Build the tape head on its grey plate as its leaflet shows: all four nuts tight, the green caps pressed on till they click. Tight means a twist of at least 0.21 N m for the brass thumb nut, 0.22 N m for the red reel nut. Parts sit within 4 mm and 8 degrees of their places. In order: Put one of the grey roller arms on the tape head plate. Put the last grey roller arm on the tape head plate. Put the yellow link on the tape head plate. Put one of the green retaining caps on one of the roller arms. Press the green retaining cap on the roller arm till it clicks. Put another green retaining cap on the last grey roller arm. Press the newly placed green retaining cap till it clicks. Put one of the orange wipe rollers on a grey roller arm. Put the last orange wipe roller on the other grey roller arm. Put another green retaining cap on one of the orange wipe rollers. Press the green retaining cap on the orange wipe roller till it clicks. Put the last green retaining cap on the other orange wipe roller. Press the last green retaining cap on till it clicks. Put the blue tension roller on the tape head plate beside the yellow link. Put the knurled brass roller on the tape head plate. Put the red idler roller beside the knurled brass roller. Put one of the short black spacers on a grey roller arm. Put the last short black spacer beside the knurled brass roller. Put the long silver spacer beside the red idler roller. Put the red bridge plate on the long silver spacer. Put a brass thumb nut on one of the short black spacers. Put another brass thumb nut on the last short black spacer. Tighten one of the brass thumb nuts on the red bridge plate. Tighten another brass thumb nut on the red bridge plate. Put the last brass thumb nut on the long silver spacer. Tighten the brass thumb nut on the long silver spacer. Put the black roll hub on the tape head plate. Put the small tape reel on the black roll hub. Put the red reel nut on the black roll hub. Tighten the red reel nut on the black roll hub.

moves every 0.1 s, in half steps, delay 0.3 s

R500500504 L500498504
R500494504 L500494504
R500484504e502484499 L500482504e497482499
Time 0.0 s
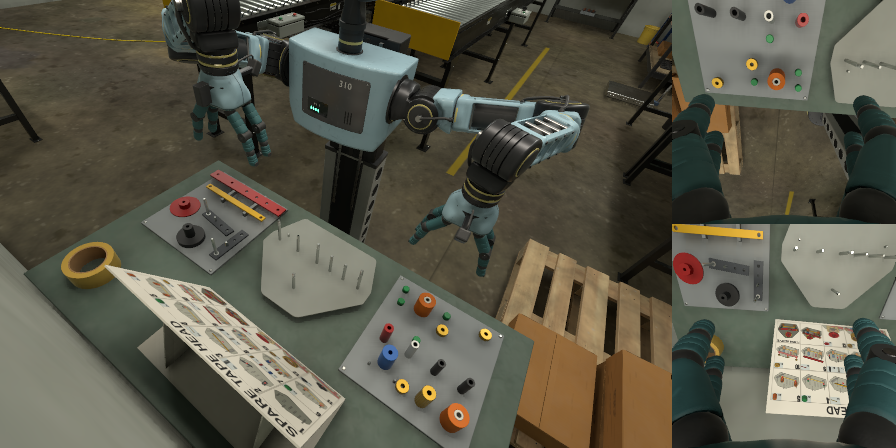C547 R461590378500600500587500451111t519434631i519566631m481566631r481434631e428569439 L567616344500600500413500549112t519566631i519434631m481434631r481566631e620576397

R499466503e502468499 L499466503e497464499
R499450503e504452498 L500448504e497448499
R499436503e507444497 L500436504e496436500
R500434504e507442497 L500434504e496436502
R500438504e504444498 L500440504e497438499
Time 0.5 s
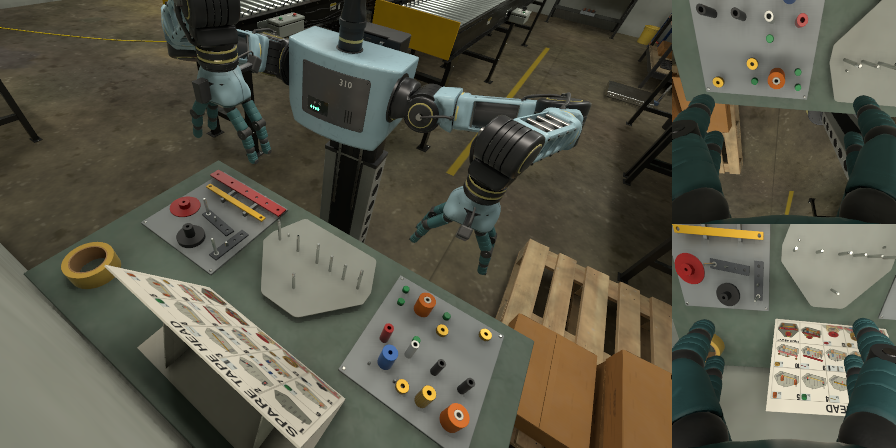C547 R461588378500600500587500451111t519434631i519566631m481566631r481434631e429566439 L567614344500600500413500549112t519566631i519434631m481434631r481566631e620574397

R498444505e502444499 L499444503e497442499
R497448503e500448500 L499446503e499444498
R497446503e502446499 L499444503e499444498
R499446503e502446499 L500444504e500444500
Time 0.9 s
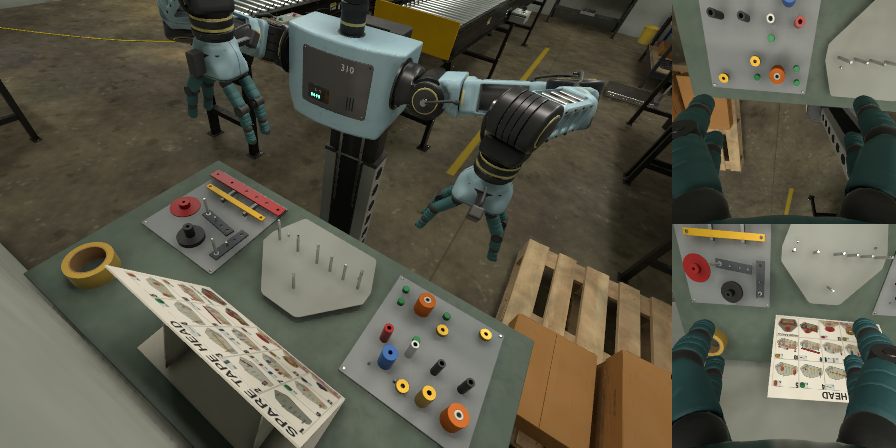C547 R461576378500600500587500451111t519434631i519566631m481566631r481434631e429554439 L567602344500600500413500549112t519566631i519434631m481434631r481566631e620561397

R500446504e502446499 L500446504e500444500
R500456504e497452499 L500456504e502450499
R500472504e496468500 L500472504e501466497
hold
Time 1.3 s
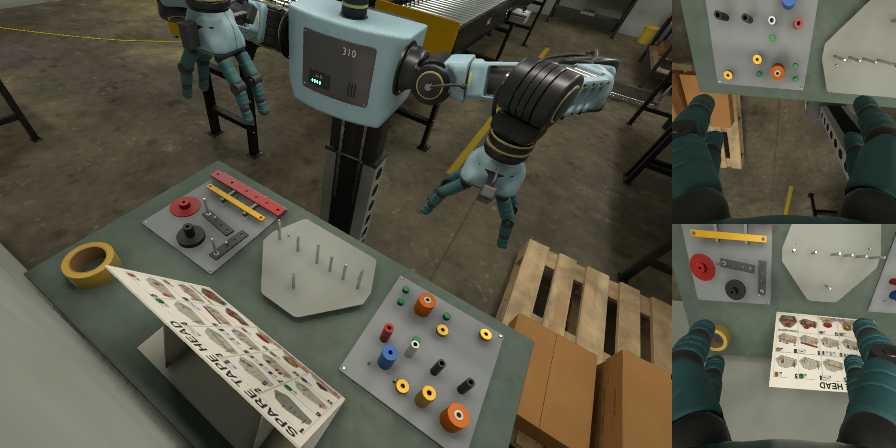C547 R461567378500600500587500451111t519434631i519566631m481566631r481434631e429545439 L567593344500600500413500549112t519566631i519434631m481434631r481566631e620552397

hold
hold
hold
hold
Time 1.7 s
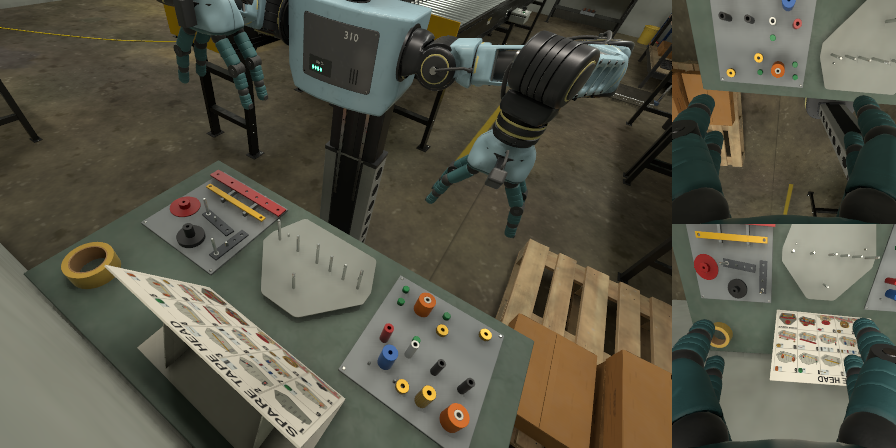C547 R461563378500600500587500451111t519434631i519566631m481566631r481434631e428541439 L567589344500600500413500549112t519566631i519434631m481434631r481566631e620549397

B500501500
B501508498
B503519495
B505531492
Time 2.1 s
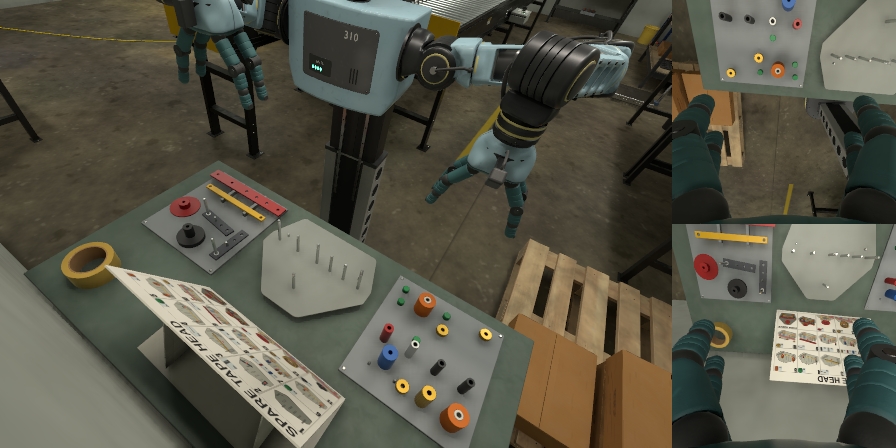C547 R461563378500600500587500451111t519434631i519566631m481566631r481434631e428541439 L567589344500600500413500549112t519566631i519434631m481434631r481566631e620549397

B507541489
B508548487
B509552487
B508552487
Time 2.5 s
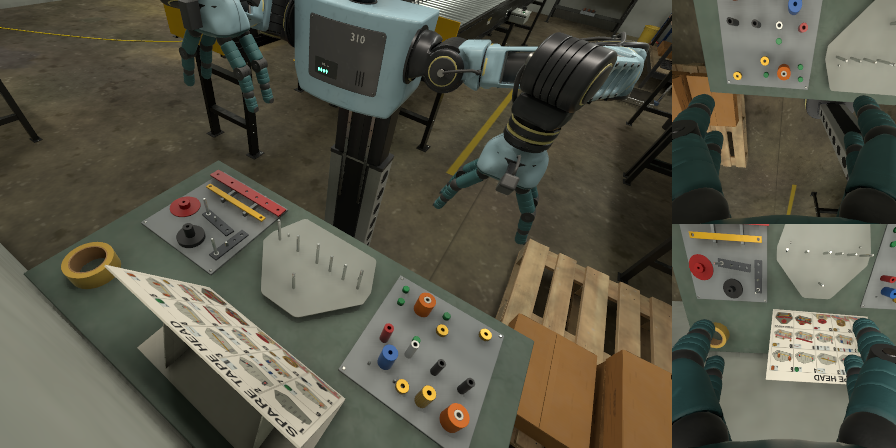C547 R467563373500600500586500449111t519434631i519566631m481566631r481434631e437541434 L572588336500600500414500551112t519566631i519434631m481434631r481566631e628548387

B508549487
B507543488
B506534491
B503524494
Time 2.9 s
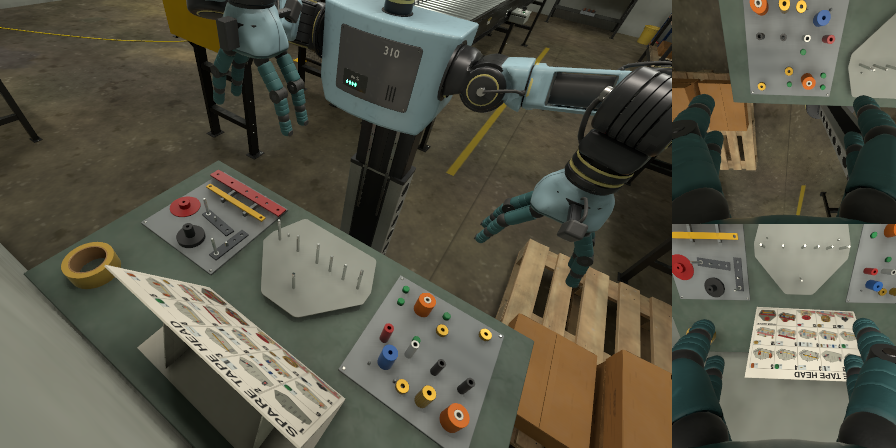C547 R480563361500600501584501446111t519434631i519566631m481566631r481434631e449541426 L584589321500600501416499554112t519566631i519434631m481434631r481566631e638549374

B502512497
hold
hold
hold
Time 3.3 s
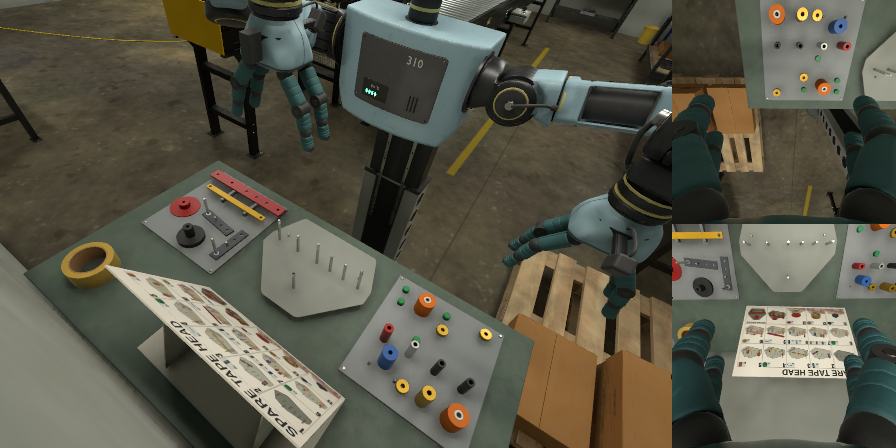C547 R487563354500600501583501444111t519434631i519566631m481566631r481434631e459541419 L590589311500600501417500556112t519566631i519434631m481434631r481566631e647548360

L503500501
hold
hold
hold
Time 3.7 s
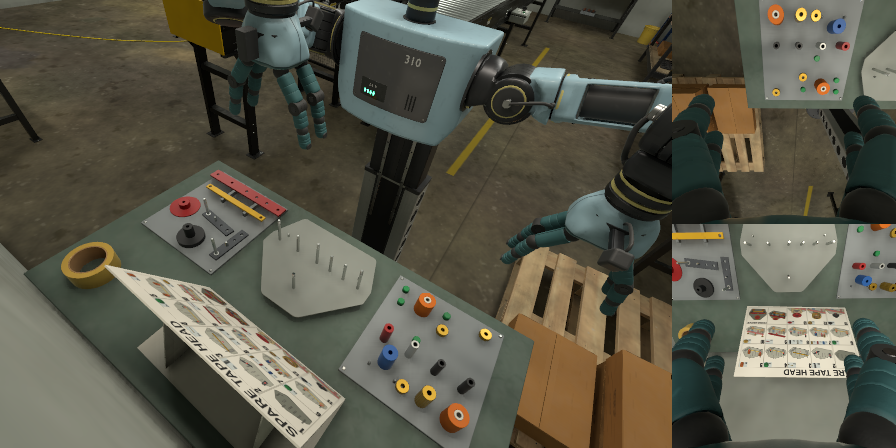C547 R486563355500600500583500444111t519434631i519566631m481566631r481434631e459541418 L589588313500600500417500556112t519566631i519434631m481434631r481566631e647548360

hold
hold
hold
hold
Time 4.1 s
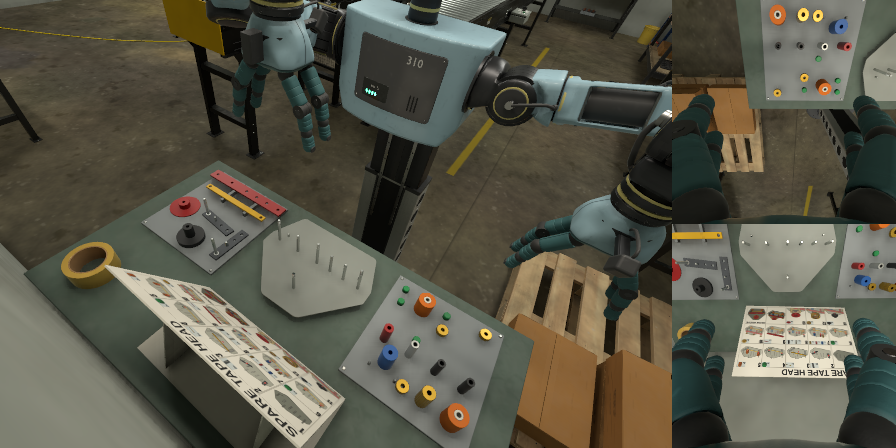C547 R487563354500600500583500444111t519434631i519566631m481566631r481434631e459541418 L590589312500600501417500556112t519566631i519434631m481434631r481566631e647549360

hold
hold
R501504502499500498500
R501512497497502495500
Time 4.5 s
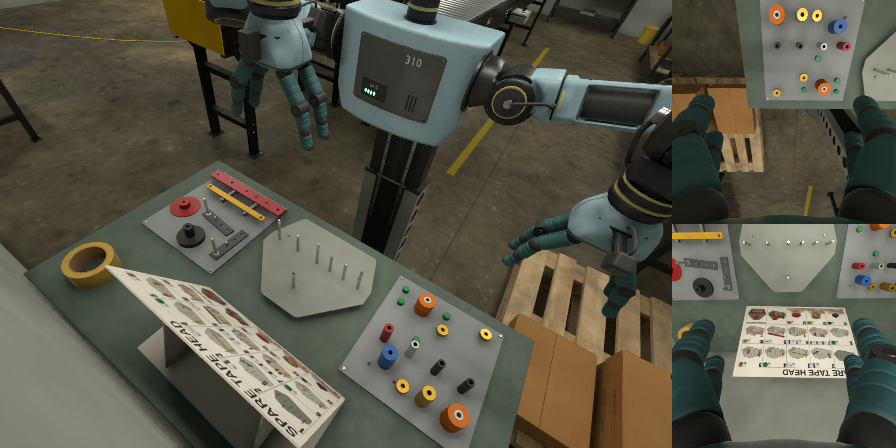C547 R487563355500600500583500444111t519434631i519566631m481566631r481434631e459541418 L590589312500600500417500556112t519566631i519434631m481434631r481566631e647549360

R506524490494504489500
R513534482491508487500
R519546472487512480500e486544491
R527556465486514474500e485560490
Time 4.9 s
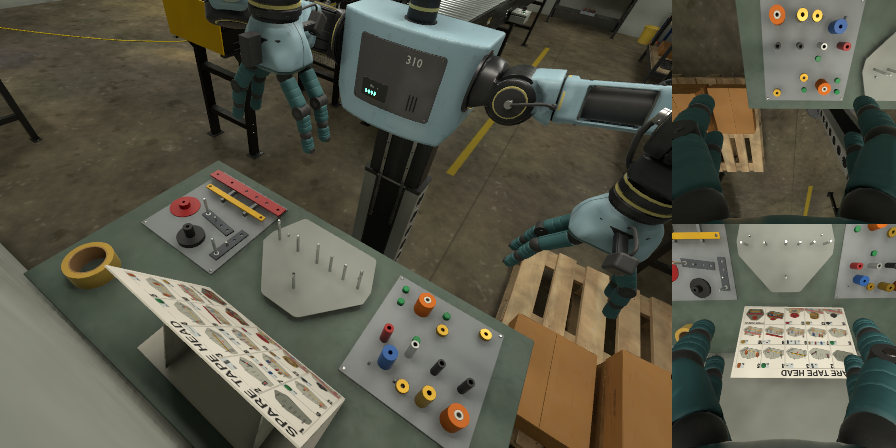C547 R487565354502600499582498443111t519434631i519566631m481566631r481434631e459542418 L590589312500600500417500556112t519566631i519434631m481434631r481566631e647549360

R531566461485518467500e481576494
R535572456482522462500e480588497
R539576454480528454500e480596497
R543576452479534448500e479608507 Le500496500
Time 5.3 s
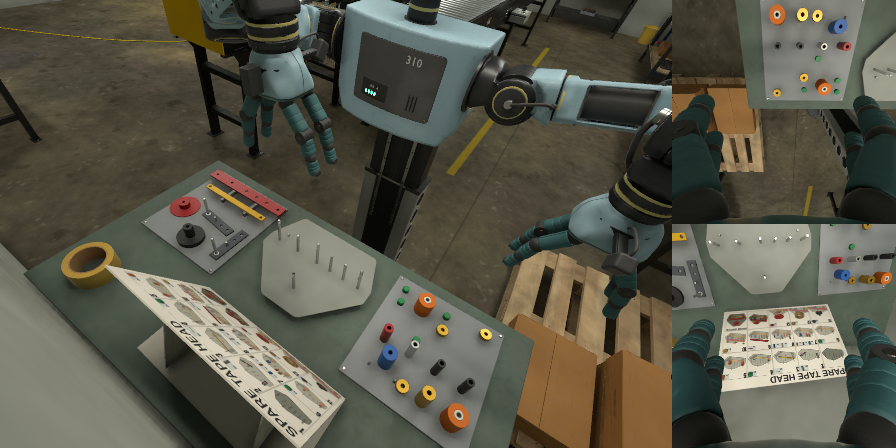C547 R492574347515598491576483438111t519434631i519566631m481566631r481434631e456551417 L590589312500600500417500556112t519566631i519434631m481434631r481566631e647549360

R542572451478540442500e482618517
R540568451478546434500e486628525
R532562453478552430500e490634537
R520556457480558425500e499640548
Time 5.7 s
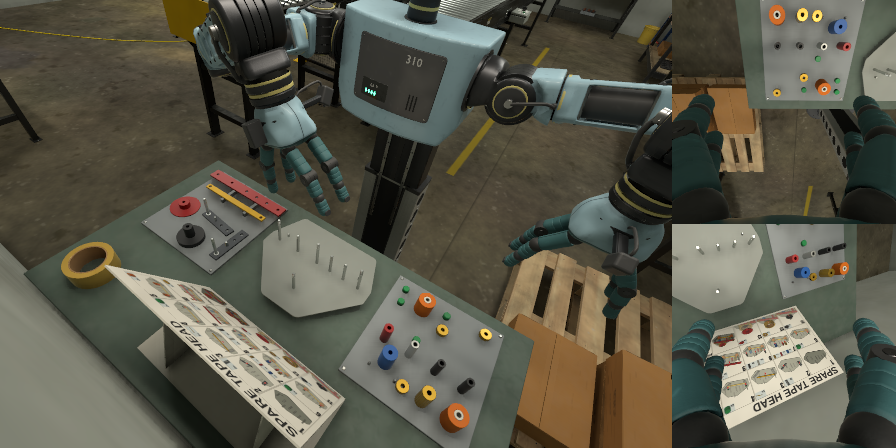C547 R499586338538589476555457429111t519434631i519566631m481566631r481434631e453568417 L590589312500600500417500556112t519566631i519434631m481434631r481566631e647549360

R503550462482562419500e504642563
R484544470482568415500e513642579
R458540481482572412500e521640595
R435538496481576410500e532634610
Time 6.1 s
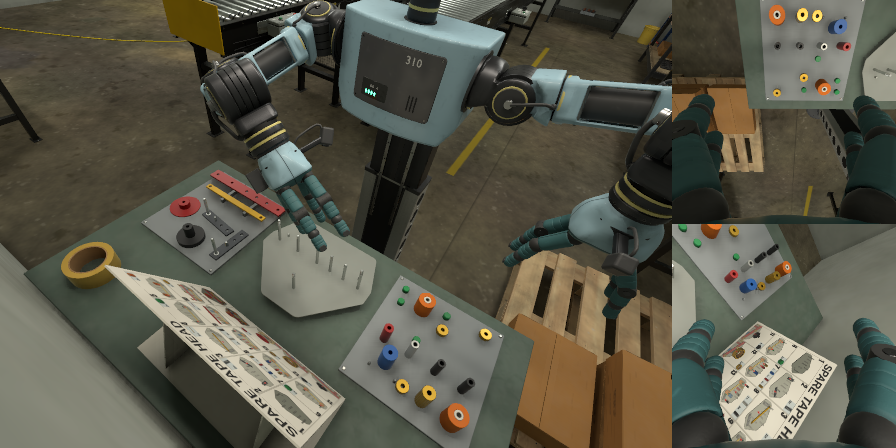C547 R504595330557568454515436424111t519434631i519566631m481566631r481434631e452585422 L590589312500600500417500556112t519566631i519434631m481434631r481566631e647549360

R410538514480578411500e540624626
R382536534476584413500e547608638
R357514542461586432500e539578631
R361464533444576471500e509534593
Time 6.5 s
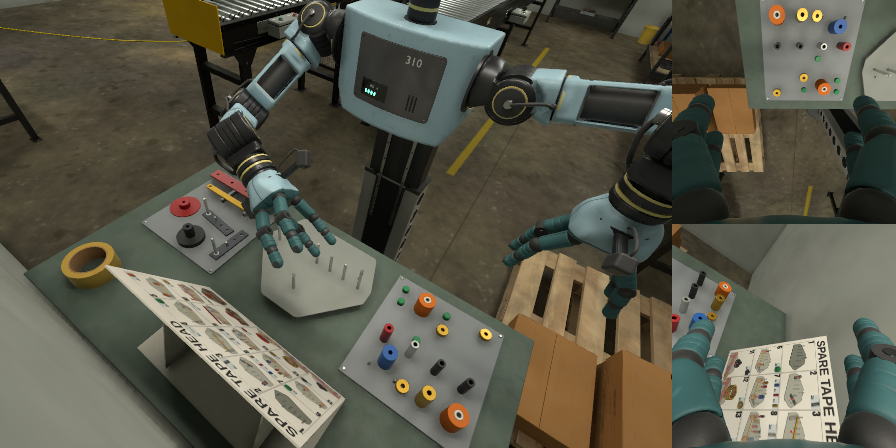C547 R495602326555527421445440441111t519434631i519566631m481566631r481434631e456613442 L590589312500600501417500556112t519566631i519434631m481434631r481566631e647549360

R400404517426556515500e476492540
R461362512415528545500
R523352522413500562500e444452485
R573372543419476573500e443446483
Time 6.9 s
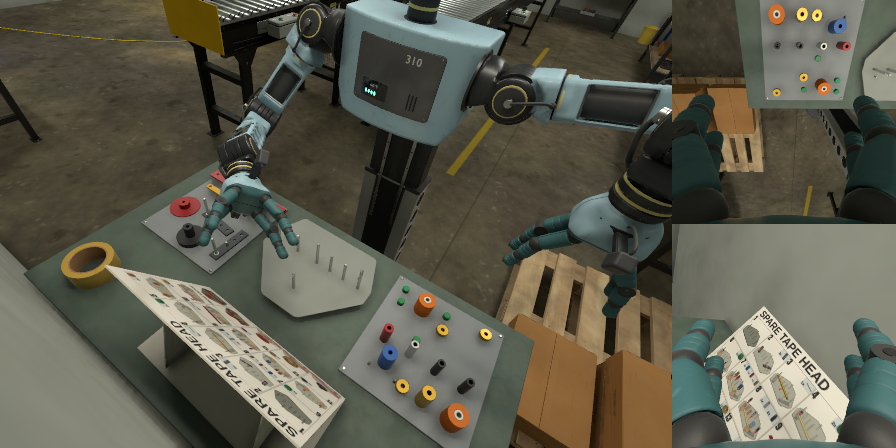C547 R472597331518492402416448489111t519434631i519566631m481566631r481434631e458621459 L590588312500600500417500556112t519566631i519434631m481434631r481566631e647548360

R612410565432454580500e444442485
R636466579450438588500e446438488
R635526587469428594500e450434491
R616586590490426600500e453434493
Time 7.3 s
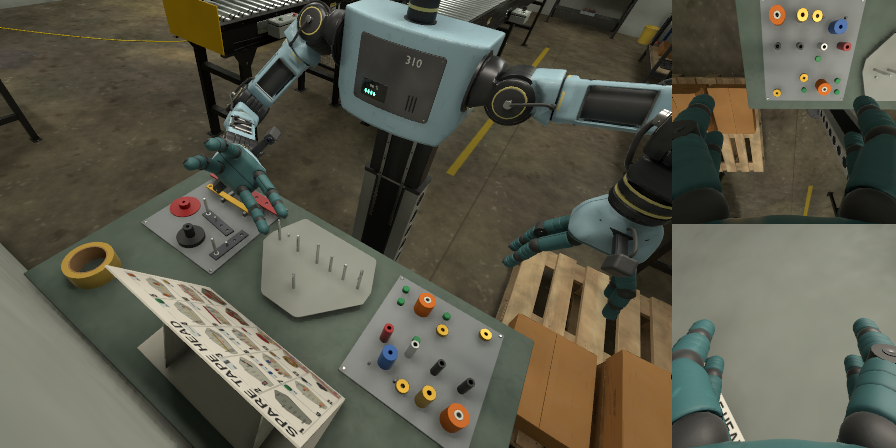C547 R480575336534458416441421516111t519434631i519566631m481566631r481434631e449613456 L590589312500600501417500556112t519566631i519434631m481434631r481566631e647549360

R581634588511430605500e457434496
R536668585531440608500e461436498
R487684582543452611500e464438501
R437686577552466610500e469442501
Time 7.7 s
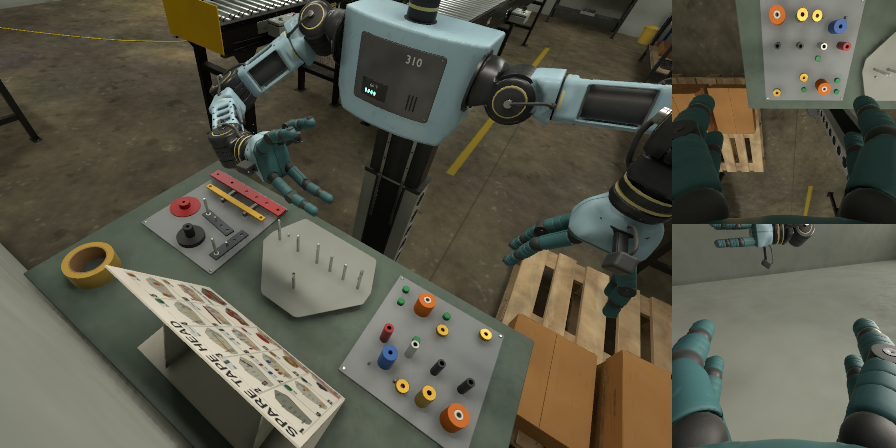C547 R502584350581482444485402511111t519434631i519566631m481566631r481434631e442603456 L590589312500600500417500556112t519566631i519434631m481434631r481566631e647548360

R395674575558482608500e472444503
R362652569558496605500e477448503
R343626566557508599500e480452506
R333598562552516593500e484458504
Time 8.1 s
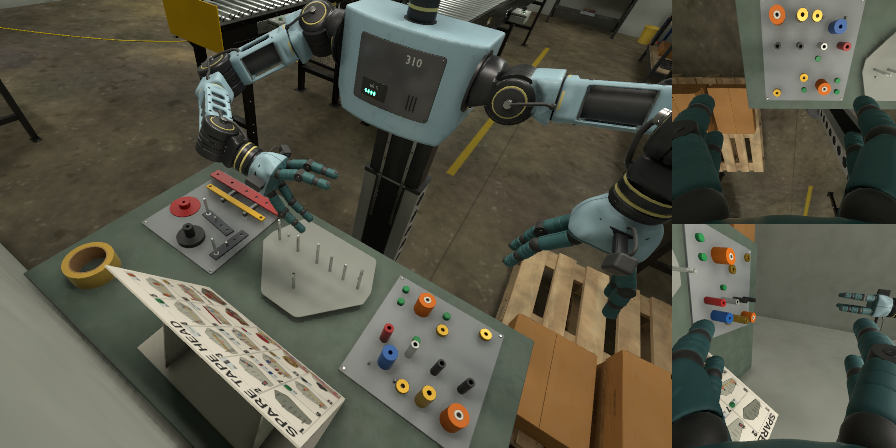C547 R497617364583546467544411488111t519434631i519566631m481566631r481434631e436594457 L590589312500600500417500556112t519566631i519434631m481434631r481566631e647549360

R334570559545522585500e487462505
R343546554539524577500e490470503
R359526550533524566500
R378512543527524558500
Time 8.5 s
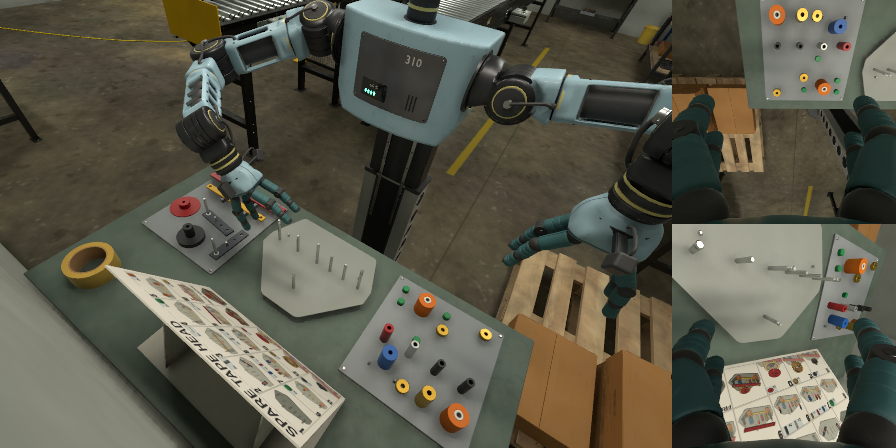C547 R470636375545588484580453462111t519434631i519566631m481566631r481434631e433587460 L589589312500600500417500556112t519566631i519434631m481434631r481566631e647549360

R402502537521520548500
R427498528514516535500
R451496519509512525500
R472496511
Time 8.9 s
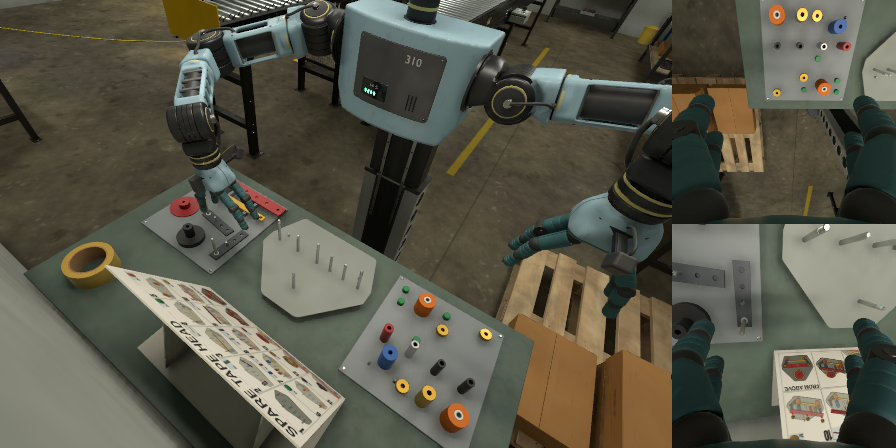C547 R447640382511599496583489446111t519434631i519566631m481566631r481434631e432583461 L589589312500600500417500556112t519566631i519434631m481434631r481566631e647548360

hold
hold
hold
hold
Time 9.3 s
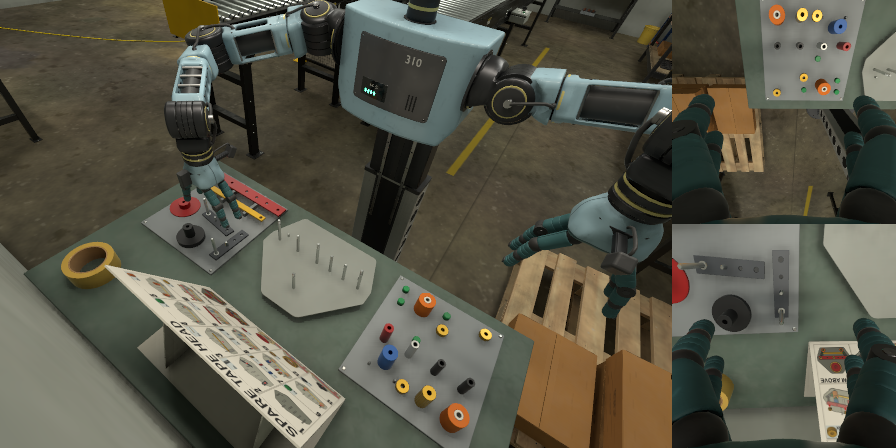C547 R441640385501600500581499441111t519434631i519566631m481566631r481434631e432582461 L589589312500600500417500556112t519566631i519434631m481434631r481566631e647548360

hold
hold
R500498504
R501498506
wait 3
R501500502
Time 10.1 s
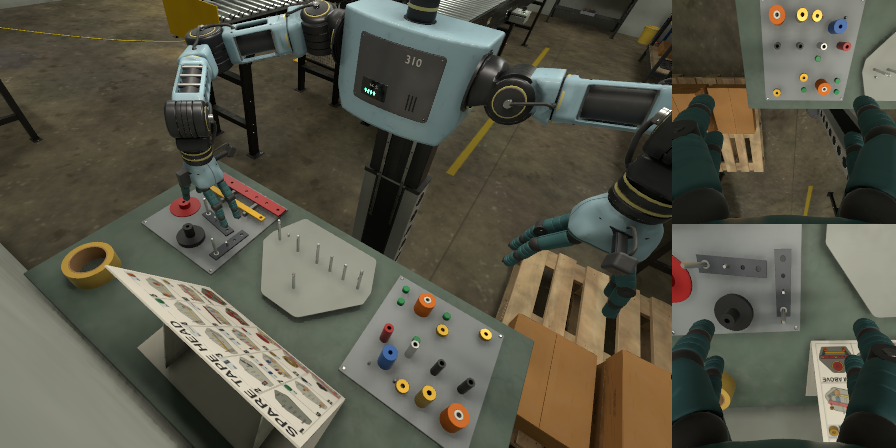C547 R441640385500600500581500441111t519434631i519566631m481566631r481434631e432582461 L589589312500600500417500556112t519566631i519434631m481434631r481566631e647548360

L501502502
L506508499501496502500
L514522492502490504500e508518502
L521540484502484508500e509534500
L524562478504482512500e512548501
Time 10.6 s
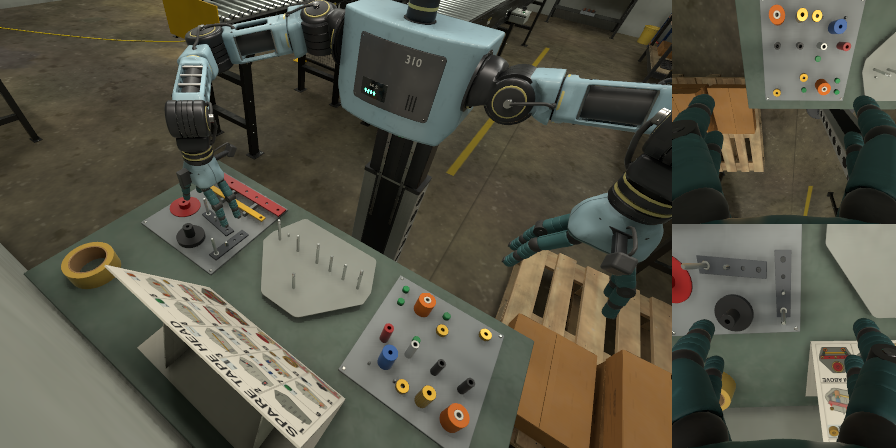C547 R441640385500600500581500441111t519434631i519566631m481566631r481434631e432582461 L590589312500600501417500556112t519566631i519434631m481434631r481566631e647549360

L519582476507480512500e509564495
L506600477508480511500e501574486
Re499500498 L486614478509484509500e489584479
L461624482508490507500e477588469
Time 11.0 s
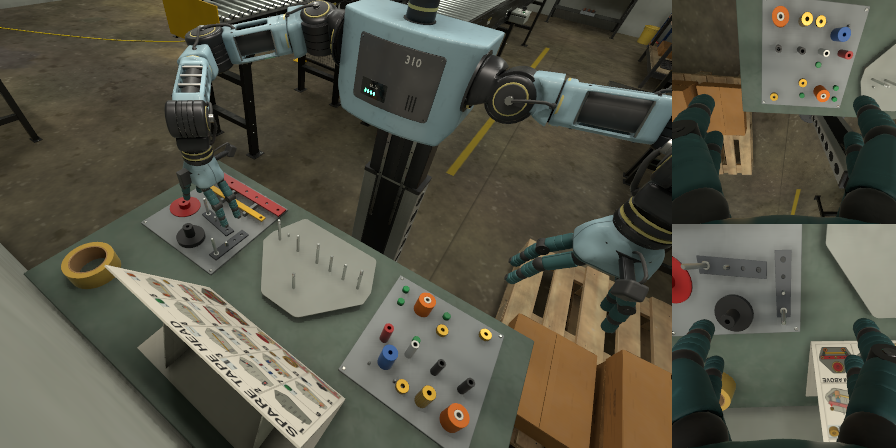C547 R441640385500600500581500441111t519434631i519566631m481566631r481434631e432582461 L593598308494600503412493547112t519566631i519434631m481434631r481566631e649557361

L433624488507498505500e461586462
L410618494503506501500e446576454
L399604497498512496500e434560449
L394586498494516492500e430540449
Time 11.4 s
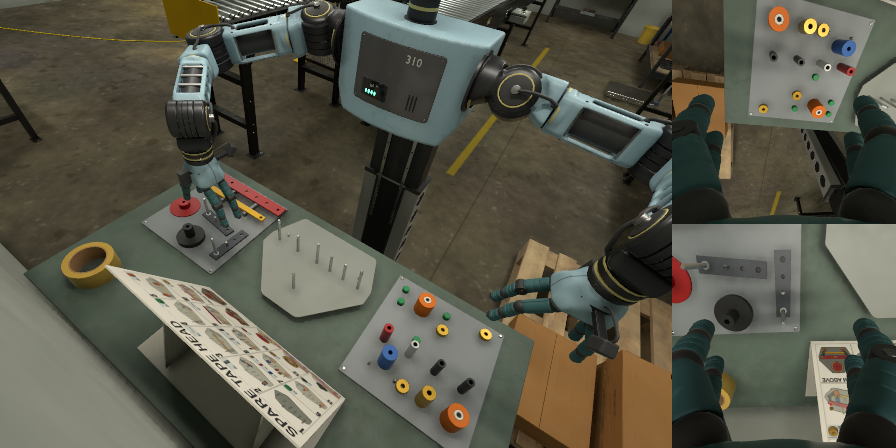C547 R441640385500600500581500441111t519434631i519566631m481566631r481434631e432582461 L588618304488599509409486540112t519566631i519434631m481434631r481566631e646571356

L398566500490518490500e425524449
L409548499486520487500e432514457
L427534498484518488500e440502464
L446522497485514490500e451498472
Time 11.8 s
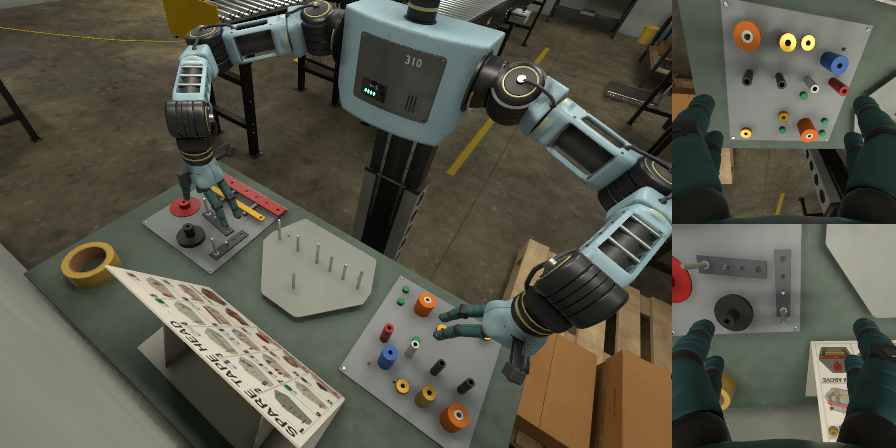C547 R441640385500600500581500441111t519434631i519566631m481566631r481434631e432582461 L571635303493599509412489547112t519566631i519434631m481434631r481566631e635579348

L464512497490510494500e467494481
L481506499494506497500
hold
hold
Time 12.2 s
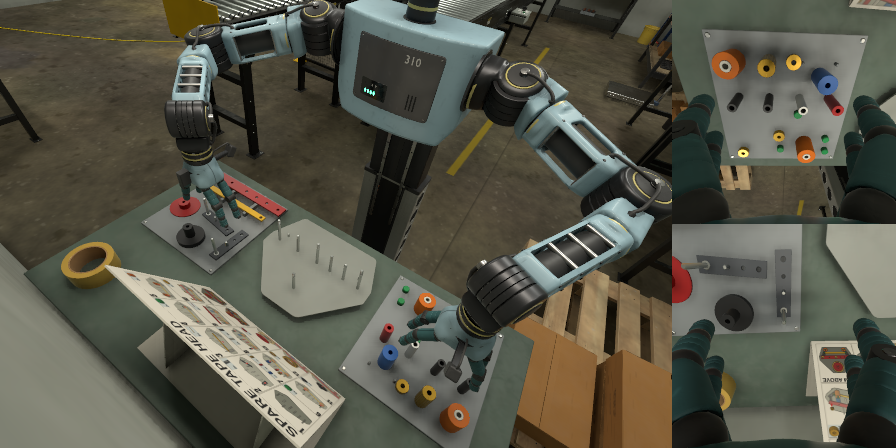C547 R441640385500600500581500441111t519434631i519566631m481566631r481434631e432582462 L561640302500600502417499555112t519566631i519434631m481434631r481566631e626579342

hold
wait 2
L502496504
L503496505
hold
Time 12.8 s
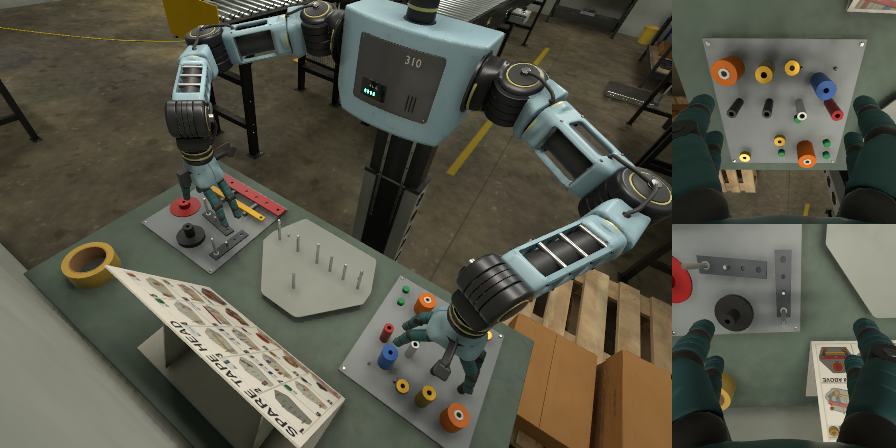C547 R441640385500600500581500441111t519434631i519566631m481566631r481434631e432582462 L560640302500600500417500556112t519566631i519434631m481434631r481566631e625579342

hold
hold
R501540502t500502500i500498500m500498500r500502500
R499582503501500502500t500512500i500488500m500488500r500512500 L499500503498500501500
R499614503t500512500
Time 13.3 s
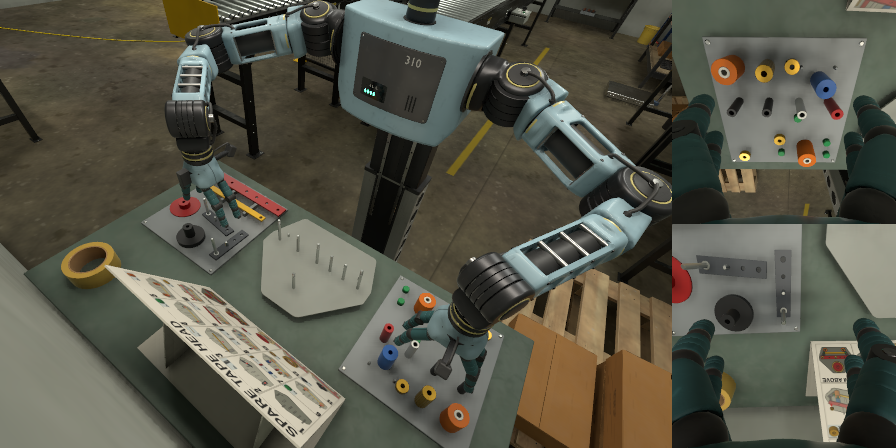C547 R441640385500600500581500441111t519434631i519566631m481566631r481434631e432582462 L560640302500600500417500556112t519566631i519434631m481434631r481566631e625579342

R499616503t500511500i500489500m500489500r500511500
R502584504t500511500i500489500m500489500r500511500
Rt500511500i500489500m500489500r500511500
R502514504t500511500i500489500m500489500r500511500
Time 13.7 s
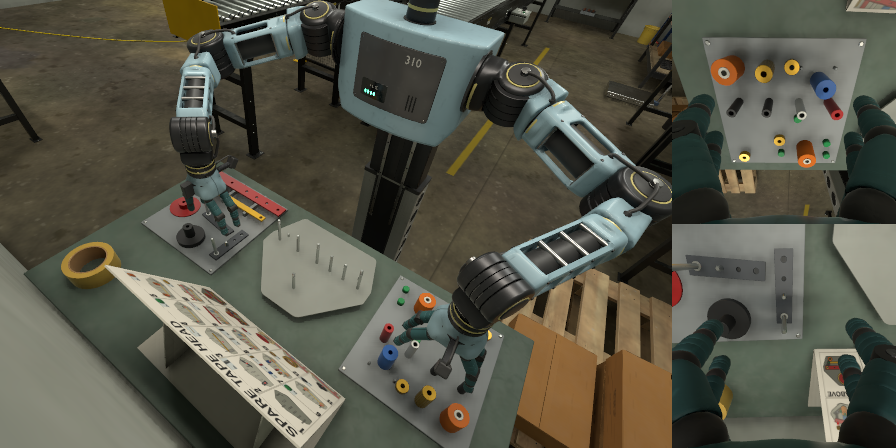C547 R441653385500600501581500441094t519445631i519556631m481556631r481444631e433587460 L560640302500600500417500556112t519566631i519434631m481434631r481566631e625579342

Rt500511500i500489500m500489500r500511500
Rt500511500i500489500m500489500r500511500
Rt500511500i500489500m500489500r500511500
Rt500512500i500488500m500488500r500511500
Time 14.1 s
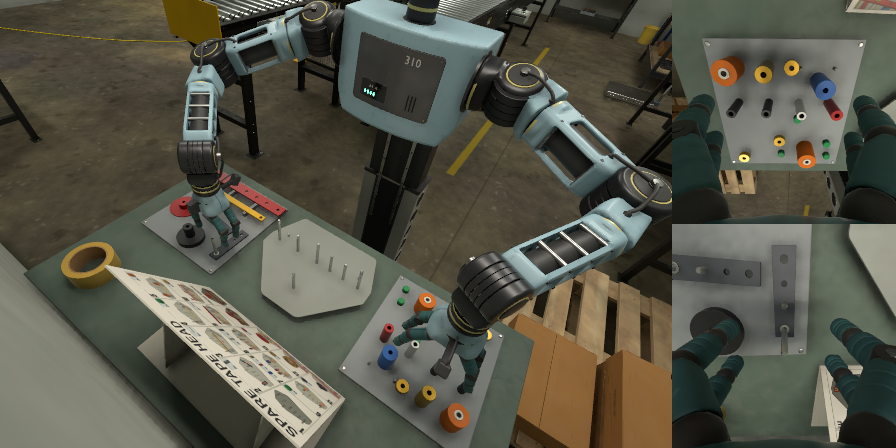C547 R441661385500600501581501441069t519458631i519544631m481544631r481456632e434589460 L560640302500600500417500556112t519566631i519434631m481434631r481566631e626579342

Rt500512500i500488500m500488500r500512500
Rt500513499i500488499m500488499r500512499 L501498502
Rt500506499i500488499m500488499r500513499
Rt500505500i500494500m500494500r500506500
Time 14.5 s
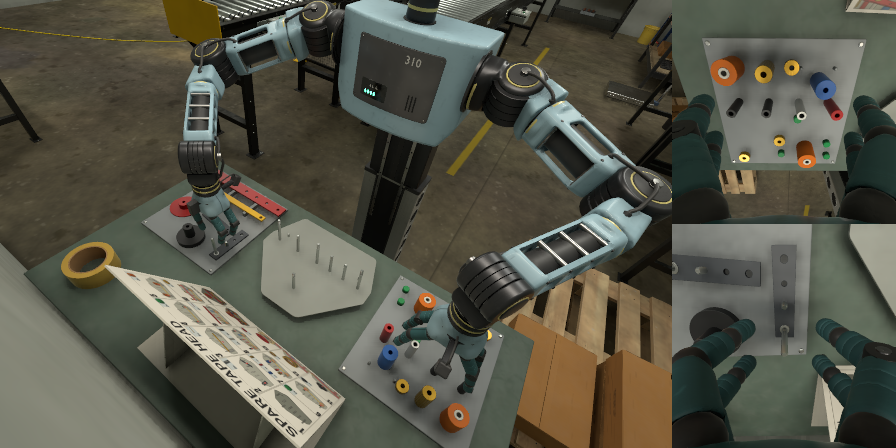C547 R441661385500600500581501441046t519470632i519533632m481533632r481467632e434589460 L560640302500600500417500556112t519566631i519434631m481434631r481566631e626579342

Ri500495500m500495500r500505500
Rt500505499i500493498m500493498r500507498
Rt500501500i500498500m500498500r500502500
Ri500499500m500499500r500501500
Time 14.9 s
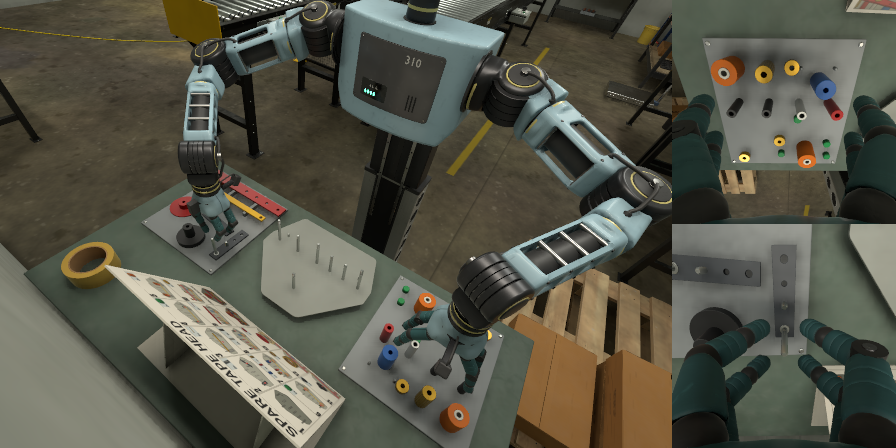C547 R441661385500600500581501441022t519482631i519520631m481520631r481480631e434589460 L560640302500600500417500556112t519566631i519434631m481434631r481566631e625579342

hold
R501510502t500499500
R500536500
R499564498499498498500
R499582498
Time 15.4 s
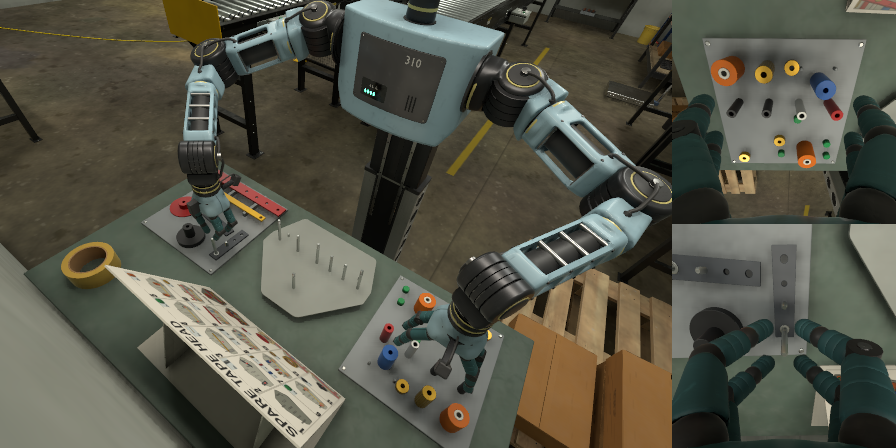C547 R441661385500600500581501441017t519484631i519517631m481517631r481483631e434589460 L560640302500600500417500556112t519566631i519434631m481434631r481566631e625579342

R500580500
R501560502
R502536504
R502518504
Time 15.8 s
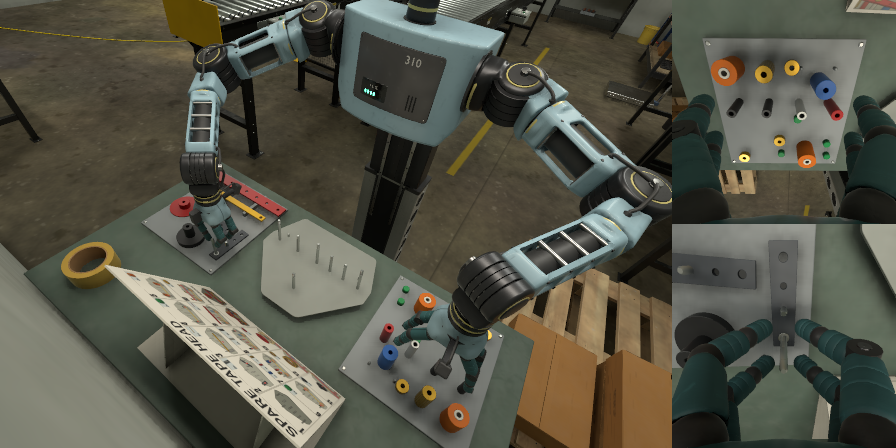C547 R440672385501600501581500442017t519483631i519517631m481517631r481483631e436594457 L560640302500600500417500556112t519566631i519434631m481434631r481566631e625579342

hold
hold
hold
Rt500503500i500497500m500497500r500503500
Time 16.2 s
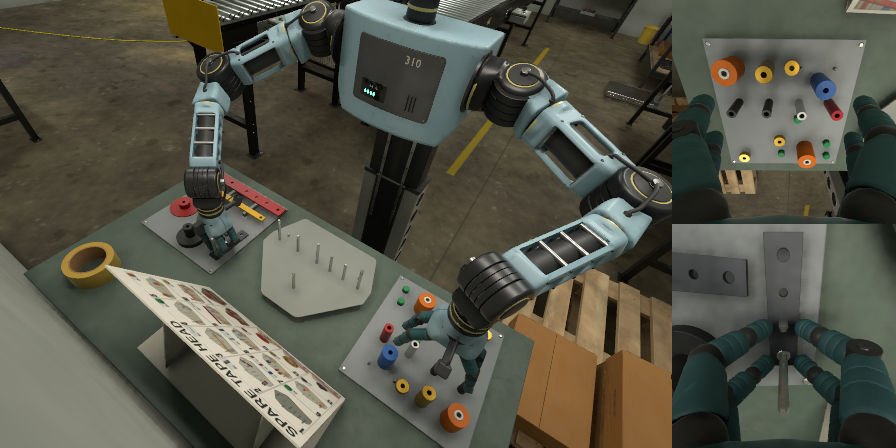C547 R440678385500600500582500442017t519483631i519517631m481517631r481483631e437596457 L560640302500600500417500556112t519566631i519434631m481434631r481566631e626579342

Rt500505500i500496500m500496500r500504500
Ri500496500m500496500r500504500
Rt500505500i500496500m500496500r500504500
Rt500505500i500496500m500496500r500504500
Rt500505500i500496500m500496500r500504500
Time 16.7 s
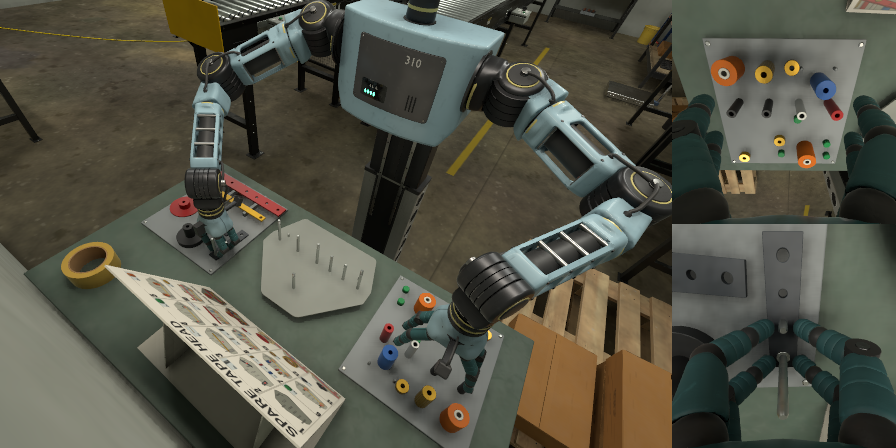C547 R440678385500600500582500442013t519485631i519515631m481515631r481485631e437596457 L560640302500600500417500556112t519566631i519434631m481434631r481566631e625579342

Rt500500499i500498500m500495500r500504500
Rt500502499i500497499m500498499r500502499
Rt500505498i500493497m500494497r500506497
hold
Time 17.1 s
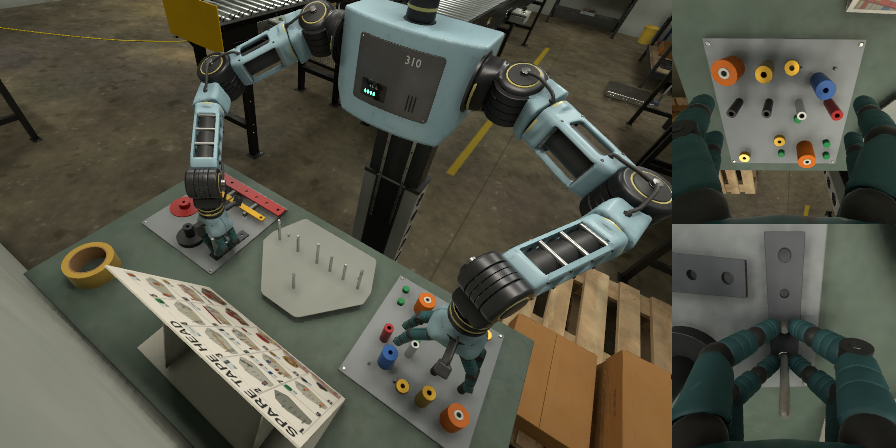C547 R441678385500600500582500442006t519490631i519512631m481511632r481489631e437596457 L560640302500600500417500556112t519566631i519434631m481434631r481566631e625579342

hold
R501492502
R501482502
R501458502
R501442502
R499450503
R499470503
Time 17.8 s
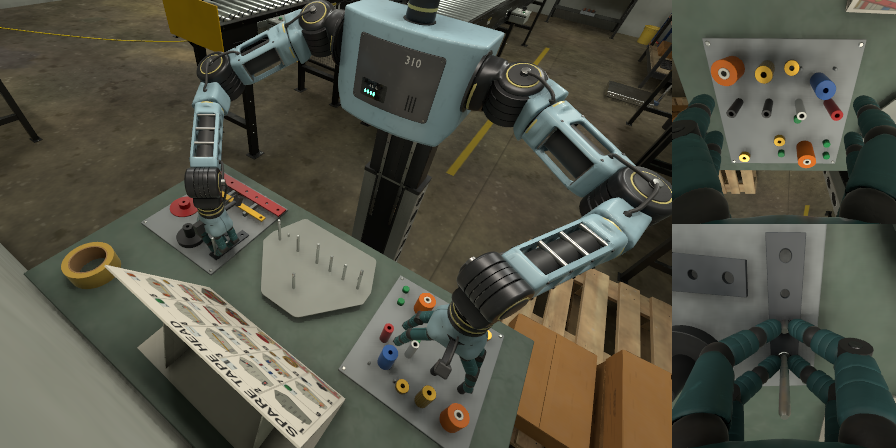C547 R441677385500600500582500442004t519491631i519511631m481510631r481490631e437596457 L560640302500600500417500556112t519566631i519434631m481434631r481566631e625579342

Re497490495
R501496502
hold
hold
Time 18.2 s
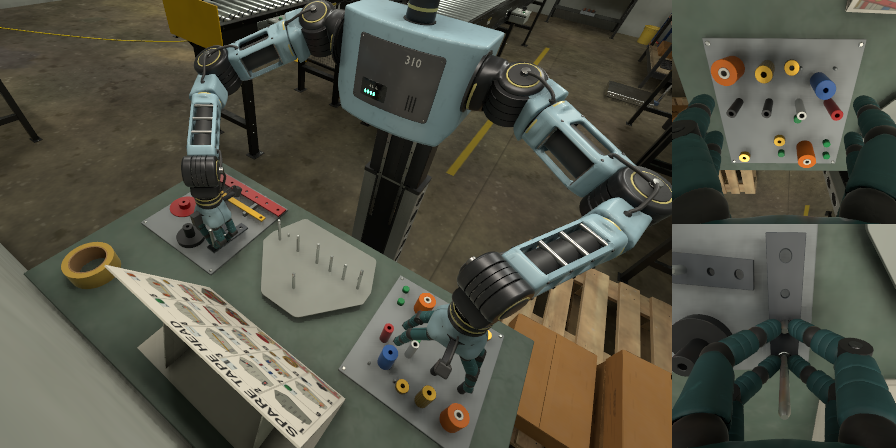C547 R440670385500600500582500442004t519491631i519511631m481510631r481490631e436593458 L560640302500600500417500556112t519566631i519434631m481434631r481566631e626579342

hold
R530486500501470502500
R557472497501438502500
R583464494500412500500
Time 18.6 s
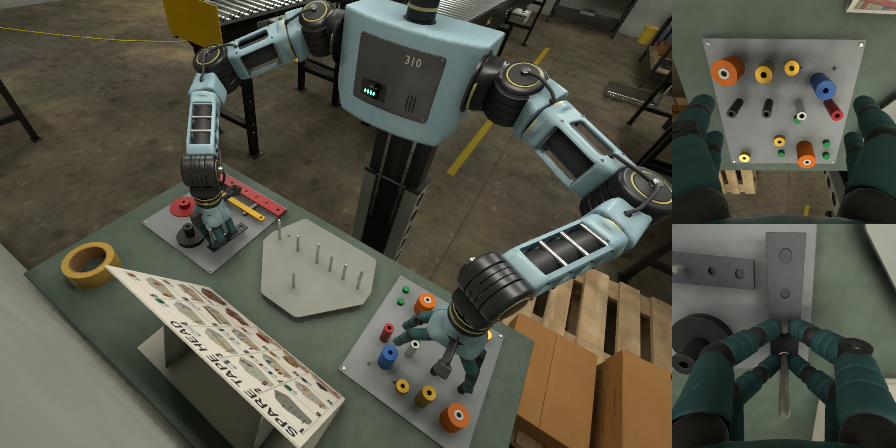C547 R441669385500600500582500442004t519491631i519511631m481510631r481490631e435592458 L560640302500600500417500556112t519566631i519434631m481434631r481566631e625579342

R589466493500404500500
R590468495502402499500
R589470493502402499500
R589470493502404499500
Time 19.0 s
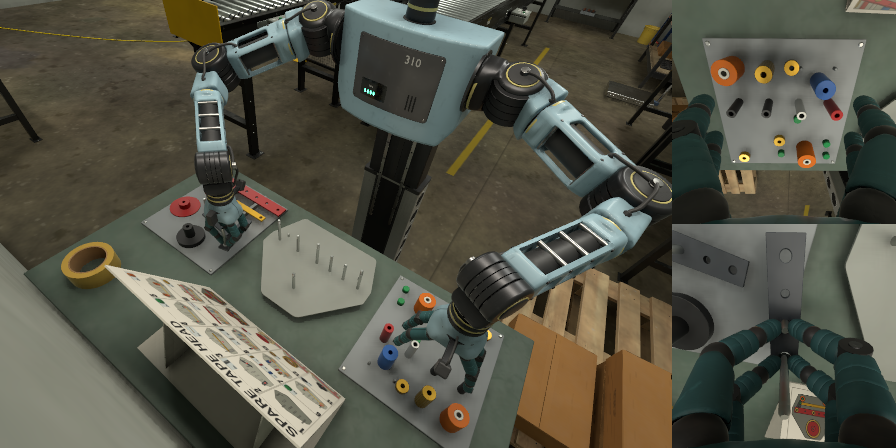C547 R452665384500600500598500480004t519491631i519511631m481510631r481490631e435591456 L560640302500600500417500556112t519566631i519434631m481434631r481566631e625579342

R589470493500404500500
R590468495500404500500
R590468495502402499500e511486453
R590468495502402499500
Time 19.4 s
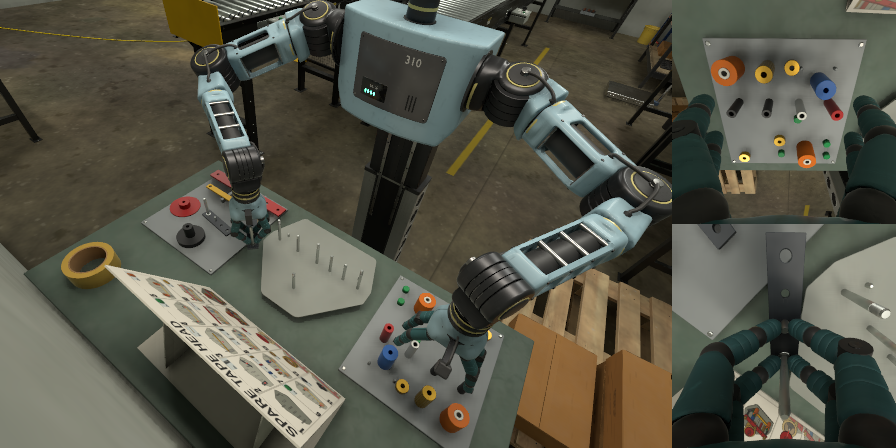C547 R467660382499600500593501537004t519491631i519511631m481510631r481490631e436590451 L560640302500600500417500556112t519566631i519434631m481434631r481566631e625579342

R589470493501402497500
R590470495501402497500
R590468495501402497500
R590468495500402500500
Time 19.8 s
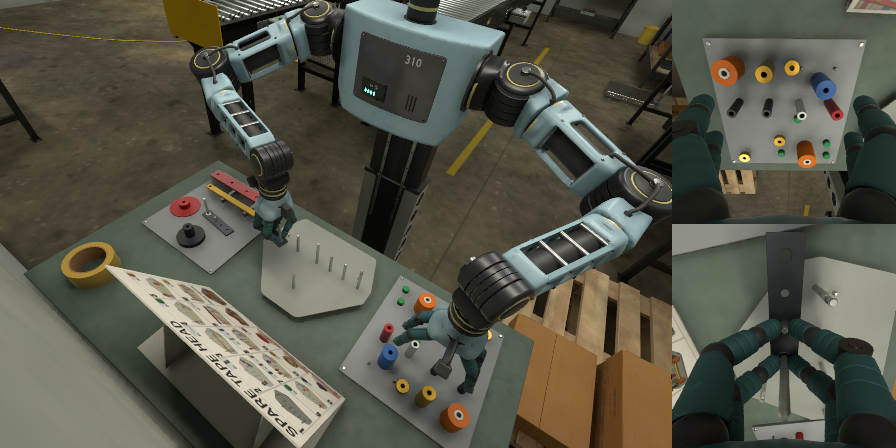C547 R482655380499600500558500581004t519491631i519511631m481510631r481490631e439588442 L560640302500600500417500556112t519566631i519434631m481434631r481566631e625579342

R589468493500404500500
R588470496500404500500
R588470496499404498500
R588468496499402498500
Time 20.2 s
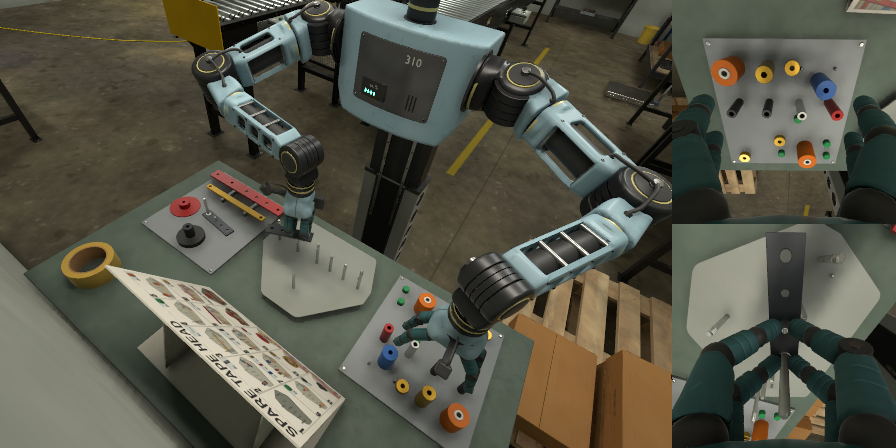C547 R497650379499600500504500600004t519491631i519511631m481510631r481490631e444586433 L560640302500600500417500556112t519566631i519434631m481434631r481566631e625579342

R588468494501402497500
R588468496502402499500
R588470496500402500500
R588470496499402498500
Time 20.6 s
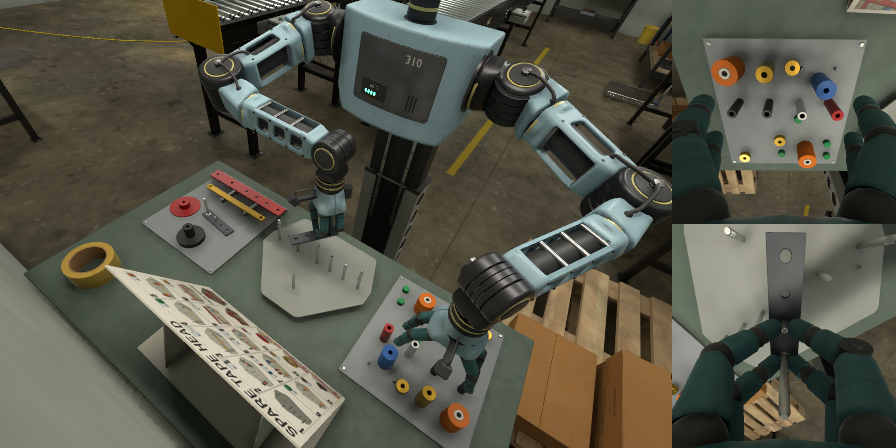C547 R512645378499600500449499586004t519491631i519511631m481510631r481490631e451584422 L560640302500600500417500556112t519566631i519434631m481434631r481566631e625579342

R586476495499406498500
R577502495499416498500
R563532498499430498500
R539560502499456498500
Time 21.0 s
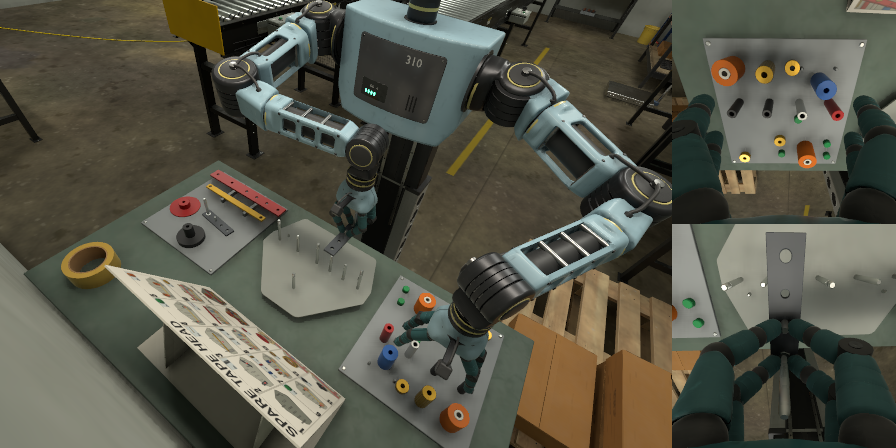C547 R525640376499600501414499551004t519491631i519511631m481510631r481490631e458581415 L560640302500600500417500556112t519566631i519434631m481434631r481566631e625579342

R517572502499478498500
R504558503
hold
hold
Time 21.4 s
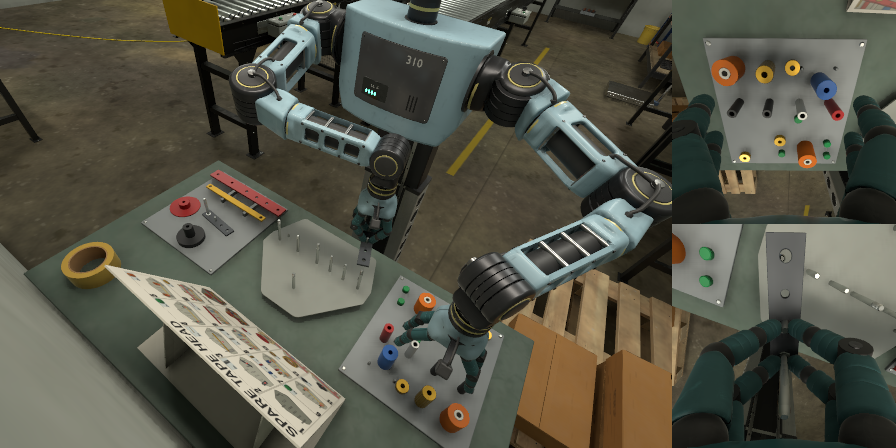C547 R536648375499600501401499515004t519491631i519511631m481510631r481490631e468583410 L560640302500600500417500556112t519566631i519434631m481434631r481566631e625579342

hold
hold
R498504505
R498510508
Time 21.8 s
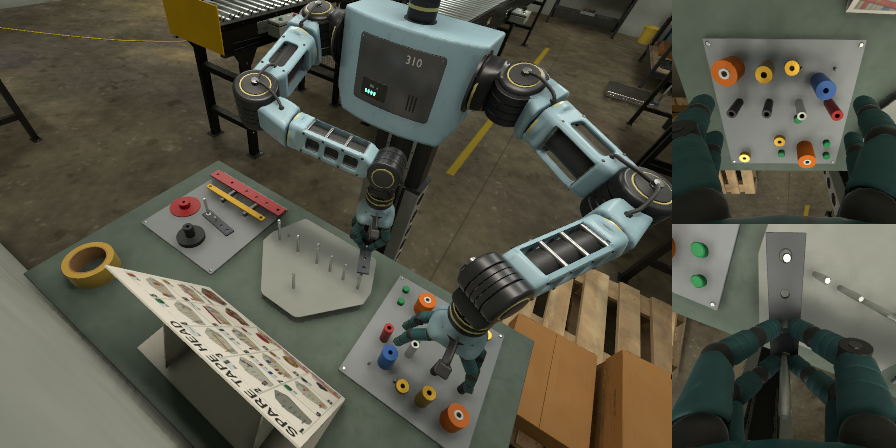C547 R536652375500600500401500514004t519491631i519511631m481510631r481490631e469585410 L560640302500600500417500556112t519566631i519434631m481434631r481566631e625579342

R498516508
R497518506
hold
R499506503
hold
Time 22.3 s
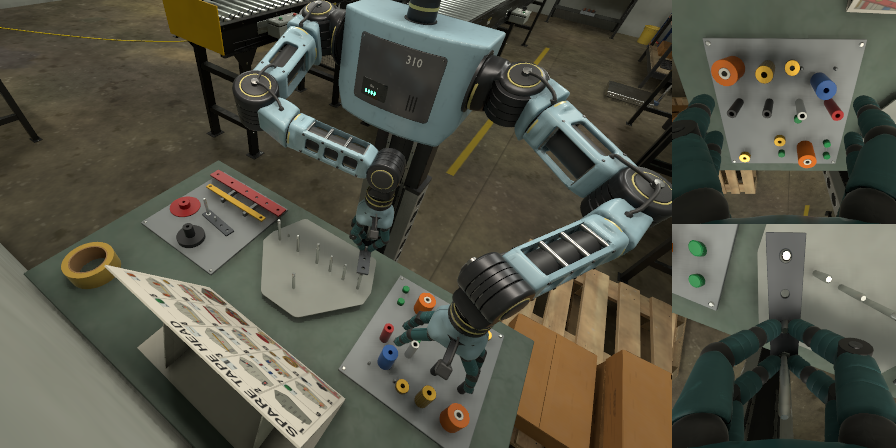C547 R536654376500600500401500514004t519491631i519511631m481510631r481490631e468586410 L560640302500600500417500556112t519566631i519434631m481434631r481566631e625579342

hold
hold
R499514503i500493497r500505498
R499528503
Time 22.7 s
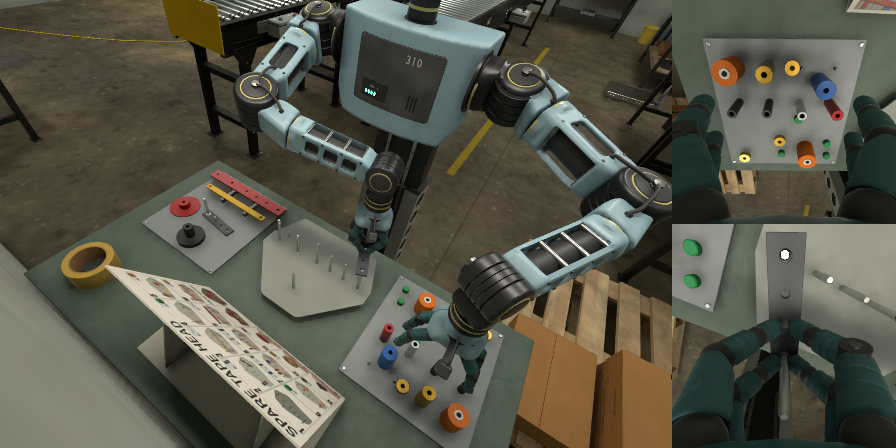C547 R535655376500600500401500514004t519491631i519511631m481510631r481490631e469586411 L560640302500600500417500556112t519566631i519434631m481434631r481566631e625579342

R499528503
hold
hold
hold
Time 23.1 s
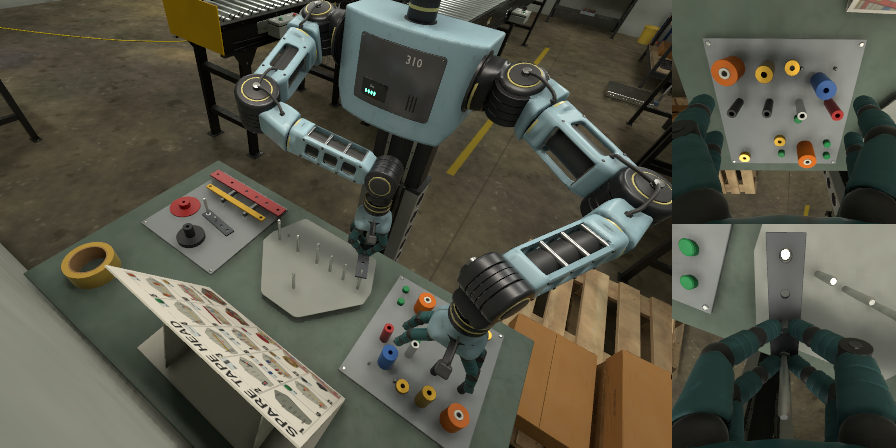C547 R535659376500600501401500514004t519491631i519511631m481510631r481490631e469588411 L560640302500600500417500556112t519566631i519434631m481434631r481566631e625579342

hold
R500524504
R499548503
R499568503
R499570503
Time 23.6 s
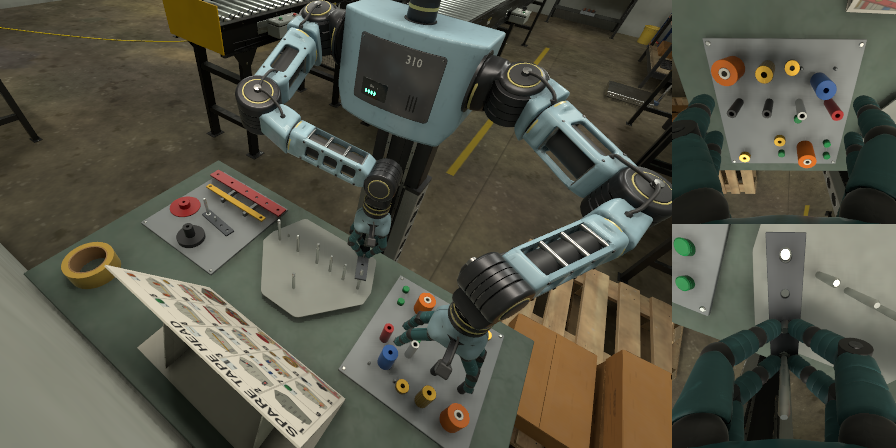C547 R535660376500600500401500514004t519491631i519511631m481510631r481490631e469588411 L560640302500600500417500556112t519566631i519434631m481434631r481566631e625579342

R500558504
R500540504497500499500
R499520503
hold
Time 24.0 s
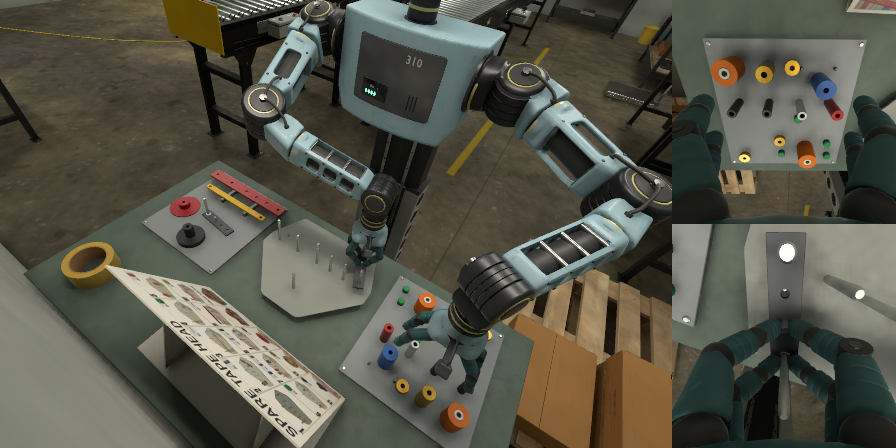C547 R535671376500600501401500514004t519491631i519511631m481510631r481490631e472594412 L560640302500600500417500556112t519566631i519434631m481434631r481566631e625579342

hold
hold
Rt500503499i500494498m500496499r500504499
Rt500501500i500498500m500499500r500501500
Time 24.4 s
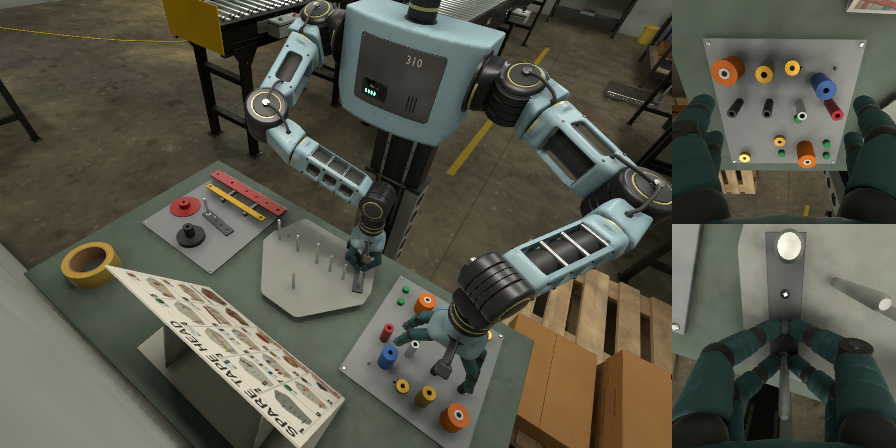C547 R535674376500600500401500514004t519491631i519511631m481510631r481490631e472595412 L560640302500600500417500556112t519566631i519434631m481434631r481566631e625579342

Rt500499500i500501500m500501500r500499500
Rt500497500i500503500m500503500r500497500
Rt500495500i500505500m500505500r500495500
Rt500493500i500506500m500506500r500494500
Rt500495500i500503500m500504500r500496500
hold
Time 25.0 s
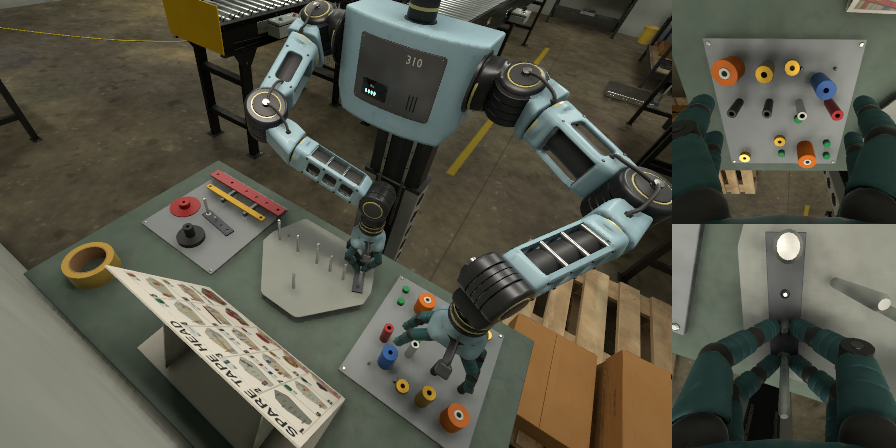C547 R535674376500600500401500514008t519489631i519513631m481512631r481488631e472595412 L560640302500600500417500556112t519566631i519434631m481434631r481566631e625579342

hold
hold
R499464503
R499426503
R496396505
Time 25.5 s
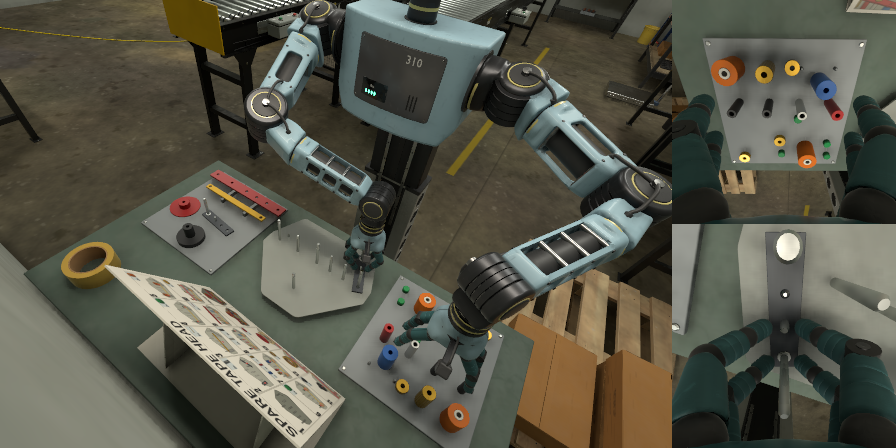C547 R535674376500600500401500514018t519483631i519517631m481517631r481483631e472595412 L560640302500600500417500556112t519566631i519434631m481434631r481566631e625579342

R487392509501496502500
R456412519501488502500
R423438530501480502500
R394466539503472501500
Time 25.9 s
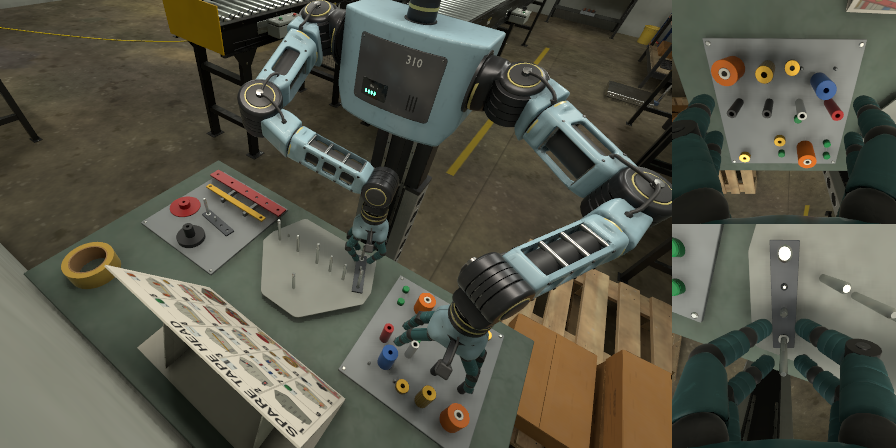C547 R535660376500600499401500514018t519483631i519517631m481517631r481483631e468588411 L560640302500600500417500556112t519566631i519434631m481434631r481566631e625579342

R379484545503468501500
R371494547503466501500
R369498547502466499500
R369498547501466502500
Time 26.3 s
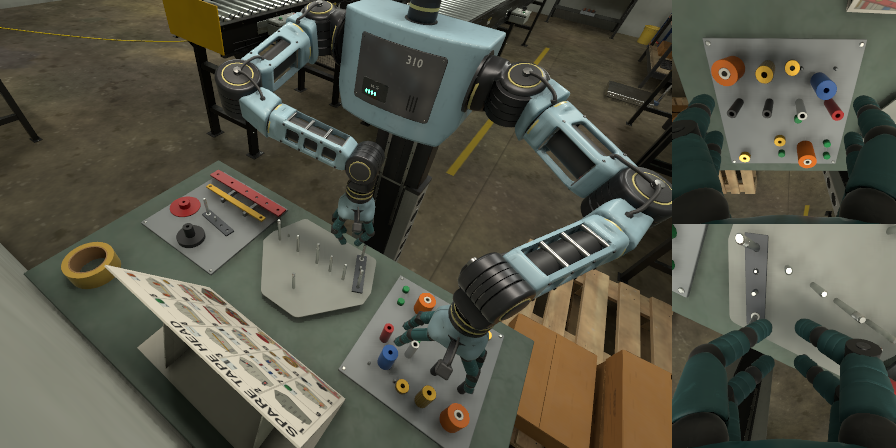C547 R520652381500600499400500500018t519483631i519517631m481517631r481483631e454582419 L560640302500600500417500556112t519566631i519434631m481434631r481566631e625579342

R372498548501466502500
R372500548501466502500
R372500548503466501500
R369500547503466501500
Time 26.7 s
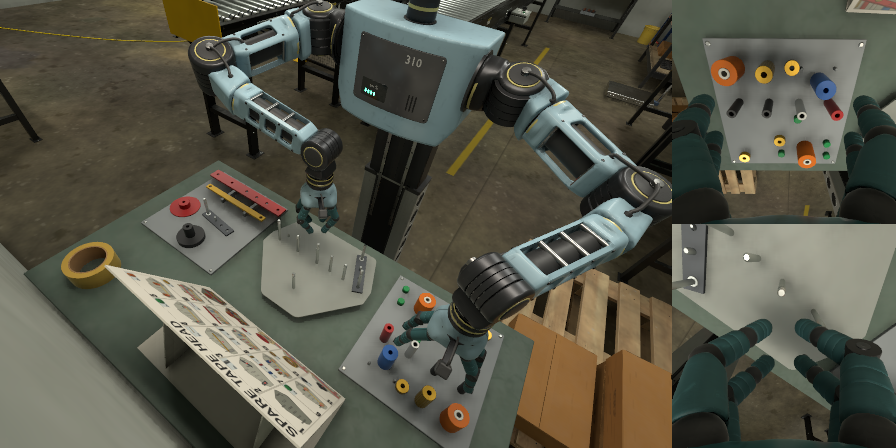C547 R498652389500600499402500480018t519483631i519517631m481517631r481483631e440577435 L560640302500600500417500556112t519566631i519434631m481434631r481566631e625579342

R370500549503466501500
R372500548501466502500
R372500548501466502500
R373500547501466502500
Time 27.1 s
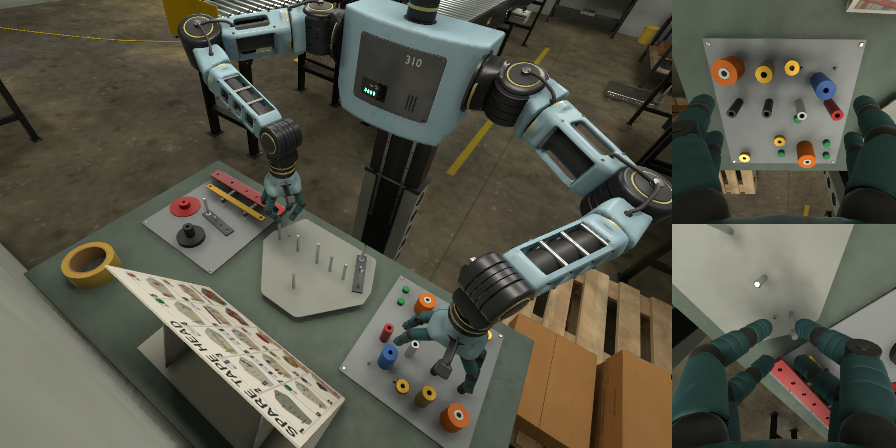C547 R476652396500600500408500461018t519483631i519517631m481517631r481483631e431573454 L560640302500600500417500556112t519566631i519434631m481434631r481566631e625579342

R372498546501466502500
R372498546501466502500
R372500546500468500500
R374506545500468500500
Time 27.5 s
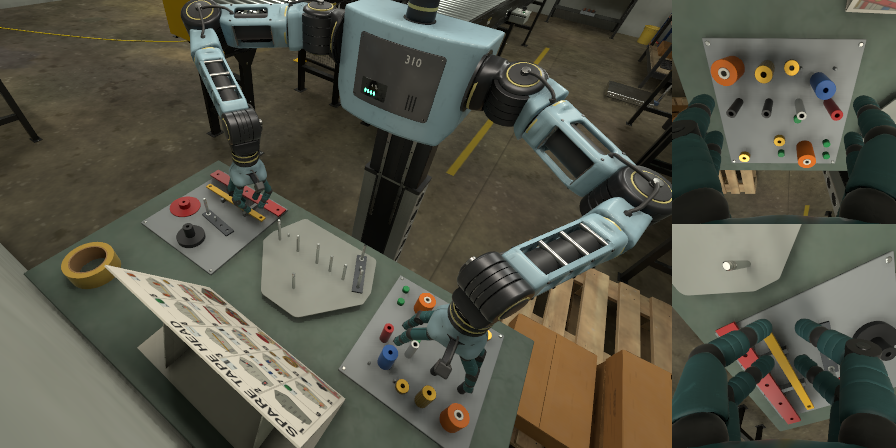C547 R455652404500600500418500443018t519483631i519517631m481517631r481483631e430571472 L560640302500600500417500556112t519566631i519434631m481434631r481566631e625579342

R384514542501470502500
R411538534501476502500
R444556523501484502500e499506494
R474550511
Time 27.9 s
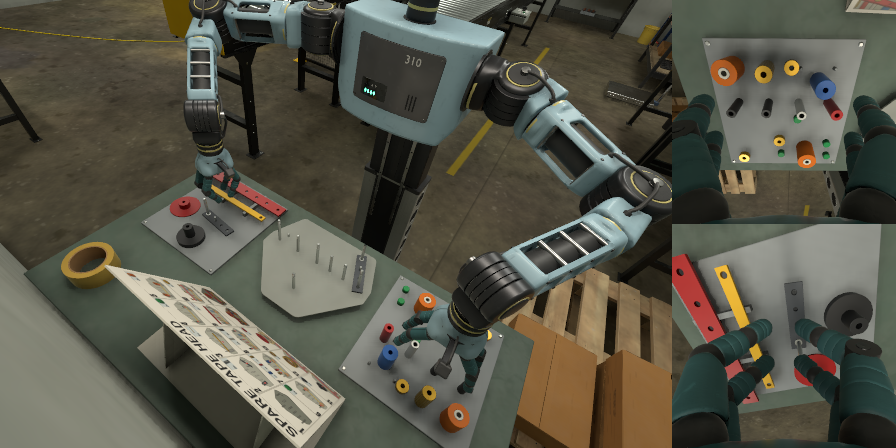C547 R433653411501600500429500429018t519483631i519517631m481517631r481483631e431570483 L560640302500600500417500556112t519566631i519434631m481434631r481566631e625579342

hold
hold
hold
hold
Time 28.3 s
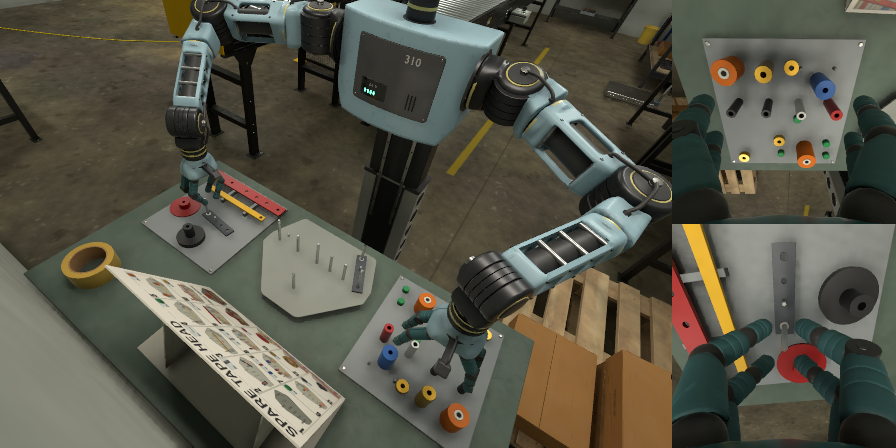C547 R426660414501600500435501424018t519483631i519517631m481517631r481483631e431571483 L559640302500600500417500556112t519566631i519434631m481434631r481566631e625579342

R501500502
R500510500
R502528499
R503546501
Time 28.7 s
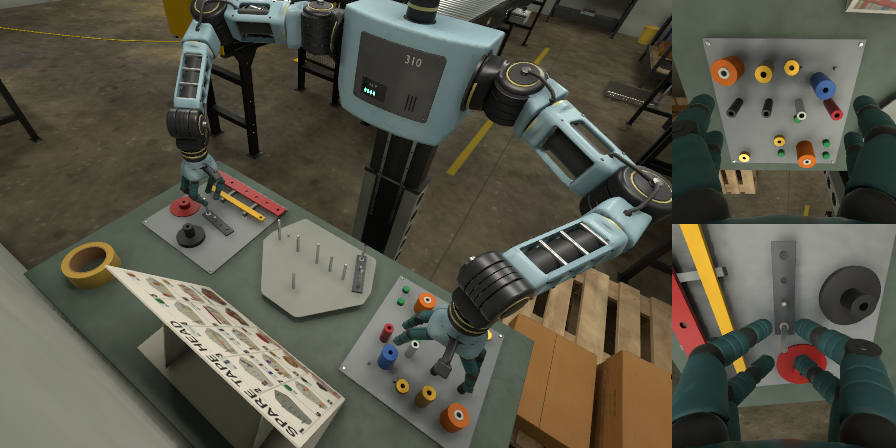C547 R426661414500600500435500424018t519483631i519517631m481517631r481483631e431571482 L560640303500600500417500556112t519566631i519434631m481434631r481566631e625579342

R504556503
R501560502498500501500
R501560502
R501554502
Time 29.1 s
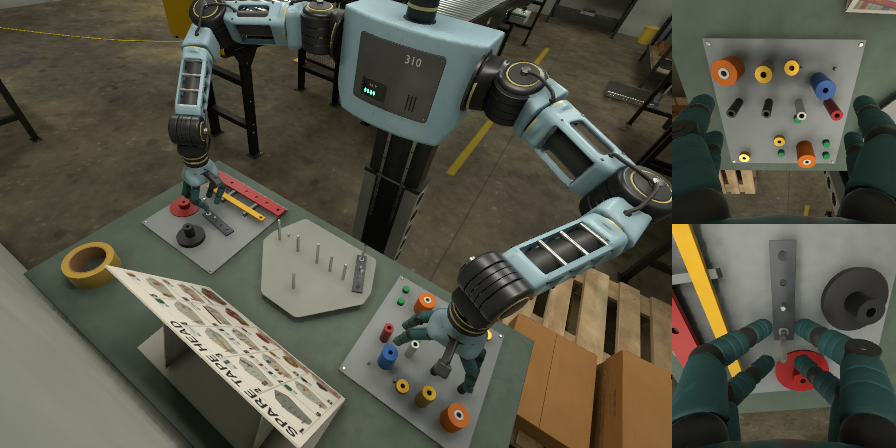C547 R426667414500600501435501424018t519483631i519517631m481517631r481483631e431573480 L560640302500600500417500556112t519566631i519434631m481434631r481566631e625579342

R501540502
R501526502
hold
hold
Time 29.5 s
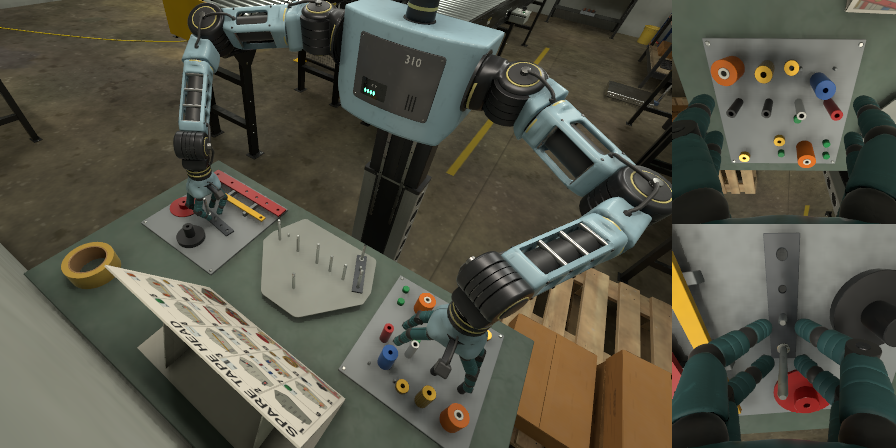C547 R426677414500600500435500424018t519483631i519517631m481517631r481483631e430576476 L560640302500600500417500556112t519566631i519434631m481434631r481566631e625579342

hold
hold
Rt500506500i500494500m500495500r500505500
hold
Rt500506500i500494500m500495500r500505500
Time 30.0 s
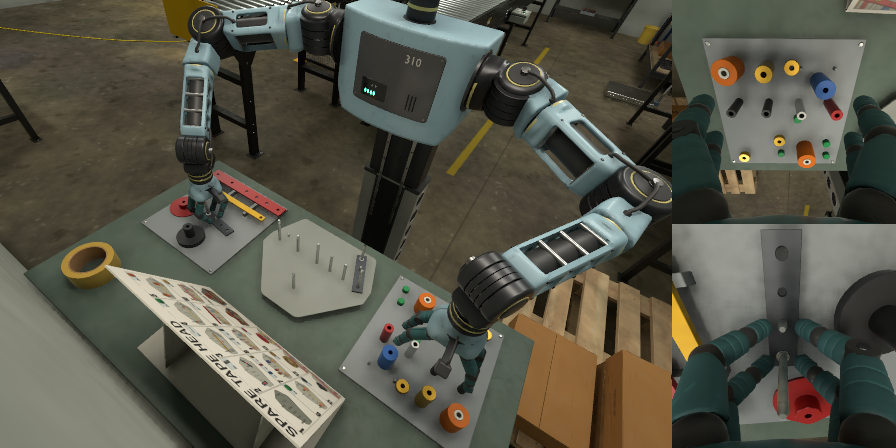C547 R426678414500600500435500424018t519483631i519517631m481517631r481483631e431577475 L560640302500600500417500556112t519566631i519434631m481434631r481566631e625579342

Rt500506500i500494500m500495500r500505500
Rt500506500i500494500m500495500r500505500
Rt500501499i500499499m500495500r500505500
Rt500504498i500495498m500497499r500503499
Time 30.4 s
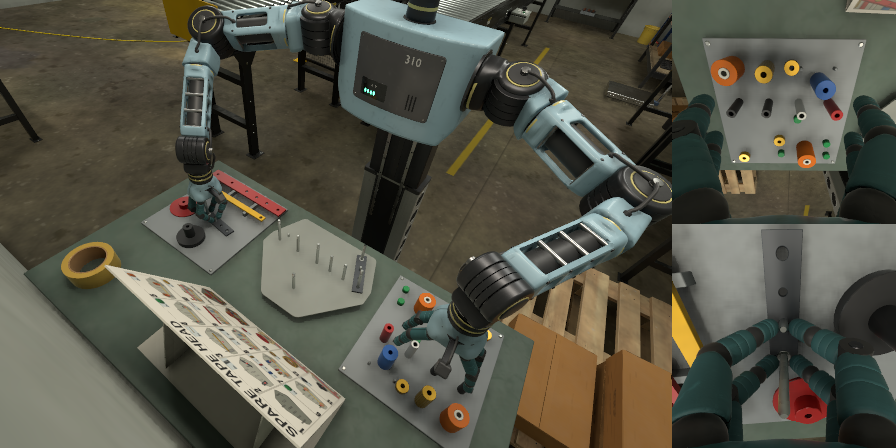C547 R426678414500600500435500424005t519489632i519511632m481512631r481488631e431577475 L560640302500600500417500556112t519566631i519434631m481434631r481566631e625579342

Rt500506497i500491496m500493497r500506497
hold
Rr500506497
hold
hold
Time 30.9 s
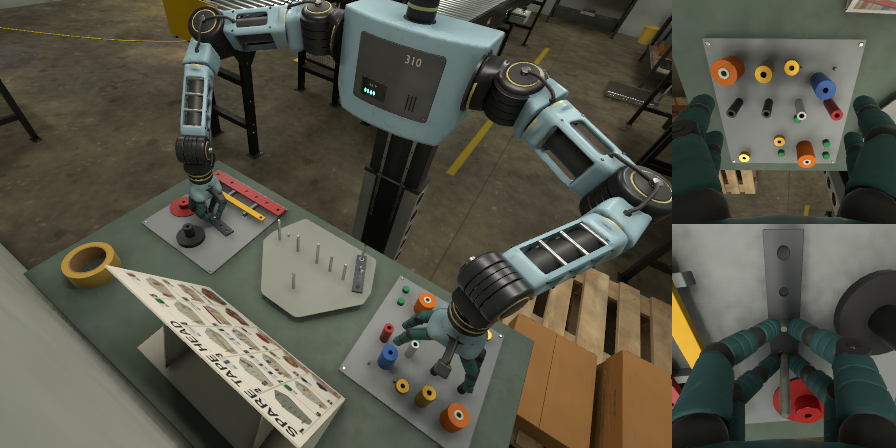C547 R426678414500600500435500424003t519490631i519510632m481510631r481490631e431577475 L560640302500600500417500556112t519566631i519434631m481434631r481566631e625579342

R503492501
R503482501
R501458502
R501442502
R501450502
hold
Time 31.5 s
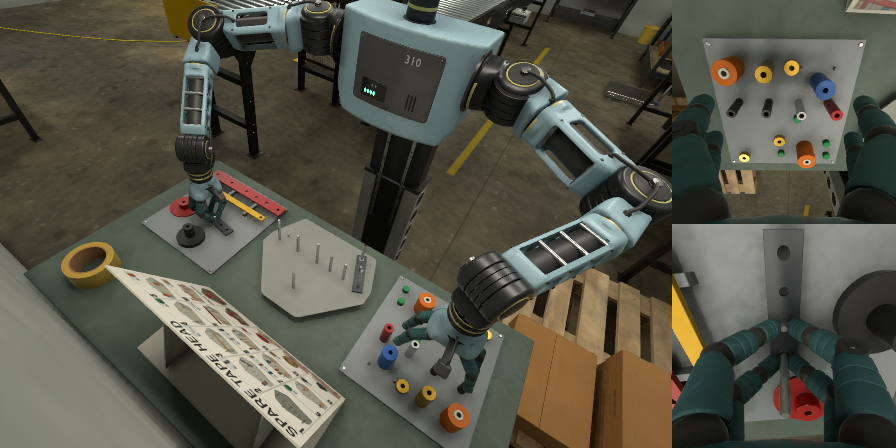C547 R426676414500600500435500424003t519490631i519510632m481510631r481490631e430576477 L559640302500600500417500556112t519566631i519434631m481434631r481566631e625579342

R503490501
hold
hold
hold
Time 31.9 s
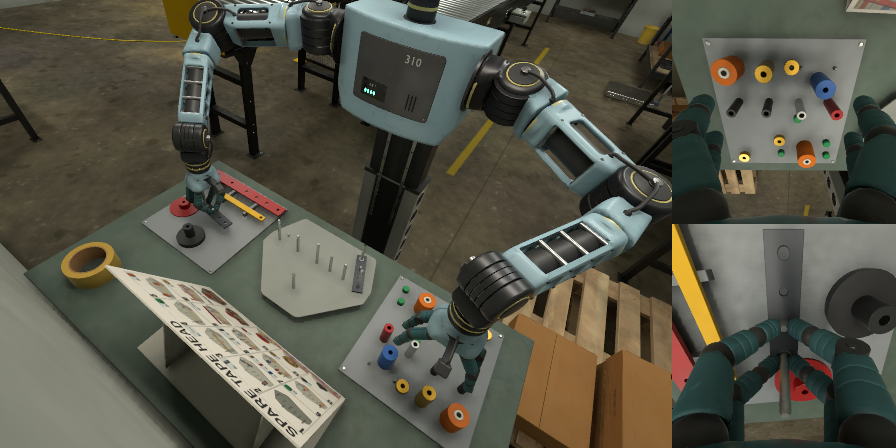C547 R426670414500600500435500424003t519490631i519510632m481510631r481490631e431574479 L560640303500600500417500556112t519566631i519434631m481434631r481566631e625579342

R539480497500530500500
R579464492502562499500
R613452487500588500500e498490492
R625450483500598500500
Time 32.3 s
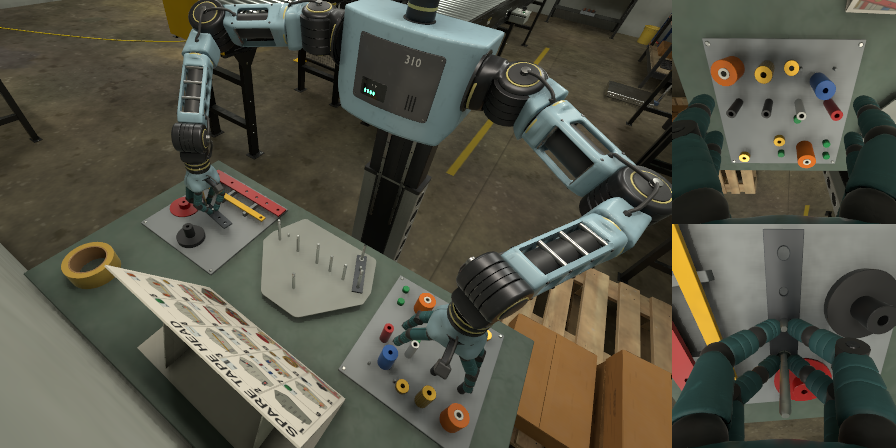C547 R427669414500600500432500427003t519490631i519510632m481510631r481490631e431574479 L559640302500600500417500556112t519566631i519434631m481434631r481566631e625579342

R628452484500600500500
R628452484502600499500
R628454484499600498500
R628452484499602498500
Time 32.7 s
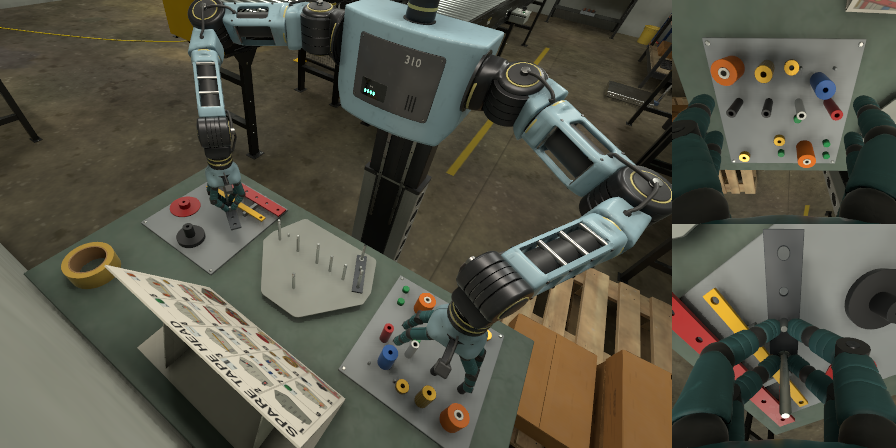C547 R447661411499600500404499471003t519490631i519510632m481510631r481490631e430573478 L560640302500600500417500556112t519566631i519434631m481434631r481566631e625579342

R628454484499602498500
R628452486500602500500e503506417
R626454485500602500500e509508407
R622460487500598500500e517512400
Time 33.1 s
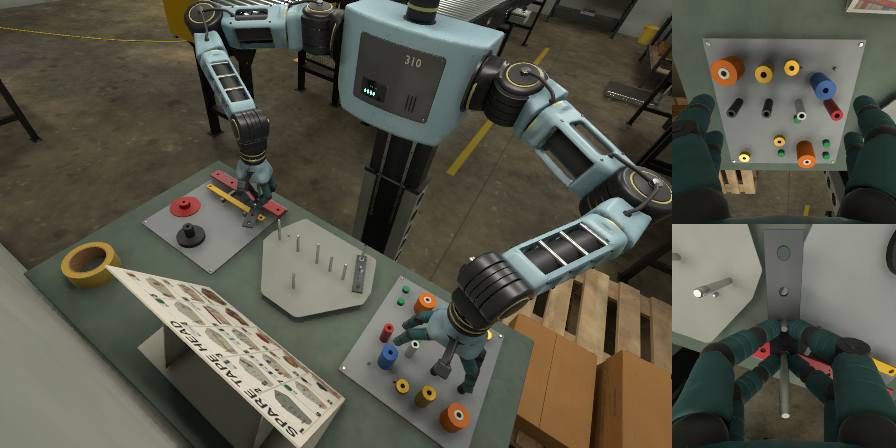C547 R468653408500600500404500529003t519490631i519510632m481510631r481490631e430574469 L560640302500600500417500556112t519566631i519434631m481434631r481566631e625579342

R603494488499582498500e523524411
R578526492499562498500
R546534496499538498500
hold
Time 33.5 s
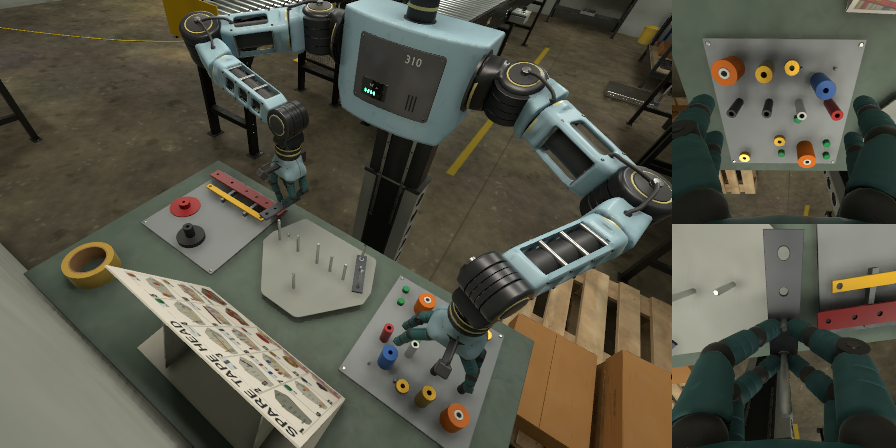C547 R488647405499600500435499576003t519490631i519510632m481510631r481490631e432576453 L560640302500600500417500556112t519566631i519434631m481434631r481566631e625579342

hold
R500502504
hold
hold
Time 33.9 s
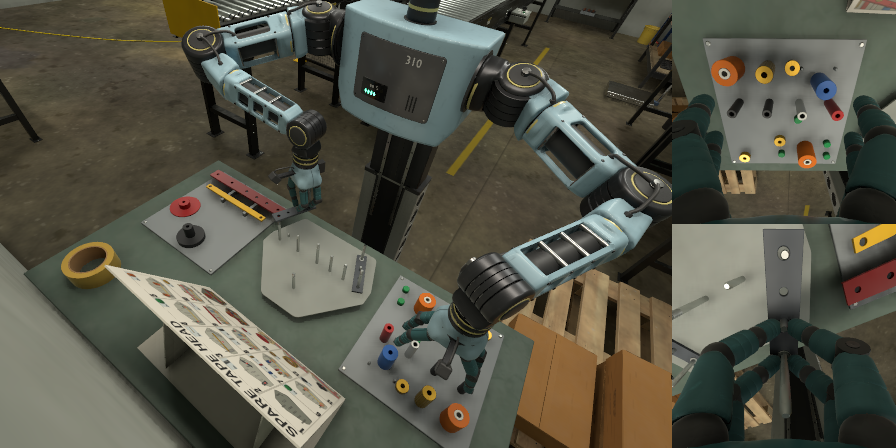C547 R494651404500600500448500585003t519490631i519510632m481510631r481490631e434580448 L560640302500600500417500556112t519566631i519434631m481434631r481566631e625579342

R499506503
R499512503
R500518504
R500520504
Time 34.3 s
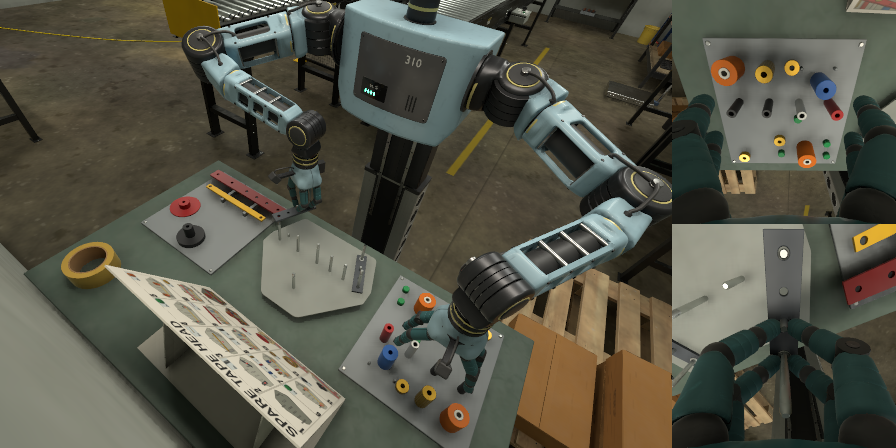C547 R494652404500600500448500585003t519490631i519510632m481510631r481490631e434580448 L560640302500600500417500556112t519566631i519434631m481434631r481566631e625579342

hold
hold
hold
R501500502
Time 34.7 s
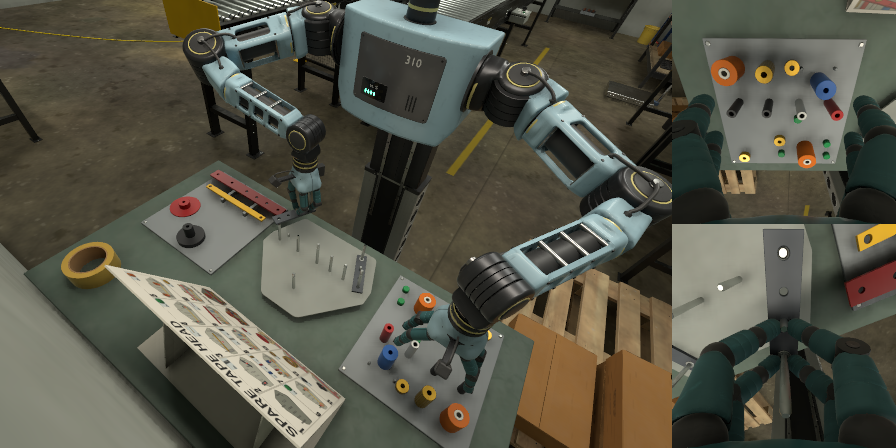C547 R494655404500600500448500585003t519490631i519510632m481510631r481490631e434581448 L560640302500600500417500556112t519566631i519434631m481434631r481566631e625579342

hold
hold
R499514503
R499528503t500505499m500493497
R499528503
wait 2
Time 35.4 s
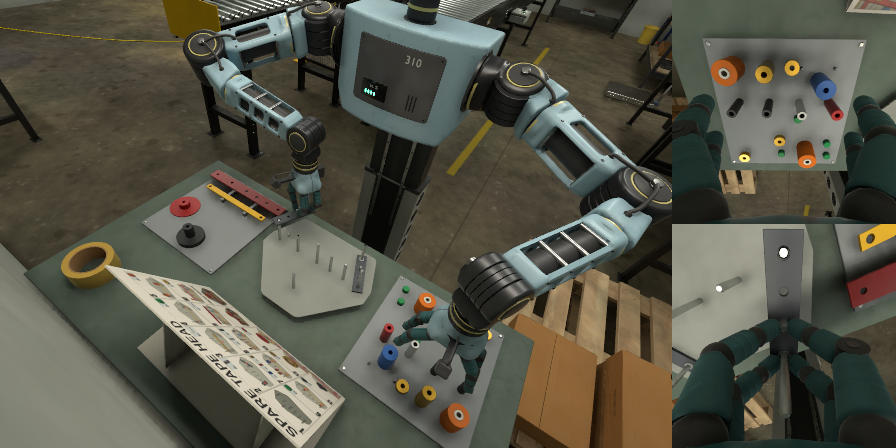C547 R494656404500600500448500585003t519490631i519510632m481510631r481490631e435582448 L560640302500600500417500556112t519566631i519434631m481434631r481566631e625579342

hold
R502500504
hold
R501500506
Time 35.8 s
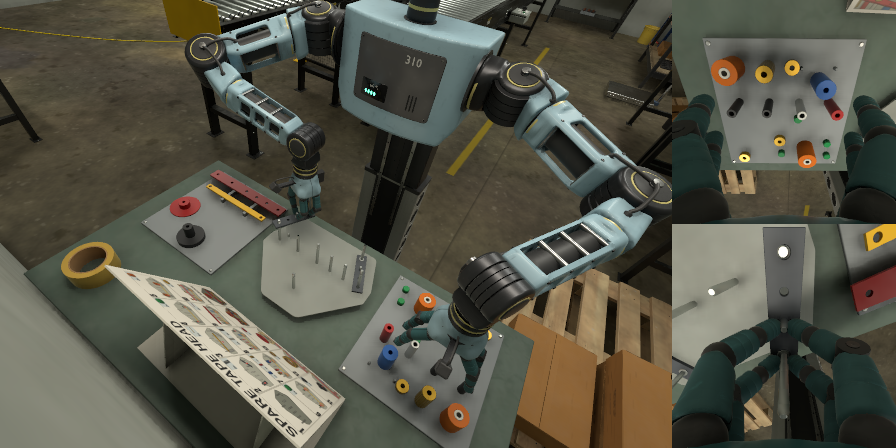C547 R494659404499600500448500585003t519491632i519510632m481510631r481490631e435583448 L560640302500600500417500556112t519566631i519434631m481434631r481566631e625579342

R498500505
R497500504
R496500500
R497500499
R499500498
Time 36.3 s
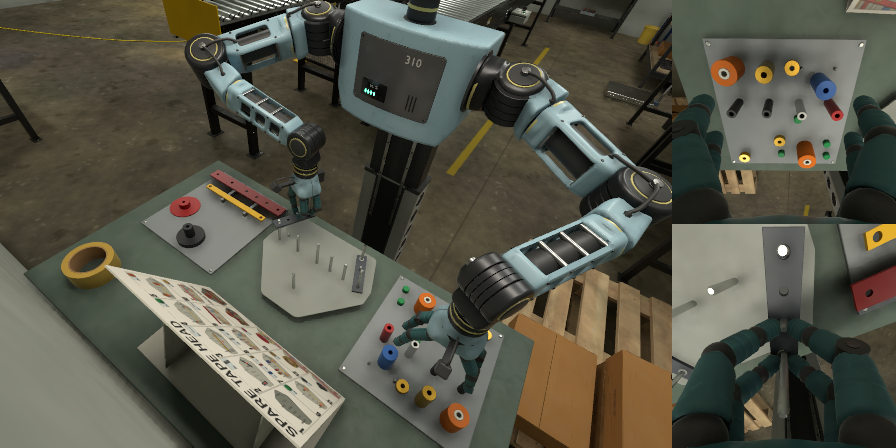C547 R494659404500600500448500585003t519490632i519510631m481510631r481490631e435583448 L560640302500600500417500556112t519566631i519434631m481434631r481566631e625579342

R502502499
R503502501
hold
R503500505
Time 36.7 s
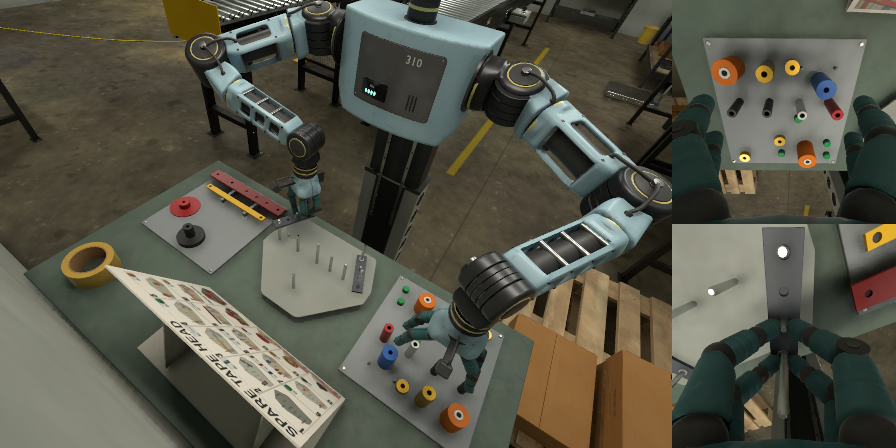C547 R494659404500600500448500585003t518490632i519510632m481510631r481490631e435583448 L560640302500600500417500556112t519566631i519434631m481434631r481566631e625579342

R501500506
R498502505
hold
hold
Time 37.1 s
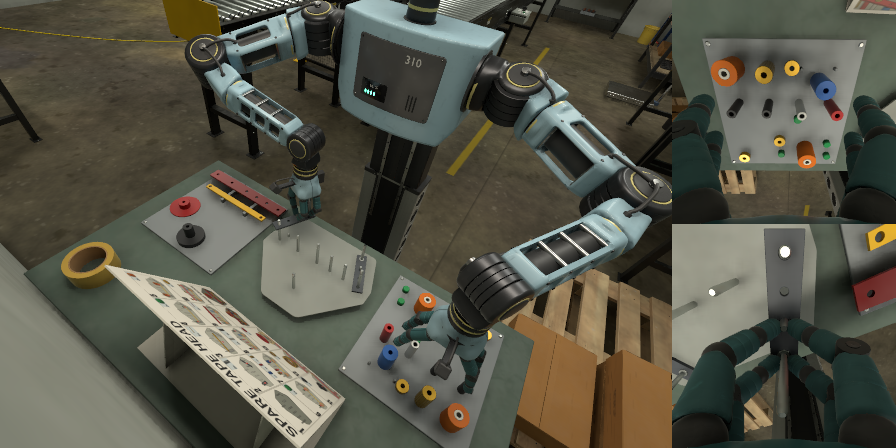C547 R494659404500600500448500585003t519490632i519510632m481510631r481490631e435584448 L560640302500600500417500556112t519566631i519434631m481434631r481566631e625579342

hold
R499524503
R499548503
R500568504
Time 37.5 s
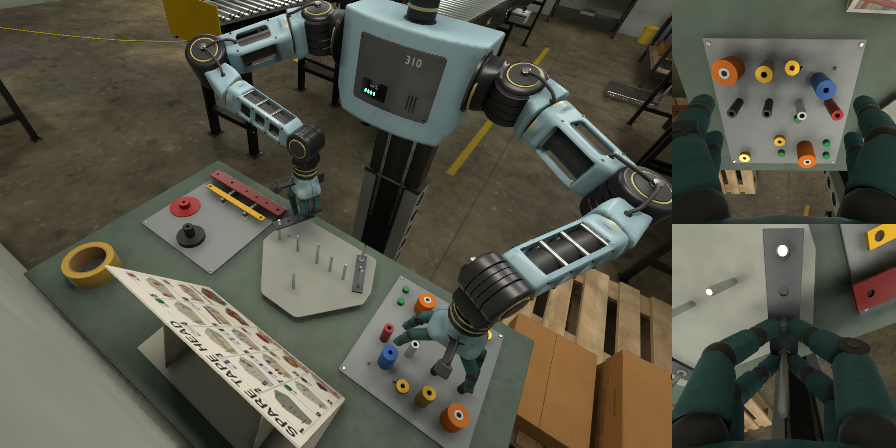C547 R494660404500600500448500585003t519490632i519510632m481510631r481490631e435584448 L560640302500600500417500556112t519566631i519434631m481434631r481566631e625579342

R500568504
R500556504
R500538504
R501520502
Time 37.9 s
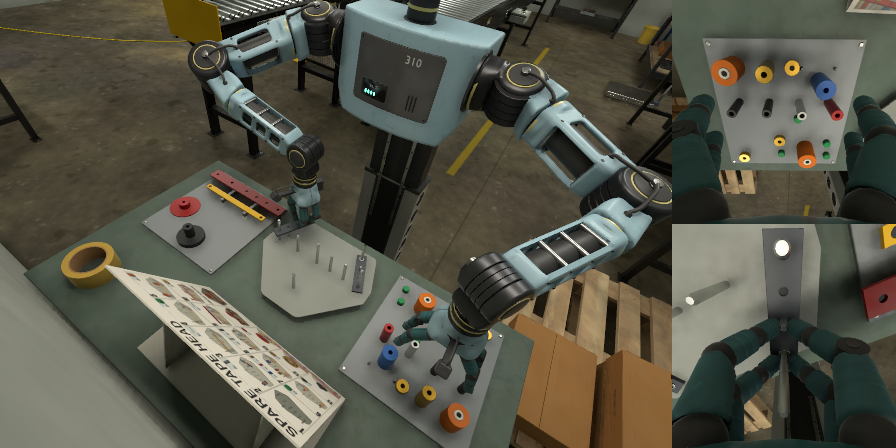C547 R494669404500600501448500585003t519490632i519510632m481510631r481490631e437588447 L560640302500600500417500556112t519566631i519434631m481434631r481566631e625579342

R499508503
hold
hold
Rt500503499i500496499m500497499r500503499
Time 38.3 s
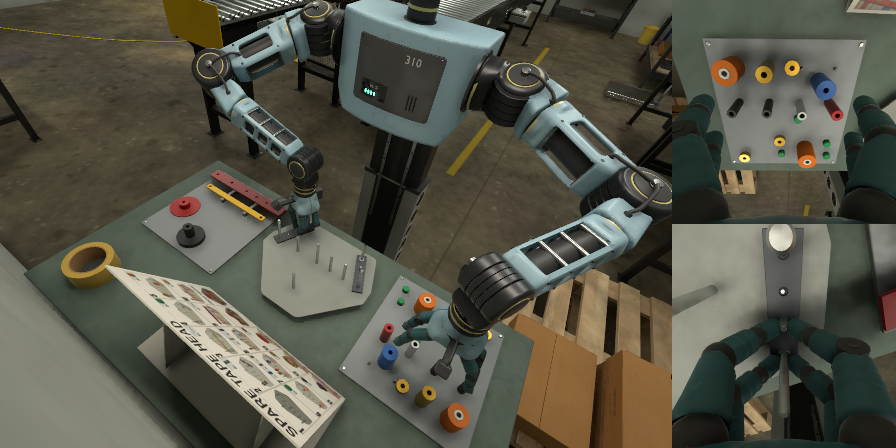C547 R494674404500600500448500585003t519490632i519510632m481510631r481490631e438591447 L560640302500600500417500556112t519566631i519434631m481434631r481566631e625579342

Rt500501500i500501500m500501500r500501500
Rt500498500i500502500m500502500r500498500
Rt500496500i500504500m500504500r500496500
Rt500491499i500507499m500508500r500491500
Rt500492499m500506500
Rt500495499i500503500m500503500r500497500
Rt500500499i500501500
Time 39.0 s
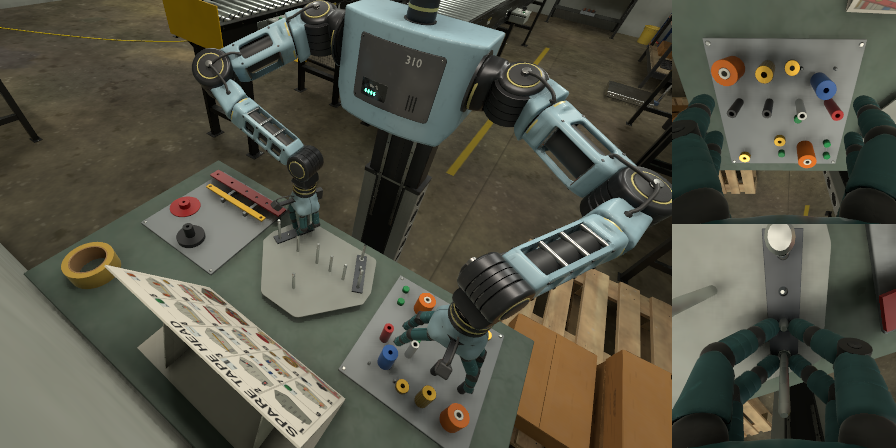C547 R494674404500600500448500585007t519488632i519512632m481512631r481488631e438591447 L560640302500600500417500556112t519566631i519434631m481434631r481566631e625579342

hold
hold
R501464502t500497500i500504500m500504500r500497500
R499430503
R496402502500502500500r500497500e481452508
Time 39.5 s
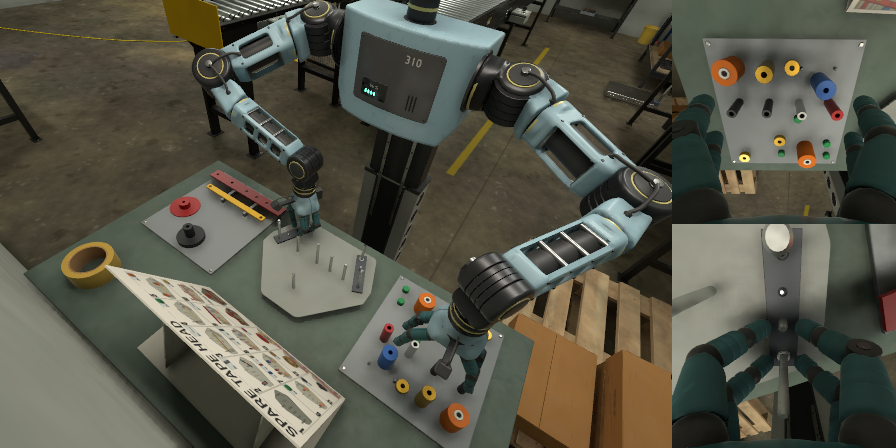C547 R494674405500600500448500585019t519482631i519517631m481517631r481483631e438591447 L560640302500600500417500556112t519566631i519434631m481434631r481566631e625579342

R489402508502506499500e479448516
R461424521502524499500
R430456535502542499500
R404490545500558500500
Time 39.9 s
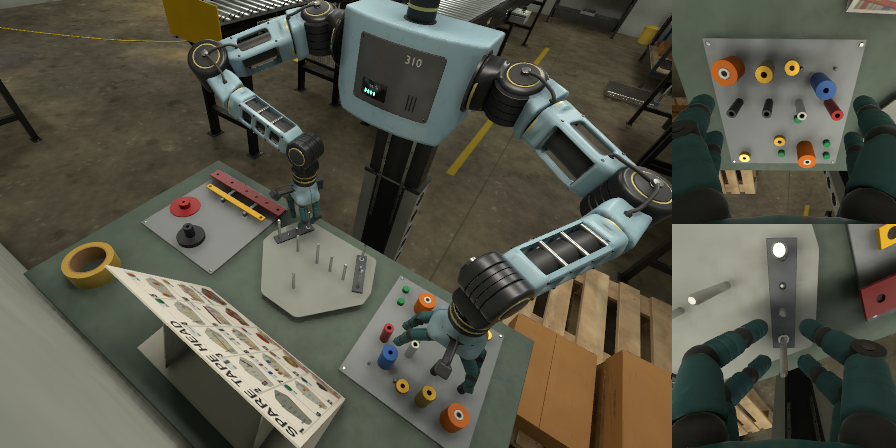C547 R494661405500600500449500586026t519479631i519521631m481521631r481480631e435584449 L560640302500600500417500556112t519566631i519434631m481434631r481566631e625579342

R391512551500564500500
R386526554501568502500
R387530556501568502500
R386530554501570502500
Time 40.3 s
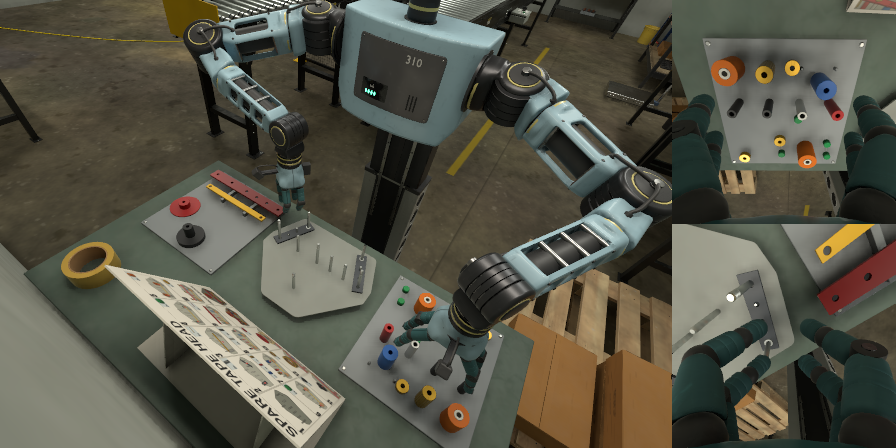C547 R480657411501600500475501597026t519479631i519521631m481521631r481479631e431579466 L560640302500600500417500556112t519566631i519434631m481434631r481566631e625579342

R388530553501568502500
R388530553501568502500
R390532552501566502500
R399538549500562500500
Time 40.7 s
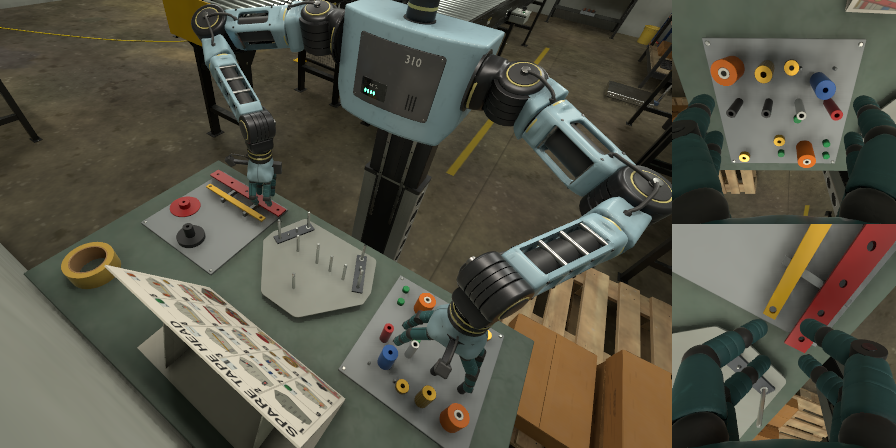C547 R461662420501600500516500599026t519479631i519521631m481521631r481479631e432576484 L560640302500600500417500556112t519566631i519434631m481434631r481566631e625579342

R417542540500552500500
R448532526501532502500
R475518513501516502500
hold
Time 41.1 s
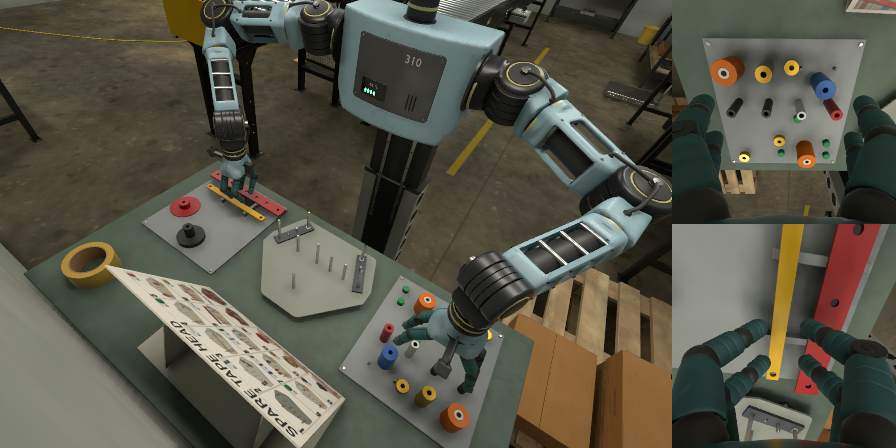C547 R443668428501600500550499587026t519479631i519521631m481521631r481479631e434574493 L560640303500600500417500556112t519566631i519434631m481434631r481566631e625579342

R501500502
hold
hold
hold
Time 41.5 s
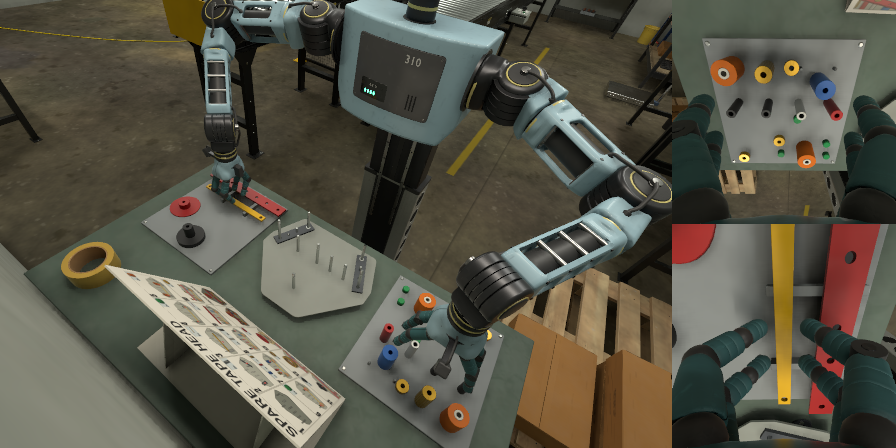C547 R440671429501600501556499583026t519479631i519521631m481521631r481479631e434575494 L560640302500600500417500556112t519566631i519434631m481434631r481566631e625579342

hold
R502500499
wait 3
R504518503498500501500
R504538503
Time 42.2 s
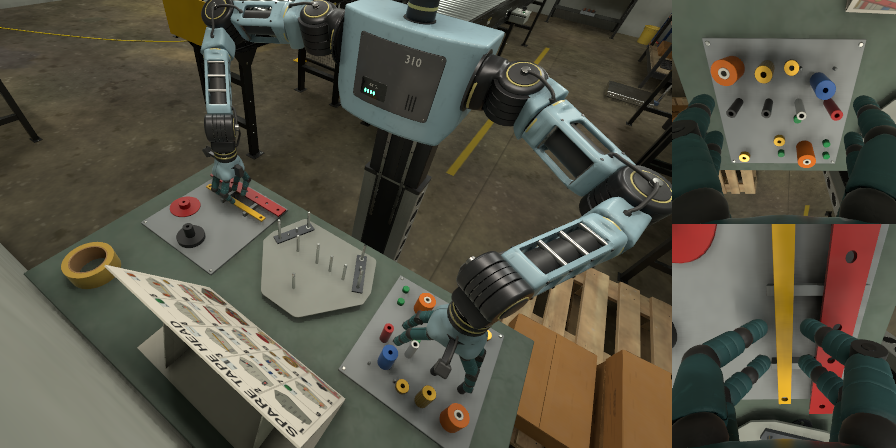C547 R440671429501600501556499583026t519479631i519521631m481521631r481479631e434575493 L560640302500600500417500556112t519566631i519434631m481434631r481566631e625579342

R504546503
R501538502
R501522502
hold
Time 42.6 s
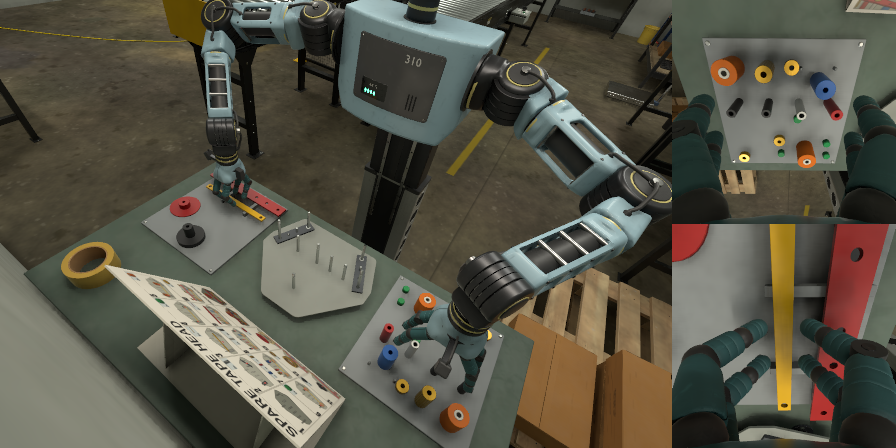C547 R440675429500600500556500583026t519479631i519521631m481521631r481479631e434576491 L560640302500600500417500556112t519566631i519434631m481434631r481566631e625579342

hold
hold
Rt500505500i500494500m500494500r500505500
hold
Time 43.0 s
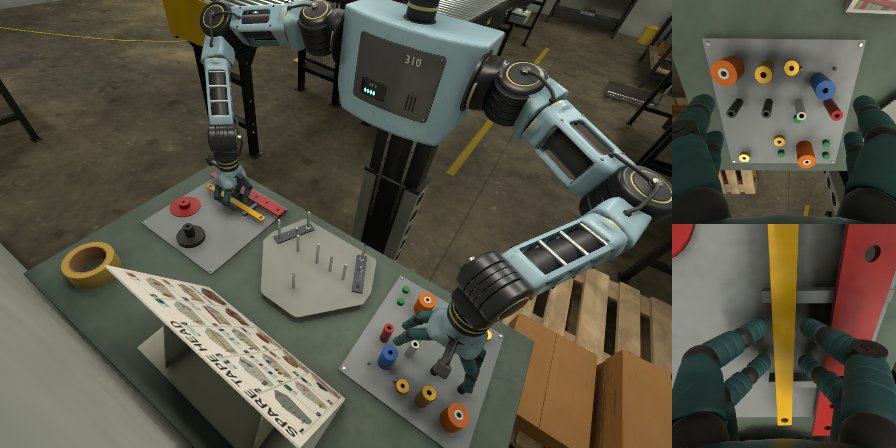C547 R440678429500600500556500583026t519479631i519521631m481521631r481479631e434578490 L560640302500600500417500556112t519566631i519434631m481434631r481566631e625579342

R499500503t500505500i500494500m500494500r500505500
Rt500505500i500494500m500494500r500505500
Rt500505500i500497500m500497500r500505500
Rt500504498i500492497m500493497r500507497
Rt500508496i500485493m500485493r500514494
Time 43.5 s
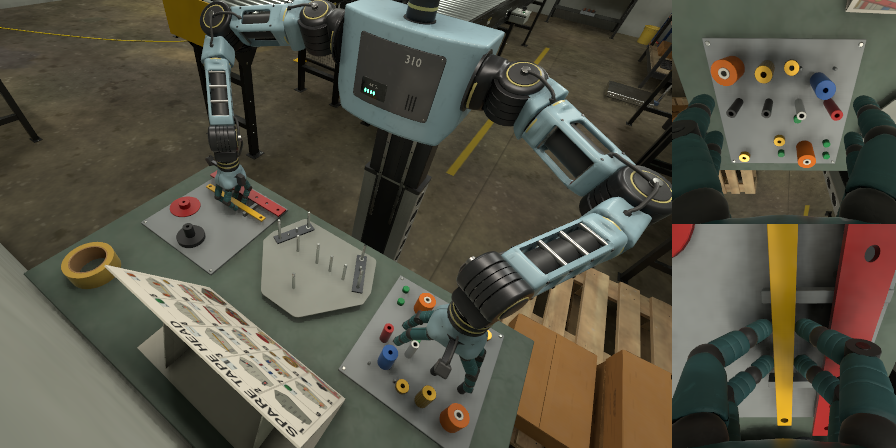C547 R440678429500600500556500583017t519483631i519516631m481516631r481483631e434578490 L560640302500600500417500556112t519566631i519434631m481434631r481566631e625579342

Rt500512495i500479490m500479490r500520491
R501498502t500512495m500480491r500519491
Ri500481491m500481491
hold
hold
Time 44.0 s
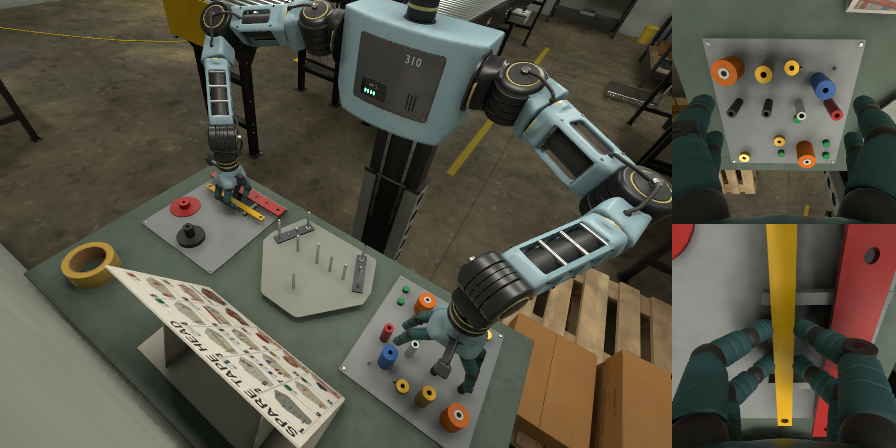C547 R440679429500600500556500583012t519485631i519514631m481514631r481485631e434577490 L560640302500600500417500556112t519566631i519434631m481434631r481566631e625579342

R501492502
R501482502
R503460501
R503442501
R503450501
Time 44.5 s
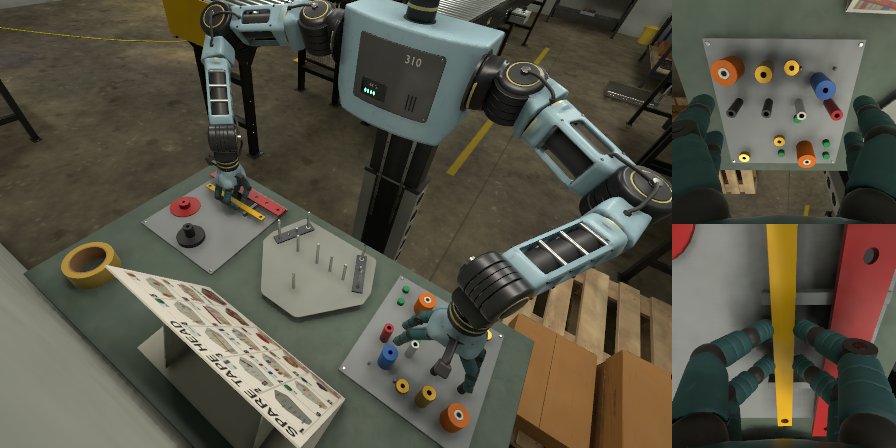C547 R440678429500600500556500583012t519485630i519514631m481514631r481485631e434577491 L560640302500600500417500556112t519566631i519434631m481434631r481566631e625579342

hold
R501490502
hold
hold
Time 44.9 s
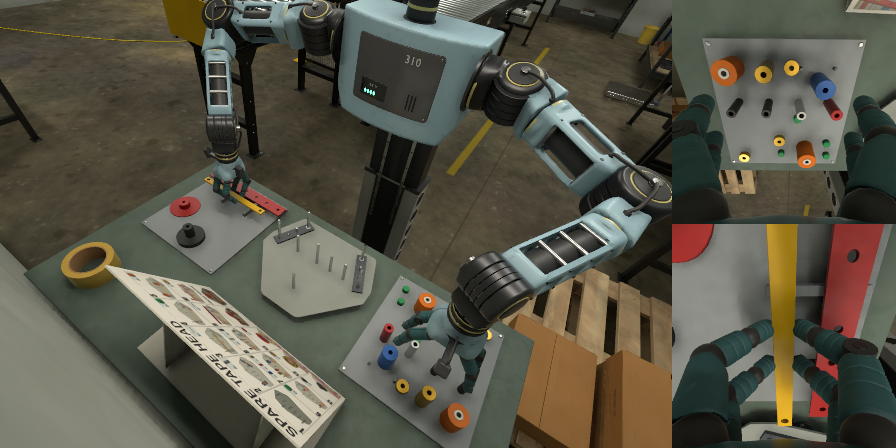C547 R440670429500600500556500583012t519485630i519514631m481514631r481486631e435574494 L560640303500600500417500556112t519566631i519434631m481434631r481566631e625579342

hold
R541484478
R579468458e485504456
R610456439e481512435
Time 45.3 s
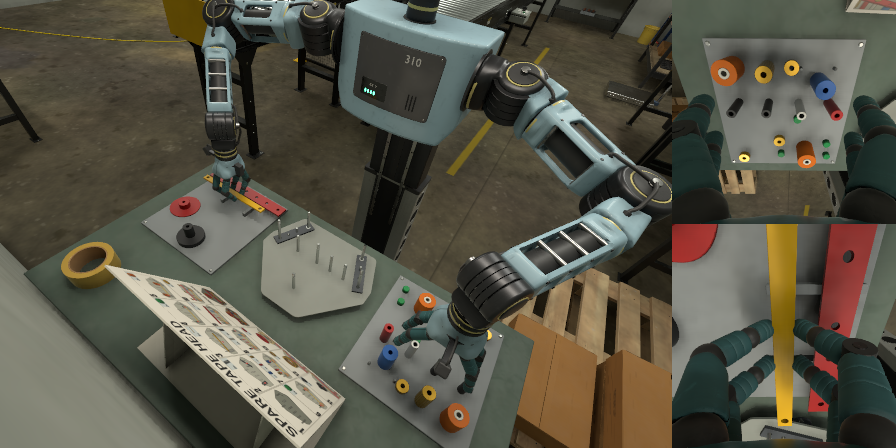C547 R440670429500600500556500583012t519485630i519514631m481514631r481485631e435574494 L559640302500600500417500556112t519566631i519434631m481434631r481566631e625579342

R618454432e481516417
R620454431e484522406
R620454431e489520390
R621452433
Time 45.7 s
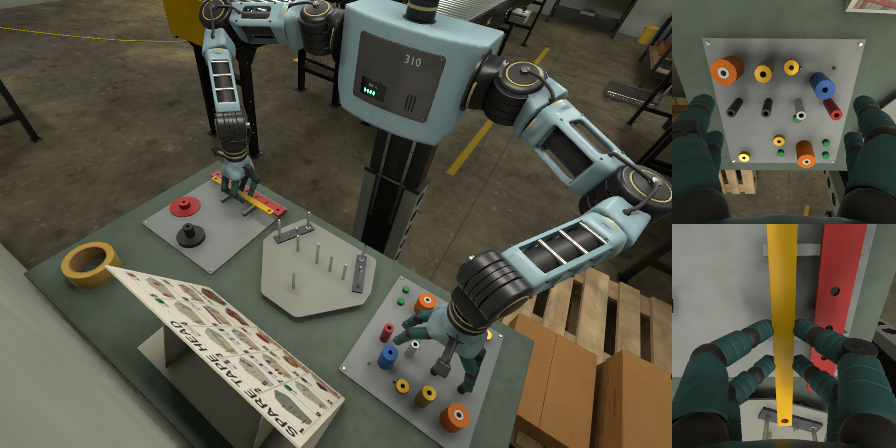C547 R452665422500600500556500583012t519485630i519514631m481514631r481486631e432576486 L560640303500600499417500556112t519566631i519434631m481434631r481566631e625579342

R622452435
R619452434
R621454433
R620454431e537512365
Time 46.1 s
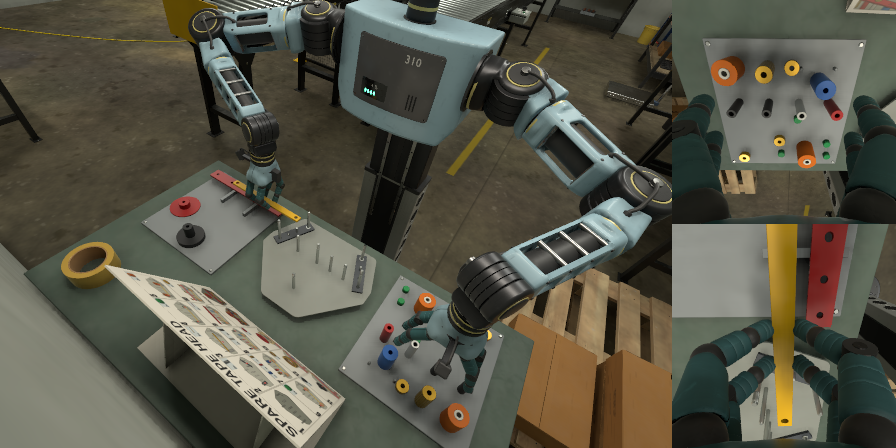C547 R473657410500600500556500583012t519485630i519514631m481514631r481486631e431579467 L560640302500600500417500556112t519566631i519434631m481434631r481566631e625579342

R619454434500502500500e550508364
R617458435e562504369
R612468438e569508384
R588504453e561516415
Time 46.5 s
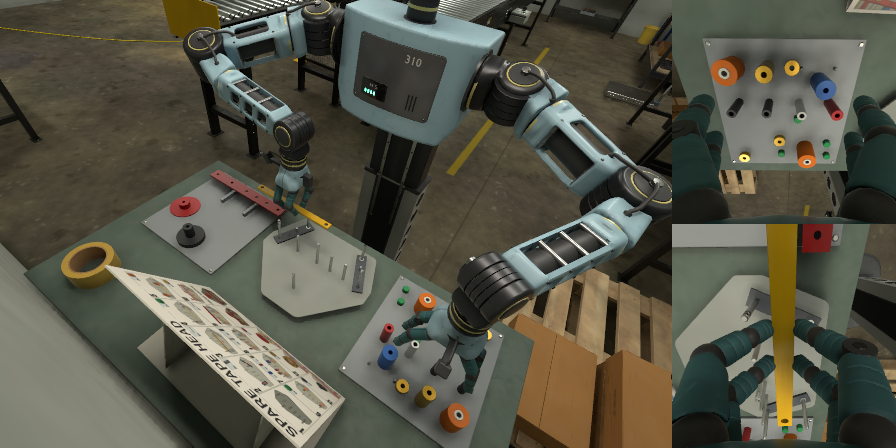C547 R493649398500600500556500583012t519485630i519514631m481514631r481486631e436582444 L560640302500600500417500556112t519566631i519434631m481434631r481566631e625579342

R558544469
R527576488
R508590498
R499596503
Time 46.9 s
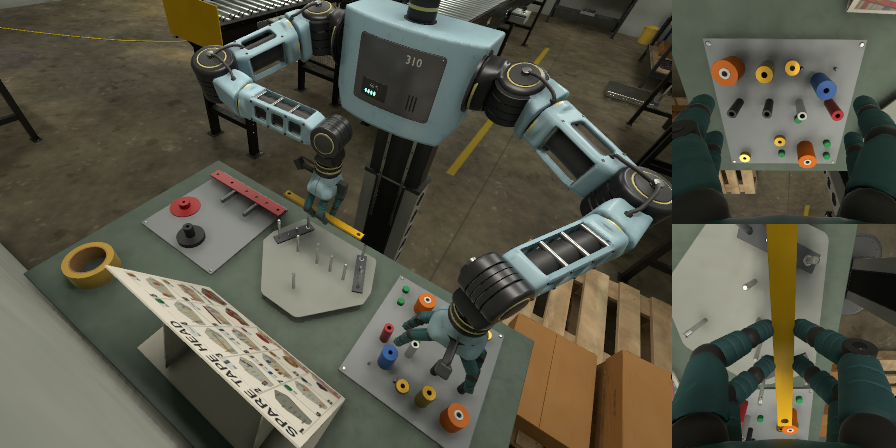C547 R509645388499600501557500582012t519485630i519514631m481514631r481486631e445583429 L560640302500600500417500556112t519566631i519434631m481434631r481566631e625579342

R498592505
R497566504
hold
hold
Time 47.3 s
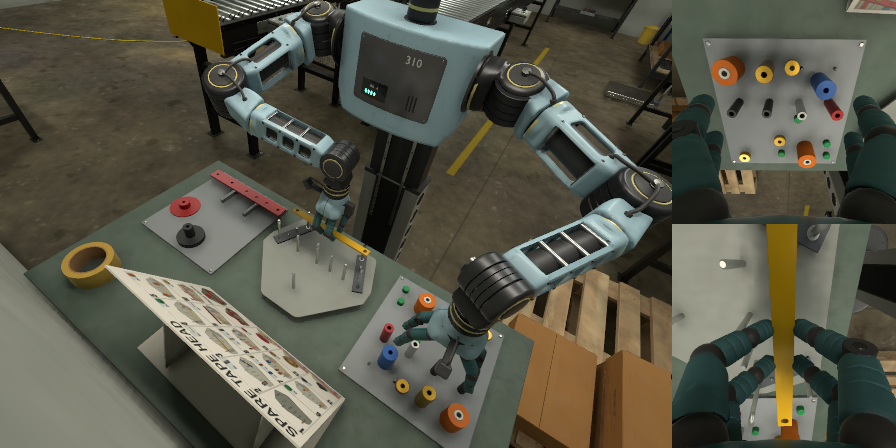C547 R513661386499600501557500582012t519485630i519514631m481514631r481486631e450591427 L560640302500600500417500556112t519566631i519434631m481434631r481566631e625579342

hold
hold
hold
hold
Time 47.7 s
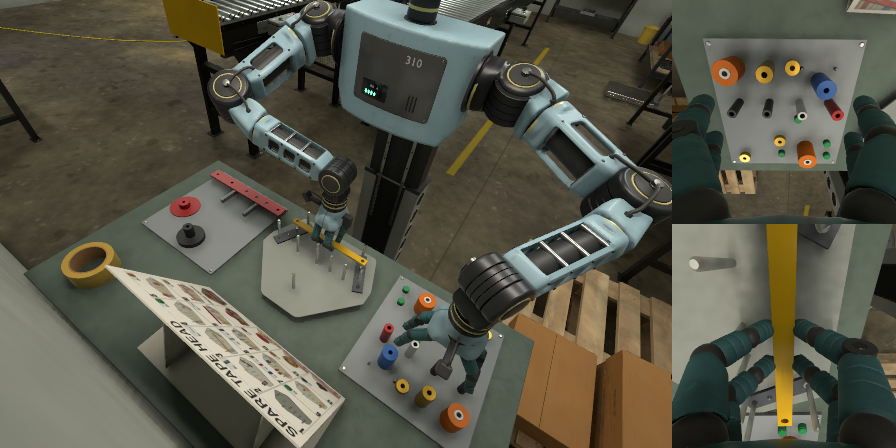C547 R513667386499600500557500582012t519485630i519514631m481514631r481486631e451593427 L560640302500600500417500556112t519566631i519434631m481434631r481566631e625579342

hold
R497500504
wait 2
R498498505
hold
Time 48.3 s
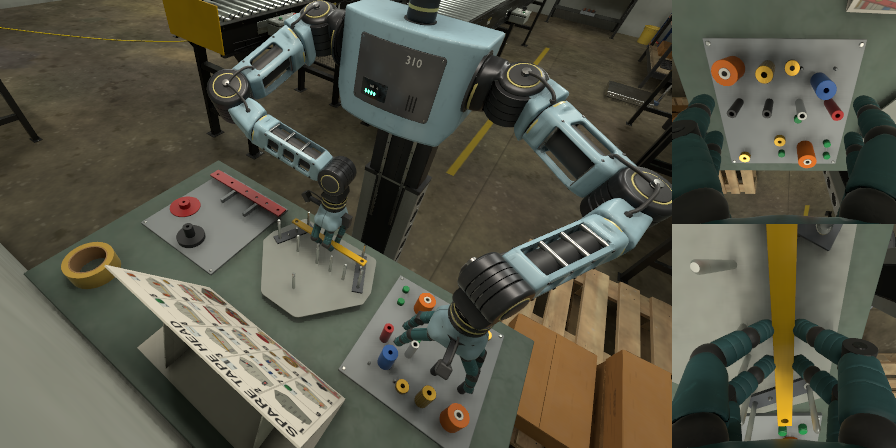C547 R512667386499600500557500582012t519485630i519514631m481514631r481486631e451593427 L560640302500600500417500556112t519566631i519434631m481434631r481566631e625579342

R499498503
hold
R501508502
R502524504499498498500
R502534504
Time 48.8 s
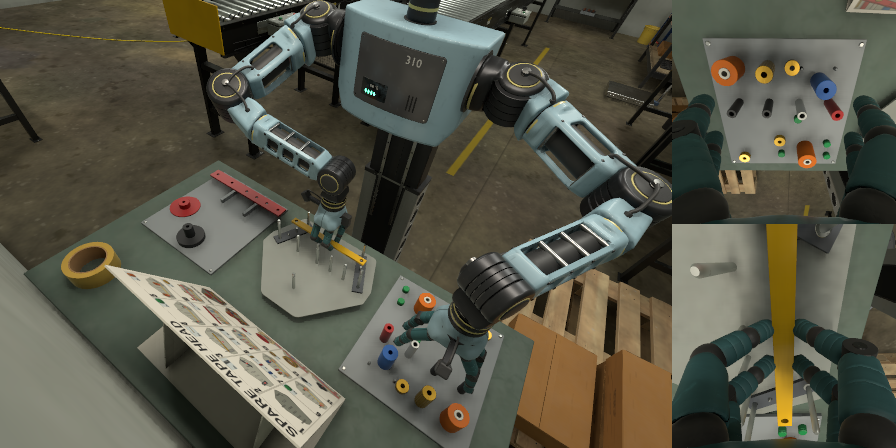C547 R512667387499600500557500582012t519485630i519514631m481514631r481486631e450593428 L560640302500600500417500556112t519566631i519434631m481434631r481566631e625579342

R500534504
R500530504
R499528503
R501524502
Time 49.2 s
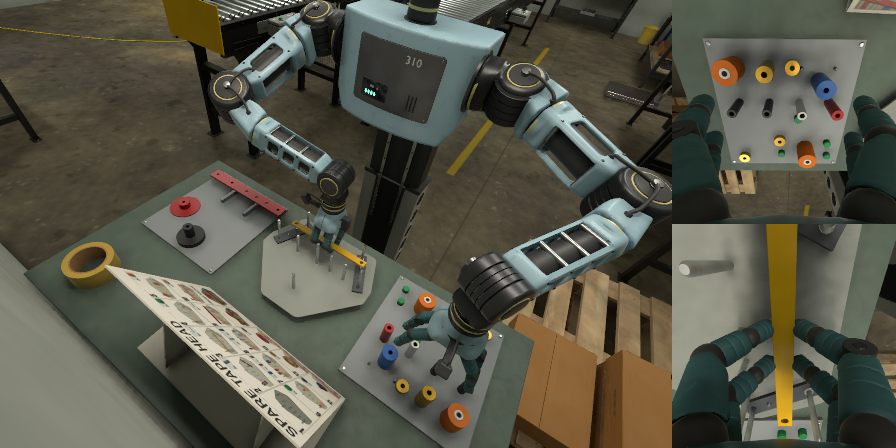C547 R512671387500600500556500583012t519485630i519514631m481514631r481486631e452595428 L560640302500600500417500556112t519566631i519434631m481434631r481566631e625579342

R499514503
hold
hold
Rt500508497i500486494m500486494r500514494
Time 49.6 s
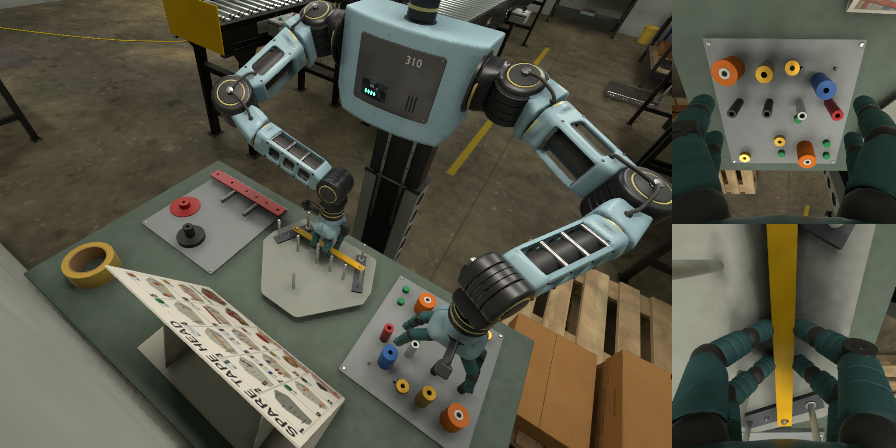C547 R512676387500600500556500583012t519485630i519514631m481514631r481486631e453597428 L560640302500600500417500556112t519566631i519434631m481434631r481566631e625579342

Rt500503499i500495498m500495498r500505498
Rt500499500i500501500m500501500r500499500
Rt500497500i500503500m500503500r500497500
Rt500496500i500505500m500505500r500496500
Ri500504500m500504500
Rr500497500
Ri500502500m500502500
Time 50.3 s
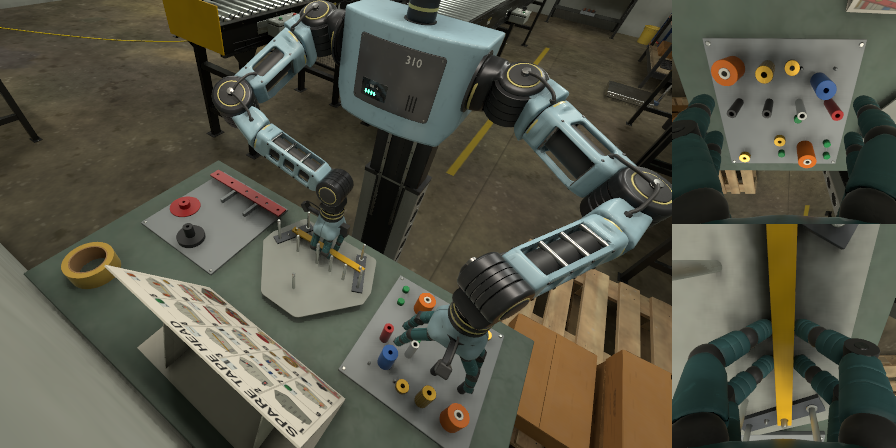C547 R512676387500600500556500583017t519483631i519516631m481516631r481483631e452597428 L560640302500600500417500556112t519566631i519434631m481434631r481566631e625579342

Ri500502500m500502500r500498500
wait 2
R499462503t500491500i500513500m500513500r500488500 L510522531500508500500t500488500i500512500m500512500r500488500
R499424503t500490500i500515500m500514500r500486500 L520544559500514500500
R499392503i500510500m500510500r500491500e477448492 L530562581500518500500t500489500i500511500m500511500r500489500
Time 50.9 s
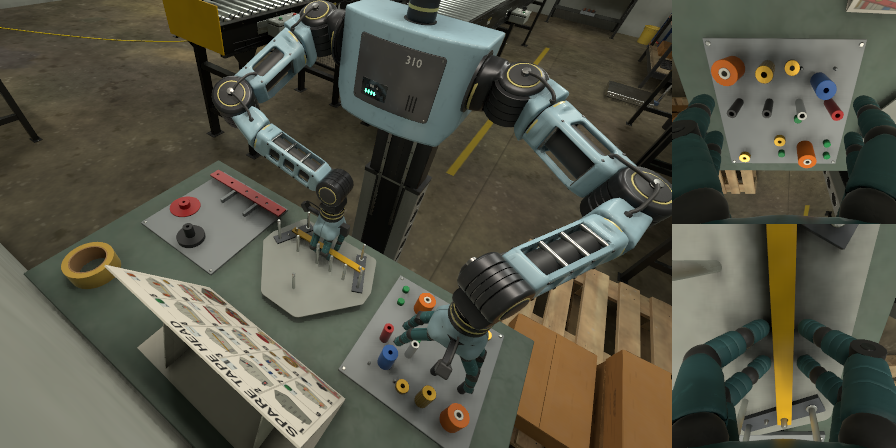C547 R512676387500600500556500583023t519480631i519520631m481520631r481480631e452597428 L560640302500600500417500556112t519566631i519434631m481434631r481566631e625579342

R498384505i500502500m500502500r500498500 L532566589500520500500t500489499i500510499m500510499r500490499
R484390517 L533568591502520499500t500489500i500511500m500511500r500489500
R462408534 L531568588502520499500t500489500i500511500m500511500r500489500
R433450556 L528566582502520499500t500488500i500512500m500512500r500488500
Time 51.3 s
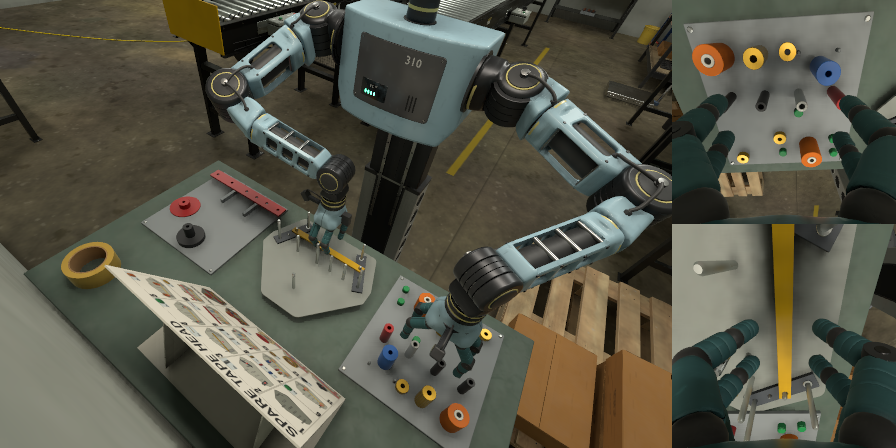C547 R512661387500600499556500583045t519471631i519532631m481532631r481469631e449591428 L564649313500600499423500563088t519552631i519447631m481447631r481553631e632579346

R409490576 L524560574503518501500t500488500i500511500m500511500r500489500
R396518590 L517542552t500488500i500511500m500511500r500489500
R392530594 Lt500488500i500512500m500512500r500488500
R393532596 L504506512t500488500i500512500m500512500r500488500
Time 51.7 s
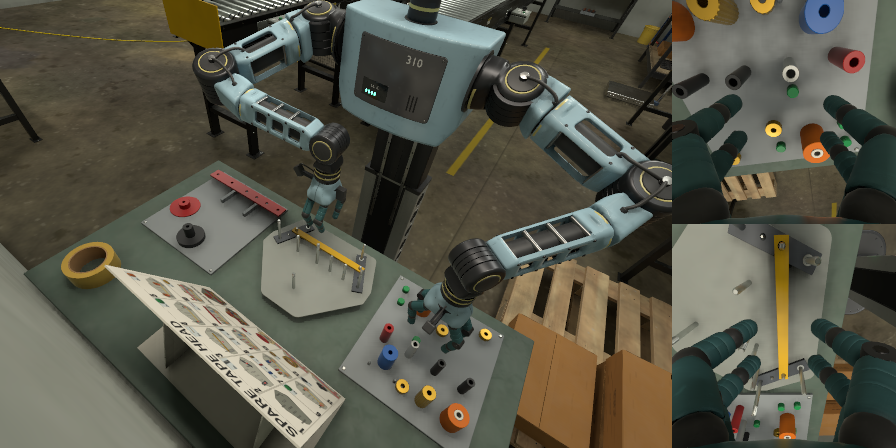C547 R503651394500600499556501583043t519470631i519530631m481530631r481470631e440584437 L569660327500600500431500572060t519536631i519461631m481461631r481539631e637580350

R393532593 L500500504500500500500t500495500i500512500m500512500r500488500
R393532593 Lt500495500i500506500m500506500r500494500
R393532593 Lt500497500i500506500m500506500r500494500
R393534593 Lt500495499i500506499m500506499r500494499
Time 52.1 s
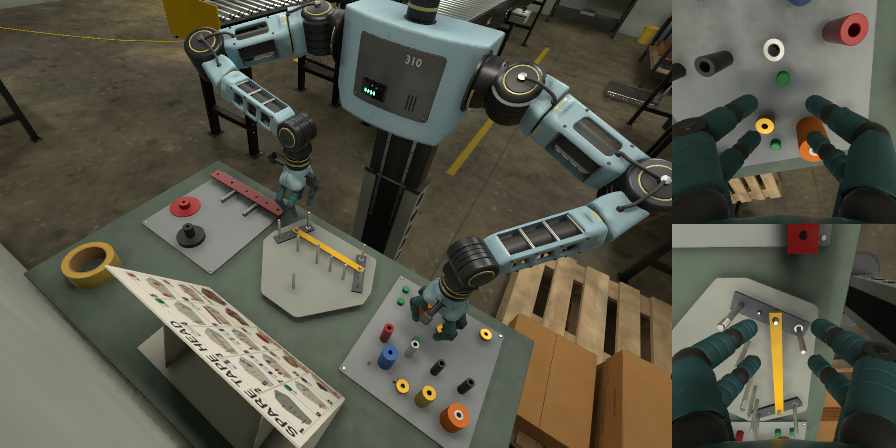C547 R487655408501600499556500583043t519470631i519530631m481530631r481470631e433583455 L570663330500600501432499573036t519524631i519472631m481472631r481528631e638580351

R393532593 Lt500489497i500516495m500516495r500484495
R393532593 Lt500499500i500501500m500501500r500499500
R394534591 Lt500503501
R404540583
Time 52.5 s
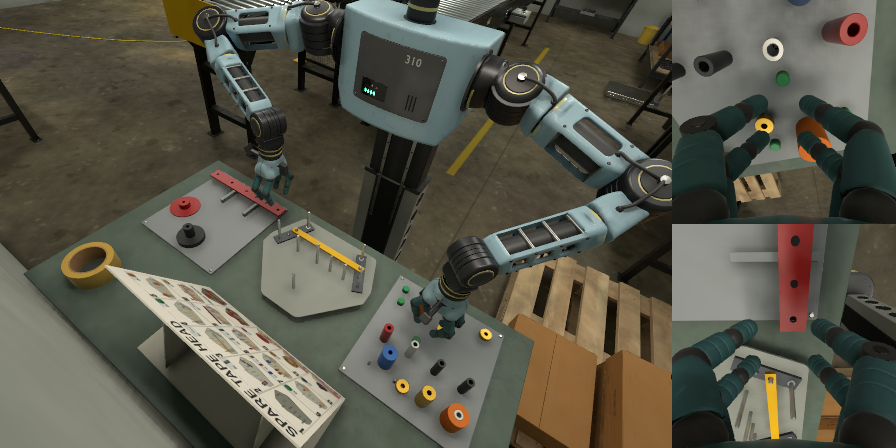C547 R469661423501600500556500583043t519470631i519530631m481530631r481470631e431578481 L570663330500600501432500573023t519519631i519480631m481480631r481520631e638580351

R420546570
R448534546
hold
hold
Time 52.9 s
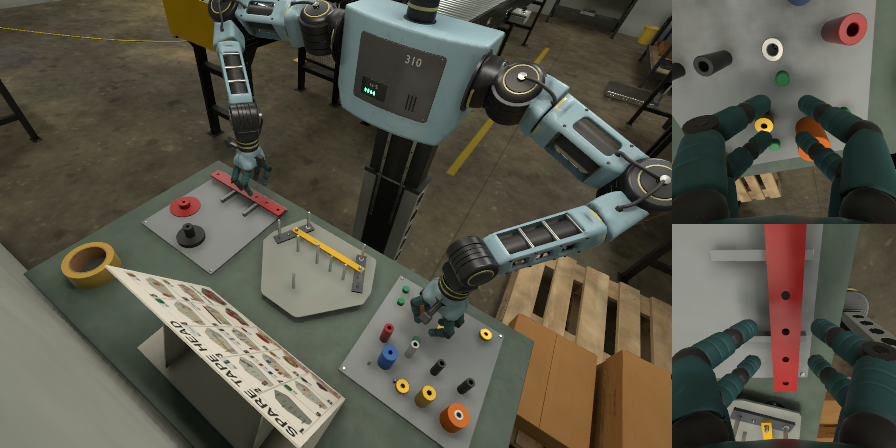C547 R450668439501600500556500583043t519470631i519530631m481530631r481470631e438571502 L570663330500600501432500573023t519520631i519480631m481480631r481519631e638580351

R501500502
hold
hold
hold
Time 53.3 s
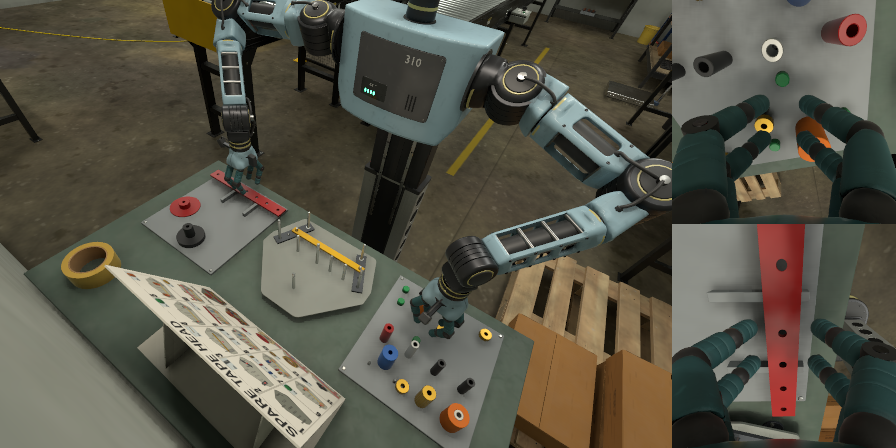C547 R447671442500600500556500583043t519470631i519530631m481530631r481470631e439571504 L570663330500600501432500573024t519520631i519480631m481480631r481520631e638580351

hold
R503500501
hold
hold
R503498501
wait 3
L502528499
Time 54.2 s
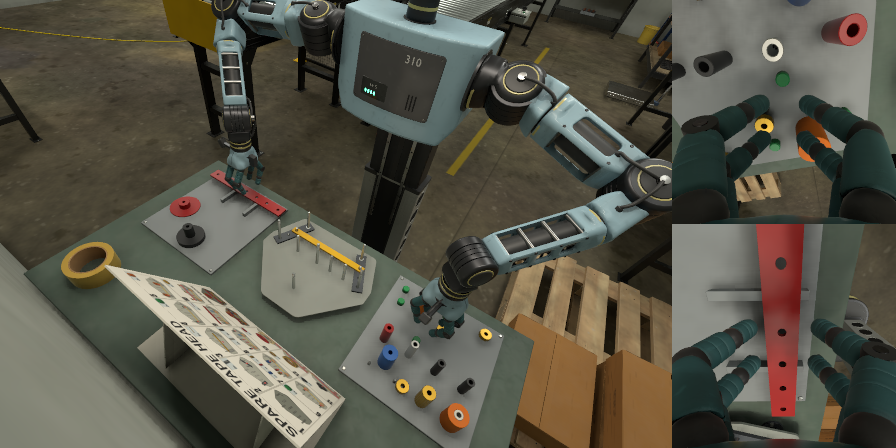C547 R447671442500600500556500583043t519470631i519530631m481530631r481470631e439571503 L570663330500600501432500573024t519520631i519480631m481480631r481520631e638580351

L503556496498500501500
L504580498
R500500500 L502582499
L501566502
L501544502
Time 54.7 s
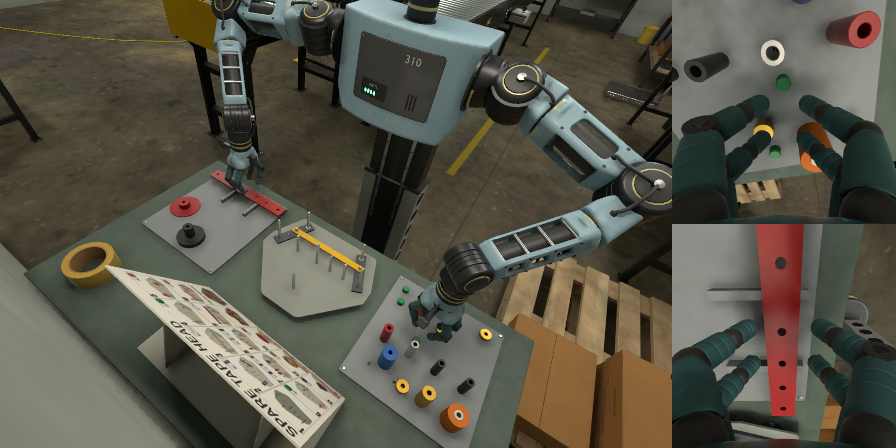C547 R447671442500600500556500583043t519470631i519530631m481530631r481470631e439571503 L570670330500600500432500573024t519520631i519480631m481480631r481520631e636583350

L501522502
hold
hold
hold
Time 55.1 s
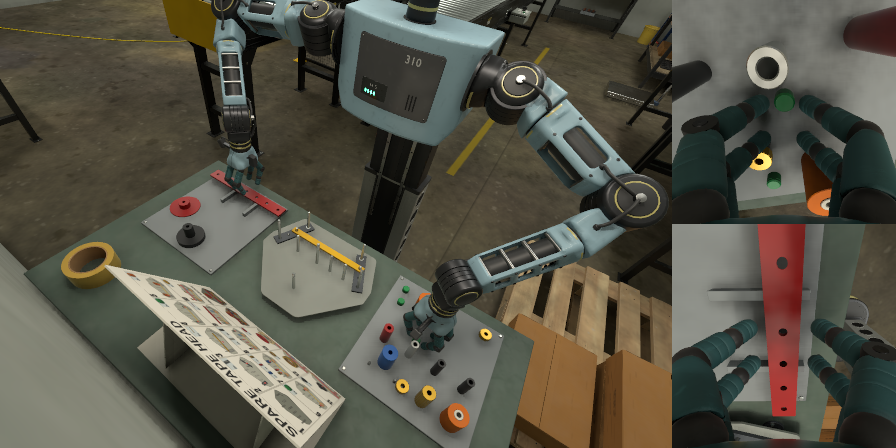C547 R447671442500600500556500583043t519470631i519530631m481530631r481470631e439571503 L570679330500600500432500573024t519520631i519480631m481480631r481520631e634587350

L502500504t500495500i500505500m500505500r500495500
hold
Lt500495500i500505500m500505500r500495500
Lt500495500i500505500m500505500r500495500
Lt500497499i500504499m500504499r500496499
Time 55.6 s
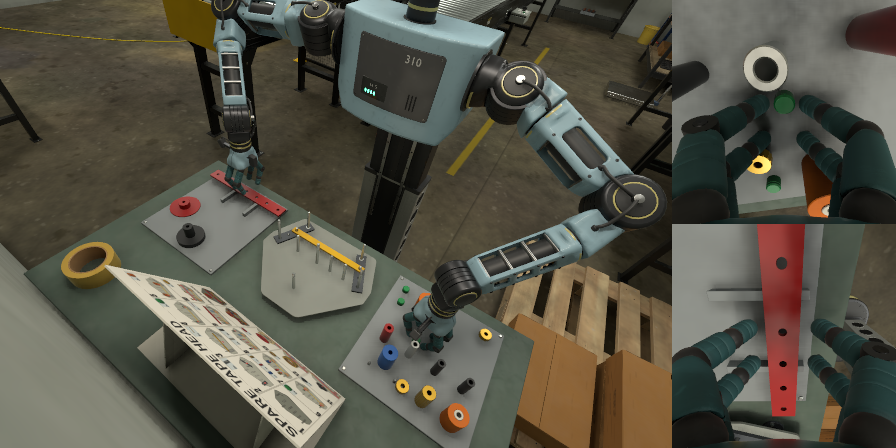C547 R447671442500600500556500583043t519470631i519530631m481530631r481470631e439571503 L570680330500600500432500573020t519518631i519482631m481482631r481518631e634587350

Lt500496498i500507497m500506498r500494498
hold
Lt500494498i500509497m500505498r500495498
hold
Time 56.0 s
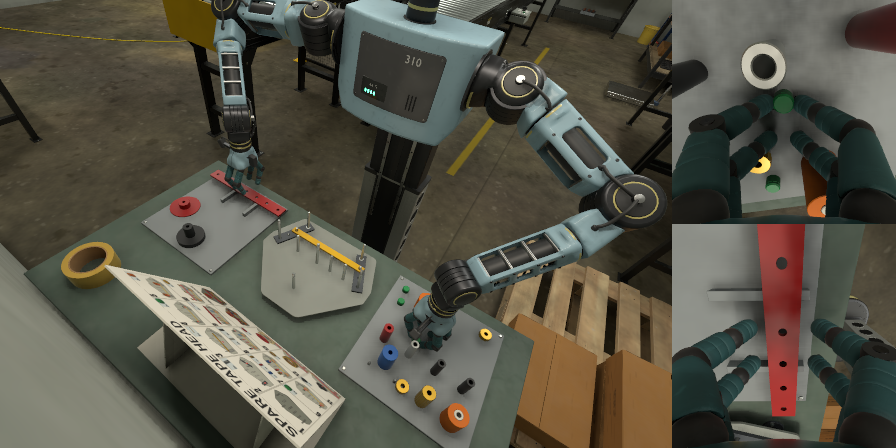C547 R447671442500600500556500583043t519470631i519530631m481530631r481470631e439571503 L570680330500600500432500573015t519515631i519484632m481487631r481513631e634587350

hold
L501492502
L503482501
L503460501
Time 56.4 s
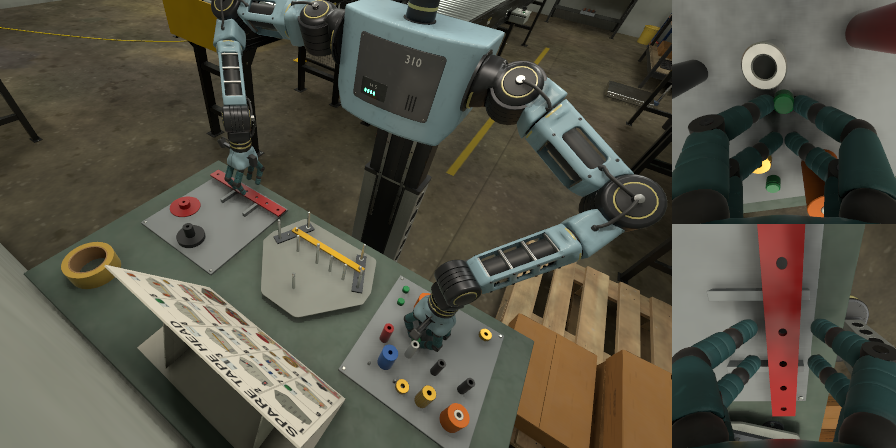C547 R447671442500600500556500583043t519470631i519530631m481530631r481470631e439571503 L570680330500600500432500573013t519514631i519485631m481492629r481508629e634587350

L501444502
L501450502
hold
hold
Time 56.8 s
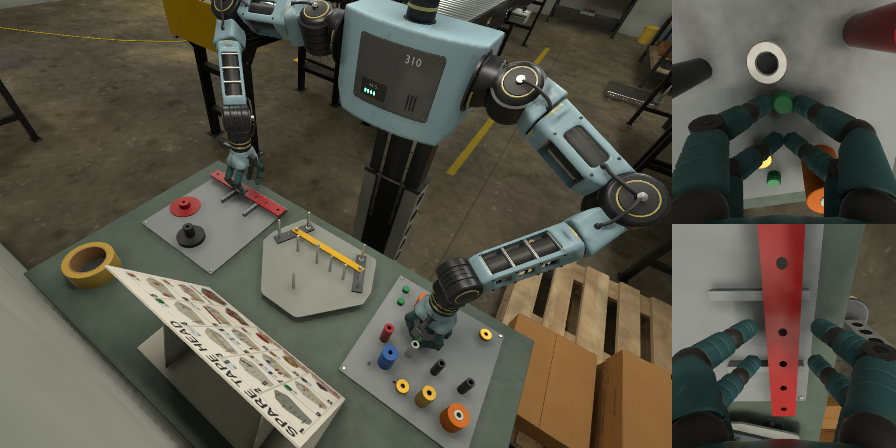C547 R447671442500600500556500583043t519470631i519530631m481530631r481470631e439571503 L570676330500600500432500573013t519514631i519485631m481492629r481508629e636585350

hold
hold
hold
L491468514500502500500
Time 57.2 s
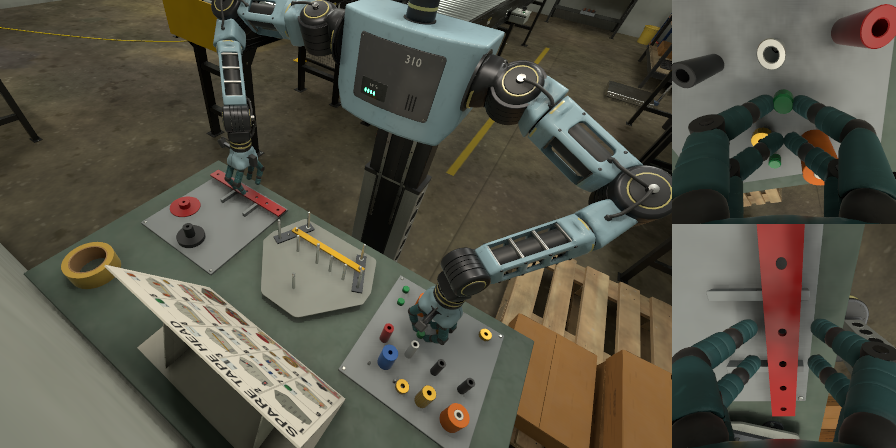C547 R447671442500600500556500583043t519470631i519530631m481530631r481470631e439571503 L570671330500600500432500573013t519514631i519485631m481492629r481508629e637583350

L479442532500506500500
L460436557500512500500
L443452580499518498500
L433468595501520497500
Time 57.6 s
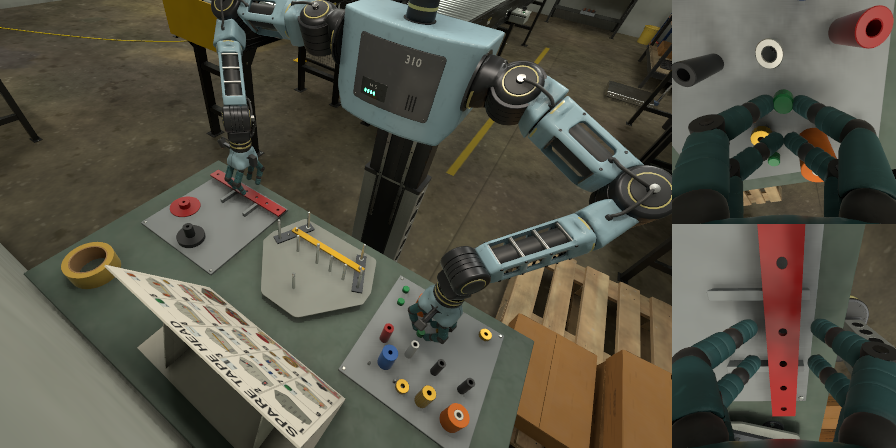C547 R447671441500600500556500583043t519470631i519530631m481530631r481470631e439571503 L569667332500600500433500574013t519514631i519485631m481492629r481508629e637582350

L427476600502522499500e447530474
L428478602502522499500
L428478602500522500500
L429478604500522500500
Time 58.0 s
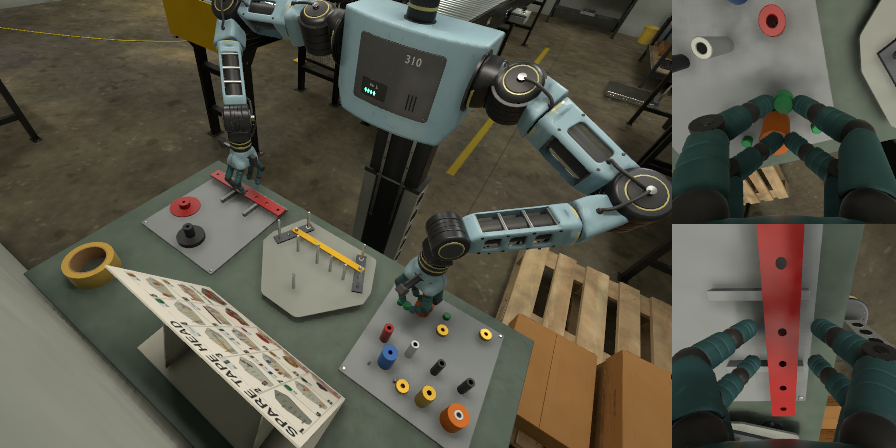C547 R447671442500600500556500583043t519470631i519530631m481530631r481470631e439571503 L558660346501600500441501581013t519514631i519485631m481492629r481508629e632585348

L429482601501522502500
L436500593503520501500
L446522577503516501500
L465548553
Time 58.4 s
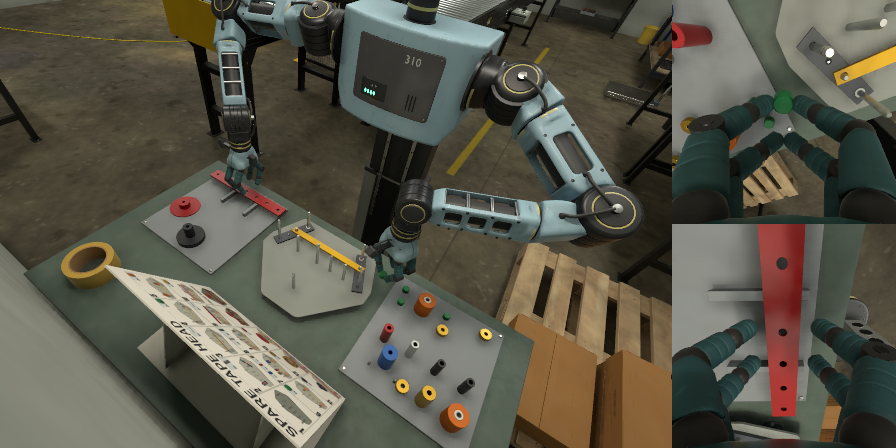C547 R447671442500600500556500583043t519470631i519530631m481530631r481470631e439571503 L546657363501600499452501588013t519514631i519485631m481492629r481508629e619592344

L483564527500506500500
L497550511
L502528504
hold
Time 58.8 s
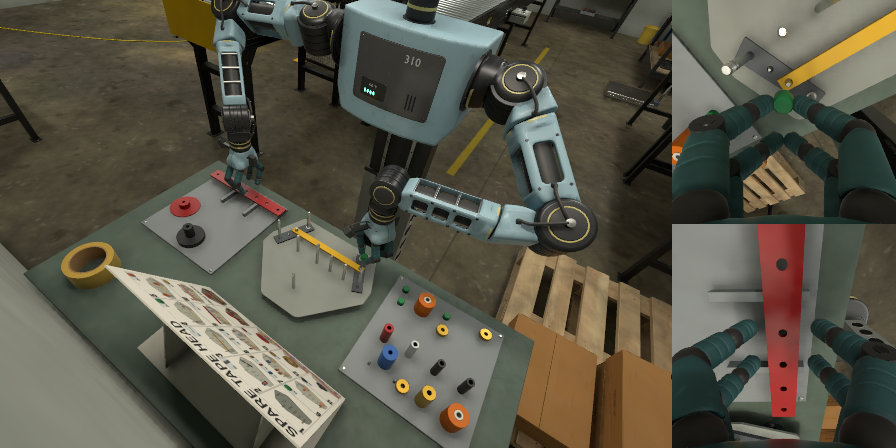C547 R447671442500600500556500583043t519470631i519530631m481530631r481470631e439571503 L539662373501600500459500591013t519514631i519485631m481492629r481508629e609598344

hold
hold
hold
hold
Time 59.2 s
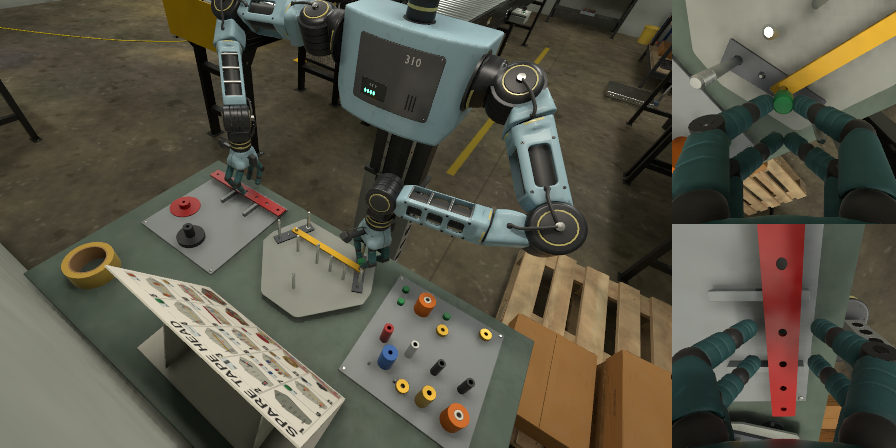C547 R447671442500600500556500583043t519470631i519530631m481530631r481470631e439571503 L538667374501600500460500591013t519514631i519485631m481492629r481508629e608601345

hold
L504500498
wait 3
L503510501501500502500
L504520503
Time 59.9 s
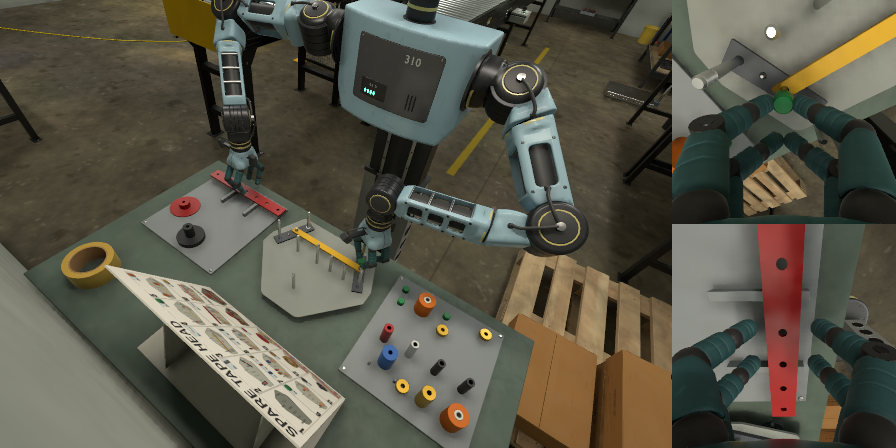C547 R447671442500600500556500583043t519470631i519530631m481530631r481470631e439571503 L539667373501600500460500591013t519514631i519485631m481492629r481508629e608601345

L504526503
L504522503
L501518502
L503516501
L503512501t500496499i500510497
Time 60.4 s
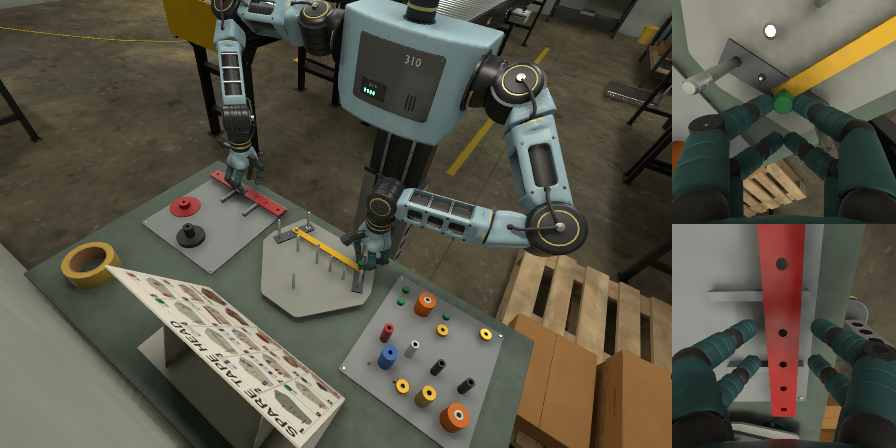C547 R447671442500600500556500583043t519470631i519530631m481530631r481470631e439571503 L539670373500600500460500591013t519514631i519485631m481492629r481508629e608602345

hold
hold
hold
Lt500496499i500507498
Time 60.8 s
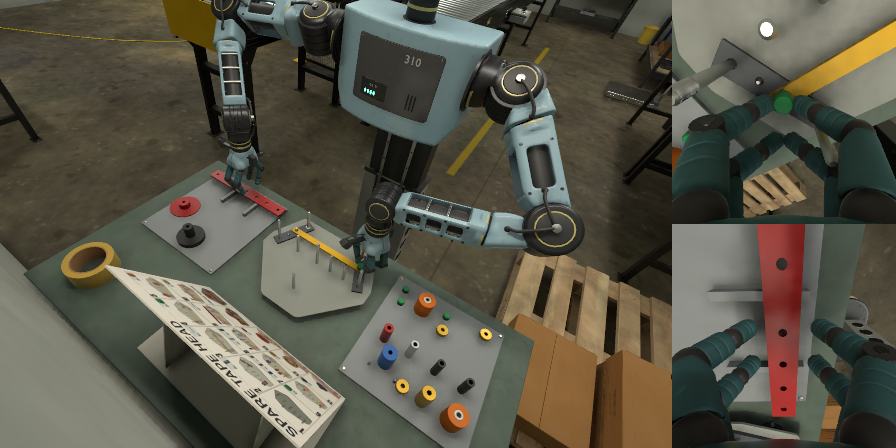C547 R447671442500600500556500583043t519470631i519530631m481530631r481470631e439571503 L539673373500600500460500591013t519514631i519485631m481492629r481508629e608602346

Lt500499500i500502499
Lt500501500i500499500m500499500r500501500
Lt500503500i500497500m500496500r500504500
Lt500505499i500495499m500494500r500506500
Lt500505499i500495499m500491501r500509501
Lt500503500i500497500m500492502r500508502
Lt500501500i500499500m500494502r500506502
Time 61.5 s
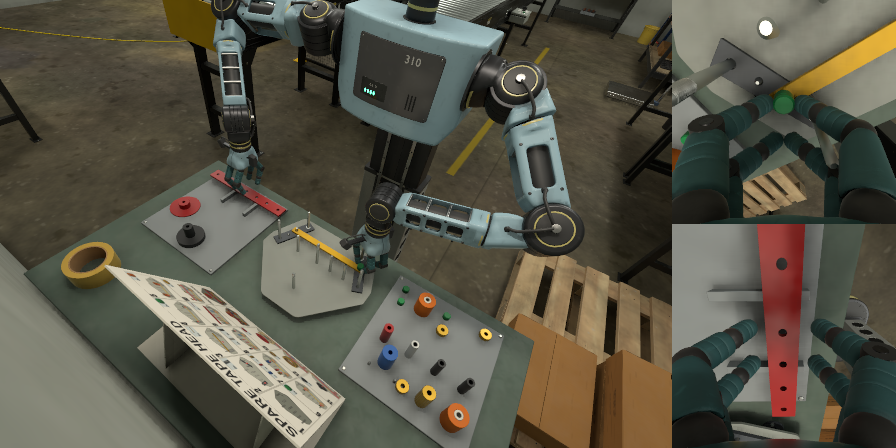C547 R447671442500600500556500583043t519470631i519530631m481530631r481470631e439571503 L539673374500600500460500591018t519517631i519483632m481490629r481510629e608602346

L503496501m500496501r500504501
L503486501
L503474501
L503476501
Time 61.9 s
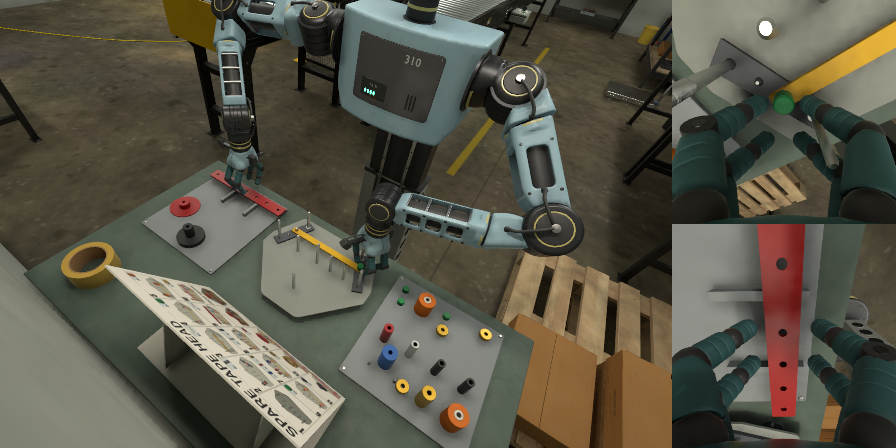C547 R447671442500600500556500583043t519470631i519530631m481530631r481470631e439571503 L539673374500600500460500591025t519521631i519479631m481482631r481518631e608602346

hold
hold
hold
hold
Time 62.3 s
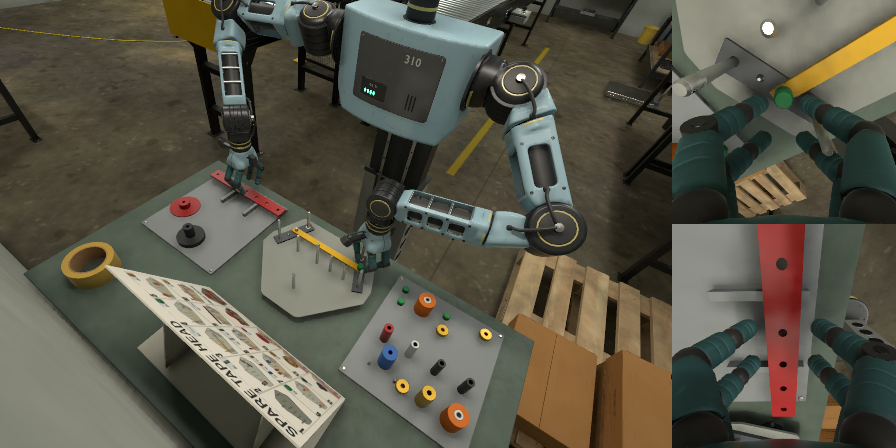C547 R447671442500600500556500583043t519470631i519530631m481530631r481470631e439571503 L539669374500600500460500591025t519520631i519479631m481481631r481519631e609601345

Lt500496500i500505500m500504500r500496500
hold
Lt500496500i500505500
Lt500496500i500505500m500504500r500496500
Lt500496500i500505500m500504500r500496500
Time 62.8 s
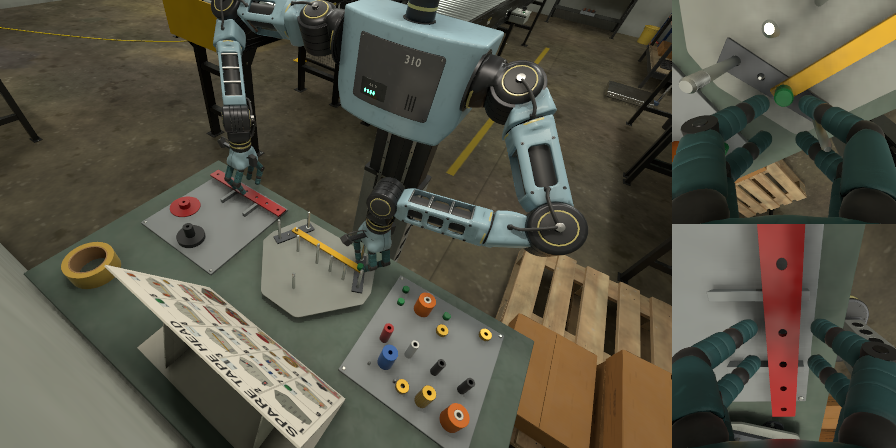C547 R447671442500600500556500583043t519470631i519530631m481530631r481470631e439571503 L539669374500600500460500591021t519519631i519481631m481482631r481518631e609601345

Lt500496500i500505500m500504500r500496500
Lt500496500i500505500m500504500r500496500
Lt500496500i500505500m500504500r500496500
Lt500496500i500505500m500504500r500496500
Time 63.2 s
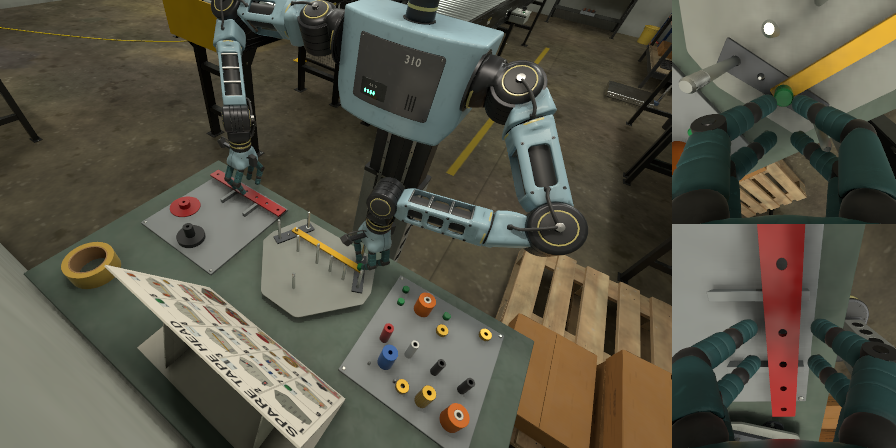C547 R447671442500600500556500583043t519470631i519530631m481530631r481470631e439571503 L539669374500600500460500591009t519513631i519488631m481487631r481513631e609601345

Lt500496500i500505500m500504500r500496500
Lt500496500i500504500m500504500r500496500
Lt500496500m500504500r500496500
Lt500498499i500504498m500502499r500497499
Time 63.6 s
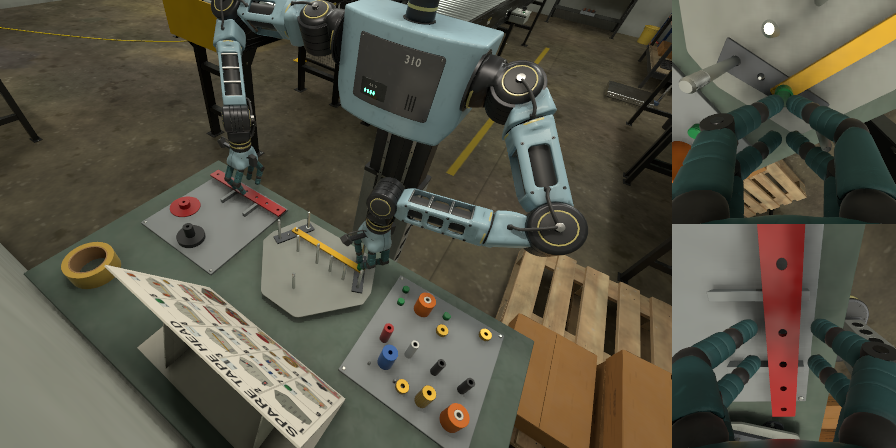C547 R447671442500600500556500583043t519470631i519530631m481530631r481470631e439571503 L539669374500600500460500591000t519508631i519493631m481491631r481509631e609601345

Lt500493496i500513494m500510495r500490495
L500502500t500487493i500521489m500519490r500481490
L500506500t500484492i500525485m500523487r500477487
L501512502
L503514501
L503516501
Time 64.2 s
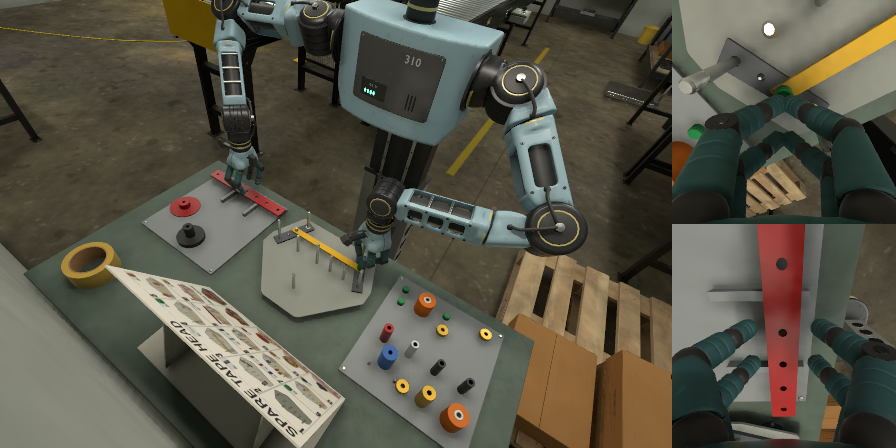C547 R447671442500600500556500583043t519470631i519530631m481530631r481470631e439571503 L539670373500600500460500591000t519506630i519495631m481495630r481505630e608601345

L503514501500500500500
hold
hold
hold
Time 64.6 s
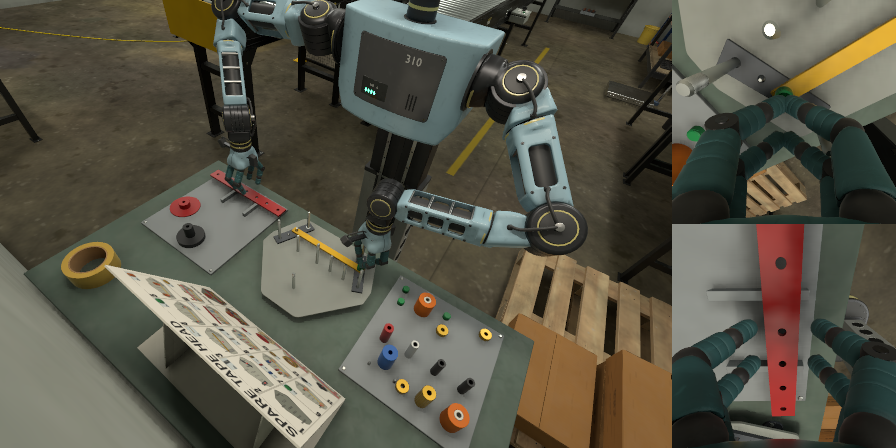C547 R447671442500600500556500583043t519470631i519530631m481530631r481470631e439571503 L539670373499600500459500591000t519506630i519496630m481495630r481505630e609602346

L501498502t500487493i500520488m500519489r500481489
L503480501t500498497i500506495m500506495r500494495
L503450501t500510500i500490500m500491500r500509500
L509424500500496500500t500514501i500485501m500486501r500515501
L529424496500478500500m500487502
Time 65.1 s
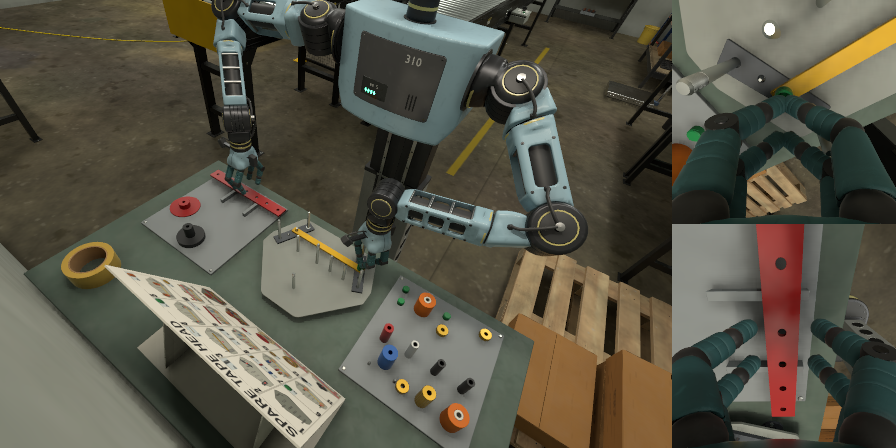C547 R447671442500600500556500583043t519470631i519530631m481530631r481470631e439571503 L539670373499600500459500591000t519506630i519495630m481494630r481505630e609602345

L554442487500456500500
L575474480502436499500i500496500
L589502475502424499500
L592520469502418499500
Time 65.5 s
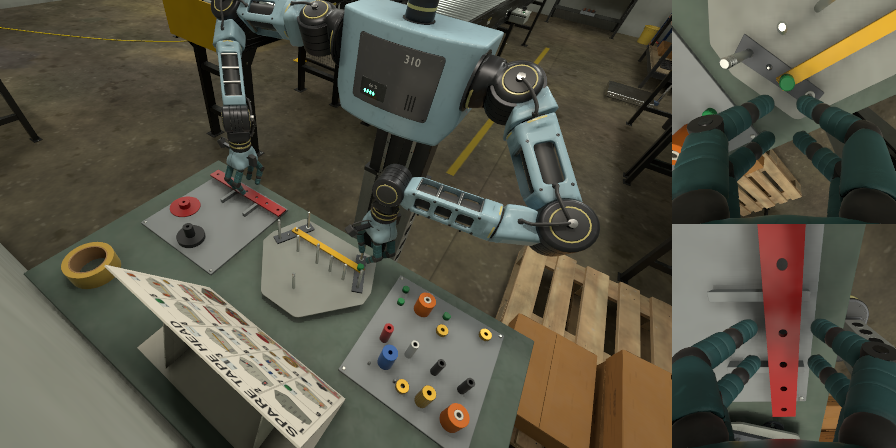C547 R447671442500600500556500583043t519470631i519530631m481530631r481470631e439571503 L541659373499600500454500589020t519519631i519483631m481483631r481518631e611598344

L589528468502420499500
L585536473499426498500
L577542484499438498500
L554534494499458498500
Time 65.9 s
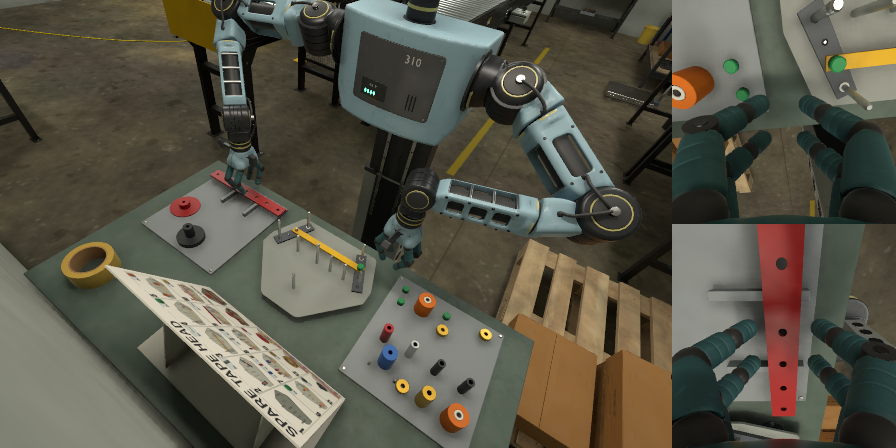C547 R447671442500600500556500583043t519470631i519530631m481530631r481470631e439571503 L556659368499600500417499556024t519520631i519480631m481480631r481520631e630591348

L529518498
hold
L503500501
hold
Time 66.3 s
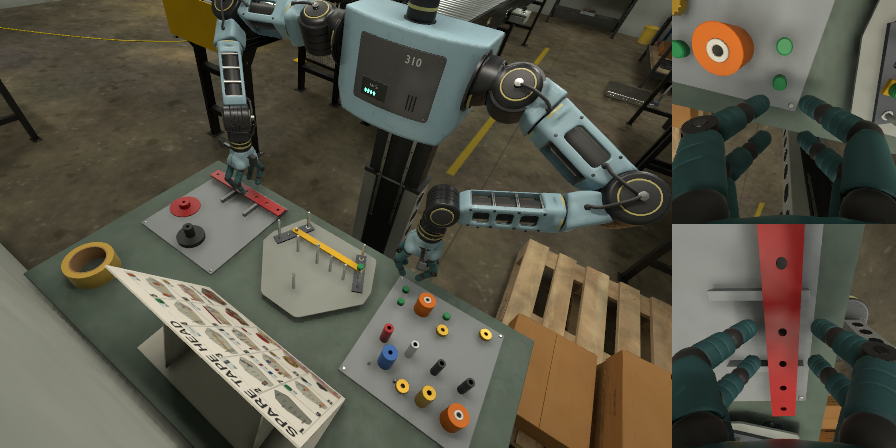C547 R447671442500600500556500583043t519470631i519530631m481530631r481470631e439571503 L566665365499600500405500531024t519520631i519480631m481480631r481520631e638587352

hold
hold
L504524503
L504548503
L501568502
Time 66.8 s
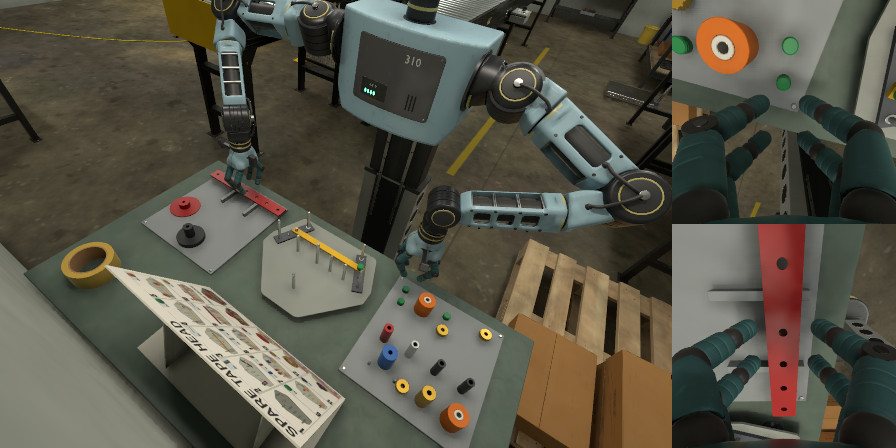C547 R447671442500600500556500583043t519470631i519530631m481530631r481470631e439571503 L567665365500600500404500530024t519520631i519480631m481480631r481520631e638586353

L501570502
L501556502
L503538501
L502520504
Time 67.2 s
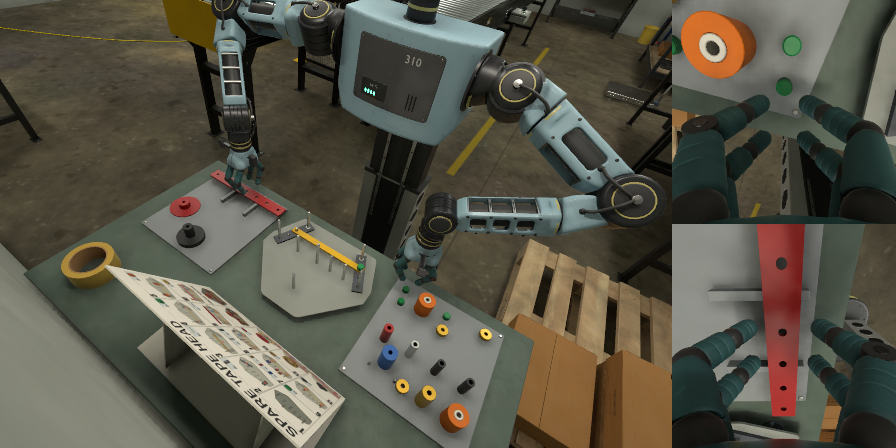C547 R447671442500600500556500583043t519470631i519530631m481530631r481470631e439571503 L567673365500600500404500530024t519520631i519480631m481480631r481520631e636591353

hold
hold
hold
Lt500495500i500505500m500506500r500495500
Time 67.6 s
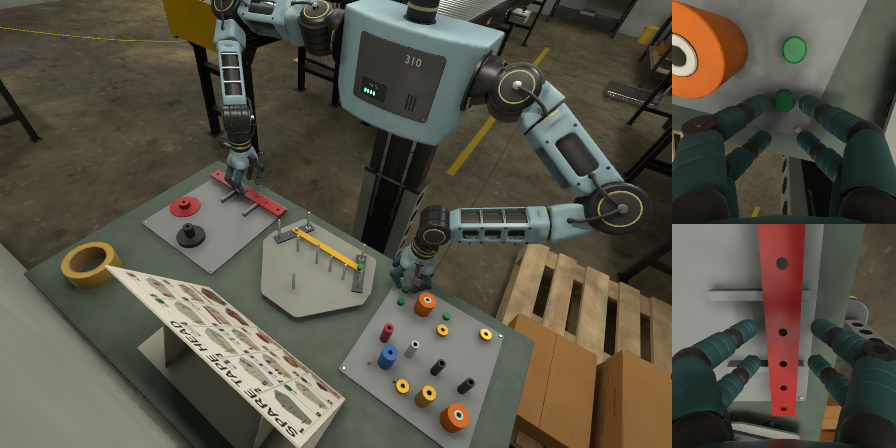C547 R447671442500600500556500583043t519470631i519530631m481530631r481470631e439571503 L567680365500600500405500530024t519520631i519480631m481480631r481520631e635593353

L502500499
Lt500495500i500505500r500495500
Lt500495500i500505500m500505500r500495500
Lt500499499i500503499m500503499r500498499
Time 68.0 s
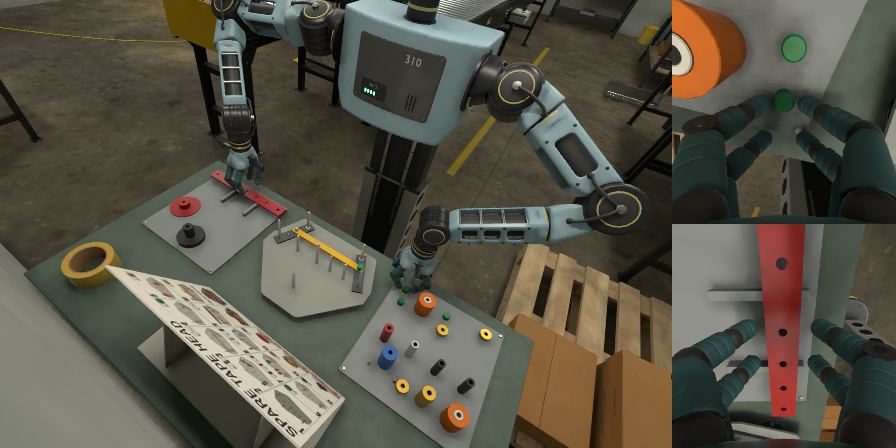C547 R447671442500600500556500583043t519470631i519530631m481530631r481470631e439571503 L567680366500600500405500530017t519517631i519483631m481484631r481517631e635593353

Lt500496498i500507497m500506497r500494497
Lr500495498
Lt500495498i500508497m500505498r500495498
Lt500495499i500507498
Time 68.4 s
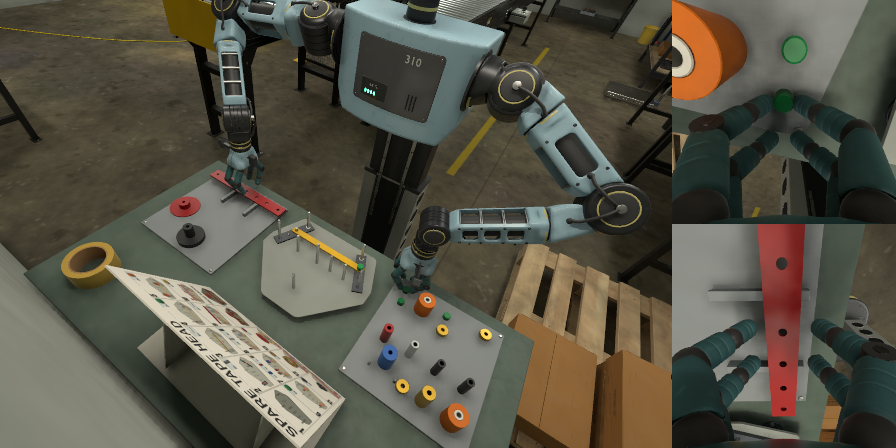C547 R447671442500600500556500583043t519470631i519530631m481530631r481470631e439571503 L567680365500600500404500530015t519515631i519485631m481489630r481513630e635593353

hold
hold
L500492500
L502482499
L502460499
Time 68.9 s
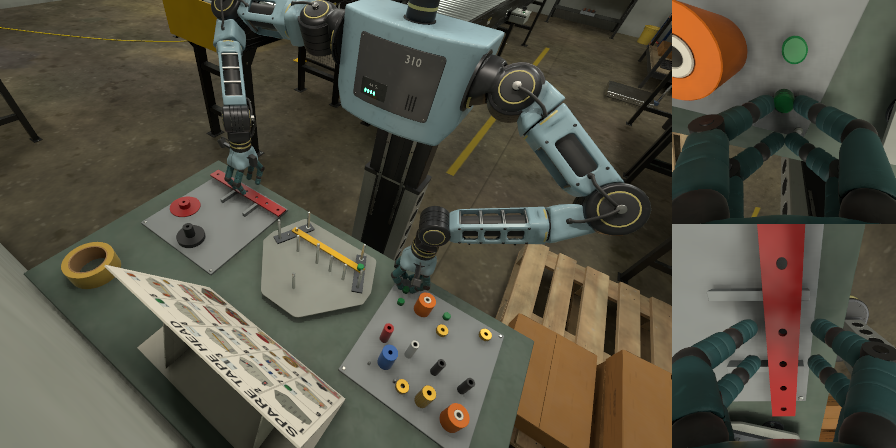C547 R447671442500600500556500583043t519470631i519530631m481530631r481470631e439571503 L567680365500600500404500530014t519515631i519485631m481493628r481509629e635593353

L503444501
L501452502
L501472502
hold
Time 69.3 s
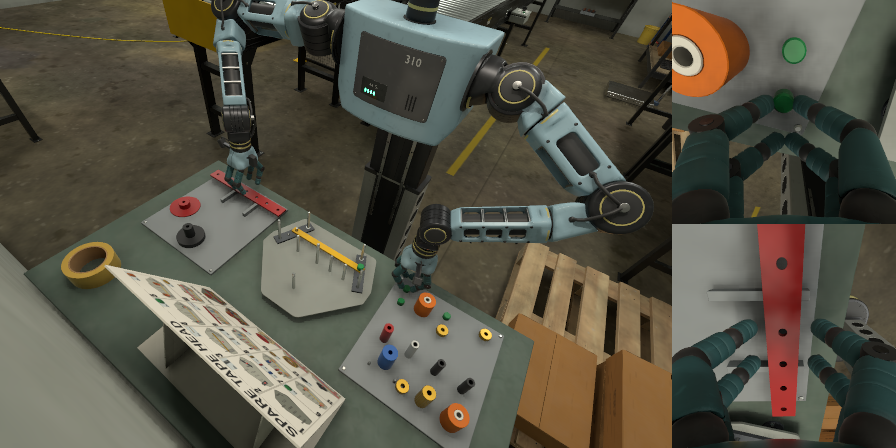C547 R447671442500600500556500583043t519470631i519530631m481530631r481470631e439571503 L567676365500600500404500530014t519514631i519485631m481493629r481509629e637590353

hold
hold
L501492502
L501480502
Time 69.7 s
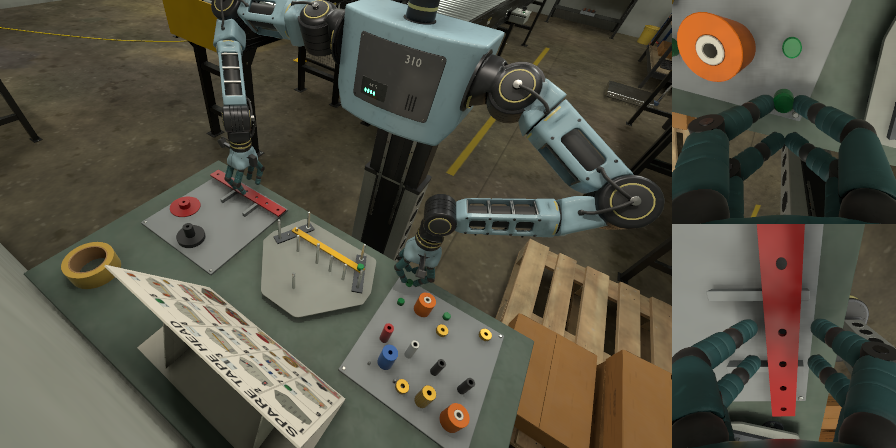C547 R447671442500600500556500583043t519470631i519530631m481530631r481470631e439571503 L567671365500600500404500530014t519514631i519485631m481493629r481509629e637589353

L501448502
L493420499500498500500
L455412501500496500500e471494475
L417424510502492499500e425528458
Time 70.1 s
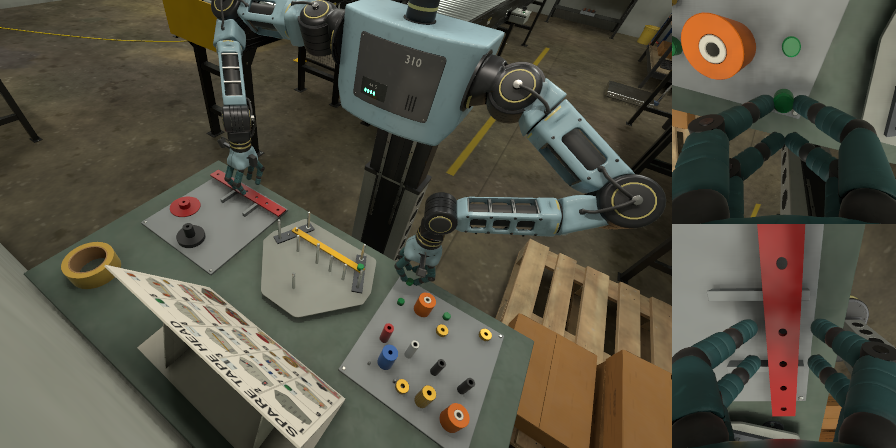C547 R447671442500600500556500583043t519470631i519530631m481530631r481470631e439571503 L567668365500600500404500530014t519514631i519485631m481493629r481509629e638588353

L395452538502490499500
L394476568502486499500
L397492583500486500500
L396496585500484500500
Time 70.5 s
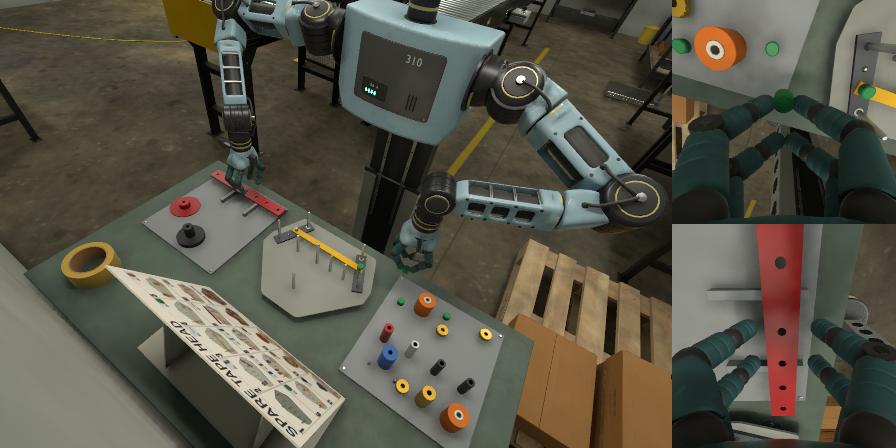C547 R447671442500600500556500583043t519470631i519530631m481530631r481470631e439571503 L556655367500600500403500526014t519514631i519485631m481493629r481509629e629590348

L389498577499484503500
L384498571501484502500
L379498567501486502500
L377498568501486502500
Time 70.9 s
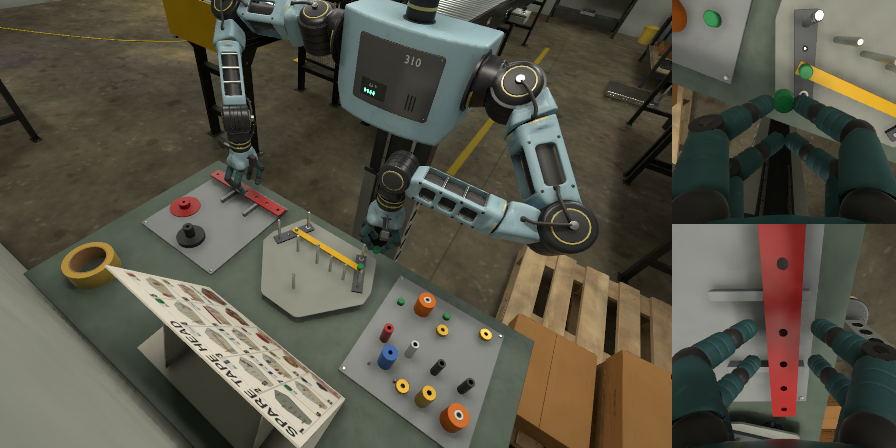C547 R447671442500600500556500583043t519470631i519530631m481530631r481470631e439571503 L538654380501600500401500517014t519514631i519485631m481493629r481509629e606603346

L378500568499484503500
L378500570499484503500e363496541
L379498567499484503500e369484547
L383502565501486502500
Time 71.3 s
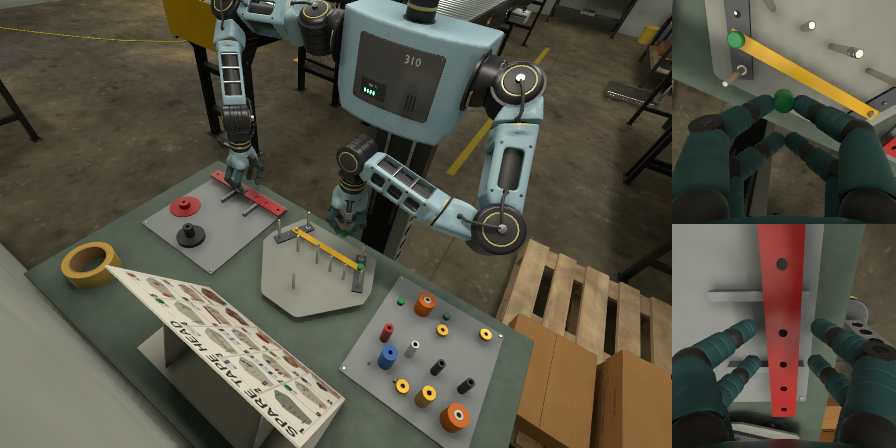C547 R447671442500600500556500583043t519470631i519530631m481530631r481470631e439571503 L517654392501600501400501508014t519514631i519485631m481493629r481509629e581610352

L398520555501488502500
L417544544500490504500
L449566527500492504500
L475576513
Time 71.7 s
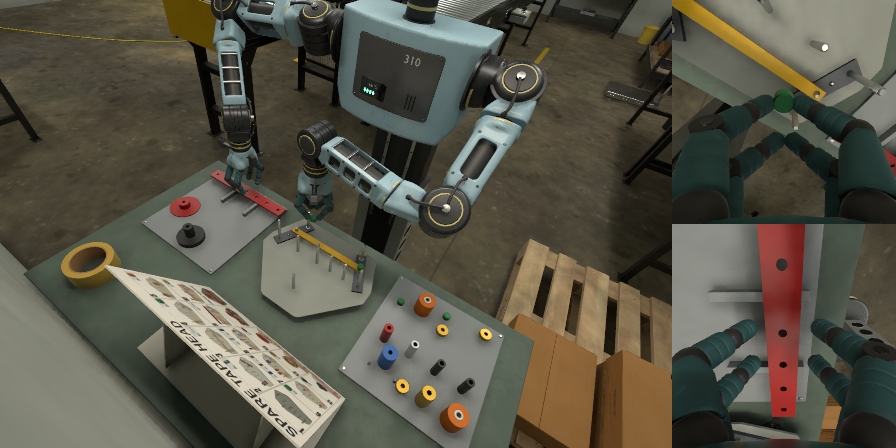C547 R447671442500600500556500583043t519470631i519530631m481530631r481470631e439571503 L499655402501600500400501501014t519514631i519485631m481493629r481509629e564608358

L495558503
L502532499
L504512498
hold
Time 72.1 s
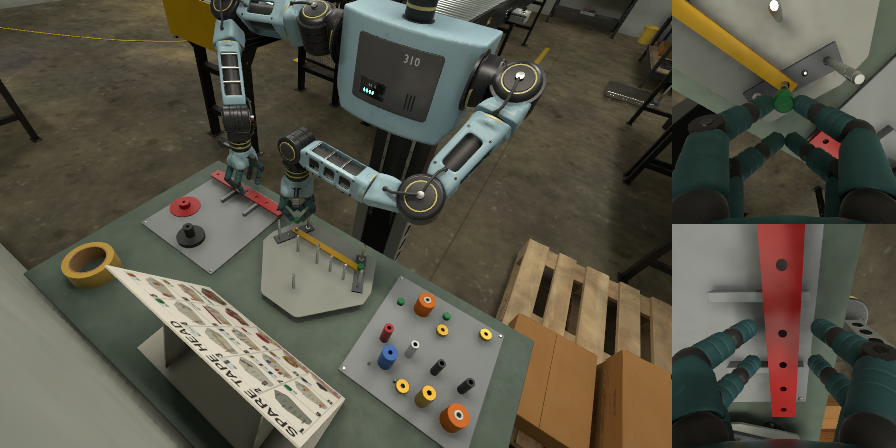C547 R447671442500600500556500583043t519470631i519530631m481530631r481470631e439571503 L490666407501600500400501496014t519514631i519485631m481493629r481509629e556609368

hold
hold
L504508500
L505514502
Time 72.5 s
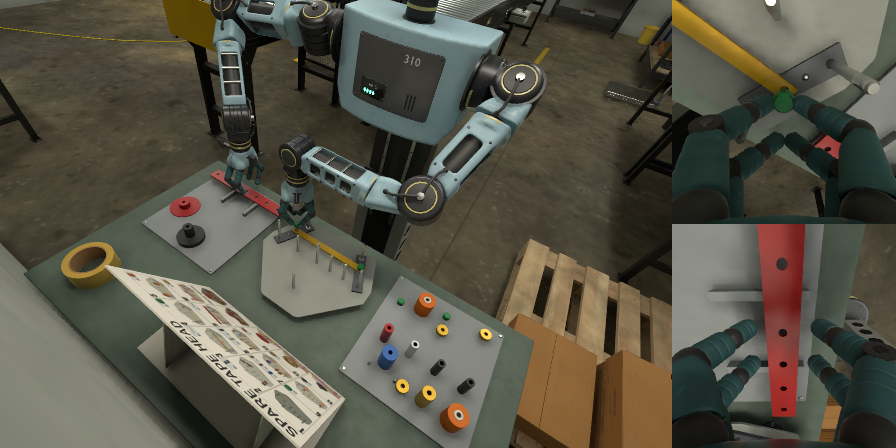C547 R447671442500600500556500583043t519470631i519530631m481530631r481470631e439571503 L490668406500600501400500496014t519514631i519485631m481493629r481509629e556610368

L505520502
L504518503
L503518501
L503516501
hold
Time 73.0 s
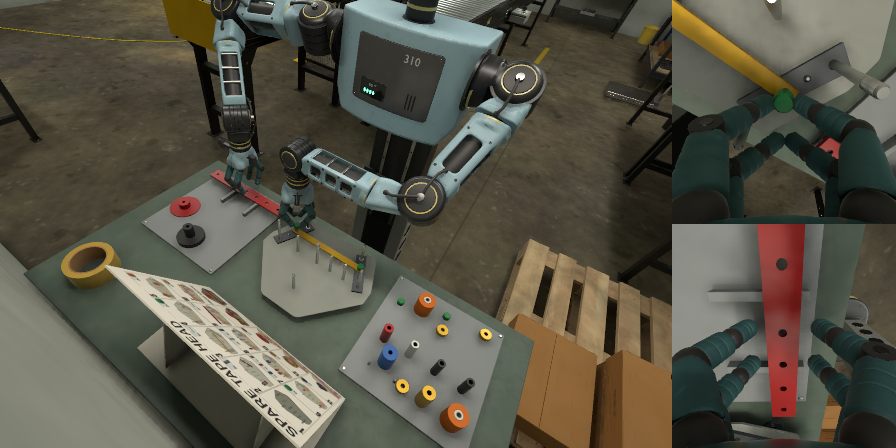C547 R447671442500600500556500583043t519470631i519530631m481530631r481470631e439571503 L490670407500600501400500496014t519514631i519485631m481493629r481509629e557611368

L503504501498500501500
hold
hold
hold
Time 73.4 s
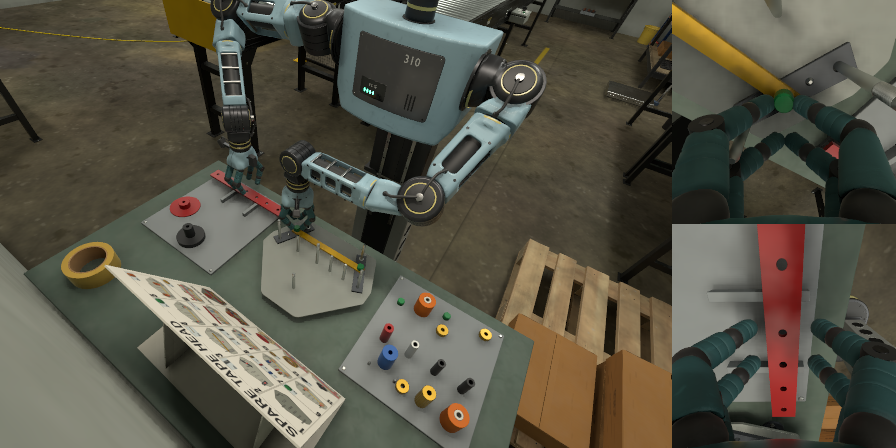C547 R447671442500600500556500583043t519470631i519530631m481530631r481470631e439571503 L490673407500600501400500497014t519514631i519485631m481493629r481509629e557611369

Lt500498499i500504499
Lt500501500i500501500
Lt500502500i500498500m500498500r500502500
Lt500504500i500496500m500495500r500505500
Lt500504500i500495500m500495500r500506500
Li500497500m500493501r500505501
Lm500493502r500505502
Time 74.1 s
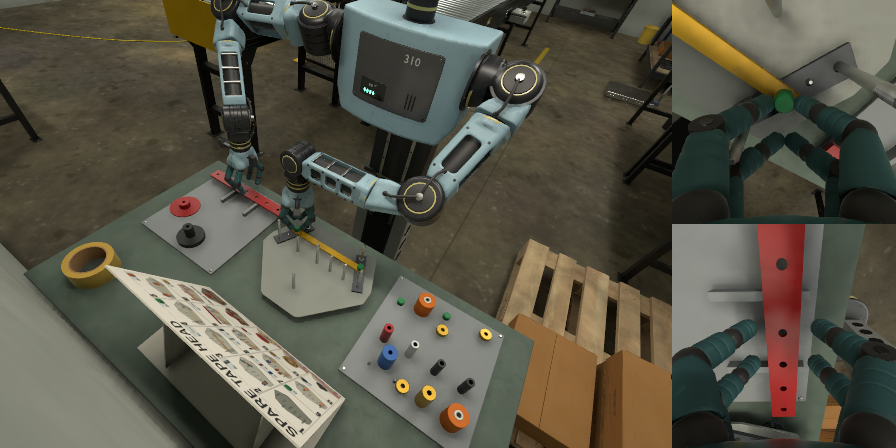C547 R447671442500600500556500583043t519470631i519530631m481530631r481470631e439571503 L490673407500600500400500497017t519516631i519484631m481493629r481509628e557611369

Lm500493502r500505502
L503492501r500505502
L502478499m500496501
L502474499
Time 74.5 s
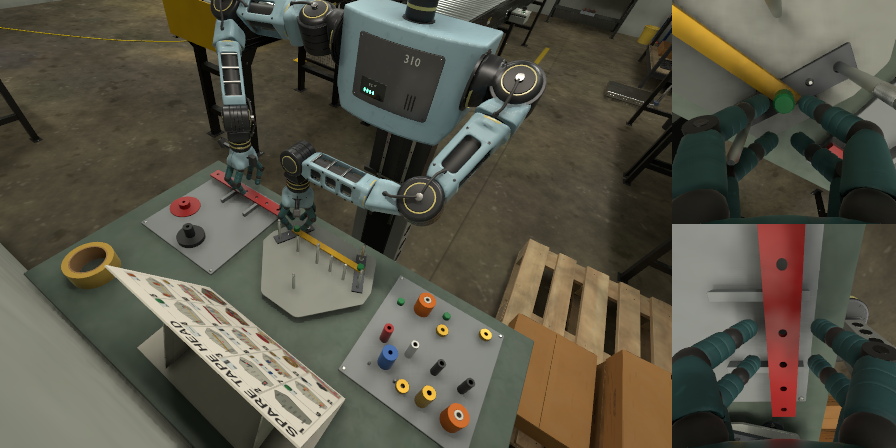C547 R447671442500600500556500583043t519470631i519530631m481530631r481470631e439571503 L490673407500600500400500497024t519520631i519480631m481485630r481515630e557611369

L503480501
Lr500501500
hold
hold
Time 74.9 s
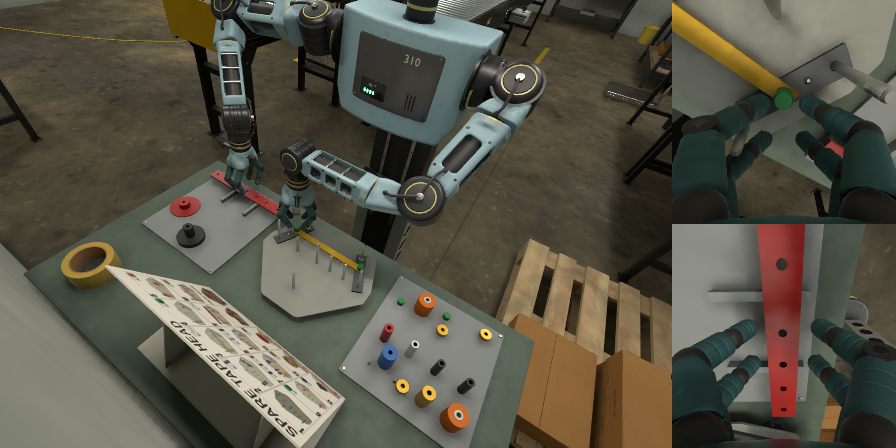C547 R447671442500600500556500583043t519470631i519530631m481530631r481470631e439571503 L490670406499600500400499496024t519520631i519480631m481481631r481519631e556610368

Lt500495500i500506500m500505500r500495500
hold
Lt500495500i500506500r500495500
Lt500495500i500506500m500505500r500495500
Lt500495500i500506500m500505500r500495500
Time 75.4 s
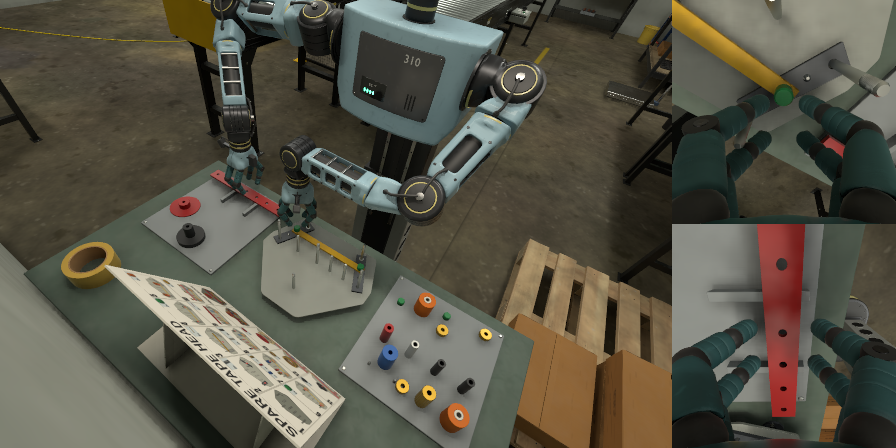C547 R447671442500600500556500583043t519470631i519530631m481530631r481470631e439571503 L490669407500600500400500497019t519518631i519482631m481482631r481518631e556610368

Lt500495500i500506500m500505500r500495500
Lt500495500i500506500m500505500r500495500
Lt500495500i500506500m500505500r500495500
Lt500495500m500505500r500495500
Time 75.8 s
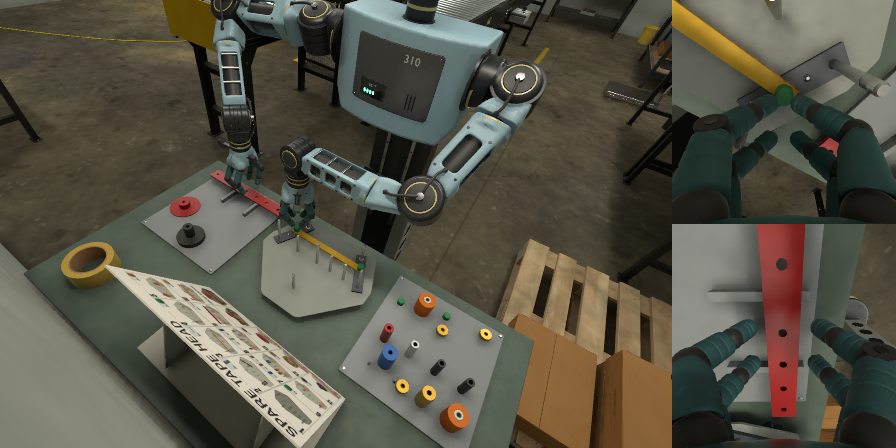C547 R447671442500600500556500583043t519470631i519530631m481530631r481470631e439571503 L490669407500600500400500497006t519511631i519489631m481488631r481512631e556610368

Lt500499500i500502499m500501500r500499500
L502500499t500494498i500510496m500507497r500492497
L504504498t500488494i500518491m500516492r500484492
L504508498t500483491i500525485m500523487r500477486
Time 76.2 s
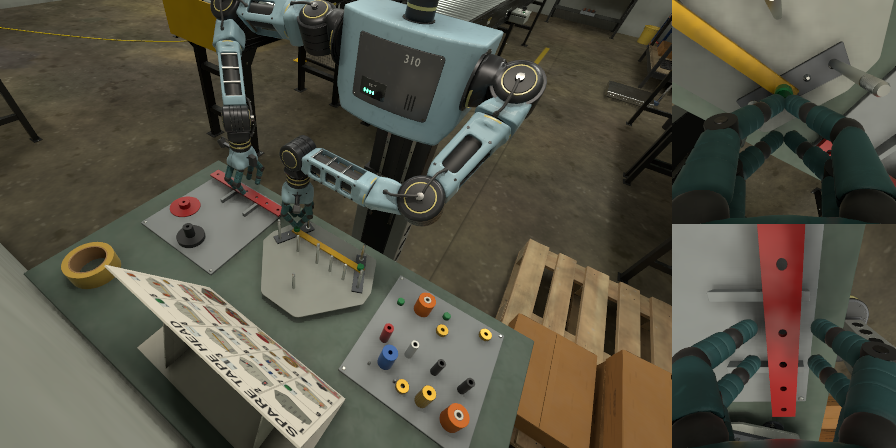C547 R447671442500600500556500583043t519470631i519530631m481530631r481470631e439571503 L490669407500600500400500497000t519507632i519494632m481493631r481507631e556610368

L504512500i500525485m500523487r500477486
L503516501
hold
hold
hold
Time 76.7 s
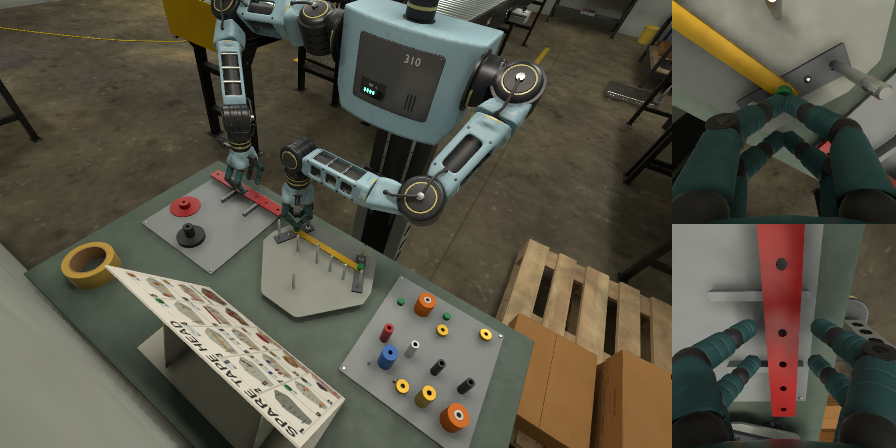C547 R447671442500600500556500583043t519470631i519530631m481530631r481470631e439571503 L490670407500600500400500496000t519506631i519496631m481495630r481505630e556610368

L502498499i500523486m500521487r500478487
L504478498t500493495i500513491m500512492r500488492
L505444497t500509499i500493498m500493499r500507499
L514414492502500499500t500520500i500479500m500480500r500520500
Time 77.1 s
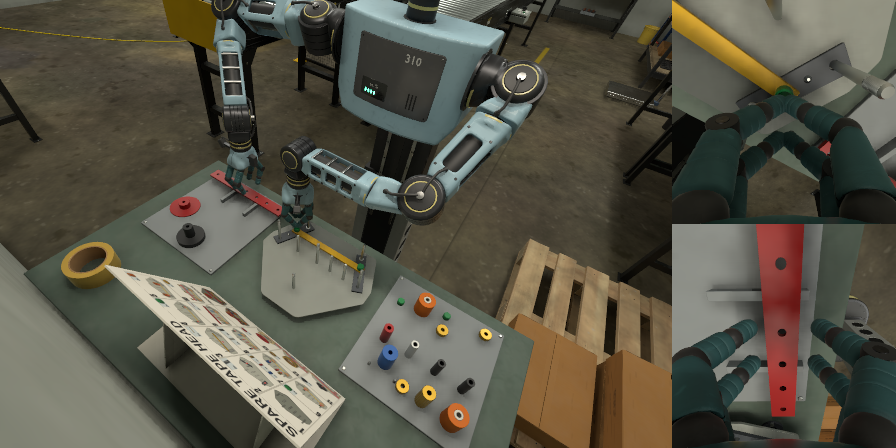C547 R447671442500600500556500583043t519470631i519530631m481530631r481470631e438571503 L490670407500600499400500496000t519506631i519496631m481495630r481505630e556610368

L541414476t500520501i500478501m500479501r500521501e525486462
L573436454e555496446
L597462435m500492501e586502436
L611482423
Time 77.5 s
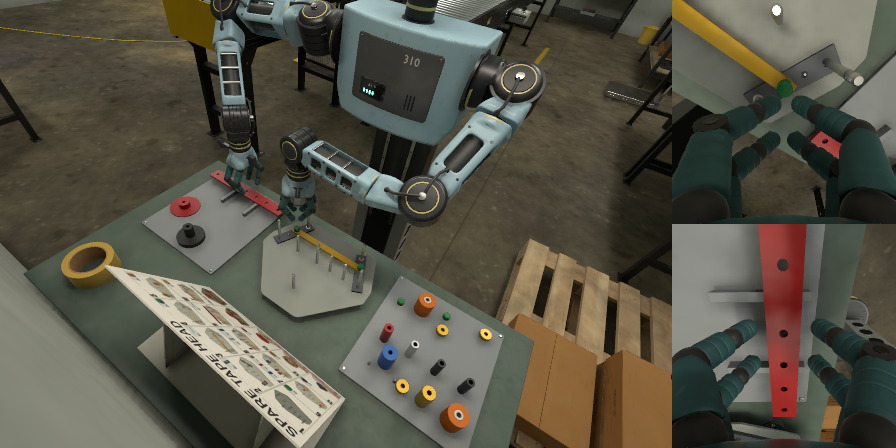C547 R447671442500600500556500583043t519470631i519530631m481530631r481470631e439571503 L492659405500600500400500496025t519522631i519481631m481481630r481519630e557608364

L616492420
L618498419
L618498419
L619498421
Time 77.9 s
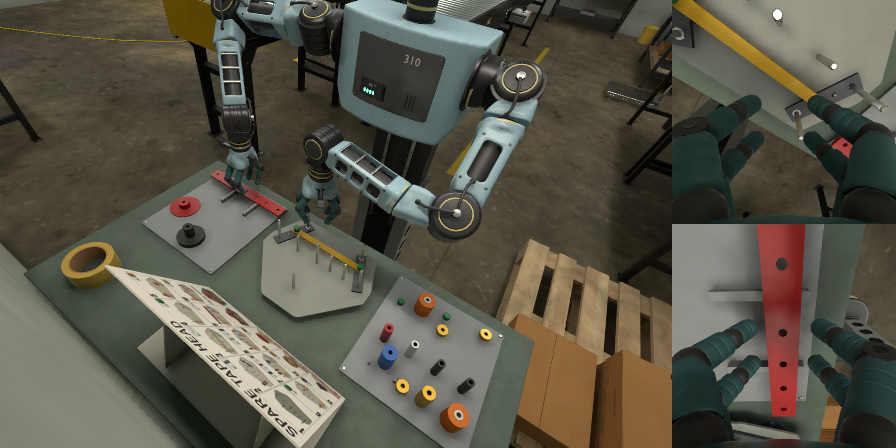C547 R447671442500600500556500583043t519470631i519530631m481530631r481470631e439571503 L508654393499600500400499496038t519527631i519473631m481473631r481527631e574608353

L619498421
L619498421
L618498419
L618498419
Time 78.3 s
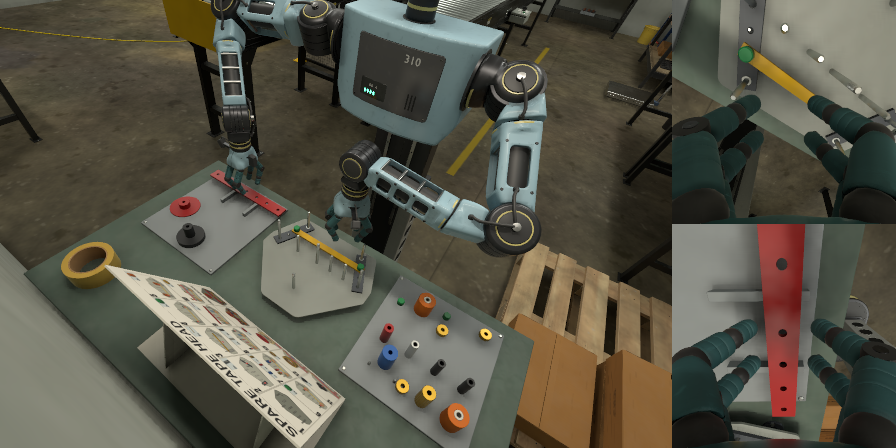C547 R447671442500600500556500583043t519470631i519530631m481530631r481470631e439571503 L528654380499600500400499497038t519527631i519473631m481473631r481527631e596603345

L618498419499498498500
L619498421
L617498422
L615500423
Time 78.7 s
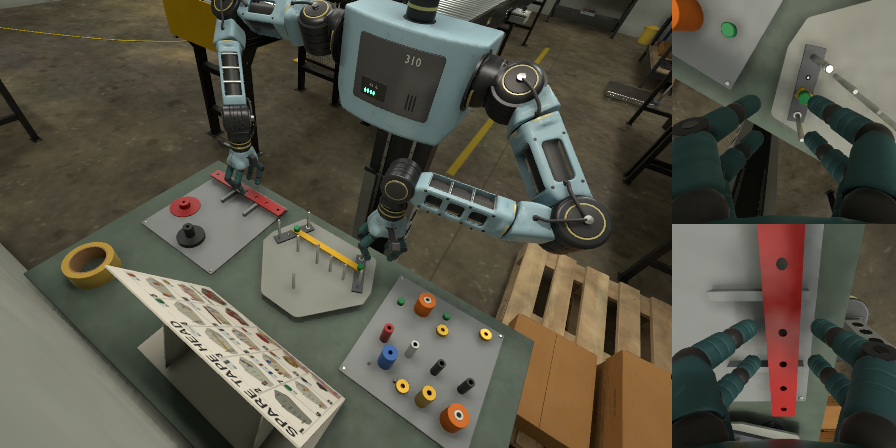C547 R447671442500600500556500583043t519470631i519530631m481530631r481470631e439571503 L547654366500600500400500496038t519527631i519473631m481473631r481527631e621593345

L604514428
L591532438
L561556458
L534570479
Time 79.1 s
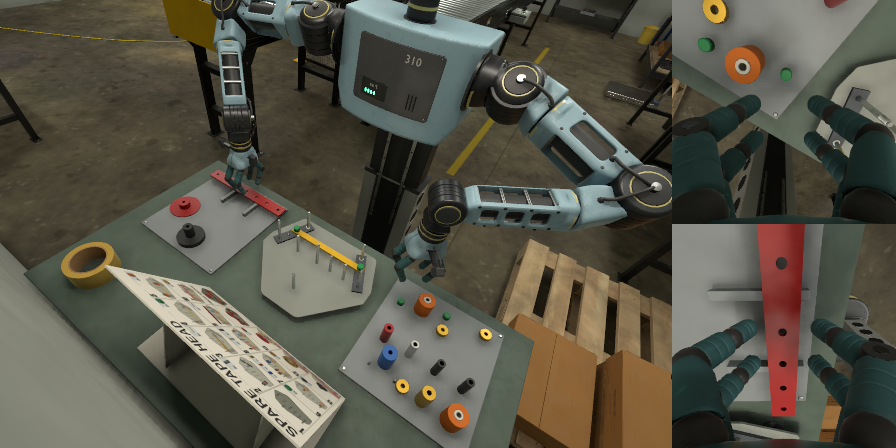C547 R447671442500600500556500583043t519470631i519530631m481530631r481470631e439571503 L566654353500600500400500496038t519527631i519473631m481473631r481527631e640580352

L512556493
L504530500
hold
hold
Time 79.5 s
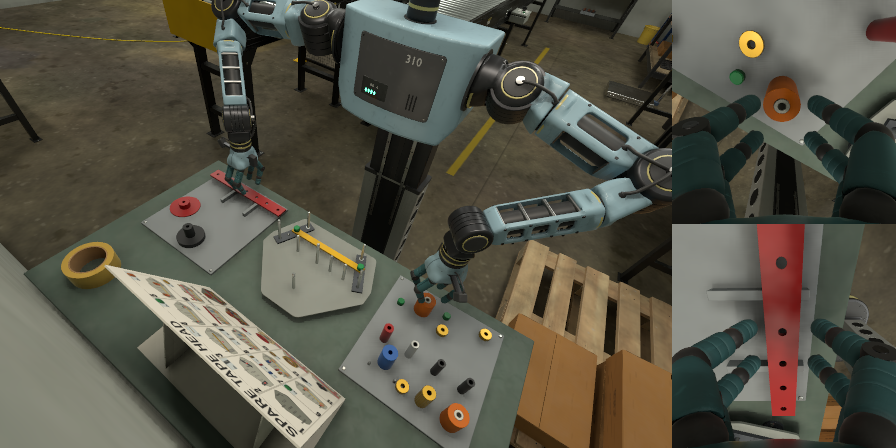C547 R447671442500600500556500583043t519470631i519530631m481530631r481470631e439571503 L574664347500600501400500496038t519527631i519473631m481473631r481527631e643578355

hold
hold
L502522504
L502542504500498500500
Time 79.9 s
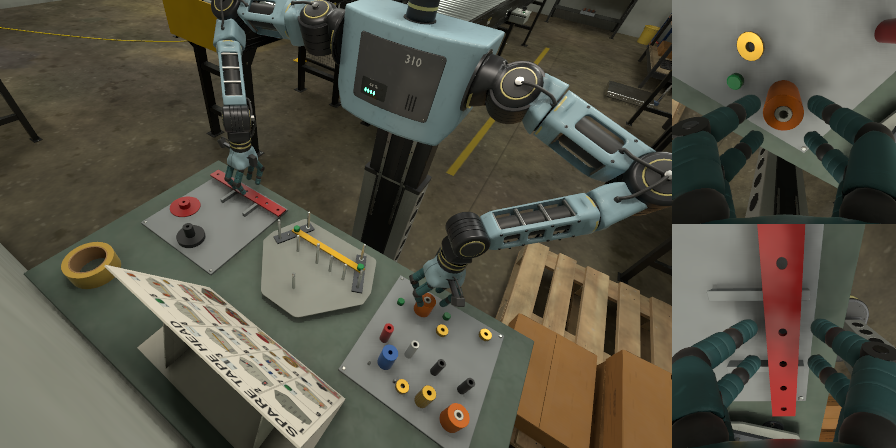C547 R447671442500600500556500583043t519470631i519530631m481530631r481470631e439571503 L574665347500600500400500496038t519527631i519473631m481473631r481527631e643579355

L503548505
L502538504
L502522504
hold
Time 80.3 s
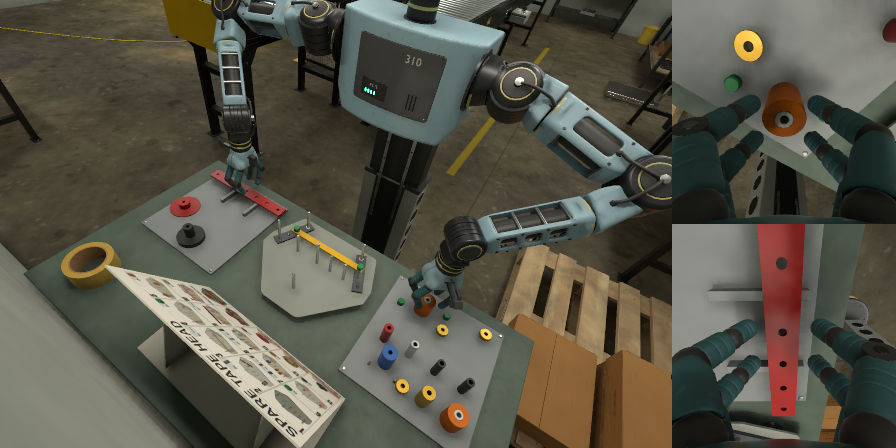C547 R447671442500600500556500583043t519470631i519530631m481530631r481470631e439571503 L574670347500600500400500495038t519527631i519473631m481473631r481527631e642581354

hold
hold
Lt500495500i500505500m500506500r500495500
Lt500488500i500512500m500512500r500489500
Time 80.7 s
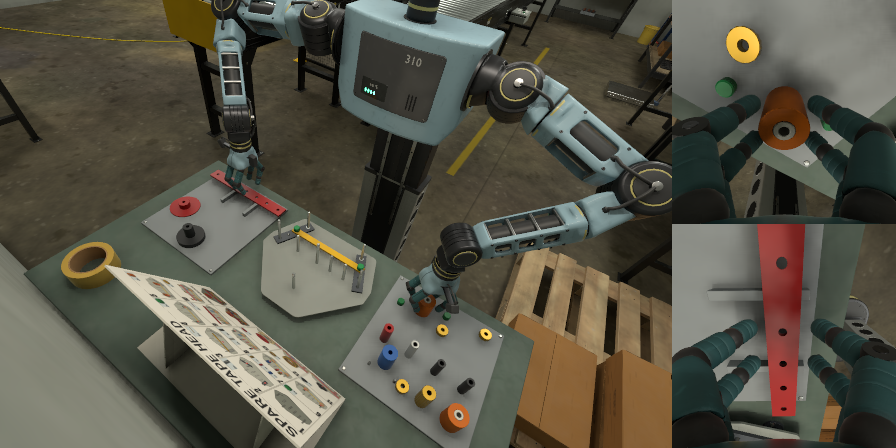C547 R447671442500600500556500583043t519470631i519530631m481530631r481470631e439571503 L574673348500600500400500495038t519527631i519473631m481473631r481527631e641583354

Lm500512500r500489500
Lt500499500i500502500m500503499r500498500
Lt500498498i500506497m500505497r500496498
Lt500495497i500510496m500510496r500492497
Lm500509497r500492497
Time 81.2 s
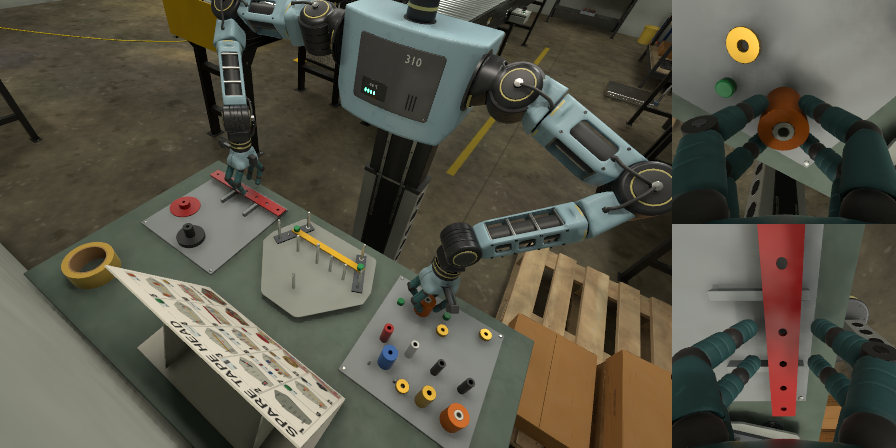C547 R447671442500600500556500583043t519470631i519530631m481530631r481470631e439571503 L574673348500600500400500495025t519520632i519479632m481481632r481519631e641583354

Lt500494498i500508497
Lm500507498
hold
hold
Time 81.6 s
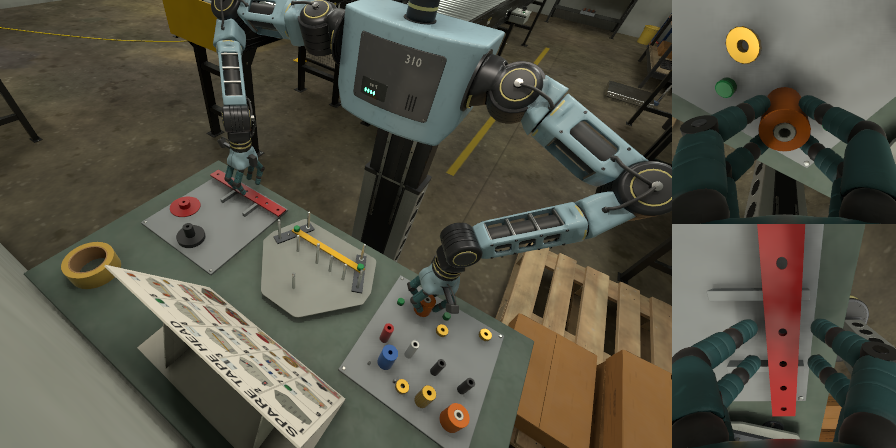C547 R447671442500600500556500583043t519470631i519530631m481530631r481470631e439571503 L574673348500600500400500495023t519520630i519481630m481482630r481518630e641583354

L503492501
L503482501501500502500
L500460500
L501444502
L501452502
L502472504t500494498i500510497m500509497r500492497
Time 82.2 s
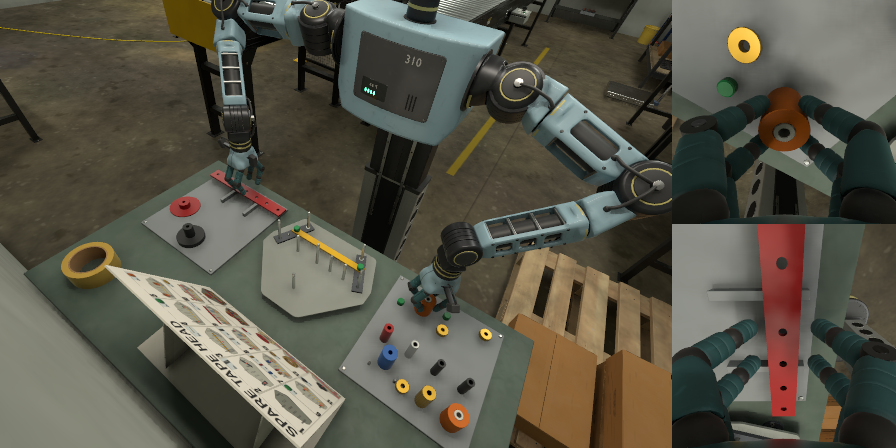C547 R447671442500600500556500583043t519470631i519530631m481530631r481470631e439571503 L574672348500600500400500495023t519519630i519481630m481482630r481518630e642581354

L501490502t500493498i500511496m500510496r500490496
Lt500492498i500513496m500512496r500488496
Lr500489496
hold
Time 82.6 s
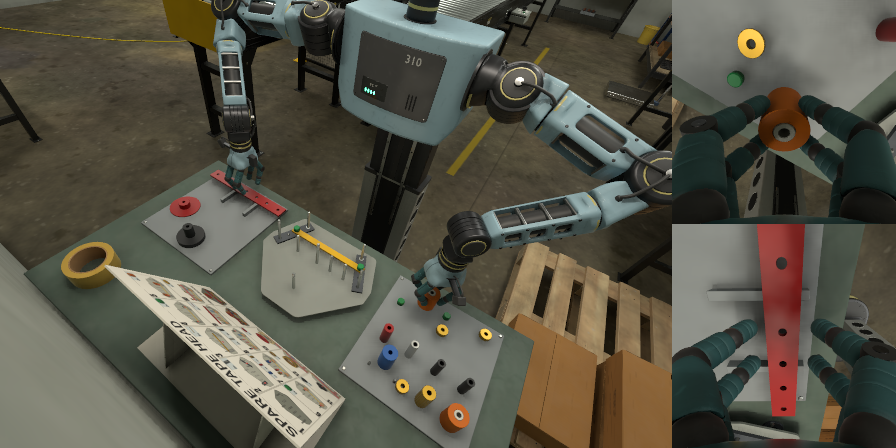C547 R447671442500600500556500583043t519470631i519530631m481530631r481470631e439571503 L574665348499600500400499495022t519519630i519481630m481482630r481518630e644578355

L483490516
L453474543
L425460567499502498500
L409452580
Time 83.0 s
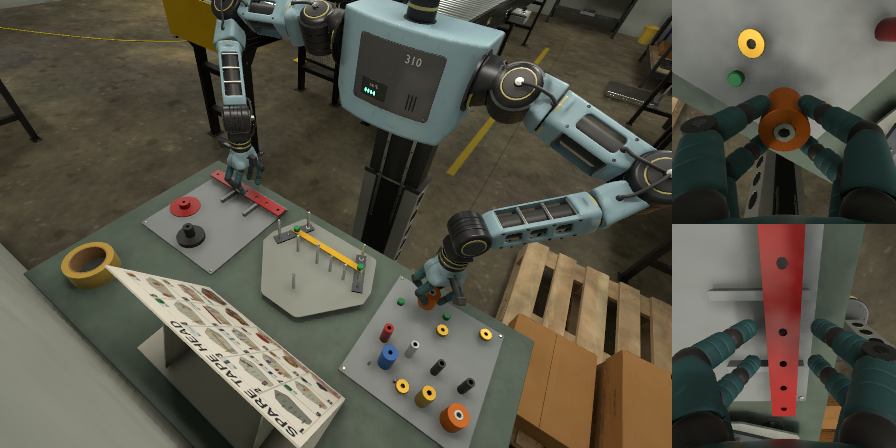C547 R447671442500600500556500583043t519470631i519530631m481530631r481470631e439571503 L574665348500600501400500495022t519519630i519481630m481483630r481518630e643578355

L402448584e414560458
L403448586
L405448585500502500500
L406450587
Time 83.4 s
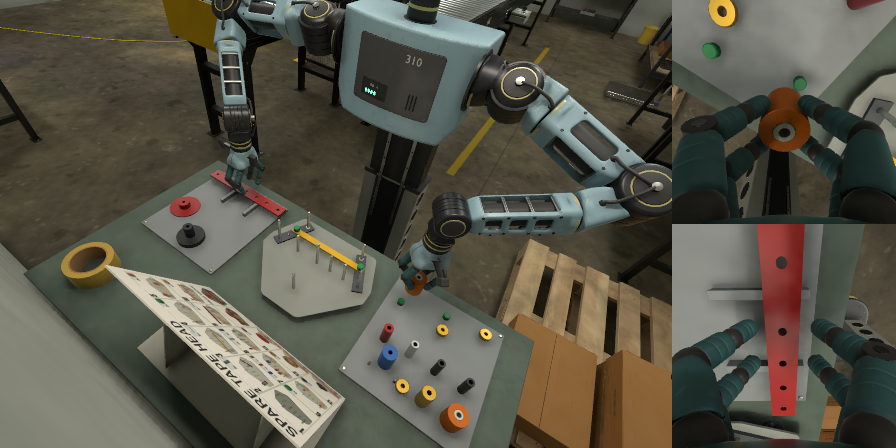C547 R447671442500600500556500583043t519470631i519530631m481530631r481470631e439571503 L562658358500600500400500495022t519519630i519481630m481483630r481518630e634587350

L412462581
L421486572
L442504553
L470508532
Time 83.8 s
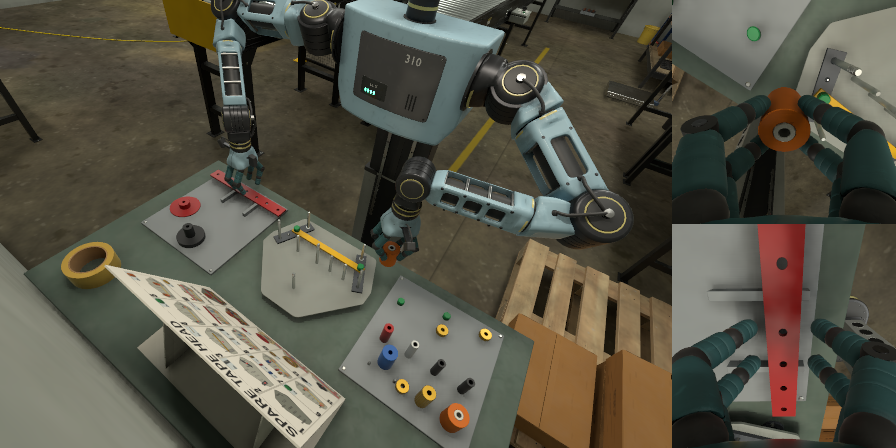C547 R447671442500600500556500583043t519470631i519530631m481530631r481470631e439571503 L545650372501600500400501496022t519519630i519481630m481483630r481518630e613597344

hold
L502502504
L503500501501502502500
hold
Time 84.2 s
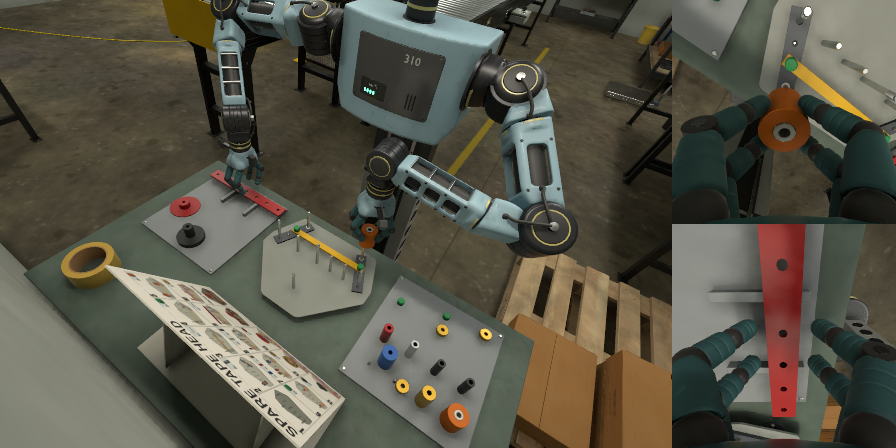C547 R447671442500600500556500583043t519470631i519530631m481530631r481470631e439571503 L536649380501600500400501496022t519519630i519481630m481483630r481518630e603602345

hold
L503504501
L504512500
L506518499498500501500
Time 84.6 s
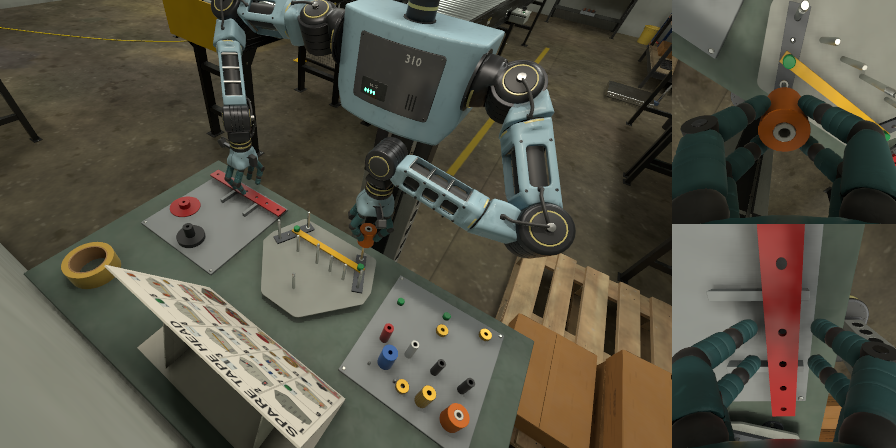C547 R447671442500600500556500583043t519470631i519530631m481530631r481470631e439571503 L536650381500600500400500497022t519519630i519481630m481483630r481518630e603602345

L504526500
L503538501
L503554501
L503564501
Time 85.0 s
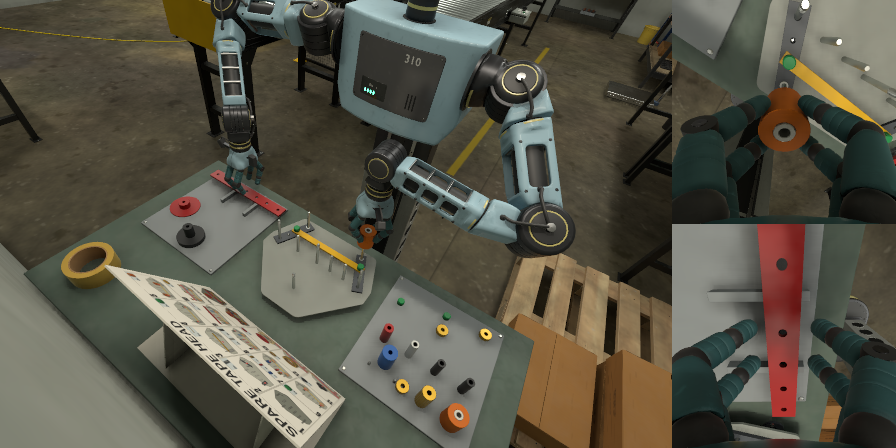C547 R447671442500600500556500583043t519470631i519530631m481530631r481470631e439571503 L536651381500600500400500497022t519519630i519481630m481483630r481518630e603602345

L503566501
L503554501
L503538501501500502500
L503520501
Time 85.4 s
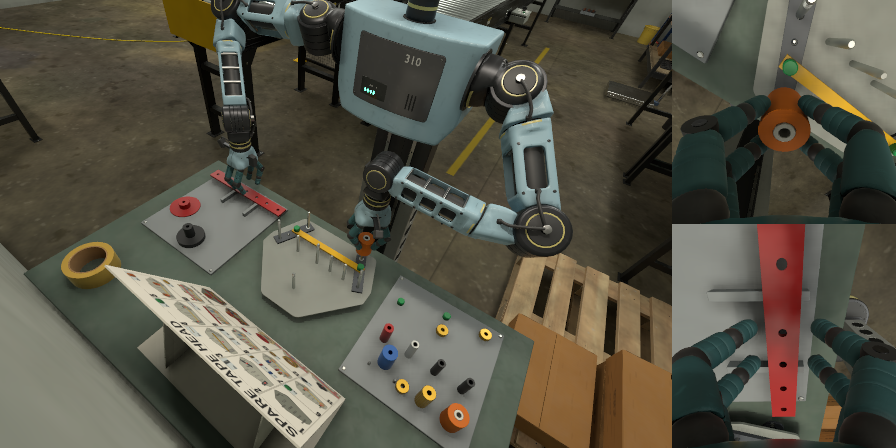C547 R447671442500600500556500583043t519470631i519530631m481530631r481470631e439571503 L536660381500600500400500497022t519519630i519481630m481483630r481518630e604605347

hold
hold
hold
Lt500496499i500507498m500505498r500494498
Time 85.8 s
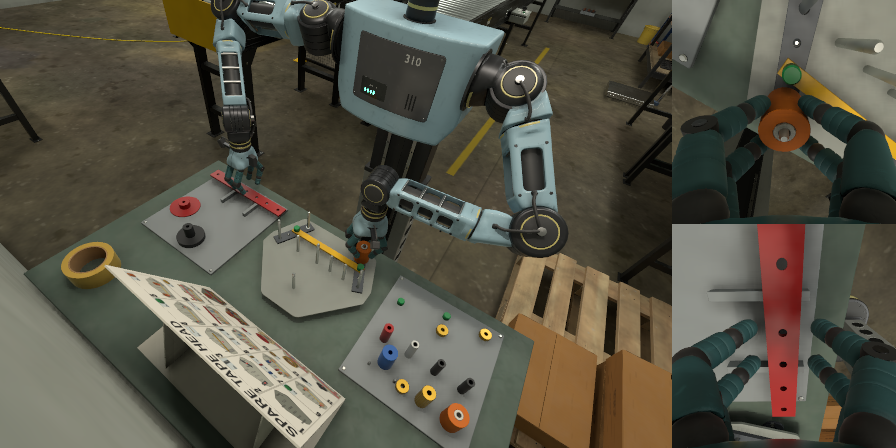C547 R447671442500600500556500583043t519470631i519530631m481530631r481470631e439571503 L536667381500600500400500497022t519519630i519481630m481483630r481518630e605607348

Lt500499500i500499500m500499500r500499500
Lt500502500i500498500m500498500r500502500
Lt500504500i500496500m500496500r500504500
Lt500507500i500495500m500493500r500507500
Lt500507500i500493500m500491500r500508500
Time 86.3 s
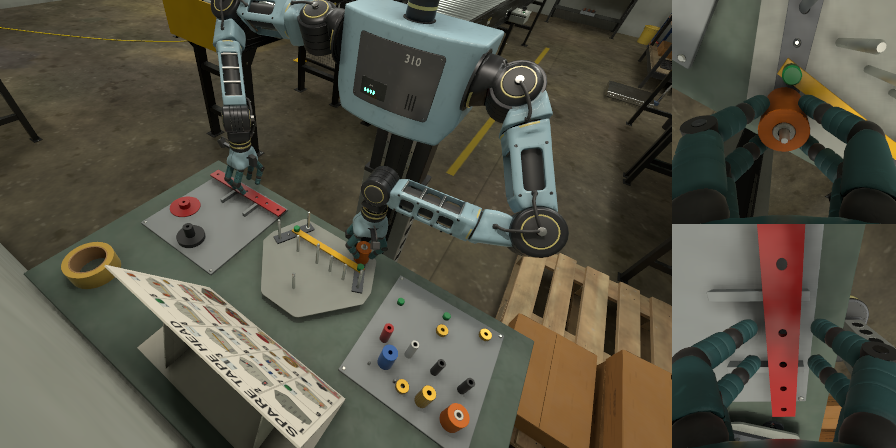C547 R447671442500600500556500583043t519470631i519530631m481530631r481470631e439571503 L536668381500600500400500497024t519520630i519479631m481481630r481519630e605607348

Lt499504501i500496501m500494501r500506501
Lr500503501
L501494502
L501484502
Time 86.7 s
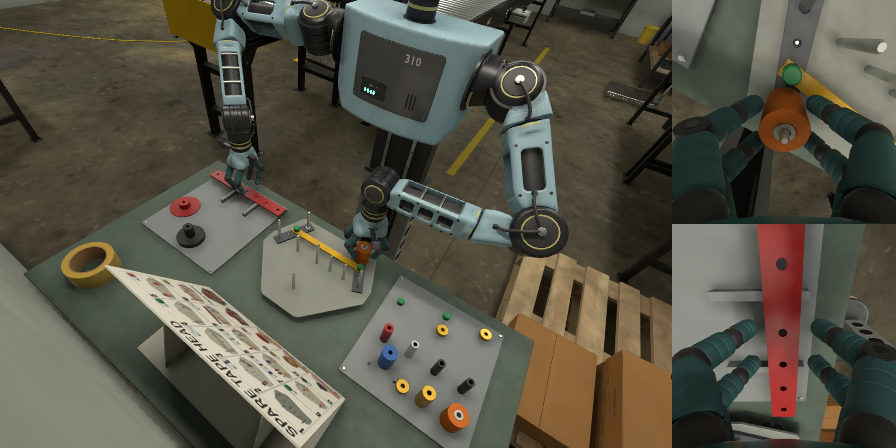C547 R447671442500600500556500583043t519470631i519530631m481530631r481470631e439571503 L536668381500600500400500497037t519527631i519474631m481474631r481526630e605607348

L503474501
L503468501
L503472501
hold
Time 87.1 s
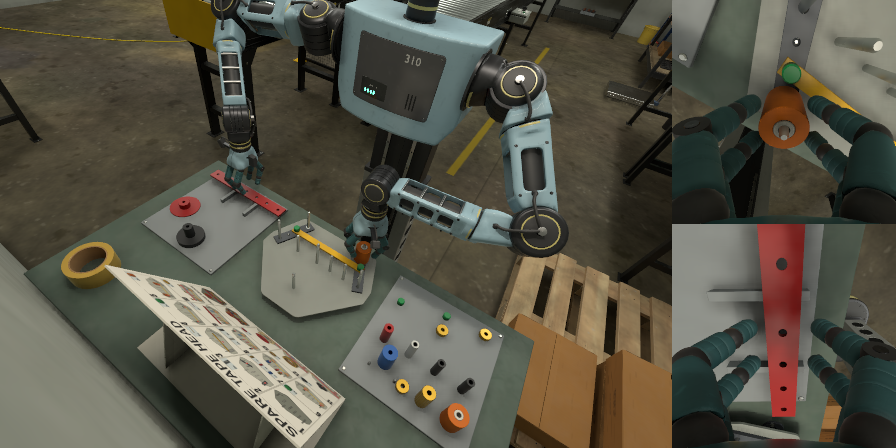C547 R447671442500600500556500583043t519470631i519530631m481530631r481470631e439571503 L536666381500600500400500497038t518527631i519473631m481473631r481527631e605606348

hold
hold
hold
L506462494
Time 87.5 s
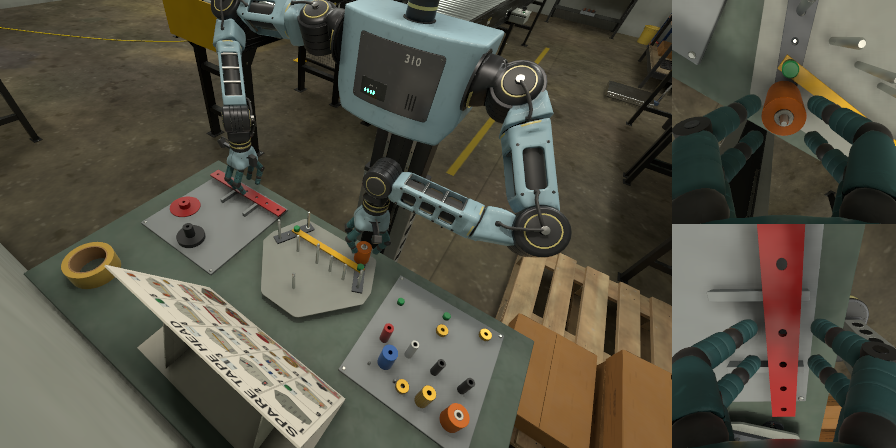C547 R447671442500600500556500583043t519470631i519530631m481530631r481470631e439571503 L536662381500600500400500497038t518527631i519473631m481473631r481527631e605605347

L511430483500498500500
L524426451500496500500
L539452416499494498500
L551484389499492498500
L558502376500490500500
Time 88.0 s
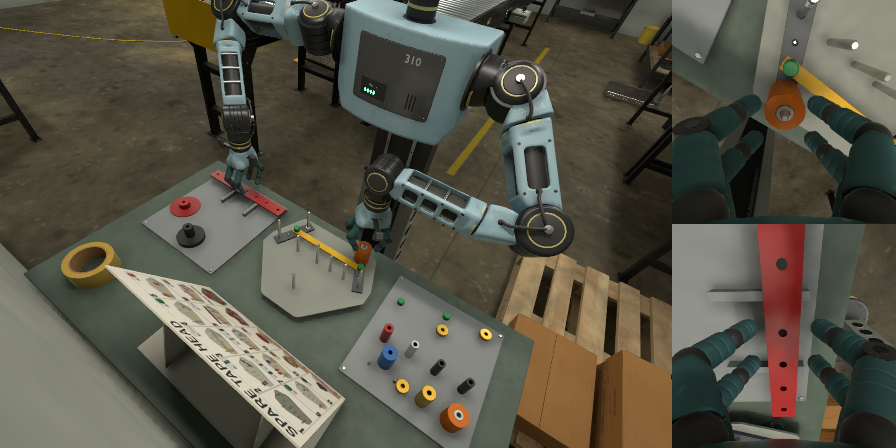C547 R447671442500600500556500583043t519470631i519530631m481530631r481470631e439571503 L537655379499600500400499496038t518527631i519473631m481473631r481527631e607602345

L561510372500490500500
L561512372500490500500
L559512373499490498500
L557514374497490499500
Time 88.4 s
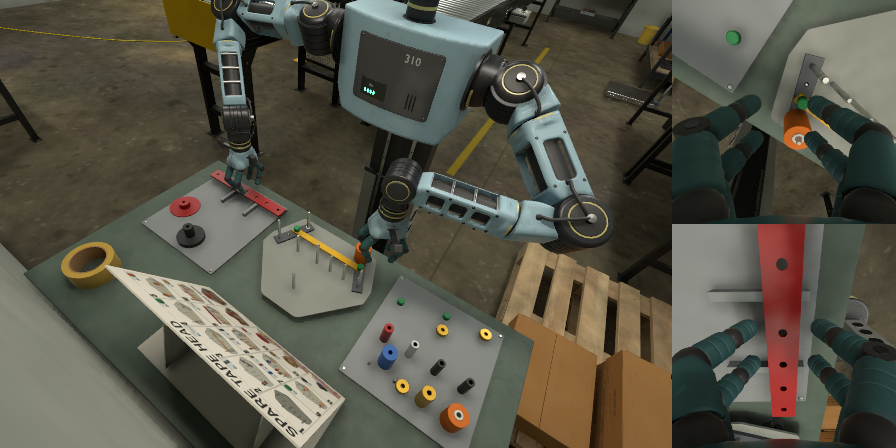C547 R447671442500600500556500583043t519470631i519530631m481530631r481470631e439571503 L544652361500600500400500492038t518527631i519473631m481473631r481527631e621593345

L557514374497490499500
L559514373498490501500
L559512373498490501500
L559512373498492501500
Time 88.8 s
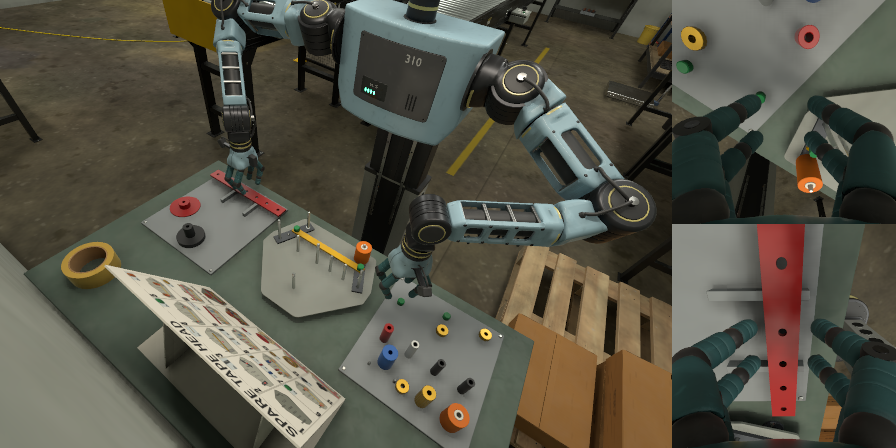C547 R447671442500600500556500583043t519470631i519530631m481530631r481470631e439571503 L554655340500600501401500486038t518527631i519473631m481473631r481527631e630586347

L559512373497492499500
L557512374497490499500
L557514374497490499500
L557514377497490499500
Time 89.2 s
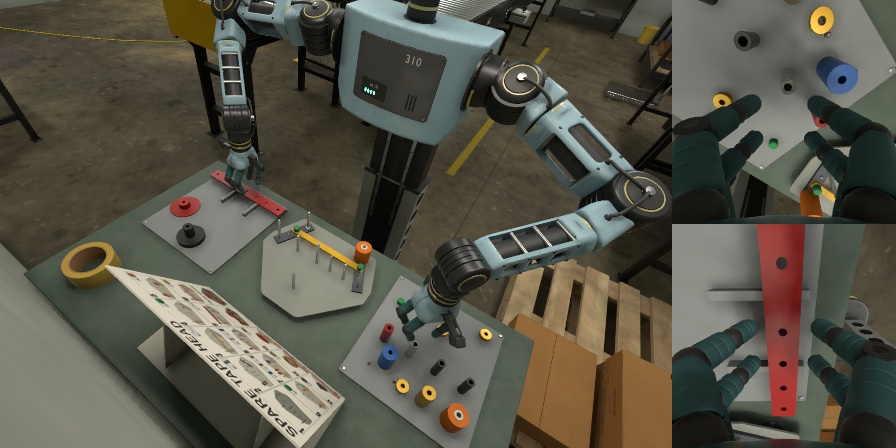C547 R447671442500600500556500583043t519470631i519530631m481530631r481470631e439571503 L564657318500600501402500481038t518527631i519473631m481473631r481527631e632584347

L551524389497492499500
L545530406497492499500
L529526439
L513514470
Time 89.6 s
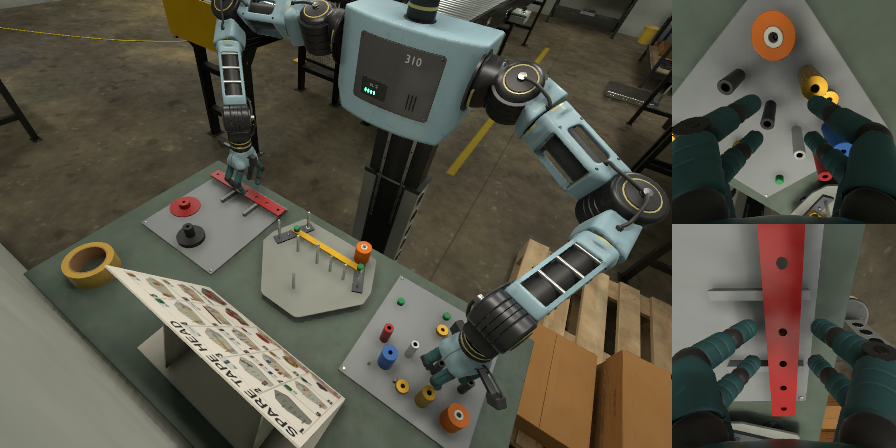C547 R447671442500600500556500583043t519470631i519530631m481530631r481470631e439571503 L572659299500600501403500476038t518527631i519473631m481473631r481527631e629585346

hold
hold
hold
L501500502
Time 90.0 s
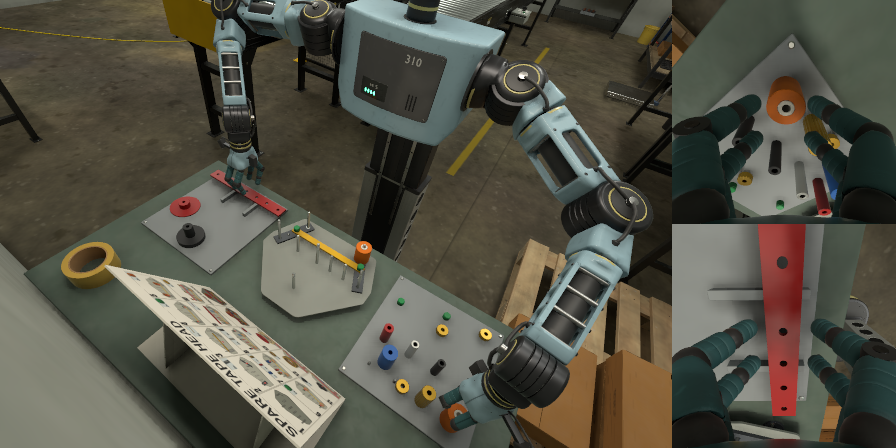C547 R447671441500600500556500583043t519470631i519530631m481530631r481470631e439571503 L578664286500600501404500472038t518527631i519473631m481473631r481527631e623588344

L501508502
L499520503
L497532504
L496538502
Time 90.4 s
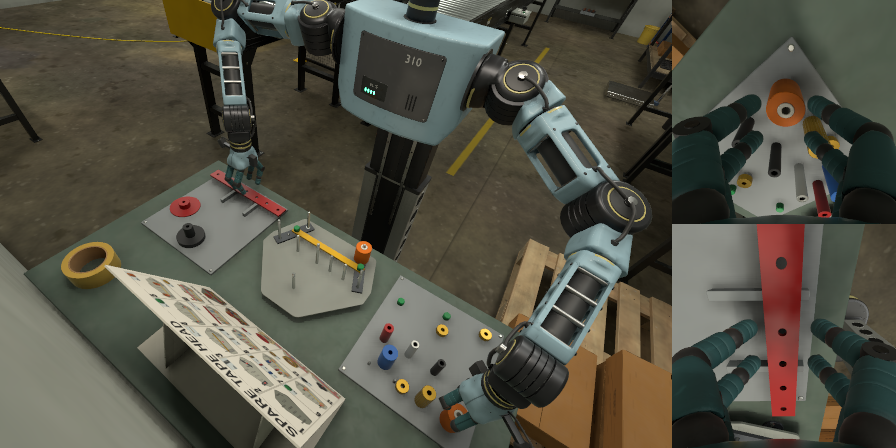C547 R447671442500600500556500583043t519470631i519530631m481530631r481470631e439571503 L578664286500600500404500472038t518527631i519473631m481473631r481527631e623588344

L498538501
L499534503
L501526502
hold
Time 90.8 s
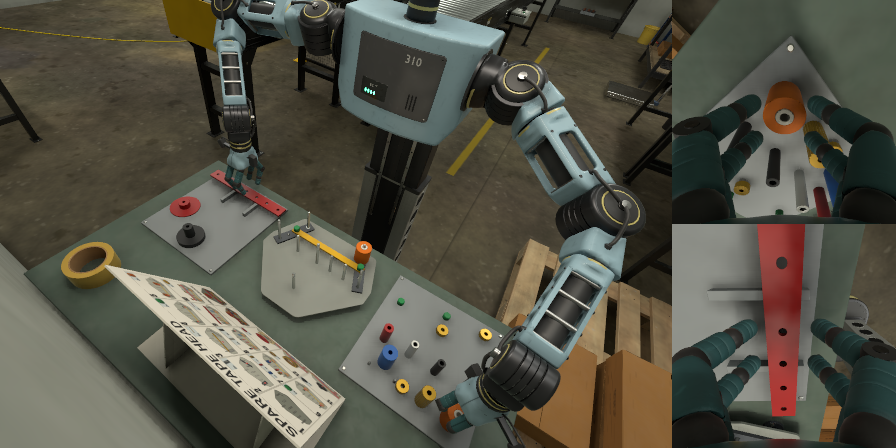C547 R447671442500600500556500583043t519470631i519530631m481530631r481470631e439571503 L577669286500600500404500472038t518527631i519473631m481473631r481527631e621590344

L501506502
hold
hold
hold
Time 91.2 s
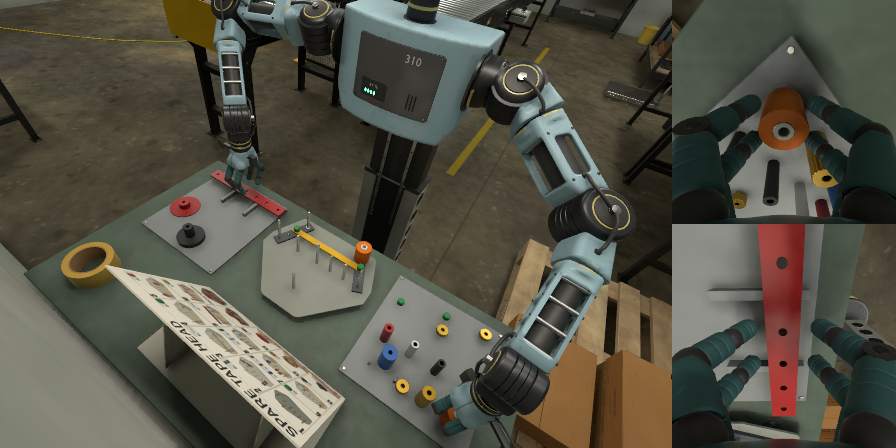C547 R447671442500600500556500583043t519470631i519530631m481530631r481470631e439571503 L577673286501600500404501472038t518527631i519473631m481473631r481527631e620592344

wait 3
L499498503
hold
hold
L501498502
hold
hold
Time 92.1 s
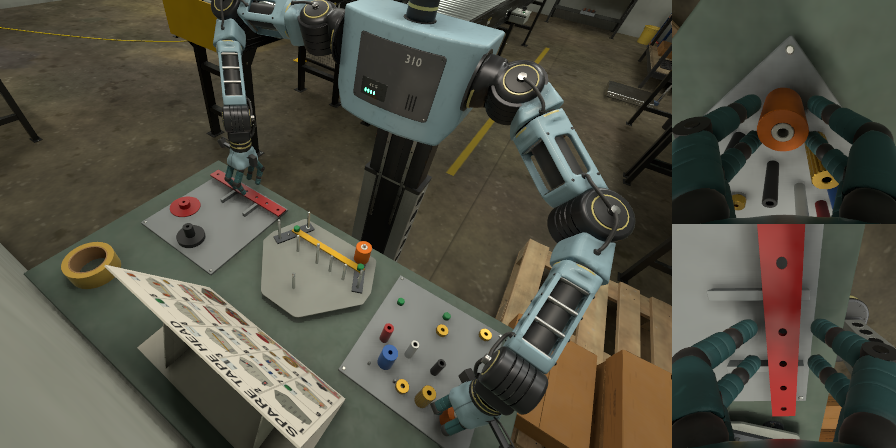C547 R447671442500600500556500583043t519470631i519530631m481530631r481470631e439571503 L577673286500600500404500472038t518527631i519473631m481473631r481527631e620592344

Lt500488500i500513500m500512500r500488500
hold
Lt500491500i500508500m500509500r500491500
Lt500498498i500505497m500504498r500497498
Lt500494497i500511495m500510496r500493497
Lm500510495r500492496
Lt500493497m500509496
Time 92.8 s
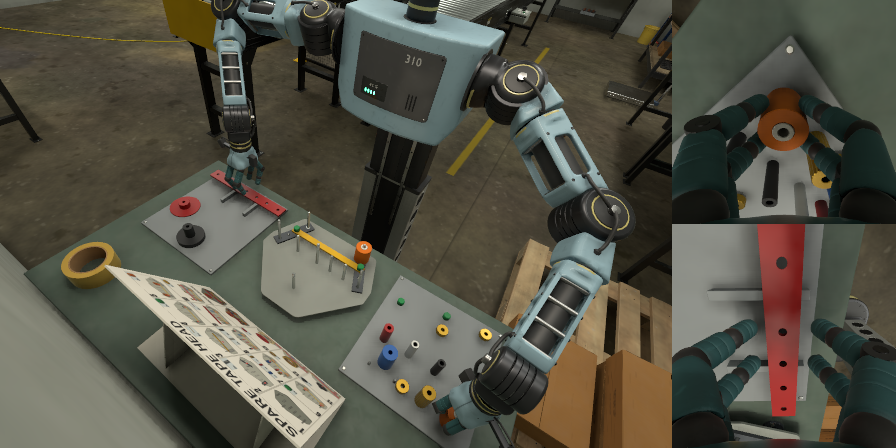C547 R447671442500600500556500583043t519470631i519530631m481530631r481470631e439571503 L577673286500600500404500472024t518520632i519480632m481480632r481519632e620592344

Lm500508497
hold
hold
L501492502499500503500
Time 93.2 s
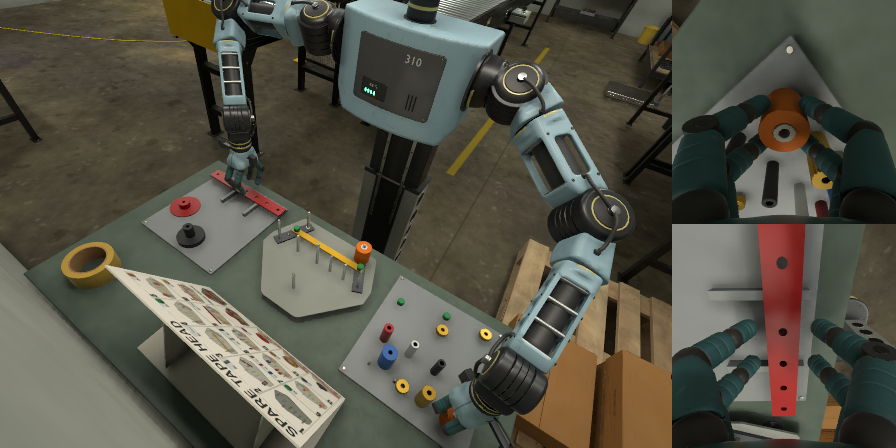C547 R447671441500600500556500583043t519470631i519530631m481530631r481470631e439571503 L577673286500600500404500472022t518520631i519481631m481481630r481519630e620592344

L501482502
L501458502
L501440502
L502448504
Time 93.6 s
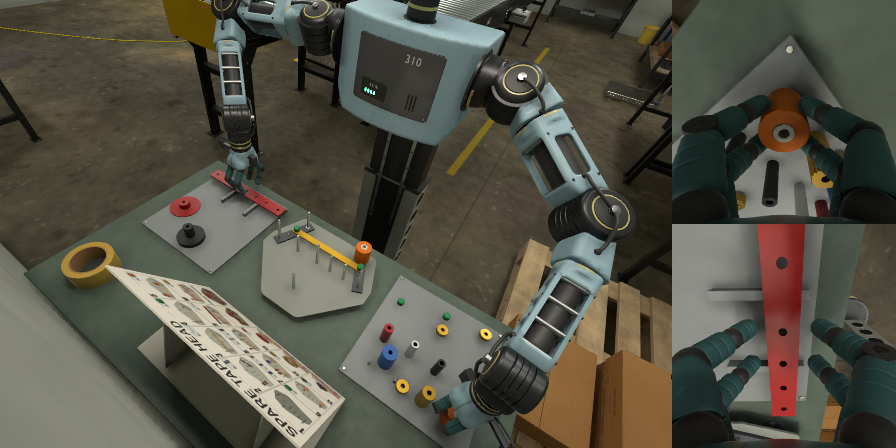C547 R447671441500600500556500583043t519470631i519530631m481530631r481470631e439571503 L577673286500600500404500472022t518519630i519481631m481481630r481519630e620591344

Lt500493498i500512496m500511497r500490497
Lt500492498i500514495m500512496r500488496
Lt500491497m500513495
L500498500
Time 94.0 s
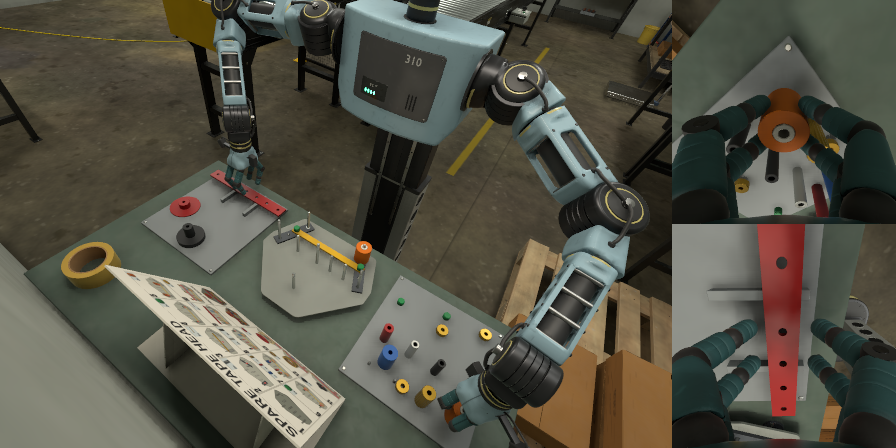C547 R447671442500600500556500583043t519470631i519530631m481530631r481470631e439571503 L577665286499600499404499472022t519519630i519481631m481481630r481519630e623588344

Lr500488496
L496478509m500512496
L489444522502500499500
L473426546
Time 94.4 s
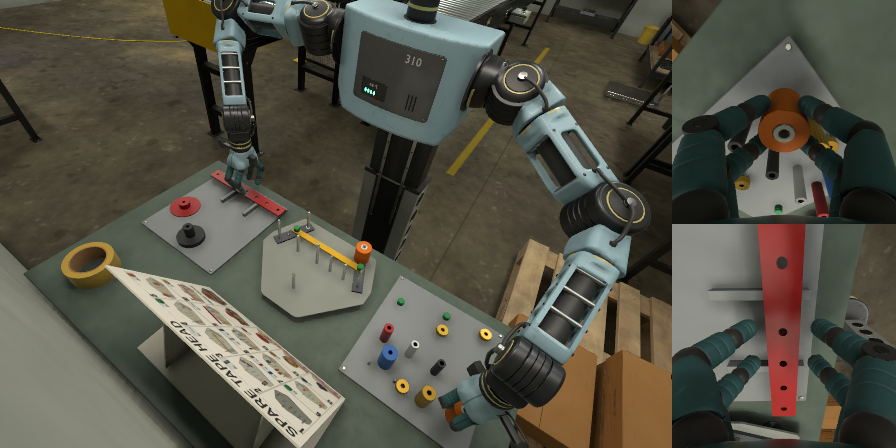C547 R447671441500600500556500583043t519470631i519530631m481530631r481470631e439571503 L577665286499600500404499472021t519519630i519481631m481482630r481519630e623588344

L453436577501502497500
L437456602e518484504
L426472617e510490502
L424478620
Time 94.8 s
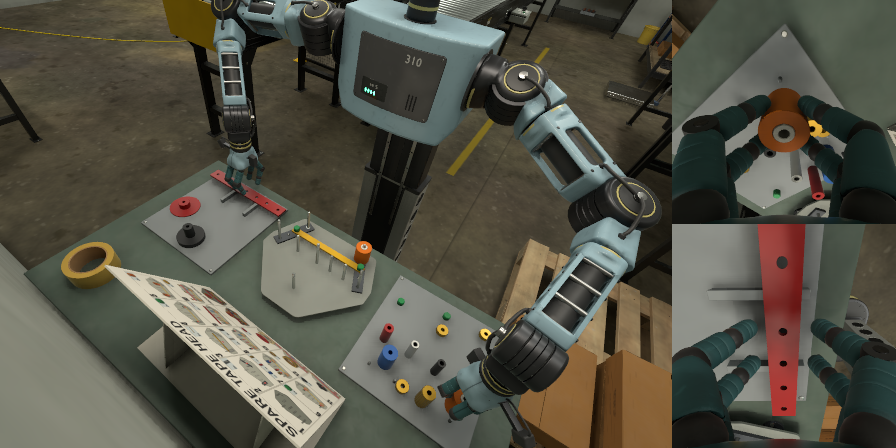C547 R447671441500600500556500583043t519470631i519530631m481530631r481470631e439571503 L573655292500600500404500473021t519519630i519481631m481482630r481518630e627585345

L423480623
L423480623
L423480623503502501500
L423482623
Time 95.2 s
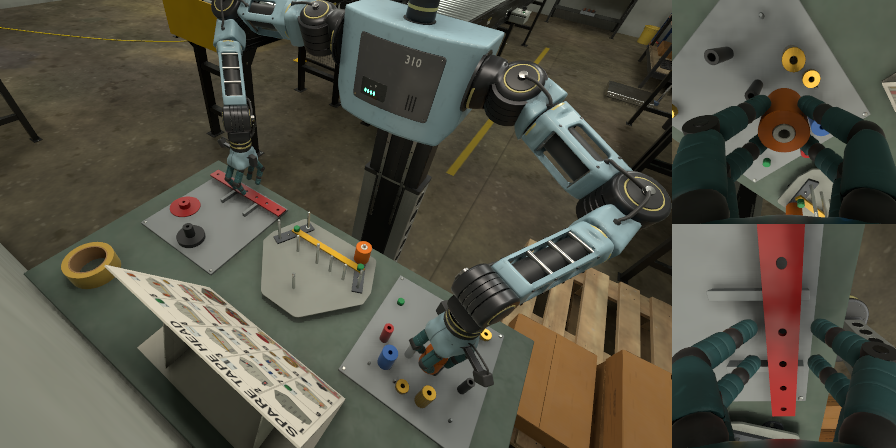C547 R447671442500600500556500583043t519470631i519530631m481530631r481470631e439571503 L560651311501600499404500473021t519519630i519481631m481482630r481518630e628584345

L422482621
L422482621i501515495
L422480621
L424480620
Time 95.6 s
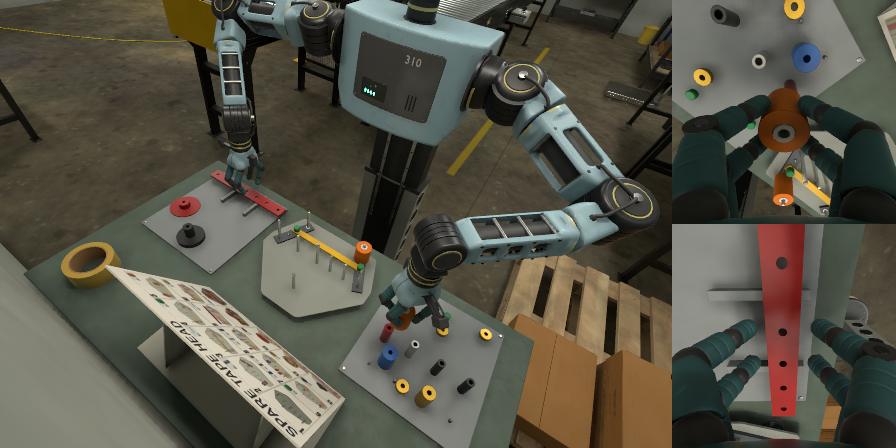C547 R447671442500600500556500583043t519470631i519530631m481530631r481470631e439571503 L549648329501600499403500474021t519519630i519481631m481482630r481518630e625586344

L424480620501502502500
L424480620
L425480622
L424480620
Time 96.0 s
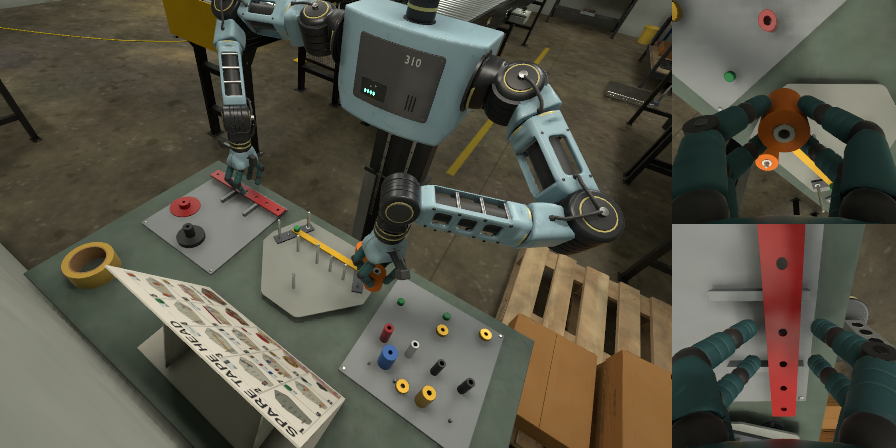C547 R447671442500600500556500583043t519470631i519530631m481530631r481470631e439571503 L534645351501600499403500474021t519519630i519482631m481482630r481518630e609593341

L424480620e379516515
L424480620503502501500e374496515
L425480619e372478519
L427480618e373468525
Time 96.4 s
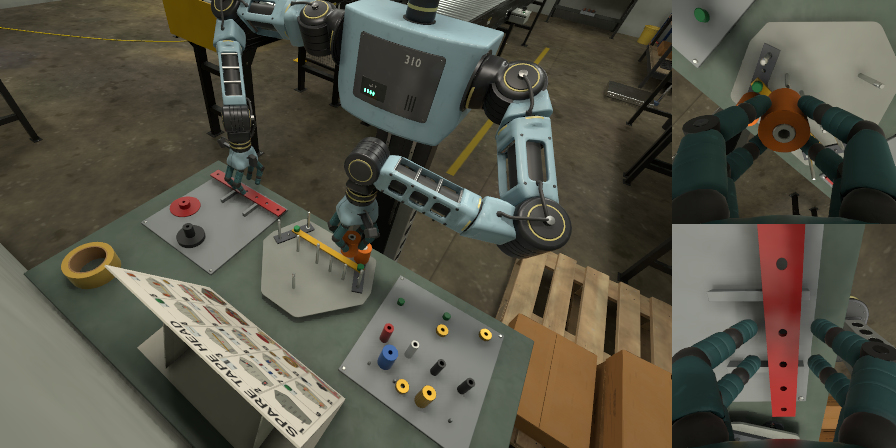C547 R447671442500600500556500583043t519470631i519530631m481530631r481470631e439571503 L521642372500600500403500475021t519519630i519482631m481482630r481518630e590598342

L427480618
L432492614
L438512601501502502500
L455540576
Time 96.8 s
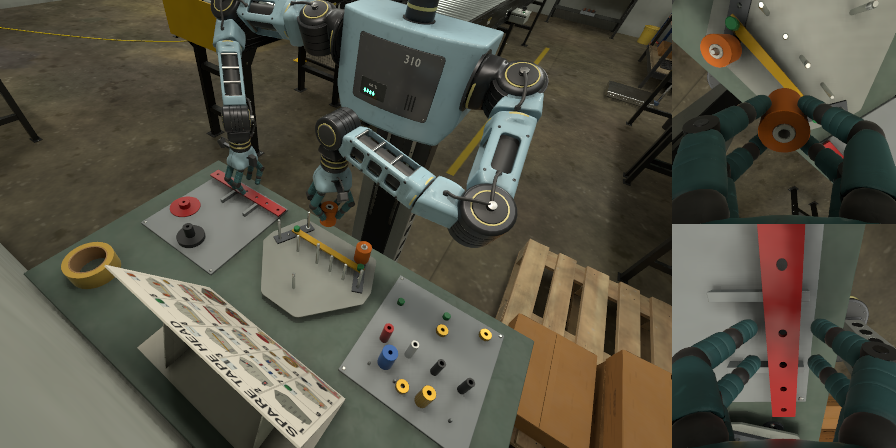C547 R447671442500600500556500583043t519470631i519530631m481530631r481470631e439571503 L509639390501600500403501476021t519519630i519482631m481482630r481518630e573595345

L474564545i501514495m501512496r501487496
L490566519i501514495m501512496r501487496
L500544504i501514494m501512496r501487496
L504520498
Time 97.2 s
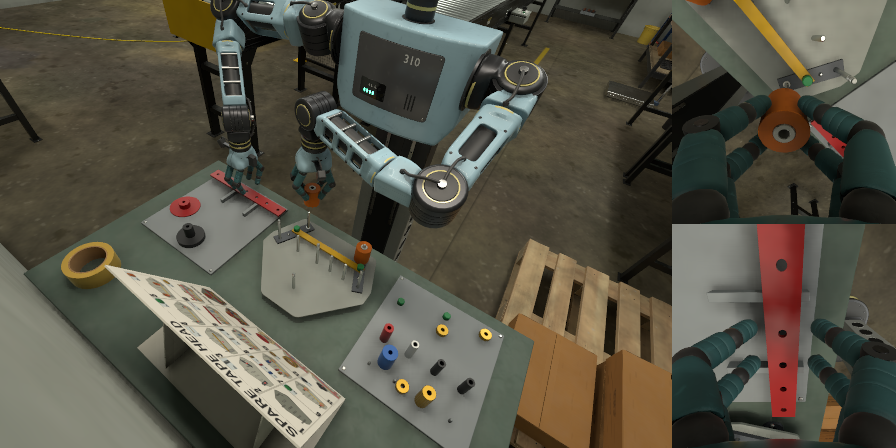C547 R447671442500600500556500583043t519470631i519530631m481530631r481470631e439571503 L498643406501600500403501476021t519519630i519482631m481482630r481518630e555595356

hold
hold
Lt499492498i501514495m501512496r501487496
Li501514495m501512496r501487495
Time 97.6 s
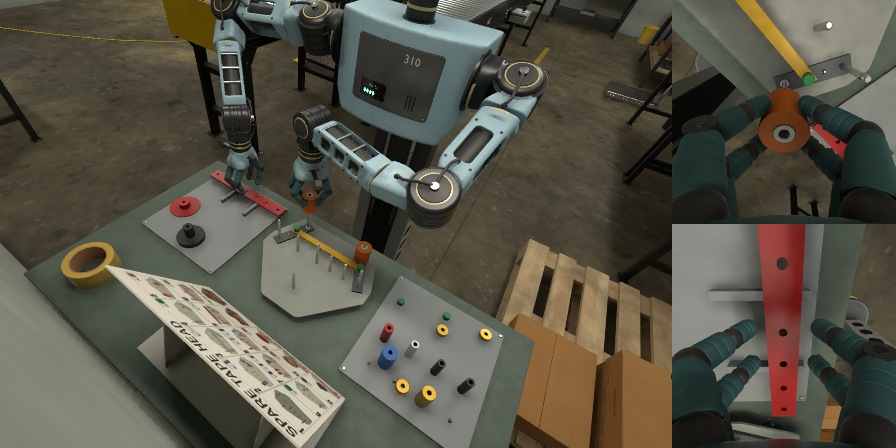C547 R447671442500600500556500583043t519470631i519530631m481530631r481470631e439571503 L498649407500600500403500477021t519519630i519482630m481482630r481518630e556598357

hold
hold
L504500500i501514495m501512496r501488496
Li501514495m501512496r501488496
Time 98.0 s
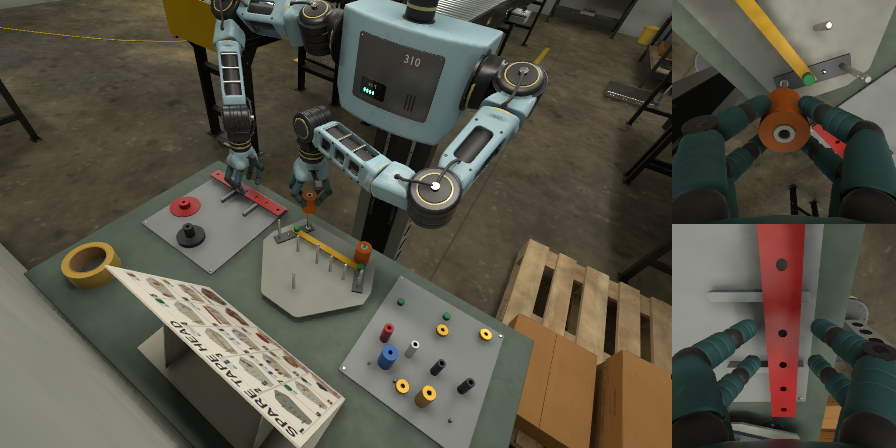C547 R447671442500600500556500583043t519470631i519530631m481530631r481470631e439571503 L498649407500600500403500477021t518519630i519482630m481482630r481518630e556598357

Li501514495m501512496r501488496
L504498500i501514495m501512496r501487495
Li501514495m501512496r501487495
Li501514495m501512496r501487495
L503500501i501514495m501512496r501487495
L502506499500498500500i501514495m501512496r501487495
L500512500i501514495m501512496r501487495
L502518499i501514495m501512496r501487495
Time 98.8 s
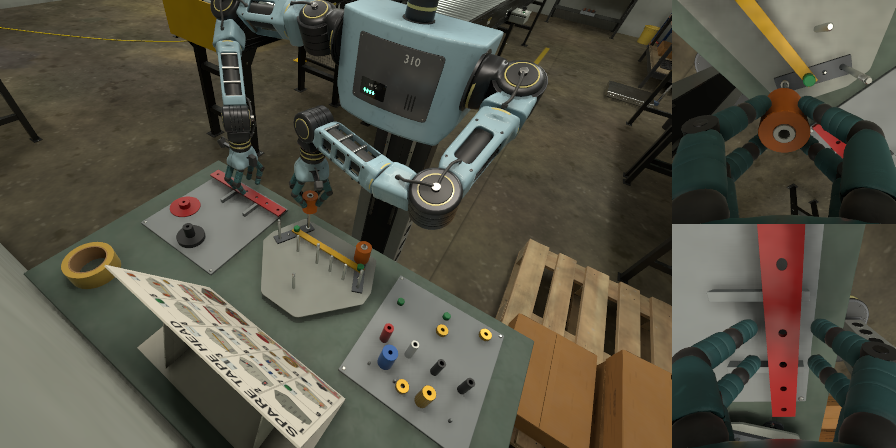C547 R447671442500600500556500583043t519470631i519530631m481530631r481470631e439571503 L498649407500600500403500477021t518519630i519482630m481482630r481518630e556598356

L503526501i501514495m501512496r501487495
L503540501i501514495m501512496r501487495
L503554501i501514495m501512496r501487495
L503564501i501514495m501512496r501487495
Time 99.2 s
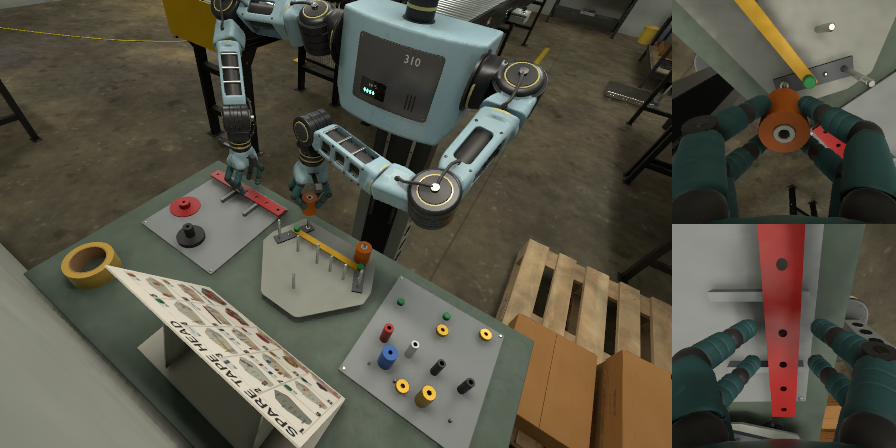C547 R447671442500600500556500583043t519470631i519530631m481530631r481470631e439571503 L498652407500600500403500476021t518519630i519482630m481482630r481518630e556599357

L504566500i501514495m501512496r501487495
L504554500i501514495m501512496r501487495
L504538500i501514495m501512496r501487495
Li501514495m501512496r501487495
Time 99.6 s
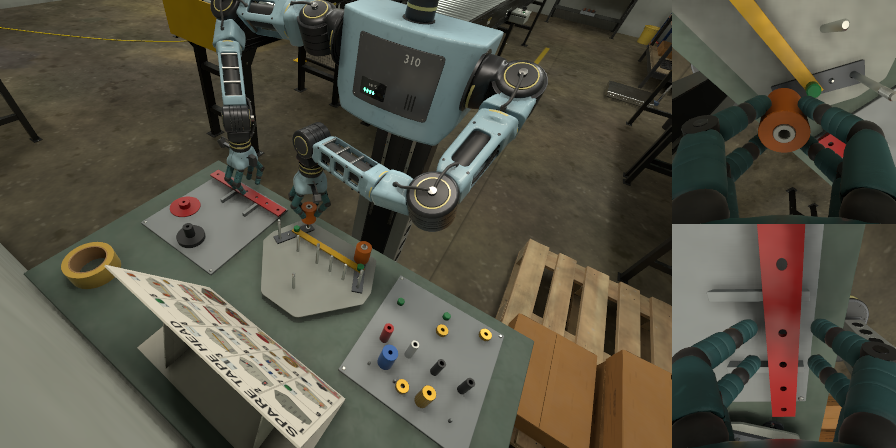C547 R447671442500600500556500583043t519470631i519530631m481530631r481470631e439571503 L498662407501600500403501476021t518519630i519482630m481482630r481518630e557602359

L503508501i501514495m501512496r501487495
Li501514495m501512496r501487495
Li501514495m501512496r501487495
L503498501i501514495m501512496r501487495
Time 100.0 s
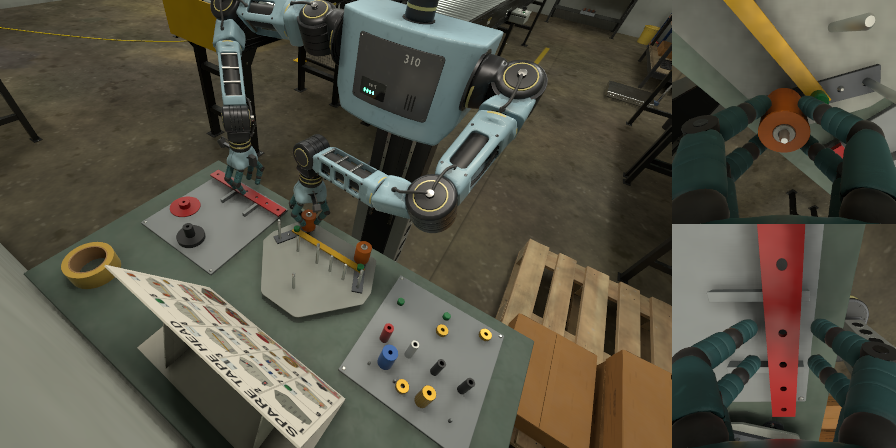C547 R447671442500600500556500583043t519470631i519530631m481530631r481470631e439571503 L498667407500600500403500476021t518519630i519482630m481482630r481518630e558604359

Li501514495m501512496r501487495
Lt500496499i501507498m501506498r501494498
Lt500499500i500499500m500500499r500499500
Lt500502500i500498500m500498500r500502500
Lt500504500i500496500m500496500r500504500
Lt500507500i500494500m500494500r500507500
Lt500507500i500493500m500493500r500508500
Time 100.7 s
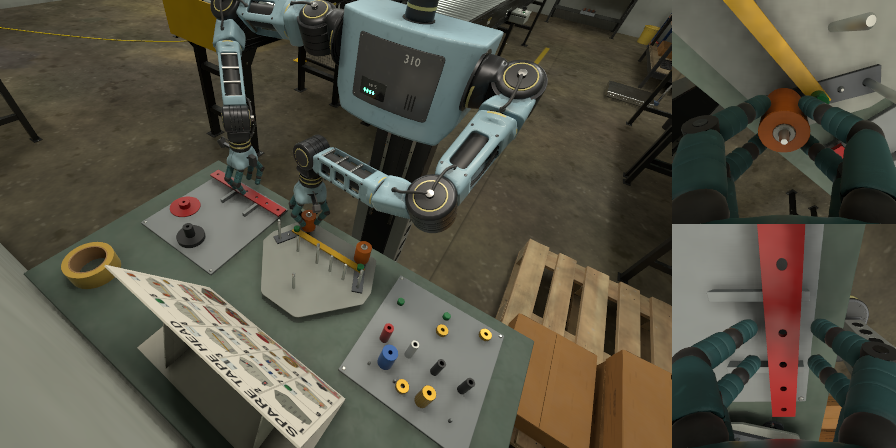C547 R447671442500600500556500583043t519470631i519530631m481530631r481470631e439571503 L498668407500600500403500476023t518520631i519480631m481480630r481519630e558604359

Lt500504500i500496500m500496500r500505500
hold
L503494501
L503484501
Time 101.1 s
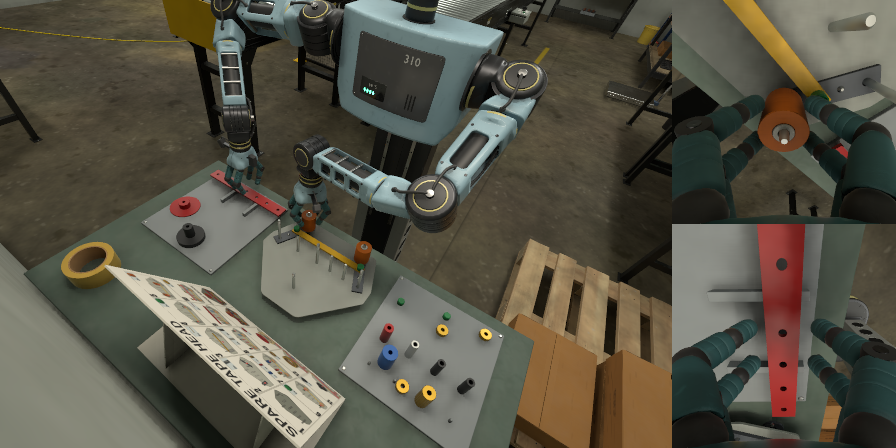C547 R447671442500600500556500583043t519470631i519530631m481530631r481470631e439571503 L498667407500600500403500476035t518526631i519475631m481475630r481525630e558604359

L503474501
L503468501
L503472501
hold
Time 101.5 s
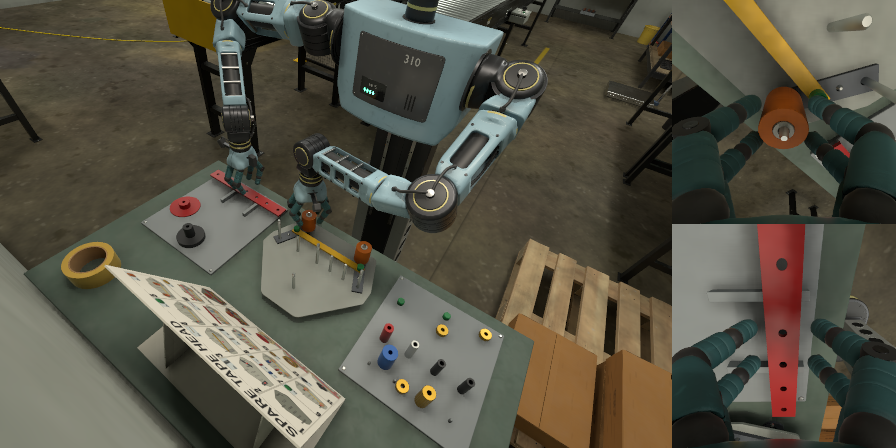C547 R447671442500600500556500583043t519470631i519530631m481530631r481470631e439571503 L498665407500600500403500476038t518527631i519473631m481473630r481527630e558603359

hold
hold
hold
L520470487t500496500i500504500m500504500r500496500
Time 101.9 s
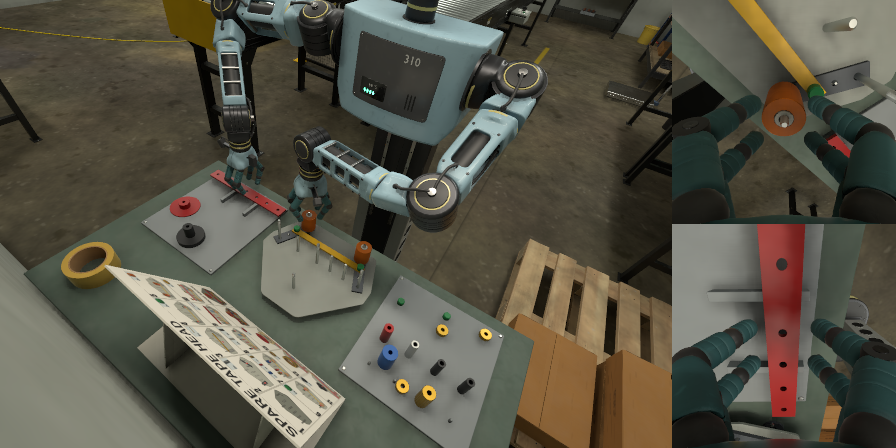C547 R447671442500600500556500583043t519470631i519530631m481530631r481470631e439571503 L498662407500600500403500476038t518527631i519473631m481473630r481527630e557602358

L542446468498500501500
L570446444t500496500i500504500
R504498500 L595468427t500496500i500504500m500504500r500496500
L609490415m500503501r500496501
L614498412i500503500m500503500r500497500
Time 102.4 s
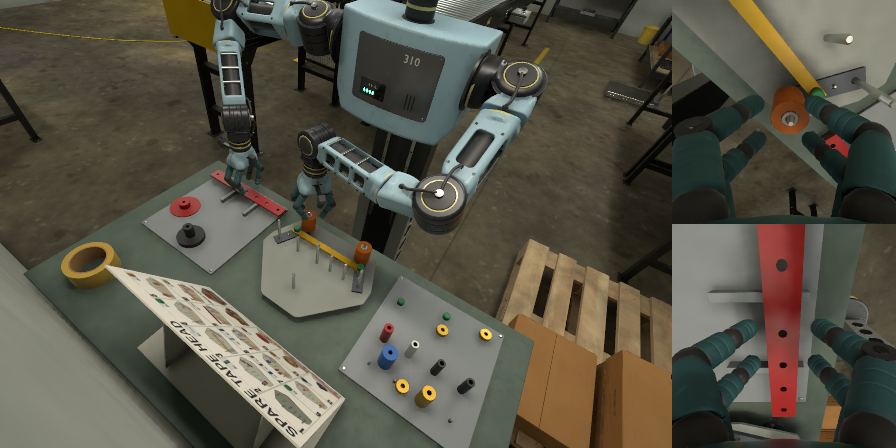C547 R447671442500600500556500583043t519470631i519530631m481530631r481470631e439571503 L503656402499600500403499476031t518524631i519477631m481477630r481524630e562599353

L614500412499502498500t500495499i500509498m500508498r500492498
L614500412t500498499i500503499m500503499r500497499
L614502412t500495499i500508498m500508498r500492498
L616502411501502497500t500502501i500496501m500497501r500503501
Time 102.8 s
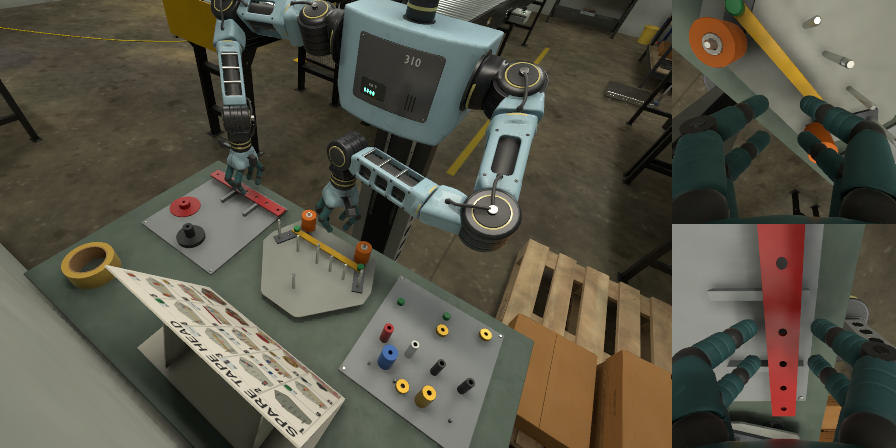C547 R447671442500600500556500583043t519470631i519530631m481530631r481470631e439571503 L521654388499600500403499476023t518520631i519481630m481481630r481520630e583596342

L616502411
L616502411
L612506413i500497501
L604516419
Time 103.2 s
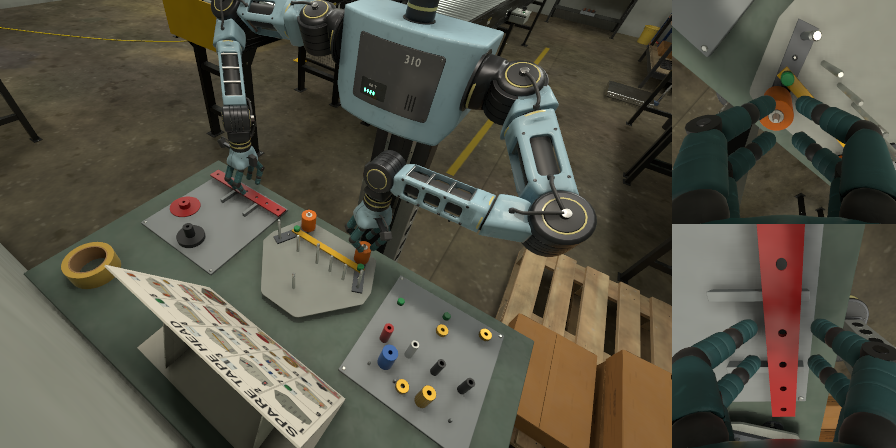C547 R447671442500600500556500583043t519470631i519530631m481530631r481470631e439571503 L537655374499600500403499477018t518518630i519484630m481484630r481516630e602591339

L581540439
L552564461
L525582480
L510584493
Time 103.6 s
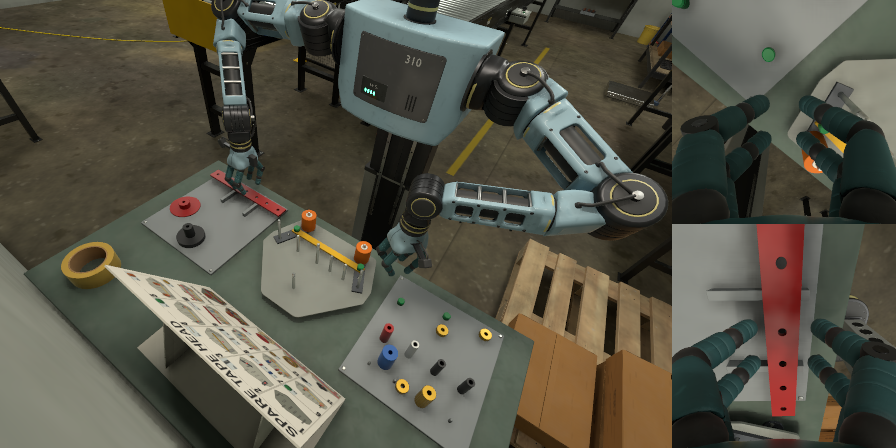C547 R447671442500600500556500583043t519470631i519530631m481530631r481470631e439571503 L555656360499600500403499477024t518520631i519480631m481480631r481520631e626583343

L504560500
L502532504
hold
hold
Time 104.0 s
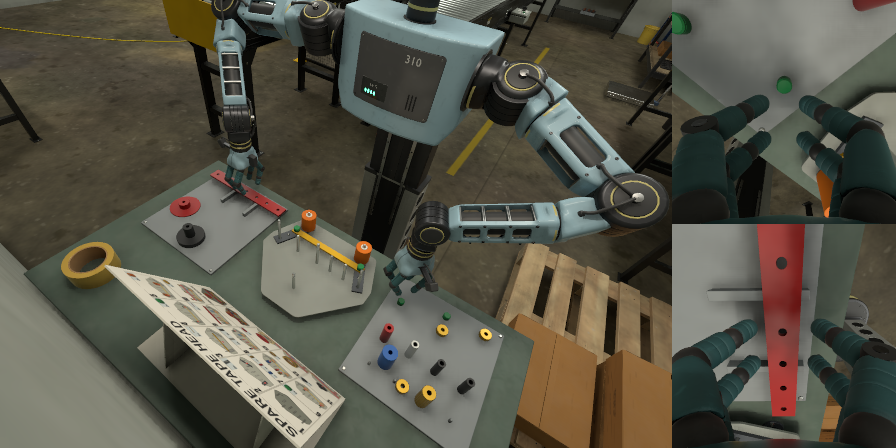C547 R447671442500600500556500583043t519470631i519530631m481530631r481470631e439571503 L560671356500600501403500477024t518520631i519480631m481480631r481520631e629585346

hold
hold
hold
hold
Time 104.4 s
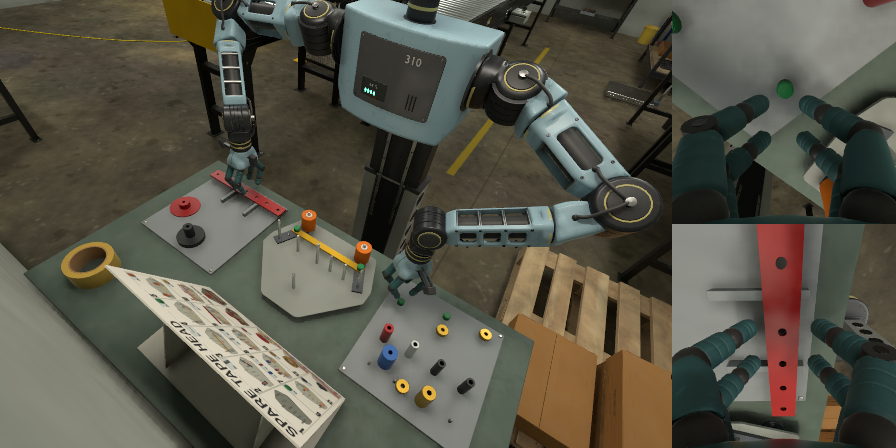C547 R447671442500600500556500583043t519470631i519530631m481530631r481470631e439571503 L560672356500600500403500477024t518520631i519480631m481480631r481520631e629586346

L500498500
hold
hold
L501500502
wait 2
L501520502500502500500
L501540502
L503548501
L503538501
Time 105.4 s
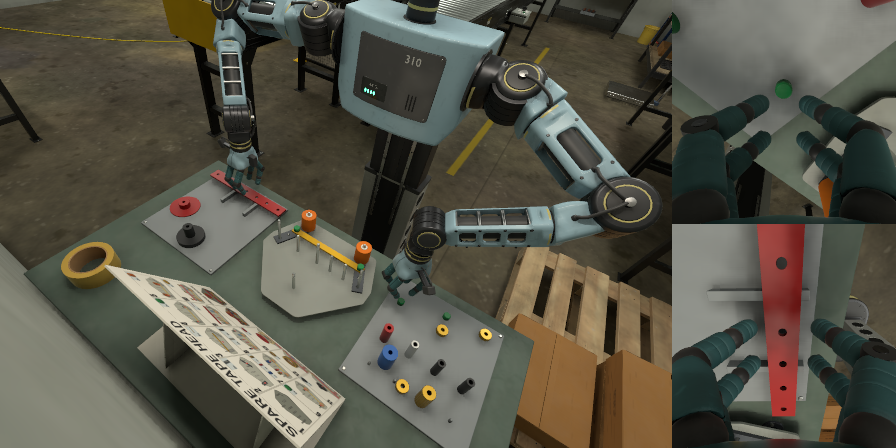C547 R447671442500600500556500583043t519470631i519530631m481530631r481470631e439571503 L560672356500600500403500477024t518520631i519480631m481480631r481520631e629586346

L503522501
hold
hold
hold
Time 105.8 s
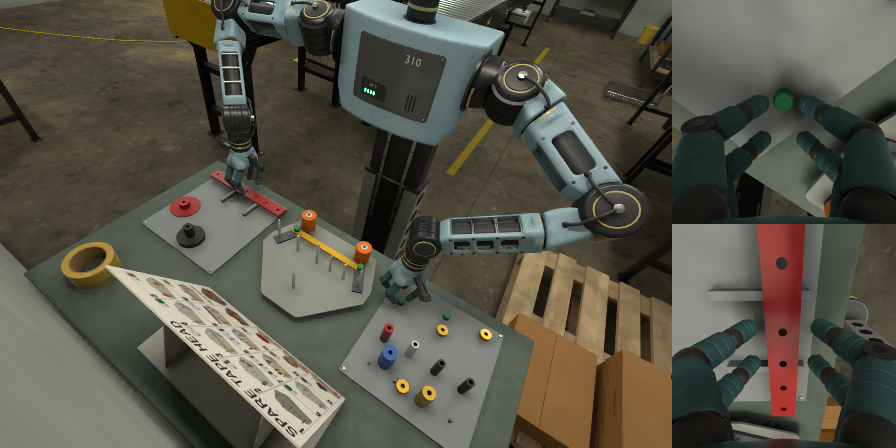C547 R447671442500600500556500583043t519470631i519530631m481530631r481470631e439571503 L560679356500600500402500478024t518520631i519480631m481480631r481520631e627589346

L501500502t500495500i500505500m500504500r500496500
hold
Lt500495500i500505500
Lt500495500i500505500m500504500r500496500
Lt501500500i500501500m500504501r500496501
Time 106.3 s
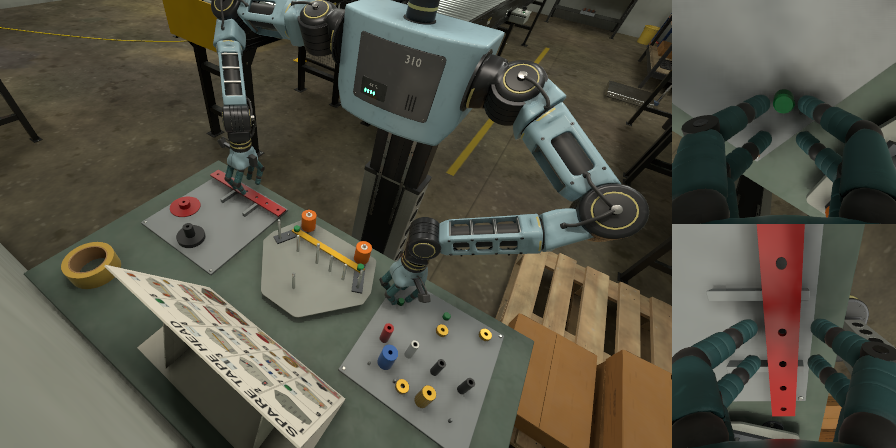C547 R447671442500600500556500583043t519470631i519530631m481530631r481470631e439571503 L560680356500600500402500478018t518517631i519483631m481483631r481518631e627589346

Lt500501500
Lt500497499i500504499m500501500r500499500
Lt500493498i500509497m500504498r500495498
Li500508497
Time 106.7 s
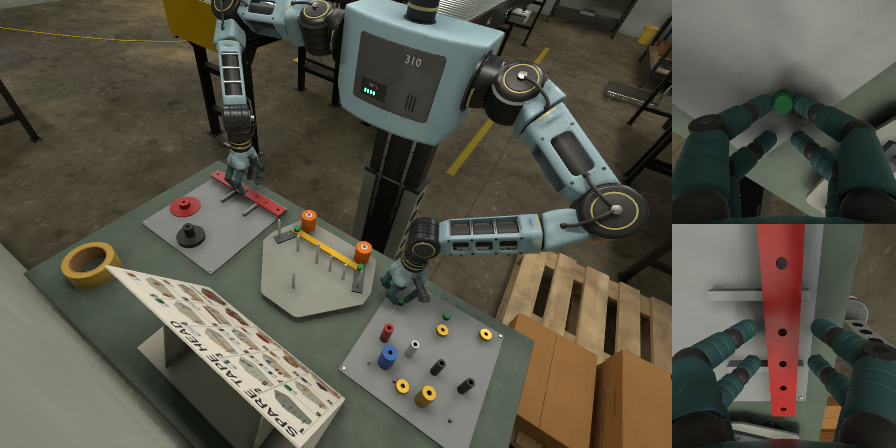C547 R447671442500600500556500583043t519470631i519530631m481530631r481470631e439571503 L560680356500600500402500478016t519516631i519484632m481487631r481514631e627589346

Lt500494498i500509497m500504498r500496498
hold
L503496501
L503490501
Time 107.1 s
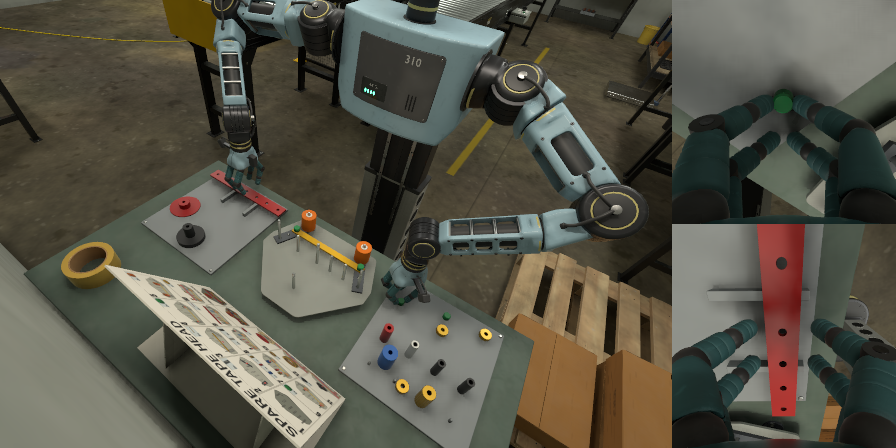C547 R447671442500600500556500583043t519470631i519530631m481530631r481470631e439571503 L560680356500600500402500478014t519514631i519485631m481490629r481509629e627590346

L503472501
L501450502
L501444502
L501462502
hold
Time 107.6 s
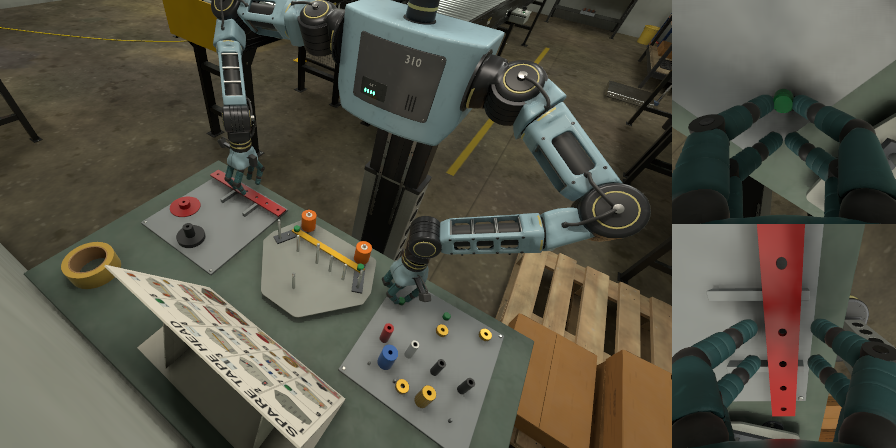C547 R447671442500600500556500583043t519470631i519530631m481530631r481470631e439571503 L560677356500600500402500478013t519514631i519485631m481491629r481509629e628588346

hold
hold
L491468514e494488492
L478440530
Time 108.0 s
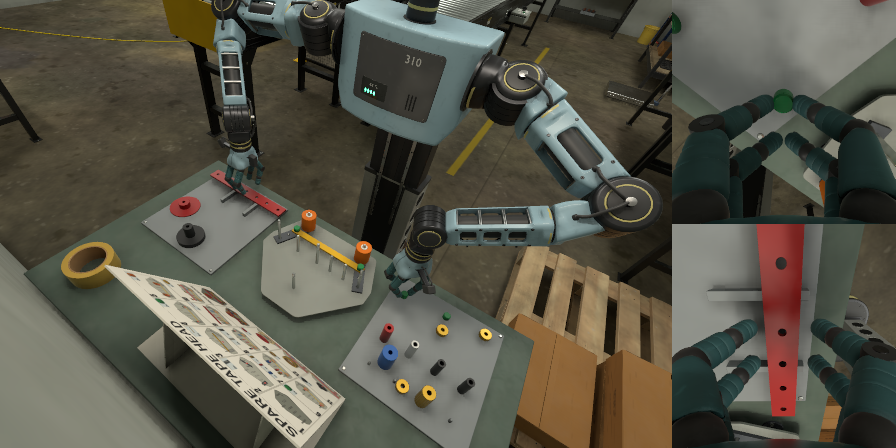C547 R447671442500600500556500583043t519470631i519530631m481530631r481470631e439571503 L560671356500600500402500478013t519514631i519485631m481491629r481509629e629586346

L458426552
L440434571500498500500
L429444583
L425448588
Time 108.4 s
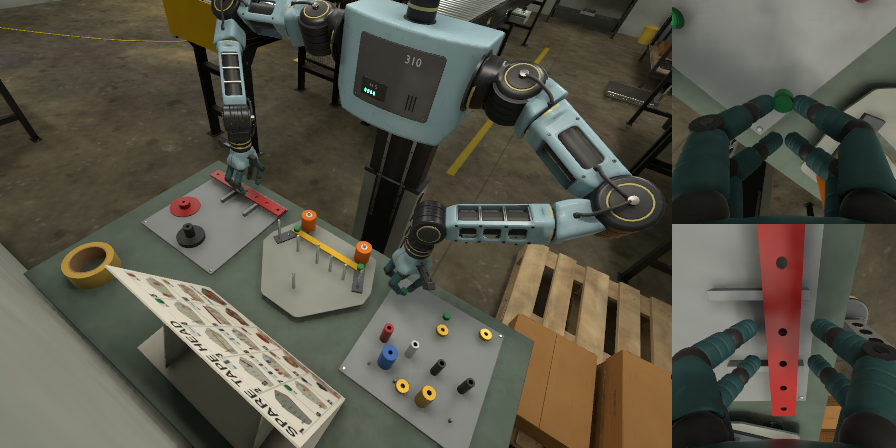C547 R447671442500600500556500583043t519470631i519530631m481530631r481470631e439571503 L557665359500600500402500478013t519514631i519485631m481491629r481509629e627585345

L426452590
L429458588500498500500
L442488574
L455518556
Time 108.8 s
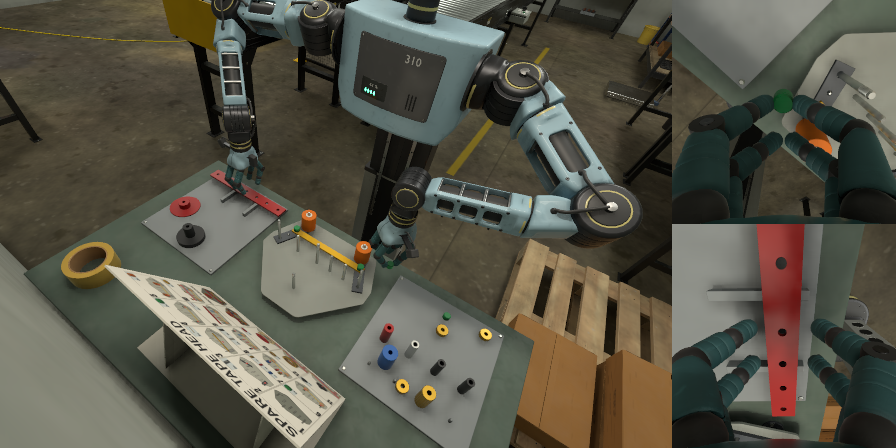C547 R447671442500600500556500583043t519470631i519530631m481530631r481470631e439571503 L546656372500600500403500477013t519514631i519485631m481491629r481509629e612590340

L475526534
hold
L500506504
L503502501501500502500
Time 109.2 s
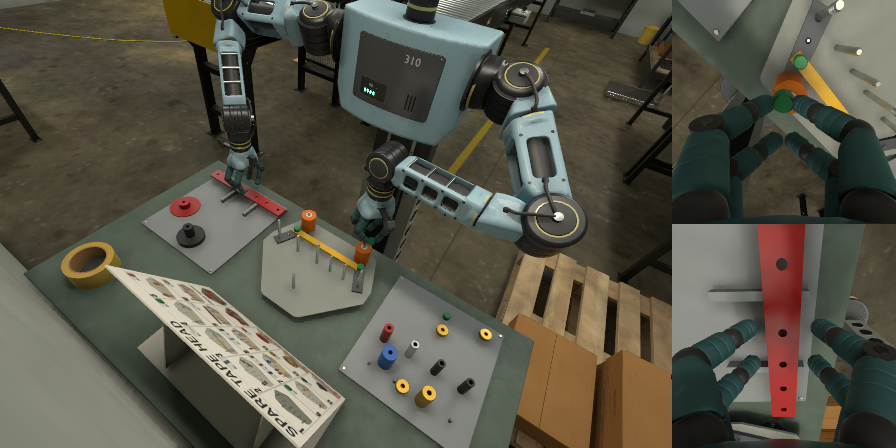C547 R447671442500600500556500583043t519470631i519530631m481530631r481470631e439571503 L535654384501600499403500476013t519514631i519485631m481491629r481509629e597596341

hold
hold
L503506501501500502500
L503512501
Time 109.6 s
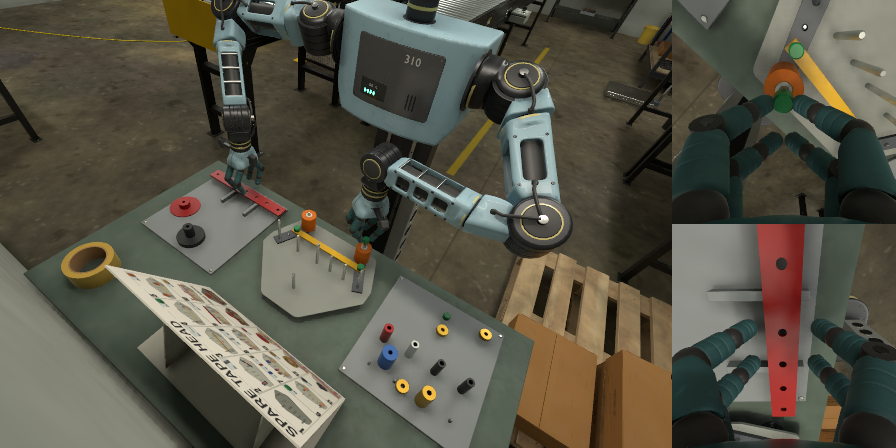C547 R447671442500600500556500583043t519470631i519530631m481530631r481470631e439571503 L535656385500600500403500476013t519514631i519485631m481491629r481509629e597596341

L504518500e502498499
L503518501
L503518501
L503516501
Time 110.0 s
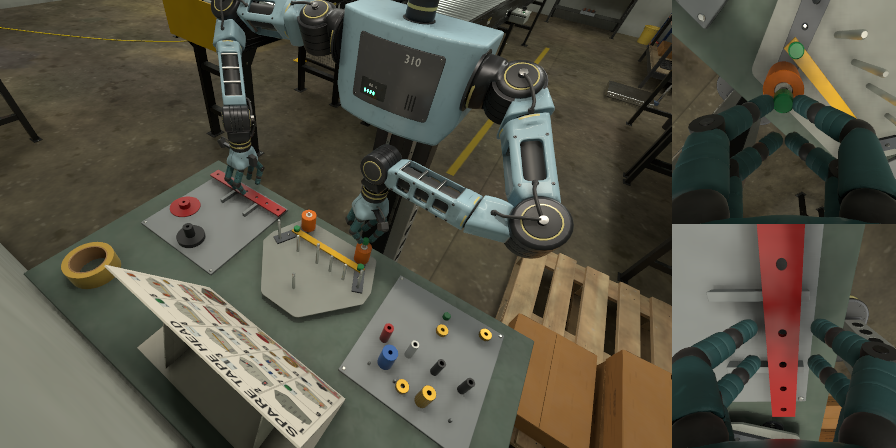C547 R447671442500600500556500583043t519470631i519530631m481530631r481470631e439571503 L535657385500600500403500476013t519514631i519485631m481491629r481509629e597597341

hold
hold
L503502501
Li501509497
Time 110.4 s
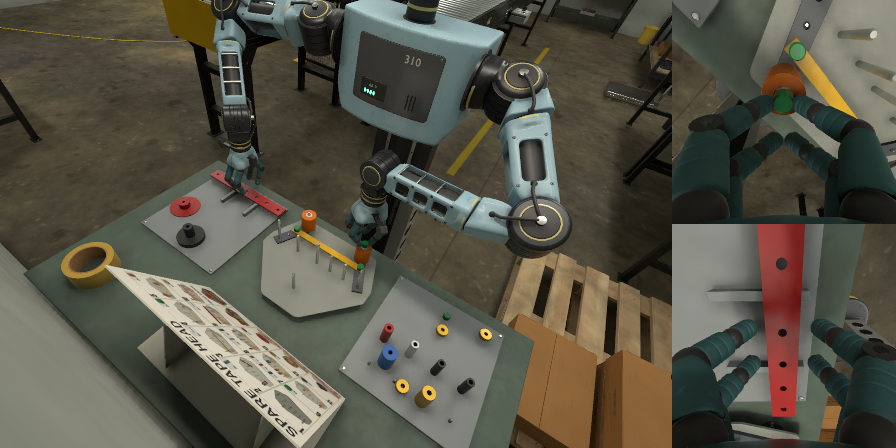C547 R447671442500600500556500583043t519470631i519530631m481530631r481470631e439571503 L535660385499600500403500476013t519514631i519485631m481491629r481509629e597597341

Li501509497
Li501509497
Li501509497
Li501509497
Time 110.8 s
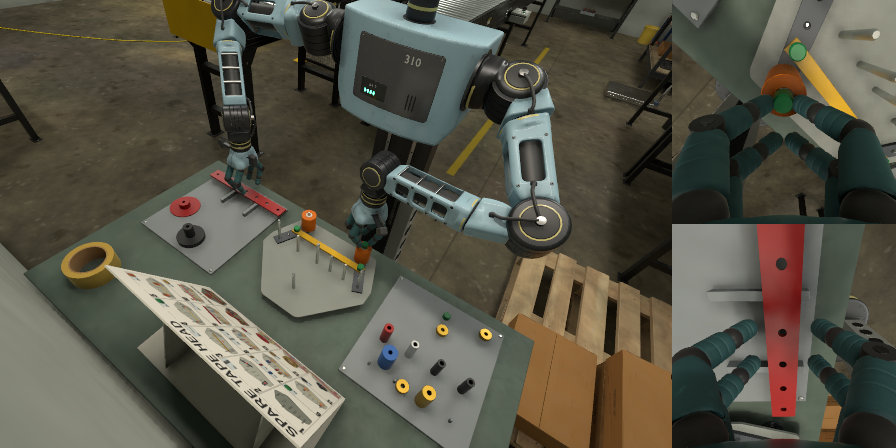C547 R447671442500600500556500583043t519470631i519530631m481530631r481470631e439571503 L535661385499600500403500476013t519514631i519485631m481491629r481509629e597597342

L504500500i501509497
Li502509497
Li502509497
Li502509497
Li502509497
Li502509497
Li502509497
Lt500497499i501504499
Lt501500500i500499500
Lt500502500i500498500m500498500r500502500
Lt500504500i500496500m500495500r500505500
Lt499505500i500495500m500492501r500508501
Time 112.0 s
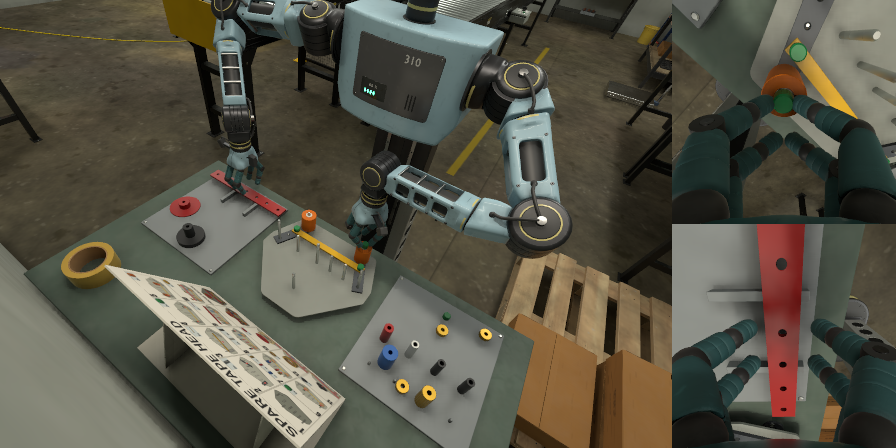C547 R447671442500600500556500583043t519470631i519530631m481530631r481470631e439571503 L535661385499600500403500476014t519514631i519484632m481491629r481509629e597597342

Lt500505500i500497500m500492502r500508502
Lt500502500m500494502r500506502
Lm500496501r500504501
L503492501m500497501r500503501
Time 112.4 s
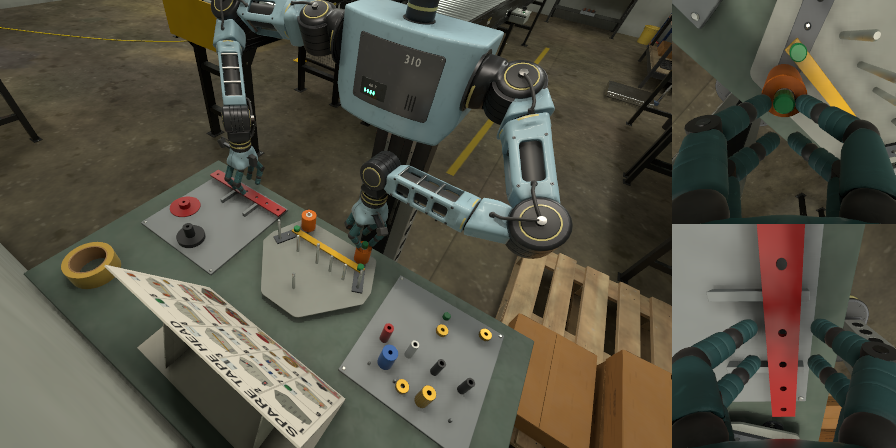C547 R447671442500600500556500583043t519470631i519530631m481530631r481470631e439571503 L535661385499600500403500476023t519519631i519480632m481486629r481514629e598597342

L503478501r500502500
L503474501
L503480501m500499500
hold
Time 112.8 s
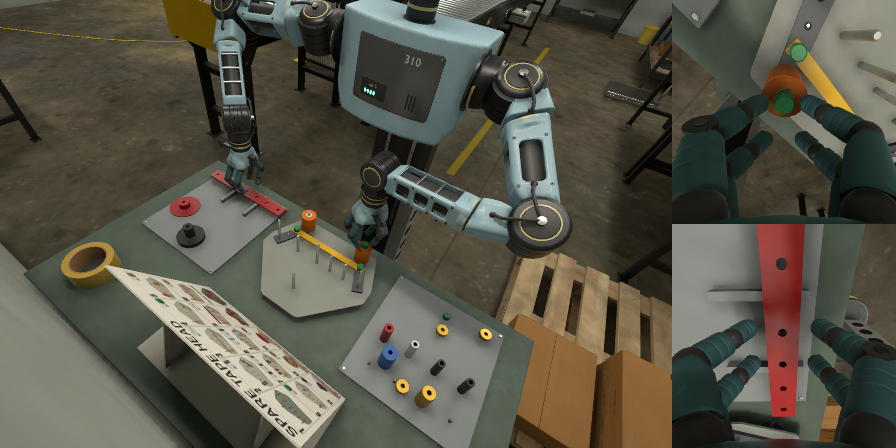C547 R447671442500600500556500583043t519470631i519530631m481530631r481470631e439571503 L535660385499600500403499476025t519520631i519480632m481481631r481519631e598597341

hold
hold
Lt500495500i500506499m500505500r500496500
hold
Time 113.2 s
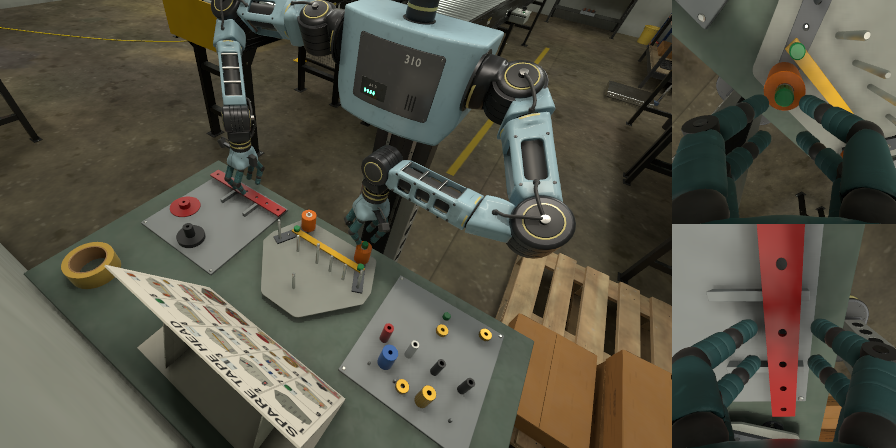C547 R447671442500600500556500583043t519470631i519530631m481530631r481470631e439571503 L535657385499600500403499476025t519520631i519480632m481480631r481520631e597596341

Lt500495500i500506500m500505500r500496500
Lt500495500i500505500m500505500r500496500
Lt500495500i500505500m500505500r500496500
Lt500495500i500505500m500505500r500496500
Lt500494500i500505500m500505500r500496500
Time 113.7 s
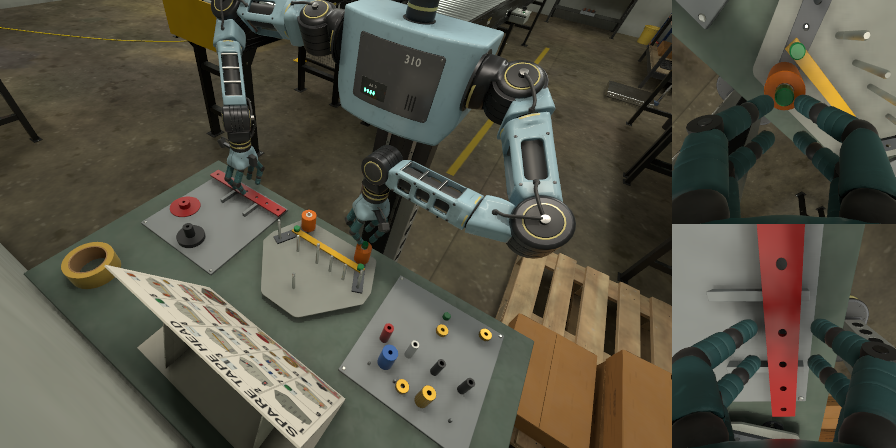C547 R447671442500600500556500583043t519470631i519530631m481530631r481470631e439571503 L535657385499600500403499476014t519515631i519485631m481485631r481516631e597596341

Lt500495500i500505500m500505500r500496500
Lt500495500i500505500m500505500r500496500
Li500505500m500505500r500496500
Li500504500r500496501
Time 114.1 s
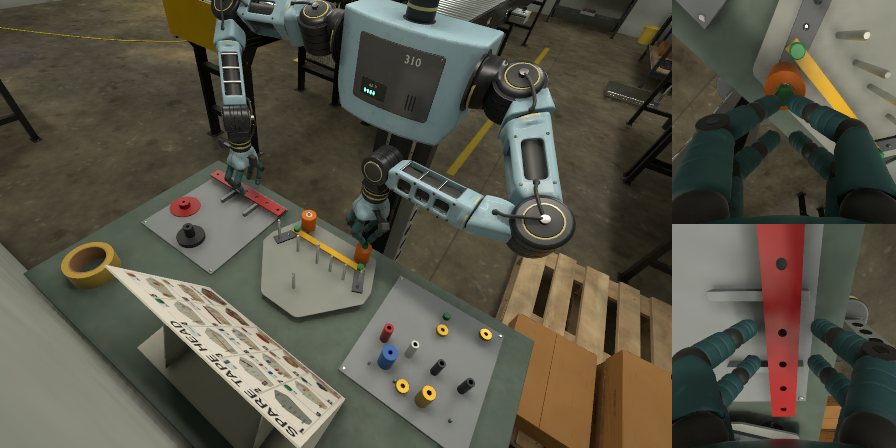C547 R447671442500600500556500583043t519470631i519530631m481530631r481470631e439571503 L535657385499600500403499476003t519509631i519490631m481490631r481512631e597596341

Lr500495500
L500502500502500499500t500494497i500508496m500506497r500495497
L500506500t500492496i500512494m500511495r500491495
L502510499t500487493i500518490m500518490r500484491
L503514501t500483490i500526484m500524485r500477486
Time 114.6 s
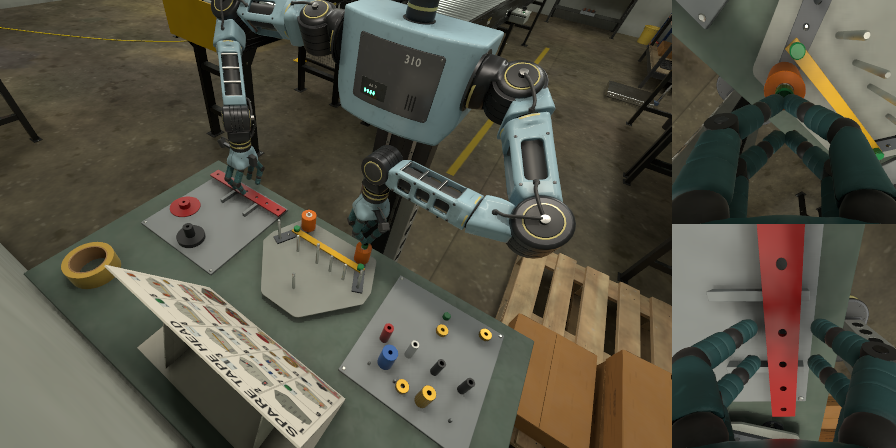C547 R447671442500600500556500583043t519470631i519530631m481530631r481470631e439571503 L535657385499600500403500476000t519506632i519493632m481494632r481507632e597596341

L503516501t500483491i500525485r500477487
L502516499
hold
L502514499
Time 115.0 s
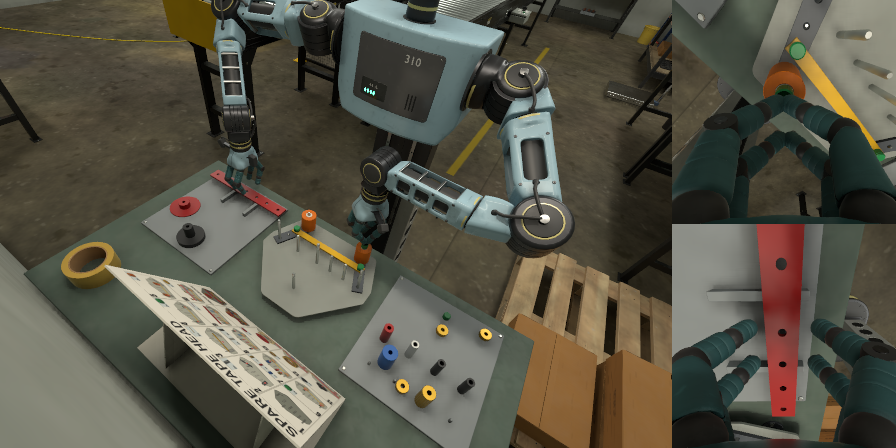C547 R447671442500600500556500583043t519470631i519530631m481530631r481470631e439571503 L535658385500600501403500476000t519504631i519494631m481496631r481506630e597596341

hold
hold
L502498499t500487493i500522488m500520488r500481489
L505482497t500498497i500508495m500506495r500493495
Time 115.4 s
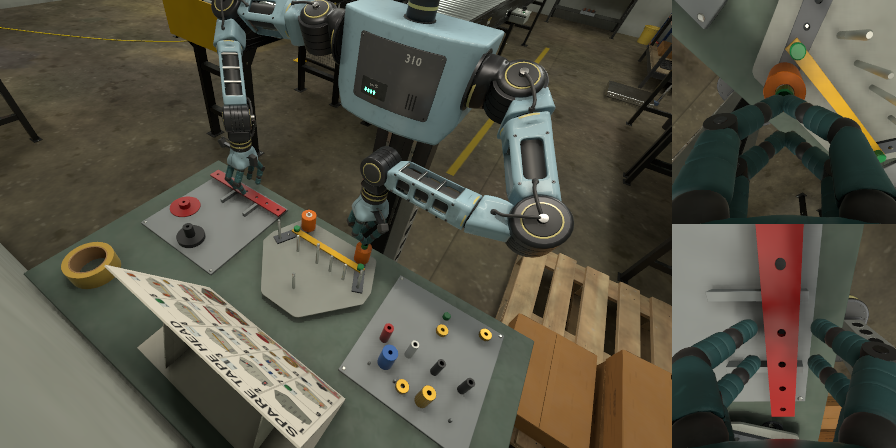C547 R447671442500600500556500583043t519470631i519530631m481530631r481470631e439571503 L535658385500600500403500476000t519504631i519494631m481496631r481506630e597596341

L520462487t500511500i500492500m500490500r500508500
L542448473500500500500t500515501i500486500m500484501r500513501
L564468454i500486501m500486501
L580500437
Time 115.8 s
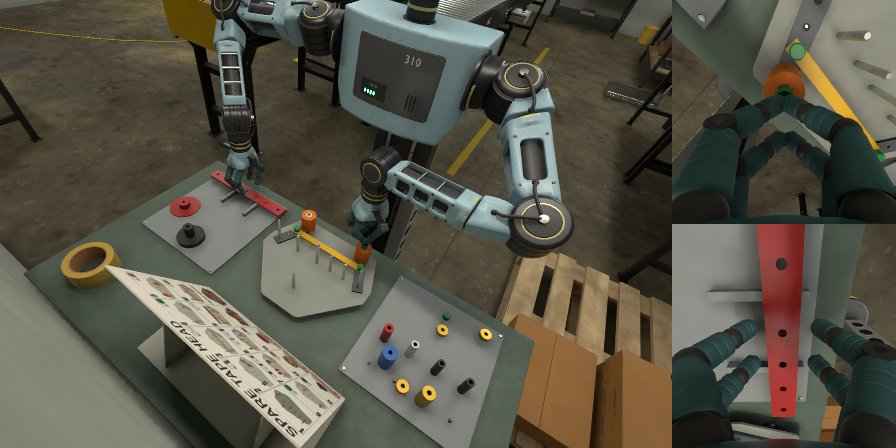C547 R447671442500600500556500583043t519470631i519530631m481530631r481470631e439571503 L535657385500600501403500476000t519506630i519494631m481495630r481507630e597596341

L589526425
L595538420r500502500
L602540423
L607538429
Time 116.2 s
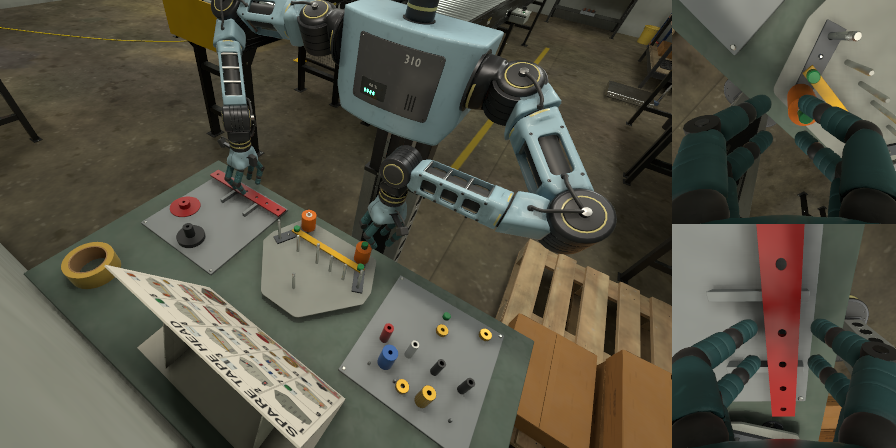C547 R447671442500600500556500583043t519470631i519530631m481530631r481470631e439571503 L547653375500600501403500476023t519520631i519481631m481481631r481519631e615589341

L612538438
L615538443
L613538440498502501500
L606540436
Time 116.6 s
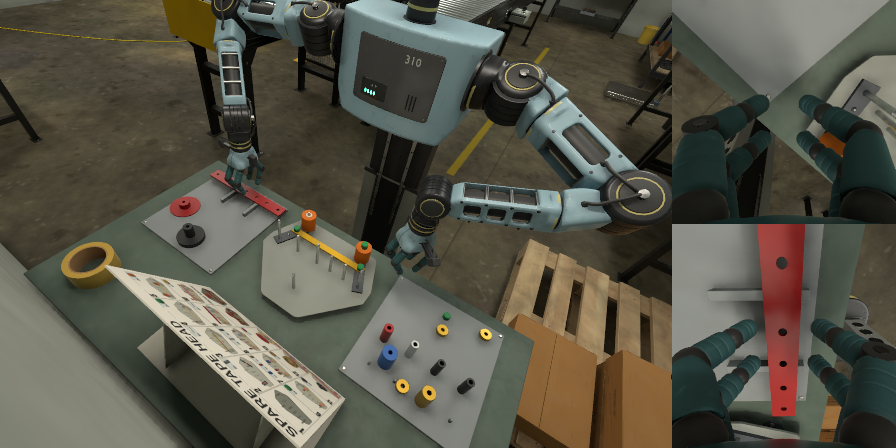C547 R447671442500600500556500583043t519470631i519530631m481530631r481470631e439571503 L564660362500600501403500476024t519520631i519480631m481480631r481520631e636581349

L592546439
L577548450499500498500
L551536468
hold
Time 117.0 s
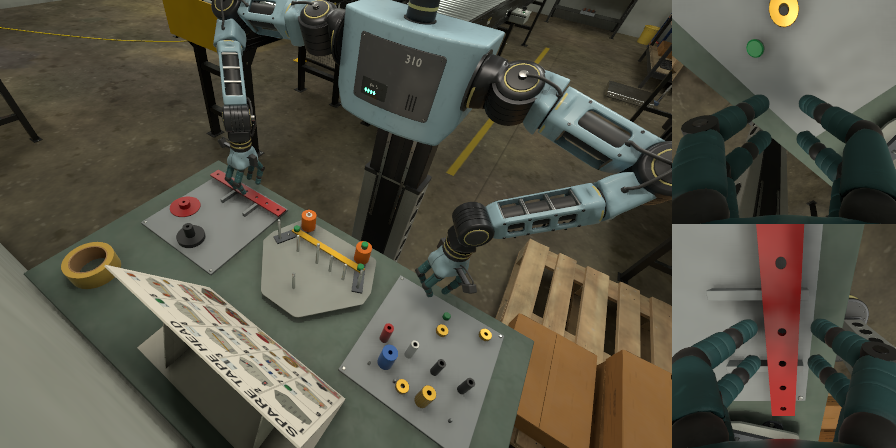C547 R447671442500600500556500583043t519470631i519530631m481530631r481470631e439571503 L582667352499600501403500477024t519520631i519480631m481480631r481520631e647573358

hold
hold
hold
hold
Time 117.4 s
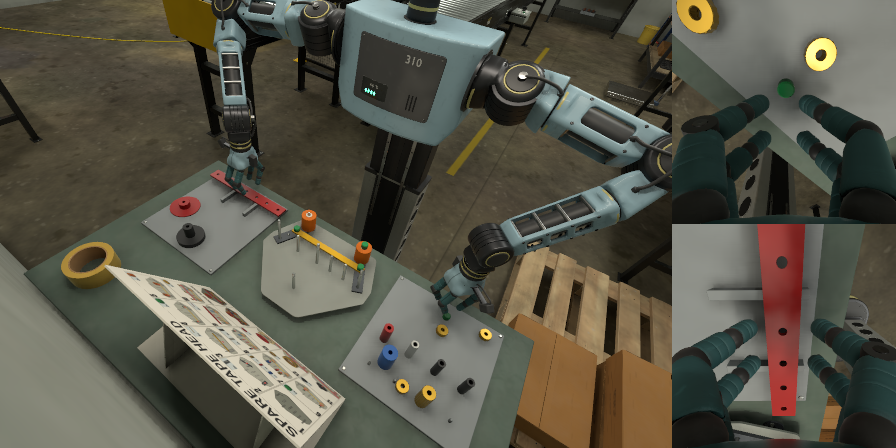C547 R447671442500600500556500583043t519470631i519530631m481530631r481470631e439571503 L588672348500600501403500477024t519520631i519480631m481480631r481520631e649572360

hold
L498500501
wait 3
L499520503500502500500
L498540501498502501500
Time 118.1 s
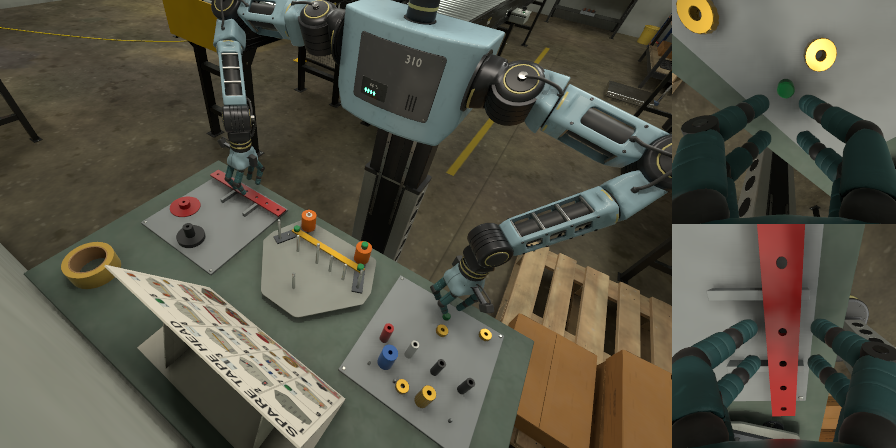C547 R447671442500600500556500583043t519470631i519530631m481530631r481470631e439571503 L588672348500600501403500477024t519520631i519480631m481480631r481520631e649572359

L498548501
L501538502
L501522502
hold
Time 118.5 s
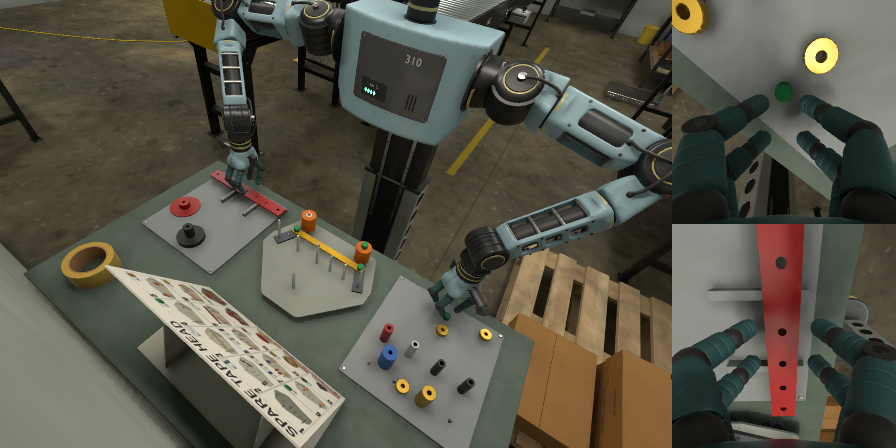C547 R447671442500600500556500583043t519470631i519530631m481530631r481470631e439571503 L588676348500600500402500478024t519520631i519480631m481480631r481520631e648574358

L501502502
hold
hold
L502500499t500494500i500506500m500505500r500495500
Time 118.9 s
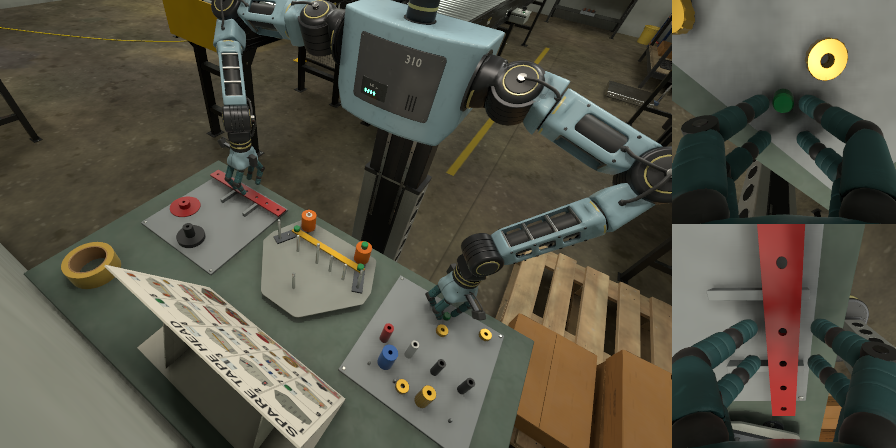C547 R447671442500600500556500583043t519470631i519530631m481530631r481470631e439571503 L588680348500600500402500478024t519520631i519480631m481480631r481520631e646576357

hold
Lt500494500m500505500r500495500
Lt500499500i500501500m500505500r500495500
Lt500497499i500504499m500503499r500497499
Lt500494498i500509497m500505498r500494498
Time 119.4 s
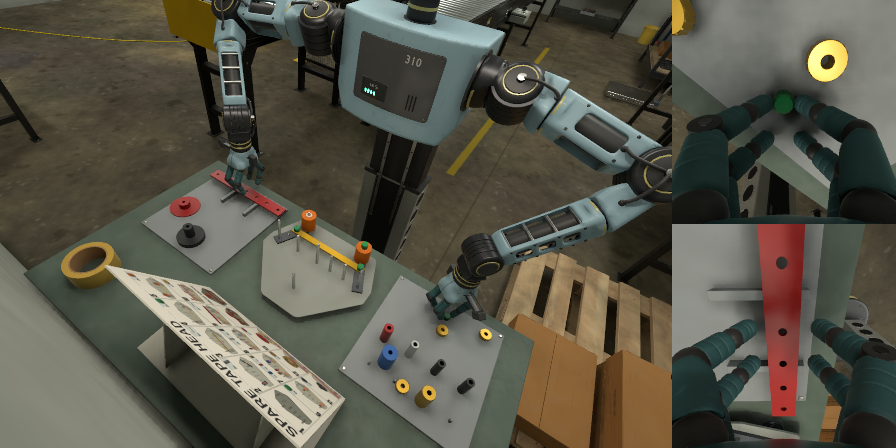C547 R447671442500600500556500583043t519470631i519530631m481530631r481470631e439571503 L588680347500600500402500478016t519515632i519484632m481484631r481516631e646576357

Lm500504498
Lt500494498i500509497m500504498r500496498
Lm500503499
hold
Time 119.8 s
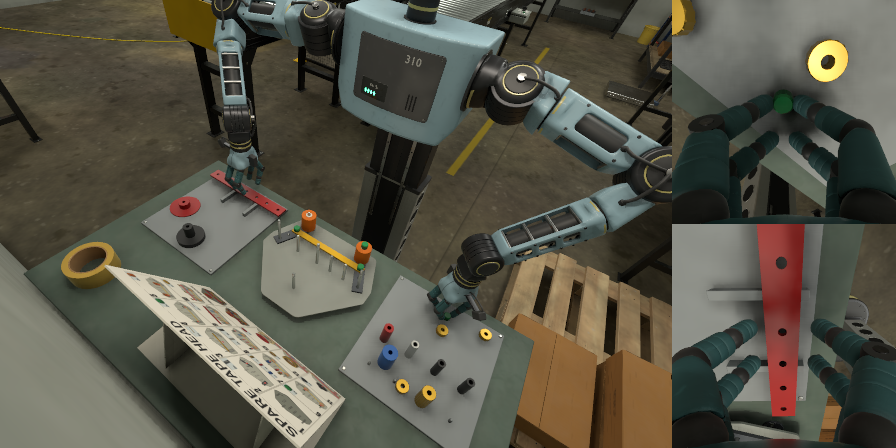C547 R447671442500600500556500583043t519470631i519530631m481530631r481470631e439571503 L588680347500600500402500478014t519514631i519484632m481490629r481510630e646576357

L501496502
L501488502
L503472501
L501448502
L501446502
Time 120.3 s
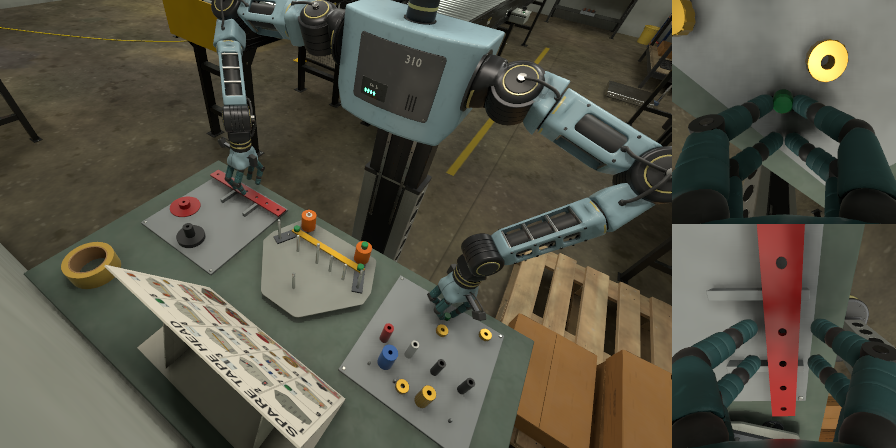C547 R447671442500600500556500583043t519470631i519530631m481530631r481470631e439571503 L588680347500600500402500478014t519514631i519484632m481492629r481508629e646576357

L502462504
hold
Lt500495499m500499501r500501501
Lt500496499i500507498m500498501
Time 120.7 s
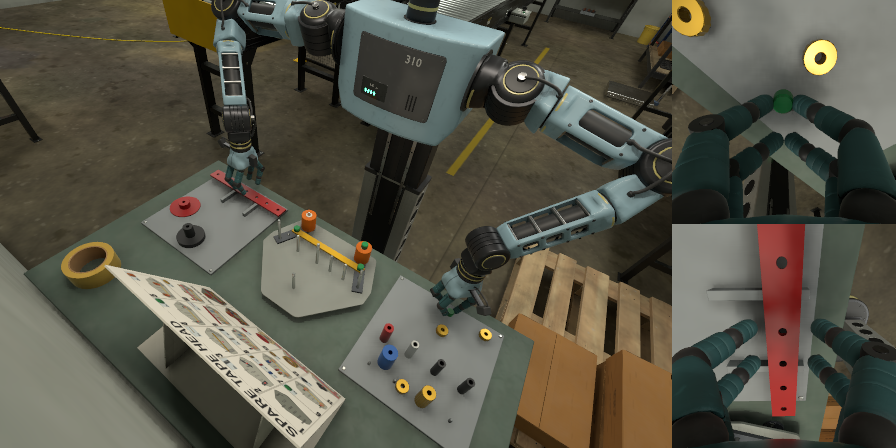C547 R447671442500600500556500583043t519470631i519530631m481530631r481470631e439571503 L588672347500600499402500478014t519514631i519484632m481492629r481508628e649572360

hold
L501498502
L501492502i500508497
L501480502
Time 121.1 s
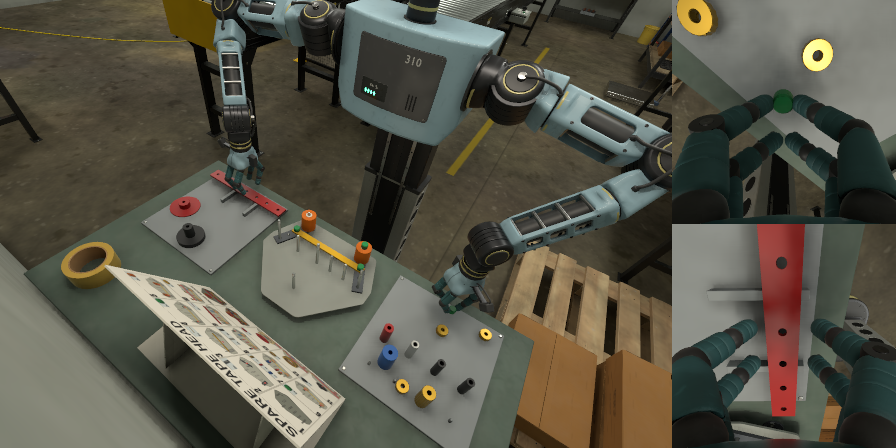C547 R447671442500600500556500583043t519470631i519530631m481530631r481470631e439571503 L588671347500600500402500478014t519514632i519484632m481491629r481509629e649572360

L497450504
L488422507
L457420516
L422434528
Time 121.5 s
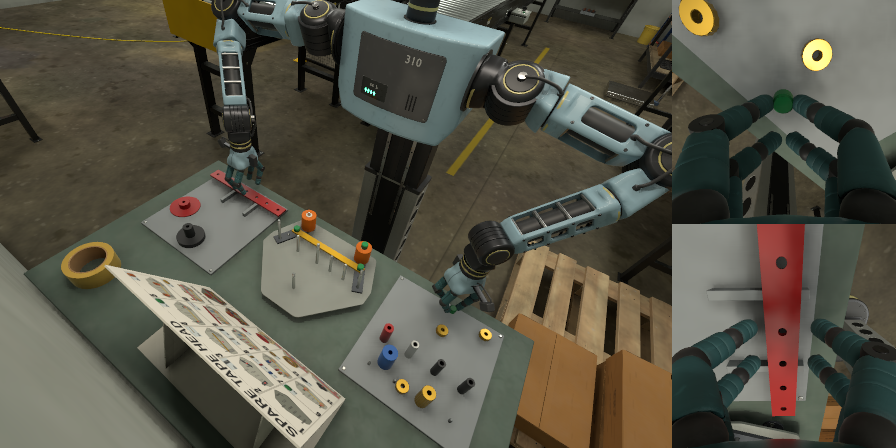C547 R447671442500600500556500583043t519470631i519530631m481530631r481470631e439571503 L588669347500600500402500478014t519514632i519484631m481490629r481510629e650570361

L391460542502500499500
L374476554e410558417
L371488569i500507498
L376490582
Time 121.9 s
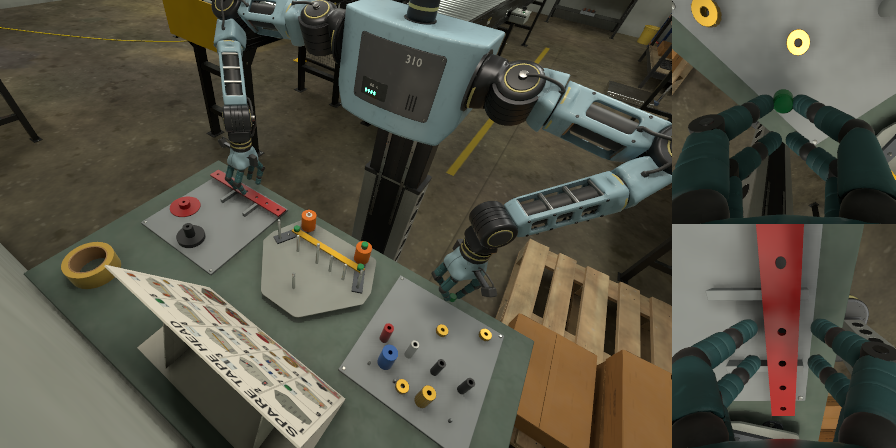C547 R447671442500600500556500583043t519470631i519530631m481530631r481470631e439571503 L582658350500600499402500478014t519514632i519484631m481490630r481510629e650569361

L389490598
L400488606
L406490605
L407490597501498502500
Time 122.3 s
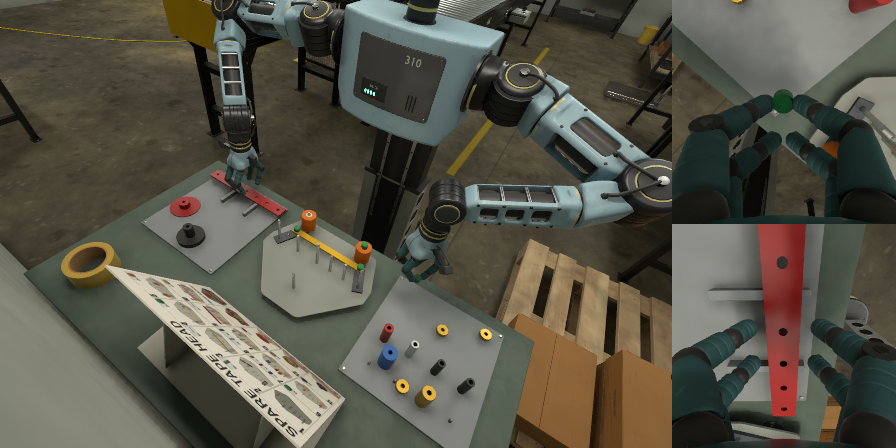C547 R447671441500600500556500583043t519470631i519530631m481530631r481470631e439571503 L558655362501600500403501478014t519514632i519484632m481490630r481510629e627583344

L400492590e351546493
L394490586
L390490584
L390490582
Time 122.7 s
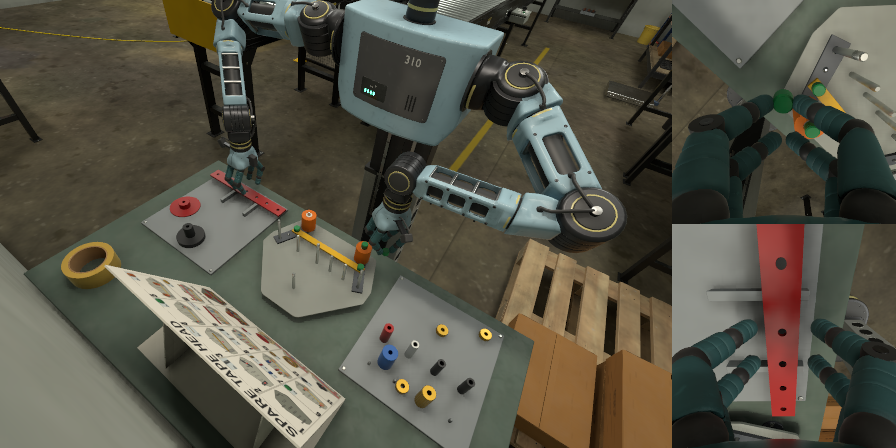C547 R447671442500600500556500583043t519470631i519530631m481530631r481470631e439571503 L544653377501600500403501478014t519514632i519484632m481490630r481510629e610591340

L390490582
L389490580t500495498i500509497m500501500r500499500
L389490580m500502499r500499499
L392494578
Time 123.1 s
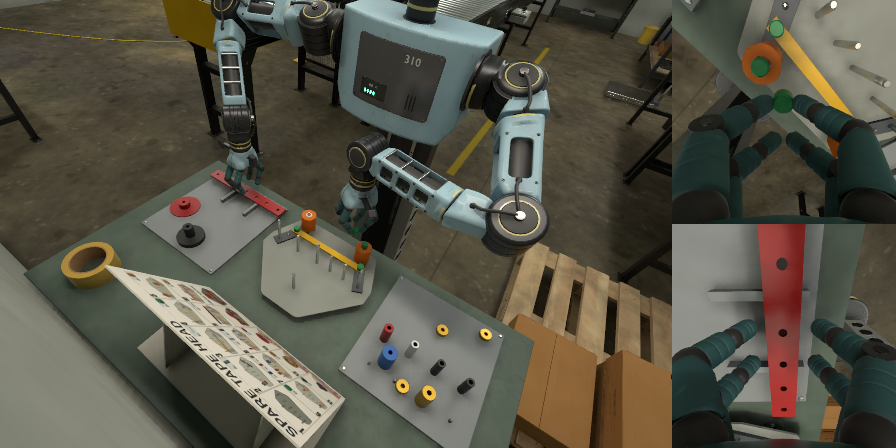C547 R447671442500600500556500583043t519470631i519530631m481530631r481470631e439571503 L523652393501600500403501477014t519514632i519484632m481490630r481510629e578598345

L409514567t500495498
L430534551
L461536528
L483522511
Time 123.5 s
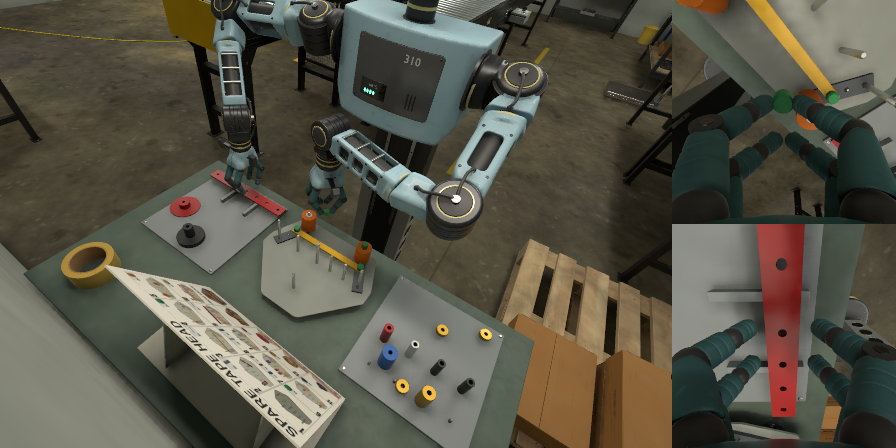C547 R447671442500600500556500583043t519470631i519530631m481530631r481470631e439571503 L504651406501600500403501477014t519514631i519484632m481492629r481509629e558599356

L498508501
L502502499501498502500i500508498m500499501r500501501
Lt500496499i500507498m500498501
hold
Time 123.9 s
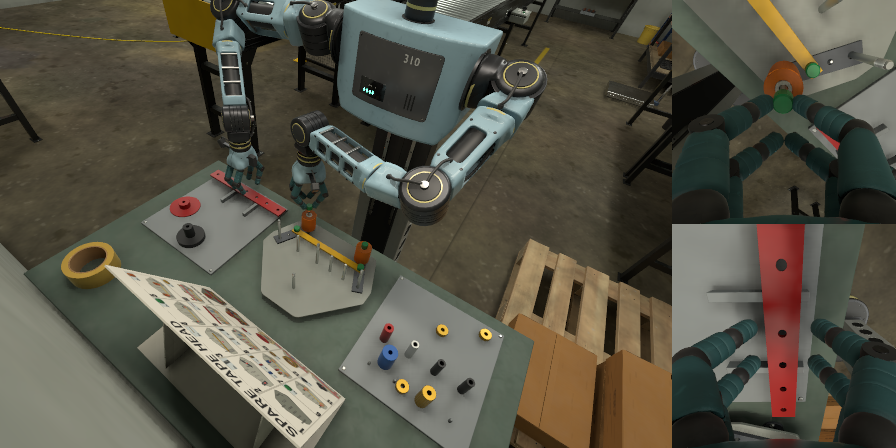C547 R447671442500600500556500583043t519470631i519530631m481530631r481470631e439571503 L496656411501600500403501477014t519514631i519484632m481492629r481508628e554600361

hold
Li500508497
hold
L506498499
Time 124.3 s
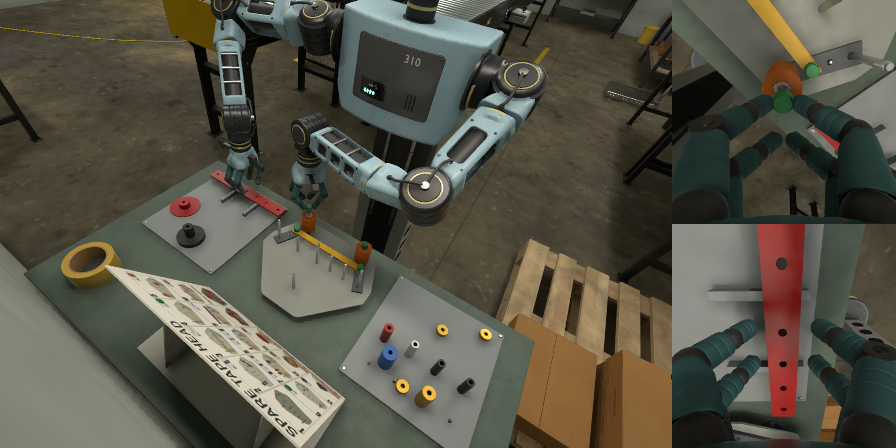C547 R447671442500600500556500583043t519470631i519530631m481530631r481470631e439571503 L496656411501600500403501476014t519514631i519484632m481491629r481510629e554600361

hold
hold
L504500500
hold
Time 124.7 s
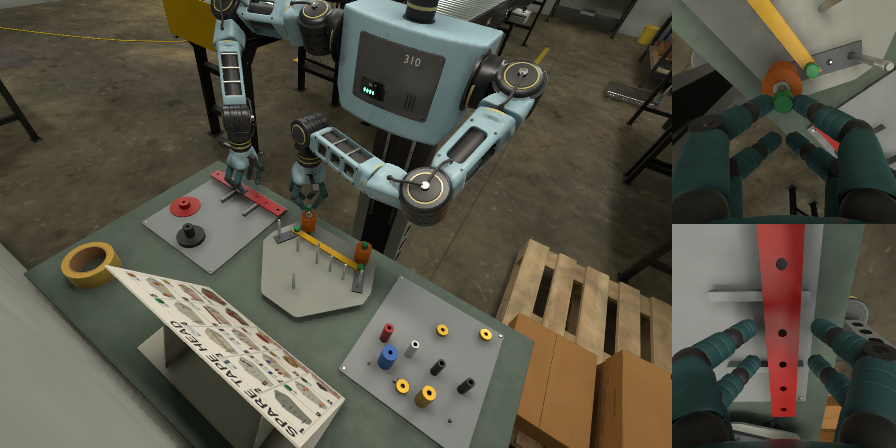C547 R447671442500600500556500583043t519470631i519530631m481530631r481470631e439571503 L497656411500600500403501476014t519514632i519484632m481490629r481510629e554600360

hold
L504506500
L504514498
L504518498499500503500
L504518498
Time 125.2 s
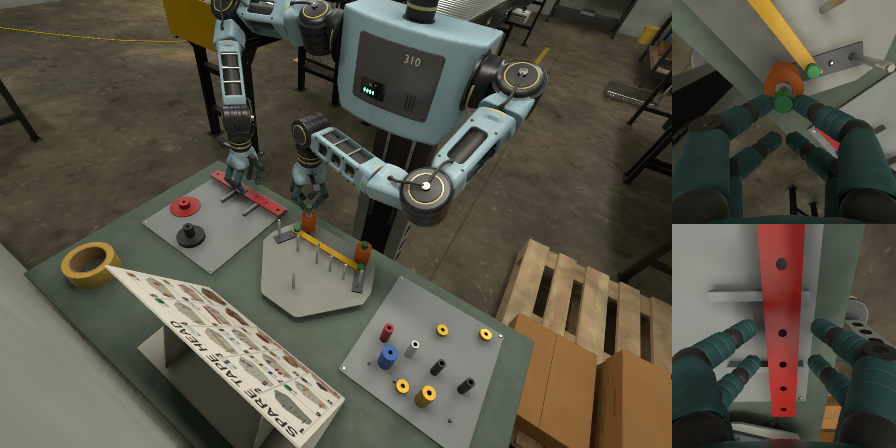C547 R447671442500600500556500583043t519470631i519530631m481530631r481470631e439571503 L497656411500600500403501476014t519514632i519484631m481490630r481510629e554601360

L503516501
L503516501
hold
hold
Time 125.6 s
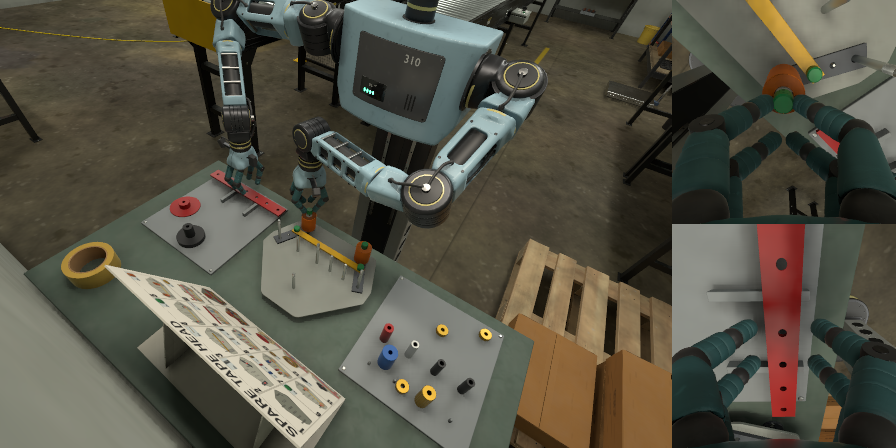C547 R447671442500600500556500583043t519470631i519530631m481530631r481470631e439571503 L497659411500600500403500476014t519514632i519484631m481490630r481510629e555601360

hold
hold
Lt500498499i500504499
Lt500499500i500499500
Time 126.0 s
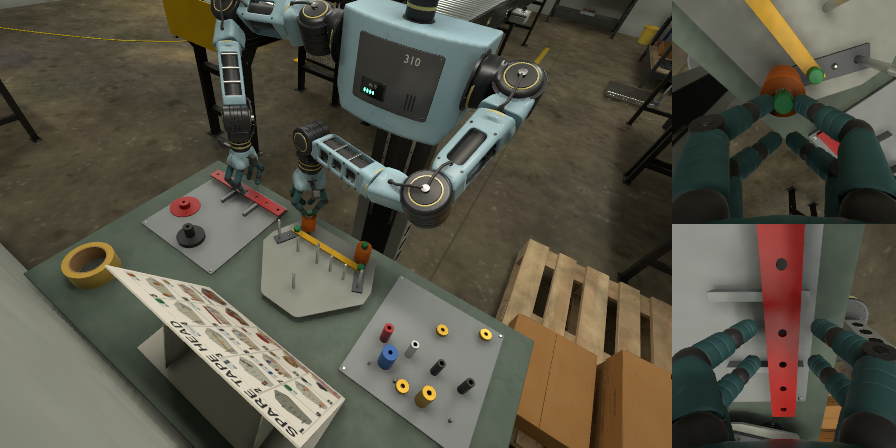C547 R447671442500600500556500583043t519470631i519530631m481530631r481470631e439571503 L497661411499600500403499476014t519514632i519484631m481490630r481510629e555602361

Lt500502500i500498500m500498500r500502500
Lt500504500i500496500m500495500r500505500
Lt500506500i500494500m500493501r500508501
L503500501t500505499i500497499m500493501r500507501
Lt500502499m500494501r500506501
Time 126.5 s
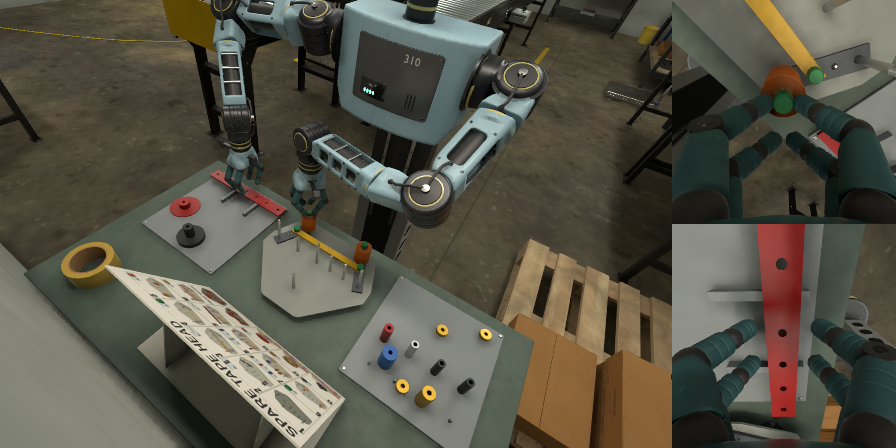C547 R447671442500600500556500583043t519470631i519530631m481530631r481470631e439571503 L497661411499600500403499476017t519516632i519483632m481490630r481510629e555602361

hold
L503492501i500501500
L503478501
L503472501
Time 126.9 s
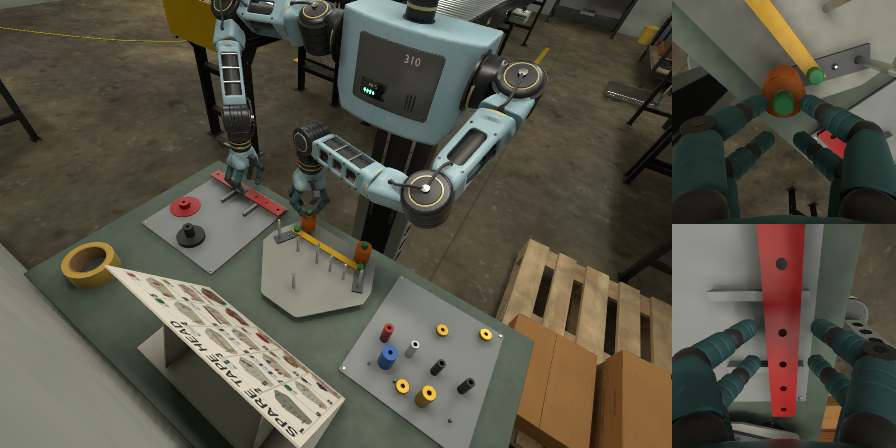C547 R447671442500600500556500583043t519470631i519530631m481530631r481470631e439571503 L497661411499600500403499476025t519521631i519479631m481482630r481518630e555602361

Lm500499500
hold
hold
hold
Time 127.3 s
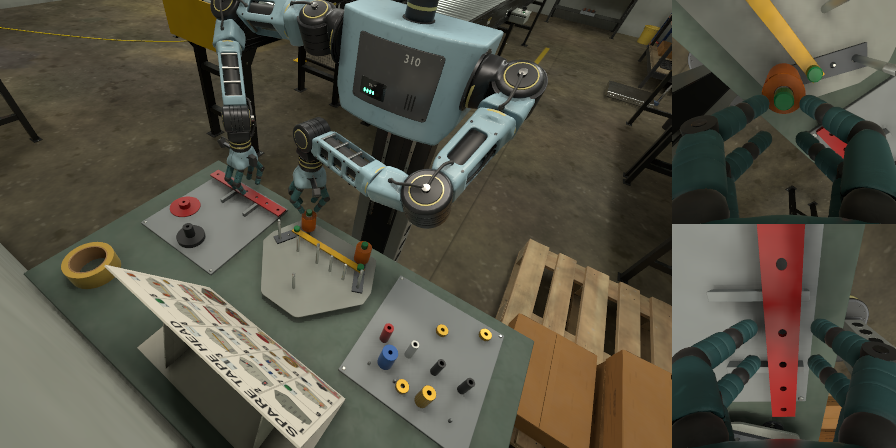C547 R447671442500600500556500583043t519470631i519530631m481530631r481470631e439571503 L497658411499600500403499476024t519521631i519480631m481481631r481519631e555601360

Lt500496500i500505500m500504500r500496500
hold
Lt500496500i500505500
Lt500496500i500505500m500504500r500496500
Lt500496500i500505500m500504500r500496500
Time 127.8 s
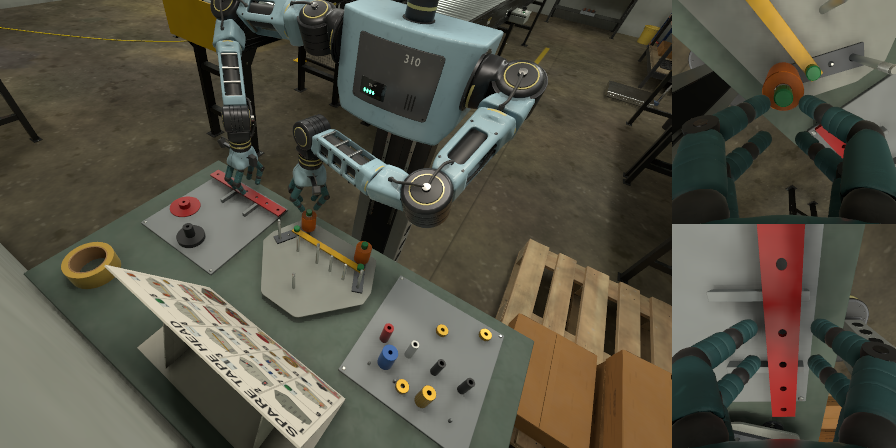C547 R447671442500600500556500583043t519470631i519530631m481530631r481470631e439571503 L497657411499600500403499476019t519518631i519483631m481483631r481517631e555601360

Lt500496500i500505500m500504500
Lt500496500i500505500m500504500r500496500
Lt500496500i500505500m500504500r500496500
Lt500496500i500505500m500504500
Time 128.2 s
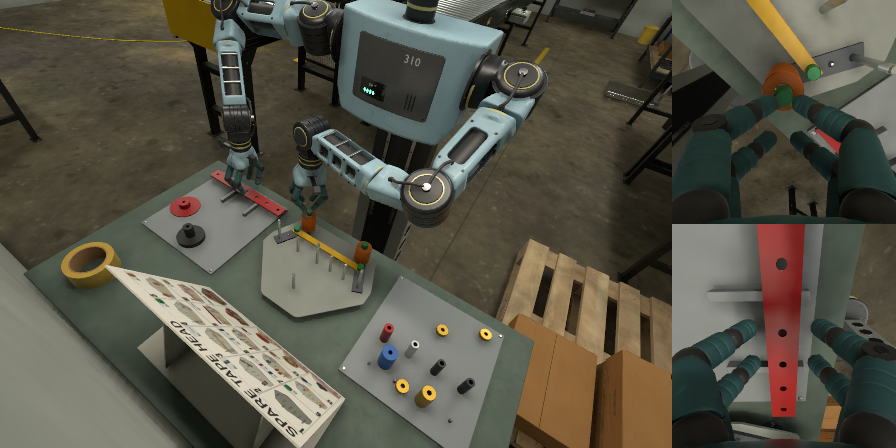C547 R447671442500600500556500583043t519470631i519530631m481530631r481470631e439571503 L497657411499600500403499476009t519513631i519489631m481487631r481513631e555601360

Lt500496500i500505500m500504500r500496500
Lt500496500m500504500r500496500
Lt500496500i500502500m500504500
Lt500499500i500503499m500501500r500499500
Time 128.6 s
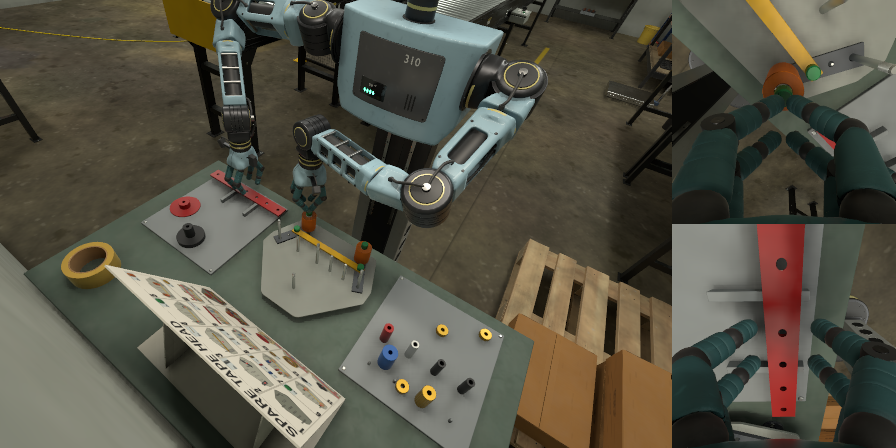C547 R447671442500600500556500583043t519470631i519530631m481530631r481470631e439571503 L497657411499600500403499476000t519509631i519494631m481491631r481509631e555601360

L504500498499500498500t500494498i500510496m500507497r500493497
Lt500489494i500518491m500515492r500484492
L503504501t500484491i500525485m500523487r500477487
L503508501t500484491m500522487r500478487
L503512501
L503516501
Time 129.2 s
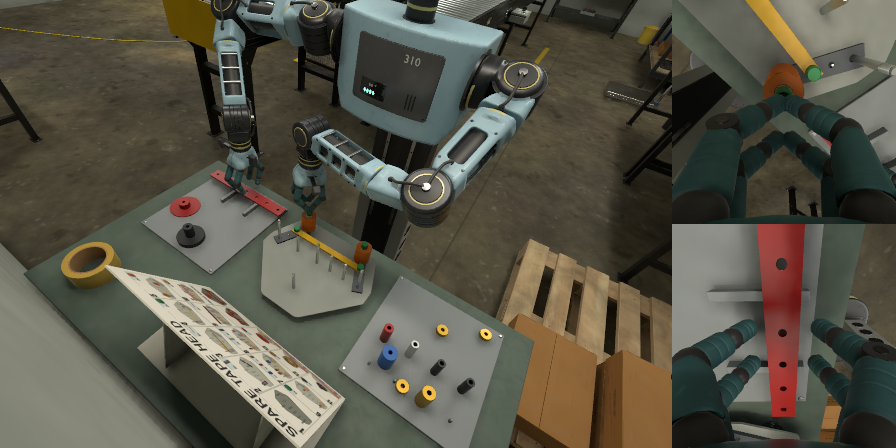C547 R447671442500600500556500583043t519470631i519530631m481530631r481470631e439571503 L497657411500600500403500476000t519506631i519495631m481494630r481505630e555601360

hold
hold
hold
L502498499t500488494i500519489m500518490r500482490
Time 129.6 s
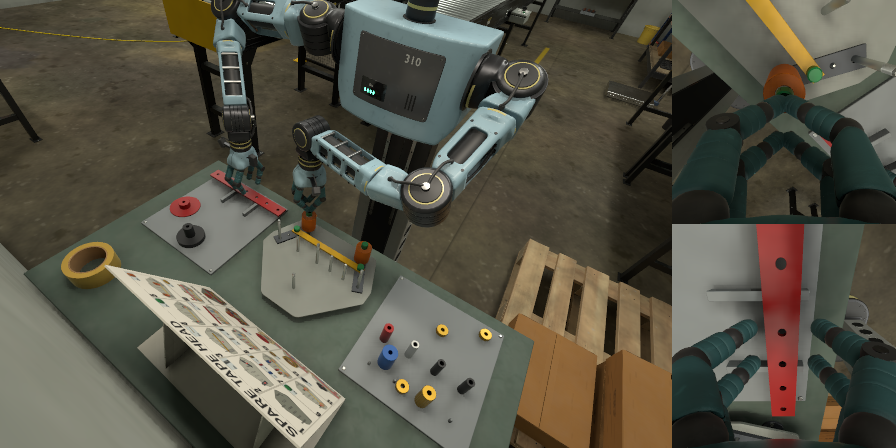C547 R447671442500600500556500583043t519470631i519530631m481530631r481470631e439571503 L497658411500600499403500476000t519506630i519496631m481495630r481505630e554601361

L504482495t500501498i500503496m500502496r500498496
L516466471503492501500t500516500i500483500m500484500r500516500
L531456440503484501500t500521501i500476501m500478501r500522501
L548468411502474499500r500520502
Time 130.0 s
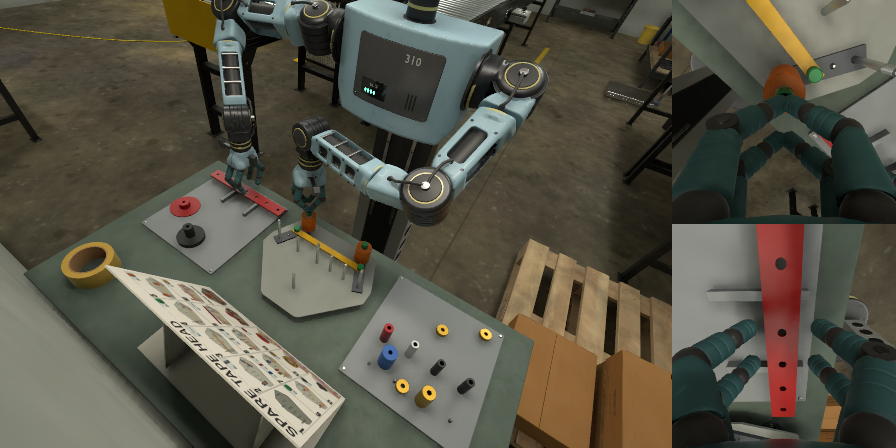C547 R447671442500600500556500583043t519470631i519530631m481530631r481470631e439571503 L497658411501600499403500476000t519507630i519496631m481494630r481506630e554601361

L556482393500470500500
L560494384500468500500
L559498382500466500500
L558498380499466498500
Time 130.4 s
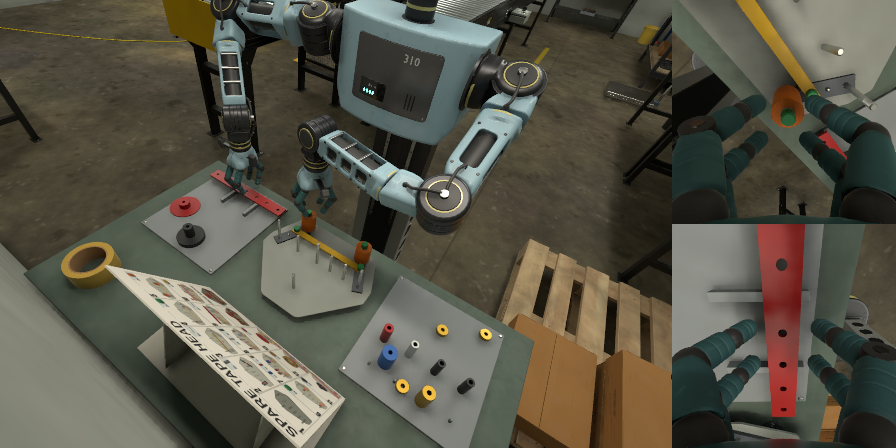C547 R447671442500600500556500583043t519470631i519530631m481530631r481470631e439571503 L503652398500600500407500464037t519527631i519474631m481474631r481526631e564599351

L559500382499466498500
L559498382499466498500
L561500381499466498500
L561498381497466499500
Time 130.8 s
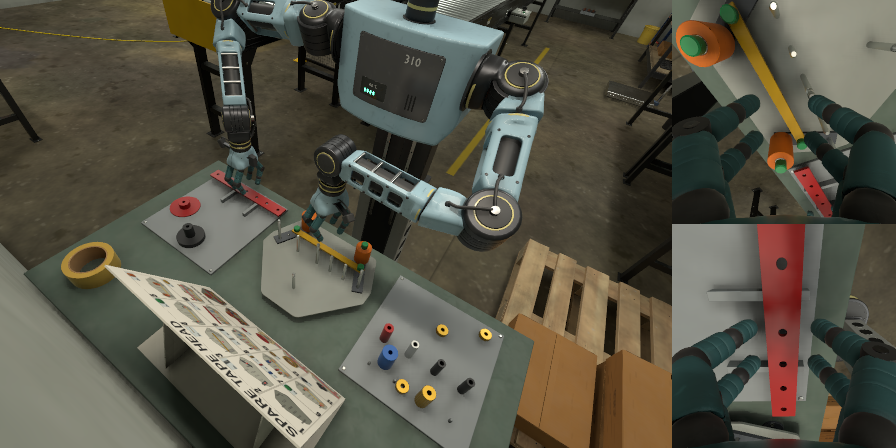C547 R447671442500600500556500583043t519470631i519530631m481530631r481470631e439571503 L512652378500600501415500447040t519528631i519472631m481473631r481527631e581596343

L559500382497466499500
L559498382499466498500
L559498382500466500500
L559498382500466500500
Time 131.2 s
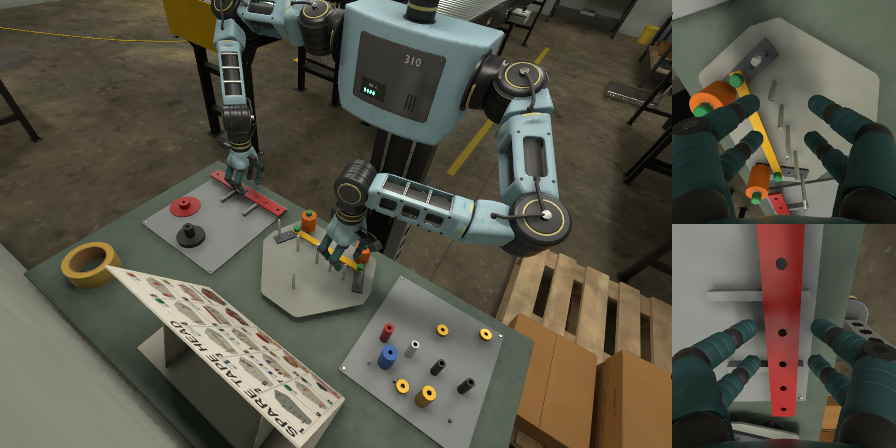C547 R447671442500600500556500583043t519470631i519530631m481530631r481470631e439571503 L522652358500600500428500431040t519528631i519472631m481473631r481527631e596593340

L561500381497466499500
L559500382497466499500
L559502385497468499500
L554516397498470501500
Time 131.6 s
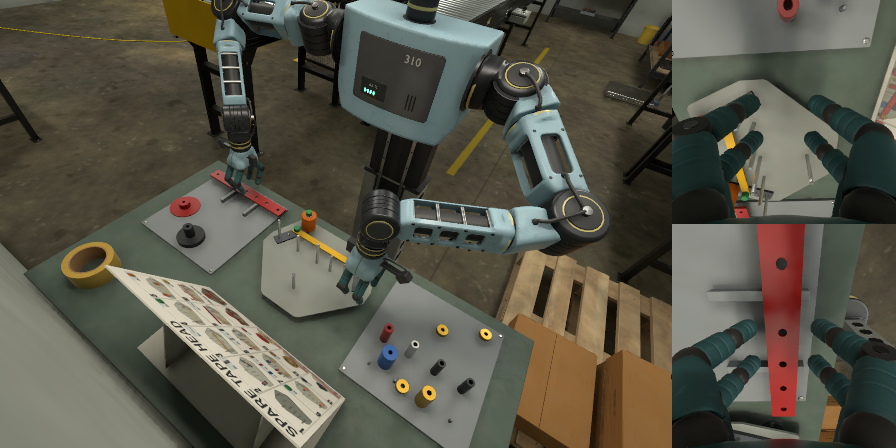C547 R447671442500600500556500583043t519470631i519530631m481530631r481470631e439571503 L532652338500600501443501418040t519528631i519472631m481473631r481527631e608589339

L544534413498476501500
L531558443498484501500
L516568471497492499500
L507554492
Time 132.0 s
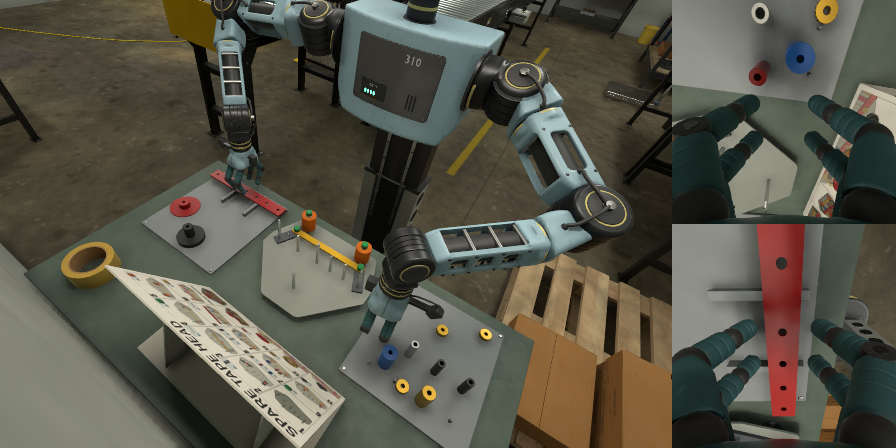C547 R447671442500600500556500583043t519470631i519530631m481530631r481470631e439571503 L541654319500600501458501409040t519528631i519472631m481473631r481527631e613587340

hold
L501510502
L502502504500500500500
hold
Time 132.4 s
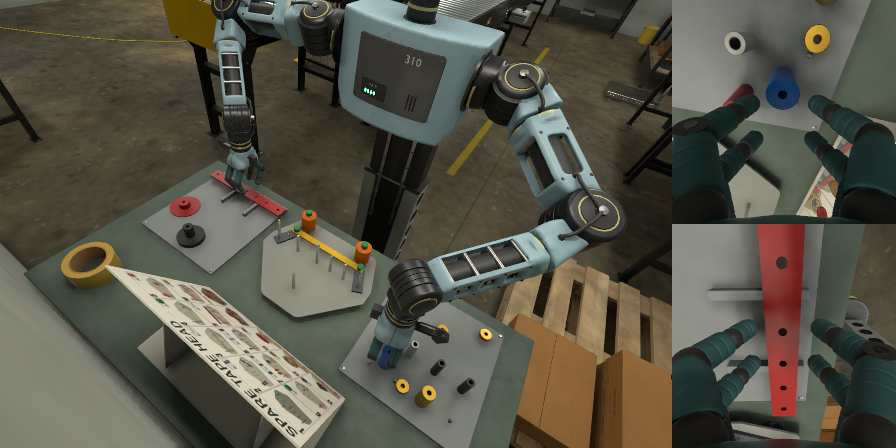C547 R447671442500600500556500583043t519470631i519530631m481530631r481470631e439571503 L543663315501600500462500408040t519528631i519472631m481473631r481527631e612590341

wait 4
L499498503
hold
hold
hold
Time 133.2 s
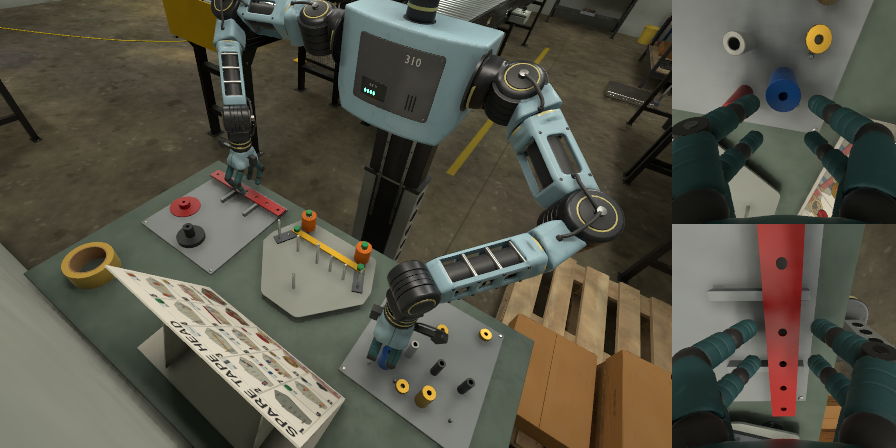C547 R447671442500600500556500583043t519470631i519530631m481530631r481470631e439571503 L543663315501600500462500408040t519528631i519472631m481473631r481527631e612590341

L501524502
L504546503499498503500
L504552503
L503540501
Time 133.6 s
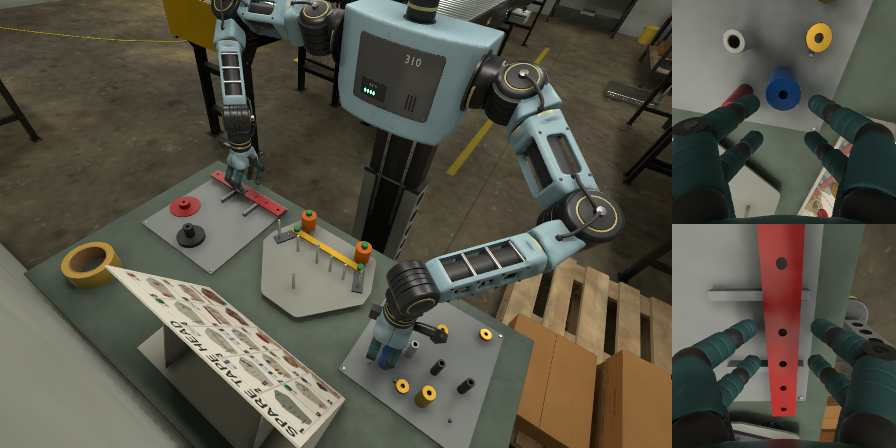C547 R447671442500600500556500583043t519470631i519530631m481530631r481470631e439571503 L542663315501600500462500408040t519528631i519472631m481473631r481527631e612590341

L503524501
hold
L501502502
hold
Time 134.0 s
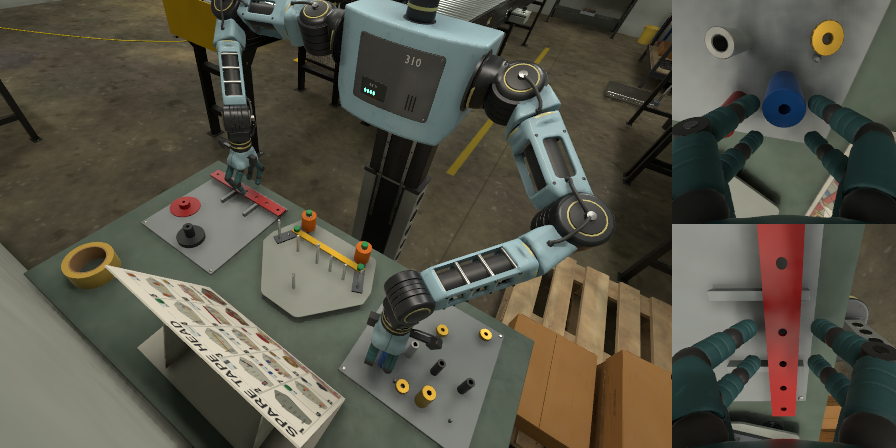C547 R447671442500600500556500583043t519470631i519530631m481530631r481470631e439571503 L542672316500600500463500407040t519528631i519472631m481473631r481527631e611594342

hold
Lt500495500i500506500m500505500r500495500
hold
Lt500495500i500506500m500505500r500495500
Lt500495500i500505500m500505500r500495500
Lt500497499i500505498m500503499r500497499
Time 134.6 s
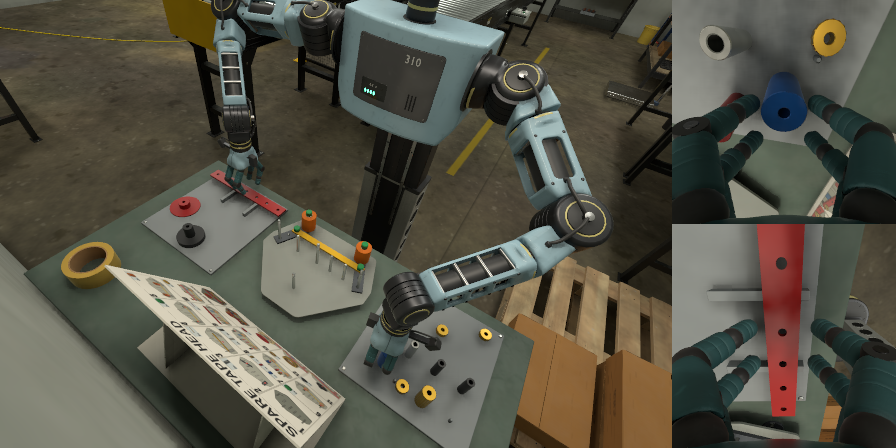C547 R447671442500600500556500583043t519470631i519530631m481530631r481470631e439571503 L542672316500600500463500407035t519525631i519474632m481474631r481526631e611594342

Lt500495498i500510497m500507498r500493498
Lt500493497i500513495m500509497r500491497
hold
Lt500491498i500513496m500506498r500494498
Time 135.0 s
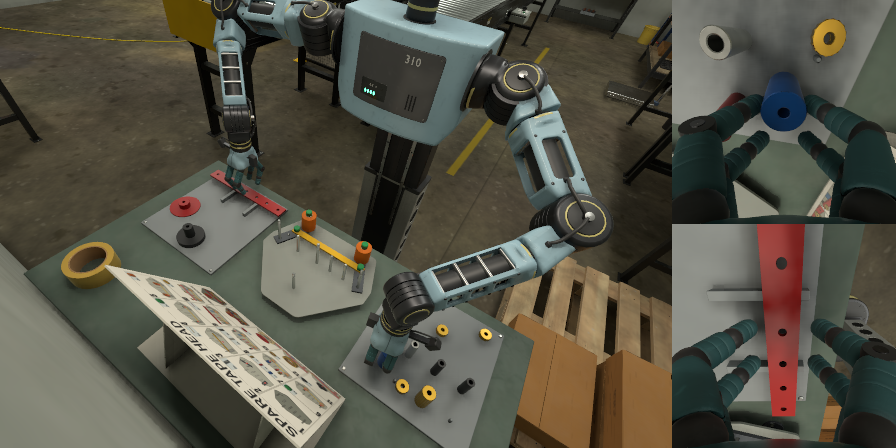C547 R447671442500600500556500583043t519470631i519530631m481530631r481470631e439571503 L542672316500600500463500407030t519523631i519477632m481480631r481520631e611594342

hold
hold
hold
L501492502
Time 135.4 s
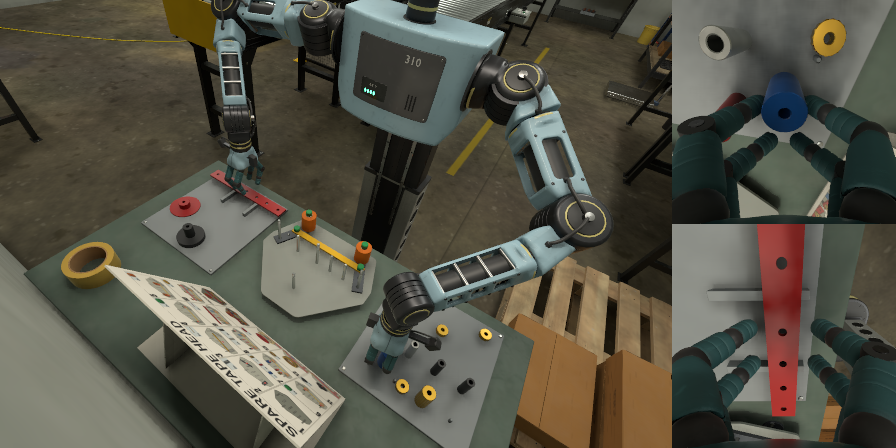C547 R447671442500600500556500583043t519470631i519530631m481530631r481470631e439571503 L542672316500600500463500407028t519522631i519478631m481487628r481513628e611594342

L501482502
L501460502
L503442501
L503450501
L503472501502500499500
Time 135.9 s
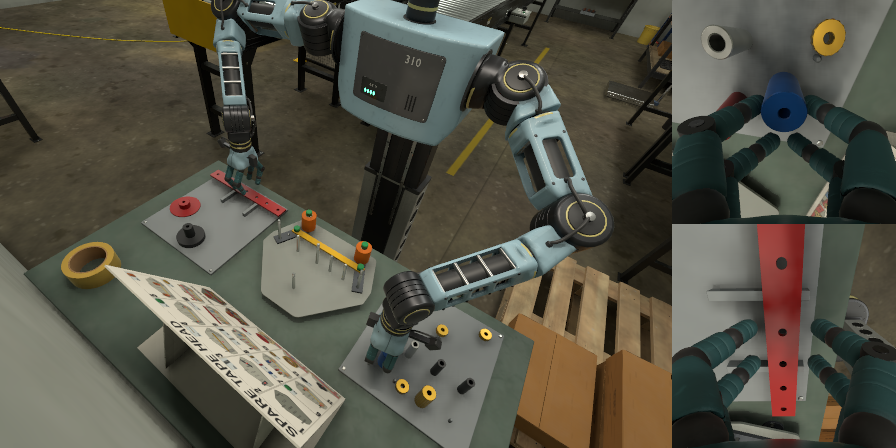C547 R447671442500600500556500583043t519470631i519530631m481530631r481470631e439571503 L542671316500600500463500407028t519522631i519478631m481489628r481511628e612593342

hold
hold
hold
hold
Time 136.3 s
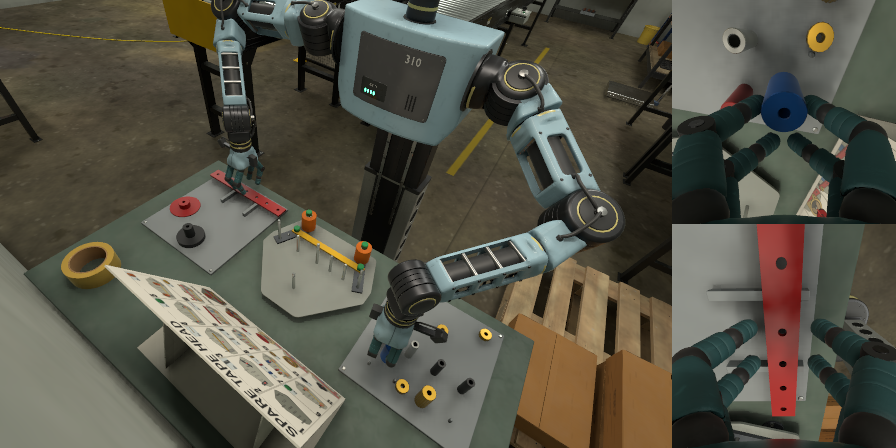C547 R447671442500600500556500583043t519470631i519530631m481530631r481470631e439571503 L542663316500600500463500407028t519522631i519478631m481489628r481511628e613591341

L493462513
L481430528
L459422558498502501500
L439442585
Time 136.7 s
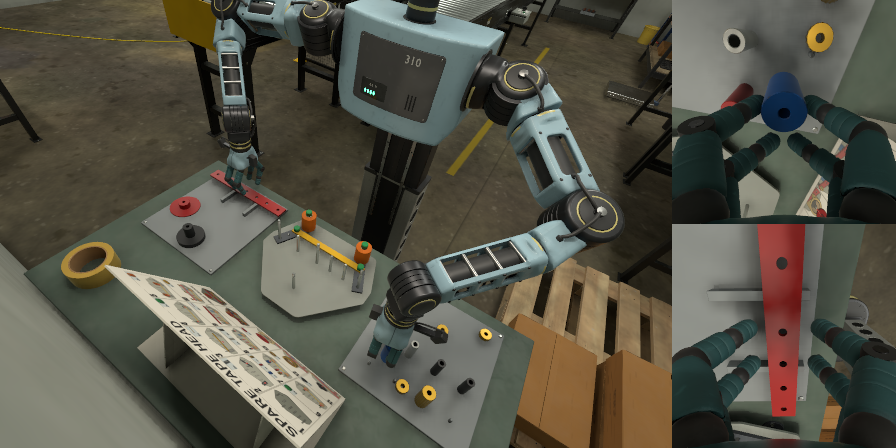C547 R447671442500600500556500583043t519470631i519530631m481530631r481470631e439571503 L542663316500600500463500407028t519522631i519478631m481489628r481511628e613591341

L423462607
L417472612502502499500
L415476613
L416476615502502499500e412512497
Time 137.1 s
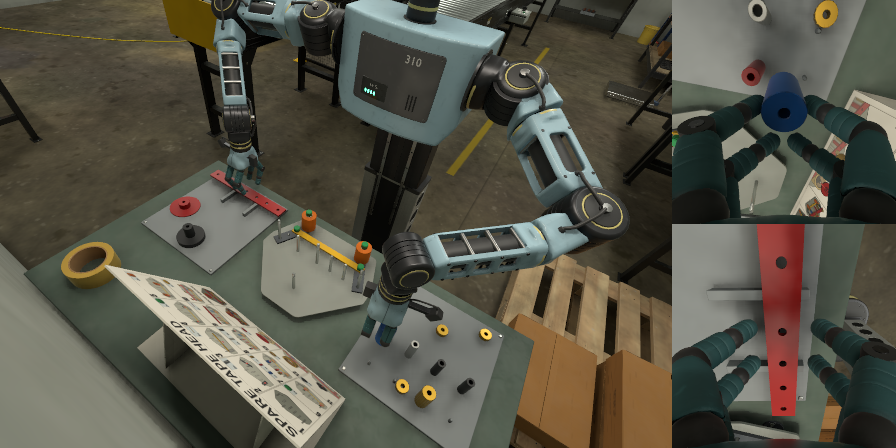C547 R447671442500600500556500583043t519470631i519530631m481530631r481470631e439571503 L535652325499600499462499408028t519522631i519478631m481489628r481511628e609589340

L416478615
L418476614500502500500
L418476614
L418476614501502502500
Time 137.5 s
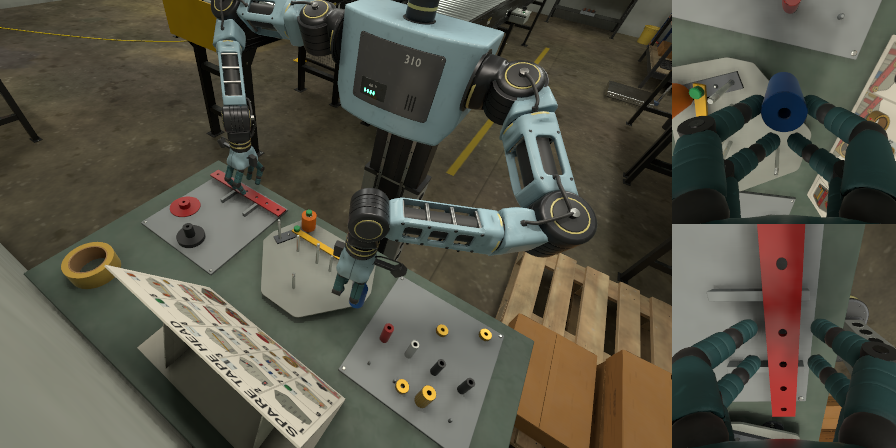C547 R447671442500600500556500583043t519470631i519530631m481530631r481470631e439571503 L520648345500600500461500408028t519522631i519478631m481489628r481511628e595592339

L418478614501502502500
L418478614
L417482612501502502500
L423490607
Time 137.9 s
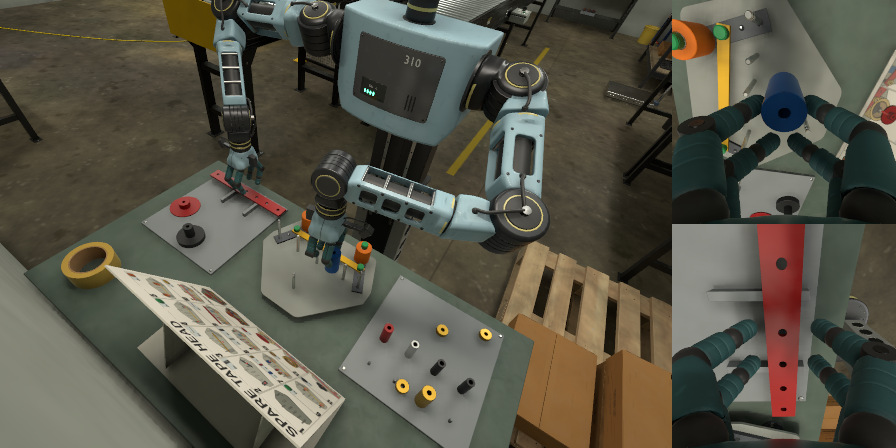C547 R447671442500600500556500583043t519470631i519530631m481530631r481470631e439571503 L506644364500600500460500408028t519522631i519478631m481489628r481511628e577594343

L441520584501502502500
L462546557
L483546527
L497528511
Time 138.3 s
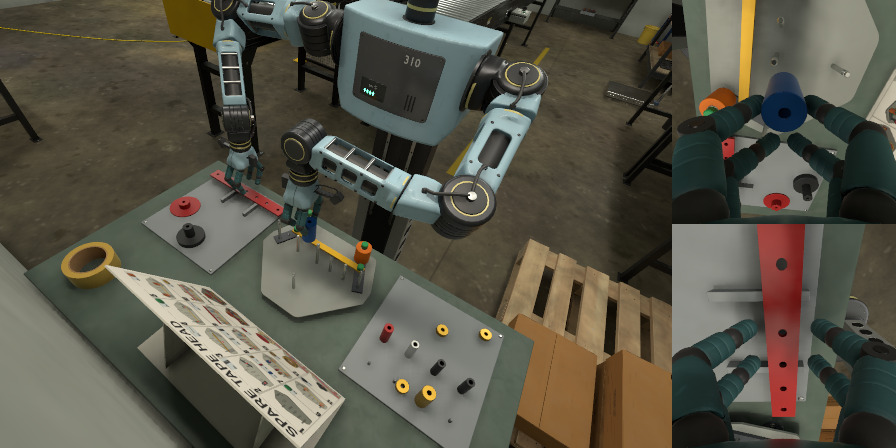C547 R447671442500600500556500583043t519470631i519530631m481530631r481470631e439571503 L492642382501600500459500409028t519522631i519478631m481489628r481511628e559594352

hold
L503502501
hold
hold
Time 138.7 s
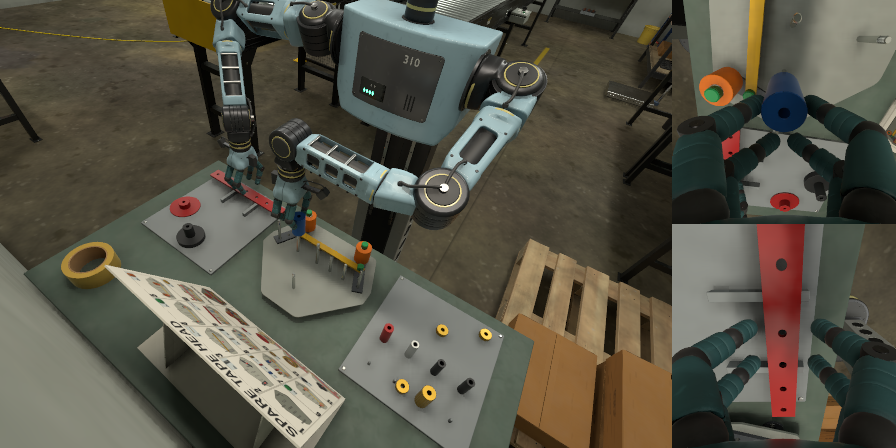C547 R447671442500600500556500583043t519470631i519530631m481530631r481470631e439571503 L488648388500600500459500409028t519522631i519478631m481489628r481511628e557596355

L502508499
L504516498
L504522498
L504526498
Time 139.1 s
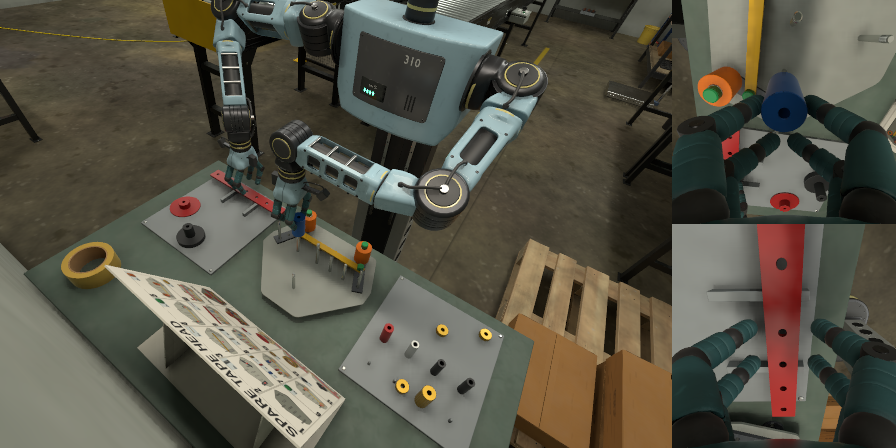C547 R447671442500600500556500583043t519470631i519530631m481530631r481470631e439571503 L488649388500600500459500409028t519522631i519478631m481489628r481511628e557596355

L503540501
L501556502
L503570501
L503572501
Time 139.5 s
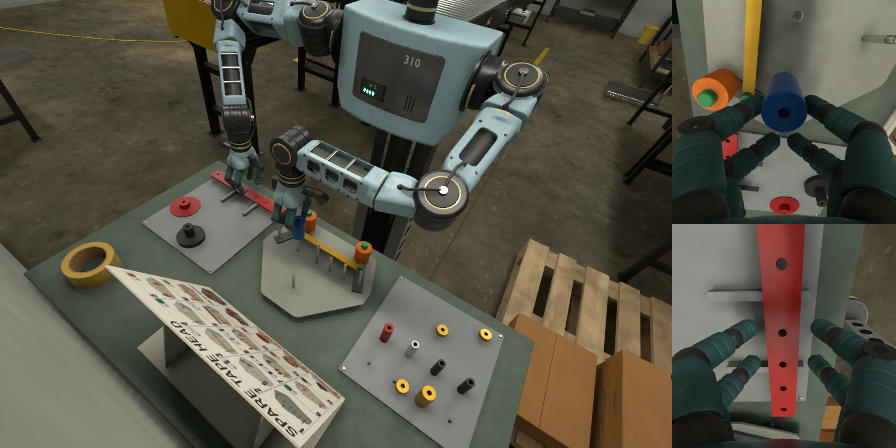C547 R447671442500600500556500583043t519470631i519530631m481530631r481470631e439571503 L488653387500600500459500409028t519522631i519478631m481489628r481511628e558598355

L504558500
L503540501
L503520501
hold
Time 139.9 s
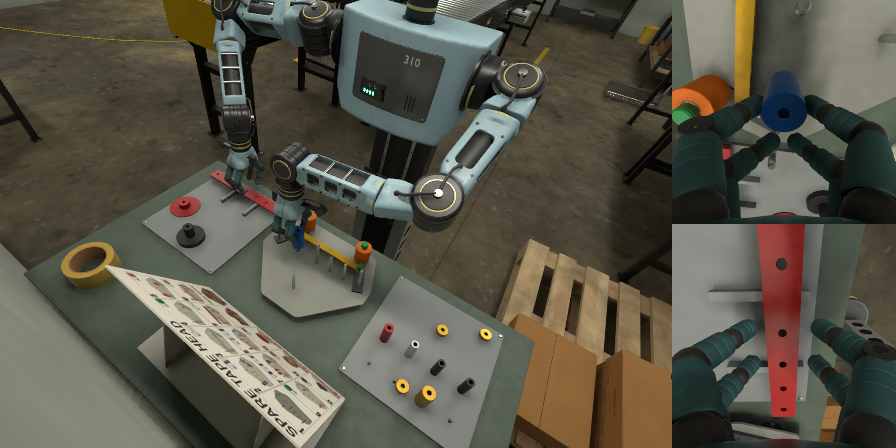C547 R447671442500600500556500583043t519470631i519530631m481530631r481470631e439571503 L488664387500600500459500409028t519522631i519478631m481489628r481511628e558602358

hold
hold
hold
hold
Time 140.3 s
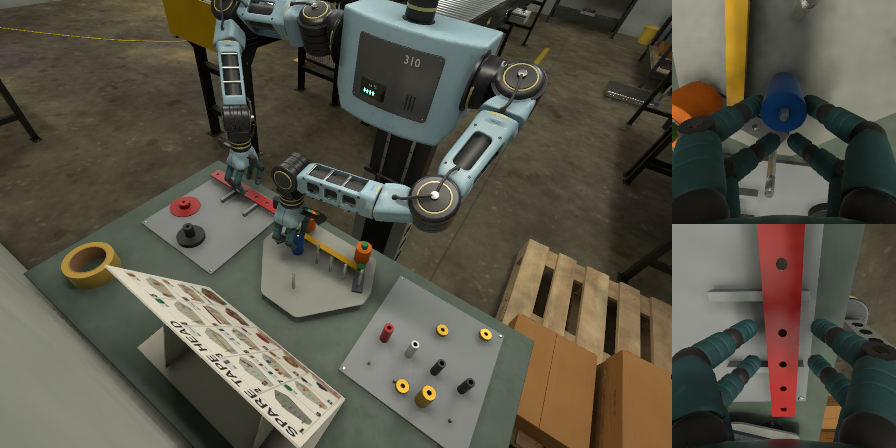C547 R447671442500600500556500583043t519470631i519530631m481530631r481470631e439571503 L488668388500600500459500409028t519522631i519478631m481489628r481511628e558603358

L504498500
hold
hold
L504500500
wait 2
Lt500496499i500507499
Lt501500500i500499500
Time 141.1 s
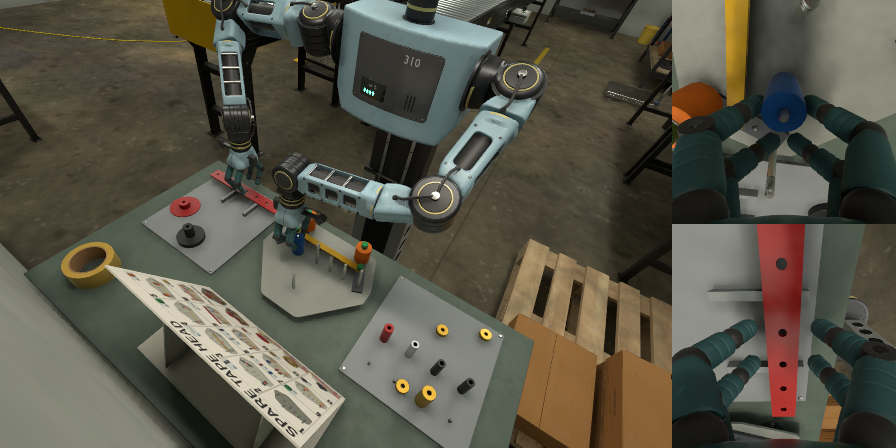C547 R447671442500600500556500583043t519470631i519530631m481530631r481470631e439571503 L488668387500600500459500409030t519523631i519476631m481489628r481511628e558603358

Lt500502500i500498500m500498500r500502500
Lt500504500i500496500m500495501r500505501
Lt500506500i500494500m500489502r500511502
Lt500505500i500495500m500488503r500512503
Lt500502500i500498500m500489502r500511502
Lm500492502r500508502
Li500501500m500495501r500505501
hold
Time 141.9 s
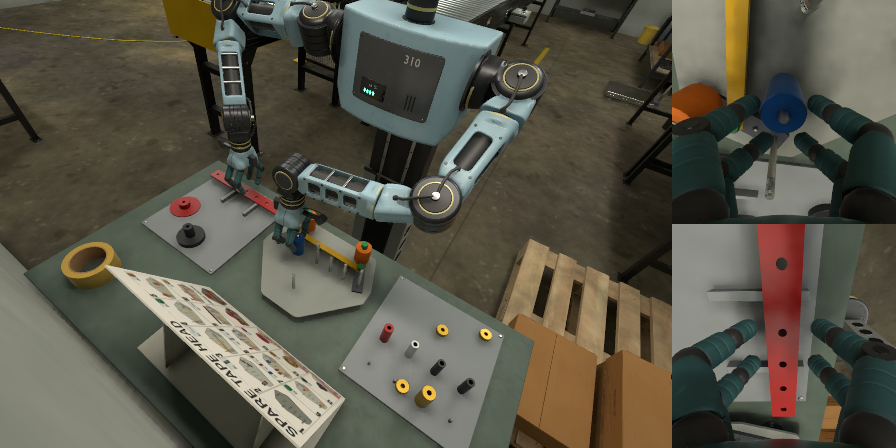C547 R447671442500600500556500583043t519470631i519530631m481530631r481470631e439571503 L488668387500600500459500409041t519528631i519471631m481479630r481521630e559603358

hold
L502460499t500498500i500504500m500503500r500497500
L504424498t500495499i500509498m500509498r500491498
L510394493500504500500t500498500i500503500m500502500r500497500
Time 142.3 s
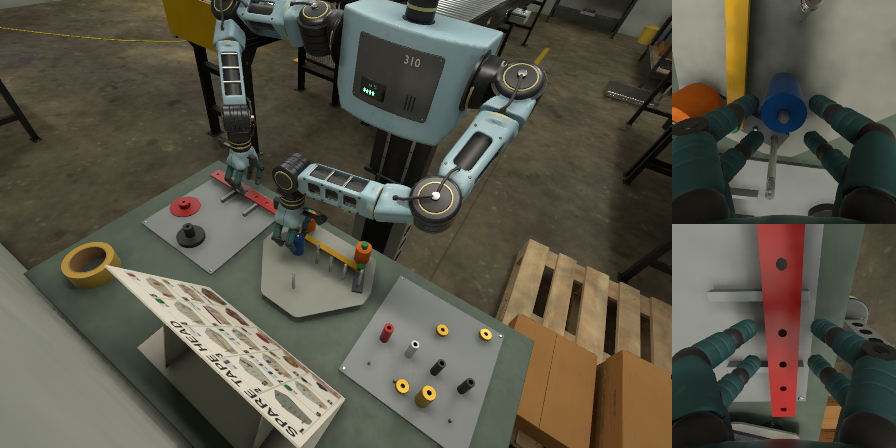C547 R447671442500600500556500583043t519470631i519530631m481530631r481470631e439571503 L488668387500600500459500409041t519528631i519472631m481473631r481527631e559603358

L521394480500508500500t500495499i500507498m500507498r500493498
L545424453499520498500t500500501i500498501m500497501r500503501
L569460425501532497500
L585492405501540497500i500496501
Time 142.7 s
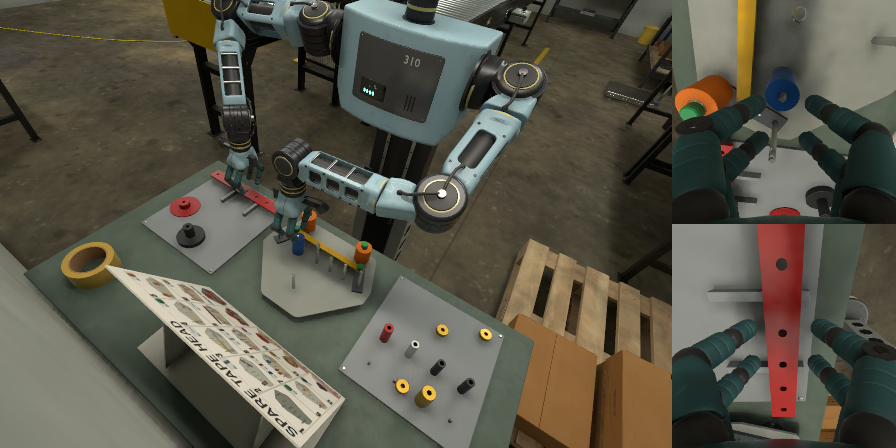C547 R447671442500600500556500583043t519470631i519530631m481530631r481470631e439571503 L489656387499600500458500409032t519525631i519477631m481478630r481522630e559600356

L592506396502542499500
L595512394500544500500
L596514396499544498500r500501500
L595514397499544498500
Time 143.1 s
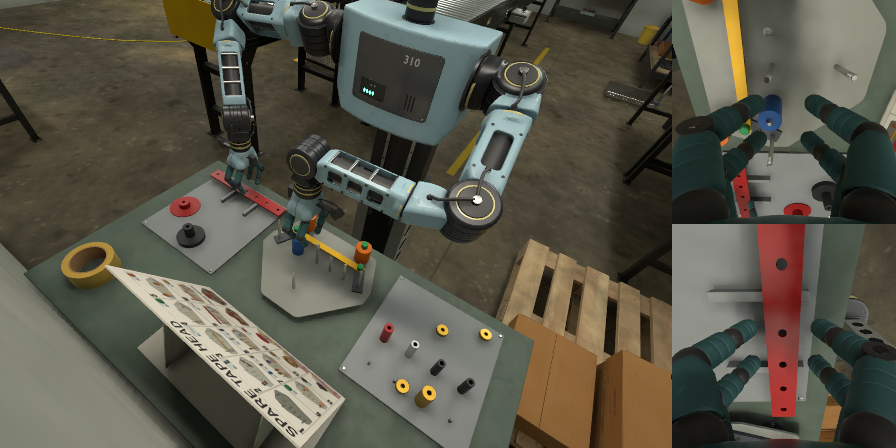C547 R447671442500600500556500583043t519470631i519530631m481530631r481470631e439571503 L501650372500600500440500420034t519525631i519475631m481476631r481524631e573594344

L595514397499544498500
L595514397499544498500
L596514396499544498500
L596516396499542498500
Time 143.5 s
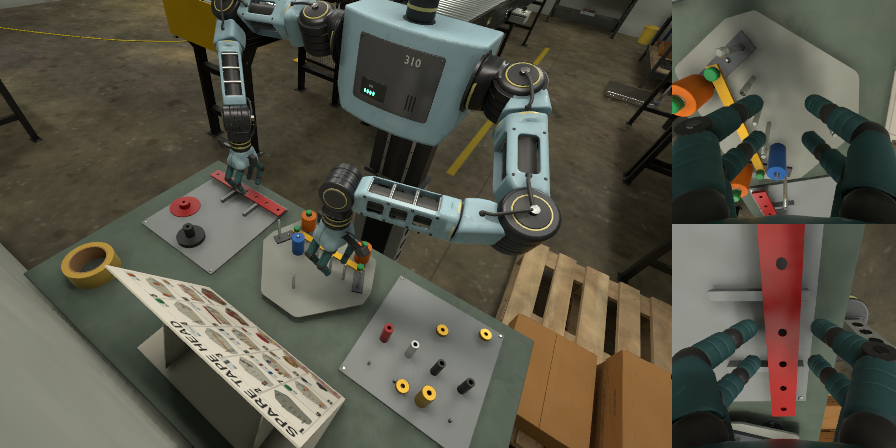C547 R447671442500600500556500583043t519470631i519530631m481530631r481470631e439571504 L517652354500600500422500438034t519525631i519475631m481475631r481525631e592591339

L595514394500542500500
L594514395500544500500
L592514396500544500500
L593514398497544499500
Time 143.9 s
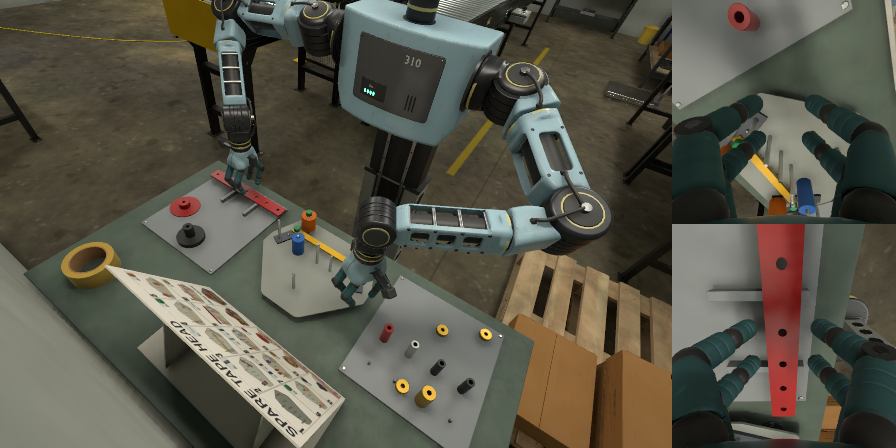C547 R447671442500600500556500583043t519470631i519530631m481530631r481470631e439571503 L532655337500600501409500459034t519525631i519475631m481475631r481525631e608587338

L595514397497544499500
L595514397498544501500
L593516398500542500500
L584524407500540500500
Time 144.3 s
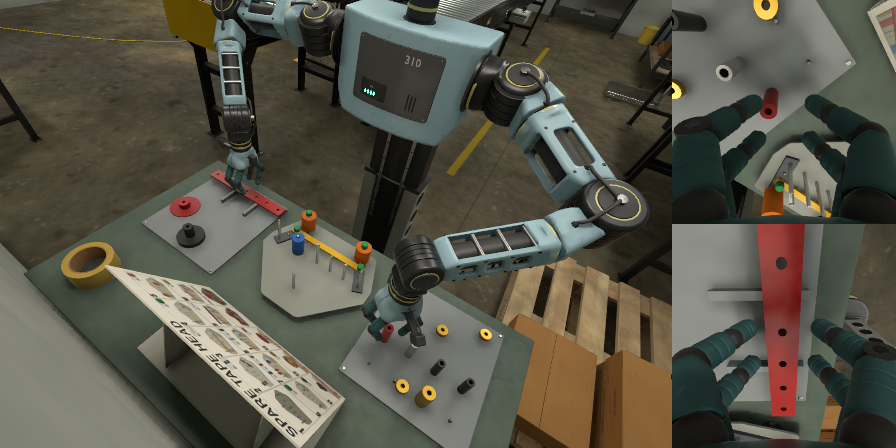C547 R447671442500600500556500583043t519470631i519530631m481530631r481470631e439571503 L548658319500600500401500484034t519525631i519475631m481475631r481525631e619583340

L573532420497534499500
L548526449497522499500
hold
hold
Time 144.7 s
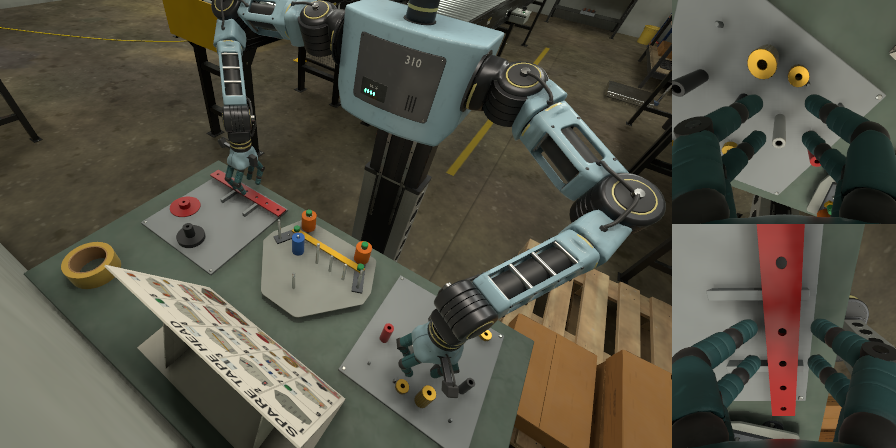C547 R447671442500600500556500583043t519470631i519530631m481530631r481470631e439571503 L562662302500600501400500508034t519525631i519475631m481475631r481525631e623582342

hold
hold
L501500502
hold
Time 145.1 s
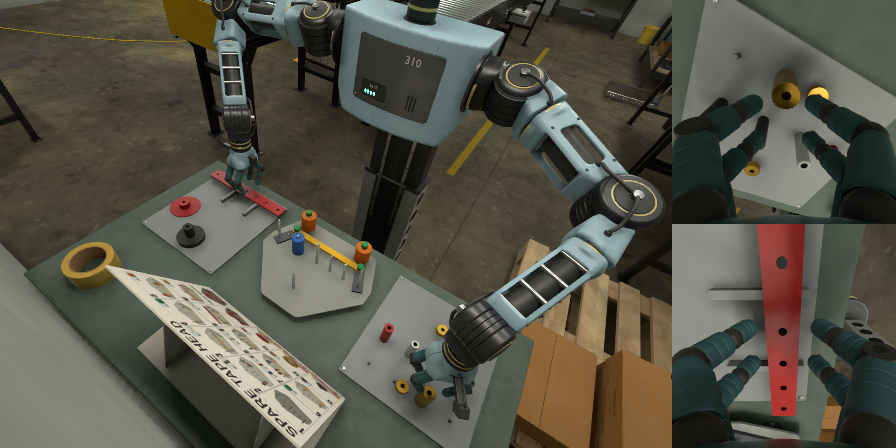C547 R447671442500600500556500583043t519470631i519530631m481530631r481470631e439571503 L565663299500600500401500512034t519525631i519475631m481475631r481525631e623583342

L498500501
hold
hold
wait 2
L502522504501508502500
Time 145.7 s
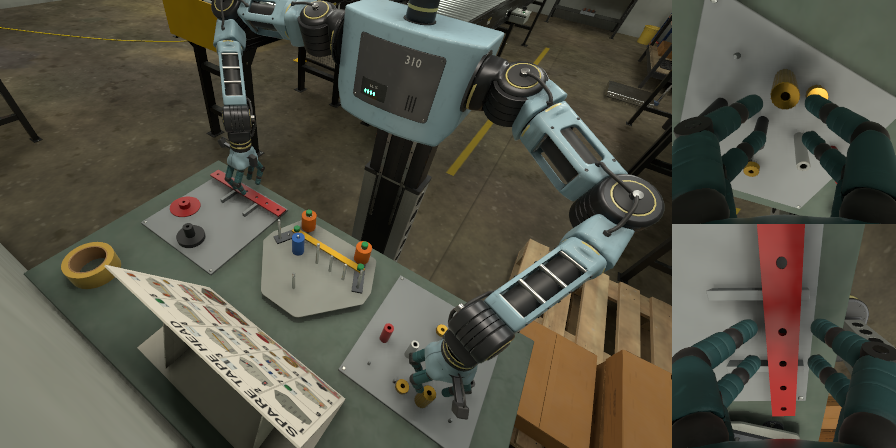C547 R447671442500600500556500583043t519470631i519530631m481530631r481470631e439571503 L565664299501600500401501512034t519525631i519475631m481475631r481525631e623583342

L504544503501512502500
L504552503499512503500
L503540501498506501500
L501522502
hold
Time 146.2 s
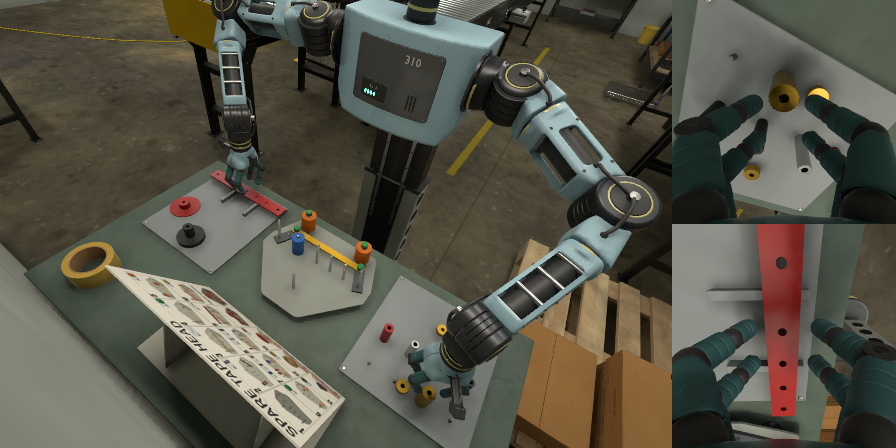C547 R447671442500600500556500583043t519470631i519530631m481530631r481470631e439571503 L565668299500600501401500516034t519525631i519475631m481475631r481525631e621585342

L501502502
hold
hold
Lt500494500i500505500m500505500r500495500
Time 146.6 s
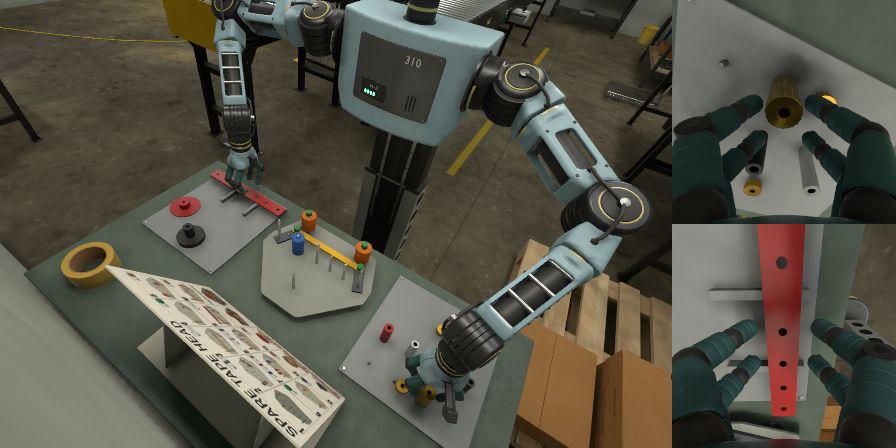C547 R447671442500600500556500583043t519470631i519530631m481530631r481470631e439571503 L565672299500600500402500518034t519525631i519475631m481475631r481525631e621586342

hold
Lt500494500i500505500m500505500r500495500
Lt500499500i500505500m500505500r500495500
Lt500498500i500502500m500501500r500499500
Lt500493497i500509497m500507497r500493497
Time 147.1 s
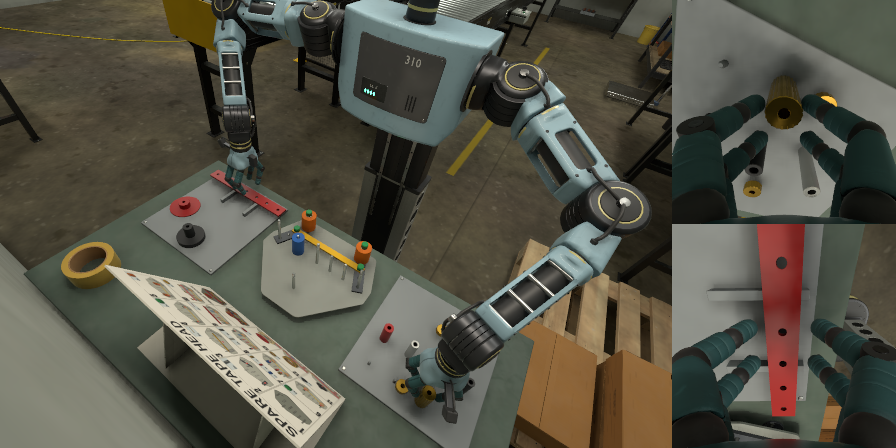C547 R447671442500600500556500583043t519470631i519530631m481530631r481470631e439571503 L565672299500600500402500518026t519520632i519478631m481479631r481521631e621586342

Lt500488496i500516494m500514495r500486495
Lt500485494i500520492m500518493r500482493
Li500520492m500513495r500487495
Lt499486495i500521492m500508497r500492497
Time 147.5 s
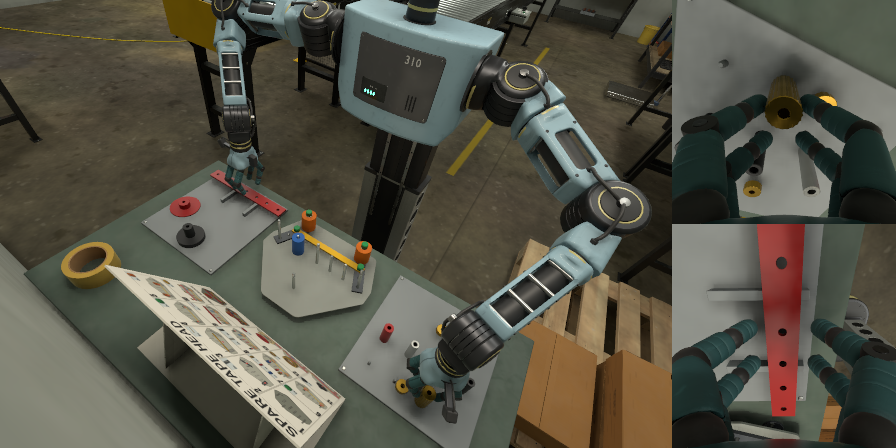C547 R447671442500600500556500583043t519470631i519530631m481530631r481470631e439571503 L565672299500600500402500518023t519519631i519480631m481484630r481516630e621586342

hold
hold
hold
hold
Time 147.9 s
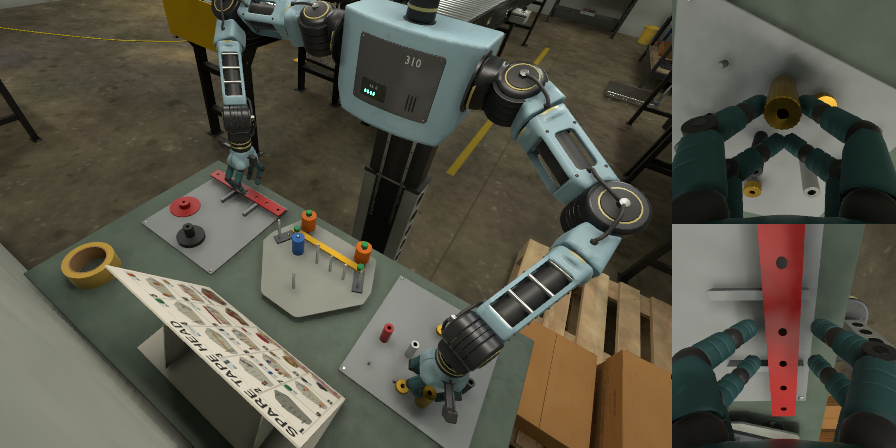C547 R447671442500600500556500583043t519470631i519530631m481530631r481470631e439571503 L565672299500600500402500518022t519518631i519480631m481494627r481506627e621586342

L502496504
hold
hold
L501496502
hold
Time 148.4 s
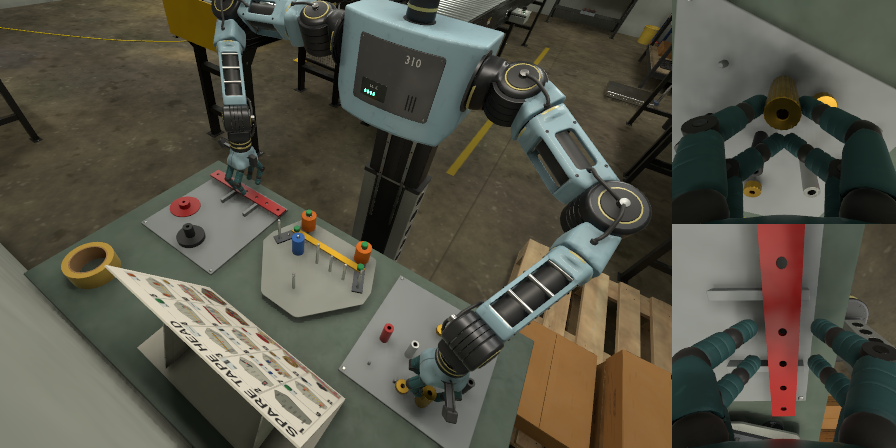C547 R447671442500600500556500583043t519470631i519530631m481530631r481470631e439571503 L565672299500600500402500518022t518518631i519480631m481494627r481506627e621586342

hold
L501490502
L501480502
L501458502
L501442502
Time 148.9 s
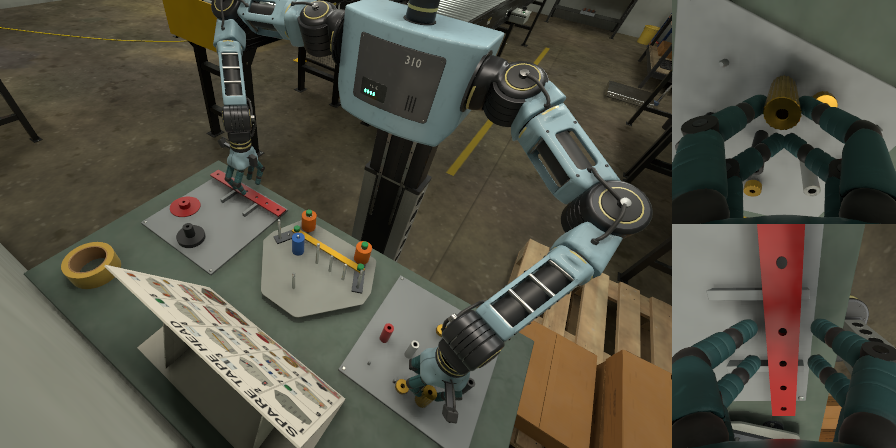C547 R447671442500600500556500583043t519470631i519530631m481530631r481470631e439571503 L565672299500600500402500518022t518518631i519480631m481494627r481506627e621586342

L501448502
L501468502
Lt501487496i499521492m500505497r500495497
Li499521492
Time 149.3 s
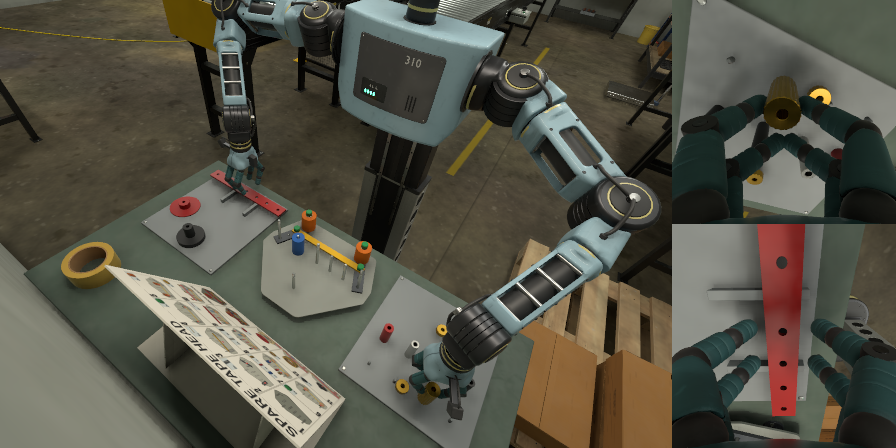C547 R447671442500600500556500583043t519470631i519530631m481530631r481470631e439571503 L565664299500600500402500518022t518518631i519480631m481494627r481506627e623583342

Li499521492
Li498520492m500505498r500495498
L491486521t500488495i498519492m500504498r500496498
L473468551499500498500t500488496i498519493e504486498
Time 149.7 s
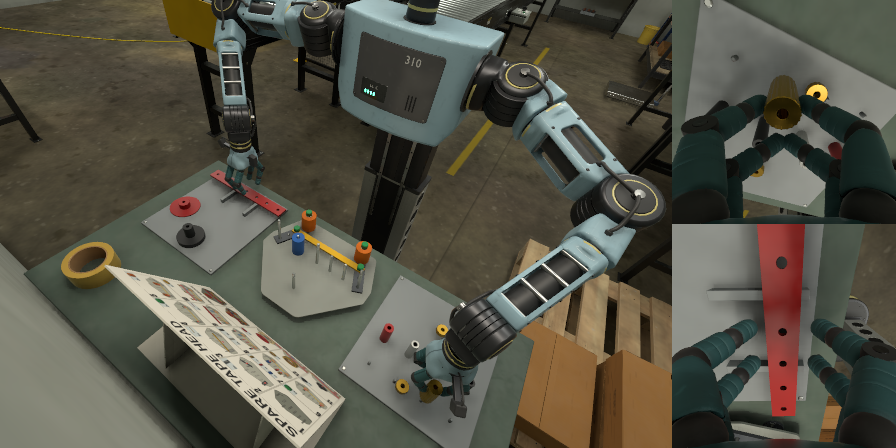C547 R447671442500600500556500583043t519470631i519530631m481530631r481470631e439571503 L565663299500600500402500518022t519518631i519480631m481494627r481506627e624583342

L453454582i498519493m500503499e506482499
L440452605i499519492m500504498
L433458617i499519492
L431460621i499519493r500497499
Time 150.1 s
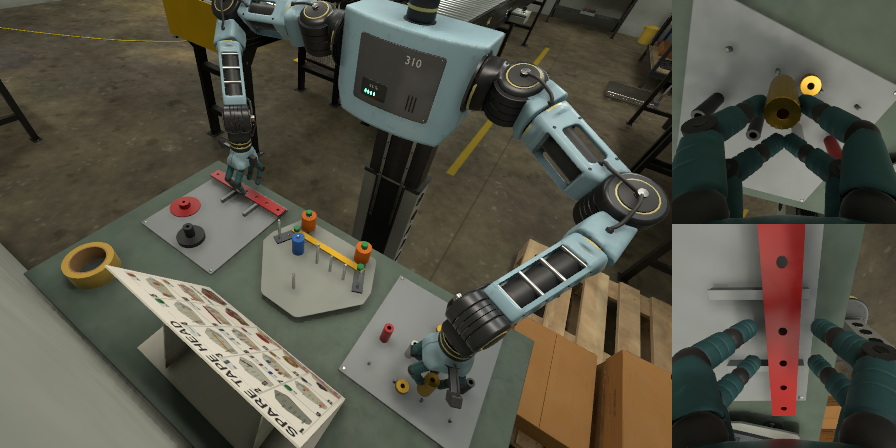C547 R447671441500600500556500583043t519470631i519530631m481530631r481470631e439571503 L561659305500600500402500518022t519518631i519480631m481494627r481507627e625581342

L429460622i499518493m500503499
L429460622t499489496i499518493
L429460622i499518493
L431462621i499518493
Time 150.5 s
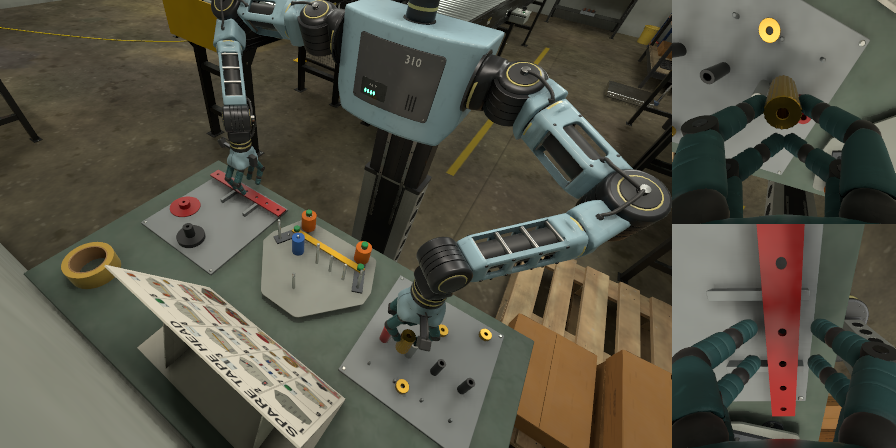C547 R447671442500600500556500583043t519470631i519530631m481530631r481470631e439571503 L550653325501600499402501518022t519518631i519480631m481494627r481507627e623581341

L431462621i499518494
L431462621i499518494r500497499e418510483
L433464620i498518494m500503499e407512486
L433472617i498518494m500502499e402514491
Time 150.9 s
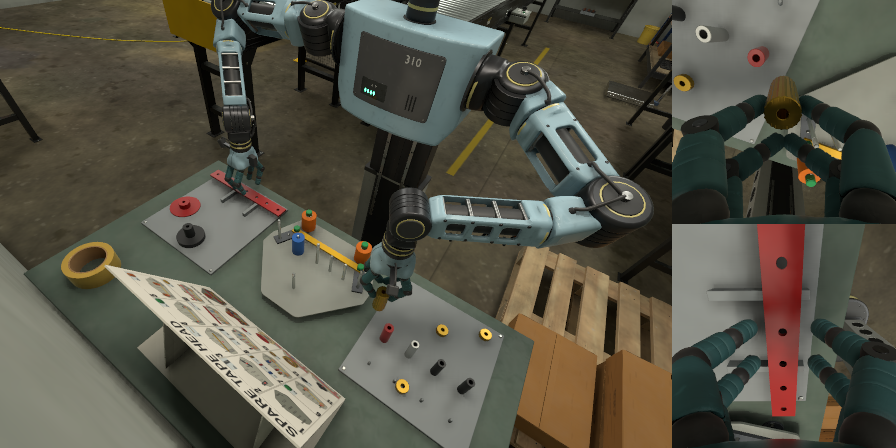C547 R447671442500600500556500583043t519470631i519530631m481530631r481470631e439571503 L538646345501600499402501518022t518518631i519480631m481494627r481507627e613583339

L445498600t501490497i498517494r500498499e411522500
L463534570i498517494e438528506
L482550539i498516494m500501499r500499499
L495538516t500491497i498516494
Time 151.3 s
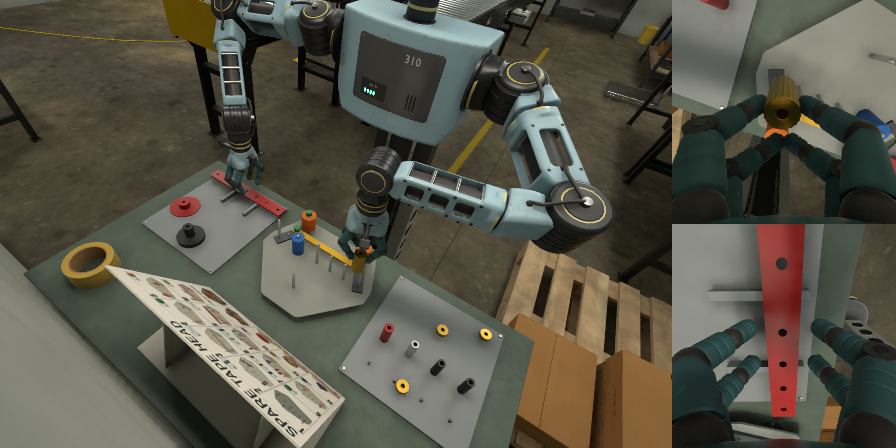C547 R447671442500600500556500583043t519470631i519530631m481530631r481470631e439571503 L526642364501600499402501518022t518518631i519480631m481493627r481507627e597586337

Li498516494
L503502501i498516494
Lt500490497i498518493m500503499r500497499
Lt500489497i498518493
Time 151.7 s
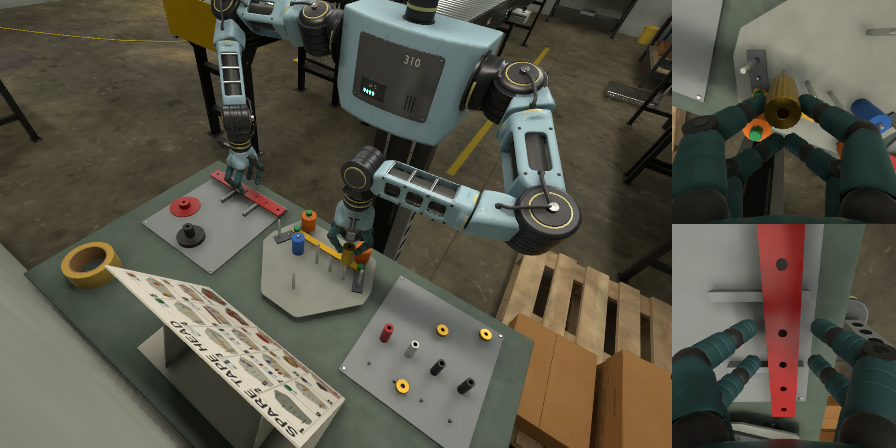C547 R447671442500600500556500583043t519470631i519530631m481530631r481470631e439571503 L524649369501600500402501518022t519518631i519480631m481493627r481507627e593589338

L503500501i498519493
L503504501501500502500t500489496i498518493
L504512503t500490496i498516493m500502499r500498499
L504518503t500491497i498515495m500500499r500500501
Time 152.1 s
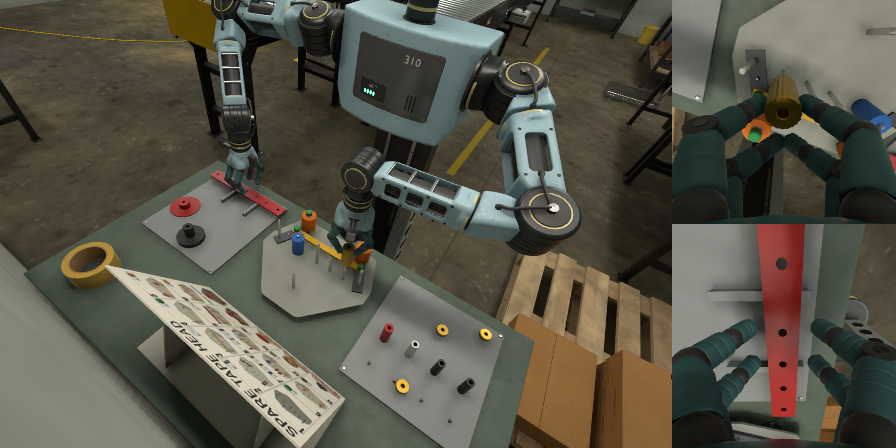C547 R447671442500600500556500583043t519470631i519530631m481530631r481470631e439571503 L524649369501600500402501518022t519518632i519480631m481494627r481507627e593589338

L503524501i498514495m500499500r500501500
L503538501i498516495m500501500r500499500
L502556499t499490497i498517494r500498499
L503568501i498518493m500503499r500497498
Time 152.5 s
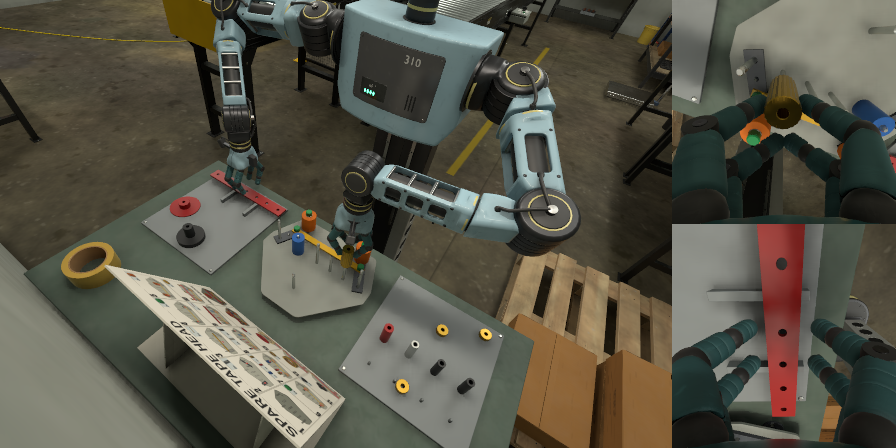C547 R447671442500600500556500583043t519470631i519530631m481530631r481470631e439571503 L524652369500600501402500518022t519518631i519480631m481493627r481508628e594591339

L502570499i498517494r500498499
L503556501i498516494m500501499
L503538501499500503500t500491497i498516494m500501500r500499500
L503520501i498515495
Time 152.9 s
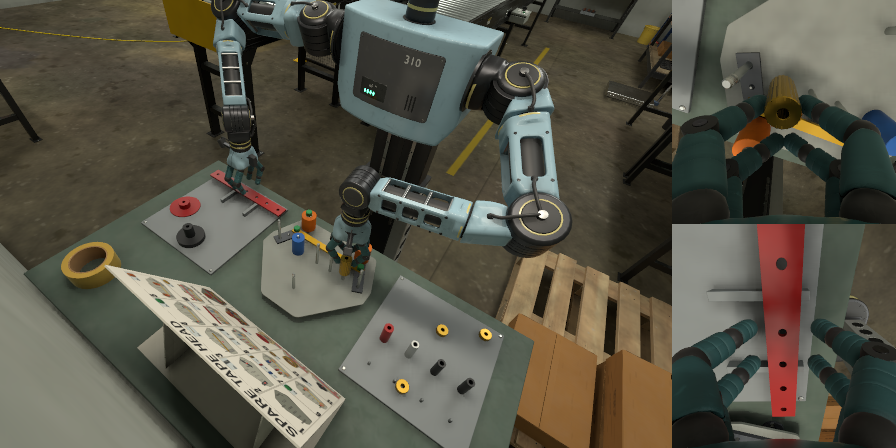C547 R447671442500600500556500583043t519470631i519530631m481530631r481470631e439571503 L524663369501600501402500518022t518518631i519480631m481493627r481507627e593595340

Li498515495m500501500r500499500
Li498515495m500500499r500500499
Lt500492497i498514495m500499500r500501500
Li498514495
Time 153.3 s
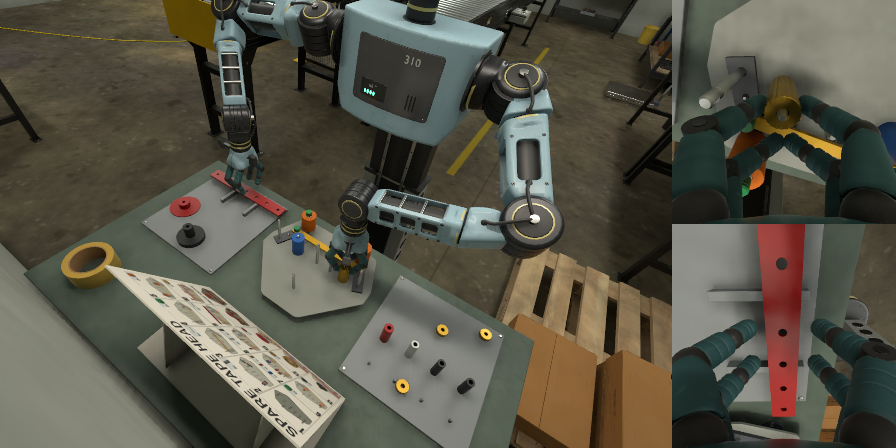C547 R447671442500600500556500583043t519470631i519530631m481530631r481470631e439571503 L524668369500600501402500518022t518518631i519480631m481493627r481507628e593597341

Lt500491497i498516494m500501500r500499500
Lt500489496i498519493m500504498r500496498
Lt500488496i498520492m500506498r500494498
Li498520492
Li498520492m500504498r500496498
L503498501i498519492
Lt500490496i498517493m500502499r500498499
Lt500490497i498517494
Li497517494
Lt500489497i497518493m500503499r500497499
L503500501t500494498i499509497m500502499r500498499
Lt500500499i500499500m500500499r500500499
Lt500502500i500498500m500498500r500502500
Lt500504500i500496500m500496500r500504500
Lt500507500i500493500m500488502r500511502
Li500494500m500486503r500513503
Lt500503500i500499500m500487503r500512503
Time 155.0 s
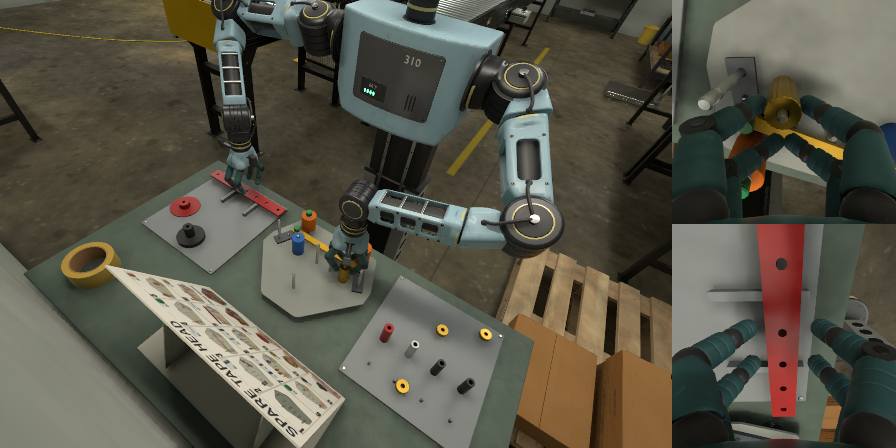C547 R447671442500600500556500583043t519470631i519530631m481530631r481470631e439571503 L524668369499600500402499518027t518521631i519478631m481492627r481509627e594597341

Lr500509502
Lt500499500m500495502
Lm500497501r500503501
hold
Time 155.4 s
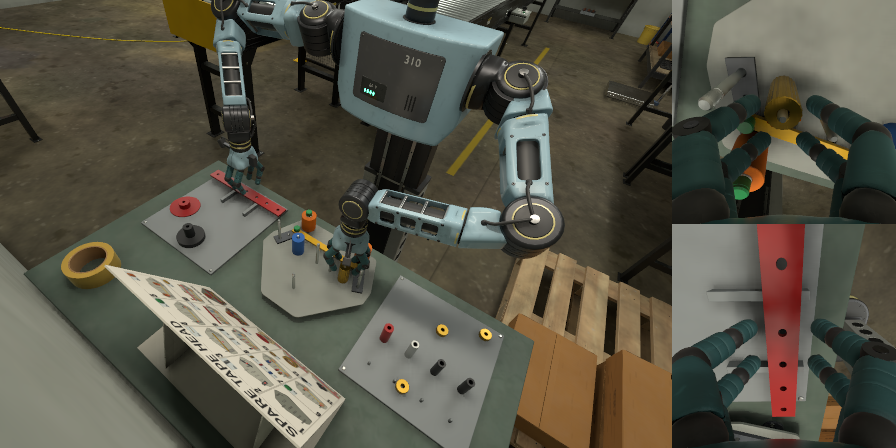C547 R447671442500600500556500583043t519470631i519530631m481530631r481470631e439571503 L524668369500600500402499518036t518526631i519474631m481478630r481522630e594597341

hold
L503466501t500497499i500504499m500503499r500497499
L504432498499500498500t500493499i500510498m500510498r500491498
L511408487499498498500t500497499i500504499m500503499r500497499
L522410470t500494499i500510498m500509498r500490498
L542436443t500502501i500497501m500497501r500503501
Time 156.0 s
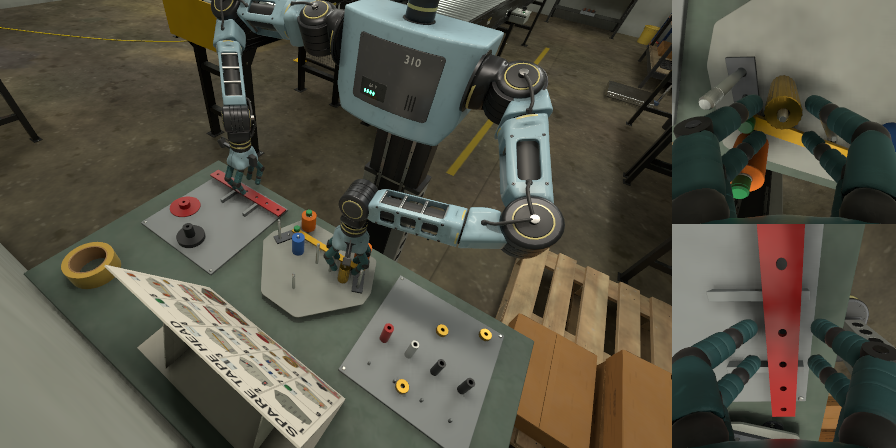C547 R447671442500600500556500583043t519470631i519530631m481530631r481470631e439571503 L524666369499600500402499518032t518524631i519476631m481477631r481524631e594595341

L559466419500496500500
L571490403
L574498397500494500500m500497501r500503501
L573502395
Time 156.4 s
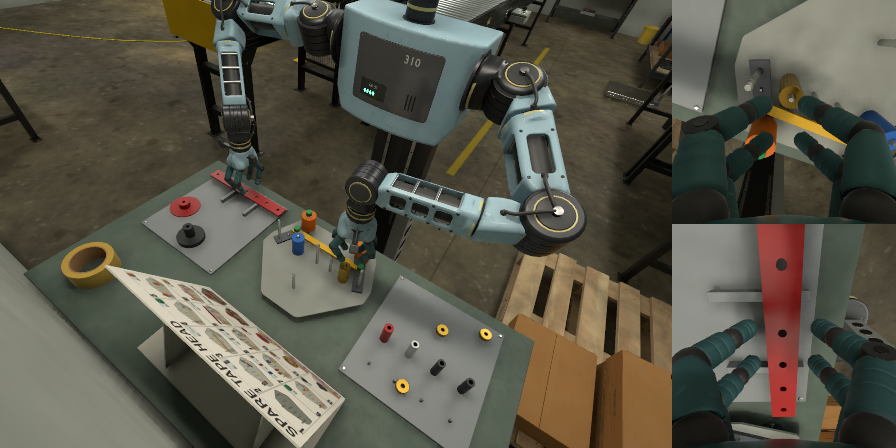C547 R447671442500600500556500583043t519470631i519530631m481530631r481470631e439571503 L526653365500600500401500517020t518519630i519483630m481483629r481517629e598590338

L572506398499496498500
L565520406499496498500
L556536422
L540556447
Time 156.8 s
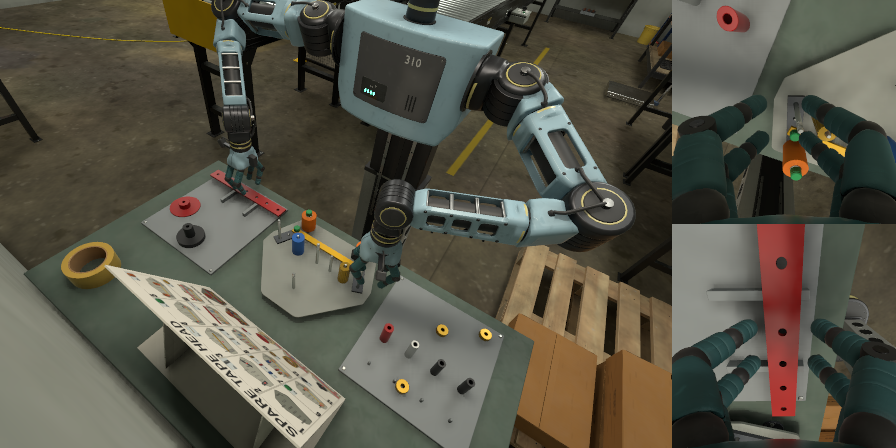C547 R447671442500600500556500583043t519470631i519530631m481530631r481470631e439571503 L538652348499600500401499514028t518522631i519478631m481478631r481522631e613585339

L523564472
L510550490
hold
L501508502498498501500
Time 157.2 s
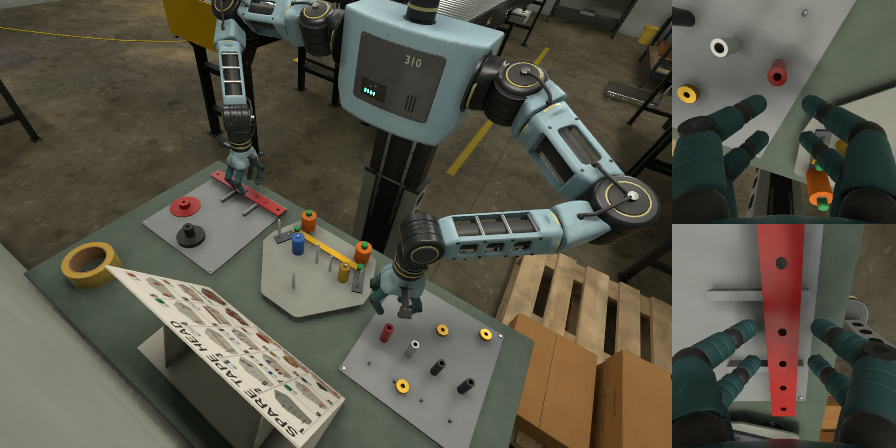C547 R447671442500600500556500583043t519470631i519530631m481530631r481470631e439571503 L548659333500600501401500513029t518522631i519478631m481478631r481523631e621584342

hold
hold
hold
L500522500500496500500e492502498
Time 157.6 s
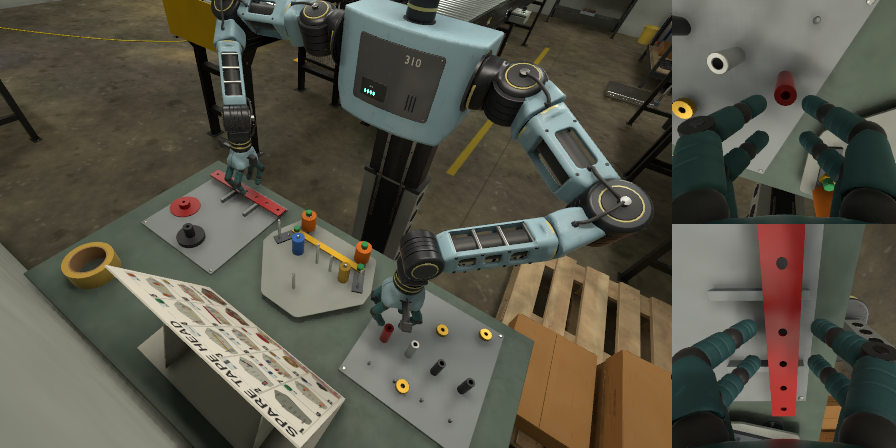C547 R447671442500600500556500583043t519470631i519530631m481530631r481470631e439571503 L548664332500600500401500512029t518522631i519478631m481478631r481523631e621585342

L498544501500492500500
L498550501500492500500
L500540500
L503522501
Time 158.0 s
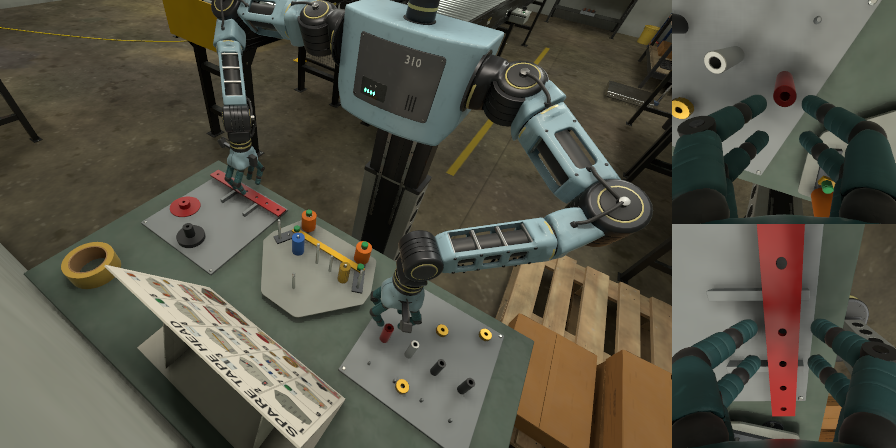C547 R447671442500600500556500583043t519470631i519530631m481530631r481470631e439571503 L548667332500600500400500510029t518522631i519478631m481478631r481523631e620586342

hold
L501502502
hold
hold
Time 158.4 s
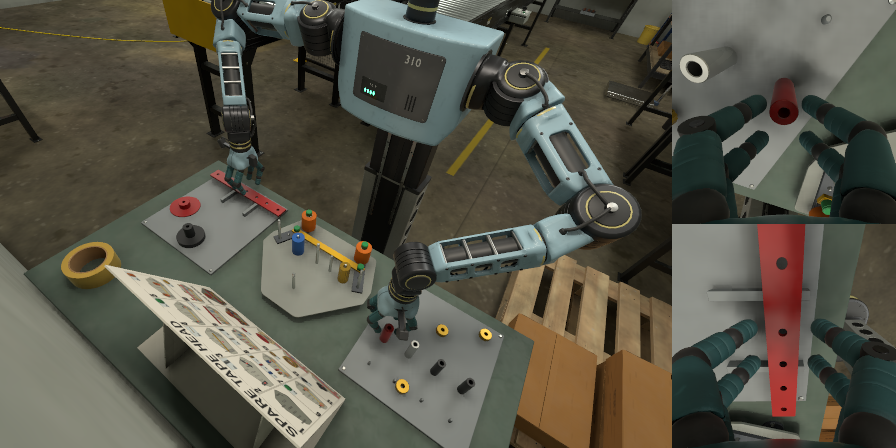C547 R447671442500600500556500583043t519470631i519530631m481530631r481470631e439571503 L548672332500600500400500508029t518522631i519478631m481478631r481523631e618588342

hold
Lt500494500i500505500m500505500r500495500
hold
Lt500494500i500505500m500505500r500495500
Lt500495500i500505500m500505500r500495500
Lt500499500i500501500m500505500r500495500
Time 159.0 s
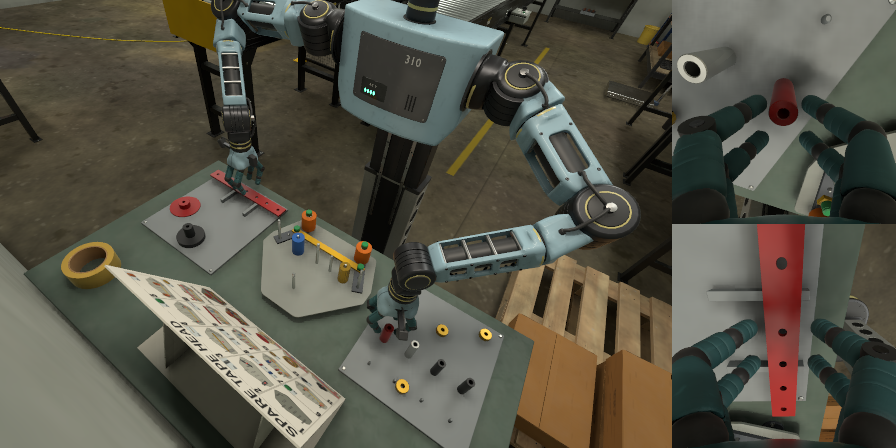C547 R447671442500600500556500583043t519470631i519530631m481530631r481470631e439571503 L548672332500600500400500508027t518521631i519478631m481479631r481522631e618588342

Lt500497499i500504499m500503499r500497499
Lt500494497i500509496m500507497r500493497
Lt500492496i500512495m500509496r500491496
Lm500507497r500493497
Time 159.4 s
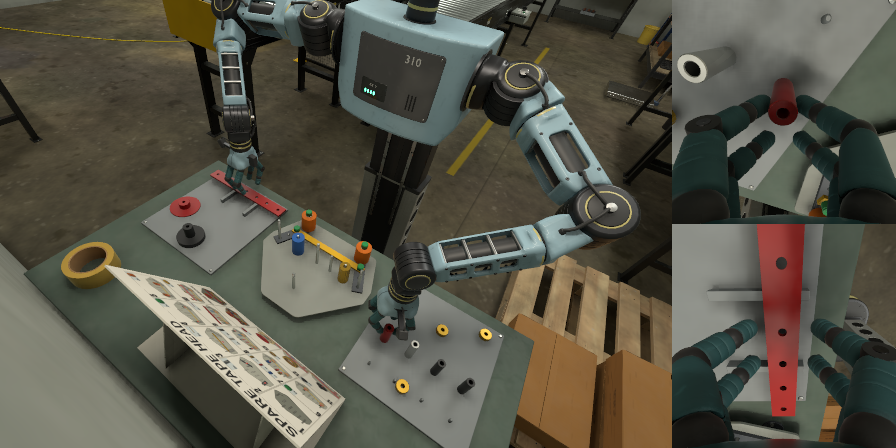C547 R447671442500600500556500583043t519470631i519530631m481530631r481470631e439571503 L548672332500600500400500508018t518516632i519482632m481486631r481515631e618588342

Lt500492498i500513496m500505498r500495498
hold
hold
Lt500492497
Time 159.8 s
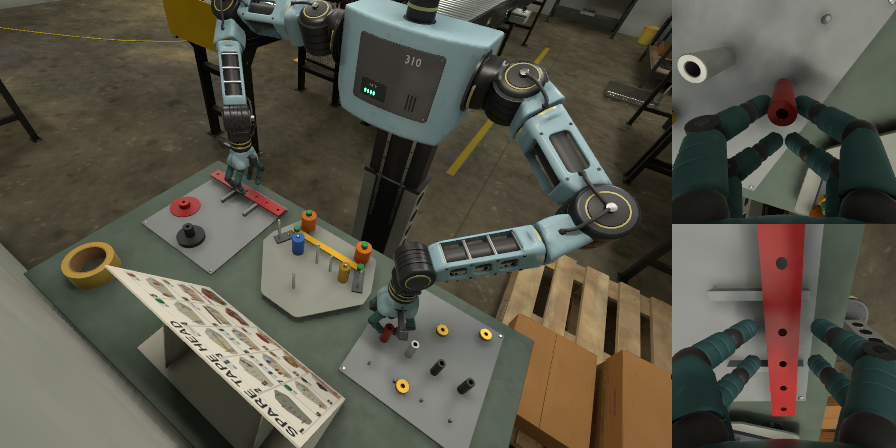C547 R447671442500600500556500583043t519470631i519530631m481530631r481470631e439571503 L548672332500600500400500508016t518515630i519483631m481493628r481508628e618588342

hold
L503498501
L503492501
L503482501
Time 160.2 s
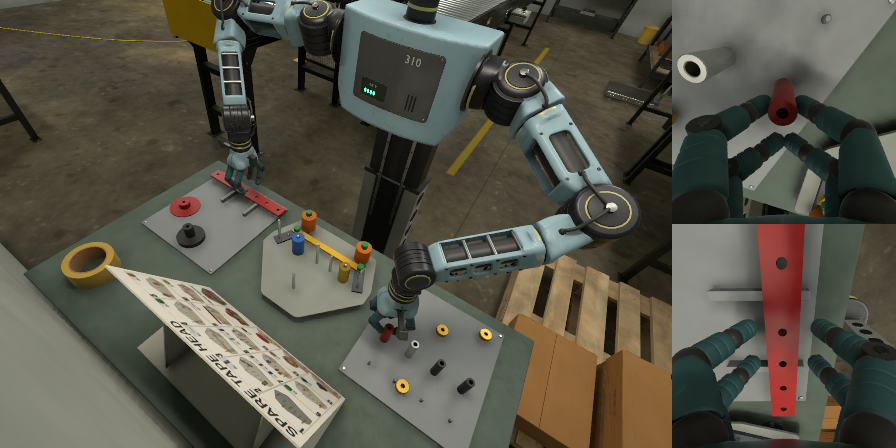C547 R447671442500600500556500583043t519470631i519530631m481530631r481470631e439571503 L548672332500600500400500508016t518515631i519483631m481493628r481507628e618588342

L503460501
L503444501
L501450502
hold
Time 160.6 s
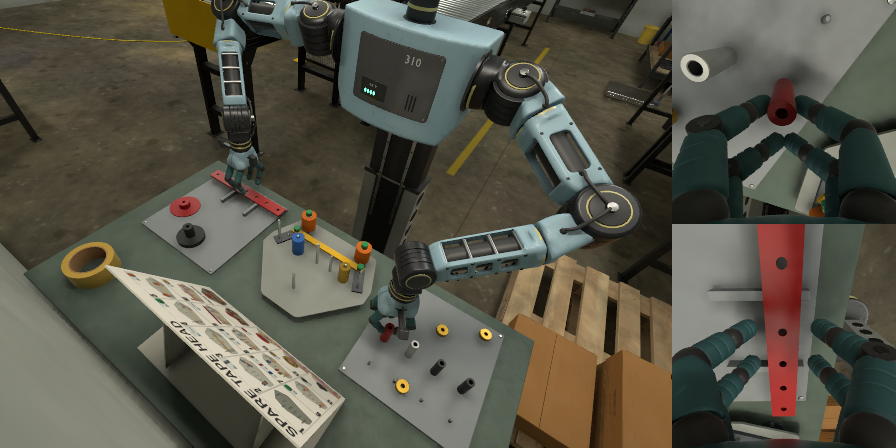C547 R447671442500600500556500583043t519470631i519530631m481530631r481470631e439571503 L548671332500600500400500508016t518515631i519483631m481493628r481507628e619588342

hold
hold
hold
L479476529501498502500
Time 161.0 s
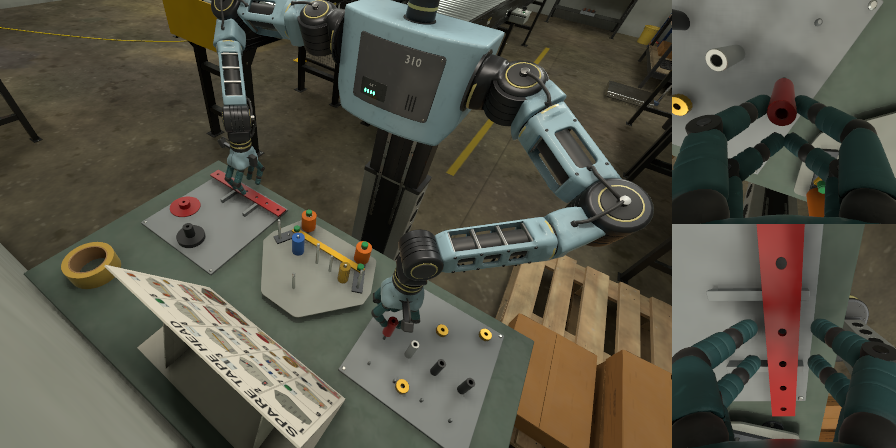C547 R447671442500600500556500583043t519470631i519530631m481530631r481470631e439571503 L548663332500600500400500508016t518515631i519483631m481493628r481507628e620585342

L458454557
L440438580
L435434587500498500500
L433432586
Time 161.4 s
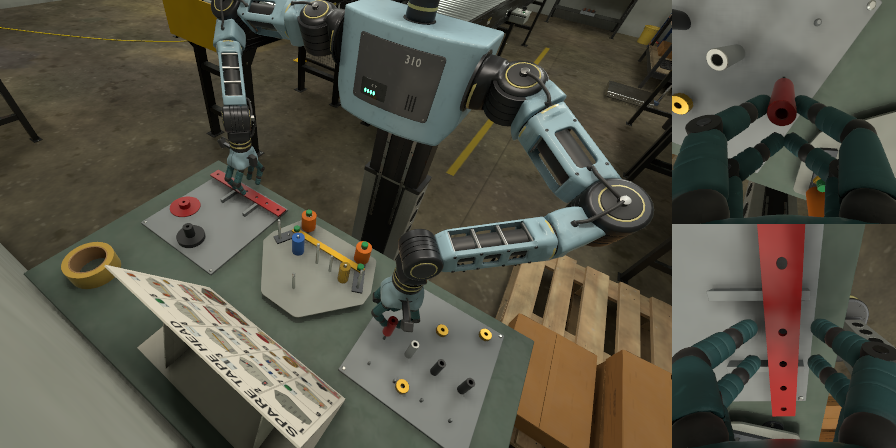C547 R447671442500600500556500583043t519470631i519530631m481530631r481470631e439571503 L546662334500600500400500507016t518514631i519483631m481493628r481507628e619585341

L433432586500496500500
L434432585e416494484
L435432587
L435432587502498499500
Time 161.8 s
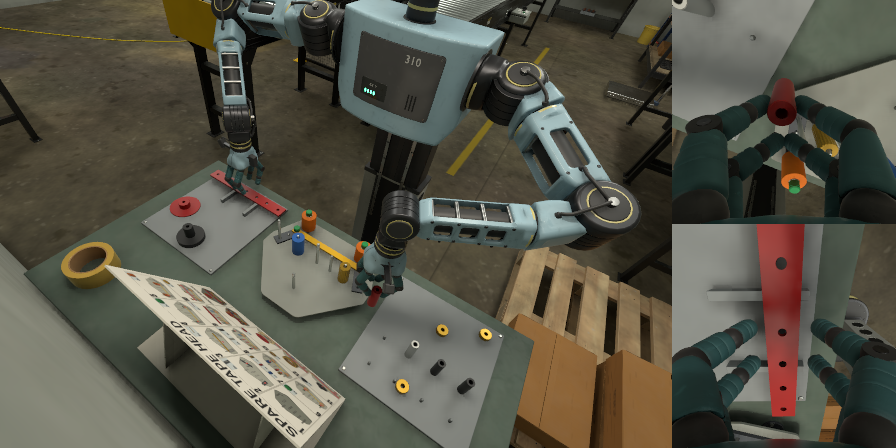C547 R447671442500600500556500583043t519470631i519530631m481530631r481470631e439571503 L535650348499600500400499506016t518514631i519483631m481493628r481507628e609585338

L435436587
L440454582502498499500
L445478575
L462518552501498502500
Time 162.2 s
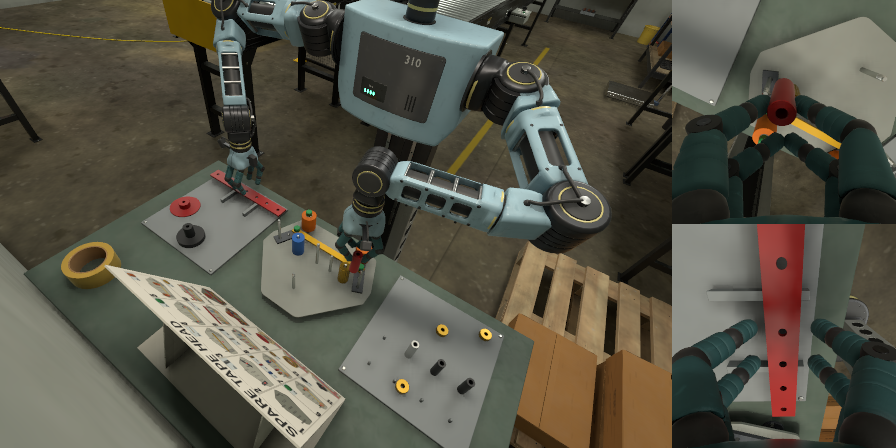C547 R447671442500600500556500583043t519470631i519530631m481530631r481470631e439571503 L525640361500600500400500505016t518514631i519483631m481493628r481507628e598584337

L481552528
L496574509
L504576503
L505556502
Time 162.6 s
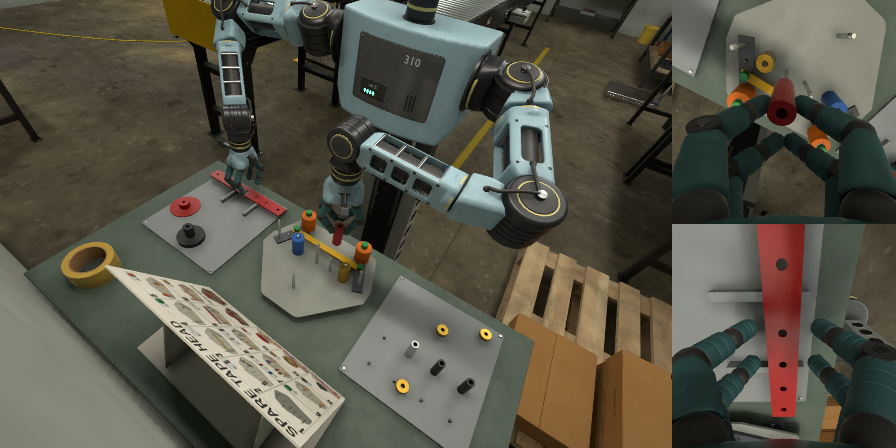C547 R447671442500600500556500583043t519470631i519530631m481530631r481470631e439571503 L515637374500600500400500504016t518514631i519483631m481493628r481507628e582586338

hold
L503508501
hold
hold
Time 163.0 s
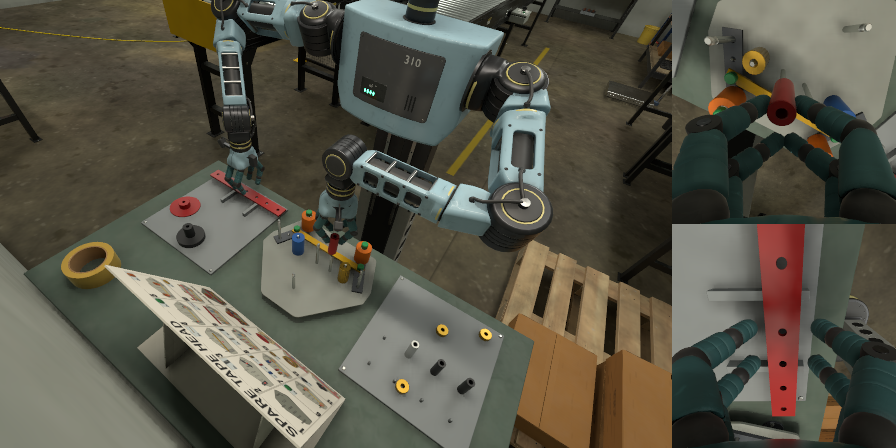C547 R447671442500600500556500583043t519470631i519530631m481530631r481470631e439571503 L514648375500600500400500503016t518514631i519483631m481493628r481507628e583590340

hold
L503506501
L505514502
L505522502
L505528502499500498500t500493498i500514495
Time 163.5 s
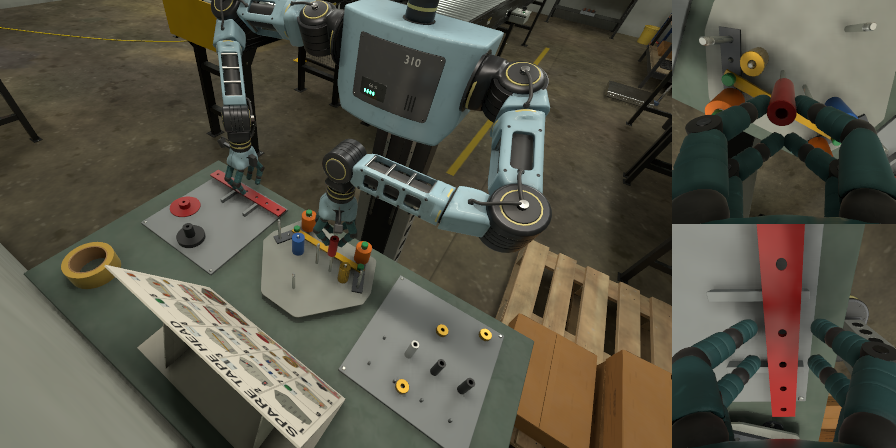C547 R447671442500600500556500583043t519470631i519530631m481530631r481470631e439571503 L514649375500600500400500503016t518514631i519483631m481493628r481507628e583590340

L504542503
L501558502
L501570502
L503572501
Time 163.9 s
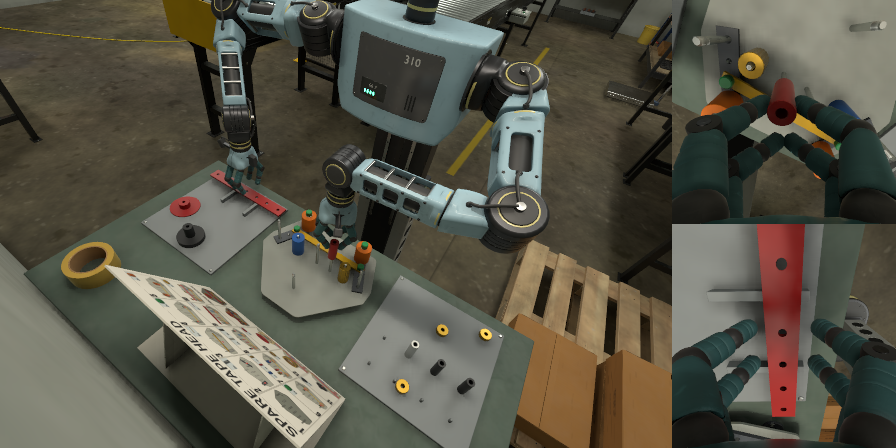C547 R447671442500600500556500583043t519470631i519530631m481530631r481470631e439571503 L515654375500600500400500503016t518515631i519483631m481493628r481507628e583592341

L503558501
L503540501
L503520501
hold
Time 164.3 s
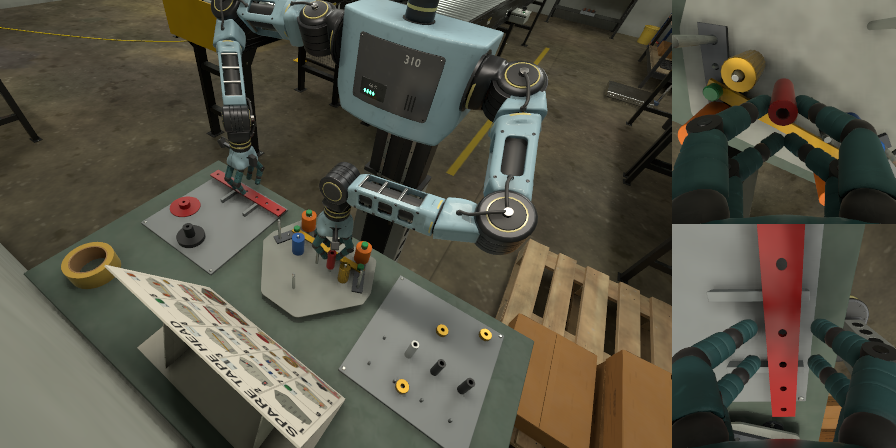C547 R447671442500600500556500583043t519470631i519530631m481530631r481470631e439571503 L514665375501600500400501503016t518515631i519483631m481493628r481507628e582597343

L503502501
hold
hold
Lt500496499i500507498m500501500r500499500
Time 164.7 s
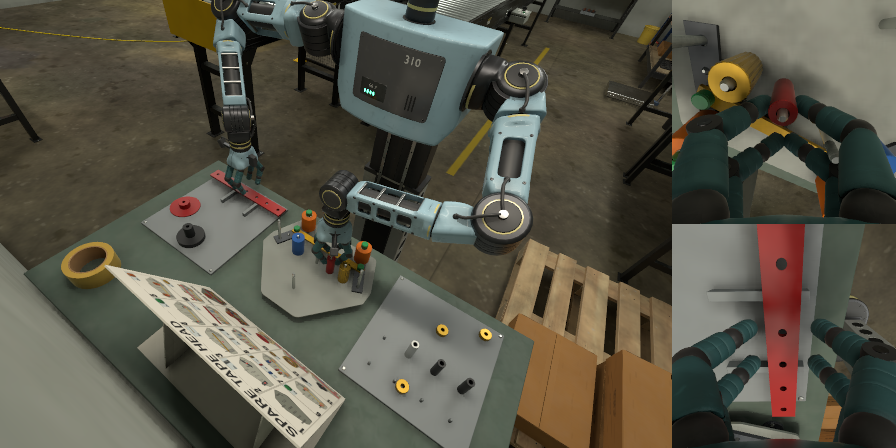C547 R447671442500600500556500583043t519470631i519530631m481530631r481470631e439571503 L514668375500600500400500503016t518515631i519483631m481493628r481507628e582598343

Lt500499500i500499500m500499500r500499500
Lt500502500i500498500m500498500r500502500
Lt500504500i500496500m500496500r500504500
Lt500507499i500494499m500491501r500509501
Lm500489502r500511502
Li500498500m500490503r500510503
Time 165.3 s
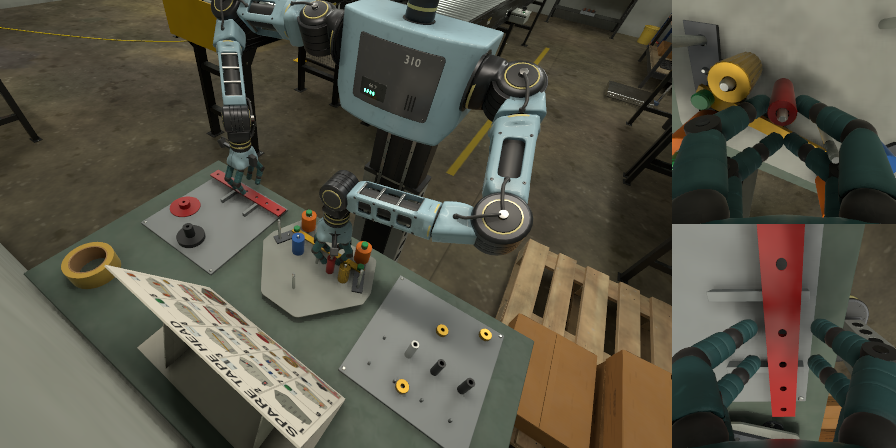C547 R447671442500600500556500583043t519470631i519530631m481530631r481470631e439571503 L514668375500600500400500503020t518517632i519481631m481491628r481509628e582598343

Lt500501500m500493502r500507502
hold
hold
L503462501t500499500i500503500m500502500r500498500
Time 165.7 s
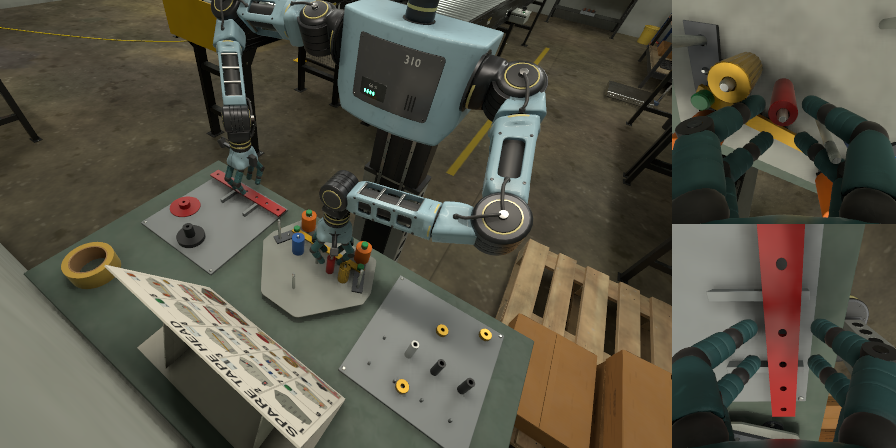C547 R447671442500600500556500583043t519470631i519530631m481530631r481470631e439571503 L514668375500600500400500503030t518523631i519477631m481481630r481520630e582598343

L502426499501500502500t500495499i500508498m500508498r500492498
L505398497t500493498i500512497m500512497r500488497
L511396492t500493498i500511497
L535418468500502500500t500502501i500496501m500494502r500506502
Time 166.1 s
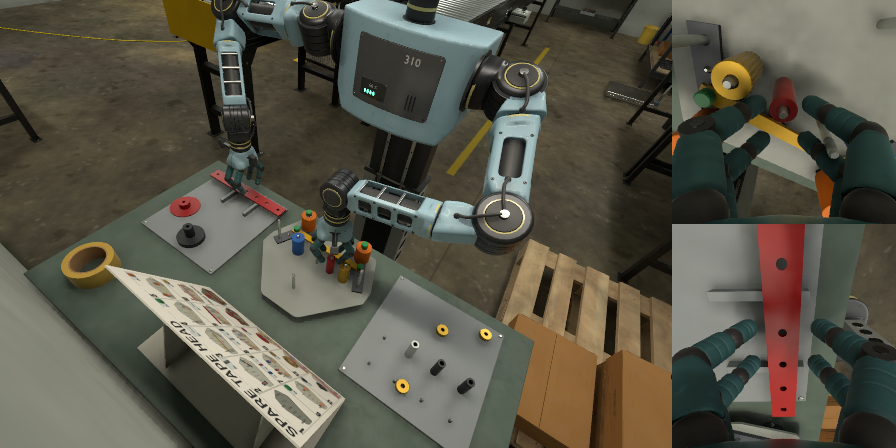C547 R447671442500600500556500583043t519470631i519530631m481530631r481470631e439571503 L514663375500600500400500503026t518521631i519480631m481481630r481519630e583596342

L560448443500504500500
L583480422
L593502412499504498500m500496501r500504501
L596516408499504498500
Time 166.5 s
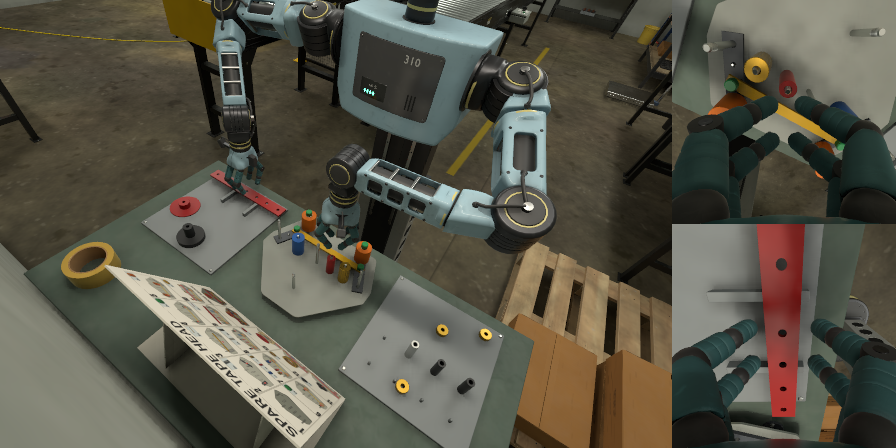C547 R447671442500600500556500583043t519470631i519530631m481530631r481470631e439571503 L518649371499600500400499504020t518519630i519483630m481484630r481516630e589590339

L596522408499504498500
L596524408499504498500
L596522408499504498500
L596522408500504500500
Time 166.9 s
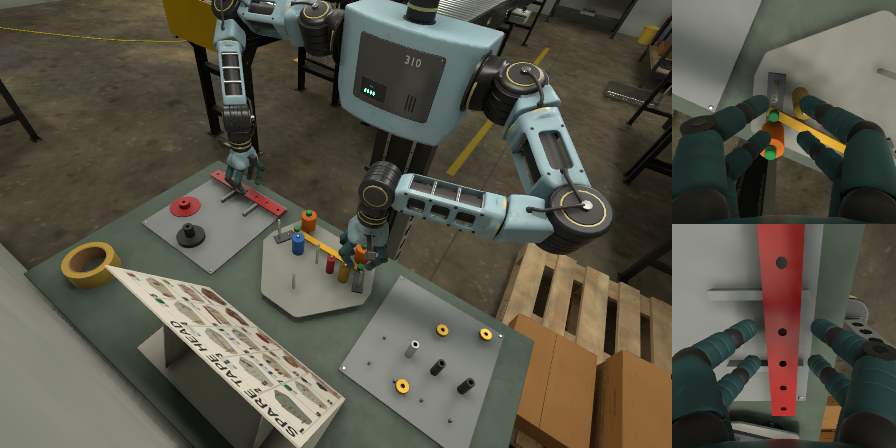C547 R447671442500600500556500583043t519470631i519530631m481530631r481470631e439571503 L532650357499600500400499506025t518520631i519480631m481480631r481520631e603586338

L596522408500504500500
L598522407500504500500
L598522407499504498500
L596522408499504498500
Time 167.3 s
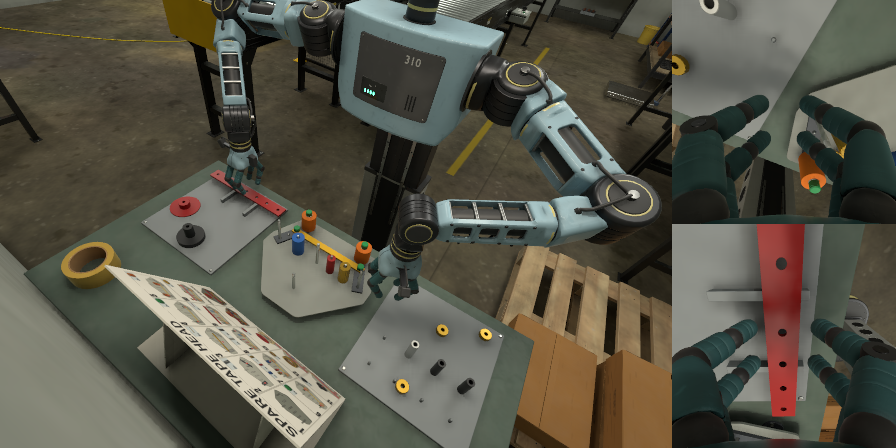C547 R447671442500600500556500583043t519470631i519530631m481530631r481470631e439571503 L550654339499600501400499509025t518520631i519480631m481480631r481520631e625581342

L592524410
L584530416497504499500
L571536430e514492509
L549530456
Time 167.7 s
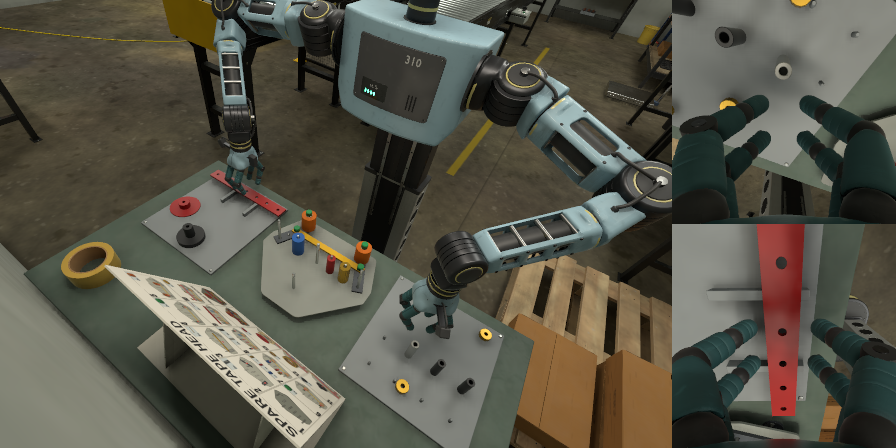C547 R447671442500600500556500583043t519470631i519530631m481530631r481470631e439571503 L564658326500600501401499511025t518520631i519480631m481480631r481520631e632579346

hold
hold
hold
L501498502500500500500
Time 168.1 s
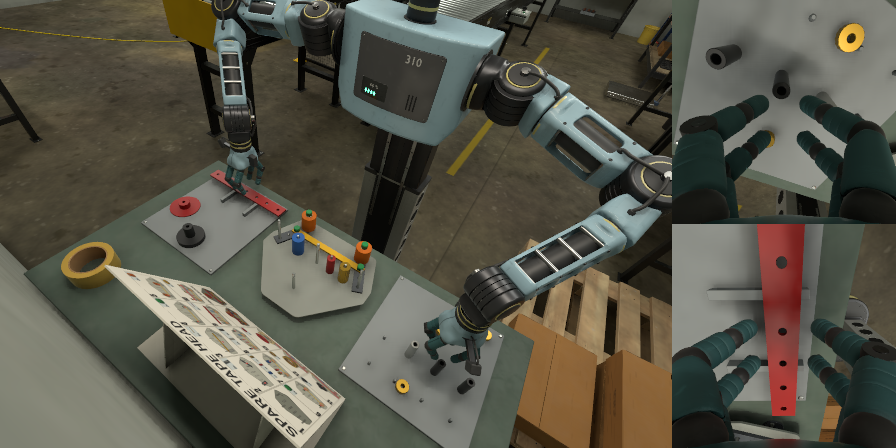C547 R447671442500600500556500583043t519470631i519530631m481530631r481470631e439571503 L575663314500600501401500512025t518520631i519480631m481480631r481520631e636577348

hold
hold
hold
hold
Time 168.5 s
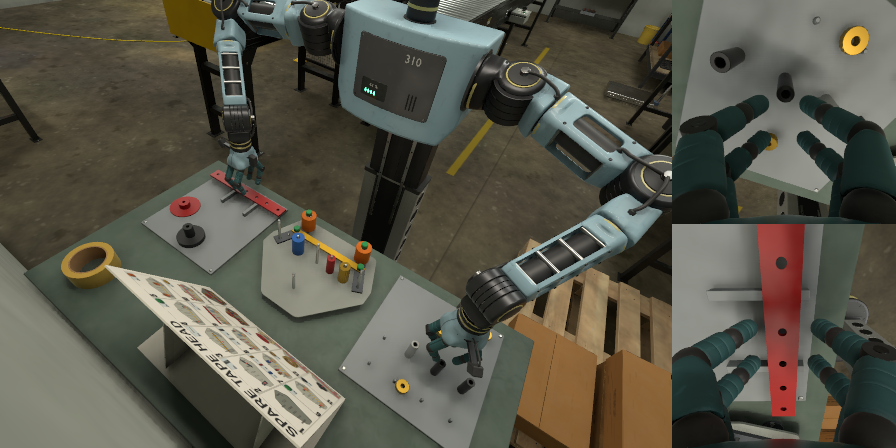C547 R447671442500600500556500583043t519470631i519530631m481530631r481470631e439571503 L575663314500600500401500513025t518520631i519480631m481480631r481520631e636577348

hold
L499500503
hold
L499500503
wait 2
L501524502500506500500
L501548502500512500500
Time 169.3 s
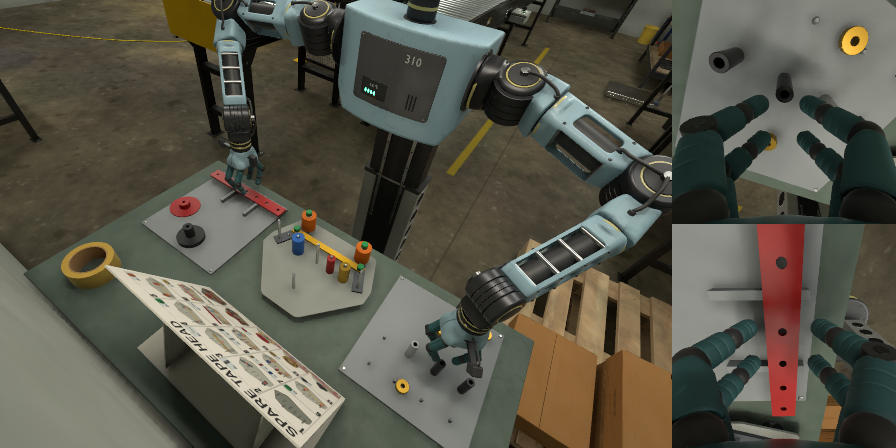C547 R447671442500600500556500583043t519470631i519530631m481530631r481470631e439571503 L575664314500600500401500513025t518520631i519480631m481480631r481520631e636577348

L501556502
L501542502
L501524502
hold
hold
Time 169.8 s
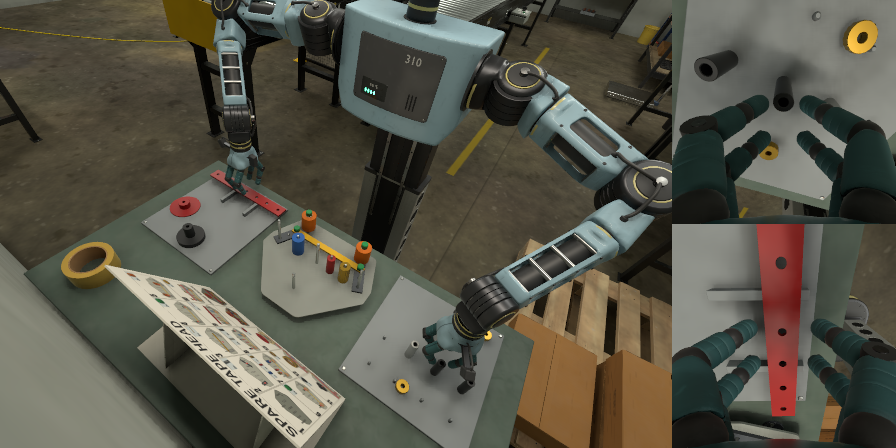C547 R447671442500600500556500583043t519470631i519530631m481530631r481470631e439571503 L575671314500600501402500517025t518520631i519480631m481480631r481520631e634580347

hold
hold
Lt500495500i500504500m500505500r500495500
hold
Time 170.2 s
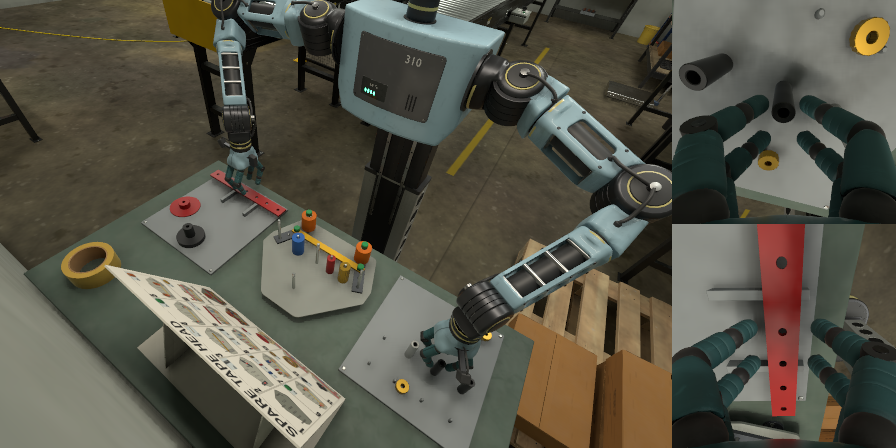C547 R447671442500600500556500583043t519470631i519530631m481530631r481470631e439571503 L575673314500600500402500518025t518520631i519480631m481480631r481520631e633581347

Li500504500m500505500r500495500
Lt500495500i500504500m500505500r500495500
Li500504500m500505500r500495500
Lt500498500i500502500
Lt500498499i500505498m500504498r500496498
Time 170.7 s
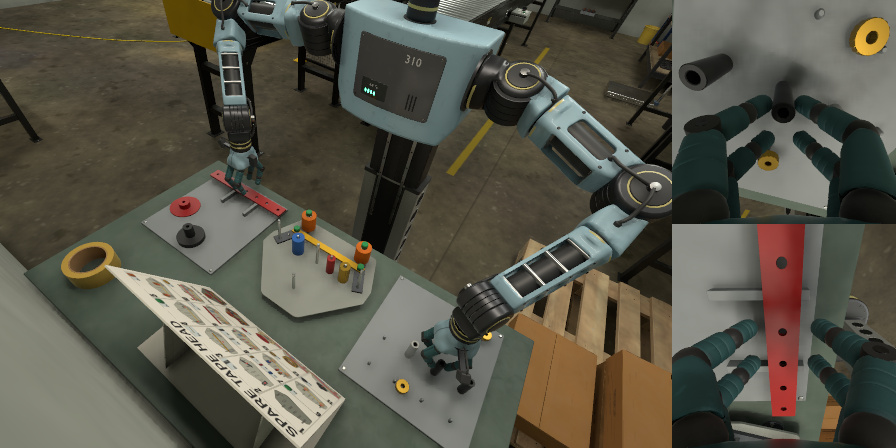C547 R447671442500600500556500583043t519470631i519530631m481530631r481470631e439571503 L575673314500600500402500518016t518516631i519483631m481485631r481515631e633580347

Lt500495497i500510496m500508496r500492496
Lt500493497i500512496m500509496r500491496
Lt500492497i500512496m500508497r500492497
Lt500493498m500505498
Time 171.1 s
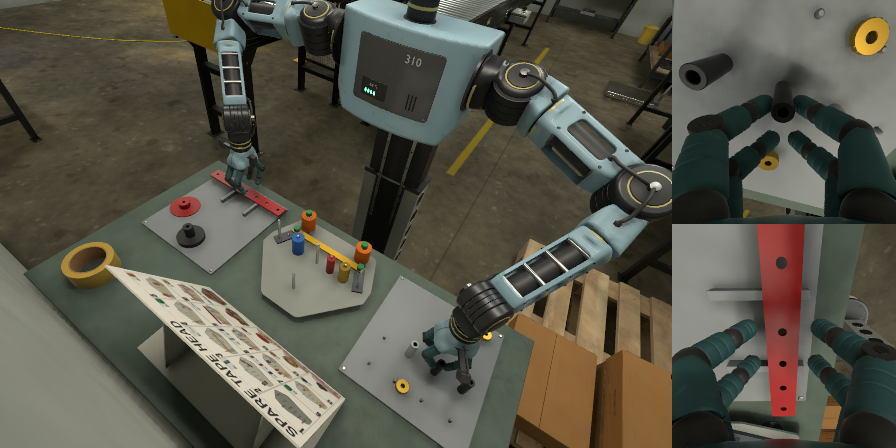C547 R447671442500600500556500583043t519470631i519530631m481530631r481470631e439571503 L575673314500600500402500518014t518514631i519484631m481489631r481511631e633580347

hold
hold
L501492502
L501482502
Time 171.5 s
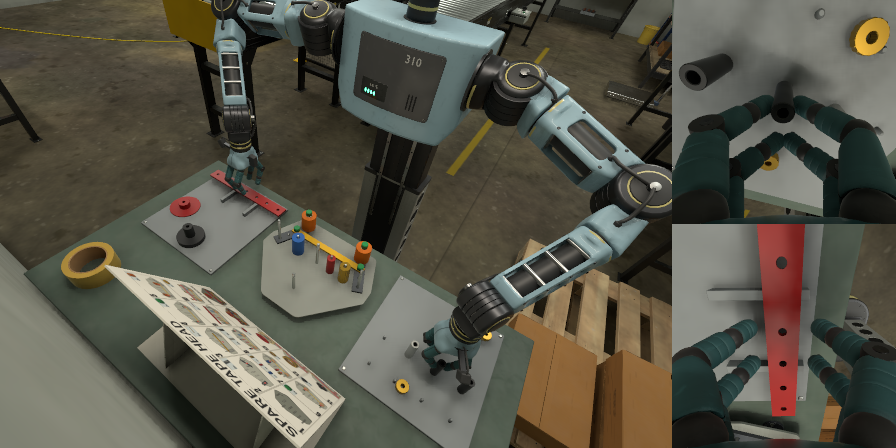C547 R447671442500600500556500583043t519470631i519530631m481530631r481470631e439571503 L575673314500600500402500518012t518513631i519485631m481494629r481506629e633580347

L501460502
L501442502499500498500
L501450502
hold
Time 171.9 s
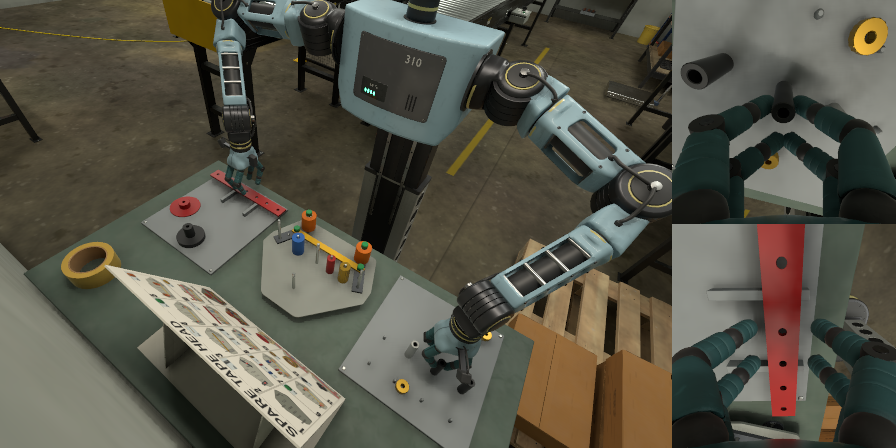C547 R447671442500600500556500583043t519470631i519530631m481530631r481470631e439571503 L575672314500600500402500518012t518513631i519485631m481494629r481506629e634580347

hold
L501498502
hold
hold
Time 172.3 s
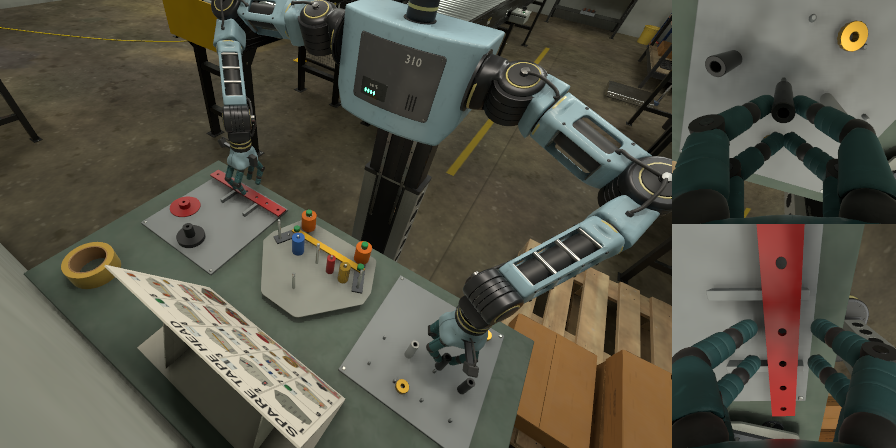C547 R447671442500600500556500583043t519470631i519530631m481530631r481470631e439571503 L575664314500600500402500518012t518513631i519485631m481494629r481506629e636578348

L490462512
L477430524501500502500
L449426548
L426446569
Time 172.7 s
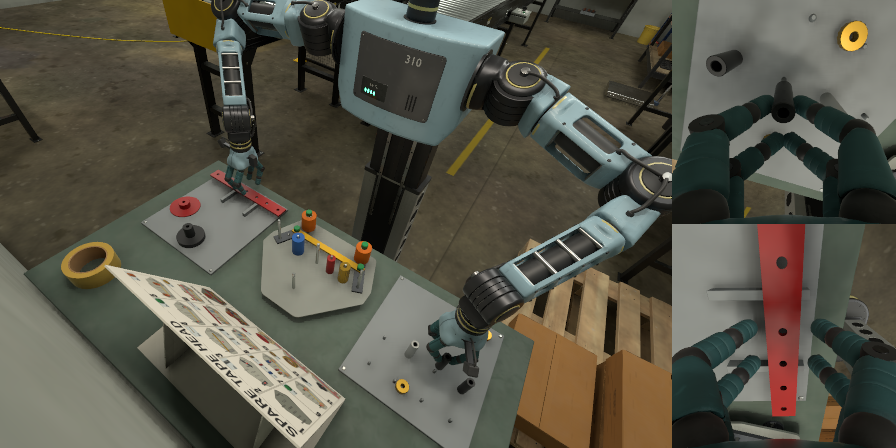C547 R447671442500600500556500583043t519470631i519530631m481530631r481470631e439571503 L575664314501600500402501518012t518513631i519485631m481494629r481506629e636577348

L405468585
L397478591500500500500e443514465
L396482594
L397482596
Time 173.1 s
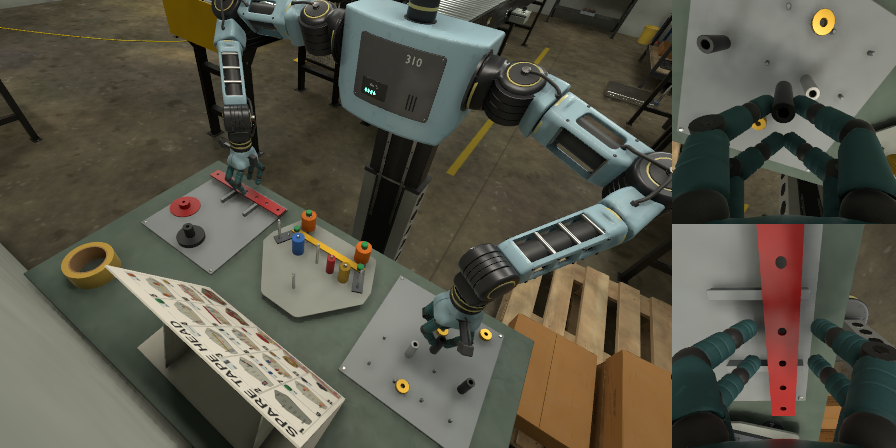C547 R447671442500600500556500583043t519470631i519530631m481530631r481470631e439571503 L566653322500600500402500518012t518513631i519485631m481494629r481506629e634577347

L399482595
L397482596
L396482594
L396484594
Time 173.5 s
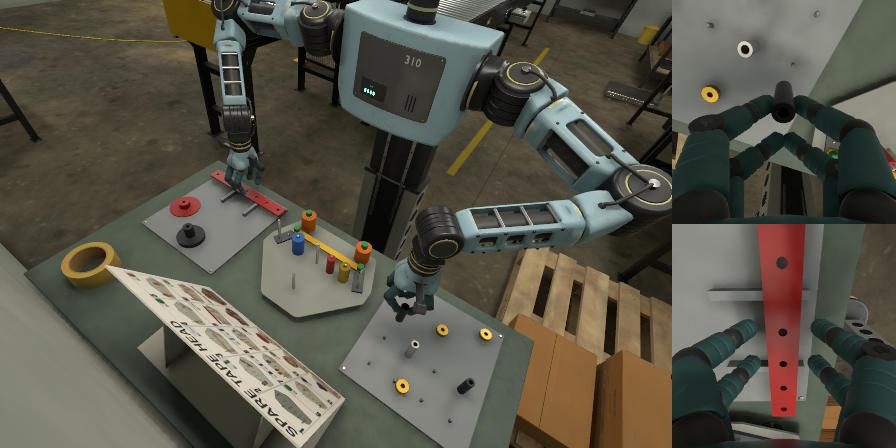C547 R447671442500600500556500583043t519470631i519530631m481530631r481470631e439571503 L548650338500600500402500518012t518513631i519485631m481494629r481506629e621580340

L396484594
L399484595
L399482595
L399482595
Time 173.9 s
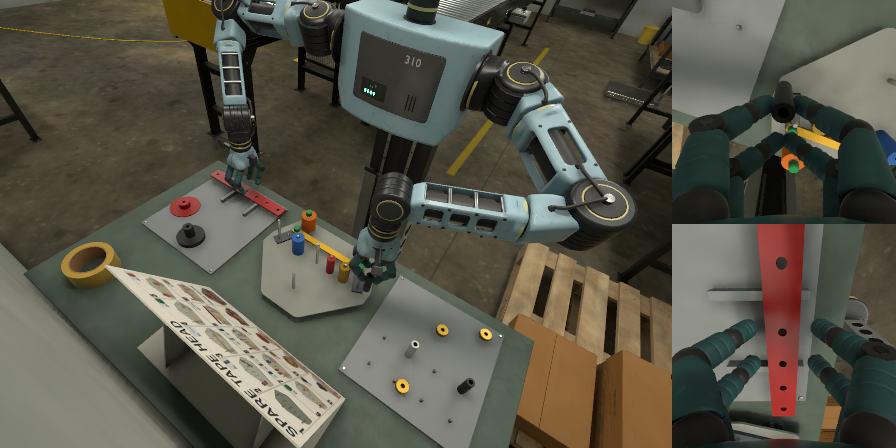C547 R447671442500600500556500583043t519470631i519530631m481530631r481470631e439571503 L532648352500600500402500518012t518513631i519485631m481494629r481506629e607584337

L398482593
L398482593
L399482595
L399482595
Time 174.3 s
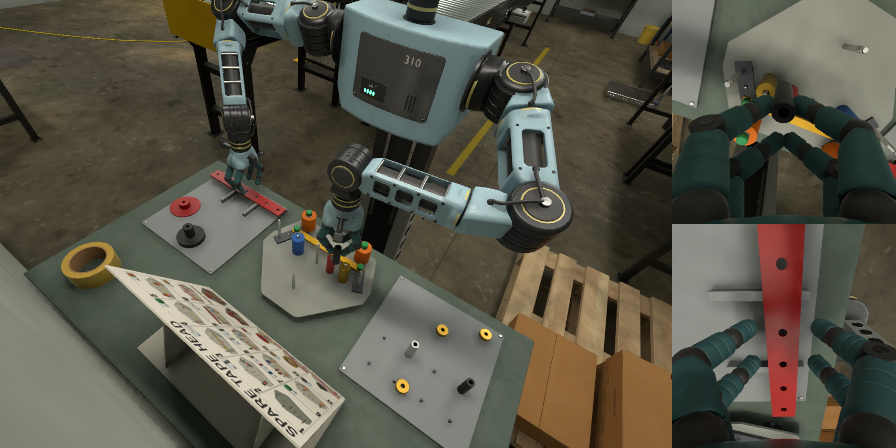C547 R447671442500600500556500583043t519470631i519530631m481530631r481470631e439571503 L513645370501600500402501518012t518513631i519485631m481494629r481506629e580588340

L399484595
L401488591
L416508577
L436530559
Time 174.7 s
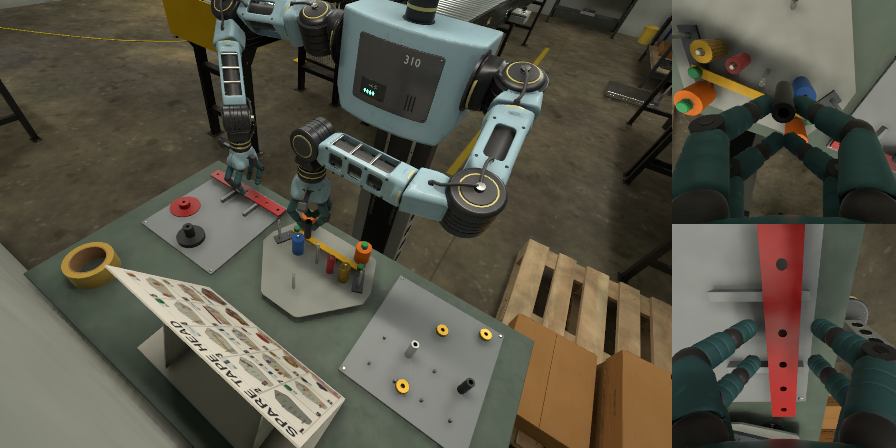C547 R447671442500600500556500583043t519470631i519530631m481530631r481470631e439571503 L495642386501600500402501518012t518513631i519485631m481494629r481506629e558588349

L463532536
hold
hold
hold
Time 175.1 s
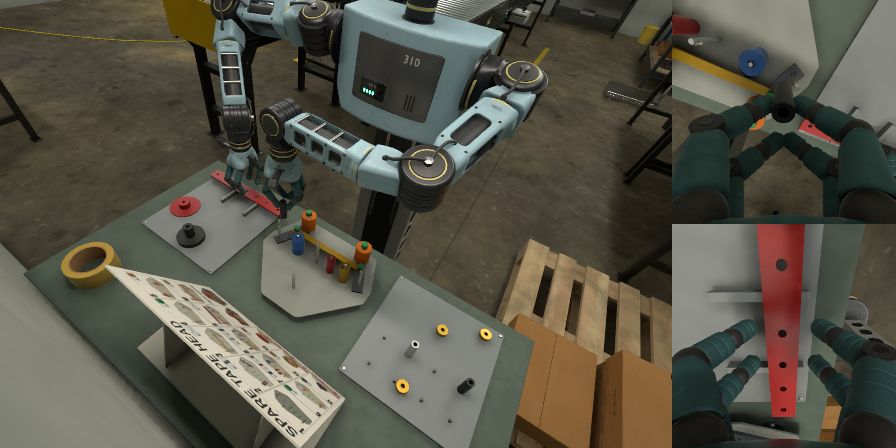C547 R447671442500600500556500583043t519470631i519530631m481530631r481470631e439571503 L481644398501600500402501518012t518513631i519485631m481494629r481506629e546588361

hold
hold
hold
hold
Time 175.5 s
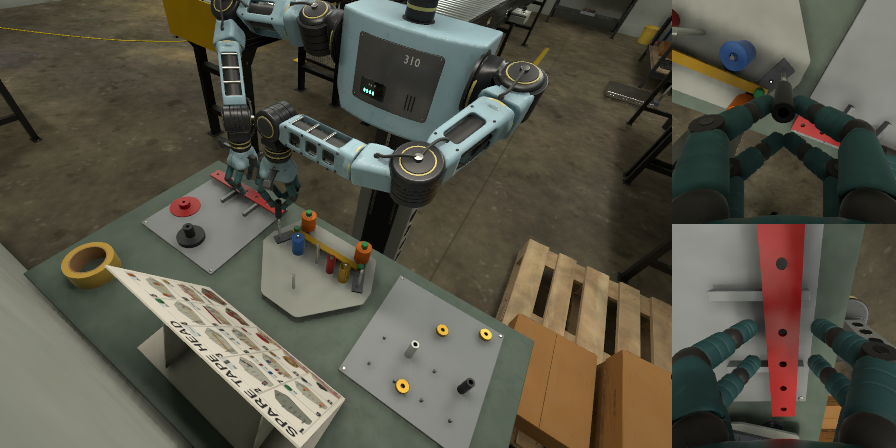C547 R447671442500600500556500583043t519470631i519530631m481530631r481470631e439571503 L479645399500600500402500518012t518513631i519485631m481494629r481506629e546588361

L504500498
L505500497
hold
hold
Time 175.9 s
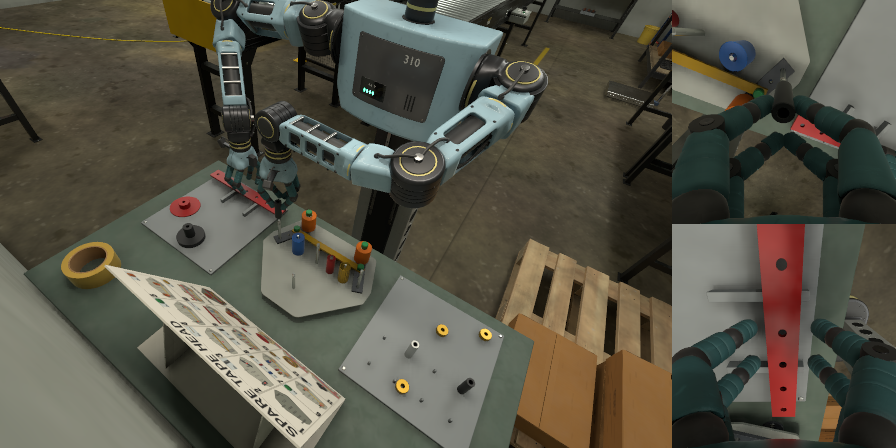C547 R447671442500600500556500583043t519470631i519530631m481530631r481470631e439571503 L479646399500600500402500518012t518513631i519485631m481494629r481506629e546588361

hold
L504506503
L502514504
L504520503
L503524501
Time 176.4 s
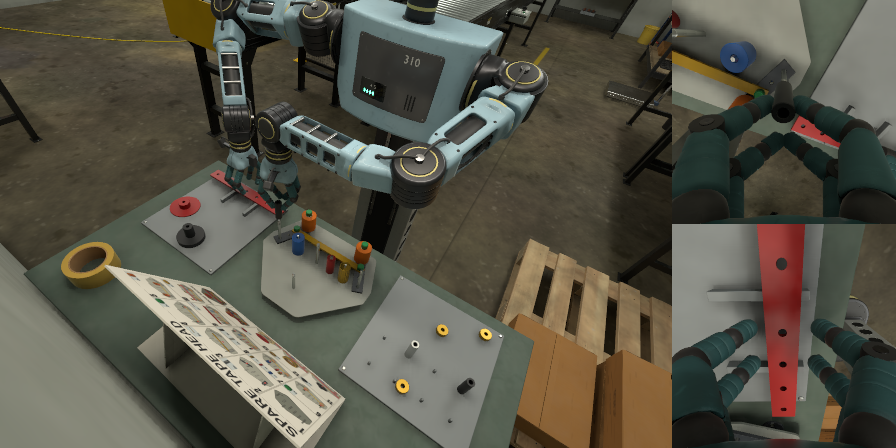C547 R447671442500600500556500583043t519470631i519530631m481530631r481470631e439571503 L479646399500600500402500518012t518513631i519485631m481494629r481506629e546589361

L503534501
L503546501
L503556501
L503558501
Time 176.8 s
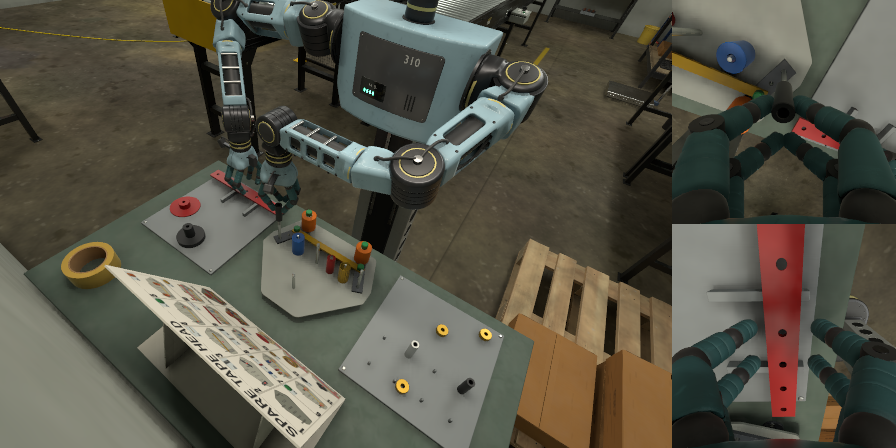C547 R447671442500600500556500583043t519470631i519530631m481530631r481470631e439571503 L479649399500600500402500518012t518513631i519485631m481494629r481506629e546590362

L502558499
L503556501
L504546500
L504534500
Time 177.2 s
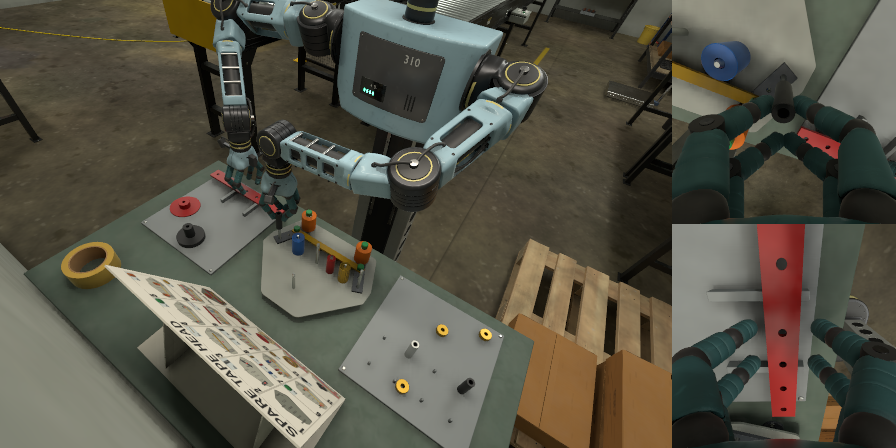C547 R447671442500600500556500583043t519470631i519530631m481530631r481470631e439571503 L479659399500600500402500518012t518513631i519485631m481494629r481506629e546594364

L503518501
L503508501
hold
hold
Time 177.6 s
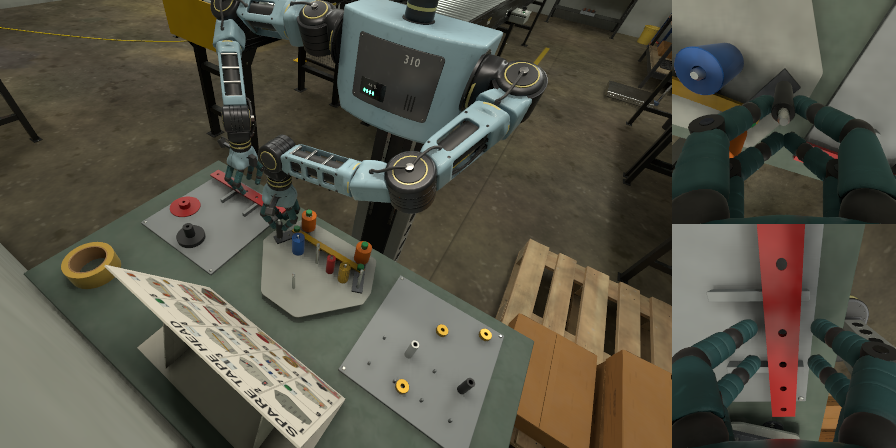C547 R447671442500600500556500583043t519470631i519530631m481530631r481470631e439571503 L479666399500600500402500518012t518513631i519485631m481494629r481506629e547596365

hold
Lt500497499i500506498m500502499r500498499
Lt500501500i500501500m500501500r500501500
Lt500502500i500498500m500498500r500502500
Lt500504500i500496500m500496500r500504500
Lt500506500i500493500m500491501r500509501
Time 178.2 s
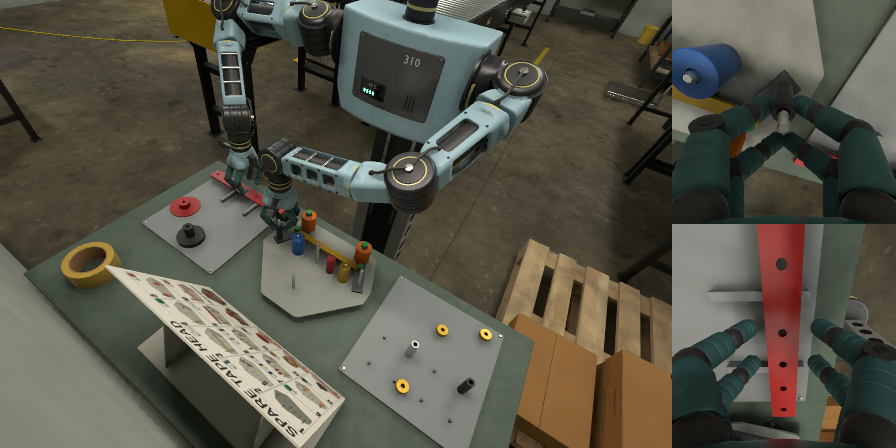C547 R447671442500600500556500583043t519470631i519530631m481530631r481470631e439571503 L479667399500600500402500518013t518514631i519485631m481493629r481507629e547597365

Lt500505500i500495500m500490502r500510502
Lt500502500i500498500m500491502r500509502
Lm500494501
hold
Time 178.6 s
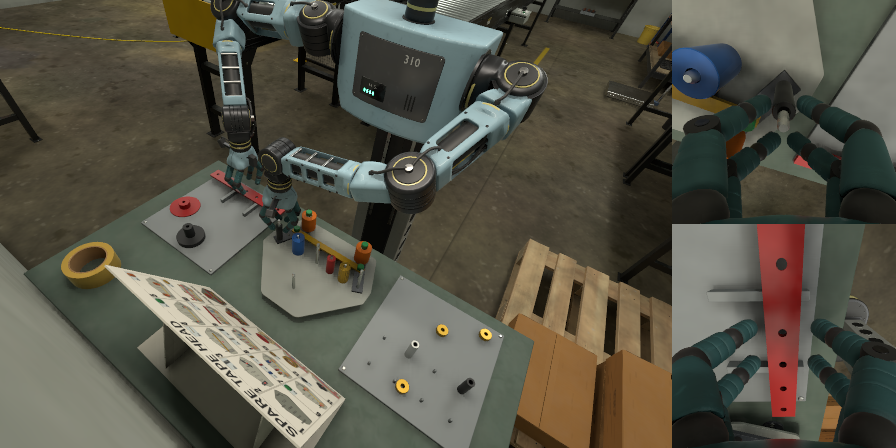C547 R447671442500600500556500583043t519470631i519530631m481530631r481470631e439571503 L479667399500600500402500518025t518520631i519479631m481486630r481514630e547597365

Lm500498500r500502500
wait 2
L503462501
L507426496
L526406481500502500500
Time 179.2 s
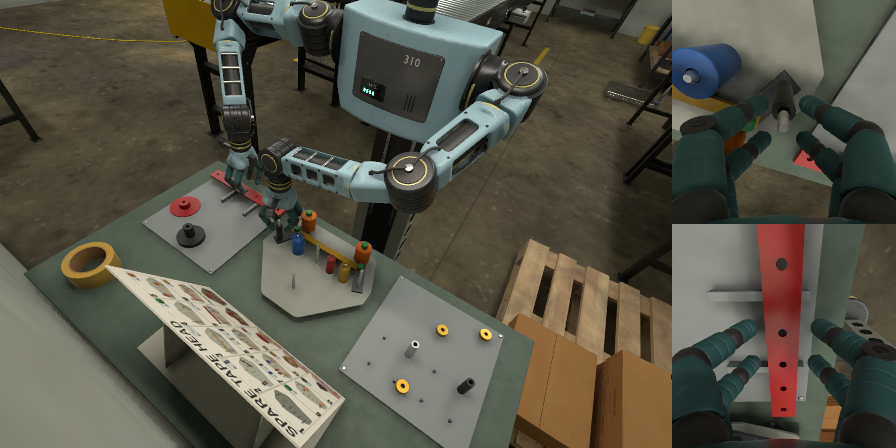C547 R447671442500600500556500583043t519470631i519530631m481530631r481470631e439571503 L479667399500600500402500518025t518520631i519479631m481480631r481520631e547597365

L549416460500504500500
L576444439499506498500
L594472420499508498500
L605492412501510497500
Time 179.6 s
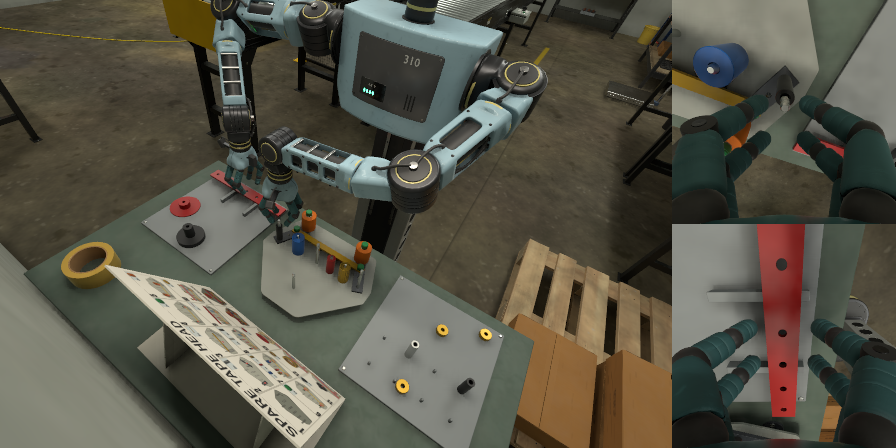C547 R447671442500600500556500583043t519470631i519530631m481530631r481470631e439571503 L480658399499600500402499518025t518520631i519479631m481480631r481520631e548593362

L608498410501512497500
L611502411501512497500
L611502411501510497500
L610502409501510497500
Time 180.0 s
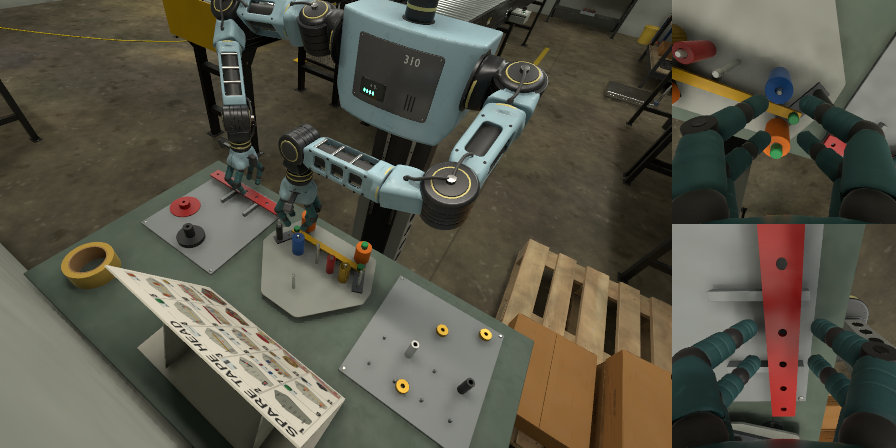C547 R447671442500600500556500583043t519470631i519530631m481530631r481470631e439571503 L496651385499600500403499523025t518520631i519479631m481480631r481520631e565589346

L610502409499510498500
L610502409499510498500
L610502409499510498500
L610500409499510498500
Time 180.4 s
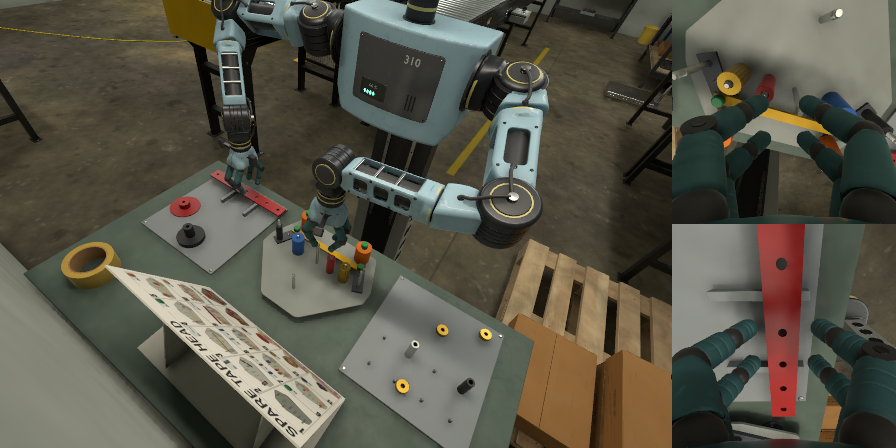C547 R447671442500600500556500583043t519470631i519530631m481530631r481470631e439571503 L512651372499600500404499528025t518520631i519479631m481480631r481520631e581587339

L611500411499512498500
L609502412500512500500
L609502412501510497500
L608502410499510498500
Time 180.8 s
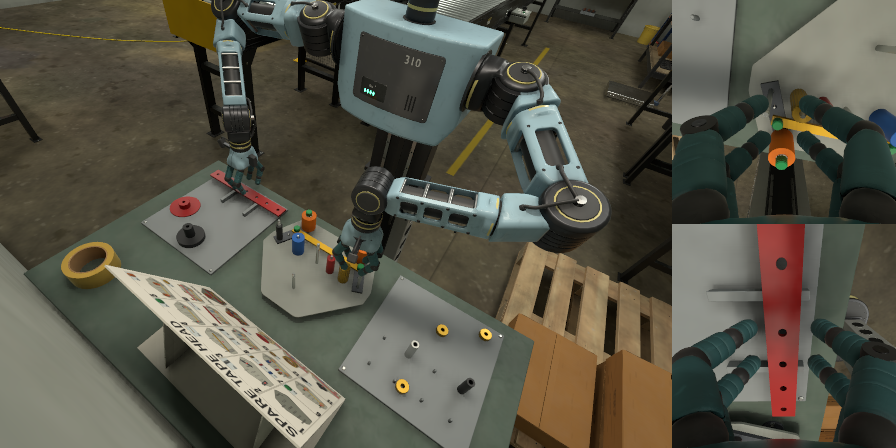C547 R447671442500600500556500583043t519470631i519530631m481530631r481470631e439571503 L532652354499600500406499535025t518520631i519479631m481480631r481520631e608582337

L608500410499510498500
L609500412500510500500
L608500413500510500500
L608502413499510498500
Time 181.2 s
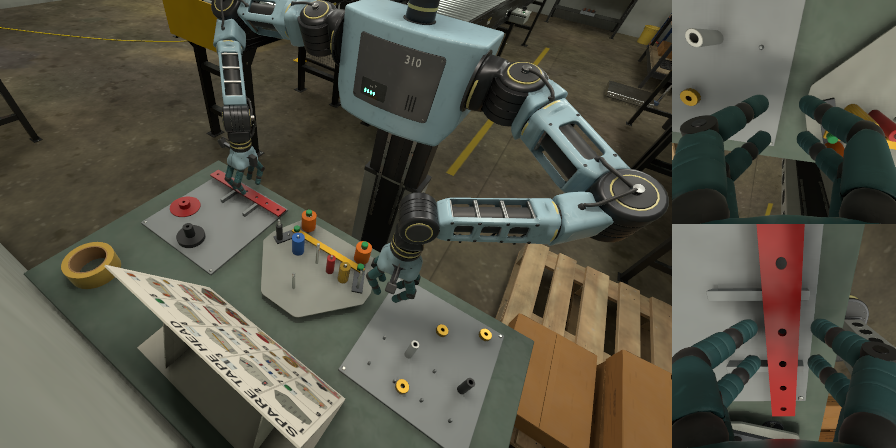C547 R447671442500600500556500583043t519470631i519530631m481530631r481470631e439571503 L548652341500600500408500540025t518520631i519479631m481480631r481520631e622579341

L607502411499510498500
L607502411499510498500
L605504412499510498500
L598516420497510499500
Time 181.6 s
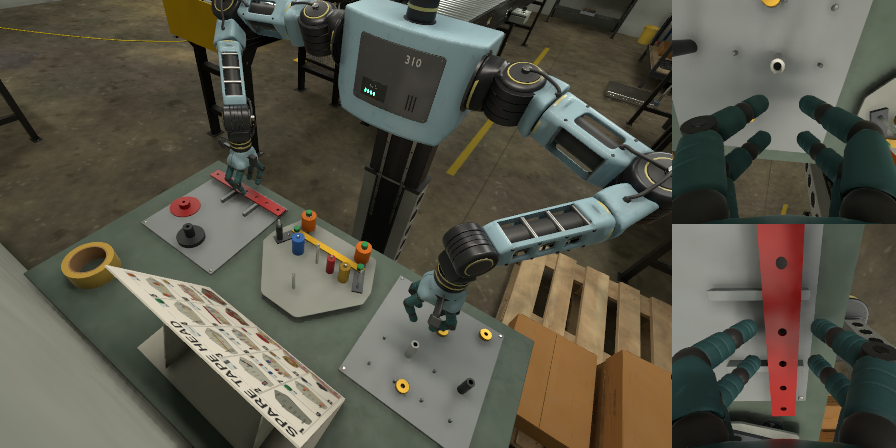C547 R447671442500600500556500583043t519470631i519530631m481530631r481470631e439571503 L568652324500600501411499546025t518520631i519479631m481480631r481520631e638574349

L584534432497508499500
L558556455
L531570477
L512556493
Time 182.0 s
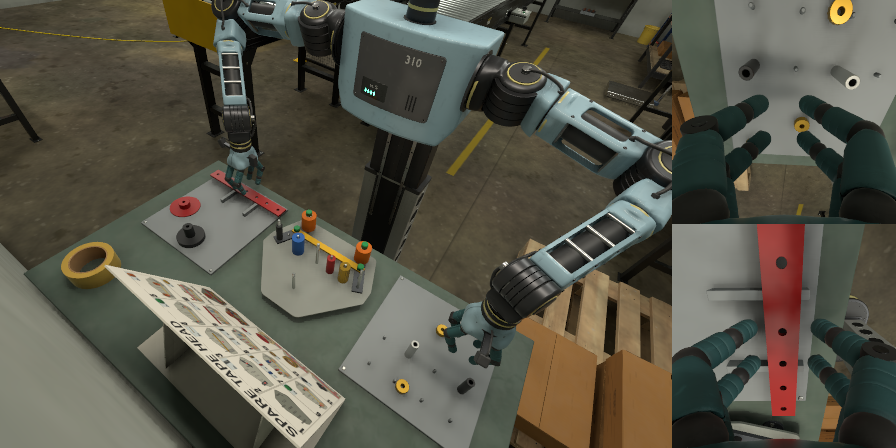C547 R447671442500600500556500583043t519470631i519530631m481530631r481470631e439571503 L583653311500600501414499551025t518520631i519479631m481480631r481520631e642572352

hold
hold
hold
L499500503500502500500
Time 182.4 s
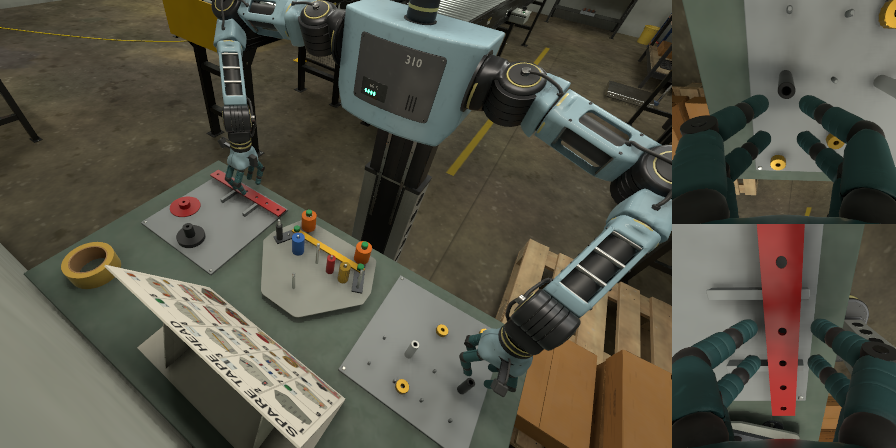C547 R447671441500600500556500583043t519470631i519530631m481530631r481470631e439571503 L591663304500600501415500553025t518520631i519479631m481480631r481520631e641574351

hold
hold
hold
L496520502498506501500
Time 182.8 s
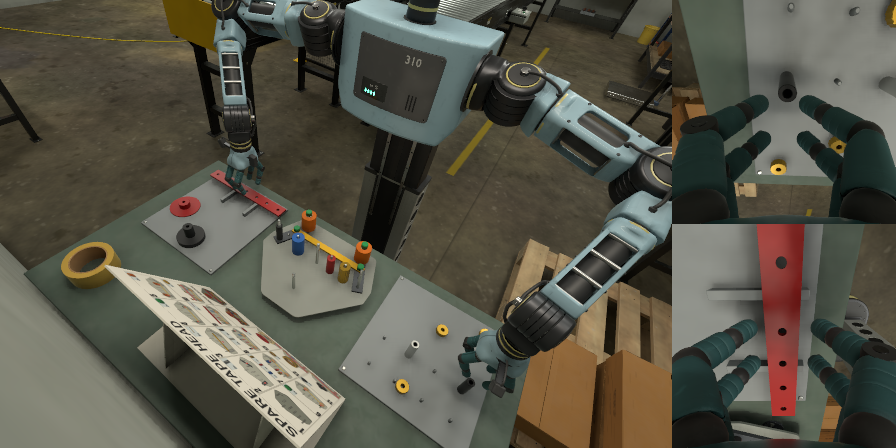C547 R447671442500600500556500583043t519470631i519530631m481530631r481470631e439571503 L591665305500600500415500553025t518520631i519479631m481480631r481520631e640575351

L496538500498510501500e481508485
L496546500498510501500
L497536499
L500522500
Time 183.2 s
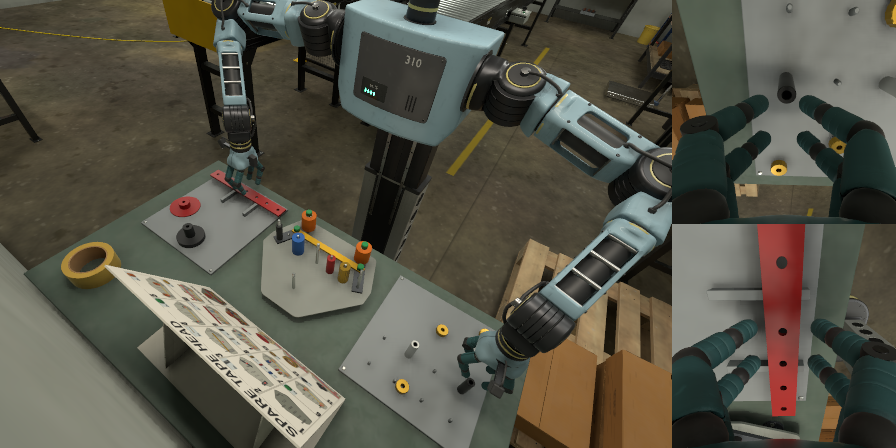C547 R447671442500600500556500583043t519470631i519530631m481530631r481470631e439571503 L590667305500600500416500555025t518520631i519479631m481480631r481520631e639576350

L501510502
L501502502500500500500
hold
hold
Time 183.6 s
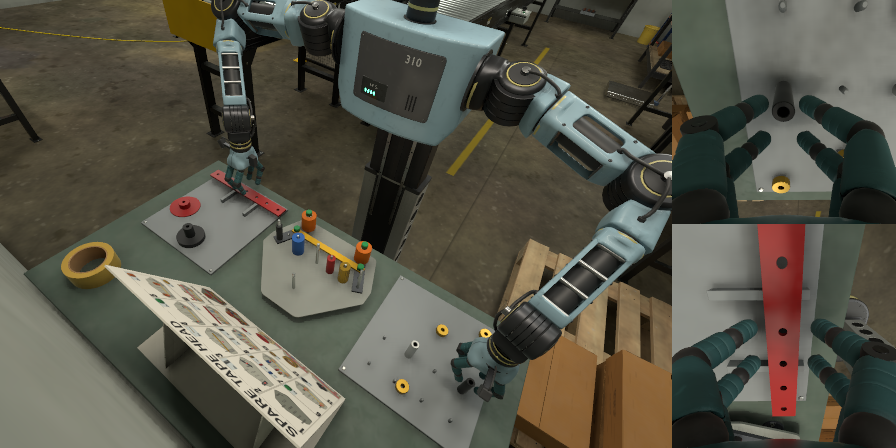C547 R447671441500600500556500583043t519470631i519530631m481530631r481470631e439571503 L590672304500600500418500557025t518520631i519479631m481480631r481520631e637577349

hold
hold
hold
L499498503
hold
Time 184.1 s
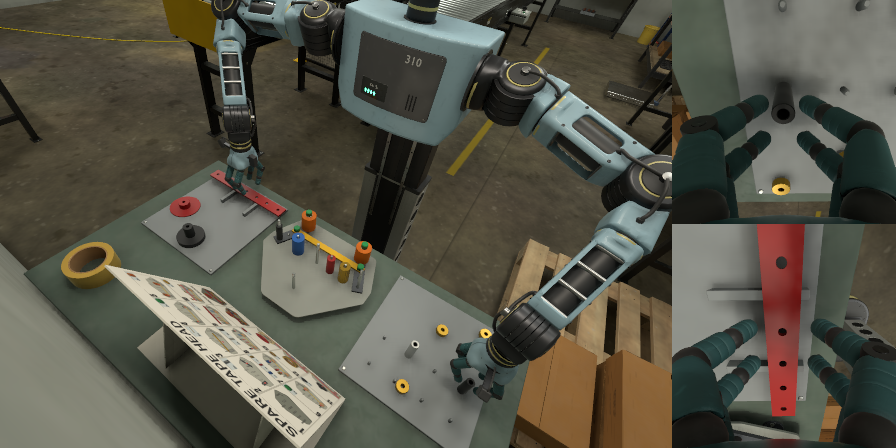C547 R447671442500600500556500583043t519470631i519530631m481530631r481470631e439571503 L590673304500600500418500557025t518520631i519479631m481480631r481520631e637577349

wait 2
L504498503t500495500i500505500m500504500r500495500
hold
Lt500495500i500505500m500504500
Lt500495500i500505500m500504500r500495500
Lt501500500i500501500m500504500r500495500
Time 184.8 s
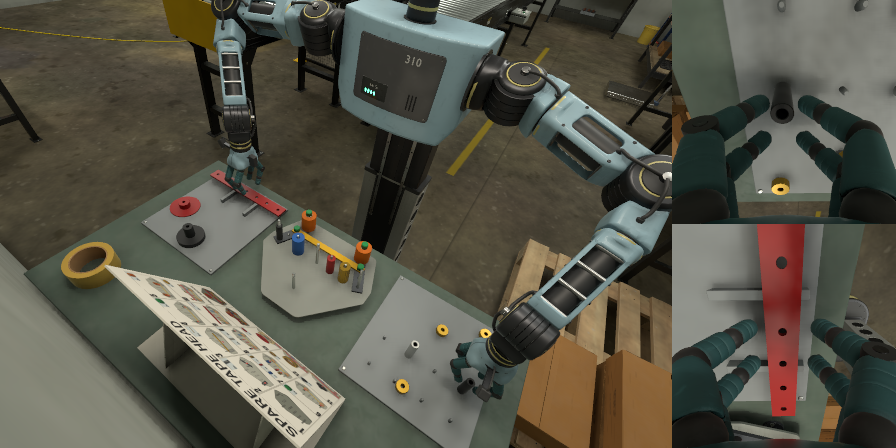C547 R447671442500600500556500583043t519470631i519530631m481530631r481470631e439571503 L590673304500600500418500557018t518517631i519482631m481482631r481517631e637577349

L501500502m500504500
Lt500497499i500505498m500502499r500498499
Lt499492497i500510496m500506497r500494497
Lt499490497i500513495m500509496r500491496
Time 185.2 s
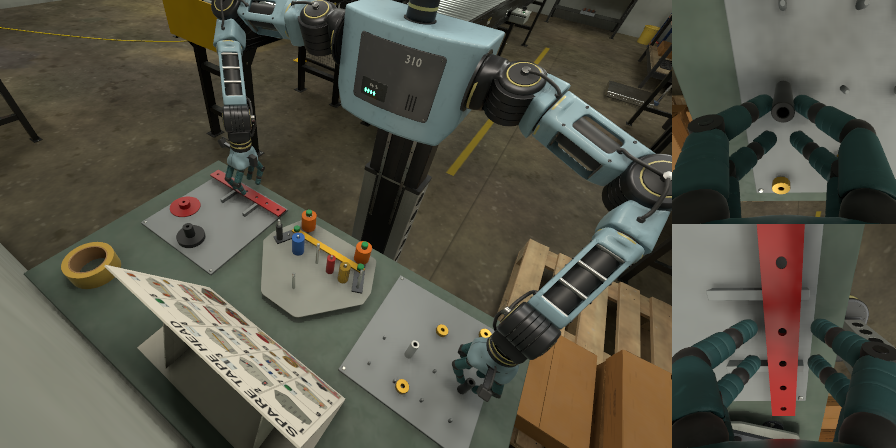C547 R447671442500600500556500583043t519470631i519530631m481530631r481470631e439571503 L590673304500600500418500557016t519516631i519483632m481487631r481512631e637577349

hold
L501494502m500504498r500496498
L501488502
L501472502t500494498i500511496m500501500r500499499
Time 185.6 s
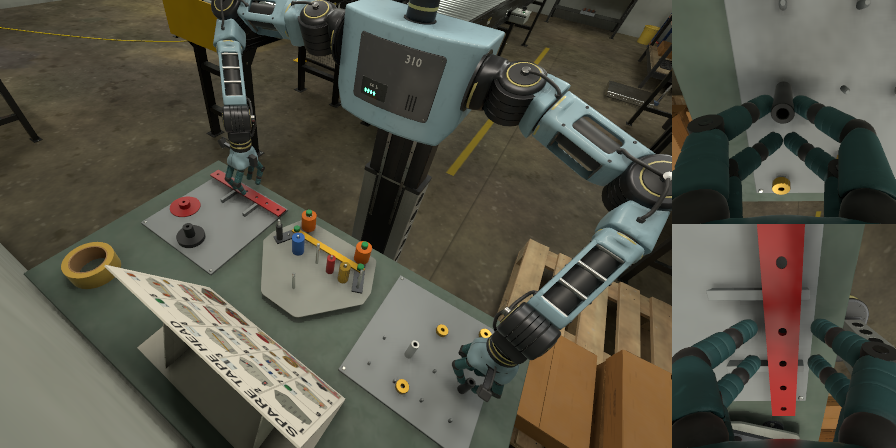C547 R447671442500600500556500583043t519470631i519530631m481530631r481470631e439571503 L590673304500600500418500557013t518513631i519484631m481493628r481506628e637577349

L501450502t500496499i500508498m500498501r500502501
L501444502t500497499i500506498m500497501r500503501
L502460504i500507498
Lt500495498i500509497m500499500r500501500
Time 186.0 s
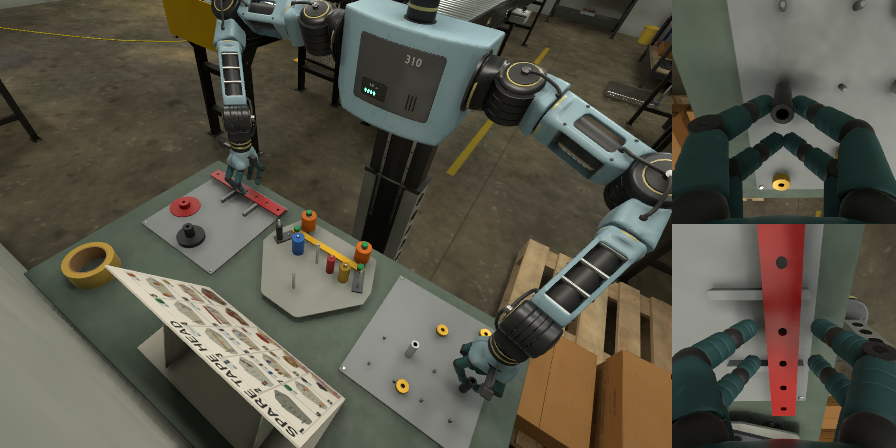C547 R447671442500600500556500583043t519470631i519530631m481530631r481470631e439571503 L590669304500600500418500557013t518514631i519484631m481492628r481507628e639575350

Lm500501500r500499500
hold
hold
L478474523500508500500t500497499i500507498m500498501r500502501
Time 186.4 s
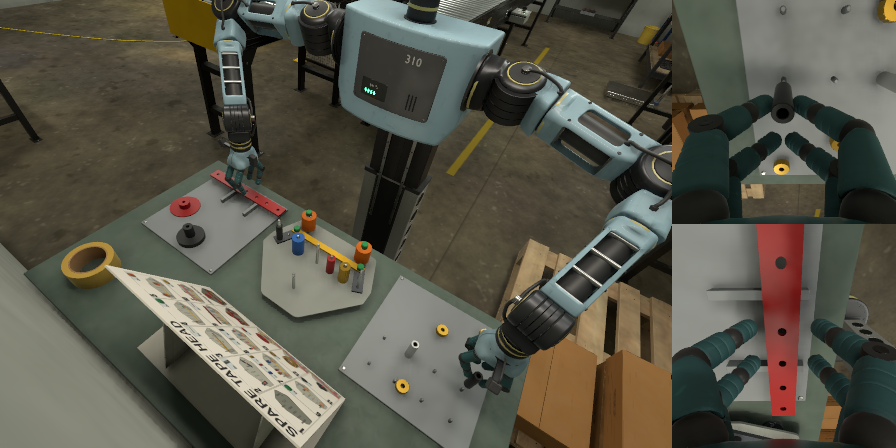C547 R447671442500600500556500583043t519470631i519530631m481530631r481470631e439571503 L590664305500600500418500557014t518514631i519484631m481490629r481509629e640574351

L456452549500516500500
L429444574500524500500
L415454591500528500500t500496499i500508498m500501500r500499500
L403462599500530500500t500495498i500509497m500502499r500498499
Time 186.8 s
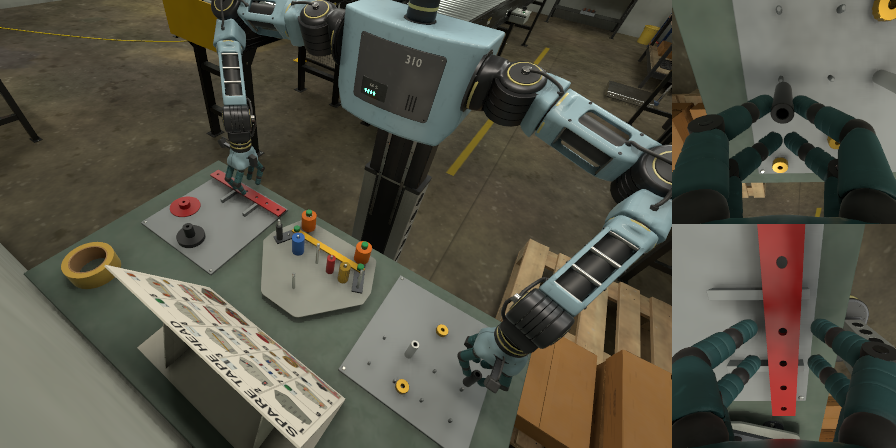C547 R447671441500600500556500583043t519470631i519530631m481530631r481470631e439571503 L587661307500600500420500561014t518514631i519484631m481490629r481509629e641573352

L401468603503532501500t500494498i500510497m500503499r500497499
L402468605503532501500t500493497i500511496m500504498r500496498
L404470604503532501500t500492497i500512495m500504498r500496498
L404470604500532500500i500513495m500504498r500496498e440510460
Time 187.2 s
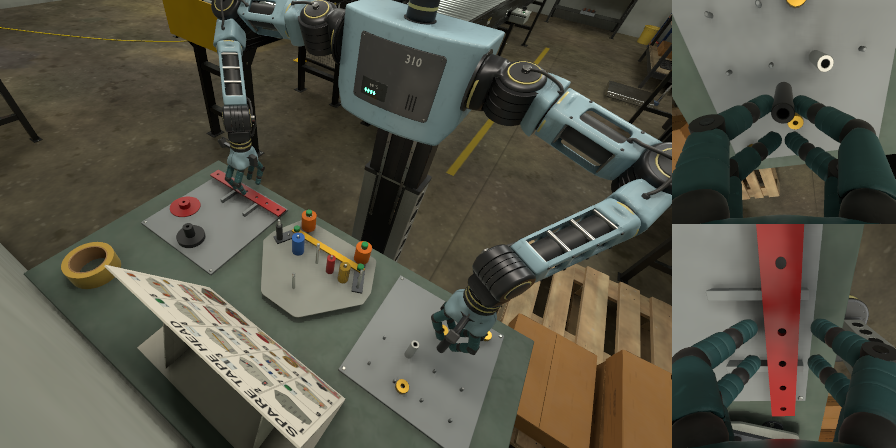C547 R447671442500600500556500583043t519470631i519530631m481530631r481470631e439571503 L572654323500600499432501573013t518514631i519485631m481491629r481508629e639573350

L404470604500532500500
L404468604501532502500
L404470601503532501500
L410482596503530501500
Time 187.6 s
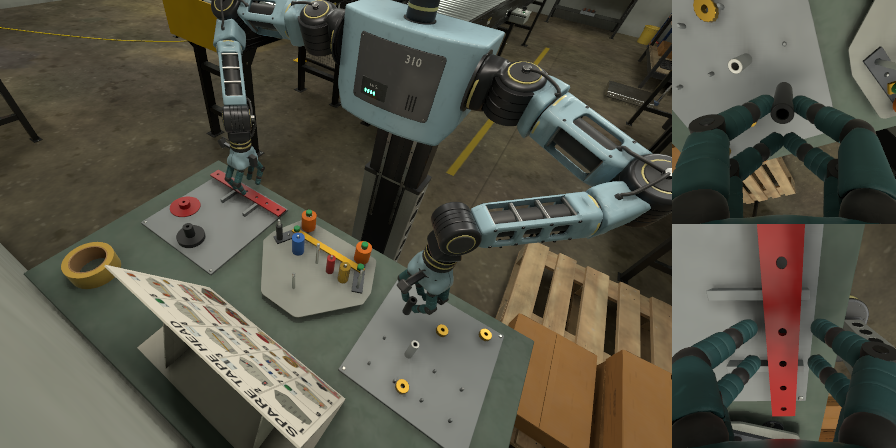C547 R447671442500600500556500583043t519470631i519530631m481530631r481470631e439571503 L555649340500600499447501585013t518514631i519485631m481493628r481506628e629575344

L423496584502526499500
L449504557501518502500
L475504529
hold
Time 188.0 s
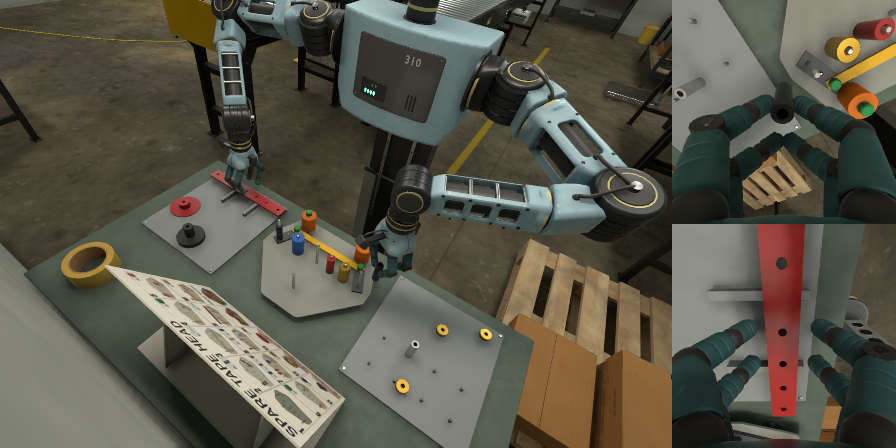C547 R447671442500600500556500583043t519470631i519530631m481530631r481470631e439571503 L540645356501600500462500593013t518514631i519485631m481493628r481506628e613579338

hold
hold
hold
hold
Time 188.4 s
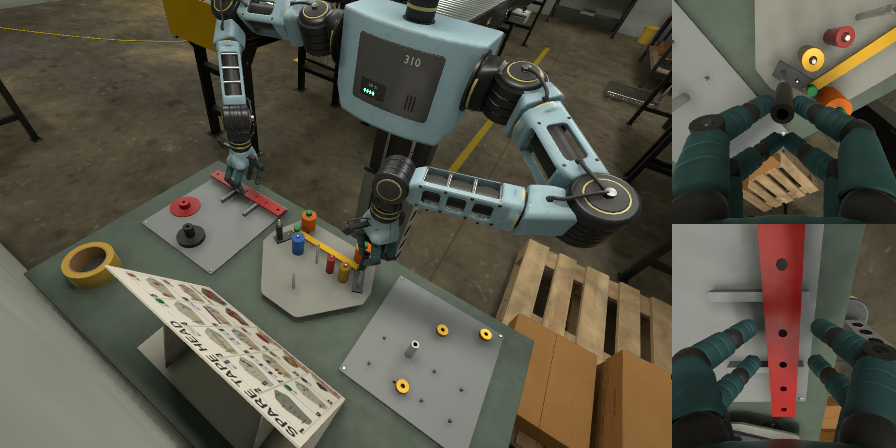C547 R447671442500600500556500583043t519470631i519530631m481530631r481470631e439571503 L536646360500600500466500594013t518514631i519485631m481493628r481506628e609580337

L503506501
L503512501499500498500
L504520498
L502524499
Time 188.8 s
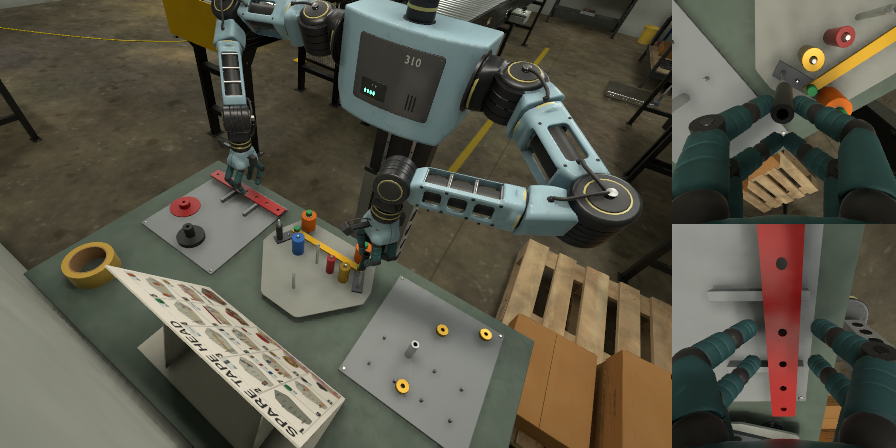C547 R447671442500600500556500583043t519470631i519530631m481530631r481470631e439571503 L536646360500600500466499594013t518514631i519485631m481493628r481506628e609580337

L502536499
L501546502
L504556503
L504558503
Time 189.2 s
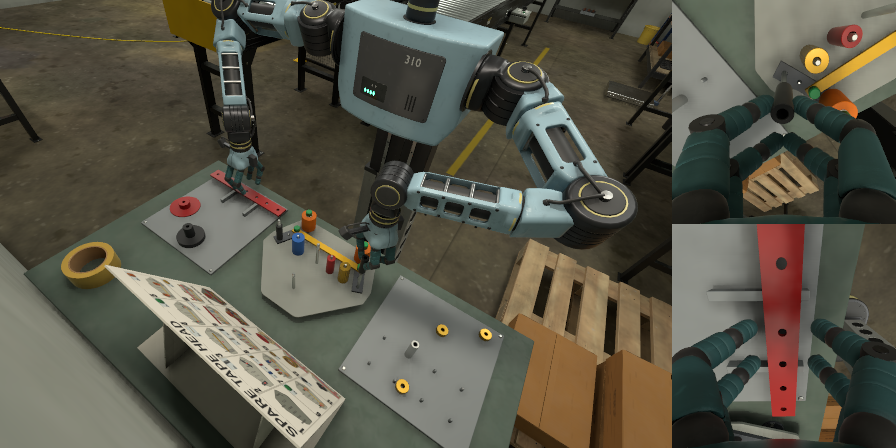C547 R447671442500600500556500583043t519470631i519530631m481530631r481470631e439571503 L536650360501600500466500594013t518514631i519485631m481493628r481506628e608582337

L504560503
L503556501e491518505
L501546502e492512502
L501534502
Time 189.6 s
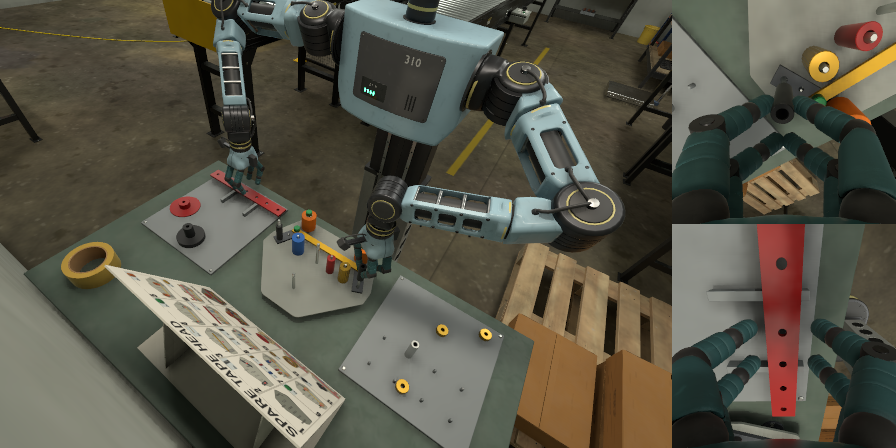C547 R447671442500600500556500583043t519470631i519530631m481530631r481470631e439571503 L536660360501600500466500594013t518514631i519485631m481493628r481506628e607586338

hold
L503508501t500495498i499509496m500499500r500501500
Lt500497499i499506497m500497501r500503501
hold
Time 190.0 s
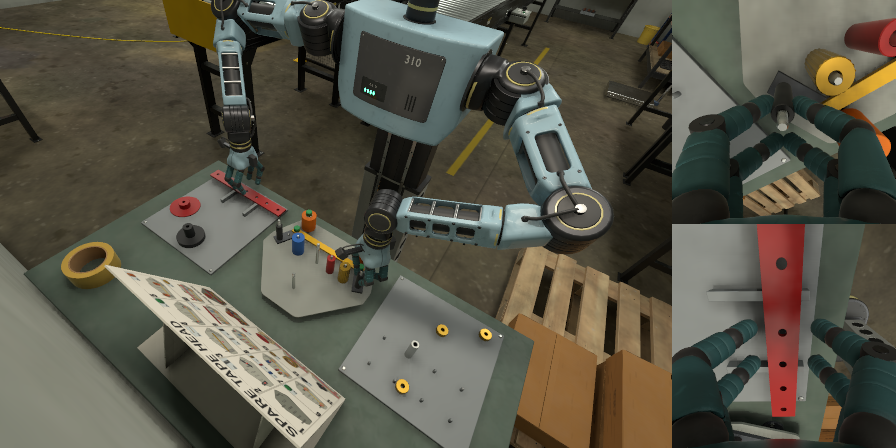C547 R447671442500600500556500583043t519470631i519530631m481530631r481470631e439571503 L536667360501600500466500594013t518514631i519485631m481493628r481506628e605588338

Li499506498
hold
Lt500498499i500503499
Lt500501500i500501500m500501500r500499500
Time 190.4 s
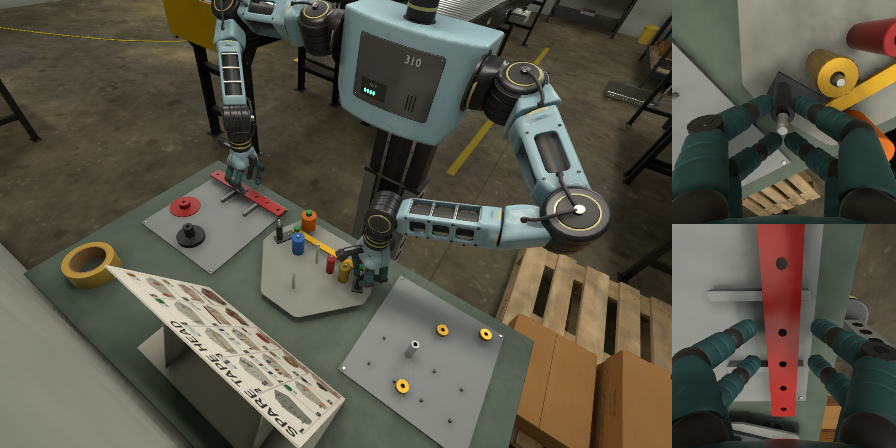C547 R447671442500600500556500583043t519470631i519530631m481530631r481470631e439571503 L536667360501600500466500594015t518515631i519484631m481490629r481509629e606588338

Lt500502500i500498500m500498500r500502500
Lt500504500i500496500m500496500r500504500
Lt500504500i500495500m500495500r500505500
Li500497500m500495501r500506501
Lt500502500i500499500m500495501r500507501
Lm500495502r500506502
Lm500495501r500505501
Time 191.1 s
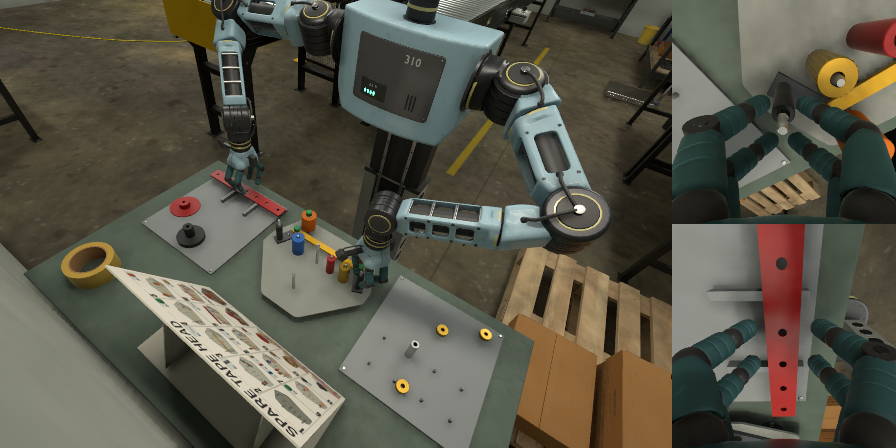C547 R447671442500600500556500583043t519470631i519530631m481530631r481470631e439571503 L536667360501600500466500594023t518519631i519480631m481486629r481513629e606588338

Lr500503501
Lm500498501
hold
hold
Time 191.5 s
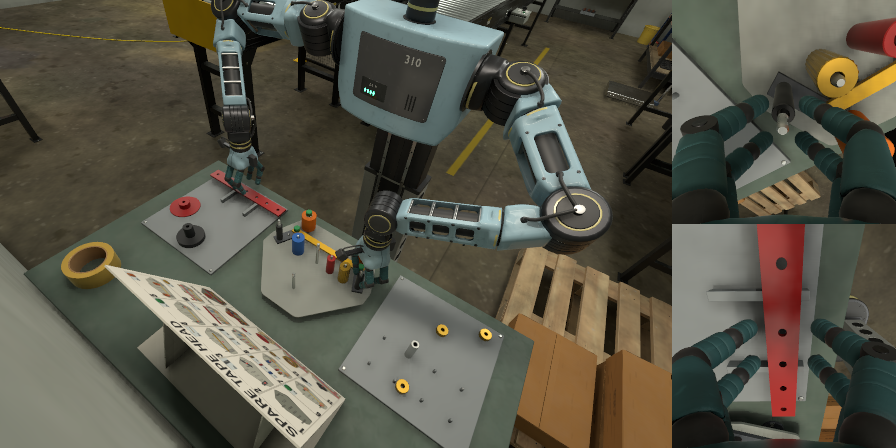C547 R447671442500600500556500583043t519470631i519530631m481530631r481470631e439571503 L536667360501600500466500594024t518520631i519480631m481480631r481520631e606588338

L503466501r500501500
L504432500500498500500
L512410489500494500500
L523414474500486500500
L540446451500474500500
L552480431500464500500
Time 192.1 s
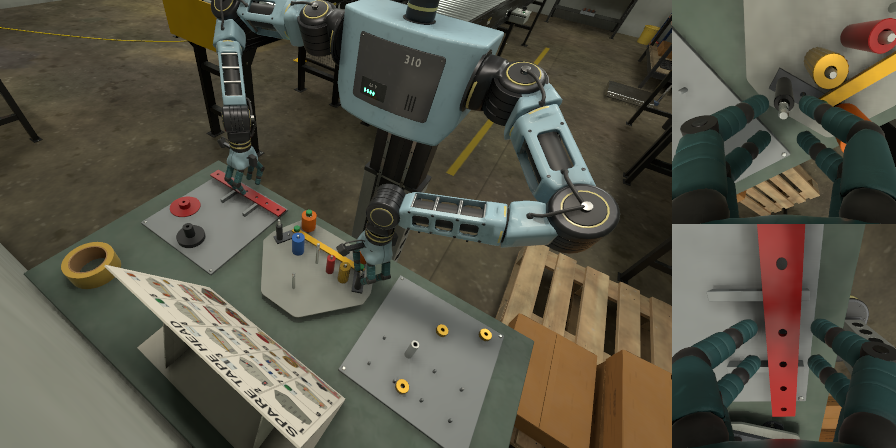C547 R447671442500600500556500583043t519470631i519530631m481530631r481470631e439571503 L536660360500600500466500594024t518520631i519480631m481480631r481520631e607586338

L561506420500458500500
L564520416500458500500
L566524415500458500500
L564524416500456500500
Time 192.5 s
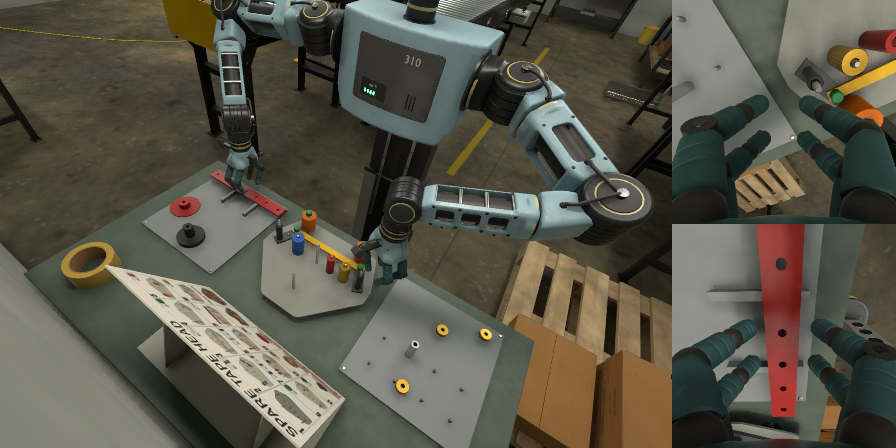C547 R447671442500600500556500583043t519470631i519530631m481530631r481470631e439571503 L542652351500600500452500588024t518520631i519480631m481480631r481520631e615581338

L564524416500456500500
L563524419499456498500
L559532423497460499500
L551540434497466499500
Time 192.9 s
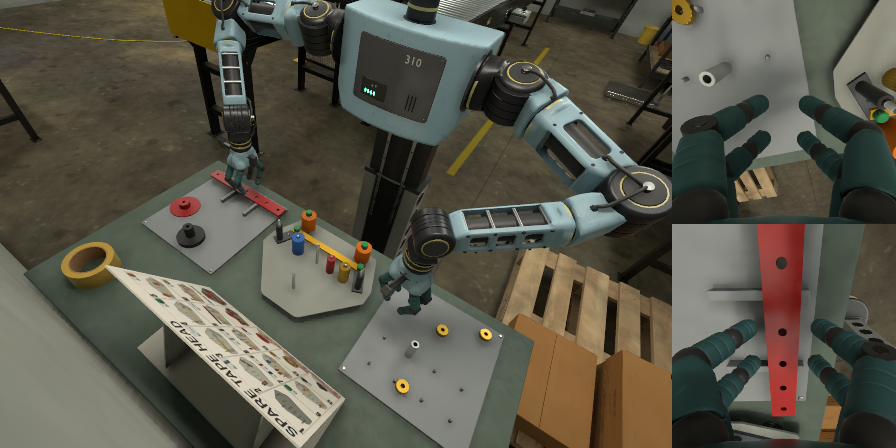C547 R447671442500600500556500583043t519470631i519530631m481530631r481470631e439571503 L554657335499600501429499570024t518520631i519480631m481480631r481520631e627579343

L535532456498478501500
hold
hold
hold
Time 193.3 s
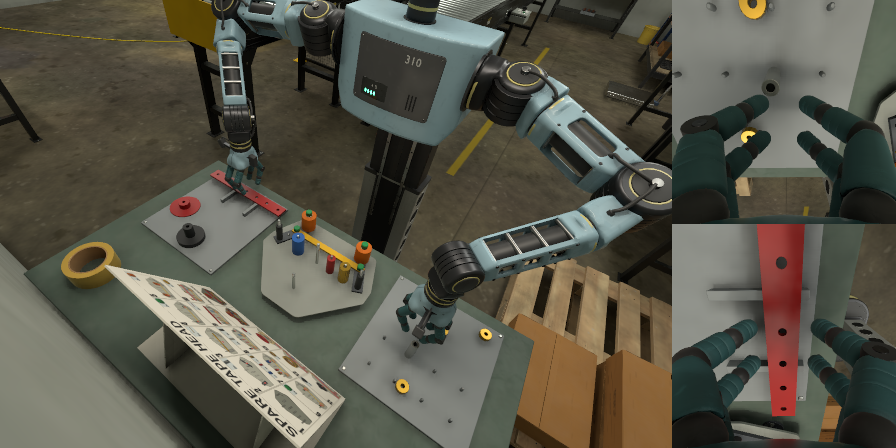C547 R447671442500600500556500583043t519470631i519530631m481530631r481470631e439571503 L563663323500600501416500554024t518520631i519480631m481480631r481520631e631579345

hold
L499520503499494498500
L497540504499490498500
L497546504499490498500
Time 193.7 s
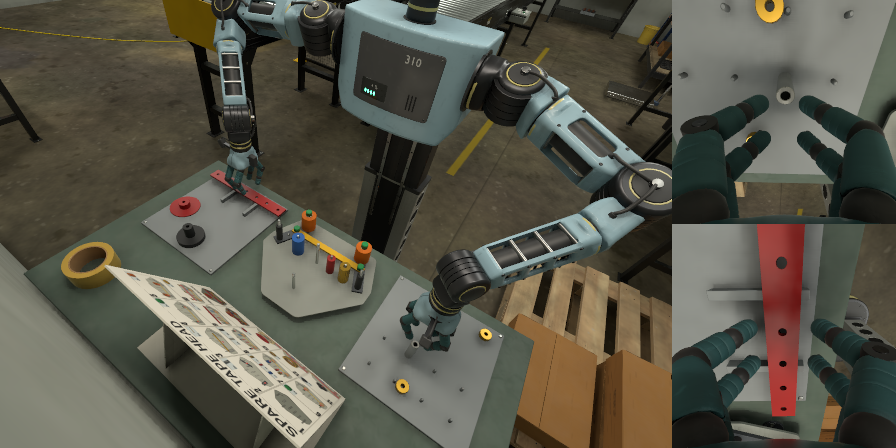C547 R447671442500600500556500583043t519470631i519530631m481530631r481470631e439571503 L564663322499600500415499553024t518520631i519480631m481480631r481520631e631579345

L497538504e483512493
L499522503e487500493
Le494500497
hold
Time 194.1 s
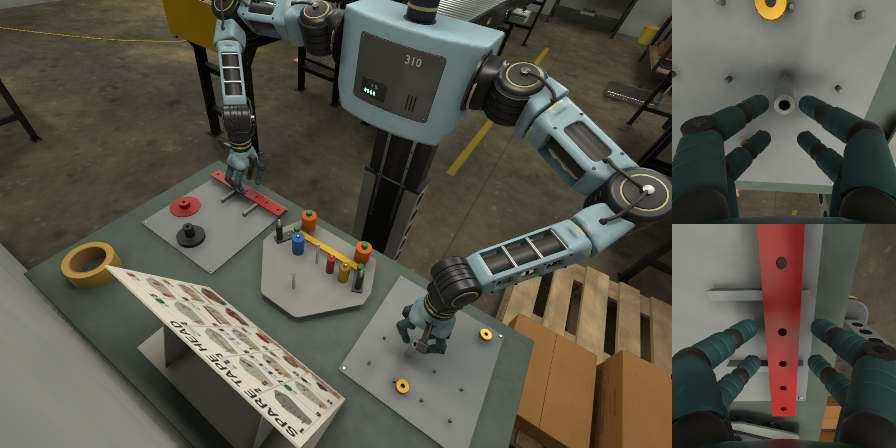C547 R447671442500600500556500583043t519470631i519530631m481530631r481470631e439571503 L563670323501600500413500549024t518520631i519480631m481480631r481520631e628581344

hold
hold
Lt500495500i500505500m500506500r500496500
hold
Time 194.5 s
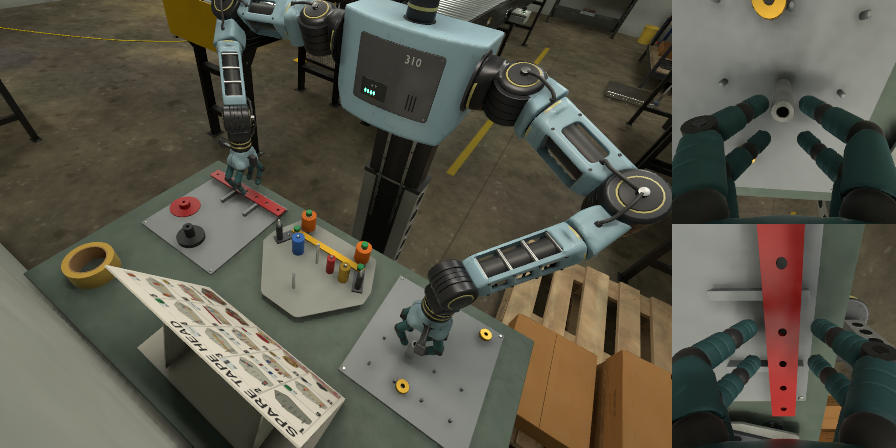C547 R447671442500600500556500583043t519470631i519530631m481530631r481470631e439571503 L563671323500600500413501549024t518520631i519480631m481480631r481520631e628581344

Li500505500m500506500r500496500
Lt500495500i500505500m500505500r500496500
Lt501500500i500501500r500496500
Lt500501500r500496500
Lt500498499i500504499m500503499r500499500
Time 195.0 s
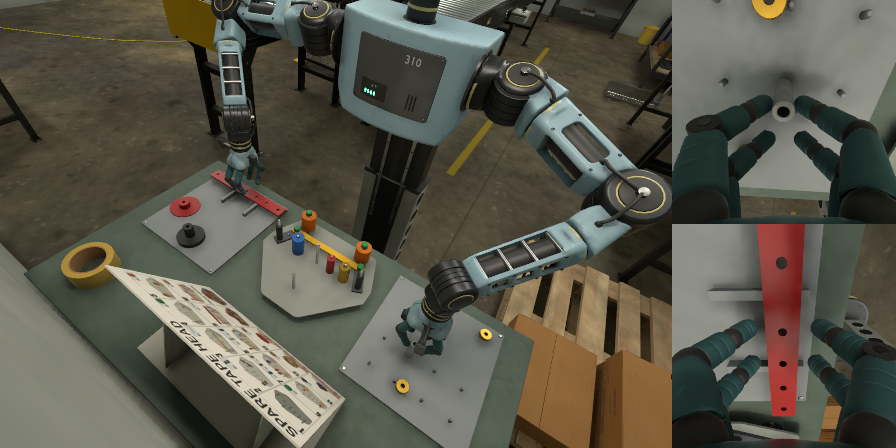C547 R447671442500600500556500583043t519470631i519530631m481530631r481470631e439571503 L563671323500600500413501549016t518516631i519484631m481486631r481517631e628581344

Lt500493498i500509497m500507497r500495498
Lt500490497i500514495m500511495r500491496
hold
hold
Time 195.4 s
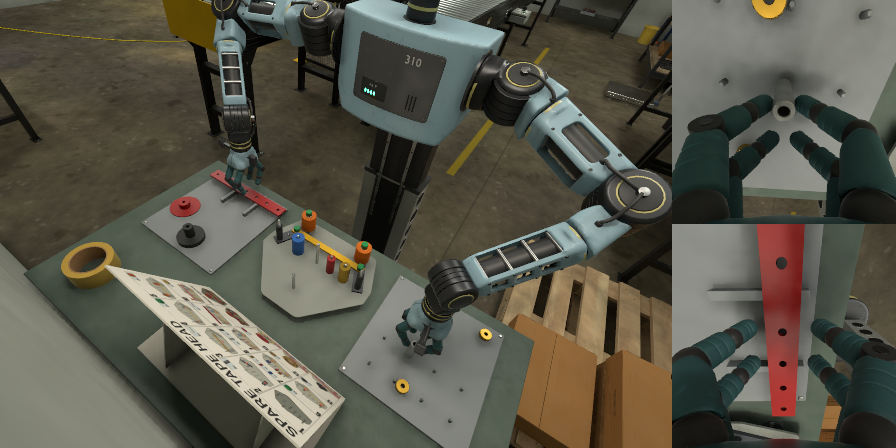C547 R447671442500600500556500583043t519470631i519530631m481530631r481470631e439571503 L563671323500600500413501549016t519516631i519484632m481488631r481513631e628581344

L503492501
L503482501
L502460499
L500444500
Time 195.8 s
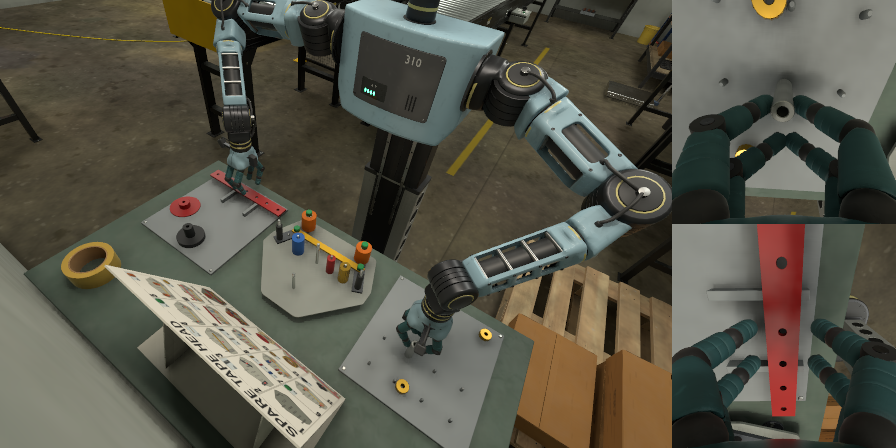C547 R447671442500600500556500583043t519470631i519530631m481530631r481470631e439571503 L563671323500600500413501549012t519513631i519485631m481495628r481508629e628581344

L501450502
hold
L501490502
hold
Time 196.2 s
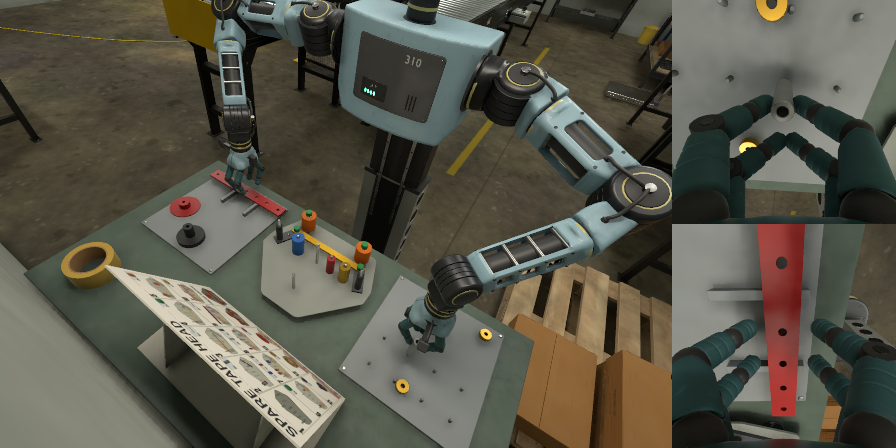C547 R447671442500600500556500583043t519470631i519530631m481530631r481470631e439571503 L563665322500600499413500549012t519513631i519485631m481495628r481508629e630579345

L500498500
hold
L485492519501496502500
L457480548501492502500
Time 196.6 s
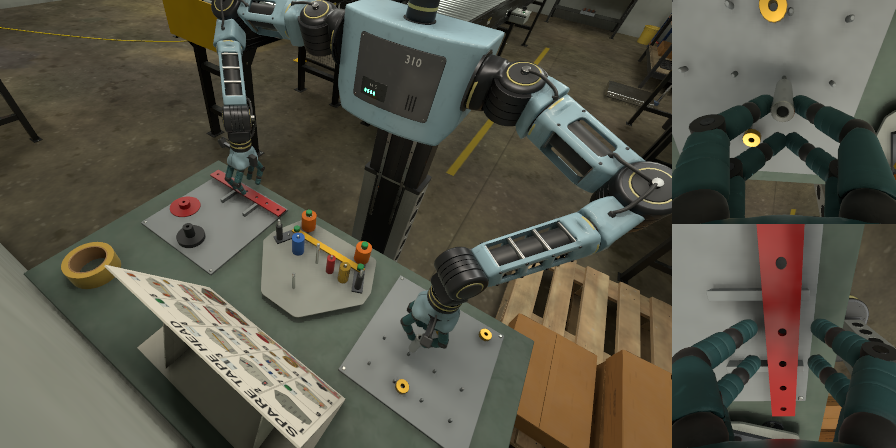C547 R447671442500600500556500583043t519470631i519530631m481530631r481470631e439571503 L563662323500600500413500549012t519513631i519485631m481495628r481508629e630578345

L430468574501486502500
L416460588500484500500
L410458594500482500500
L410458594500482500500e426510472
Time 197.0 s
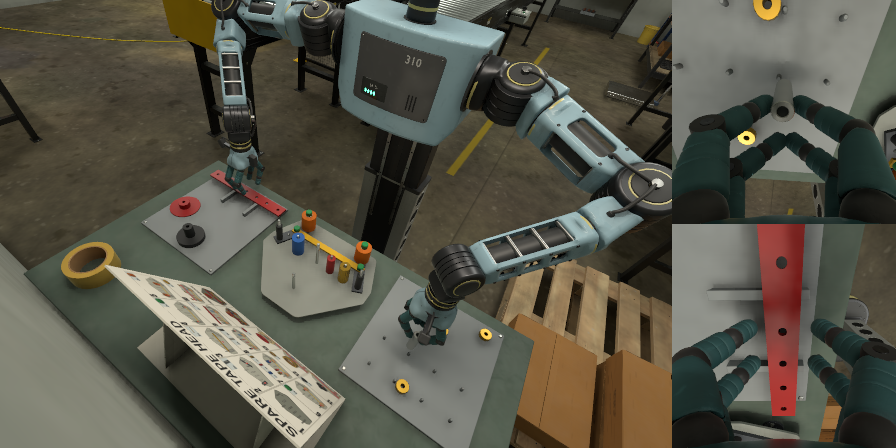C547 R447671442500600500556500583043t519470631i519530631m481530631r481470631e439571503 L559661327500600500411500546012t519513631i519485631m481495628r481508629e628579344

L410458596501482502500e420508473
L412460595503482501500
L412460595503482501500
L411460593500482500500
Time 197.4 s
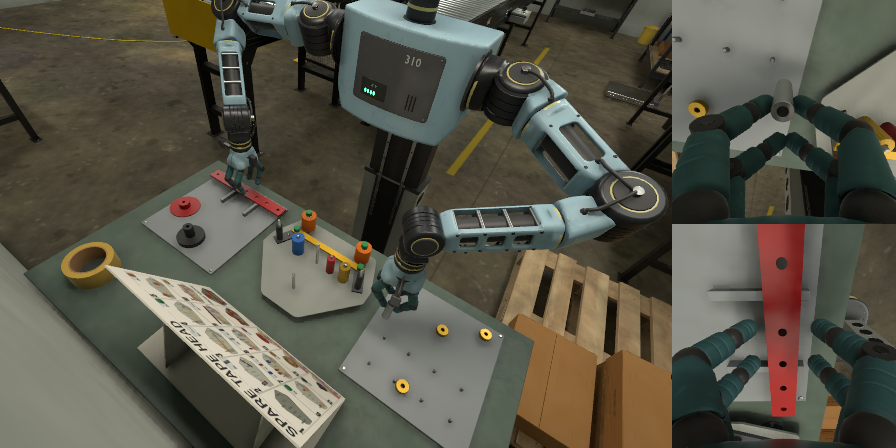C547 R447671442500600500556500583043t519470631i519530631m481530631r481470631e439571503 L544654342500600500407500537012t519513631i519485631m481495628r481508629e617581339

L411458593500482500500
L411458593501482502500
L412458595501482502500
L414460594501482502500
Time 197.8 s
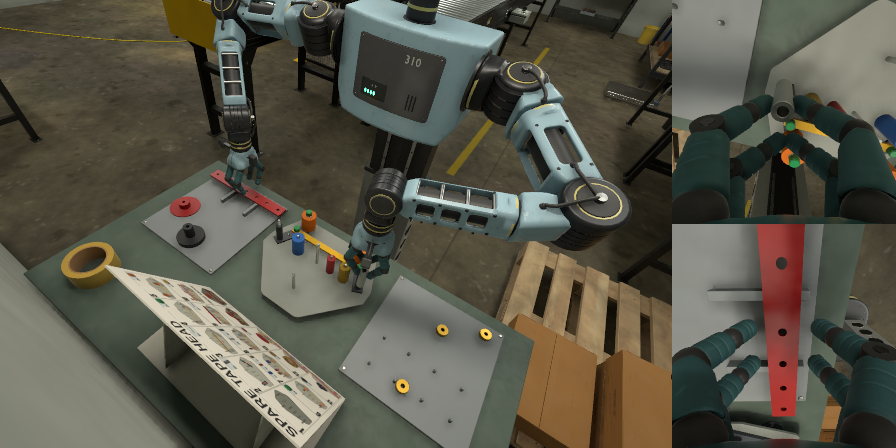C547 R447671442500600500556500583043t519470631i519530631m481530631r481470631e439571503 L531648356500600500404500528012t519513631i519485631m481495628r481508629e604583337

L423478584501484502500
L437510568501486502500
L459528547
L481526524
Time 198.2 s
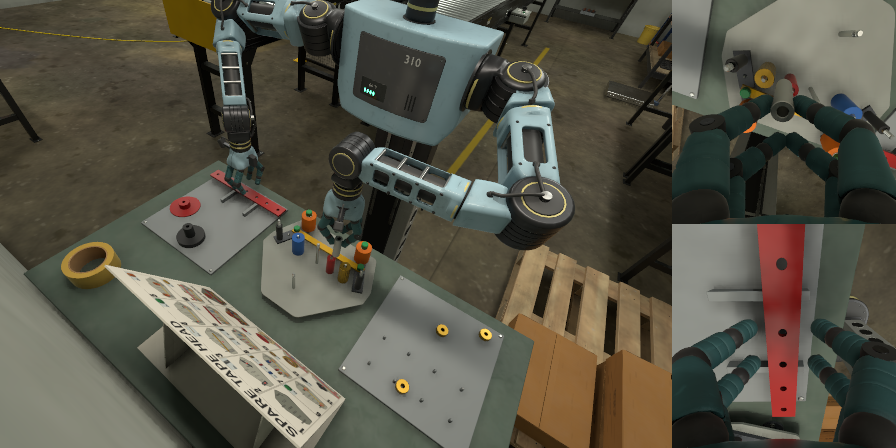C547 R447671442500600500556500583043t519470631i519530631m481530631r481470631e439571503 L513640373500600500401500516012t518513631i519485631m481495628r481508629e579585339

L496512509501498502500
hold
hold
hold
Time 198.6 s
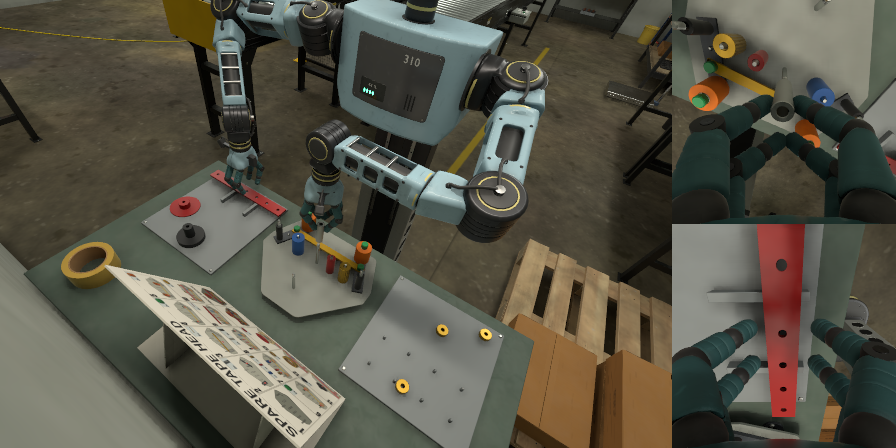C547 R447671442500600500556500583043t519470631i519530631m481530631r481470631e439571503 L506644381500600500401500511012t518513631i519485631m481495628r481508629e572587342

hold
Li501514494
L504500500
hold
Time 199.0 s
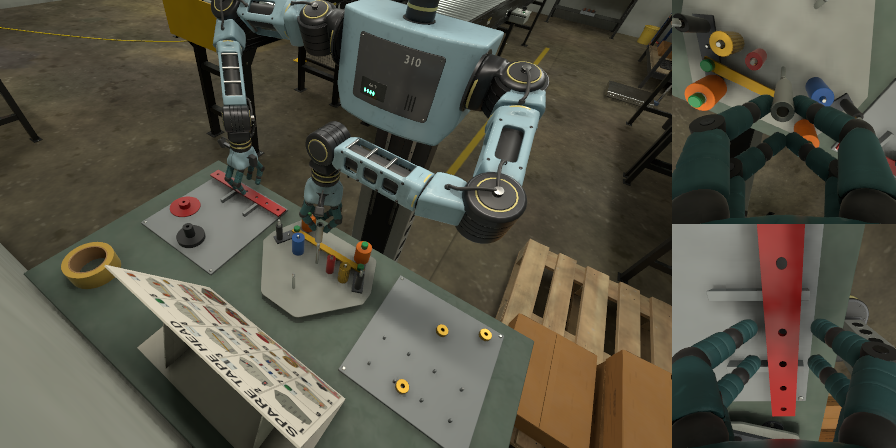C547 R447671442500600500556500583043t519470631i519530631m481530631r481470631e439571503 L506644381500600501401500511012t518513631i519485631m481495628r481508629e572587342

hold
Li501513495
hold
hold
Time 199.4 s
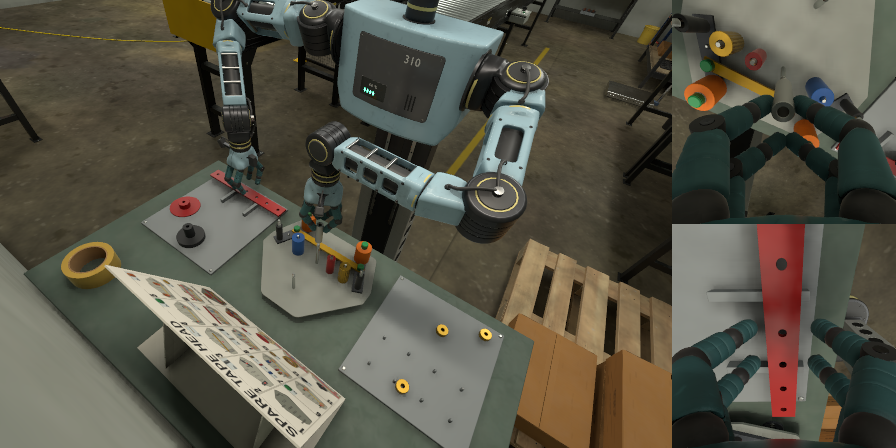C547 R447671442500600500556500583043t519470631i519530631m481530631r481470631e439571503 L506644381500600501401499511012t518514631i519485631m481495628r481508629e572587342

L503506501
L503514501499500498500
L503522501
L503528501
L503538501
L504550500
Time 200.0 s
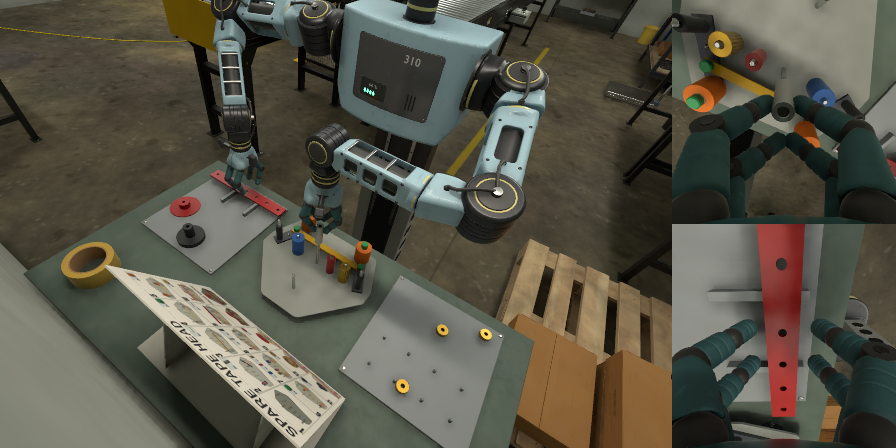C547 R447671442500600500556500583043t519470631i519530631m481530631r481470631e439571503 L506646381500600500401500511012t518514631i519485631m481495628r481508629e572588342

L504560500
L504564500
L503566501
L503562501
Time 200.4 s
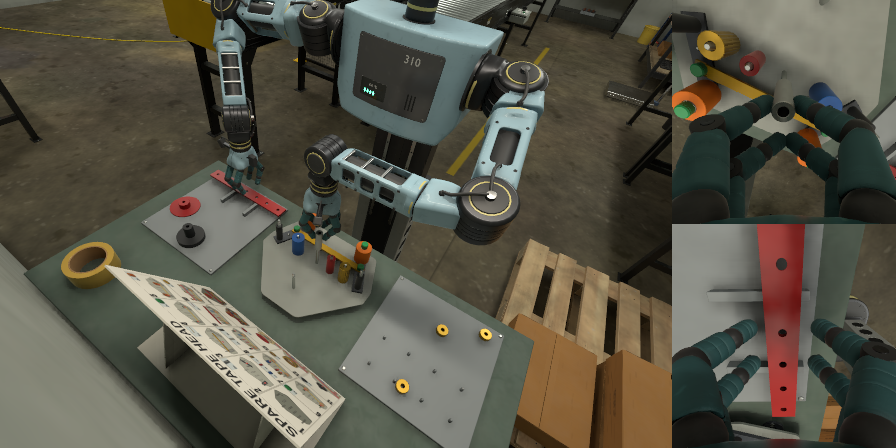C547 R447671442500600500556500583043t519470631i519530631m481530631r481470631e439571503 L506654381501600500401501511012t518514631i519485631m481495628r481508629e572591343

L503550501
L502536499499500503500
hold
L504508500
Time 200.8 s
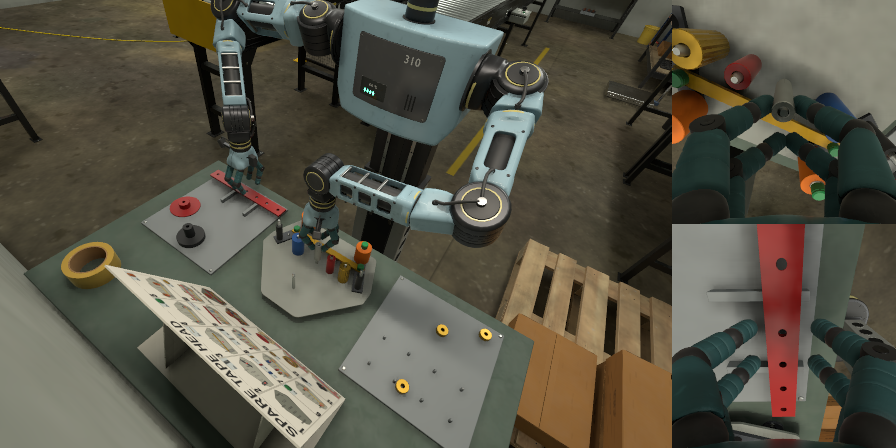C547 R447671442500600500556500583043t519470631i519530631m481530631r481470631e439571503 L506664381501600500401501511012t518514631i519485631m481495628r481508629e572595345

hold
hold
hold
Lt500496499i501507498m500502499r500498499
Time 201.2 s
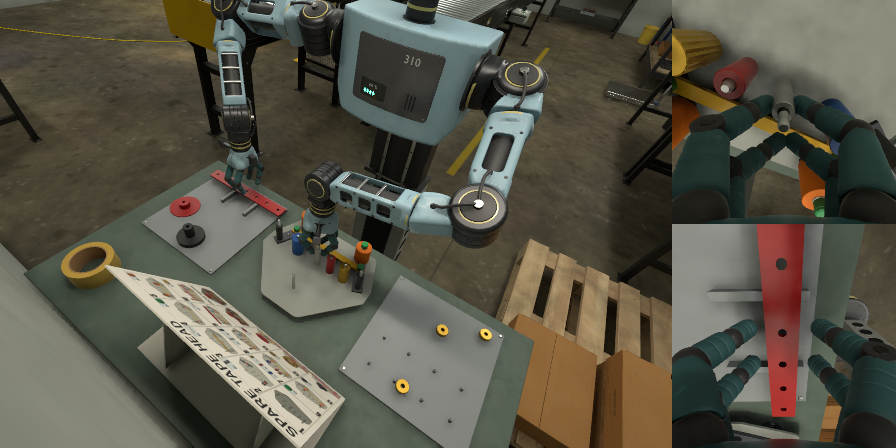C547 R447671442500600500556500583043t519470631i519530631m481530631r481470631e439571503 L506667381500600500401500511012t518514631i519485631m481495628r481508629e572596346

Lt500501500i500501500m500499500r500499500
Lt500502500i500498500m500498500r500502500
Lt500504500i500496500m500496500r500504500
Lt500506500i500494500m500490501r500507501
Li500496500m500489502r500508502
Lt500502500m500490502r500507502
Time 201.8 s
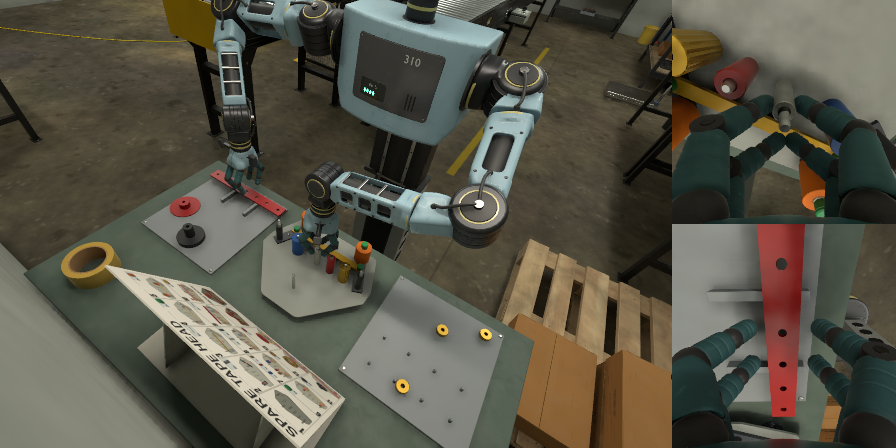C547 R447671442500600500556500583043t519470631i519530631m481530631r481470631e439571503 L506667381500600500401500511016t518516631i519484631m481494628r481509629e573596346

Lm500493502r500506502
Lm500496501r500504501
hold
hold
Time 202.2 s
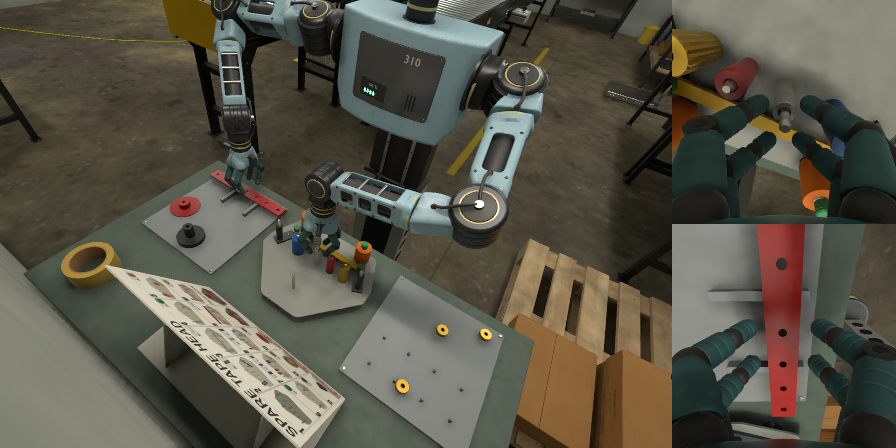C547 R447671442500600500556500583043t519470631i519530631m481530631r481470631e439571503 L506667381500600500401500511025t518521631i519480631m481483630r481517630e573596346

R502518499 L503462501t500505500i500495500m500494500r500506500
R502536499 L503422501m500494500
R502542499 L502392499
R502534499501502502500 L504386498
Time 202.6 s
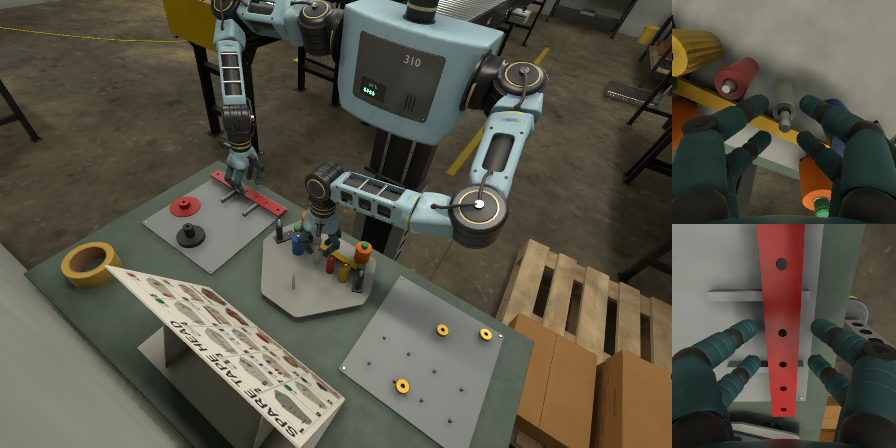C547 R447671442500600500556500583043t519470631i519530631m481530631r481470631e438571503 L506666381500600500401500511027t518521631i519479632m481479631r481521631e573596346

R503520501 L512386496
L526396489
L557436472
L588484453501498497500
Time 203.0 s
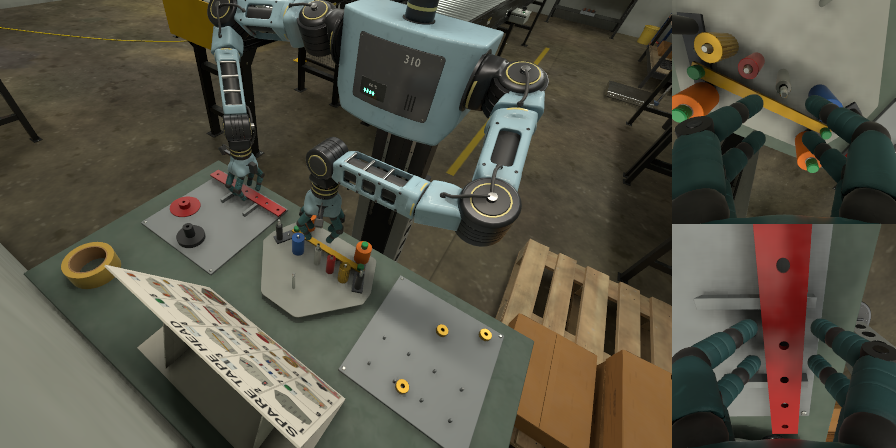C547 R447678441500600500557500582043t519470631i519530631m481530631r481470631e437574499 L506648381499600500401499511035t518525631i519475632m481475631r481525631e573589342

L611522441501496497500
L620540436
L623548437
L621548438499498498500
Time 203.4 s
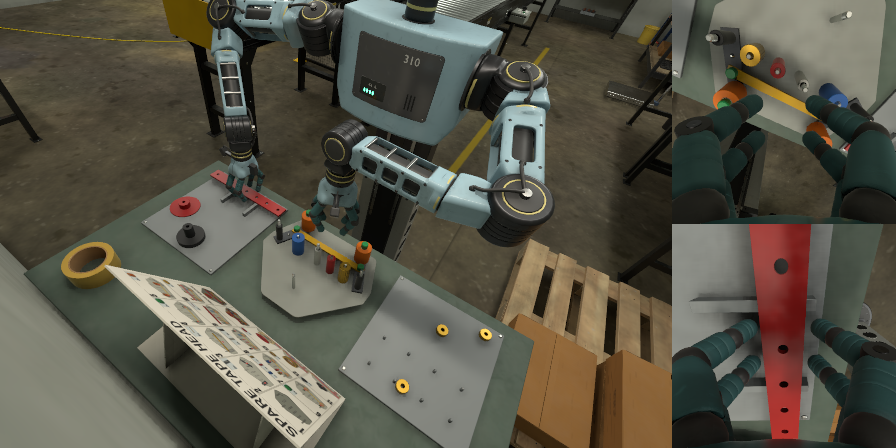C547 R447678442500600500557500582043t519470631i519530631m481530631r481470631e437574499 L518641374499600500400499510035t518526631i519475632m481474631r481526631e586585338

L619550439499496498500
L618548437
L618548437499496498500
L618548437
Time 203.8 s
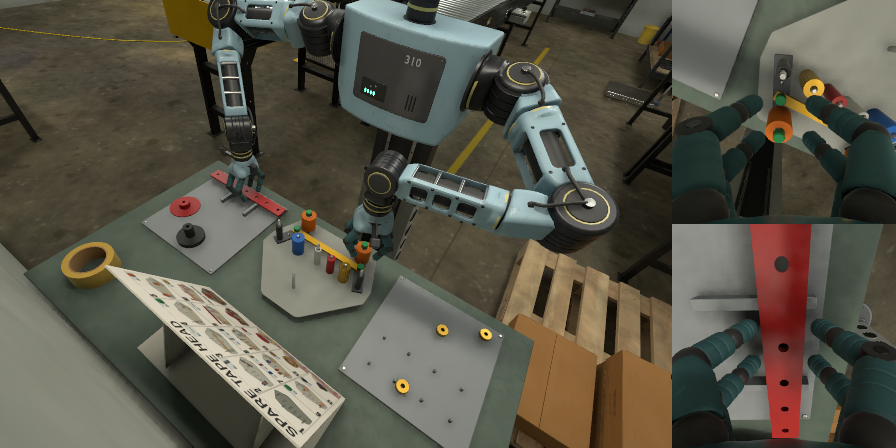C547 R447678441500600500557500582043t519470631i519530631m481530631r481470631e437574499 L538649363499600500400499508035t518526631i519475632m481474631r481526631e610584338

L619548439499496498500
L619548439
L618546437500496500500
L616548438
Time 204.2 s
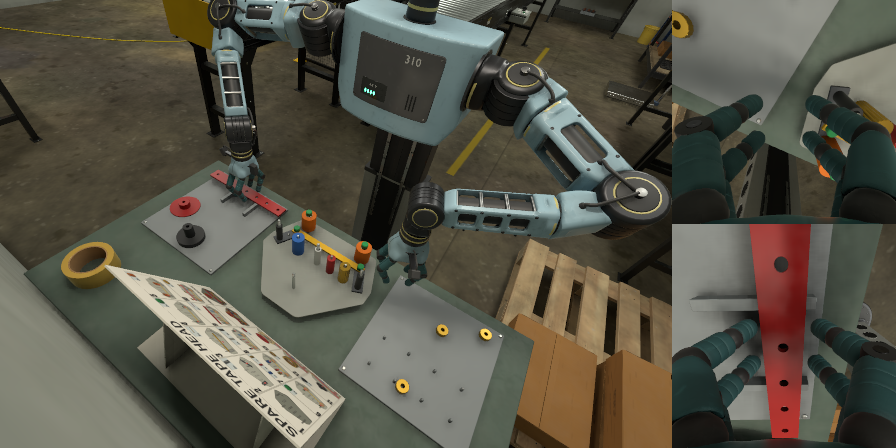C547 R447678441500600500557500582043t519470631i519530631m481530631r481470631e437574499 L555657353500600500400500507035t518526631i519475632m481474631r481526631e626582343

L604554444
L589556455499498498500
L557542472
hold
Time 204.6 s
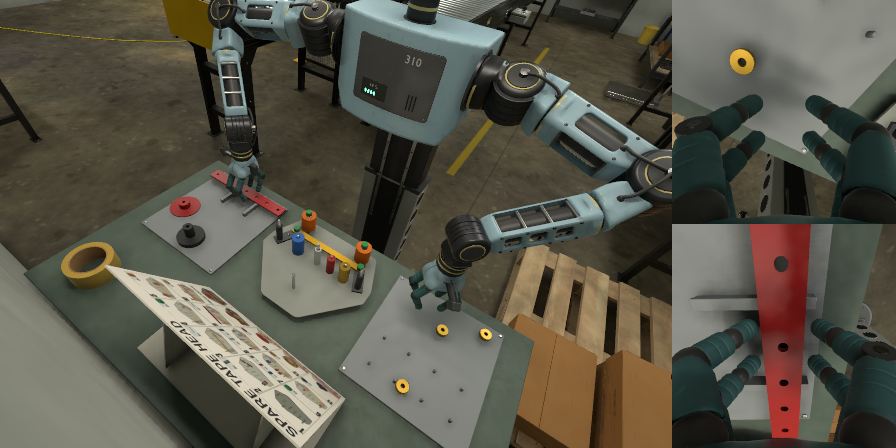C547 R447678441500600500557500582043t519470631i519530631m481530631r481470631e437574499 L577666341500600501400500505035t518526631i519475632m481474631r481526631e643575354

L509506495
hold
hold
hold
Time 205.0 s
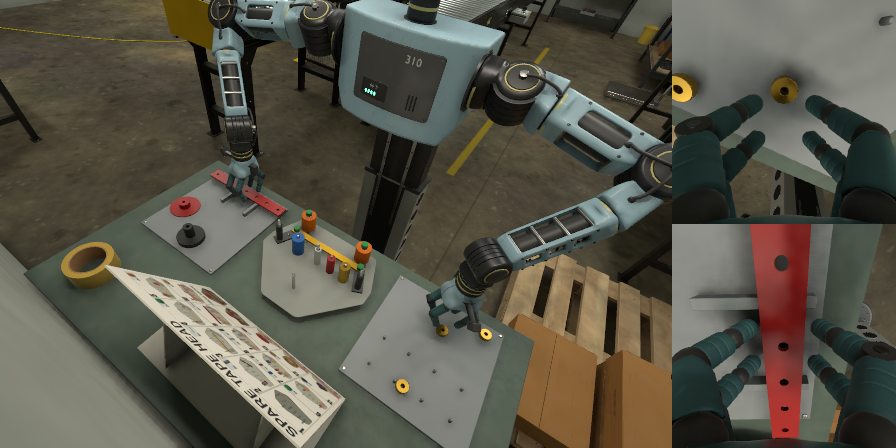C547 R447678441500600500557500582043t519470631i519530631m481530631r481470631e437574499 L584672338500600500400500504035t518526631i519475632m481474631r481526631e645575356

hold
hold
L497498504
hold
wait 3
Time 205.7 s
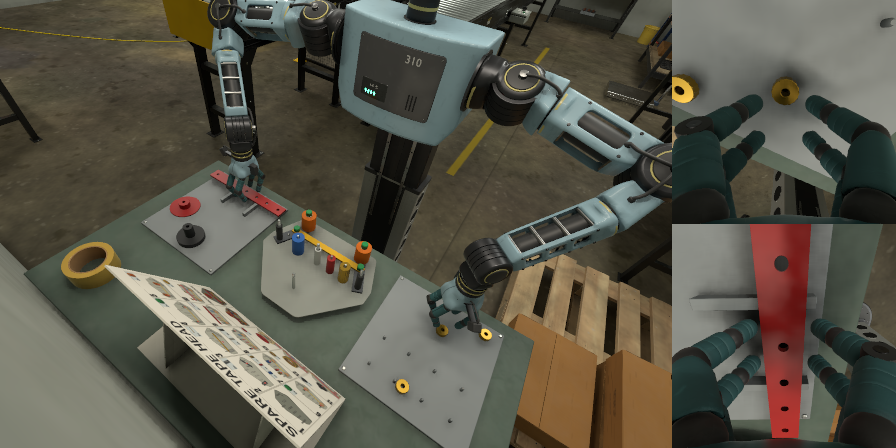C547 R447678441500600500557500582043t519470631i519530631m481530631r481470631e437574499 L584672337500600500400500504035t518526631i519475632m481474631r481526631e645575356

Rt500511500i500488500m500488500r500512500
hold
Rt500502500i500496499m500496499r500503499
Rt500505497i500489496m500490496r500510496
Rt500513495i500478492m500478492r500521492
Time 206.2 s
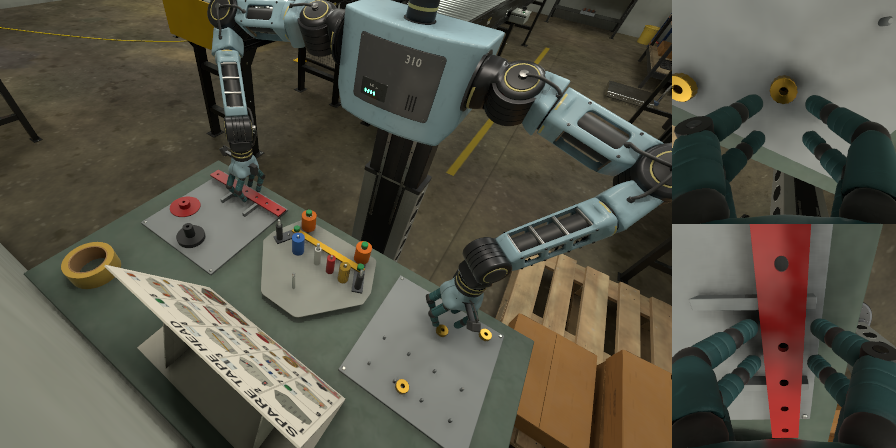C547 R447678441500600500557500582039t519472631i519528631m481528631r481472631e437574499 L583672338500600500400500504035t518526631i519475632m481474631r481526631e645575355

Rt500518494i500473489m500473489r500527489
hold
hold
R501492502
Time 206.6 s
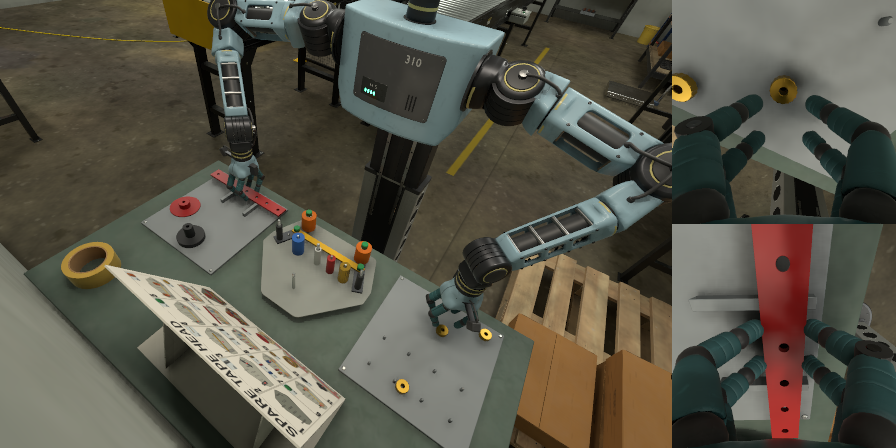C547 R447678441500600500557500582030t519477630i519523631m481523631r481477630e437574499 L583672338501600500400501504035t518526631i519475632m481474631r481526631e645575355

R501482502
R500460500
R501442502
R503450501
R503470501
hold
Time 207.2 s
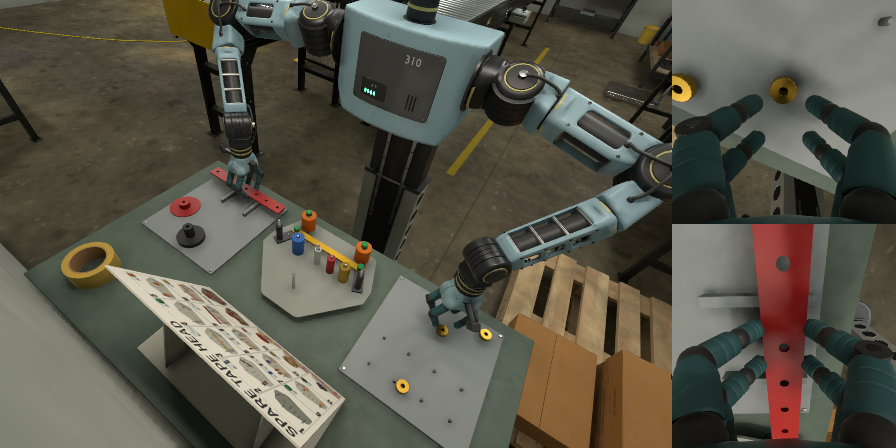C547 R447673441500600500557500582030t519477630i519523631m481523631r481477630e438572502 L583672338501600500400501504035t518526631i519475632m481474631r481526631e645575355

hold
hold
R501498502
R502494504
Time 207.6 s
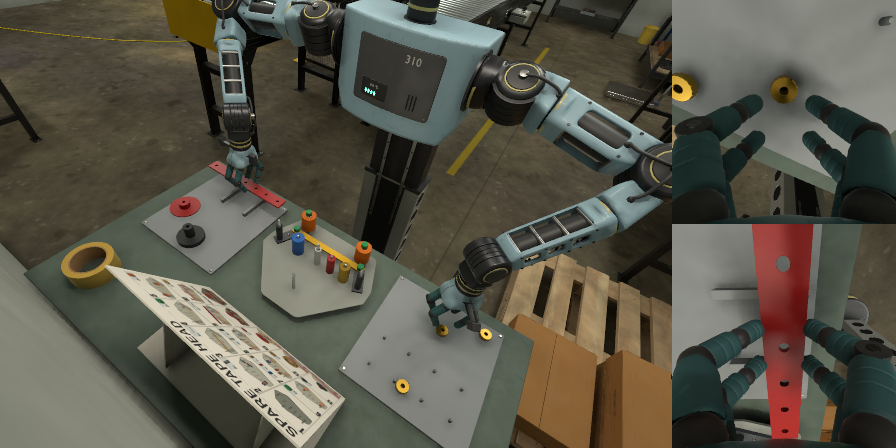C547 R447669441500600500557500582030t519477630i519523631m481523631r481477630e439571503 L583672338501600500400500504035t518526631i519475632m481474631r481526631e645575355

R502488504
R505466497
R513436486
R534424466
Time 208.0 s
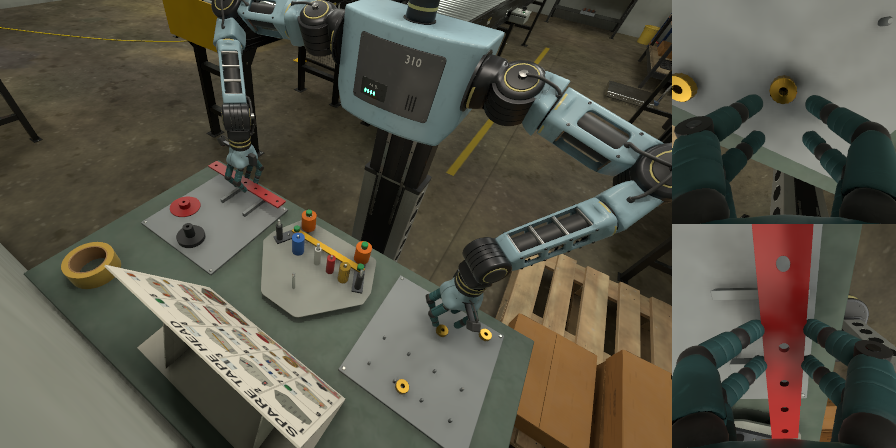C547 R447669441500600500557500582030t519477630i519523631m481523631r481477630e439571504 L583672338501600500400500504035t518526631i519475632m481474631r481526631e645575355

R558434439
R578456417e457522416
R590472404
R592478401500498500500
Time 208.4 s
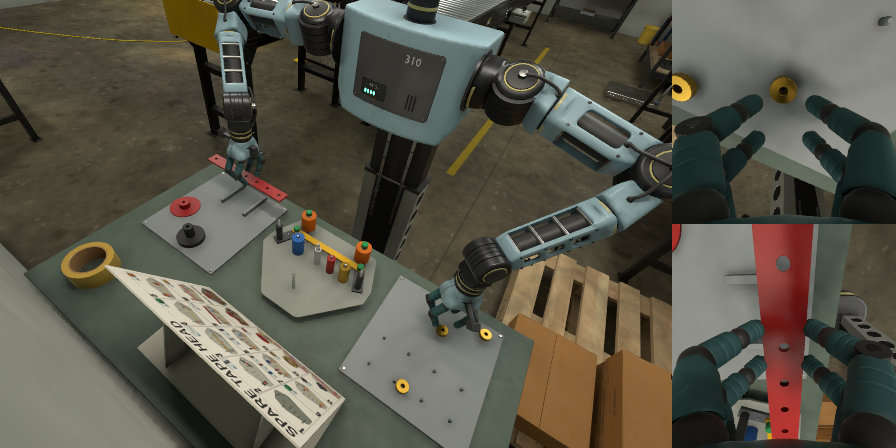C547 R451658437499600500557500582030t519477630i519523631m481523631r481477630e439570504 L583672338501600500400501504035t518526631i519475632m481474631r481526631e645575355

R593480403
R595480402
R596480403
R595480402
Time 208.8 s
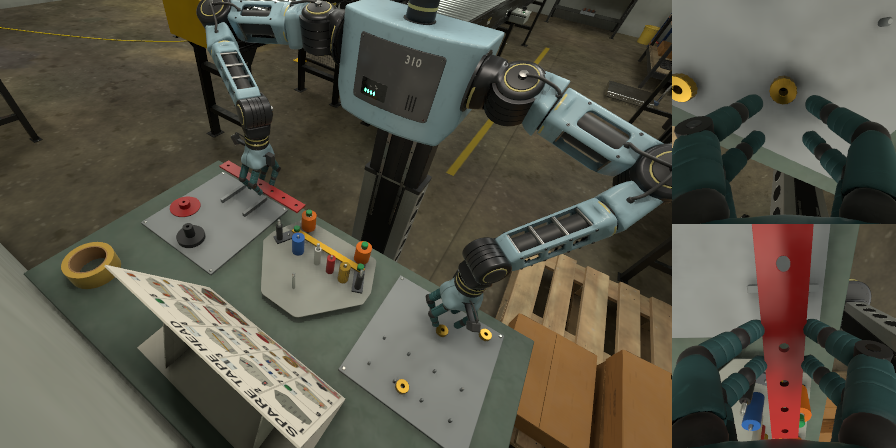C547 R466654420499600501556500583030t519477630i519523631m481523631r481477630e431574482 L583672337501600500400501504035t518526631i519475632m481474631r481526631e645575355

R595480402e524520353
R594480400e535514359
R595480402e546512366
R595482402e556510375
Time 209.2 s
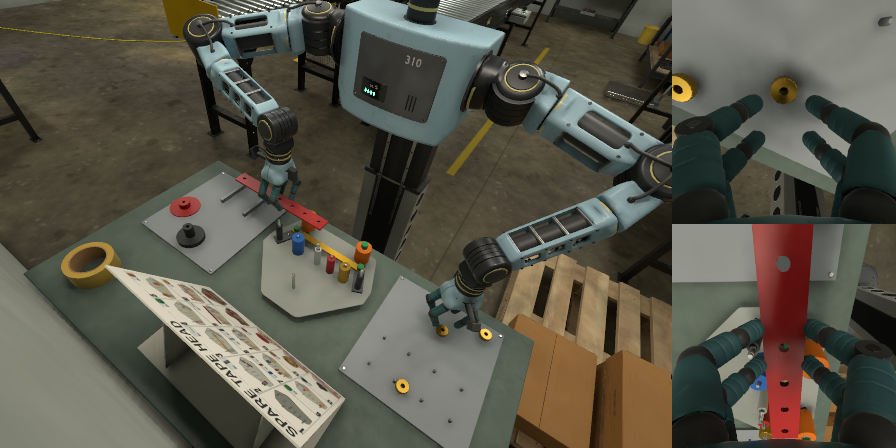C547 R482651403499600501556500583030t519477630i519523631m481523631r481477630e432579457 L583672338501600500400501504035t518526631i519475632m481474631r481526631e645575355

R593484403e567510383
R580504416e566514403
R560534438
R535548463
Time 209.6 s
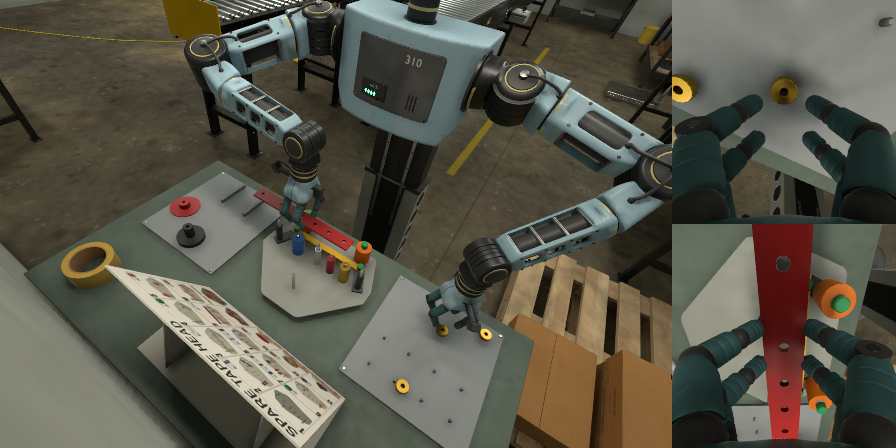C547 R498648385499600501556499583030t519477630i519523631m481523631r481477630e441581434 L584672338501600500400501504035t518526631i519475632m481474631r481526631e645575355

R515536485496498497500
hold
hold
hold
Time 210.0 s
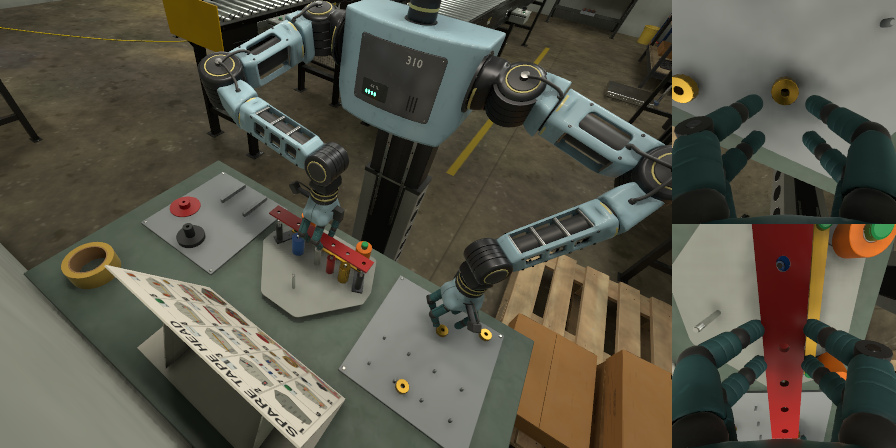C547 R506654377500600501556499583030t519477630i519523631m481523631r481477630e449585425 L584672337500600500400500504035t518526631i519475632m481474631r481526631e645575356

hold
hold
hold
hold
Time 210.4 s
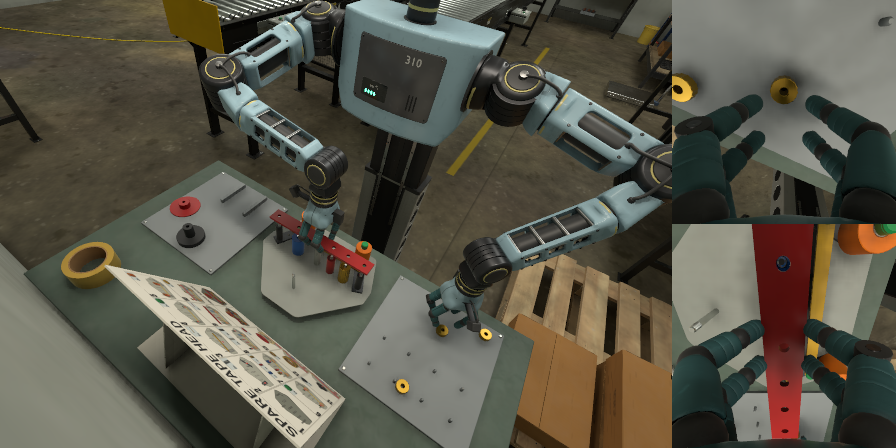C547 R506655377500600500556500583030t519477630i519523631m481523631r481477630e449585425 L584672338500600500400500504035t518526631i519475632m481474631r481526631e645575356

R497498504
R497498504
hold
hold
R498506501500502500500
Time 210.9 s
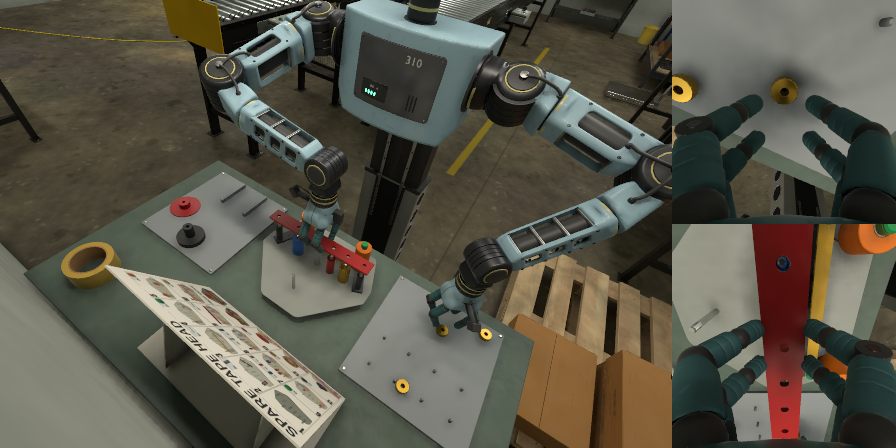C547 R506655377500600500556500583030t519477630i519523631m481523631r481477630e449585425 L584672338500600500400500504035t518526631i519475632m481474631r481526631e645575356

R498514501501502502500
R498522501
R499524503
R499522503
R499520503
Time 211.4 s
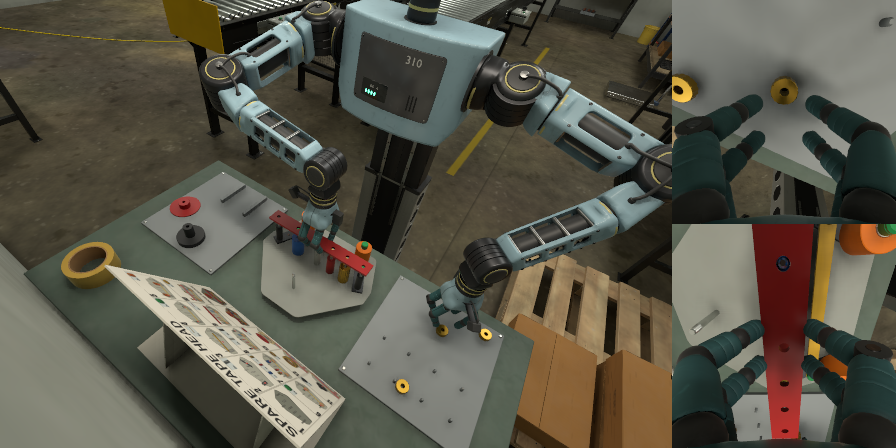C547 R506656376500600500556500583030t519477630i519523631m481523631r481477630e449585425 L584672338500600500400500504035t518526631i519475632m481474631r481526631e645575356

R499520503
R499520503
R499514503
hold
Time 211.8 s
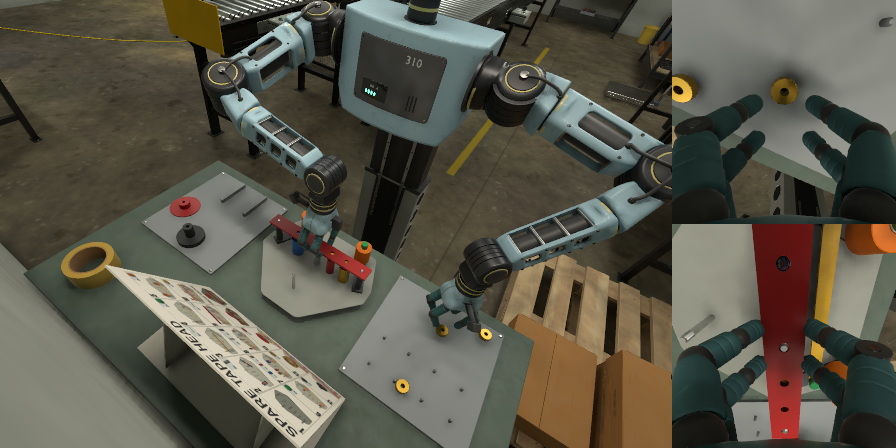C547 R506660376500600501556500583030t519477630i519523631m481523631r481477630e450588425 L584672338500600500400500504035t518526631i519475632m481474631r481526631e645575356

hold
hold
R499500503t500508498i500486496m500486496r500513496
Rt500501500i500501500m500501500r500501500
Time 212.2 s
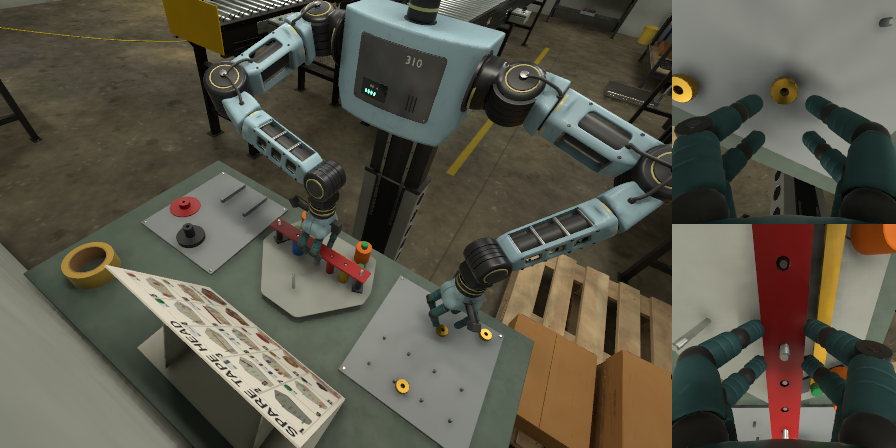C547 R506663376500600500556500583030t519477630i519523631m481523631r481477630e450589425 L584672338500600500400500504035t518526631i519475632m481474631r481526631e645575356

Rt500498500i500502500m500502500r500498500
Rt500496500i500504500m500504500r500496500
Rt500496500r500496500
hold
Ri500502500m500502500r500498500
Rt500498500i500502500m500502500r500498500
Ri500502500
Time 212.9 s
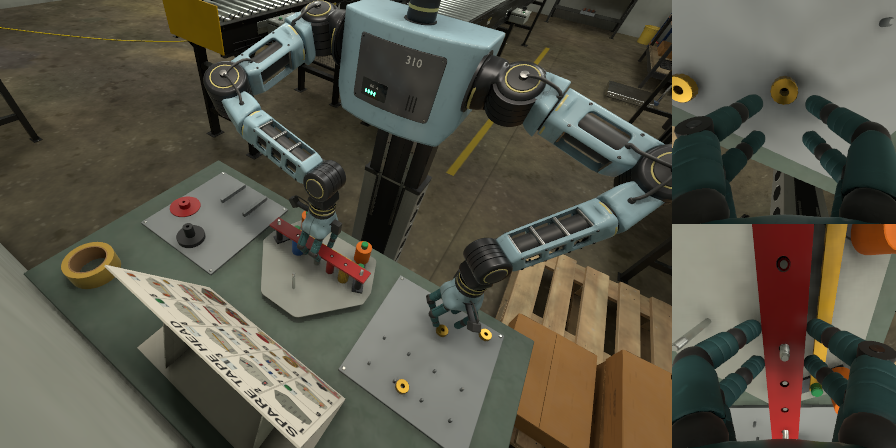C547 R506663376500600500556500583039t519472630i519528631m481528631r481472631e450589425 L584672338500600500400500504035t518526631i519475632m481474631r481526631e645575356

Rt500498500
Rt500499500m500501500
Rt500499500
Rt500500501
hold
R497494504t500500501 L499502503
R491464509500490500500t500505499i500492499m500492499r500508499 L499520503
R482434517500478500500t500501500i500499500m500499500r500500501 L499540503
R465430528500458500500t500508498i500489498m500489498r500511498 L500546504499500503500
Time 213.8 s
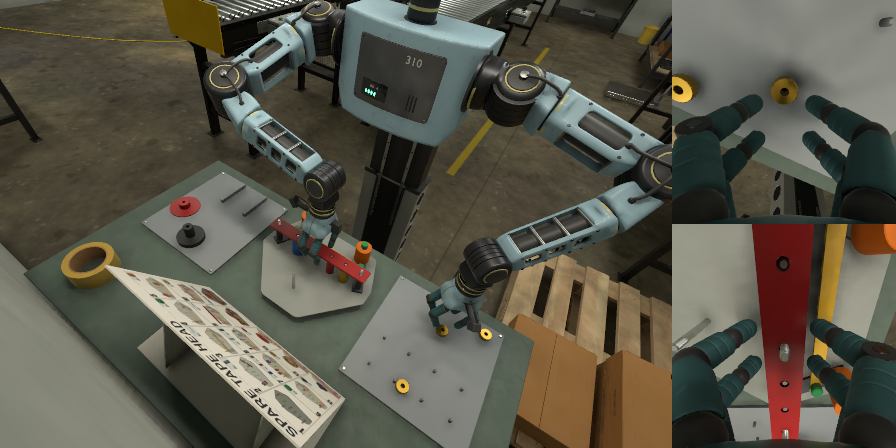C547 R506663376500600500556500583043t519470631i519530631m481530631r481471631e450589425 L584672338500600500400500504035t518526631i519475632m481474631r481526631e645575356

R448448539500440500500t500500501i500502501m500502501r500498501 L500538504
R439470546500426500500 L500520504e488504490
R434484551500420500500t500497501i500505501m500505501 L499508503e492500493
R434490551500420500500
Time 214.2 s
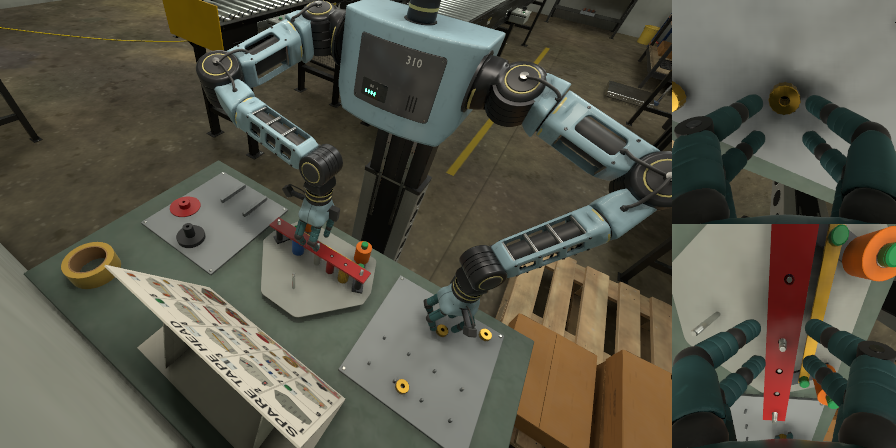C547 R501653380500600500539500592031t519475630i519523630m481523630r481477630e444583429 L584679338500600500400500504035t518526631i519475632m481474631r481526631e643577354

R432492550500420500500
R433492549501420502500
R433492549501420502500
R434494551501420502500
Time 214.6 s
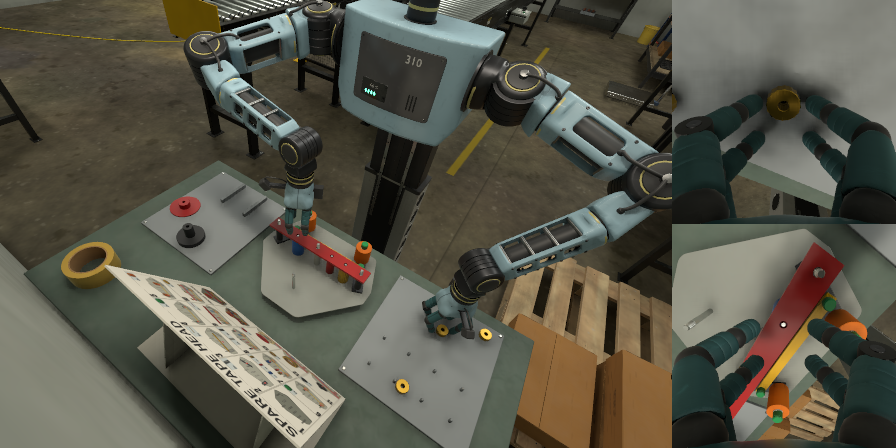C547 R490651388500600499493501600039t519473631i519528631m481528631r481473631e437578441 L583680338499600500400499504035t518526631i519475632m481474631r481526631e642577353

R434494551502420499500
R434494551502420499500e481472574
R434494551500420500500
R435492548501420502500
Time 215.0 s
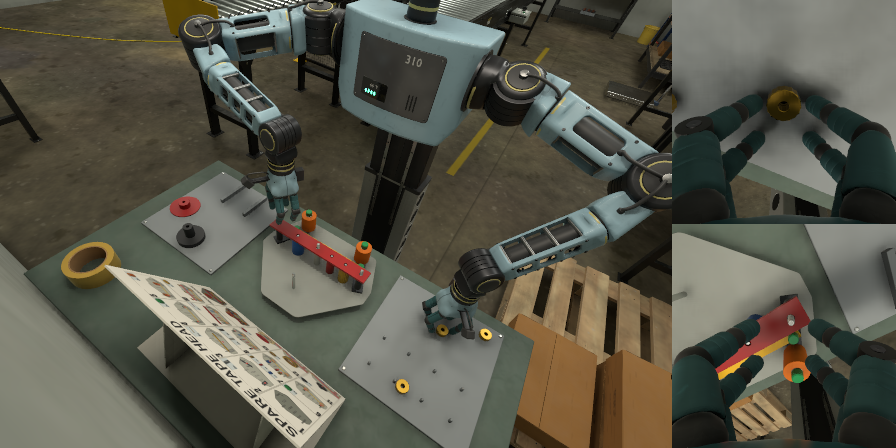C547 R479650396500600499448501586039t519473631i519528631m481528631r481473631e432574454 L583680338499600500400499504035t518526631i519475632m481474631r481526631e642577353

R435492548501420502500
R435492548501420502500
R433494549500420500500
R434494551500420500500
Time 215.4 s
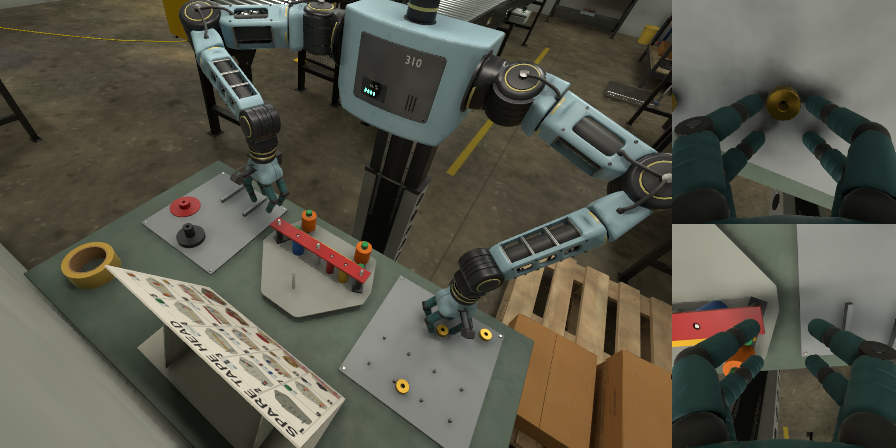C547 R467648404500600499415501553039t519473631i519528631m481528631r481473631e430570467 L583680338499600500400499504035t518526631i519475632m481474631r481526631e642577353

R436494550501420502500
R436492550501420502500
R435492548501420502500
R435494548501420502500 L501500502
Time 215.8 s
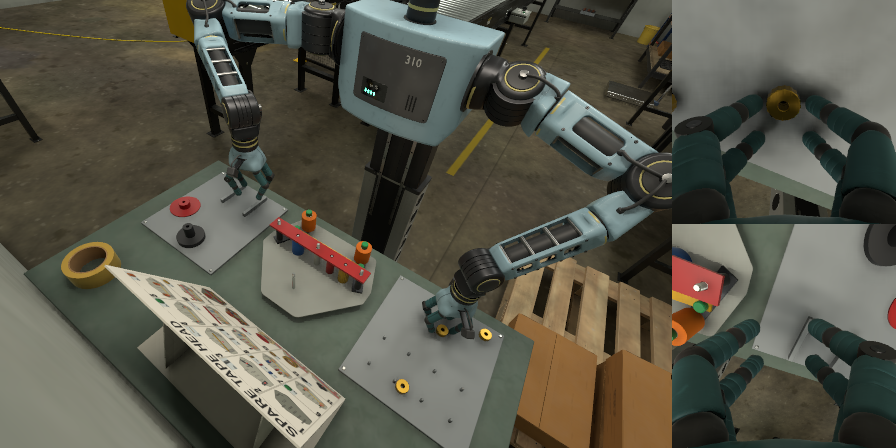C547 R458648411501600499401501515039t519473631i519528631m481528631r481473631e430569478 L583680338499600500400499504035t518526631i519475632m481474631r481526631e642577353

R435496548501420502500
R437506547501422502500
R444514544500430500500
R462514531500450500500
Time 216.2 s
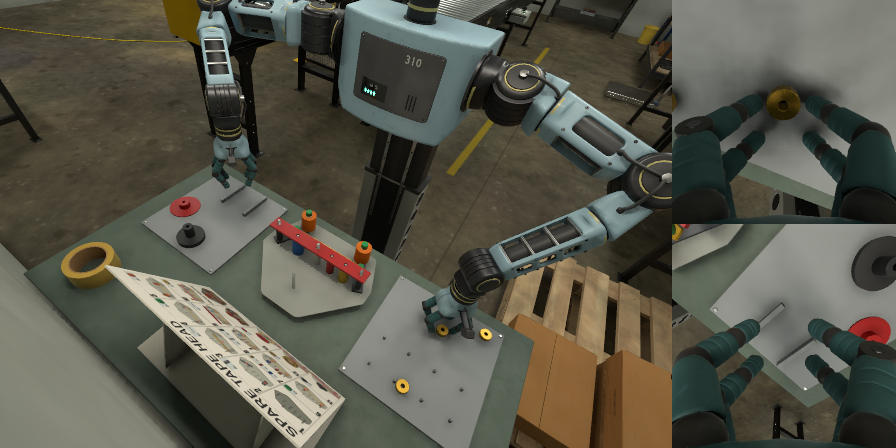C547 R445646420500600499407500463039t519473631i519528631m481528631r481473631e434569493 L583680338499600500400499504035t518526631i519475632m481474631r481526631e642577353

hold
R494502506
hold
hold
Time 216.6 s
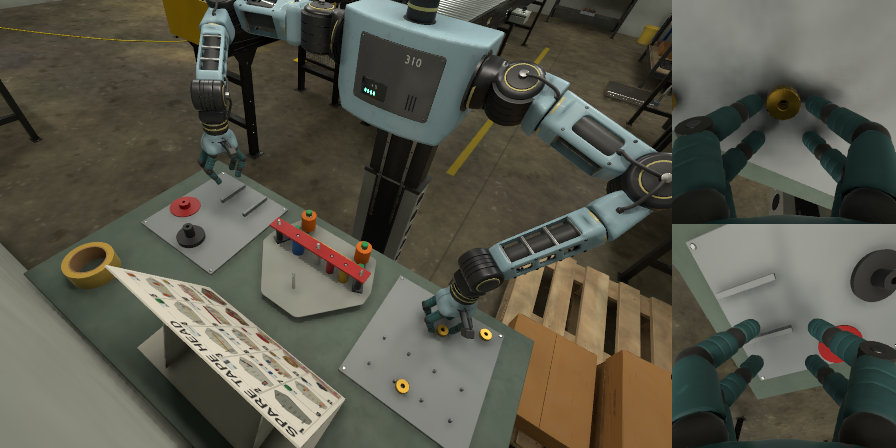C547 R438648426501600499423500436039t519473631i519528631m481528631r481473631e436569498 L583680338499600500400499504035t518526631i519475632m481474631r481526631e642578353

hold
hold
hold
R504498500
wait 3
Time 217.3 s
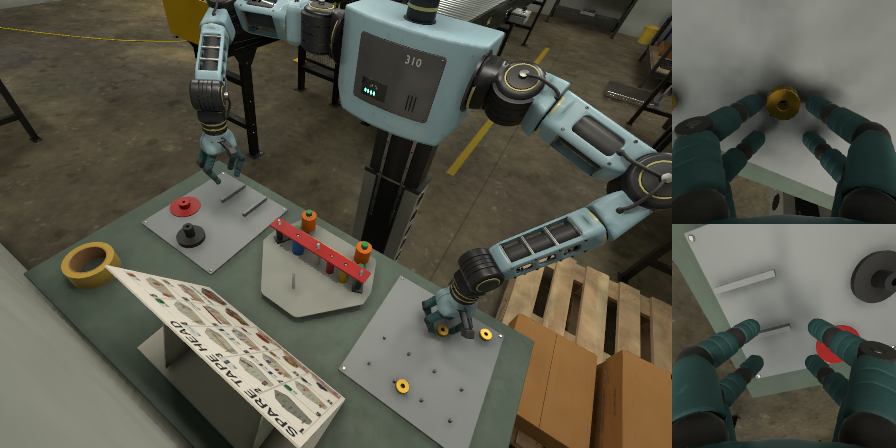C547 R437649426501600500424500435039t519473631i519528631m481528631r481473631e436569499 L583680338499600500400499504035t518526631i519475632m481474631r481526631e642578353

R501500502
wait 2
Lt500494500i500506500m500505500r500495500
hold
Lt500494500i500506500r500495500
Lt500495500i500506500m500505500r500495500
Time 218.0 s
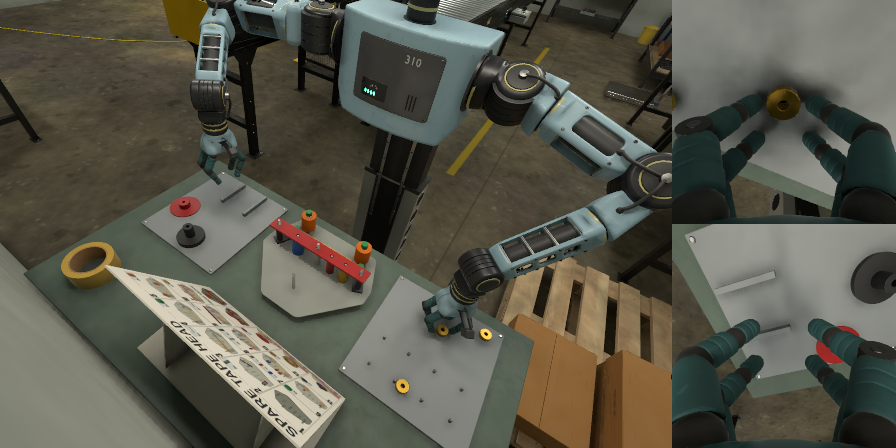C547 R438649426501600500424500435039t519473631i519528631m481528631r481473631e436569499 L583680338499600500400499504035t518525631i519475632m481475631r481526631e642578353

Lt500499499i500501499m500505500r500495500
Lt500498499i500503499m500501500r500499500
Lt500494498i500510497m500505498r500494498
Lt500490497i500516495m500510496r500489496
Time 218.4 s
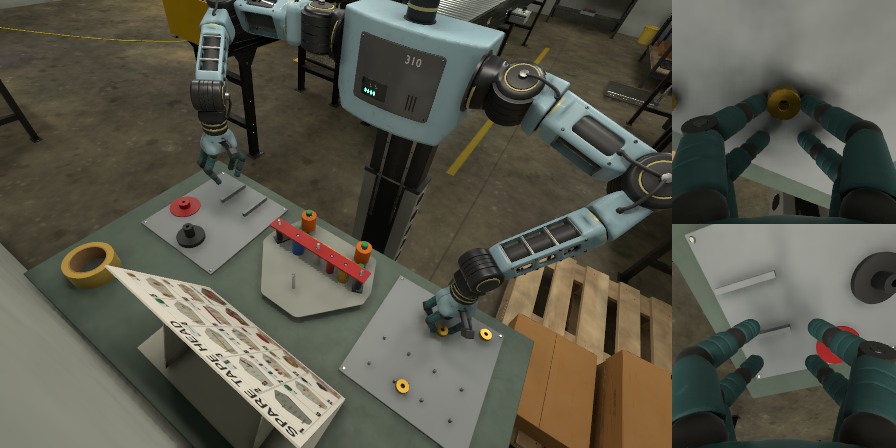C547 R438649426501600500424500435039t519473631i519528631m481528631r481473631e436569499 L583680338499600500400499504025t518520632i519479632m481480631r481520631e642577353

Lt500488496i500520493m500514495r500485494
Lt500488496i500519493r500489495
Lt500488496i500519493
Lr500497499
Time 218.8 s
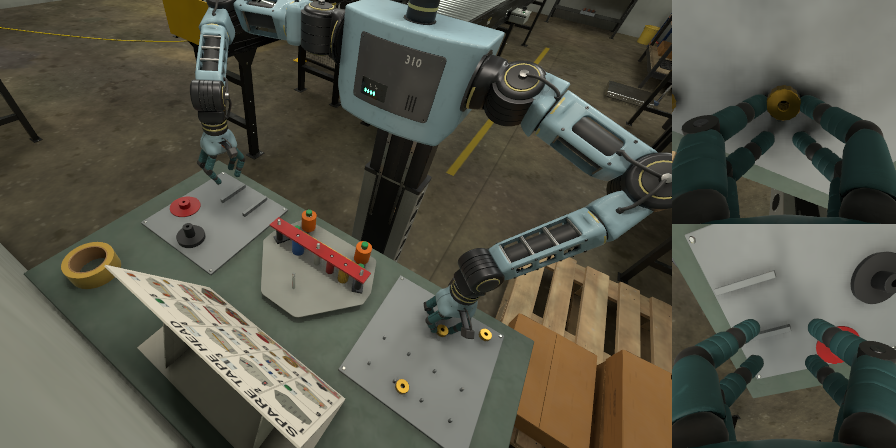C547 R438649426501600500424500435039t519473631i519528631m481528631r481473631e436569499 L583680338499600500400499504023t518519631i519480632m481485629r481514630e642578353

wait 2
L501492502499500498500
L501482502
L501460502
L501442502
L501450502
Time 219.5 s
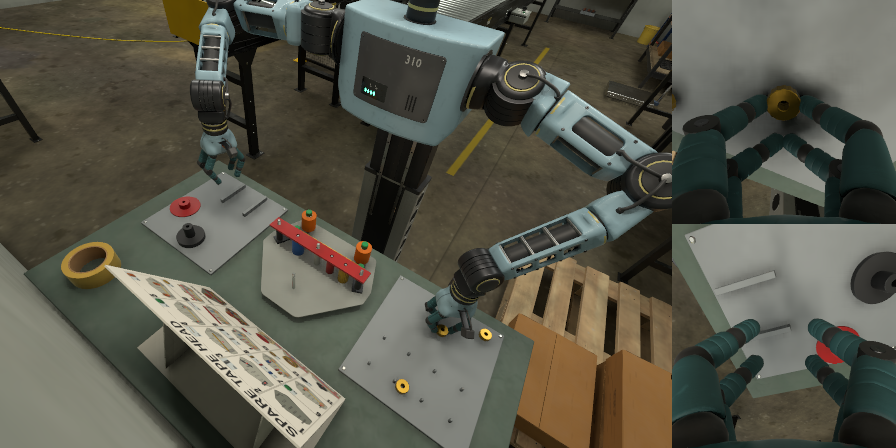C547 R438649426501600500424500435039t519473631i519528631m481528631r481473631e436569499 L583679338500600500400500504022t518519631i519480632m481493627r481506627e642577353

hold
L501490502502500499500
hold
hold
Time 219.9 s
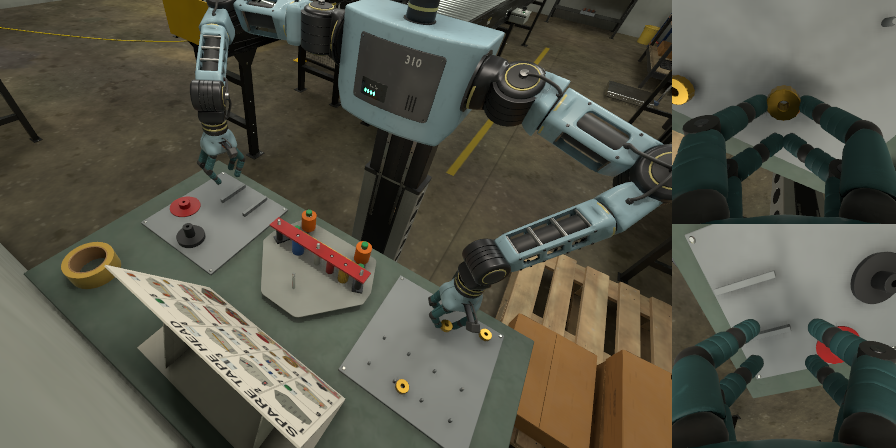C547 R438649426501600500424500435039t519473631i519528631m481528631r481473631e436569499 L583671338500600499400500504022t518519631i519480632m481493627r481506627e645574356

hold
L501492502
L501480502
L501450502
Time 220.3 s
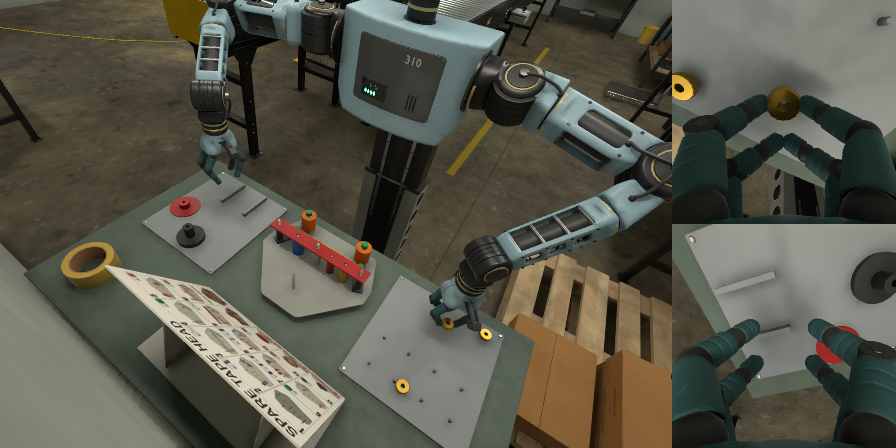C547 R438649426501600500424500435039t519473631i519528631m481528631r481473631e436569499 L583671338500600500400500504022t518519631i519480632m481493627r481506627e645574355

L496420505
L474408516500498500500
L449414532500496500500
L417442549500492500500
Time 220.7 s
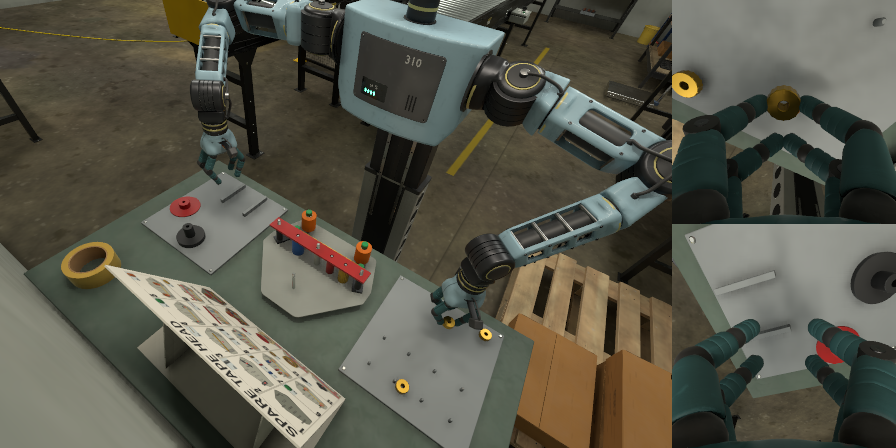C547 R438649426501600500424500435039t519473631i519528631m481528631r481473631e436569499 L583666338500600500400500504022t518519631i519480632m481493627r481506627e647572358

L396468560500490500500
L384488567500490500500e409542428
L379494571500490500500e395544427
L379496571501490502500e383542433
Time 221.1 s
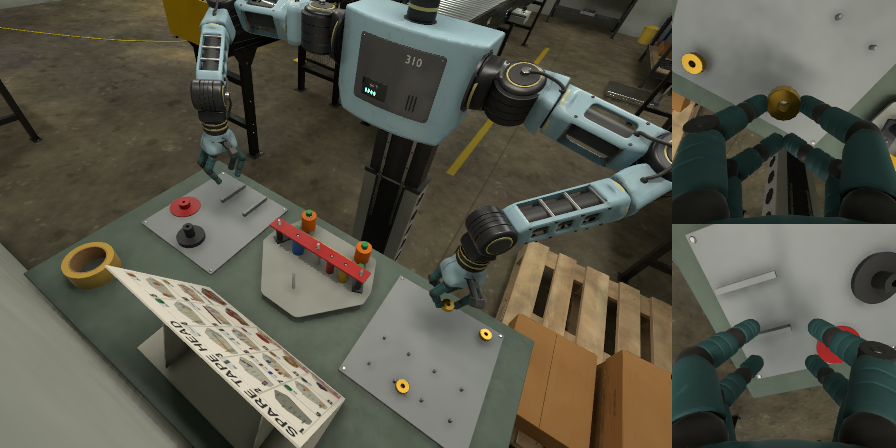C547 R438648426500600500424500435039t519473631i519528631m481528631r481473631e436569498 L574653343500600500400500501022t518518631i519480632m481493627r481506627e643573354

L380496573501490502500
L380496573501490502500
L379496571501490502500
L379496571501490502500
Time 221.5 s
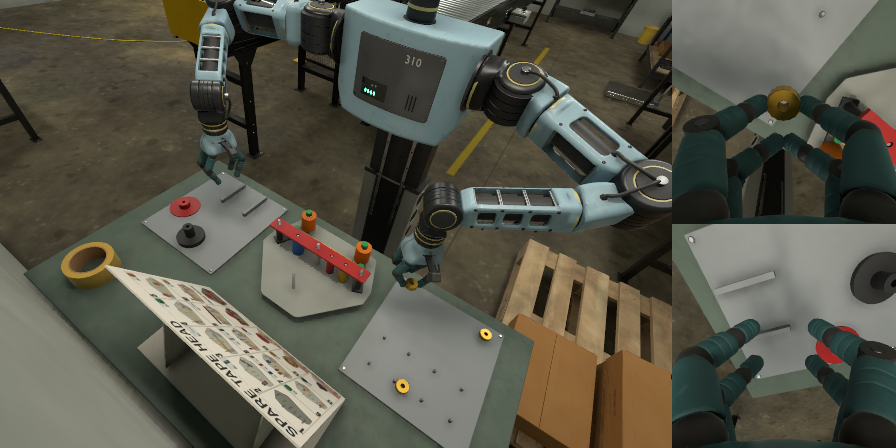C547 R438649426501600500424500435039t519473631i519528631m481528631r481473631e436569498 L556652353501600500400501496022t518518631i519480632m481493627r481506627e630579344

L379496571501490502500
L382494572499490503500
L382494572499490503500
L382494572499490503500e361516529
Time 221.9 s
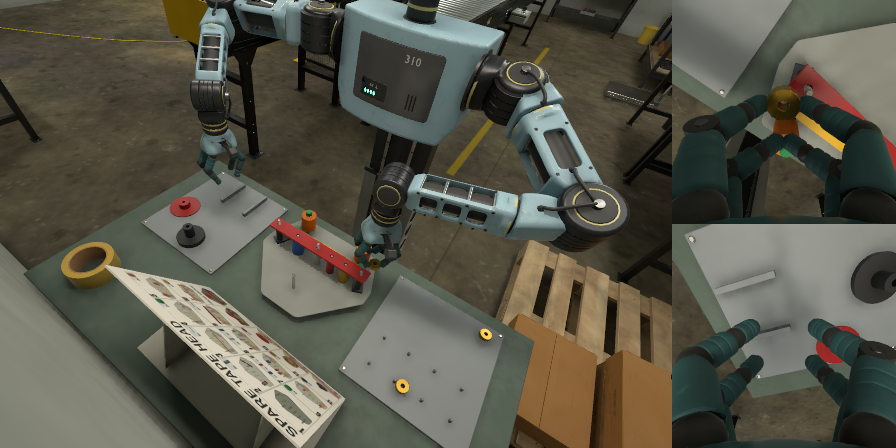C547 R438649426501600500424500435039t519473631i519528631m481528631r481473631e436569499 L533652366501600500401501489022t518518631i519480632m481493627r481506627e600588338

L381496570501490502500
L381496570501490502500
L381496570501490502500
L383494569499490503500
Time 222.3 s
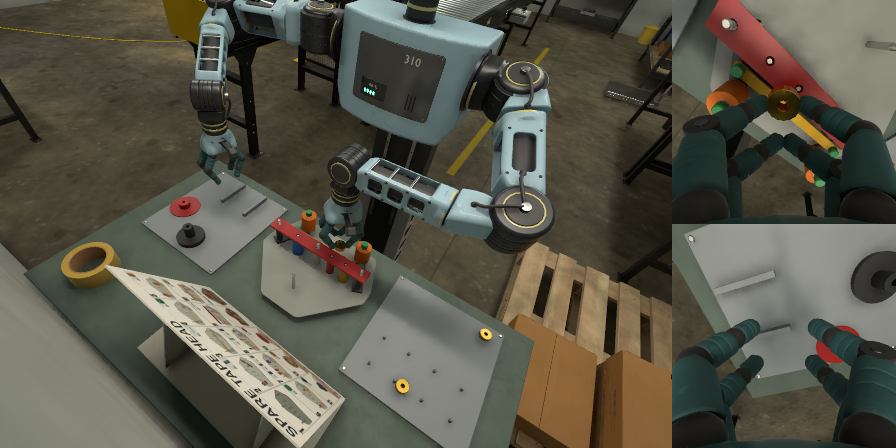C547 R437649426501600500424500435039t519473631i519528631m481528631r481473631e436569499 L512651378501600500401501483022t518518631i519480632m481493627r481506627e576592342

L384496567499490503500
L393506562499490503500
L408516554500492504500
L442518536500494504500
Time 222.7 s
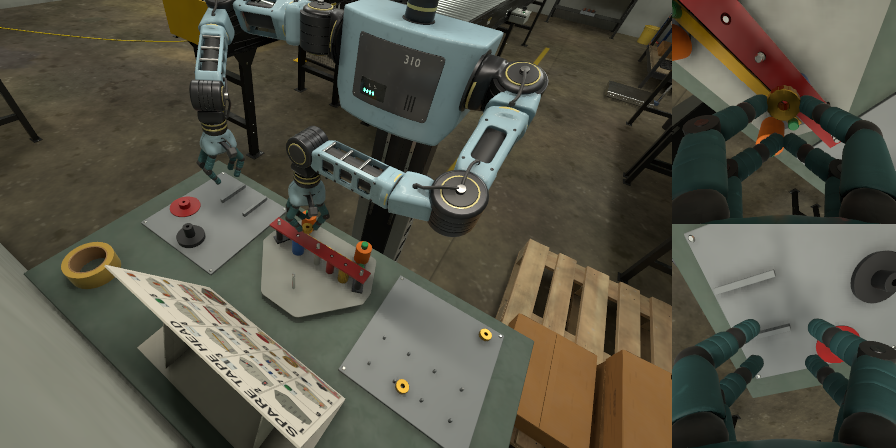C547 R437649426501600500424500435039t519473631i519528631m481528631r481473631e436569499 L492651390502600500403502477022t518518631i519480632m481493627r481506627e555592354

L473510517
hold
L503500496499500503500
hold
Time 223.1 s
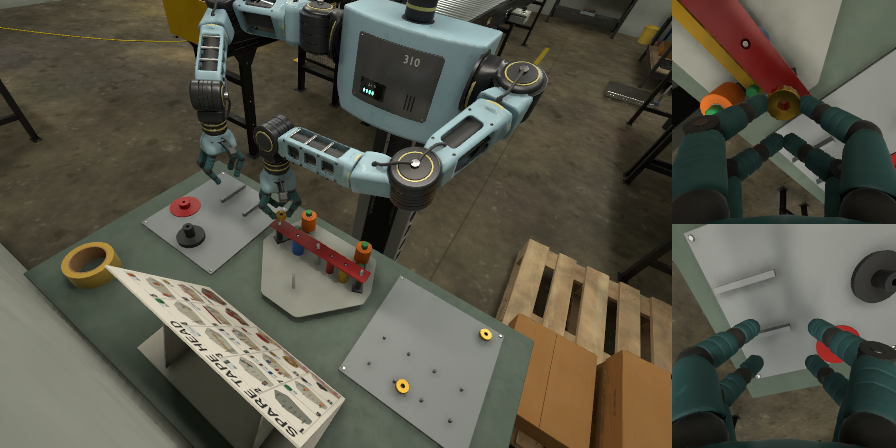C547 R437649426501600500424500435039t519473631i519528631m481528631r481473631e436569498 L477653399501600500404502473022t518518631i519480632m481493627r481506627e545592365

hold
hold
hold
hold
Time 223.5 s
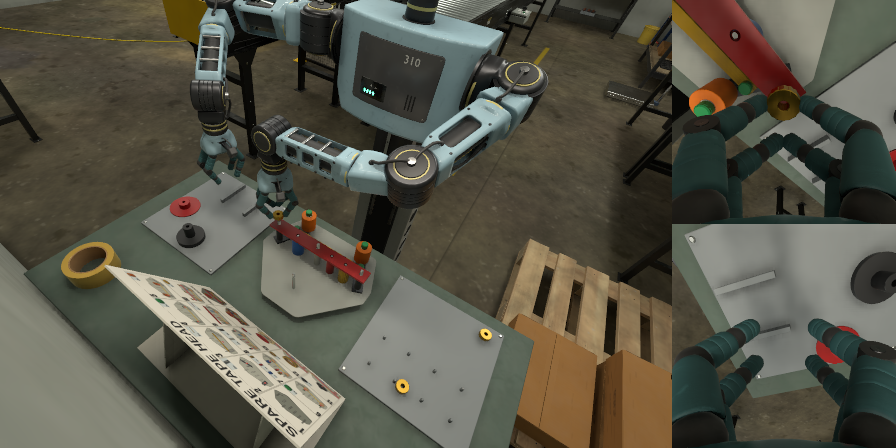C547 R438649426501600500424500435039t519473631i519528631m481528631r481473631e436569498 L477653399500600500404500472022t518518631i519480632m481493627r481506627e545592364

hold
L507504501
L508510502
L508518502
L505522502
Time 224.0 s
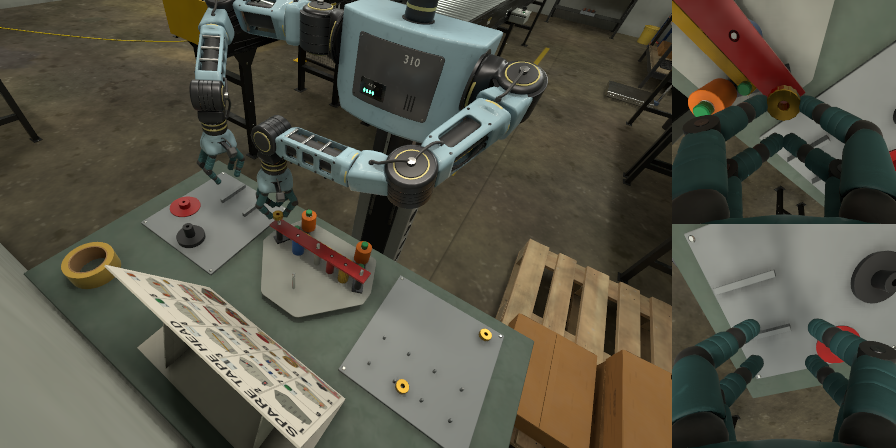C547 R437649426501600500424500435039t519473631i519528631m481528631r481473631e436569499 L477653399500600500404500472022t518518631i519480632m481493627r481506627e545592364

L504520500
L504516500
L504510500
hold
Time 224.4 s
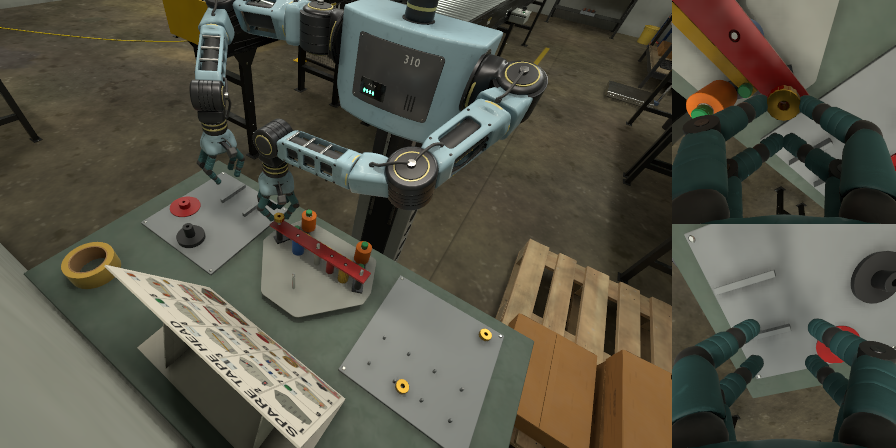C547 R437649426501600500424500435039t519473631i519528631m481528631r481473631e436569499 L477657399500600500404500472022t518518631i519480632m481493627r481506627e546594365

hold
hold
L509500500500528500500
L514500501500558500500
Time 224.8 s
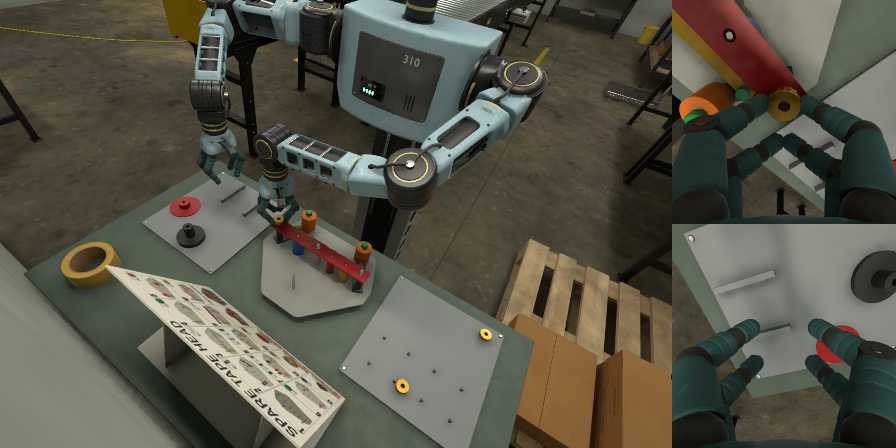C547 R437649426501600499424500435039t519473631i519528631m481528631r481473631e436569499 L477658399500600500404500473022t518519631i519481631m481493627r481506627e546594365

L517500502500580500500
L518500500500588500500
L519500497500590500500
L518502495500590500500
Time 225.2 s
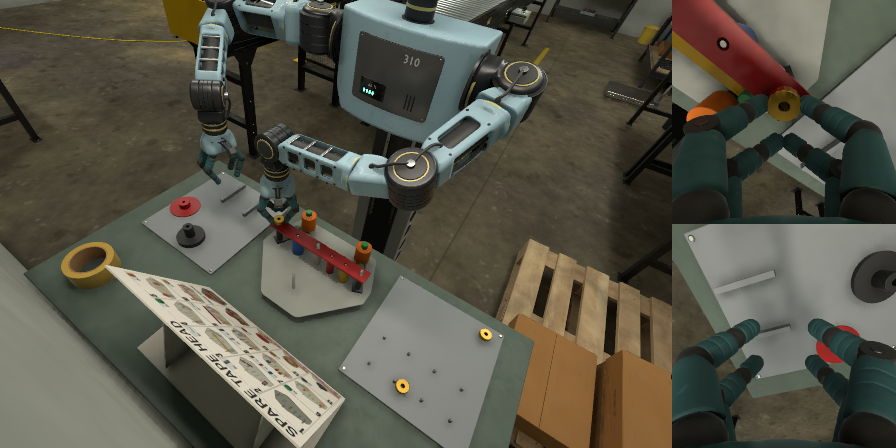C547 R437649426501600499424500435039t519473631i519528631m481528631r481473631e436569498 L479658399500600500400500498022t518519631i519481631m481493627r481506627e546593364

L517500493500590500500
L516500492500590500500
L515500490500590500500
L514500488500588500500
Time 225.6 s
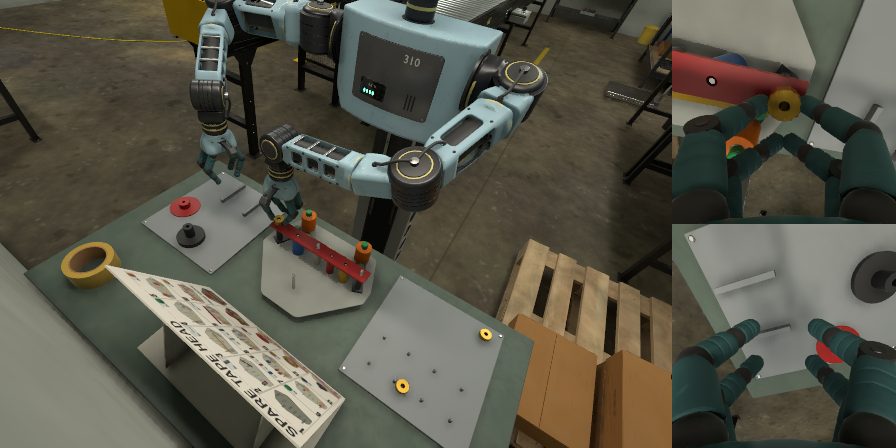C547 R437649426501600499424500435039t519473631i519528631m481528631r481473631e436569498 L481658399500600500412500548022t518519631i519481631m481493627r481506627e547591361

L514500488500588500500
L511500487500588500500
L509500486500588500500
L508500485500588500500
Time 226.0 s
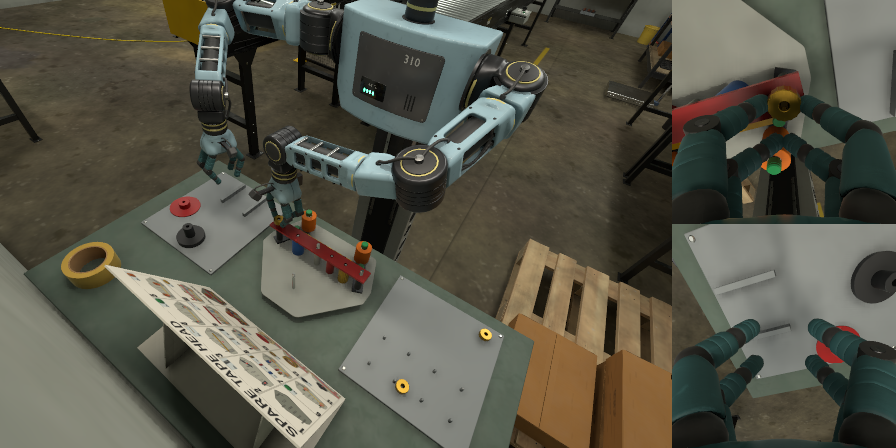C547 R437649426501600499424500435039t519473631i519528631m481528631r481473631e436569498 L483658397499600500448500586022t519519631i519481631m481493627r481506627e548588359

L506500486499590498500
L504500486499584498500
L503500489500560500500
L503500494500532500500
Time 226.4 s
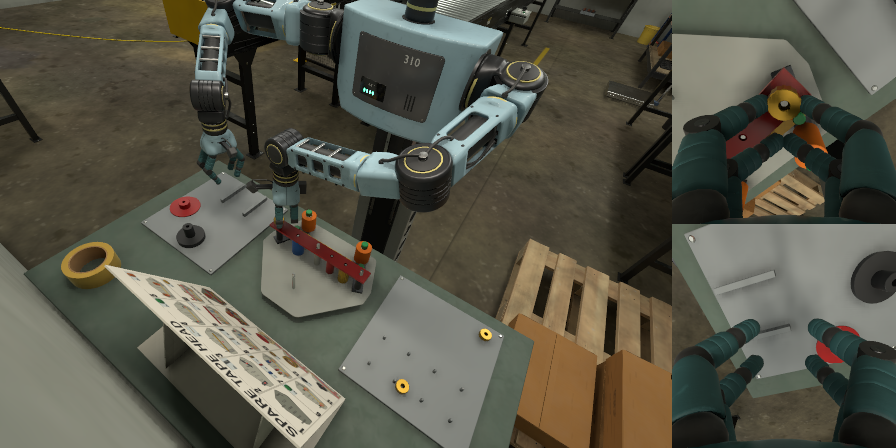C547 R437649426501600499424500435039t519473631i519528631m481528631r481473631e436569499 L483658395500600500498500600022t519519631i519481631m481493627r481506627e548586357

hold
hold
hold
Lt500491498i500515495m500502499r500498499
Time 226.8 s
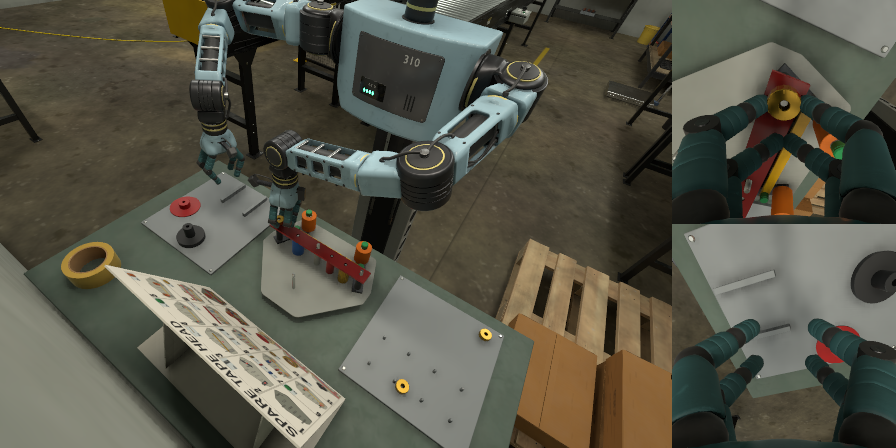C547 R437649426501600500424500435039t519473631i519528631m481528631r481473631e436569499 L483658394500600500525500597022t519519631i519481631m481493627r481506627e548585357

Lt500497500i500505499m500501500r500499500
Lt500501500i500499500m500499500r500501500
Lt500503499i500497500m500497500r500503500
Lt500505499i500495499m500495500r500505500
Lt500507499i500492499m500487502r500514502
Lt500505500i500495500m500486503r500514503
Lt500501500i500498500m500488503r500513503
hold
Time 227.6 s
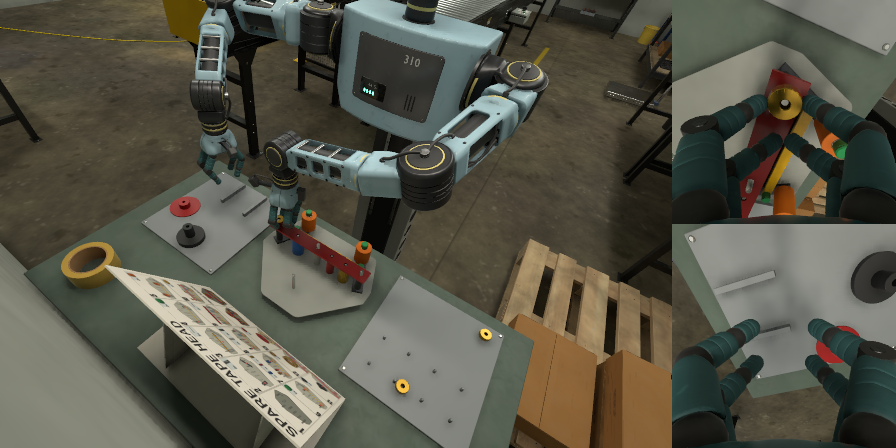C547 R438649426501600500424500435039t519473631i519528631m481528631r481473631e436569499 L484659393500600500525500597030t519524631i519477631m481489627r481510627e548585357

Lm500496501r500505501
L503500501
hold
hold
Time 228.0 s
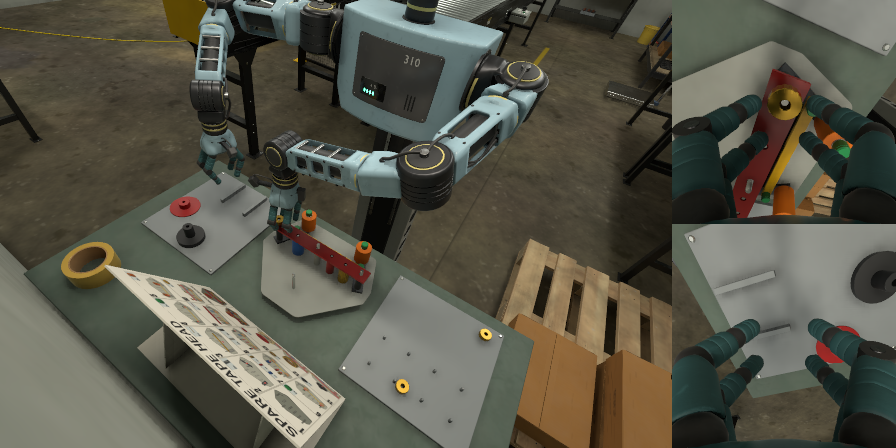C547 R437649426501600500424500435039t519473631i519528631m481528631r481473631e436569499 L484659393500600500524500597036t519526631i519474631m481476630r481524630e548585357

L506462499500498500500m500499500e505492493
L511430492500494500500
L531426465500478500500
L553450438502458499500
L572482414502442499500
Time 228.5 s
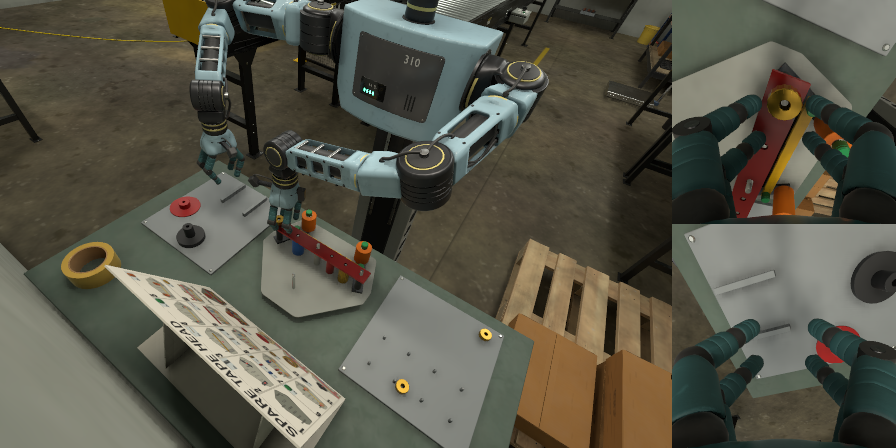C547 R437649426501600499424500435039t519473631i519528631m481528631r481473631e436569499 L484656393500600500524500597036t519526631i519474631m481475631r481525631e549583355

L581502402502434499500
L584516398500432500500
L586520397499432498500
L586522397499432498500
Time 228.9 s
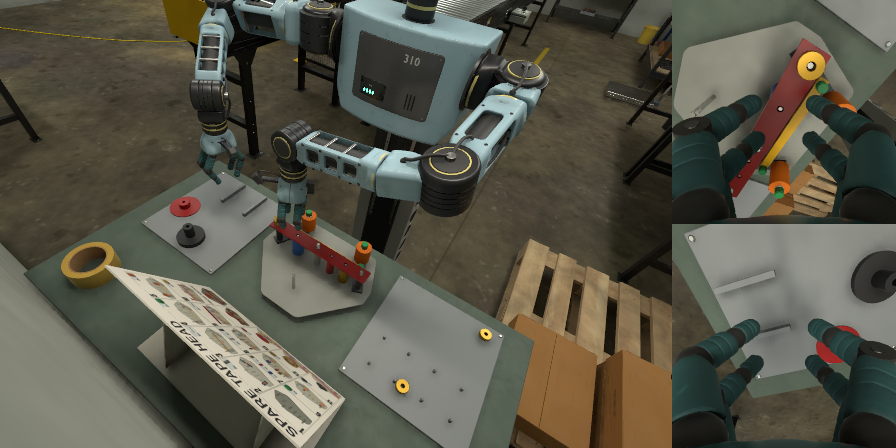C547 R437649426501600499424500435039t519473631i519528631m481528631r481473631e436569498 L490648385499600500505500600036t519526631i519474631m481475631r481525631e557581348

L587522399501432497500
L584522398501432497500
L584522398499432498500
L586522397499430498500
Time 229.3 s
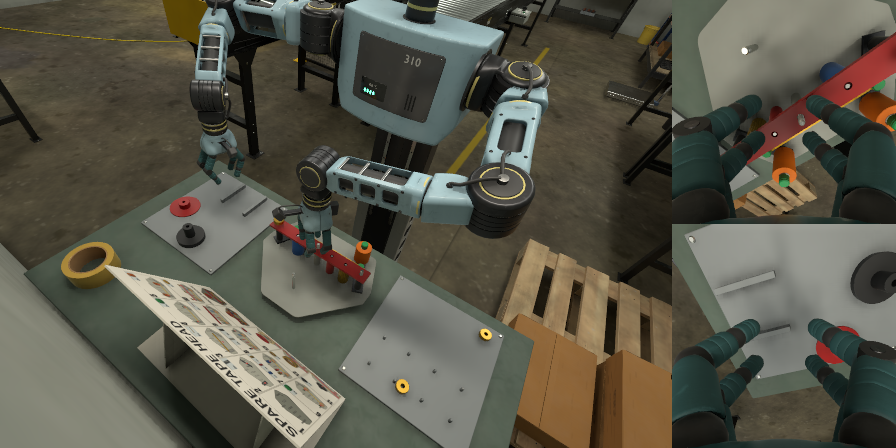C547 R438649426501600499424500435039t519473631i519528631m481528631r481473631e436569499 L504651368499600500466500594036t519526631i519474631m481474631r481525631e574581339

L586520397500432500500
L584520398500432500500
L584520398499432498500
L585522400499432498500
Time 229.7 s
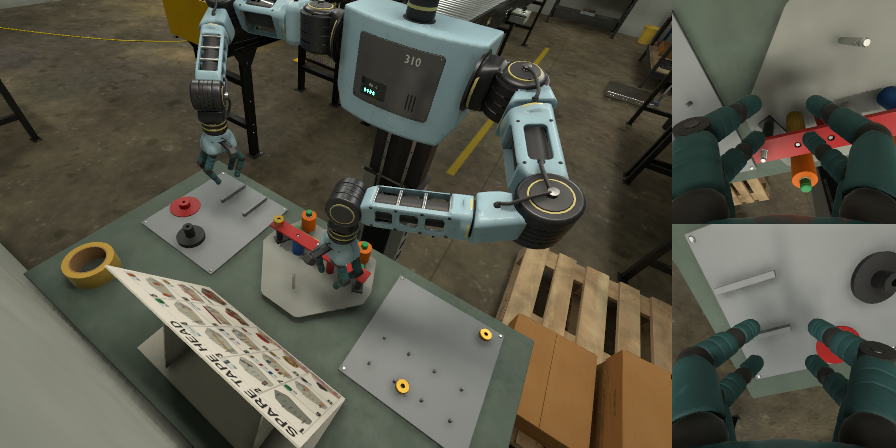C547 R437649426501600499424500435039t519473631i519528631m481528631r481473631e436569499 L519655348500600501428499569036t519526631i519474631m481474631r481525631e595582336

L584520398499432498500
L584520398499432498500
L584522398499432498500
L581524402498434501500
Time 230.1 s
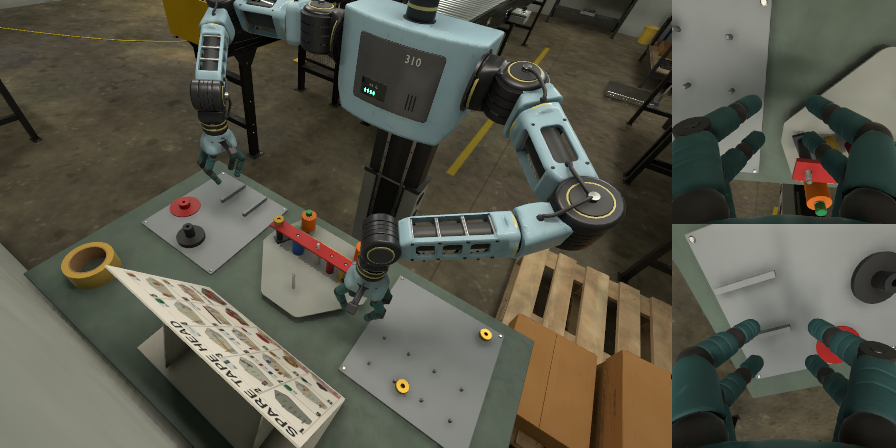C547 R438649426501600499424500435039t519473631i519528631m481528631r481473631e436569499 L533659331500600501407500536036t519526631i519474631m481474631r481525631e608582337

L576530409498438501500
L560548429497452499500
L541562453499468498500
L522552477499484498500
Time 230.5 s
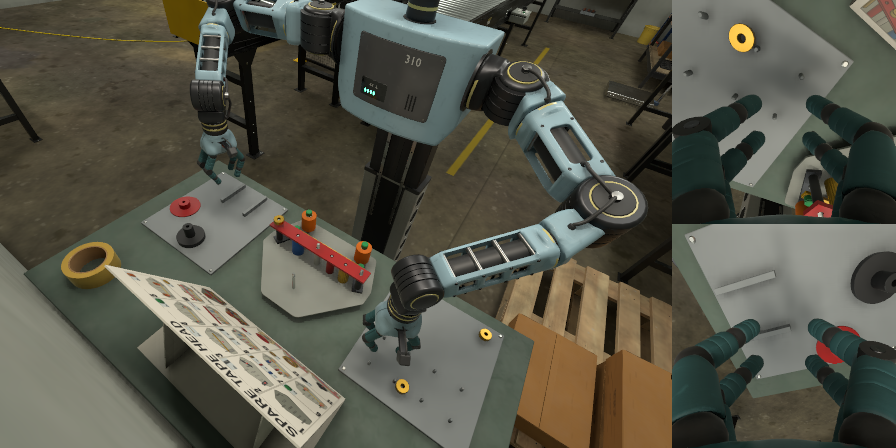C547 R438649426501600499424500435039t519473631i519528631m481528631r481473631e436569499 L547663313500600501400500497036t519526631i519474631m481474631r481525631e615582339

hold
L502508499498498501500
L501500502
hold
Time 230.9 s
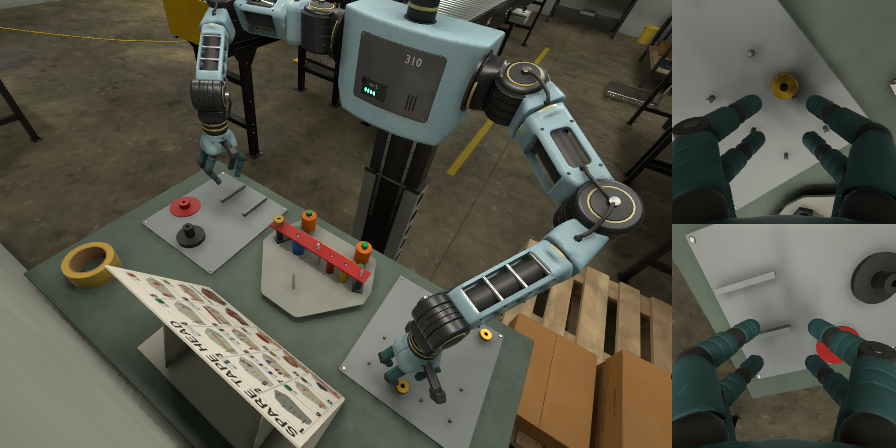C547 R438649426501600500424500435039t519473631i519528631m481528631r481473631e436569499 L554671305500600501402501479036t519526631i519474631m481474631r481525631e614585339

hold
hold
hold
L499498503
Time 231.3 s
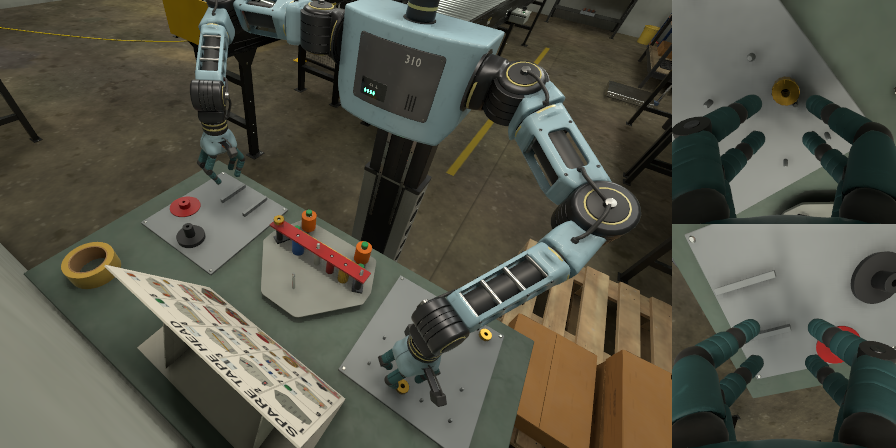C547 R438649426501600500424500435039t519473631i519528631m481528631r481473631e436569499 L554672305500600501403500478036t519526631i519474631m481474631r481525631e614585339

hold
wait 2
L500518500498488501500
L497536499498480501500e480512497
L497544499498480501500
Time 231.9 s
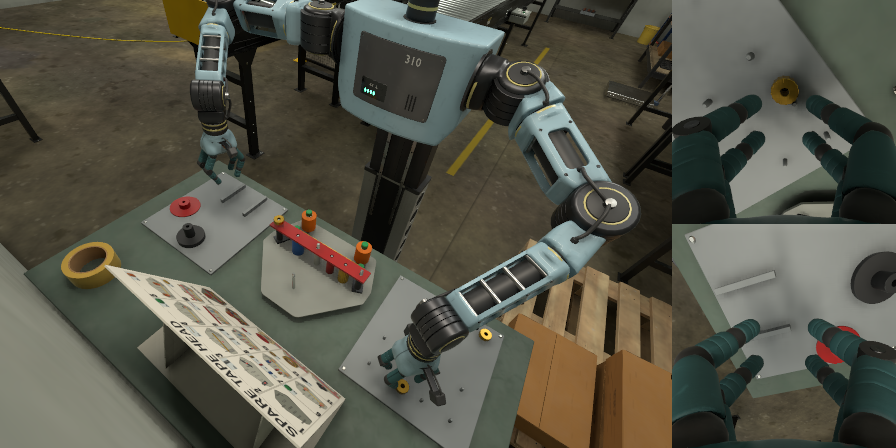C547 R438649426501600500424500435039t519473631i519528631m481528631r481473631e436569499 L553672305500600501403500478036t519526631i519474631m481474631r481525631e614585339

L498536501
L501520502
hold
hold
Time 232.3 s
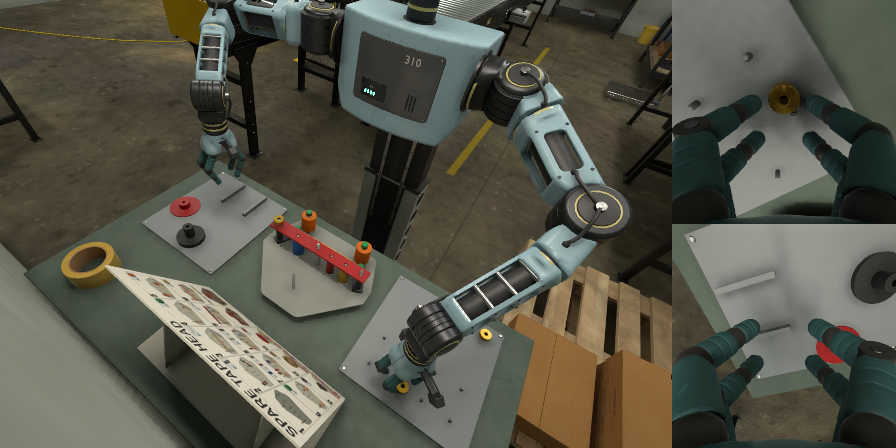C547 R438649426501600500424500435039t519473631i519528631m481528631r481473631e436569499 L553678305500600500405500469036t519526631i519474631m481474631r481525631e612587339

L501500502
hold
hold
Lt500490500i500510500m500509500r500491500
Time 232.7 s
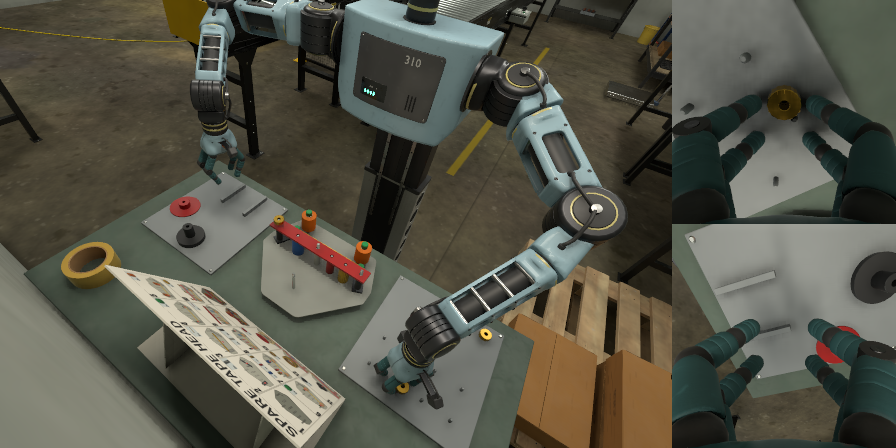C547 R438649426501600500424500435039t519473631i519528631m481528631r481473631e436569499 L553680305500600500405500468036t519526631i519474631m481474631r481525631e611588339

Lt500497500i500505499m500505500r500496500
Lt500497500i500504500m500503500
Lm500504500r500496500
Li500500501
Lt500501500m500504500
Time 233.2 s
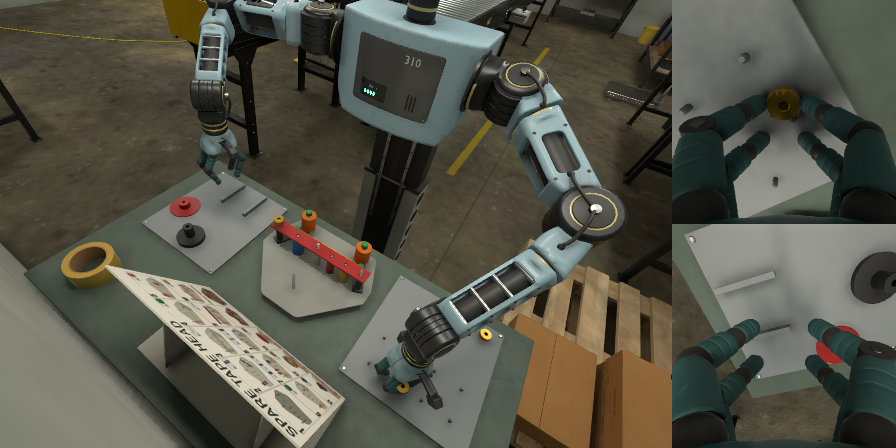C547 R438649426501600500424500435039t519473631i519528631m481528631r481473631e436569499 L553680305500600500405500468027t519521631i519479631m481479631r481521631e611588339

Lt500498500i500504499
Lt500493498i500511496m500508497r500492497
Lt500489497i500517494m500513495r500487495
Lt500489497i500517494m500513495r500487495
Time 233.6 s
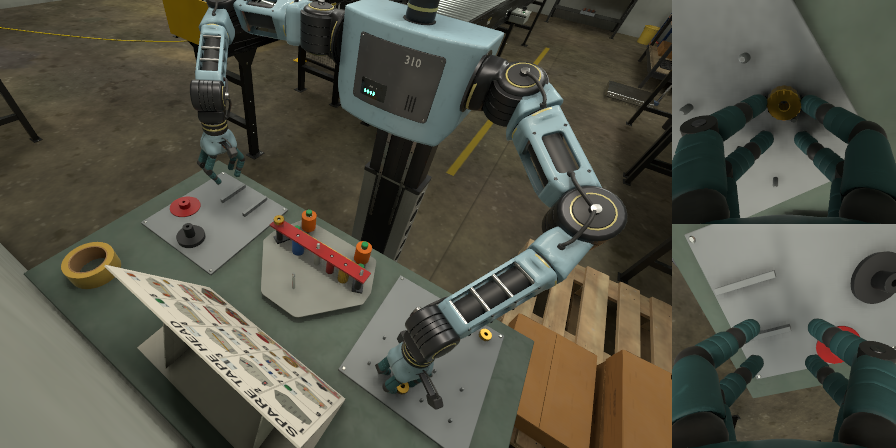C547 R438649426501600500424500435039t519473631i519528631m481528631r481473631e436569499 L553680305500600500405500468027t519521631i519479632m481483631r481517631e611588339

Li500517494m500509496
L503492501499500498500t500489496m500505498
L503482501
L501460502
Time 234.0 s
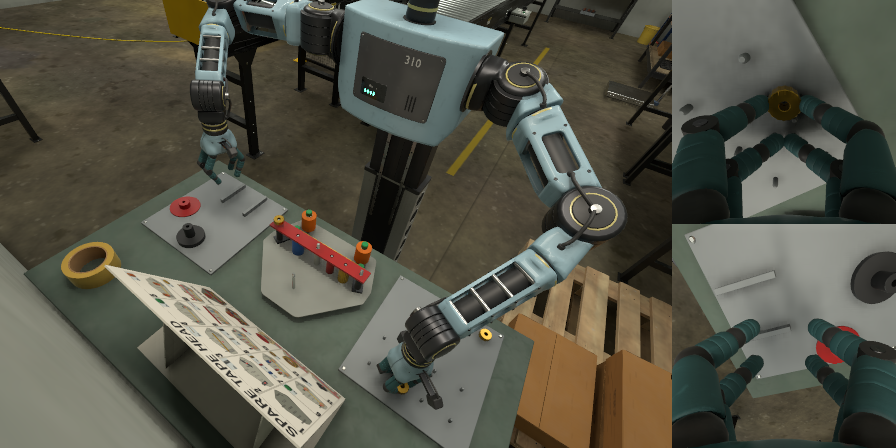C547 R438649426501600500424500435039t519473631i519528631m481528631r481473631e436569499 L553680305500600500405499468022t519519631i519481631m481494627r481507627e611588339

L501442502
L501450502
L501470502502500499500
hold
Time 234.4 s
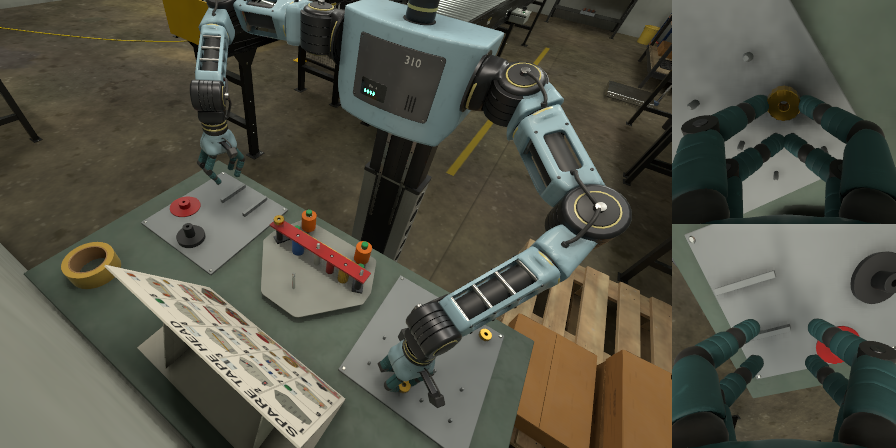C547 R438649426501600500424500435039t519473631i519528631m481528631r481473631e436569499 L553674305500600499405500468022t519519630i519481631m481494627r481507627e613585339

hold
hold
hold
R526500481500476500500t500503499i500496499m500496499r500504499 L492488527500468500500
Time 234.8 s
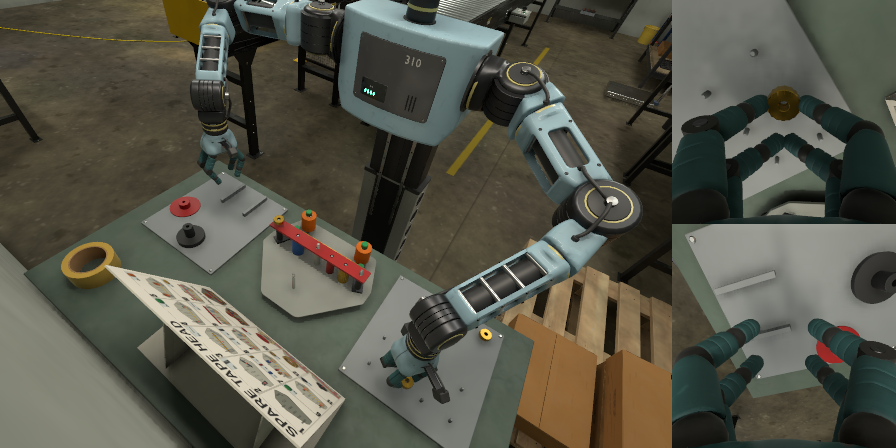C547 R438649426501600500424500435039t519473631i519528631m481528631r481473631e436569499 L553671305501600500405501468022t519519630i519481631m481494627r481507627e614584339

R553500458500452500500t500507499i500490498m500490498r500511498 L480476552499438503500
R572500439500434500500t500503499i500496499m500496499r500505499e469496421 L470466571499414503500
R576502434500428500500t500499501i500501501m500501501r500498501e472496409 L465464575501406502500
R576502434498428501500t500497501r500495501e476492404 L466464577502404499500
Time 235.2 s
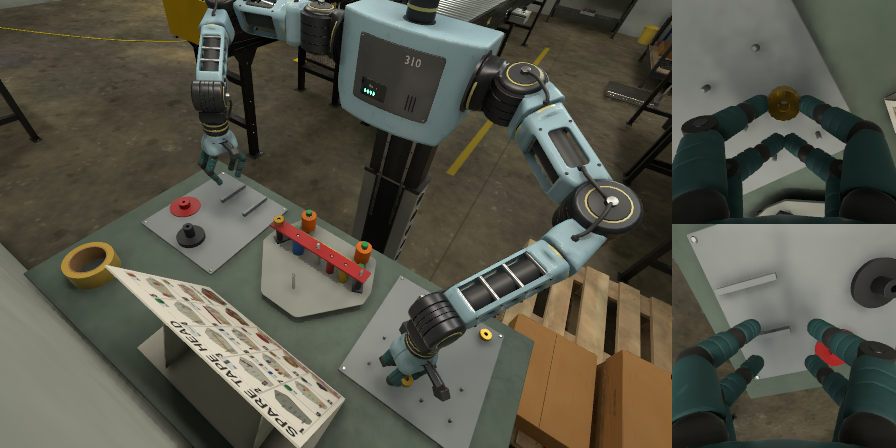C547 R441649423501600500432500427033t519475631i519525630m481525630r481476631e435569495 L551669308501600500411500455022t519519630i519481631m481494627r481507627e615584339

R577502436498428501500 L466466577502404499500
R578500438498428501500 L466464577502404499500
R578500438500428500500i500501500 L466464577503404501500
R577500436499428498500 L466464577501404502500
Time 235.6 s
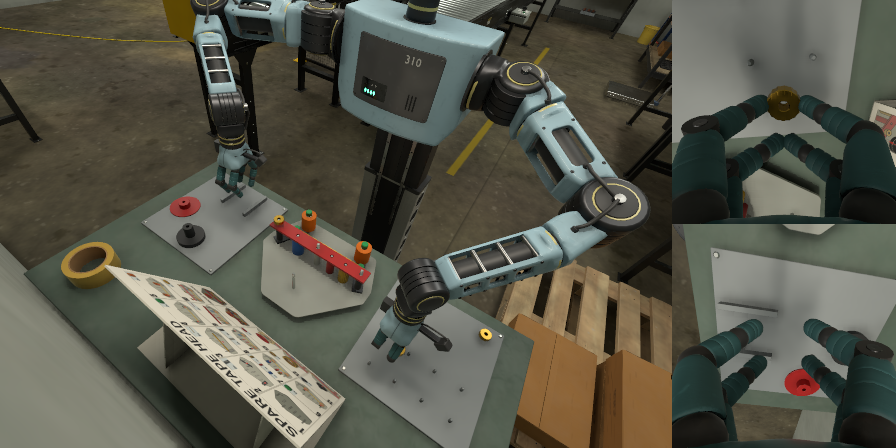C547 R452649413500600500463500407033t519475631i519525631m481525631r481475631e431568484 L546664319500600499442500418022t519519630i519481631m481494627r481507627e616583339

R577504436499428498500 L466466577501404502500
R572512439499432498500 L466466577502404499500e474504494
R563522448497440499500 L466466577502402499500
R543520466497460499500 L466464577502402499500
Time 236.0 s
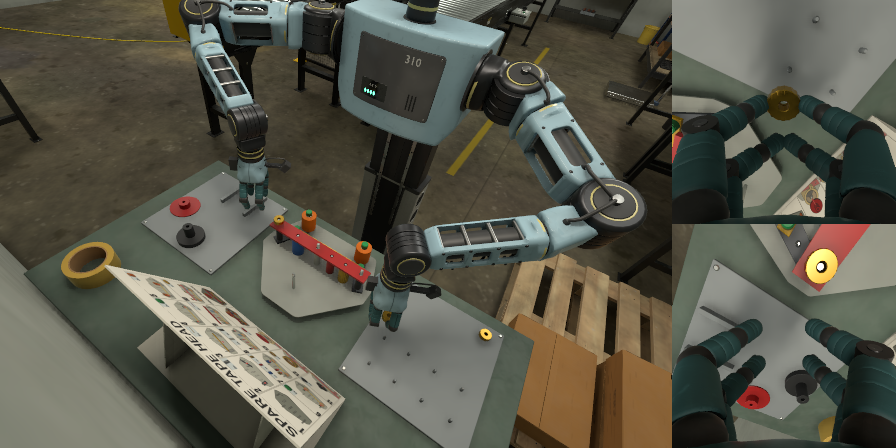C547 R466650400500600500510500400035t519474631i519526631m481525631r481474631e430568462 L540657333500600499501499400022t519519630i519481631m481494627r481507627e614584339

L466468577501404502500
L469486573501412502500
L473506564500424500500
R502498504500500500500 L482512543502448499500
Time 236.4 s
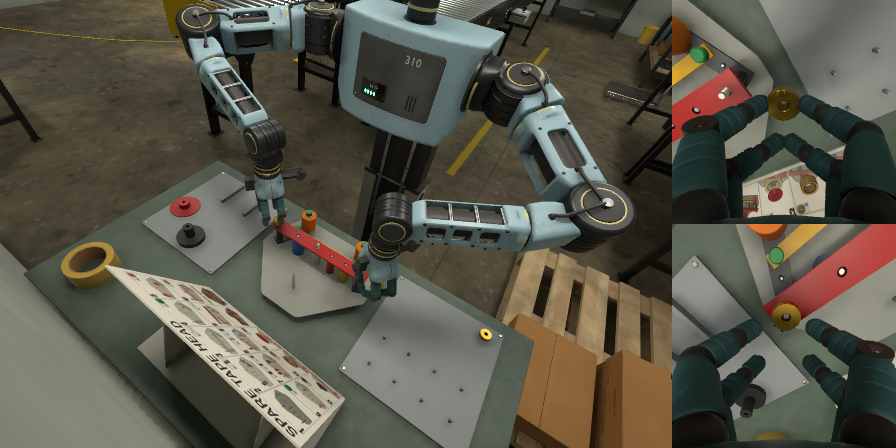C547 R475653393500600500537500407035t519474631i519526631m481525631r481474631e432570451 L534652346500600500555500416022t519519630i519481631m481494627r481507627e609585338

R501500502 L491508521
hold
L501500502
hold
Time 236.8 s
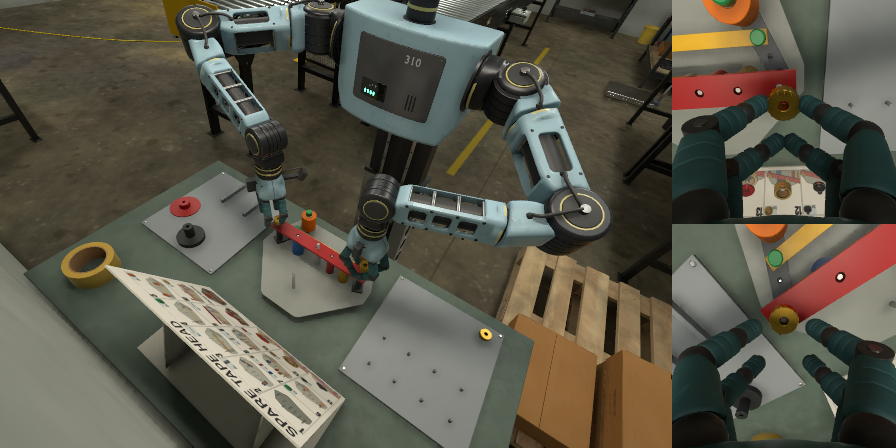C547 R475653393500600500537500407035t519474631i519526631m481525631r481474631e432570451 L530653354500600500580499441022t519519630i519481631m481494627r481507627e604589339

hold
R501504502500496500500 L502506504
R500512500500492500500 L499514503
R500518500501490502500 L501520502501500502500
R502520499501488502500 L501522502
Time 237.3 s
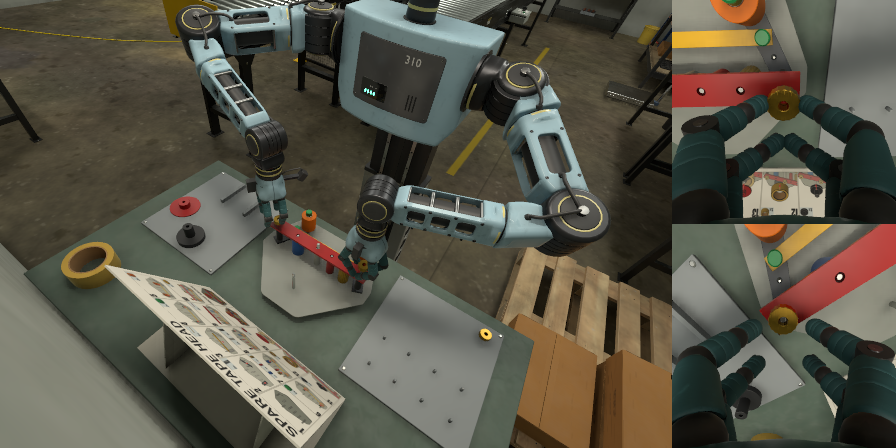C547 R475653393500600500537500407035t519474631i519526631m481525631r481474631e432570451 L530653354500600500581500441022t519519630i519481631m481494627r481507627e604589339

R502520499500488500500 L503520501
R503518501500488500500 L501518502
R501512502
hold
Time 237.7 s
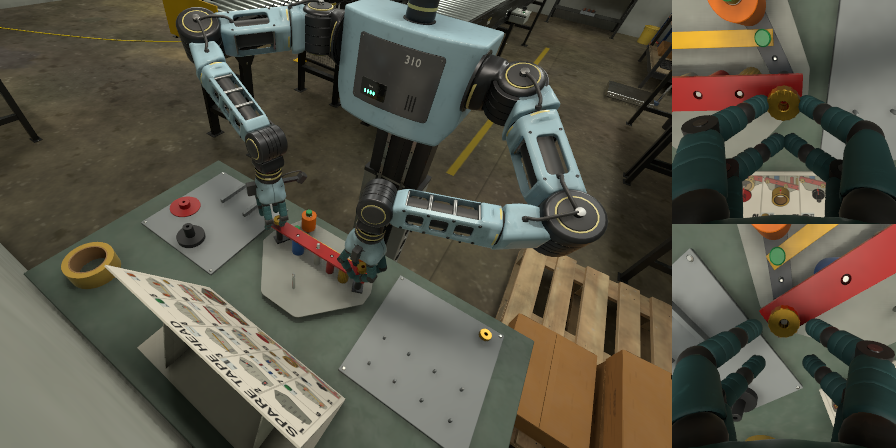C547 R474656393500600500543500410035t519474631i519526631m481525631r481474631e433572449 L530656354500600501581501441022t519519630i519481631m481494627r481507627e604590339

hold
hold
Rt500505500i500495500m500495500r500505500 Lt500489497i500519493m500506498r500494498
Lt500488496i500520492m500507497r500493497
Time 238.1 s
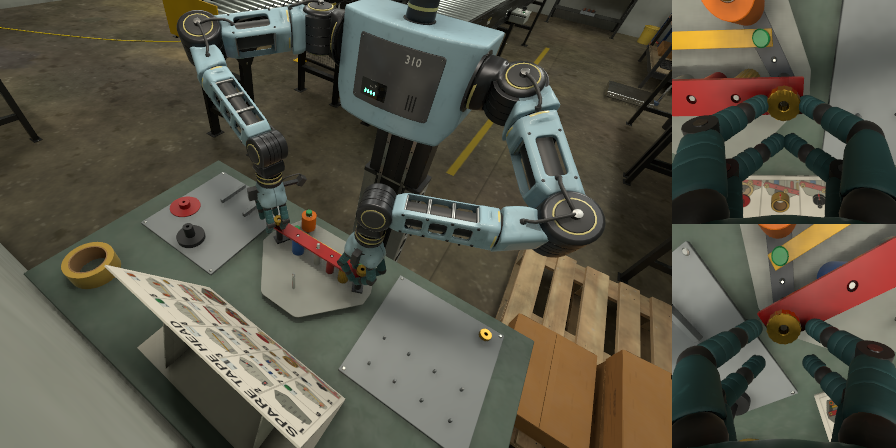C547 R475658393500600500546500411035t519474631i519526631m481525631r481474631e433572449 L530658355500600501581501441022t519519630i519481631m481494627r481507627e604591339

Rt500505500i500495500m500495500r500505500 Li500521492
Rt500506500i500495500m500494500r500505500
Rt500501500i500495500r500505500
Rt500503499i500494499m500495499r500504499
Rt500508497i500487495m500490496r500510496
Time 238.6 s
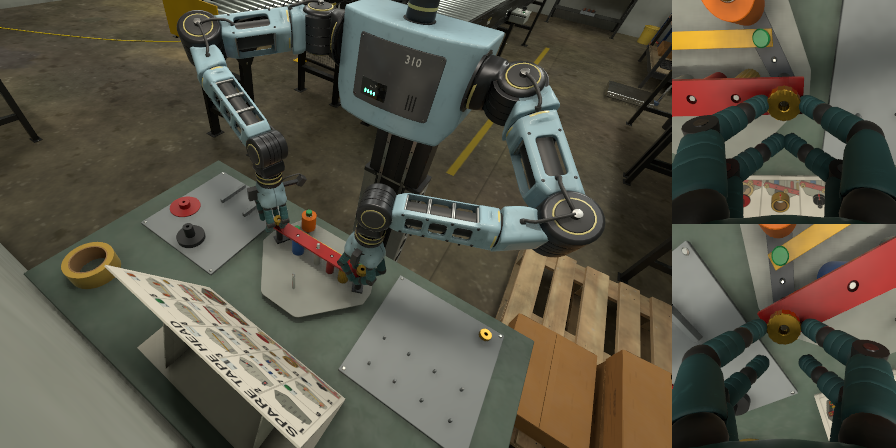C547 R475658393500600500546500411026t519479631i519521631m481521631r481479631e433572449 L530658355500600501581501441022t519519630i519481631m481494627r481506627e604591339

Rt500513495i500481492m500484493r500516493
R501500502t500513495i500480492m500485493
Rt500515495i500479492m500489495r500511496
R501498502498508501500t500514495m500493497 L501500502498508501500
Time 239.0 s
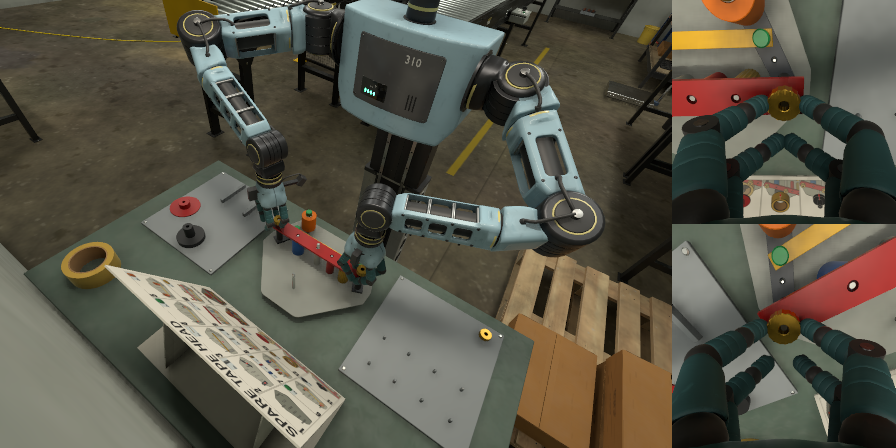C547 R475658393500600500546500411023t519480631i519520631m481512629r481487629e433573449 L530658355500600501581501441022t519519630i519481631m481494627r481506627e604591339

R499498507498546501500e498500505 L497500506498546501500
R497500515500590500500r500506497 L491500514498588501500
R499500519500622500500 L490502519500620500500e479482491
R501500522500636500500 L491502521500634500500
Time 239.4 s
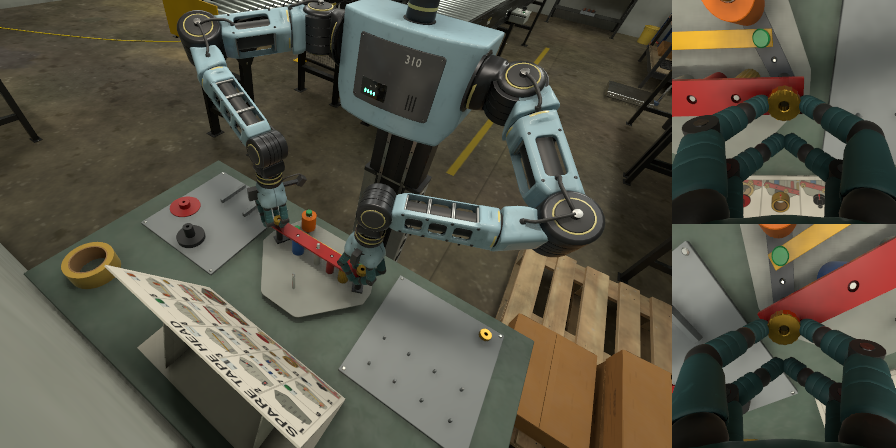C547 R475658393500600500546500411022t519481631i519519631m481506627r481494627e433573449 L530658355499600501580501440022t519519630i519481631m481494627r481506627e604591339

R507498521500640500500 L496500522500638500500
R510498522500642500500 L499500523498640501500
R514500518500642500500e499516512 L503502523498638501500
R517500516498640501500e500514509 L508500523498638501500
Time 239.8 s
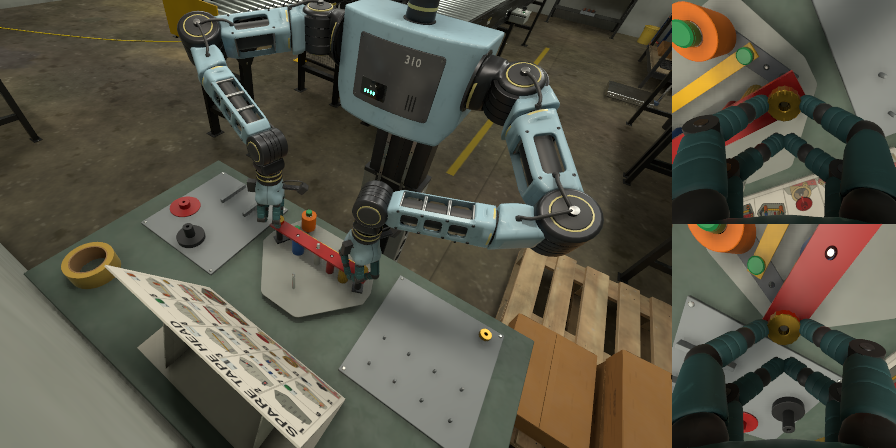C547 R474658396500600500478500403022t519481631i519519631m481506627r481494627e432575453 L528658357500600501524501403022t519519630i519481631m481494627r481506627e601588338

R520500512498640501500e502516504 L513500520498638501500
R520500508498640501500e503518501 L516502517500640500500
R522500504499640498500 L518502513500638500500
R522498499499642498500 L521500509500638500500e503472494
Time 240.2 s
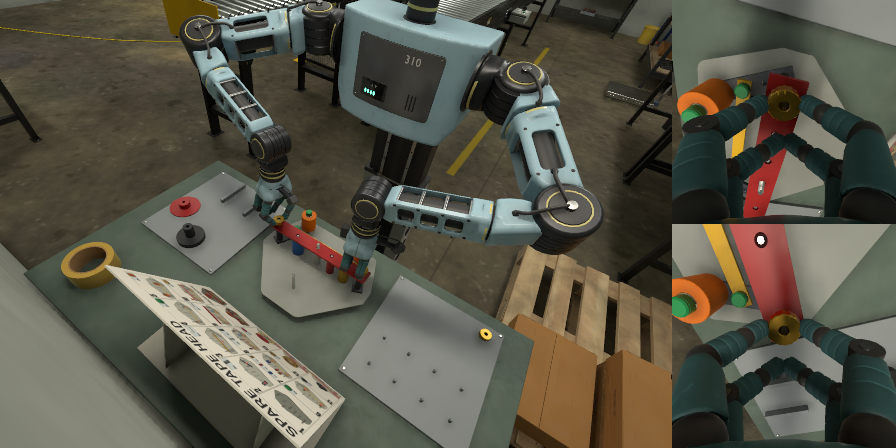C547 R476658399500600500413500450022t519481631i519519631m481506627r481494627e432577455 L529658361499600500446500416022t519519630i519481631m481494627r481506627e599585337

R520500496500642500500 L522500507500638500500
R520500491500642500500 L522502502500640500500
R516500487500640500500 L521502498498640501500
R515500485500640500500 L521500493498638501500
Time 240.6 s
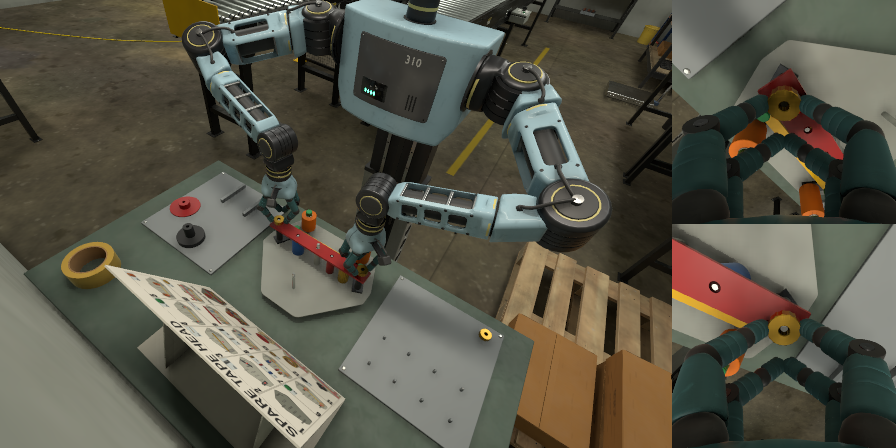C547 R480658399500600500405500530022t518481631i519519631m481506627r481494627e433581454 L532658363499600500402500481022t519519630i519481631m481494627r481506627e600581336

R509500484498640501500e510522488 L518500491498638501500
R506500481498640501500e510520488 L516500487500638500500
R501500481498640501500e509518491 L512500484499640498500
R499498480499640498500 L508500482499640498500
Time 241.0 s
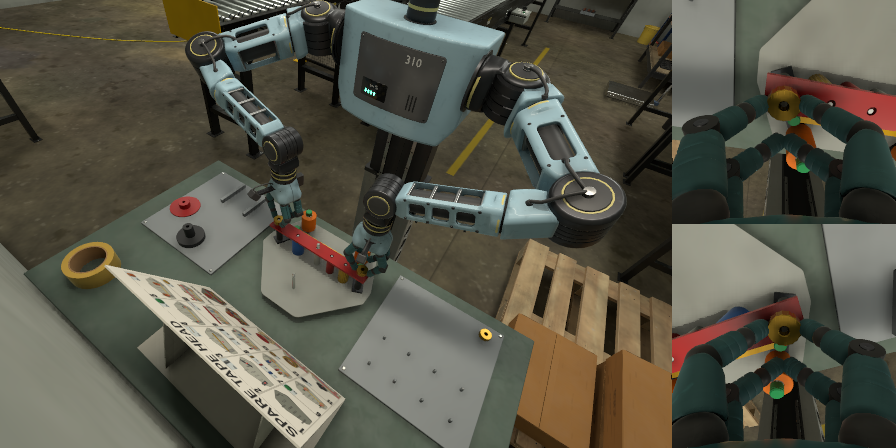C547 R483658397500600500457500590022t519481631i519519631m481506627r481494627e434586452 L535658362499600500419499558022t519519630i519481631m481494627r481506627e603577335

R493498483500642500500 L503502480499640498500
R489500483500642500500 L499502480500638500500e494478497
R486500487498640501500 L495500482500638500500e485476497
R484500491498640501500 L492500484498638501500
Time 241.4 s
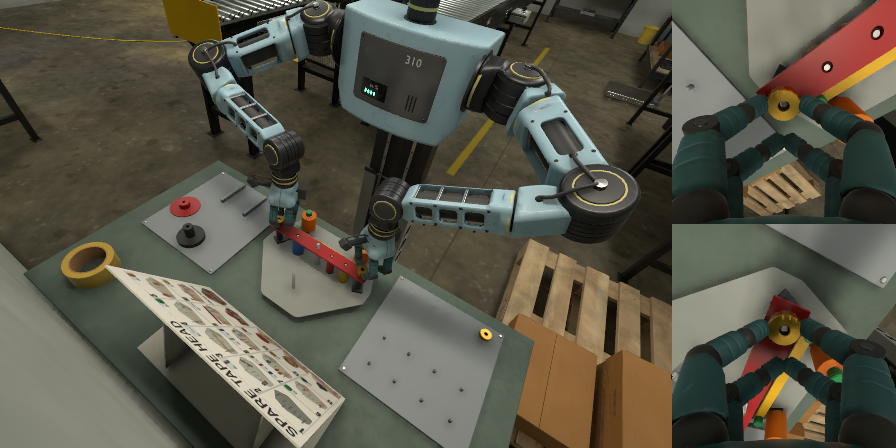C547 R483658393500600500536500593022t519481631i519520631m481506627r481494627e436589451 L537658359500600500487500599022t519519630i519481631m481494627r481506627e604574335

R481498494498640501500 L488500486498640501500
R480500497500640500500 L484500488498640501500
R480500501500640500500 L482500492499640498500
R480500506498634501500e500512518 L482500496497632499500
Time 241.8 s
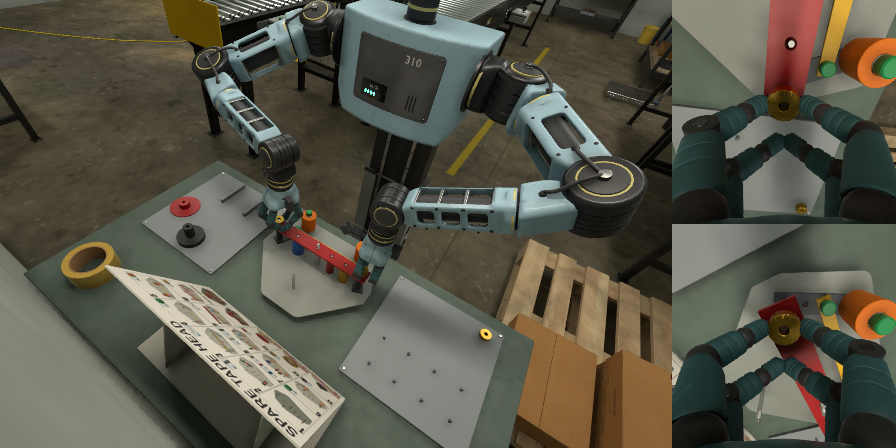C547 R481658391500600500589500546022t519481631i519519631m481506627r481494627e437592452 L536658356499600500554500584022t519519630i519481631m481494627r481506627e602571335

R488498507498596501500 L486500499497594499500
L494500501500550500500
R499498503500518500500
L501502502500504500500
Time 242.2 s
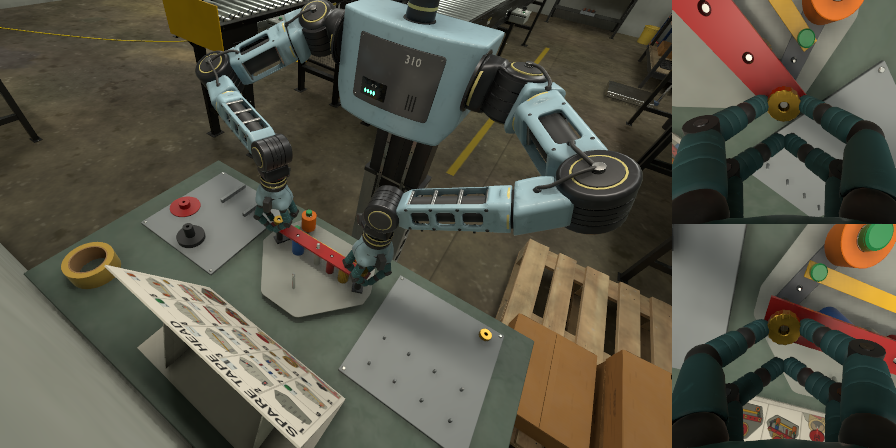C547 R477658391500600500591500459022t519481631i519519631m481506627r481494627e437595456 L533658354499600500599500510022t519519630i519481631m481494627r481506627e598568334

hold
hold
Rt500507498i500489496m500497498r500503498 Lt500494498i500511496m500503498r500497498
Rt500499500i500499500m500501500r500501500 Lt500501500i500501500m500499500r500499500
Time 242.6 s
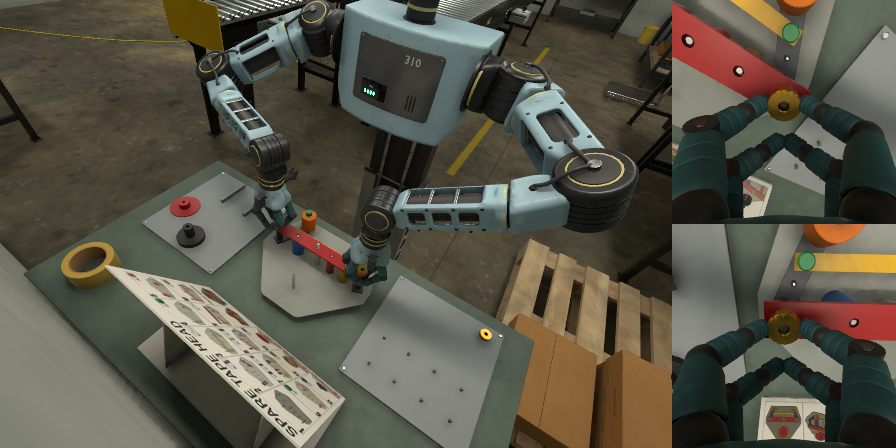C547 R476658391500600500584500446022t519481631i519519631m481506627r481494627e437595456 L532658354500600501600500497022t519519630i519481631m481494627r481506627e598568334

Rt500498500i500502500m500502500r500498500 Lt500502500i500498500m500498500r500502500
Rt500496500i500504500m500504500r500496500 Lt500504500i500496500m500496500r500504500
R501500502t500493500i500507500m500512502r500488502 Lt500507500i500493500m500488502r500512502
Rm500514503r500486503 Lm500486503r500514503
Rt500498500i500503500m500513503r500487503 Lt500502501i500497500m500487503r500513503
Rm500509502r500491502 Lm500491502r500509502
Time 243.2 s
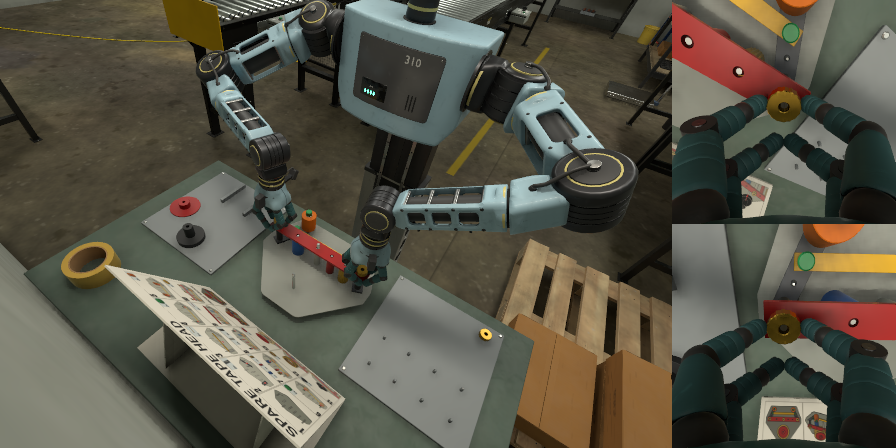C547 R476658391500600500584500446028t519478631i519522631m481509627r481491627e437595456 L532659354500600500600500497028t519522630i519478631m481491627r481509627e598568334

R504500500500474500500r500494501 L505498502500474500500m500494501
R512500498500428500500i500499500m500503501 L512496505500428500500r500503501e507500501
R519498497500384500500m500502501r500498501 L517496507500384500500
R522498499500360500500 L520496512500360500500
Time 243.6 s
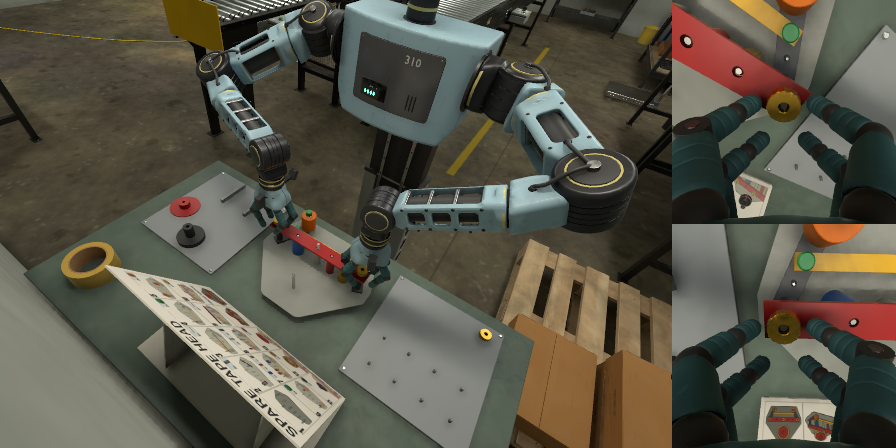C547 R476658391500600500585500447036t519474631i519527632m481523630r481477630e437595456 L532659354500600500600500497036t519526631i519474631m481477630r481523630e598568334

R522498504500354500500 L519498515500354500500r500501500
R523498508500352500500 L517498518500352500500
R523500513500352500500e496478484 L513500520500352500500
R518500517500352500500e493474488 L508500523501352502500
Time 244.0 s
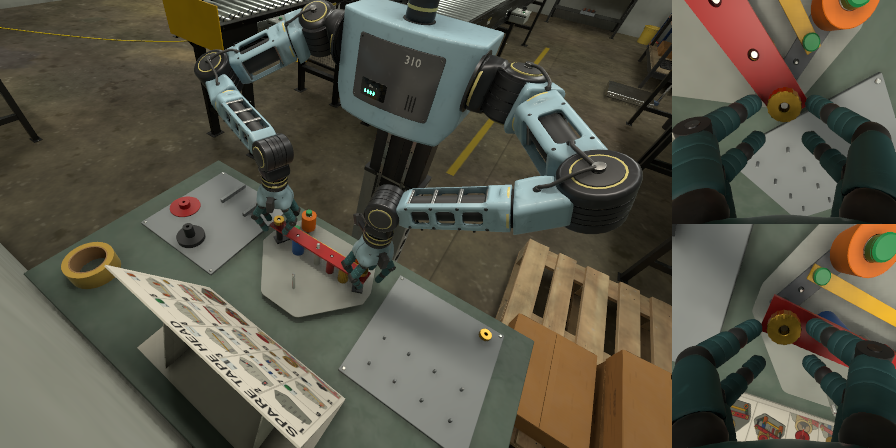C547 R479658390500600500600500508035t519474631i519526632m481525631r481474631e437593453 L535658355500600500582500558036t519526631i519474631m481475631r481525631e601570334

R515500519500352500500 L504500525501352502500
R510498522500352500500 L500500525501350502500e499520503
R506498524500352500500 L494498523502350499500e492520502
R500498525500352500500 L488500520502352499500e489520501
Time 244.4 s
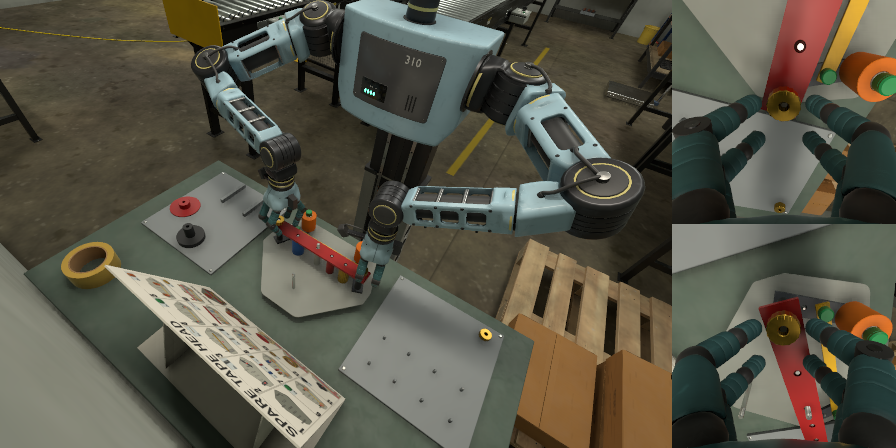C547 R482658392500600500558500581035t519474631i519526632m481526631r481474631e436589451 L537658358500600500509500600036t519525631i519474631m481475631r481526631e603573335

R494500523500352500500 L484500517500352500500e488524502
R489500522500352500500 L481500515500352500500e486526503
R485498519500352500500 L481498510500350500500e486524503
R483498516500352500500 L479498507500350500500
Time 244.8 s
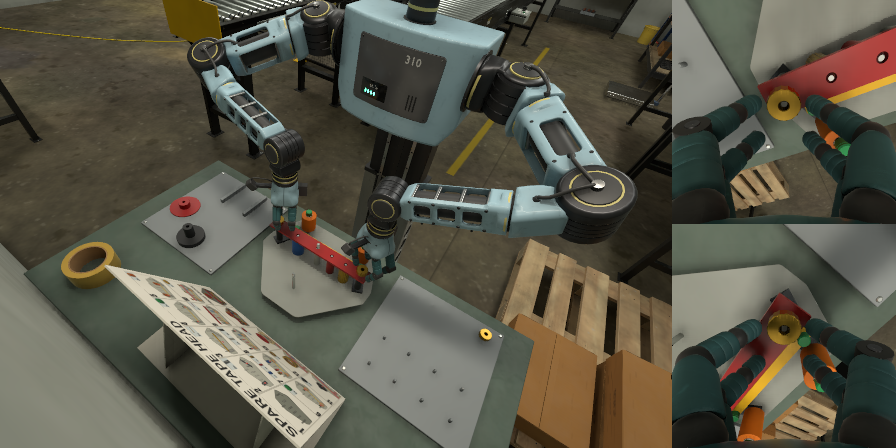C547 R483658396500600500476500597035t519474631i519526632m481526631r481474631e434585452 L536658361500600500430500571036t519526631i519474631m481475631r481526631e602577335

R482498512500352500500 L479498500500352500500
R481500508500352500500 L479500495500352500500
R479500502500352500500 L483500489501352502500
R480500497501350502500 L484500486501352502500
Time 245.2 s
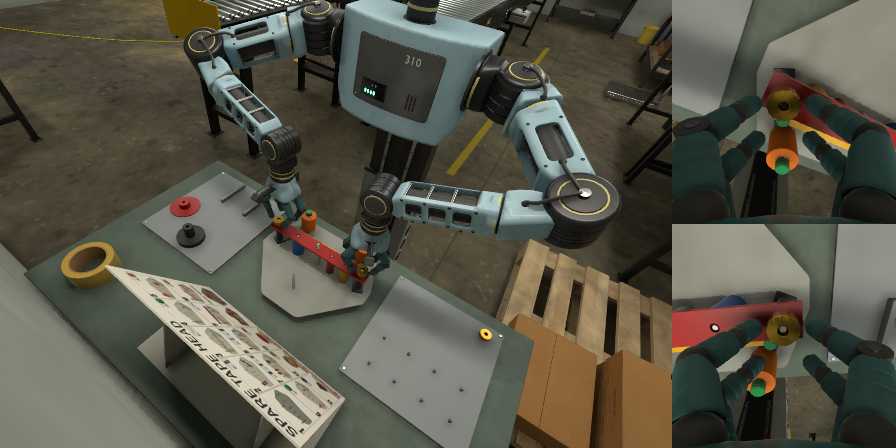C547 R481658398500600500416500554035t519474631i519526632m481526631r481474631e433582454 L533658363500600500400500503036t519526631i519474631m481475631r481526631e600580336

R480498492501350502500e497474490 L489500483500352500500e500518504
R483498489500352500500e500474487 L492500481500352500500e500516504
R487498484500352500500 L499500480500352500500e503514505
R491498482500352500500 L503498480500352500500
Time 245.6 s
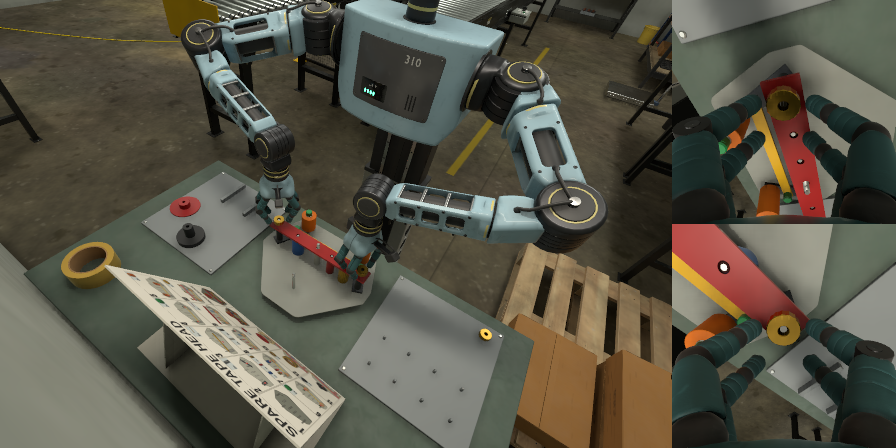C547 R477659399500600500408500460035t519474631i519526632m481526631r481474631e432577455 L529658361500600500442500419036t519526631i519474631m481475631r481526631e600586337

R494498480500352500500 L508498480500350500500
R500500479500352500500 L510500481501350502500
R502500483500378500500 L512500484500378500500
R503498489501422502500 L510500493500424500500
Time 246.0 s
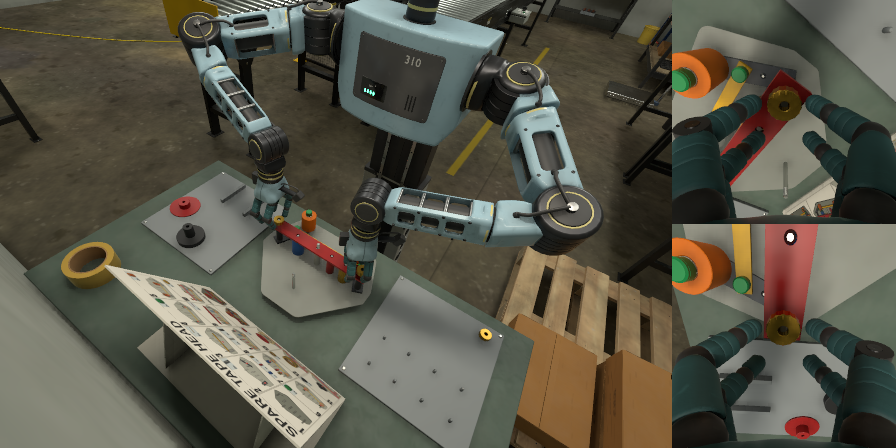C547 R474658396500600500472500404035t519474631i519526632m481526631r481474631e432574452 L528658357500600500524500403036t519526631i519474631m481475631r481526631e601588338

hold
hold
hold
hold
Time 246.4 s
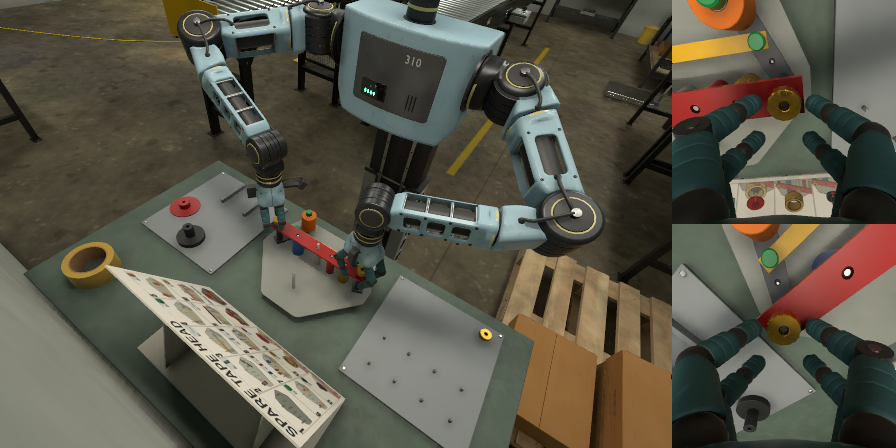C547 R474658393500600500535500406035t519474631i519526632m481526631r481474631e433572449 L530658355500600500578500437036t519526631i519474631m481475631r481526631e604591339

R501500502t500505500i500494500m500495500r500505500 Lt500494500i500505500m500504500r500495500
hold
Rt500505500i500494500m500495500r500505500 Lt500494500i500505500m500504500r500495500
Rt500505500i500494500m500494500r500505500 Li500505500m500504500r500495500
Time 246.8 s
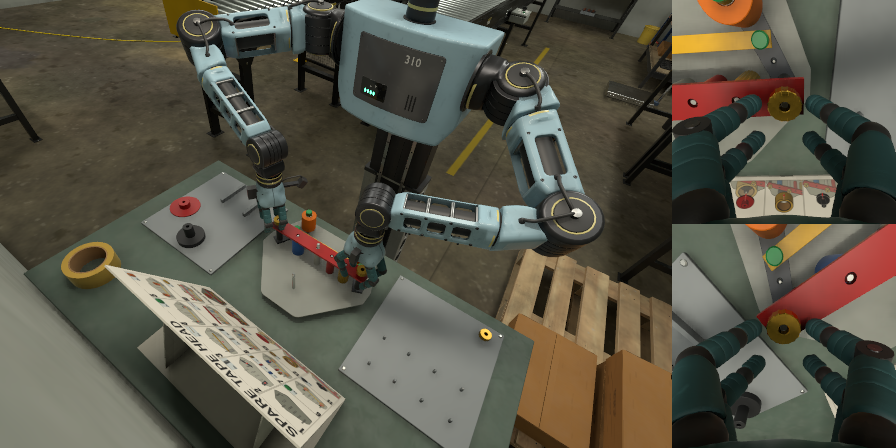C547 R474658393500600500537500407033t519475631i519525632m481525631r481475631e433572449 L530658355500600500579500439034t519524631i519474631m481475631r481525631e604591339

Rt500501500i500498499m500497500r500503500 Lt500500499i500505500m500504500r500495500
Rt500505499i500491497m500493498r500507498 Li500501499m500504500
Rt500509497i500484494m500487495r500513495 Lt500497499i500502499m500501500r500499500
Rt500513495i500479491m500483492r500517492 Lt500492498i500509497m500506498r500493497
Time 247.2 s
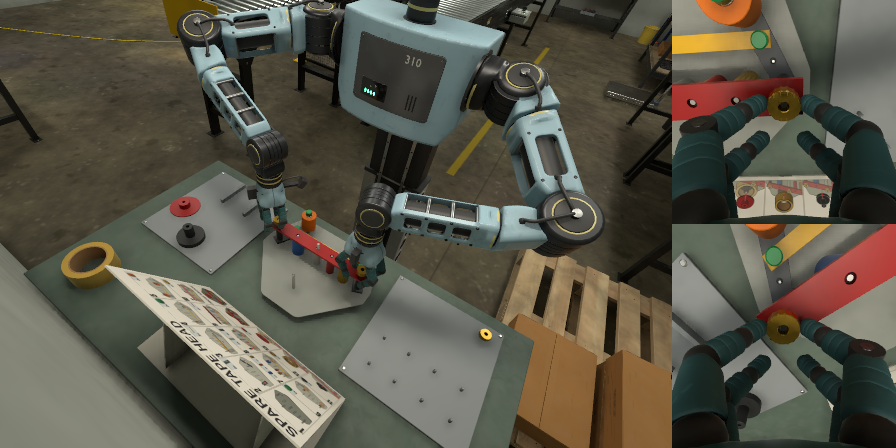C547 R474658393500600500537501407025t519479631i519520632m481518631r481481631e433572449 L530658355500600500579500439025t519520632i519479632m481480631r481519631e604591339

Rm500487494r500513494 Lt500487496i500517494m500513495r500486494
Rt500514495i500478491m500491496r500509496 Lt500485495i500521492m500517493r500483493
Ri500478492r500507498
Rm500494498 Li500521492m500507497r500494497
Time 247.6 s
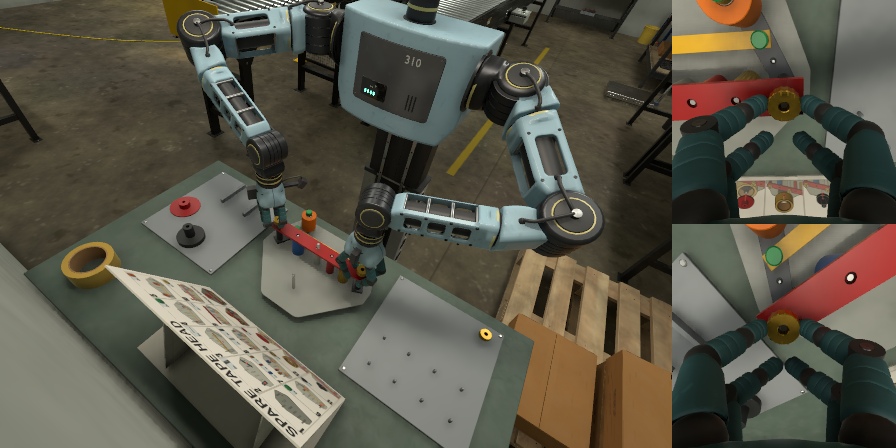C547 R474658393499600500537501407022t519480631i519519631m481506626r481494626e433572449 L530658355500600500579500439023t519519631i519480631m481486629r481512629e604591339

R502498504499508498500 L499498503500508500500
R500498509499548498500 L495498507500548500500r500495498
R500498516499594498500 L491498514500594500500e480484492
R501500522500630500500 L490498519500630500500
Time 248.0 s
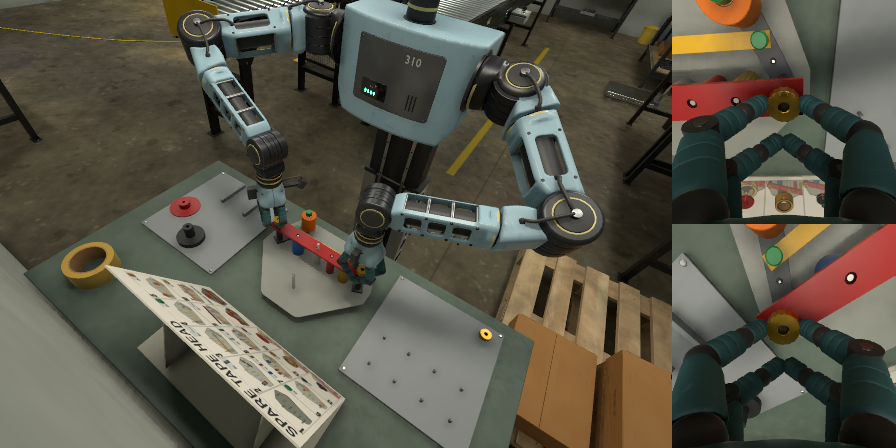C547 R474658393500600500536500407022t519480631i519519631m481506627r481494627e433572449 L530658355500600500578500438022t519519631i519481631m481493627r481505626e604591339

R504500525500644500500 L492498523500644500500
R511498524500648500500e498514517 L497498524500648500500
R514498522500648500500e499512512 L502498524498648501500
R518498517500648500500 L506498524501648502500
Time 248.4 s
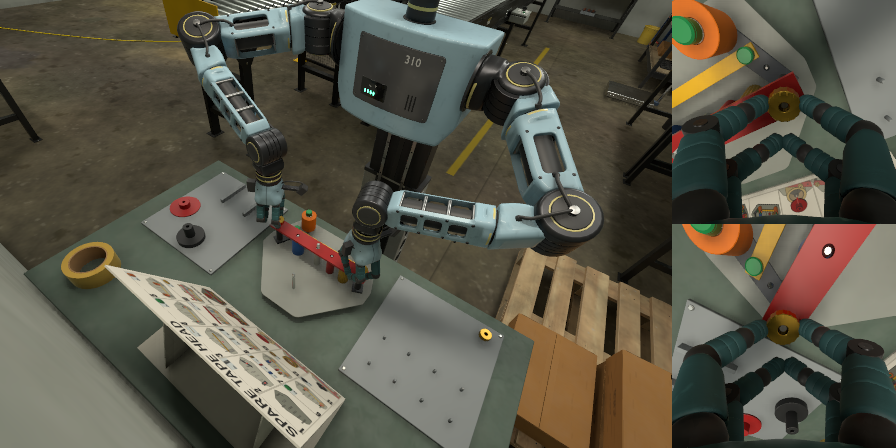C547 R474658396500600500474500404021t518481631i519518631m481506627r481494627e432575453 L528658357500600500526500404022t519519631i519481631m481493627r481505626e601588338

R521500514500648500500 L511498521500650500500
R523500508500650500500 L517500518500650500500e499478494
R524500503500650500500 L519500515500650500500e501474493
R524498498499650498500 L522498511500648500500e505472493
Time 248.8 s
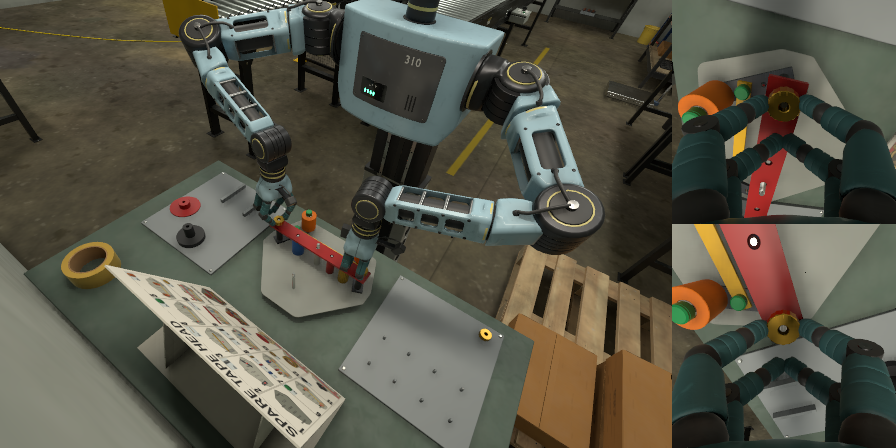C547 R477658399500600500409500458021t518481631i519519632m481506627r481494627e432577455 L529658361500600500443500418022t519519631i519481631m481493627r481505626e600585337

R523498492499648498500 L522498507500648500500e506474494
R521500489499648498500 L523498501498648501500e507474496
R517500484500648500500 L523500497498650501500
R513500482500648500500 L521500493500650500500
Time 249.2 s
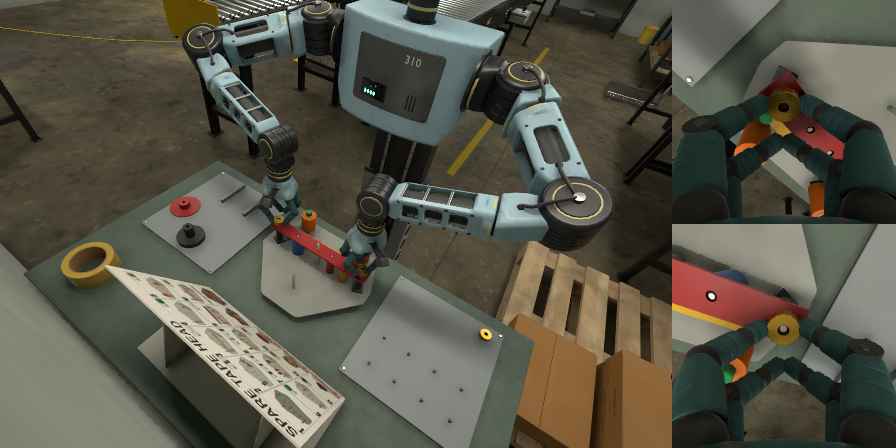C547 R480658399500600500409500542021t518481631i519519632m481506627r481494627e433582455 L532658362500600500400500490022t519519631i519481631m481493627r481505626e600581336

R509500479500648500500 L518498488500650500500
R504500478500650500500e510520488 L515498485500648500500
R499498478500650500500 L511498483500648500500
R494498480500648500500 L508500480498648501500
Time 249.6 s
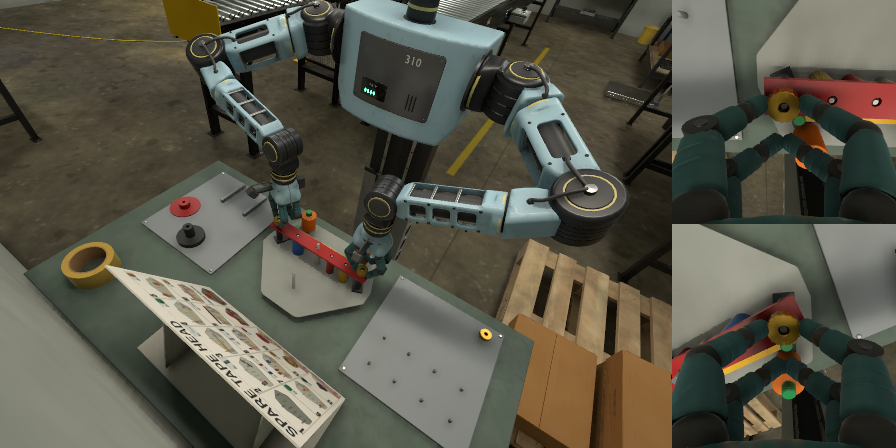C547 R483659396501600500473500596021t518481631i519519632m481506627r481494627e434586453 L535659361500600500429500570022t519518631i519481631m481493627r481505626e602577335

R490500481500648500500 L502500478498650501500e494472497
R485500485500648500500 L498498479498650501500e489474497
R483500489500648500500 L492498481498650501500e485476497
R480500492500648500500 L489498483499648498500
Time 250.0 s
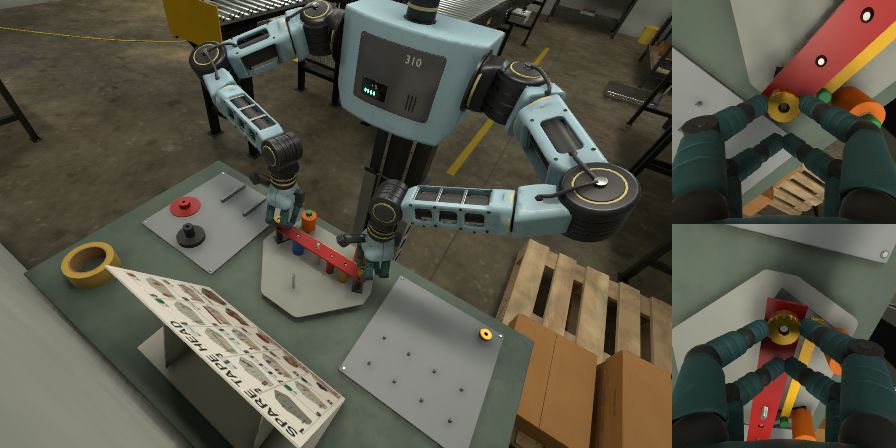C547 R483658393501600500547500588021t518481631i519519632m481506627r481494627e436589452 L537659358500600500497500600022t519518631i519481631m481493627r481505626e603574335

R478500496500648500500 L484498486500648500500
R479500502500648500500 L481498490500648500500
R479500507501640502500 L481498494498642501500
R486500508501600502500 L485498497498602501500
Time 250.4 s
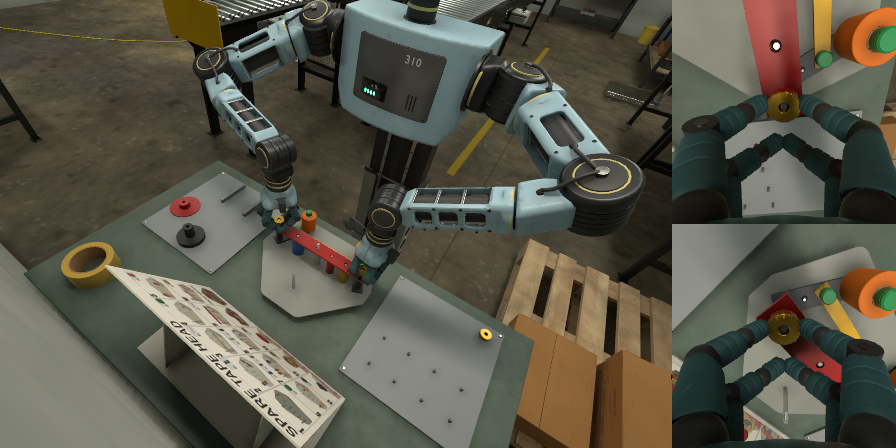C547 R479659390501600500599499510021t518481631i519519632m481506627r481494627e437593454 L535659355500600500581500558022t519519631i519481631m481493627r481505626e600569334

R493498504500554500500
R499498503498520501500
L500498500500504500500
Ri499477490m500493497
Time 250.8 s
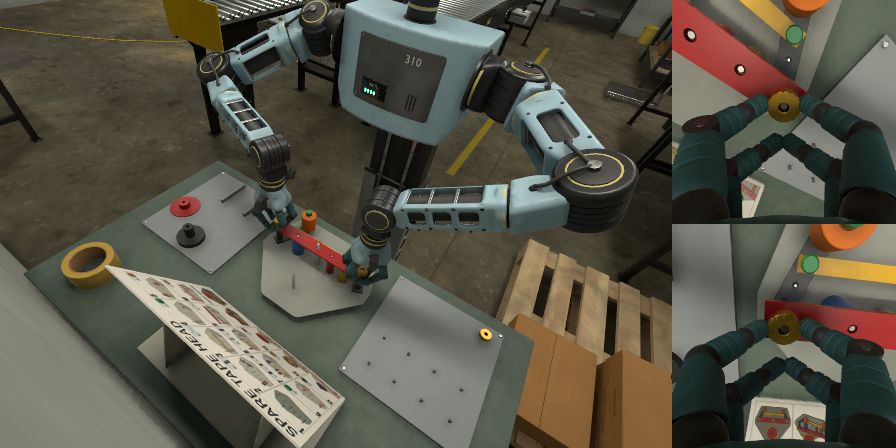C547 R476659391500600500586500448021t518481631i519519632m481506627r481494627e437596457 L532659354500600500600500497022t519519631i519481631m481493627r481505626e597568334

hold
hold
Rt500507498i500488496m500497498r500503498 Lt500493498i501511497m500503499r500497499
Rt500501500i500501500m500501500r500501500 Lt500501500i500501500m500499500r500499500
Rt500498500i500502500m500502500r500498500 Lt500502500i500498500m500498500r500502500
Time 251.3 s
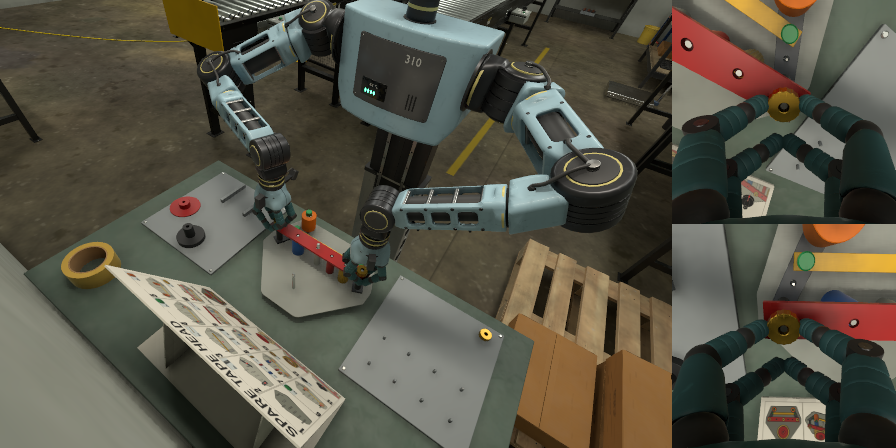C547 R476659391500600499584499447023t518480631i519520632m481507627r481494627e437596457 L532659354500600500600500495023t519520631i519480631m481492627r481506627e597568334

Rt500496500i500504500m500504500r500496500 Lt500504500i500496500m500496500r500504500
Rt500492500i500507500m500511502r500487502 Lt500506500i500493500m500490502r500513502
Ri500506499m500514503r500485503 Lt499507500m500487503r500515503
Rt500498500i500503499m500513503r500487503 Lt499503500i500497500m500488503r500514503
Rm500509502r500491502 Lt499500500m500491502r500509502
R504500500500474500500e497492490 L506500503500474500500r500506502
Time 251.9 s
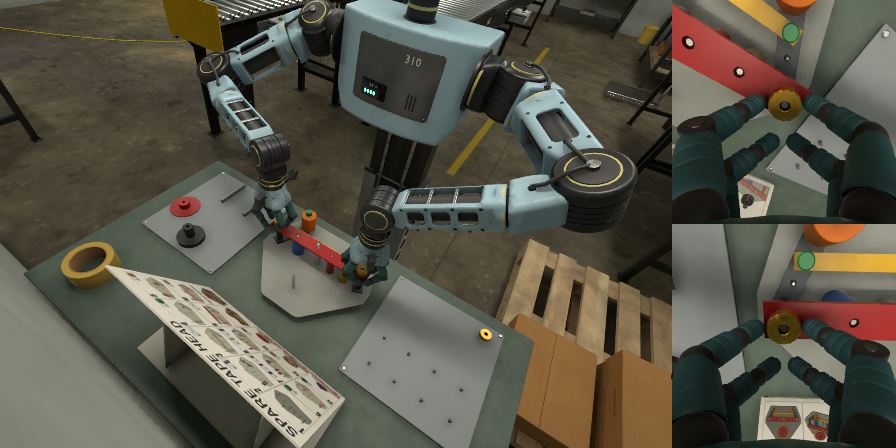C547 R476659391500600499584500446036t518473631i519526632m481516629r481484629e437596457 L532658354500600500600500496036t519526631i519474631m481484629r481515628e597568334

R511502499500428500500m500503501r500497501 L513500502500428500500t500499500e513500500
R519500497500384500500 L519500506500384500500m500498501
R522500499500362500500r500498500 L521498509500360500500
R524500503501354502500m500501500r500499500 L519500515500354500500r500501500
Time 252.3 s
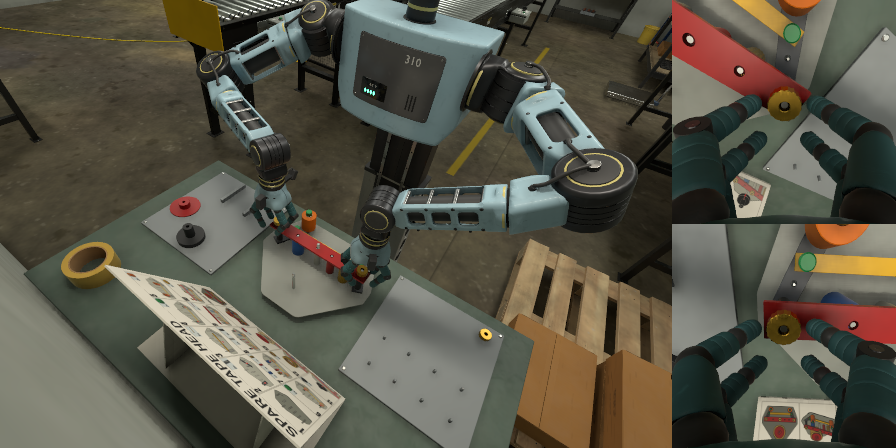C547 R477659391500600499591500459036t518474631i519526631m481524631r481476631e437595456 L533659354500600500600500510037t518526631i519474631m481476630r481525631e598568334

R523498508501352502500 L517500518500352500500
R521498514500352500500 L514500522500352500500
R517498516500352500500e493476490 L508498523500350500500e510516502
R513500520500352500500e492474493 L504498525500350500500e504516503
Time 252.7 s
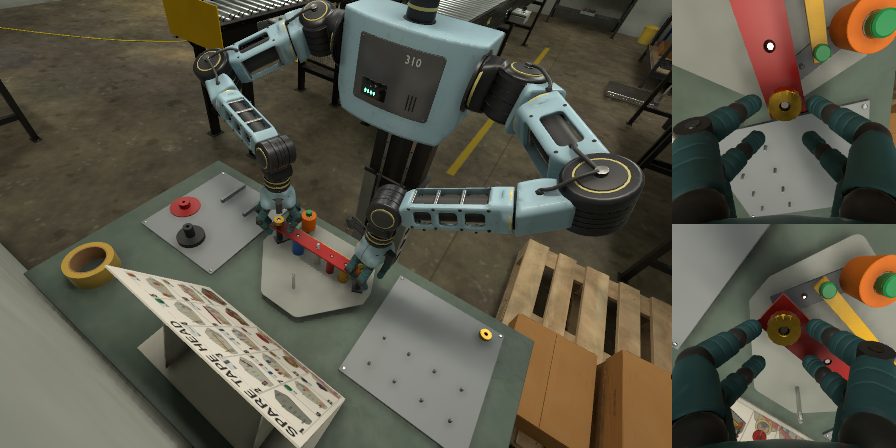C547 R480659391500600500592500539036t518474631i519526631m481525631r481474631e437592453 L536659356500600500560500580037t518526631i519474631m481474631r481526631e602571335

R510500522500352500500 L497498524500350500500e498518501
R506500524500352500500 L494500523501352502500e495522503
R500498525500352500500 L489500522501352502500
R494498523500352500500 L485500519500352500500
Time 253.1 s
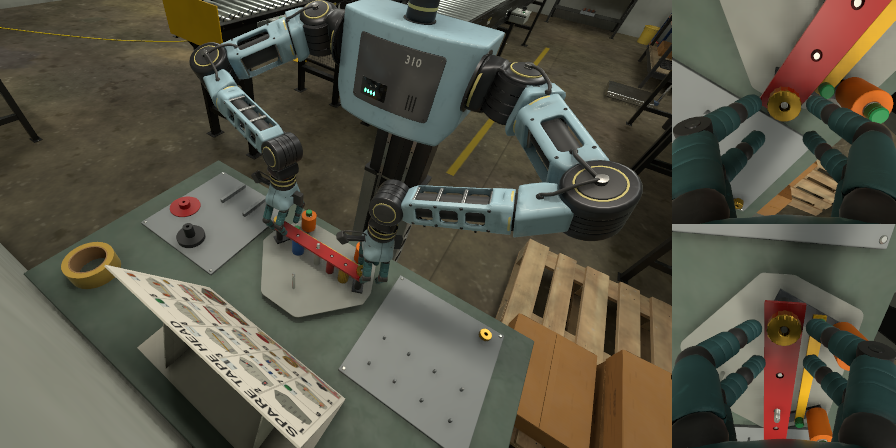C547 R483659393500600500529500596036t518474631i519526631m481526631r481474631e435588452 L537658359500600500477500597037t518526631i519474631m481474631r481526631e603574335

R492498523500352500500 L482498514500350500500
R487500518500352500500 L481498510500350500500
R483500516498352501500e491470509 L478500505501350502500e486522503
R482500512500352500500 L479500500501352502500
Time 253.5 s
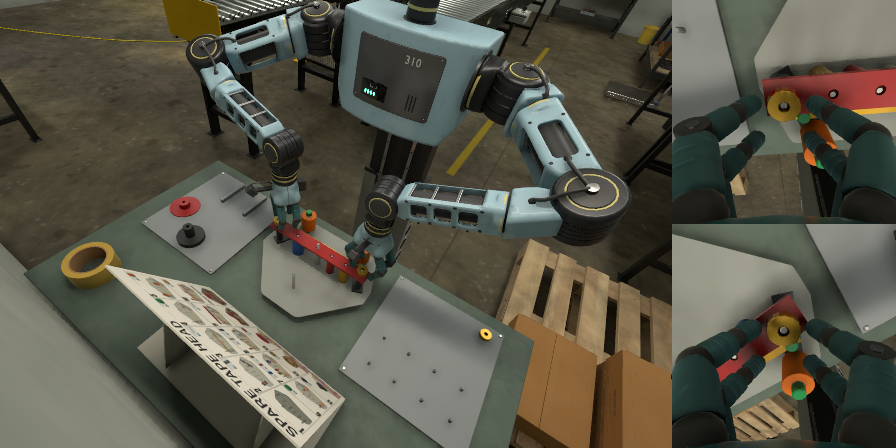C547 R482659397500600500446500584036t518474631i519526631m481526631r481474631e434584453 L534658362500600500411500545037t518526631i519474631m481474631r481526631e601578335

R479498507500352500500 L479500495500352500500
R479498502500352500500 L482500492502352499500
R478498498500352500500 L484498486500350500500
R480500492500352500500 L487498484500352500500
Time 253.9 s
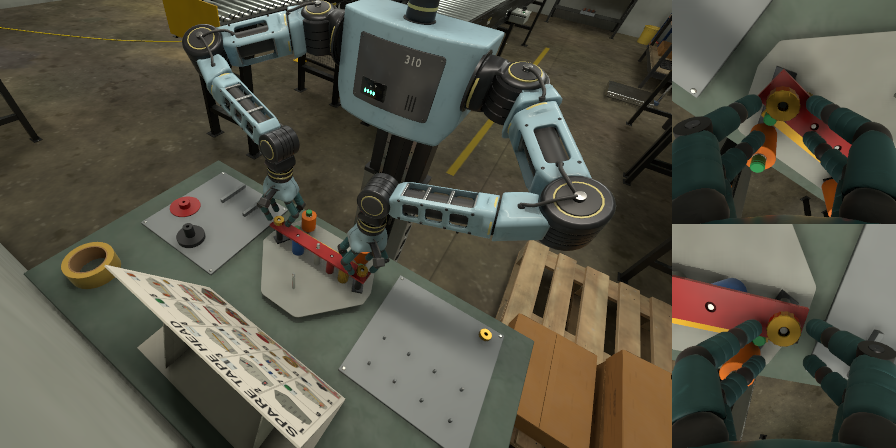C547 R479659399500600500401500513036t518474631i519526631m481526631r481474631e432580455 L531659362500600500408500461037t518526631i519474631m481474631r481526631e600582336

R483500489500352500500e500476487 L492500481500352500500e503518505
R487498484498352501500 L499500480500352500500e507514505
R491498482498352501500 L502500478500350500500e512514505
R496498480498352501500 L507500480500350500500e517516507
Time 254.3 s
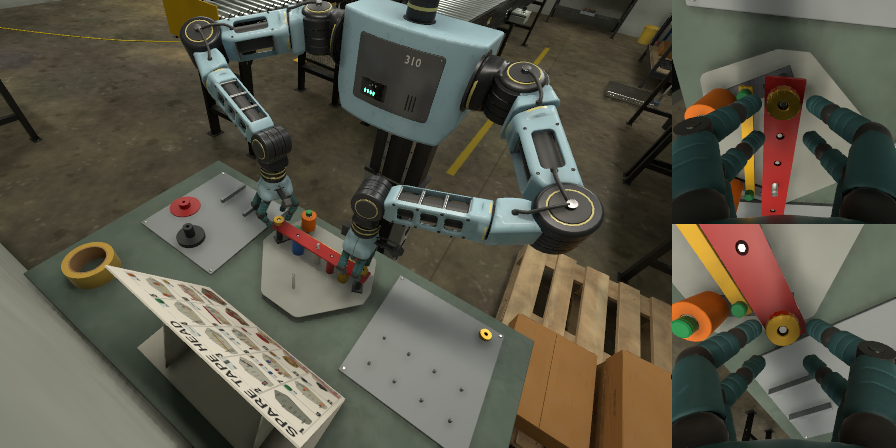C547 R476659398501600500426500433036t518474631i519526631m481526631r481474631e432576454 L528658360500600500470500404037t518526631i519474631m481474631r481526631e599587337

R500498479500352500500 L510498481500352500500e522516507
R502498483501378502500 L513500486500378500500
R503498489500424500500 L509500491500424500500
R503500496500466500500
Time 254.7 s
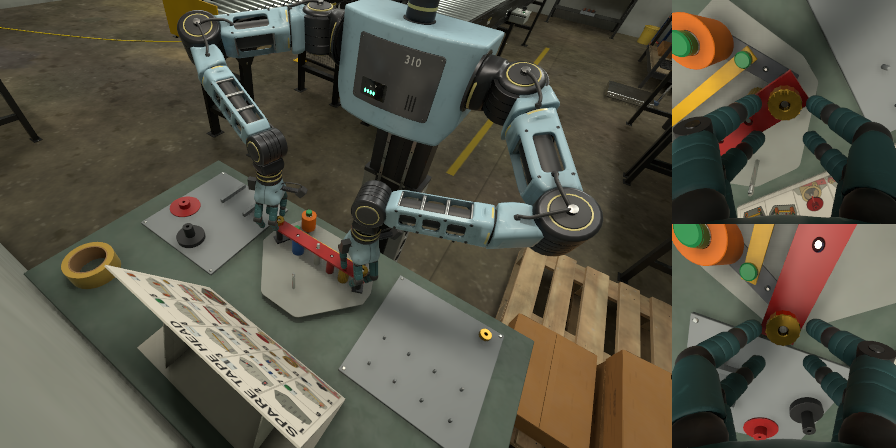C547 R474659395501600500503500400036t518474631i519526631m481526631r481474631e432573451 L529658356500600500554500416037t518526631i519474631m481474631r481526631e602589338

hold
hold
hold
Rt500506500i500494500m500495500r500505500 Lt500495500i500506500m500505500r500495500
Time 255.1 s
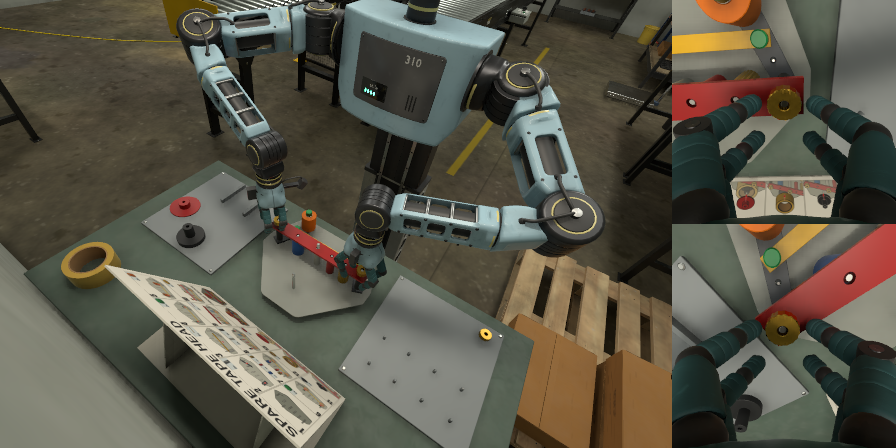C547 R474659393501600500536500407036t518474631i519526631m481526631r481474631e433572449 L530659355500600500579500439037t518526631i519474631m481474631r481526631e603590339

Rt500510500i500490500
Rt500505500i500495500m500495500r500505500 Lt500495500i500506500m500505500r500495500
Rt501500500i500495500m500495500r500505500 Lt500495500i500506500m500505500r500495500
Rt500499500i500501500m500495500r500505500 Lt500497500i500505500m500505500r500495500
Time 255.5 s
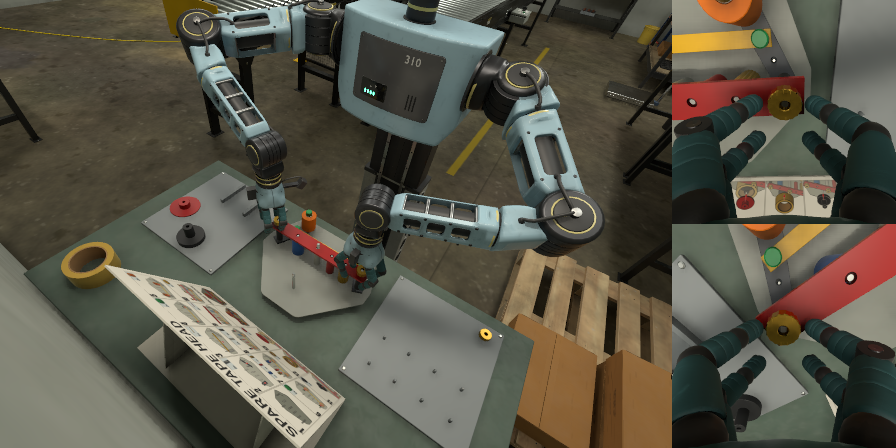C547 R474659393501600500536500407027t518479631i519522631m481523631r481477631e433572449 L530659355500600500579500438029t518523631i519477631m481477631r481523631e603590339

Rt500504499i500496499m500497499r500503499 Lt500497499i500505498m500504499r500496499
Rt500509498i500489497m500491497r500509497 Lt500492497i500513495m500510496r500490496
Rt500514496i500482493m500485494r500515494 Lt500488495i500520492m500516493r500484493
Rt500514495i500480492m500485493r500515493 Lt500487495m500515493r500485493
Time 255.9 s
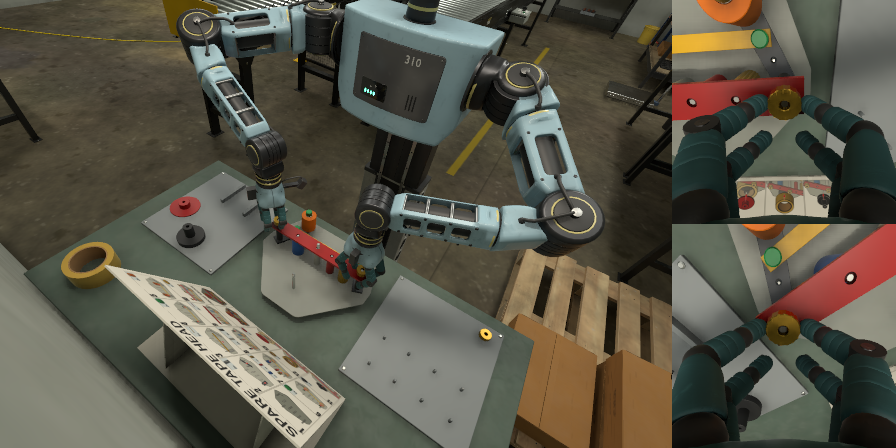C547 R474659393501600500536500407025t519479631i519520631m481518631r481482631e433572449 L530659355500600500579500438025t518521631i519480632m481483631r481518631e603590339

Rt500515495i500479492m500488495r500512495 Lt500486495i500521491m500511495r500489495
R501498502500508500500r500506498 L502498504500506500500m500506498r500494498
R500498509500548500500m500494498 L498498508500546500500
R500498516500594500500 L491498514498594501500
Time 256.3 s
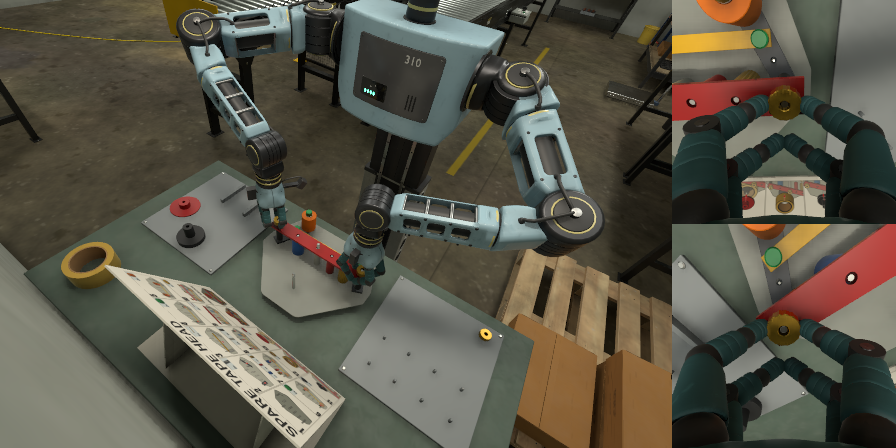C547 R474659393501600500536500407021t519481631i519519631m481506626r481494626e433572449 L530659355500600500579500438022t518519630i519481631m481494626r481506626e603590339

R502498521500630500500 L491498521498630501500
R505498522500644500500 L493498524498644501500e477480492
R510500522500648500500 L498498526499648498500
R513500520500648500500t500513496i500481493m500495498r500505498 L503498526499648498500
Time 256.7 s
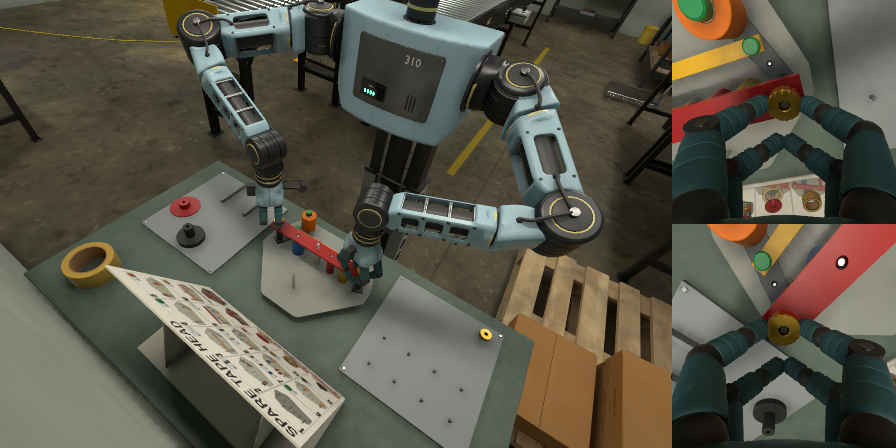C547 R474659395501600500494500400021t518481631i519519631m481506627r481494627e432573451 L528659356500600500546500411022t518519630i519481631m481494627r481506627e602589338

R517500516498648501500t500513495m500496498r500504498 L509498525499650498500
R520498512498648501500i500482493e504520503 L514498522500648500500
R523498508498648501500m500497498r500503498e504518498 L518498520500648500500
R522500504500650500500e504520495 L520498516500648500500
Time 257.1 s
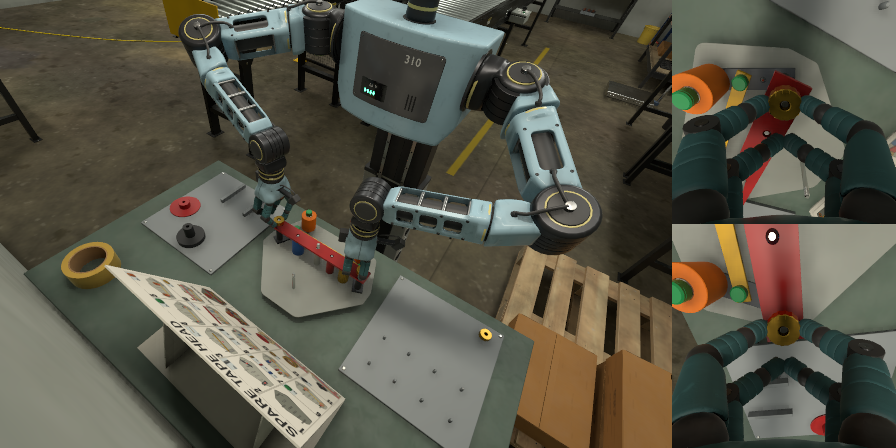C547 R476659398500600500420500440021t518481631i519519631m481506627r481494627e432577455 L528659360500600500463500407022t518519631i519482631m481494627r481506627e599586337

R521500498500650500500i500481493m500495498r500504498e507524492 L524498510500650500500
R521500493500650500500t500514495i500480492m500494497r500506497e507526492 L524498507499650498500
R519500490498648501500e510528488 L525498500499648498500
R516500487498648501500e510526488 L525498496497648499500
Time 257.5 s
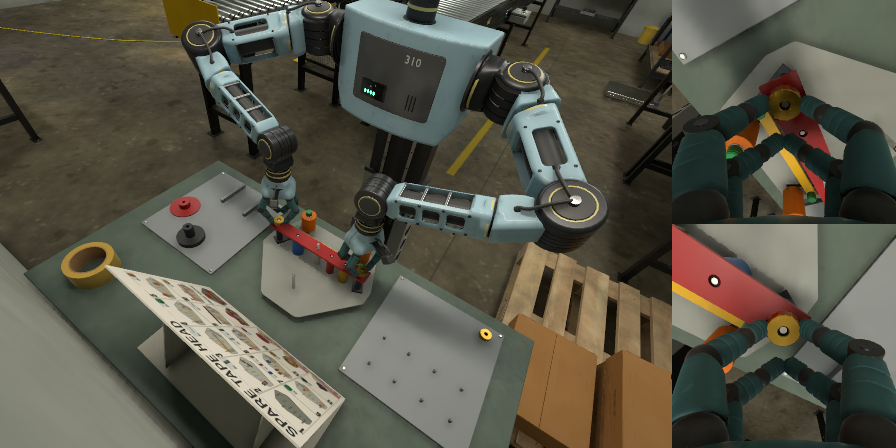C547 R480659399499600500402499522021t518481631i519518631m481506627r481494627e433580454 L531659363500600500405500469022t518519631i519482631m481494627r481506627e600582336

R513498482498648501500 L522498490500648500500
R508498482498650501500 L520498487500650500500e512470496
R505498479498650501500 L517498484500648500500e505470497
R499500480497648499500 L510498481500648500500
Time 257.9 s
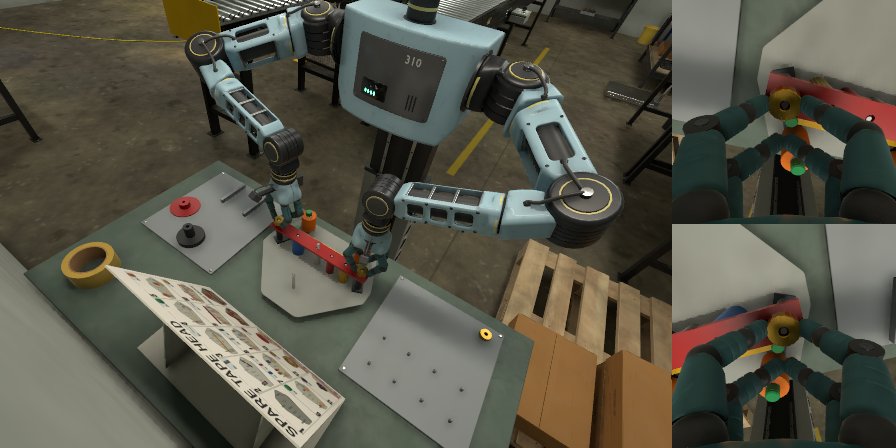C547 R482659397499600500453500588021t518481631i519518631m481506627r481494627e434585452 L535659362500600500415500553022t519519631i519482631m481494627r481506627e602578335

R494500480497648499500 L505498479498648501500
R491500482498648501500 L502498478498650501500
R485498485500648500500 L496498480498650501500
R483498489500648500500e506516506 L492498481499650498500e485476497
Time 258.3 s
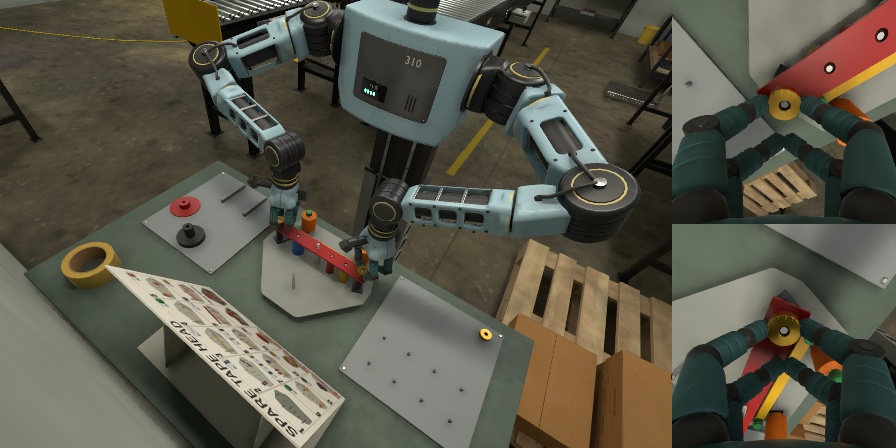C547 R483659393499600500538500593021t518481631i519519631m481506627r481494627e436589452 L537659359499600500485500599022t518519630i519482631m481494627r481506627e603573335

R480498492498648501500e503514510 L487498484499650498500e478476496
R478500498498648501500e503514514 L484498486499648498500e473478496
R479500502498648501500e503516519 L482498492498648501500e471482497
R480498506498640501500t501514495i499479491e502516521 L479498495498642501500
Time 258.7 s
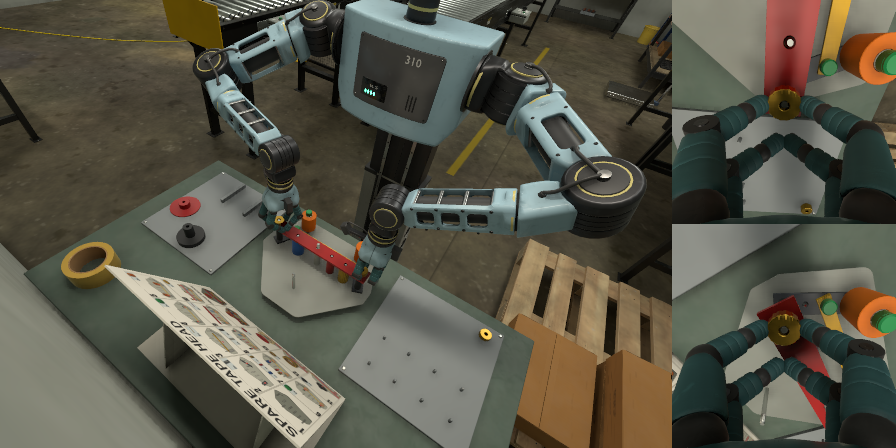C547 R480659390500600501595500531021t518481631i519519631m481506627r481494627e437593452 L536659355500600500566500575022t518519630i519481631m481494627r481506627e601570334

R485498506500600500500e501510515 L486498499500602500500
R494498506500554500500
Ri499479491 L499498503500518500500
R501498502i499479491
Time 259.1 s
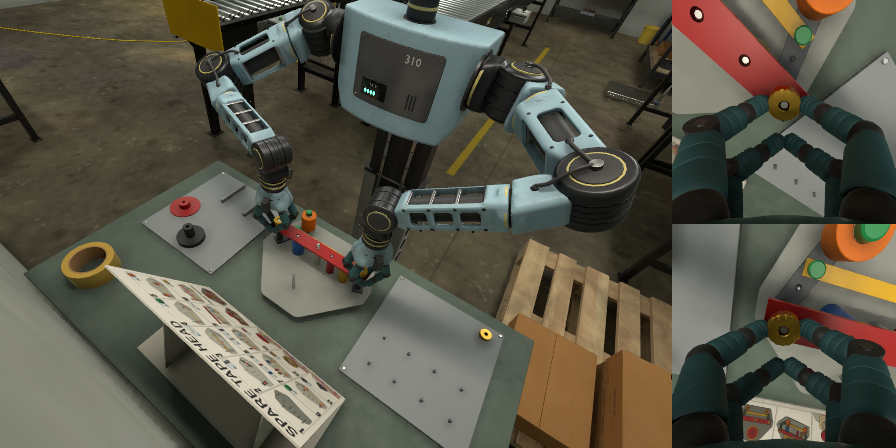C547 R476659391500600500589500454021t519481631i519519631m481506627r481494627e437595456 L533659354500600500600500504022t518519630i519481631m481494627r481506627e597567334

hold
hold
Rt500507498i499489497m500497499r500503499 Lt500493498i500511496m500503498r500497498
Rt499500500i500499500m500501500r500501500 Lt501500500i500501500m500499500r500499500
Rt500498500i500502500m500502500r500498500 Lt500502500i500498500m500498500r500502500
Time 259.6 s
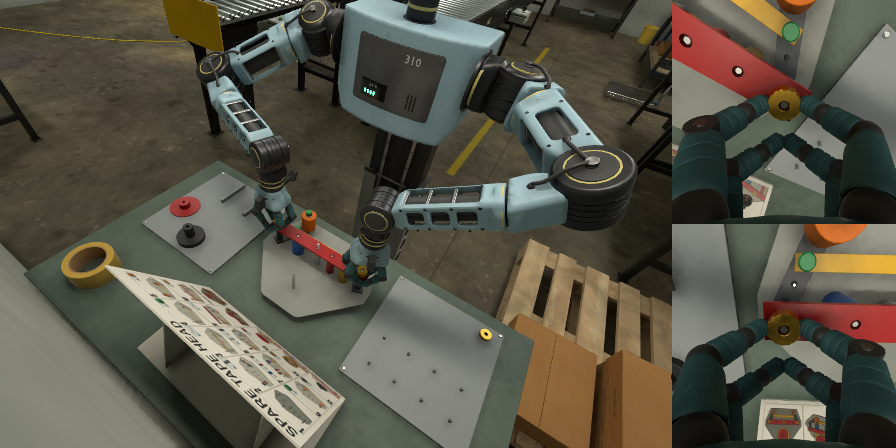C547 R476659391500600501585500447023t518480631i519520632m481507627r481493627e437596456 L532659354500600500600500497024t519520631i519480631m481493627r481507627e597567334

Rt500496500i500504500m500504500r500496500 L501498502t500504500i500496500m500496500r500504500
Rt500493500i500507500m500511502r500488502 Lt500507500i500494500m500488502r500512502
Rt500493500m500514503r500486503 Lt500506500i500494500m500486503r500514503
Rt500497499i500503499m500513503r500487503 Lt500502500i500497500m500487503r500513503
Rt500500499m500509502r500491502 Lm500491502r500509502
R504500500500474500500t500501500m500506502r500494502 L506498503500474500500r500506501
R511498499498428501500 L512498505500428500500m500497501
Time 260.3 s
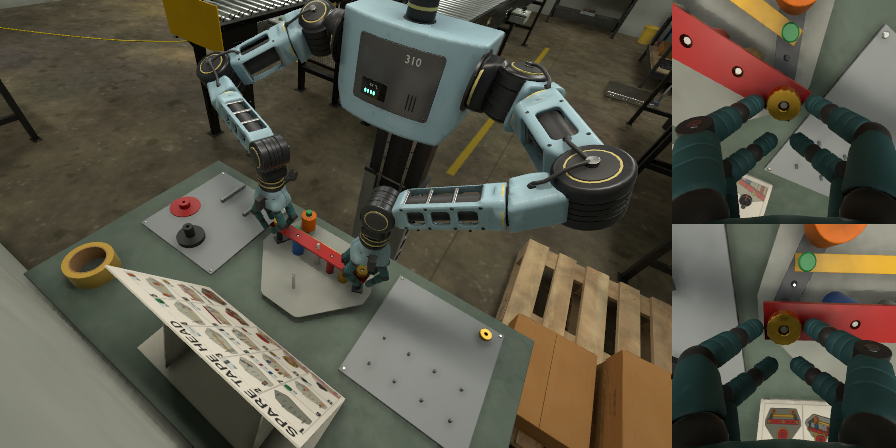C547 R476659391500600501585500447037t519473631i519526632m481518629r481482629e437595456 L532659354500600500600500497036t519526631i519474631m481482629r481518629e597567334

R519498497498386501500 L518498508500386500500r500502501
R522498499500362500500m500501500r500499500 L522500511500362500500
R524498503500354500500 L522500515500354500500m500499500
R523498508500352500500 L518500517500352500500
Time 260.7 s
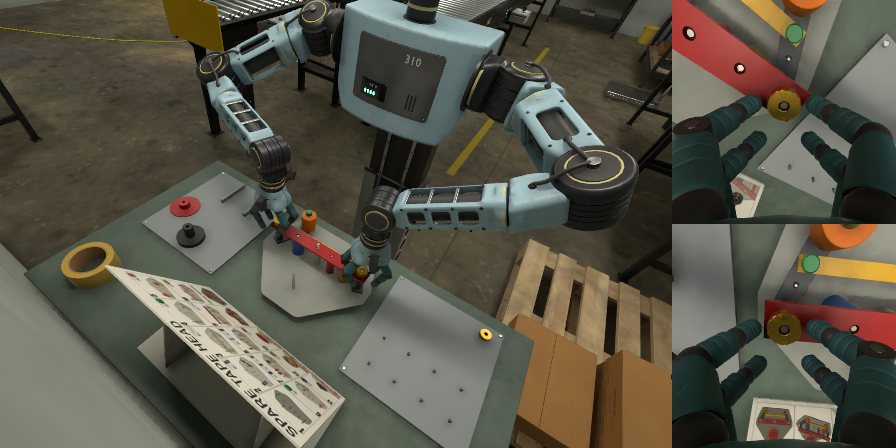C547 R477659391500600500595500467036t519474631i519526631m481525631r481475631e437595455 L533659354500600500598500519036t519526631i519474631m481475631r481525630e599568334

R520498512500352500500e494476485 L513500520500352500500e513516502
R517500518501352502500e492474489 L508498523500352500500
R513500520500352500500 L502498524500352500500
R511500524500352500500 L497498524500350500500
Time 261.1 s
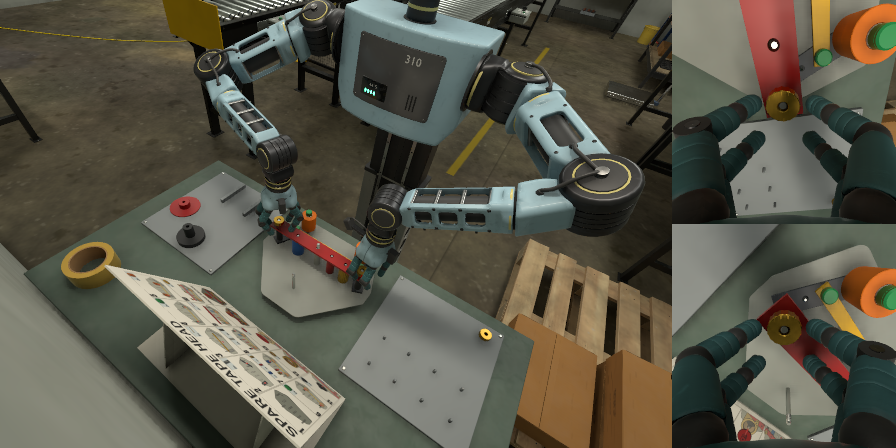C547 R480659391500600500592500540036t519474631i519526631m481526631r481475631e437593453 L536659356500600500560500580036t519526631i519474631m481474631r481526631e602570335

R506498524502352499500 L493500524500352500500
R502498524501352502500 L490500524500352500500
R494500523501352502500 L487500518500352500500e492524502
R491500521500352500500 L482500514499352503500e488520502
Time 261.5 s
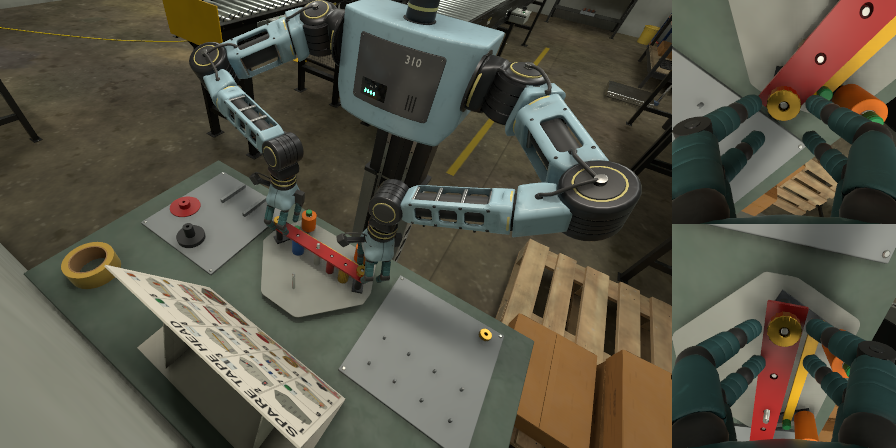C547 R483659394500600500519500598036t519474631i519526631m481526631r481474631e435588452 L537659360500600500467500594036t519526631i519474631m481474631r481526631e603575335

R487500518502352499500 L480498509498350501500
R483498516502352499500e490468507 L478498505500352500500
R482498512501352502500e491468505 L478498501500352500500
R479498507500352500500e493470504 L479500495501352502500
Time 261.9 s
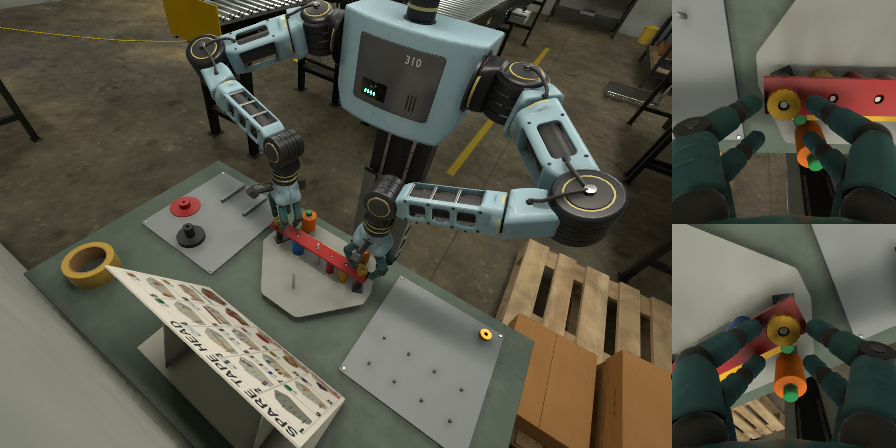C547 R482659397499600500437500578036t519474631i519526631m481526631r481474631e434584454 L534659362500600500407500536036t519526631i519474631m481474631r481526631e601579336

R479498502500352500500e493472504 L482500492501352502500
R478498498502352499500 L486500487500350500500
R480498492501352502500 L490500485500352500500
R483500489501352502500 L492500481500352500500
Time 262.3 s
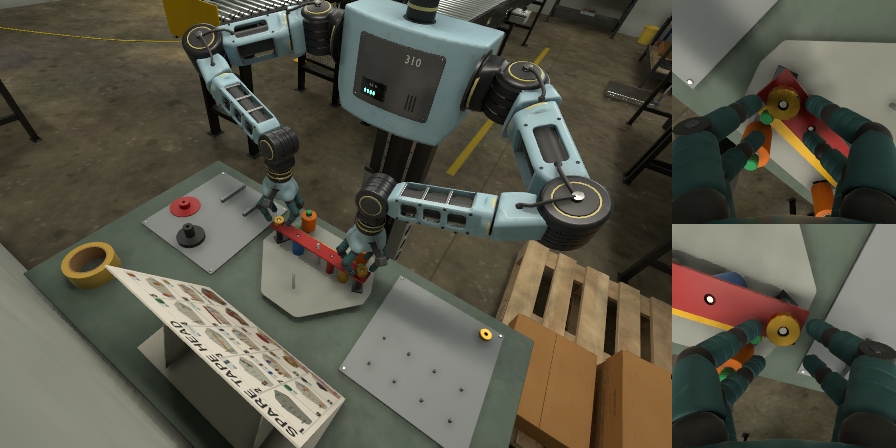C547 R479659399500600500400500502036t519474631i519526631m481526631r481474631e432579455 L530659362500600500412500452036t519526631i519474631m481474631r481526631e599583336

R487500484500352500500 L496500480500352500500
R491500482500352500500 L502500478500352500500e512514505
R496498480500352500500 L507500480500352500500
R500498479501352502500 L512498480498352501500
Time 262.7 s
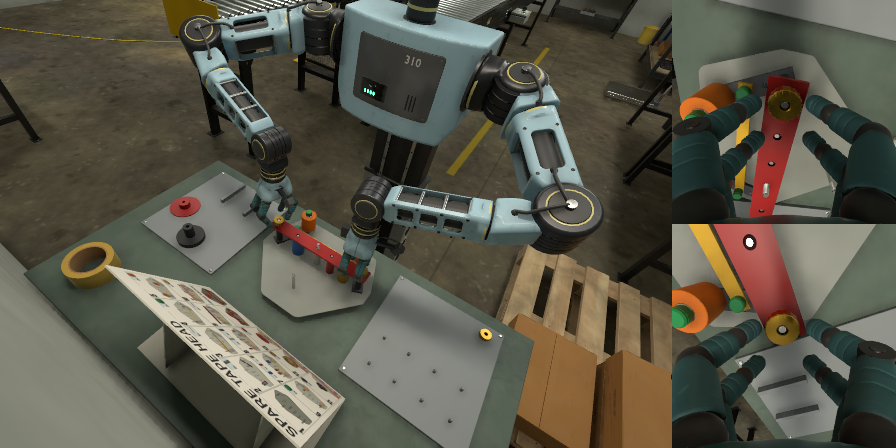C547 R475659398499600500433500425036t519474631i519526631m481526631r481474631e432575454 L528659359500600500480500402036t519526631i519474631m481474631r481526631e600587338

R502498483501378502500 L513498486500378500500
R502498492501424502500 L509498491500424500500
R503498496500466500500 L504500498500466500500
hold
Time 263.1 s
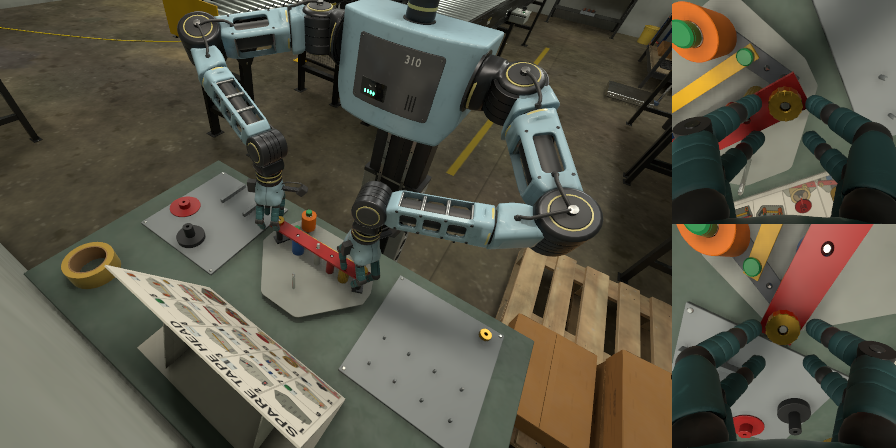C547 R474659394500600500503500400036t519474631i519526631m481526631r481474631e432574451 L529659356500600500553500415036t519526631i519474631m481474631r481526631e602589338

hold
hold
R501500502t500506500i500495500m500495500r500505500 Lt500495500i500506500m500505500r500495500
Rt500510500i500490500 Lt500491500
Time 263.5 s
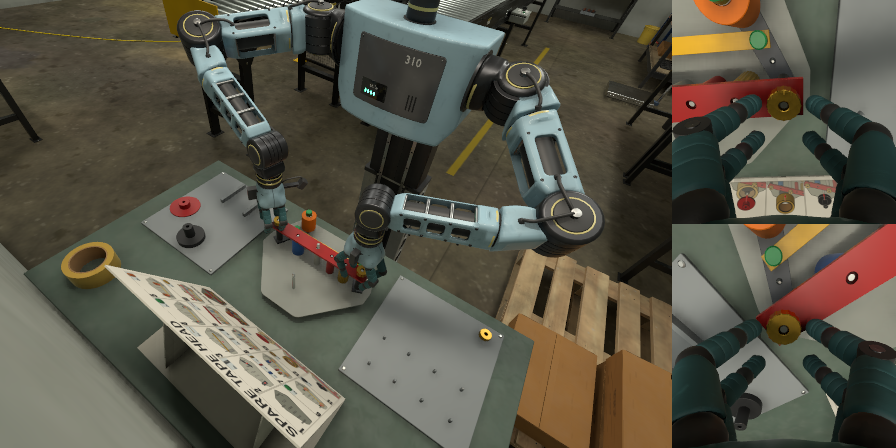C547 R474659393500600500536500407036t519474631i519526631m481526631r481474631e433573449 L530659355500600500578500438036t519526631i519474631m481474631r481526631e603590339

Rt500505500m500495500r500505500 Lt500496500r500495500
Rt500502500i500496500m500495500r500505500 Lt500499500i500506500m500505500r500495500
Rt500499500i500501500m500495500r500505500 Lt500502500i500505500m500505500r500495500
Rt500504499i500495499m500496499r500504499 Lt500501500i500501500
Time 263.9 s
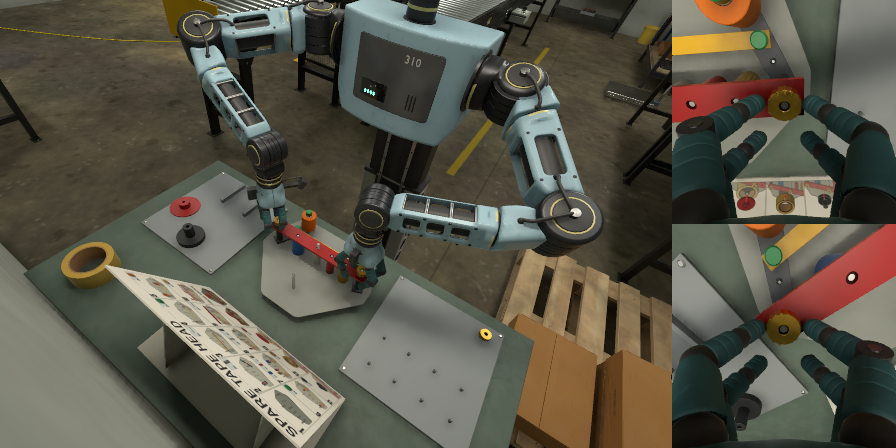C547 R474659393500600500536500407027t519479631i519522631m481523631r481477631e433573449 L530659355500600500578500438028t519521631i519477631m481477631r481523631e603590339

Rt500510497i500487496m500490496r500510496 Lt500494498i500507497m500505498r500494497
Rt500514495i500480492m500485493r500515493 Lt500489497i500515494m500511495r500488495
Rt500514495i500479492m500485494r500515494 Lt500486496i500520492m500516493r500483493
Rt500514495i500479492 Lr500487494
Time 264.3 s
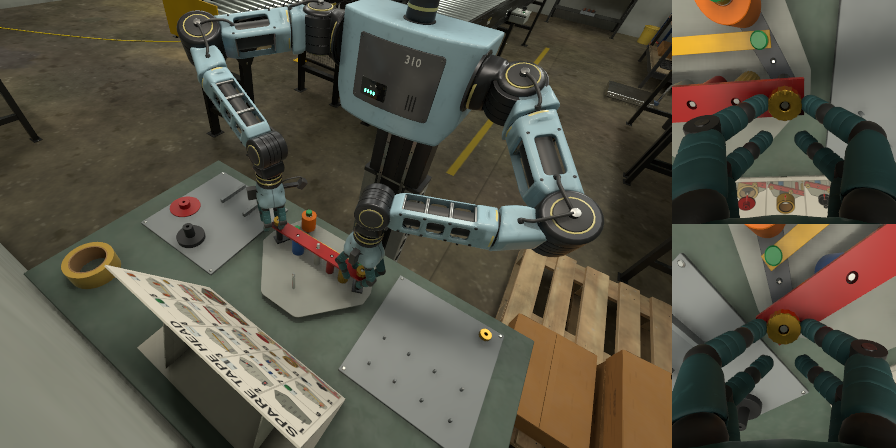C547 R474659393500600500536500407024t519480631i519520631m481517631r481483631e433573449 L530659355500600500578500438026t519522631i519480632m481483631r481517631e603590339

R501498502500508500500e502494495 L502498504501508502500t500487496i500521492r500491497
R500498509500546500500 L498498508501548502500
R500498516500590500500 L493498513500594500500m500506498
R502498521500624500500 L493498520498630501500e479482491
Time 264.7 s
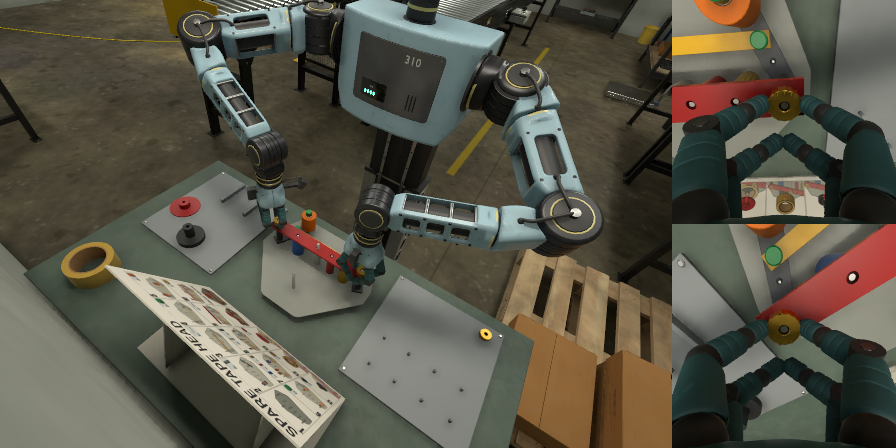C547 R474659393500600500536500407021t518481631i519519631m481506626r481494626e433573449 L530659355500600500578500438022t519519631i519481631m481493626r481506626e603590339

R505498522500638500500 L494498523498644501500e479480491
R510498522500640500500 L500498525498648501500e482478492
R513498520500642500500 L503498523500648500500
R517498516500642500500 L508500523499648498500
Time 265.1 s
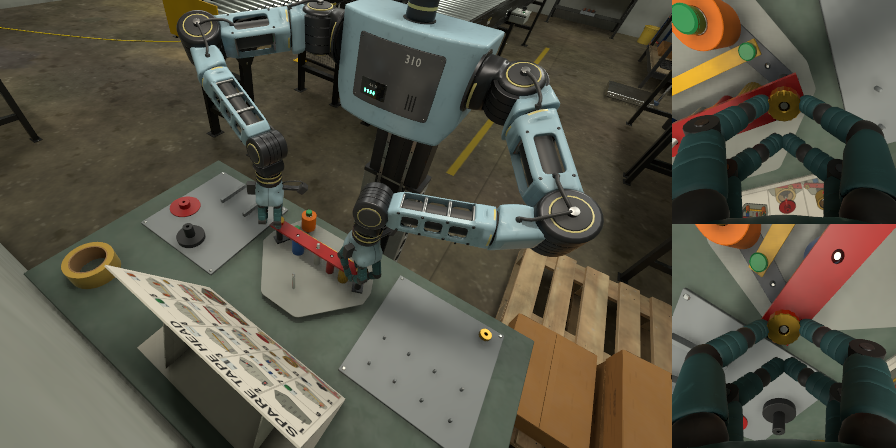C547 R474659395500600500486500401021t518481631i519519631m481506627r481494626e432574452 L528659357500600500536500407021t519519631i519482631m481493627r481505627e601588338

R520498512500642500500 L511500521499650498500
R523500508500642500500e503518501 L517498518500650500500
R522500504500640500500e504518498 L521498514500648500500
R522498499500640500500e505518493 L524500510500648500500
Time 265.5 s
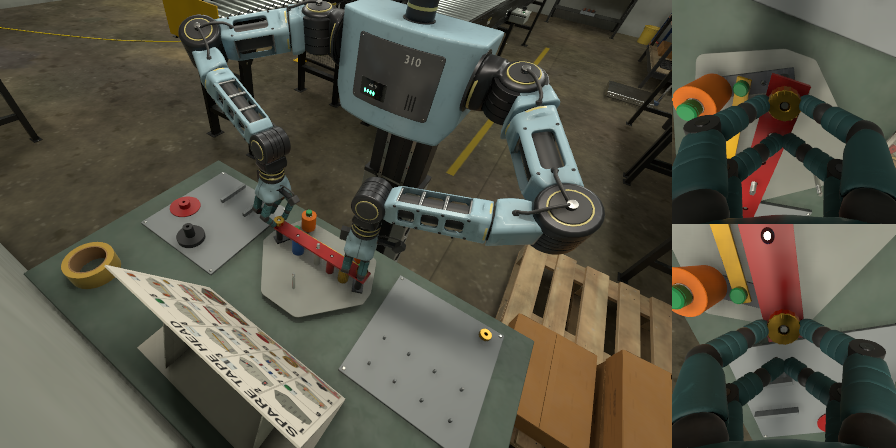C547 R476659399500600501418500443021t518481631i519519631m481506627r481494626e432577454 L529659361500600500452500412021t519519631i519482631m481493627r481505627e599585337

R522498495500642500500 L523500506498648501500e508470494
R520498491500642500500 L523498501498648501500
R518500488498642501500 L523498497500648500500
R514500484498642501500 L520498491499650498500
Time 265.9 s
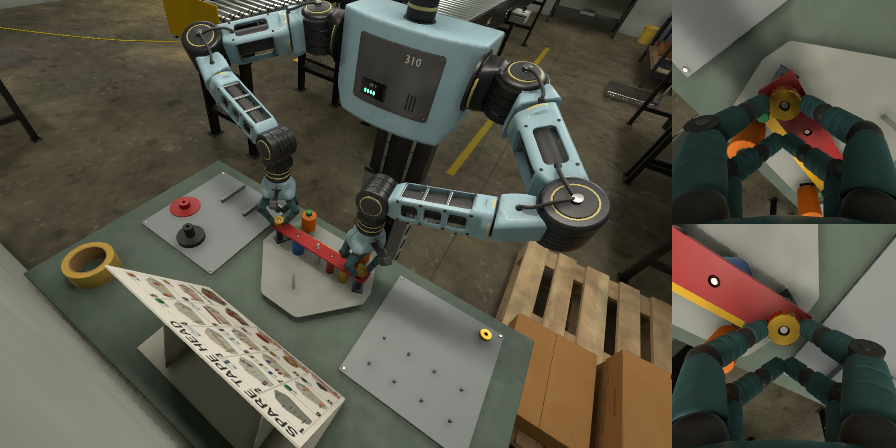C547 R479659399500600501401500512021t518481631i519519631m481506627r481494626e432580454 L531659363500600500405500470021t519519631i519482631m481493627r481505627e600582336

R510500481500642500500 L518498488499650498500
R508498480500642500500 L515500485498650501500
R502500478500642500500 L511500483500648500500e507472496
R498500479498640501500 L506498481498648501500e496472497
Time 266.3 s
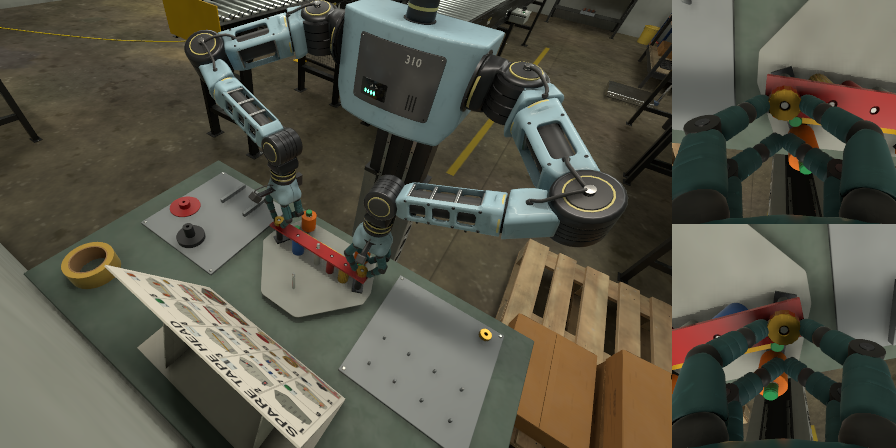C547 R483659397501600500450500587021t518482631i519519631m481506627r481494626e434585453 L535659362500600500422500563022t519519631i519482631m481493627r481505627e602577335

R492500481498640501500 L500498479497648499500e495472496
R489498483500640500500 L497498481497650499500e487480498
R485498485500642500500 L492498481499650498500e485480497
R483500489500642500500e505514504 L487498484500650500500e480480497
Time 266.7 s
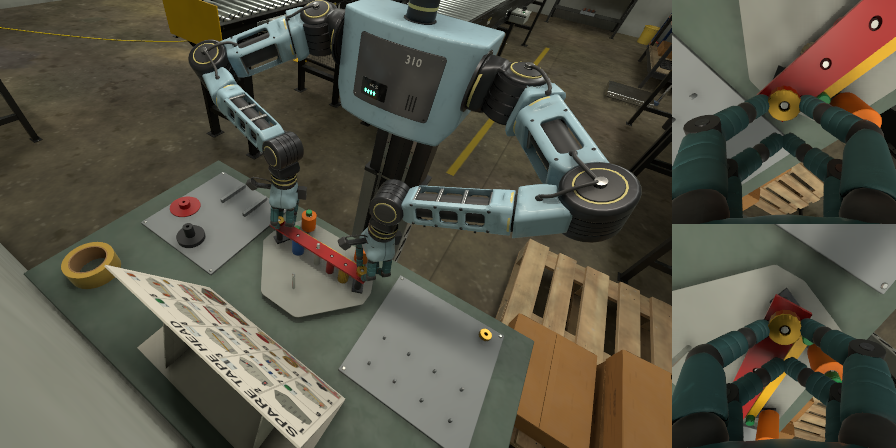C547 R483659394501600500520500598021t518482631i519520631m481506627r481494626e436588452 L537659359499600500486500599021t519519631i519481631m481493627r481505627e603573335

R481500494499642503500 L484500488500648500500e474482498
R478498498501640502500 L482498492498648501500i500520492r500495497
R480498501500634500500 L480498497498642501500
R486498503500596500500 L486498499498602501500
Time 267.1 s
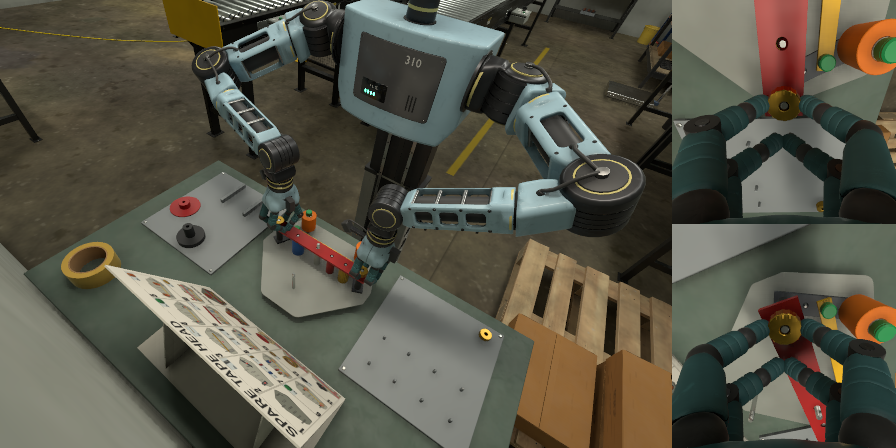C547 R480659390501600500591499542021t518482631i519520631m481506627r481494626e437592453 L535659355500600500575500566021t519519631i519481631m481493627r481505627e600569334

hold
Ri499478491
L501498502500504500500i500521491r500494497
hold
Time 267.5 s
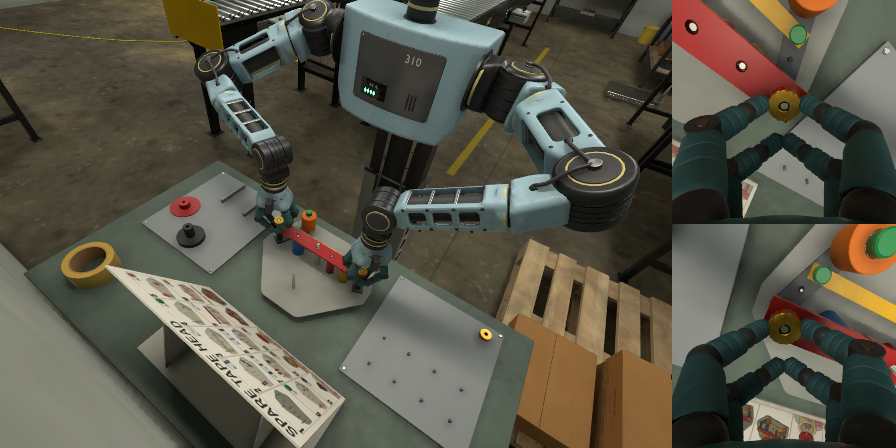C547 R477659390500600500597500474021t518482631i519520631m481506627r481494626e437594455 L532659354499600500600501499022t519519631i519481631m481493627r481505627e597567334

hold
hold
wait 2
L502498504
hold
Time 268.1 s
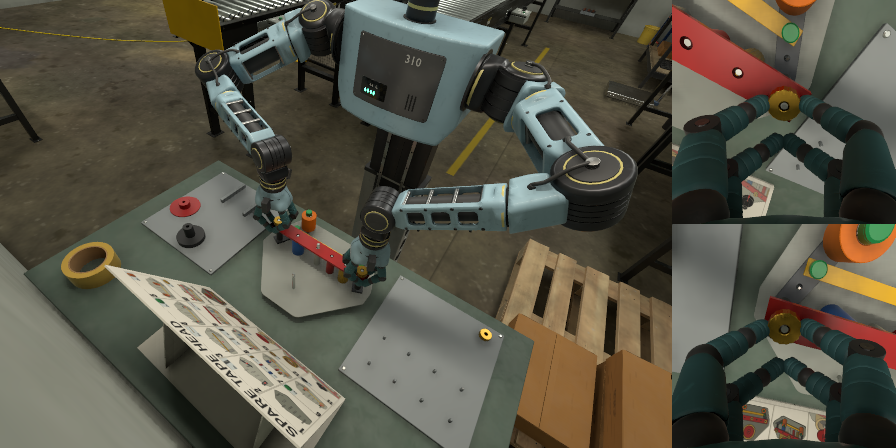C547 R477659390500600500596500471021t518482631i519520631m481506627r481494627e437594455 L532659354499600500600501495022t519519631i519481631m481493627r481505627e597567334

hold
Rt500506498i500488496m500497499r500503499 Lt500494498i500511497m500503499r500497499
Rt499500500i500501500m500499500r500499500 Lt501500500i500501500m500500499r500499500
Rt500498500i500502500m500502500r500498500 Lt500502500i500498500m500498500r500502500
Rt500496500i500504500m500504500r500496500 Lt500504500i500496499m500496500r500504500
R501500502t500493500i500507500m500512502r500489502 Lt499508500i500493499m500489502r500513502
Rt500493500m500514503r500486503 Lm500487503r500515503
Rt500497500i500502500m500513503r500487503 Lt500502500i500497500m500487503r500514503
Rm500509502r500491502 Lm500491502r500509502
R505498502500474500500m500506502r500494502 L505500502500474500500r500506501
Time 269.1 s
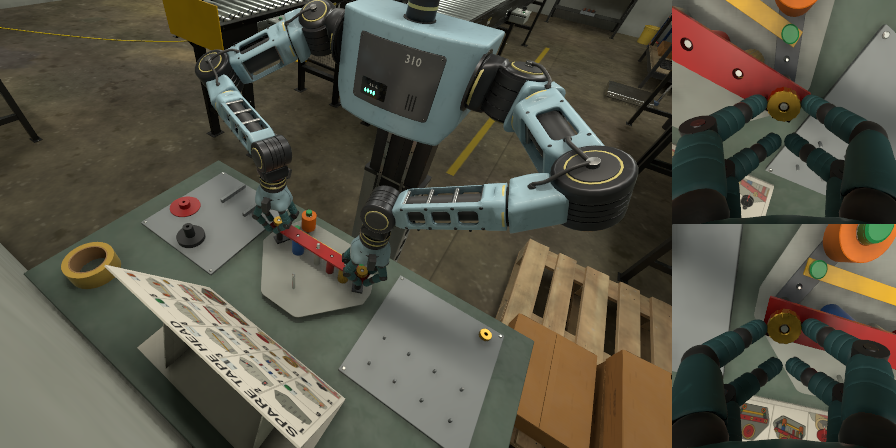C547 R477659390500600500596500471033t518476631i519525632m481513628r481487628e437594455 L532659354499600500600501495034t519525631i519476631m481486628r481513628e597567334

R514498501500428500500 L513500502500428500500m500497501
R520500503500386500500 L519500506500386500500
R523500506500362500500m500501500r500499500 L524498510500362500500e522512502
R523500508500354500500 L521498514500354500500m500499500e523512501
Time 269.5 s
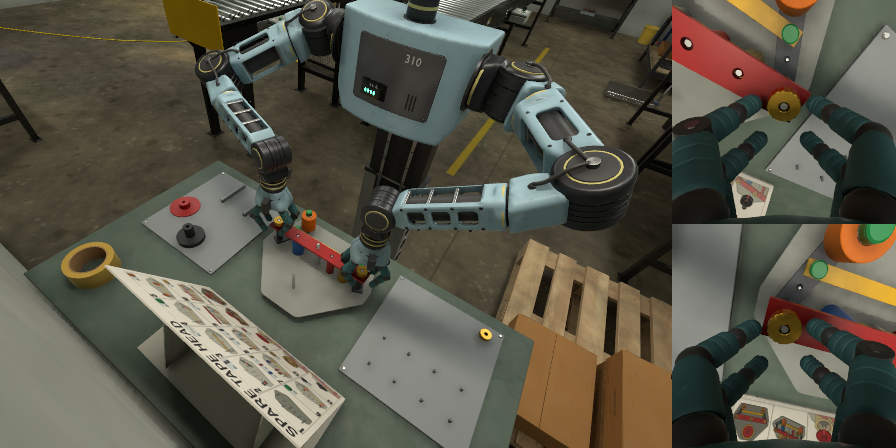C547 R477659390500600500598500478036t518474631i519526632m481524631r481476631e437594454 L533659354499600500600501503036t519526631i519474631m481476631r481524631e598568334

R521498514500352500500e494476485 L517498518500352500500e516514500
R516498517500352500500 L511500521502352499500e514518501
R513498520500352500500 L510500522502352499500e513520502
R508500523500354500500 L504500525501352502500e506524503
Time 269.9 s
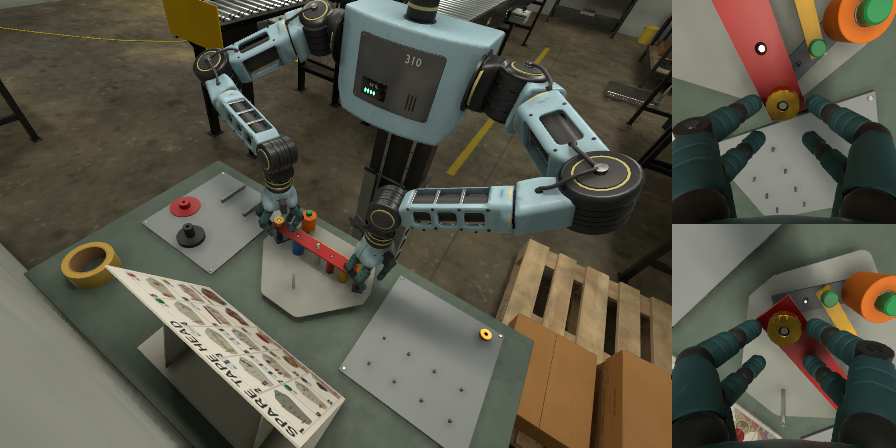C547 R481659391500600500584500554036t518474631i519526632m481525631r481474631e437591452 L536659355499600500569501572036t519526631i519474631m481474631r481525631e602570334

R504498525500354500500 L500498525500352500500e501520502
R500498525500352500500 L494500523500352500500
R493498522500352500500 L489500522500352500500
R491500521500352500500 L484500517500352500500
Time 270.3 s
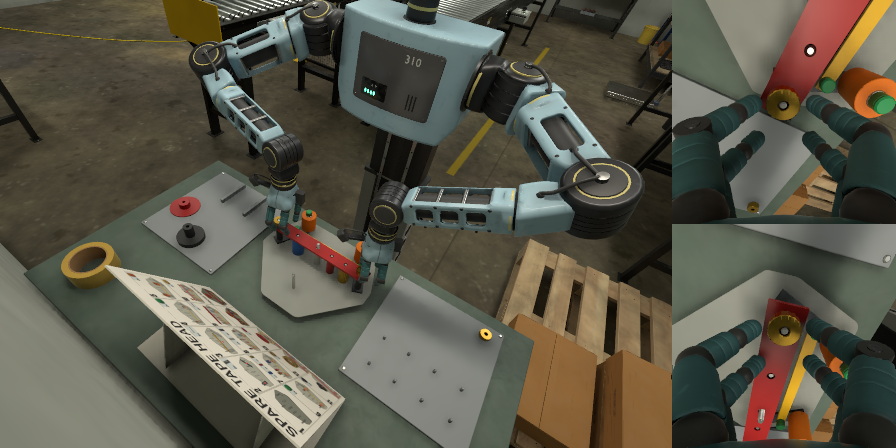C547 R483659394500600500514500599036t518474631i519526632m481526631r481474631e435587452 L537659359500600500489500599036t519526631i519474631m481474631r481525631e603573335

R487500518500352500500 L482498514501352502500
R487498514500378500500 L481498510501352502500
R491498509500424500500 L480500506500352500500e486522503
L480500501500352500500
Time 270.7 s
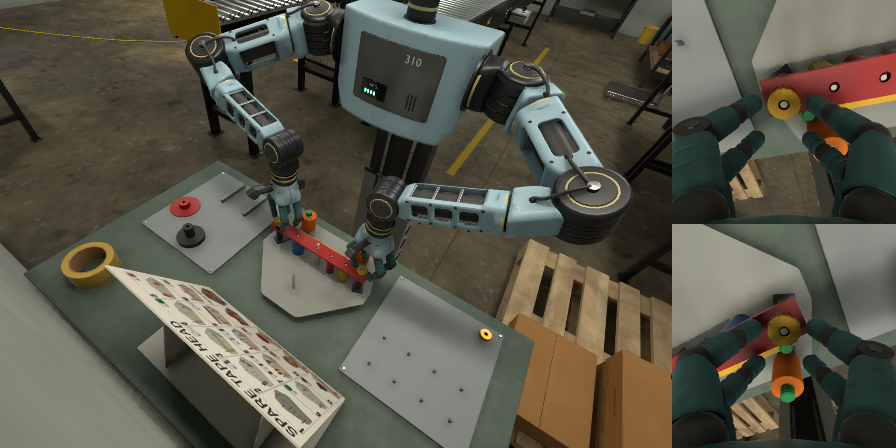C547 R482659398500600500434500575036t518474631i519526632m481526631r481474631e433583453 L535659362500600500417500556036t519526631i519474631m481474631r481525631e602578335

L479500495500352500500
L482498492501352502500
L484498488501352502500
L487500484501352502500e498520505
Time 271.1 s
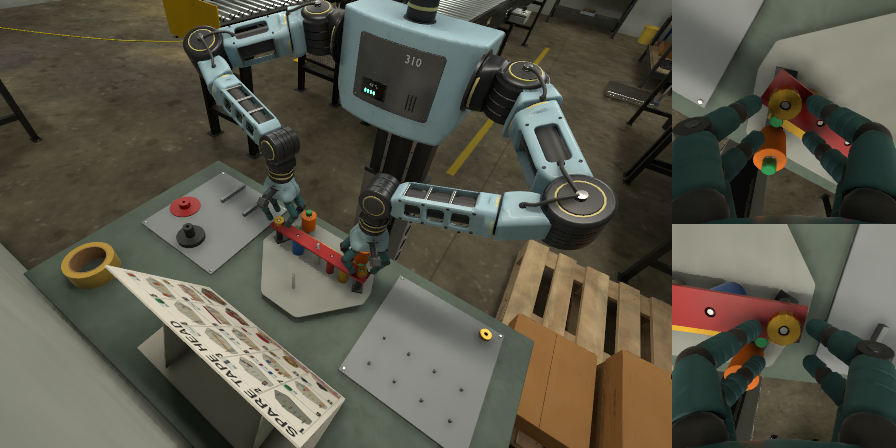C547 R480659399500600500408500539036t518474631i519526632m481526631r481474631e433582454 L532659363500600500404500473036t519526631i519474631m481474631r481525631e600582336

L492500481500352500500e500516504
L496500480500352500500e505516504
L500498479500352500500e510516506
L504500482500378500500
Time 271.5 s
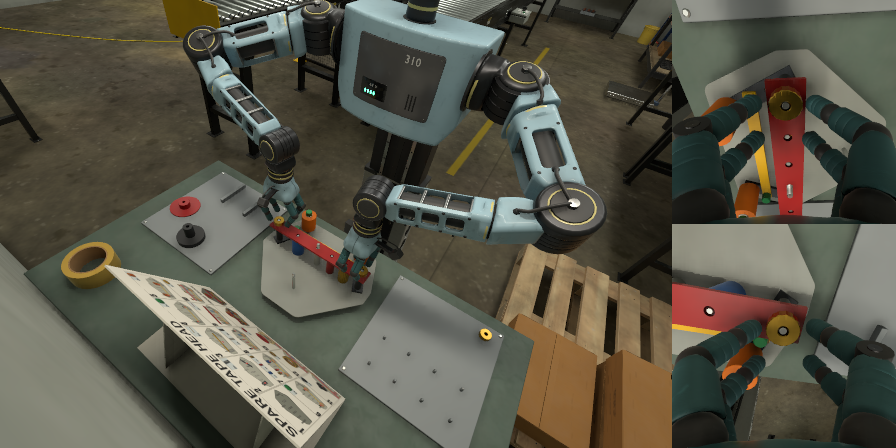C547 R480659399500600500408500539036t518474631i519526632m481526631r481474631e433582454 L529659360499600500458500409036t519526631i519474631m481474631r481525631e600586337

L504500491501424502500
hold
hold
hold
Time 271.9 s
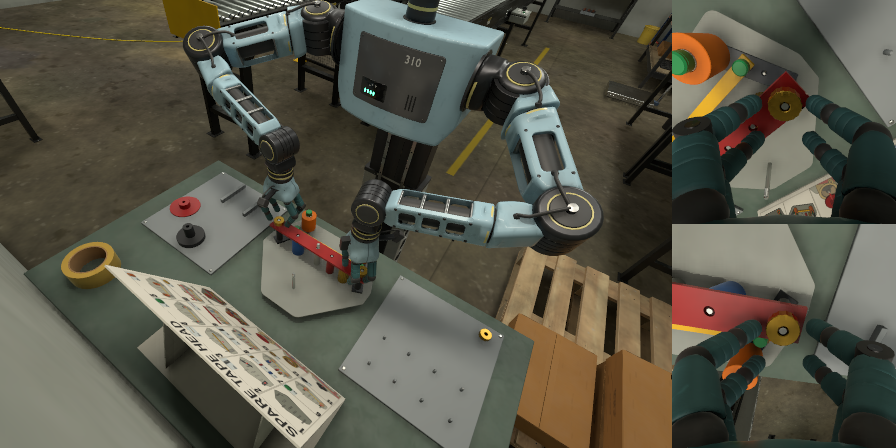C547 R480659399500600500408500540036t518474631i519526632m481526631r481474631e433582454 L528659357500600500529500404036t519526631i519474631m481474631r481525631e601588338

hold
Rt500506500i500493499m500494500r500506500 Lt500494500i500506500m500506500r500495500
Rt500512500i500487499m500488500r500512500 Lt500488500i500512500m500512500r500489500
Rt500512500i500487500m500488500r500512500 Lt500488500i500512500m500512500r500488500
Rt500502499i500496499m500496499r500504499 Lt500498499i500504499m500503499r500497499
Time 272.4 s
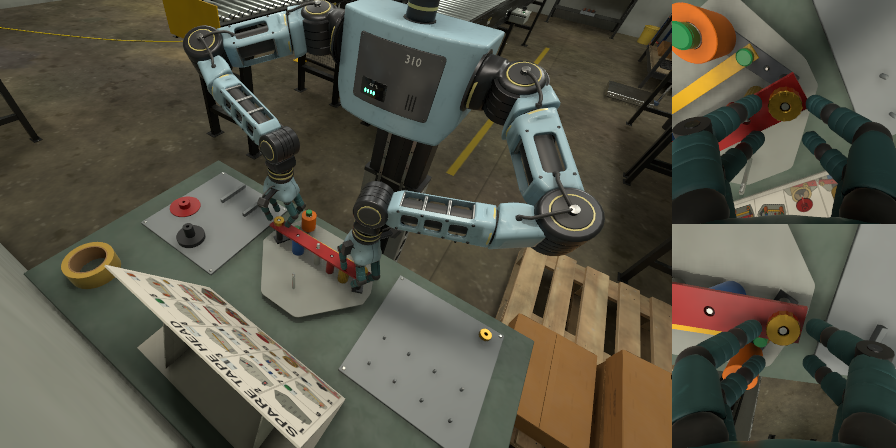C547 R480659399500600500408500540036t518474631i519526632m481525631r481474631e433582454 L529659357499600500543500410036t519526631i519474631m481474631r481525631e602588338

Rt500513493i500479490m500483491r500517491 Lt500488494i500520491m500516492r500484492
Rt500523487i500463477m500470480r500530480 Lt500477487i500535478m500530481r500471481
Rt500529484i500458471m500466475r500534475 Lt500472484i500541472m500535475r500466476
Ri500460473m500475482r500525482 Lm500524482r500476483
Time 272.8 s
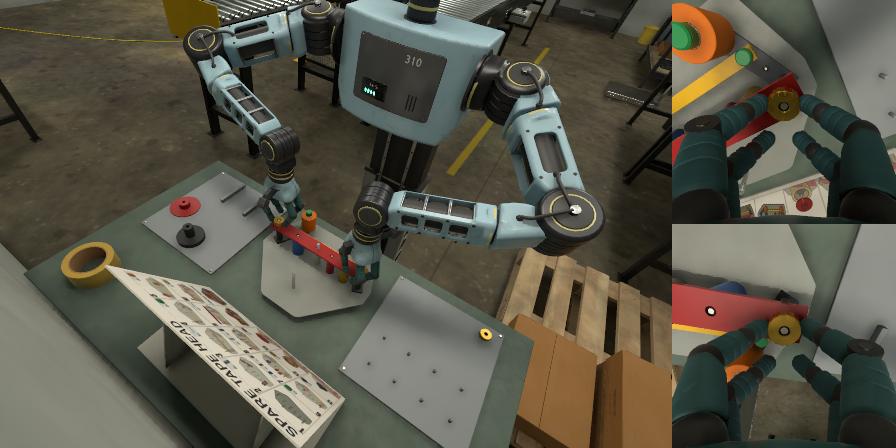C547 R480659399500600500408500540024t518480632i519520632m481515631r481485631e433582454 L529659356499600500542500409024t519520632i519480632m481484631r481516630e602588338

R504498503500508500500t500530485i500458472m500474482r500526482 L502496504500508500500t499470485i500542472m500526482r500474482
R509498500500546500500 L500496509499546498500
R513498495500592500500e505510488 L499498514499588498500
R516498492500626500500 L499498519499622498500
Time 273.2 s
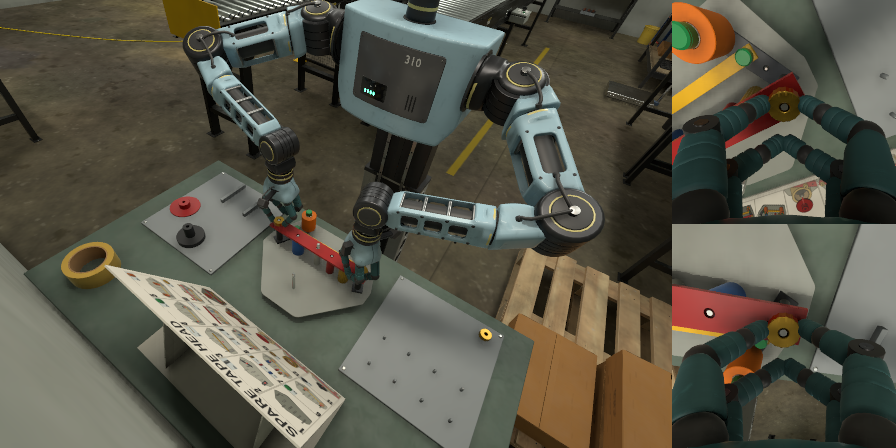C547 R480660399500600500408500540020t518482630i519518630m481505625r481495625e433582454 L529659356499600500542501409020t519518630i519482631m481495625r481505625e602588338

R516498487500636500500 L502498521500634500500
R511498487500620500500 L507496521500638500500e492480493
R508498489498598501500 L510496519500640500500e494476492
R506498490498582501500 L516498517500640500500e498474492
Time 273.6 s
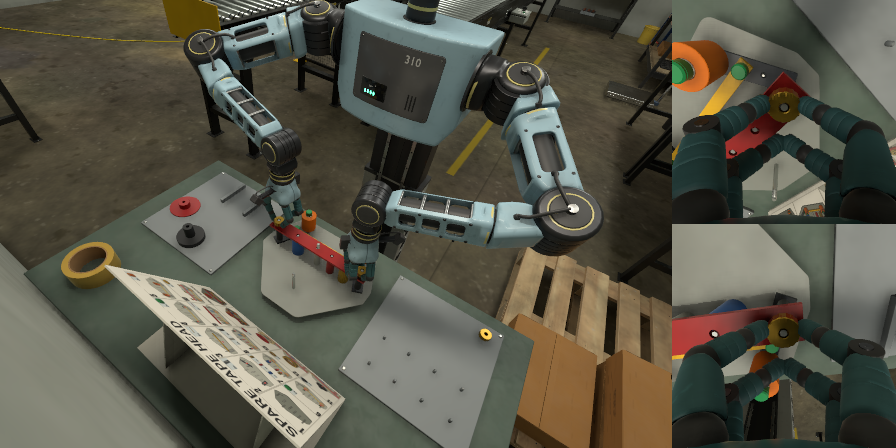C547 R482660397500600500440500580020t518482630i519518631m481505626r481495626e434584453 L528659359500600500494500400020t518518630i519482631m481495626r481505625e600587338

R504498491498574501500 L518498513500640500500
R504498491500574500500 L519498510500640500500
R502498492500574500500 L522498507500640500500
R502498490500574500500 L522498502500638500500
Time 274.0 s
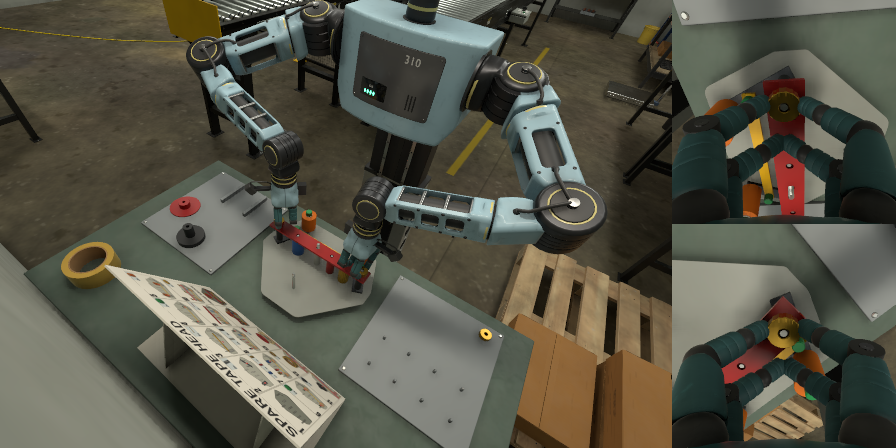C547 R483660395500600500494500600020t518482630i519518631m481505626r481495626e435587452 L530659361500600501423501436020t518518630i519482631m481495626r481505625e600583336

R500498491498568501500 L521498498500638500500t501471485i499543470m500527480r500474481
R502498495498548501500 L520496494500632500500e504474495
L519496492500624500500e504472495
R504498498500510500500 L513498491501606502500
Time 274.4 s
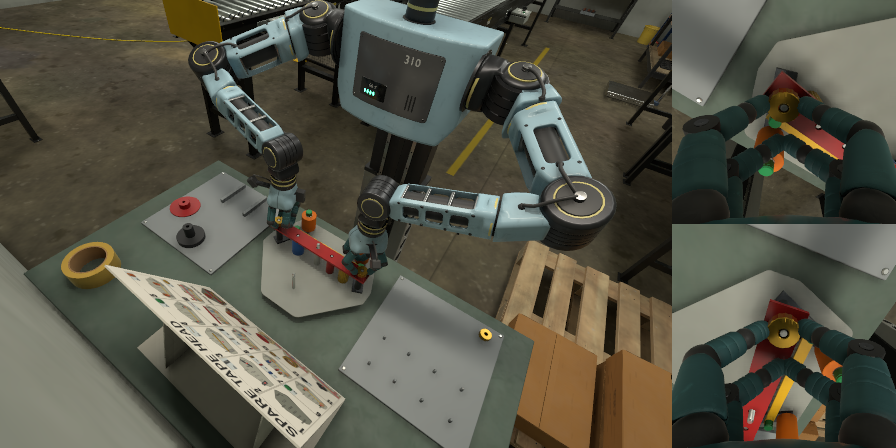C547 R482660393500600501536499593020t518482630i519518631m481505626r481495626e436589451 L533659362501600501401501512020t518518630i519482631m481495626r481505625e601580336

L510498490501588502500
Ri500458471m500473481r500526481 L509498491500576500500
L507498492500572500500
L504496491500570500500
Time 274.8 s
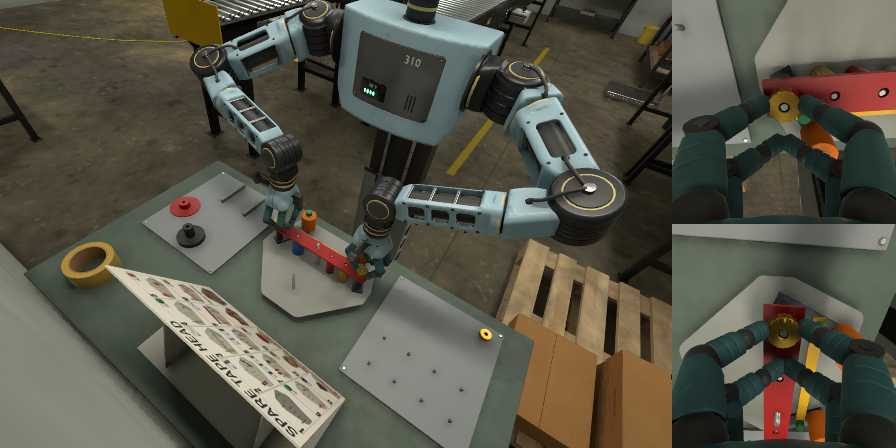C547 R482660393500600501550499586020t518482630i519518631m481505626r481495626e436590451 L536659361501600501432500573020t519518630i519482631m481495626r481505625e602576335

L504496491501570502500
L503498489501568502500
L502498490501566502500
L501496493498546501500
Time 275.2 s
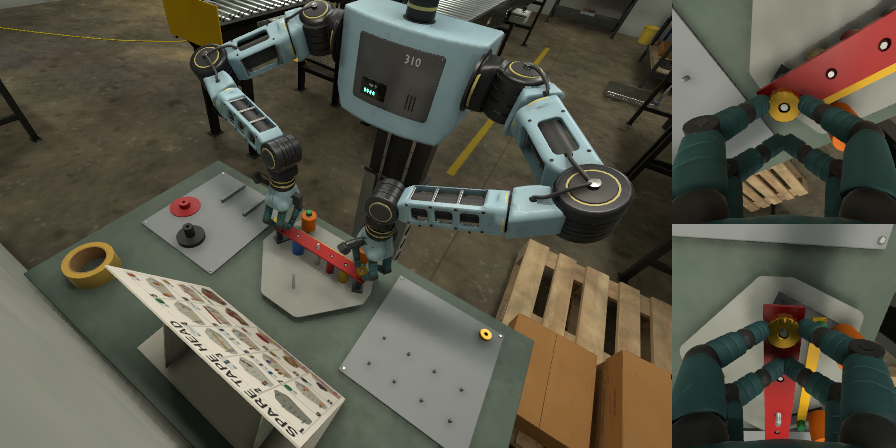C547 R482660393500600501551499586020t518482630i519518631m481505626r481495626e436590451 L537659360502600501468500595020t519518630i519482631m481495626r481505625e602575335

L501496497498526501500
hold
hold
hold
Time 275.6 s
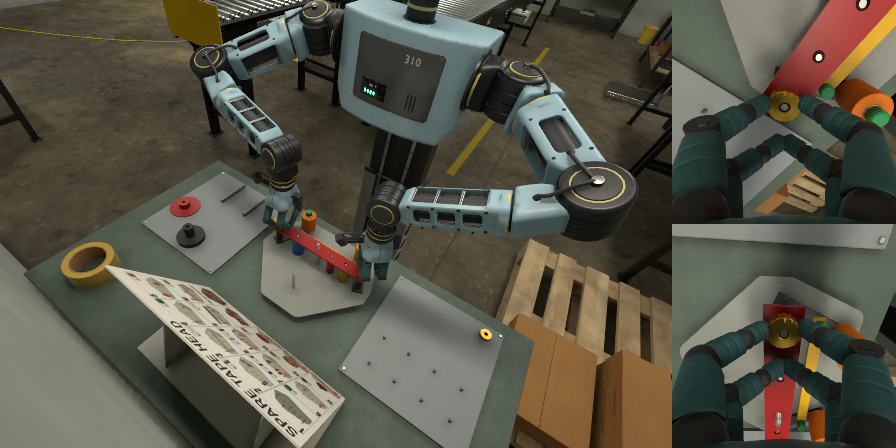C547 R482660393500600501551499586020t518482630i519518631m481505626r481495626e436590451 L537659358502600500501500600020t519518630i519482631m481495626r481505625e602574335

R504496498498516501500 L501498497501516502500
R503496496498532501500 L500498496501534502500
R499498494498546501500t501528486i499458470 L499498494501546502500e495488498
R499498494500546500500 L503498494500548500500
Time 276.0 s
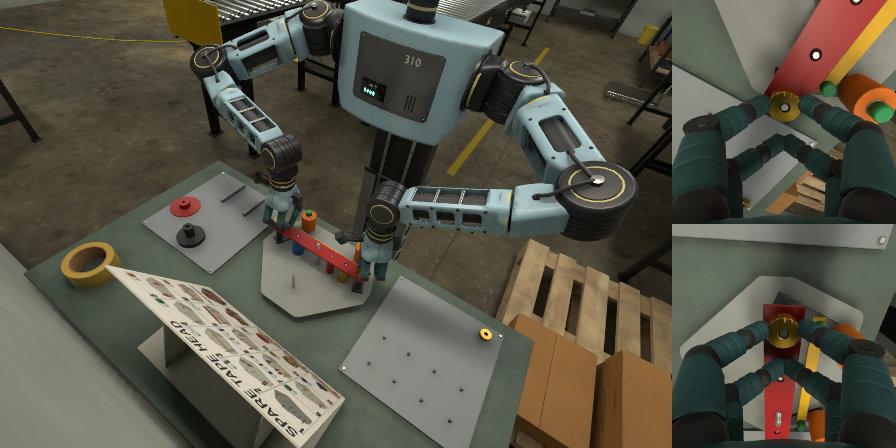C547 R482660393500600501552499585020t518482630i519518631m481505626r481495626e436590451 L537659358502600500505500600020t519518630i519482631m481495626r481505625e602574335

R502498495500534500500 L504496495500534500500
hold
L506498499
hold
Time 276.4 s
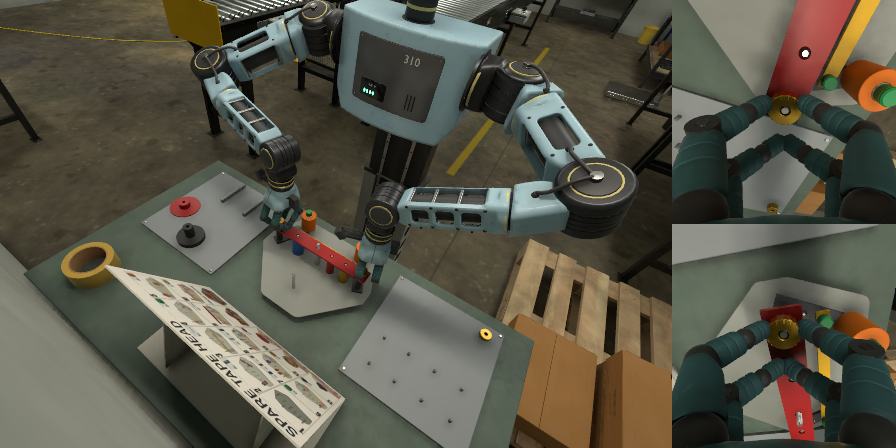C547 R481660392500600501571499570019t518482630i519518630m481505626r481495626e437591452 L536659357501600499530500595019t520518630i519483630m481495626r481505625e601572335

hold
Rt500515495i499475489m500485492r500515492 Lt499485494i500524489m500515492r500486492
Rt500501500i500501500m500499500r500499500 Lt500501500i500501500m500499500r500499500
Rt500498500i500502500m500502500r500498500 Lt500502500i500498500m500498500r500502500
Rt500496500i500504500m500504500r500496500 Lt500504500i500496500m500496500r500504500
Rt500493500i500505500m500512502r500490502 Lt499506500i500493500m500490502r500511502
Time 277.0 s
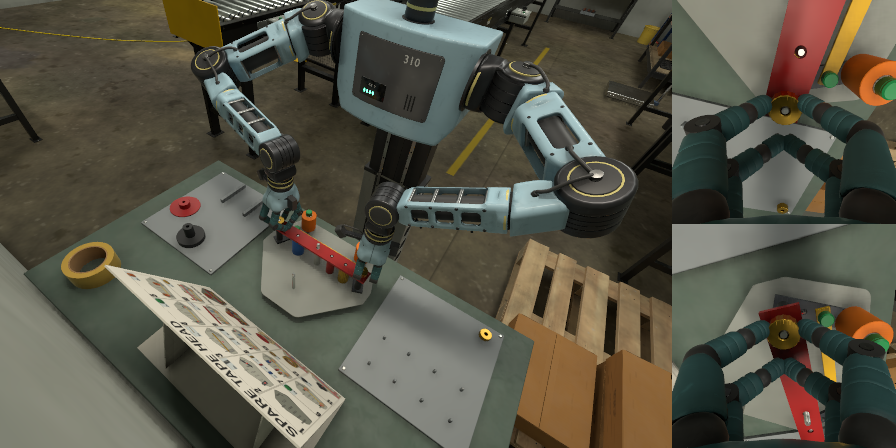C547 R481660392500600501573499568021t518481630i519519631m481505627r481494626e437591452 L536659357501600499532500595020t520519630i519482631m481494626r481506626e601572335

R503498501t500492501i500505500m500514503r500487503 Lt499507500i500493499m500486503r500514503
Rt500497501m500514504r500487504 Lt499505501i500495500m500486504r500514504
Rm500510503r500490503 Lt499500501i500498500m500490503r500510503
R503498505500476500500e496490497 L501498506500482500500m500494502r500506502
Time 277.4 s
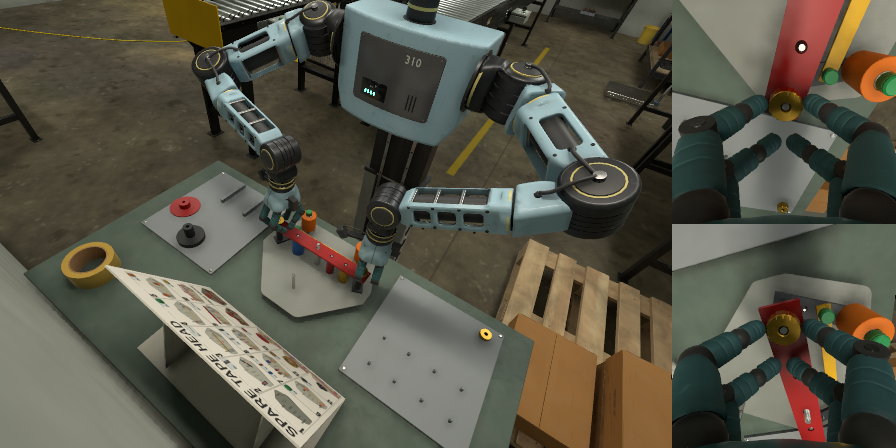C547 R482659391500600501573500568034t518474630i519524631m481515628r481485628e437591452 L537659357501600500532500595033t520526630i519476631m481486628r481514628e602572335

R507498510500432500500m500504501r500496501 L506500511501446502500m500496501r500504501
R509498513500414500500t501500500 L507500512501434502500
R507498510500436500500 L505500509501450502500
Rm500501500r500499500
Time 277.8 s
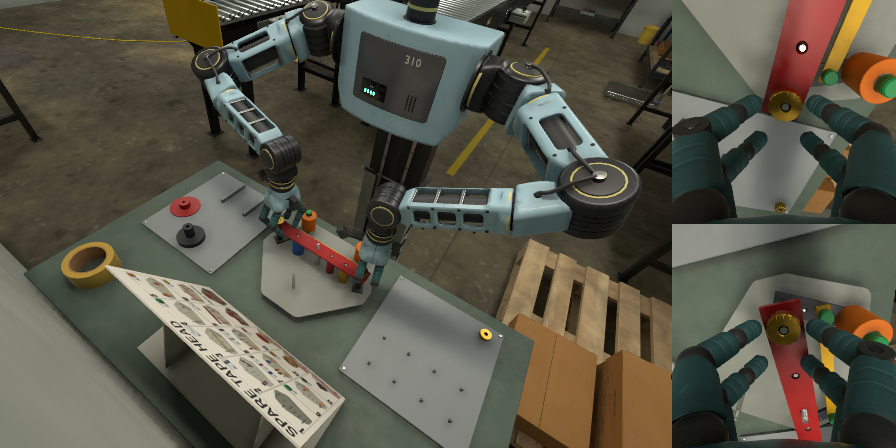C547 R482659392500600501564500577036t518474631i519526631m481524631r481476631e436590451 L537659357501600500522500597036t519526631i519474631m481476631r481524631e602572335

hold
L501500502
hold
hold
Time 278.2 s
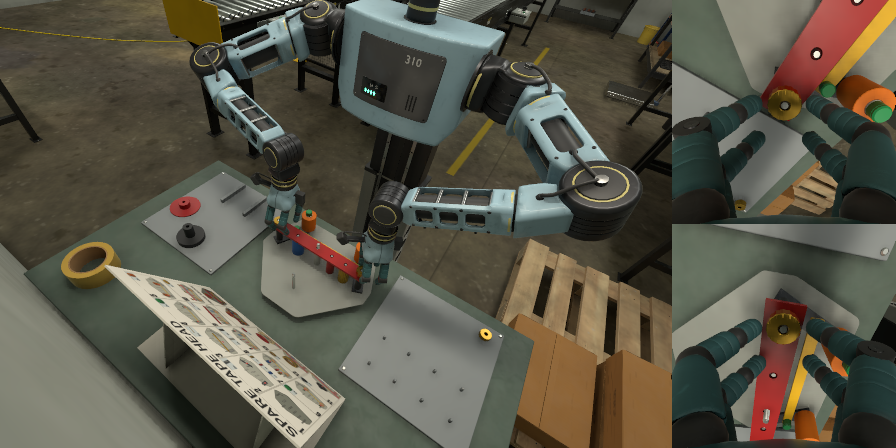C547 R483659393500600501540500592036t519474631i519526631m481525631r481475631e436589451 L537659358500600501501499600036t519526631i519474631m481475631r481525631e603573335

hold
Rt500512500i500488500m500487500r500512500 Lt500488500i500511500m500512500r500489500
hold
Rt500512500i500488500r500512500 Lt500489500i500511500m500512500r500489500
Rt500507497i500489496m500490496r500510496 Lt500494497i500507497m500507497r500494497
Rt500518490i500472485m500477486r500523486 Lt500482491i500525488m500521488r500480489
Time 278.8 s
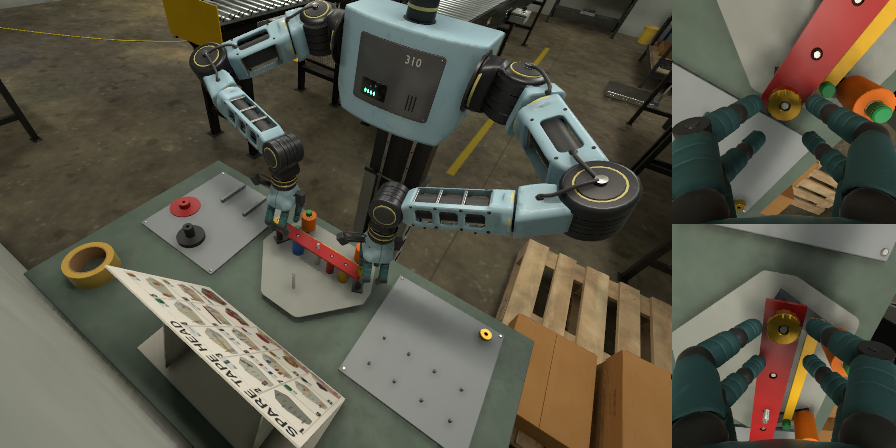C547 R483659393500600501540499592026t519479631i519522631m481521632r481479631e436589451 L537659358500600501501499600026t519521632i519478631m481479631r481521631e603573335

Rt500527483i500460473m500467475r500532476 Lt500473484i500539475m500532477r500468478
Rt500528484m500473479r500527480 Lt500470483i500541473m500530477r500469478
Ri500460473 Lt500468483i500542472m500527480r500472481
R500498500498508501500m500475481 L500496500498508501500t500469483
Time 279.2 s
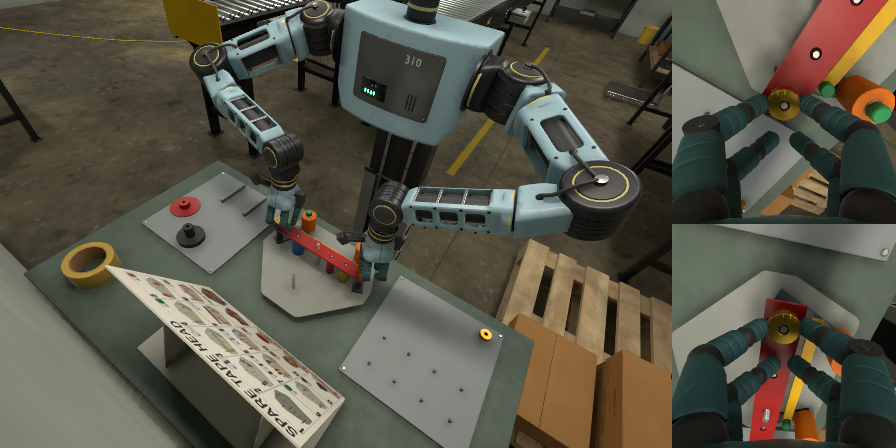C547 R483659393500600501540499592021t519481631i519518631m481505627r481494626e436589451 L537659358500600501501499600021t519519631i519481631m481495626r481507626e603573335

R499498498498524501500 L501498497498524501500
R498498496498538501500 L500498496498540501500r500473480
R495498496498548501500 L499498494500548500500
R498498496500542500500 L499496494500542500500
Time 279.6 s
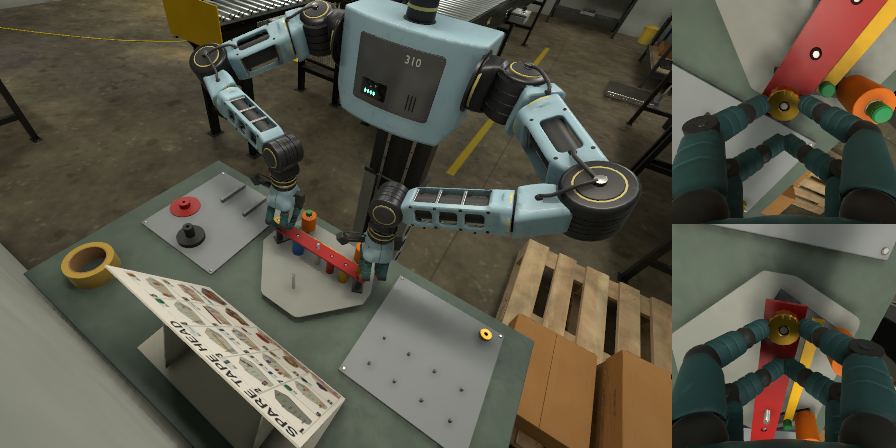C547 R483659393500600500544500590020t519482630i519518631m481505626r481495626e436589451 L537659358500600500505500600020t519518630i519482631m481495626r481505626e603573335

R499498498500528500500 L498496496500528500500
R500498500
hold
hold
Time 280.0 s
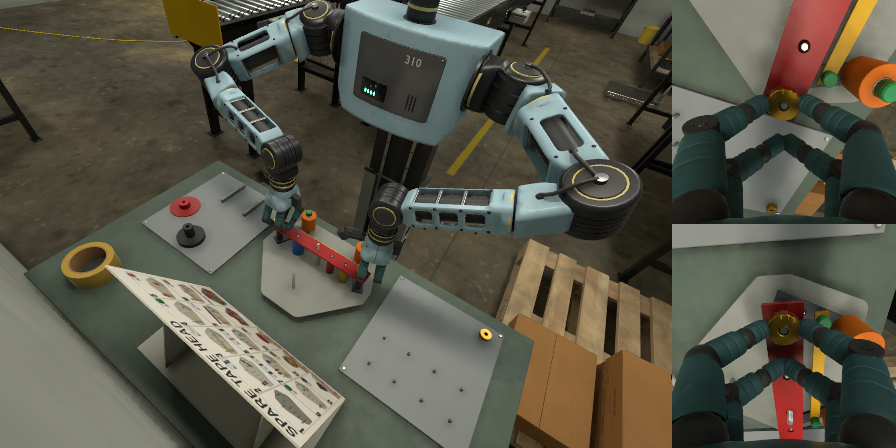C547 R482659392500600500563500578020t518482630i519518631m481505626r481495626e436591451 L537659357501600500528500596020t520518630i519482631m481495626r481505626e603572335

L501498502
R501498502498504501500 L501498502500504500500
R500498500498518501500 L500498500500516500500t498469484i501542471
R496498497498534501500 L498498496500532500500
R495498496500546500500 L497498495500546500500
R495498496500548500500t501527486i499459472 L501498493500548500500
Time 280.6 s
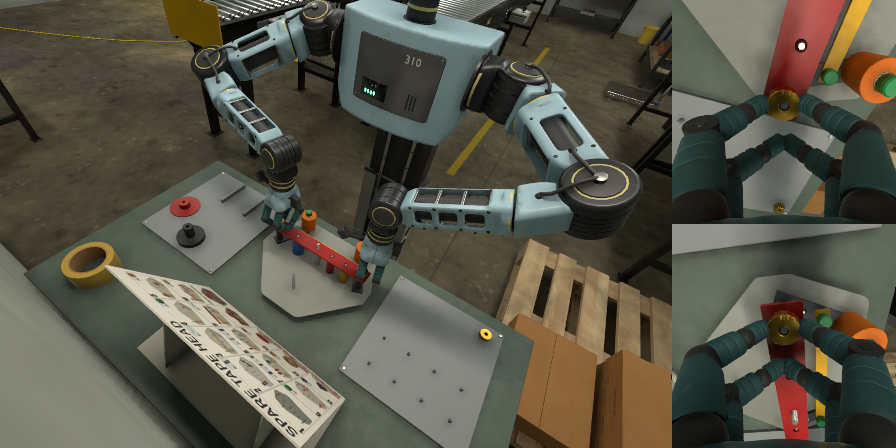C547 R482659392500600500565500576020t518482630i519518631m481505626r481495626e436591452 L537659357501600500531500595020t520518630i519481631m481495626r481505626e602572335

R496498497501536502500 L503498494500536500500
R500498500501522502500 L504498495
R500498500
hold
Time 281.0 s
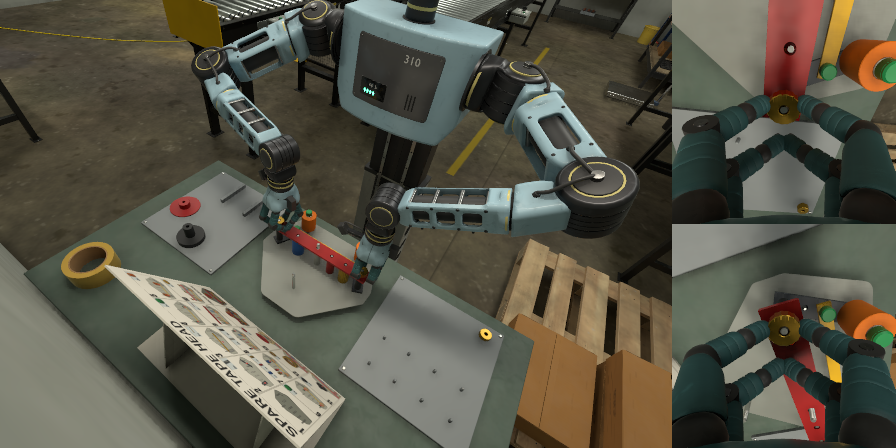C547 R481659391501600500580499559020t518482630i519518631m481505626r481495626e437592452 L536659356500600500552500585019t519517630i519482630m481495626r481505626e601572335

Li501542471
hold
R500498500498512501500e497494499
R497498499498526501500i499459471 Lt499470484i501542471e502494499
R496498497500542500500 Li501542471
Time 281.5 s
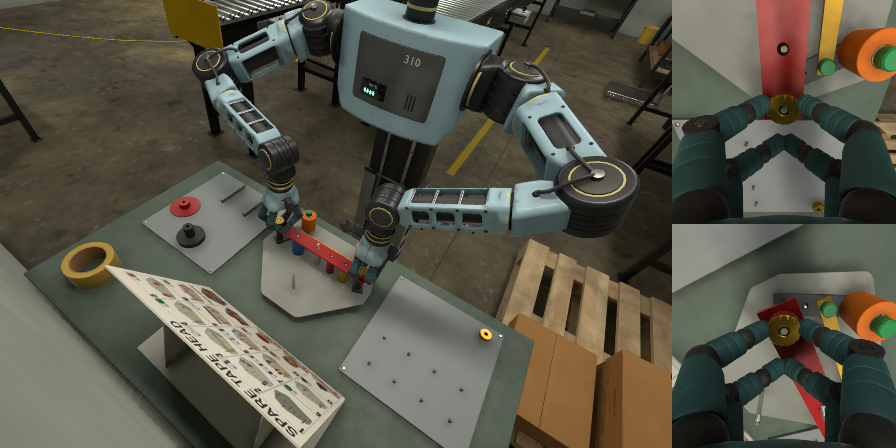C547 R481659391500600500584500555020t518482630i519518631m481505626r481495626e437592452 L535659356500600500556500583019t519517630i519482630m481495626r481505626e601572335

R497498495500548500500i499459472 Li501542471
R499498494500542500500t500526487i499460472 Li502542471
R501498493498528501500i499460472 Li502542471
Ri499460472 Li502542470
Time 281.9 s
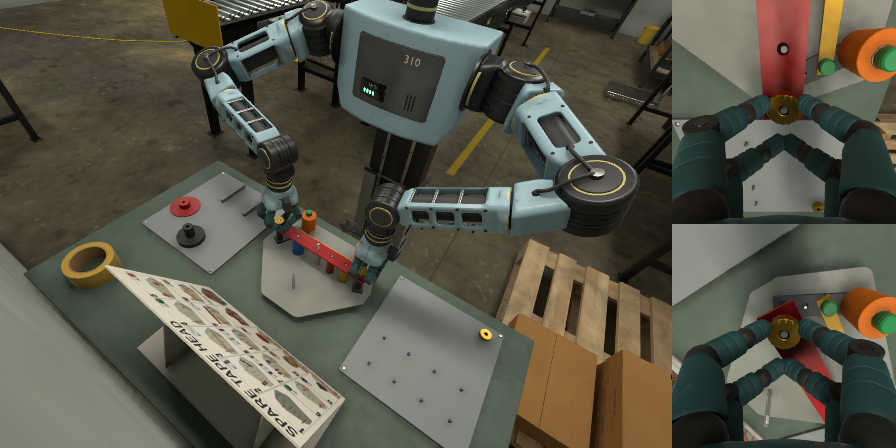C547 R480660392500600500591499542019t519483629i519518631m481505626r481495626e437592452 L535659356501600499556500583019t520517630i519482630m481495626r481505626e601571335

Ri499461472 Li502542470
Rt499524488i499461473 Li502543470
Ri499461473 Li502543470
Rt499518492i499468482m500480487r500520487 Lt499477489i502534480m500521486r500479486
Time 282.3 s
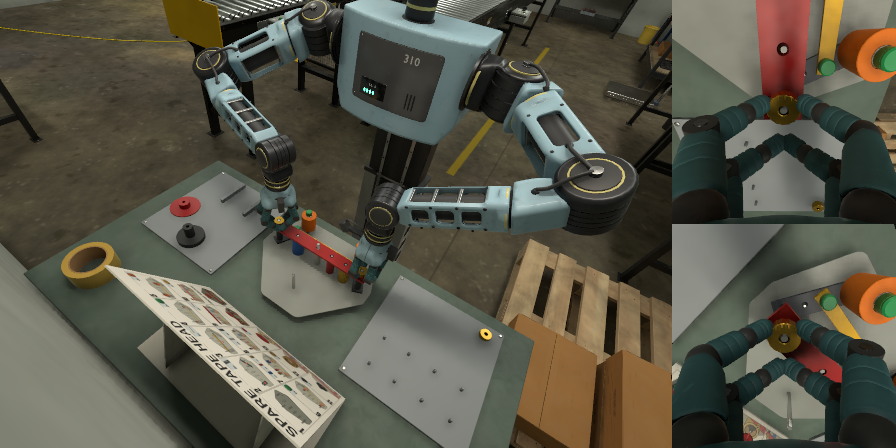C547 R479660392500600500596500527016t519484629i519517630m481505626r481495626e437592453 L535659356501600499556500583019t520517630i519482630m481495626r481505626e601571335

Rt500506497i500488495m500493496r500507496 Lt500492497i501513495m500508496r500492496
Rt500499500i500501500m500501500r500499500 Lt500501500i500499500m500499500r500501500
Rt500497500i500503500m500503500r500497500 Lt500503500i500497500m500497500r500503500
Rt500496500i500504500m500504500r500495500 Lt499504500i500495500m500496500r500505500
Rt499493501i500505500m500513503r500488503 Lt499507500i500492500m500487503r500513503
Rt499491501i500506500m500515504r500486504 Lt499507500i500495500m500485504r500514504
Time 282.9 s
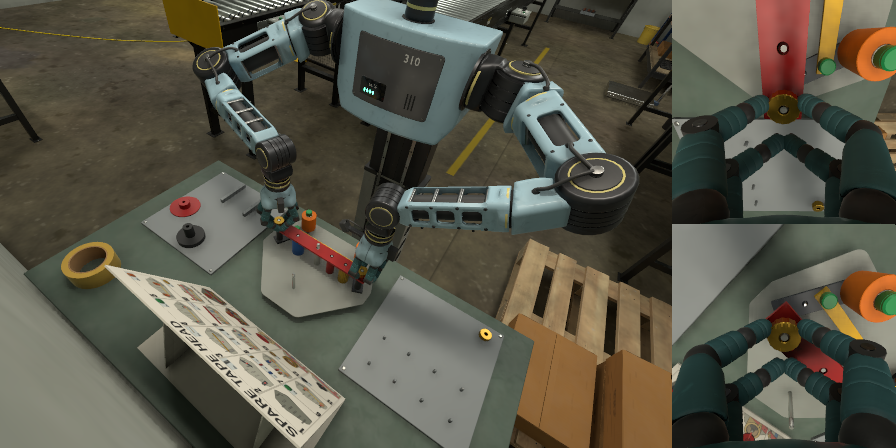C547 R479660392500600500596500527021t520482629i519520630m481507626r481493626e437592453 L536659356501600499557500582023t520519631i519480631m481494626r481507627e601571335

Rt499496502i500503501m500514504r500487504 Lt499504500i500498500m500486503r500513503
Rt500499501r500491502 Lt499500500m500491502r500508502
Rm500505501r500494501 Lr500505501
R501498502r500497501 Lm500497501r500503501
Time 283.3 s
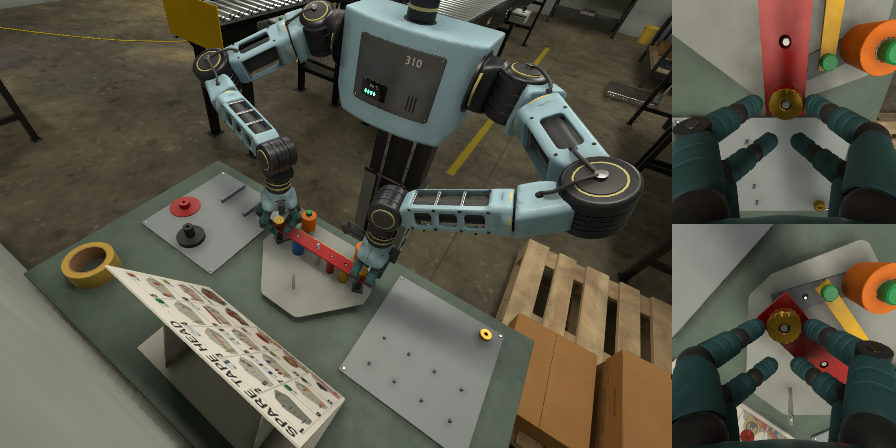C547 R480659390500600500596500527036t519474630i519526631m481519629r481482629e437592453 L536659355501600500557500582037t519527631i519474631m481482629r481519629e601571334

Rr500498501
hold
Rm500501500
Lr500501500
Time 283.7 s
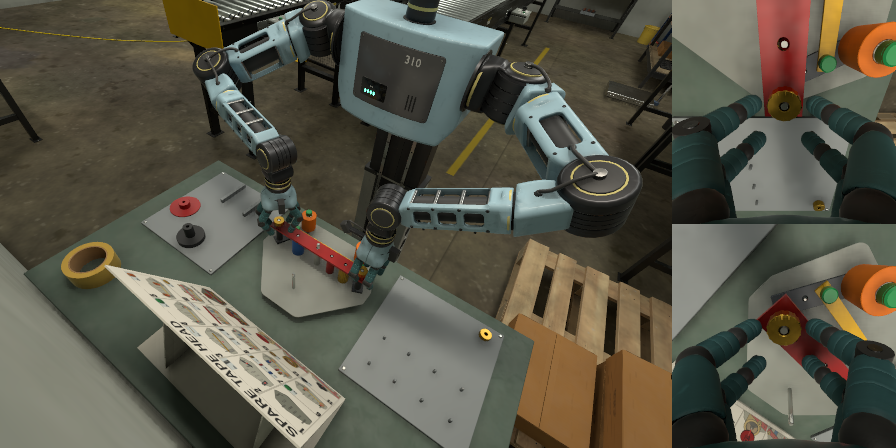C547 R480659390500600500596500527036t519474631i519526631m481525631r481475631e437592453 L536659356501600500557500582036t518526631i519474631m481475631r481525631e601571335

R496482502t500501500i500499500m500500501r500501500 L512482501500494500500
R489450501 L529456496500484500500
R464438501m500499500 L559450487500466500500
R431454503501498502500 L589472480500446500500
R401486501501496502500 L613502474500432500500
R383510501 L625522471500424500500
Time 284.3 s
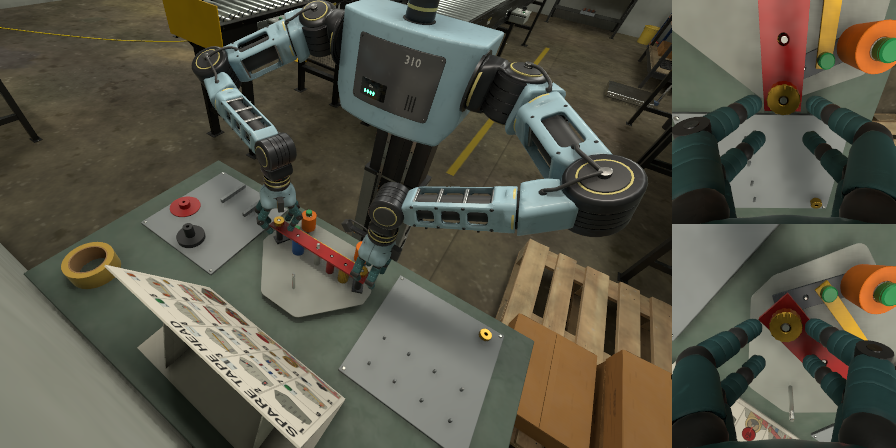C547 R479655390500600500596500527034t519475631i519525631m481525632r481475631e435590454 L539655355500600500552500585036t518526631i519474631m481475631r481526631e607569335

R377522500500496500500 L629530470500422500500
R376526501 L629532470502422499500
R376528501 L627532471502424499500
R375528503501496502500 L627530471499424498500
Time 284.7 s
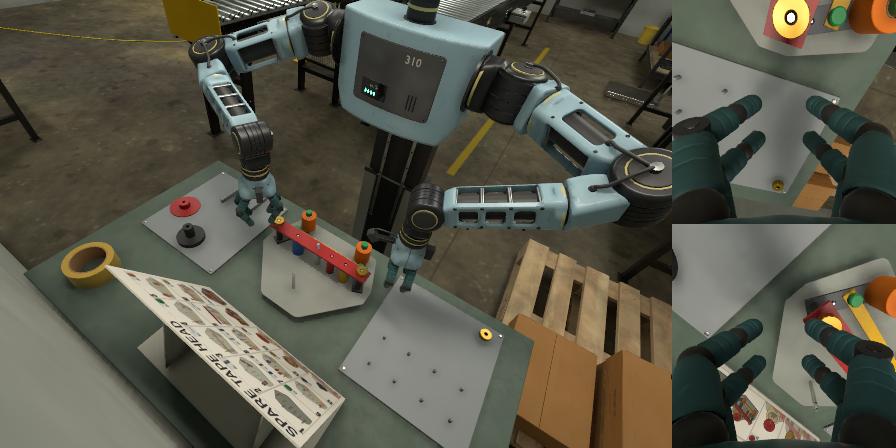C547 R462652390500600500596500529034t519475631i519525631m481524631r481475631e433586461 L557655350500600500516500599036t518526631i519474631m481475631r481526631e629570343

R375528503 L629530470499424498500
R377528503499496503500 L628530468499422498500
R383532501 L629530470499422498500
R398540500499498503500 L629530470499422498500
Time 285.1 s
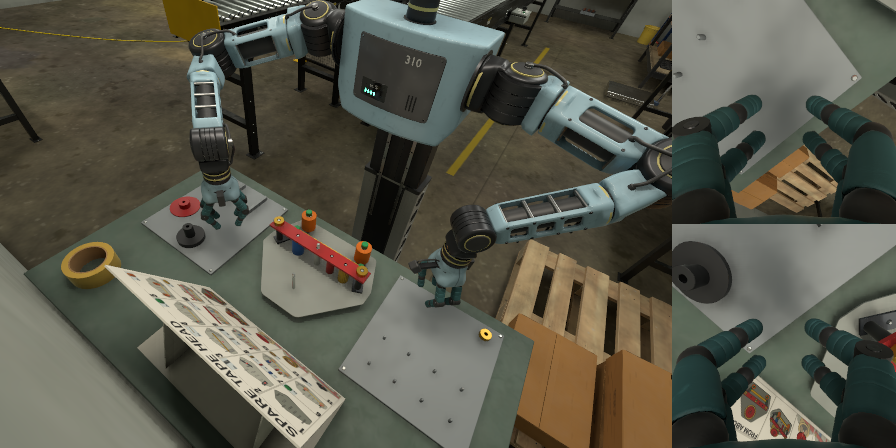C547 R441657390501600501595499530034t519475631i519525631m481524631r481475631e432585464 L578661345499600500472499596036t518526631i519474631m481475631r481526631e648570358

R424538502 L621534472499428498500
R458526502 L607542475500436500500
L578540481499454498500
L547526491499474498500
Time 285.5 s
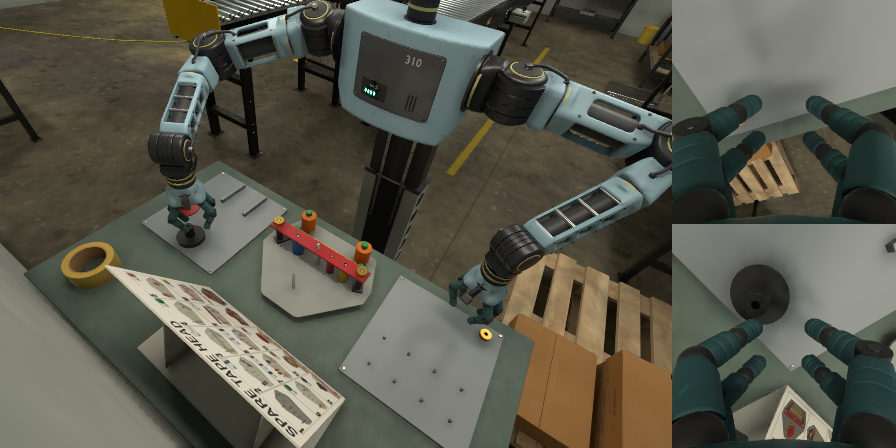C547 R422663390501600501595499532034t519475631i519525631m481524631r481475631e433587462 L600666339499600500432499573036t518526631i519474631m481475631r481526631e657569372

hold
hold
hold
L499498503500500500500
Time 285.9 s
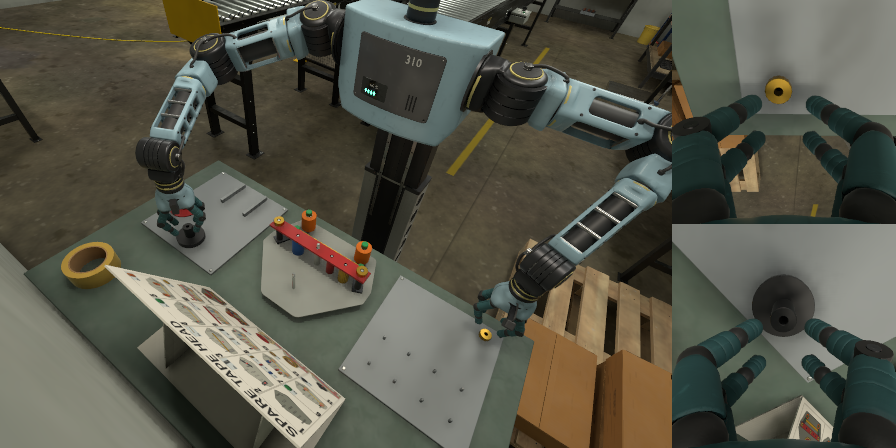C547 R418665390500600501595500532034t519475631i519525631m481524631r481475631e433587462 L613672336500600500416499554036t518526631i519474631m481475631r481526631e658568374

hold
hold
L499520498
L497538499
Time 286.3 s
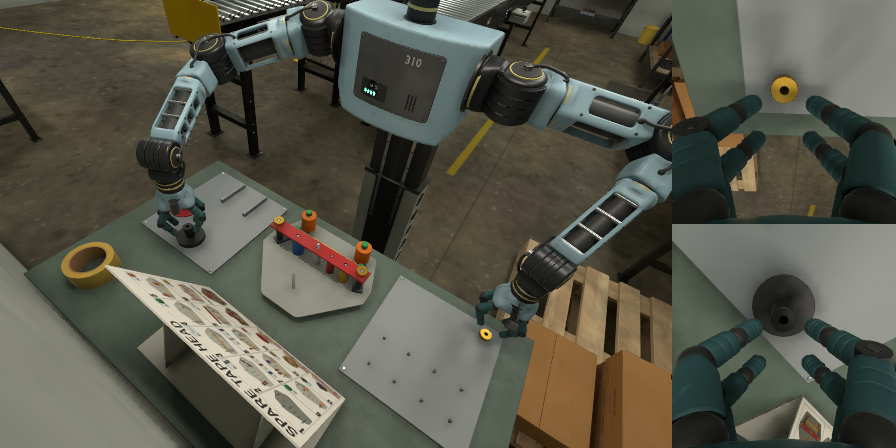C547 R418665390500600501595500532034t519475631i519525631m481524631r481475631e433587462 L613672336500600500415500553036t518526631i519474631m481475631r481526631e658568374

L497546499
L498538501
L501522502
hold
hold
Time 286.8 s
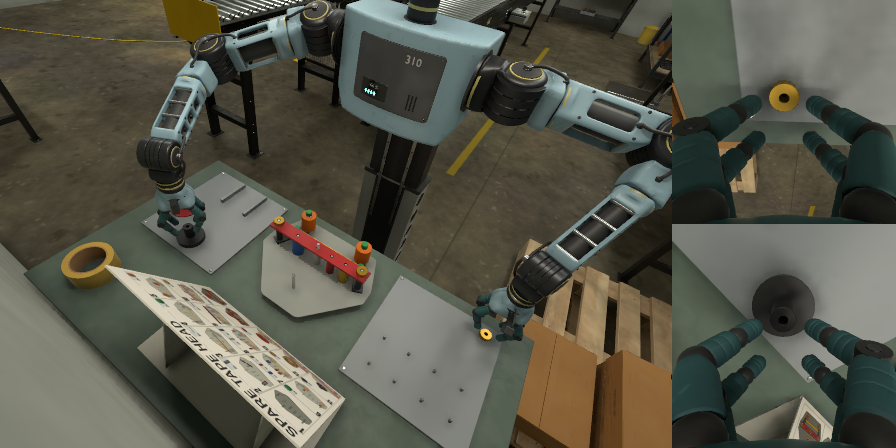C547 R418665390500600501595500532034t519475631i519525631m481524631r481475631e433587462 L612678335500600501415500553036t518526631i519474631m481475631r481526631e655569369

hold
hold
hold
hold
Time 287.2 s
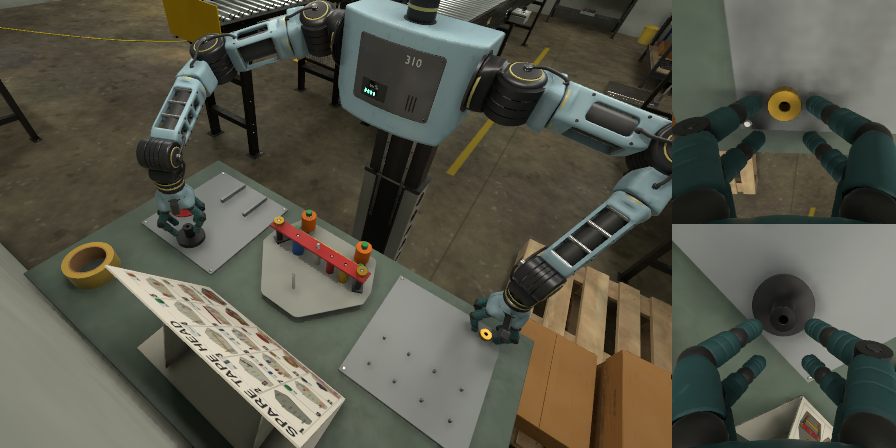C547 R419665390500600501595500532034t519475631i519525631m481524631r481475631e433587462 L612680335500600500415500553036t518526631i519474631m481475631r481526631e655570368

hold
L498500501
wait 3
L502498504t500495500i500505500m500504500r500494500
Lt500490500i500510500r500490500
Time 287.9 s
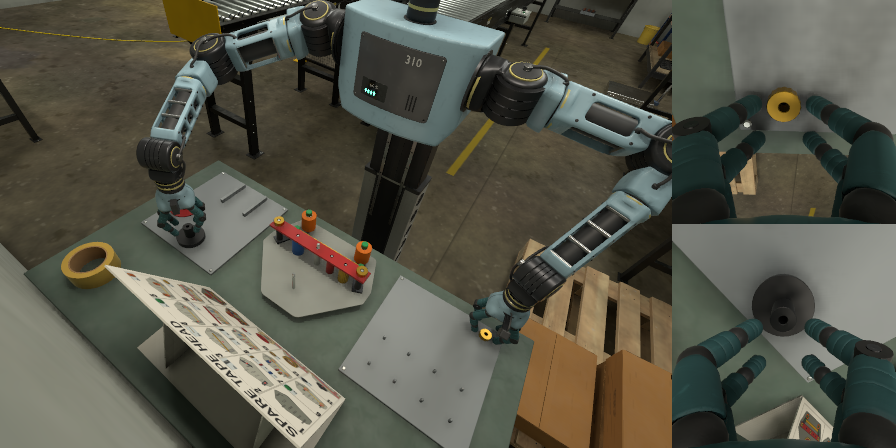C547 R418665390500600501595500532034t519475631i519525631m481524631r481475631e433587462 L612680335500600500415500553036t518526631i519474631m481475631r481526631e655570367

Lt500496500i500506500m500504500r500495500
L502500504t500496500i500504500m500504500r500495500
L502500504499500498500t500501500i500499500m500504500r500497500
Lm500504500
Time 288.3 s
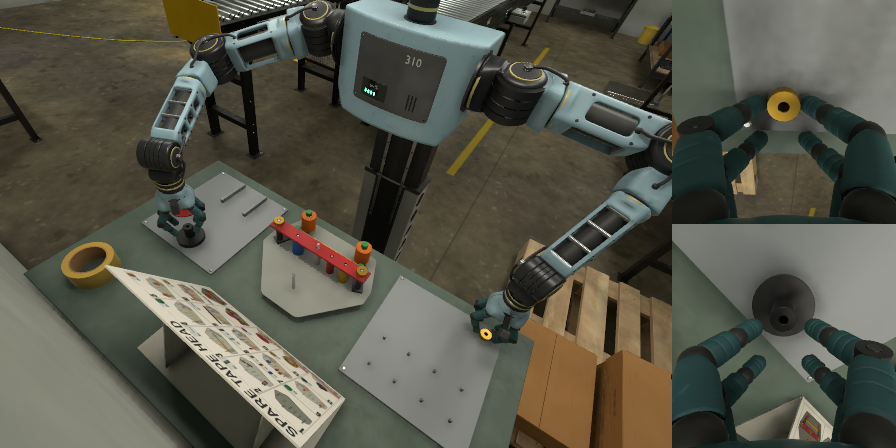C547 R418665390500600501595500532034t519475631i519525631m481524631r481475631e433587462 L612680335500600500415500553025t518520631i519479631m481478631r481519631e655570368

Lt500497499i500504499m500502499r500497499
Lt500493498i500511497m500507497r500492497
Lt500489496i500517494m500513495r500487494
Lt500489497i500517494m500513496r500487495
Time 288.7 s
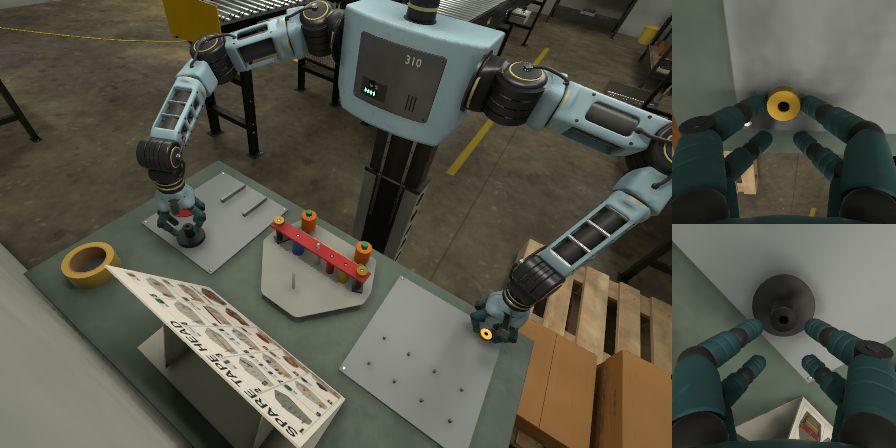C547 R418665390500600501595500532034t519475631i519525631m481524631r481475631e433587462 L612680336500600500415500553026t518521631i519478631m481482631r481516631e655570368

L500494500t500489497i500517494m500509497
L500488500t500491497i500515495m500502499r500498499
L499472503t500494498i500510497m500496501r500504501
L499450503t500496499i500508498m500495502r500505502
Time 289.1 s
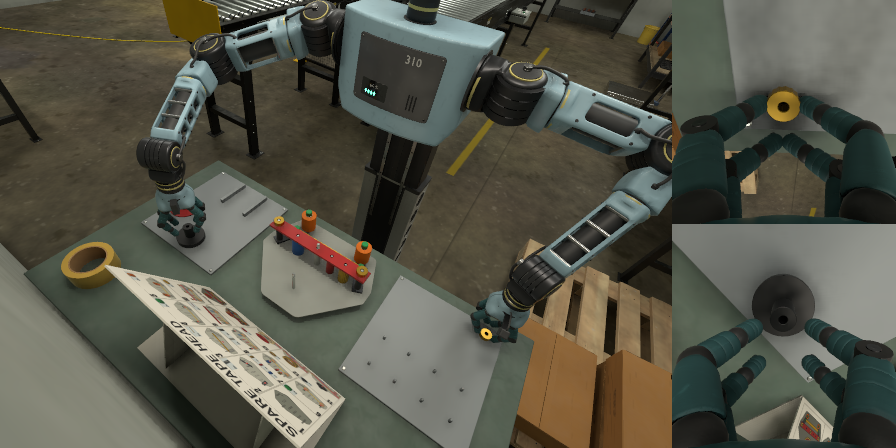C547 R419665390500600501595500532034t519475631i519525631m481524631r481475631e433587462 L613680336501600500415500553022t518519631i519480631m481492627r481505627e655570368

L500444504
L501460502t500495499i500509497m500498501r500502501
L501480502t500493498i500511497m500501500r500499500
Lt500492498i500513496m500504499r500496499
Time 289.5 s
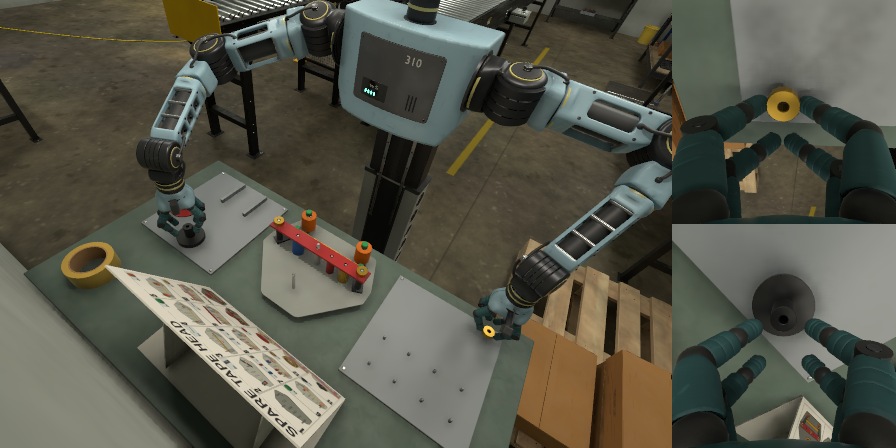C547 R419665390500600501595500532034t519475631i519525631m481524631r481475631e433587462 L612673336500600500415500553023t518519631i519480631m481489629r481509628e657568372

Lt500491497i500514495m500505498r500495498
Lt500490497i500516495m500506498r500495498
L496496505498494501500t500489496i500518493m500505497r500495497
L463484515499472503500i500518494r500496498
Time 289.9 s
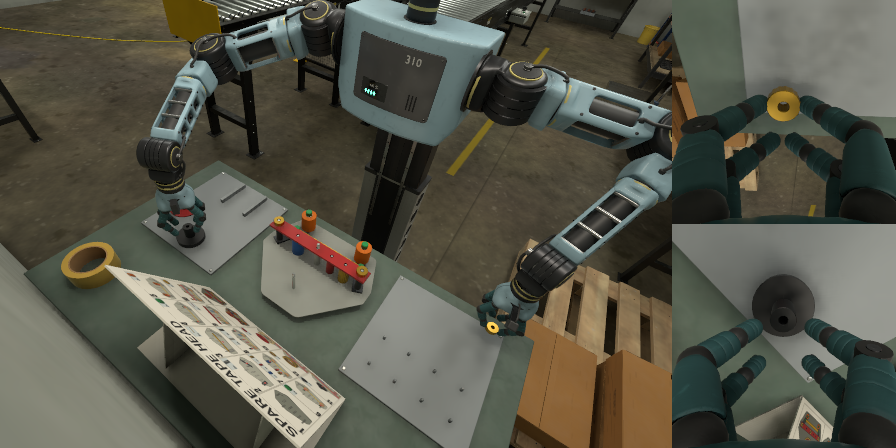C547 R418665390500600501595500532034t519475631i519525631m481524631r481475631e433587462 L612671335501600500415500553023t518519631i519480631m481491628r481507627e658568374

L427472528501444502500i500517494
L395464538501422502500
L382462543500410500500
L376464544500406500500
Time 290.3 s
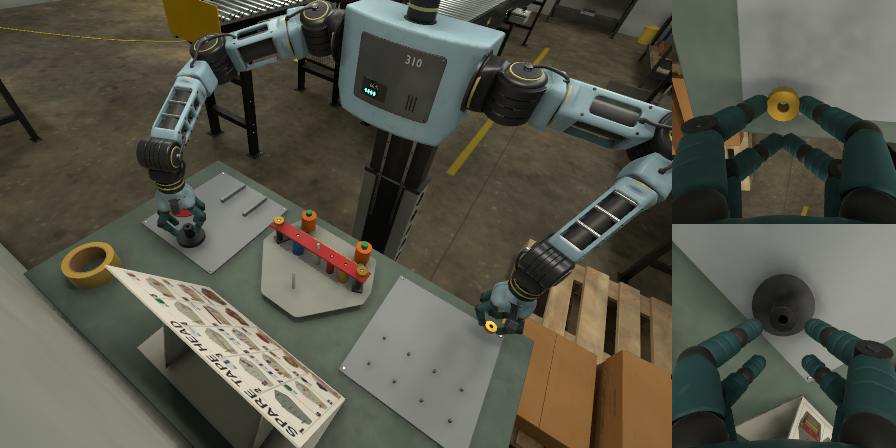C547 R419665390499600501595500532034t519475631i519525631m481524631r481475631e433587462 L607669337500600500409500541022t518518631i519480631m481492627r481505627e658568373

L376464544501406502500
L376464544501406502500
L377464545501406502500
L376464544501404502500
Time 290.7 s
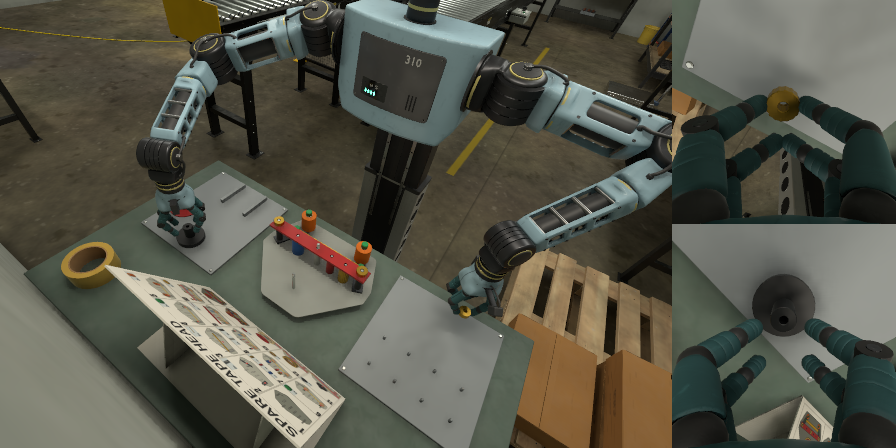C547 R418665390500600501595500532034t519475631i519525631m481524631r481475631e433587462 L590664343500600500400500497022t518518631i519480631m481492627r481505627e653569366

L377464545501404502500e391508415
L377464545501404502500
L376462544501406502500
L378464543501406502500
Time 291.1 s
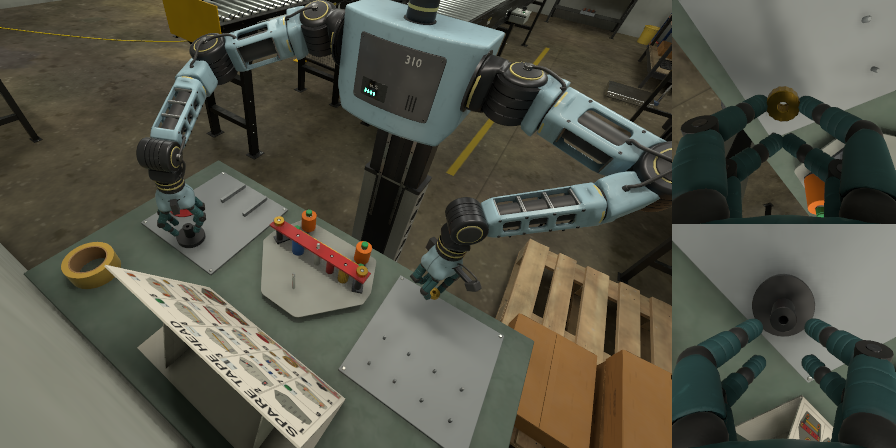C547 R418665390499600501595500532034t519475631i519525631m481524631r481475631e433587462 L569658350500600500417500445022t518518631i519480631m481492627r481505627e641572351

L379464545501406502500
L379464545501404502500
L377464545501404502500e366510479
L377464545501404502500e366508490
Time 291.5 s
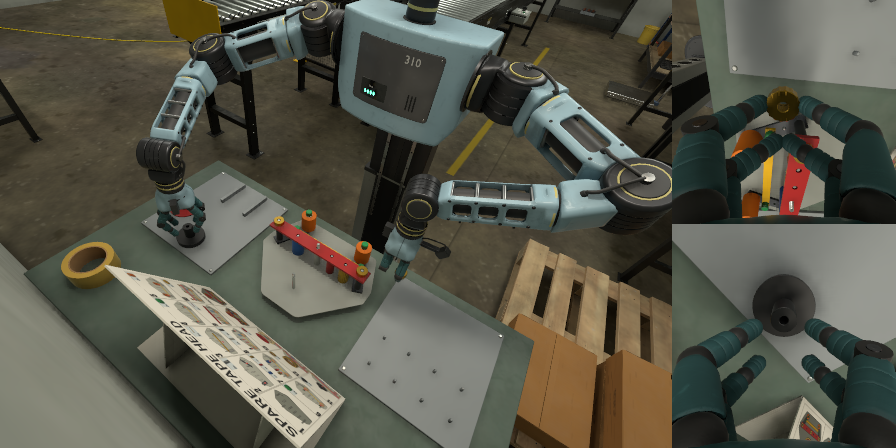C547 R418665390500600501595500532034t519475631i519525631m481524631r481475631e433587462 L548652357500600499458499409022t518518631i519480631m481492627r481505627e621573339

L376464544501406502500e367504501
L378464543501406502500
L382468543501408502500
L397494537499420503500
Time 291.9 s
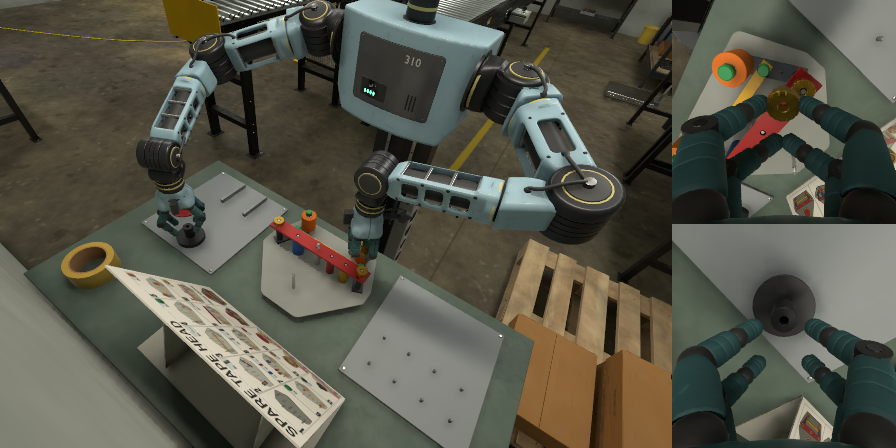C547 R418665390500600501595500532034t519475631i519525631m481524631r481475631e433587462 L526646365501600500513500401022t518518631i519480631m481492627r481505627e598575335

L419524530499434503500
L450556517499458503500
L479570507
L498556501
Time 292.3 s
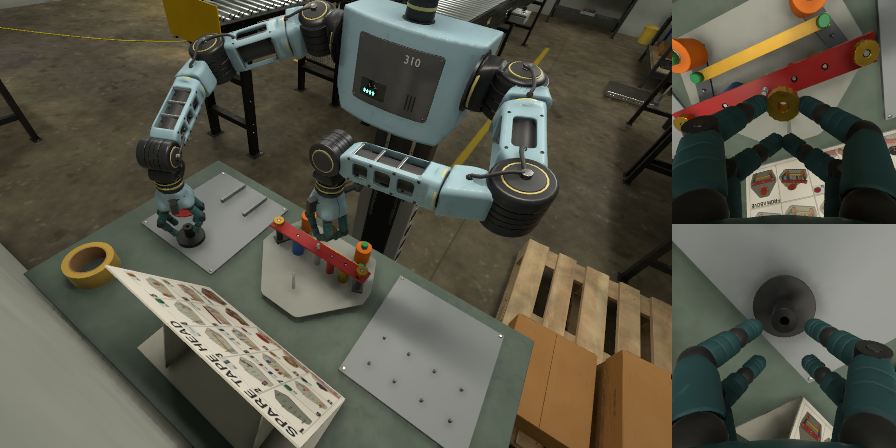C547 R418666390500600501595500532034t519475631i519525631m481524631r481475631e433587462 L505643372501600500563499422022t518518631i519480631m481492627r481505627e573578339

hold
hold
Lt500492498i500515495m500501500r500499500
Lt500495499i500510497m500496502r500503502
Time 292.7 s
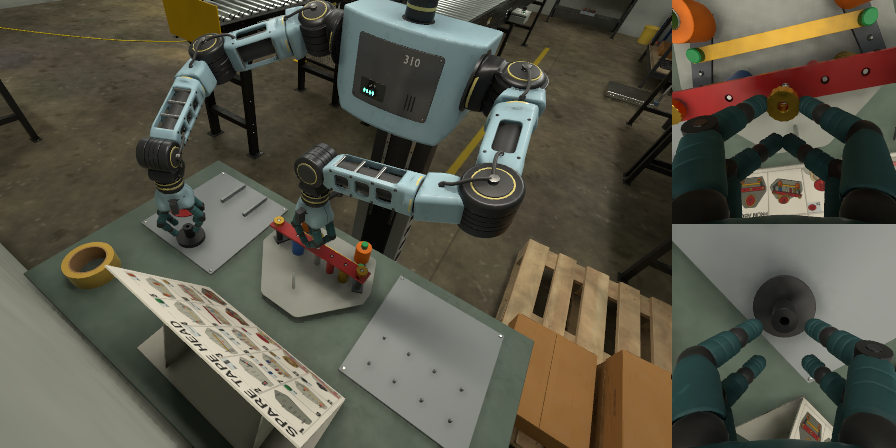C547 R418665390500600501595500532034t519475631i519525631m481524631r481475631e433587462 L502653373500600500570500428022t518518631i519480631m481492627r481505627e570583341

Lt500496499i500509497m500495502r500505502
hold
Li500508498
L506500499
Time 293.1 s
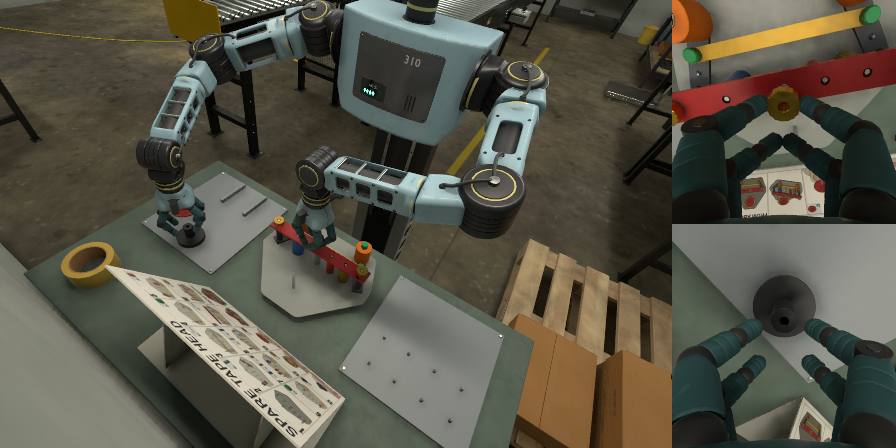C547 R418666390500600501595500532034t519475631i519525631m481524631r481475631e433587462 L502653373500600500570500428023t518519631i519480631m481491628r481507628e570583341

hold
hold
hold
hold
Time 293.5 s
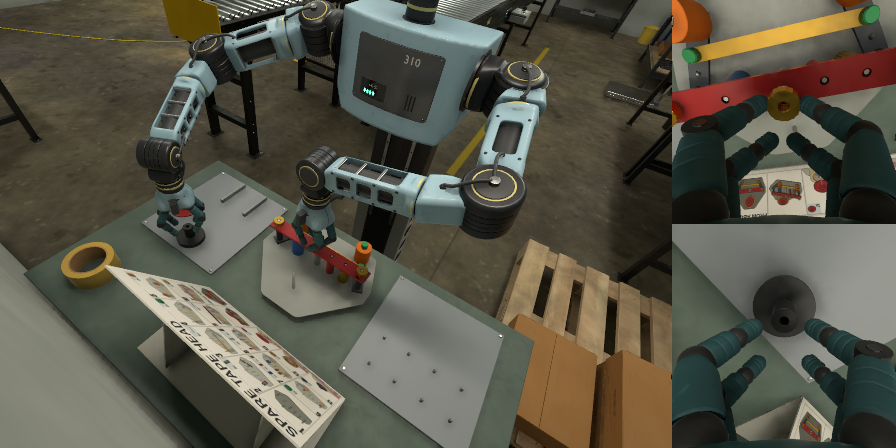C547 R418666390500600501595500532034t519475631i519525631m481524631r481475631e433587462 L502653373500600500570500428023t518519631i519480631m481488629r481510628e570583341

L503506501
L502514504
L502520504
L504522503
L503520501
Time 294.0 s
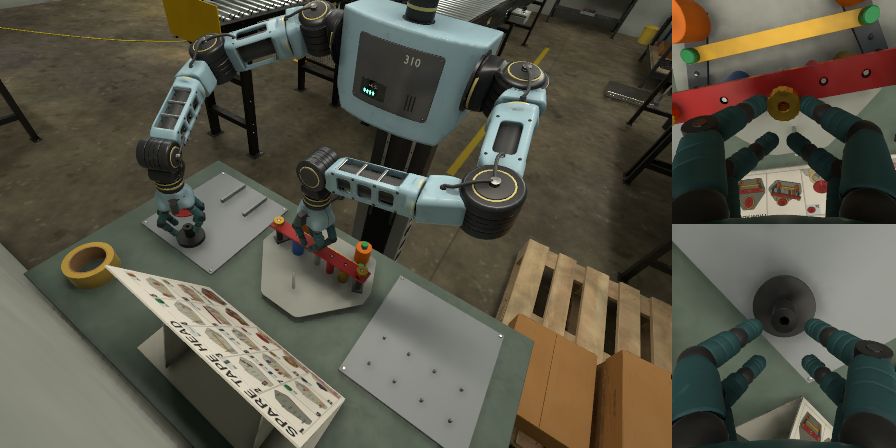C547 R418666390500600501595500532034t519475631i519525631m481524631r481475631e433587462 L502654373500600500570500428023t518519631i519480631m481488629r481510629e570584341

L503518501
hold
hold
hold
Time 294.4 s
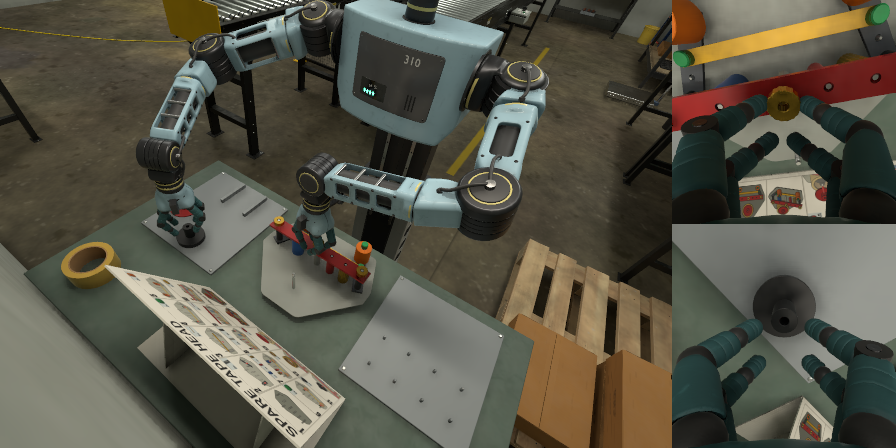C547 R418666390500600501595500532034t519475631i519525631m481524631r481475631e433587462 L502658373500600500570500428023t518519631i519480631m481488629r481510629e570585342

L498502505501546502500t501493498i499512496m500503499r500497499
L495502512501592502500t501491497i499515495m500506498r500494498
L493500517500628500500t500489497i499517494m500508497r500492497
L497500520500638500500t500488496i499519493m500508497r500492497
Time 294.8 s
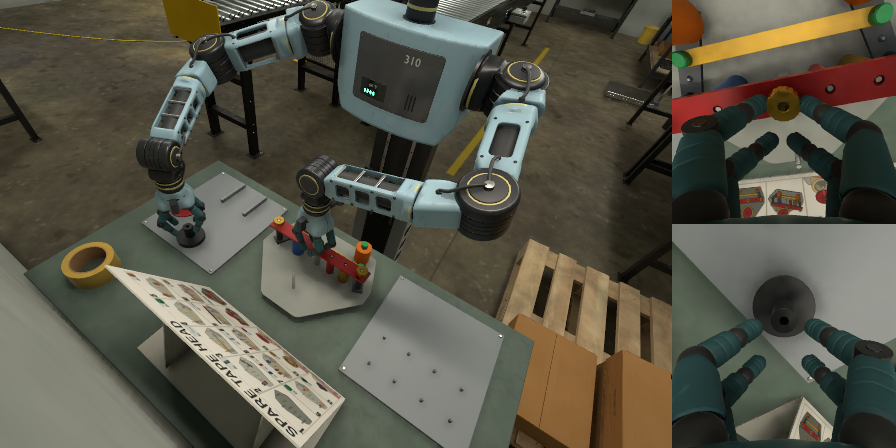C547 R418665390500600501595500532034t519475631i519525631m481524631r481475631e433587462 L502658373500600500566500425023t518519631i519480631m481488629r481510628e570585342

L502500521498640501500t500487496i499521492m500507497r500493497
L505500522500640500500e483478502
L511500521498640501500r500494497e487476500
L515500519500642500500
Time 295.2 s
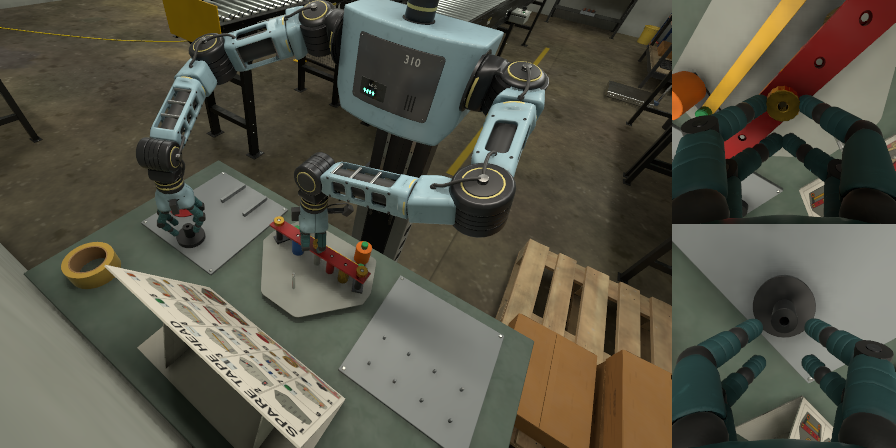C547 R418666390500600501595500532034t519475631i519525631m481524631r481475631e433587462 L501658377500600500496500400022t519518631i519480631m481493627r481505627e567583343

L517500516500642500500
L521500514500640500500
L523500508500640500500
L525500505501640502500t500489496i500520493m500505498
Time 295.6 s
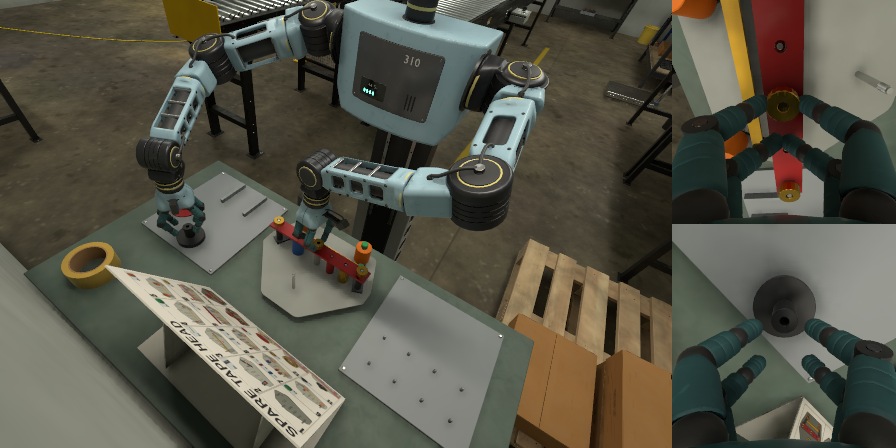C547 R418666390500600501595500532034t519475631i519525631m481524631r481475631e433587462 L502658380500600500431500428022t519518631i519480631m481493627r481505627e566580343

L525500500500640500500
L525500496500640500500i500519493r500495498
L522502490500640500500e508478494
L520502487500640500500e508476494
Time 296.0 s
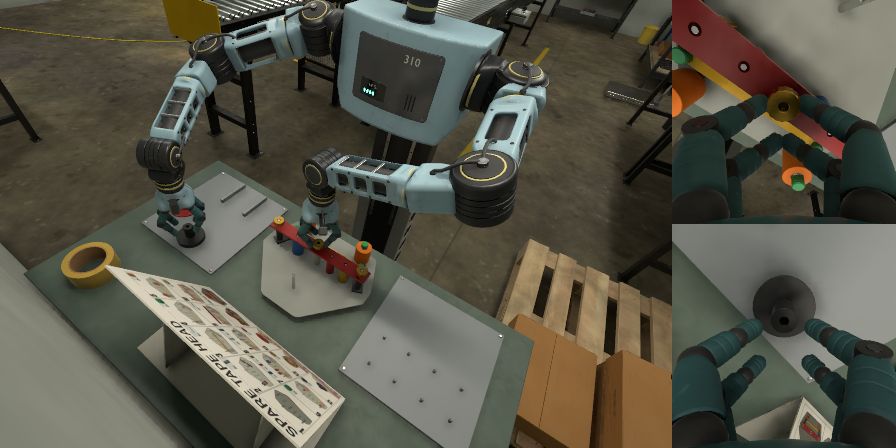C547 R418666390500600501595500532034t519475631i519525631m481524631r481475631e433587462 L506658381500600500401500512022t519518631i519480631m481493627r481505627e566576342

L517500484501640502500e508474494
L515500481500640500500
L509500479500640500500
L505500479500642500500
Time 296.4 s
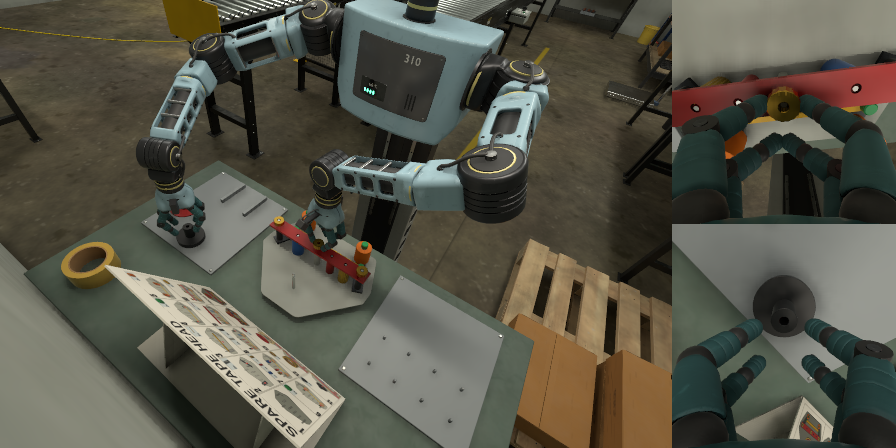C547 R418665390500600501595500532034t519475631i519525631m481524631r481475631e433587462 L509659380500600500433500574022t519519631i519481631m481493627r481505627e567573341

L500500479500642500500t499487496i500519492m500506497r500494497
L496500480500642500500
L492500481498640501500
L489500483498640501500
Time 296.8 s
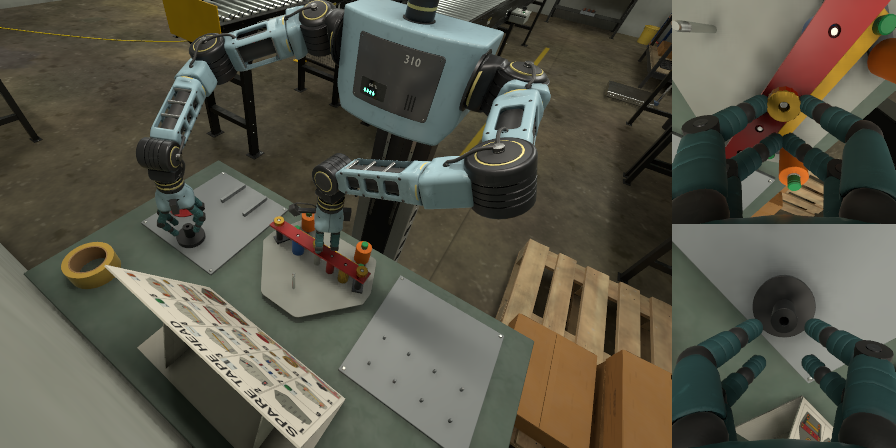C547 R418665390500600501595500532034t519475631i519525631m481524631r481475631e433587462 L510659376500600500519500598022t519519631i519481631m481493627r481505627e569569340

L486500487500640500500
L484500491500640500500
L483500493500640500500
L483500498499634503500e480492509
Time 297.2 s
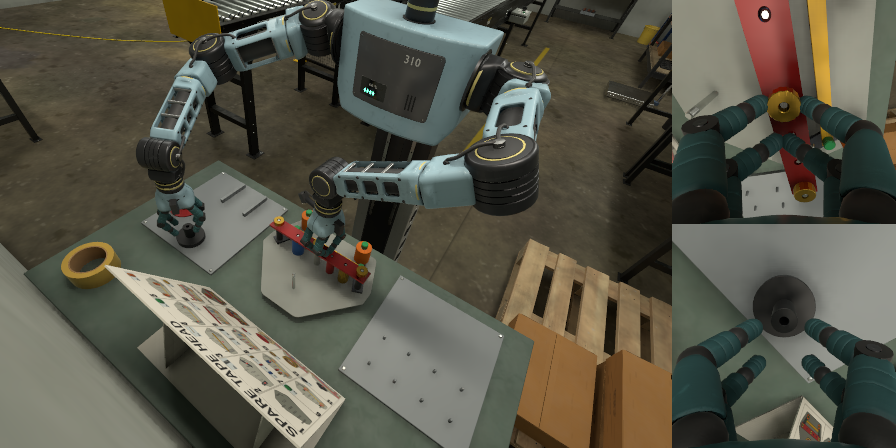C547 R418665390500600501595500532034t519475631i519525631m481524631r481475631e433587462 L508659373500600500585500553022t518519631i519481631m481493627r481505627e568568340

Re500496496 L488500499499596503500e486494508
hold
L500500500500518500500
Lt500490497i501516495m500502499r500498499
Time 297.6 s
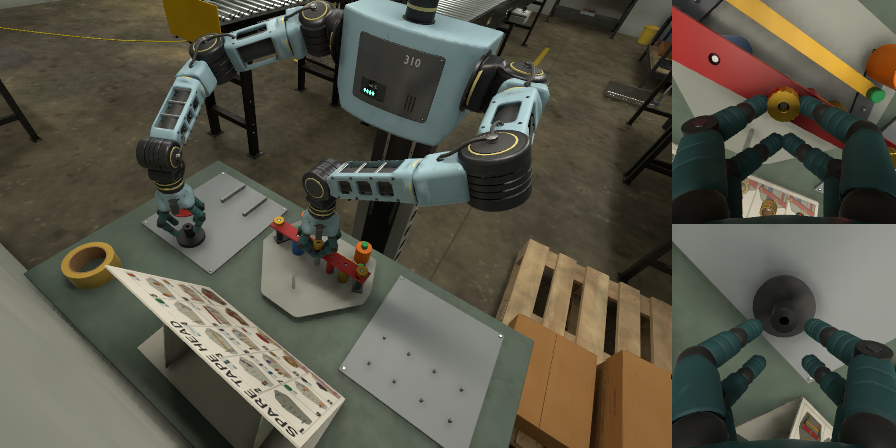C547 R418666390500600501595500532034t519475631i519525631m481524631r481475631e433587462 L505659372500600500599500486022t518518631i519481631m481493627r481505627e566568341

Lt500492497i500514495m500500499r500500499
Lt500490497i500516495m500502499r500498499
Lt500495498i500508497m500502499r500498499
Lt500499500i500501500m500501500r500499500
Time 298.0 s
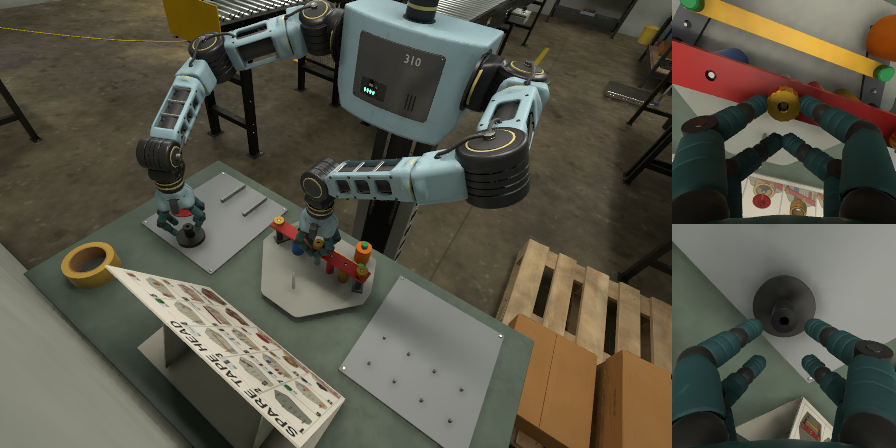C547 R418665390500600501595500532034t519475631i519525631m481524631r481475631e433587462 L504659372500600501596500472024t518519631i519480631m481492627r481506627e565567342

Lt500502500i500498500m500498500r500502500
Lt500504500i500496500m500496500r500504500
Lt500508500i500493500m500489502r500513502
Li500493500m500487503r500515503
Lt500503500i500498500m500488503r500514503
Lm500492502r500509502
L507498501500476500500m500495501r500506501
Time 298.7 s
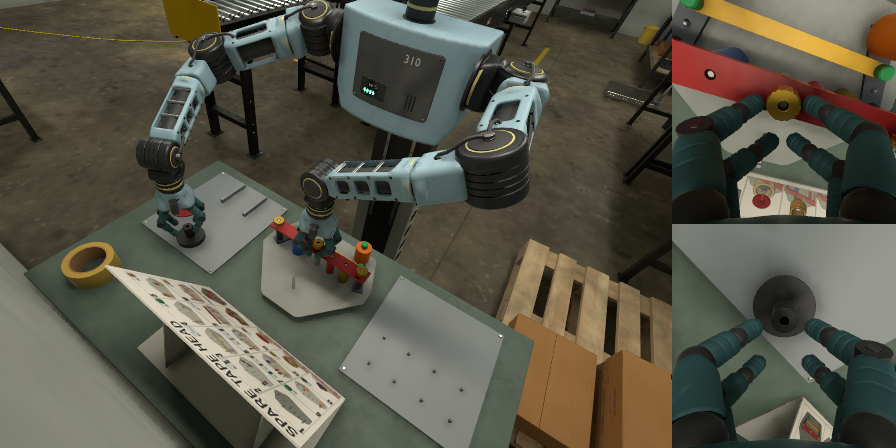C547 R418666390500600501595500532034t519475631i519525631m481524631r481475631e433587462 L504659372500600501596500472037t518526631i519474631m481483629r481515629e565567342

L513496500500432500500
L519496501500392500500
L522496504500370500500
L523498508500362500500
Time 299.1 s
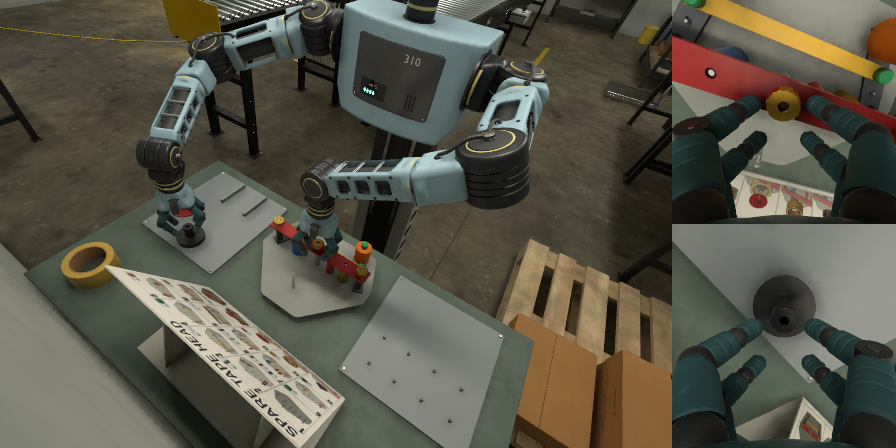C547 R418666390500600501595500532034t519475631i519525631m481524631r481475631e433587462 L505659372500600500599500485037t518526631i519474631m481476631r481524631e565567341

L520500512500360500500
L517500516500360500500e505504497
L516500517500360500500
L512498518500360500500
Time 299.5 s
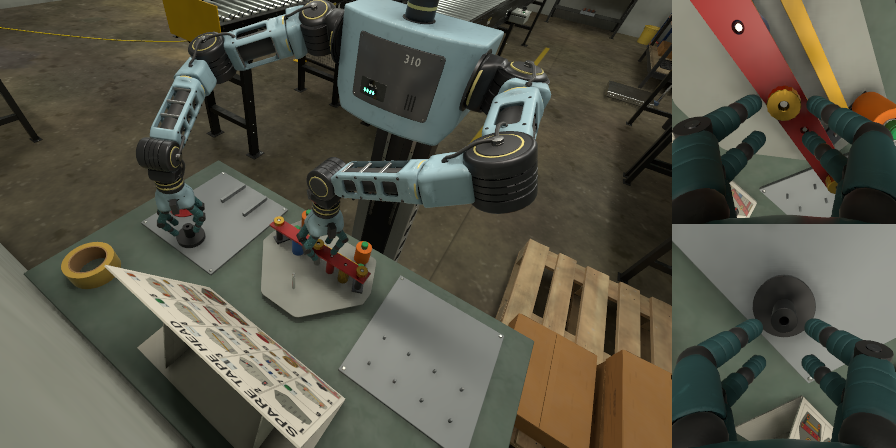C547 R418665390500600501595500532034t519475631i519525631m481524631r481475631e433587462 L508658373500600500581500559037t518526631i519474631m481475631r481525631e568568340

L509498520500360500500
L503498523502360499500
L499500523500360500500
L495500521500360500500
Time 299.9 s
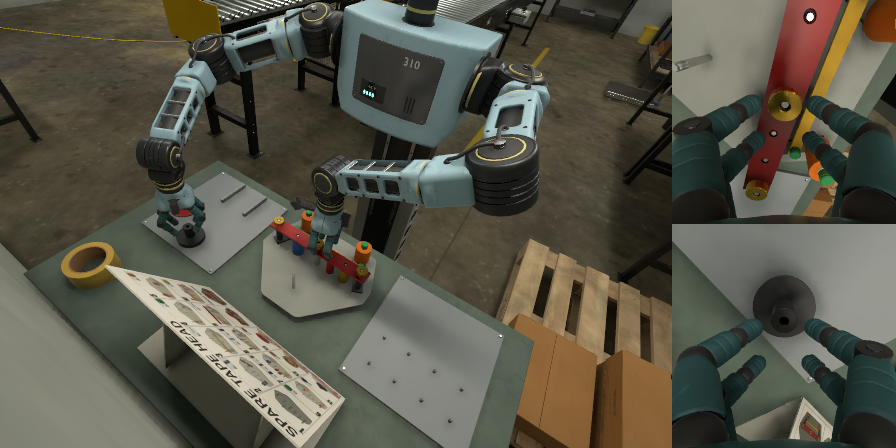C547 R418665390500600501595500532034t519475631i519525631m481524631r481475631e433587462 L510658376500600500512500599037t518526631i519474631m481475631r481525631e568569340

L492500518500360500500
L488500516500360500500
L484498513501362502500
L484500508500362500500
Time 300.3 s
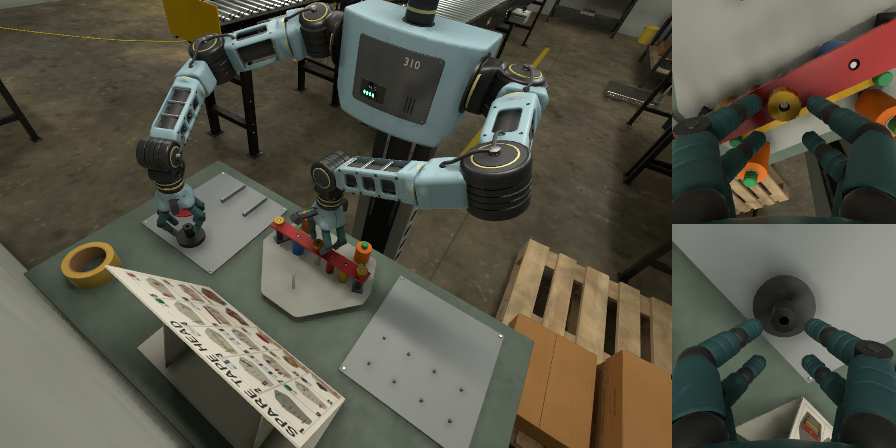C547 R418665390500600501595500532034t519475631i519525631m481524631r481475631e433587462 L509658379500600500436500577037t518526631i519474631m481475631r481525631e567572341

L481498503500360500500e490514507
L482500500500360500500
L482498496500360500500
L485500492500360500500
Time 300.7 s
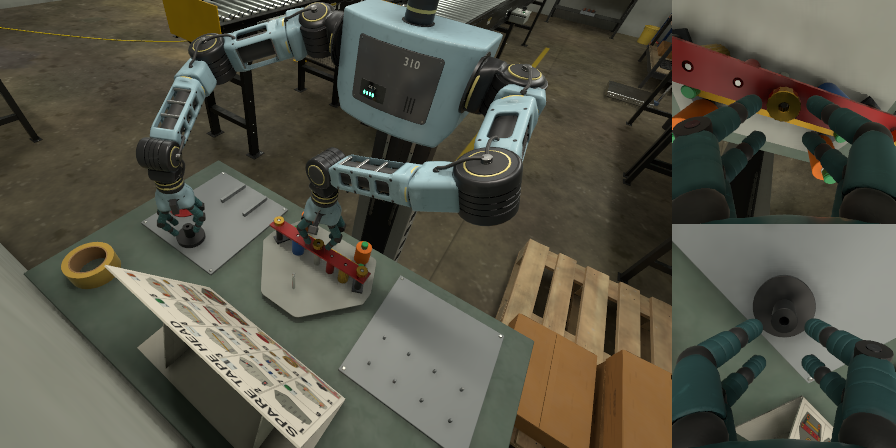C547 R418665390500600501595500532034t519475631i519525631m481524631r481475631e433587462 L506658381500600500401500516037t518526631i519474631m481475631r481525631e566575341

L486500487500360500500
L489500483500362500500
L492500481500362500500
L497498481500360500500
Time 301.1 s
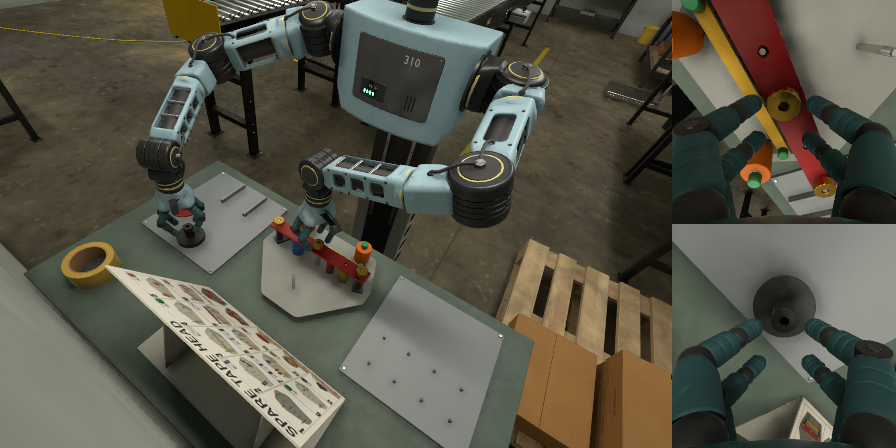C547 R418666390500600501595500532034t519475631i519525631m481524631r481475631e433587462 L503658380500600501421501439037t518526631i519474631m481475631r481525631e565578343

L501500481500360500500
L505498479500360500500
L509500479500362500500e518510495
L509498484500386500500e516508496
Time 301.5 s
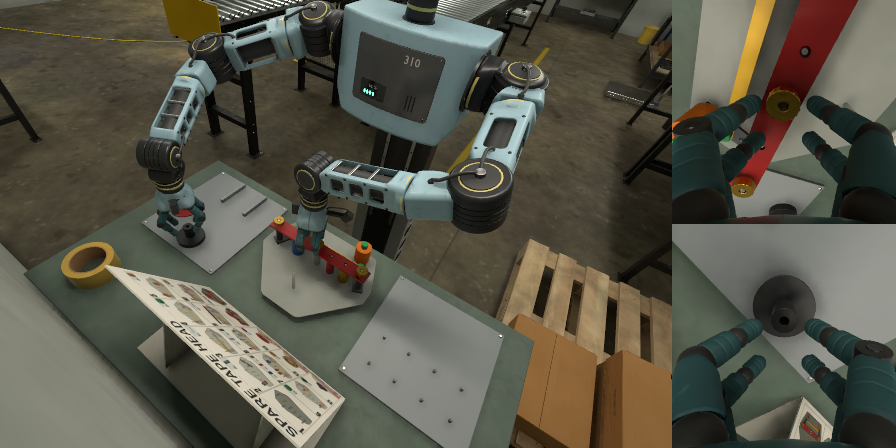C547 R418666390500600501595500532034t519475631i519525631m481524631r481475631e433587462 L501658376500600501501501400037t518526631i519474631m481475631r481525631e567582343

L509500491500428500500
hold
hold
hold
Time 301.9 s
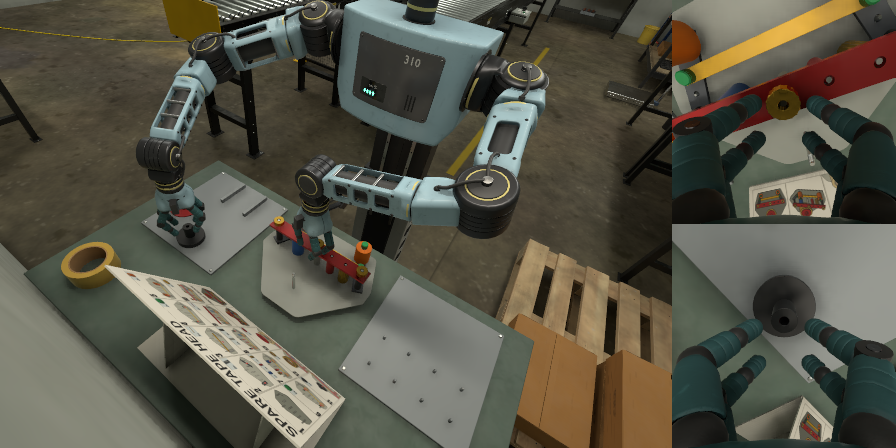C547 R418665390500600501595500532034t519475631i519525631m481524631r481475631e433587462 L502658373500600501564500423037t518526631i519474631m481475631r481525631e570584342

hold
Lt500494500i500506500m500504501r500495501
Lt500490500r500491501
Lt500495500m500504500r500496500
Lt500495500i500506500m500506500r500494500
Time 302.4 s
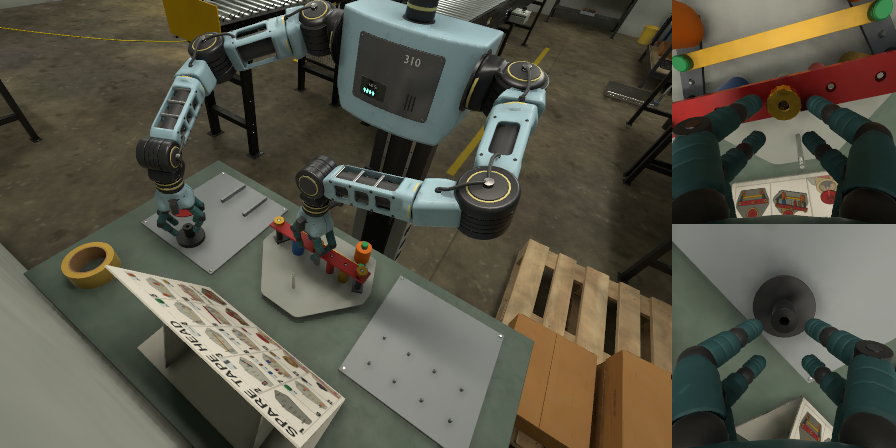C547 R418666390500600501595500532034t519475631i519525631m481524631r481475631e433587462 L502658373500600501567500426034t518525631i519475631m481475631r481525631e570584342

Lt500497499i500504499m500504499r500496499
Lt500492497i500511496m500510496r500489496
L502498504498508501500t500488495i500518493m500516493r500484493
L499498507498546501500t500486495i500520492m500516493r500483493
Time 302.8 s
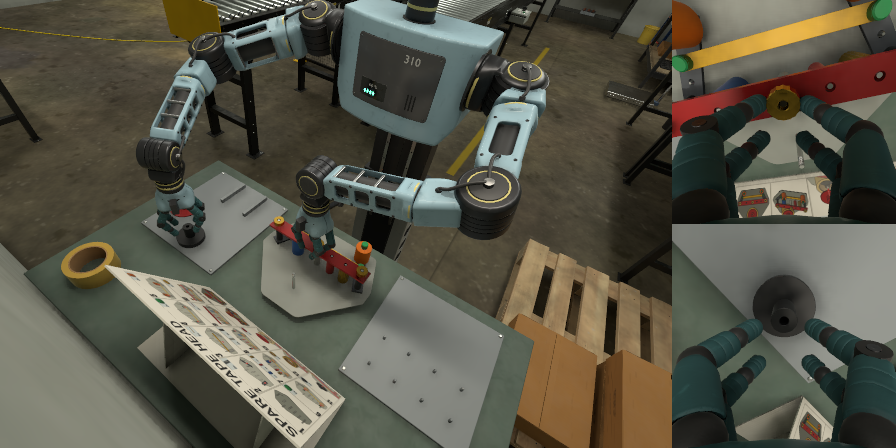C547 R418666390500600501595500532034t519475631i519525631m481524631r481475631e433587462 L502658373500600501567500426025t518520631i519479632m481481631r481517631e570584342

L496498514498588501500i500520492
L494498519500622500500m500506498r500493497
L498498522499634498500
L502498524499638498500
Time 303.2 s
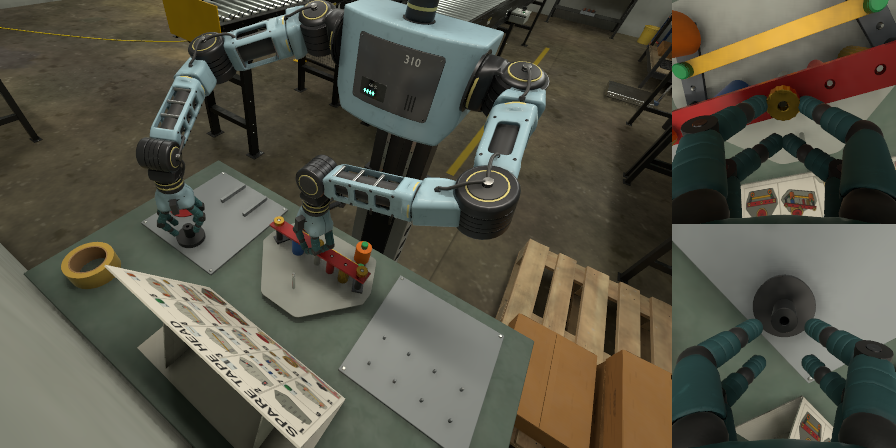C547 R418666390500600501595500532034t519475631i519525631m481524631r481475631e433587462 L502658374500600500549500413022t518518631i519480631m481493626r481505626e569584342

L506498524500640500500
L512498523500640500500e488476499
L516498521500640500500
L520498516500638500500
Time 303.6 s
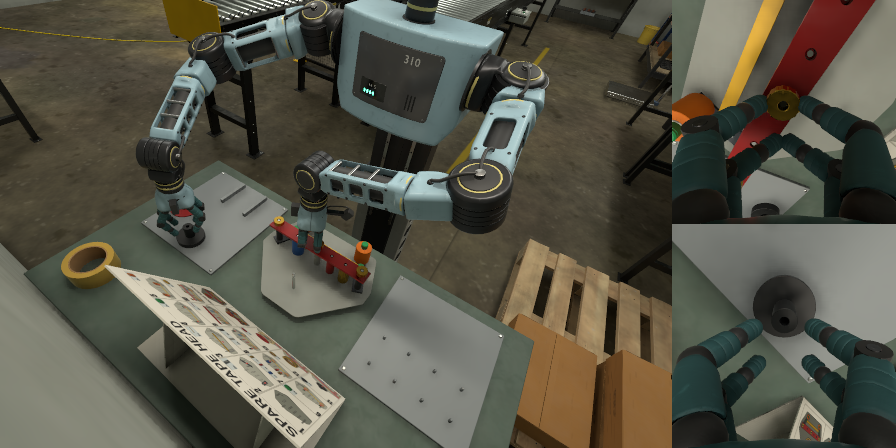C547 R418666390500600501595500532034t519475631i519525631m481524631r481475631e433587462 L501658378500600500472500404022t518518631i519480631m481493627r481505626e566581343

L521498514500638500500
L525498509500638500500
L525498505498640501500
L525498500497640499500
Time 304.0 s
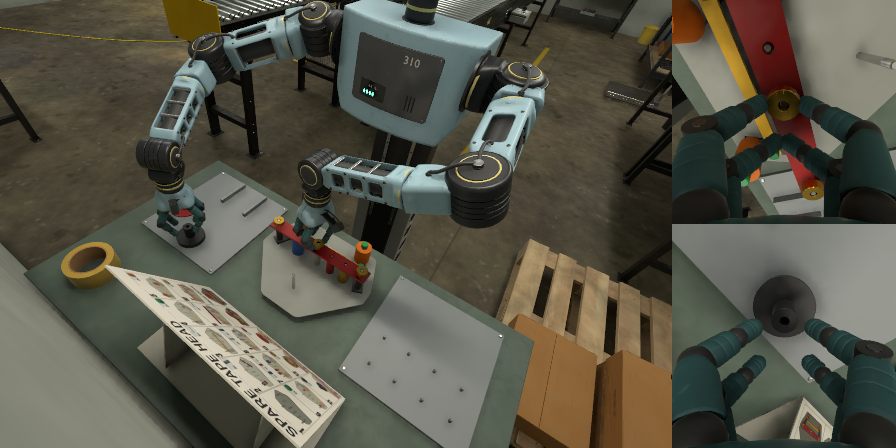C547 R418666390500600501595500532034t519475631i519525631m481524631r481475631e433587462 L503658381500600500411500454022t518518631i519480631m481493627r481505626e565578343

L525498496497640499500
L523498492499640498500
L520498487500640500500e511472492
L518498483500638500500
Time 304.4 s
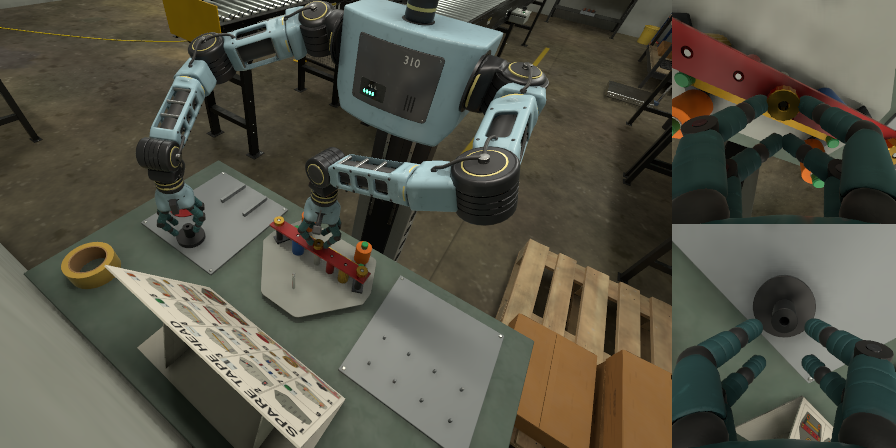C547 R418666390500600501595500532034t519475631i519525631m481524631r481475631e433587462 L507659381500600499406500534022t518518631i519480631m481493627r481505626e566574341

L515498481500638500500
L509498479500638500500
L507498478500640500500
L502498478498640501500
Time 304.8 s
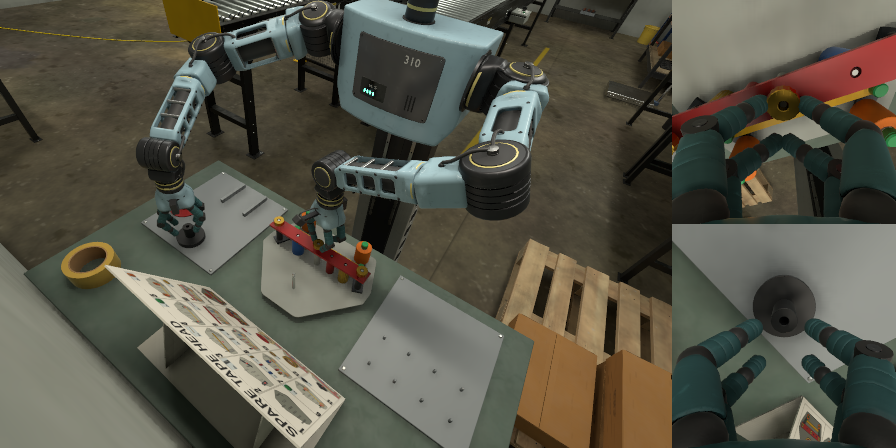C547 R418665390500600501595500532034t519475631i519525631m481524631r481475631e433587462 L510659379499600500451500587022t518518631i519480631m481493627r481505626e567571341

L498498479498640501500
L492498481498640501500
L489498483500640500500
L484498488500640500500
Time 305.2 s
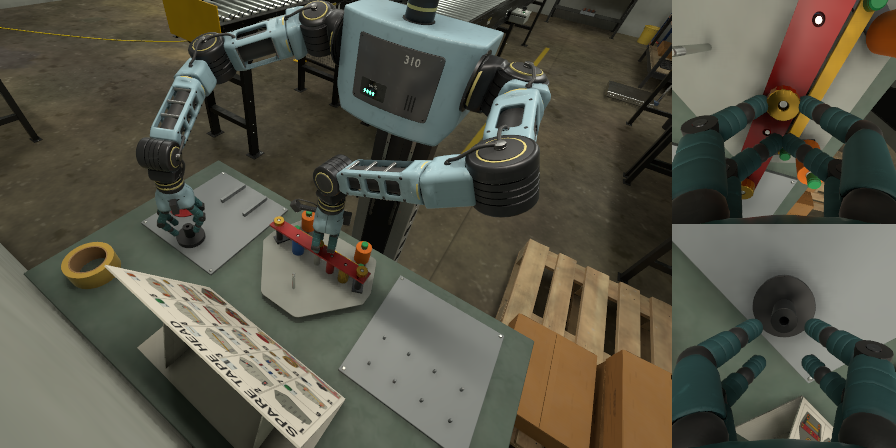C547 R418666390500600501595500532034t519475631i519525631m481524631r481475631e433587462 L510659375499600500539500592022t518518631i519480631m481493627r481505626e569568340

L484498491500640500500e480490509
L481498494498640501500e479492511
L481498499498632501500
L488498502498594501500
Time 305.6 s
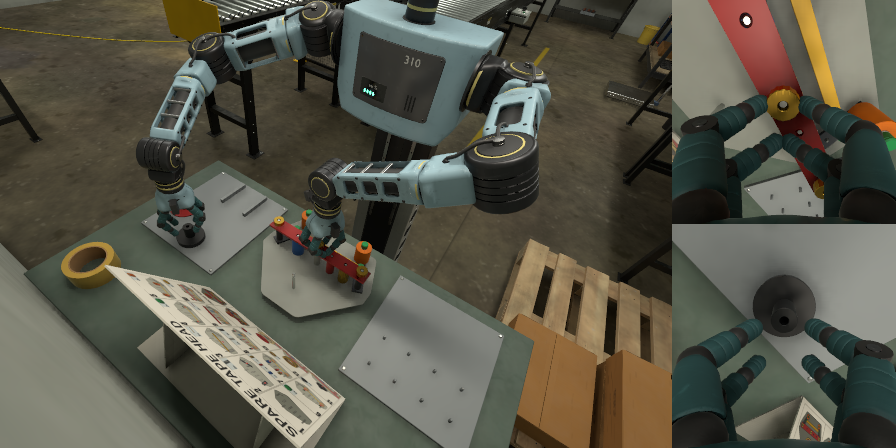C547 R418665390500600501595500532034t519475631i519525631m481524631r481475631e433587462 L507659372500600501594500534022t518518631i519480631m481493627r481505626e567567340

L495498503500550500500
hold
L503498501500504500500
L503498501
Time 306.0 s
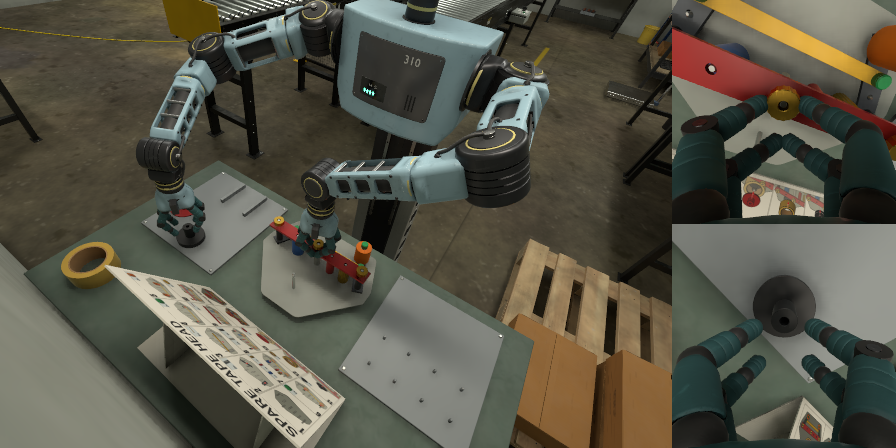C547 R418666390500600501595500532034t519475631i519525631m481524631r481475631e433587462 L505659372500600500597500475022t518518631i519480631m481493627r481505626e564566342

hold
Lt500493498i500510497m500503499r500497499
Lt500499500i500499500m500501500r500501500
Lt500502500i500498500m500498500r500502500
Lt500504500i500496500m500496500r500504500
Lt500507500i500493500m500489502r500512502
Lt500507500i500494500m500487503r500515503
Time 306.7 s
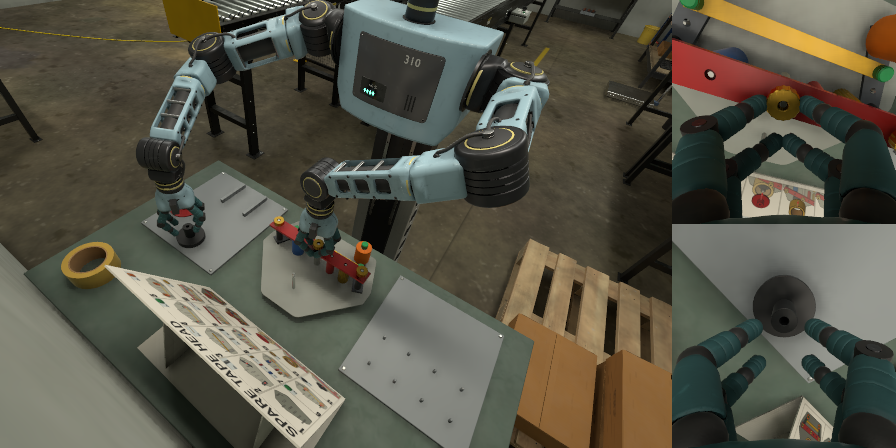C547 R418665390500600501595500532034t519475631i519525631m481524631r481475631e433587462 L504659372500600500596500473025t518520631i519478631m481492627r481507627e564566342

Lt500503500i500498500m500488503r500514503
Lm500491502r500510502
L507500501500476500500
L514498501500432500500
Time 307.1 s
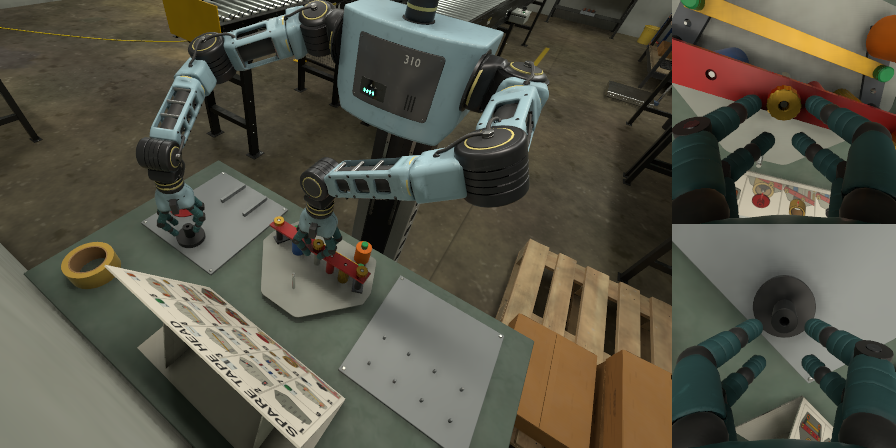C547 R418666390500600501595500532034t519475631i519525631m481524631r481475631e433587462 L504659372500600500596500473038t518527631i519473631m481480630r481519629e564566342

L520498503498392501500m500498501r500502501
L522498504498370501500
L522500507501364502500
L522500511501362502500
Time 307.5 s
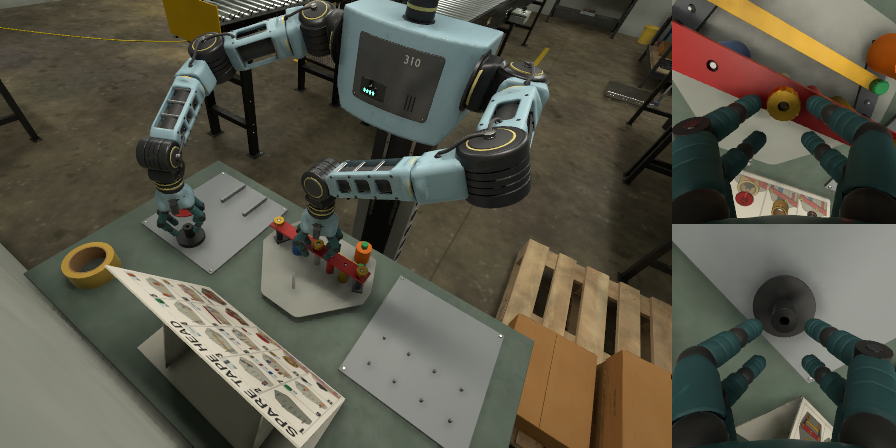C547 R418666390500600501595500532034t519475631i519525631m481524631r481475631e433587462 L506658372500600500600500503037t518526631i519474631m481475631r481525631e565566341

L519500515501360502500e505502497
Re502504499 L517500518500360500500e502504499
L510498519500360500500
L507498521500360500500
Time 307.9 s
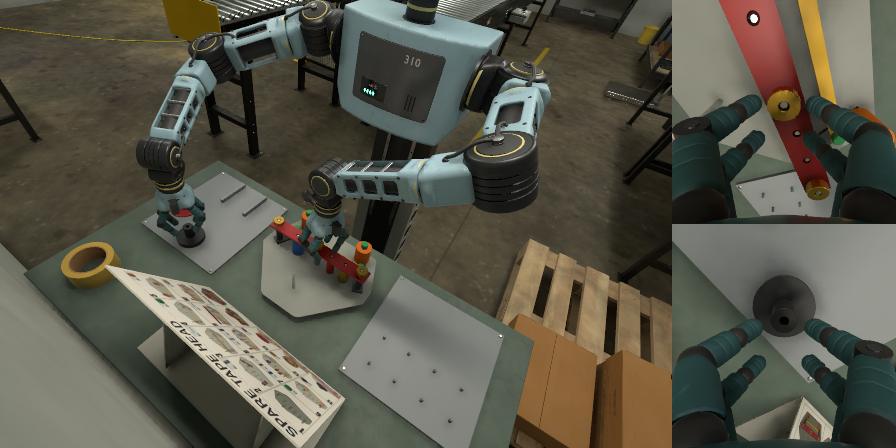C547 R418666390500600501595500532034t519475631i519525631m481524631r481475631e433587462 L509659374500600500567501574036t518526631i519474631m481474631r481526631e568567340

L502500521501360502500
L499500523501360502500
L495500521501362502500
L492498518500362500500
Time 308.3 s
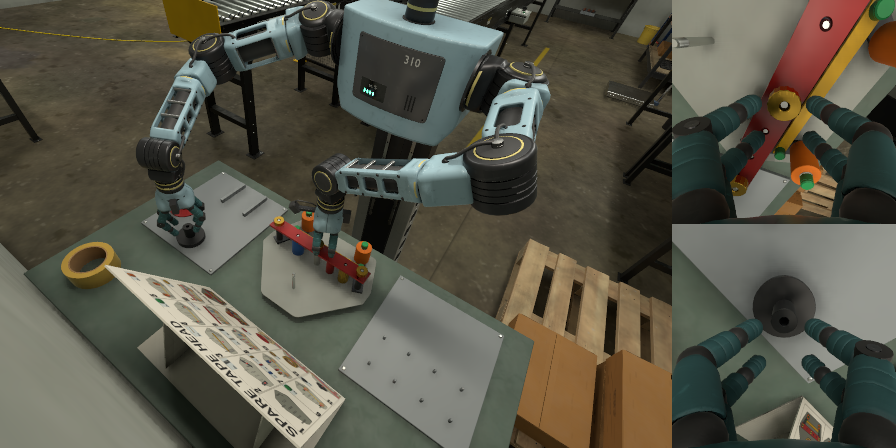C547 R418666390500600501595500532034t519475631i519525631m481524631r481475631e433587462 L510658377500600499491501600036t518526631i519474631m481474631r481526631e568569340

L488498516501362502500e489514506
Re500496496 L486500512500360500500
L482500509501360502500
L482500505501360502500
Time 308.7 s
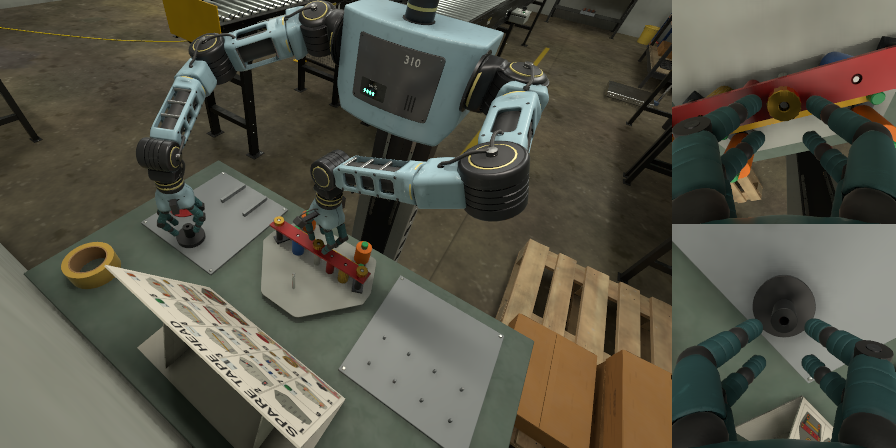C547 R418666390500600501595500532034t519475631i519525631m481524631r481475631e433587462 L509659380500600500429500570036t518526631i519474631m481474631r481526631e567572341

L482500500501362502500
L482498496500360500500
L485498492500360500500
L486498487500360500500
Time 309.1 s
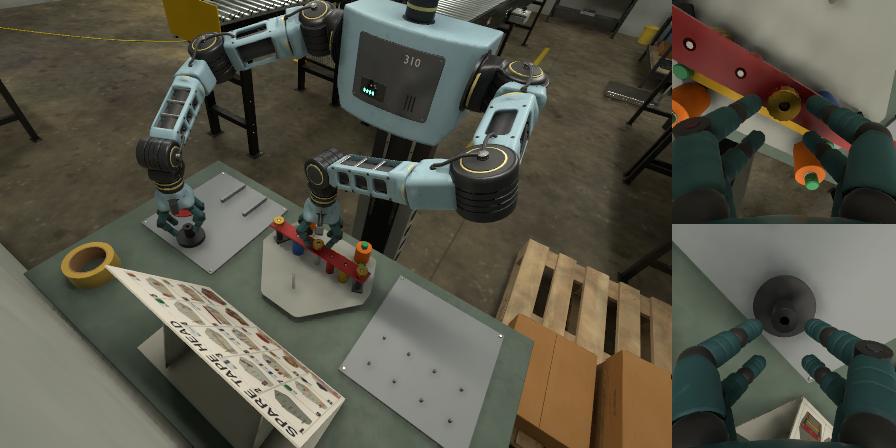C547 R418665390500600500595500532034t519475631i519525631m481524631r481475631e433586462 L505659381500600500401500486036t518526631i519474631m481474631r481526631e565575342

L490500485501362502500
L492500481501362502500
L497500481501362502500
L500498479500360500500
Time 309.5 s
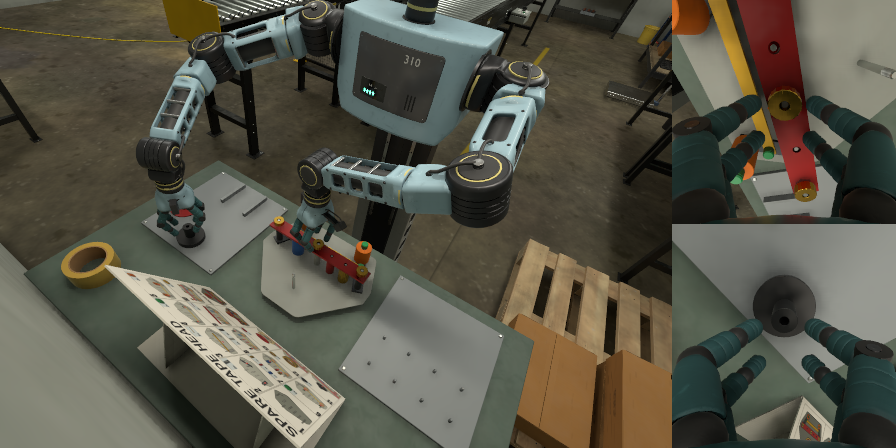C547 R418666390500600501595500532034t519475631i519525631m481524631r481475631e433586462 L502658379500600500443500418036t518526631i519474631m481474631r481526631e565579343

L505498479500360500500e514512497
L509500479500360500500e516512496
L510500485500386500500
L509500491500430500500
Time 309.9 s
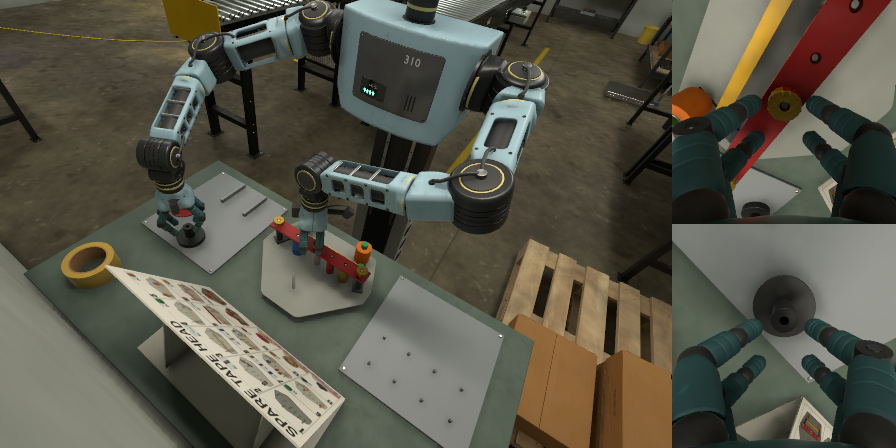C547 R418665390500600501595500532034t519475631i519525631m481524631r481475631e433586462 L501658376500600500510500401036t518526631i519474631m481474631r481526631e567582343

hold
hold
hold
hold
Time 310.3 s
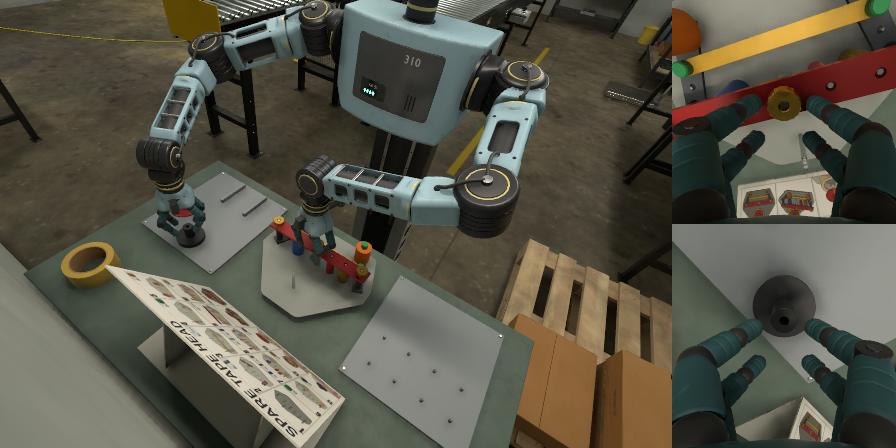C547 R418666390500600501595500532034t519475631i519525631m481524631r481475631e433586462 L502659373500600500566500424036t518526631i519474631m481474631r481526631e569584342

Lt500495500i500510500m500506500r500495500
hold
Lt500495500i500505500m500506500r500495500
Lt500495500i500500499m500506500r500495500
Lt500498500i500500499r500495500
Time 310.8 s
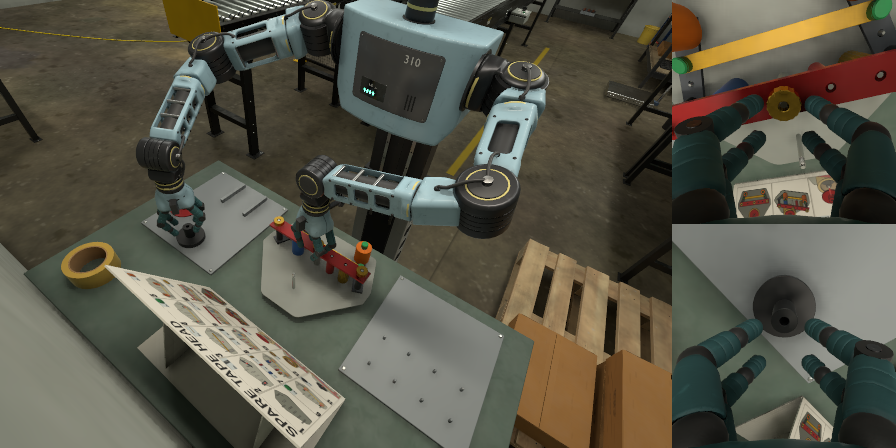C547 R418666390500600501595500532034t519475631i519525631m481524631r481475631e433586462 L502659373500600500566500425030t518524631i519478631m481477631r481524631e569584342

Lt500496499i500510497m500507498r500493498
Lt500492497i500518494m500513495r500488495
Lt500488495i500523491m500517492r500484492
Lr500487494
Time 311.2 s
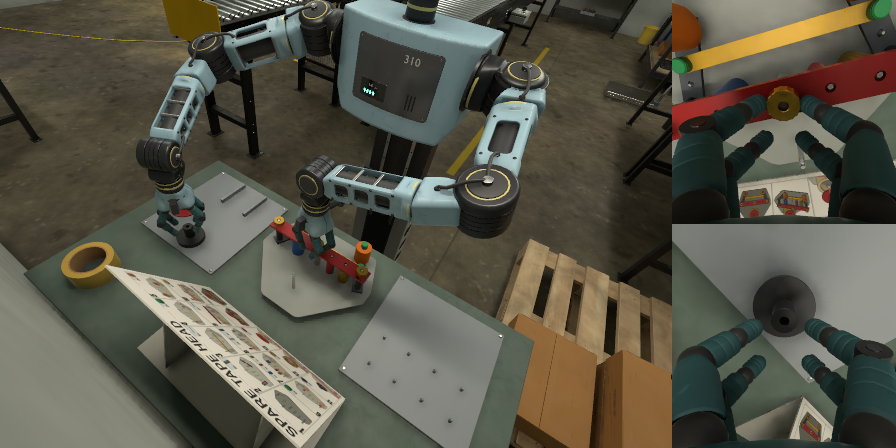C547 R418666390500600501595500532034t519475631i519525631m481524631r481475631e433586462 L502659373500600500566500425025t518520631i519479631m481484631r481517631e569584342

Lt500487496i500523492m500509496r500491497
L502498504501524502500
L498498510501566502500i500522492
L497498515500606500500
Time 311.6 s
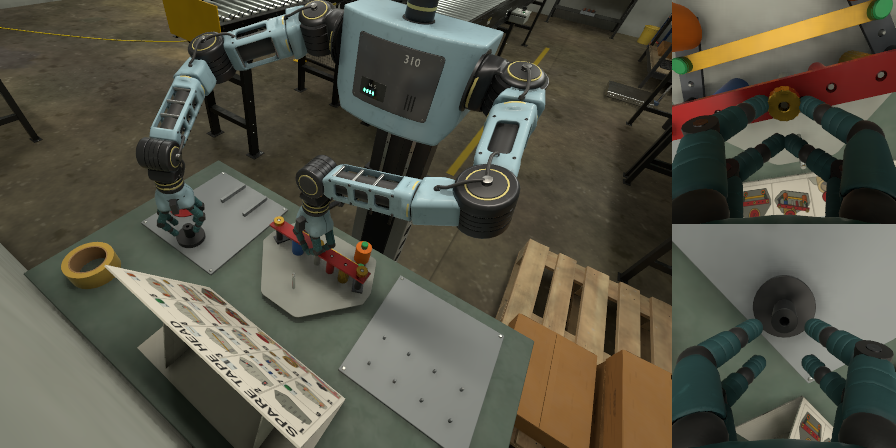C547 R418666390500600501595500532034t519475631i519525631m481524631r481475631e433586462 L502659374500600500566500425022t518519630i519481631m481495626r481507626e569584342

L497498520498630501500
L500498521498638501500
L504500520498640501500
L509500520500640500500e485476501
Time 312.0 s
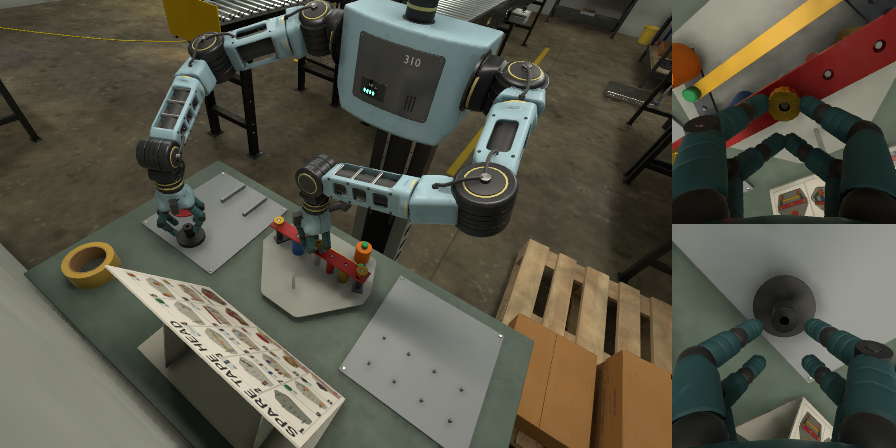C547 R418666390500600501595500532034t519475631i519525631m481524631r481475631e433586462 L501659376500600500522500402022t518519631i519481631m481494627r481506627e567582342

L512498518500640500500e489480501
L516500517500640500500e493478499
L518500513498640501500
L521500509498640501500
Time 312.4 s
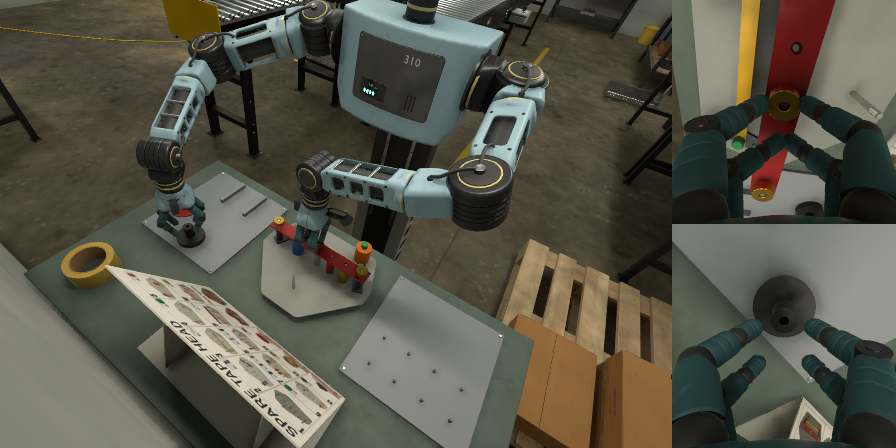C547 R418666390500600501595500532034t519475631i519525631m481524631r481475631e433586462 L502659379499600500453500412022t518519631i519481631m481494627r481506627e566580343

L522498507498640501500
L523498501500640500500m500506497r500494497
L523498497500638500500
L521500493500638500500
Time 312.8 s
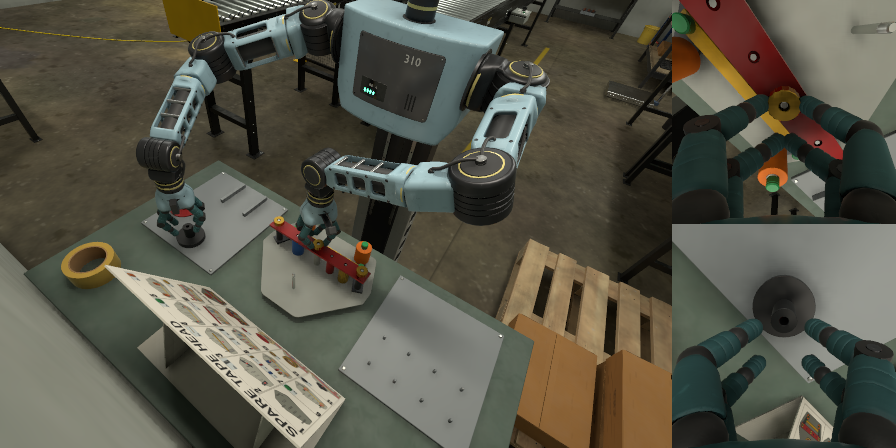C547 R418665390500600501595500532034t519475631i519525631m481524631r481475631e433586462 L504659381499600500403499474022t518519631i519481631m481494627r481506627e565576342

L519500490498640501500
L518500486498640501500
L514498484498640501500
L511498483500640500500
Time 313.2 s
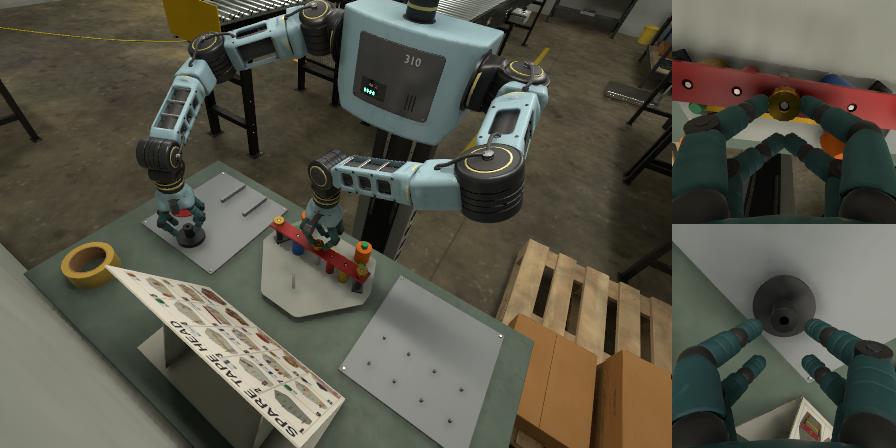C547 R418665390500600501595500532034t519475631i519525631m481524631r481475631e433586462 L508659380500600500421500561022t518519631i519481631m481494627r481506627e567573341

L506500481500640500500e503476496
Re501502497 L503500480500640500500
L499498480498640501500
L493498483498640501500
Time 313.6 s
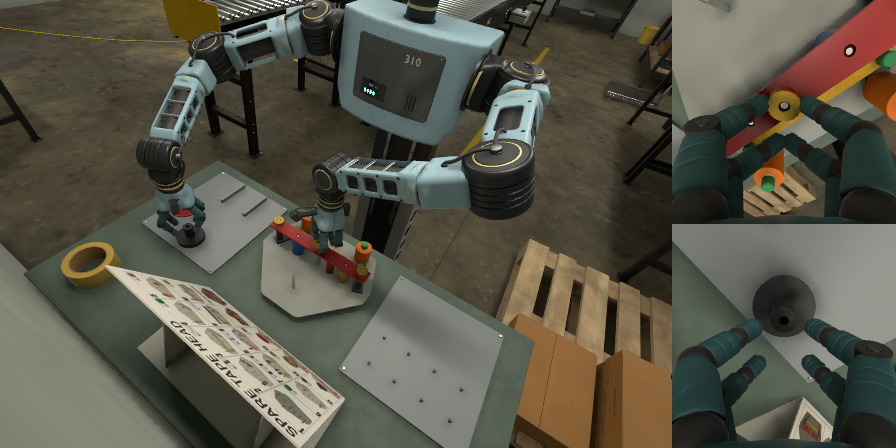C547 R418666390500600501595500532034t519475631i519525631m481524631r481475631e433587462 L510659377499600500490500600022t518519631i519481631m481494627r481506627e568570340

L490500485498640501500
L488498486499640498500
L485498490499640498500
L483498493498640501500t500488496i500521492r500495498
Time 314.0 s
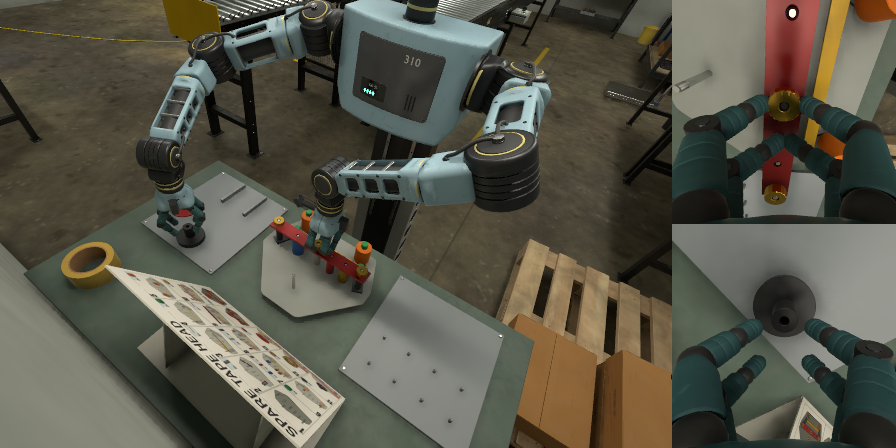C547 R418666390500600501595500532034t519475631i519525631m481524631r481475631e433586462 L509659374499600500566501575022t518519631i519481631m481494627r481506627e567566340

L481500499498640501500
L487500500498614501500
L492498502500572500500
hold
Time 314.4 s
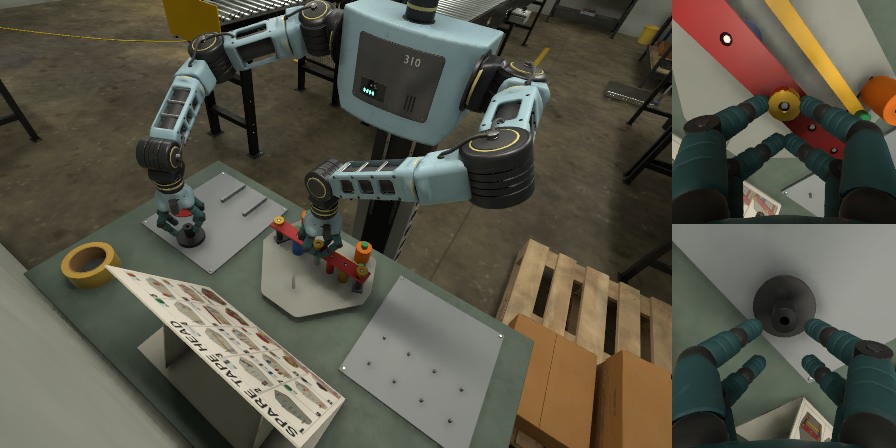C547 R418666390500600501595500532034t519475631i519525631m481524631r481475631e433586462 L506659372500600500600500503022t518519631i519481631m481494627r481507627e565566341

hold
hold
hold
Lt500491497i500516495m500504498r500496498
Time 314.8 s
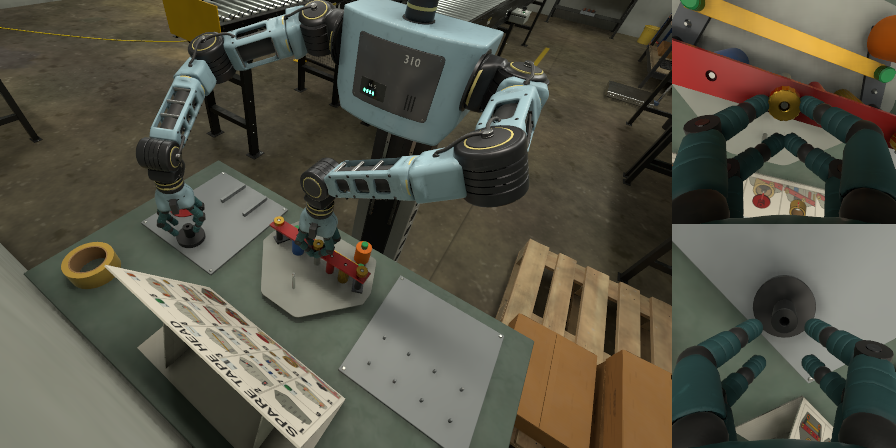C547 R418666390500600501595500532034t519475631i519525631m481524631r481475631e433586462 L504659372500600500596500472022t518519631i519481631m481494627r481507627e564566342

Lt500497499i500505498m500501499r500499499
Lt500501500i500499500m500499500r500501500
Lt500503500i500497500m500497500r500503500
Lt500505500i500495500m500495501r500505501
Lt500508500i500493499m500486502r500513502
Lt500504500i500496499m500485503r500514503
Lt500501500m500487503r500512503
L504500500500492500500m500492502r500508502
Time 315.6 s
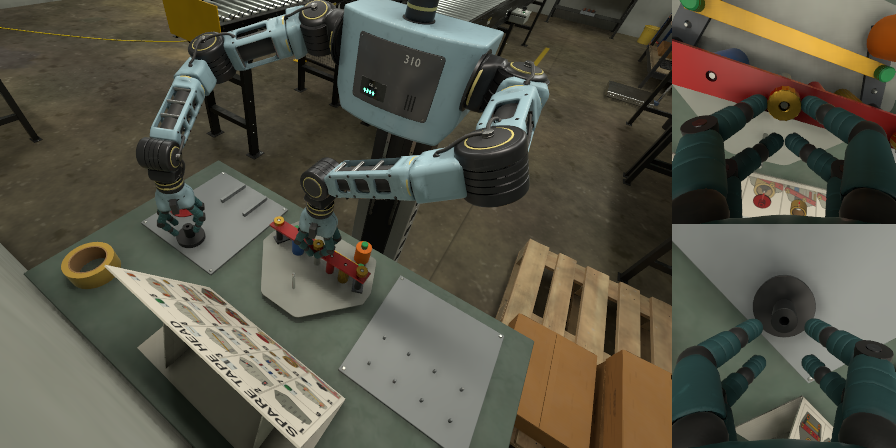C547 R418666390500600501595500532034t519475631i519525631m481524631r481475631e433586462 L504659372500600500596500472031t518524631i519477632m481490628r481510628e564566342

L509500500500456500500
L516500500500412500500
L522500502500378500500
L523500506500364500500m500499500r500501500
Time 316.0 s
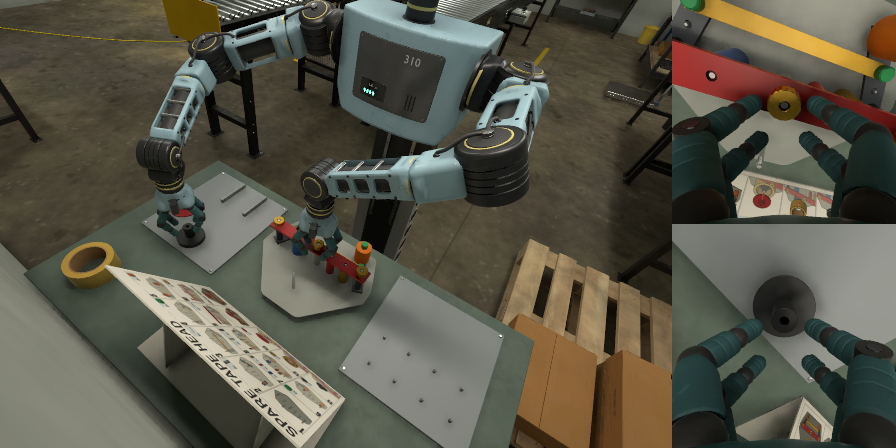C547 R418666390500600501595500532034t519475631i519525631m481524631r481475631e433586462 L504659372500600500597500475036t518526631i519474631m481476631r481524631e565566342

L524500510500362500500
L521500514501362502500e507500496
L517500516501362502500e504502498
Re501506497 L514498518501360502500e504506498
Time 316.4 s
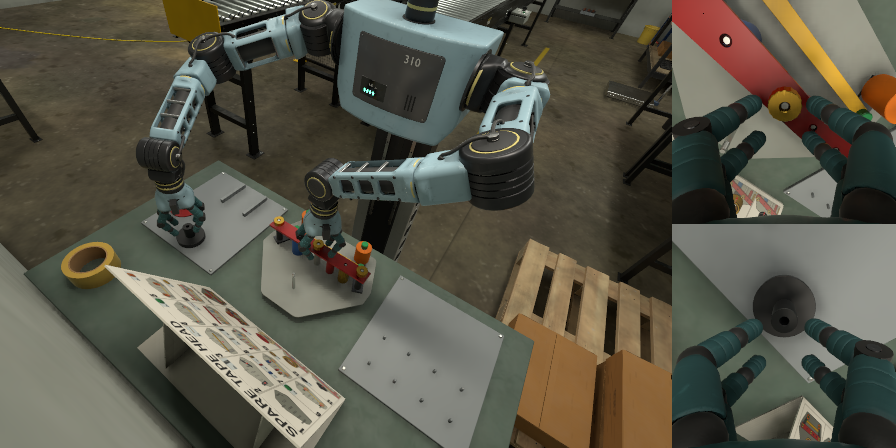C547 R418666390500600501595500532034t519475631i519525631m481524631r481475631e433586462 L507659372500600500595500532036t518526631i519474631m481475631r481525631e566567341

L509498520502360499500
L505498522502360499500
L502500521502360499500
L498500522500360500500
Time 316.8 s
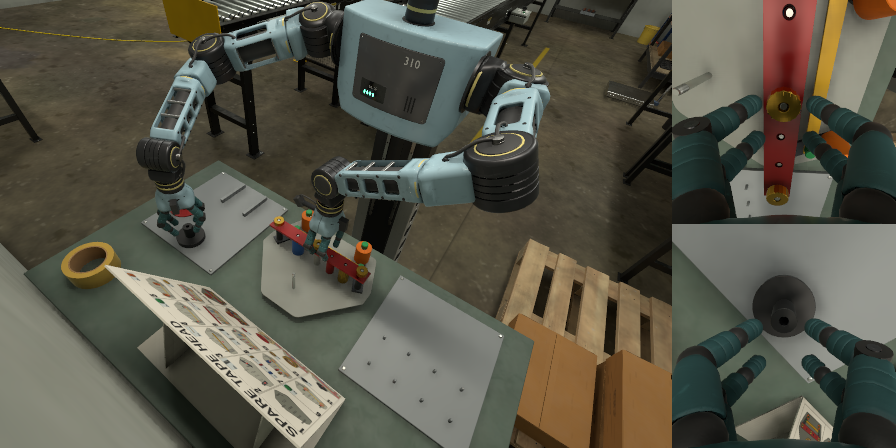C547 R418666390500600501595500532034t519475631i519525631m481524631r481475631e433587462 L510659375499600500533500594036t518526631i519474631m481475631r481526631e568568340

L492500520500360500500
L489500517500360500500
L485498515501362502500
L485498510501362502500
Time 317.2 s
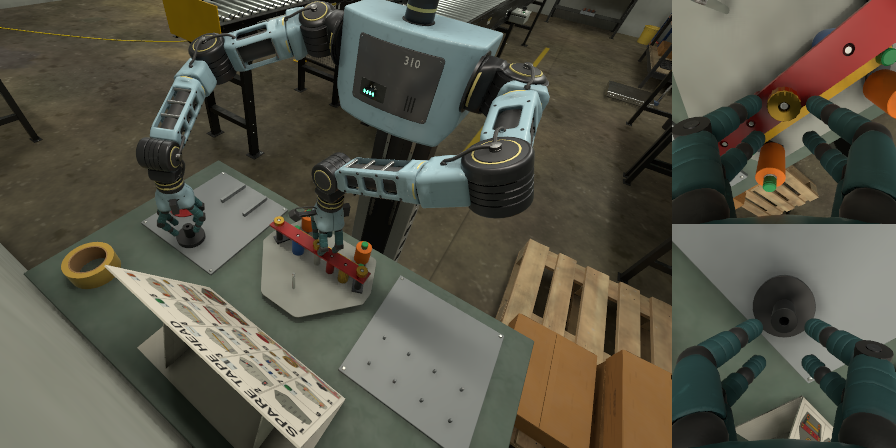C547 R418666390500600501595500532034t519475631i519525631m481524631r481475631e433587462 L510659378500600500463500593036t518526631i519474631m481475631r481526631e567570340

L483498507500360500500e490516507
L483500502500360500500e489516508
L483500498500360500500e490514507
L483500493501362502500
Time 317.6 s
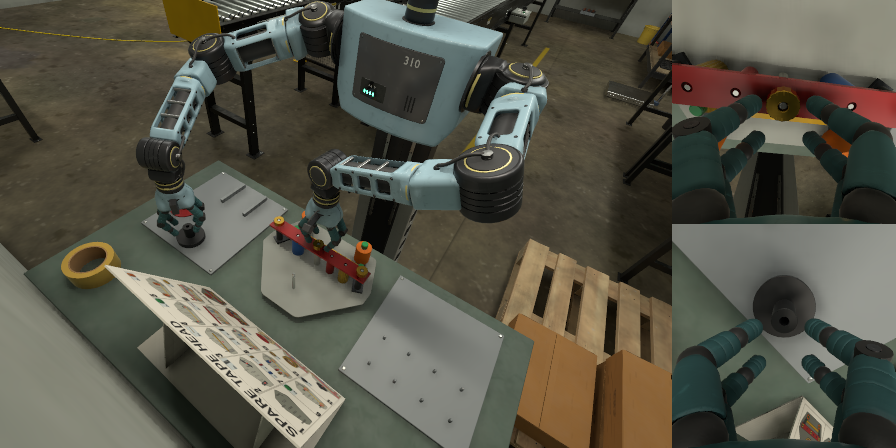C547 R418666390500600501595500532034t519475631i519525631m481524631r481475631e433587462 L507659381500600500407499537036t518526631i519474631m481474631r481526631e566574341

L484498491501360502500
L486498487500360500500
L492500484500360500500
L494500480500362500500
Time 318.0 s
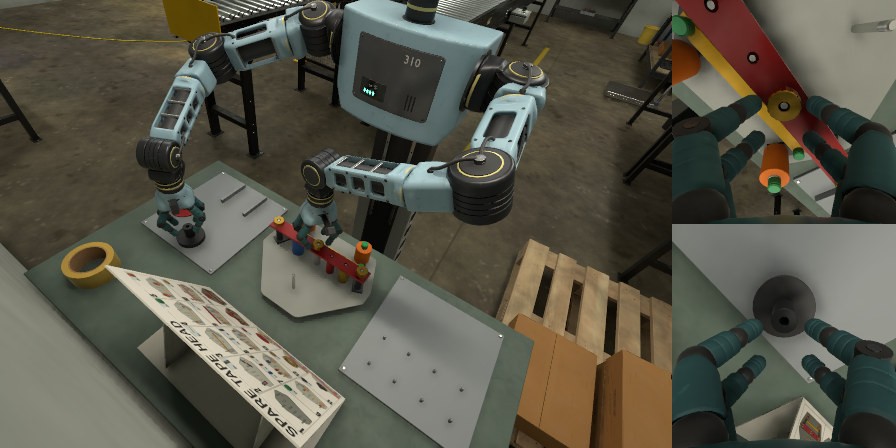C547 R418666390500600501595500532034t519475631i519525631m481524631r481475631e433587462 L503659380499600500415500448036t518526631i519474631m481474631r481526631e565578343

L499500480501362502500
L502498478501362502500
L508498480501360502500e518514495
L510500481500368500500e518512495
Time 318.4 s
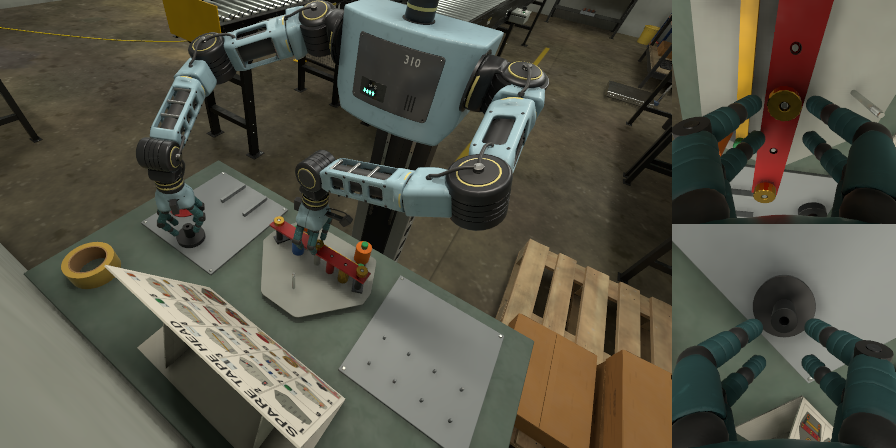C547 R418666390500600501595500532034t519475631i519525631m481524631r481475631e433587462 L501659377500600500479500402036t518526631i519474631m481474631r481526631e566581343

L510500488502406499500e512510498
L508500494500450500500e506504499
hold
hold
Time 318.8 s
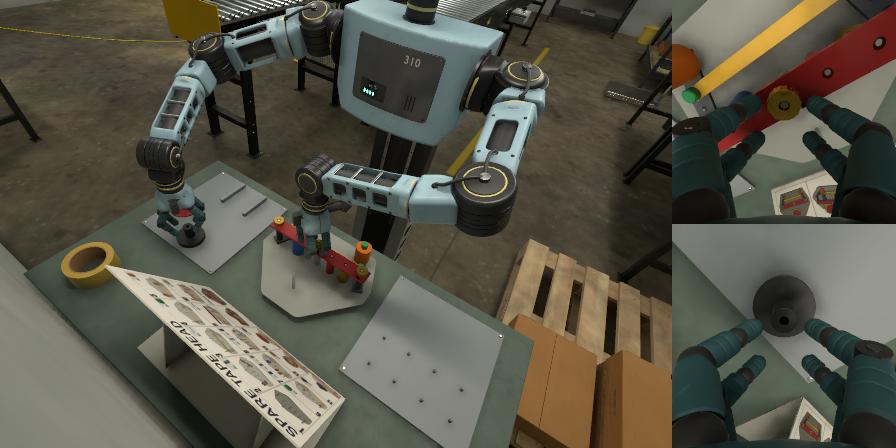C547 R418666390500600501595500532034t519475631i519525631m481524631r481475631e433587462 L502659374499600500548500412036t518526631i519474631m481474631r481526631e568583342

L503498501
hold
hold
Lt500494500i500505500m500505500r500495500
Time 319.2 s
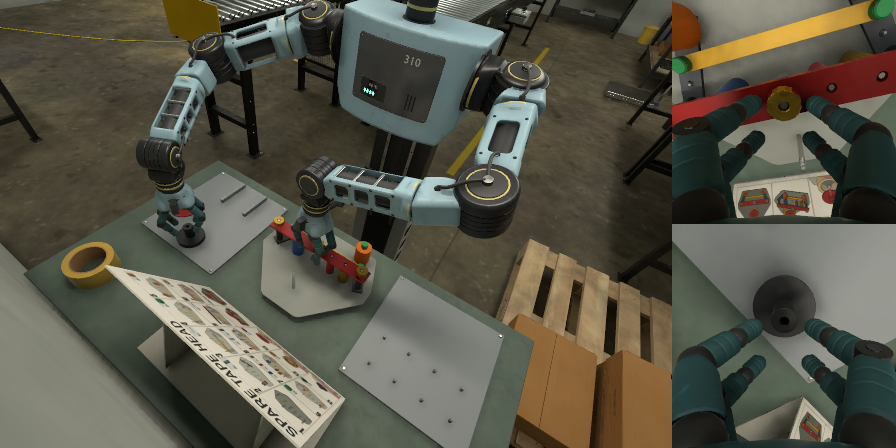C547 R418666390500600501595500532034t519475631i519525631m481524631r481475631e433587462 L502659373500600500566500425036t518526631i519474631m481474631r481526631e569583342

Lt500490500i500510500
Lt500495500i500506500m500505500r500495500
Lt501498500i500504500m500505500r500495500
Lt501501500i500499500m500505500r500495500
Lt500496499i500505499m500503499r500497499
L501500502500506500500t500491497i500512496m500509496r500491496
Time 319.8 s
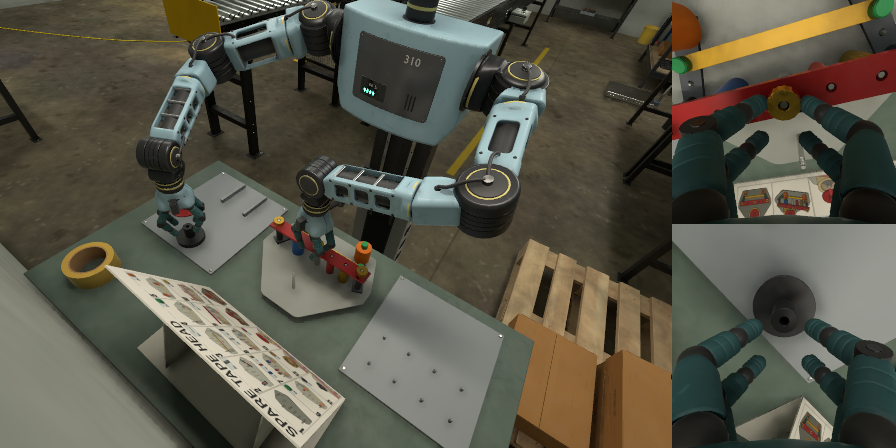C547 R418666390500600501595500532034t519475631i519525631m481524631r481475631e433587462 L502659373500600500566500425025t518520631i519479631m481479631r481521631e569583342

L499500507500544500500t500486495i500519493m500515494r500485494
L496500514500588500500t500486495i500520492m500515494r500485494
L496498518501622502500t500486495i500521492
L498498522501636502500
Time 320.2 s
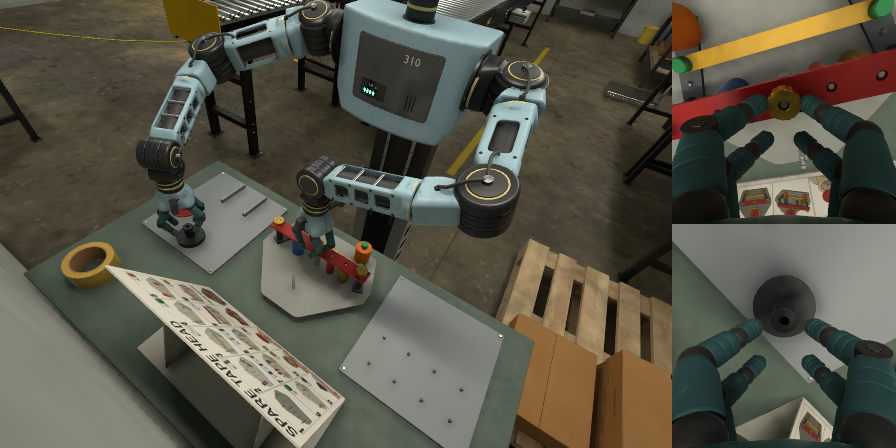C547 R418666390500600501595500532034t519475631i519525631m481524631r481475631e433587462 L502659373500600500565500424024t519520631i519480631m481484630r481516630e569583342

L503498523500640500500
L508498523500640500500
L511498521500640500500
L515498519500640500500e493480499
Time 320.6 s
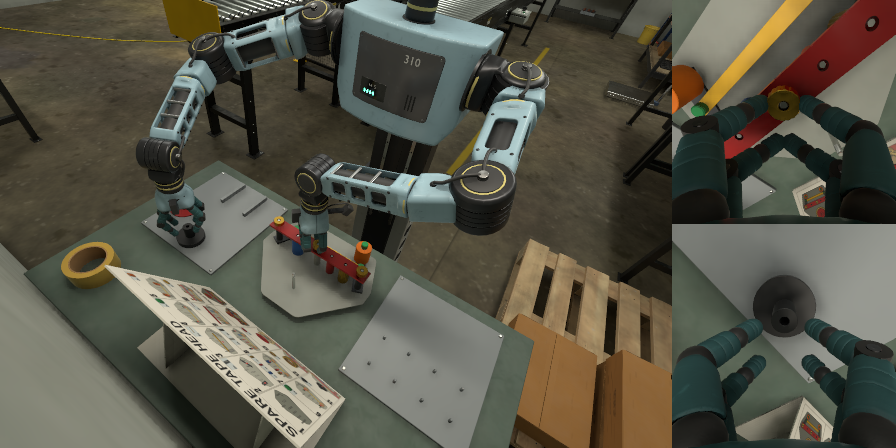C547 R418666390500600501595500532034t519475631i519525631m481524631r481475631e433587462 L501659376499600501501501400022t519519631i519481631m481494626r481506626e566581343

L519498515499640503500e495478498
L522498511499640503500e498478496
L523498508500638500500e502478495
L524498503500638500500
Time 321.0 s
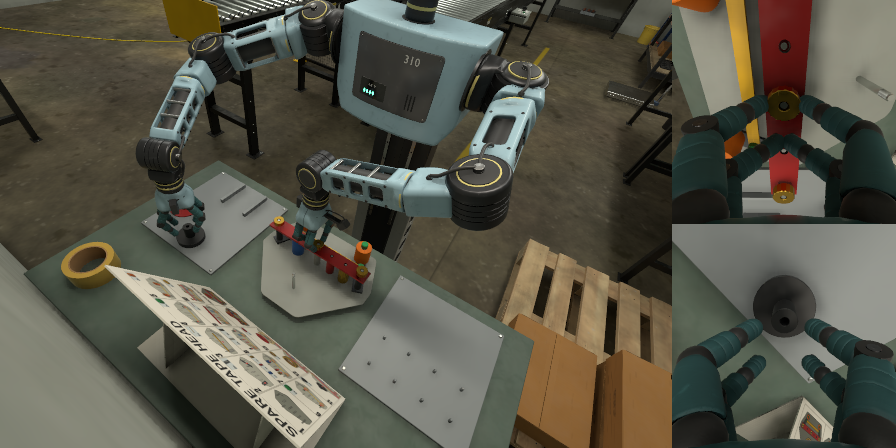C547 R418666390500600501595500532034t519475631i519525631m481524631r481475631e433587462 L502659379500600501435501424022t519519631i519481631m481494626r481506626e565579343

L524500498500638500500
L524498494500640500500
L522498490498640501500
L520498487500640500500
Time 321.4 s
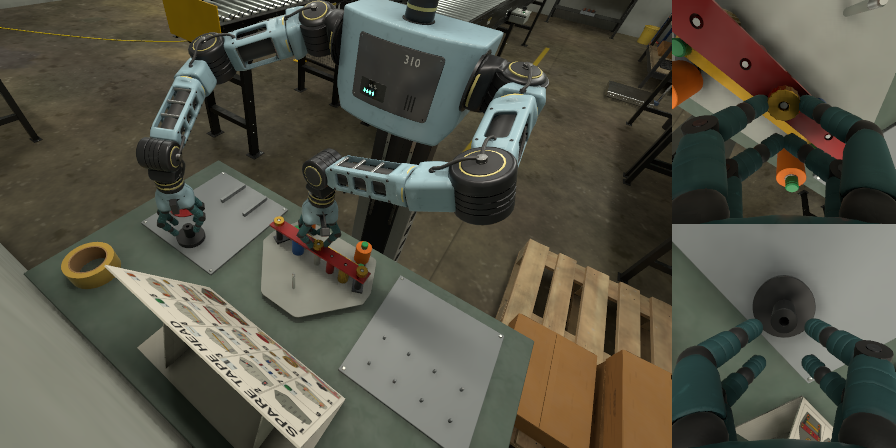C547 R418666390500600501595500532034t519475631i519525631m481524631r481475631e433587462 L505659381500600501400500495022t519519631i519481631m481494626r481506626e565575342

L517500484501640502500
L513498482500640500500
L507498480499640503500i501520492e504480498
L505500479498640501500i501520492e499480498
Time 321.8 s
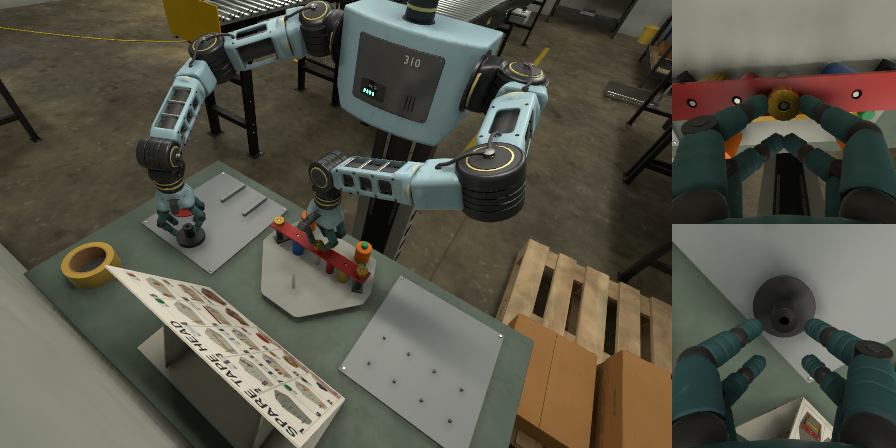C547 R418665390500600501595500532034t519475631i519525631m481524631r481475631e433587462 L509659380500600501428500569022t519519631i519481631m481494626r481506626e567573341

Re500498496 L498500479500640500500i501520492e497482499
L496500480500640500500i501520492e494486501
L491498482500638500500i502520492
L487498484501638502500i502520492
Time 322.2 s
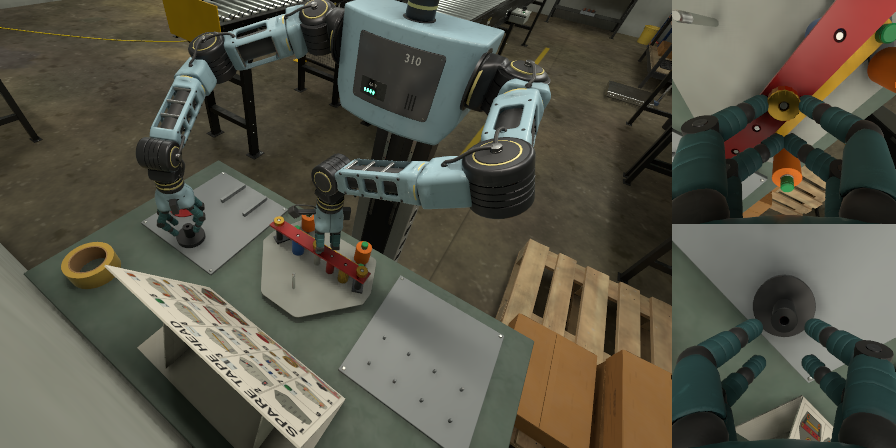C547 R418666390500600501595500532034t519475631i519525631m481524631r481475631e433587462 L510659376500600500512500599022t519519631i519481631m481494626r481506626e568569340

L484498488501640502500i502520492
L482498492501640502500i502520492
L480498497498640501500i502520492
L482498500498632501500i502520492
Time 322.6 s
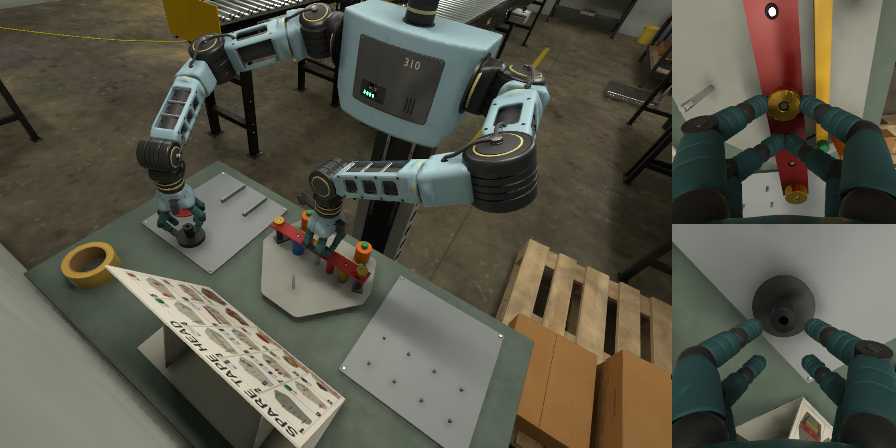C547 R418666390500600501595500532034t519475631i519525631m481524631r481475631e433587462 L509659373501600500573500568022t519519631i519481631m481494626r481506626e567567340

L488498502498594501500i502520492
L495498503500550500500i502520492
L499498503500518500500i502520492
Li502520492
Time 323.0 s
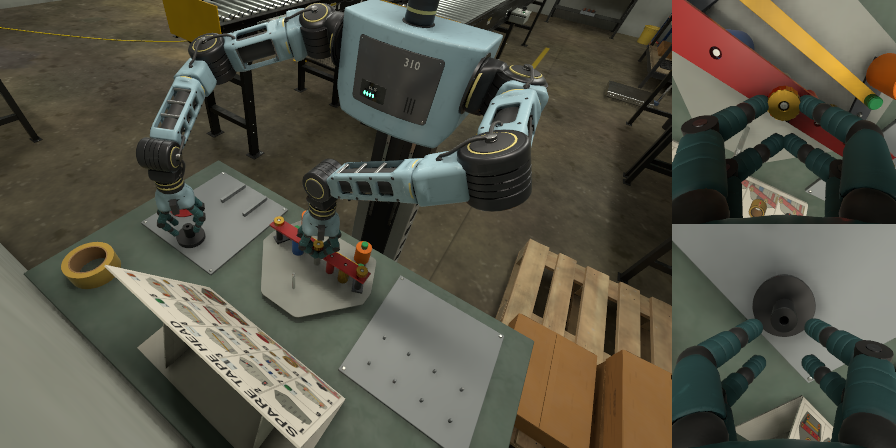C547 R418665390500600501595500532034t519475631i519525631m481524631r481475631e433587462 L505659372500600500599500485022t519519631i519481631m481494626r481506626e565567342

Li502520492
Li502520492
Lt500493498i501511497m500502499r500497499
Lt500499500i500499500m500499500r500499500
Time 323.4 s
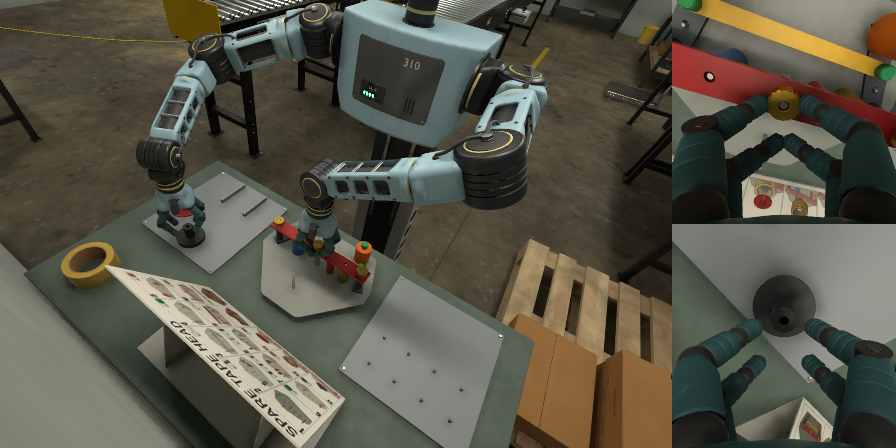C547 R418666390500600501595500532034t519475631i519525631m481524631r481475631e433587462 L504659372500600500596500471023t519519631i519480631m481494626r481507627e564567342

Lt500502500i500498500m500498500r500502500
Lt500504500i500496500m500496500r500504500
L503500501t500506500i500494500m500489502r500512502
Lt500506500i500495500m500487503r500514503
Lt500503500i500498500m500487503r500513503
Lm500491503r500509503
L507498501501474502500t500499500m500494502r500506502
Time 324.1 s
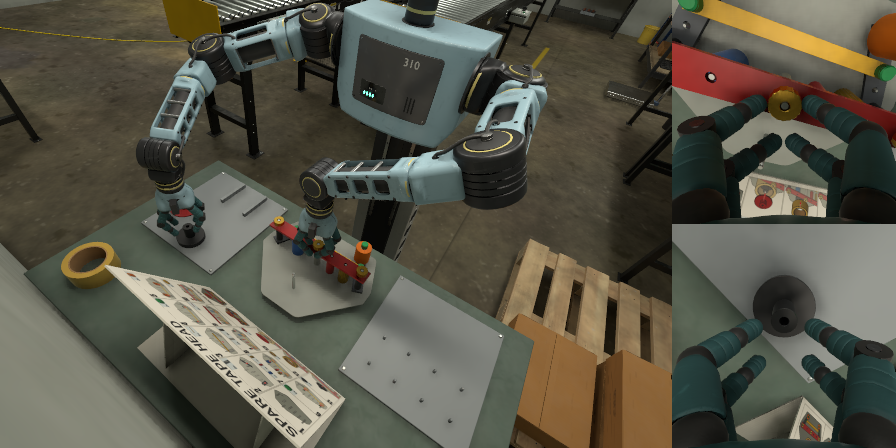C547 R418666390500600501595500532034t519475631i519525631m481524631r481475631e433587462 L504659372500600500596500471033t519525631i519476631m481487628r481513628e564567342

L513498500501428502500
L521498500502386499500
L524500503502362499500
L524500507502354499500m500499500
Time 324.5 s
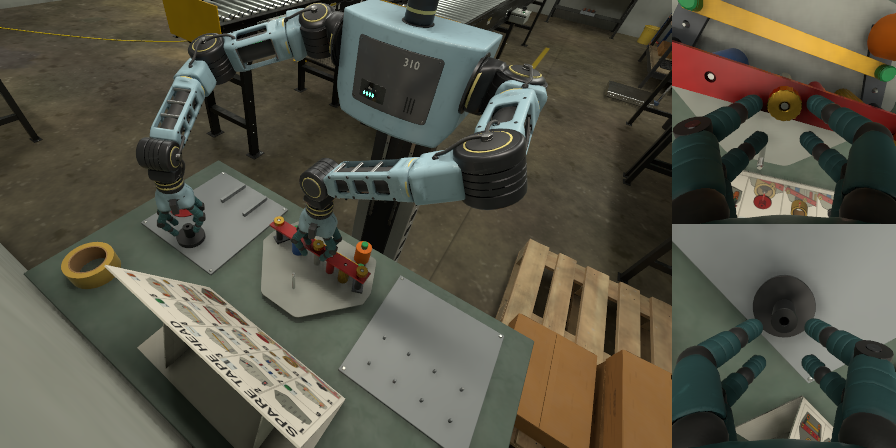C547 R418666390500600501595500532034t519475631i519525631m481524631r481475631e433587462 L504659372500600500598500479036t519526631i519474631m481476631r481524631e565567341

L523500513500352500500
L518498517500350500500e504502498
Re502504499 L515498519500350500500e502504499
L510498522500352500500
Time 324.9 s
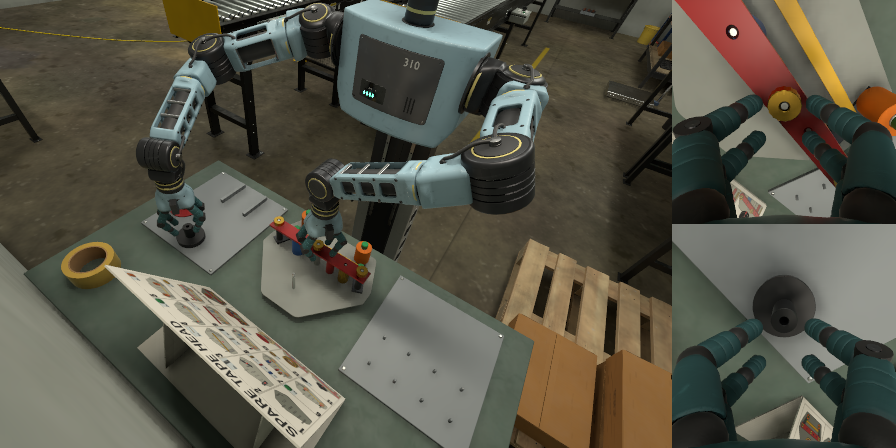C547 R418666390500600501595500532034t519475631i519525631m481524631r481475631e433587462 L508659373500600501584500554035t519526631i519474631m481475631r481525631e568569340

L506500524502352499500
L502500524500352500500
L498500522500352500500
L493498520500352500500
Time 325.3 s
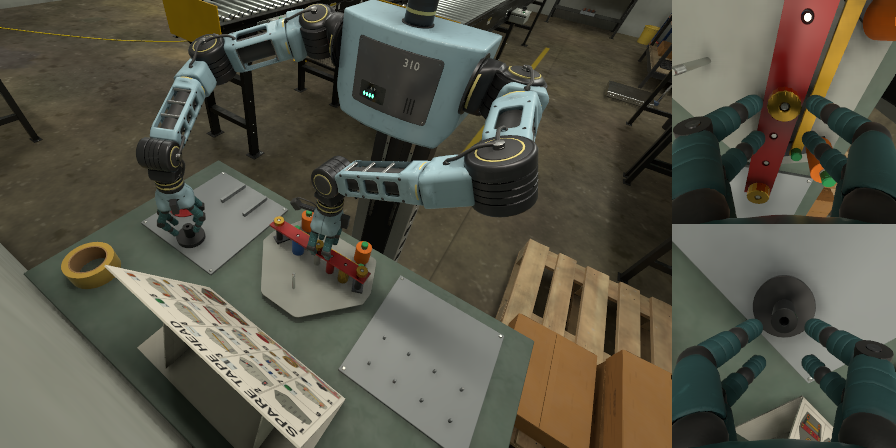C547 R418665390500600501595500532034t519475631i519525631m481524631r481475631e433588462 L510659376500600500513500599035t519526631i519474631m481474631r481525631e568570340

L488498516500350500500e488516507
L485500515502350499500
L482500509500352500500
L480500506500352500500
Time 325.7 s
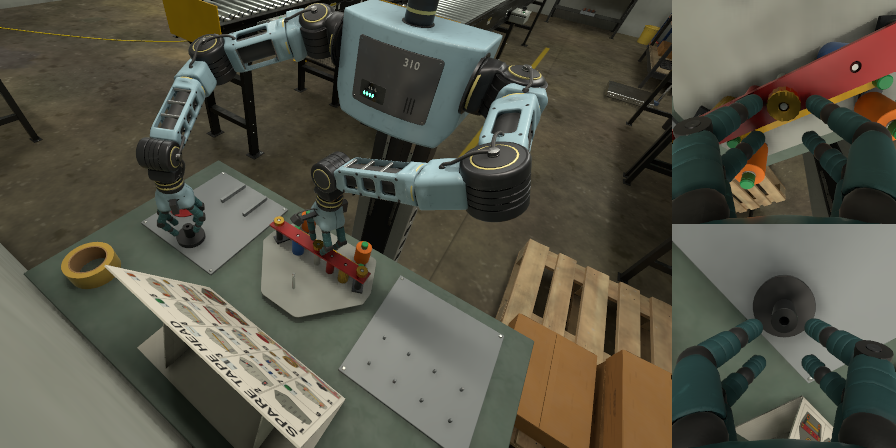C547 R418666390500600501595500532034t519475631i519525631m481524631r481475631e433588462 L509659379500600500442500581035t519526631i519474631m481474631r481525631e567572340

L480500501500352500500
L481498494500352500500
L484498491500352500500
L485498485500352500500e499512503
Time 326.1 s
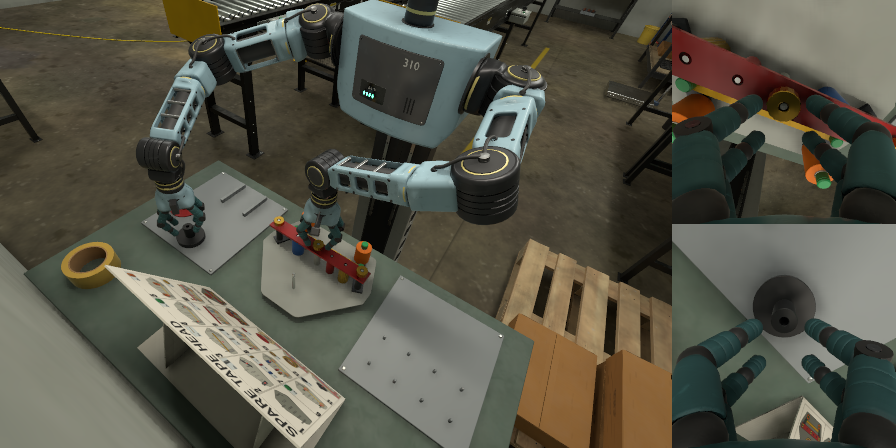C547 R418666390500600501595500532034t519475631i519525631m481524631r481475631e433588462 L505659381500600500400500497035t519526631i519474631m481474631r481525631e565577342

L489500483500352500500
L492500486500376500500
L497500490500422500500
hold
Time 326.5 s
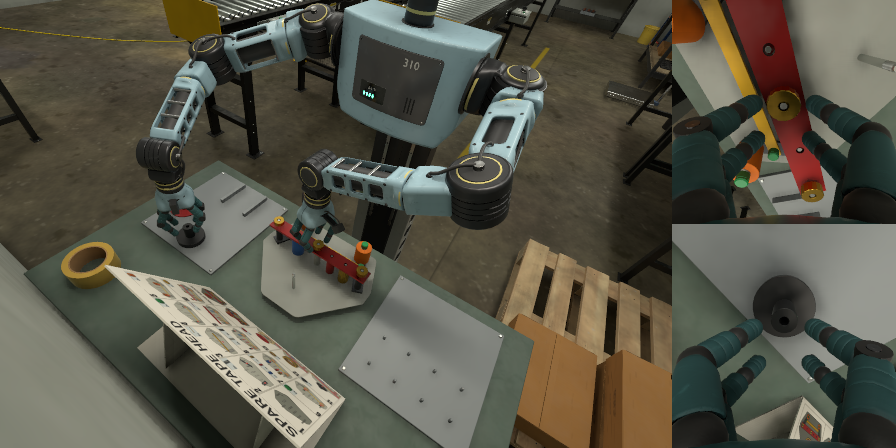C547 R418665390500600501595500532034t519475631i519525631m481524631r481475631e433588462 L502659379500600500438500421035t519526631i519474631m481474631r481525631e565579343

hold
hold
hold
Lt500494500i500506500m500506500r500494500
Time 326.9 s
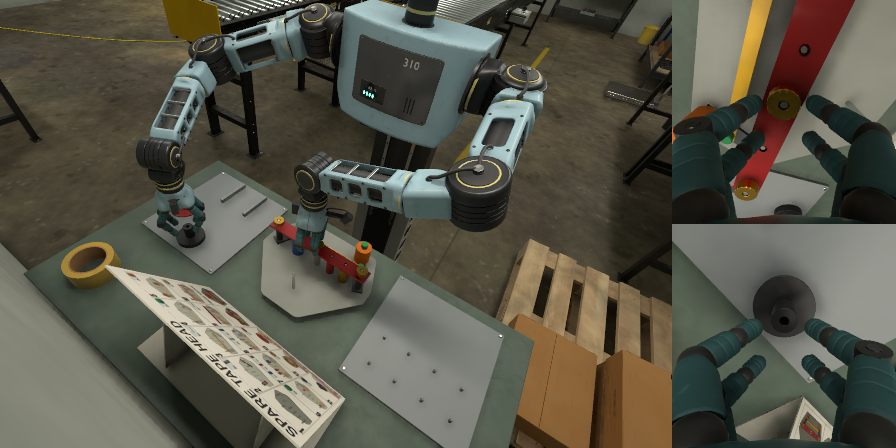C547 R418666390500600501595500532034t519475631i519525631m481524631r481475631e433588462 L501659377500600500478500402035t519526631i519474631m481474631r481525631e565580343

Lt500488500i500512500m500512500r500488500
Lt500488500i500512500m500512500r500488500
Lt500497499i500505499m500505499r500495499
Lt500487494i500522490m500517492r500482491
Lt500476487i500537478m500530481r500469480
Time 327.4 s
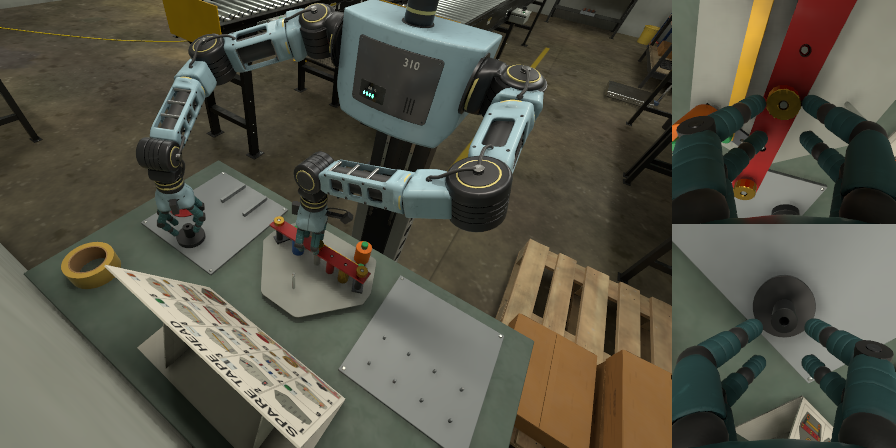C547 R418666390500600501595500532034t519475631i519525631m481524631r481475631e433588462 L501659377500600500478500402024t519519632i519480632m481481631r481518631e565580343

Lt500471484i500542471m500534475r500466475
Lt500472484m500526480r500474480
L504498503500508500500t500470484i500544470m500528480r500472480
L506498508500544500500
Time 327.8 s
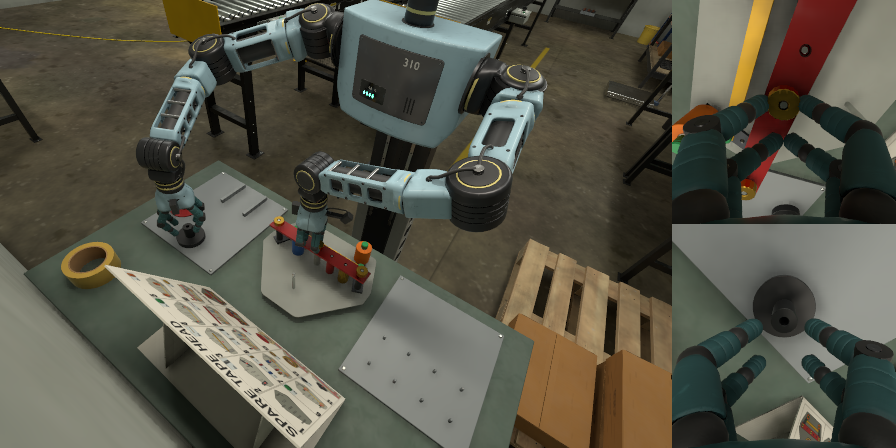C547 R418666390500600501595500532034t519475631i519525631m481524631r481475631e433588462 L501659377500600500478500402021t519518630i519481631m481494626r481505626e565580343

L509498513498586501500
L514498518498618501500
L517498518498630501500
L521498514500634500500
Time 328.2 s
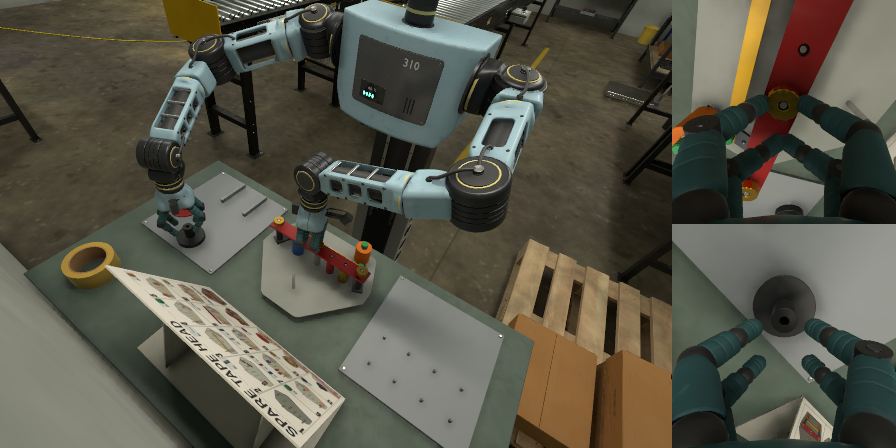C547 R418666390500600501595500532034t519475631i519525631m481524631r481475631e433588462 L501659378500600501472501404020t519517630i519481631m481494626r481504626e565580343

L522498511500634500500
L524498507500634500500
L524498503498636501500e504478495
L524498498498636501500e504476495
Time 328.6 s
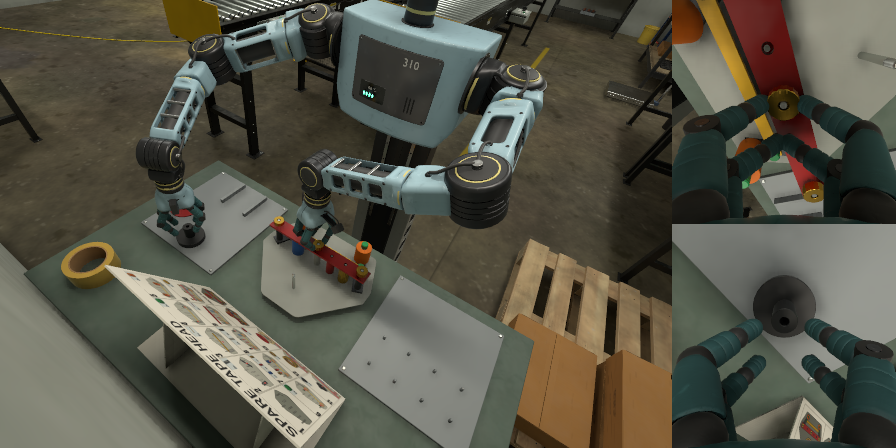C547 R418666390500600501595500532034t519475631i519525631m481524631r481475631e433588462 L503659381500600500411500454020t519517630i519481631m481494626r481504626e565578342

L524498494500634500500e510478493
L520498491500624500500e508478494
L518498491500614500500
L515498490501596502500
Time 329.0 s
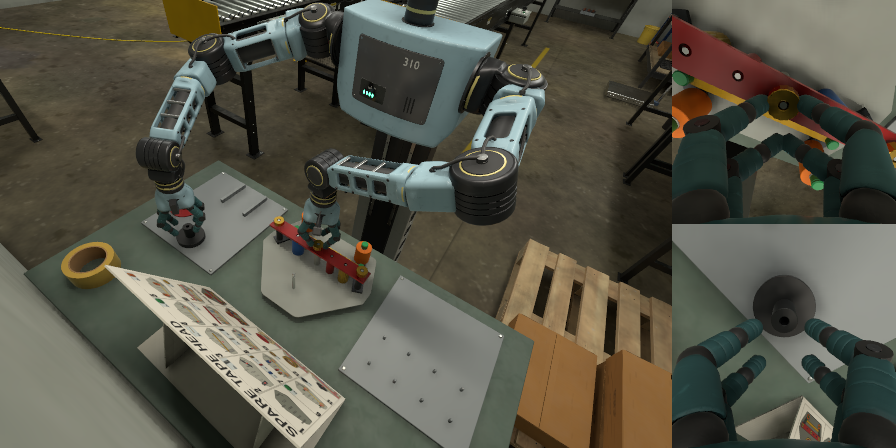C547 R418665390500600501595500532034t519475631i519525631m481524631r481475631e433587462 L506659381500600500402500522020t519517630i519481631m481494626r481504626e565575342

L512498489501582502500
L509498491500572500500
L509498491500568500500
L506498490500568500500
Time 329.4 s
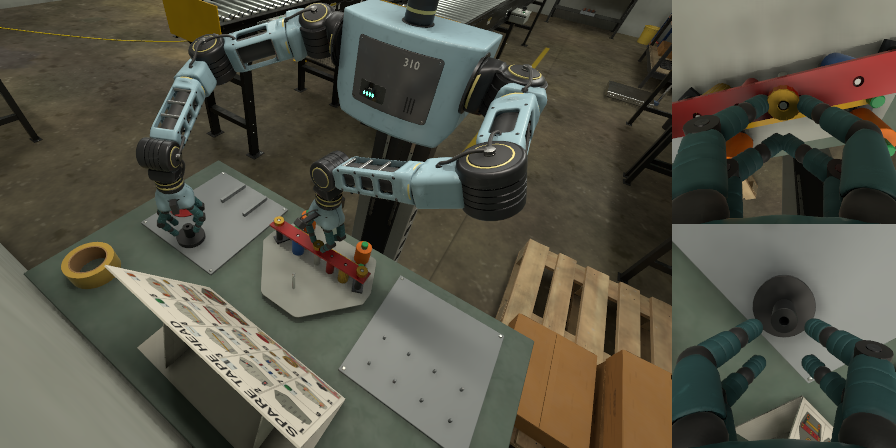C547 R418666390500600501595500532034t519475631i519525631m481524631r481475631e433588462 L509659379500600500443500582020t519517630i519481631m481494626r481504626e567571340

L506498490501568502500
L504498491501568502500
L504498491500564500500
L503498494500544500500
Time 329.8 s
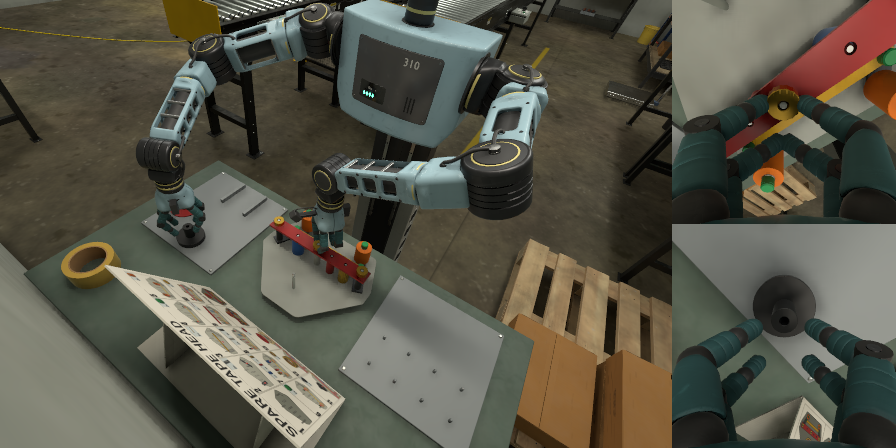C547 R418666390500600501595500532034t519475631i519525631m481524631r481475631e433588462 L510659378500600500481500598020t519517630i519481631m481494626r481504626e568570340

L503498496500524500500i500544469m500529479r500473479
hold
L503498501
hold
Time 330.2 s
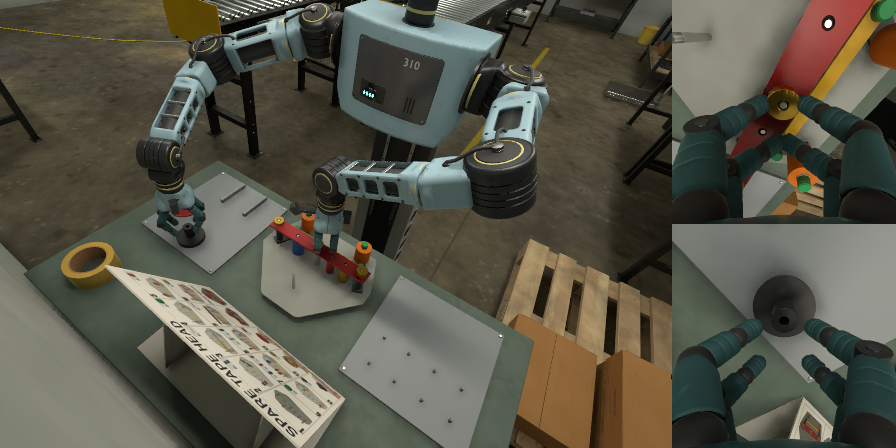C547 R418666390500600501595500532034t519475631i519525631m481524631r481475631e433588462 L510659376500600500514500599020t519517630i519481631m481494626r481504626e568570340

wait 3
L502496504
hold
hold
L502496499501516502500
L501496497501534502500
L500496496501546502500
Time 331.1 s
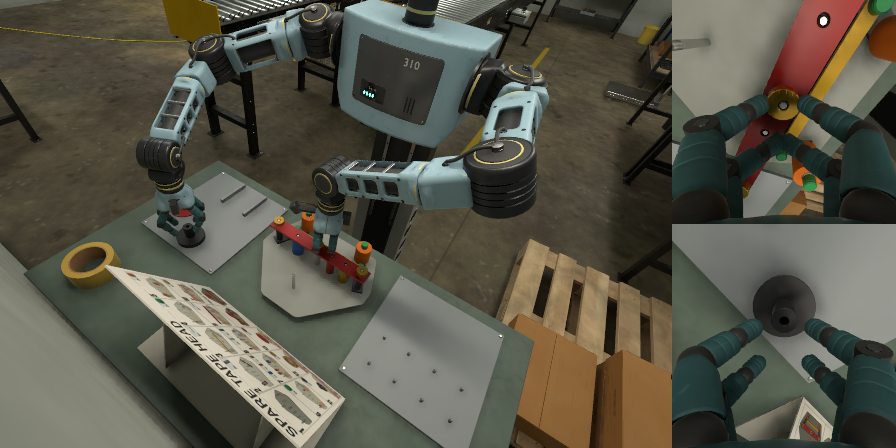C547 R418666390500600501595500532034t519475631i519525631m481524631r481475631e433588462 L510659376500600500515500599020t519517630i519481631m481494627r481504626e568569340

L500496496500548500500
L501496497500534500500t499471485i501545468
L502496499500520500500
hold
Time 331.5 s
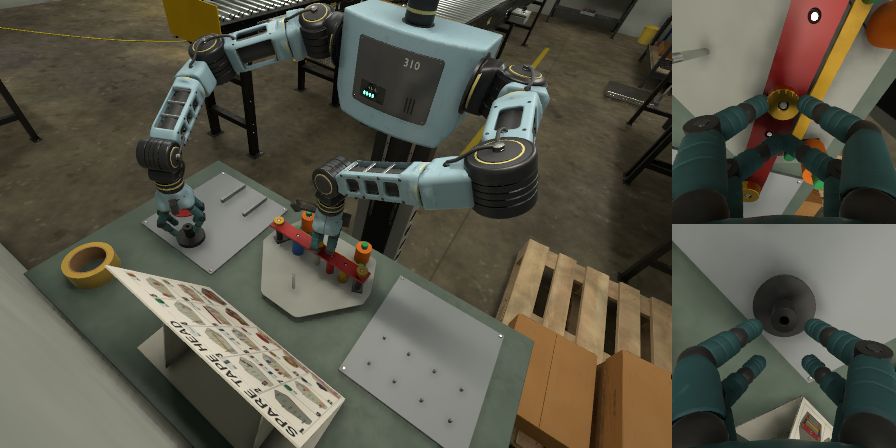C547 R418666390500600501595500532034t519475631i519525631m481524631r481475631e433588462 L510659375500600500532500595020t519517630i519481631m481494627r481504626e568569340

hold
hold
L500496500501518502500
L499496498501534502500
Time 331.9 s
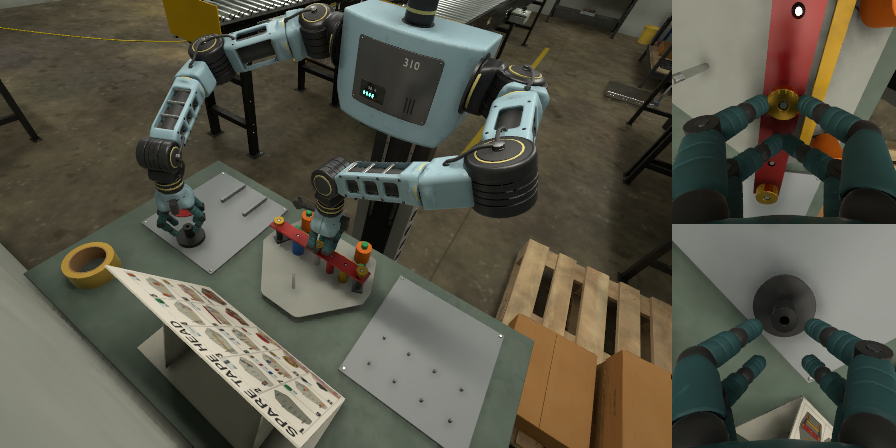C547 R418666390500600501595500532034t519475631i519525631m481524631r481475631e433588462 L510659375500600500543500590020t519518630i519481631m481494627r481504626e568569340

L498496496501548502500
L498496496500548500500
L499496498500536500500
hold
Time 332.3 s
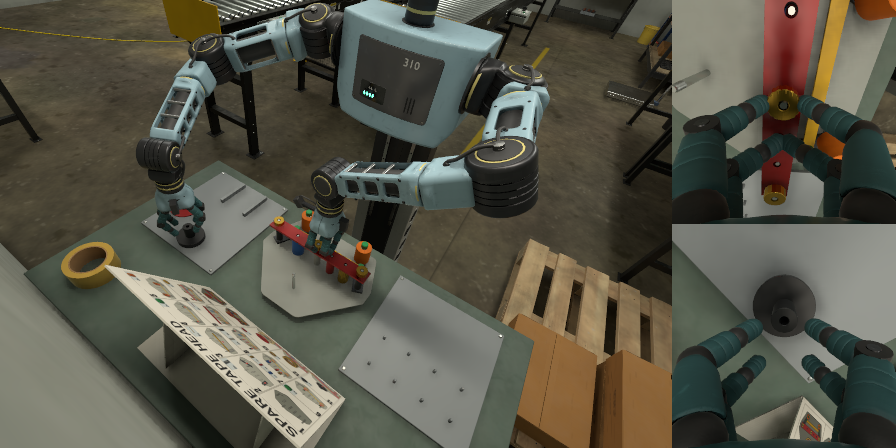C547 R418666390500600501595500532034t519475631i519525631m481524631r481475631e433588462 L510659374500600500555500583020t519518630i519481631m481494627r481504626e568569340

hold
hold
Li501545468
Li501545468
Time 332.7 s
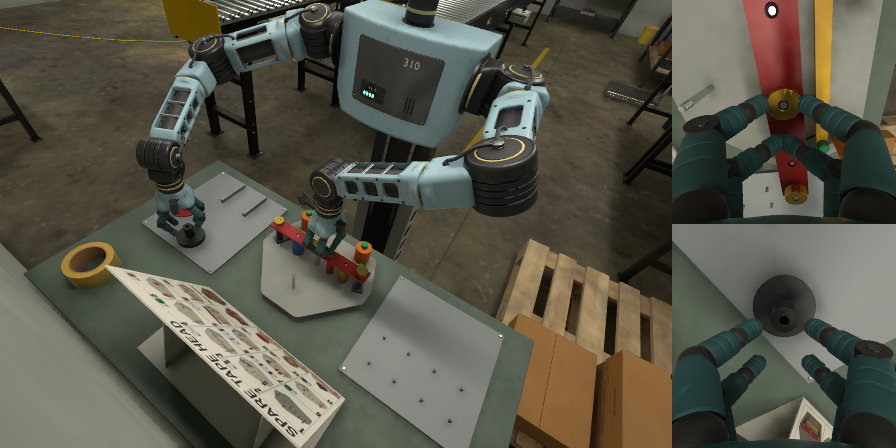C547 R418666390500600501595500532034t519475631i519525631m481524631r481475631e433588462 L509659373500600500566500575021t519518630i519481631m481494627r481504626e568569340

L501496502501512502500i501545468
L500496500501528502500i501545468e494492501
L497496499500542500500i501545468
L498498496500550500500i502545468
L502498495500544500500i502544468
L503498494i502544468
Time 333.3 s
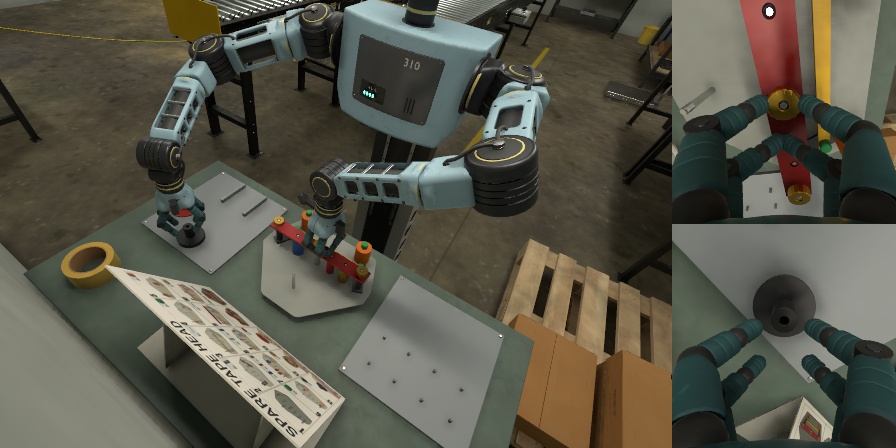C547 R418666390500600501595500532034t519475631i519525631m481524631r481475631e433588462 L508659374500600500572500569020t519518630i519482631m481494627r481504626e567568340

L506498494500514500500i502544468
Li502544468
Li502544468
Li502544468
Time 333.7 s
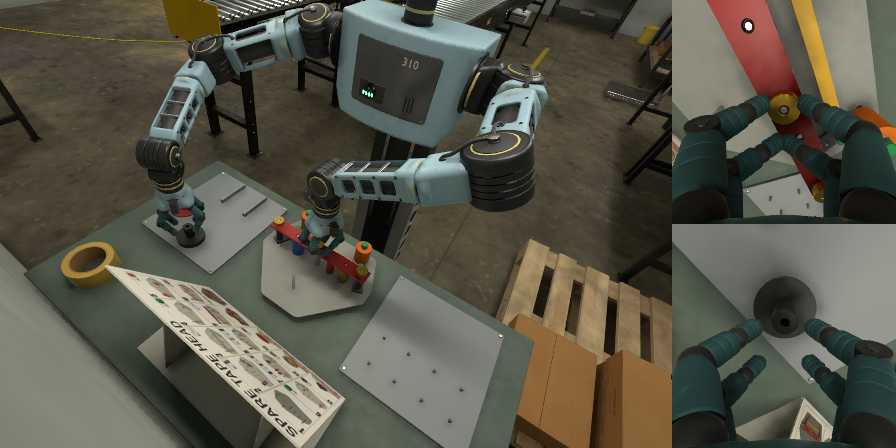C547 R418666391500600501595500532034t519475631i519525631m481524631r481475631e433588462 L508659373500600500585500552020t520518630i519482631m481494627r481504626e567567340

Lt499477490i502536478m500523485r500478485
Lt500492497i501514495m500508496r500492496
Lt500501500i500499500m500499500r500501500
Lt500503500i500497500m500497500r500503500
L504498500t500505500i500496500m500496500r500505500
Lt499508500i500493499m500487502r500514502
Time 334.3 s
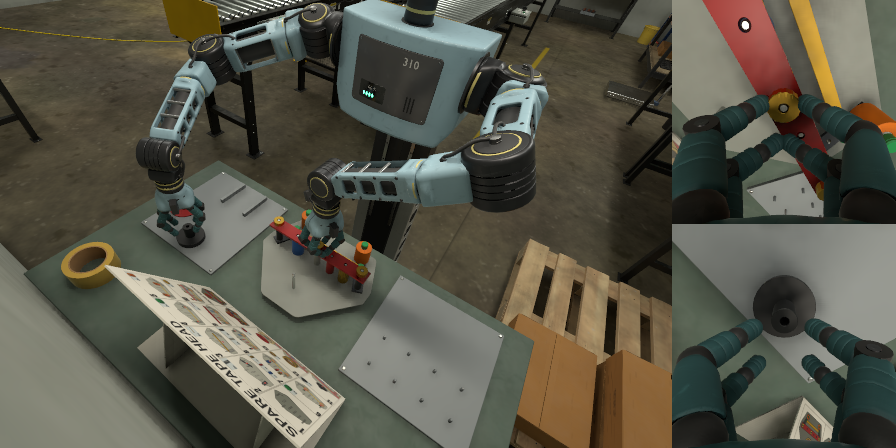C547 R418666390500600501595500532034t519475631i519525631m481524631r481475631e433588462 L508659373500600500586500551023t520519631i519480631m481493627r481505627e567567340

Lt499505500m500486503r500515503
Li500497499m500487503r500514503
Li500500501m500492502r500509502
Li500501500m500495501
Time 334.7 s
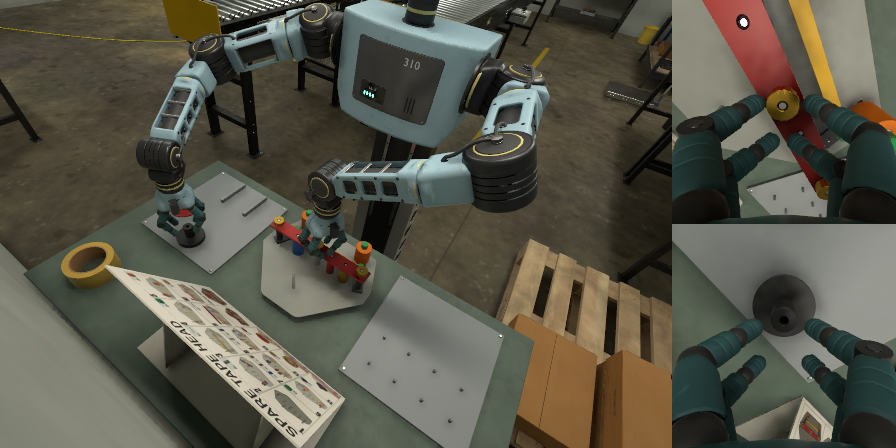C547 R418666390500600501595500532034t519475631i519525631m481524631r481475631e433588462 L508659373500600500586500551034t519525631i519475631m481486628r481513628e567567340

Lm500497501r500503501
Li500501500
hold
hold
R504520500499492498500
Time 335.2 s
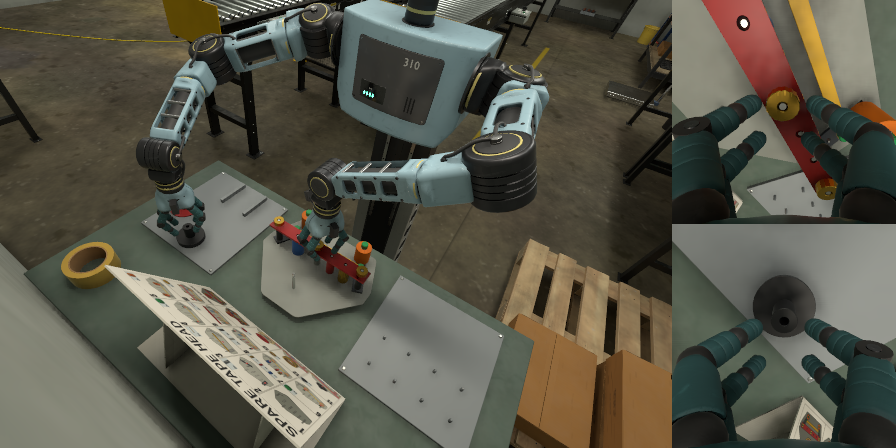C547 R418666390500600501595500532034t519475631i519525631m481524631r481475631e433588462 L508659373500600500586500550036t519526631i519474631m481475631r481525631e567567340

R506540499499488498500
R506548499499488498500
R504538500
hold
R504508503
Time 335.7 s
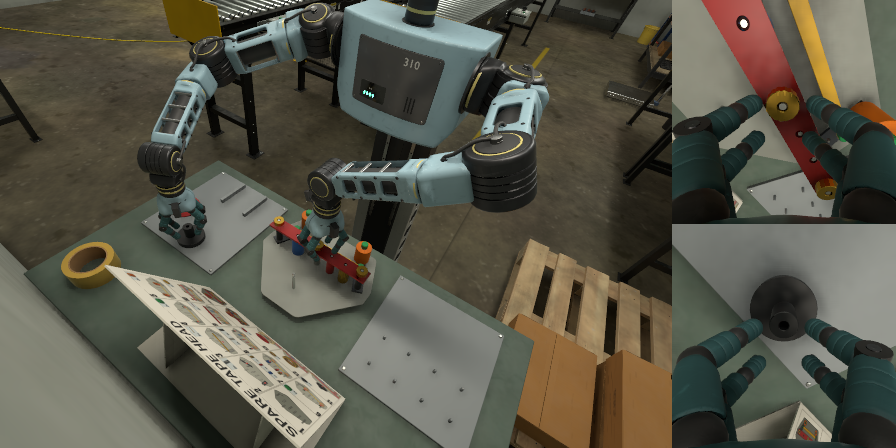C547 R419671390501600500593499537034t519475631i519525631m481524631r481475631e434590461 L508659373500600500586500550036t519526631i519474631m481474631r481525631e567567340

R503500501499500503500
hold
hold
hold
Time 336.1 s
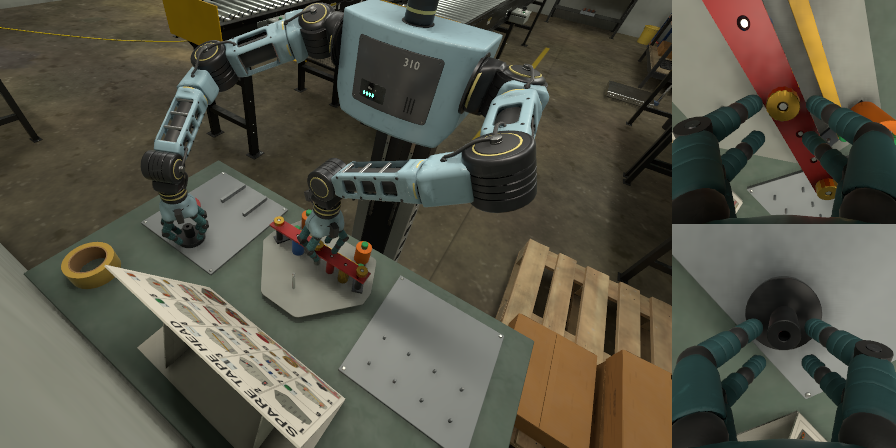C547 R419674390501600500593499538034t519475631i519525631m481524631r481475631e434591460 L508659373500600500586500550036t519526631i519474631m481474631r481525631e567567340

hold
hold
R504498500
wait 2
Rt500510500i500494500m500495500r500505500
hold
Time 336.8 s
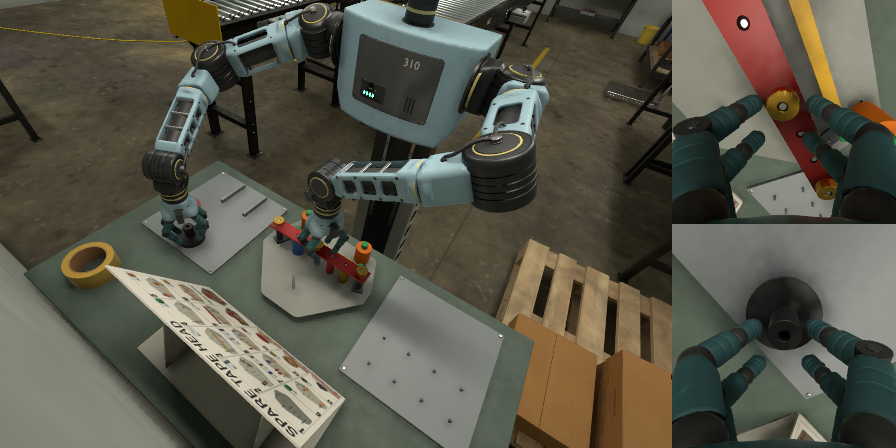C547 R419674390500600500593500538034t519475631i519525631m481524631r481475631e434591460 L508659373500600500586500550036t519526631i519474631m481474631r481525631e567567340

Rt500505500i500494500m500495500r500505500
Rt500501500i500497500m500495500r500505500
Ri500499499m500495500r500505500
Rt500504499i500494498m500497499r500504499
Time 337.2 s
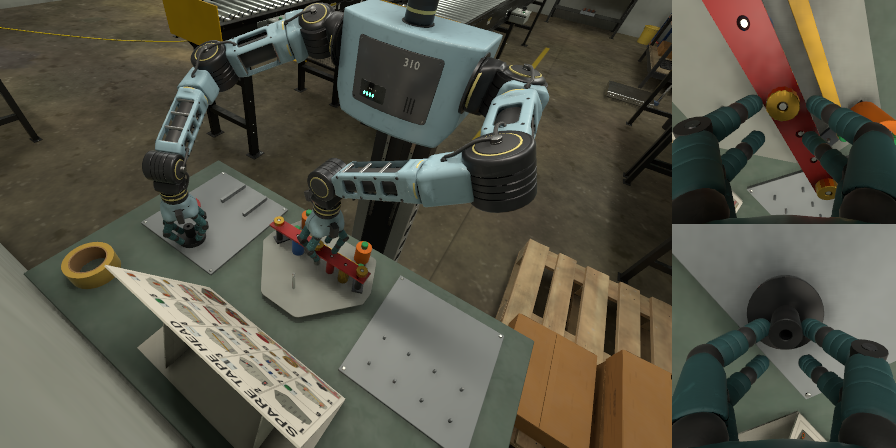C547 R419674390500600500593500538023t519482631i519521632m481520631r481479631e434591460 L508659373500600500586500550036t519526631i519474631m481474631r481525631e567567340

Rt500510497i500486495m500490496r500511496
Rt500515494i500478491m500483492r500518492
Rt500516494i500476490m500482492r500518492
Rt500516494i500474490m500487494r500513494
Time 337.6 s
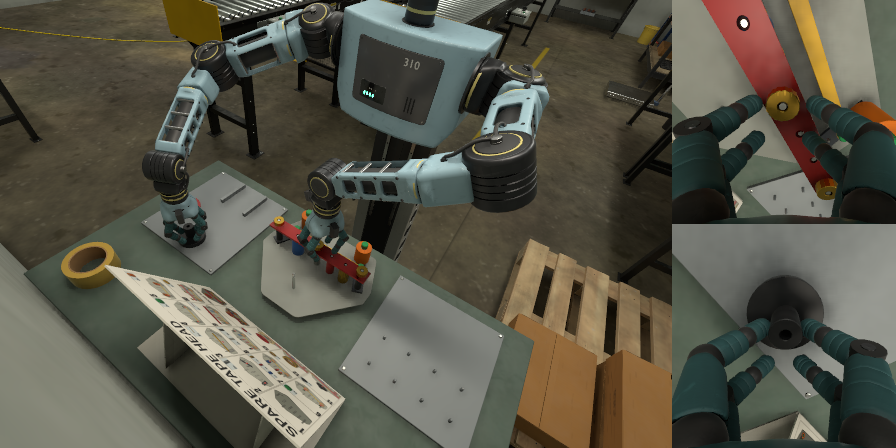C547 R419674390500600500593500538021t519483631i519520631m481515630r481485630e434591460 L508659373500600500586500550036t519526631i519474631m481474631r481525631e567567340

Ri500475490r500509496
R503496501t500515494i500476490m500492496r500508496
Rt500514495i500477491m500493497r500507497
Rt500513495i500479492m500494498r500506498
Rt500512495i500480492m500495498r500504498
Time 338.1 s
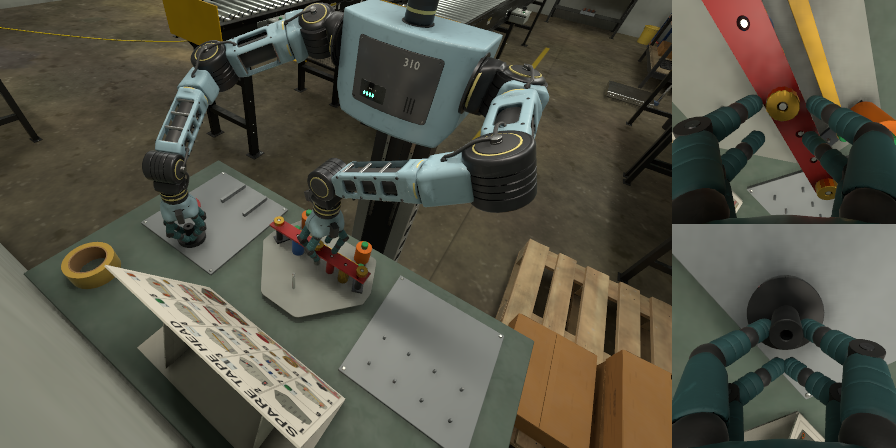C547 R419674390500600500593500538019t519484631i519519631m481506626r481494627e434591460 L508659373500600500586500550036t519526631i519474631m481474631r481525631e567567340

R503492501t500512496i500480493m500496498
R503482501t500511496i500481493m500497498r500503498
R503458501i500482494m500497499
R503442501r500502499
R504448503r500503499
hold
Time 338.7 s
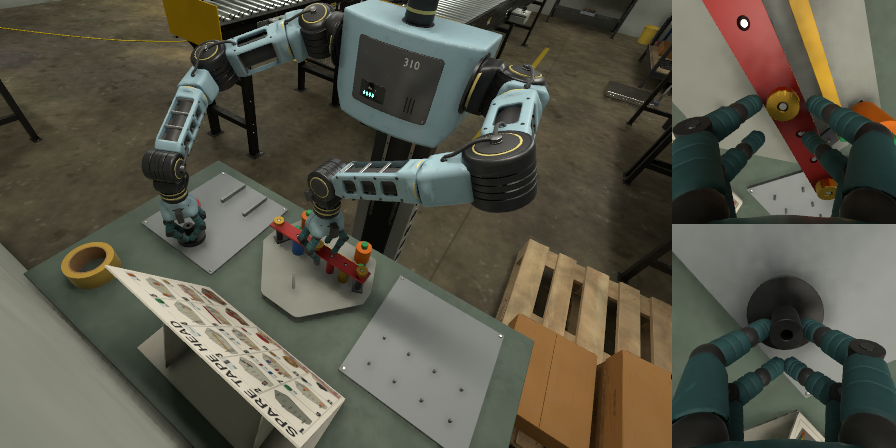C547 R419672390500600500593500538019t519484631i519520631m481506627r481494627e434590461 L508659373500600500586500550036t519526631i519474631m481474631r481525631e567567340

hold
hold
Rt500510497i500483494m500498499r500502499
hold
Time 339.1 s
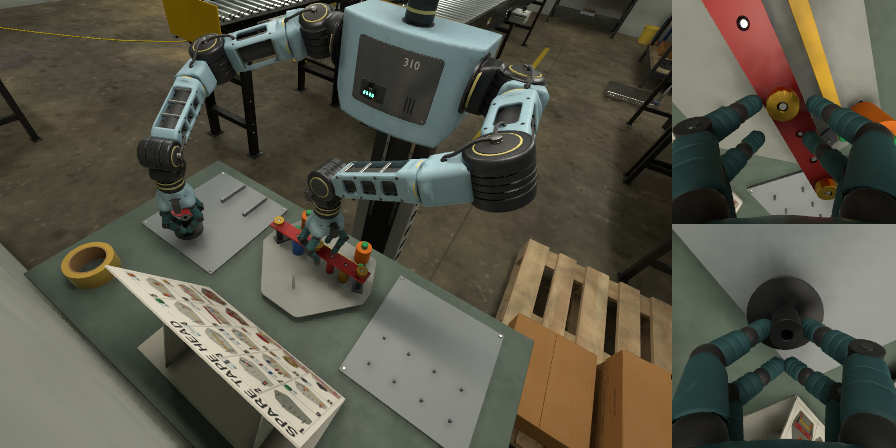C547 R419665390500600500593500538019t519484631i519520632m481506627r481493627e433587463 L508659373500600500586500550036t519526631i519474631m481474631r481525631e567567340

R524492489t500509497i500484494m500499499r500501499 L512482496500496500500
R559482471i500484495m500499500 L526454486500490500500
R595474454i500485495m500499500 L552438470500480500500
R615468443r500501500 L582446454500470500500
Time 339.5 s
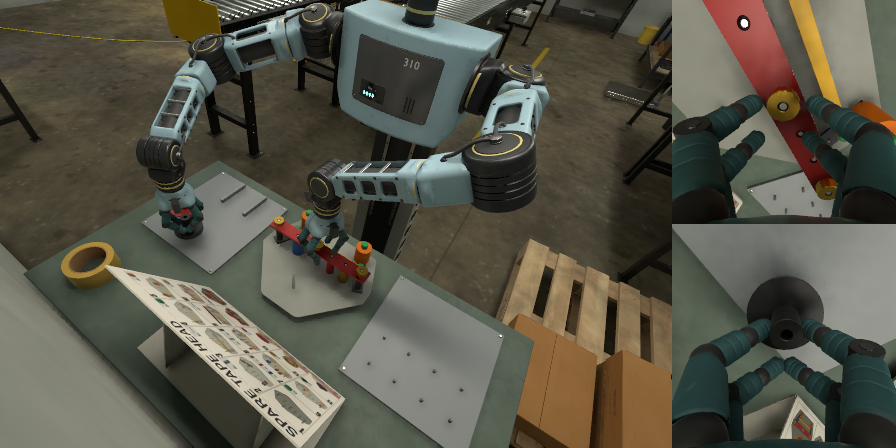C547 R419665390500600500593500538020t519484631i519520632m481506627r481493627e433587462 L508659373500600500586500551036t519526631i519474631m481474631r481525631e567567340

R620466440e511500444 L603462443500460500500
R620466440 L611474436500456500500
R619468443 L613478435500454500500
R617468444 L613478435501454497500
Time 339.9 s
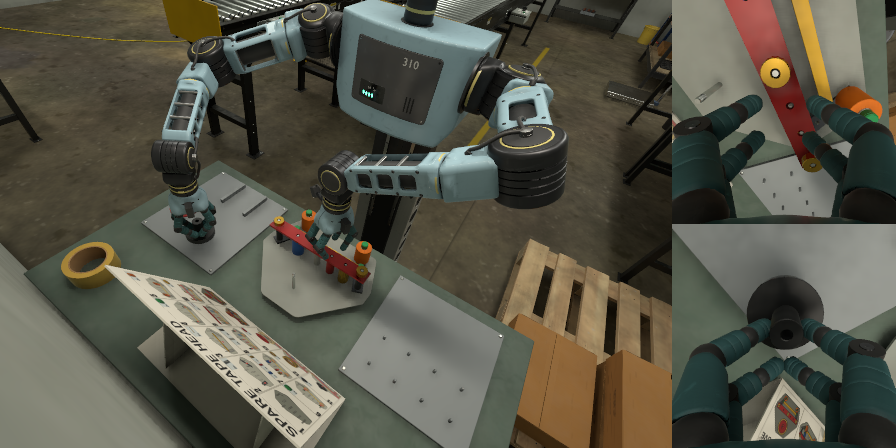C547 R433661382500600500593500538020t519484631i519520632m481507628r481493627e434588456 L517650367499600500579500561036t519526631i519474631m481474631r481525631e581561336

R617468444501500497500t500508497i500486495m500501500r500501500 L615480436501452497500e636490513
R617468442r500499500 L614480437501452497500e640506525
R618468441 L614480437499452498500e645522538
R617468442r500500499 L613480435499454498500e643534551
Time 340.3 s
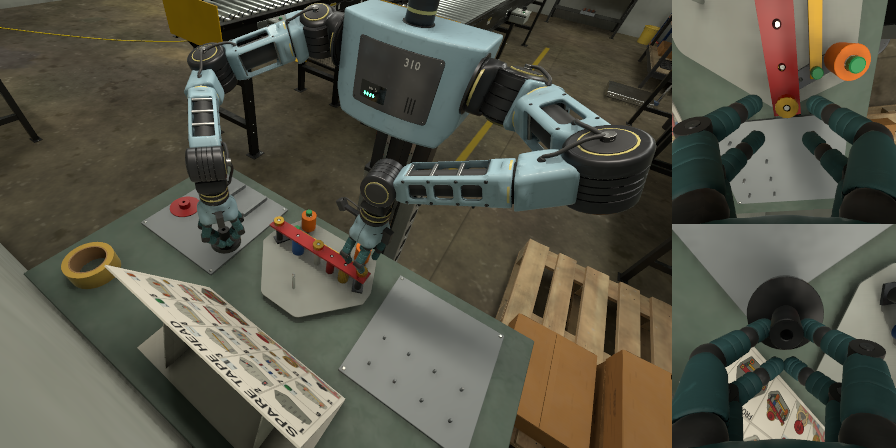C547 R453656372500600500593500538020t519484631i519520632m481507628r481492628e437588445 L535646356499600500561500579036t519526631i519474631m481474631r481525631e605558335

R619468443t500509497i500484495m500498499r500502499 L614480434499454498500e636538563
R617468444t500510496i500482493m500496498r500504498 L614480434499454498500
R609482449t500511496i500481493m500495498r500505498 L610486439500456496500
R592504455 L600500444500460496500
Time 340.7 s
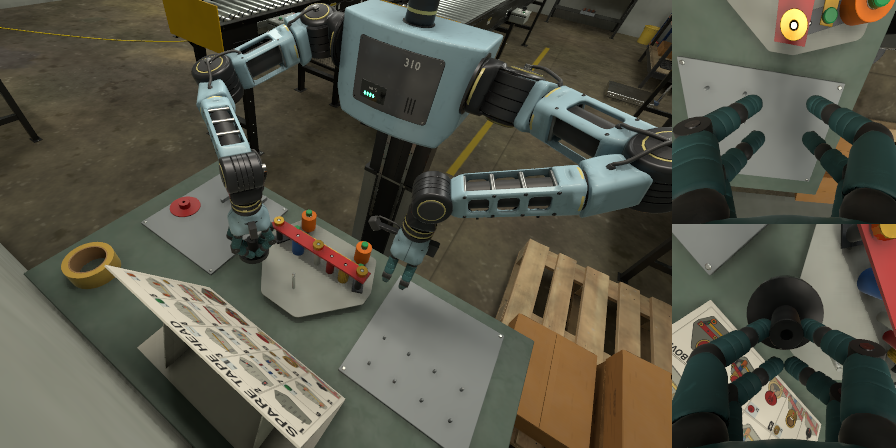C547 R473650362500600501593499538020t519484631i519520632m481508628r481492627e445589431 L554643345498600500537500593036t519526631i519474631m481474631r481525631e630563343

R565516470 L576508459500468496500
R534514484497502499500r500503499 L544508476
L519502492499492498500
R501502502
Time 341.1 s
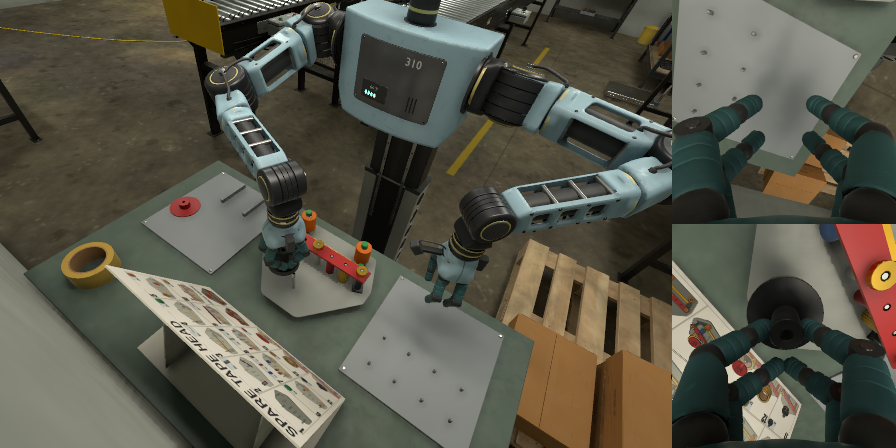C547 R489648354500600501593499538019t519484631i519520631m481506627r481493627e454588421 L570641335499600500516500599036t519526631i519474631m481474631r481525631e643567352

Ri500482494m500498499
hold
hold
Rt500510497i500483494r500502499 L501500502
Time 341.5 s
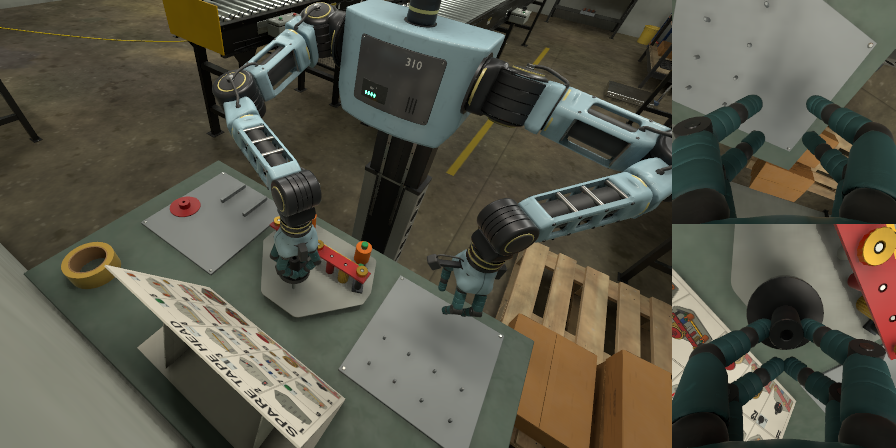C547 R494650351501600500593499537019t519484631i519520631m481506627r481493627e457589419 L576642332500600501507499600036t519526631i519474631m481474631r481525631e646568356

R497500504 L499500503
R497500506m500498499 L497500504
Rt500509497r500501500 L497500504
Ri500485495m500499500
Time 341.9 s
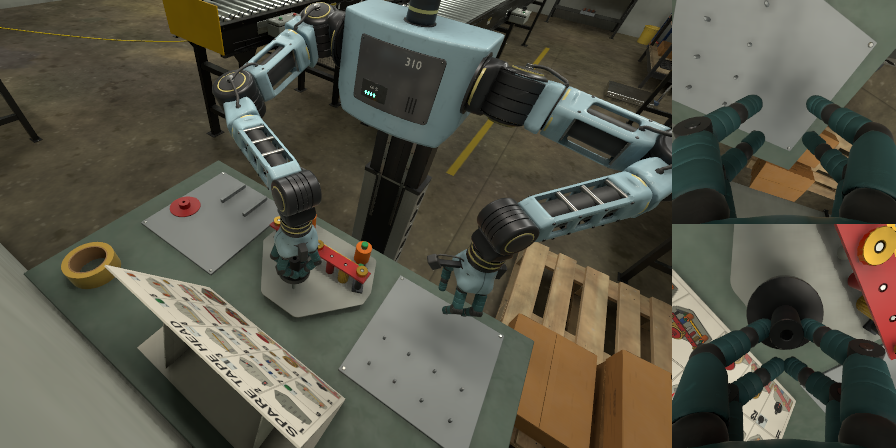C547 R494650351501600500593499537020t519484631i519520632m481507627r481493627e457589419 L576642332500600500507500600036t519526631i519474631m481474631r481525631e646568356

R499498503t500508497m500501500r500500501
Ri500486495
R499498503r500499500 L499498503
Ri500487496
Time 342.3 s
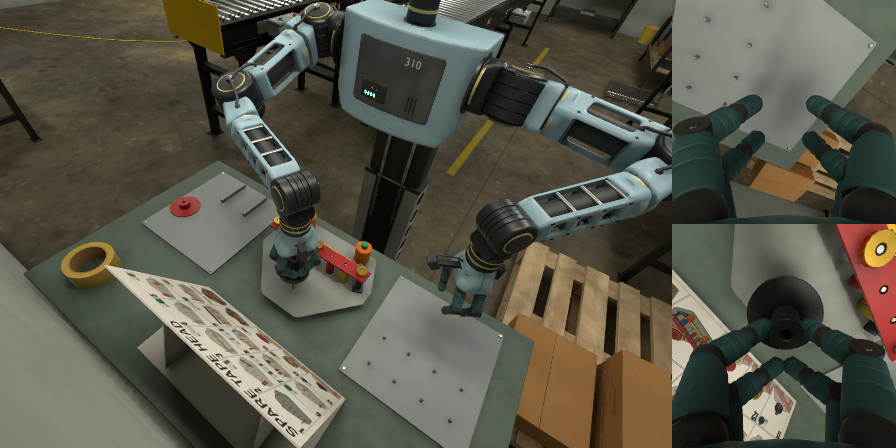C547 R493650351501600500593499537020t519484631i519520632m481508628r481493628e457590419 L576642332500600500507500600036t519526631i519474631m481474631r481525631e646568356

R498506505i500486495
R498514505501500502500t500509497i500485495m500498500r500501499
R498520505t500510497i500483494m500497499r500503499
R499526503t500510496i500482493r500504498
R499540503i500483494r500503499
R499558503i500484494r500502499
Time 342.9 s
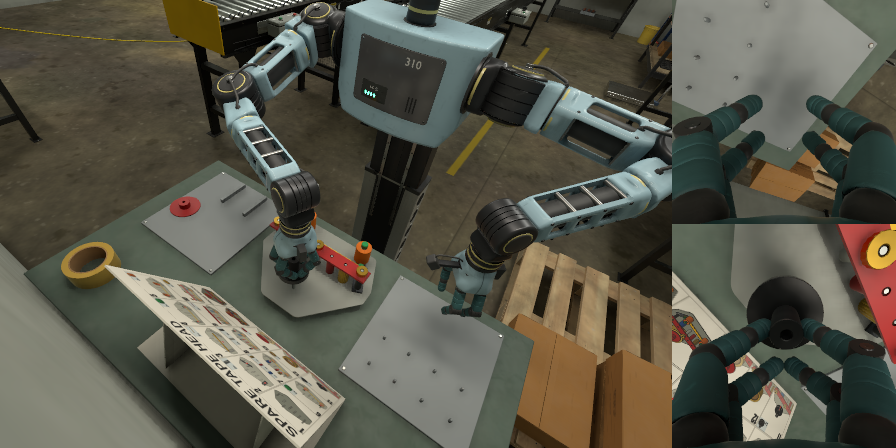C547 R493652352500600501593500537020t519484631i519520632m481507627r481492627e457590419 L575642332500600500507500600036t519526631i519474631m481474631r481525631e646568356

R499570503
R499574503
R499558503i500482494m500497499r500503499
R499540503t500510496i500481493
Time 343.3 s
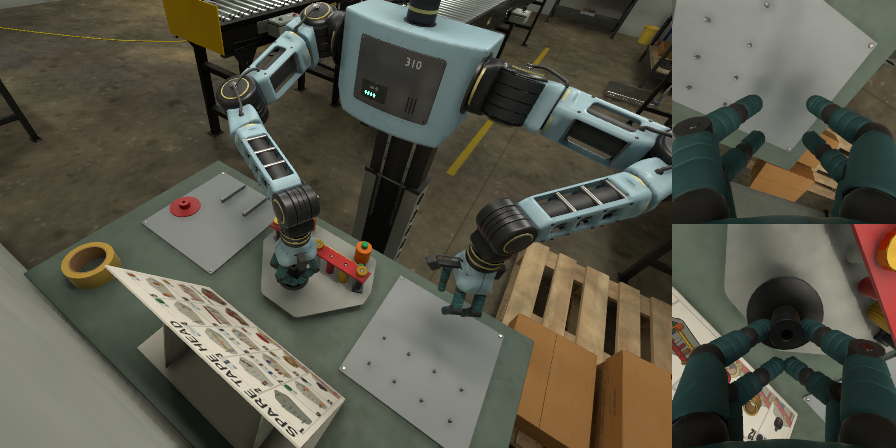C547 R493661352500600501593500537019t519484631i519520632m481507627r481493627e459594419 L575642332500600500507500600036t519526631i519474631m481474631r481525631e646568356

R497520504
hold
Ri500482493
R499500503498500501500
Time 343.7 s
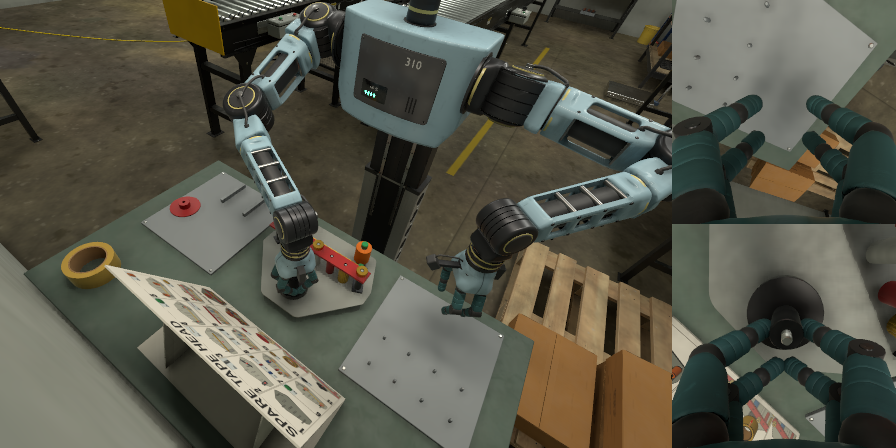C547 R493669352500600501593500537019t519484631i519520632m481506627r481493627e462597419 L575642332500600500507500600036t519526631i519474631m481474631r481525631e646568356

hold
hold
R499498503t500511496i500481493m500496498r500504498
Rt500506498i500490497m500498499r500502499
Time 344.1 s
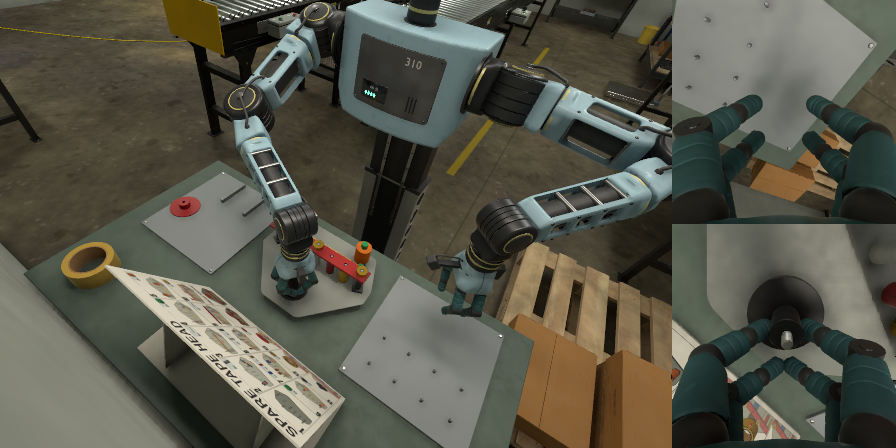C547 R493670352500600500593500537019t519484631i519520631m481506627r481493627e462597419 L575642332500600500507500600036t519526631i519474631m481474631r481525631e646568356

Rt500501500i500501500m500501500r500499500
Rt500498500i500502500m500502500r500498500
Rt500496500i500504500m500504501r500496501
Rt500492500i500507500m500512502r500489502
Rm500513503r500487503
Rt500496500i500501499m500512502r500488502
Rm500508502r500492502
Rm500505501r500495501
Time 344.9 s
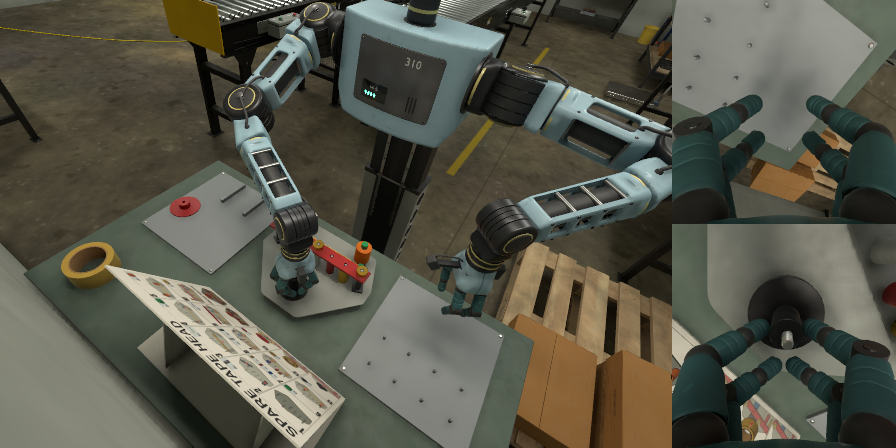C547 R493670352500600500593500537029t519479631i519524632m481511628r481489628e461597419 L575642332500600500507500600036t519526631i519474631m481474631r481525631e646568356

Ri500499500m500503501
hold
Rr500499500
Rm500501500
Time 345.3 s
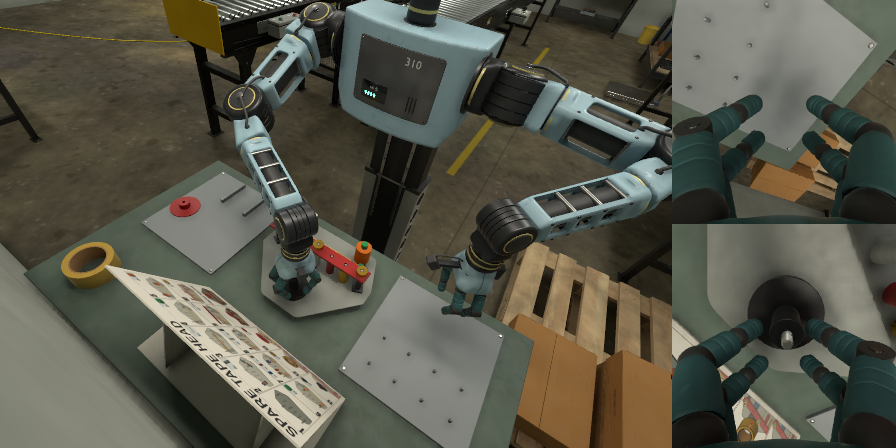C547 R493670352499600500593500537034t519475631i519525631m481524631r481476631e461597419 L575642332500600500507500600036t519526631i519474631m481474631r481525631e646568356

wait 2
R499460503t500488500i500511500m500512500r500488500
R496424505500498500500t500476500i500523500m500524500r500476500
R482400509502492499500t500467500i500534500m500534500r500466500
R466404516504482500500t500472500i500531500m500532500r500469500
R440434523508470502500i500522499m500522499r500478499
R420468529510460506500t500491499
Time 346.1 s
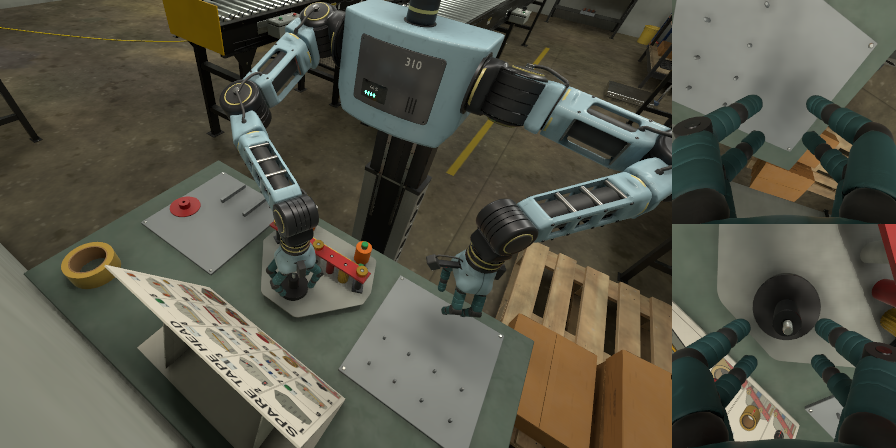C547 R492660352499600500592501538075t519453632i519544632m481544632r481456632e458593420 L575642332500600500507500600036t519526631i519474631m481474631r481525631e646568356

R409494533513456507500
R405506535511454508500
R406508537511454508500
R406510537509452509500
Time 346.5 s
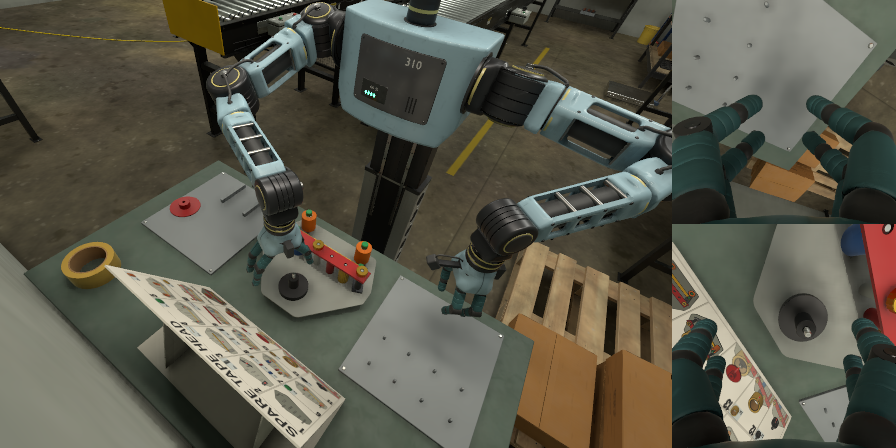C547 R481652356497600504583500556111t519435631i519566631m481566631r481434631e452588423 L575642332500600500507500600036t519526631i519474631m481474631r481525631e646568356

R406510537509452509500
R405510535507452510500
R404510533507454512500
R403508531507454512500
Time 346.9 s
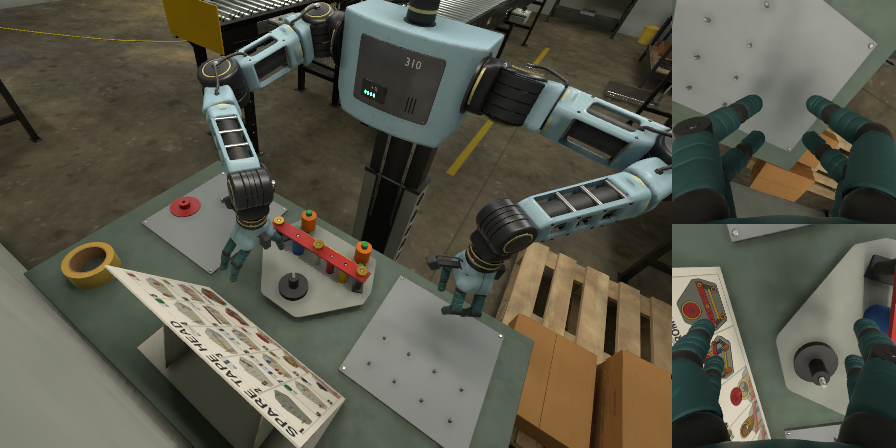C547 R465654362491599508564500577111t519434631i519566631m481566631r481434631e446586429 L575642332500600500507500600036t519526631i519474631m481474631r481525631e646568356

R404510529505454513500
R403510527504452512500
R402510525504452512500
R402510521502452512500
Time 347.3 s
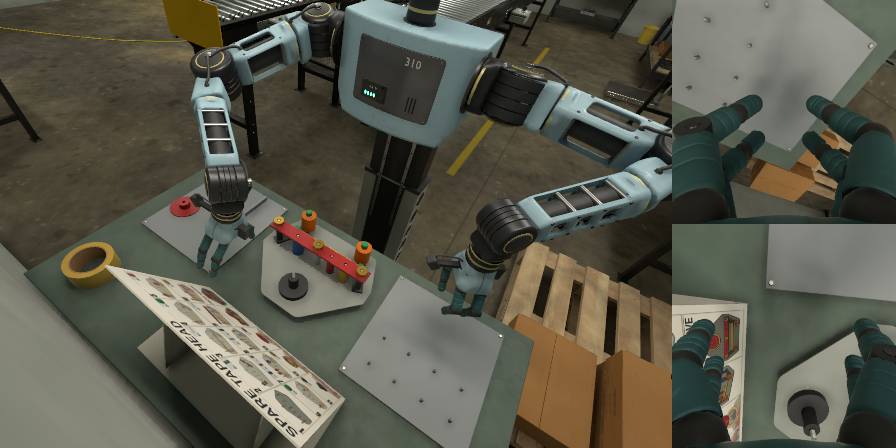C547 R448656366482598508541500591111t519434631i519566631m481566631r481434631e441584435 L575642332500600500507500600036t519526631i519474631m481474631r481525631e646568356

R401510519502454512500
R403510518500454513500
R401508519500454513500
R401510519499452514500
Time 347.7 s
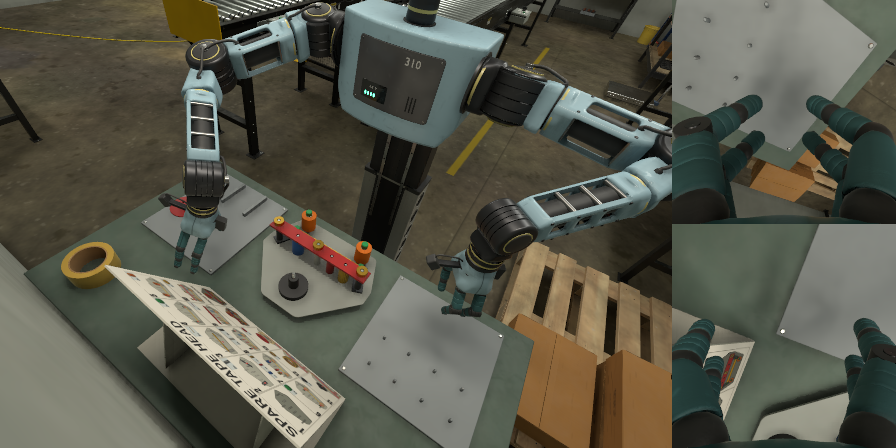C547 R431658370474596504514500599111t519434631i519566631m481566631r481434631e437583441 L575642332500600500507500600036t519526631i519474631m481474631r481525631e646568356

R400510517498452513500
R400510517496452514500
R400510517496454514500
R401510519496454514500
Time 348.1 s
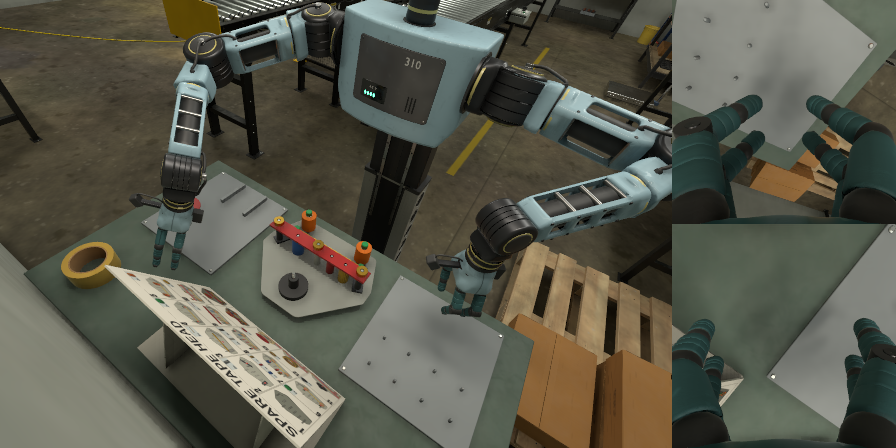C547 R414660372467594496486500599111t519434631i519566631m481566631r481434631e435582447 L575642332500600500507500600036t519526631i519474631m481474631r481525631e646568356

R401510519493454513500
R401510519492454511500
R405520517492456511500
R415528516491460509500
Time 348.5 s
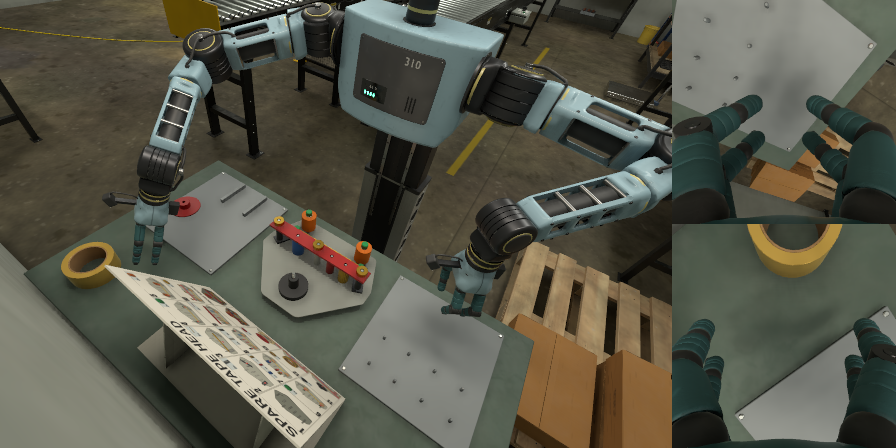C547 R397662374463592484460499591111t519434631i519566631m481566631r481434631e433582453 L575642332500600500507500600036t519526631i519474631m481474631r481525631e646568356

R444524510495472507500
R472514506496486505500
hold
hold
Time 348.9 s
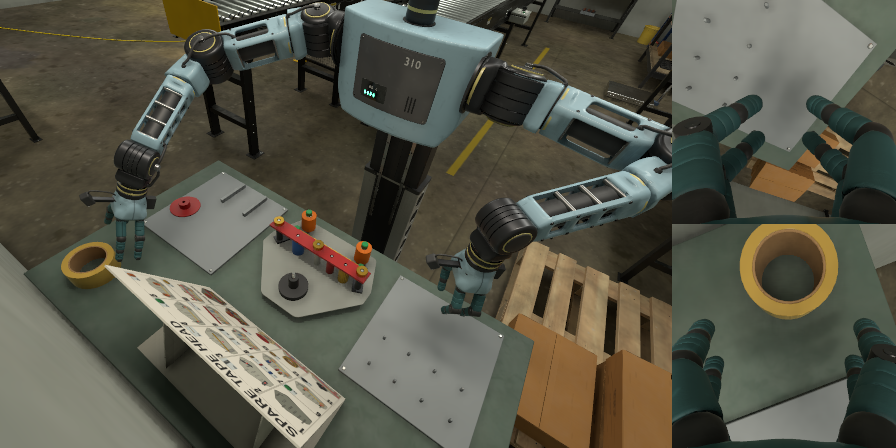C547 R383666377464589472439500579111t519434631i519566631m481566631r481434631e433584455 L575642332500600500507500600036t519526631i519474631m481474631r481525631e646568356

hold
hold
hold
hold
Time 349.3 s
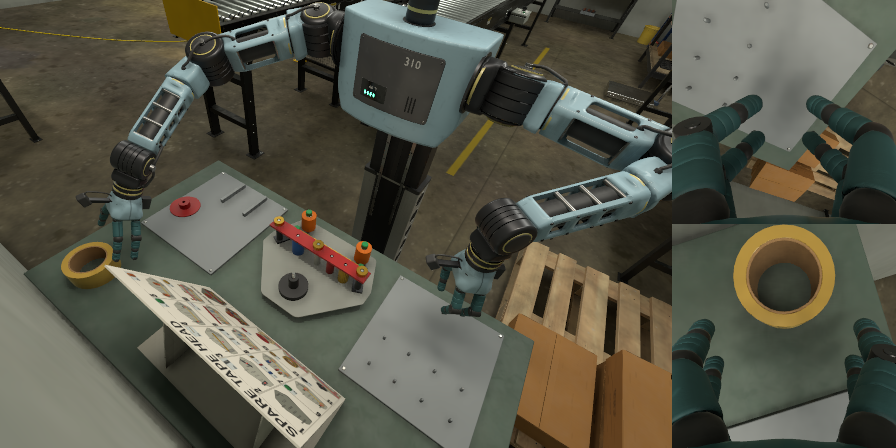C547 R382666377463588471438500578111t519434631i519566631m481566631r481434631e433585455 L575642332500600500507500600036t519526631i519474631m481474631r481525631e646568356

hold
R503498501
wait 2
B504499500
B514496500
B526492500
B535489500
B538488500
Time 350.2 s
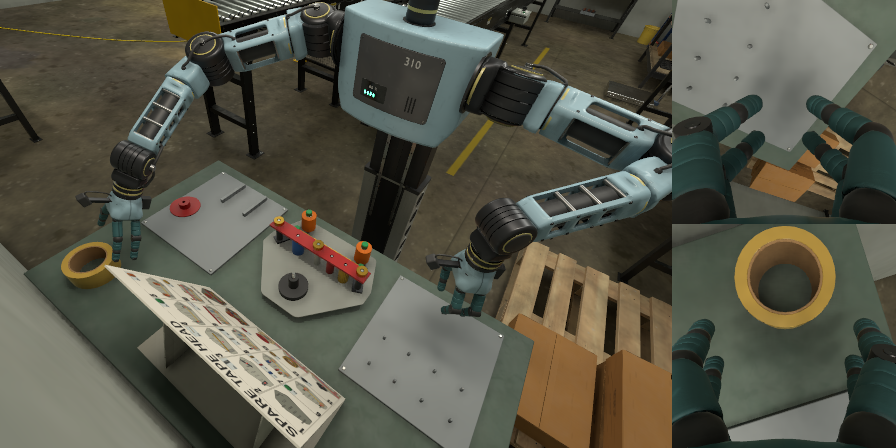C547 R381665376463588471438500578111t519434631i519566631m481566631r481434631e432585453 L574642331499600500507500600036t519526631i519474631m481474631r481525631e644568354

B533490500
B521494500
hold
hold
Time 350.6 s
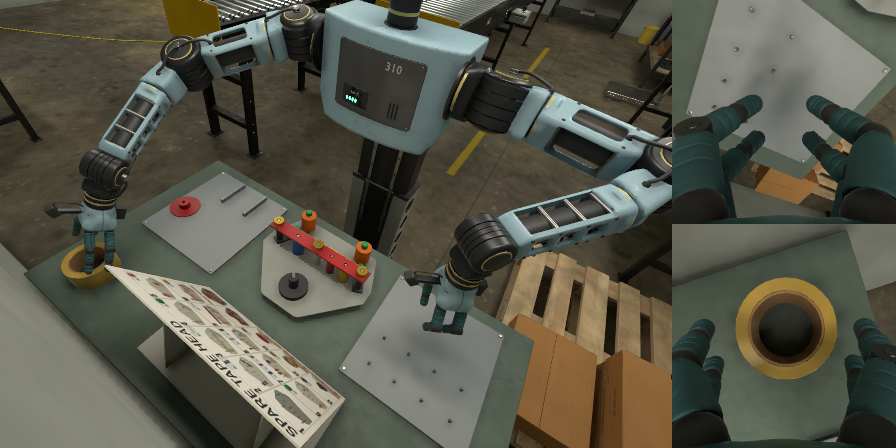C547 R367667365464589471438500578111t519434631i519566631m481566631r481434631e420585444 L560643320500600501507499600036t519526631i519474631m481474631r481525631e632568345

hold
hold
hold
hold
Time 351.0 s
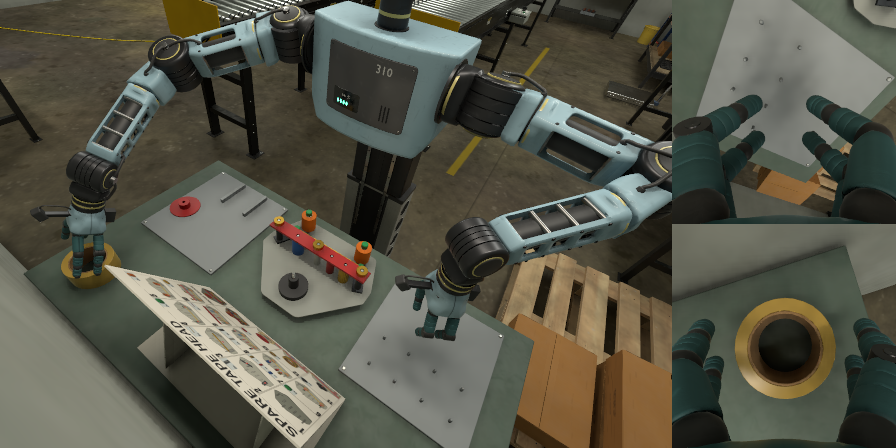C547 R367665365463588470438500578111t519434631i519566631m481566631r481434631e418584443 L561642321499600500507500600036t519526631i519474631m481474631r481525631e631568344

hold
hold
hold
hold
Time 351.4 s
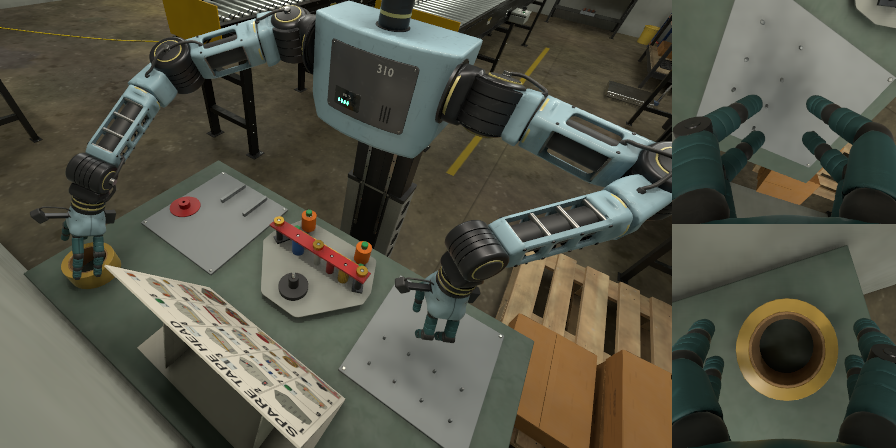C547 R366667364464588471438500578111t519434631i519566631m481566631r481434631e418585443 L560643319500600501507499600036t519526631i519474631m481474631r481525631e631568343

hold
hold
R502516504
R504530507
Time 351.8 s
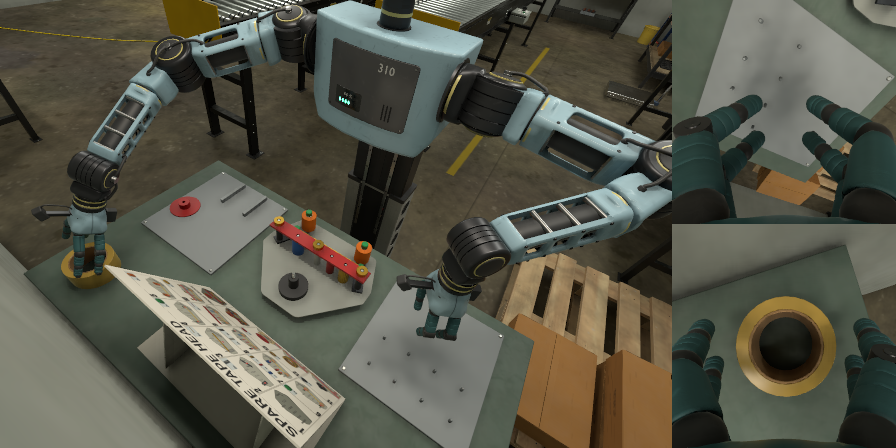C547 R367666364463588471438500578111t519434631i519566631m481566631r481434631e418585443 L560642320500600500507500600036t519526631i519474631m481474631r481525631e631568344

R504544507
R502546508
R503542505
R502534504
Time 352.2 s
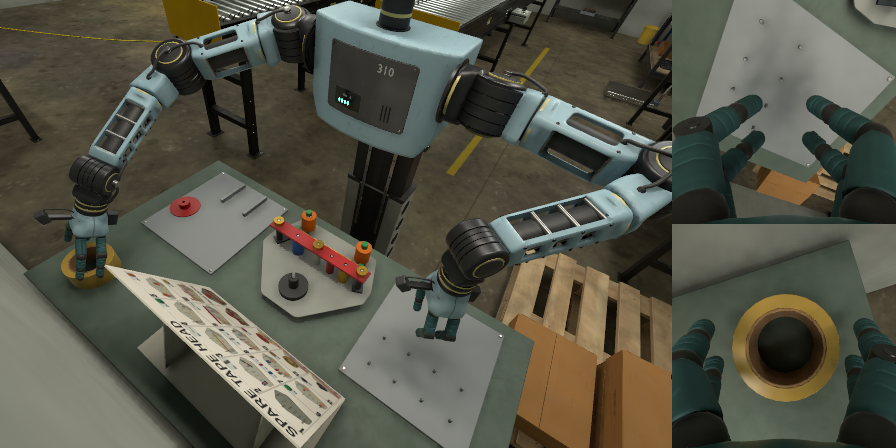C547 R367669365463588471438500578111t519434631i519566631m481566631r481434631e419586442 L560642320500600500507500600036t519526631i519474631m481474631r481525631e631568344

hold
hold
R501500502
hold
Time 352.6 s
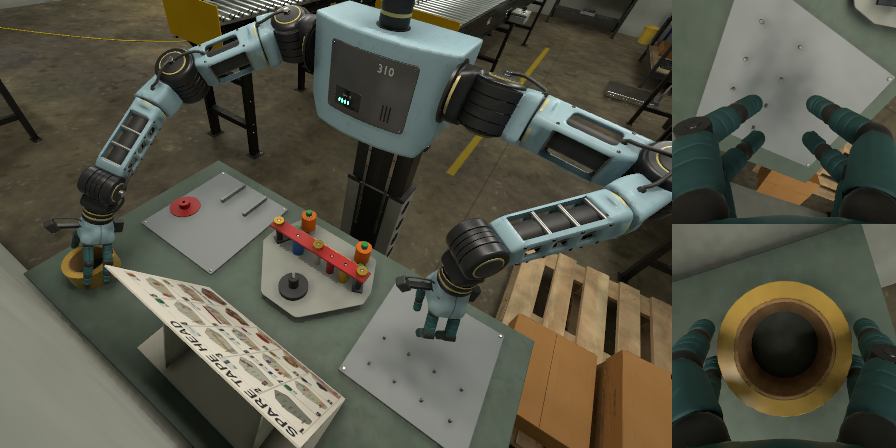C547 R367677365464588471438500578111t519434631i519566631m481566631r481434631e421590439 L560642320500600500507500600036t519526631i519474631m481474631r481525631e631568344

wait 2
Rt500512500i500488500m500488500r500513500
hold
Rt500511500i500489500m500489500r500512500
Rt500504501i500493502m500494502r500506502
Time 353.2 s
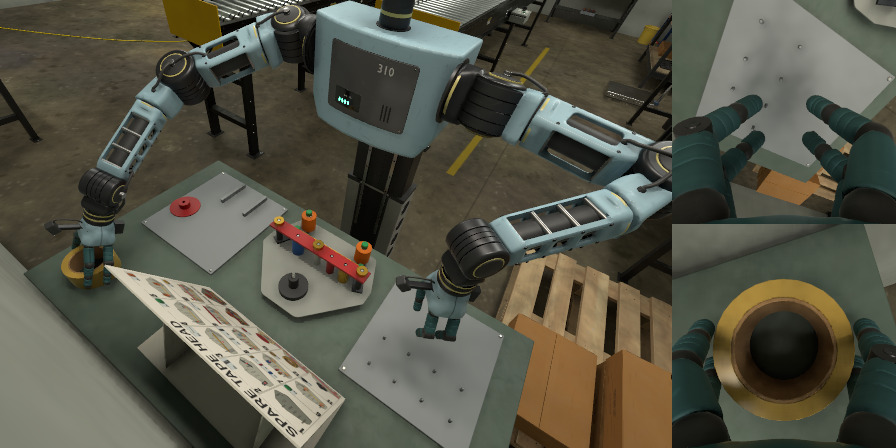C547 R367677365463588471438500578111t519435631i519566631m481566631r481434631e421591439 L560642320500600500507500600036t519526631i519474631m481474631r481525631e631568344

Rt500515504i500474505m500475505r500523505
Rt500527503i500456502m500457502r500541501
Rt500531502i500452500m500452500r500547499
Rm500454499
hold
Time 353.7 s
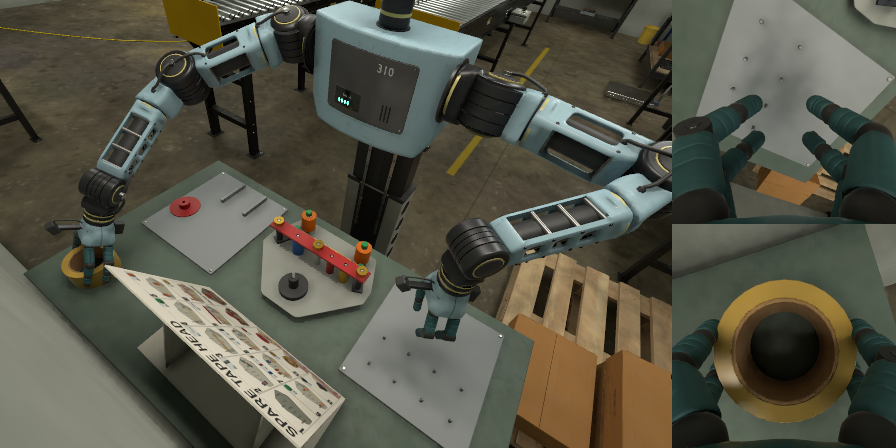C547 R367677365463588471438500578100t519442631i519559631m481559632r481442632e421590439 L560642320500600500507500600036t519526631i519474631m481474631r481525631e631568344

Ri500453499m500454499r500546498
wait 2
R503492501
R503482501
R501458502
R502440504
R502446504
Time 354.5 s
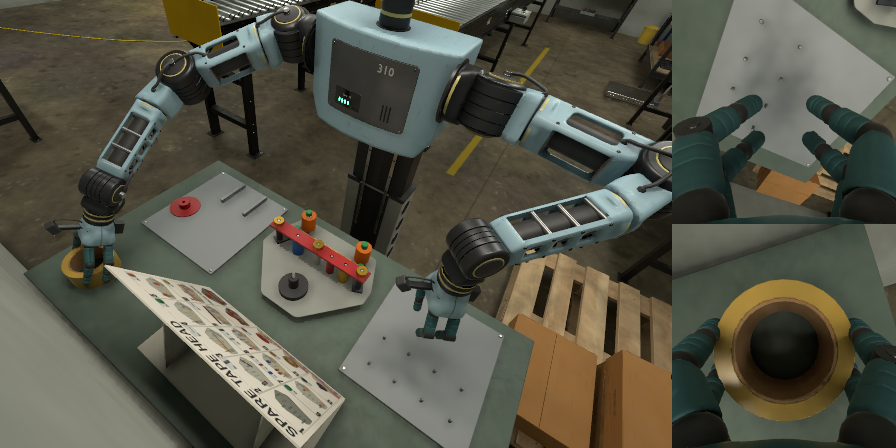C547 R367676365463588471438500578099t520443631i519558632m481558632r481443632e421590439 L560642320500600500507500600036t519526631i519474631m481474631r481525631e631568344

hold
hold
hold
hold
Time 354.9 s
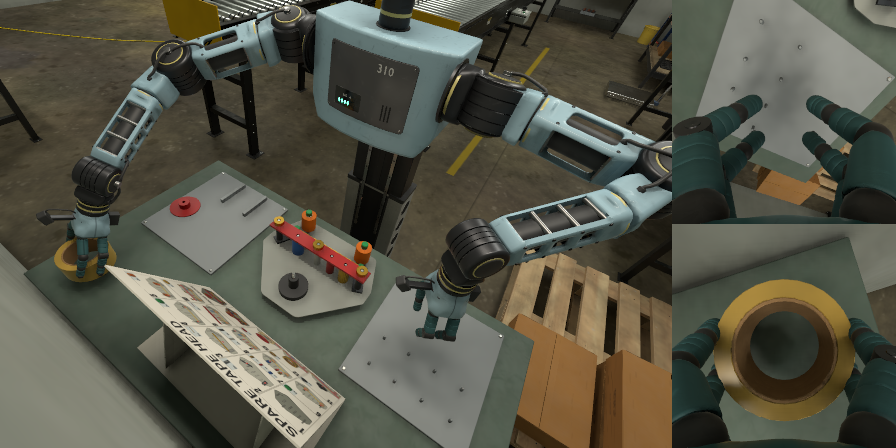C547 R367669365463588471438500578099t520443631i519558632m481558632r481443632e418586443 L560642320500600500507500600036t519526631i519474631m481474631r481525631e631568344

hold
R544486506500498500500
R587478510501494502500
R622472512501492502500
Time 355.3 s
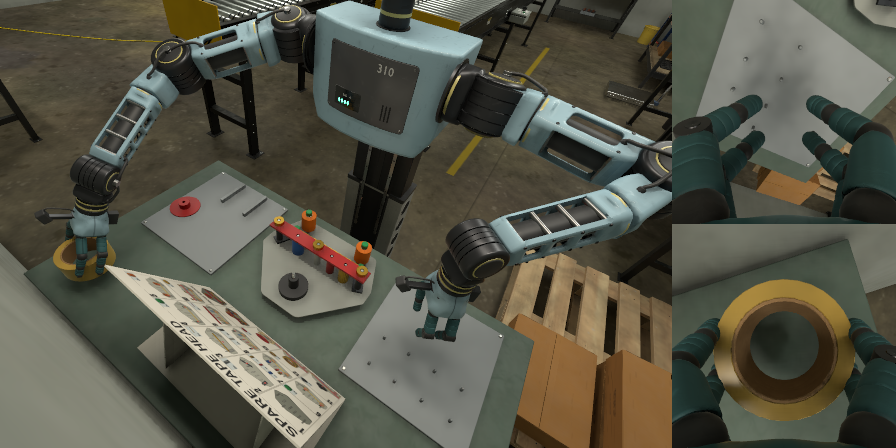C547 R367668365463588471438500578099t520443631i519558632m481558632r481443632e418586443 L560642320500600500507500600036t519526631i519474631m481474631r481525631e631568344

R635474514500490500500
R638474512499490498500
R640476511501490497500
R639476510501490497500
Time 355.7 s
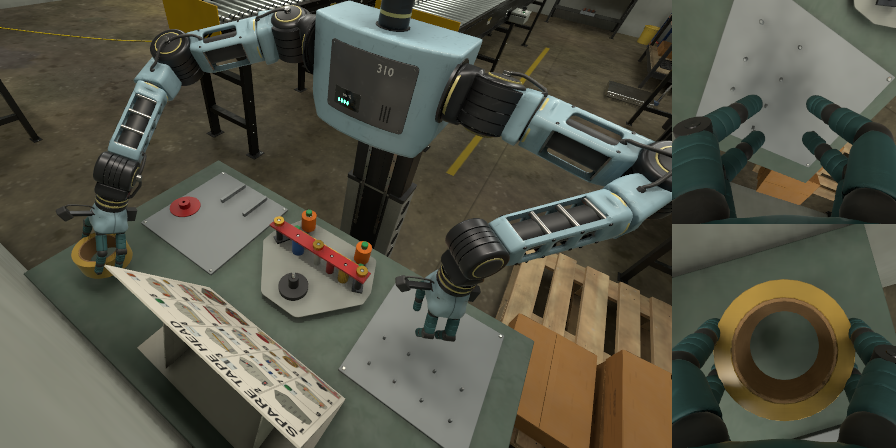C547 R383665366463588470435499576099t520443631i519558632m481558632r481443632e416583451 L560642320500600500507500600036t519526631i519474631m481474631r481525631e631568344

R639476510502490499500
R638476508502490499500e500496491
R641476504500490500500
R640476498499490498500
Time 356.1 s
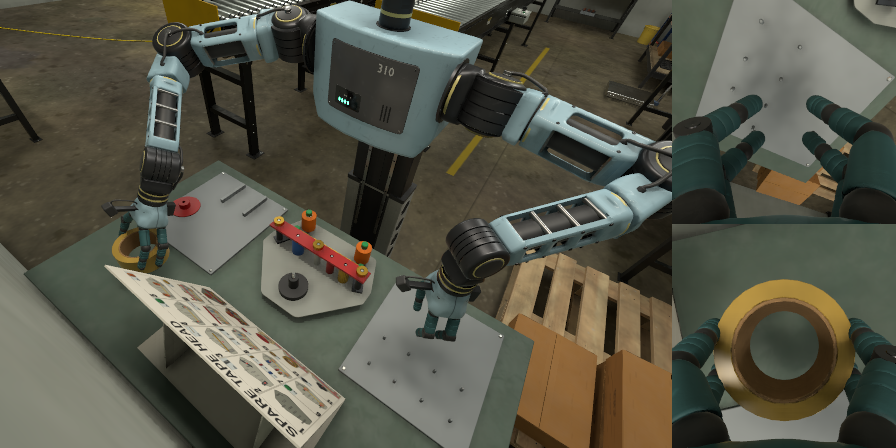C547 R403661368466588468431499573099t520443631i519558632m481558632r481443632e416582455 L560642320500600500507500600036t519526631i519474631m481474631r481525631e631568343

R639476493499490498500
R638476487501490497500
R638476483502490499500
R638476478502490499500
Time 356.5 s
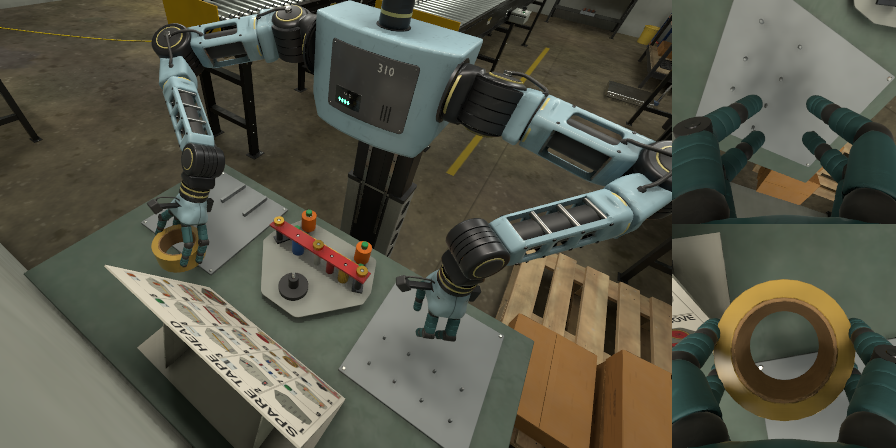C547 R429657367467588466427500568099t520443631i519558632m481558632r481443632e416582451 L560642320500600500507500600036t519526631i519474631m481474631r481525631e631568343

R638476478500490500500
R636476479500490500500e538518405
R635476477500490500500e545516401
R634476478499490498500
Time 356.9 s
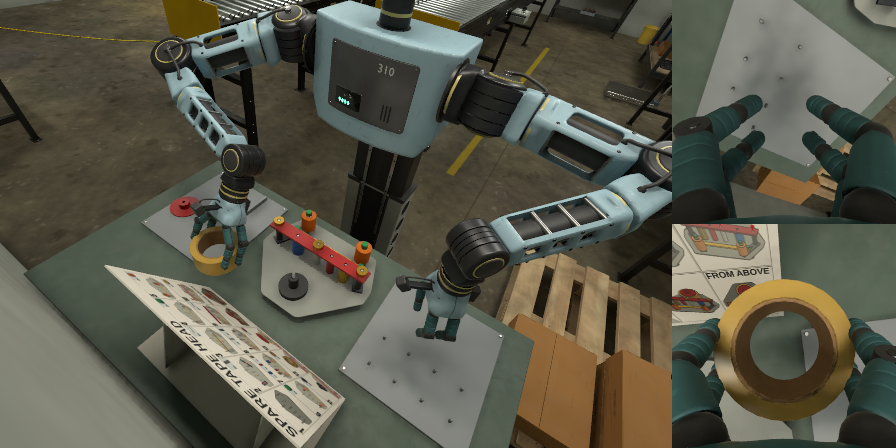C547 R452653364470588464423499564099t520443631i519558632m481558632r481443632e420586439 L560642320500600500507500600036t519526631i519474631m481474631r481525631e631568343

R634478478499490498500
R629486479499492498500
R619502481500492500500
R586532488
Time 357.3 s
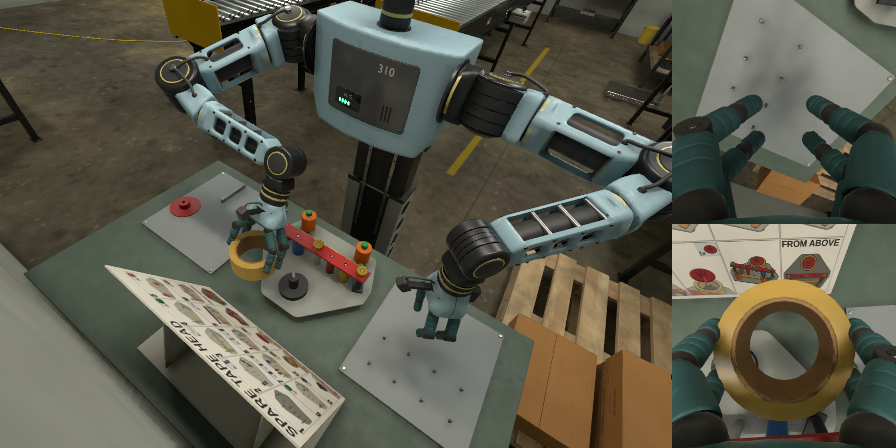C547 R475649359472588463420499560099t520443631i519558632m481558632r481443632e428589422 L560642320500600500507500600036t519526631i519474631m481474631r481525631e631568343

R549560494499496498500
R519580501
R502582504499498498500t499530501i501453499m501454499r501545498
R498560505
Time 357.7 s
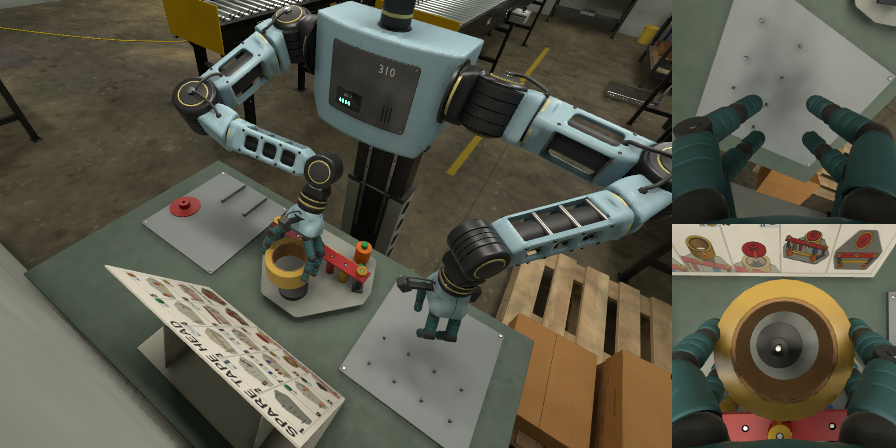C547 R492653356472588462418499557099t520443631i519558632m481558632r481443632e439594411 L561642320500600500507500600036t519526631i519474631m481474631r481525631e631568343

hold
hold
Ri501453499m501454499r501545498
R497500504i501453499m501454499r501545498
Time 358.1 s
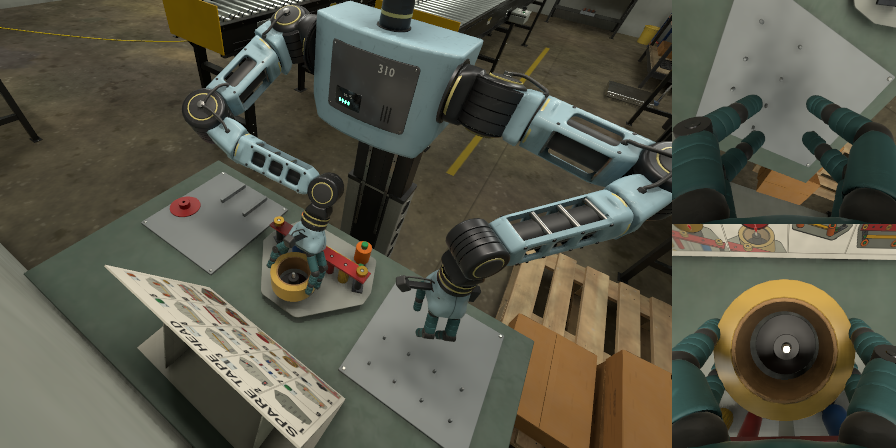C547 R492665356473589462417499556099t519443631i519558632m481558632r481443632e441599412 L560642320500600500507500600036t519526631i519474631m481474631r481525631e631568343

Ri501453499m501454499r501545498
R497504504i501453499m501454499r501545498
R497510504499500498500i501453499m501454499r501545498
R498516505i501453499m501454499r501545498
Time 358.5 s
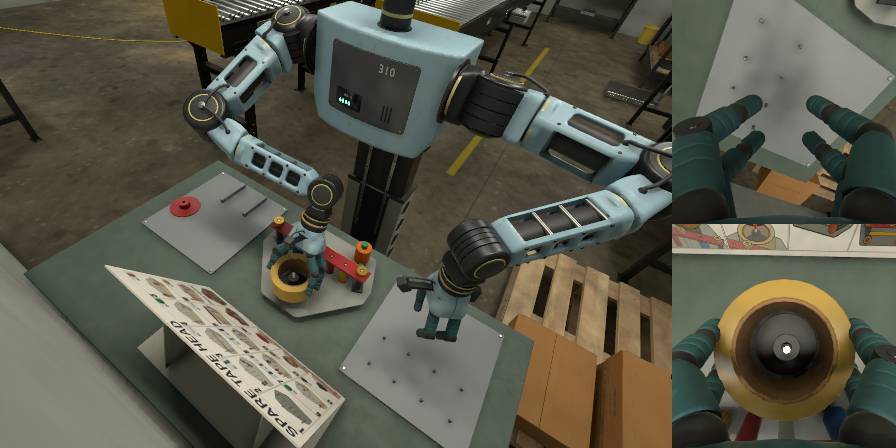C547 R492665356473589462417499556099t519443631i519558632m481558632r481443632e441599412 L560642320500600500507500600036t519526631i519474631m481474631r481525631e631568343

R498520505i501453499m501454499r501545498
R500518504i501453499m501454499r501545498
R499512503i501453499m501454499r501545498
Ri501453499m501454499r501545498
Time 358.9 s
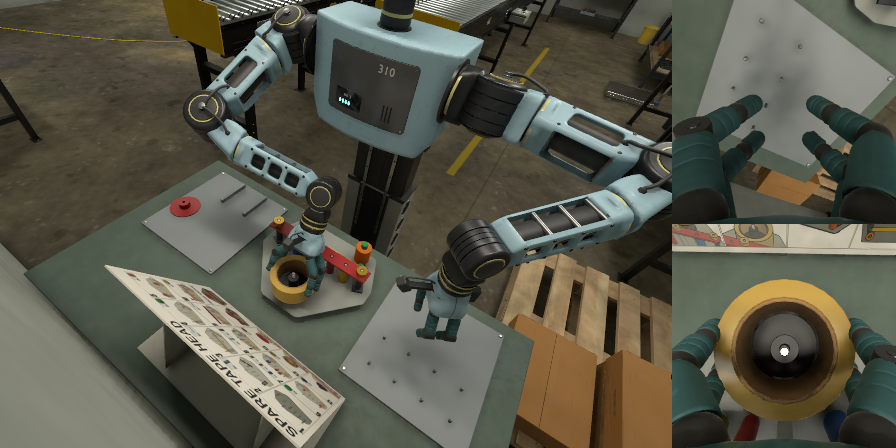C547 R492667356474589462417500556099t519443631i519558632m481558632r481443632e441600413 L560642320500600500507500600036t519526631i519474631m481474631r481525631e631568343

Ri501453499m501454499r501545498
Ri501453499m501454499r501545498
Ri501453499m501454499r501545498
Ri502453499m502454499r501545498
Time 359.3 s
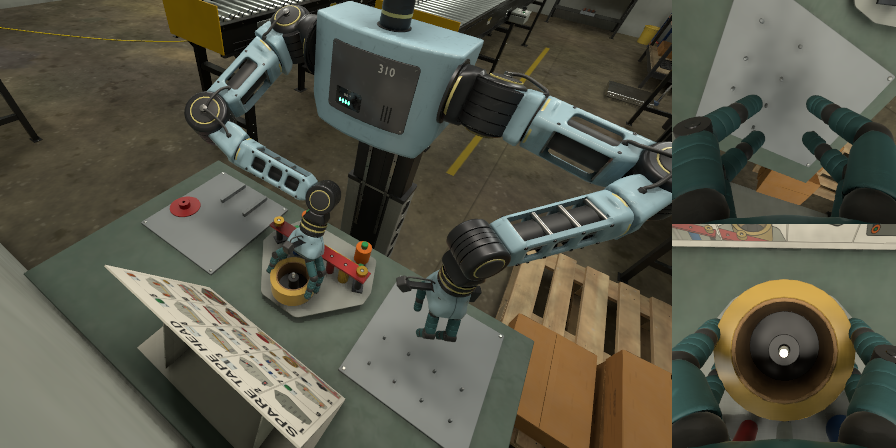C547 R492669356474589462417500556099t519443631i519558632m481558632r481443632e441600413 L560642320500600500507500600036t519526631i519474631m481474631r481525631e631568343

Rt499530501i502453499m502454499r502545498
Ri502453499m502454499r502545498
R497496504i502453499m502454499r502545498
Ri502453499m502454499r502545498
Ri502453499m502454499r502545498
Ri502453499m502454499r502545498
Ri502453499m502454499r502545498
Ri502453499m502454499r502545498
R499500503i502453499m502454499r502545498
R499508503i502453499m502454499r502545498
R499514503i502453499m502454499r502545498
R500514504i502453499m502454499r502545498
Ri502453499m502454499r502545498
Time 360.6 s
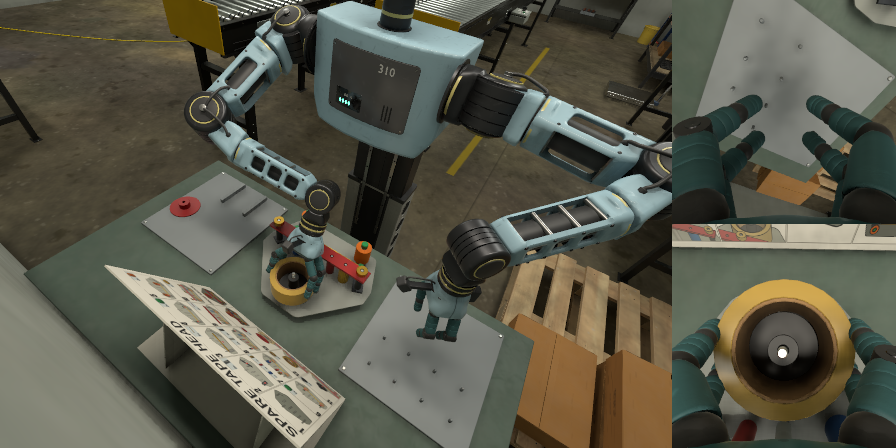C547 R492669356474589462417500556099t519443631i519558632m481558632r481443632e441600414 L560642320500600500507500600036t519526631i519474631m481474631r481525631e631568343

Ri502453499m502454499r502545498
Ri502453499m502454499r502544498
Ri502453499m502454499r502544498
Ri502453499m502454499r502544498
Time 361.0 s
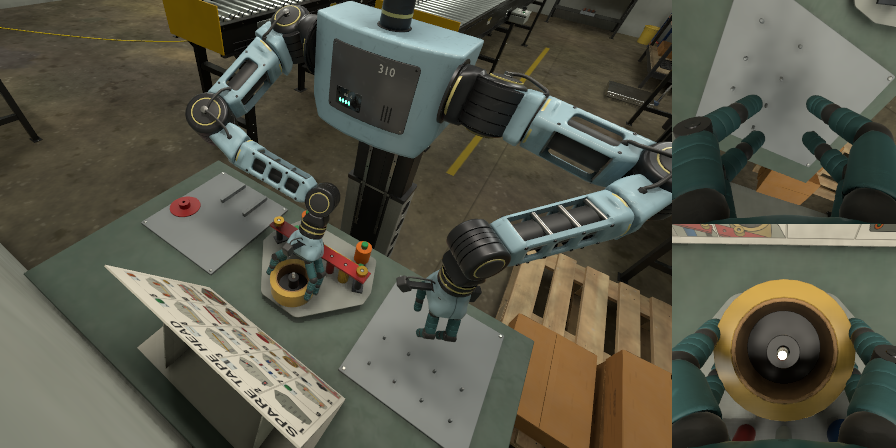C547 R492671357474589462417500556101t519442631i519559631m481559632r481442631e442601414 L560642320500600500507500600036t519526631i519474631m481474631r481525631e631568343

R499502503t499515502i501476503m501477503r501523502
Rt500499500i500499500m500499500r500499500
Rt500498500i500502500m500502500r500498500
Rt500497500i500504500m500504500r500496500
Rt500493500i500505500m500505500r500495500
Rt499493500i500505500m500505500r500494500
Ri500503500r500496500
Rt500499500i500501500
R499488503t500501500
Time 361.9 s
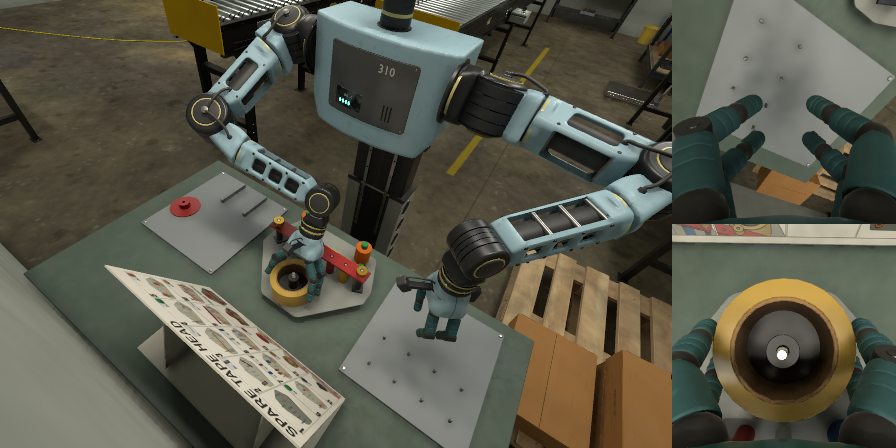C547 R492671357474589462417500556111t519434631i519565631m481565631r481436631e442601414 L560642320500600500507500600036t519526631i519474631m481474631r481525631e631568343

R499472503
R499458503
R499450503
R499456503
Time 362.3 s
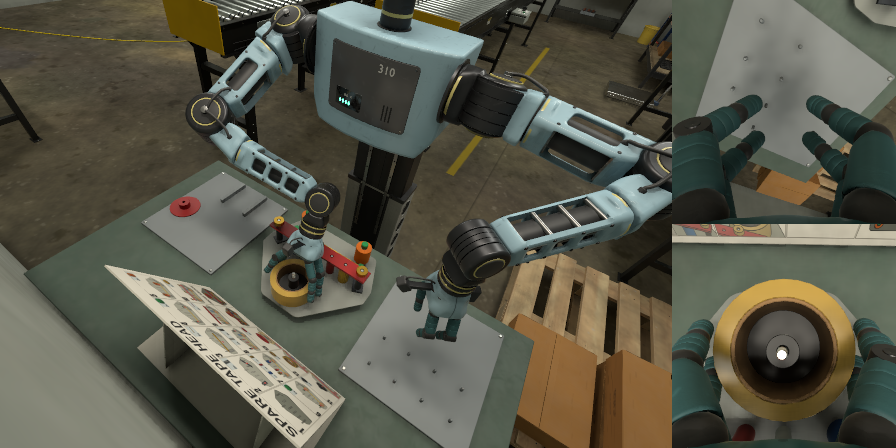C547 R492670357474589462417500556111t519434631i519566631m481567631r481434631e441601414 L560642320500600500507500600036t519526631i519474631m481474631r481525631e631568343

R499472503
hold
hold
hold
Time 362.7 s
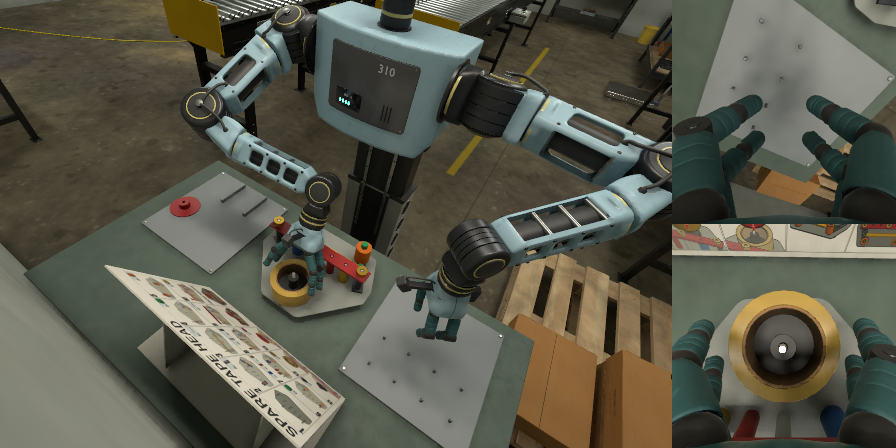C547 R492663357474589461417500556111t519434631i519566631m481567631r481434631e440598413 L560642320500600500507500600036t519526631i519474631m481474631r481525631e631568343

R495464507t500506500i500494500m500494500r500506500
R483434516502500499500t500513500i500488500m500488500r500512500
R455434540507498496500t500512500i500488500
R427462562511498494500t500512500i500489500m500490500r500511500
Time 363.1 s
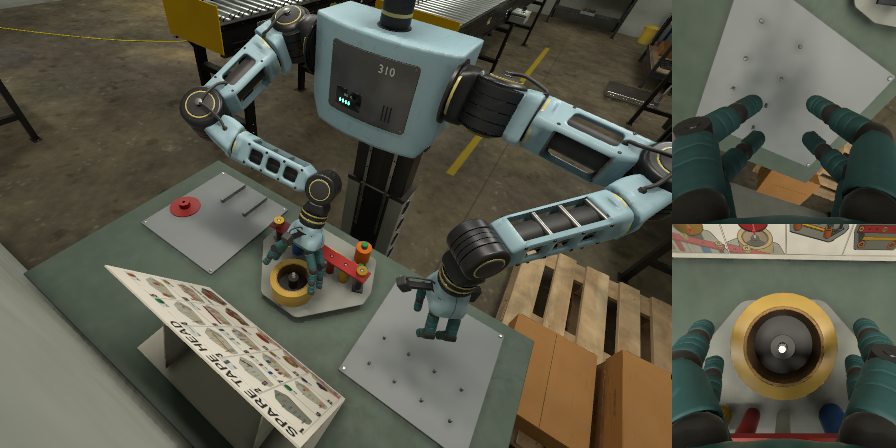C547 R492662357474589462417500556111t519434631i519566631m481566631r481434631e440598413 L560642320500600500507500600036t519526631i519474631m481474631r481525631e631568343

R406490578514498492500t500512500i500489500m500490500r500511500
R396508585514500492500t500512500i500489500m500490500r500511500
R395516588516500492500t500512500i500489500m500490500r500510500
R395518588516500492500t500512500i500489500m500490500r500510500
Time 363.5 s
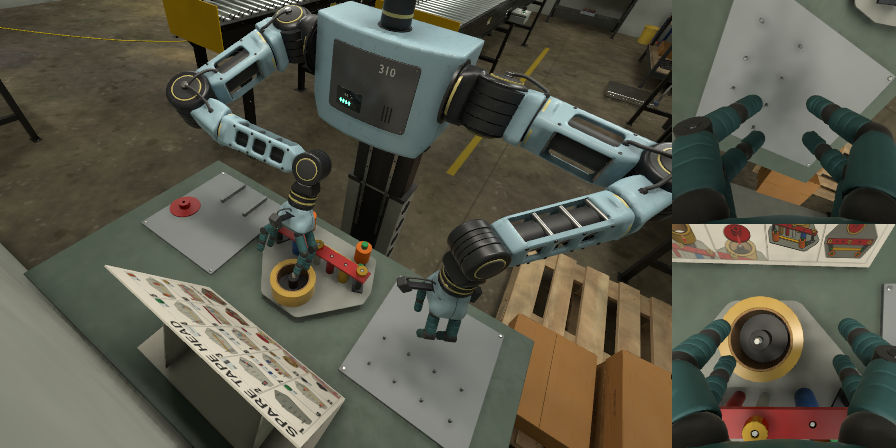C547 R482653365477591465417500555083t519452631i519551631m481552632r481449632e429591422 L560642320500600500507500600036t519526631i519474631m481474631r481525631e631568343

R395518588516498492500t500512500i500489500m500490500r500511500
R395518588513498491500t500505500i500489500m500490500r500511500
R395520588513498491500t500505500i500490500m500489500r500511500
R397520587514500492500i500495500m500494500r500505500
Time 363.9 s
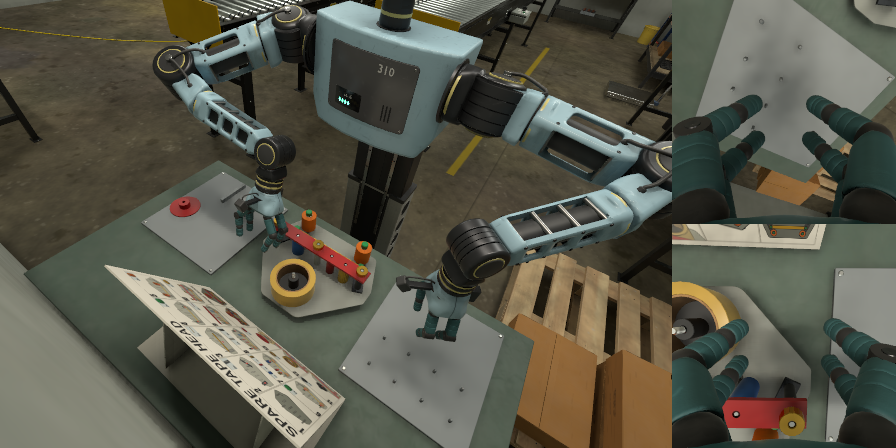C547 R464656379482595473416500554055t519467631i519538631m481540632r481461632e418586444 L560642320500600500507500600036t519526631i519474631m481474631r481525631e631568344

R397518587516498492500i500496500m500495500r500505500
R397518587516498492500t500503500i500496499m500496499r500505499
R396518585516498492500t500507499i500489498m500490498r500511498
R397518587514500492500t500500499i500499500m500498500r500501500
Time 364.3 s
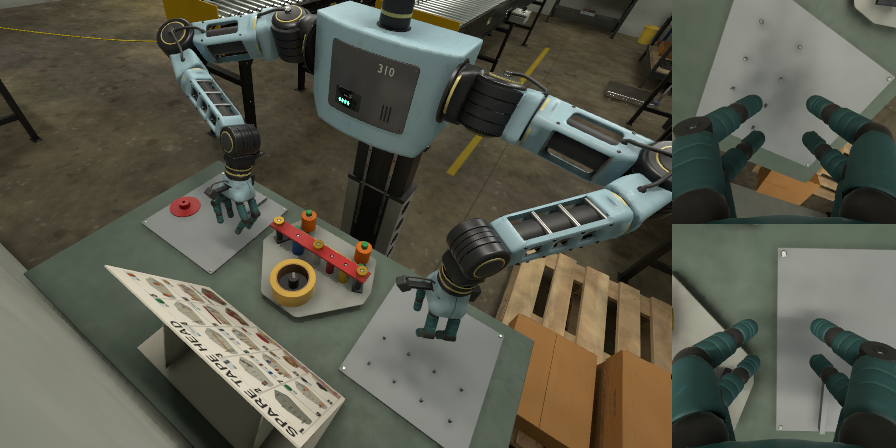C547 R449659392487597479416500554042t519471631i519530632m481532632r481469632e416581461 L560642320500600500507500600036t519526631i519474631m481474631r481525631e631568344

R397518587514500492500t500498500i500502500r500498500
R397518587514500492500
R396518585514498492500m500501500
R399520583514498492500
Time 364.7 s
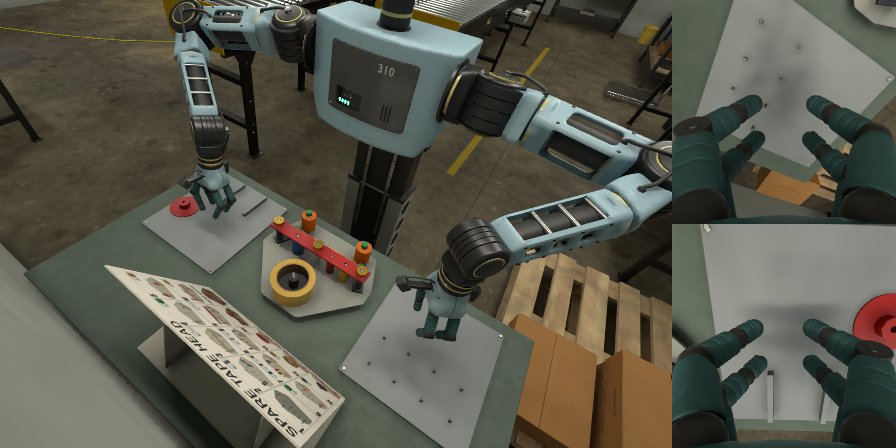C547 R429663409493599489415500553036t519473631i519525631m481527631r481474631e419574482 L560642320500600500507500600036t519526631i519474631m481474631r481525631e631568343

R407528577514498492500
R422534567512498493500
R450528543
R476514522
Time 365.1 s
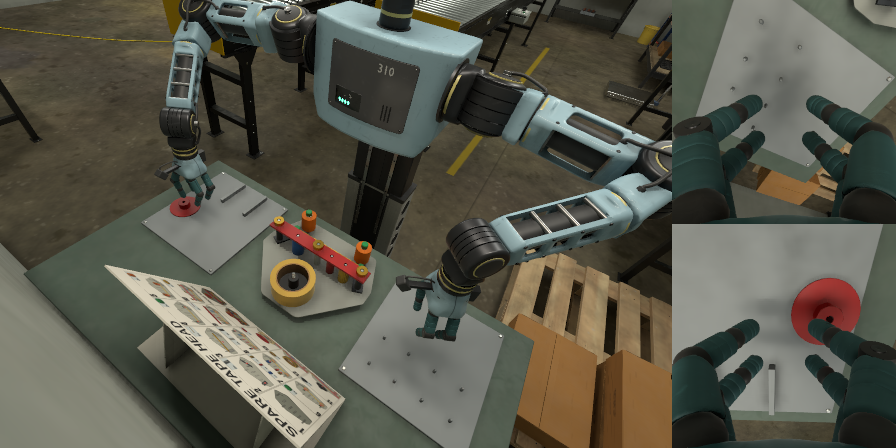C547 R414666421498600496415500552039t519472631i519528631m481528631r481472631e422572488 L560642320500600500507500600036t519526631i519474631m481474631r481525631e631568343

R495504507
hold
hold
hold
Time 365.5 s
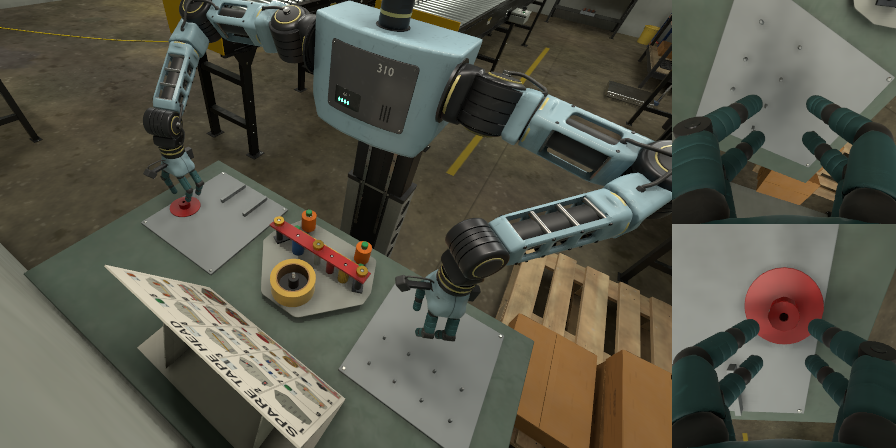C547 R406670428501600500414501551040t519472631i519528631m481528631r481472631e422572489 L560642320500600500507500600036t519526631i519474631m481474631r481525631e631568343

hold
hold
R502500499
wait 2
R503500501
hold
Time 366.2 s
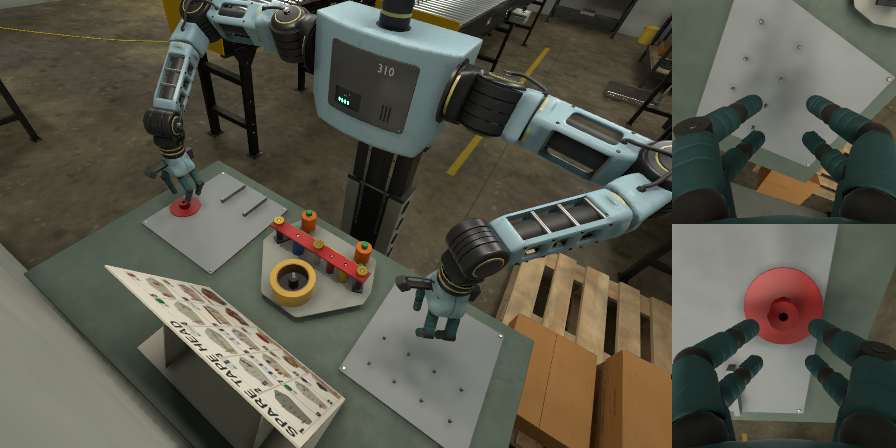C547 R406670428500600500414500551040t519472631i519528631m481528631r481472631e422572489 L560642320500600500507500600036t519526631i519474631m481474631r481525631e631568343

hold
R502520504500494500500
R500540504500490500500
R500548504
R501538502
R501522502
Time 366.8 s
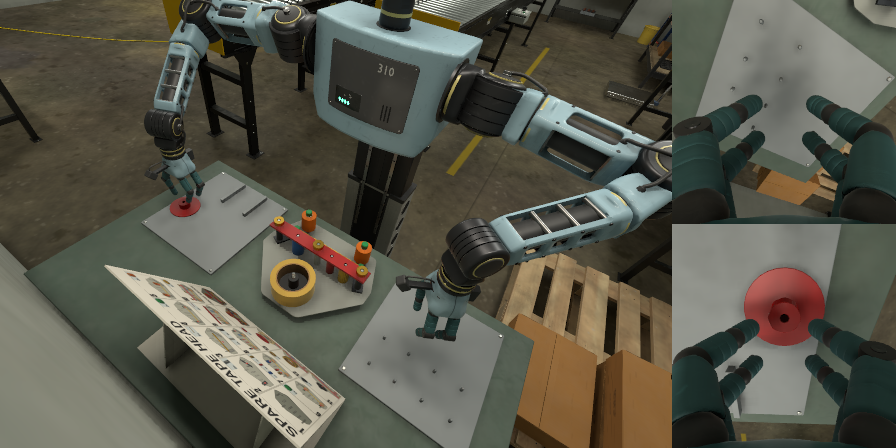C547 R406672428500600500413500550040t519472631i519528631m481528631r481472631e422572489 L560642320500600500507500600036t519526631i519474631m481474631r481525631e631568343

hold
hold
hold
hold
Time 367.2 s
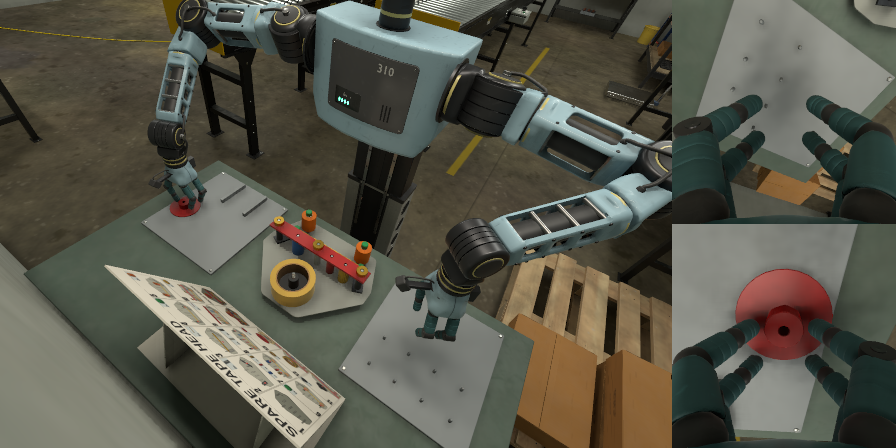C547 R406679428500600500412500548040t519472631i519528631m481528631r481472631e421575485 L560642320500600500507500600036t519526631i519474631m481474631r481525631e631568343

Rt500506500i500494500m500495500r500506500
Rt500510500i500490500r500510500
Rt500505500i500495500m500495500r500505500
Rt500505500i500495500m500495500r500505500
Rt500499500i500501500m500495500r500503500
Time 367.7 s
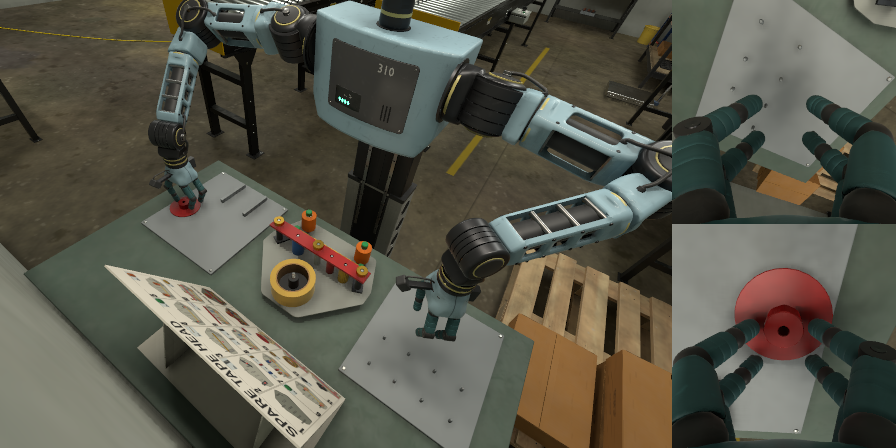C547 R406679428500600500412500548034t519475631i519526631m481526631r481474631e421575485 L560642320500600500507500600036t519526631i519474631m481474631r481525631e631568343

Rt500503499i500495499m500496499r500504499
Rt500508497i500487496m500490496r500510496
Rt500513496i500480493m500484494r500516494
Rt500514495i500479492m500485493r500516493
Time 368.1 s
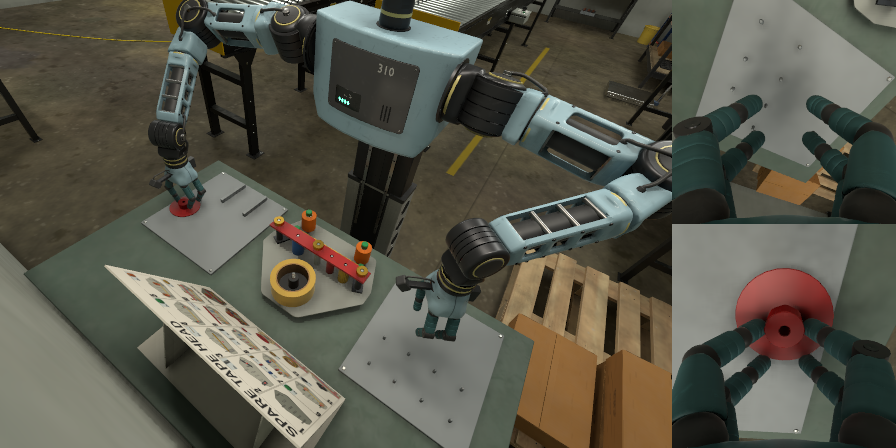C547 R406679428500600500412500548029t519478632i519524632m481520631r481481631e421575485 L560642320500600500507500600036t519526631i519474631m481474631r481525631e631568343

Rt500514495i500479492
Rm500495498r500506498
R503496501
R503488501t500513496
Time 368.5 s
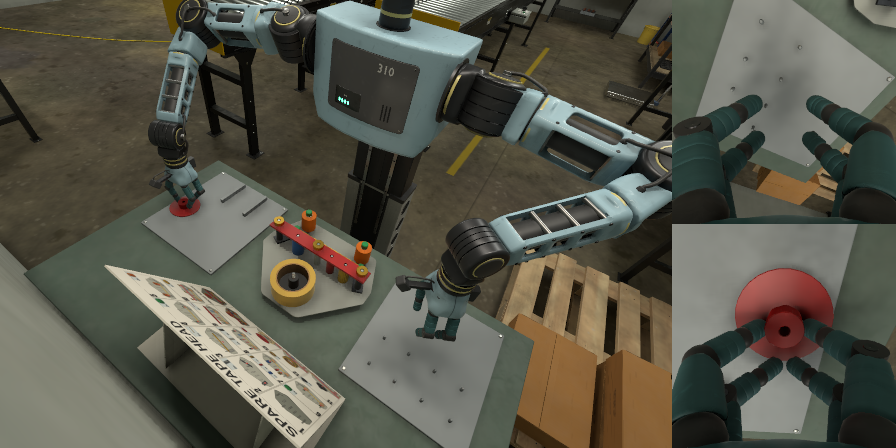C547 R406679428500600500412500548025t519480631i519522631m481507626r481494626e421575485 L560642320500600500507500600036t519526631i519474631m481474631r481525631e631568343

R501472502
R501448502
R501444502
R503460501
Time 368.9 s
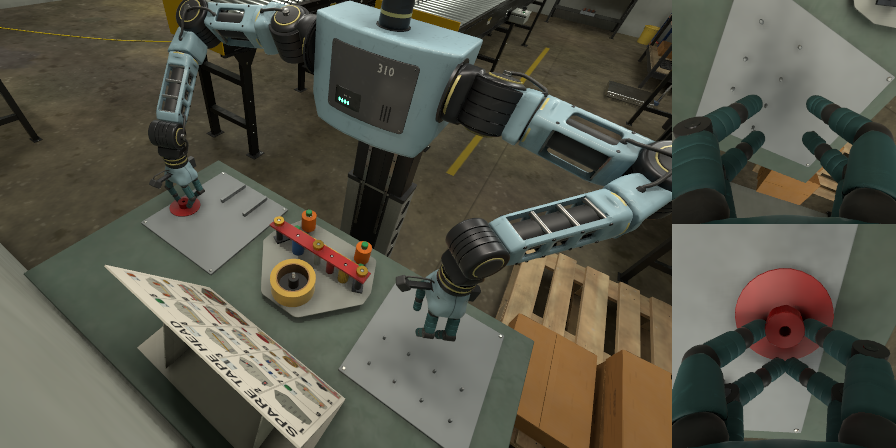C547 R406678428500600500412500548025t519480630i519522631m481507626r481495626e421574486 L560642320500600500507500600036t519526631i519474631m481474631r481525631e631568343

hold
hold
hold
hold
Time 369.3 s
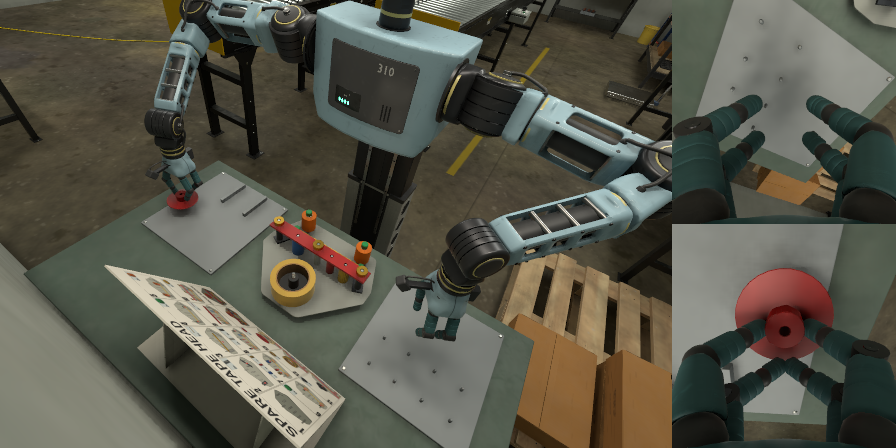C547 R406670428500600500412500547025t519480630i519522631m481507626r481495626e423572489 L560642320500600500507500600036t519526631i519474631m481474631r481525631e631568343

R535490472501472502500
R567484444501444502500
R595478420500424500500
R600476412500418500500
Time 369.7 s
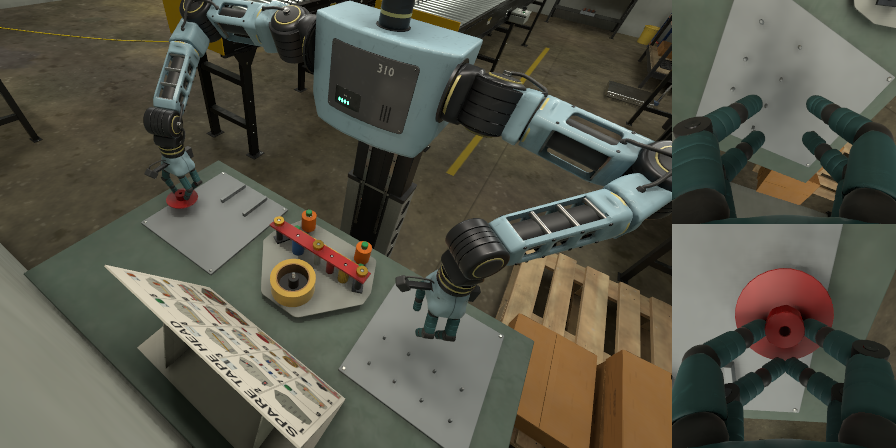C547 R406670428500600500412500548025t519480630i519522631m481507626r481495626e423572489 L560642320500600500507500600036t519526631i519474631m481474631r481525631e631568343

R602474411500418500500
R602474411500418500500
R603476413499418498500
R603476413499416498500e483522400
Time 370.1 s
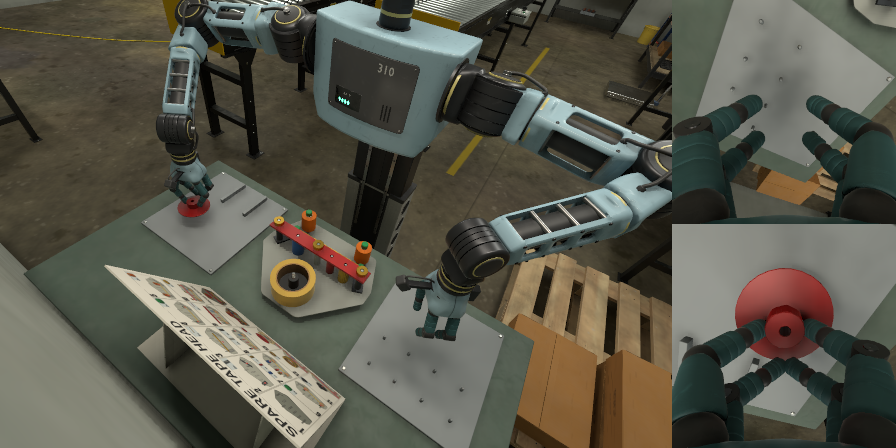C547 R421667415499600501400499507025t519480630i519522631m481507626r481495626e419575481 L560642320500600500507500600036t519526631i519474631m481474631r481525631e631568343

R603476413501416497500
R601476414500418500500
R601476414500418500500
R603476413499418498500
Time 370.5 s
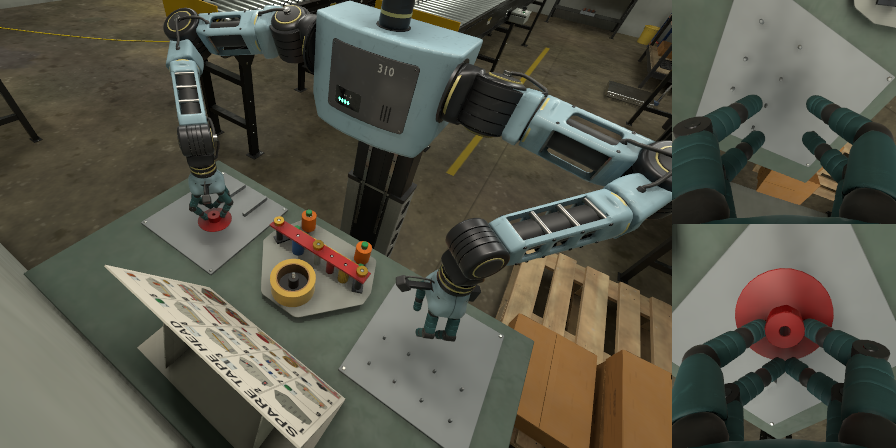C547 R436663402499600500406500465025t519480630i519522631m481507626r481495626e417579470 L560642320500600500507500600036t519526631i519474631m481474631r481525631e631568343

R603474413499416498500
R603476413499418498500
R601476414499418498500
R601476414499418498500
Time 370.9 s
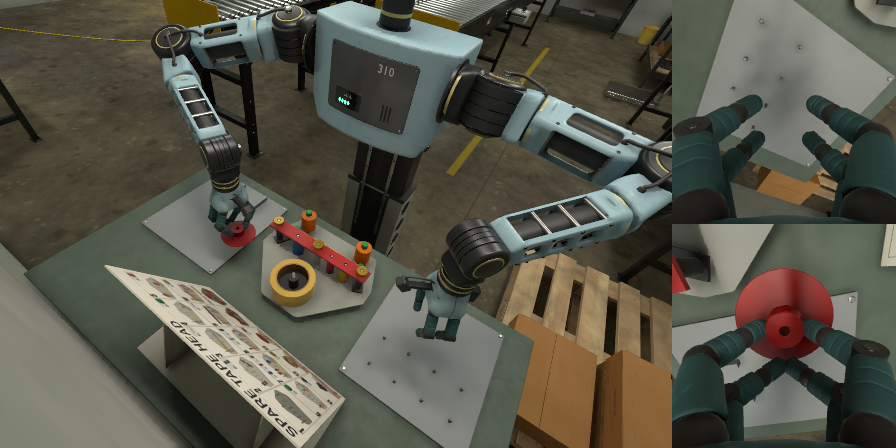C547 R455659385499600501439500421025t519480630i519522631m481507626r481495626e417583444 L560642320500600500507500600036t519526631i519474631m481474631r481525631e631568343

R601474414499418498500
R600478415499418498500
R587496426497428499500
R571516442497442499500
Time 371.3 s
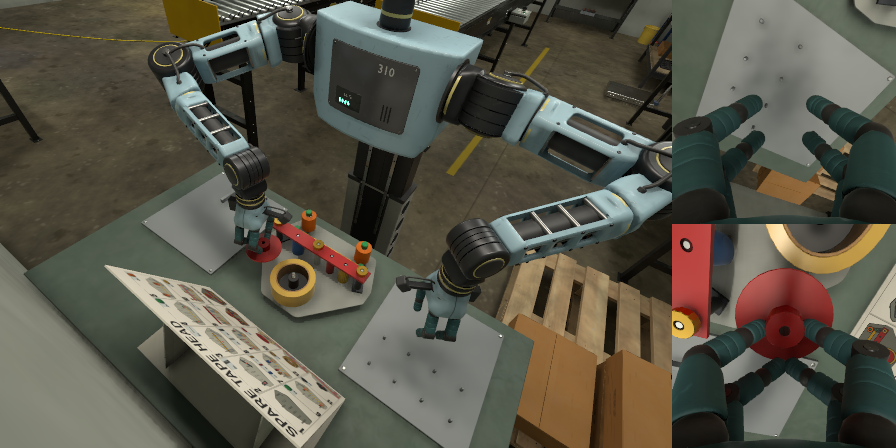C547 R472655369500600501483501401025t519480630i519522631m481507626r481495626e425583424 L560642320500600500507500600036t519526631i519474631m481474631r481525631e631568343

R545520465497464499500
R521514484
hold
hold
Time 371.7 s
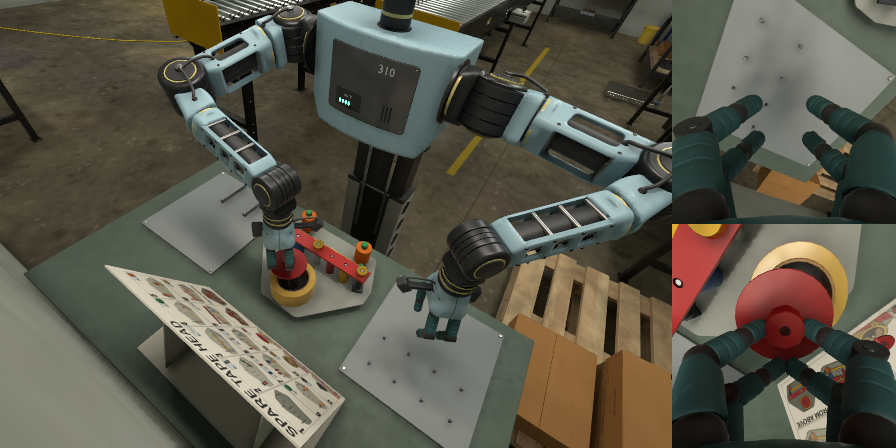C547 R485654358499600501520501402025t519480630i519522631m481507626r481495626e434584412 L560642320500600500507500600036t519526631i519474631m481474631r481525631e631568343

hold
hold
hold
hold
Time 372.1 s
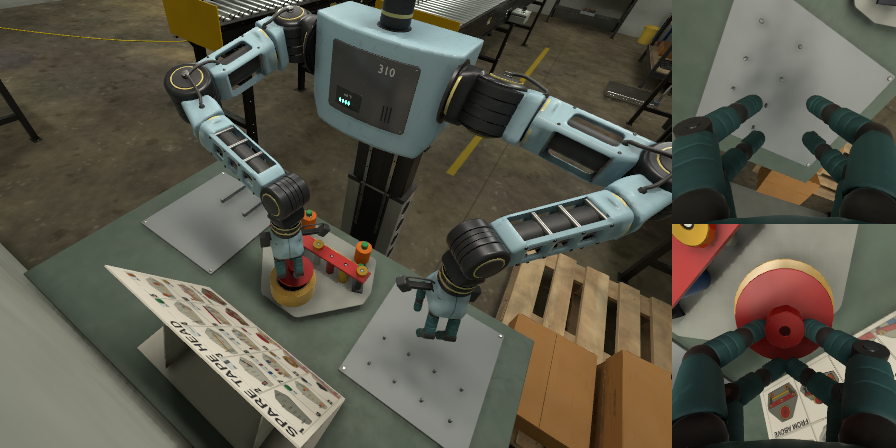C547 R488656355500600500528500404025t519480630i519522631m481507626r481495626e436585409 L560642320500600500507500600036t519526631i519474631m481474631r481525631e631568343

R496498505
hold
hold
hold
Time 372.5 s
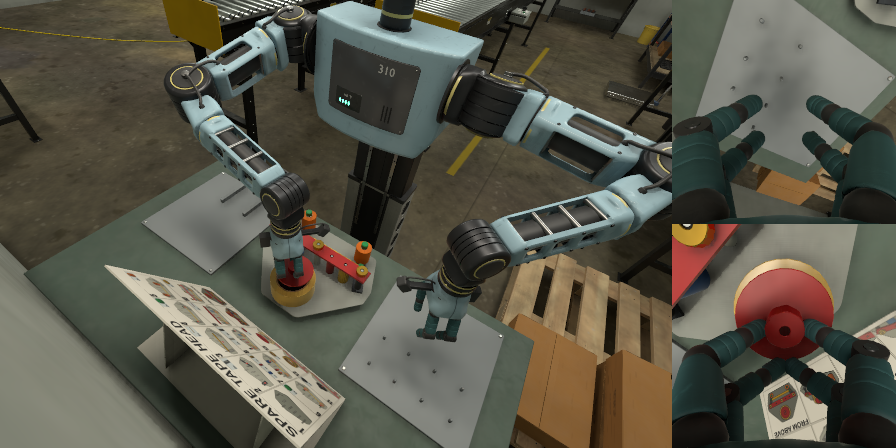C547 R488656355500600500528500404025t519480630i519522631m481507626r481495626e436585410 L560642320500600500507500600036t519526631i519474631m481474631r481525631e631568344

hold
R499504503
R498510501i500478492
R498518501
R498522501
R499524503
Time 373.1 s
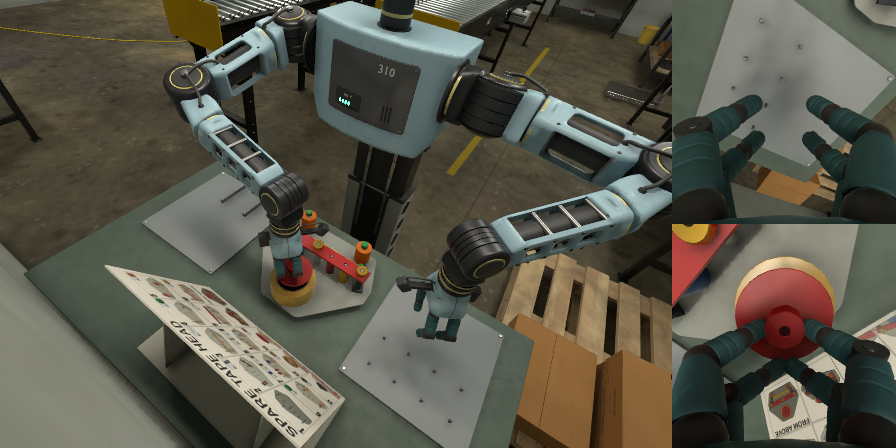C547 R487656355500600500527500404025t519480630i519522631m481507626r481495626e436585410 L560642320500600500507500600036t519526631i519474631m481474631r481525631e631568344

R499522503
R499514503
hold
hold
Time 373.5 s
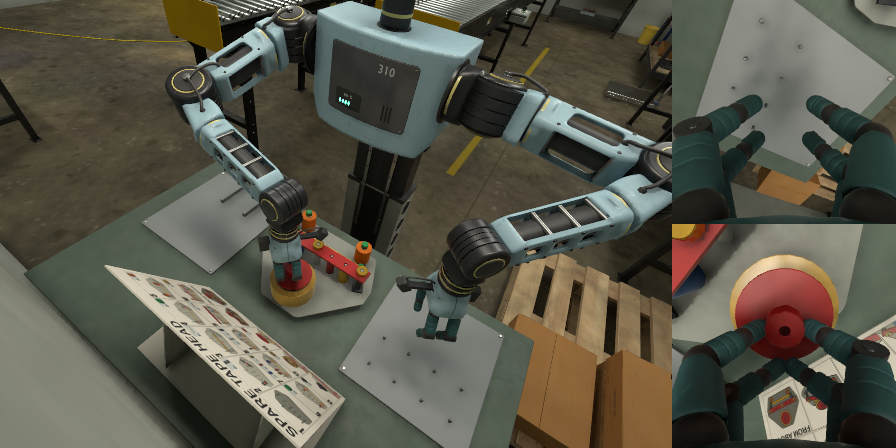C547 R487660355500600501527501404025t519480630i519522631m481507626r481495626e437587410 L560642320500600500507500600036t519526631i519474631m481474631r481525631e631568344

R499502512500546500500
R499502519500592500500
R502502524500630500500
R507502526500640500500
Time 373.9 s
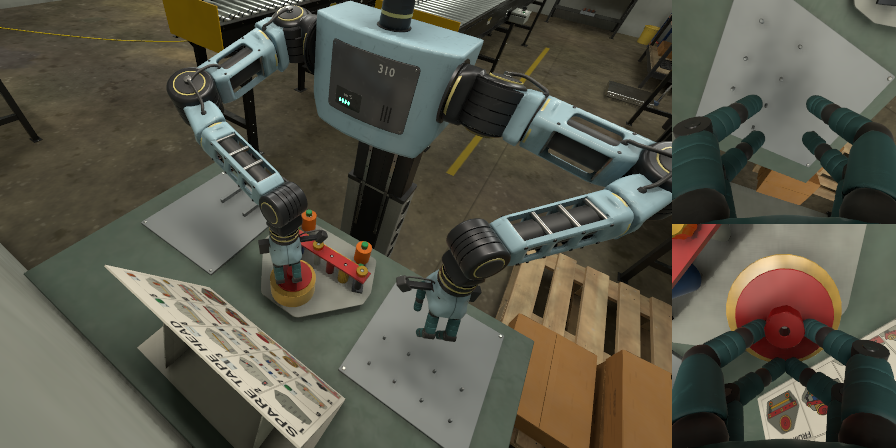C547 R487661355500600500528500404025t519480631i519522631m481507626r481495626e437587410 L560642320500600500507500600036t519526631i519474631m481474631r481525631e631568344

R511502524500644500500
R514502522500644500500
R518502517501646502500
R521502514501646502500
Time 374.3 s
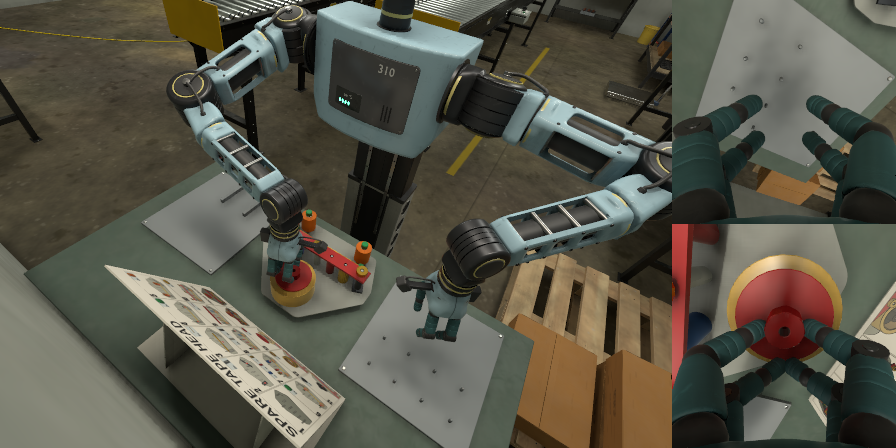C547 R487661358500600500467500405025t519480631i519522631m481507626r481495626e436590412 L560642320500600500507500600036t519526631i519474631m481474631r481525631e631568343

R523502508500646500500
R523502506500644500500
R522502499500644500500
R522502495500644500500
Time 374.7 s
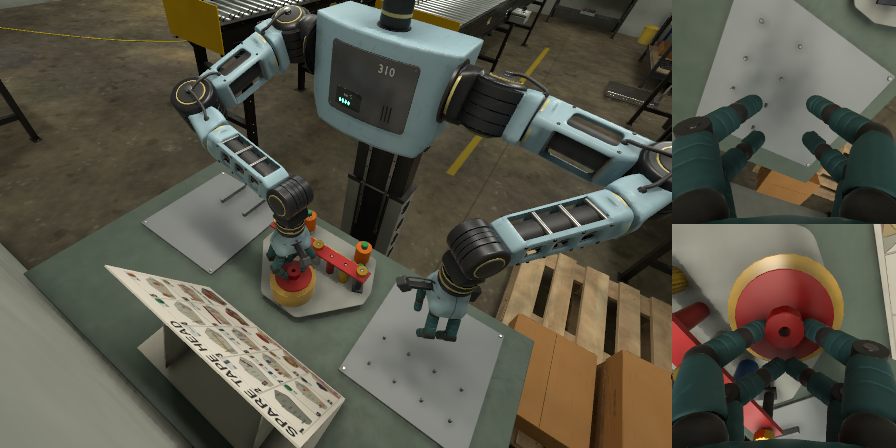C547 R491661361500600500404500471025t519480631i519522631m481507626r481495626e437595414 L560642320500600500507500600036t519526631i519474631m481474631r481525631e631568343

R519502490500646500500
R516502487500646500500
R512502484500646500500
R508502482500644500500e535538502
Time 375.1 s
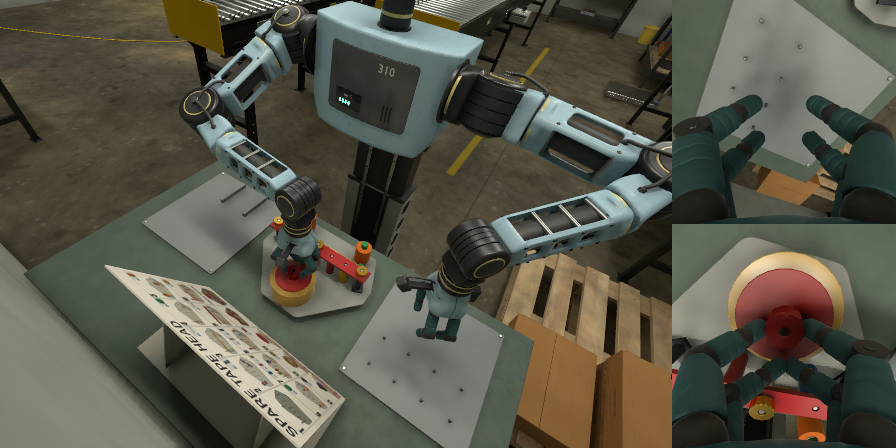C547 R494661360500600500409500542025t519480631i519522631m481507626r481495626e440599414 L560642320500600500507500600036t519526631i519474631m481474631r481525631e631568343

R503502480498644501500
R499502480498646501500
R492502481498646501500
R489502483500646500500
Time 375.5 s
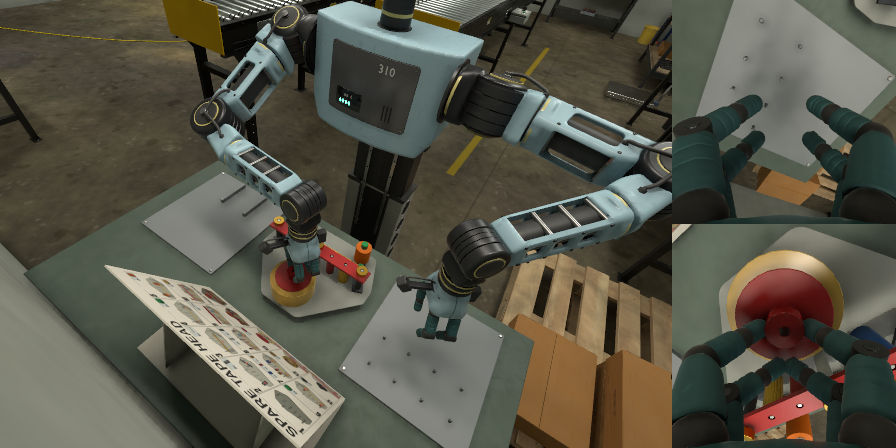C547 R497662357500600501481499598025t519480631i519522631m481507626r481495626e446607414 L560642320500600500507500600036t519526631i519474631m481474631r481525631e631568343

R485502485500644500500
R481502490500644500500
R478502493498646501500e512516510
R477502499498646501500e502508508
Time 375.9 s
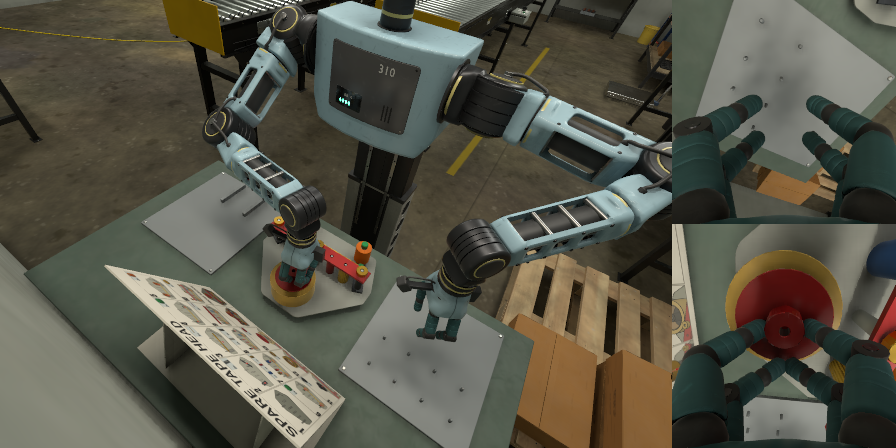C547 R495662353500600501561500579025t519480631i519522631m481507626r481495626e451611415 L560642320500600500507500600036t519526631i519474631m481474631r481525631e631568343

R476502502498646501500e496506509
R478502505500638500500
R483502507500598500500
R492502506500554500500
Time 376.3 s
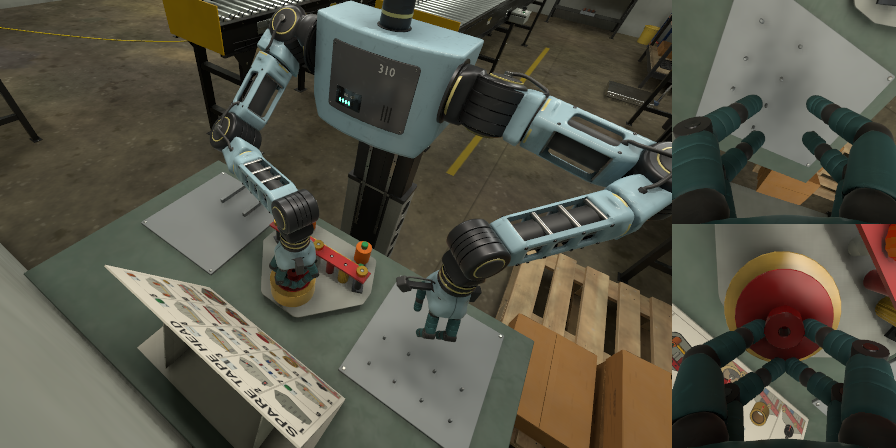C547 R492662352500600500600500508025t519480631i519521631m481507626r481495626e452613417 L560642320500600500507500600036t519526631i519474631m481474631r481525631e631568343

hold
hold
hold
hold
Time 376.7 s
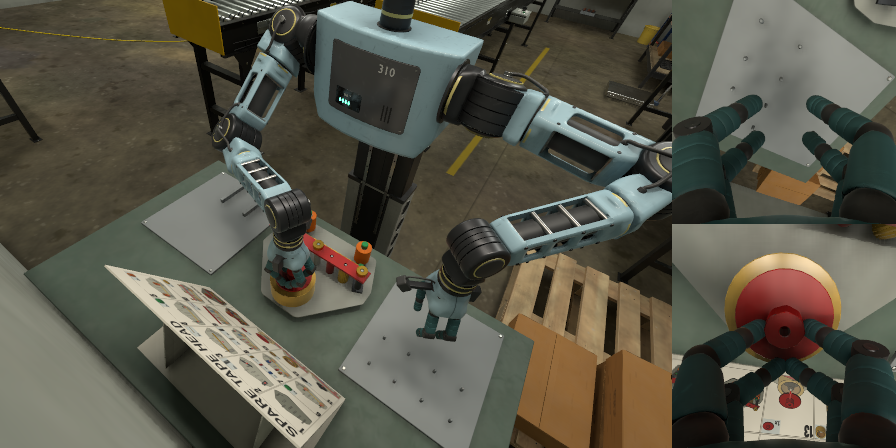C547 R490662352500600500590500456025t519480631i519521631m481507626r481495626e452615418 L560642320500600500507500600036t519526631i519474631m481474631r481525631e631568343

Rt500506498i500488496m500497499r500502499
Rt500499500i500499500m500501500r500501500
Rt500498500i500502500m500502500r500498500
Rt500496500i500504500m500504500r500496500
Rt500493500i500508500m500512502r500485502
Rt500492500i500509500m500515503r500483503
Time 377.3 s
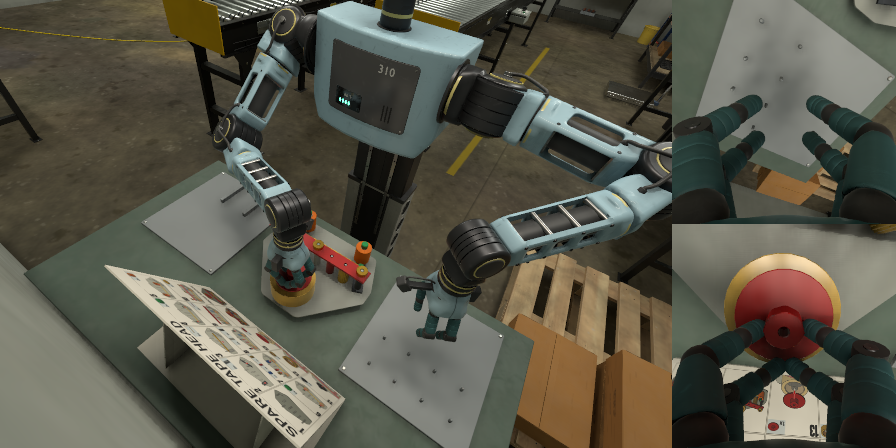C547 R490662352500600500589500455028t519478631i519523631m481509627r481494627e452615418 L560642320500600500507500600036t519526631i519474631m481474631r481525631e631568343

Rt500497500i500509500m500514503r500484503
Rm500510502r500490502
R504498503500474500500i500502500m500506502r500494502
R512494501500430500500i500499500r500496501
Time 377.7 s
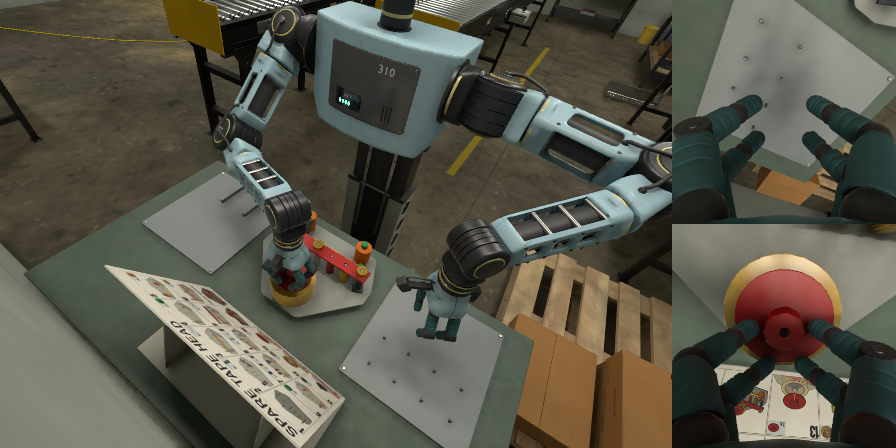C547 R490662352500600500589500455044t519470631i519530631m481522629r481479629e452615419 L560642320500600500507500600036t519526631i519474631m481474631r481525631e631568343

R518494500500388500500i500496500
R522494502500366500500i500496500
R522498507500358500500
R519498510500356500500i500498500
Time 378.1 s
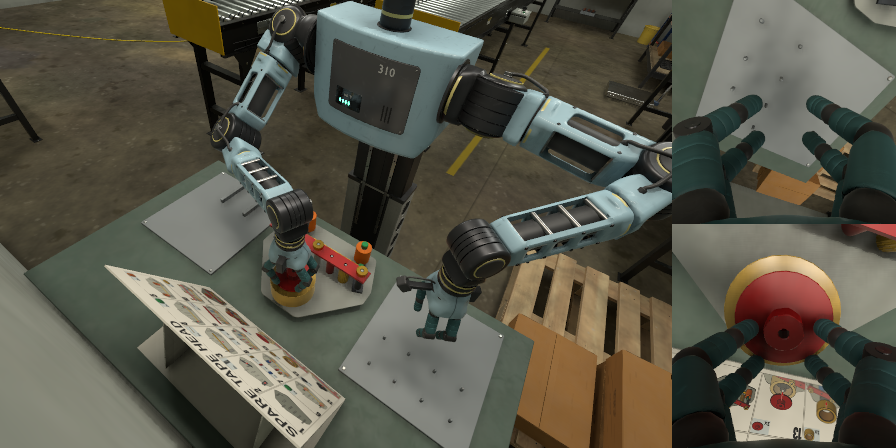C547 R491662352500600500599500485044t519471631i519532631m481528631r481473631e451613417 L560642320500600500507500600036t519526631i519474631m481474631r481525631e631568343

R517498516500356500500
R515498519501356497500
R510500522502356499500
R506500524502356499500
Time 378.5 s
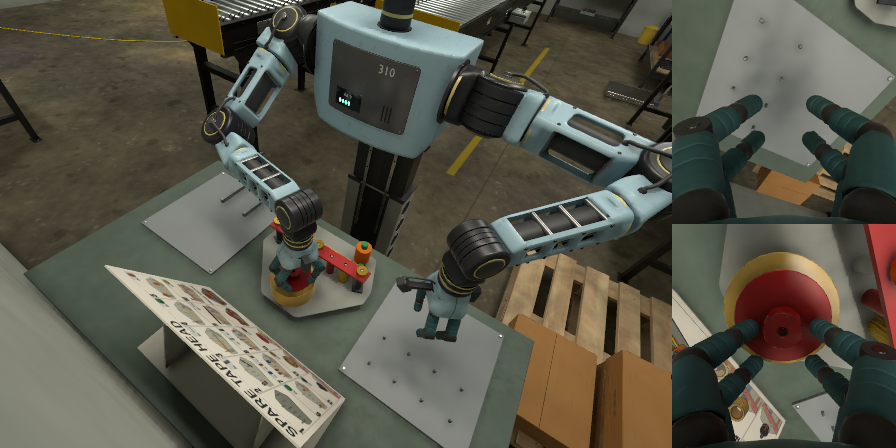C547 R495661353499600500577501564041t519471631i519529631m481528631r481472631e448608413 L560642320500600500507500600036t519526631i519474631m481474631r481525631e631568343

R502500524502356499500
R497498524502356499500
R492498523502356499500
R489498522499356498500
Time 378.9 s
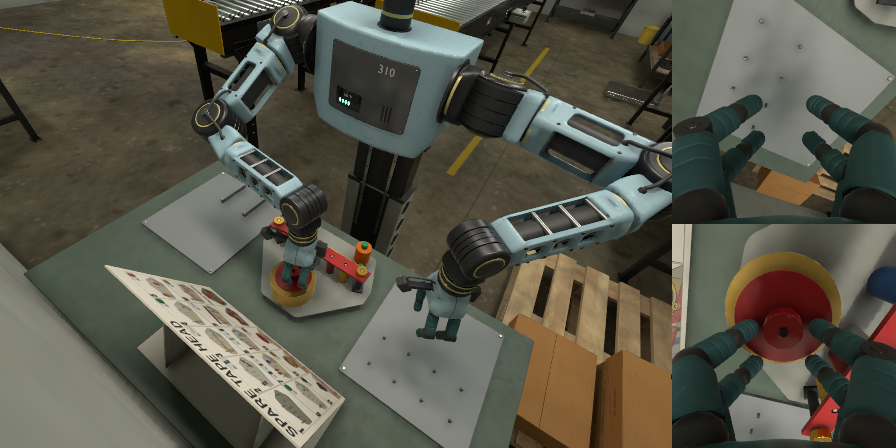C547 R496661356499600500514500599041t519471631i519528631m481528631r481472631e445604412 L560642320500600500507500600036t519526631i519474631m481474631r481525631e631568343

R485498519501356497500
R482498517502356499500
R480498513500356500500
R480500509500356500500
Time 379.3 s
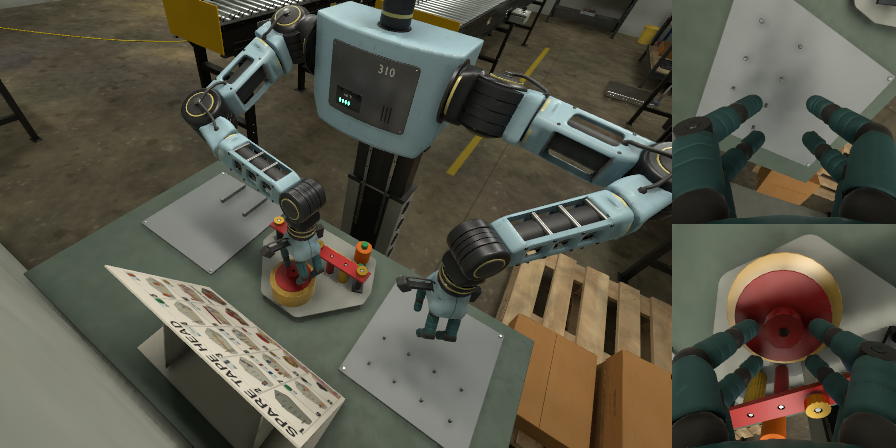C547 R495661360500600500428500569041t519471631i519528631m481528631r481472631e440597412 L560642320500600500507500600036t519526631i519474631m481474631r481525631e631568343

R479500502500356500500
R478500498502356499500e490476498
R478498493502356499500e492478498
R481498490502356499500
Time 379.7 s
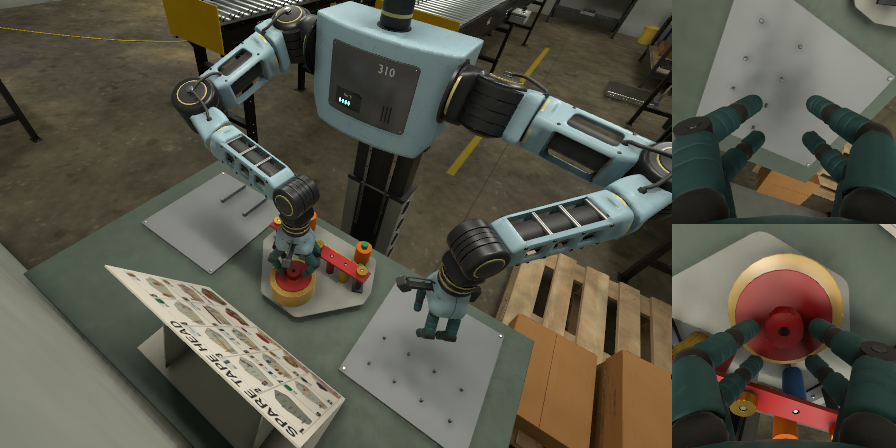C547 R492661361499600500400499502041t519471631i519528631m481528631r481472631e437593412 L560642320500600500507500600036t519526631i519474631m481474631r481525631e631568343

R484498486500356500500
R488498486500356500500
R492498481500356500500
R497500481500356500500
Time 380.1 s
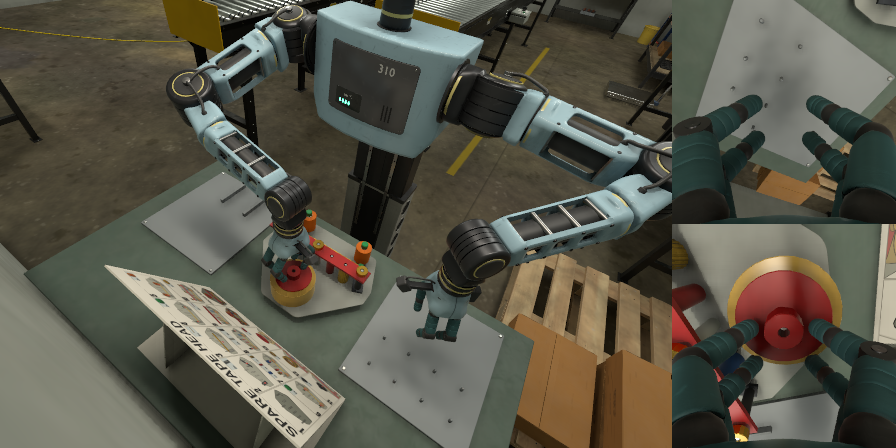C547 R488661359500600501440500420041t519471631i519528631m481528631r481472631e436587411 L560642320500600500507500600036t519526631i519474631m481474631r481525631e631568343

R500498484500382500500
R500500491500426500500
R499498498
hold
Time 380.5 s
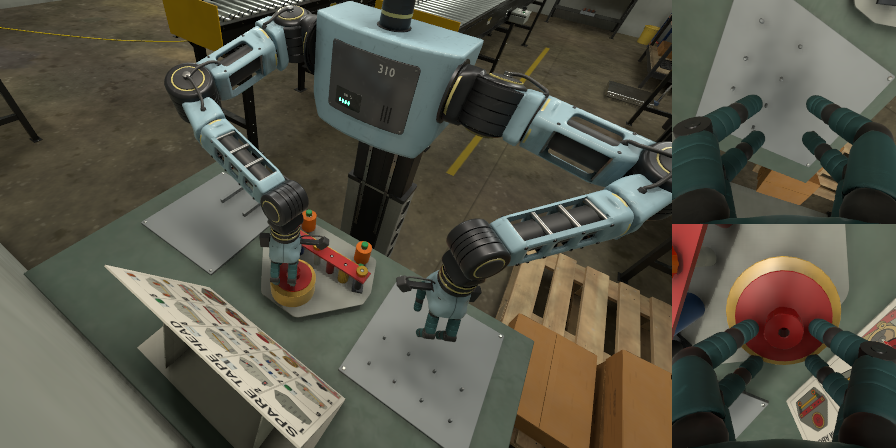C547 R487661356499600500517500401041t519471631i519528631m481528631r481472631e437584409 L560642320500600500507500600036t519526631i519474631m481474631r481525631e631568344

hold
hold
Rt500505500i500494500m500495500r500505500
Rt500511500i500489500r500510500
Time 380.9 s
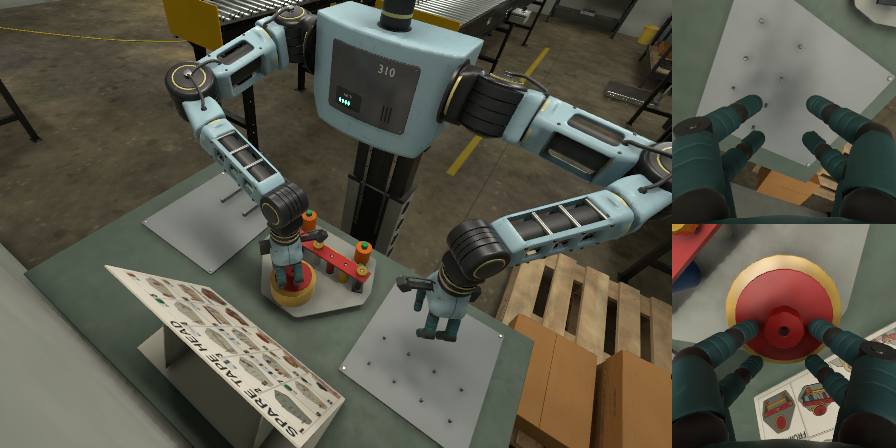C547 R487661355499600500531500405041t519471631i519528631m481528631r481472631e437583408 L560642320500600500507500600036t519526631i519474631m481474631r481525631e631568343

Ri500493500m500495500
Rt500504500i500495500m500495500r500504500
Rt500499500i500501500m500495500r500503500
Rt500503499i500495498m500496499r500503499
R500500504500508500500t500509498i500487496m500490497r500510497
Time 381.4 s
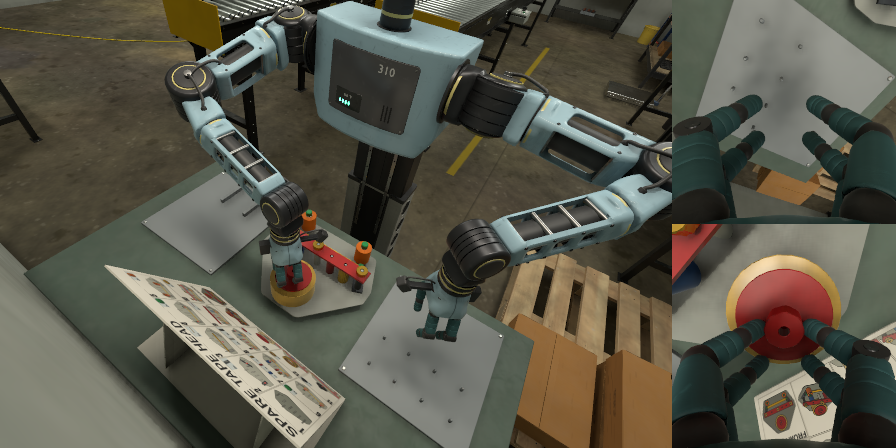C547 R487661355499600500531500405028t519479631i519523631m481523631r481480631e437583408 L560642320500600500507500600036t519526631i519474631m481474631r481525631e631568343

R500500509500546500500t500514496i500480493m500484494r500517494
R500500516500590500500t500514495i500479493m500485494r500516494
R501498522500624500500t500515495i500478492m500489495r500512495
R504498525500640500500i500479493m500495498r500505498
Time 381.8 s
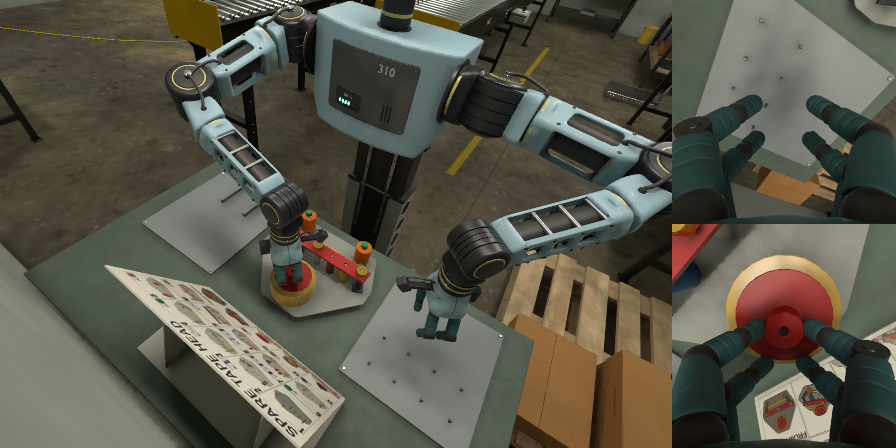C547 R487661355499600500528500404026t519479631i519522631m481515630r481486629e437584408 L560642320500600500507500600036t519526631i519474631m481474631r481525631e631568343

R510500522500644500500t500514495i500480493m500496498r500504498
R513500520500644500500t500513496i500481494m500497499r500503499
R516500517500644500500t500512496i500482494m500498499r500502499
R519500515500644500500t501511497m500499500r500501500
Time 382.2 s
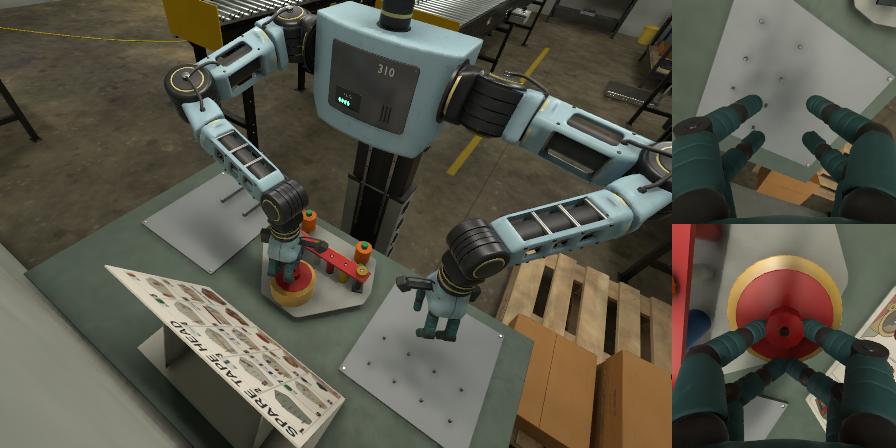C547 R488661358500600501460501408025t518480631i519522631m481507627r481495626e436586411 L560642320500600500507500600036t519526631i519474631m481474631r481525631e631568344

R521500509500644500500i500483495
R522498504500644500500t500510497i500484495m500499500r500500499
R522500499500644500500m500501500r500499500
R520500496500644500500t500509497i500486495
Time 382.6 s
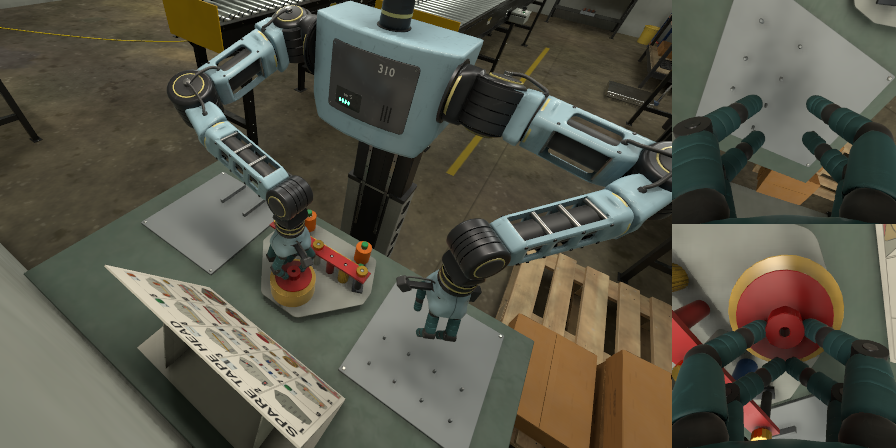C547 R491661361500600501405500468025t518480631i519522631m481508627r481494627e437591412 L560642320500600500507500600036t519526631i519474631m481474631r481525631e631568344

R519500492500644500500t500508498i500486496m500502501r500499501e523538501
R517500489500644500500t501509497m500501500
R512500484500644500500i500484495m500499500r500501500
R508500482500644500500
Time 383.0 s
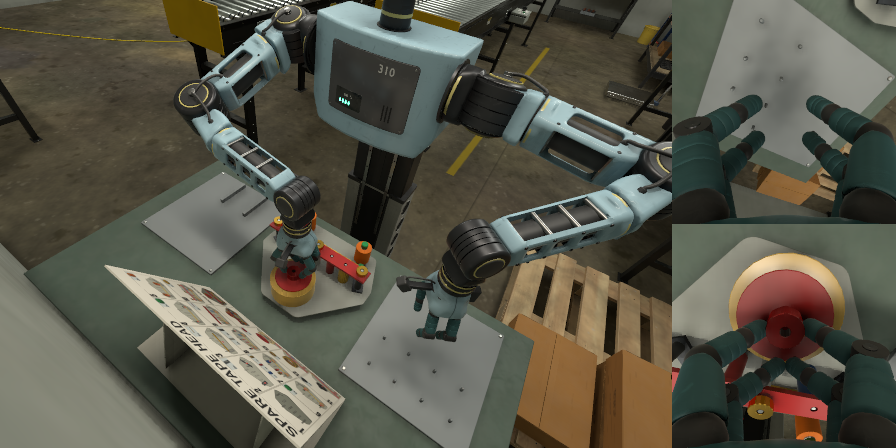C547 R494661360501600501413500550026t518480631i519522631m481509627r481493627e440596412 L560642320500600500507500600036t519526631i519474631m481474631r481525631e631568343

R504500482500644500500t500509497
R500500482500644500500i500485495
R495500482500644500500
R492500484501644502500m500501500r500499500
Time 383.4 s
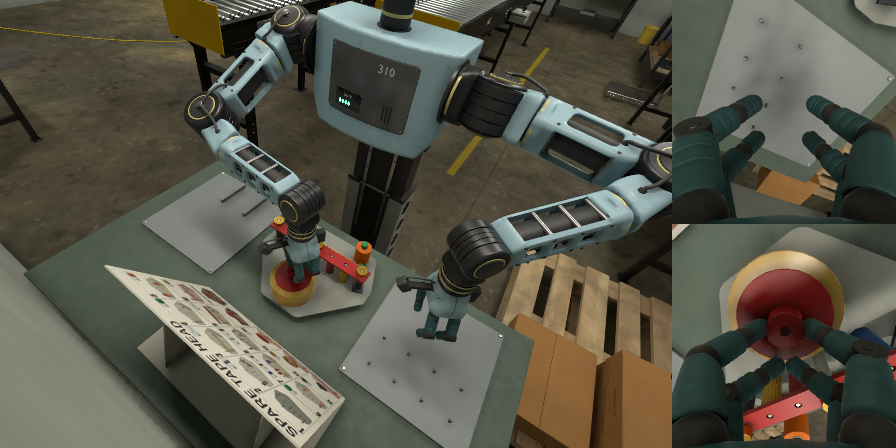C547 R496661357501600501479500598025t519480631i519522631m481509627r481493627e444602412 L560642320500600500507500600036t519526631i519474631m481474631r481525631e631568343

R488500486501644502500
R483500489501644502500
R480498492498644501500t500511497i500484495m500498499r500502499
R478498498498644501500t500512496i500482494m500496498r500504498e518534520
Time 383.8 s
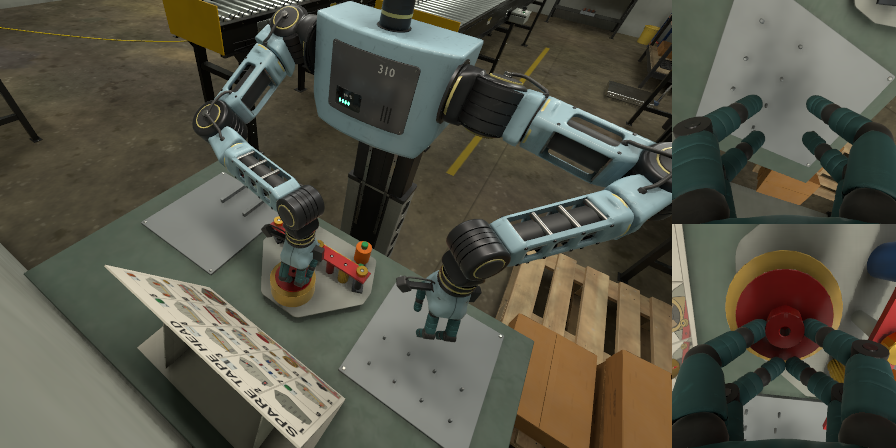C547 R496662354501600500551499586025t519480631i519522631m481509628r481493627e446605413 L560642320500600500507500600036t519526631i519474631m481474631r481525631e631568343

R479498502498644501500t500513496i500481493m500495498r500505498
R480500504500638500500
R485500506500598500500i500482494m500497499r500503499
R494498506500552500500
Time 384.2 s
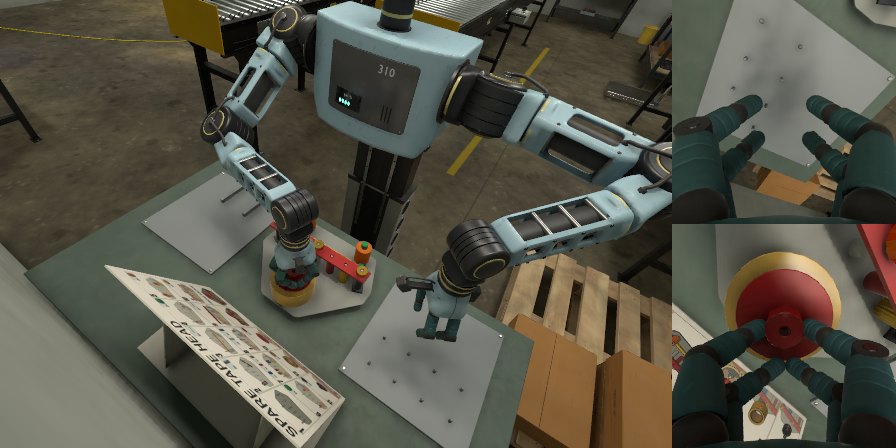C547 R493662352500600500598500520025t518480631i519522631m481508627r481494627e449610415 L560642320500600500507500600036t519526631i519474631m481474631r481525631e631568344

R497498504t500512496i500483494m500499499r500501499
hold
Rt500511497i500484495m500499500
Ri500483495
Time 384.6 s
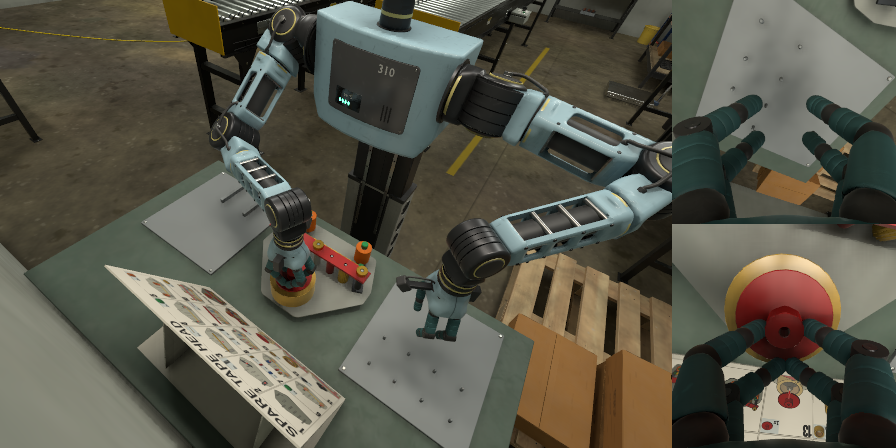C547 R490662352500600500591499459025t518480631i519521631m481508627r481494627e451614418 L560642320500600500507500600036t519526631i519474631m481474631r481525631e631568344

Rt500506499i500491498m500499500r500501500
Rt500500499i500500499m500500499r500500501
Rt500498500i500502500m500502500r500498501
Rt500496500i500504500m500504500r500496500
Rt500492500i500508500m500512502r500486502
Rm500514503r500483503
Rt500497500i500503500m500513503r500485503
Rm500509502r500490502
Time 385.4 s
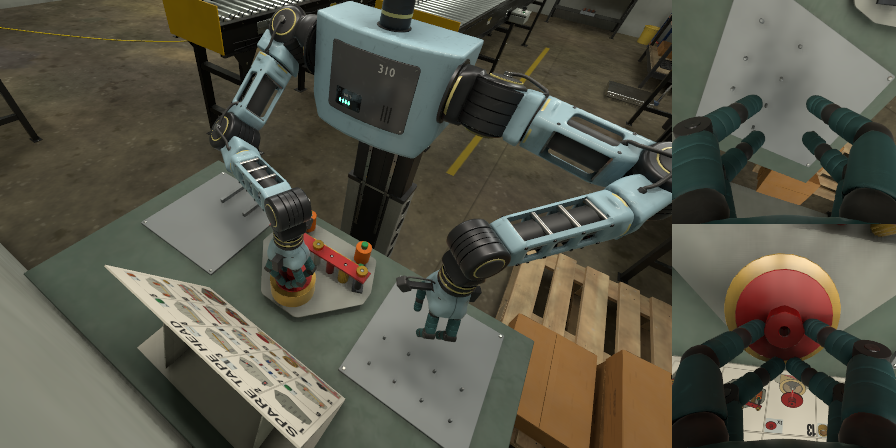C547 R490662352500600500590500457032t518476631i519524631m481511627r481491627e451614418 L560642320500600500507500600036t519526631i519474631m481474631r481525631e631568343

R504500503500476500500m500506501r500494501
R512500501500430500500i500499500m500504501
R518498500500390500500
R522498502500366500500
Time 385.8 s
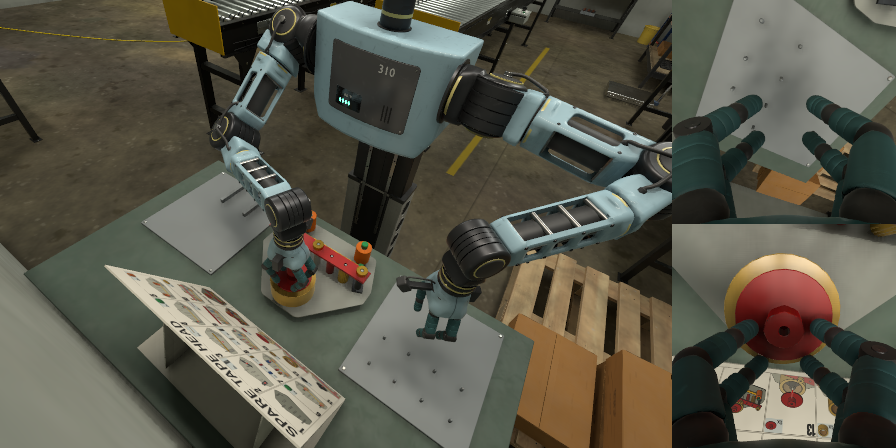C547 R490662352500600500591500458041t518472631i519529631m481525630r481475630e451614418 L560642320500600500507500600036t519526631i519474631m481474631r481525631e631568343

R522498507500358500500r500499500
R520498512500356500500
R517498516500356500500
R515498519500356500500
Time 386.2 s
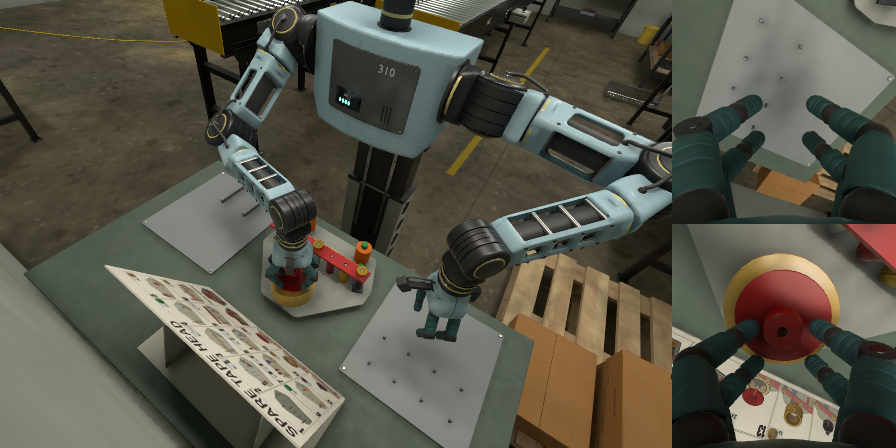C547 R492662352500600500600500507040t518472631i519529631m481527631r481473631e450611416 L560642320500600500507500600036t519526631i519474631m481474631r481525631e631568343

R510498522500356500500
R506498524500356500500
R502500524502356499500
R497500524502356499500
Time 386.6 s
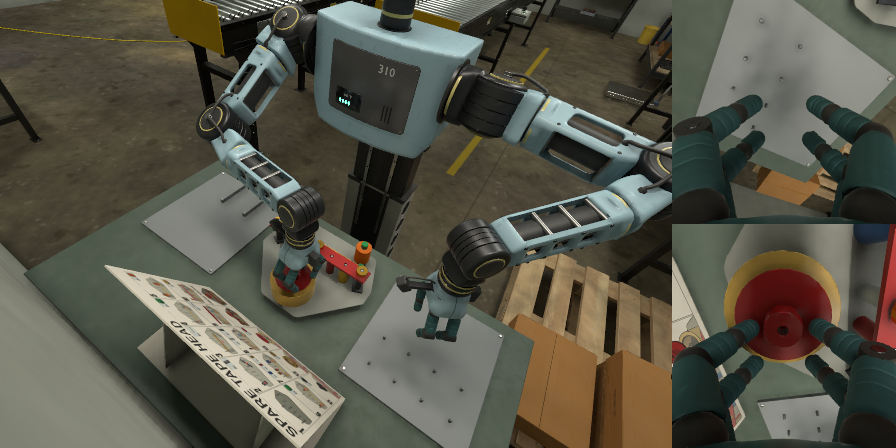C547 R496662354500600500552500585040t518472631i519529631m481528631r481472631e446604412 L560642320500600500507500600036t519526631i519474631m481474631r481525631e631568343

R492500523502356499500
R489498522499356498500e477476503
R485498519499356498500
R482498517499356498500
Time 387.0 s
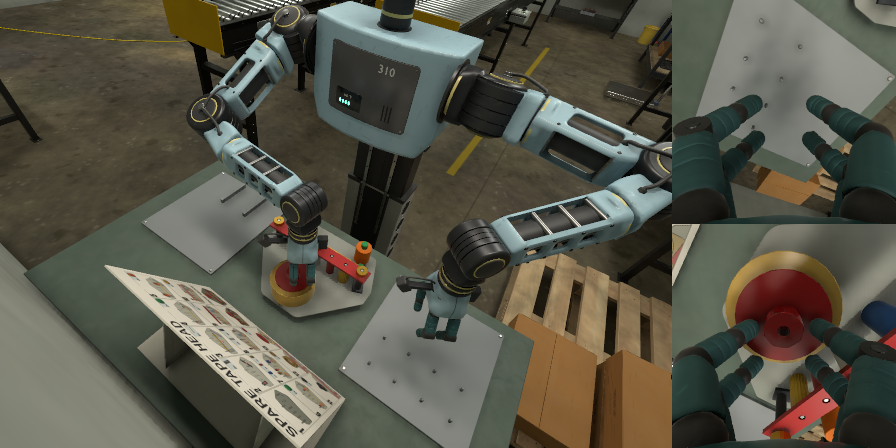C547 R496662358500600500471500596040t518472631i519529631m481528631r481472631e442599412 L560642320500600500507500600036t519526631i519474631m481474631r481525631e631568343

R479498511500356500500
R477498508500356500500
R479498502500356500500
R478500498500356500500
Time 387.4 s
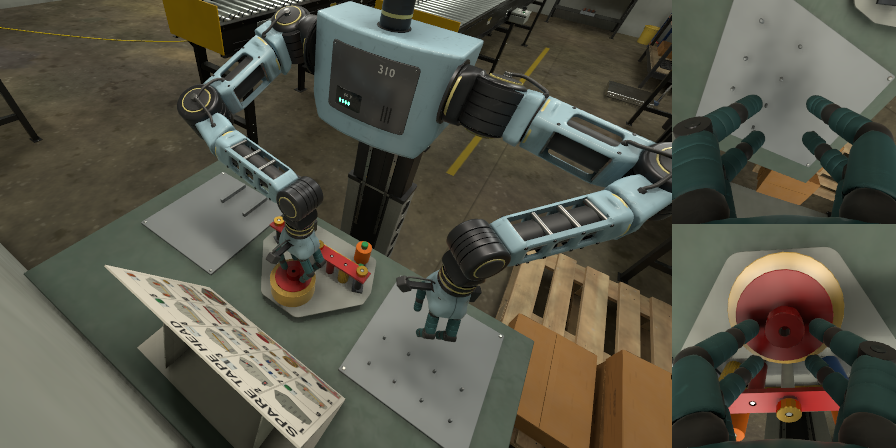C547 R494661360500600500409500541040t518472631i519529631m481528631r481472631e438594413 L560642320500600500507500600036t519526631i519474631m481474631r481525631e631568344

R479500495500356500500
R481500490500356500500
R484498488500356500500
R489498483500356500500
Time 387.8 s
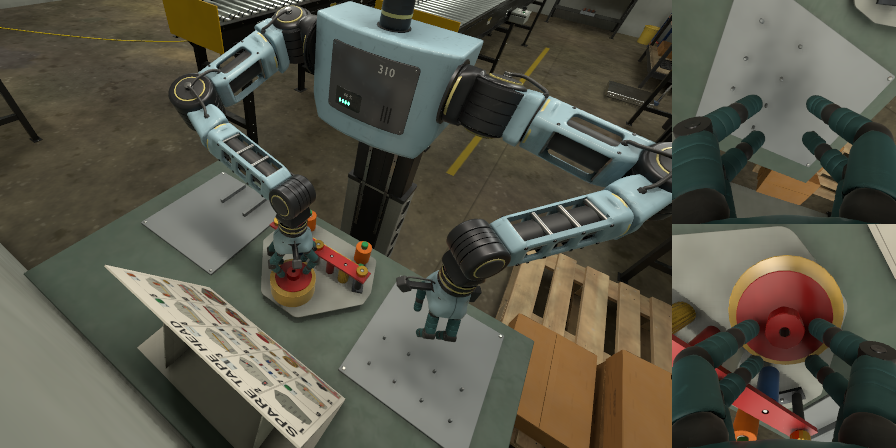C547 R490662360500600500409500459040t518472631i519529631m481528631r481472631e436589412 L560642320500600500507500600036t519526631i519474631m481474631r481525631e631568344

R493498483500356500500
R498498479499356498500
R500498484499380498500
R500498491500426500500
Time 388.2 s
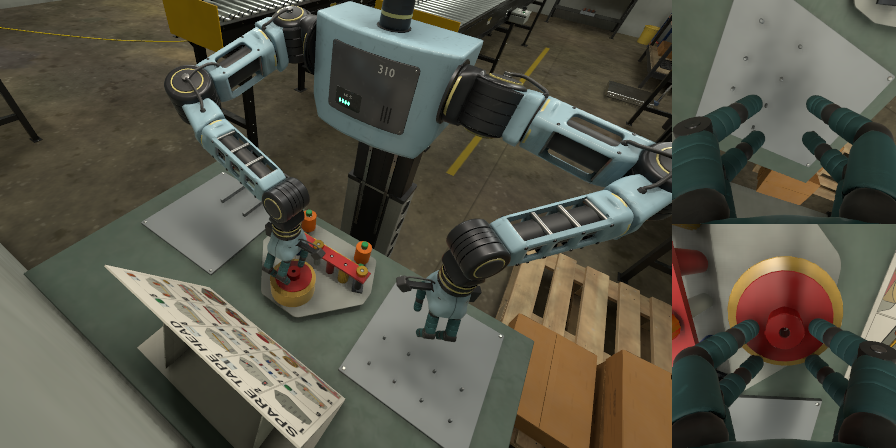C547 R488662358500600500460500409040t518472631i519529631m481528631r481472631e436586410 L560642320500600500507500600036t519526631i519474631m481474631r481525631e631568344

hold
R499500503500490500500
hold
hold
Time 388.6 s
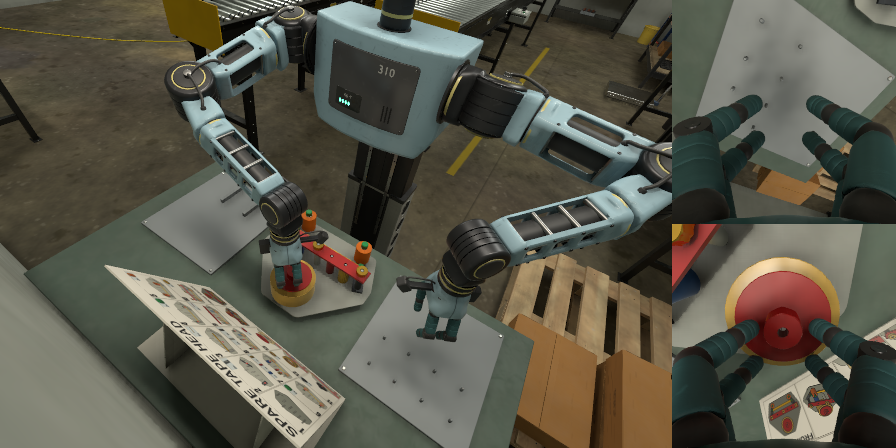C547 R488661355501600500529500404040t518472631i519529631m481528631r481472631e437583408 L560642320500600500507500600036t519526631i519474631m481474631r481525631e631568344

hold
Rt500505500i500494500m500495500r500505500
Ri500489500r500510500
Rt500505500i500494500m500495500r500506500
Rt500505500i500494500m500495500r500504500
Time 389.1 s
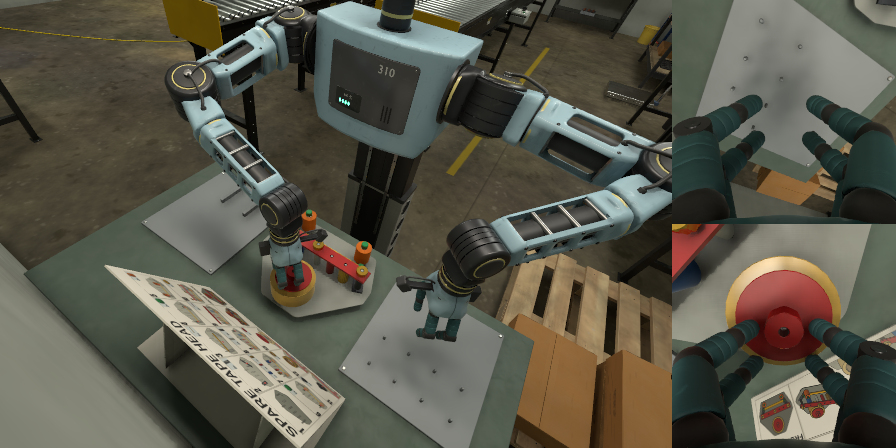C547 R488662355501600500533500406040t518472631i519528631m481528631r481473631e437583408 L560642320500600500507500600036t519526631i519474631m481474631r481525631e631568344

Rt500503500i500500499m500495500r500503500
Rt500502499i500495498m500497499
Rt500507497i500487496m500491497r500509497
Rt500512496i500480493m500485494r500515494
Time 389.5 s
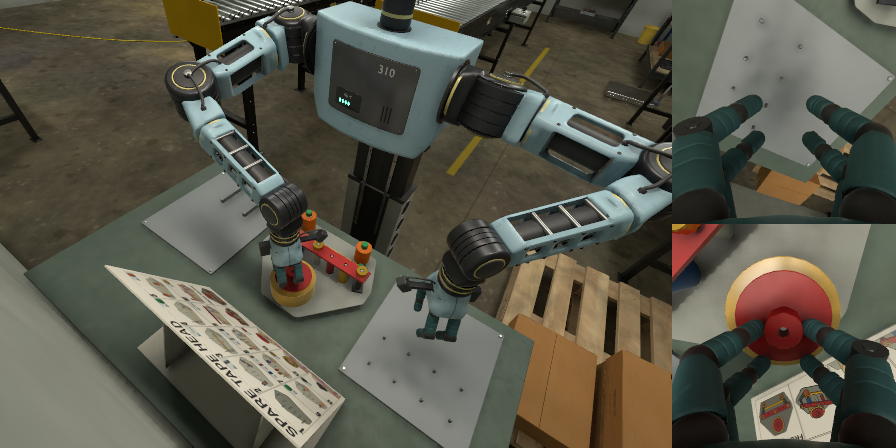C547 R488662355501600500533500406029t518477632i519522632m481521631r481480631e437583408 L560642320500600500507500600036t519526631i519474631m481474631r481525631e631568344

Rt500513496i500478492m500484494r500516493
Rt500514496i500478492r500512495
R499498503500508500500r500506498
R498498510498548501500
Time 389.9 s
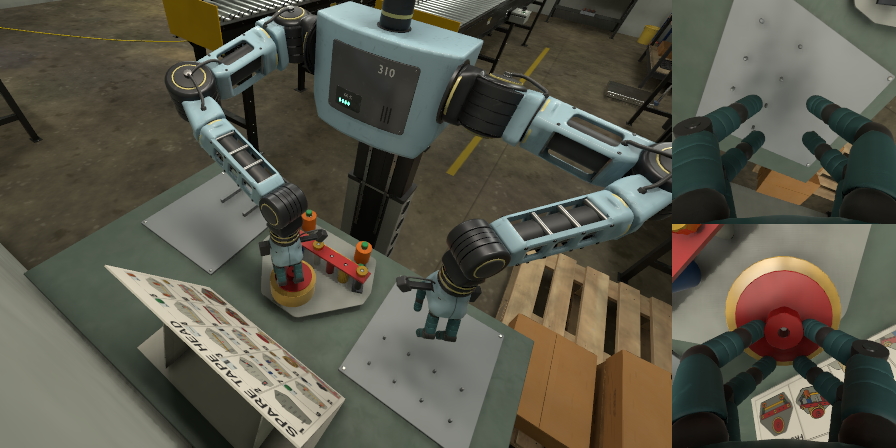C547 R488662355501600500533500406026t518478631i519521631m481510628r481490627e437583408 L560642320500600500507500600036t519526631i519474631m481474631r481525631e631568344

R498498517498592501500
R501498522498626501500
R503498523499640498500
R508498523499644498500
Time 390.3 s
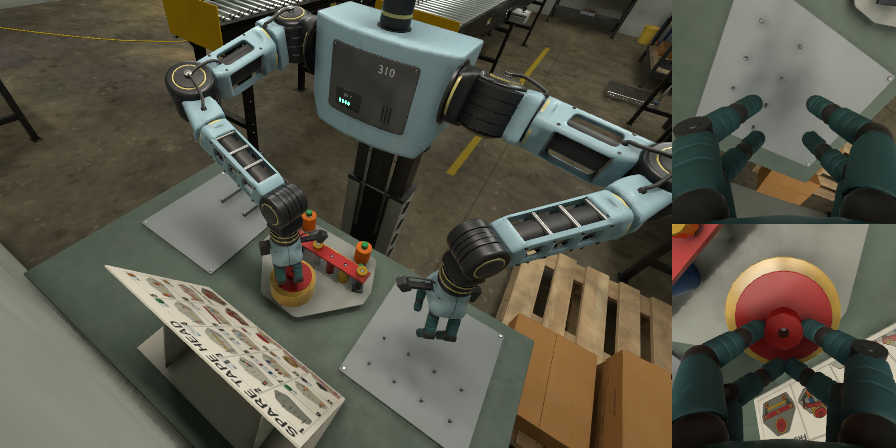C547 R488662355500600500520500402026t518479631i519521631m481507626r481494626e437584409 L560642320500600500507500600036t519526631i519474631m481474631r481525631e631568344

R511498521499646498500
R516498517500646500500
R519500515500646500500
R521498509500644500500
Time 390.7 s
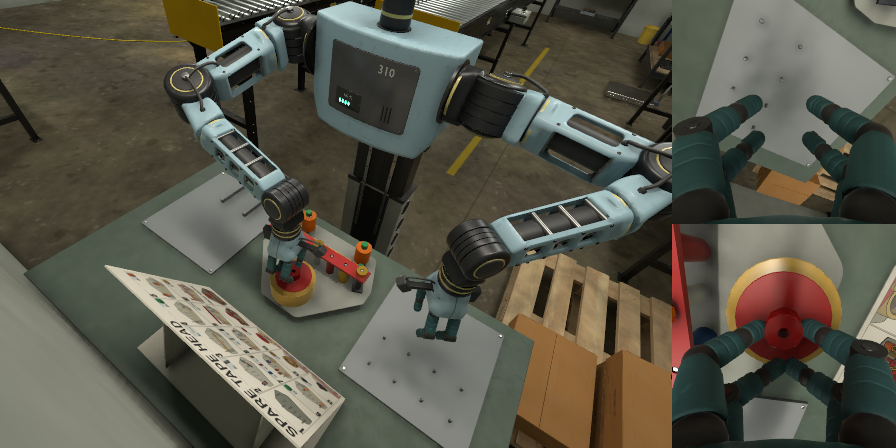C547 R488662359500600499443500418026t518479631i519521631m481507626r481494626e435587411 L560642320500600500507500600036t519526631i519474631m481474631r481525631e631568344

R522498507499644498500e514536506
R522498502499644498500
R521500498498646501500
R519500492498646501500
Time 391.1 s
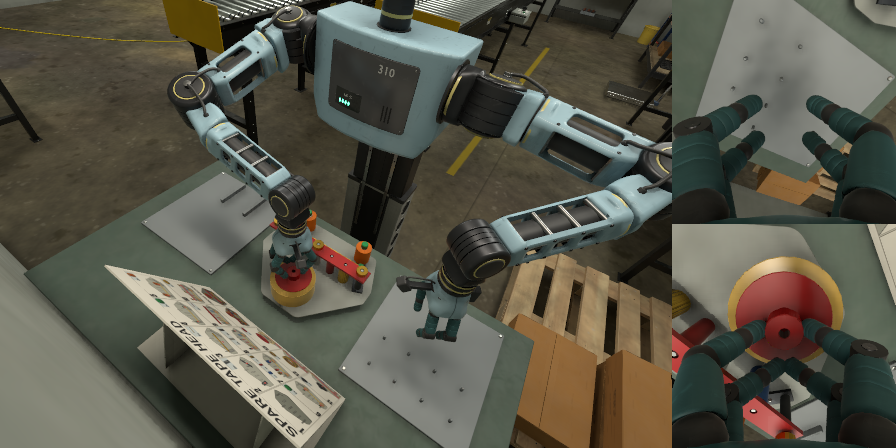C547 R491662360500600500401500488026t518479631i519521631m481507626r481494626e437592412 L560642320500600500507500600036t519526631i519474631m481474631r481525631e631568344

R517498489498646501500
R513498486499644498500
R509498484499644498500
R506498481500644500500
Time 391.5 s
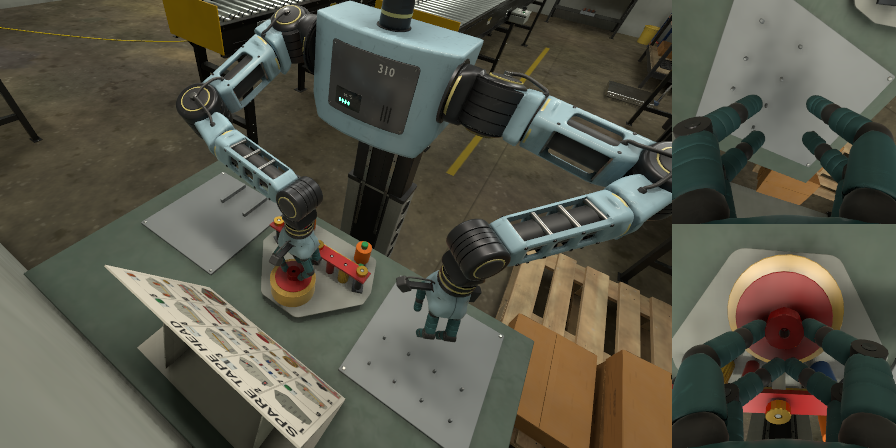C547 R495662359499600500426500567025t518479631i519521631m481507626r481494626e441598412 L560642320500600500507500600036t519526631i519474631m481474631r481525631e631568344

R501498481498644501500
R497498481498646501500
R492498481498646501500
R487498484500646500500e524534510
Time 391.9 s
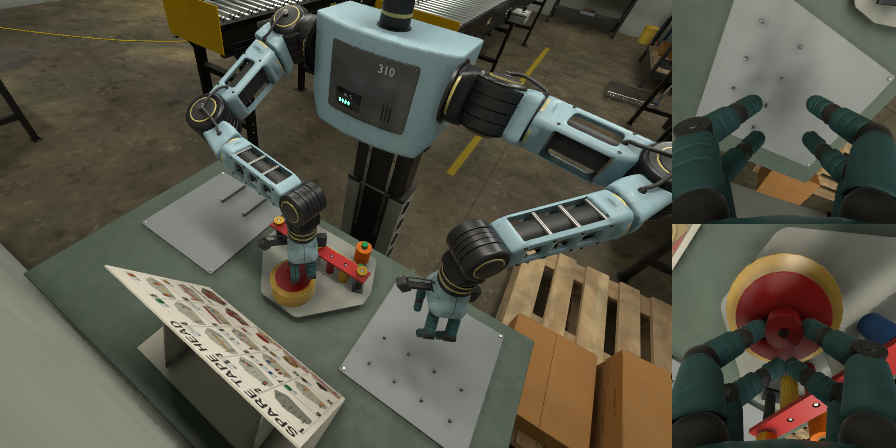C547 R496662357500600500490500599025t518479631i519521631m481507626r481494626e444601412 L560642320500600500507500600036t519526631i519474631m481474631r481525631e631568343

R484498488500644500500
R482498492498644501500
R479498495498644501500
R479498500498644501500
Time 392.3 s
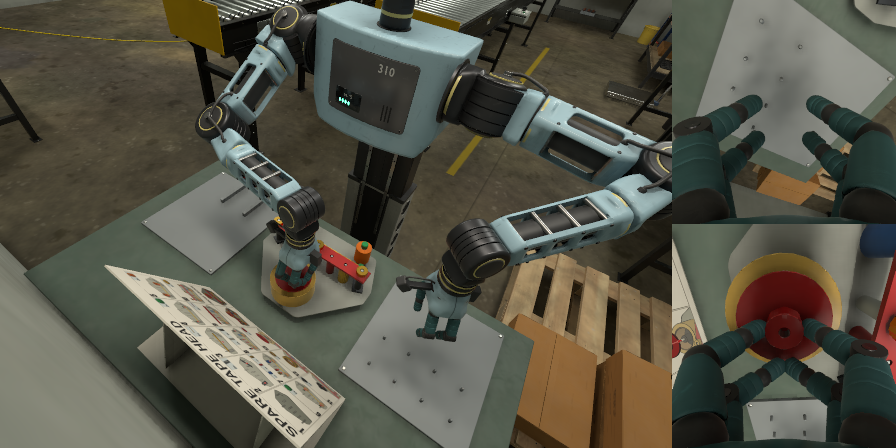C547 R495662353500600501576500565026t518479631i519521631m481507626r481494626e449608414 L560642320500600500507500600036t519526631i519474631m481474631r481525631e631568344

R480498504498638501500
R486498503498598501500
R493498504500552500500
R496498502500518500500
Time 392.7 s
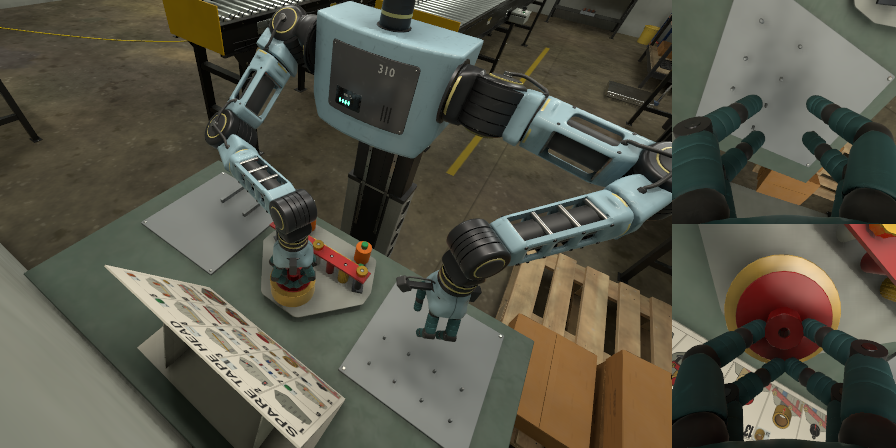C547 R491662352500600501599500487026t518479631i519521631m481507626r481494626e451613417 L560642320500600500507500600036t519526631i519474631m481474631r481525631e631568344

hold
hold
hold
Rt500507498i500489497m500498499r500502499
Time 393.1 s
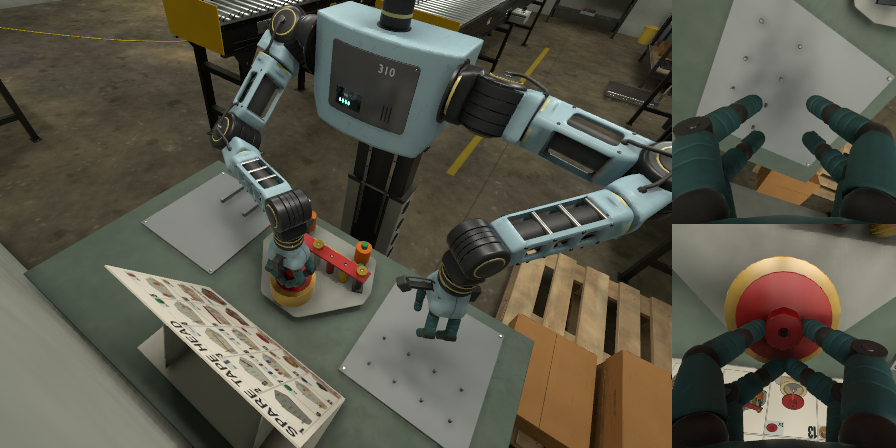C547 R490662352500600501590500456025t518479631i519521631m481507626r481494626e452615418 L560642320500600500507500600036t519526631i519474631m481474631r481525631e631568343

Rt500499500i500499500m500499500r500499500
Rt500498500i500502500m500502500r500498500
Rt500496500i500504500m500504500r500496500
Rt500493500i500508499m500513502r500487502
Rt500493499m500515503r500484503
Rt500498500i500503500m500514504r500485504
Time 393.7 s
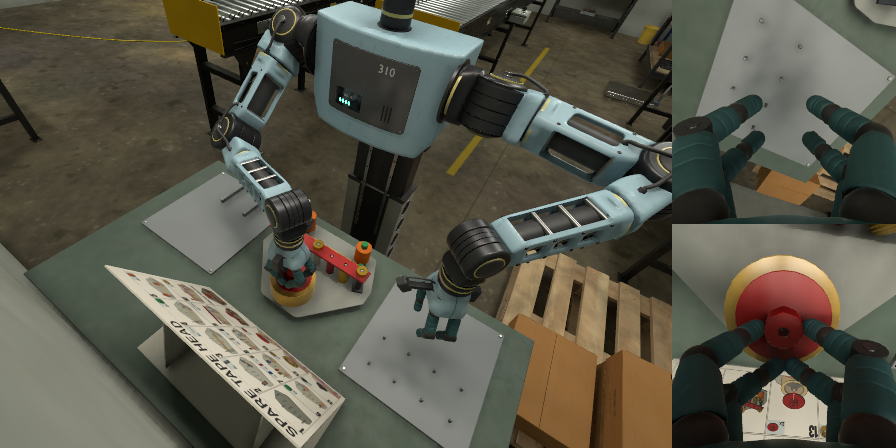C547 R490662352500600501590500456031t518476631i519524632m481509627r481492626e452615418 L560642320500600500507500600036t519526631i519474631m481474631r481525631e631568343

Rm500510503r500489503
R504500503500474500500i500499500
R511500499498430501500m500504501r500496501
R518498500498388501500
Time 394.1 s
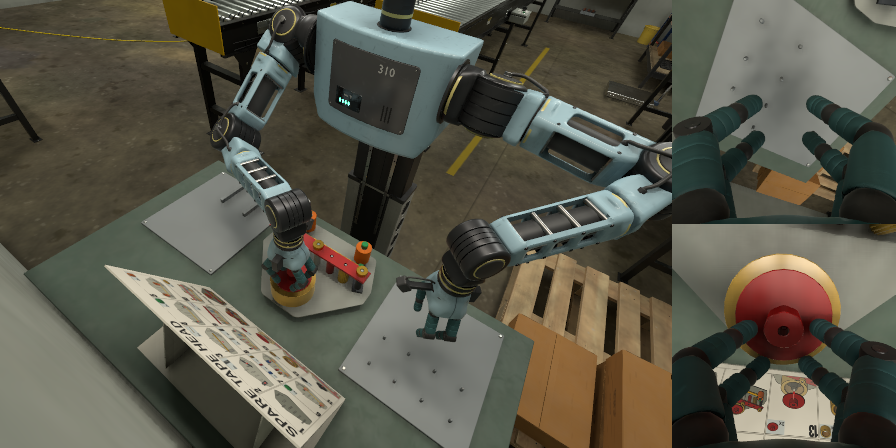C547 R490662352500600501590500456041t518471631i519529631m481524630r481476630e452614418 L560642320500600500507500600036t519526631i519474631m481474631r481525631e631568343

R522498502500364500500
R522498507500358500500
R519498510500356500500
R516498514500356500500
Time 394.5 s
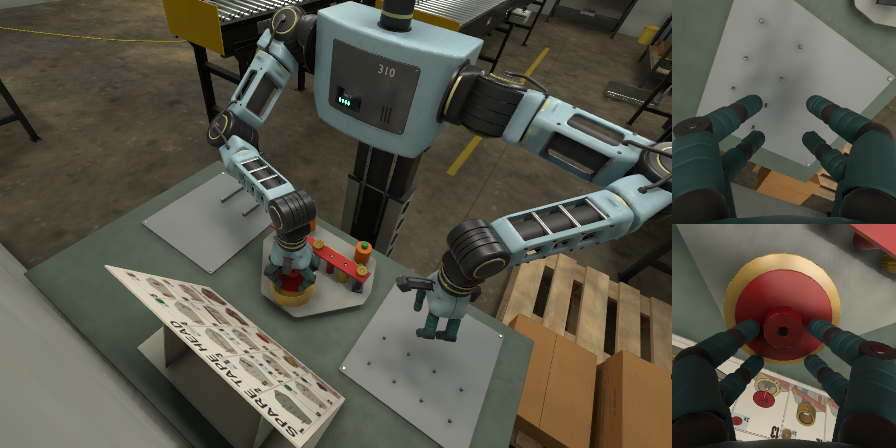C547 R492662352499600500600501507040t518472631i519528631m481527631r481473631e450611415 L560642320500600500507500600036t519526631i519474631m481474631r481525631e631568343

R512498518500356500500
R510500522502356499500
R506500524502356499500
R503500526502356499500e480476497
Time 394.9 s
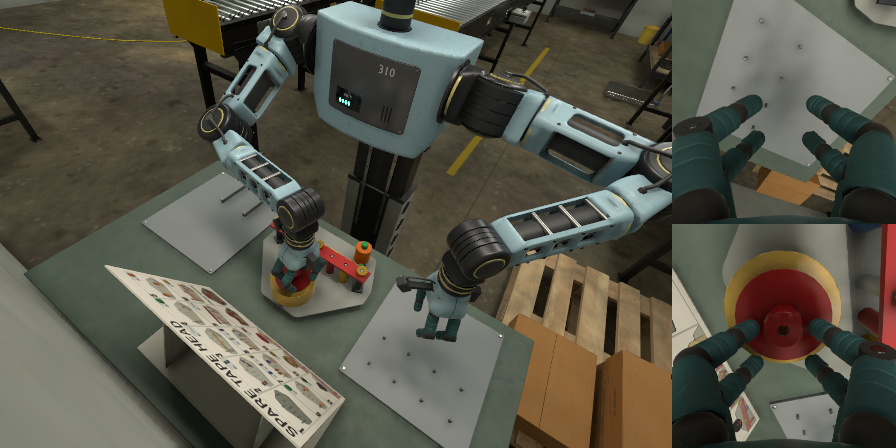C547 R495662353499600499561501579040t518472631i519528631m481528631r481472631e447606413 L560642320500600500507500600036t519526631i519474631m481474631r481525631e631568343

R500498525500356500500e479476500
R494498523500356500500
R489498522500356500500
R484498520500356500500
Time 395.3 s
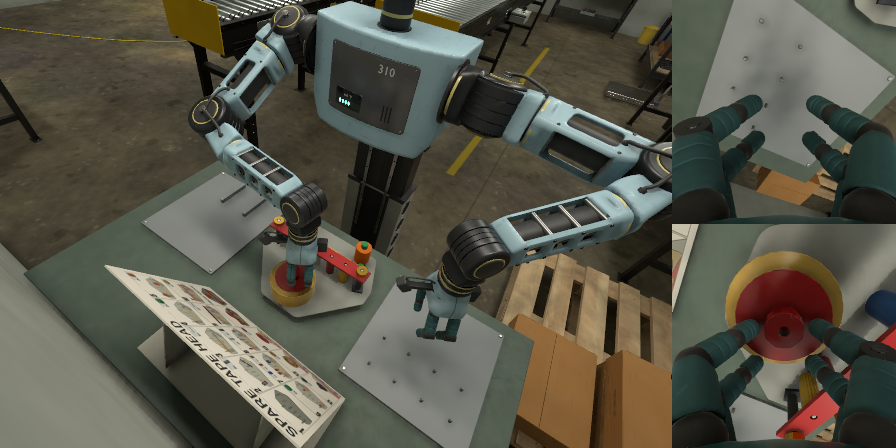C547 R496662357500600500482500598040t518472631i519528631m481528631r481472631e443601412 L560642320500600500507500600036t519526631i519474631m481474631r481525631e631568343

R481498515500356500500
R479500511502354499500
R479500507503354501500
R479498502501356502500
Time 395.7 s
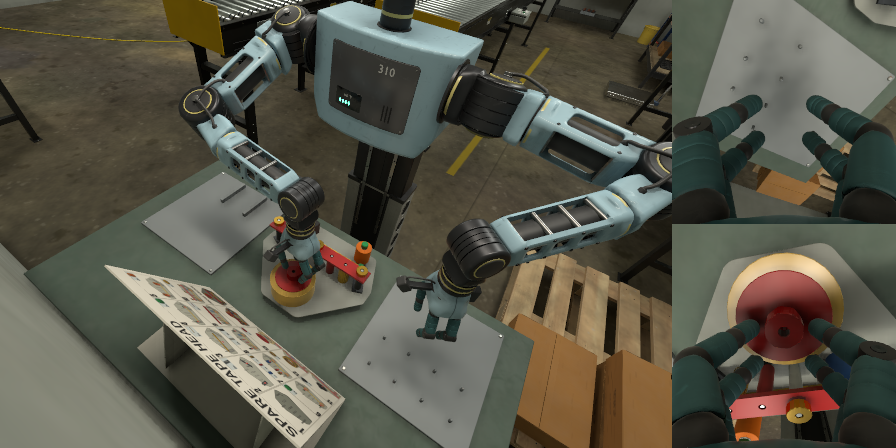C547 R495662360500600499420500560040t518472631i519528631m481528631r481472631e440597412 L560642320500600500507500600036t519526631i519474631m481474631r481525631e631568343

R478498498500356500500
R478498493500356500500
R481498490500356500500
R484498488500356500500
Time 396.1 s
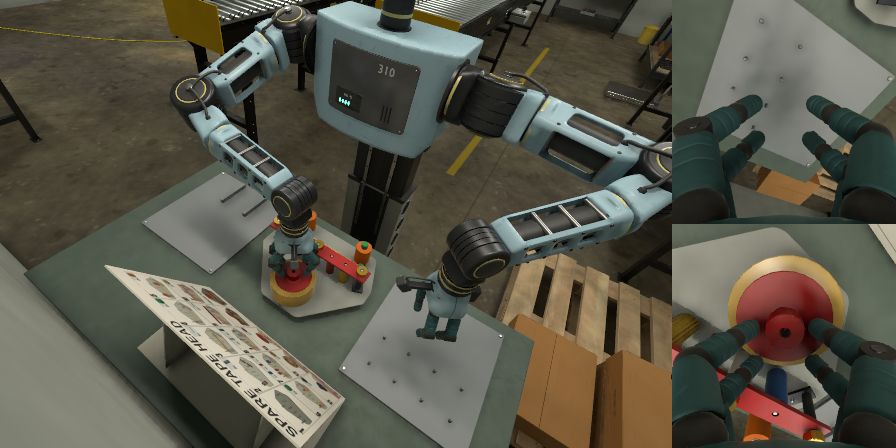C547 R491662360499600500405499470040t518472631i519528631m481528631r481472631e436590412 L560642320500600500507500600036t519526631i519474631m481474631r481525631e631568343

R487498484500356500500
R493500483500354500500
R497500481500354500500
R500498484500380500500
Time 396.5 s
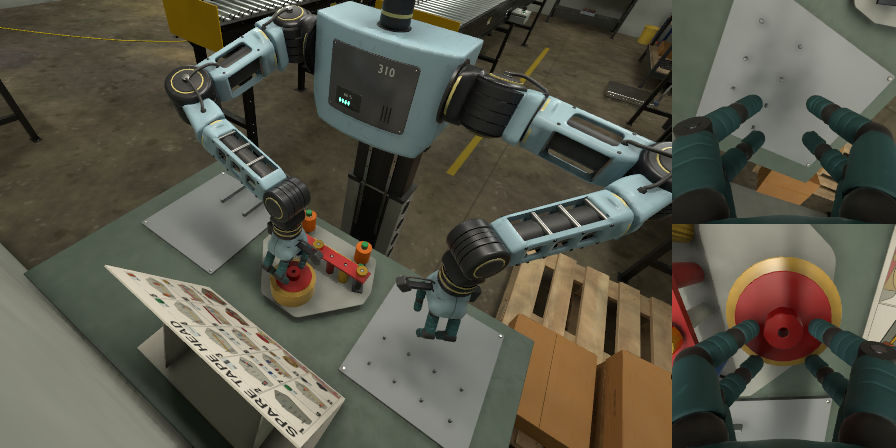C547 R488662358500600500450500413040t518472631i519528631m481528631r481472631e436587411 L560642320500600500507500600036t519526631i519474631m481474631r481525631e631568343

R500498491500426500500
hold
hold
hold
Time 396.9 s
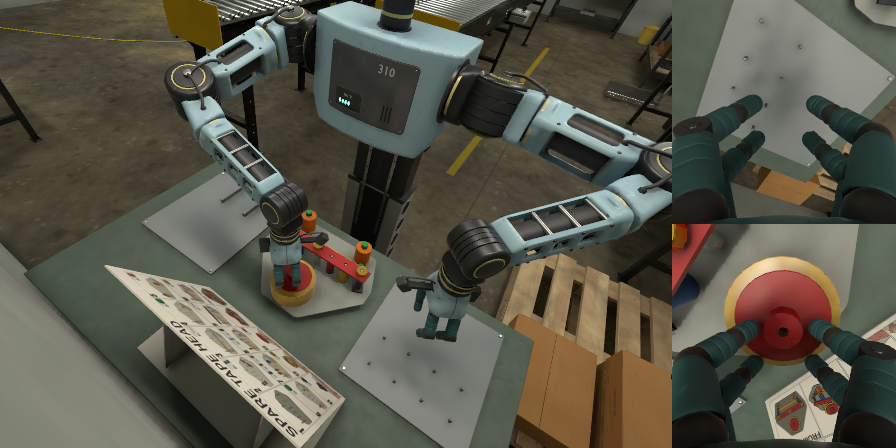C547 R488662355500600500529500404040t518472631i519528631m481528631r481472631e437583408 L560642320500600500507500600036t519526631i519474631m481474631r481525631e631568344

hold
R501498502t500506500i500494500m500495500r500505500
Rt500510500i500490500
Rt500505500i500495500m500495500r500505500
Rt501500500i500495500m500495500r500505500
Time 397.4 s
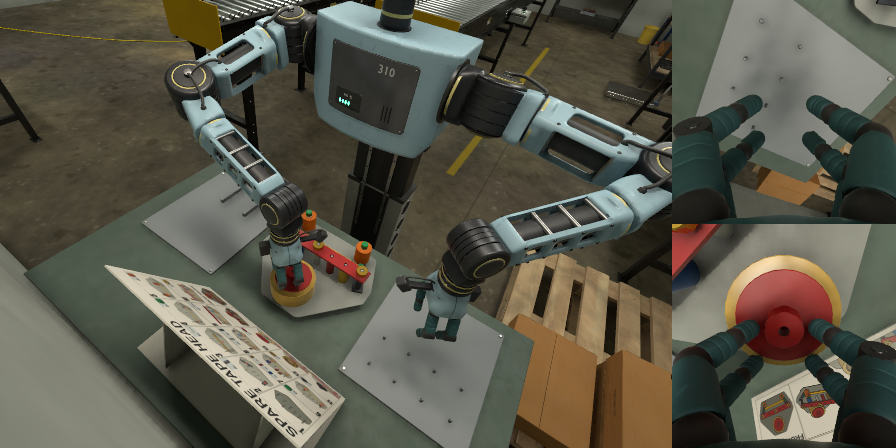C547 R488662355500600500533500406039t518472631i519528631m481528631r481472631e437583408 L560642320500600500507500600036t519526631i519474631m481474631r481525631e631568344

Ri500500499m500495500r500505500
Rt500505499i500495499m500496499r500504499
Rt500511497i500488496m500490496r500510496
Rt500515495i500481493m500484493r500516493
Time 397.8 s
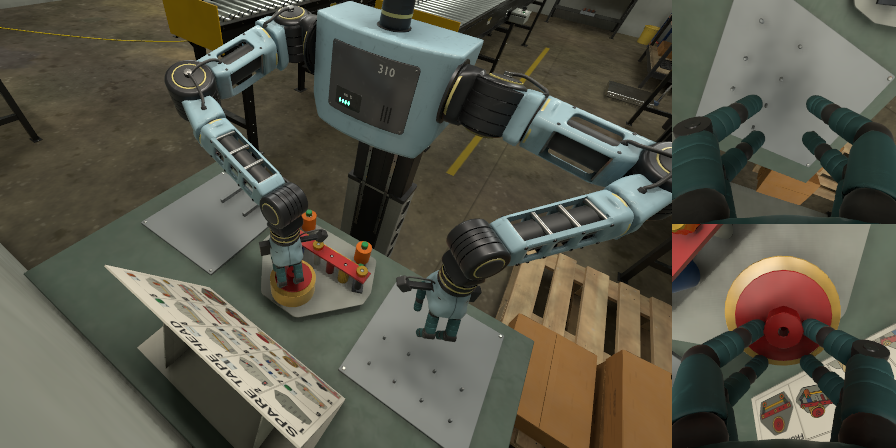C547 R488662355500600500533500405029t519477631i519522631m481521631r481479631e437583408 L560642320500600500507500600036t519526631i519474631m481474631r481525631e631568344

Ri500480493m500485494r500515494
Rt500515495i500479492m500489496
R499498503500508500500m500495498
R498498510500546500500r500504499
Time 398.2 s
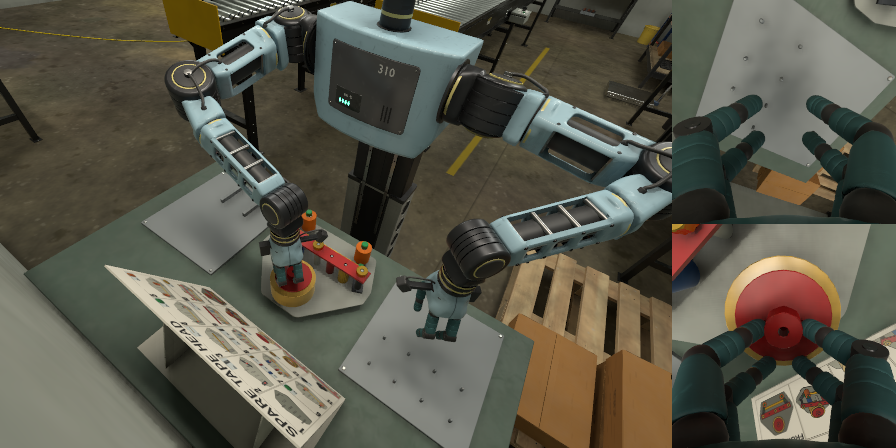C547 R488662355500600500533500405025t519479631i519521631m481509627r481491627e437583408 L560642320500600500507500600036t519526631i519474631m481474631r481525631e631568344

R498498517500592500500
R501498522500626500500
R503500523500640500500
R510500522500644500500
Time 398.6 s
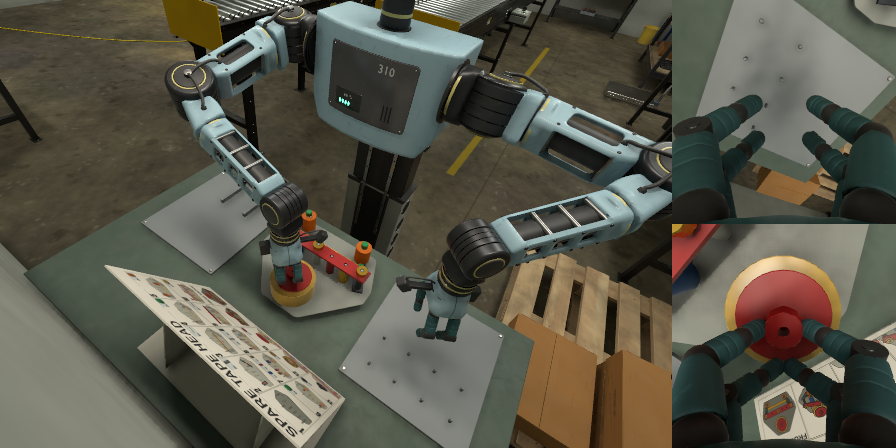C547 R487662355500600500520500402025t519479631i519521631m481506626r481493626e437583409 L560642320500600500507500600036t519526631i519474631m481474631r481525631e631568344

R513498520500644500500
R516498517500644500500e504532512
R519498515500646500500
R521500509498646501500
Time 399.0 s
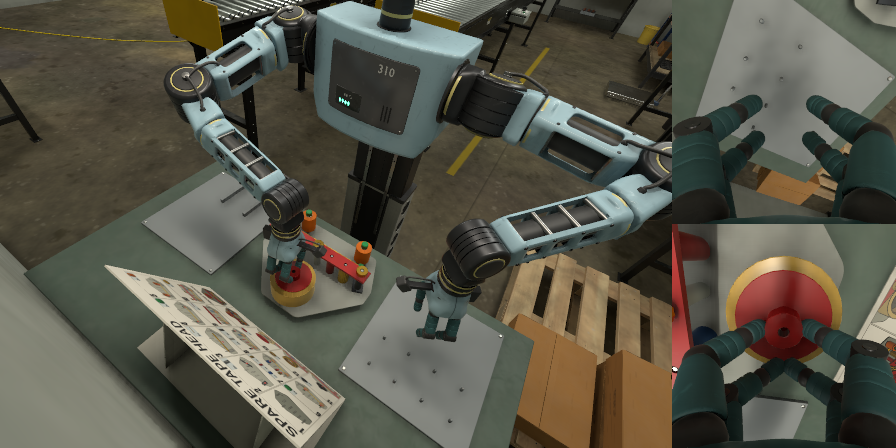C547 R488662359500600500443500418025t519480631i519521631m481506626r481494626e436587411 L560642320500600500507500600036t519526631i519474631m481474631r481525631e631568344

R523500506498646501500
R522500499497644499500
R522500495497644499500
R519498492500644500500
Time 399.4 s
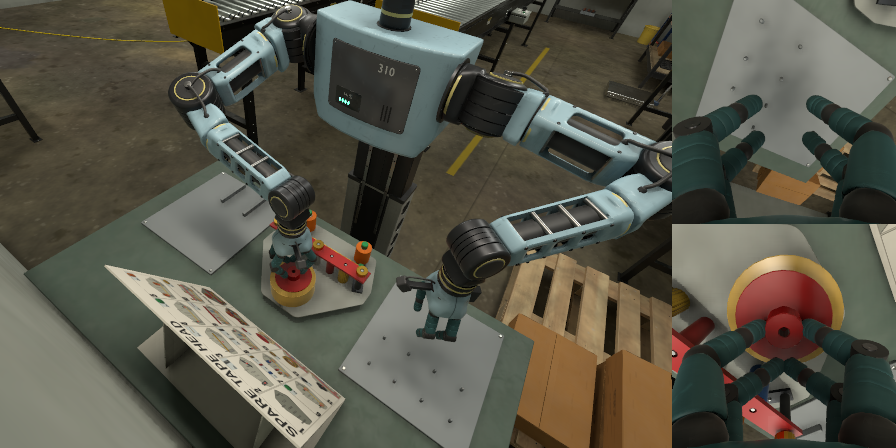C547 R491662361499600500401499488025t519480631i519521631m481506626r481494626e437592412 L560642320500600500507500600036t519526631i519474631m481474631r481525631e631568343

R516498487500644500500
R512500484500644500500
R509500484498644501500
R504500482498644501500
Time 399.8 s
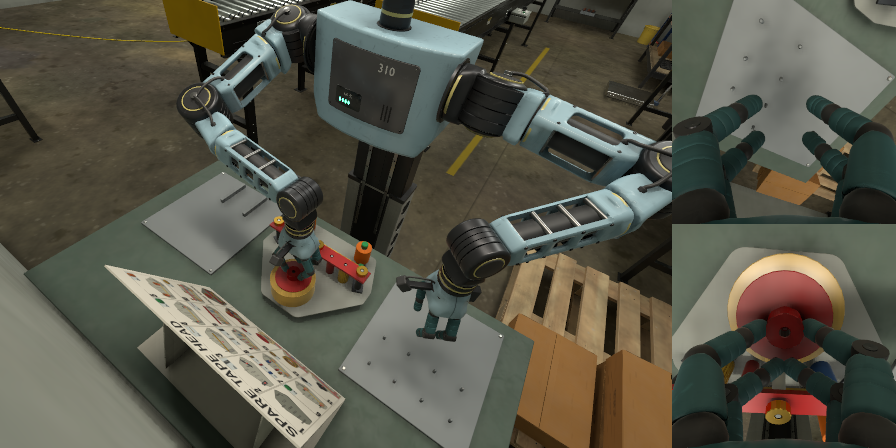C547 R495662359500600500425499566025t519480631i519521631m481506626r481494626e441597412 L560642320500600500507500600036t519526631i519474631m481474631r481525631e631568343

R501498481498644501500
R495498482498644501500
R491498482498644501500
R487498484498644501500
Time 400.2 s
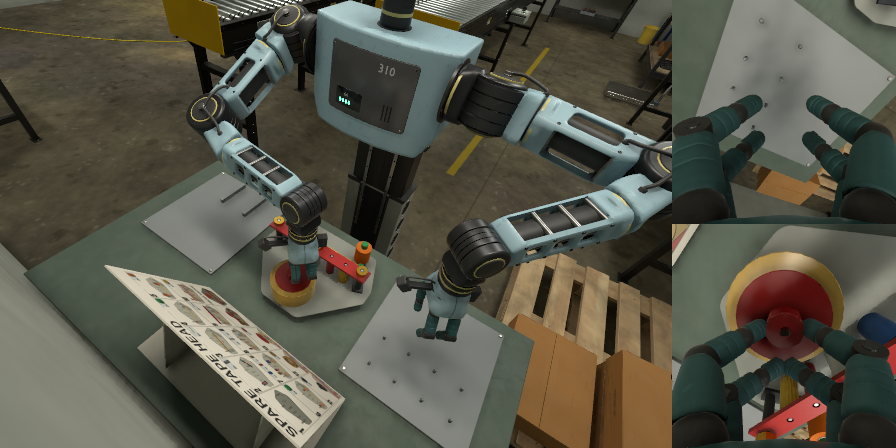C547 R496662357500600501489499599025t519480631i519521631m481506626r481494626e444601412 L560642320500600500507500600036t519526631i519474631m481474631r481525631e631568343

R484500488498646501500e520534512
R482500492498646501500e518534517
R479498495498644501500t500513496i501478492e517534518
R479498500498644501500i501478492
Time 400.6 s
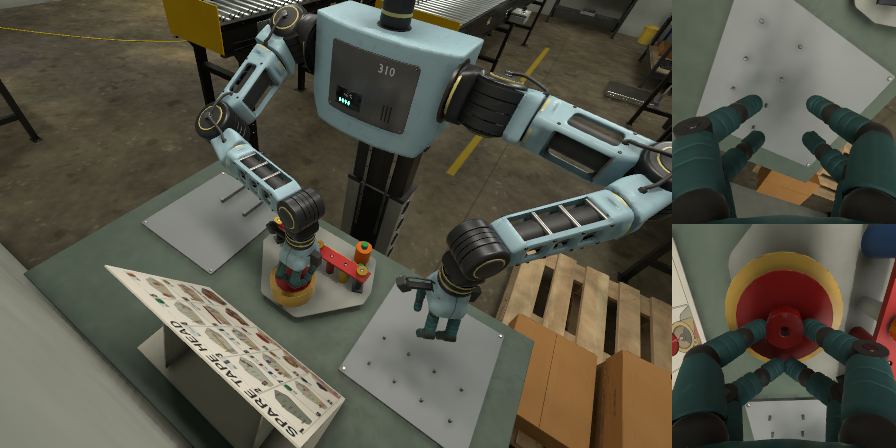C547 R495662353500600501575500567025t519480631i519521631m481506626r481494626e448607413 L560642320500600500507500600036t519526631i519474631m481474631r481525631e631568343

R480498504498636501500i501478492
R485498506498598501500i501479492
Ri502480493m500497499r500503499
R497500504500518500500t500513496i502480493
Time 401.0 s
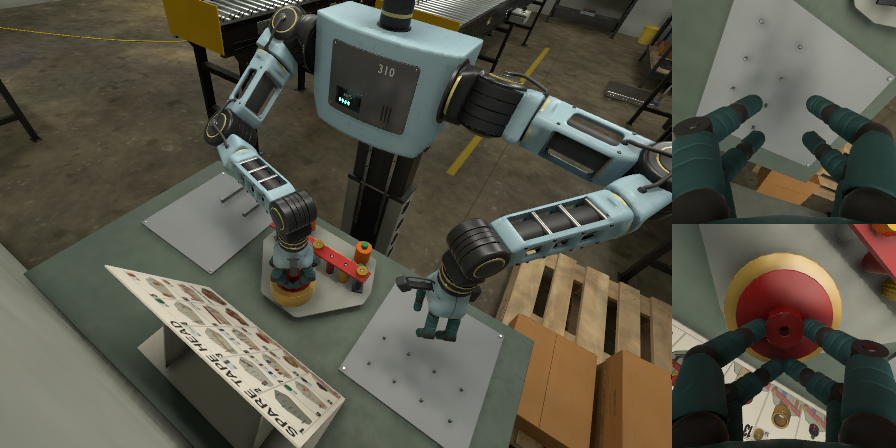C547 R491662352500600500599500488025t519480631i519521631m481506626r481494626e451613417 L560642320500600500507500600036t519526631i519474631m481474631r481525631e631568344

Ri502480493m500498499
Rt500512496i502481493r500502499
Ri502481493m500498499
Rt500506498i501490497m500499499r500501499
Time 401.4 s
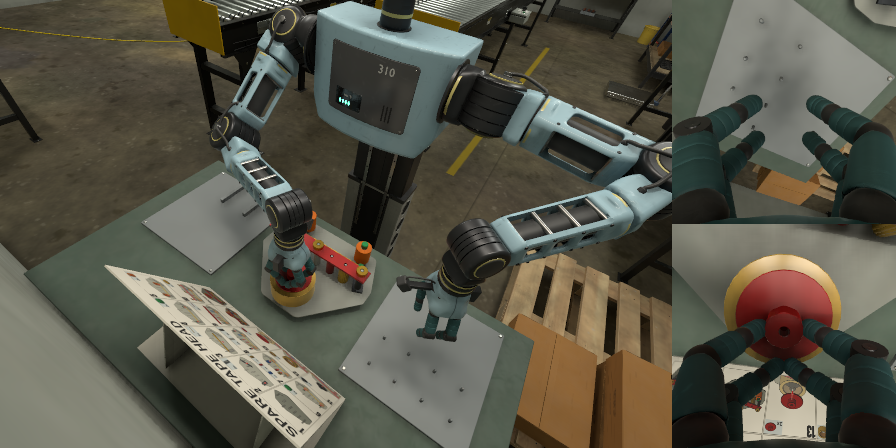C547 R490662352500600500590500457025t519480631i519521631m481507626r481493627e451614418 L560642320500600500507500600036t519526631i519474631m481474631r481525631e631568343

Rt500501500i500500501m500499500r500501500
Rt500498500i500502500m500502500r500498500
Rt500496500i500504500m500504501r500496501
Rt500492499i500508499m500513502r500486502
Rm500516503r500484503
Rt500497500i500503500m500515503r500485503
R499498503m500510502r500490502
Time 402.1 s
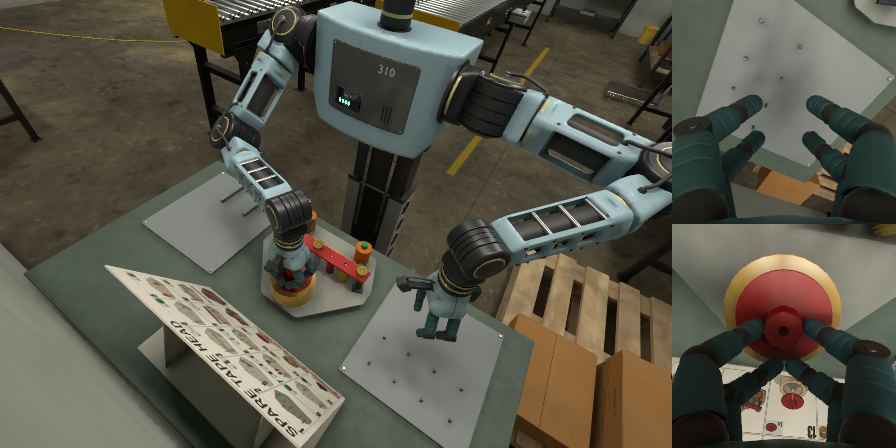C547 R490662352500600500590500457034t519475631i519525631m481511627r481489627e451614418 L560642320500600500507500600036t519526631i519474631m481474631r481525631e631568343

R503498501500476500500
R511498499500430500500t500501500m500503501r500497501
R518498500500388500500m500502501r500498501
R522498502500364500500
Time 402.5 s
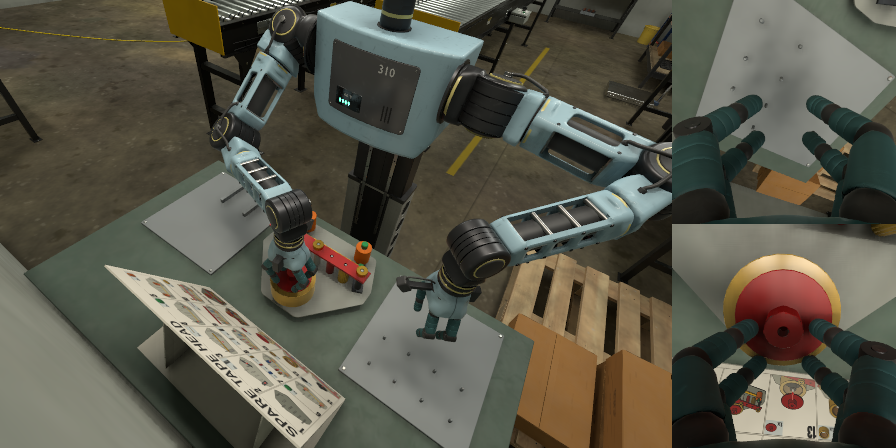C547 R490662352500600500590500457041t519471631i519529631m481525630r481475630e451614418 L560642320500600500507500600036t519526631i519474631m481474631r481525631e631568343

R522498507500358500500
R520500512500356500500
R517500516500356500500
R513500520500356500500
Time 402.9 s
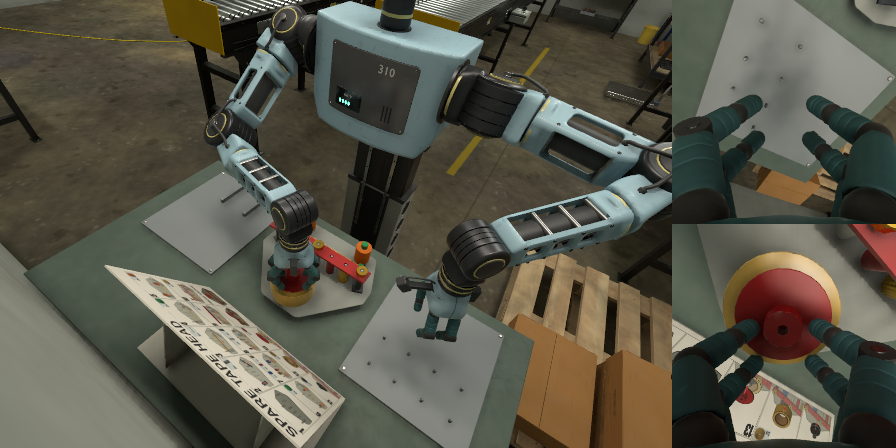C547 R493662352500600500598500518040t519472631i519528631m481528631r481472631e450611415 L560642320500600500507500600036t519526631i519474631m481474631r481525631e631568343

R510498522502356499500
R506498524502356499500
R502498524502356499500
R497498524502356499500
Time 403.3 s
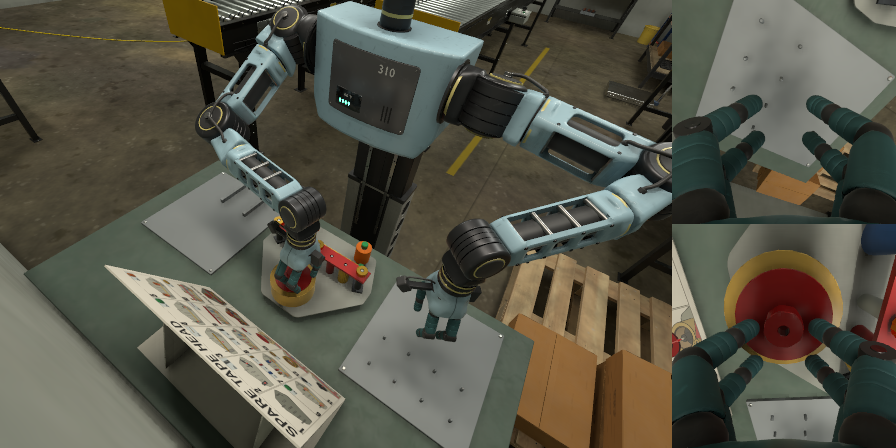C547 R496662354499600500543501591040t519472631i519528631m481528631r481472631e446604412 L560642320500600500507500600036t519526631i519474631m481474631r481525631e631568343

R493500524500356500500
R489498522500356500500
R485500519500356500500
R482498517502356499500
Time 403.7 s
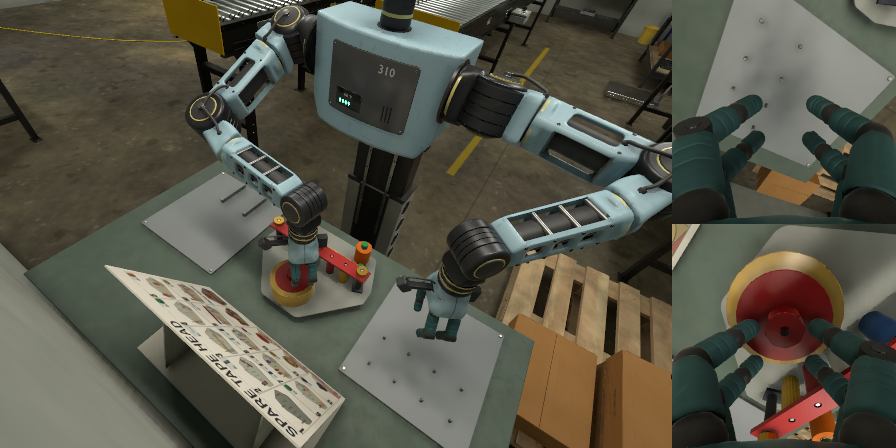C547 R496662357499600500470500596040t519472631i519528631m481528631r481472631e443600412 L560642320500600500507500600036t519526631i519474631m481474631r481525631e631568343

R479498511502356499500
R479498507502356499500
R477500503500356500500
R478500498500356500500
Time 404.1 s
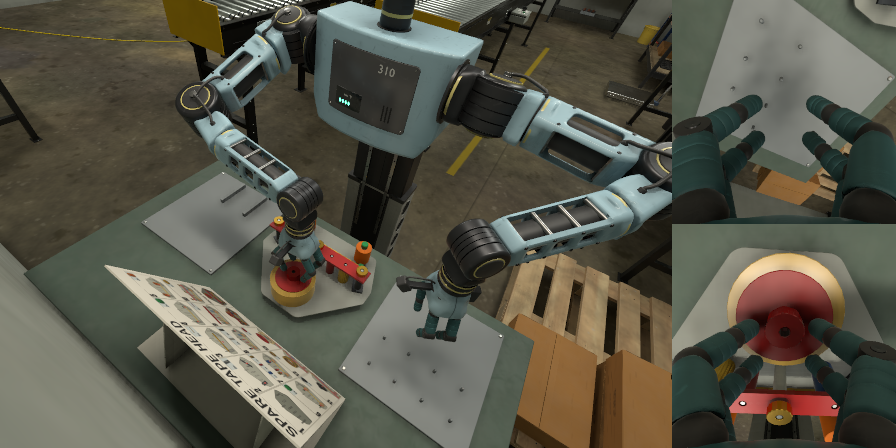C547 R493662360500600500405500531040t519472631i519528631m481528631r481472631e438593412 L560642320500600500507500600036t519526631i519474631m481474631r481525631e631568343

R478498493500356500500
R481498490500356500500
R484498486500356500500
R489498483500356500500
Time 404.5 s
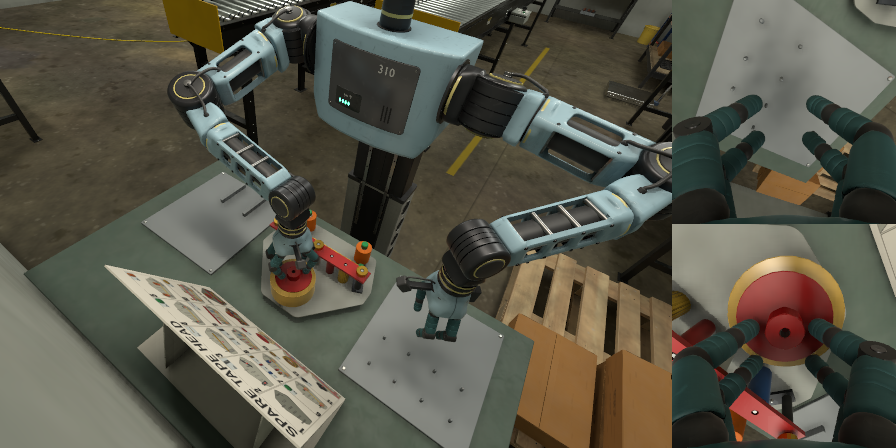C547 R490662360500600500413500450040t519472631i519528631m481528631r481472631e436588411 L560642320500600500507500600036t519526631i519474631m481474631r481525631e631568344

R492498481500356500500
R500498482501356502500
R500498484500380500500
R501500493500424500500
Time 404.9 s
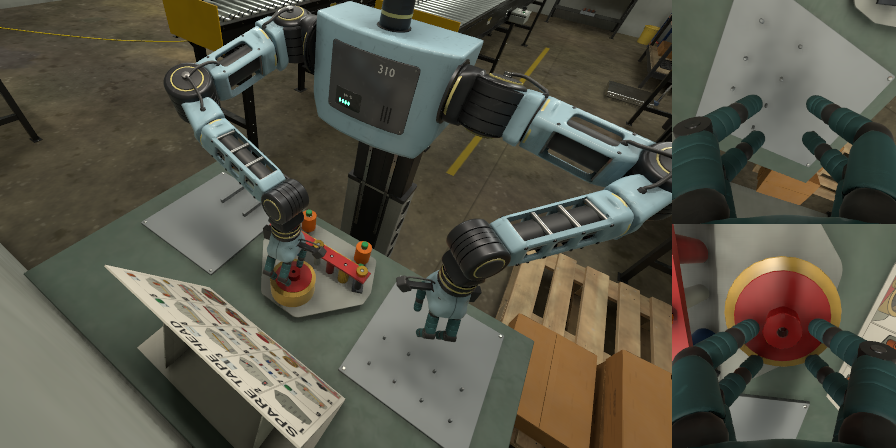C547 R488662357500600500470500405040t519472631i519528631m481528631r481472631e436585410 L560642320500600500507500600036t519526631i519474631m481474631r481525631e631568344

hold
hold
R499498503
hold
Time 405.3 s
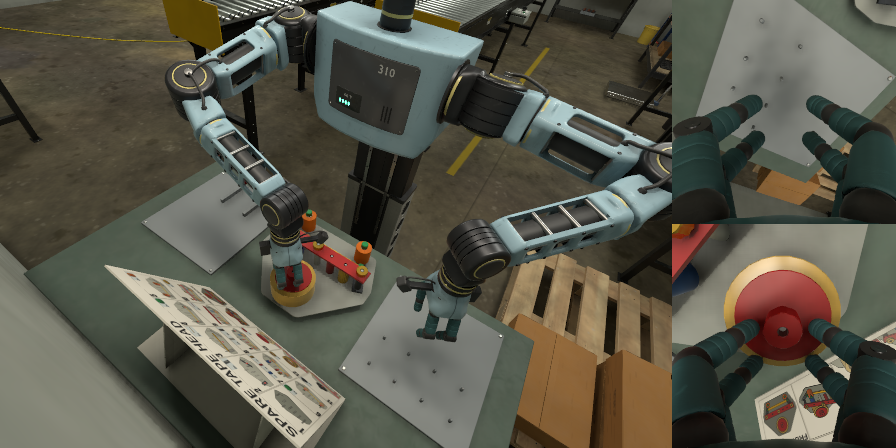C547 R488662355500600500533500406040t519472631i519528631m481528631r481472631e438582407 L560642320500600500507500600036t519526631i519474631m481474631r481525631e631568344

Rt500506500i500494500m500494500r500506500
Rt500512500i500488500m500488500r500512500
Rt500512500i500488500m500488500r500512500
Rt500501500i500496499m500497499r500504499
Rt500512494i500480491m500483492r500517492
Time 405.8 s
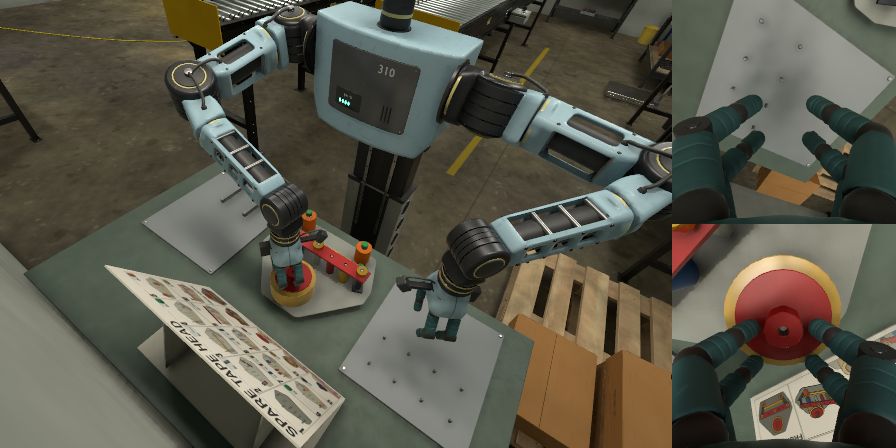C547 R488662355500600500533500406034t519475631i519526631m481525631r481475631e438582407 L560642320500600500507500600036t519526631i519474631m481474631r481525631e631568344

Rt500523488i500464479m500470481r500531481
Rt500529485i500458473m500465476r500535476
Ri500460474m500476483r500524483
R497498504500508500500t500531485i500458473m500475483r500526482
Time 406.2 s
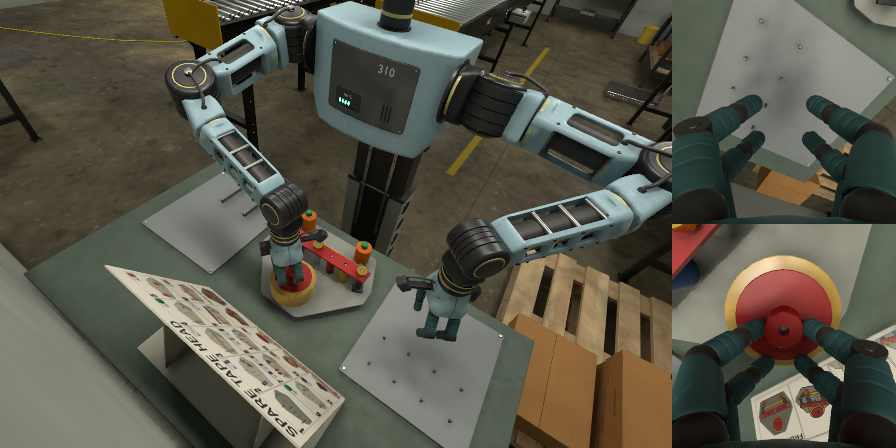C547 R488662355500600500533500406026t519478631i519521631m481511628r481489628e438582407 L560642320500600500507500600036t519526631i519474631m481474631r481525631e631568344

R498498508500548500500
R497498515500594500500
R500498521500630500500e491522516
R503498523500644500500
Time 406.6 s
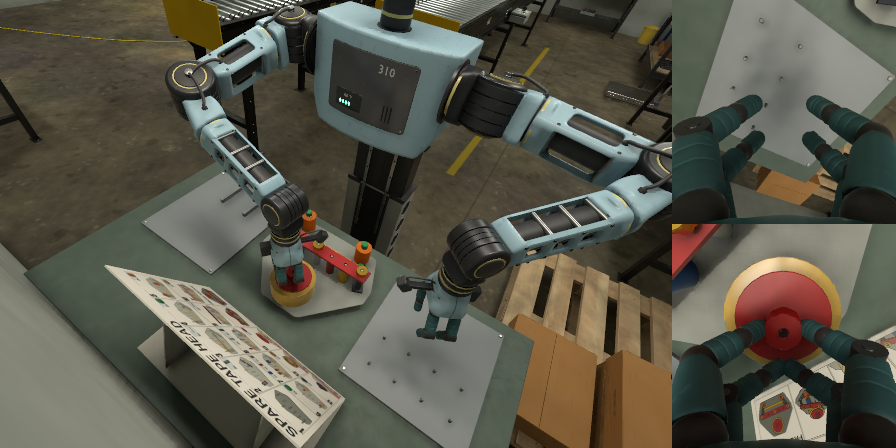C547 R488662355500600500531500405024t519479630i519520630m481505625r481495625e438583408 L560642320500600500507500600036t519526631i519474631m481474631r481525631e631568343

R508498523500648500500
R511498521500648500500
R517498518500648500500
R519498515500648500500
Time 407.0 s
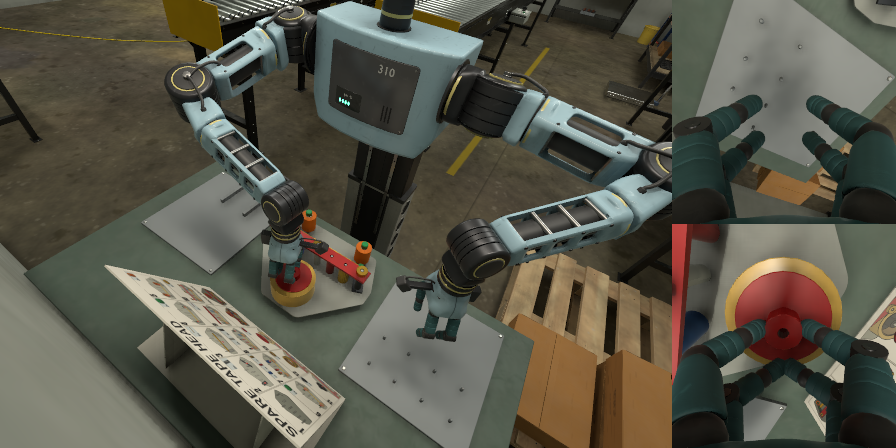C547 R488662357500600500471500404024t519480630i519520630m481505625r481496625e436585410 L560642320500600500507500600036t519526631i519474631m481474631r481525631e631568344

R521498509500648500500
R522498507500648500500
R522498499498648501500
R520498496498648501500
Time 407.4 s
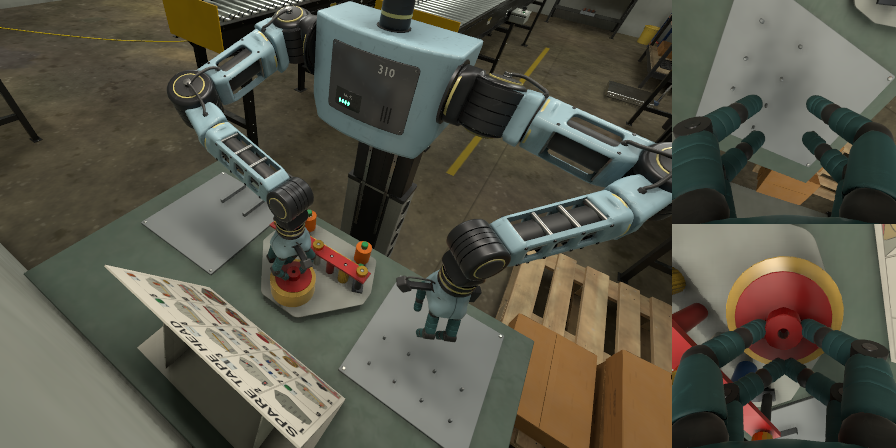C547 R491662360500600501404500470024t519480630i519520630m481505625r481496625e437591412 L560642320500600500507500600036t519526631i519474631m481474631r481525631e631568344

R519498492498648501500
R517498489497648499500i500457472m500474482
R512498484498648501500
R509498484497642499500
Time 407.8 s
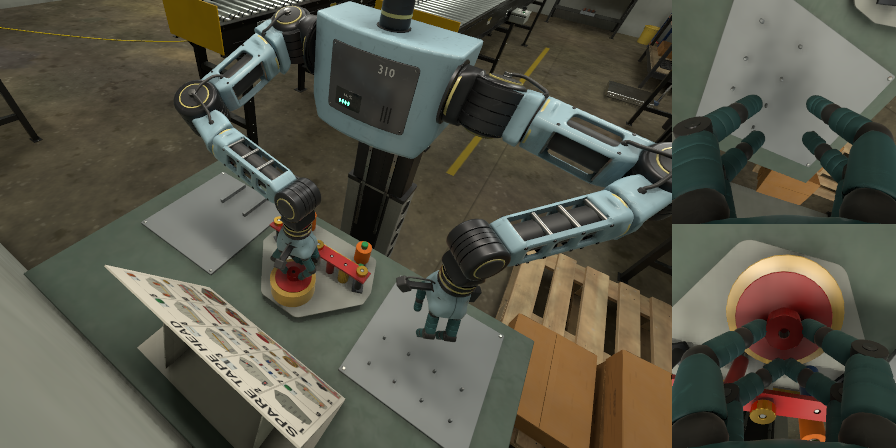C547 R494662360500600501416499554024t519480630i519520631m481505625r481496625e440596411 L560642320500600500507500600036t519526631i519474631m481474631r481525631e631568344

R506498486498622501500e522530504
R502498487498600501500
R502498490500584500500
R500498491498576501500
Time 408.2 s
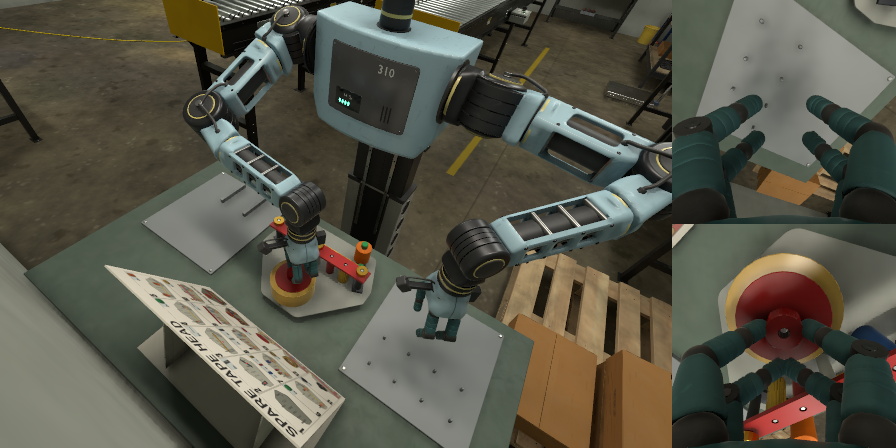C547 R496662357500600500484500599024t519480630i519520631m481505625r481495626e443601412 L560642320500600500507500600036t519526631i519474631m481474631r481525631e631568344

R498498492498574501500
R498498492498572501500
R495496491497574499500
R496496493498570501500
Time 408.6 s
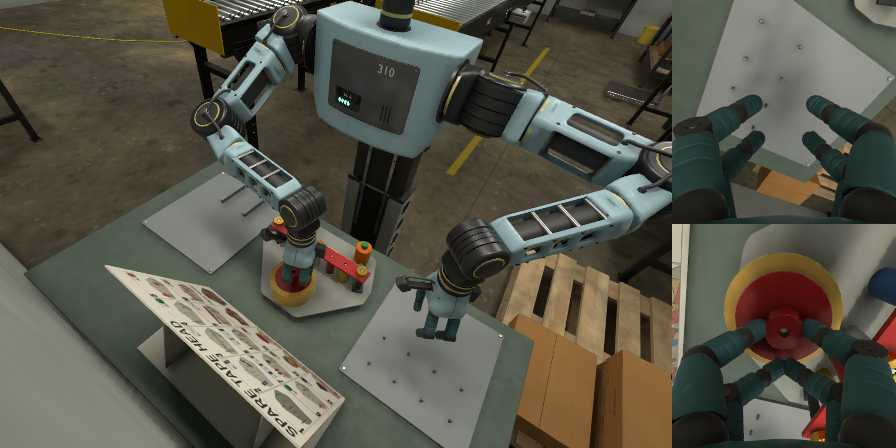C547 R496662355500600501529499596024t519480630i519520631m481505625r481495626e446603412 L560642320500600500507500600036t519526631i519474631m481474631r481525631e631568344

R497498495500550500500
R499498498500526500500
hold
hold
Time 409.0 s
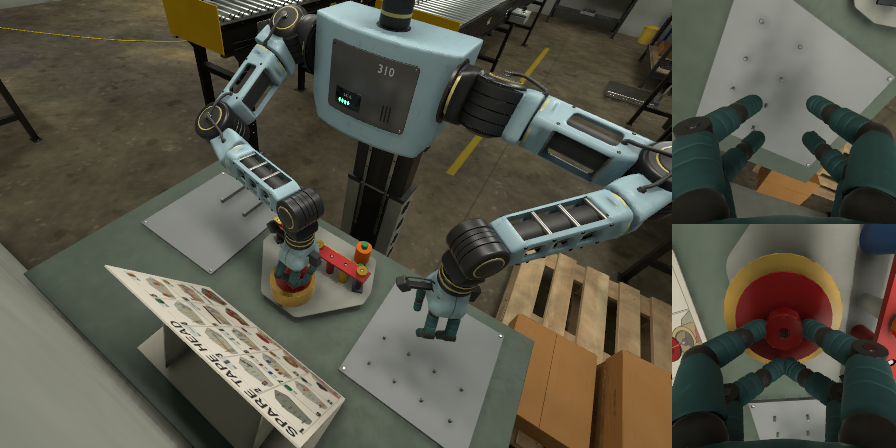C547 R495662353500600500570500572024t519480630i519520631m481505625r481495626e447606413 L560642320500600500507500600036t519526631i519474631m481474631r481525631e631568344

hold
R498498501498516501500
R497496499498534501500
R495496498498546501500
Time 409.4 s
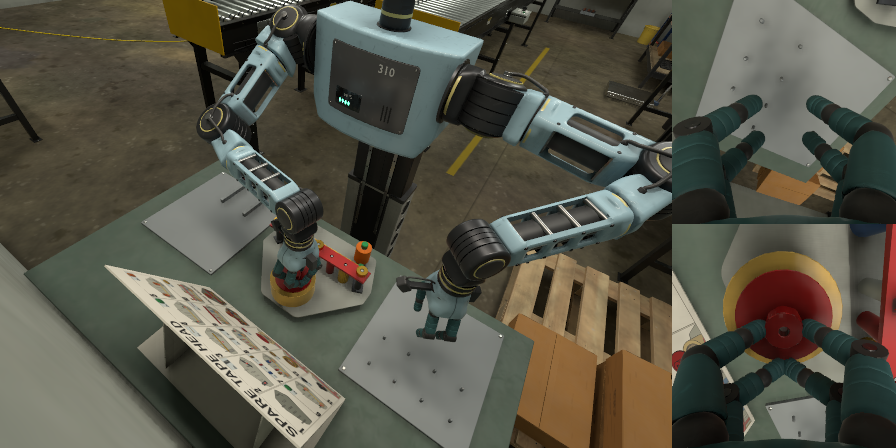C547 R495662353500600500574500567024t519480630i519520631m481505625r481495626e447606413 L560642320500600500507500600036t519526631i519474631m481474631r481525631e631568344

R495498498500548500500
R496498500500534500500
R496498502500520500500
hold
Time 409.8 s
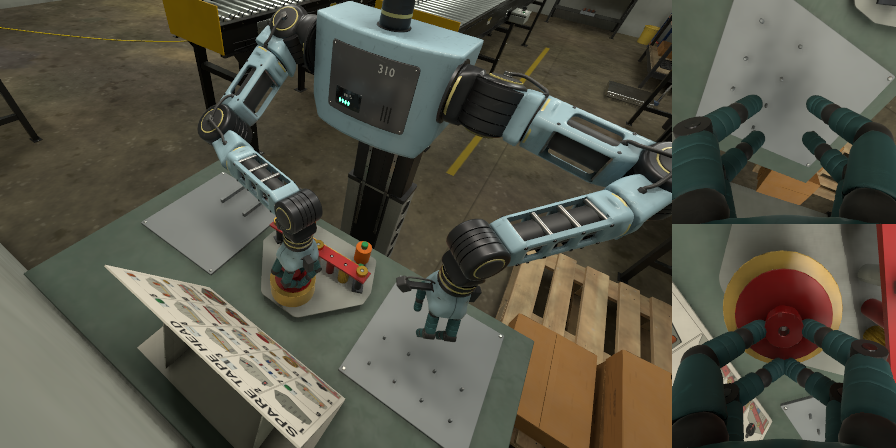C547 R494662352500600500587500550024t518480630i519520631m481505625r481495626e448607414 L560642320500600500507500600036t519526631i519474631m481474631r481525631e631568344

hold
hold
hold
hold
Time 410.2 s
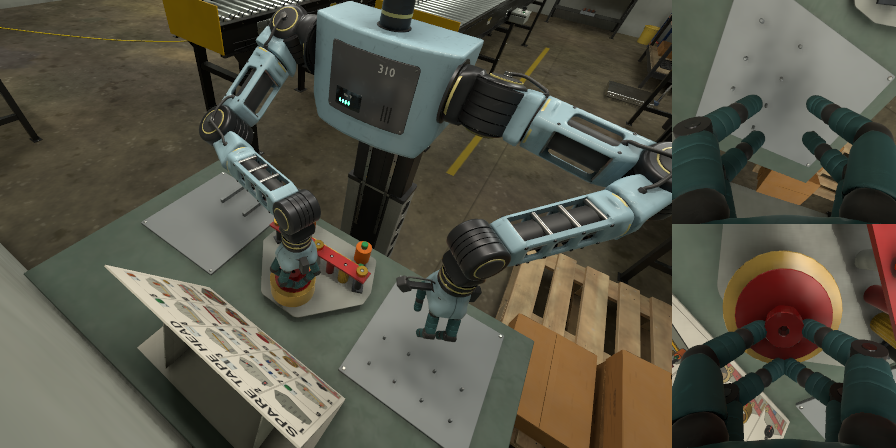C547 R494662352500600500590500543024t518480630i519520631m481505625r481495626e448608414 L560642320500600500507500600036t519526631i519474631m481474631r481525631e631568344

R500496504
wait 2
Rt501523491i500465481m500480487r500520487
Rt500508497i500487495m500493496r500507496
Rt500499500i500501500m500501500r500499500
Rt500497500i500503500m500503500r500497500
Rt500496500i500505500m500505500r500496500
R499498503t501492500i500508500m500514503r500485503
Ri500505500m500516504r500483504
Rt501498501m500515504r500485504
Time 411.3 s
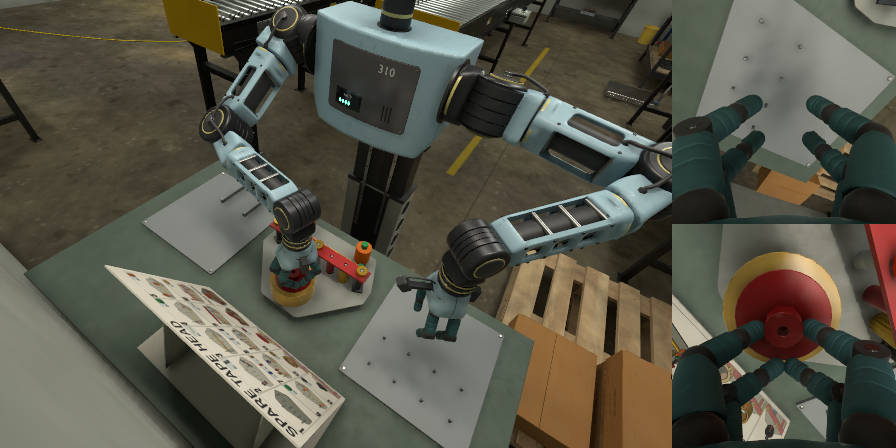C547 R494662352500600500591500542031t518476630i519523631m481508626r481492626e448608414 L560642320500600500507500600036t519526631i519474631m481474631r481525631e631568343

R499498503500494500500r500490502
R504498507500460500500m500506501
R509498509500422500500
R512500514500394500500m500502501r500498501
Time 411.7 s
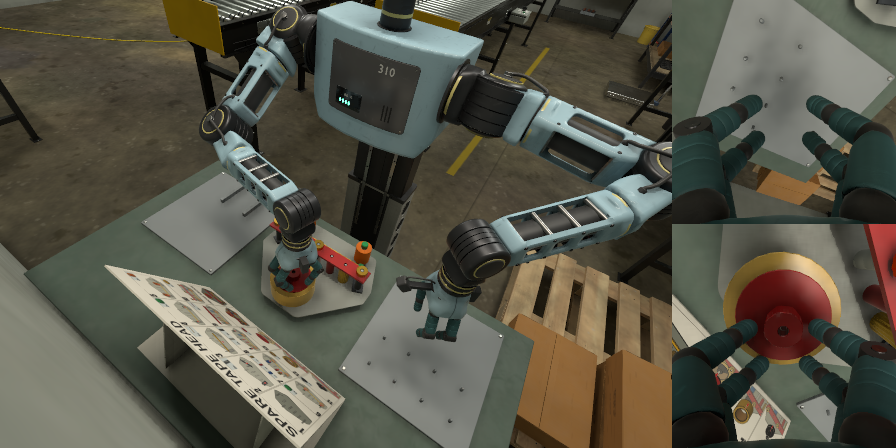C547 R494662352500600500591500542041t519471631i519528631m481523630r481477630e448608414 L560642320500600500507500600036t519526631i519474631m481474631r481525631e631568343

R510498515500390500500
R507500512500420500500
hold
hold
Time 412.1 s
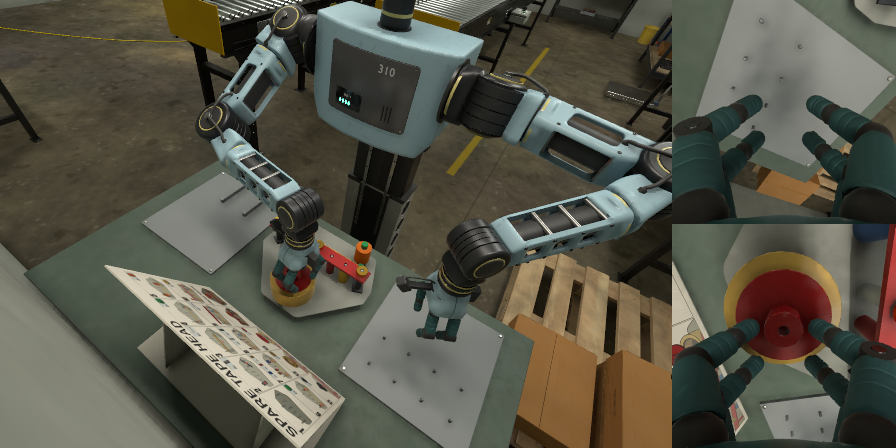C547 R495662354500600500558500582040t519472631i519528631m481528631r481472631e446605413 L560642320500600500507500600036t519526631i519474631m481474631r481525631e631568343

hold
hold
Rt500506500i500495500m500494500r500506500
Rt500512500i500488500m500488500r500512500
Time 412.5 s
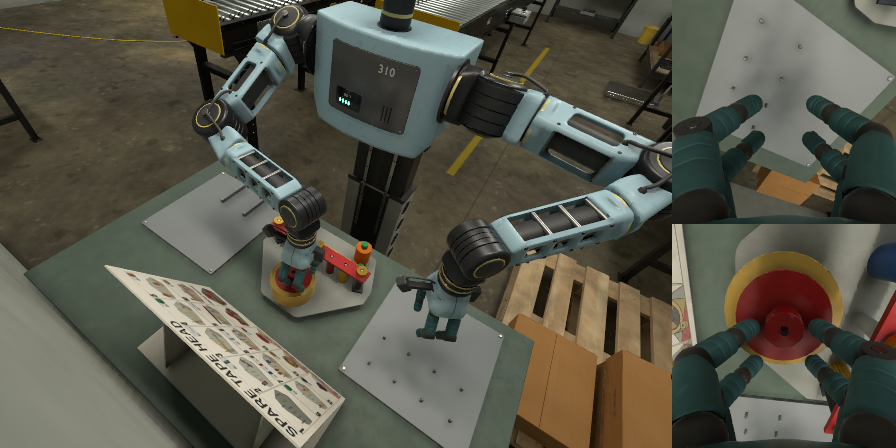C547 R496662354500600500542500591040t519472631i519528631m481528631r481472631e446604412 L560642320500600500507500600036t519526631i519474631m481474631r481525631e631568343

Rt500512500m500488500r500512500
Rt500503500i500490500m500494500r500506500
R500498504t500502499i500498500m500497500r500503500
Rt500514495i500481493m500484493r500516493
R499500503500502500500t500527488i500465482m500468482r500532482
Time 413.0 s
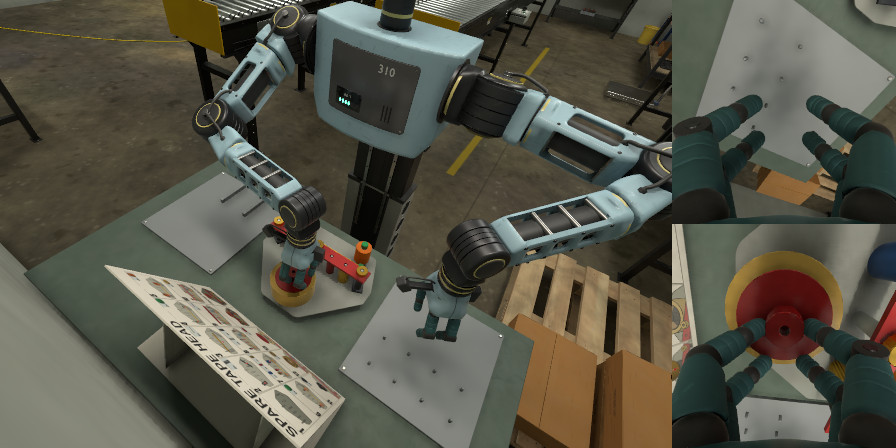C547 R496662354500600500542500591027t519479632i519523632m481517631r481483631e446604412 L560642320500600500507500600036t519526631i519474631m481474631r481525631e631568343

R498500501500516500500t500534481i500455470m500462471r500539471
R497498499500532500500i500456471m500471478r500529478
R496498497500544500500i500455470r500529478
R496498497500546500500t500532483
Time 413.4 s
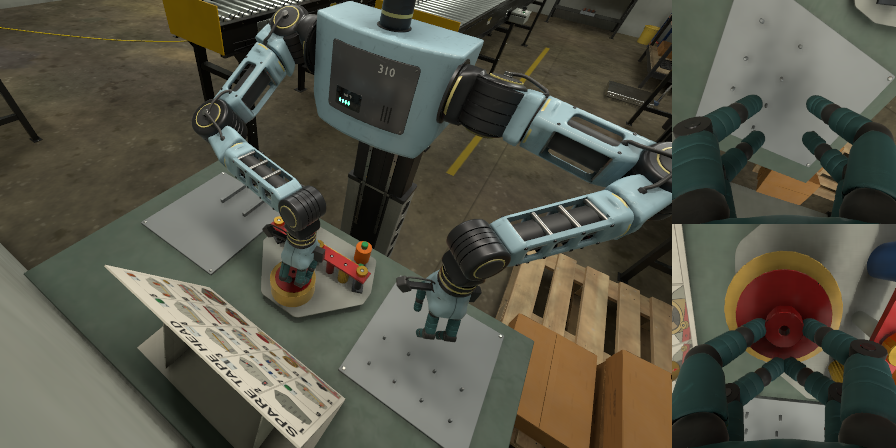C547 R496662354500600500544500590024t519480631i519521631m481505626r481495626e446604412 L560642320500600500507500600036t519526631i519474631m481474631r481525631e631568343

R497498499498534501500
R499498503498520501500
hold
hold
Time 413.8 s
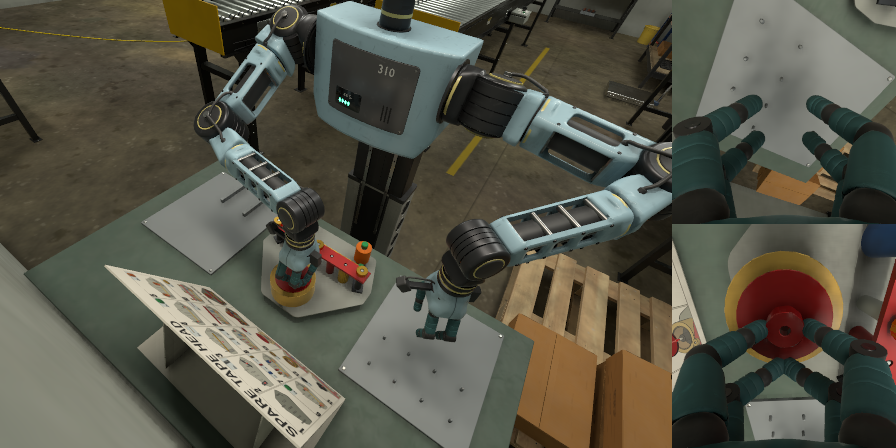C547 R495662353500600501562499579023t518481631i519521631m481505626r481495626e447605412 L560642320500600500507500600036t519526631i519474631m481474631r481525631e631568344

hold
R499498503500520500500
R496498500500536500500
R496498500500550500500
R494498501498550501500
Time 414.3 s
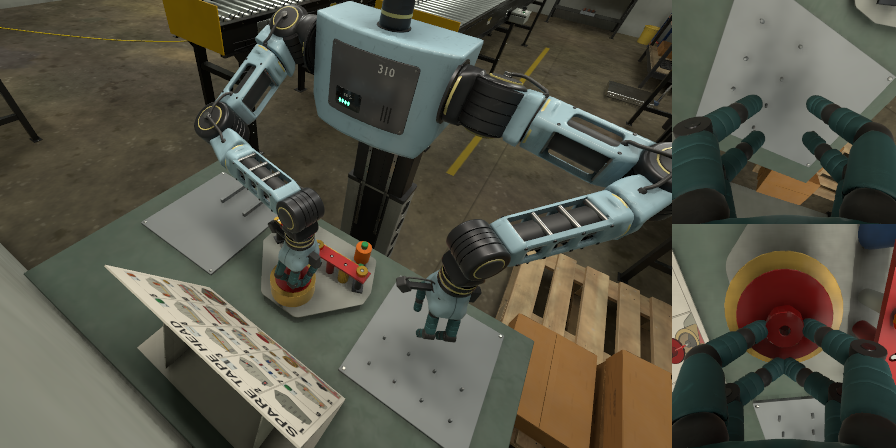C547 R495662353500600500566500576023t518481631i519521631m481505626r481495626e447605413 L560642320500600500507500600036t519526631i519474631m481474631r481525631e631568344

R496498502498538501500
hold
hold
R500498504
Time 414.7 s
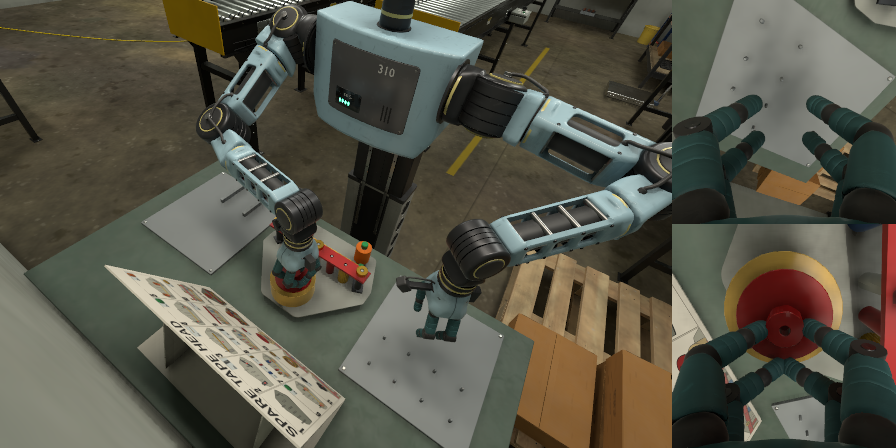C547 R494662352500600500582500558023t517481631i519521631m481505626r481495626e447607413 L560642320500600500507500600036t519526631i519474631m481474631r481525631e631568344

hold
Ri499455469
Rt501517494i499474489m500484491r500516491
Rt500499500i500500501m500501500r500501500
Rt500498500i500502500m500502500r500498500
Rt500497500i500504500m500504500r500496500
Rt501492500i500509499m500514502r500486502
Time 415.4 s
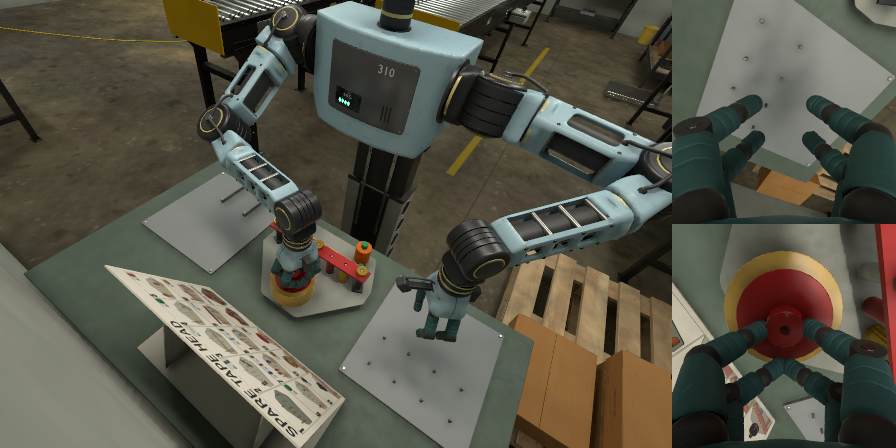C547 R494662352500600500584500554024t517480631i519521632m481505627r481495627e448607413 L560642320500600500507500600036t519526631i519474631m481474631r481525631e631568344

Rt501491500m500516503r500483503
Rt502494499i500503499m500515503r500484503
Rt501500500m500510502
Rm500507501r500494501
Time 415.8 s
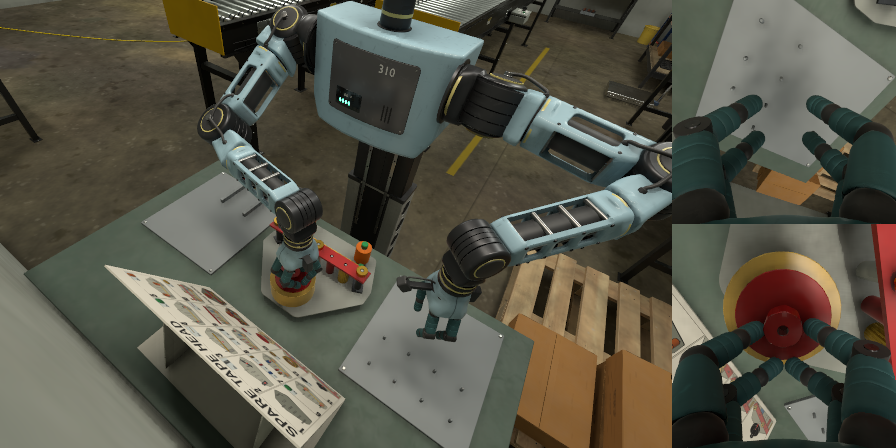C547 R494662353500600500585500552037t517473631i519527632m481513628r481487628e448607413 L560642320500600500507500600036t519526631i519474631m481474631r481525631e631568343

Ri500499500m500504501
Rr500498501
hold
hold
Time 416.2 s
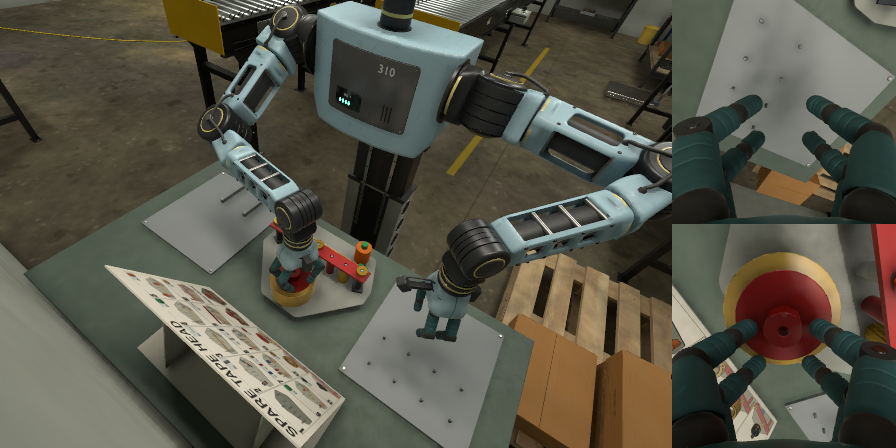C547 R494662353500600500585500552041t519471631i519529631m481526630r481474630e448607413 L560642320500600500507500600036t519526631i519474631m481474631r481525631e631568343

R489466517500498500500r500499500
R475438534502494499500
R453434561500490500500
R434450585500486500500e430492569
R422466601500484500500
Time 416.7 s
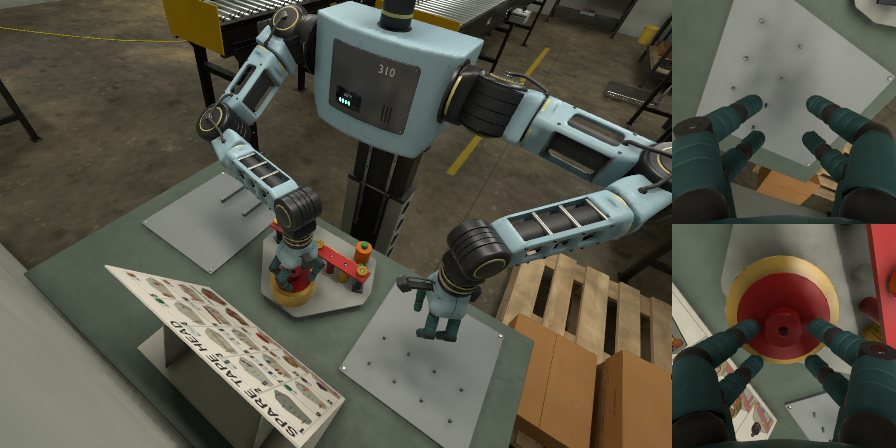C547 R493658354500600500585500553040t519472631i519528631m481528631r481472631e445606415 L560642320500600500507500600036t519526631i519474631m481474631r481525631e631568343

R419474607502482499500
R418478610503482501500
R420478609503482501500
R420478609503482501500
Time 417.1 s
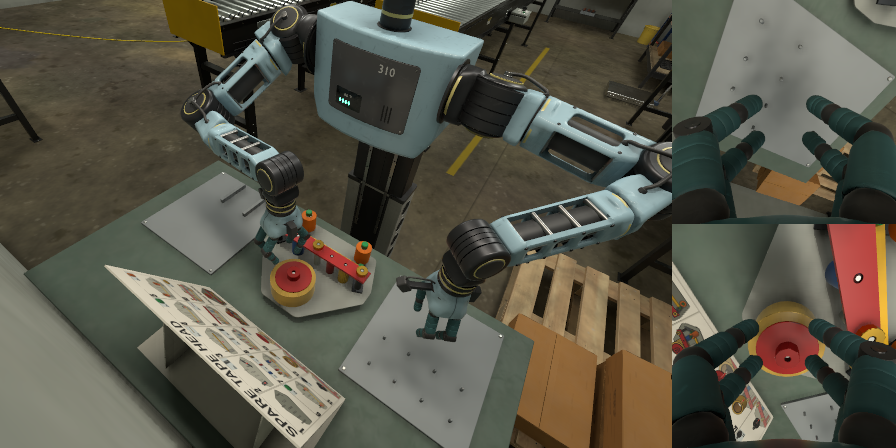C547 R481650369500600499580500560040t519472631i519528631m481528631r481472631e433604428 L560642320500600500507500600036t519526631i519474631m481474631r481525631e631568343

R418478610503482501500
R418478610503482501500
R417478608502482499500
R410478594502482499500
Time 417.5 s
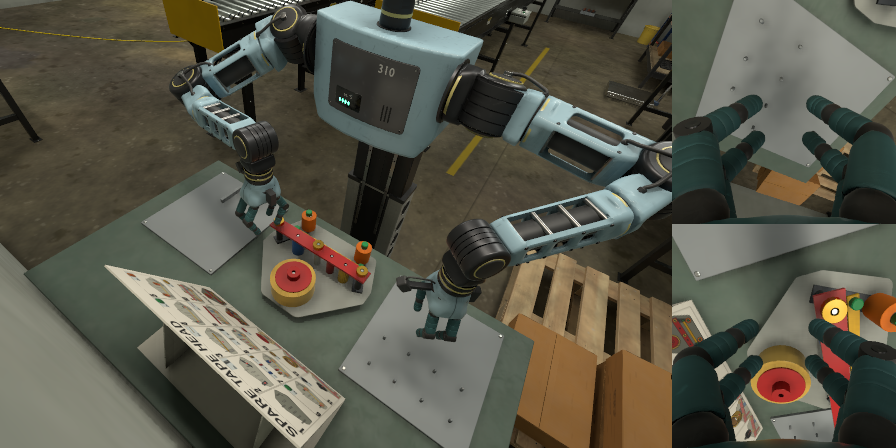C547 R468647387500600499573501568040t519472631i519528631m481528631r481472631e422598449 L560642320500600500507500600036t519526631i519474631m481474631r481525631e631568344

R401478582502482499500
R398478584503482501500
R406478596503482501500
R431490609501482502500
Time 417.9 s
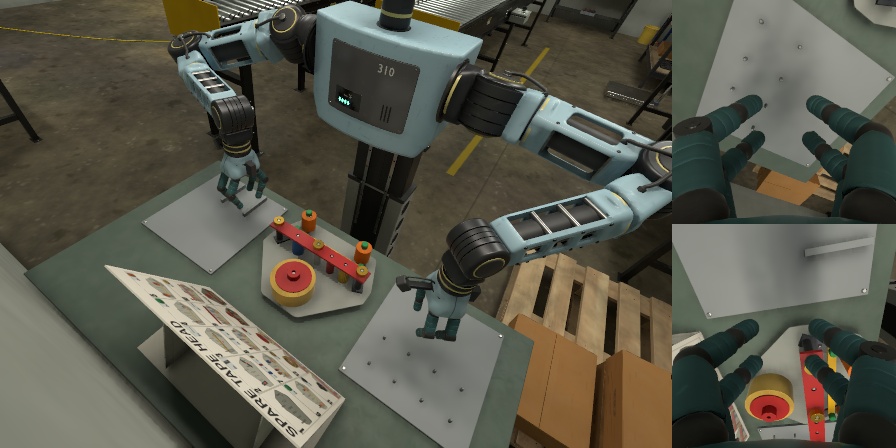C547 R453643403501600499566500575040t519472631i519528631m481528631r481472631e418585472 L560642320500600500507500600036t519526631i519474631m481474631r481525631e631568343

R454502609502486499500
R477508580502490499500
hold
hold
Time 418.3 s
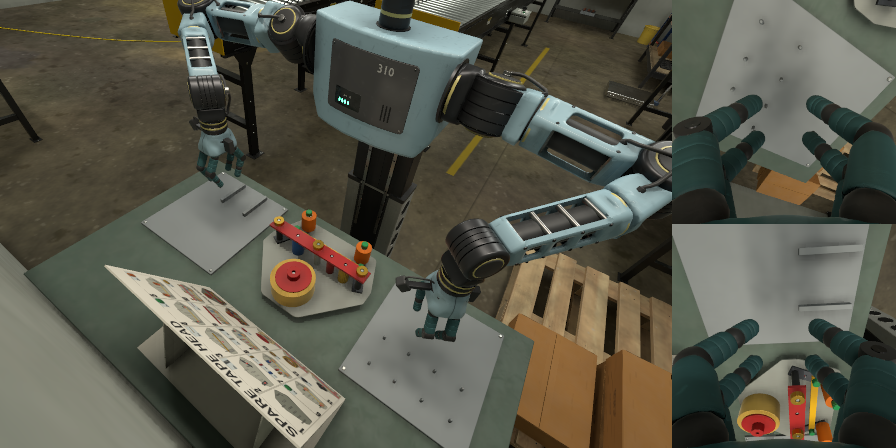C547 R439641420500600500558500582040t519472631i519528631m481528631r481472631e424567492 L560642320500600500507500600036t519526631i519474631m481474631r481525631e631568343

hold
hold
hold
hold
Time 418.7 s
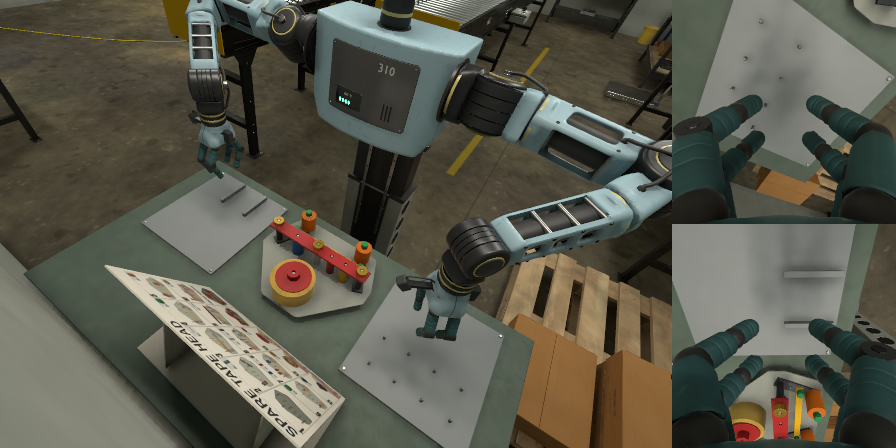C547 R438642425501600500556499583040t519472631i519528631m481528631r481472631e427562496 L560642320500600500507500600036t519526631i519474631m481474631r481525631e630568343

hold
hold
hold
hold
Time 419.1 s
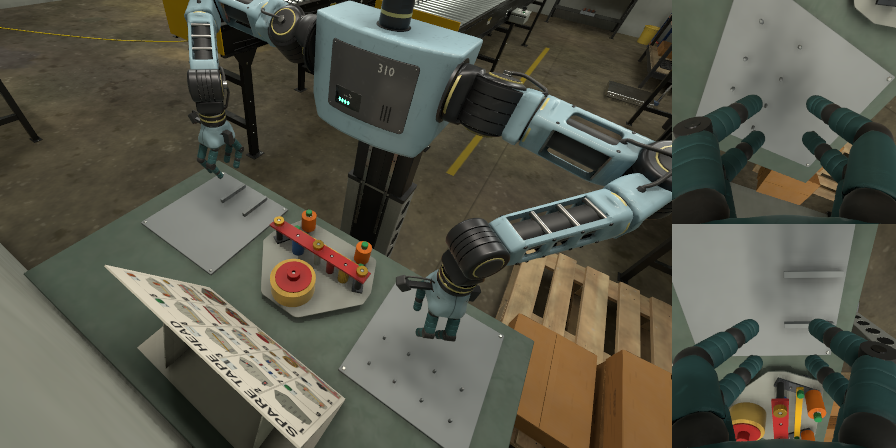C547 R438642425501600501556499583040t519472631i519528631m481528631r481472631e427562496 L560642320500600500507500600036t519526631i519474631m481474631r481525631e631568343

hold
hold
hold
hold
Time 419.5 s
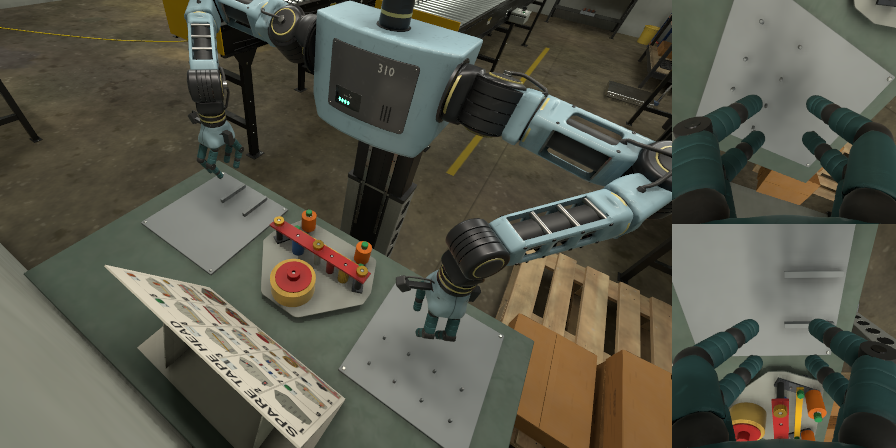C547 R438642425501600501556499583040t519472631i519528631m481528631r481472631e427562496 L560642320500600500507500600036t519526631i519474631m481474631r481525631e631568343

hold
hold
hold
hold
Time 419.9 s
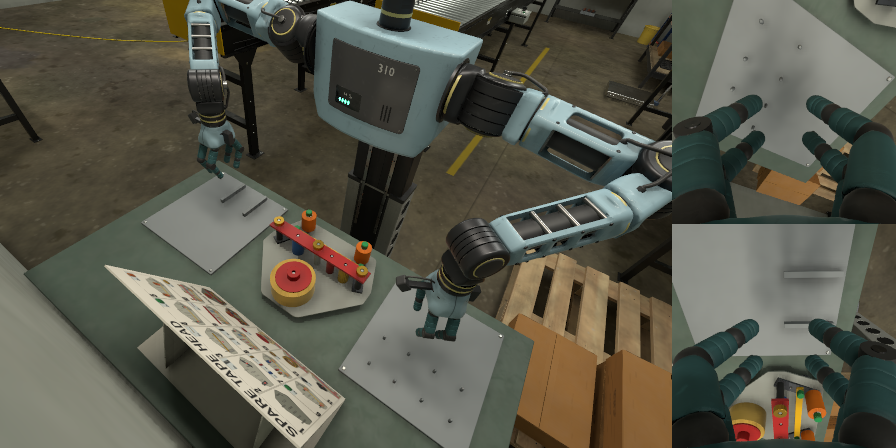C547 R438642425501600501556499583040t519472631i519528631m481528631r481472631e427562496 L560642320500600500507500600036t519526631i519474631m481474631r481525631e631568343

hold
hold
hold
hold
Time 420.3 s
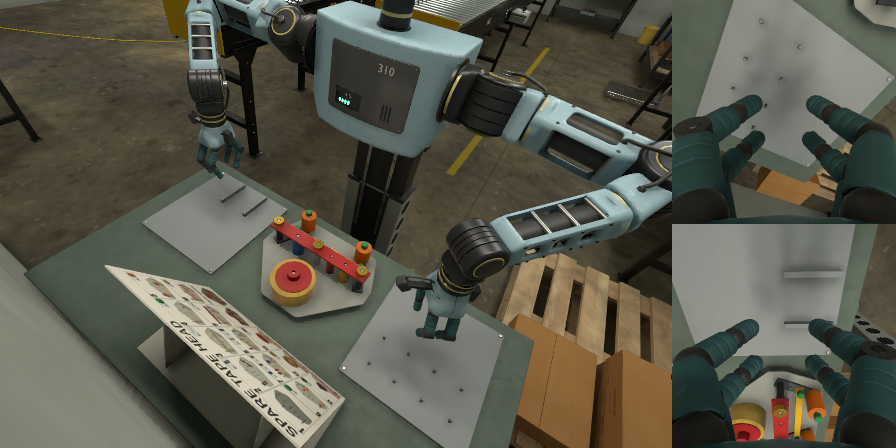C547 R438642425501600501556499583040t519472631i519528631m481528631r481472631e427562496 L560642320500600500507500600036t519526631i519474631m481474631r481525631e631568343

done
